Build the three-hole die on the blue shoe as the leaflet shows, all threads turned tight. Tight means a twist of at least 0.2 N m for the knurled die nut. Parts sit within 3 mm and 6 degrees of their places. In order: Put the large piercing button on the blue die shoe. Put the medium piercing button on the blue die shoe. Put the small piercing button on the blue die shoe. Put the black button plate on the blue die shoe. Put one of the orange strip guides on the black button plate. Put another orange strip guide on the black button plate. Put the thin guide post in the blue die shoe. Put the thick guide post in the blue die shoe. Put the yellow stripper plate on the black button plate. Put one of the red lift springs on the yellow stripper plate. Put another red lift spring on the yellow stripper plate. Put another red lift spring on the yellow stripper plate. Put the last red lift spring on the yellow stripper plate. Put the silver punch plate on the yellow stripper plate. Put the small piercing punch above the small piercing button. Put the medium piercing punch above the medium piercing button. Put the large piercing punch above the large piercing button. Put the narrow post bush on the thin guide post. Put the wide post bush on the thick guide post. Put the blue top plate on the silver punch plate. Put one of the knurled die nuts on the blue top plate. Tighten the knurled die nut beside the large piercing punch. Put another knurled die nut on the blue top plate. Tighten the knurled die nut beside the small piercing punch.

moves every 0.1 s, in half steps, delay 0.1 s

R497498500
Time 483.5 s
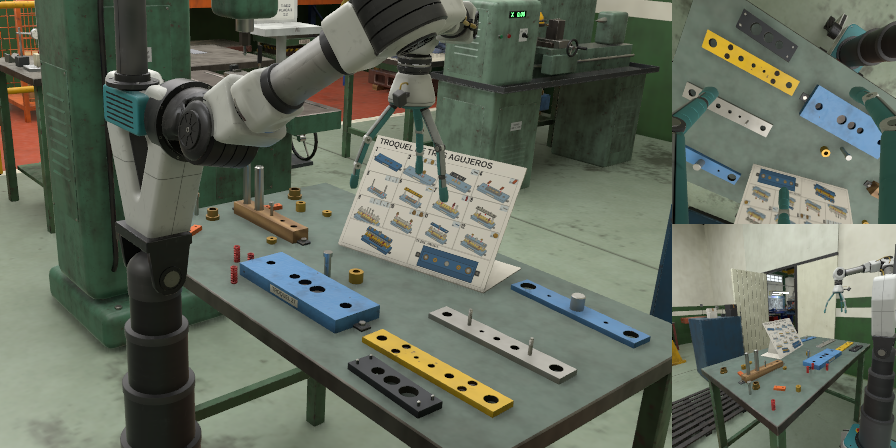C520 R537604595500600500436500577175t500404700i583548700m417548700e520519508

B500503502
B500510506
B500521511
B500532516
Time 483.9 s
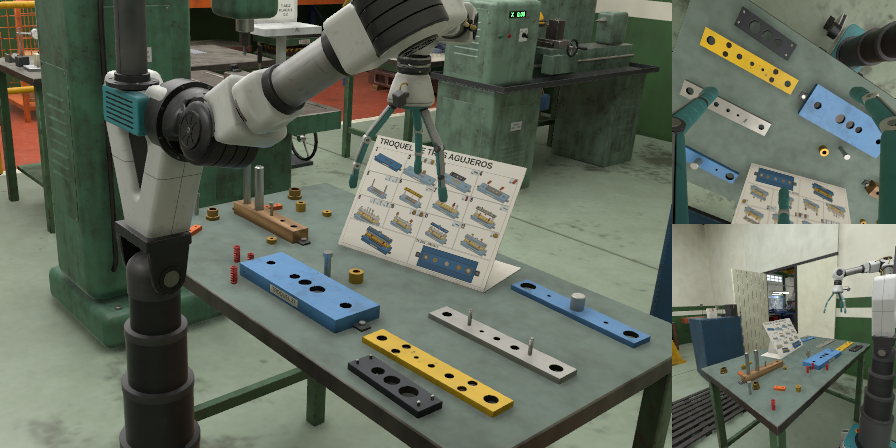C520 R536605598499600501435499576175t500404700i583548700m417548700e519519514

R487494512 B499542522
B499550526
B499557530
B498561533
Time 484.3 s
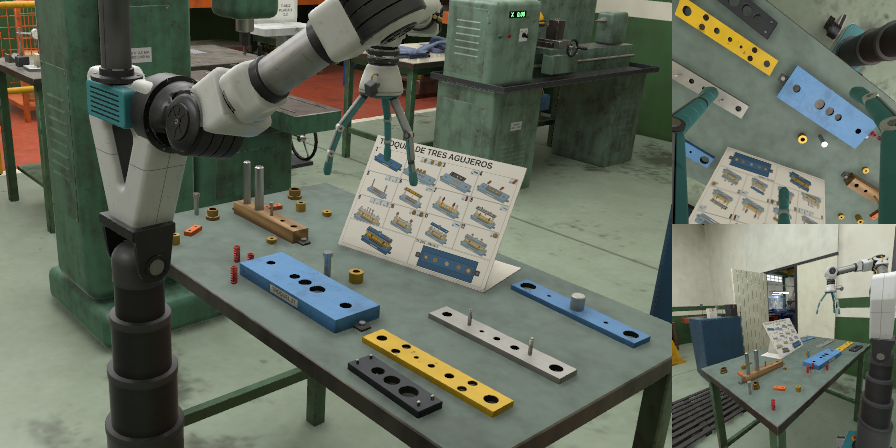C520 R519604624500600500429500571175t500404700i583548700m417548700e511517538

B498565535
B498567536
B498567537
B498566536
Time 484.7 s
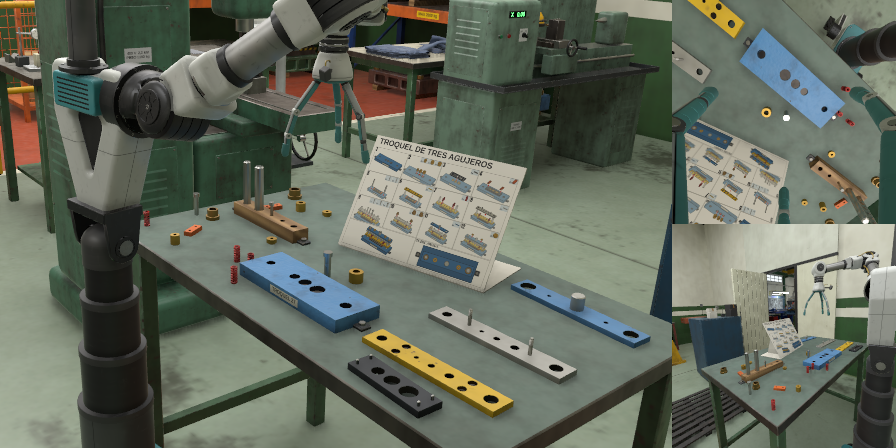C520 R495604656500600500422500563175t500404700i583548700m417548700e496518569

B498563535
B498559532
B498553529
B499546525
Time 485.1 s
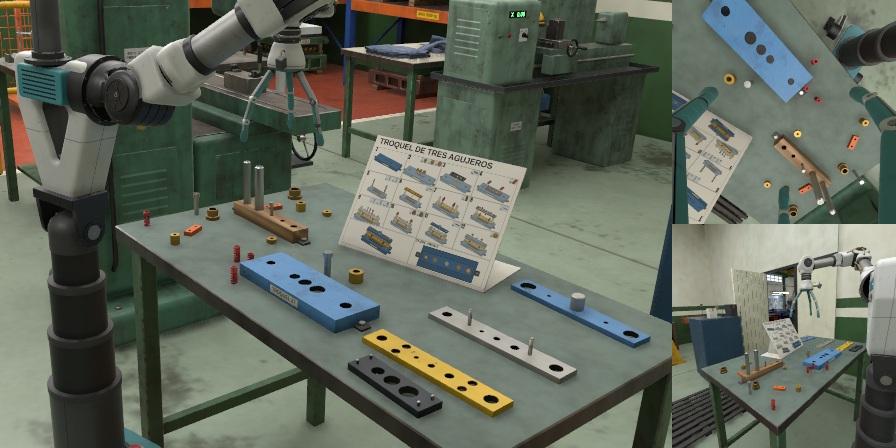C520 R471604682500600500416500555175t500404700i583548700m417548700e481519594

B500537520
B500527515
B500517509
hold
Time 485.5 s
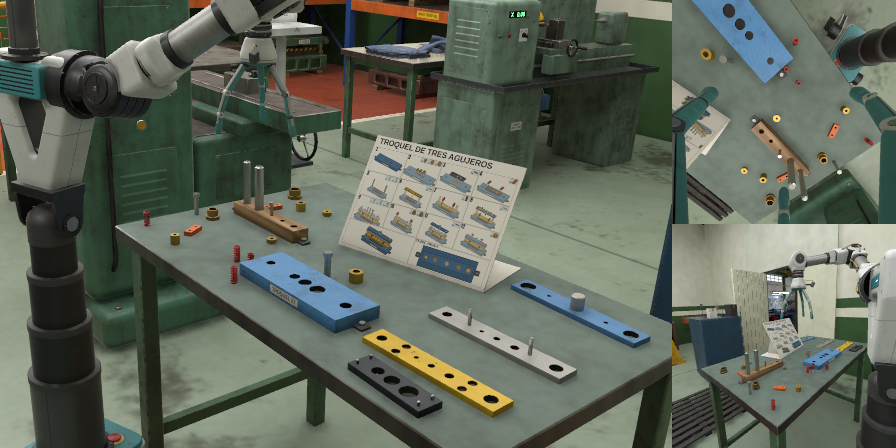C520 R458604695500600500414500551175t500404700i583548700m417548700e473520606

hold
hold
hold
hold
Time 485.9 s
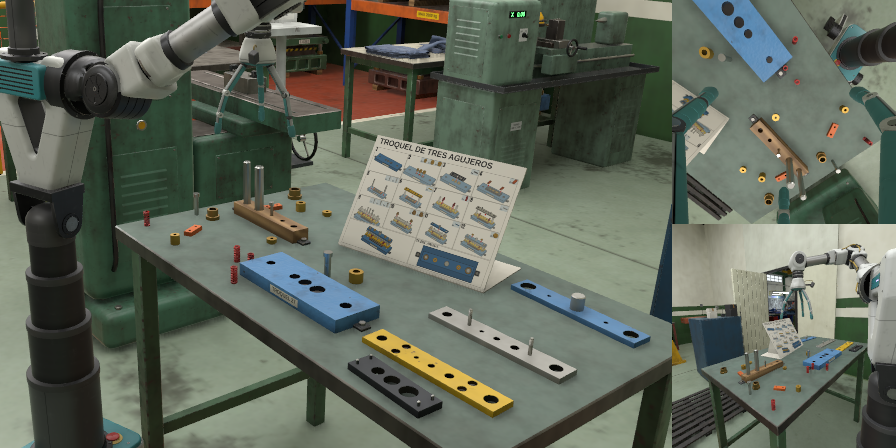C520 R460604693500600500414499551175t500404700i583548700m417548700e473520606

hold
R495498524t500503500i498499500m502499500 B500500500
R503502545t500508500i493496500m507496500
R517514576t500512500i490494500m510494500
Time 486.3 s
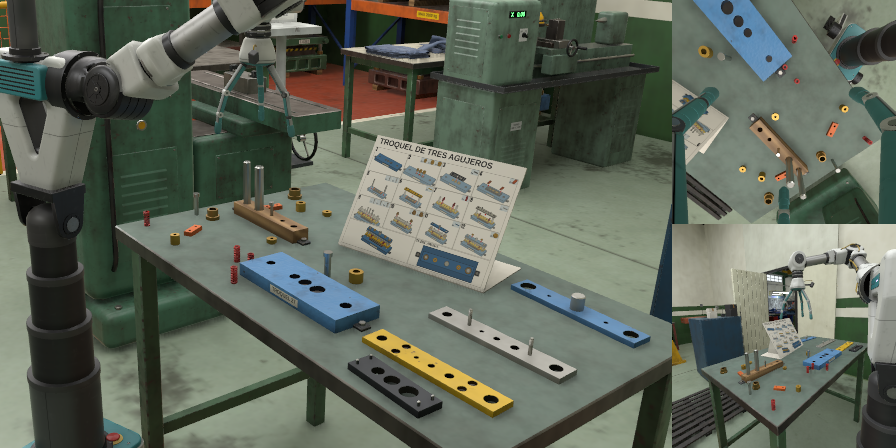C520 R459604696500600500414500551171t500408700i580546700m420546700e473518610

R525528604t500511500i490495500m510495500
R528538625t500511500i491495500m509495500
R530542636t500511500i491495500m509495500e510504634
R532544639t500511500i491494500m509494500e522534631
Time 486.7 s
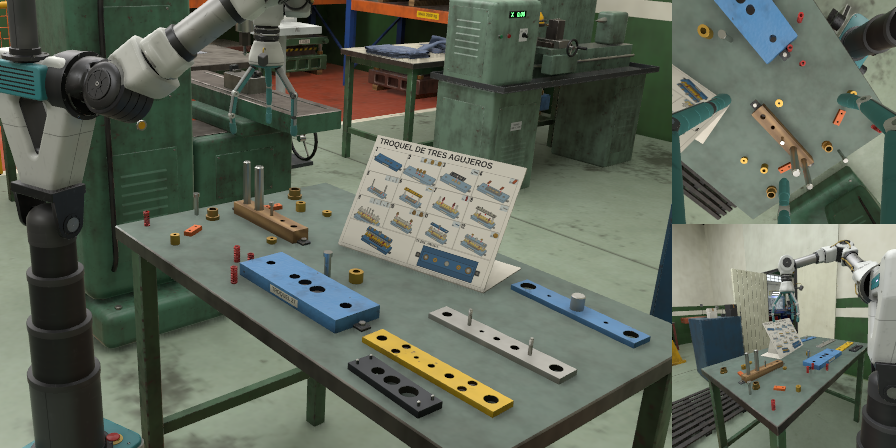C520 R464609714500600499414500551140t500424700i566539700m434539700e472514629

R532544639t500511500i491494500m509494500e530560629
R531546638t500511500i490494500m509494500e522562627
R531546638t500511500i490495500m510495500e509556628
R531546638t500511500i490495500m510495500e493550630
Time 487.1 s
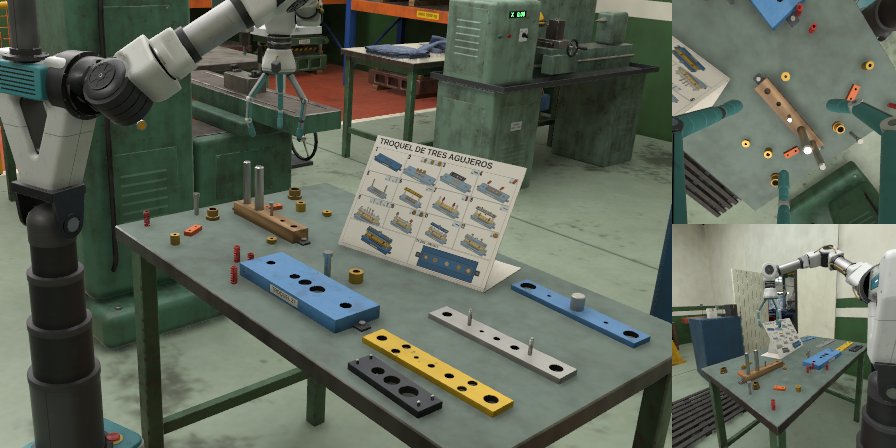C520 R470617736499600499414500551111t500439700i554531700m446531700e475522650

R528544637t500511500i490494500m510495500e496568626
R527540631t500511500i490494500m510494500e508600614
R523536617t500512500i490494500m510494500e521632594
R519528582t500512500i490494500m510494500e522618564
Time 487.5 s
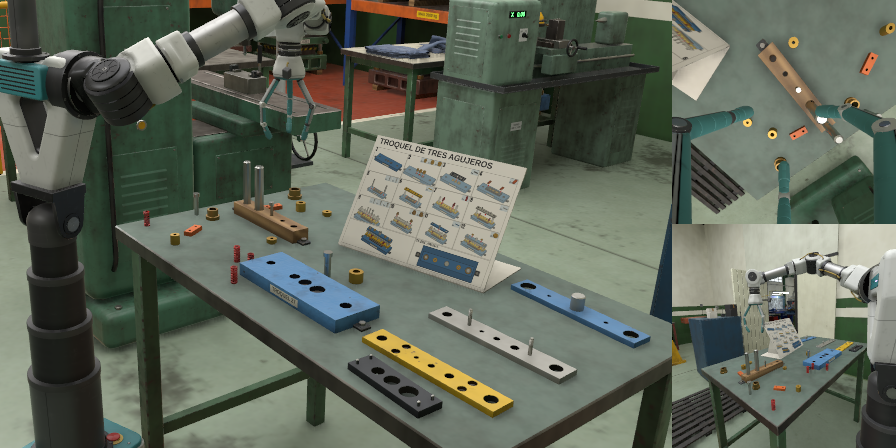C520 R475623757500600499414500550081t500455700i541524700m459524700e475535669

R510518545t500512500i490494500m510494500e515578533
R506506518t500512500i489494500m511494500e508540514
Rt500506500i489494500m511494500
Rt500506500i495497500m505497500
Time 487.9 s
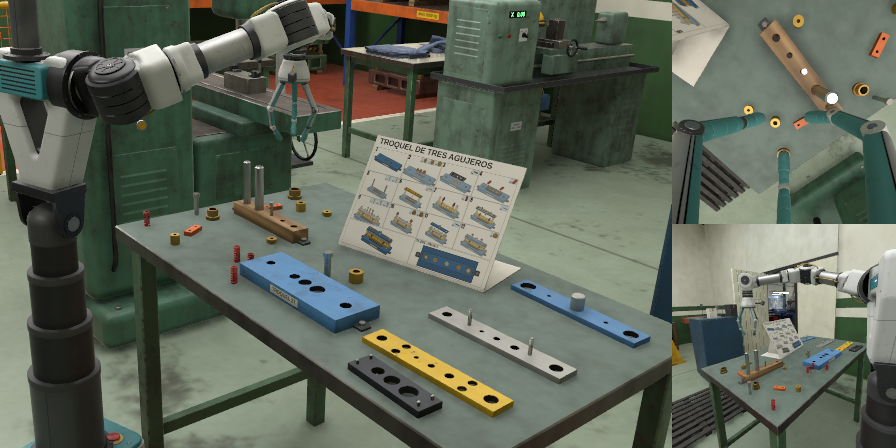C520 R477626763500600500414500551050t500469700i527516700m472516700e477544674

Rt500502500
Rt500509498i491495497m509495497
R497504499502500499500t500503499i496498499m504498499
R497510499t500509498i489494497m511494497
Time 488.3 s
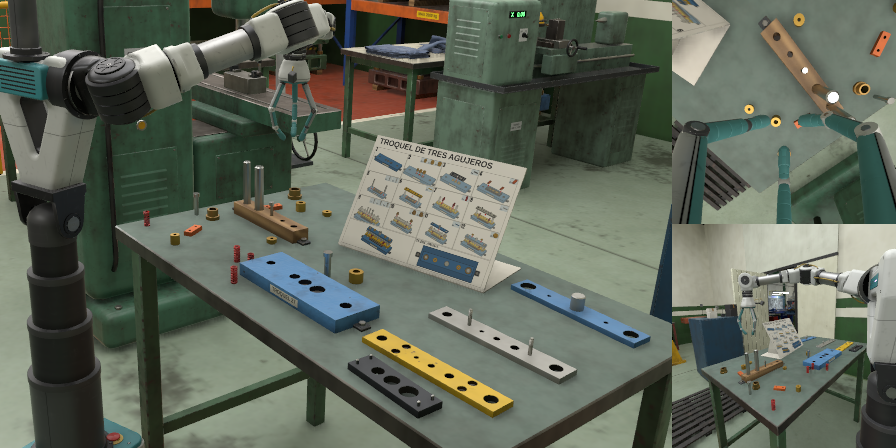C520 R477626763500600500414500551034t500476699i520512698m480512698e477545674

Rt500497501i503502501m497502501
hold
Rm494503502
hold
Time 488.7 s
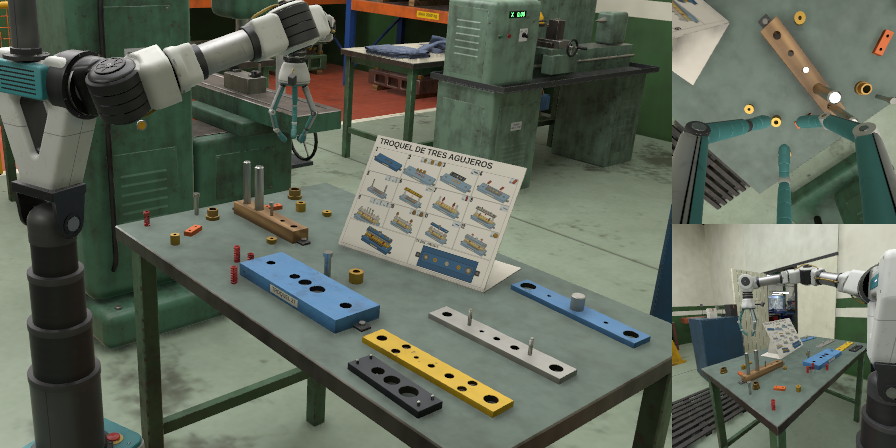C520 R477627763500600501414500551040t500474699i522513699m477513699e477545673

R497498499
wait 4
R493494500
hold
hold
hold
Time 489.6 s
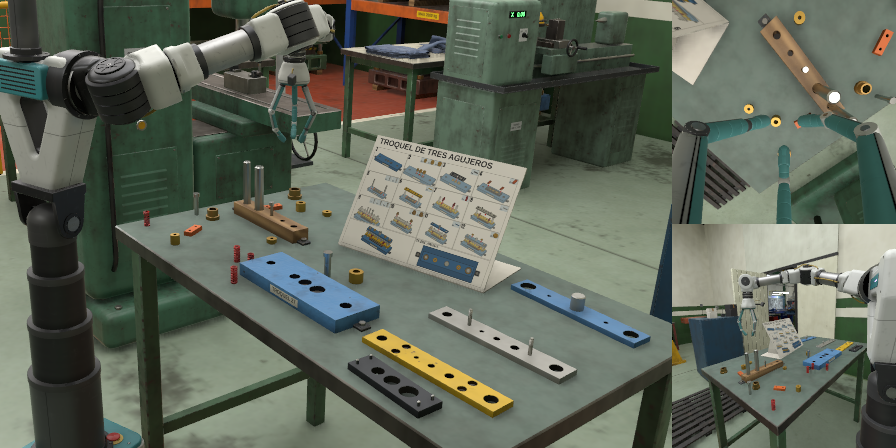C520 R477627763500600501414500551040t500474699i523513699m477514699e477545674

hold
B501497500
B502487500
B505472500
B507461500
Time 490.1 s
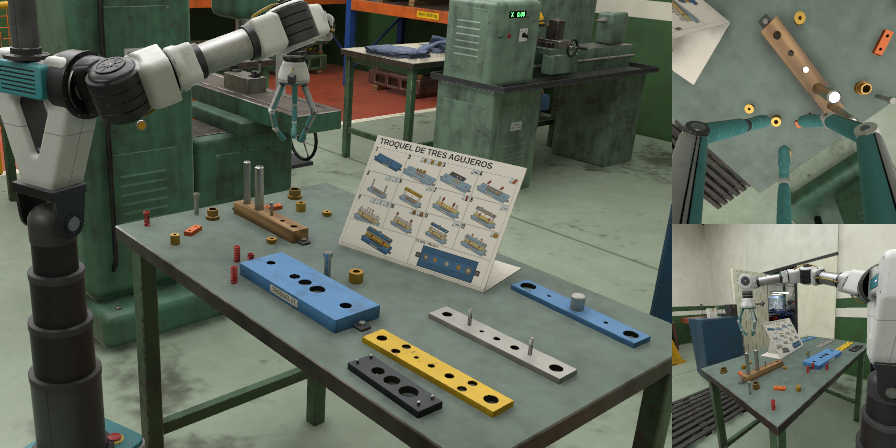C520 R478627763501600501414500551040t500474699i523513699m477514699e482545671

B507459500
B506466499
B503482499
hold
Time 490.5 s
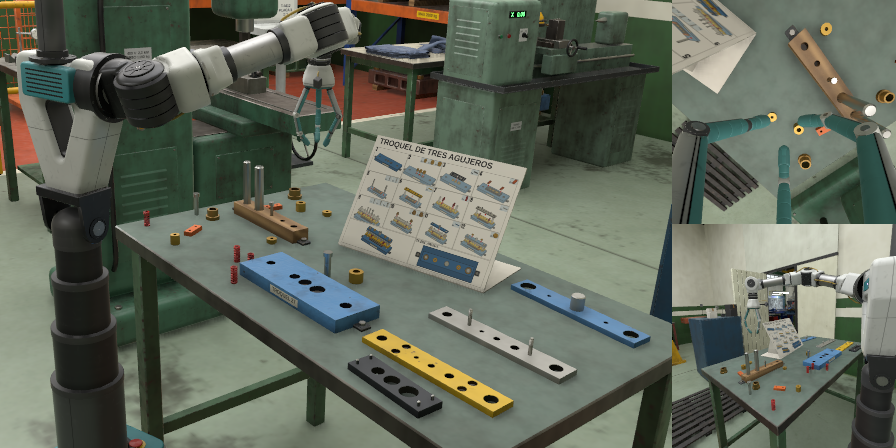C520 R498628755499600501414499551040t500474699i523513699m477514699e497545666

hold
hold
hold
hold
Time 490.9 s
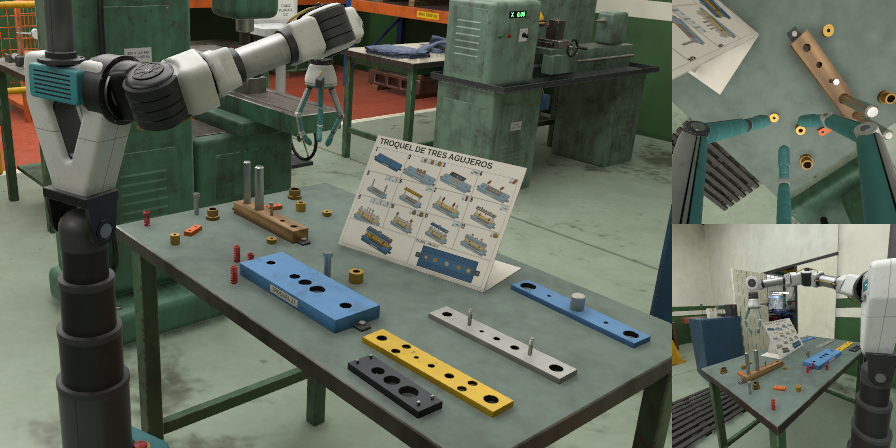C520 R492627758501600501414500551040t500474699i523513699m477513699e494544668

R514502489501500502500
hold
hold
hold
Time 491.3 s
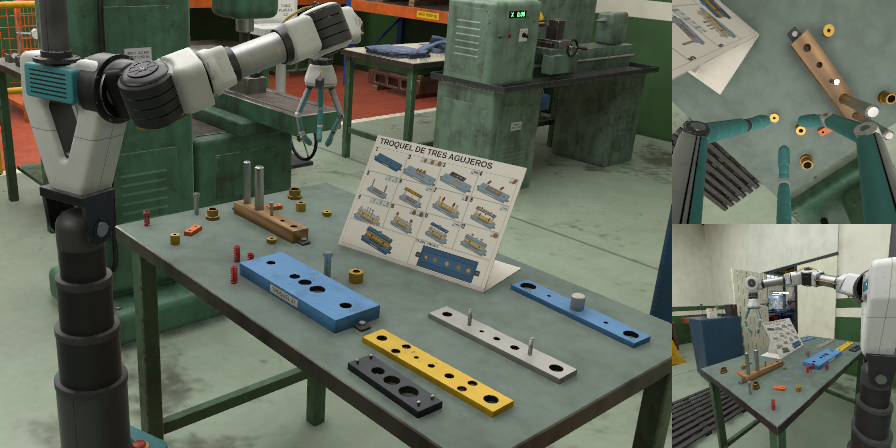C520 R495627756500600501414499551040t500474699i523513699m477513699e496545666

R491496501
hold
hold
hold
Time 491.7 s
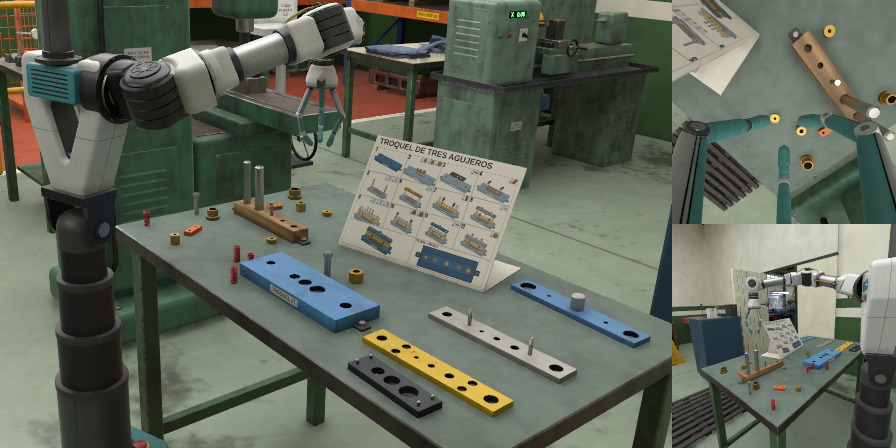C520 R495627756500600501414499551040t500474699i523513699m477513699e495545666

R496502500
hold
hold
hold
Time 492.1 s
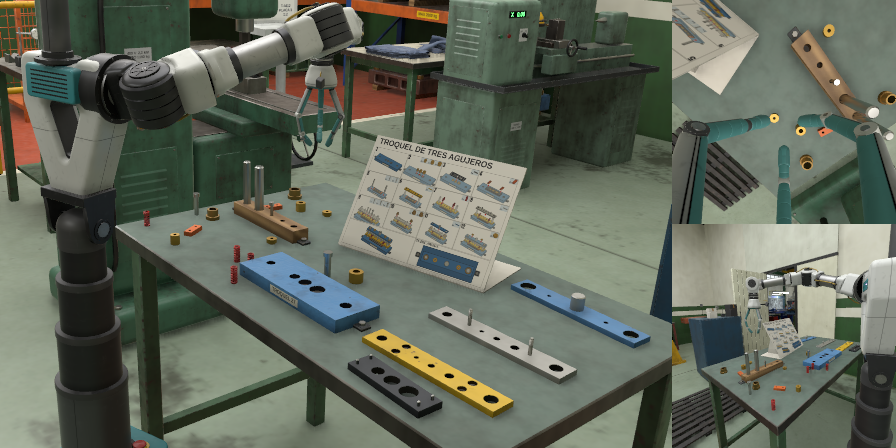C520 R495628756500600501414499551040t500474699i523513699m477513699e495545667

hold
B500501501
B498509507
B494523518
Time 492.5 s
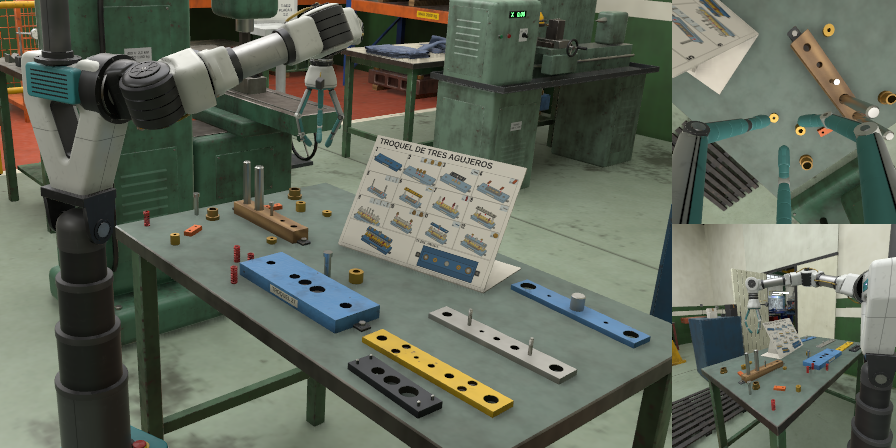C520 R493628757500600501414499550040t500474699i523513699m477513699e494545668

B490538530
B487548539
B486553542
B487549540
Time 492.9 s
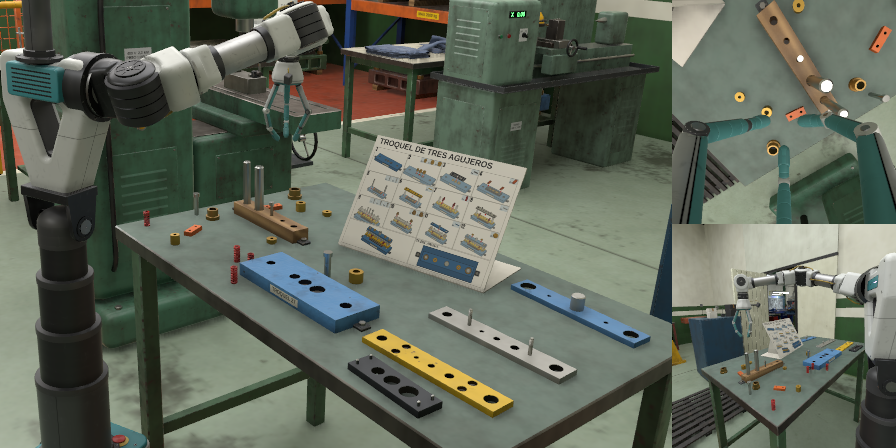C520 R460628775500600501409499541040t500474699i523513699m477513699e470545688

B489539533
B493524522
hold
hold
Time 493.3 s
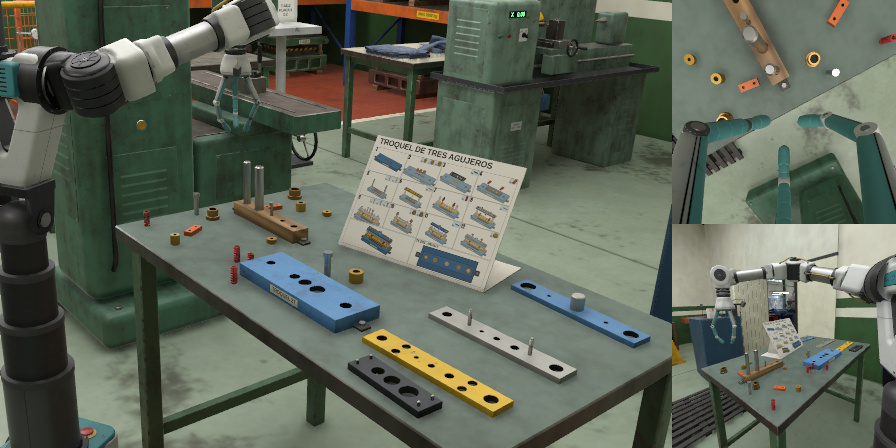C520 R436627785501600500406501534040t500474699i523513699m477513699e456545696

hold
hold
hold
hold
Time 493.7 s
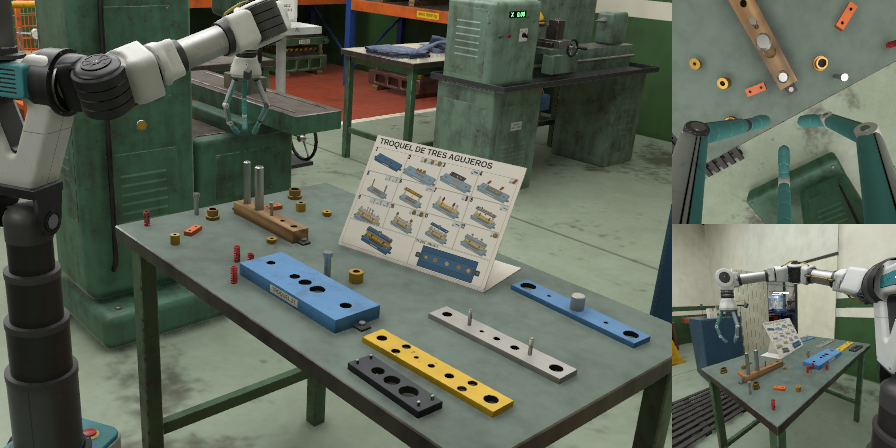C520 R442628783499600501406499535040t500474699i523513699m477513699e458545695

hold
hold
hold
hold
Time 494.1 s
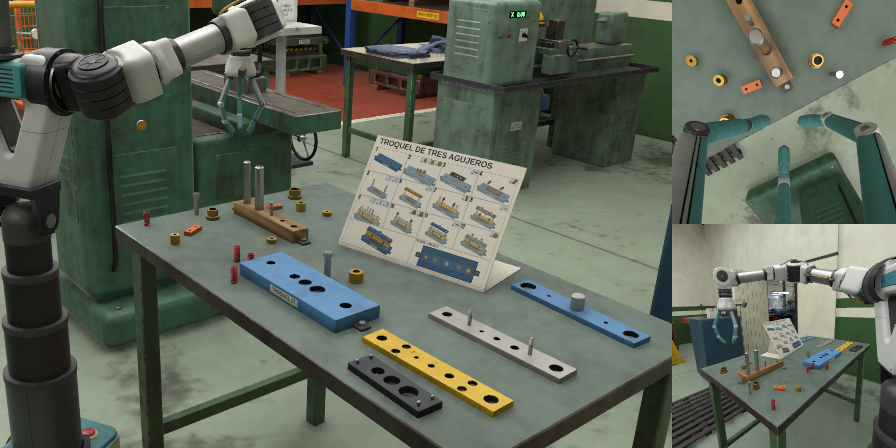C520 R439628785500600501406500534040t500474699i523513699m477513699e456545696

B500500500
R511506496
R524518495e504504499
R547542495e505506496
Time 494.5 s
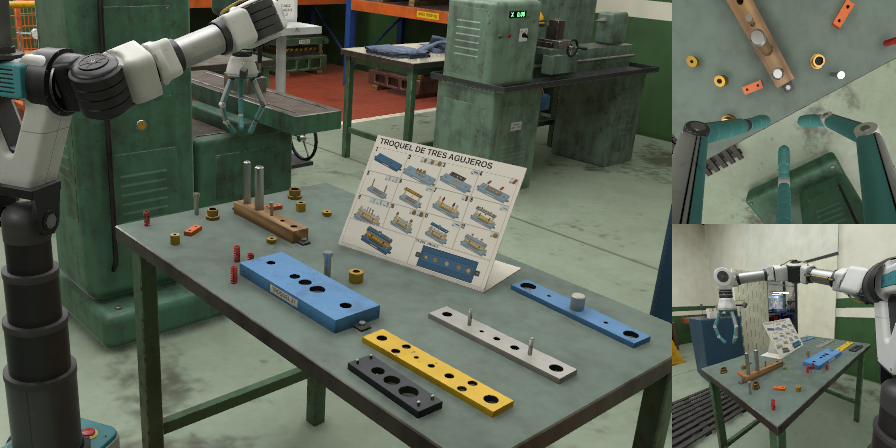C520 R441629784500600501406499535040t500474699i523513699m477513699e457545696

R567562492e507508495
R584580490e506512500
R591588487e504512500
R579576488e503512501
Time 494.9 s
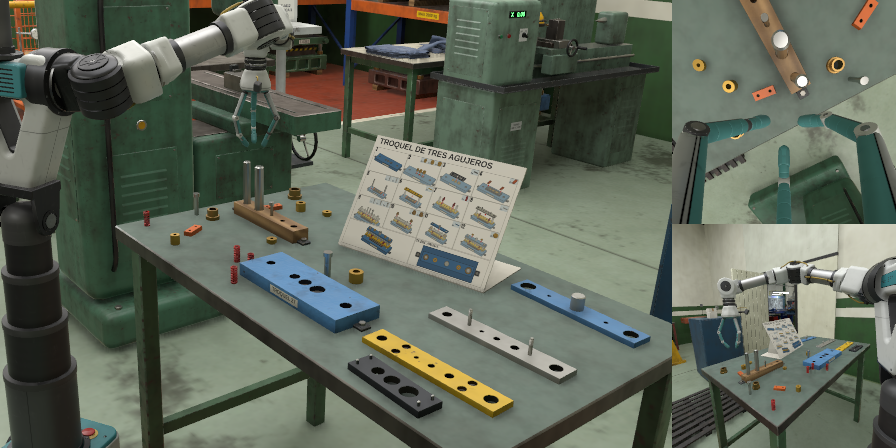C520 R453640783499600500406499534040t500474699i523513699m477513699e458546695

R552548489
hold
hold
hold
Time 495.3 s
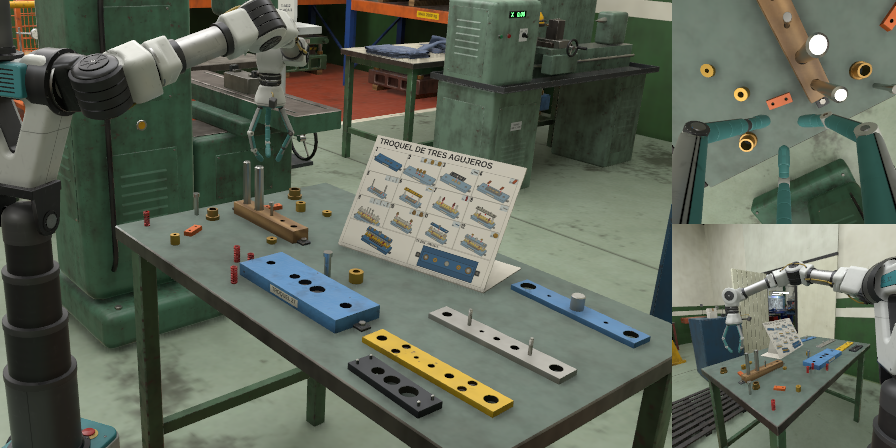C520 R460647782499600501406499534040t500474699i523513699m477513699e458547695

hold
R499474496t500497500i503501500m498501500
R500452489
R514436463
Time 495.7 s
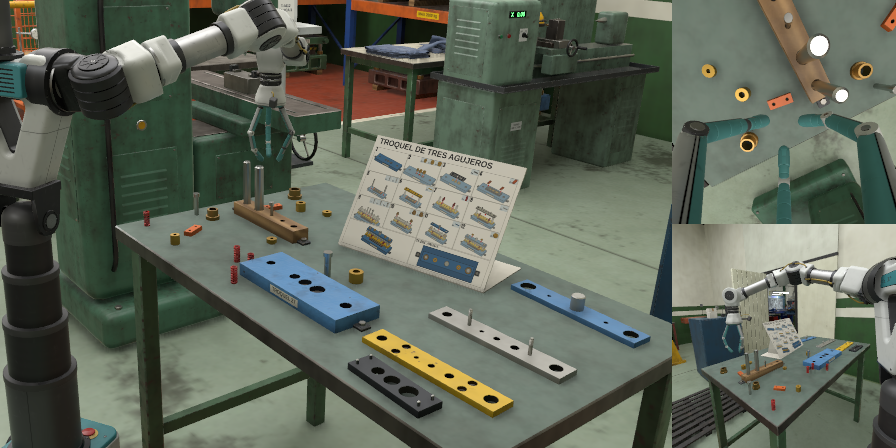C520 R460644782500600501406499534045t500471700i525514699m475514700e458545695

R529440429
R546466400
R554494382e558492393
R559516373e560506386
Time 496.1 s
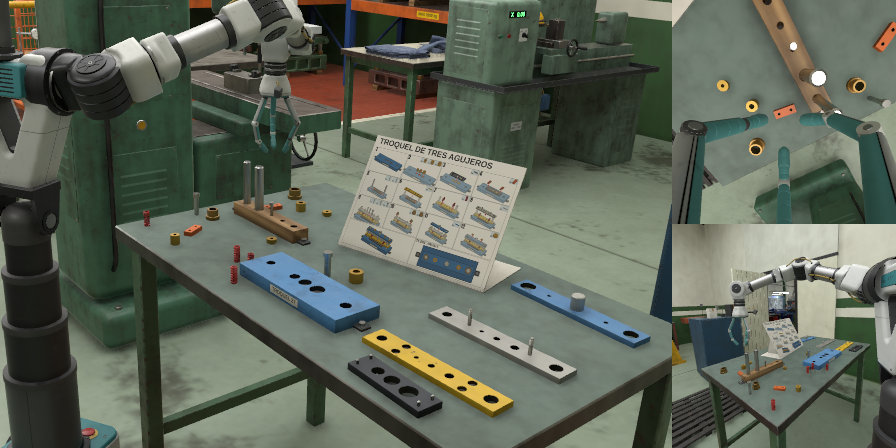C520 R466638769500600501406500535046t500471700i525514699m475515700e464540682

R561526371e558516382
R560530369e552520382
R558530369e547526380
R558530369e541532380
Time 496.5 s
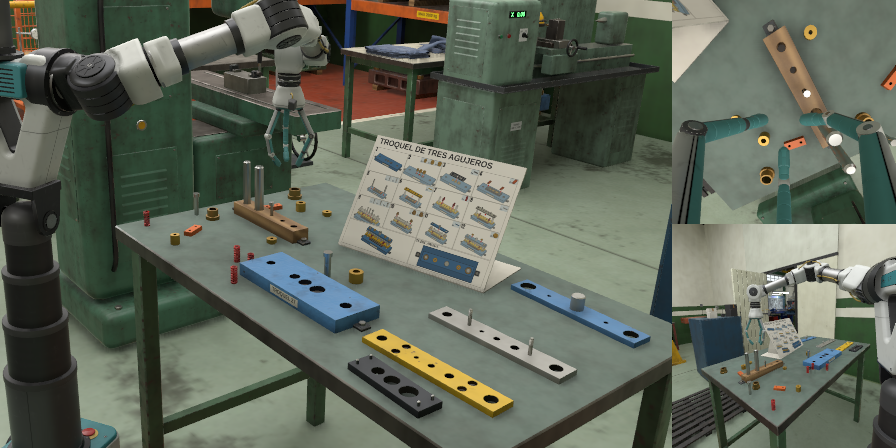C520 R477642749500600501406499535046t500471700i525514699m475515700e473542662

R558530369e536540378
R558530369e530548376
R560530369e525558373
R560530369e519566373
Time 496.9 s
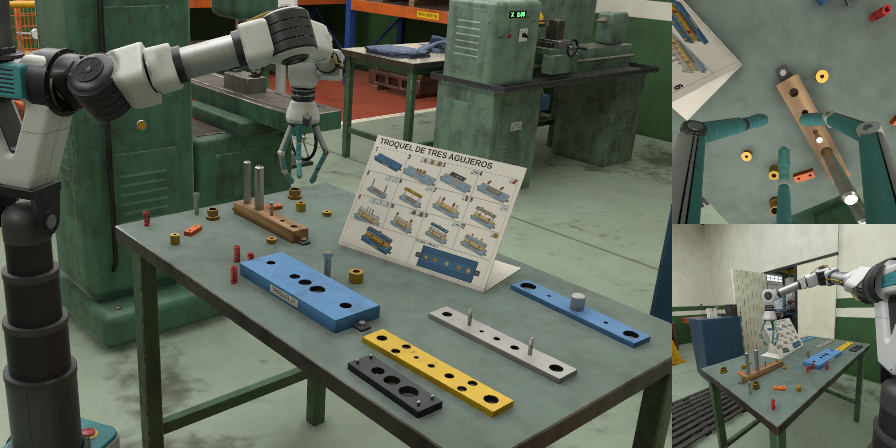C520 R486647728500600502406499534046t500471700i526514699m475515700e478548642

R560530369e513584369
R560530369497500499500
R560532369
R559532371
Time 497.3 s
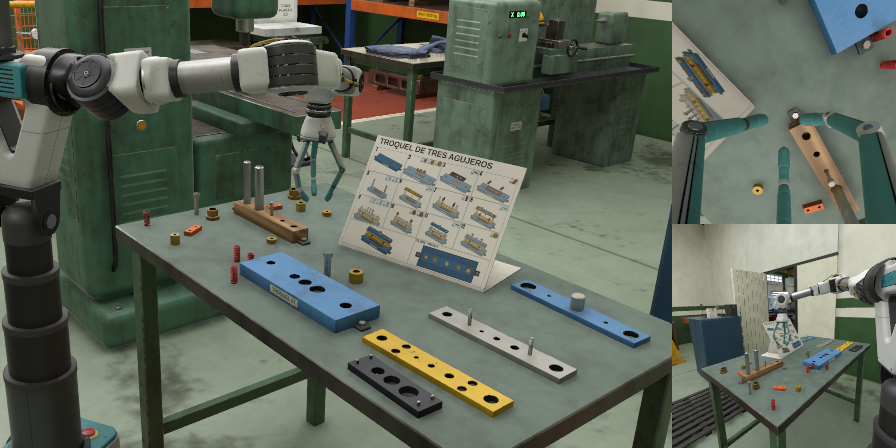C520 R497652708500600501406499534046t500471700i526514699m475515700e479563621

R557532372e470686390
R557532372e457684407
R558532369e449652421
R559532367e448614430
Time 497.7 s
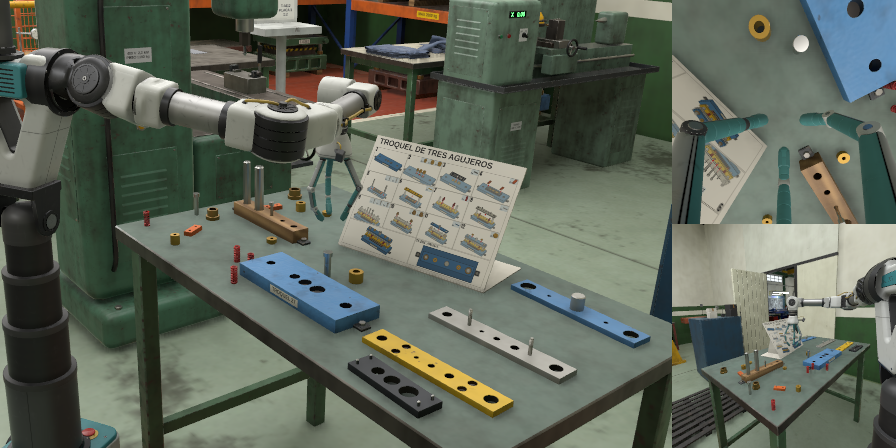C520 R506658688499600502406499534046t500471700i526514699m475515700e474591604

R560532364
R560536369
R553540380
R540546413
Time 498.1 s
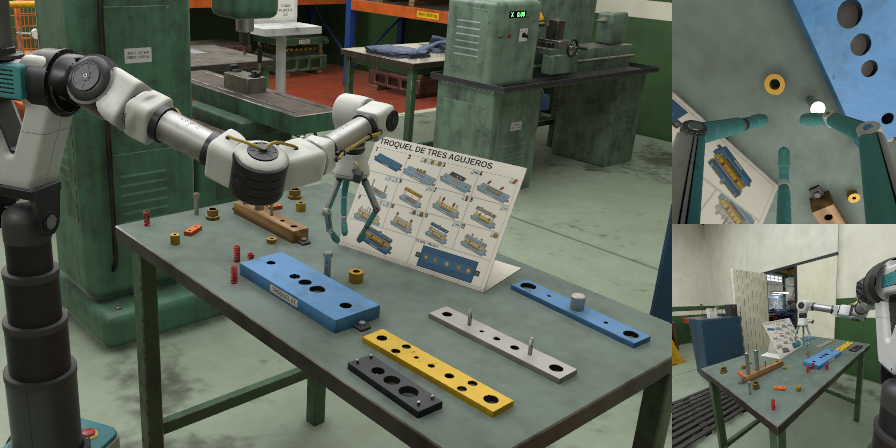C520 R516664668499600501406499535046t500471700i526514699m475515700e466604594

R524550444
R511538472
hold
hold
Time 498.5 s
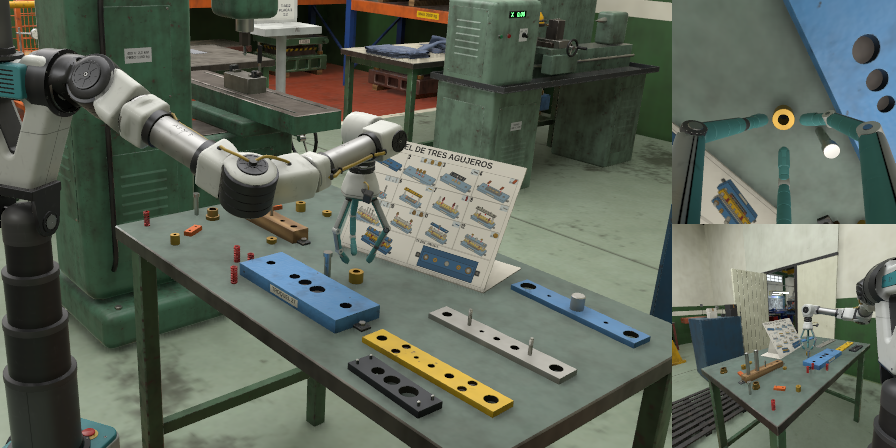C520 R519671661500600501406500535046t500471700i526514699m475515700e463607591

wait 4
R498496501
hold
hold
Re504488500
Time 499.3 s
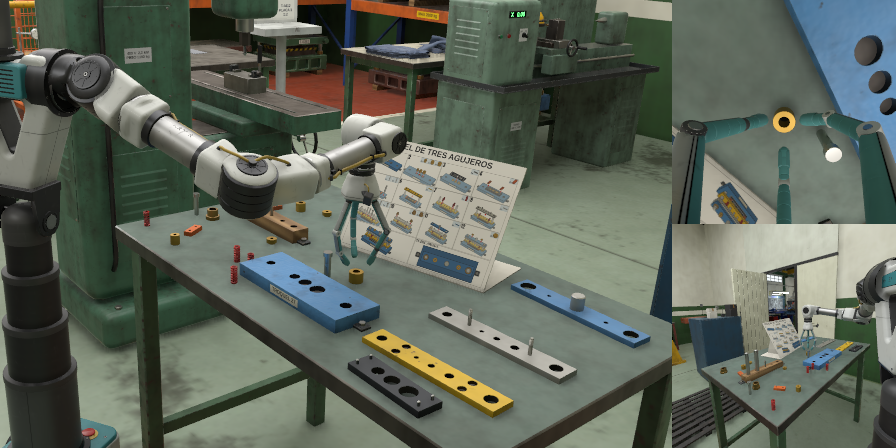C520 R520671661500600500406500535046t500471700i526514699m475515700e463607591

Re509470495
Re512454491
Re514446491
Re514444493
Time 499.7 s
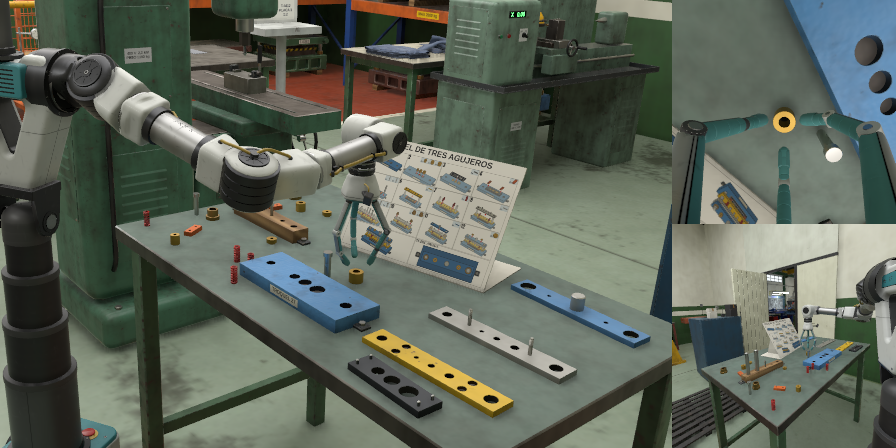C520 R520671661500600500406500535046t500471700i526514699m475515700e464601590

Re512444493
Re515444499
Re513448500
Re511452500
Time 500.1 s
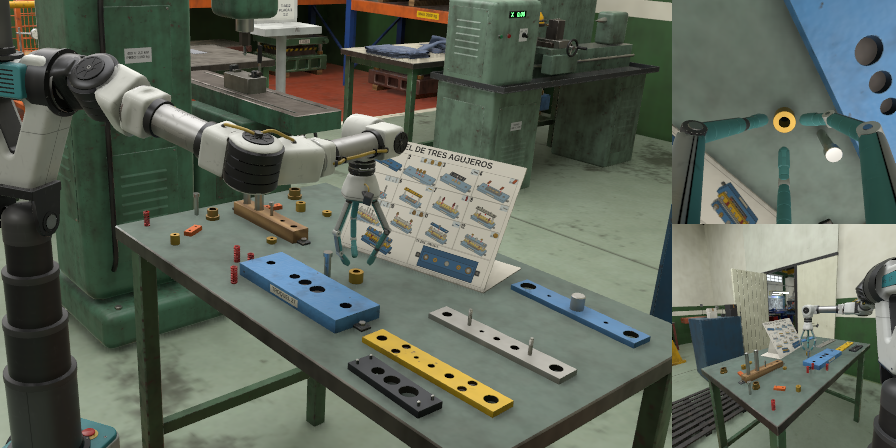C520 R520671661500600500406500535046t500471700i526514699m475515700e466593589

Re509456501
R496496501
Re505476502
hold
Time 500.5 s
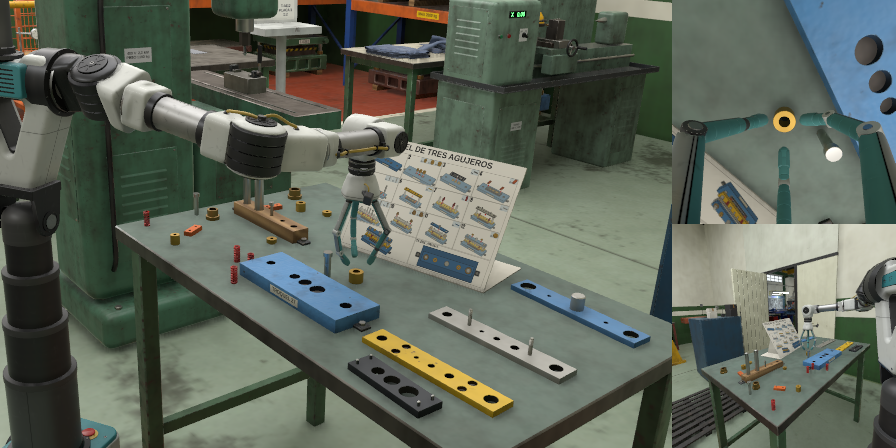C520 R520671661500600500406500535046t500471700i526514699m475515700e467587589

hold
hold
hold
hold
R497512497
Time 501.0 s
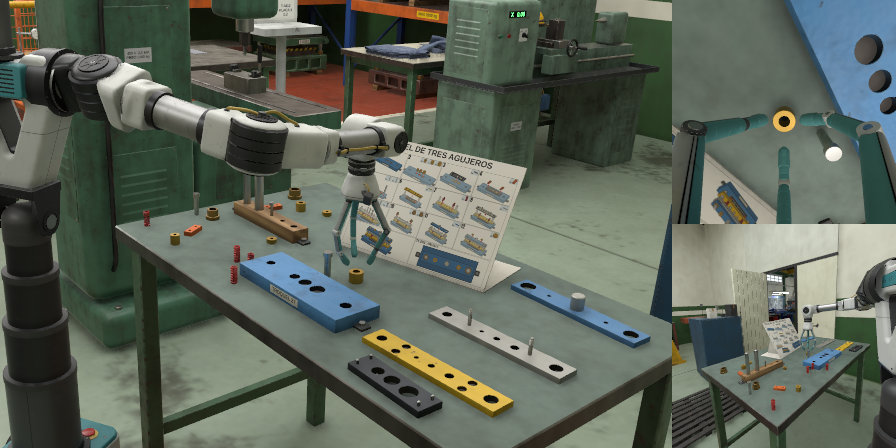C520 R520671661500600500406500535046t500471700i526514699m475515700e467586589

R497524497e500518504
R496534495e500522506
R497534497e501524508
R497532497e500520506
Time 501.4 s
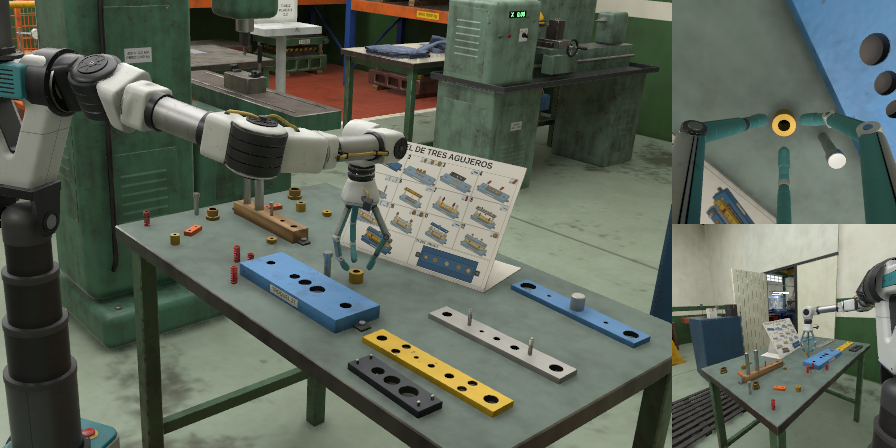C520 R520675661500600500406500535046t500471700i526514699m475515700e467589589

R497528499e503512509
R497518499499502498500e503510507
hold
hold
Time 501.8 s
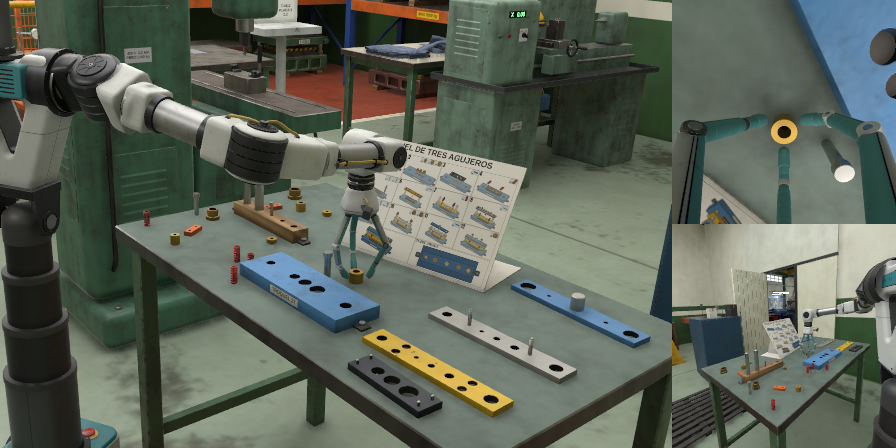C520 R520679661500600500406500535046t500471700i526514699m475515700e467591590

R496498500500500500500t500503500i498499500m502499500
Rt500505500i496498500m504498500
Rt500505500m504498500
Rt500505500i497498500m504498500
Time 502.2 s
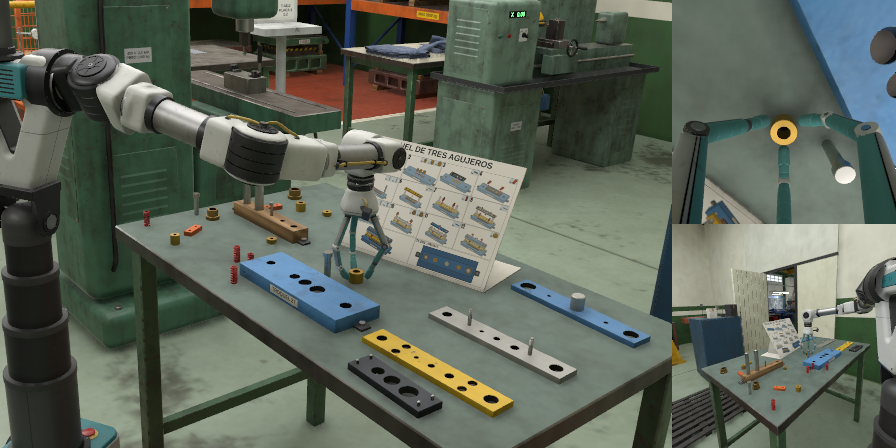C520 R520680661500600500406500535038t500475699i522513699m478513699e467591590

Rt500505500i497498500m504497500
Rt500505500i497498500m504497500
Rt500499500i497498501m504497500
Rt500502499i498499500m503498499
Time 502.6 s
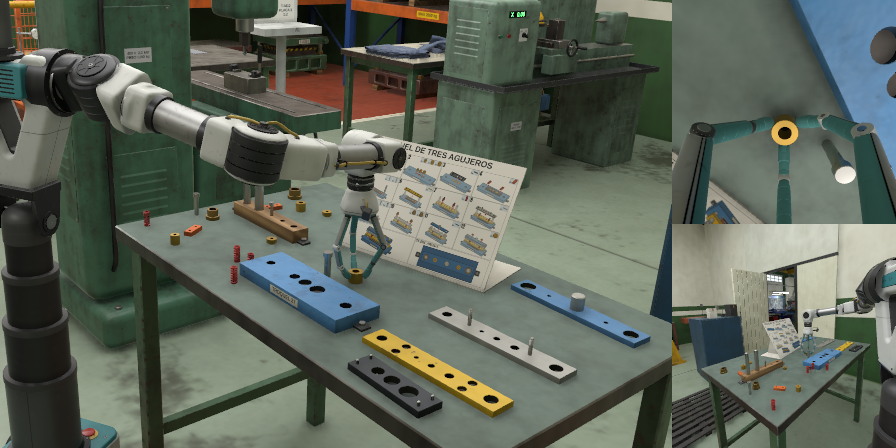C520 R520679661500600500406500535031t500479700i520511700m481511700e467591590

Rt500507498i493496498m508496497
Rt500509498i492496497m509496497
Rt500507499i493497498m506496498
Rm506495498
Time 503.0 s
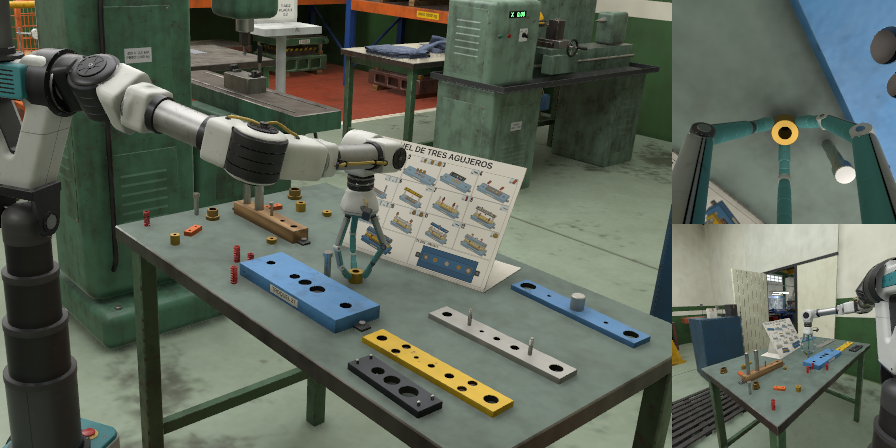C520 R520680661500600500406500535029t500480699i519511699m482511699e467591590

Rt500505498i493496497
Ri493495497m507495497
Rt500506498
hold
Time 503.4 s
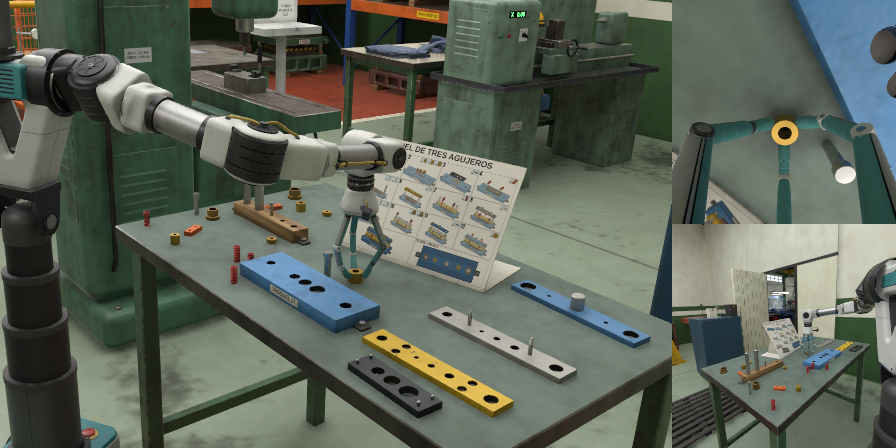C520 R520680661500600500406500535029t500480699i519511699m482511699e467591590

Ri492496498
R497492499m508495498
R497474499i492495498e498510501
R495448498t500507498i492495497e496520500
R491416493m509494497e486536492
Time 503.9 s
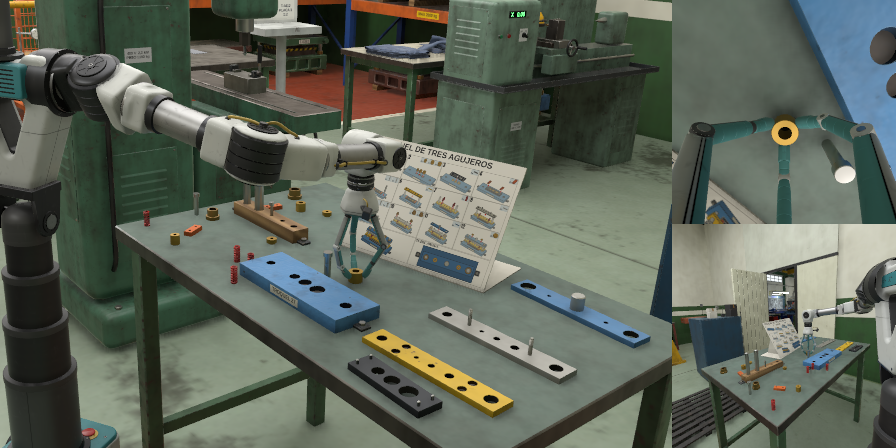C520 R520678661500600500406500535029t500480699i519511699m482511699e466592589

R482396481e482534485
R461406453i491494497
R439434422t500508498m509493497
R419466398
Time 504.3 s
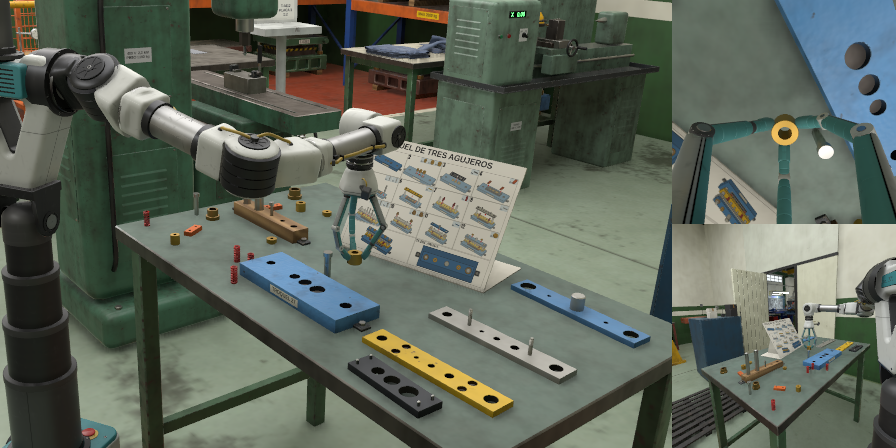C520 R517664657501600500406500535029t500480699i519511699m482511699e461599584

R413488387
R414506391
R421522402
R441536428
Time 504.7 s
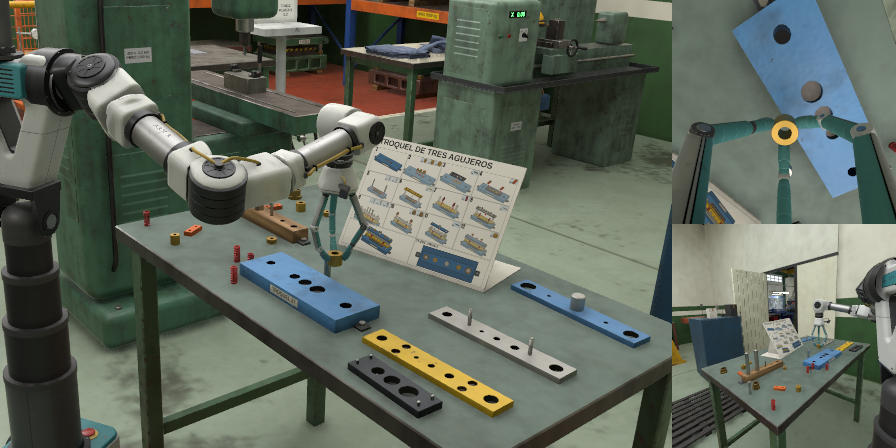C520 R504663641501600500406501535029t500480699i519511699m482510699e446606570

R464544456
R482534481
R493520494
hold
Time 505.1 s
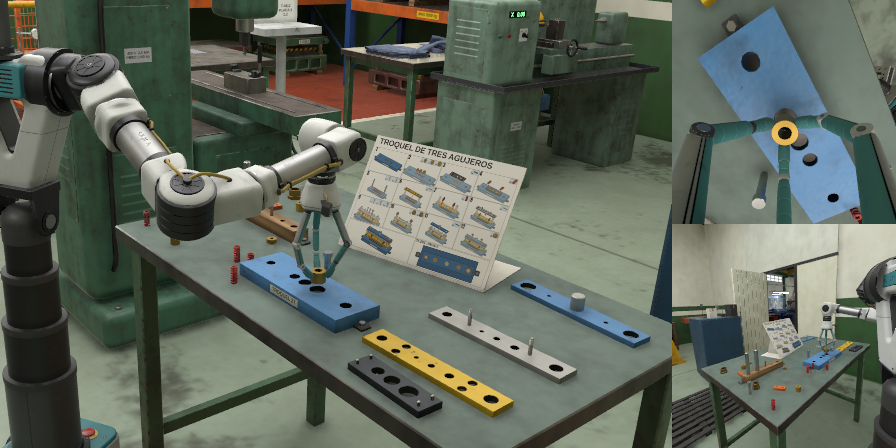C520 R498669633501600500406501535029t500480699i519511699m482510699e439609566

hold
hold
R498498501
hold
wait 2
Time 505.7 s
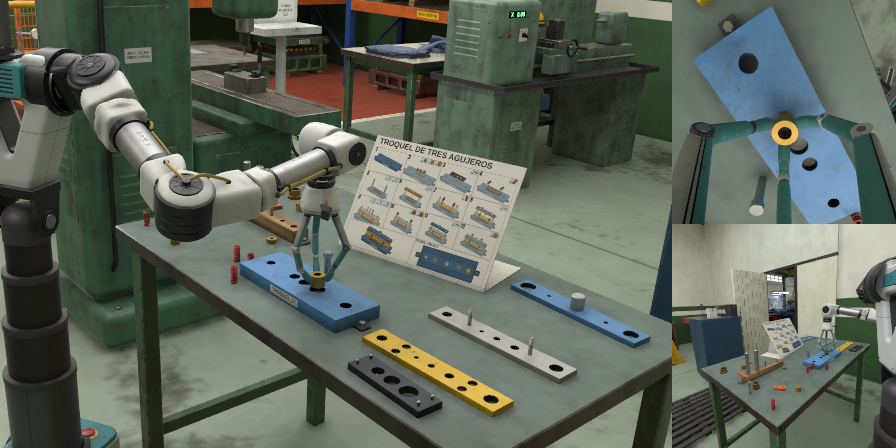C520 R498670633500600500406500535029t500480699i519511699m482510699e439609566

hold
hold
R499498503
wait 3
R496496501
hold
hold
R498500501
R498504501
R498508501
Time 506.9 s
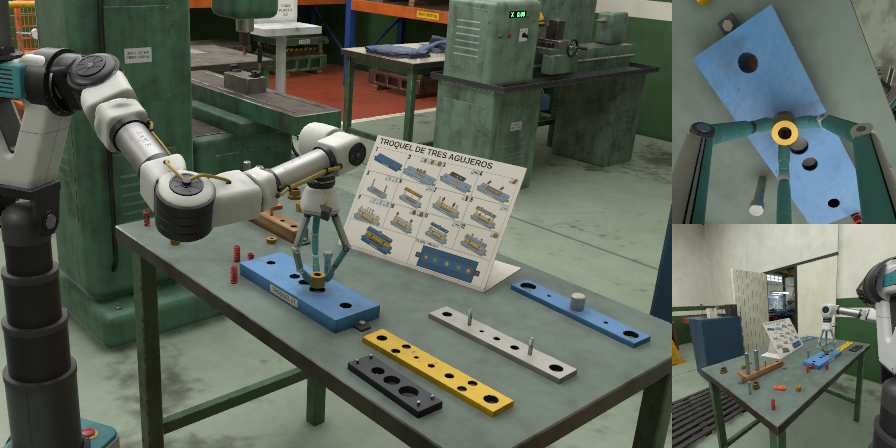C520 R498670633500600500406500535029t500480699i519511699m482510699e439609566

R498510501
R498510501
R498510501e498516505
R498510501e496522508
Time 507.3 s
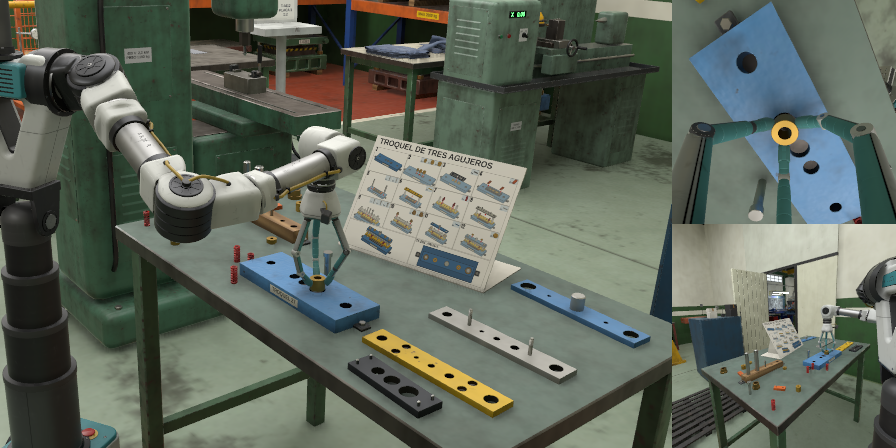C520 R498672633500600500406500535029t500480699i519511699m482510699e439610566

R496510501e493530509
R498510501
R498510501
hold
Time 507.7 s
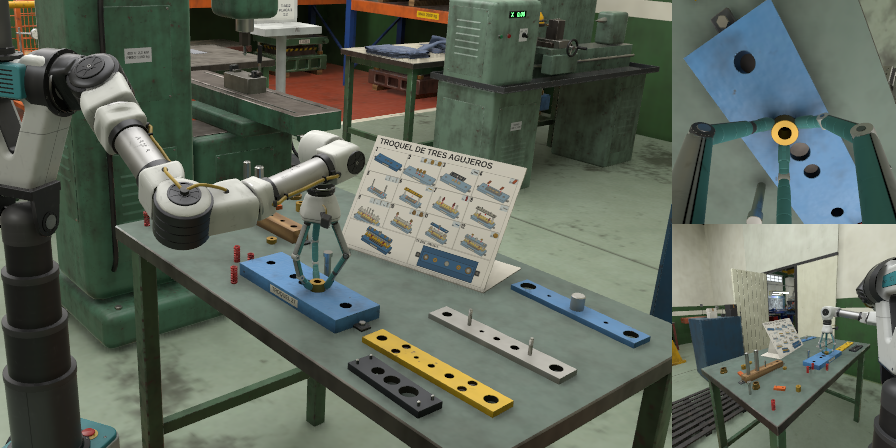C520 R498675633500600500406500535029t500480699i519511699m482510699e438613567

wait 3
Rt500503499i495497498m505497498
Rt500501500i500500501m500500501
Rt500499500i501500500m499500500
Rt500498500i501501500m498501500
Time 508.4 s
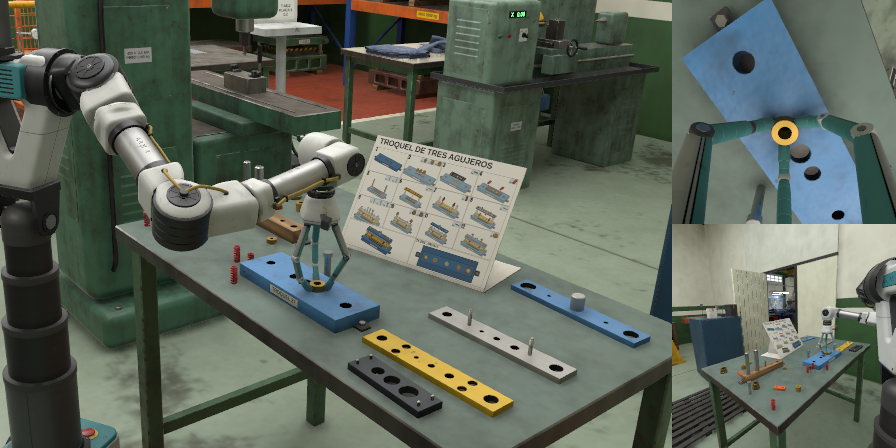C520 R498675633500600500406500535033t500478699i521512699m481511700e437614567

Rt500498500i502501500
Rt500497500i502501500m498501500
Rt500495500i503502500m496502500
Rm496502500
Rt500497500
hold
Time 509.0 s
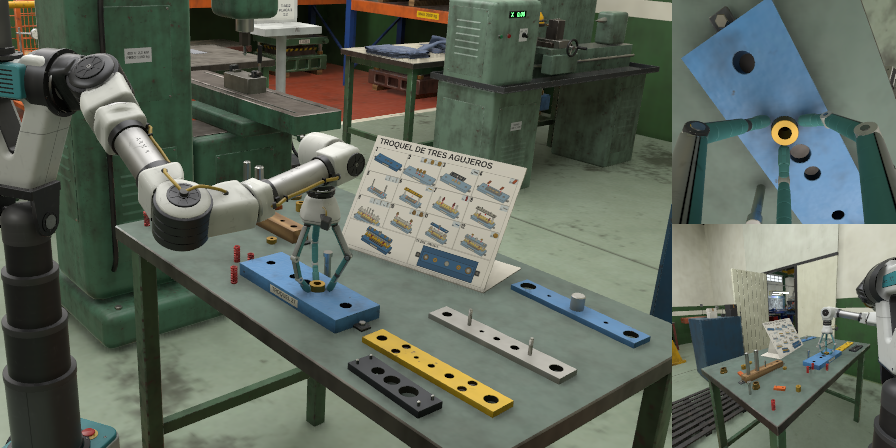C520 R498675633500600500406500535042t500473699i524514699m476514700e437614567

R498488501
R498468501
R493448511500496500500t500502499i497499499m503498499
R485436527500492500500t500506499i492495498m509495498
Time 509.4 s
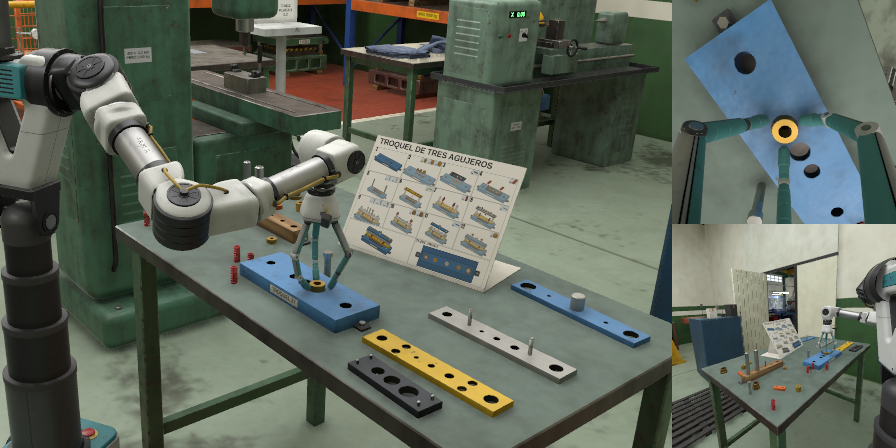C520 R498672633500600500406500535042t500473699i524514699m476513699e438613567

R473432553500486500500t500501500i498499500m502499500
R460432577500482500500t500498501i503501501m497502501
R450432595500476500500t500497501
R445432604500474500500
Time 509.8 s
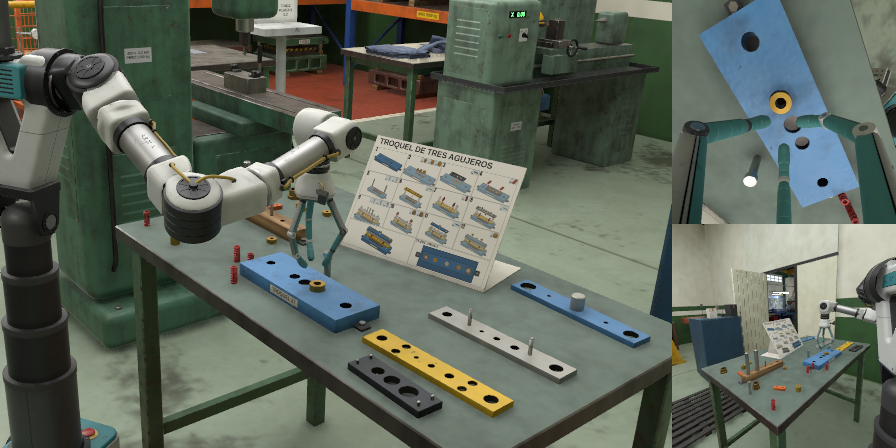C520 R493661643501600500404501527040t500473699i523513699m477513699e444610571

R442432607500472500500
R442432609500474500500
R441432610500472500500
R441430610501472502500
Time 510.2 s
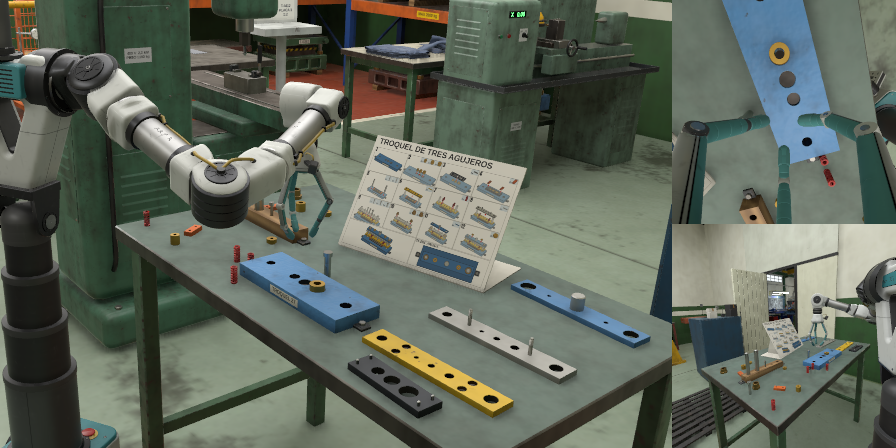C520 R485651660501600500401501512041t500473699i523513699m477513699e456605580

R442432607501472502500
R444434602501474502500
R452444588501478502500
R461454572500482500500
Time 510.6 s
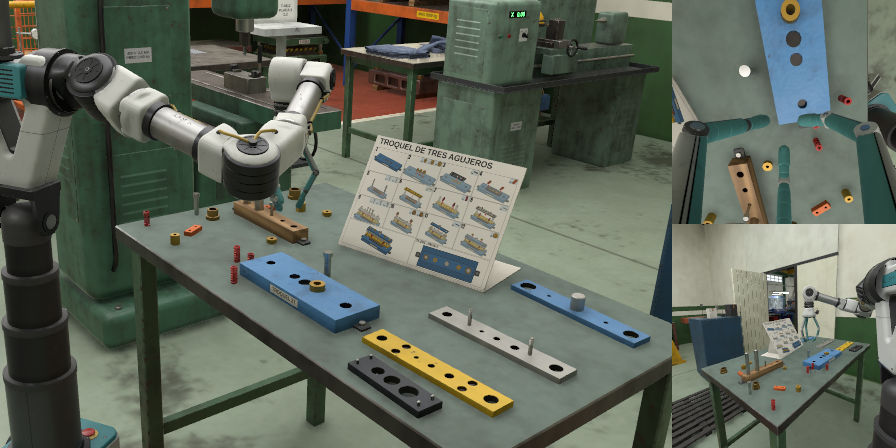C520 R476641676501600500400501497041t500473699i523513699m477513699e467594592

R471468549
R483480528
hold
R494494502503498501500
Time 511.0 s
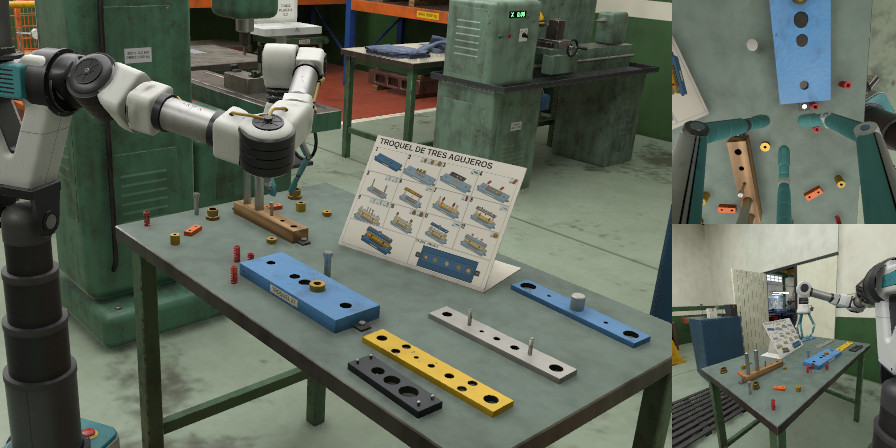C520 R473637683501600500400501493041t500473699i523513699m477513699e472589598

hold
hold
R497498499500500500500
hold
hold
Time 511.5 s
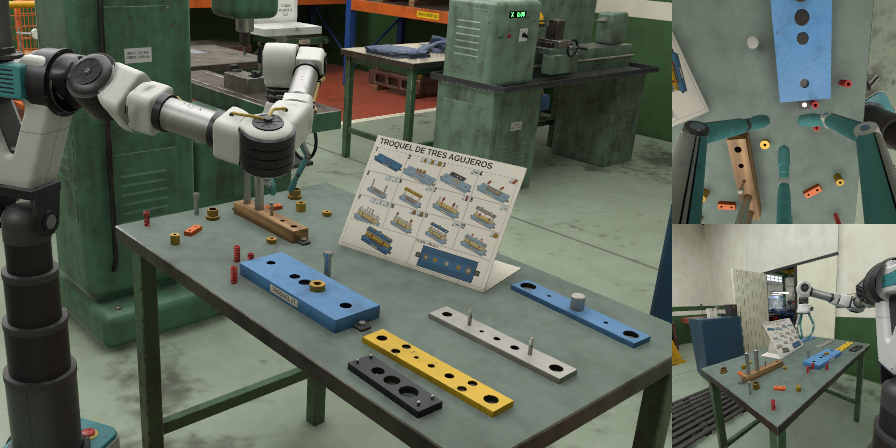C520 R473637683500600501400500492041t500473699i523513699m477513699e471589597

hold
R496498501
R494498502501500502500
R493500505
R494502507
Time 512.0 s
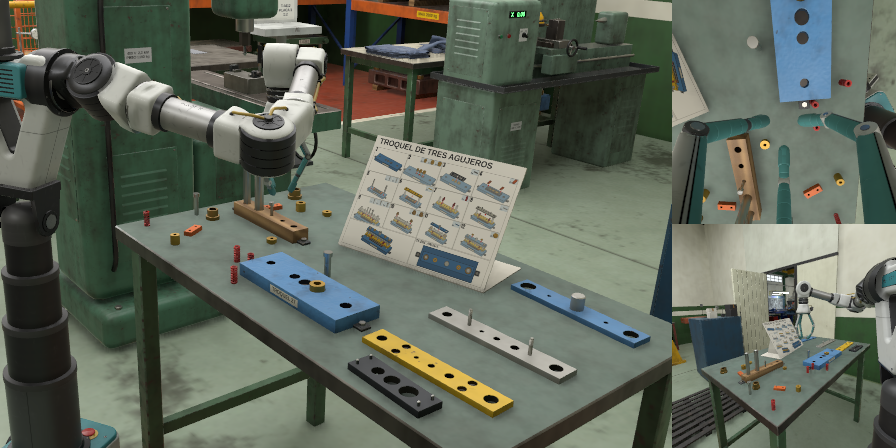C520 R473638683500600501400500492041t500473699i523513699m477513699e472589598

R495504508501502504500e499512503
R493506509e499516503
R492506514502502506500e499522503
R490508514502500506500e499524509
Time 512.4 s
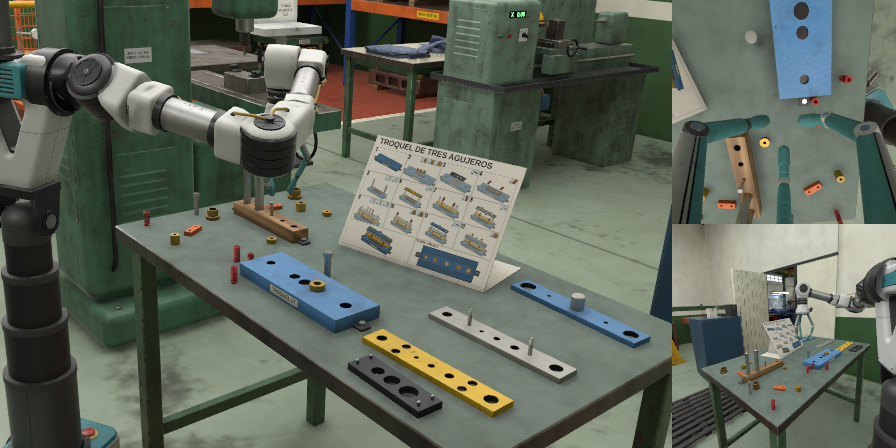C520 R472639685498600501400498493041t500473699i523513699m477513699e472590599

R488508519503500507500e500526513
R489508521505500507500e500524511
R488508524505502507500e500524513
R486510525505502507500e501524519
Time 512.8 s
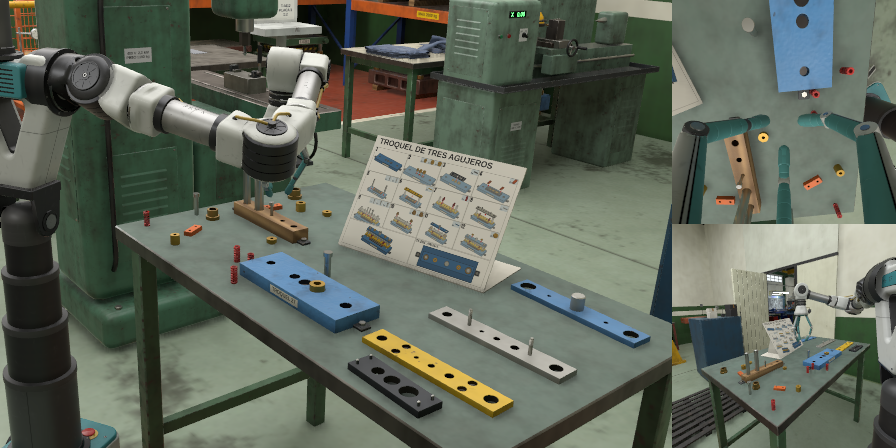C520 R471640688494600503400494493041t500473699i523513699m477513699e472593601

R485510529503500507500e503526518
R484510532503500507500e503526525
R484510536503500509500e503526526
R482510537503500509500e504526528
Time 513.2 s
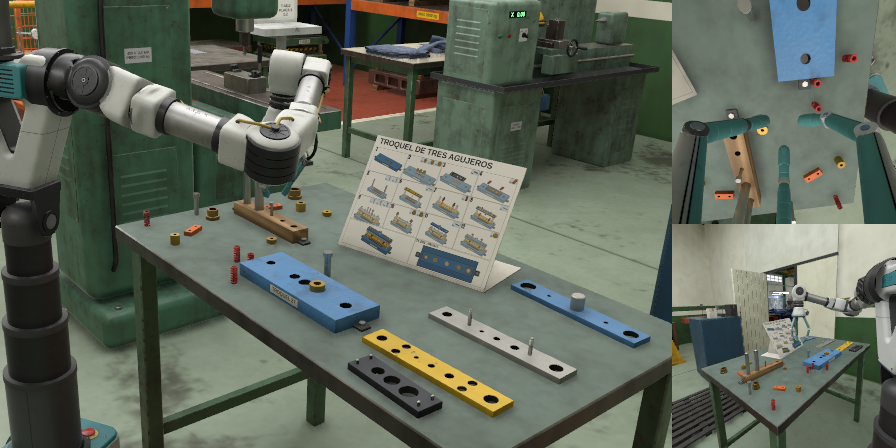C520 R468642693490599504401490493041t500473699i523513699m477513699e473595605

R481508539503498509500e505526530
R479506542503498507500e506524532
R478506544503498507500e506522538
R477504547502498506500e506520540
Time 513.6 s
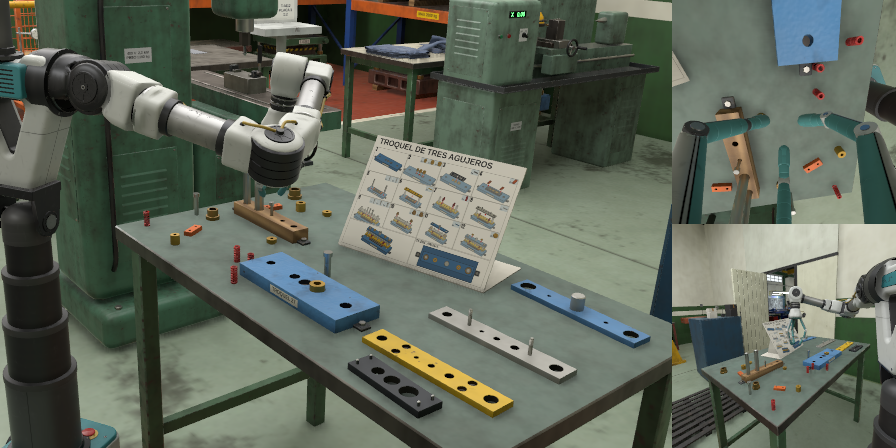C520 R465644700485599505401485492041t500473699i523513699m477513699e475598611

R478502549502496506500e507518542
R478500551502496506500e508514544
R478498551502496506500e508508544
R480498550e509502546
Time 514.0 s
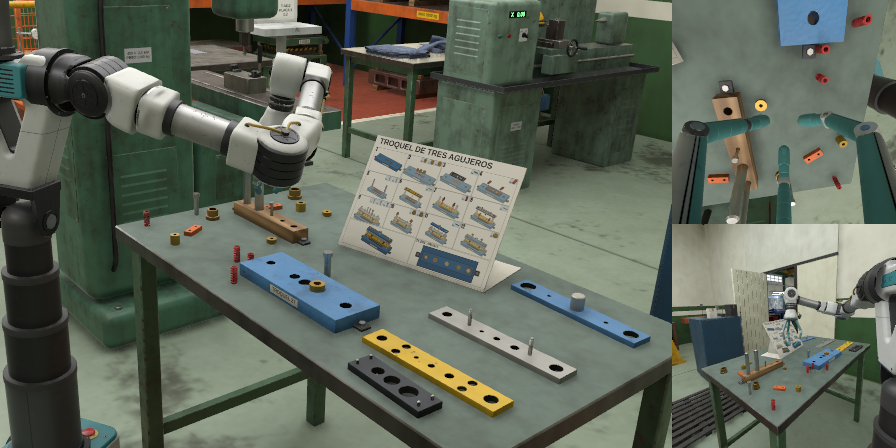C520 R462645707481598506402482490041t500473699i523513699m477513699e476600618

R480494550501496502500e510496543
R481494547e510490543
R483490547500496500500e511484541
R485490546e510480539
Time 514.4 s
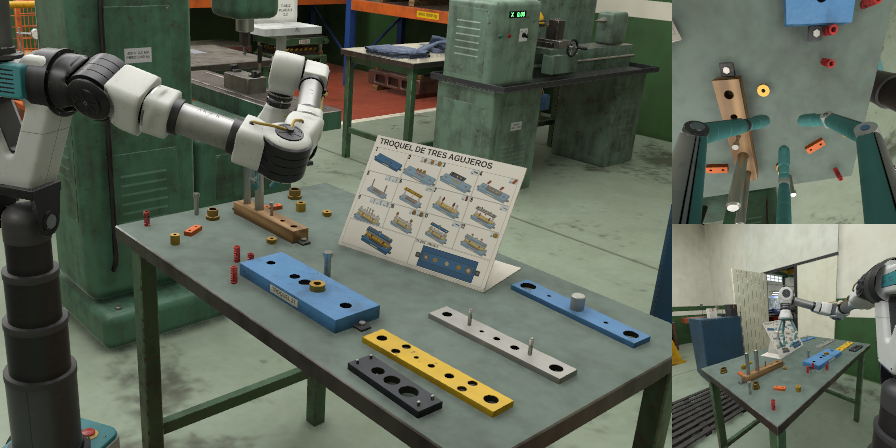C520 R460644715480598505402481488041t500473699i523513699m477513699e478599627

R487486545499496498500e511474541
R490486542e510472537
R491484540499498496500e510468537
R495482538500498494500e509464535
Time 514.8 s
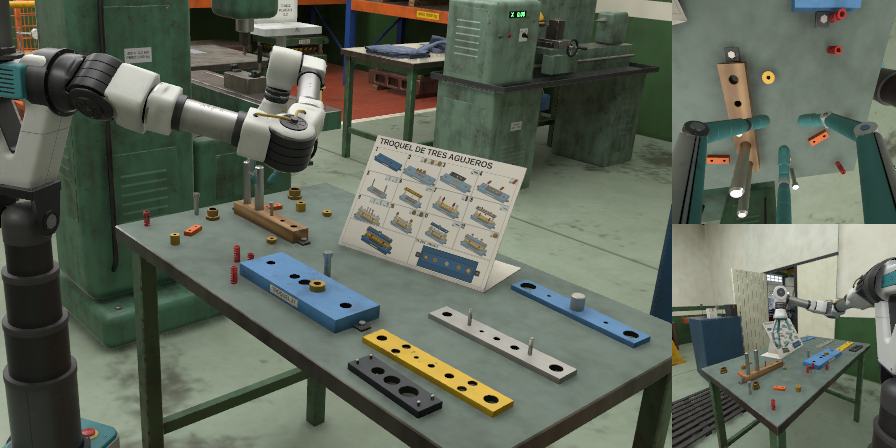C520 R458643722481598504403482487041t500473699i523513699m477513699e479596634

R498480535500498494500e508464533
R501478532499498492500e507462531
R504478528497500493500e507462530
R505478526497500493500e505462526
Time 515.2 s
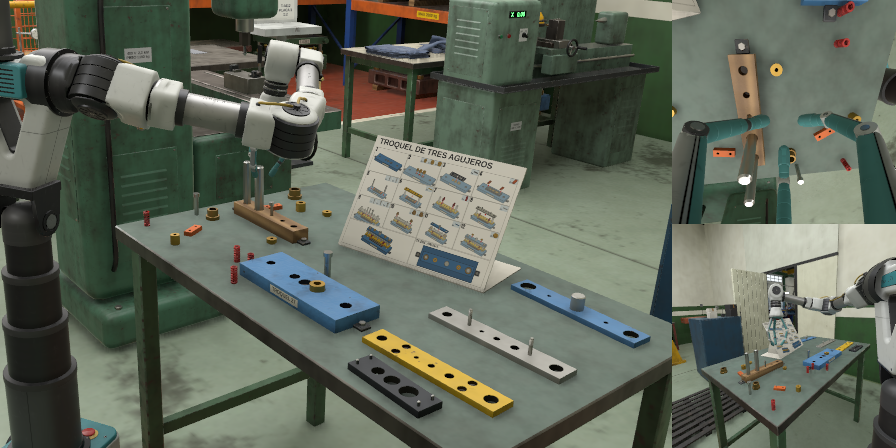C520 R459640728485599503402485486041t500473699i523513699m477513699e480590640

R507478525497502493500e505462524
R510478522499502492500e504460518
R511476519498502490500e504460516
R514476516498502490500e503460514
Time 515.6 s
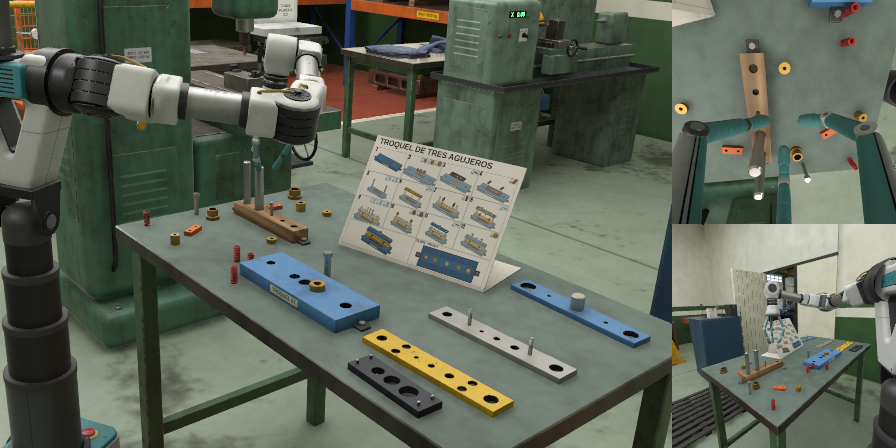C520 R461637731489599502401489487041t500473699i523513699m477513699e481584644

R514476514498504490500e502462512
R515478511499504492500e502466506
R516478509499504492500e501470508
R515478507499504492500e501468504
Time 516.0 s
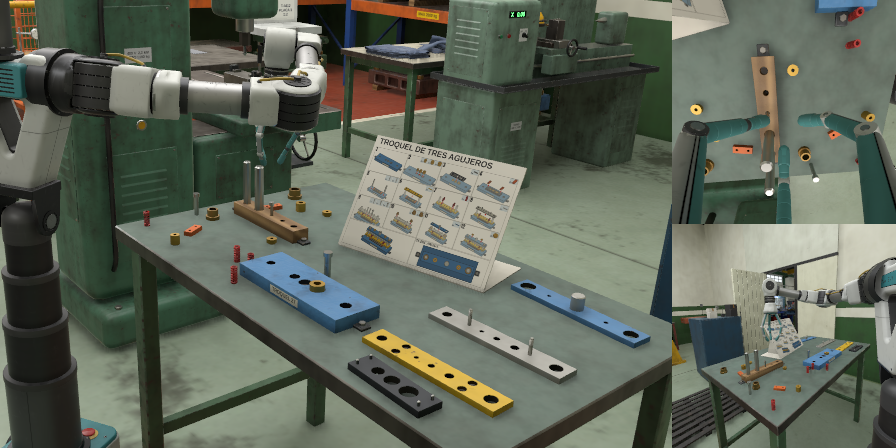C520 R464634734494600501401494489041t500473699i523513699m477513699e481578646

R515480505499504492500e501472502
R514480503e501472502
R511482502498502494500e500478504
R511486502498502494500e500484500
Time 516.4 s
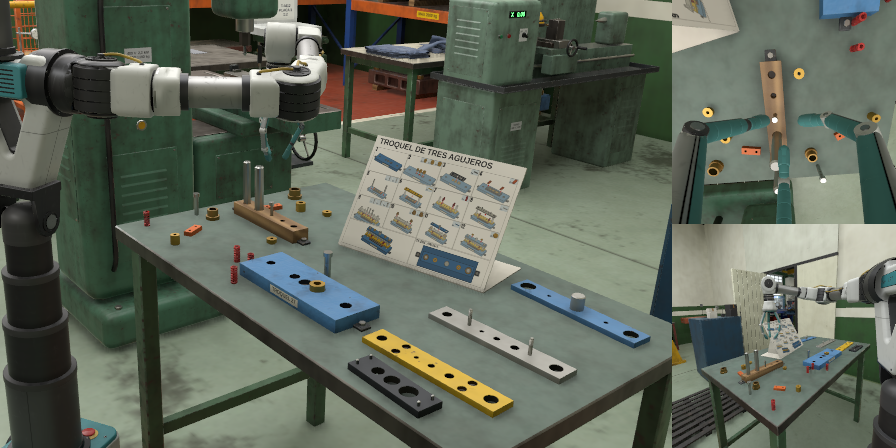C520 R467631734497600500400497490041t500473699i523513699m477513699e481574647

R509488501e501484502
R507490502500502496500
R504492499
R500492500501502497500
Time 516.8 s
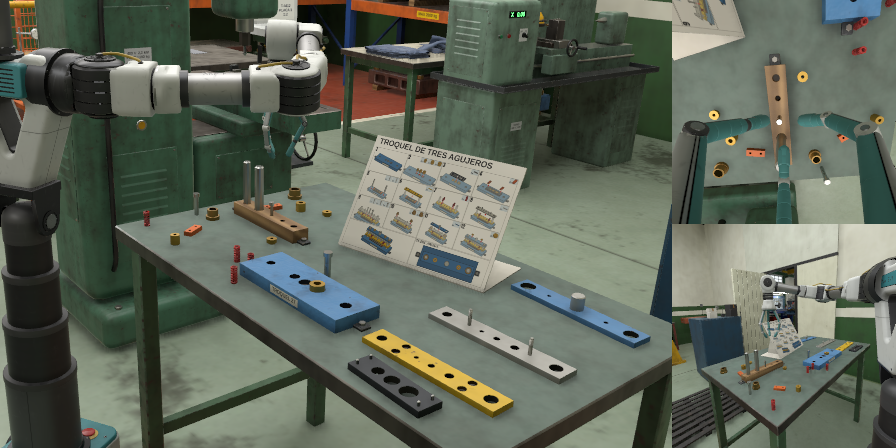C520 R469630735500600500400500491041t500473699i523513699m477513699e481572648

hold
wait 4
R497496497
R496496495
hold
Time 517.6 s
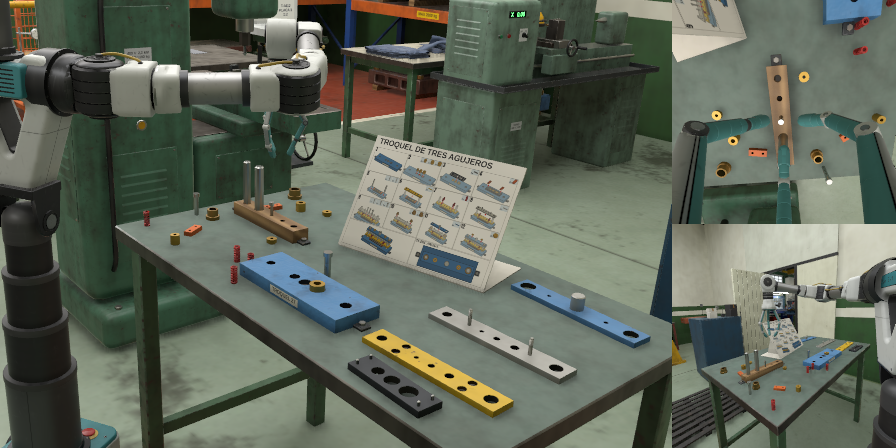C520 R469629735500600500400500492041t500473699i523513699m477513699e481571648

hold
hold
R496498501
R501506515
R505518530
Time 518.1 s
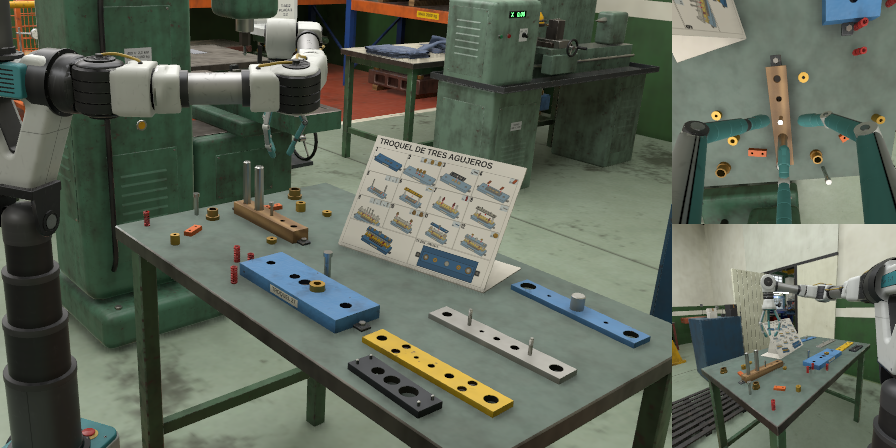C520 R469629735500600500400500492041t500473699i523513699m477513699e481571648

R514540555
R519562574
R523578590
R526586597
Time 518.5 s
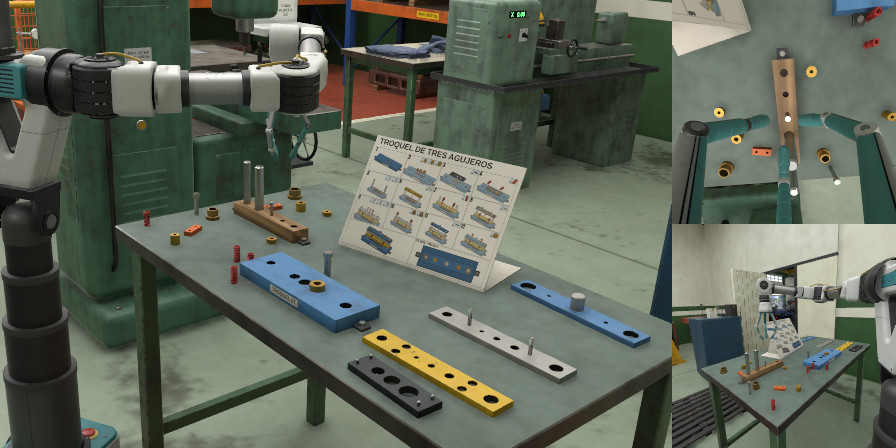C520 R471636743500600500400500492041t500473699i523513699m477513699e480574657

R526590599
R526590599
R527592601
R526592599
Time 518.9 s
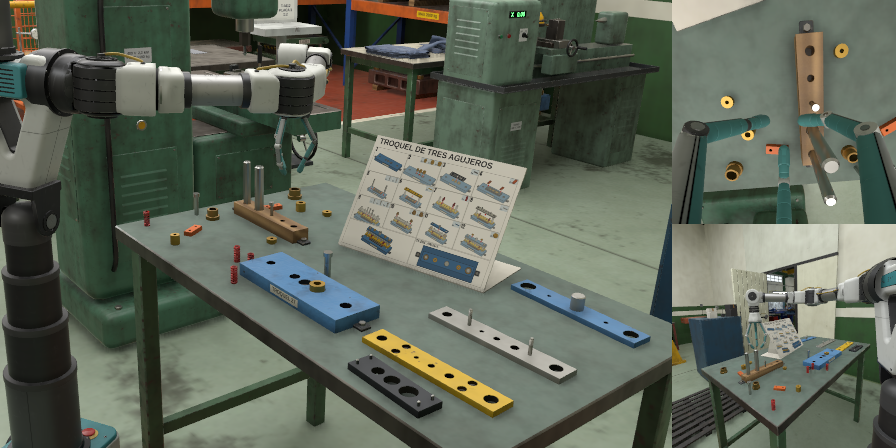C520 R476650759499600499400499492041t500473699i523513699m477513699e475579672

R526588597
R523584592
R519570574
R513556553
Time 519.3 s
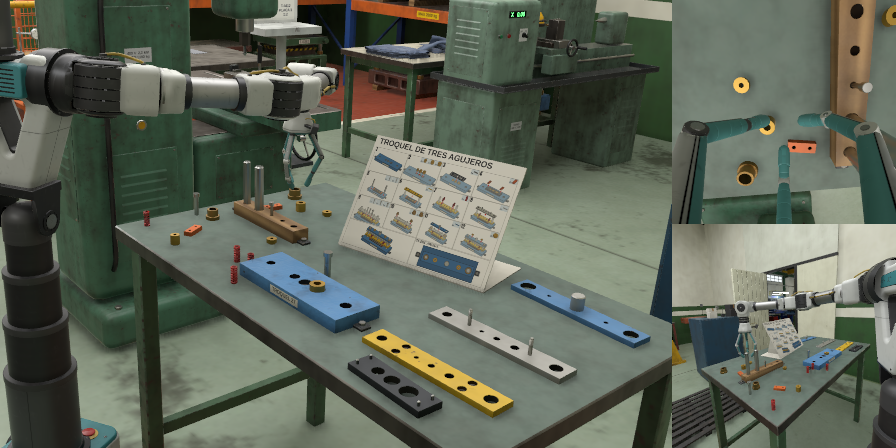C520 R480665775499600499400499492041t500473699i523513699m477513699e467585688

R507534530
hold
hold
hold
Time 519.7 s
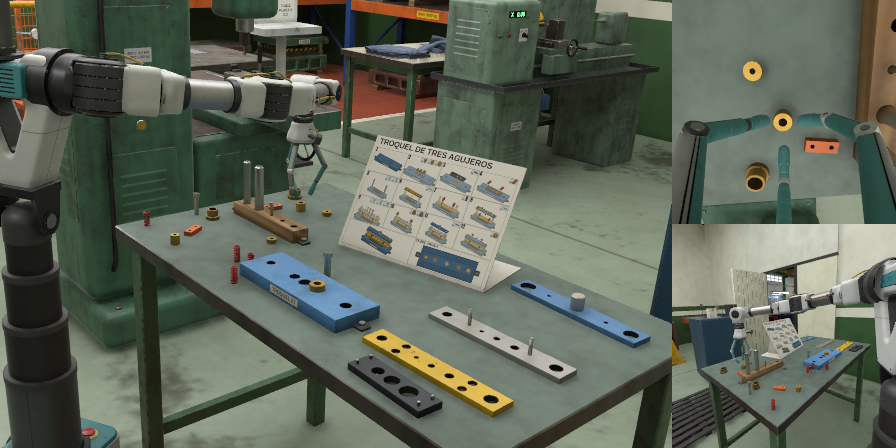C520 R482671780500600500400500492041t500473699i523513699m477513699e464587692

R496498500500500500500
hold
hold
hold
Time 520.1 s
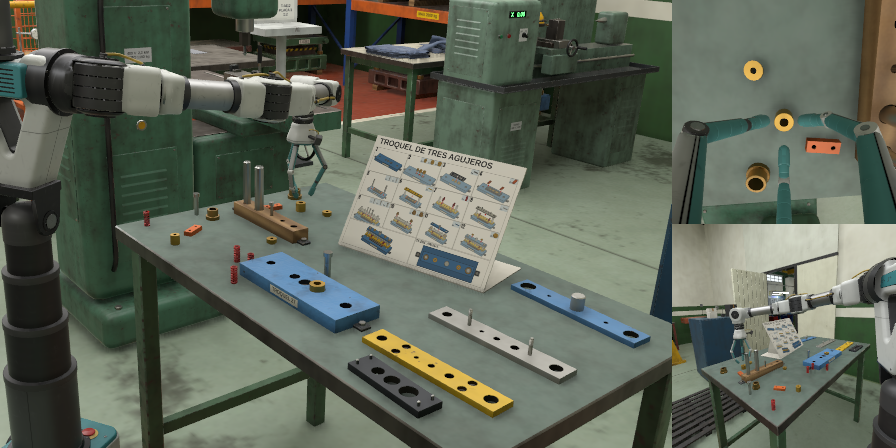C520 R482671780500600500400500492041t500473699i523513699m477513699e464587693

R499508496
R499522496
R499530496
R497532497
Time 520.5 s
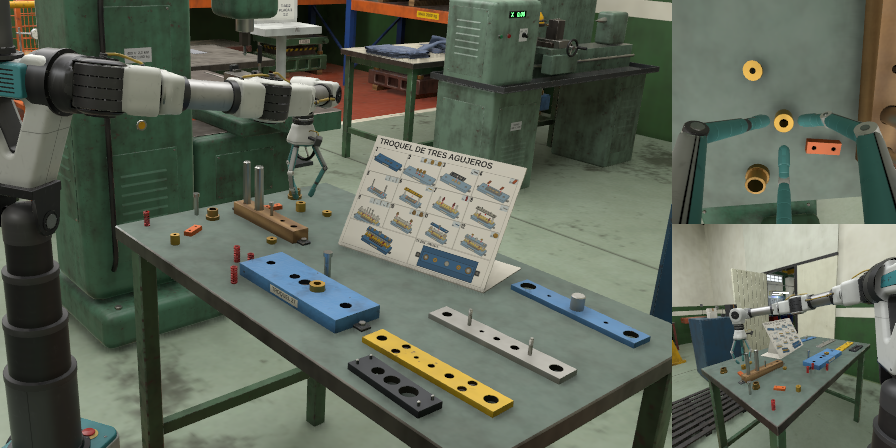C520 R482673780500600500400500492041t500473699i523513699m477513699e463589693

R497530497
R496528495
R497518497
hold
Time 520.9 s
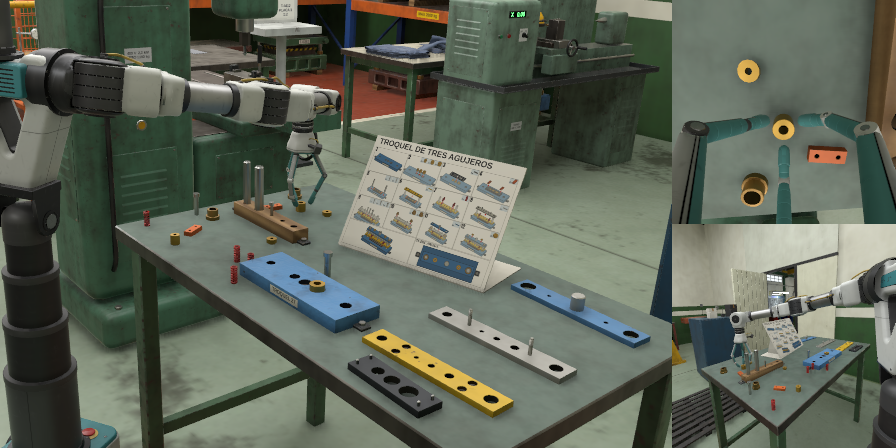C520 R482678780500600500400500492041t500473699i523513699m477513699e463591693

hold
Rt500503500i498499500m502499500
Rt500505500i496498500m504497500
Rt500505500
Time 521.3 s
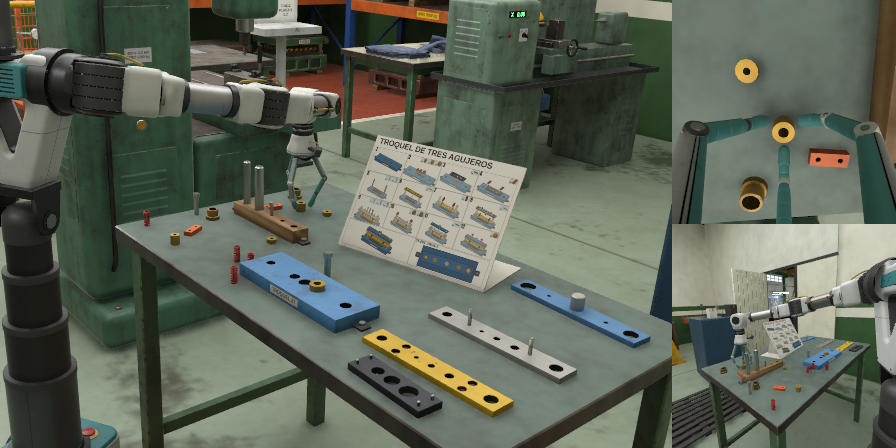C520 R482679780500600500400500492038t500475699i522512699m478513699e462591693

Rt500505500i496498500m504498500
Rt500505500i496498500m504498500
Rt500505500i496498500m504498500
Rt500501500i496498500m504498500
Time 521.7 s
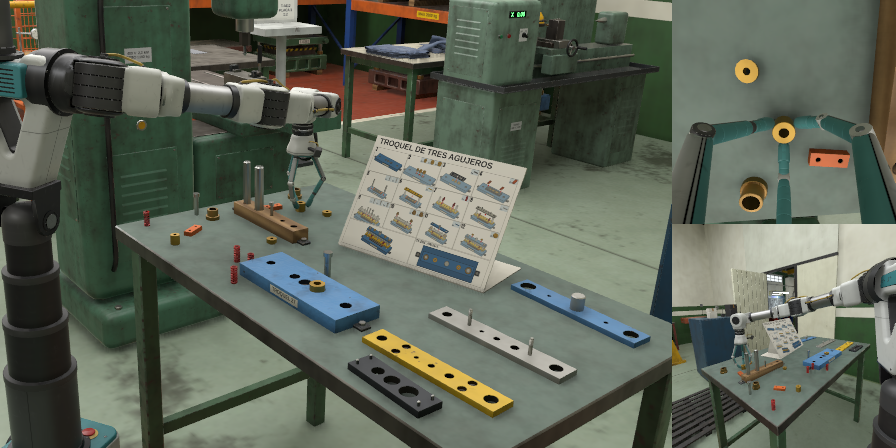C520 R482679780500600500400500492026t500481700i517510699m483510700e462591693

Rt500502499i497499499m503498499
Rt500507498i492496497m508495497
Rt500509497i490494496m511494496
hold
hold
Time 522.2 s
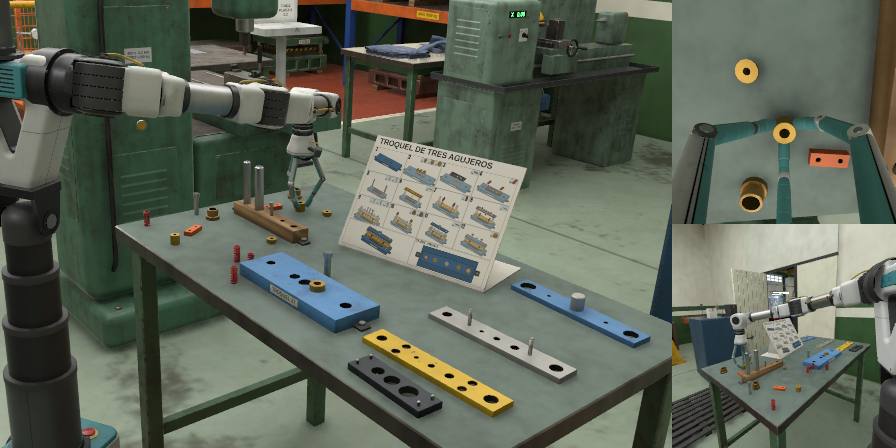C520 R482679780500600500400500492024t500483699i516509699m484510699e462591693

R497474497
R497448497m510493496
R498412490
R498392477
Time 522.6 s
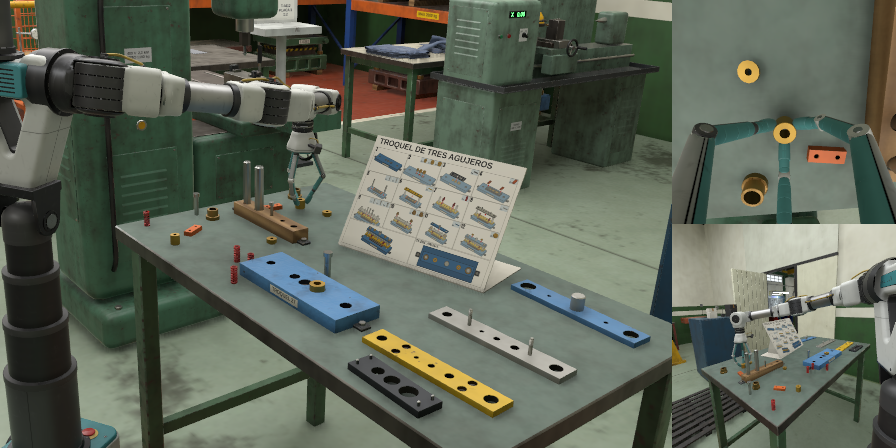C520 R482674779500600500400500492024t500483699i516509699m484509699e464588692

R499404441e546452434
R502430403
R506462372
R506482357
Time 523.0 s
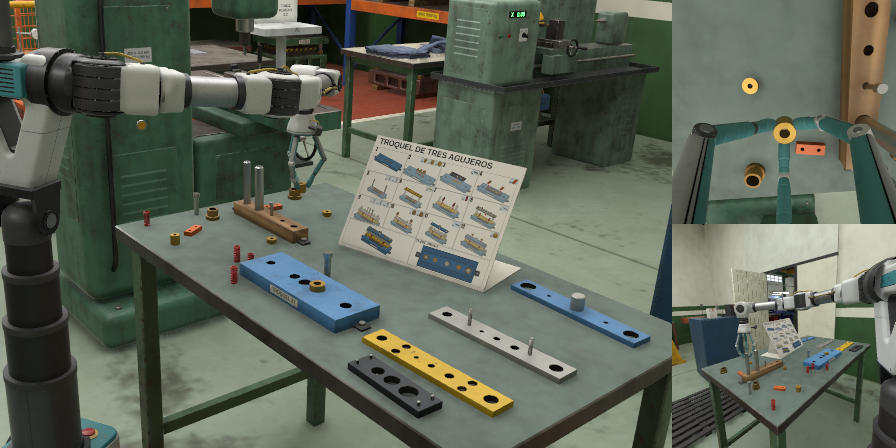C520 R483662768500600500400500492024t500483699i516509699m484509699e472582678

R505492353
R503496354
R503496354
R503496354
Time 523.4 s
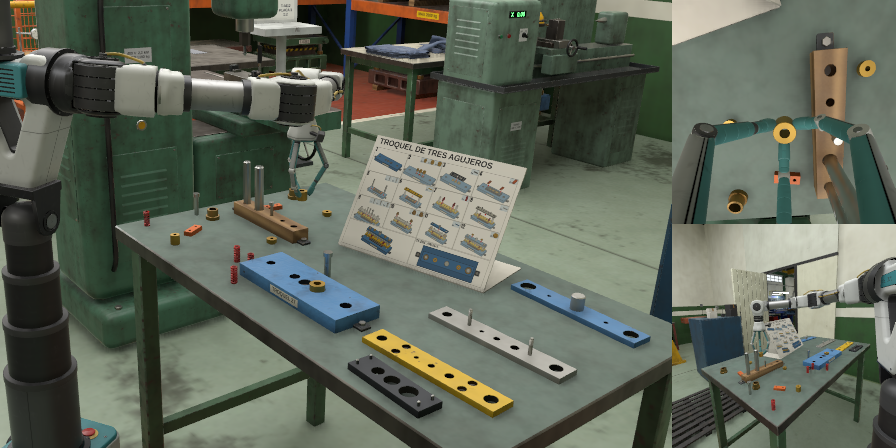C520 R484661745500600500400500492024t500483699i516509699m484509699e480581655

R505496353
R505496353
R504498351
R505498353
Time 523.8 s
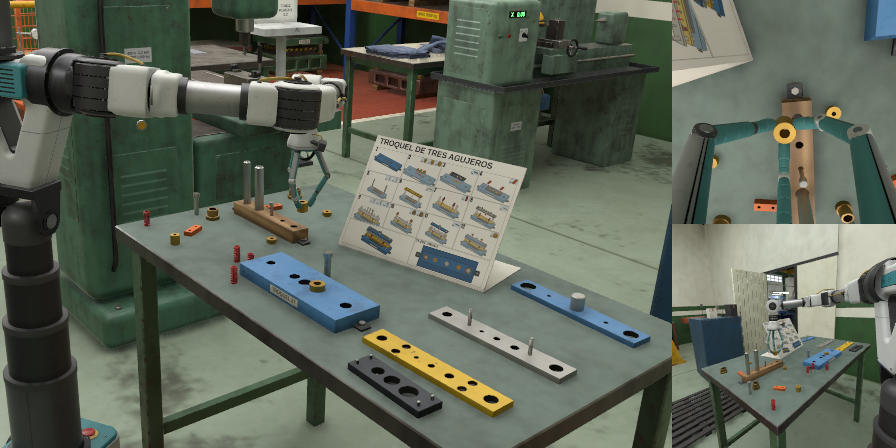C520 R486661722500600501400500492024t500483699i516509699m484509699e481579633

R504498351
R505496353
R505496353
R505496353
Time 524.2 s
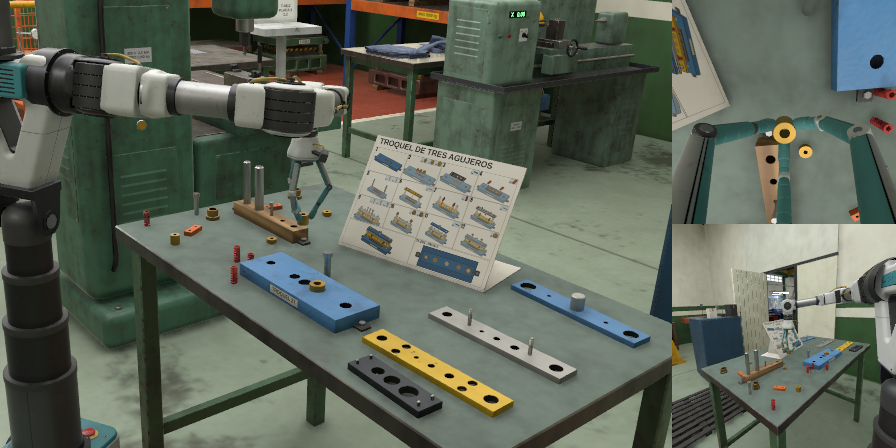C520 R487661699500600500400500492024t500483699i516509699m484509699e478575611

R505496353e450474371
R505498353
R505498353
R505498353
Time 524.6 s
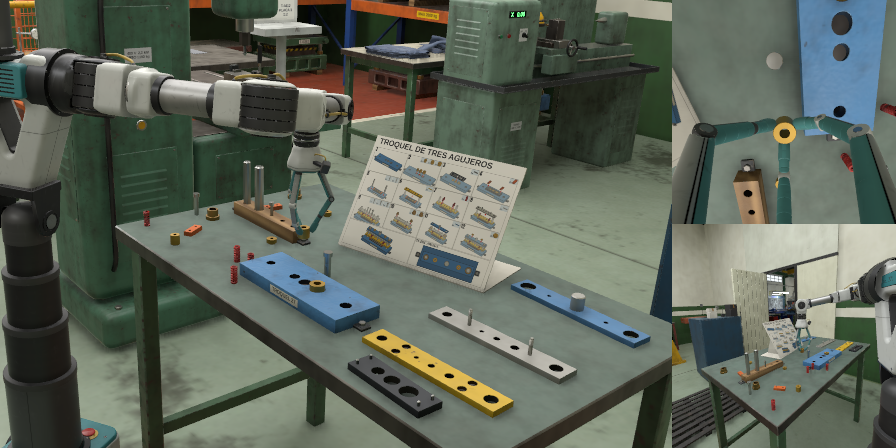C520 R489661676500600500400500492024t500483699i516509699m484509699e469570591

R505498353498500501500e423474390
R504498356e419476398
R504508362e422480412
R503520375e430482426
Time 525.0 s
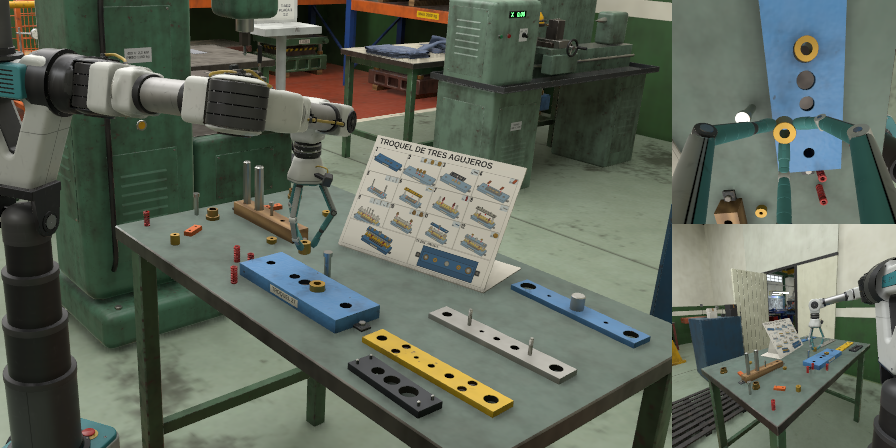C520 R490662653500600500400500492024t500483699i516509699m484509699e457566574

R502534408e453492454
R501542444
R498534473498500501500
R498520490
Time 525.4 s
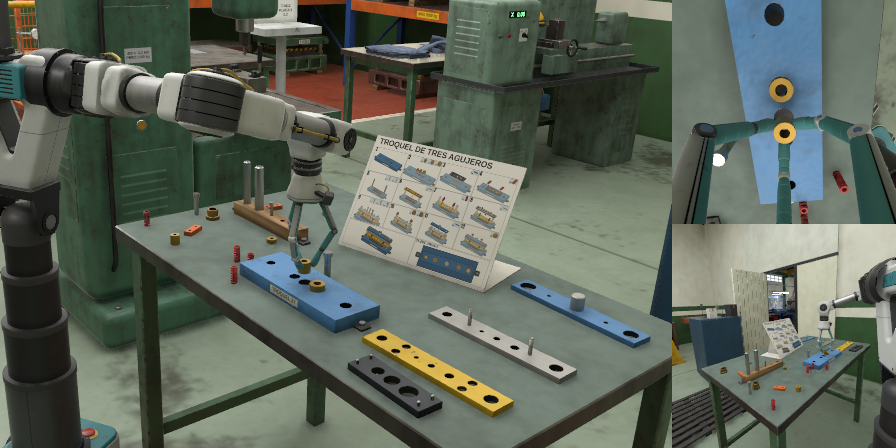C520 R490668641500600500400500492024t500483699i516509699m484509699e450565568

hold
hold
hold
hold
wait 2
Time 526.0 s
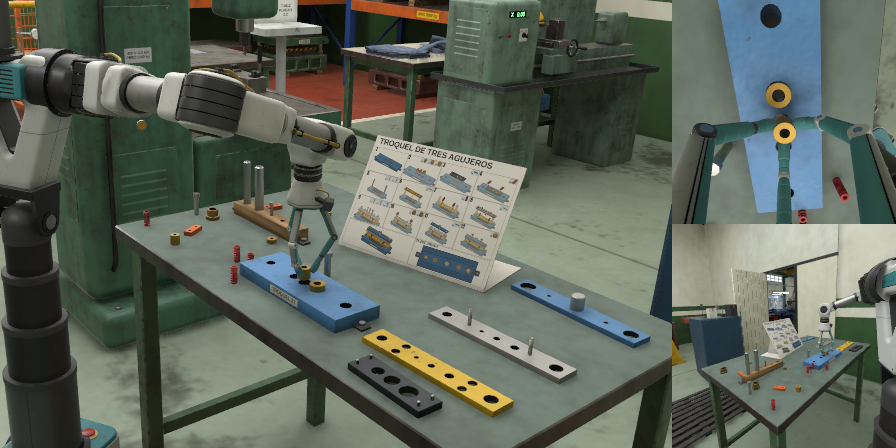C520 R491669641499600499400499492024t500483699i516509699m484509699e451565568

R500498504
hold
hold
hold
hold
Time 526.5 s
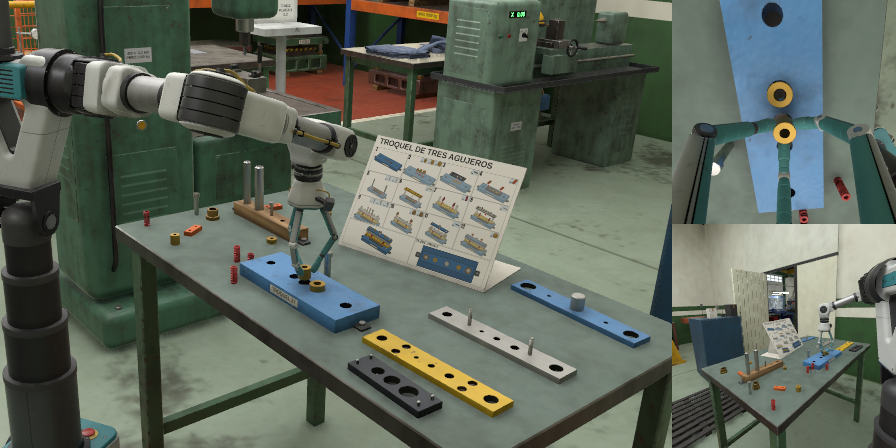C520 R491669641499600499400499492024t500483699i516509699m484509699e451565568

hold
R498500501502500499500
R499506503
R501510502
R501510502
R501510502
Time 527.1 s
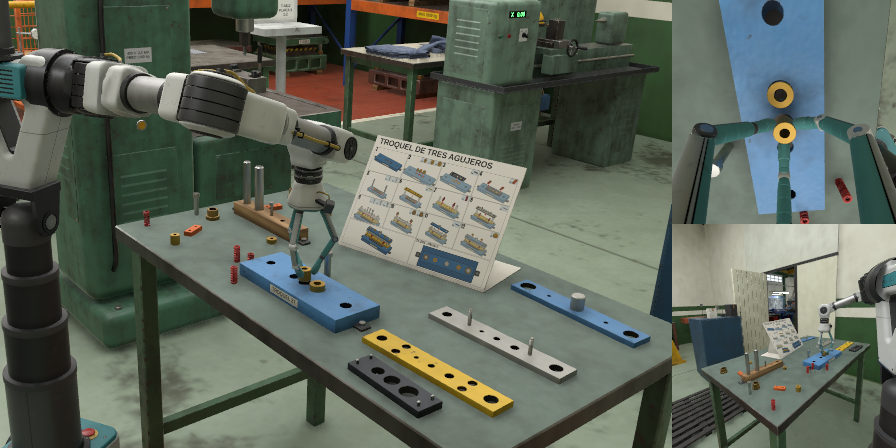C520 R491671642500600500400499492024t500483699i516509699m484509699e451565568

R499512503
R498512501
R496512501
R496512501t500506498i490494496m509493496
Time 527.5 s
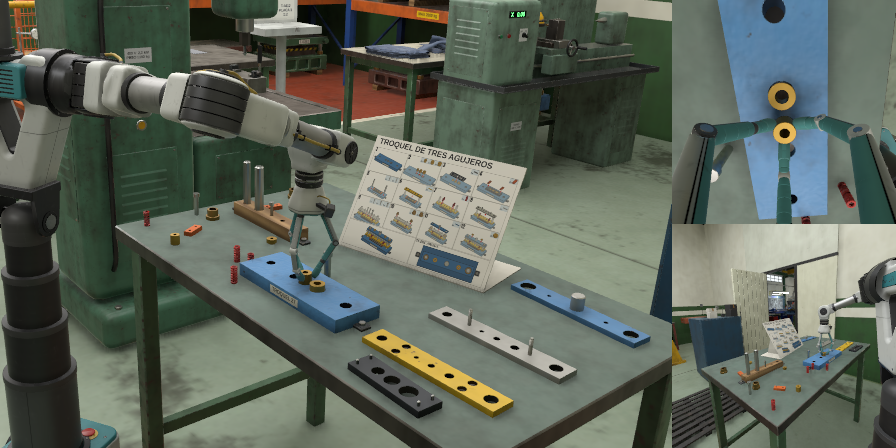C520 R491673642500600500400500492024t500483699i516509699m484509699e452565569

R496510501
R498508501
hold
hold
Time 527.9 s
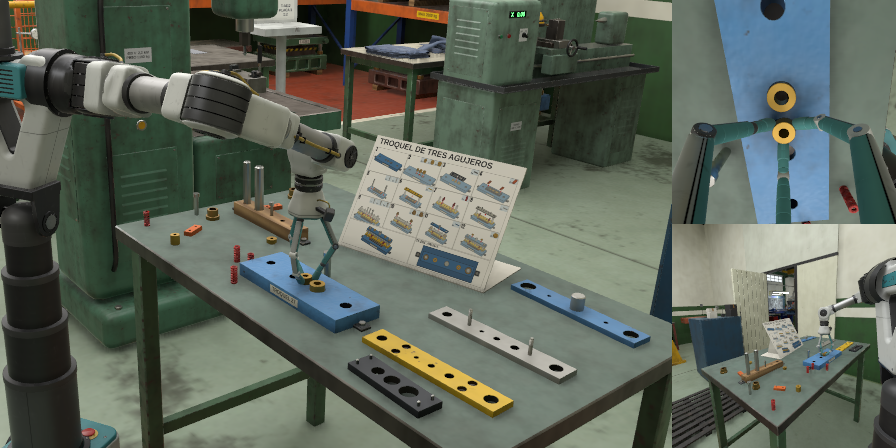C520 R491675642500600500400500492024t500482699i516509699m484508699e453565570

hold
hold
Rt500504500i495498499m505497499
Rt500499500i500500501m501500500
Ri501500500m499500500
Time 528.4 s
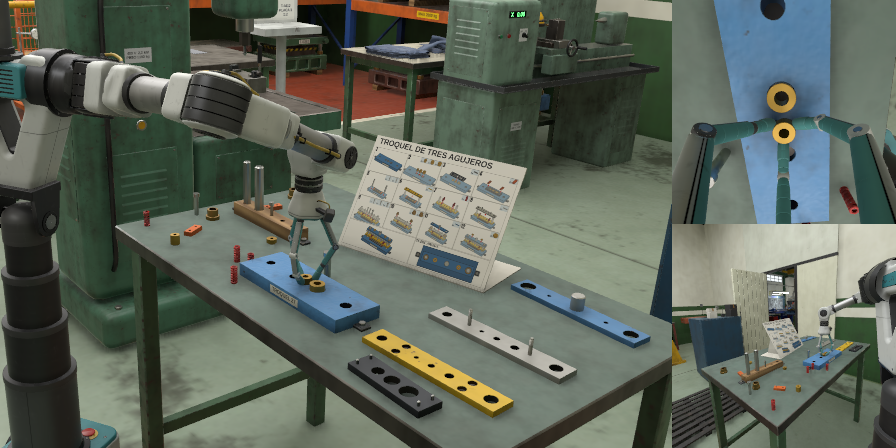C520 R491675642500600500400500492025t500482699i516509699m483509699e453565570

Rt500498499i501500499m499501499
Rt500498500i502501500m498501500
Rt500497500i502501500m498501500
Rt500496500i504502500m496502500
Rt500496500i503502500m497502500
Rm498502500
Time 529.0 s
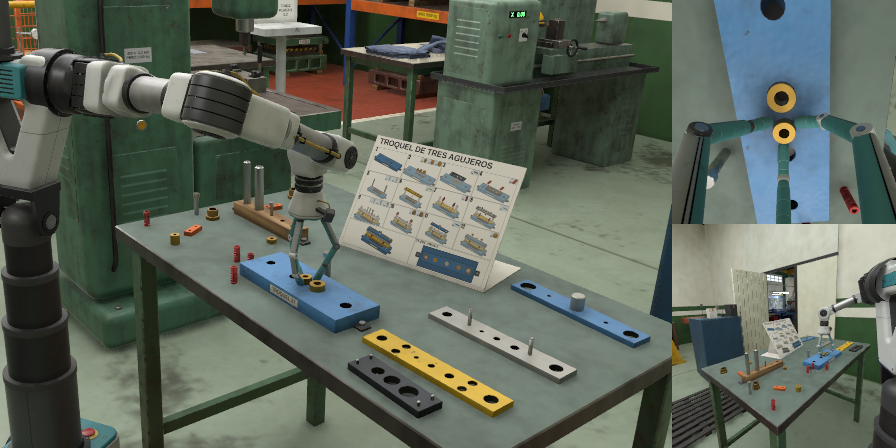C520 R491675642500600500400500492035t500476699i521511699m479511699e453565570

Ri501501501
R494484502
R491462505e493502494
R475444520t500501500i497499499m502499500e493500492
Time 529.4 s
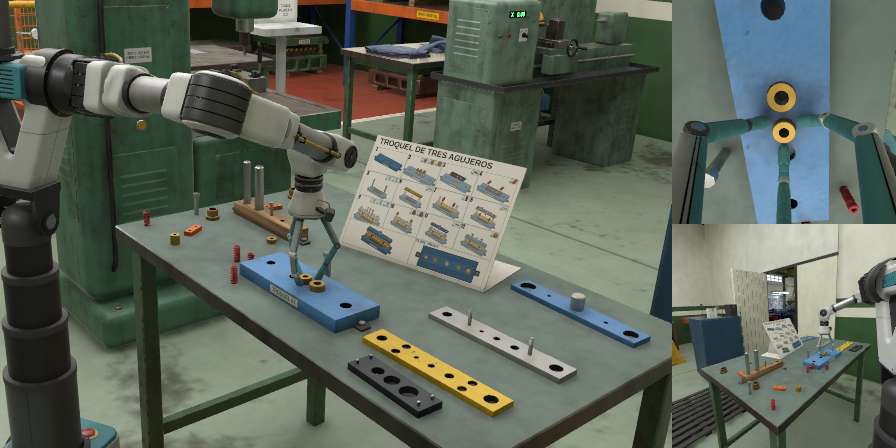C520 R491673642500600500400500492038t500475699i522513700m478512699e452565569

R448440543500496500500t500505499i491495497m507496498e500498500
R417452563500494500500t500501500i498499499m501499500e511498511
R395470580500490500500t500499501i503502501m498501501e524504523
R383484588500490500500i505503502e537508537
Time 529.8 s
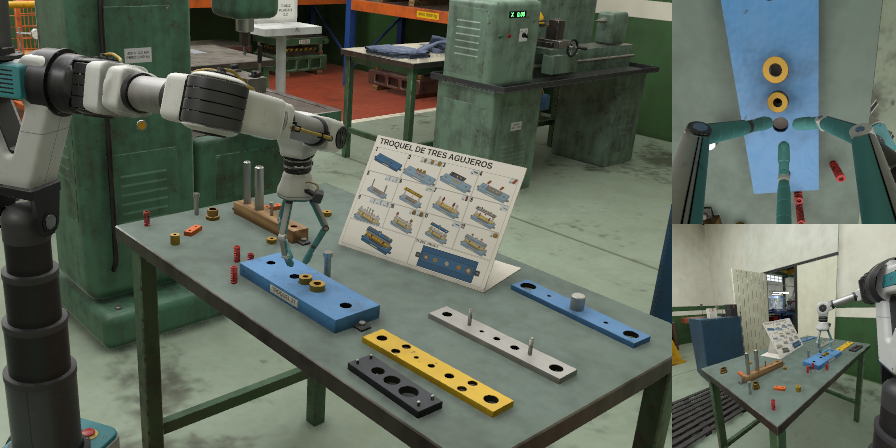C520 R481666650500600500401500489033t500476699i519511699m480511699e453565570

R379492592500488500500e549514552
R377494595500490500500e558518564
R377496595500490500500e564522581
R377496595500490500500e569528594
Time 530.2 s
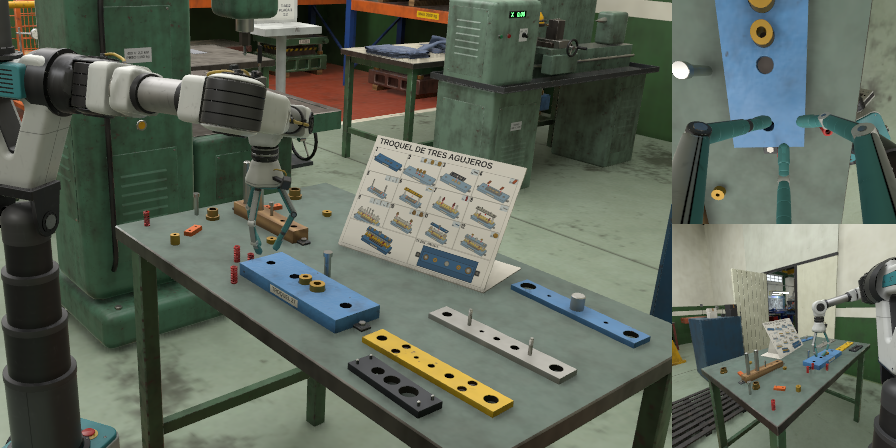C520 R462665664501600500401501484036t500475700i521512700m479512699e461567579

R377498593501488502500
R377496593501488502500
R377498593501488502500
R375498594500490500500
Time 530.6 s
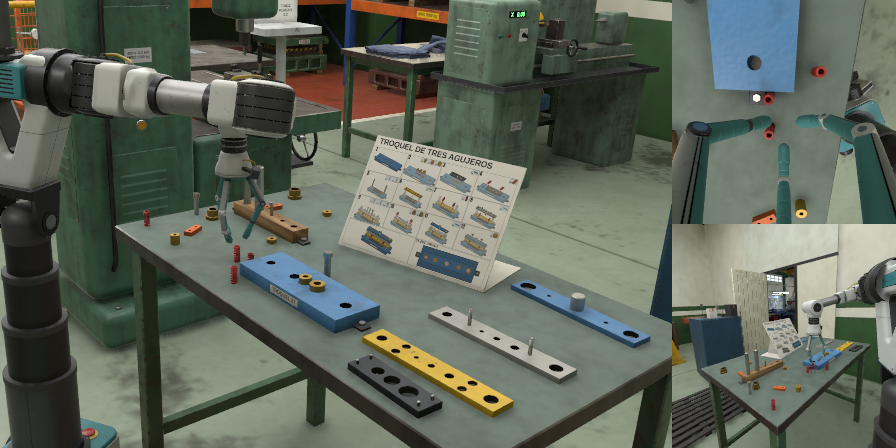C520 R443665679500600500403500478036t500475700i521512700m479512699e473572598

R375498594500490500500
R375496594500490500500
R377496593500490500500e526538689
R378498590501490502500e507534690
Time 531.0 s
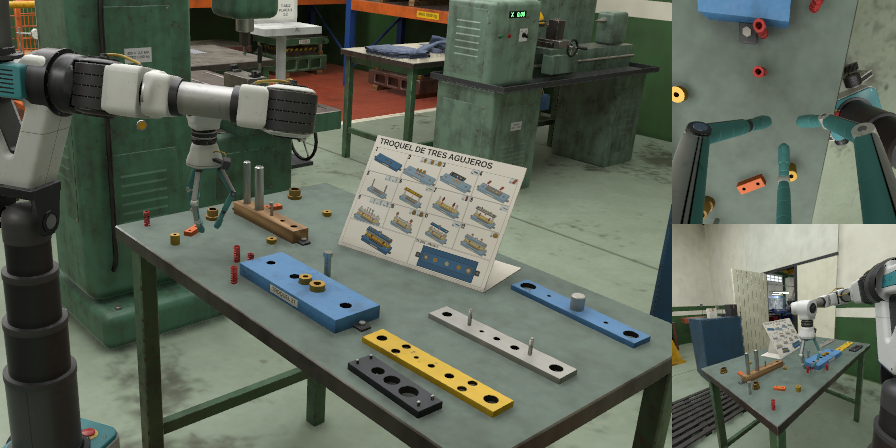C520 R424665694500600500404500472036t500475700i521512700m479512699e481580628

R381504587501490502500e493532682
R399516572500490500500e485530653
R429534550
R459538526
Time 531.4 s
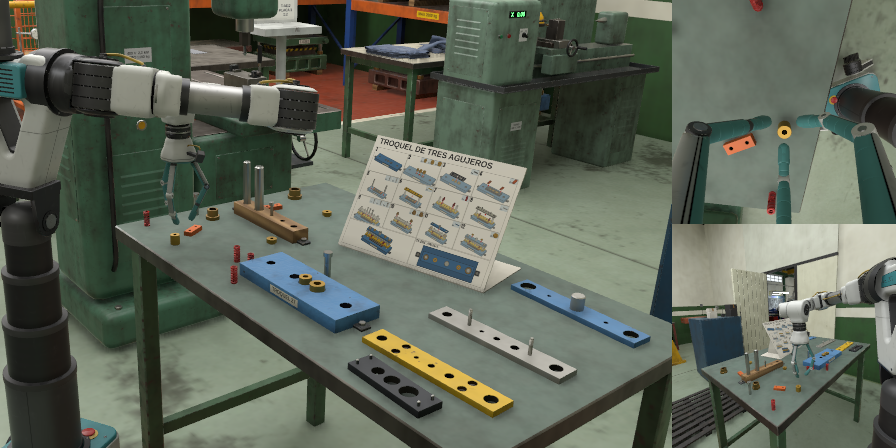C520 R408667707500600499406500467036t500475700i521512700m479512699e479585656

R480528510
hold
hold
hold
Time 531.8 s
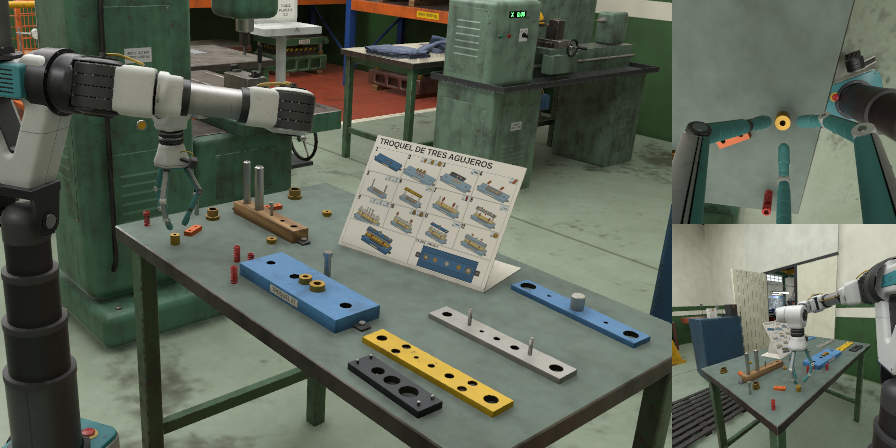C520 R406671708500600500406500467036t500475700i521512700m479512699e478587659

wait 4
R497498497
hold
hold
R497512499
R497526499
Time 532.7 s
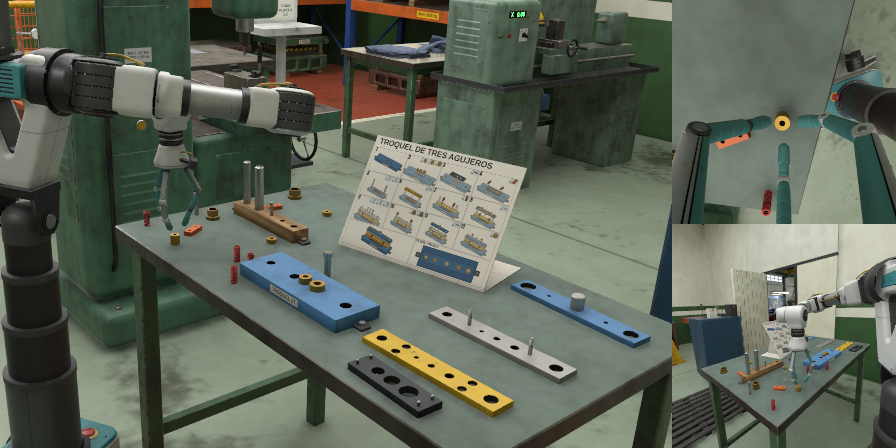C520 R406671708500600500406500467036t500475700i521512700m479512699e478587659

R497534499
R497534499
R497532499
R496528500
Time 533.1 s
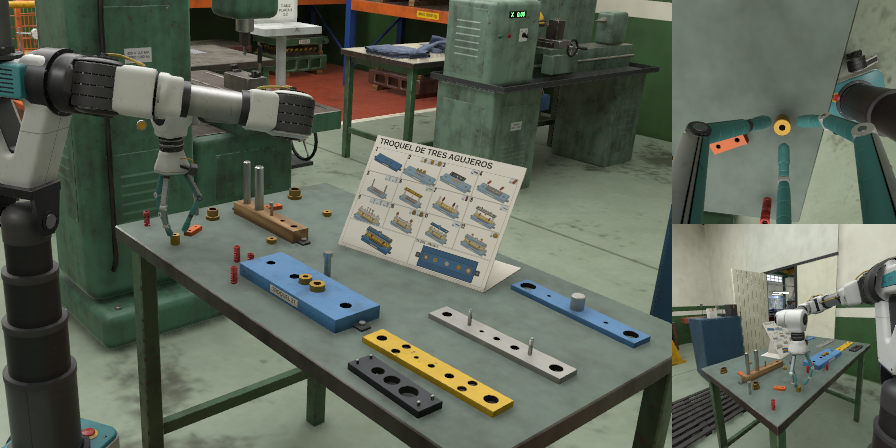C520 R406676708500600499406500467036t500475700i521512700m479512699e478589659

R497520499
hold
hold
Rt500503500i497498500m502499500
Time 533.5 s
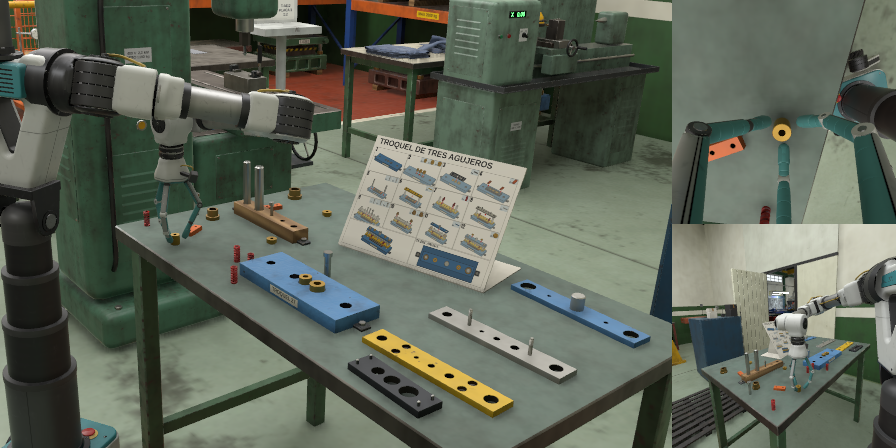C520 R406679708500600500406500467036t500475700i521512700m479512699e478591659

Rt500505500i495497500m504498500
Rt500505500m504498500
Rt500505500i495497500m504498500
Rt500505500i495497500m504498500
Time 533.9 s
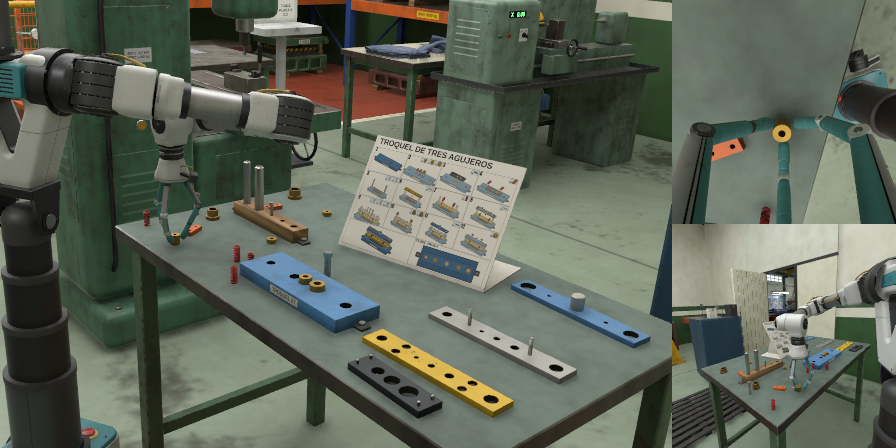C520 R406679708500600500406500467026t500481700i517510700m483510699e478591659

Rt500506500i495497500m504498500
Rt500500499i495497500m500499500
Rt500504498i495497498m505496498
Rt500508497i491495496m510493496
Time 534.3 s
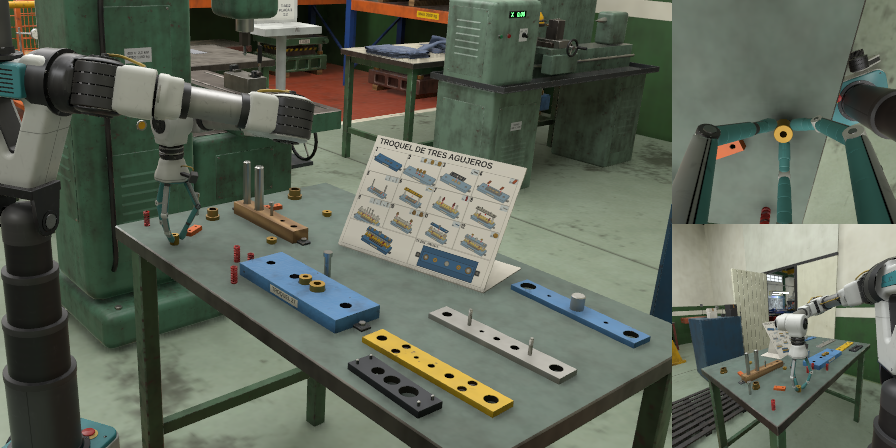C520 R406679708500600500406500467021t500483700i513507700m484509700e478591659

Rt500507498i494497497m509495497
hold
hold
R496474500
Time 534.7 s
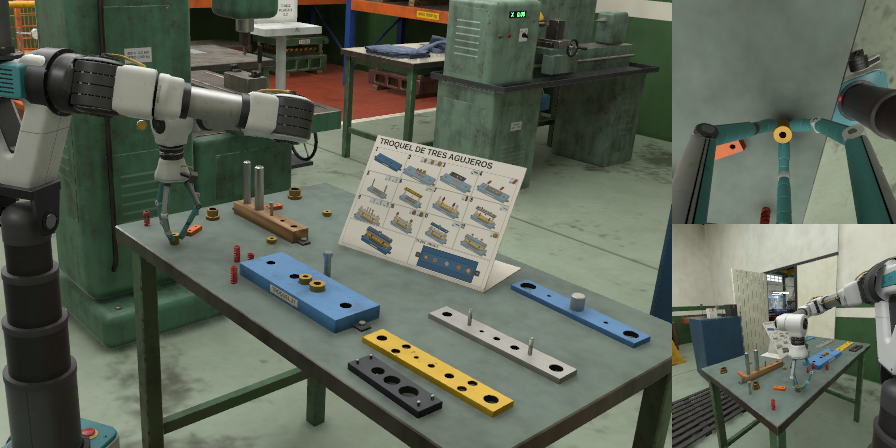C520 R406679708500600500406500467019t500484699i512507699m485509700e478591659

R497446499
R506412493
R521394482
R549406460500502500500
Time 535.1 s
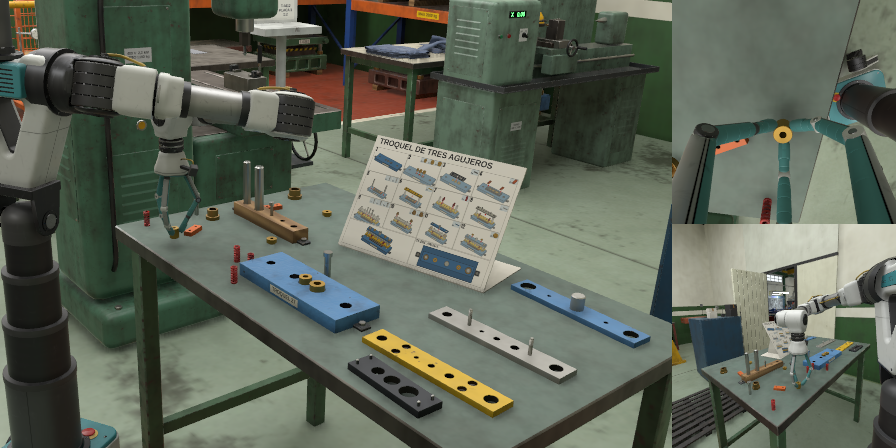C520 R407671708500600500406500467019t500484699i512507699m485509700e479586657

R579436436500504500500t500507498i492496497m510493496
R601466417500508500500t500508498i491495497m511493496
R613486409500508500500m512493496
R617494407500508500500
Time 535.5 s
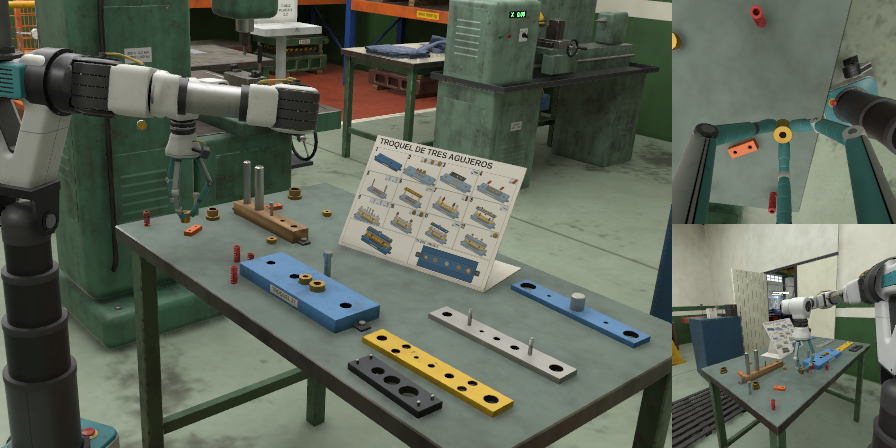C520 R419661698500600500405500469019t500484699i512507699m485509699e481580632

R617498407500508500500m511492496
R619498407499508498500i491495496e448456308
R619498407499508498500e434462324
R616498405499508498500e427464337
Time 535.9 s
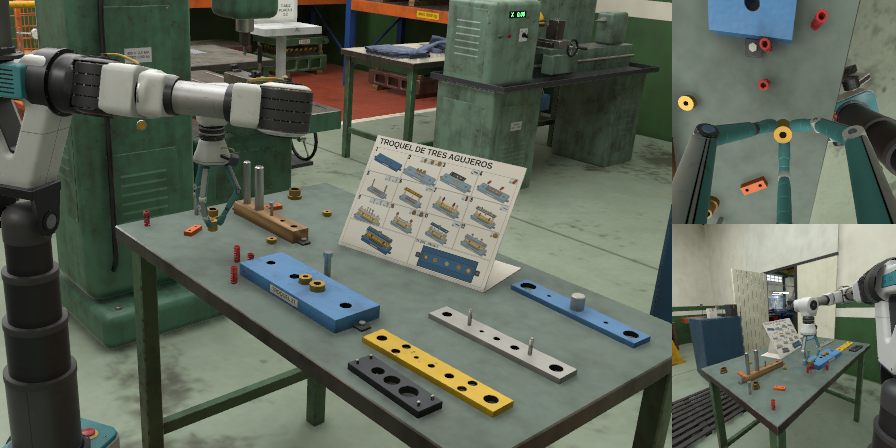C520 R438662684500600500404500473019t500484699i512507699m485509699e475573602

R616498405499508498500e422470360
R617498407499508498500e423472373
R619498407499508498500e424476394
R619498407499508498500e430476411
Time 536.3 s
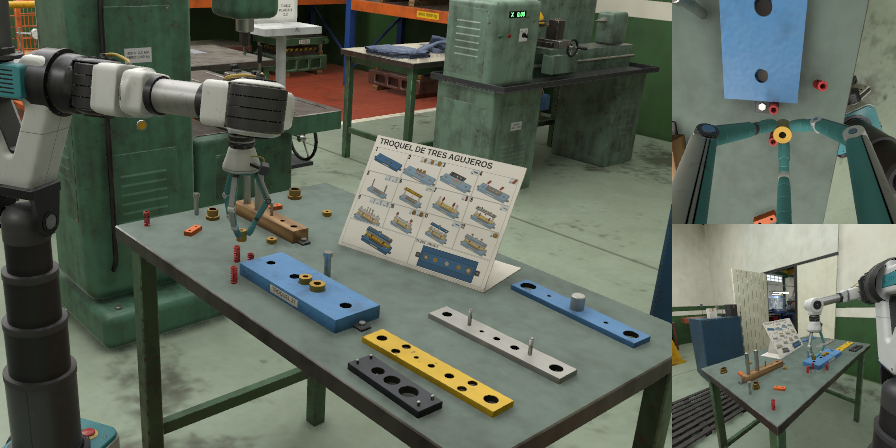C520 R457662669500600500403500478019t500484699i512507699m485509699e463569581

R619500407499508498500e436482426
R614508411499508498500e449486444
R604518418499506498500e461492459
R578534439499506498500e479498478
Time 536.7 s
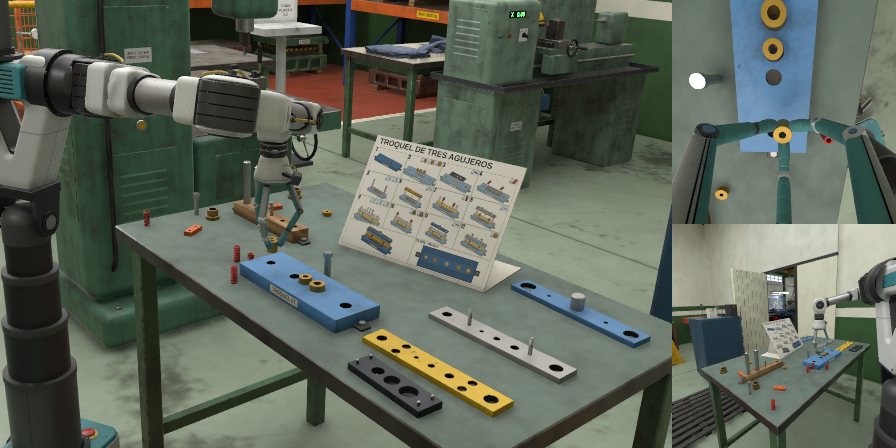C520 R476663655500600500402500482019t500484699i512507699m485509699e454566571

R547544461
R521536482
R506520493
Ri492496498
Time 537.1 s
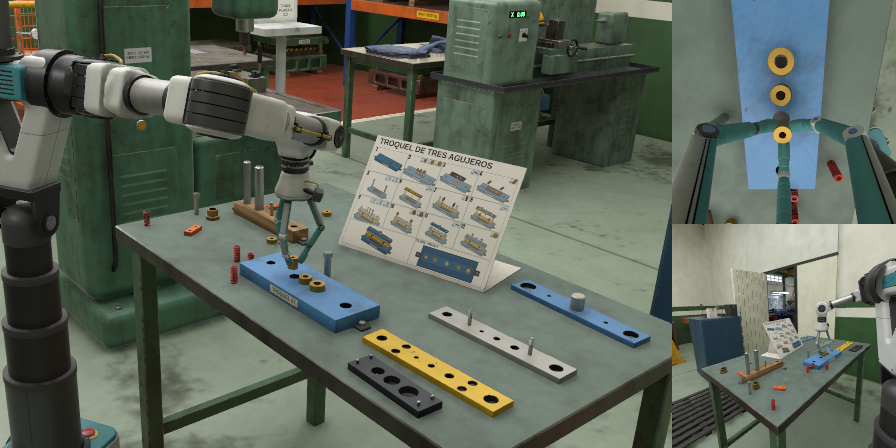C520 R484669649500600499401500484019t500484699i512507699m485509699e453566570

hold
hold
R498498501
hold
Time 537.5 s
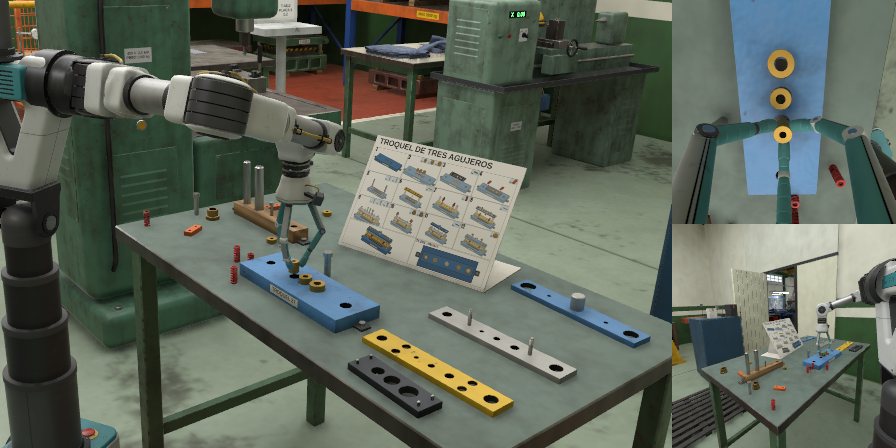C520 R484669648501600499401500484019t500484699i512507699m485509699e453566570

R499498503
hold
hold
R499498503
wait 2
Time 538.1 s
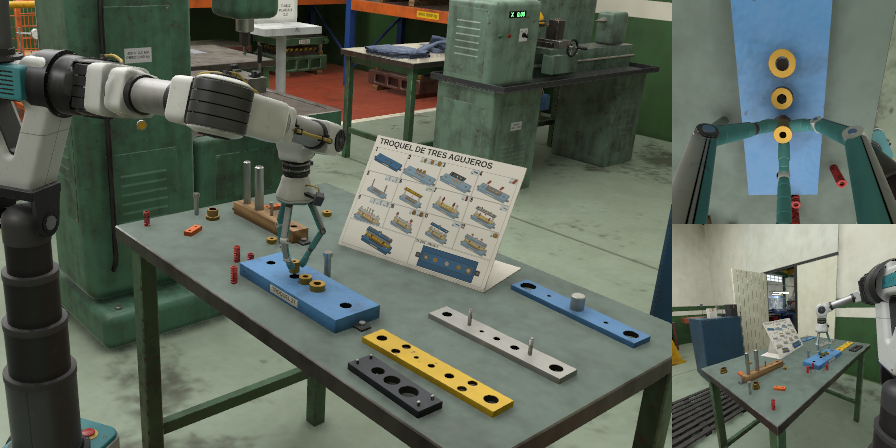C520 R485670649501600499401500484019t500484699i512507699m485509699e454566571

R498500501501500502500
R500502500
R500506500501498502500
R500510500
R497512499
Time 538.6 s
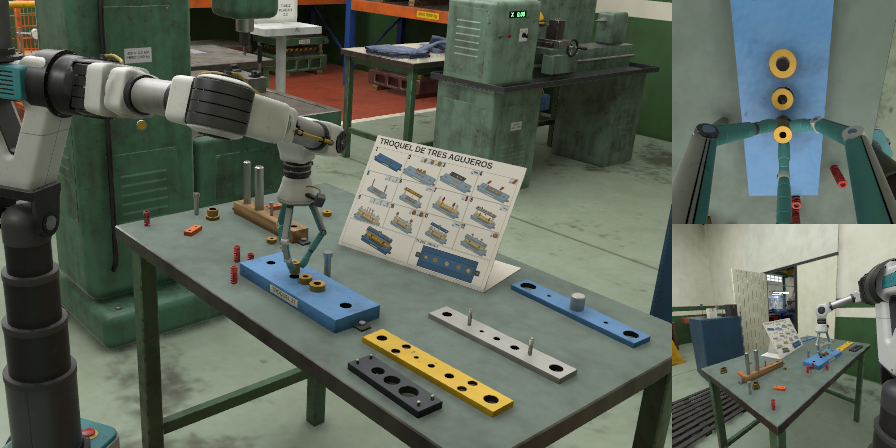C520 R485670649500600500401500483019t500484699i512507699m485509699e454566571

R497512499
R497512499
R498512501
R498512501
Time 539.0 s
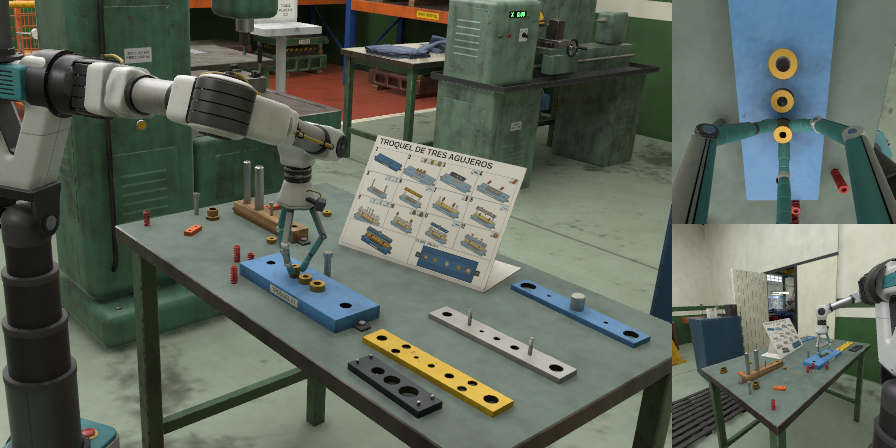C520 R485673648499600500401499483019t500484699i512507699m485509699e455566572

R498512501
R498510501
hold
hold
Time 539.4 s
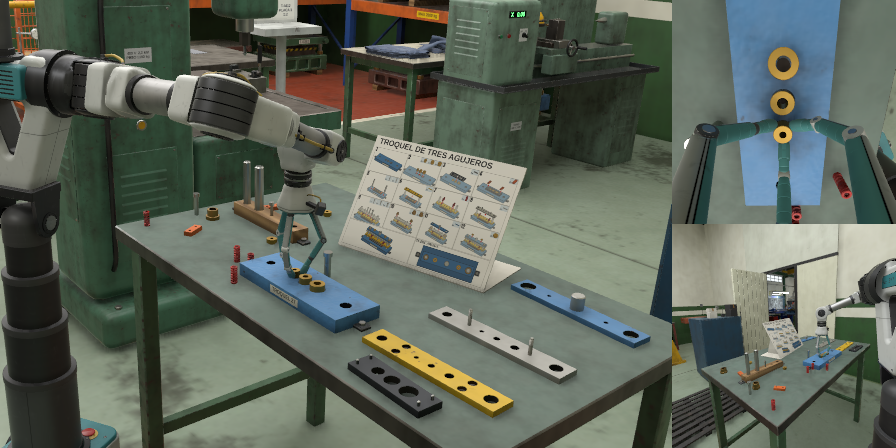C520 R485675649499600500401499483019t500484699i512507699m485509699e455567572

hold
Rt500506499i494497498m509494497
Rt500502499i498499499m503498499
Rt500499500i501500500m499500500
Rt500499500i501501500m499501500
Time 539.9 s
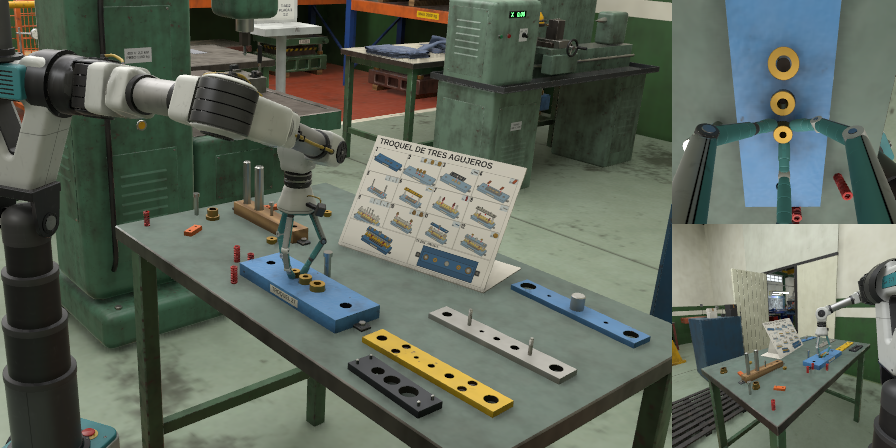C520 R485675649499600500401499483021t500483699i513507700m484510700e455567572

Rt500498500i501501500m498501500
Rt500498500i502501500m498501500
Rt500495500i506504500m495503500
Ri508505500m494503500
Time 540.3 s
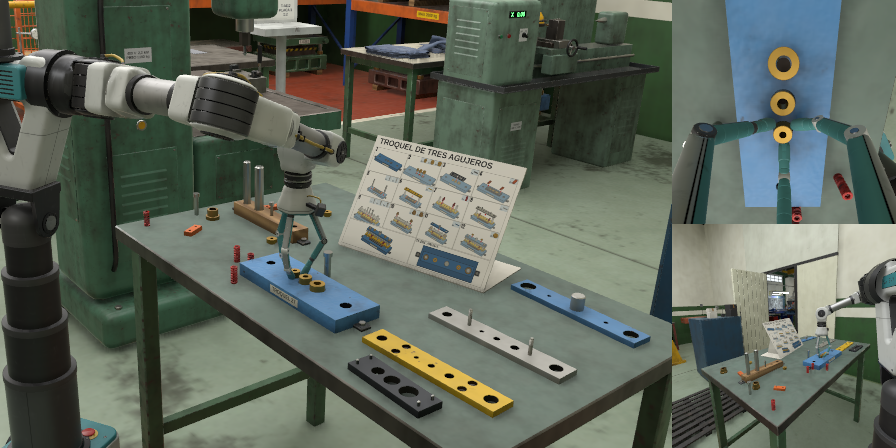C520 R485675649499600500401499483027t500480699i516509699m482511699e455567572

Rt500496500i508504500
Ri502501500m497501500
R497494499t500498500m499500500
R499474496t500501500m501499500
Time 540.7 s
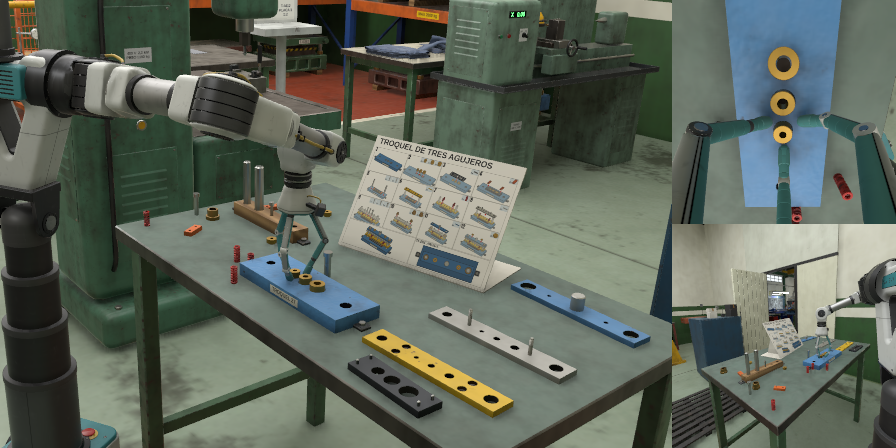C520 R485675649499600500401499483037t500476699i521512699m477513699e455567572

R504450488500498500500t500503499i497498499m504498499e482498481
R518440457500494500500t500495500i504502500m498502500e463492463
R533442422500490500500t500480501i516509501m485509501e444490448
R548458388500486500500t500472501i524514501m477513501e433488442
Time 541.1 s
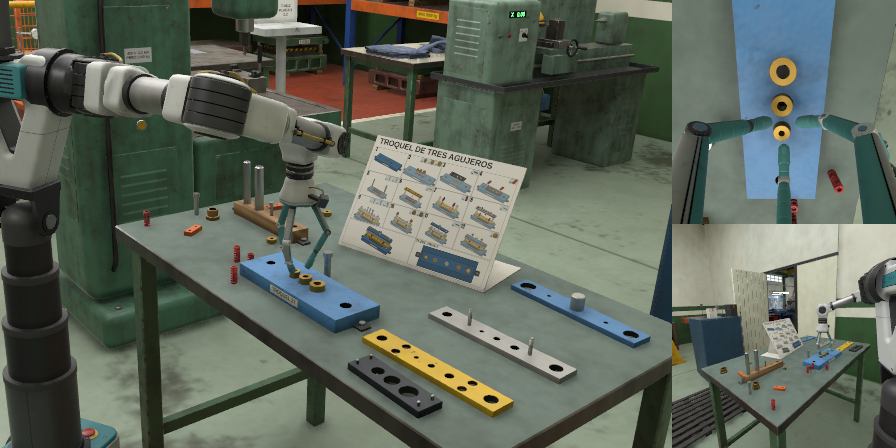C520 R488668643500600500402500481049t500469700i526515700m474516700e450565567

R554472371501482497500t500479500i519511500m481511500e434492448
R560484362501480497500e438492455
R561490360499480498500e445498461
R561492360499480498500e451504467
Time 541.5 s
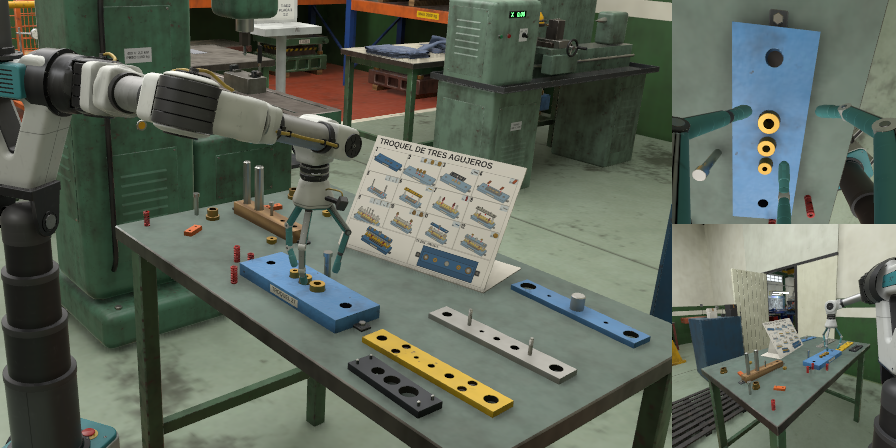C520 R497664623500600500404500471091t500448700i545526700m455526700e439564559

R563492359499480498500e463510475
R563492359499480498500e469512480
R562492357499480498500e480516486
R560492358499480498500e488518492
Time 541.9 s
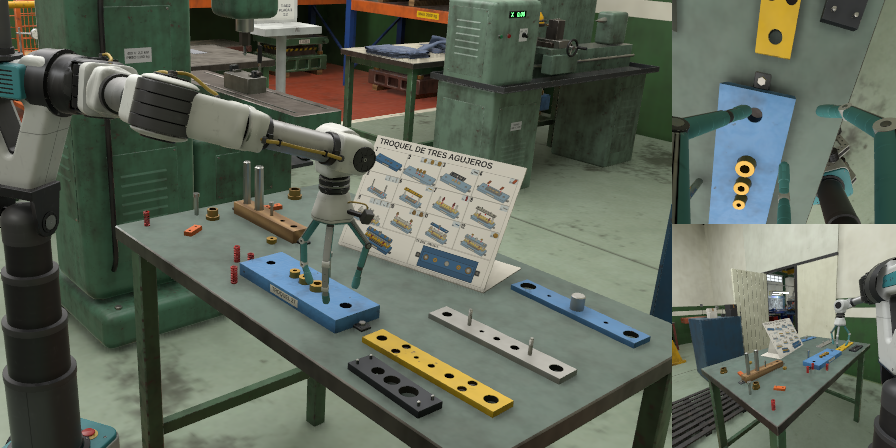C520 R507664600500600501408501461092t500448700i545526700m455526700e433565555

R561492360499480498500e499524496
R561492360499480498500
R561492360499480498500
R561492360499480498500
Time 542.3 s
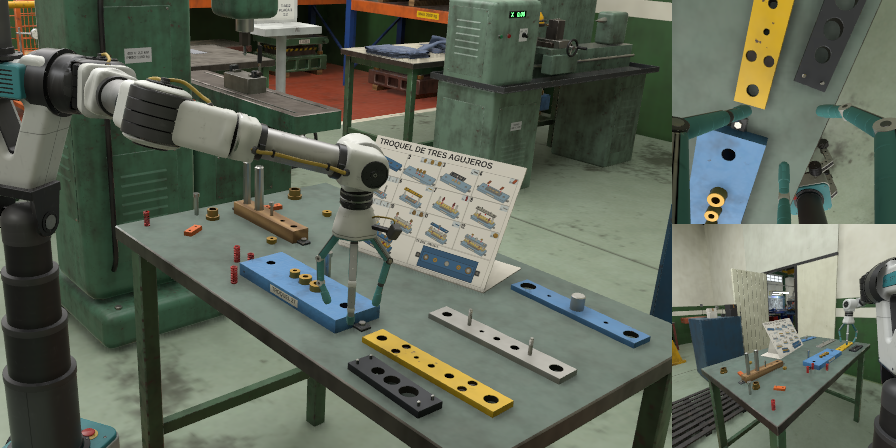C520 R517663578501600501413501451092t500448700i545526700m455526700e432567554

R562492362499480498500
R561496366499482498500
R558504374499482498500
R542522406497486499500
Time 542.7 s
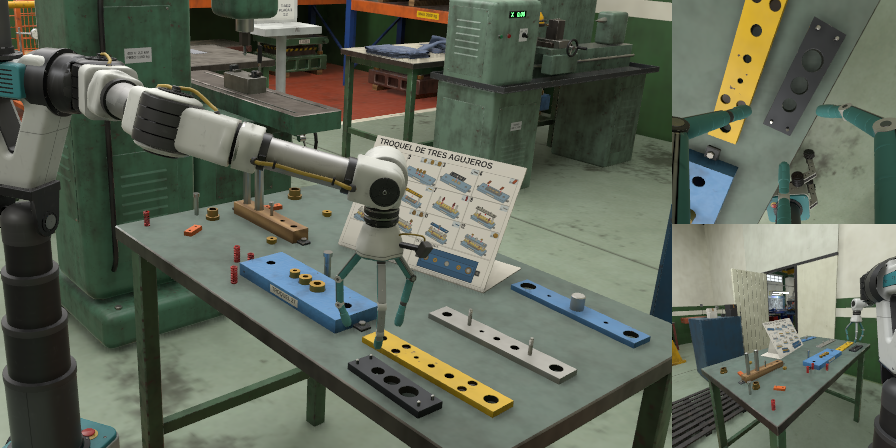C520 R527663556501600502418502443092t500448700i545526700m455526700e437571557

R524534440
R511530472
hold
R499506498
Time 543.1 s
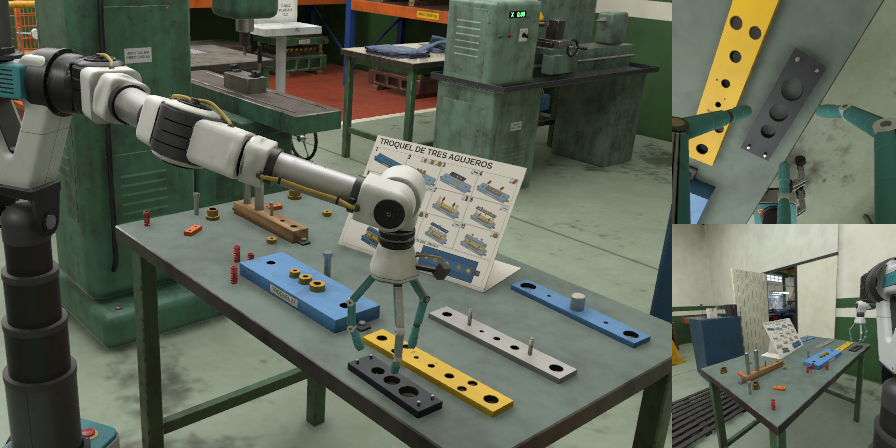C520 R531668548501600501420501439092t500448700i545526700m455526700e442576560

hold
R497498503499500498500
hold
hold
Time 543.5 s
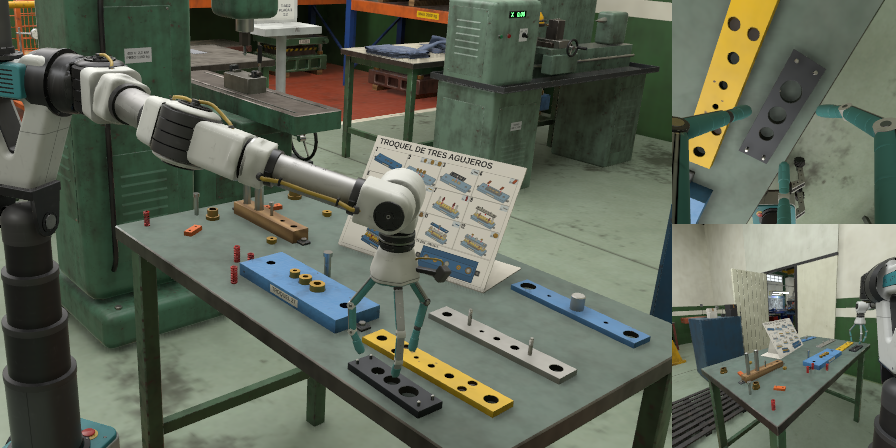C520 R531668548501600501420502439092t500448700i545526700m455526700e441576560

hold
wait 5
R496514506
R498532505
R498550505e522550518
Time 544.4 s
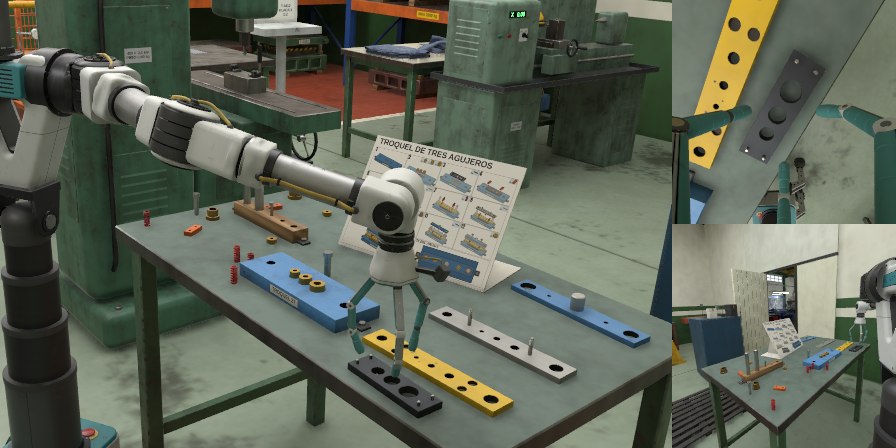C520 R531669548502600501420502439092t500448700i545526700m455526700e441577560

R499556503500498500500
R497552503
R497542503
R498536505
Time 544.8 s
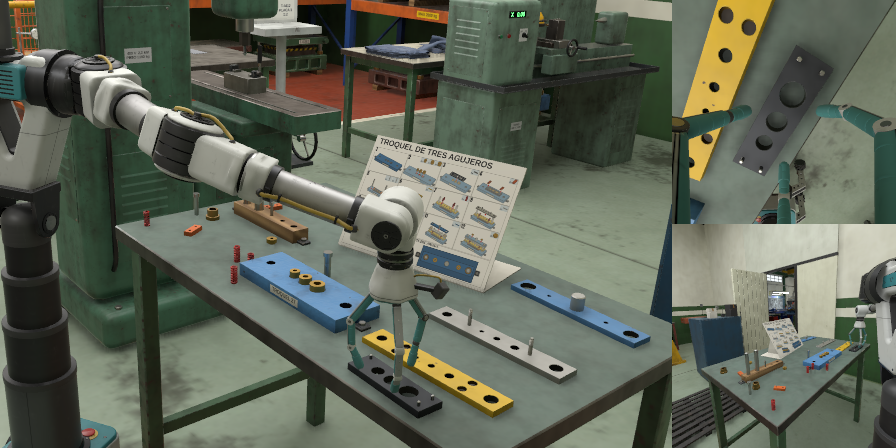C520 R531678548501600501421502439092t500448700i545526700m455526700e442583561

R498530505
R497520503
R497510503
hold
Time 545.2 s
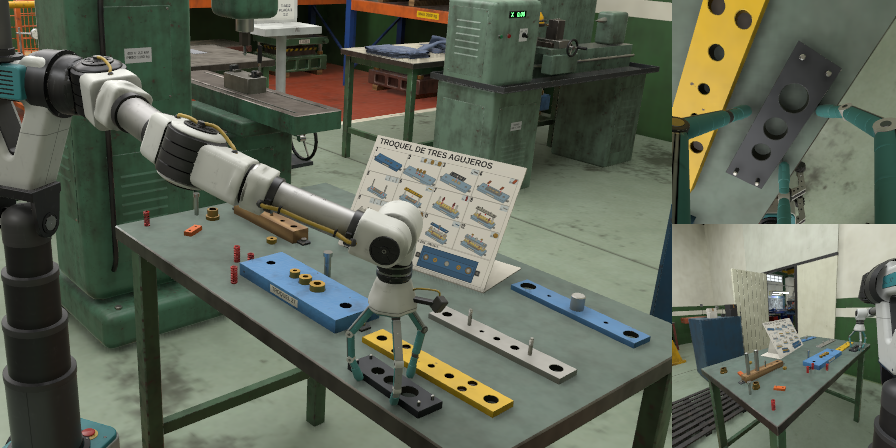C520 R531682548501600501421502439092t500448700i545526700m455526700e443585562

Rt500503500i498499500m502498500
Rt500505500i496497500m504497500
Rt500505500
Rt500505500i496497500m504498500
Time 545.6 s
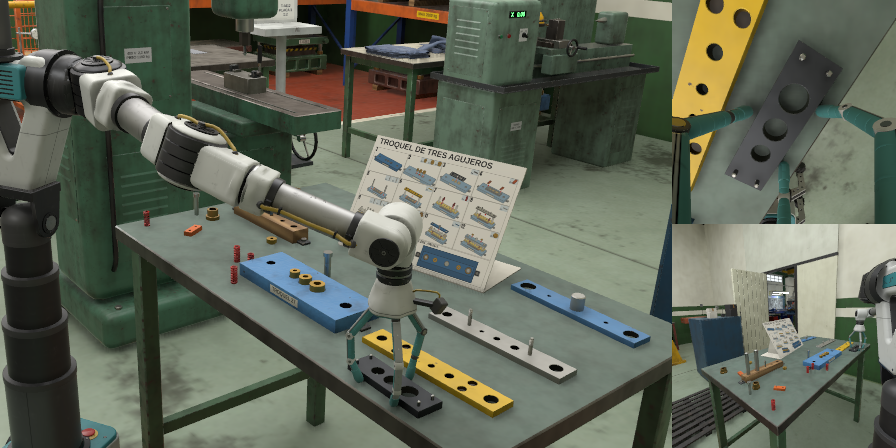C520 R531683548501600501421502439086t500452700i543525699m457525699e443585562

Rt500505500i496498500m504498500
Rt500505500i495498500m504498500
Rt500501500m504497500
Ri496497500m504497500
Rt500499500i496497500m504497500
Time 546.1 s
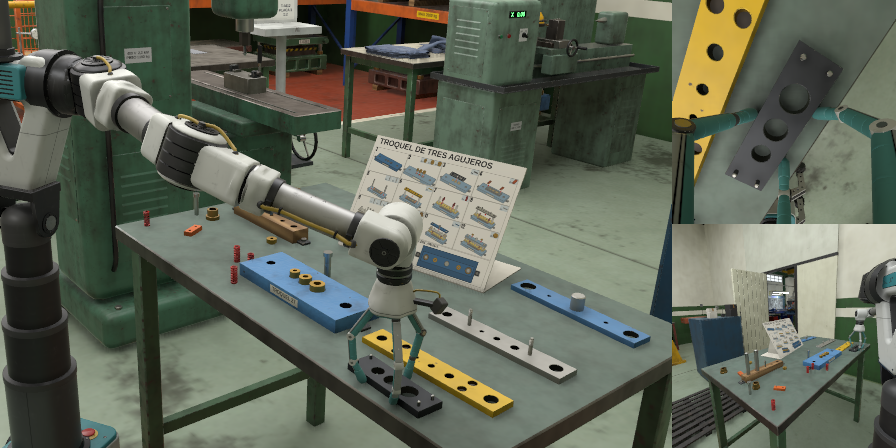C520 R531683548501600501421502439076t500455700i538522699m462522699e443585562

Ri496497500m499500500
Ri496497500m499500500
Ri496497500
Ri496497500
Ri496497500
Ri496497500
hold
Ri500499500m501500500
Rt500512498i486491497m514492498
Rt500523496i472483493m528484494
Rt500531492i463477488m536478489
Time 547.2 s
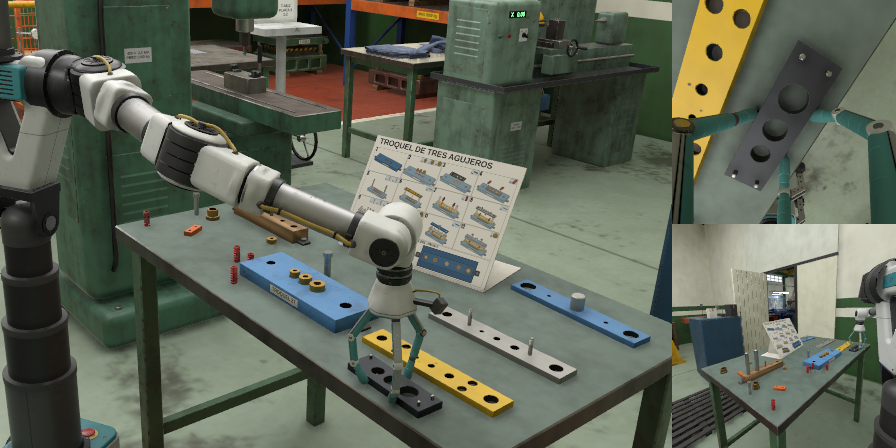C520 R531683548501600501421502439063t500457699i528521698m471521698e443585562

Rt500532492i475477491m525479491
Rt500538491i483474493m517475493
Rt500535492i488472493m511474494
Ri489471493m510473494
Ri490471493m509472494
Ri491470493m508472494
Ri493470493m507472494
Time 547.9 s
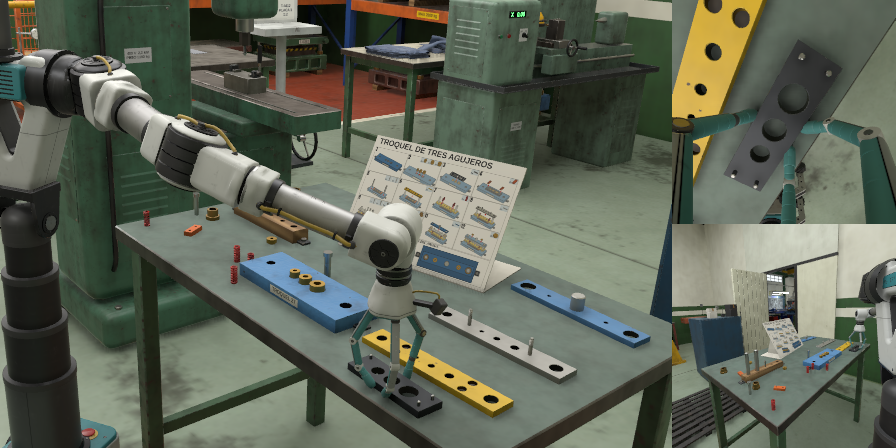C520 R531683548501600501421502439051t500457699i517519697m482519697e443585562

R498496505i494470494m506472494
R498492505i495470494m505472494
R497486503i496470494m504472495
R497480503i497470495m503472495
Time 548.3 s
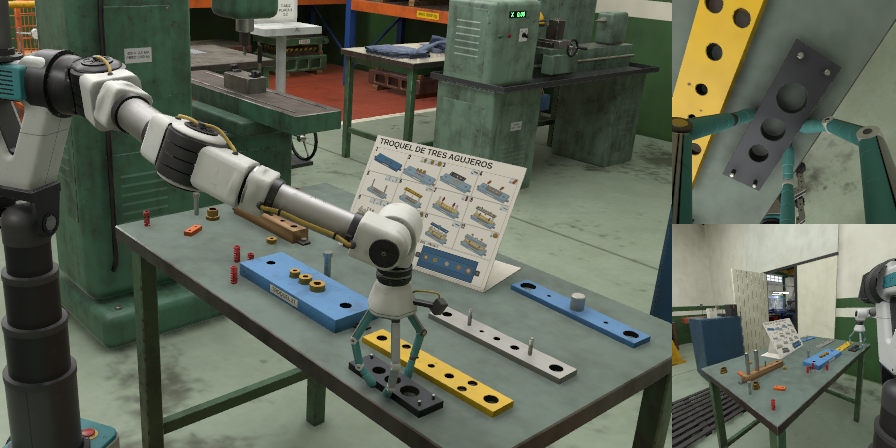C520 R531683548501600501421502439051t500455699i518517697m481517697e443585562

R497472503
R495460504
R494448507
R489426515
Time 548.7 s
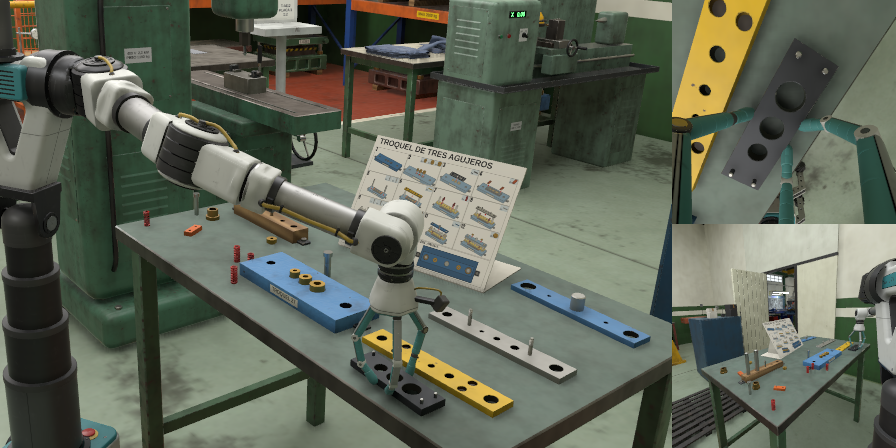C520 R532680548501600501421502439051t500453699i518516698m481516697e442582561

R483418530
R469426559
R454446590
R443462615e471478479
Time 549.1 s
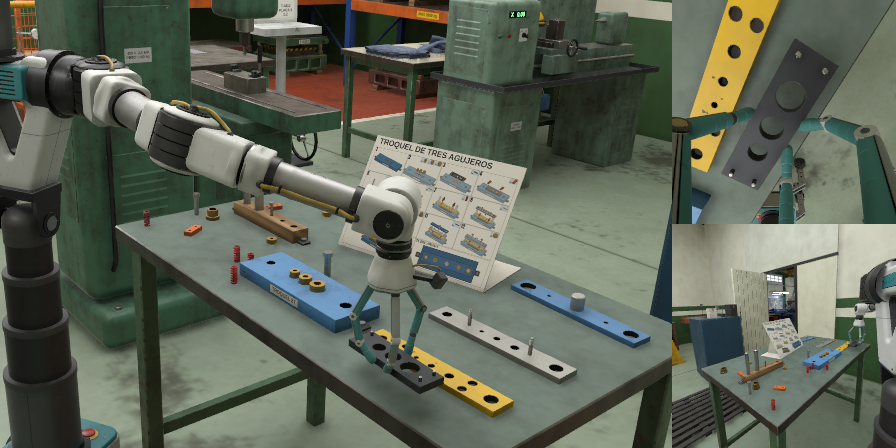C520 R529670553501600501421501439051t500453699i518516698m481516697e438574557

R438472630e470482481
R435474635502498499500e478484487
R432476638
R432476638
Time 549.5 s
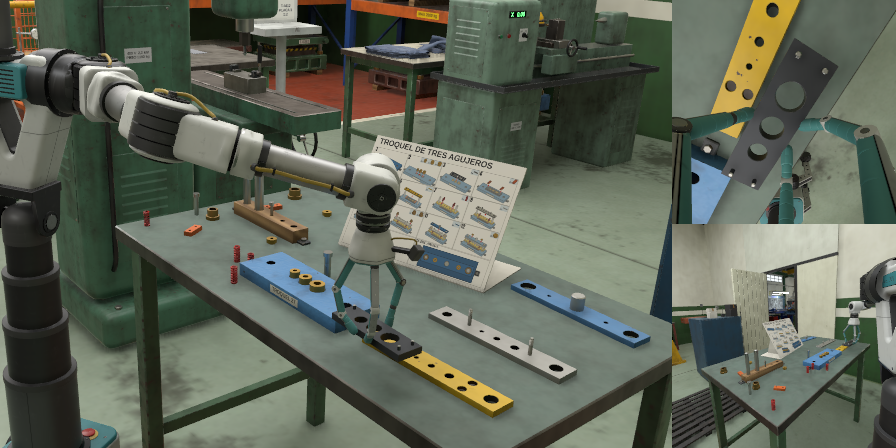C520 R520667572502600500421501438051t500453699i518516698m481516697e432570554

R432478638
R434478638503498501500e508486505
R434478638e519490512
R434478638e525494514
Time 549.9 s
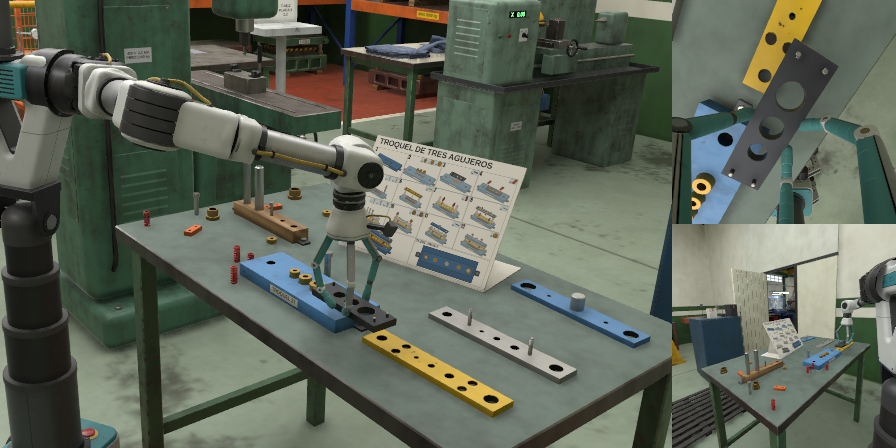C520 R510665594502600501422502438051t500453699i518516698m481516697e431566554

R434478638500498500500e530492519
R433476636e539498524
R433478636e545498528
R434478633502498499500
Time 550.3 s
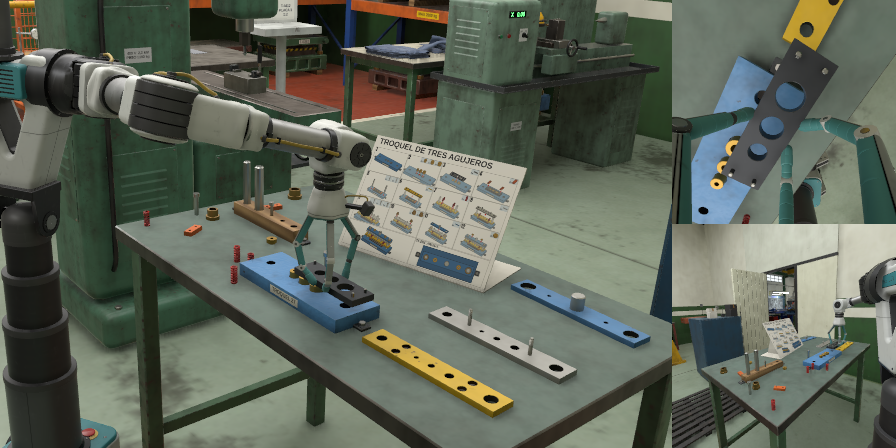C520 R500662615501600500422501437051t500453699i518516698m481516697e436564556

R438482626
R446496608
R456512587
R470526558e539516530
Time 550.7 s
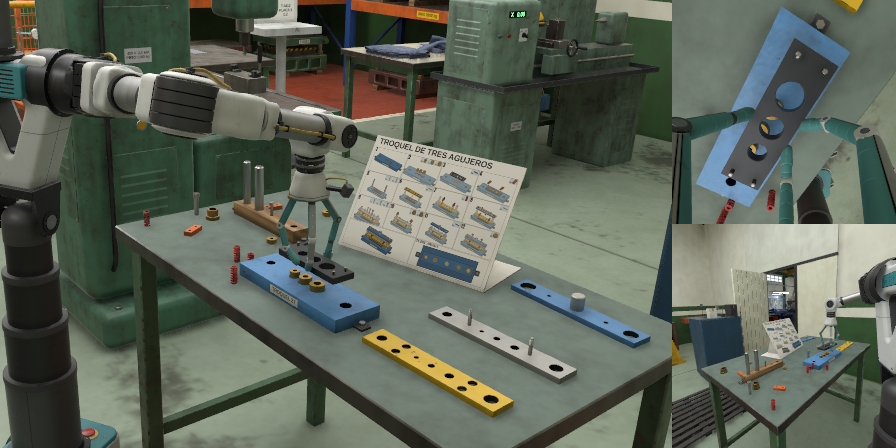C520 R491661634501600500423501436051t500453699i518516698m481516697e443564562

R482530532e527518522
R490522514
hold
Rt500540491m502474495
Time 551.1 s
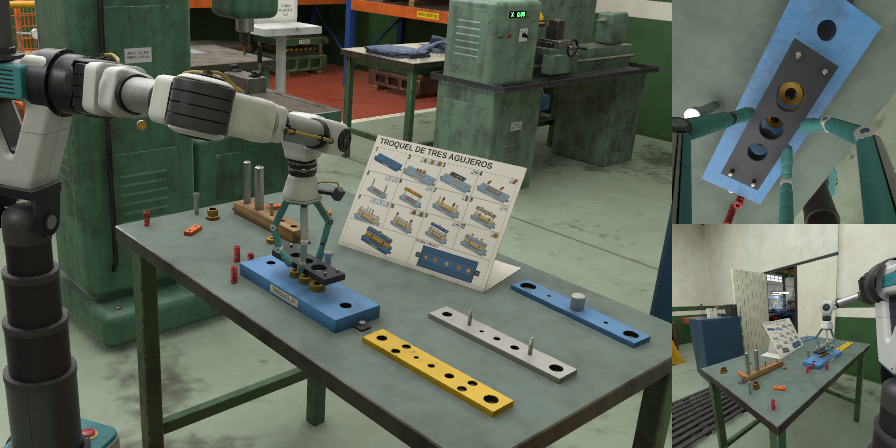C520 R489667639501600501423501436051t500453699i518516698m481515697e447565564

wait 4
R496492500
R497492499
hold
R497490499
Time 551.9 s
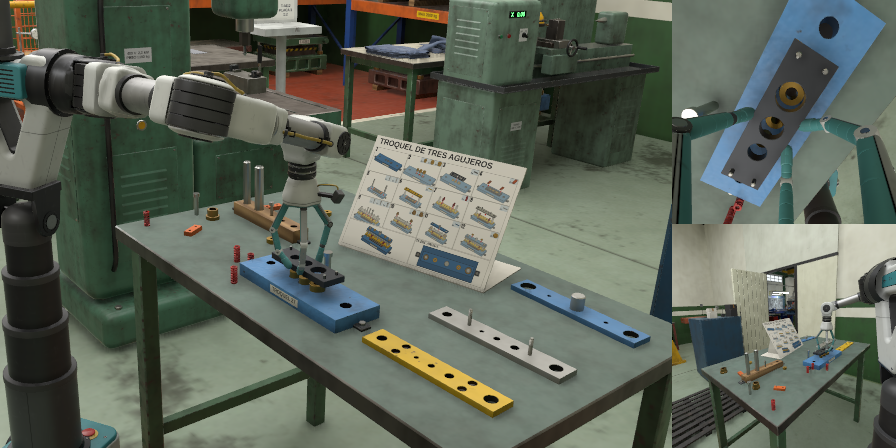C520 R488667639501600501423501436051t500453699i518516698m480515698e447565564

hold
hold
R496500500
R496506500499498498500
R495512498
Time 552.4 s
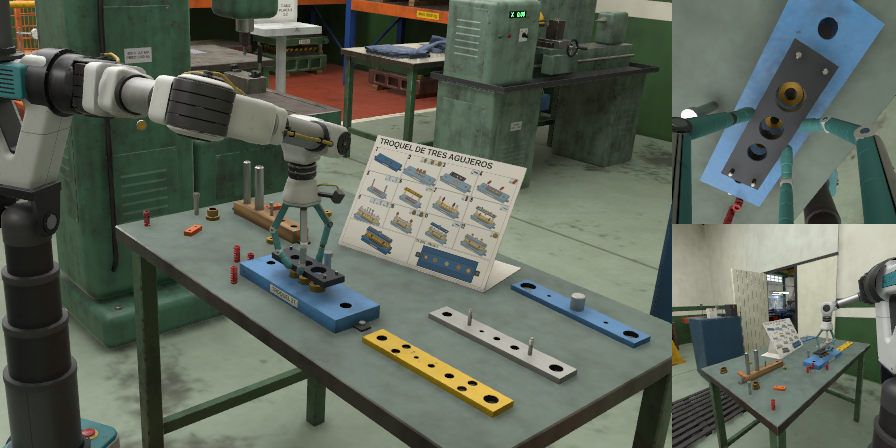C520 R488668639501600501423501436051t500453699i518516698m480515698e447565564

R496510500
hold
hold
R496494501
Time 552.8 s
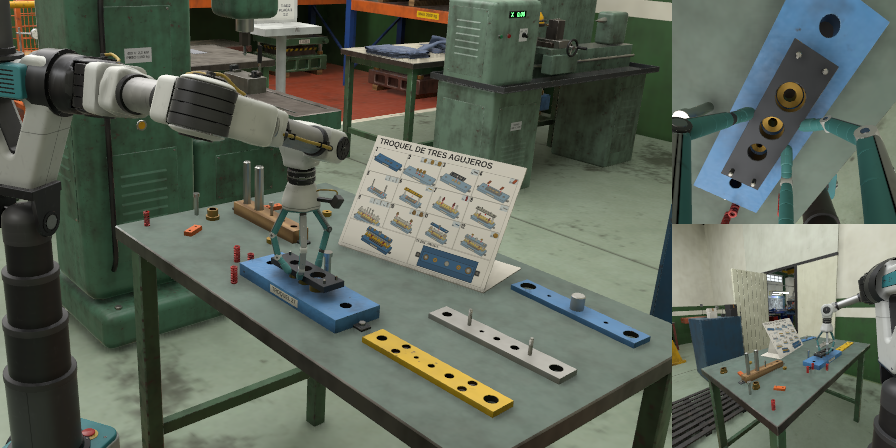C520 R488670639501600500423501436051t500453699i518516698m480515698e447565565

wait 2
R496494501
R499498503497500499500
R499502503
R499506503
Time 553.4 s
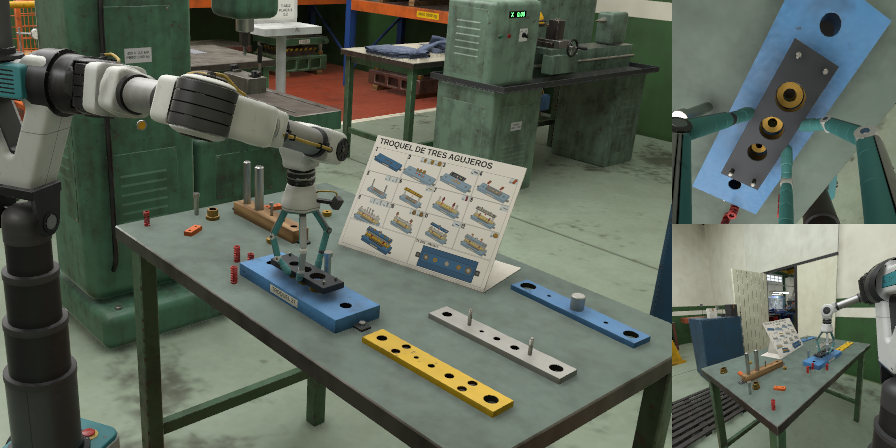C520 R488671639501600500423501436051t500453699i518516698m480515698e448565565

R496506501
R496506501
R496506500
R496508501
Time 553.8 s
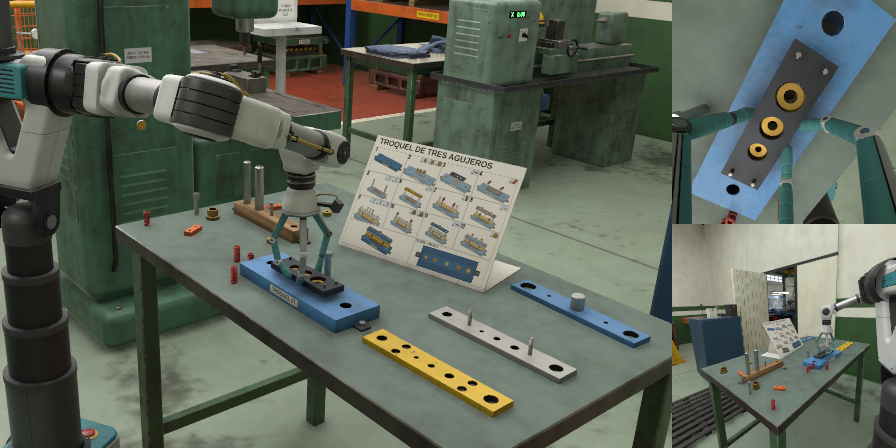C520 R488673639502600499423500436051t500453699i518516698m480515698e449566566

R496506501
hold
hold
hold
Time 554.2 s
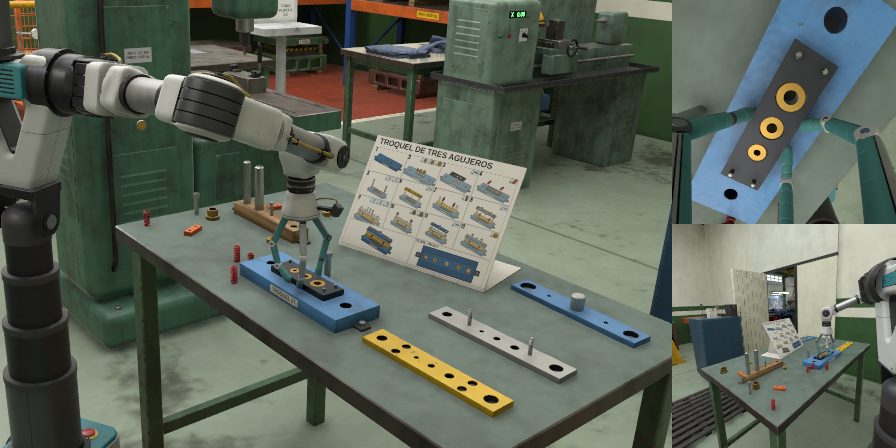C520 R488675639502600499423501436051t500453699i518516698m480515698e449566567

R498500501500500500500t500530494i494484496m506486497
Rt500510499i499494499m501494499
Rt500499500i501500500m499500500
Rt500498500i502500500m498500500
Rt500499500i502500500m497500500
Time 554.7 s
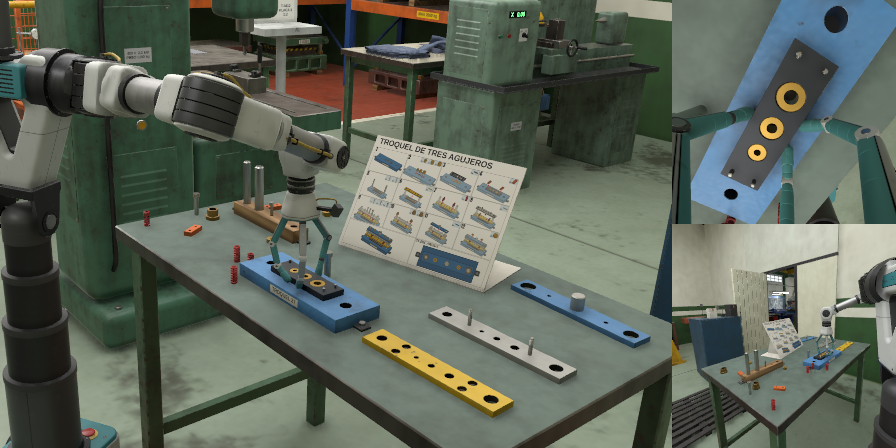C520 R488675639502600499423501436055t500451699i518517698m480517698e450566567

Rt500499500i503500500m497500500
Rt500495500i508502500m492502500
Rt500489500i522508501m479508501
Ri524509501m479509501
Rt500496501i516506501m484507502
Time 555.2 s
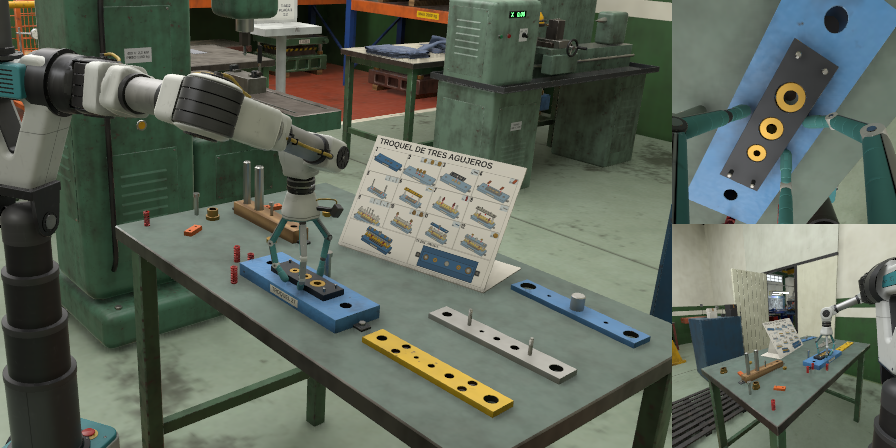C520 R488675639502600499423501436081t500442699i535523699m466522698e450566567

R498494501t500502500m489504501
R496474501t500504500i501500500m492503501e493504494
R493450505500496500500t500502500i498498500m501499501e491500493
R479422523500486500500t500506500i493495500m510495500e491496493
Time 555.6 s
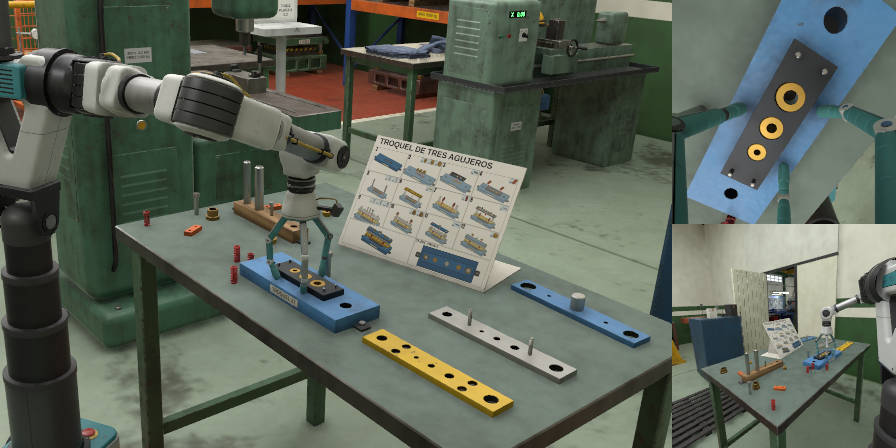C520 R488674639501600499423501436097t500443699i545526699m452527700e449566566

R461408544500472500500t500511500i490494500e501492502
R439430572500452500500t500512500i490494500m510494500e520498520
R420462596500438500500t500512500i490494500m510494500e543506542
R408492609499428503500t500512500i496498500m510494500e563514560
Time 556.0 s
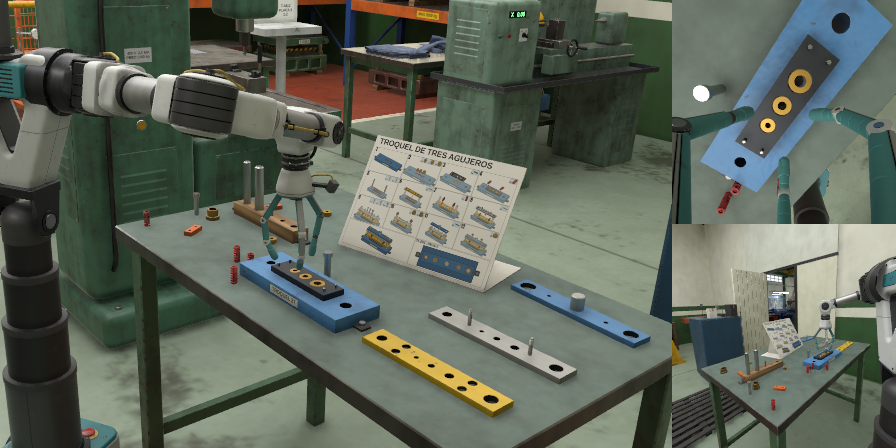C520 R482662646502600500435501424070t500455699i534519699m464521700e450565567

R405506617499424503500t500512500i496498500m505497500e574518577
R403512617501420502500t500505500i496498500m503498500e577520587
R401516618501420502500i499499500e579524598
R399516619501420502500t500507499i491494498m511494498e580530611
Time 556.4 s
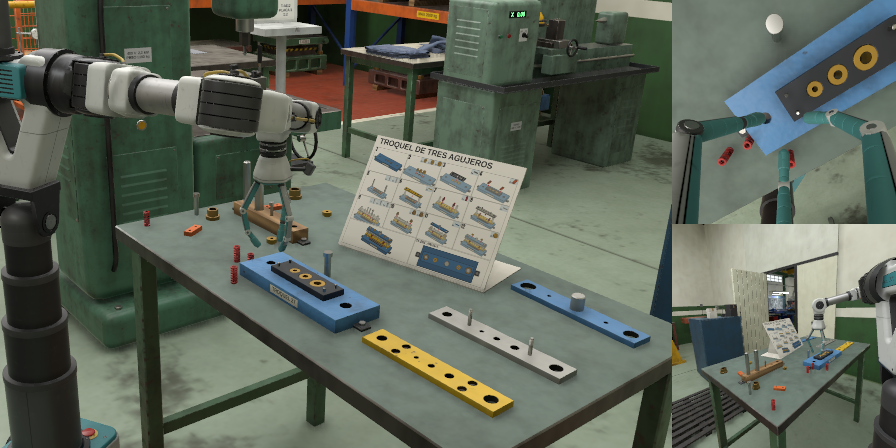C520 R468663664501600500471500404052t500467699i528516699m472516700e462568580

R399518619501422502500t500502500i499499500m501500500
R399516619501422502500t500505499i493496499m505497499
R401516618500422500500t500498501i503502501m495503501
R401516618500420500500
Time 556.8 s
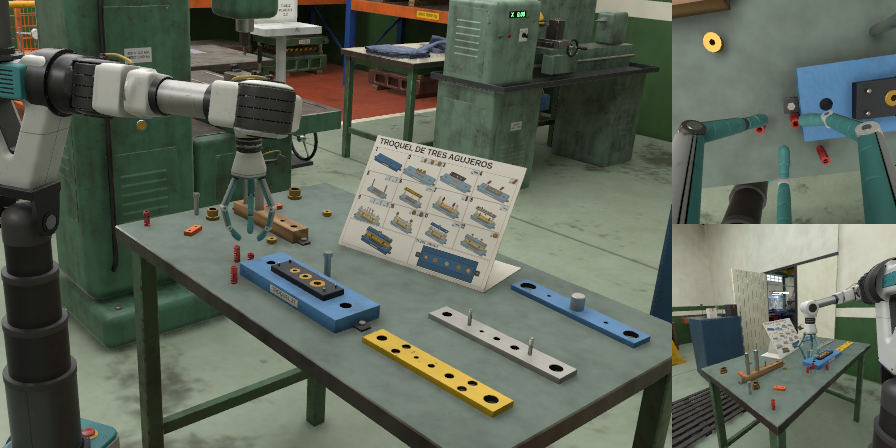C520 R453666683501600500514500401041t500472699i523513699m478513699e475574602

R400516616500420500500i504503501
R398516617501420502500
R398516617501422502500e519532670
R398516617501422502500e507528668
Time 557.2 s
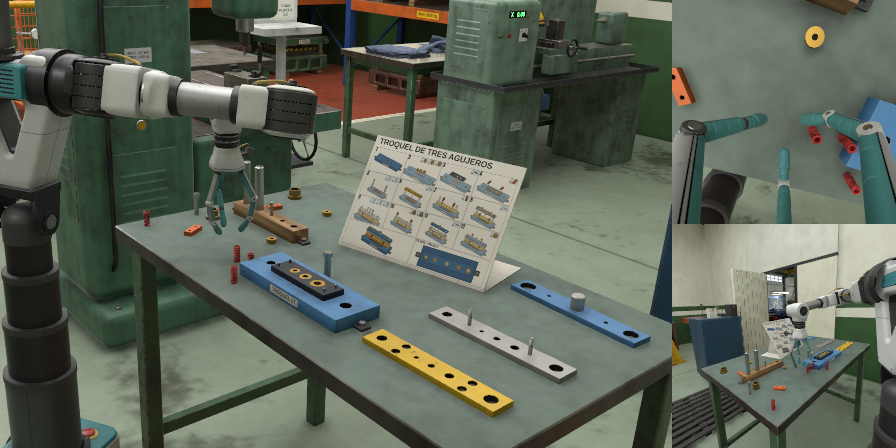C520 R438669701500600499555499416049t500469700i526515700m473516700e481580630

R402516615501422502500e493528665
R406514610501426502500e484526651
R415514598502432499500
R431514577502448499500
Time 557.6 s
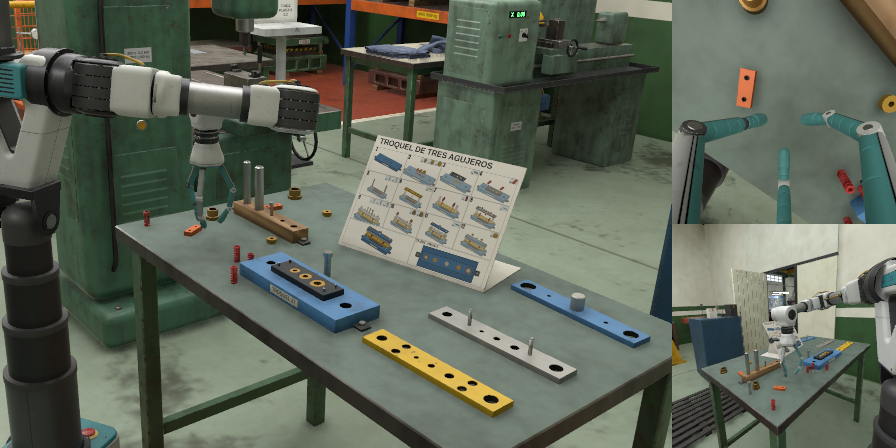C520 R423671720500600499584500445049t500469700i526515700m473516700e479585657

R450516555502462499500
R469512531
R484506514501488502500
hold
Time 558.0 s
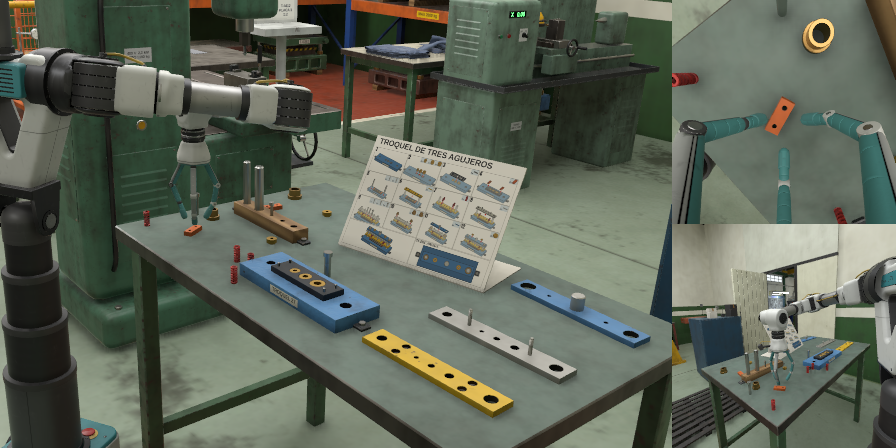C520 R415674728500600499593500464049t500469700i526515700m473516700e476587667

hold
R497498499
hold
hold
hold
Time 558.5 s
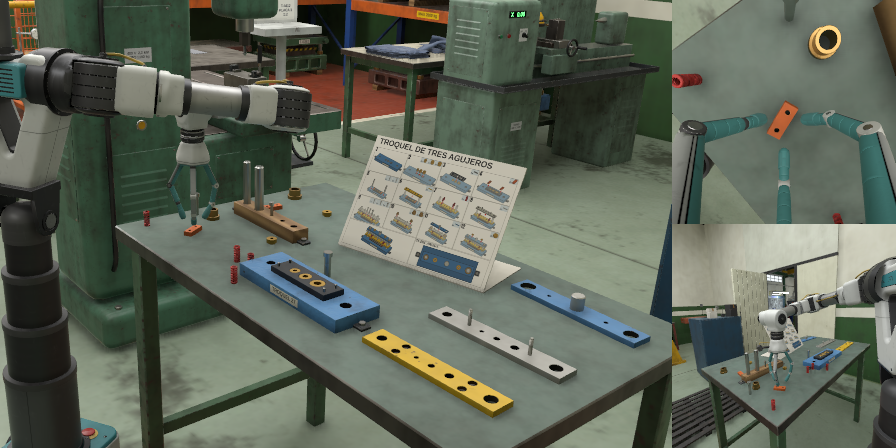C520 R415674729499600500594500465049t500469700i526515700m473516700e476587667

hold
R499498496
hold
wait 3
R497512499501500497500
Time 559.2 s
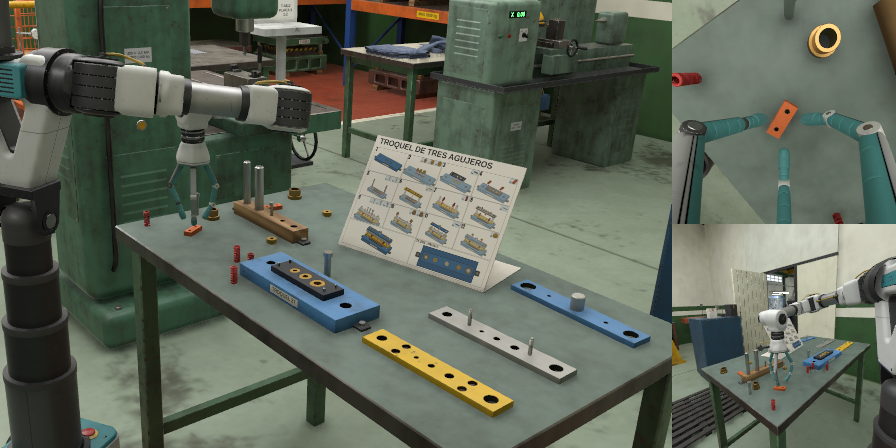C520 R415674729499600500594500465049t500469700i526515700m473516700e476587666

R499524498
R499534498
R499534498
R497532499
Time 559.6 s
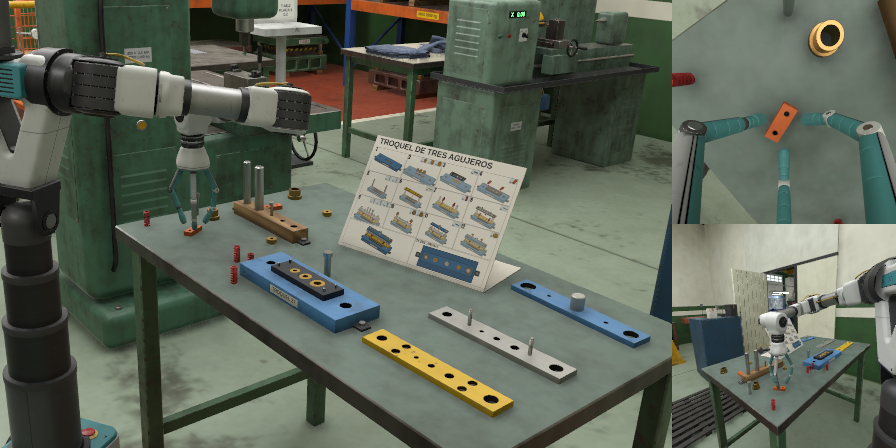C520 R415679728500600500594500465049t500469700i526515700m473516700e476589667

R498528501
hold
R497510499
hold
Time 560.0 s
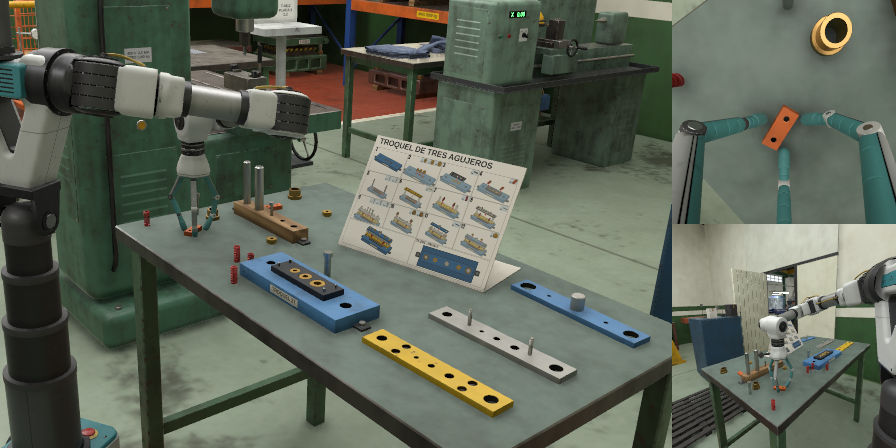C520 R415682729500600500594500465049t500469700i526515700m473516700e476590667

Rt500504500i497498500m503498500
Rt500506500i496497500m505497500
Rt500506500i496497500
Rt500506500i496497500m505497500
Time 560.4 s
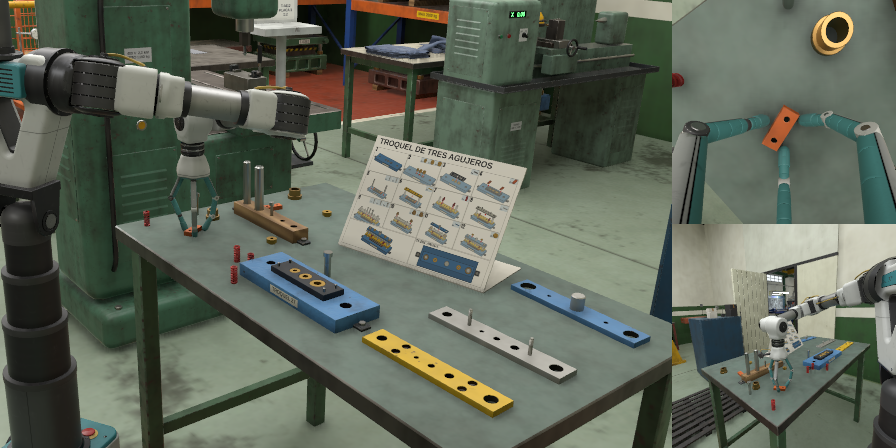C520 R415683729500600500594500465039t500475700i523513700m477513700e476590667

Rt500506500i495498500m504497500
Rt500506500i495498500m504497500
Rt500501500i495498500m504497500
Ri496497500m500499500
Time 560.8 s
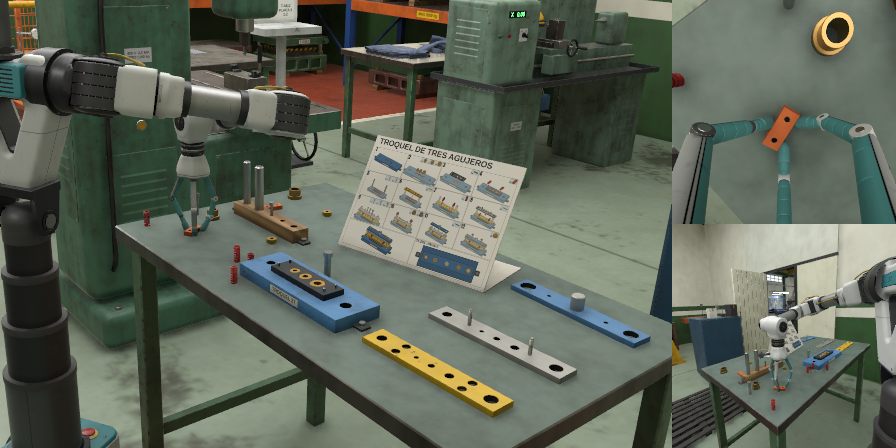C520 R415682729500600500594500465030t500479700i518511700m481511700e476590667

Ri495496500
Rm499500500
Ri495496500
Rt500503499i498498499m502499499
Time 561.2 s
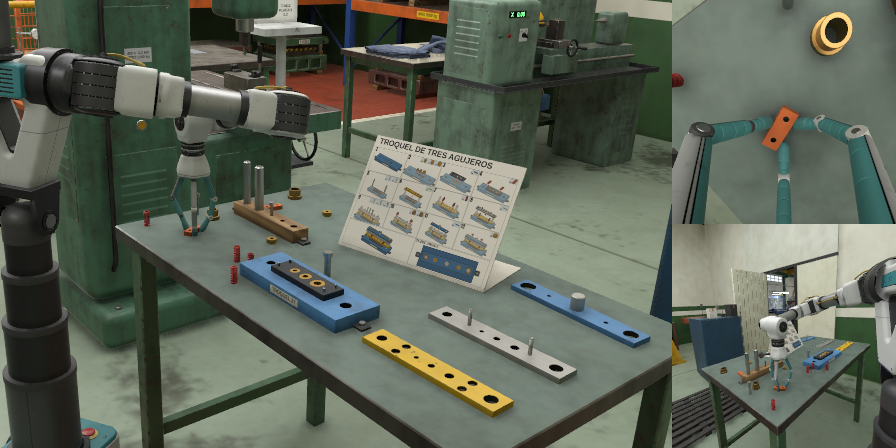C520 R416682729500600500594500465029t500477700i515510700m481511700e476590667

Rt500507498i494495498m507496498
Rt500512496i489492495m512493496
Ri488491495m511493496
Rm506493497
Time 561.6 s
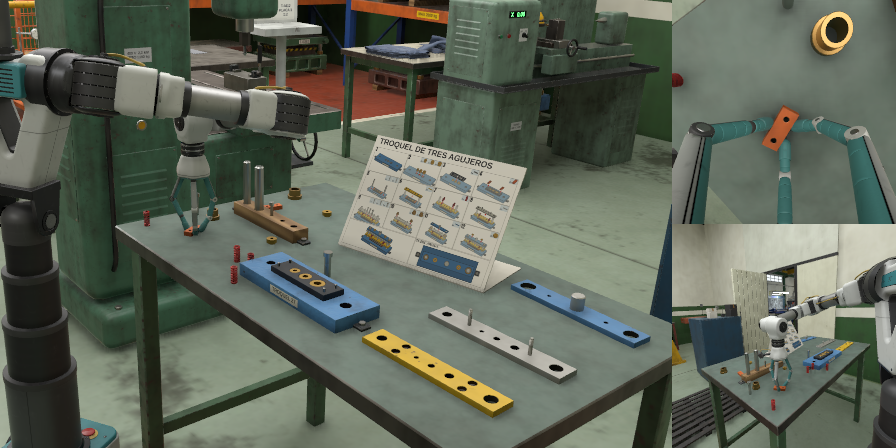C520 R415683729500600500594500465021t500479699i510510698m488510698e476590667

Ri494490497m503493498
Ri495490497m502493499
hold
Ri496489498m502493499
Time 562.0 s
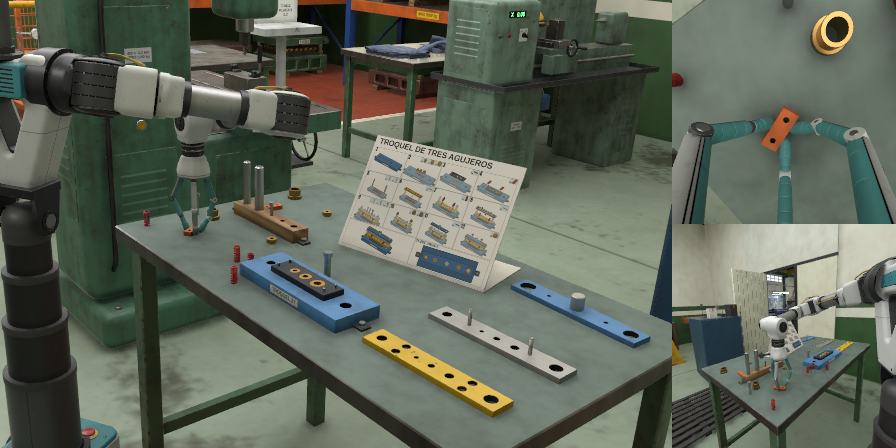C520 R415683729500600500594500465020t500479699i510509698m488509698e476590667

hold
R497494499
R497474499i497489497m501493498
R499450496
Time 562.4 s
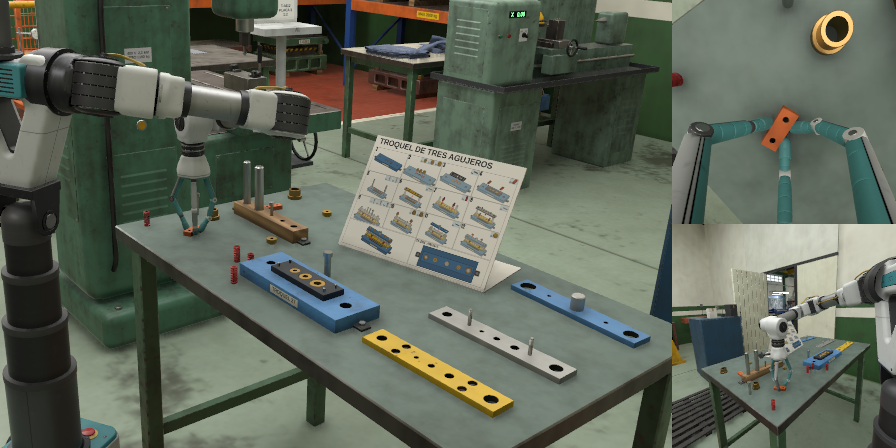C520 R416682728500600500594500465020t500478699i510508699m488508698e476590667

R515428477500504500500
R536422454500508500500t500512497i498489497m500493499
R562436426500512500500
R578456405500514500500
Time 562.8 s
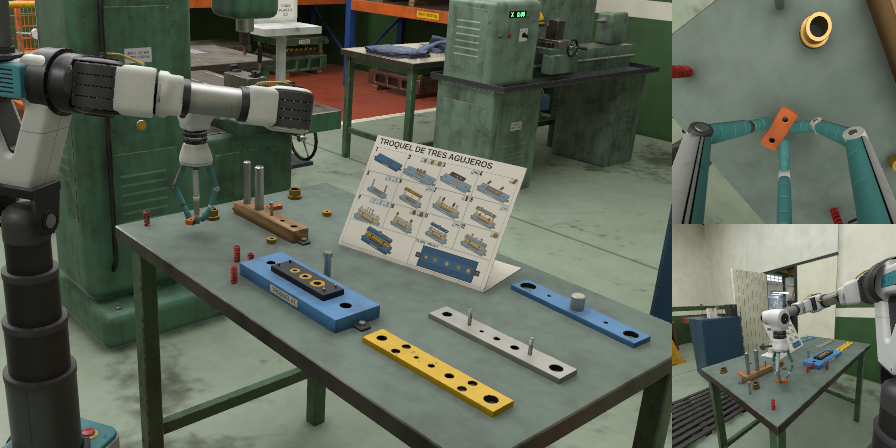C520 R420672723500600500593500462021t500478699i510508698m487508698e479585658

R590472392500516500500
R592480387499516498500
R593484384499516498500
R593484384499516498500
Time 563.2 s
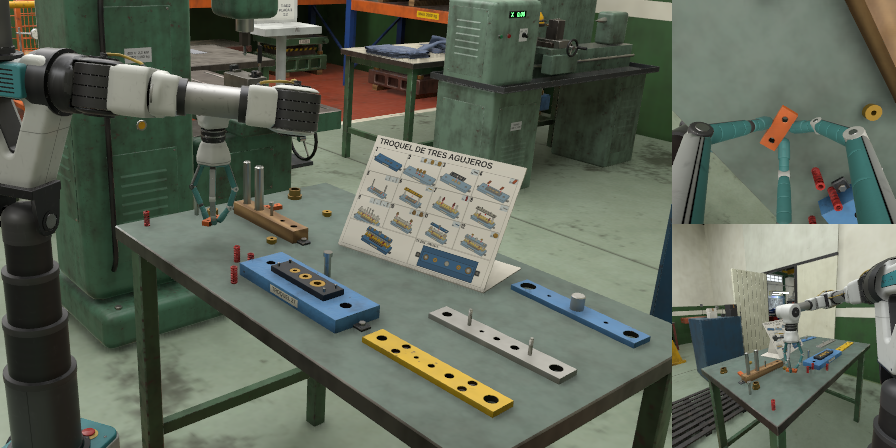C520 R435668706500600500589500454021t500478699i510508698m487508698e481580632

R595484383500516500500
R595484383498516501500
R595484383498516501500e447464336
R593484384497516499500e438468346
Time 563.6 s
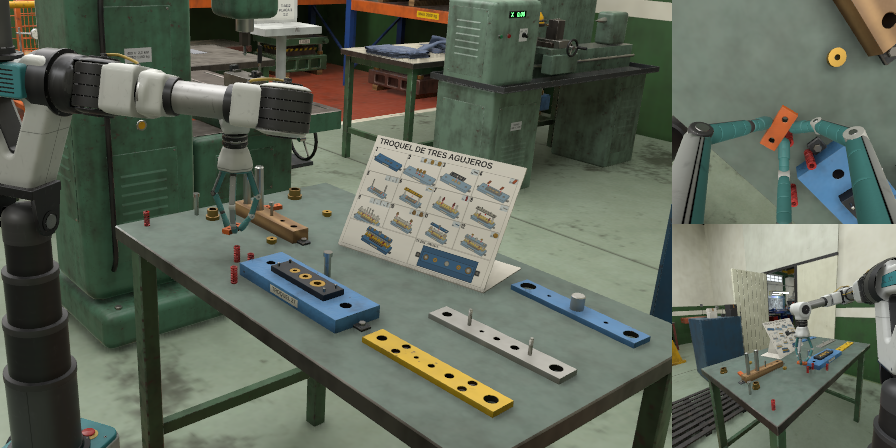C520 R451666688500600500585500447021t500478699i510508698m487508698e476574605

R593484384499516498500
R593484384499518498500
R595486383500518500500
R595486383500518500500e422474393
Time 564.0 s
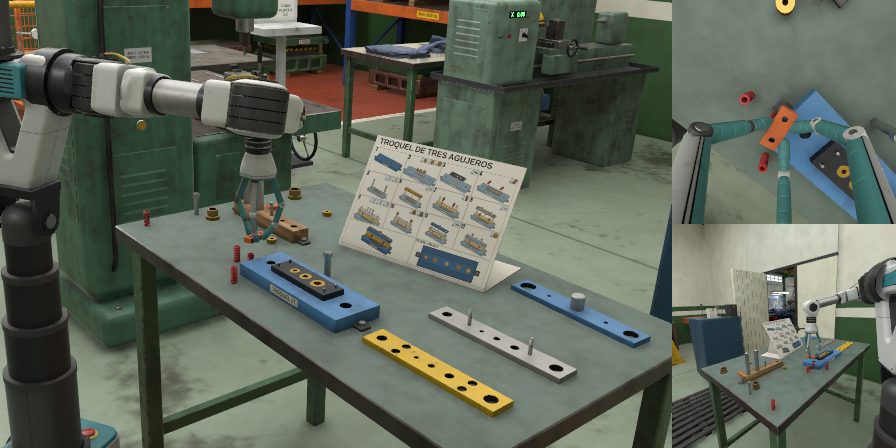C520 R466664670500600500579500439021t500478699i510508698m487508698e465569584

R595484383500516500500e422480405
R595484383499516498500e427486418
R595484383499516498500e435488435
R596484385499516498500e444490446
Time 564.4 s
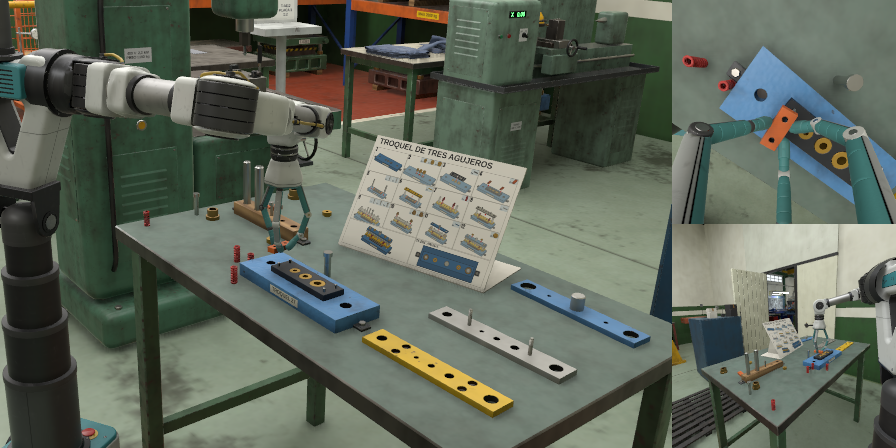C520 R481662652500600500574500432021t500478699i510508698m487507698e453566570

R596484385499516498500e452492458
R595488383500516500500e460496466
R592494387500516500500e469500475
R585506396499516498500e482504485
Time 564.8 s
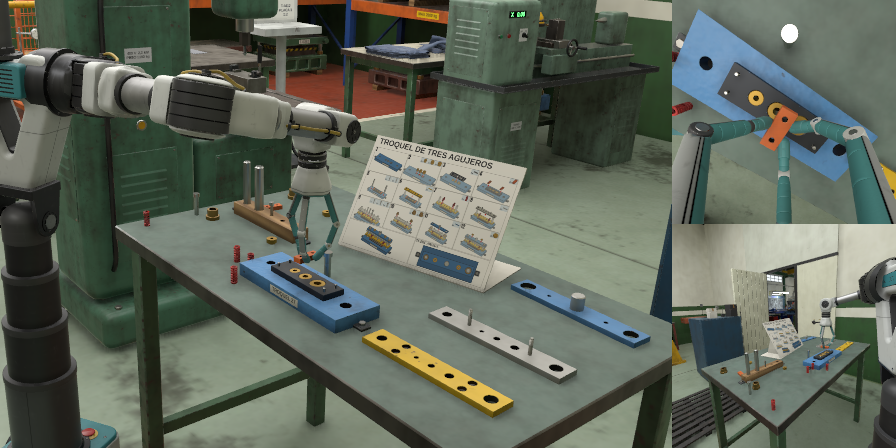C520 R497661634500600500568500426021t500478699i510508698m487507698e445565563

R561524424e493510494
R538538454
R516534479
hold
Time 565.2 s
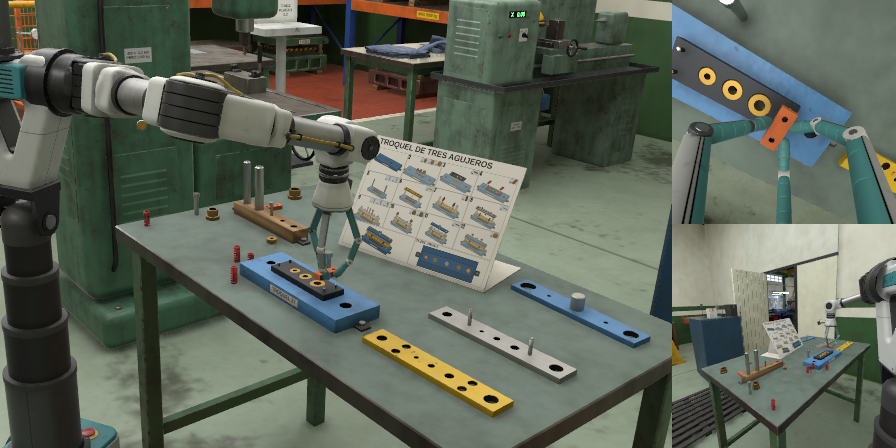C520 R505666624500600500564500423021t500478699i510508698m487507698e444566562

R500506500
hold
hold
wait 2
R497496503
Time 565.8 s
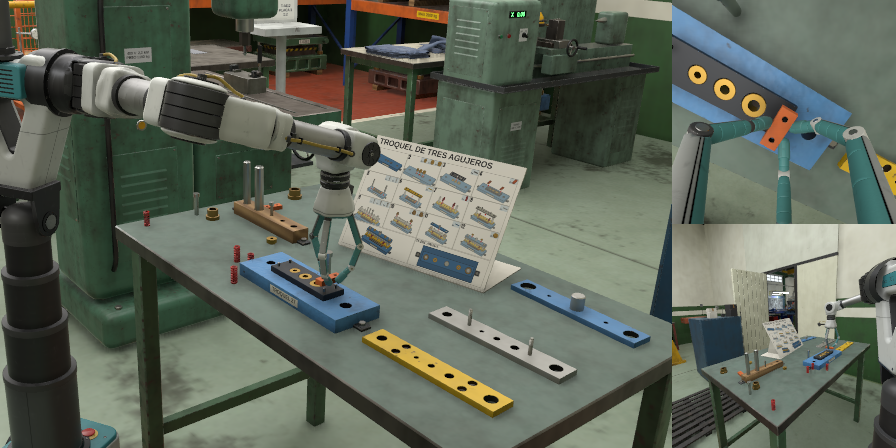C520 R505667623501600500564499423021t500478699i510508698m487507698e444566562

R498496505501502502500
hold
hold
R497498503500500500500
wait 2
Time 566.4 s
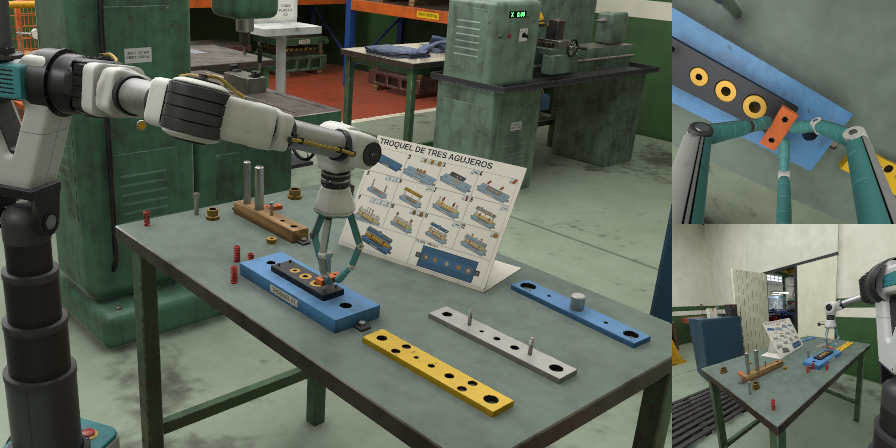C520 R505667624500600500563500423021t500478699i510508698m487507698e445566563

R498496501
R500498500500498500500
R500502500
R502506499500496500500
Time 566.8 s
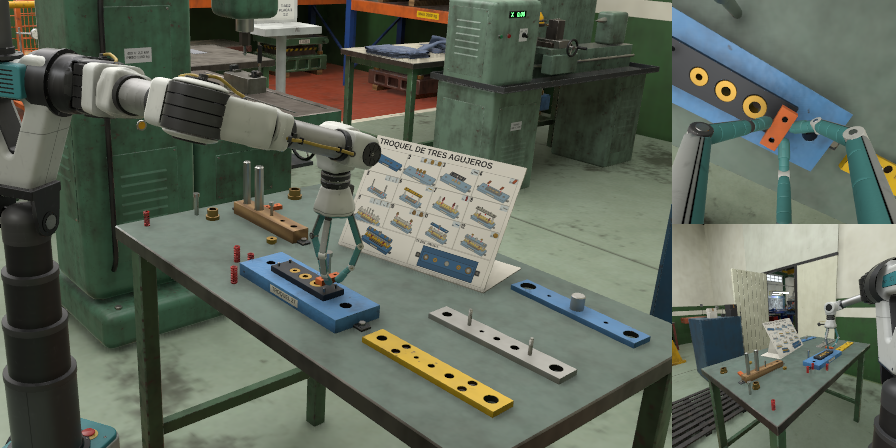C520 R505667624500600500564500423021t500478699i510508698m487507698e445566563

R503508501500496500500
R503508501500496500500
R501508502
R499510503
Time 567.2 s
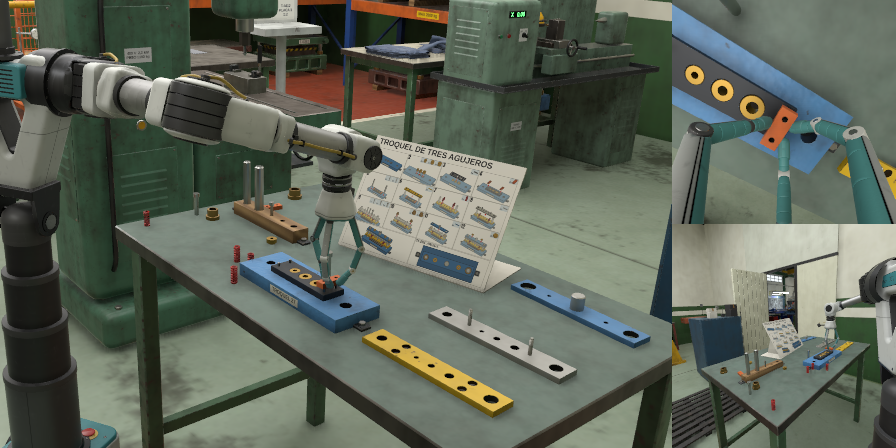C520 R506669624500600500565500424021t500478699i510508698m487507698e446567563

R498510501
R498510501
R498510501
R498508501
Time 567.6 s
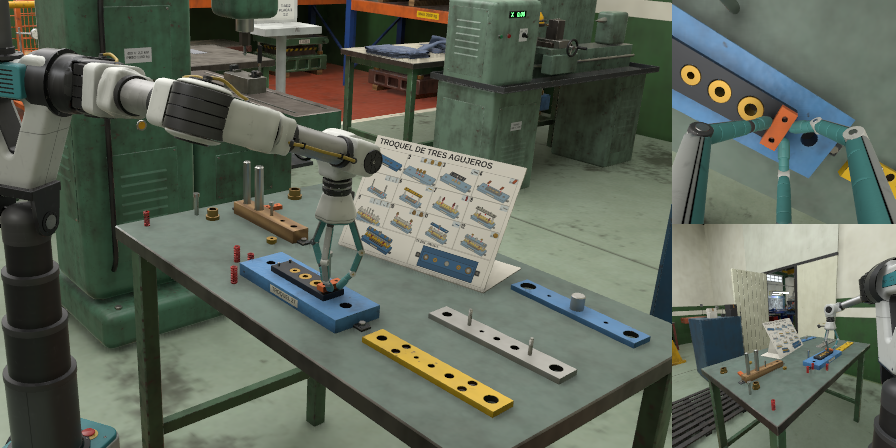C520 R506671624500600500566500425021t500477700i510507698m487507698e446567564

hold
hold
hold
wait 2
R498500501t500507498i499495499m500497500
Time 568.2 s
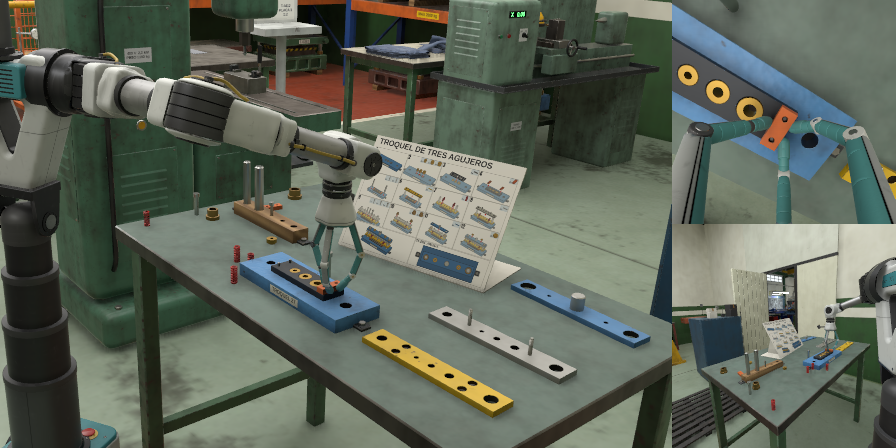C520 R506672624500600500566500425020t500477700i510507698m487507698e446567564

Rt500501500i500500501m501500500
Rt500499500i501500500m499500500
Rt500498500i502500500m498500500
Rt500498500i502500499m497501500
Rt500497500i503501500m497501500
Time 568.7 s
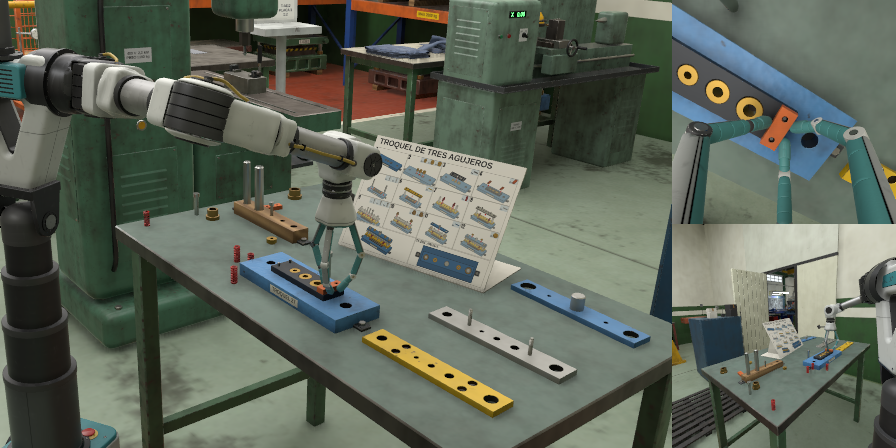C520 R506672624500600500566500425024t500476699i511509699m486509698e446567564

R496498501t500493500i511505500m493504500
Rt500493500i511504501m493504501
Rt500494501m494503501
hold
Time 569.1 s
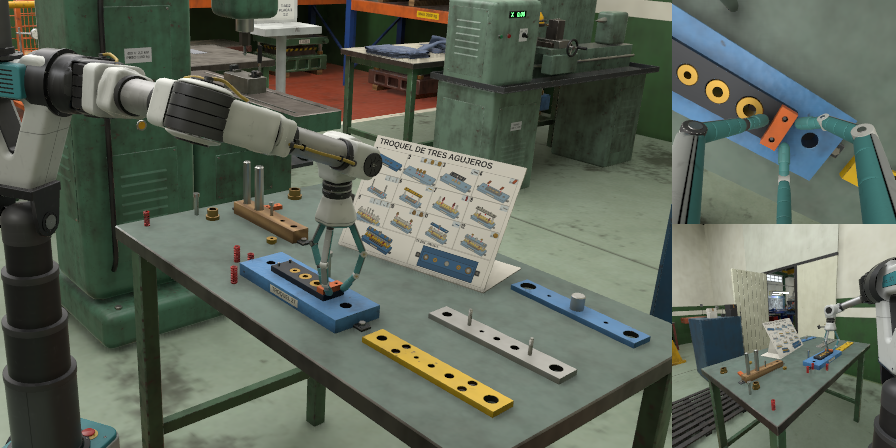C520 R506672624500600500566500425041t500469699i522513699m479513699e446567564

R497486503
R496462508e500500500
R490442529t500496500i504502501m496502501e503496503
R481432563500502500500t500500499i504502500e519496516
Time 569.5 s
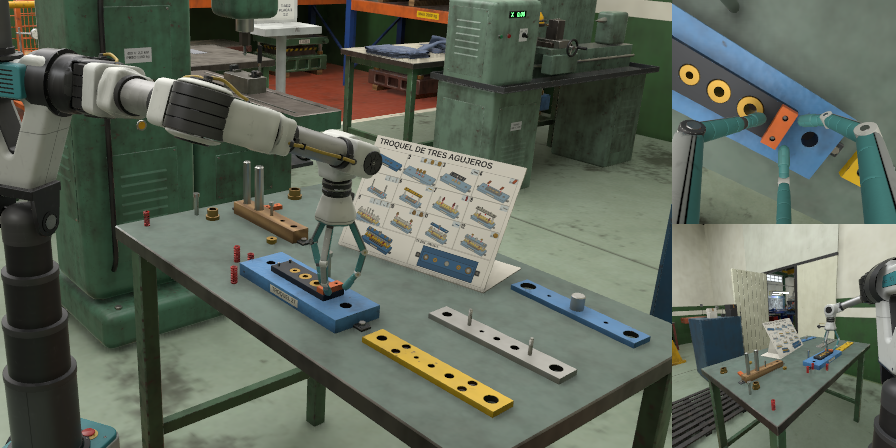C520 R506669624500600500566500424045t500467700i523513699m477513699e446567563

R472438598t500502499m497502500e538500533
R465450624498504501500t500503500e554504548
R462462638498504501500
R458468644500506500500
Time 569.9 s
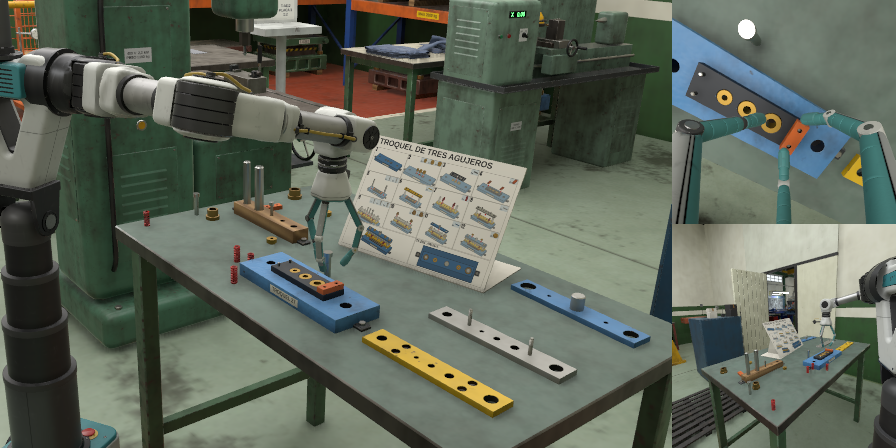C520 R502660639500600500565500424049t500468699i527515699m473515699e452566569

R456472645
R456474645500506500500
R456474645
R456474646500504500500
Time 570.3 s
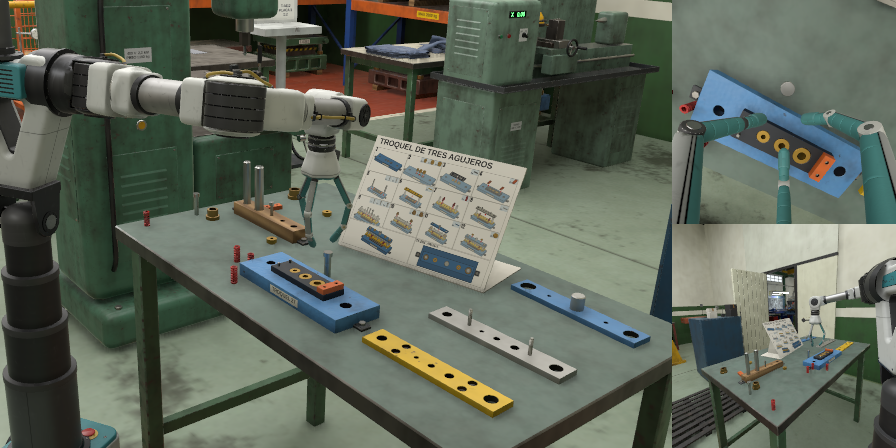C520 R496656661500600500562499422049t500469700i527515699m473516699e463568582

R456472646500504500500
R456472646500506500500
R456472645
R456474645500506500500
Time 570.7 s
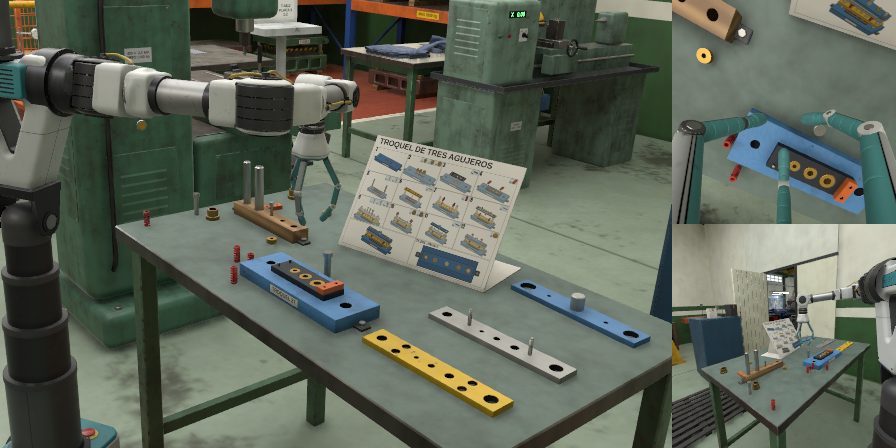C520 R490652684500600499560499420049t500469700i527515699m473516699e474571600

R456474645
R456472645502504499500
R456472645502504499500e529518634
R455472643502506499500e519510638
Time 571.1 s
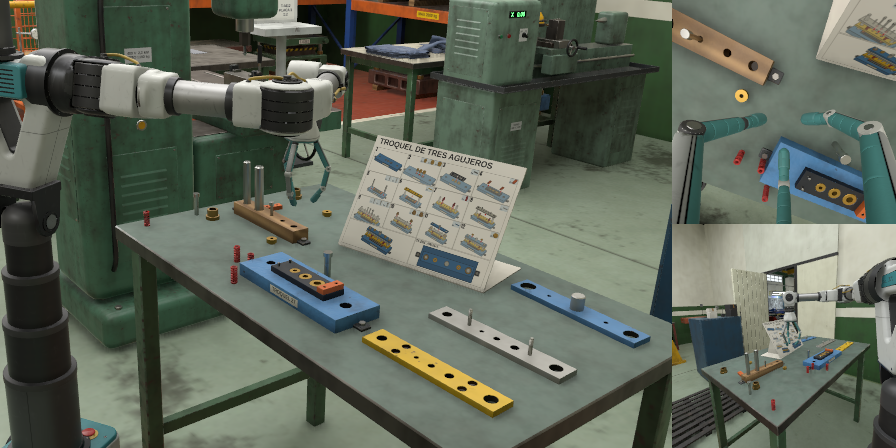C520 R483648707500600499558499419049t500469700i527515699m473516699e480576621

R455472643
R455472643502506499500
R455472643
R455470643502504499500
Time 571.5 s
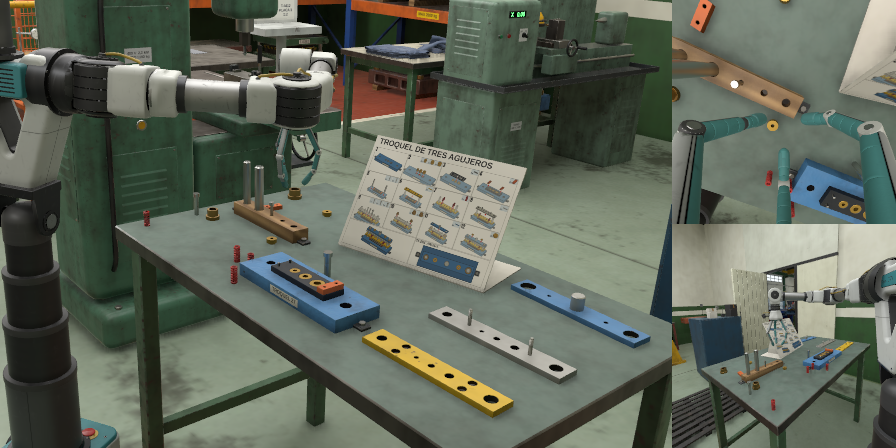C520 R477645730500600499556500417049t500469700i527515699m473516699e481577644

R456472645502504499500
R455472643499506498500
R456476645
R455478643502506499500
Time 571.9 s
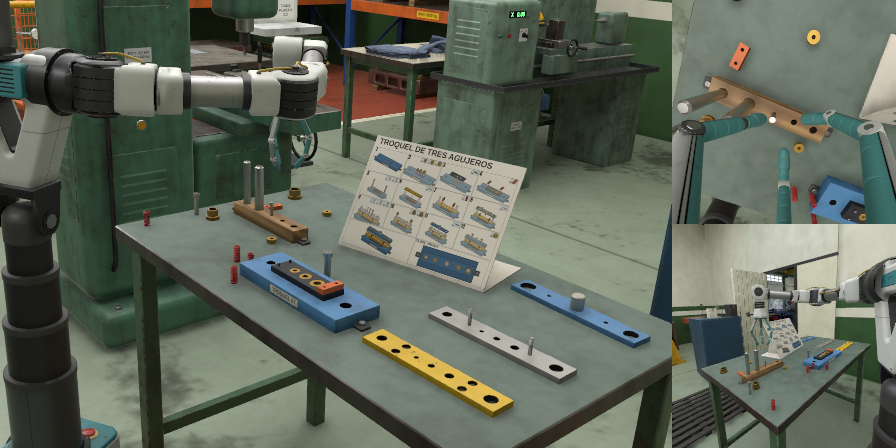C520 R470641753499600499554500416049t500469700i527515699m473516699e477576668

R457502636502504499500
R461534624502504499500
R468574597
R478610562
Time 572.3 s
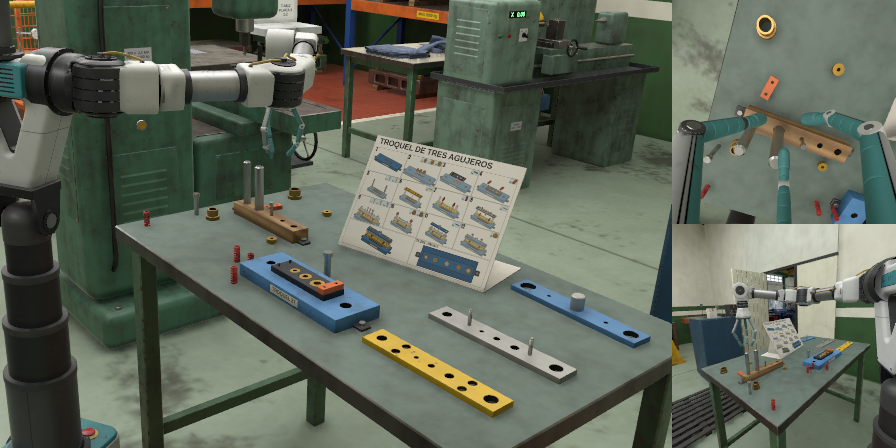C520 R464642774499600499552500414049t500469700i527515699m473515699e468578687

R488630532
R495638510
R496628501
R497606499
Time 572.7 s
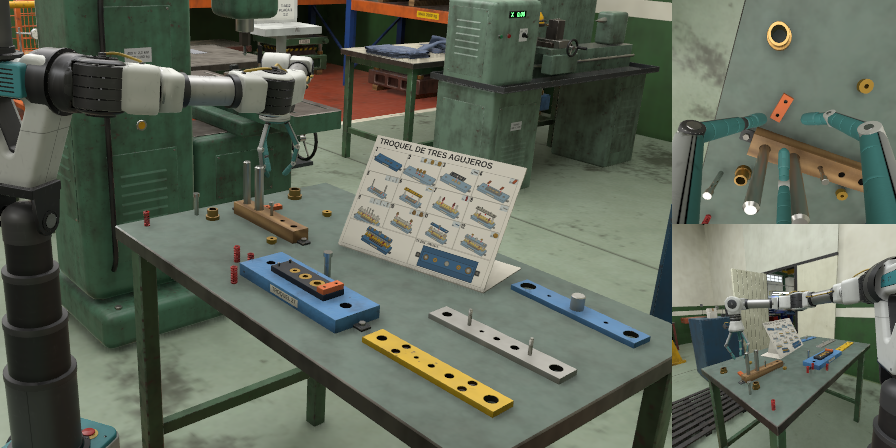C520 R463662780499600499551499414049t500469700i527515699m473516699e465587691

R497574497
R497540497
hold
hold
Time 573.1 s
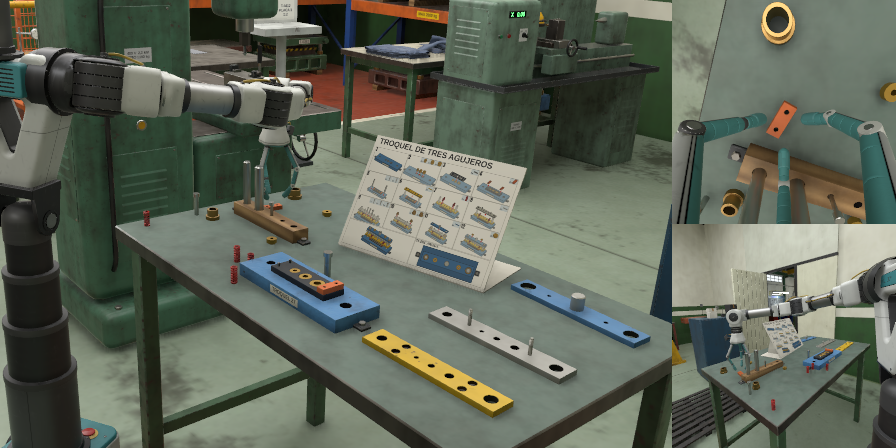C520 R463674780499600499551500414049t500469700i527515699m473516699e464591691

R497500499
R497498499
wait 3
Re499496503
R496496495
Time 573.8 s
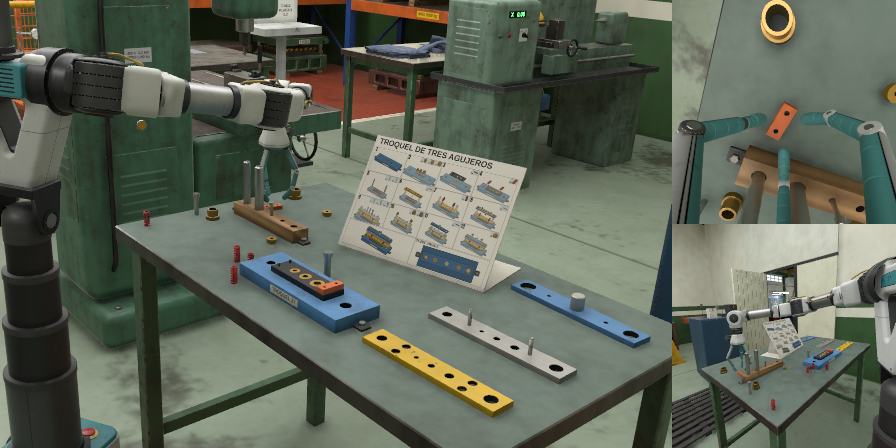C520 R462675780500600500551500414049t500469700i527515699m473516699e464591691

hold
hold
hold
hold
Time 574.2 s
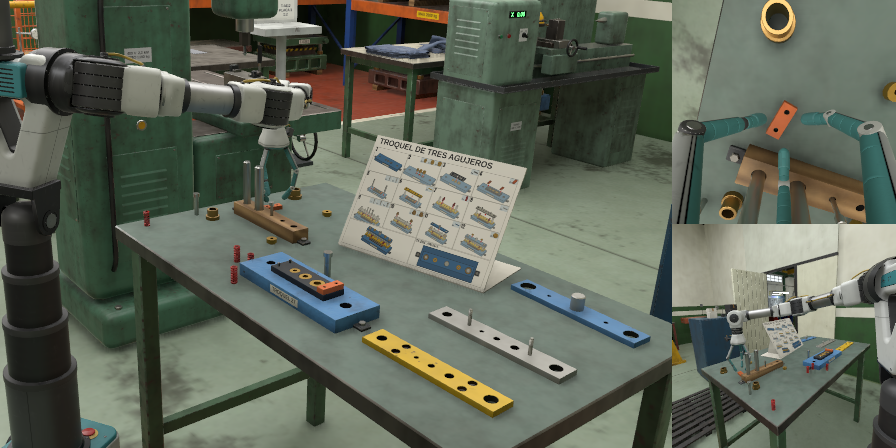C520 R462674780500600500551500414049t500469700i527515699m473516699e464590691

R497510497502502499500
R499522496
R499532496
R499532496
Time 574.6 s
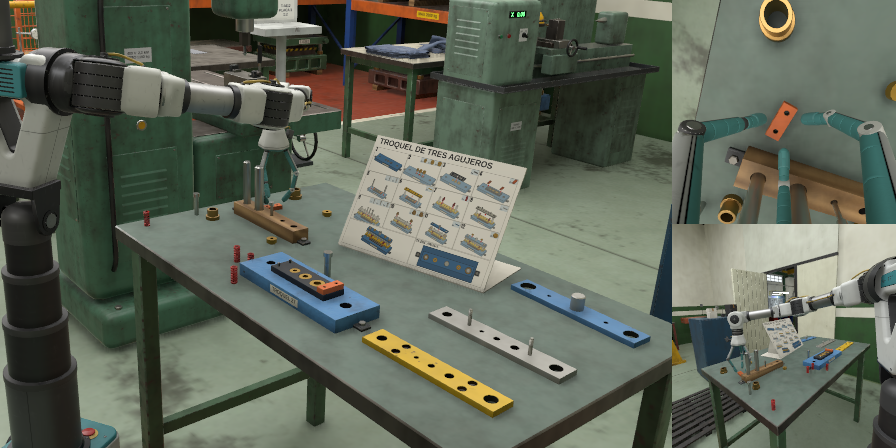C520 R462677779500600500551500414049t500469700i527515699m473516699e464591690

R497530499
R497526499
R497518499
hold
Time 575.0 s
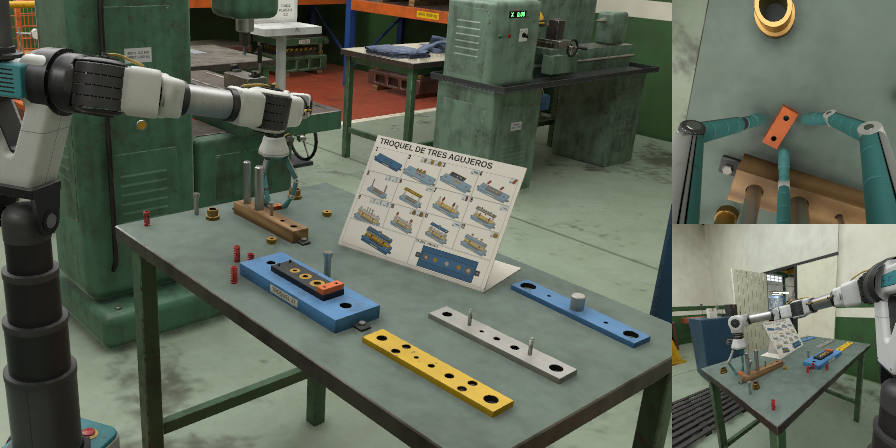C520 R463682779500600500550500414049t500469700i527515699m473516699e464594691

hold
Rt500503500i498499500m502499500
Rt500505500i496498500m504498500
Rt500505500
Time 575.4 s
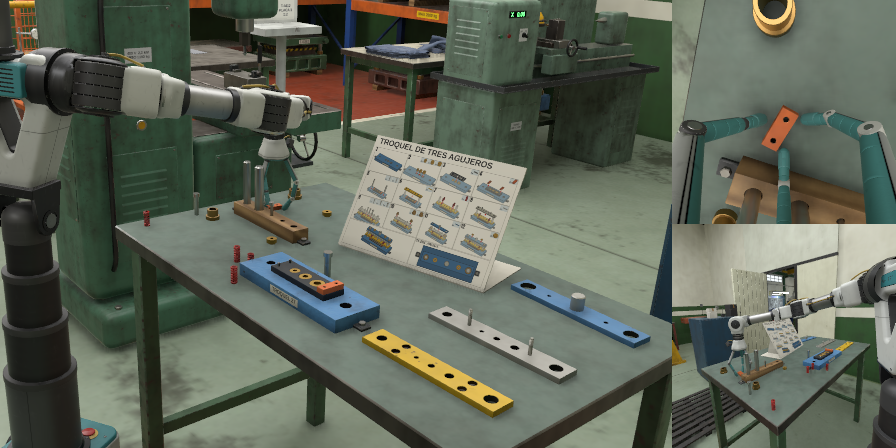C520 R463683779500600500550500414045t500472700i525514699m475515699e463594691

Rt500505500i496498500m504498500
Rt500505500i496498500m504498500
Rt500505500m504498500
Rt500505500i496498500m504498500
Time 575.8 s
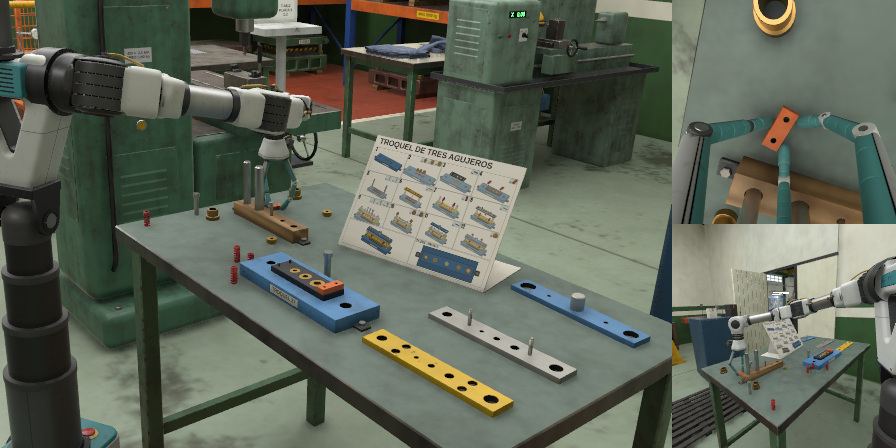C520 R462682780500600500551501414033t500478700i520512699m480512699e463594691

R497498497499500498500t500505500i497498500m504498500
Rt500500499i496498500m504497500
Rt500500499i501500500m504497500
Rm504496500
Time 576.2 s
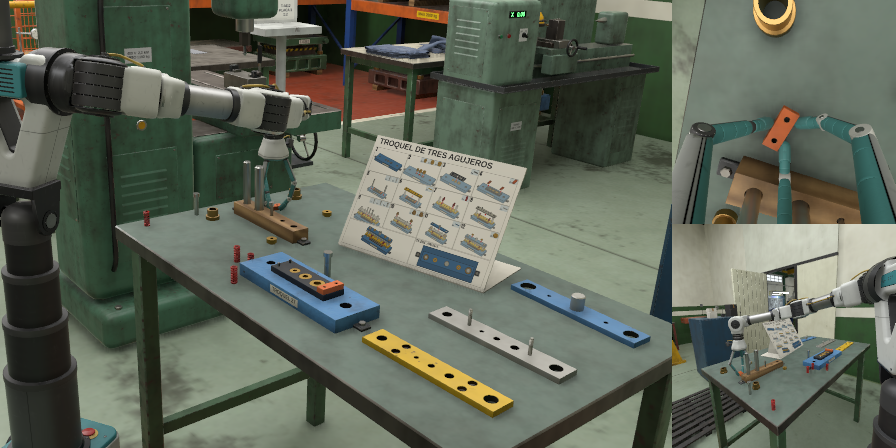C520 R462682779500600500550500414029t500478699i518511699m483511700e464594691

Rt500501500m504497500
Rt500502499i497497499m503498499
Rt500507498i491494497m507495497
Rt500511497i487492496m511493496
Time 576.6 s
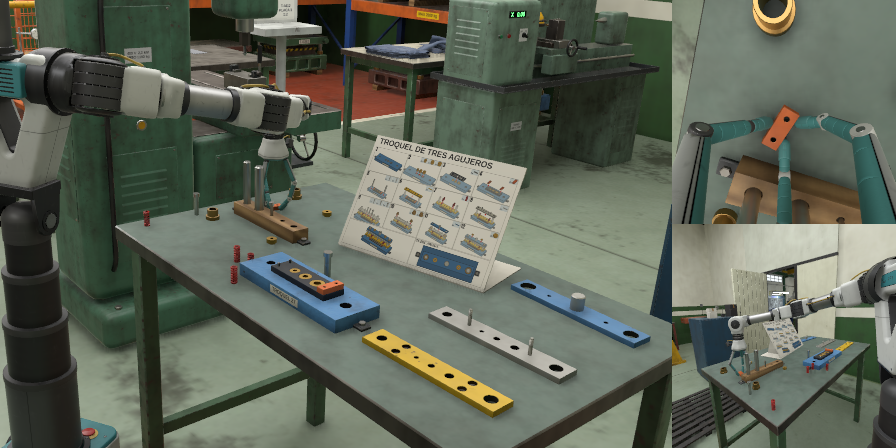C520 R462683779500600500550500414026t500478699i516510699m486510699e463594691

Ri491494497m509493496
Rt500511497i495494499m506492497
Rt500509498i498494499m504491498
Ri498493499m503491498
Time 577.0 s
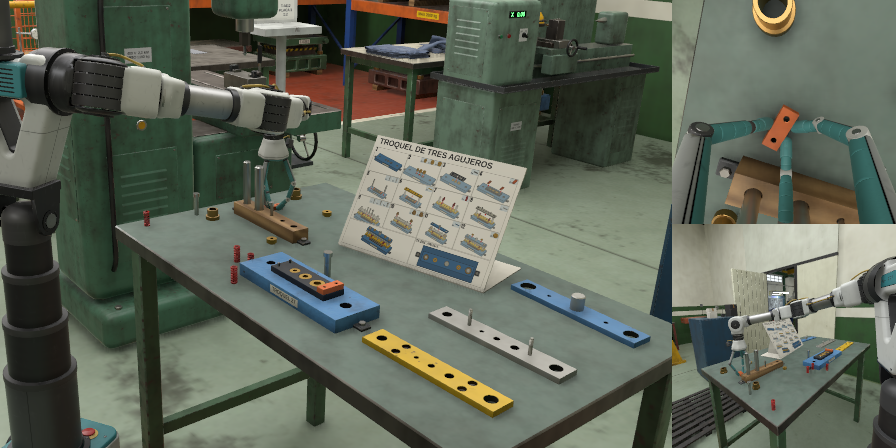C520 R462683779500600500550500414021t500479699i512509698m490509698e463594691

hold
Rt500510497m503490497
R497492499i499493499m503490498
R497472499
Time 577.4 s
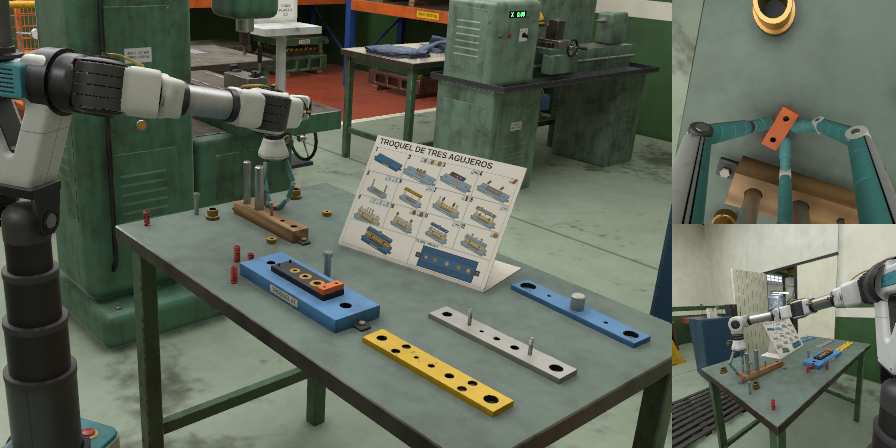C520 R462683779500600500551500414021t500478699i512509698m489508698e463594691

R497444499
R497406499i500493499m502490498
R497376499
R497354499
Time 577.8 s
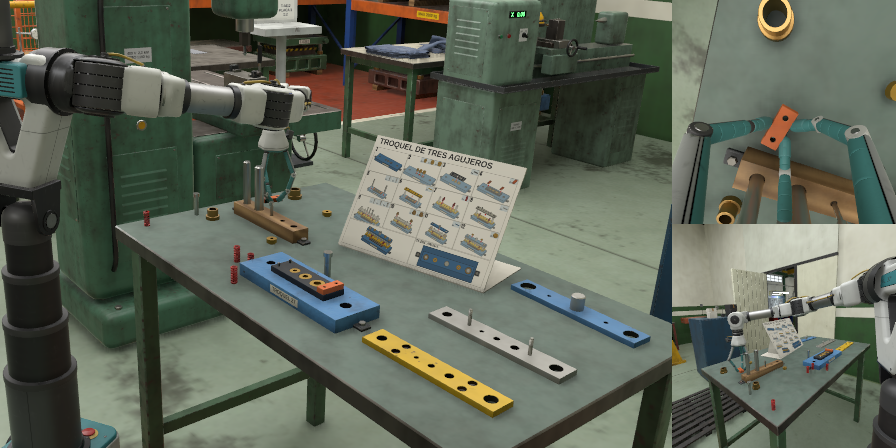C520 R463671779500600500551500414021t500477699i512508698m489507698e465589690

R497346499
R496342500
R498342494
R499350475i501493499m501491498
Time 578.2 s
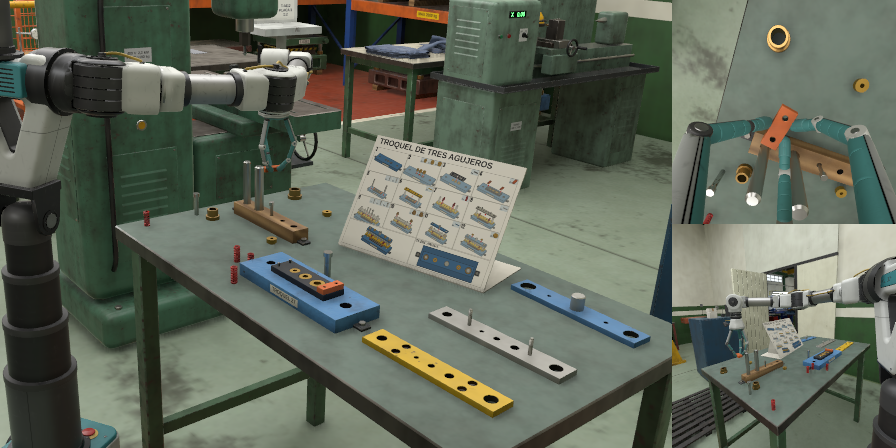C520 R463648780500600500551500414021t500477699i513508698m489507698e467579690

R505366449500498500500
R508406412500496500500
R514452382
R517496361498496501500
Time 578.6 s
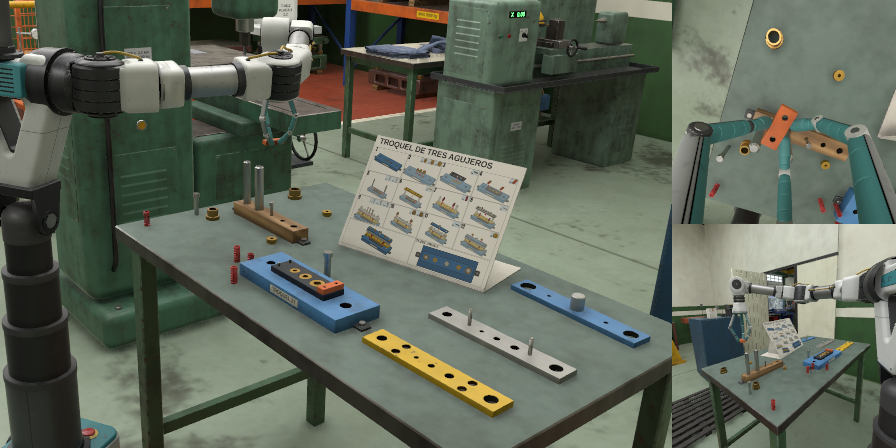C520 R464631769501600501552500414021t500477699i513507698m489507698e472572680

R518522353498494501500
R515536351
R515540351498494501500
R515542351
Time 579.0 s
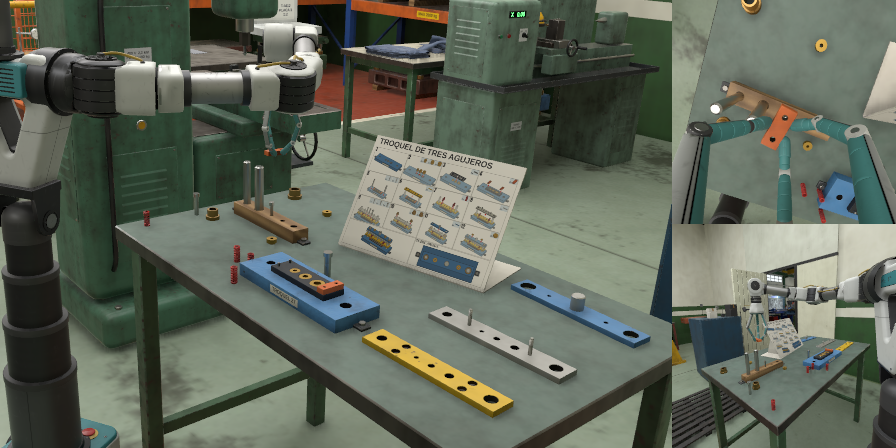C520 R467636746501600501554500416021t500477699i513507698m489507698e480575658

R515542351498494501500
R515542351
R515542351498494501500
R513540352
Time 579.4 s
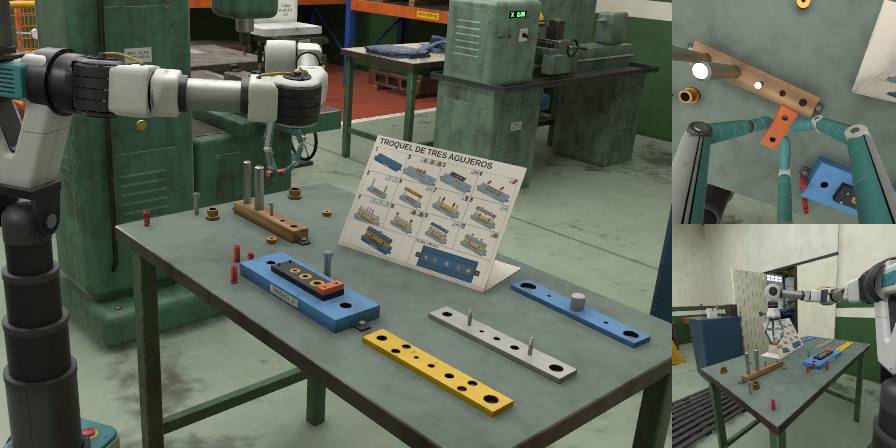C520 R471643723501600500556500417021t500477699i513507698m489507698e482576634

R513542352499494503500
R515542351
R515542351500494500500
R516542353e452476354
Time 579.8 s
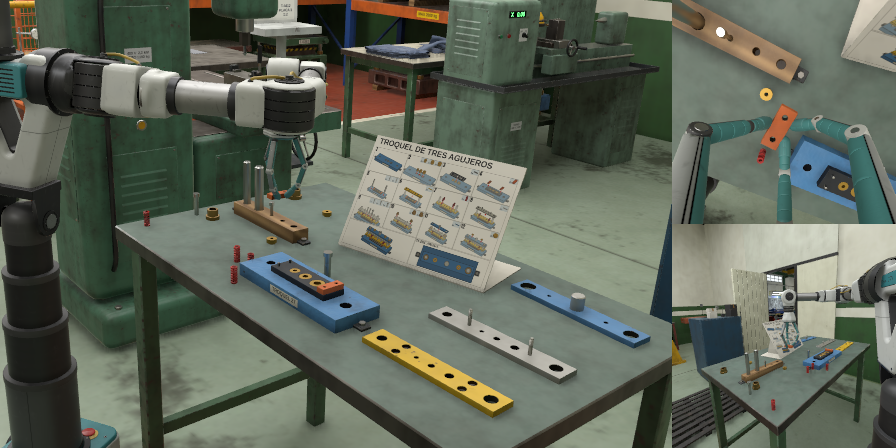C520 R473650700500600500559500419021t500477699i513507698m489507698e478574611

R516540353500494500500e442476355
R516540353e433478367
R516542353498494501500e428474369
R514542354e423472379
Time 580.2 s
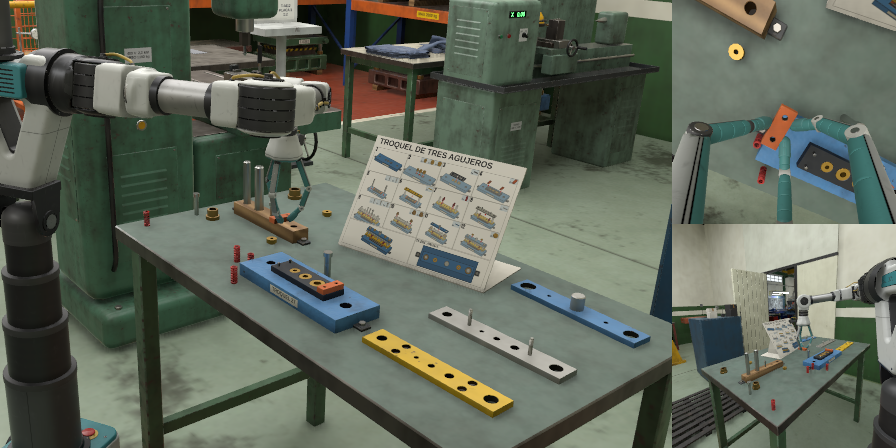C520 R477658677500600500561500421021t500477699i513507698m489507698e468570589

R513540363500496500500e422472395
R510540390500496500500
R507538421
R502528454
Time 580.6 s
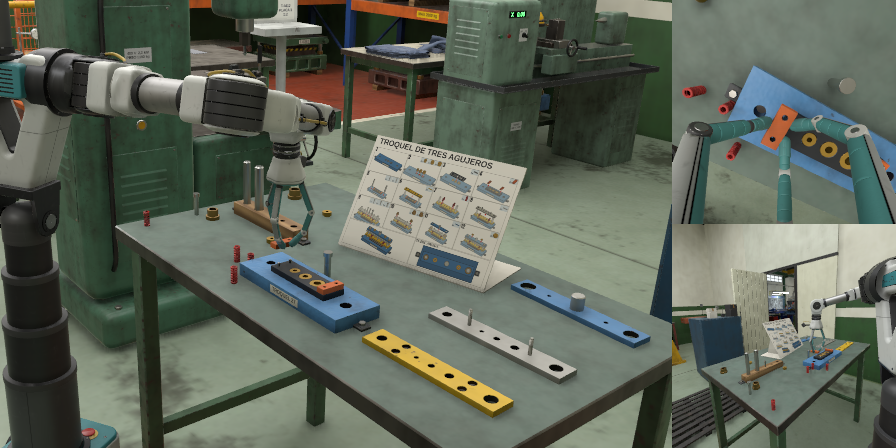C520 R479664658500600500563500422021t500477699i513507698m489507698e458566575

hold
R499504492
hold
hold
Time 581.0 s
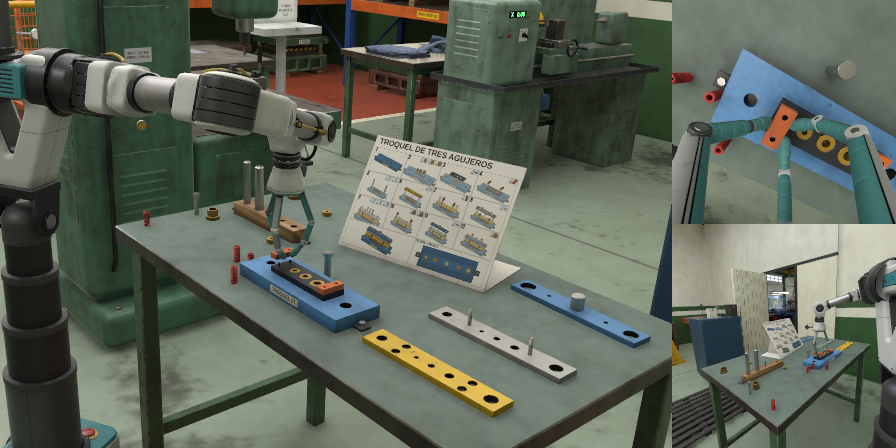C520 R479667655500600500563500422021t500477699i513507698m489507698e456565573

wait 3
R499498503
hold
hold
R497498503
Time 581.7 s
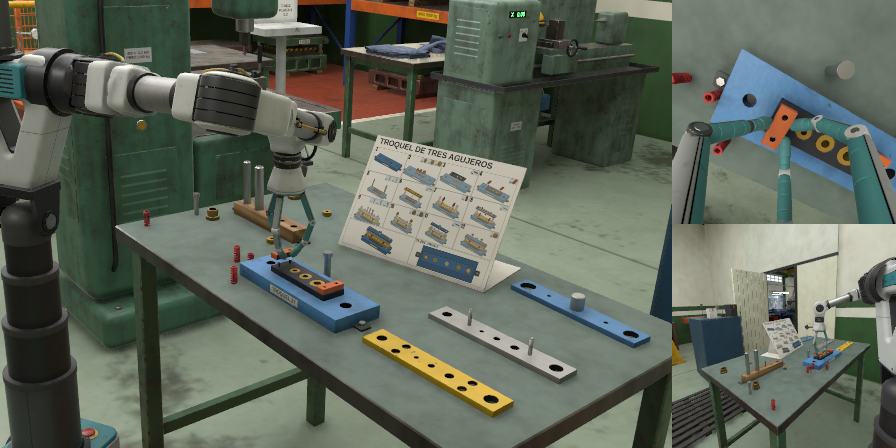C520 R479667655500600500563500422021t500477699i513507698m489507698e456565573

hold
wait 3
R497498499
R499502498
R499506498
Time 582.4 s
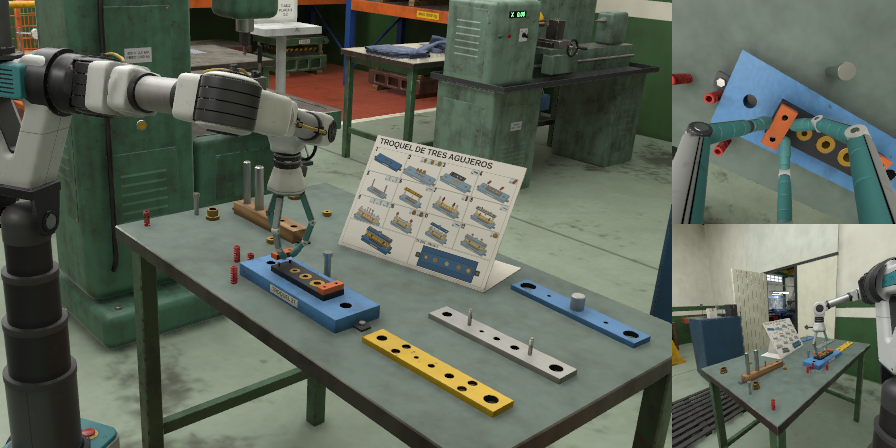C520 R479667655500600500563500422021t500477699i513507698m489507698e457565574

R501508497500502500500
R500510500
R500510500
R498510501
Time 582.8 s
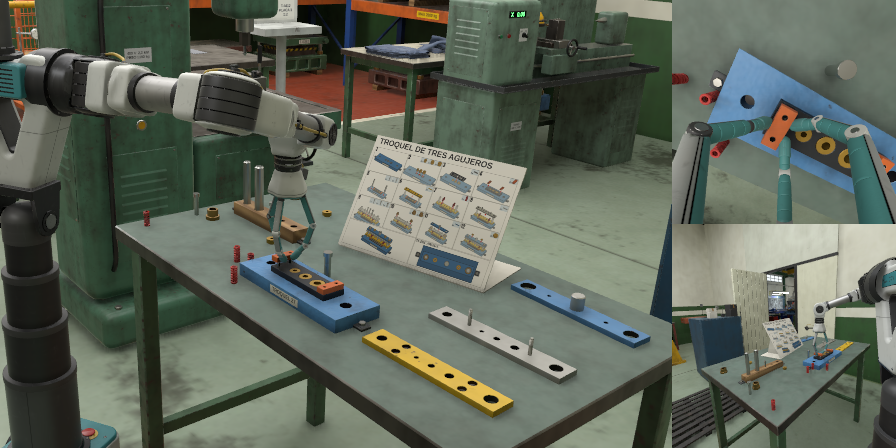C520 R480669655500600500562500422021t500477699i513507698m489507698e457565574

R497510499
R497510499
R497510499
R498508501
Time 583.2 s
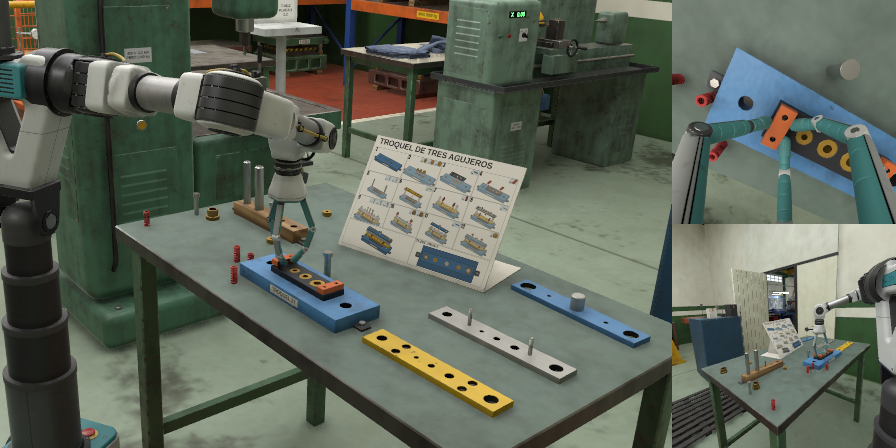C520 R480671655500600500562500422021t500477699i513507698m489507698e457566575

hold
hold
hold
Rt500510498i500495500m501494499
Rt500503499i500498500m500498500
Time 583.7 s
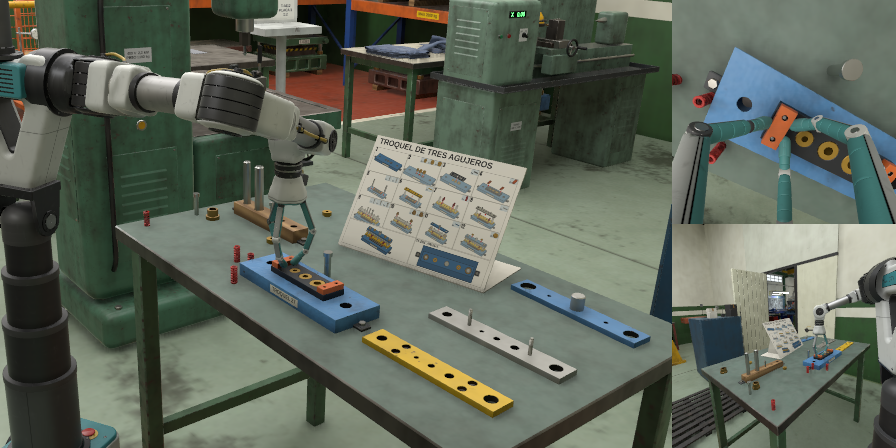C520 R480672655500600500562500422021t500477699i513507698m489507698e458566575

Rt500499500i501500500m499500500
Rt500499500i501500500m499500500
Rt500499500i502501500m498501500
Rt500498500i503501500m497501500
Rt500495500i508504500m493503500
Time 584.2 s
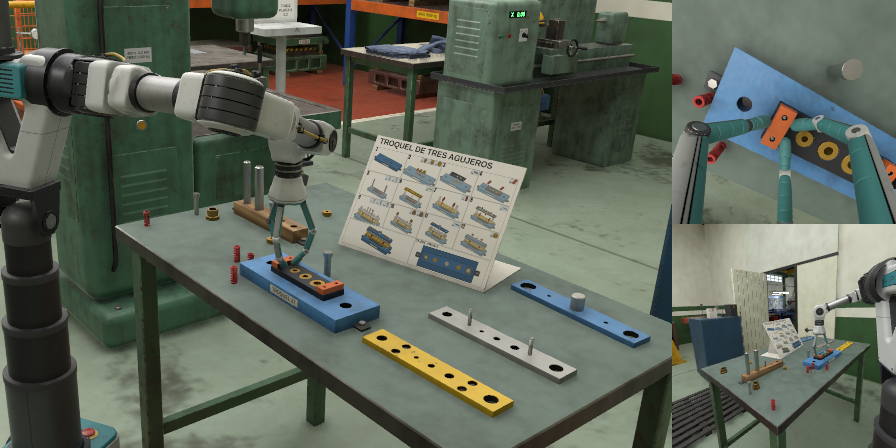C520 R480672655500600500562500422026t500474699i515509698m487509699e458566575

Ri508504501m491504501
Rt500499500i506504501m492504501
Rt500502500
R496494501m497501500
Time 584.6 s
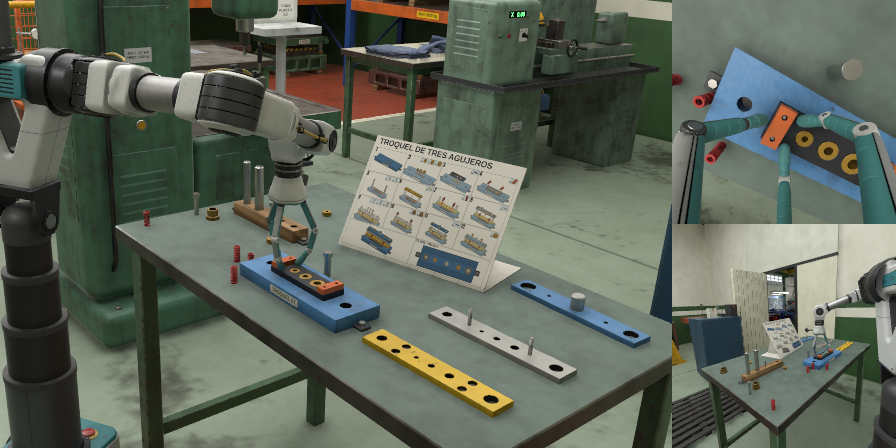C520 R480672655500600500562500422041t500471699i523513699m478513699e458566575

R495474504m497501500
R492450514t500502500i498499500m502498500e496504495
R484432542t500505500i497498500m504498500e511508513
R475426576i497498500m504498500e534514539
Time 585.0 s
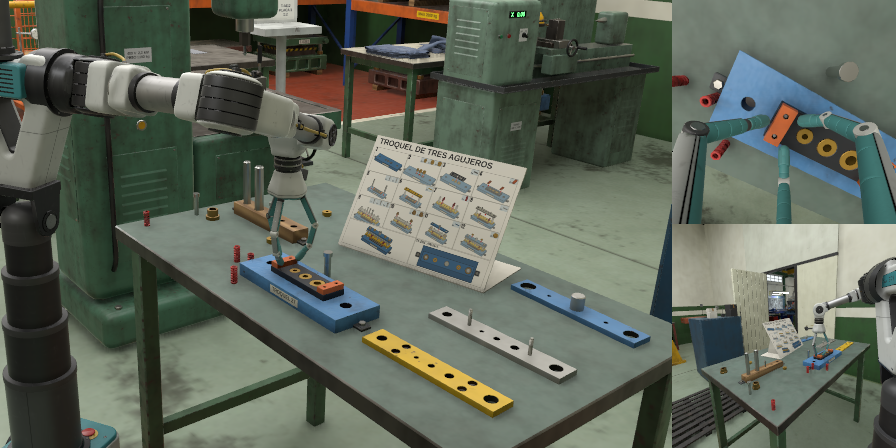C520 R479666657500600500562500422037t500475699i521512699m479512699e457566575

R466434609t500504499i495497499m505497499e556522571
R459444631t500501500i499500500m501500500
R454454641
R453458643
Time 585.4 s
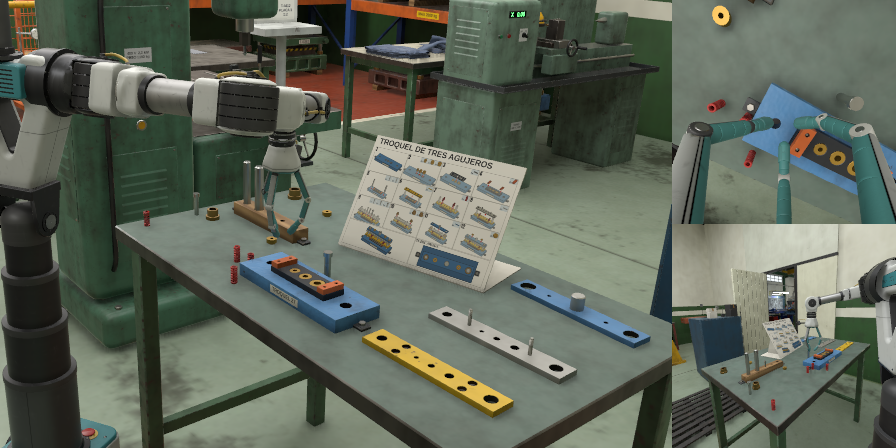C520 R474657675500600500562500422031t500478699i518511699m482511699e467569588

R453460643500498500500
R453460643
R453458643
R451458644m499500500
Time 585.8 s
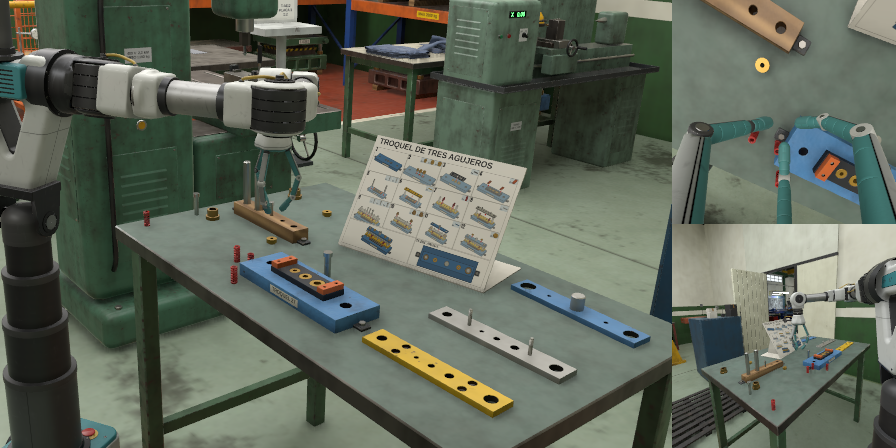C520 R467651698500600500563500422031t500478699i519511699m481511699e477574610

R451458644e531514651
R451460642e519510653
R452458642
R452458642
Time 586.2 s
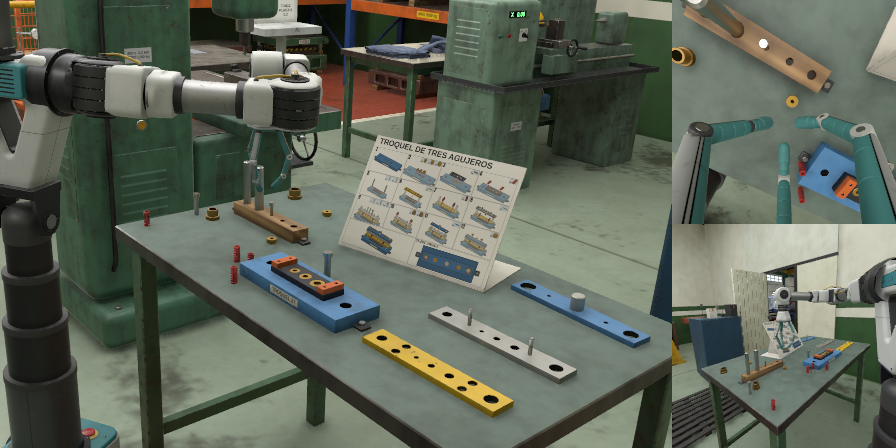C520 R460645721500600500563500422032t500478699i519511699m480511699e482576635

R452458642
R452458642
R452460642
R452460642500498500500
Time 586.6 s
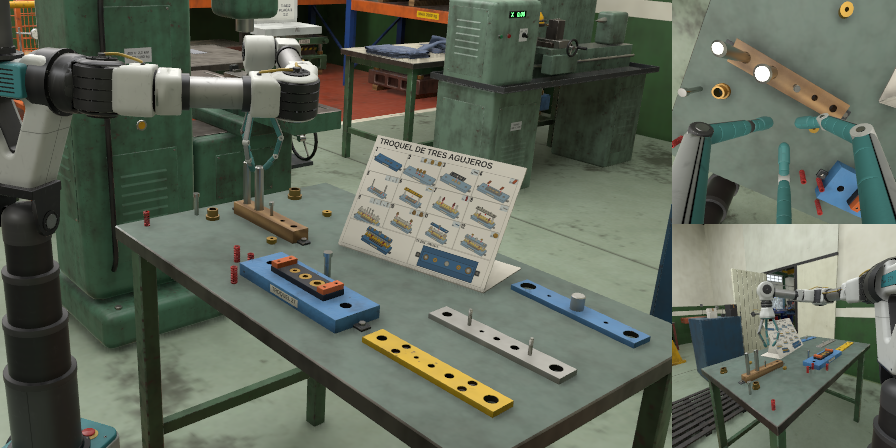C520 R453639743500600500563500422032t500478699i519511699m480511699e479577659

R452464640
R455472632e452484623
R465496601
R475520565
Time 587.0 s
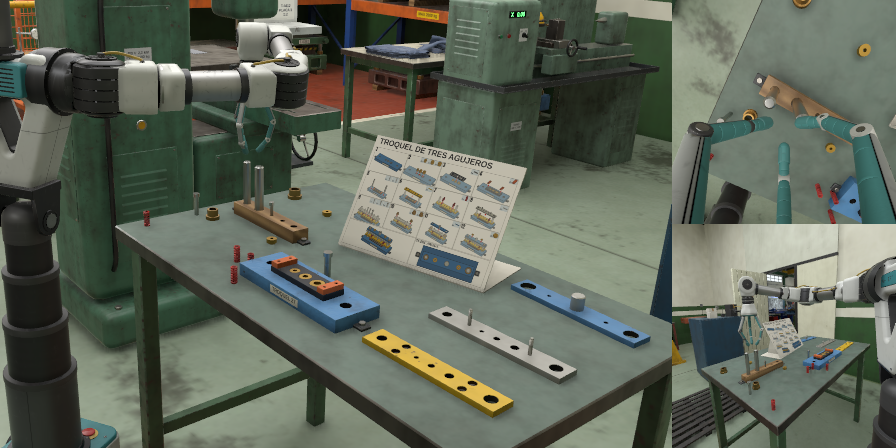C520 R447635764499600499564500423032t500478699i519511699m480511699e472574680

R488526530
R493518511
hold
R496500500
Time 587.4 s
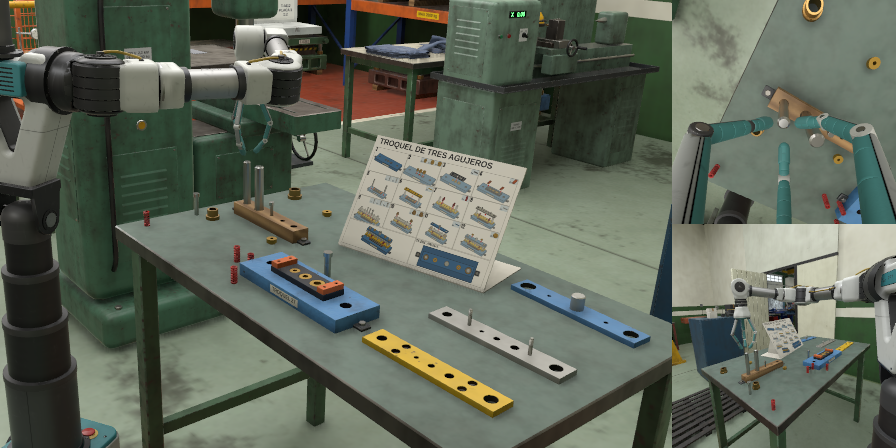C520 R445638768500600499564500423032t500478699i519511699m480511699e470575684

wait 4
R497496497
hold
R496496495
hold
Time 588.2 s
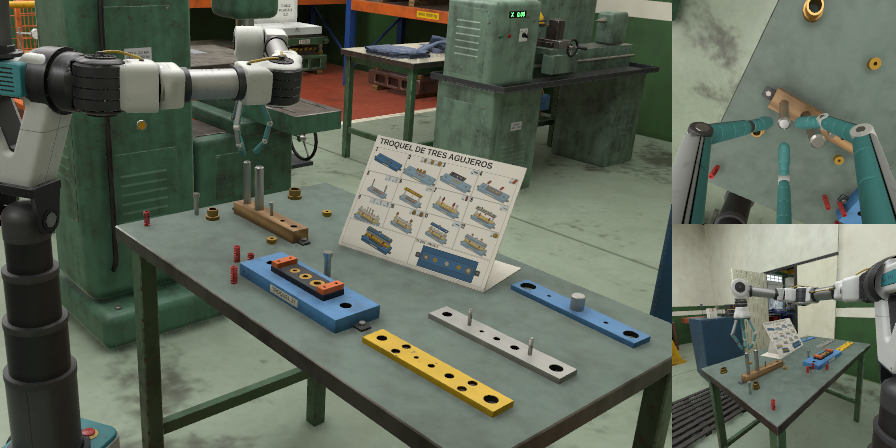C520 R445638768500600500564500423032t500478699i519511699m480511699e470576683

R497498497
hold
R497498499
hold
R497506499
R497522497502500499500
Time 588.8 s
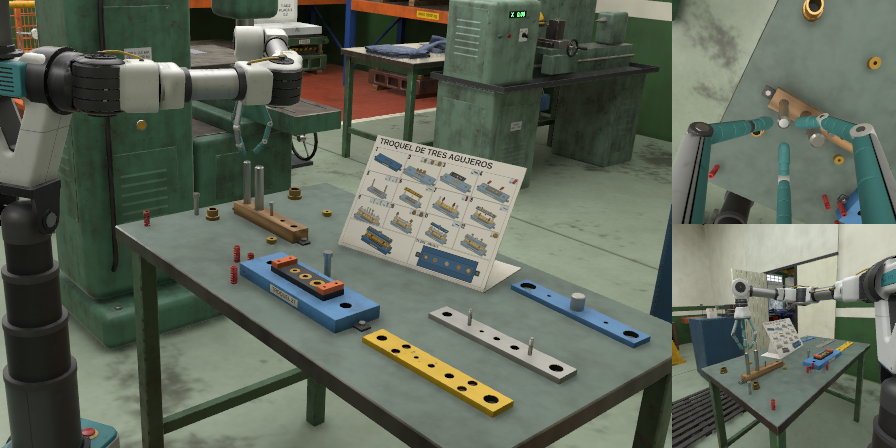C520 R445639768500600500564500423032t500478699i519511699m480511699e470576683

R497538497
R497544497
R497544497
R497542499
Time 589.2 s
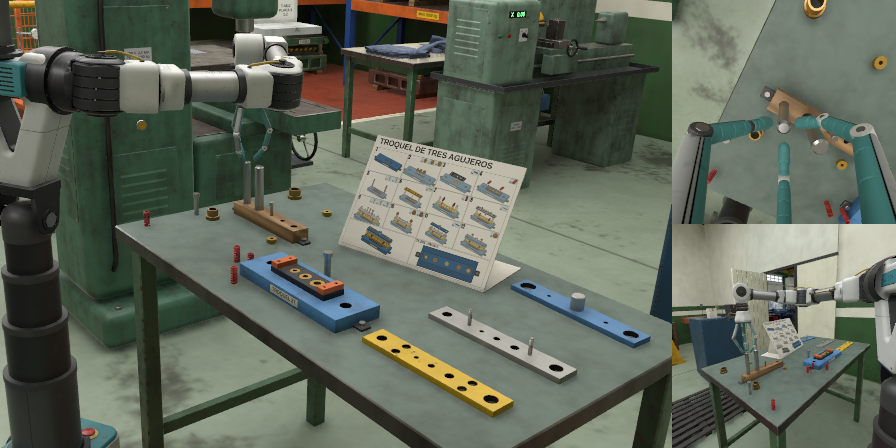C520 R445645768500600500564500423032t500478699i519511699m480511699e471578682

R497532499
R497520499
hold
hold
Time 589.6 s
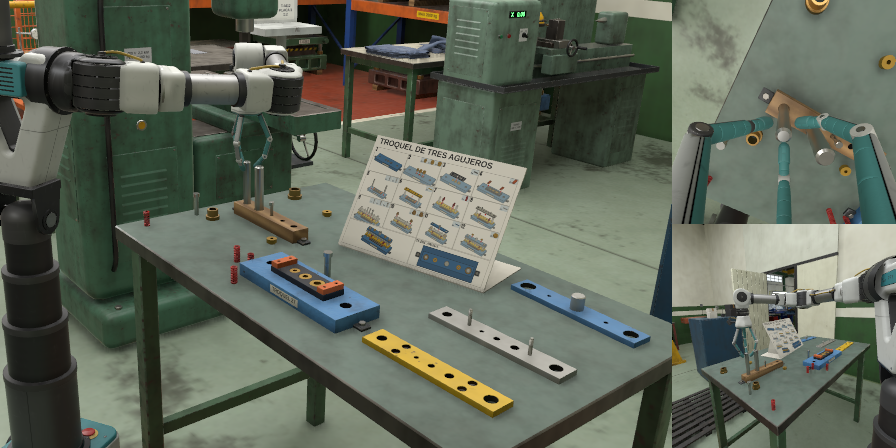C520 R445649768500600500564500423032t500478699i519511699m480511699e471580682

Rt500505500i496497500m504498500
hold
Rt500505500m504498500
Rt500505500i496498500m504498500
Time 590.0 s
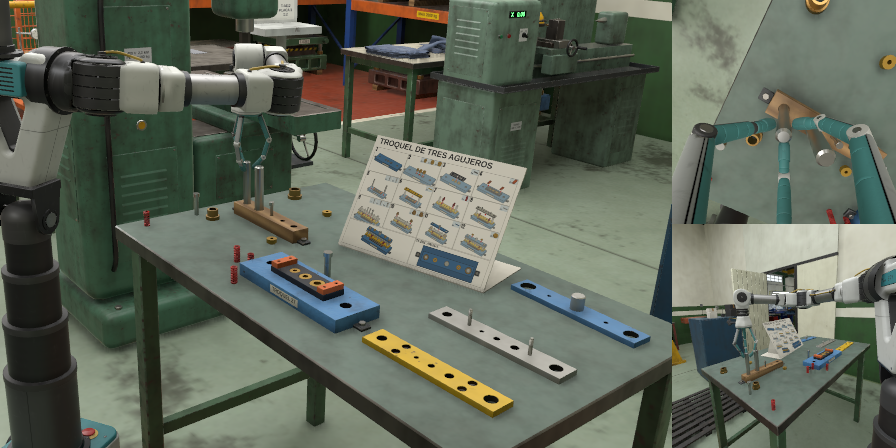C520 R445650768500600500564500423022t500483699i515509699m484509699e471580682

Rt500505500i496498500m504498500
Rt500505500i496498500m503498500
Rt500502499i498499499
Rt500506498i492495497m508495497
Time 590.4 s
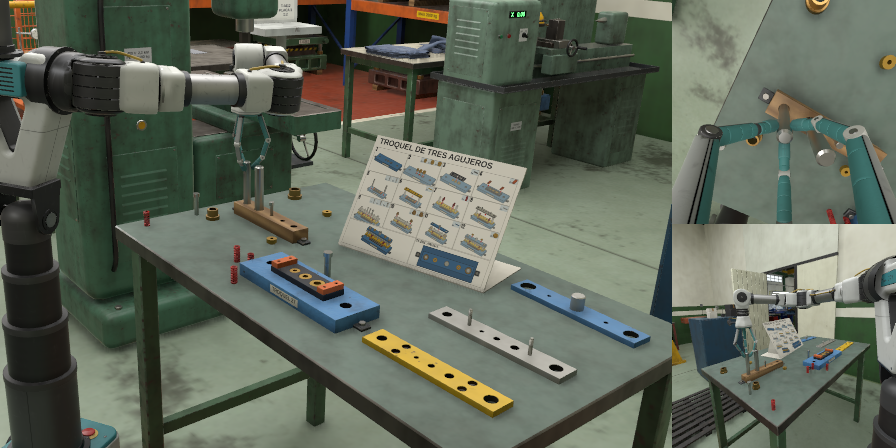C520 R445649768500600500564500423018t500486700i513508700m486508700e471580682

Rt500510496i486491494m514492494
Rt500512496i485491494m516491494
hold
Rt500511496
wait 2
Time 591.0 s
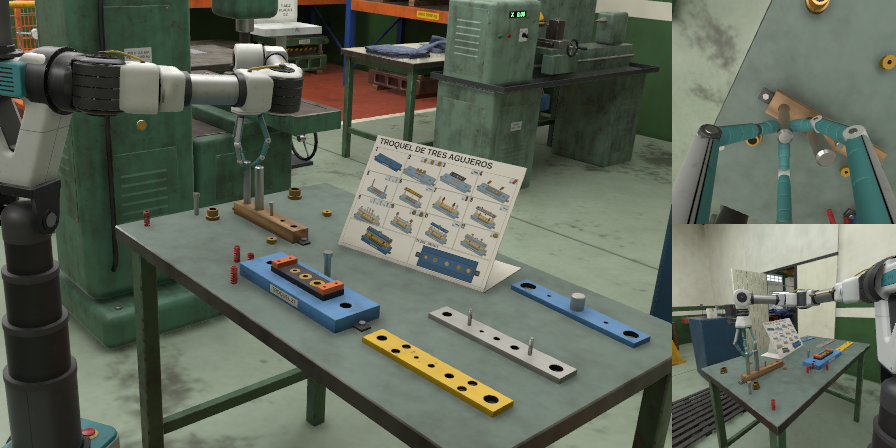C520 R445650768500600500564500423015t500488699i512507699m487508699e471580682

R497478499
R497456499
R496434500
R495416498
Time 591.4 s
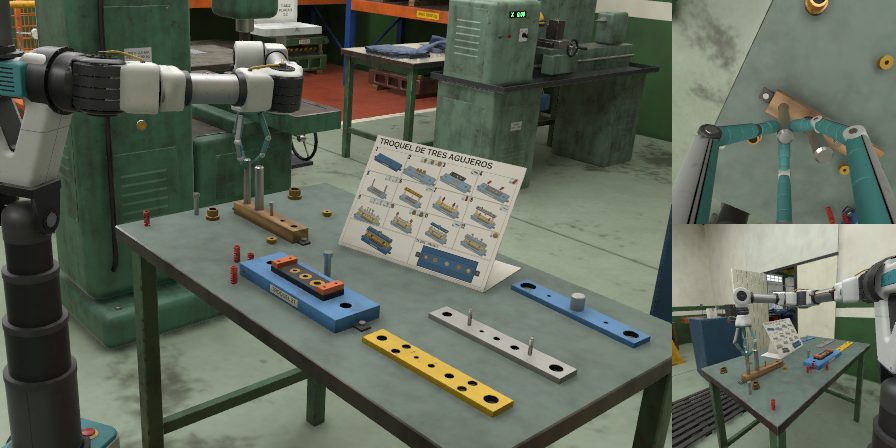C520 R445645768500600500564500423015t500488699i512507699m487508699e471579682

R495394498
R496374500
R497360499
R497352497
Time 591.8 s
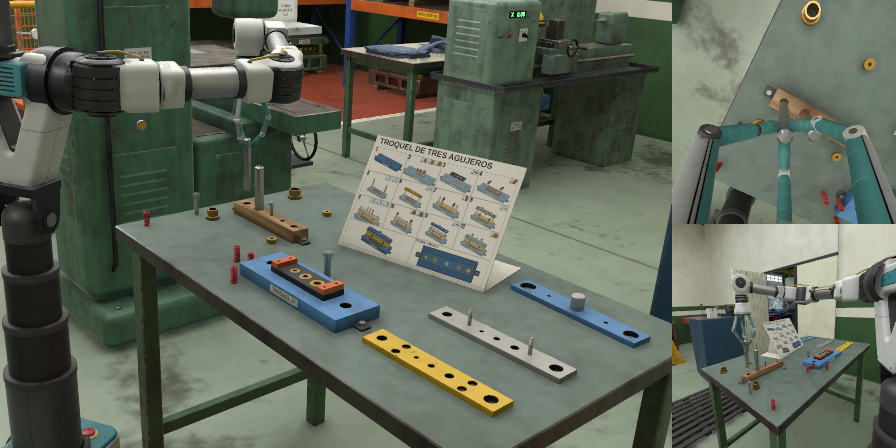C520 R445628768500600501564501423015t500488699i512507699m487508699e470572683

R499350485e494424500
R505358466e501410478
R513394431e519428442
R522436398i484492494m515491494e535460410
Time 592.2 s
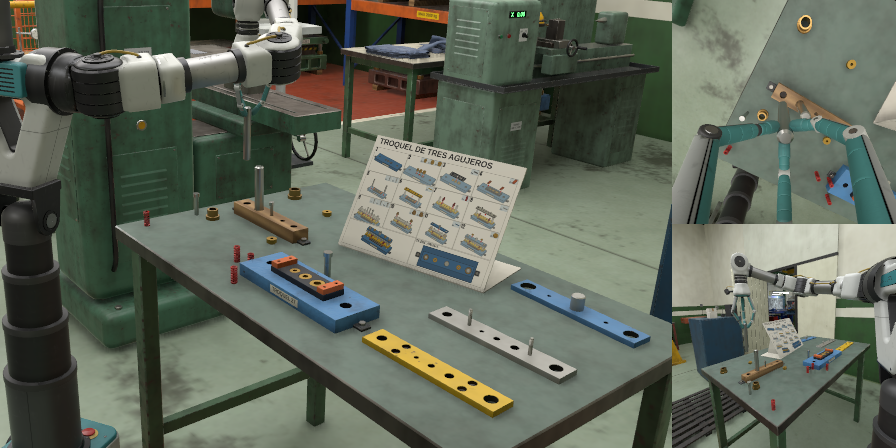C520 R446607764500600501564500423015t500488699i512507699m487508699e470559681

R528486374e547496384
R531520365
R531540365
R528548364
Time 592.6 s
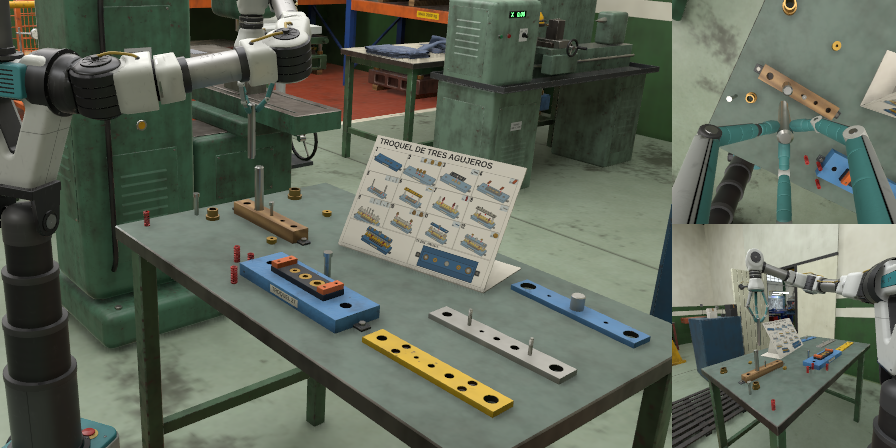C520 R452607744500600501564501423015t500488699i512507699m487508699e477560662

R526550364
R526550364
R526550364
R528550364t500510497m516492493
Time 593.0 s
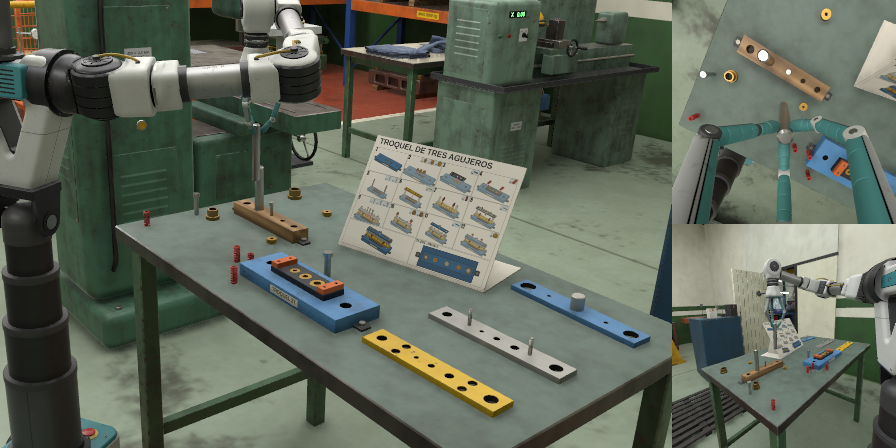C520 R456616723500600501564501423015t500488699i512507699m487508699e481566641

R528550364
R528548364
R528548364
R528548364
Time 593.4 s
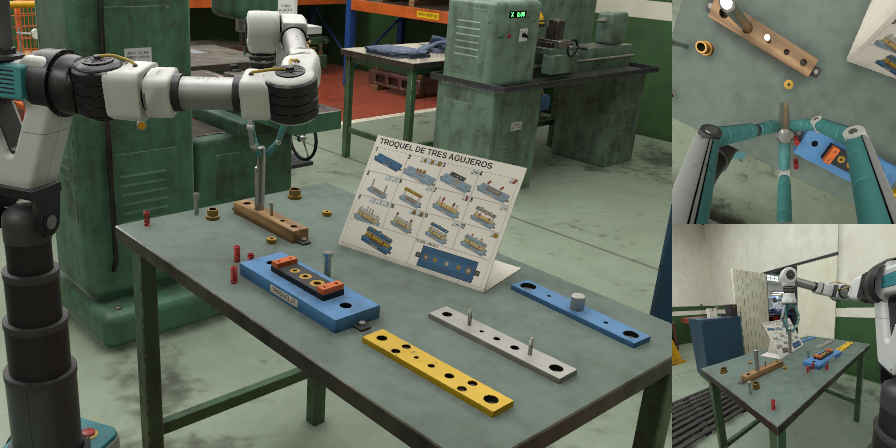C520 R462625702500600501564501423015t500487699i512507699m488508699e479572617

R528550364
R526550364
R527548366
R526546375e424514366
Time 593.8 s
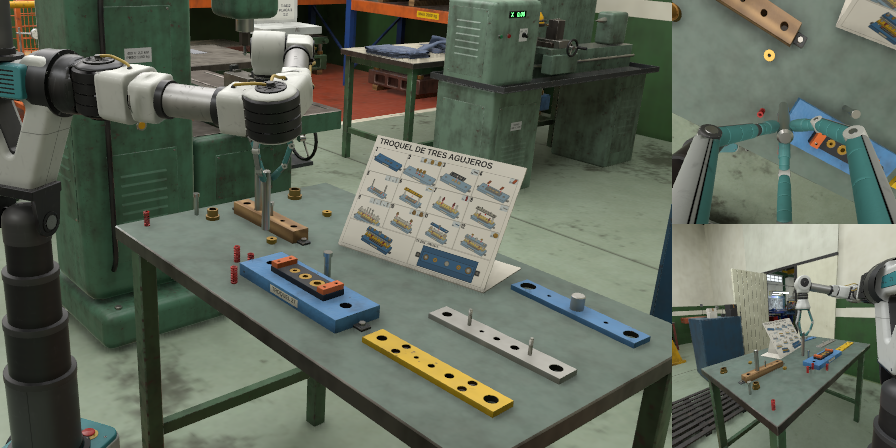C520 R467633681500600501564501423015t500487699i512507699m488508699e470575593

R520544399e435512394
R512540429e449510427
R504528460
hold
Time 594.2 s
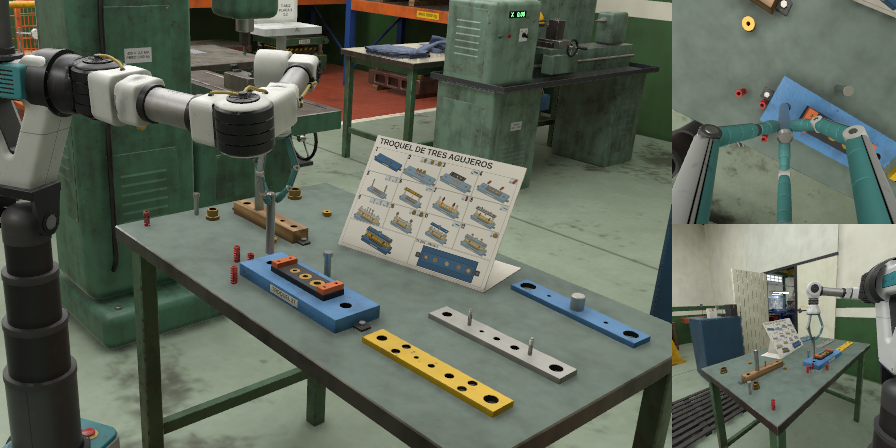C520 R470640668500600501564500423015t500487699i512507699m488508699e462576579

hold
hold
hold
R498496501
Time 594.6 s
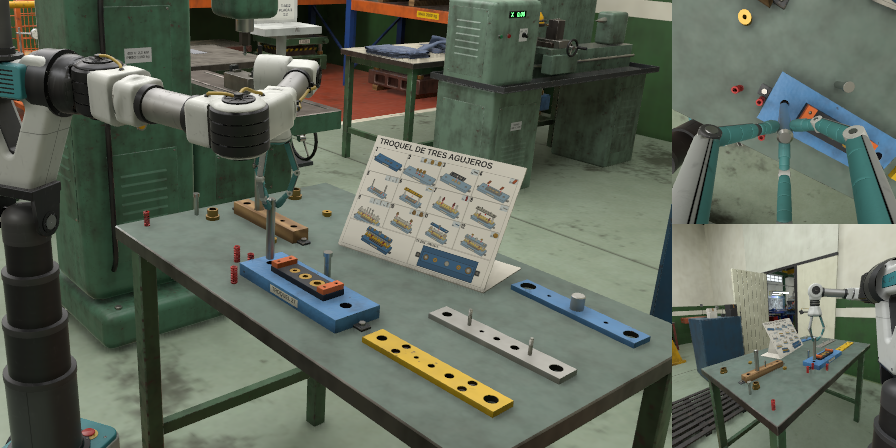C520 R470641667500600500564500423015t500487699i512507699m488508699e461576578

hold
hold
R499496503
hold
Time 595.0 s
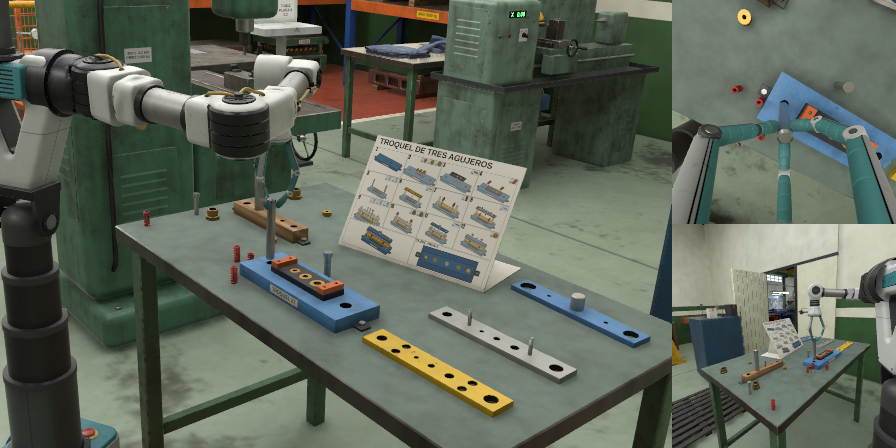C520 R470641667500600500564500423015t500487699i512507699m488508699e461576578

hold
hold
hold
hold
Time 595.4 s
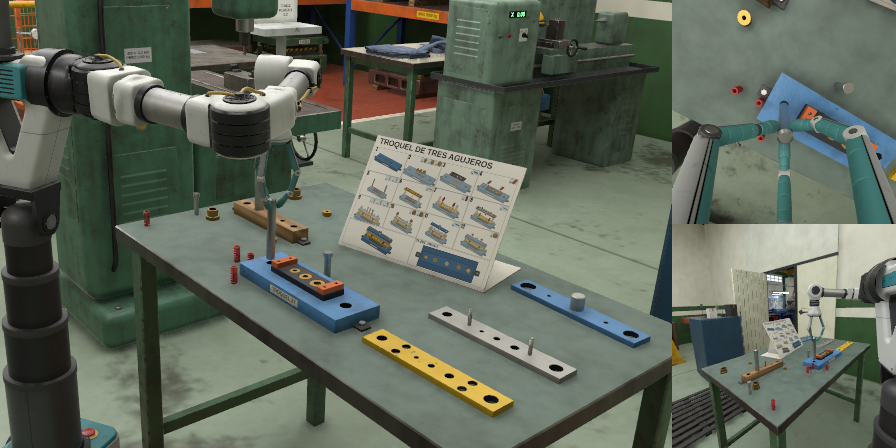C520 R470642667500600500564500423015t500487699i512507699m488508699e461576579

R496500501i484493494
R496504501
R496508501499500498500
R496508501
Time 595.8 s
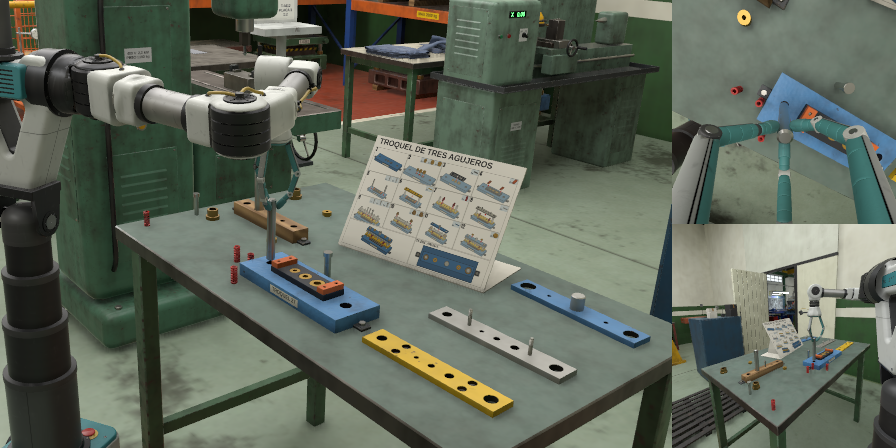C520 R470643667500600500564500423015t500488699i512508699m488508699e461576579

R496508501
R496506501
R496504500
R496504500
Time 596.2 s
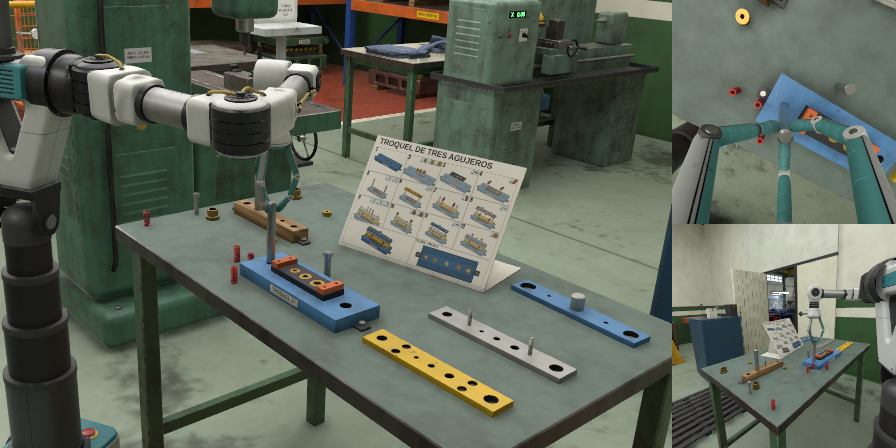C520 R470644667501600500564500423015t500488699i512508699m488508699e461576579

R496504500
R497506499
R497508499
R497508499
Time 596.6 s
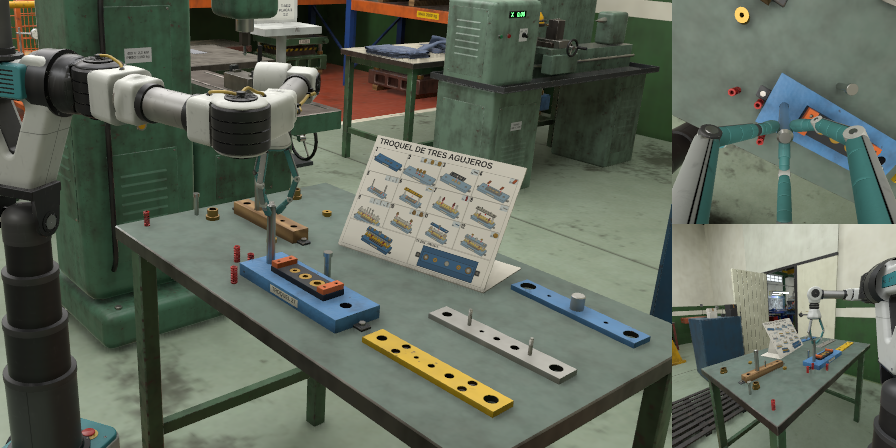C520 R470646667501600500564500423015t500488699i512508699m488508699e461576579

R497510499
R498510501
R498510501
R496510501
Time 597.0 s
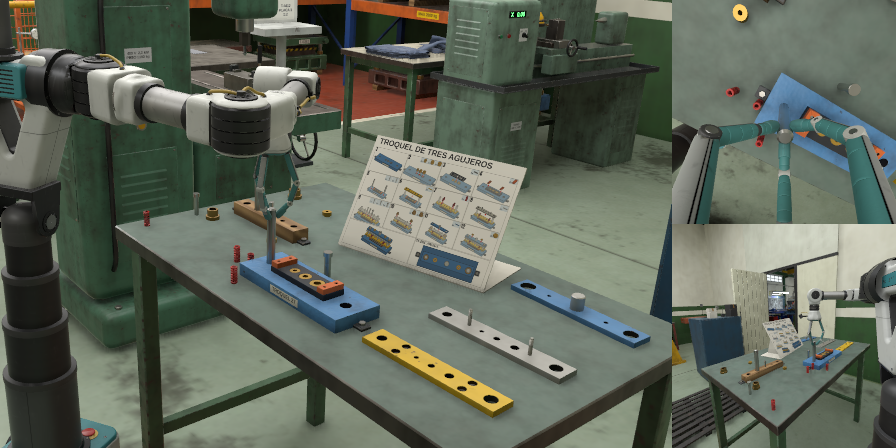C520 R470648667501600500564499423015t500488699i512508699m488508699e461576579

R496510500
R496508500
hold
R497500499
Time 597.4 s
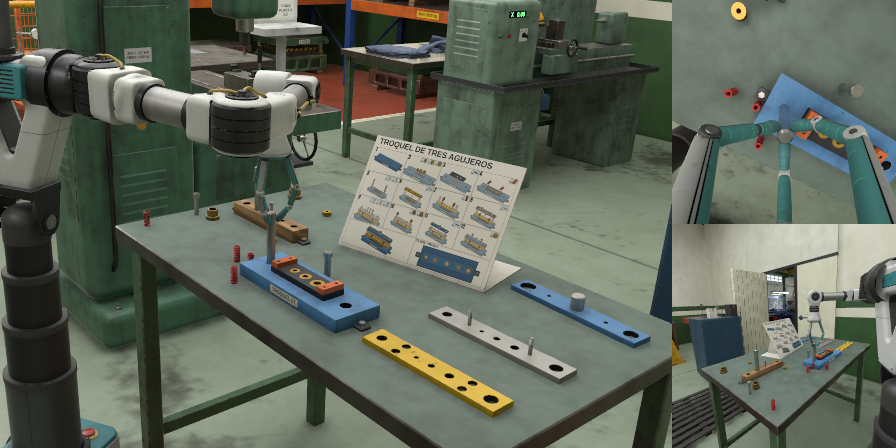C520 R470650667501600500564500423015t500488699i512508699m488508699e461575579

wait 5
R496496500
hold
hold
R497498499t500505498i492496497m508496497
Rt500501500i500500501m500500501
Rt500499500i501500500m499500500
Rt500498500i501501500m499501500
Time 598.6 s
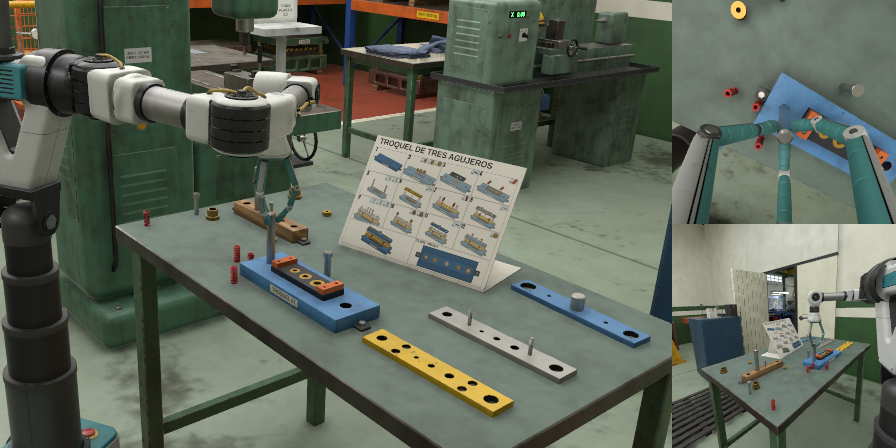C520 R470650667501600500564500423018t500486699i514508700m486509700e461575578

Rt500498500i501501499m499501499
Rt500497500i502501500m498501500
Rt500495500i504502500m496502500
Rt500495500
Rm498501500
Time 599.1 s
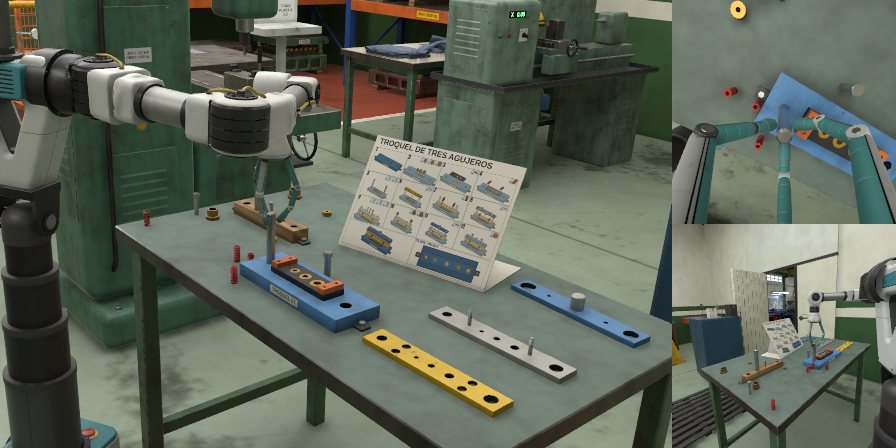C520 R470650667501600500564500423026t500481699i517510699m483510699e461575578

hold
R496488501i501500500
R496472501e499506498
R496452501e500508500
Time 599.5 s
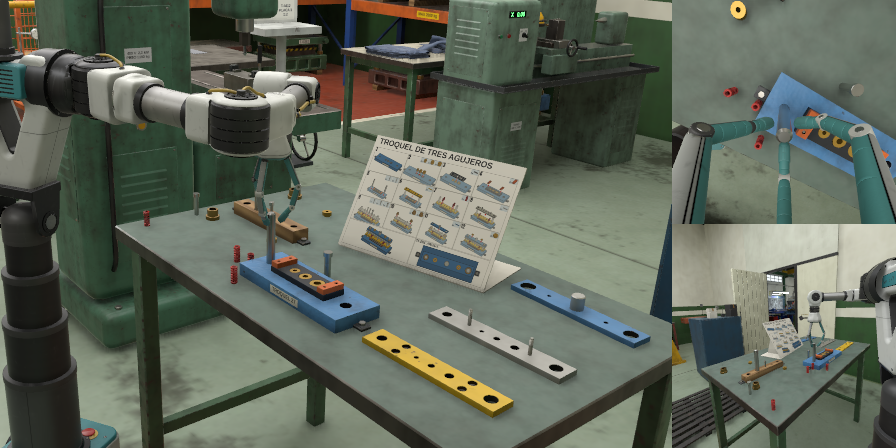C520 R470649667501600500564500423030t500479699i518511699m482511699e461575578

R498434501
R497428499
R497432499499500503500
R497448499
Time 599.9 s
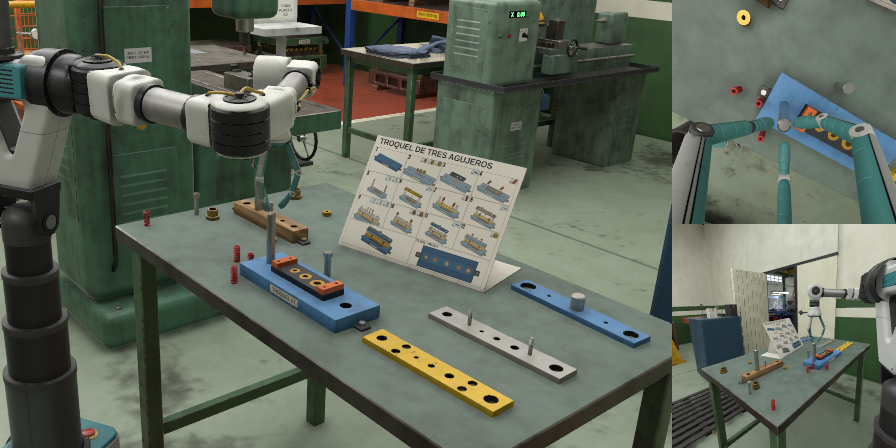C520 R470639667501600500564500423030t500479699i519511699m482511699e461576579

R498468501
hold
hold
hold
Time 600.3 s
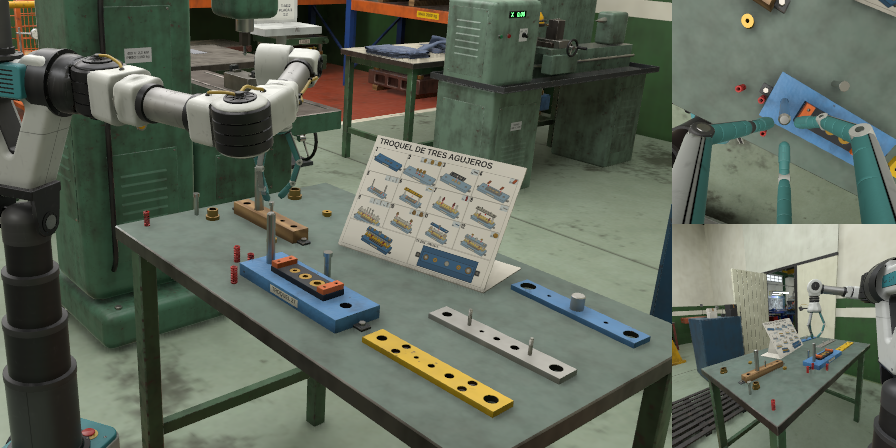C520 R470636667500600500564500423030t500479699i519511699m482511699e462576580

hold
B499499500
B494495500
B485486500
B475475500
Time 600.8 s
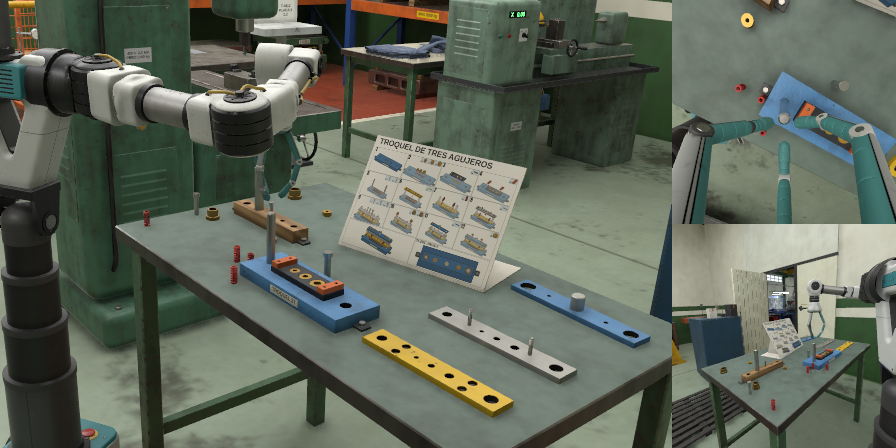C520 R470635666500600499564500423030t500479699i519511699m482511699e463576576

B466466500
R507502491 B460460499
B457458499
B458460499
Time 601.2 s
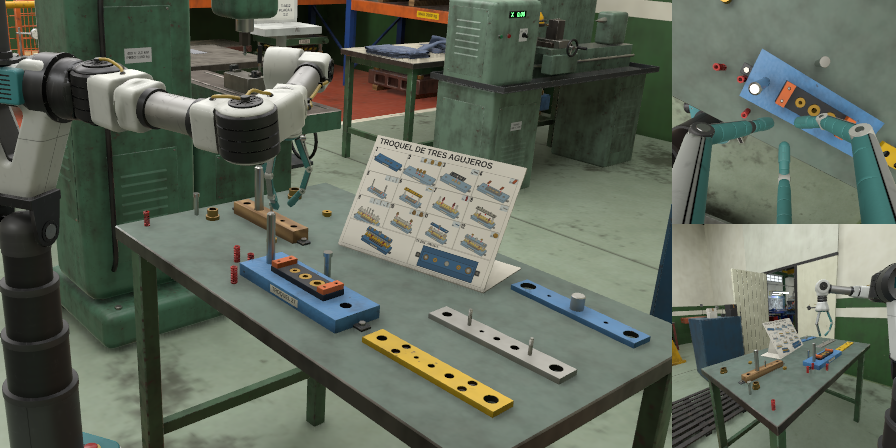C520 R479636645500600499563500423030t500479699i519511699m482511699e473576555

B463465500
B470472500
R486492509499500498500 B479481499
R488494509 B489491499
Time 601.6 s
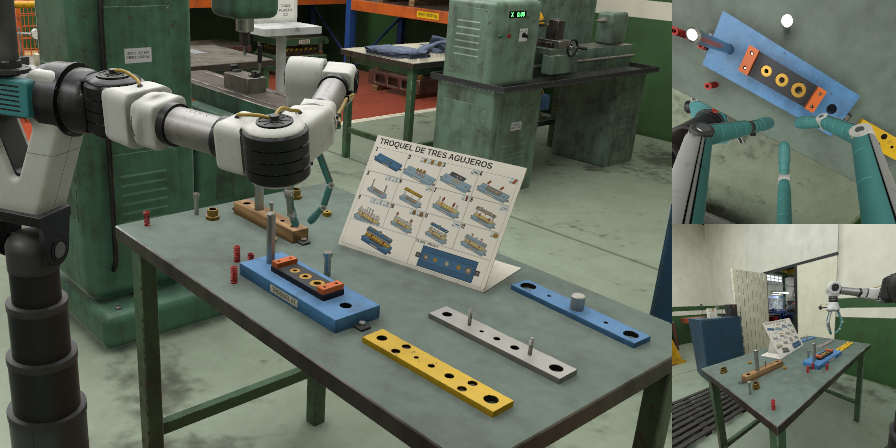C520 R489636625499600500563501423030t500479699i519511699m482511699e480576538

hold
hold
hold
hold
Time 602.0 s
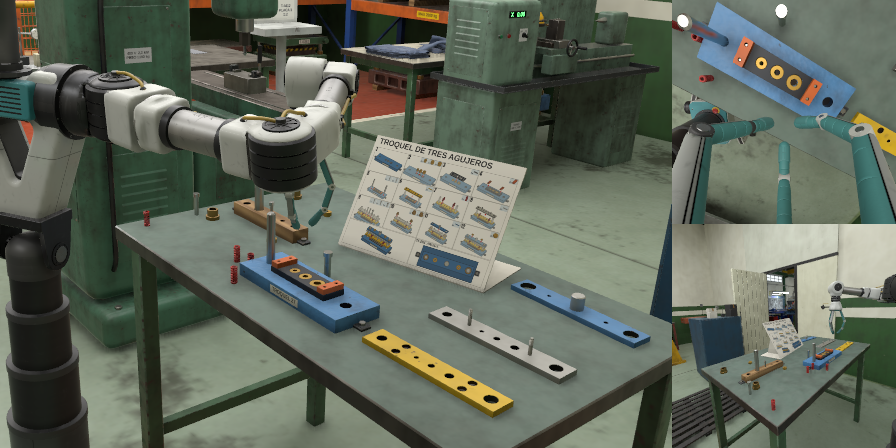C520 R488635625500600500563500423030t500479699i519511699m482511699e480576538

hold
hold
hold
hold
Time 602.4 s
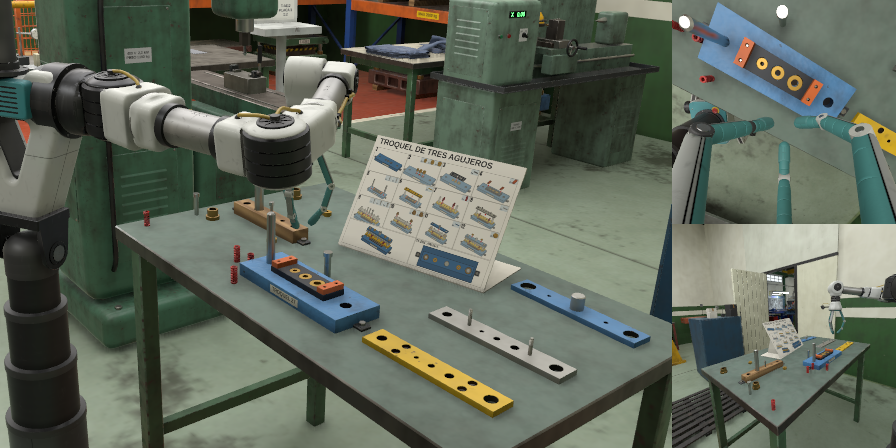C520 R489636624500600500563500423030t500479699i519511699m482511699e480576537

hold
R496496500
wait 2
R493494520t500496500i503502500m497501500
R487490544
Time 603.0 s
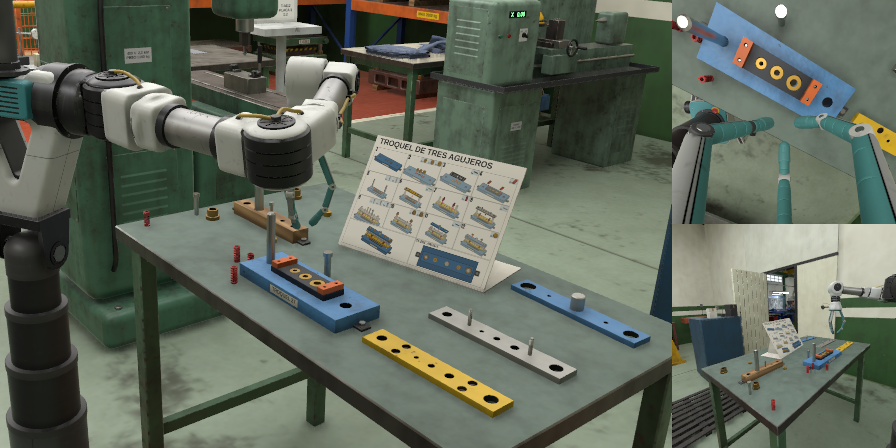C520 R489636624500600500563500423030t500479699i519511699m482511699e481576537

R478492579m497501500
R470494607
R464498627
R460500639
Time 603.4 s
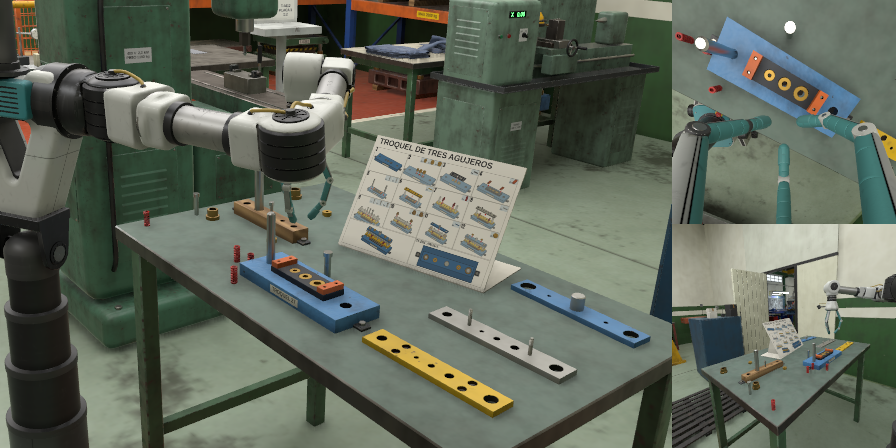C520 R486635636500600499563500423037t500475699i522512700m478512699e490574552

R459502641
R458502644
R458502644
R457500642e526494648
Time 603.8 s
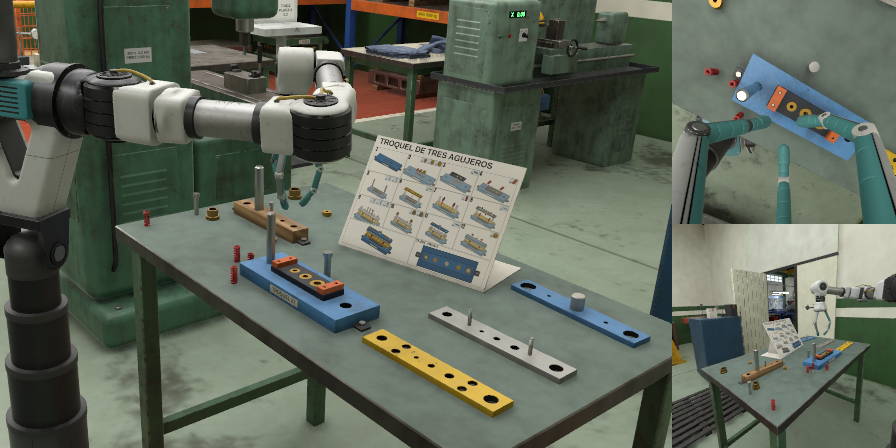C520 R480635658500600499563500423037t500475699i522512700m478512699e498573576

R457500642e517492647
R459500641e508490645
R459500641
R459500641
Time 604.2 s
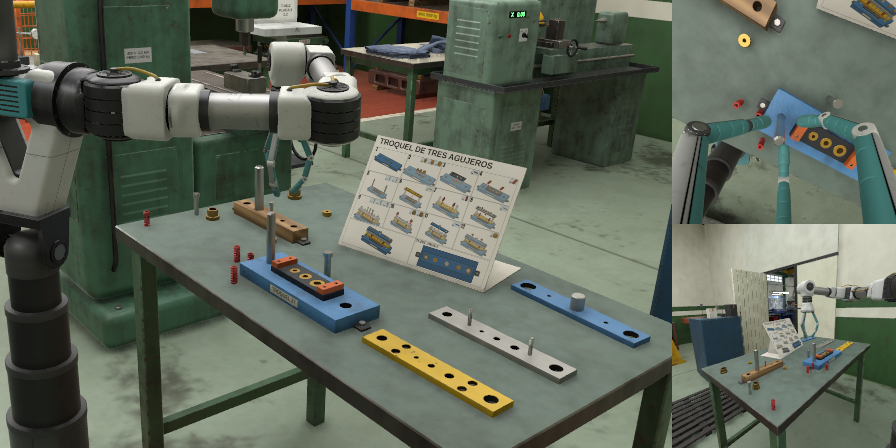C520 R474636681499600499563500423037t500475699i522512700m478512699e500572601

R459500641
R459502641
R459502641
R457500642502498499500
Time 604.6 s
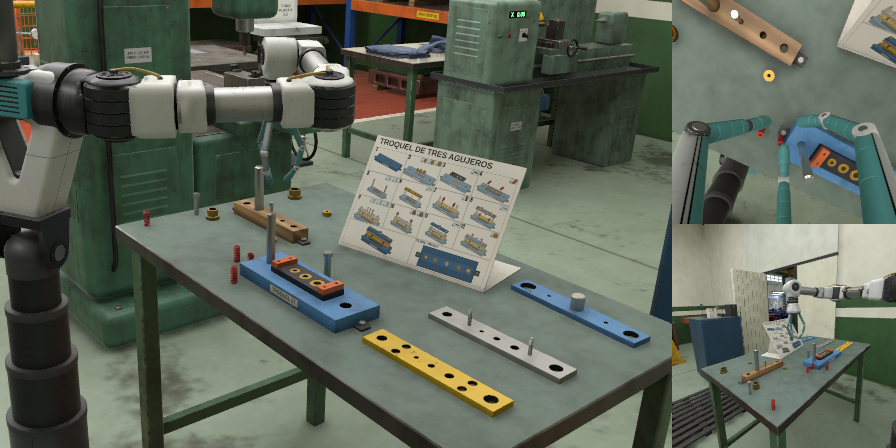C520 R468636704499600499563500423037t500475699i522512699m478512699e496571623

R457500642
R457500642
R459502641
R459502640
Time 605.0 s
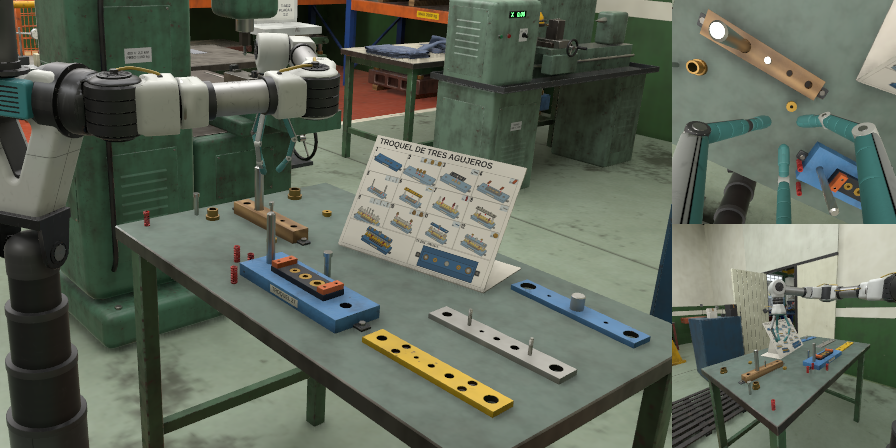C520 R462637726499600499564500423037t500475699i522512699m478512699e487571645

R460502637
R461502630
R467504606
R476508578
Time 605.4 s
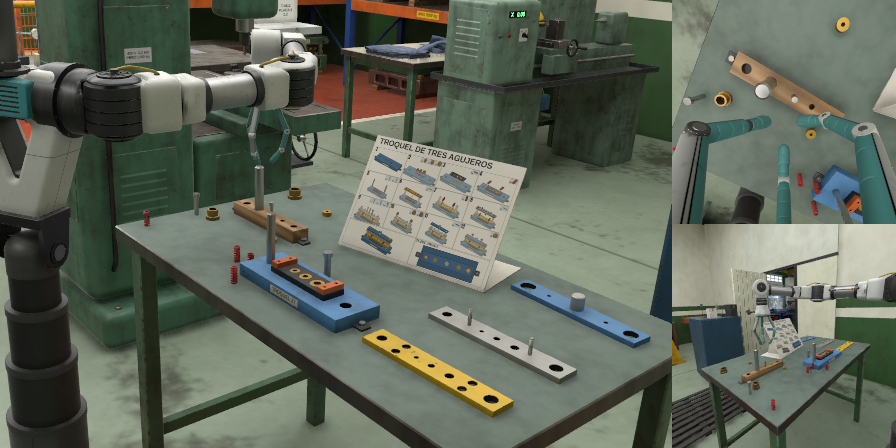C520 R456638748499600499564500423037t500475699i522512700m478512699e473571663

R485506546
hold
hold
hold
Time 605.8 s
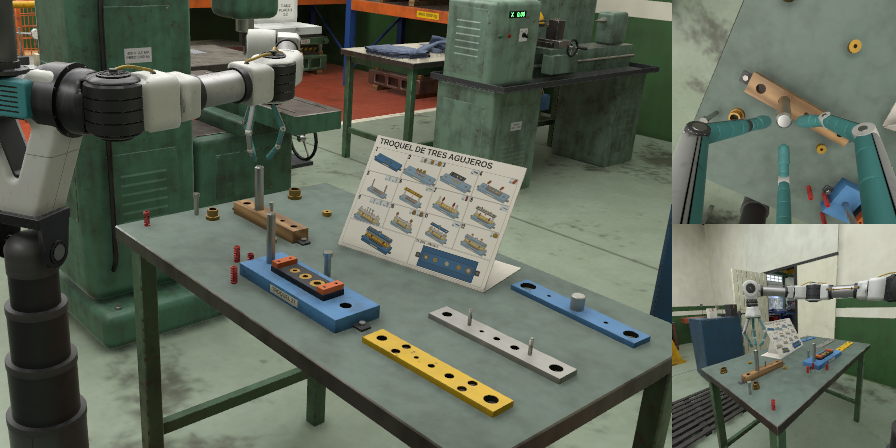C520 R454639756499600499564500423037t500475699i522512699m478512699e468571668

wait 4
R497496497
hold
hold
R499512496
R499530496501500497500
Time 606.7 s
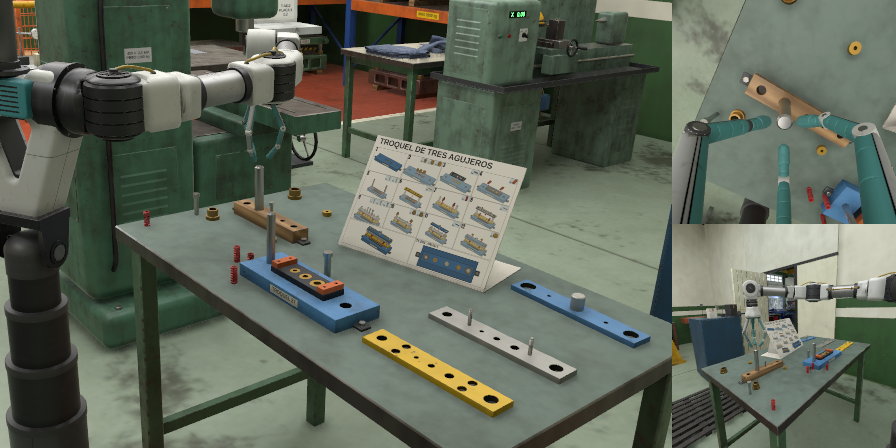C520 R454639756499600500564500423037t500475699i522512699m478512699e468571668

R499542496
R497542497
R497540497
R497536497
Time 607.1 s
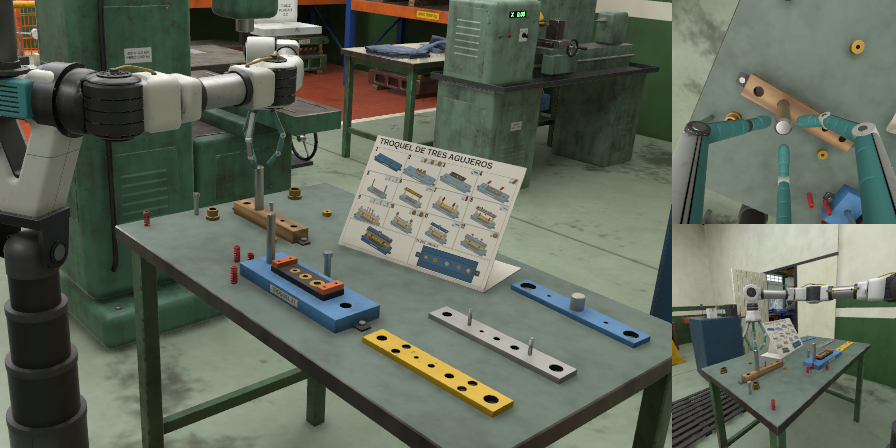C520 R455645756500600500564500423037t500475699i522512700m478512699e468574667

R497526497
R497514499
hold
Rt500502500i498499500m502499500
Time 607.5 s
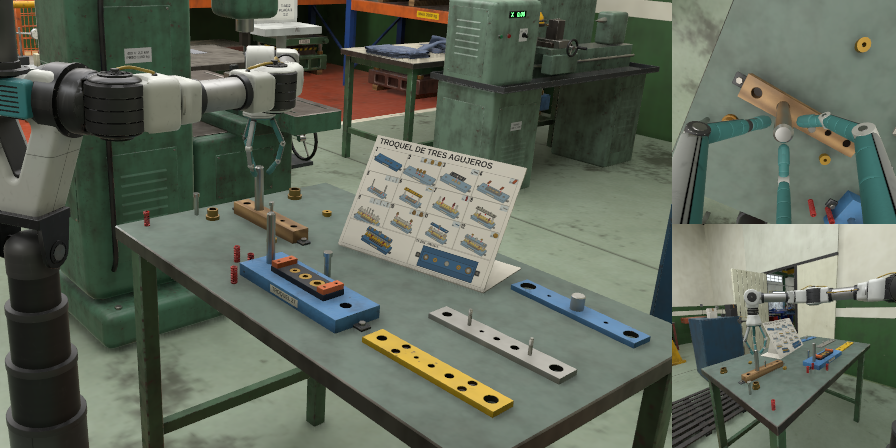C520 R455649756500600500564500423037t500475699i522512699m478512699e468576667

Rt500504500i496497500m504498500
Rt500504500m504498500
Rt500504500i496498500m504498500
Rt500504500i496498500m504498500
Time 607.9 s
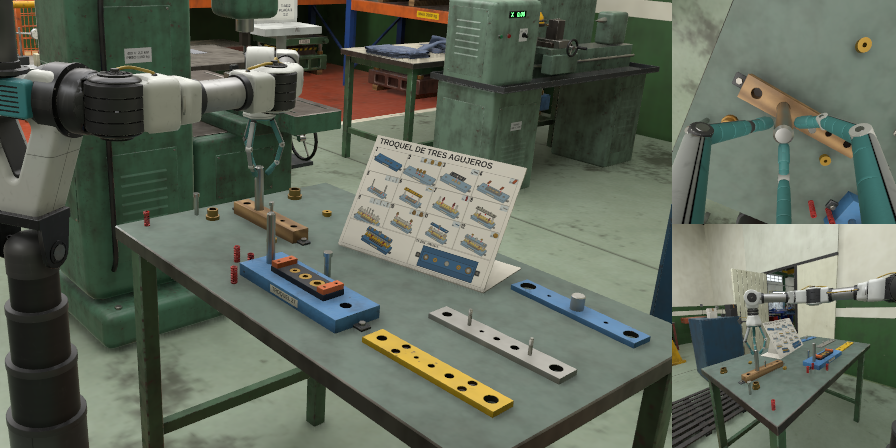C520 R455649756500600500564500423029t500479699i518510699m482510699e468576667

Rt500504500i496498500m504498500
Rt500499500i496498500m504498500
Rt500499500i500500499m504498500
Rt500504499i496498498m503498499
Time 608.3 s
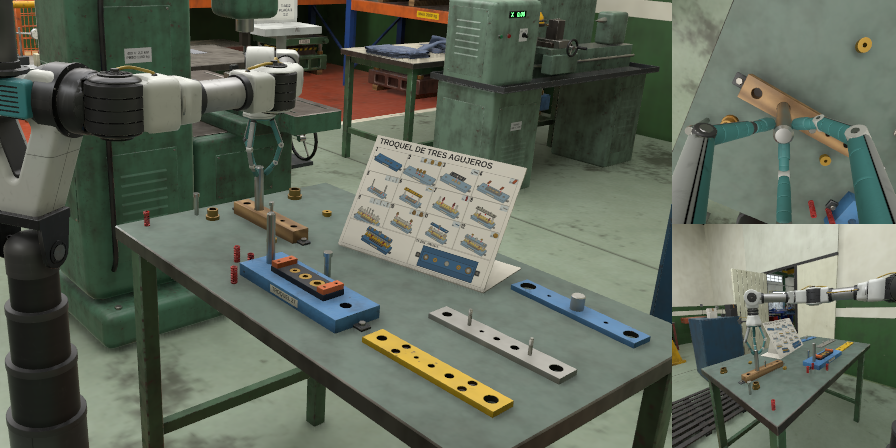C520 R455649756500600500564500423023t500480700i516509700m486508700e468576667

Rt500511497i488493496m510494496
Rt500513496i484491494m514492494
hold
Ri486490495
hold
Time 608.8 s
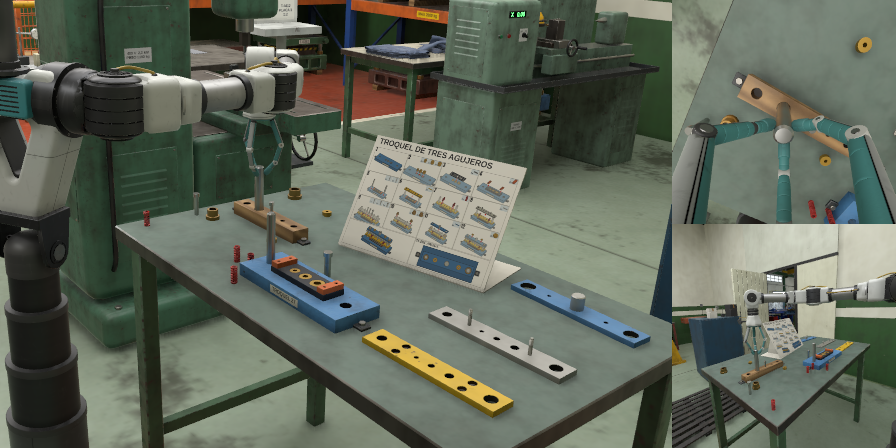C520 R455650756500600500564500423019t500482699i513509699m487507699e468576667

hold
R497476499
R497454499
R497430499t500512496i485489494m515492494
R497410497t500514495i483488492m517491493
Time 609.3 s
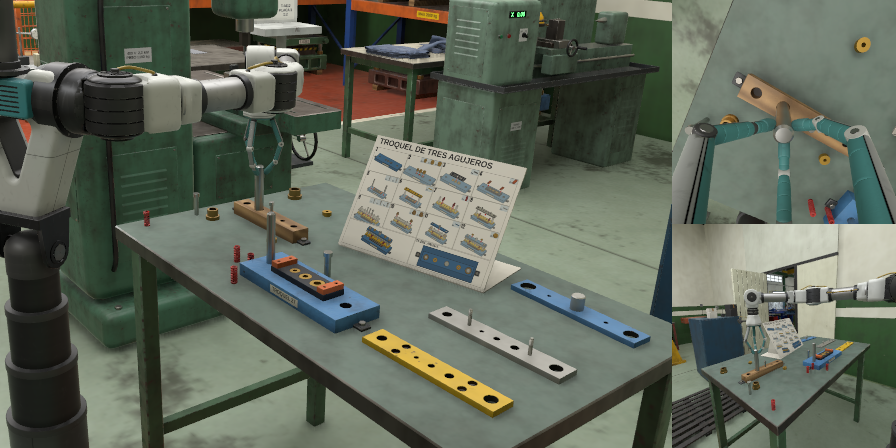C520 R455647756501600500564500423020t500482699i514509699m488507699e468574667

R498388490t500516495i481487491m518490492
R505376479i480486491m519489492
R517394444e539448455
R533424406
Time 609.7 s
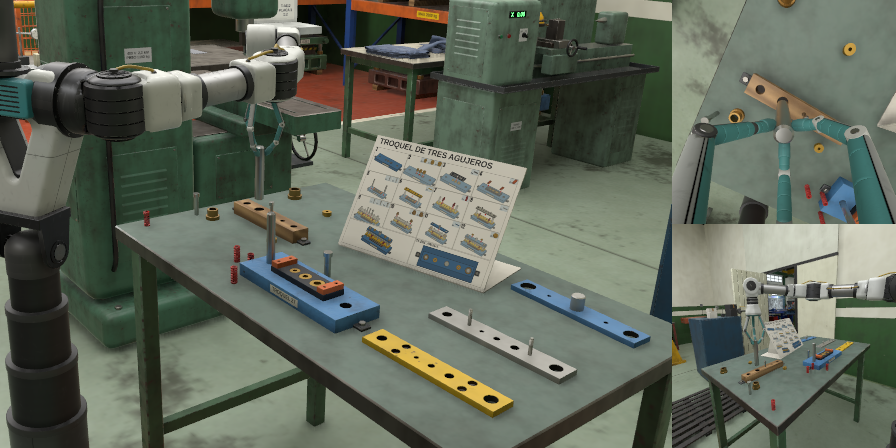C520 R455631755500600500564500423019t500483699i513509699m488507699e470566665

R547458375
R555480362
R555492357
R553496358
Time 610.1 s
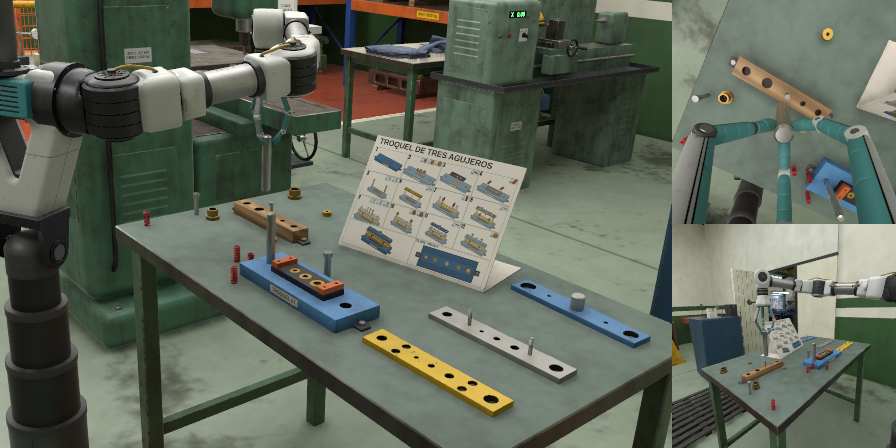C520 R463624737501600501564500423019t500483699i513509699m488507699e485565647

R551498357
R551498357
R553498356
R553498356
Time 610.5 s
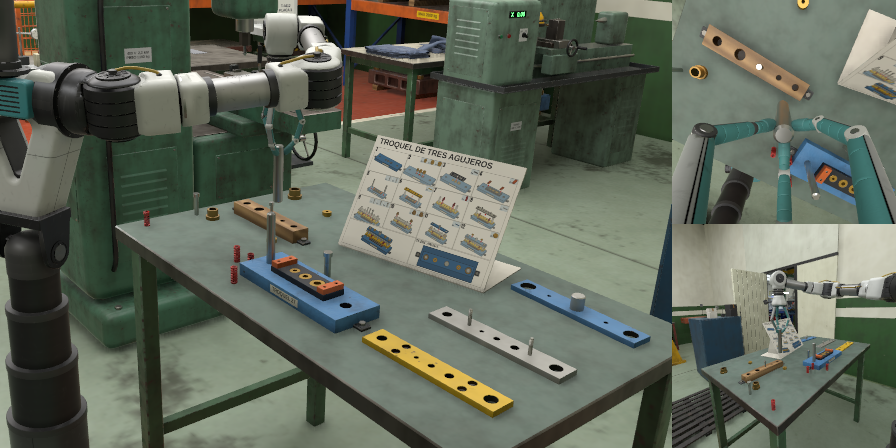C520 R472625715501600501564500423019t500483699i513509699m488507699e495567626

R553496356
R553496358498500501500
R553496358
R555498357
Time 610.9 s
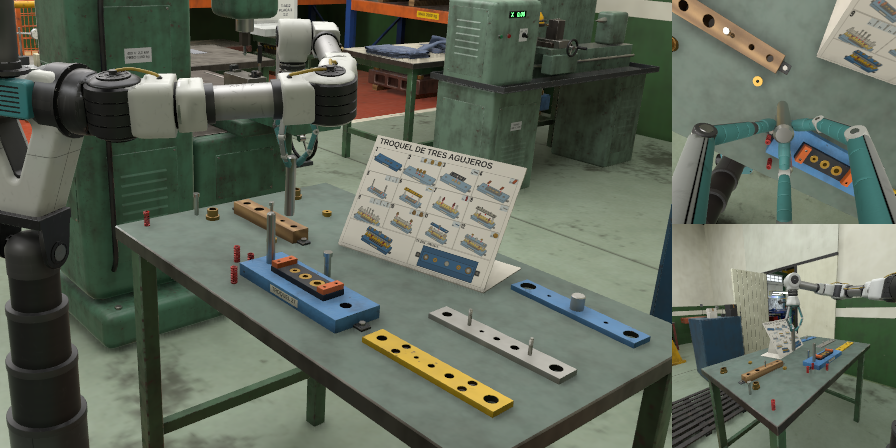C520 R481625692501600501564500423019t500483699i513509699m488507699e500569603

R555498357
R553496358
R553496358
R553496358
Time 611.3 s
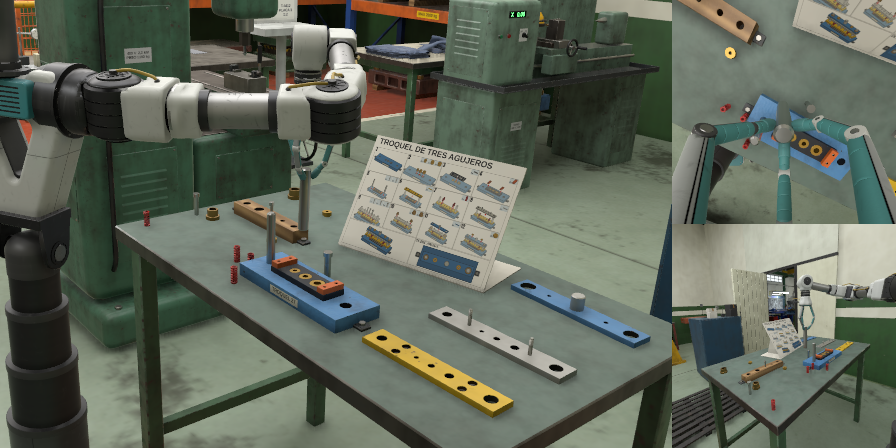C520 R491626670500600500564500423019t500483699i513509699m488507699e499571580

R553498358
R553498356
R553498356e451518371
R553498358e444520376
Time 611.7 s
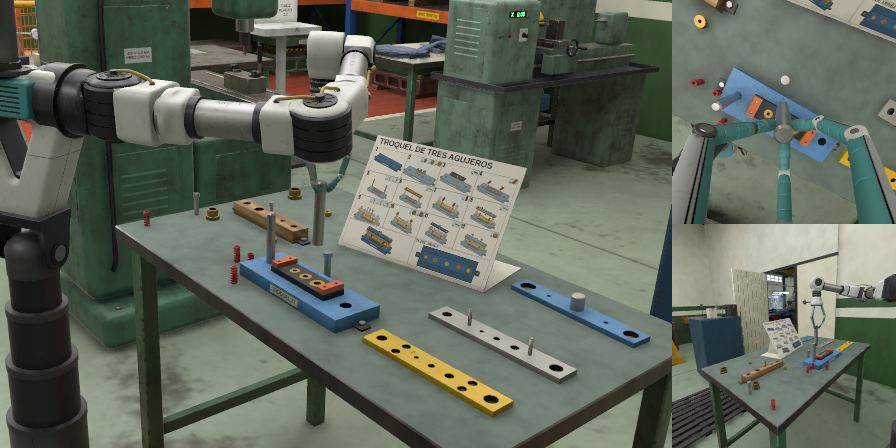C520 R500627648500600500564500423019t500483699i513509699m488507699e493573558

R553500358e441522383
R553506362e434520394
R545530376i480485490e437518406
R536556397
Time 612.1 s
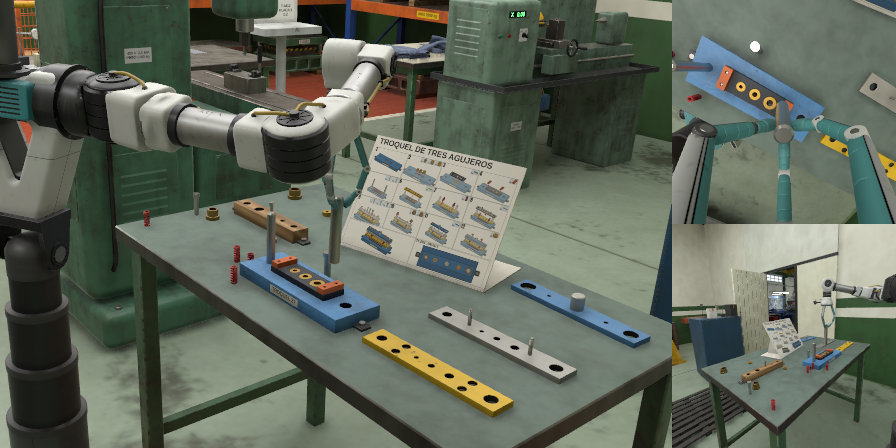C520 R509628626500600500564500423019t500483699i513509699m488507699e483577541

R523570429
R513568461
R504546482
R498522494
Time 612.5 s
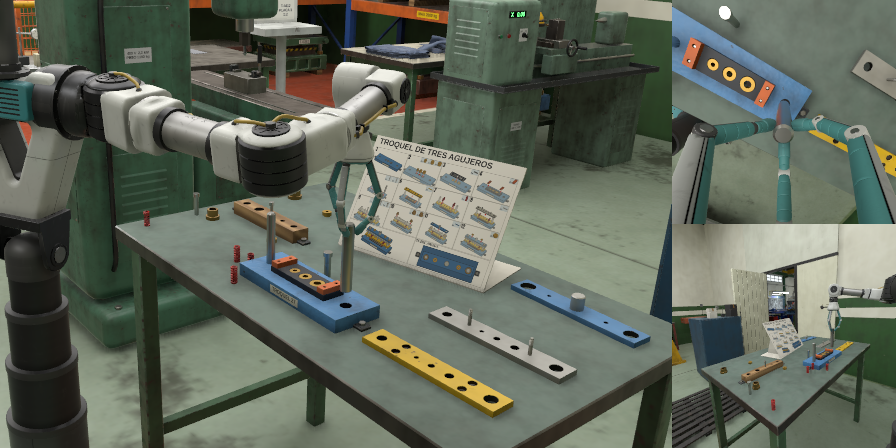C520 R513639615500600500564500423019t500483699i513508699m488507699e477577533

hold
hold
Re503506503
hold
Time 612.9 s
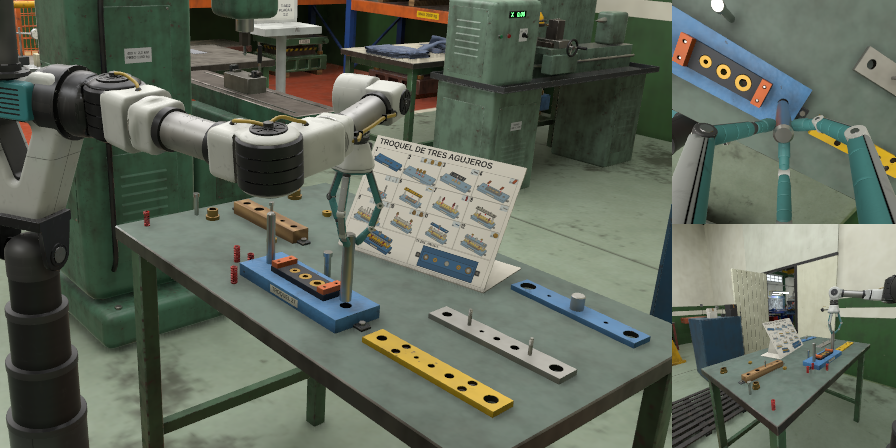C520 R513641614500600500564500423019t500483699i513508699m488507699e477577533

hold
hold
hold
hold
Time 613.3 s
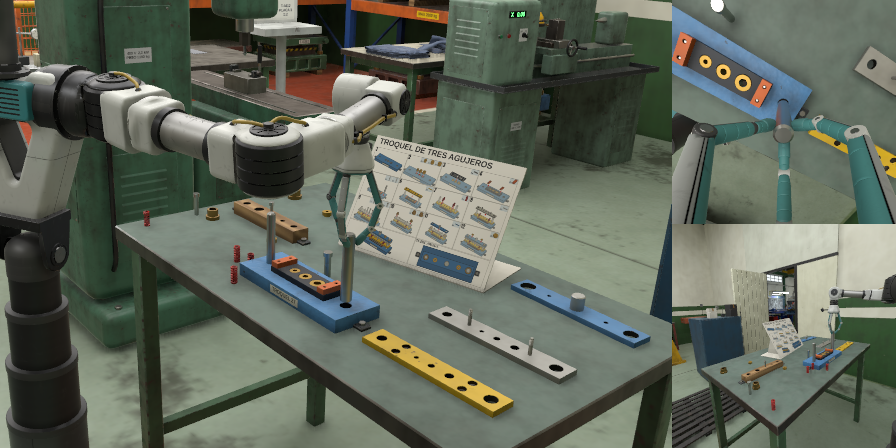C520 R513641614500600500564500423019t500483699i513508699m488507699e477578533

R496494501
hold
R497492503
hold
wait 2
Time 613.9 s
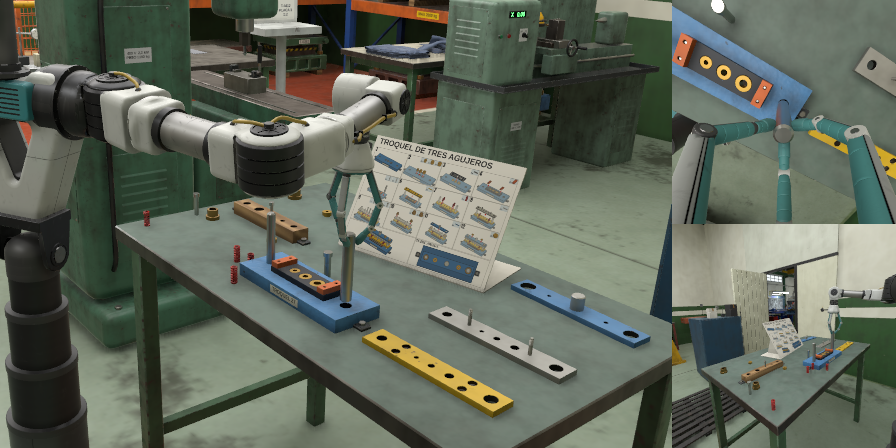C520 R513641615500600500564500423019t500483699i513508699m488507699e477578533

hold
R497496497
R497502497
R496506495
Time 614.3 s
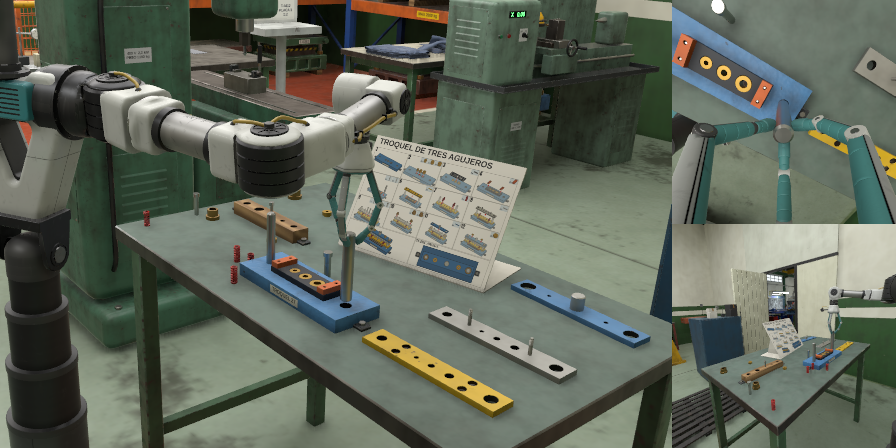C520 R513641615500600500564500423019t500483699i513508699m488507699e477578533

R494508496502502499500m518490493
R494506496
R495506498
R495504498
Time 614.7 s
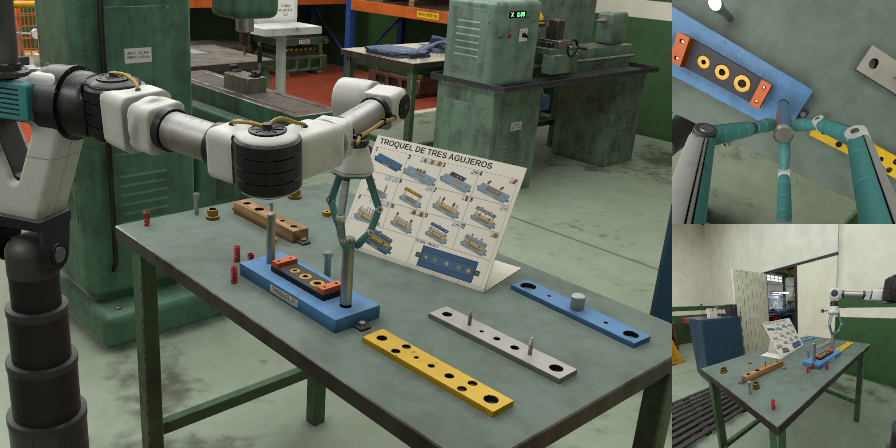C520 R513643614501600500563500423019t500483699i513508699m488507699e476578532

R497504499
R497504499e497506499
R497504499e501506502
R496504501e501506502
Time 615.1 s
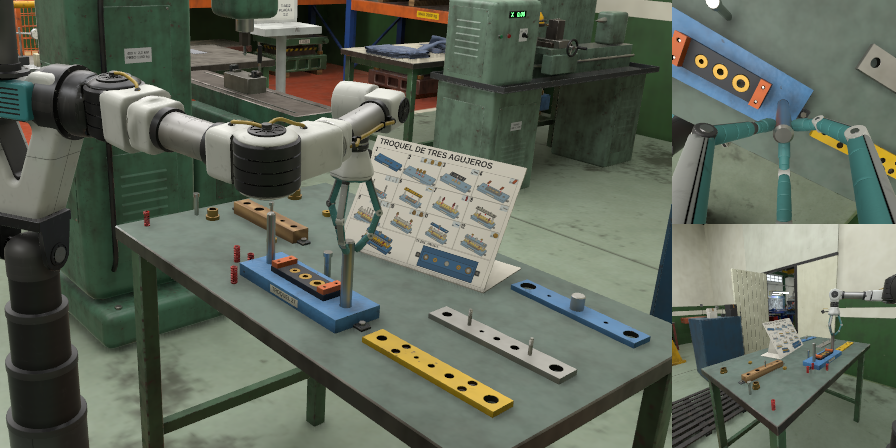C520 R513645614501600500563500423019t500483699i513508699m488507699e476578532

R496506501e501504502
R496506501
R496508500
R496508500
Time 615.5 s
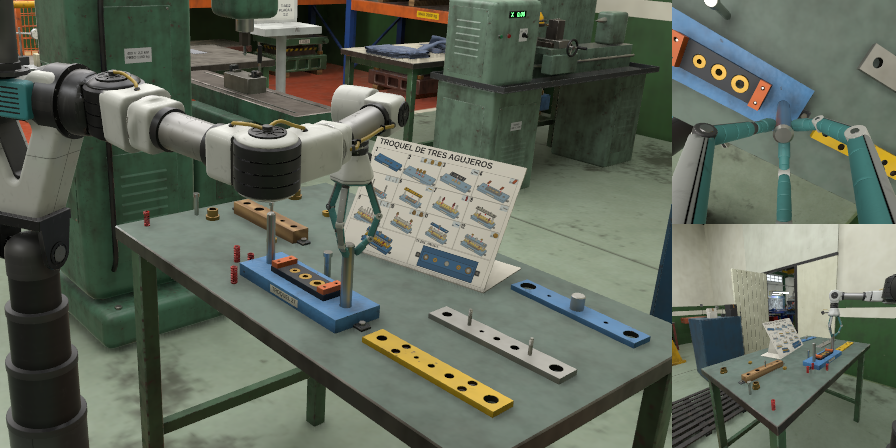C520 R513647614501600501563500423019t500483699i513508699m488507699e476579532

R496510500
R497510499
R497510499
R497506499
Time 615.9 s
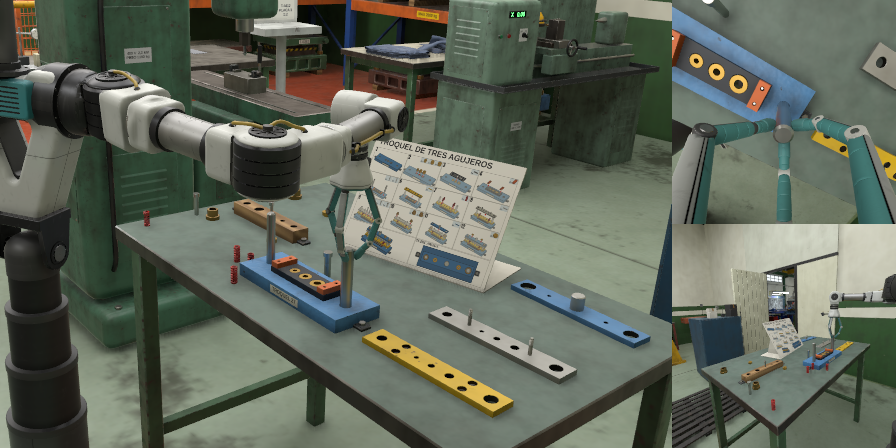C520 R513650614501600500563500423019t500483699i513508699m488507699e476578532

hold
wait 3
R496500500t500512496i485488493m513492495
Rt500504499i495496498m505497499
Rt500499500i501500500m499500500
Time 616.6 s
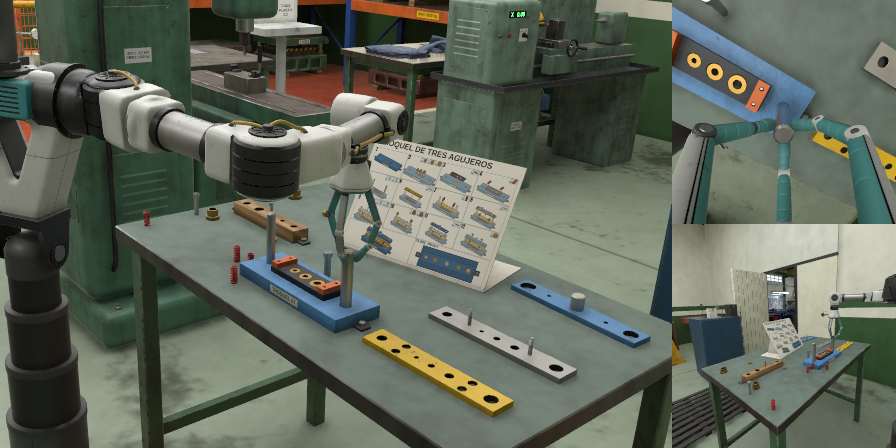C520 R513650614501600501563500423020t500482699i514509699m488507699e476578532

R498498501t500499500i501501500m499501500
Rt500499500i501501500m498501500
Rt500498500i501501500m498501500
Rt500495500i504502500m495503500
R497498499t500495500i504502500m494503500
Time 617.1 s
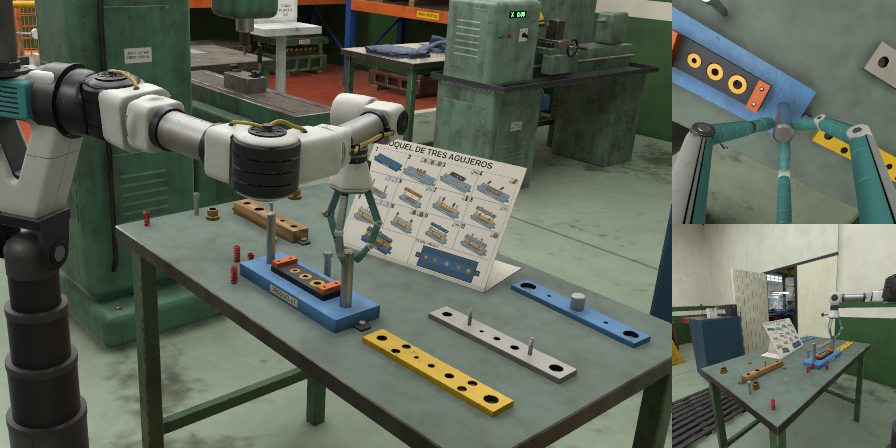C520 R513650614501600501563500423026t500479699i516510699m485509699e476578532

Rt500498500
Rt500501500
R498494501t500501500i501500500
R498474501
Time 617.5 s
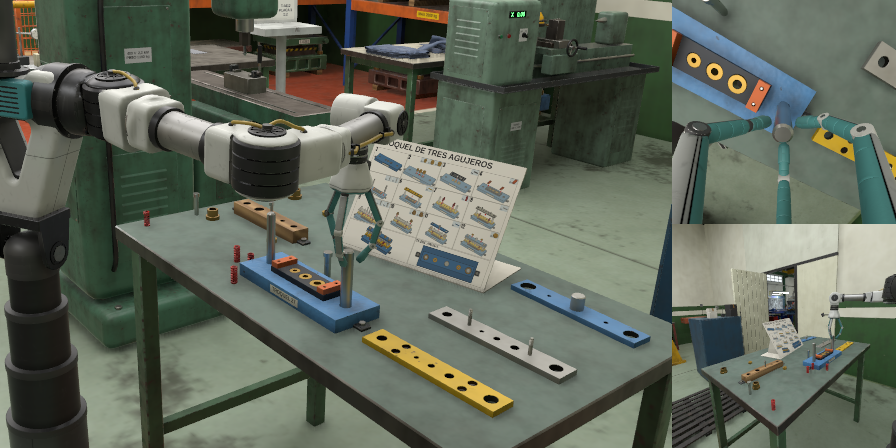C520 R513651614501600501563500423034t500476699i520512699m480512699e476578532

R501448497500502500500t500497500i503501500m497502500e499504498
R509420484499514498500t500492500i508504500m492505500e496504495
R523408466500530500500t500487500i512507500m488507500
R543434439500554500500t500484500i514508500m486508500
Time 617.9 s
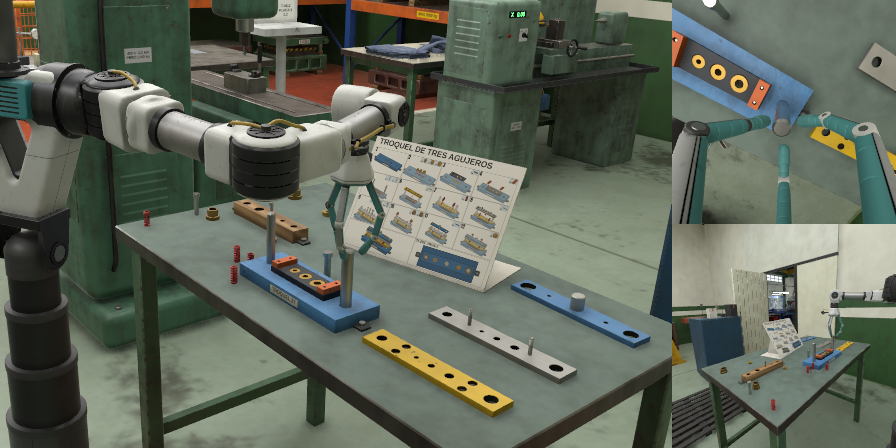C520 R514643613501600501560500420047t500470699i526515699m474515700e475579531

R560472415498572501500t500483500i515509500m486508500
R569510399498586501500t500483500i515509500m485509500e472504472
R575532393498592501500t500488500i511507500m489506500e470512471
R578542389500594500500e474516476
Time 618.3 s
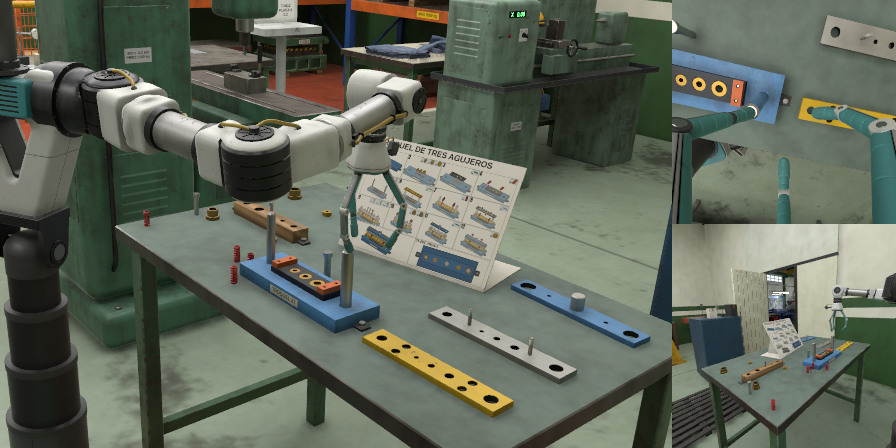C520 R523639600500600500526500404091t500447699i545526700m456526700e471579527

R578546389499594498500i502501500e481514484
R578548389497594499500m499501500
R578548389497596499500
R578550389497596499500e501512502
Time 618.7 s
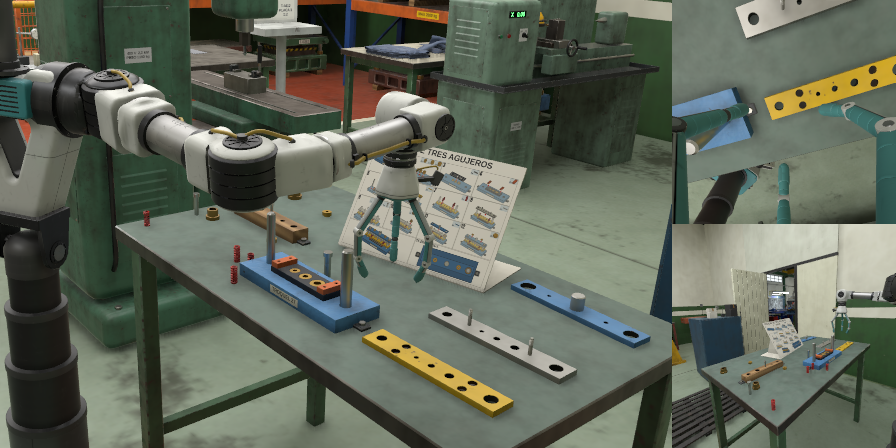C520 R536646583500600500475500403099t500444699i548528700m452528700e468580524

R576554395499592498500
R562570410499578498500
R549584430499560498500
R529584457499538498500
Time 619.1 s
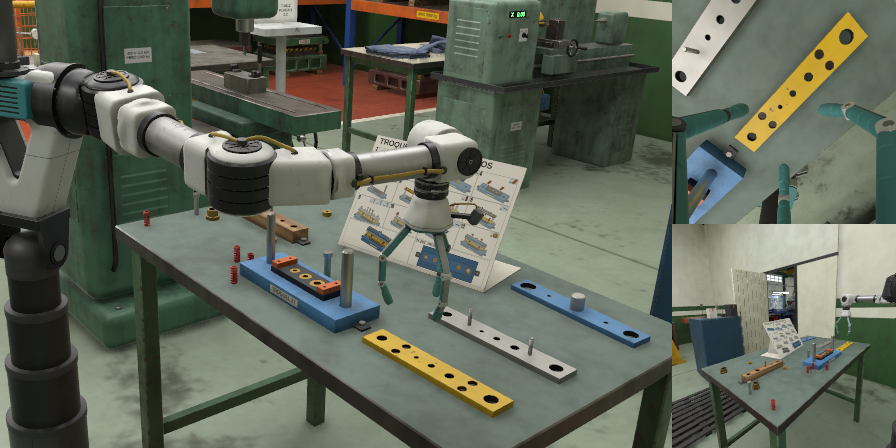C520 R548656567499600500433499425099t500444699i548528700m452528700e468583524

R515574477e512528515
R505548492e509524512
R499526498e508516510
hold
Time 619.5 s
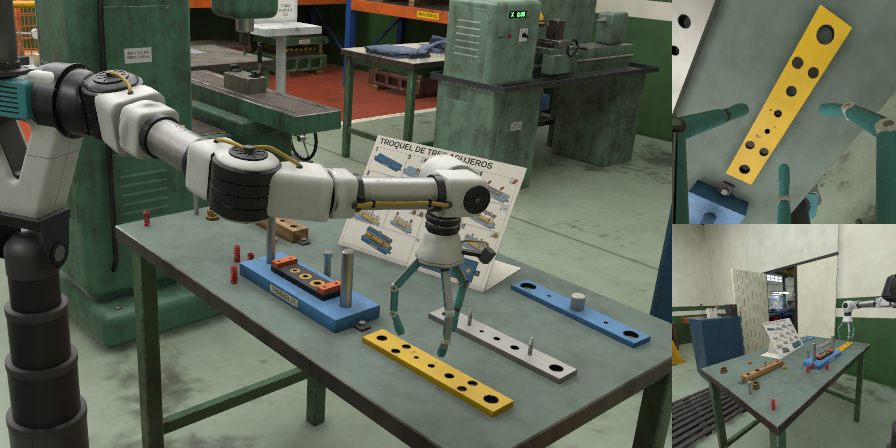C520 R551667563499600500425499434099t500444699i548528700m452528700e469586525

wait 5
R499496503
hold
hold
R497520503
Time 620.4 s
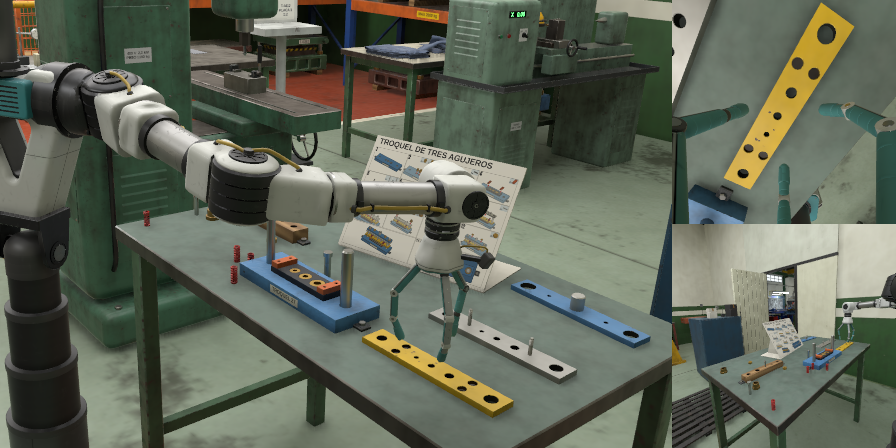C520 R551668563500600500425500434099t500444699i548528700m452528700e469586525

R497542503
R495558504500502500500
R496562501
R494554502e509524514
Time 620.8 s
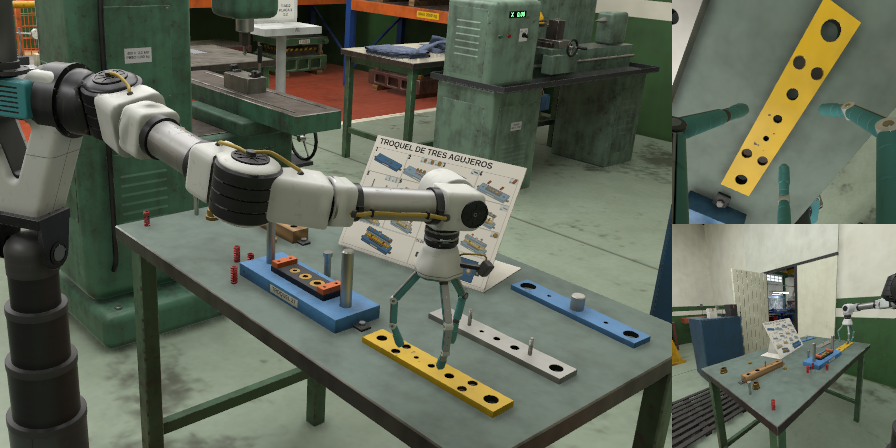C520 R551674563500600500425500434099t500444699i548528700m452528700e469587526

R496544501
R496532501
R498524501
hold
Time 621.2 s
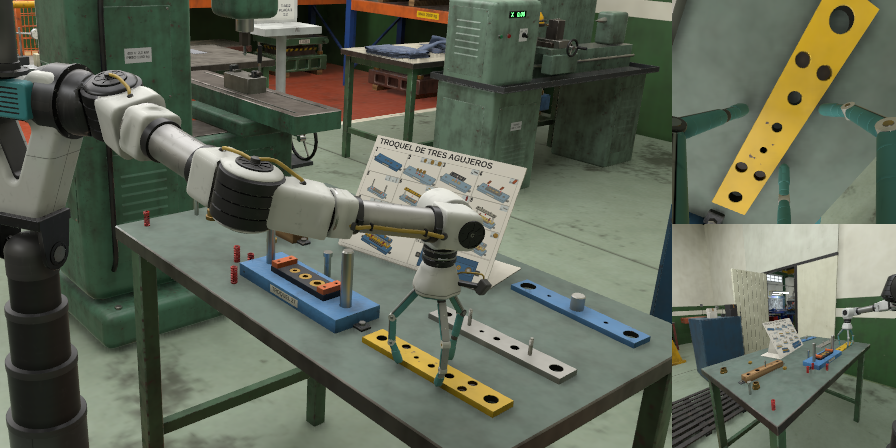C520 R551682563500600500424500435099t500444699i548528700m452528700e470590527

hold
R496502501
Rt500503500i498498500m502498500
Rt500505500i496497500m504497500
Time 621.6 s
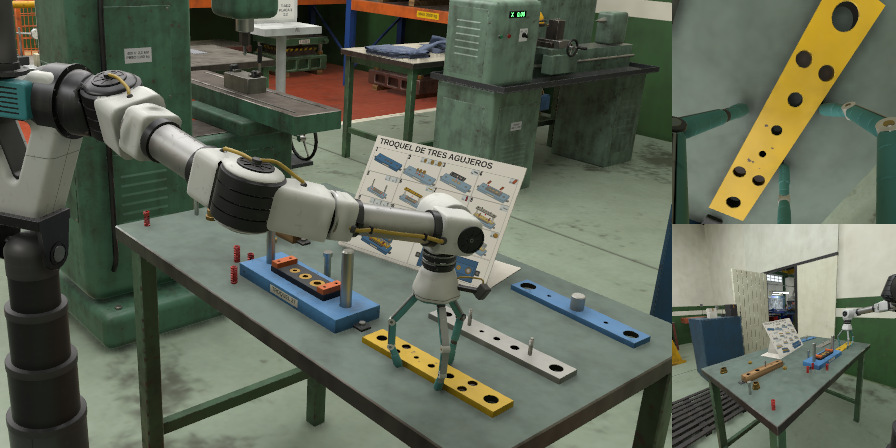C520 R551683563500600500424500435098t500445699i548528699m452528699e470590527

Rt500505500
Rt500505500i495498500m504497500
Rt500505500i495498500m504497500
Rt500505500i495498500m505497500
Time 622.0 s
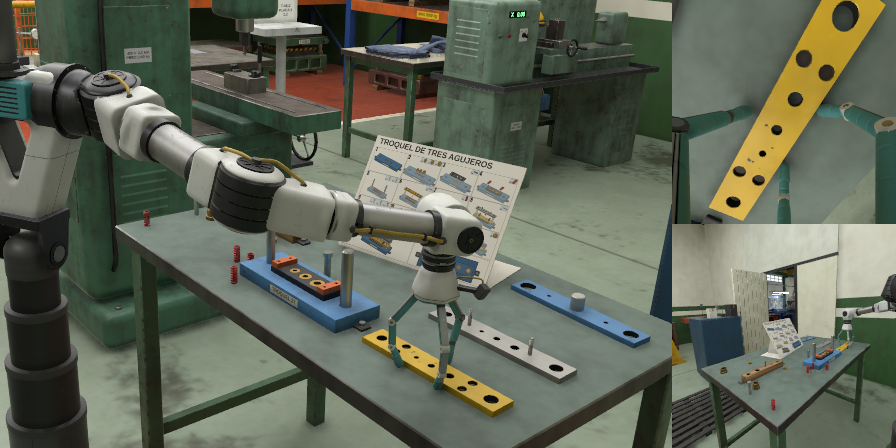C520 R551683563500600500424500435089t500450699i545526699m455526699e470590527

Rt500505500i495497500
Rt500505500m505498500
Rt500505500i496497500m504498500
Rt500505500i496497500m504497500
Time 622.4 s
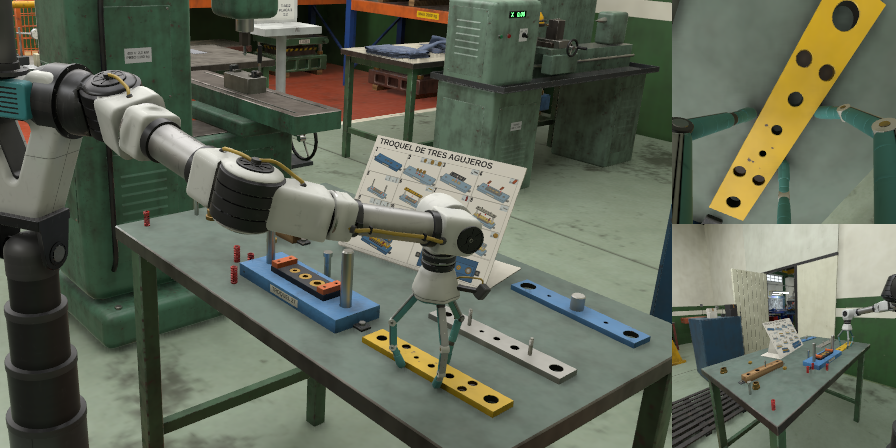C520 R551683563500600500424500435081t500456699i542524699m458525699e470590527

Rt500505500i500500501m504497500
Rt500505500
Rt500499500m504497500
Rt500499500
Rm504497500
hold
Rt500507499i491495499m509494499
Rt500522496i472484495m527484495
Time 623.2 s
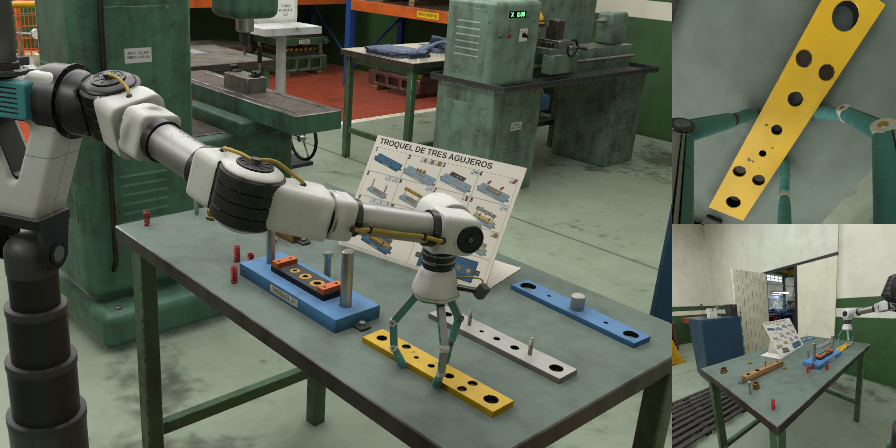C520 R551683563500600500424500435079t500457699i541524699m460524699e470590527

Rt500536491i455474487m542474487
Rt500540489i461472486m539472486
Rt500548485i473468487m528468486
Rt500545488i488467491m513466491
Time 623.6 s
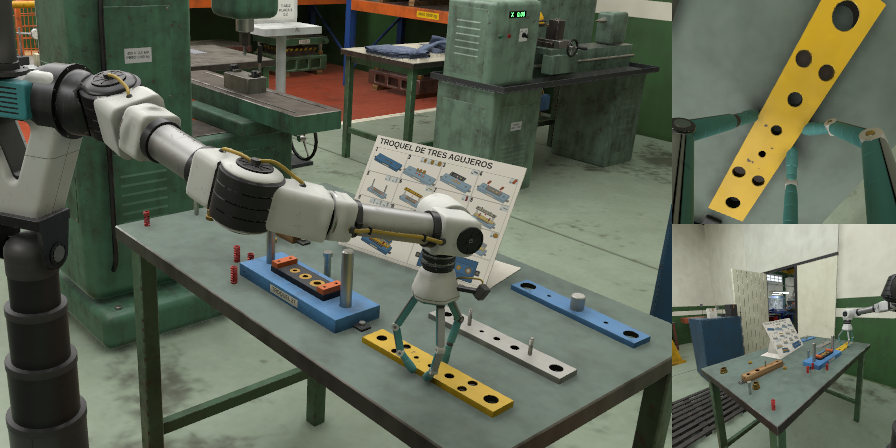C520 R551683563500600500424500435047t500459698i512521695m489521695e470590527

Ri491466492m509465492
Rt500545487i492465492m507464492
Ri494464492m506464492
Ri495464492m505463492
Ri497463492m503462492
R499500503500500500500i499462493m501462493
R498504501503500497500
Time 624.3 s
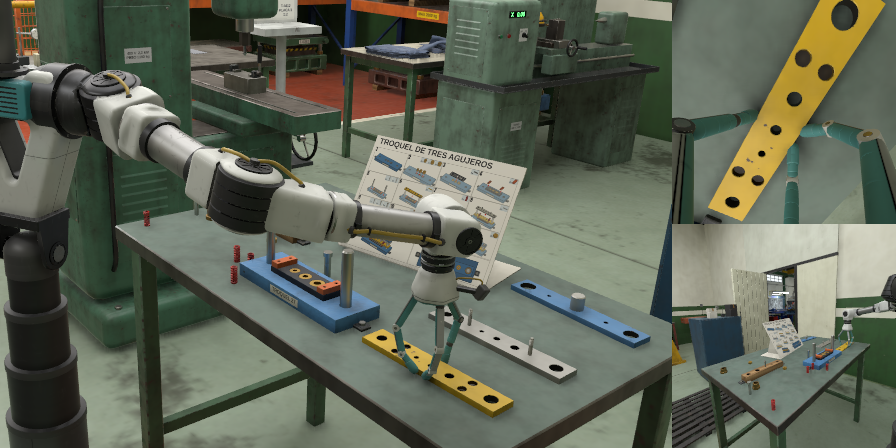C520 R551683563500600500424500435047t500459699i513521696m488521696e470590527

R496508501505500492500
R496512500508500488500
R496516500510500488500
R496520500512500487500
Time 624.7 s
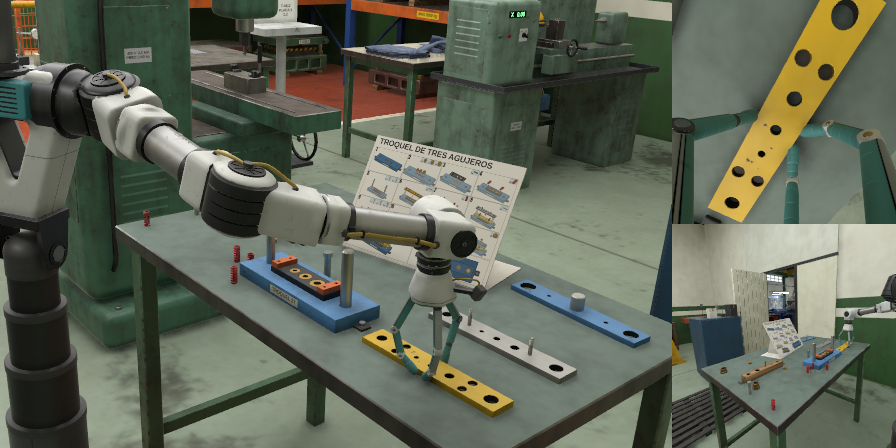C520 R550683563505600504424506435047t500459699i513521695m488521695e466591524

R496524500512500487500i500462493m500462493
R498524501510500488500i475473487m524472487
R500520500
R501514502503498497500i475474489m523474489
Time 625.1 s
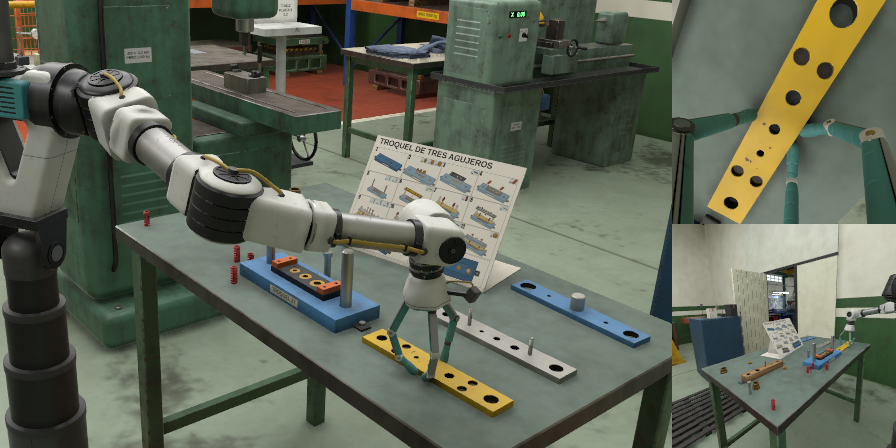C520 R550684563510599508425512435045t500458699i510520692m492520692e463593522

R501504504501500502500
R501496504498500505500
R501490504496500506500i483473492m518473491e516498513
R501486502
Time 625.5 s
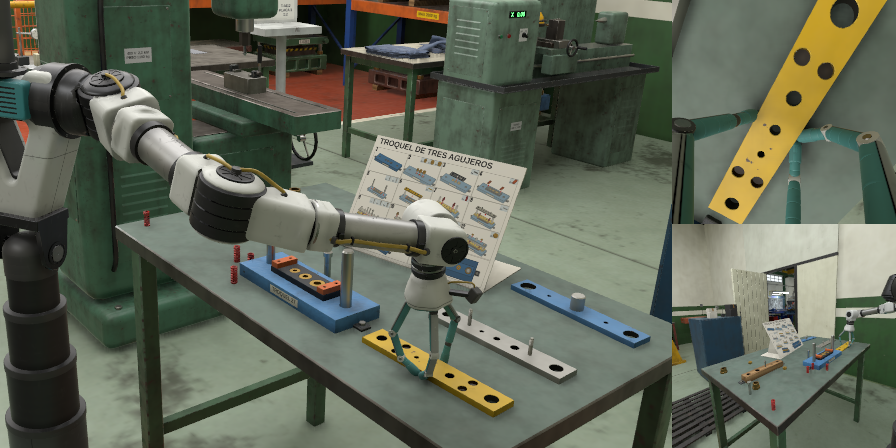C520 R551684563507600506424509435044t500459699i506521693m493521693e465592523

R501482502i483473490m519472489
R498478501
R497472503
R495466504
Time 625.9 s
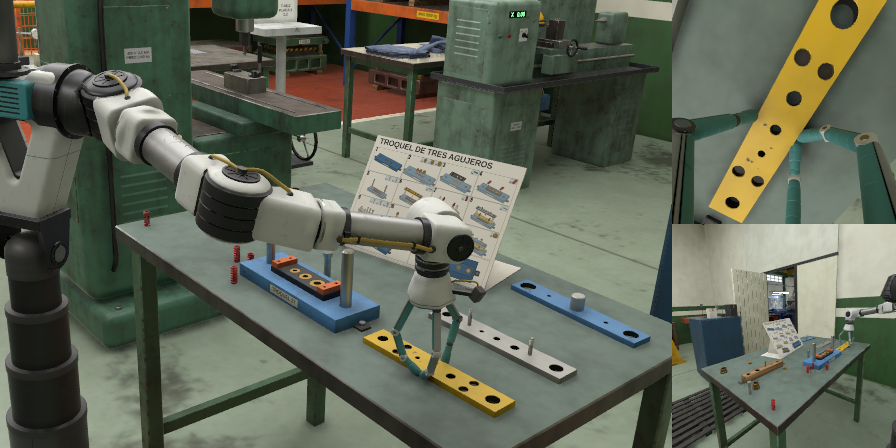C520 R551683562506600505424508435044t500459699i506521694m493521694e465592523

R496458506
R495452504t500545487i483472488m519471487
R494434502
R494420502e504488500
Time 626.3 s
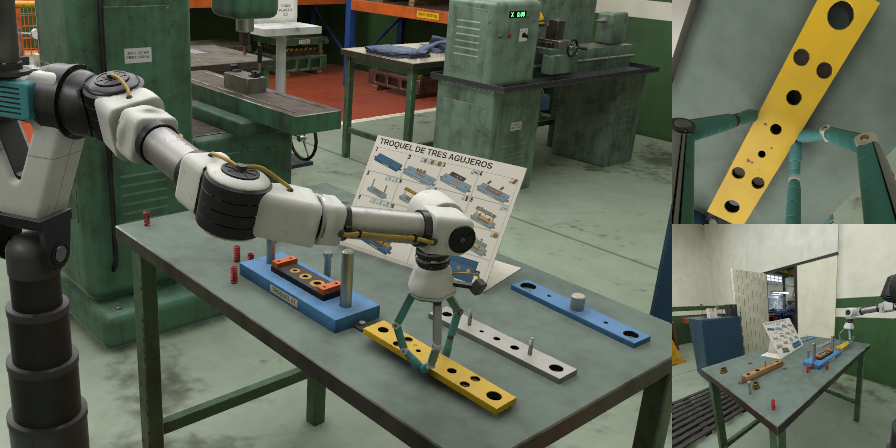C520 R551678563506600505424508435044t500458699i506521694m494521694e464589522

R495404504
R495388504
R497370503
R495354504e510464503
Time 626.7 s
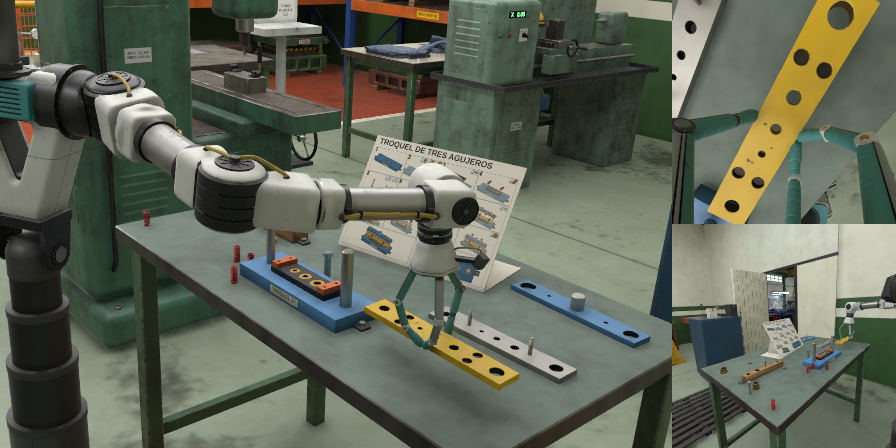C520 R551664563506600505424508435044t500458699i506521694m494521694e463585521

R491346510e510464505
R476348526e508470503
R460360547
R438392575
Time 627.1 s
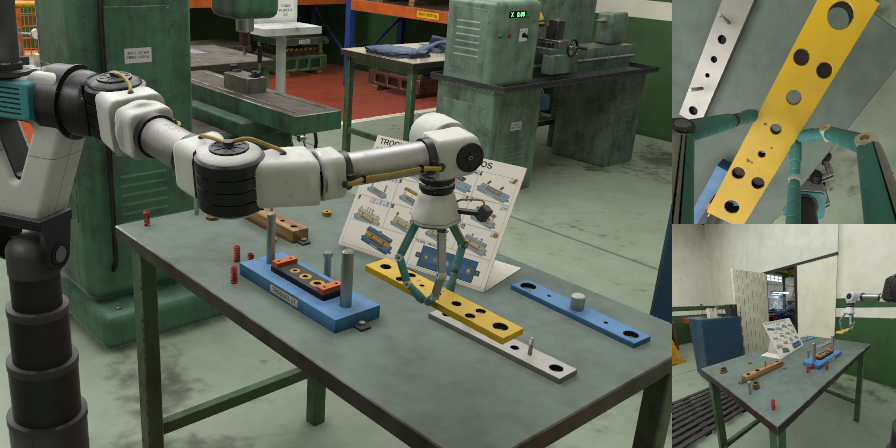C520 R549642566506600506424508435044t500458699i506520694m494521694e463580520

R421424596
R409458609500500500500t500545488i483471488m519470487e508494505
R403476616e511504507
R401488617500502500500e515508511
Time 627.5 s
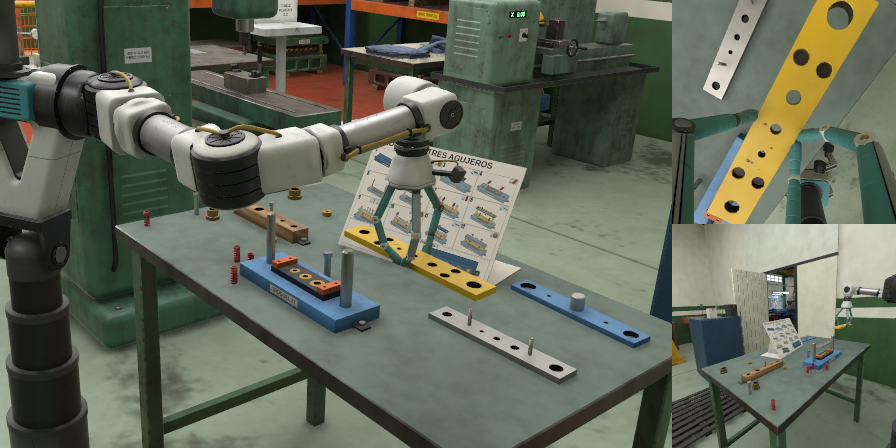C520 R536634581506600505424508435044t500458699i506520694m494521694e464578520

R399492617e522506518
R399494617e530502523
R399494617501502502500e537500531
R399492617e544498537
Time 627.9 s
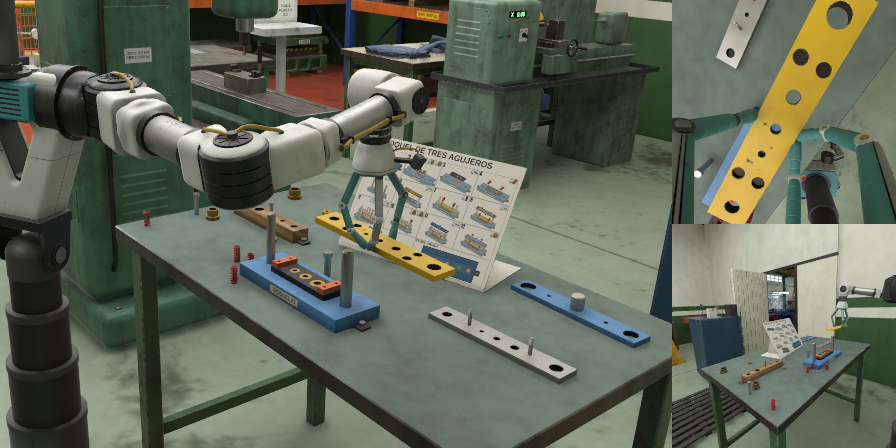C520 R521635600506600504424508436044t500458699i506520694m494521694e467578523

R399492617e549496546
R401492617e554494552
R401492617e557494562
R404492613500502500500e562492568
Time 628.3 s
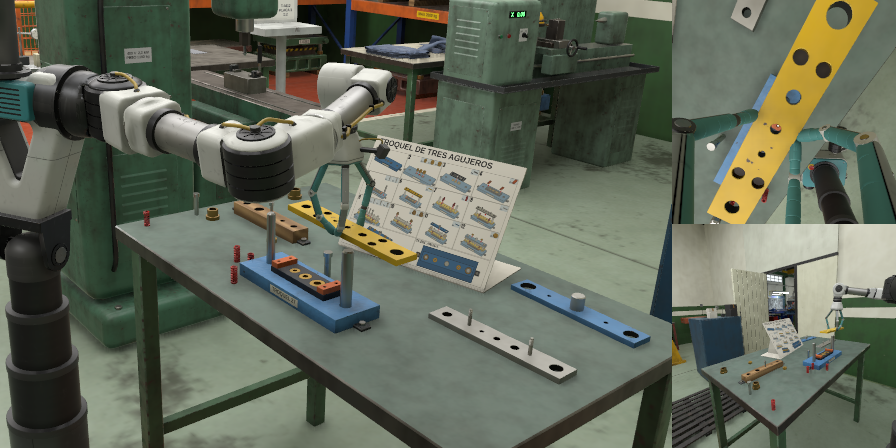C520 R506636618506600504423507436043t500458699i506520694m494521694e475577531

R406492608t500545488i483470487m519469486e562492575
R415492596e555490573
R426492581e546492566
R443500560e533494547
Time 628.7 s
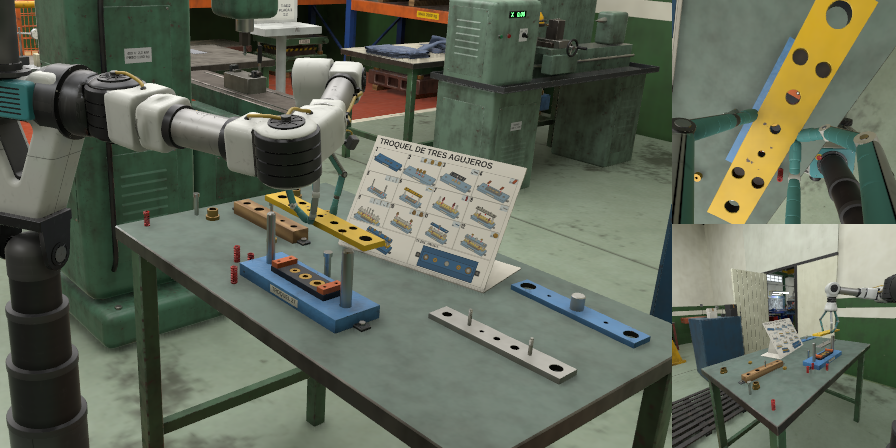C520 R493637634506600503423506437043t500458699i506520694m494520694e485576544

R461506538e518496530
R477506519e507498512
Re502500499
hold
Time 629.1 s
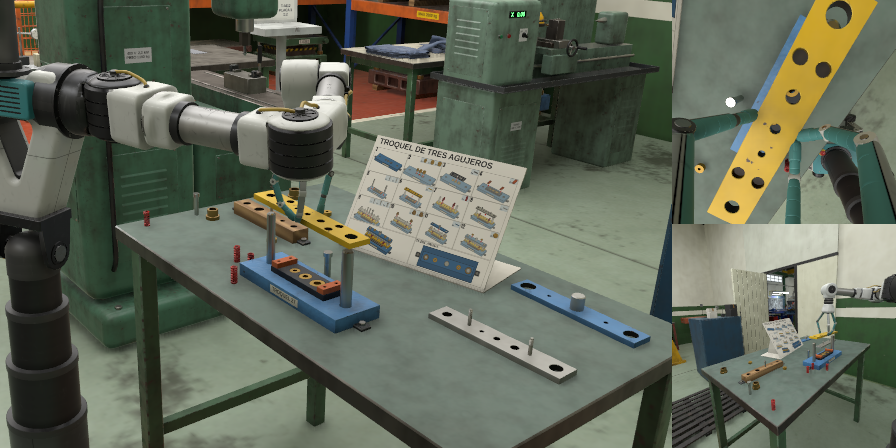C520 R489639639505600504423506437043t500458699i506520694m494520694e488575548

hold
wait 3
R494486496
Rm518468485
hold
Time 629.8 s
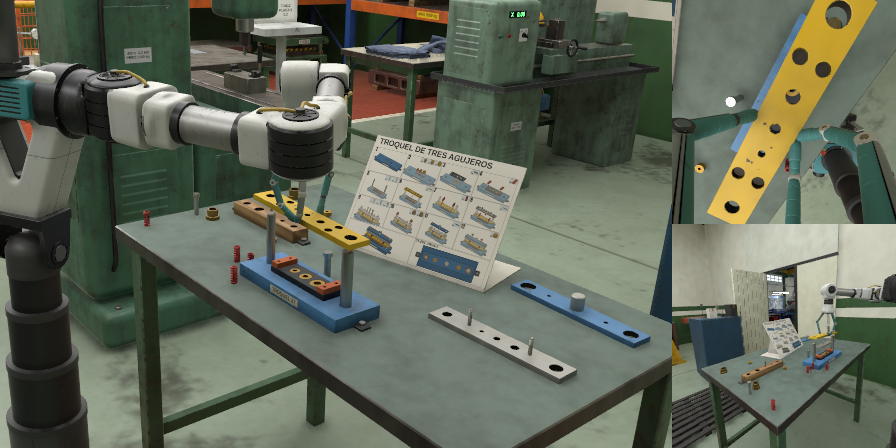C520 R489639639505600504423506437043t500458699i506520694m494520694e488575548

hold
hold
hold
R494492500501500497500
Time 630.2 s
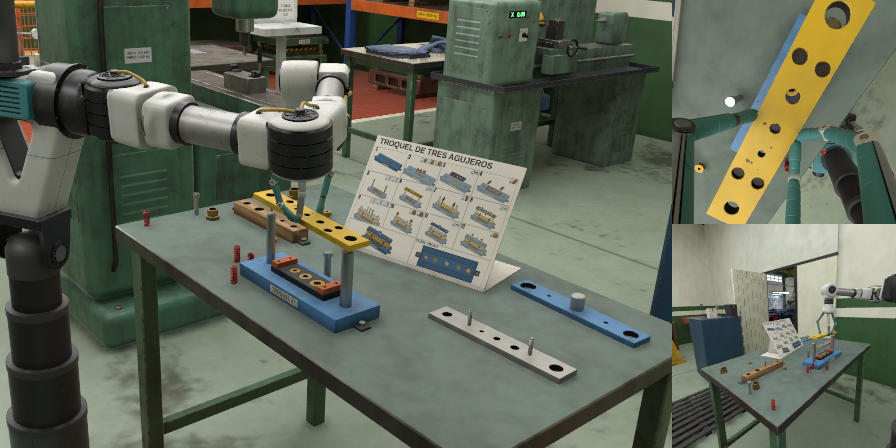C520 R489639639505600504423506437043t500458699i506519694m494520694e488575548

R494498500500502496500
R492502501498502494500
R494502500498502494500
R494502500498502494500
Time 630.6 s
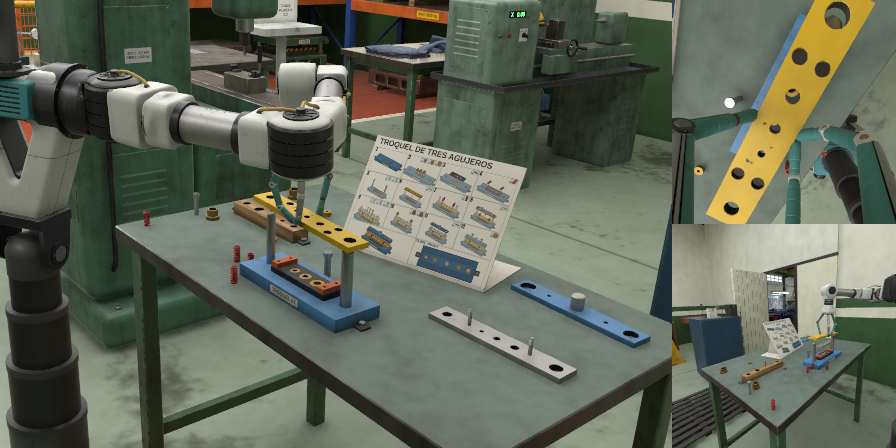C520 R489641639507600503422507437043t500458699i506519694m494520694e488575549

R494502500498502494500
R494502500498502494500
R494504502498502494500
R494504502t500545489i482470486m518468485
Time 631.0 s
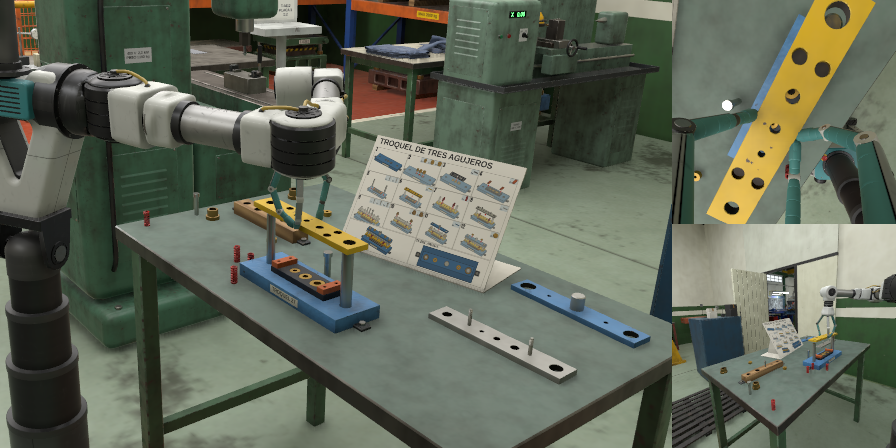C520 R489643640509600501422508438043t500458699i506519694m494520694e489575550

R494504500
R496502500
R495502498
R496502500501500497500
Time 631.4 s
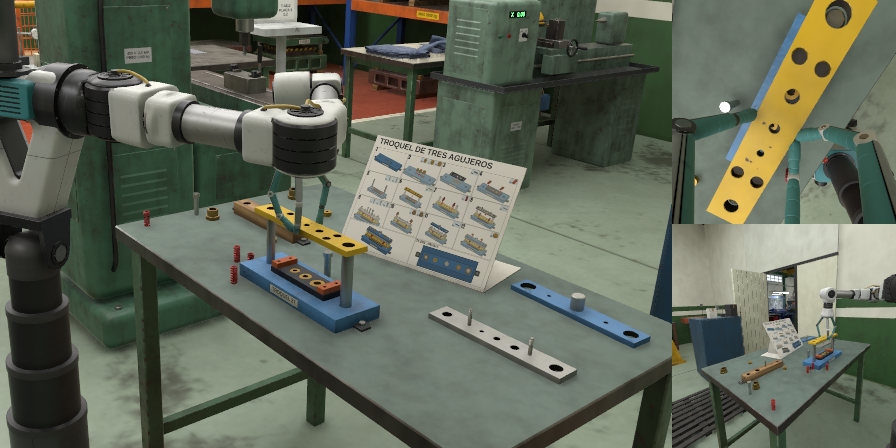C520 R489646640510600501422508438043t500457700i506519694m494519694e489574551

R496502500
R495502498
R495502498
R495504498
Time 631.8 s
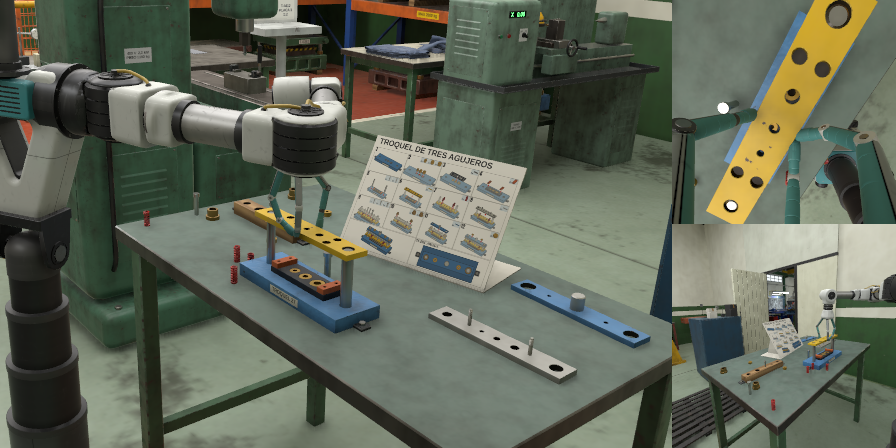C520 R489648640510600501422508438043t500457700i506519694m494519694e489574551

R496504500
R496504500
R496502500
R496502500
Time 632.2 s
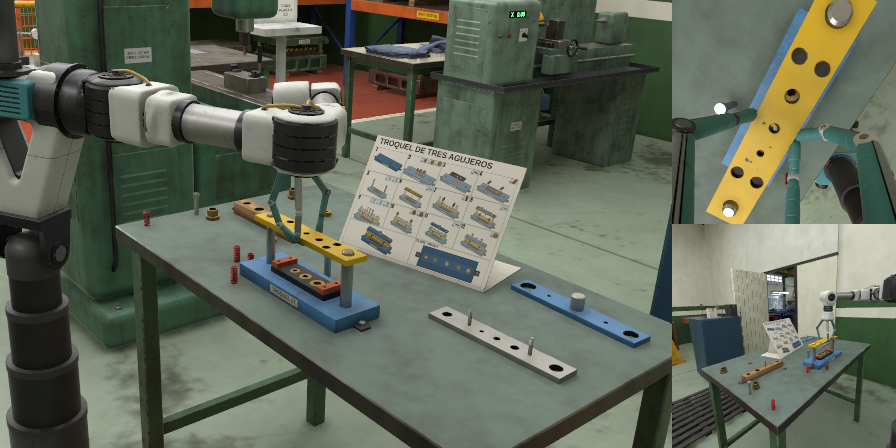C520 R489651640510600501422508438043t500457700i506519694m494519694e489574551

R496502500i483471487m518468485
R496504500
R495504498
R495504498
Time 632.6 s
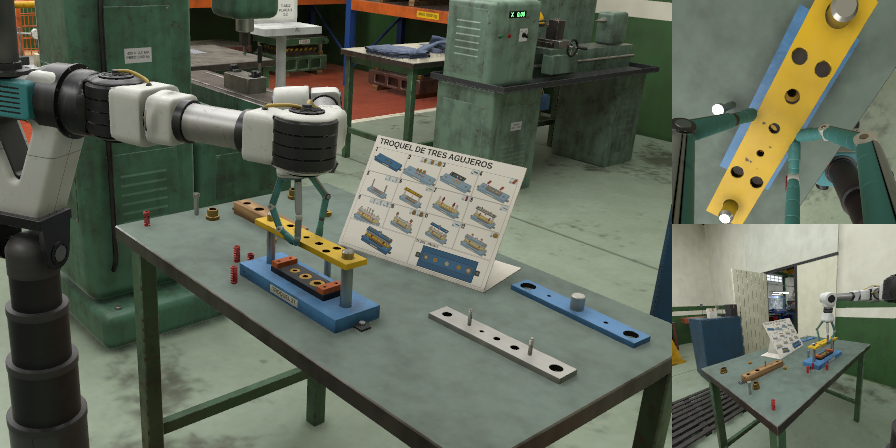C520 R489653640510599501422508438043t500457700i506519694m494519694e489574551

R495502498
R496502500
R496502500
R496502500
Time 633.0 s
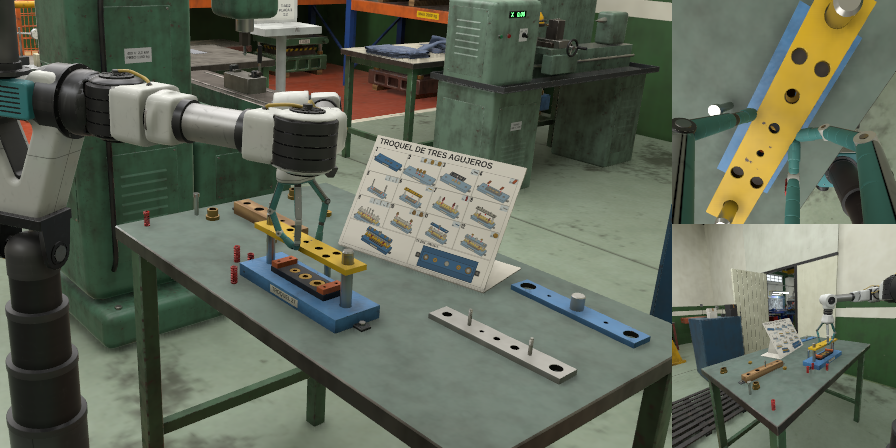C520 R488655640510600501422508438043t500457700i506519694m494519694e489574551

R496502500
R496504500
R496504500
R495504498
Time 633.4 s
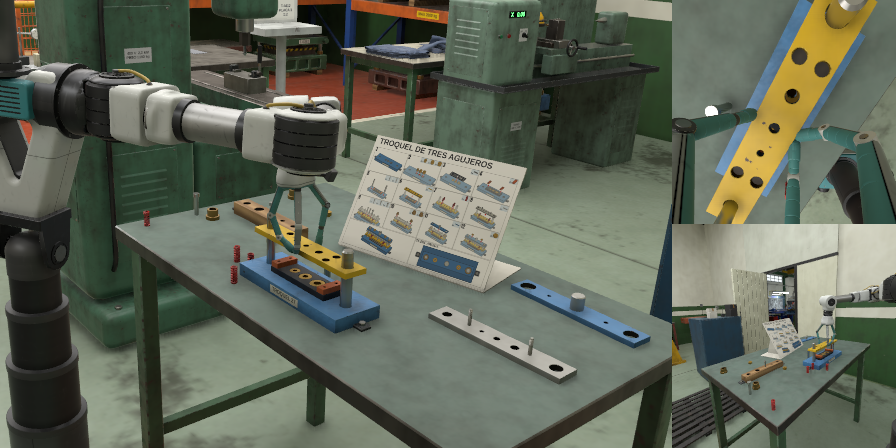C520 R489658640510599501422508438043t500457700i506519694m494519694e489574551

R495504498
R495504498i484471487m518467485
R496502500
R496502500e500506496
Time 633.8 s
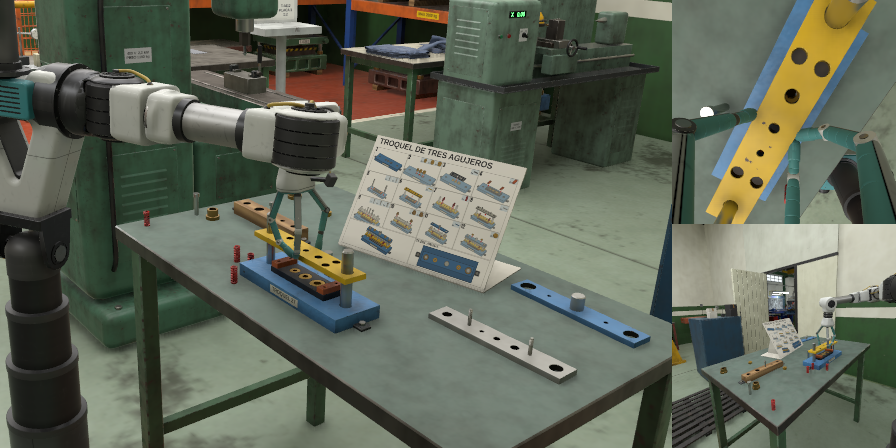C520 R488660640510600501422508438042t500456700i506518694m494519694e490574552

R496502500e500506496
R496502500e500504496
R495502498e500502496
R495502498e500500496
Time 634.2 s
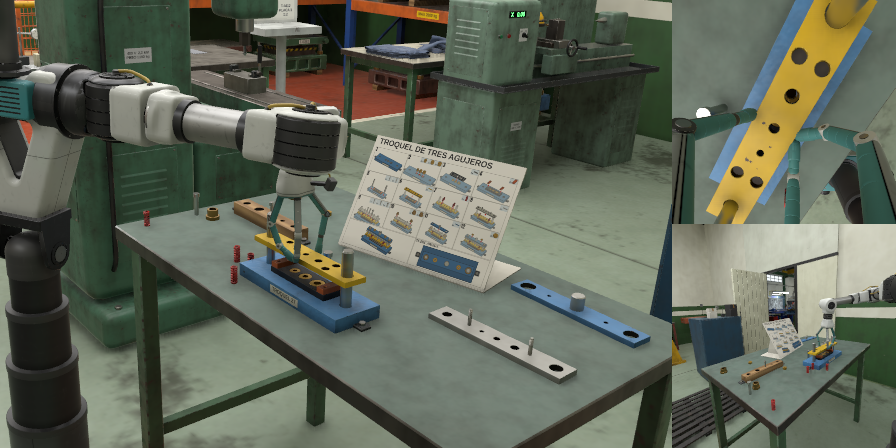C520 R489663640510599501422508438042t500456700i506518694m494519694e490575552

R495504498e501500497
R496504500e501500497
R496504500e501500497
R496502500e501500497
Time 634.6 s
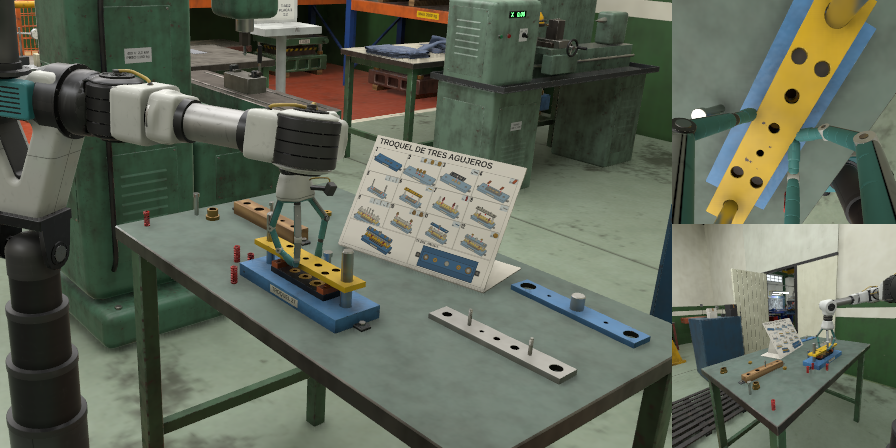C520 R488665640510600501422508438042t500456700i506518694m494519694e490575553

R496502500e501500497
R496502500e501500497
R495504498e500502496
R495504498i485471488m517467485e500502496
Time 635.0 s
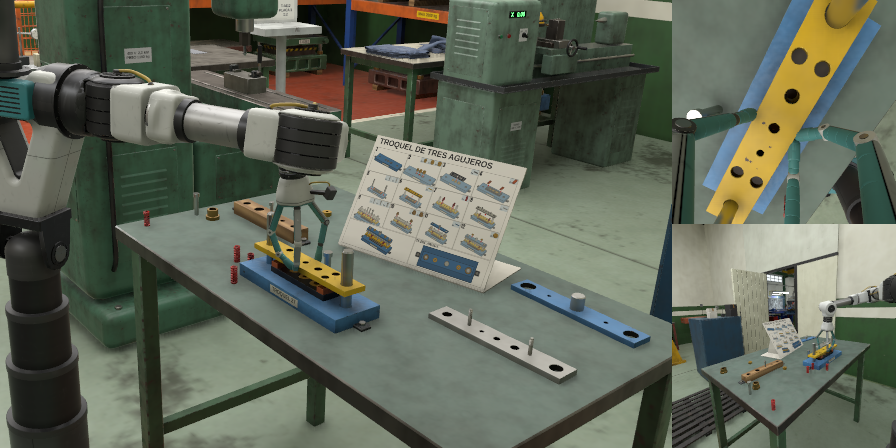C520 R488668640510599501422508438042t500456700i506518694m494519694e490575553

R495502498e501502497
R495498498e500500496
Re499502496
hold
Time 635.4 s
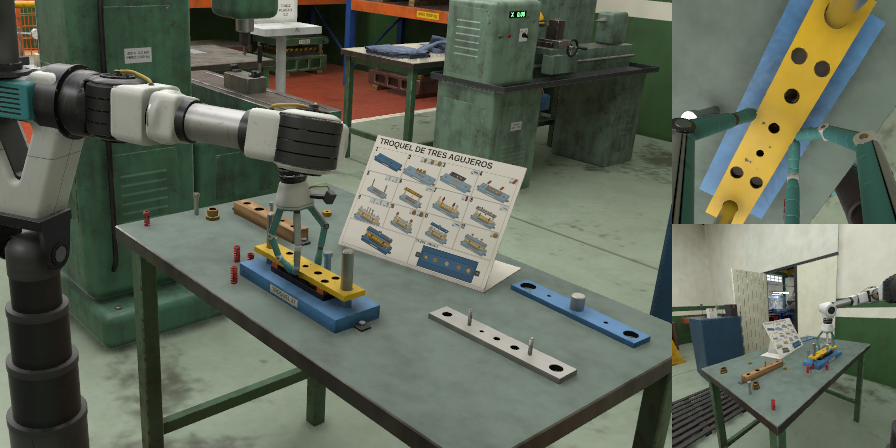C520 R488669640510599501422508438042t500456700i506518694m494518694e490575553

hold
R497498499t500524497i490488495m511487494
Rt500499500i500500501m501500500
Ri501500500m499500500
Rt500498500i502500500m498500500
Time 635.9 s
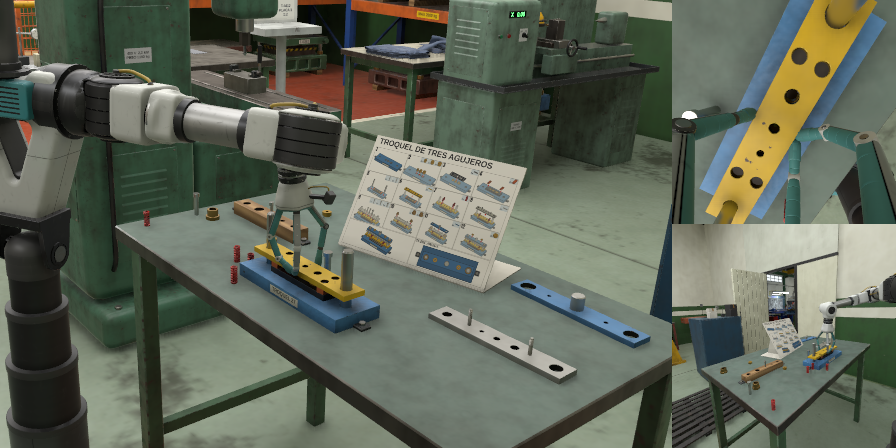C520 R488669640511599501422509438046t500454700i507520694m494520694e490575553

Rt500499500i502500500m497500500
Rt500498500i503501500m497501500
Rt500492499i518504503m482504503
Rt500490499i529506504m470506504
Rt500494500i525504504m474504504
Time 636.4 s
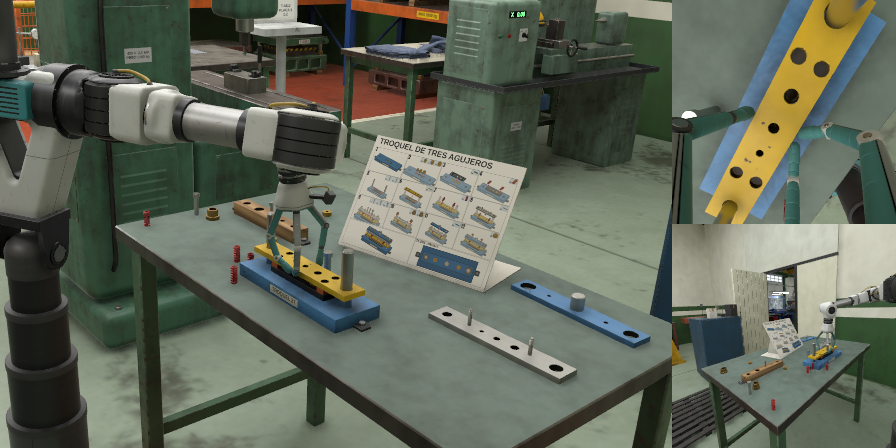C520 R488669640511599501422509438062t500447700i519522696m481522696e490575553

Rt500500501i515501502m485501502
Rt500503500
Rt500504500m498499501
Rt500504499i501500500
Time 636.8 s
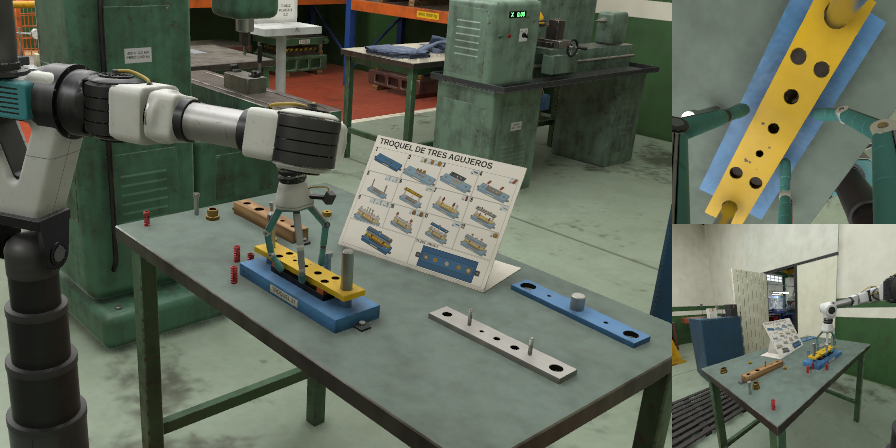C520 R488669640511599501422509438086t500446700i540524699m460524699e490575553

Rt500504500
Rt500504500i501500500m499500500
hold
hold
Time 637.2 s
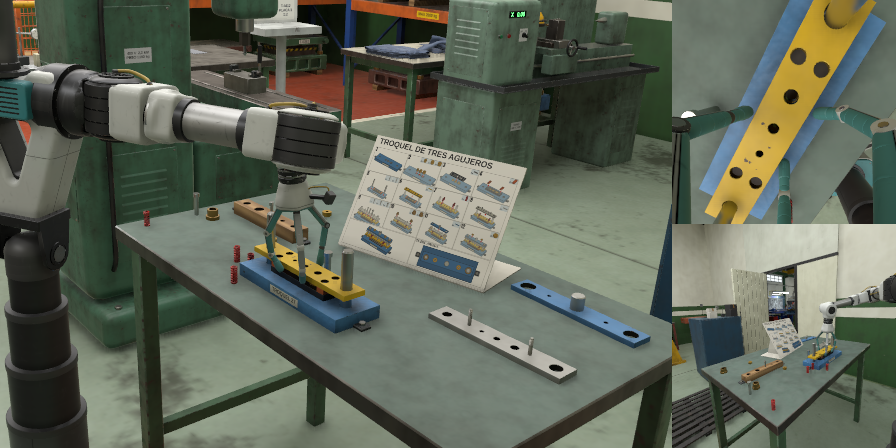C520 R488669640511599501422509438083t500451700i541524699m459524699e490575553

R496474500
R496448500
R496410501
R496382500e493500481
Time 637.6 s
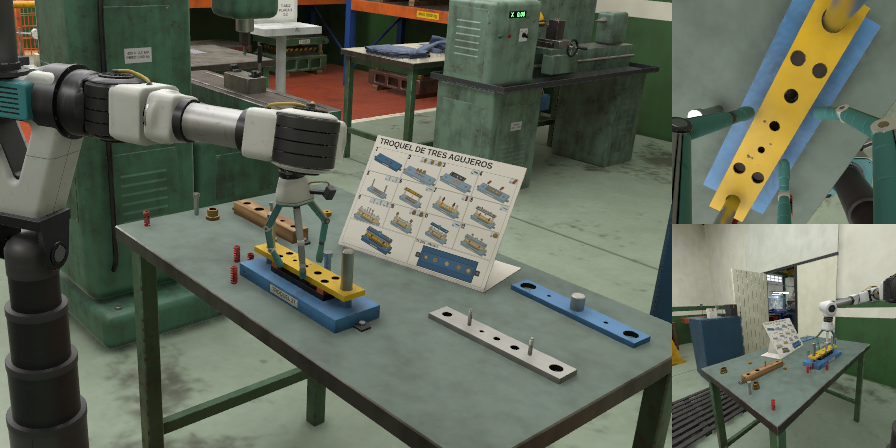C520 R488663640511599501422509438083t500452700i541524699m459524699e490574552

R496364501e492504486
R494356502t500503500i498498500m502498500e499504496
R478360517498500501500t500508500i493495500m507496500
R460374534t500512500i490494500m510494500
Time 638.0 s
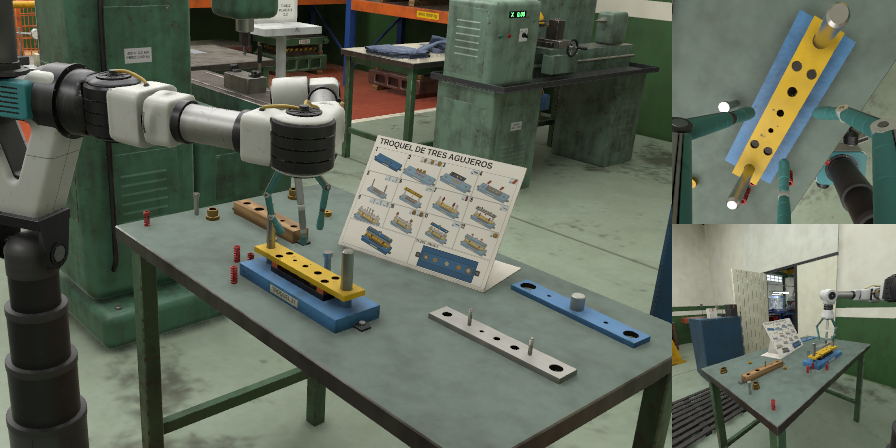C520 R488642641511599502422509438076t500456700i538522699m461522699e490575552

R435412559499500503500t500512500i490494500m510494500
R414454577499500503500t500512500i490494500m510494500
R399494589499500503500t500512500i490494500m510494500
R392518594499500503500t500512500i490494500m511494500
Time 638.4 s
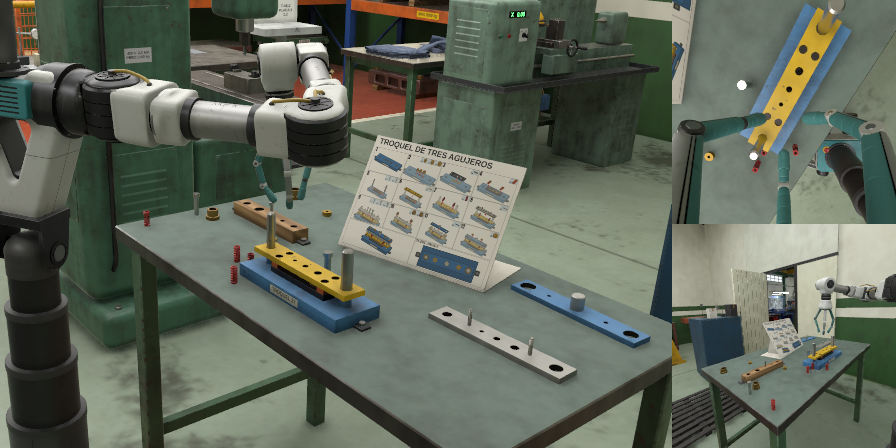C520 R476632651509600501422508438044t500472700i525514699m475515700e496573567

R391530597500498504500t500504499i495498499m505497499
R391534597t500516495i481489494m520489493e522496643
R391536597t500502500i497499500m503499500e513496647
R390538595500500504500t500509498i490494497m510494497e502498647
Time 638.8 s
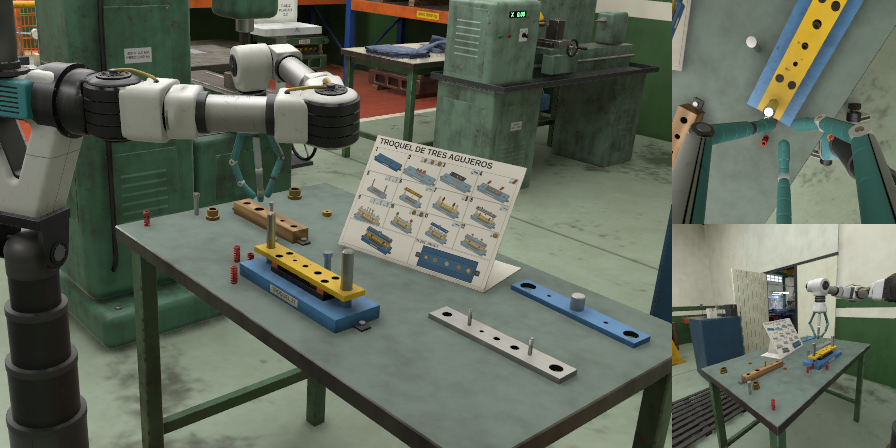C520 R460637667508600500422506438012t500486697i510506696m490506696e500572592

R390538595t500494502i507504503m492504503
R390536595m494503502
R390536595501498504500t500494502i507504503m493504503
R391536597501498504500
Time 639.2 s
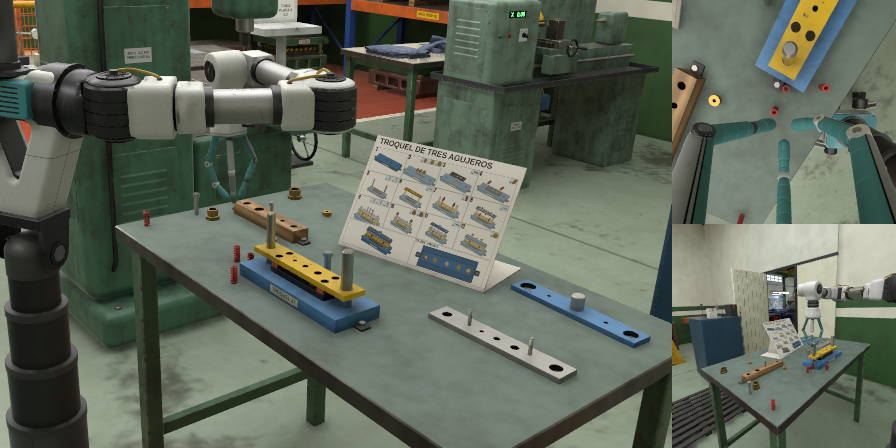C520 R443643682506600500422505438026t500481699i516509699m483510699e498572617

R391536597
R390536595501500504500e449516630
R390536595501500504500
R390536595
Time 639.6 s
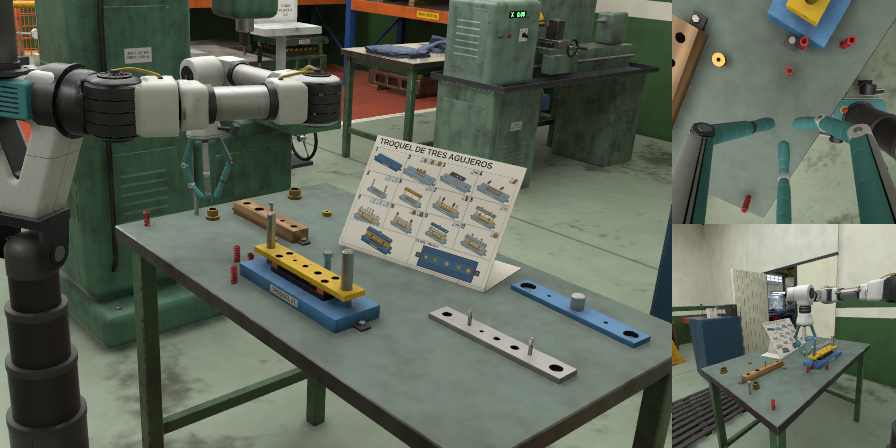C520 R426649697504600500422503437027t500480699i517510699m483510700e490575640

R390538595501498504500
R391538597
R391536597501498504500
R393536596
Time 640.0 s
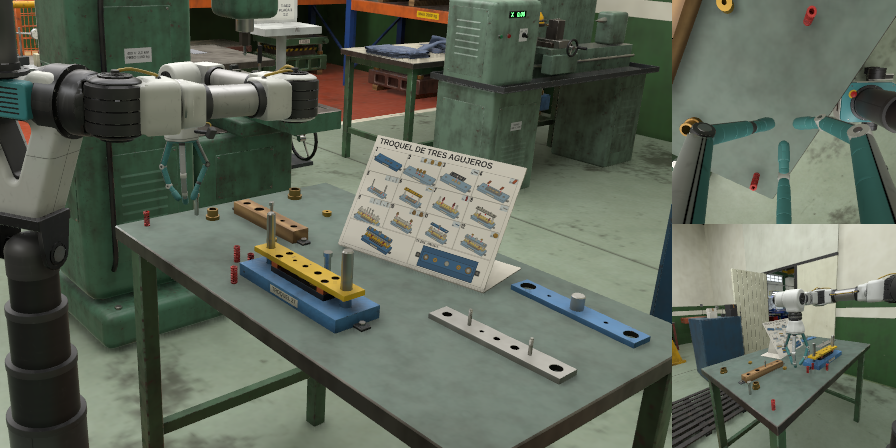C520 R410656713503600499423502437027t500480699i517510699m483510700e477579658

R390536595501500504500
R393536596
R394536593501500504500
R401534589
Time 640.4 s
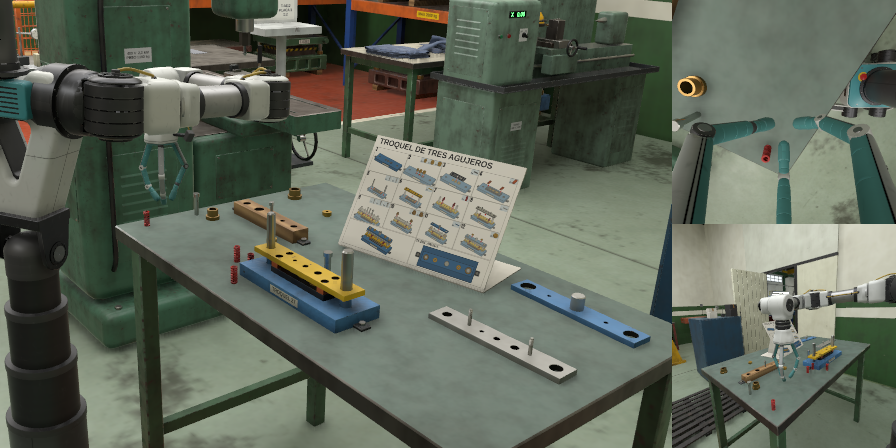C520 R393662728501600499423500437027t500480699i517510699m483510700e461583673

R416532572
R436530552503498501500
R460520530
hold
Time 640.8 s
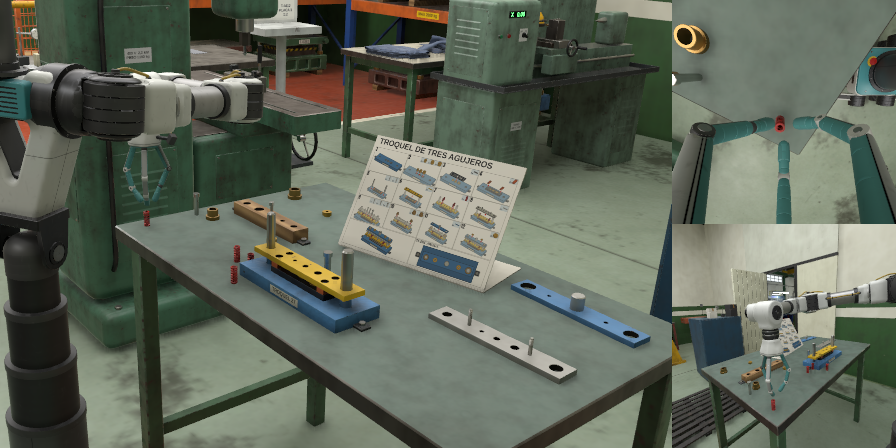C520 R382667738500600499423500436027t500480699i517510699m483510700e449586680

hold
hold
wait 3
R499500498
R500500500
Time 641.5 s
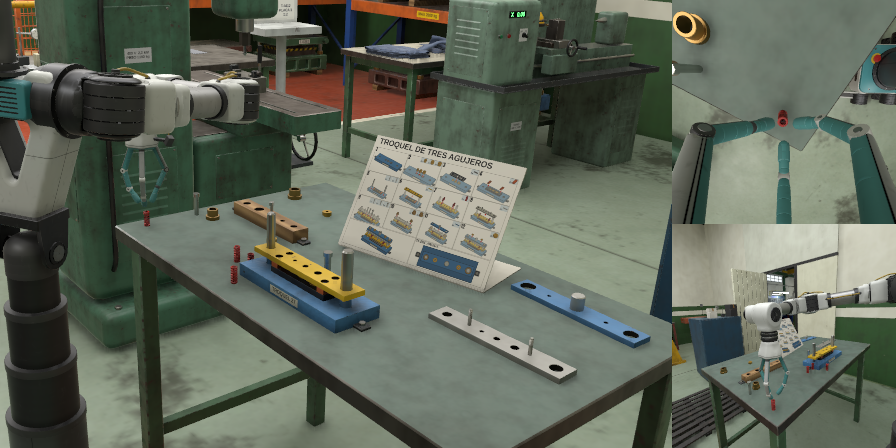C520 R381667739500600500423500436027t500480699i517510699m483510700e448587680

hold
hold
hold
hold
R497512499
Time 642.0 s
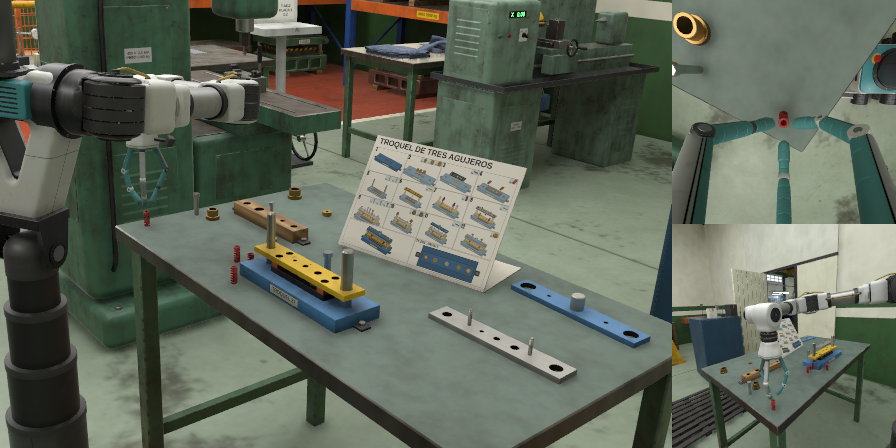C520 R381667739500600500423500436027t500480699i517510699m483510700e448587680

R497526499500502500500
R497536499
R497536499
R497534497
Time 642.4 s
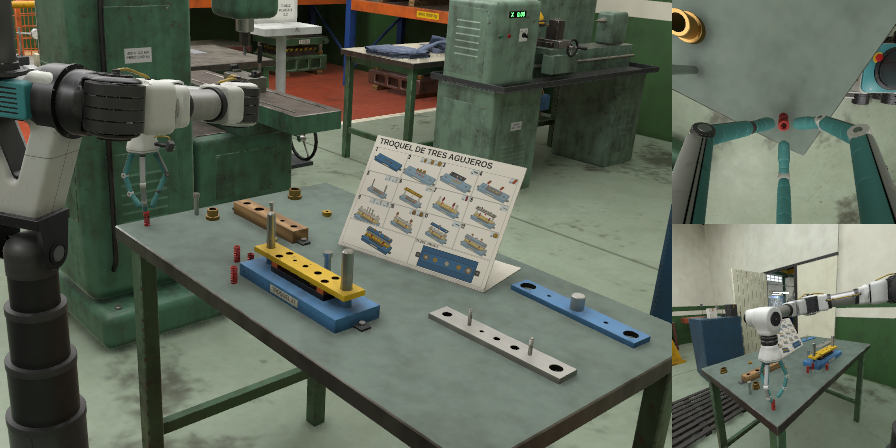C520 R381672739500600500423500437027t500480699i517510699m483510700e448589680

R497530497
hold
R497510499
hold
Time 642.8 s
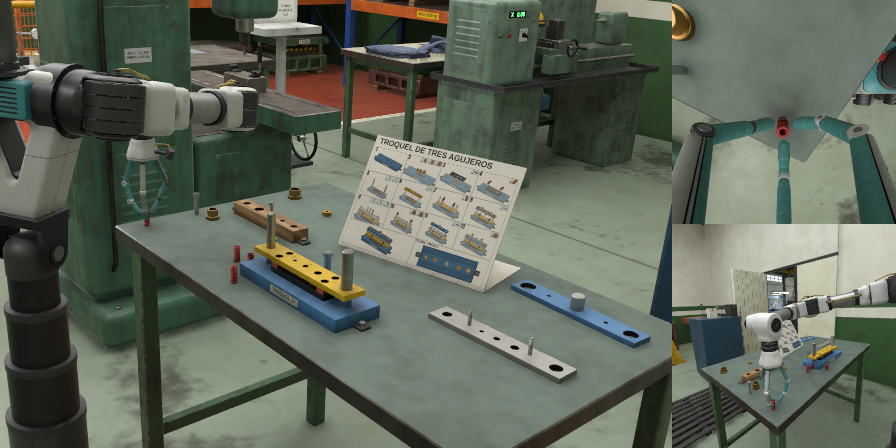C520 R381676739500600500423500437027t500480699i517510699m483510700e447591680

Rt500502500i498499500m502499500
Rt500504500i496498500m504498500
Rt500504500i496497500m504498500
Rt500504500i496497500m504498500
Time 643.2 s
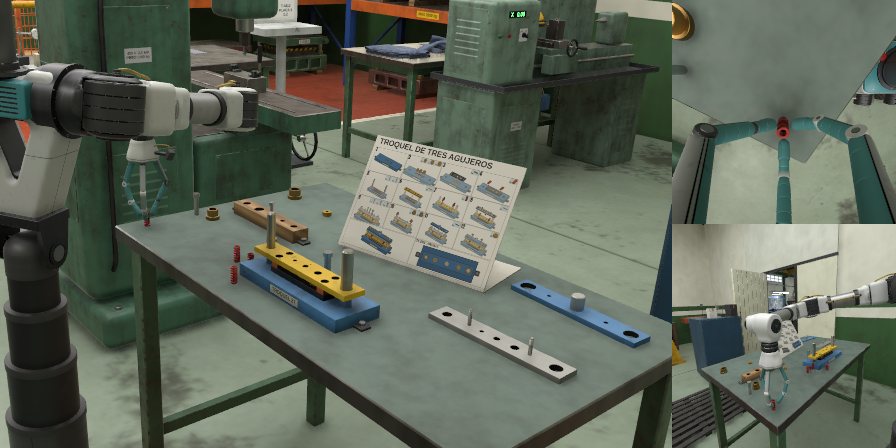C520 R381676739500600500423500437019t500484699i514508699m486508700e447591680

Rt500504500i496498500m504497500
Rt500504500i496498500m504497500
Rt500499500i499500500m504497500
Rt500503499i496497498m504498498
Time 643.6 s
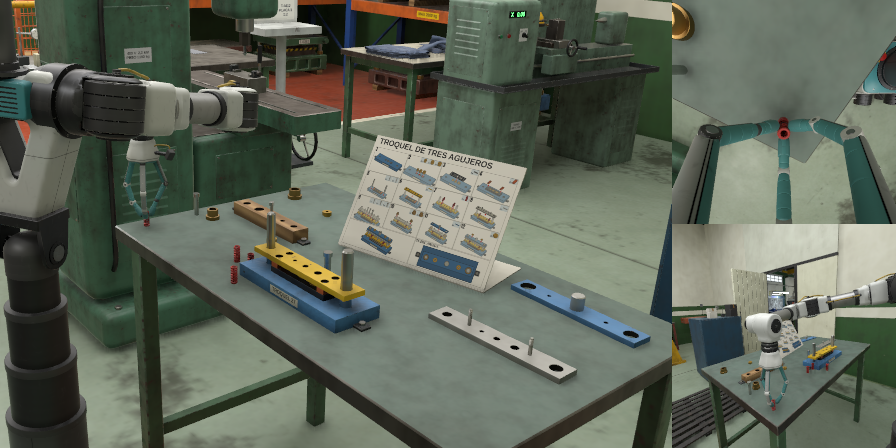C520 R381676739500600500423500437013t500486700i511506700m489506700e447591680

Rt500508497i490494496m509495496
Ri491495496m508496496
hold
Ri491495497m508495497
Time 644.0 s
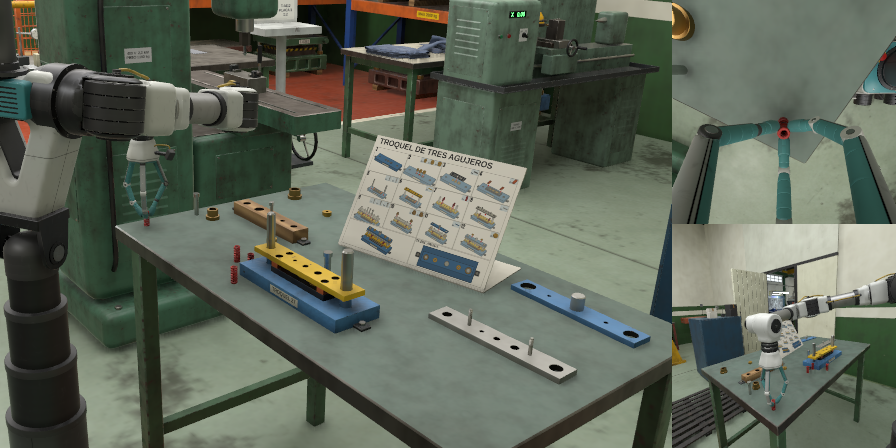C520 R381676739500600500423500437011t500487699i510506699m490506699e447591680

hold
hold
R499476498i491494496m509495497
R504452494e514470497
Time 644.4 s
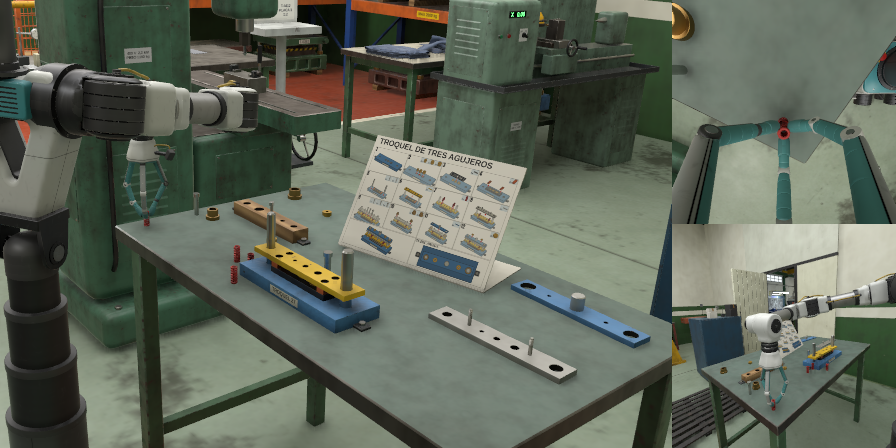C520 R381676739500600500423500437011t500487699i510506699m490506699e447591680

R528436472t500507498i490494496
R555436447
R579440425
R595446413
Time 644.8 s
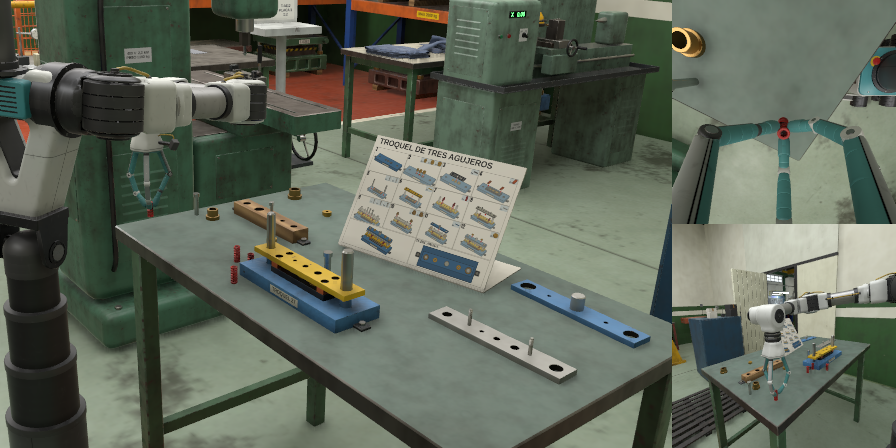C520 R388667733500600500423500437011t500487699i510506699m490506699e456585676

R600448407
R601450404
R601450404
R601450404
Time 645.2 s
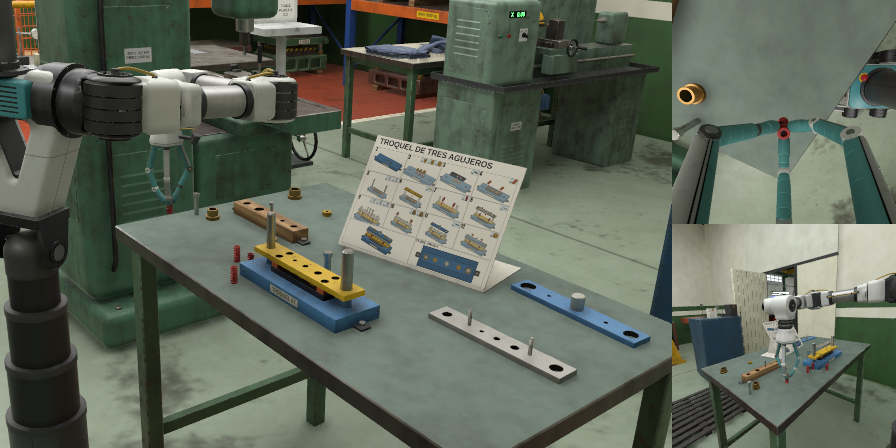C520 R404659718500600500423500437011t500487699i510506699m490506699e474581662

R601452404
R601452404
R601452404
R601450406e569474371
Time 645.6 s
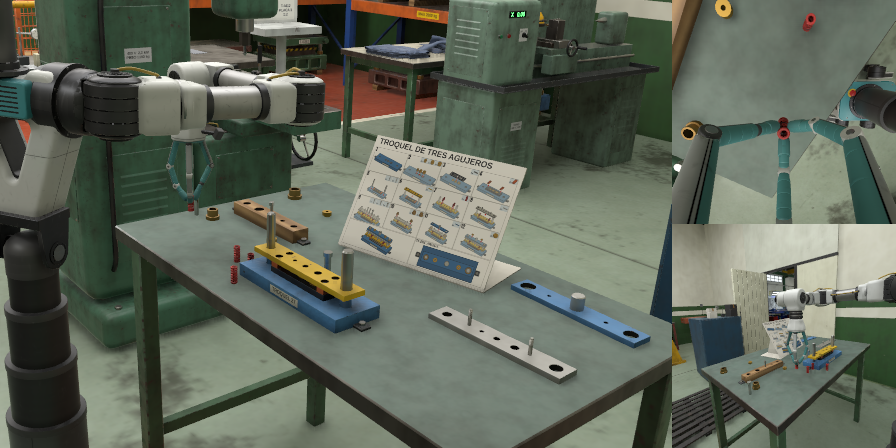C520 R421652704500600500423500437011t500487699i510506699m490506699e487577644

R601450406e564474363
R601450404e555476357
R599450405i491493496m509494496e544482357
R599452405e538484351
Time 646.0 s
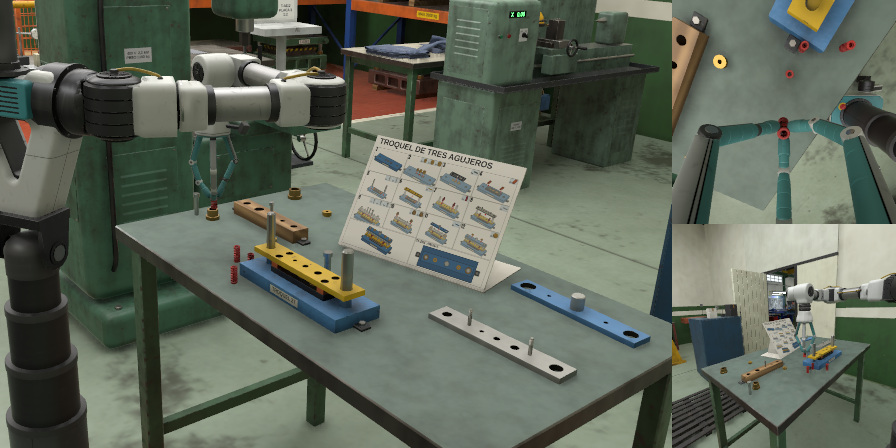C520 R437644689500600500423500437011t500487699i510506699m490506699e496573622

R600452407
R601452406498500501500
R601450404
R601452404
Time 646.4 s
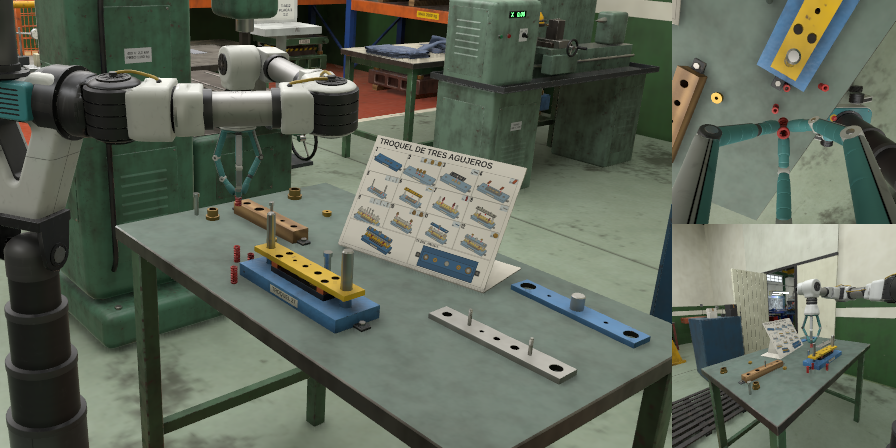C520 R454637674499600500423500437011t500487699i510505699m490505699e500572599

R601460404
R600478407
R586520416e477506372
R569564433
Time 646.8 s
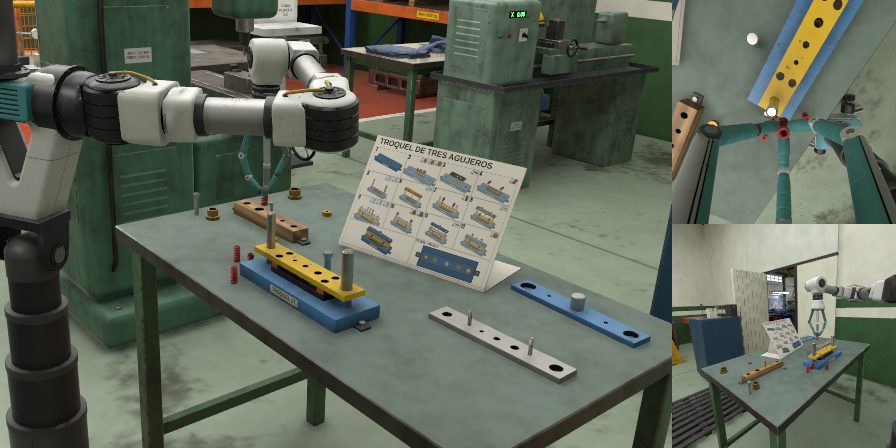C520 R470633660499600500423499437011t500487699i510505699m490505699e498573577

R541602457
R521618477
R507608489
R500586496
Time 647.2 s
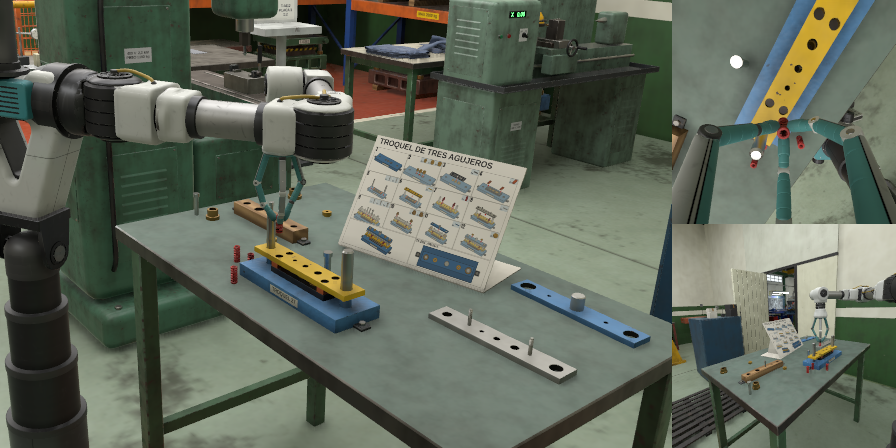C520 R476650655499600499423499437011t500487699i510505699m490505699e496574569

R499552496
R497526497
hold
hold
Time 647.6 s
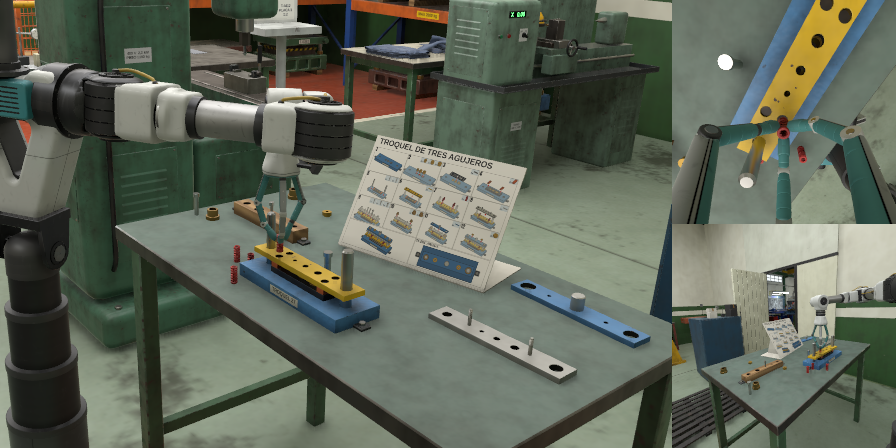C520 R476657654499600499423499437011t500487699i510505699m490505699e496575569

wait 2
R497500499500498500500
R498502501501498502500
R498506501501498504500
R498508501
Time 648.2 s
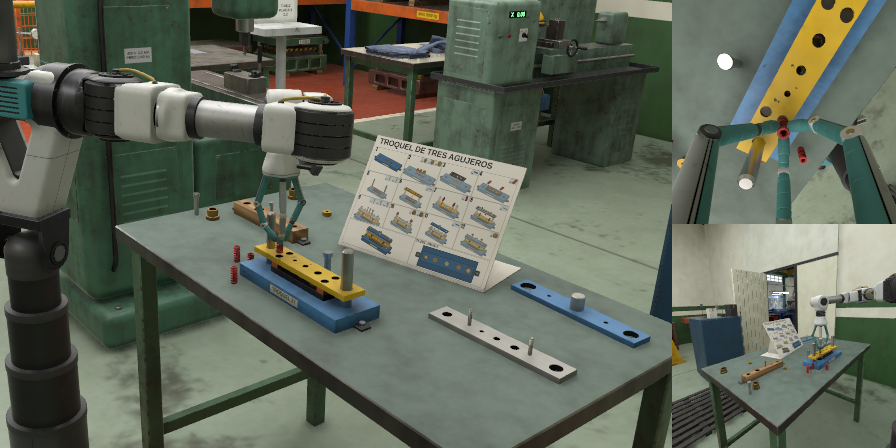C520 R476657654499600500423499436011t500487699i510505699m490505699e496575569

R497510499
R497508499
R497506499
R497506499
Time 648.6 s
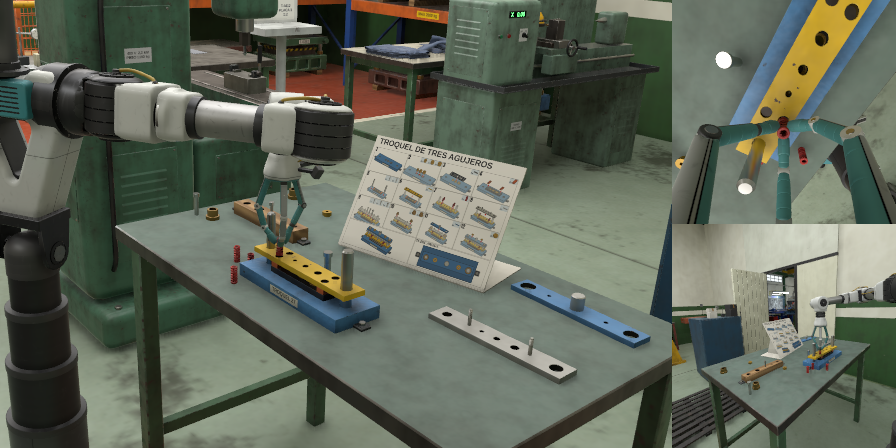C520 R476659655498600500423498436011t500487699i510505699m490505699e496575569

R497506499
R496508500
R496506500
hold
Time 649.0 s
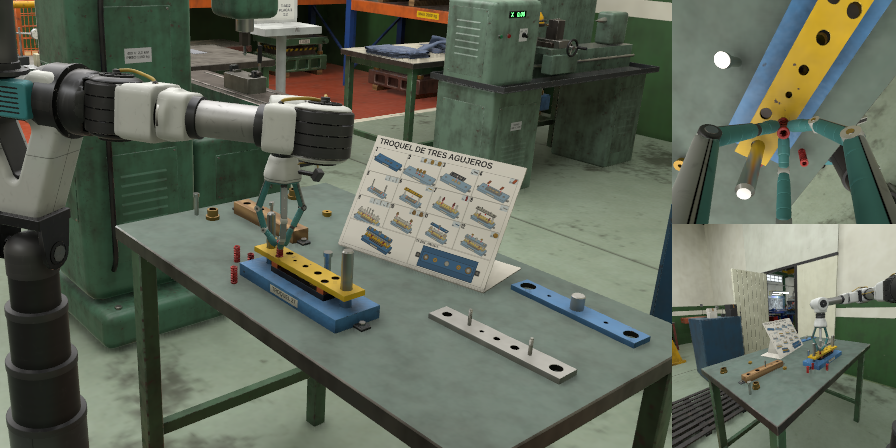C520 R476661655498600500423498436011t500487699i510505699m490505699e496575569

R497500499
hold
hold
Rt500504499i495497499m504497499
Rt500501500i500500501m500500501
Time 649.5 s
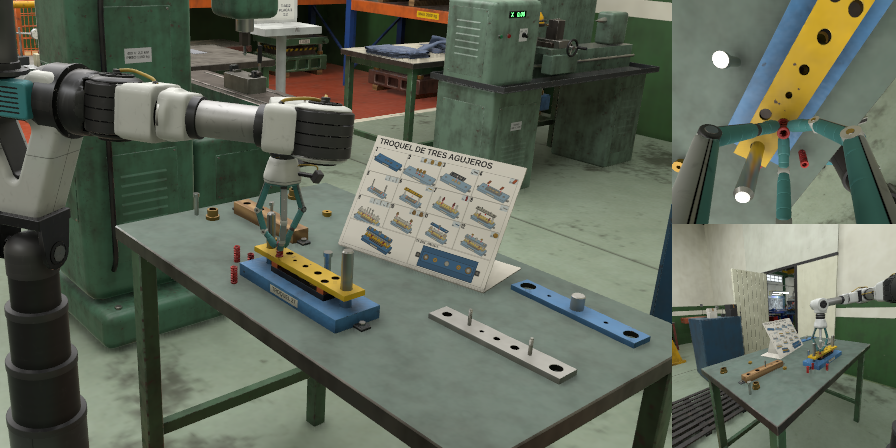C520 R476661655498600500423498436011t500487699i511505699m490506699e496575569

Rt500499500i501500500m499500500
Rt500498500i501500499m499501499
Rt500498500i502501499m498501499
Rt500497500i502501500m498501500
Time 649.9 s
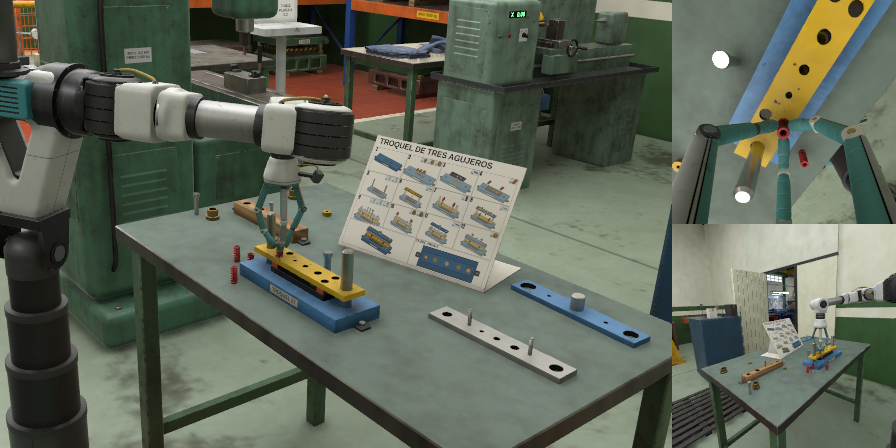C520 R476661655498600500423498436016t500485699i512506699m488507699e496575569

Ri504502500m497502500
Rt500498500i503502500m497502500
Ri502502500
Rt500499500
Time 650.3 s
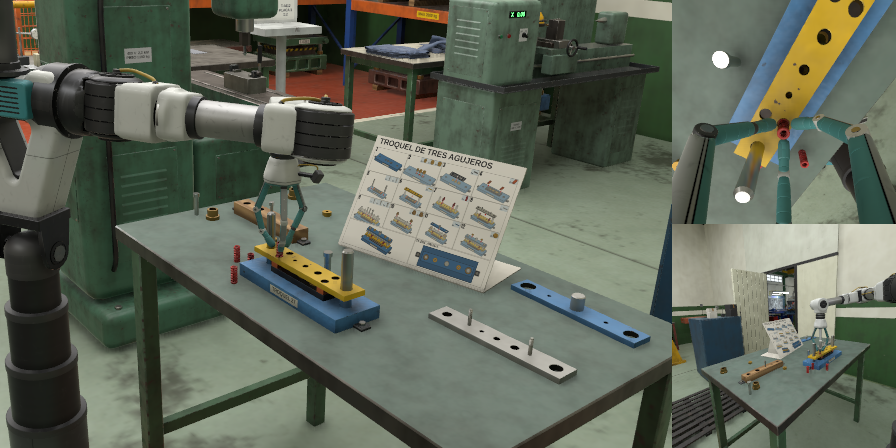C520 R476661655498600500423498436023t500482699i516509699m484509699e496575569

R496488500
R496468500500502500500
R482448498500510500500t500499500i501501500m499501500
R463434497500524500500
R437436496499542498500t500499500
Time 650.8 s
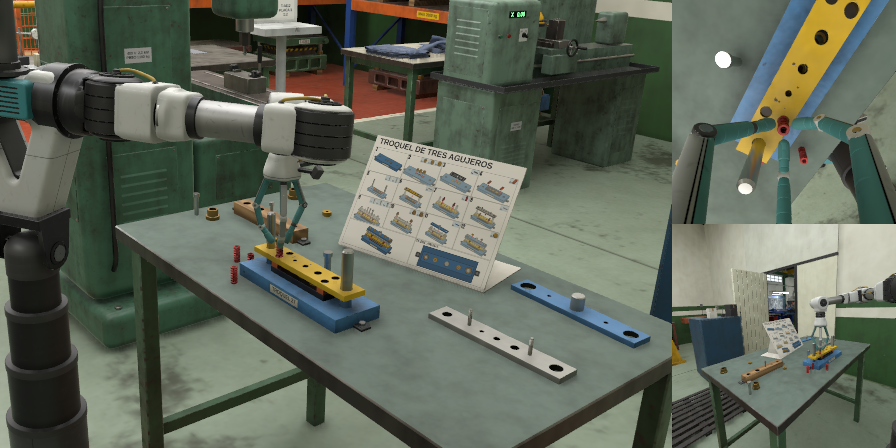C520 R475656655498600500422498438025t500481699i516509699m484509699e496575568

R411450495499560498500
R393478495499570496500
R388512493497574497500
R404548494497566499500
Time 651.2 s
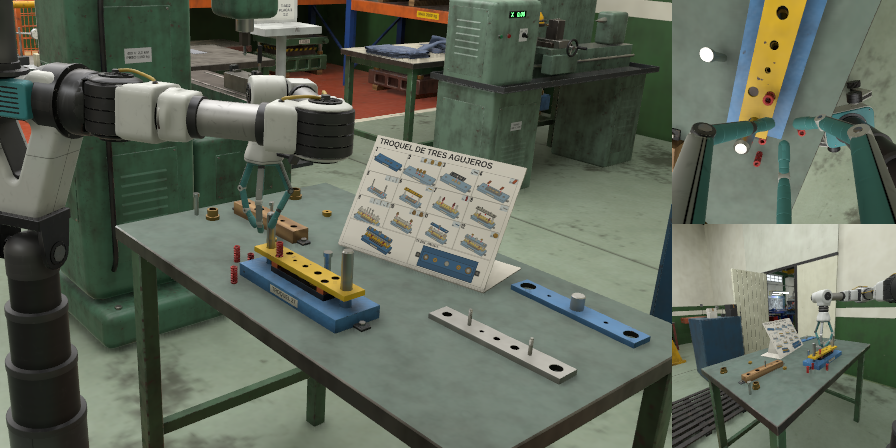C520 R462650654499600501406499465026t500480699i517510699m483510699e498575574

R428578495497550499500
R456588495500530500500
R475580497500516500500e503512514
R488558496e501504502
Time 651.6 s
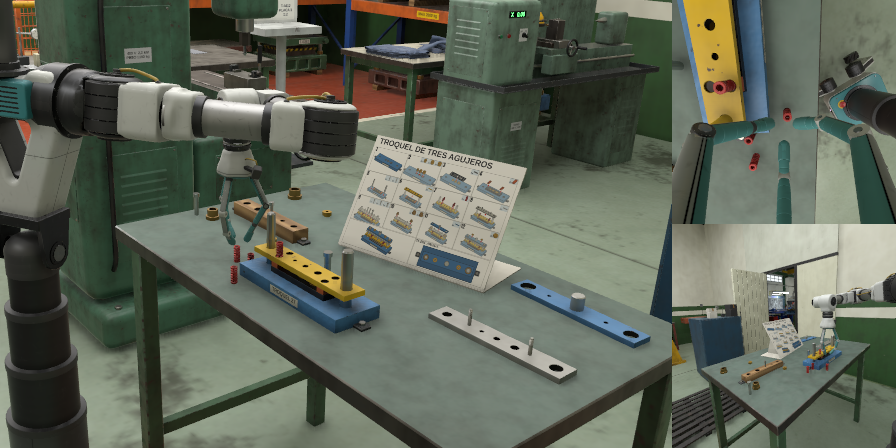C520 R451661654500600500401500490026t500480699i517510699m483510699e499578581

hold
R495514498
hold
R497500499
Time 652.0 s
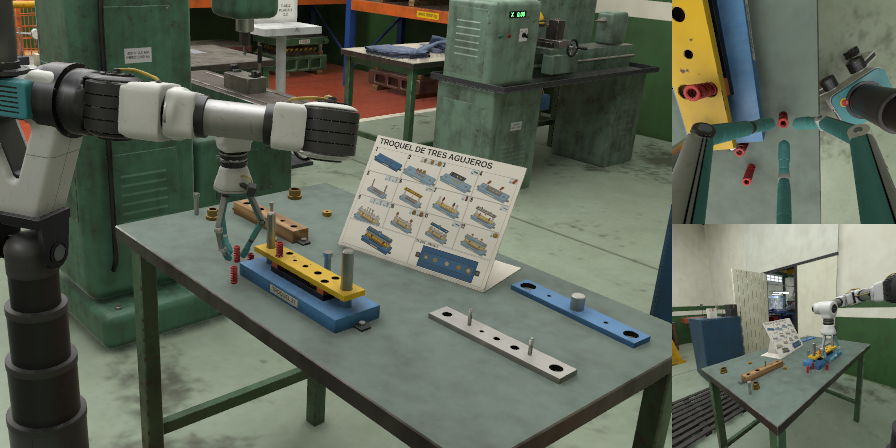C520 R450667653500600500400500492026t500480699i517510699m483510699e499578582

hold
hold
R498512501
R496526501
R496534501
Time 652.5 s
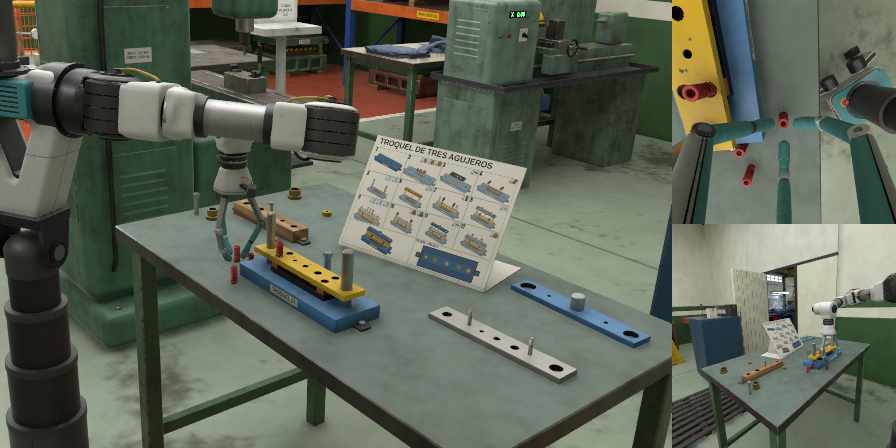C520 R451668653500600500400500492026t500480699i517510699m483510699e499578582

R496534501
R498532501
R497530499
R496522500
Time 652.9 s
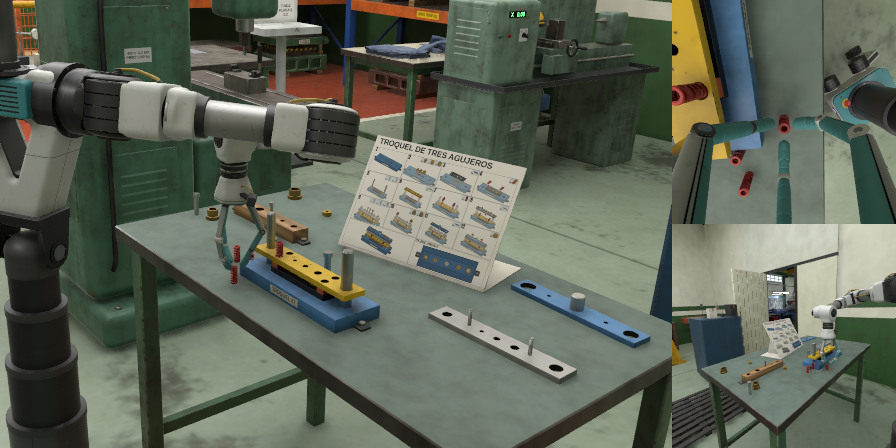C520 R450674654500600500400500492026t500480699i517510699m483510699e499579584

hold
hold
Rt500503500i498499500m501499500
R497498499t500505500i496498500m503498500
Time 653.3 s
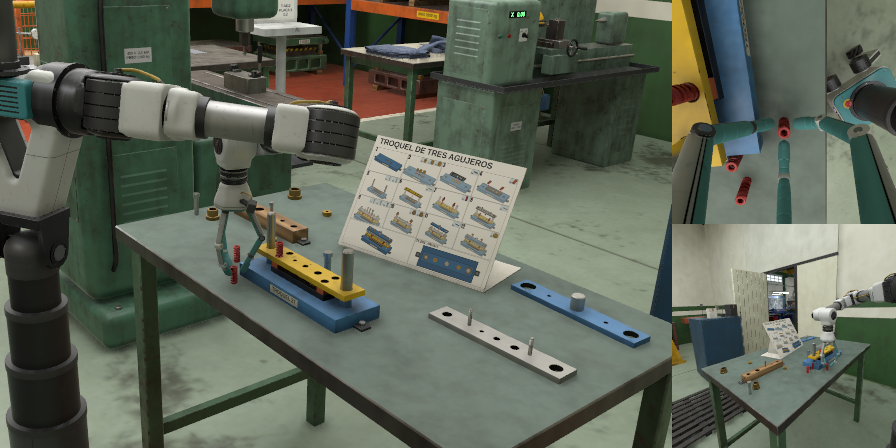C520 R450676654500600500400500492026t500480699i517510699m483510699e499580584

Rt500505500i496498500
Rt500505500i496498500m503498500
Rt500505500i496498500m503498500
Rt500505500i496497500m503498500
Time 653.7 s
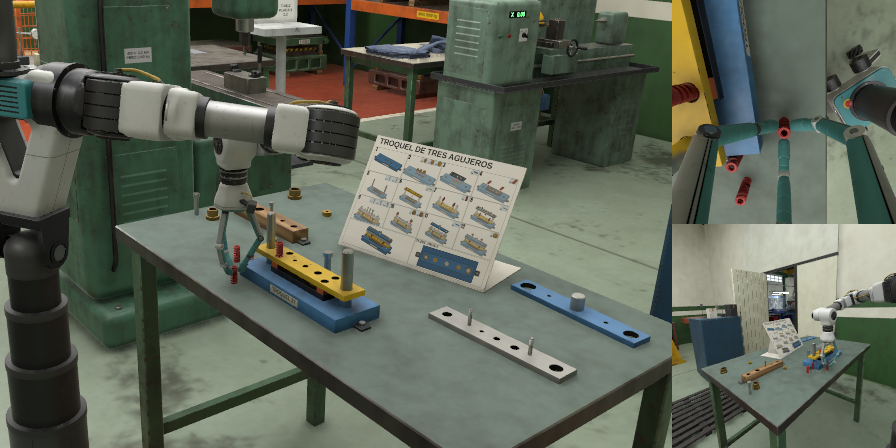C520 R450676654500600500400500492015t500487699i512507699m487507699e499580584

Rt500501500i500499500m503498500
Rt500502499i497498499m502499499
Rt500507497i492495496m507496497
Rt500508497i490494496m508496497
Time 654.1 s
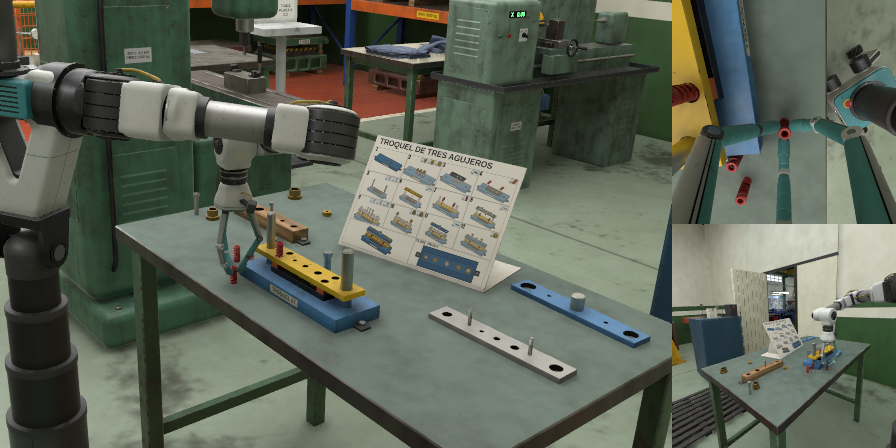C520 R450676654500600500400500492013t500488700i511507700m488507699e499580584

Rt500506498i492495497m506496498
hold
Ri493495498
hold
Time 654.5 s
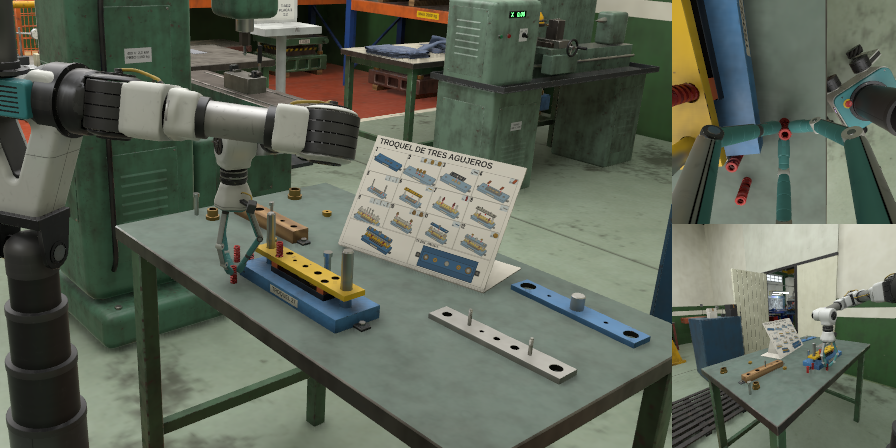C520 R450676654500600500400500492012t500489699i510507699m488506699e499580584

hold
R497472499
R499444498
R509410495
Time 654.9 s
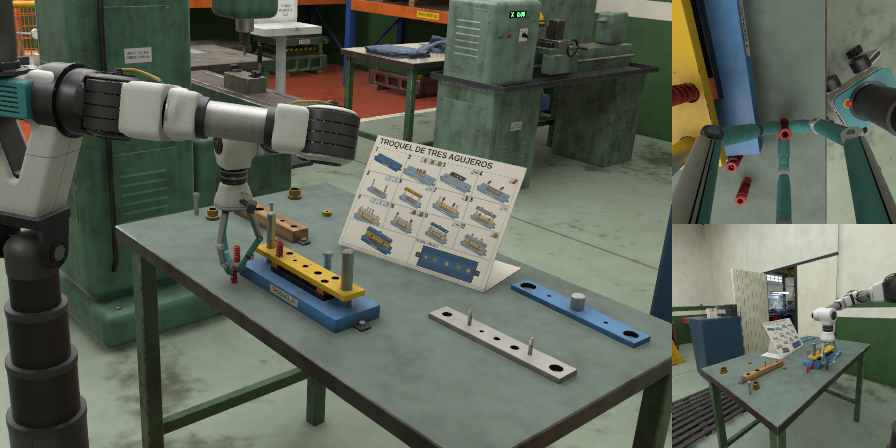C520 R450675654500600500400500492012t500489699i511507700m488506699e499579583

R523390487
R556400472
R588422456
R616448444
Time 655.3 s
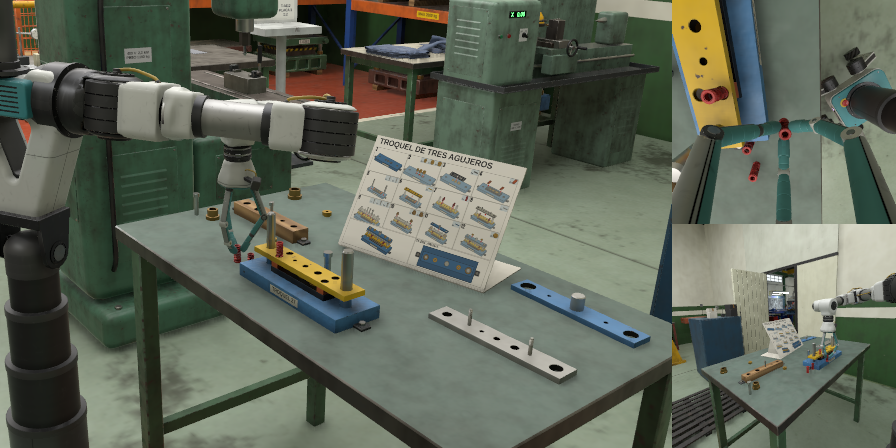C520 R456660652500600500400500492012t500489699i511507700m488506699e497575572

R630464436e455488369
R635472434e453494381
R635476434e452498396
R635476434e456498416
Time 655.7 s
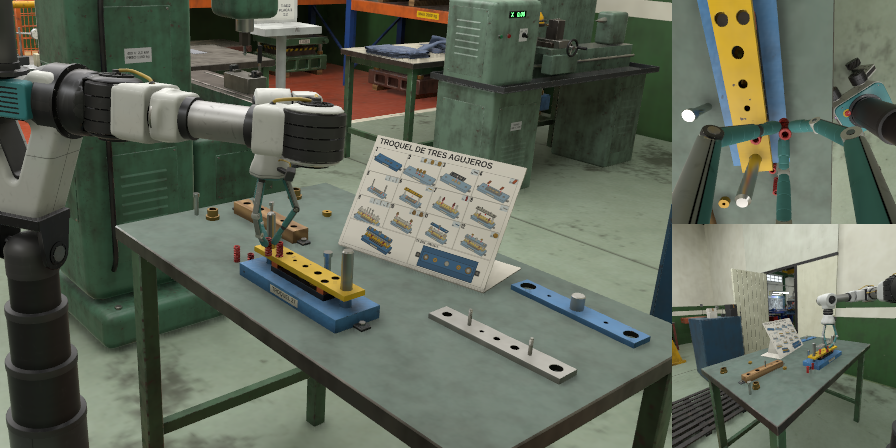C520 R476654642500600500400500492012t500489699i511507700m488506699e490574553

R633480433e461498429
R632486435t500505499i493495497m507497498e467496446
R623498441e474496460
R592520455e485500476
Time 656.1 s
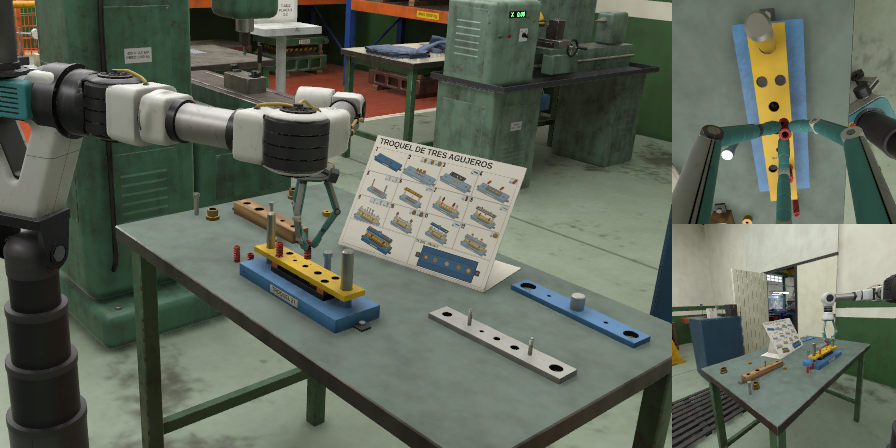C520 R498651632499600500400499492012t500489699i511507700m489507699e485573544

R555536471
R524532485499500498500
R509520495
hold
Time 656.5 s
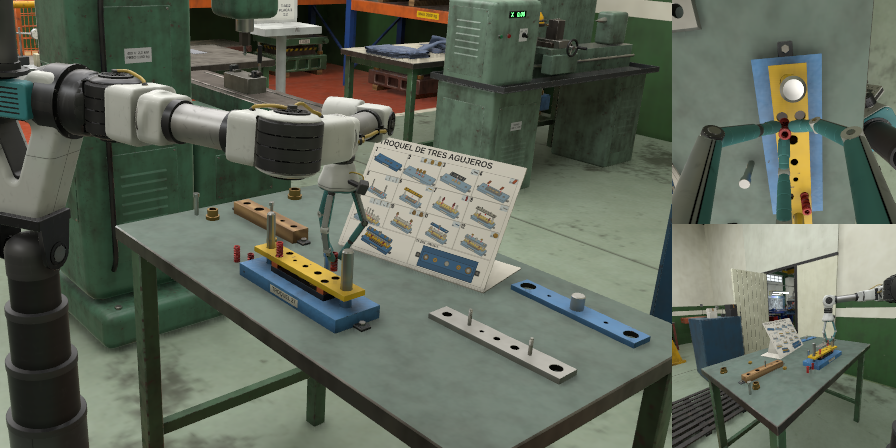C520 R507656627499600499400499492012t500489700i511507700m489507699e484573542

hold
hold
hold
hold
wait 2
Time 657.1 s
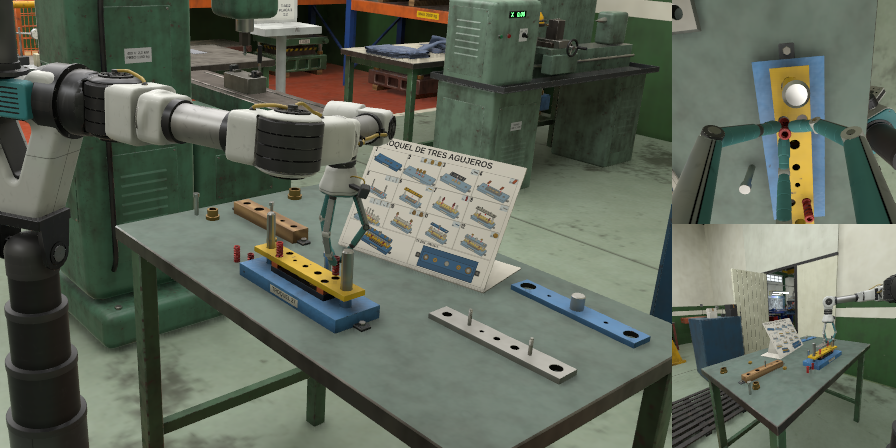C520 R508657627500600499400500492012t500489700i511507700m489507699e484573542

R496496501
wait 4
R497498499501500502500
R499504498503500503500
R501508497504500505500
R500510496
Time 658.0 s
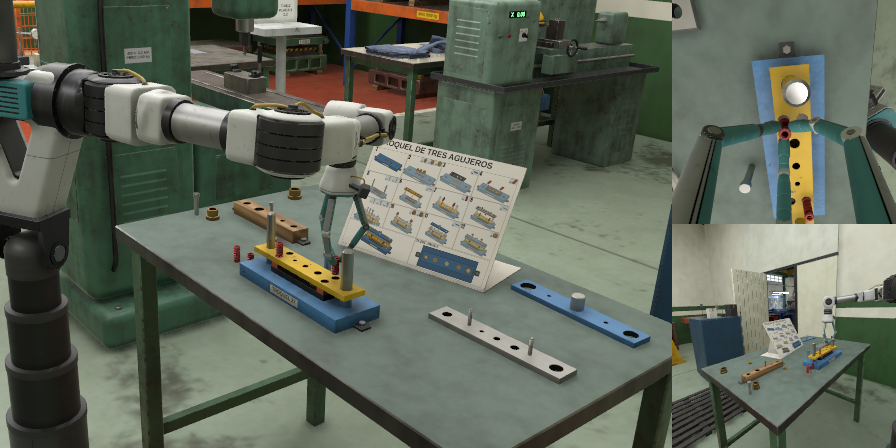C520 R508657628499600500400499492012t500489700i511507700m489507699e484573542

R499510498503500503500
R497508499
R497506499
R497504499
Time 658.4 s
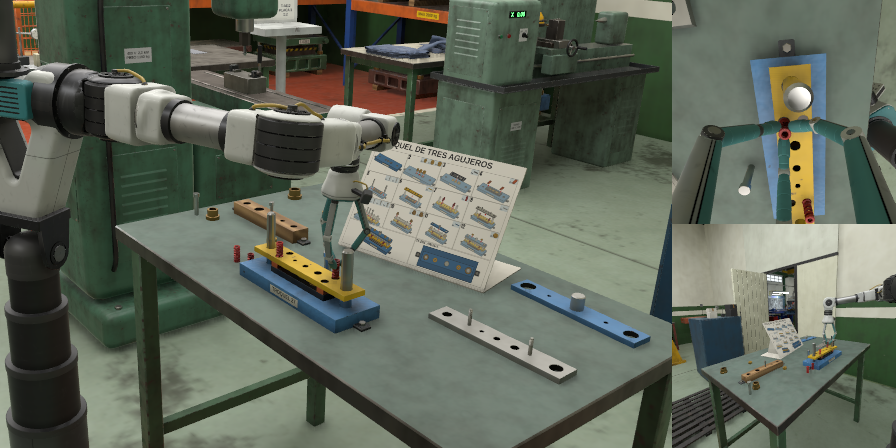C520 R508659627497600502400497492012t500489700i511507700m489507699e484573542

R497506499
R496508500
R496508500
hold
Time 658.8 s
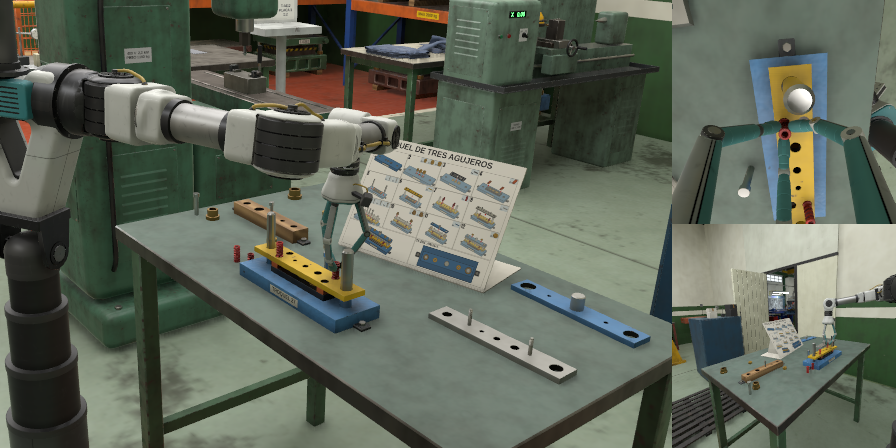C520 R508661627497600502400497492012t500489700i511507700m489507699e484573542

hold
hold
hold
hold
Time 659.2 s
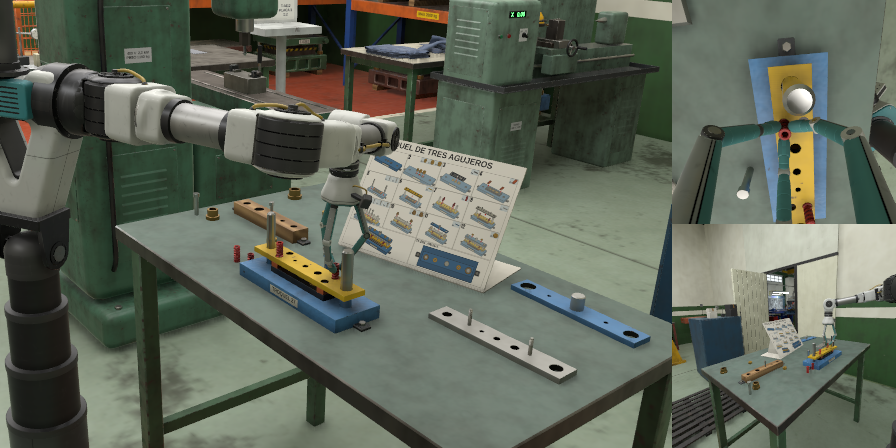C520 R508661627497600502400497492012t500489700i510507699m489507699e484573542

Rt500503499i497497499m503498499
Rt500500501i500500501m500500501
Rt500499500i501501500m499501500
Rt500498500i501501500m499501500
Rt500498499i502501499m498501499
Rt500497500i502501500m498501500
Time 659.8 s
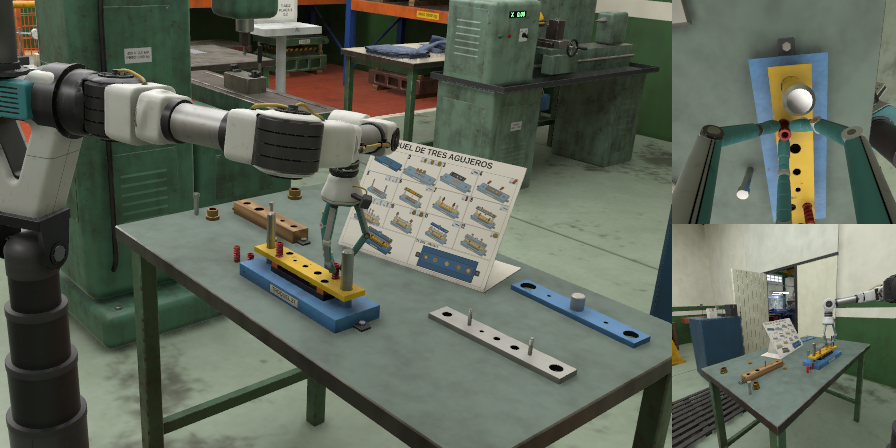C520 R508661627497600502400497492016t500487700i512508700m487508700e484573542

Rt500494500i504502500m496502500
Rm498501500
hold
Ri501500500
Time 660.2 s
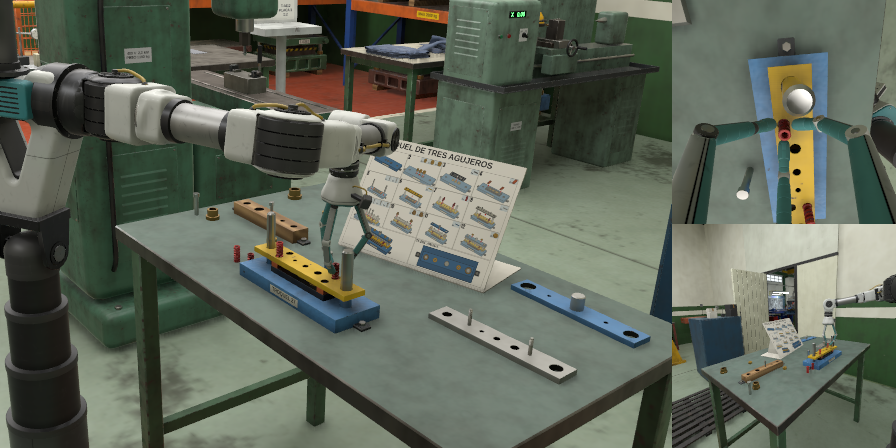C520 R508661627497600502400497492025t500481700i516510700m484509699e484573542

R496486501
R494464502
R484440515t500499500i501500500m499501500
R464422531
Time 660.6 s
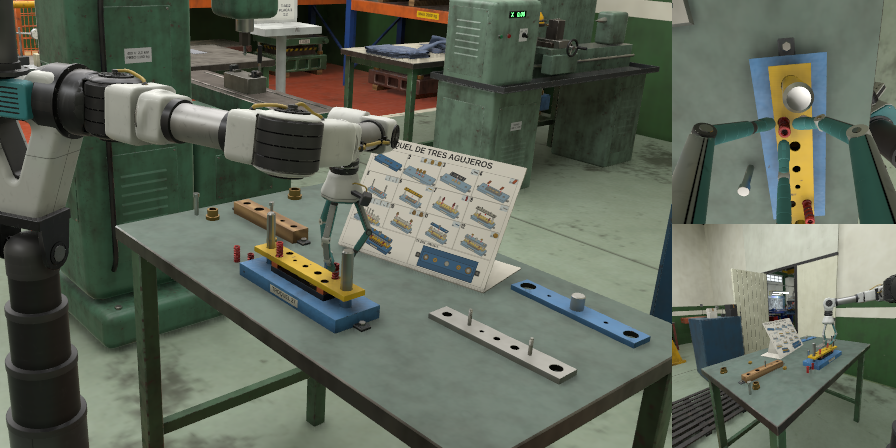C520 R507657628497600502400497492026t500481700i516510700m484509699e484573542

R441420552499498498500e519506529
R420430571499496498500
R408442584497494499500
R401450589497494499500
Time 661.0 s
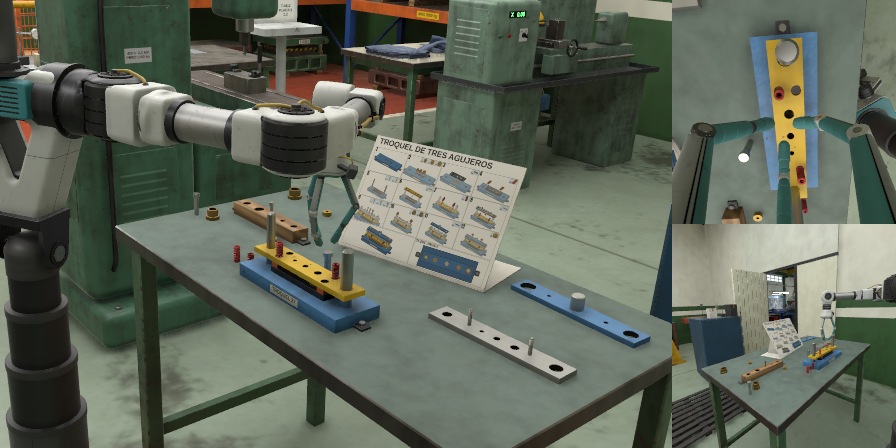C520 R497646637498600502400498490027t500480700i517510700m483510699e488573548

R398452592497494499500
R398452592
R397452590499494498500
R397454590
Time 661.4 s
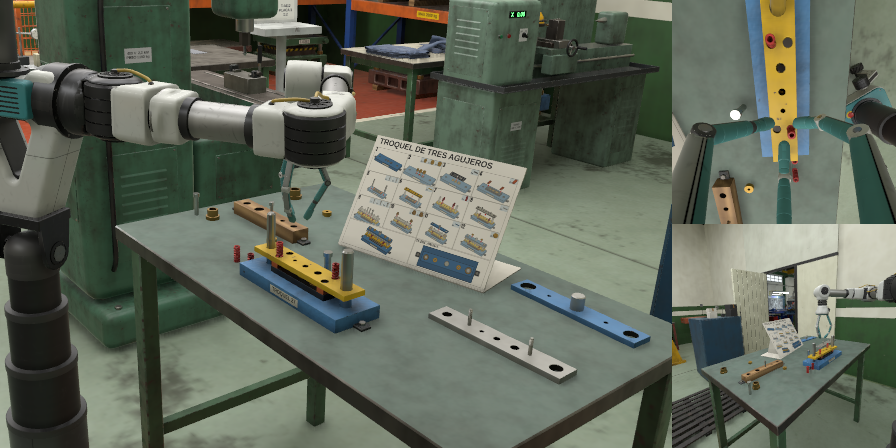C520 R482639652499600500401499488027t500480700i517510700m483510699e495573564

R395458591500494500500
R395466591500494500500
R402492586e519494625
R413534576499496498500
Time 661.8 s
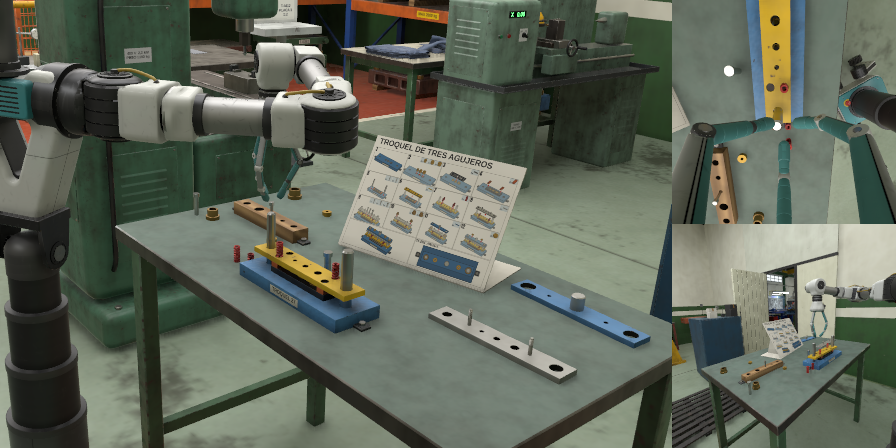C520 R466634666499600500401499485027t500480700i517510700m483510699e500573585

R433576555
R457608533500498500500
R478624515
R491628504
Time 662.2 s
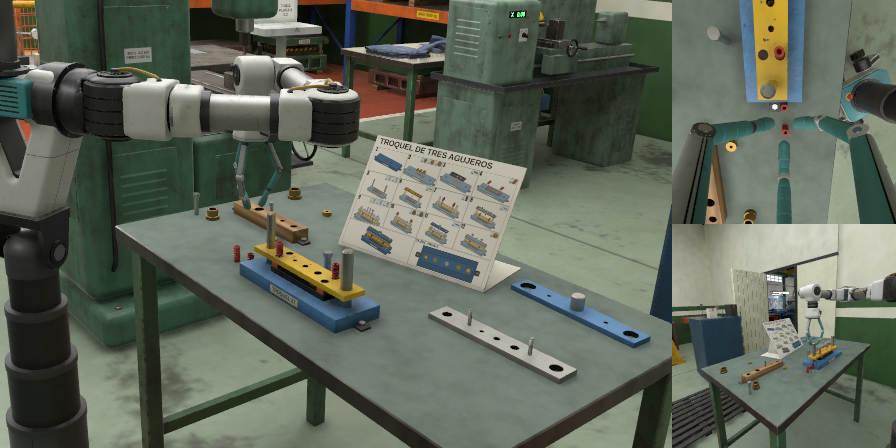C520 R458648674500600499401500484027t500480700i517510700m483510699e500576596

R495618498
R497596497
R497566497
R497536497
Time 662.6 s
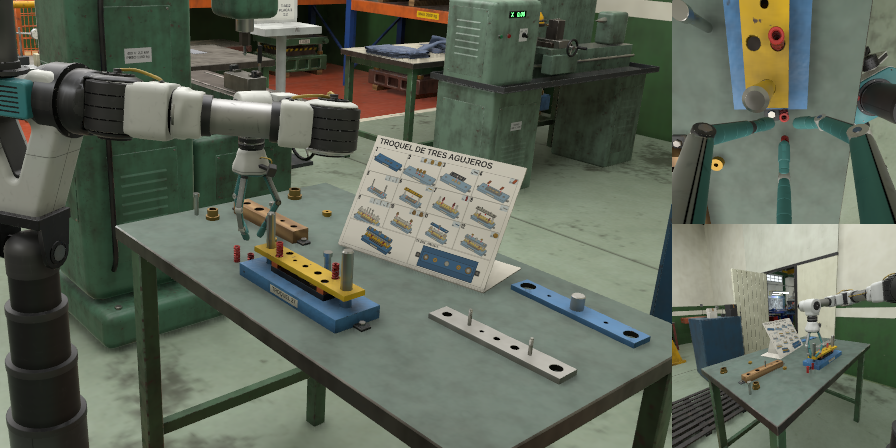C520 R458665674500600499401499483027t500480700i517510700m483510699e500580597

hold
hold
hold
hold
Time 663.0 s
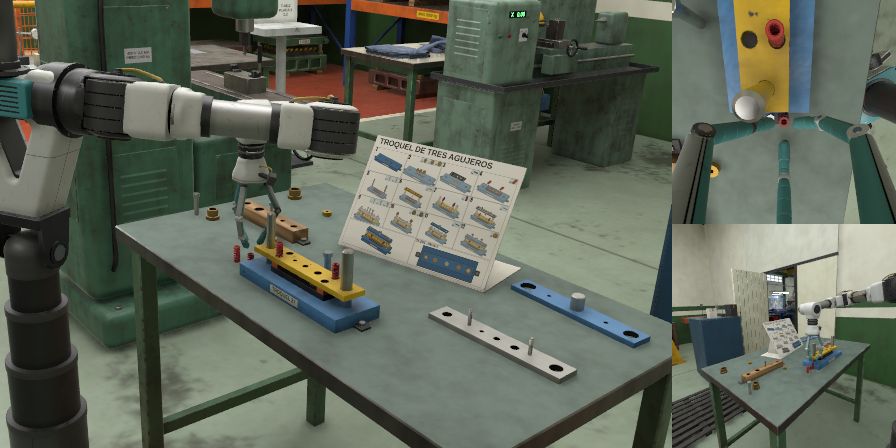C520 R458667674500600500401500483027t500480700i517510700m483510699e500581597

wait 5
R496512500
R494526502e500502504
R494534502499500498500
R494530502
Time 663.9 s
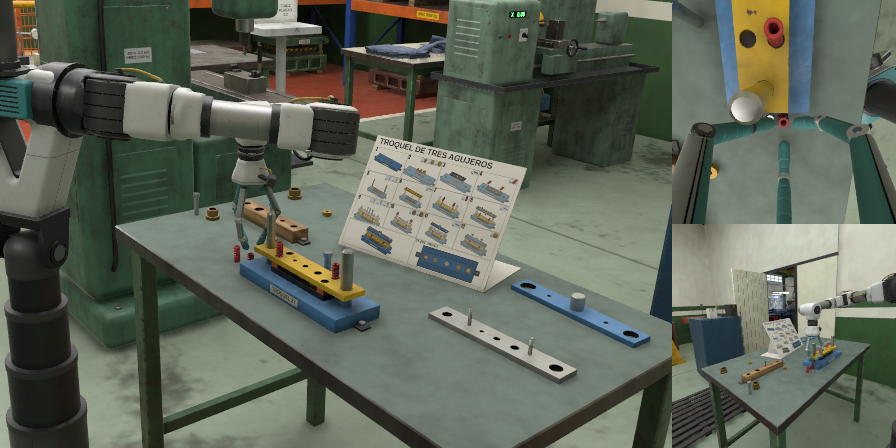C520 R457670674500600500401499483027t500480700i517510700m483510699e500581598

R496526500
R496522500t500503500i498499500m502499500
R497518499t500504499i495497498m504498499
R497514499t500508497i490494496m509494497
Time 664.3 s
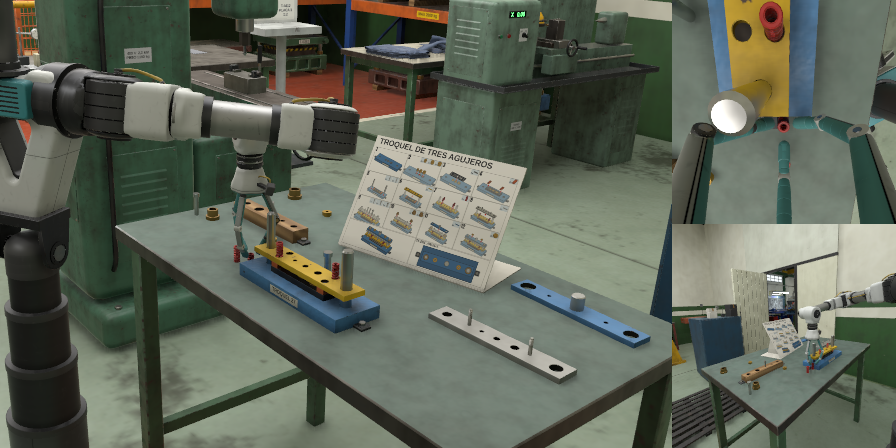C520 R457674674500600499401500483024t500482700i516509700m484510699e500582599

Rt500501500i499499500m500499500
Rt500503499i497498499m503498499
Rt500506498i493496498m506497498
Rt500504499i495498499m504498499
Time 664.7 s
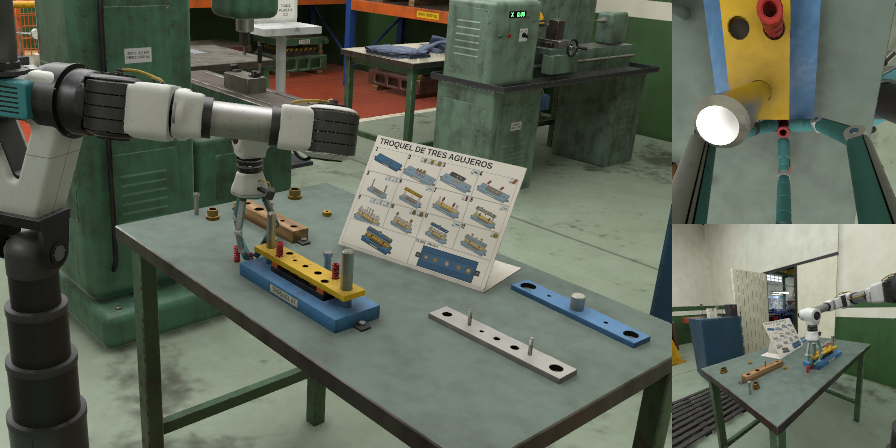C520 R457676674500600499401500483014t500486698i511506698m488506698e500583600

Rt500502500i498499500m502499500
R499498496t500502500i497498499m503499499
Ri496497499m503498499
R500498496t500504500m504498499
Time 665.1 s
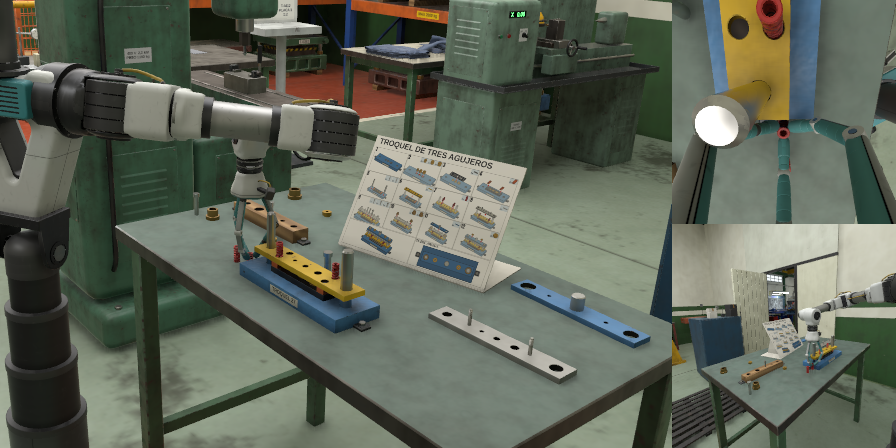C520 R457676674500600499401500483013t500487698i511506698m489506698e500583599

Rt500504499
R500496496
Ri495497498
Rt500503499
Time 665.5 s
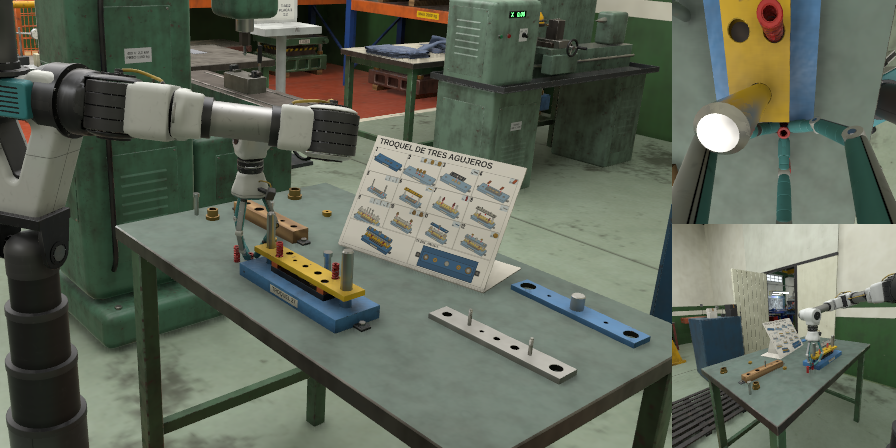C520 R458676673500600499401500483012t500487698i511506699m489506698e500583599

hold
R497498499
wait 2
R497474499
R497448499
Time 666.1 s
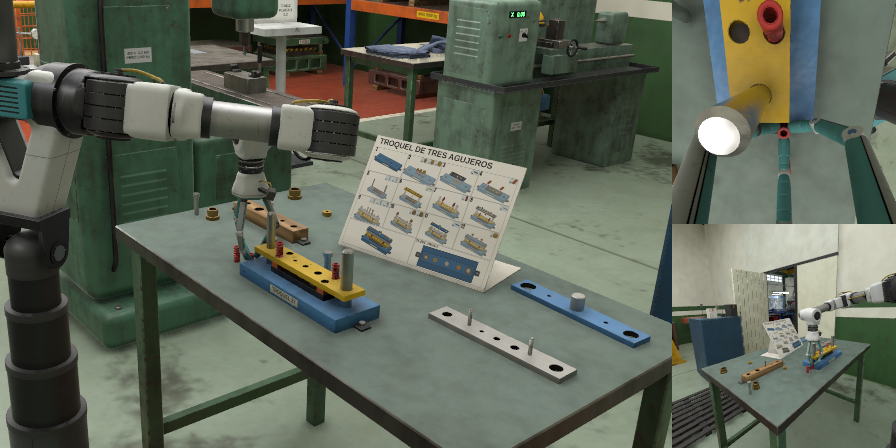C520 R458676673500600499401500483012t500487698i510506698m489507698e500582598

R497410499
R497382499
R497364499
R496354500
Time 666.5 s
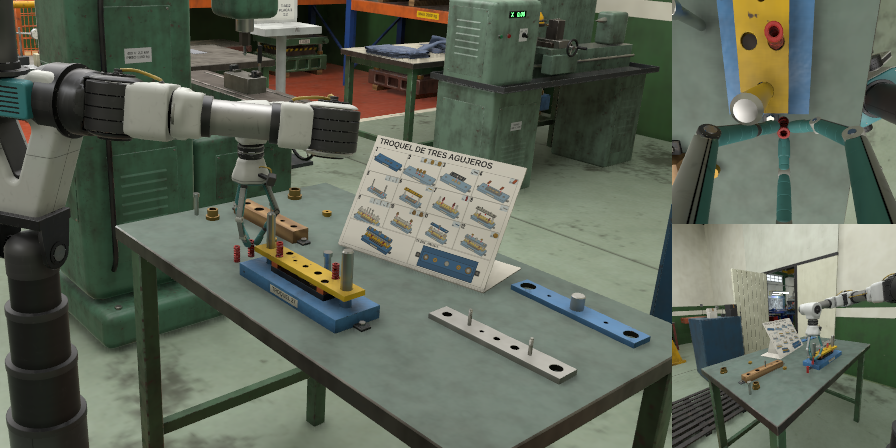C520 R458662673500600500401500483012t500487698i510506698m489507698e500579596

R496350501
R499350498i495496498m505497498e502460495
R508352486500502500500e499462481
R521364471500504500500t500504499i494495498m506497498e497464465
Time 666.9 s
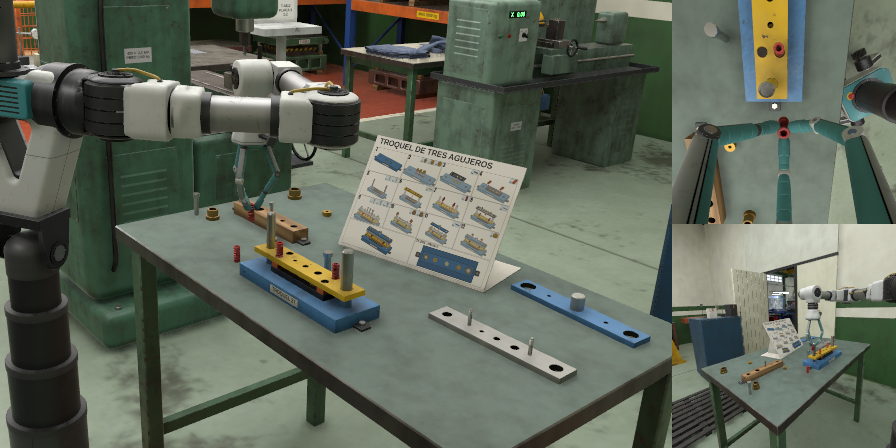C520 R458639674500600500401500483012t500487698i510506698m489506698e500573596

R545406443500508500500t500505499i493495497m506496498
R566454420498512501500t500504499i494496498m505497499
R579502404498514501500t500503499i496497498m503498499
R584532395498514501500
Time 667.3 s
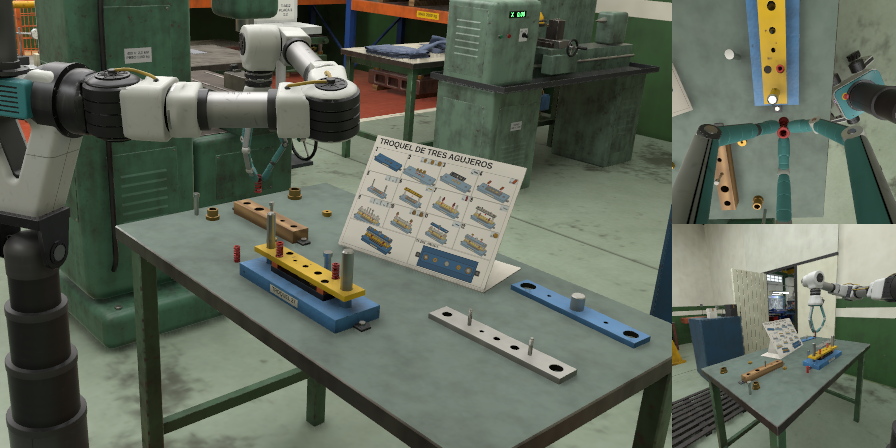C520 R465626665500600500401500488012t500487699i510506698m489506698e499571582

R584548395499514498500
R585556395499516498500
R585558395499516498500
R586558395497516499500
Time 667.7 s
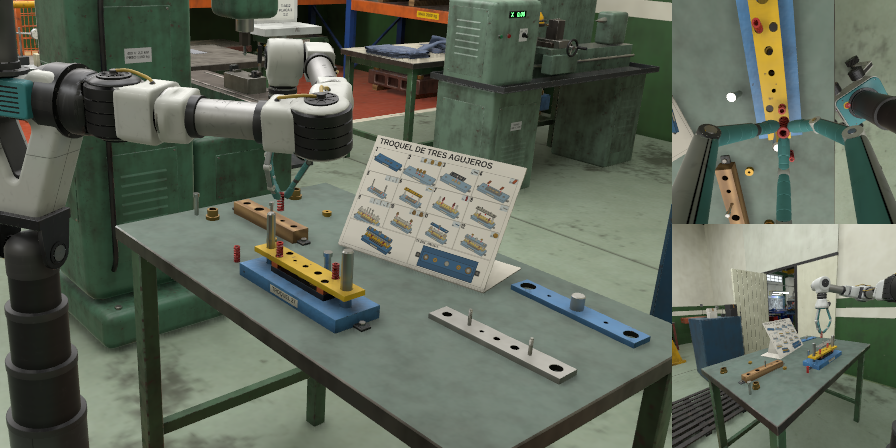C520 R479633649500600500400500496012t500487699i510506698m489506698e493573560

R586558395497516499500
R585558397499514498500
R579564404499514498500
R569570412499512498500
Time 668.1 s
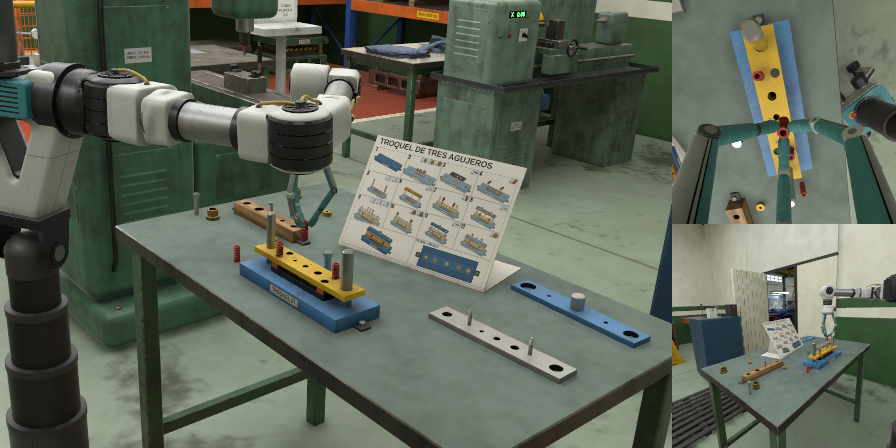C520 R493643633500600499400500504012t500487699i510506698m489506698e485572543

R549570437499510498500e466514451
R530564461e481522471
R513544482e491520488
Re496506495
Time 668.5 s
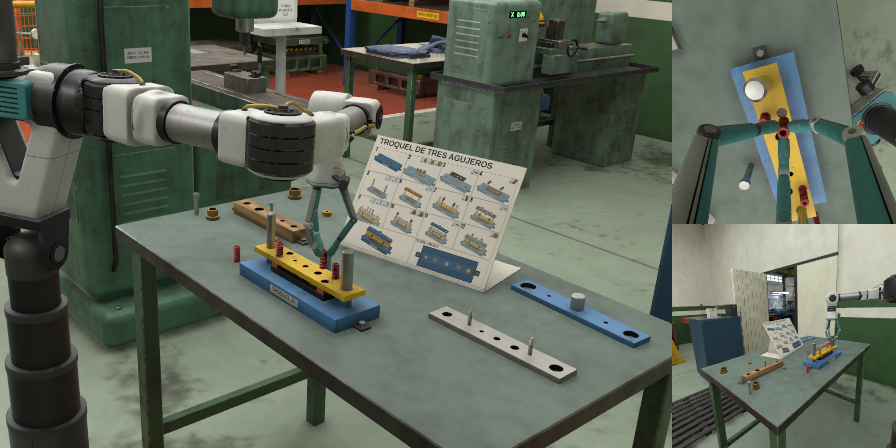C520 R502654623500600499400500509012t500487699i510506698m489506698e481574537

R497508499500500500500
hold
hold
hold
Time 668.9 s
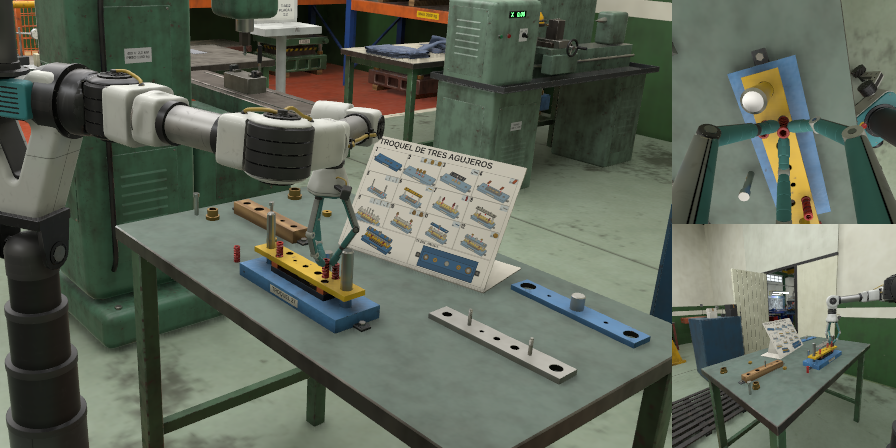C520 R502656623500600499400500510012t500487699i510506698m489506698e481574537

hold
hold
hold
R497498503
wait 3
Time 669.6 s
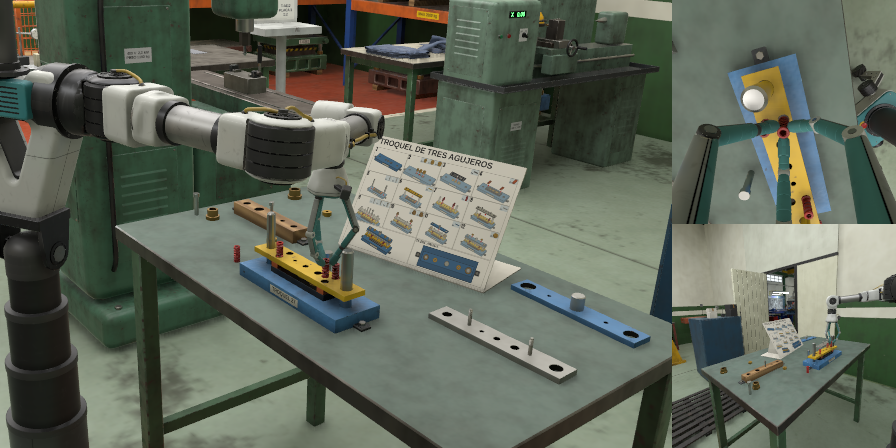C520 R502656623500600499400500509012t500487699i510506698m489506698e481574538

R497496499
hold
R497498499502500499500
R497502497506500500500
R496506495513500500500
R495508493513500500500
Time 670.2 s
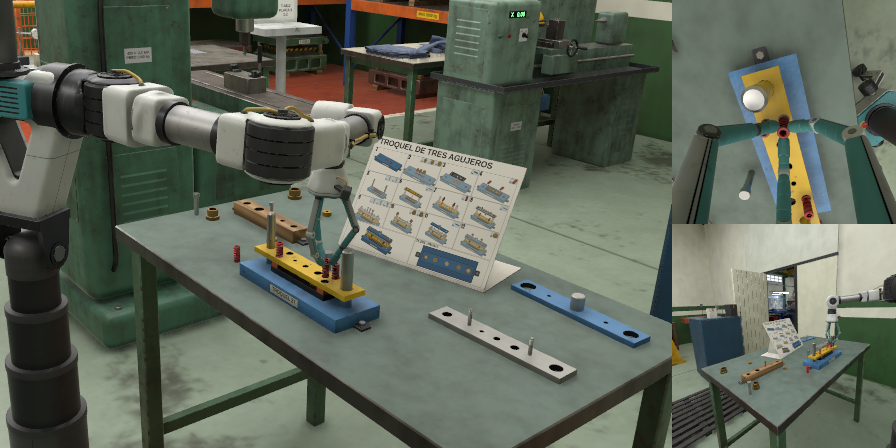C520 R502657623500600500400500509012t500487699i510506698m489506698e480574536

R496508495511500500500
R497508497
R497508499
R497506499
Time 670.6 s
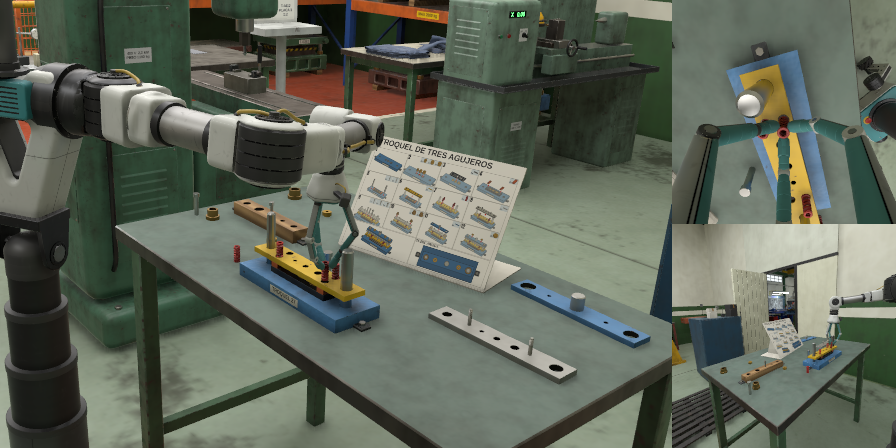C520 R502658623500600506400499509012t500487699i510506698m489506698e477574533

R497506499
R498506501
R498508501
R498506501
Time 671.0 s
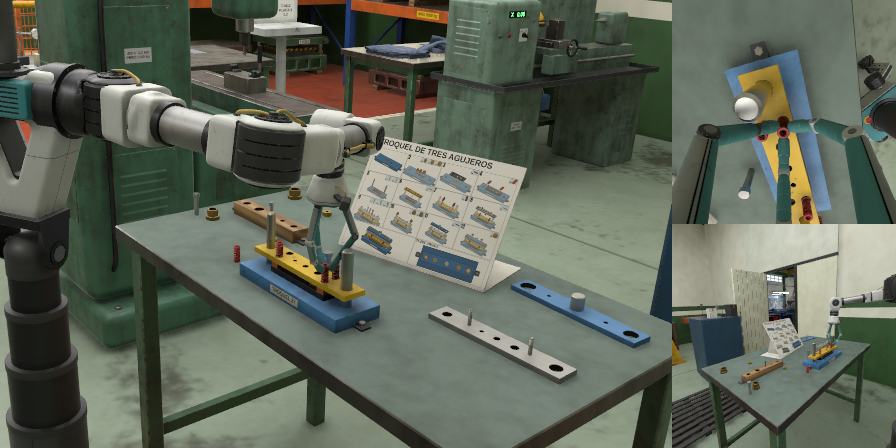C520 R502660623500600506400499509012t500487699i510506698m489506698e477574533

hold
hold
hold
Rt500503499i497498499
Rt500501500i499499500m501499500
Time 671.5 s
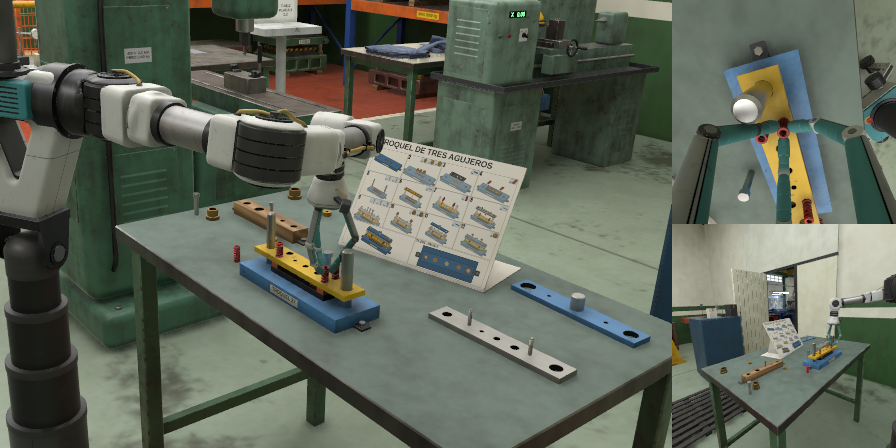C520 R502661623500600506400499509013t500487699i511506699m489506698e477574533

Rt500499500i501500500m499500500
Rt500498500i501501500m499501500
Rt500498500i502501500m498501500
Rt500498500i502501500m498501500
Rt500498500i502501500m498501500
Rt500498500i503502500m498501500
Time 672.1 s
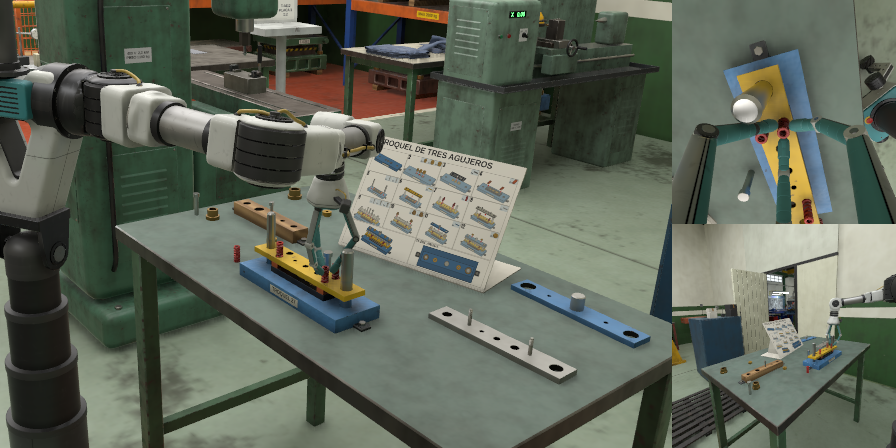C520 R502661623500600506400499509019t500483699i513507699m486508699e477574533

R497496499i502502501m498502501
R497480499t500499501i502501501
R498458501
R496432501497500499500t500499500m499500500e501504502
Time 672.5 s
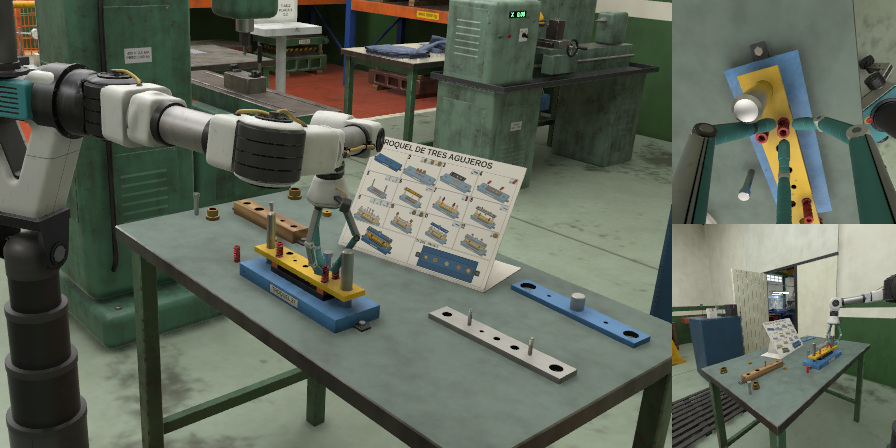C520 R502659622500600506400499509024t500482700i516509699m484509699e477574533

R497410503494500500500
R497396503491500499500
R499392503491500499500
R497404503492500501500
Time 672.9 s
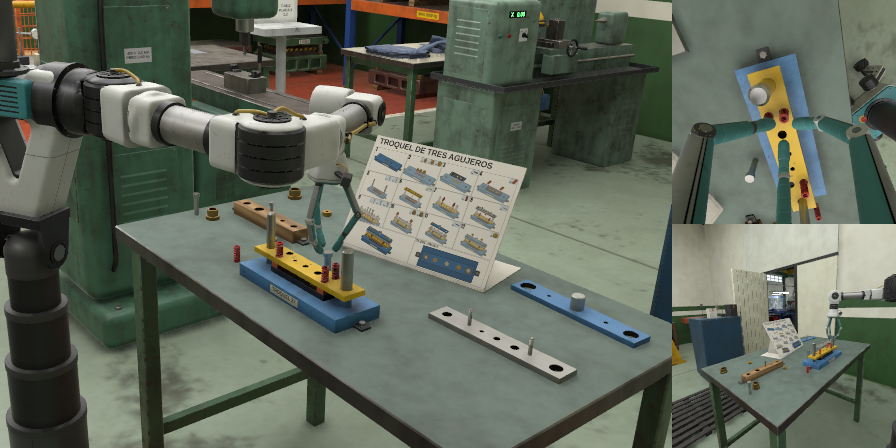C520 R502644623500600503400500509025t500481699i516509699m484509699e478574534

R498424501494500500500e513498518
R496452501e509502512
Re505504507
hold
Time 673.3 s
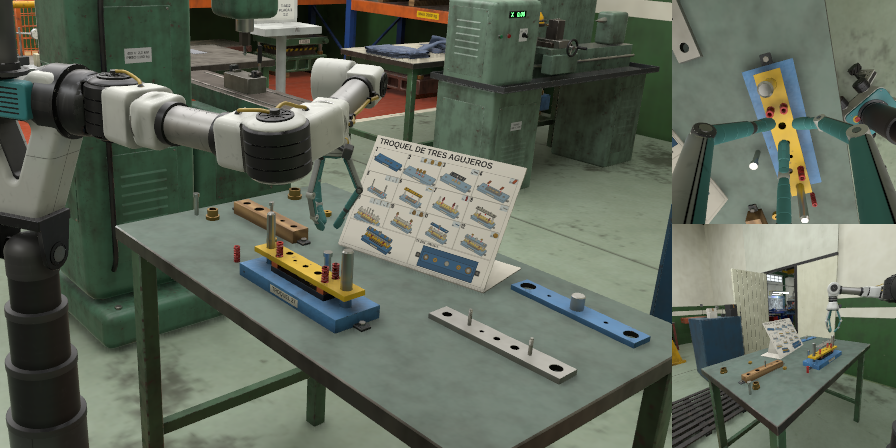C520 R502635623500600500400500510025t500481699i516509699m484509699e480574537

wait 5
R497498499
hold
hold
B502496500
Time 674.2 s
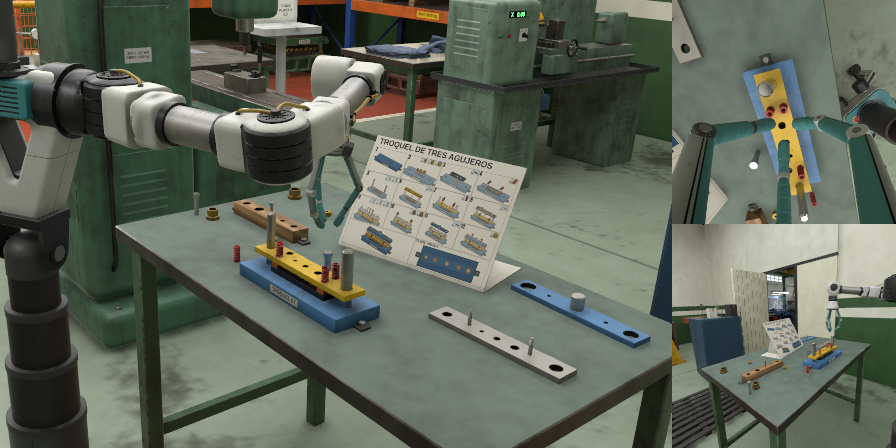C520 R502634622500600500400500509025t500481699i516509699m484509699e480574537

B506486500
B511472500
B516460500
B518454499
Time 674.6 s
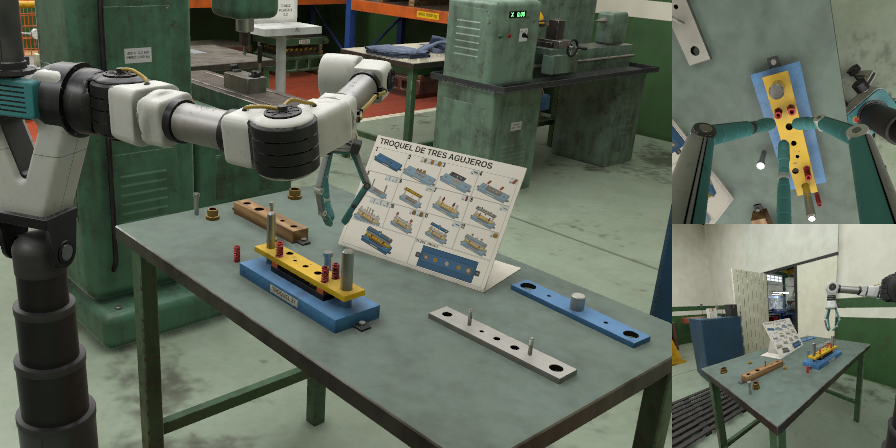C520 R511634623501600500400501509025t500481699i516509699m484509699e491574537

B518456499
B515464500
B510478500
R479488506499500498500 B504493500
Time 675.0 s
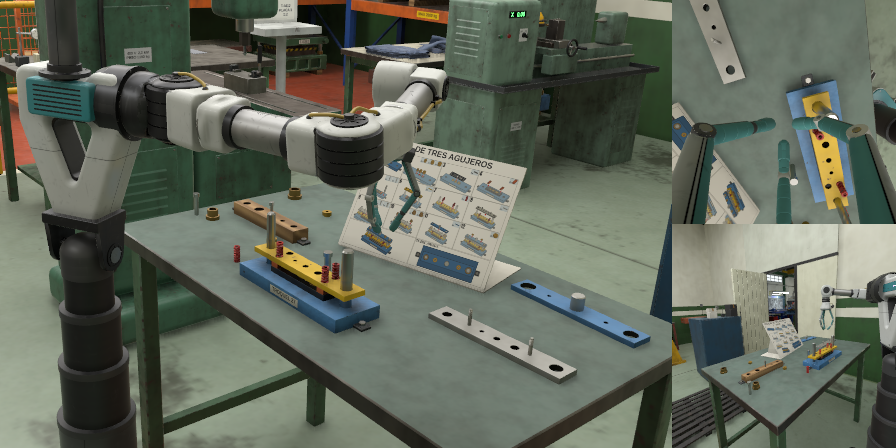C520 R533636622499600500400499510025t500481699i516509699m484509699e509574537

hold
hold
hold
hold
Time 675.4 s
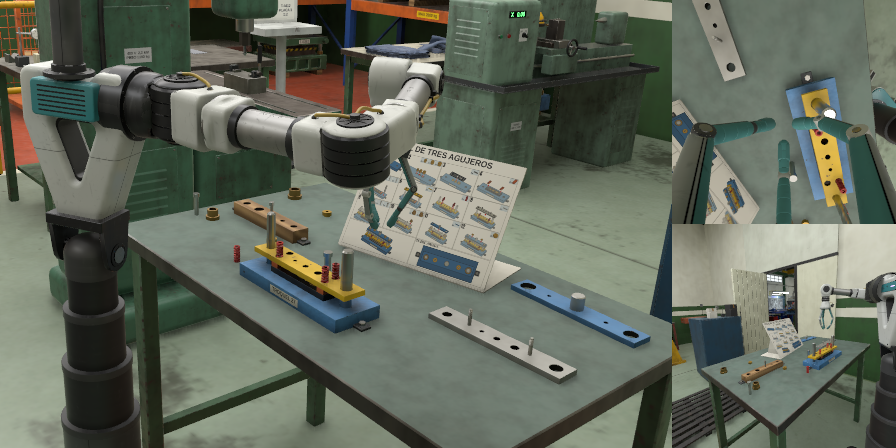C520 R528634624500600500400500510025t500481699i516509699m484509699e508574538

hold
hold
hold
hold
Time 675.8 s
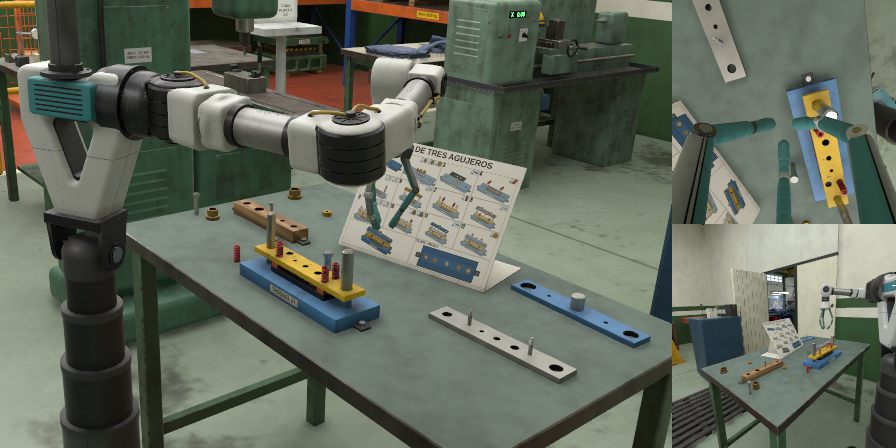C520 R530635623500600500400500510025t500481699i516509699m484509699e509574538

hold
R493496503t500499500i501501500m499501500 B500500500
R481494512500494500500
R466490524500488500500
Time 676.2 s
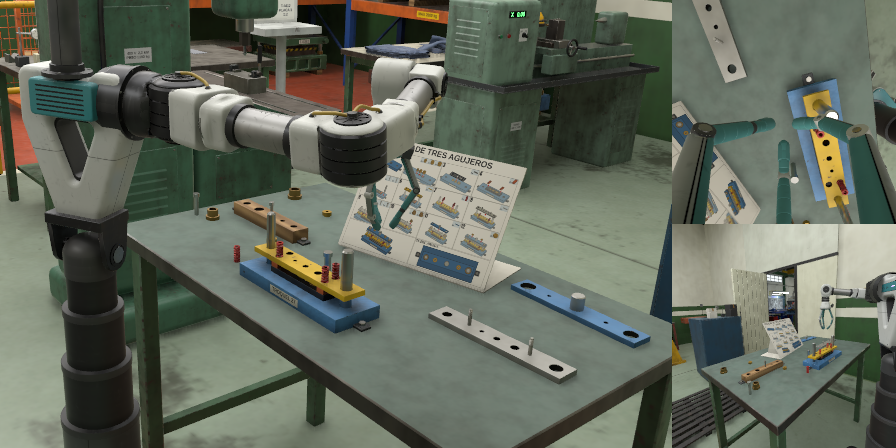C520 R530634623500600500400500509026t500480699i517510700m483510699e509574538

R438492545500478500500
R415496562500470500500
R394500576500462500500
R384504583500458500500
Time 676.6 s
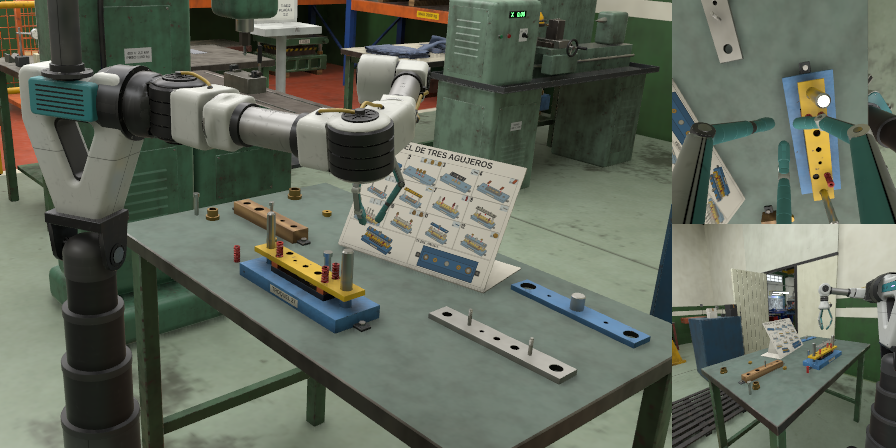C520 R519634632500600500400500495027t500480699i517510700m483510699e513573544

R379506587501456502500
R377506587501456502500
R377504587501456502500
R376504585500456500500
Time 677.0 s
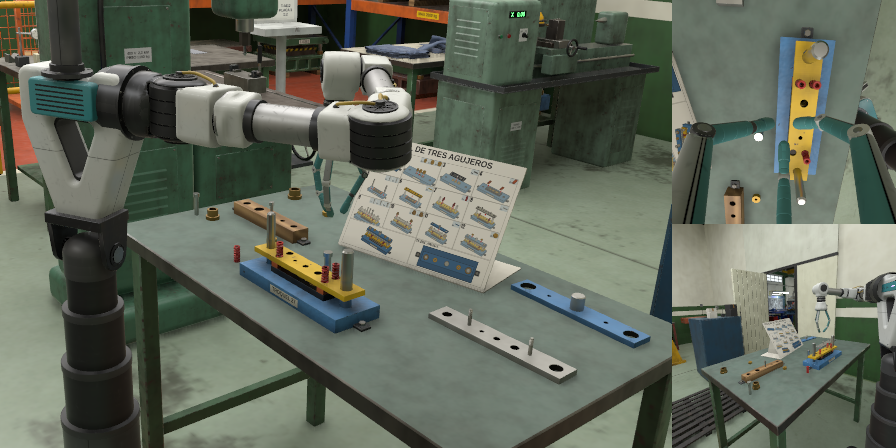C520 R500635646500600500404500472027t500480699i517510700m483510699e522572561

R374504586500456500500
R374506586501456502500
R375504588501456502500
R376504585501456502500e513494660
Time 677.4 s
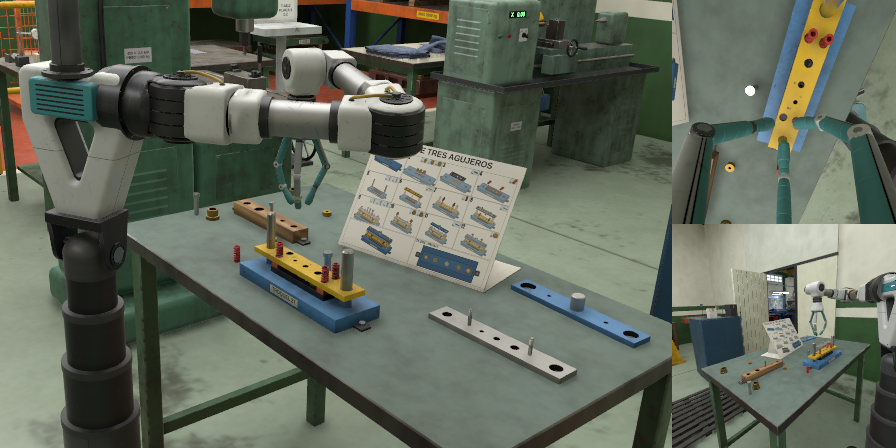C520 R481636660500600499414500450027t500480699i517510700m483510699e528574586

R376504585501456502500
R378506585503456501500
R378516585502456499500
R383532581502458499500
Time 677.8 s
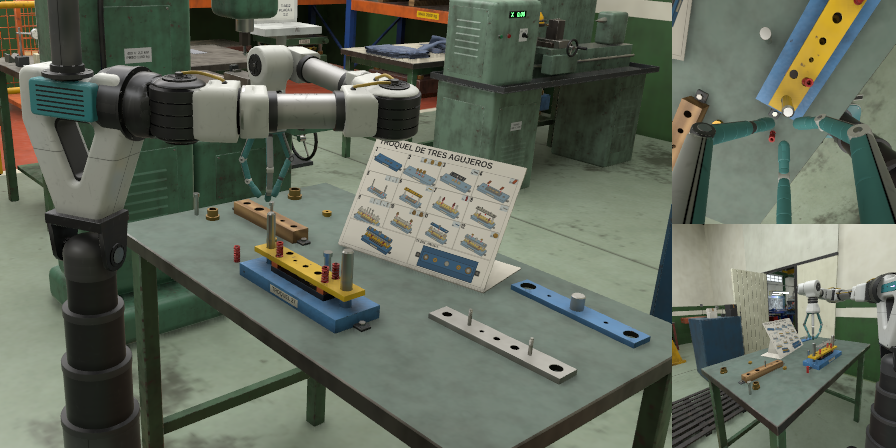C520 R463638673500600499428499430027t500480699i517510700m483510699e527573614

R400562568500464500500
R422592553501472502500
R448616532501482502500e482548548
R471624515
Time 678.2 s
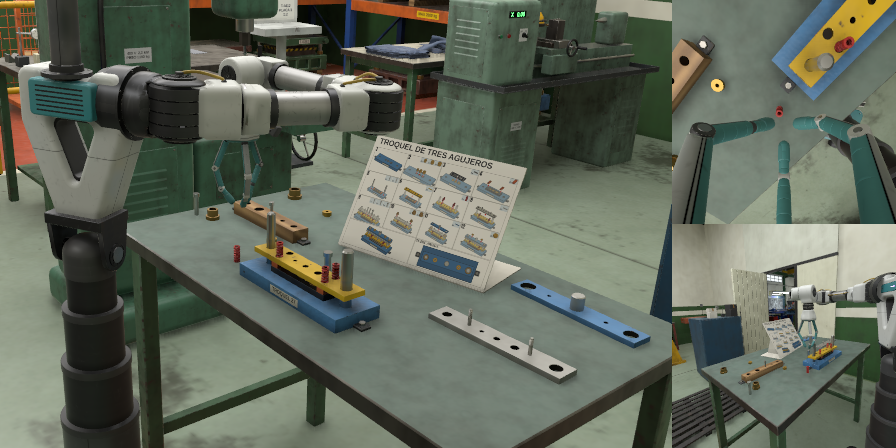C520 R449650683500600499441499419027t500480699i517510700m483510699e521579633

R486610503
R493588498
R497554499
R497528499
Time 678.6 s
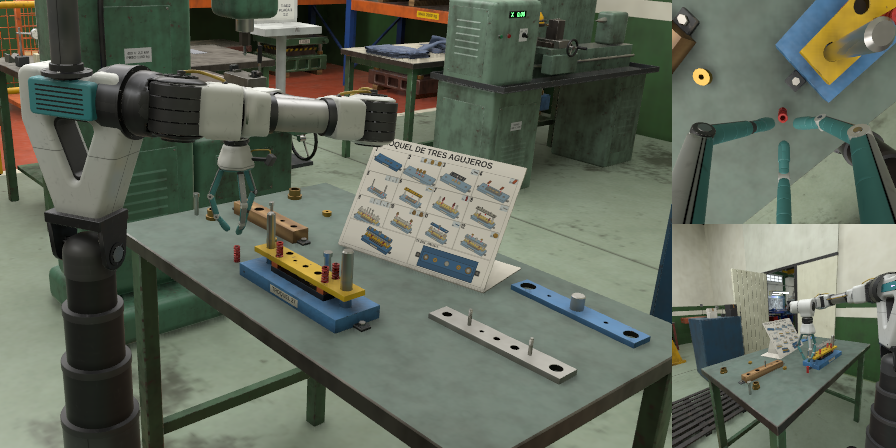C520 R448666684500600499442499418027t500480699i517510700m483510699e520585634

hold
hold
hold
hold
R497512499502500499500
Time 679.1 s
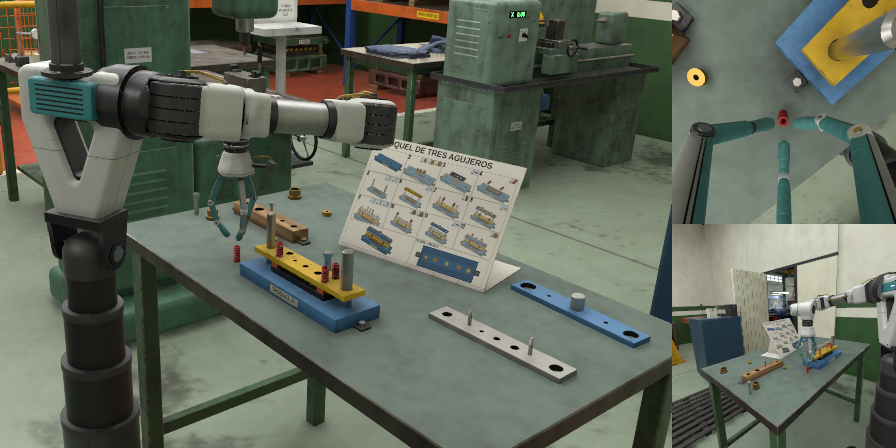C520 R448667684500600499442499418027t500480699i517510700m483510699e520586634

R497526499
R497536499
R497538499
R497536499
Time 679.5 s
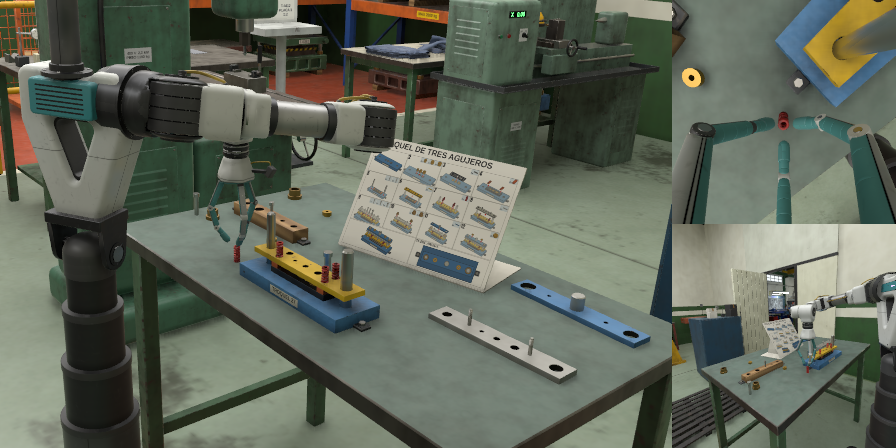C520 R448672684500600500442500418027t500480699i517510700m483510699e520588634

R497532499
R497520499502500499500
hold
R497504499
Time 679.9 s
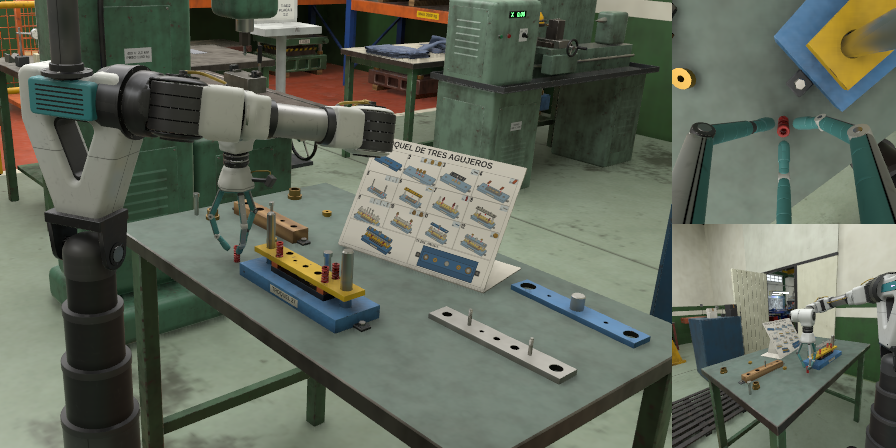C520 R448676684500600500443500418027t500480699i517510700m483510699e520590634

R497500499t500502500i498499500m502499500
Rt500504500i496497500m504498500
Rt500504500i496497500m504498500
Rt500504500i496497500m504498500
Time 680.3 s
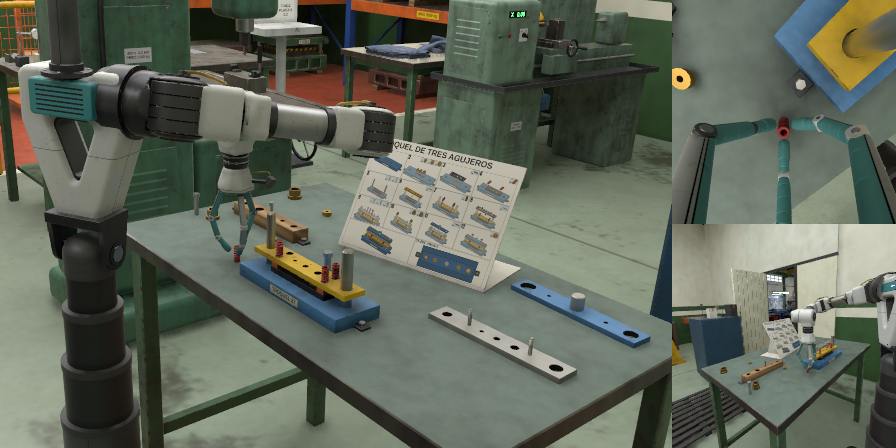C520 R448676684500600501442500418019t500484699i514507700m486508699e520590634

Rt500504500i496498500m504498500
Rt500504500i495498500m504498500
Rt500501500i499500500m504497500
Rt500502499i496498498m503498498
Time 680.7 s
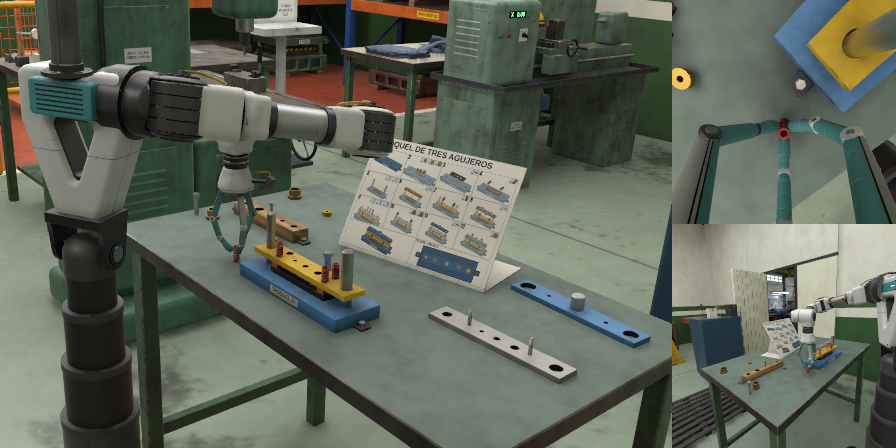C520 R448676684500600501442501418013t500487700i511506700m489507700e520590634

Rt500506497i491495496m508495496
Rt500506498i492495497m507496497
hold
hold
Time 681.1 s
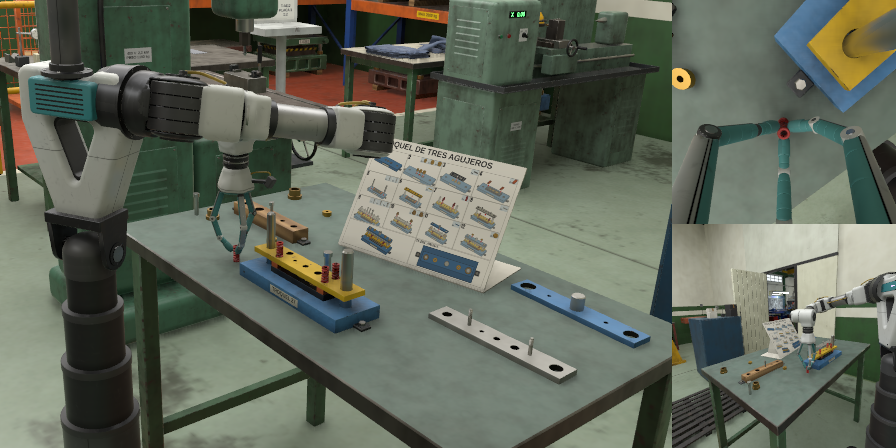C520 R448676684500600501442501418012t500487699i510506699m490506699e520590634

R497474499
R497448499
R498410501
R498384501e509448495
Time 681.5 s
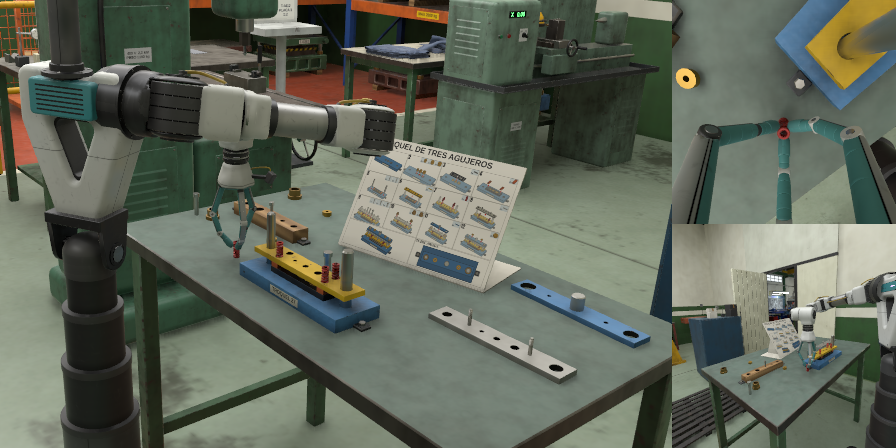C520 R448670684500600501442501418012t500487699i510506699m490506699e520588634

R497364499e507434497
R499354498
R507354491
R522358479
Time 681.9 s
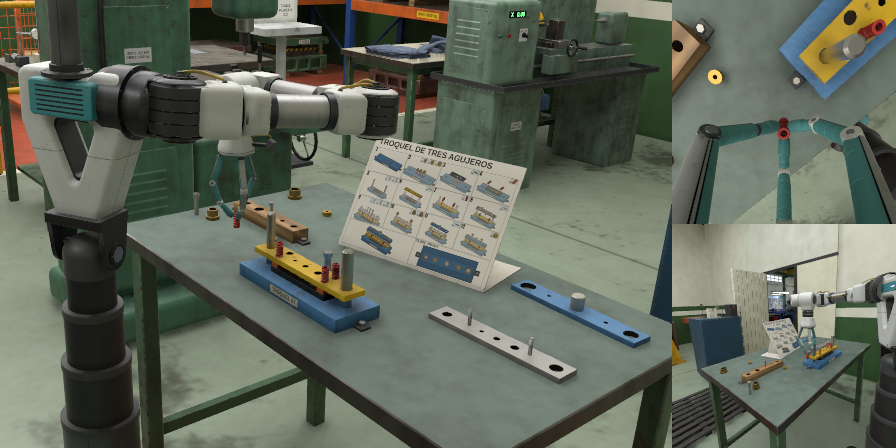C520 R448649684500600501442501418012t500487699i510506699m490506699e521577633

R547376461
R570398443
R592428427t500506498i491495497m508495497
R605454417
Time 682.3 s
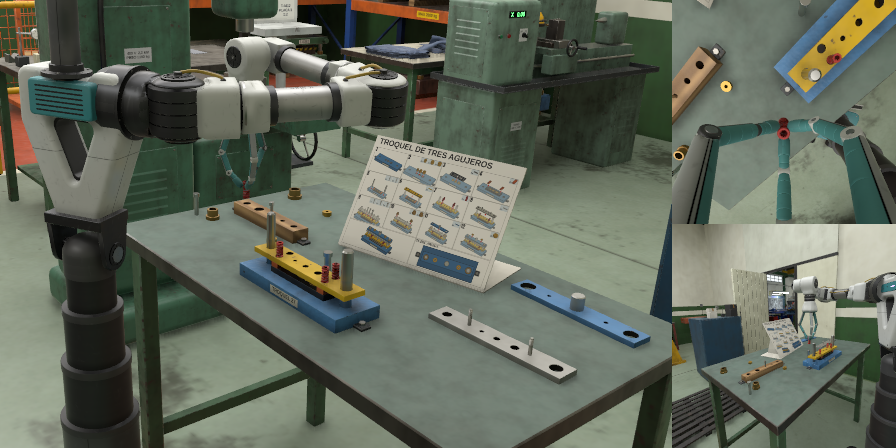C520 R458632677500600501442501418012t500487699i510506699m490506699e526571620

R610482413
R609508414
R591548425
R570584441
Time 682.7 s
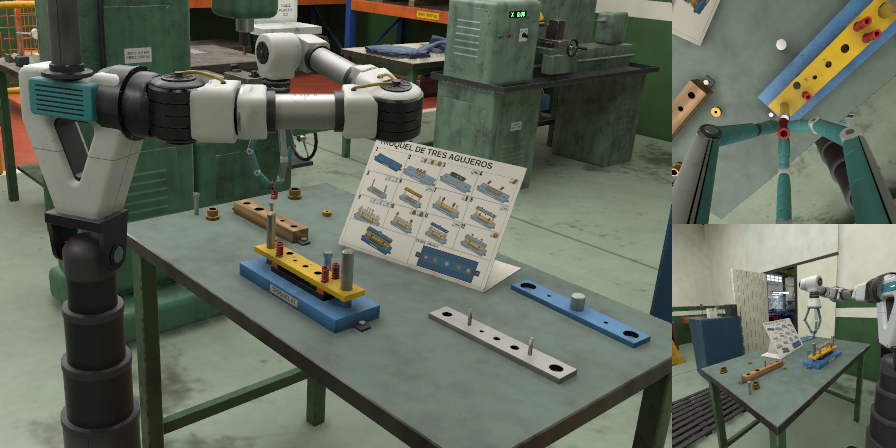C520 R476632664499600501442501418011t500487699i510506699m490506699e529572594

R541612461
R520622480
R507610491t500507498i491494496m509495497
R500586496500500500500i490493496m510495497
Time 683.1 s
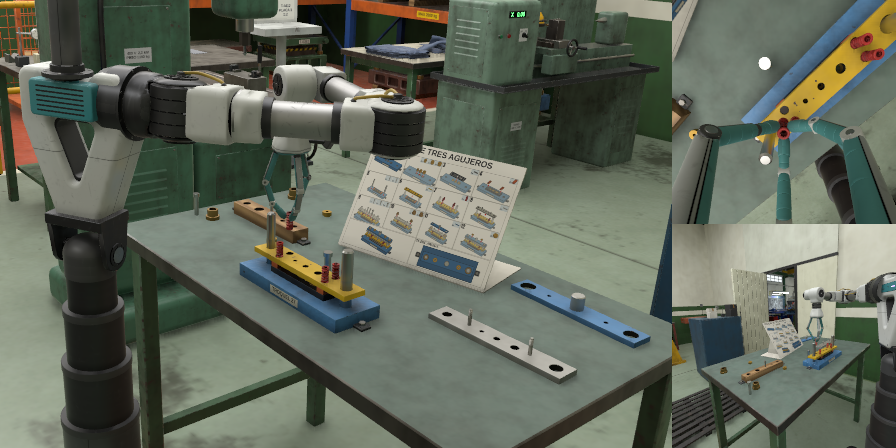C520 R481650659500600500443500418011t500487699i510506699m490506699e528576584

R499554496
hold
Ri490494496
hold
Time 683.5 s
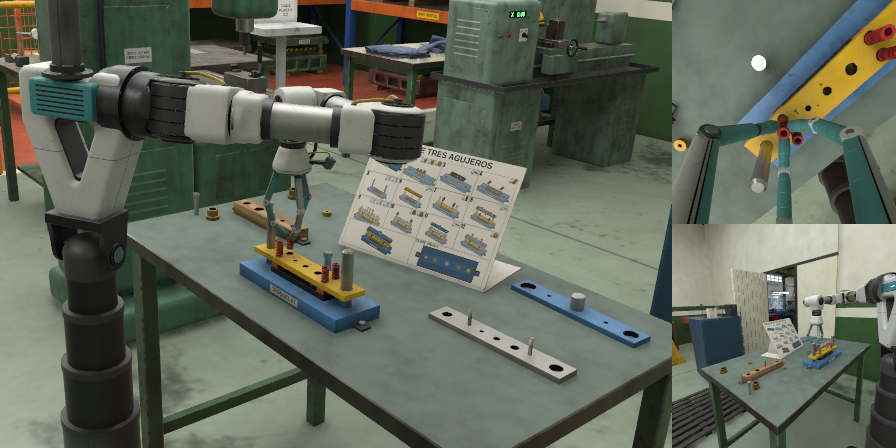C520 R481657659499600500442500418011t500487699i510505699m490506699e528578584

hold
R496498500
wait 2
R497498499
R497502499501500502500
R500506500500502504500m509494496
R500510500
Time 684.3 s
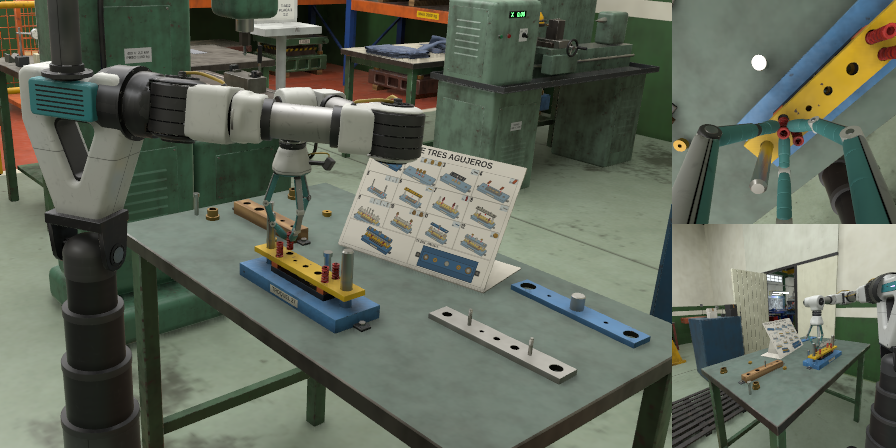C520 R481657659499600501442500418011t500487699i510505699m490506699e528578583

R500510500500500504500
R497510499
R497508499501500502500
R497506499
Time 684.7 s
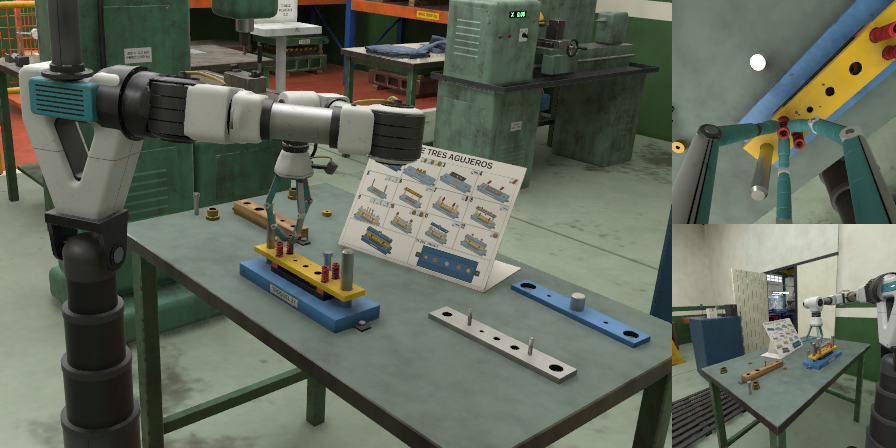C520 R481659659497600500442498418011t500487699i510505699m490506699e528578583

R497506499
R496506500
R496508500
hold
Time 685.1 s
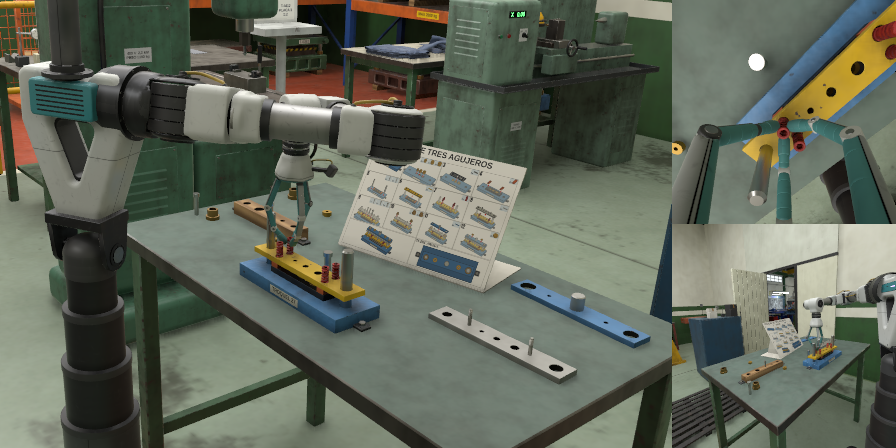C520 R481660659496600500442498419011t500487699i510505699m490506699e528578583

hold
hold
hold
Rt500506498i492496497m506495497
Rt500502499i497499499m502498499
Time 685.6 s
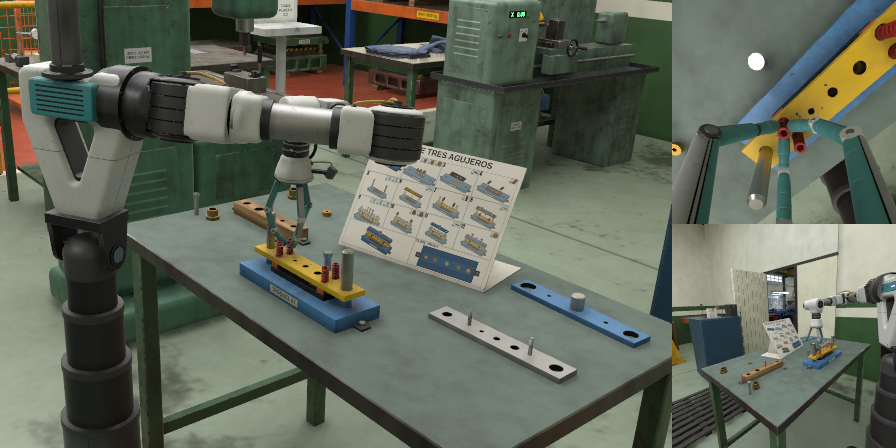C520 R481661659496600500442498419011t500487699i510505699m490506699e528578583

Rt500499500i501500500m500501500
Rt500499500i501500500m499501500
Rt500498500i502501500m499501500
Rt500497500i502501500m498501500
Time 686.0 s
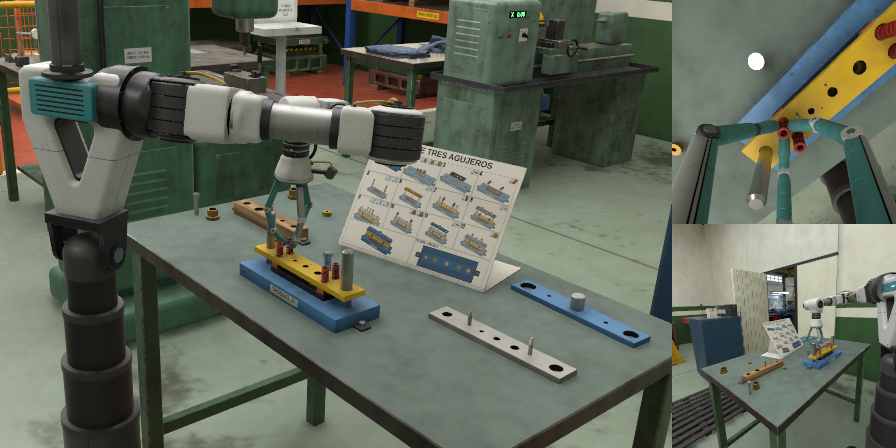C520 R481661659496600500442498419015t500486699i512506700m488507699e528578583

Rt500496500i503502500m497502500
R497498499t500498500i504502500m496502500
Rt500499500i503502500
hold
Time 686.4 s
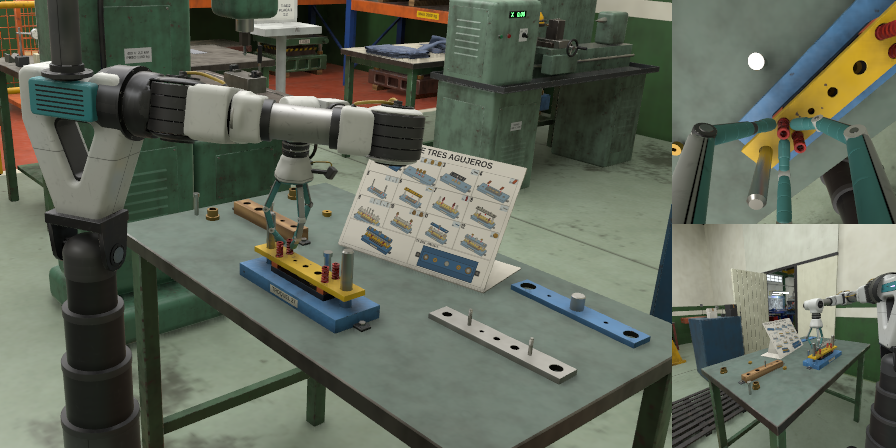C520 R481661659496600500442498419023t500482699i516508700m485509699e528578583

R497494499
R497474499
R499446498t500499500
R508410493
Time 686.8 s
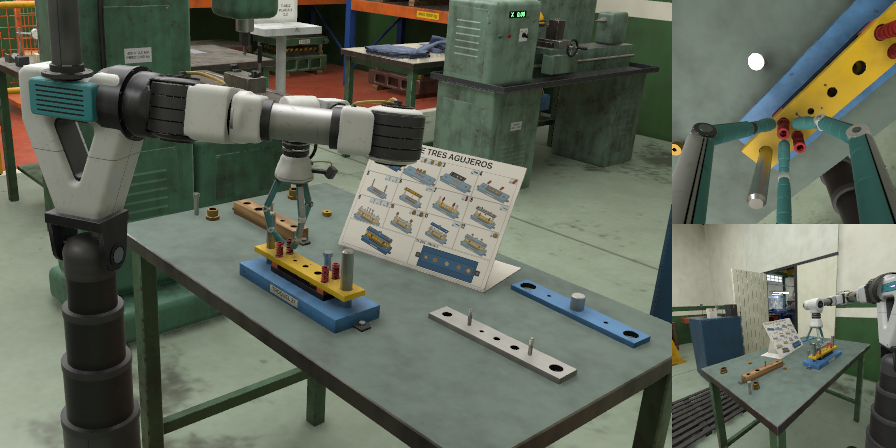C520 R481660659496600500442498419024t500482699i517509700m484509699e527578582

R521388483t500496500i502502500m497502500
R550398464499504498500t500491500i507505500m492504500
R581426444499506498500t500487500i512507500m488507500
R605468428499508498500t500485500i514508500m486508500
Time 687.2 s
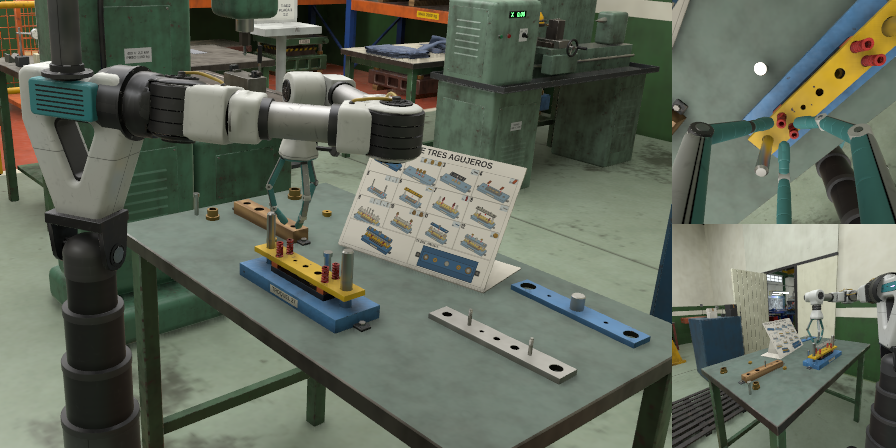C520 R486645656497600501441499419037t500474699i521512700m479512699e526574573

R617500419500508500500t500484500i515508500m485508500e455488365
R623520417499508498500t500484500i515509500m485508500e450494374
R623530417499508498500t500483500i515509500m485509500e449498387
R623534417499508498500
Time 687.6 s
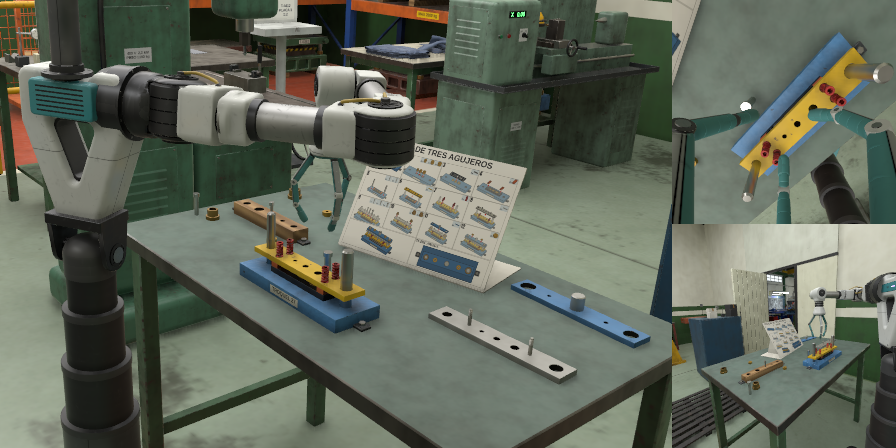C520 R505644644497600501438499422081t500453699i541523700m459523700e519573554

R623534417499508498500
R624534416499508498500
R624534416499508498500e463498441
R624534416499508496500
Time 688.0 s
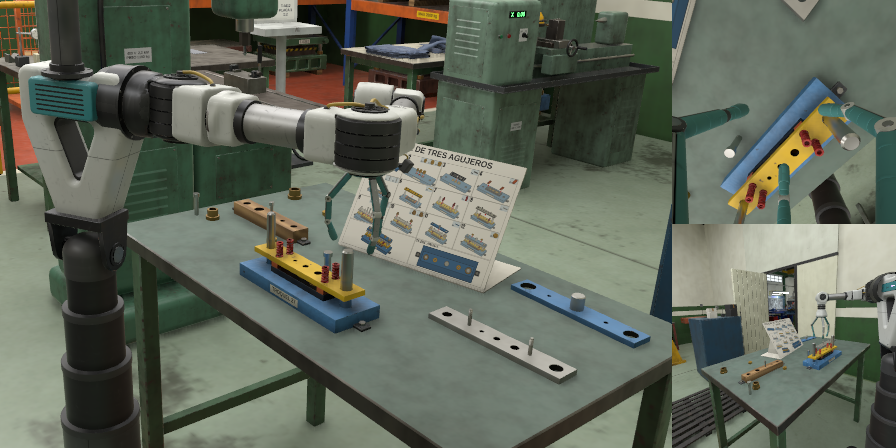C520 R525650632497600500434498425098t500444699i548528700m452528699e512572542

R623534417499508496500
R622534415499508496500
R624534416500508496500e488500485
R624534416500508496500e492504490
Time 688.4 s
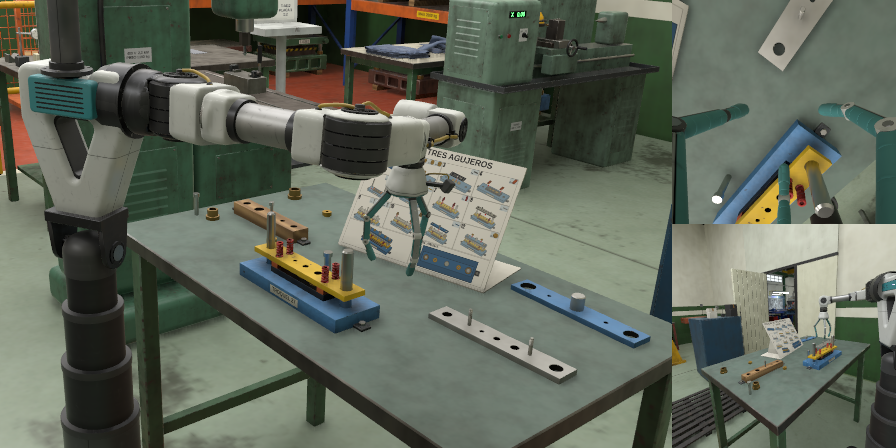C520 R545656619498600500431498428098t500444699i548528700m452528699e509571538

R624532416500508496500e500508500
R624532416499508498500e509506512
R623532417499510498500e517506521
R621534420499508496500e521510528
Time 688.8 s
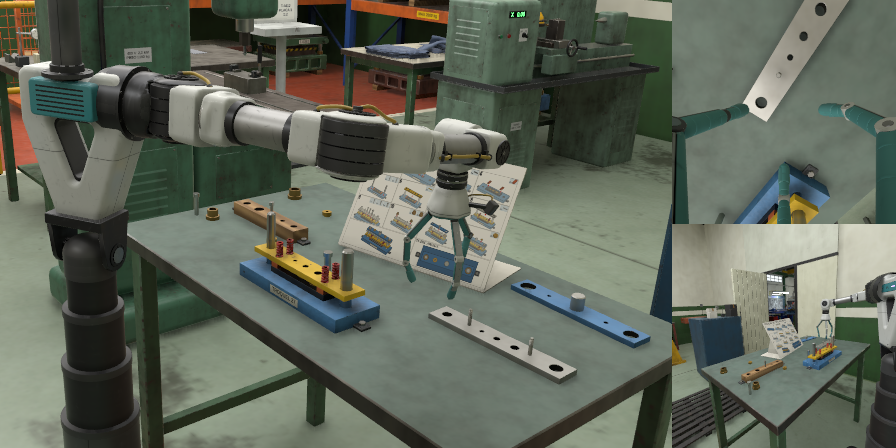C520 R565661606498600500428499431098t500444699i548528700m452528699e509572538

R615532424499508496500e526516535
R596528436499506496500e524516534
R571526452e524510536
R542516471
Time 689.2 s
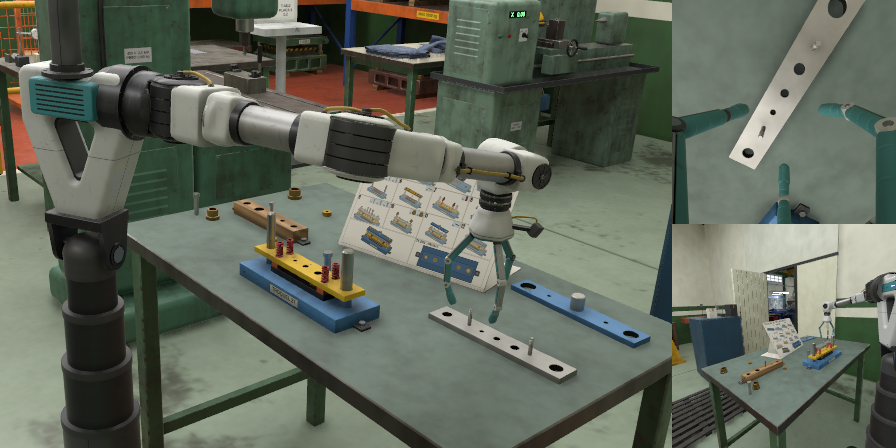C520 R582667594499600500425499434098t500444699i548528700m452528699e512574543

R518508485499502498500
hold
hold
hold
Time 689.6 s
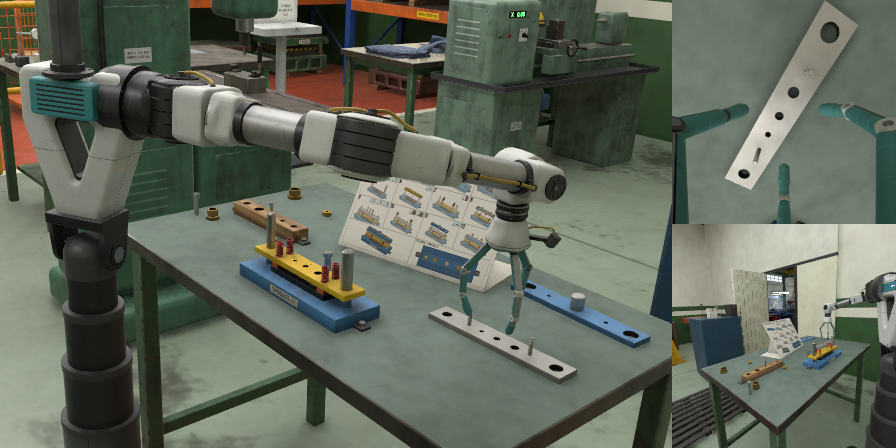C520 R587669592499600500425499434098t500444699i548528700m452528699e513574544

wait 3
R496496501
hold
hold
R494518500
R493538498
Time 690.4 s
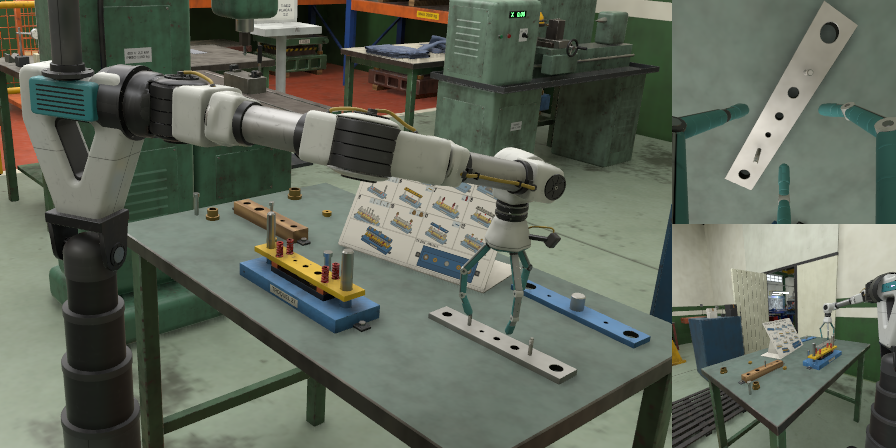C520 R586669592499600500424499435098t500444699i548528700m452528699e513574544

R493554498499500498500
R495556498
R495550498
R495542498
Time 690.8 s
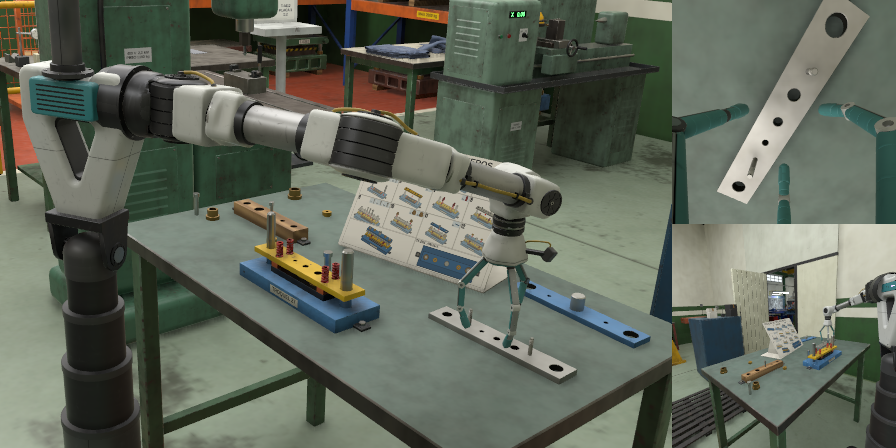C520 R586678591500600499424500434098t500444699i548528700m452528699e514574545

R496530500
R497522499
hold
R496504500
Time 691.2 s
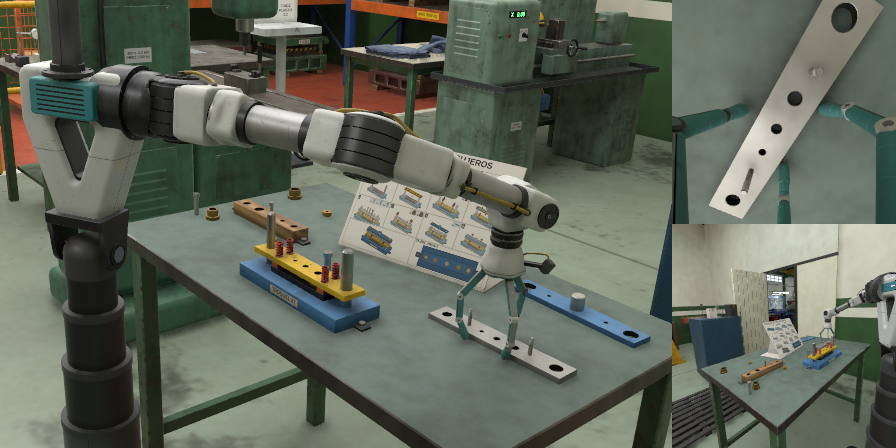C520 R586683591500600499424500435098t500444699i548528700m452528699e515575547

hold
Rt500503500i498499500m502498500
Rt500506500i496498500m504497500
Rm505497500
Rt500505500i496498500
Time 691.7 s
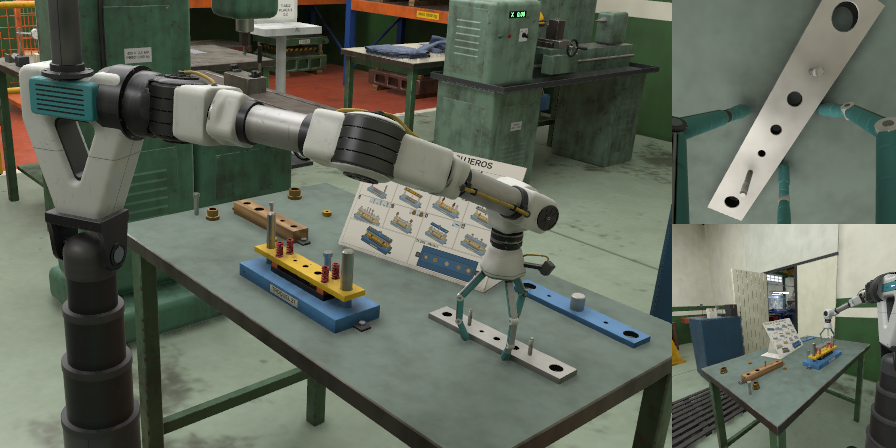C520 R586683591500600499424500434092t500449699i546527700m454526699e515575547

Rt500505500i496498500m505498500
Rt500505500i496498500m505498500
Rt500505500i496497500m504498500
Rt500505500i496497500m504497500
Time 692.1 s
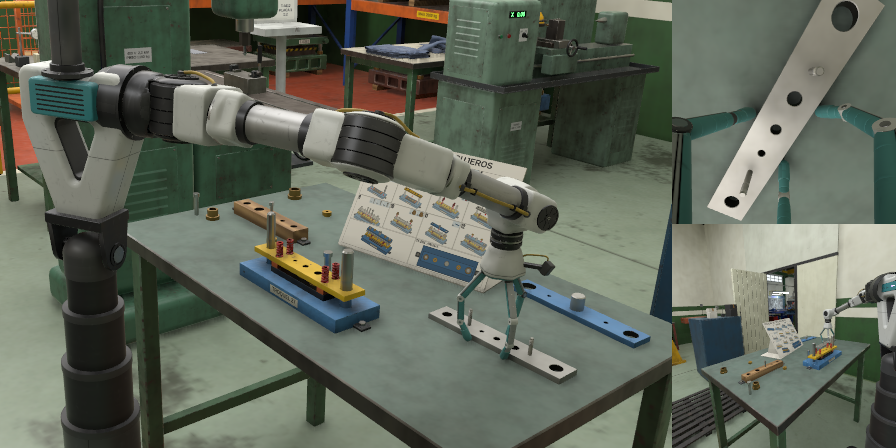C520 R586683591500600499424500435083t500455699i543525699m458524699e515575547

Rt500500501i496498500m504497500
Rt500499500i496498500m504497500
Ri496498500m500500501
Ri496497500
Ri496497500
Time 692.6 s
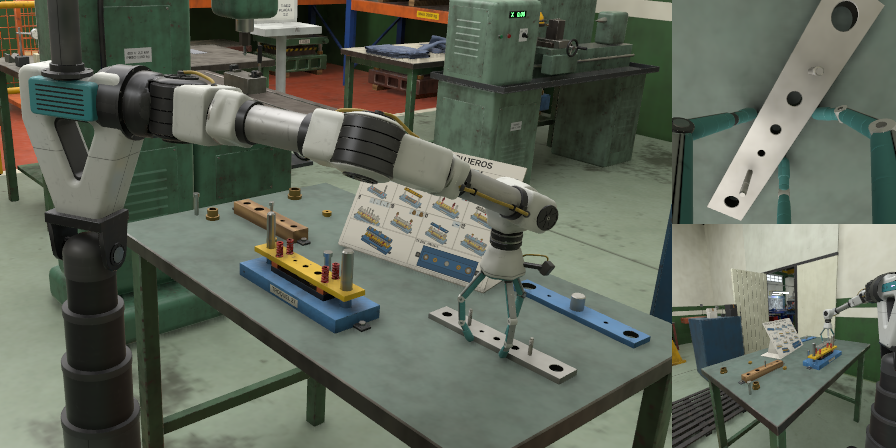C520 R586683591500600500424500435077t500455699i538523700m461523699e515575547

Ri496497500
Ri496497500
Ri496497500
Ri496497500
Ri496497500
hold
Ri496497500
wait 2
Ri496496500
hold
Rt500507499i492494498m508495499
Rt500522496i474484493m527485494
Rt500535492i458474485m543475487
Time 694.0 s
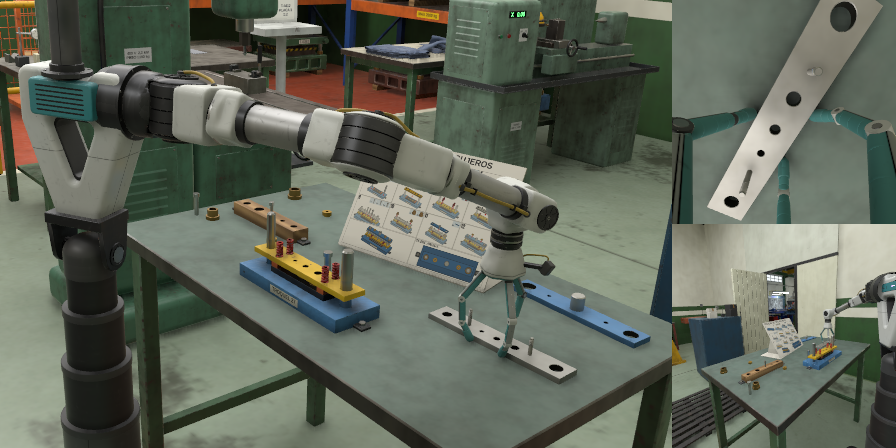C520 R586683591500600499424500435070t500456699i532521699m463522699e515575547

Rt500540489i461471483m539473485
Rt500547486i471467485m527470487
Rt500544489i483466489m515469491
Rt500544488i485465489m513467491
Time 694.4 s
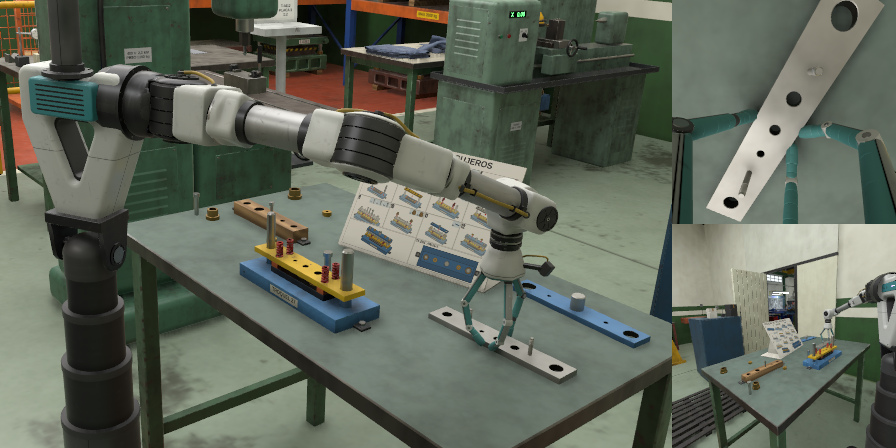C520 R586683591500600500424500434047t500458698i511520696m486520696e515575546

Ri486464489m512467491
Ri487463489m511466491
Ri489463490m509466491
Ri490462490m508466492
R499498503i491462490m507465492
R497502503505500496500i493461490m505465492
R496508501508500493500i494461491m504464492
R496512501511502489500e487508477
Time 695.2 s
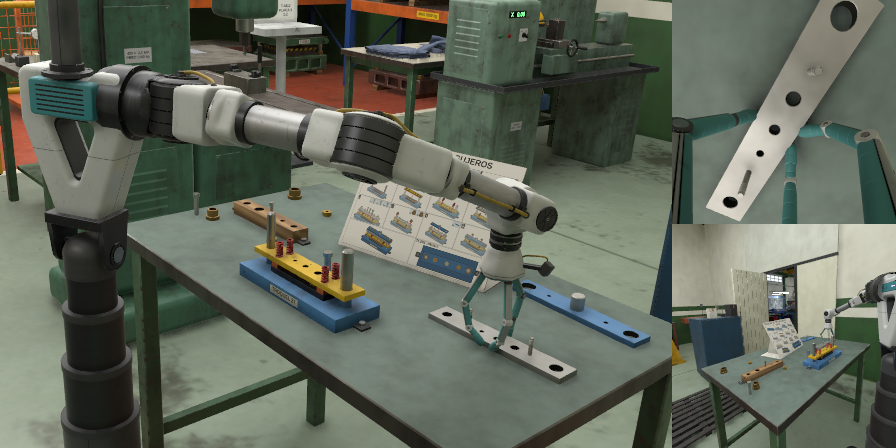C520 R586683591502600501425502434047t500457698i512519696m485519696e514575545

R496516500512500487500e484512476
R496520501511500485500
R496522501513500484500i472472485m527474486
R497522503
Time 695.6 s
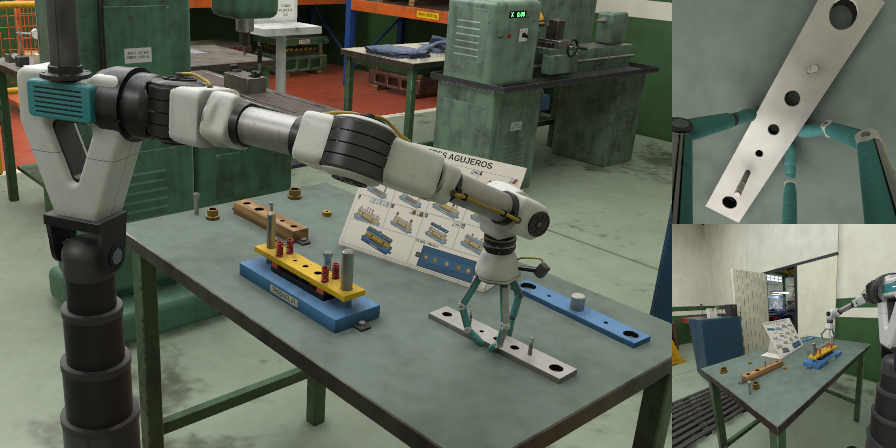C520 R586683591508599506425510435046t500456699i511518695m486518694e511575541

R499520503
R499508503503500497500i480472489m519474491
R500502504499500503500
R500494504497500503500
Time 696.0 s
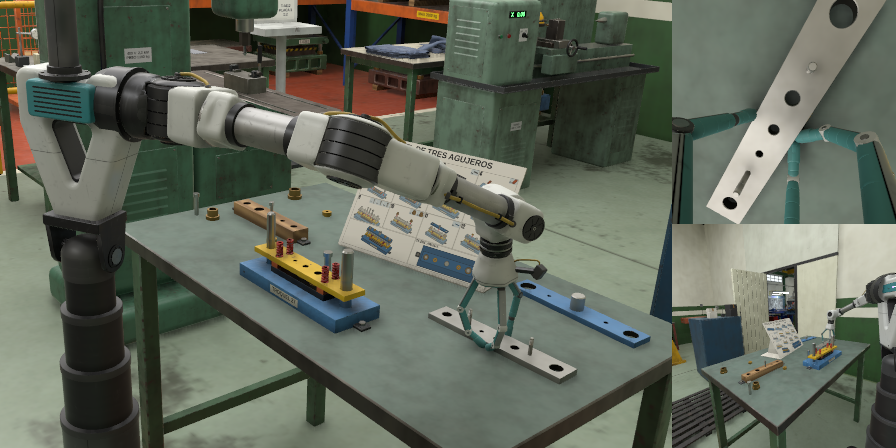C520 R586684591509599508425512435043t500457699i505519692m492519692e510575540

R500488504495500504500
R500484504m520473489
R499480503
R499476503
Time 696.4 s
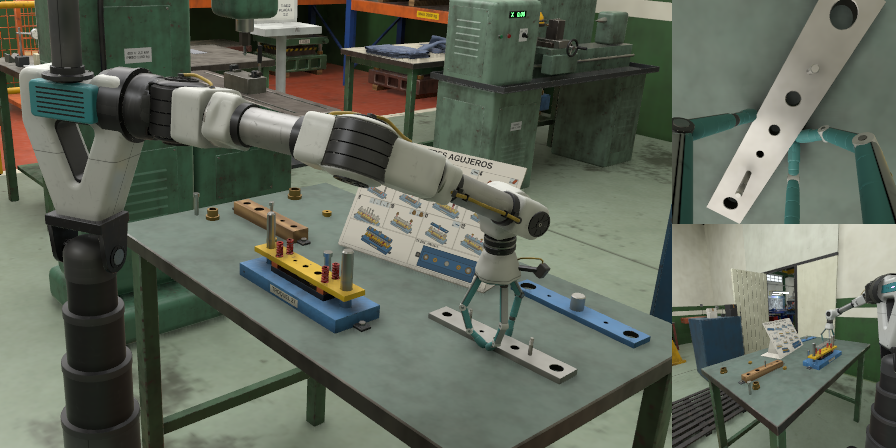C520 R586683591506600505425508435043t500457699i504519694m492520694e511575541

R496472501502500499500t500544488i480471486m521473487
R494464502
R494458502
R494450500
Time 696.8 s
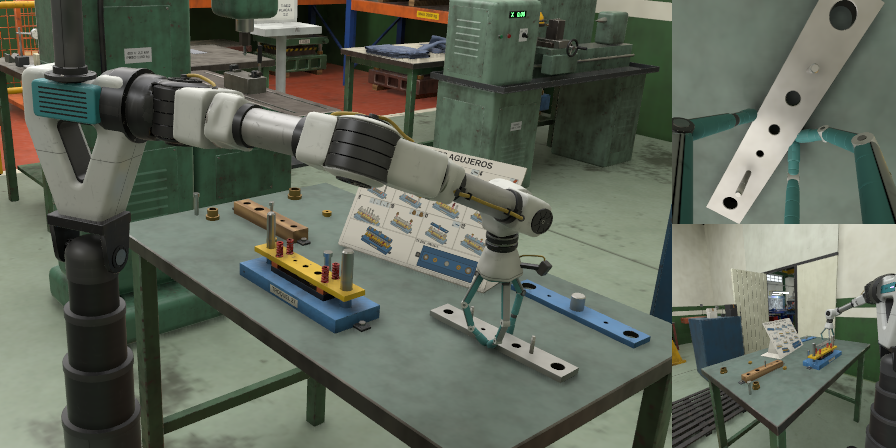C520 R586681591506600505425508435043t500457699i504519694m492519694e511574541

R494434500
R494420500e491496488
R491406504e491494488
R478394509e487496482
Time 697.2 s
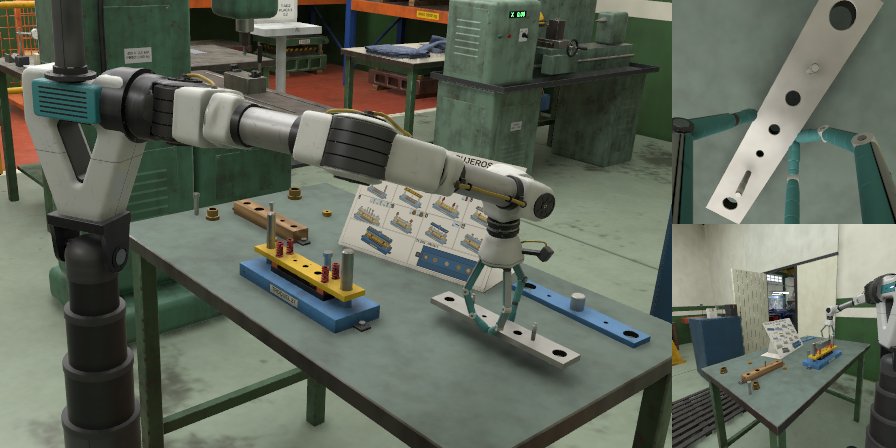C520 R586672591506600505425508435043t500457699i504519694m492519694e509573538

R458386518
R427394534
R400410546
R378426557e475484473
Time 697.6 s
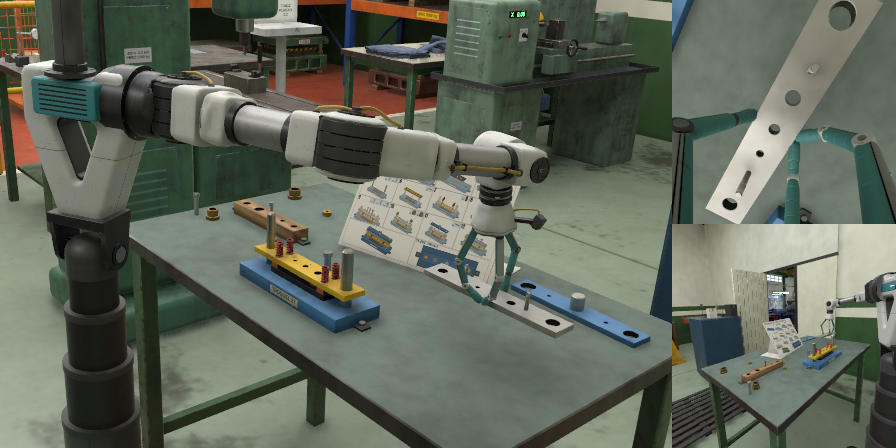C520 R578658596506600505424508435043t500457699i505519694m492519694e505570533

R371434560e476490475
R367438561500502500500e480492480
R367440561e483494483
R365442562t500544489i479471485m522473486e491494493
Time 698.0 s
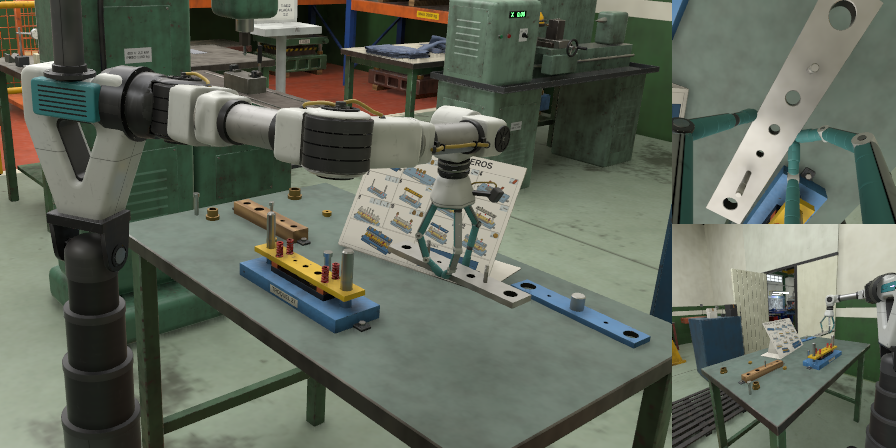C520 R558650605507600505424508435043t500457699i505519694m492519694e500568529

R366442564e493494494
R365442562e501498504
R365442562
R365442562501500502500
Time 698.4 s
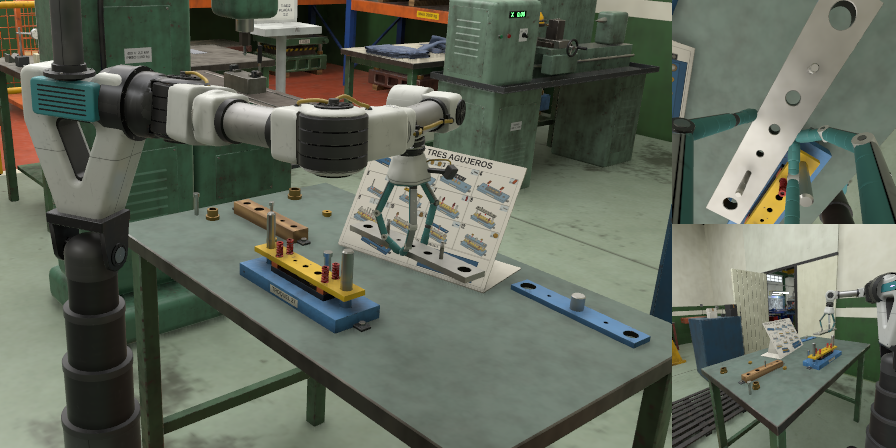C520 R538642615507600505424508436043t500457699i505519694m492519694e500567528

R367442561
R367442561e530504534
R368442563e539508545
R367442561500502500500e547512557
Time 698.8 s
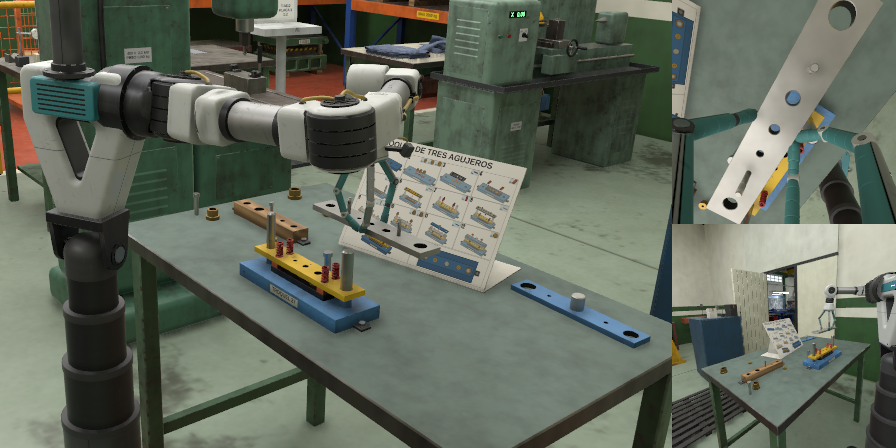C520 R517635625506600504424507436043t500457699i505519694m492519694e505567533

R367444561e555512571
R369454560
R376468556
R401500544
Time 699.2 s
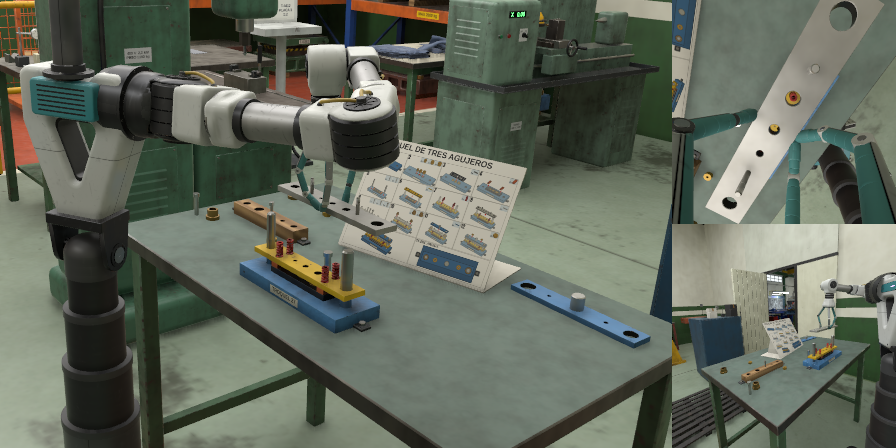C520 R497629635506600504423507436043t500457699i504519694m494519694e515569547

R428530530i479470484m519472486
R456544514
R476542505
R487526501
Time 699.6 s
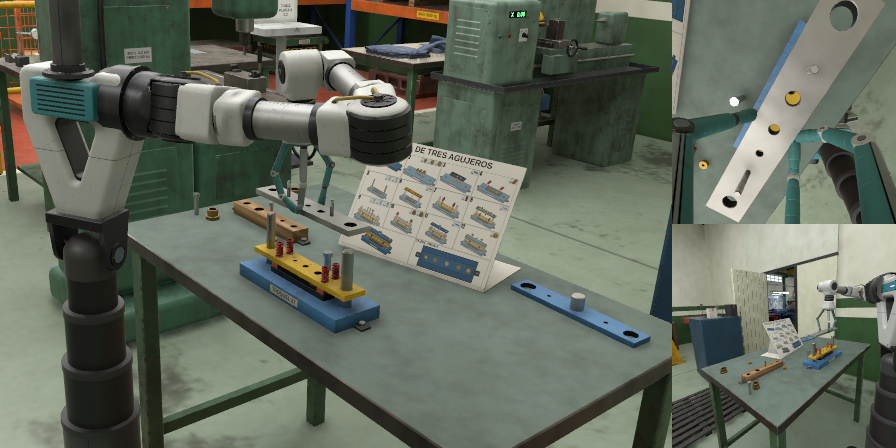C520 R489636639506600504423507436042t500457699i504519694m494519694e519570555

R494510500
hold
hold
hold
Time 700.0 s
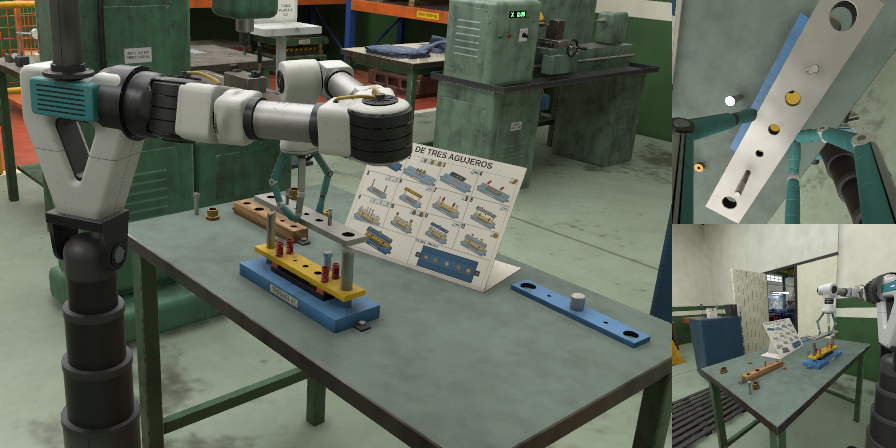C520 R489639639505600504423507436042t500457699i504519694m494519694e519570555

hold
R495490498
R496494500
R496498500
R496500500t500544489i479469484m519471487
R496502500501500497500
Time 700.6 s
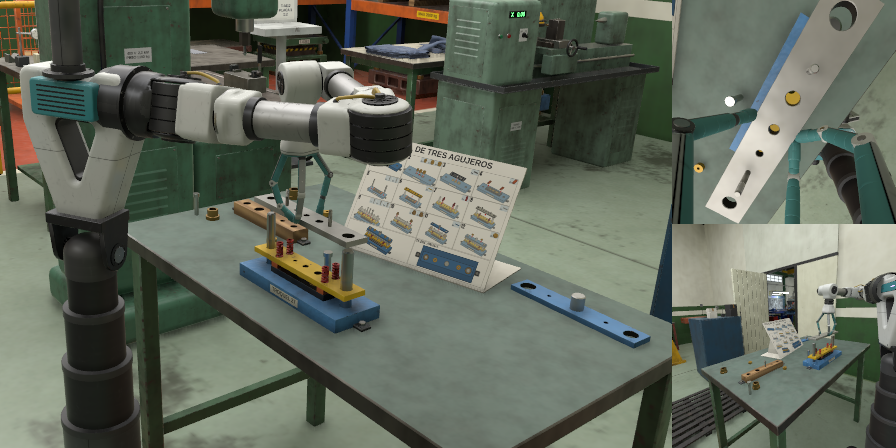C520 R489640639505600504423507436042t500457699i504519694m494519694e519570555

R495504498
R495504498
R495502498
R497502499501500497500
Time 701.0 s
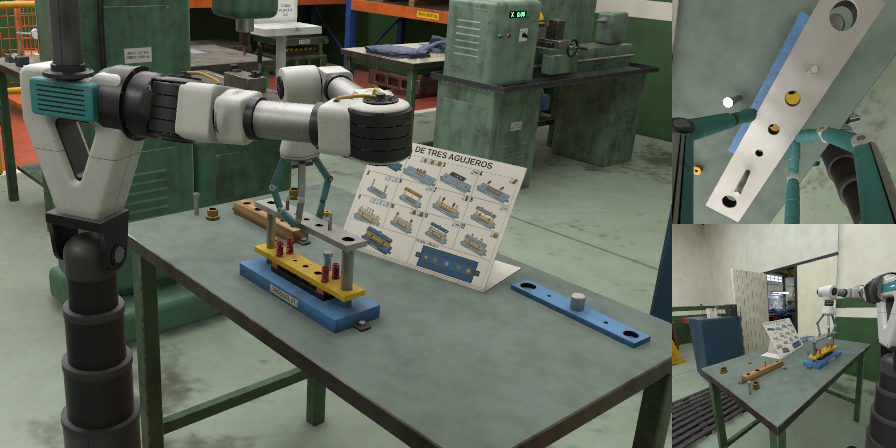C520 R489642639506600504423507436042t500456699i504519694m494519694e519570555

R496502500
R496502500
R496502500501500497500
R496502500i480468483m519471486
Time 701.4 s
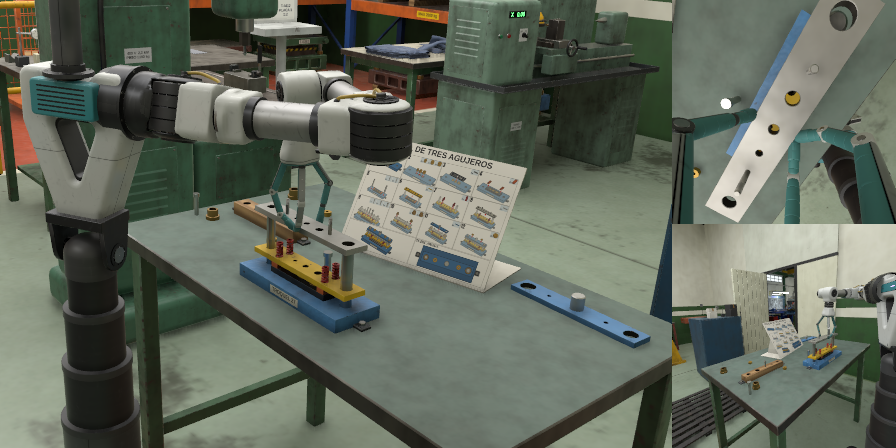C520 R489645639506600504423507436042t500456699i504519694m494519694e519570555

R495504498
R495504498
R495504498501500497500
R496502500
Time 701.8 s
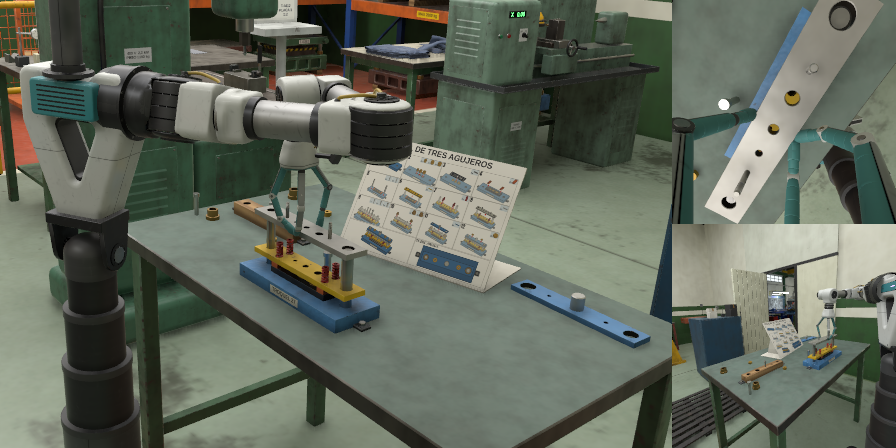C520 R489647639506600504423508436042t500456699i504518694m494518694e519570555

R496502500
R496502500
R496504500m518470486
R496504500
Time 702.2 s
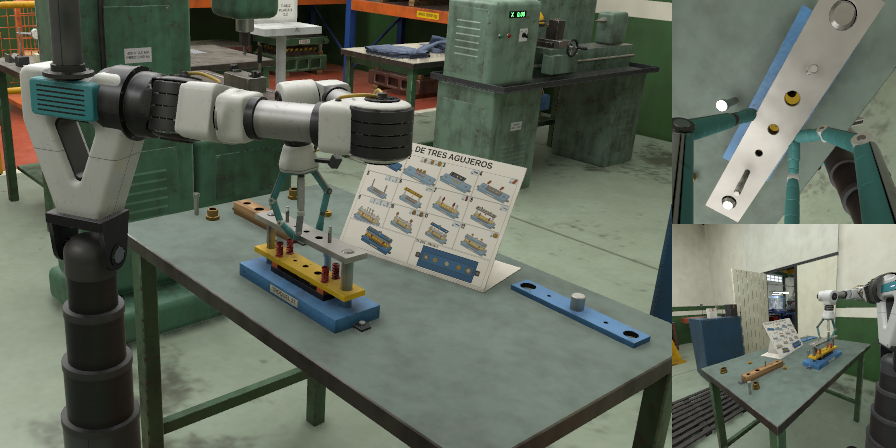C520 R489650639507600504423508436042t500456699i504518694m494518694e520570556

R495504498
R495502498
R495502498
R497502499
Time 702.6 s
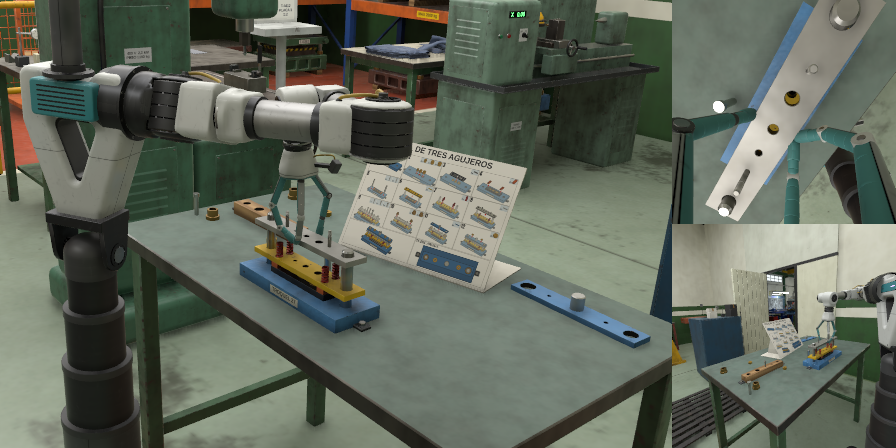C520 R489652639507600504423508436042t500456699i504518694m494518694e520570556

R497504499
R497504499
R495504498
R495502498
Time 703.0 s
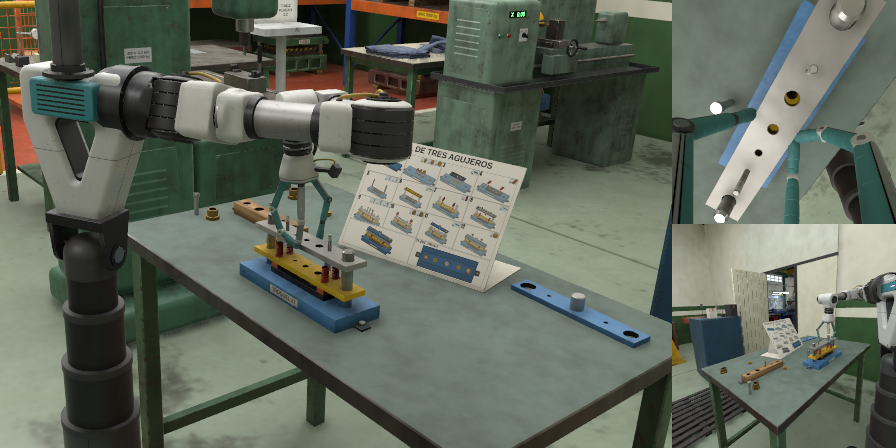C520 R489654639507600504423508436042t500456699i504518694m494518694e520570556

R495502498i481468483
R496502500
R496504500
R496502500
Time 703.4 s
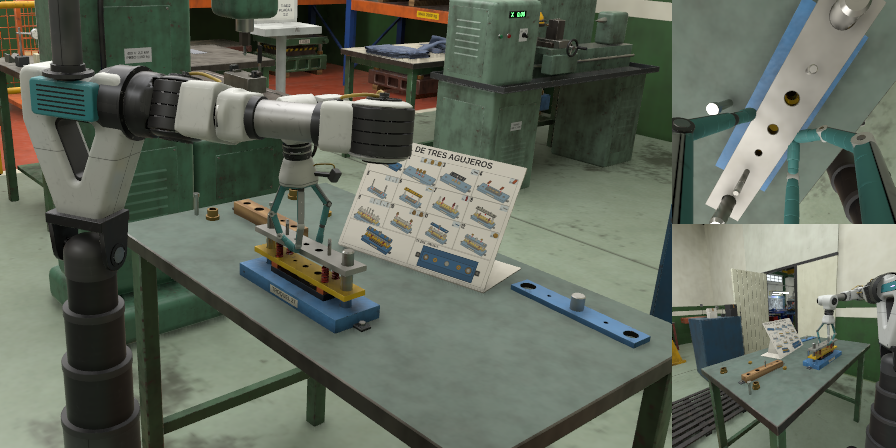C520 R489657639507600504423508436042t500456699i504518694m494518694e520570557

hold
hold
hold
Rt500545489i481468484m517470487
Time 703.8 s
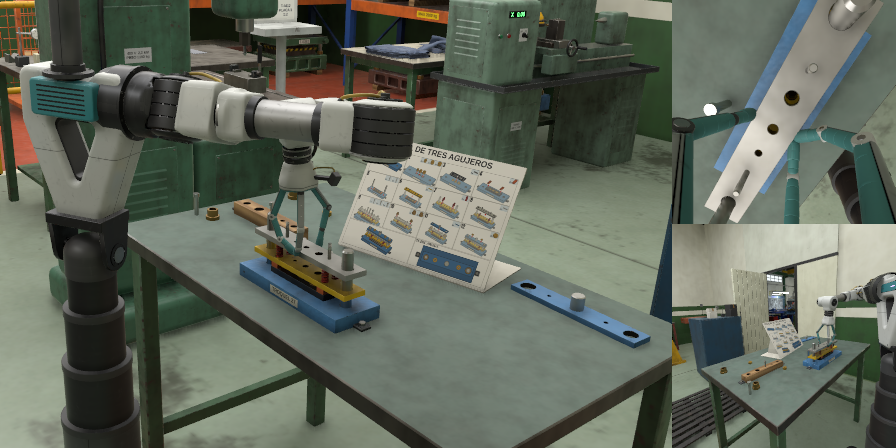C520 R489658639507600504423508436041t500455700i504518694m494518694e520570557

hold
hold
R497490497
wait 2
R497498497500500500500t500534493i482480488m517483490
Rt500512499i495491497m504492498
Rt500499500i501500500m499500500
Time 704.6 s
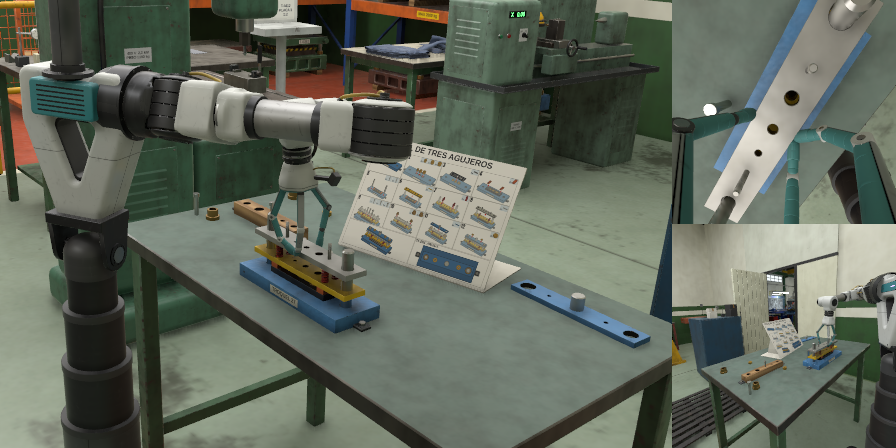C520 R489658639507600505423508436042t500455699i504518694m494518693e520570557

R495498498t500499500
Rt500499500i502501500m498501500
Rt500499500i502501500m498501500
Rt500496500i509502502m491502502
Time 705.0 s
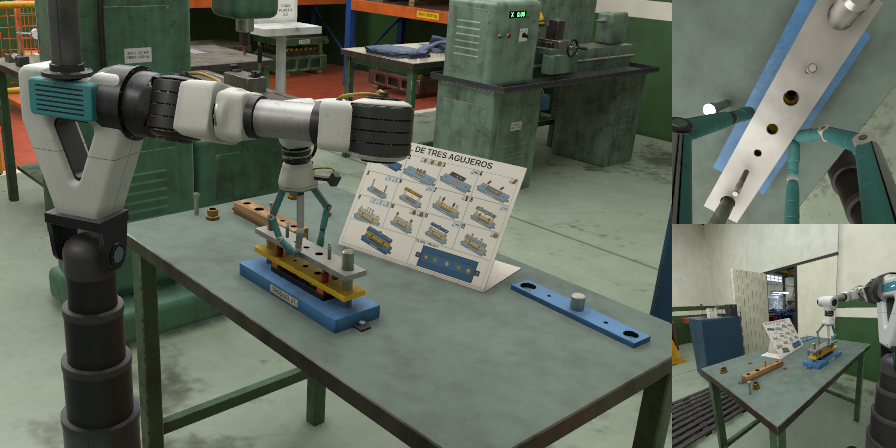C520 R489658639507600505423508436047t500452700i506519694m492519694e520570556

Rt500489500i524505504m477505504
Rt500488500i531507505m472506505
Rt500494500i525505503m478504503
Rt500501500i513502501m488502501
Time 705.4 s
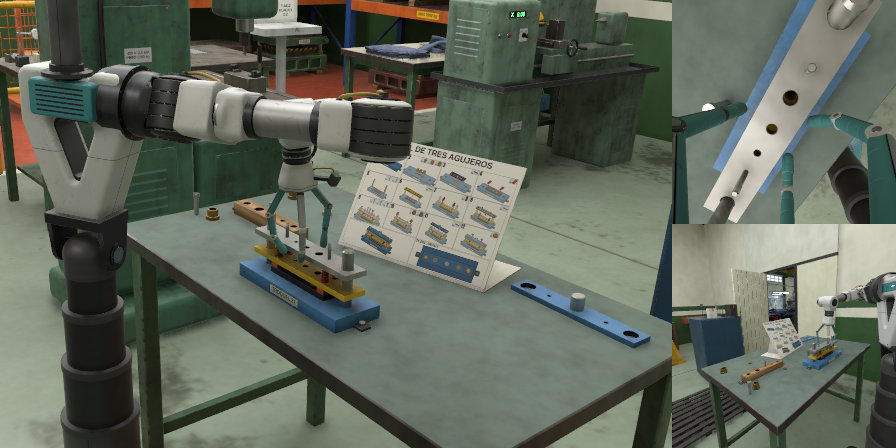C520 R489658639507600505423508436087t500440700i537526699m463525699e520570556

Rt500504500i505499500
Rt500505500i503499500m497500500
Rt500505499
Rt500504499
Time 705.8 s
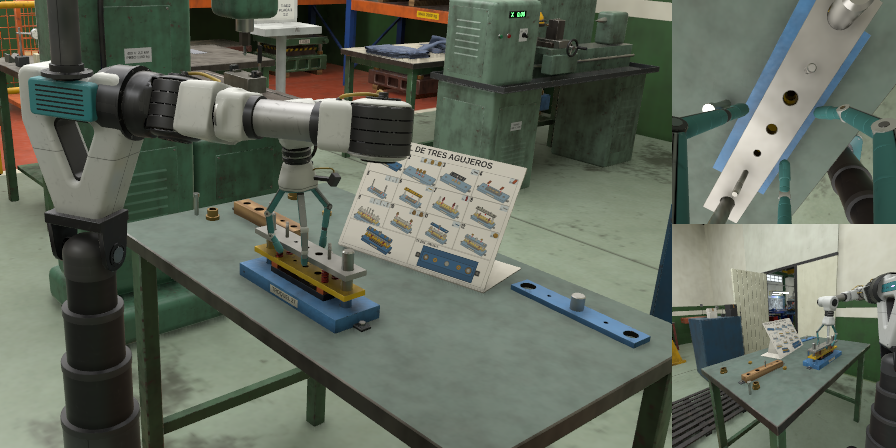C520 R489658639507600505423508436089t500446700i542525699m458525699e520570556

Rt500504500
hold
hold
Rt500501500
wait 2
R497474499
R496450501
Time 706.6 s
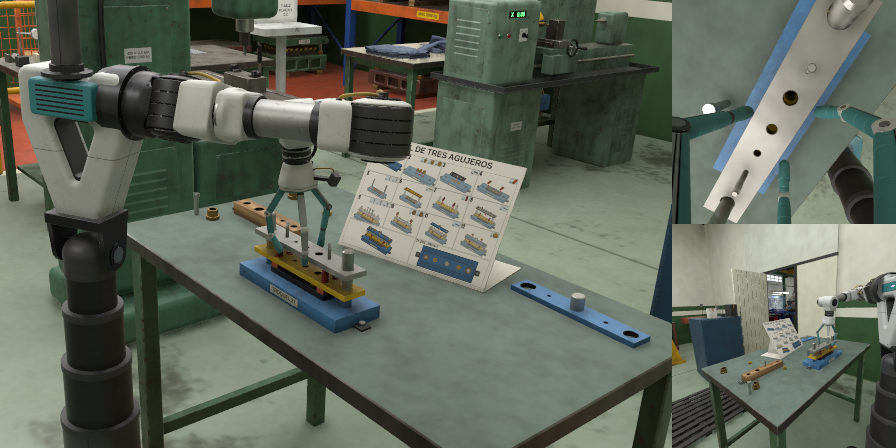C520 R489658639507600504423508436086t500450699i543525699m458525699e520570556

R495416508e496502489
R493394520t500503500i498499500m502498500
R487394550498498501500t500508500i493496500m507495500
R479408581t500512500i490494500m510494500
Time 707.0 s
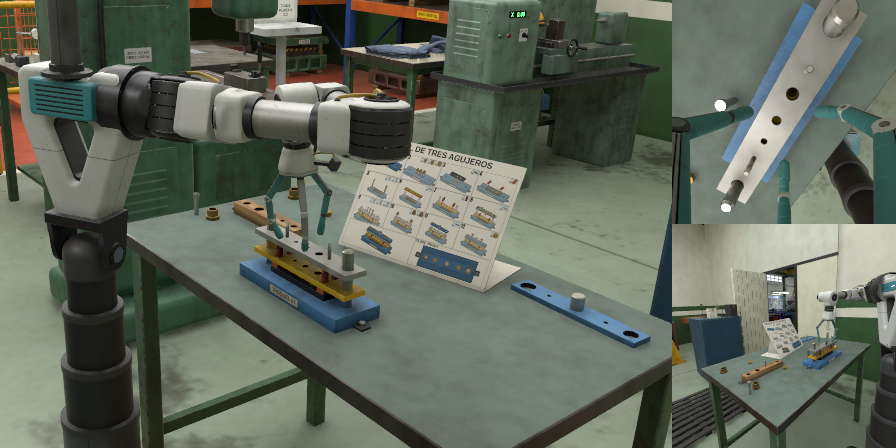C520 R488646641507600505423508436083t500452699i542524699m459524699e521571559

R471442609497496503500t500512500i490494500m510494500
R467472628t500512500i490494500m510494500
R464494636499496503500t500512500i490494500m510494500
R463506638t500512500i490494500m510495500
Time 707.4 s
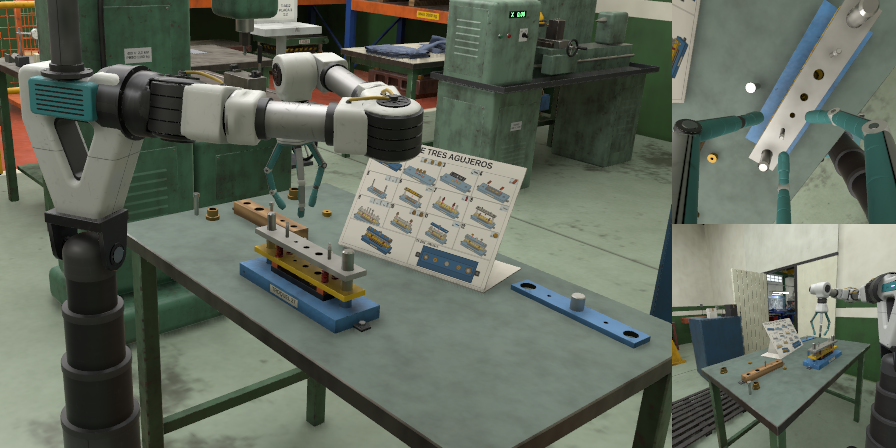C520 R485637657505600503424506435052t500469699i529516699m472516699e528576584

R463512640499496503500t500505500i490494500m510495500e504524652
R463514638t500509498i489494497m511494497
R463514638499496503500t500502500i499500500m501500500
R463514638t500503499i496498499m503498499
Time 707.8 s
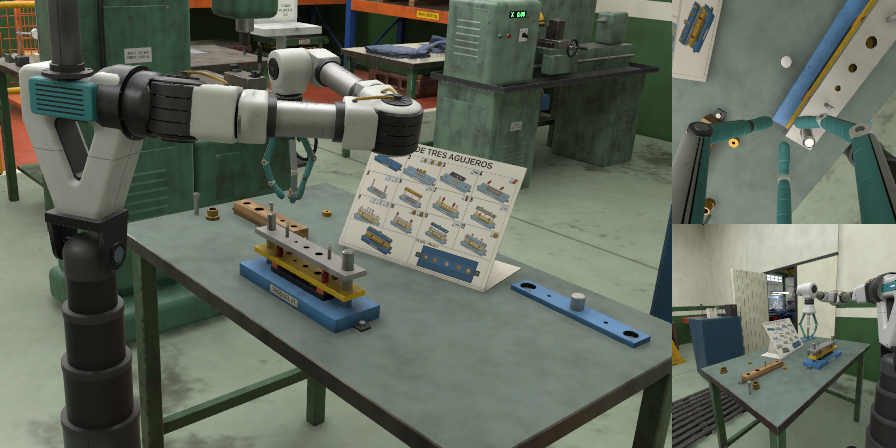C520 R479639679504600502425504433023t500481698i515509698m485509698e527579610

R463514638501496502500t500513496i482490494m517490494
R463514640t500500501i500500501m499500501
R463514638501496502500t500504499i496497499m504497499
R463514638t500493503i511506504m490506504
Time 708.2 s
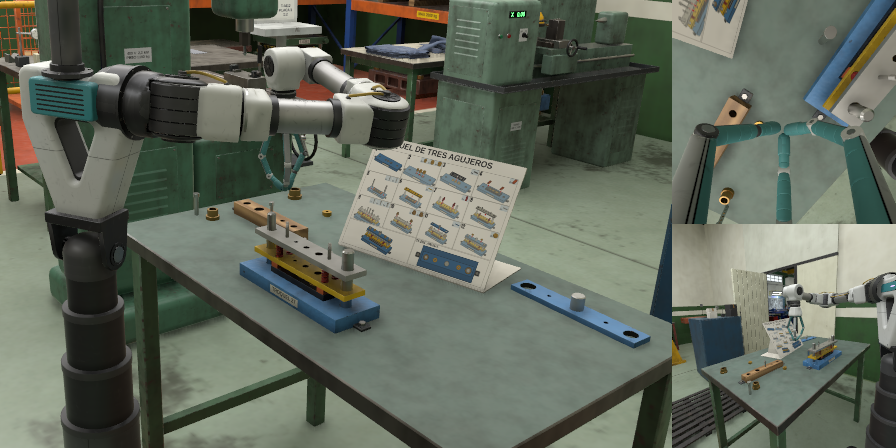C520 R474642701502600501427502432012t500485698i509506697m490506697e522582631

R463514638499496503500
R464514638t500495502
R464516638501496502500
R466522635501496502500
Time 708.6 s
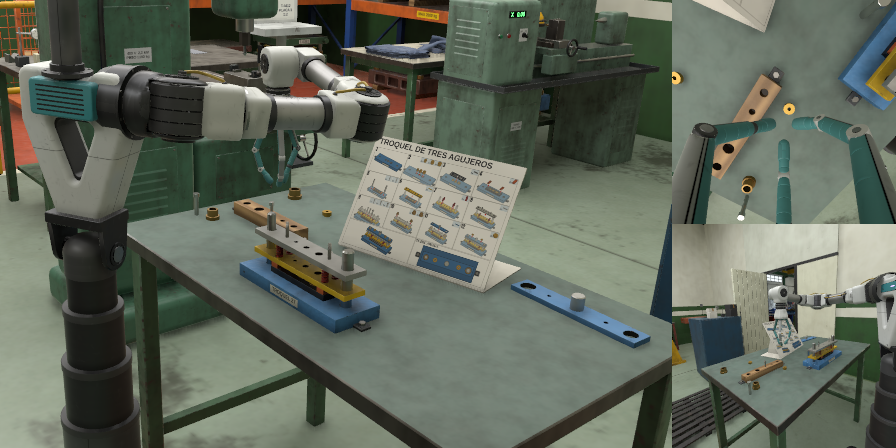C520 R469644723501600500428500431025t500481700i517509700m484509699e512584650

R468544619
R474564595
R483574562
R489566532
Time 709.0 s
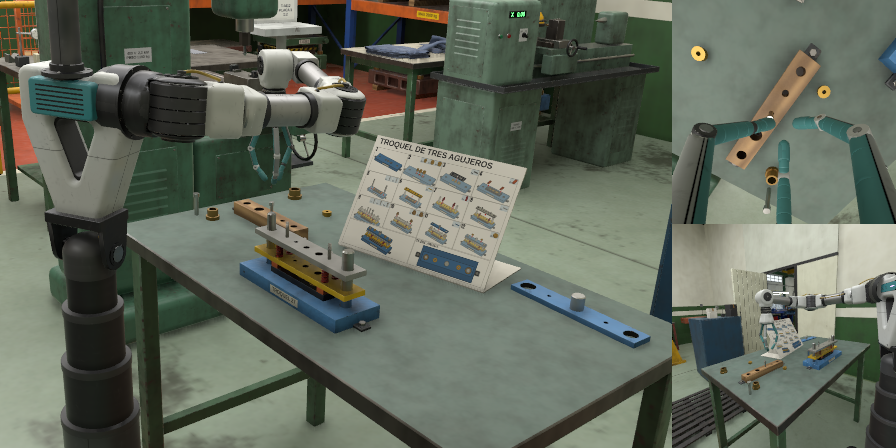C520 R464652741500600499429499429026t500481700i517509700m483510699e501587662

R494546513
hold
hold
R497502499500500500500
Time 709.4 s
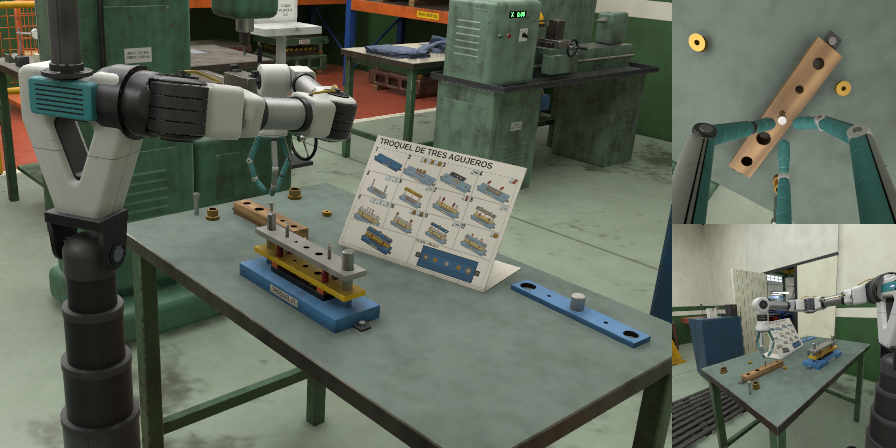C520 R463659744500600500429500430026t500481700i517509700m483510699e500589663

hold
hold
hold
R499510498
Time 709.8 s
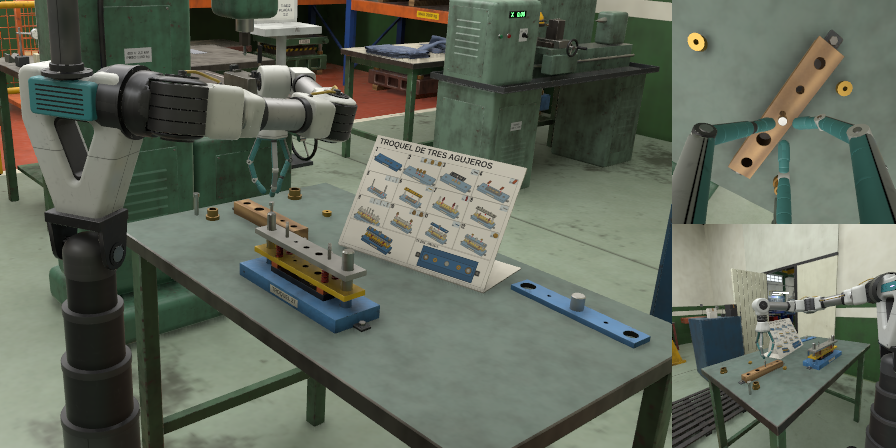C520 R463659745500600500429500430026t500481700i517509700m483510699e500589663

R501522497
R502530499
R500530500
R498528501
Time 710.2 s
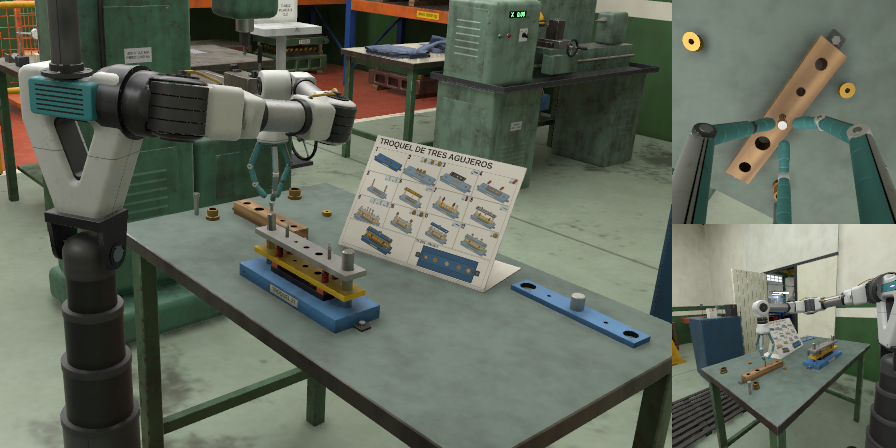C520 R464663745500600500429499429026t500481700i517509700m483510699e500591663

R497526499
R497518499
hold
R497502499
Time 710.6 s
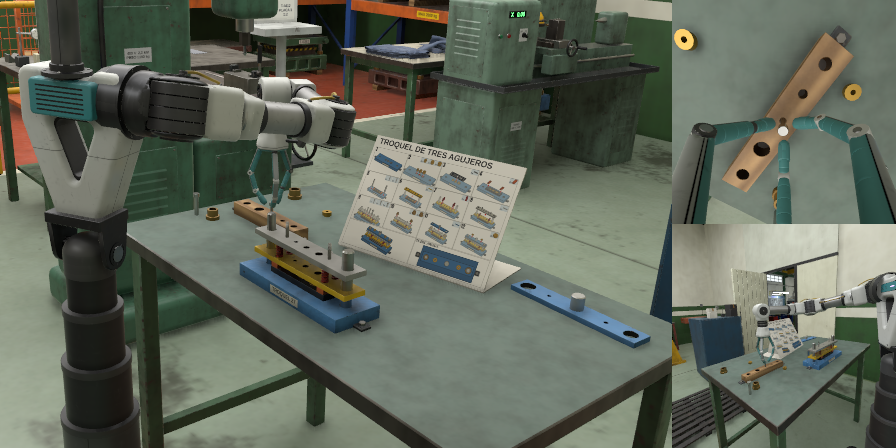C520 R464667745500600500429499430026t500481700i517509700m483510699e500593663

Rt500503500i497499500m502499500
Rt500506500i495498500m504498500
Ri495497500m504498500
Rt500506500i496497500m504498500
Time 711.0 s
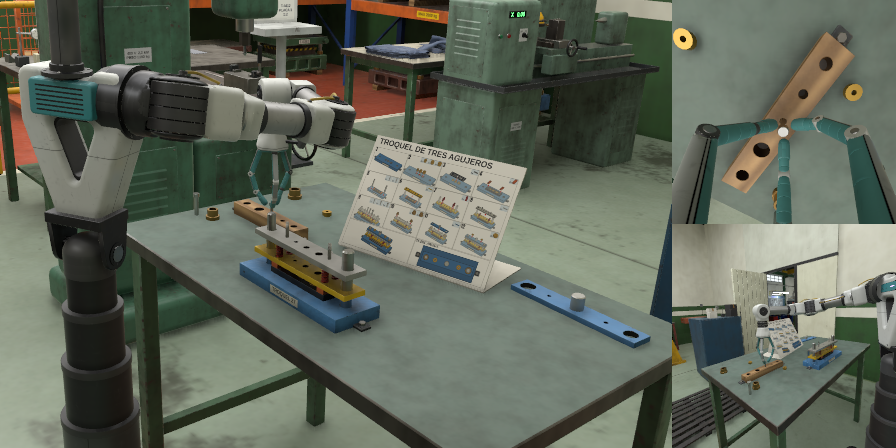C520 R464667745500600500429499430016t500486700i512508700m487508699e500593663

Rt500506500i496497500m504498500
Rt500506500i495497500m504498500
Rt500502499i498499499m501499499
Rt500506497i492495496m507495497
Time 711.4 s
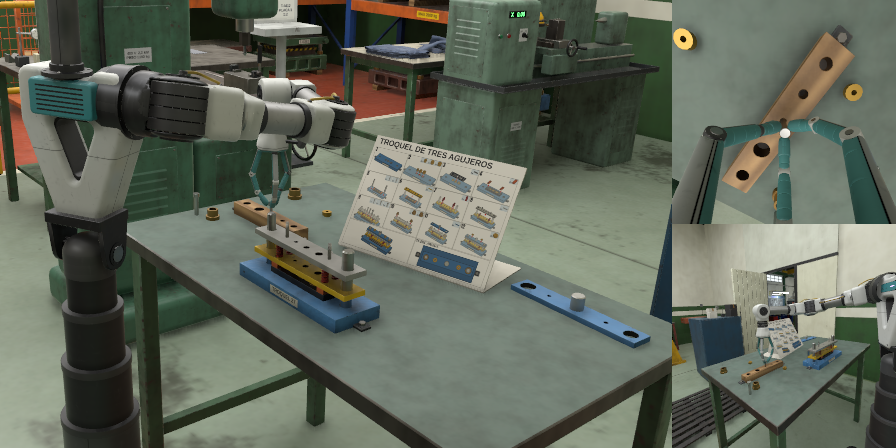C520 R464667745500600500429500430011t500490700i510506700m489507700e500593663

Rt500511495i486492493m513492494
Rt500513495i484490493m516491493
hold
Ri486490494
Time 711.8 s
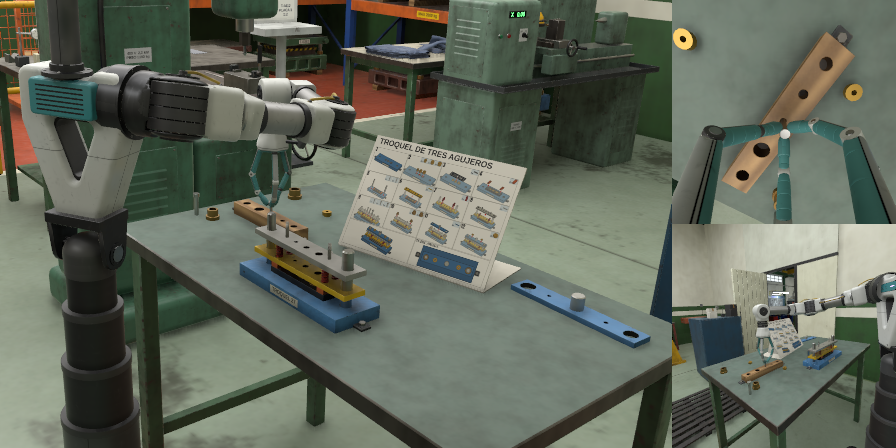C520 R464667745500600500429500430009t500491699i509506699m489506699e500593663

Rt500511496
hold
hold
R497478499
R497458499
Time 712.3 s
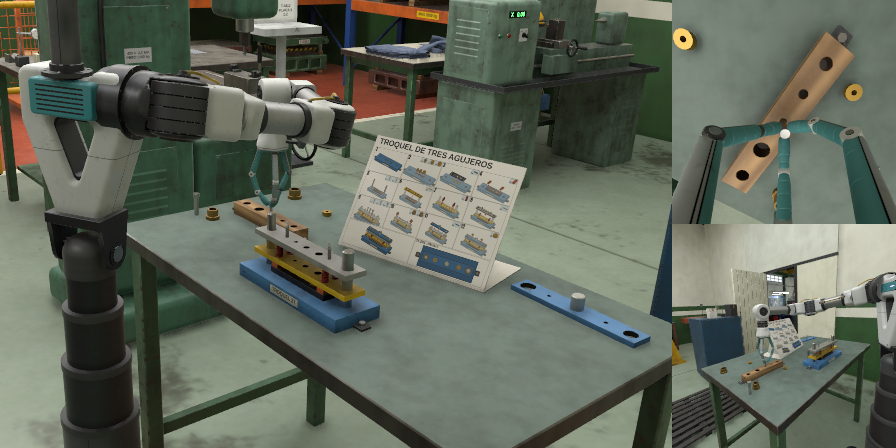C520 R464667745500600500429499430009t500491699i509506699m490506699e500593663

R497436499
R497426493
R505422468
R512422436500498500500e546464457
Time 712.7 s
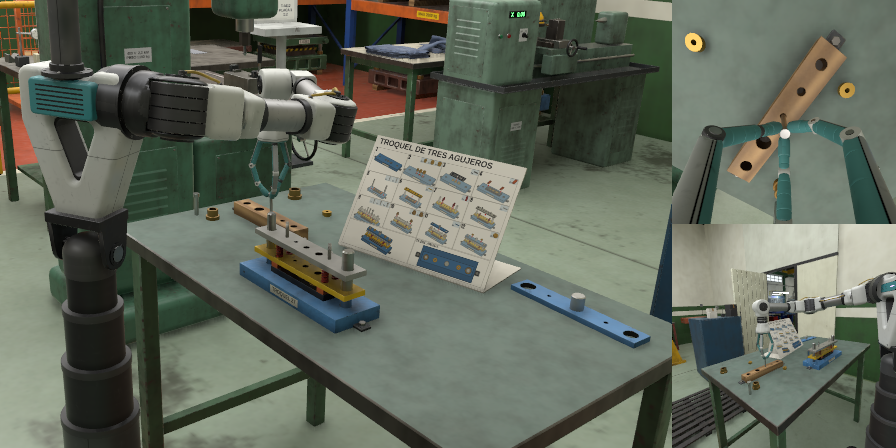C520 R464658744500600500429500430009t500491699i509506699m490506699e501588662

R519428403500494500500
R524436382
R526444370498492501500
R526446366498492501500
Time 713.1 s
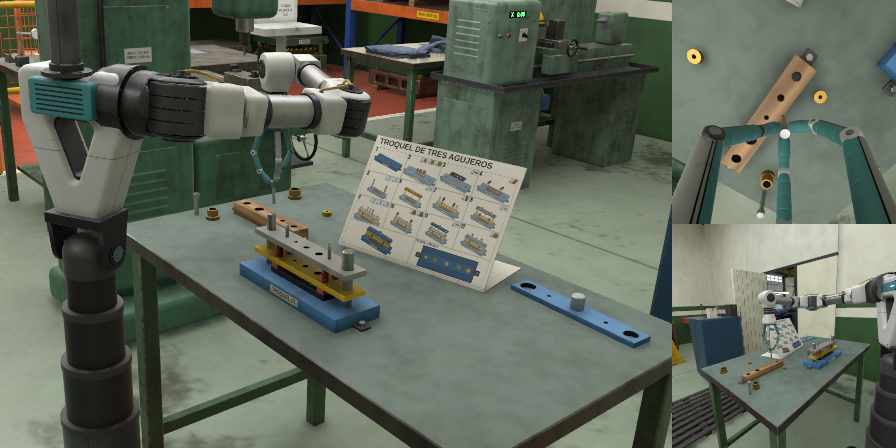C520 R467648730500600501431500428009t500491699i509506699m490506699e512584650

R525446364498492501500
R526446364498494501500
R526448364498494501500
R527448363497494499500
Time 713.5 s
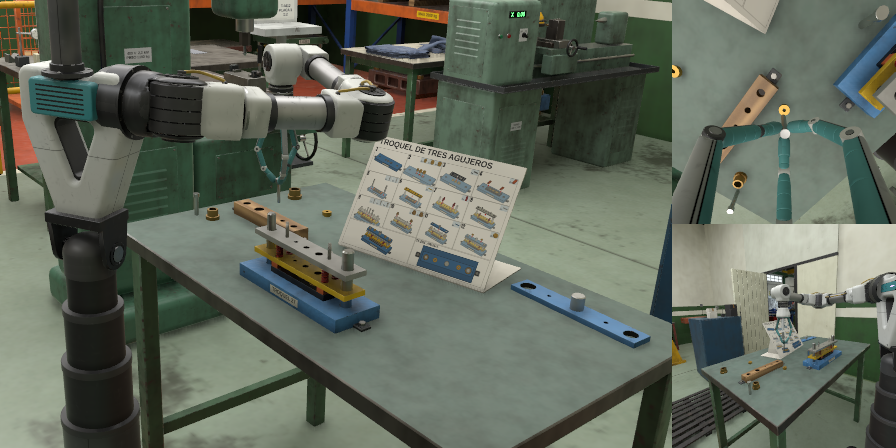C520 R472640709500600501434500425009t500491699i509506699m490506699e521581633

R526448364497492499500
R526446364497492499500
R526446364498492501500
R526448364496492501500
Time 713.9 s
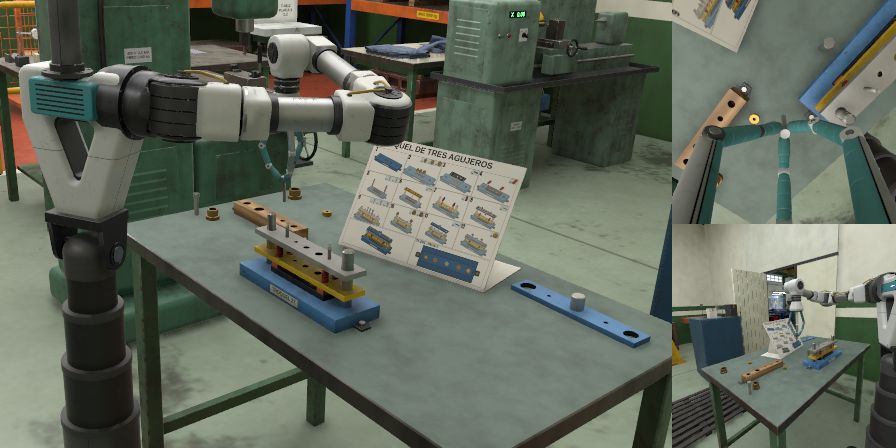C520 R477632688500600501437500423009t500491699i509506699m490506699e527578614

R525448364496492501500m516492494
R526452366
R526468364498494501500
R525492369498494501500
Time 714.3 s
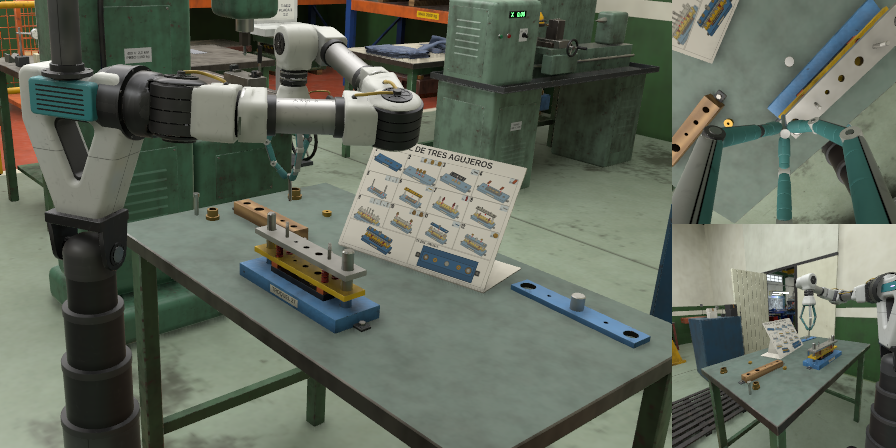C520 R482624667499600500440500420009t500491699i509506699m490507699e529574592

R519536392498494501500
R513572422
R505584456
R500576478
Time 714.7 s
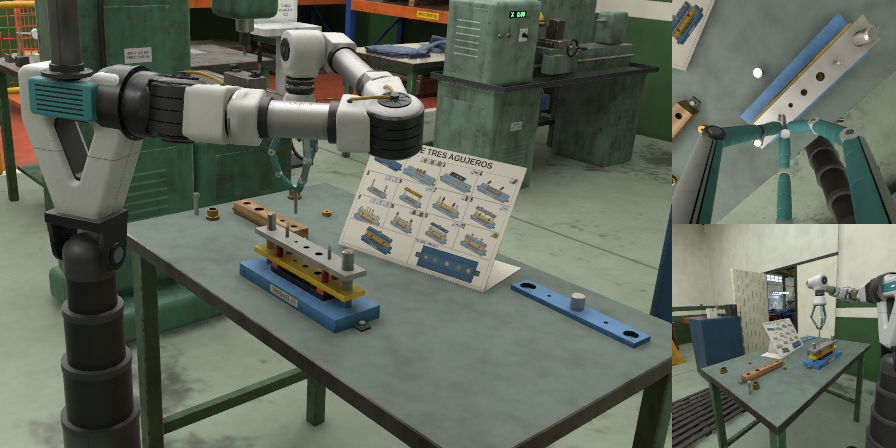C520 R485630651499600500442499419009t500491699i509506699m490507699e526573573

R496550491
hold
hold
R497500499
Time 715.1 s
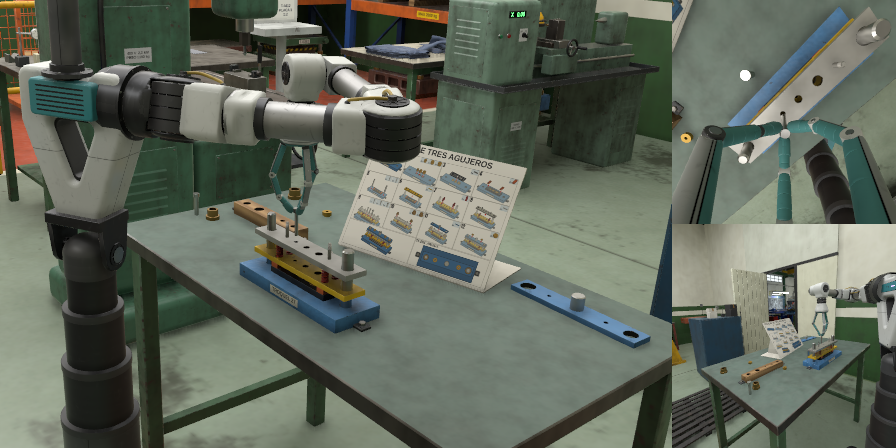C520 R485638649499600499442499419009t500491699i509506699m490507699e525573571

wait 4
R498496501
hold
hold
hold
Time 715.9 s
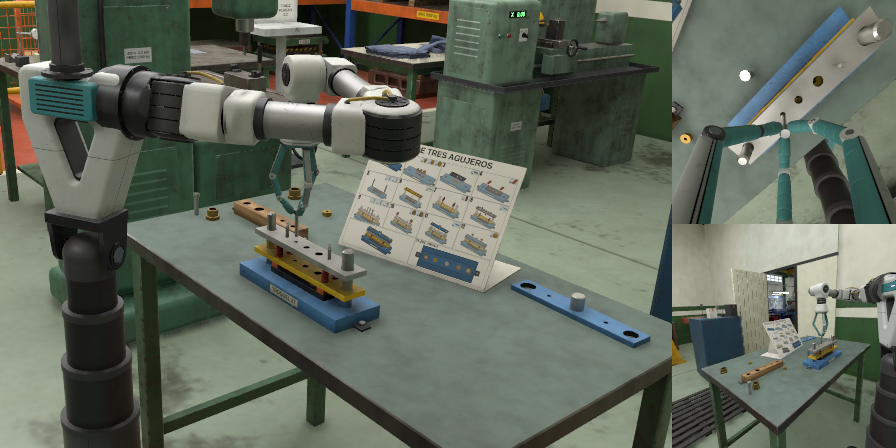C520 R486638649499600499442499419009t500491699i509506699m490507699e525573571

R496498500
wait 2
R498500501
R498504501498500501500
R499508503496500501500
R497510503495500504500
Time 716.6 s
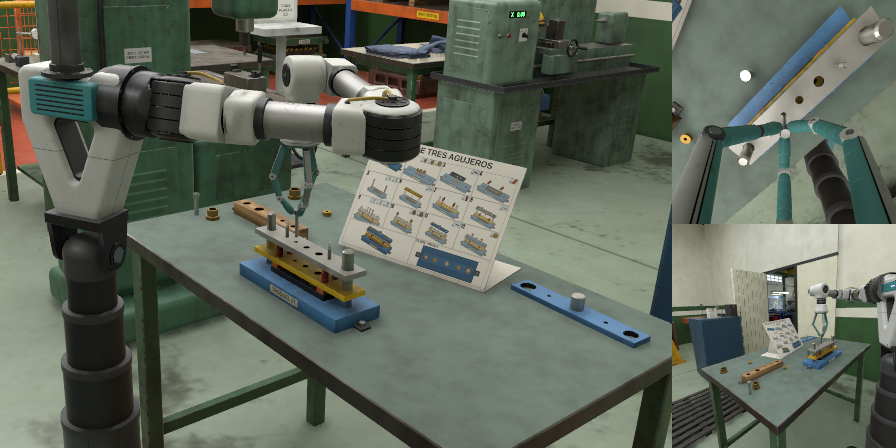C520 R486639649498600498442498419009t500491699i509506699m490507699e525574571

R497512503
R498510501
R497508499
R497506499
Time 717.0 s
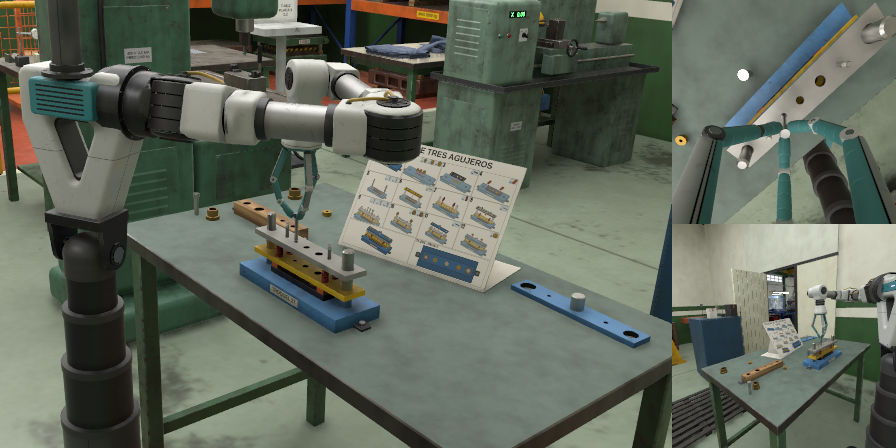C520 R486641649497600497442495419009t500491699i509506699m490507699e526574572

R496506500i484491493
R496508500
R496508500
R497510499
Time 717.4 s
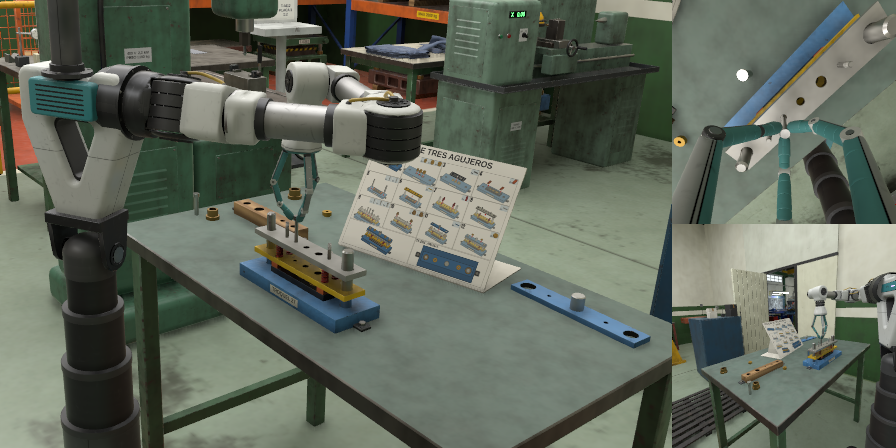C520 R486643650497600497442496419009t500491699i509506699m490507699e526574572

R497512499
R497512499
R497512499
R496512500
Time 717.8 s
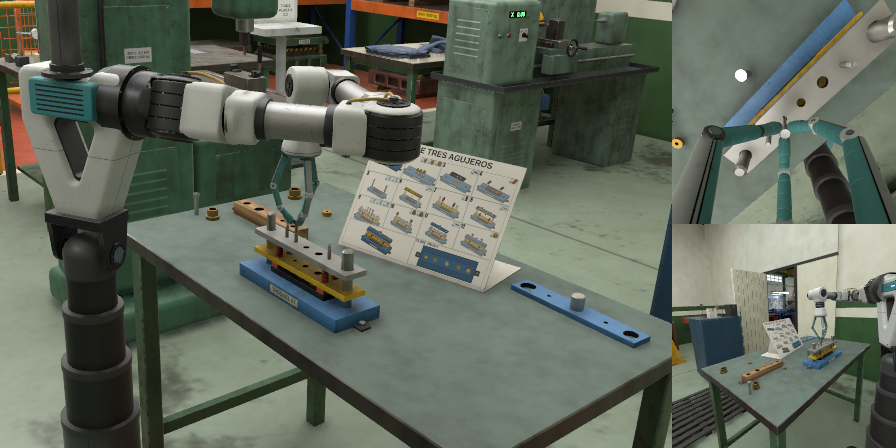C520 R486645649497600497442495419009t500491699i509506699m490507699e525574572

R496512500
R496512500
R497512499
R497512499
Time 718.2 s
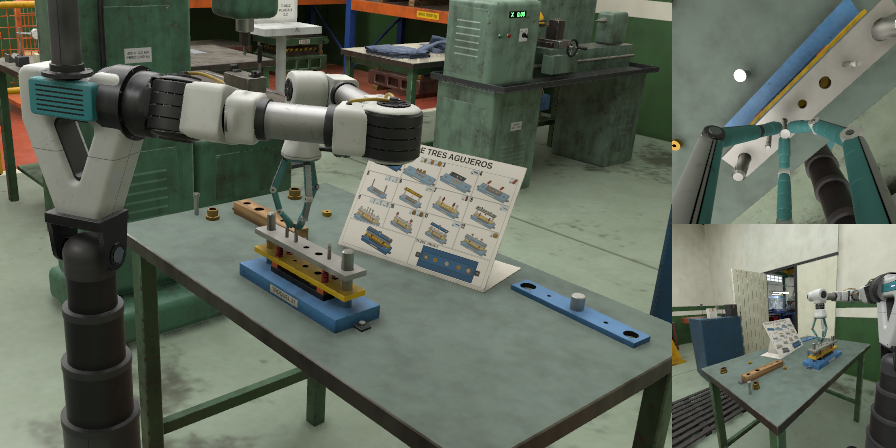C520 R485647650497600497442496419009t500491699i509506699m490507699e525575572

R497512497
R497512499
R497514499
R497514499
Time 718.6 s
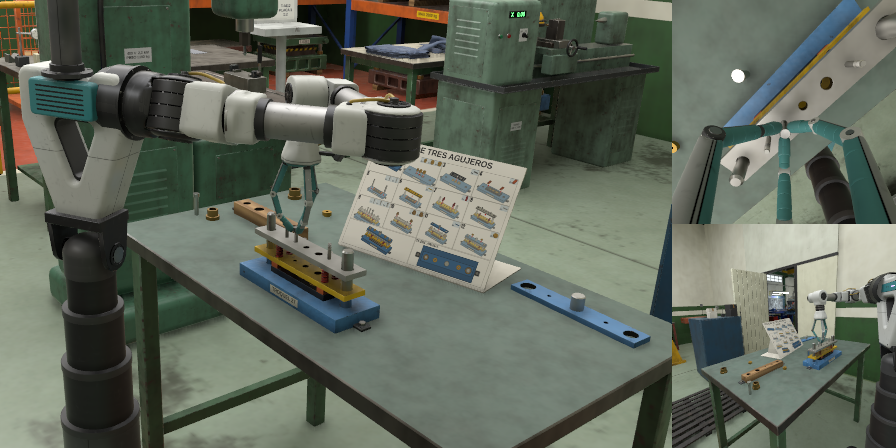C520 R486650649497600497442495419009t500491699i509506699m490507699e525575572

R496512500t500510496i485490493
R496512500
R496512500
R497512499
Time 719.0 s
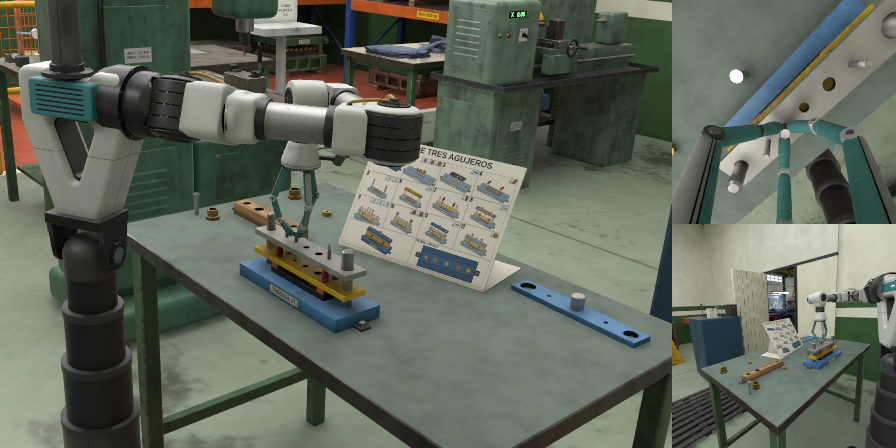C520 R485652649497600497442495419009t500491699i509506699m490506699e525575572

R497512499
R497512499
R497510499
hold
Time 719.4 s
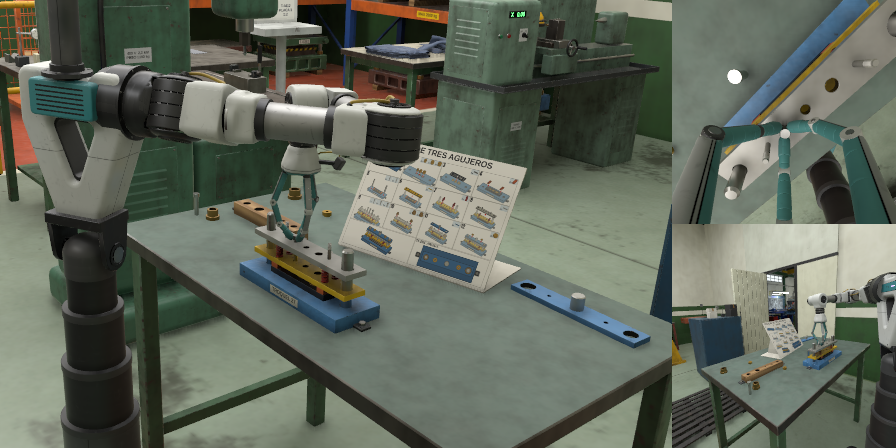C520 R486654649497600497442496419009t500491699i509506699m490506699e525576572

hold
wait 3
Rt500505499i492495497m508496497
Rt500500501i500500501m500500501
Rt500499500i501500500m499500500
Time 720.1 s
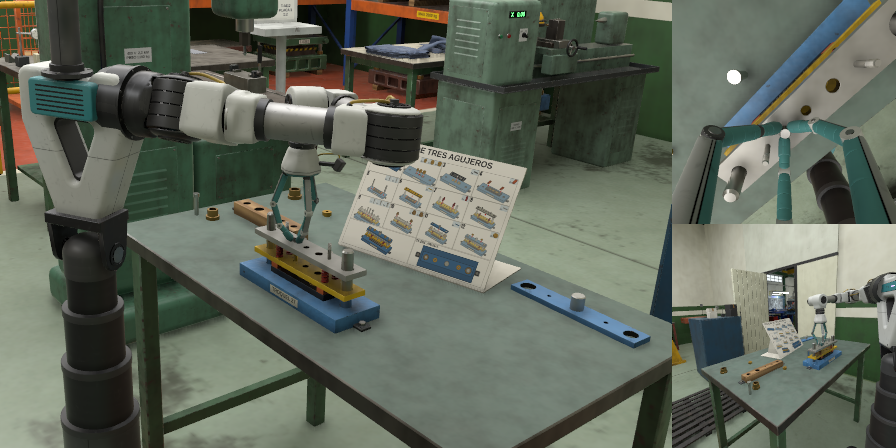C520 R486654649497600497442496419009t500491699i510506699m490507699e525576572

Rt500498500i501500500m499501500
Rt500497499i502501499m499501499
Rt500497500i503501500m498501500
Rt500493500i505502500m496502500
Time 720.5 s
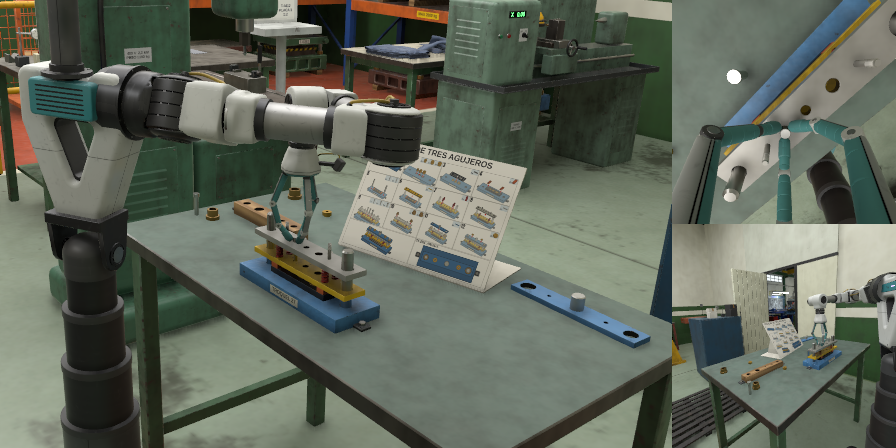C520 R486655649497600497442496419014t500488698i511507699m487508699e525576572

Rt500492501i505502500
Rt500492501i504502500
Rt500494501i501501500m499500500
R497486499m500499500
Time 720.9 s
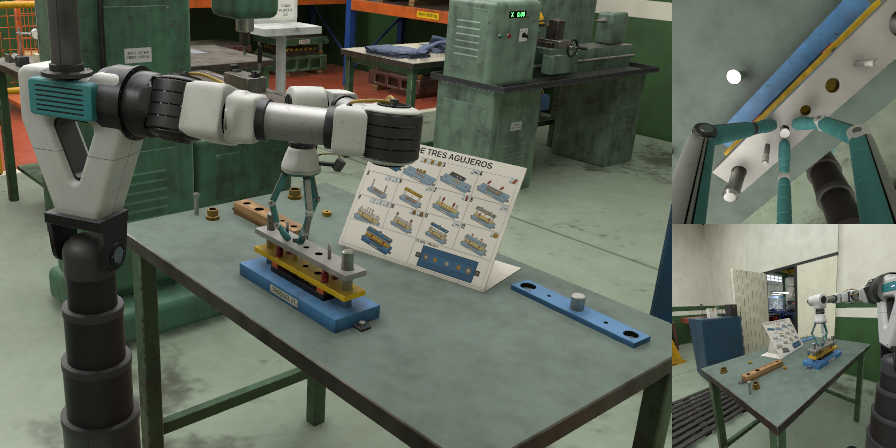C520 R485654649497600497442496419025t500482699i517509699m484510699e525576572

R497464499t500496501
R492432507t500500501
R485400516t500503500
R469394542t500501500i502501500m498502500e515498563
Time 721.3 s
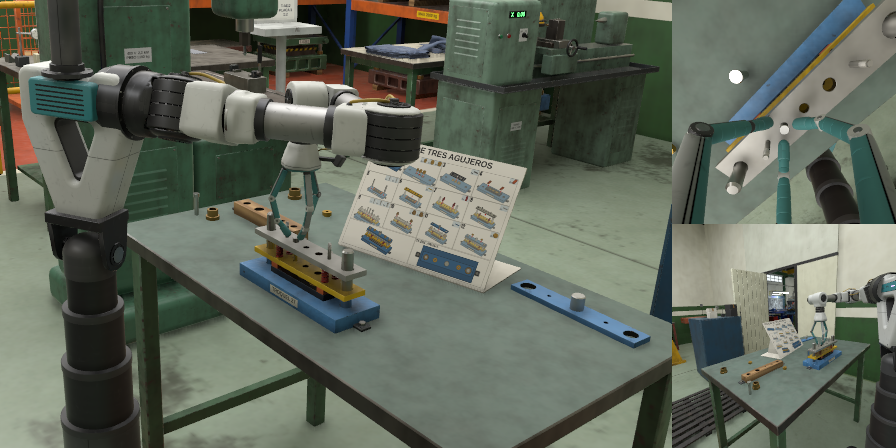C520 R485648650497600497442496419026t500479700i516510699m484509699e526575573

R450412572e520506608
R432448598m498501500
R421484613499498498500t500499500
R415508620
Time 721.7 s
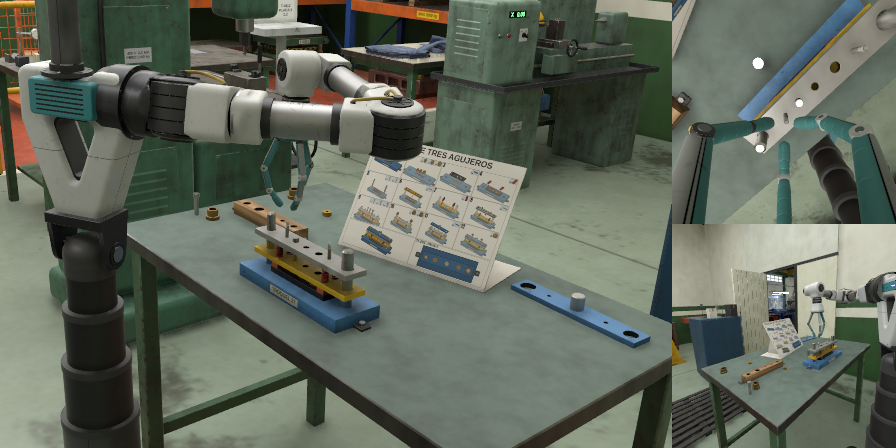C520 R478636661497600497442496419029t500479700i518511699m482511699e529577594

R413520621501500497500
R414526623
R412528623e463522651
R412528623504500499500
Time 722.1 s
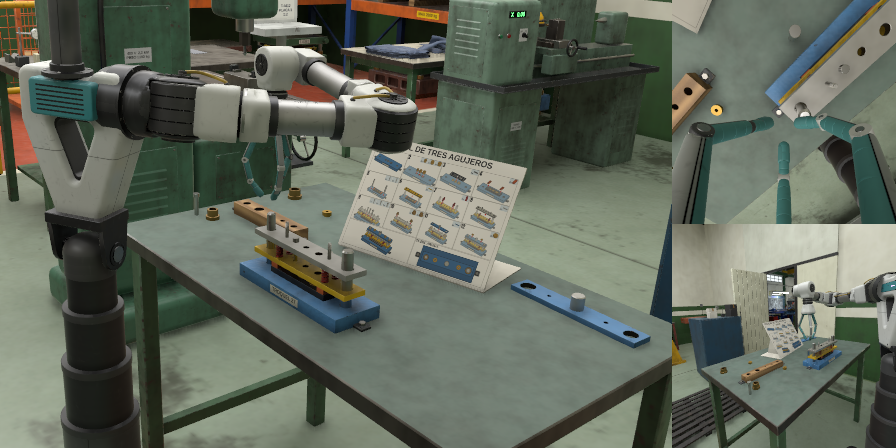C520 R465639680498600496442496418030t500479700i518511699m482510699e525582622

R414528623
R413528621
R414530623
R414530623
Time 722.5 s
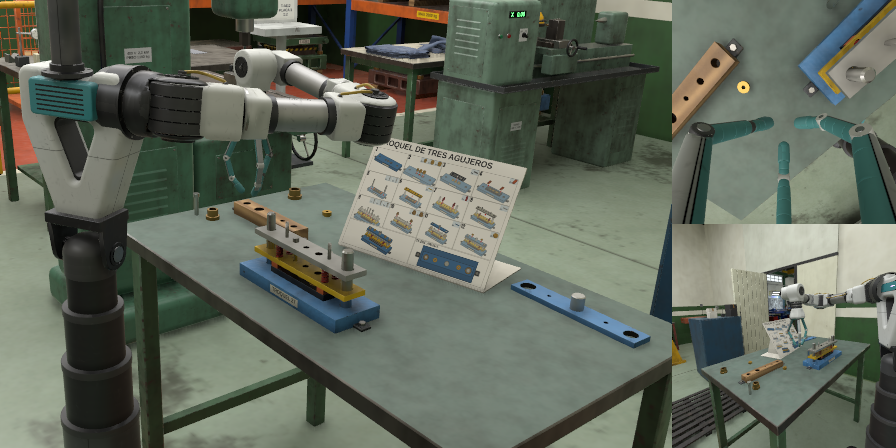C520 R452644700498600497442497418030t500479700i518511699m482510699e515584644

R414530623504500499500
R413528621
R414528623
R414528623
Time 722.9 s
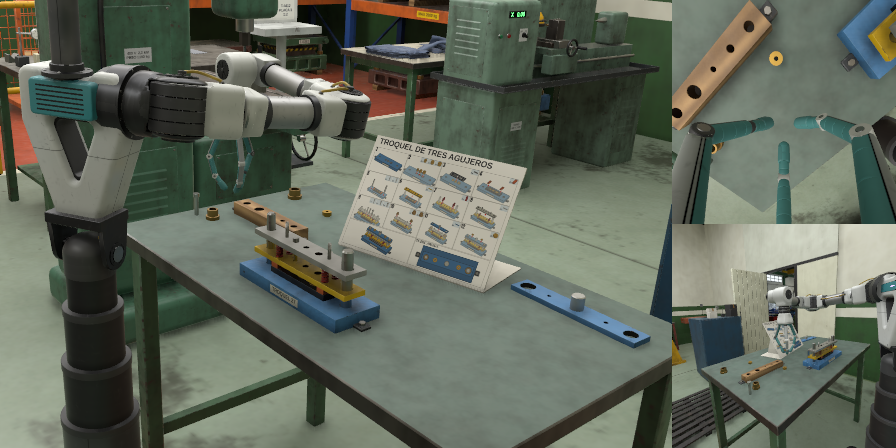C520 R439649719499600497442497418030t500479700i518511699m482510699e501587662

R414528622504500499500
R414528622
R414528622
R415528620
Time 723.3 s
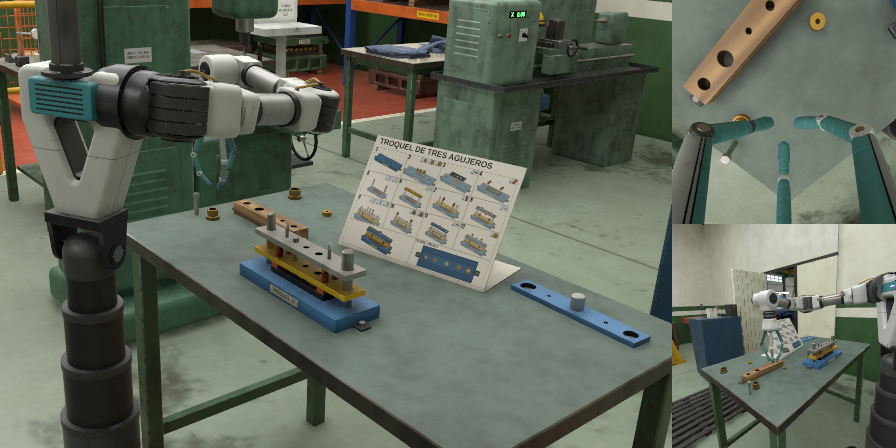C520 R426654739499600498442498418030t500479700i518511699m482510699e484588677

R416528617504500499500
R426526605
R441526582
R461520555
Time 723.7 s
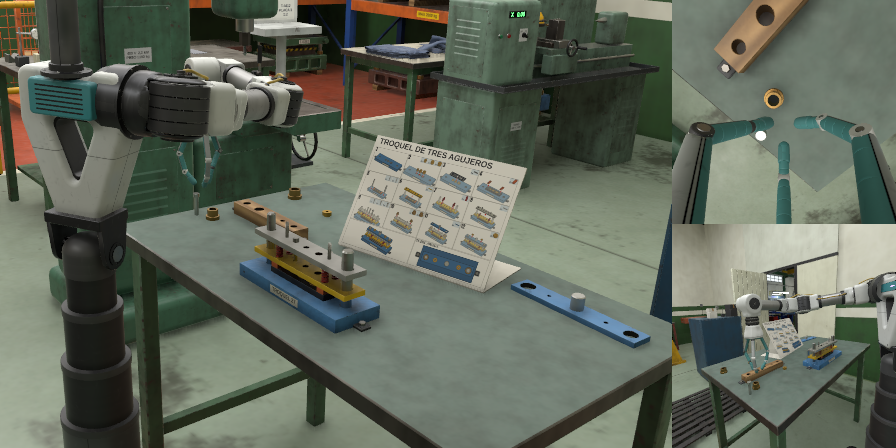C520 R414659757499600498442498418030t500479700i518511699m482510699e464587687

R479512529
hold
hold
hold
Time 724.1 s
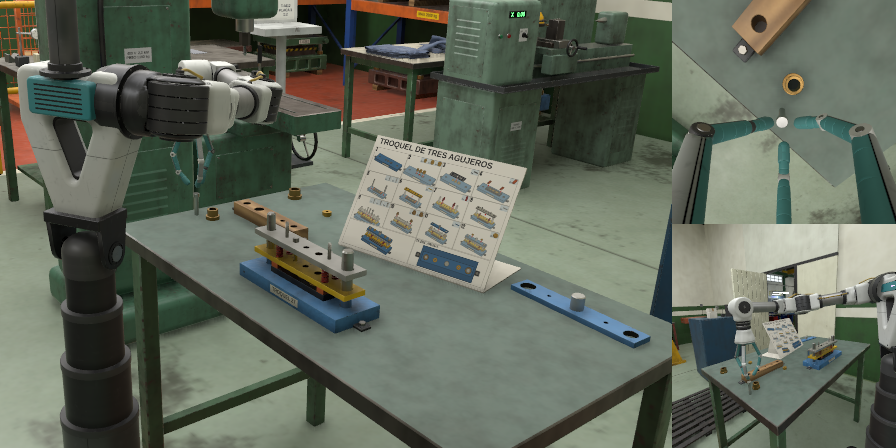C520 R410661763500600499442499418030t500479700i518511699m482510699e459588688

hold
R497512499502500499500
R497524499
R497534499502500499500
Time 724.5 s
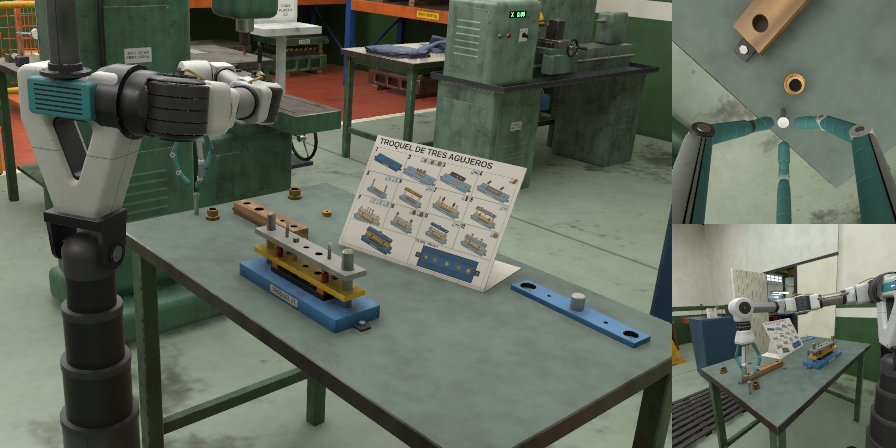C520 R410662763500600500442500418030t500479700i518511699m482510699e459588688

R497534499
R497532499502500499500
R497526499
R497518499
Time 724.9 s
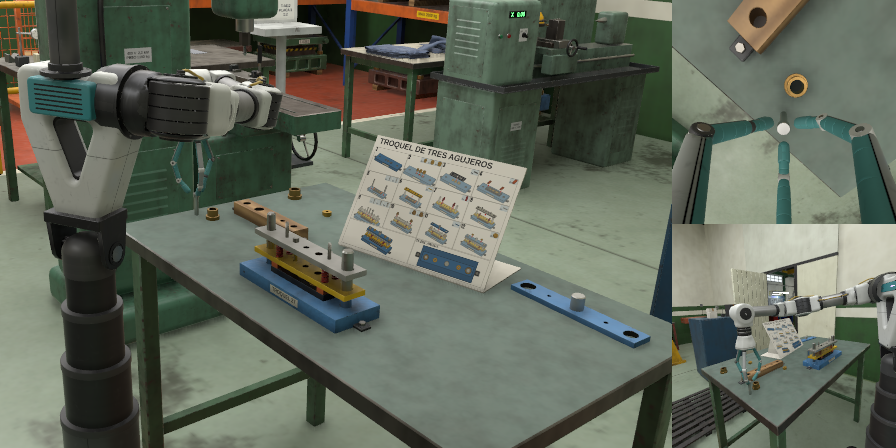C520 R410668763500600500442500418030t500479700i518511699m482510699e459591688

hold
hold
Rt500503500i498499500m502499500
Rt500505500i497498500m504498500
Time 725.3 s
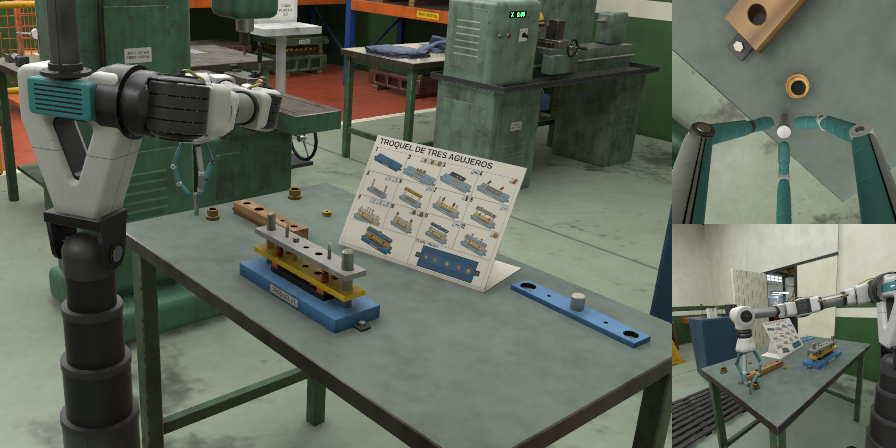C520 R410669763500600501442501418029t500479700i518510699m482510699e459592687

Rt500505500i497498500m504498500
Rt500505500i497498500m504498500
Rt500505500i497498500m504498500
Rt500505500i497498500m504498500
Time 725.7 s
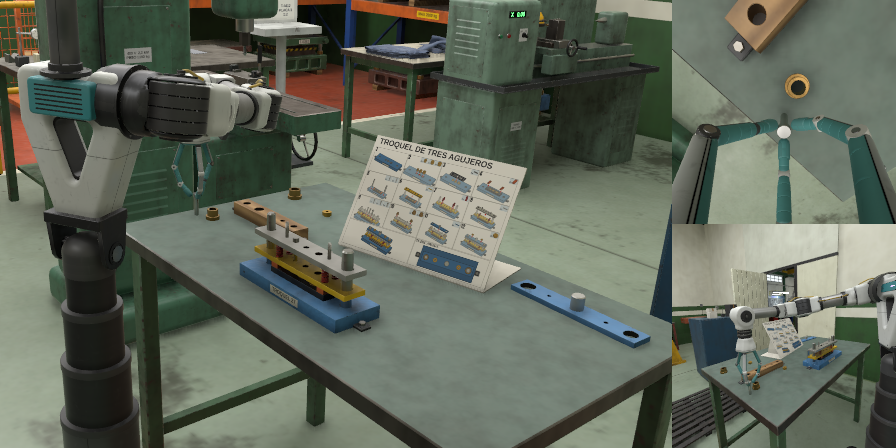C520 R410669763500600501442501418017t500486700i514508699m487508699e459592687

Rt500506500i497498500m504497500
Rt500503499i497498499m503498499
Rt500507497i491495497m509494496
Rt500511495i485491494m515491493
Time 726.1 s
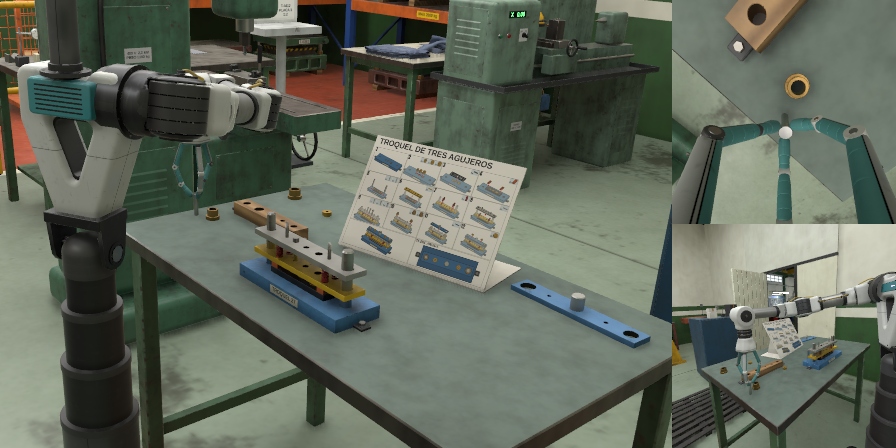C520 R410669763500600501442501418014t500488700i513507699m489507700e459592687

Rt500512495i484491493m515491493
hold
Ri485492494
hold
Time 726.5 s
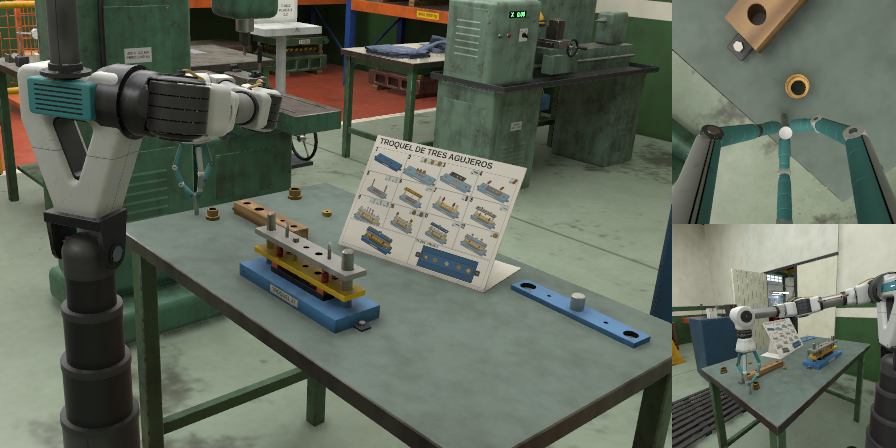C520 R410669763500600501442500418012t500489699i512507699m489507699e459592687

hold
R497474499
R497448499
R497410499
R502386493
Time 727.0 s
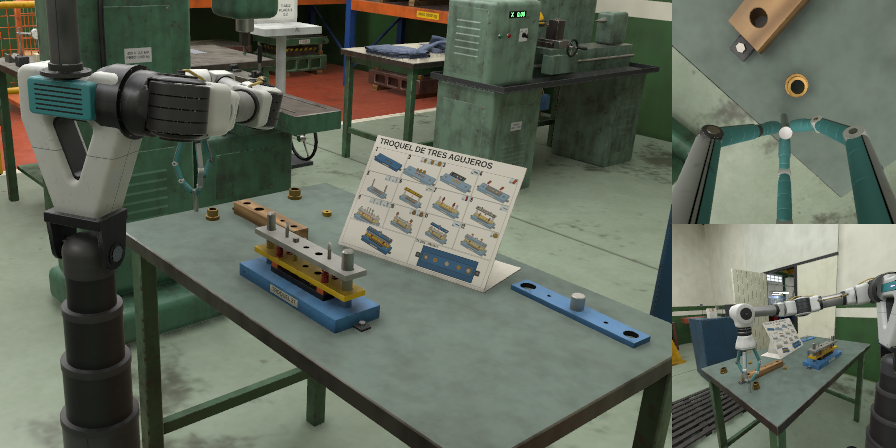C520 R410663763500600501442501418012t500489699i512507699m489507699e460589688

R512374476
R527378453
R547402427
R562428404
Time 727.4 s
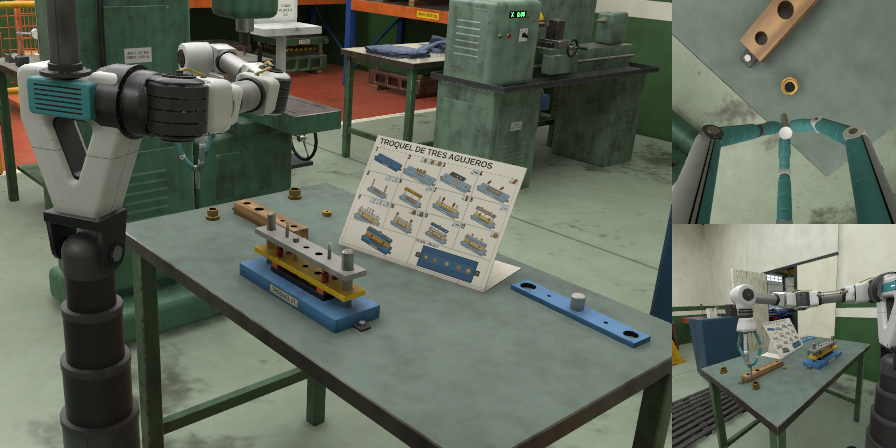C520 R414645758500600501442501418012t500489699i512507699m489507699e468580686

R573450387
R576462379
R577468377
R577472377
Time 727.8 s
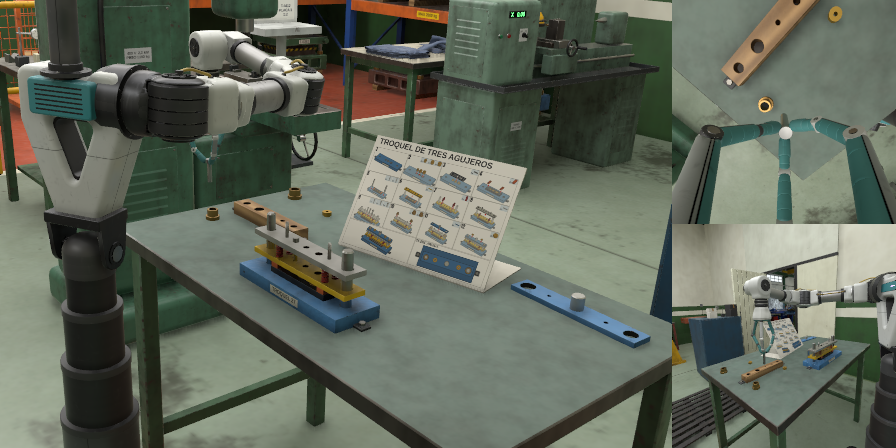C520 R426638740500600502442502418012t500489699i512507699m489507699e487579675

R577474377
R577472377
R577472377
R578472378e591482395
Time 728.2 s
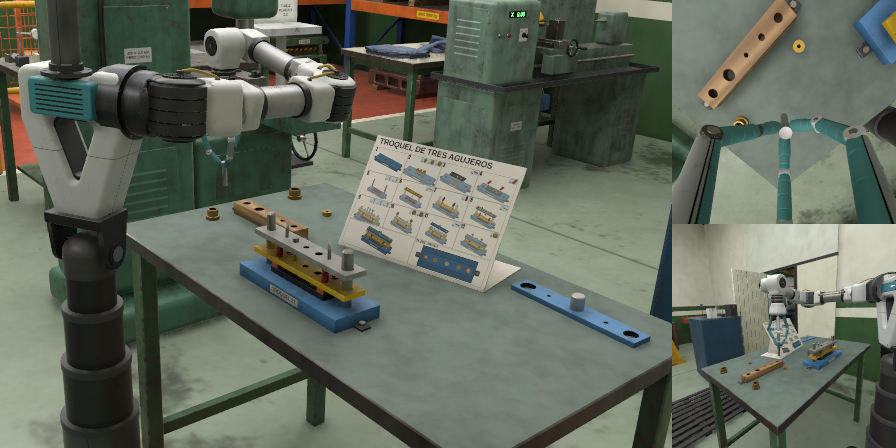C520 R439634721500600502442501418012t500489699i512507699m489507699e503579661

R576472379e589470385
R576472379t500510497i484492494m515490494e582468379
R575472377
R577472377
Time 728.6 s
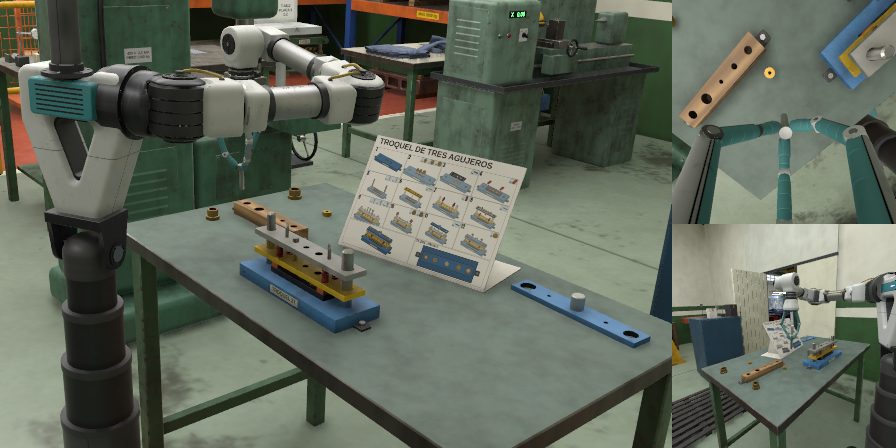C520 R452630702500600502442501418012t500489699i512507699m489507699e516575643

R577472377
R577470377
R575472377498500501500
R576472379
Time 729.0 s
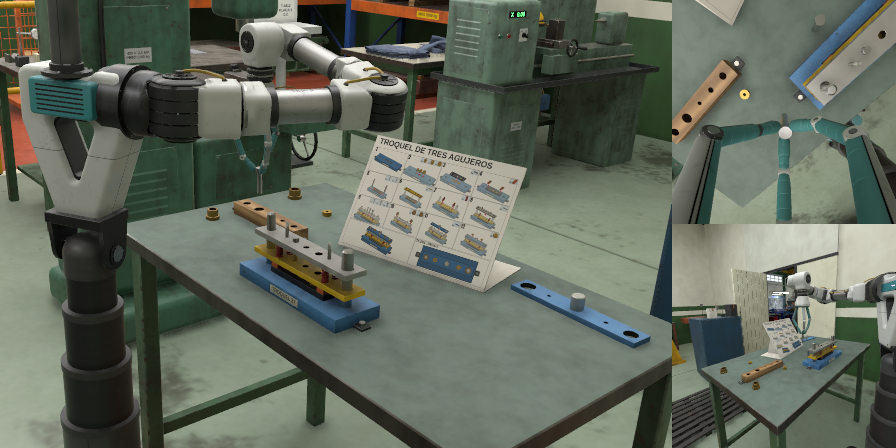C520 R464626683500600502442501418012t500489699i512507699m489507699e525574621

R575472377
R575472377
R575472377
R576476379
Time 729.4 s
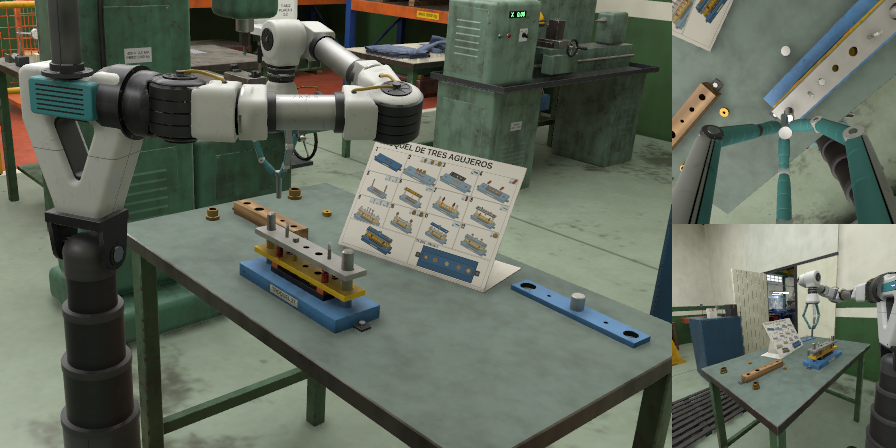C520 R477622664499600502442501418012t500489699i512507699m489507699e529572595

R575494382
R571518388
R555556409
R537584435497500499500
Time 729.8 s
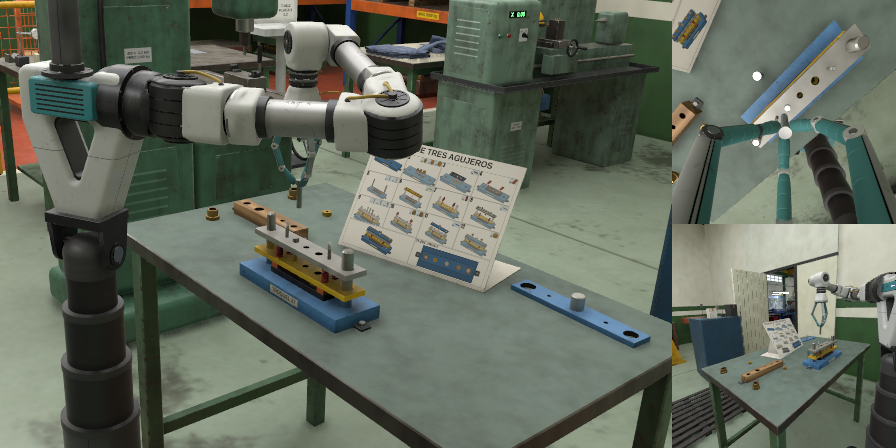C520 R489624647499600501442501418012t500489699i512507699m489507699e524571567

R518590463
R508578482m515492494
R500550494
R499526496
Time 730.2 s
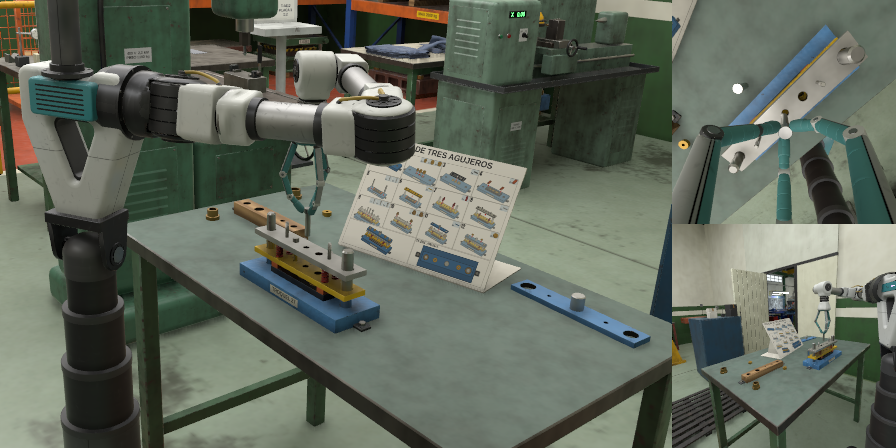C520 R492637642500600500442500418012t500489699i512507699m489507699e521571559

hold
hold
hold
hold
R496498500
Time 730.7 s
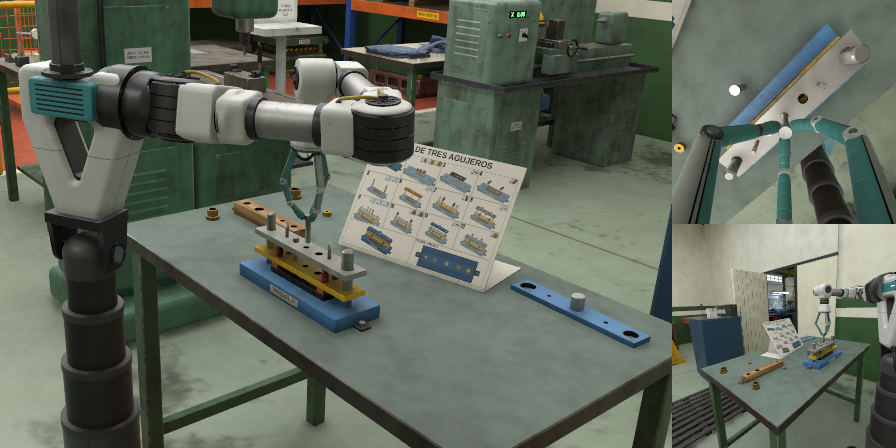C520 R492639642500600500442500418012t500489699i512507699m489507699e521571559

R494502500498500501500
R494506502
R494510502496500501500
R494510502
R496510500
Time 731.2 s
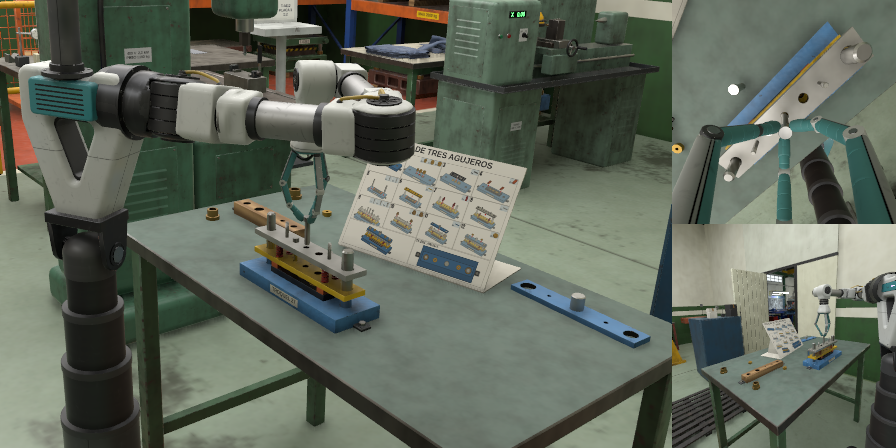C520 R491640642499600499442498418012t500489699i512507699m489507699e521571560

R496508500
R496506500
R496506500
R496508500
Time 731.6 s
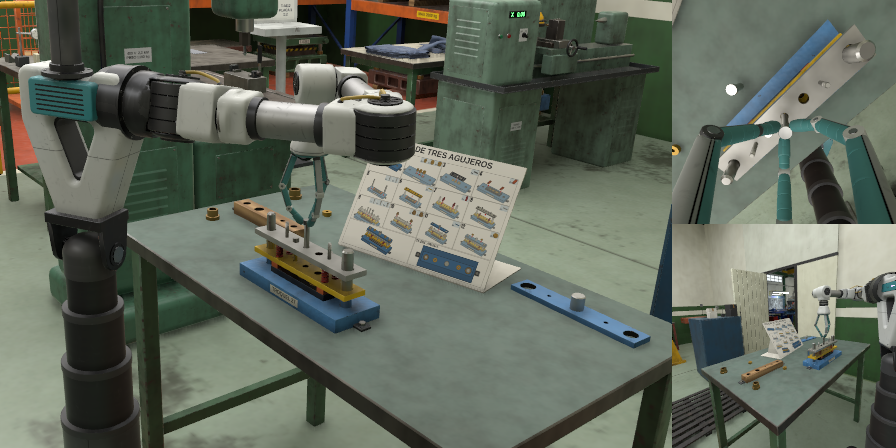C520 R491642642499600498442498418012t500489699i512507699m489507699e522571560

R497510499
R497510499
R497512499
R497512499
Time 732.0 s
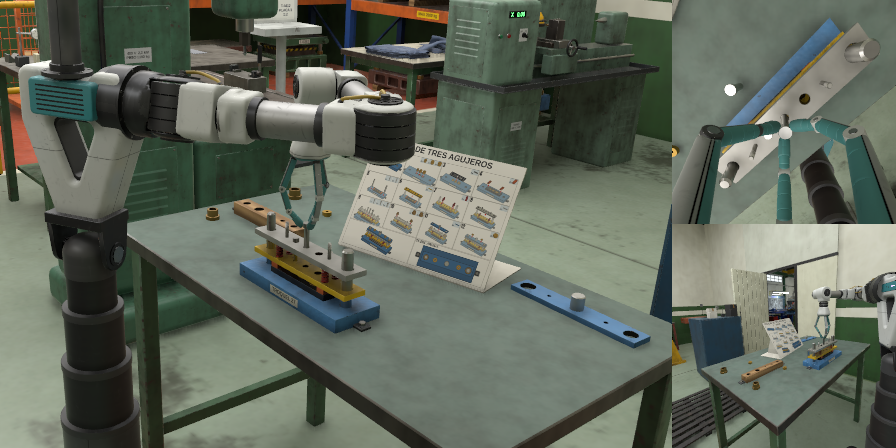C520 R491644642499600498442498418012t500489699i512507699m489507699e522571560

R497514499
R496514500
R496512500
R496512500
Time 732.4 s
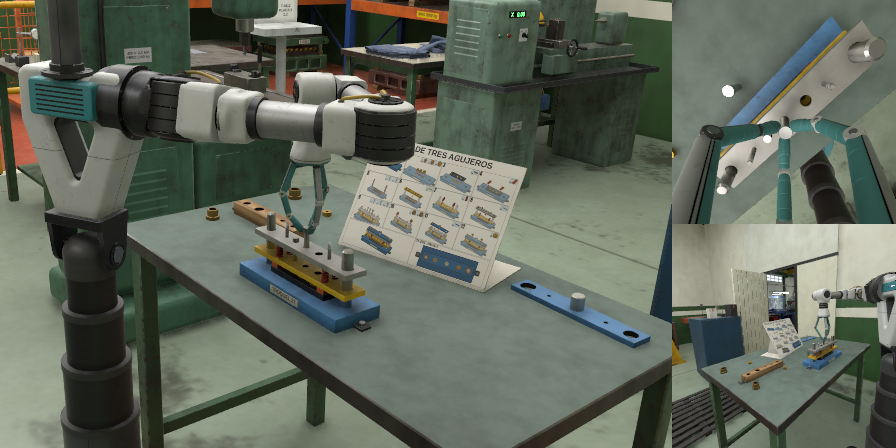C520 R491647642499600498442498418012t500489699i512507699m489507699e522571560

R497512499
R497514499
R497514499
R497514499
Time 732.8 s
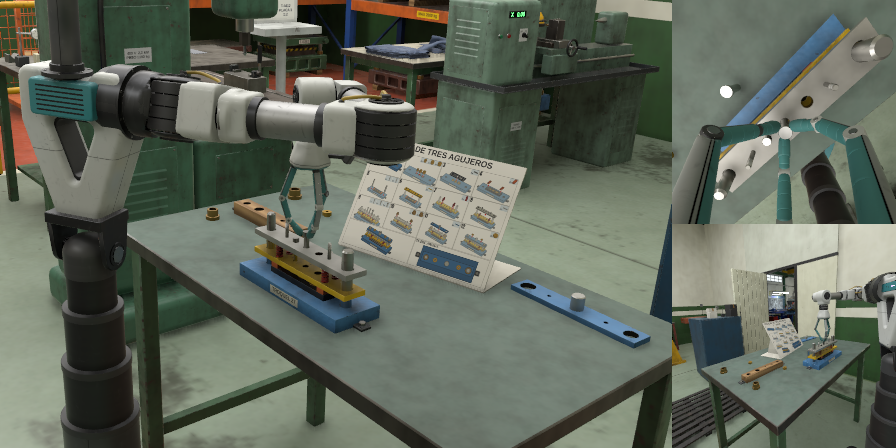C520 R491649642499600498442498418012t500489699i512507699m489507699e522571560

R495512498
R495512498
R496512500
R497512499
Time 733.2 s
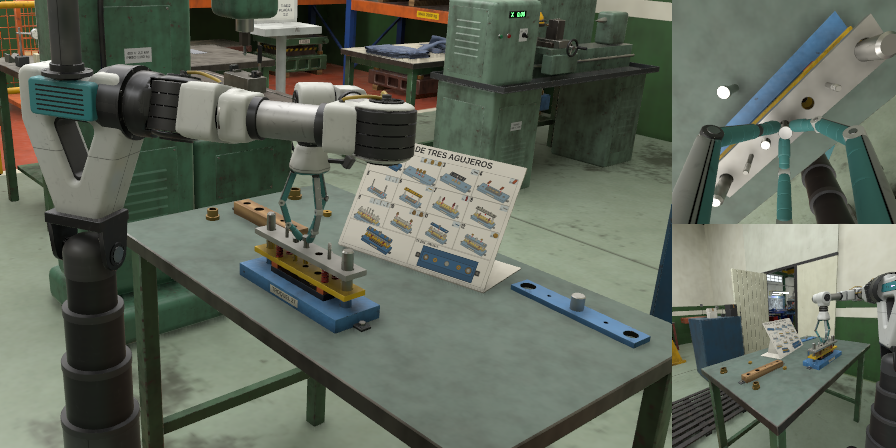C520 R491651642499600498442498418012t500489699i512507699m489507699e522572561

R498512501
R497514499
R497512499
R496508500t500510497i484491493
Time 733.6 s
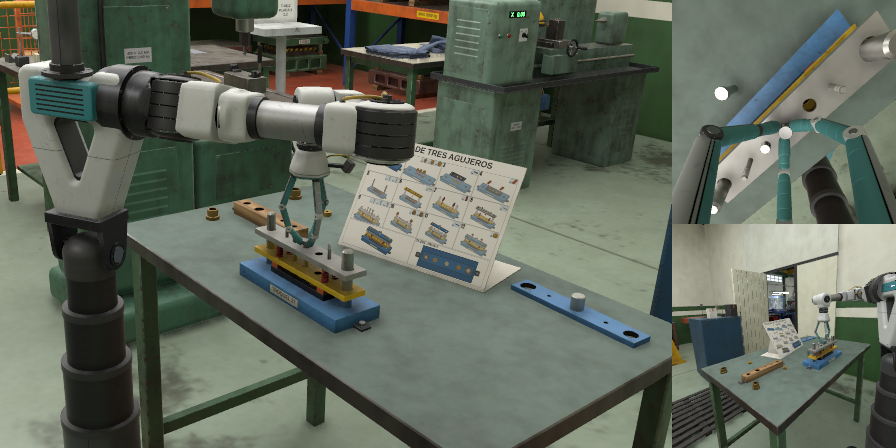C520 R491654642499600498442498418012t500489699i512507699m489507699e522572561

R496504500
hold
hold
Rt500507497i488494495m511494495
Rt500502500i496498499m504498499
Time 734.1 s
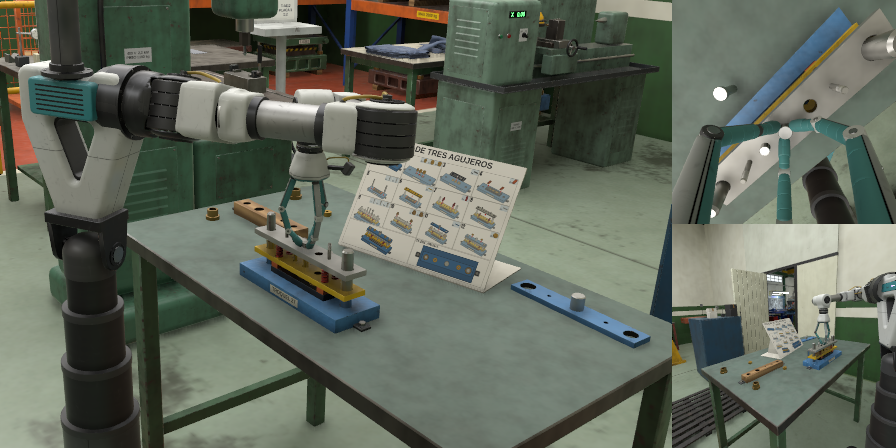C520 R491654642499600498442498418012t500489699i512507699m489507699e522572561

Rt500499500i501500500m499500500
Rt500498500i501500500m499500500
Rt500498500i501501500m498501500
Rt500497500i501501500m498501500
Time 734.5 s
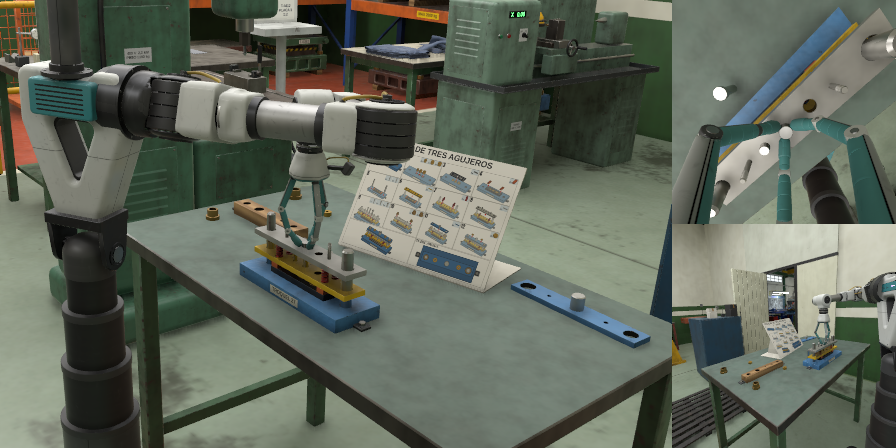C520 R491655642499600498442498418016t500488699i514508699m488508699e522572561

Rt500492500i505503500m495503500
Rt500491501i506503500m494503500
Rt500492501i506503500m494503500
Rt500494501
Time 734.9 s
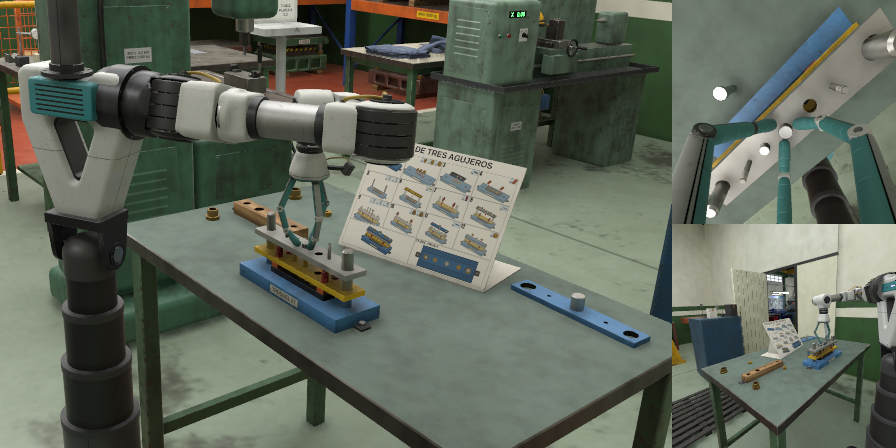C520 R491655642499600498442498418028t500481699i519511699m483511699e522572561

R498496501t500496501i499500500m500499500
R501478502t500502500i496498499m504497499
R504458511t500505499i493496498m507496498
R517452539t500504499i496498499m504498499
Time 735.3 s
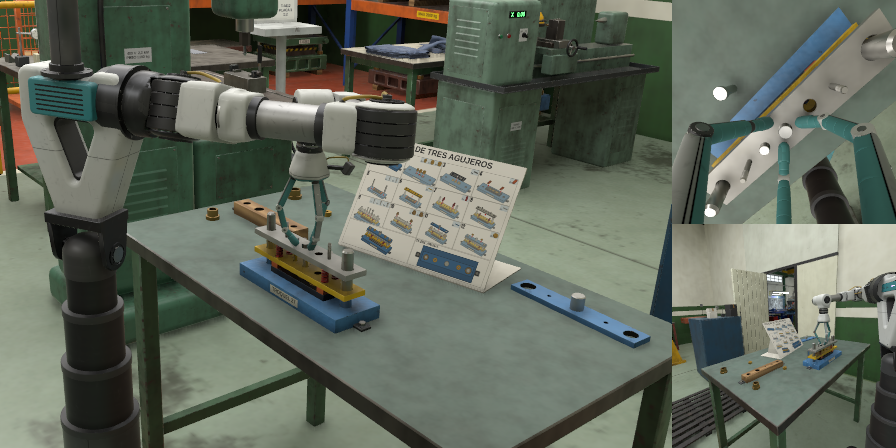C520 R491653642499600498442498418027t500480699i518510698m483510698e522572561

R533458569t500498500i501501501m498501501
R548478597502500499500t500494501i505503502m494503502
R555500612
R549534601m497502501
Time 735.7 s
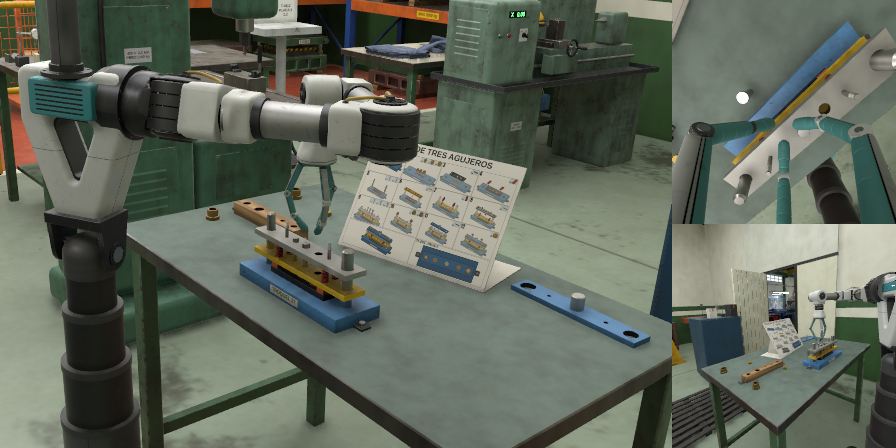C520 R497648653499600499442498418030t500478699i518511699m482510699e525574572

R537562580
R523574549
R511568524
R503546507503500497500
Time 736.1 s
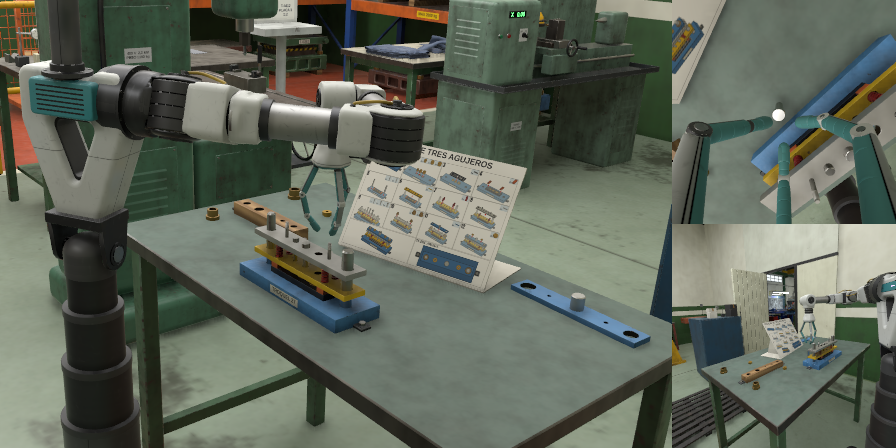C520 R503657666499600499442498418033t500477699i520512699m480511700e527579581

hold
hold
hold
hold
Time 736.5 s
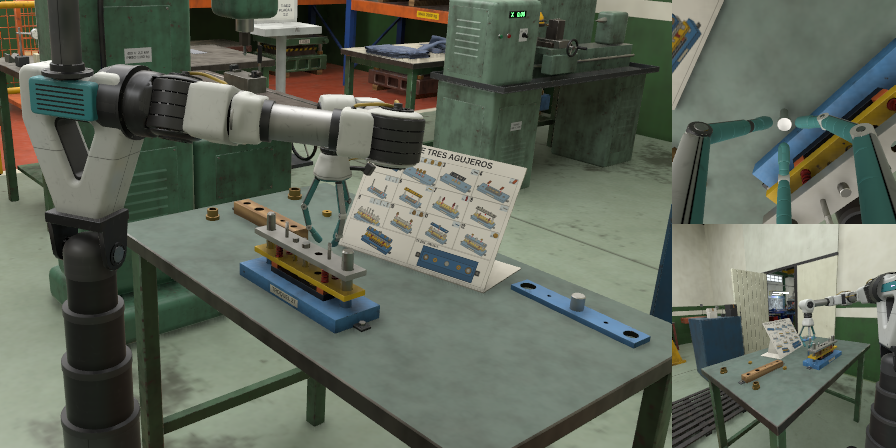C520 R504661666500600500442500418033t500477699i520512699m480512700e527579581

hold
R495510498
R493522498
R492530497
R493530498
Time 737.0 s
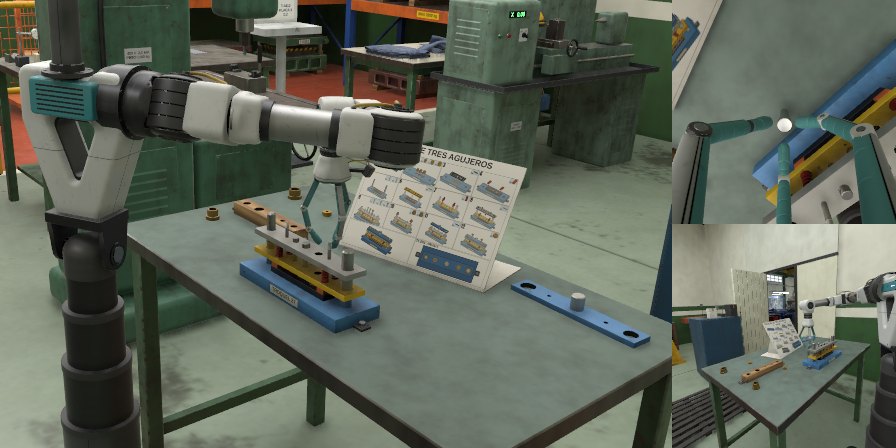C520 R503664666500600500442500418033t500477699i520512699m480512700e527580582

R495528498e501498497
R495526498e500498500
R497518499
hold
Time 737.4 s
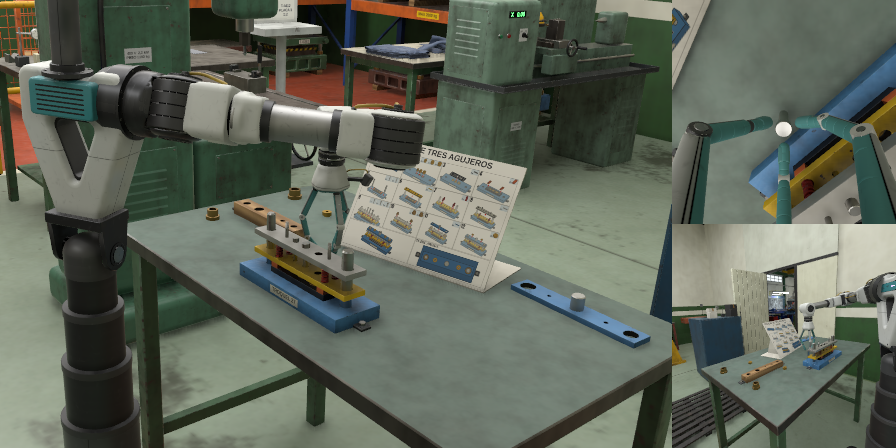C520 R503668666500600500442500418033t500477699i520512699m480512700e527580582

hold
Rt500502500i498498500m503498500
Rt500504500i496497500m505497500
Rt500504500m505497500
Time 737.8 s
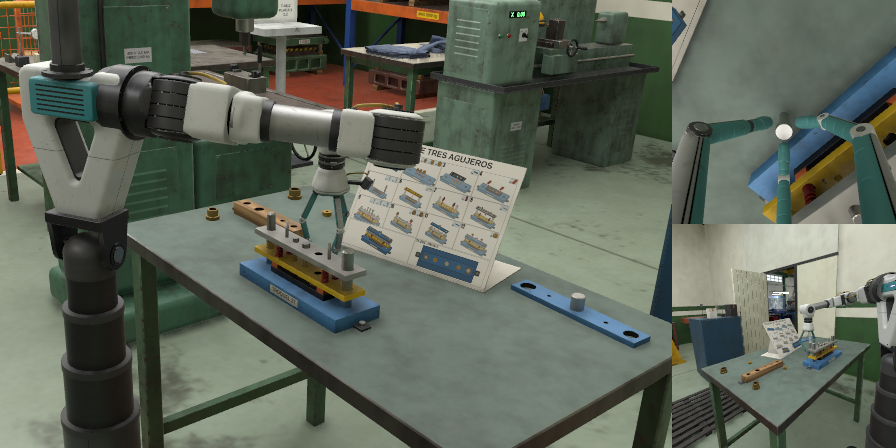C520 R503669666500600500442500418030t500478699i519511699m482511700e527580582

Rt500504500i496498500m505497500
Rt500504500i496498500m505497500
Rt500504500i496498500m505497500
Rt500501500i499499499m502499499
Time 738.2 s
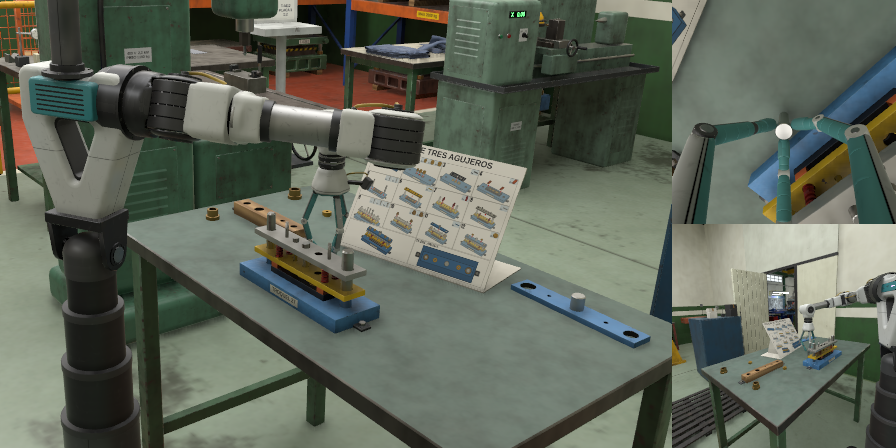C520 R503669666500600500442500418020t500483699i514508700m487508700e527580582

Rt500504498i493496497m508496496
Rt500509497i487493495m513492494
Rt500512496i483492494m516490494
Rm515491494
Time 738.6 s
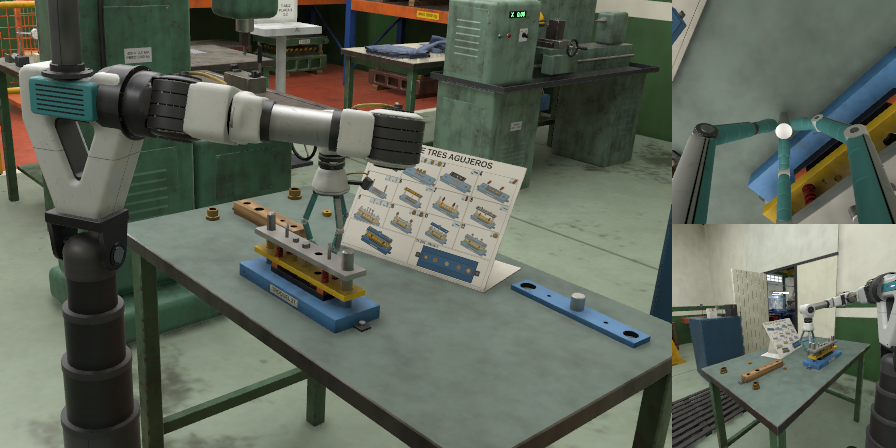C520 R503669666500600500442500418017t500484699i514507699m488507699e527580582

hold
Rt500507498i490495496m510494496
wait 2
R497474499
R497450499
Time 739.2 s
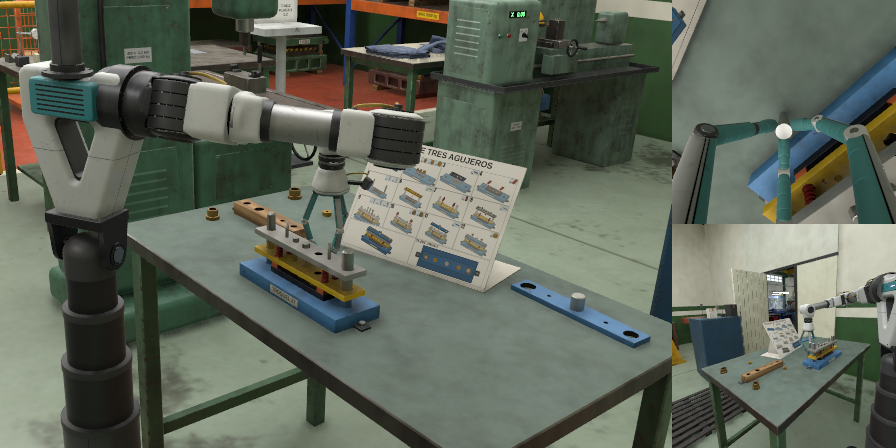C520 R503669666500600500442500418017t500484699i513507699m488507699e527580582

R497414499
R497390499
R496370495500498500500t500508497i488494495m512492495
R495364487500492500500t500510497i486493495m513491495
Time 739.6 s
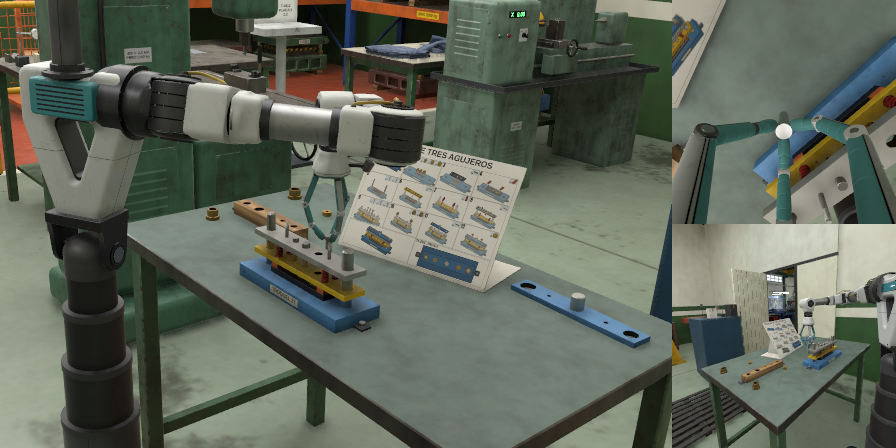C520 R503654666500600500442500418017t500484699i513507699m488507699e527577581

R491370465500474500500t500511496i485492494m515491494
R488384440500456500500
R485414416498436501500
R483444398498422501500
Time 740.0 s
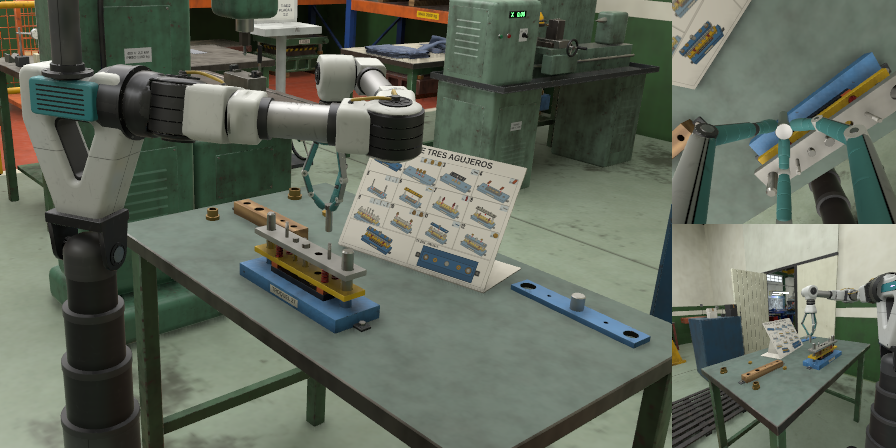C520 R502636659500600500459500409016t500485698i513507699m488507699e526574574

R482468389498414501500
R481482387498414501500e455486376
R482496396498420501500
R483510410500430500500
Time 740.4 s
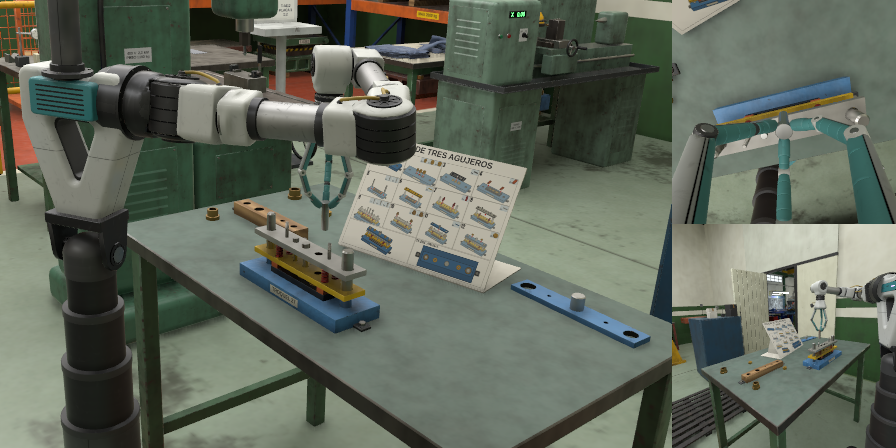C520 R500632641500600500504500400016t500485698i513507699m489507699e520571556

R487528437501452502500
R490538463499472503500
R494532483498486501500
hold
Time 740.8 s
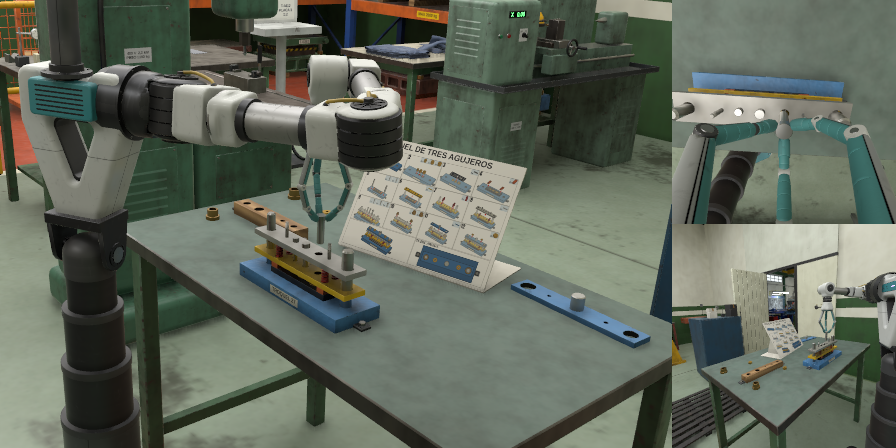C520 R498637633499600500525500403016t500485698i513507699m489507699e515570547

hold
R497500497500500500500
hold
hold
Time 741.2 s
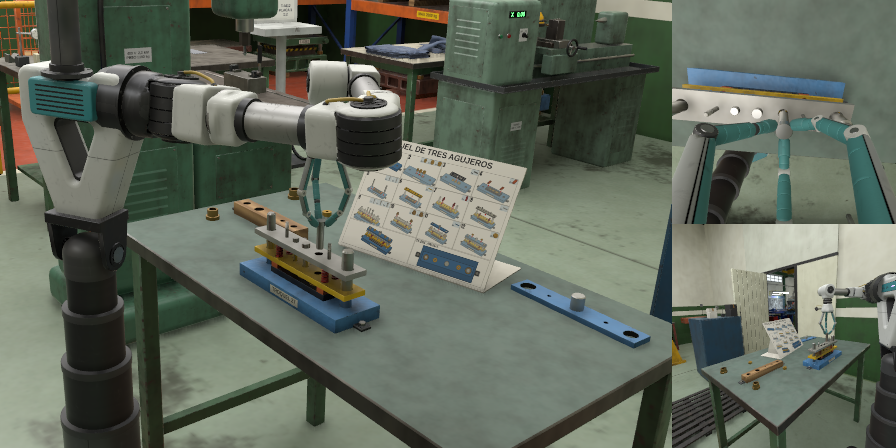C520 R498639633500600499526499403016t500485698i513507699m489507699e515570547

R496498501
hold
hold
R496502501
R494506500499500498500
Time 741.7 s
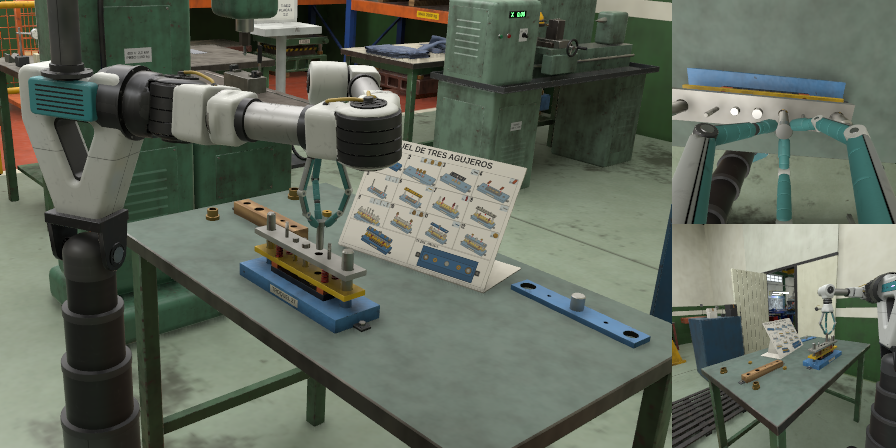C520 R498639633499600499526499403016t500485698i513507699m489507699e515570547

R494508500t500510497i484492494m515490493
R494510500497500499500
R496508501
R496508501
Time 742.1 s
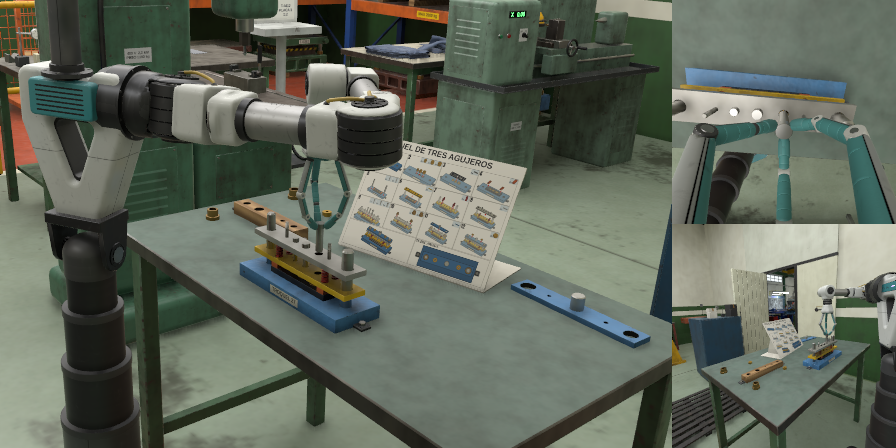C520 R498640633500600498526498403016t500485698i513507699m488507699e515570548

R496506501
R496506500
R496506500
R497508499
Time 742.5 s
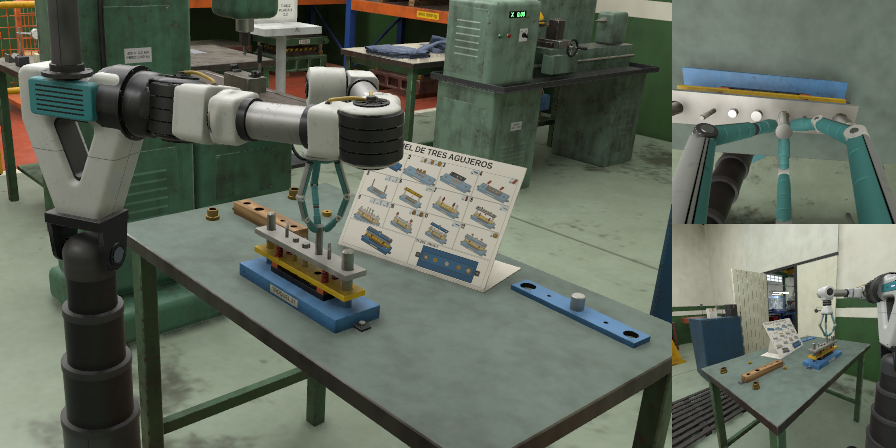C520 R498642633500600498525498403016t500485698i513507699m489507699e516570548

R497510499
R497510499
R496510500
R496510500
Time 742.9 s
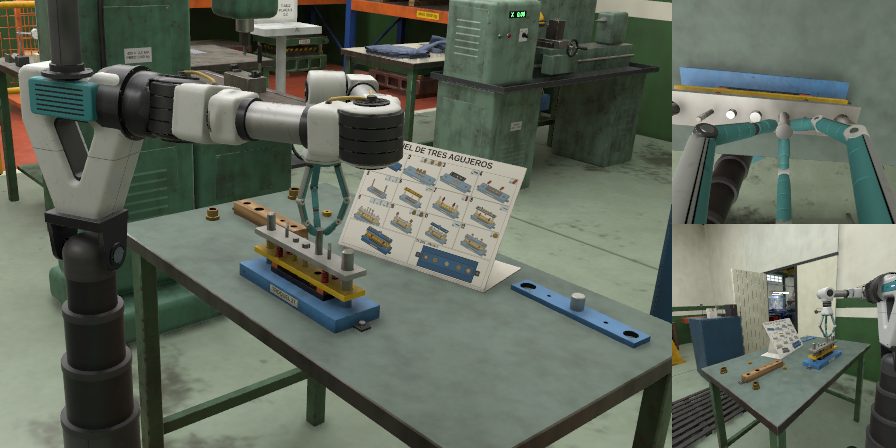C520 R498644633500600498525498403016t500485698i513507699m489507699e516570548

R496512500
R497512499
R497512499
R497512499
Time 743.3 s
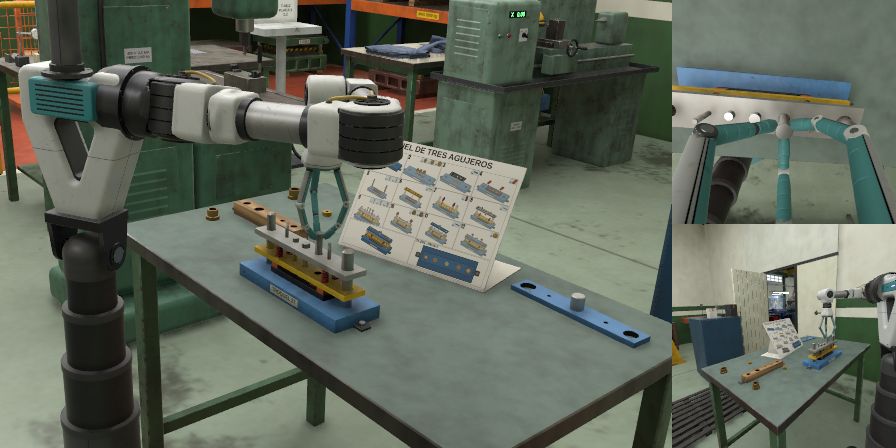C520 R498646633500600498526498403016t500485698i513507699m489507699e516570548

R498512501
R497512499
R496512500
R496512500
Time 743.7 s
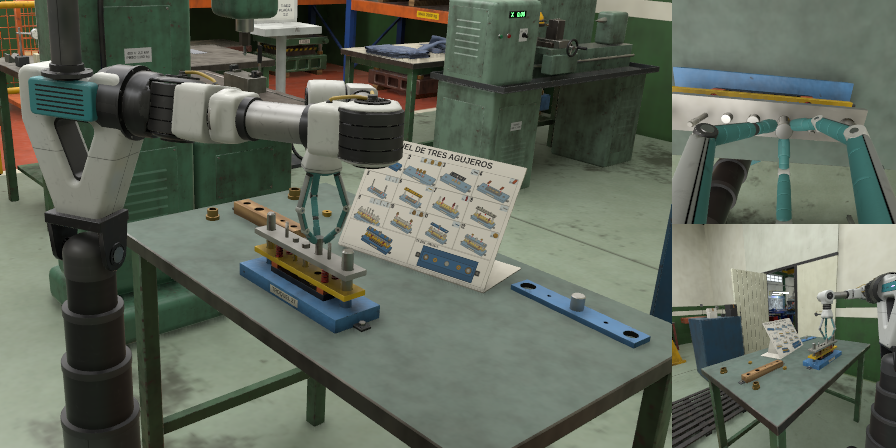C520 R498649633500600498525498403016t500485698i513507699m489507699e516569548

R496512500
R496512501
R498512501
R497510499
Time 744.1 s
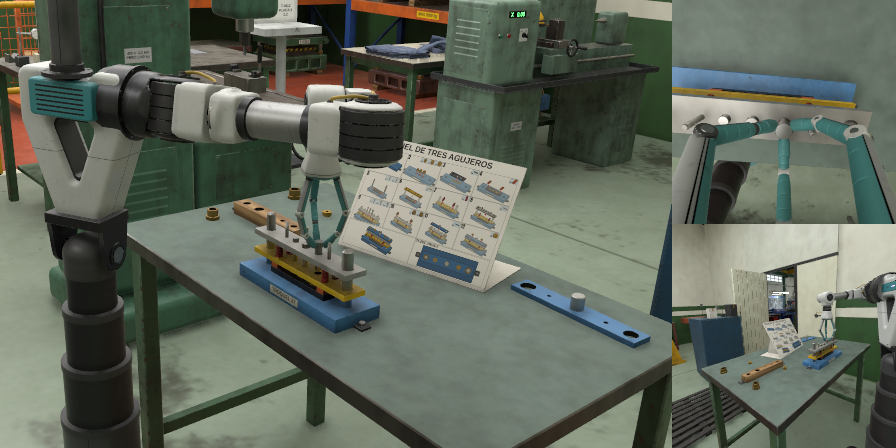C520 R498651633500600498525498403016t500485698i513507699m489507699e516569549

R497512499
R497512499
R496512500
R496510500
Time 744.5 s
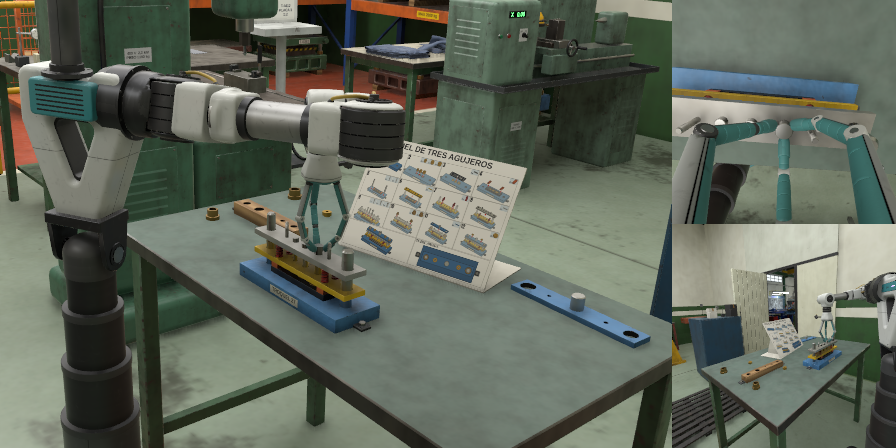C520 R498653633500600498525498403016t500485698i513507699m488507699e516569549

R496506500
hold
hold
R498500501t500508498i488494496m511492496
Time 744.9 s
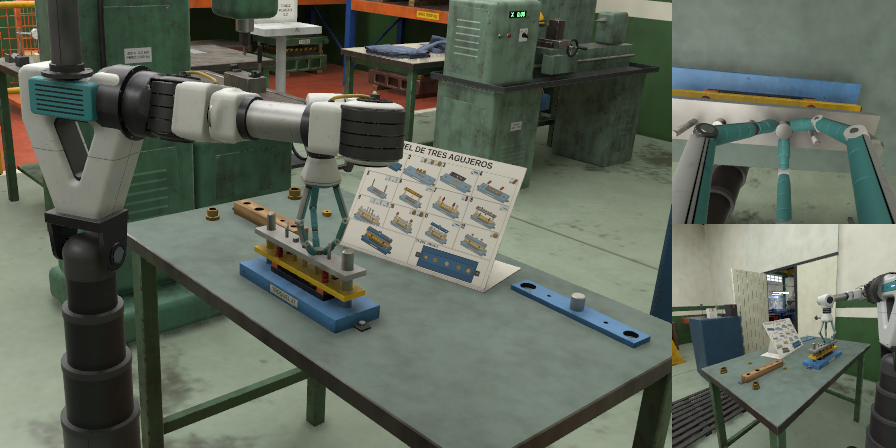C520 R498655633500600498525498403016t500485698i513507699m489507699e516569549

Rt500503499i496498499m504497499
Rt500499500i501500500m499500500
Rt500499500i501501500m499501500
R497500499t500498500i502501500m498501500
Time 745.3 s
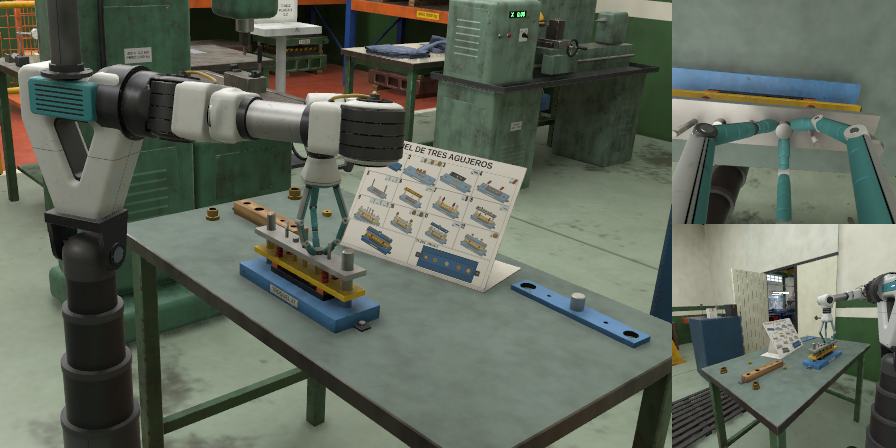C520 R498655633500600498525498403019t500483699i514508699m487507699e516569549

Rt500498500i502501500m498501500
Rt500496500i504502500m496502500
Rt500496500
Rt500496500i503502500m497502500
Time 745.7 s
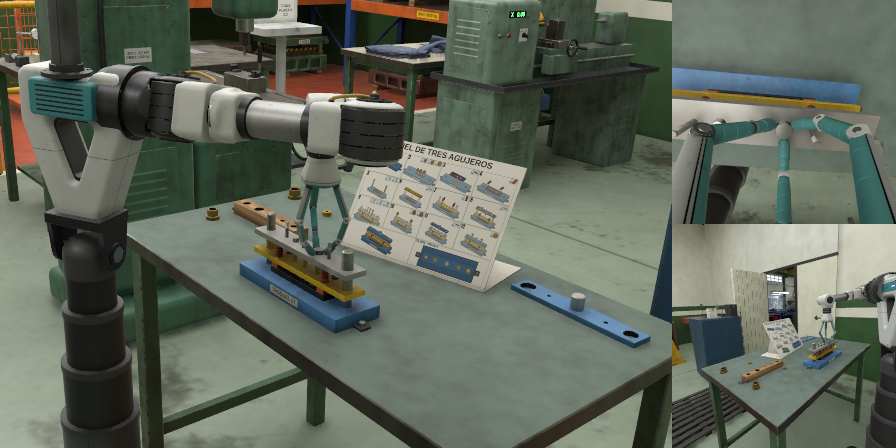C520 R498655633500600498525498403024t500481698i517509699m485509699e516569549

Ri502502500
R498496501m498501500
R498476501i502501501m499501501e495506487
R498448501t500497501i501501501m499501500
R496412501t500503500i494497499m506497499
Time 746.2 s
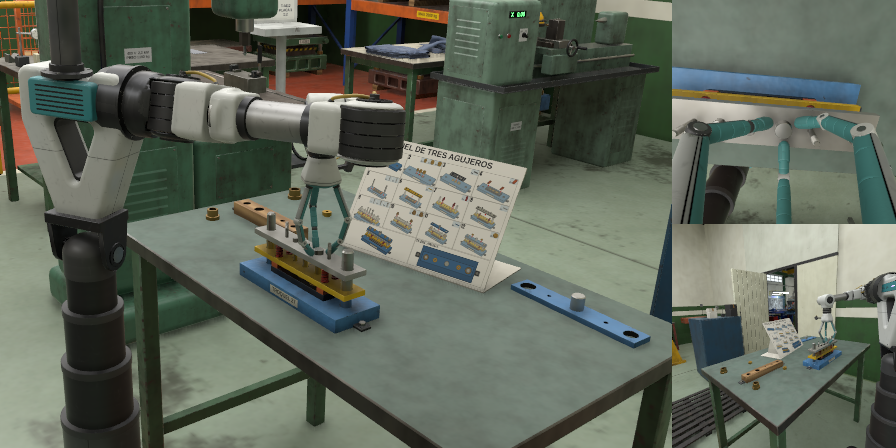C520 R498653633500600498525498403031t500478698i520511699m482510699e516570549

R493384505t500506499i491495497m508495497
R484372521t500503499i495497498m504498498
R471378541t500496501i505503501m494503501
R452414572t500491502i511506503m488507503
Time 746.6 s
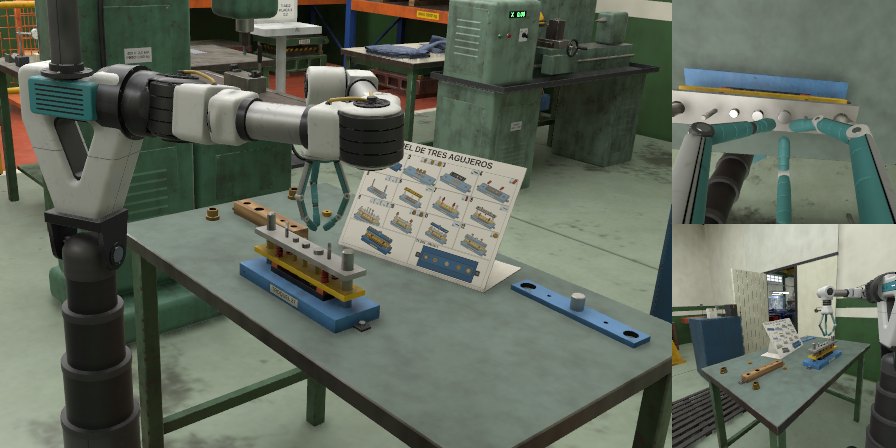C520 R497636635500600498525498403019t500481698i513507697m488507697e518570552

R436458597m490506502
R427498613i505503501
R424524621m498501500
R422536622
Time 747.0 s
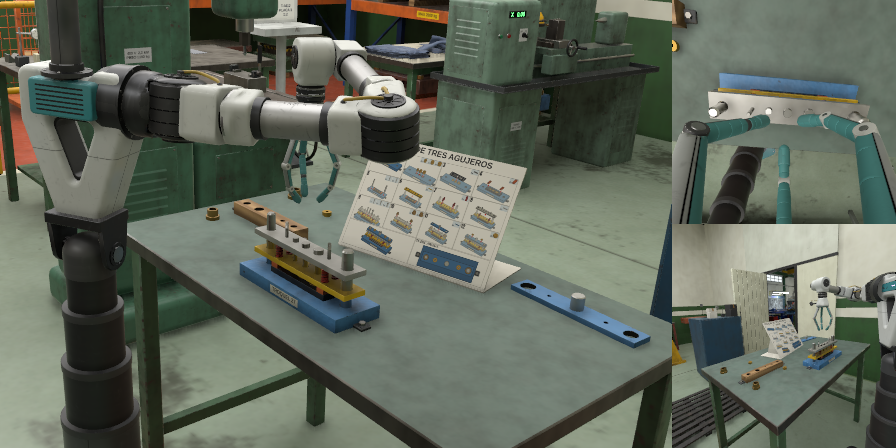C520 R488630650500600498526498403041t500473700i523513700m477514699e527573577

R419542620e516524661
R419542620e504522657
R419542620
R421542620504500499500
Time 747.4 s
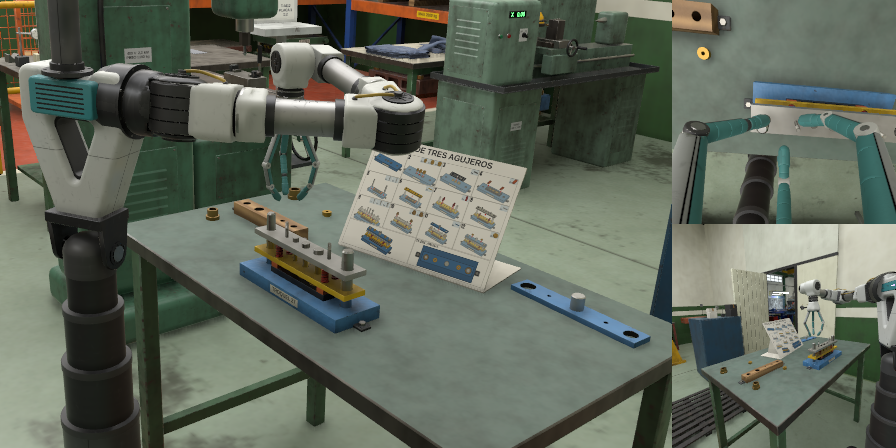C520 R476636669500600497525497403042t500473700i524514700m477514699e528577604

R421544620
R421544620
R421544620503500501500
R421544620
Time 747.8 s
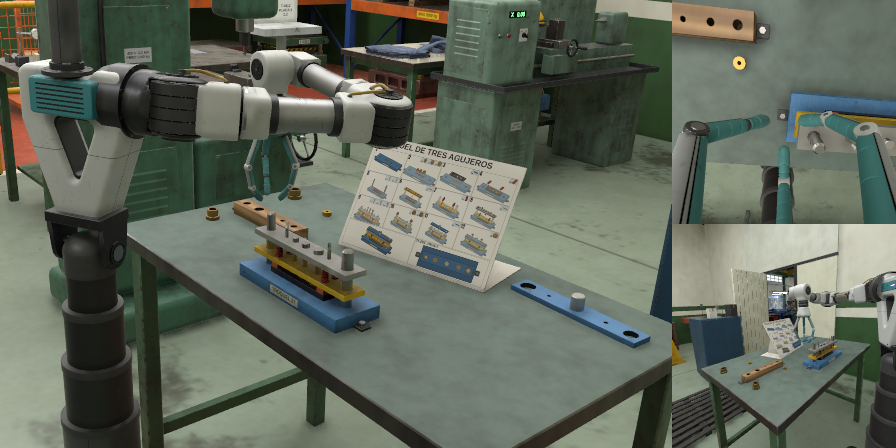C520 R465643688500600498525498403042t500473700i524514700m477514699e523582628

R421544620e445522619
R421544620
R421542620
R421542620
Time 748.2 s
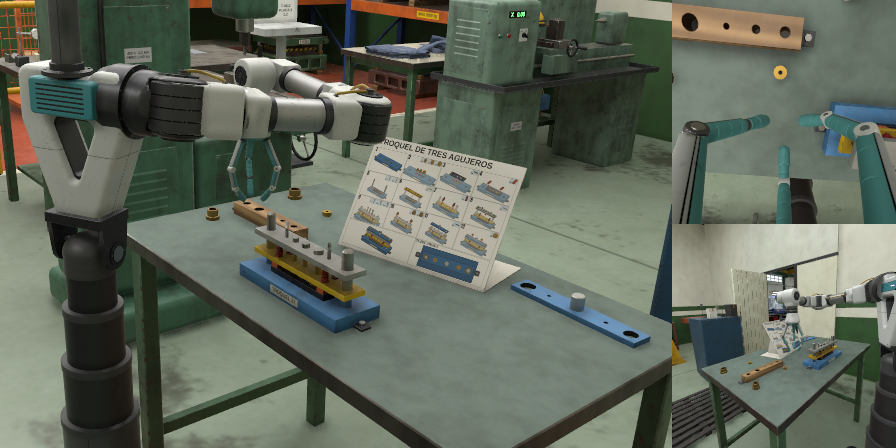C520 R453651707500600498525498403042t500473700i524514700m477514699e513585648

R421542620
R421544620
R421544620
R421544620
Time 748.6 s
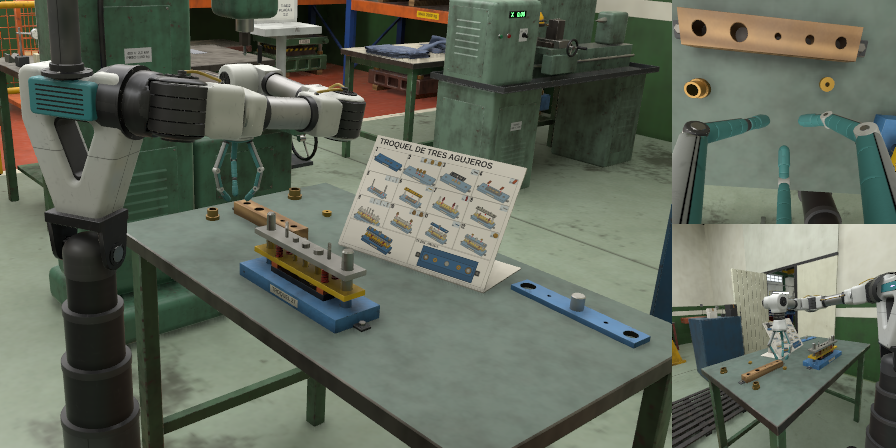C520 R441658726499600498525498403042t500473700i524514700m477514699e499589665

R423542619504500499500
R424542616
R429540611
R440538589504500500500
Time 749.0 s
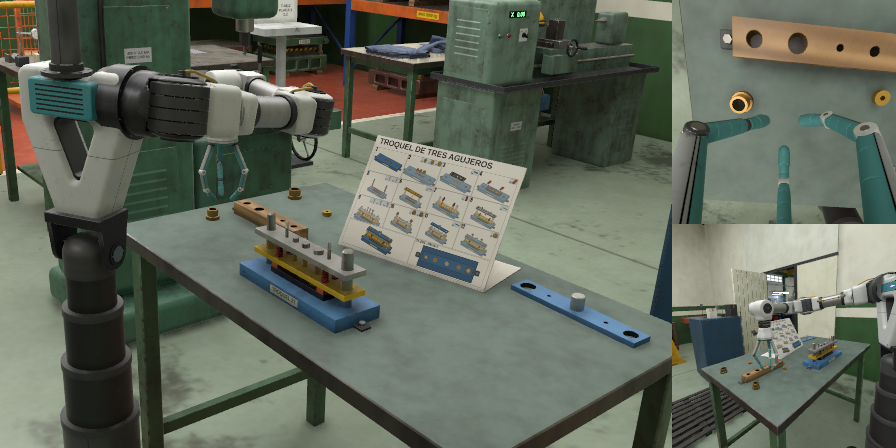C520 R429665746500600498525498403042t500473700i524514700m477514699e481591678

R455532566
R472522538
hold
hold
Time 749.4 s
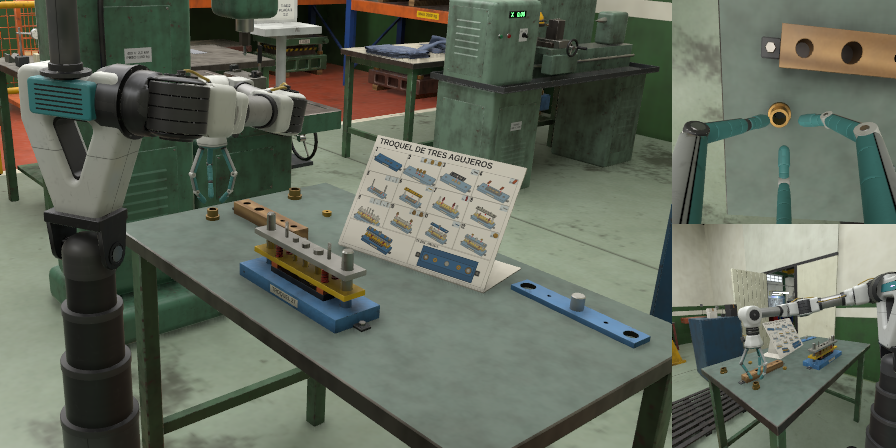C520 R422670756499600499526499403042t500473700i524514700m477514699e472593682

hold
hold
R500512500
R501526502501500497500
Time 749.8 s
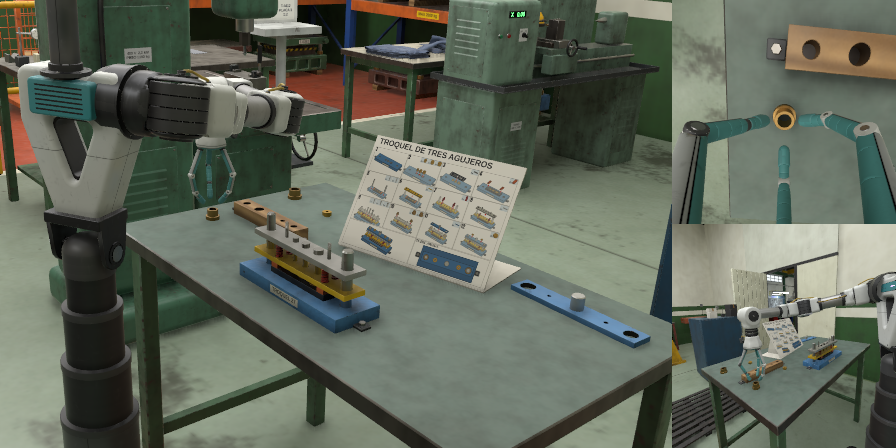C520 R422671757499600500526500403042t500473700i524514700m477514699e472593682

R501536502
R498536501
R497532499
R499530498
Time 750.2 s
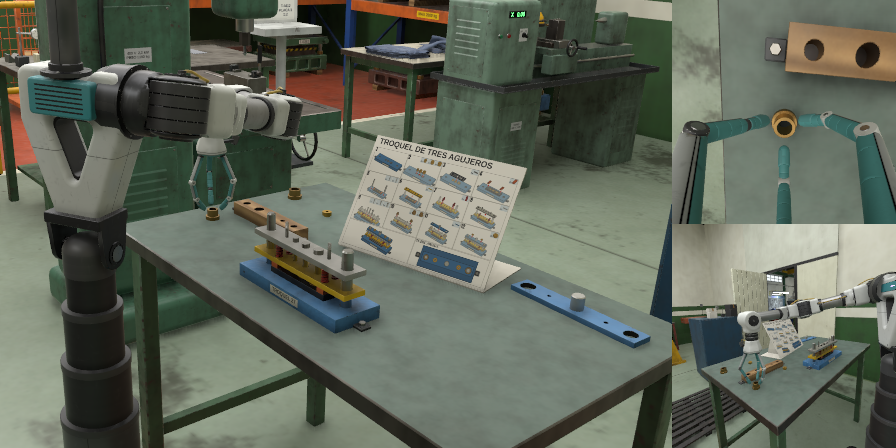C520 R422676757500600500526500403042t500473700i524514700m477514699e471595682

R499522498
hold
hold
Rt500503500i497498500m502499500
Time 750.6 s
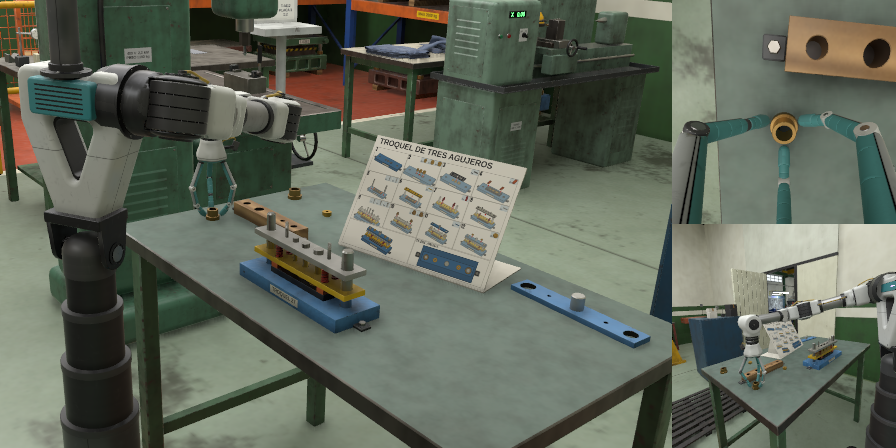C520 R422679757500600500526500403042t500473700i524514700m477514699e470597682

Rt500506500i495497500m504498500
Rm504498500
Rt500506500i495497500m504498500
Rt500506500i495497500m504498500
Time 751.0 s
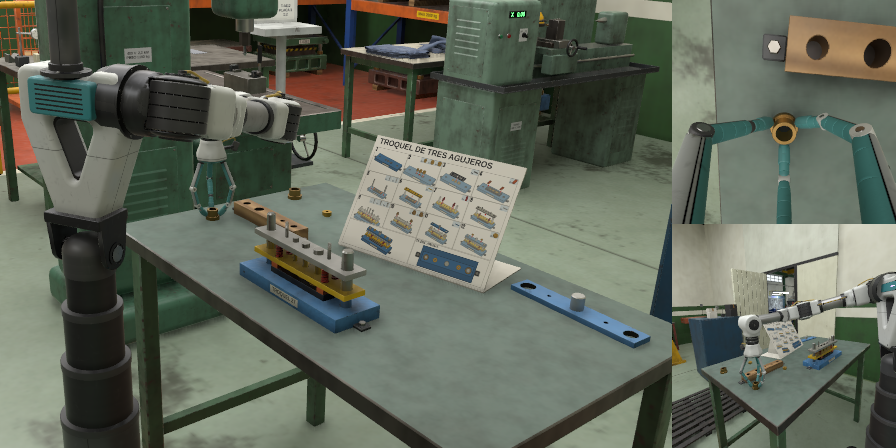C520 R422679757500600500526500403030t500479700i518511700m481511699e470597682

Rt500506500i495497500m504497500
Rt500500499i500500499m504497500
Rt500505498i494496497m505497498
Rt500509497i489493496m509495497
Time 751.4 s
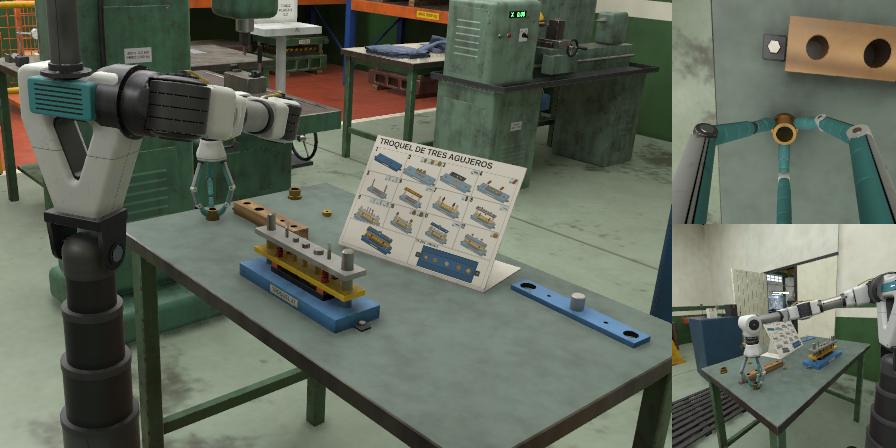C520 R422679757500600500526500403026t500481700i517510700m483510700e470597682

Rt500508498i491494497m506497497
Rm506496498
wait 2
R497474499
R499450496
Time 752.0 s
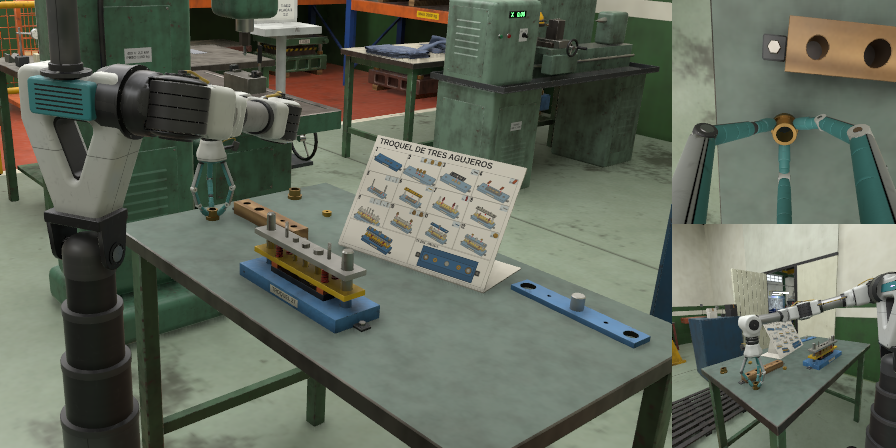C520 R422679757500600500526500403025t500482699i517510699m483510699e470597682

R507422480
R519408459
R535414429i491494497m508495497
R549426404t500508498i490493497m509494497
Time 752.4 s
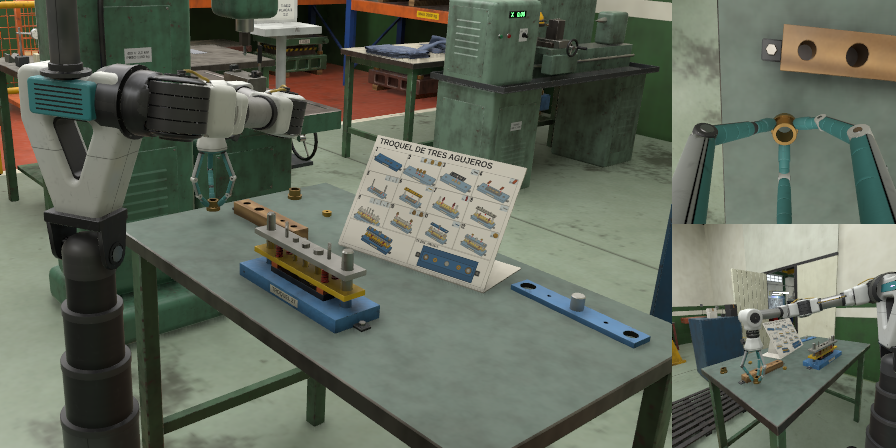C520 R424668754500600501526501403025t500482699i517510699m483510699e478591680

R557440386t500509497i489493496m510494496
R561446379m510494497
R561448379
R560450377
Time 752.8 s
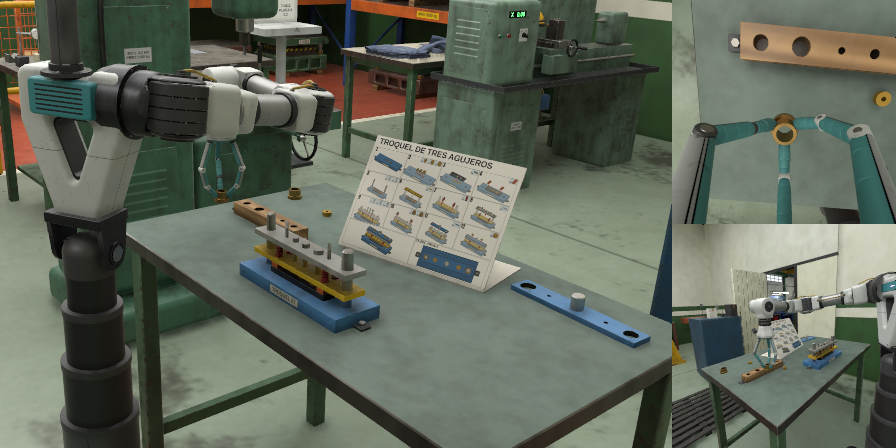C520 R433659737500600501526501403025t500483699i517510699m484510699e495588668

R561448379
R560448377
R561448379
R561450379
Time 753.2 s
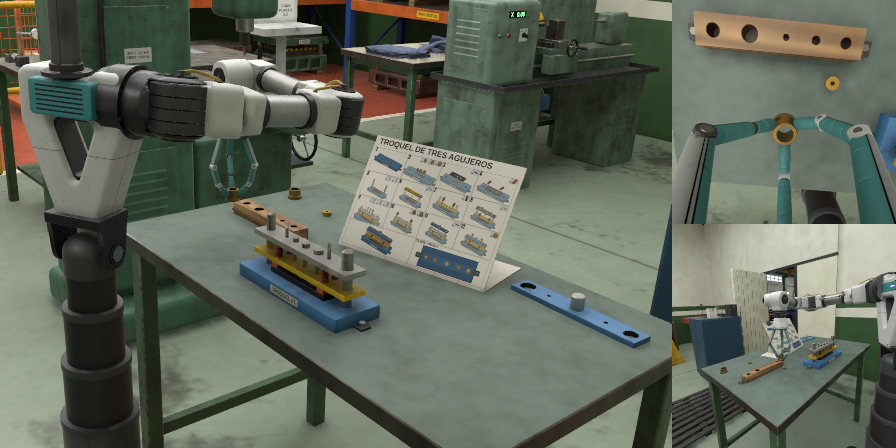C520 R444651718500600501526501403025t500483699i516510699m484510699e509585654

R561450379
R561450379
R560450377
R561448379
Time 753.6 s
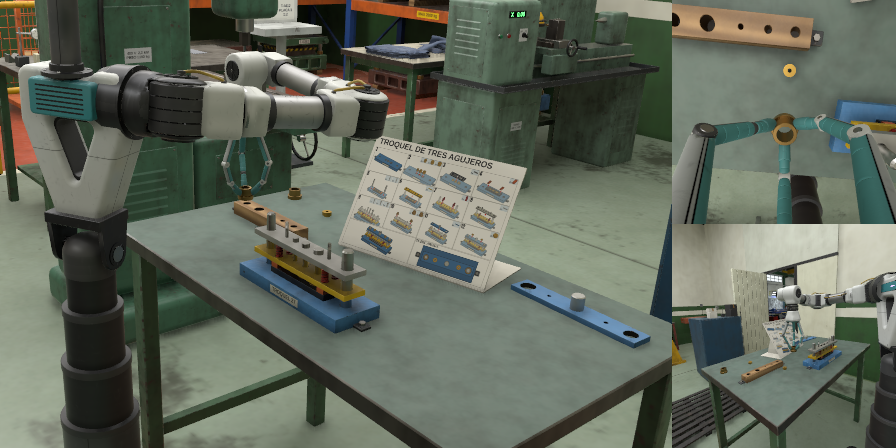C520 R454644699500600501526501403025t500483699i516510699m484510699e519582637

R561450379
R561450379496500501500
R558460382
R553474390
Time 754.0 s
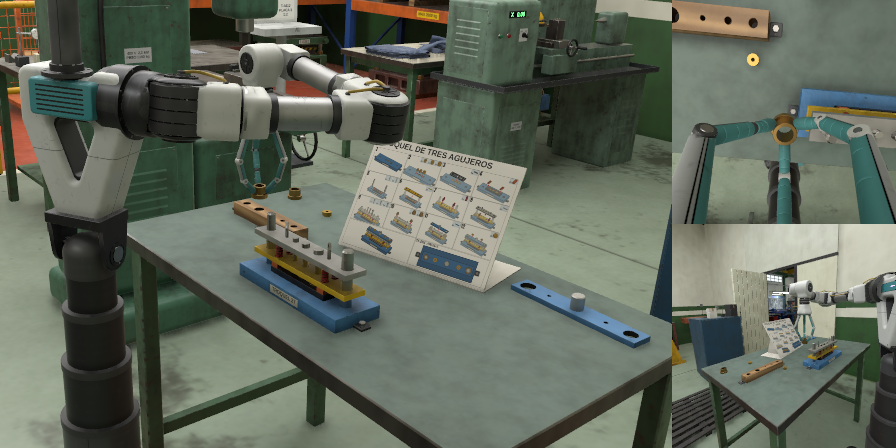C520 R464636680500600501526501403025t500483699i516510699m484510699e527578616

R537502417
R523524448
R508526476
hold
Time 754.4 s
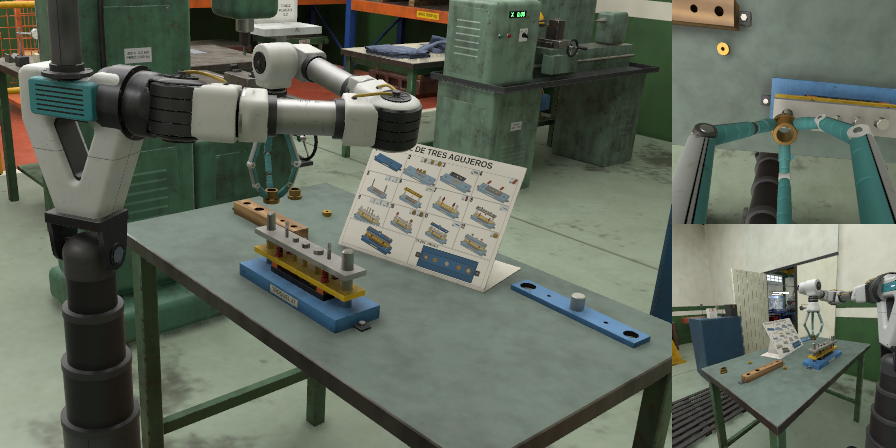C520 R470637668499600500525500403025t500483699i516510699m484510699e528578602

hold
R497500497
hold
hold
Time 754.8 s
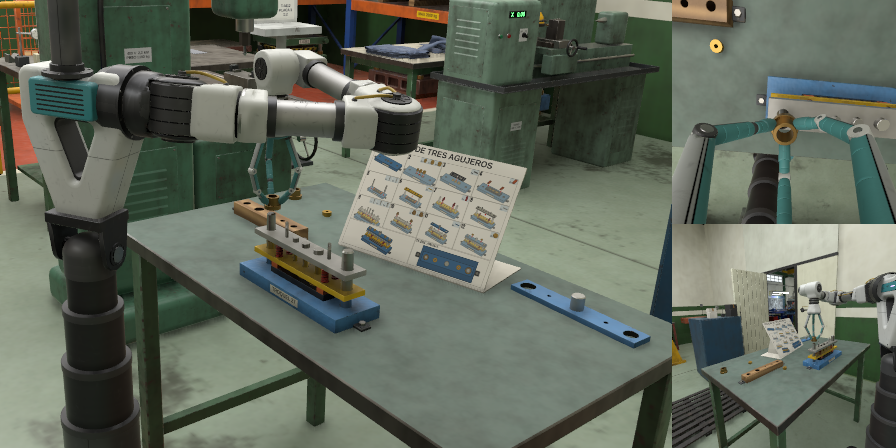C520 R471639667500600500526500403025t500483699i516510699m484510699e528578602

hold
R496500500
R494504502501500497500
R493508503
R493510503
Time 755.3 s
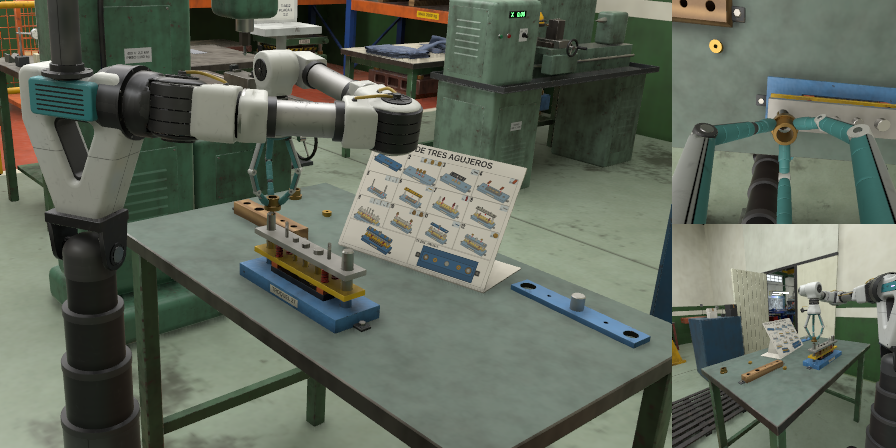C520 R471639667500600500526500403025t500483699i516510699m484510699e528578602

R494510500
R496512500
R496512500
R497512499
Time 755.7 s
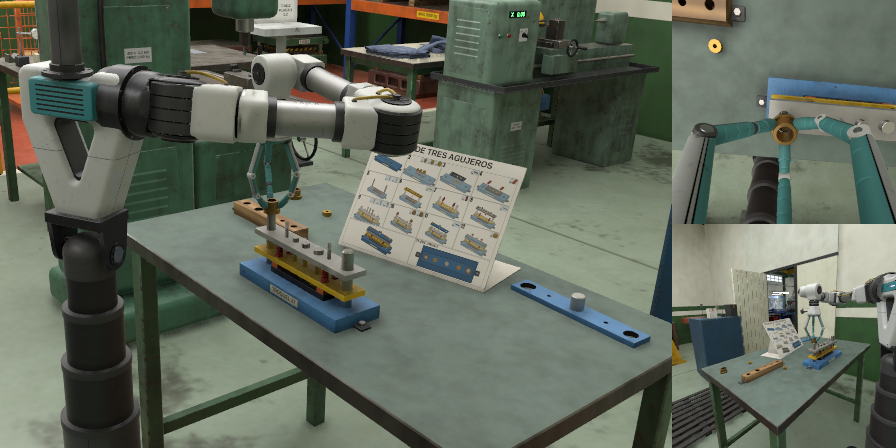C520 R470642668501600500526500403025t500483699i516510699m484510699e528579603

R497512499
R497512497t500508498i489493497m511493496
R497512497
R496512500
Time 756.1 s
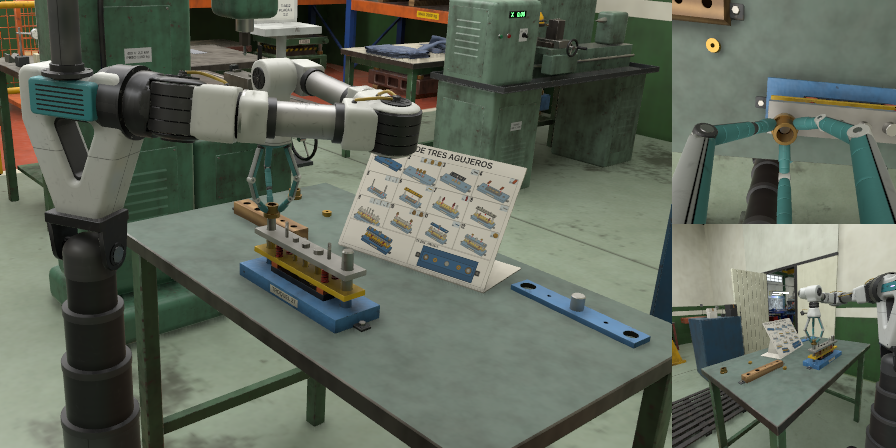C520 R470644667501600500526500403025t500483699i517510700m484510699e528580602

R496512500502502499500
R496512500
R497512499
R497512499
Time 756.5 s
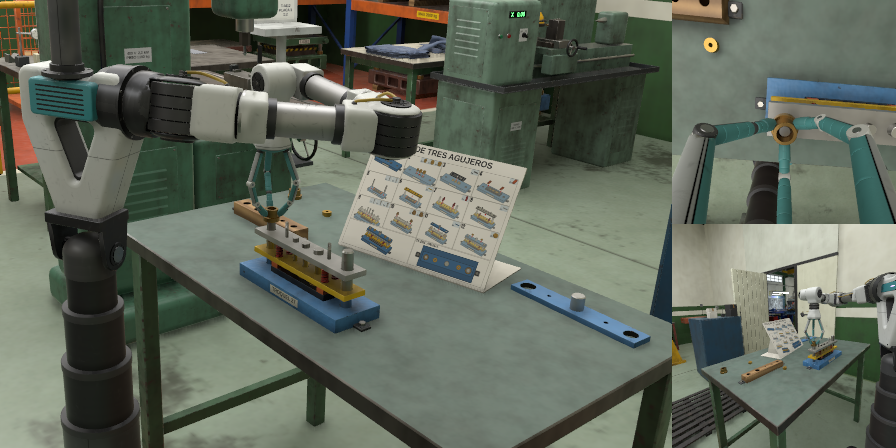C520 R470646668501600501525500403025t500482699i517510700m484510699e528581602

R497512499
R497512499
R497512499e501496487
R497512499
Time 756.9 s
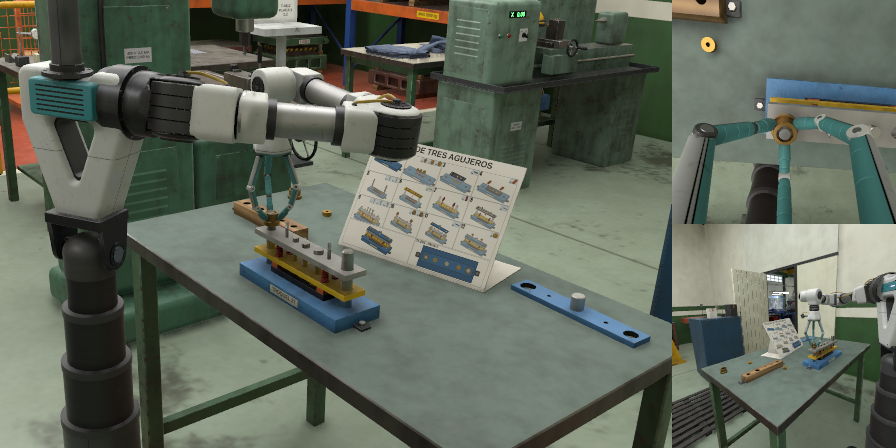C520 R470649668501600501525500403025t500482699i517510700m484510699e528581602

R497512499
R497512499
R497510499
hold
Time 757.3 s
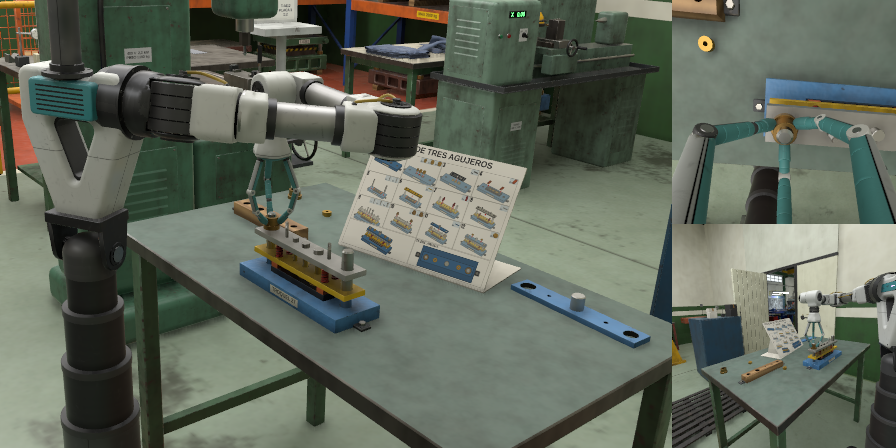C520 R470651668501600501525500403025t500482699i517510700m484510699e528581601

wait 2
Rt500506499i491494497m508495497
Rt500502499i497498499m503498499
Rt500499500i501500500m499500500
Rt500499500i501501500m499501500
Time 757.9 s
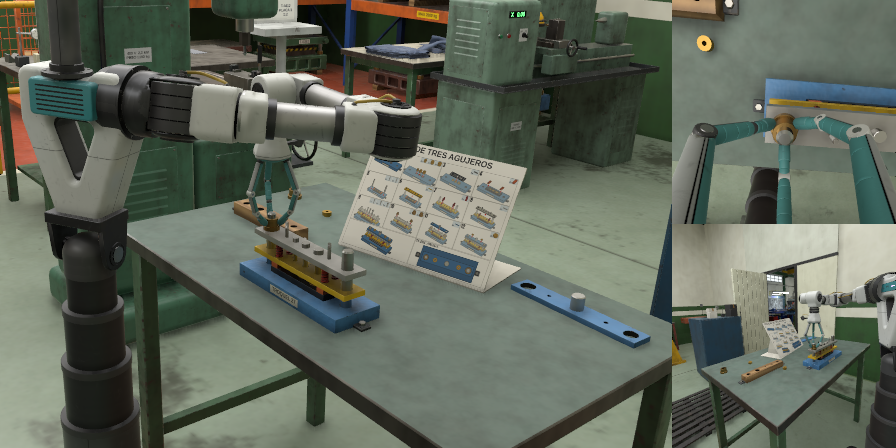C520 R470651668501600501525500403027t500481699i517510700m483511699e528581601

Rt500498500i502501500m498501500
Rt500498500i502501500m498501500
Rt500494500i505503500m496503500
Rm496502500
Rt500496500m498501500
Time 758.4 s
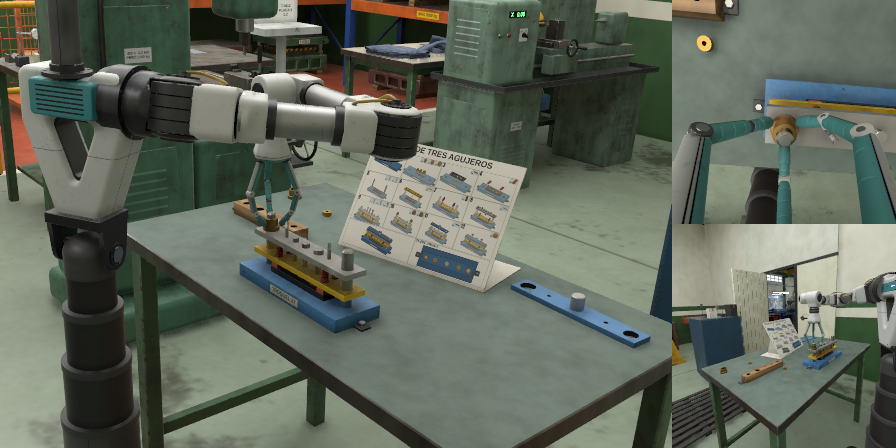C520 R470651668501600501525500403038t500475700i522513700m478513699e528581601

Ri501500499m499500500
R496496500
R496482500
R496462500
R497440499
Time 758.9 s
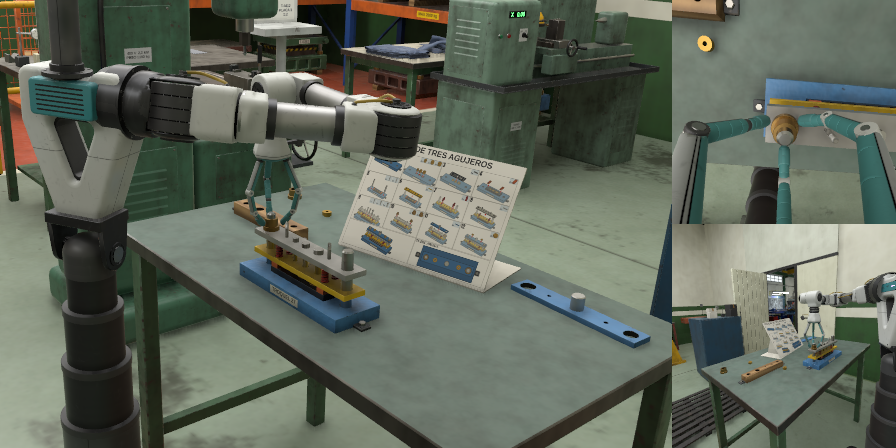C520 R470650668501600501525501403040t500474700i523513699m477513699e528581601

R497428499498498501500
R497428499
R497440499499500503500
R497458499499500503500
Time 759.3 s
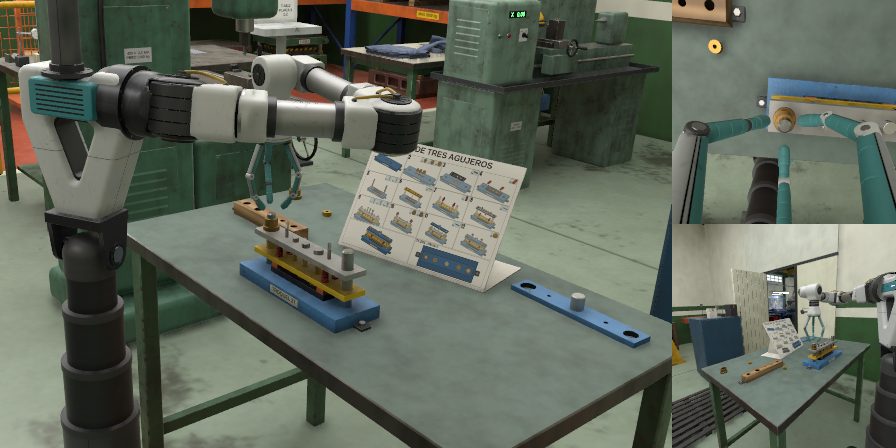C520 R470639668500600500525500403040t500474700i523513699m477513699e528578602

hold
hold
hold
hold
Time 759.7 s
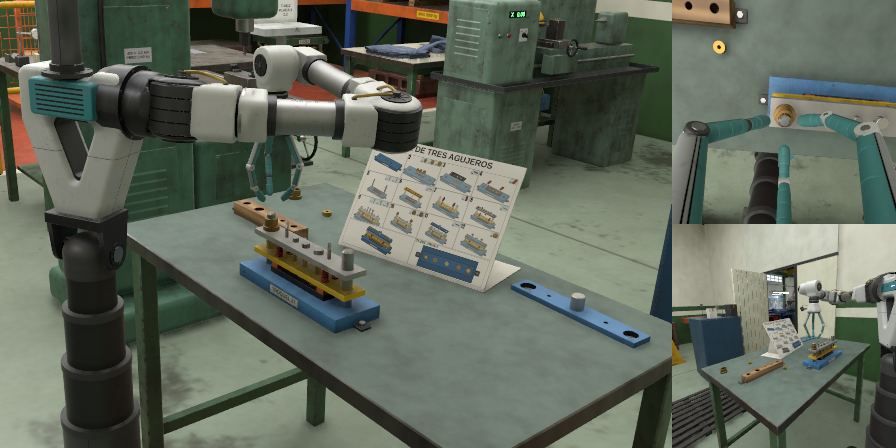C520 R470637668499600500525500403040t500474700i523513699m477513699e528577602

B501500501
B505498509
B513494525
B523491542
B531488555
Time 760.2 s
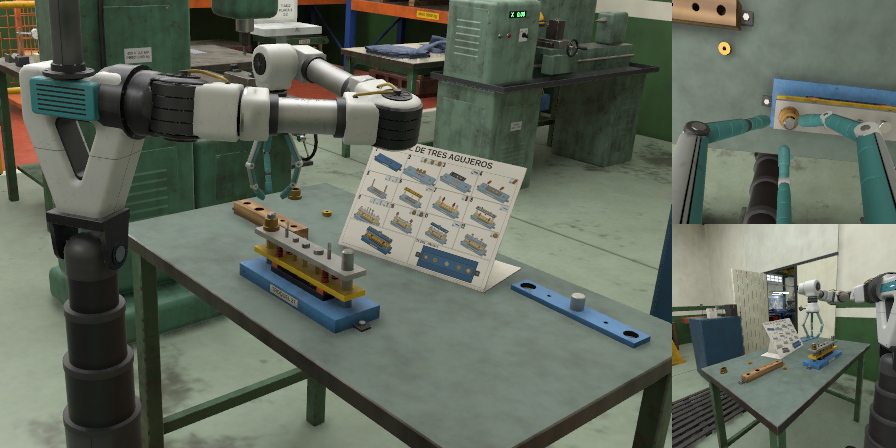C520 R469636674500600500530500405040t500474700i523513699m477513699e532577617

B536487563
B538486566
B536488564
B531489556
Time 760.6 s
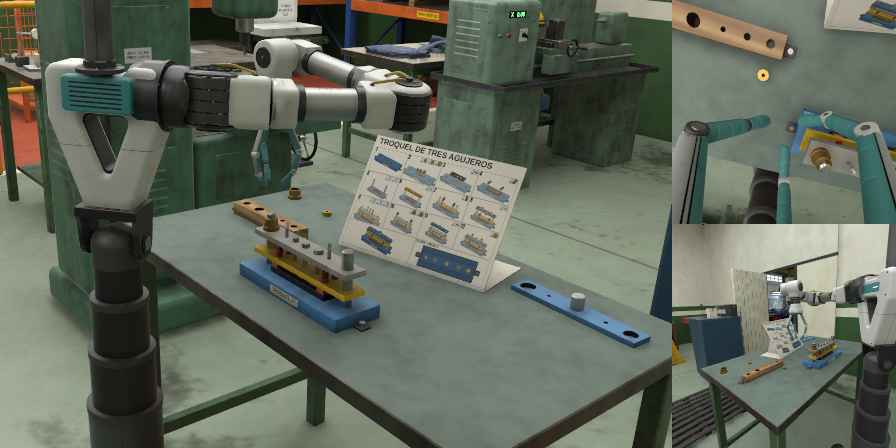C520 R467637703499600500547500412040t500474700i523513699m477513699e538577658

B524492544
B515495527
hold
hold
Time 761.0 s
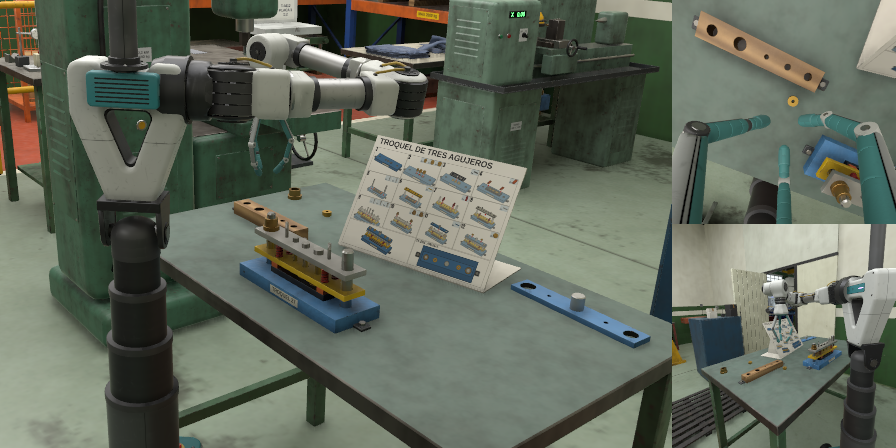C520 R461637719499600499557500418040t500474700i523513699m477513699e538577678

hold
hold
hold
hold
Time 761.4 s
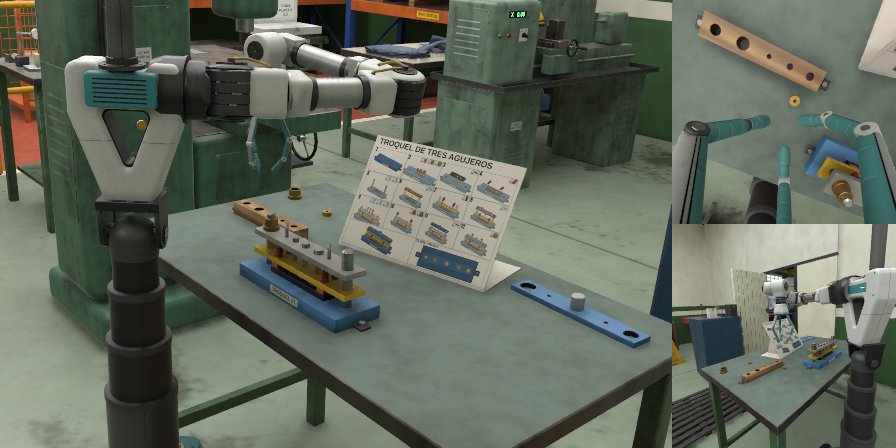C520 R461636718499600500557500418040t500474700i523513699m477513699e538577677

hold
hold
hold
R500500516t500496500i503502500m497502500
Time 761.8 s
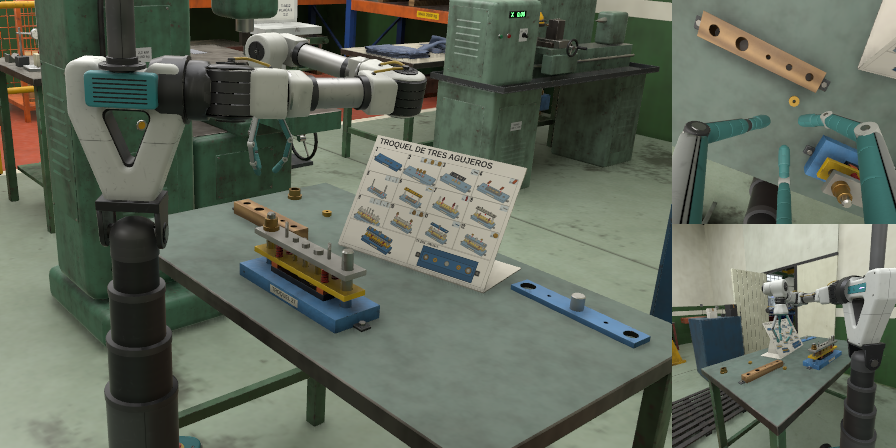C520 R461637718499600500557500418040t500474700i523513699m477513699e538577677

R505504538
R509516570
R513530598m499500500
R518540618
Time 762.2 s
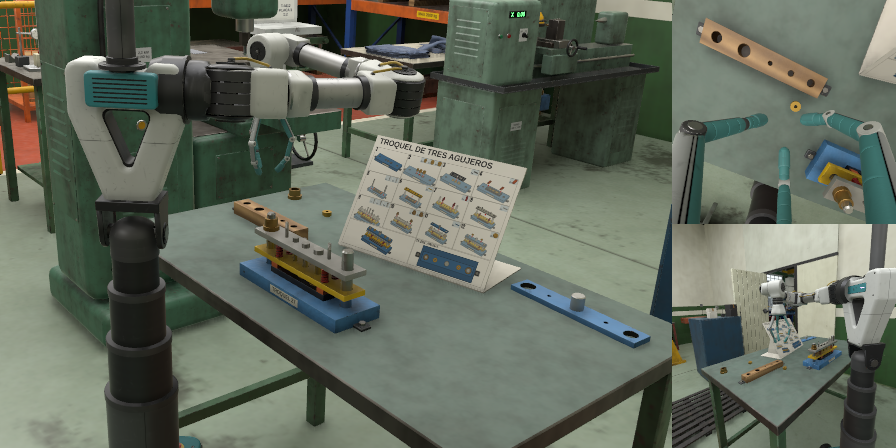C520 R462638725499600499557500418047t500470700i526515699m474515699e536579680

R520546626
R520548630
R520548630
R520548630e465516552
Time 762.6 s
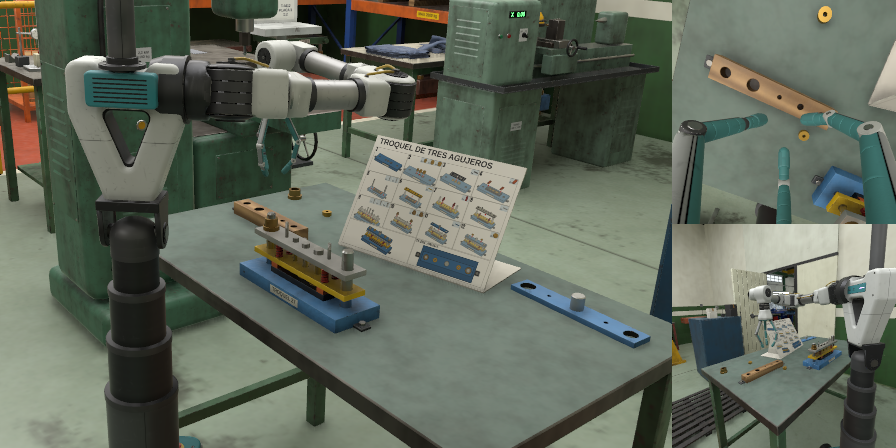C520 R465645745499600499557499418047t500470700i526515699m474515699e531582689

R522548632e461516555
R522548632e455516559
R522548632e449516563
R520548632
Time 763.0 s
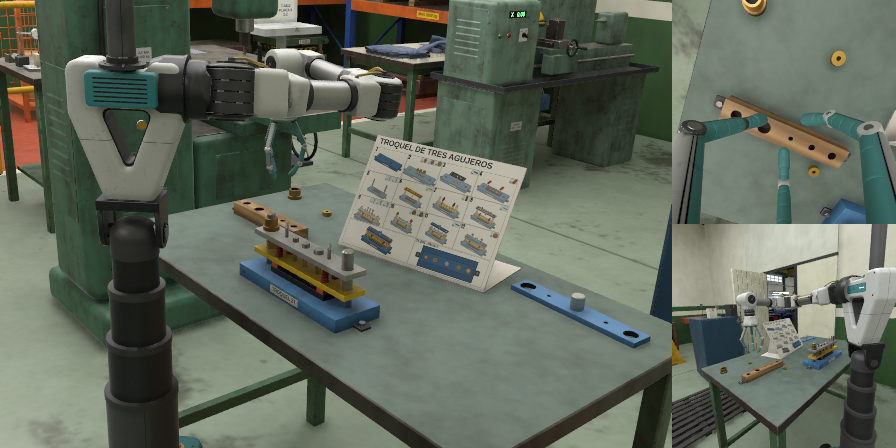C520 R469653766499600498557499418047t500470700i526515699m474515699e524585699

R520546632
R520546630
R520546630
R520546628
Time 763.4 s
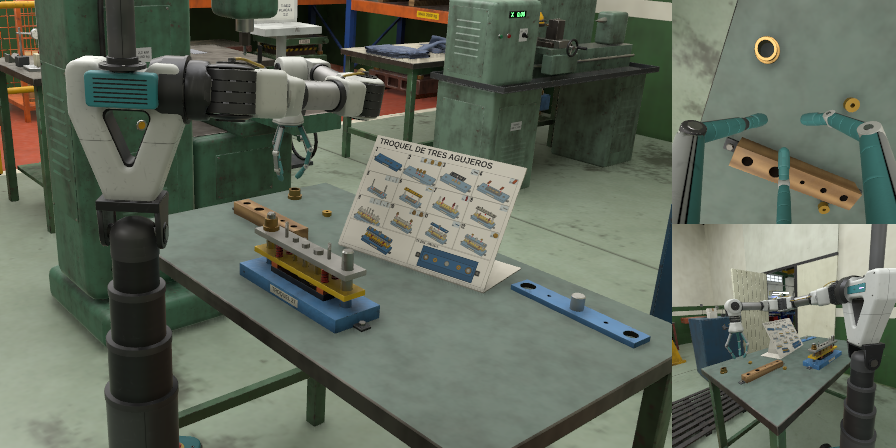C520 R472661787499600498557499418047t500470700i526515699m474515699e513587710

R518544620
R515540598
R509534570
R505522540
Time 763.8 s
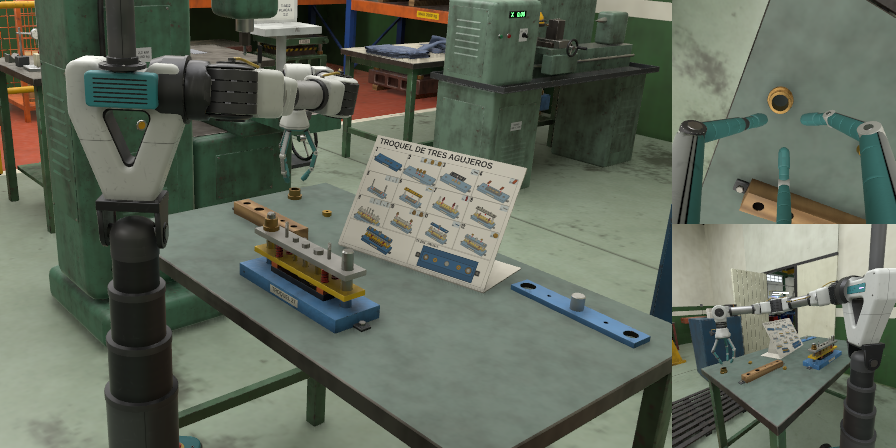C520 R475668806499600498557499418047t500470700i526515699m474515699e498589721

R502510518
hold
hold
hold
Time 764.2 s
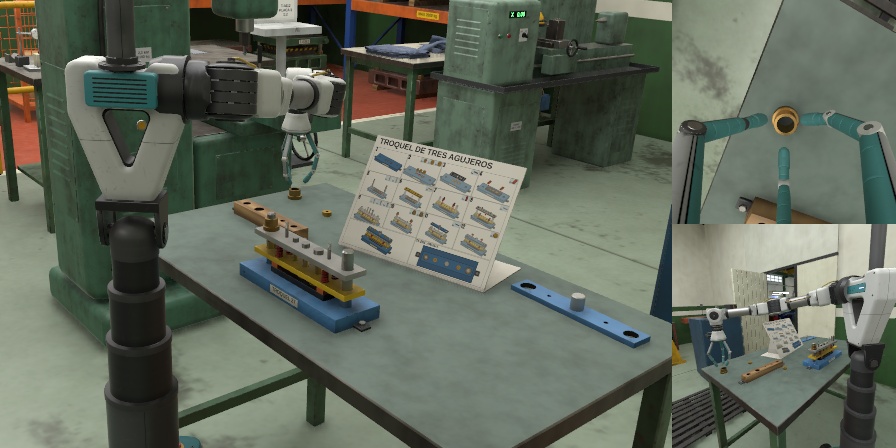C520 R476671809499600499557500418047t500470700i526515699m474515699e495590722

hold
R498510494
R498522490502500498500
R498530490
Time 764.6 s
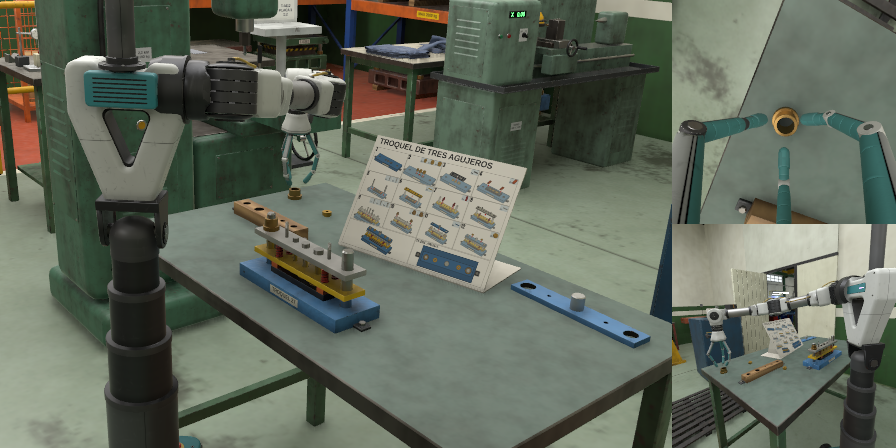C520 R476672809499600499557500418047t500470700i526515699m474515699e495590722

R498532492
R496530494
R496528494
R498520496
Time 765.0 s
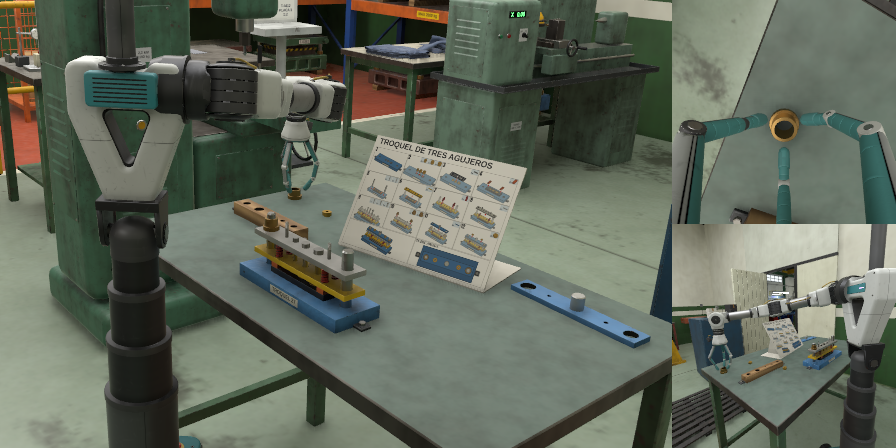C520 R476678808500600500557500418047t500470700i526515699m474515699e496593721

hold
hold
Rt500503500i498499500m502499500
Rt500505500i496498500m504498500
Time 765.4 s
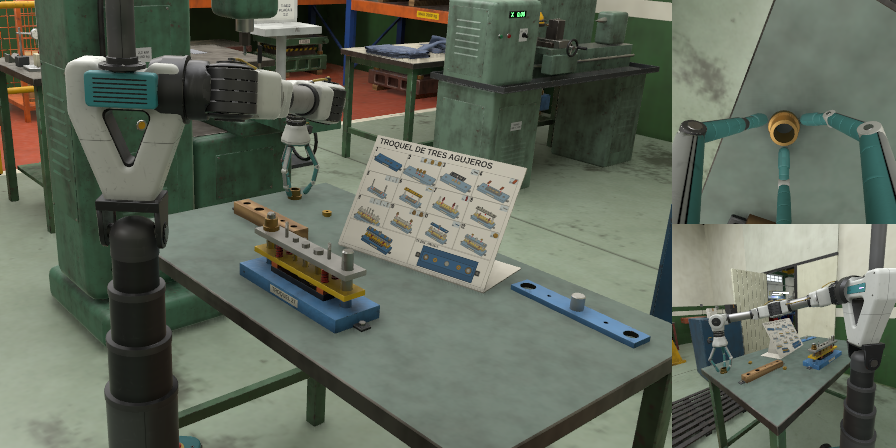C520 R476679808500600500557500418047t500470700i526515699m475515699e495594721

Rt500505500m504498500
Rt500505500i496498500m504498500
Rt500505500i497498500m504498500
Rt500505500i497498500m504498500
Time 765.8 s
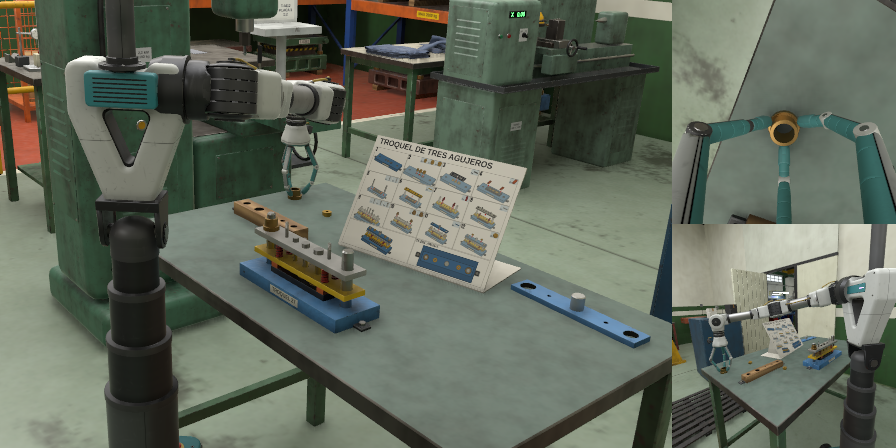C520 R476679808500600500557500418034t500477700i521512699m480512699e495594721

Rt500500499i497498500m504498500
Rt500502499i498499499m502499499
Rt500507498i493496498m506496498
Rt500510498i490494497m510494497
hold
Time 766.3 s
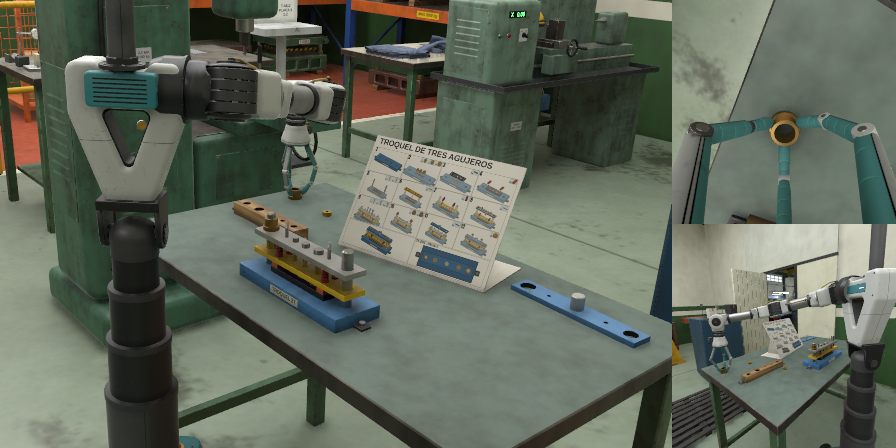C520 R476679809500600500557500418031t500480699i520512699m481511699e495594721

Rm510494497
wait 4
R498494496
hold
hold
hold
R498472496
R498446496
R498410498
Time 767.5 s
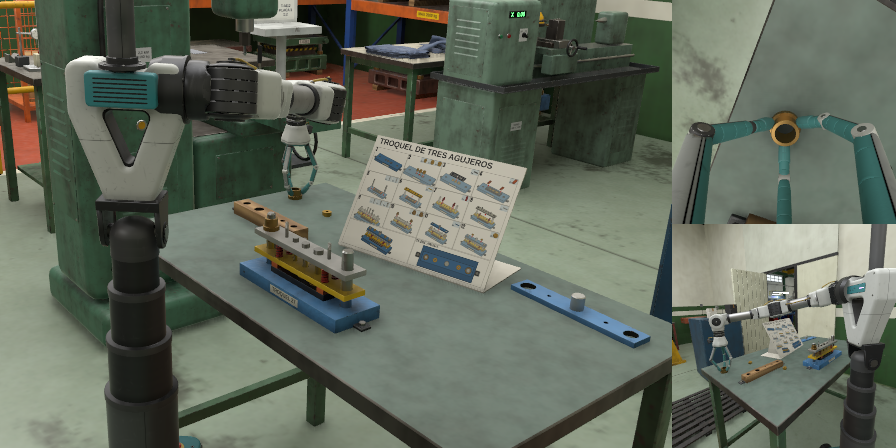C520 R476678808500600500557500418030t500480699i520512699m482511699e496592721

R498384498
R498364498
R498354498
R498350496
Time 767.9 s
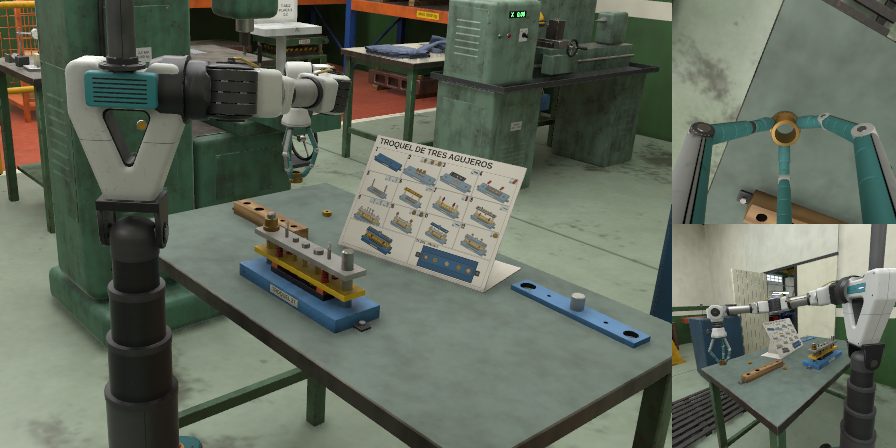C520 R476661809500600500557500418030t500480699i520512699m482511699e499584721

R498350496
R498350496
R498350498
R498350498
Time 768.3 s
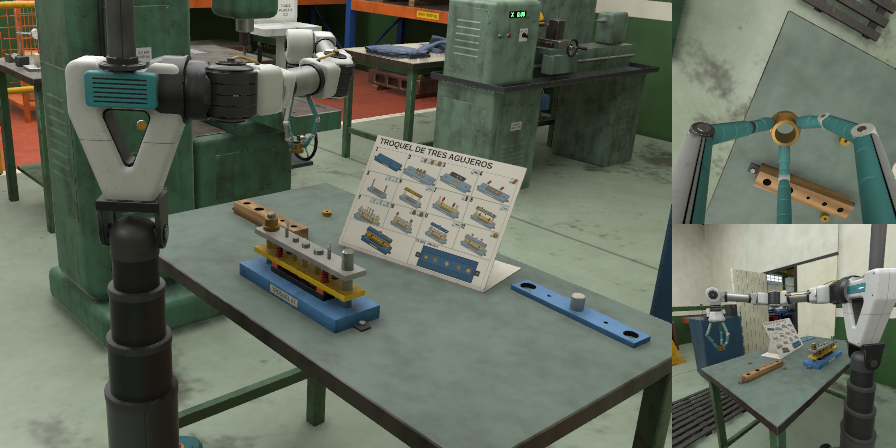C520 R477638809500600501557500418030t500480699i520512699m482511699e499573722

R498350496i490494497m511495497
R498352496
R498360496
R498380496
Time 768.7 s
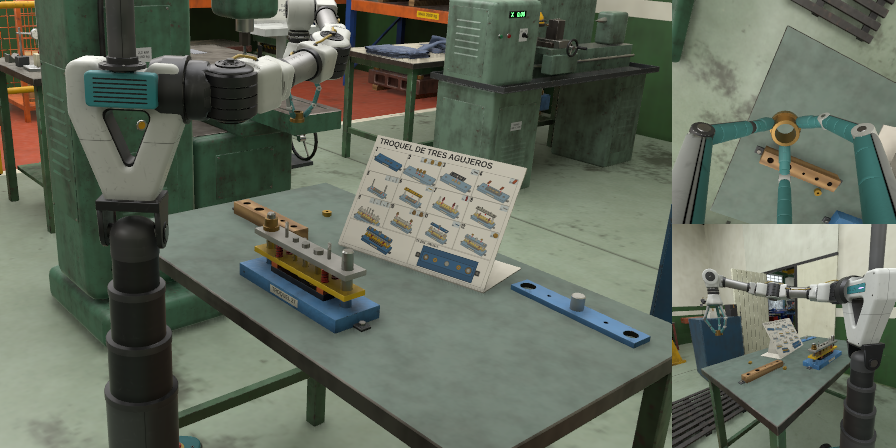C520 R477615809500600500557500418030t500480699i520512699m482512699e495561723

R496408496
R498442496
R498468496
hold
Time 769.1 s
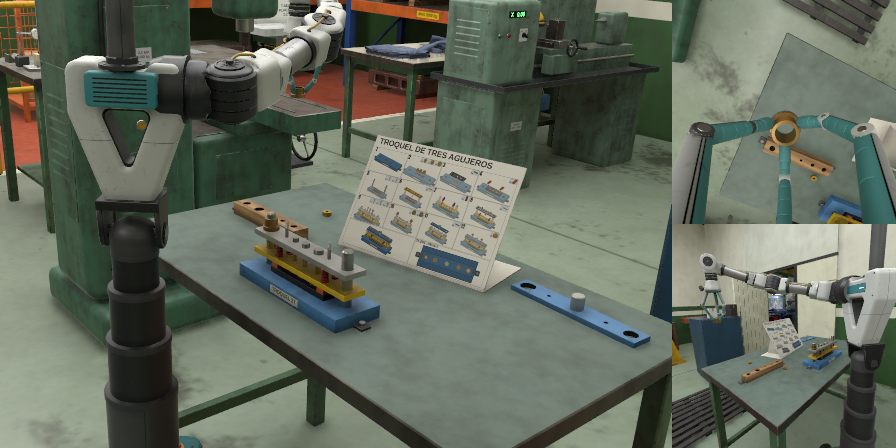C520 R477601809500600500557500418030t500480699i520512699m482512699e491555724

hold
hold
R496496496
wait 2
R496498496
hold
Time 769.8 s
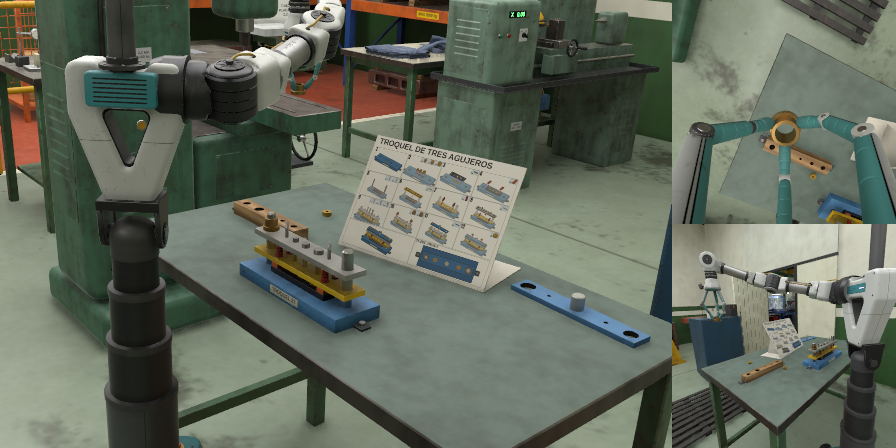C520 R477601809500600500557500418030t500480699i520512699m482512699e491554724

R496498496
Rt500506498i489494496
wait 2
B498498498
B492494494
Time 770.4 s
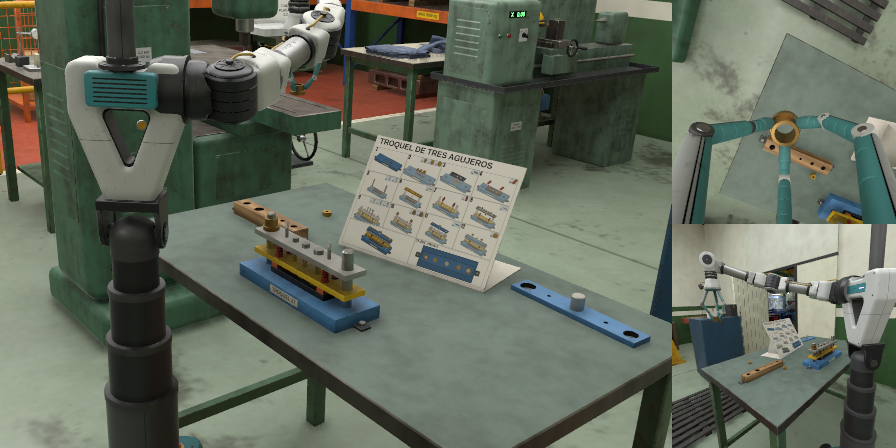C520 R477601809500600500557500418030t500479699i519512699m482511699e491555723

B483487487
B473480480
B465474474
B458469469
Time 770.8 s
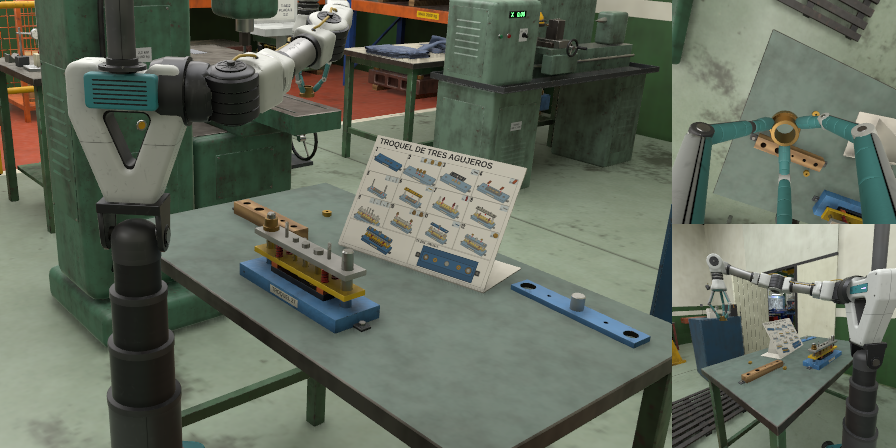C520 R490601796501600500553500415030t500479699i519512699m482511699e504555707

B452465464
B448463461
B446463459
B445463459
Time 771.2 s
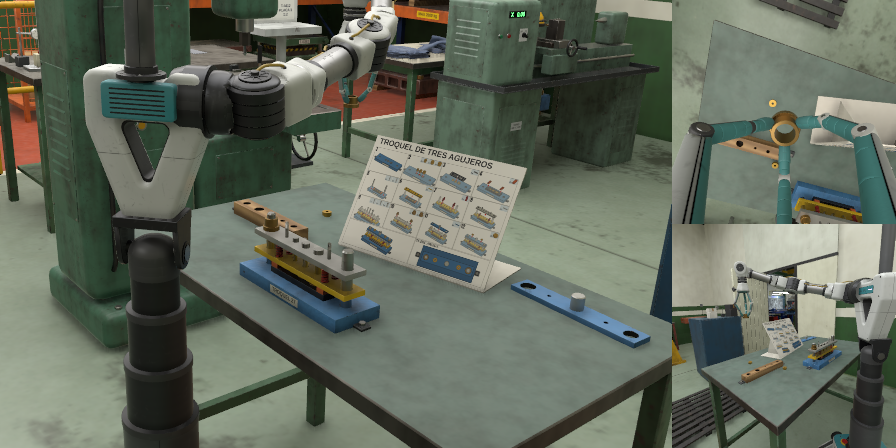C520 R523601763500600500543500410030t500479699i519512699m482511699e527555672

B446463460
B450465462
Rt500507499i490494497m510494496 B455468466
B461472470
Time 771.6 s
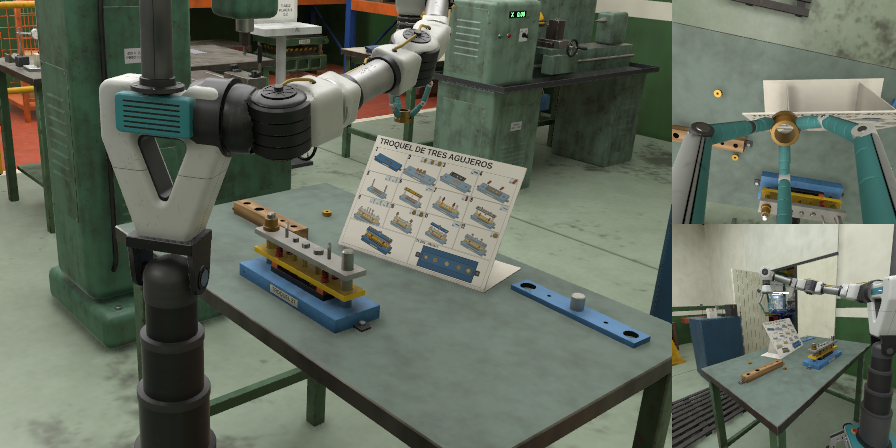C520 R553601725500600500532500405030t500479699i519512699m482511699e544554636

B468477476
B476483482
B486489489
hold
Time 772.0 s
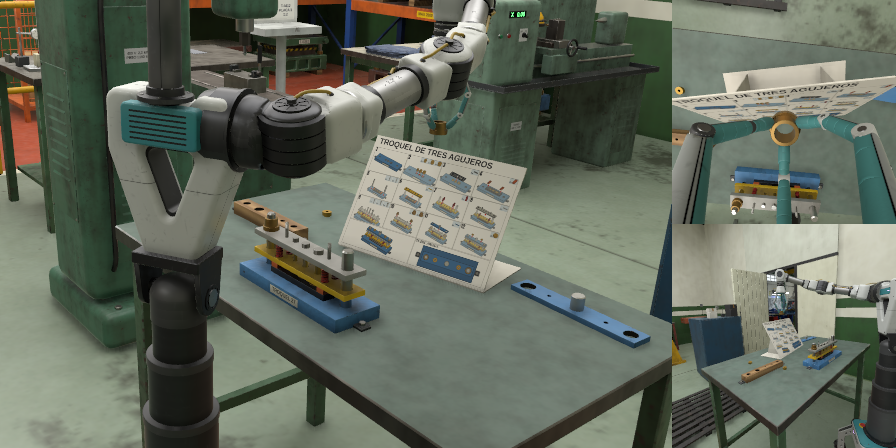C520 R567601701500600500526500403030t500479700i520512699m482511699e552554617

hold
hold
hold
hold
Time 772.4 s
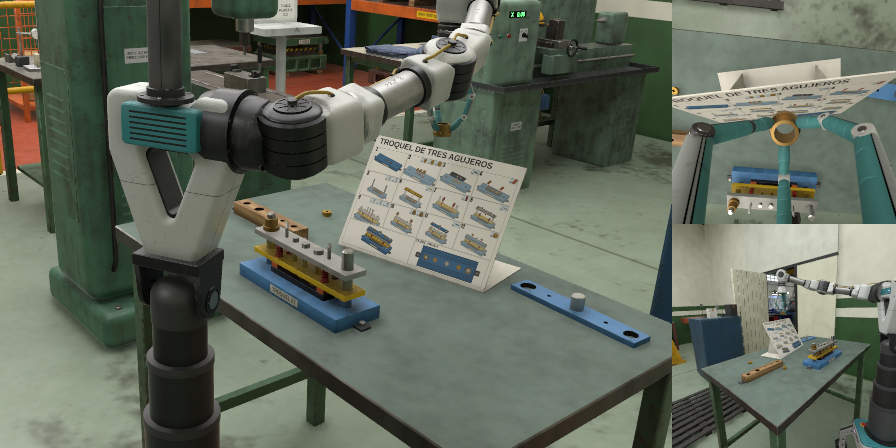C520 R567601702500600500526500403030t500479700i520512699m482511699e552554617

hold
hold
hold
hold
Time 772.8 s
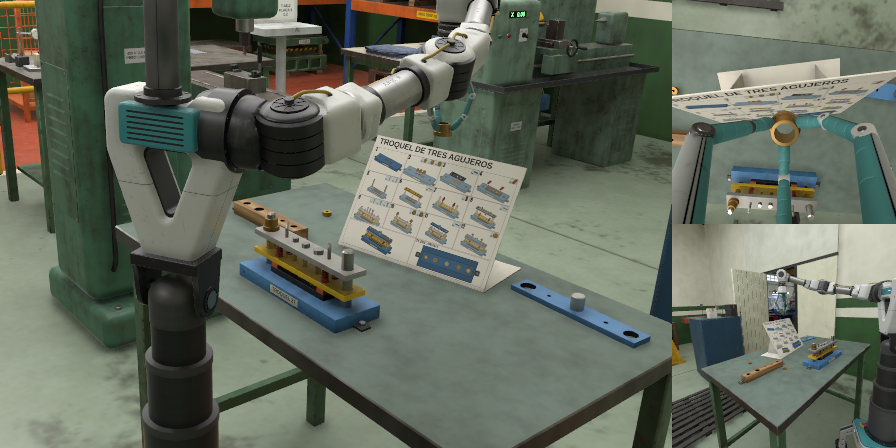C520 R568601701500600500526500403030t500479700i520512699m482511699e552555616

hold
R494494496
R491478488
R483466477
R466476449
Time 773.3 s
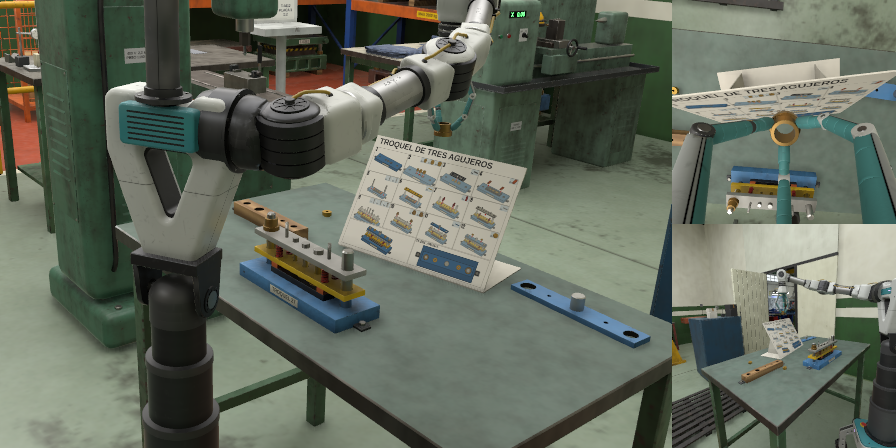C520 R567600700500600500526500403030t500479700i520512699m482511699e553554615

R448502419e570516418
R436530396e584522394
R428546382e581526391
R422552376e570534397
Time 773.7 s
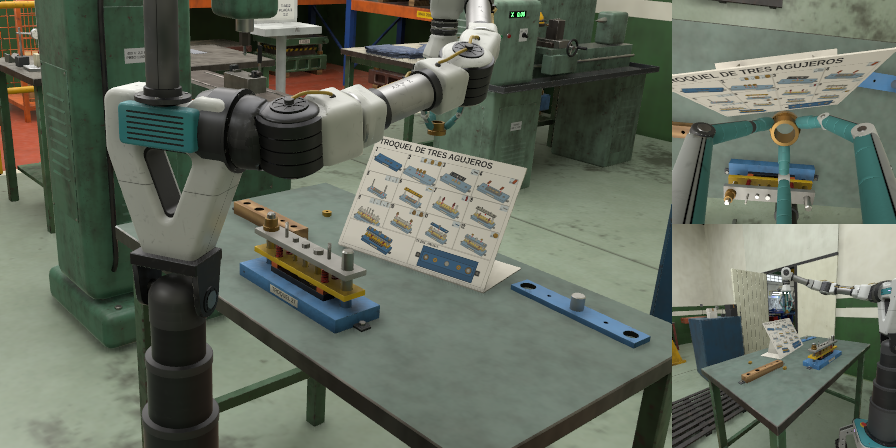C520 R560600689501600501526501403030t500479700i520512699m482511699e565556601

R420556376e560538403
R419554379497500503500e552538404
R420554378
R420552378
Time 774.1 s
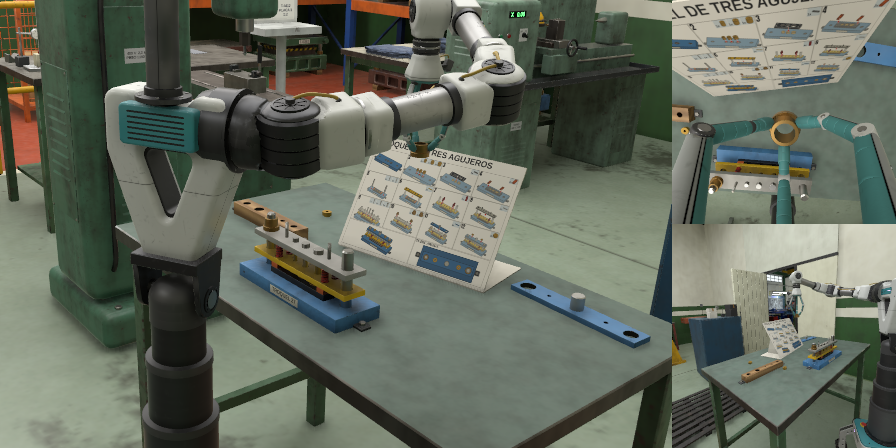C520 R549609671501600501526501403030t500479700i520512699m482511699e573562586

R421552380
R421552380
R421552380
R423552379
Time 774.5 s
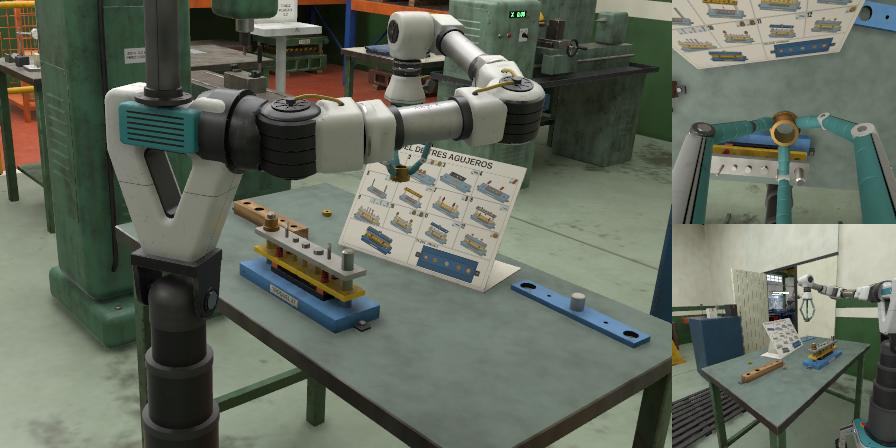C520 R537618652501600500526500403030t500479700i520512699m482511699e578566574

R424552381
R424552381e516518428
R424552381e512516434
R426550382e509512437
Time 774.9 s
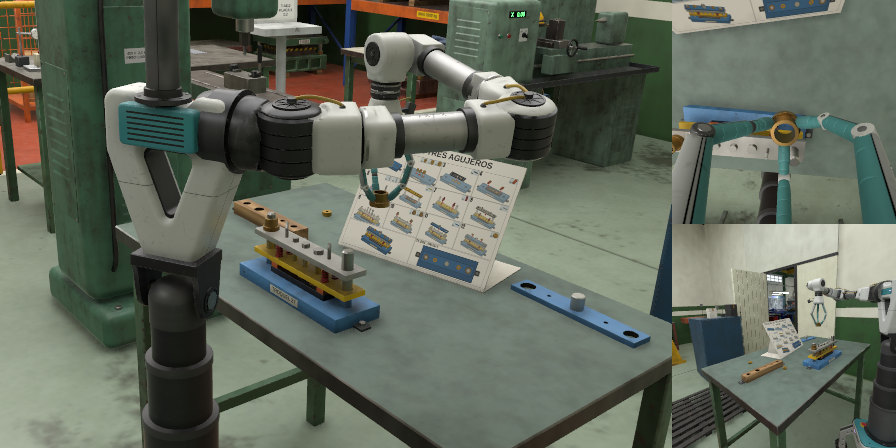C520 R526626633500600501526500403030t500479700i520512699m482511699e580570564

R429548390
R444546412
R457544437i490494497m510496497
R474530465
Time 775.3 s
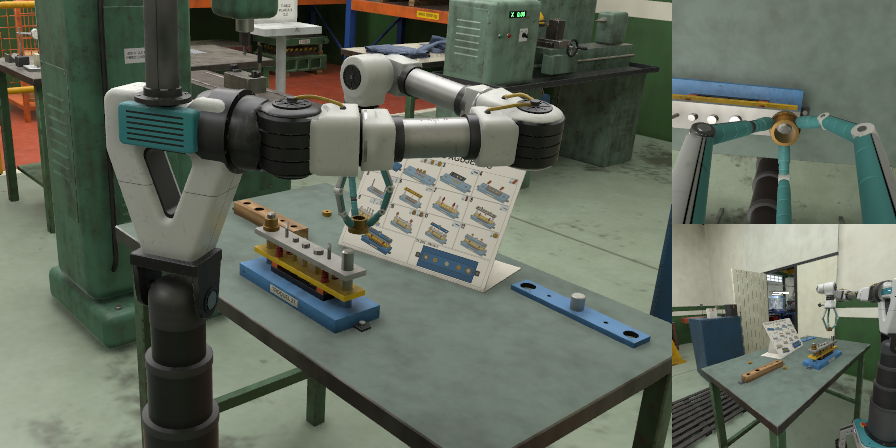C520 R516635617500600500526500403030t500479700i520512699m482511699e581572559

hold
R493504494
hold
hold
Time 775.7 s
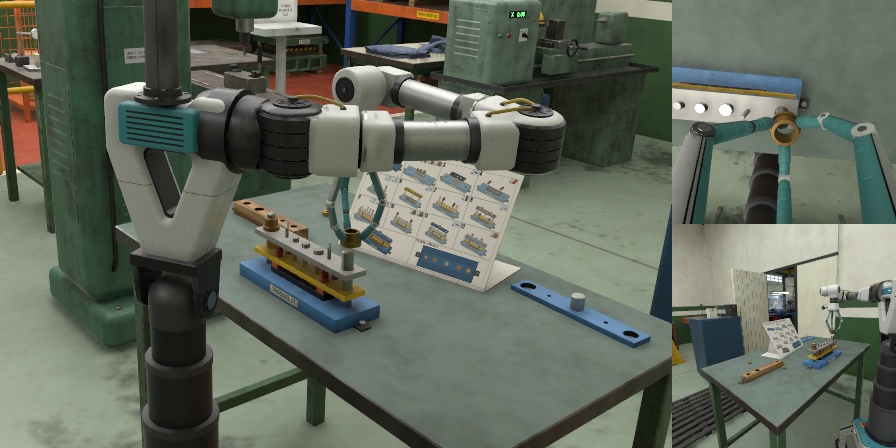C520 R514638614500600500526500403030t500479700i520511699m482511699e581573558

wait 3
R497498499
hold
hold
R498498501
R496502501
R493506503
R491508503500502500500
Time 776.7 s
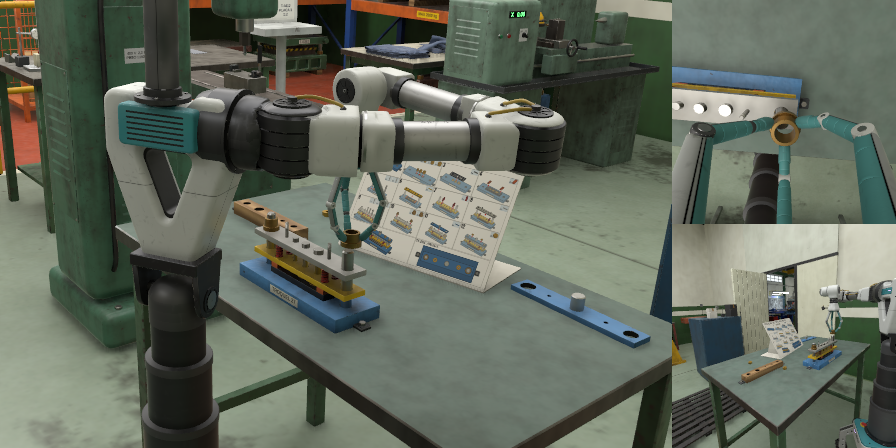C520 R514638614500600500526500403030t500479700i520511699m482511699e581573558

R491510503
R494510502
R496512500
R496512500m509494497
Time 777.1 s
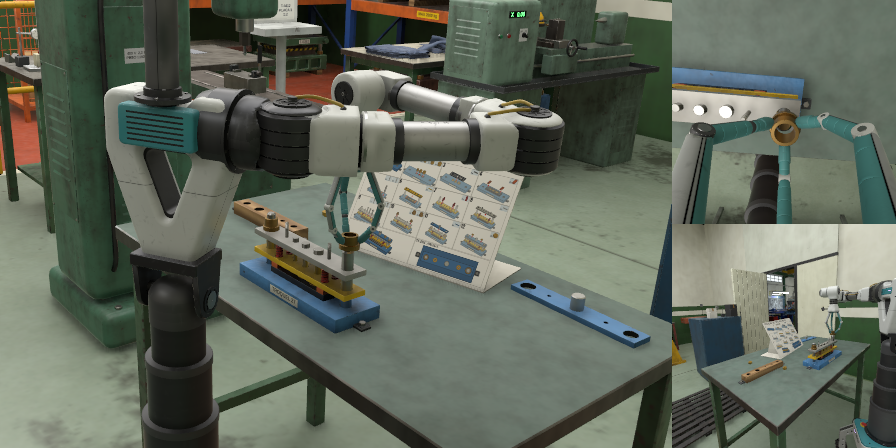C520 R513640615500600500525500403030t500479700i520511699m482511699e581574559

R496512500
R496512500
R497512499
R497512499
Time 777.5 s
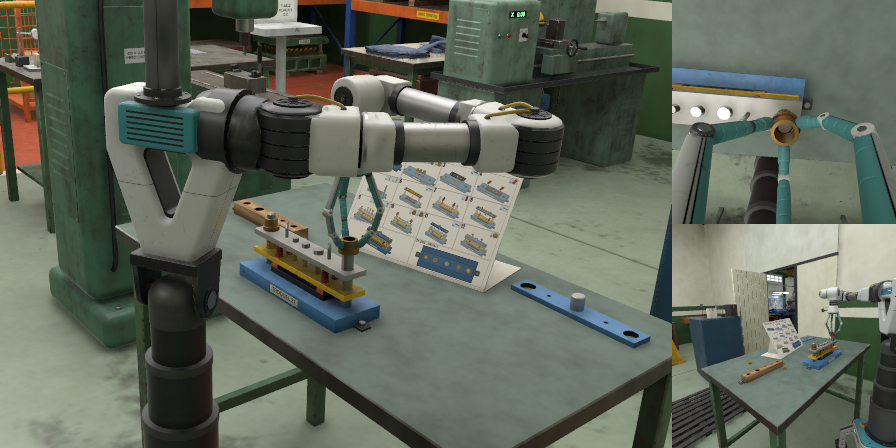C520 R513643615500600500525500403030t500479700i520511699m482511699e581574559

R497510499
R497510499
R497512499
R497512499
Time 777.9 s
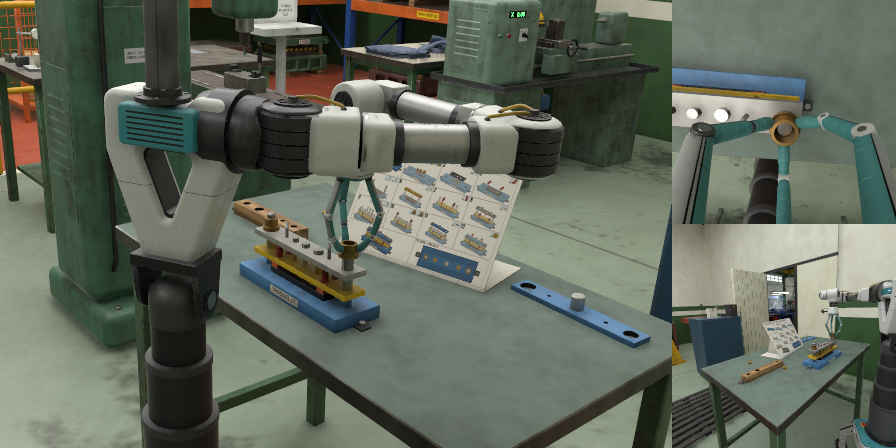C520 R513645615500600500525500403030t500479700i520511699m482511699e581575559

R496512500
R496512500
R496512500
R497512497t500508497m510496497
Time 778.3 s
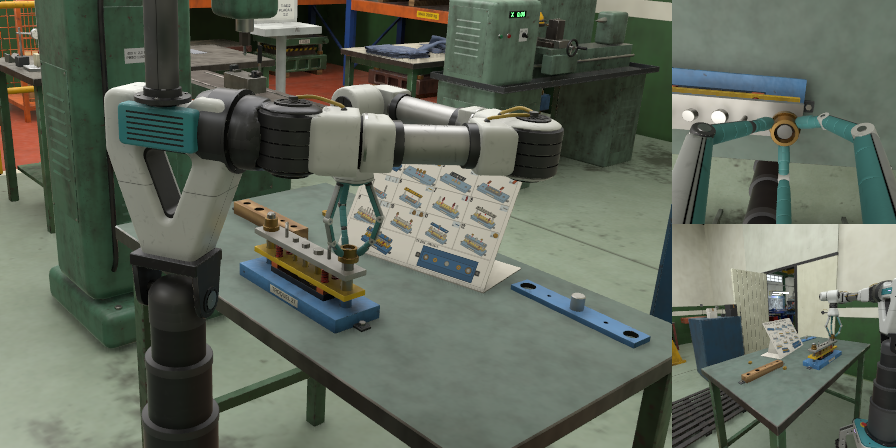C520 R513647615500600500525500403030t500479700i520511699m482511699e581576559

R497512499
R497512499
R497512499
R497512499
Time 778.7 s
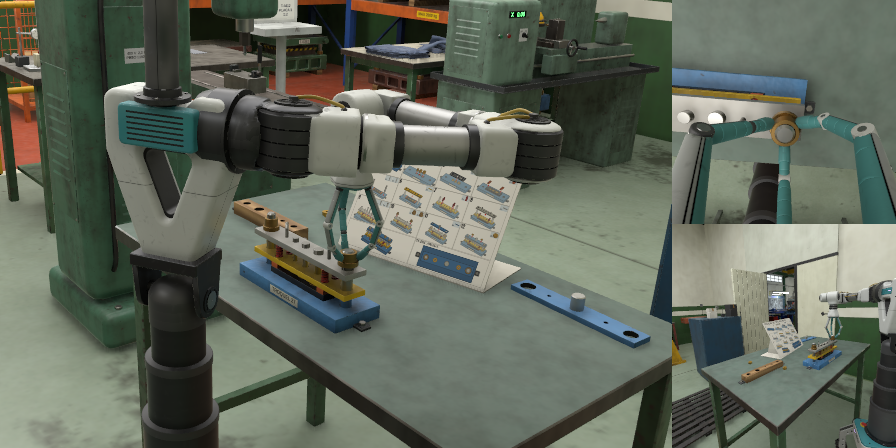C520 R513650615500600500525500403030t500480699i520512699m482511699e581577559

R497508499
R497504499
hold
hold
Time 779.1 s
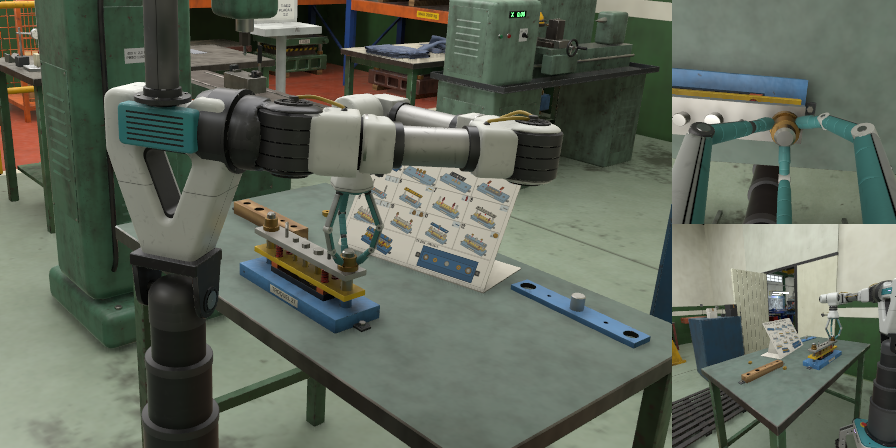C520 R513651615500600500525500403030t500480699i520512699m482511699e581578559

hold
Rt500503500i495497499m505497499
Rt500499500i500499500m501500500
Ri501500500m499500500
Rt500499500i501501500m499501500
Rt500498500i502501500m498501500
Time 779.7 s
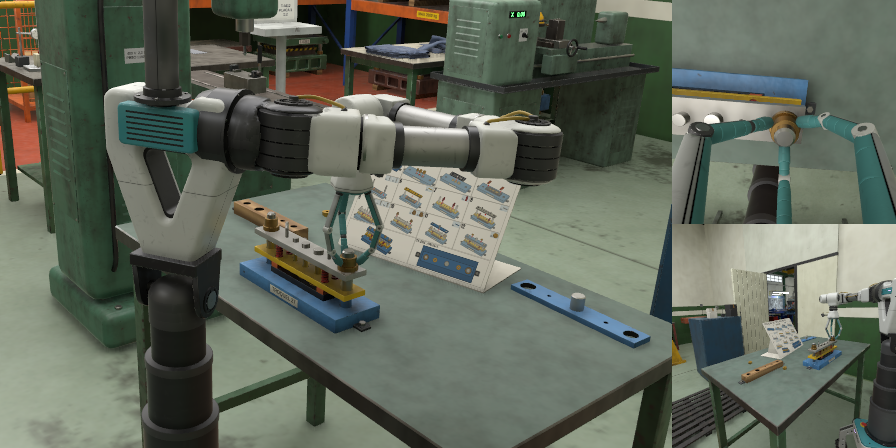C520 R513651615500600500525500403034t500478699i521512699m480512699e581577559

Rt500497500i502501500m498502500
Rt500495500i503502500m496502500
Rt500496500i502501500
Rt500497500
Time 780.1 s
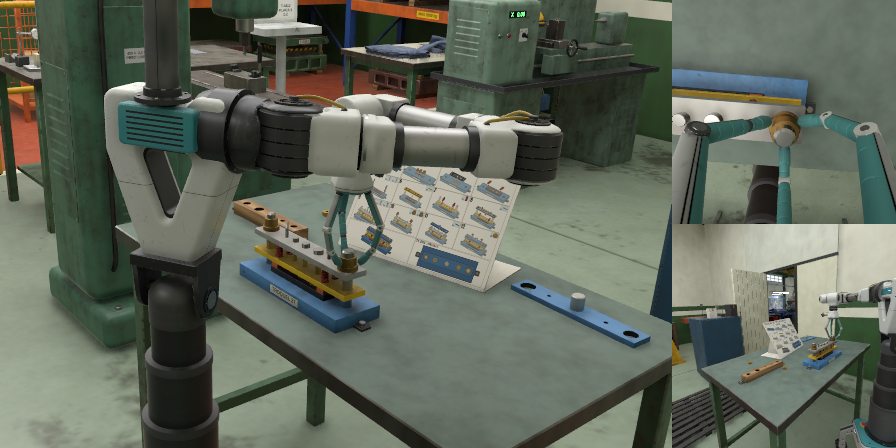C520 R513651615500600500525500403041t500474699i524514699m477514699e581577559

Ri501500500
R496486500
R496462500
R507434502500502500500
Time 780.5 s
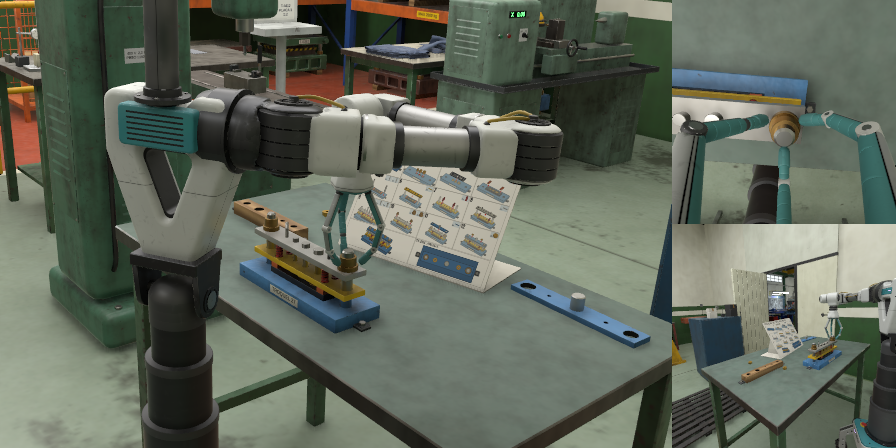C520 R513650615500600500525500403044t500472699i525514699m475514699e581577559

R527410503500506500500
R560420505500512500500
R595452509500518500500
R622488512500524500500
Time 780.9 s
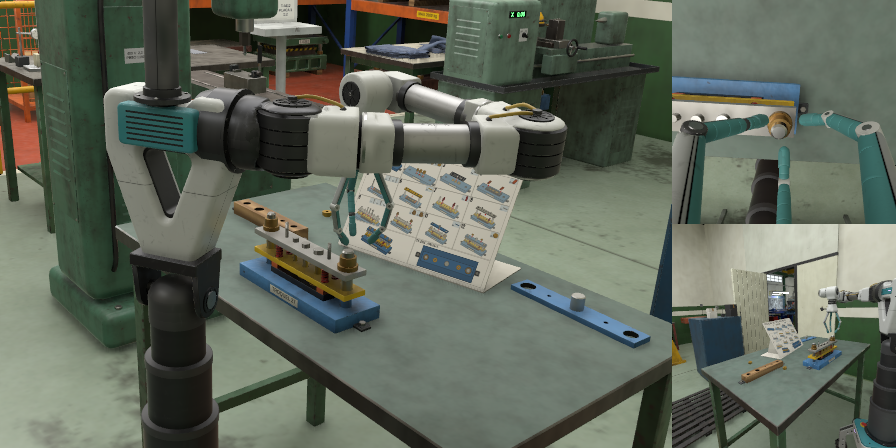C520 R520638616499600500520500402044t500472699i525514699m475514699e581574552

R640512514500526500500
R647522516499528498500
R647526516499528498500
R647526518501528497500
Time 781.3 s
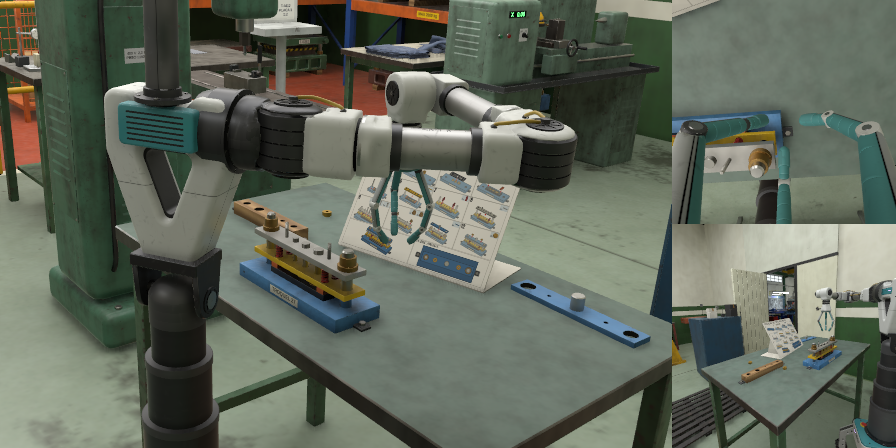C520 R543641619499600499505499400044t500472699i525514699m475514699e581574539

R647528518501528497500
R647528516501530497500
R647528516499530498500
R647526516499530498500
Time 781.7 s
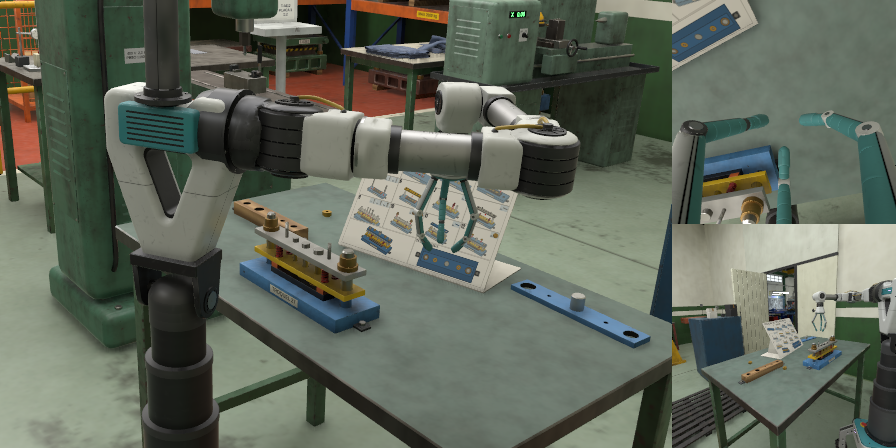C520 R566646622499600499490499401044t500472699i525514699m475514699e580575534

R647526516501528497500
R647526516501528497500e503500514
R647526516501528497500e505500524
R647526516501528497500e505502537
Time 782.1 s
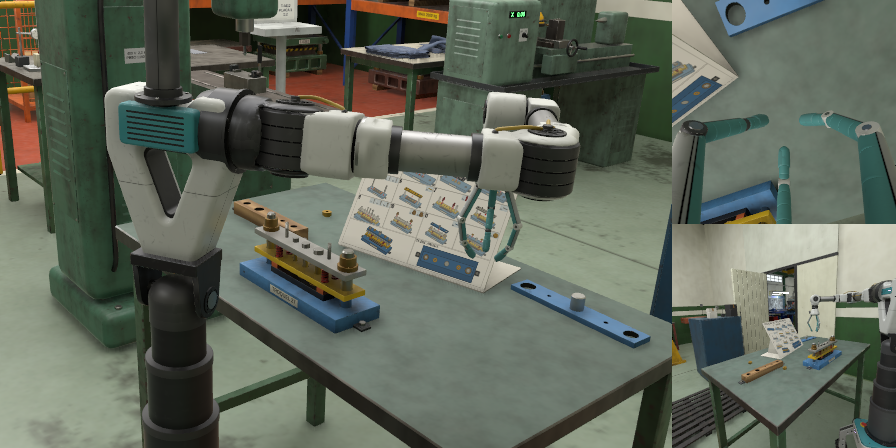C520 R590650625498600499474499403044t500472699i525514699m475514699e580575536

R647526516501528497500e507502547
R647526516501528497500e505510560
R647526516501528497500e505510571
R644526515499528498500
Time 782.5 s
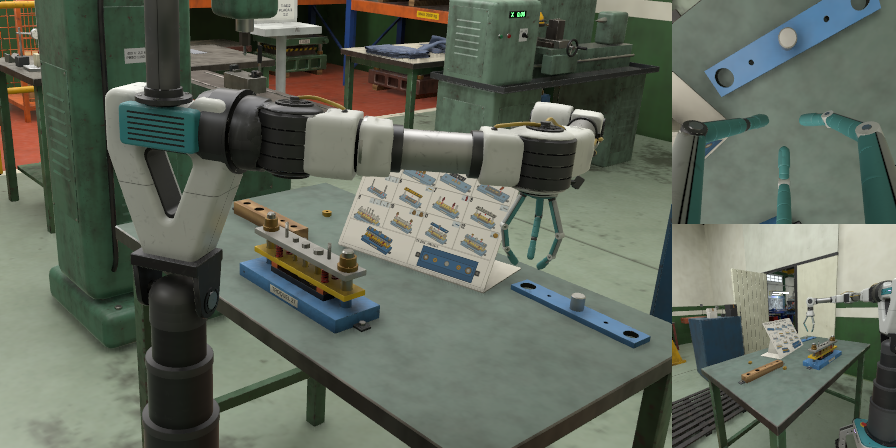C520 R614655628498600500460499408044t500472699i525514699m475514699e581576545

R640524516500528496500
R622524512500524496500
R595524509500520496500
R562518505
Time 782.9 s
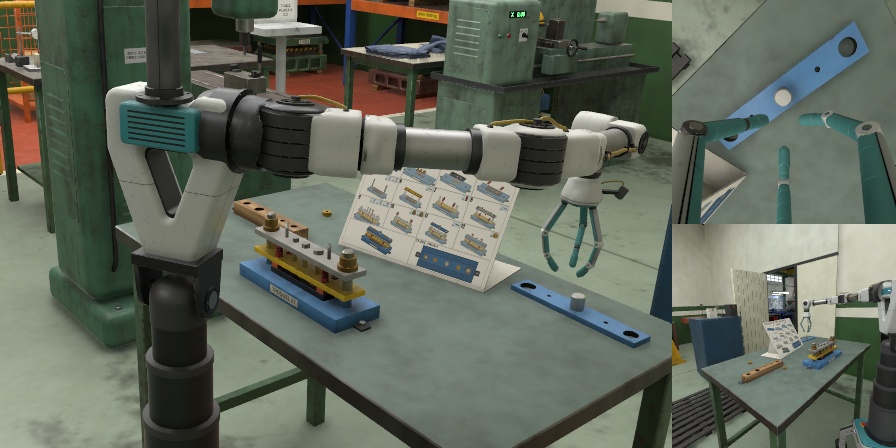C520 R634659630498600500448499415044t500472699i525514699m475514699e581578558

R531510503499508498500
hold
hold
hold
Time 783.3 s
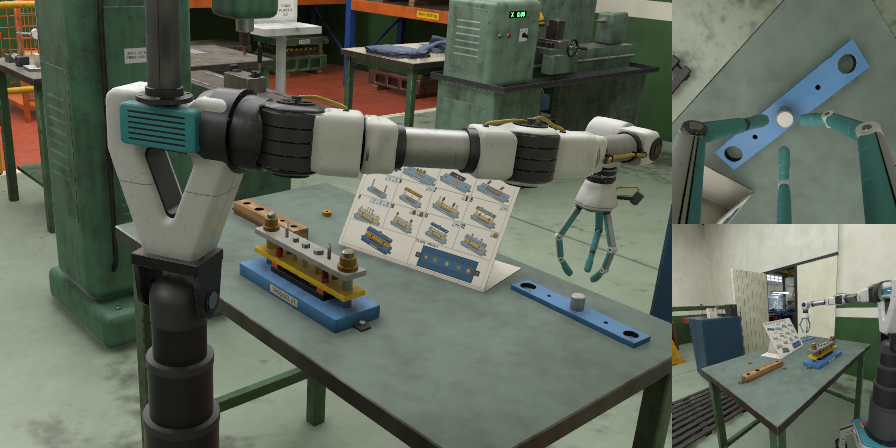C520 R639661631499600499445499417044t500472699i525514699m475514699e580579563

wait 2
R492518496501500497500
R492538495
R490554495501500497500
R492558495
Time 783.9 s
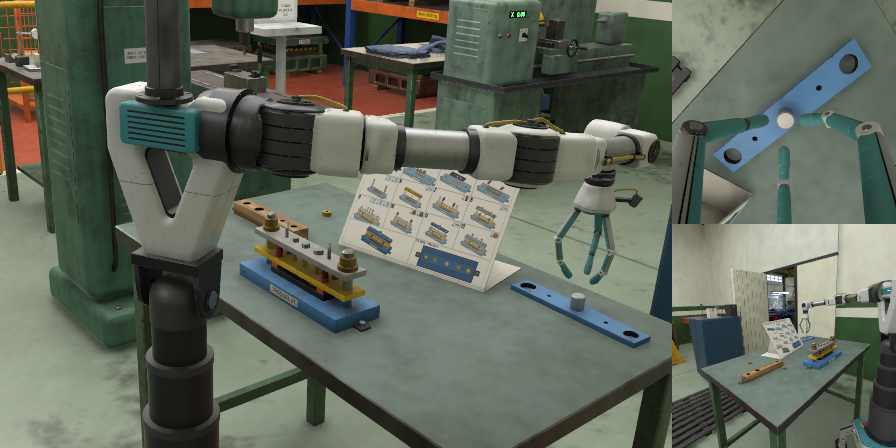C520 R638665630500600500445499417044t500472699i525514699m475514699e580581562

R492552496
R492546496
R495540498
R495536498
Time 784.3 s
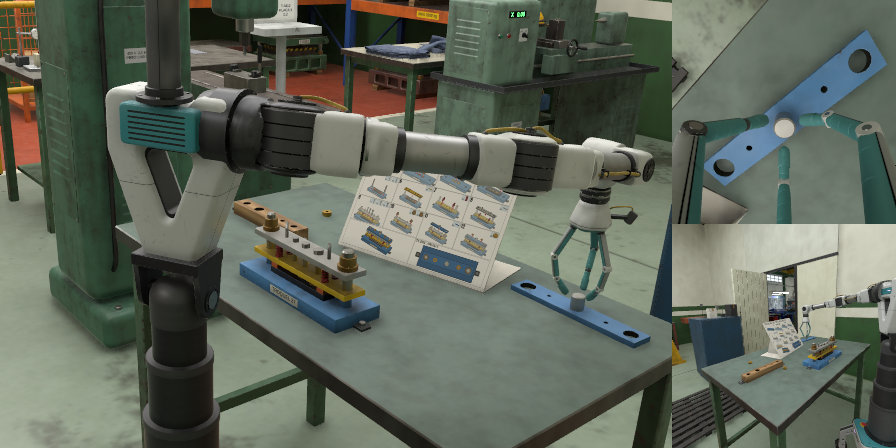C520 R638673630500600500445500417044t500472699i525514699m475514699e580584562

R496524500
hold
hold
R497498497t500502500i498499500m502498500
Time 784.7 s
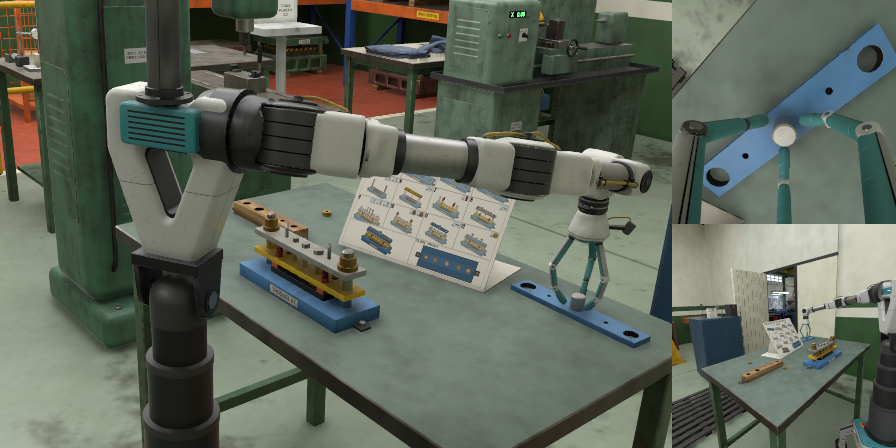C520 R638677630500600500445500417044t500472699i525514699m475514699e580586563

Rt500504500i496498500m504497500
Rt500504500
Rt500504500i496498500m504498500
Rt500504500i496498500m504498500
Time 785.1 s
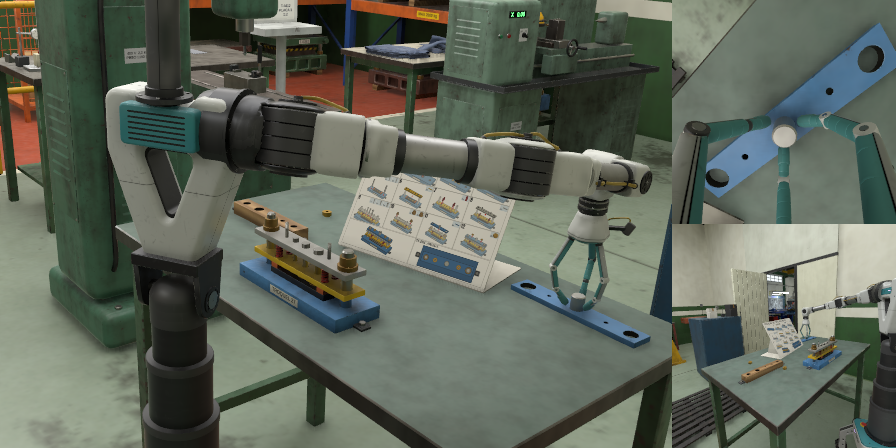C520 R638678630500600500445500417036t500476699i521512699m479512699e580586563

Rt500504500i496498500m504498500
Rt500504500i496498500m504498500
Rt500504500i496498500m504498500
Rt500501500i499499500m501499500
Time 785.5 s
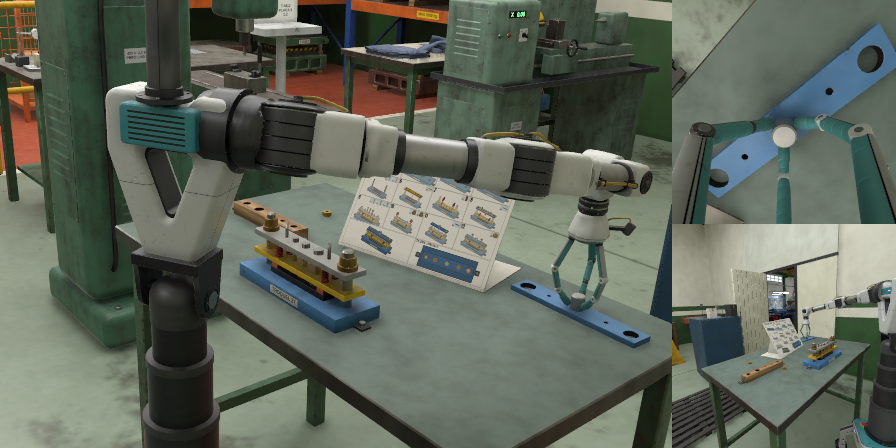C520 R638678630500600500445500417024t500482699i516510699m484509699e580586563

Rt500512496i485491494m516491494
Rt500524491i470483486m531483486
Rt500532486i460477479m540477478
Ri461477480
Rt500530488i462477480
Rt500529488
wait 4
R494492496
hold
hold
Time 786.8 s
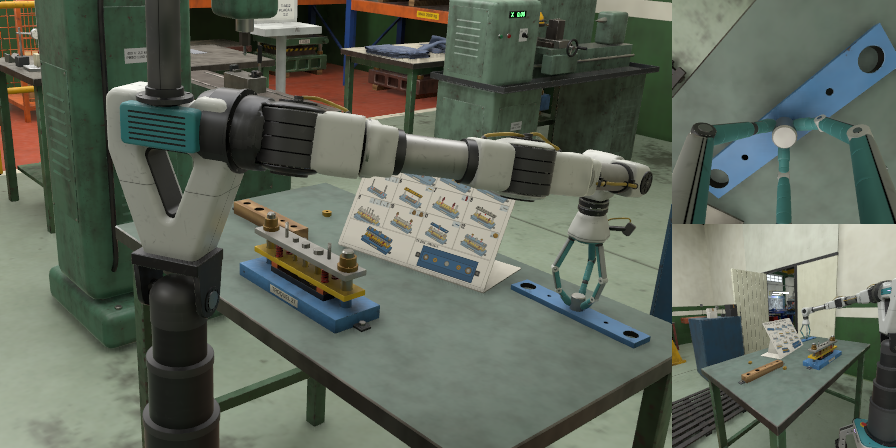C520 R638678630500600500445500417023t500483698i515509699m484509699e580586563

hold
Rm540479479
R495490498
hold
R495488498
R495486498
R495482498
R495476498
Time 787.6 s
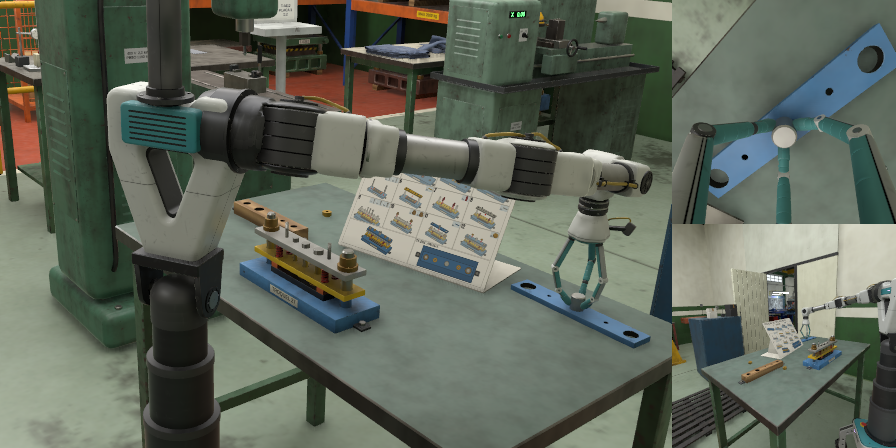C520 R638678630500600500445500417023t500483698i515509699m484509699e580585563

R493468498
R493456498
R492442501
R493430498
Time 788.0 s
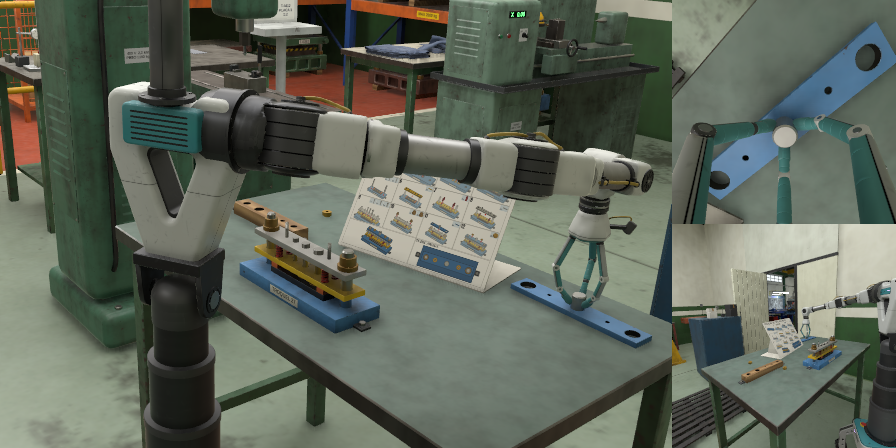C520 R638676630500600500445500417023t500483698i516509699m485510699e580584561

R493408498i460477478
R493398498
R493388498i459478478m538476479
R491382499
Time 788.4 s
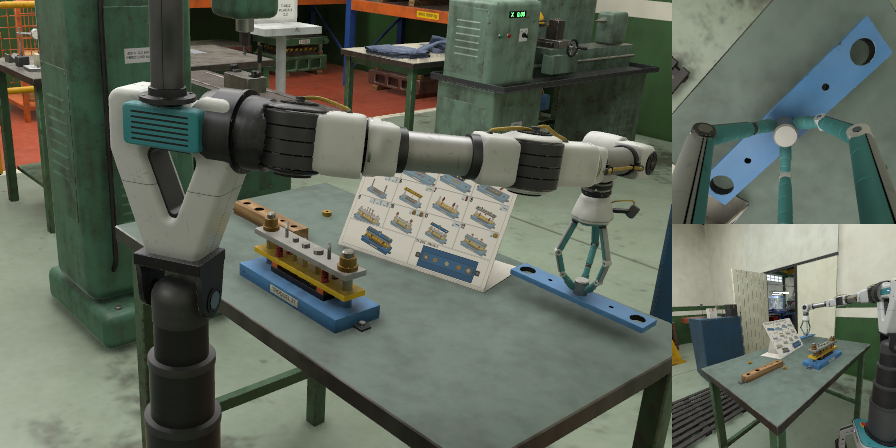C520 R638664630500600500445500417023t500483698i517509699m486510699e581579559

R493374498
R493362498
R492354496
R490346497
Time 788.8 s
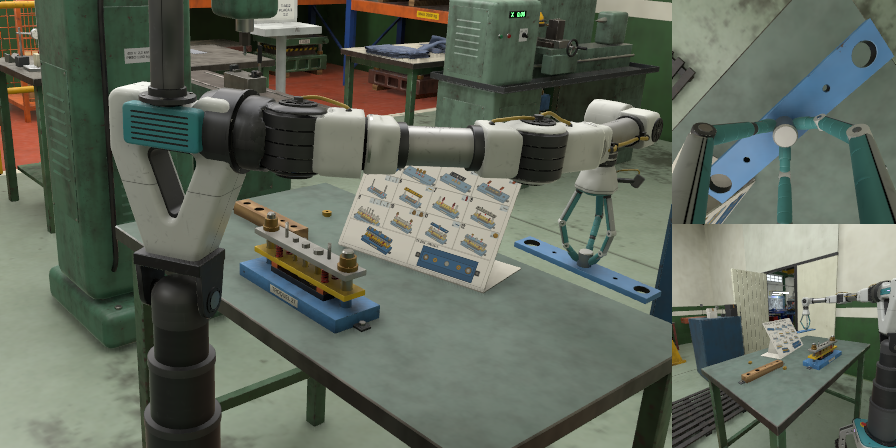C520 R638647630500600500445500417023t500483698i516509699m486510699e581574558

R489344498500498500500
R487344499499496498500
R482346498499494498500t500528489i459479478m538476479
R476352498499490498500
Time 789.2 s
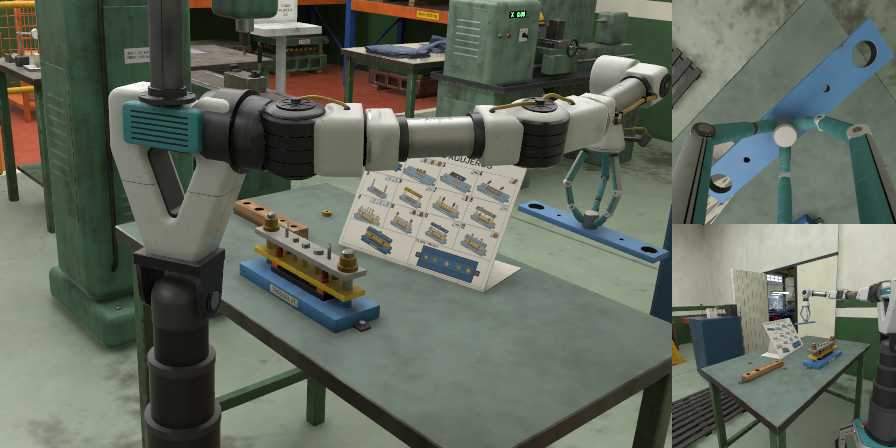C520 R637625630500600500446500416023t500483698i516509699m486510699e580566560

R468362499500486500500e489442528
R459376498500480500500
R451390499500474500500
R441406501500468500500
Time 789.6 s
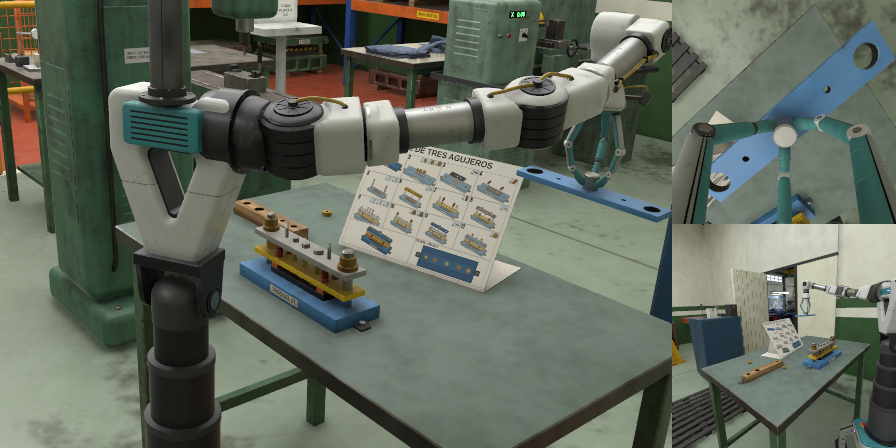C520 R634606630500600500452500412023t500483698i516509699m485509699e579559561

R432420502499462498500
R424438503499456498500
R416452504500452500500
R405468503500446500500
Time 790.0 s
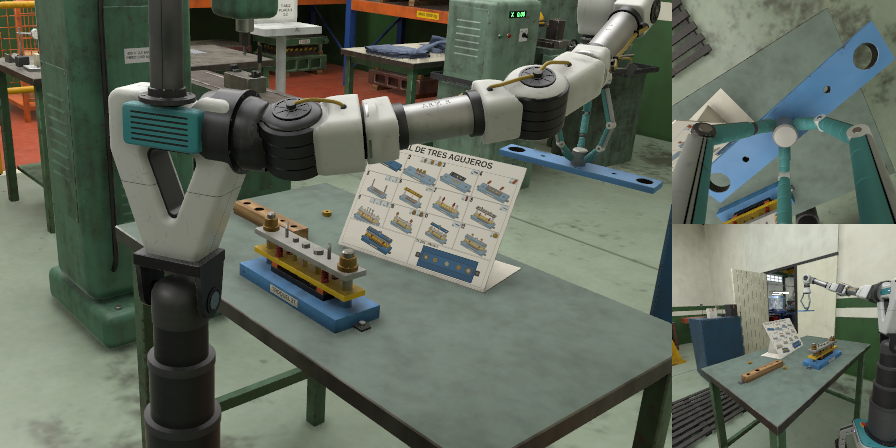C520 R624596631501600500472500404023t500483698i516509699m485509699e579557559

R399480504500440500500
R393494504500436500500
R393500504500436500500
R418500503498452501500
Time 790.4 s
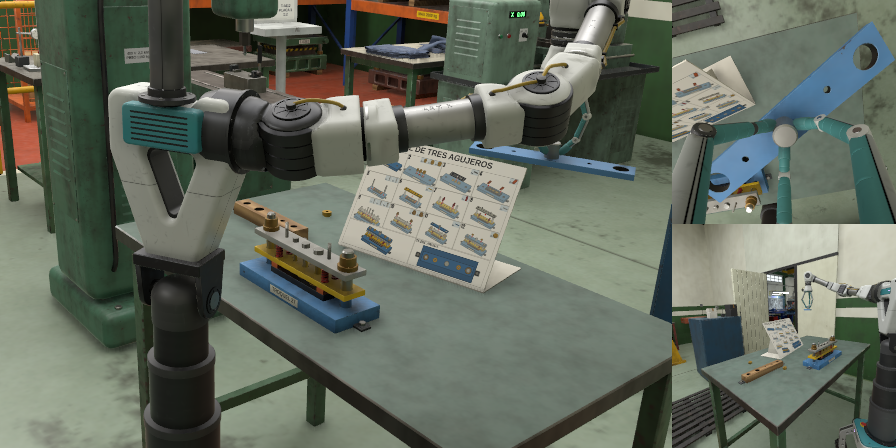C520 R609595632501600500504500400023t500483698i516509699m485509699e580559554

hold
R476490498i458479477m538475478
hold
hold
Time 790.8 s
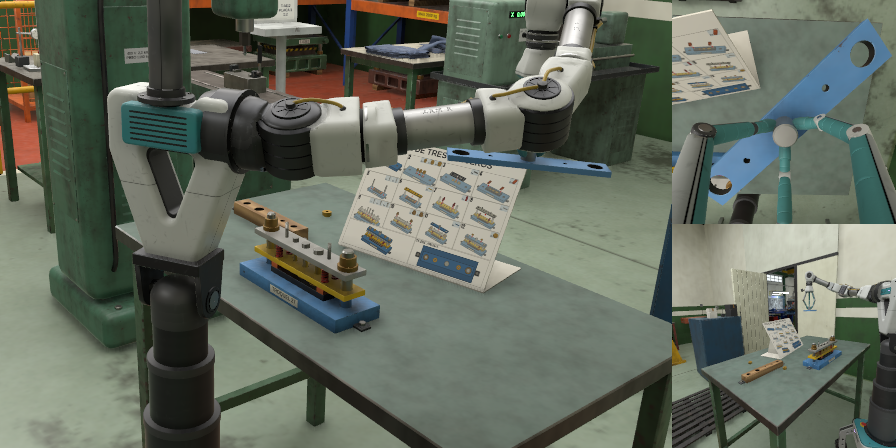C520 R602596633501600500520500402023t500483698i516509699m485509699e580560553

hold
hold
Ri461478478m540478478
R476490498502488499500
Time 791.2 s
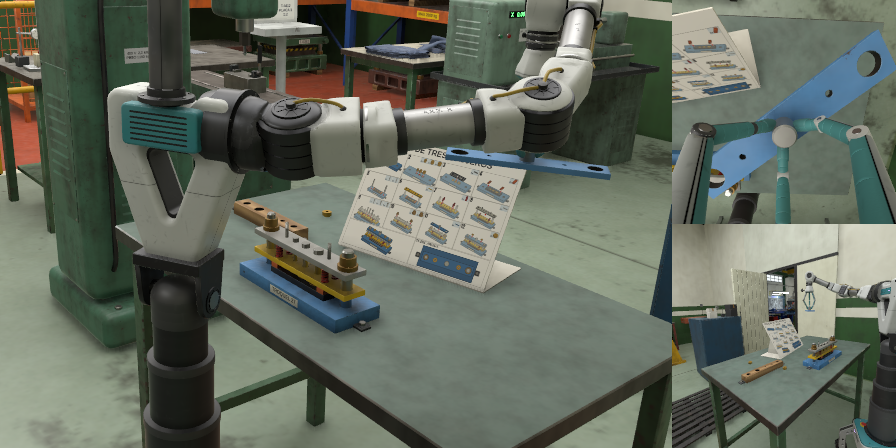C520 R602597632501600500520500402023t500483698i514510699m484508699e580560553

R443500502502468499500
R410508504500448500500
R389514505500436500500
R383516507500430500500i461476477m541479478
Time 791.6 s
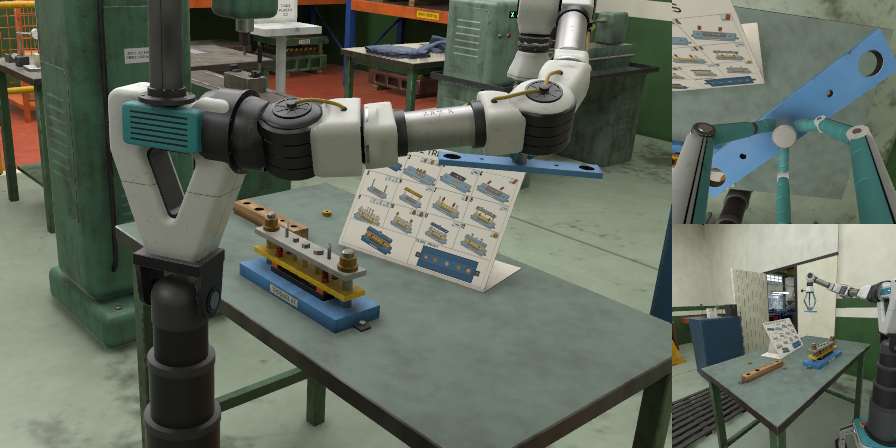C520 R594599633501600500537500407023t500483698i514510699m484508699e581562552

R381518506500430500500
R382518505500428500500e501508497
R382518504500428500500e501506502
R381518506499428503500e501506508
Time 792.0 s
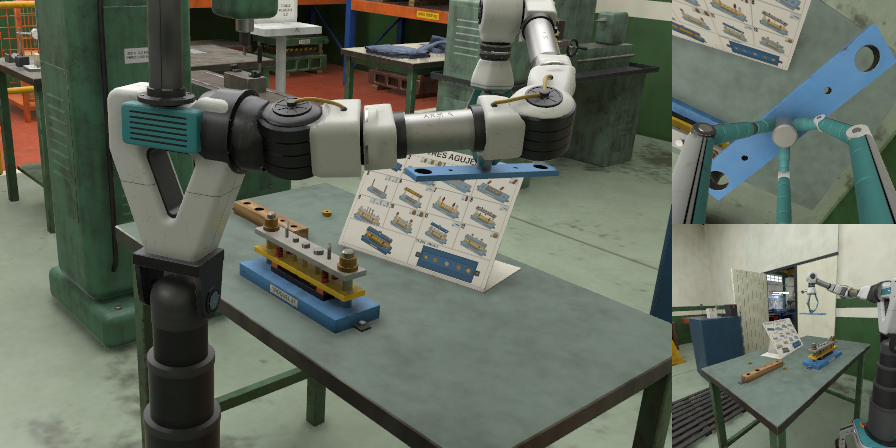C520 R576604635501600500569499428022t500483698i515509699m485509699e581563552

R380520504499430503500e500504513
R381520506499430503500e501506519
R382520505500430500500e499500522
R382518505500428500500
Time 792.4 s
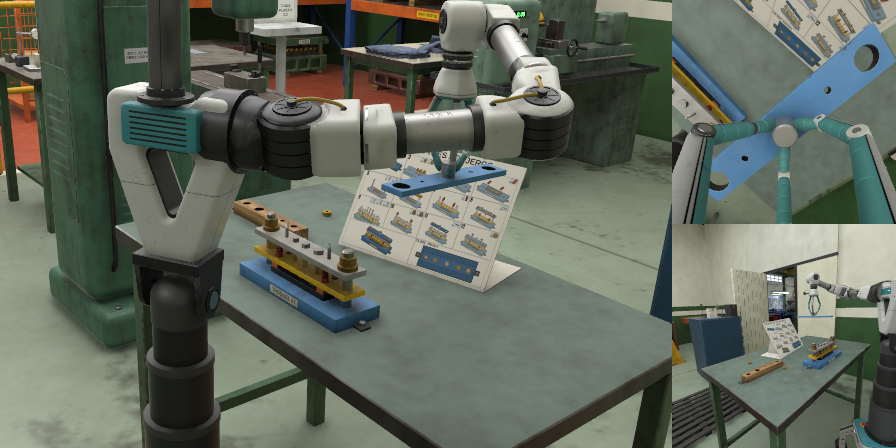C520 R558609636501600500591499459022t500483698i515509699m485509699e581564555

R382518505500428500500
R382518505500428500500
R382518505500430500500
R382520505501430502500
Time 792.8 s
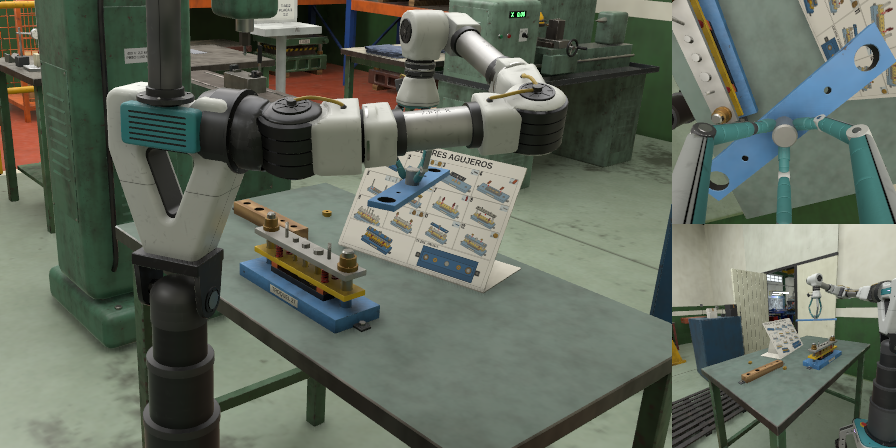C520 R540614637501600500600499497022t500483698i515509699m485509699e580564563

R382520505501430502500
R384522505501430502500e486500561
R386522504500430500500t500527490e485496563
R393524504500434500500
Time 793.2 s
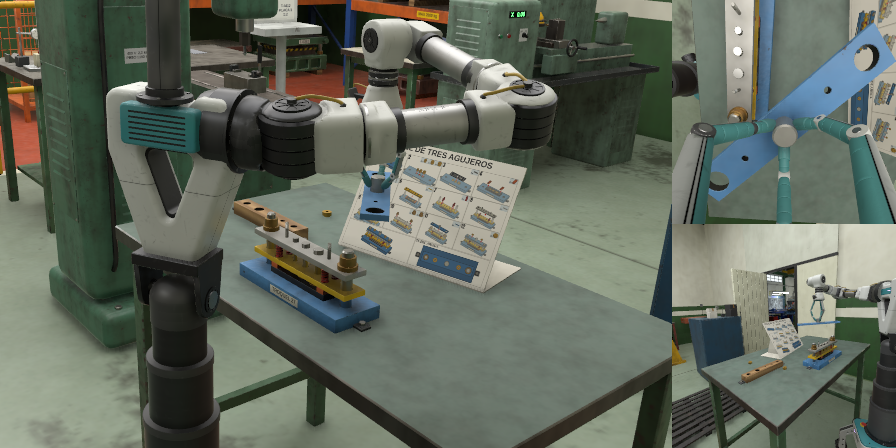C520 R523619638501600501594499535022t500483698i515509699m485509699e578564574

R397524504500438500500
R405526503500442500500
R412526503500448500500
R422524502500452500500
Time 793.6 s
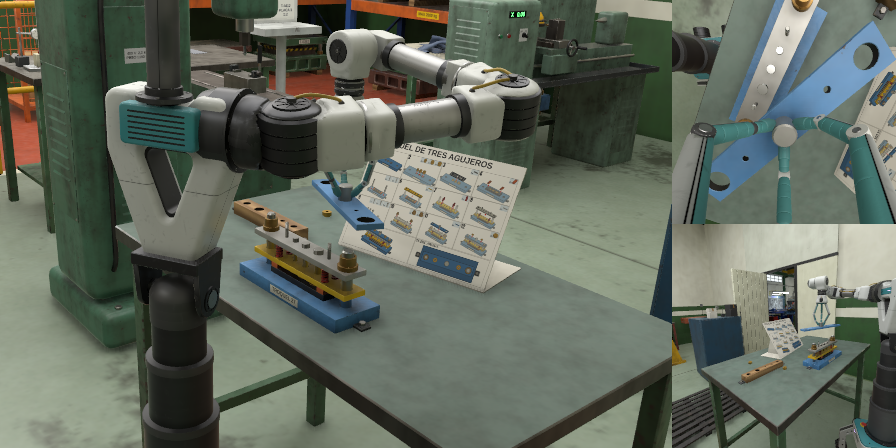C520 R507625640501600500577499564023t500483698i516509699m485509699e574565586

R430522502501458502500
R441518501500464500500
R449516500500470500500
R458514501500476500500i459479477
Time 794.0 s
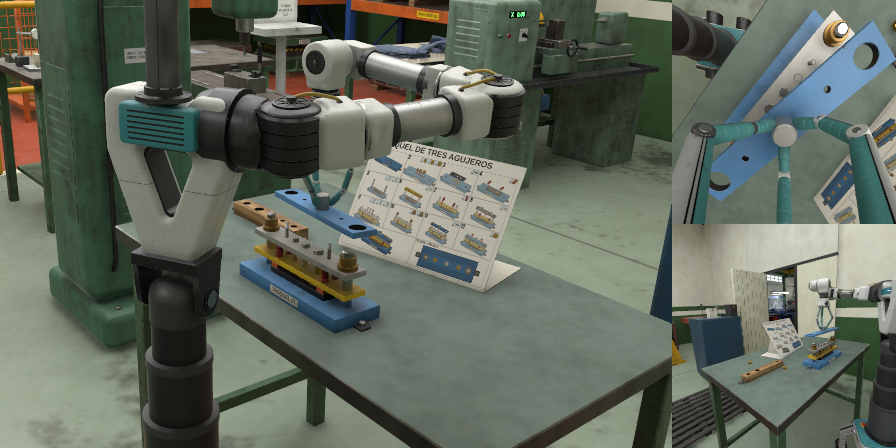C520 R497630640501600500560499580023t500483698i516509699m485509699e570567595

R468512499500482500500
R476506498501488502500
R482502498501492502500
R489498498500494500500
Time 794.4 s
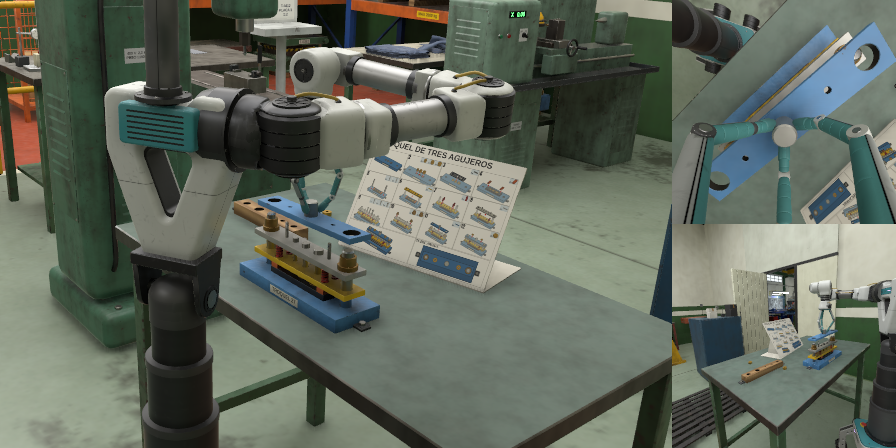C520 R492634641501600500552499585023t500483698i515509699m485509699e568569598

R491496499
hold
hold
R497488497
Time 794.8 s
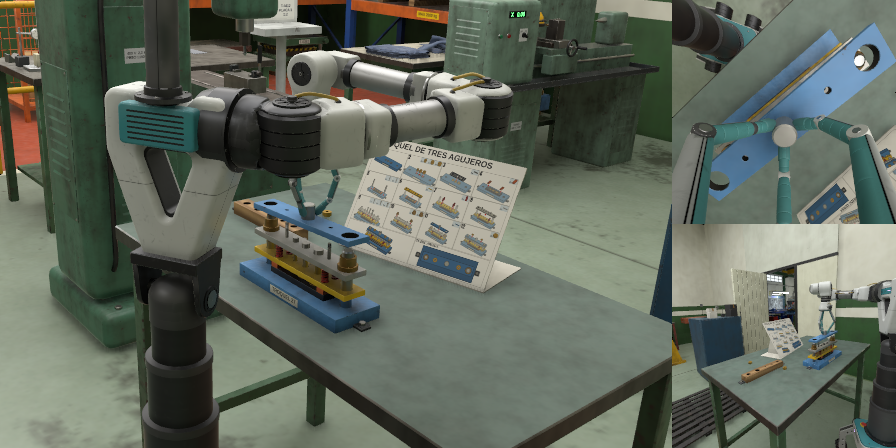C520 R491635641501600500550500586023t500483698i515509699m485509699e568569599

Re506492487
hold
hold
hold
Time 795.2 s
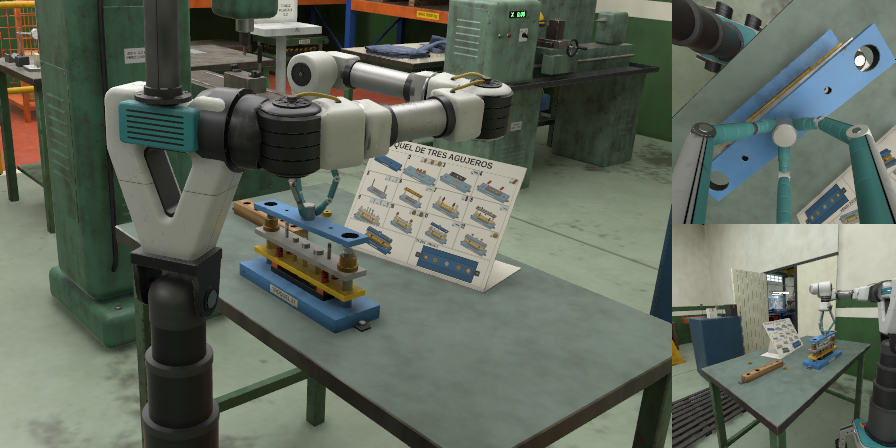C520 R491635641501600500550500586023t500483698i515509699m485509699e568569598

R497492497503500501500
R497498497505500502500
R497502497
R499502498507500502500
hold
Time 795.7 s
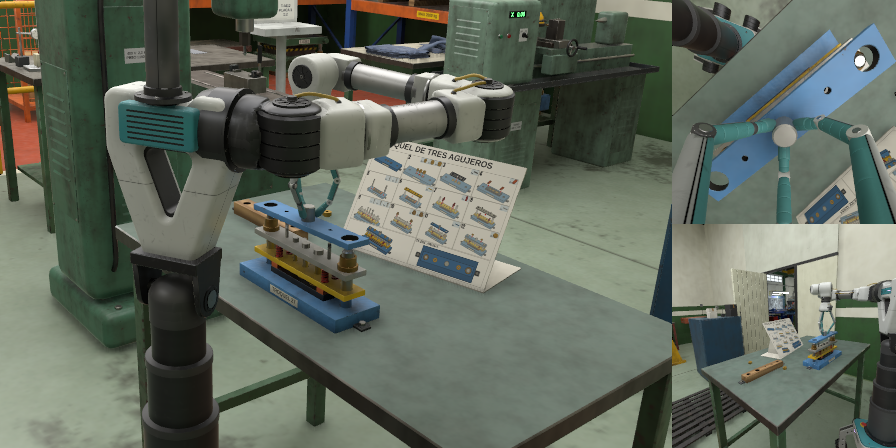C520 R491637641500600502550498586023t500483698i515509699m485509699e569570597

hold
hold
R495488498i459477476m540478478
hold
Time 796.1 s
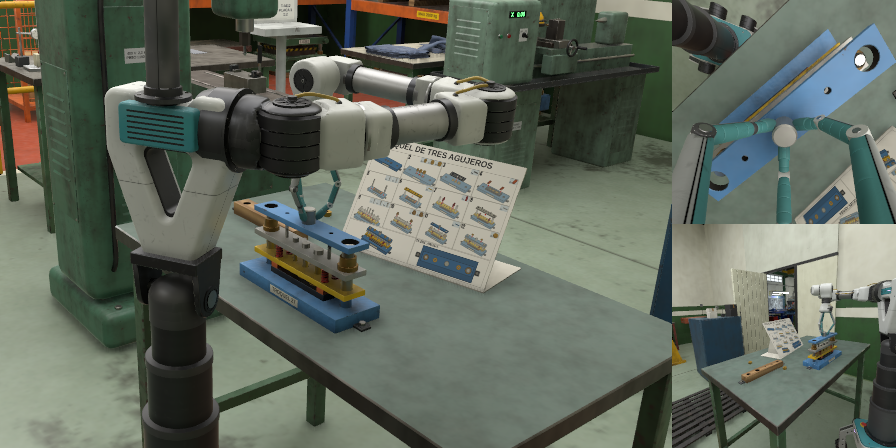C520 R492638641499600504550497586023t500483698i515509699m485509699e569570596

hold
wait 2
R497490497
hold
hold
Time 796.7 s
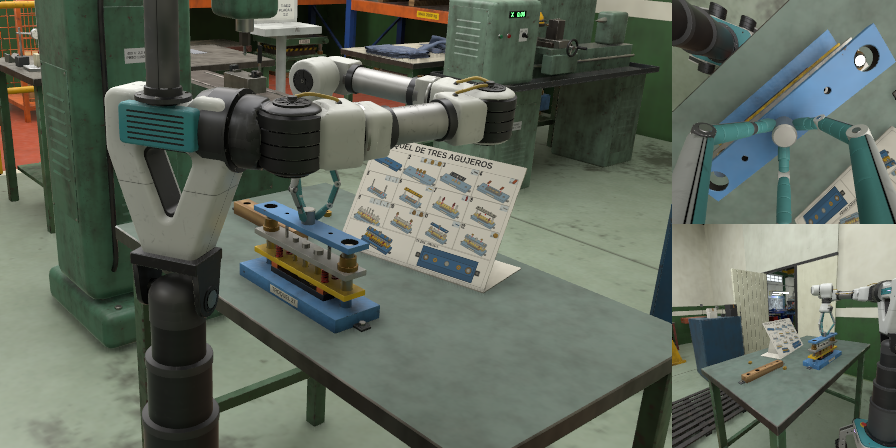C520 R492638641499600504550497586023t500483698i515509699m485509699e569571596

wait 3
R497490497500502500500
R497492499
R497494499
R497494499500502500500
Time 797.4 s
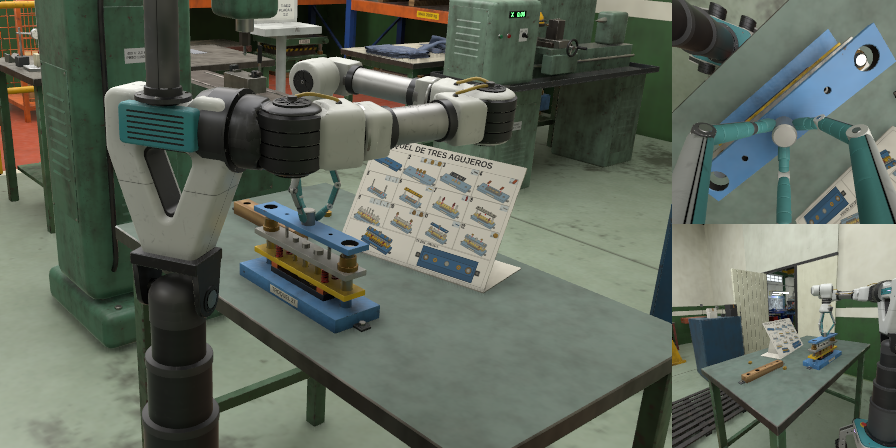C520 R492639641499600504551497586023t500483698i515509699m485509699e569571596

R497494497
R495494498500504500500
R495494498
R495496498
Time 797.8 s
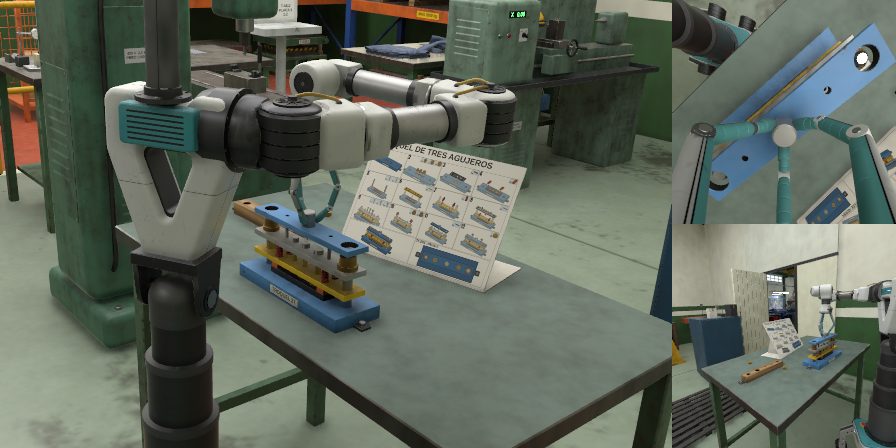C520 R492640641499600504552497585023t500483698i515509699m485509699e569571596

R497496497
R497498497
R497498497
R497498499
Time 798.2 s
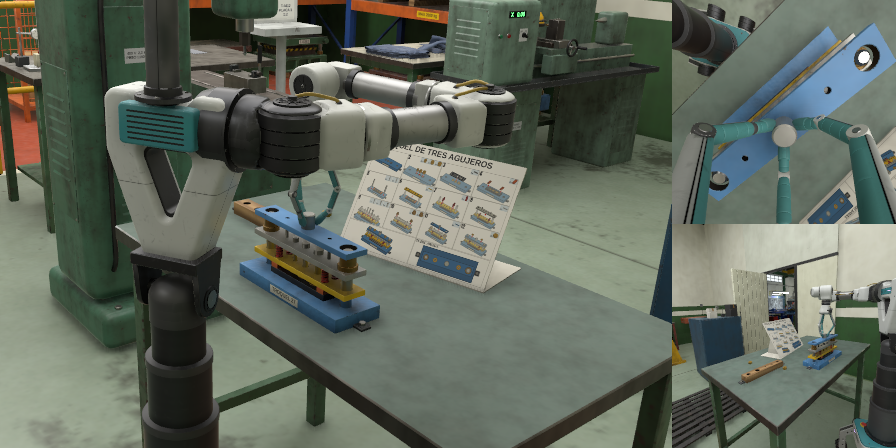C520 R492641641499600503553498585023t500483698i515509699m485509699e570572596

R497496499
hold
R497492499
hold
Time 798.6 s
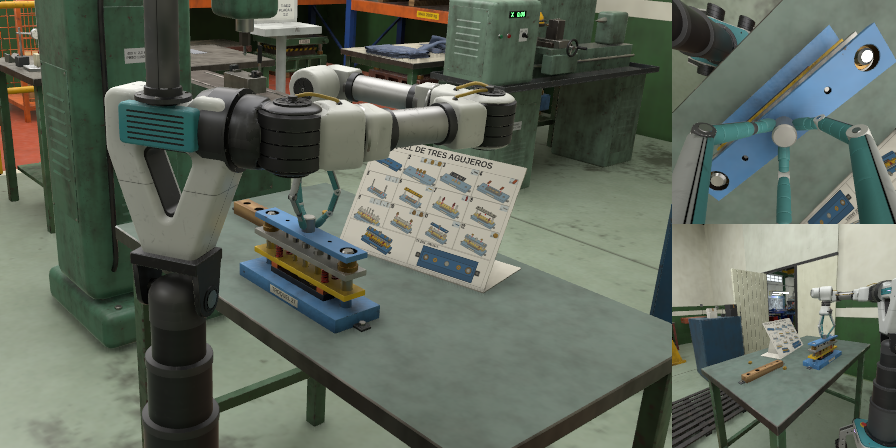C520 R492642641499600503553498585023t500483698i515509699m485509699e570573596

R495490498
hold
R494488496
R494488496
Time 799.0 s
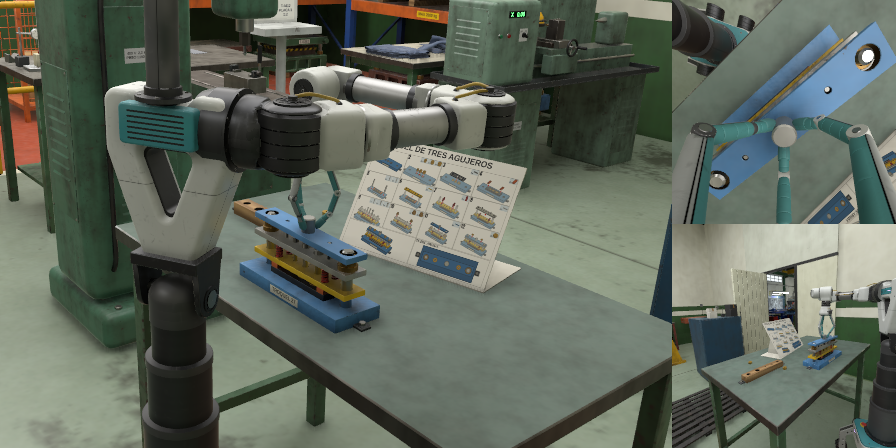C520 R492643641499600504553497585023t500482698i515509699m485509699e570573596

hold
R497490497
hold
R497492499
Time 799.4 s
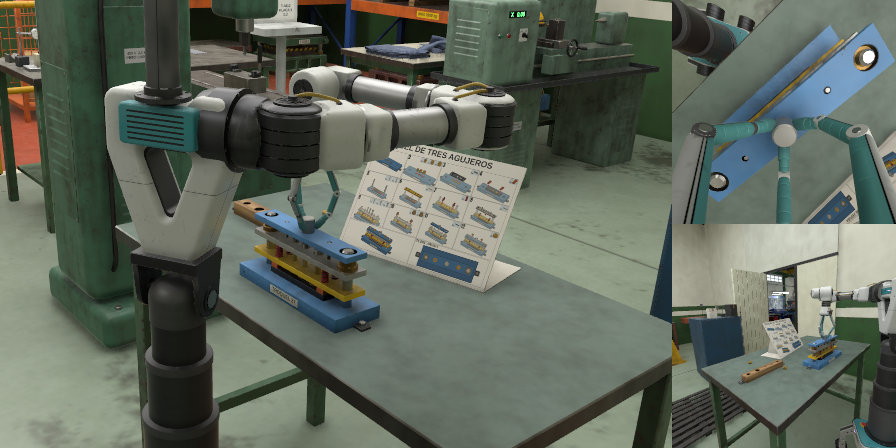C520 R492643641499600504553497585023t500482698i515509699m485509699e570573596

R497492499
R497496499
R497498497
R497500497
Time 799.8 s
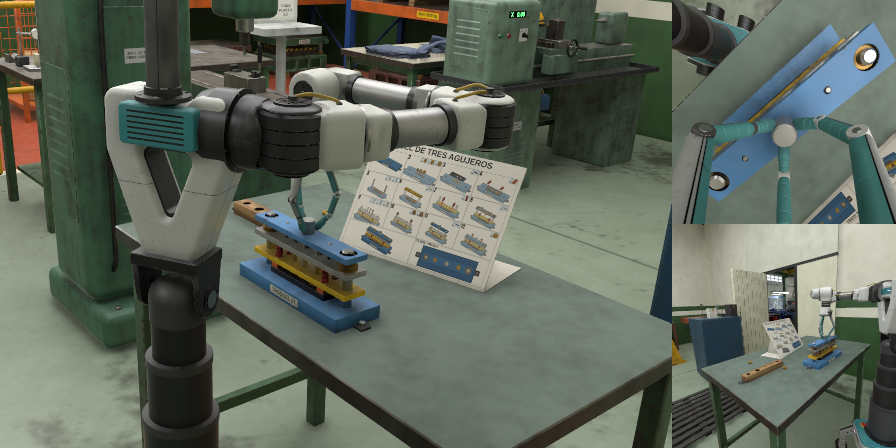C520 R492644641499600503553498585023t500482698i515509699m485509699e570574596

R497502497
R497502497e504502492
R497504497t500526490e504502492
R497500497e504500492
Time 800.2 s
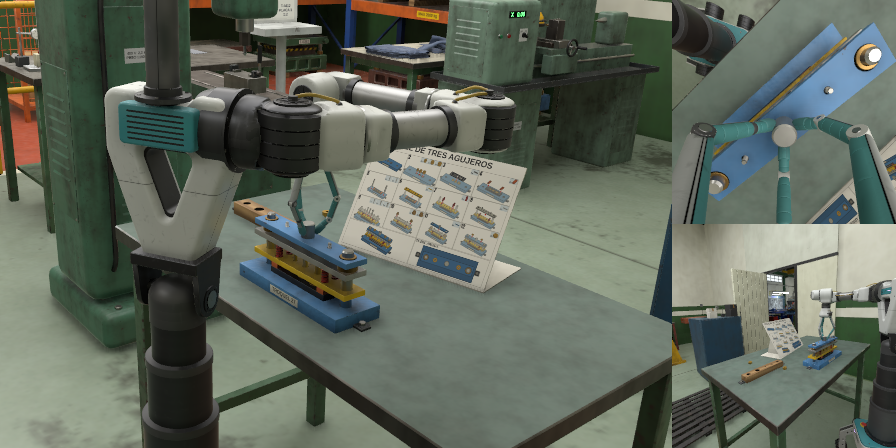C520 R492646641499600504553497585023t500482698i515509699m485509699e570575596

R497496497e504500492
Re504500492
hold
hold
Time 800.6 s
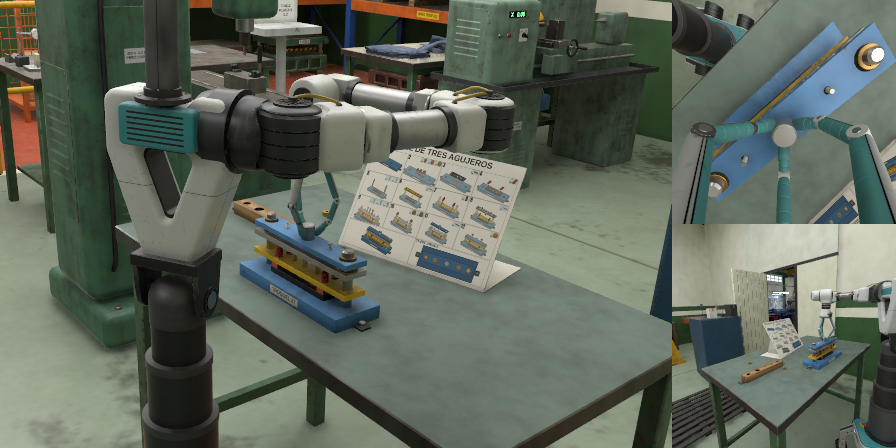C520 R492647641499600504553497585023t500482698i515509699m485509699e570575596

hold
R497488497
hold
hold
hold
R497488497
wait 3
R497498497t500519494i470483484m529484486
Rt500505499i491495497m509495497
Rt500499500i501500500m499500500
Rt500499500i501501500m499501500
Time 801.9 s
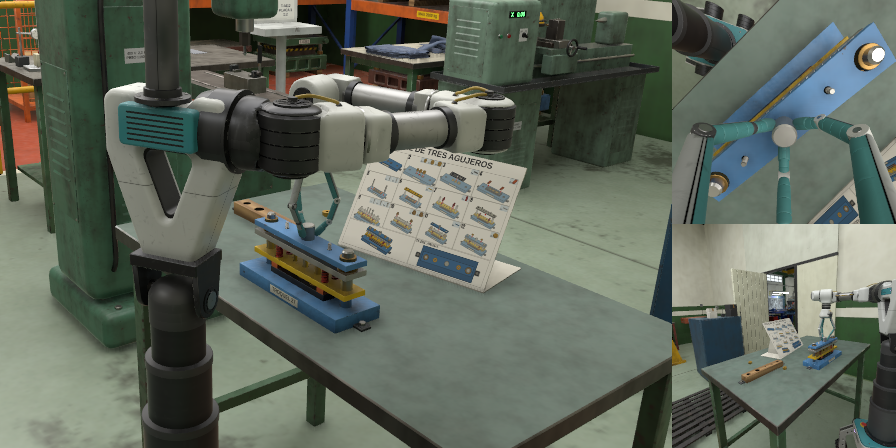C520 R492647640499600504553497585026t500481699i517510699m484509699e570575596

R497498499t500498500i501501500m499501500
Rt500498500i501501500m499501500
Rt500494500i505503500m494503500
Ri505503500
Rt500496500
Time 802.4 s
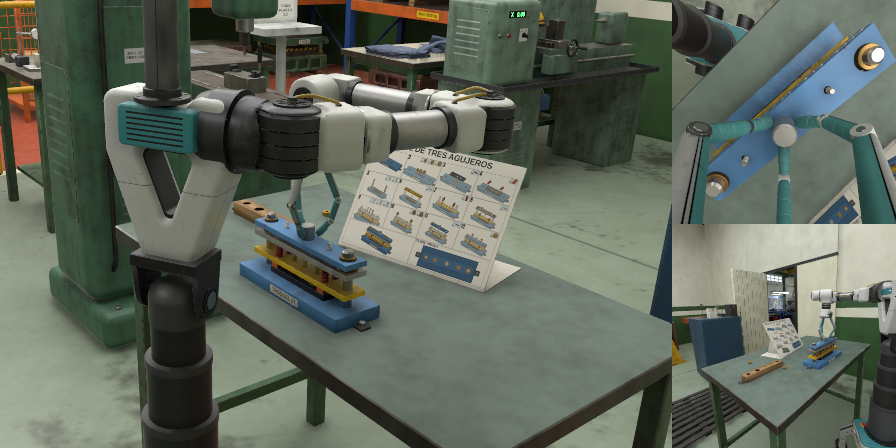C520 R492647640499600504553497585038t500475699i522513700m478513700e570575596

hold
R497492499
R496472501t500499501
R495448508i499499500m501500500
R486424531500504500500t500504499i493496498m507496498
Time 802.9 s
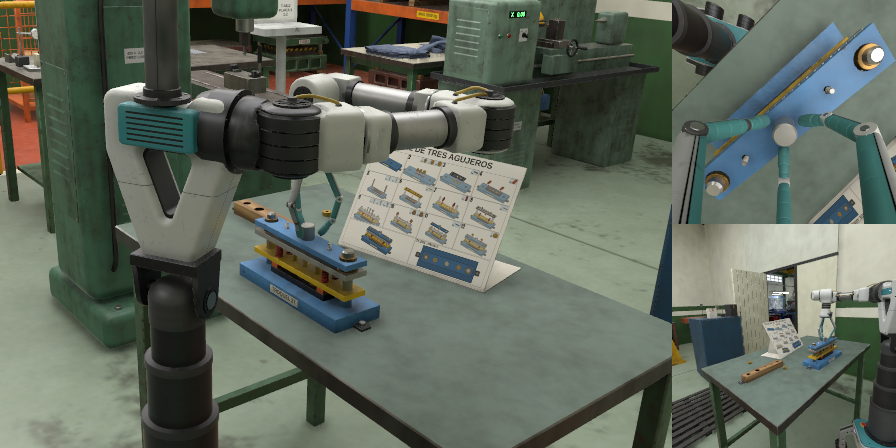C520 R492645641499600504553497585041t500473700i523514700m477513700e570574596

R477418558500508500500t500502500i499499500m501499500
R464444592499512498500m499501500
R456480617499514498500m497502501
R451514631497516499500
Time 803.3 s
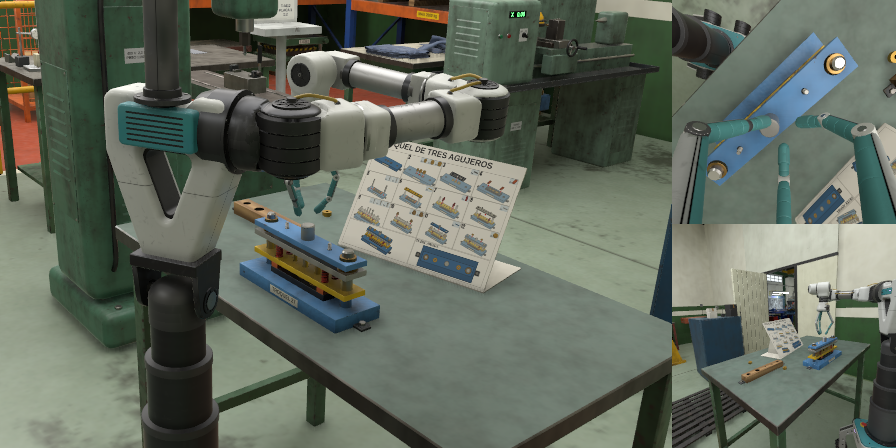C520 R488635650499600503556498583037t500475700i521512699m478513699e563569606

R449532638499518498500e427508589
R449542638500518500500
R452546640500518500500
R451546638500518500500
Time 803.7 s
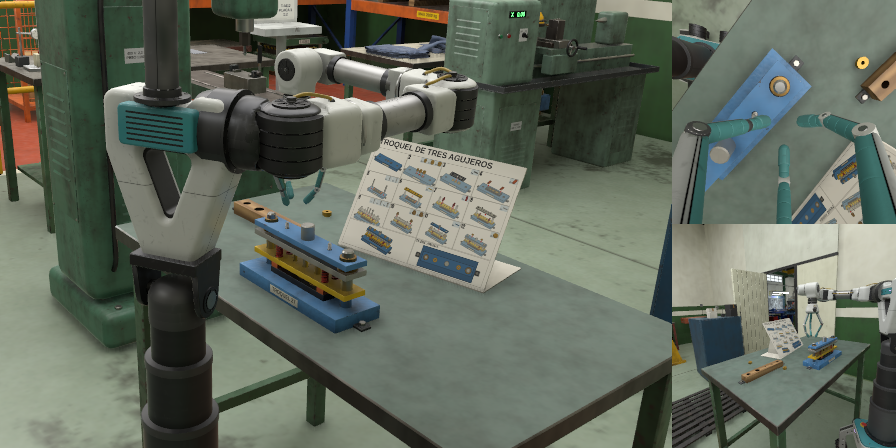C520 R481639672500600501564499577038t500474700i522512700m478513699e551571620

R452548640502518499500
R451548638501518497500
R450552636502518499500
R454564628502516499500
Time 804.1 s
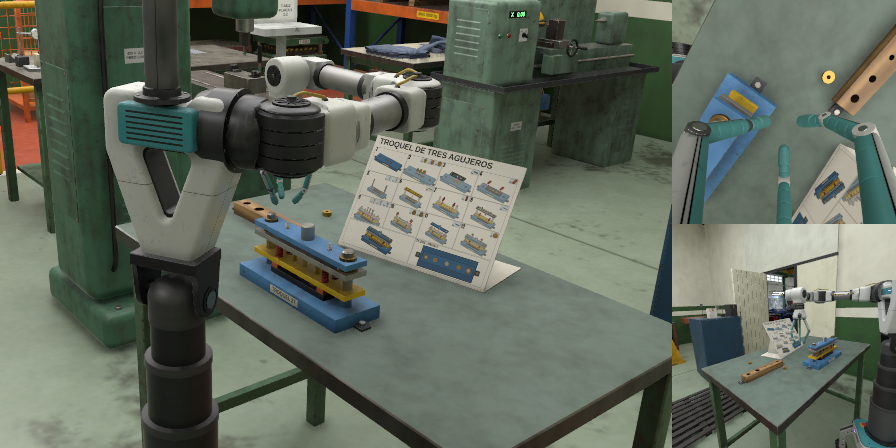C520 R474647694500600500571500570038t500474700i522512700m478513699e534575633

R458582616502514499500
R468602591502510499500
R477614564502508499500
R488608536
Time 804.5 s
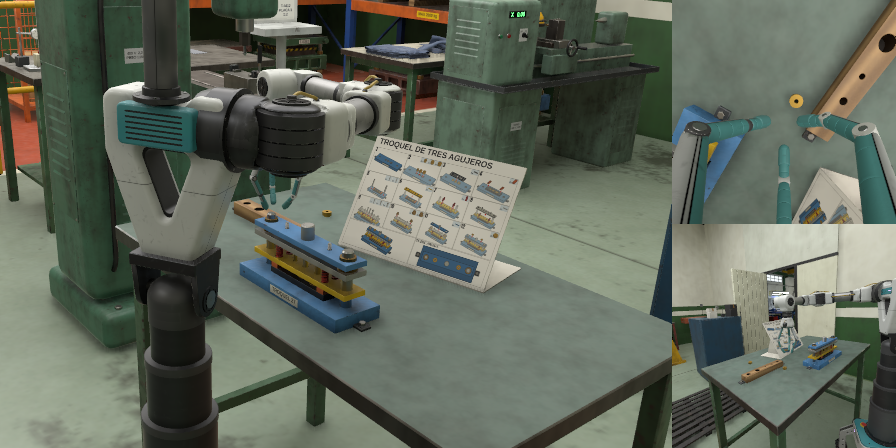C520 R467660711500600499576500565038t500474700i522513700m478513699e518583640

R494588517
R496554506
R498526501
hold
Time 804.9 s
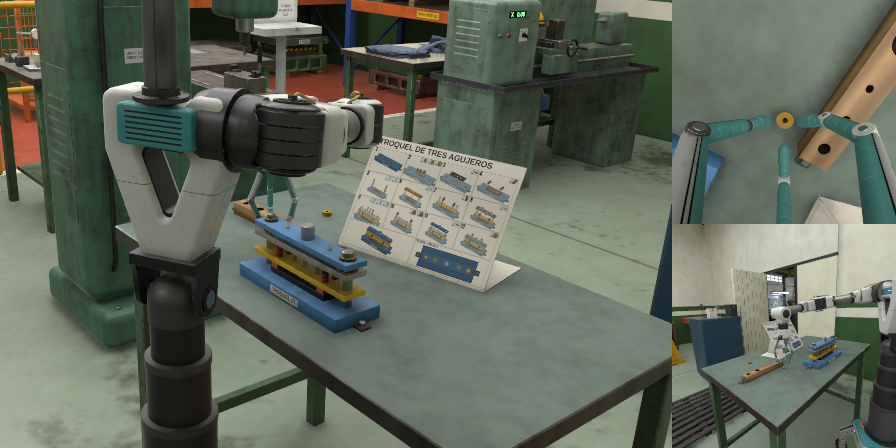C520 R467674715500600500577500564038t500474700i522513700m478513699e515588641

hold
hold
R497500499
R497510499
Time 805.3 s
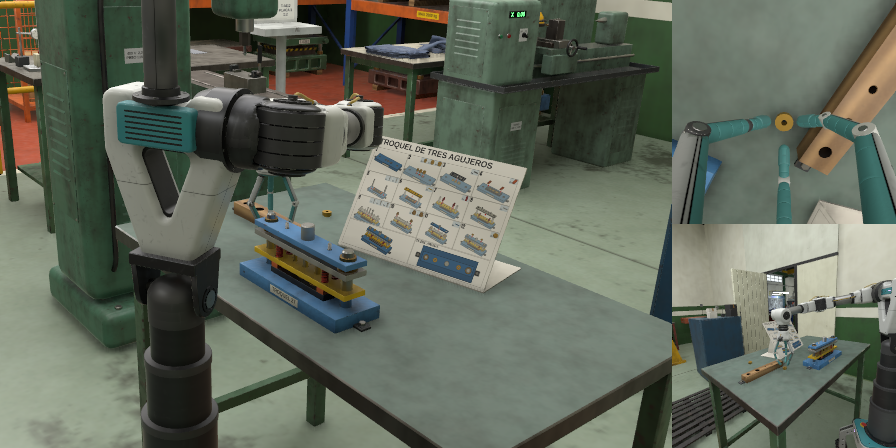C520 R467674715500600500577500564038t500474700i522512700m478513699e515589641

R496522500
R497530499
R497532499
R497530499
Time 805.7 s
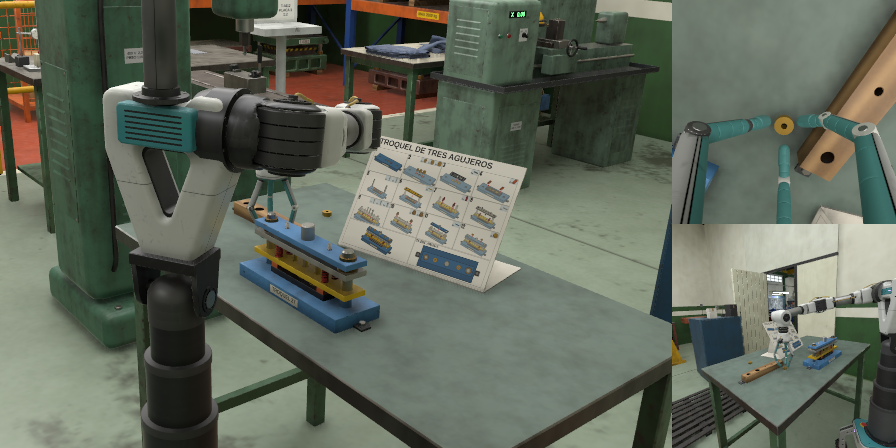C520 R467678715500600500577500564038t500474700i522513700m478513699e514591641

R497528499
R497518499
R497510499
hold
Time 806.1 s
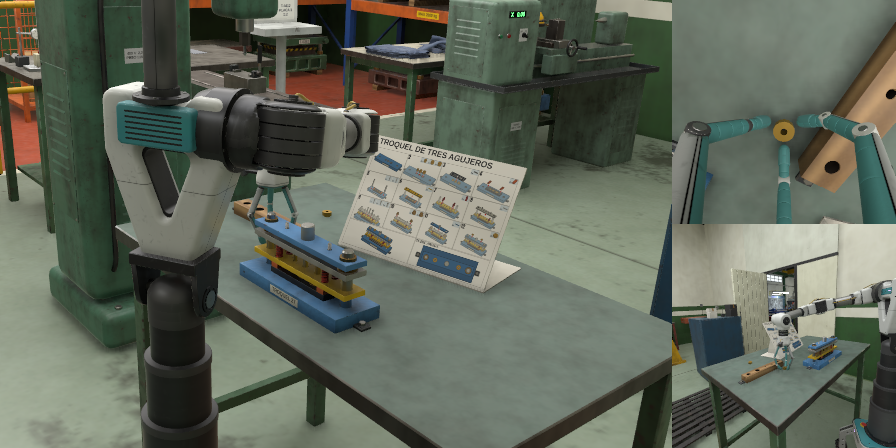C520 R467682715500600500577500564038t500474700i522513700m478513699e513593640

Rt500503500i497499500m502499500
Rt500505500i496498500m504497500
Rt500506500i496497500
Rt500505500i496497500m504498500
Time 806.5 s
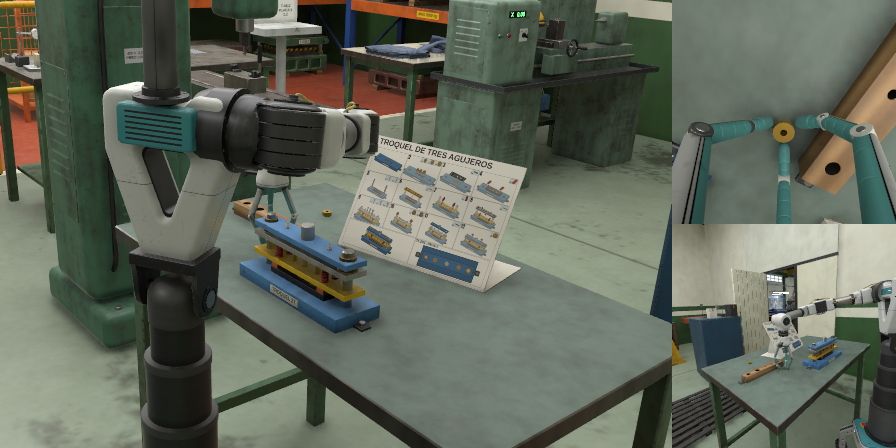C520 R467682715500600500577500564030t500479700i518511700m481511699e513593640

Rt500505500i496497500m504498500
Rt500506500i495498500m504498500
Rt500501500i499500500m504498500
Rt500503498i496497498m504498498
Rt500507497i490494496m509495496
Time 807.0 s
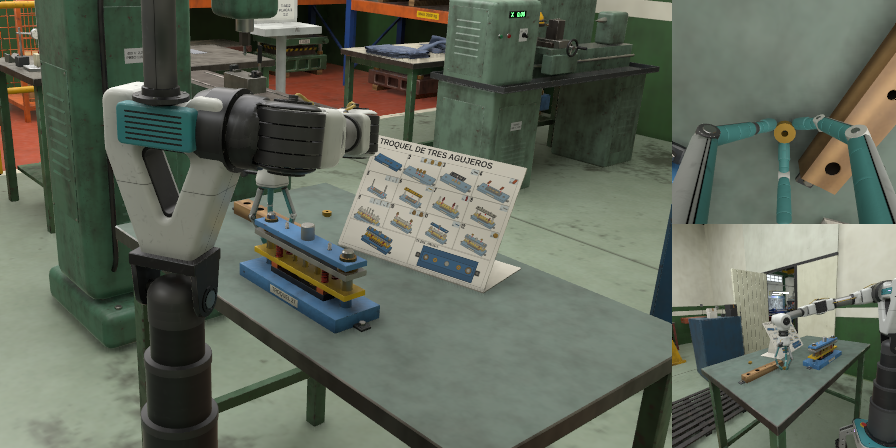C520 R467682715500600500577500564023t500483700i516509700m484509700e513593640

Rt500509497i488493496m510494496
hold
hold
R497472497
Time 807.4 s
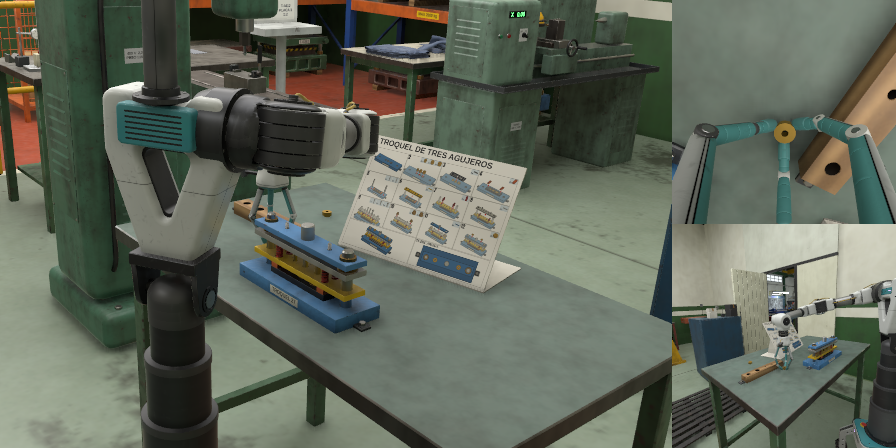C520 R467682715500600500577500564021t500484699i515509699m485508699e513593640

R497444497
R497406497
R499380492500498500500
R509368473498492501500
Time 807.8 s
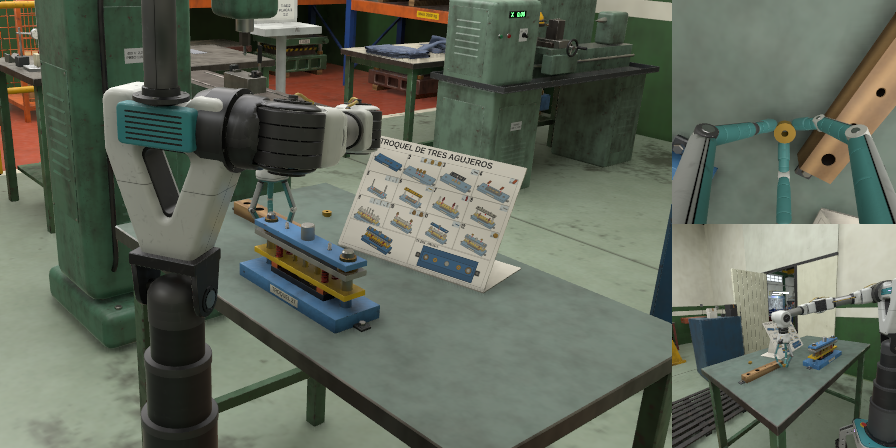C520 R467674715500600500577499564021t500484699i515509699m485508699e515587641

R519370448498482501500
R534392415498470501500
R544416390500460500500
R553438373500454500500
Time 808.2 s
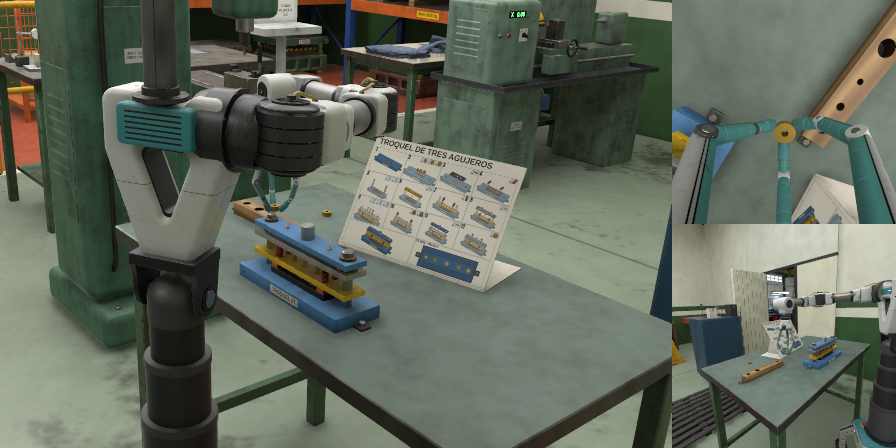C520 R470655707500600500570500572021t500484699i515509699m485508699e529578636

R555448366497452499500
R556452364497450499500i489492496m510496497
R553452363497450499500
R555452362497450499500
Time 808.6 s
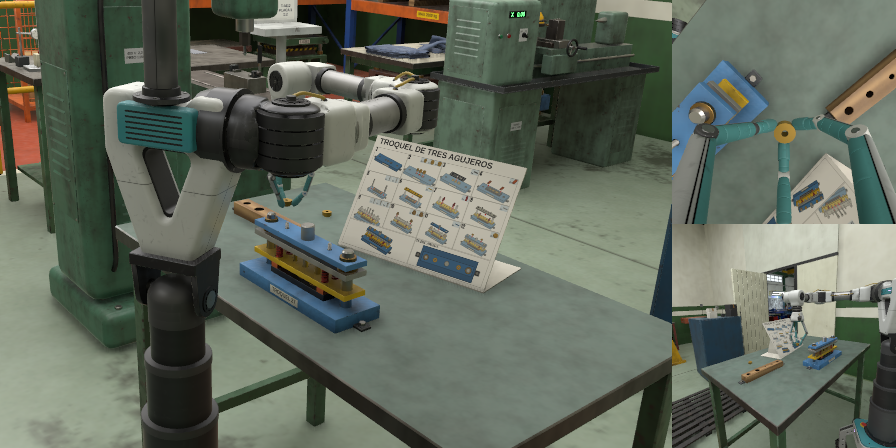C520 R479647687500600501549499587021t500484699i515508699m485509699e547574624

R555452362497450499500
R556452364497450499500
R555454362497450499500
R554454365497450499500
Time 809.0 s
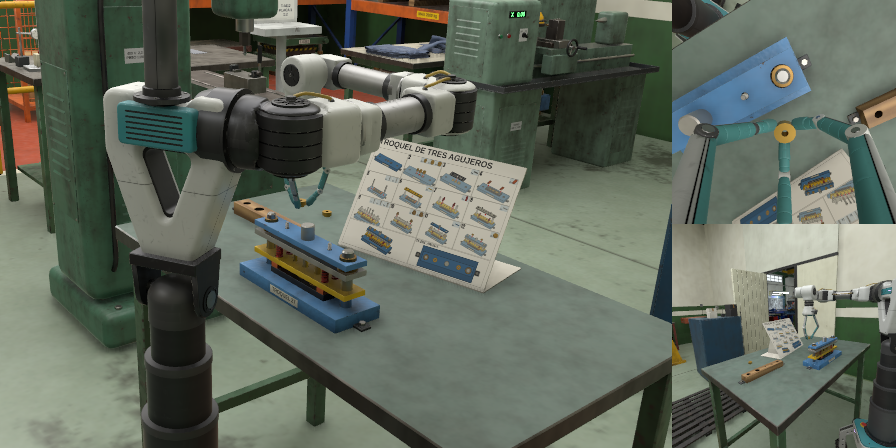C520 R488639665501600501524499597021t500484699i515508699m485509699e561571610

R554454365497448499500
R556454364497450499500
R554460365498450501500
R549490375498454501500e558502374
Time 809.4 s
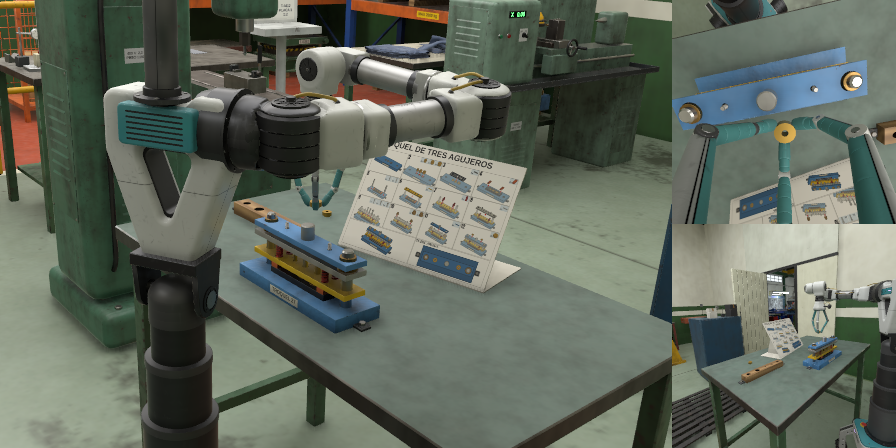C520 R498632644501600501496499600021t500484699i515508699m485509699e572569592

R541524393497460499500e545510387
R527550428497474499500i488494496m509495497
R513558461
R502544482497494499500
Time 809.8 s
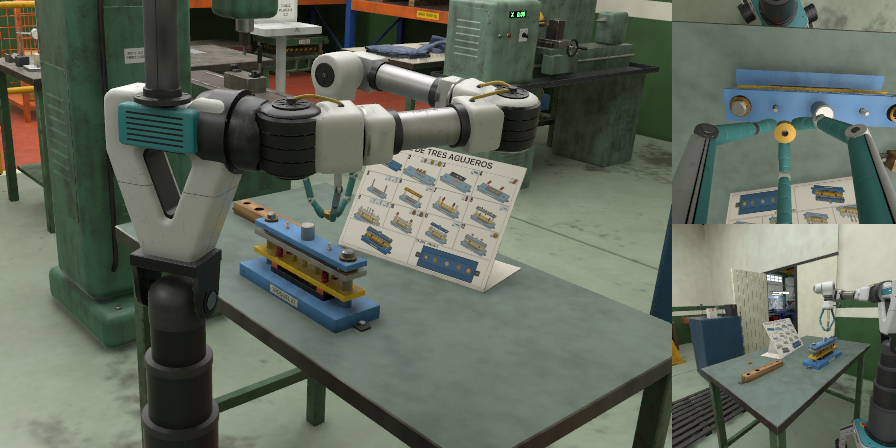C520 R504636629500600501477499597021t500484699i515509699m485509699e577571578

hold
R497508497
hold
hold
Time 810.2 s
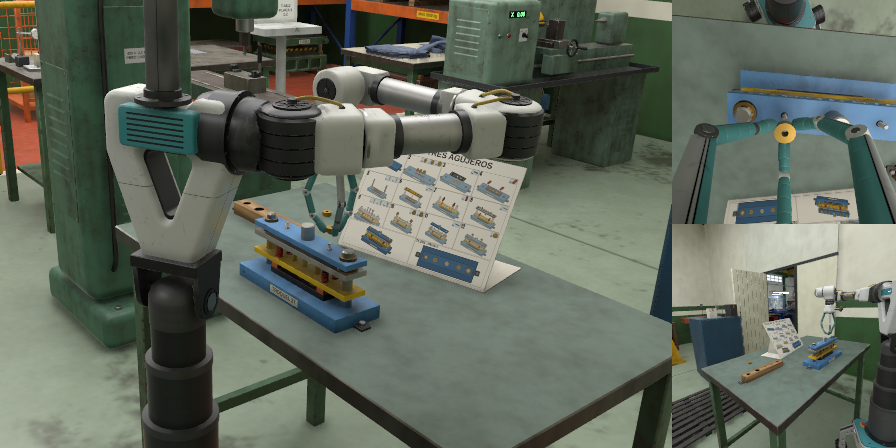C520 R505641627501600500475500597021t500484699i515509699m485509699e577573578

hold
R497498499
hold
R498498501
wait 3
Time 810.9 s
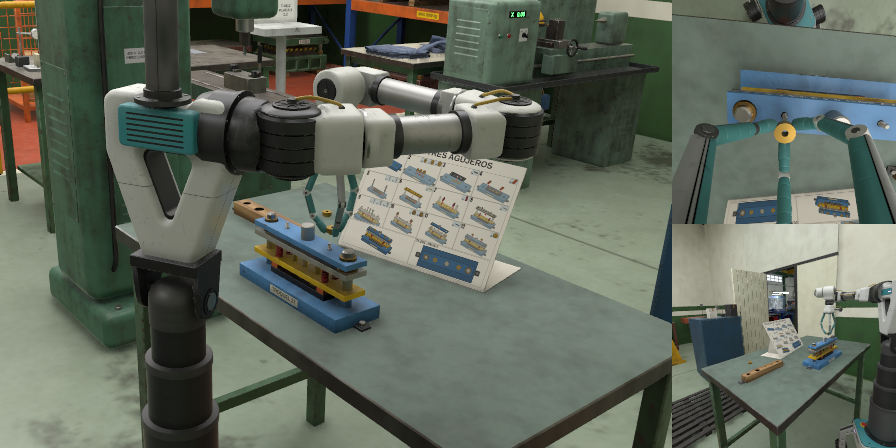C520 R505641628501600500475500597021t500484699i515509699m485509699e577573578

hold
R497500497
R494504496501500502500
R494508496
R493510494
R493510494501500502500i489492495
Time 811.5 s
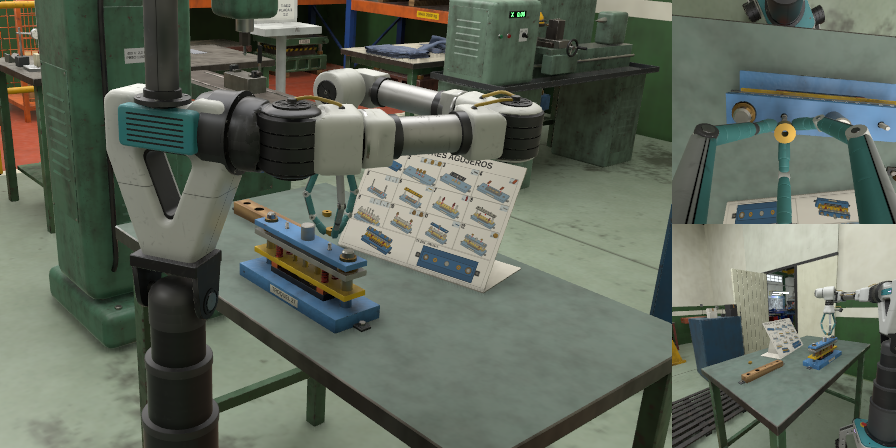C520 R505642627500600500475500597021t500484699i515509699m485509699e577573577

R493510494501500504500
R493510494
R493510494
R494510496
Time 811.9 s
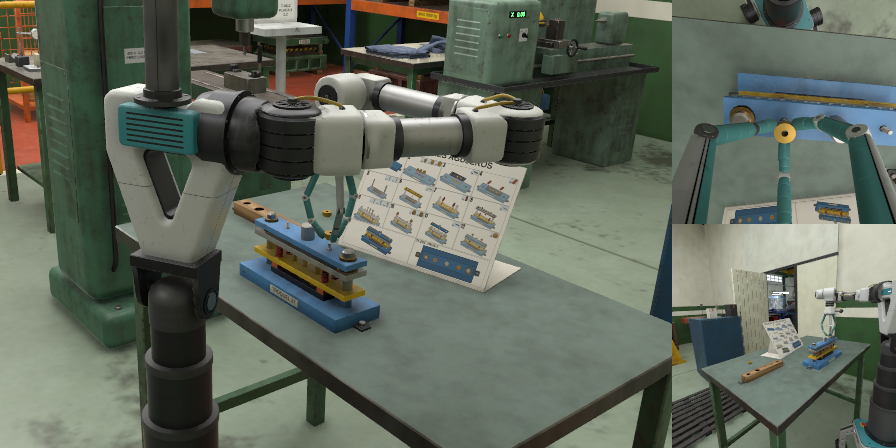C520 R504644626498600501475499597021t500484699i515508699m485509699e578574576

R494510496
R495510498
R497512497
R497512499
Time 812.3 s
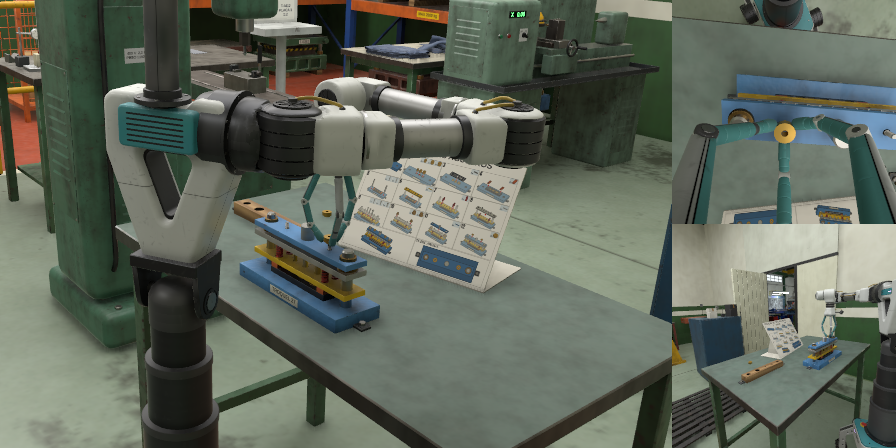C520 R504646626498600501475499597021t500484699i515508699m485509699e578575576

R497512499
R496508500
hold
hold
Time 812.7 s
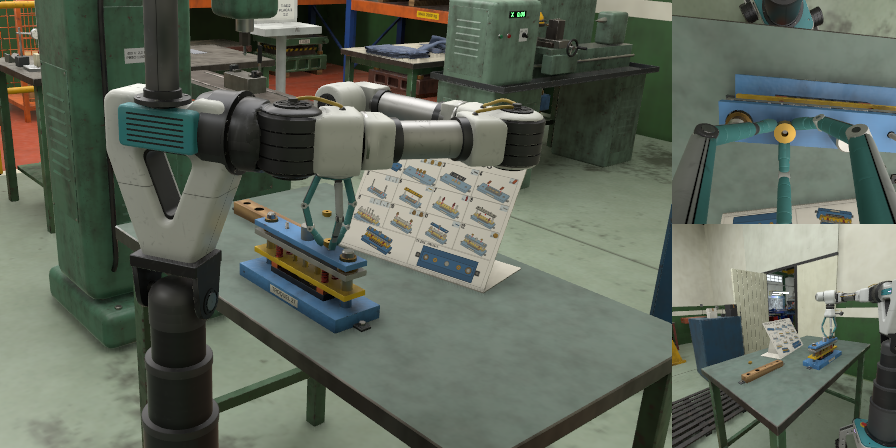C520 R504648626498600501475499597021t500484699i515508699m485509699e578576576

R497500499
hold
Ri488494496m508495497
hold
R497498499500524500500t501509497i485492494m511493496
R497498499501568502500t501510497i485491494m512493496
R495498498501608502500t501510497
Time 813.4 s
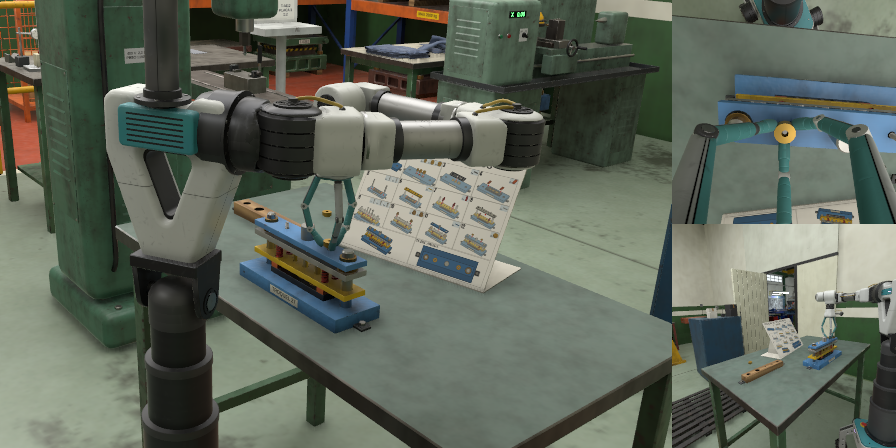C520 R504648626498600501481499598021t500484699i515508699m485509699e578576576

R495498498500634500500t501510497e503500490
R495498498500644500500t501510497
R496498500500650500500
R496500500500652500500e501498497
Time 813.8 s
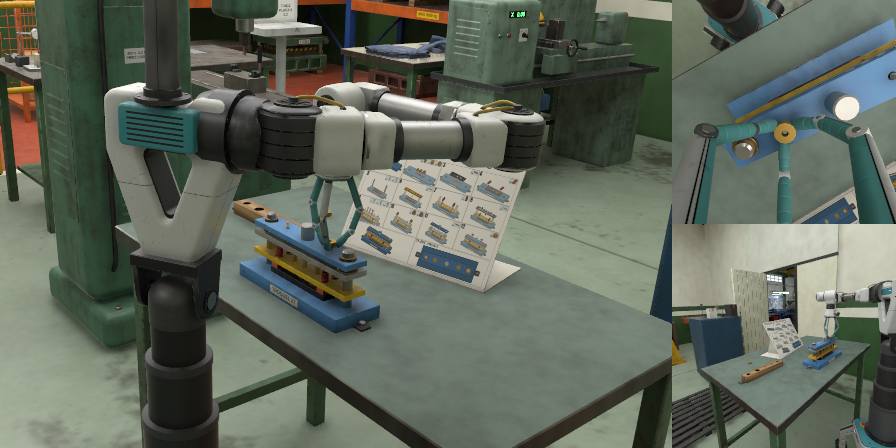C520 R503648626499600502548498588021t500484699i515508699m486509699e578577576

R496500500502652499500
R494498500502652499500
R494498500502652499500
R496498501502652499500e498500505
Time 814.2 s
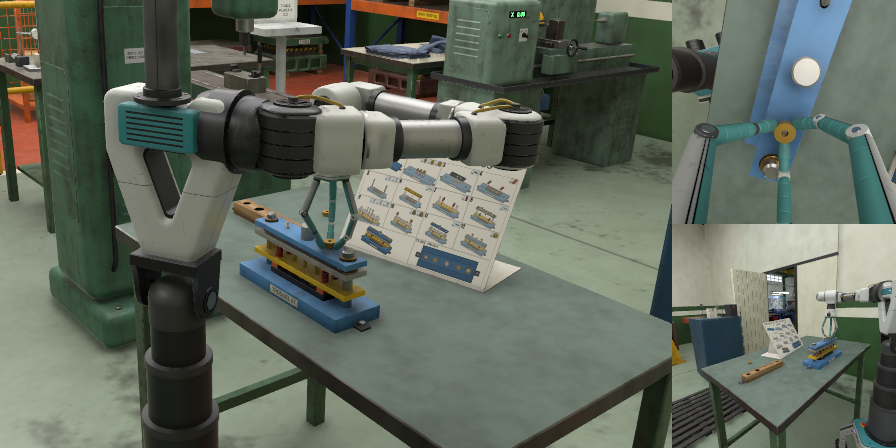C520 R503648626501600503597498525021t500484699i515508699m486509699e577577578

R496498501500650500500
R496498501500650500500
R496500501502652499500
R498498501502652499500e498502501
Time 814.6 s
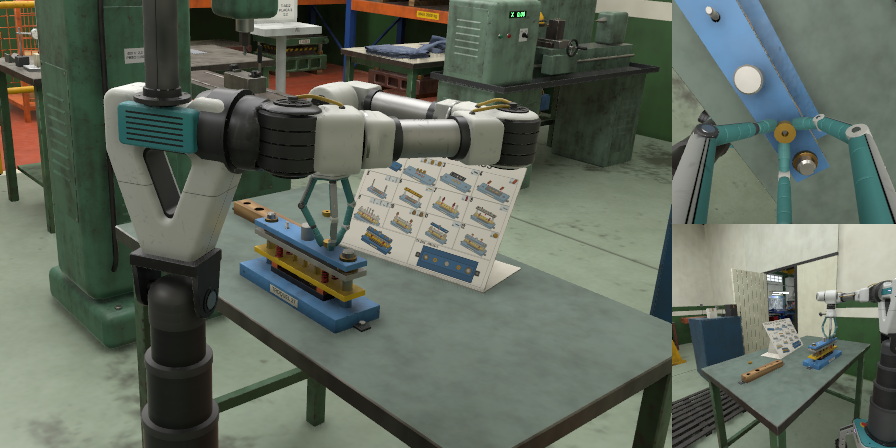C520 R503648626503600501585499447021t500484699i515508699m486509699e576577580

R498498501502652499500
R498498501502652499500
R498500501500652500500e500502496
R500500500500652500500t501510497i484492494m511492496
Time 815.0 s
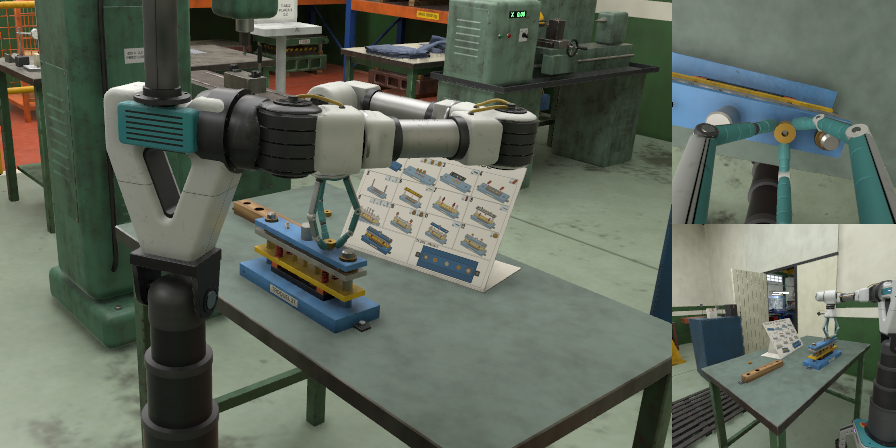C520 R503648627503600500519499402021t500484699i515508699m486509699e576578581

R500498500500652500500
R500498500500652500500
R499498498500650500500e506500483
R499498498500650500500
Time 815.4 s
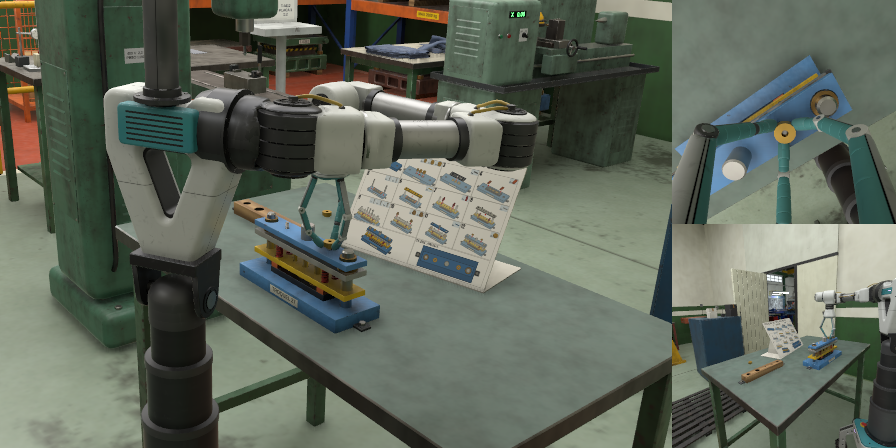C520 R504648627502600498441499419021t500484699i515509699m485508699e576578580

R499498498500650500500
R499498498500652500500
R499498496500652500500
R499500496500628500500t500505499i492496498m506496499e505500479
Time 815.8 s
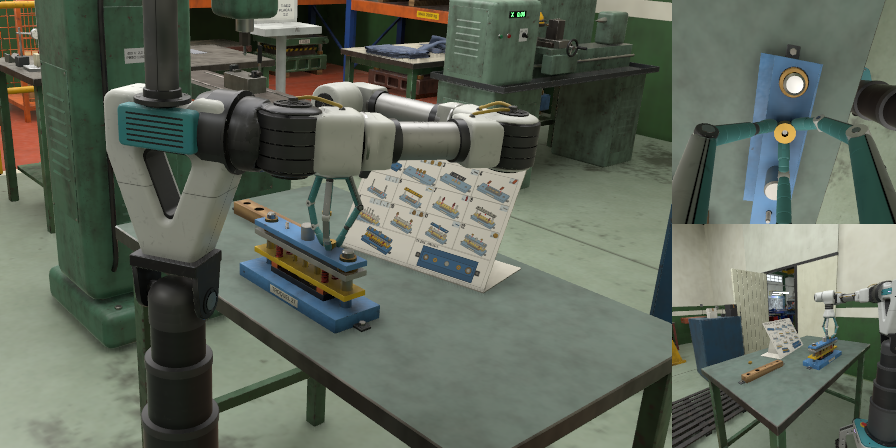C520 R504648627499600498401499487021t500484699i515509699m485508699e577579578

R497500497500584500500t500499500i500499500m501500500
Ri501500500m499500500
Rt500498500i501501500m499500500
R497498499t500498500i501502500m498501500
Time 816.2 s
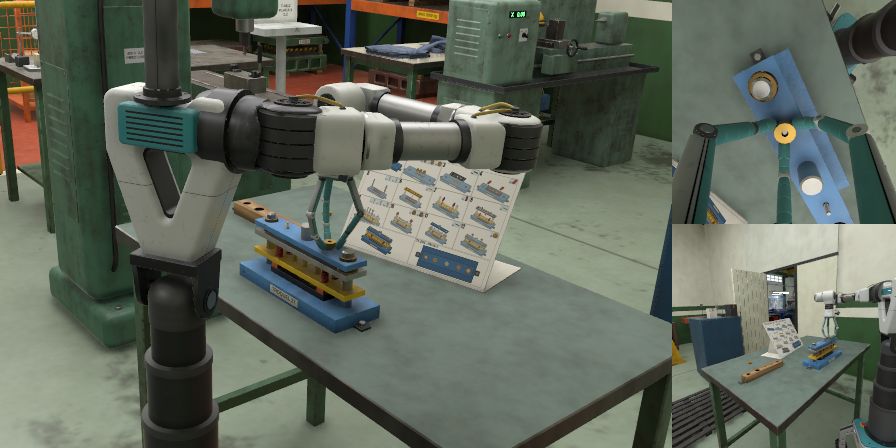C520 R504648626498600498405499532024t500482699i517509699m484509699e577578577

Rt500498500i502502500m498501500
Rt500498500m498501500
Rt500497500
Ri501500500m499501500
Rm499501500
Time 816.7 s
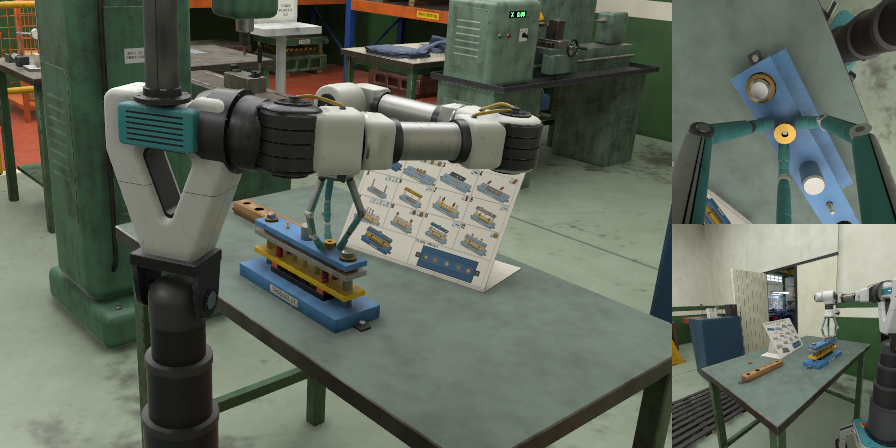C520 R504648626498600498406499533031t500478699i519511699m481511699e577578577

R496498500499476498500
R496498500501434497500i501501500
R496498500501394497500
R496498500504370499500e500498496
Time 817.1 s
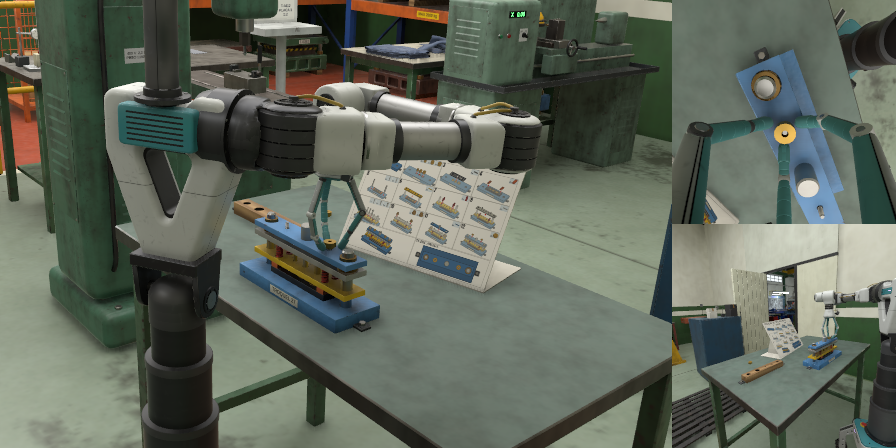C520 R504648626499600498400500507032t500478699i520511699m481511699e577578578

R495498498504360499500
R495498498504356500500
R495498498503354501500
R497498497500354500500e506494487
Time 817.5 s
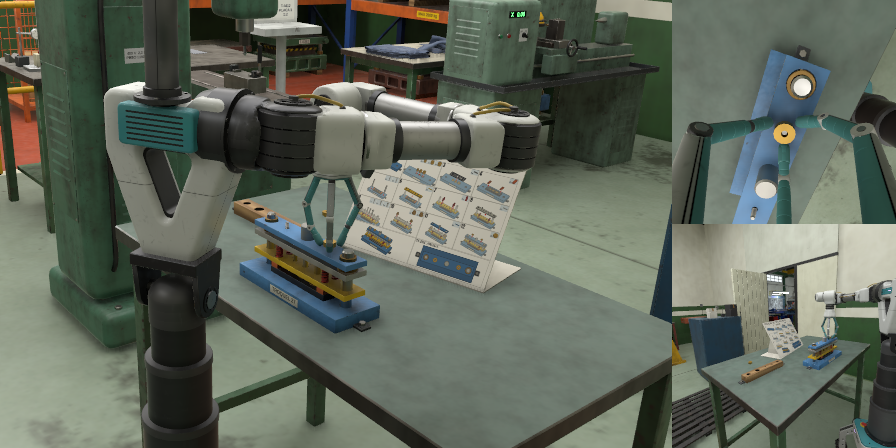C520 R504648627500600500423500436033t500478699i520512699m481511699e577578578

R497498497500352500500
R497496499500352500500
R496496500500352500500
R497498499500354500500
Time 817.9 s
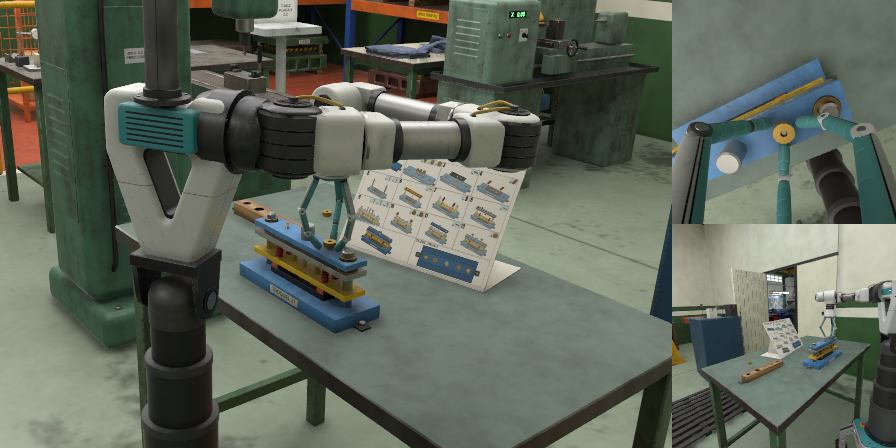C520 R503648626500600500492500400033t500478699i520512699m481511699e577578578

R497498499500354500500e501498491
R497498499500354500500
R497498499500352500500
R497498499500352500500
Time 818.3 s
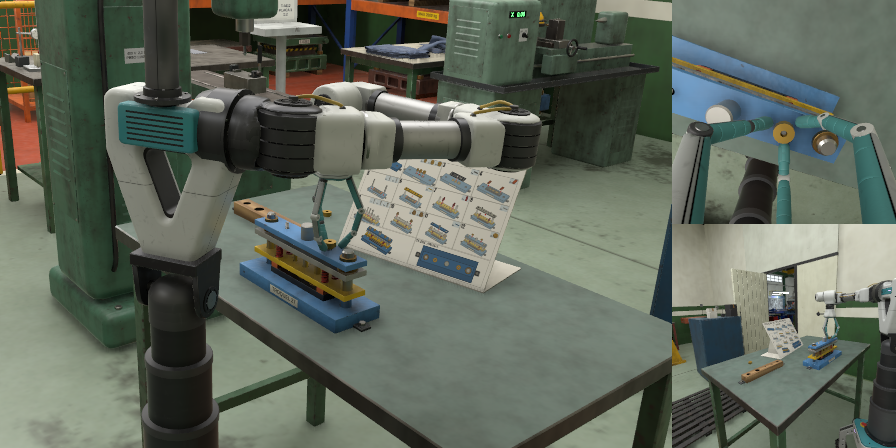C520 R504648627500600500565500424033t500478699i520512699m481511699e577577578

R497498499500352500500e503496490
R496498500500352500500
R495496498500354500500
R497496497500354500500
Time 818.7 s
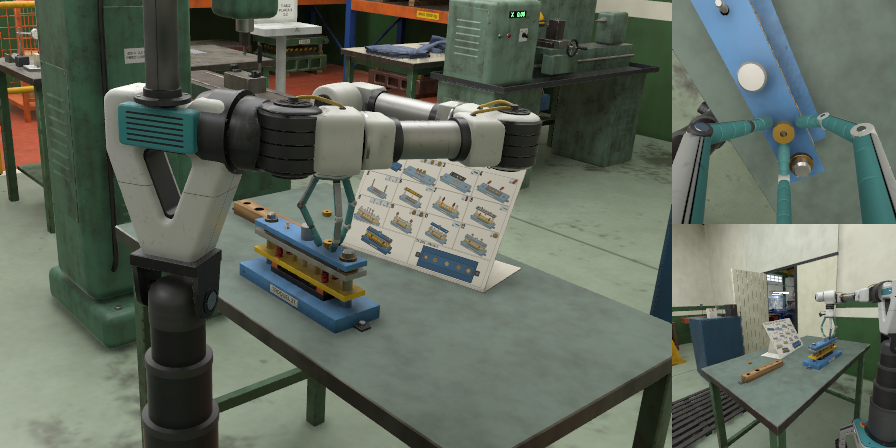C520 R503648626500600500600500493033t500478699i520512699m481511699e577577578

R497496499500354500500e501498491
R497498499500352500500
R497498499500352500500
R497498499500352500500e501496491
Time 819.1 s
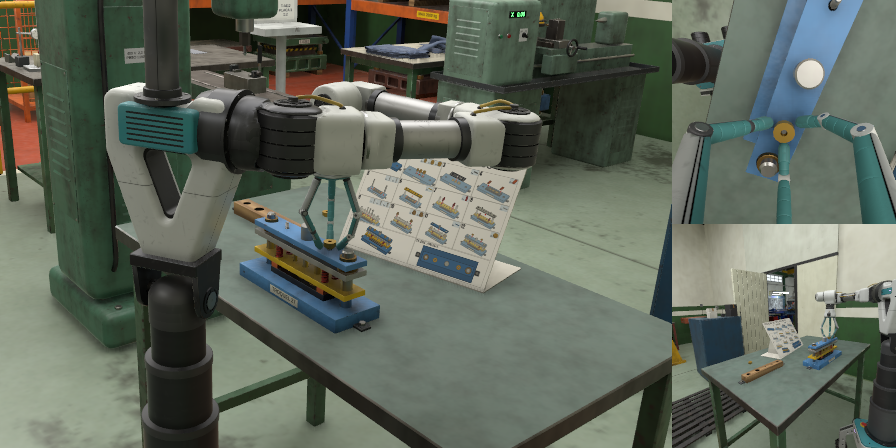C520 R503648626500600500575500566033t500478699i520512699m481511699e577577578

R497498499500352500500
R497498499500354500500
R497498499500354500500
R497498499499354498500e504494492
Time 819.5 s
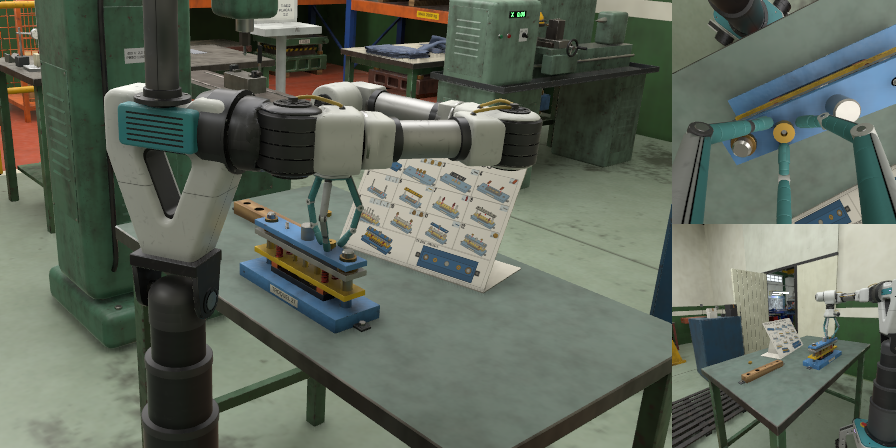C520 R503648626500600500505500600033t500478699i520512699m481511699e577577578

R497498499499378498500t500504500i496498500m504498500
hold
R496498500500464500500t500504500i496498500m504498500
Rt500504500i496497500m504497500
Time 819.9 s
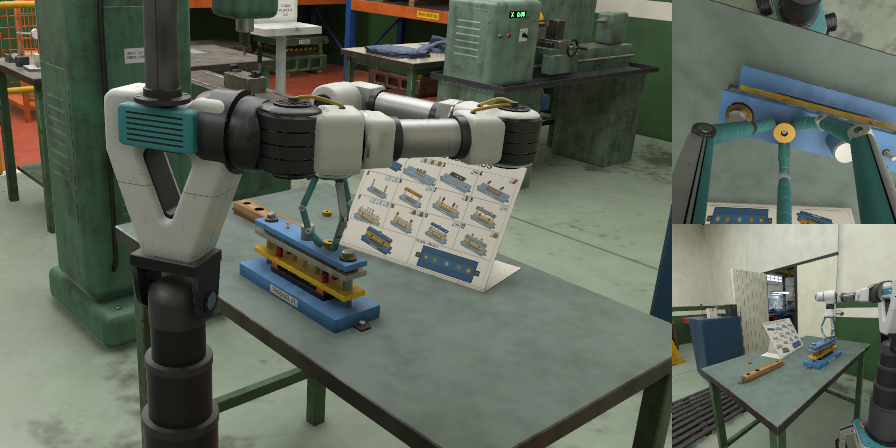C520 R504648626501600500455500589025t500481699i516510699m484509699e577576578

Rt500499500i496497500m504497500
Rt500501499i498499499m502499499
Rt500506498i493496497m507497497
Rt500511497i488494495m512494495
Rt500508498i491495497m510495497
R497498499500524500500
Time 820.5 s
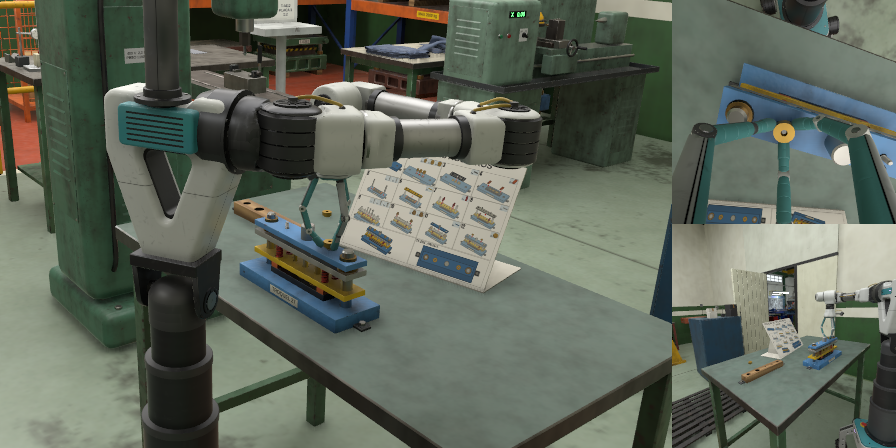C520 R504648626500600500454500589021t500483699i515509699m485508699e577576578

R496498500500566500500
R497498499500606500500
R496498500500630500500
R496498500500640500500e503502490
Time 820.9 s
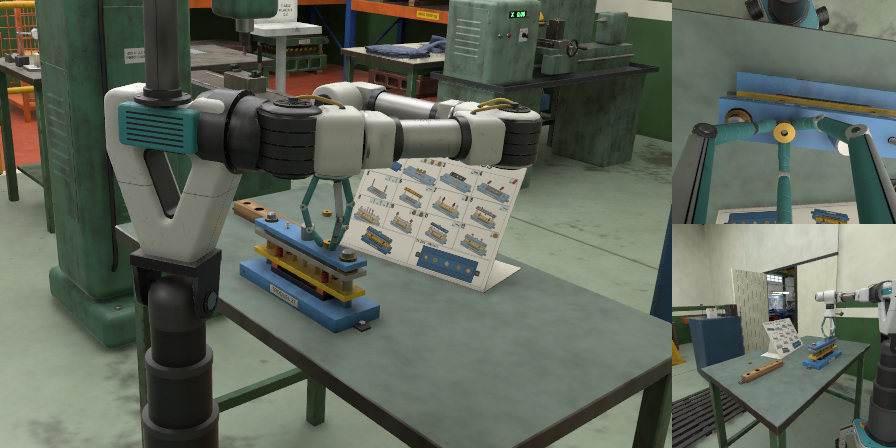C520 R504648626500600500488500599021t500483699i515508699m486508699e577577578

R496498500502644499500
R496498500502646499500
R496498500502646499500
R497498499500646500500i490495497e503498490
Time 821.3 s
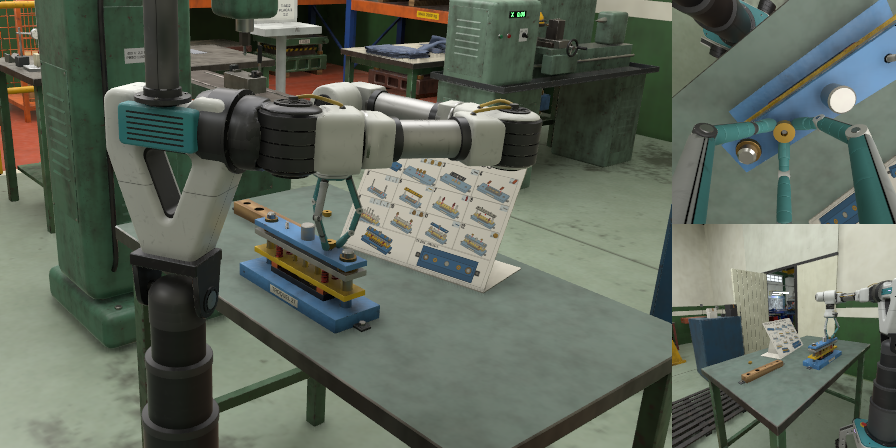C520 R503648626500600501560499580021t500483699i515508699m486508699e577577578

R497498499500646500500t500508498i488494496m511493496
R497498499500646500500t500509497
R496498500500646500500t500507498i490495496m509494496
R496498500500646500500i490495497m509495497
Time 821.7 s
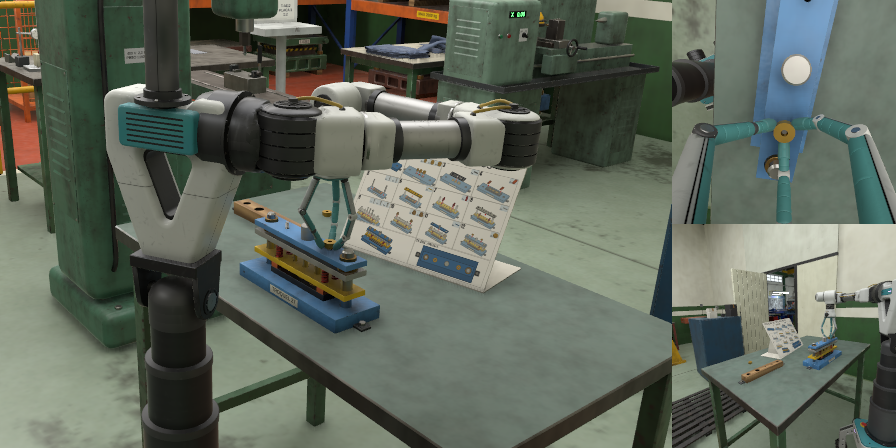C520 R503648626500600500599500514021t500483699i515509699m486508699e577577578

R497498499502646499500e504498488
R497498499502646499500
R497498499502646499500
R497498499500646500500
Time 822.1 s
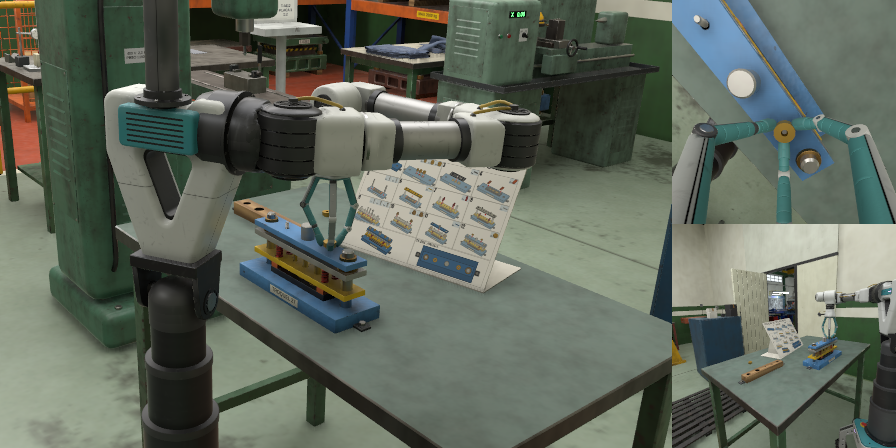C520 R503648626500600501580500440021t500483699i515509699m486508699e577577578

R497498499500646500500
R497498499500646500500e503498490
R497498499500646500500
R497498499500646500500
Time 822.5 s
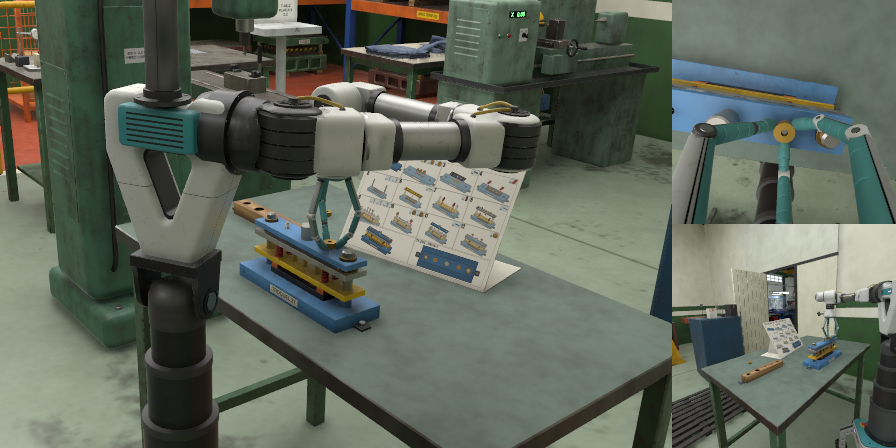C520 R503648627500600500513500401021t500483699i515509699m486508699e577577578

R497498499500646500500
R497498499500646500500
R497498499500646500500e503496490
R497498499500646500500
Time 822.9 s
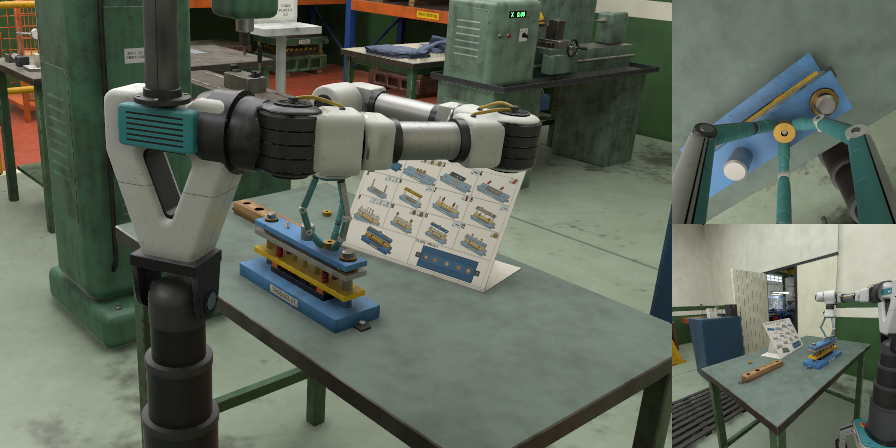C520 R503648627500600500439500421021t500483699i515509699m486508699e577578578

R497498499500646500500
R497498497500646500500
R497498497500646500500
R497498497500622500500t500503499i495497498m504497498
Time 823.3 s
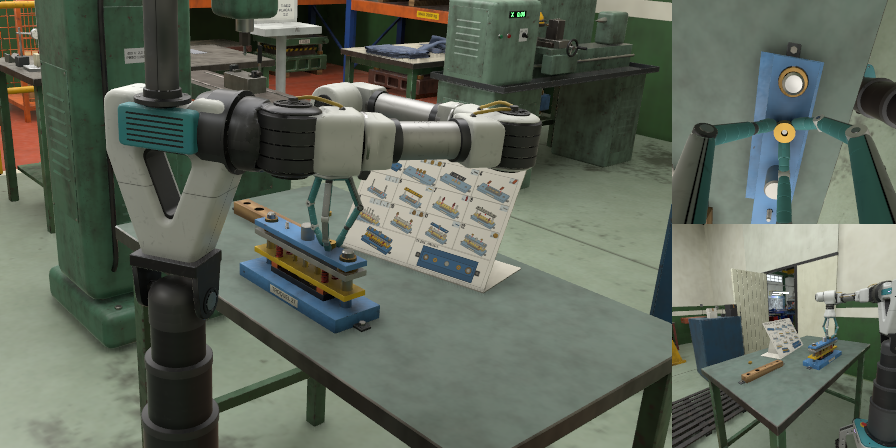C520 R503648627500600500401500487021t500483699i515509699m486508699e577578578

R497498499500582500500t500499500i500500501m501500500
Ri501501500m499500500
Rt500499500i501501500m499501500
Rt500498500i502501500m498501500
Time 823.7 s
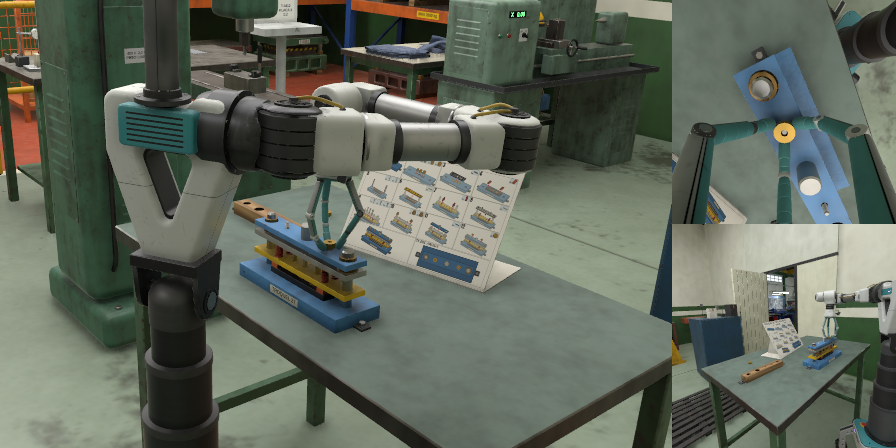C520 R504648627500600500405500531024t500481699i517509700m484509699e577579578

Rt500497500i502502500m498501500
Ri502502500m497501500
Ri502501500
R496496500499476498500t500499500m498501500
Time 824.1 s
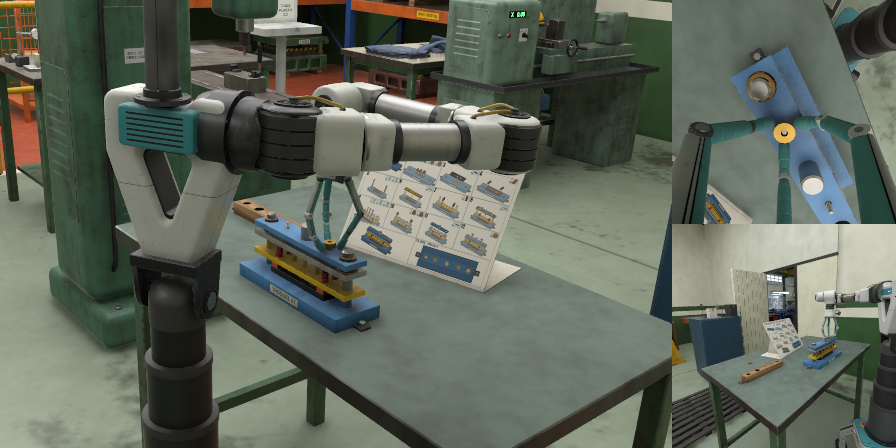C520 R504648627500600500405500532030t500478699i519511700m482511699e577579578

R495496498499434498500e502496495
R496496500500394500500
R497498499500368500500
R497498499500358500500e504496488
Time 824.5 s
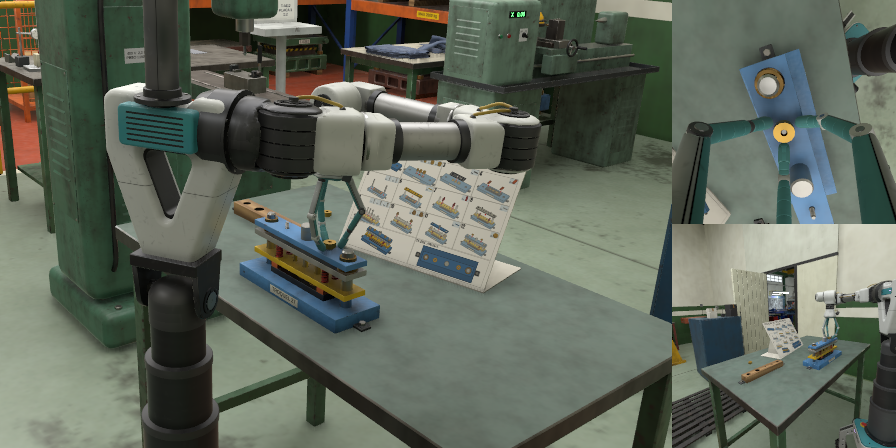C520 R503648627500600500400500497032t500478699i520511700m480511700e577578578

R497498499500354500500
R497498499500354500500
R497498497500352500500
R497498497500352500500e503496490
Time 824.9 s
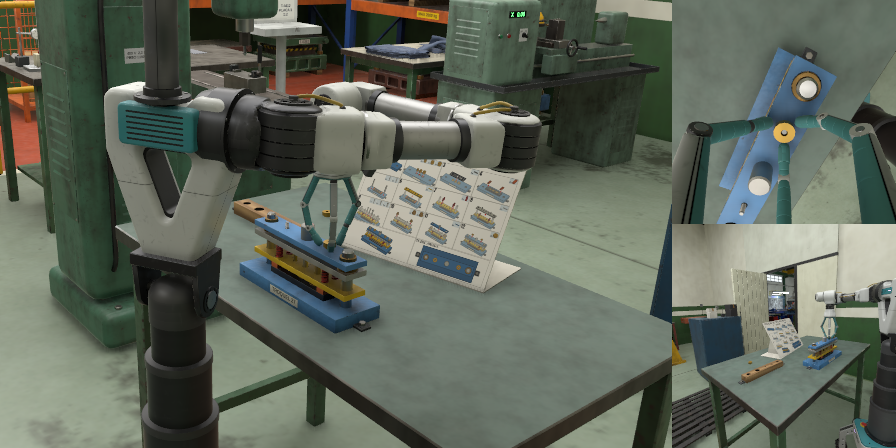C520 R503648627500600500431500427033t500478699i520511700m480511700e577578578

R497498497500352500500
R496498500500352500500
R496498500500352500500
R497498499500352500500e503494490
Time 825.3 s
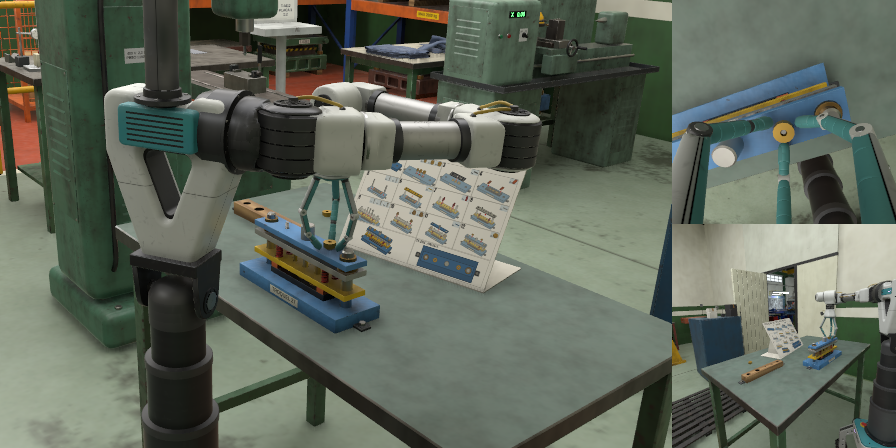C520 R503648626500600500504500400033t500478699i520511700m480511700e577578578

R497498499500354500500
R497498499500354500500
R497498499500354500500
R497498499500352500500
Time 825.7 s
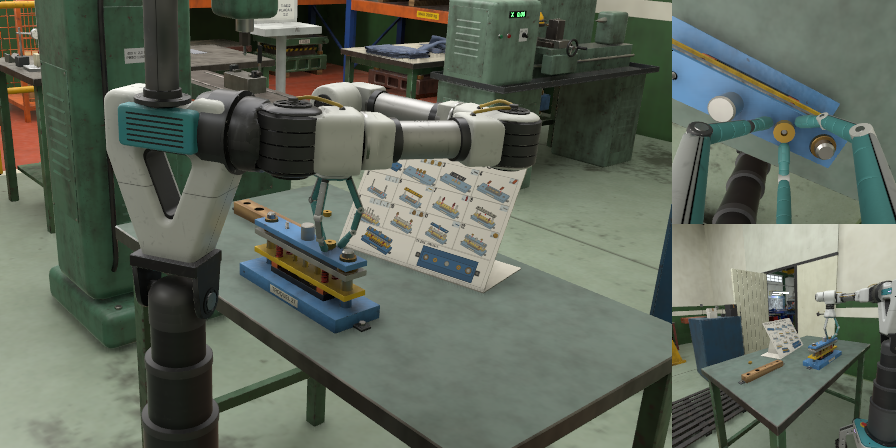C520 R503648626500600500574500433033t500478699i520511700m480511700e577577578

R497498499500352500500e503496490
R497498499500352500500
R497496499500352500500
R497496499500352500500
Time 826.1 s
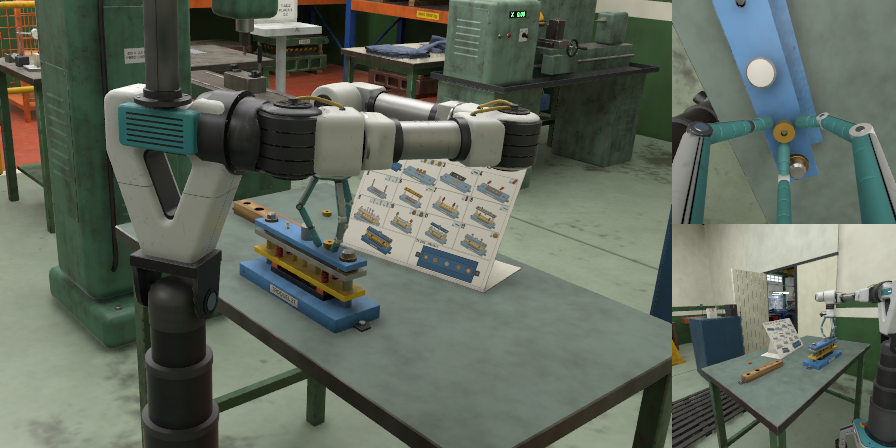C520 R503648626500600500600500506033t500478699i520511700m480511700e577577578

R497498499500352500500e504498488
R497498499500352500500
R496498500500352500500
R496498500500352500500
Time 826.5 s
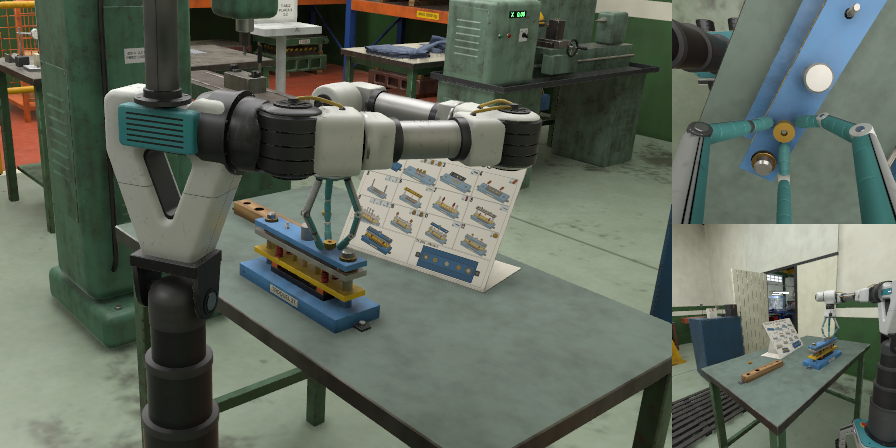C520 R504648626500600500565500576033t500478699i520511700m480511700e577577578

R497498499500354500500e501498491
R497498499500354500500
R497498499499352498500
R497498499499378498500t500504501i495497500m504497500
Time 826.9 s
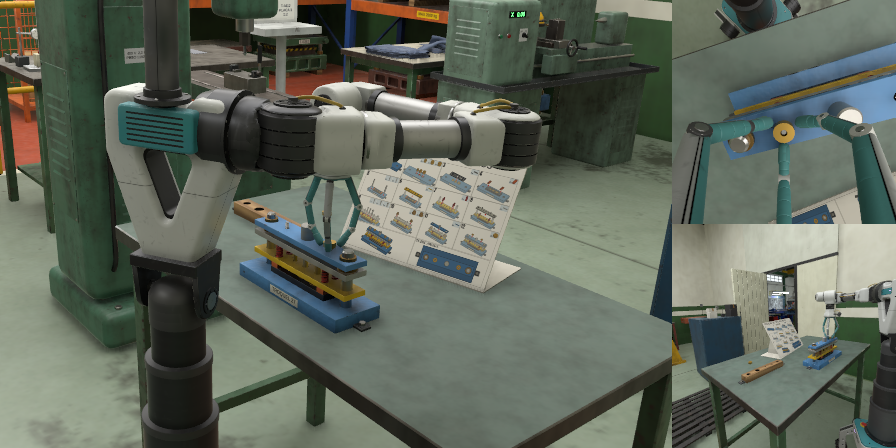C520 R503648626500600500492500600033t500478699i520511700m480511700e577577578

hold
Rt500505500i495497500m504498500
R497498499500488500500t500506500i499499500m505498500
Rt500501499m505498500
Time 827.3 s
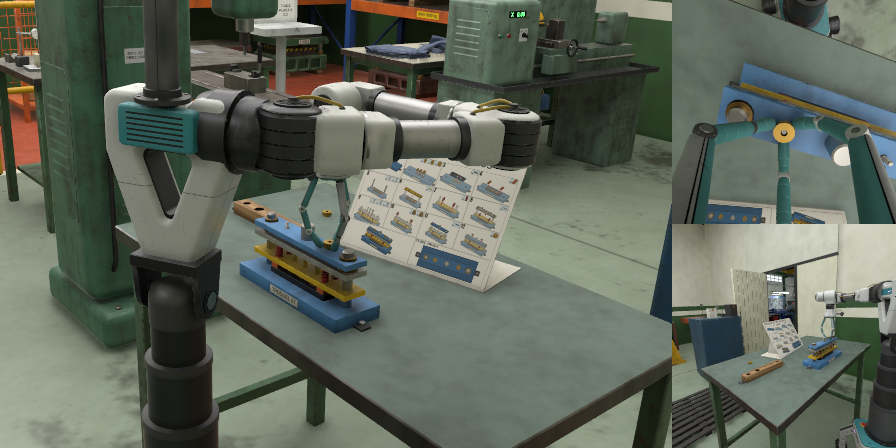C520 R504648626501600500452500588024t500482700i516509700m484509700e577577578

Rt500503499i495497498m503498499
R496498500t500507497i489493496m508495496
Rt500509497i487493495m509495496
Ri488493496
hold
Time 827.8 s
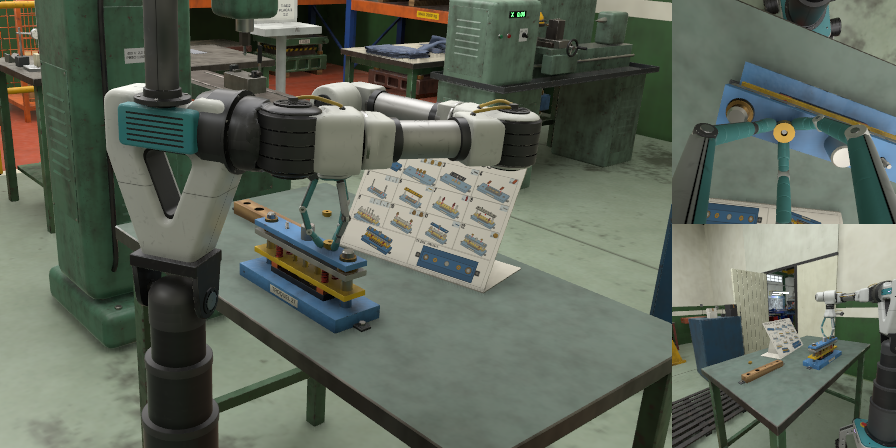C520 R503648626501600500451500587021t500483699i515509700m485508699e577577578

Rm510495497
R495496498t500509498
Ri488493496
Rm511495496
R496496500t500509497
Ri488492496m512494496
Rt500510497
Ri487492495
R496496500500508500500m513494495
R496496500500544500500
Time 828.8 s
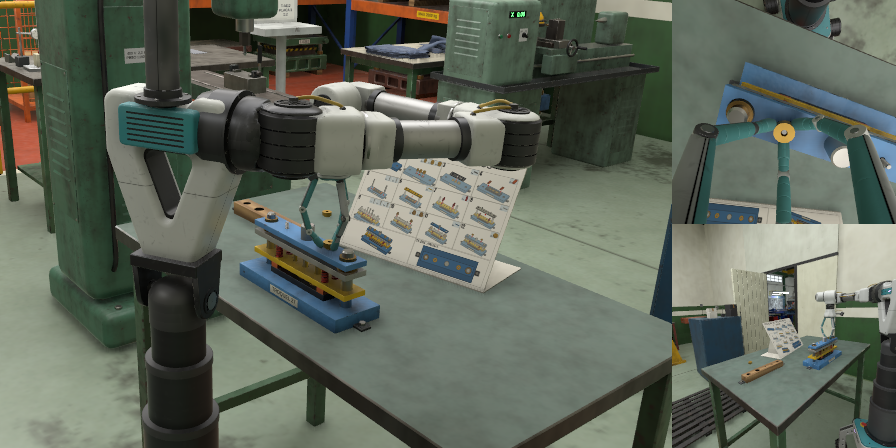C520 R503648626501600500452500588021t500483699i515508700m485508699e577577579

R496496500500586500500t500511497i486491495e503498490
R496496500500620500500t500511496i485492494m514492495
R496496500502638499500m513491495
R496496500502644499500t500509497i486495495m511492495e506496487
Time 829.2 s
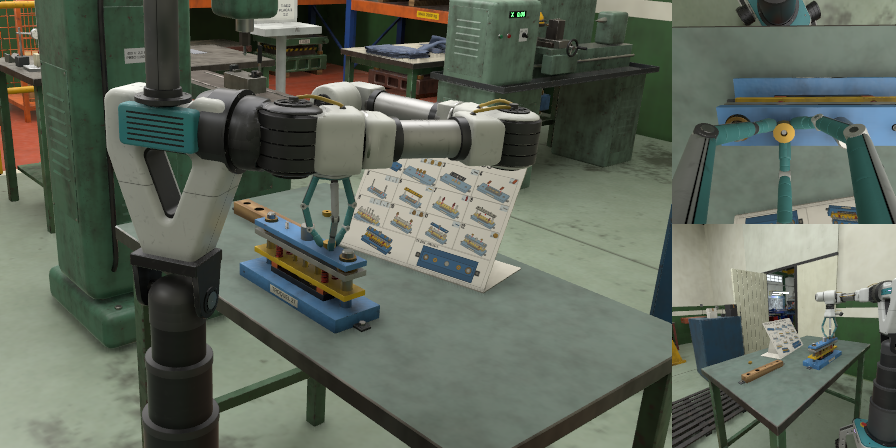C520 R503648626500600500503500600021t500483699i515507699m486509699e577577579

R496496500502646499500t500507498i488497496m509493496
R496496500500646500500
R496496500500646500500m509492496
R497496499500646500500
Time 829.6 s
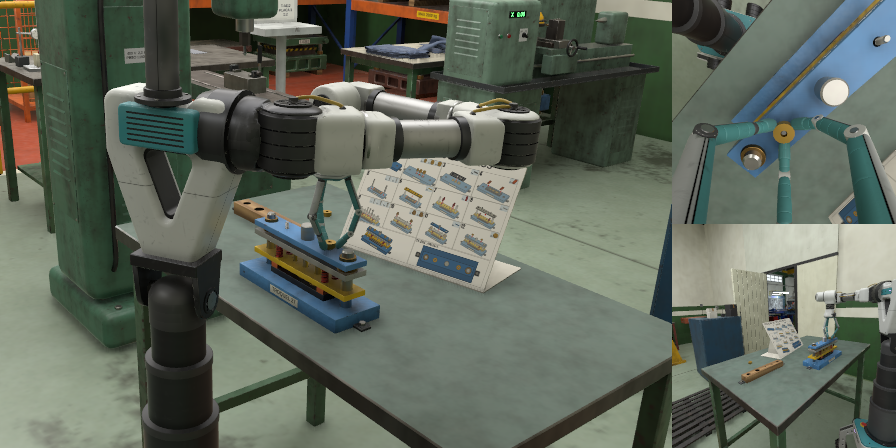C520 R503648627500600500573500569021t500483699i514508699m485509699e577577579

R497496499502648499500e504498488
R497496499502648499500
R497496499502648499500
R497496499500646500500
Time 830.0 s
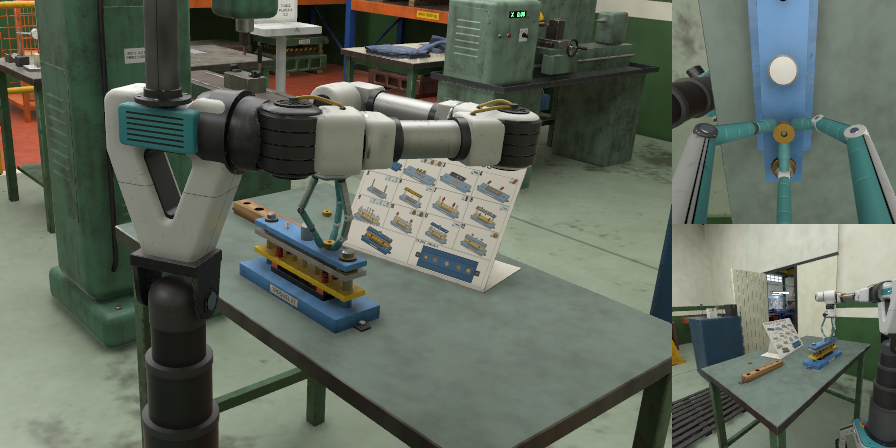C520 R503648627501600500600499496021t500483699i514508700m485509699e577577579

R497496499500646500500i489497497e501502491
R496496500500646500500
R496496500502646499500
R497496499502646499500e504500488
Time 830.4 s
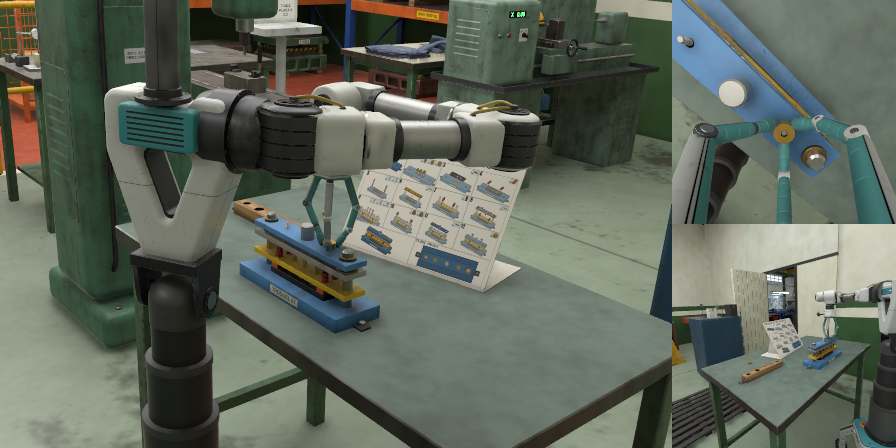C520 R503648627500600500568500426021t500483699i514508700m485509699e577578579

R497496499500648500500
R497496499500648500500
R496496500500648500500i488497496m510491496e505496490
R496496500500646500500
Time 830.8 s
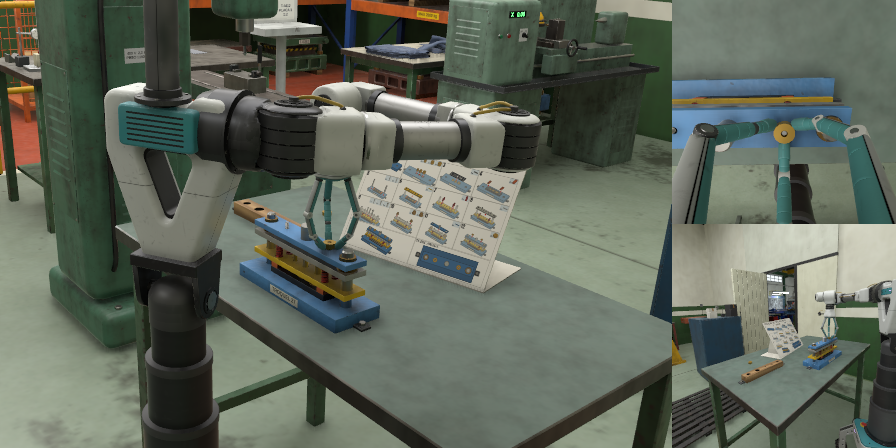C520 R503648627500600500495500400021t500483699i514508700m485509699e577578579

R496496500502646499500
R497496497502646499500t500508498i486496495m511490495
R495496498500646500500t500509498i485495495m512489495
R496496500500648500500t500510497i483494494m514488494e503500490
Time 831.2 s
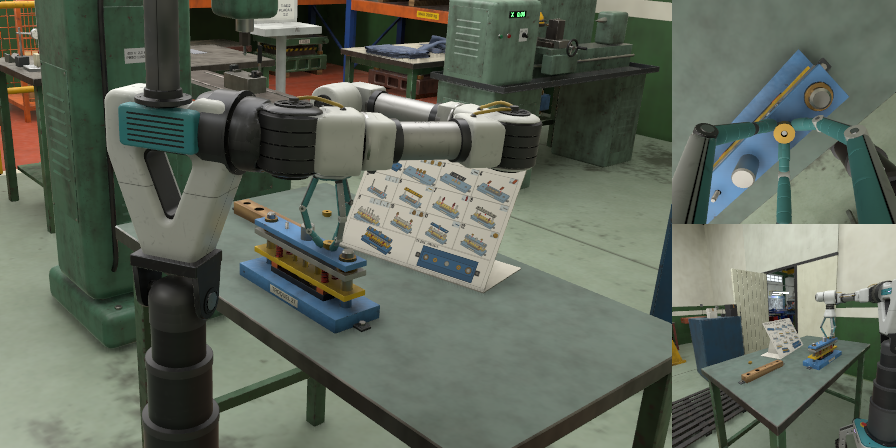C520 R504648626500600501426501433021t500483699i514508700m485509699e577578578

R496496500500648500500i484495494m514489494
R496496500500648500500
R496496500500640500500t500508498i488496496m511492496
R496496500500602500500t500503499i496499499m504497499
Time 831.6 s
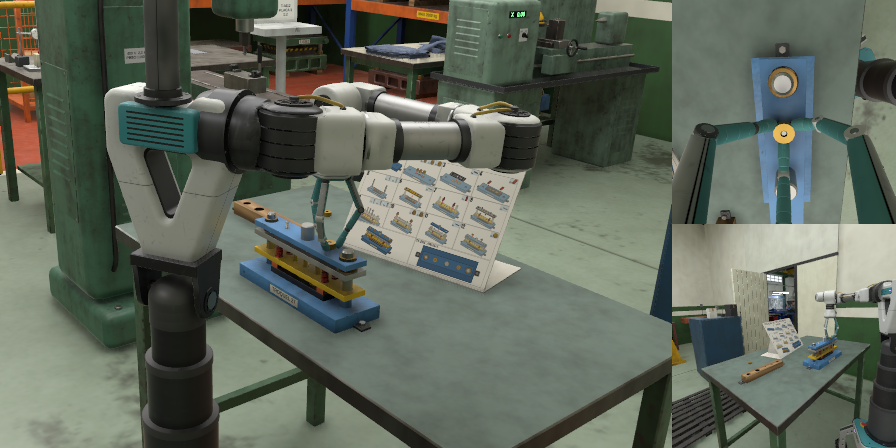C520 R503648626500600500400500505021t500483699i514508700m485508699e577578578

R496496500500560500500t500499500i501500500m499500500
Rt500499500i501501500m499500500
Rt500498500i501502500m498501500
R497498499t500498500i501502500m498501500
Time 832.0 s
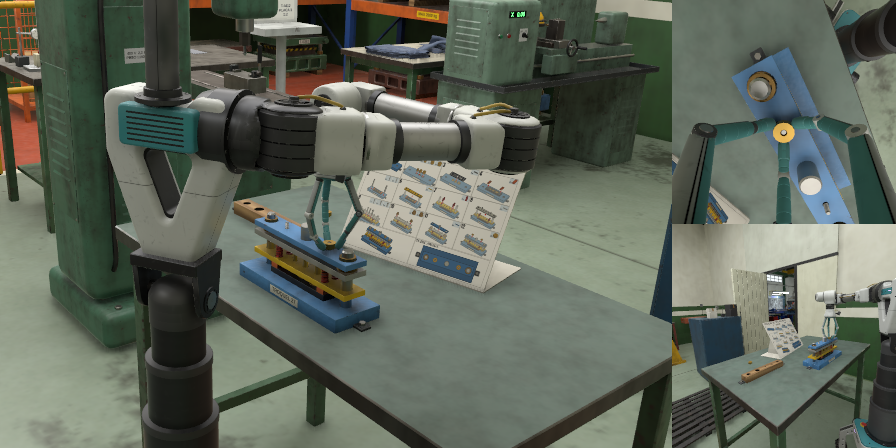C520 R503648626500600500405500531025t500481700i516509700m483509700e577579579

Rt500497500i503502500m497502500
Ri503502500
hold
Rt500499500
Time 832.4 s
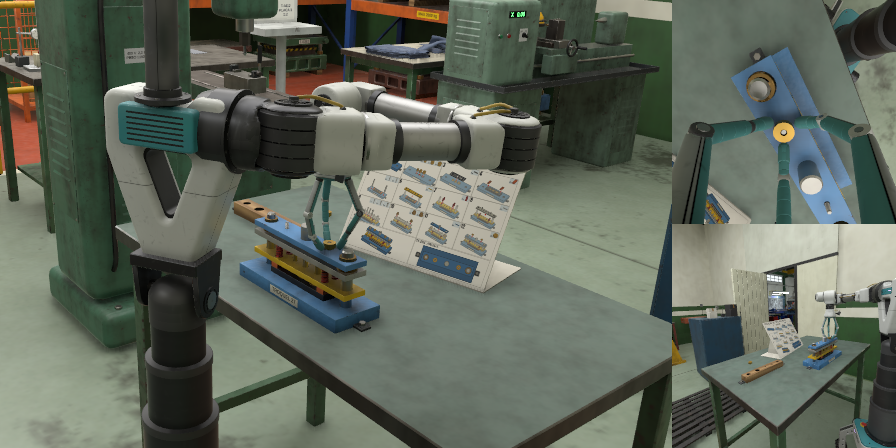C520 R503648626500600500405500531032t500478700i519511700m480511700e577579578

R497498499500492500500
R497498499500456500500e501494491
R497498499500414500500
R496498500500380500500
R496498500500362500500
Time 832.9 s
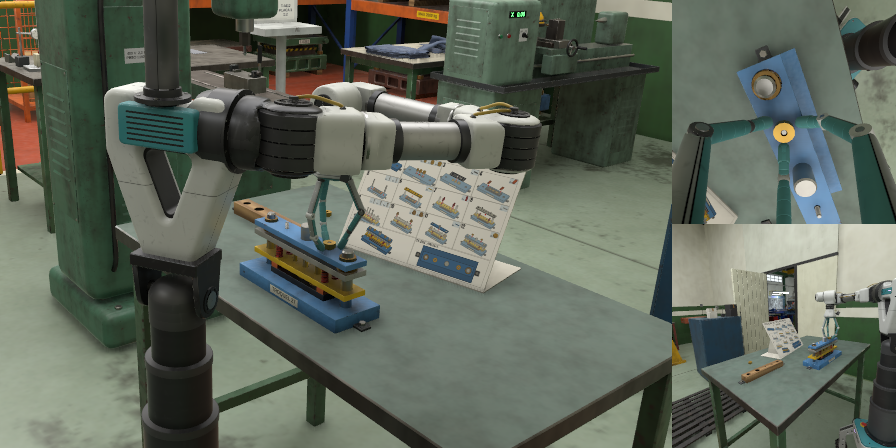C520 R503648626500600500400500505033t500477700i520512700m480511700e577578578

R496498500500354500500e502498493
R497498499500352500500
R497498499500352500500
R497498499500352500500e503496490
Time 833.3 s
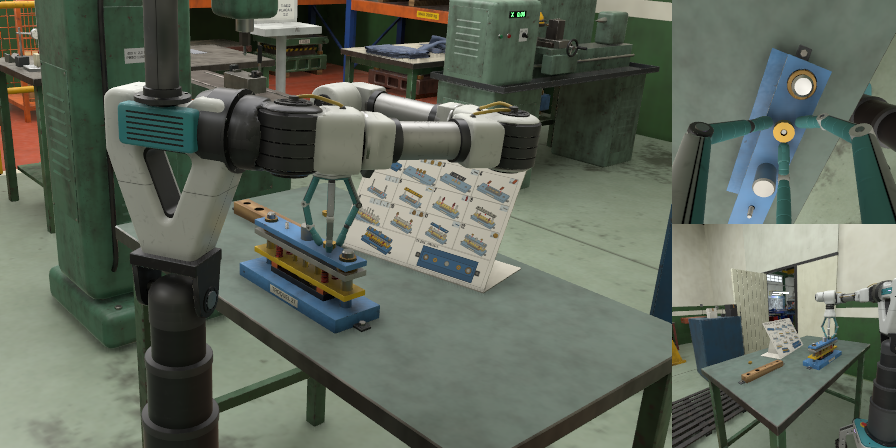C520 R503648627500600500425500434033t500477700i520512700m480511700e577578579

R497498499500352500500
R497496499500352500500
R496498500500352500500
R497498499500352500500e503498490
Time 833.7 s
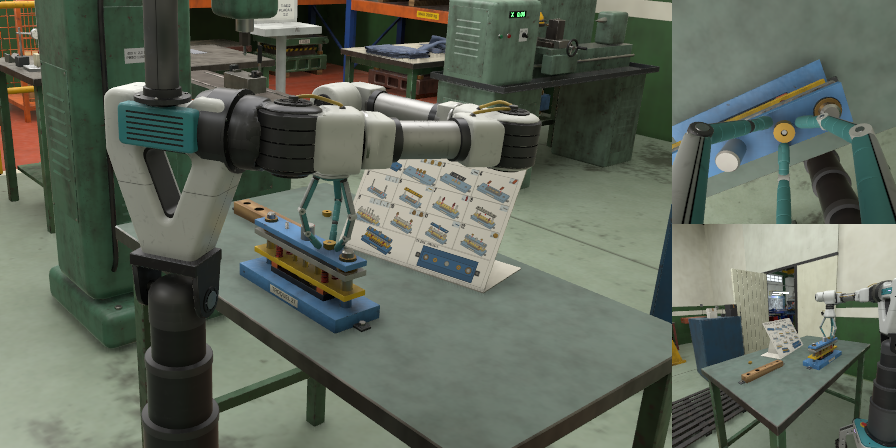C520 R503648627500600500495500400033t500477700i520512700m480511700e577578579

R497498499500352500500
R497498499500352500500
R497498497500352500500e504496488
R497498497500352500500
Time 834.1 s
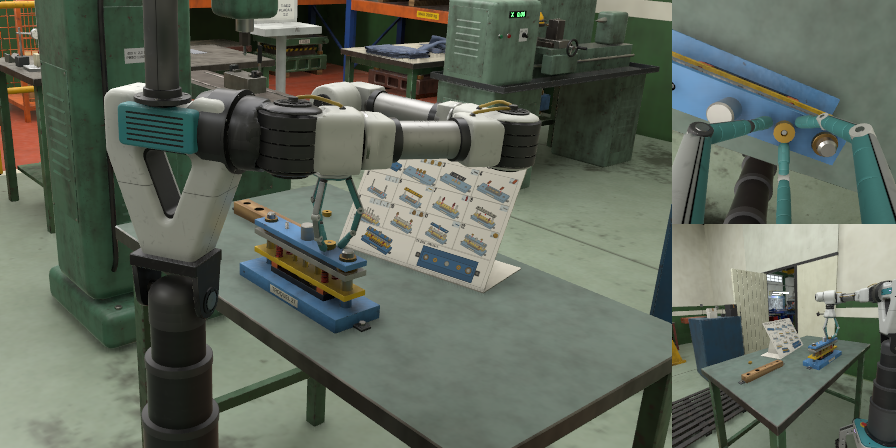C520 R503648627501600500568500427033t500477700i520512700m480511700e577577579

R497498499500352500500
R497498499500352500500
R497498499500352500500e501494491
R496498500500352500500
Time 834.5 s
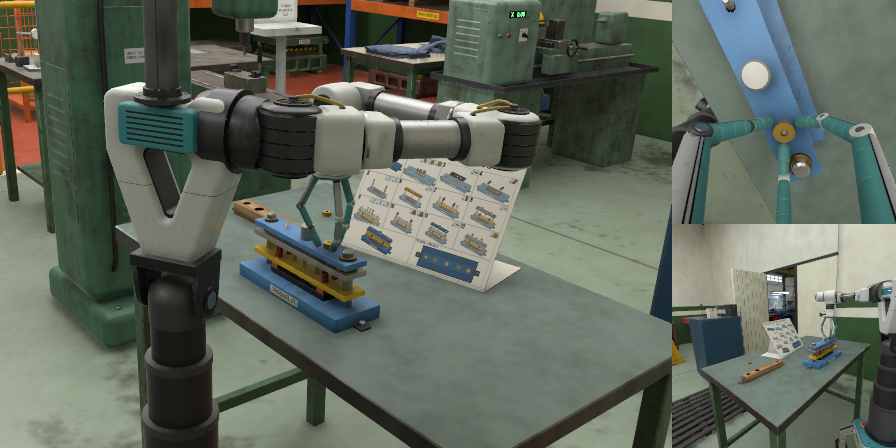C520 R503648627501600500600499498033t500477700i520512700m480511700e577577578

R496496500500352500500
R496496500500352500500
R497498499500352500500
R497498499500352500500e504498488
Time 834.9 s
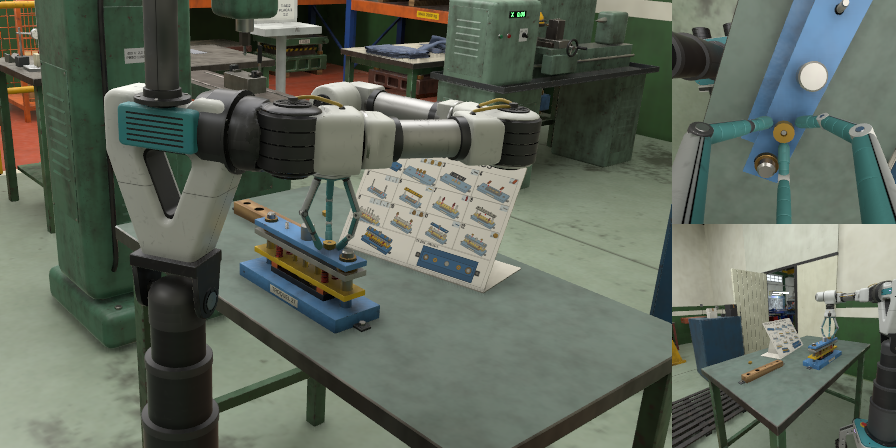C520 R503648627500600501571499570033t500477700i520512700m480511700e577577578

R497498499499352498500
R497498499499352498500
R497498499499352498500
R497498499498360501500t500503500i497498500m503499500
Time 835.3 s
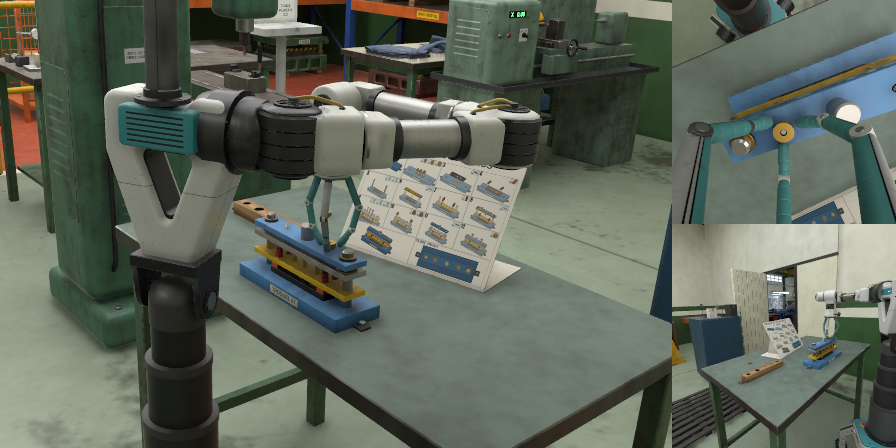C520 R503648627501600501500499600033t500477700i520512700m480511700e577577579

R497498499500400500500t500505500i495497500m505497500e504496488
R497498499500446500500t500505500i495497500
Rt500505500i495497500m505497500
Rt500501500i498498499m501500500
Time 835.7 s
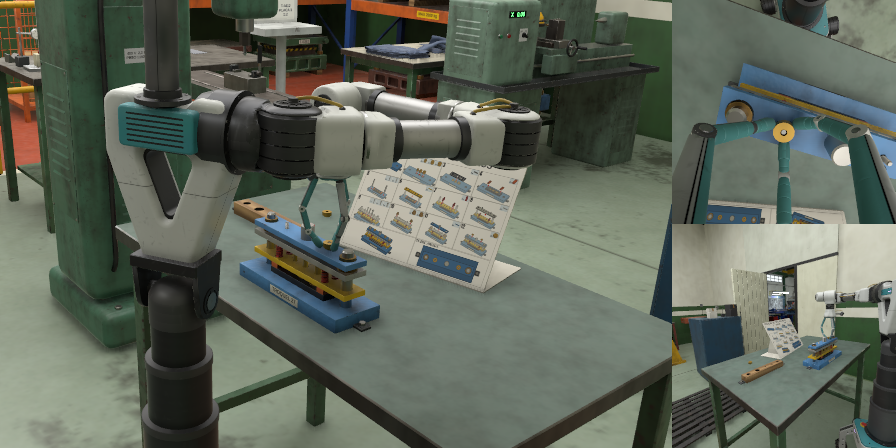C520 R503648627500600501450500587024t500481700i516509700m484509700e577576578

Rt500505498i493495497m507497497
Rt500509496i488493495m512494495
Rt500512496i485491494m515492494
hold
R496496500500508500500
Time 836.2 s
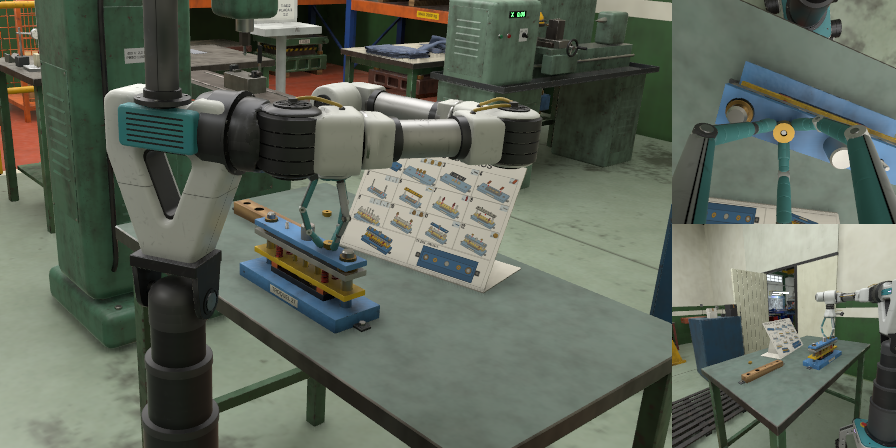C520 R503648626500600500449500586021t500483699i514509699m485508699e577576578

R496496500500544500500t500507498i490494497m510494497
R496498500500586500500
R496498500500620500500
R497498499500638500500i489496496
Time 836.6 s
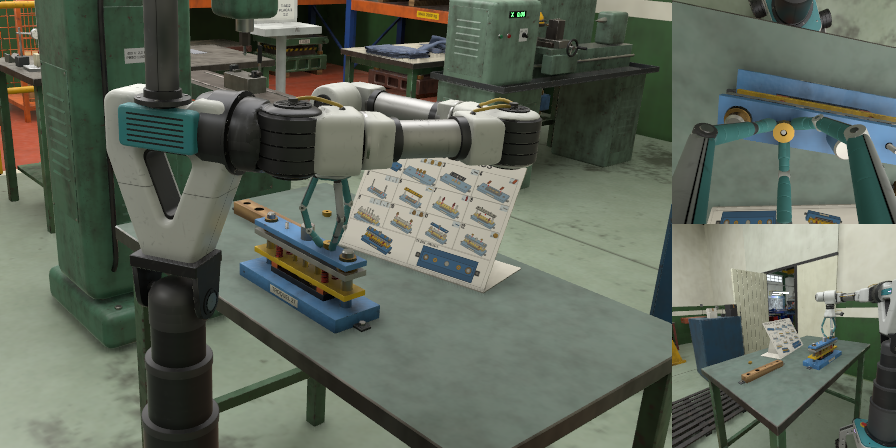C520 R503648627500600500482500598021t500483699i515508700m486509699e577577578

R497498499500644500500e501498491
R497498499500646500500
R497498499500646500500
R497498499500648500500
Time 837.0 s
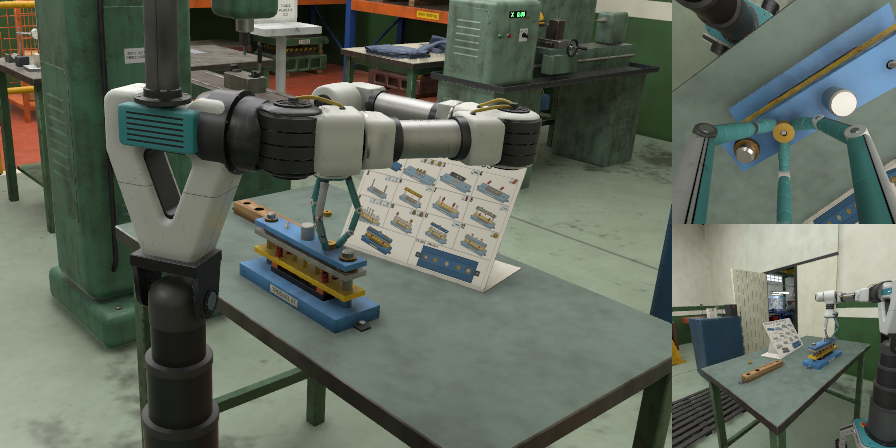C520 R503648627500600500556500583021t500483699i515508700m485509699e577577578

R497498499500648500500
R498498501502648499500e501500491
R497498499502648499500
R497498499500648500500
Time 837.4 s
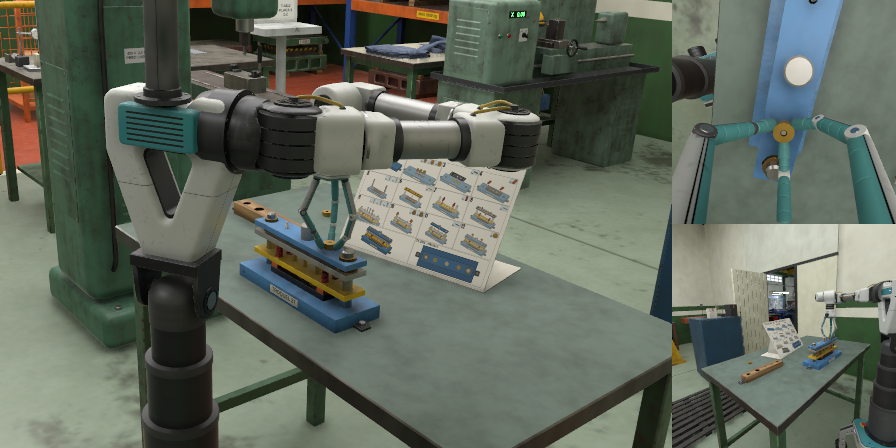C520 R503648627500600501598500517021t500483699i515508699m485509699e577577578

R497498499500648500500
R497498499500646500500i489496497m510492496e505498490
R497498499500646500500
R497496499500646500500
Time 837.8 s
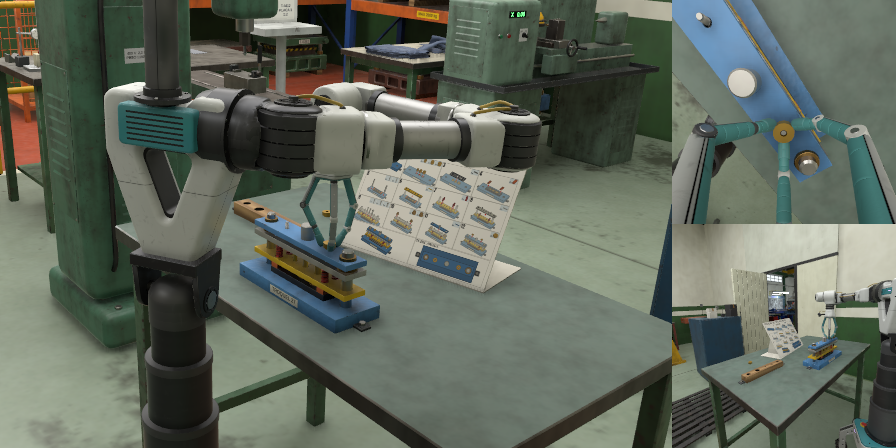C520 R503648627500600500582500442021t500483699i514509700m485508699e577577578

R497496499500648500500
R497498499500648500500
R497498499499648498500e502500493
R497498499501648497500
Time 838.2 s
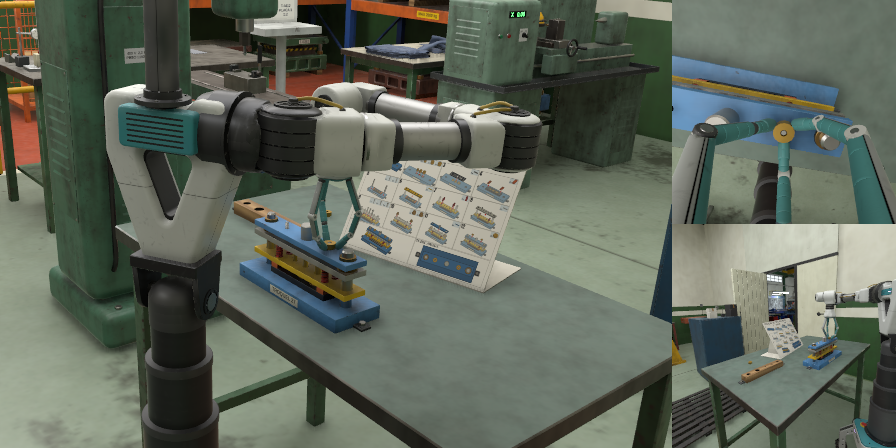C520 R504648627500600500516500401021t500483699i514509700m485508699e577578578

R496498500501648497500
R495498498502648499500
R497498499500648500500e503500490
R497498499500648500500
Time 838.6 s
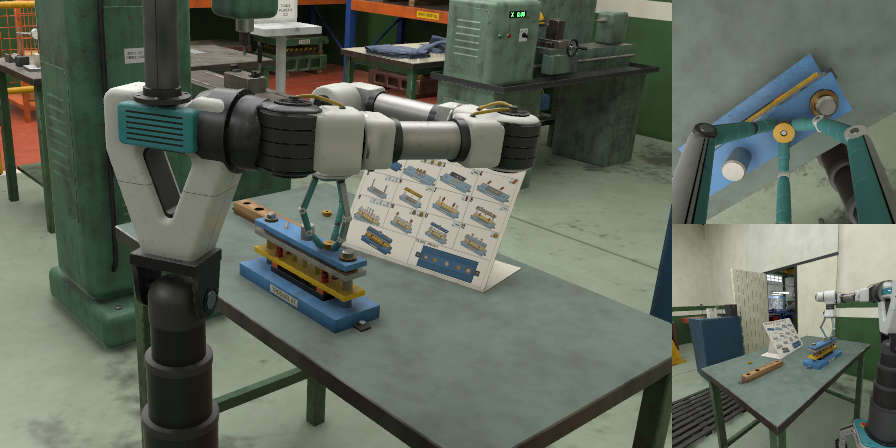C520 R503648626501600500440501420021t500483699i514509700m485508699e577578578

R497498499500648500500
R496498500500646500500
R496498500502646499500e505498490
R496498500502640499500t500505499i492497497m508495497
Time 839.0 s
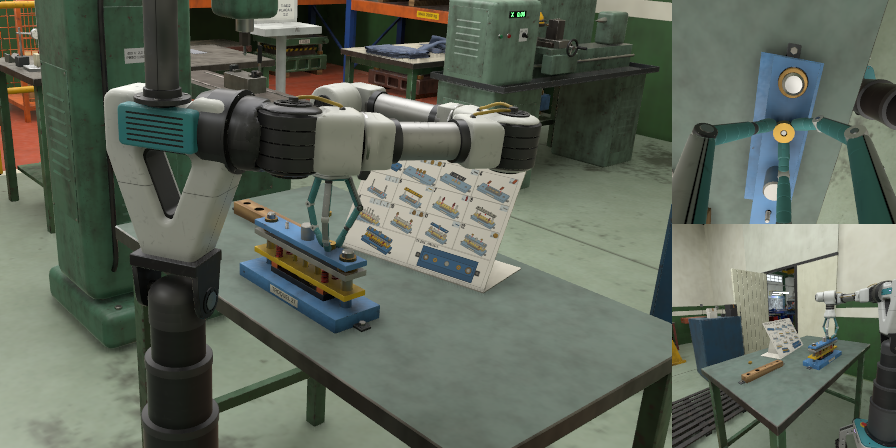C520 R503648626500600500401500486021t500483699i514509700m485508699e577578578

R496496500502604499500t500502499i497499499m503498499
Rt500499500i500501500m499500500
R497498499500526500500t500499500i501501500m498500500
Rt500498500m498501500
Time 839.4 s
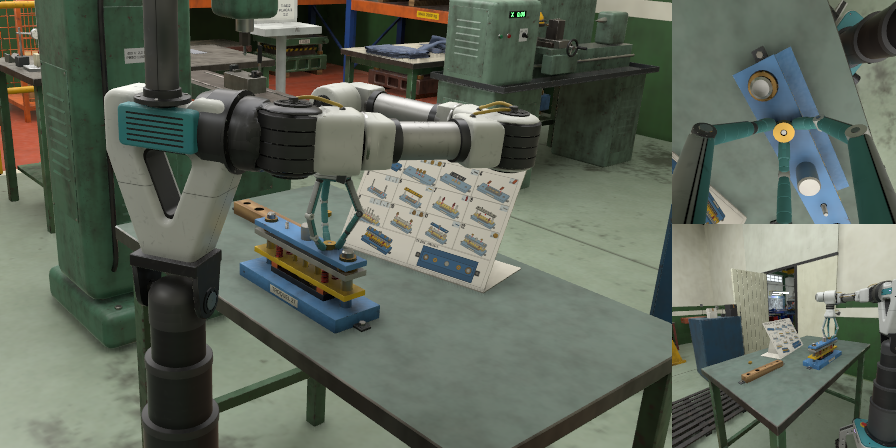C520 R503648627501600501405500530025t500481699i516509700m484509700e577578579

Rt500498500i501502500m498501500
Rt500497500i502502500m497502500
Rt500499500
Rt500499500i503501500
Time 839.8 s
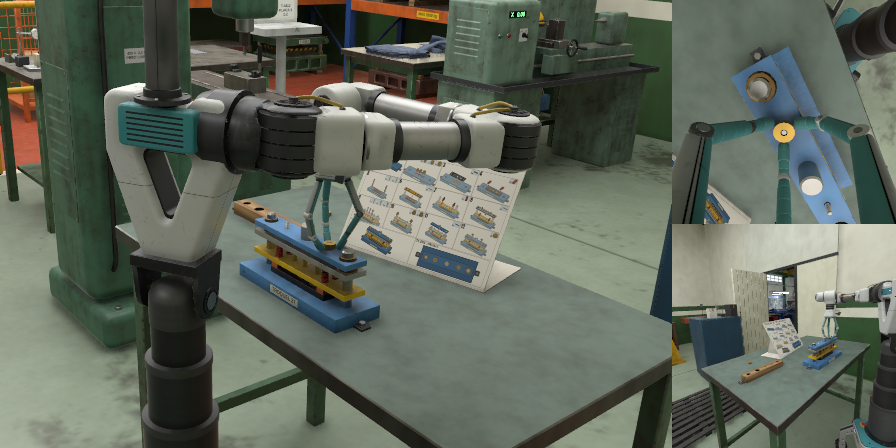C520 R503648627501600500405500531031t500478699i519511700m481511700e577578578

Rt500499500
R497498499500492500500
R497498499500456500500i500500499
R497498499500412500500
R497498499500376500500
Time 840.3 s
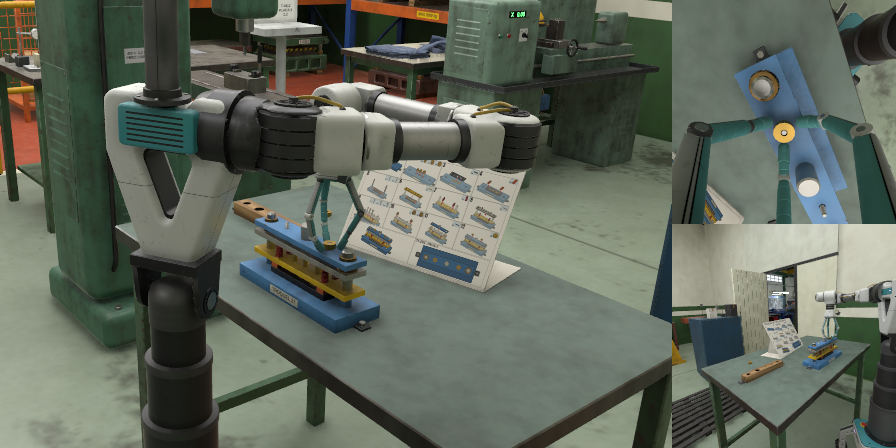C520 R503648627500600500401500513033t500477699i520512699m481511700e577578578

R497498499500358500500e501496491
R496498500500352500500
R496498500499350498500
R496498500499348498500
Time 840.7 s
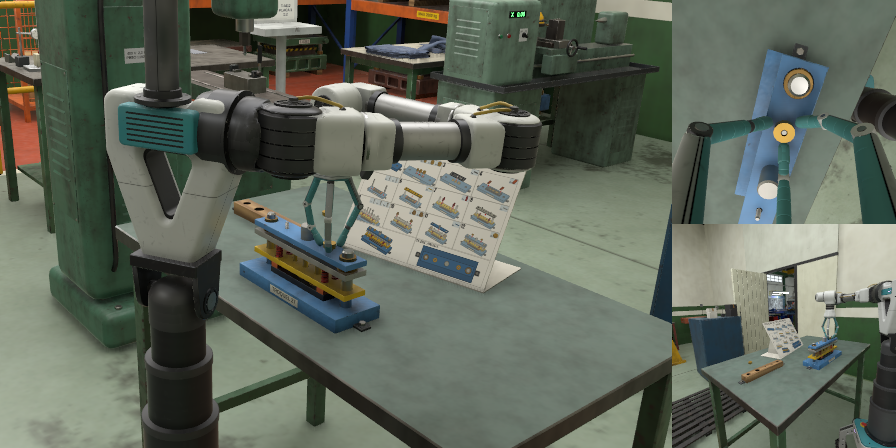C520 R503648627500600500420500440033t500477699i520512699m481511700e577578578

R497498499499348498500e504494492
R497498499500348500500
R497498499500348500500
R497498499500348500500
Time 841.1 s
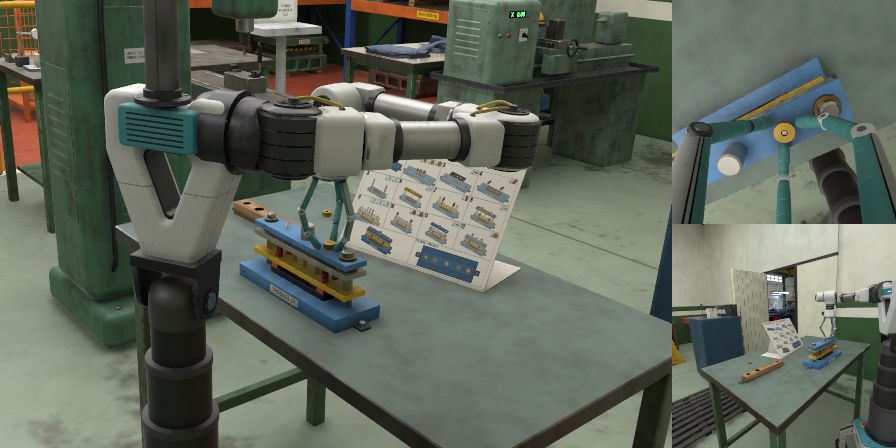C520 R503648627500600500489500401033t500477699i520512699m481511700e577577579

R497498499500348500500
R497498499500348500500e502498489
R497498499500356500500t500502500i498499500m503499500
R497498499500396500500t500504500i496498500m505498500
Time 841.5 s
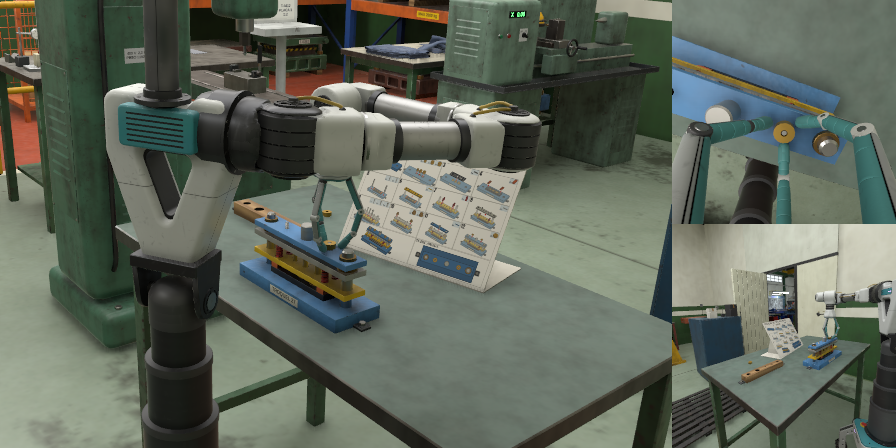C520 R503648627500600500565500424032t500478699i520511699m481511700e577577578

R497498499500444500500t500504500m504497500
Rt500504500i497498500m504497500
Rt500504500i497498500m500500499
Rt500499500i496498500
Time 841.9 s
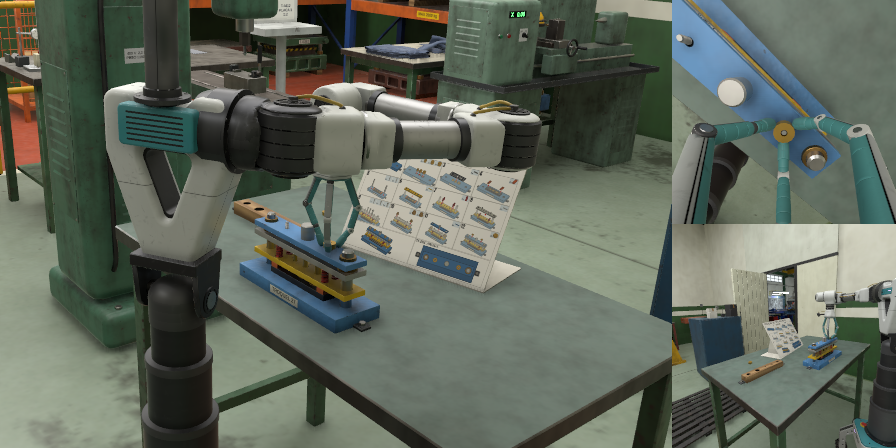C520 R503648627500600500581500442024t500482700i516509699m483509700e577577578

Rt500501500i499499500m504498499
Rt500506498i494496498m511495497
Rt500508498i493495497m511494497
R496498500500506500500t500508497i491495496m511494496
R497498499500540500500t500507498
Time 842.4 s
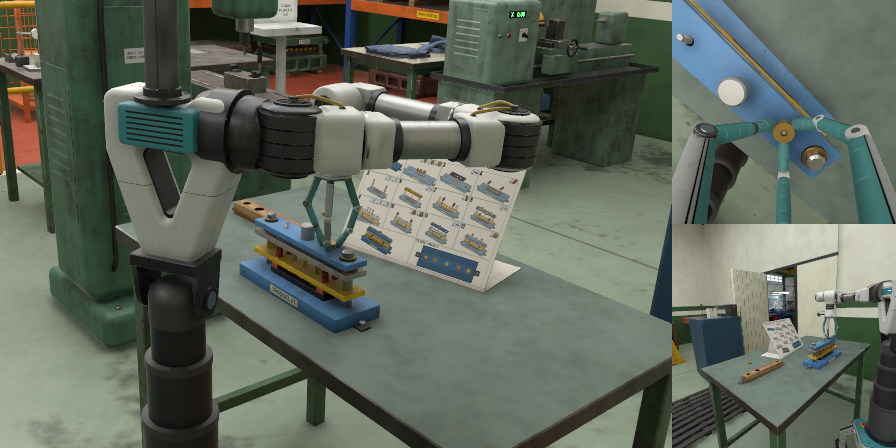C520 R503648627500600500581500441022t500483699i515509699m484509699e577577578

R497498499500578500500i491495497
R497498499500608500500e503496490
R497498499499624498500
R499498496499630498500
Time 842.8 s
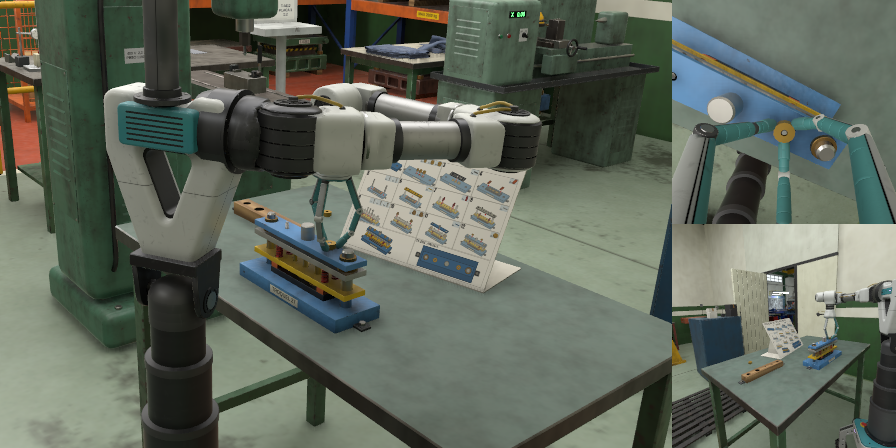C520 R503649627500600500545500411021t500483699i515508699m485509699e577577578

R499498496500632500500
R499498496502632499500
R499498496502632499500
R497498497500632500500t500508498i489496497m511493497e503498490
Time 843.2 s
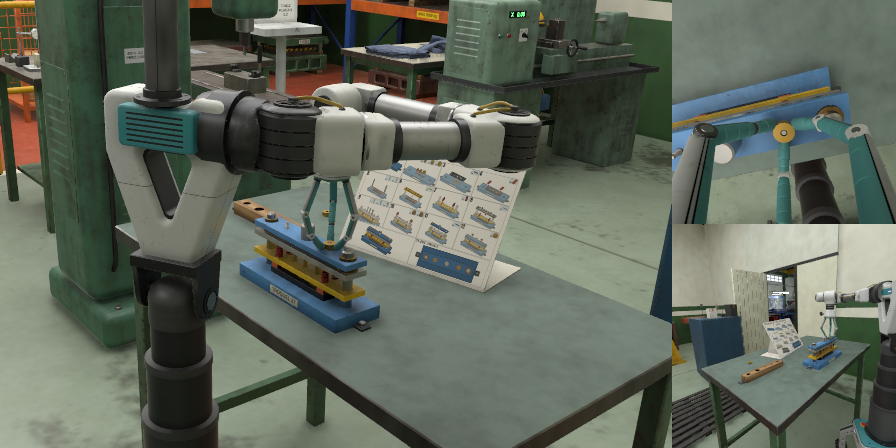C520 R503649626500600501476501403021t500483699i515508699m485508699e577578578

R497498497500632500500t500509497i488496496m512493496
R497498497500632500500t500510497i487495496m514492496
R497498497500632500500t500509497i488495496m513493495
R496498495500632500500t500510497i487494496m514492495
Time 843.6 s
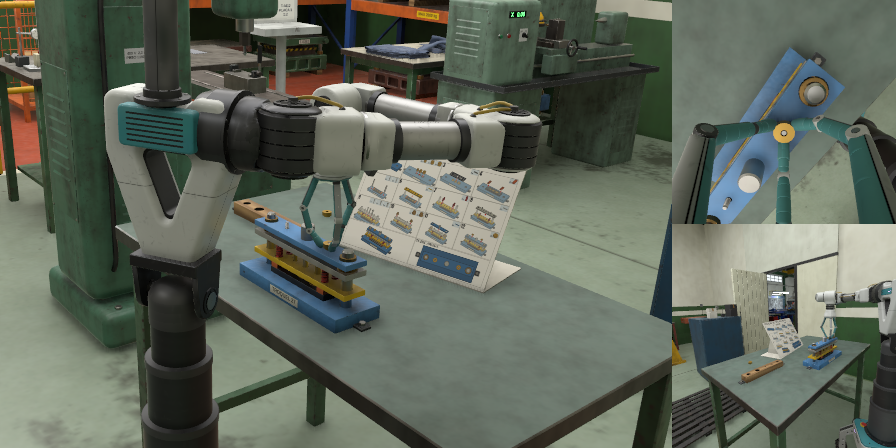C520 R503649626500600501418501443021t500483699i514508699m485508699e577578578

R496498495500626500500t500508498i490495497m511493496e500502494
R497498497500592500500t500503499i497498499m504498499
R497498497500554500500t500499500i501500500m500501500
Rt500499500i501501500m499501500
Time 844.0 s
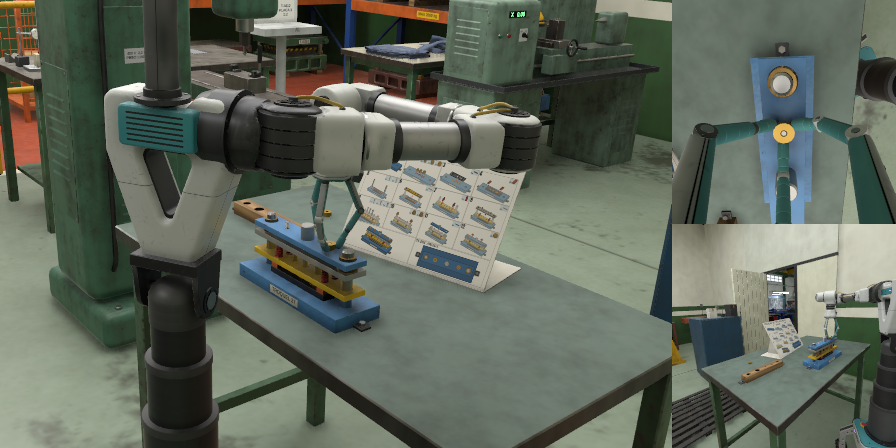C520 R503649626500600501400501494023t500482699i515509699m483509700e577578578

Rt500498500i502501500m499501500
Rt500498500i502502500m499501500
Rt500496500i503502500m497501500
Rt500497500
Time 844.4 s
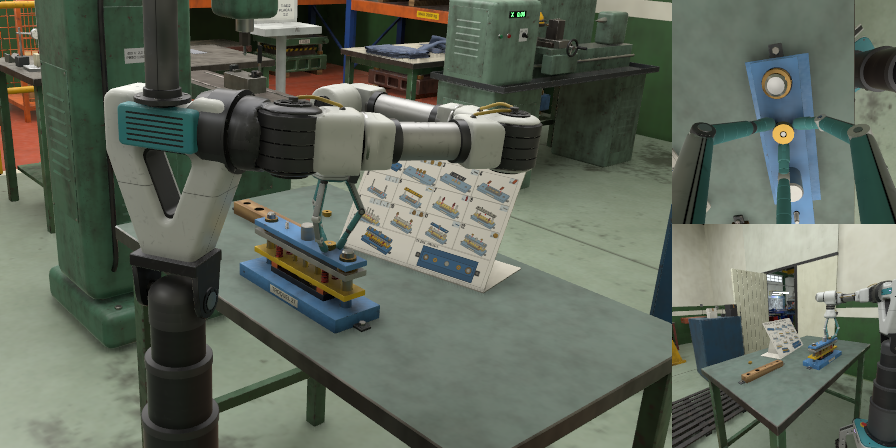C520 R503649626500600500400500498029t500479699i517510699m481511700e577578578

Ri502501500
hold
R496498500500492500500t500499500
R496498500500454500500i501500500
R496498500500410500500
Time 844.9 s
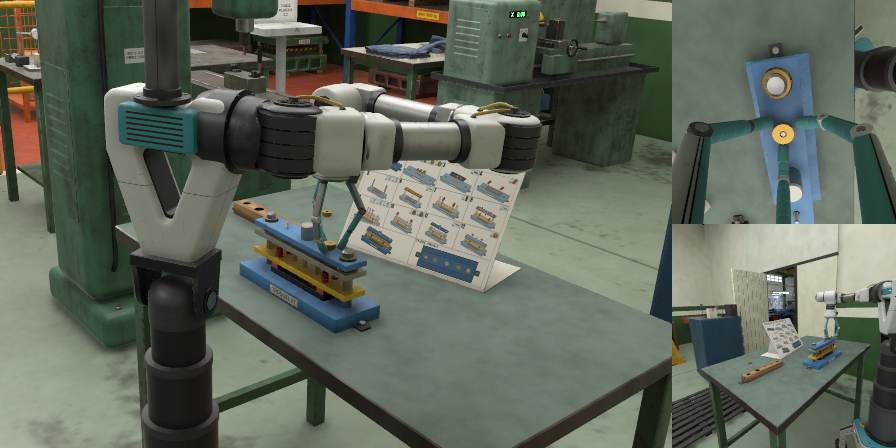C520 R503649626500600500400500495033t500477699i519511699m479511700e577578578

R498498501500376500500e501498491
R498498501499358498500
R498498501499350498500
R496498500500348500500e502494493
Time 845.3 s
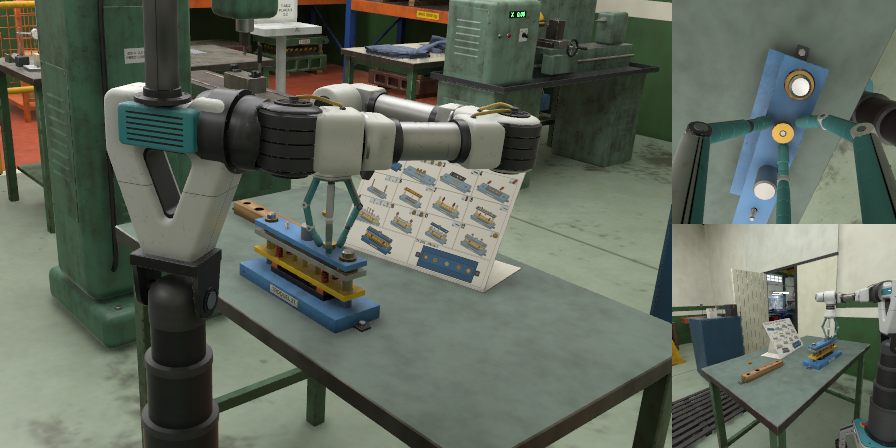C520 R503649626500600500423500437034t500477699i520511699m479511700e577578578

R496498500500348500500
R496498500500348500500
R497498497500346500500
R497498499500346500500
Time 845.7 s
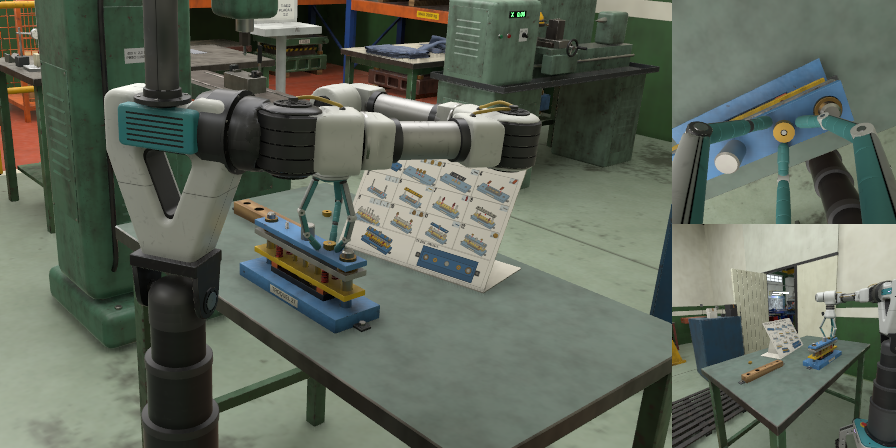C520 R503649626500600500494500400034t500477699i520511699m479511700e577578578

R497498499500346500500e504496488
R497498499500346500500
R497498499500346500500
R497498499500354500500
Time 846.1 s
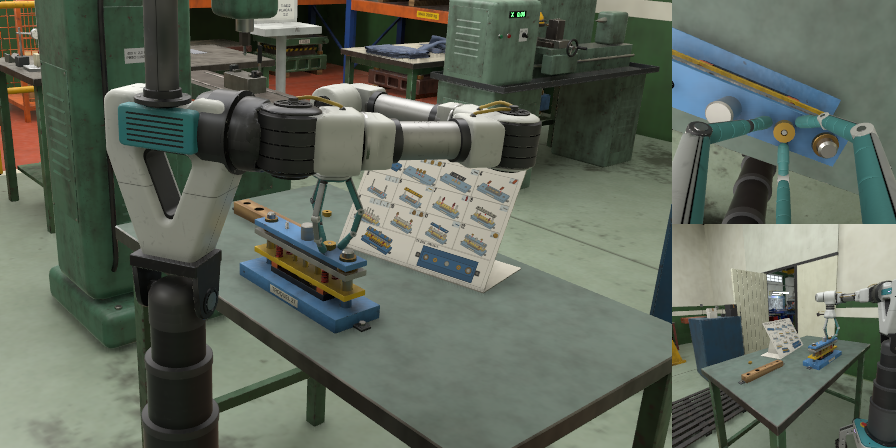C520 R503649626500600500570500428034t500477699i520511699m479511700e577577578

R497498499500392500500
hold
hold
hold
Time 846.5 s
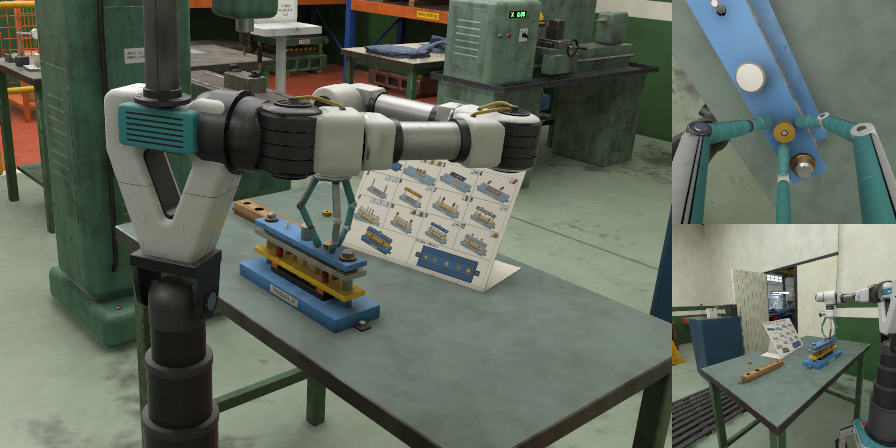C520 R503649626500600500597500476034t500477699i520511699m479511700e577578578

hold
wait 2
Rt500502500i498499500m504499499
Rt500504500i496498500m506498499
Rt500504500m505498500
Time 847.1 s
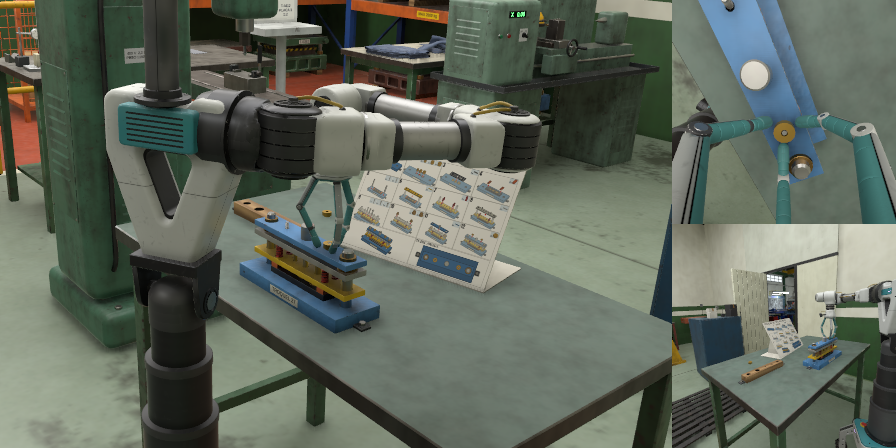C520 R503649626500600500597500478031t500478699i519511699m481511699e577578578

R497496499t500504500i496498500m504498500
R497496499499498498500t500504500i496498500m503498500
Rt500501500i499499500m501499500
Rt500506498i491495497m509495497
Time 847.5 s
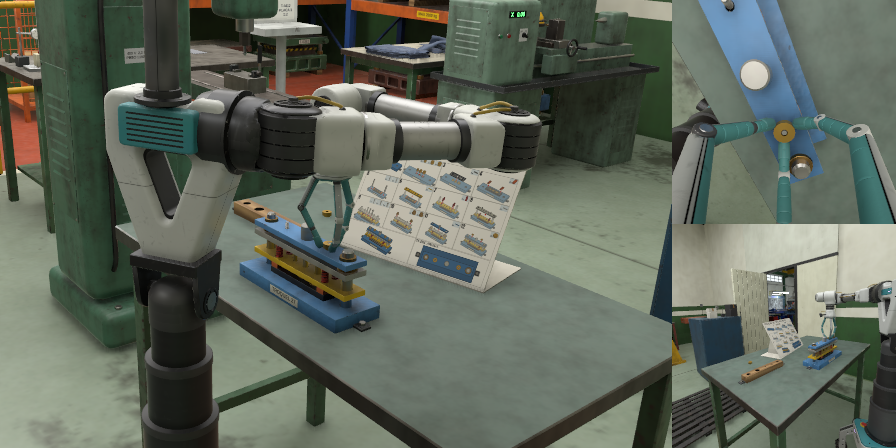C520 R503649626500600500598500478024t500482700i516509700m485509700e577578579

R497498499500500500500t500513495i484491493m517490493
Rt500516494i479488491m521488491
Ri480489492
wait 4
R499496496
hold
hold
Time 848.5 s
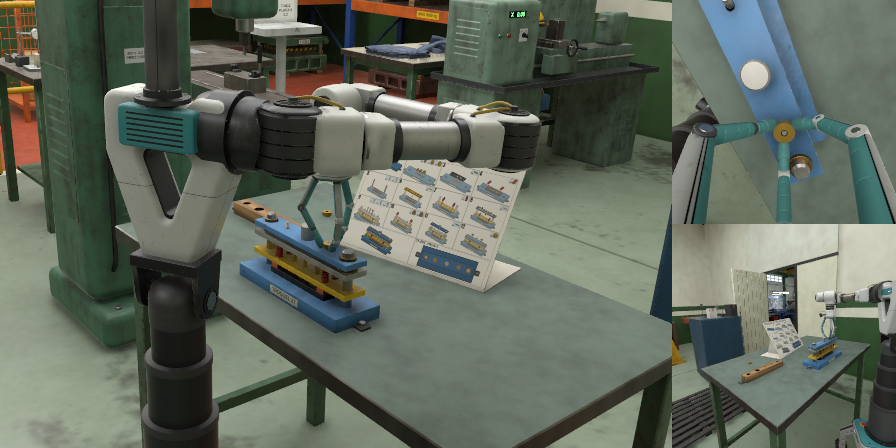C520 R503649626500600500598500478020t500483698i515508699m486508699e577578578

hold
R497496497500538500500e503492490
R497496499500576500500
R499496498500606500500
R499496498500618500500i478492492
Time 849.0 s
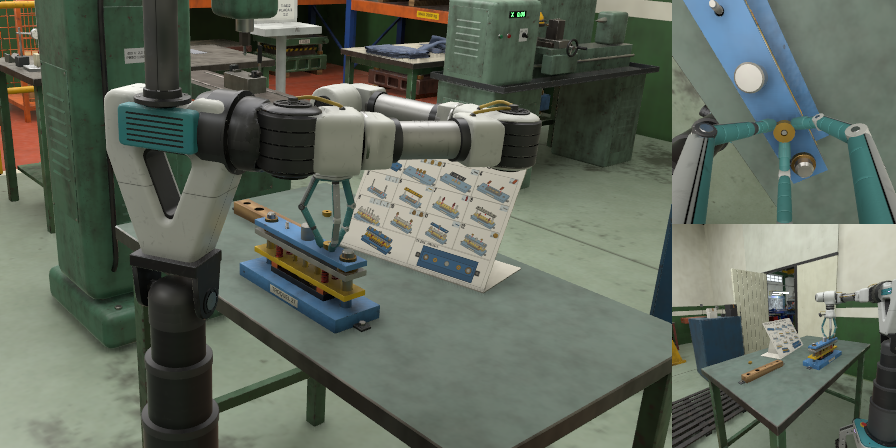C520 R503649626500600500590500457020t500483698i516507699m487509699e577577578

R499496498500624500500
R497496499500624500500
R499496498500614500500i479493492m519487492e502498489
R499496496499602498500
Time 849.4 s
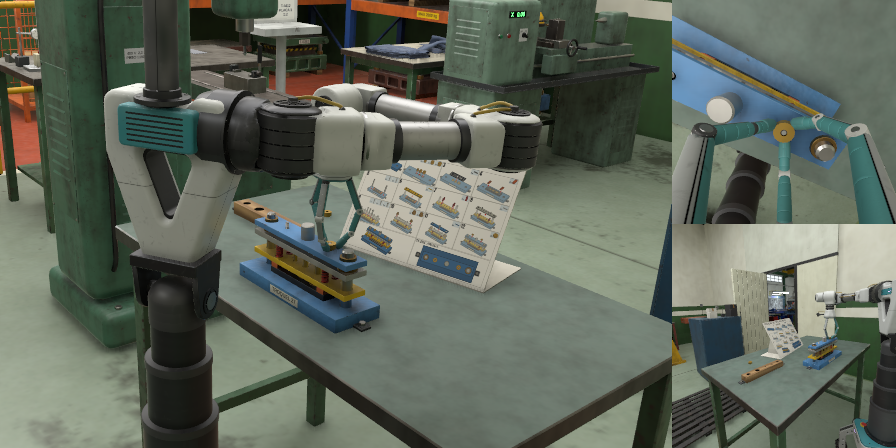C520 R503649626500600500545500411020t500483698i515507699m487508699e577578578

R499496496499594498500
R497496497501588497500
R497496497502588499500
R499496496502586499500
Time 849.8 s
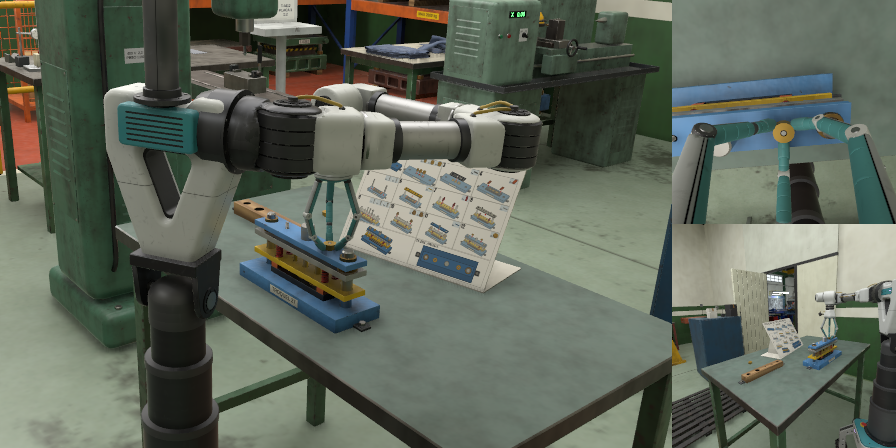C520 R504649626500600500496500400020t500483698i514508699m486508699e577578578

R499496496500586500500
R499496498500586500500e503494490
R497496499500586500500
R499496496500586500500
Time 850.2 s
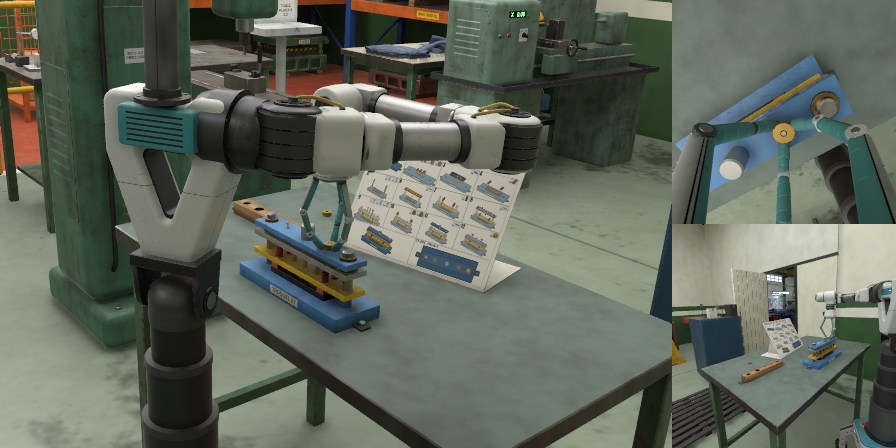C520 R504649626500600501451500413020t500483698i514508699m486508699e577578577

R499496496500586500500
R499496496500586500500i479494492m520487491
R497496497500586500500
R497496497500582500500
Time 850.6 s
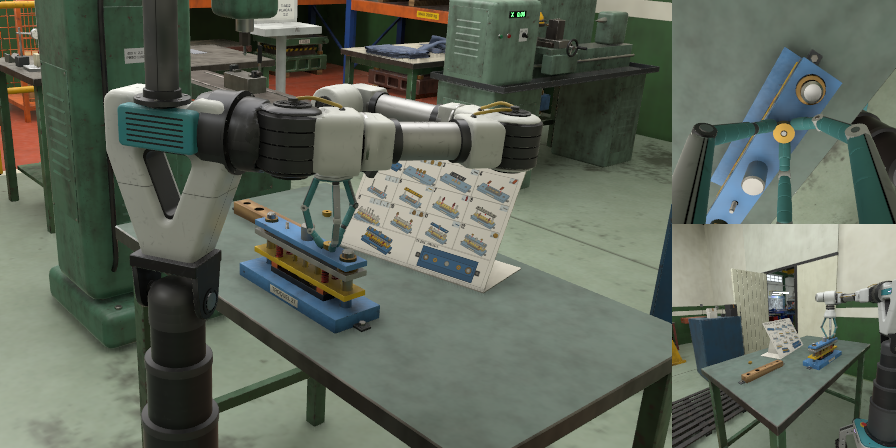C520 R504649626500600501417500444020t500484698i515507699m487510699e577578577

R497496497499562498500t500513496i478495492m518484491
R497498499500484500500t500512496i477497492m517482491
hold
Ri476498492m517481491
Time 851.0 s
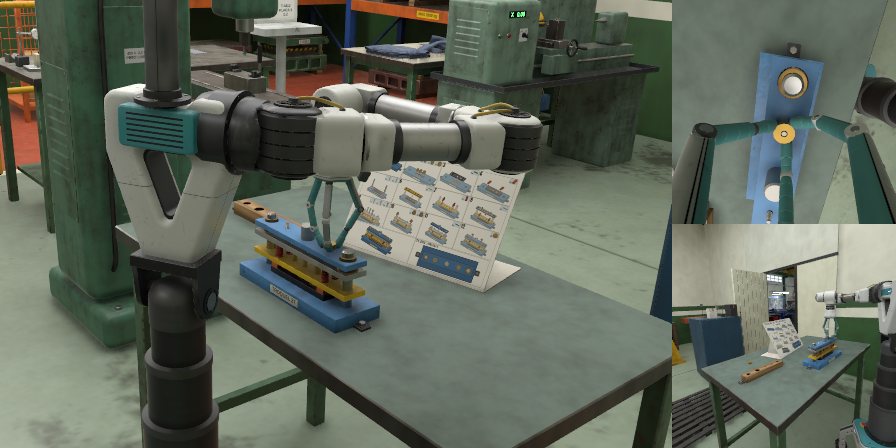C520 R504649626500600501408500461020t500484698i515506699m487510699e577579577

hold
hold
R496498500500510500500t500515495i475494491m525481488
R496498500500522500500t500523491i466489485m534476481
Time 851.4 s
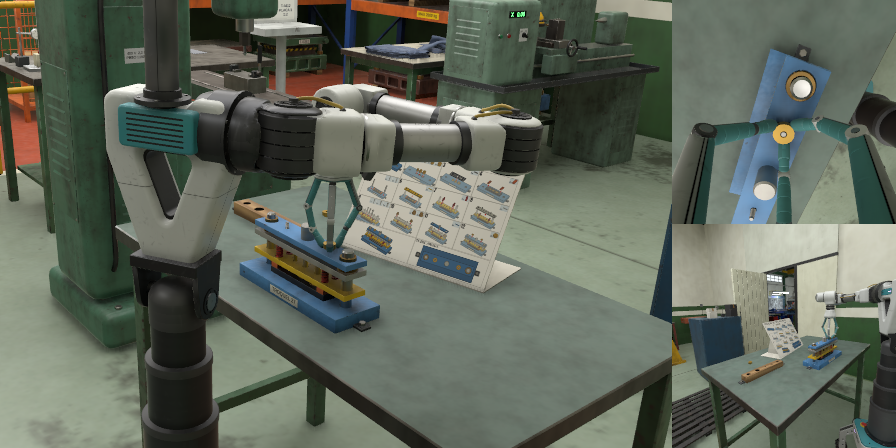C520 R504649626499600501412500452020t500484698i513508698m485509699e577579577

R496498500500530500500t500524491i465488484m535475480
R496496500499534498500i464489484
R496496500499536498500m533474481
R496496500500536500500i462491483m532473481
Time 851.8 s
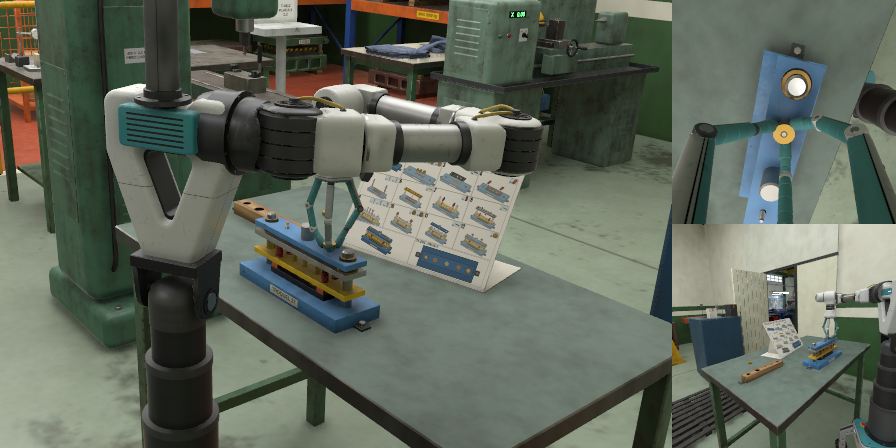C520 R504649626500600501406500466019t500485698i514506698m487510699e577579577

R496496500502536499500e503494490
R497496497502534499500i462492483m532472480
R497496499500524500500
R496496500500516500500i461493483m531471481
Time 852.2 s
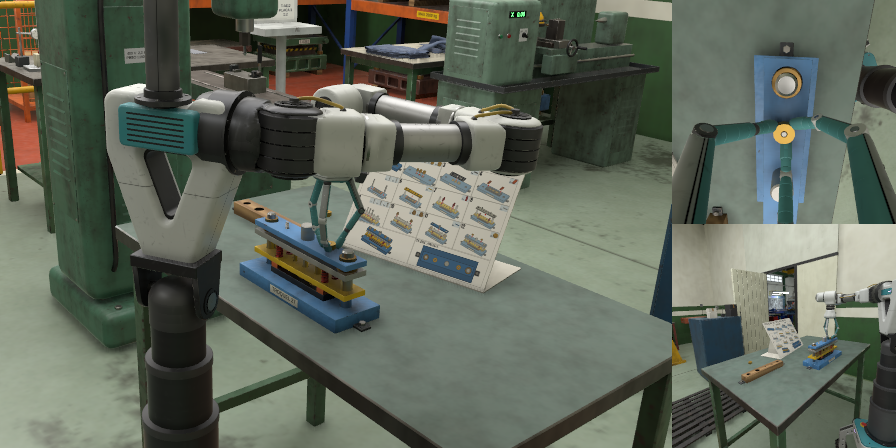C520 R504649626500600501401500484019t500485698i515506698m487511699e577578577

Ri461494483
hold
Ri461495484m530470481
hold
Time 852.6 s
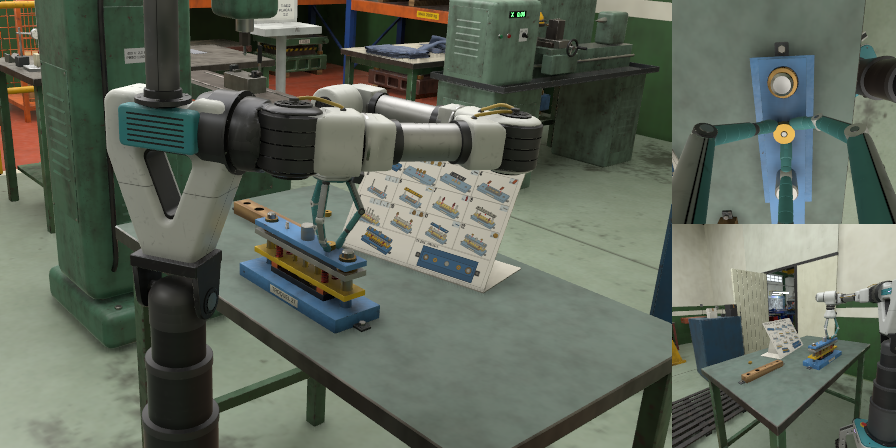C520 R504649626500600501401500488019t500485698i515506698m487511699e577578577

hold
Rt500512496i481495493m516485492
Rt500499500i500500501m501500500
Ri501501500m499500500
Rt500499500m498500500
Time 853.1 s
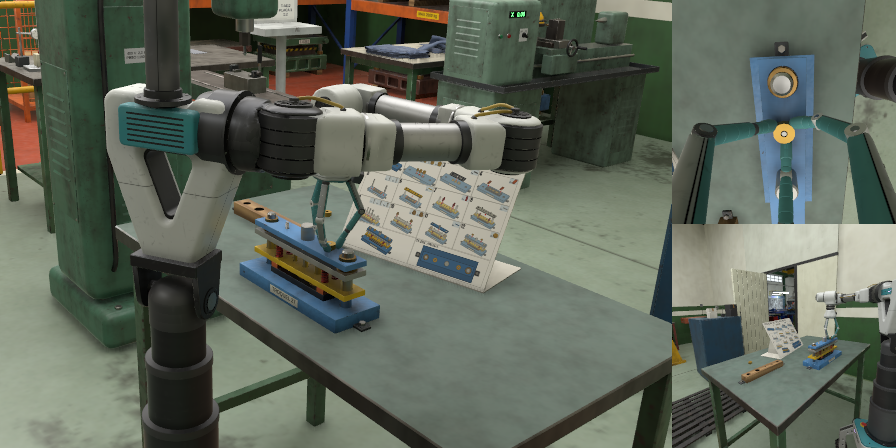C520 R503649626500600501401500488022t500483698i517505699m487512699e577578577

Rt500499500i500502499m498500500
Rt500498500i501502500m498501500
Rt500494500i504505500m495502500
Rt500494501m495501500
Rm496500500
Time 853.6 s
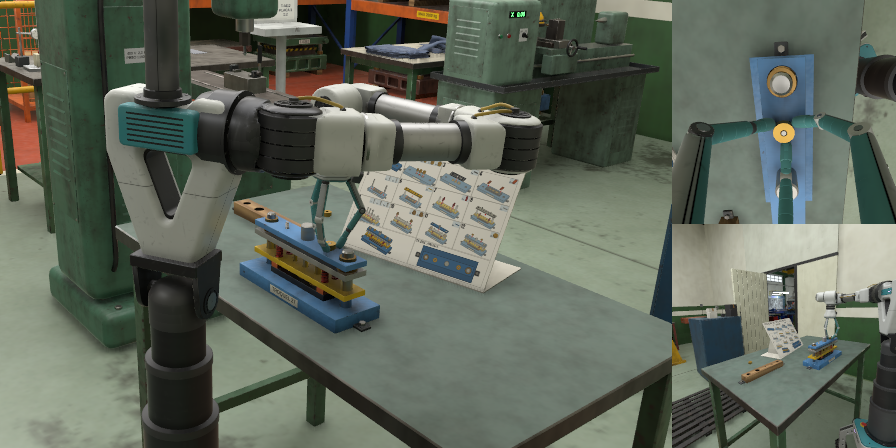C520 R503649626500600501401500488032t500478698i520510699m482513699e577578577

Ri501502501m498499500
R497490499
R497474499
R497452499
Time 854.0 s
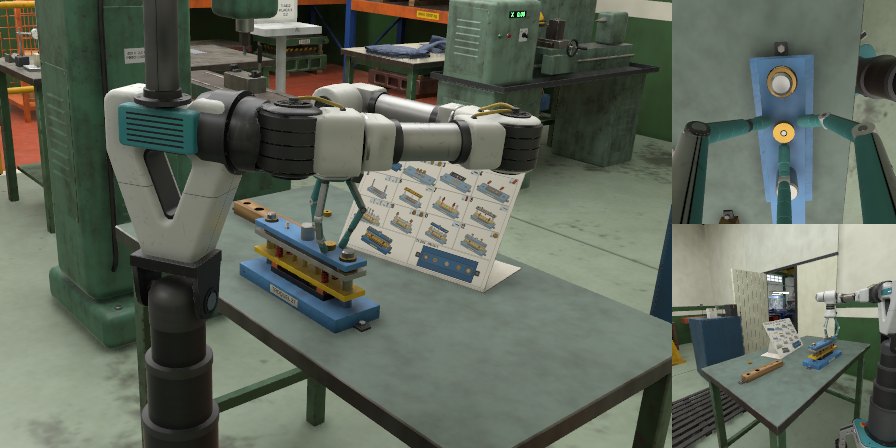C520 R503648626500600501401500489037t500475699i522512700m479513699e577578577

R497432499
R497426499497500499500
R497432499
R496450500
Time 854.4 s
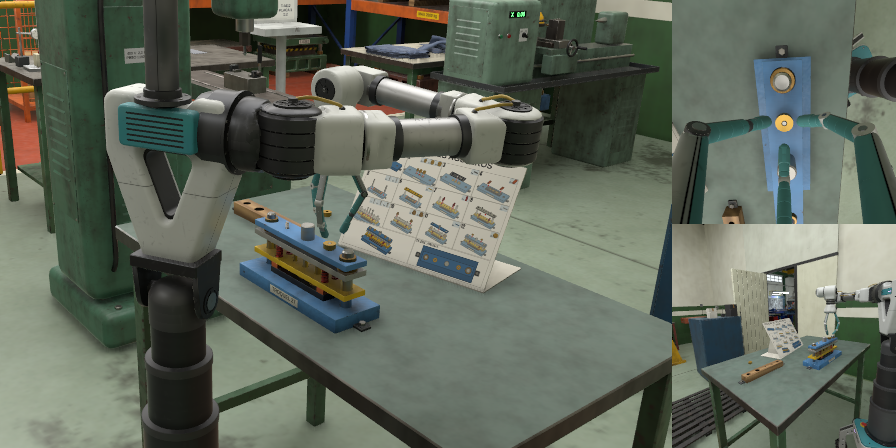C520 R504637626500600501401500489037t500475699i522512700m479512699e577574578

R496470500
hold
hold
R497496499
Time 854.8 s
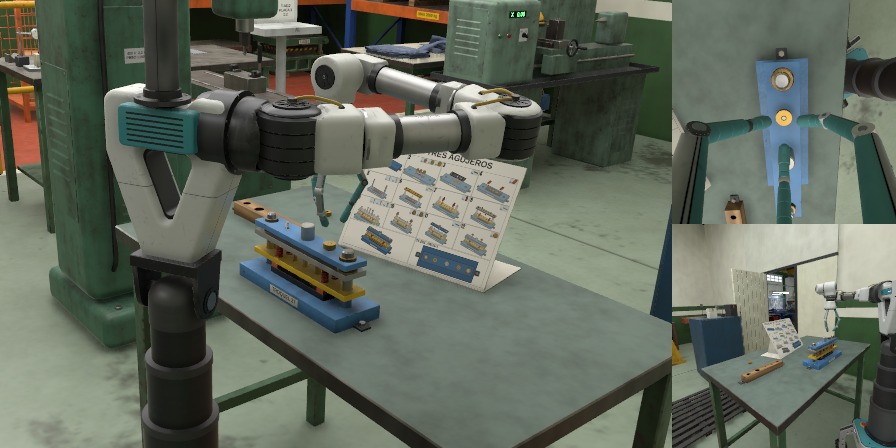C520 R503634626500600500401500489037t500475699i522512700m479512699e577573579

hold
hold
B501502501
B504507502
R496498500 B509516504
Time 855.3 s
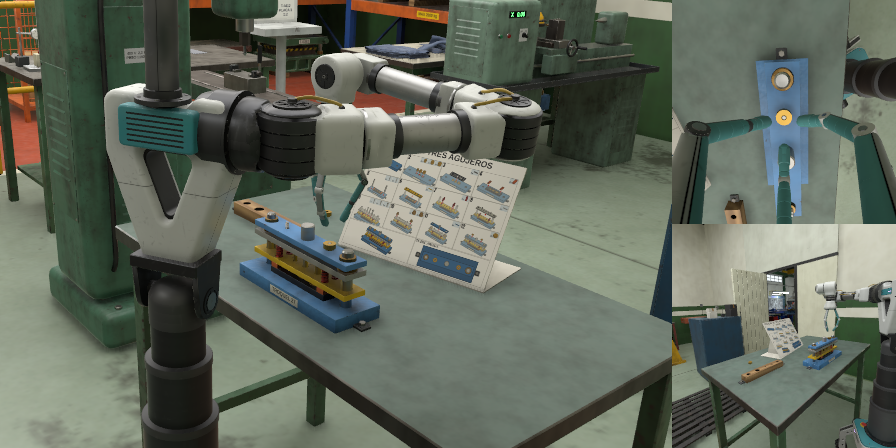C520 R503634627500600500401500488037t500475699i522512700m479512699e576572581

B513525506
B518533508
B522540510
B525546511
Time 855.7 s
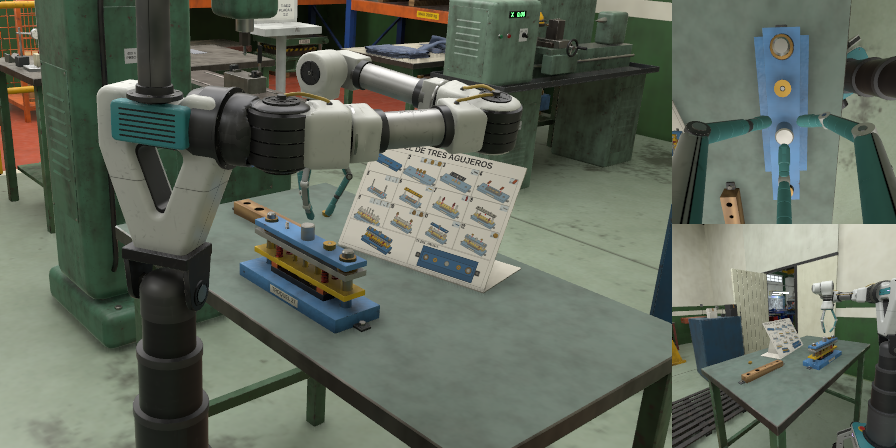C520 R491634640500600500401500486037t500475699i522512700m479512699e565572598

B527551513
B529555514
B531558515
B533560515
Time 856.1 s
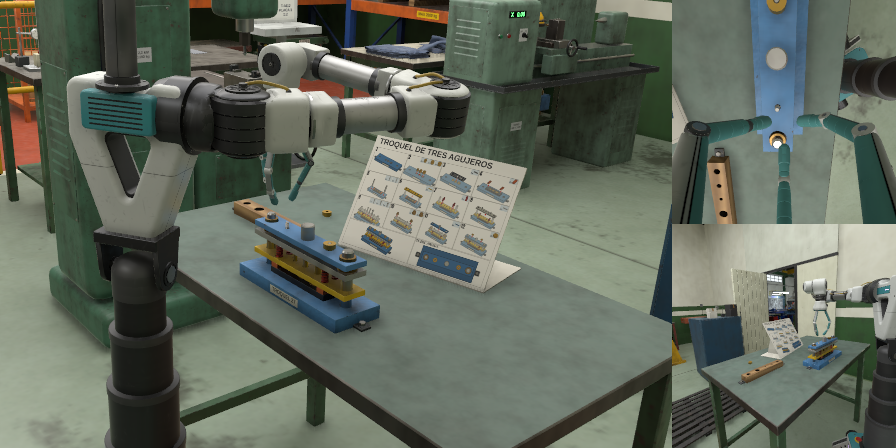C520 R470634662500600500402500482037t500475699i522512700m479513699e545572622

B533561516
B532561516
B531559515
B530556514
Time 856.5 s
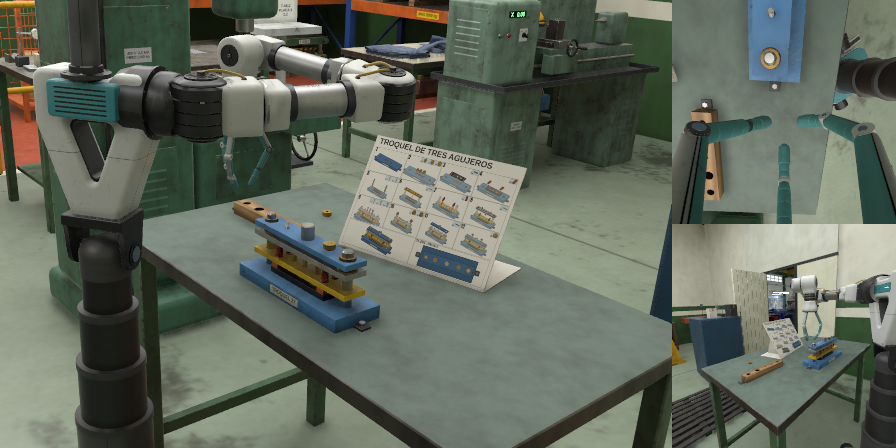C520 R445634686500600500403500477037t500475699i522512700m479512699e523572648

B528552513
B526547512
B523541511
B519534509
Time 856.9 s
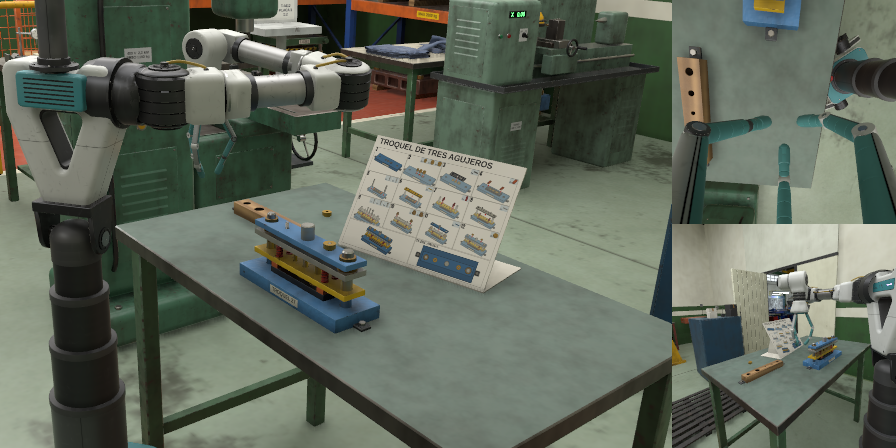C520 R424634704500600500404500474037t500475699i522512700m479513699e505573668

B514527507
B510519505
B505511503
hold
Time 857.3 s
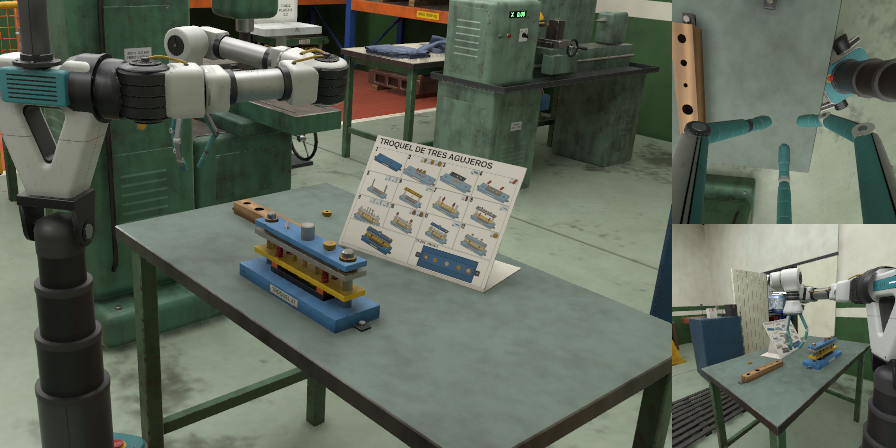C520 R415634711501600500404501472037t500475699i522512700m479513699e496573675

hold
hold
hold
hold
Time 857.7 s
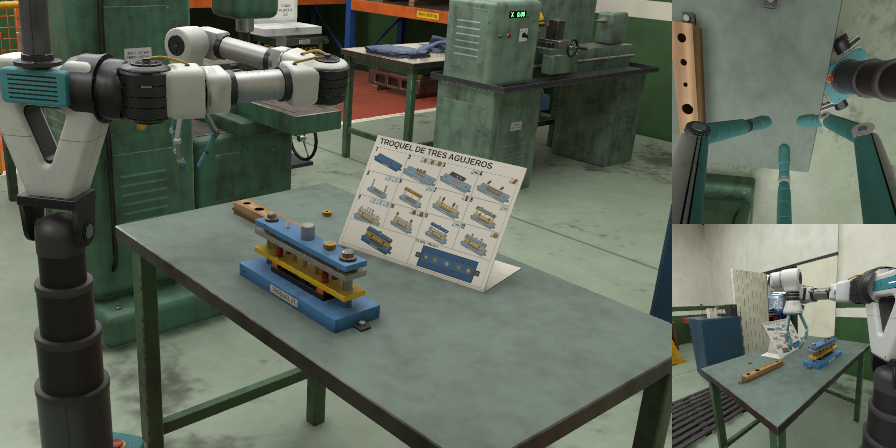C520 R417634711500600500404500472037t500475699i522512700m479513699e497573675

hold
hold
hold
hold
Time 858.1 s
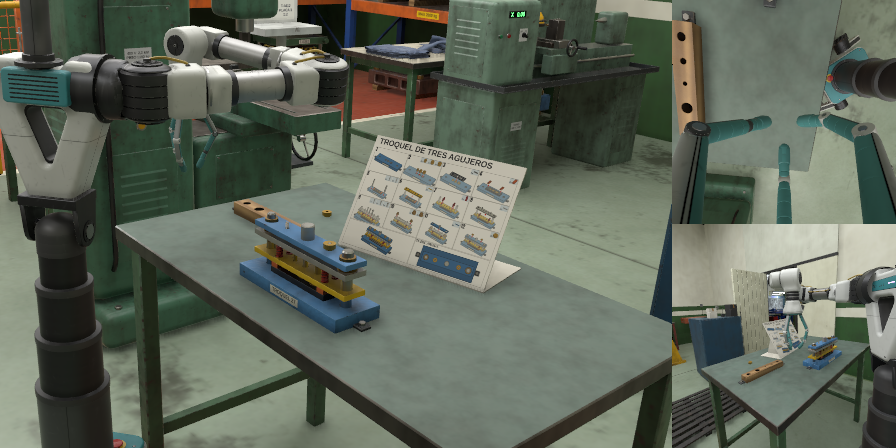C520 R416634711500600500404500472037t500475699i522512700m479513699e496573677

hold
R514500510t500499500m499500500
R531504523
R559518542500498500500
R580532556
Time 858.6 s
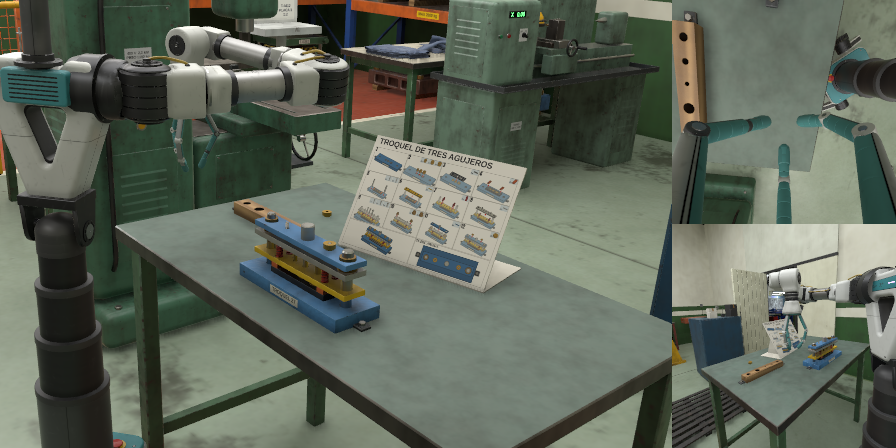C520 R418634713500600500404500472038t500475699i522512700m478513699e497573674

R598542567
R608548573
R610548577502498500500
R610550577
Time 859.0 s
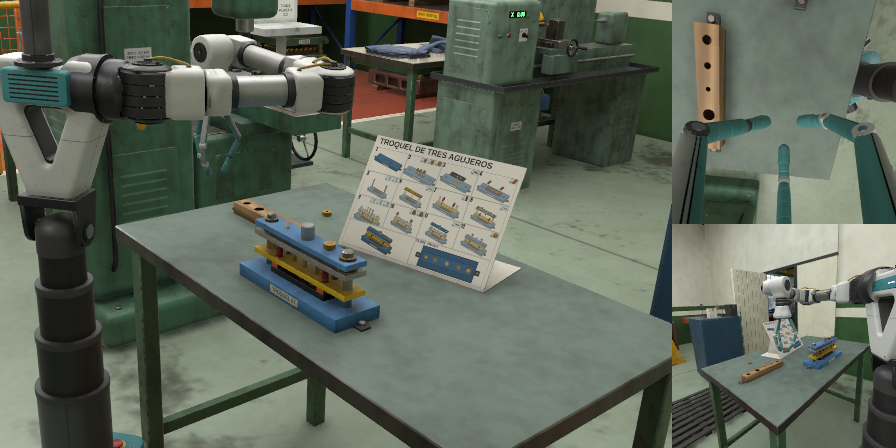C520 R434641724500600499404500471038t500474699i522512700m478513699e501577666

R610550577502496498500
R610550577
R611550578
R610550577502498498500e500508500
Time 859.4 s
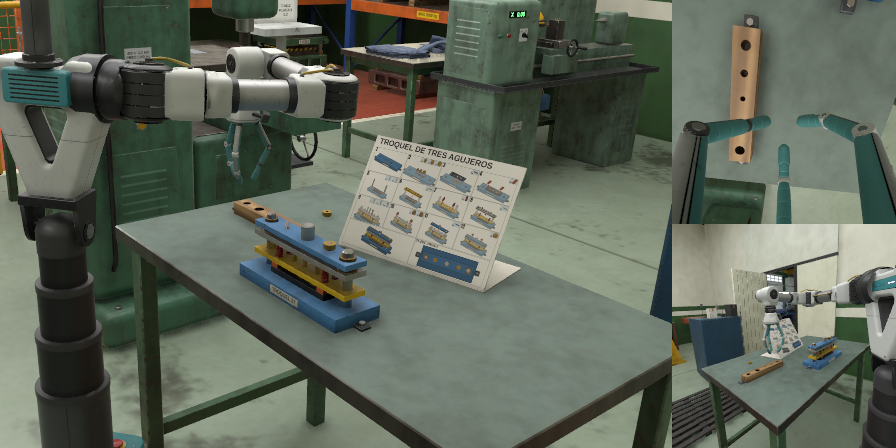C520 R451649736500600499405500470038t500474699i522512700m478513699e501579663

R610550577
R610550577502498498500
R611548578
R611550578502498500500
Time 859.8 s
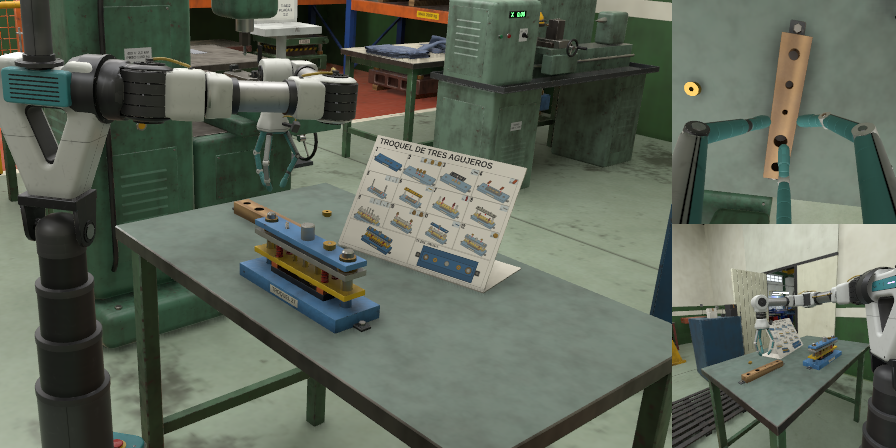C520 R469657749500600499405500469038t500474699i522512700m478513699e500581667

R610550577502498500500
R610548577
R608546575504496497500
R601546570
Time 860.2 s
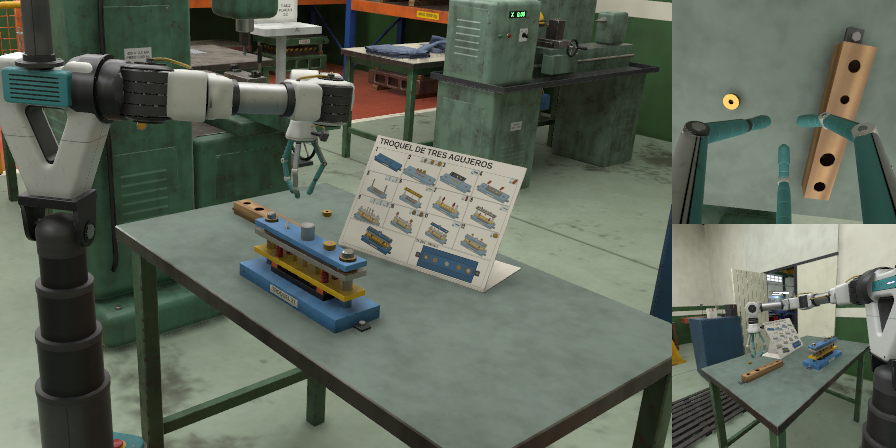C520 R487665761499600499405499468038t500474699i522512700m478513699e496584674

R582542557
R561534541
R535522524
hold
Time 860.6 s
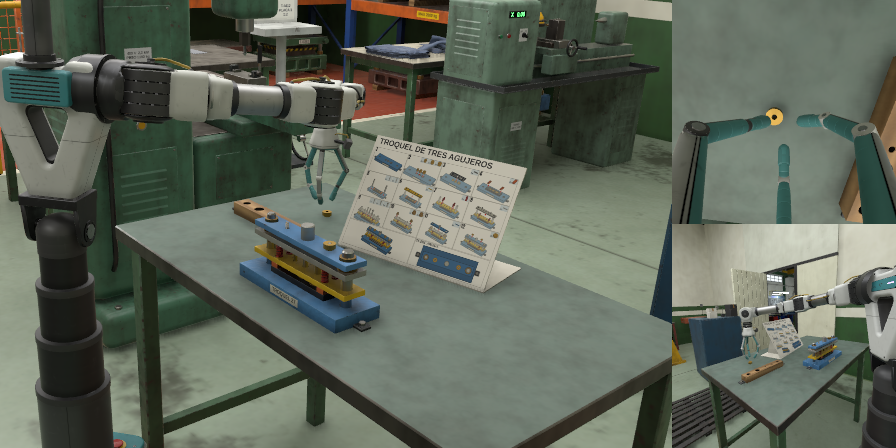C520 R500672771500600500406500466038t500474699i522512700m478513699e492587682

hold
hold
hold
hold
hold
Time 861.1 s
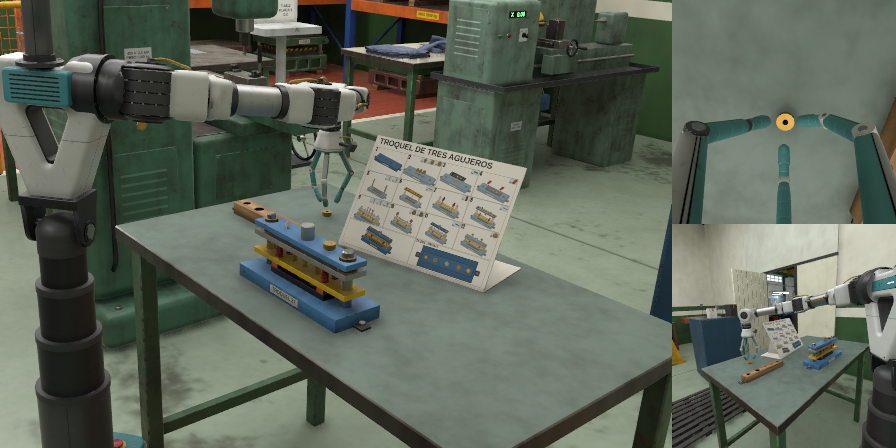C520 R501673772500600500406501466038t500474699i522512700m478513699e492587682

hold
R496496499
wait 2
R495510497
R495524495
R495534495498500500500
R495534497
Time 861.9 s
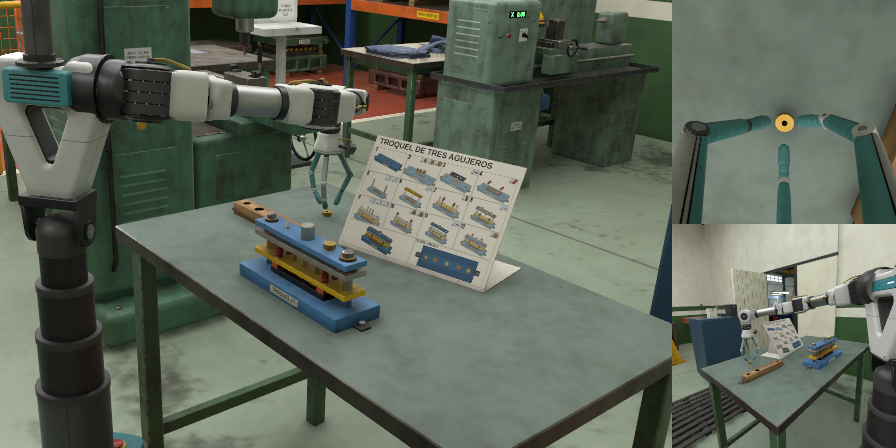C520 R501677771500600500406500466038t500474699i522512700m478513699e491589683

R497532496
R497528496
R497518496
hold
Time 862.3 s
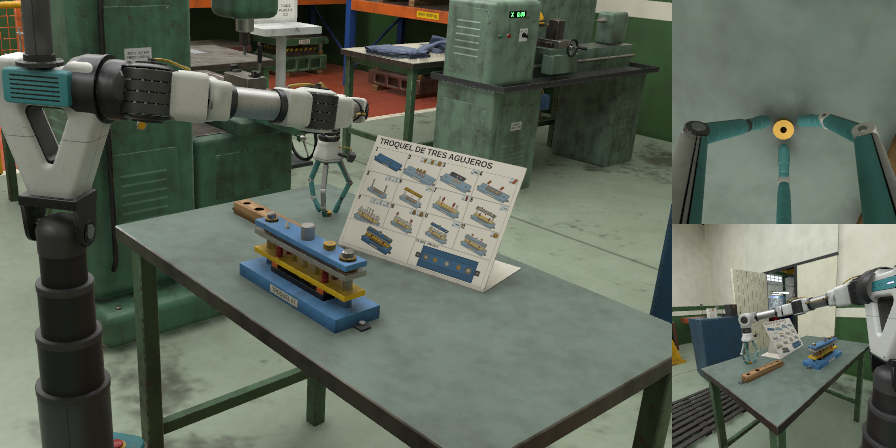C520 R501682771500600499406500466038t500474699i522512700m478513699e490591684

R498502498
Rt500502500i497498499m502499500
Rt500504500i495497499m504498500
Ri495498500m504498500
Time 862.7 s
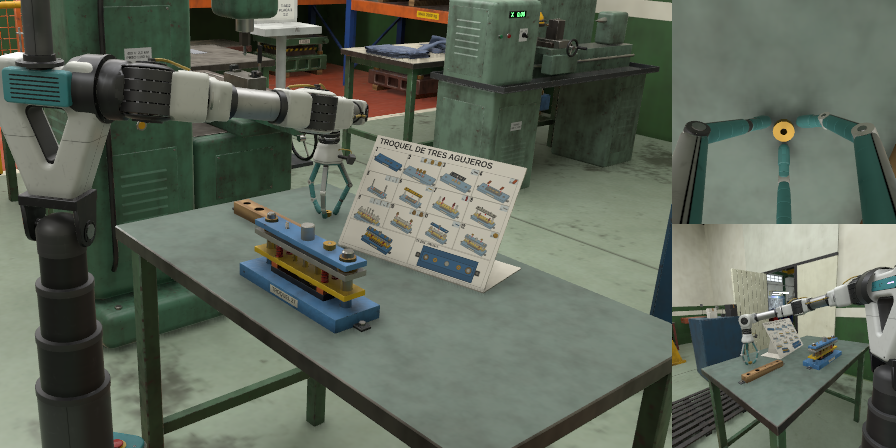C520 R501682771500600499406500466033t500477699i519511699m480512699e490591684

Rt500504500i497498500m504498500
Rt500504500i497498500m504498500
Rt500504500i496498500m504498500
Rt500504500i500500501m504498500
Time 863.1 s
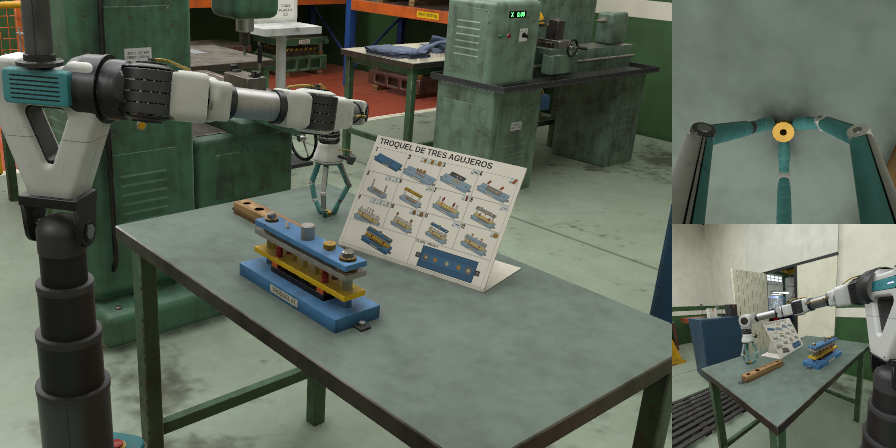C520 R501682771500600499406500466024t500481699i516509699m485509699e490591684

Rt500499500i501500500m504497500
Rt500503499i495496498m504497498
Rt500506498i490494496m506496497
Rt500505499i493497498m502498499
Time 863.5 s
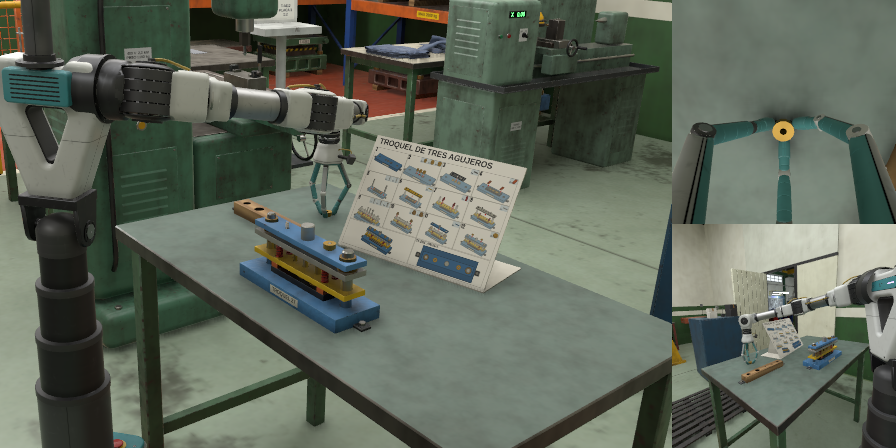C520 R501682771500600499406500466022t500481699i515509699m487508699e490591684

Rm503498499
Rt500505498i494496498m505497498
Ri494495498m506496498
hold
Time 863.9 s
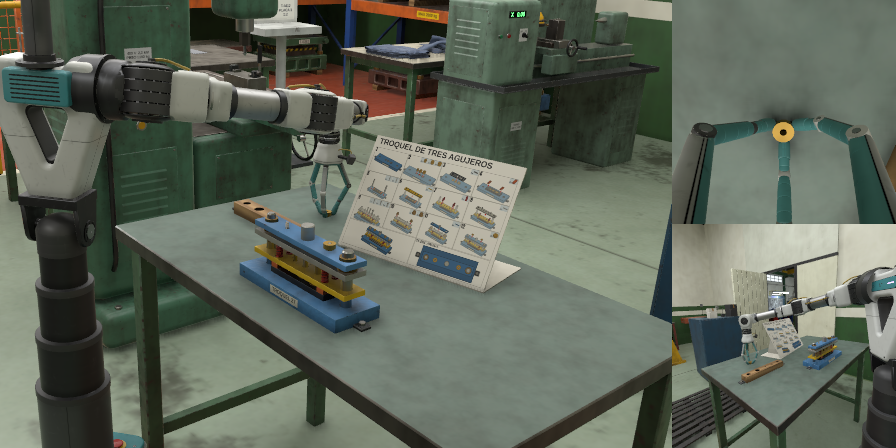C520 R501682771500600499406500466022t500482699i515509699m486508699e490591684

R497496496t500505499
hold
R497492496
R497472496
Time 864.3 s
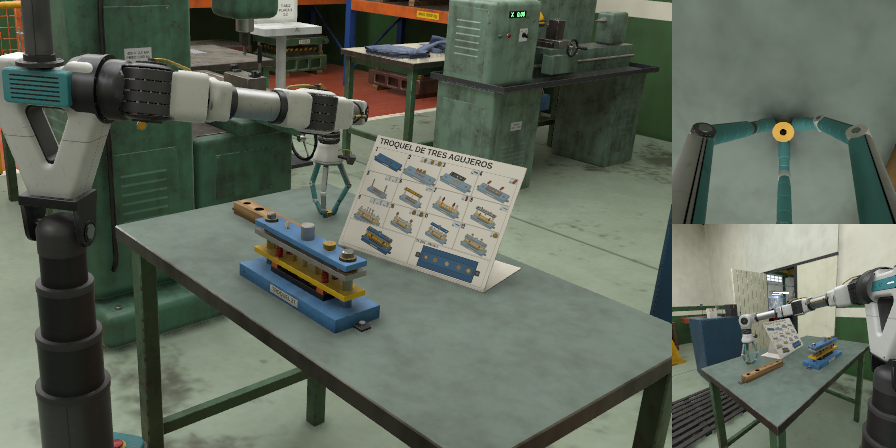C520 R501682771500600499406500466022t500481699i515509699m487508699e490591684

R497450493500494500500
R492438469500474500500
R487440441500448500500
R482446416500426500500
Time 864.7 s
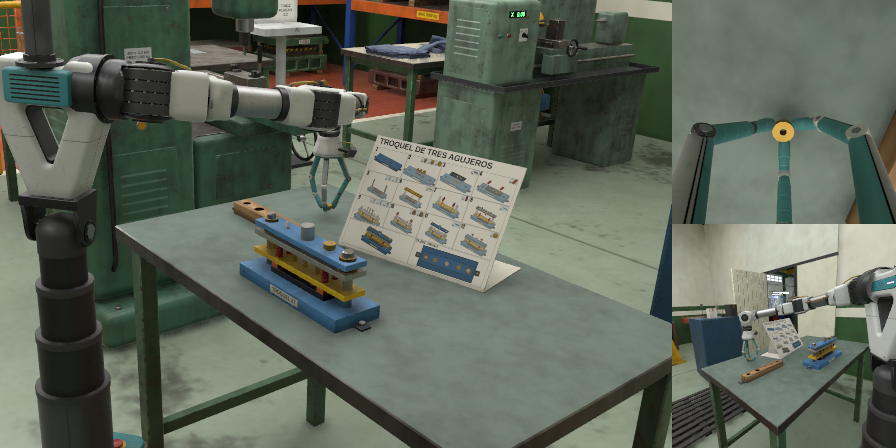C520 R500675768500600500410500456022t500481699i515509699m487508699e494588679

R481452402500414502500
R480454394500406502500
R479456392498404500500i494495498m505496498e539470397
R479458390498402500500
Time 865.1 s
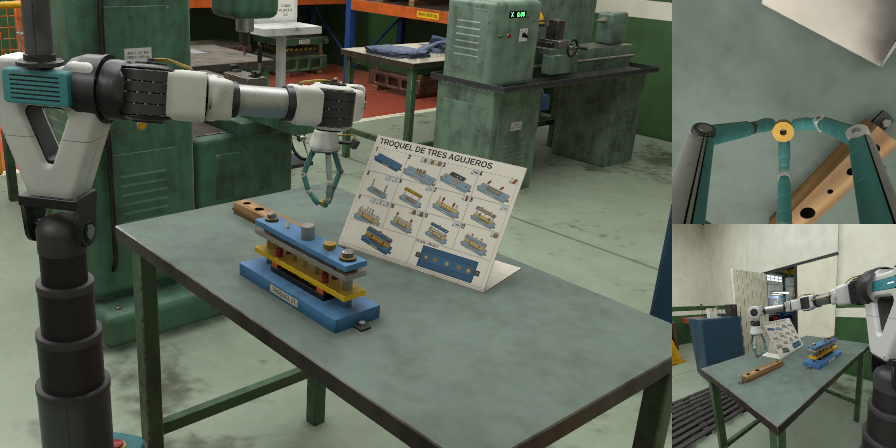C520 R498668752501600500441501419022t500481699i515509699m486508699e501584663

R477458390498402500500
R477458390498402500500i494495498
R479458390498402500500
R479458390498402500500
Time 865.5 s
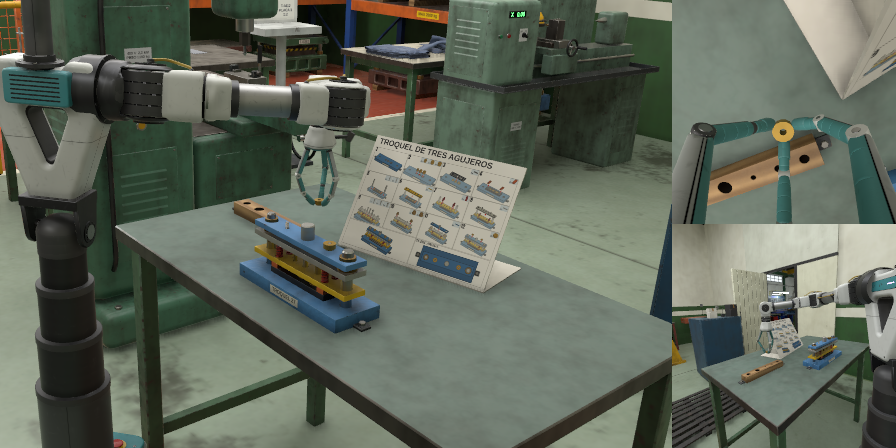C520 R495662735501600500490500400022t500481699i515508699m487508699e505580647

R479458390498402500500
R479456392498402502500
R479458390498402500500
R479458390498402500500t500507498i493494497m505495498
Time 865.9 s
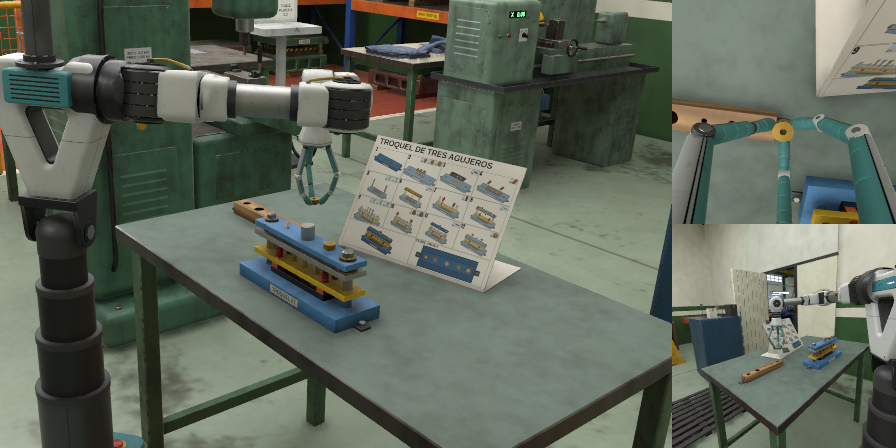C520 R492656718501600500542500409022t500481699i515508699m487508699e506577630

R479458390498402500500i492494497m506494497
R479458392498402500500t500508498i491493497m508493497
R477458392498402500500m508494497
R479458392498402500500
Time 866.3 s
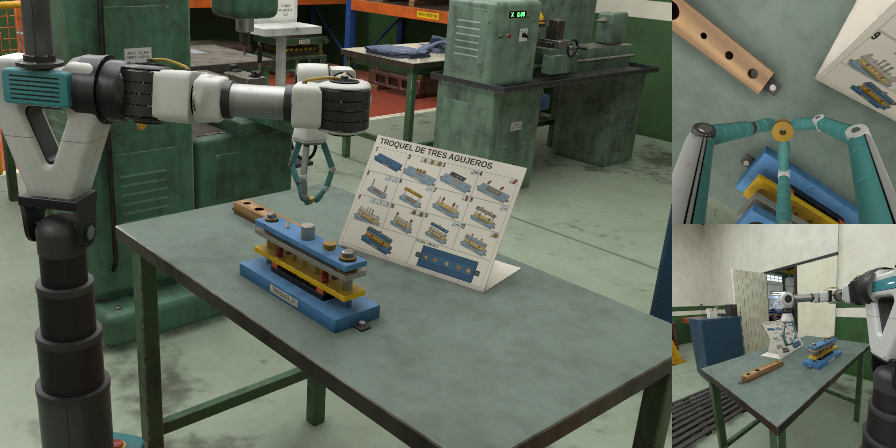C520 R489650701501600501582499443021t500481699i515508699m487507699e504573613

R479458390498402502500e468486386
R479458390498402502500e461492383
R477458392498402502500
R477458392498402500500
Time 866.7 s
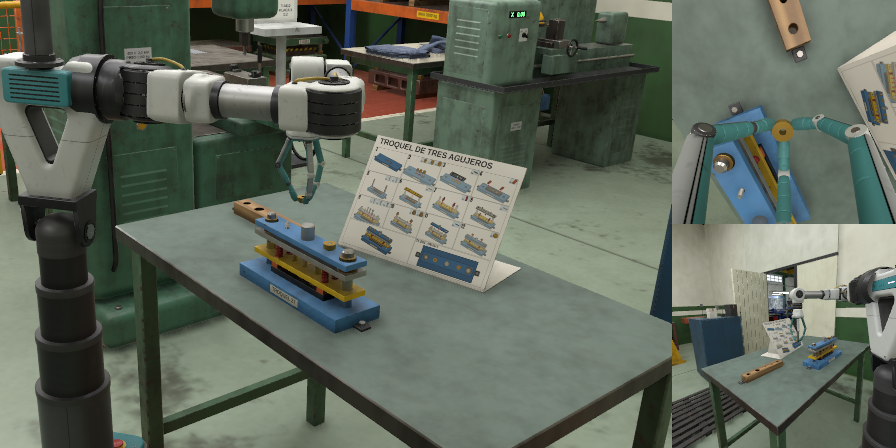C520 R487643684501600501600499492021t500481699i515508699m487507699e499571596

R477458392498400500500
R479458392500400500500e433500385
R479460392498402500500
R481468400500408500500
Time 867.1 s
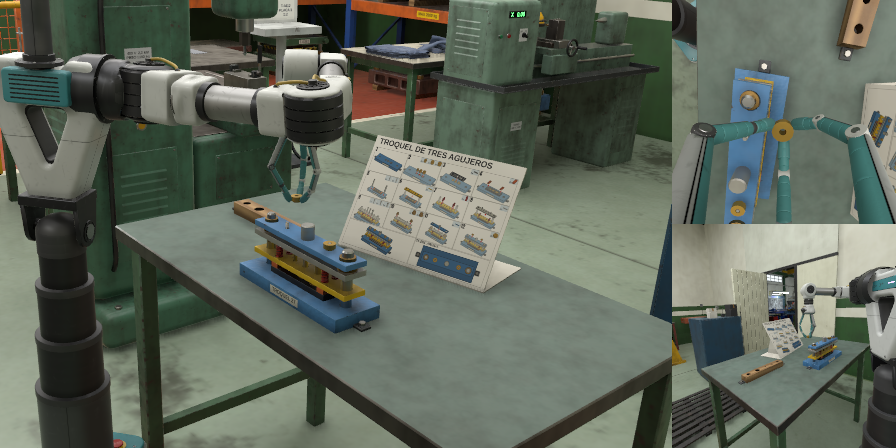C520 R484637668501600501590499544021t500481699i515508699m487507699e489571578

R481482410498418500500
R486508436498440500500
R490530459498462500500e461508457
R495532483t500506498i494495498m503496499e482510481
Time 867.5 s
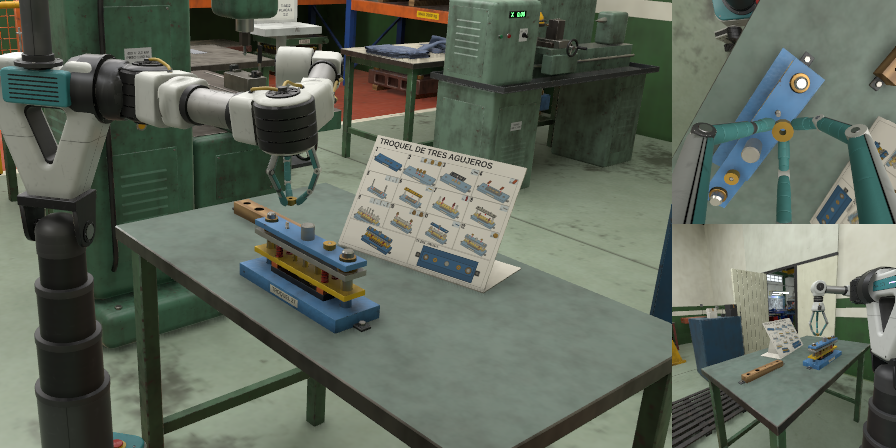C520 R482637655501600501567499574021t500481699i515508699m487507699e480571566

R497520494
hold
hold
hold
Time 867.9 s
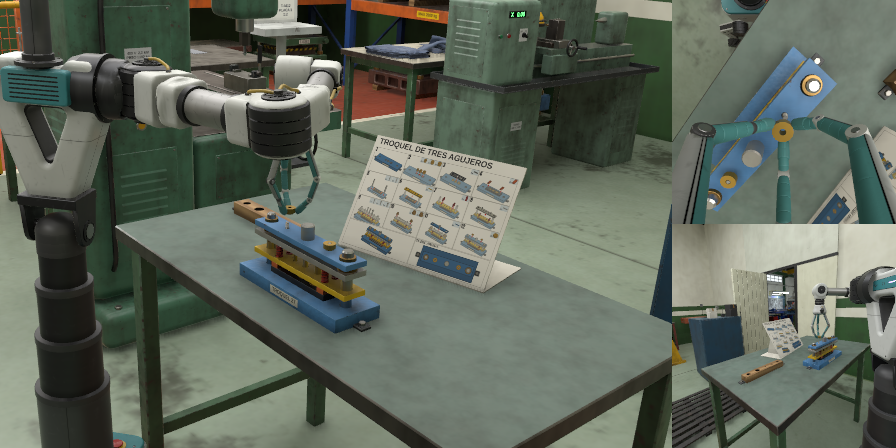C520 R482640655500600500565499576022t500481699i515508699m486507699e479572565

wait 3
R499498504
hold
R499500504
hold
hold
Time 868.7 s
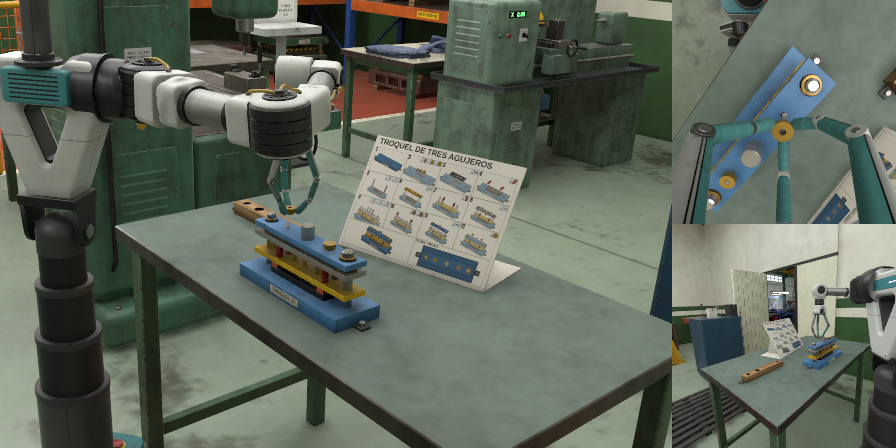C520 R482640655500600500565500576022t500481699i515508699m486507699e480572566

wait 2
R496500503
R494504503
R493508503
R493510503
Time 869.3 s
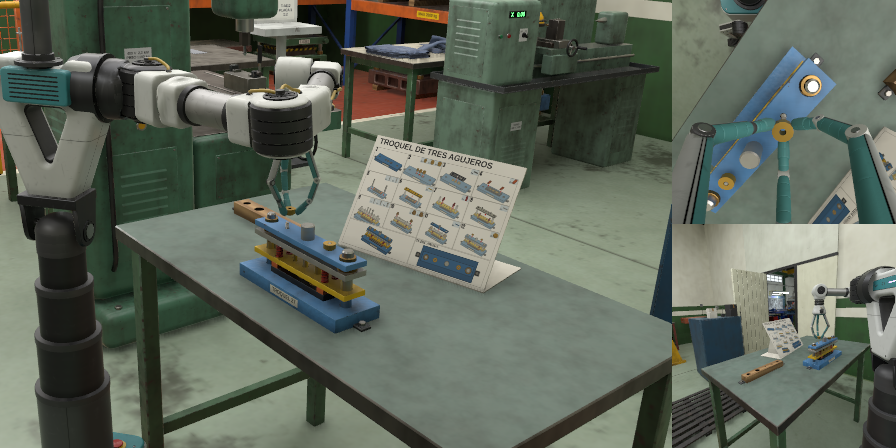C520 R481641655500600500565500576022t500481699i515508699m486507699e480572566

R493512503500500502500
R494512503
R494512503
R494510503
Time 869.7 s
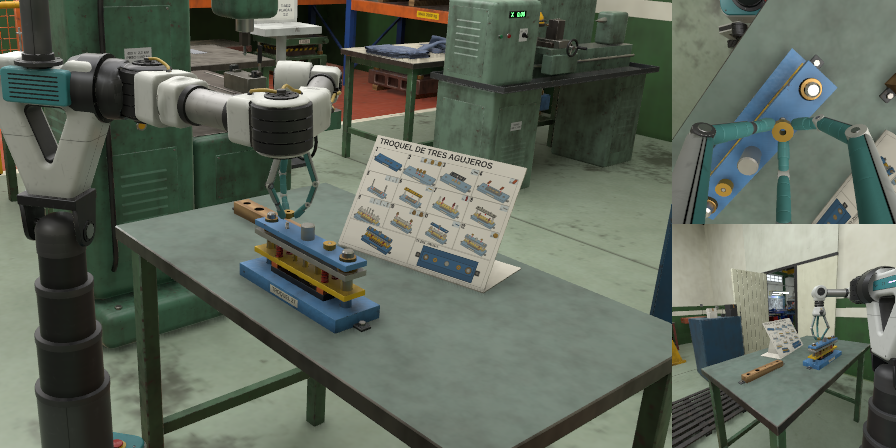C520 R481643656499600501565500576022t500481699i515508699m486507699e480572566

R494510503
R494512501
R496512501
R496512501
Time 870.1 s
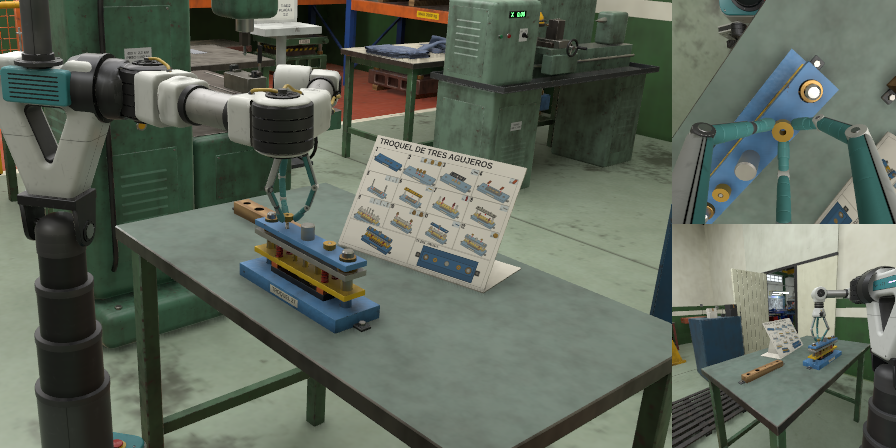C520 R480645656499600501565500576022t500481699i515508699m486507699e480572566

R498510500
R498510500
R498508500
hold
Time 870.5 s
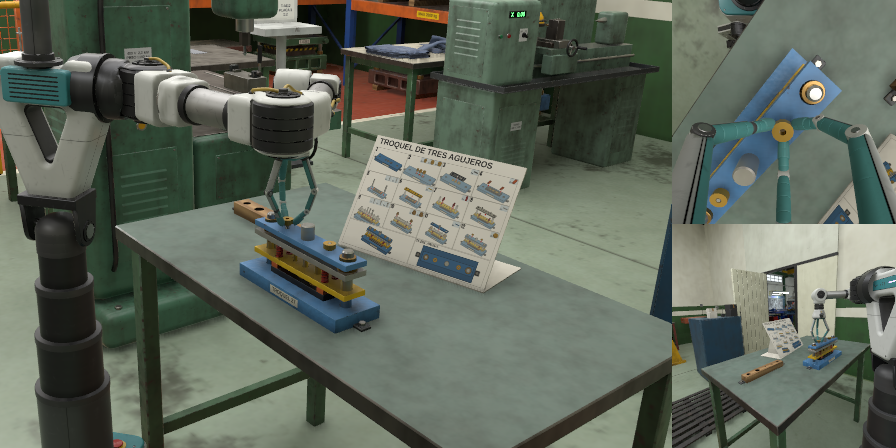C520 R480647656499600501565500576022t500481699i515508699m486507699e480572566

hold
hold
R498498500500544500500t500508498i494494497m506496498e495506495
R498498500500590500500i493493497m507495497
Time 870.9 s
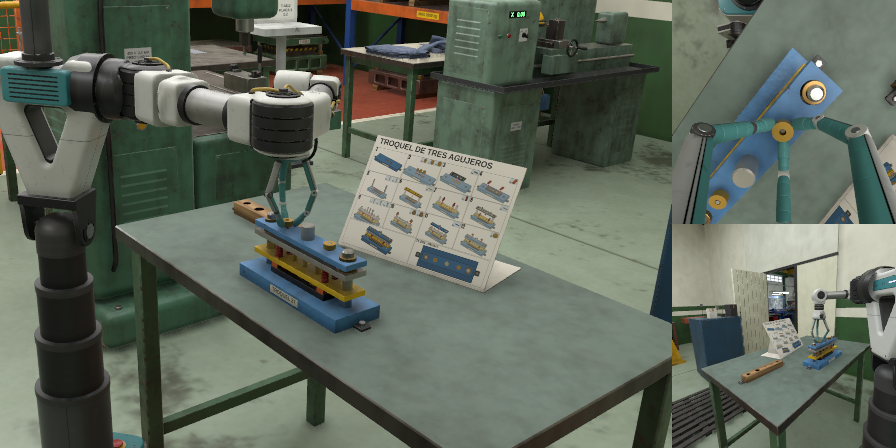C520 R480648656499600501568500573022t500481699i515508699m486508699e480572566

R498498500500628500500e495504493
R498496500500642500500i492494497
R498498498500648500500m505494498e495504495
R496498499500650500500t500509498i491494497m506493498
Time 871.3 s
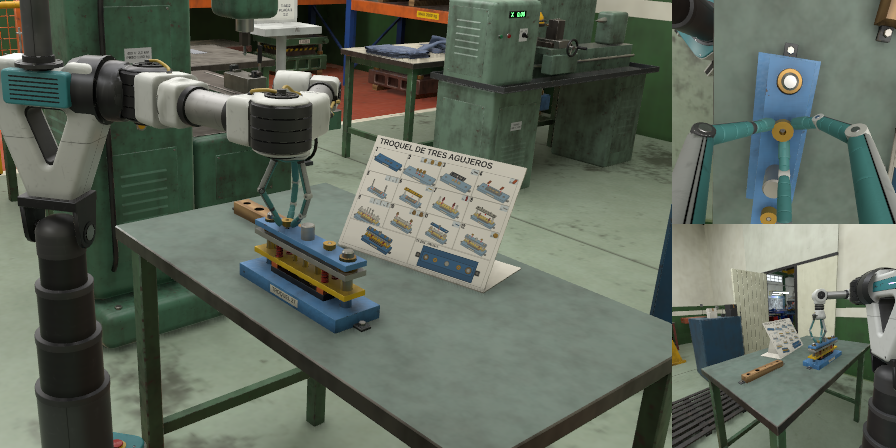C520 R480648655500600501599500511021t500481699i515507699m487508699e479572566

R496498499500652500500i491495497m505494498e495504495
R496498501500652500500
R496498501500652500500e497502496
R496498501500652498500
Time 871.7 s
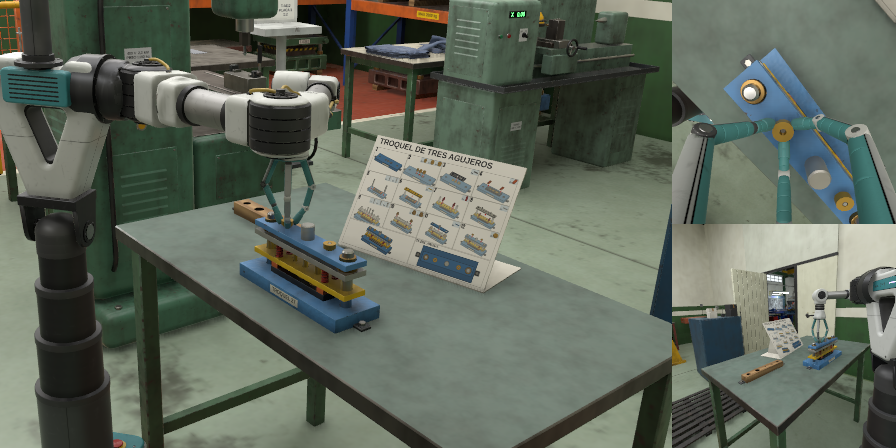C520 R480648655500600501576500435021t500482699i515508699m486508699e479572565

R496498501500652498500e499504496
R496498501500652498500
R496498501500652500500e500502498
R496498501500652500500e502502502
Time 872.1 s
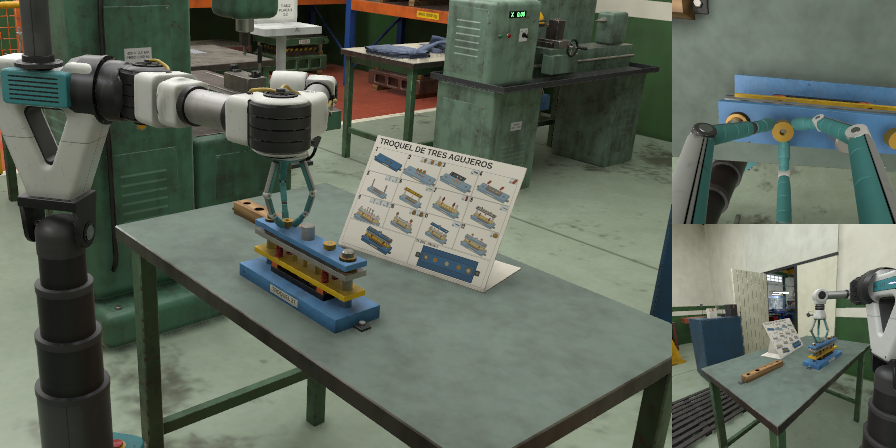C520 R480648655501600500505500400021t500482699i515508699m486508699e479572566

R496498503500652500500
R496498503500652500500e503500504
R496498503500652500500m507493497e502502502
R496498503500652500500m506493497
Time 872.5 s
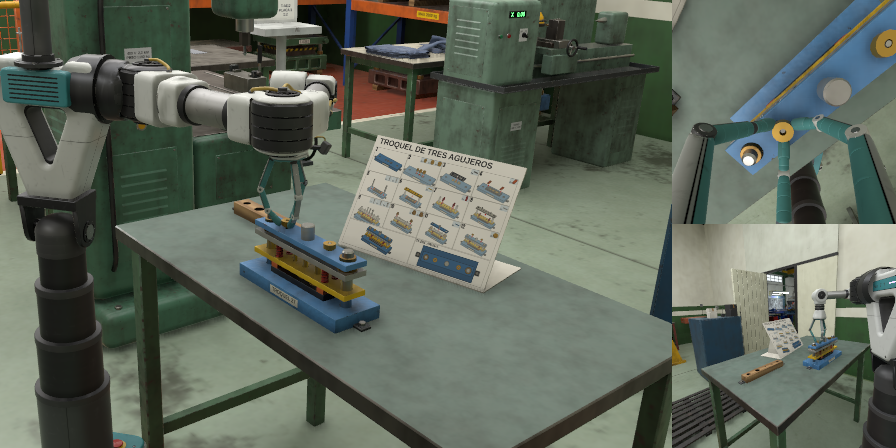C520 R480648655501600500430501428021t500482699i515508699m486508699e480572567

R496498503500652500500e503504504
R496498503500652500500
R498498502500652500500e500504502
R499498504500652500500
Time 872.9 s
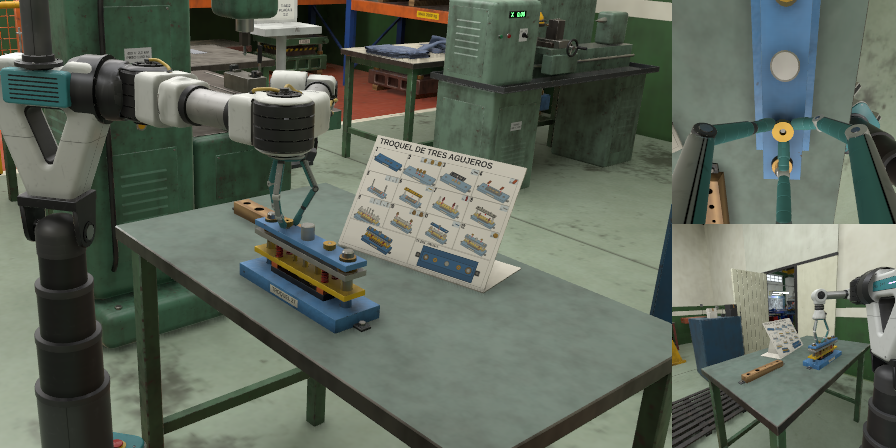C520 R479648656501600499400501502021t500482699i515508699m486508699e481572567

R499498504500652500500e503504504
R498498502500652500500
R500498502500652500500e497504496
R498498502500644500500t500506498i494496498m504495498
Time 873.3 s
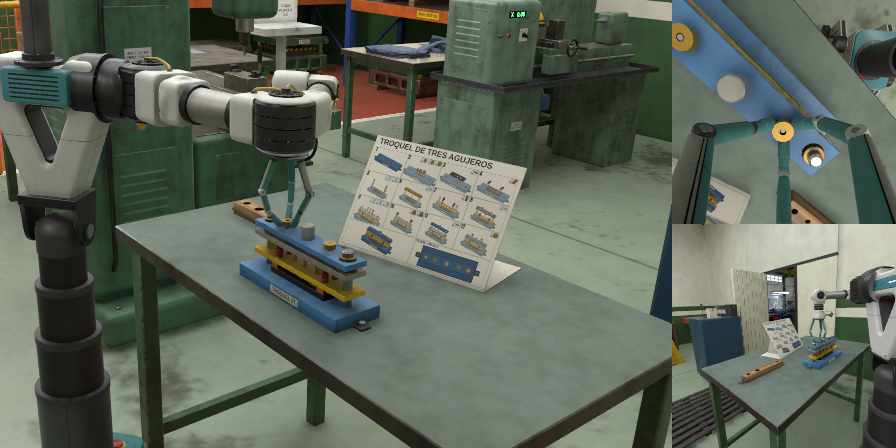C520 R480648656500600499433500574021t500482699i515508699m486508699e481572567

R498498502500606500500t500502499i498499499m501498499
R498498502500562500500t500499500i501500500m499500500
R498498500500528500500t500499500i501501500m499501500
Rt500499500i501501500m498501500
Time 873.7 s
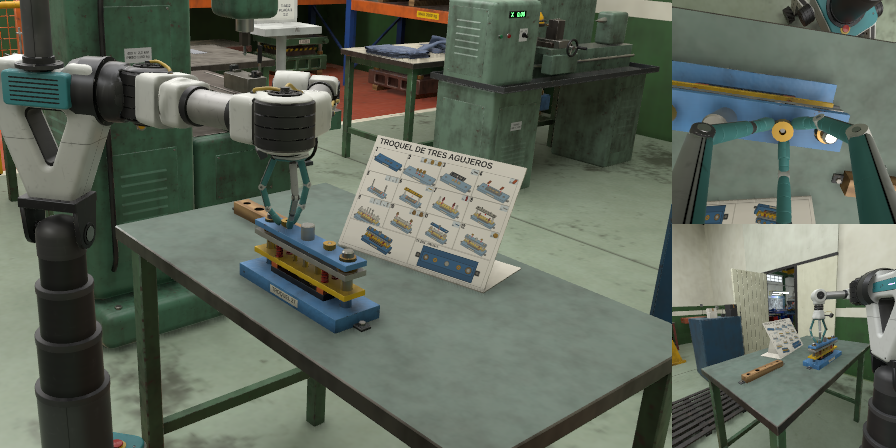C520 R480648656500600500473500596024t500480699i516508699m485508699e481571567

Rt500498500i502502500m498501500
Rt500498500m498501500
Ri502502500m497502500
R498498500500492500500i502501500m497502500
R496498501500456500500e500508498
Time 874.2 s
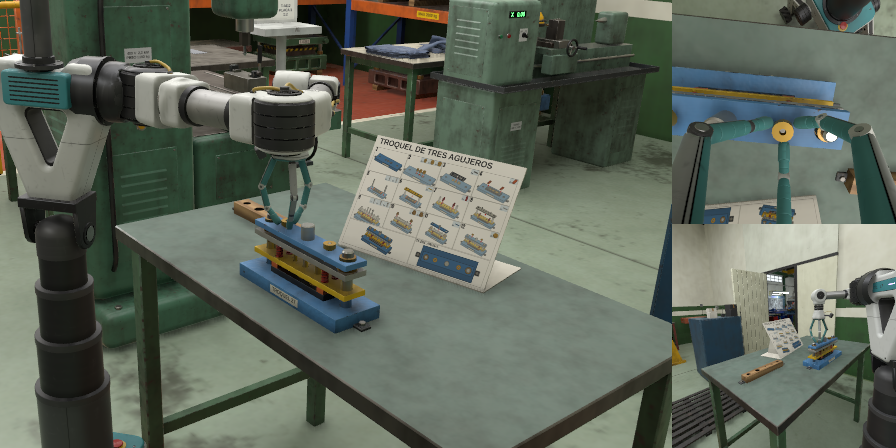C520 R480648656499600500474500597030t500477699i519511699m482510699e481571567

R496498499500414500500
R496498499500380498500e497504494
R498498498502362498500
R498498500502356500500i500501500e495506495
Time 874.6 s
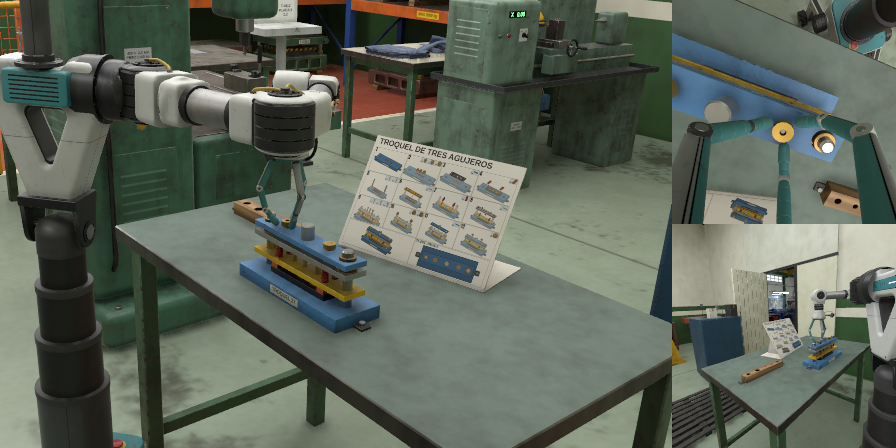C520 R480648656500600500435500576032t500477699i520511699m481511699e480572567

R500496500502354500500
R500498500500354500500e497506494
R498498500500354500500
R498498500500352500500e498504500
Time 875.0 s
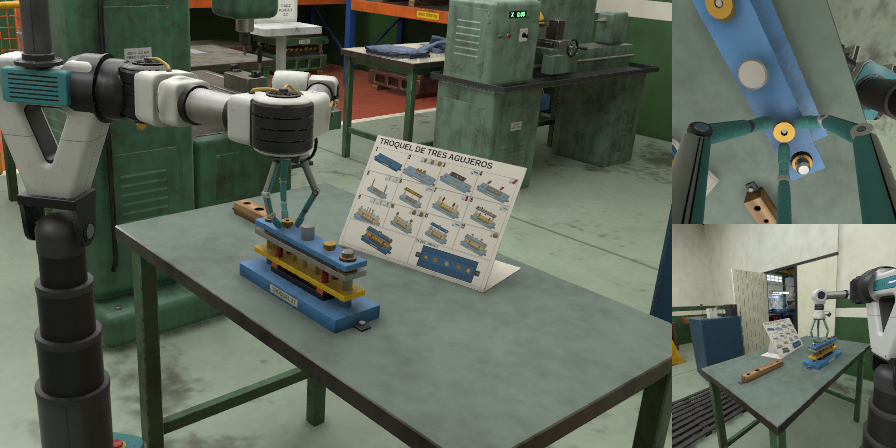C520 R480648655500600500400500508032t500477699i520512699m481511699e480572566

R498496500500352500500
R498498500500352498500e497504496
R496498501500354498500
R496498501500354500500e497504496
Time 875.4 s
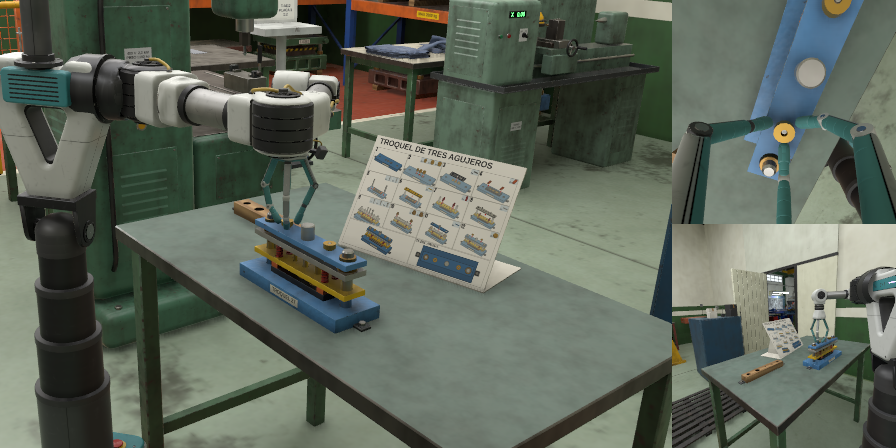C520 R480648655500600500425500434032t500477699i520512699m481511699e480572566

R498498502500354500500
R498498502500352500500e498502498
R498498500500352500500
R498498500500352500500e497506496
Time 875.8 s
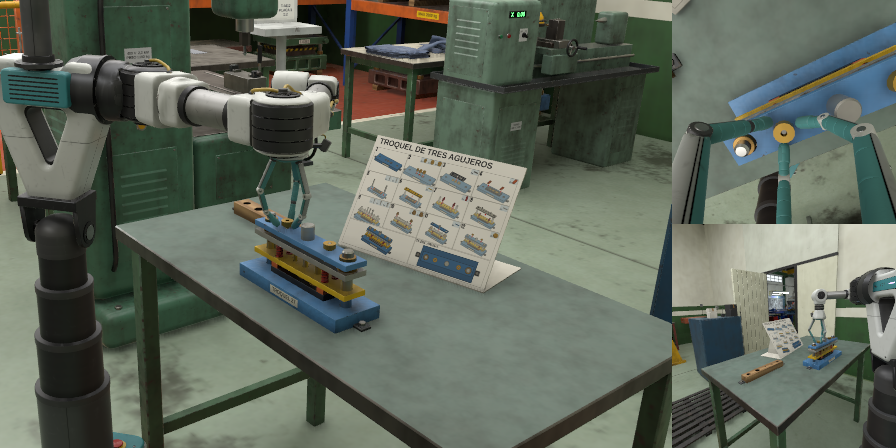C520 R480648655500600500494500400032t500477699i520512699m481511699e480572567

R498496500500354500500
R498498500500354500500e497504496
R496498503500352500500
R496498503500352500500e500504500
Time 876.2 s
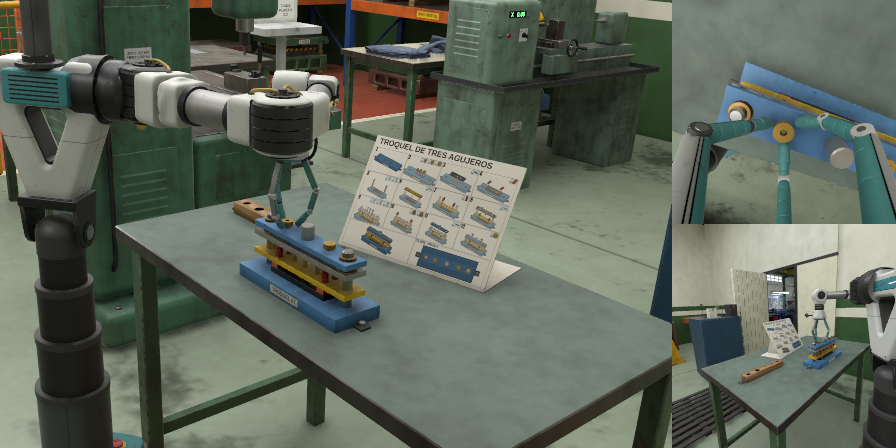C520 R480648655500600500567500425032t500477699i520512699m481511699e480572566

R498496502500352500500
R498498500500354500500e497502496
R498500500500354500500
R498498500500354500500e497506496
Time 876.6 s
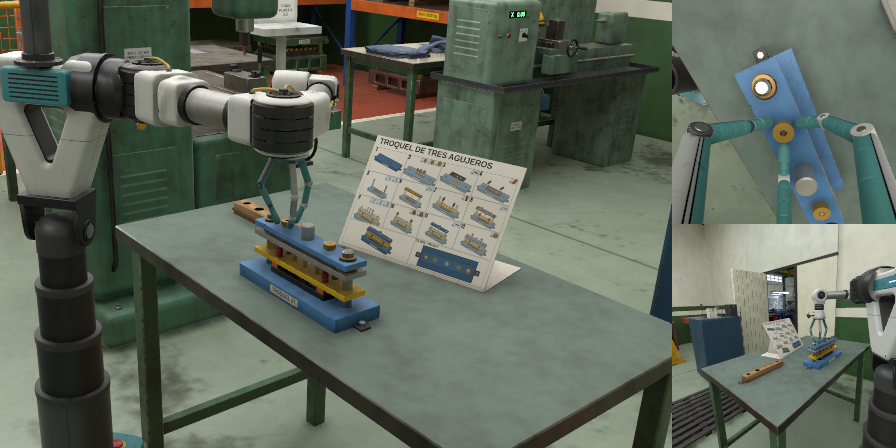C520 R480648655500600500600500495032t500477699i520512699m481511699e480572566

R498496500500352500500
R496498501500352500500e498502498
R496500501500360500500t500502500i498499500m501499500
R496498503500400500500t500504500i496497500m503498500
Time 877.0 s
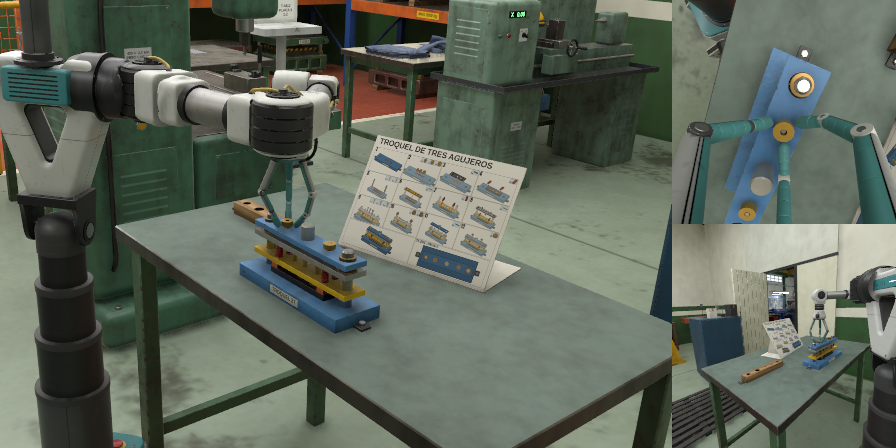C520 R480648655500600500573500568032t500477699i520512699m481511699e480572566

R498496502500446498500t500504500
Rt500504500i496498500m503498500
Rt500504500i496498500m503498500
R498498500t500499500i500500501m503498500
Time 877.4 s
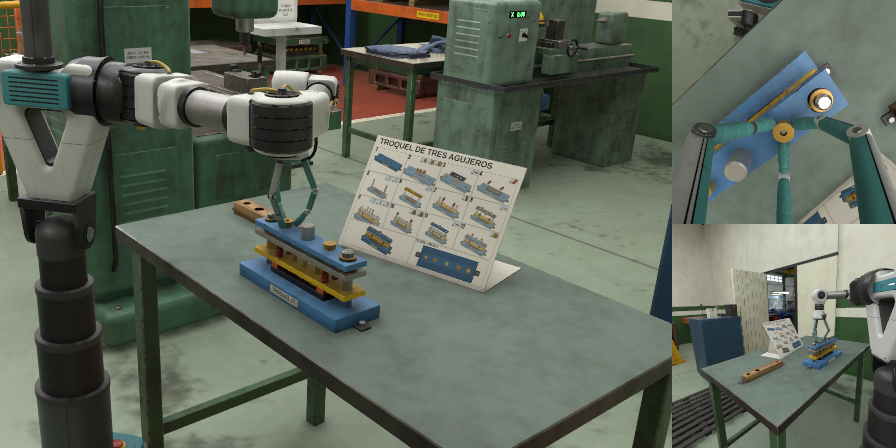C520 R480648656501600500548499588024t500482699i515509700m484509699e480572566

Rt500502499i497498499m502499499
Rt500507498i492495497m507496498
Rt500509498i490494496m508495497
Rt500508498m508495497
Ri490493496m508495497
R498498500500524500500m509495497
R498498500500566500500t500508497m509494497e497498496
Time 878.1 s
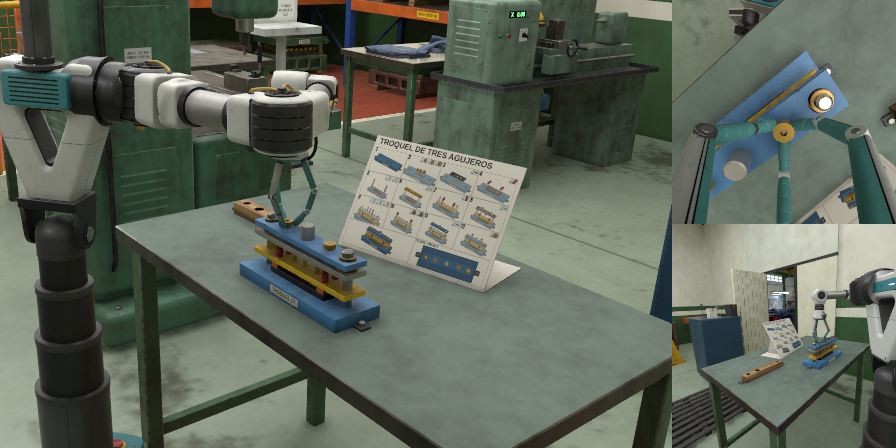C520 R480648655501600500548499588021t500483699i514509699m485509699e480571566

R498498500500606500500
R498498500500630500500i489493496m508493497e500502500
R498498502500640500500i488493496
R498498500500644500500t500509498m508492497e500502500
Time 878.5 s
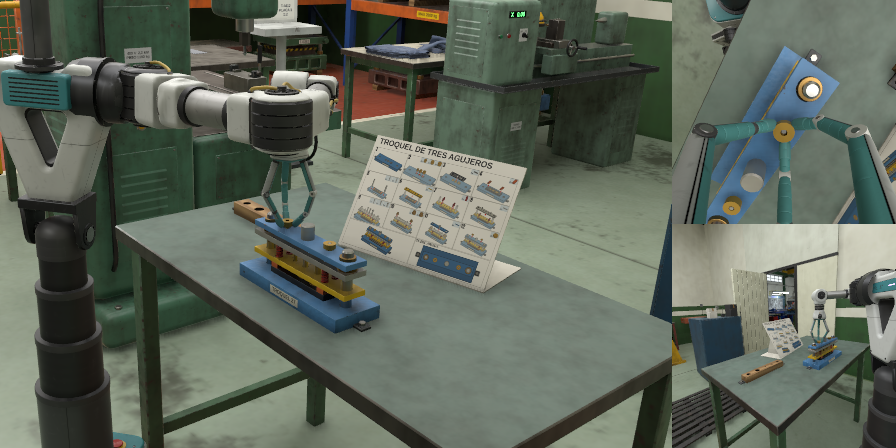C520 R480648655501600500586499551021t500483699i515508699m486509699e480571567

R498498500500646500500m509492496
R498498500500646500500e497500496
R498498500502646500500t500510497i488493495
R498498500502646500500i487493495e493500493
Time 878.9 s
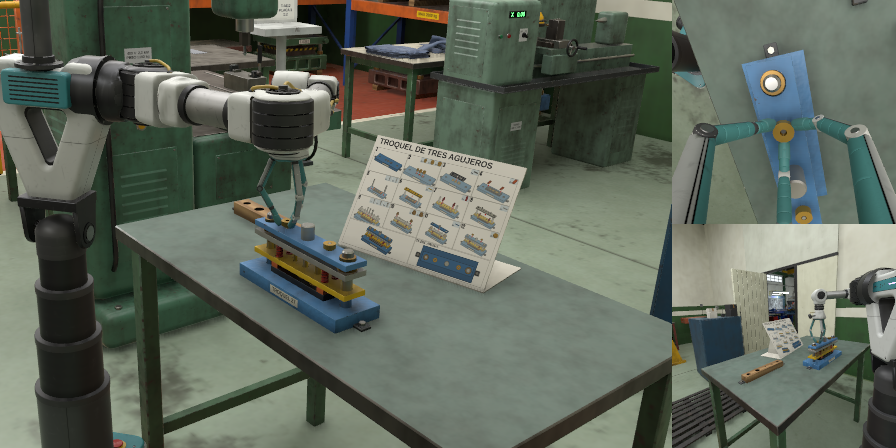C520 R480648655500600500597500476021t500483699i514508699m486509699e480571567

R498498500500646500500m510492496
R498498500500646500500e498500498
R498498500500646500500
R498498500500646500500e498500498
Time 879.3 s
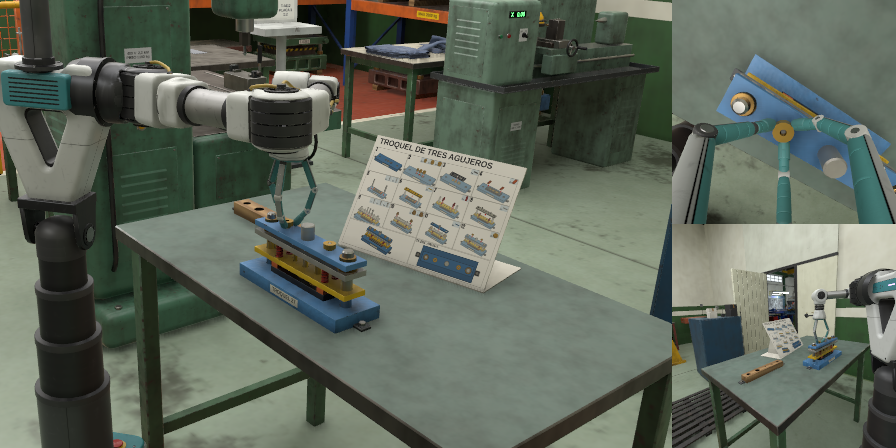C520 R480648655500600500551500414021t500483699i514508699m486508699e480570566

R498498500500646500500
R498498500500646500500e498502500
R498498500500646498500
R496498501500646498500t500509497i490493496m508493497e500502500
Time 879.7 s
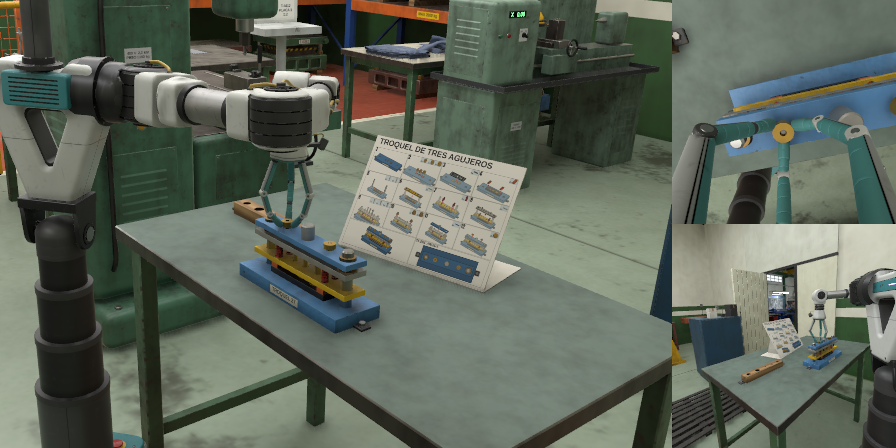C520 R480648655500600500475500403021t500483699i514509699m485508699e479570566

R496498501500646500500t500507498i492494497m507494497
R498498500500646500500e497498496
R498498500500648500500
R498498500500648500500e498496500
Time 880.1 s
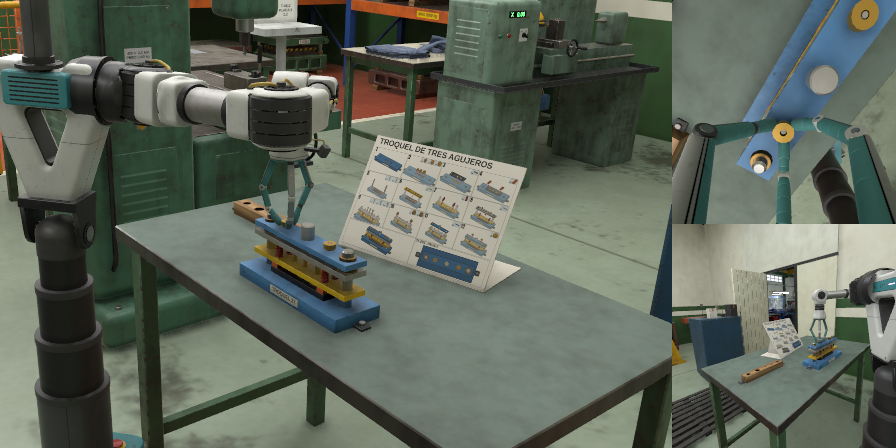C520 R480648655500600500414500449021t500483699i514508699m485509699e479569566

R498498502500646500500e500500500
R498498500500646500500
R498498500500646500500e500502502
R498498500500646500500
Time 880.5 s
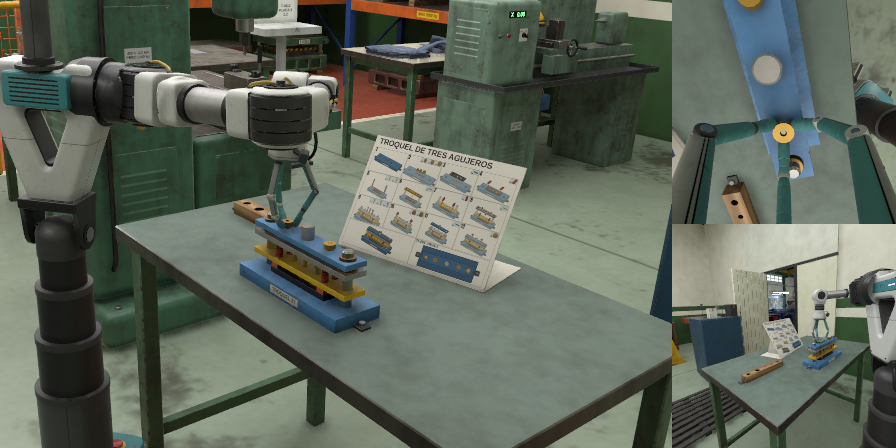C520 R480648655500600500403500525021t500483699i514509699m485509699e479568566

R498498502500646500500t500508497i490493496m509492496e500498498
R498498500500646500500t500509497i489492496m510491496
R498498500500624500500t500504499i495496498m505496498e500500502
R498498500500582500500t500500501i500500501m499500500
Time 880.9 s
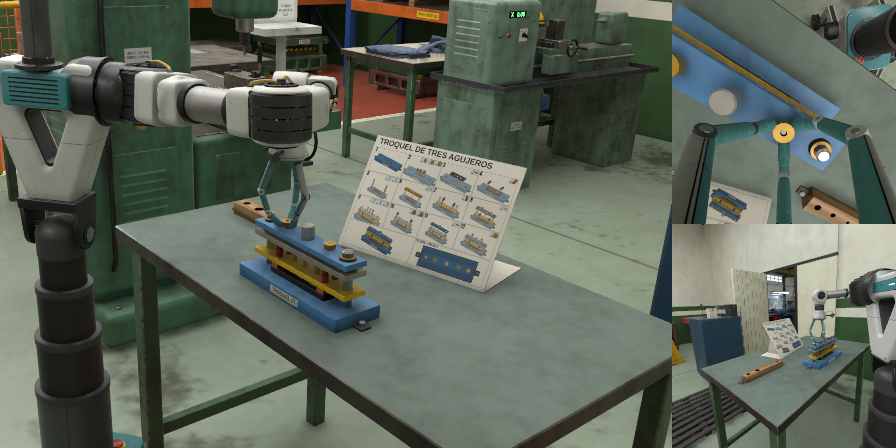C520 R480648655500600500449500586021t500483699i514509699m485509699e480568567

Rt500499500i501500500m499500500
Rt500498500i501501500m498500500
Rt500498499i501501499m498500500
Rt500497500i502501500m497501500
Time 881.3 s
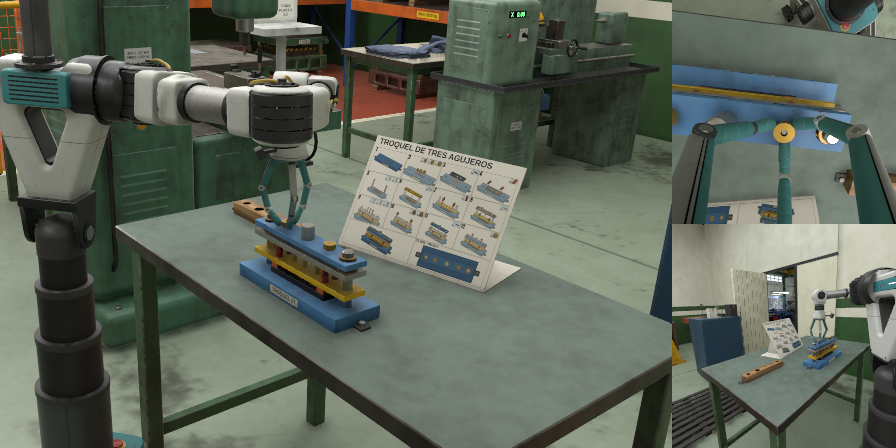C520 R480648655500600500473500596026t500481699i516510700m483510699e480568567

Ri502501500m498501500
Ri502501500
R496496503500476500500t500499500i502501500
R498496500500434500500t500499500
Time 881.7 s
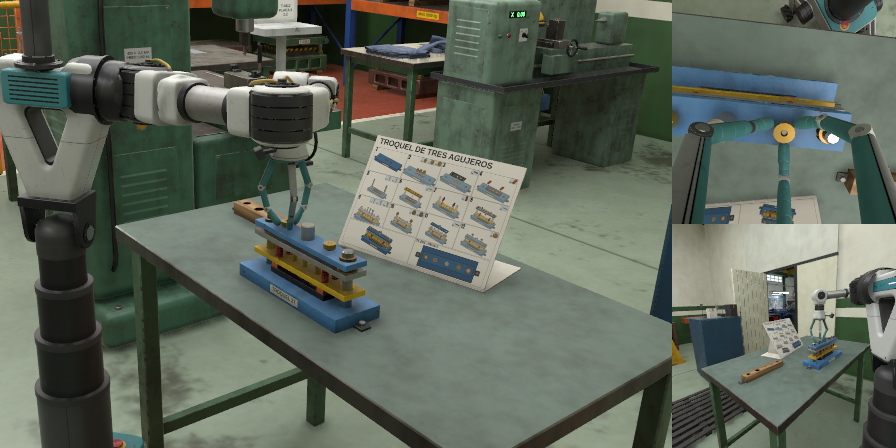C520 R480648655500600500471500596031t500478699i519511699m481511699e480568567

R498498500500394500500e498506500
R498498500500370500500
R498498500500358500500e498508498
R498498500500354500500
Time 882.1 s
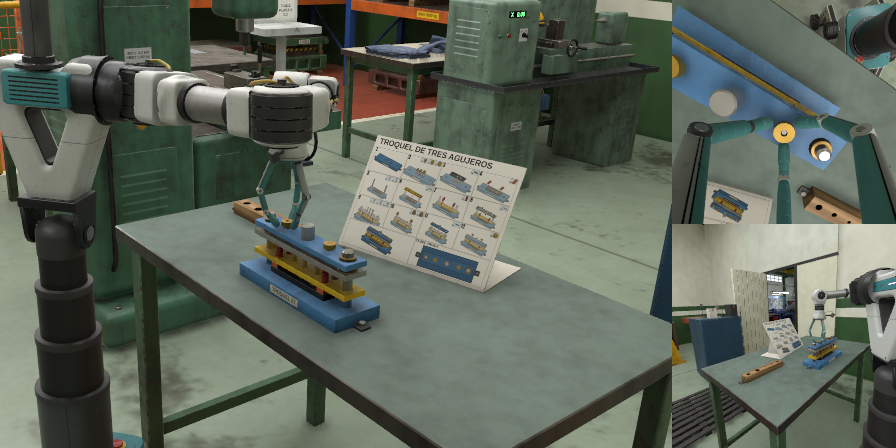C520 R480648655500600500421500562032t500478699i519511699m481511699e480568566

R498498500500354500500t500499500e498506498
R498498500500354500500
R498498502500352500500e500508498
R498498502500352498500
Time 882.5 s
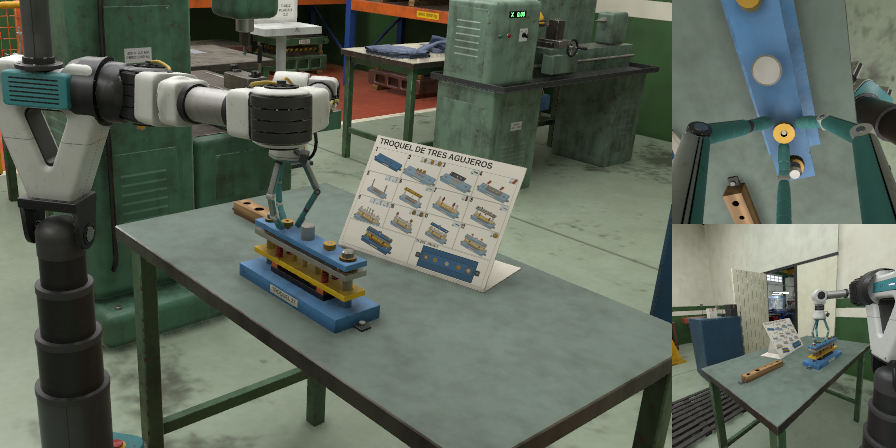C520 R480648655500600500401500487032t500477699i519511699m481511699e480569566

R496498503500352498500e499504496
R496498501500352500500e500508498
R496498501500352500500
R498498500500352500500e497506496
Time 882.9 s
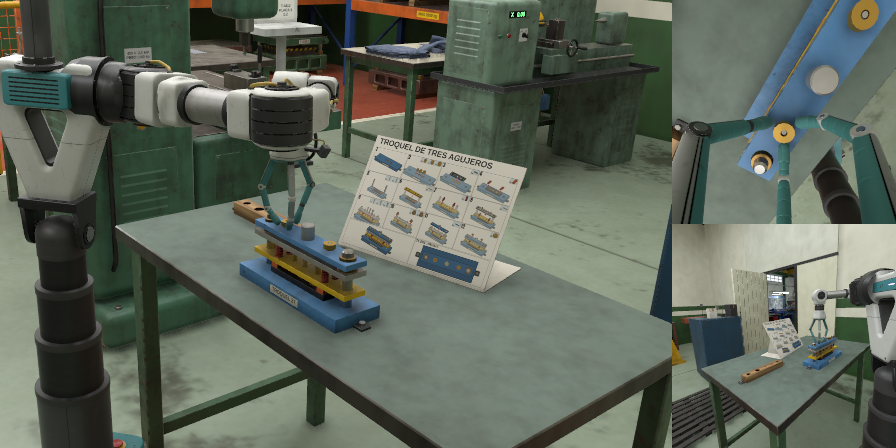C520 R480648655500600500440500420032t500477699i519511699m481511699e480570566

R498498500500354500500
R498498500500354500500e498508500
R498496500500354500500
R498498500500352500500e498506498
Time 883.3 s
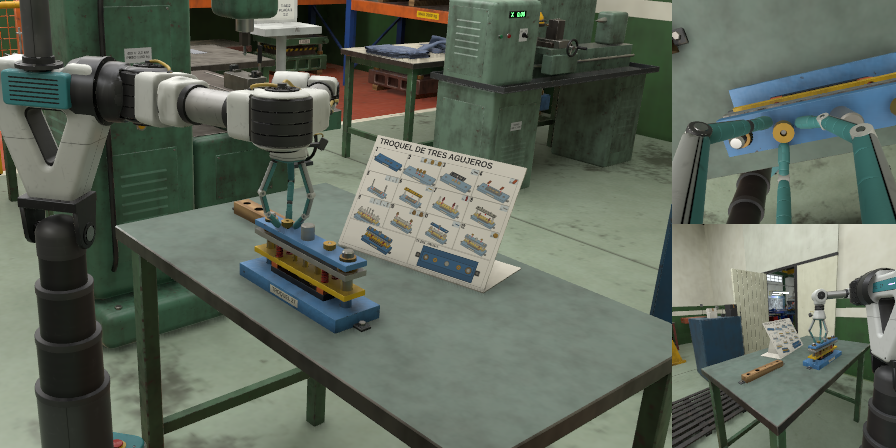C520 R480648655500600500515500401032t500477699i519511699m481511699e480570566

R498498500500352500500
R496498501500352500500e497504496
R496498503500352500500
R496498503500352500500e500506498
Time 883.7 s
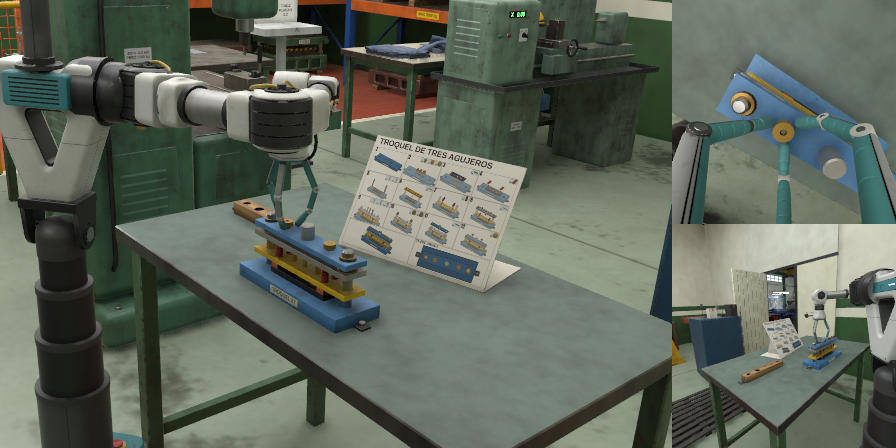C520 R480648655500600500581500441032t500477699i519511699m481511699e480570566

R498498502500352500500
R498498500500354500500e497508496
R498498500500354500500
R498498500500354500500e497504494
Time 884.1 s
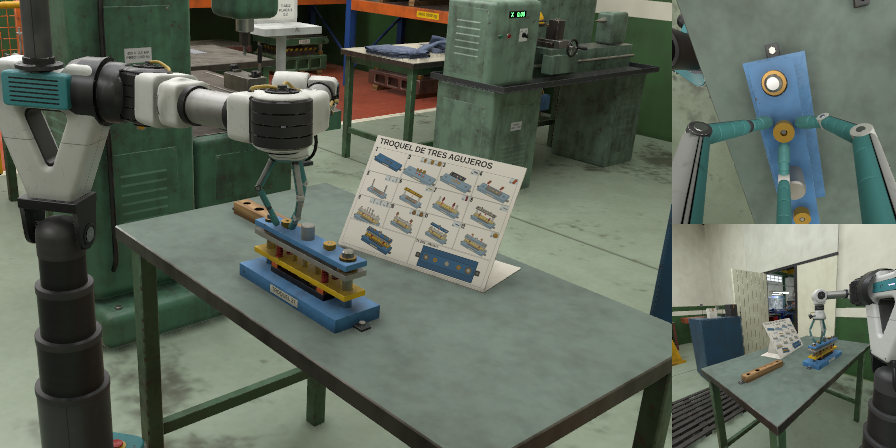C520 R480648655500600500599500517032t500477699i519511699m481511699e480571566

R498498500500352500500e497506496
R498498500500352500500
R498498500500378500500t500504500i496497500m503498500
hold
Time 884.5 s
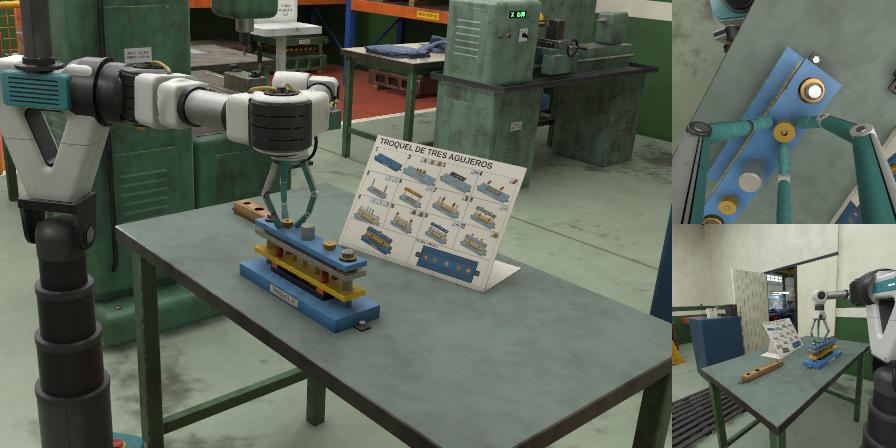C520 R480648655500600500559500581030t500478699i518511699m482511699e479571566

Rt500504500i496498500
Rt500504501i499500500m503498501
Rt500504501i501500500
Rt500501500m500501500
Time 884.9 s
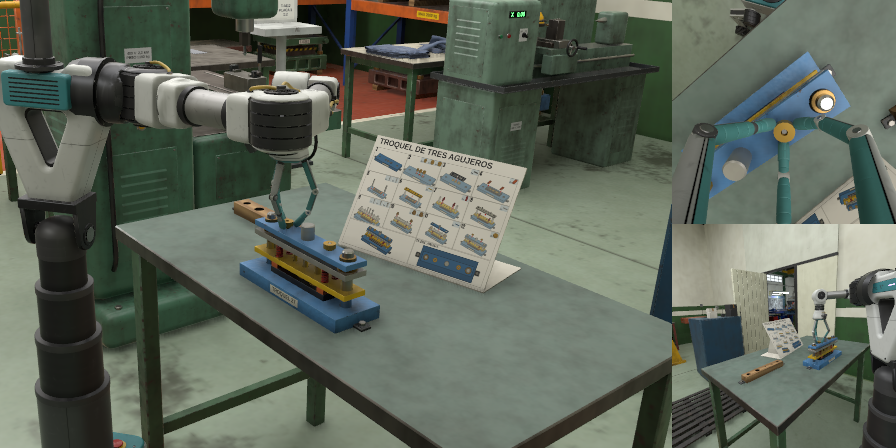C520 R480648655500600500546500589024t500483700i517510700m484509700e479571566

Rt500504498i493495498m505498498
R496498503t500508497i488493496m511494496
Rt500511496i485491494m514491494
R496498503500524500500t500507498i490494497m509494497e500504498
R496498501500566500500e497506496
R496498501500606500500i491495497
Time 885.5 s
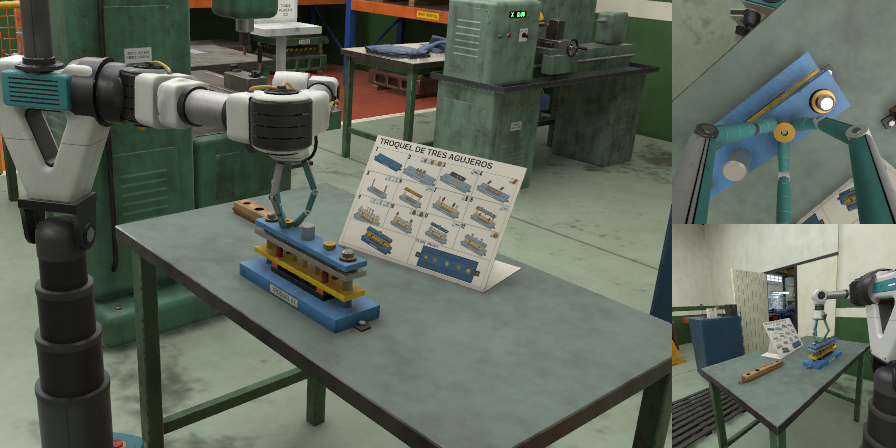C520 R480648655500600500551500586021t500484699i515509699m485508699e480571566

R496498501500630500500e497502496
R496498503500642500500
R496498503500646500500e500502500
R496498503500646500500
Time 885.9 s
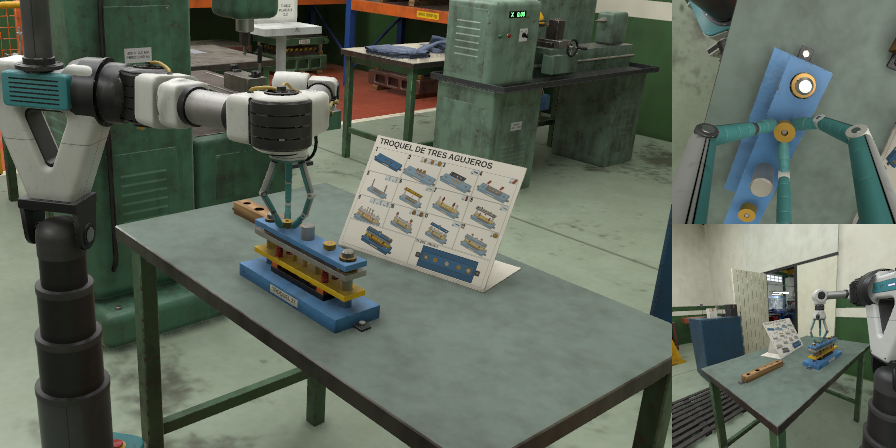C520 R480648655500600500594500535021t500484699i515509699m485509699e480571566

R496498503500646500500e500504502
R496498503500646500500
R496498503500648500500e498500498
R496498503500648500500
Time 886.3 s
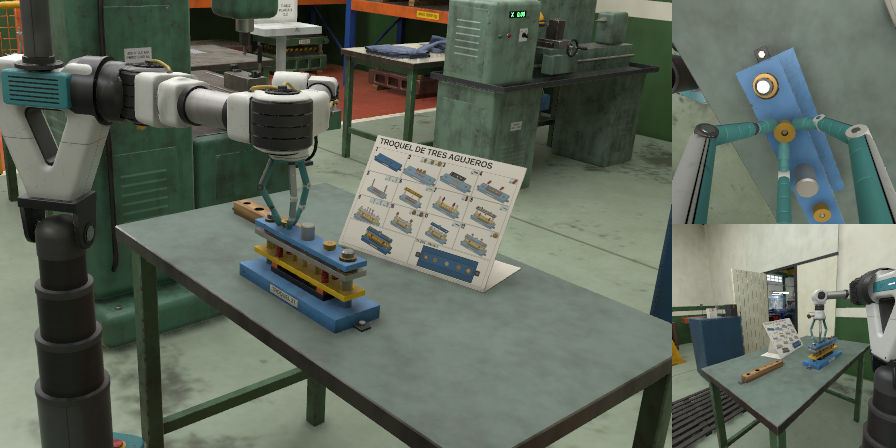C520 R480648655500600500591500458022t500484699i515509699m485509699e480570566

R496498503500648500500e498498500
R496498503500648500500e500502502
R498498502500646500500
R498498502500646500500i489495497m509493497e500502502
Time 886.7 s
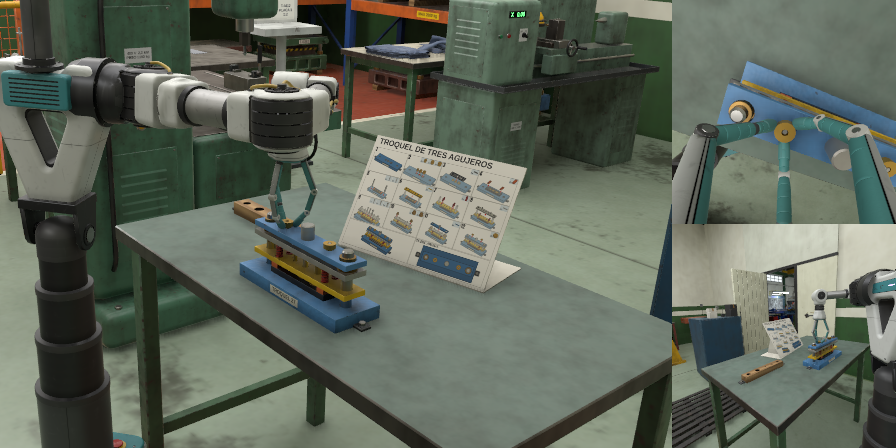C520 R480648656500600500534500406022t500484699i516509699m485509699e480570567

R498498502500646500500
R498498502500648500500e498500498
R498498502500648500500
R498498502500648500500e500500502
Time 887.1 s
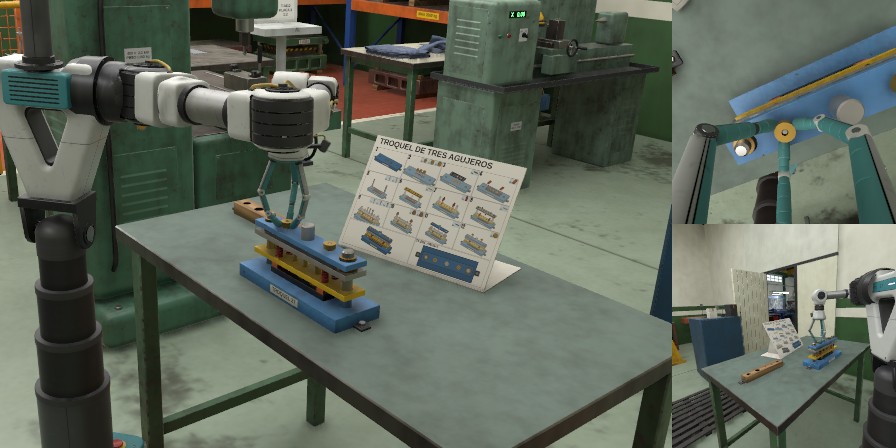C520 R480648656500600501457501410021t500484699i516509700m485509699e480570567

R498498502500648500500
R498498502500646500500e500502502
R500498500500646500500m508493497
R500498500500646500500e498502500
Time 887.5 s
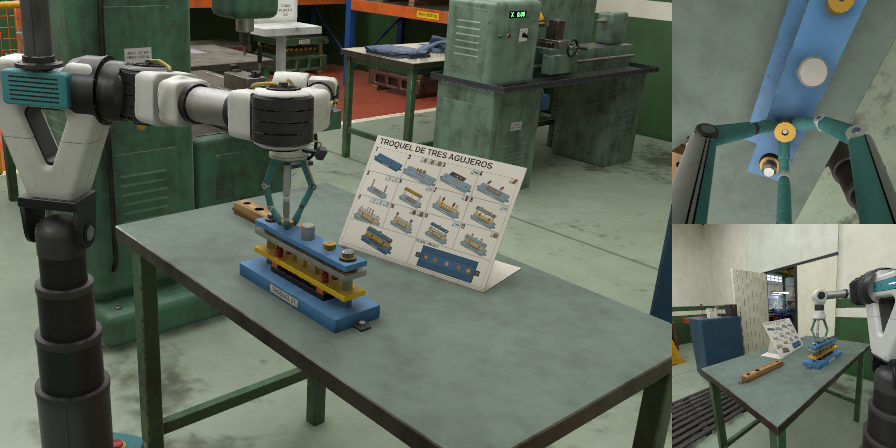C520 R480648656500600501405500467021t500484699i516509700m486508699e480569567

R498498500500648500500
R498498500500648500500e498498498
R498498500500648500500
R498498500500648500500e498500500
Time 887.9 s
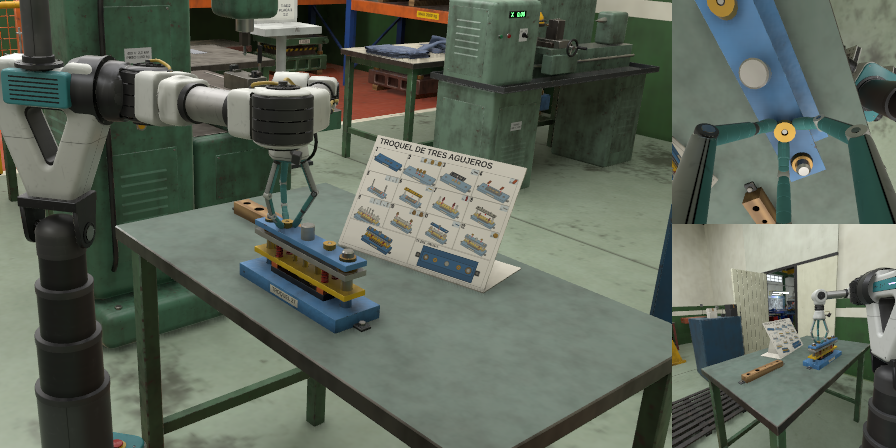C520 R480648656500600500410500544021t500484699i516509700m485508699e480569567

R498498500500648500500
R498498500500624500500t500503499i495498498m504497498
R498498500500580500500t500501500i500500501m501500500
R498498500500540500500t500499500i501501500m499500500
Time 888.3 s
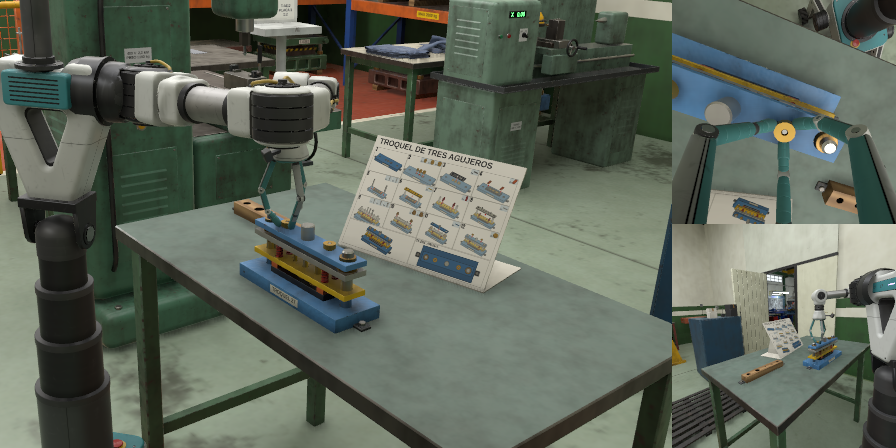C520 R480648655500600500464500593022t500483699i516509700m485508699e480568567

R498498500500516500500t500498500i501501500m498500500
Rt500498500i501501500m498501500
Rt500497500i502501500m497502500
Rt500497500i503502500m497502500
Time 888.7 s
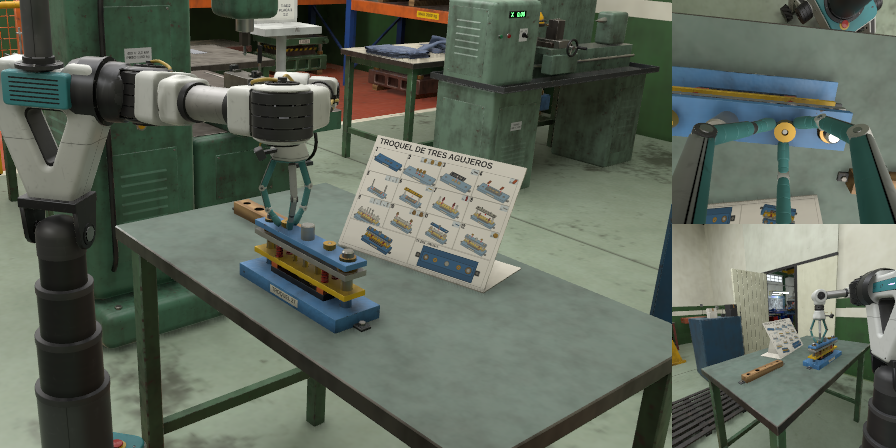C520 R480648655500600500475500597027t500481699i518510700m483509699e480567567

Rt500497500
Ri501501499m499501500
hold
R496498503500476500500e500508498
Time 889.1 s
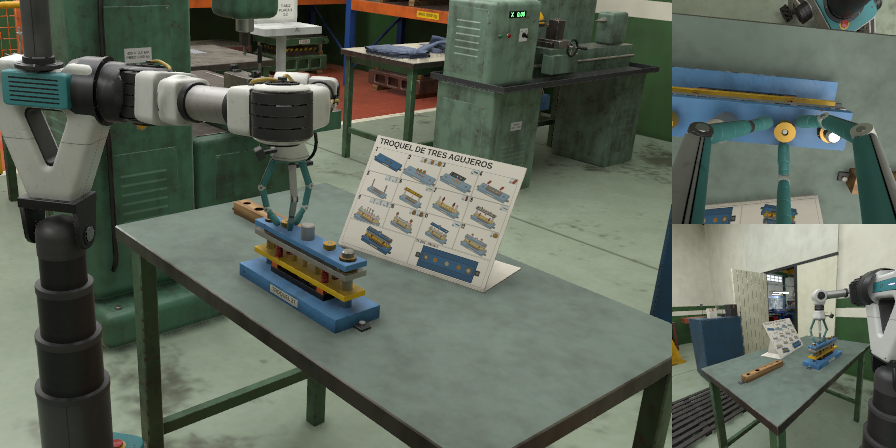C520 R480648655500600500475500597033t500477700i520512699m480511699e480567567

R496498503500434500500
R496498503500394500500e500510498
R496498501500368500500
R496498501500358500500e497506496
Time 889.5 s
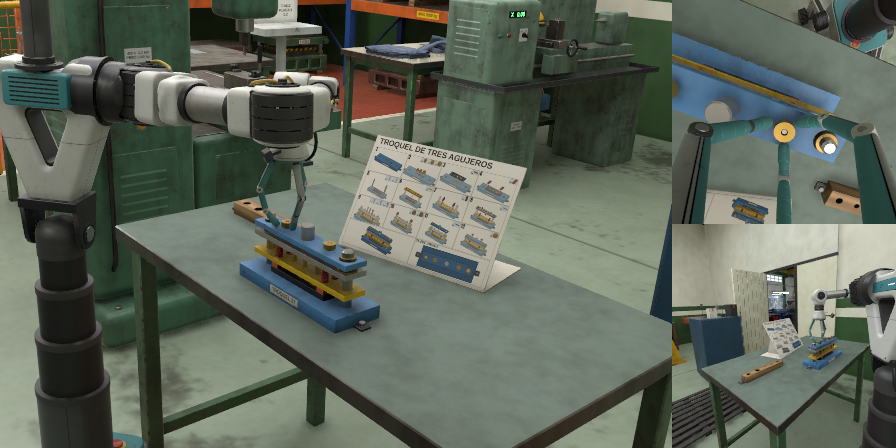C520 R480648656500600500435500576033t500477700i520512699m480511699e480568567

R496498501500354500500
R496498501500354500500e497508496
R498496500500354500500
R498498500500352498500e497508496
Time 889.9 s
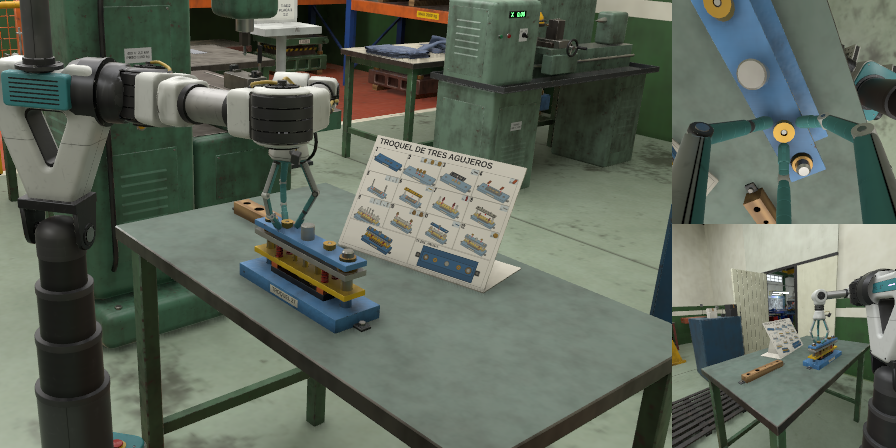C520 R480648656500600500400500508033t500477700i520512699m480511699e480569567

R498498500500352498500
R496498501500352498500e500508500
R496498503500352500500
R498498502500352500500e500508500
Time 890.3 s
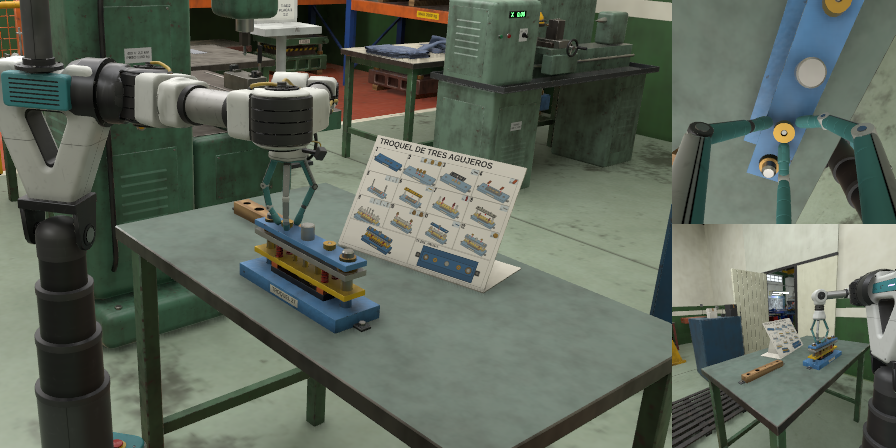C520 R480648656501600500425501434033t500477700i520512699m480511699e480570567

R498498500500352500500
R498498500500352500500e498506500
R498498500500354500500
R498498500500354500500e498504498
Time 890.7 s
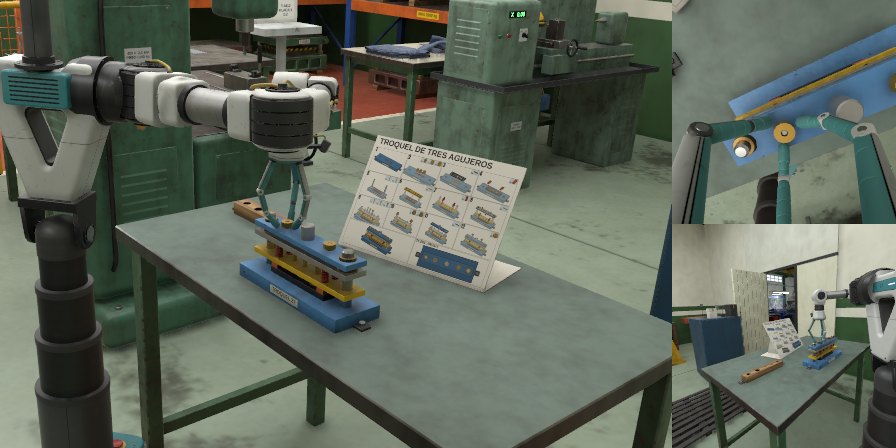C520 R480648656500600500494500400033t500477700i520512699m480511699e480570567

R498498500500352500500
R498498500500352500500e497504496
R496498501500352500500
R496498501500352500500e497506496
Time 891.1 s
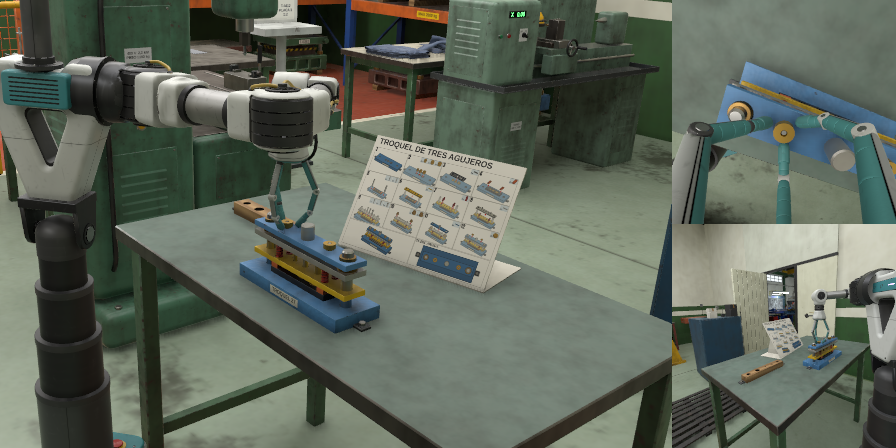C520 R480648655500600500567500426033t500477700i520512699m480511699e480570567

R496498503500352500500
R498498502500352500500e500508498
R498496502500352500500
R498498500500352500500e500506500
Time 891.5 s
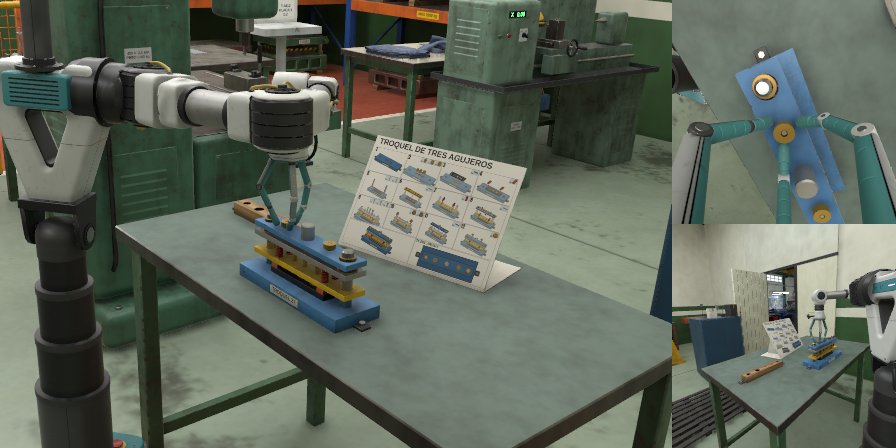C520 R480648656500600500600500497033t500477700i520512699m480511699e480571567

R498498500500352500500
R498498500500354500500e497504494
R498498500500354500500
R498498500500378498500t500505500i496498500m504498500e498508500
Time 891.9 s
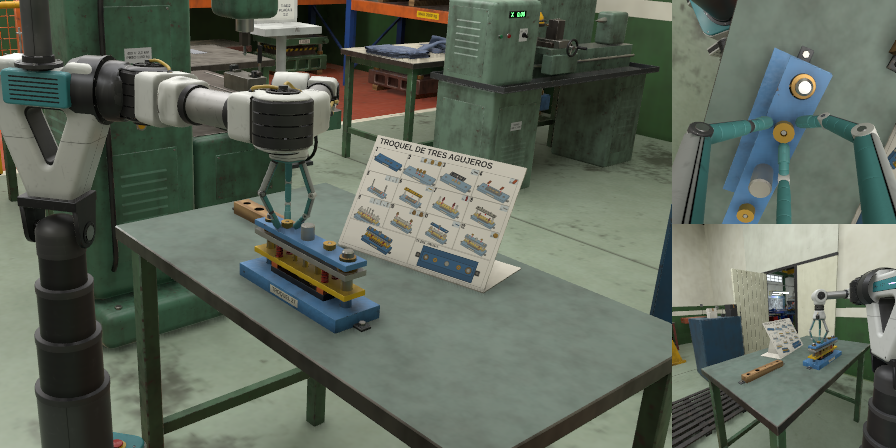C520 R480648655500600500573500569033t500477700i520512699m480511699e480571567

hold
R496498503500464500500t500505500i496498500m504498500
Rt500505500i497498500m504498500
R498498502500498500500t500500499i497498500m501500500
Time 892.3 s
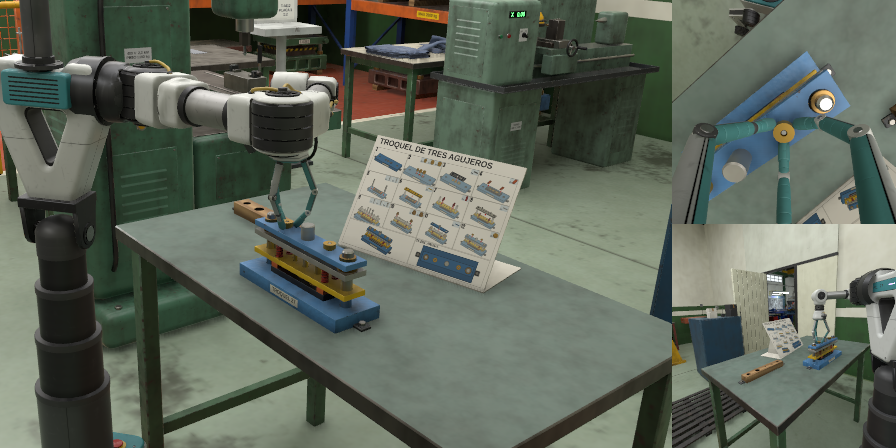C520 R480648655500600500546500589024t500482700i516509699m483509700e480572567

Rt500499499i496498500
Rt500505499i497498499m505497498
Rt500510498i493496498m510494497
Rt500511497i492495496m511493496
R498498500500524500500t500510497
R498498502500566500500
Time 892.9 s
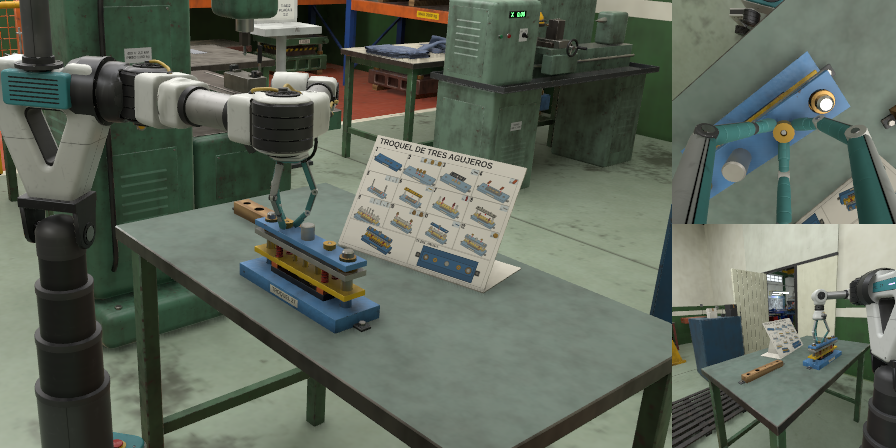C520 R480648656500600500547500588021t500483699i514509699m485509699e480571567

R498498502500606500500i491495497e497496496
R498498502500630500500m509493497
R498498502500640500500e497500494
R498496502500644500500e500502498
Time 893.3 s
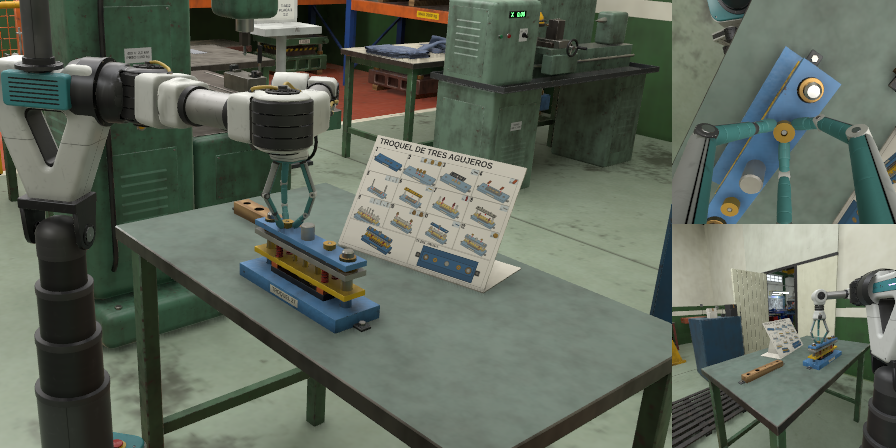C520 R480648655500600500585500552021t500483699i515508699m485509699e480570567

R498498502500646500500
R498498500500646500500e497502496
R498498500500646500500
R500498500500646498500e497502496
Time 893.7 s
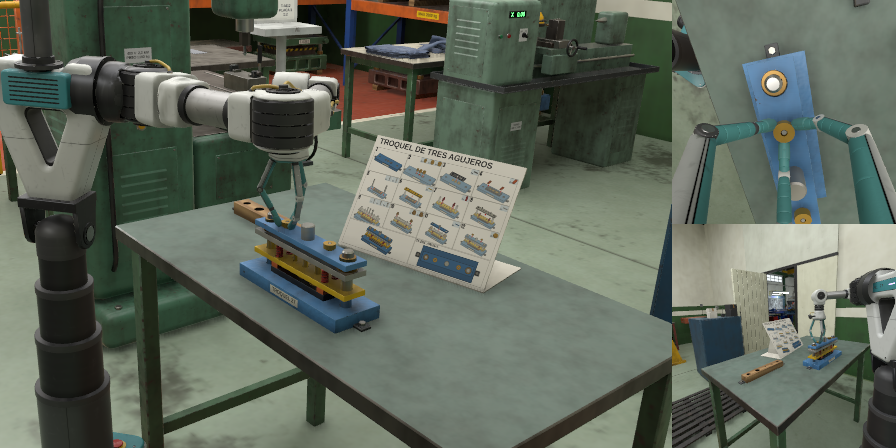C520 R480648655500600500597500477021t500483699i515508699m485509699e480570567

R500498500500646498500
R498498500500648498500e497498494
R498498500500648500500t500510497i489495496m510492496
R498498498500648500500t500511497i488494496m512491496e495500493
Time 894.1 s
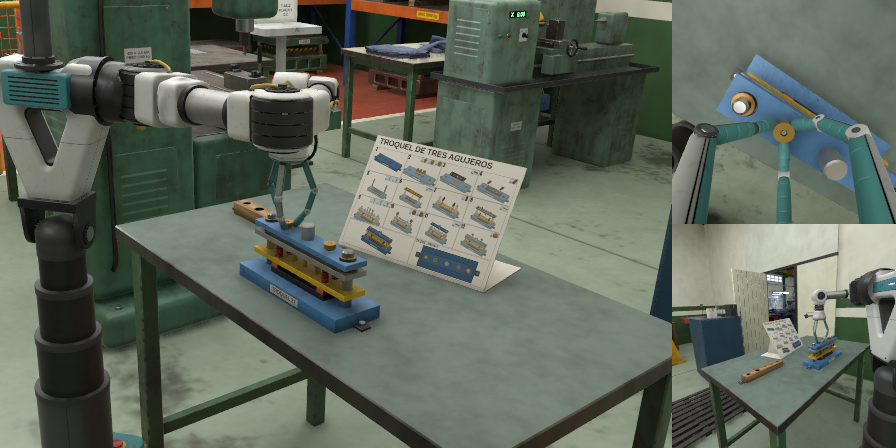C520 R480648655500600500552500415021t500483699i515508699m485509699e480570567

R498498498500646500500t500510497i489495496m510492496
R498498498500646500500i490495497e498504498
R498498498500646500500i489495496m511492496
R498498500500646500500t500512497i488494496m513491495e497500496
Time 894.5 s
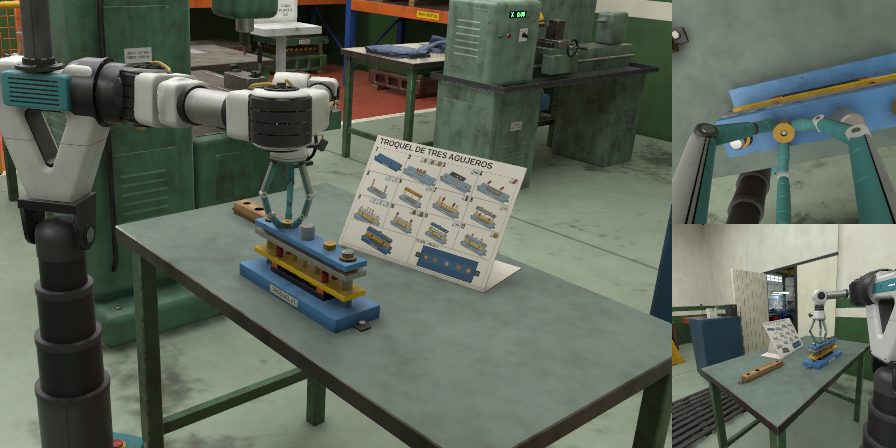C520 R480648655500600500476500403021t500483699i514508699m485508699e480570566

R498498498500646500500t500512496i487493495e495500497
R498498498500646498500t500511497i488494496m512492495
R496496499500648500500t500512497i487493496m514491495e498500502
R496496501500648500500
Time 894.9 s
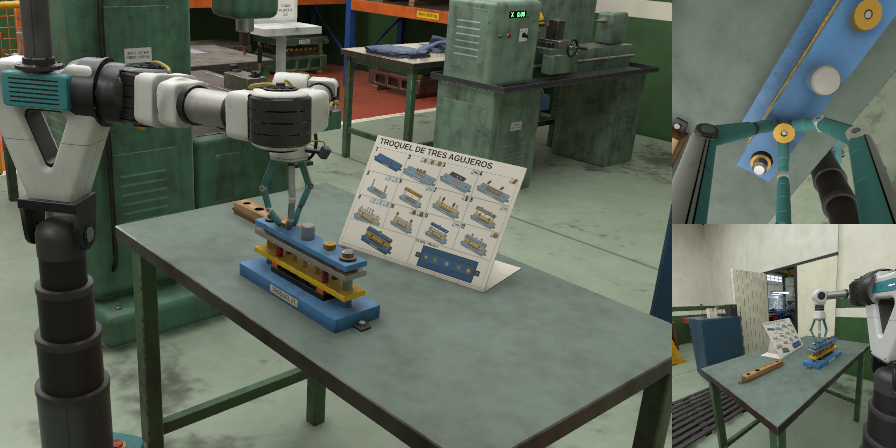C520 R480649655500600500414501448021t500484699i514509699m484508699e479569566

R496498501500646500500e500500498
R496498501500646500500t500512496i487492495
R496498501500646500500t500508498i491494497m510493497e500498500
R496498501500646500500e500500500
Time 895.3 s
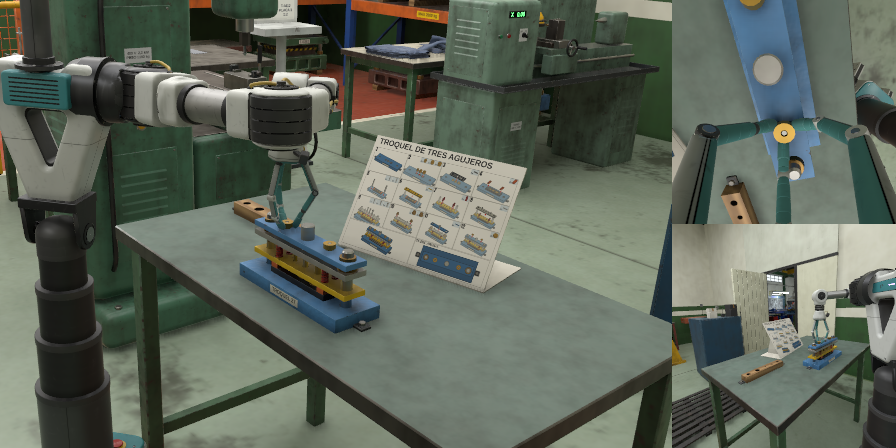C520 R480649655501600500403501525021t500484700i514509699m485508699e479569566

R496498501500646500500
R496498503500648500500e502500502
R496498503500624500500t500504498i495497498m505497498
R496498503500582500500t500501500i499500500m501500500
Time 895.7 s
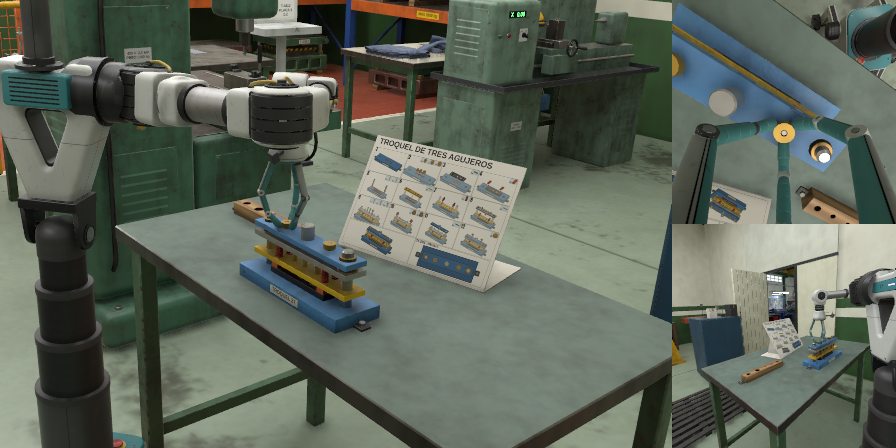C520 R480649655501600500449500586021t500483700i515508699m484508700e480568567

Rt500499500i501501500m499500500
Rt500499500i501501500m498500500
R498498500t500498500i502501500m498501500
Rt500498500i502502500m498501500
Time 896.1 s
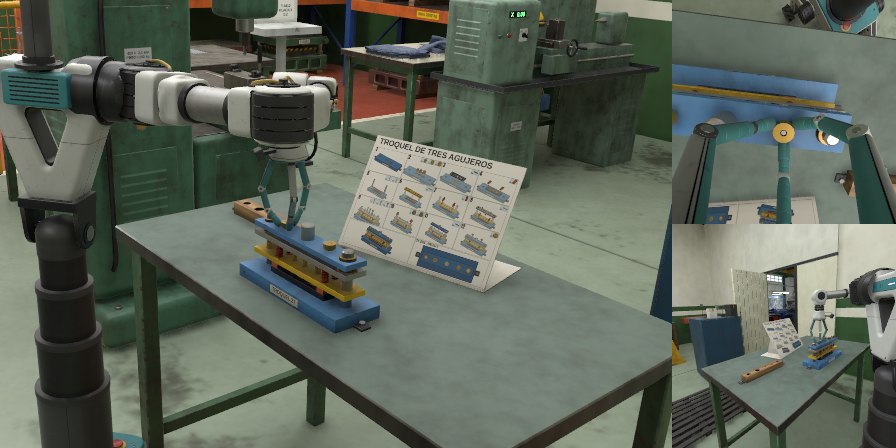C520 R480649655501600500473500596025t500481700i516509699m483509700e480568567

Rt500495500i503502500m497502500
Rt500497500
Rm499501499
Ri501500500
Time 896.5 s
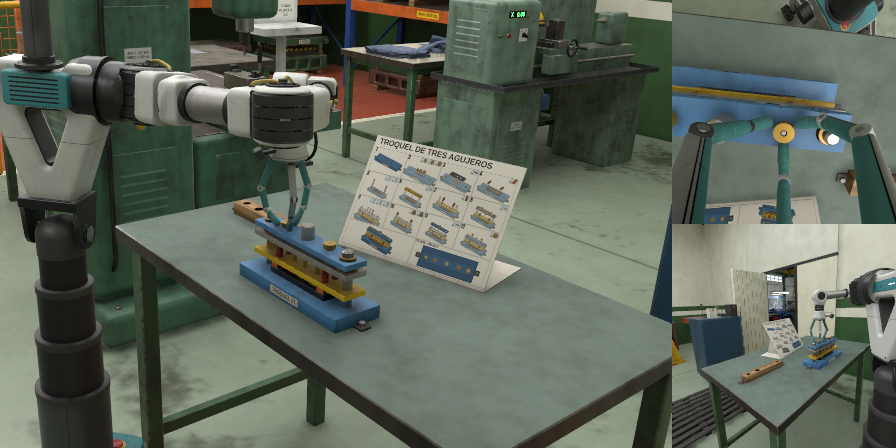C520 R480649655501600500473500596033t500477700i519511699m480511700e480568567

R498498500500476500500
R498498500500432500500e497506496
R498498500500392500500t500500499
R498498500500366500500e498510498
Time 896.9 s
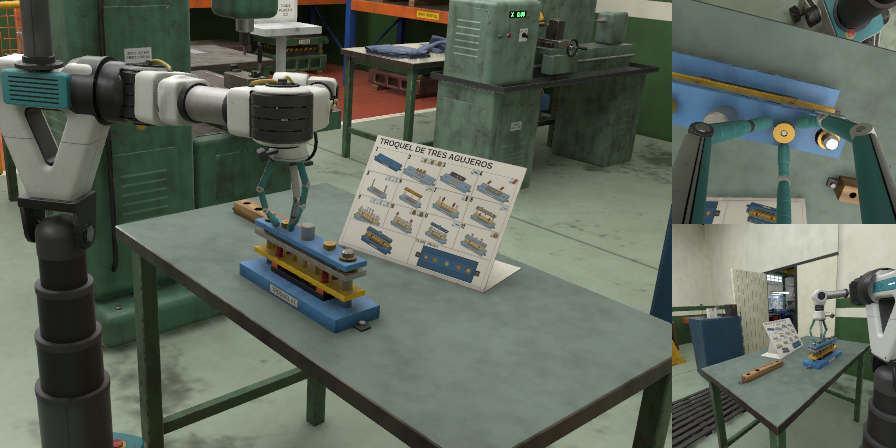C520 R480649655501600500448500586033t500477700i520511699m480511699e480568567

R498498500500354500500
R498498502500350500500e497504496
R498498502500348500500e498502498
R498498502500348500500e500508500
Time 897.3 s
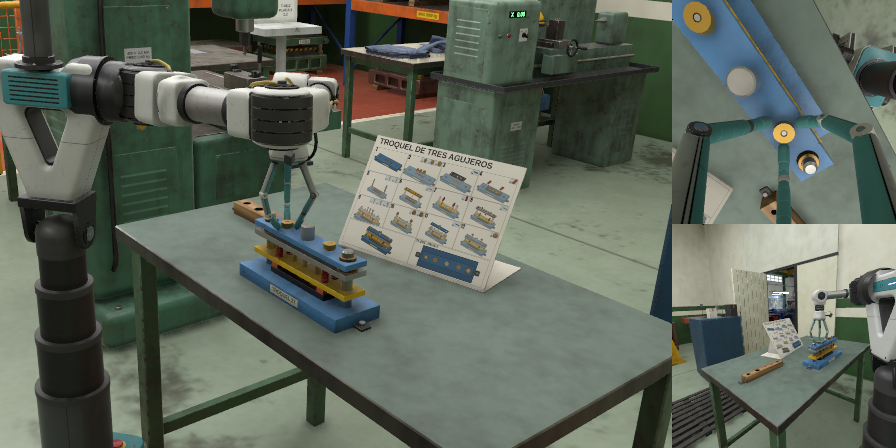C520 R480649655500600500403500523033t500477699i520511699m480511699e480569566

R498496500500348500500
R498496500500348500500e497504496
R496498501500348498500
R496498501500348498500e498506498
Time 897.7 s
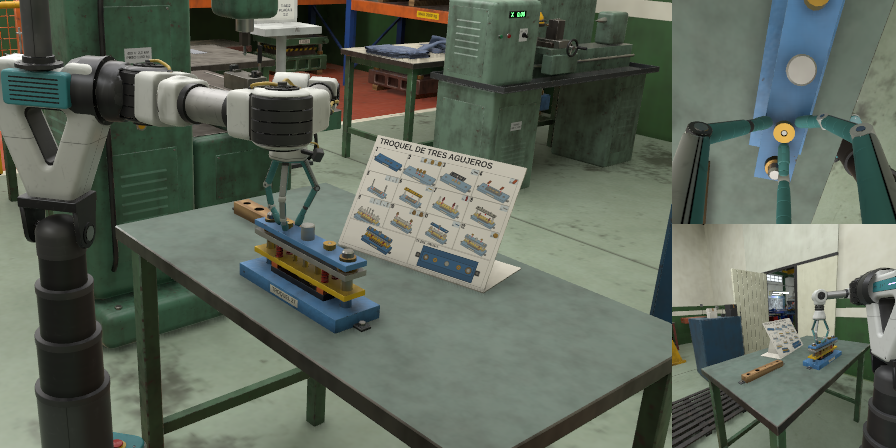C520 R480649655500600500417500445033t500477699i520511699m480511699e480569566

R496498501500348500500
R498498500500348500500e497506496
R498498500500374500500t500504500i496498500m504498500
hold
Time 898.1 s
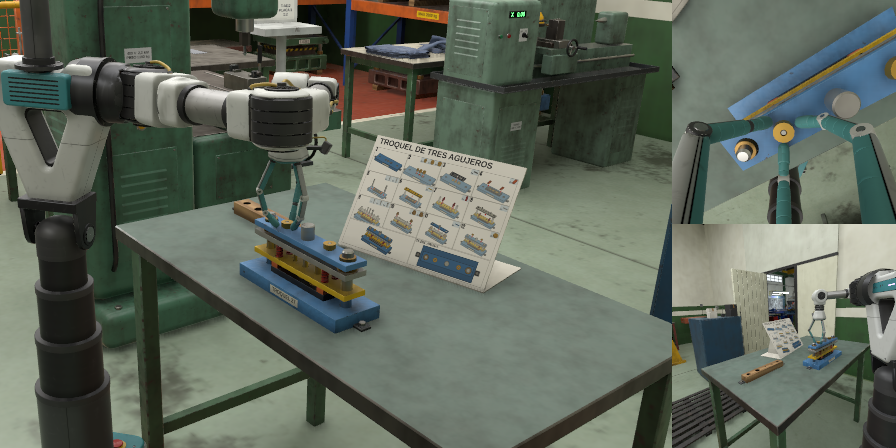C520 R480649655500600500481500402031t500478699i519511699m481511699e480570566

Rt500504500i496498500
R498498500500488500500t500504500i496498500m504498500
Rt500504500i496497500
Rt500499500i500499500m500501500
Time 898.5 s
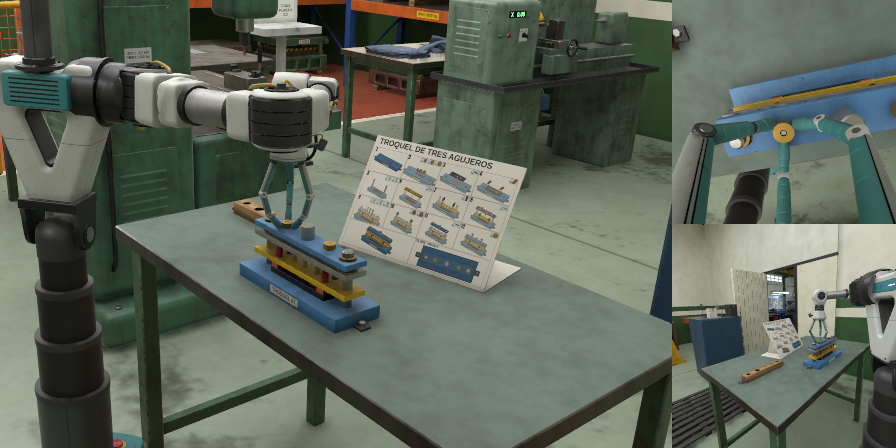C520 R480648655500600500497500400023t500482699i515509700m485509699e480570566

Rt500503499i494497498m505497499
Rt500508497i489494495m510494496
Rt500512496i485492494m514492495
R496498503500522500500
R496498501500560500500t500510497i487493495e500502502
R496498501500596500500m513492495
R496498501500618500500i486494495e497500496
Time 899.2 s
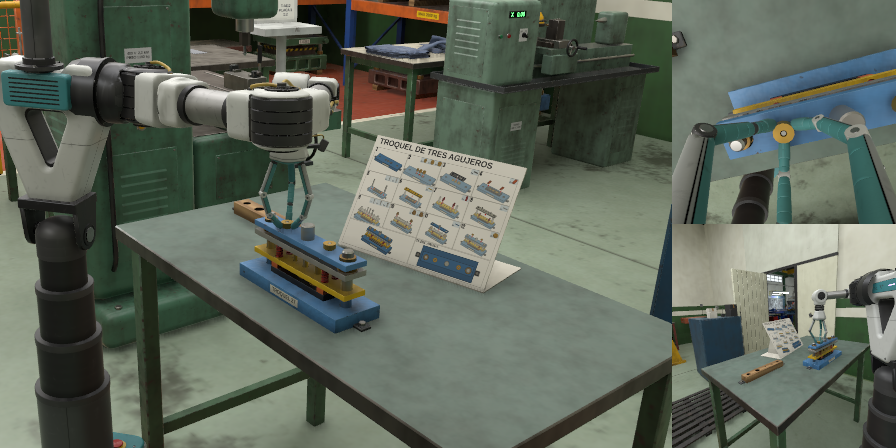C520 R480649655500600500481500402021t500483699i515508699m486509699e480570566

R496498501500626500500
R496496501500630500500e498504500
R496496501500632500500
R496498501500632500500e497502496
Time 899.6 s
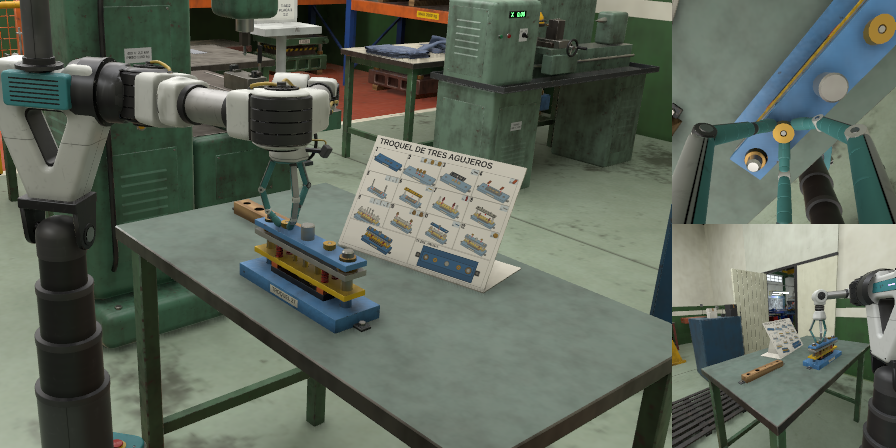C520 R480649655500600500424500436021t500483699i515508699m486509699e479569566

R496498501500632500500m512491495
R496498501500632500500e498500502
R496496501500632500500
R496498501500632500500t500508498i488496496m510492496e500502502
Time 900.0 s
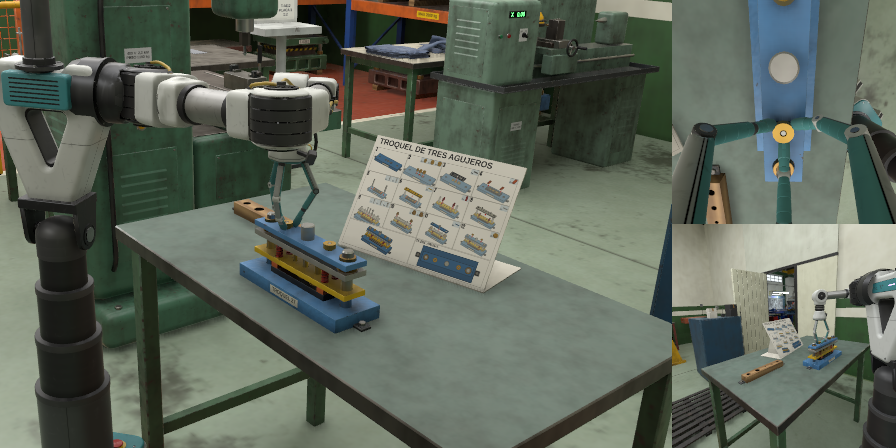C520 R480649655500600500400500501021t500483699i514508699m485508699e479569566

R496498503500632500500t500506499i490498497m508493497
R496498503500632500500e500500502
R496498503500612500500t500503499i495498499m504497499
R498498502500574500500t500500499i500499500m501500500
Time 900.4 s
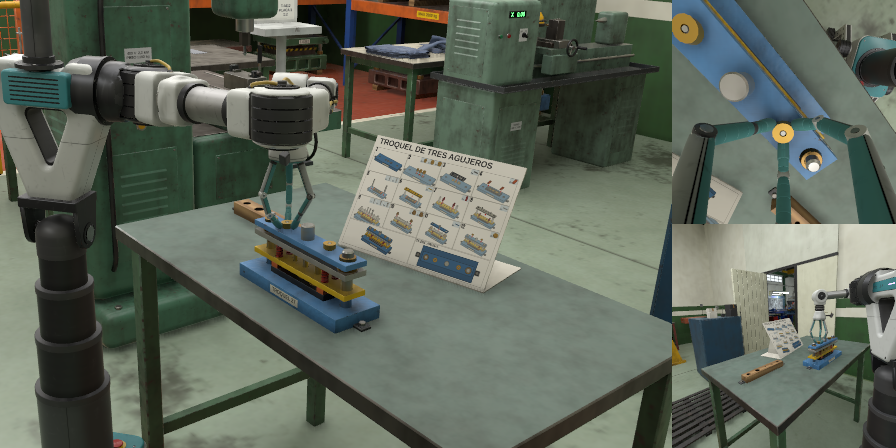C520 R480649655500600500425500566021t500482699i514508699m485508699e480569566

Rt500499500i501500500m500501500
R498498500t500499500i501501500m499501500
Rt500498500i501502500m498501500
Rt500498500i502502500m497501500
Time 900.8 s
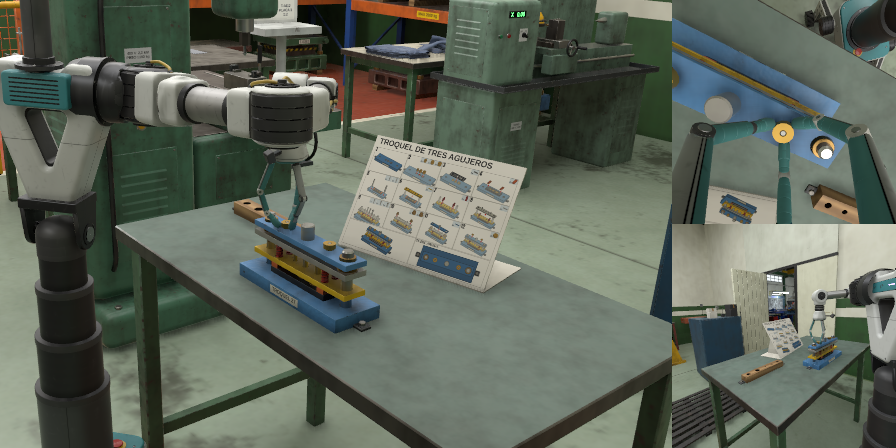C520 R480649655500600500442500582025t500481699i516509700m484510699e480568567

hold
Rt500498500i503502500m498501500
hold
Rm499501500
R498498500500476500500
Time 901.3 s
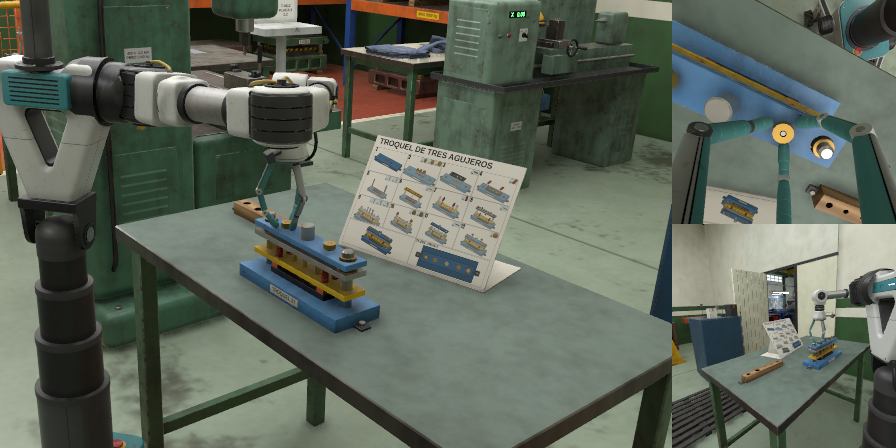C520 R480649655500600500442500582033t500477699i520511700m480511700e480568566

R498498500500432500500t500499501e497506496
R498498502500390500500
R498498502500364500500e500508500
R498498502500354500500
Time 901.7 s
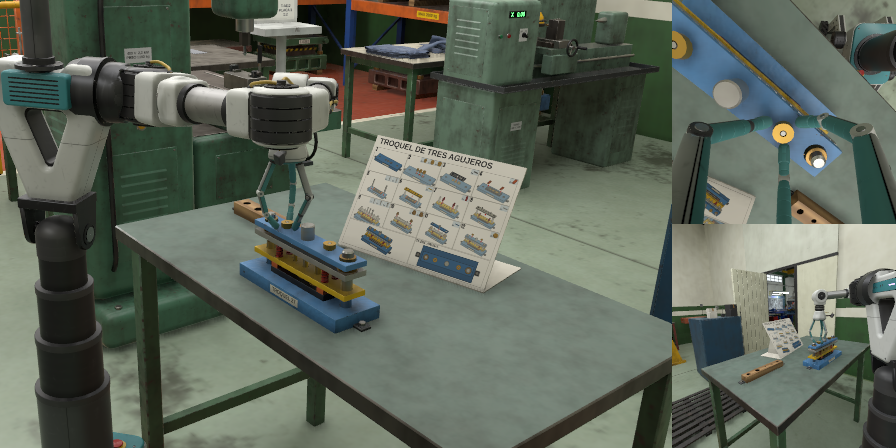C520 R480649655500600500412500547034t500476700i520512700m480512700e480569566

R498498502500350500500e500506500
R498498500500348498500
R498498500500346498500e497508496
R498498500500346498500
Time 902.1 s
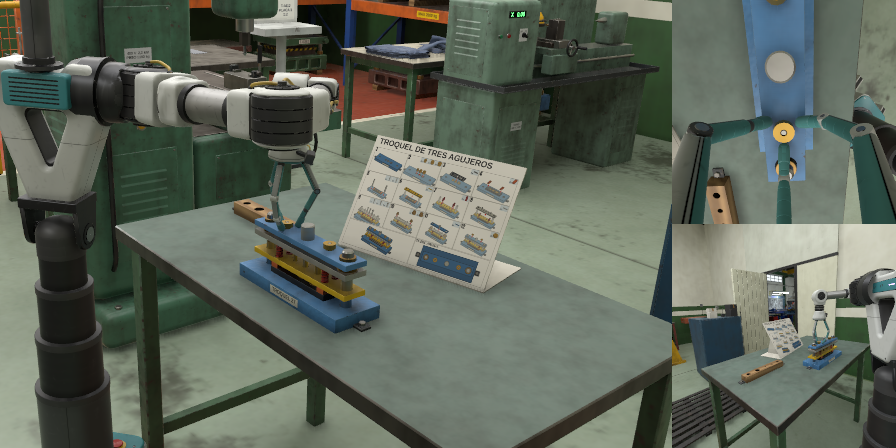C520 R480649655500600500405500469034t500476700i520512700m480512700e480569566

R498498500500348500500e497508496
R498496500500348500500
R496496503500348500500e500506498
R496498501500346500500
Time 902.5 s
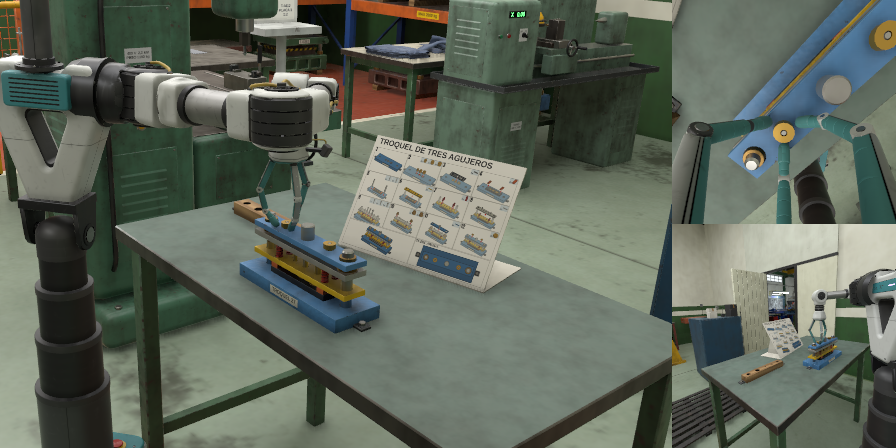C520 R480649655500600500458500409034t500476700i520512700m480512700e480570566

R496498503500346500500e500504498
R498500500500372500500
R498498500500416500500
hold
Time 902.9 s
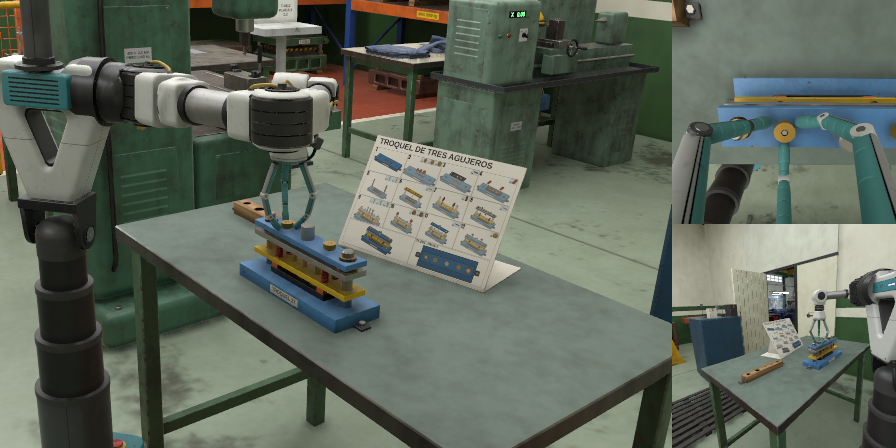C520 R480649655500600500528500404034t500476700i520512700m480512700e480570566

hold
hold
hold
hold
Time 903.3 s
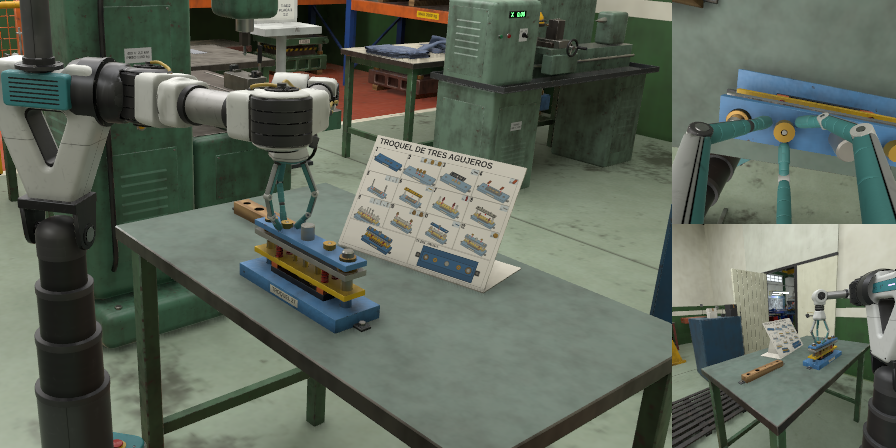C520 R480649655500600500535500406034t500476700i520512700m480512700e480570566

hold
R498498500498498498500t500504500i497498500m503498500
Rt500506500i495497500m504497500
Rt500506500m504497500
R498498502500500500500t500505500i496497500m505498500
Rt500505498i495497498m505498498
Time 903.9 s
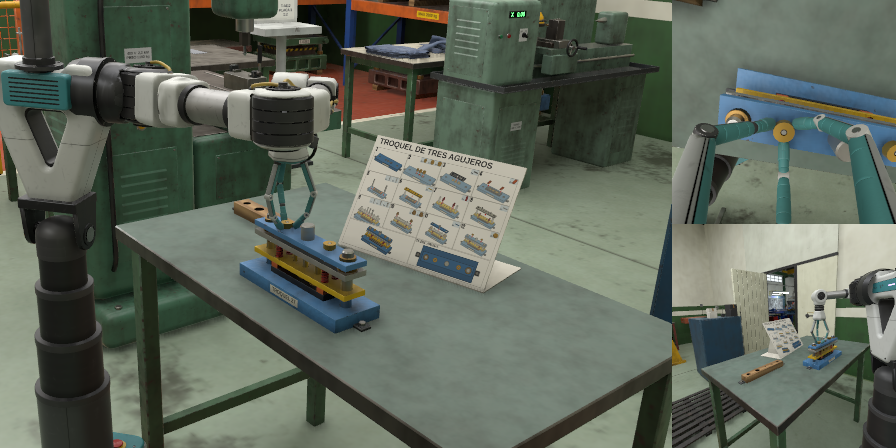C520 R480649655500600500536499407023t500483700i515509700m484509700e480569567

Rt500510496i487493495m512493495
Rt500516493i480488491m519488491
Rt500516494i480488491m520488492
hold
Ri481488492
Rm519488492
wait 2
R498496500500538500500e497504494
R498496500500576500500
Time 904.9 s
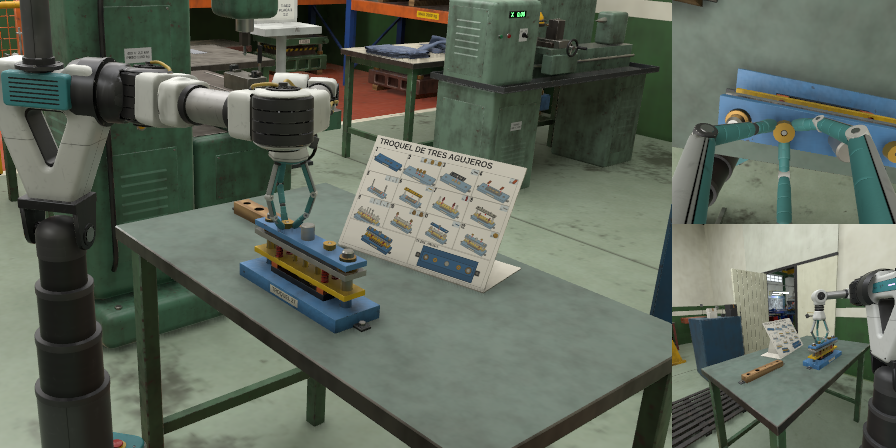C520 R480649655500600500532500405020t500484699i514509699m486509699e480570567

R498496500500606500500e497502494
R498496500500618500500
R498496500500624500500e497502496
R498496500500624500500
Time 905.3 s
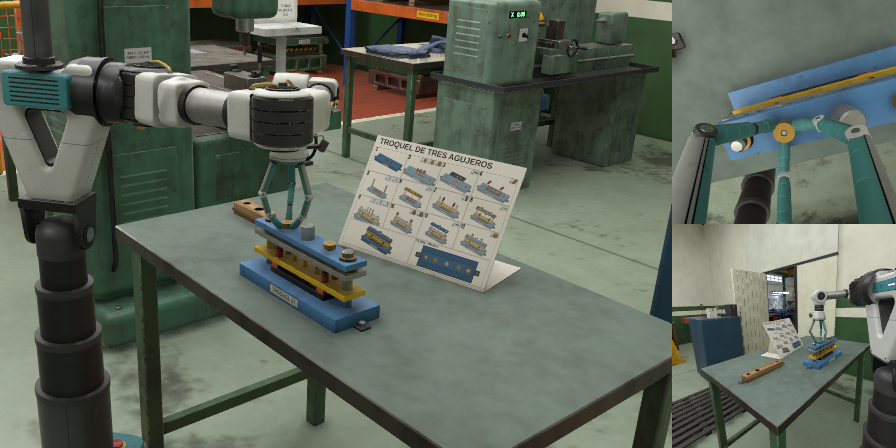C520 R480649655500600500474500404020t500484699i514509699m486509699e480569567

R498496500500614500500e497502496
R498496500500602500500
R498496500500592500500
R498496500500588500500e498504500
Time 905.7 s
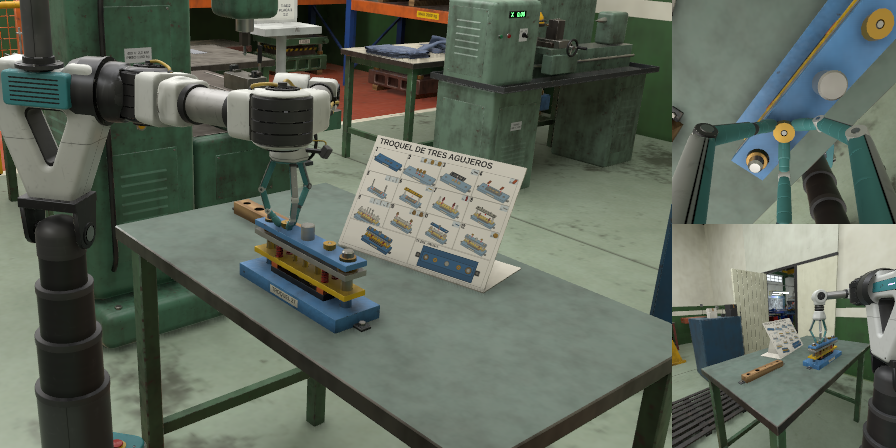C520 R480649655500600500425500434020t500484699i514509699m486509699e480569567

R498496500500586498500
R498496500500586498500
R498496498500586500500
R498496498500586500500e495500495
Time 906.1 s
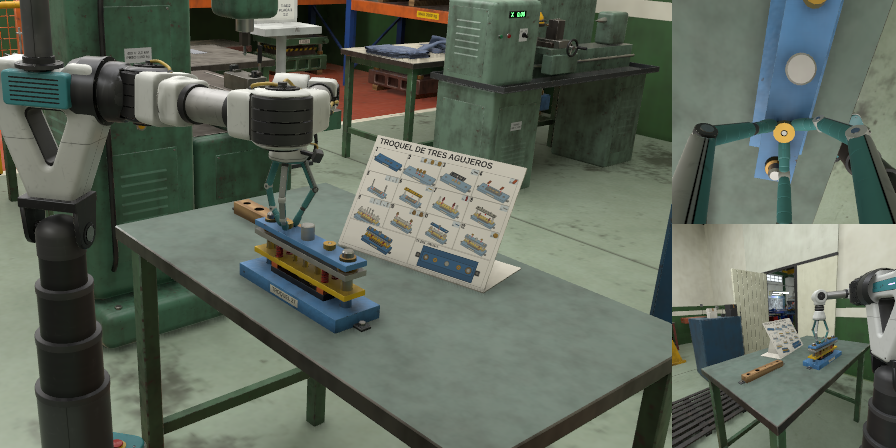C520 R480649655500600500403500475020t500484699i514509699m486509699e480569566

R498496498500586500500t500515495m518487492
R498496500500586500500
R498496500500586500500e497498496
R498496498500586500500
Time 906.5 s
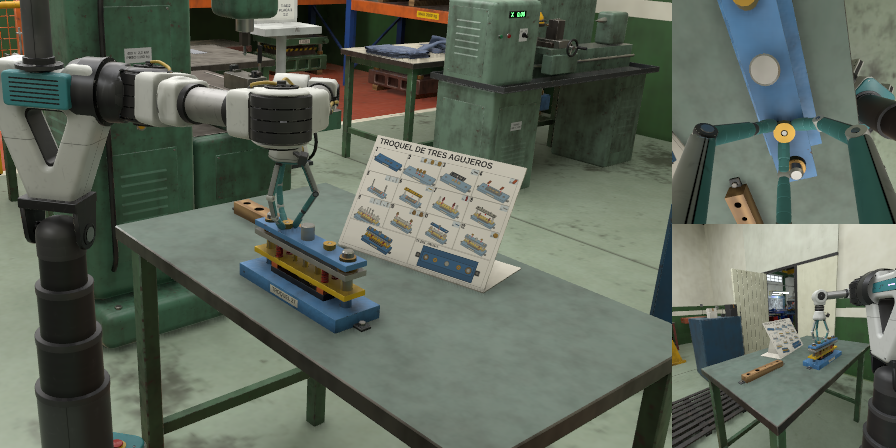C520 R480649655500600501402500521020t500484699i515508699m486508699e479569566

R498496498500586500500e498504498
R496496499500582500500
R496496499500560500500i478491491m516486492
hold
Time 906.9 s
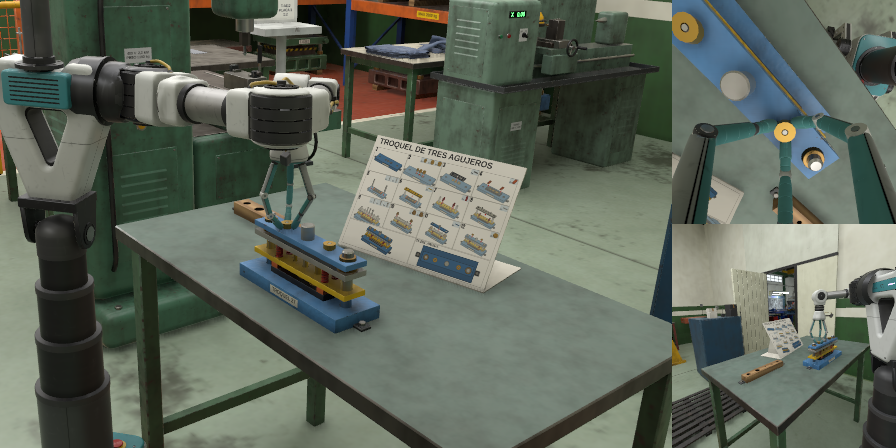C520 R480649656500600501420500560020t500484699i517506699m488510698e479569566

R496498499500494500500i476493491m514485493
hold
hold
hold
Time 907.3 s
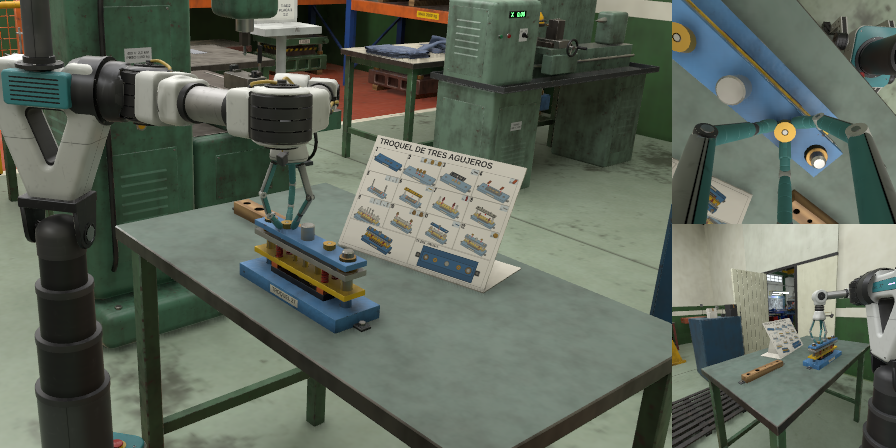C520 R480649656500600501419500559020t500484699i516507699m487509698e479568566

hold
R498496500500508500500t500517494i471490488m518483491
R498496500500518500500t500525490i462485482m527478485
R498496498500526500500t500526490i461485482m528477485
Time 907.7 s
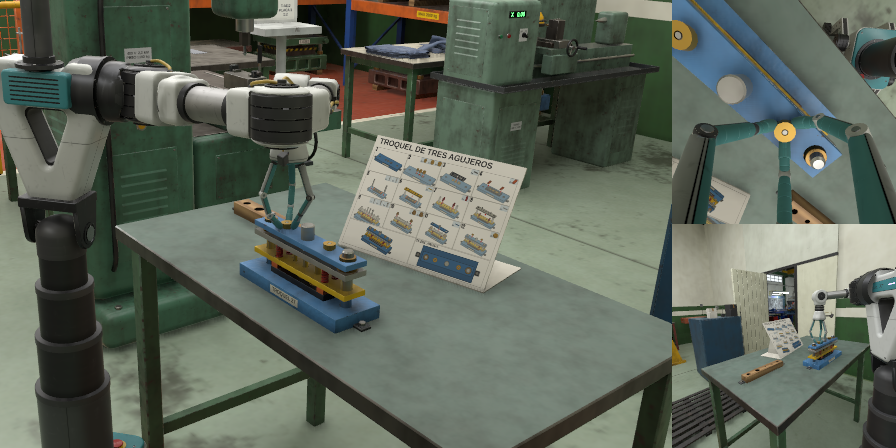C520 R480649656500600501420499560019t500484698i516507699m488508698e479568566

R498496498500530500500i460485481m528477484
R496496499500530500500e498506498
R496496499500532498500t501525490
R496496499500532498500t501525490i460486481
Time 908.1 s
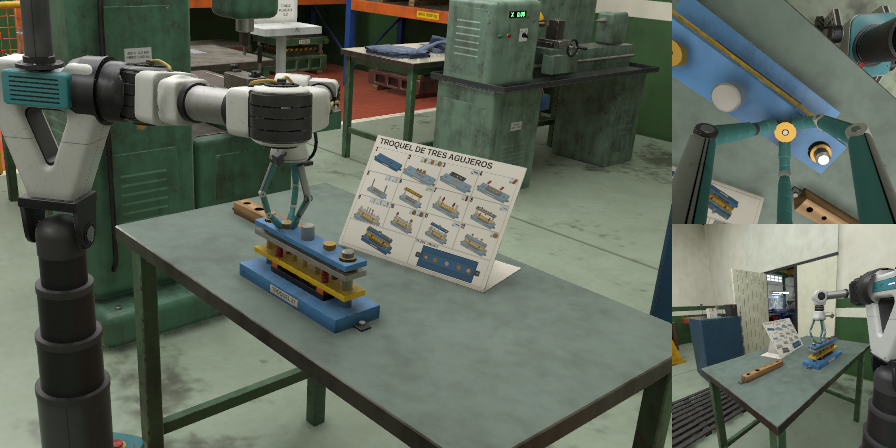C520 R480649655500600501431499572019t500485698i516507699m488508698e479568566

R496496499500530500500
R496496501500522500500
hold
Rt501525491i459488482m527476485
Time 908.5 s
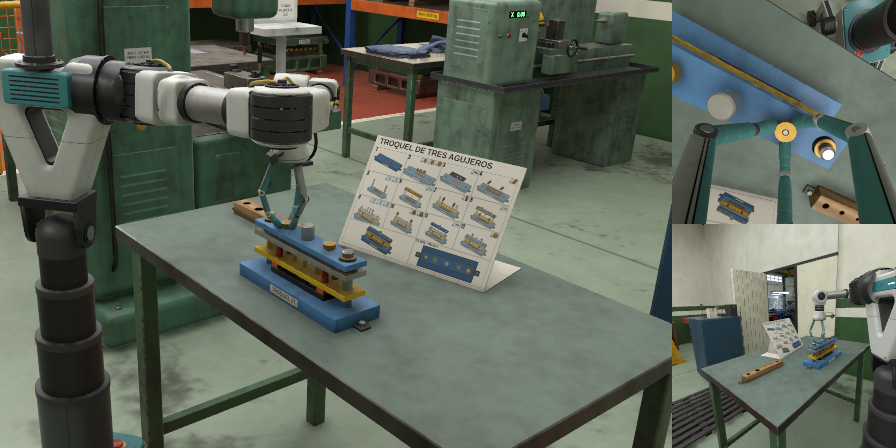C520 R480649655500600501440500580019t500485698i517506699m488508698e479568566

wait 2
Rt501519493i470488487m521482489
Rt500506498i489497497m507494497
Rt500499500i500501500m499500500
Rt500499500i500501500m499500500
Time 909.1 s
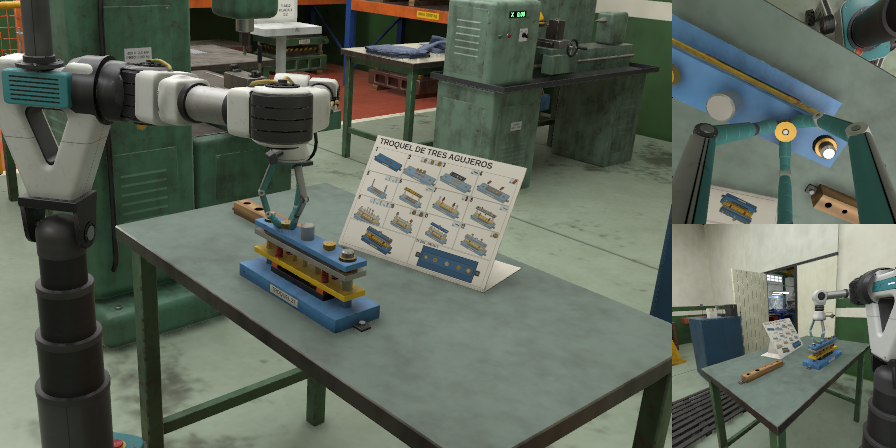C520 R480649656500600501441500581021t500484698i518506699m488509698e479568566

Rt500499500i501501500m498500500
Rt500499500i501502500m499500500
R498498500t500495500i504503500m495502500
Rt500494500i503504500m493502500
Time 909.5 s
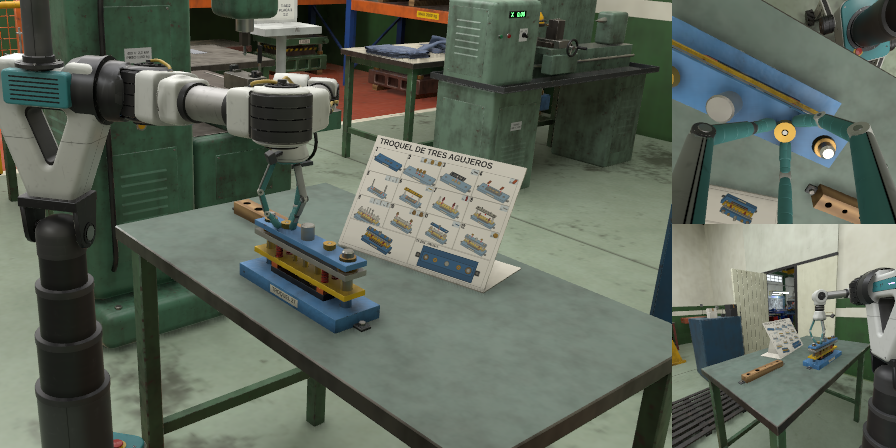C520 R480649655500600501441500581026t500481699i520508699m485510699e479568566

Rt500495501m495502501
Ri500502500m497501501
R498494500
R498478500
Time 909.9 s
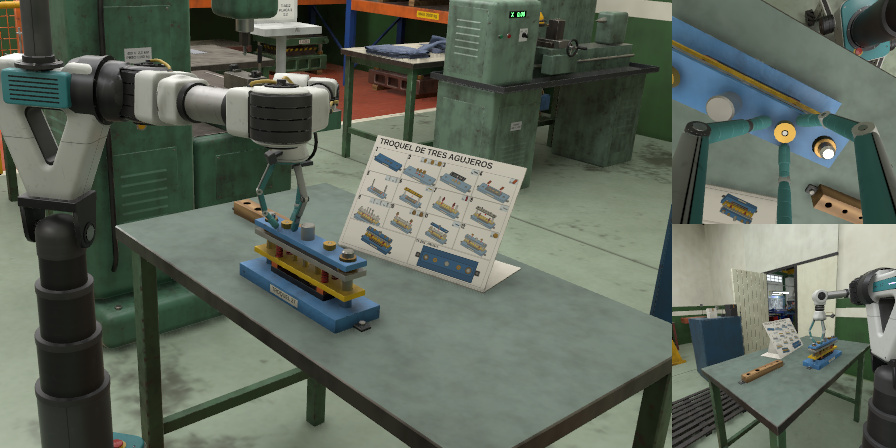C520 R480649655500600501441500581037t500475700i522512699m479513699e479568566

R498454500
R496422503e498500498
R496398503e500500502
R496382503498500500500e508498509
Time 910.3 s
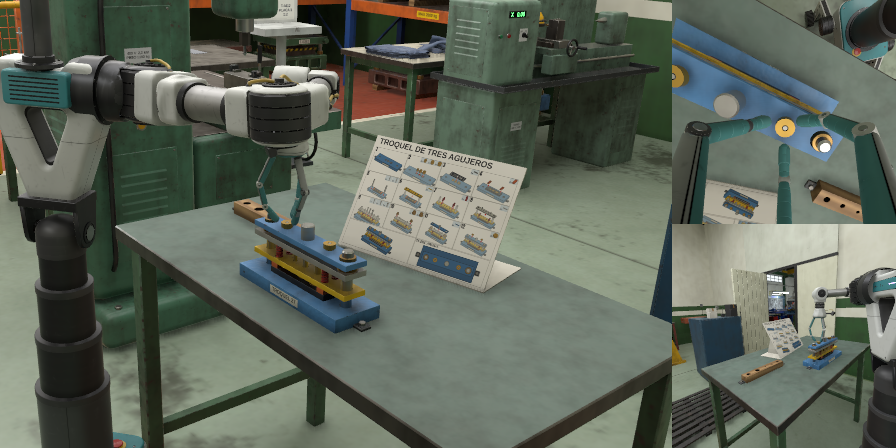C520 R480641655501600501441500581037t500475700i522512699m479513699e479568566

R498378500e506478511
R496392501e502460510
R496414501
R496444501
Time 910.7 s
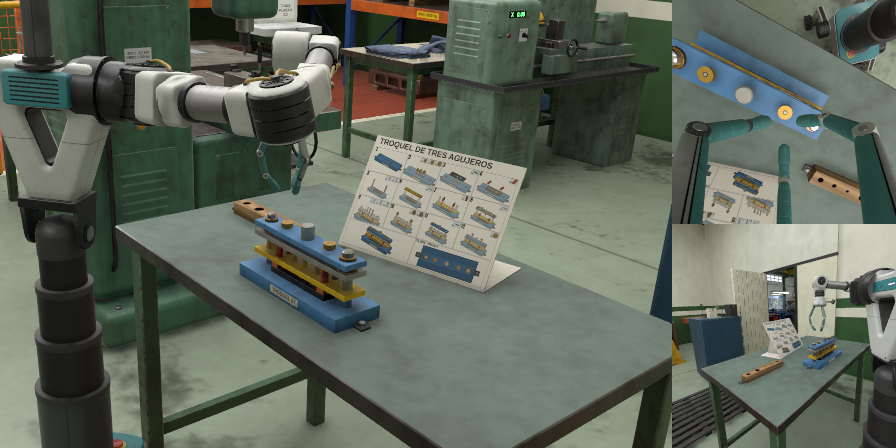C520 R480624655500600500441500581037t500475700i522512699m479513699e480563567

hold
R498486502
hold
hold
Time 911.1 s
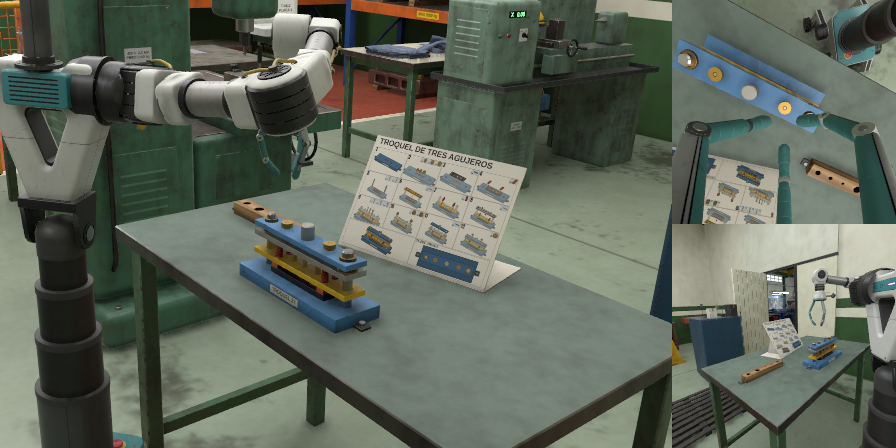C520 R480619655500600500441500581037t500475700i522512699m479513699e480562568

hold
hold
hold
hold
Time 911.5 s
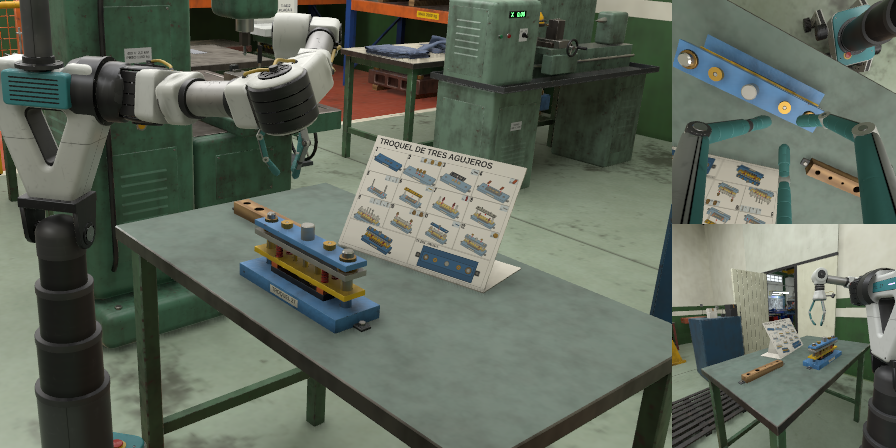C520 R480619655500600500441500581037t500475700i522512699m479513699e480562568

hold
hold
hold
hold
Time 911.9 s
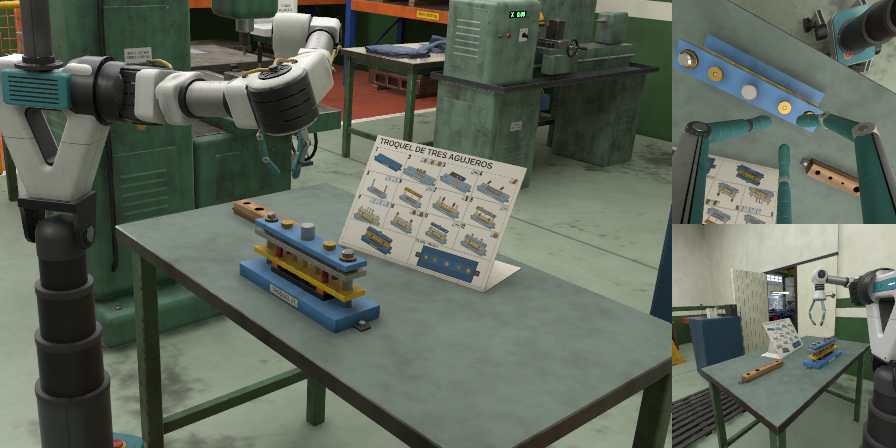C520 R480619655500600500441500581037t500475700i522512699m479513699e480562568

done
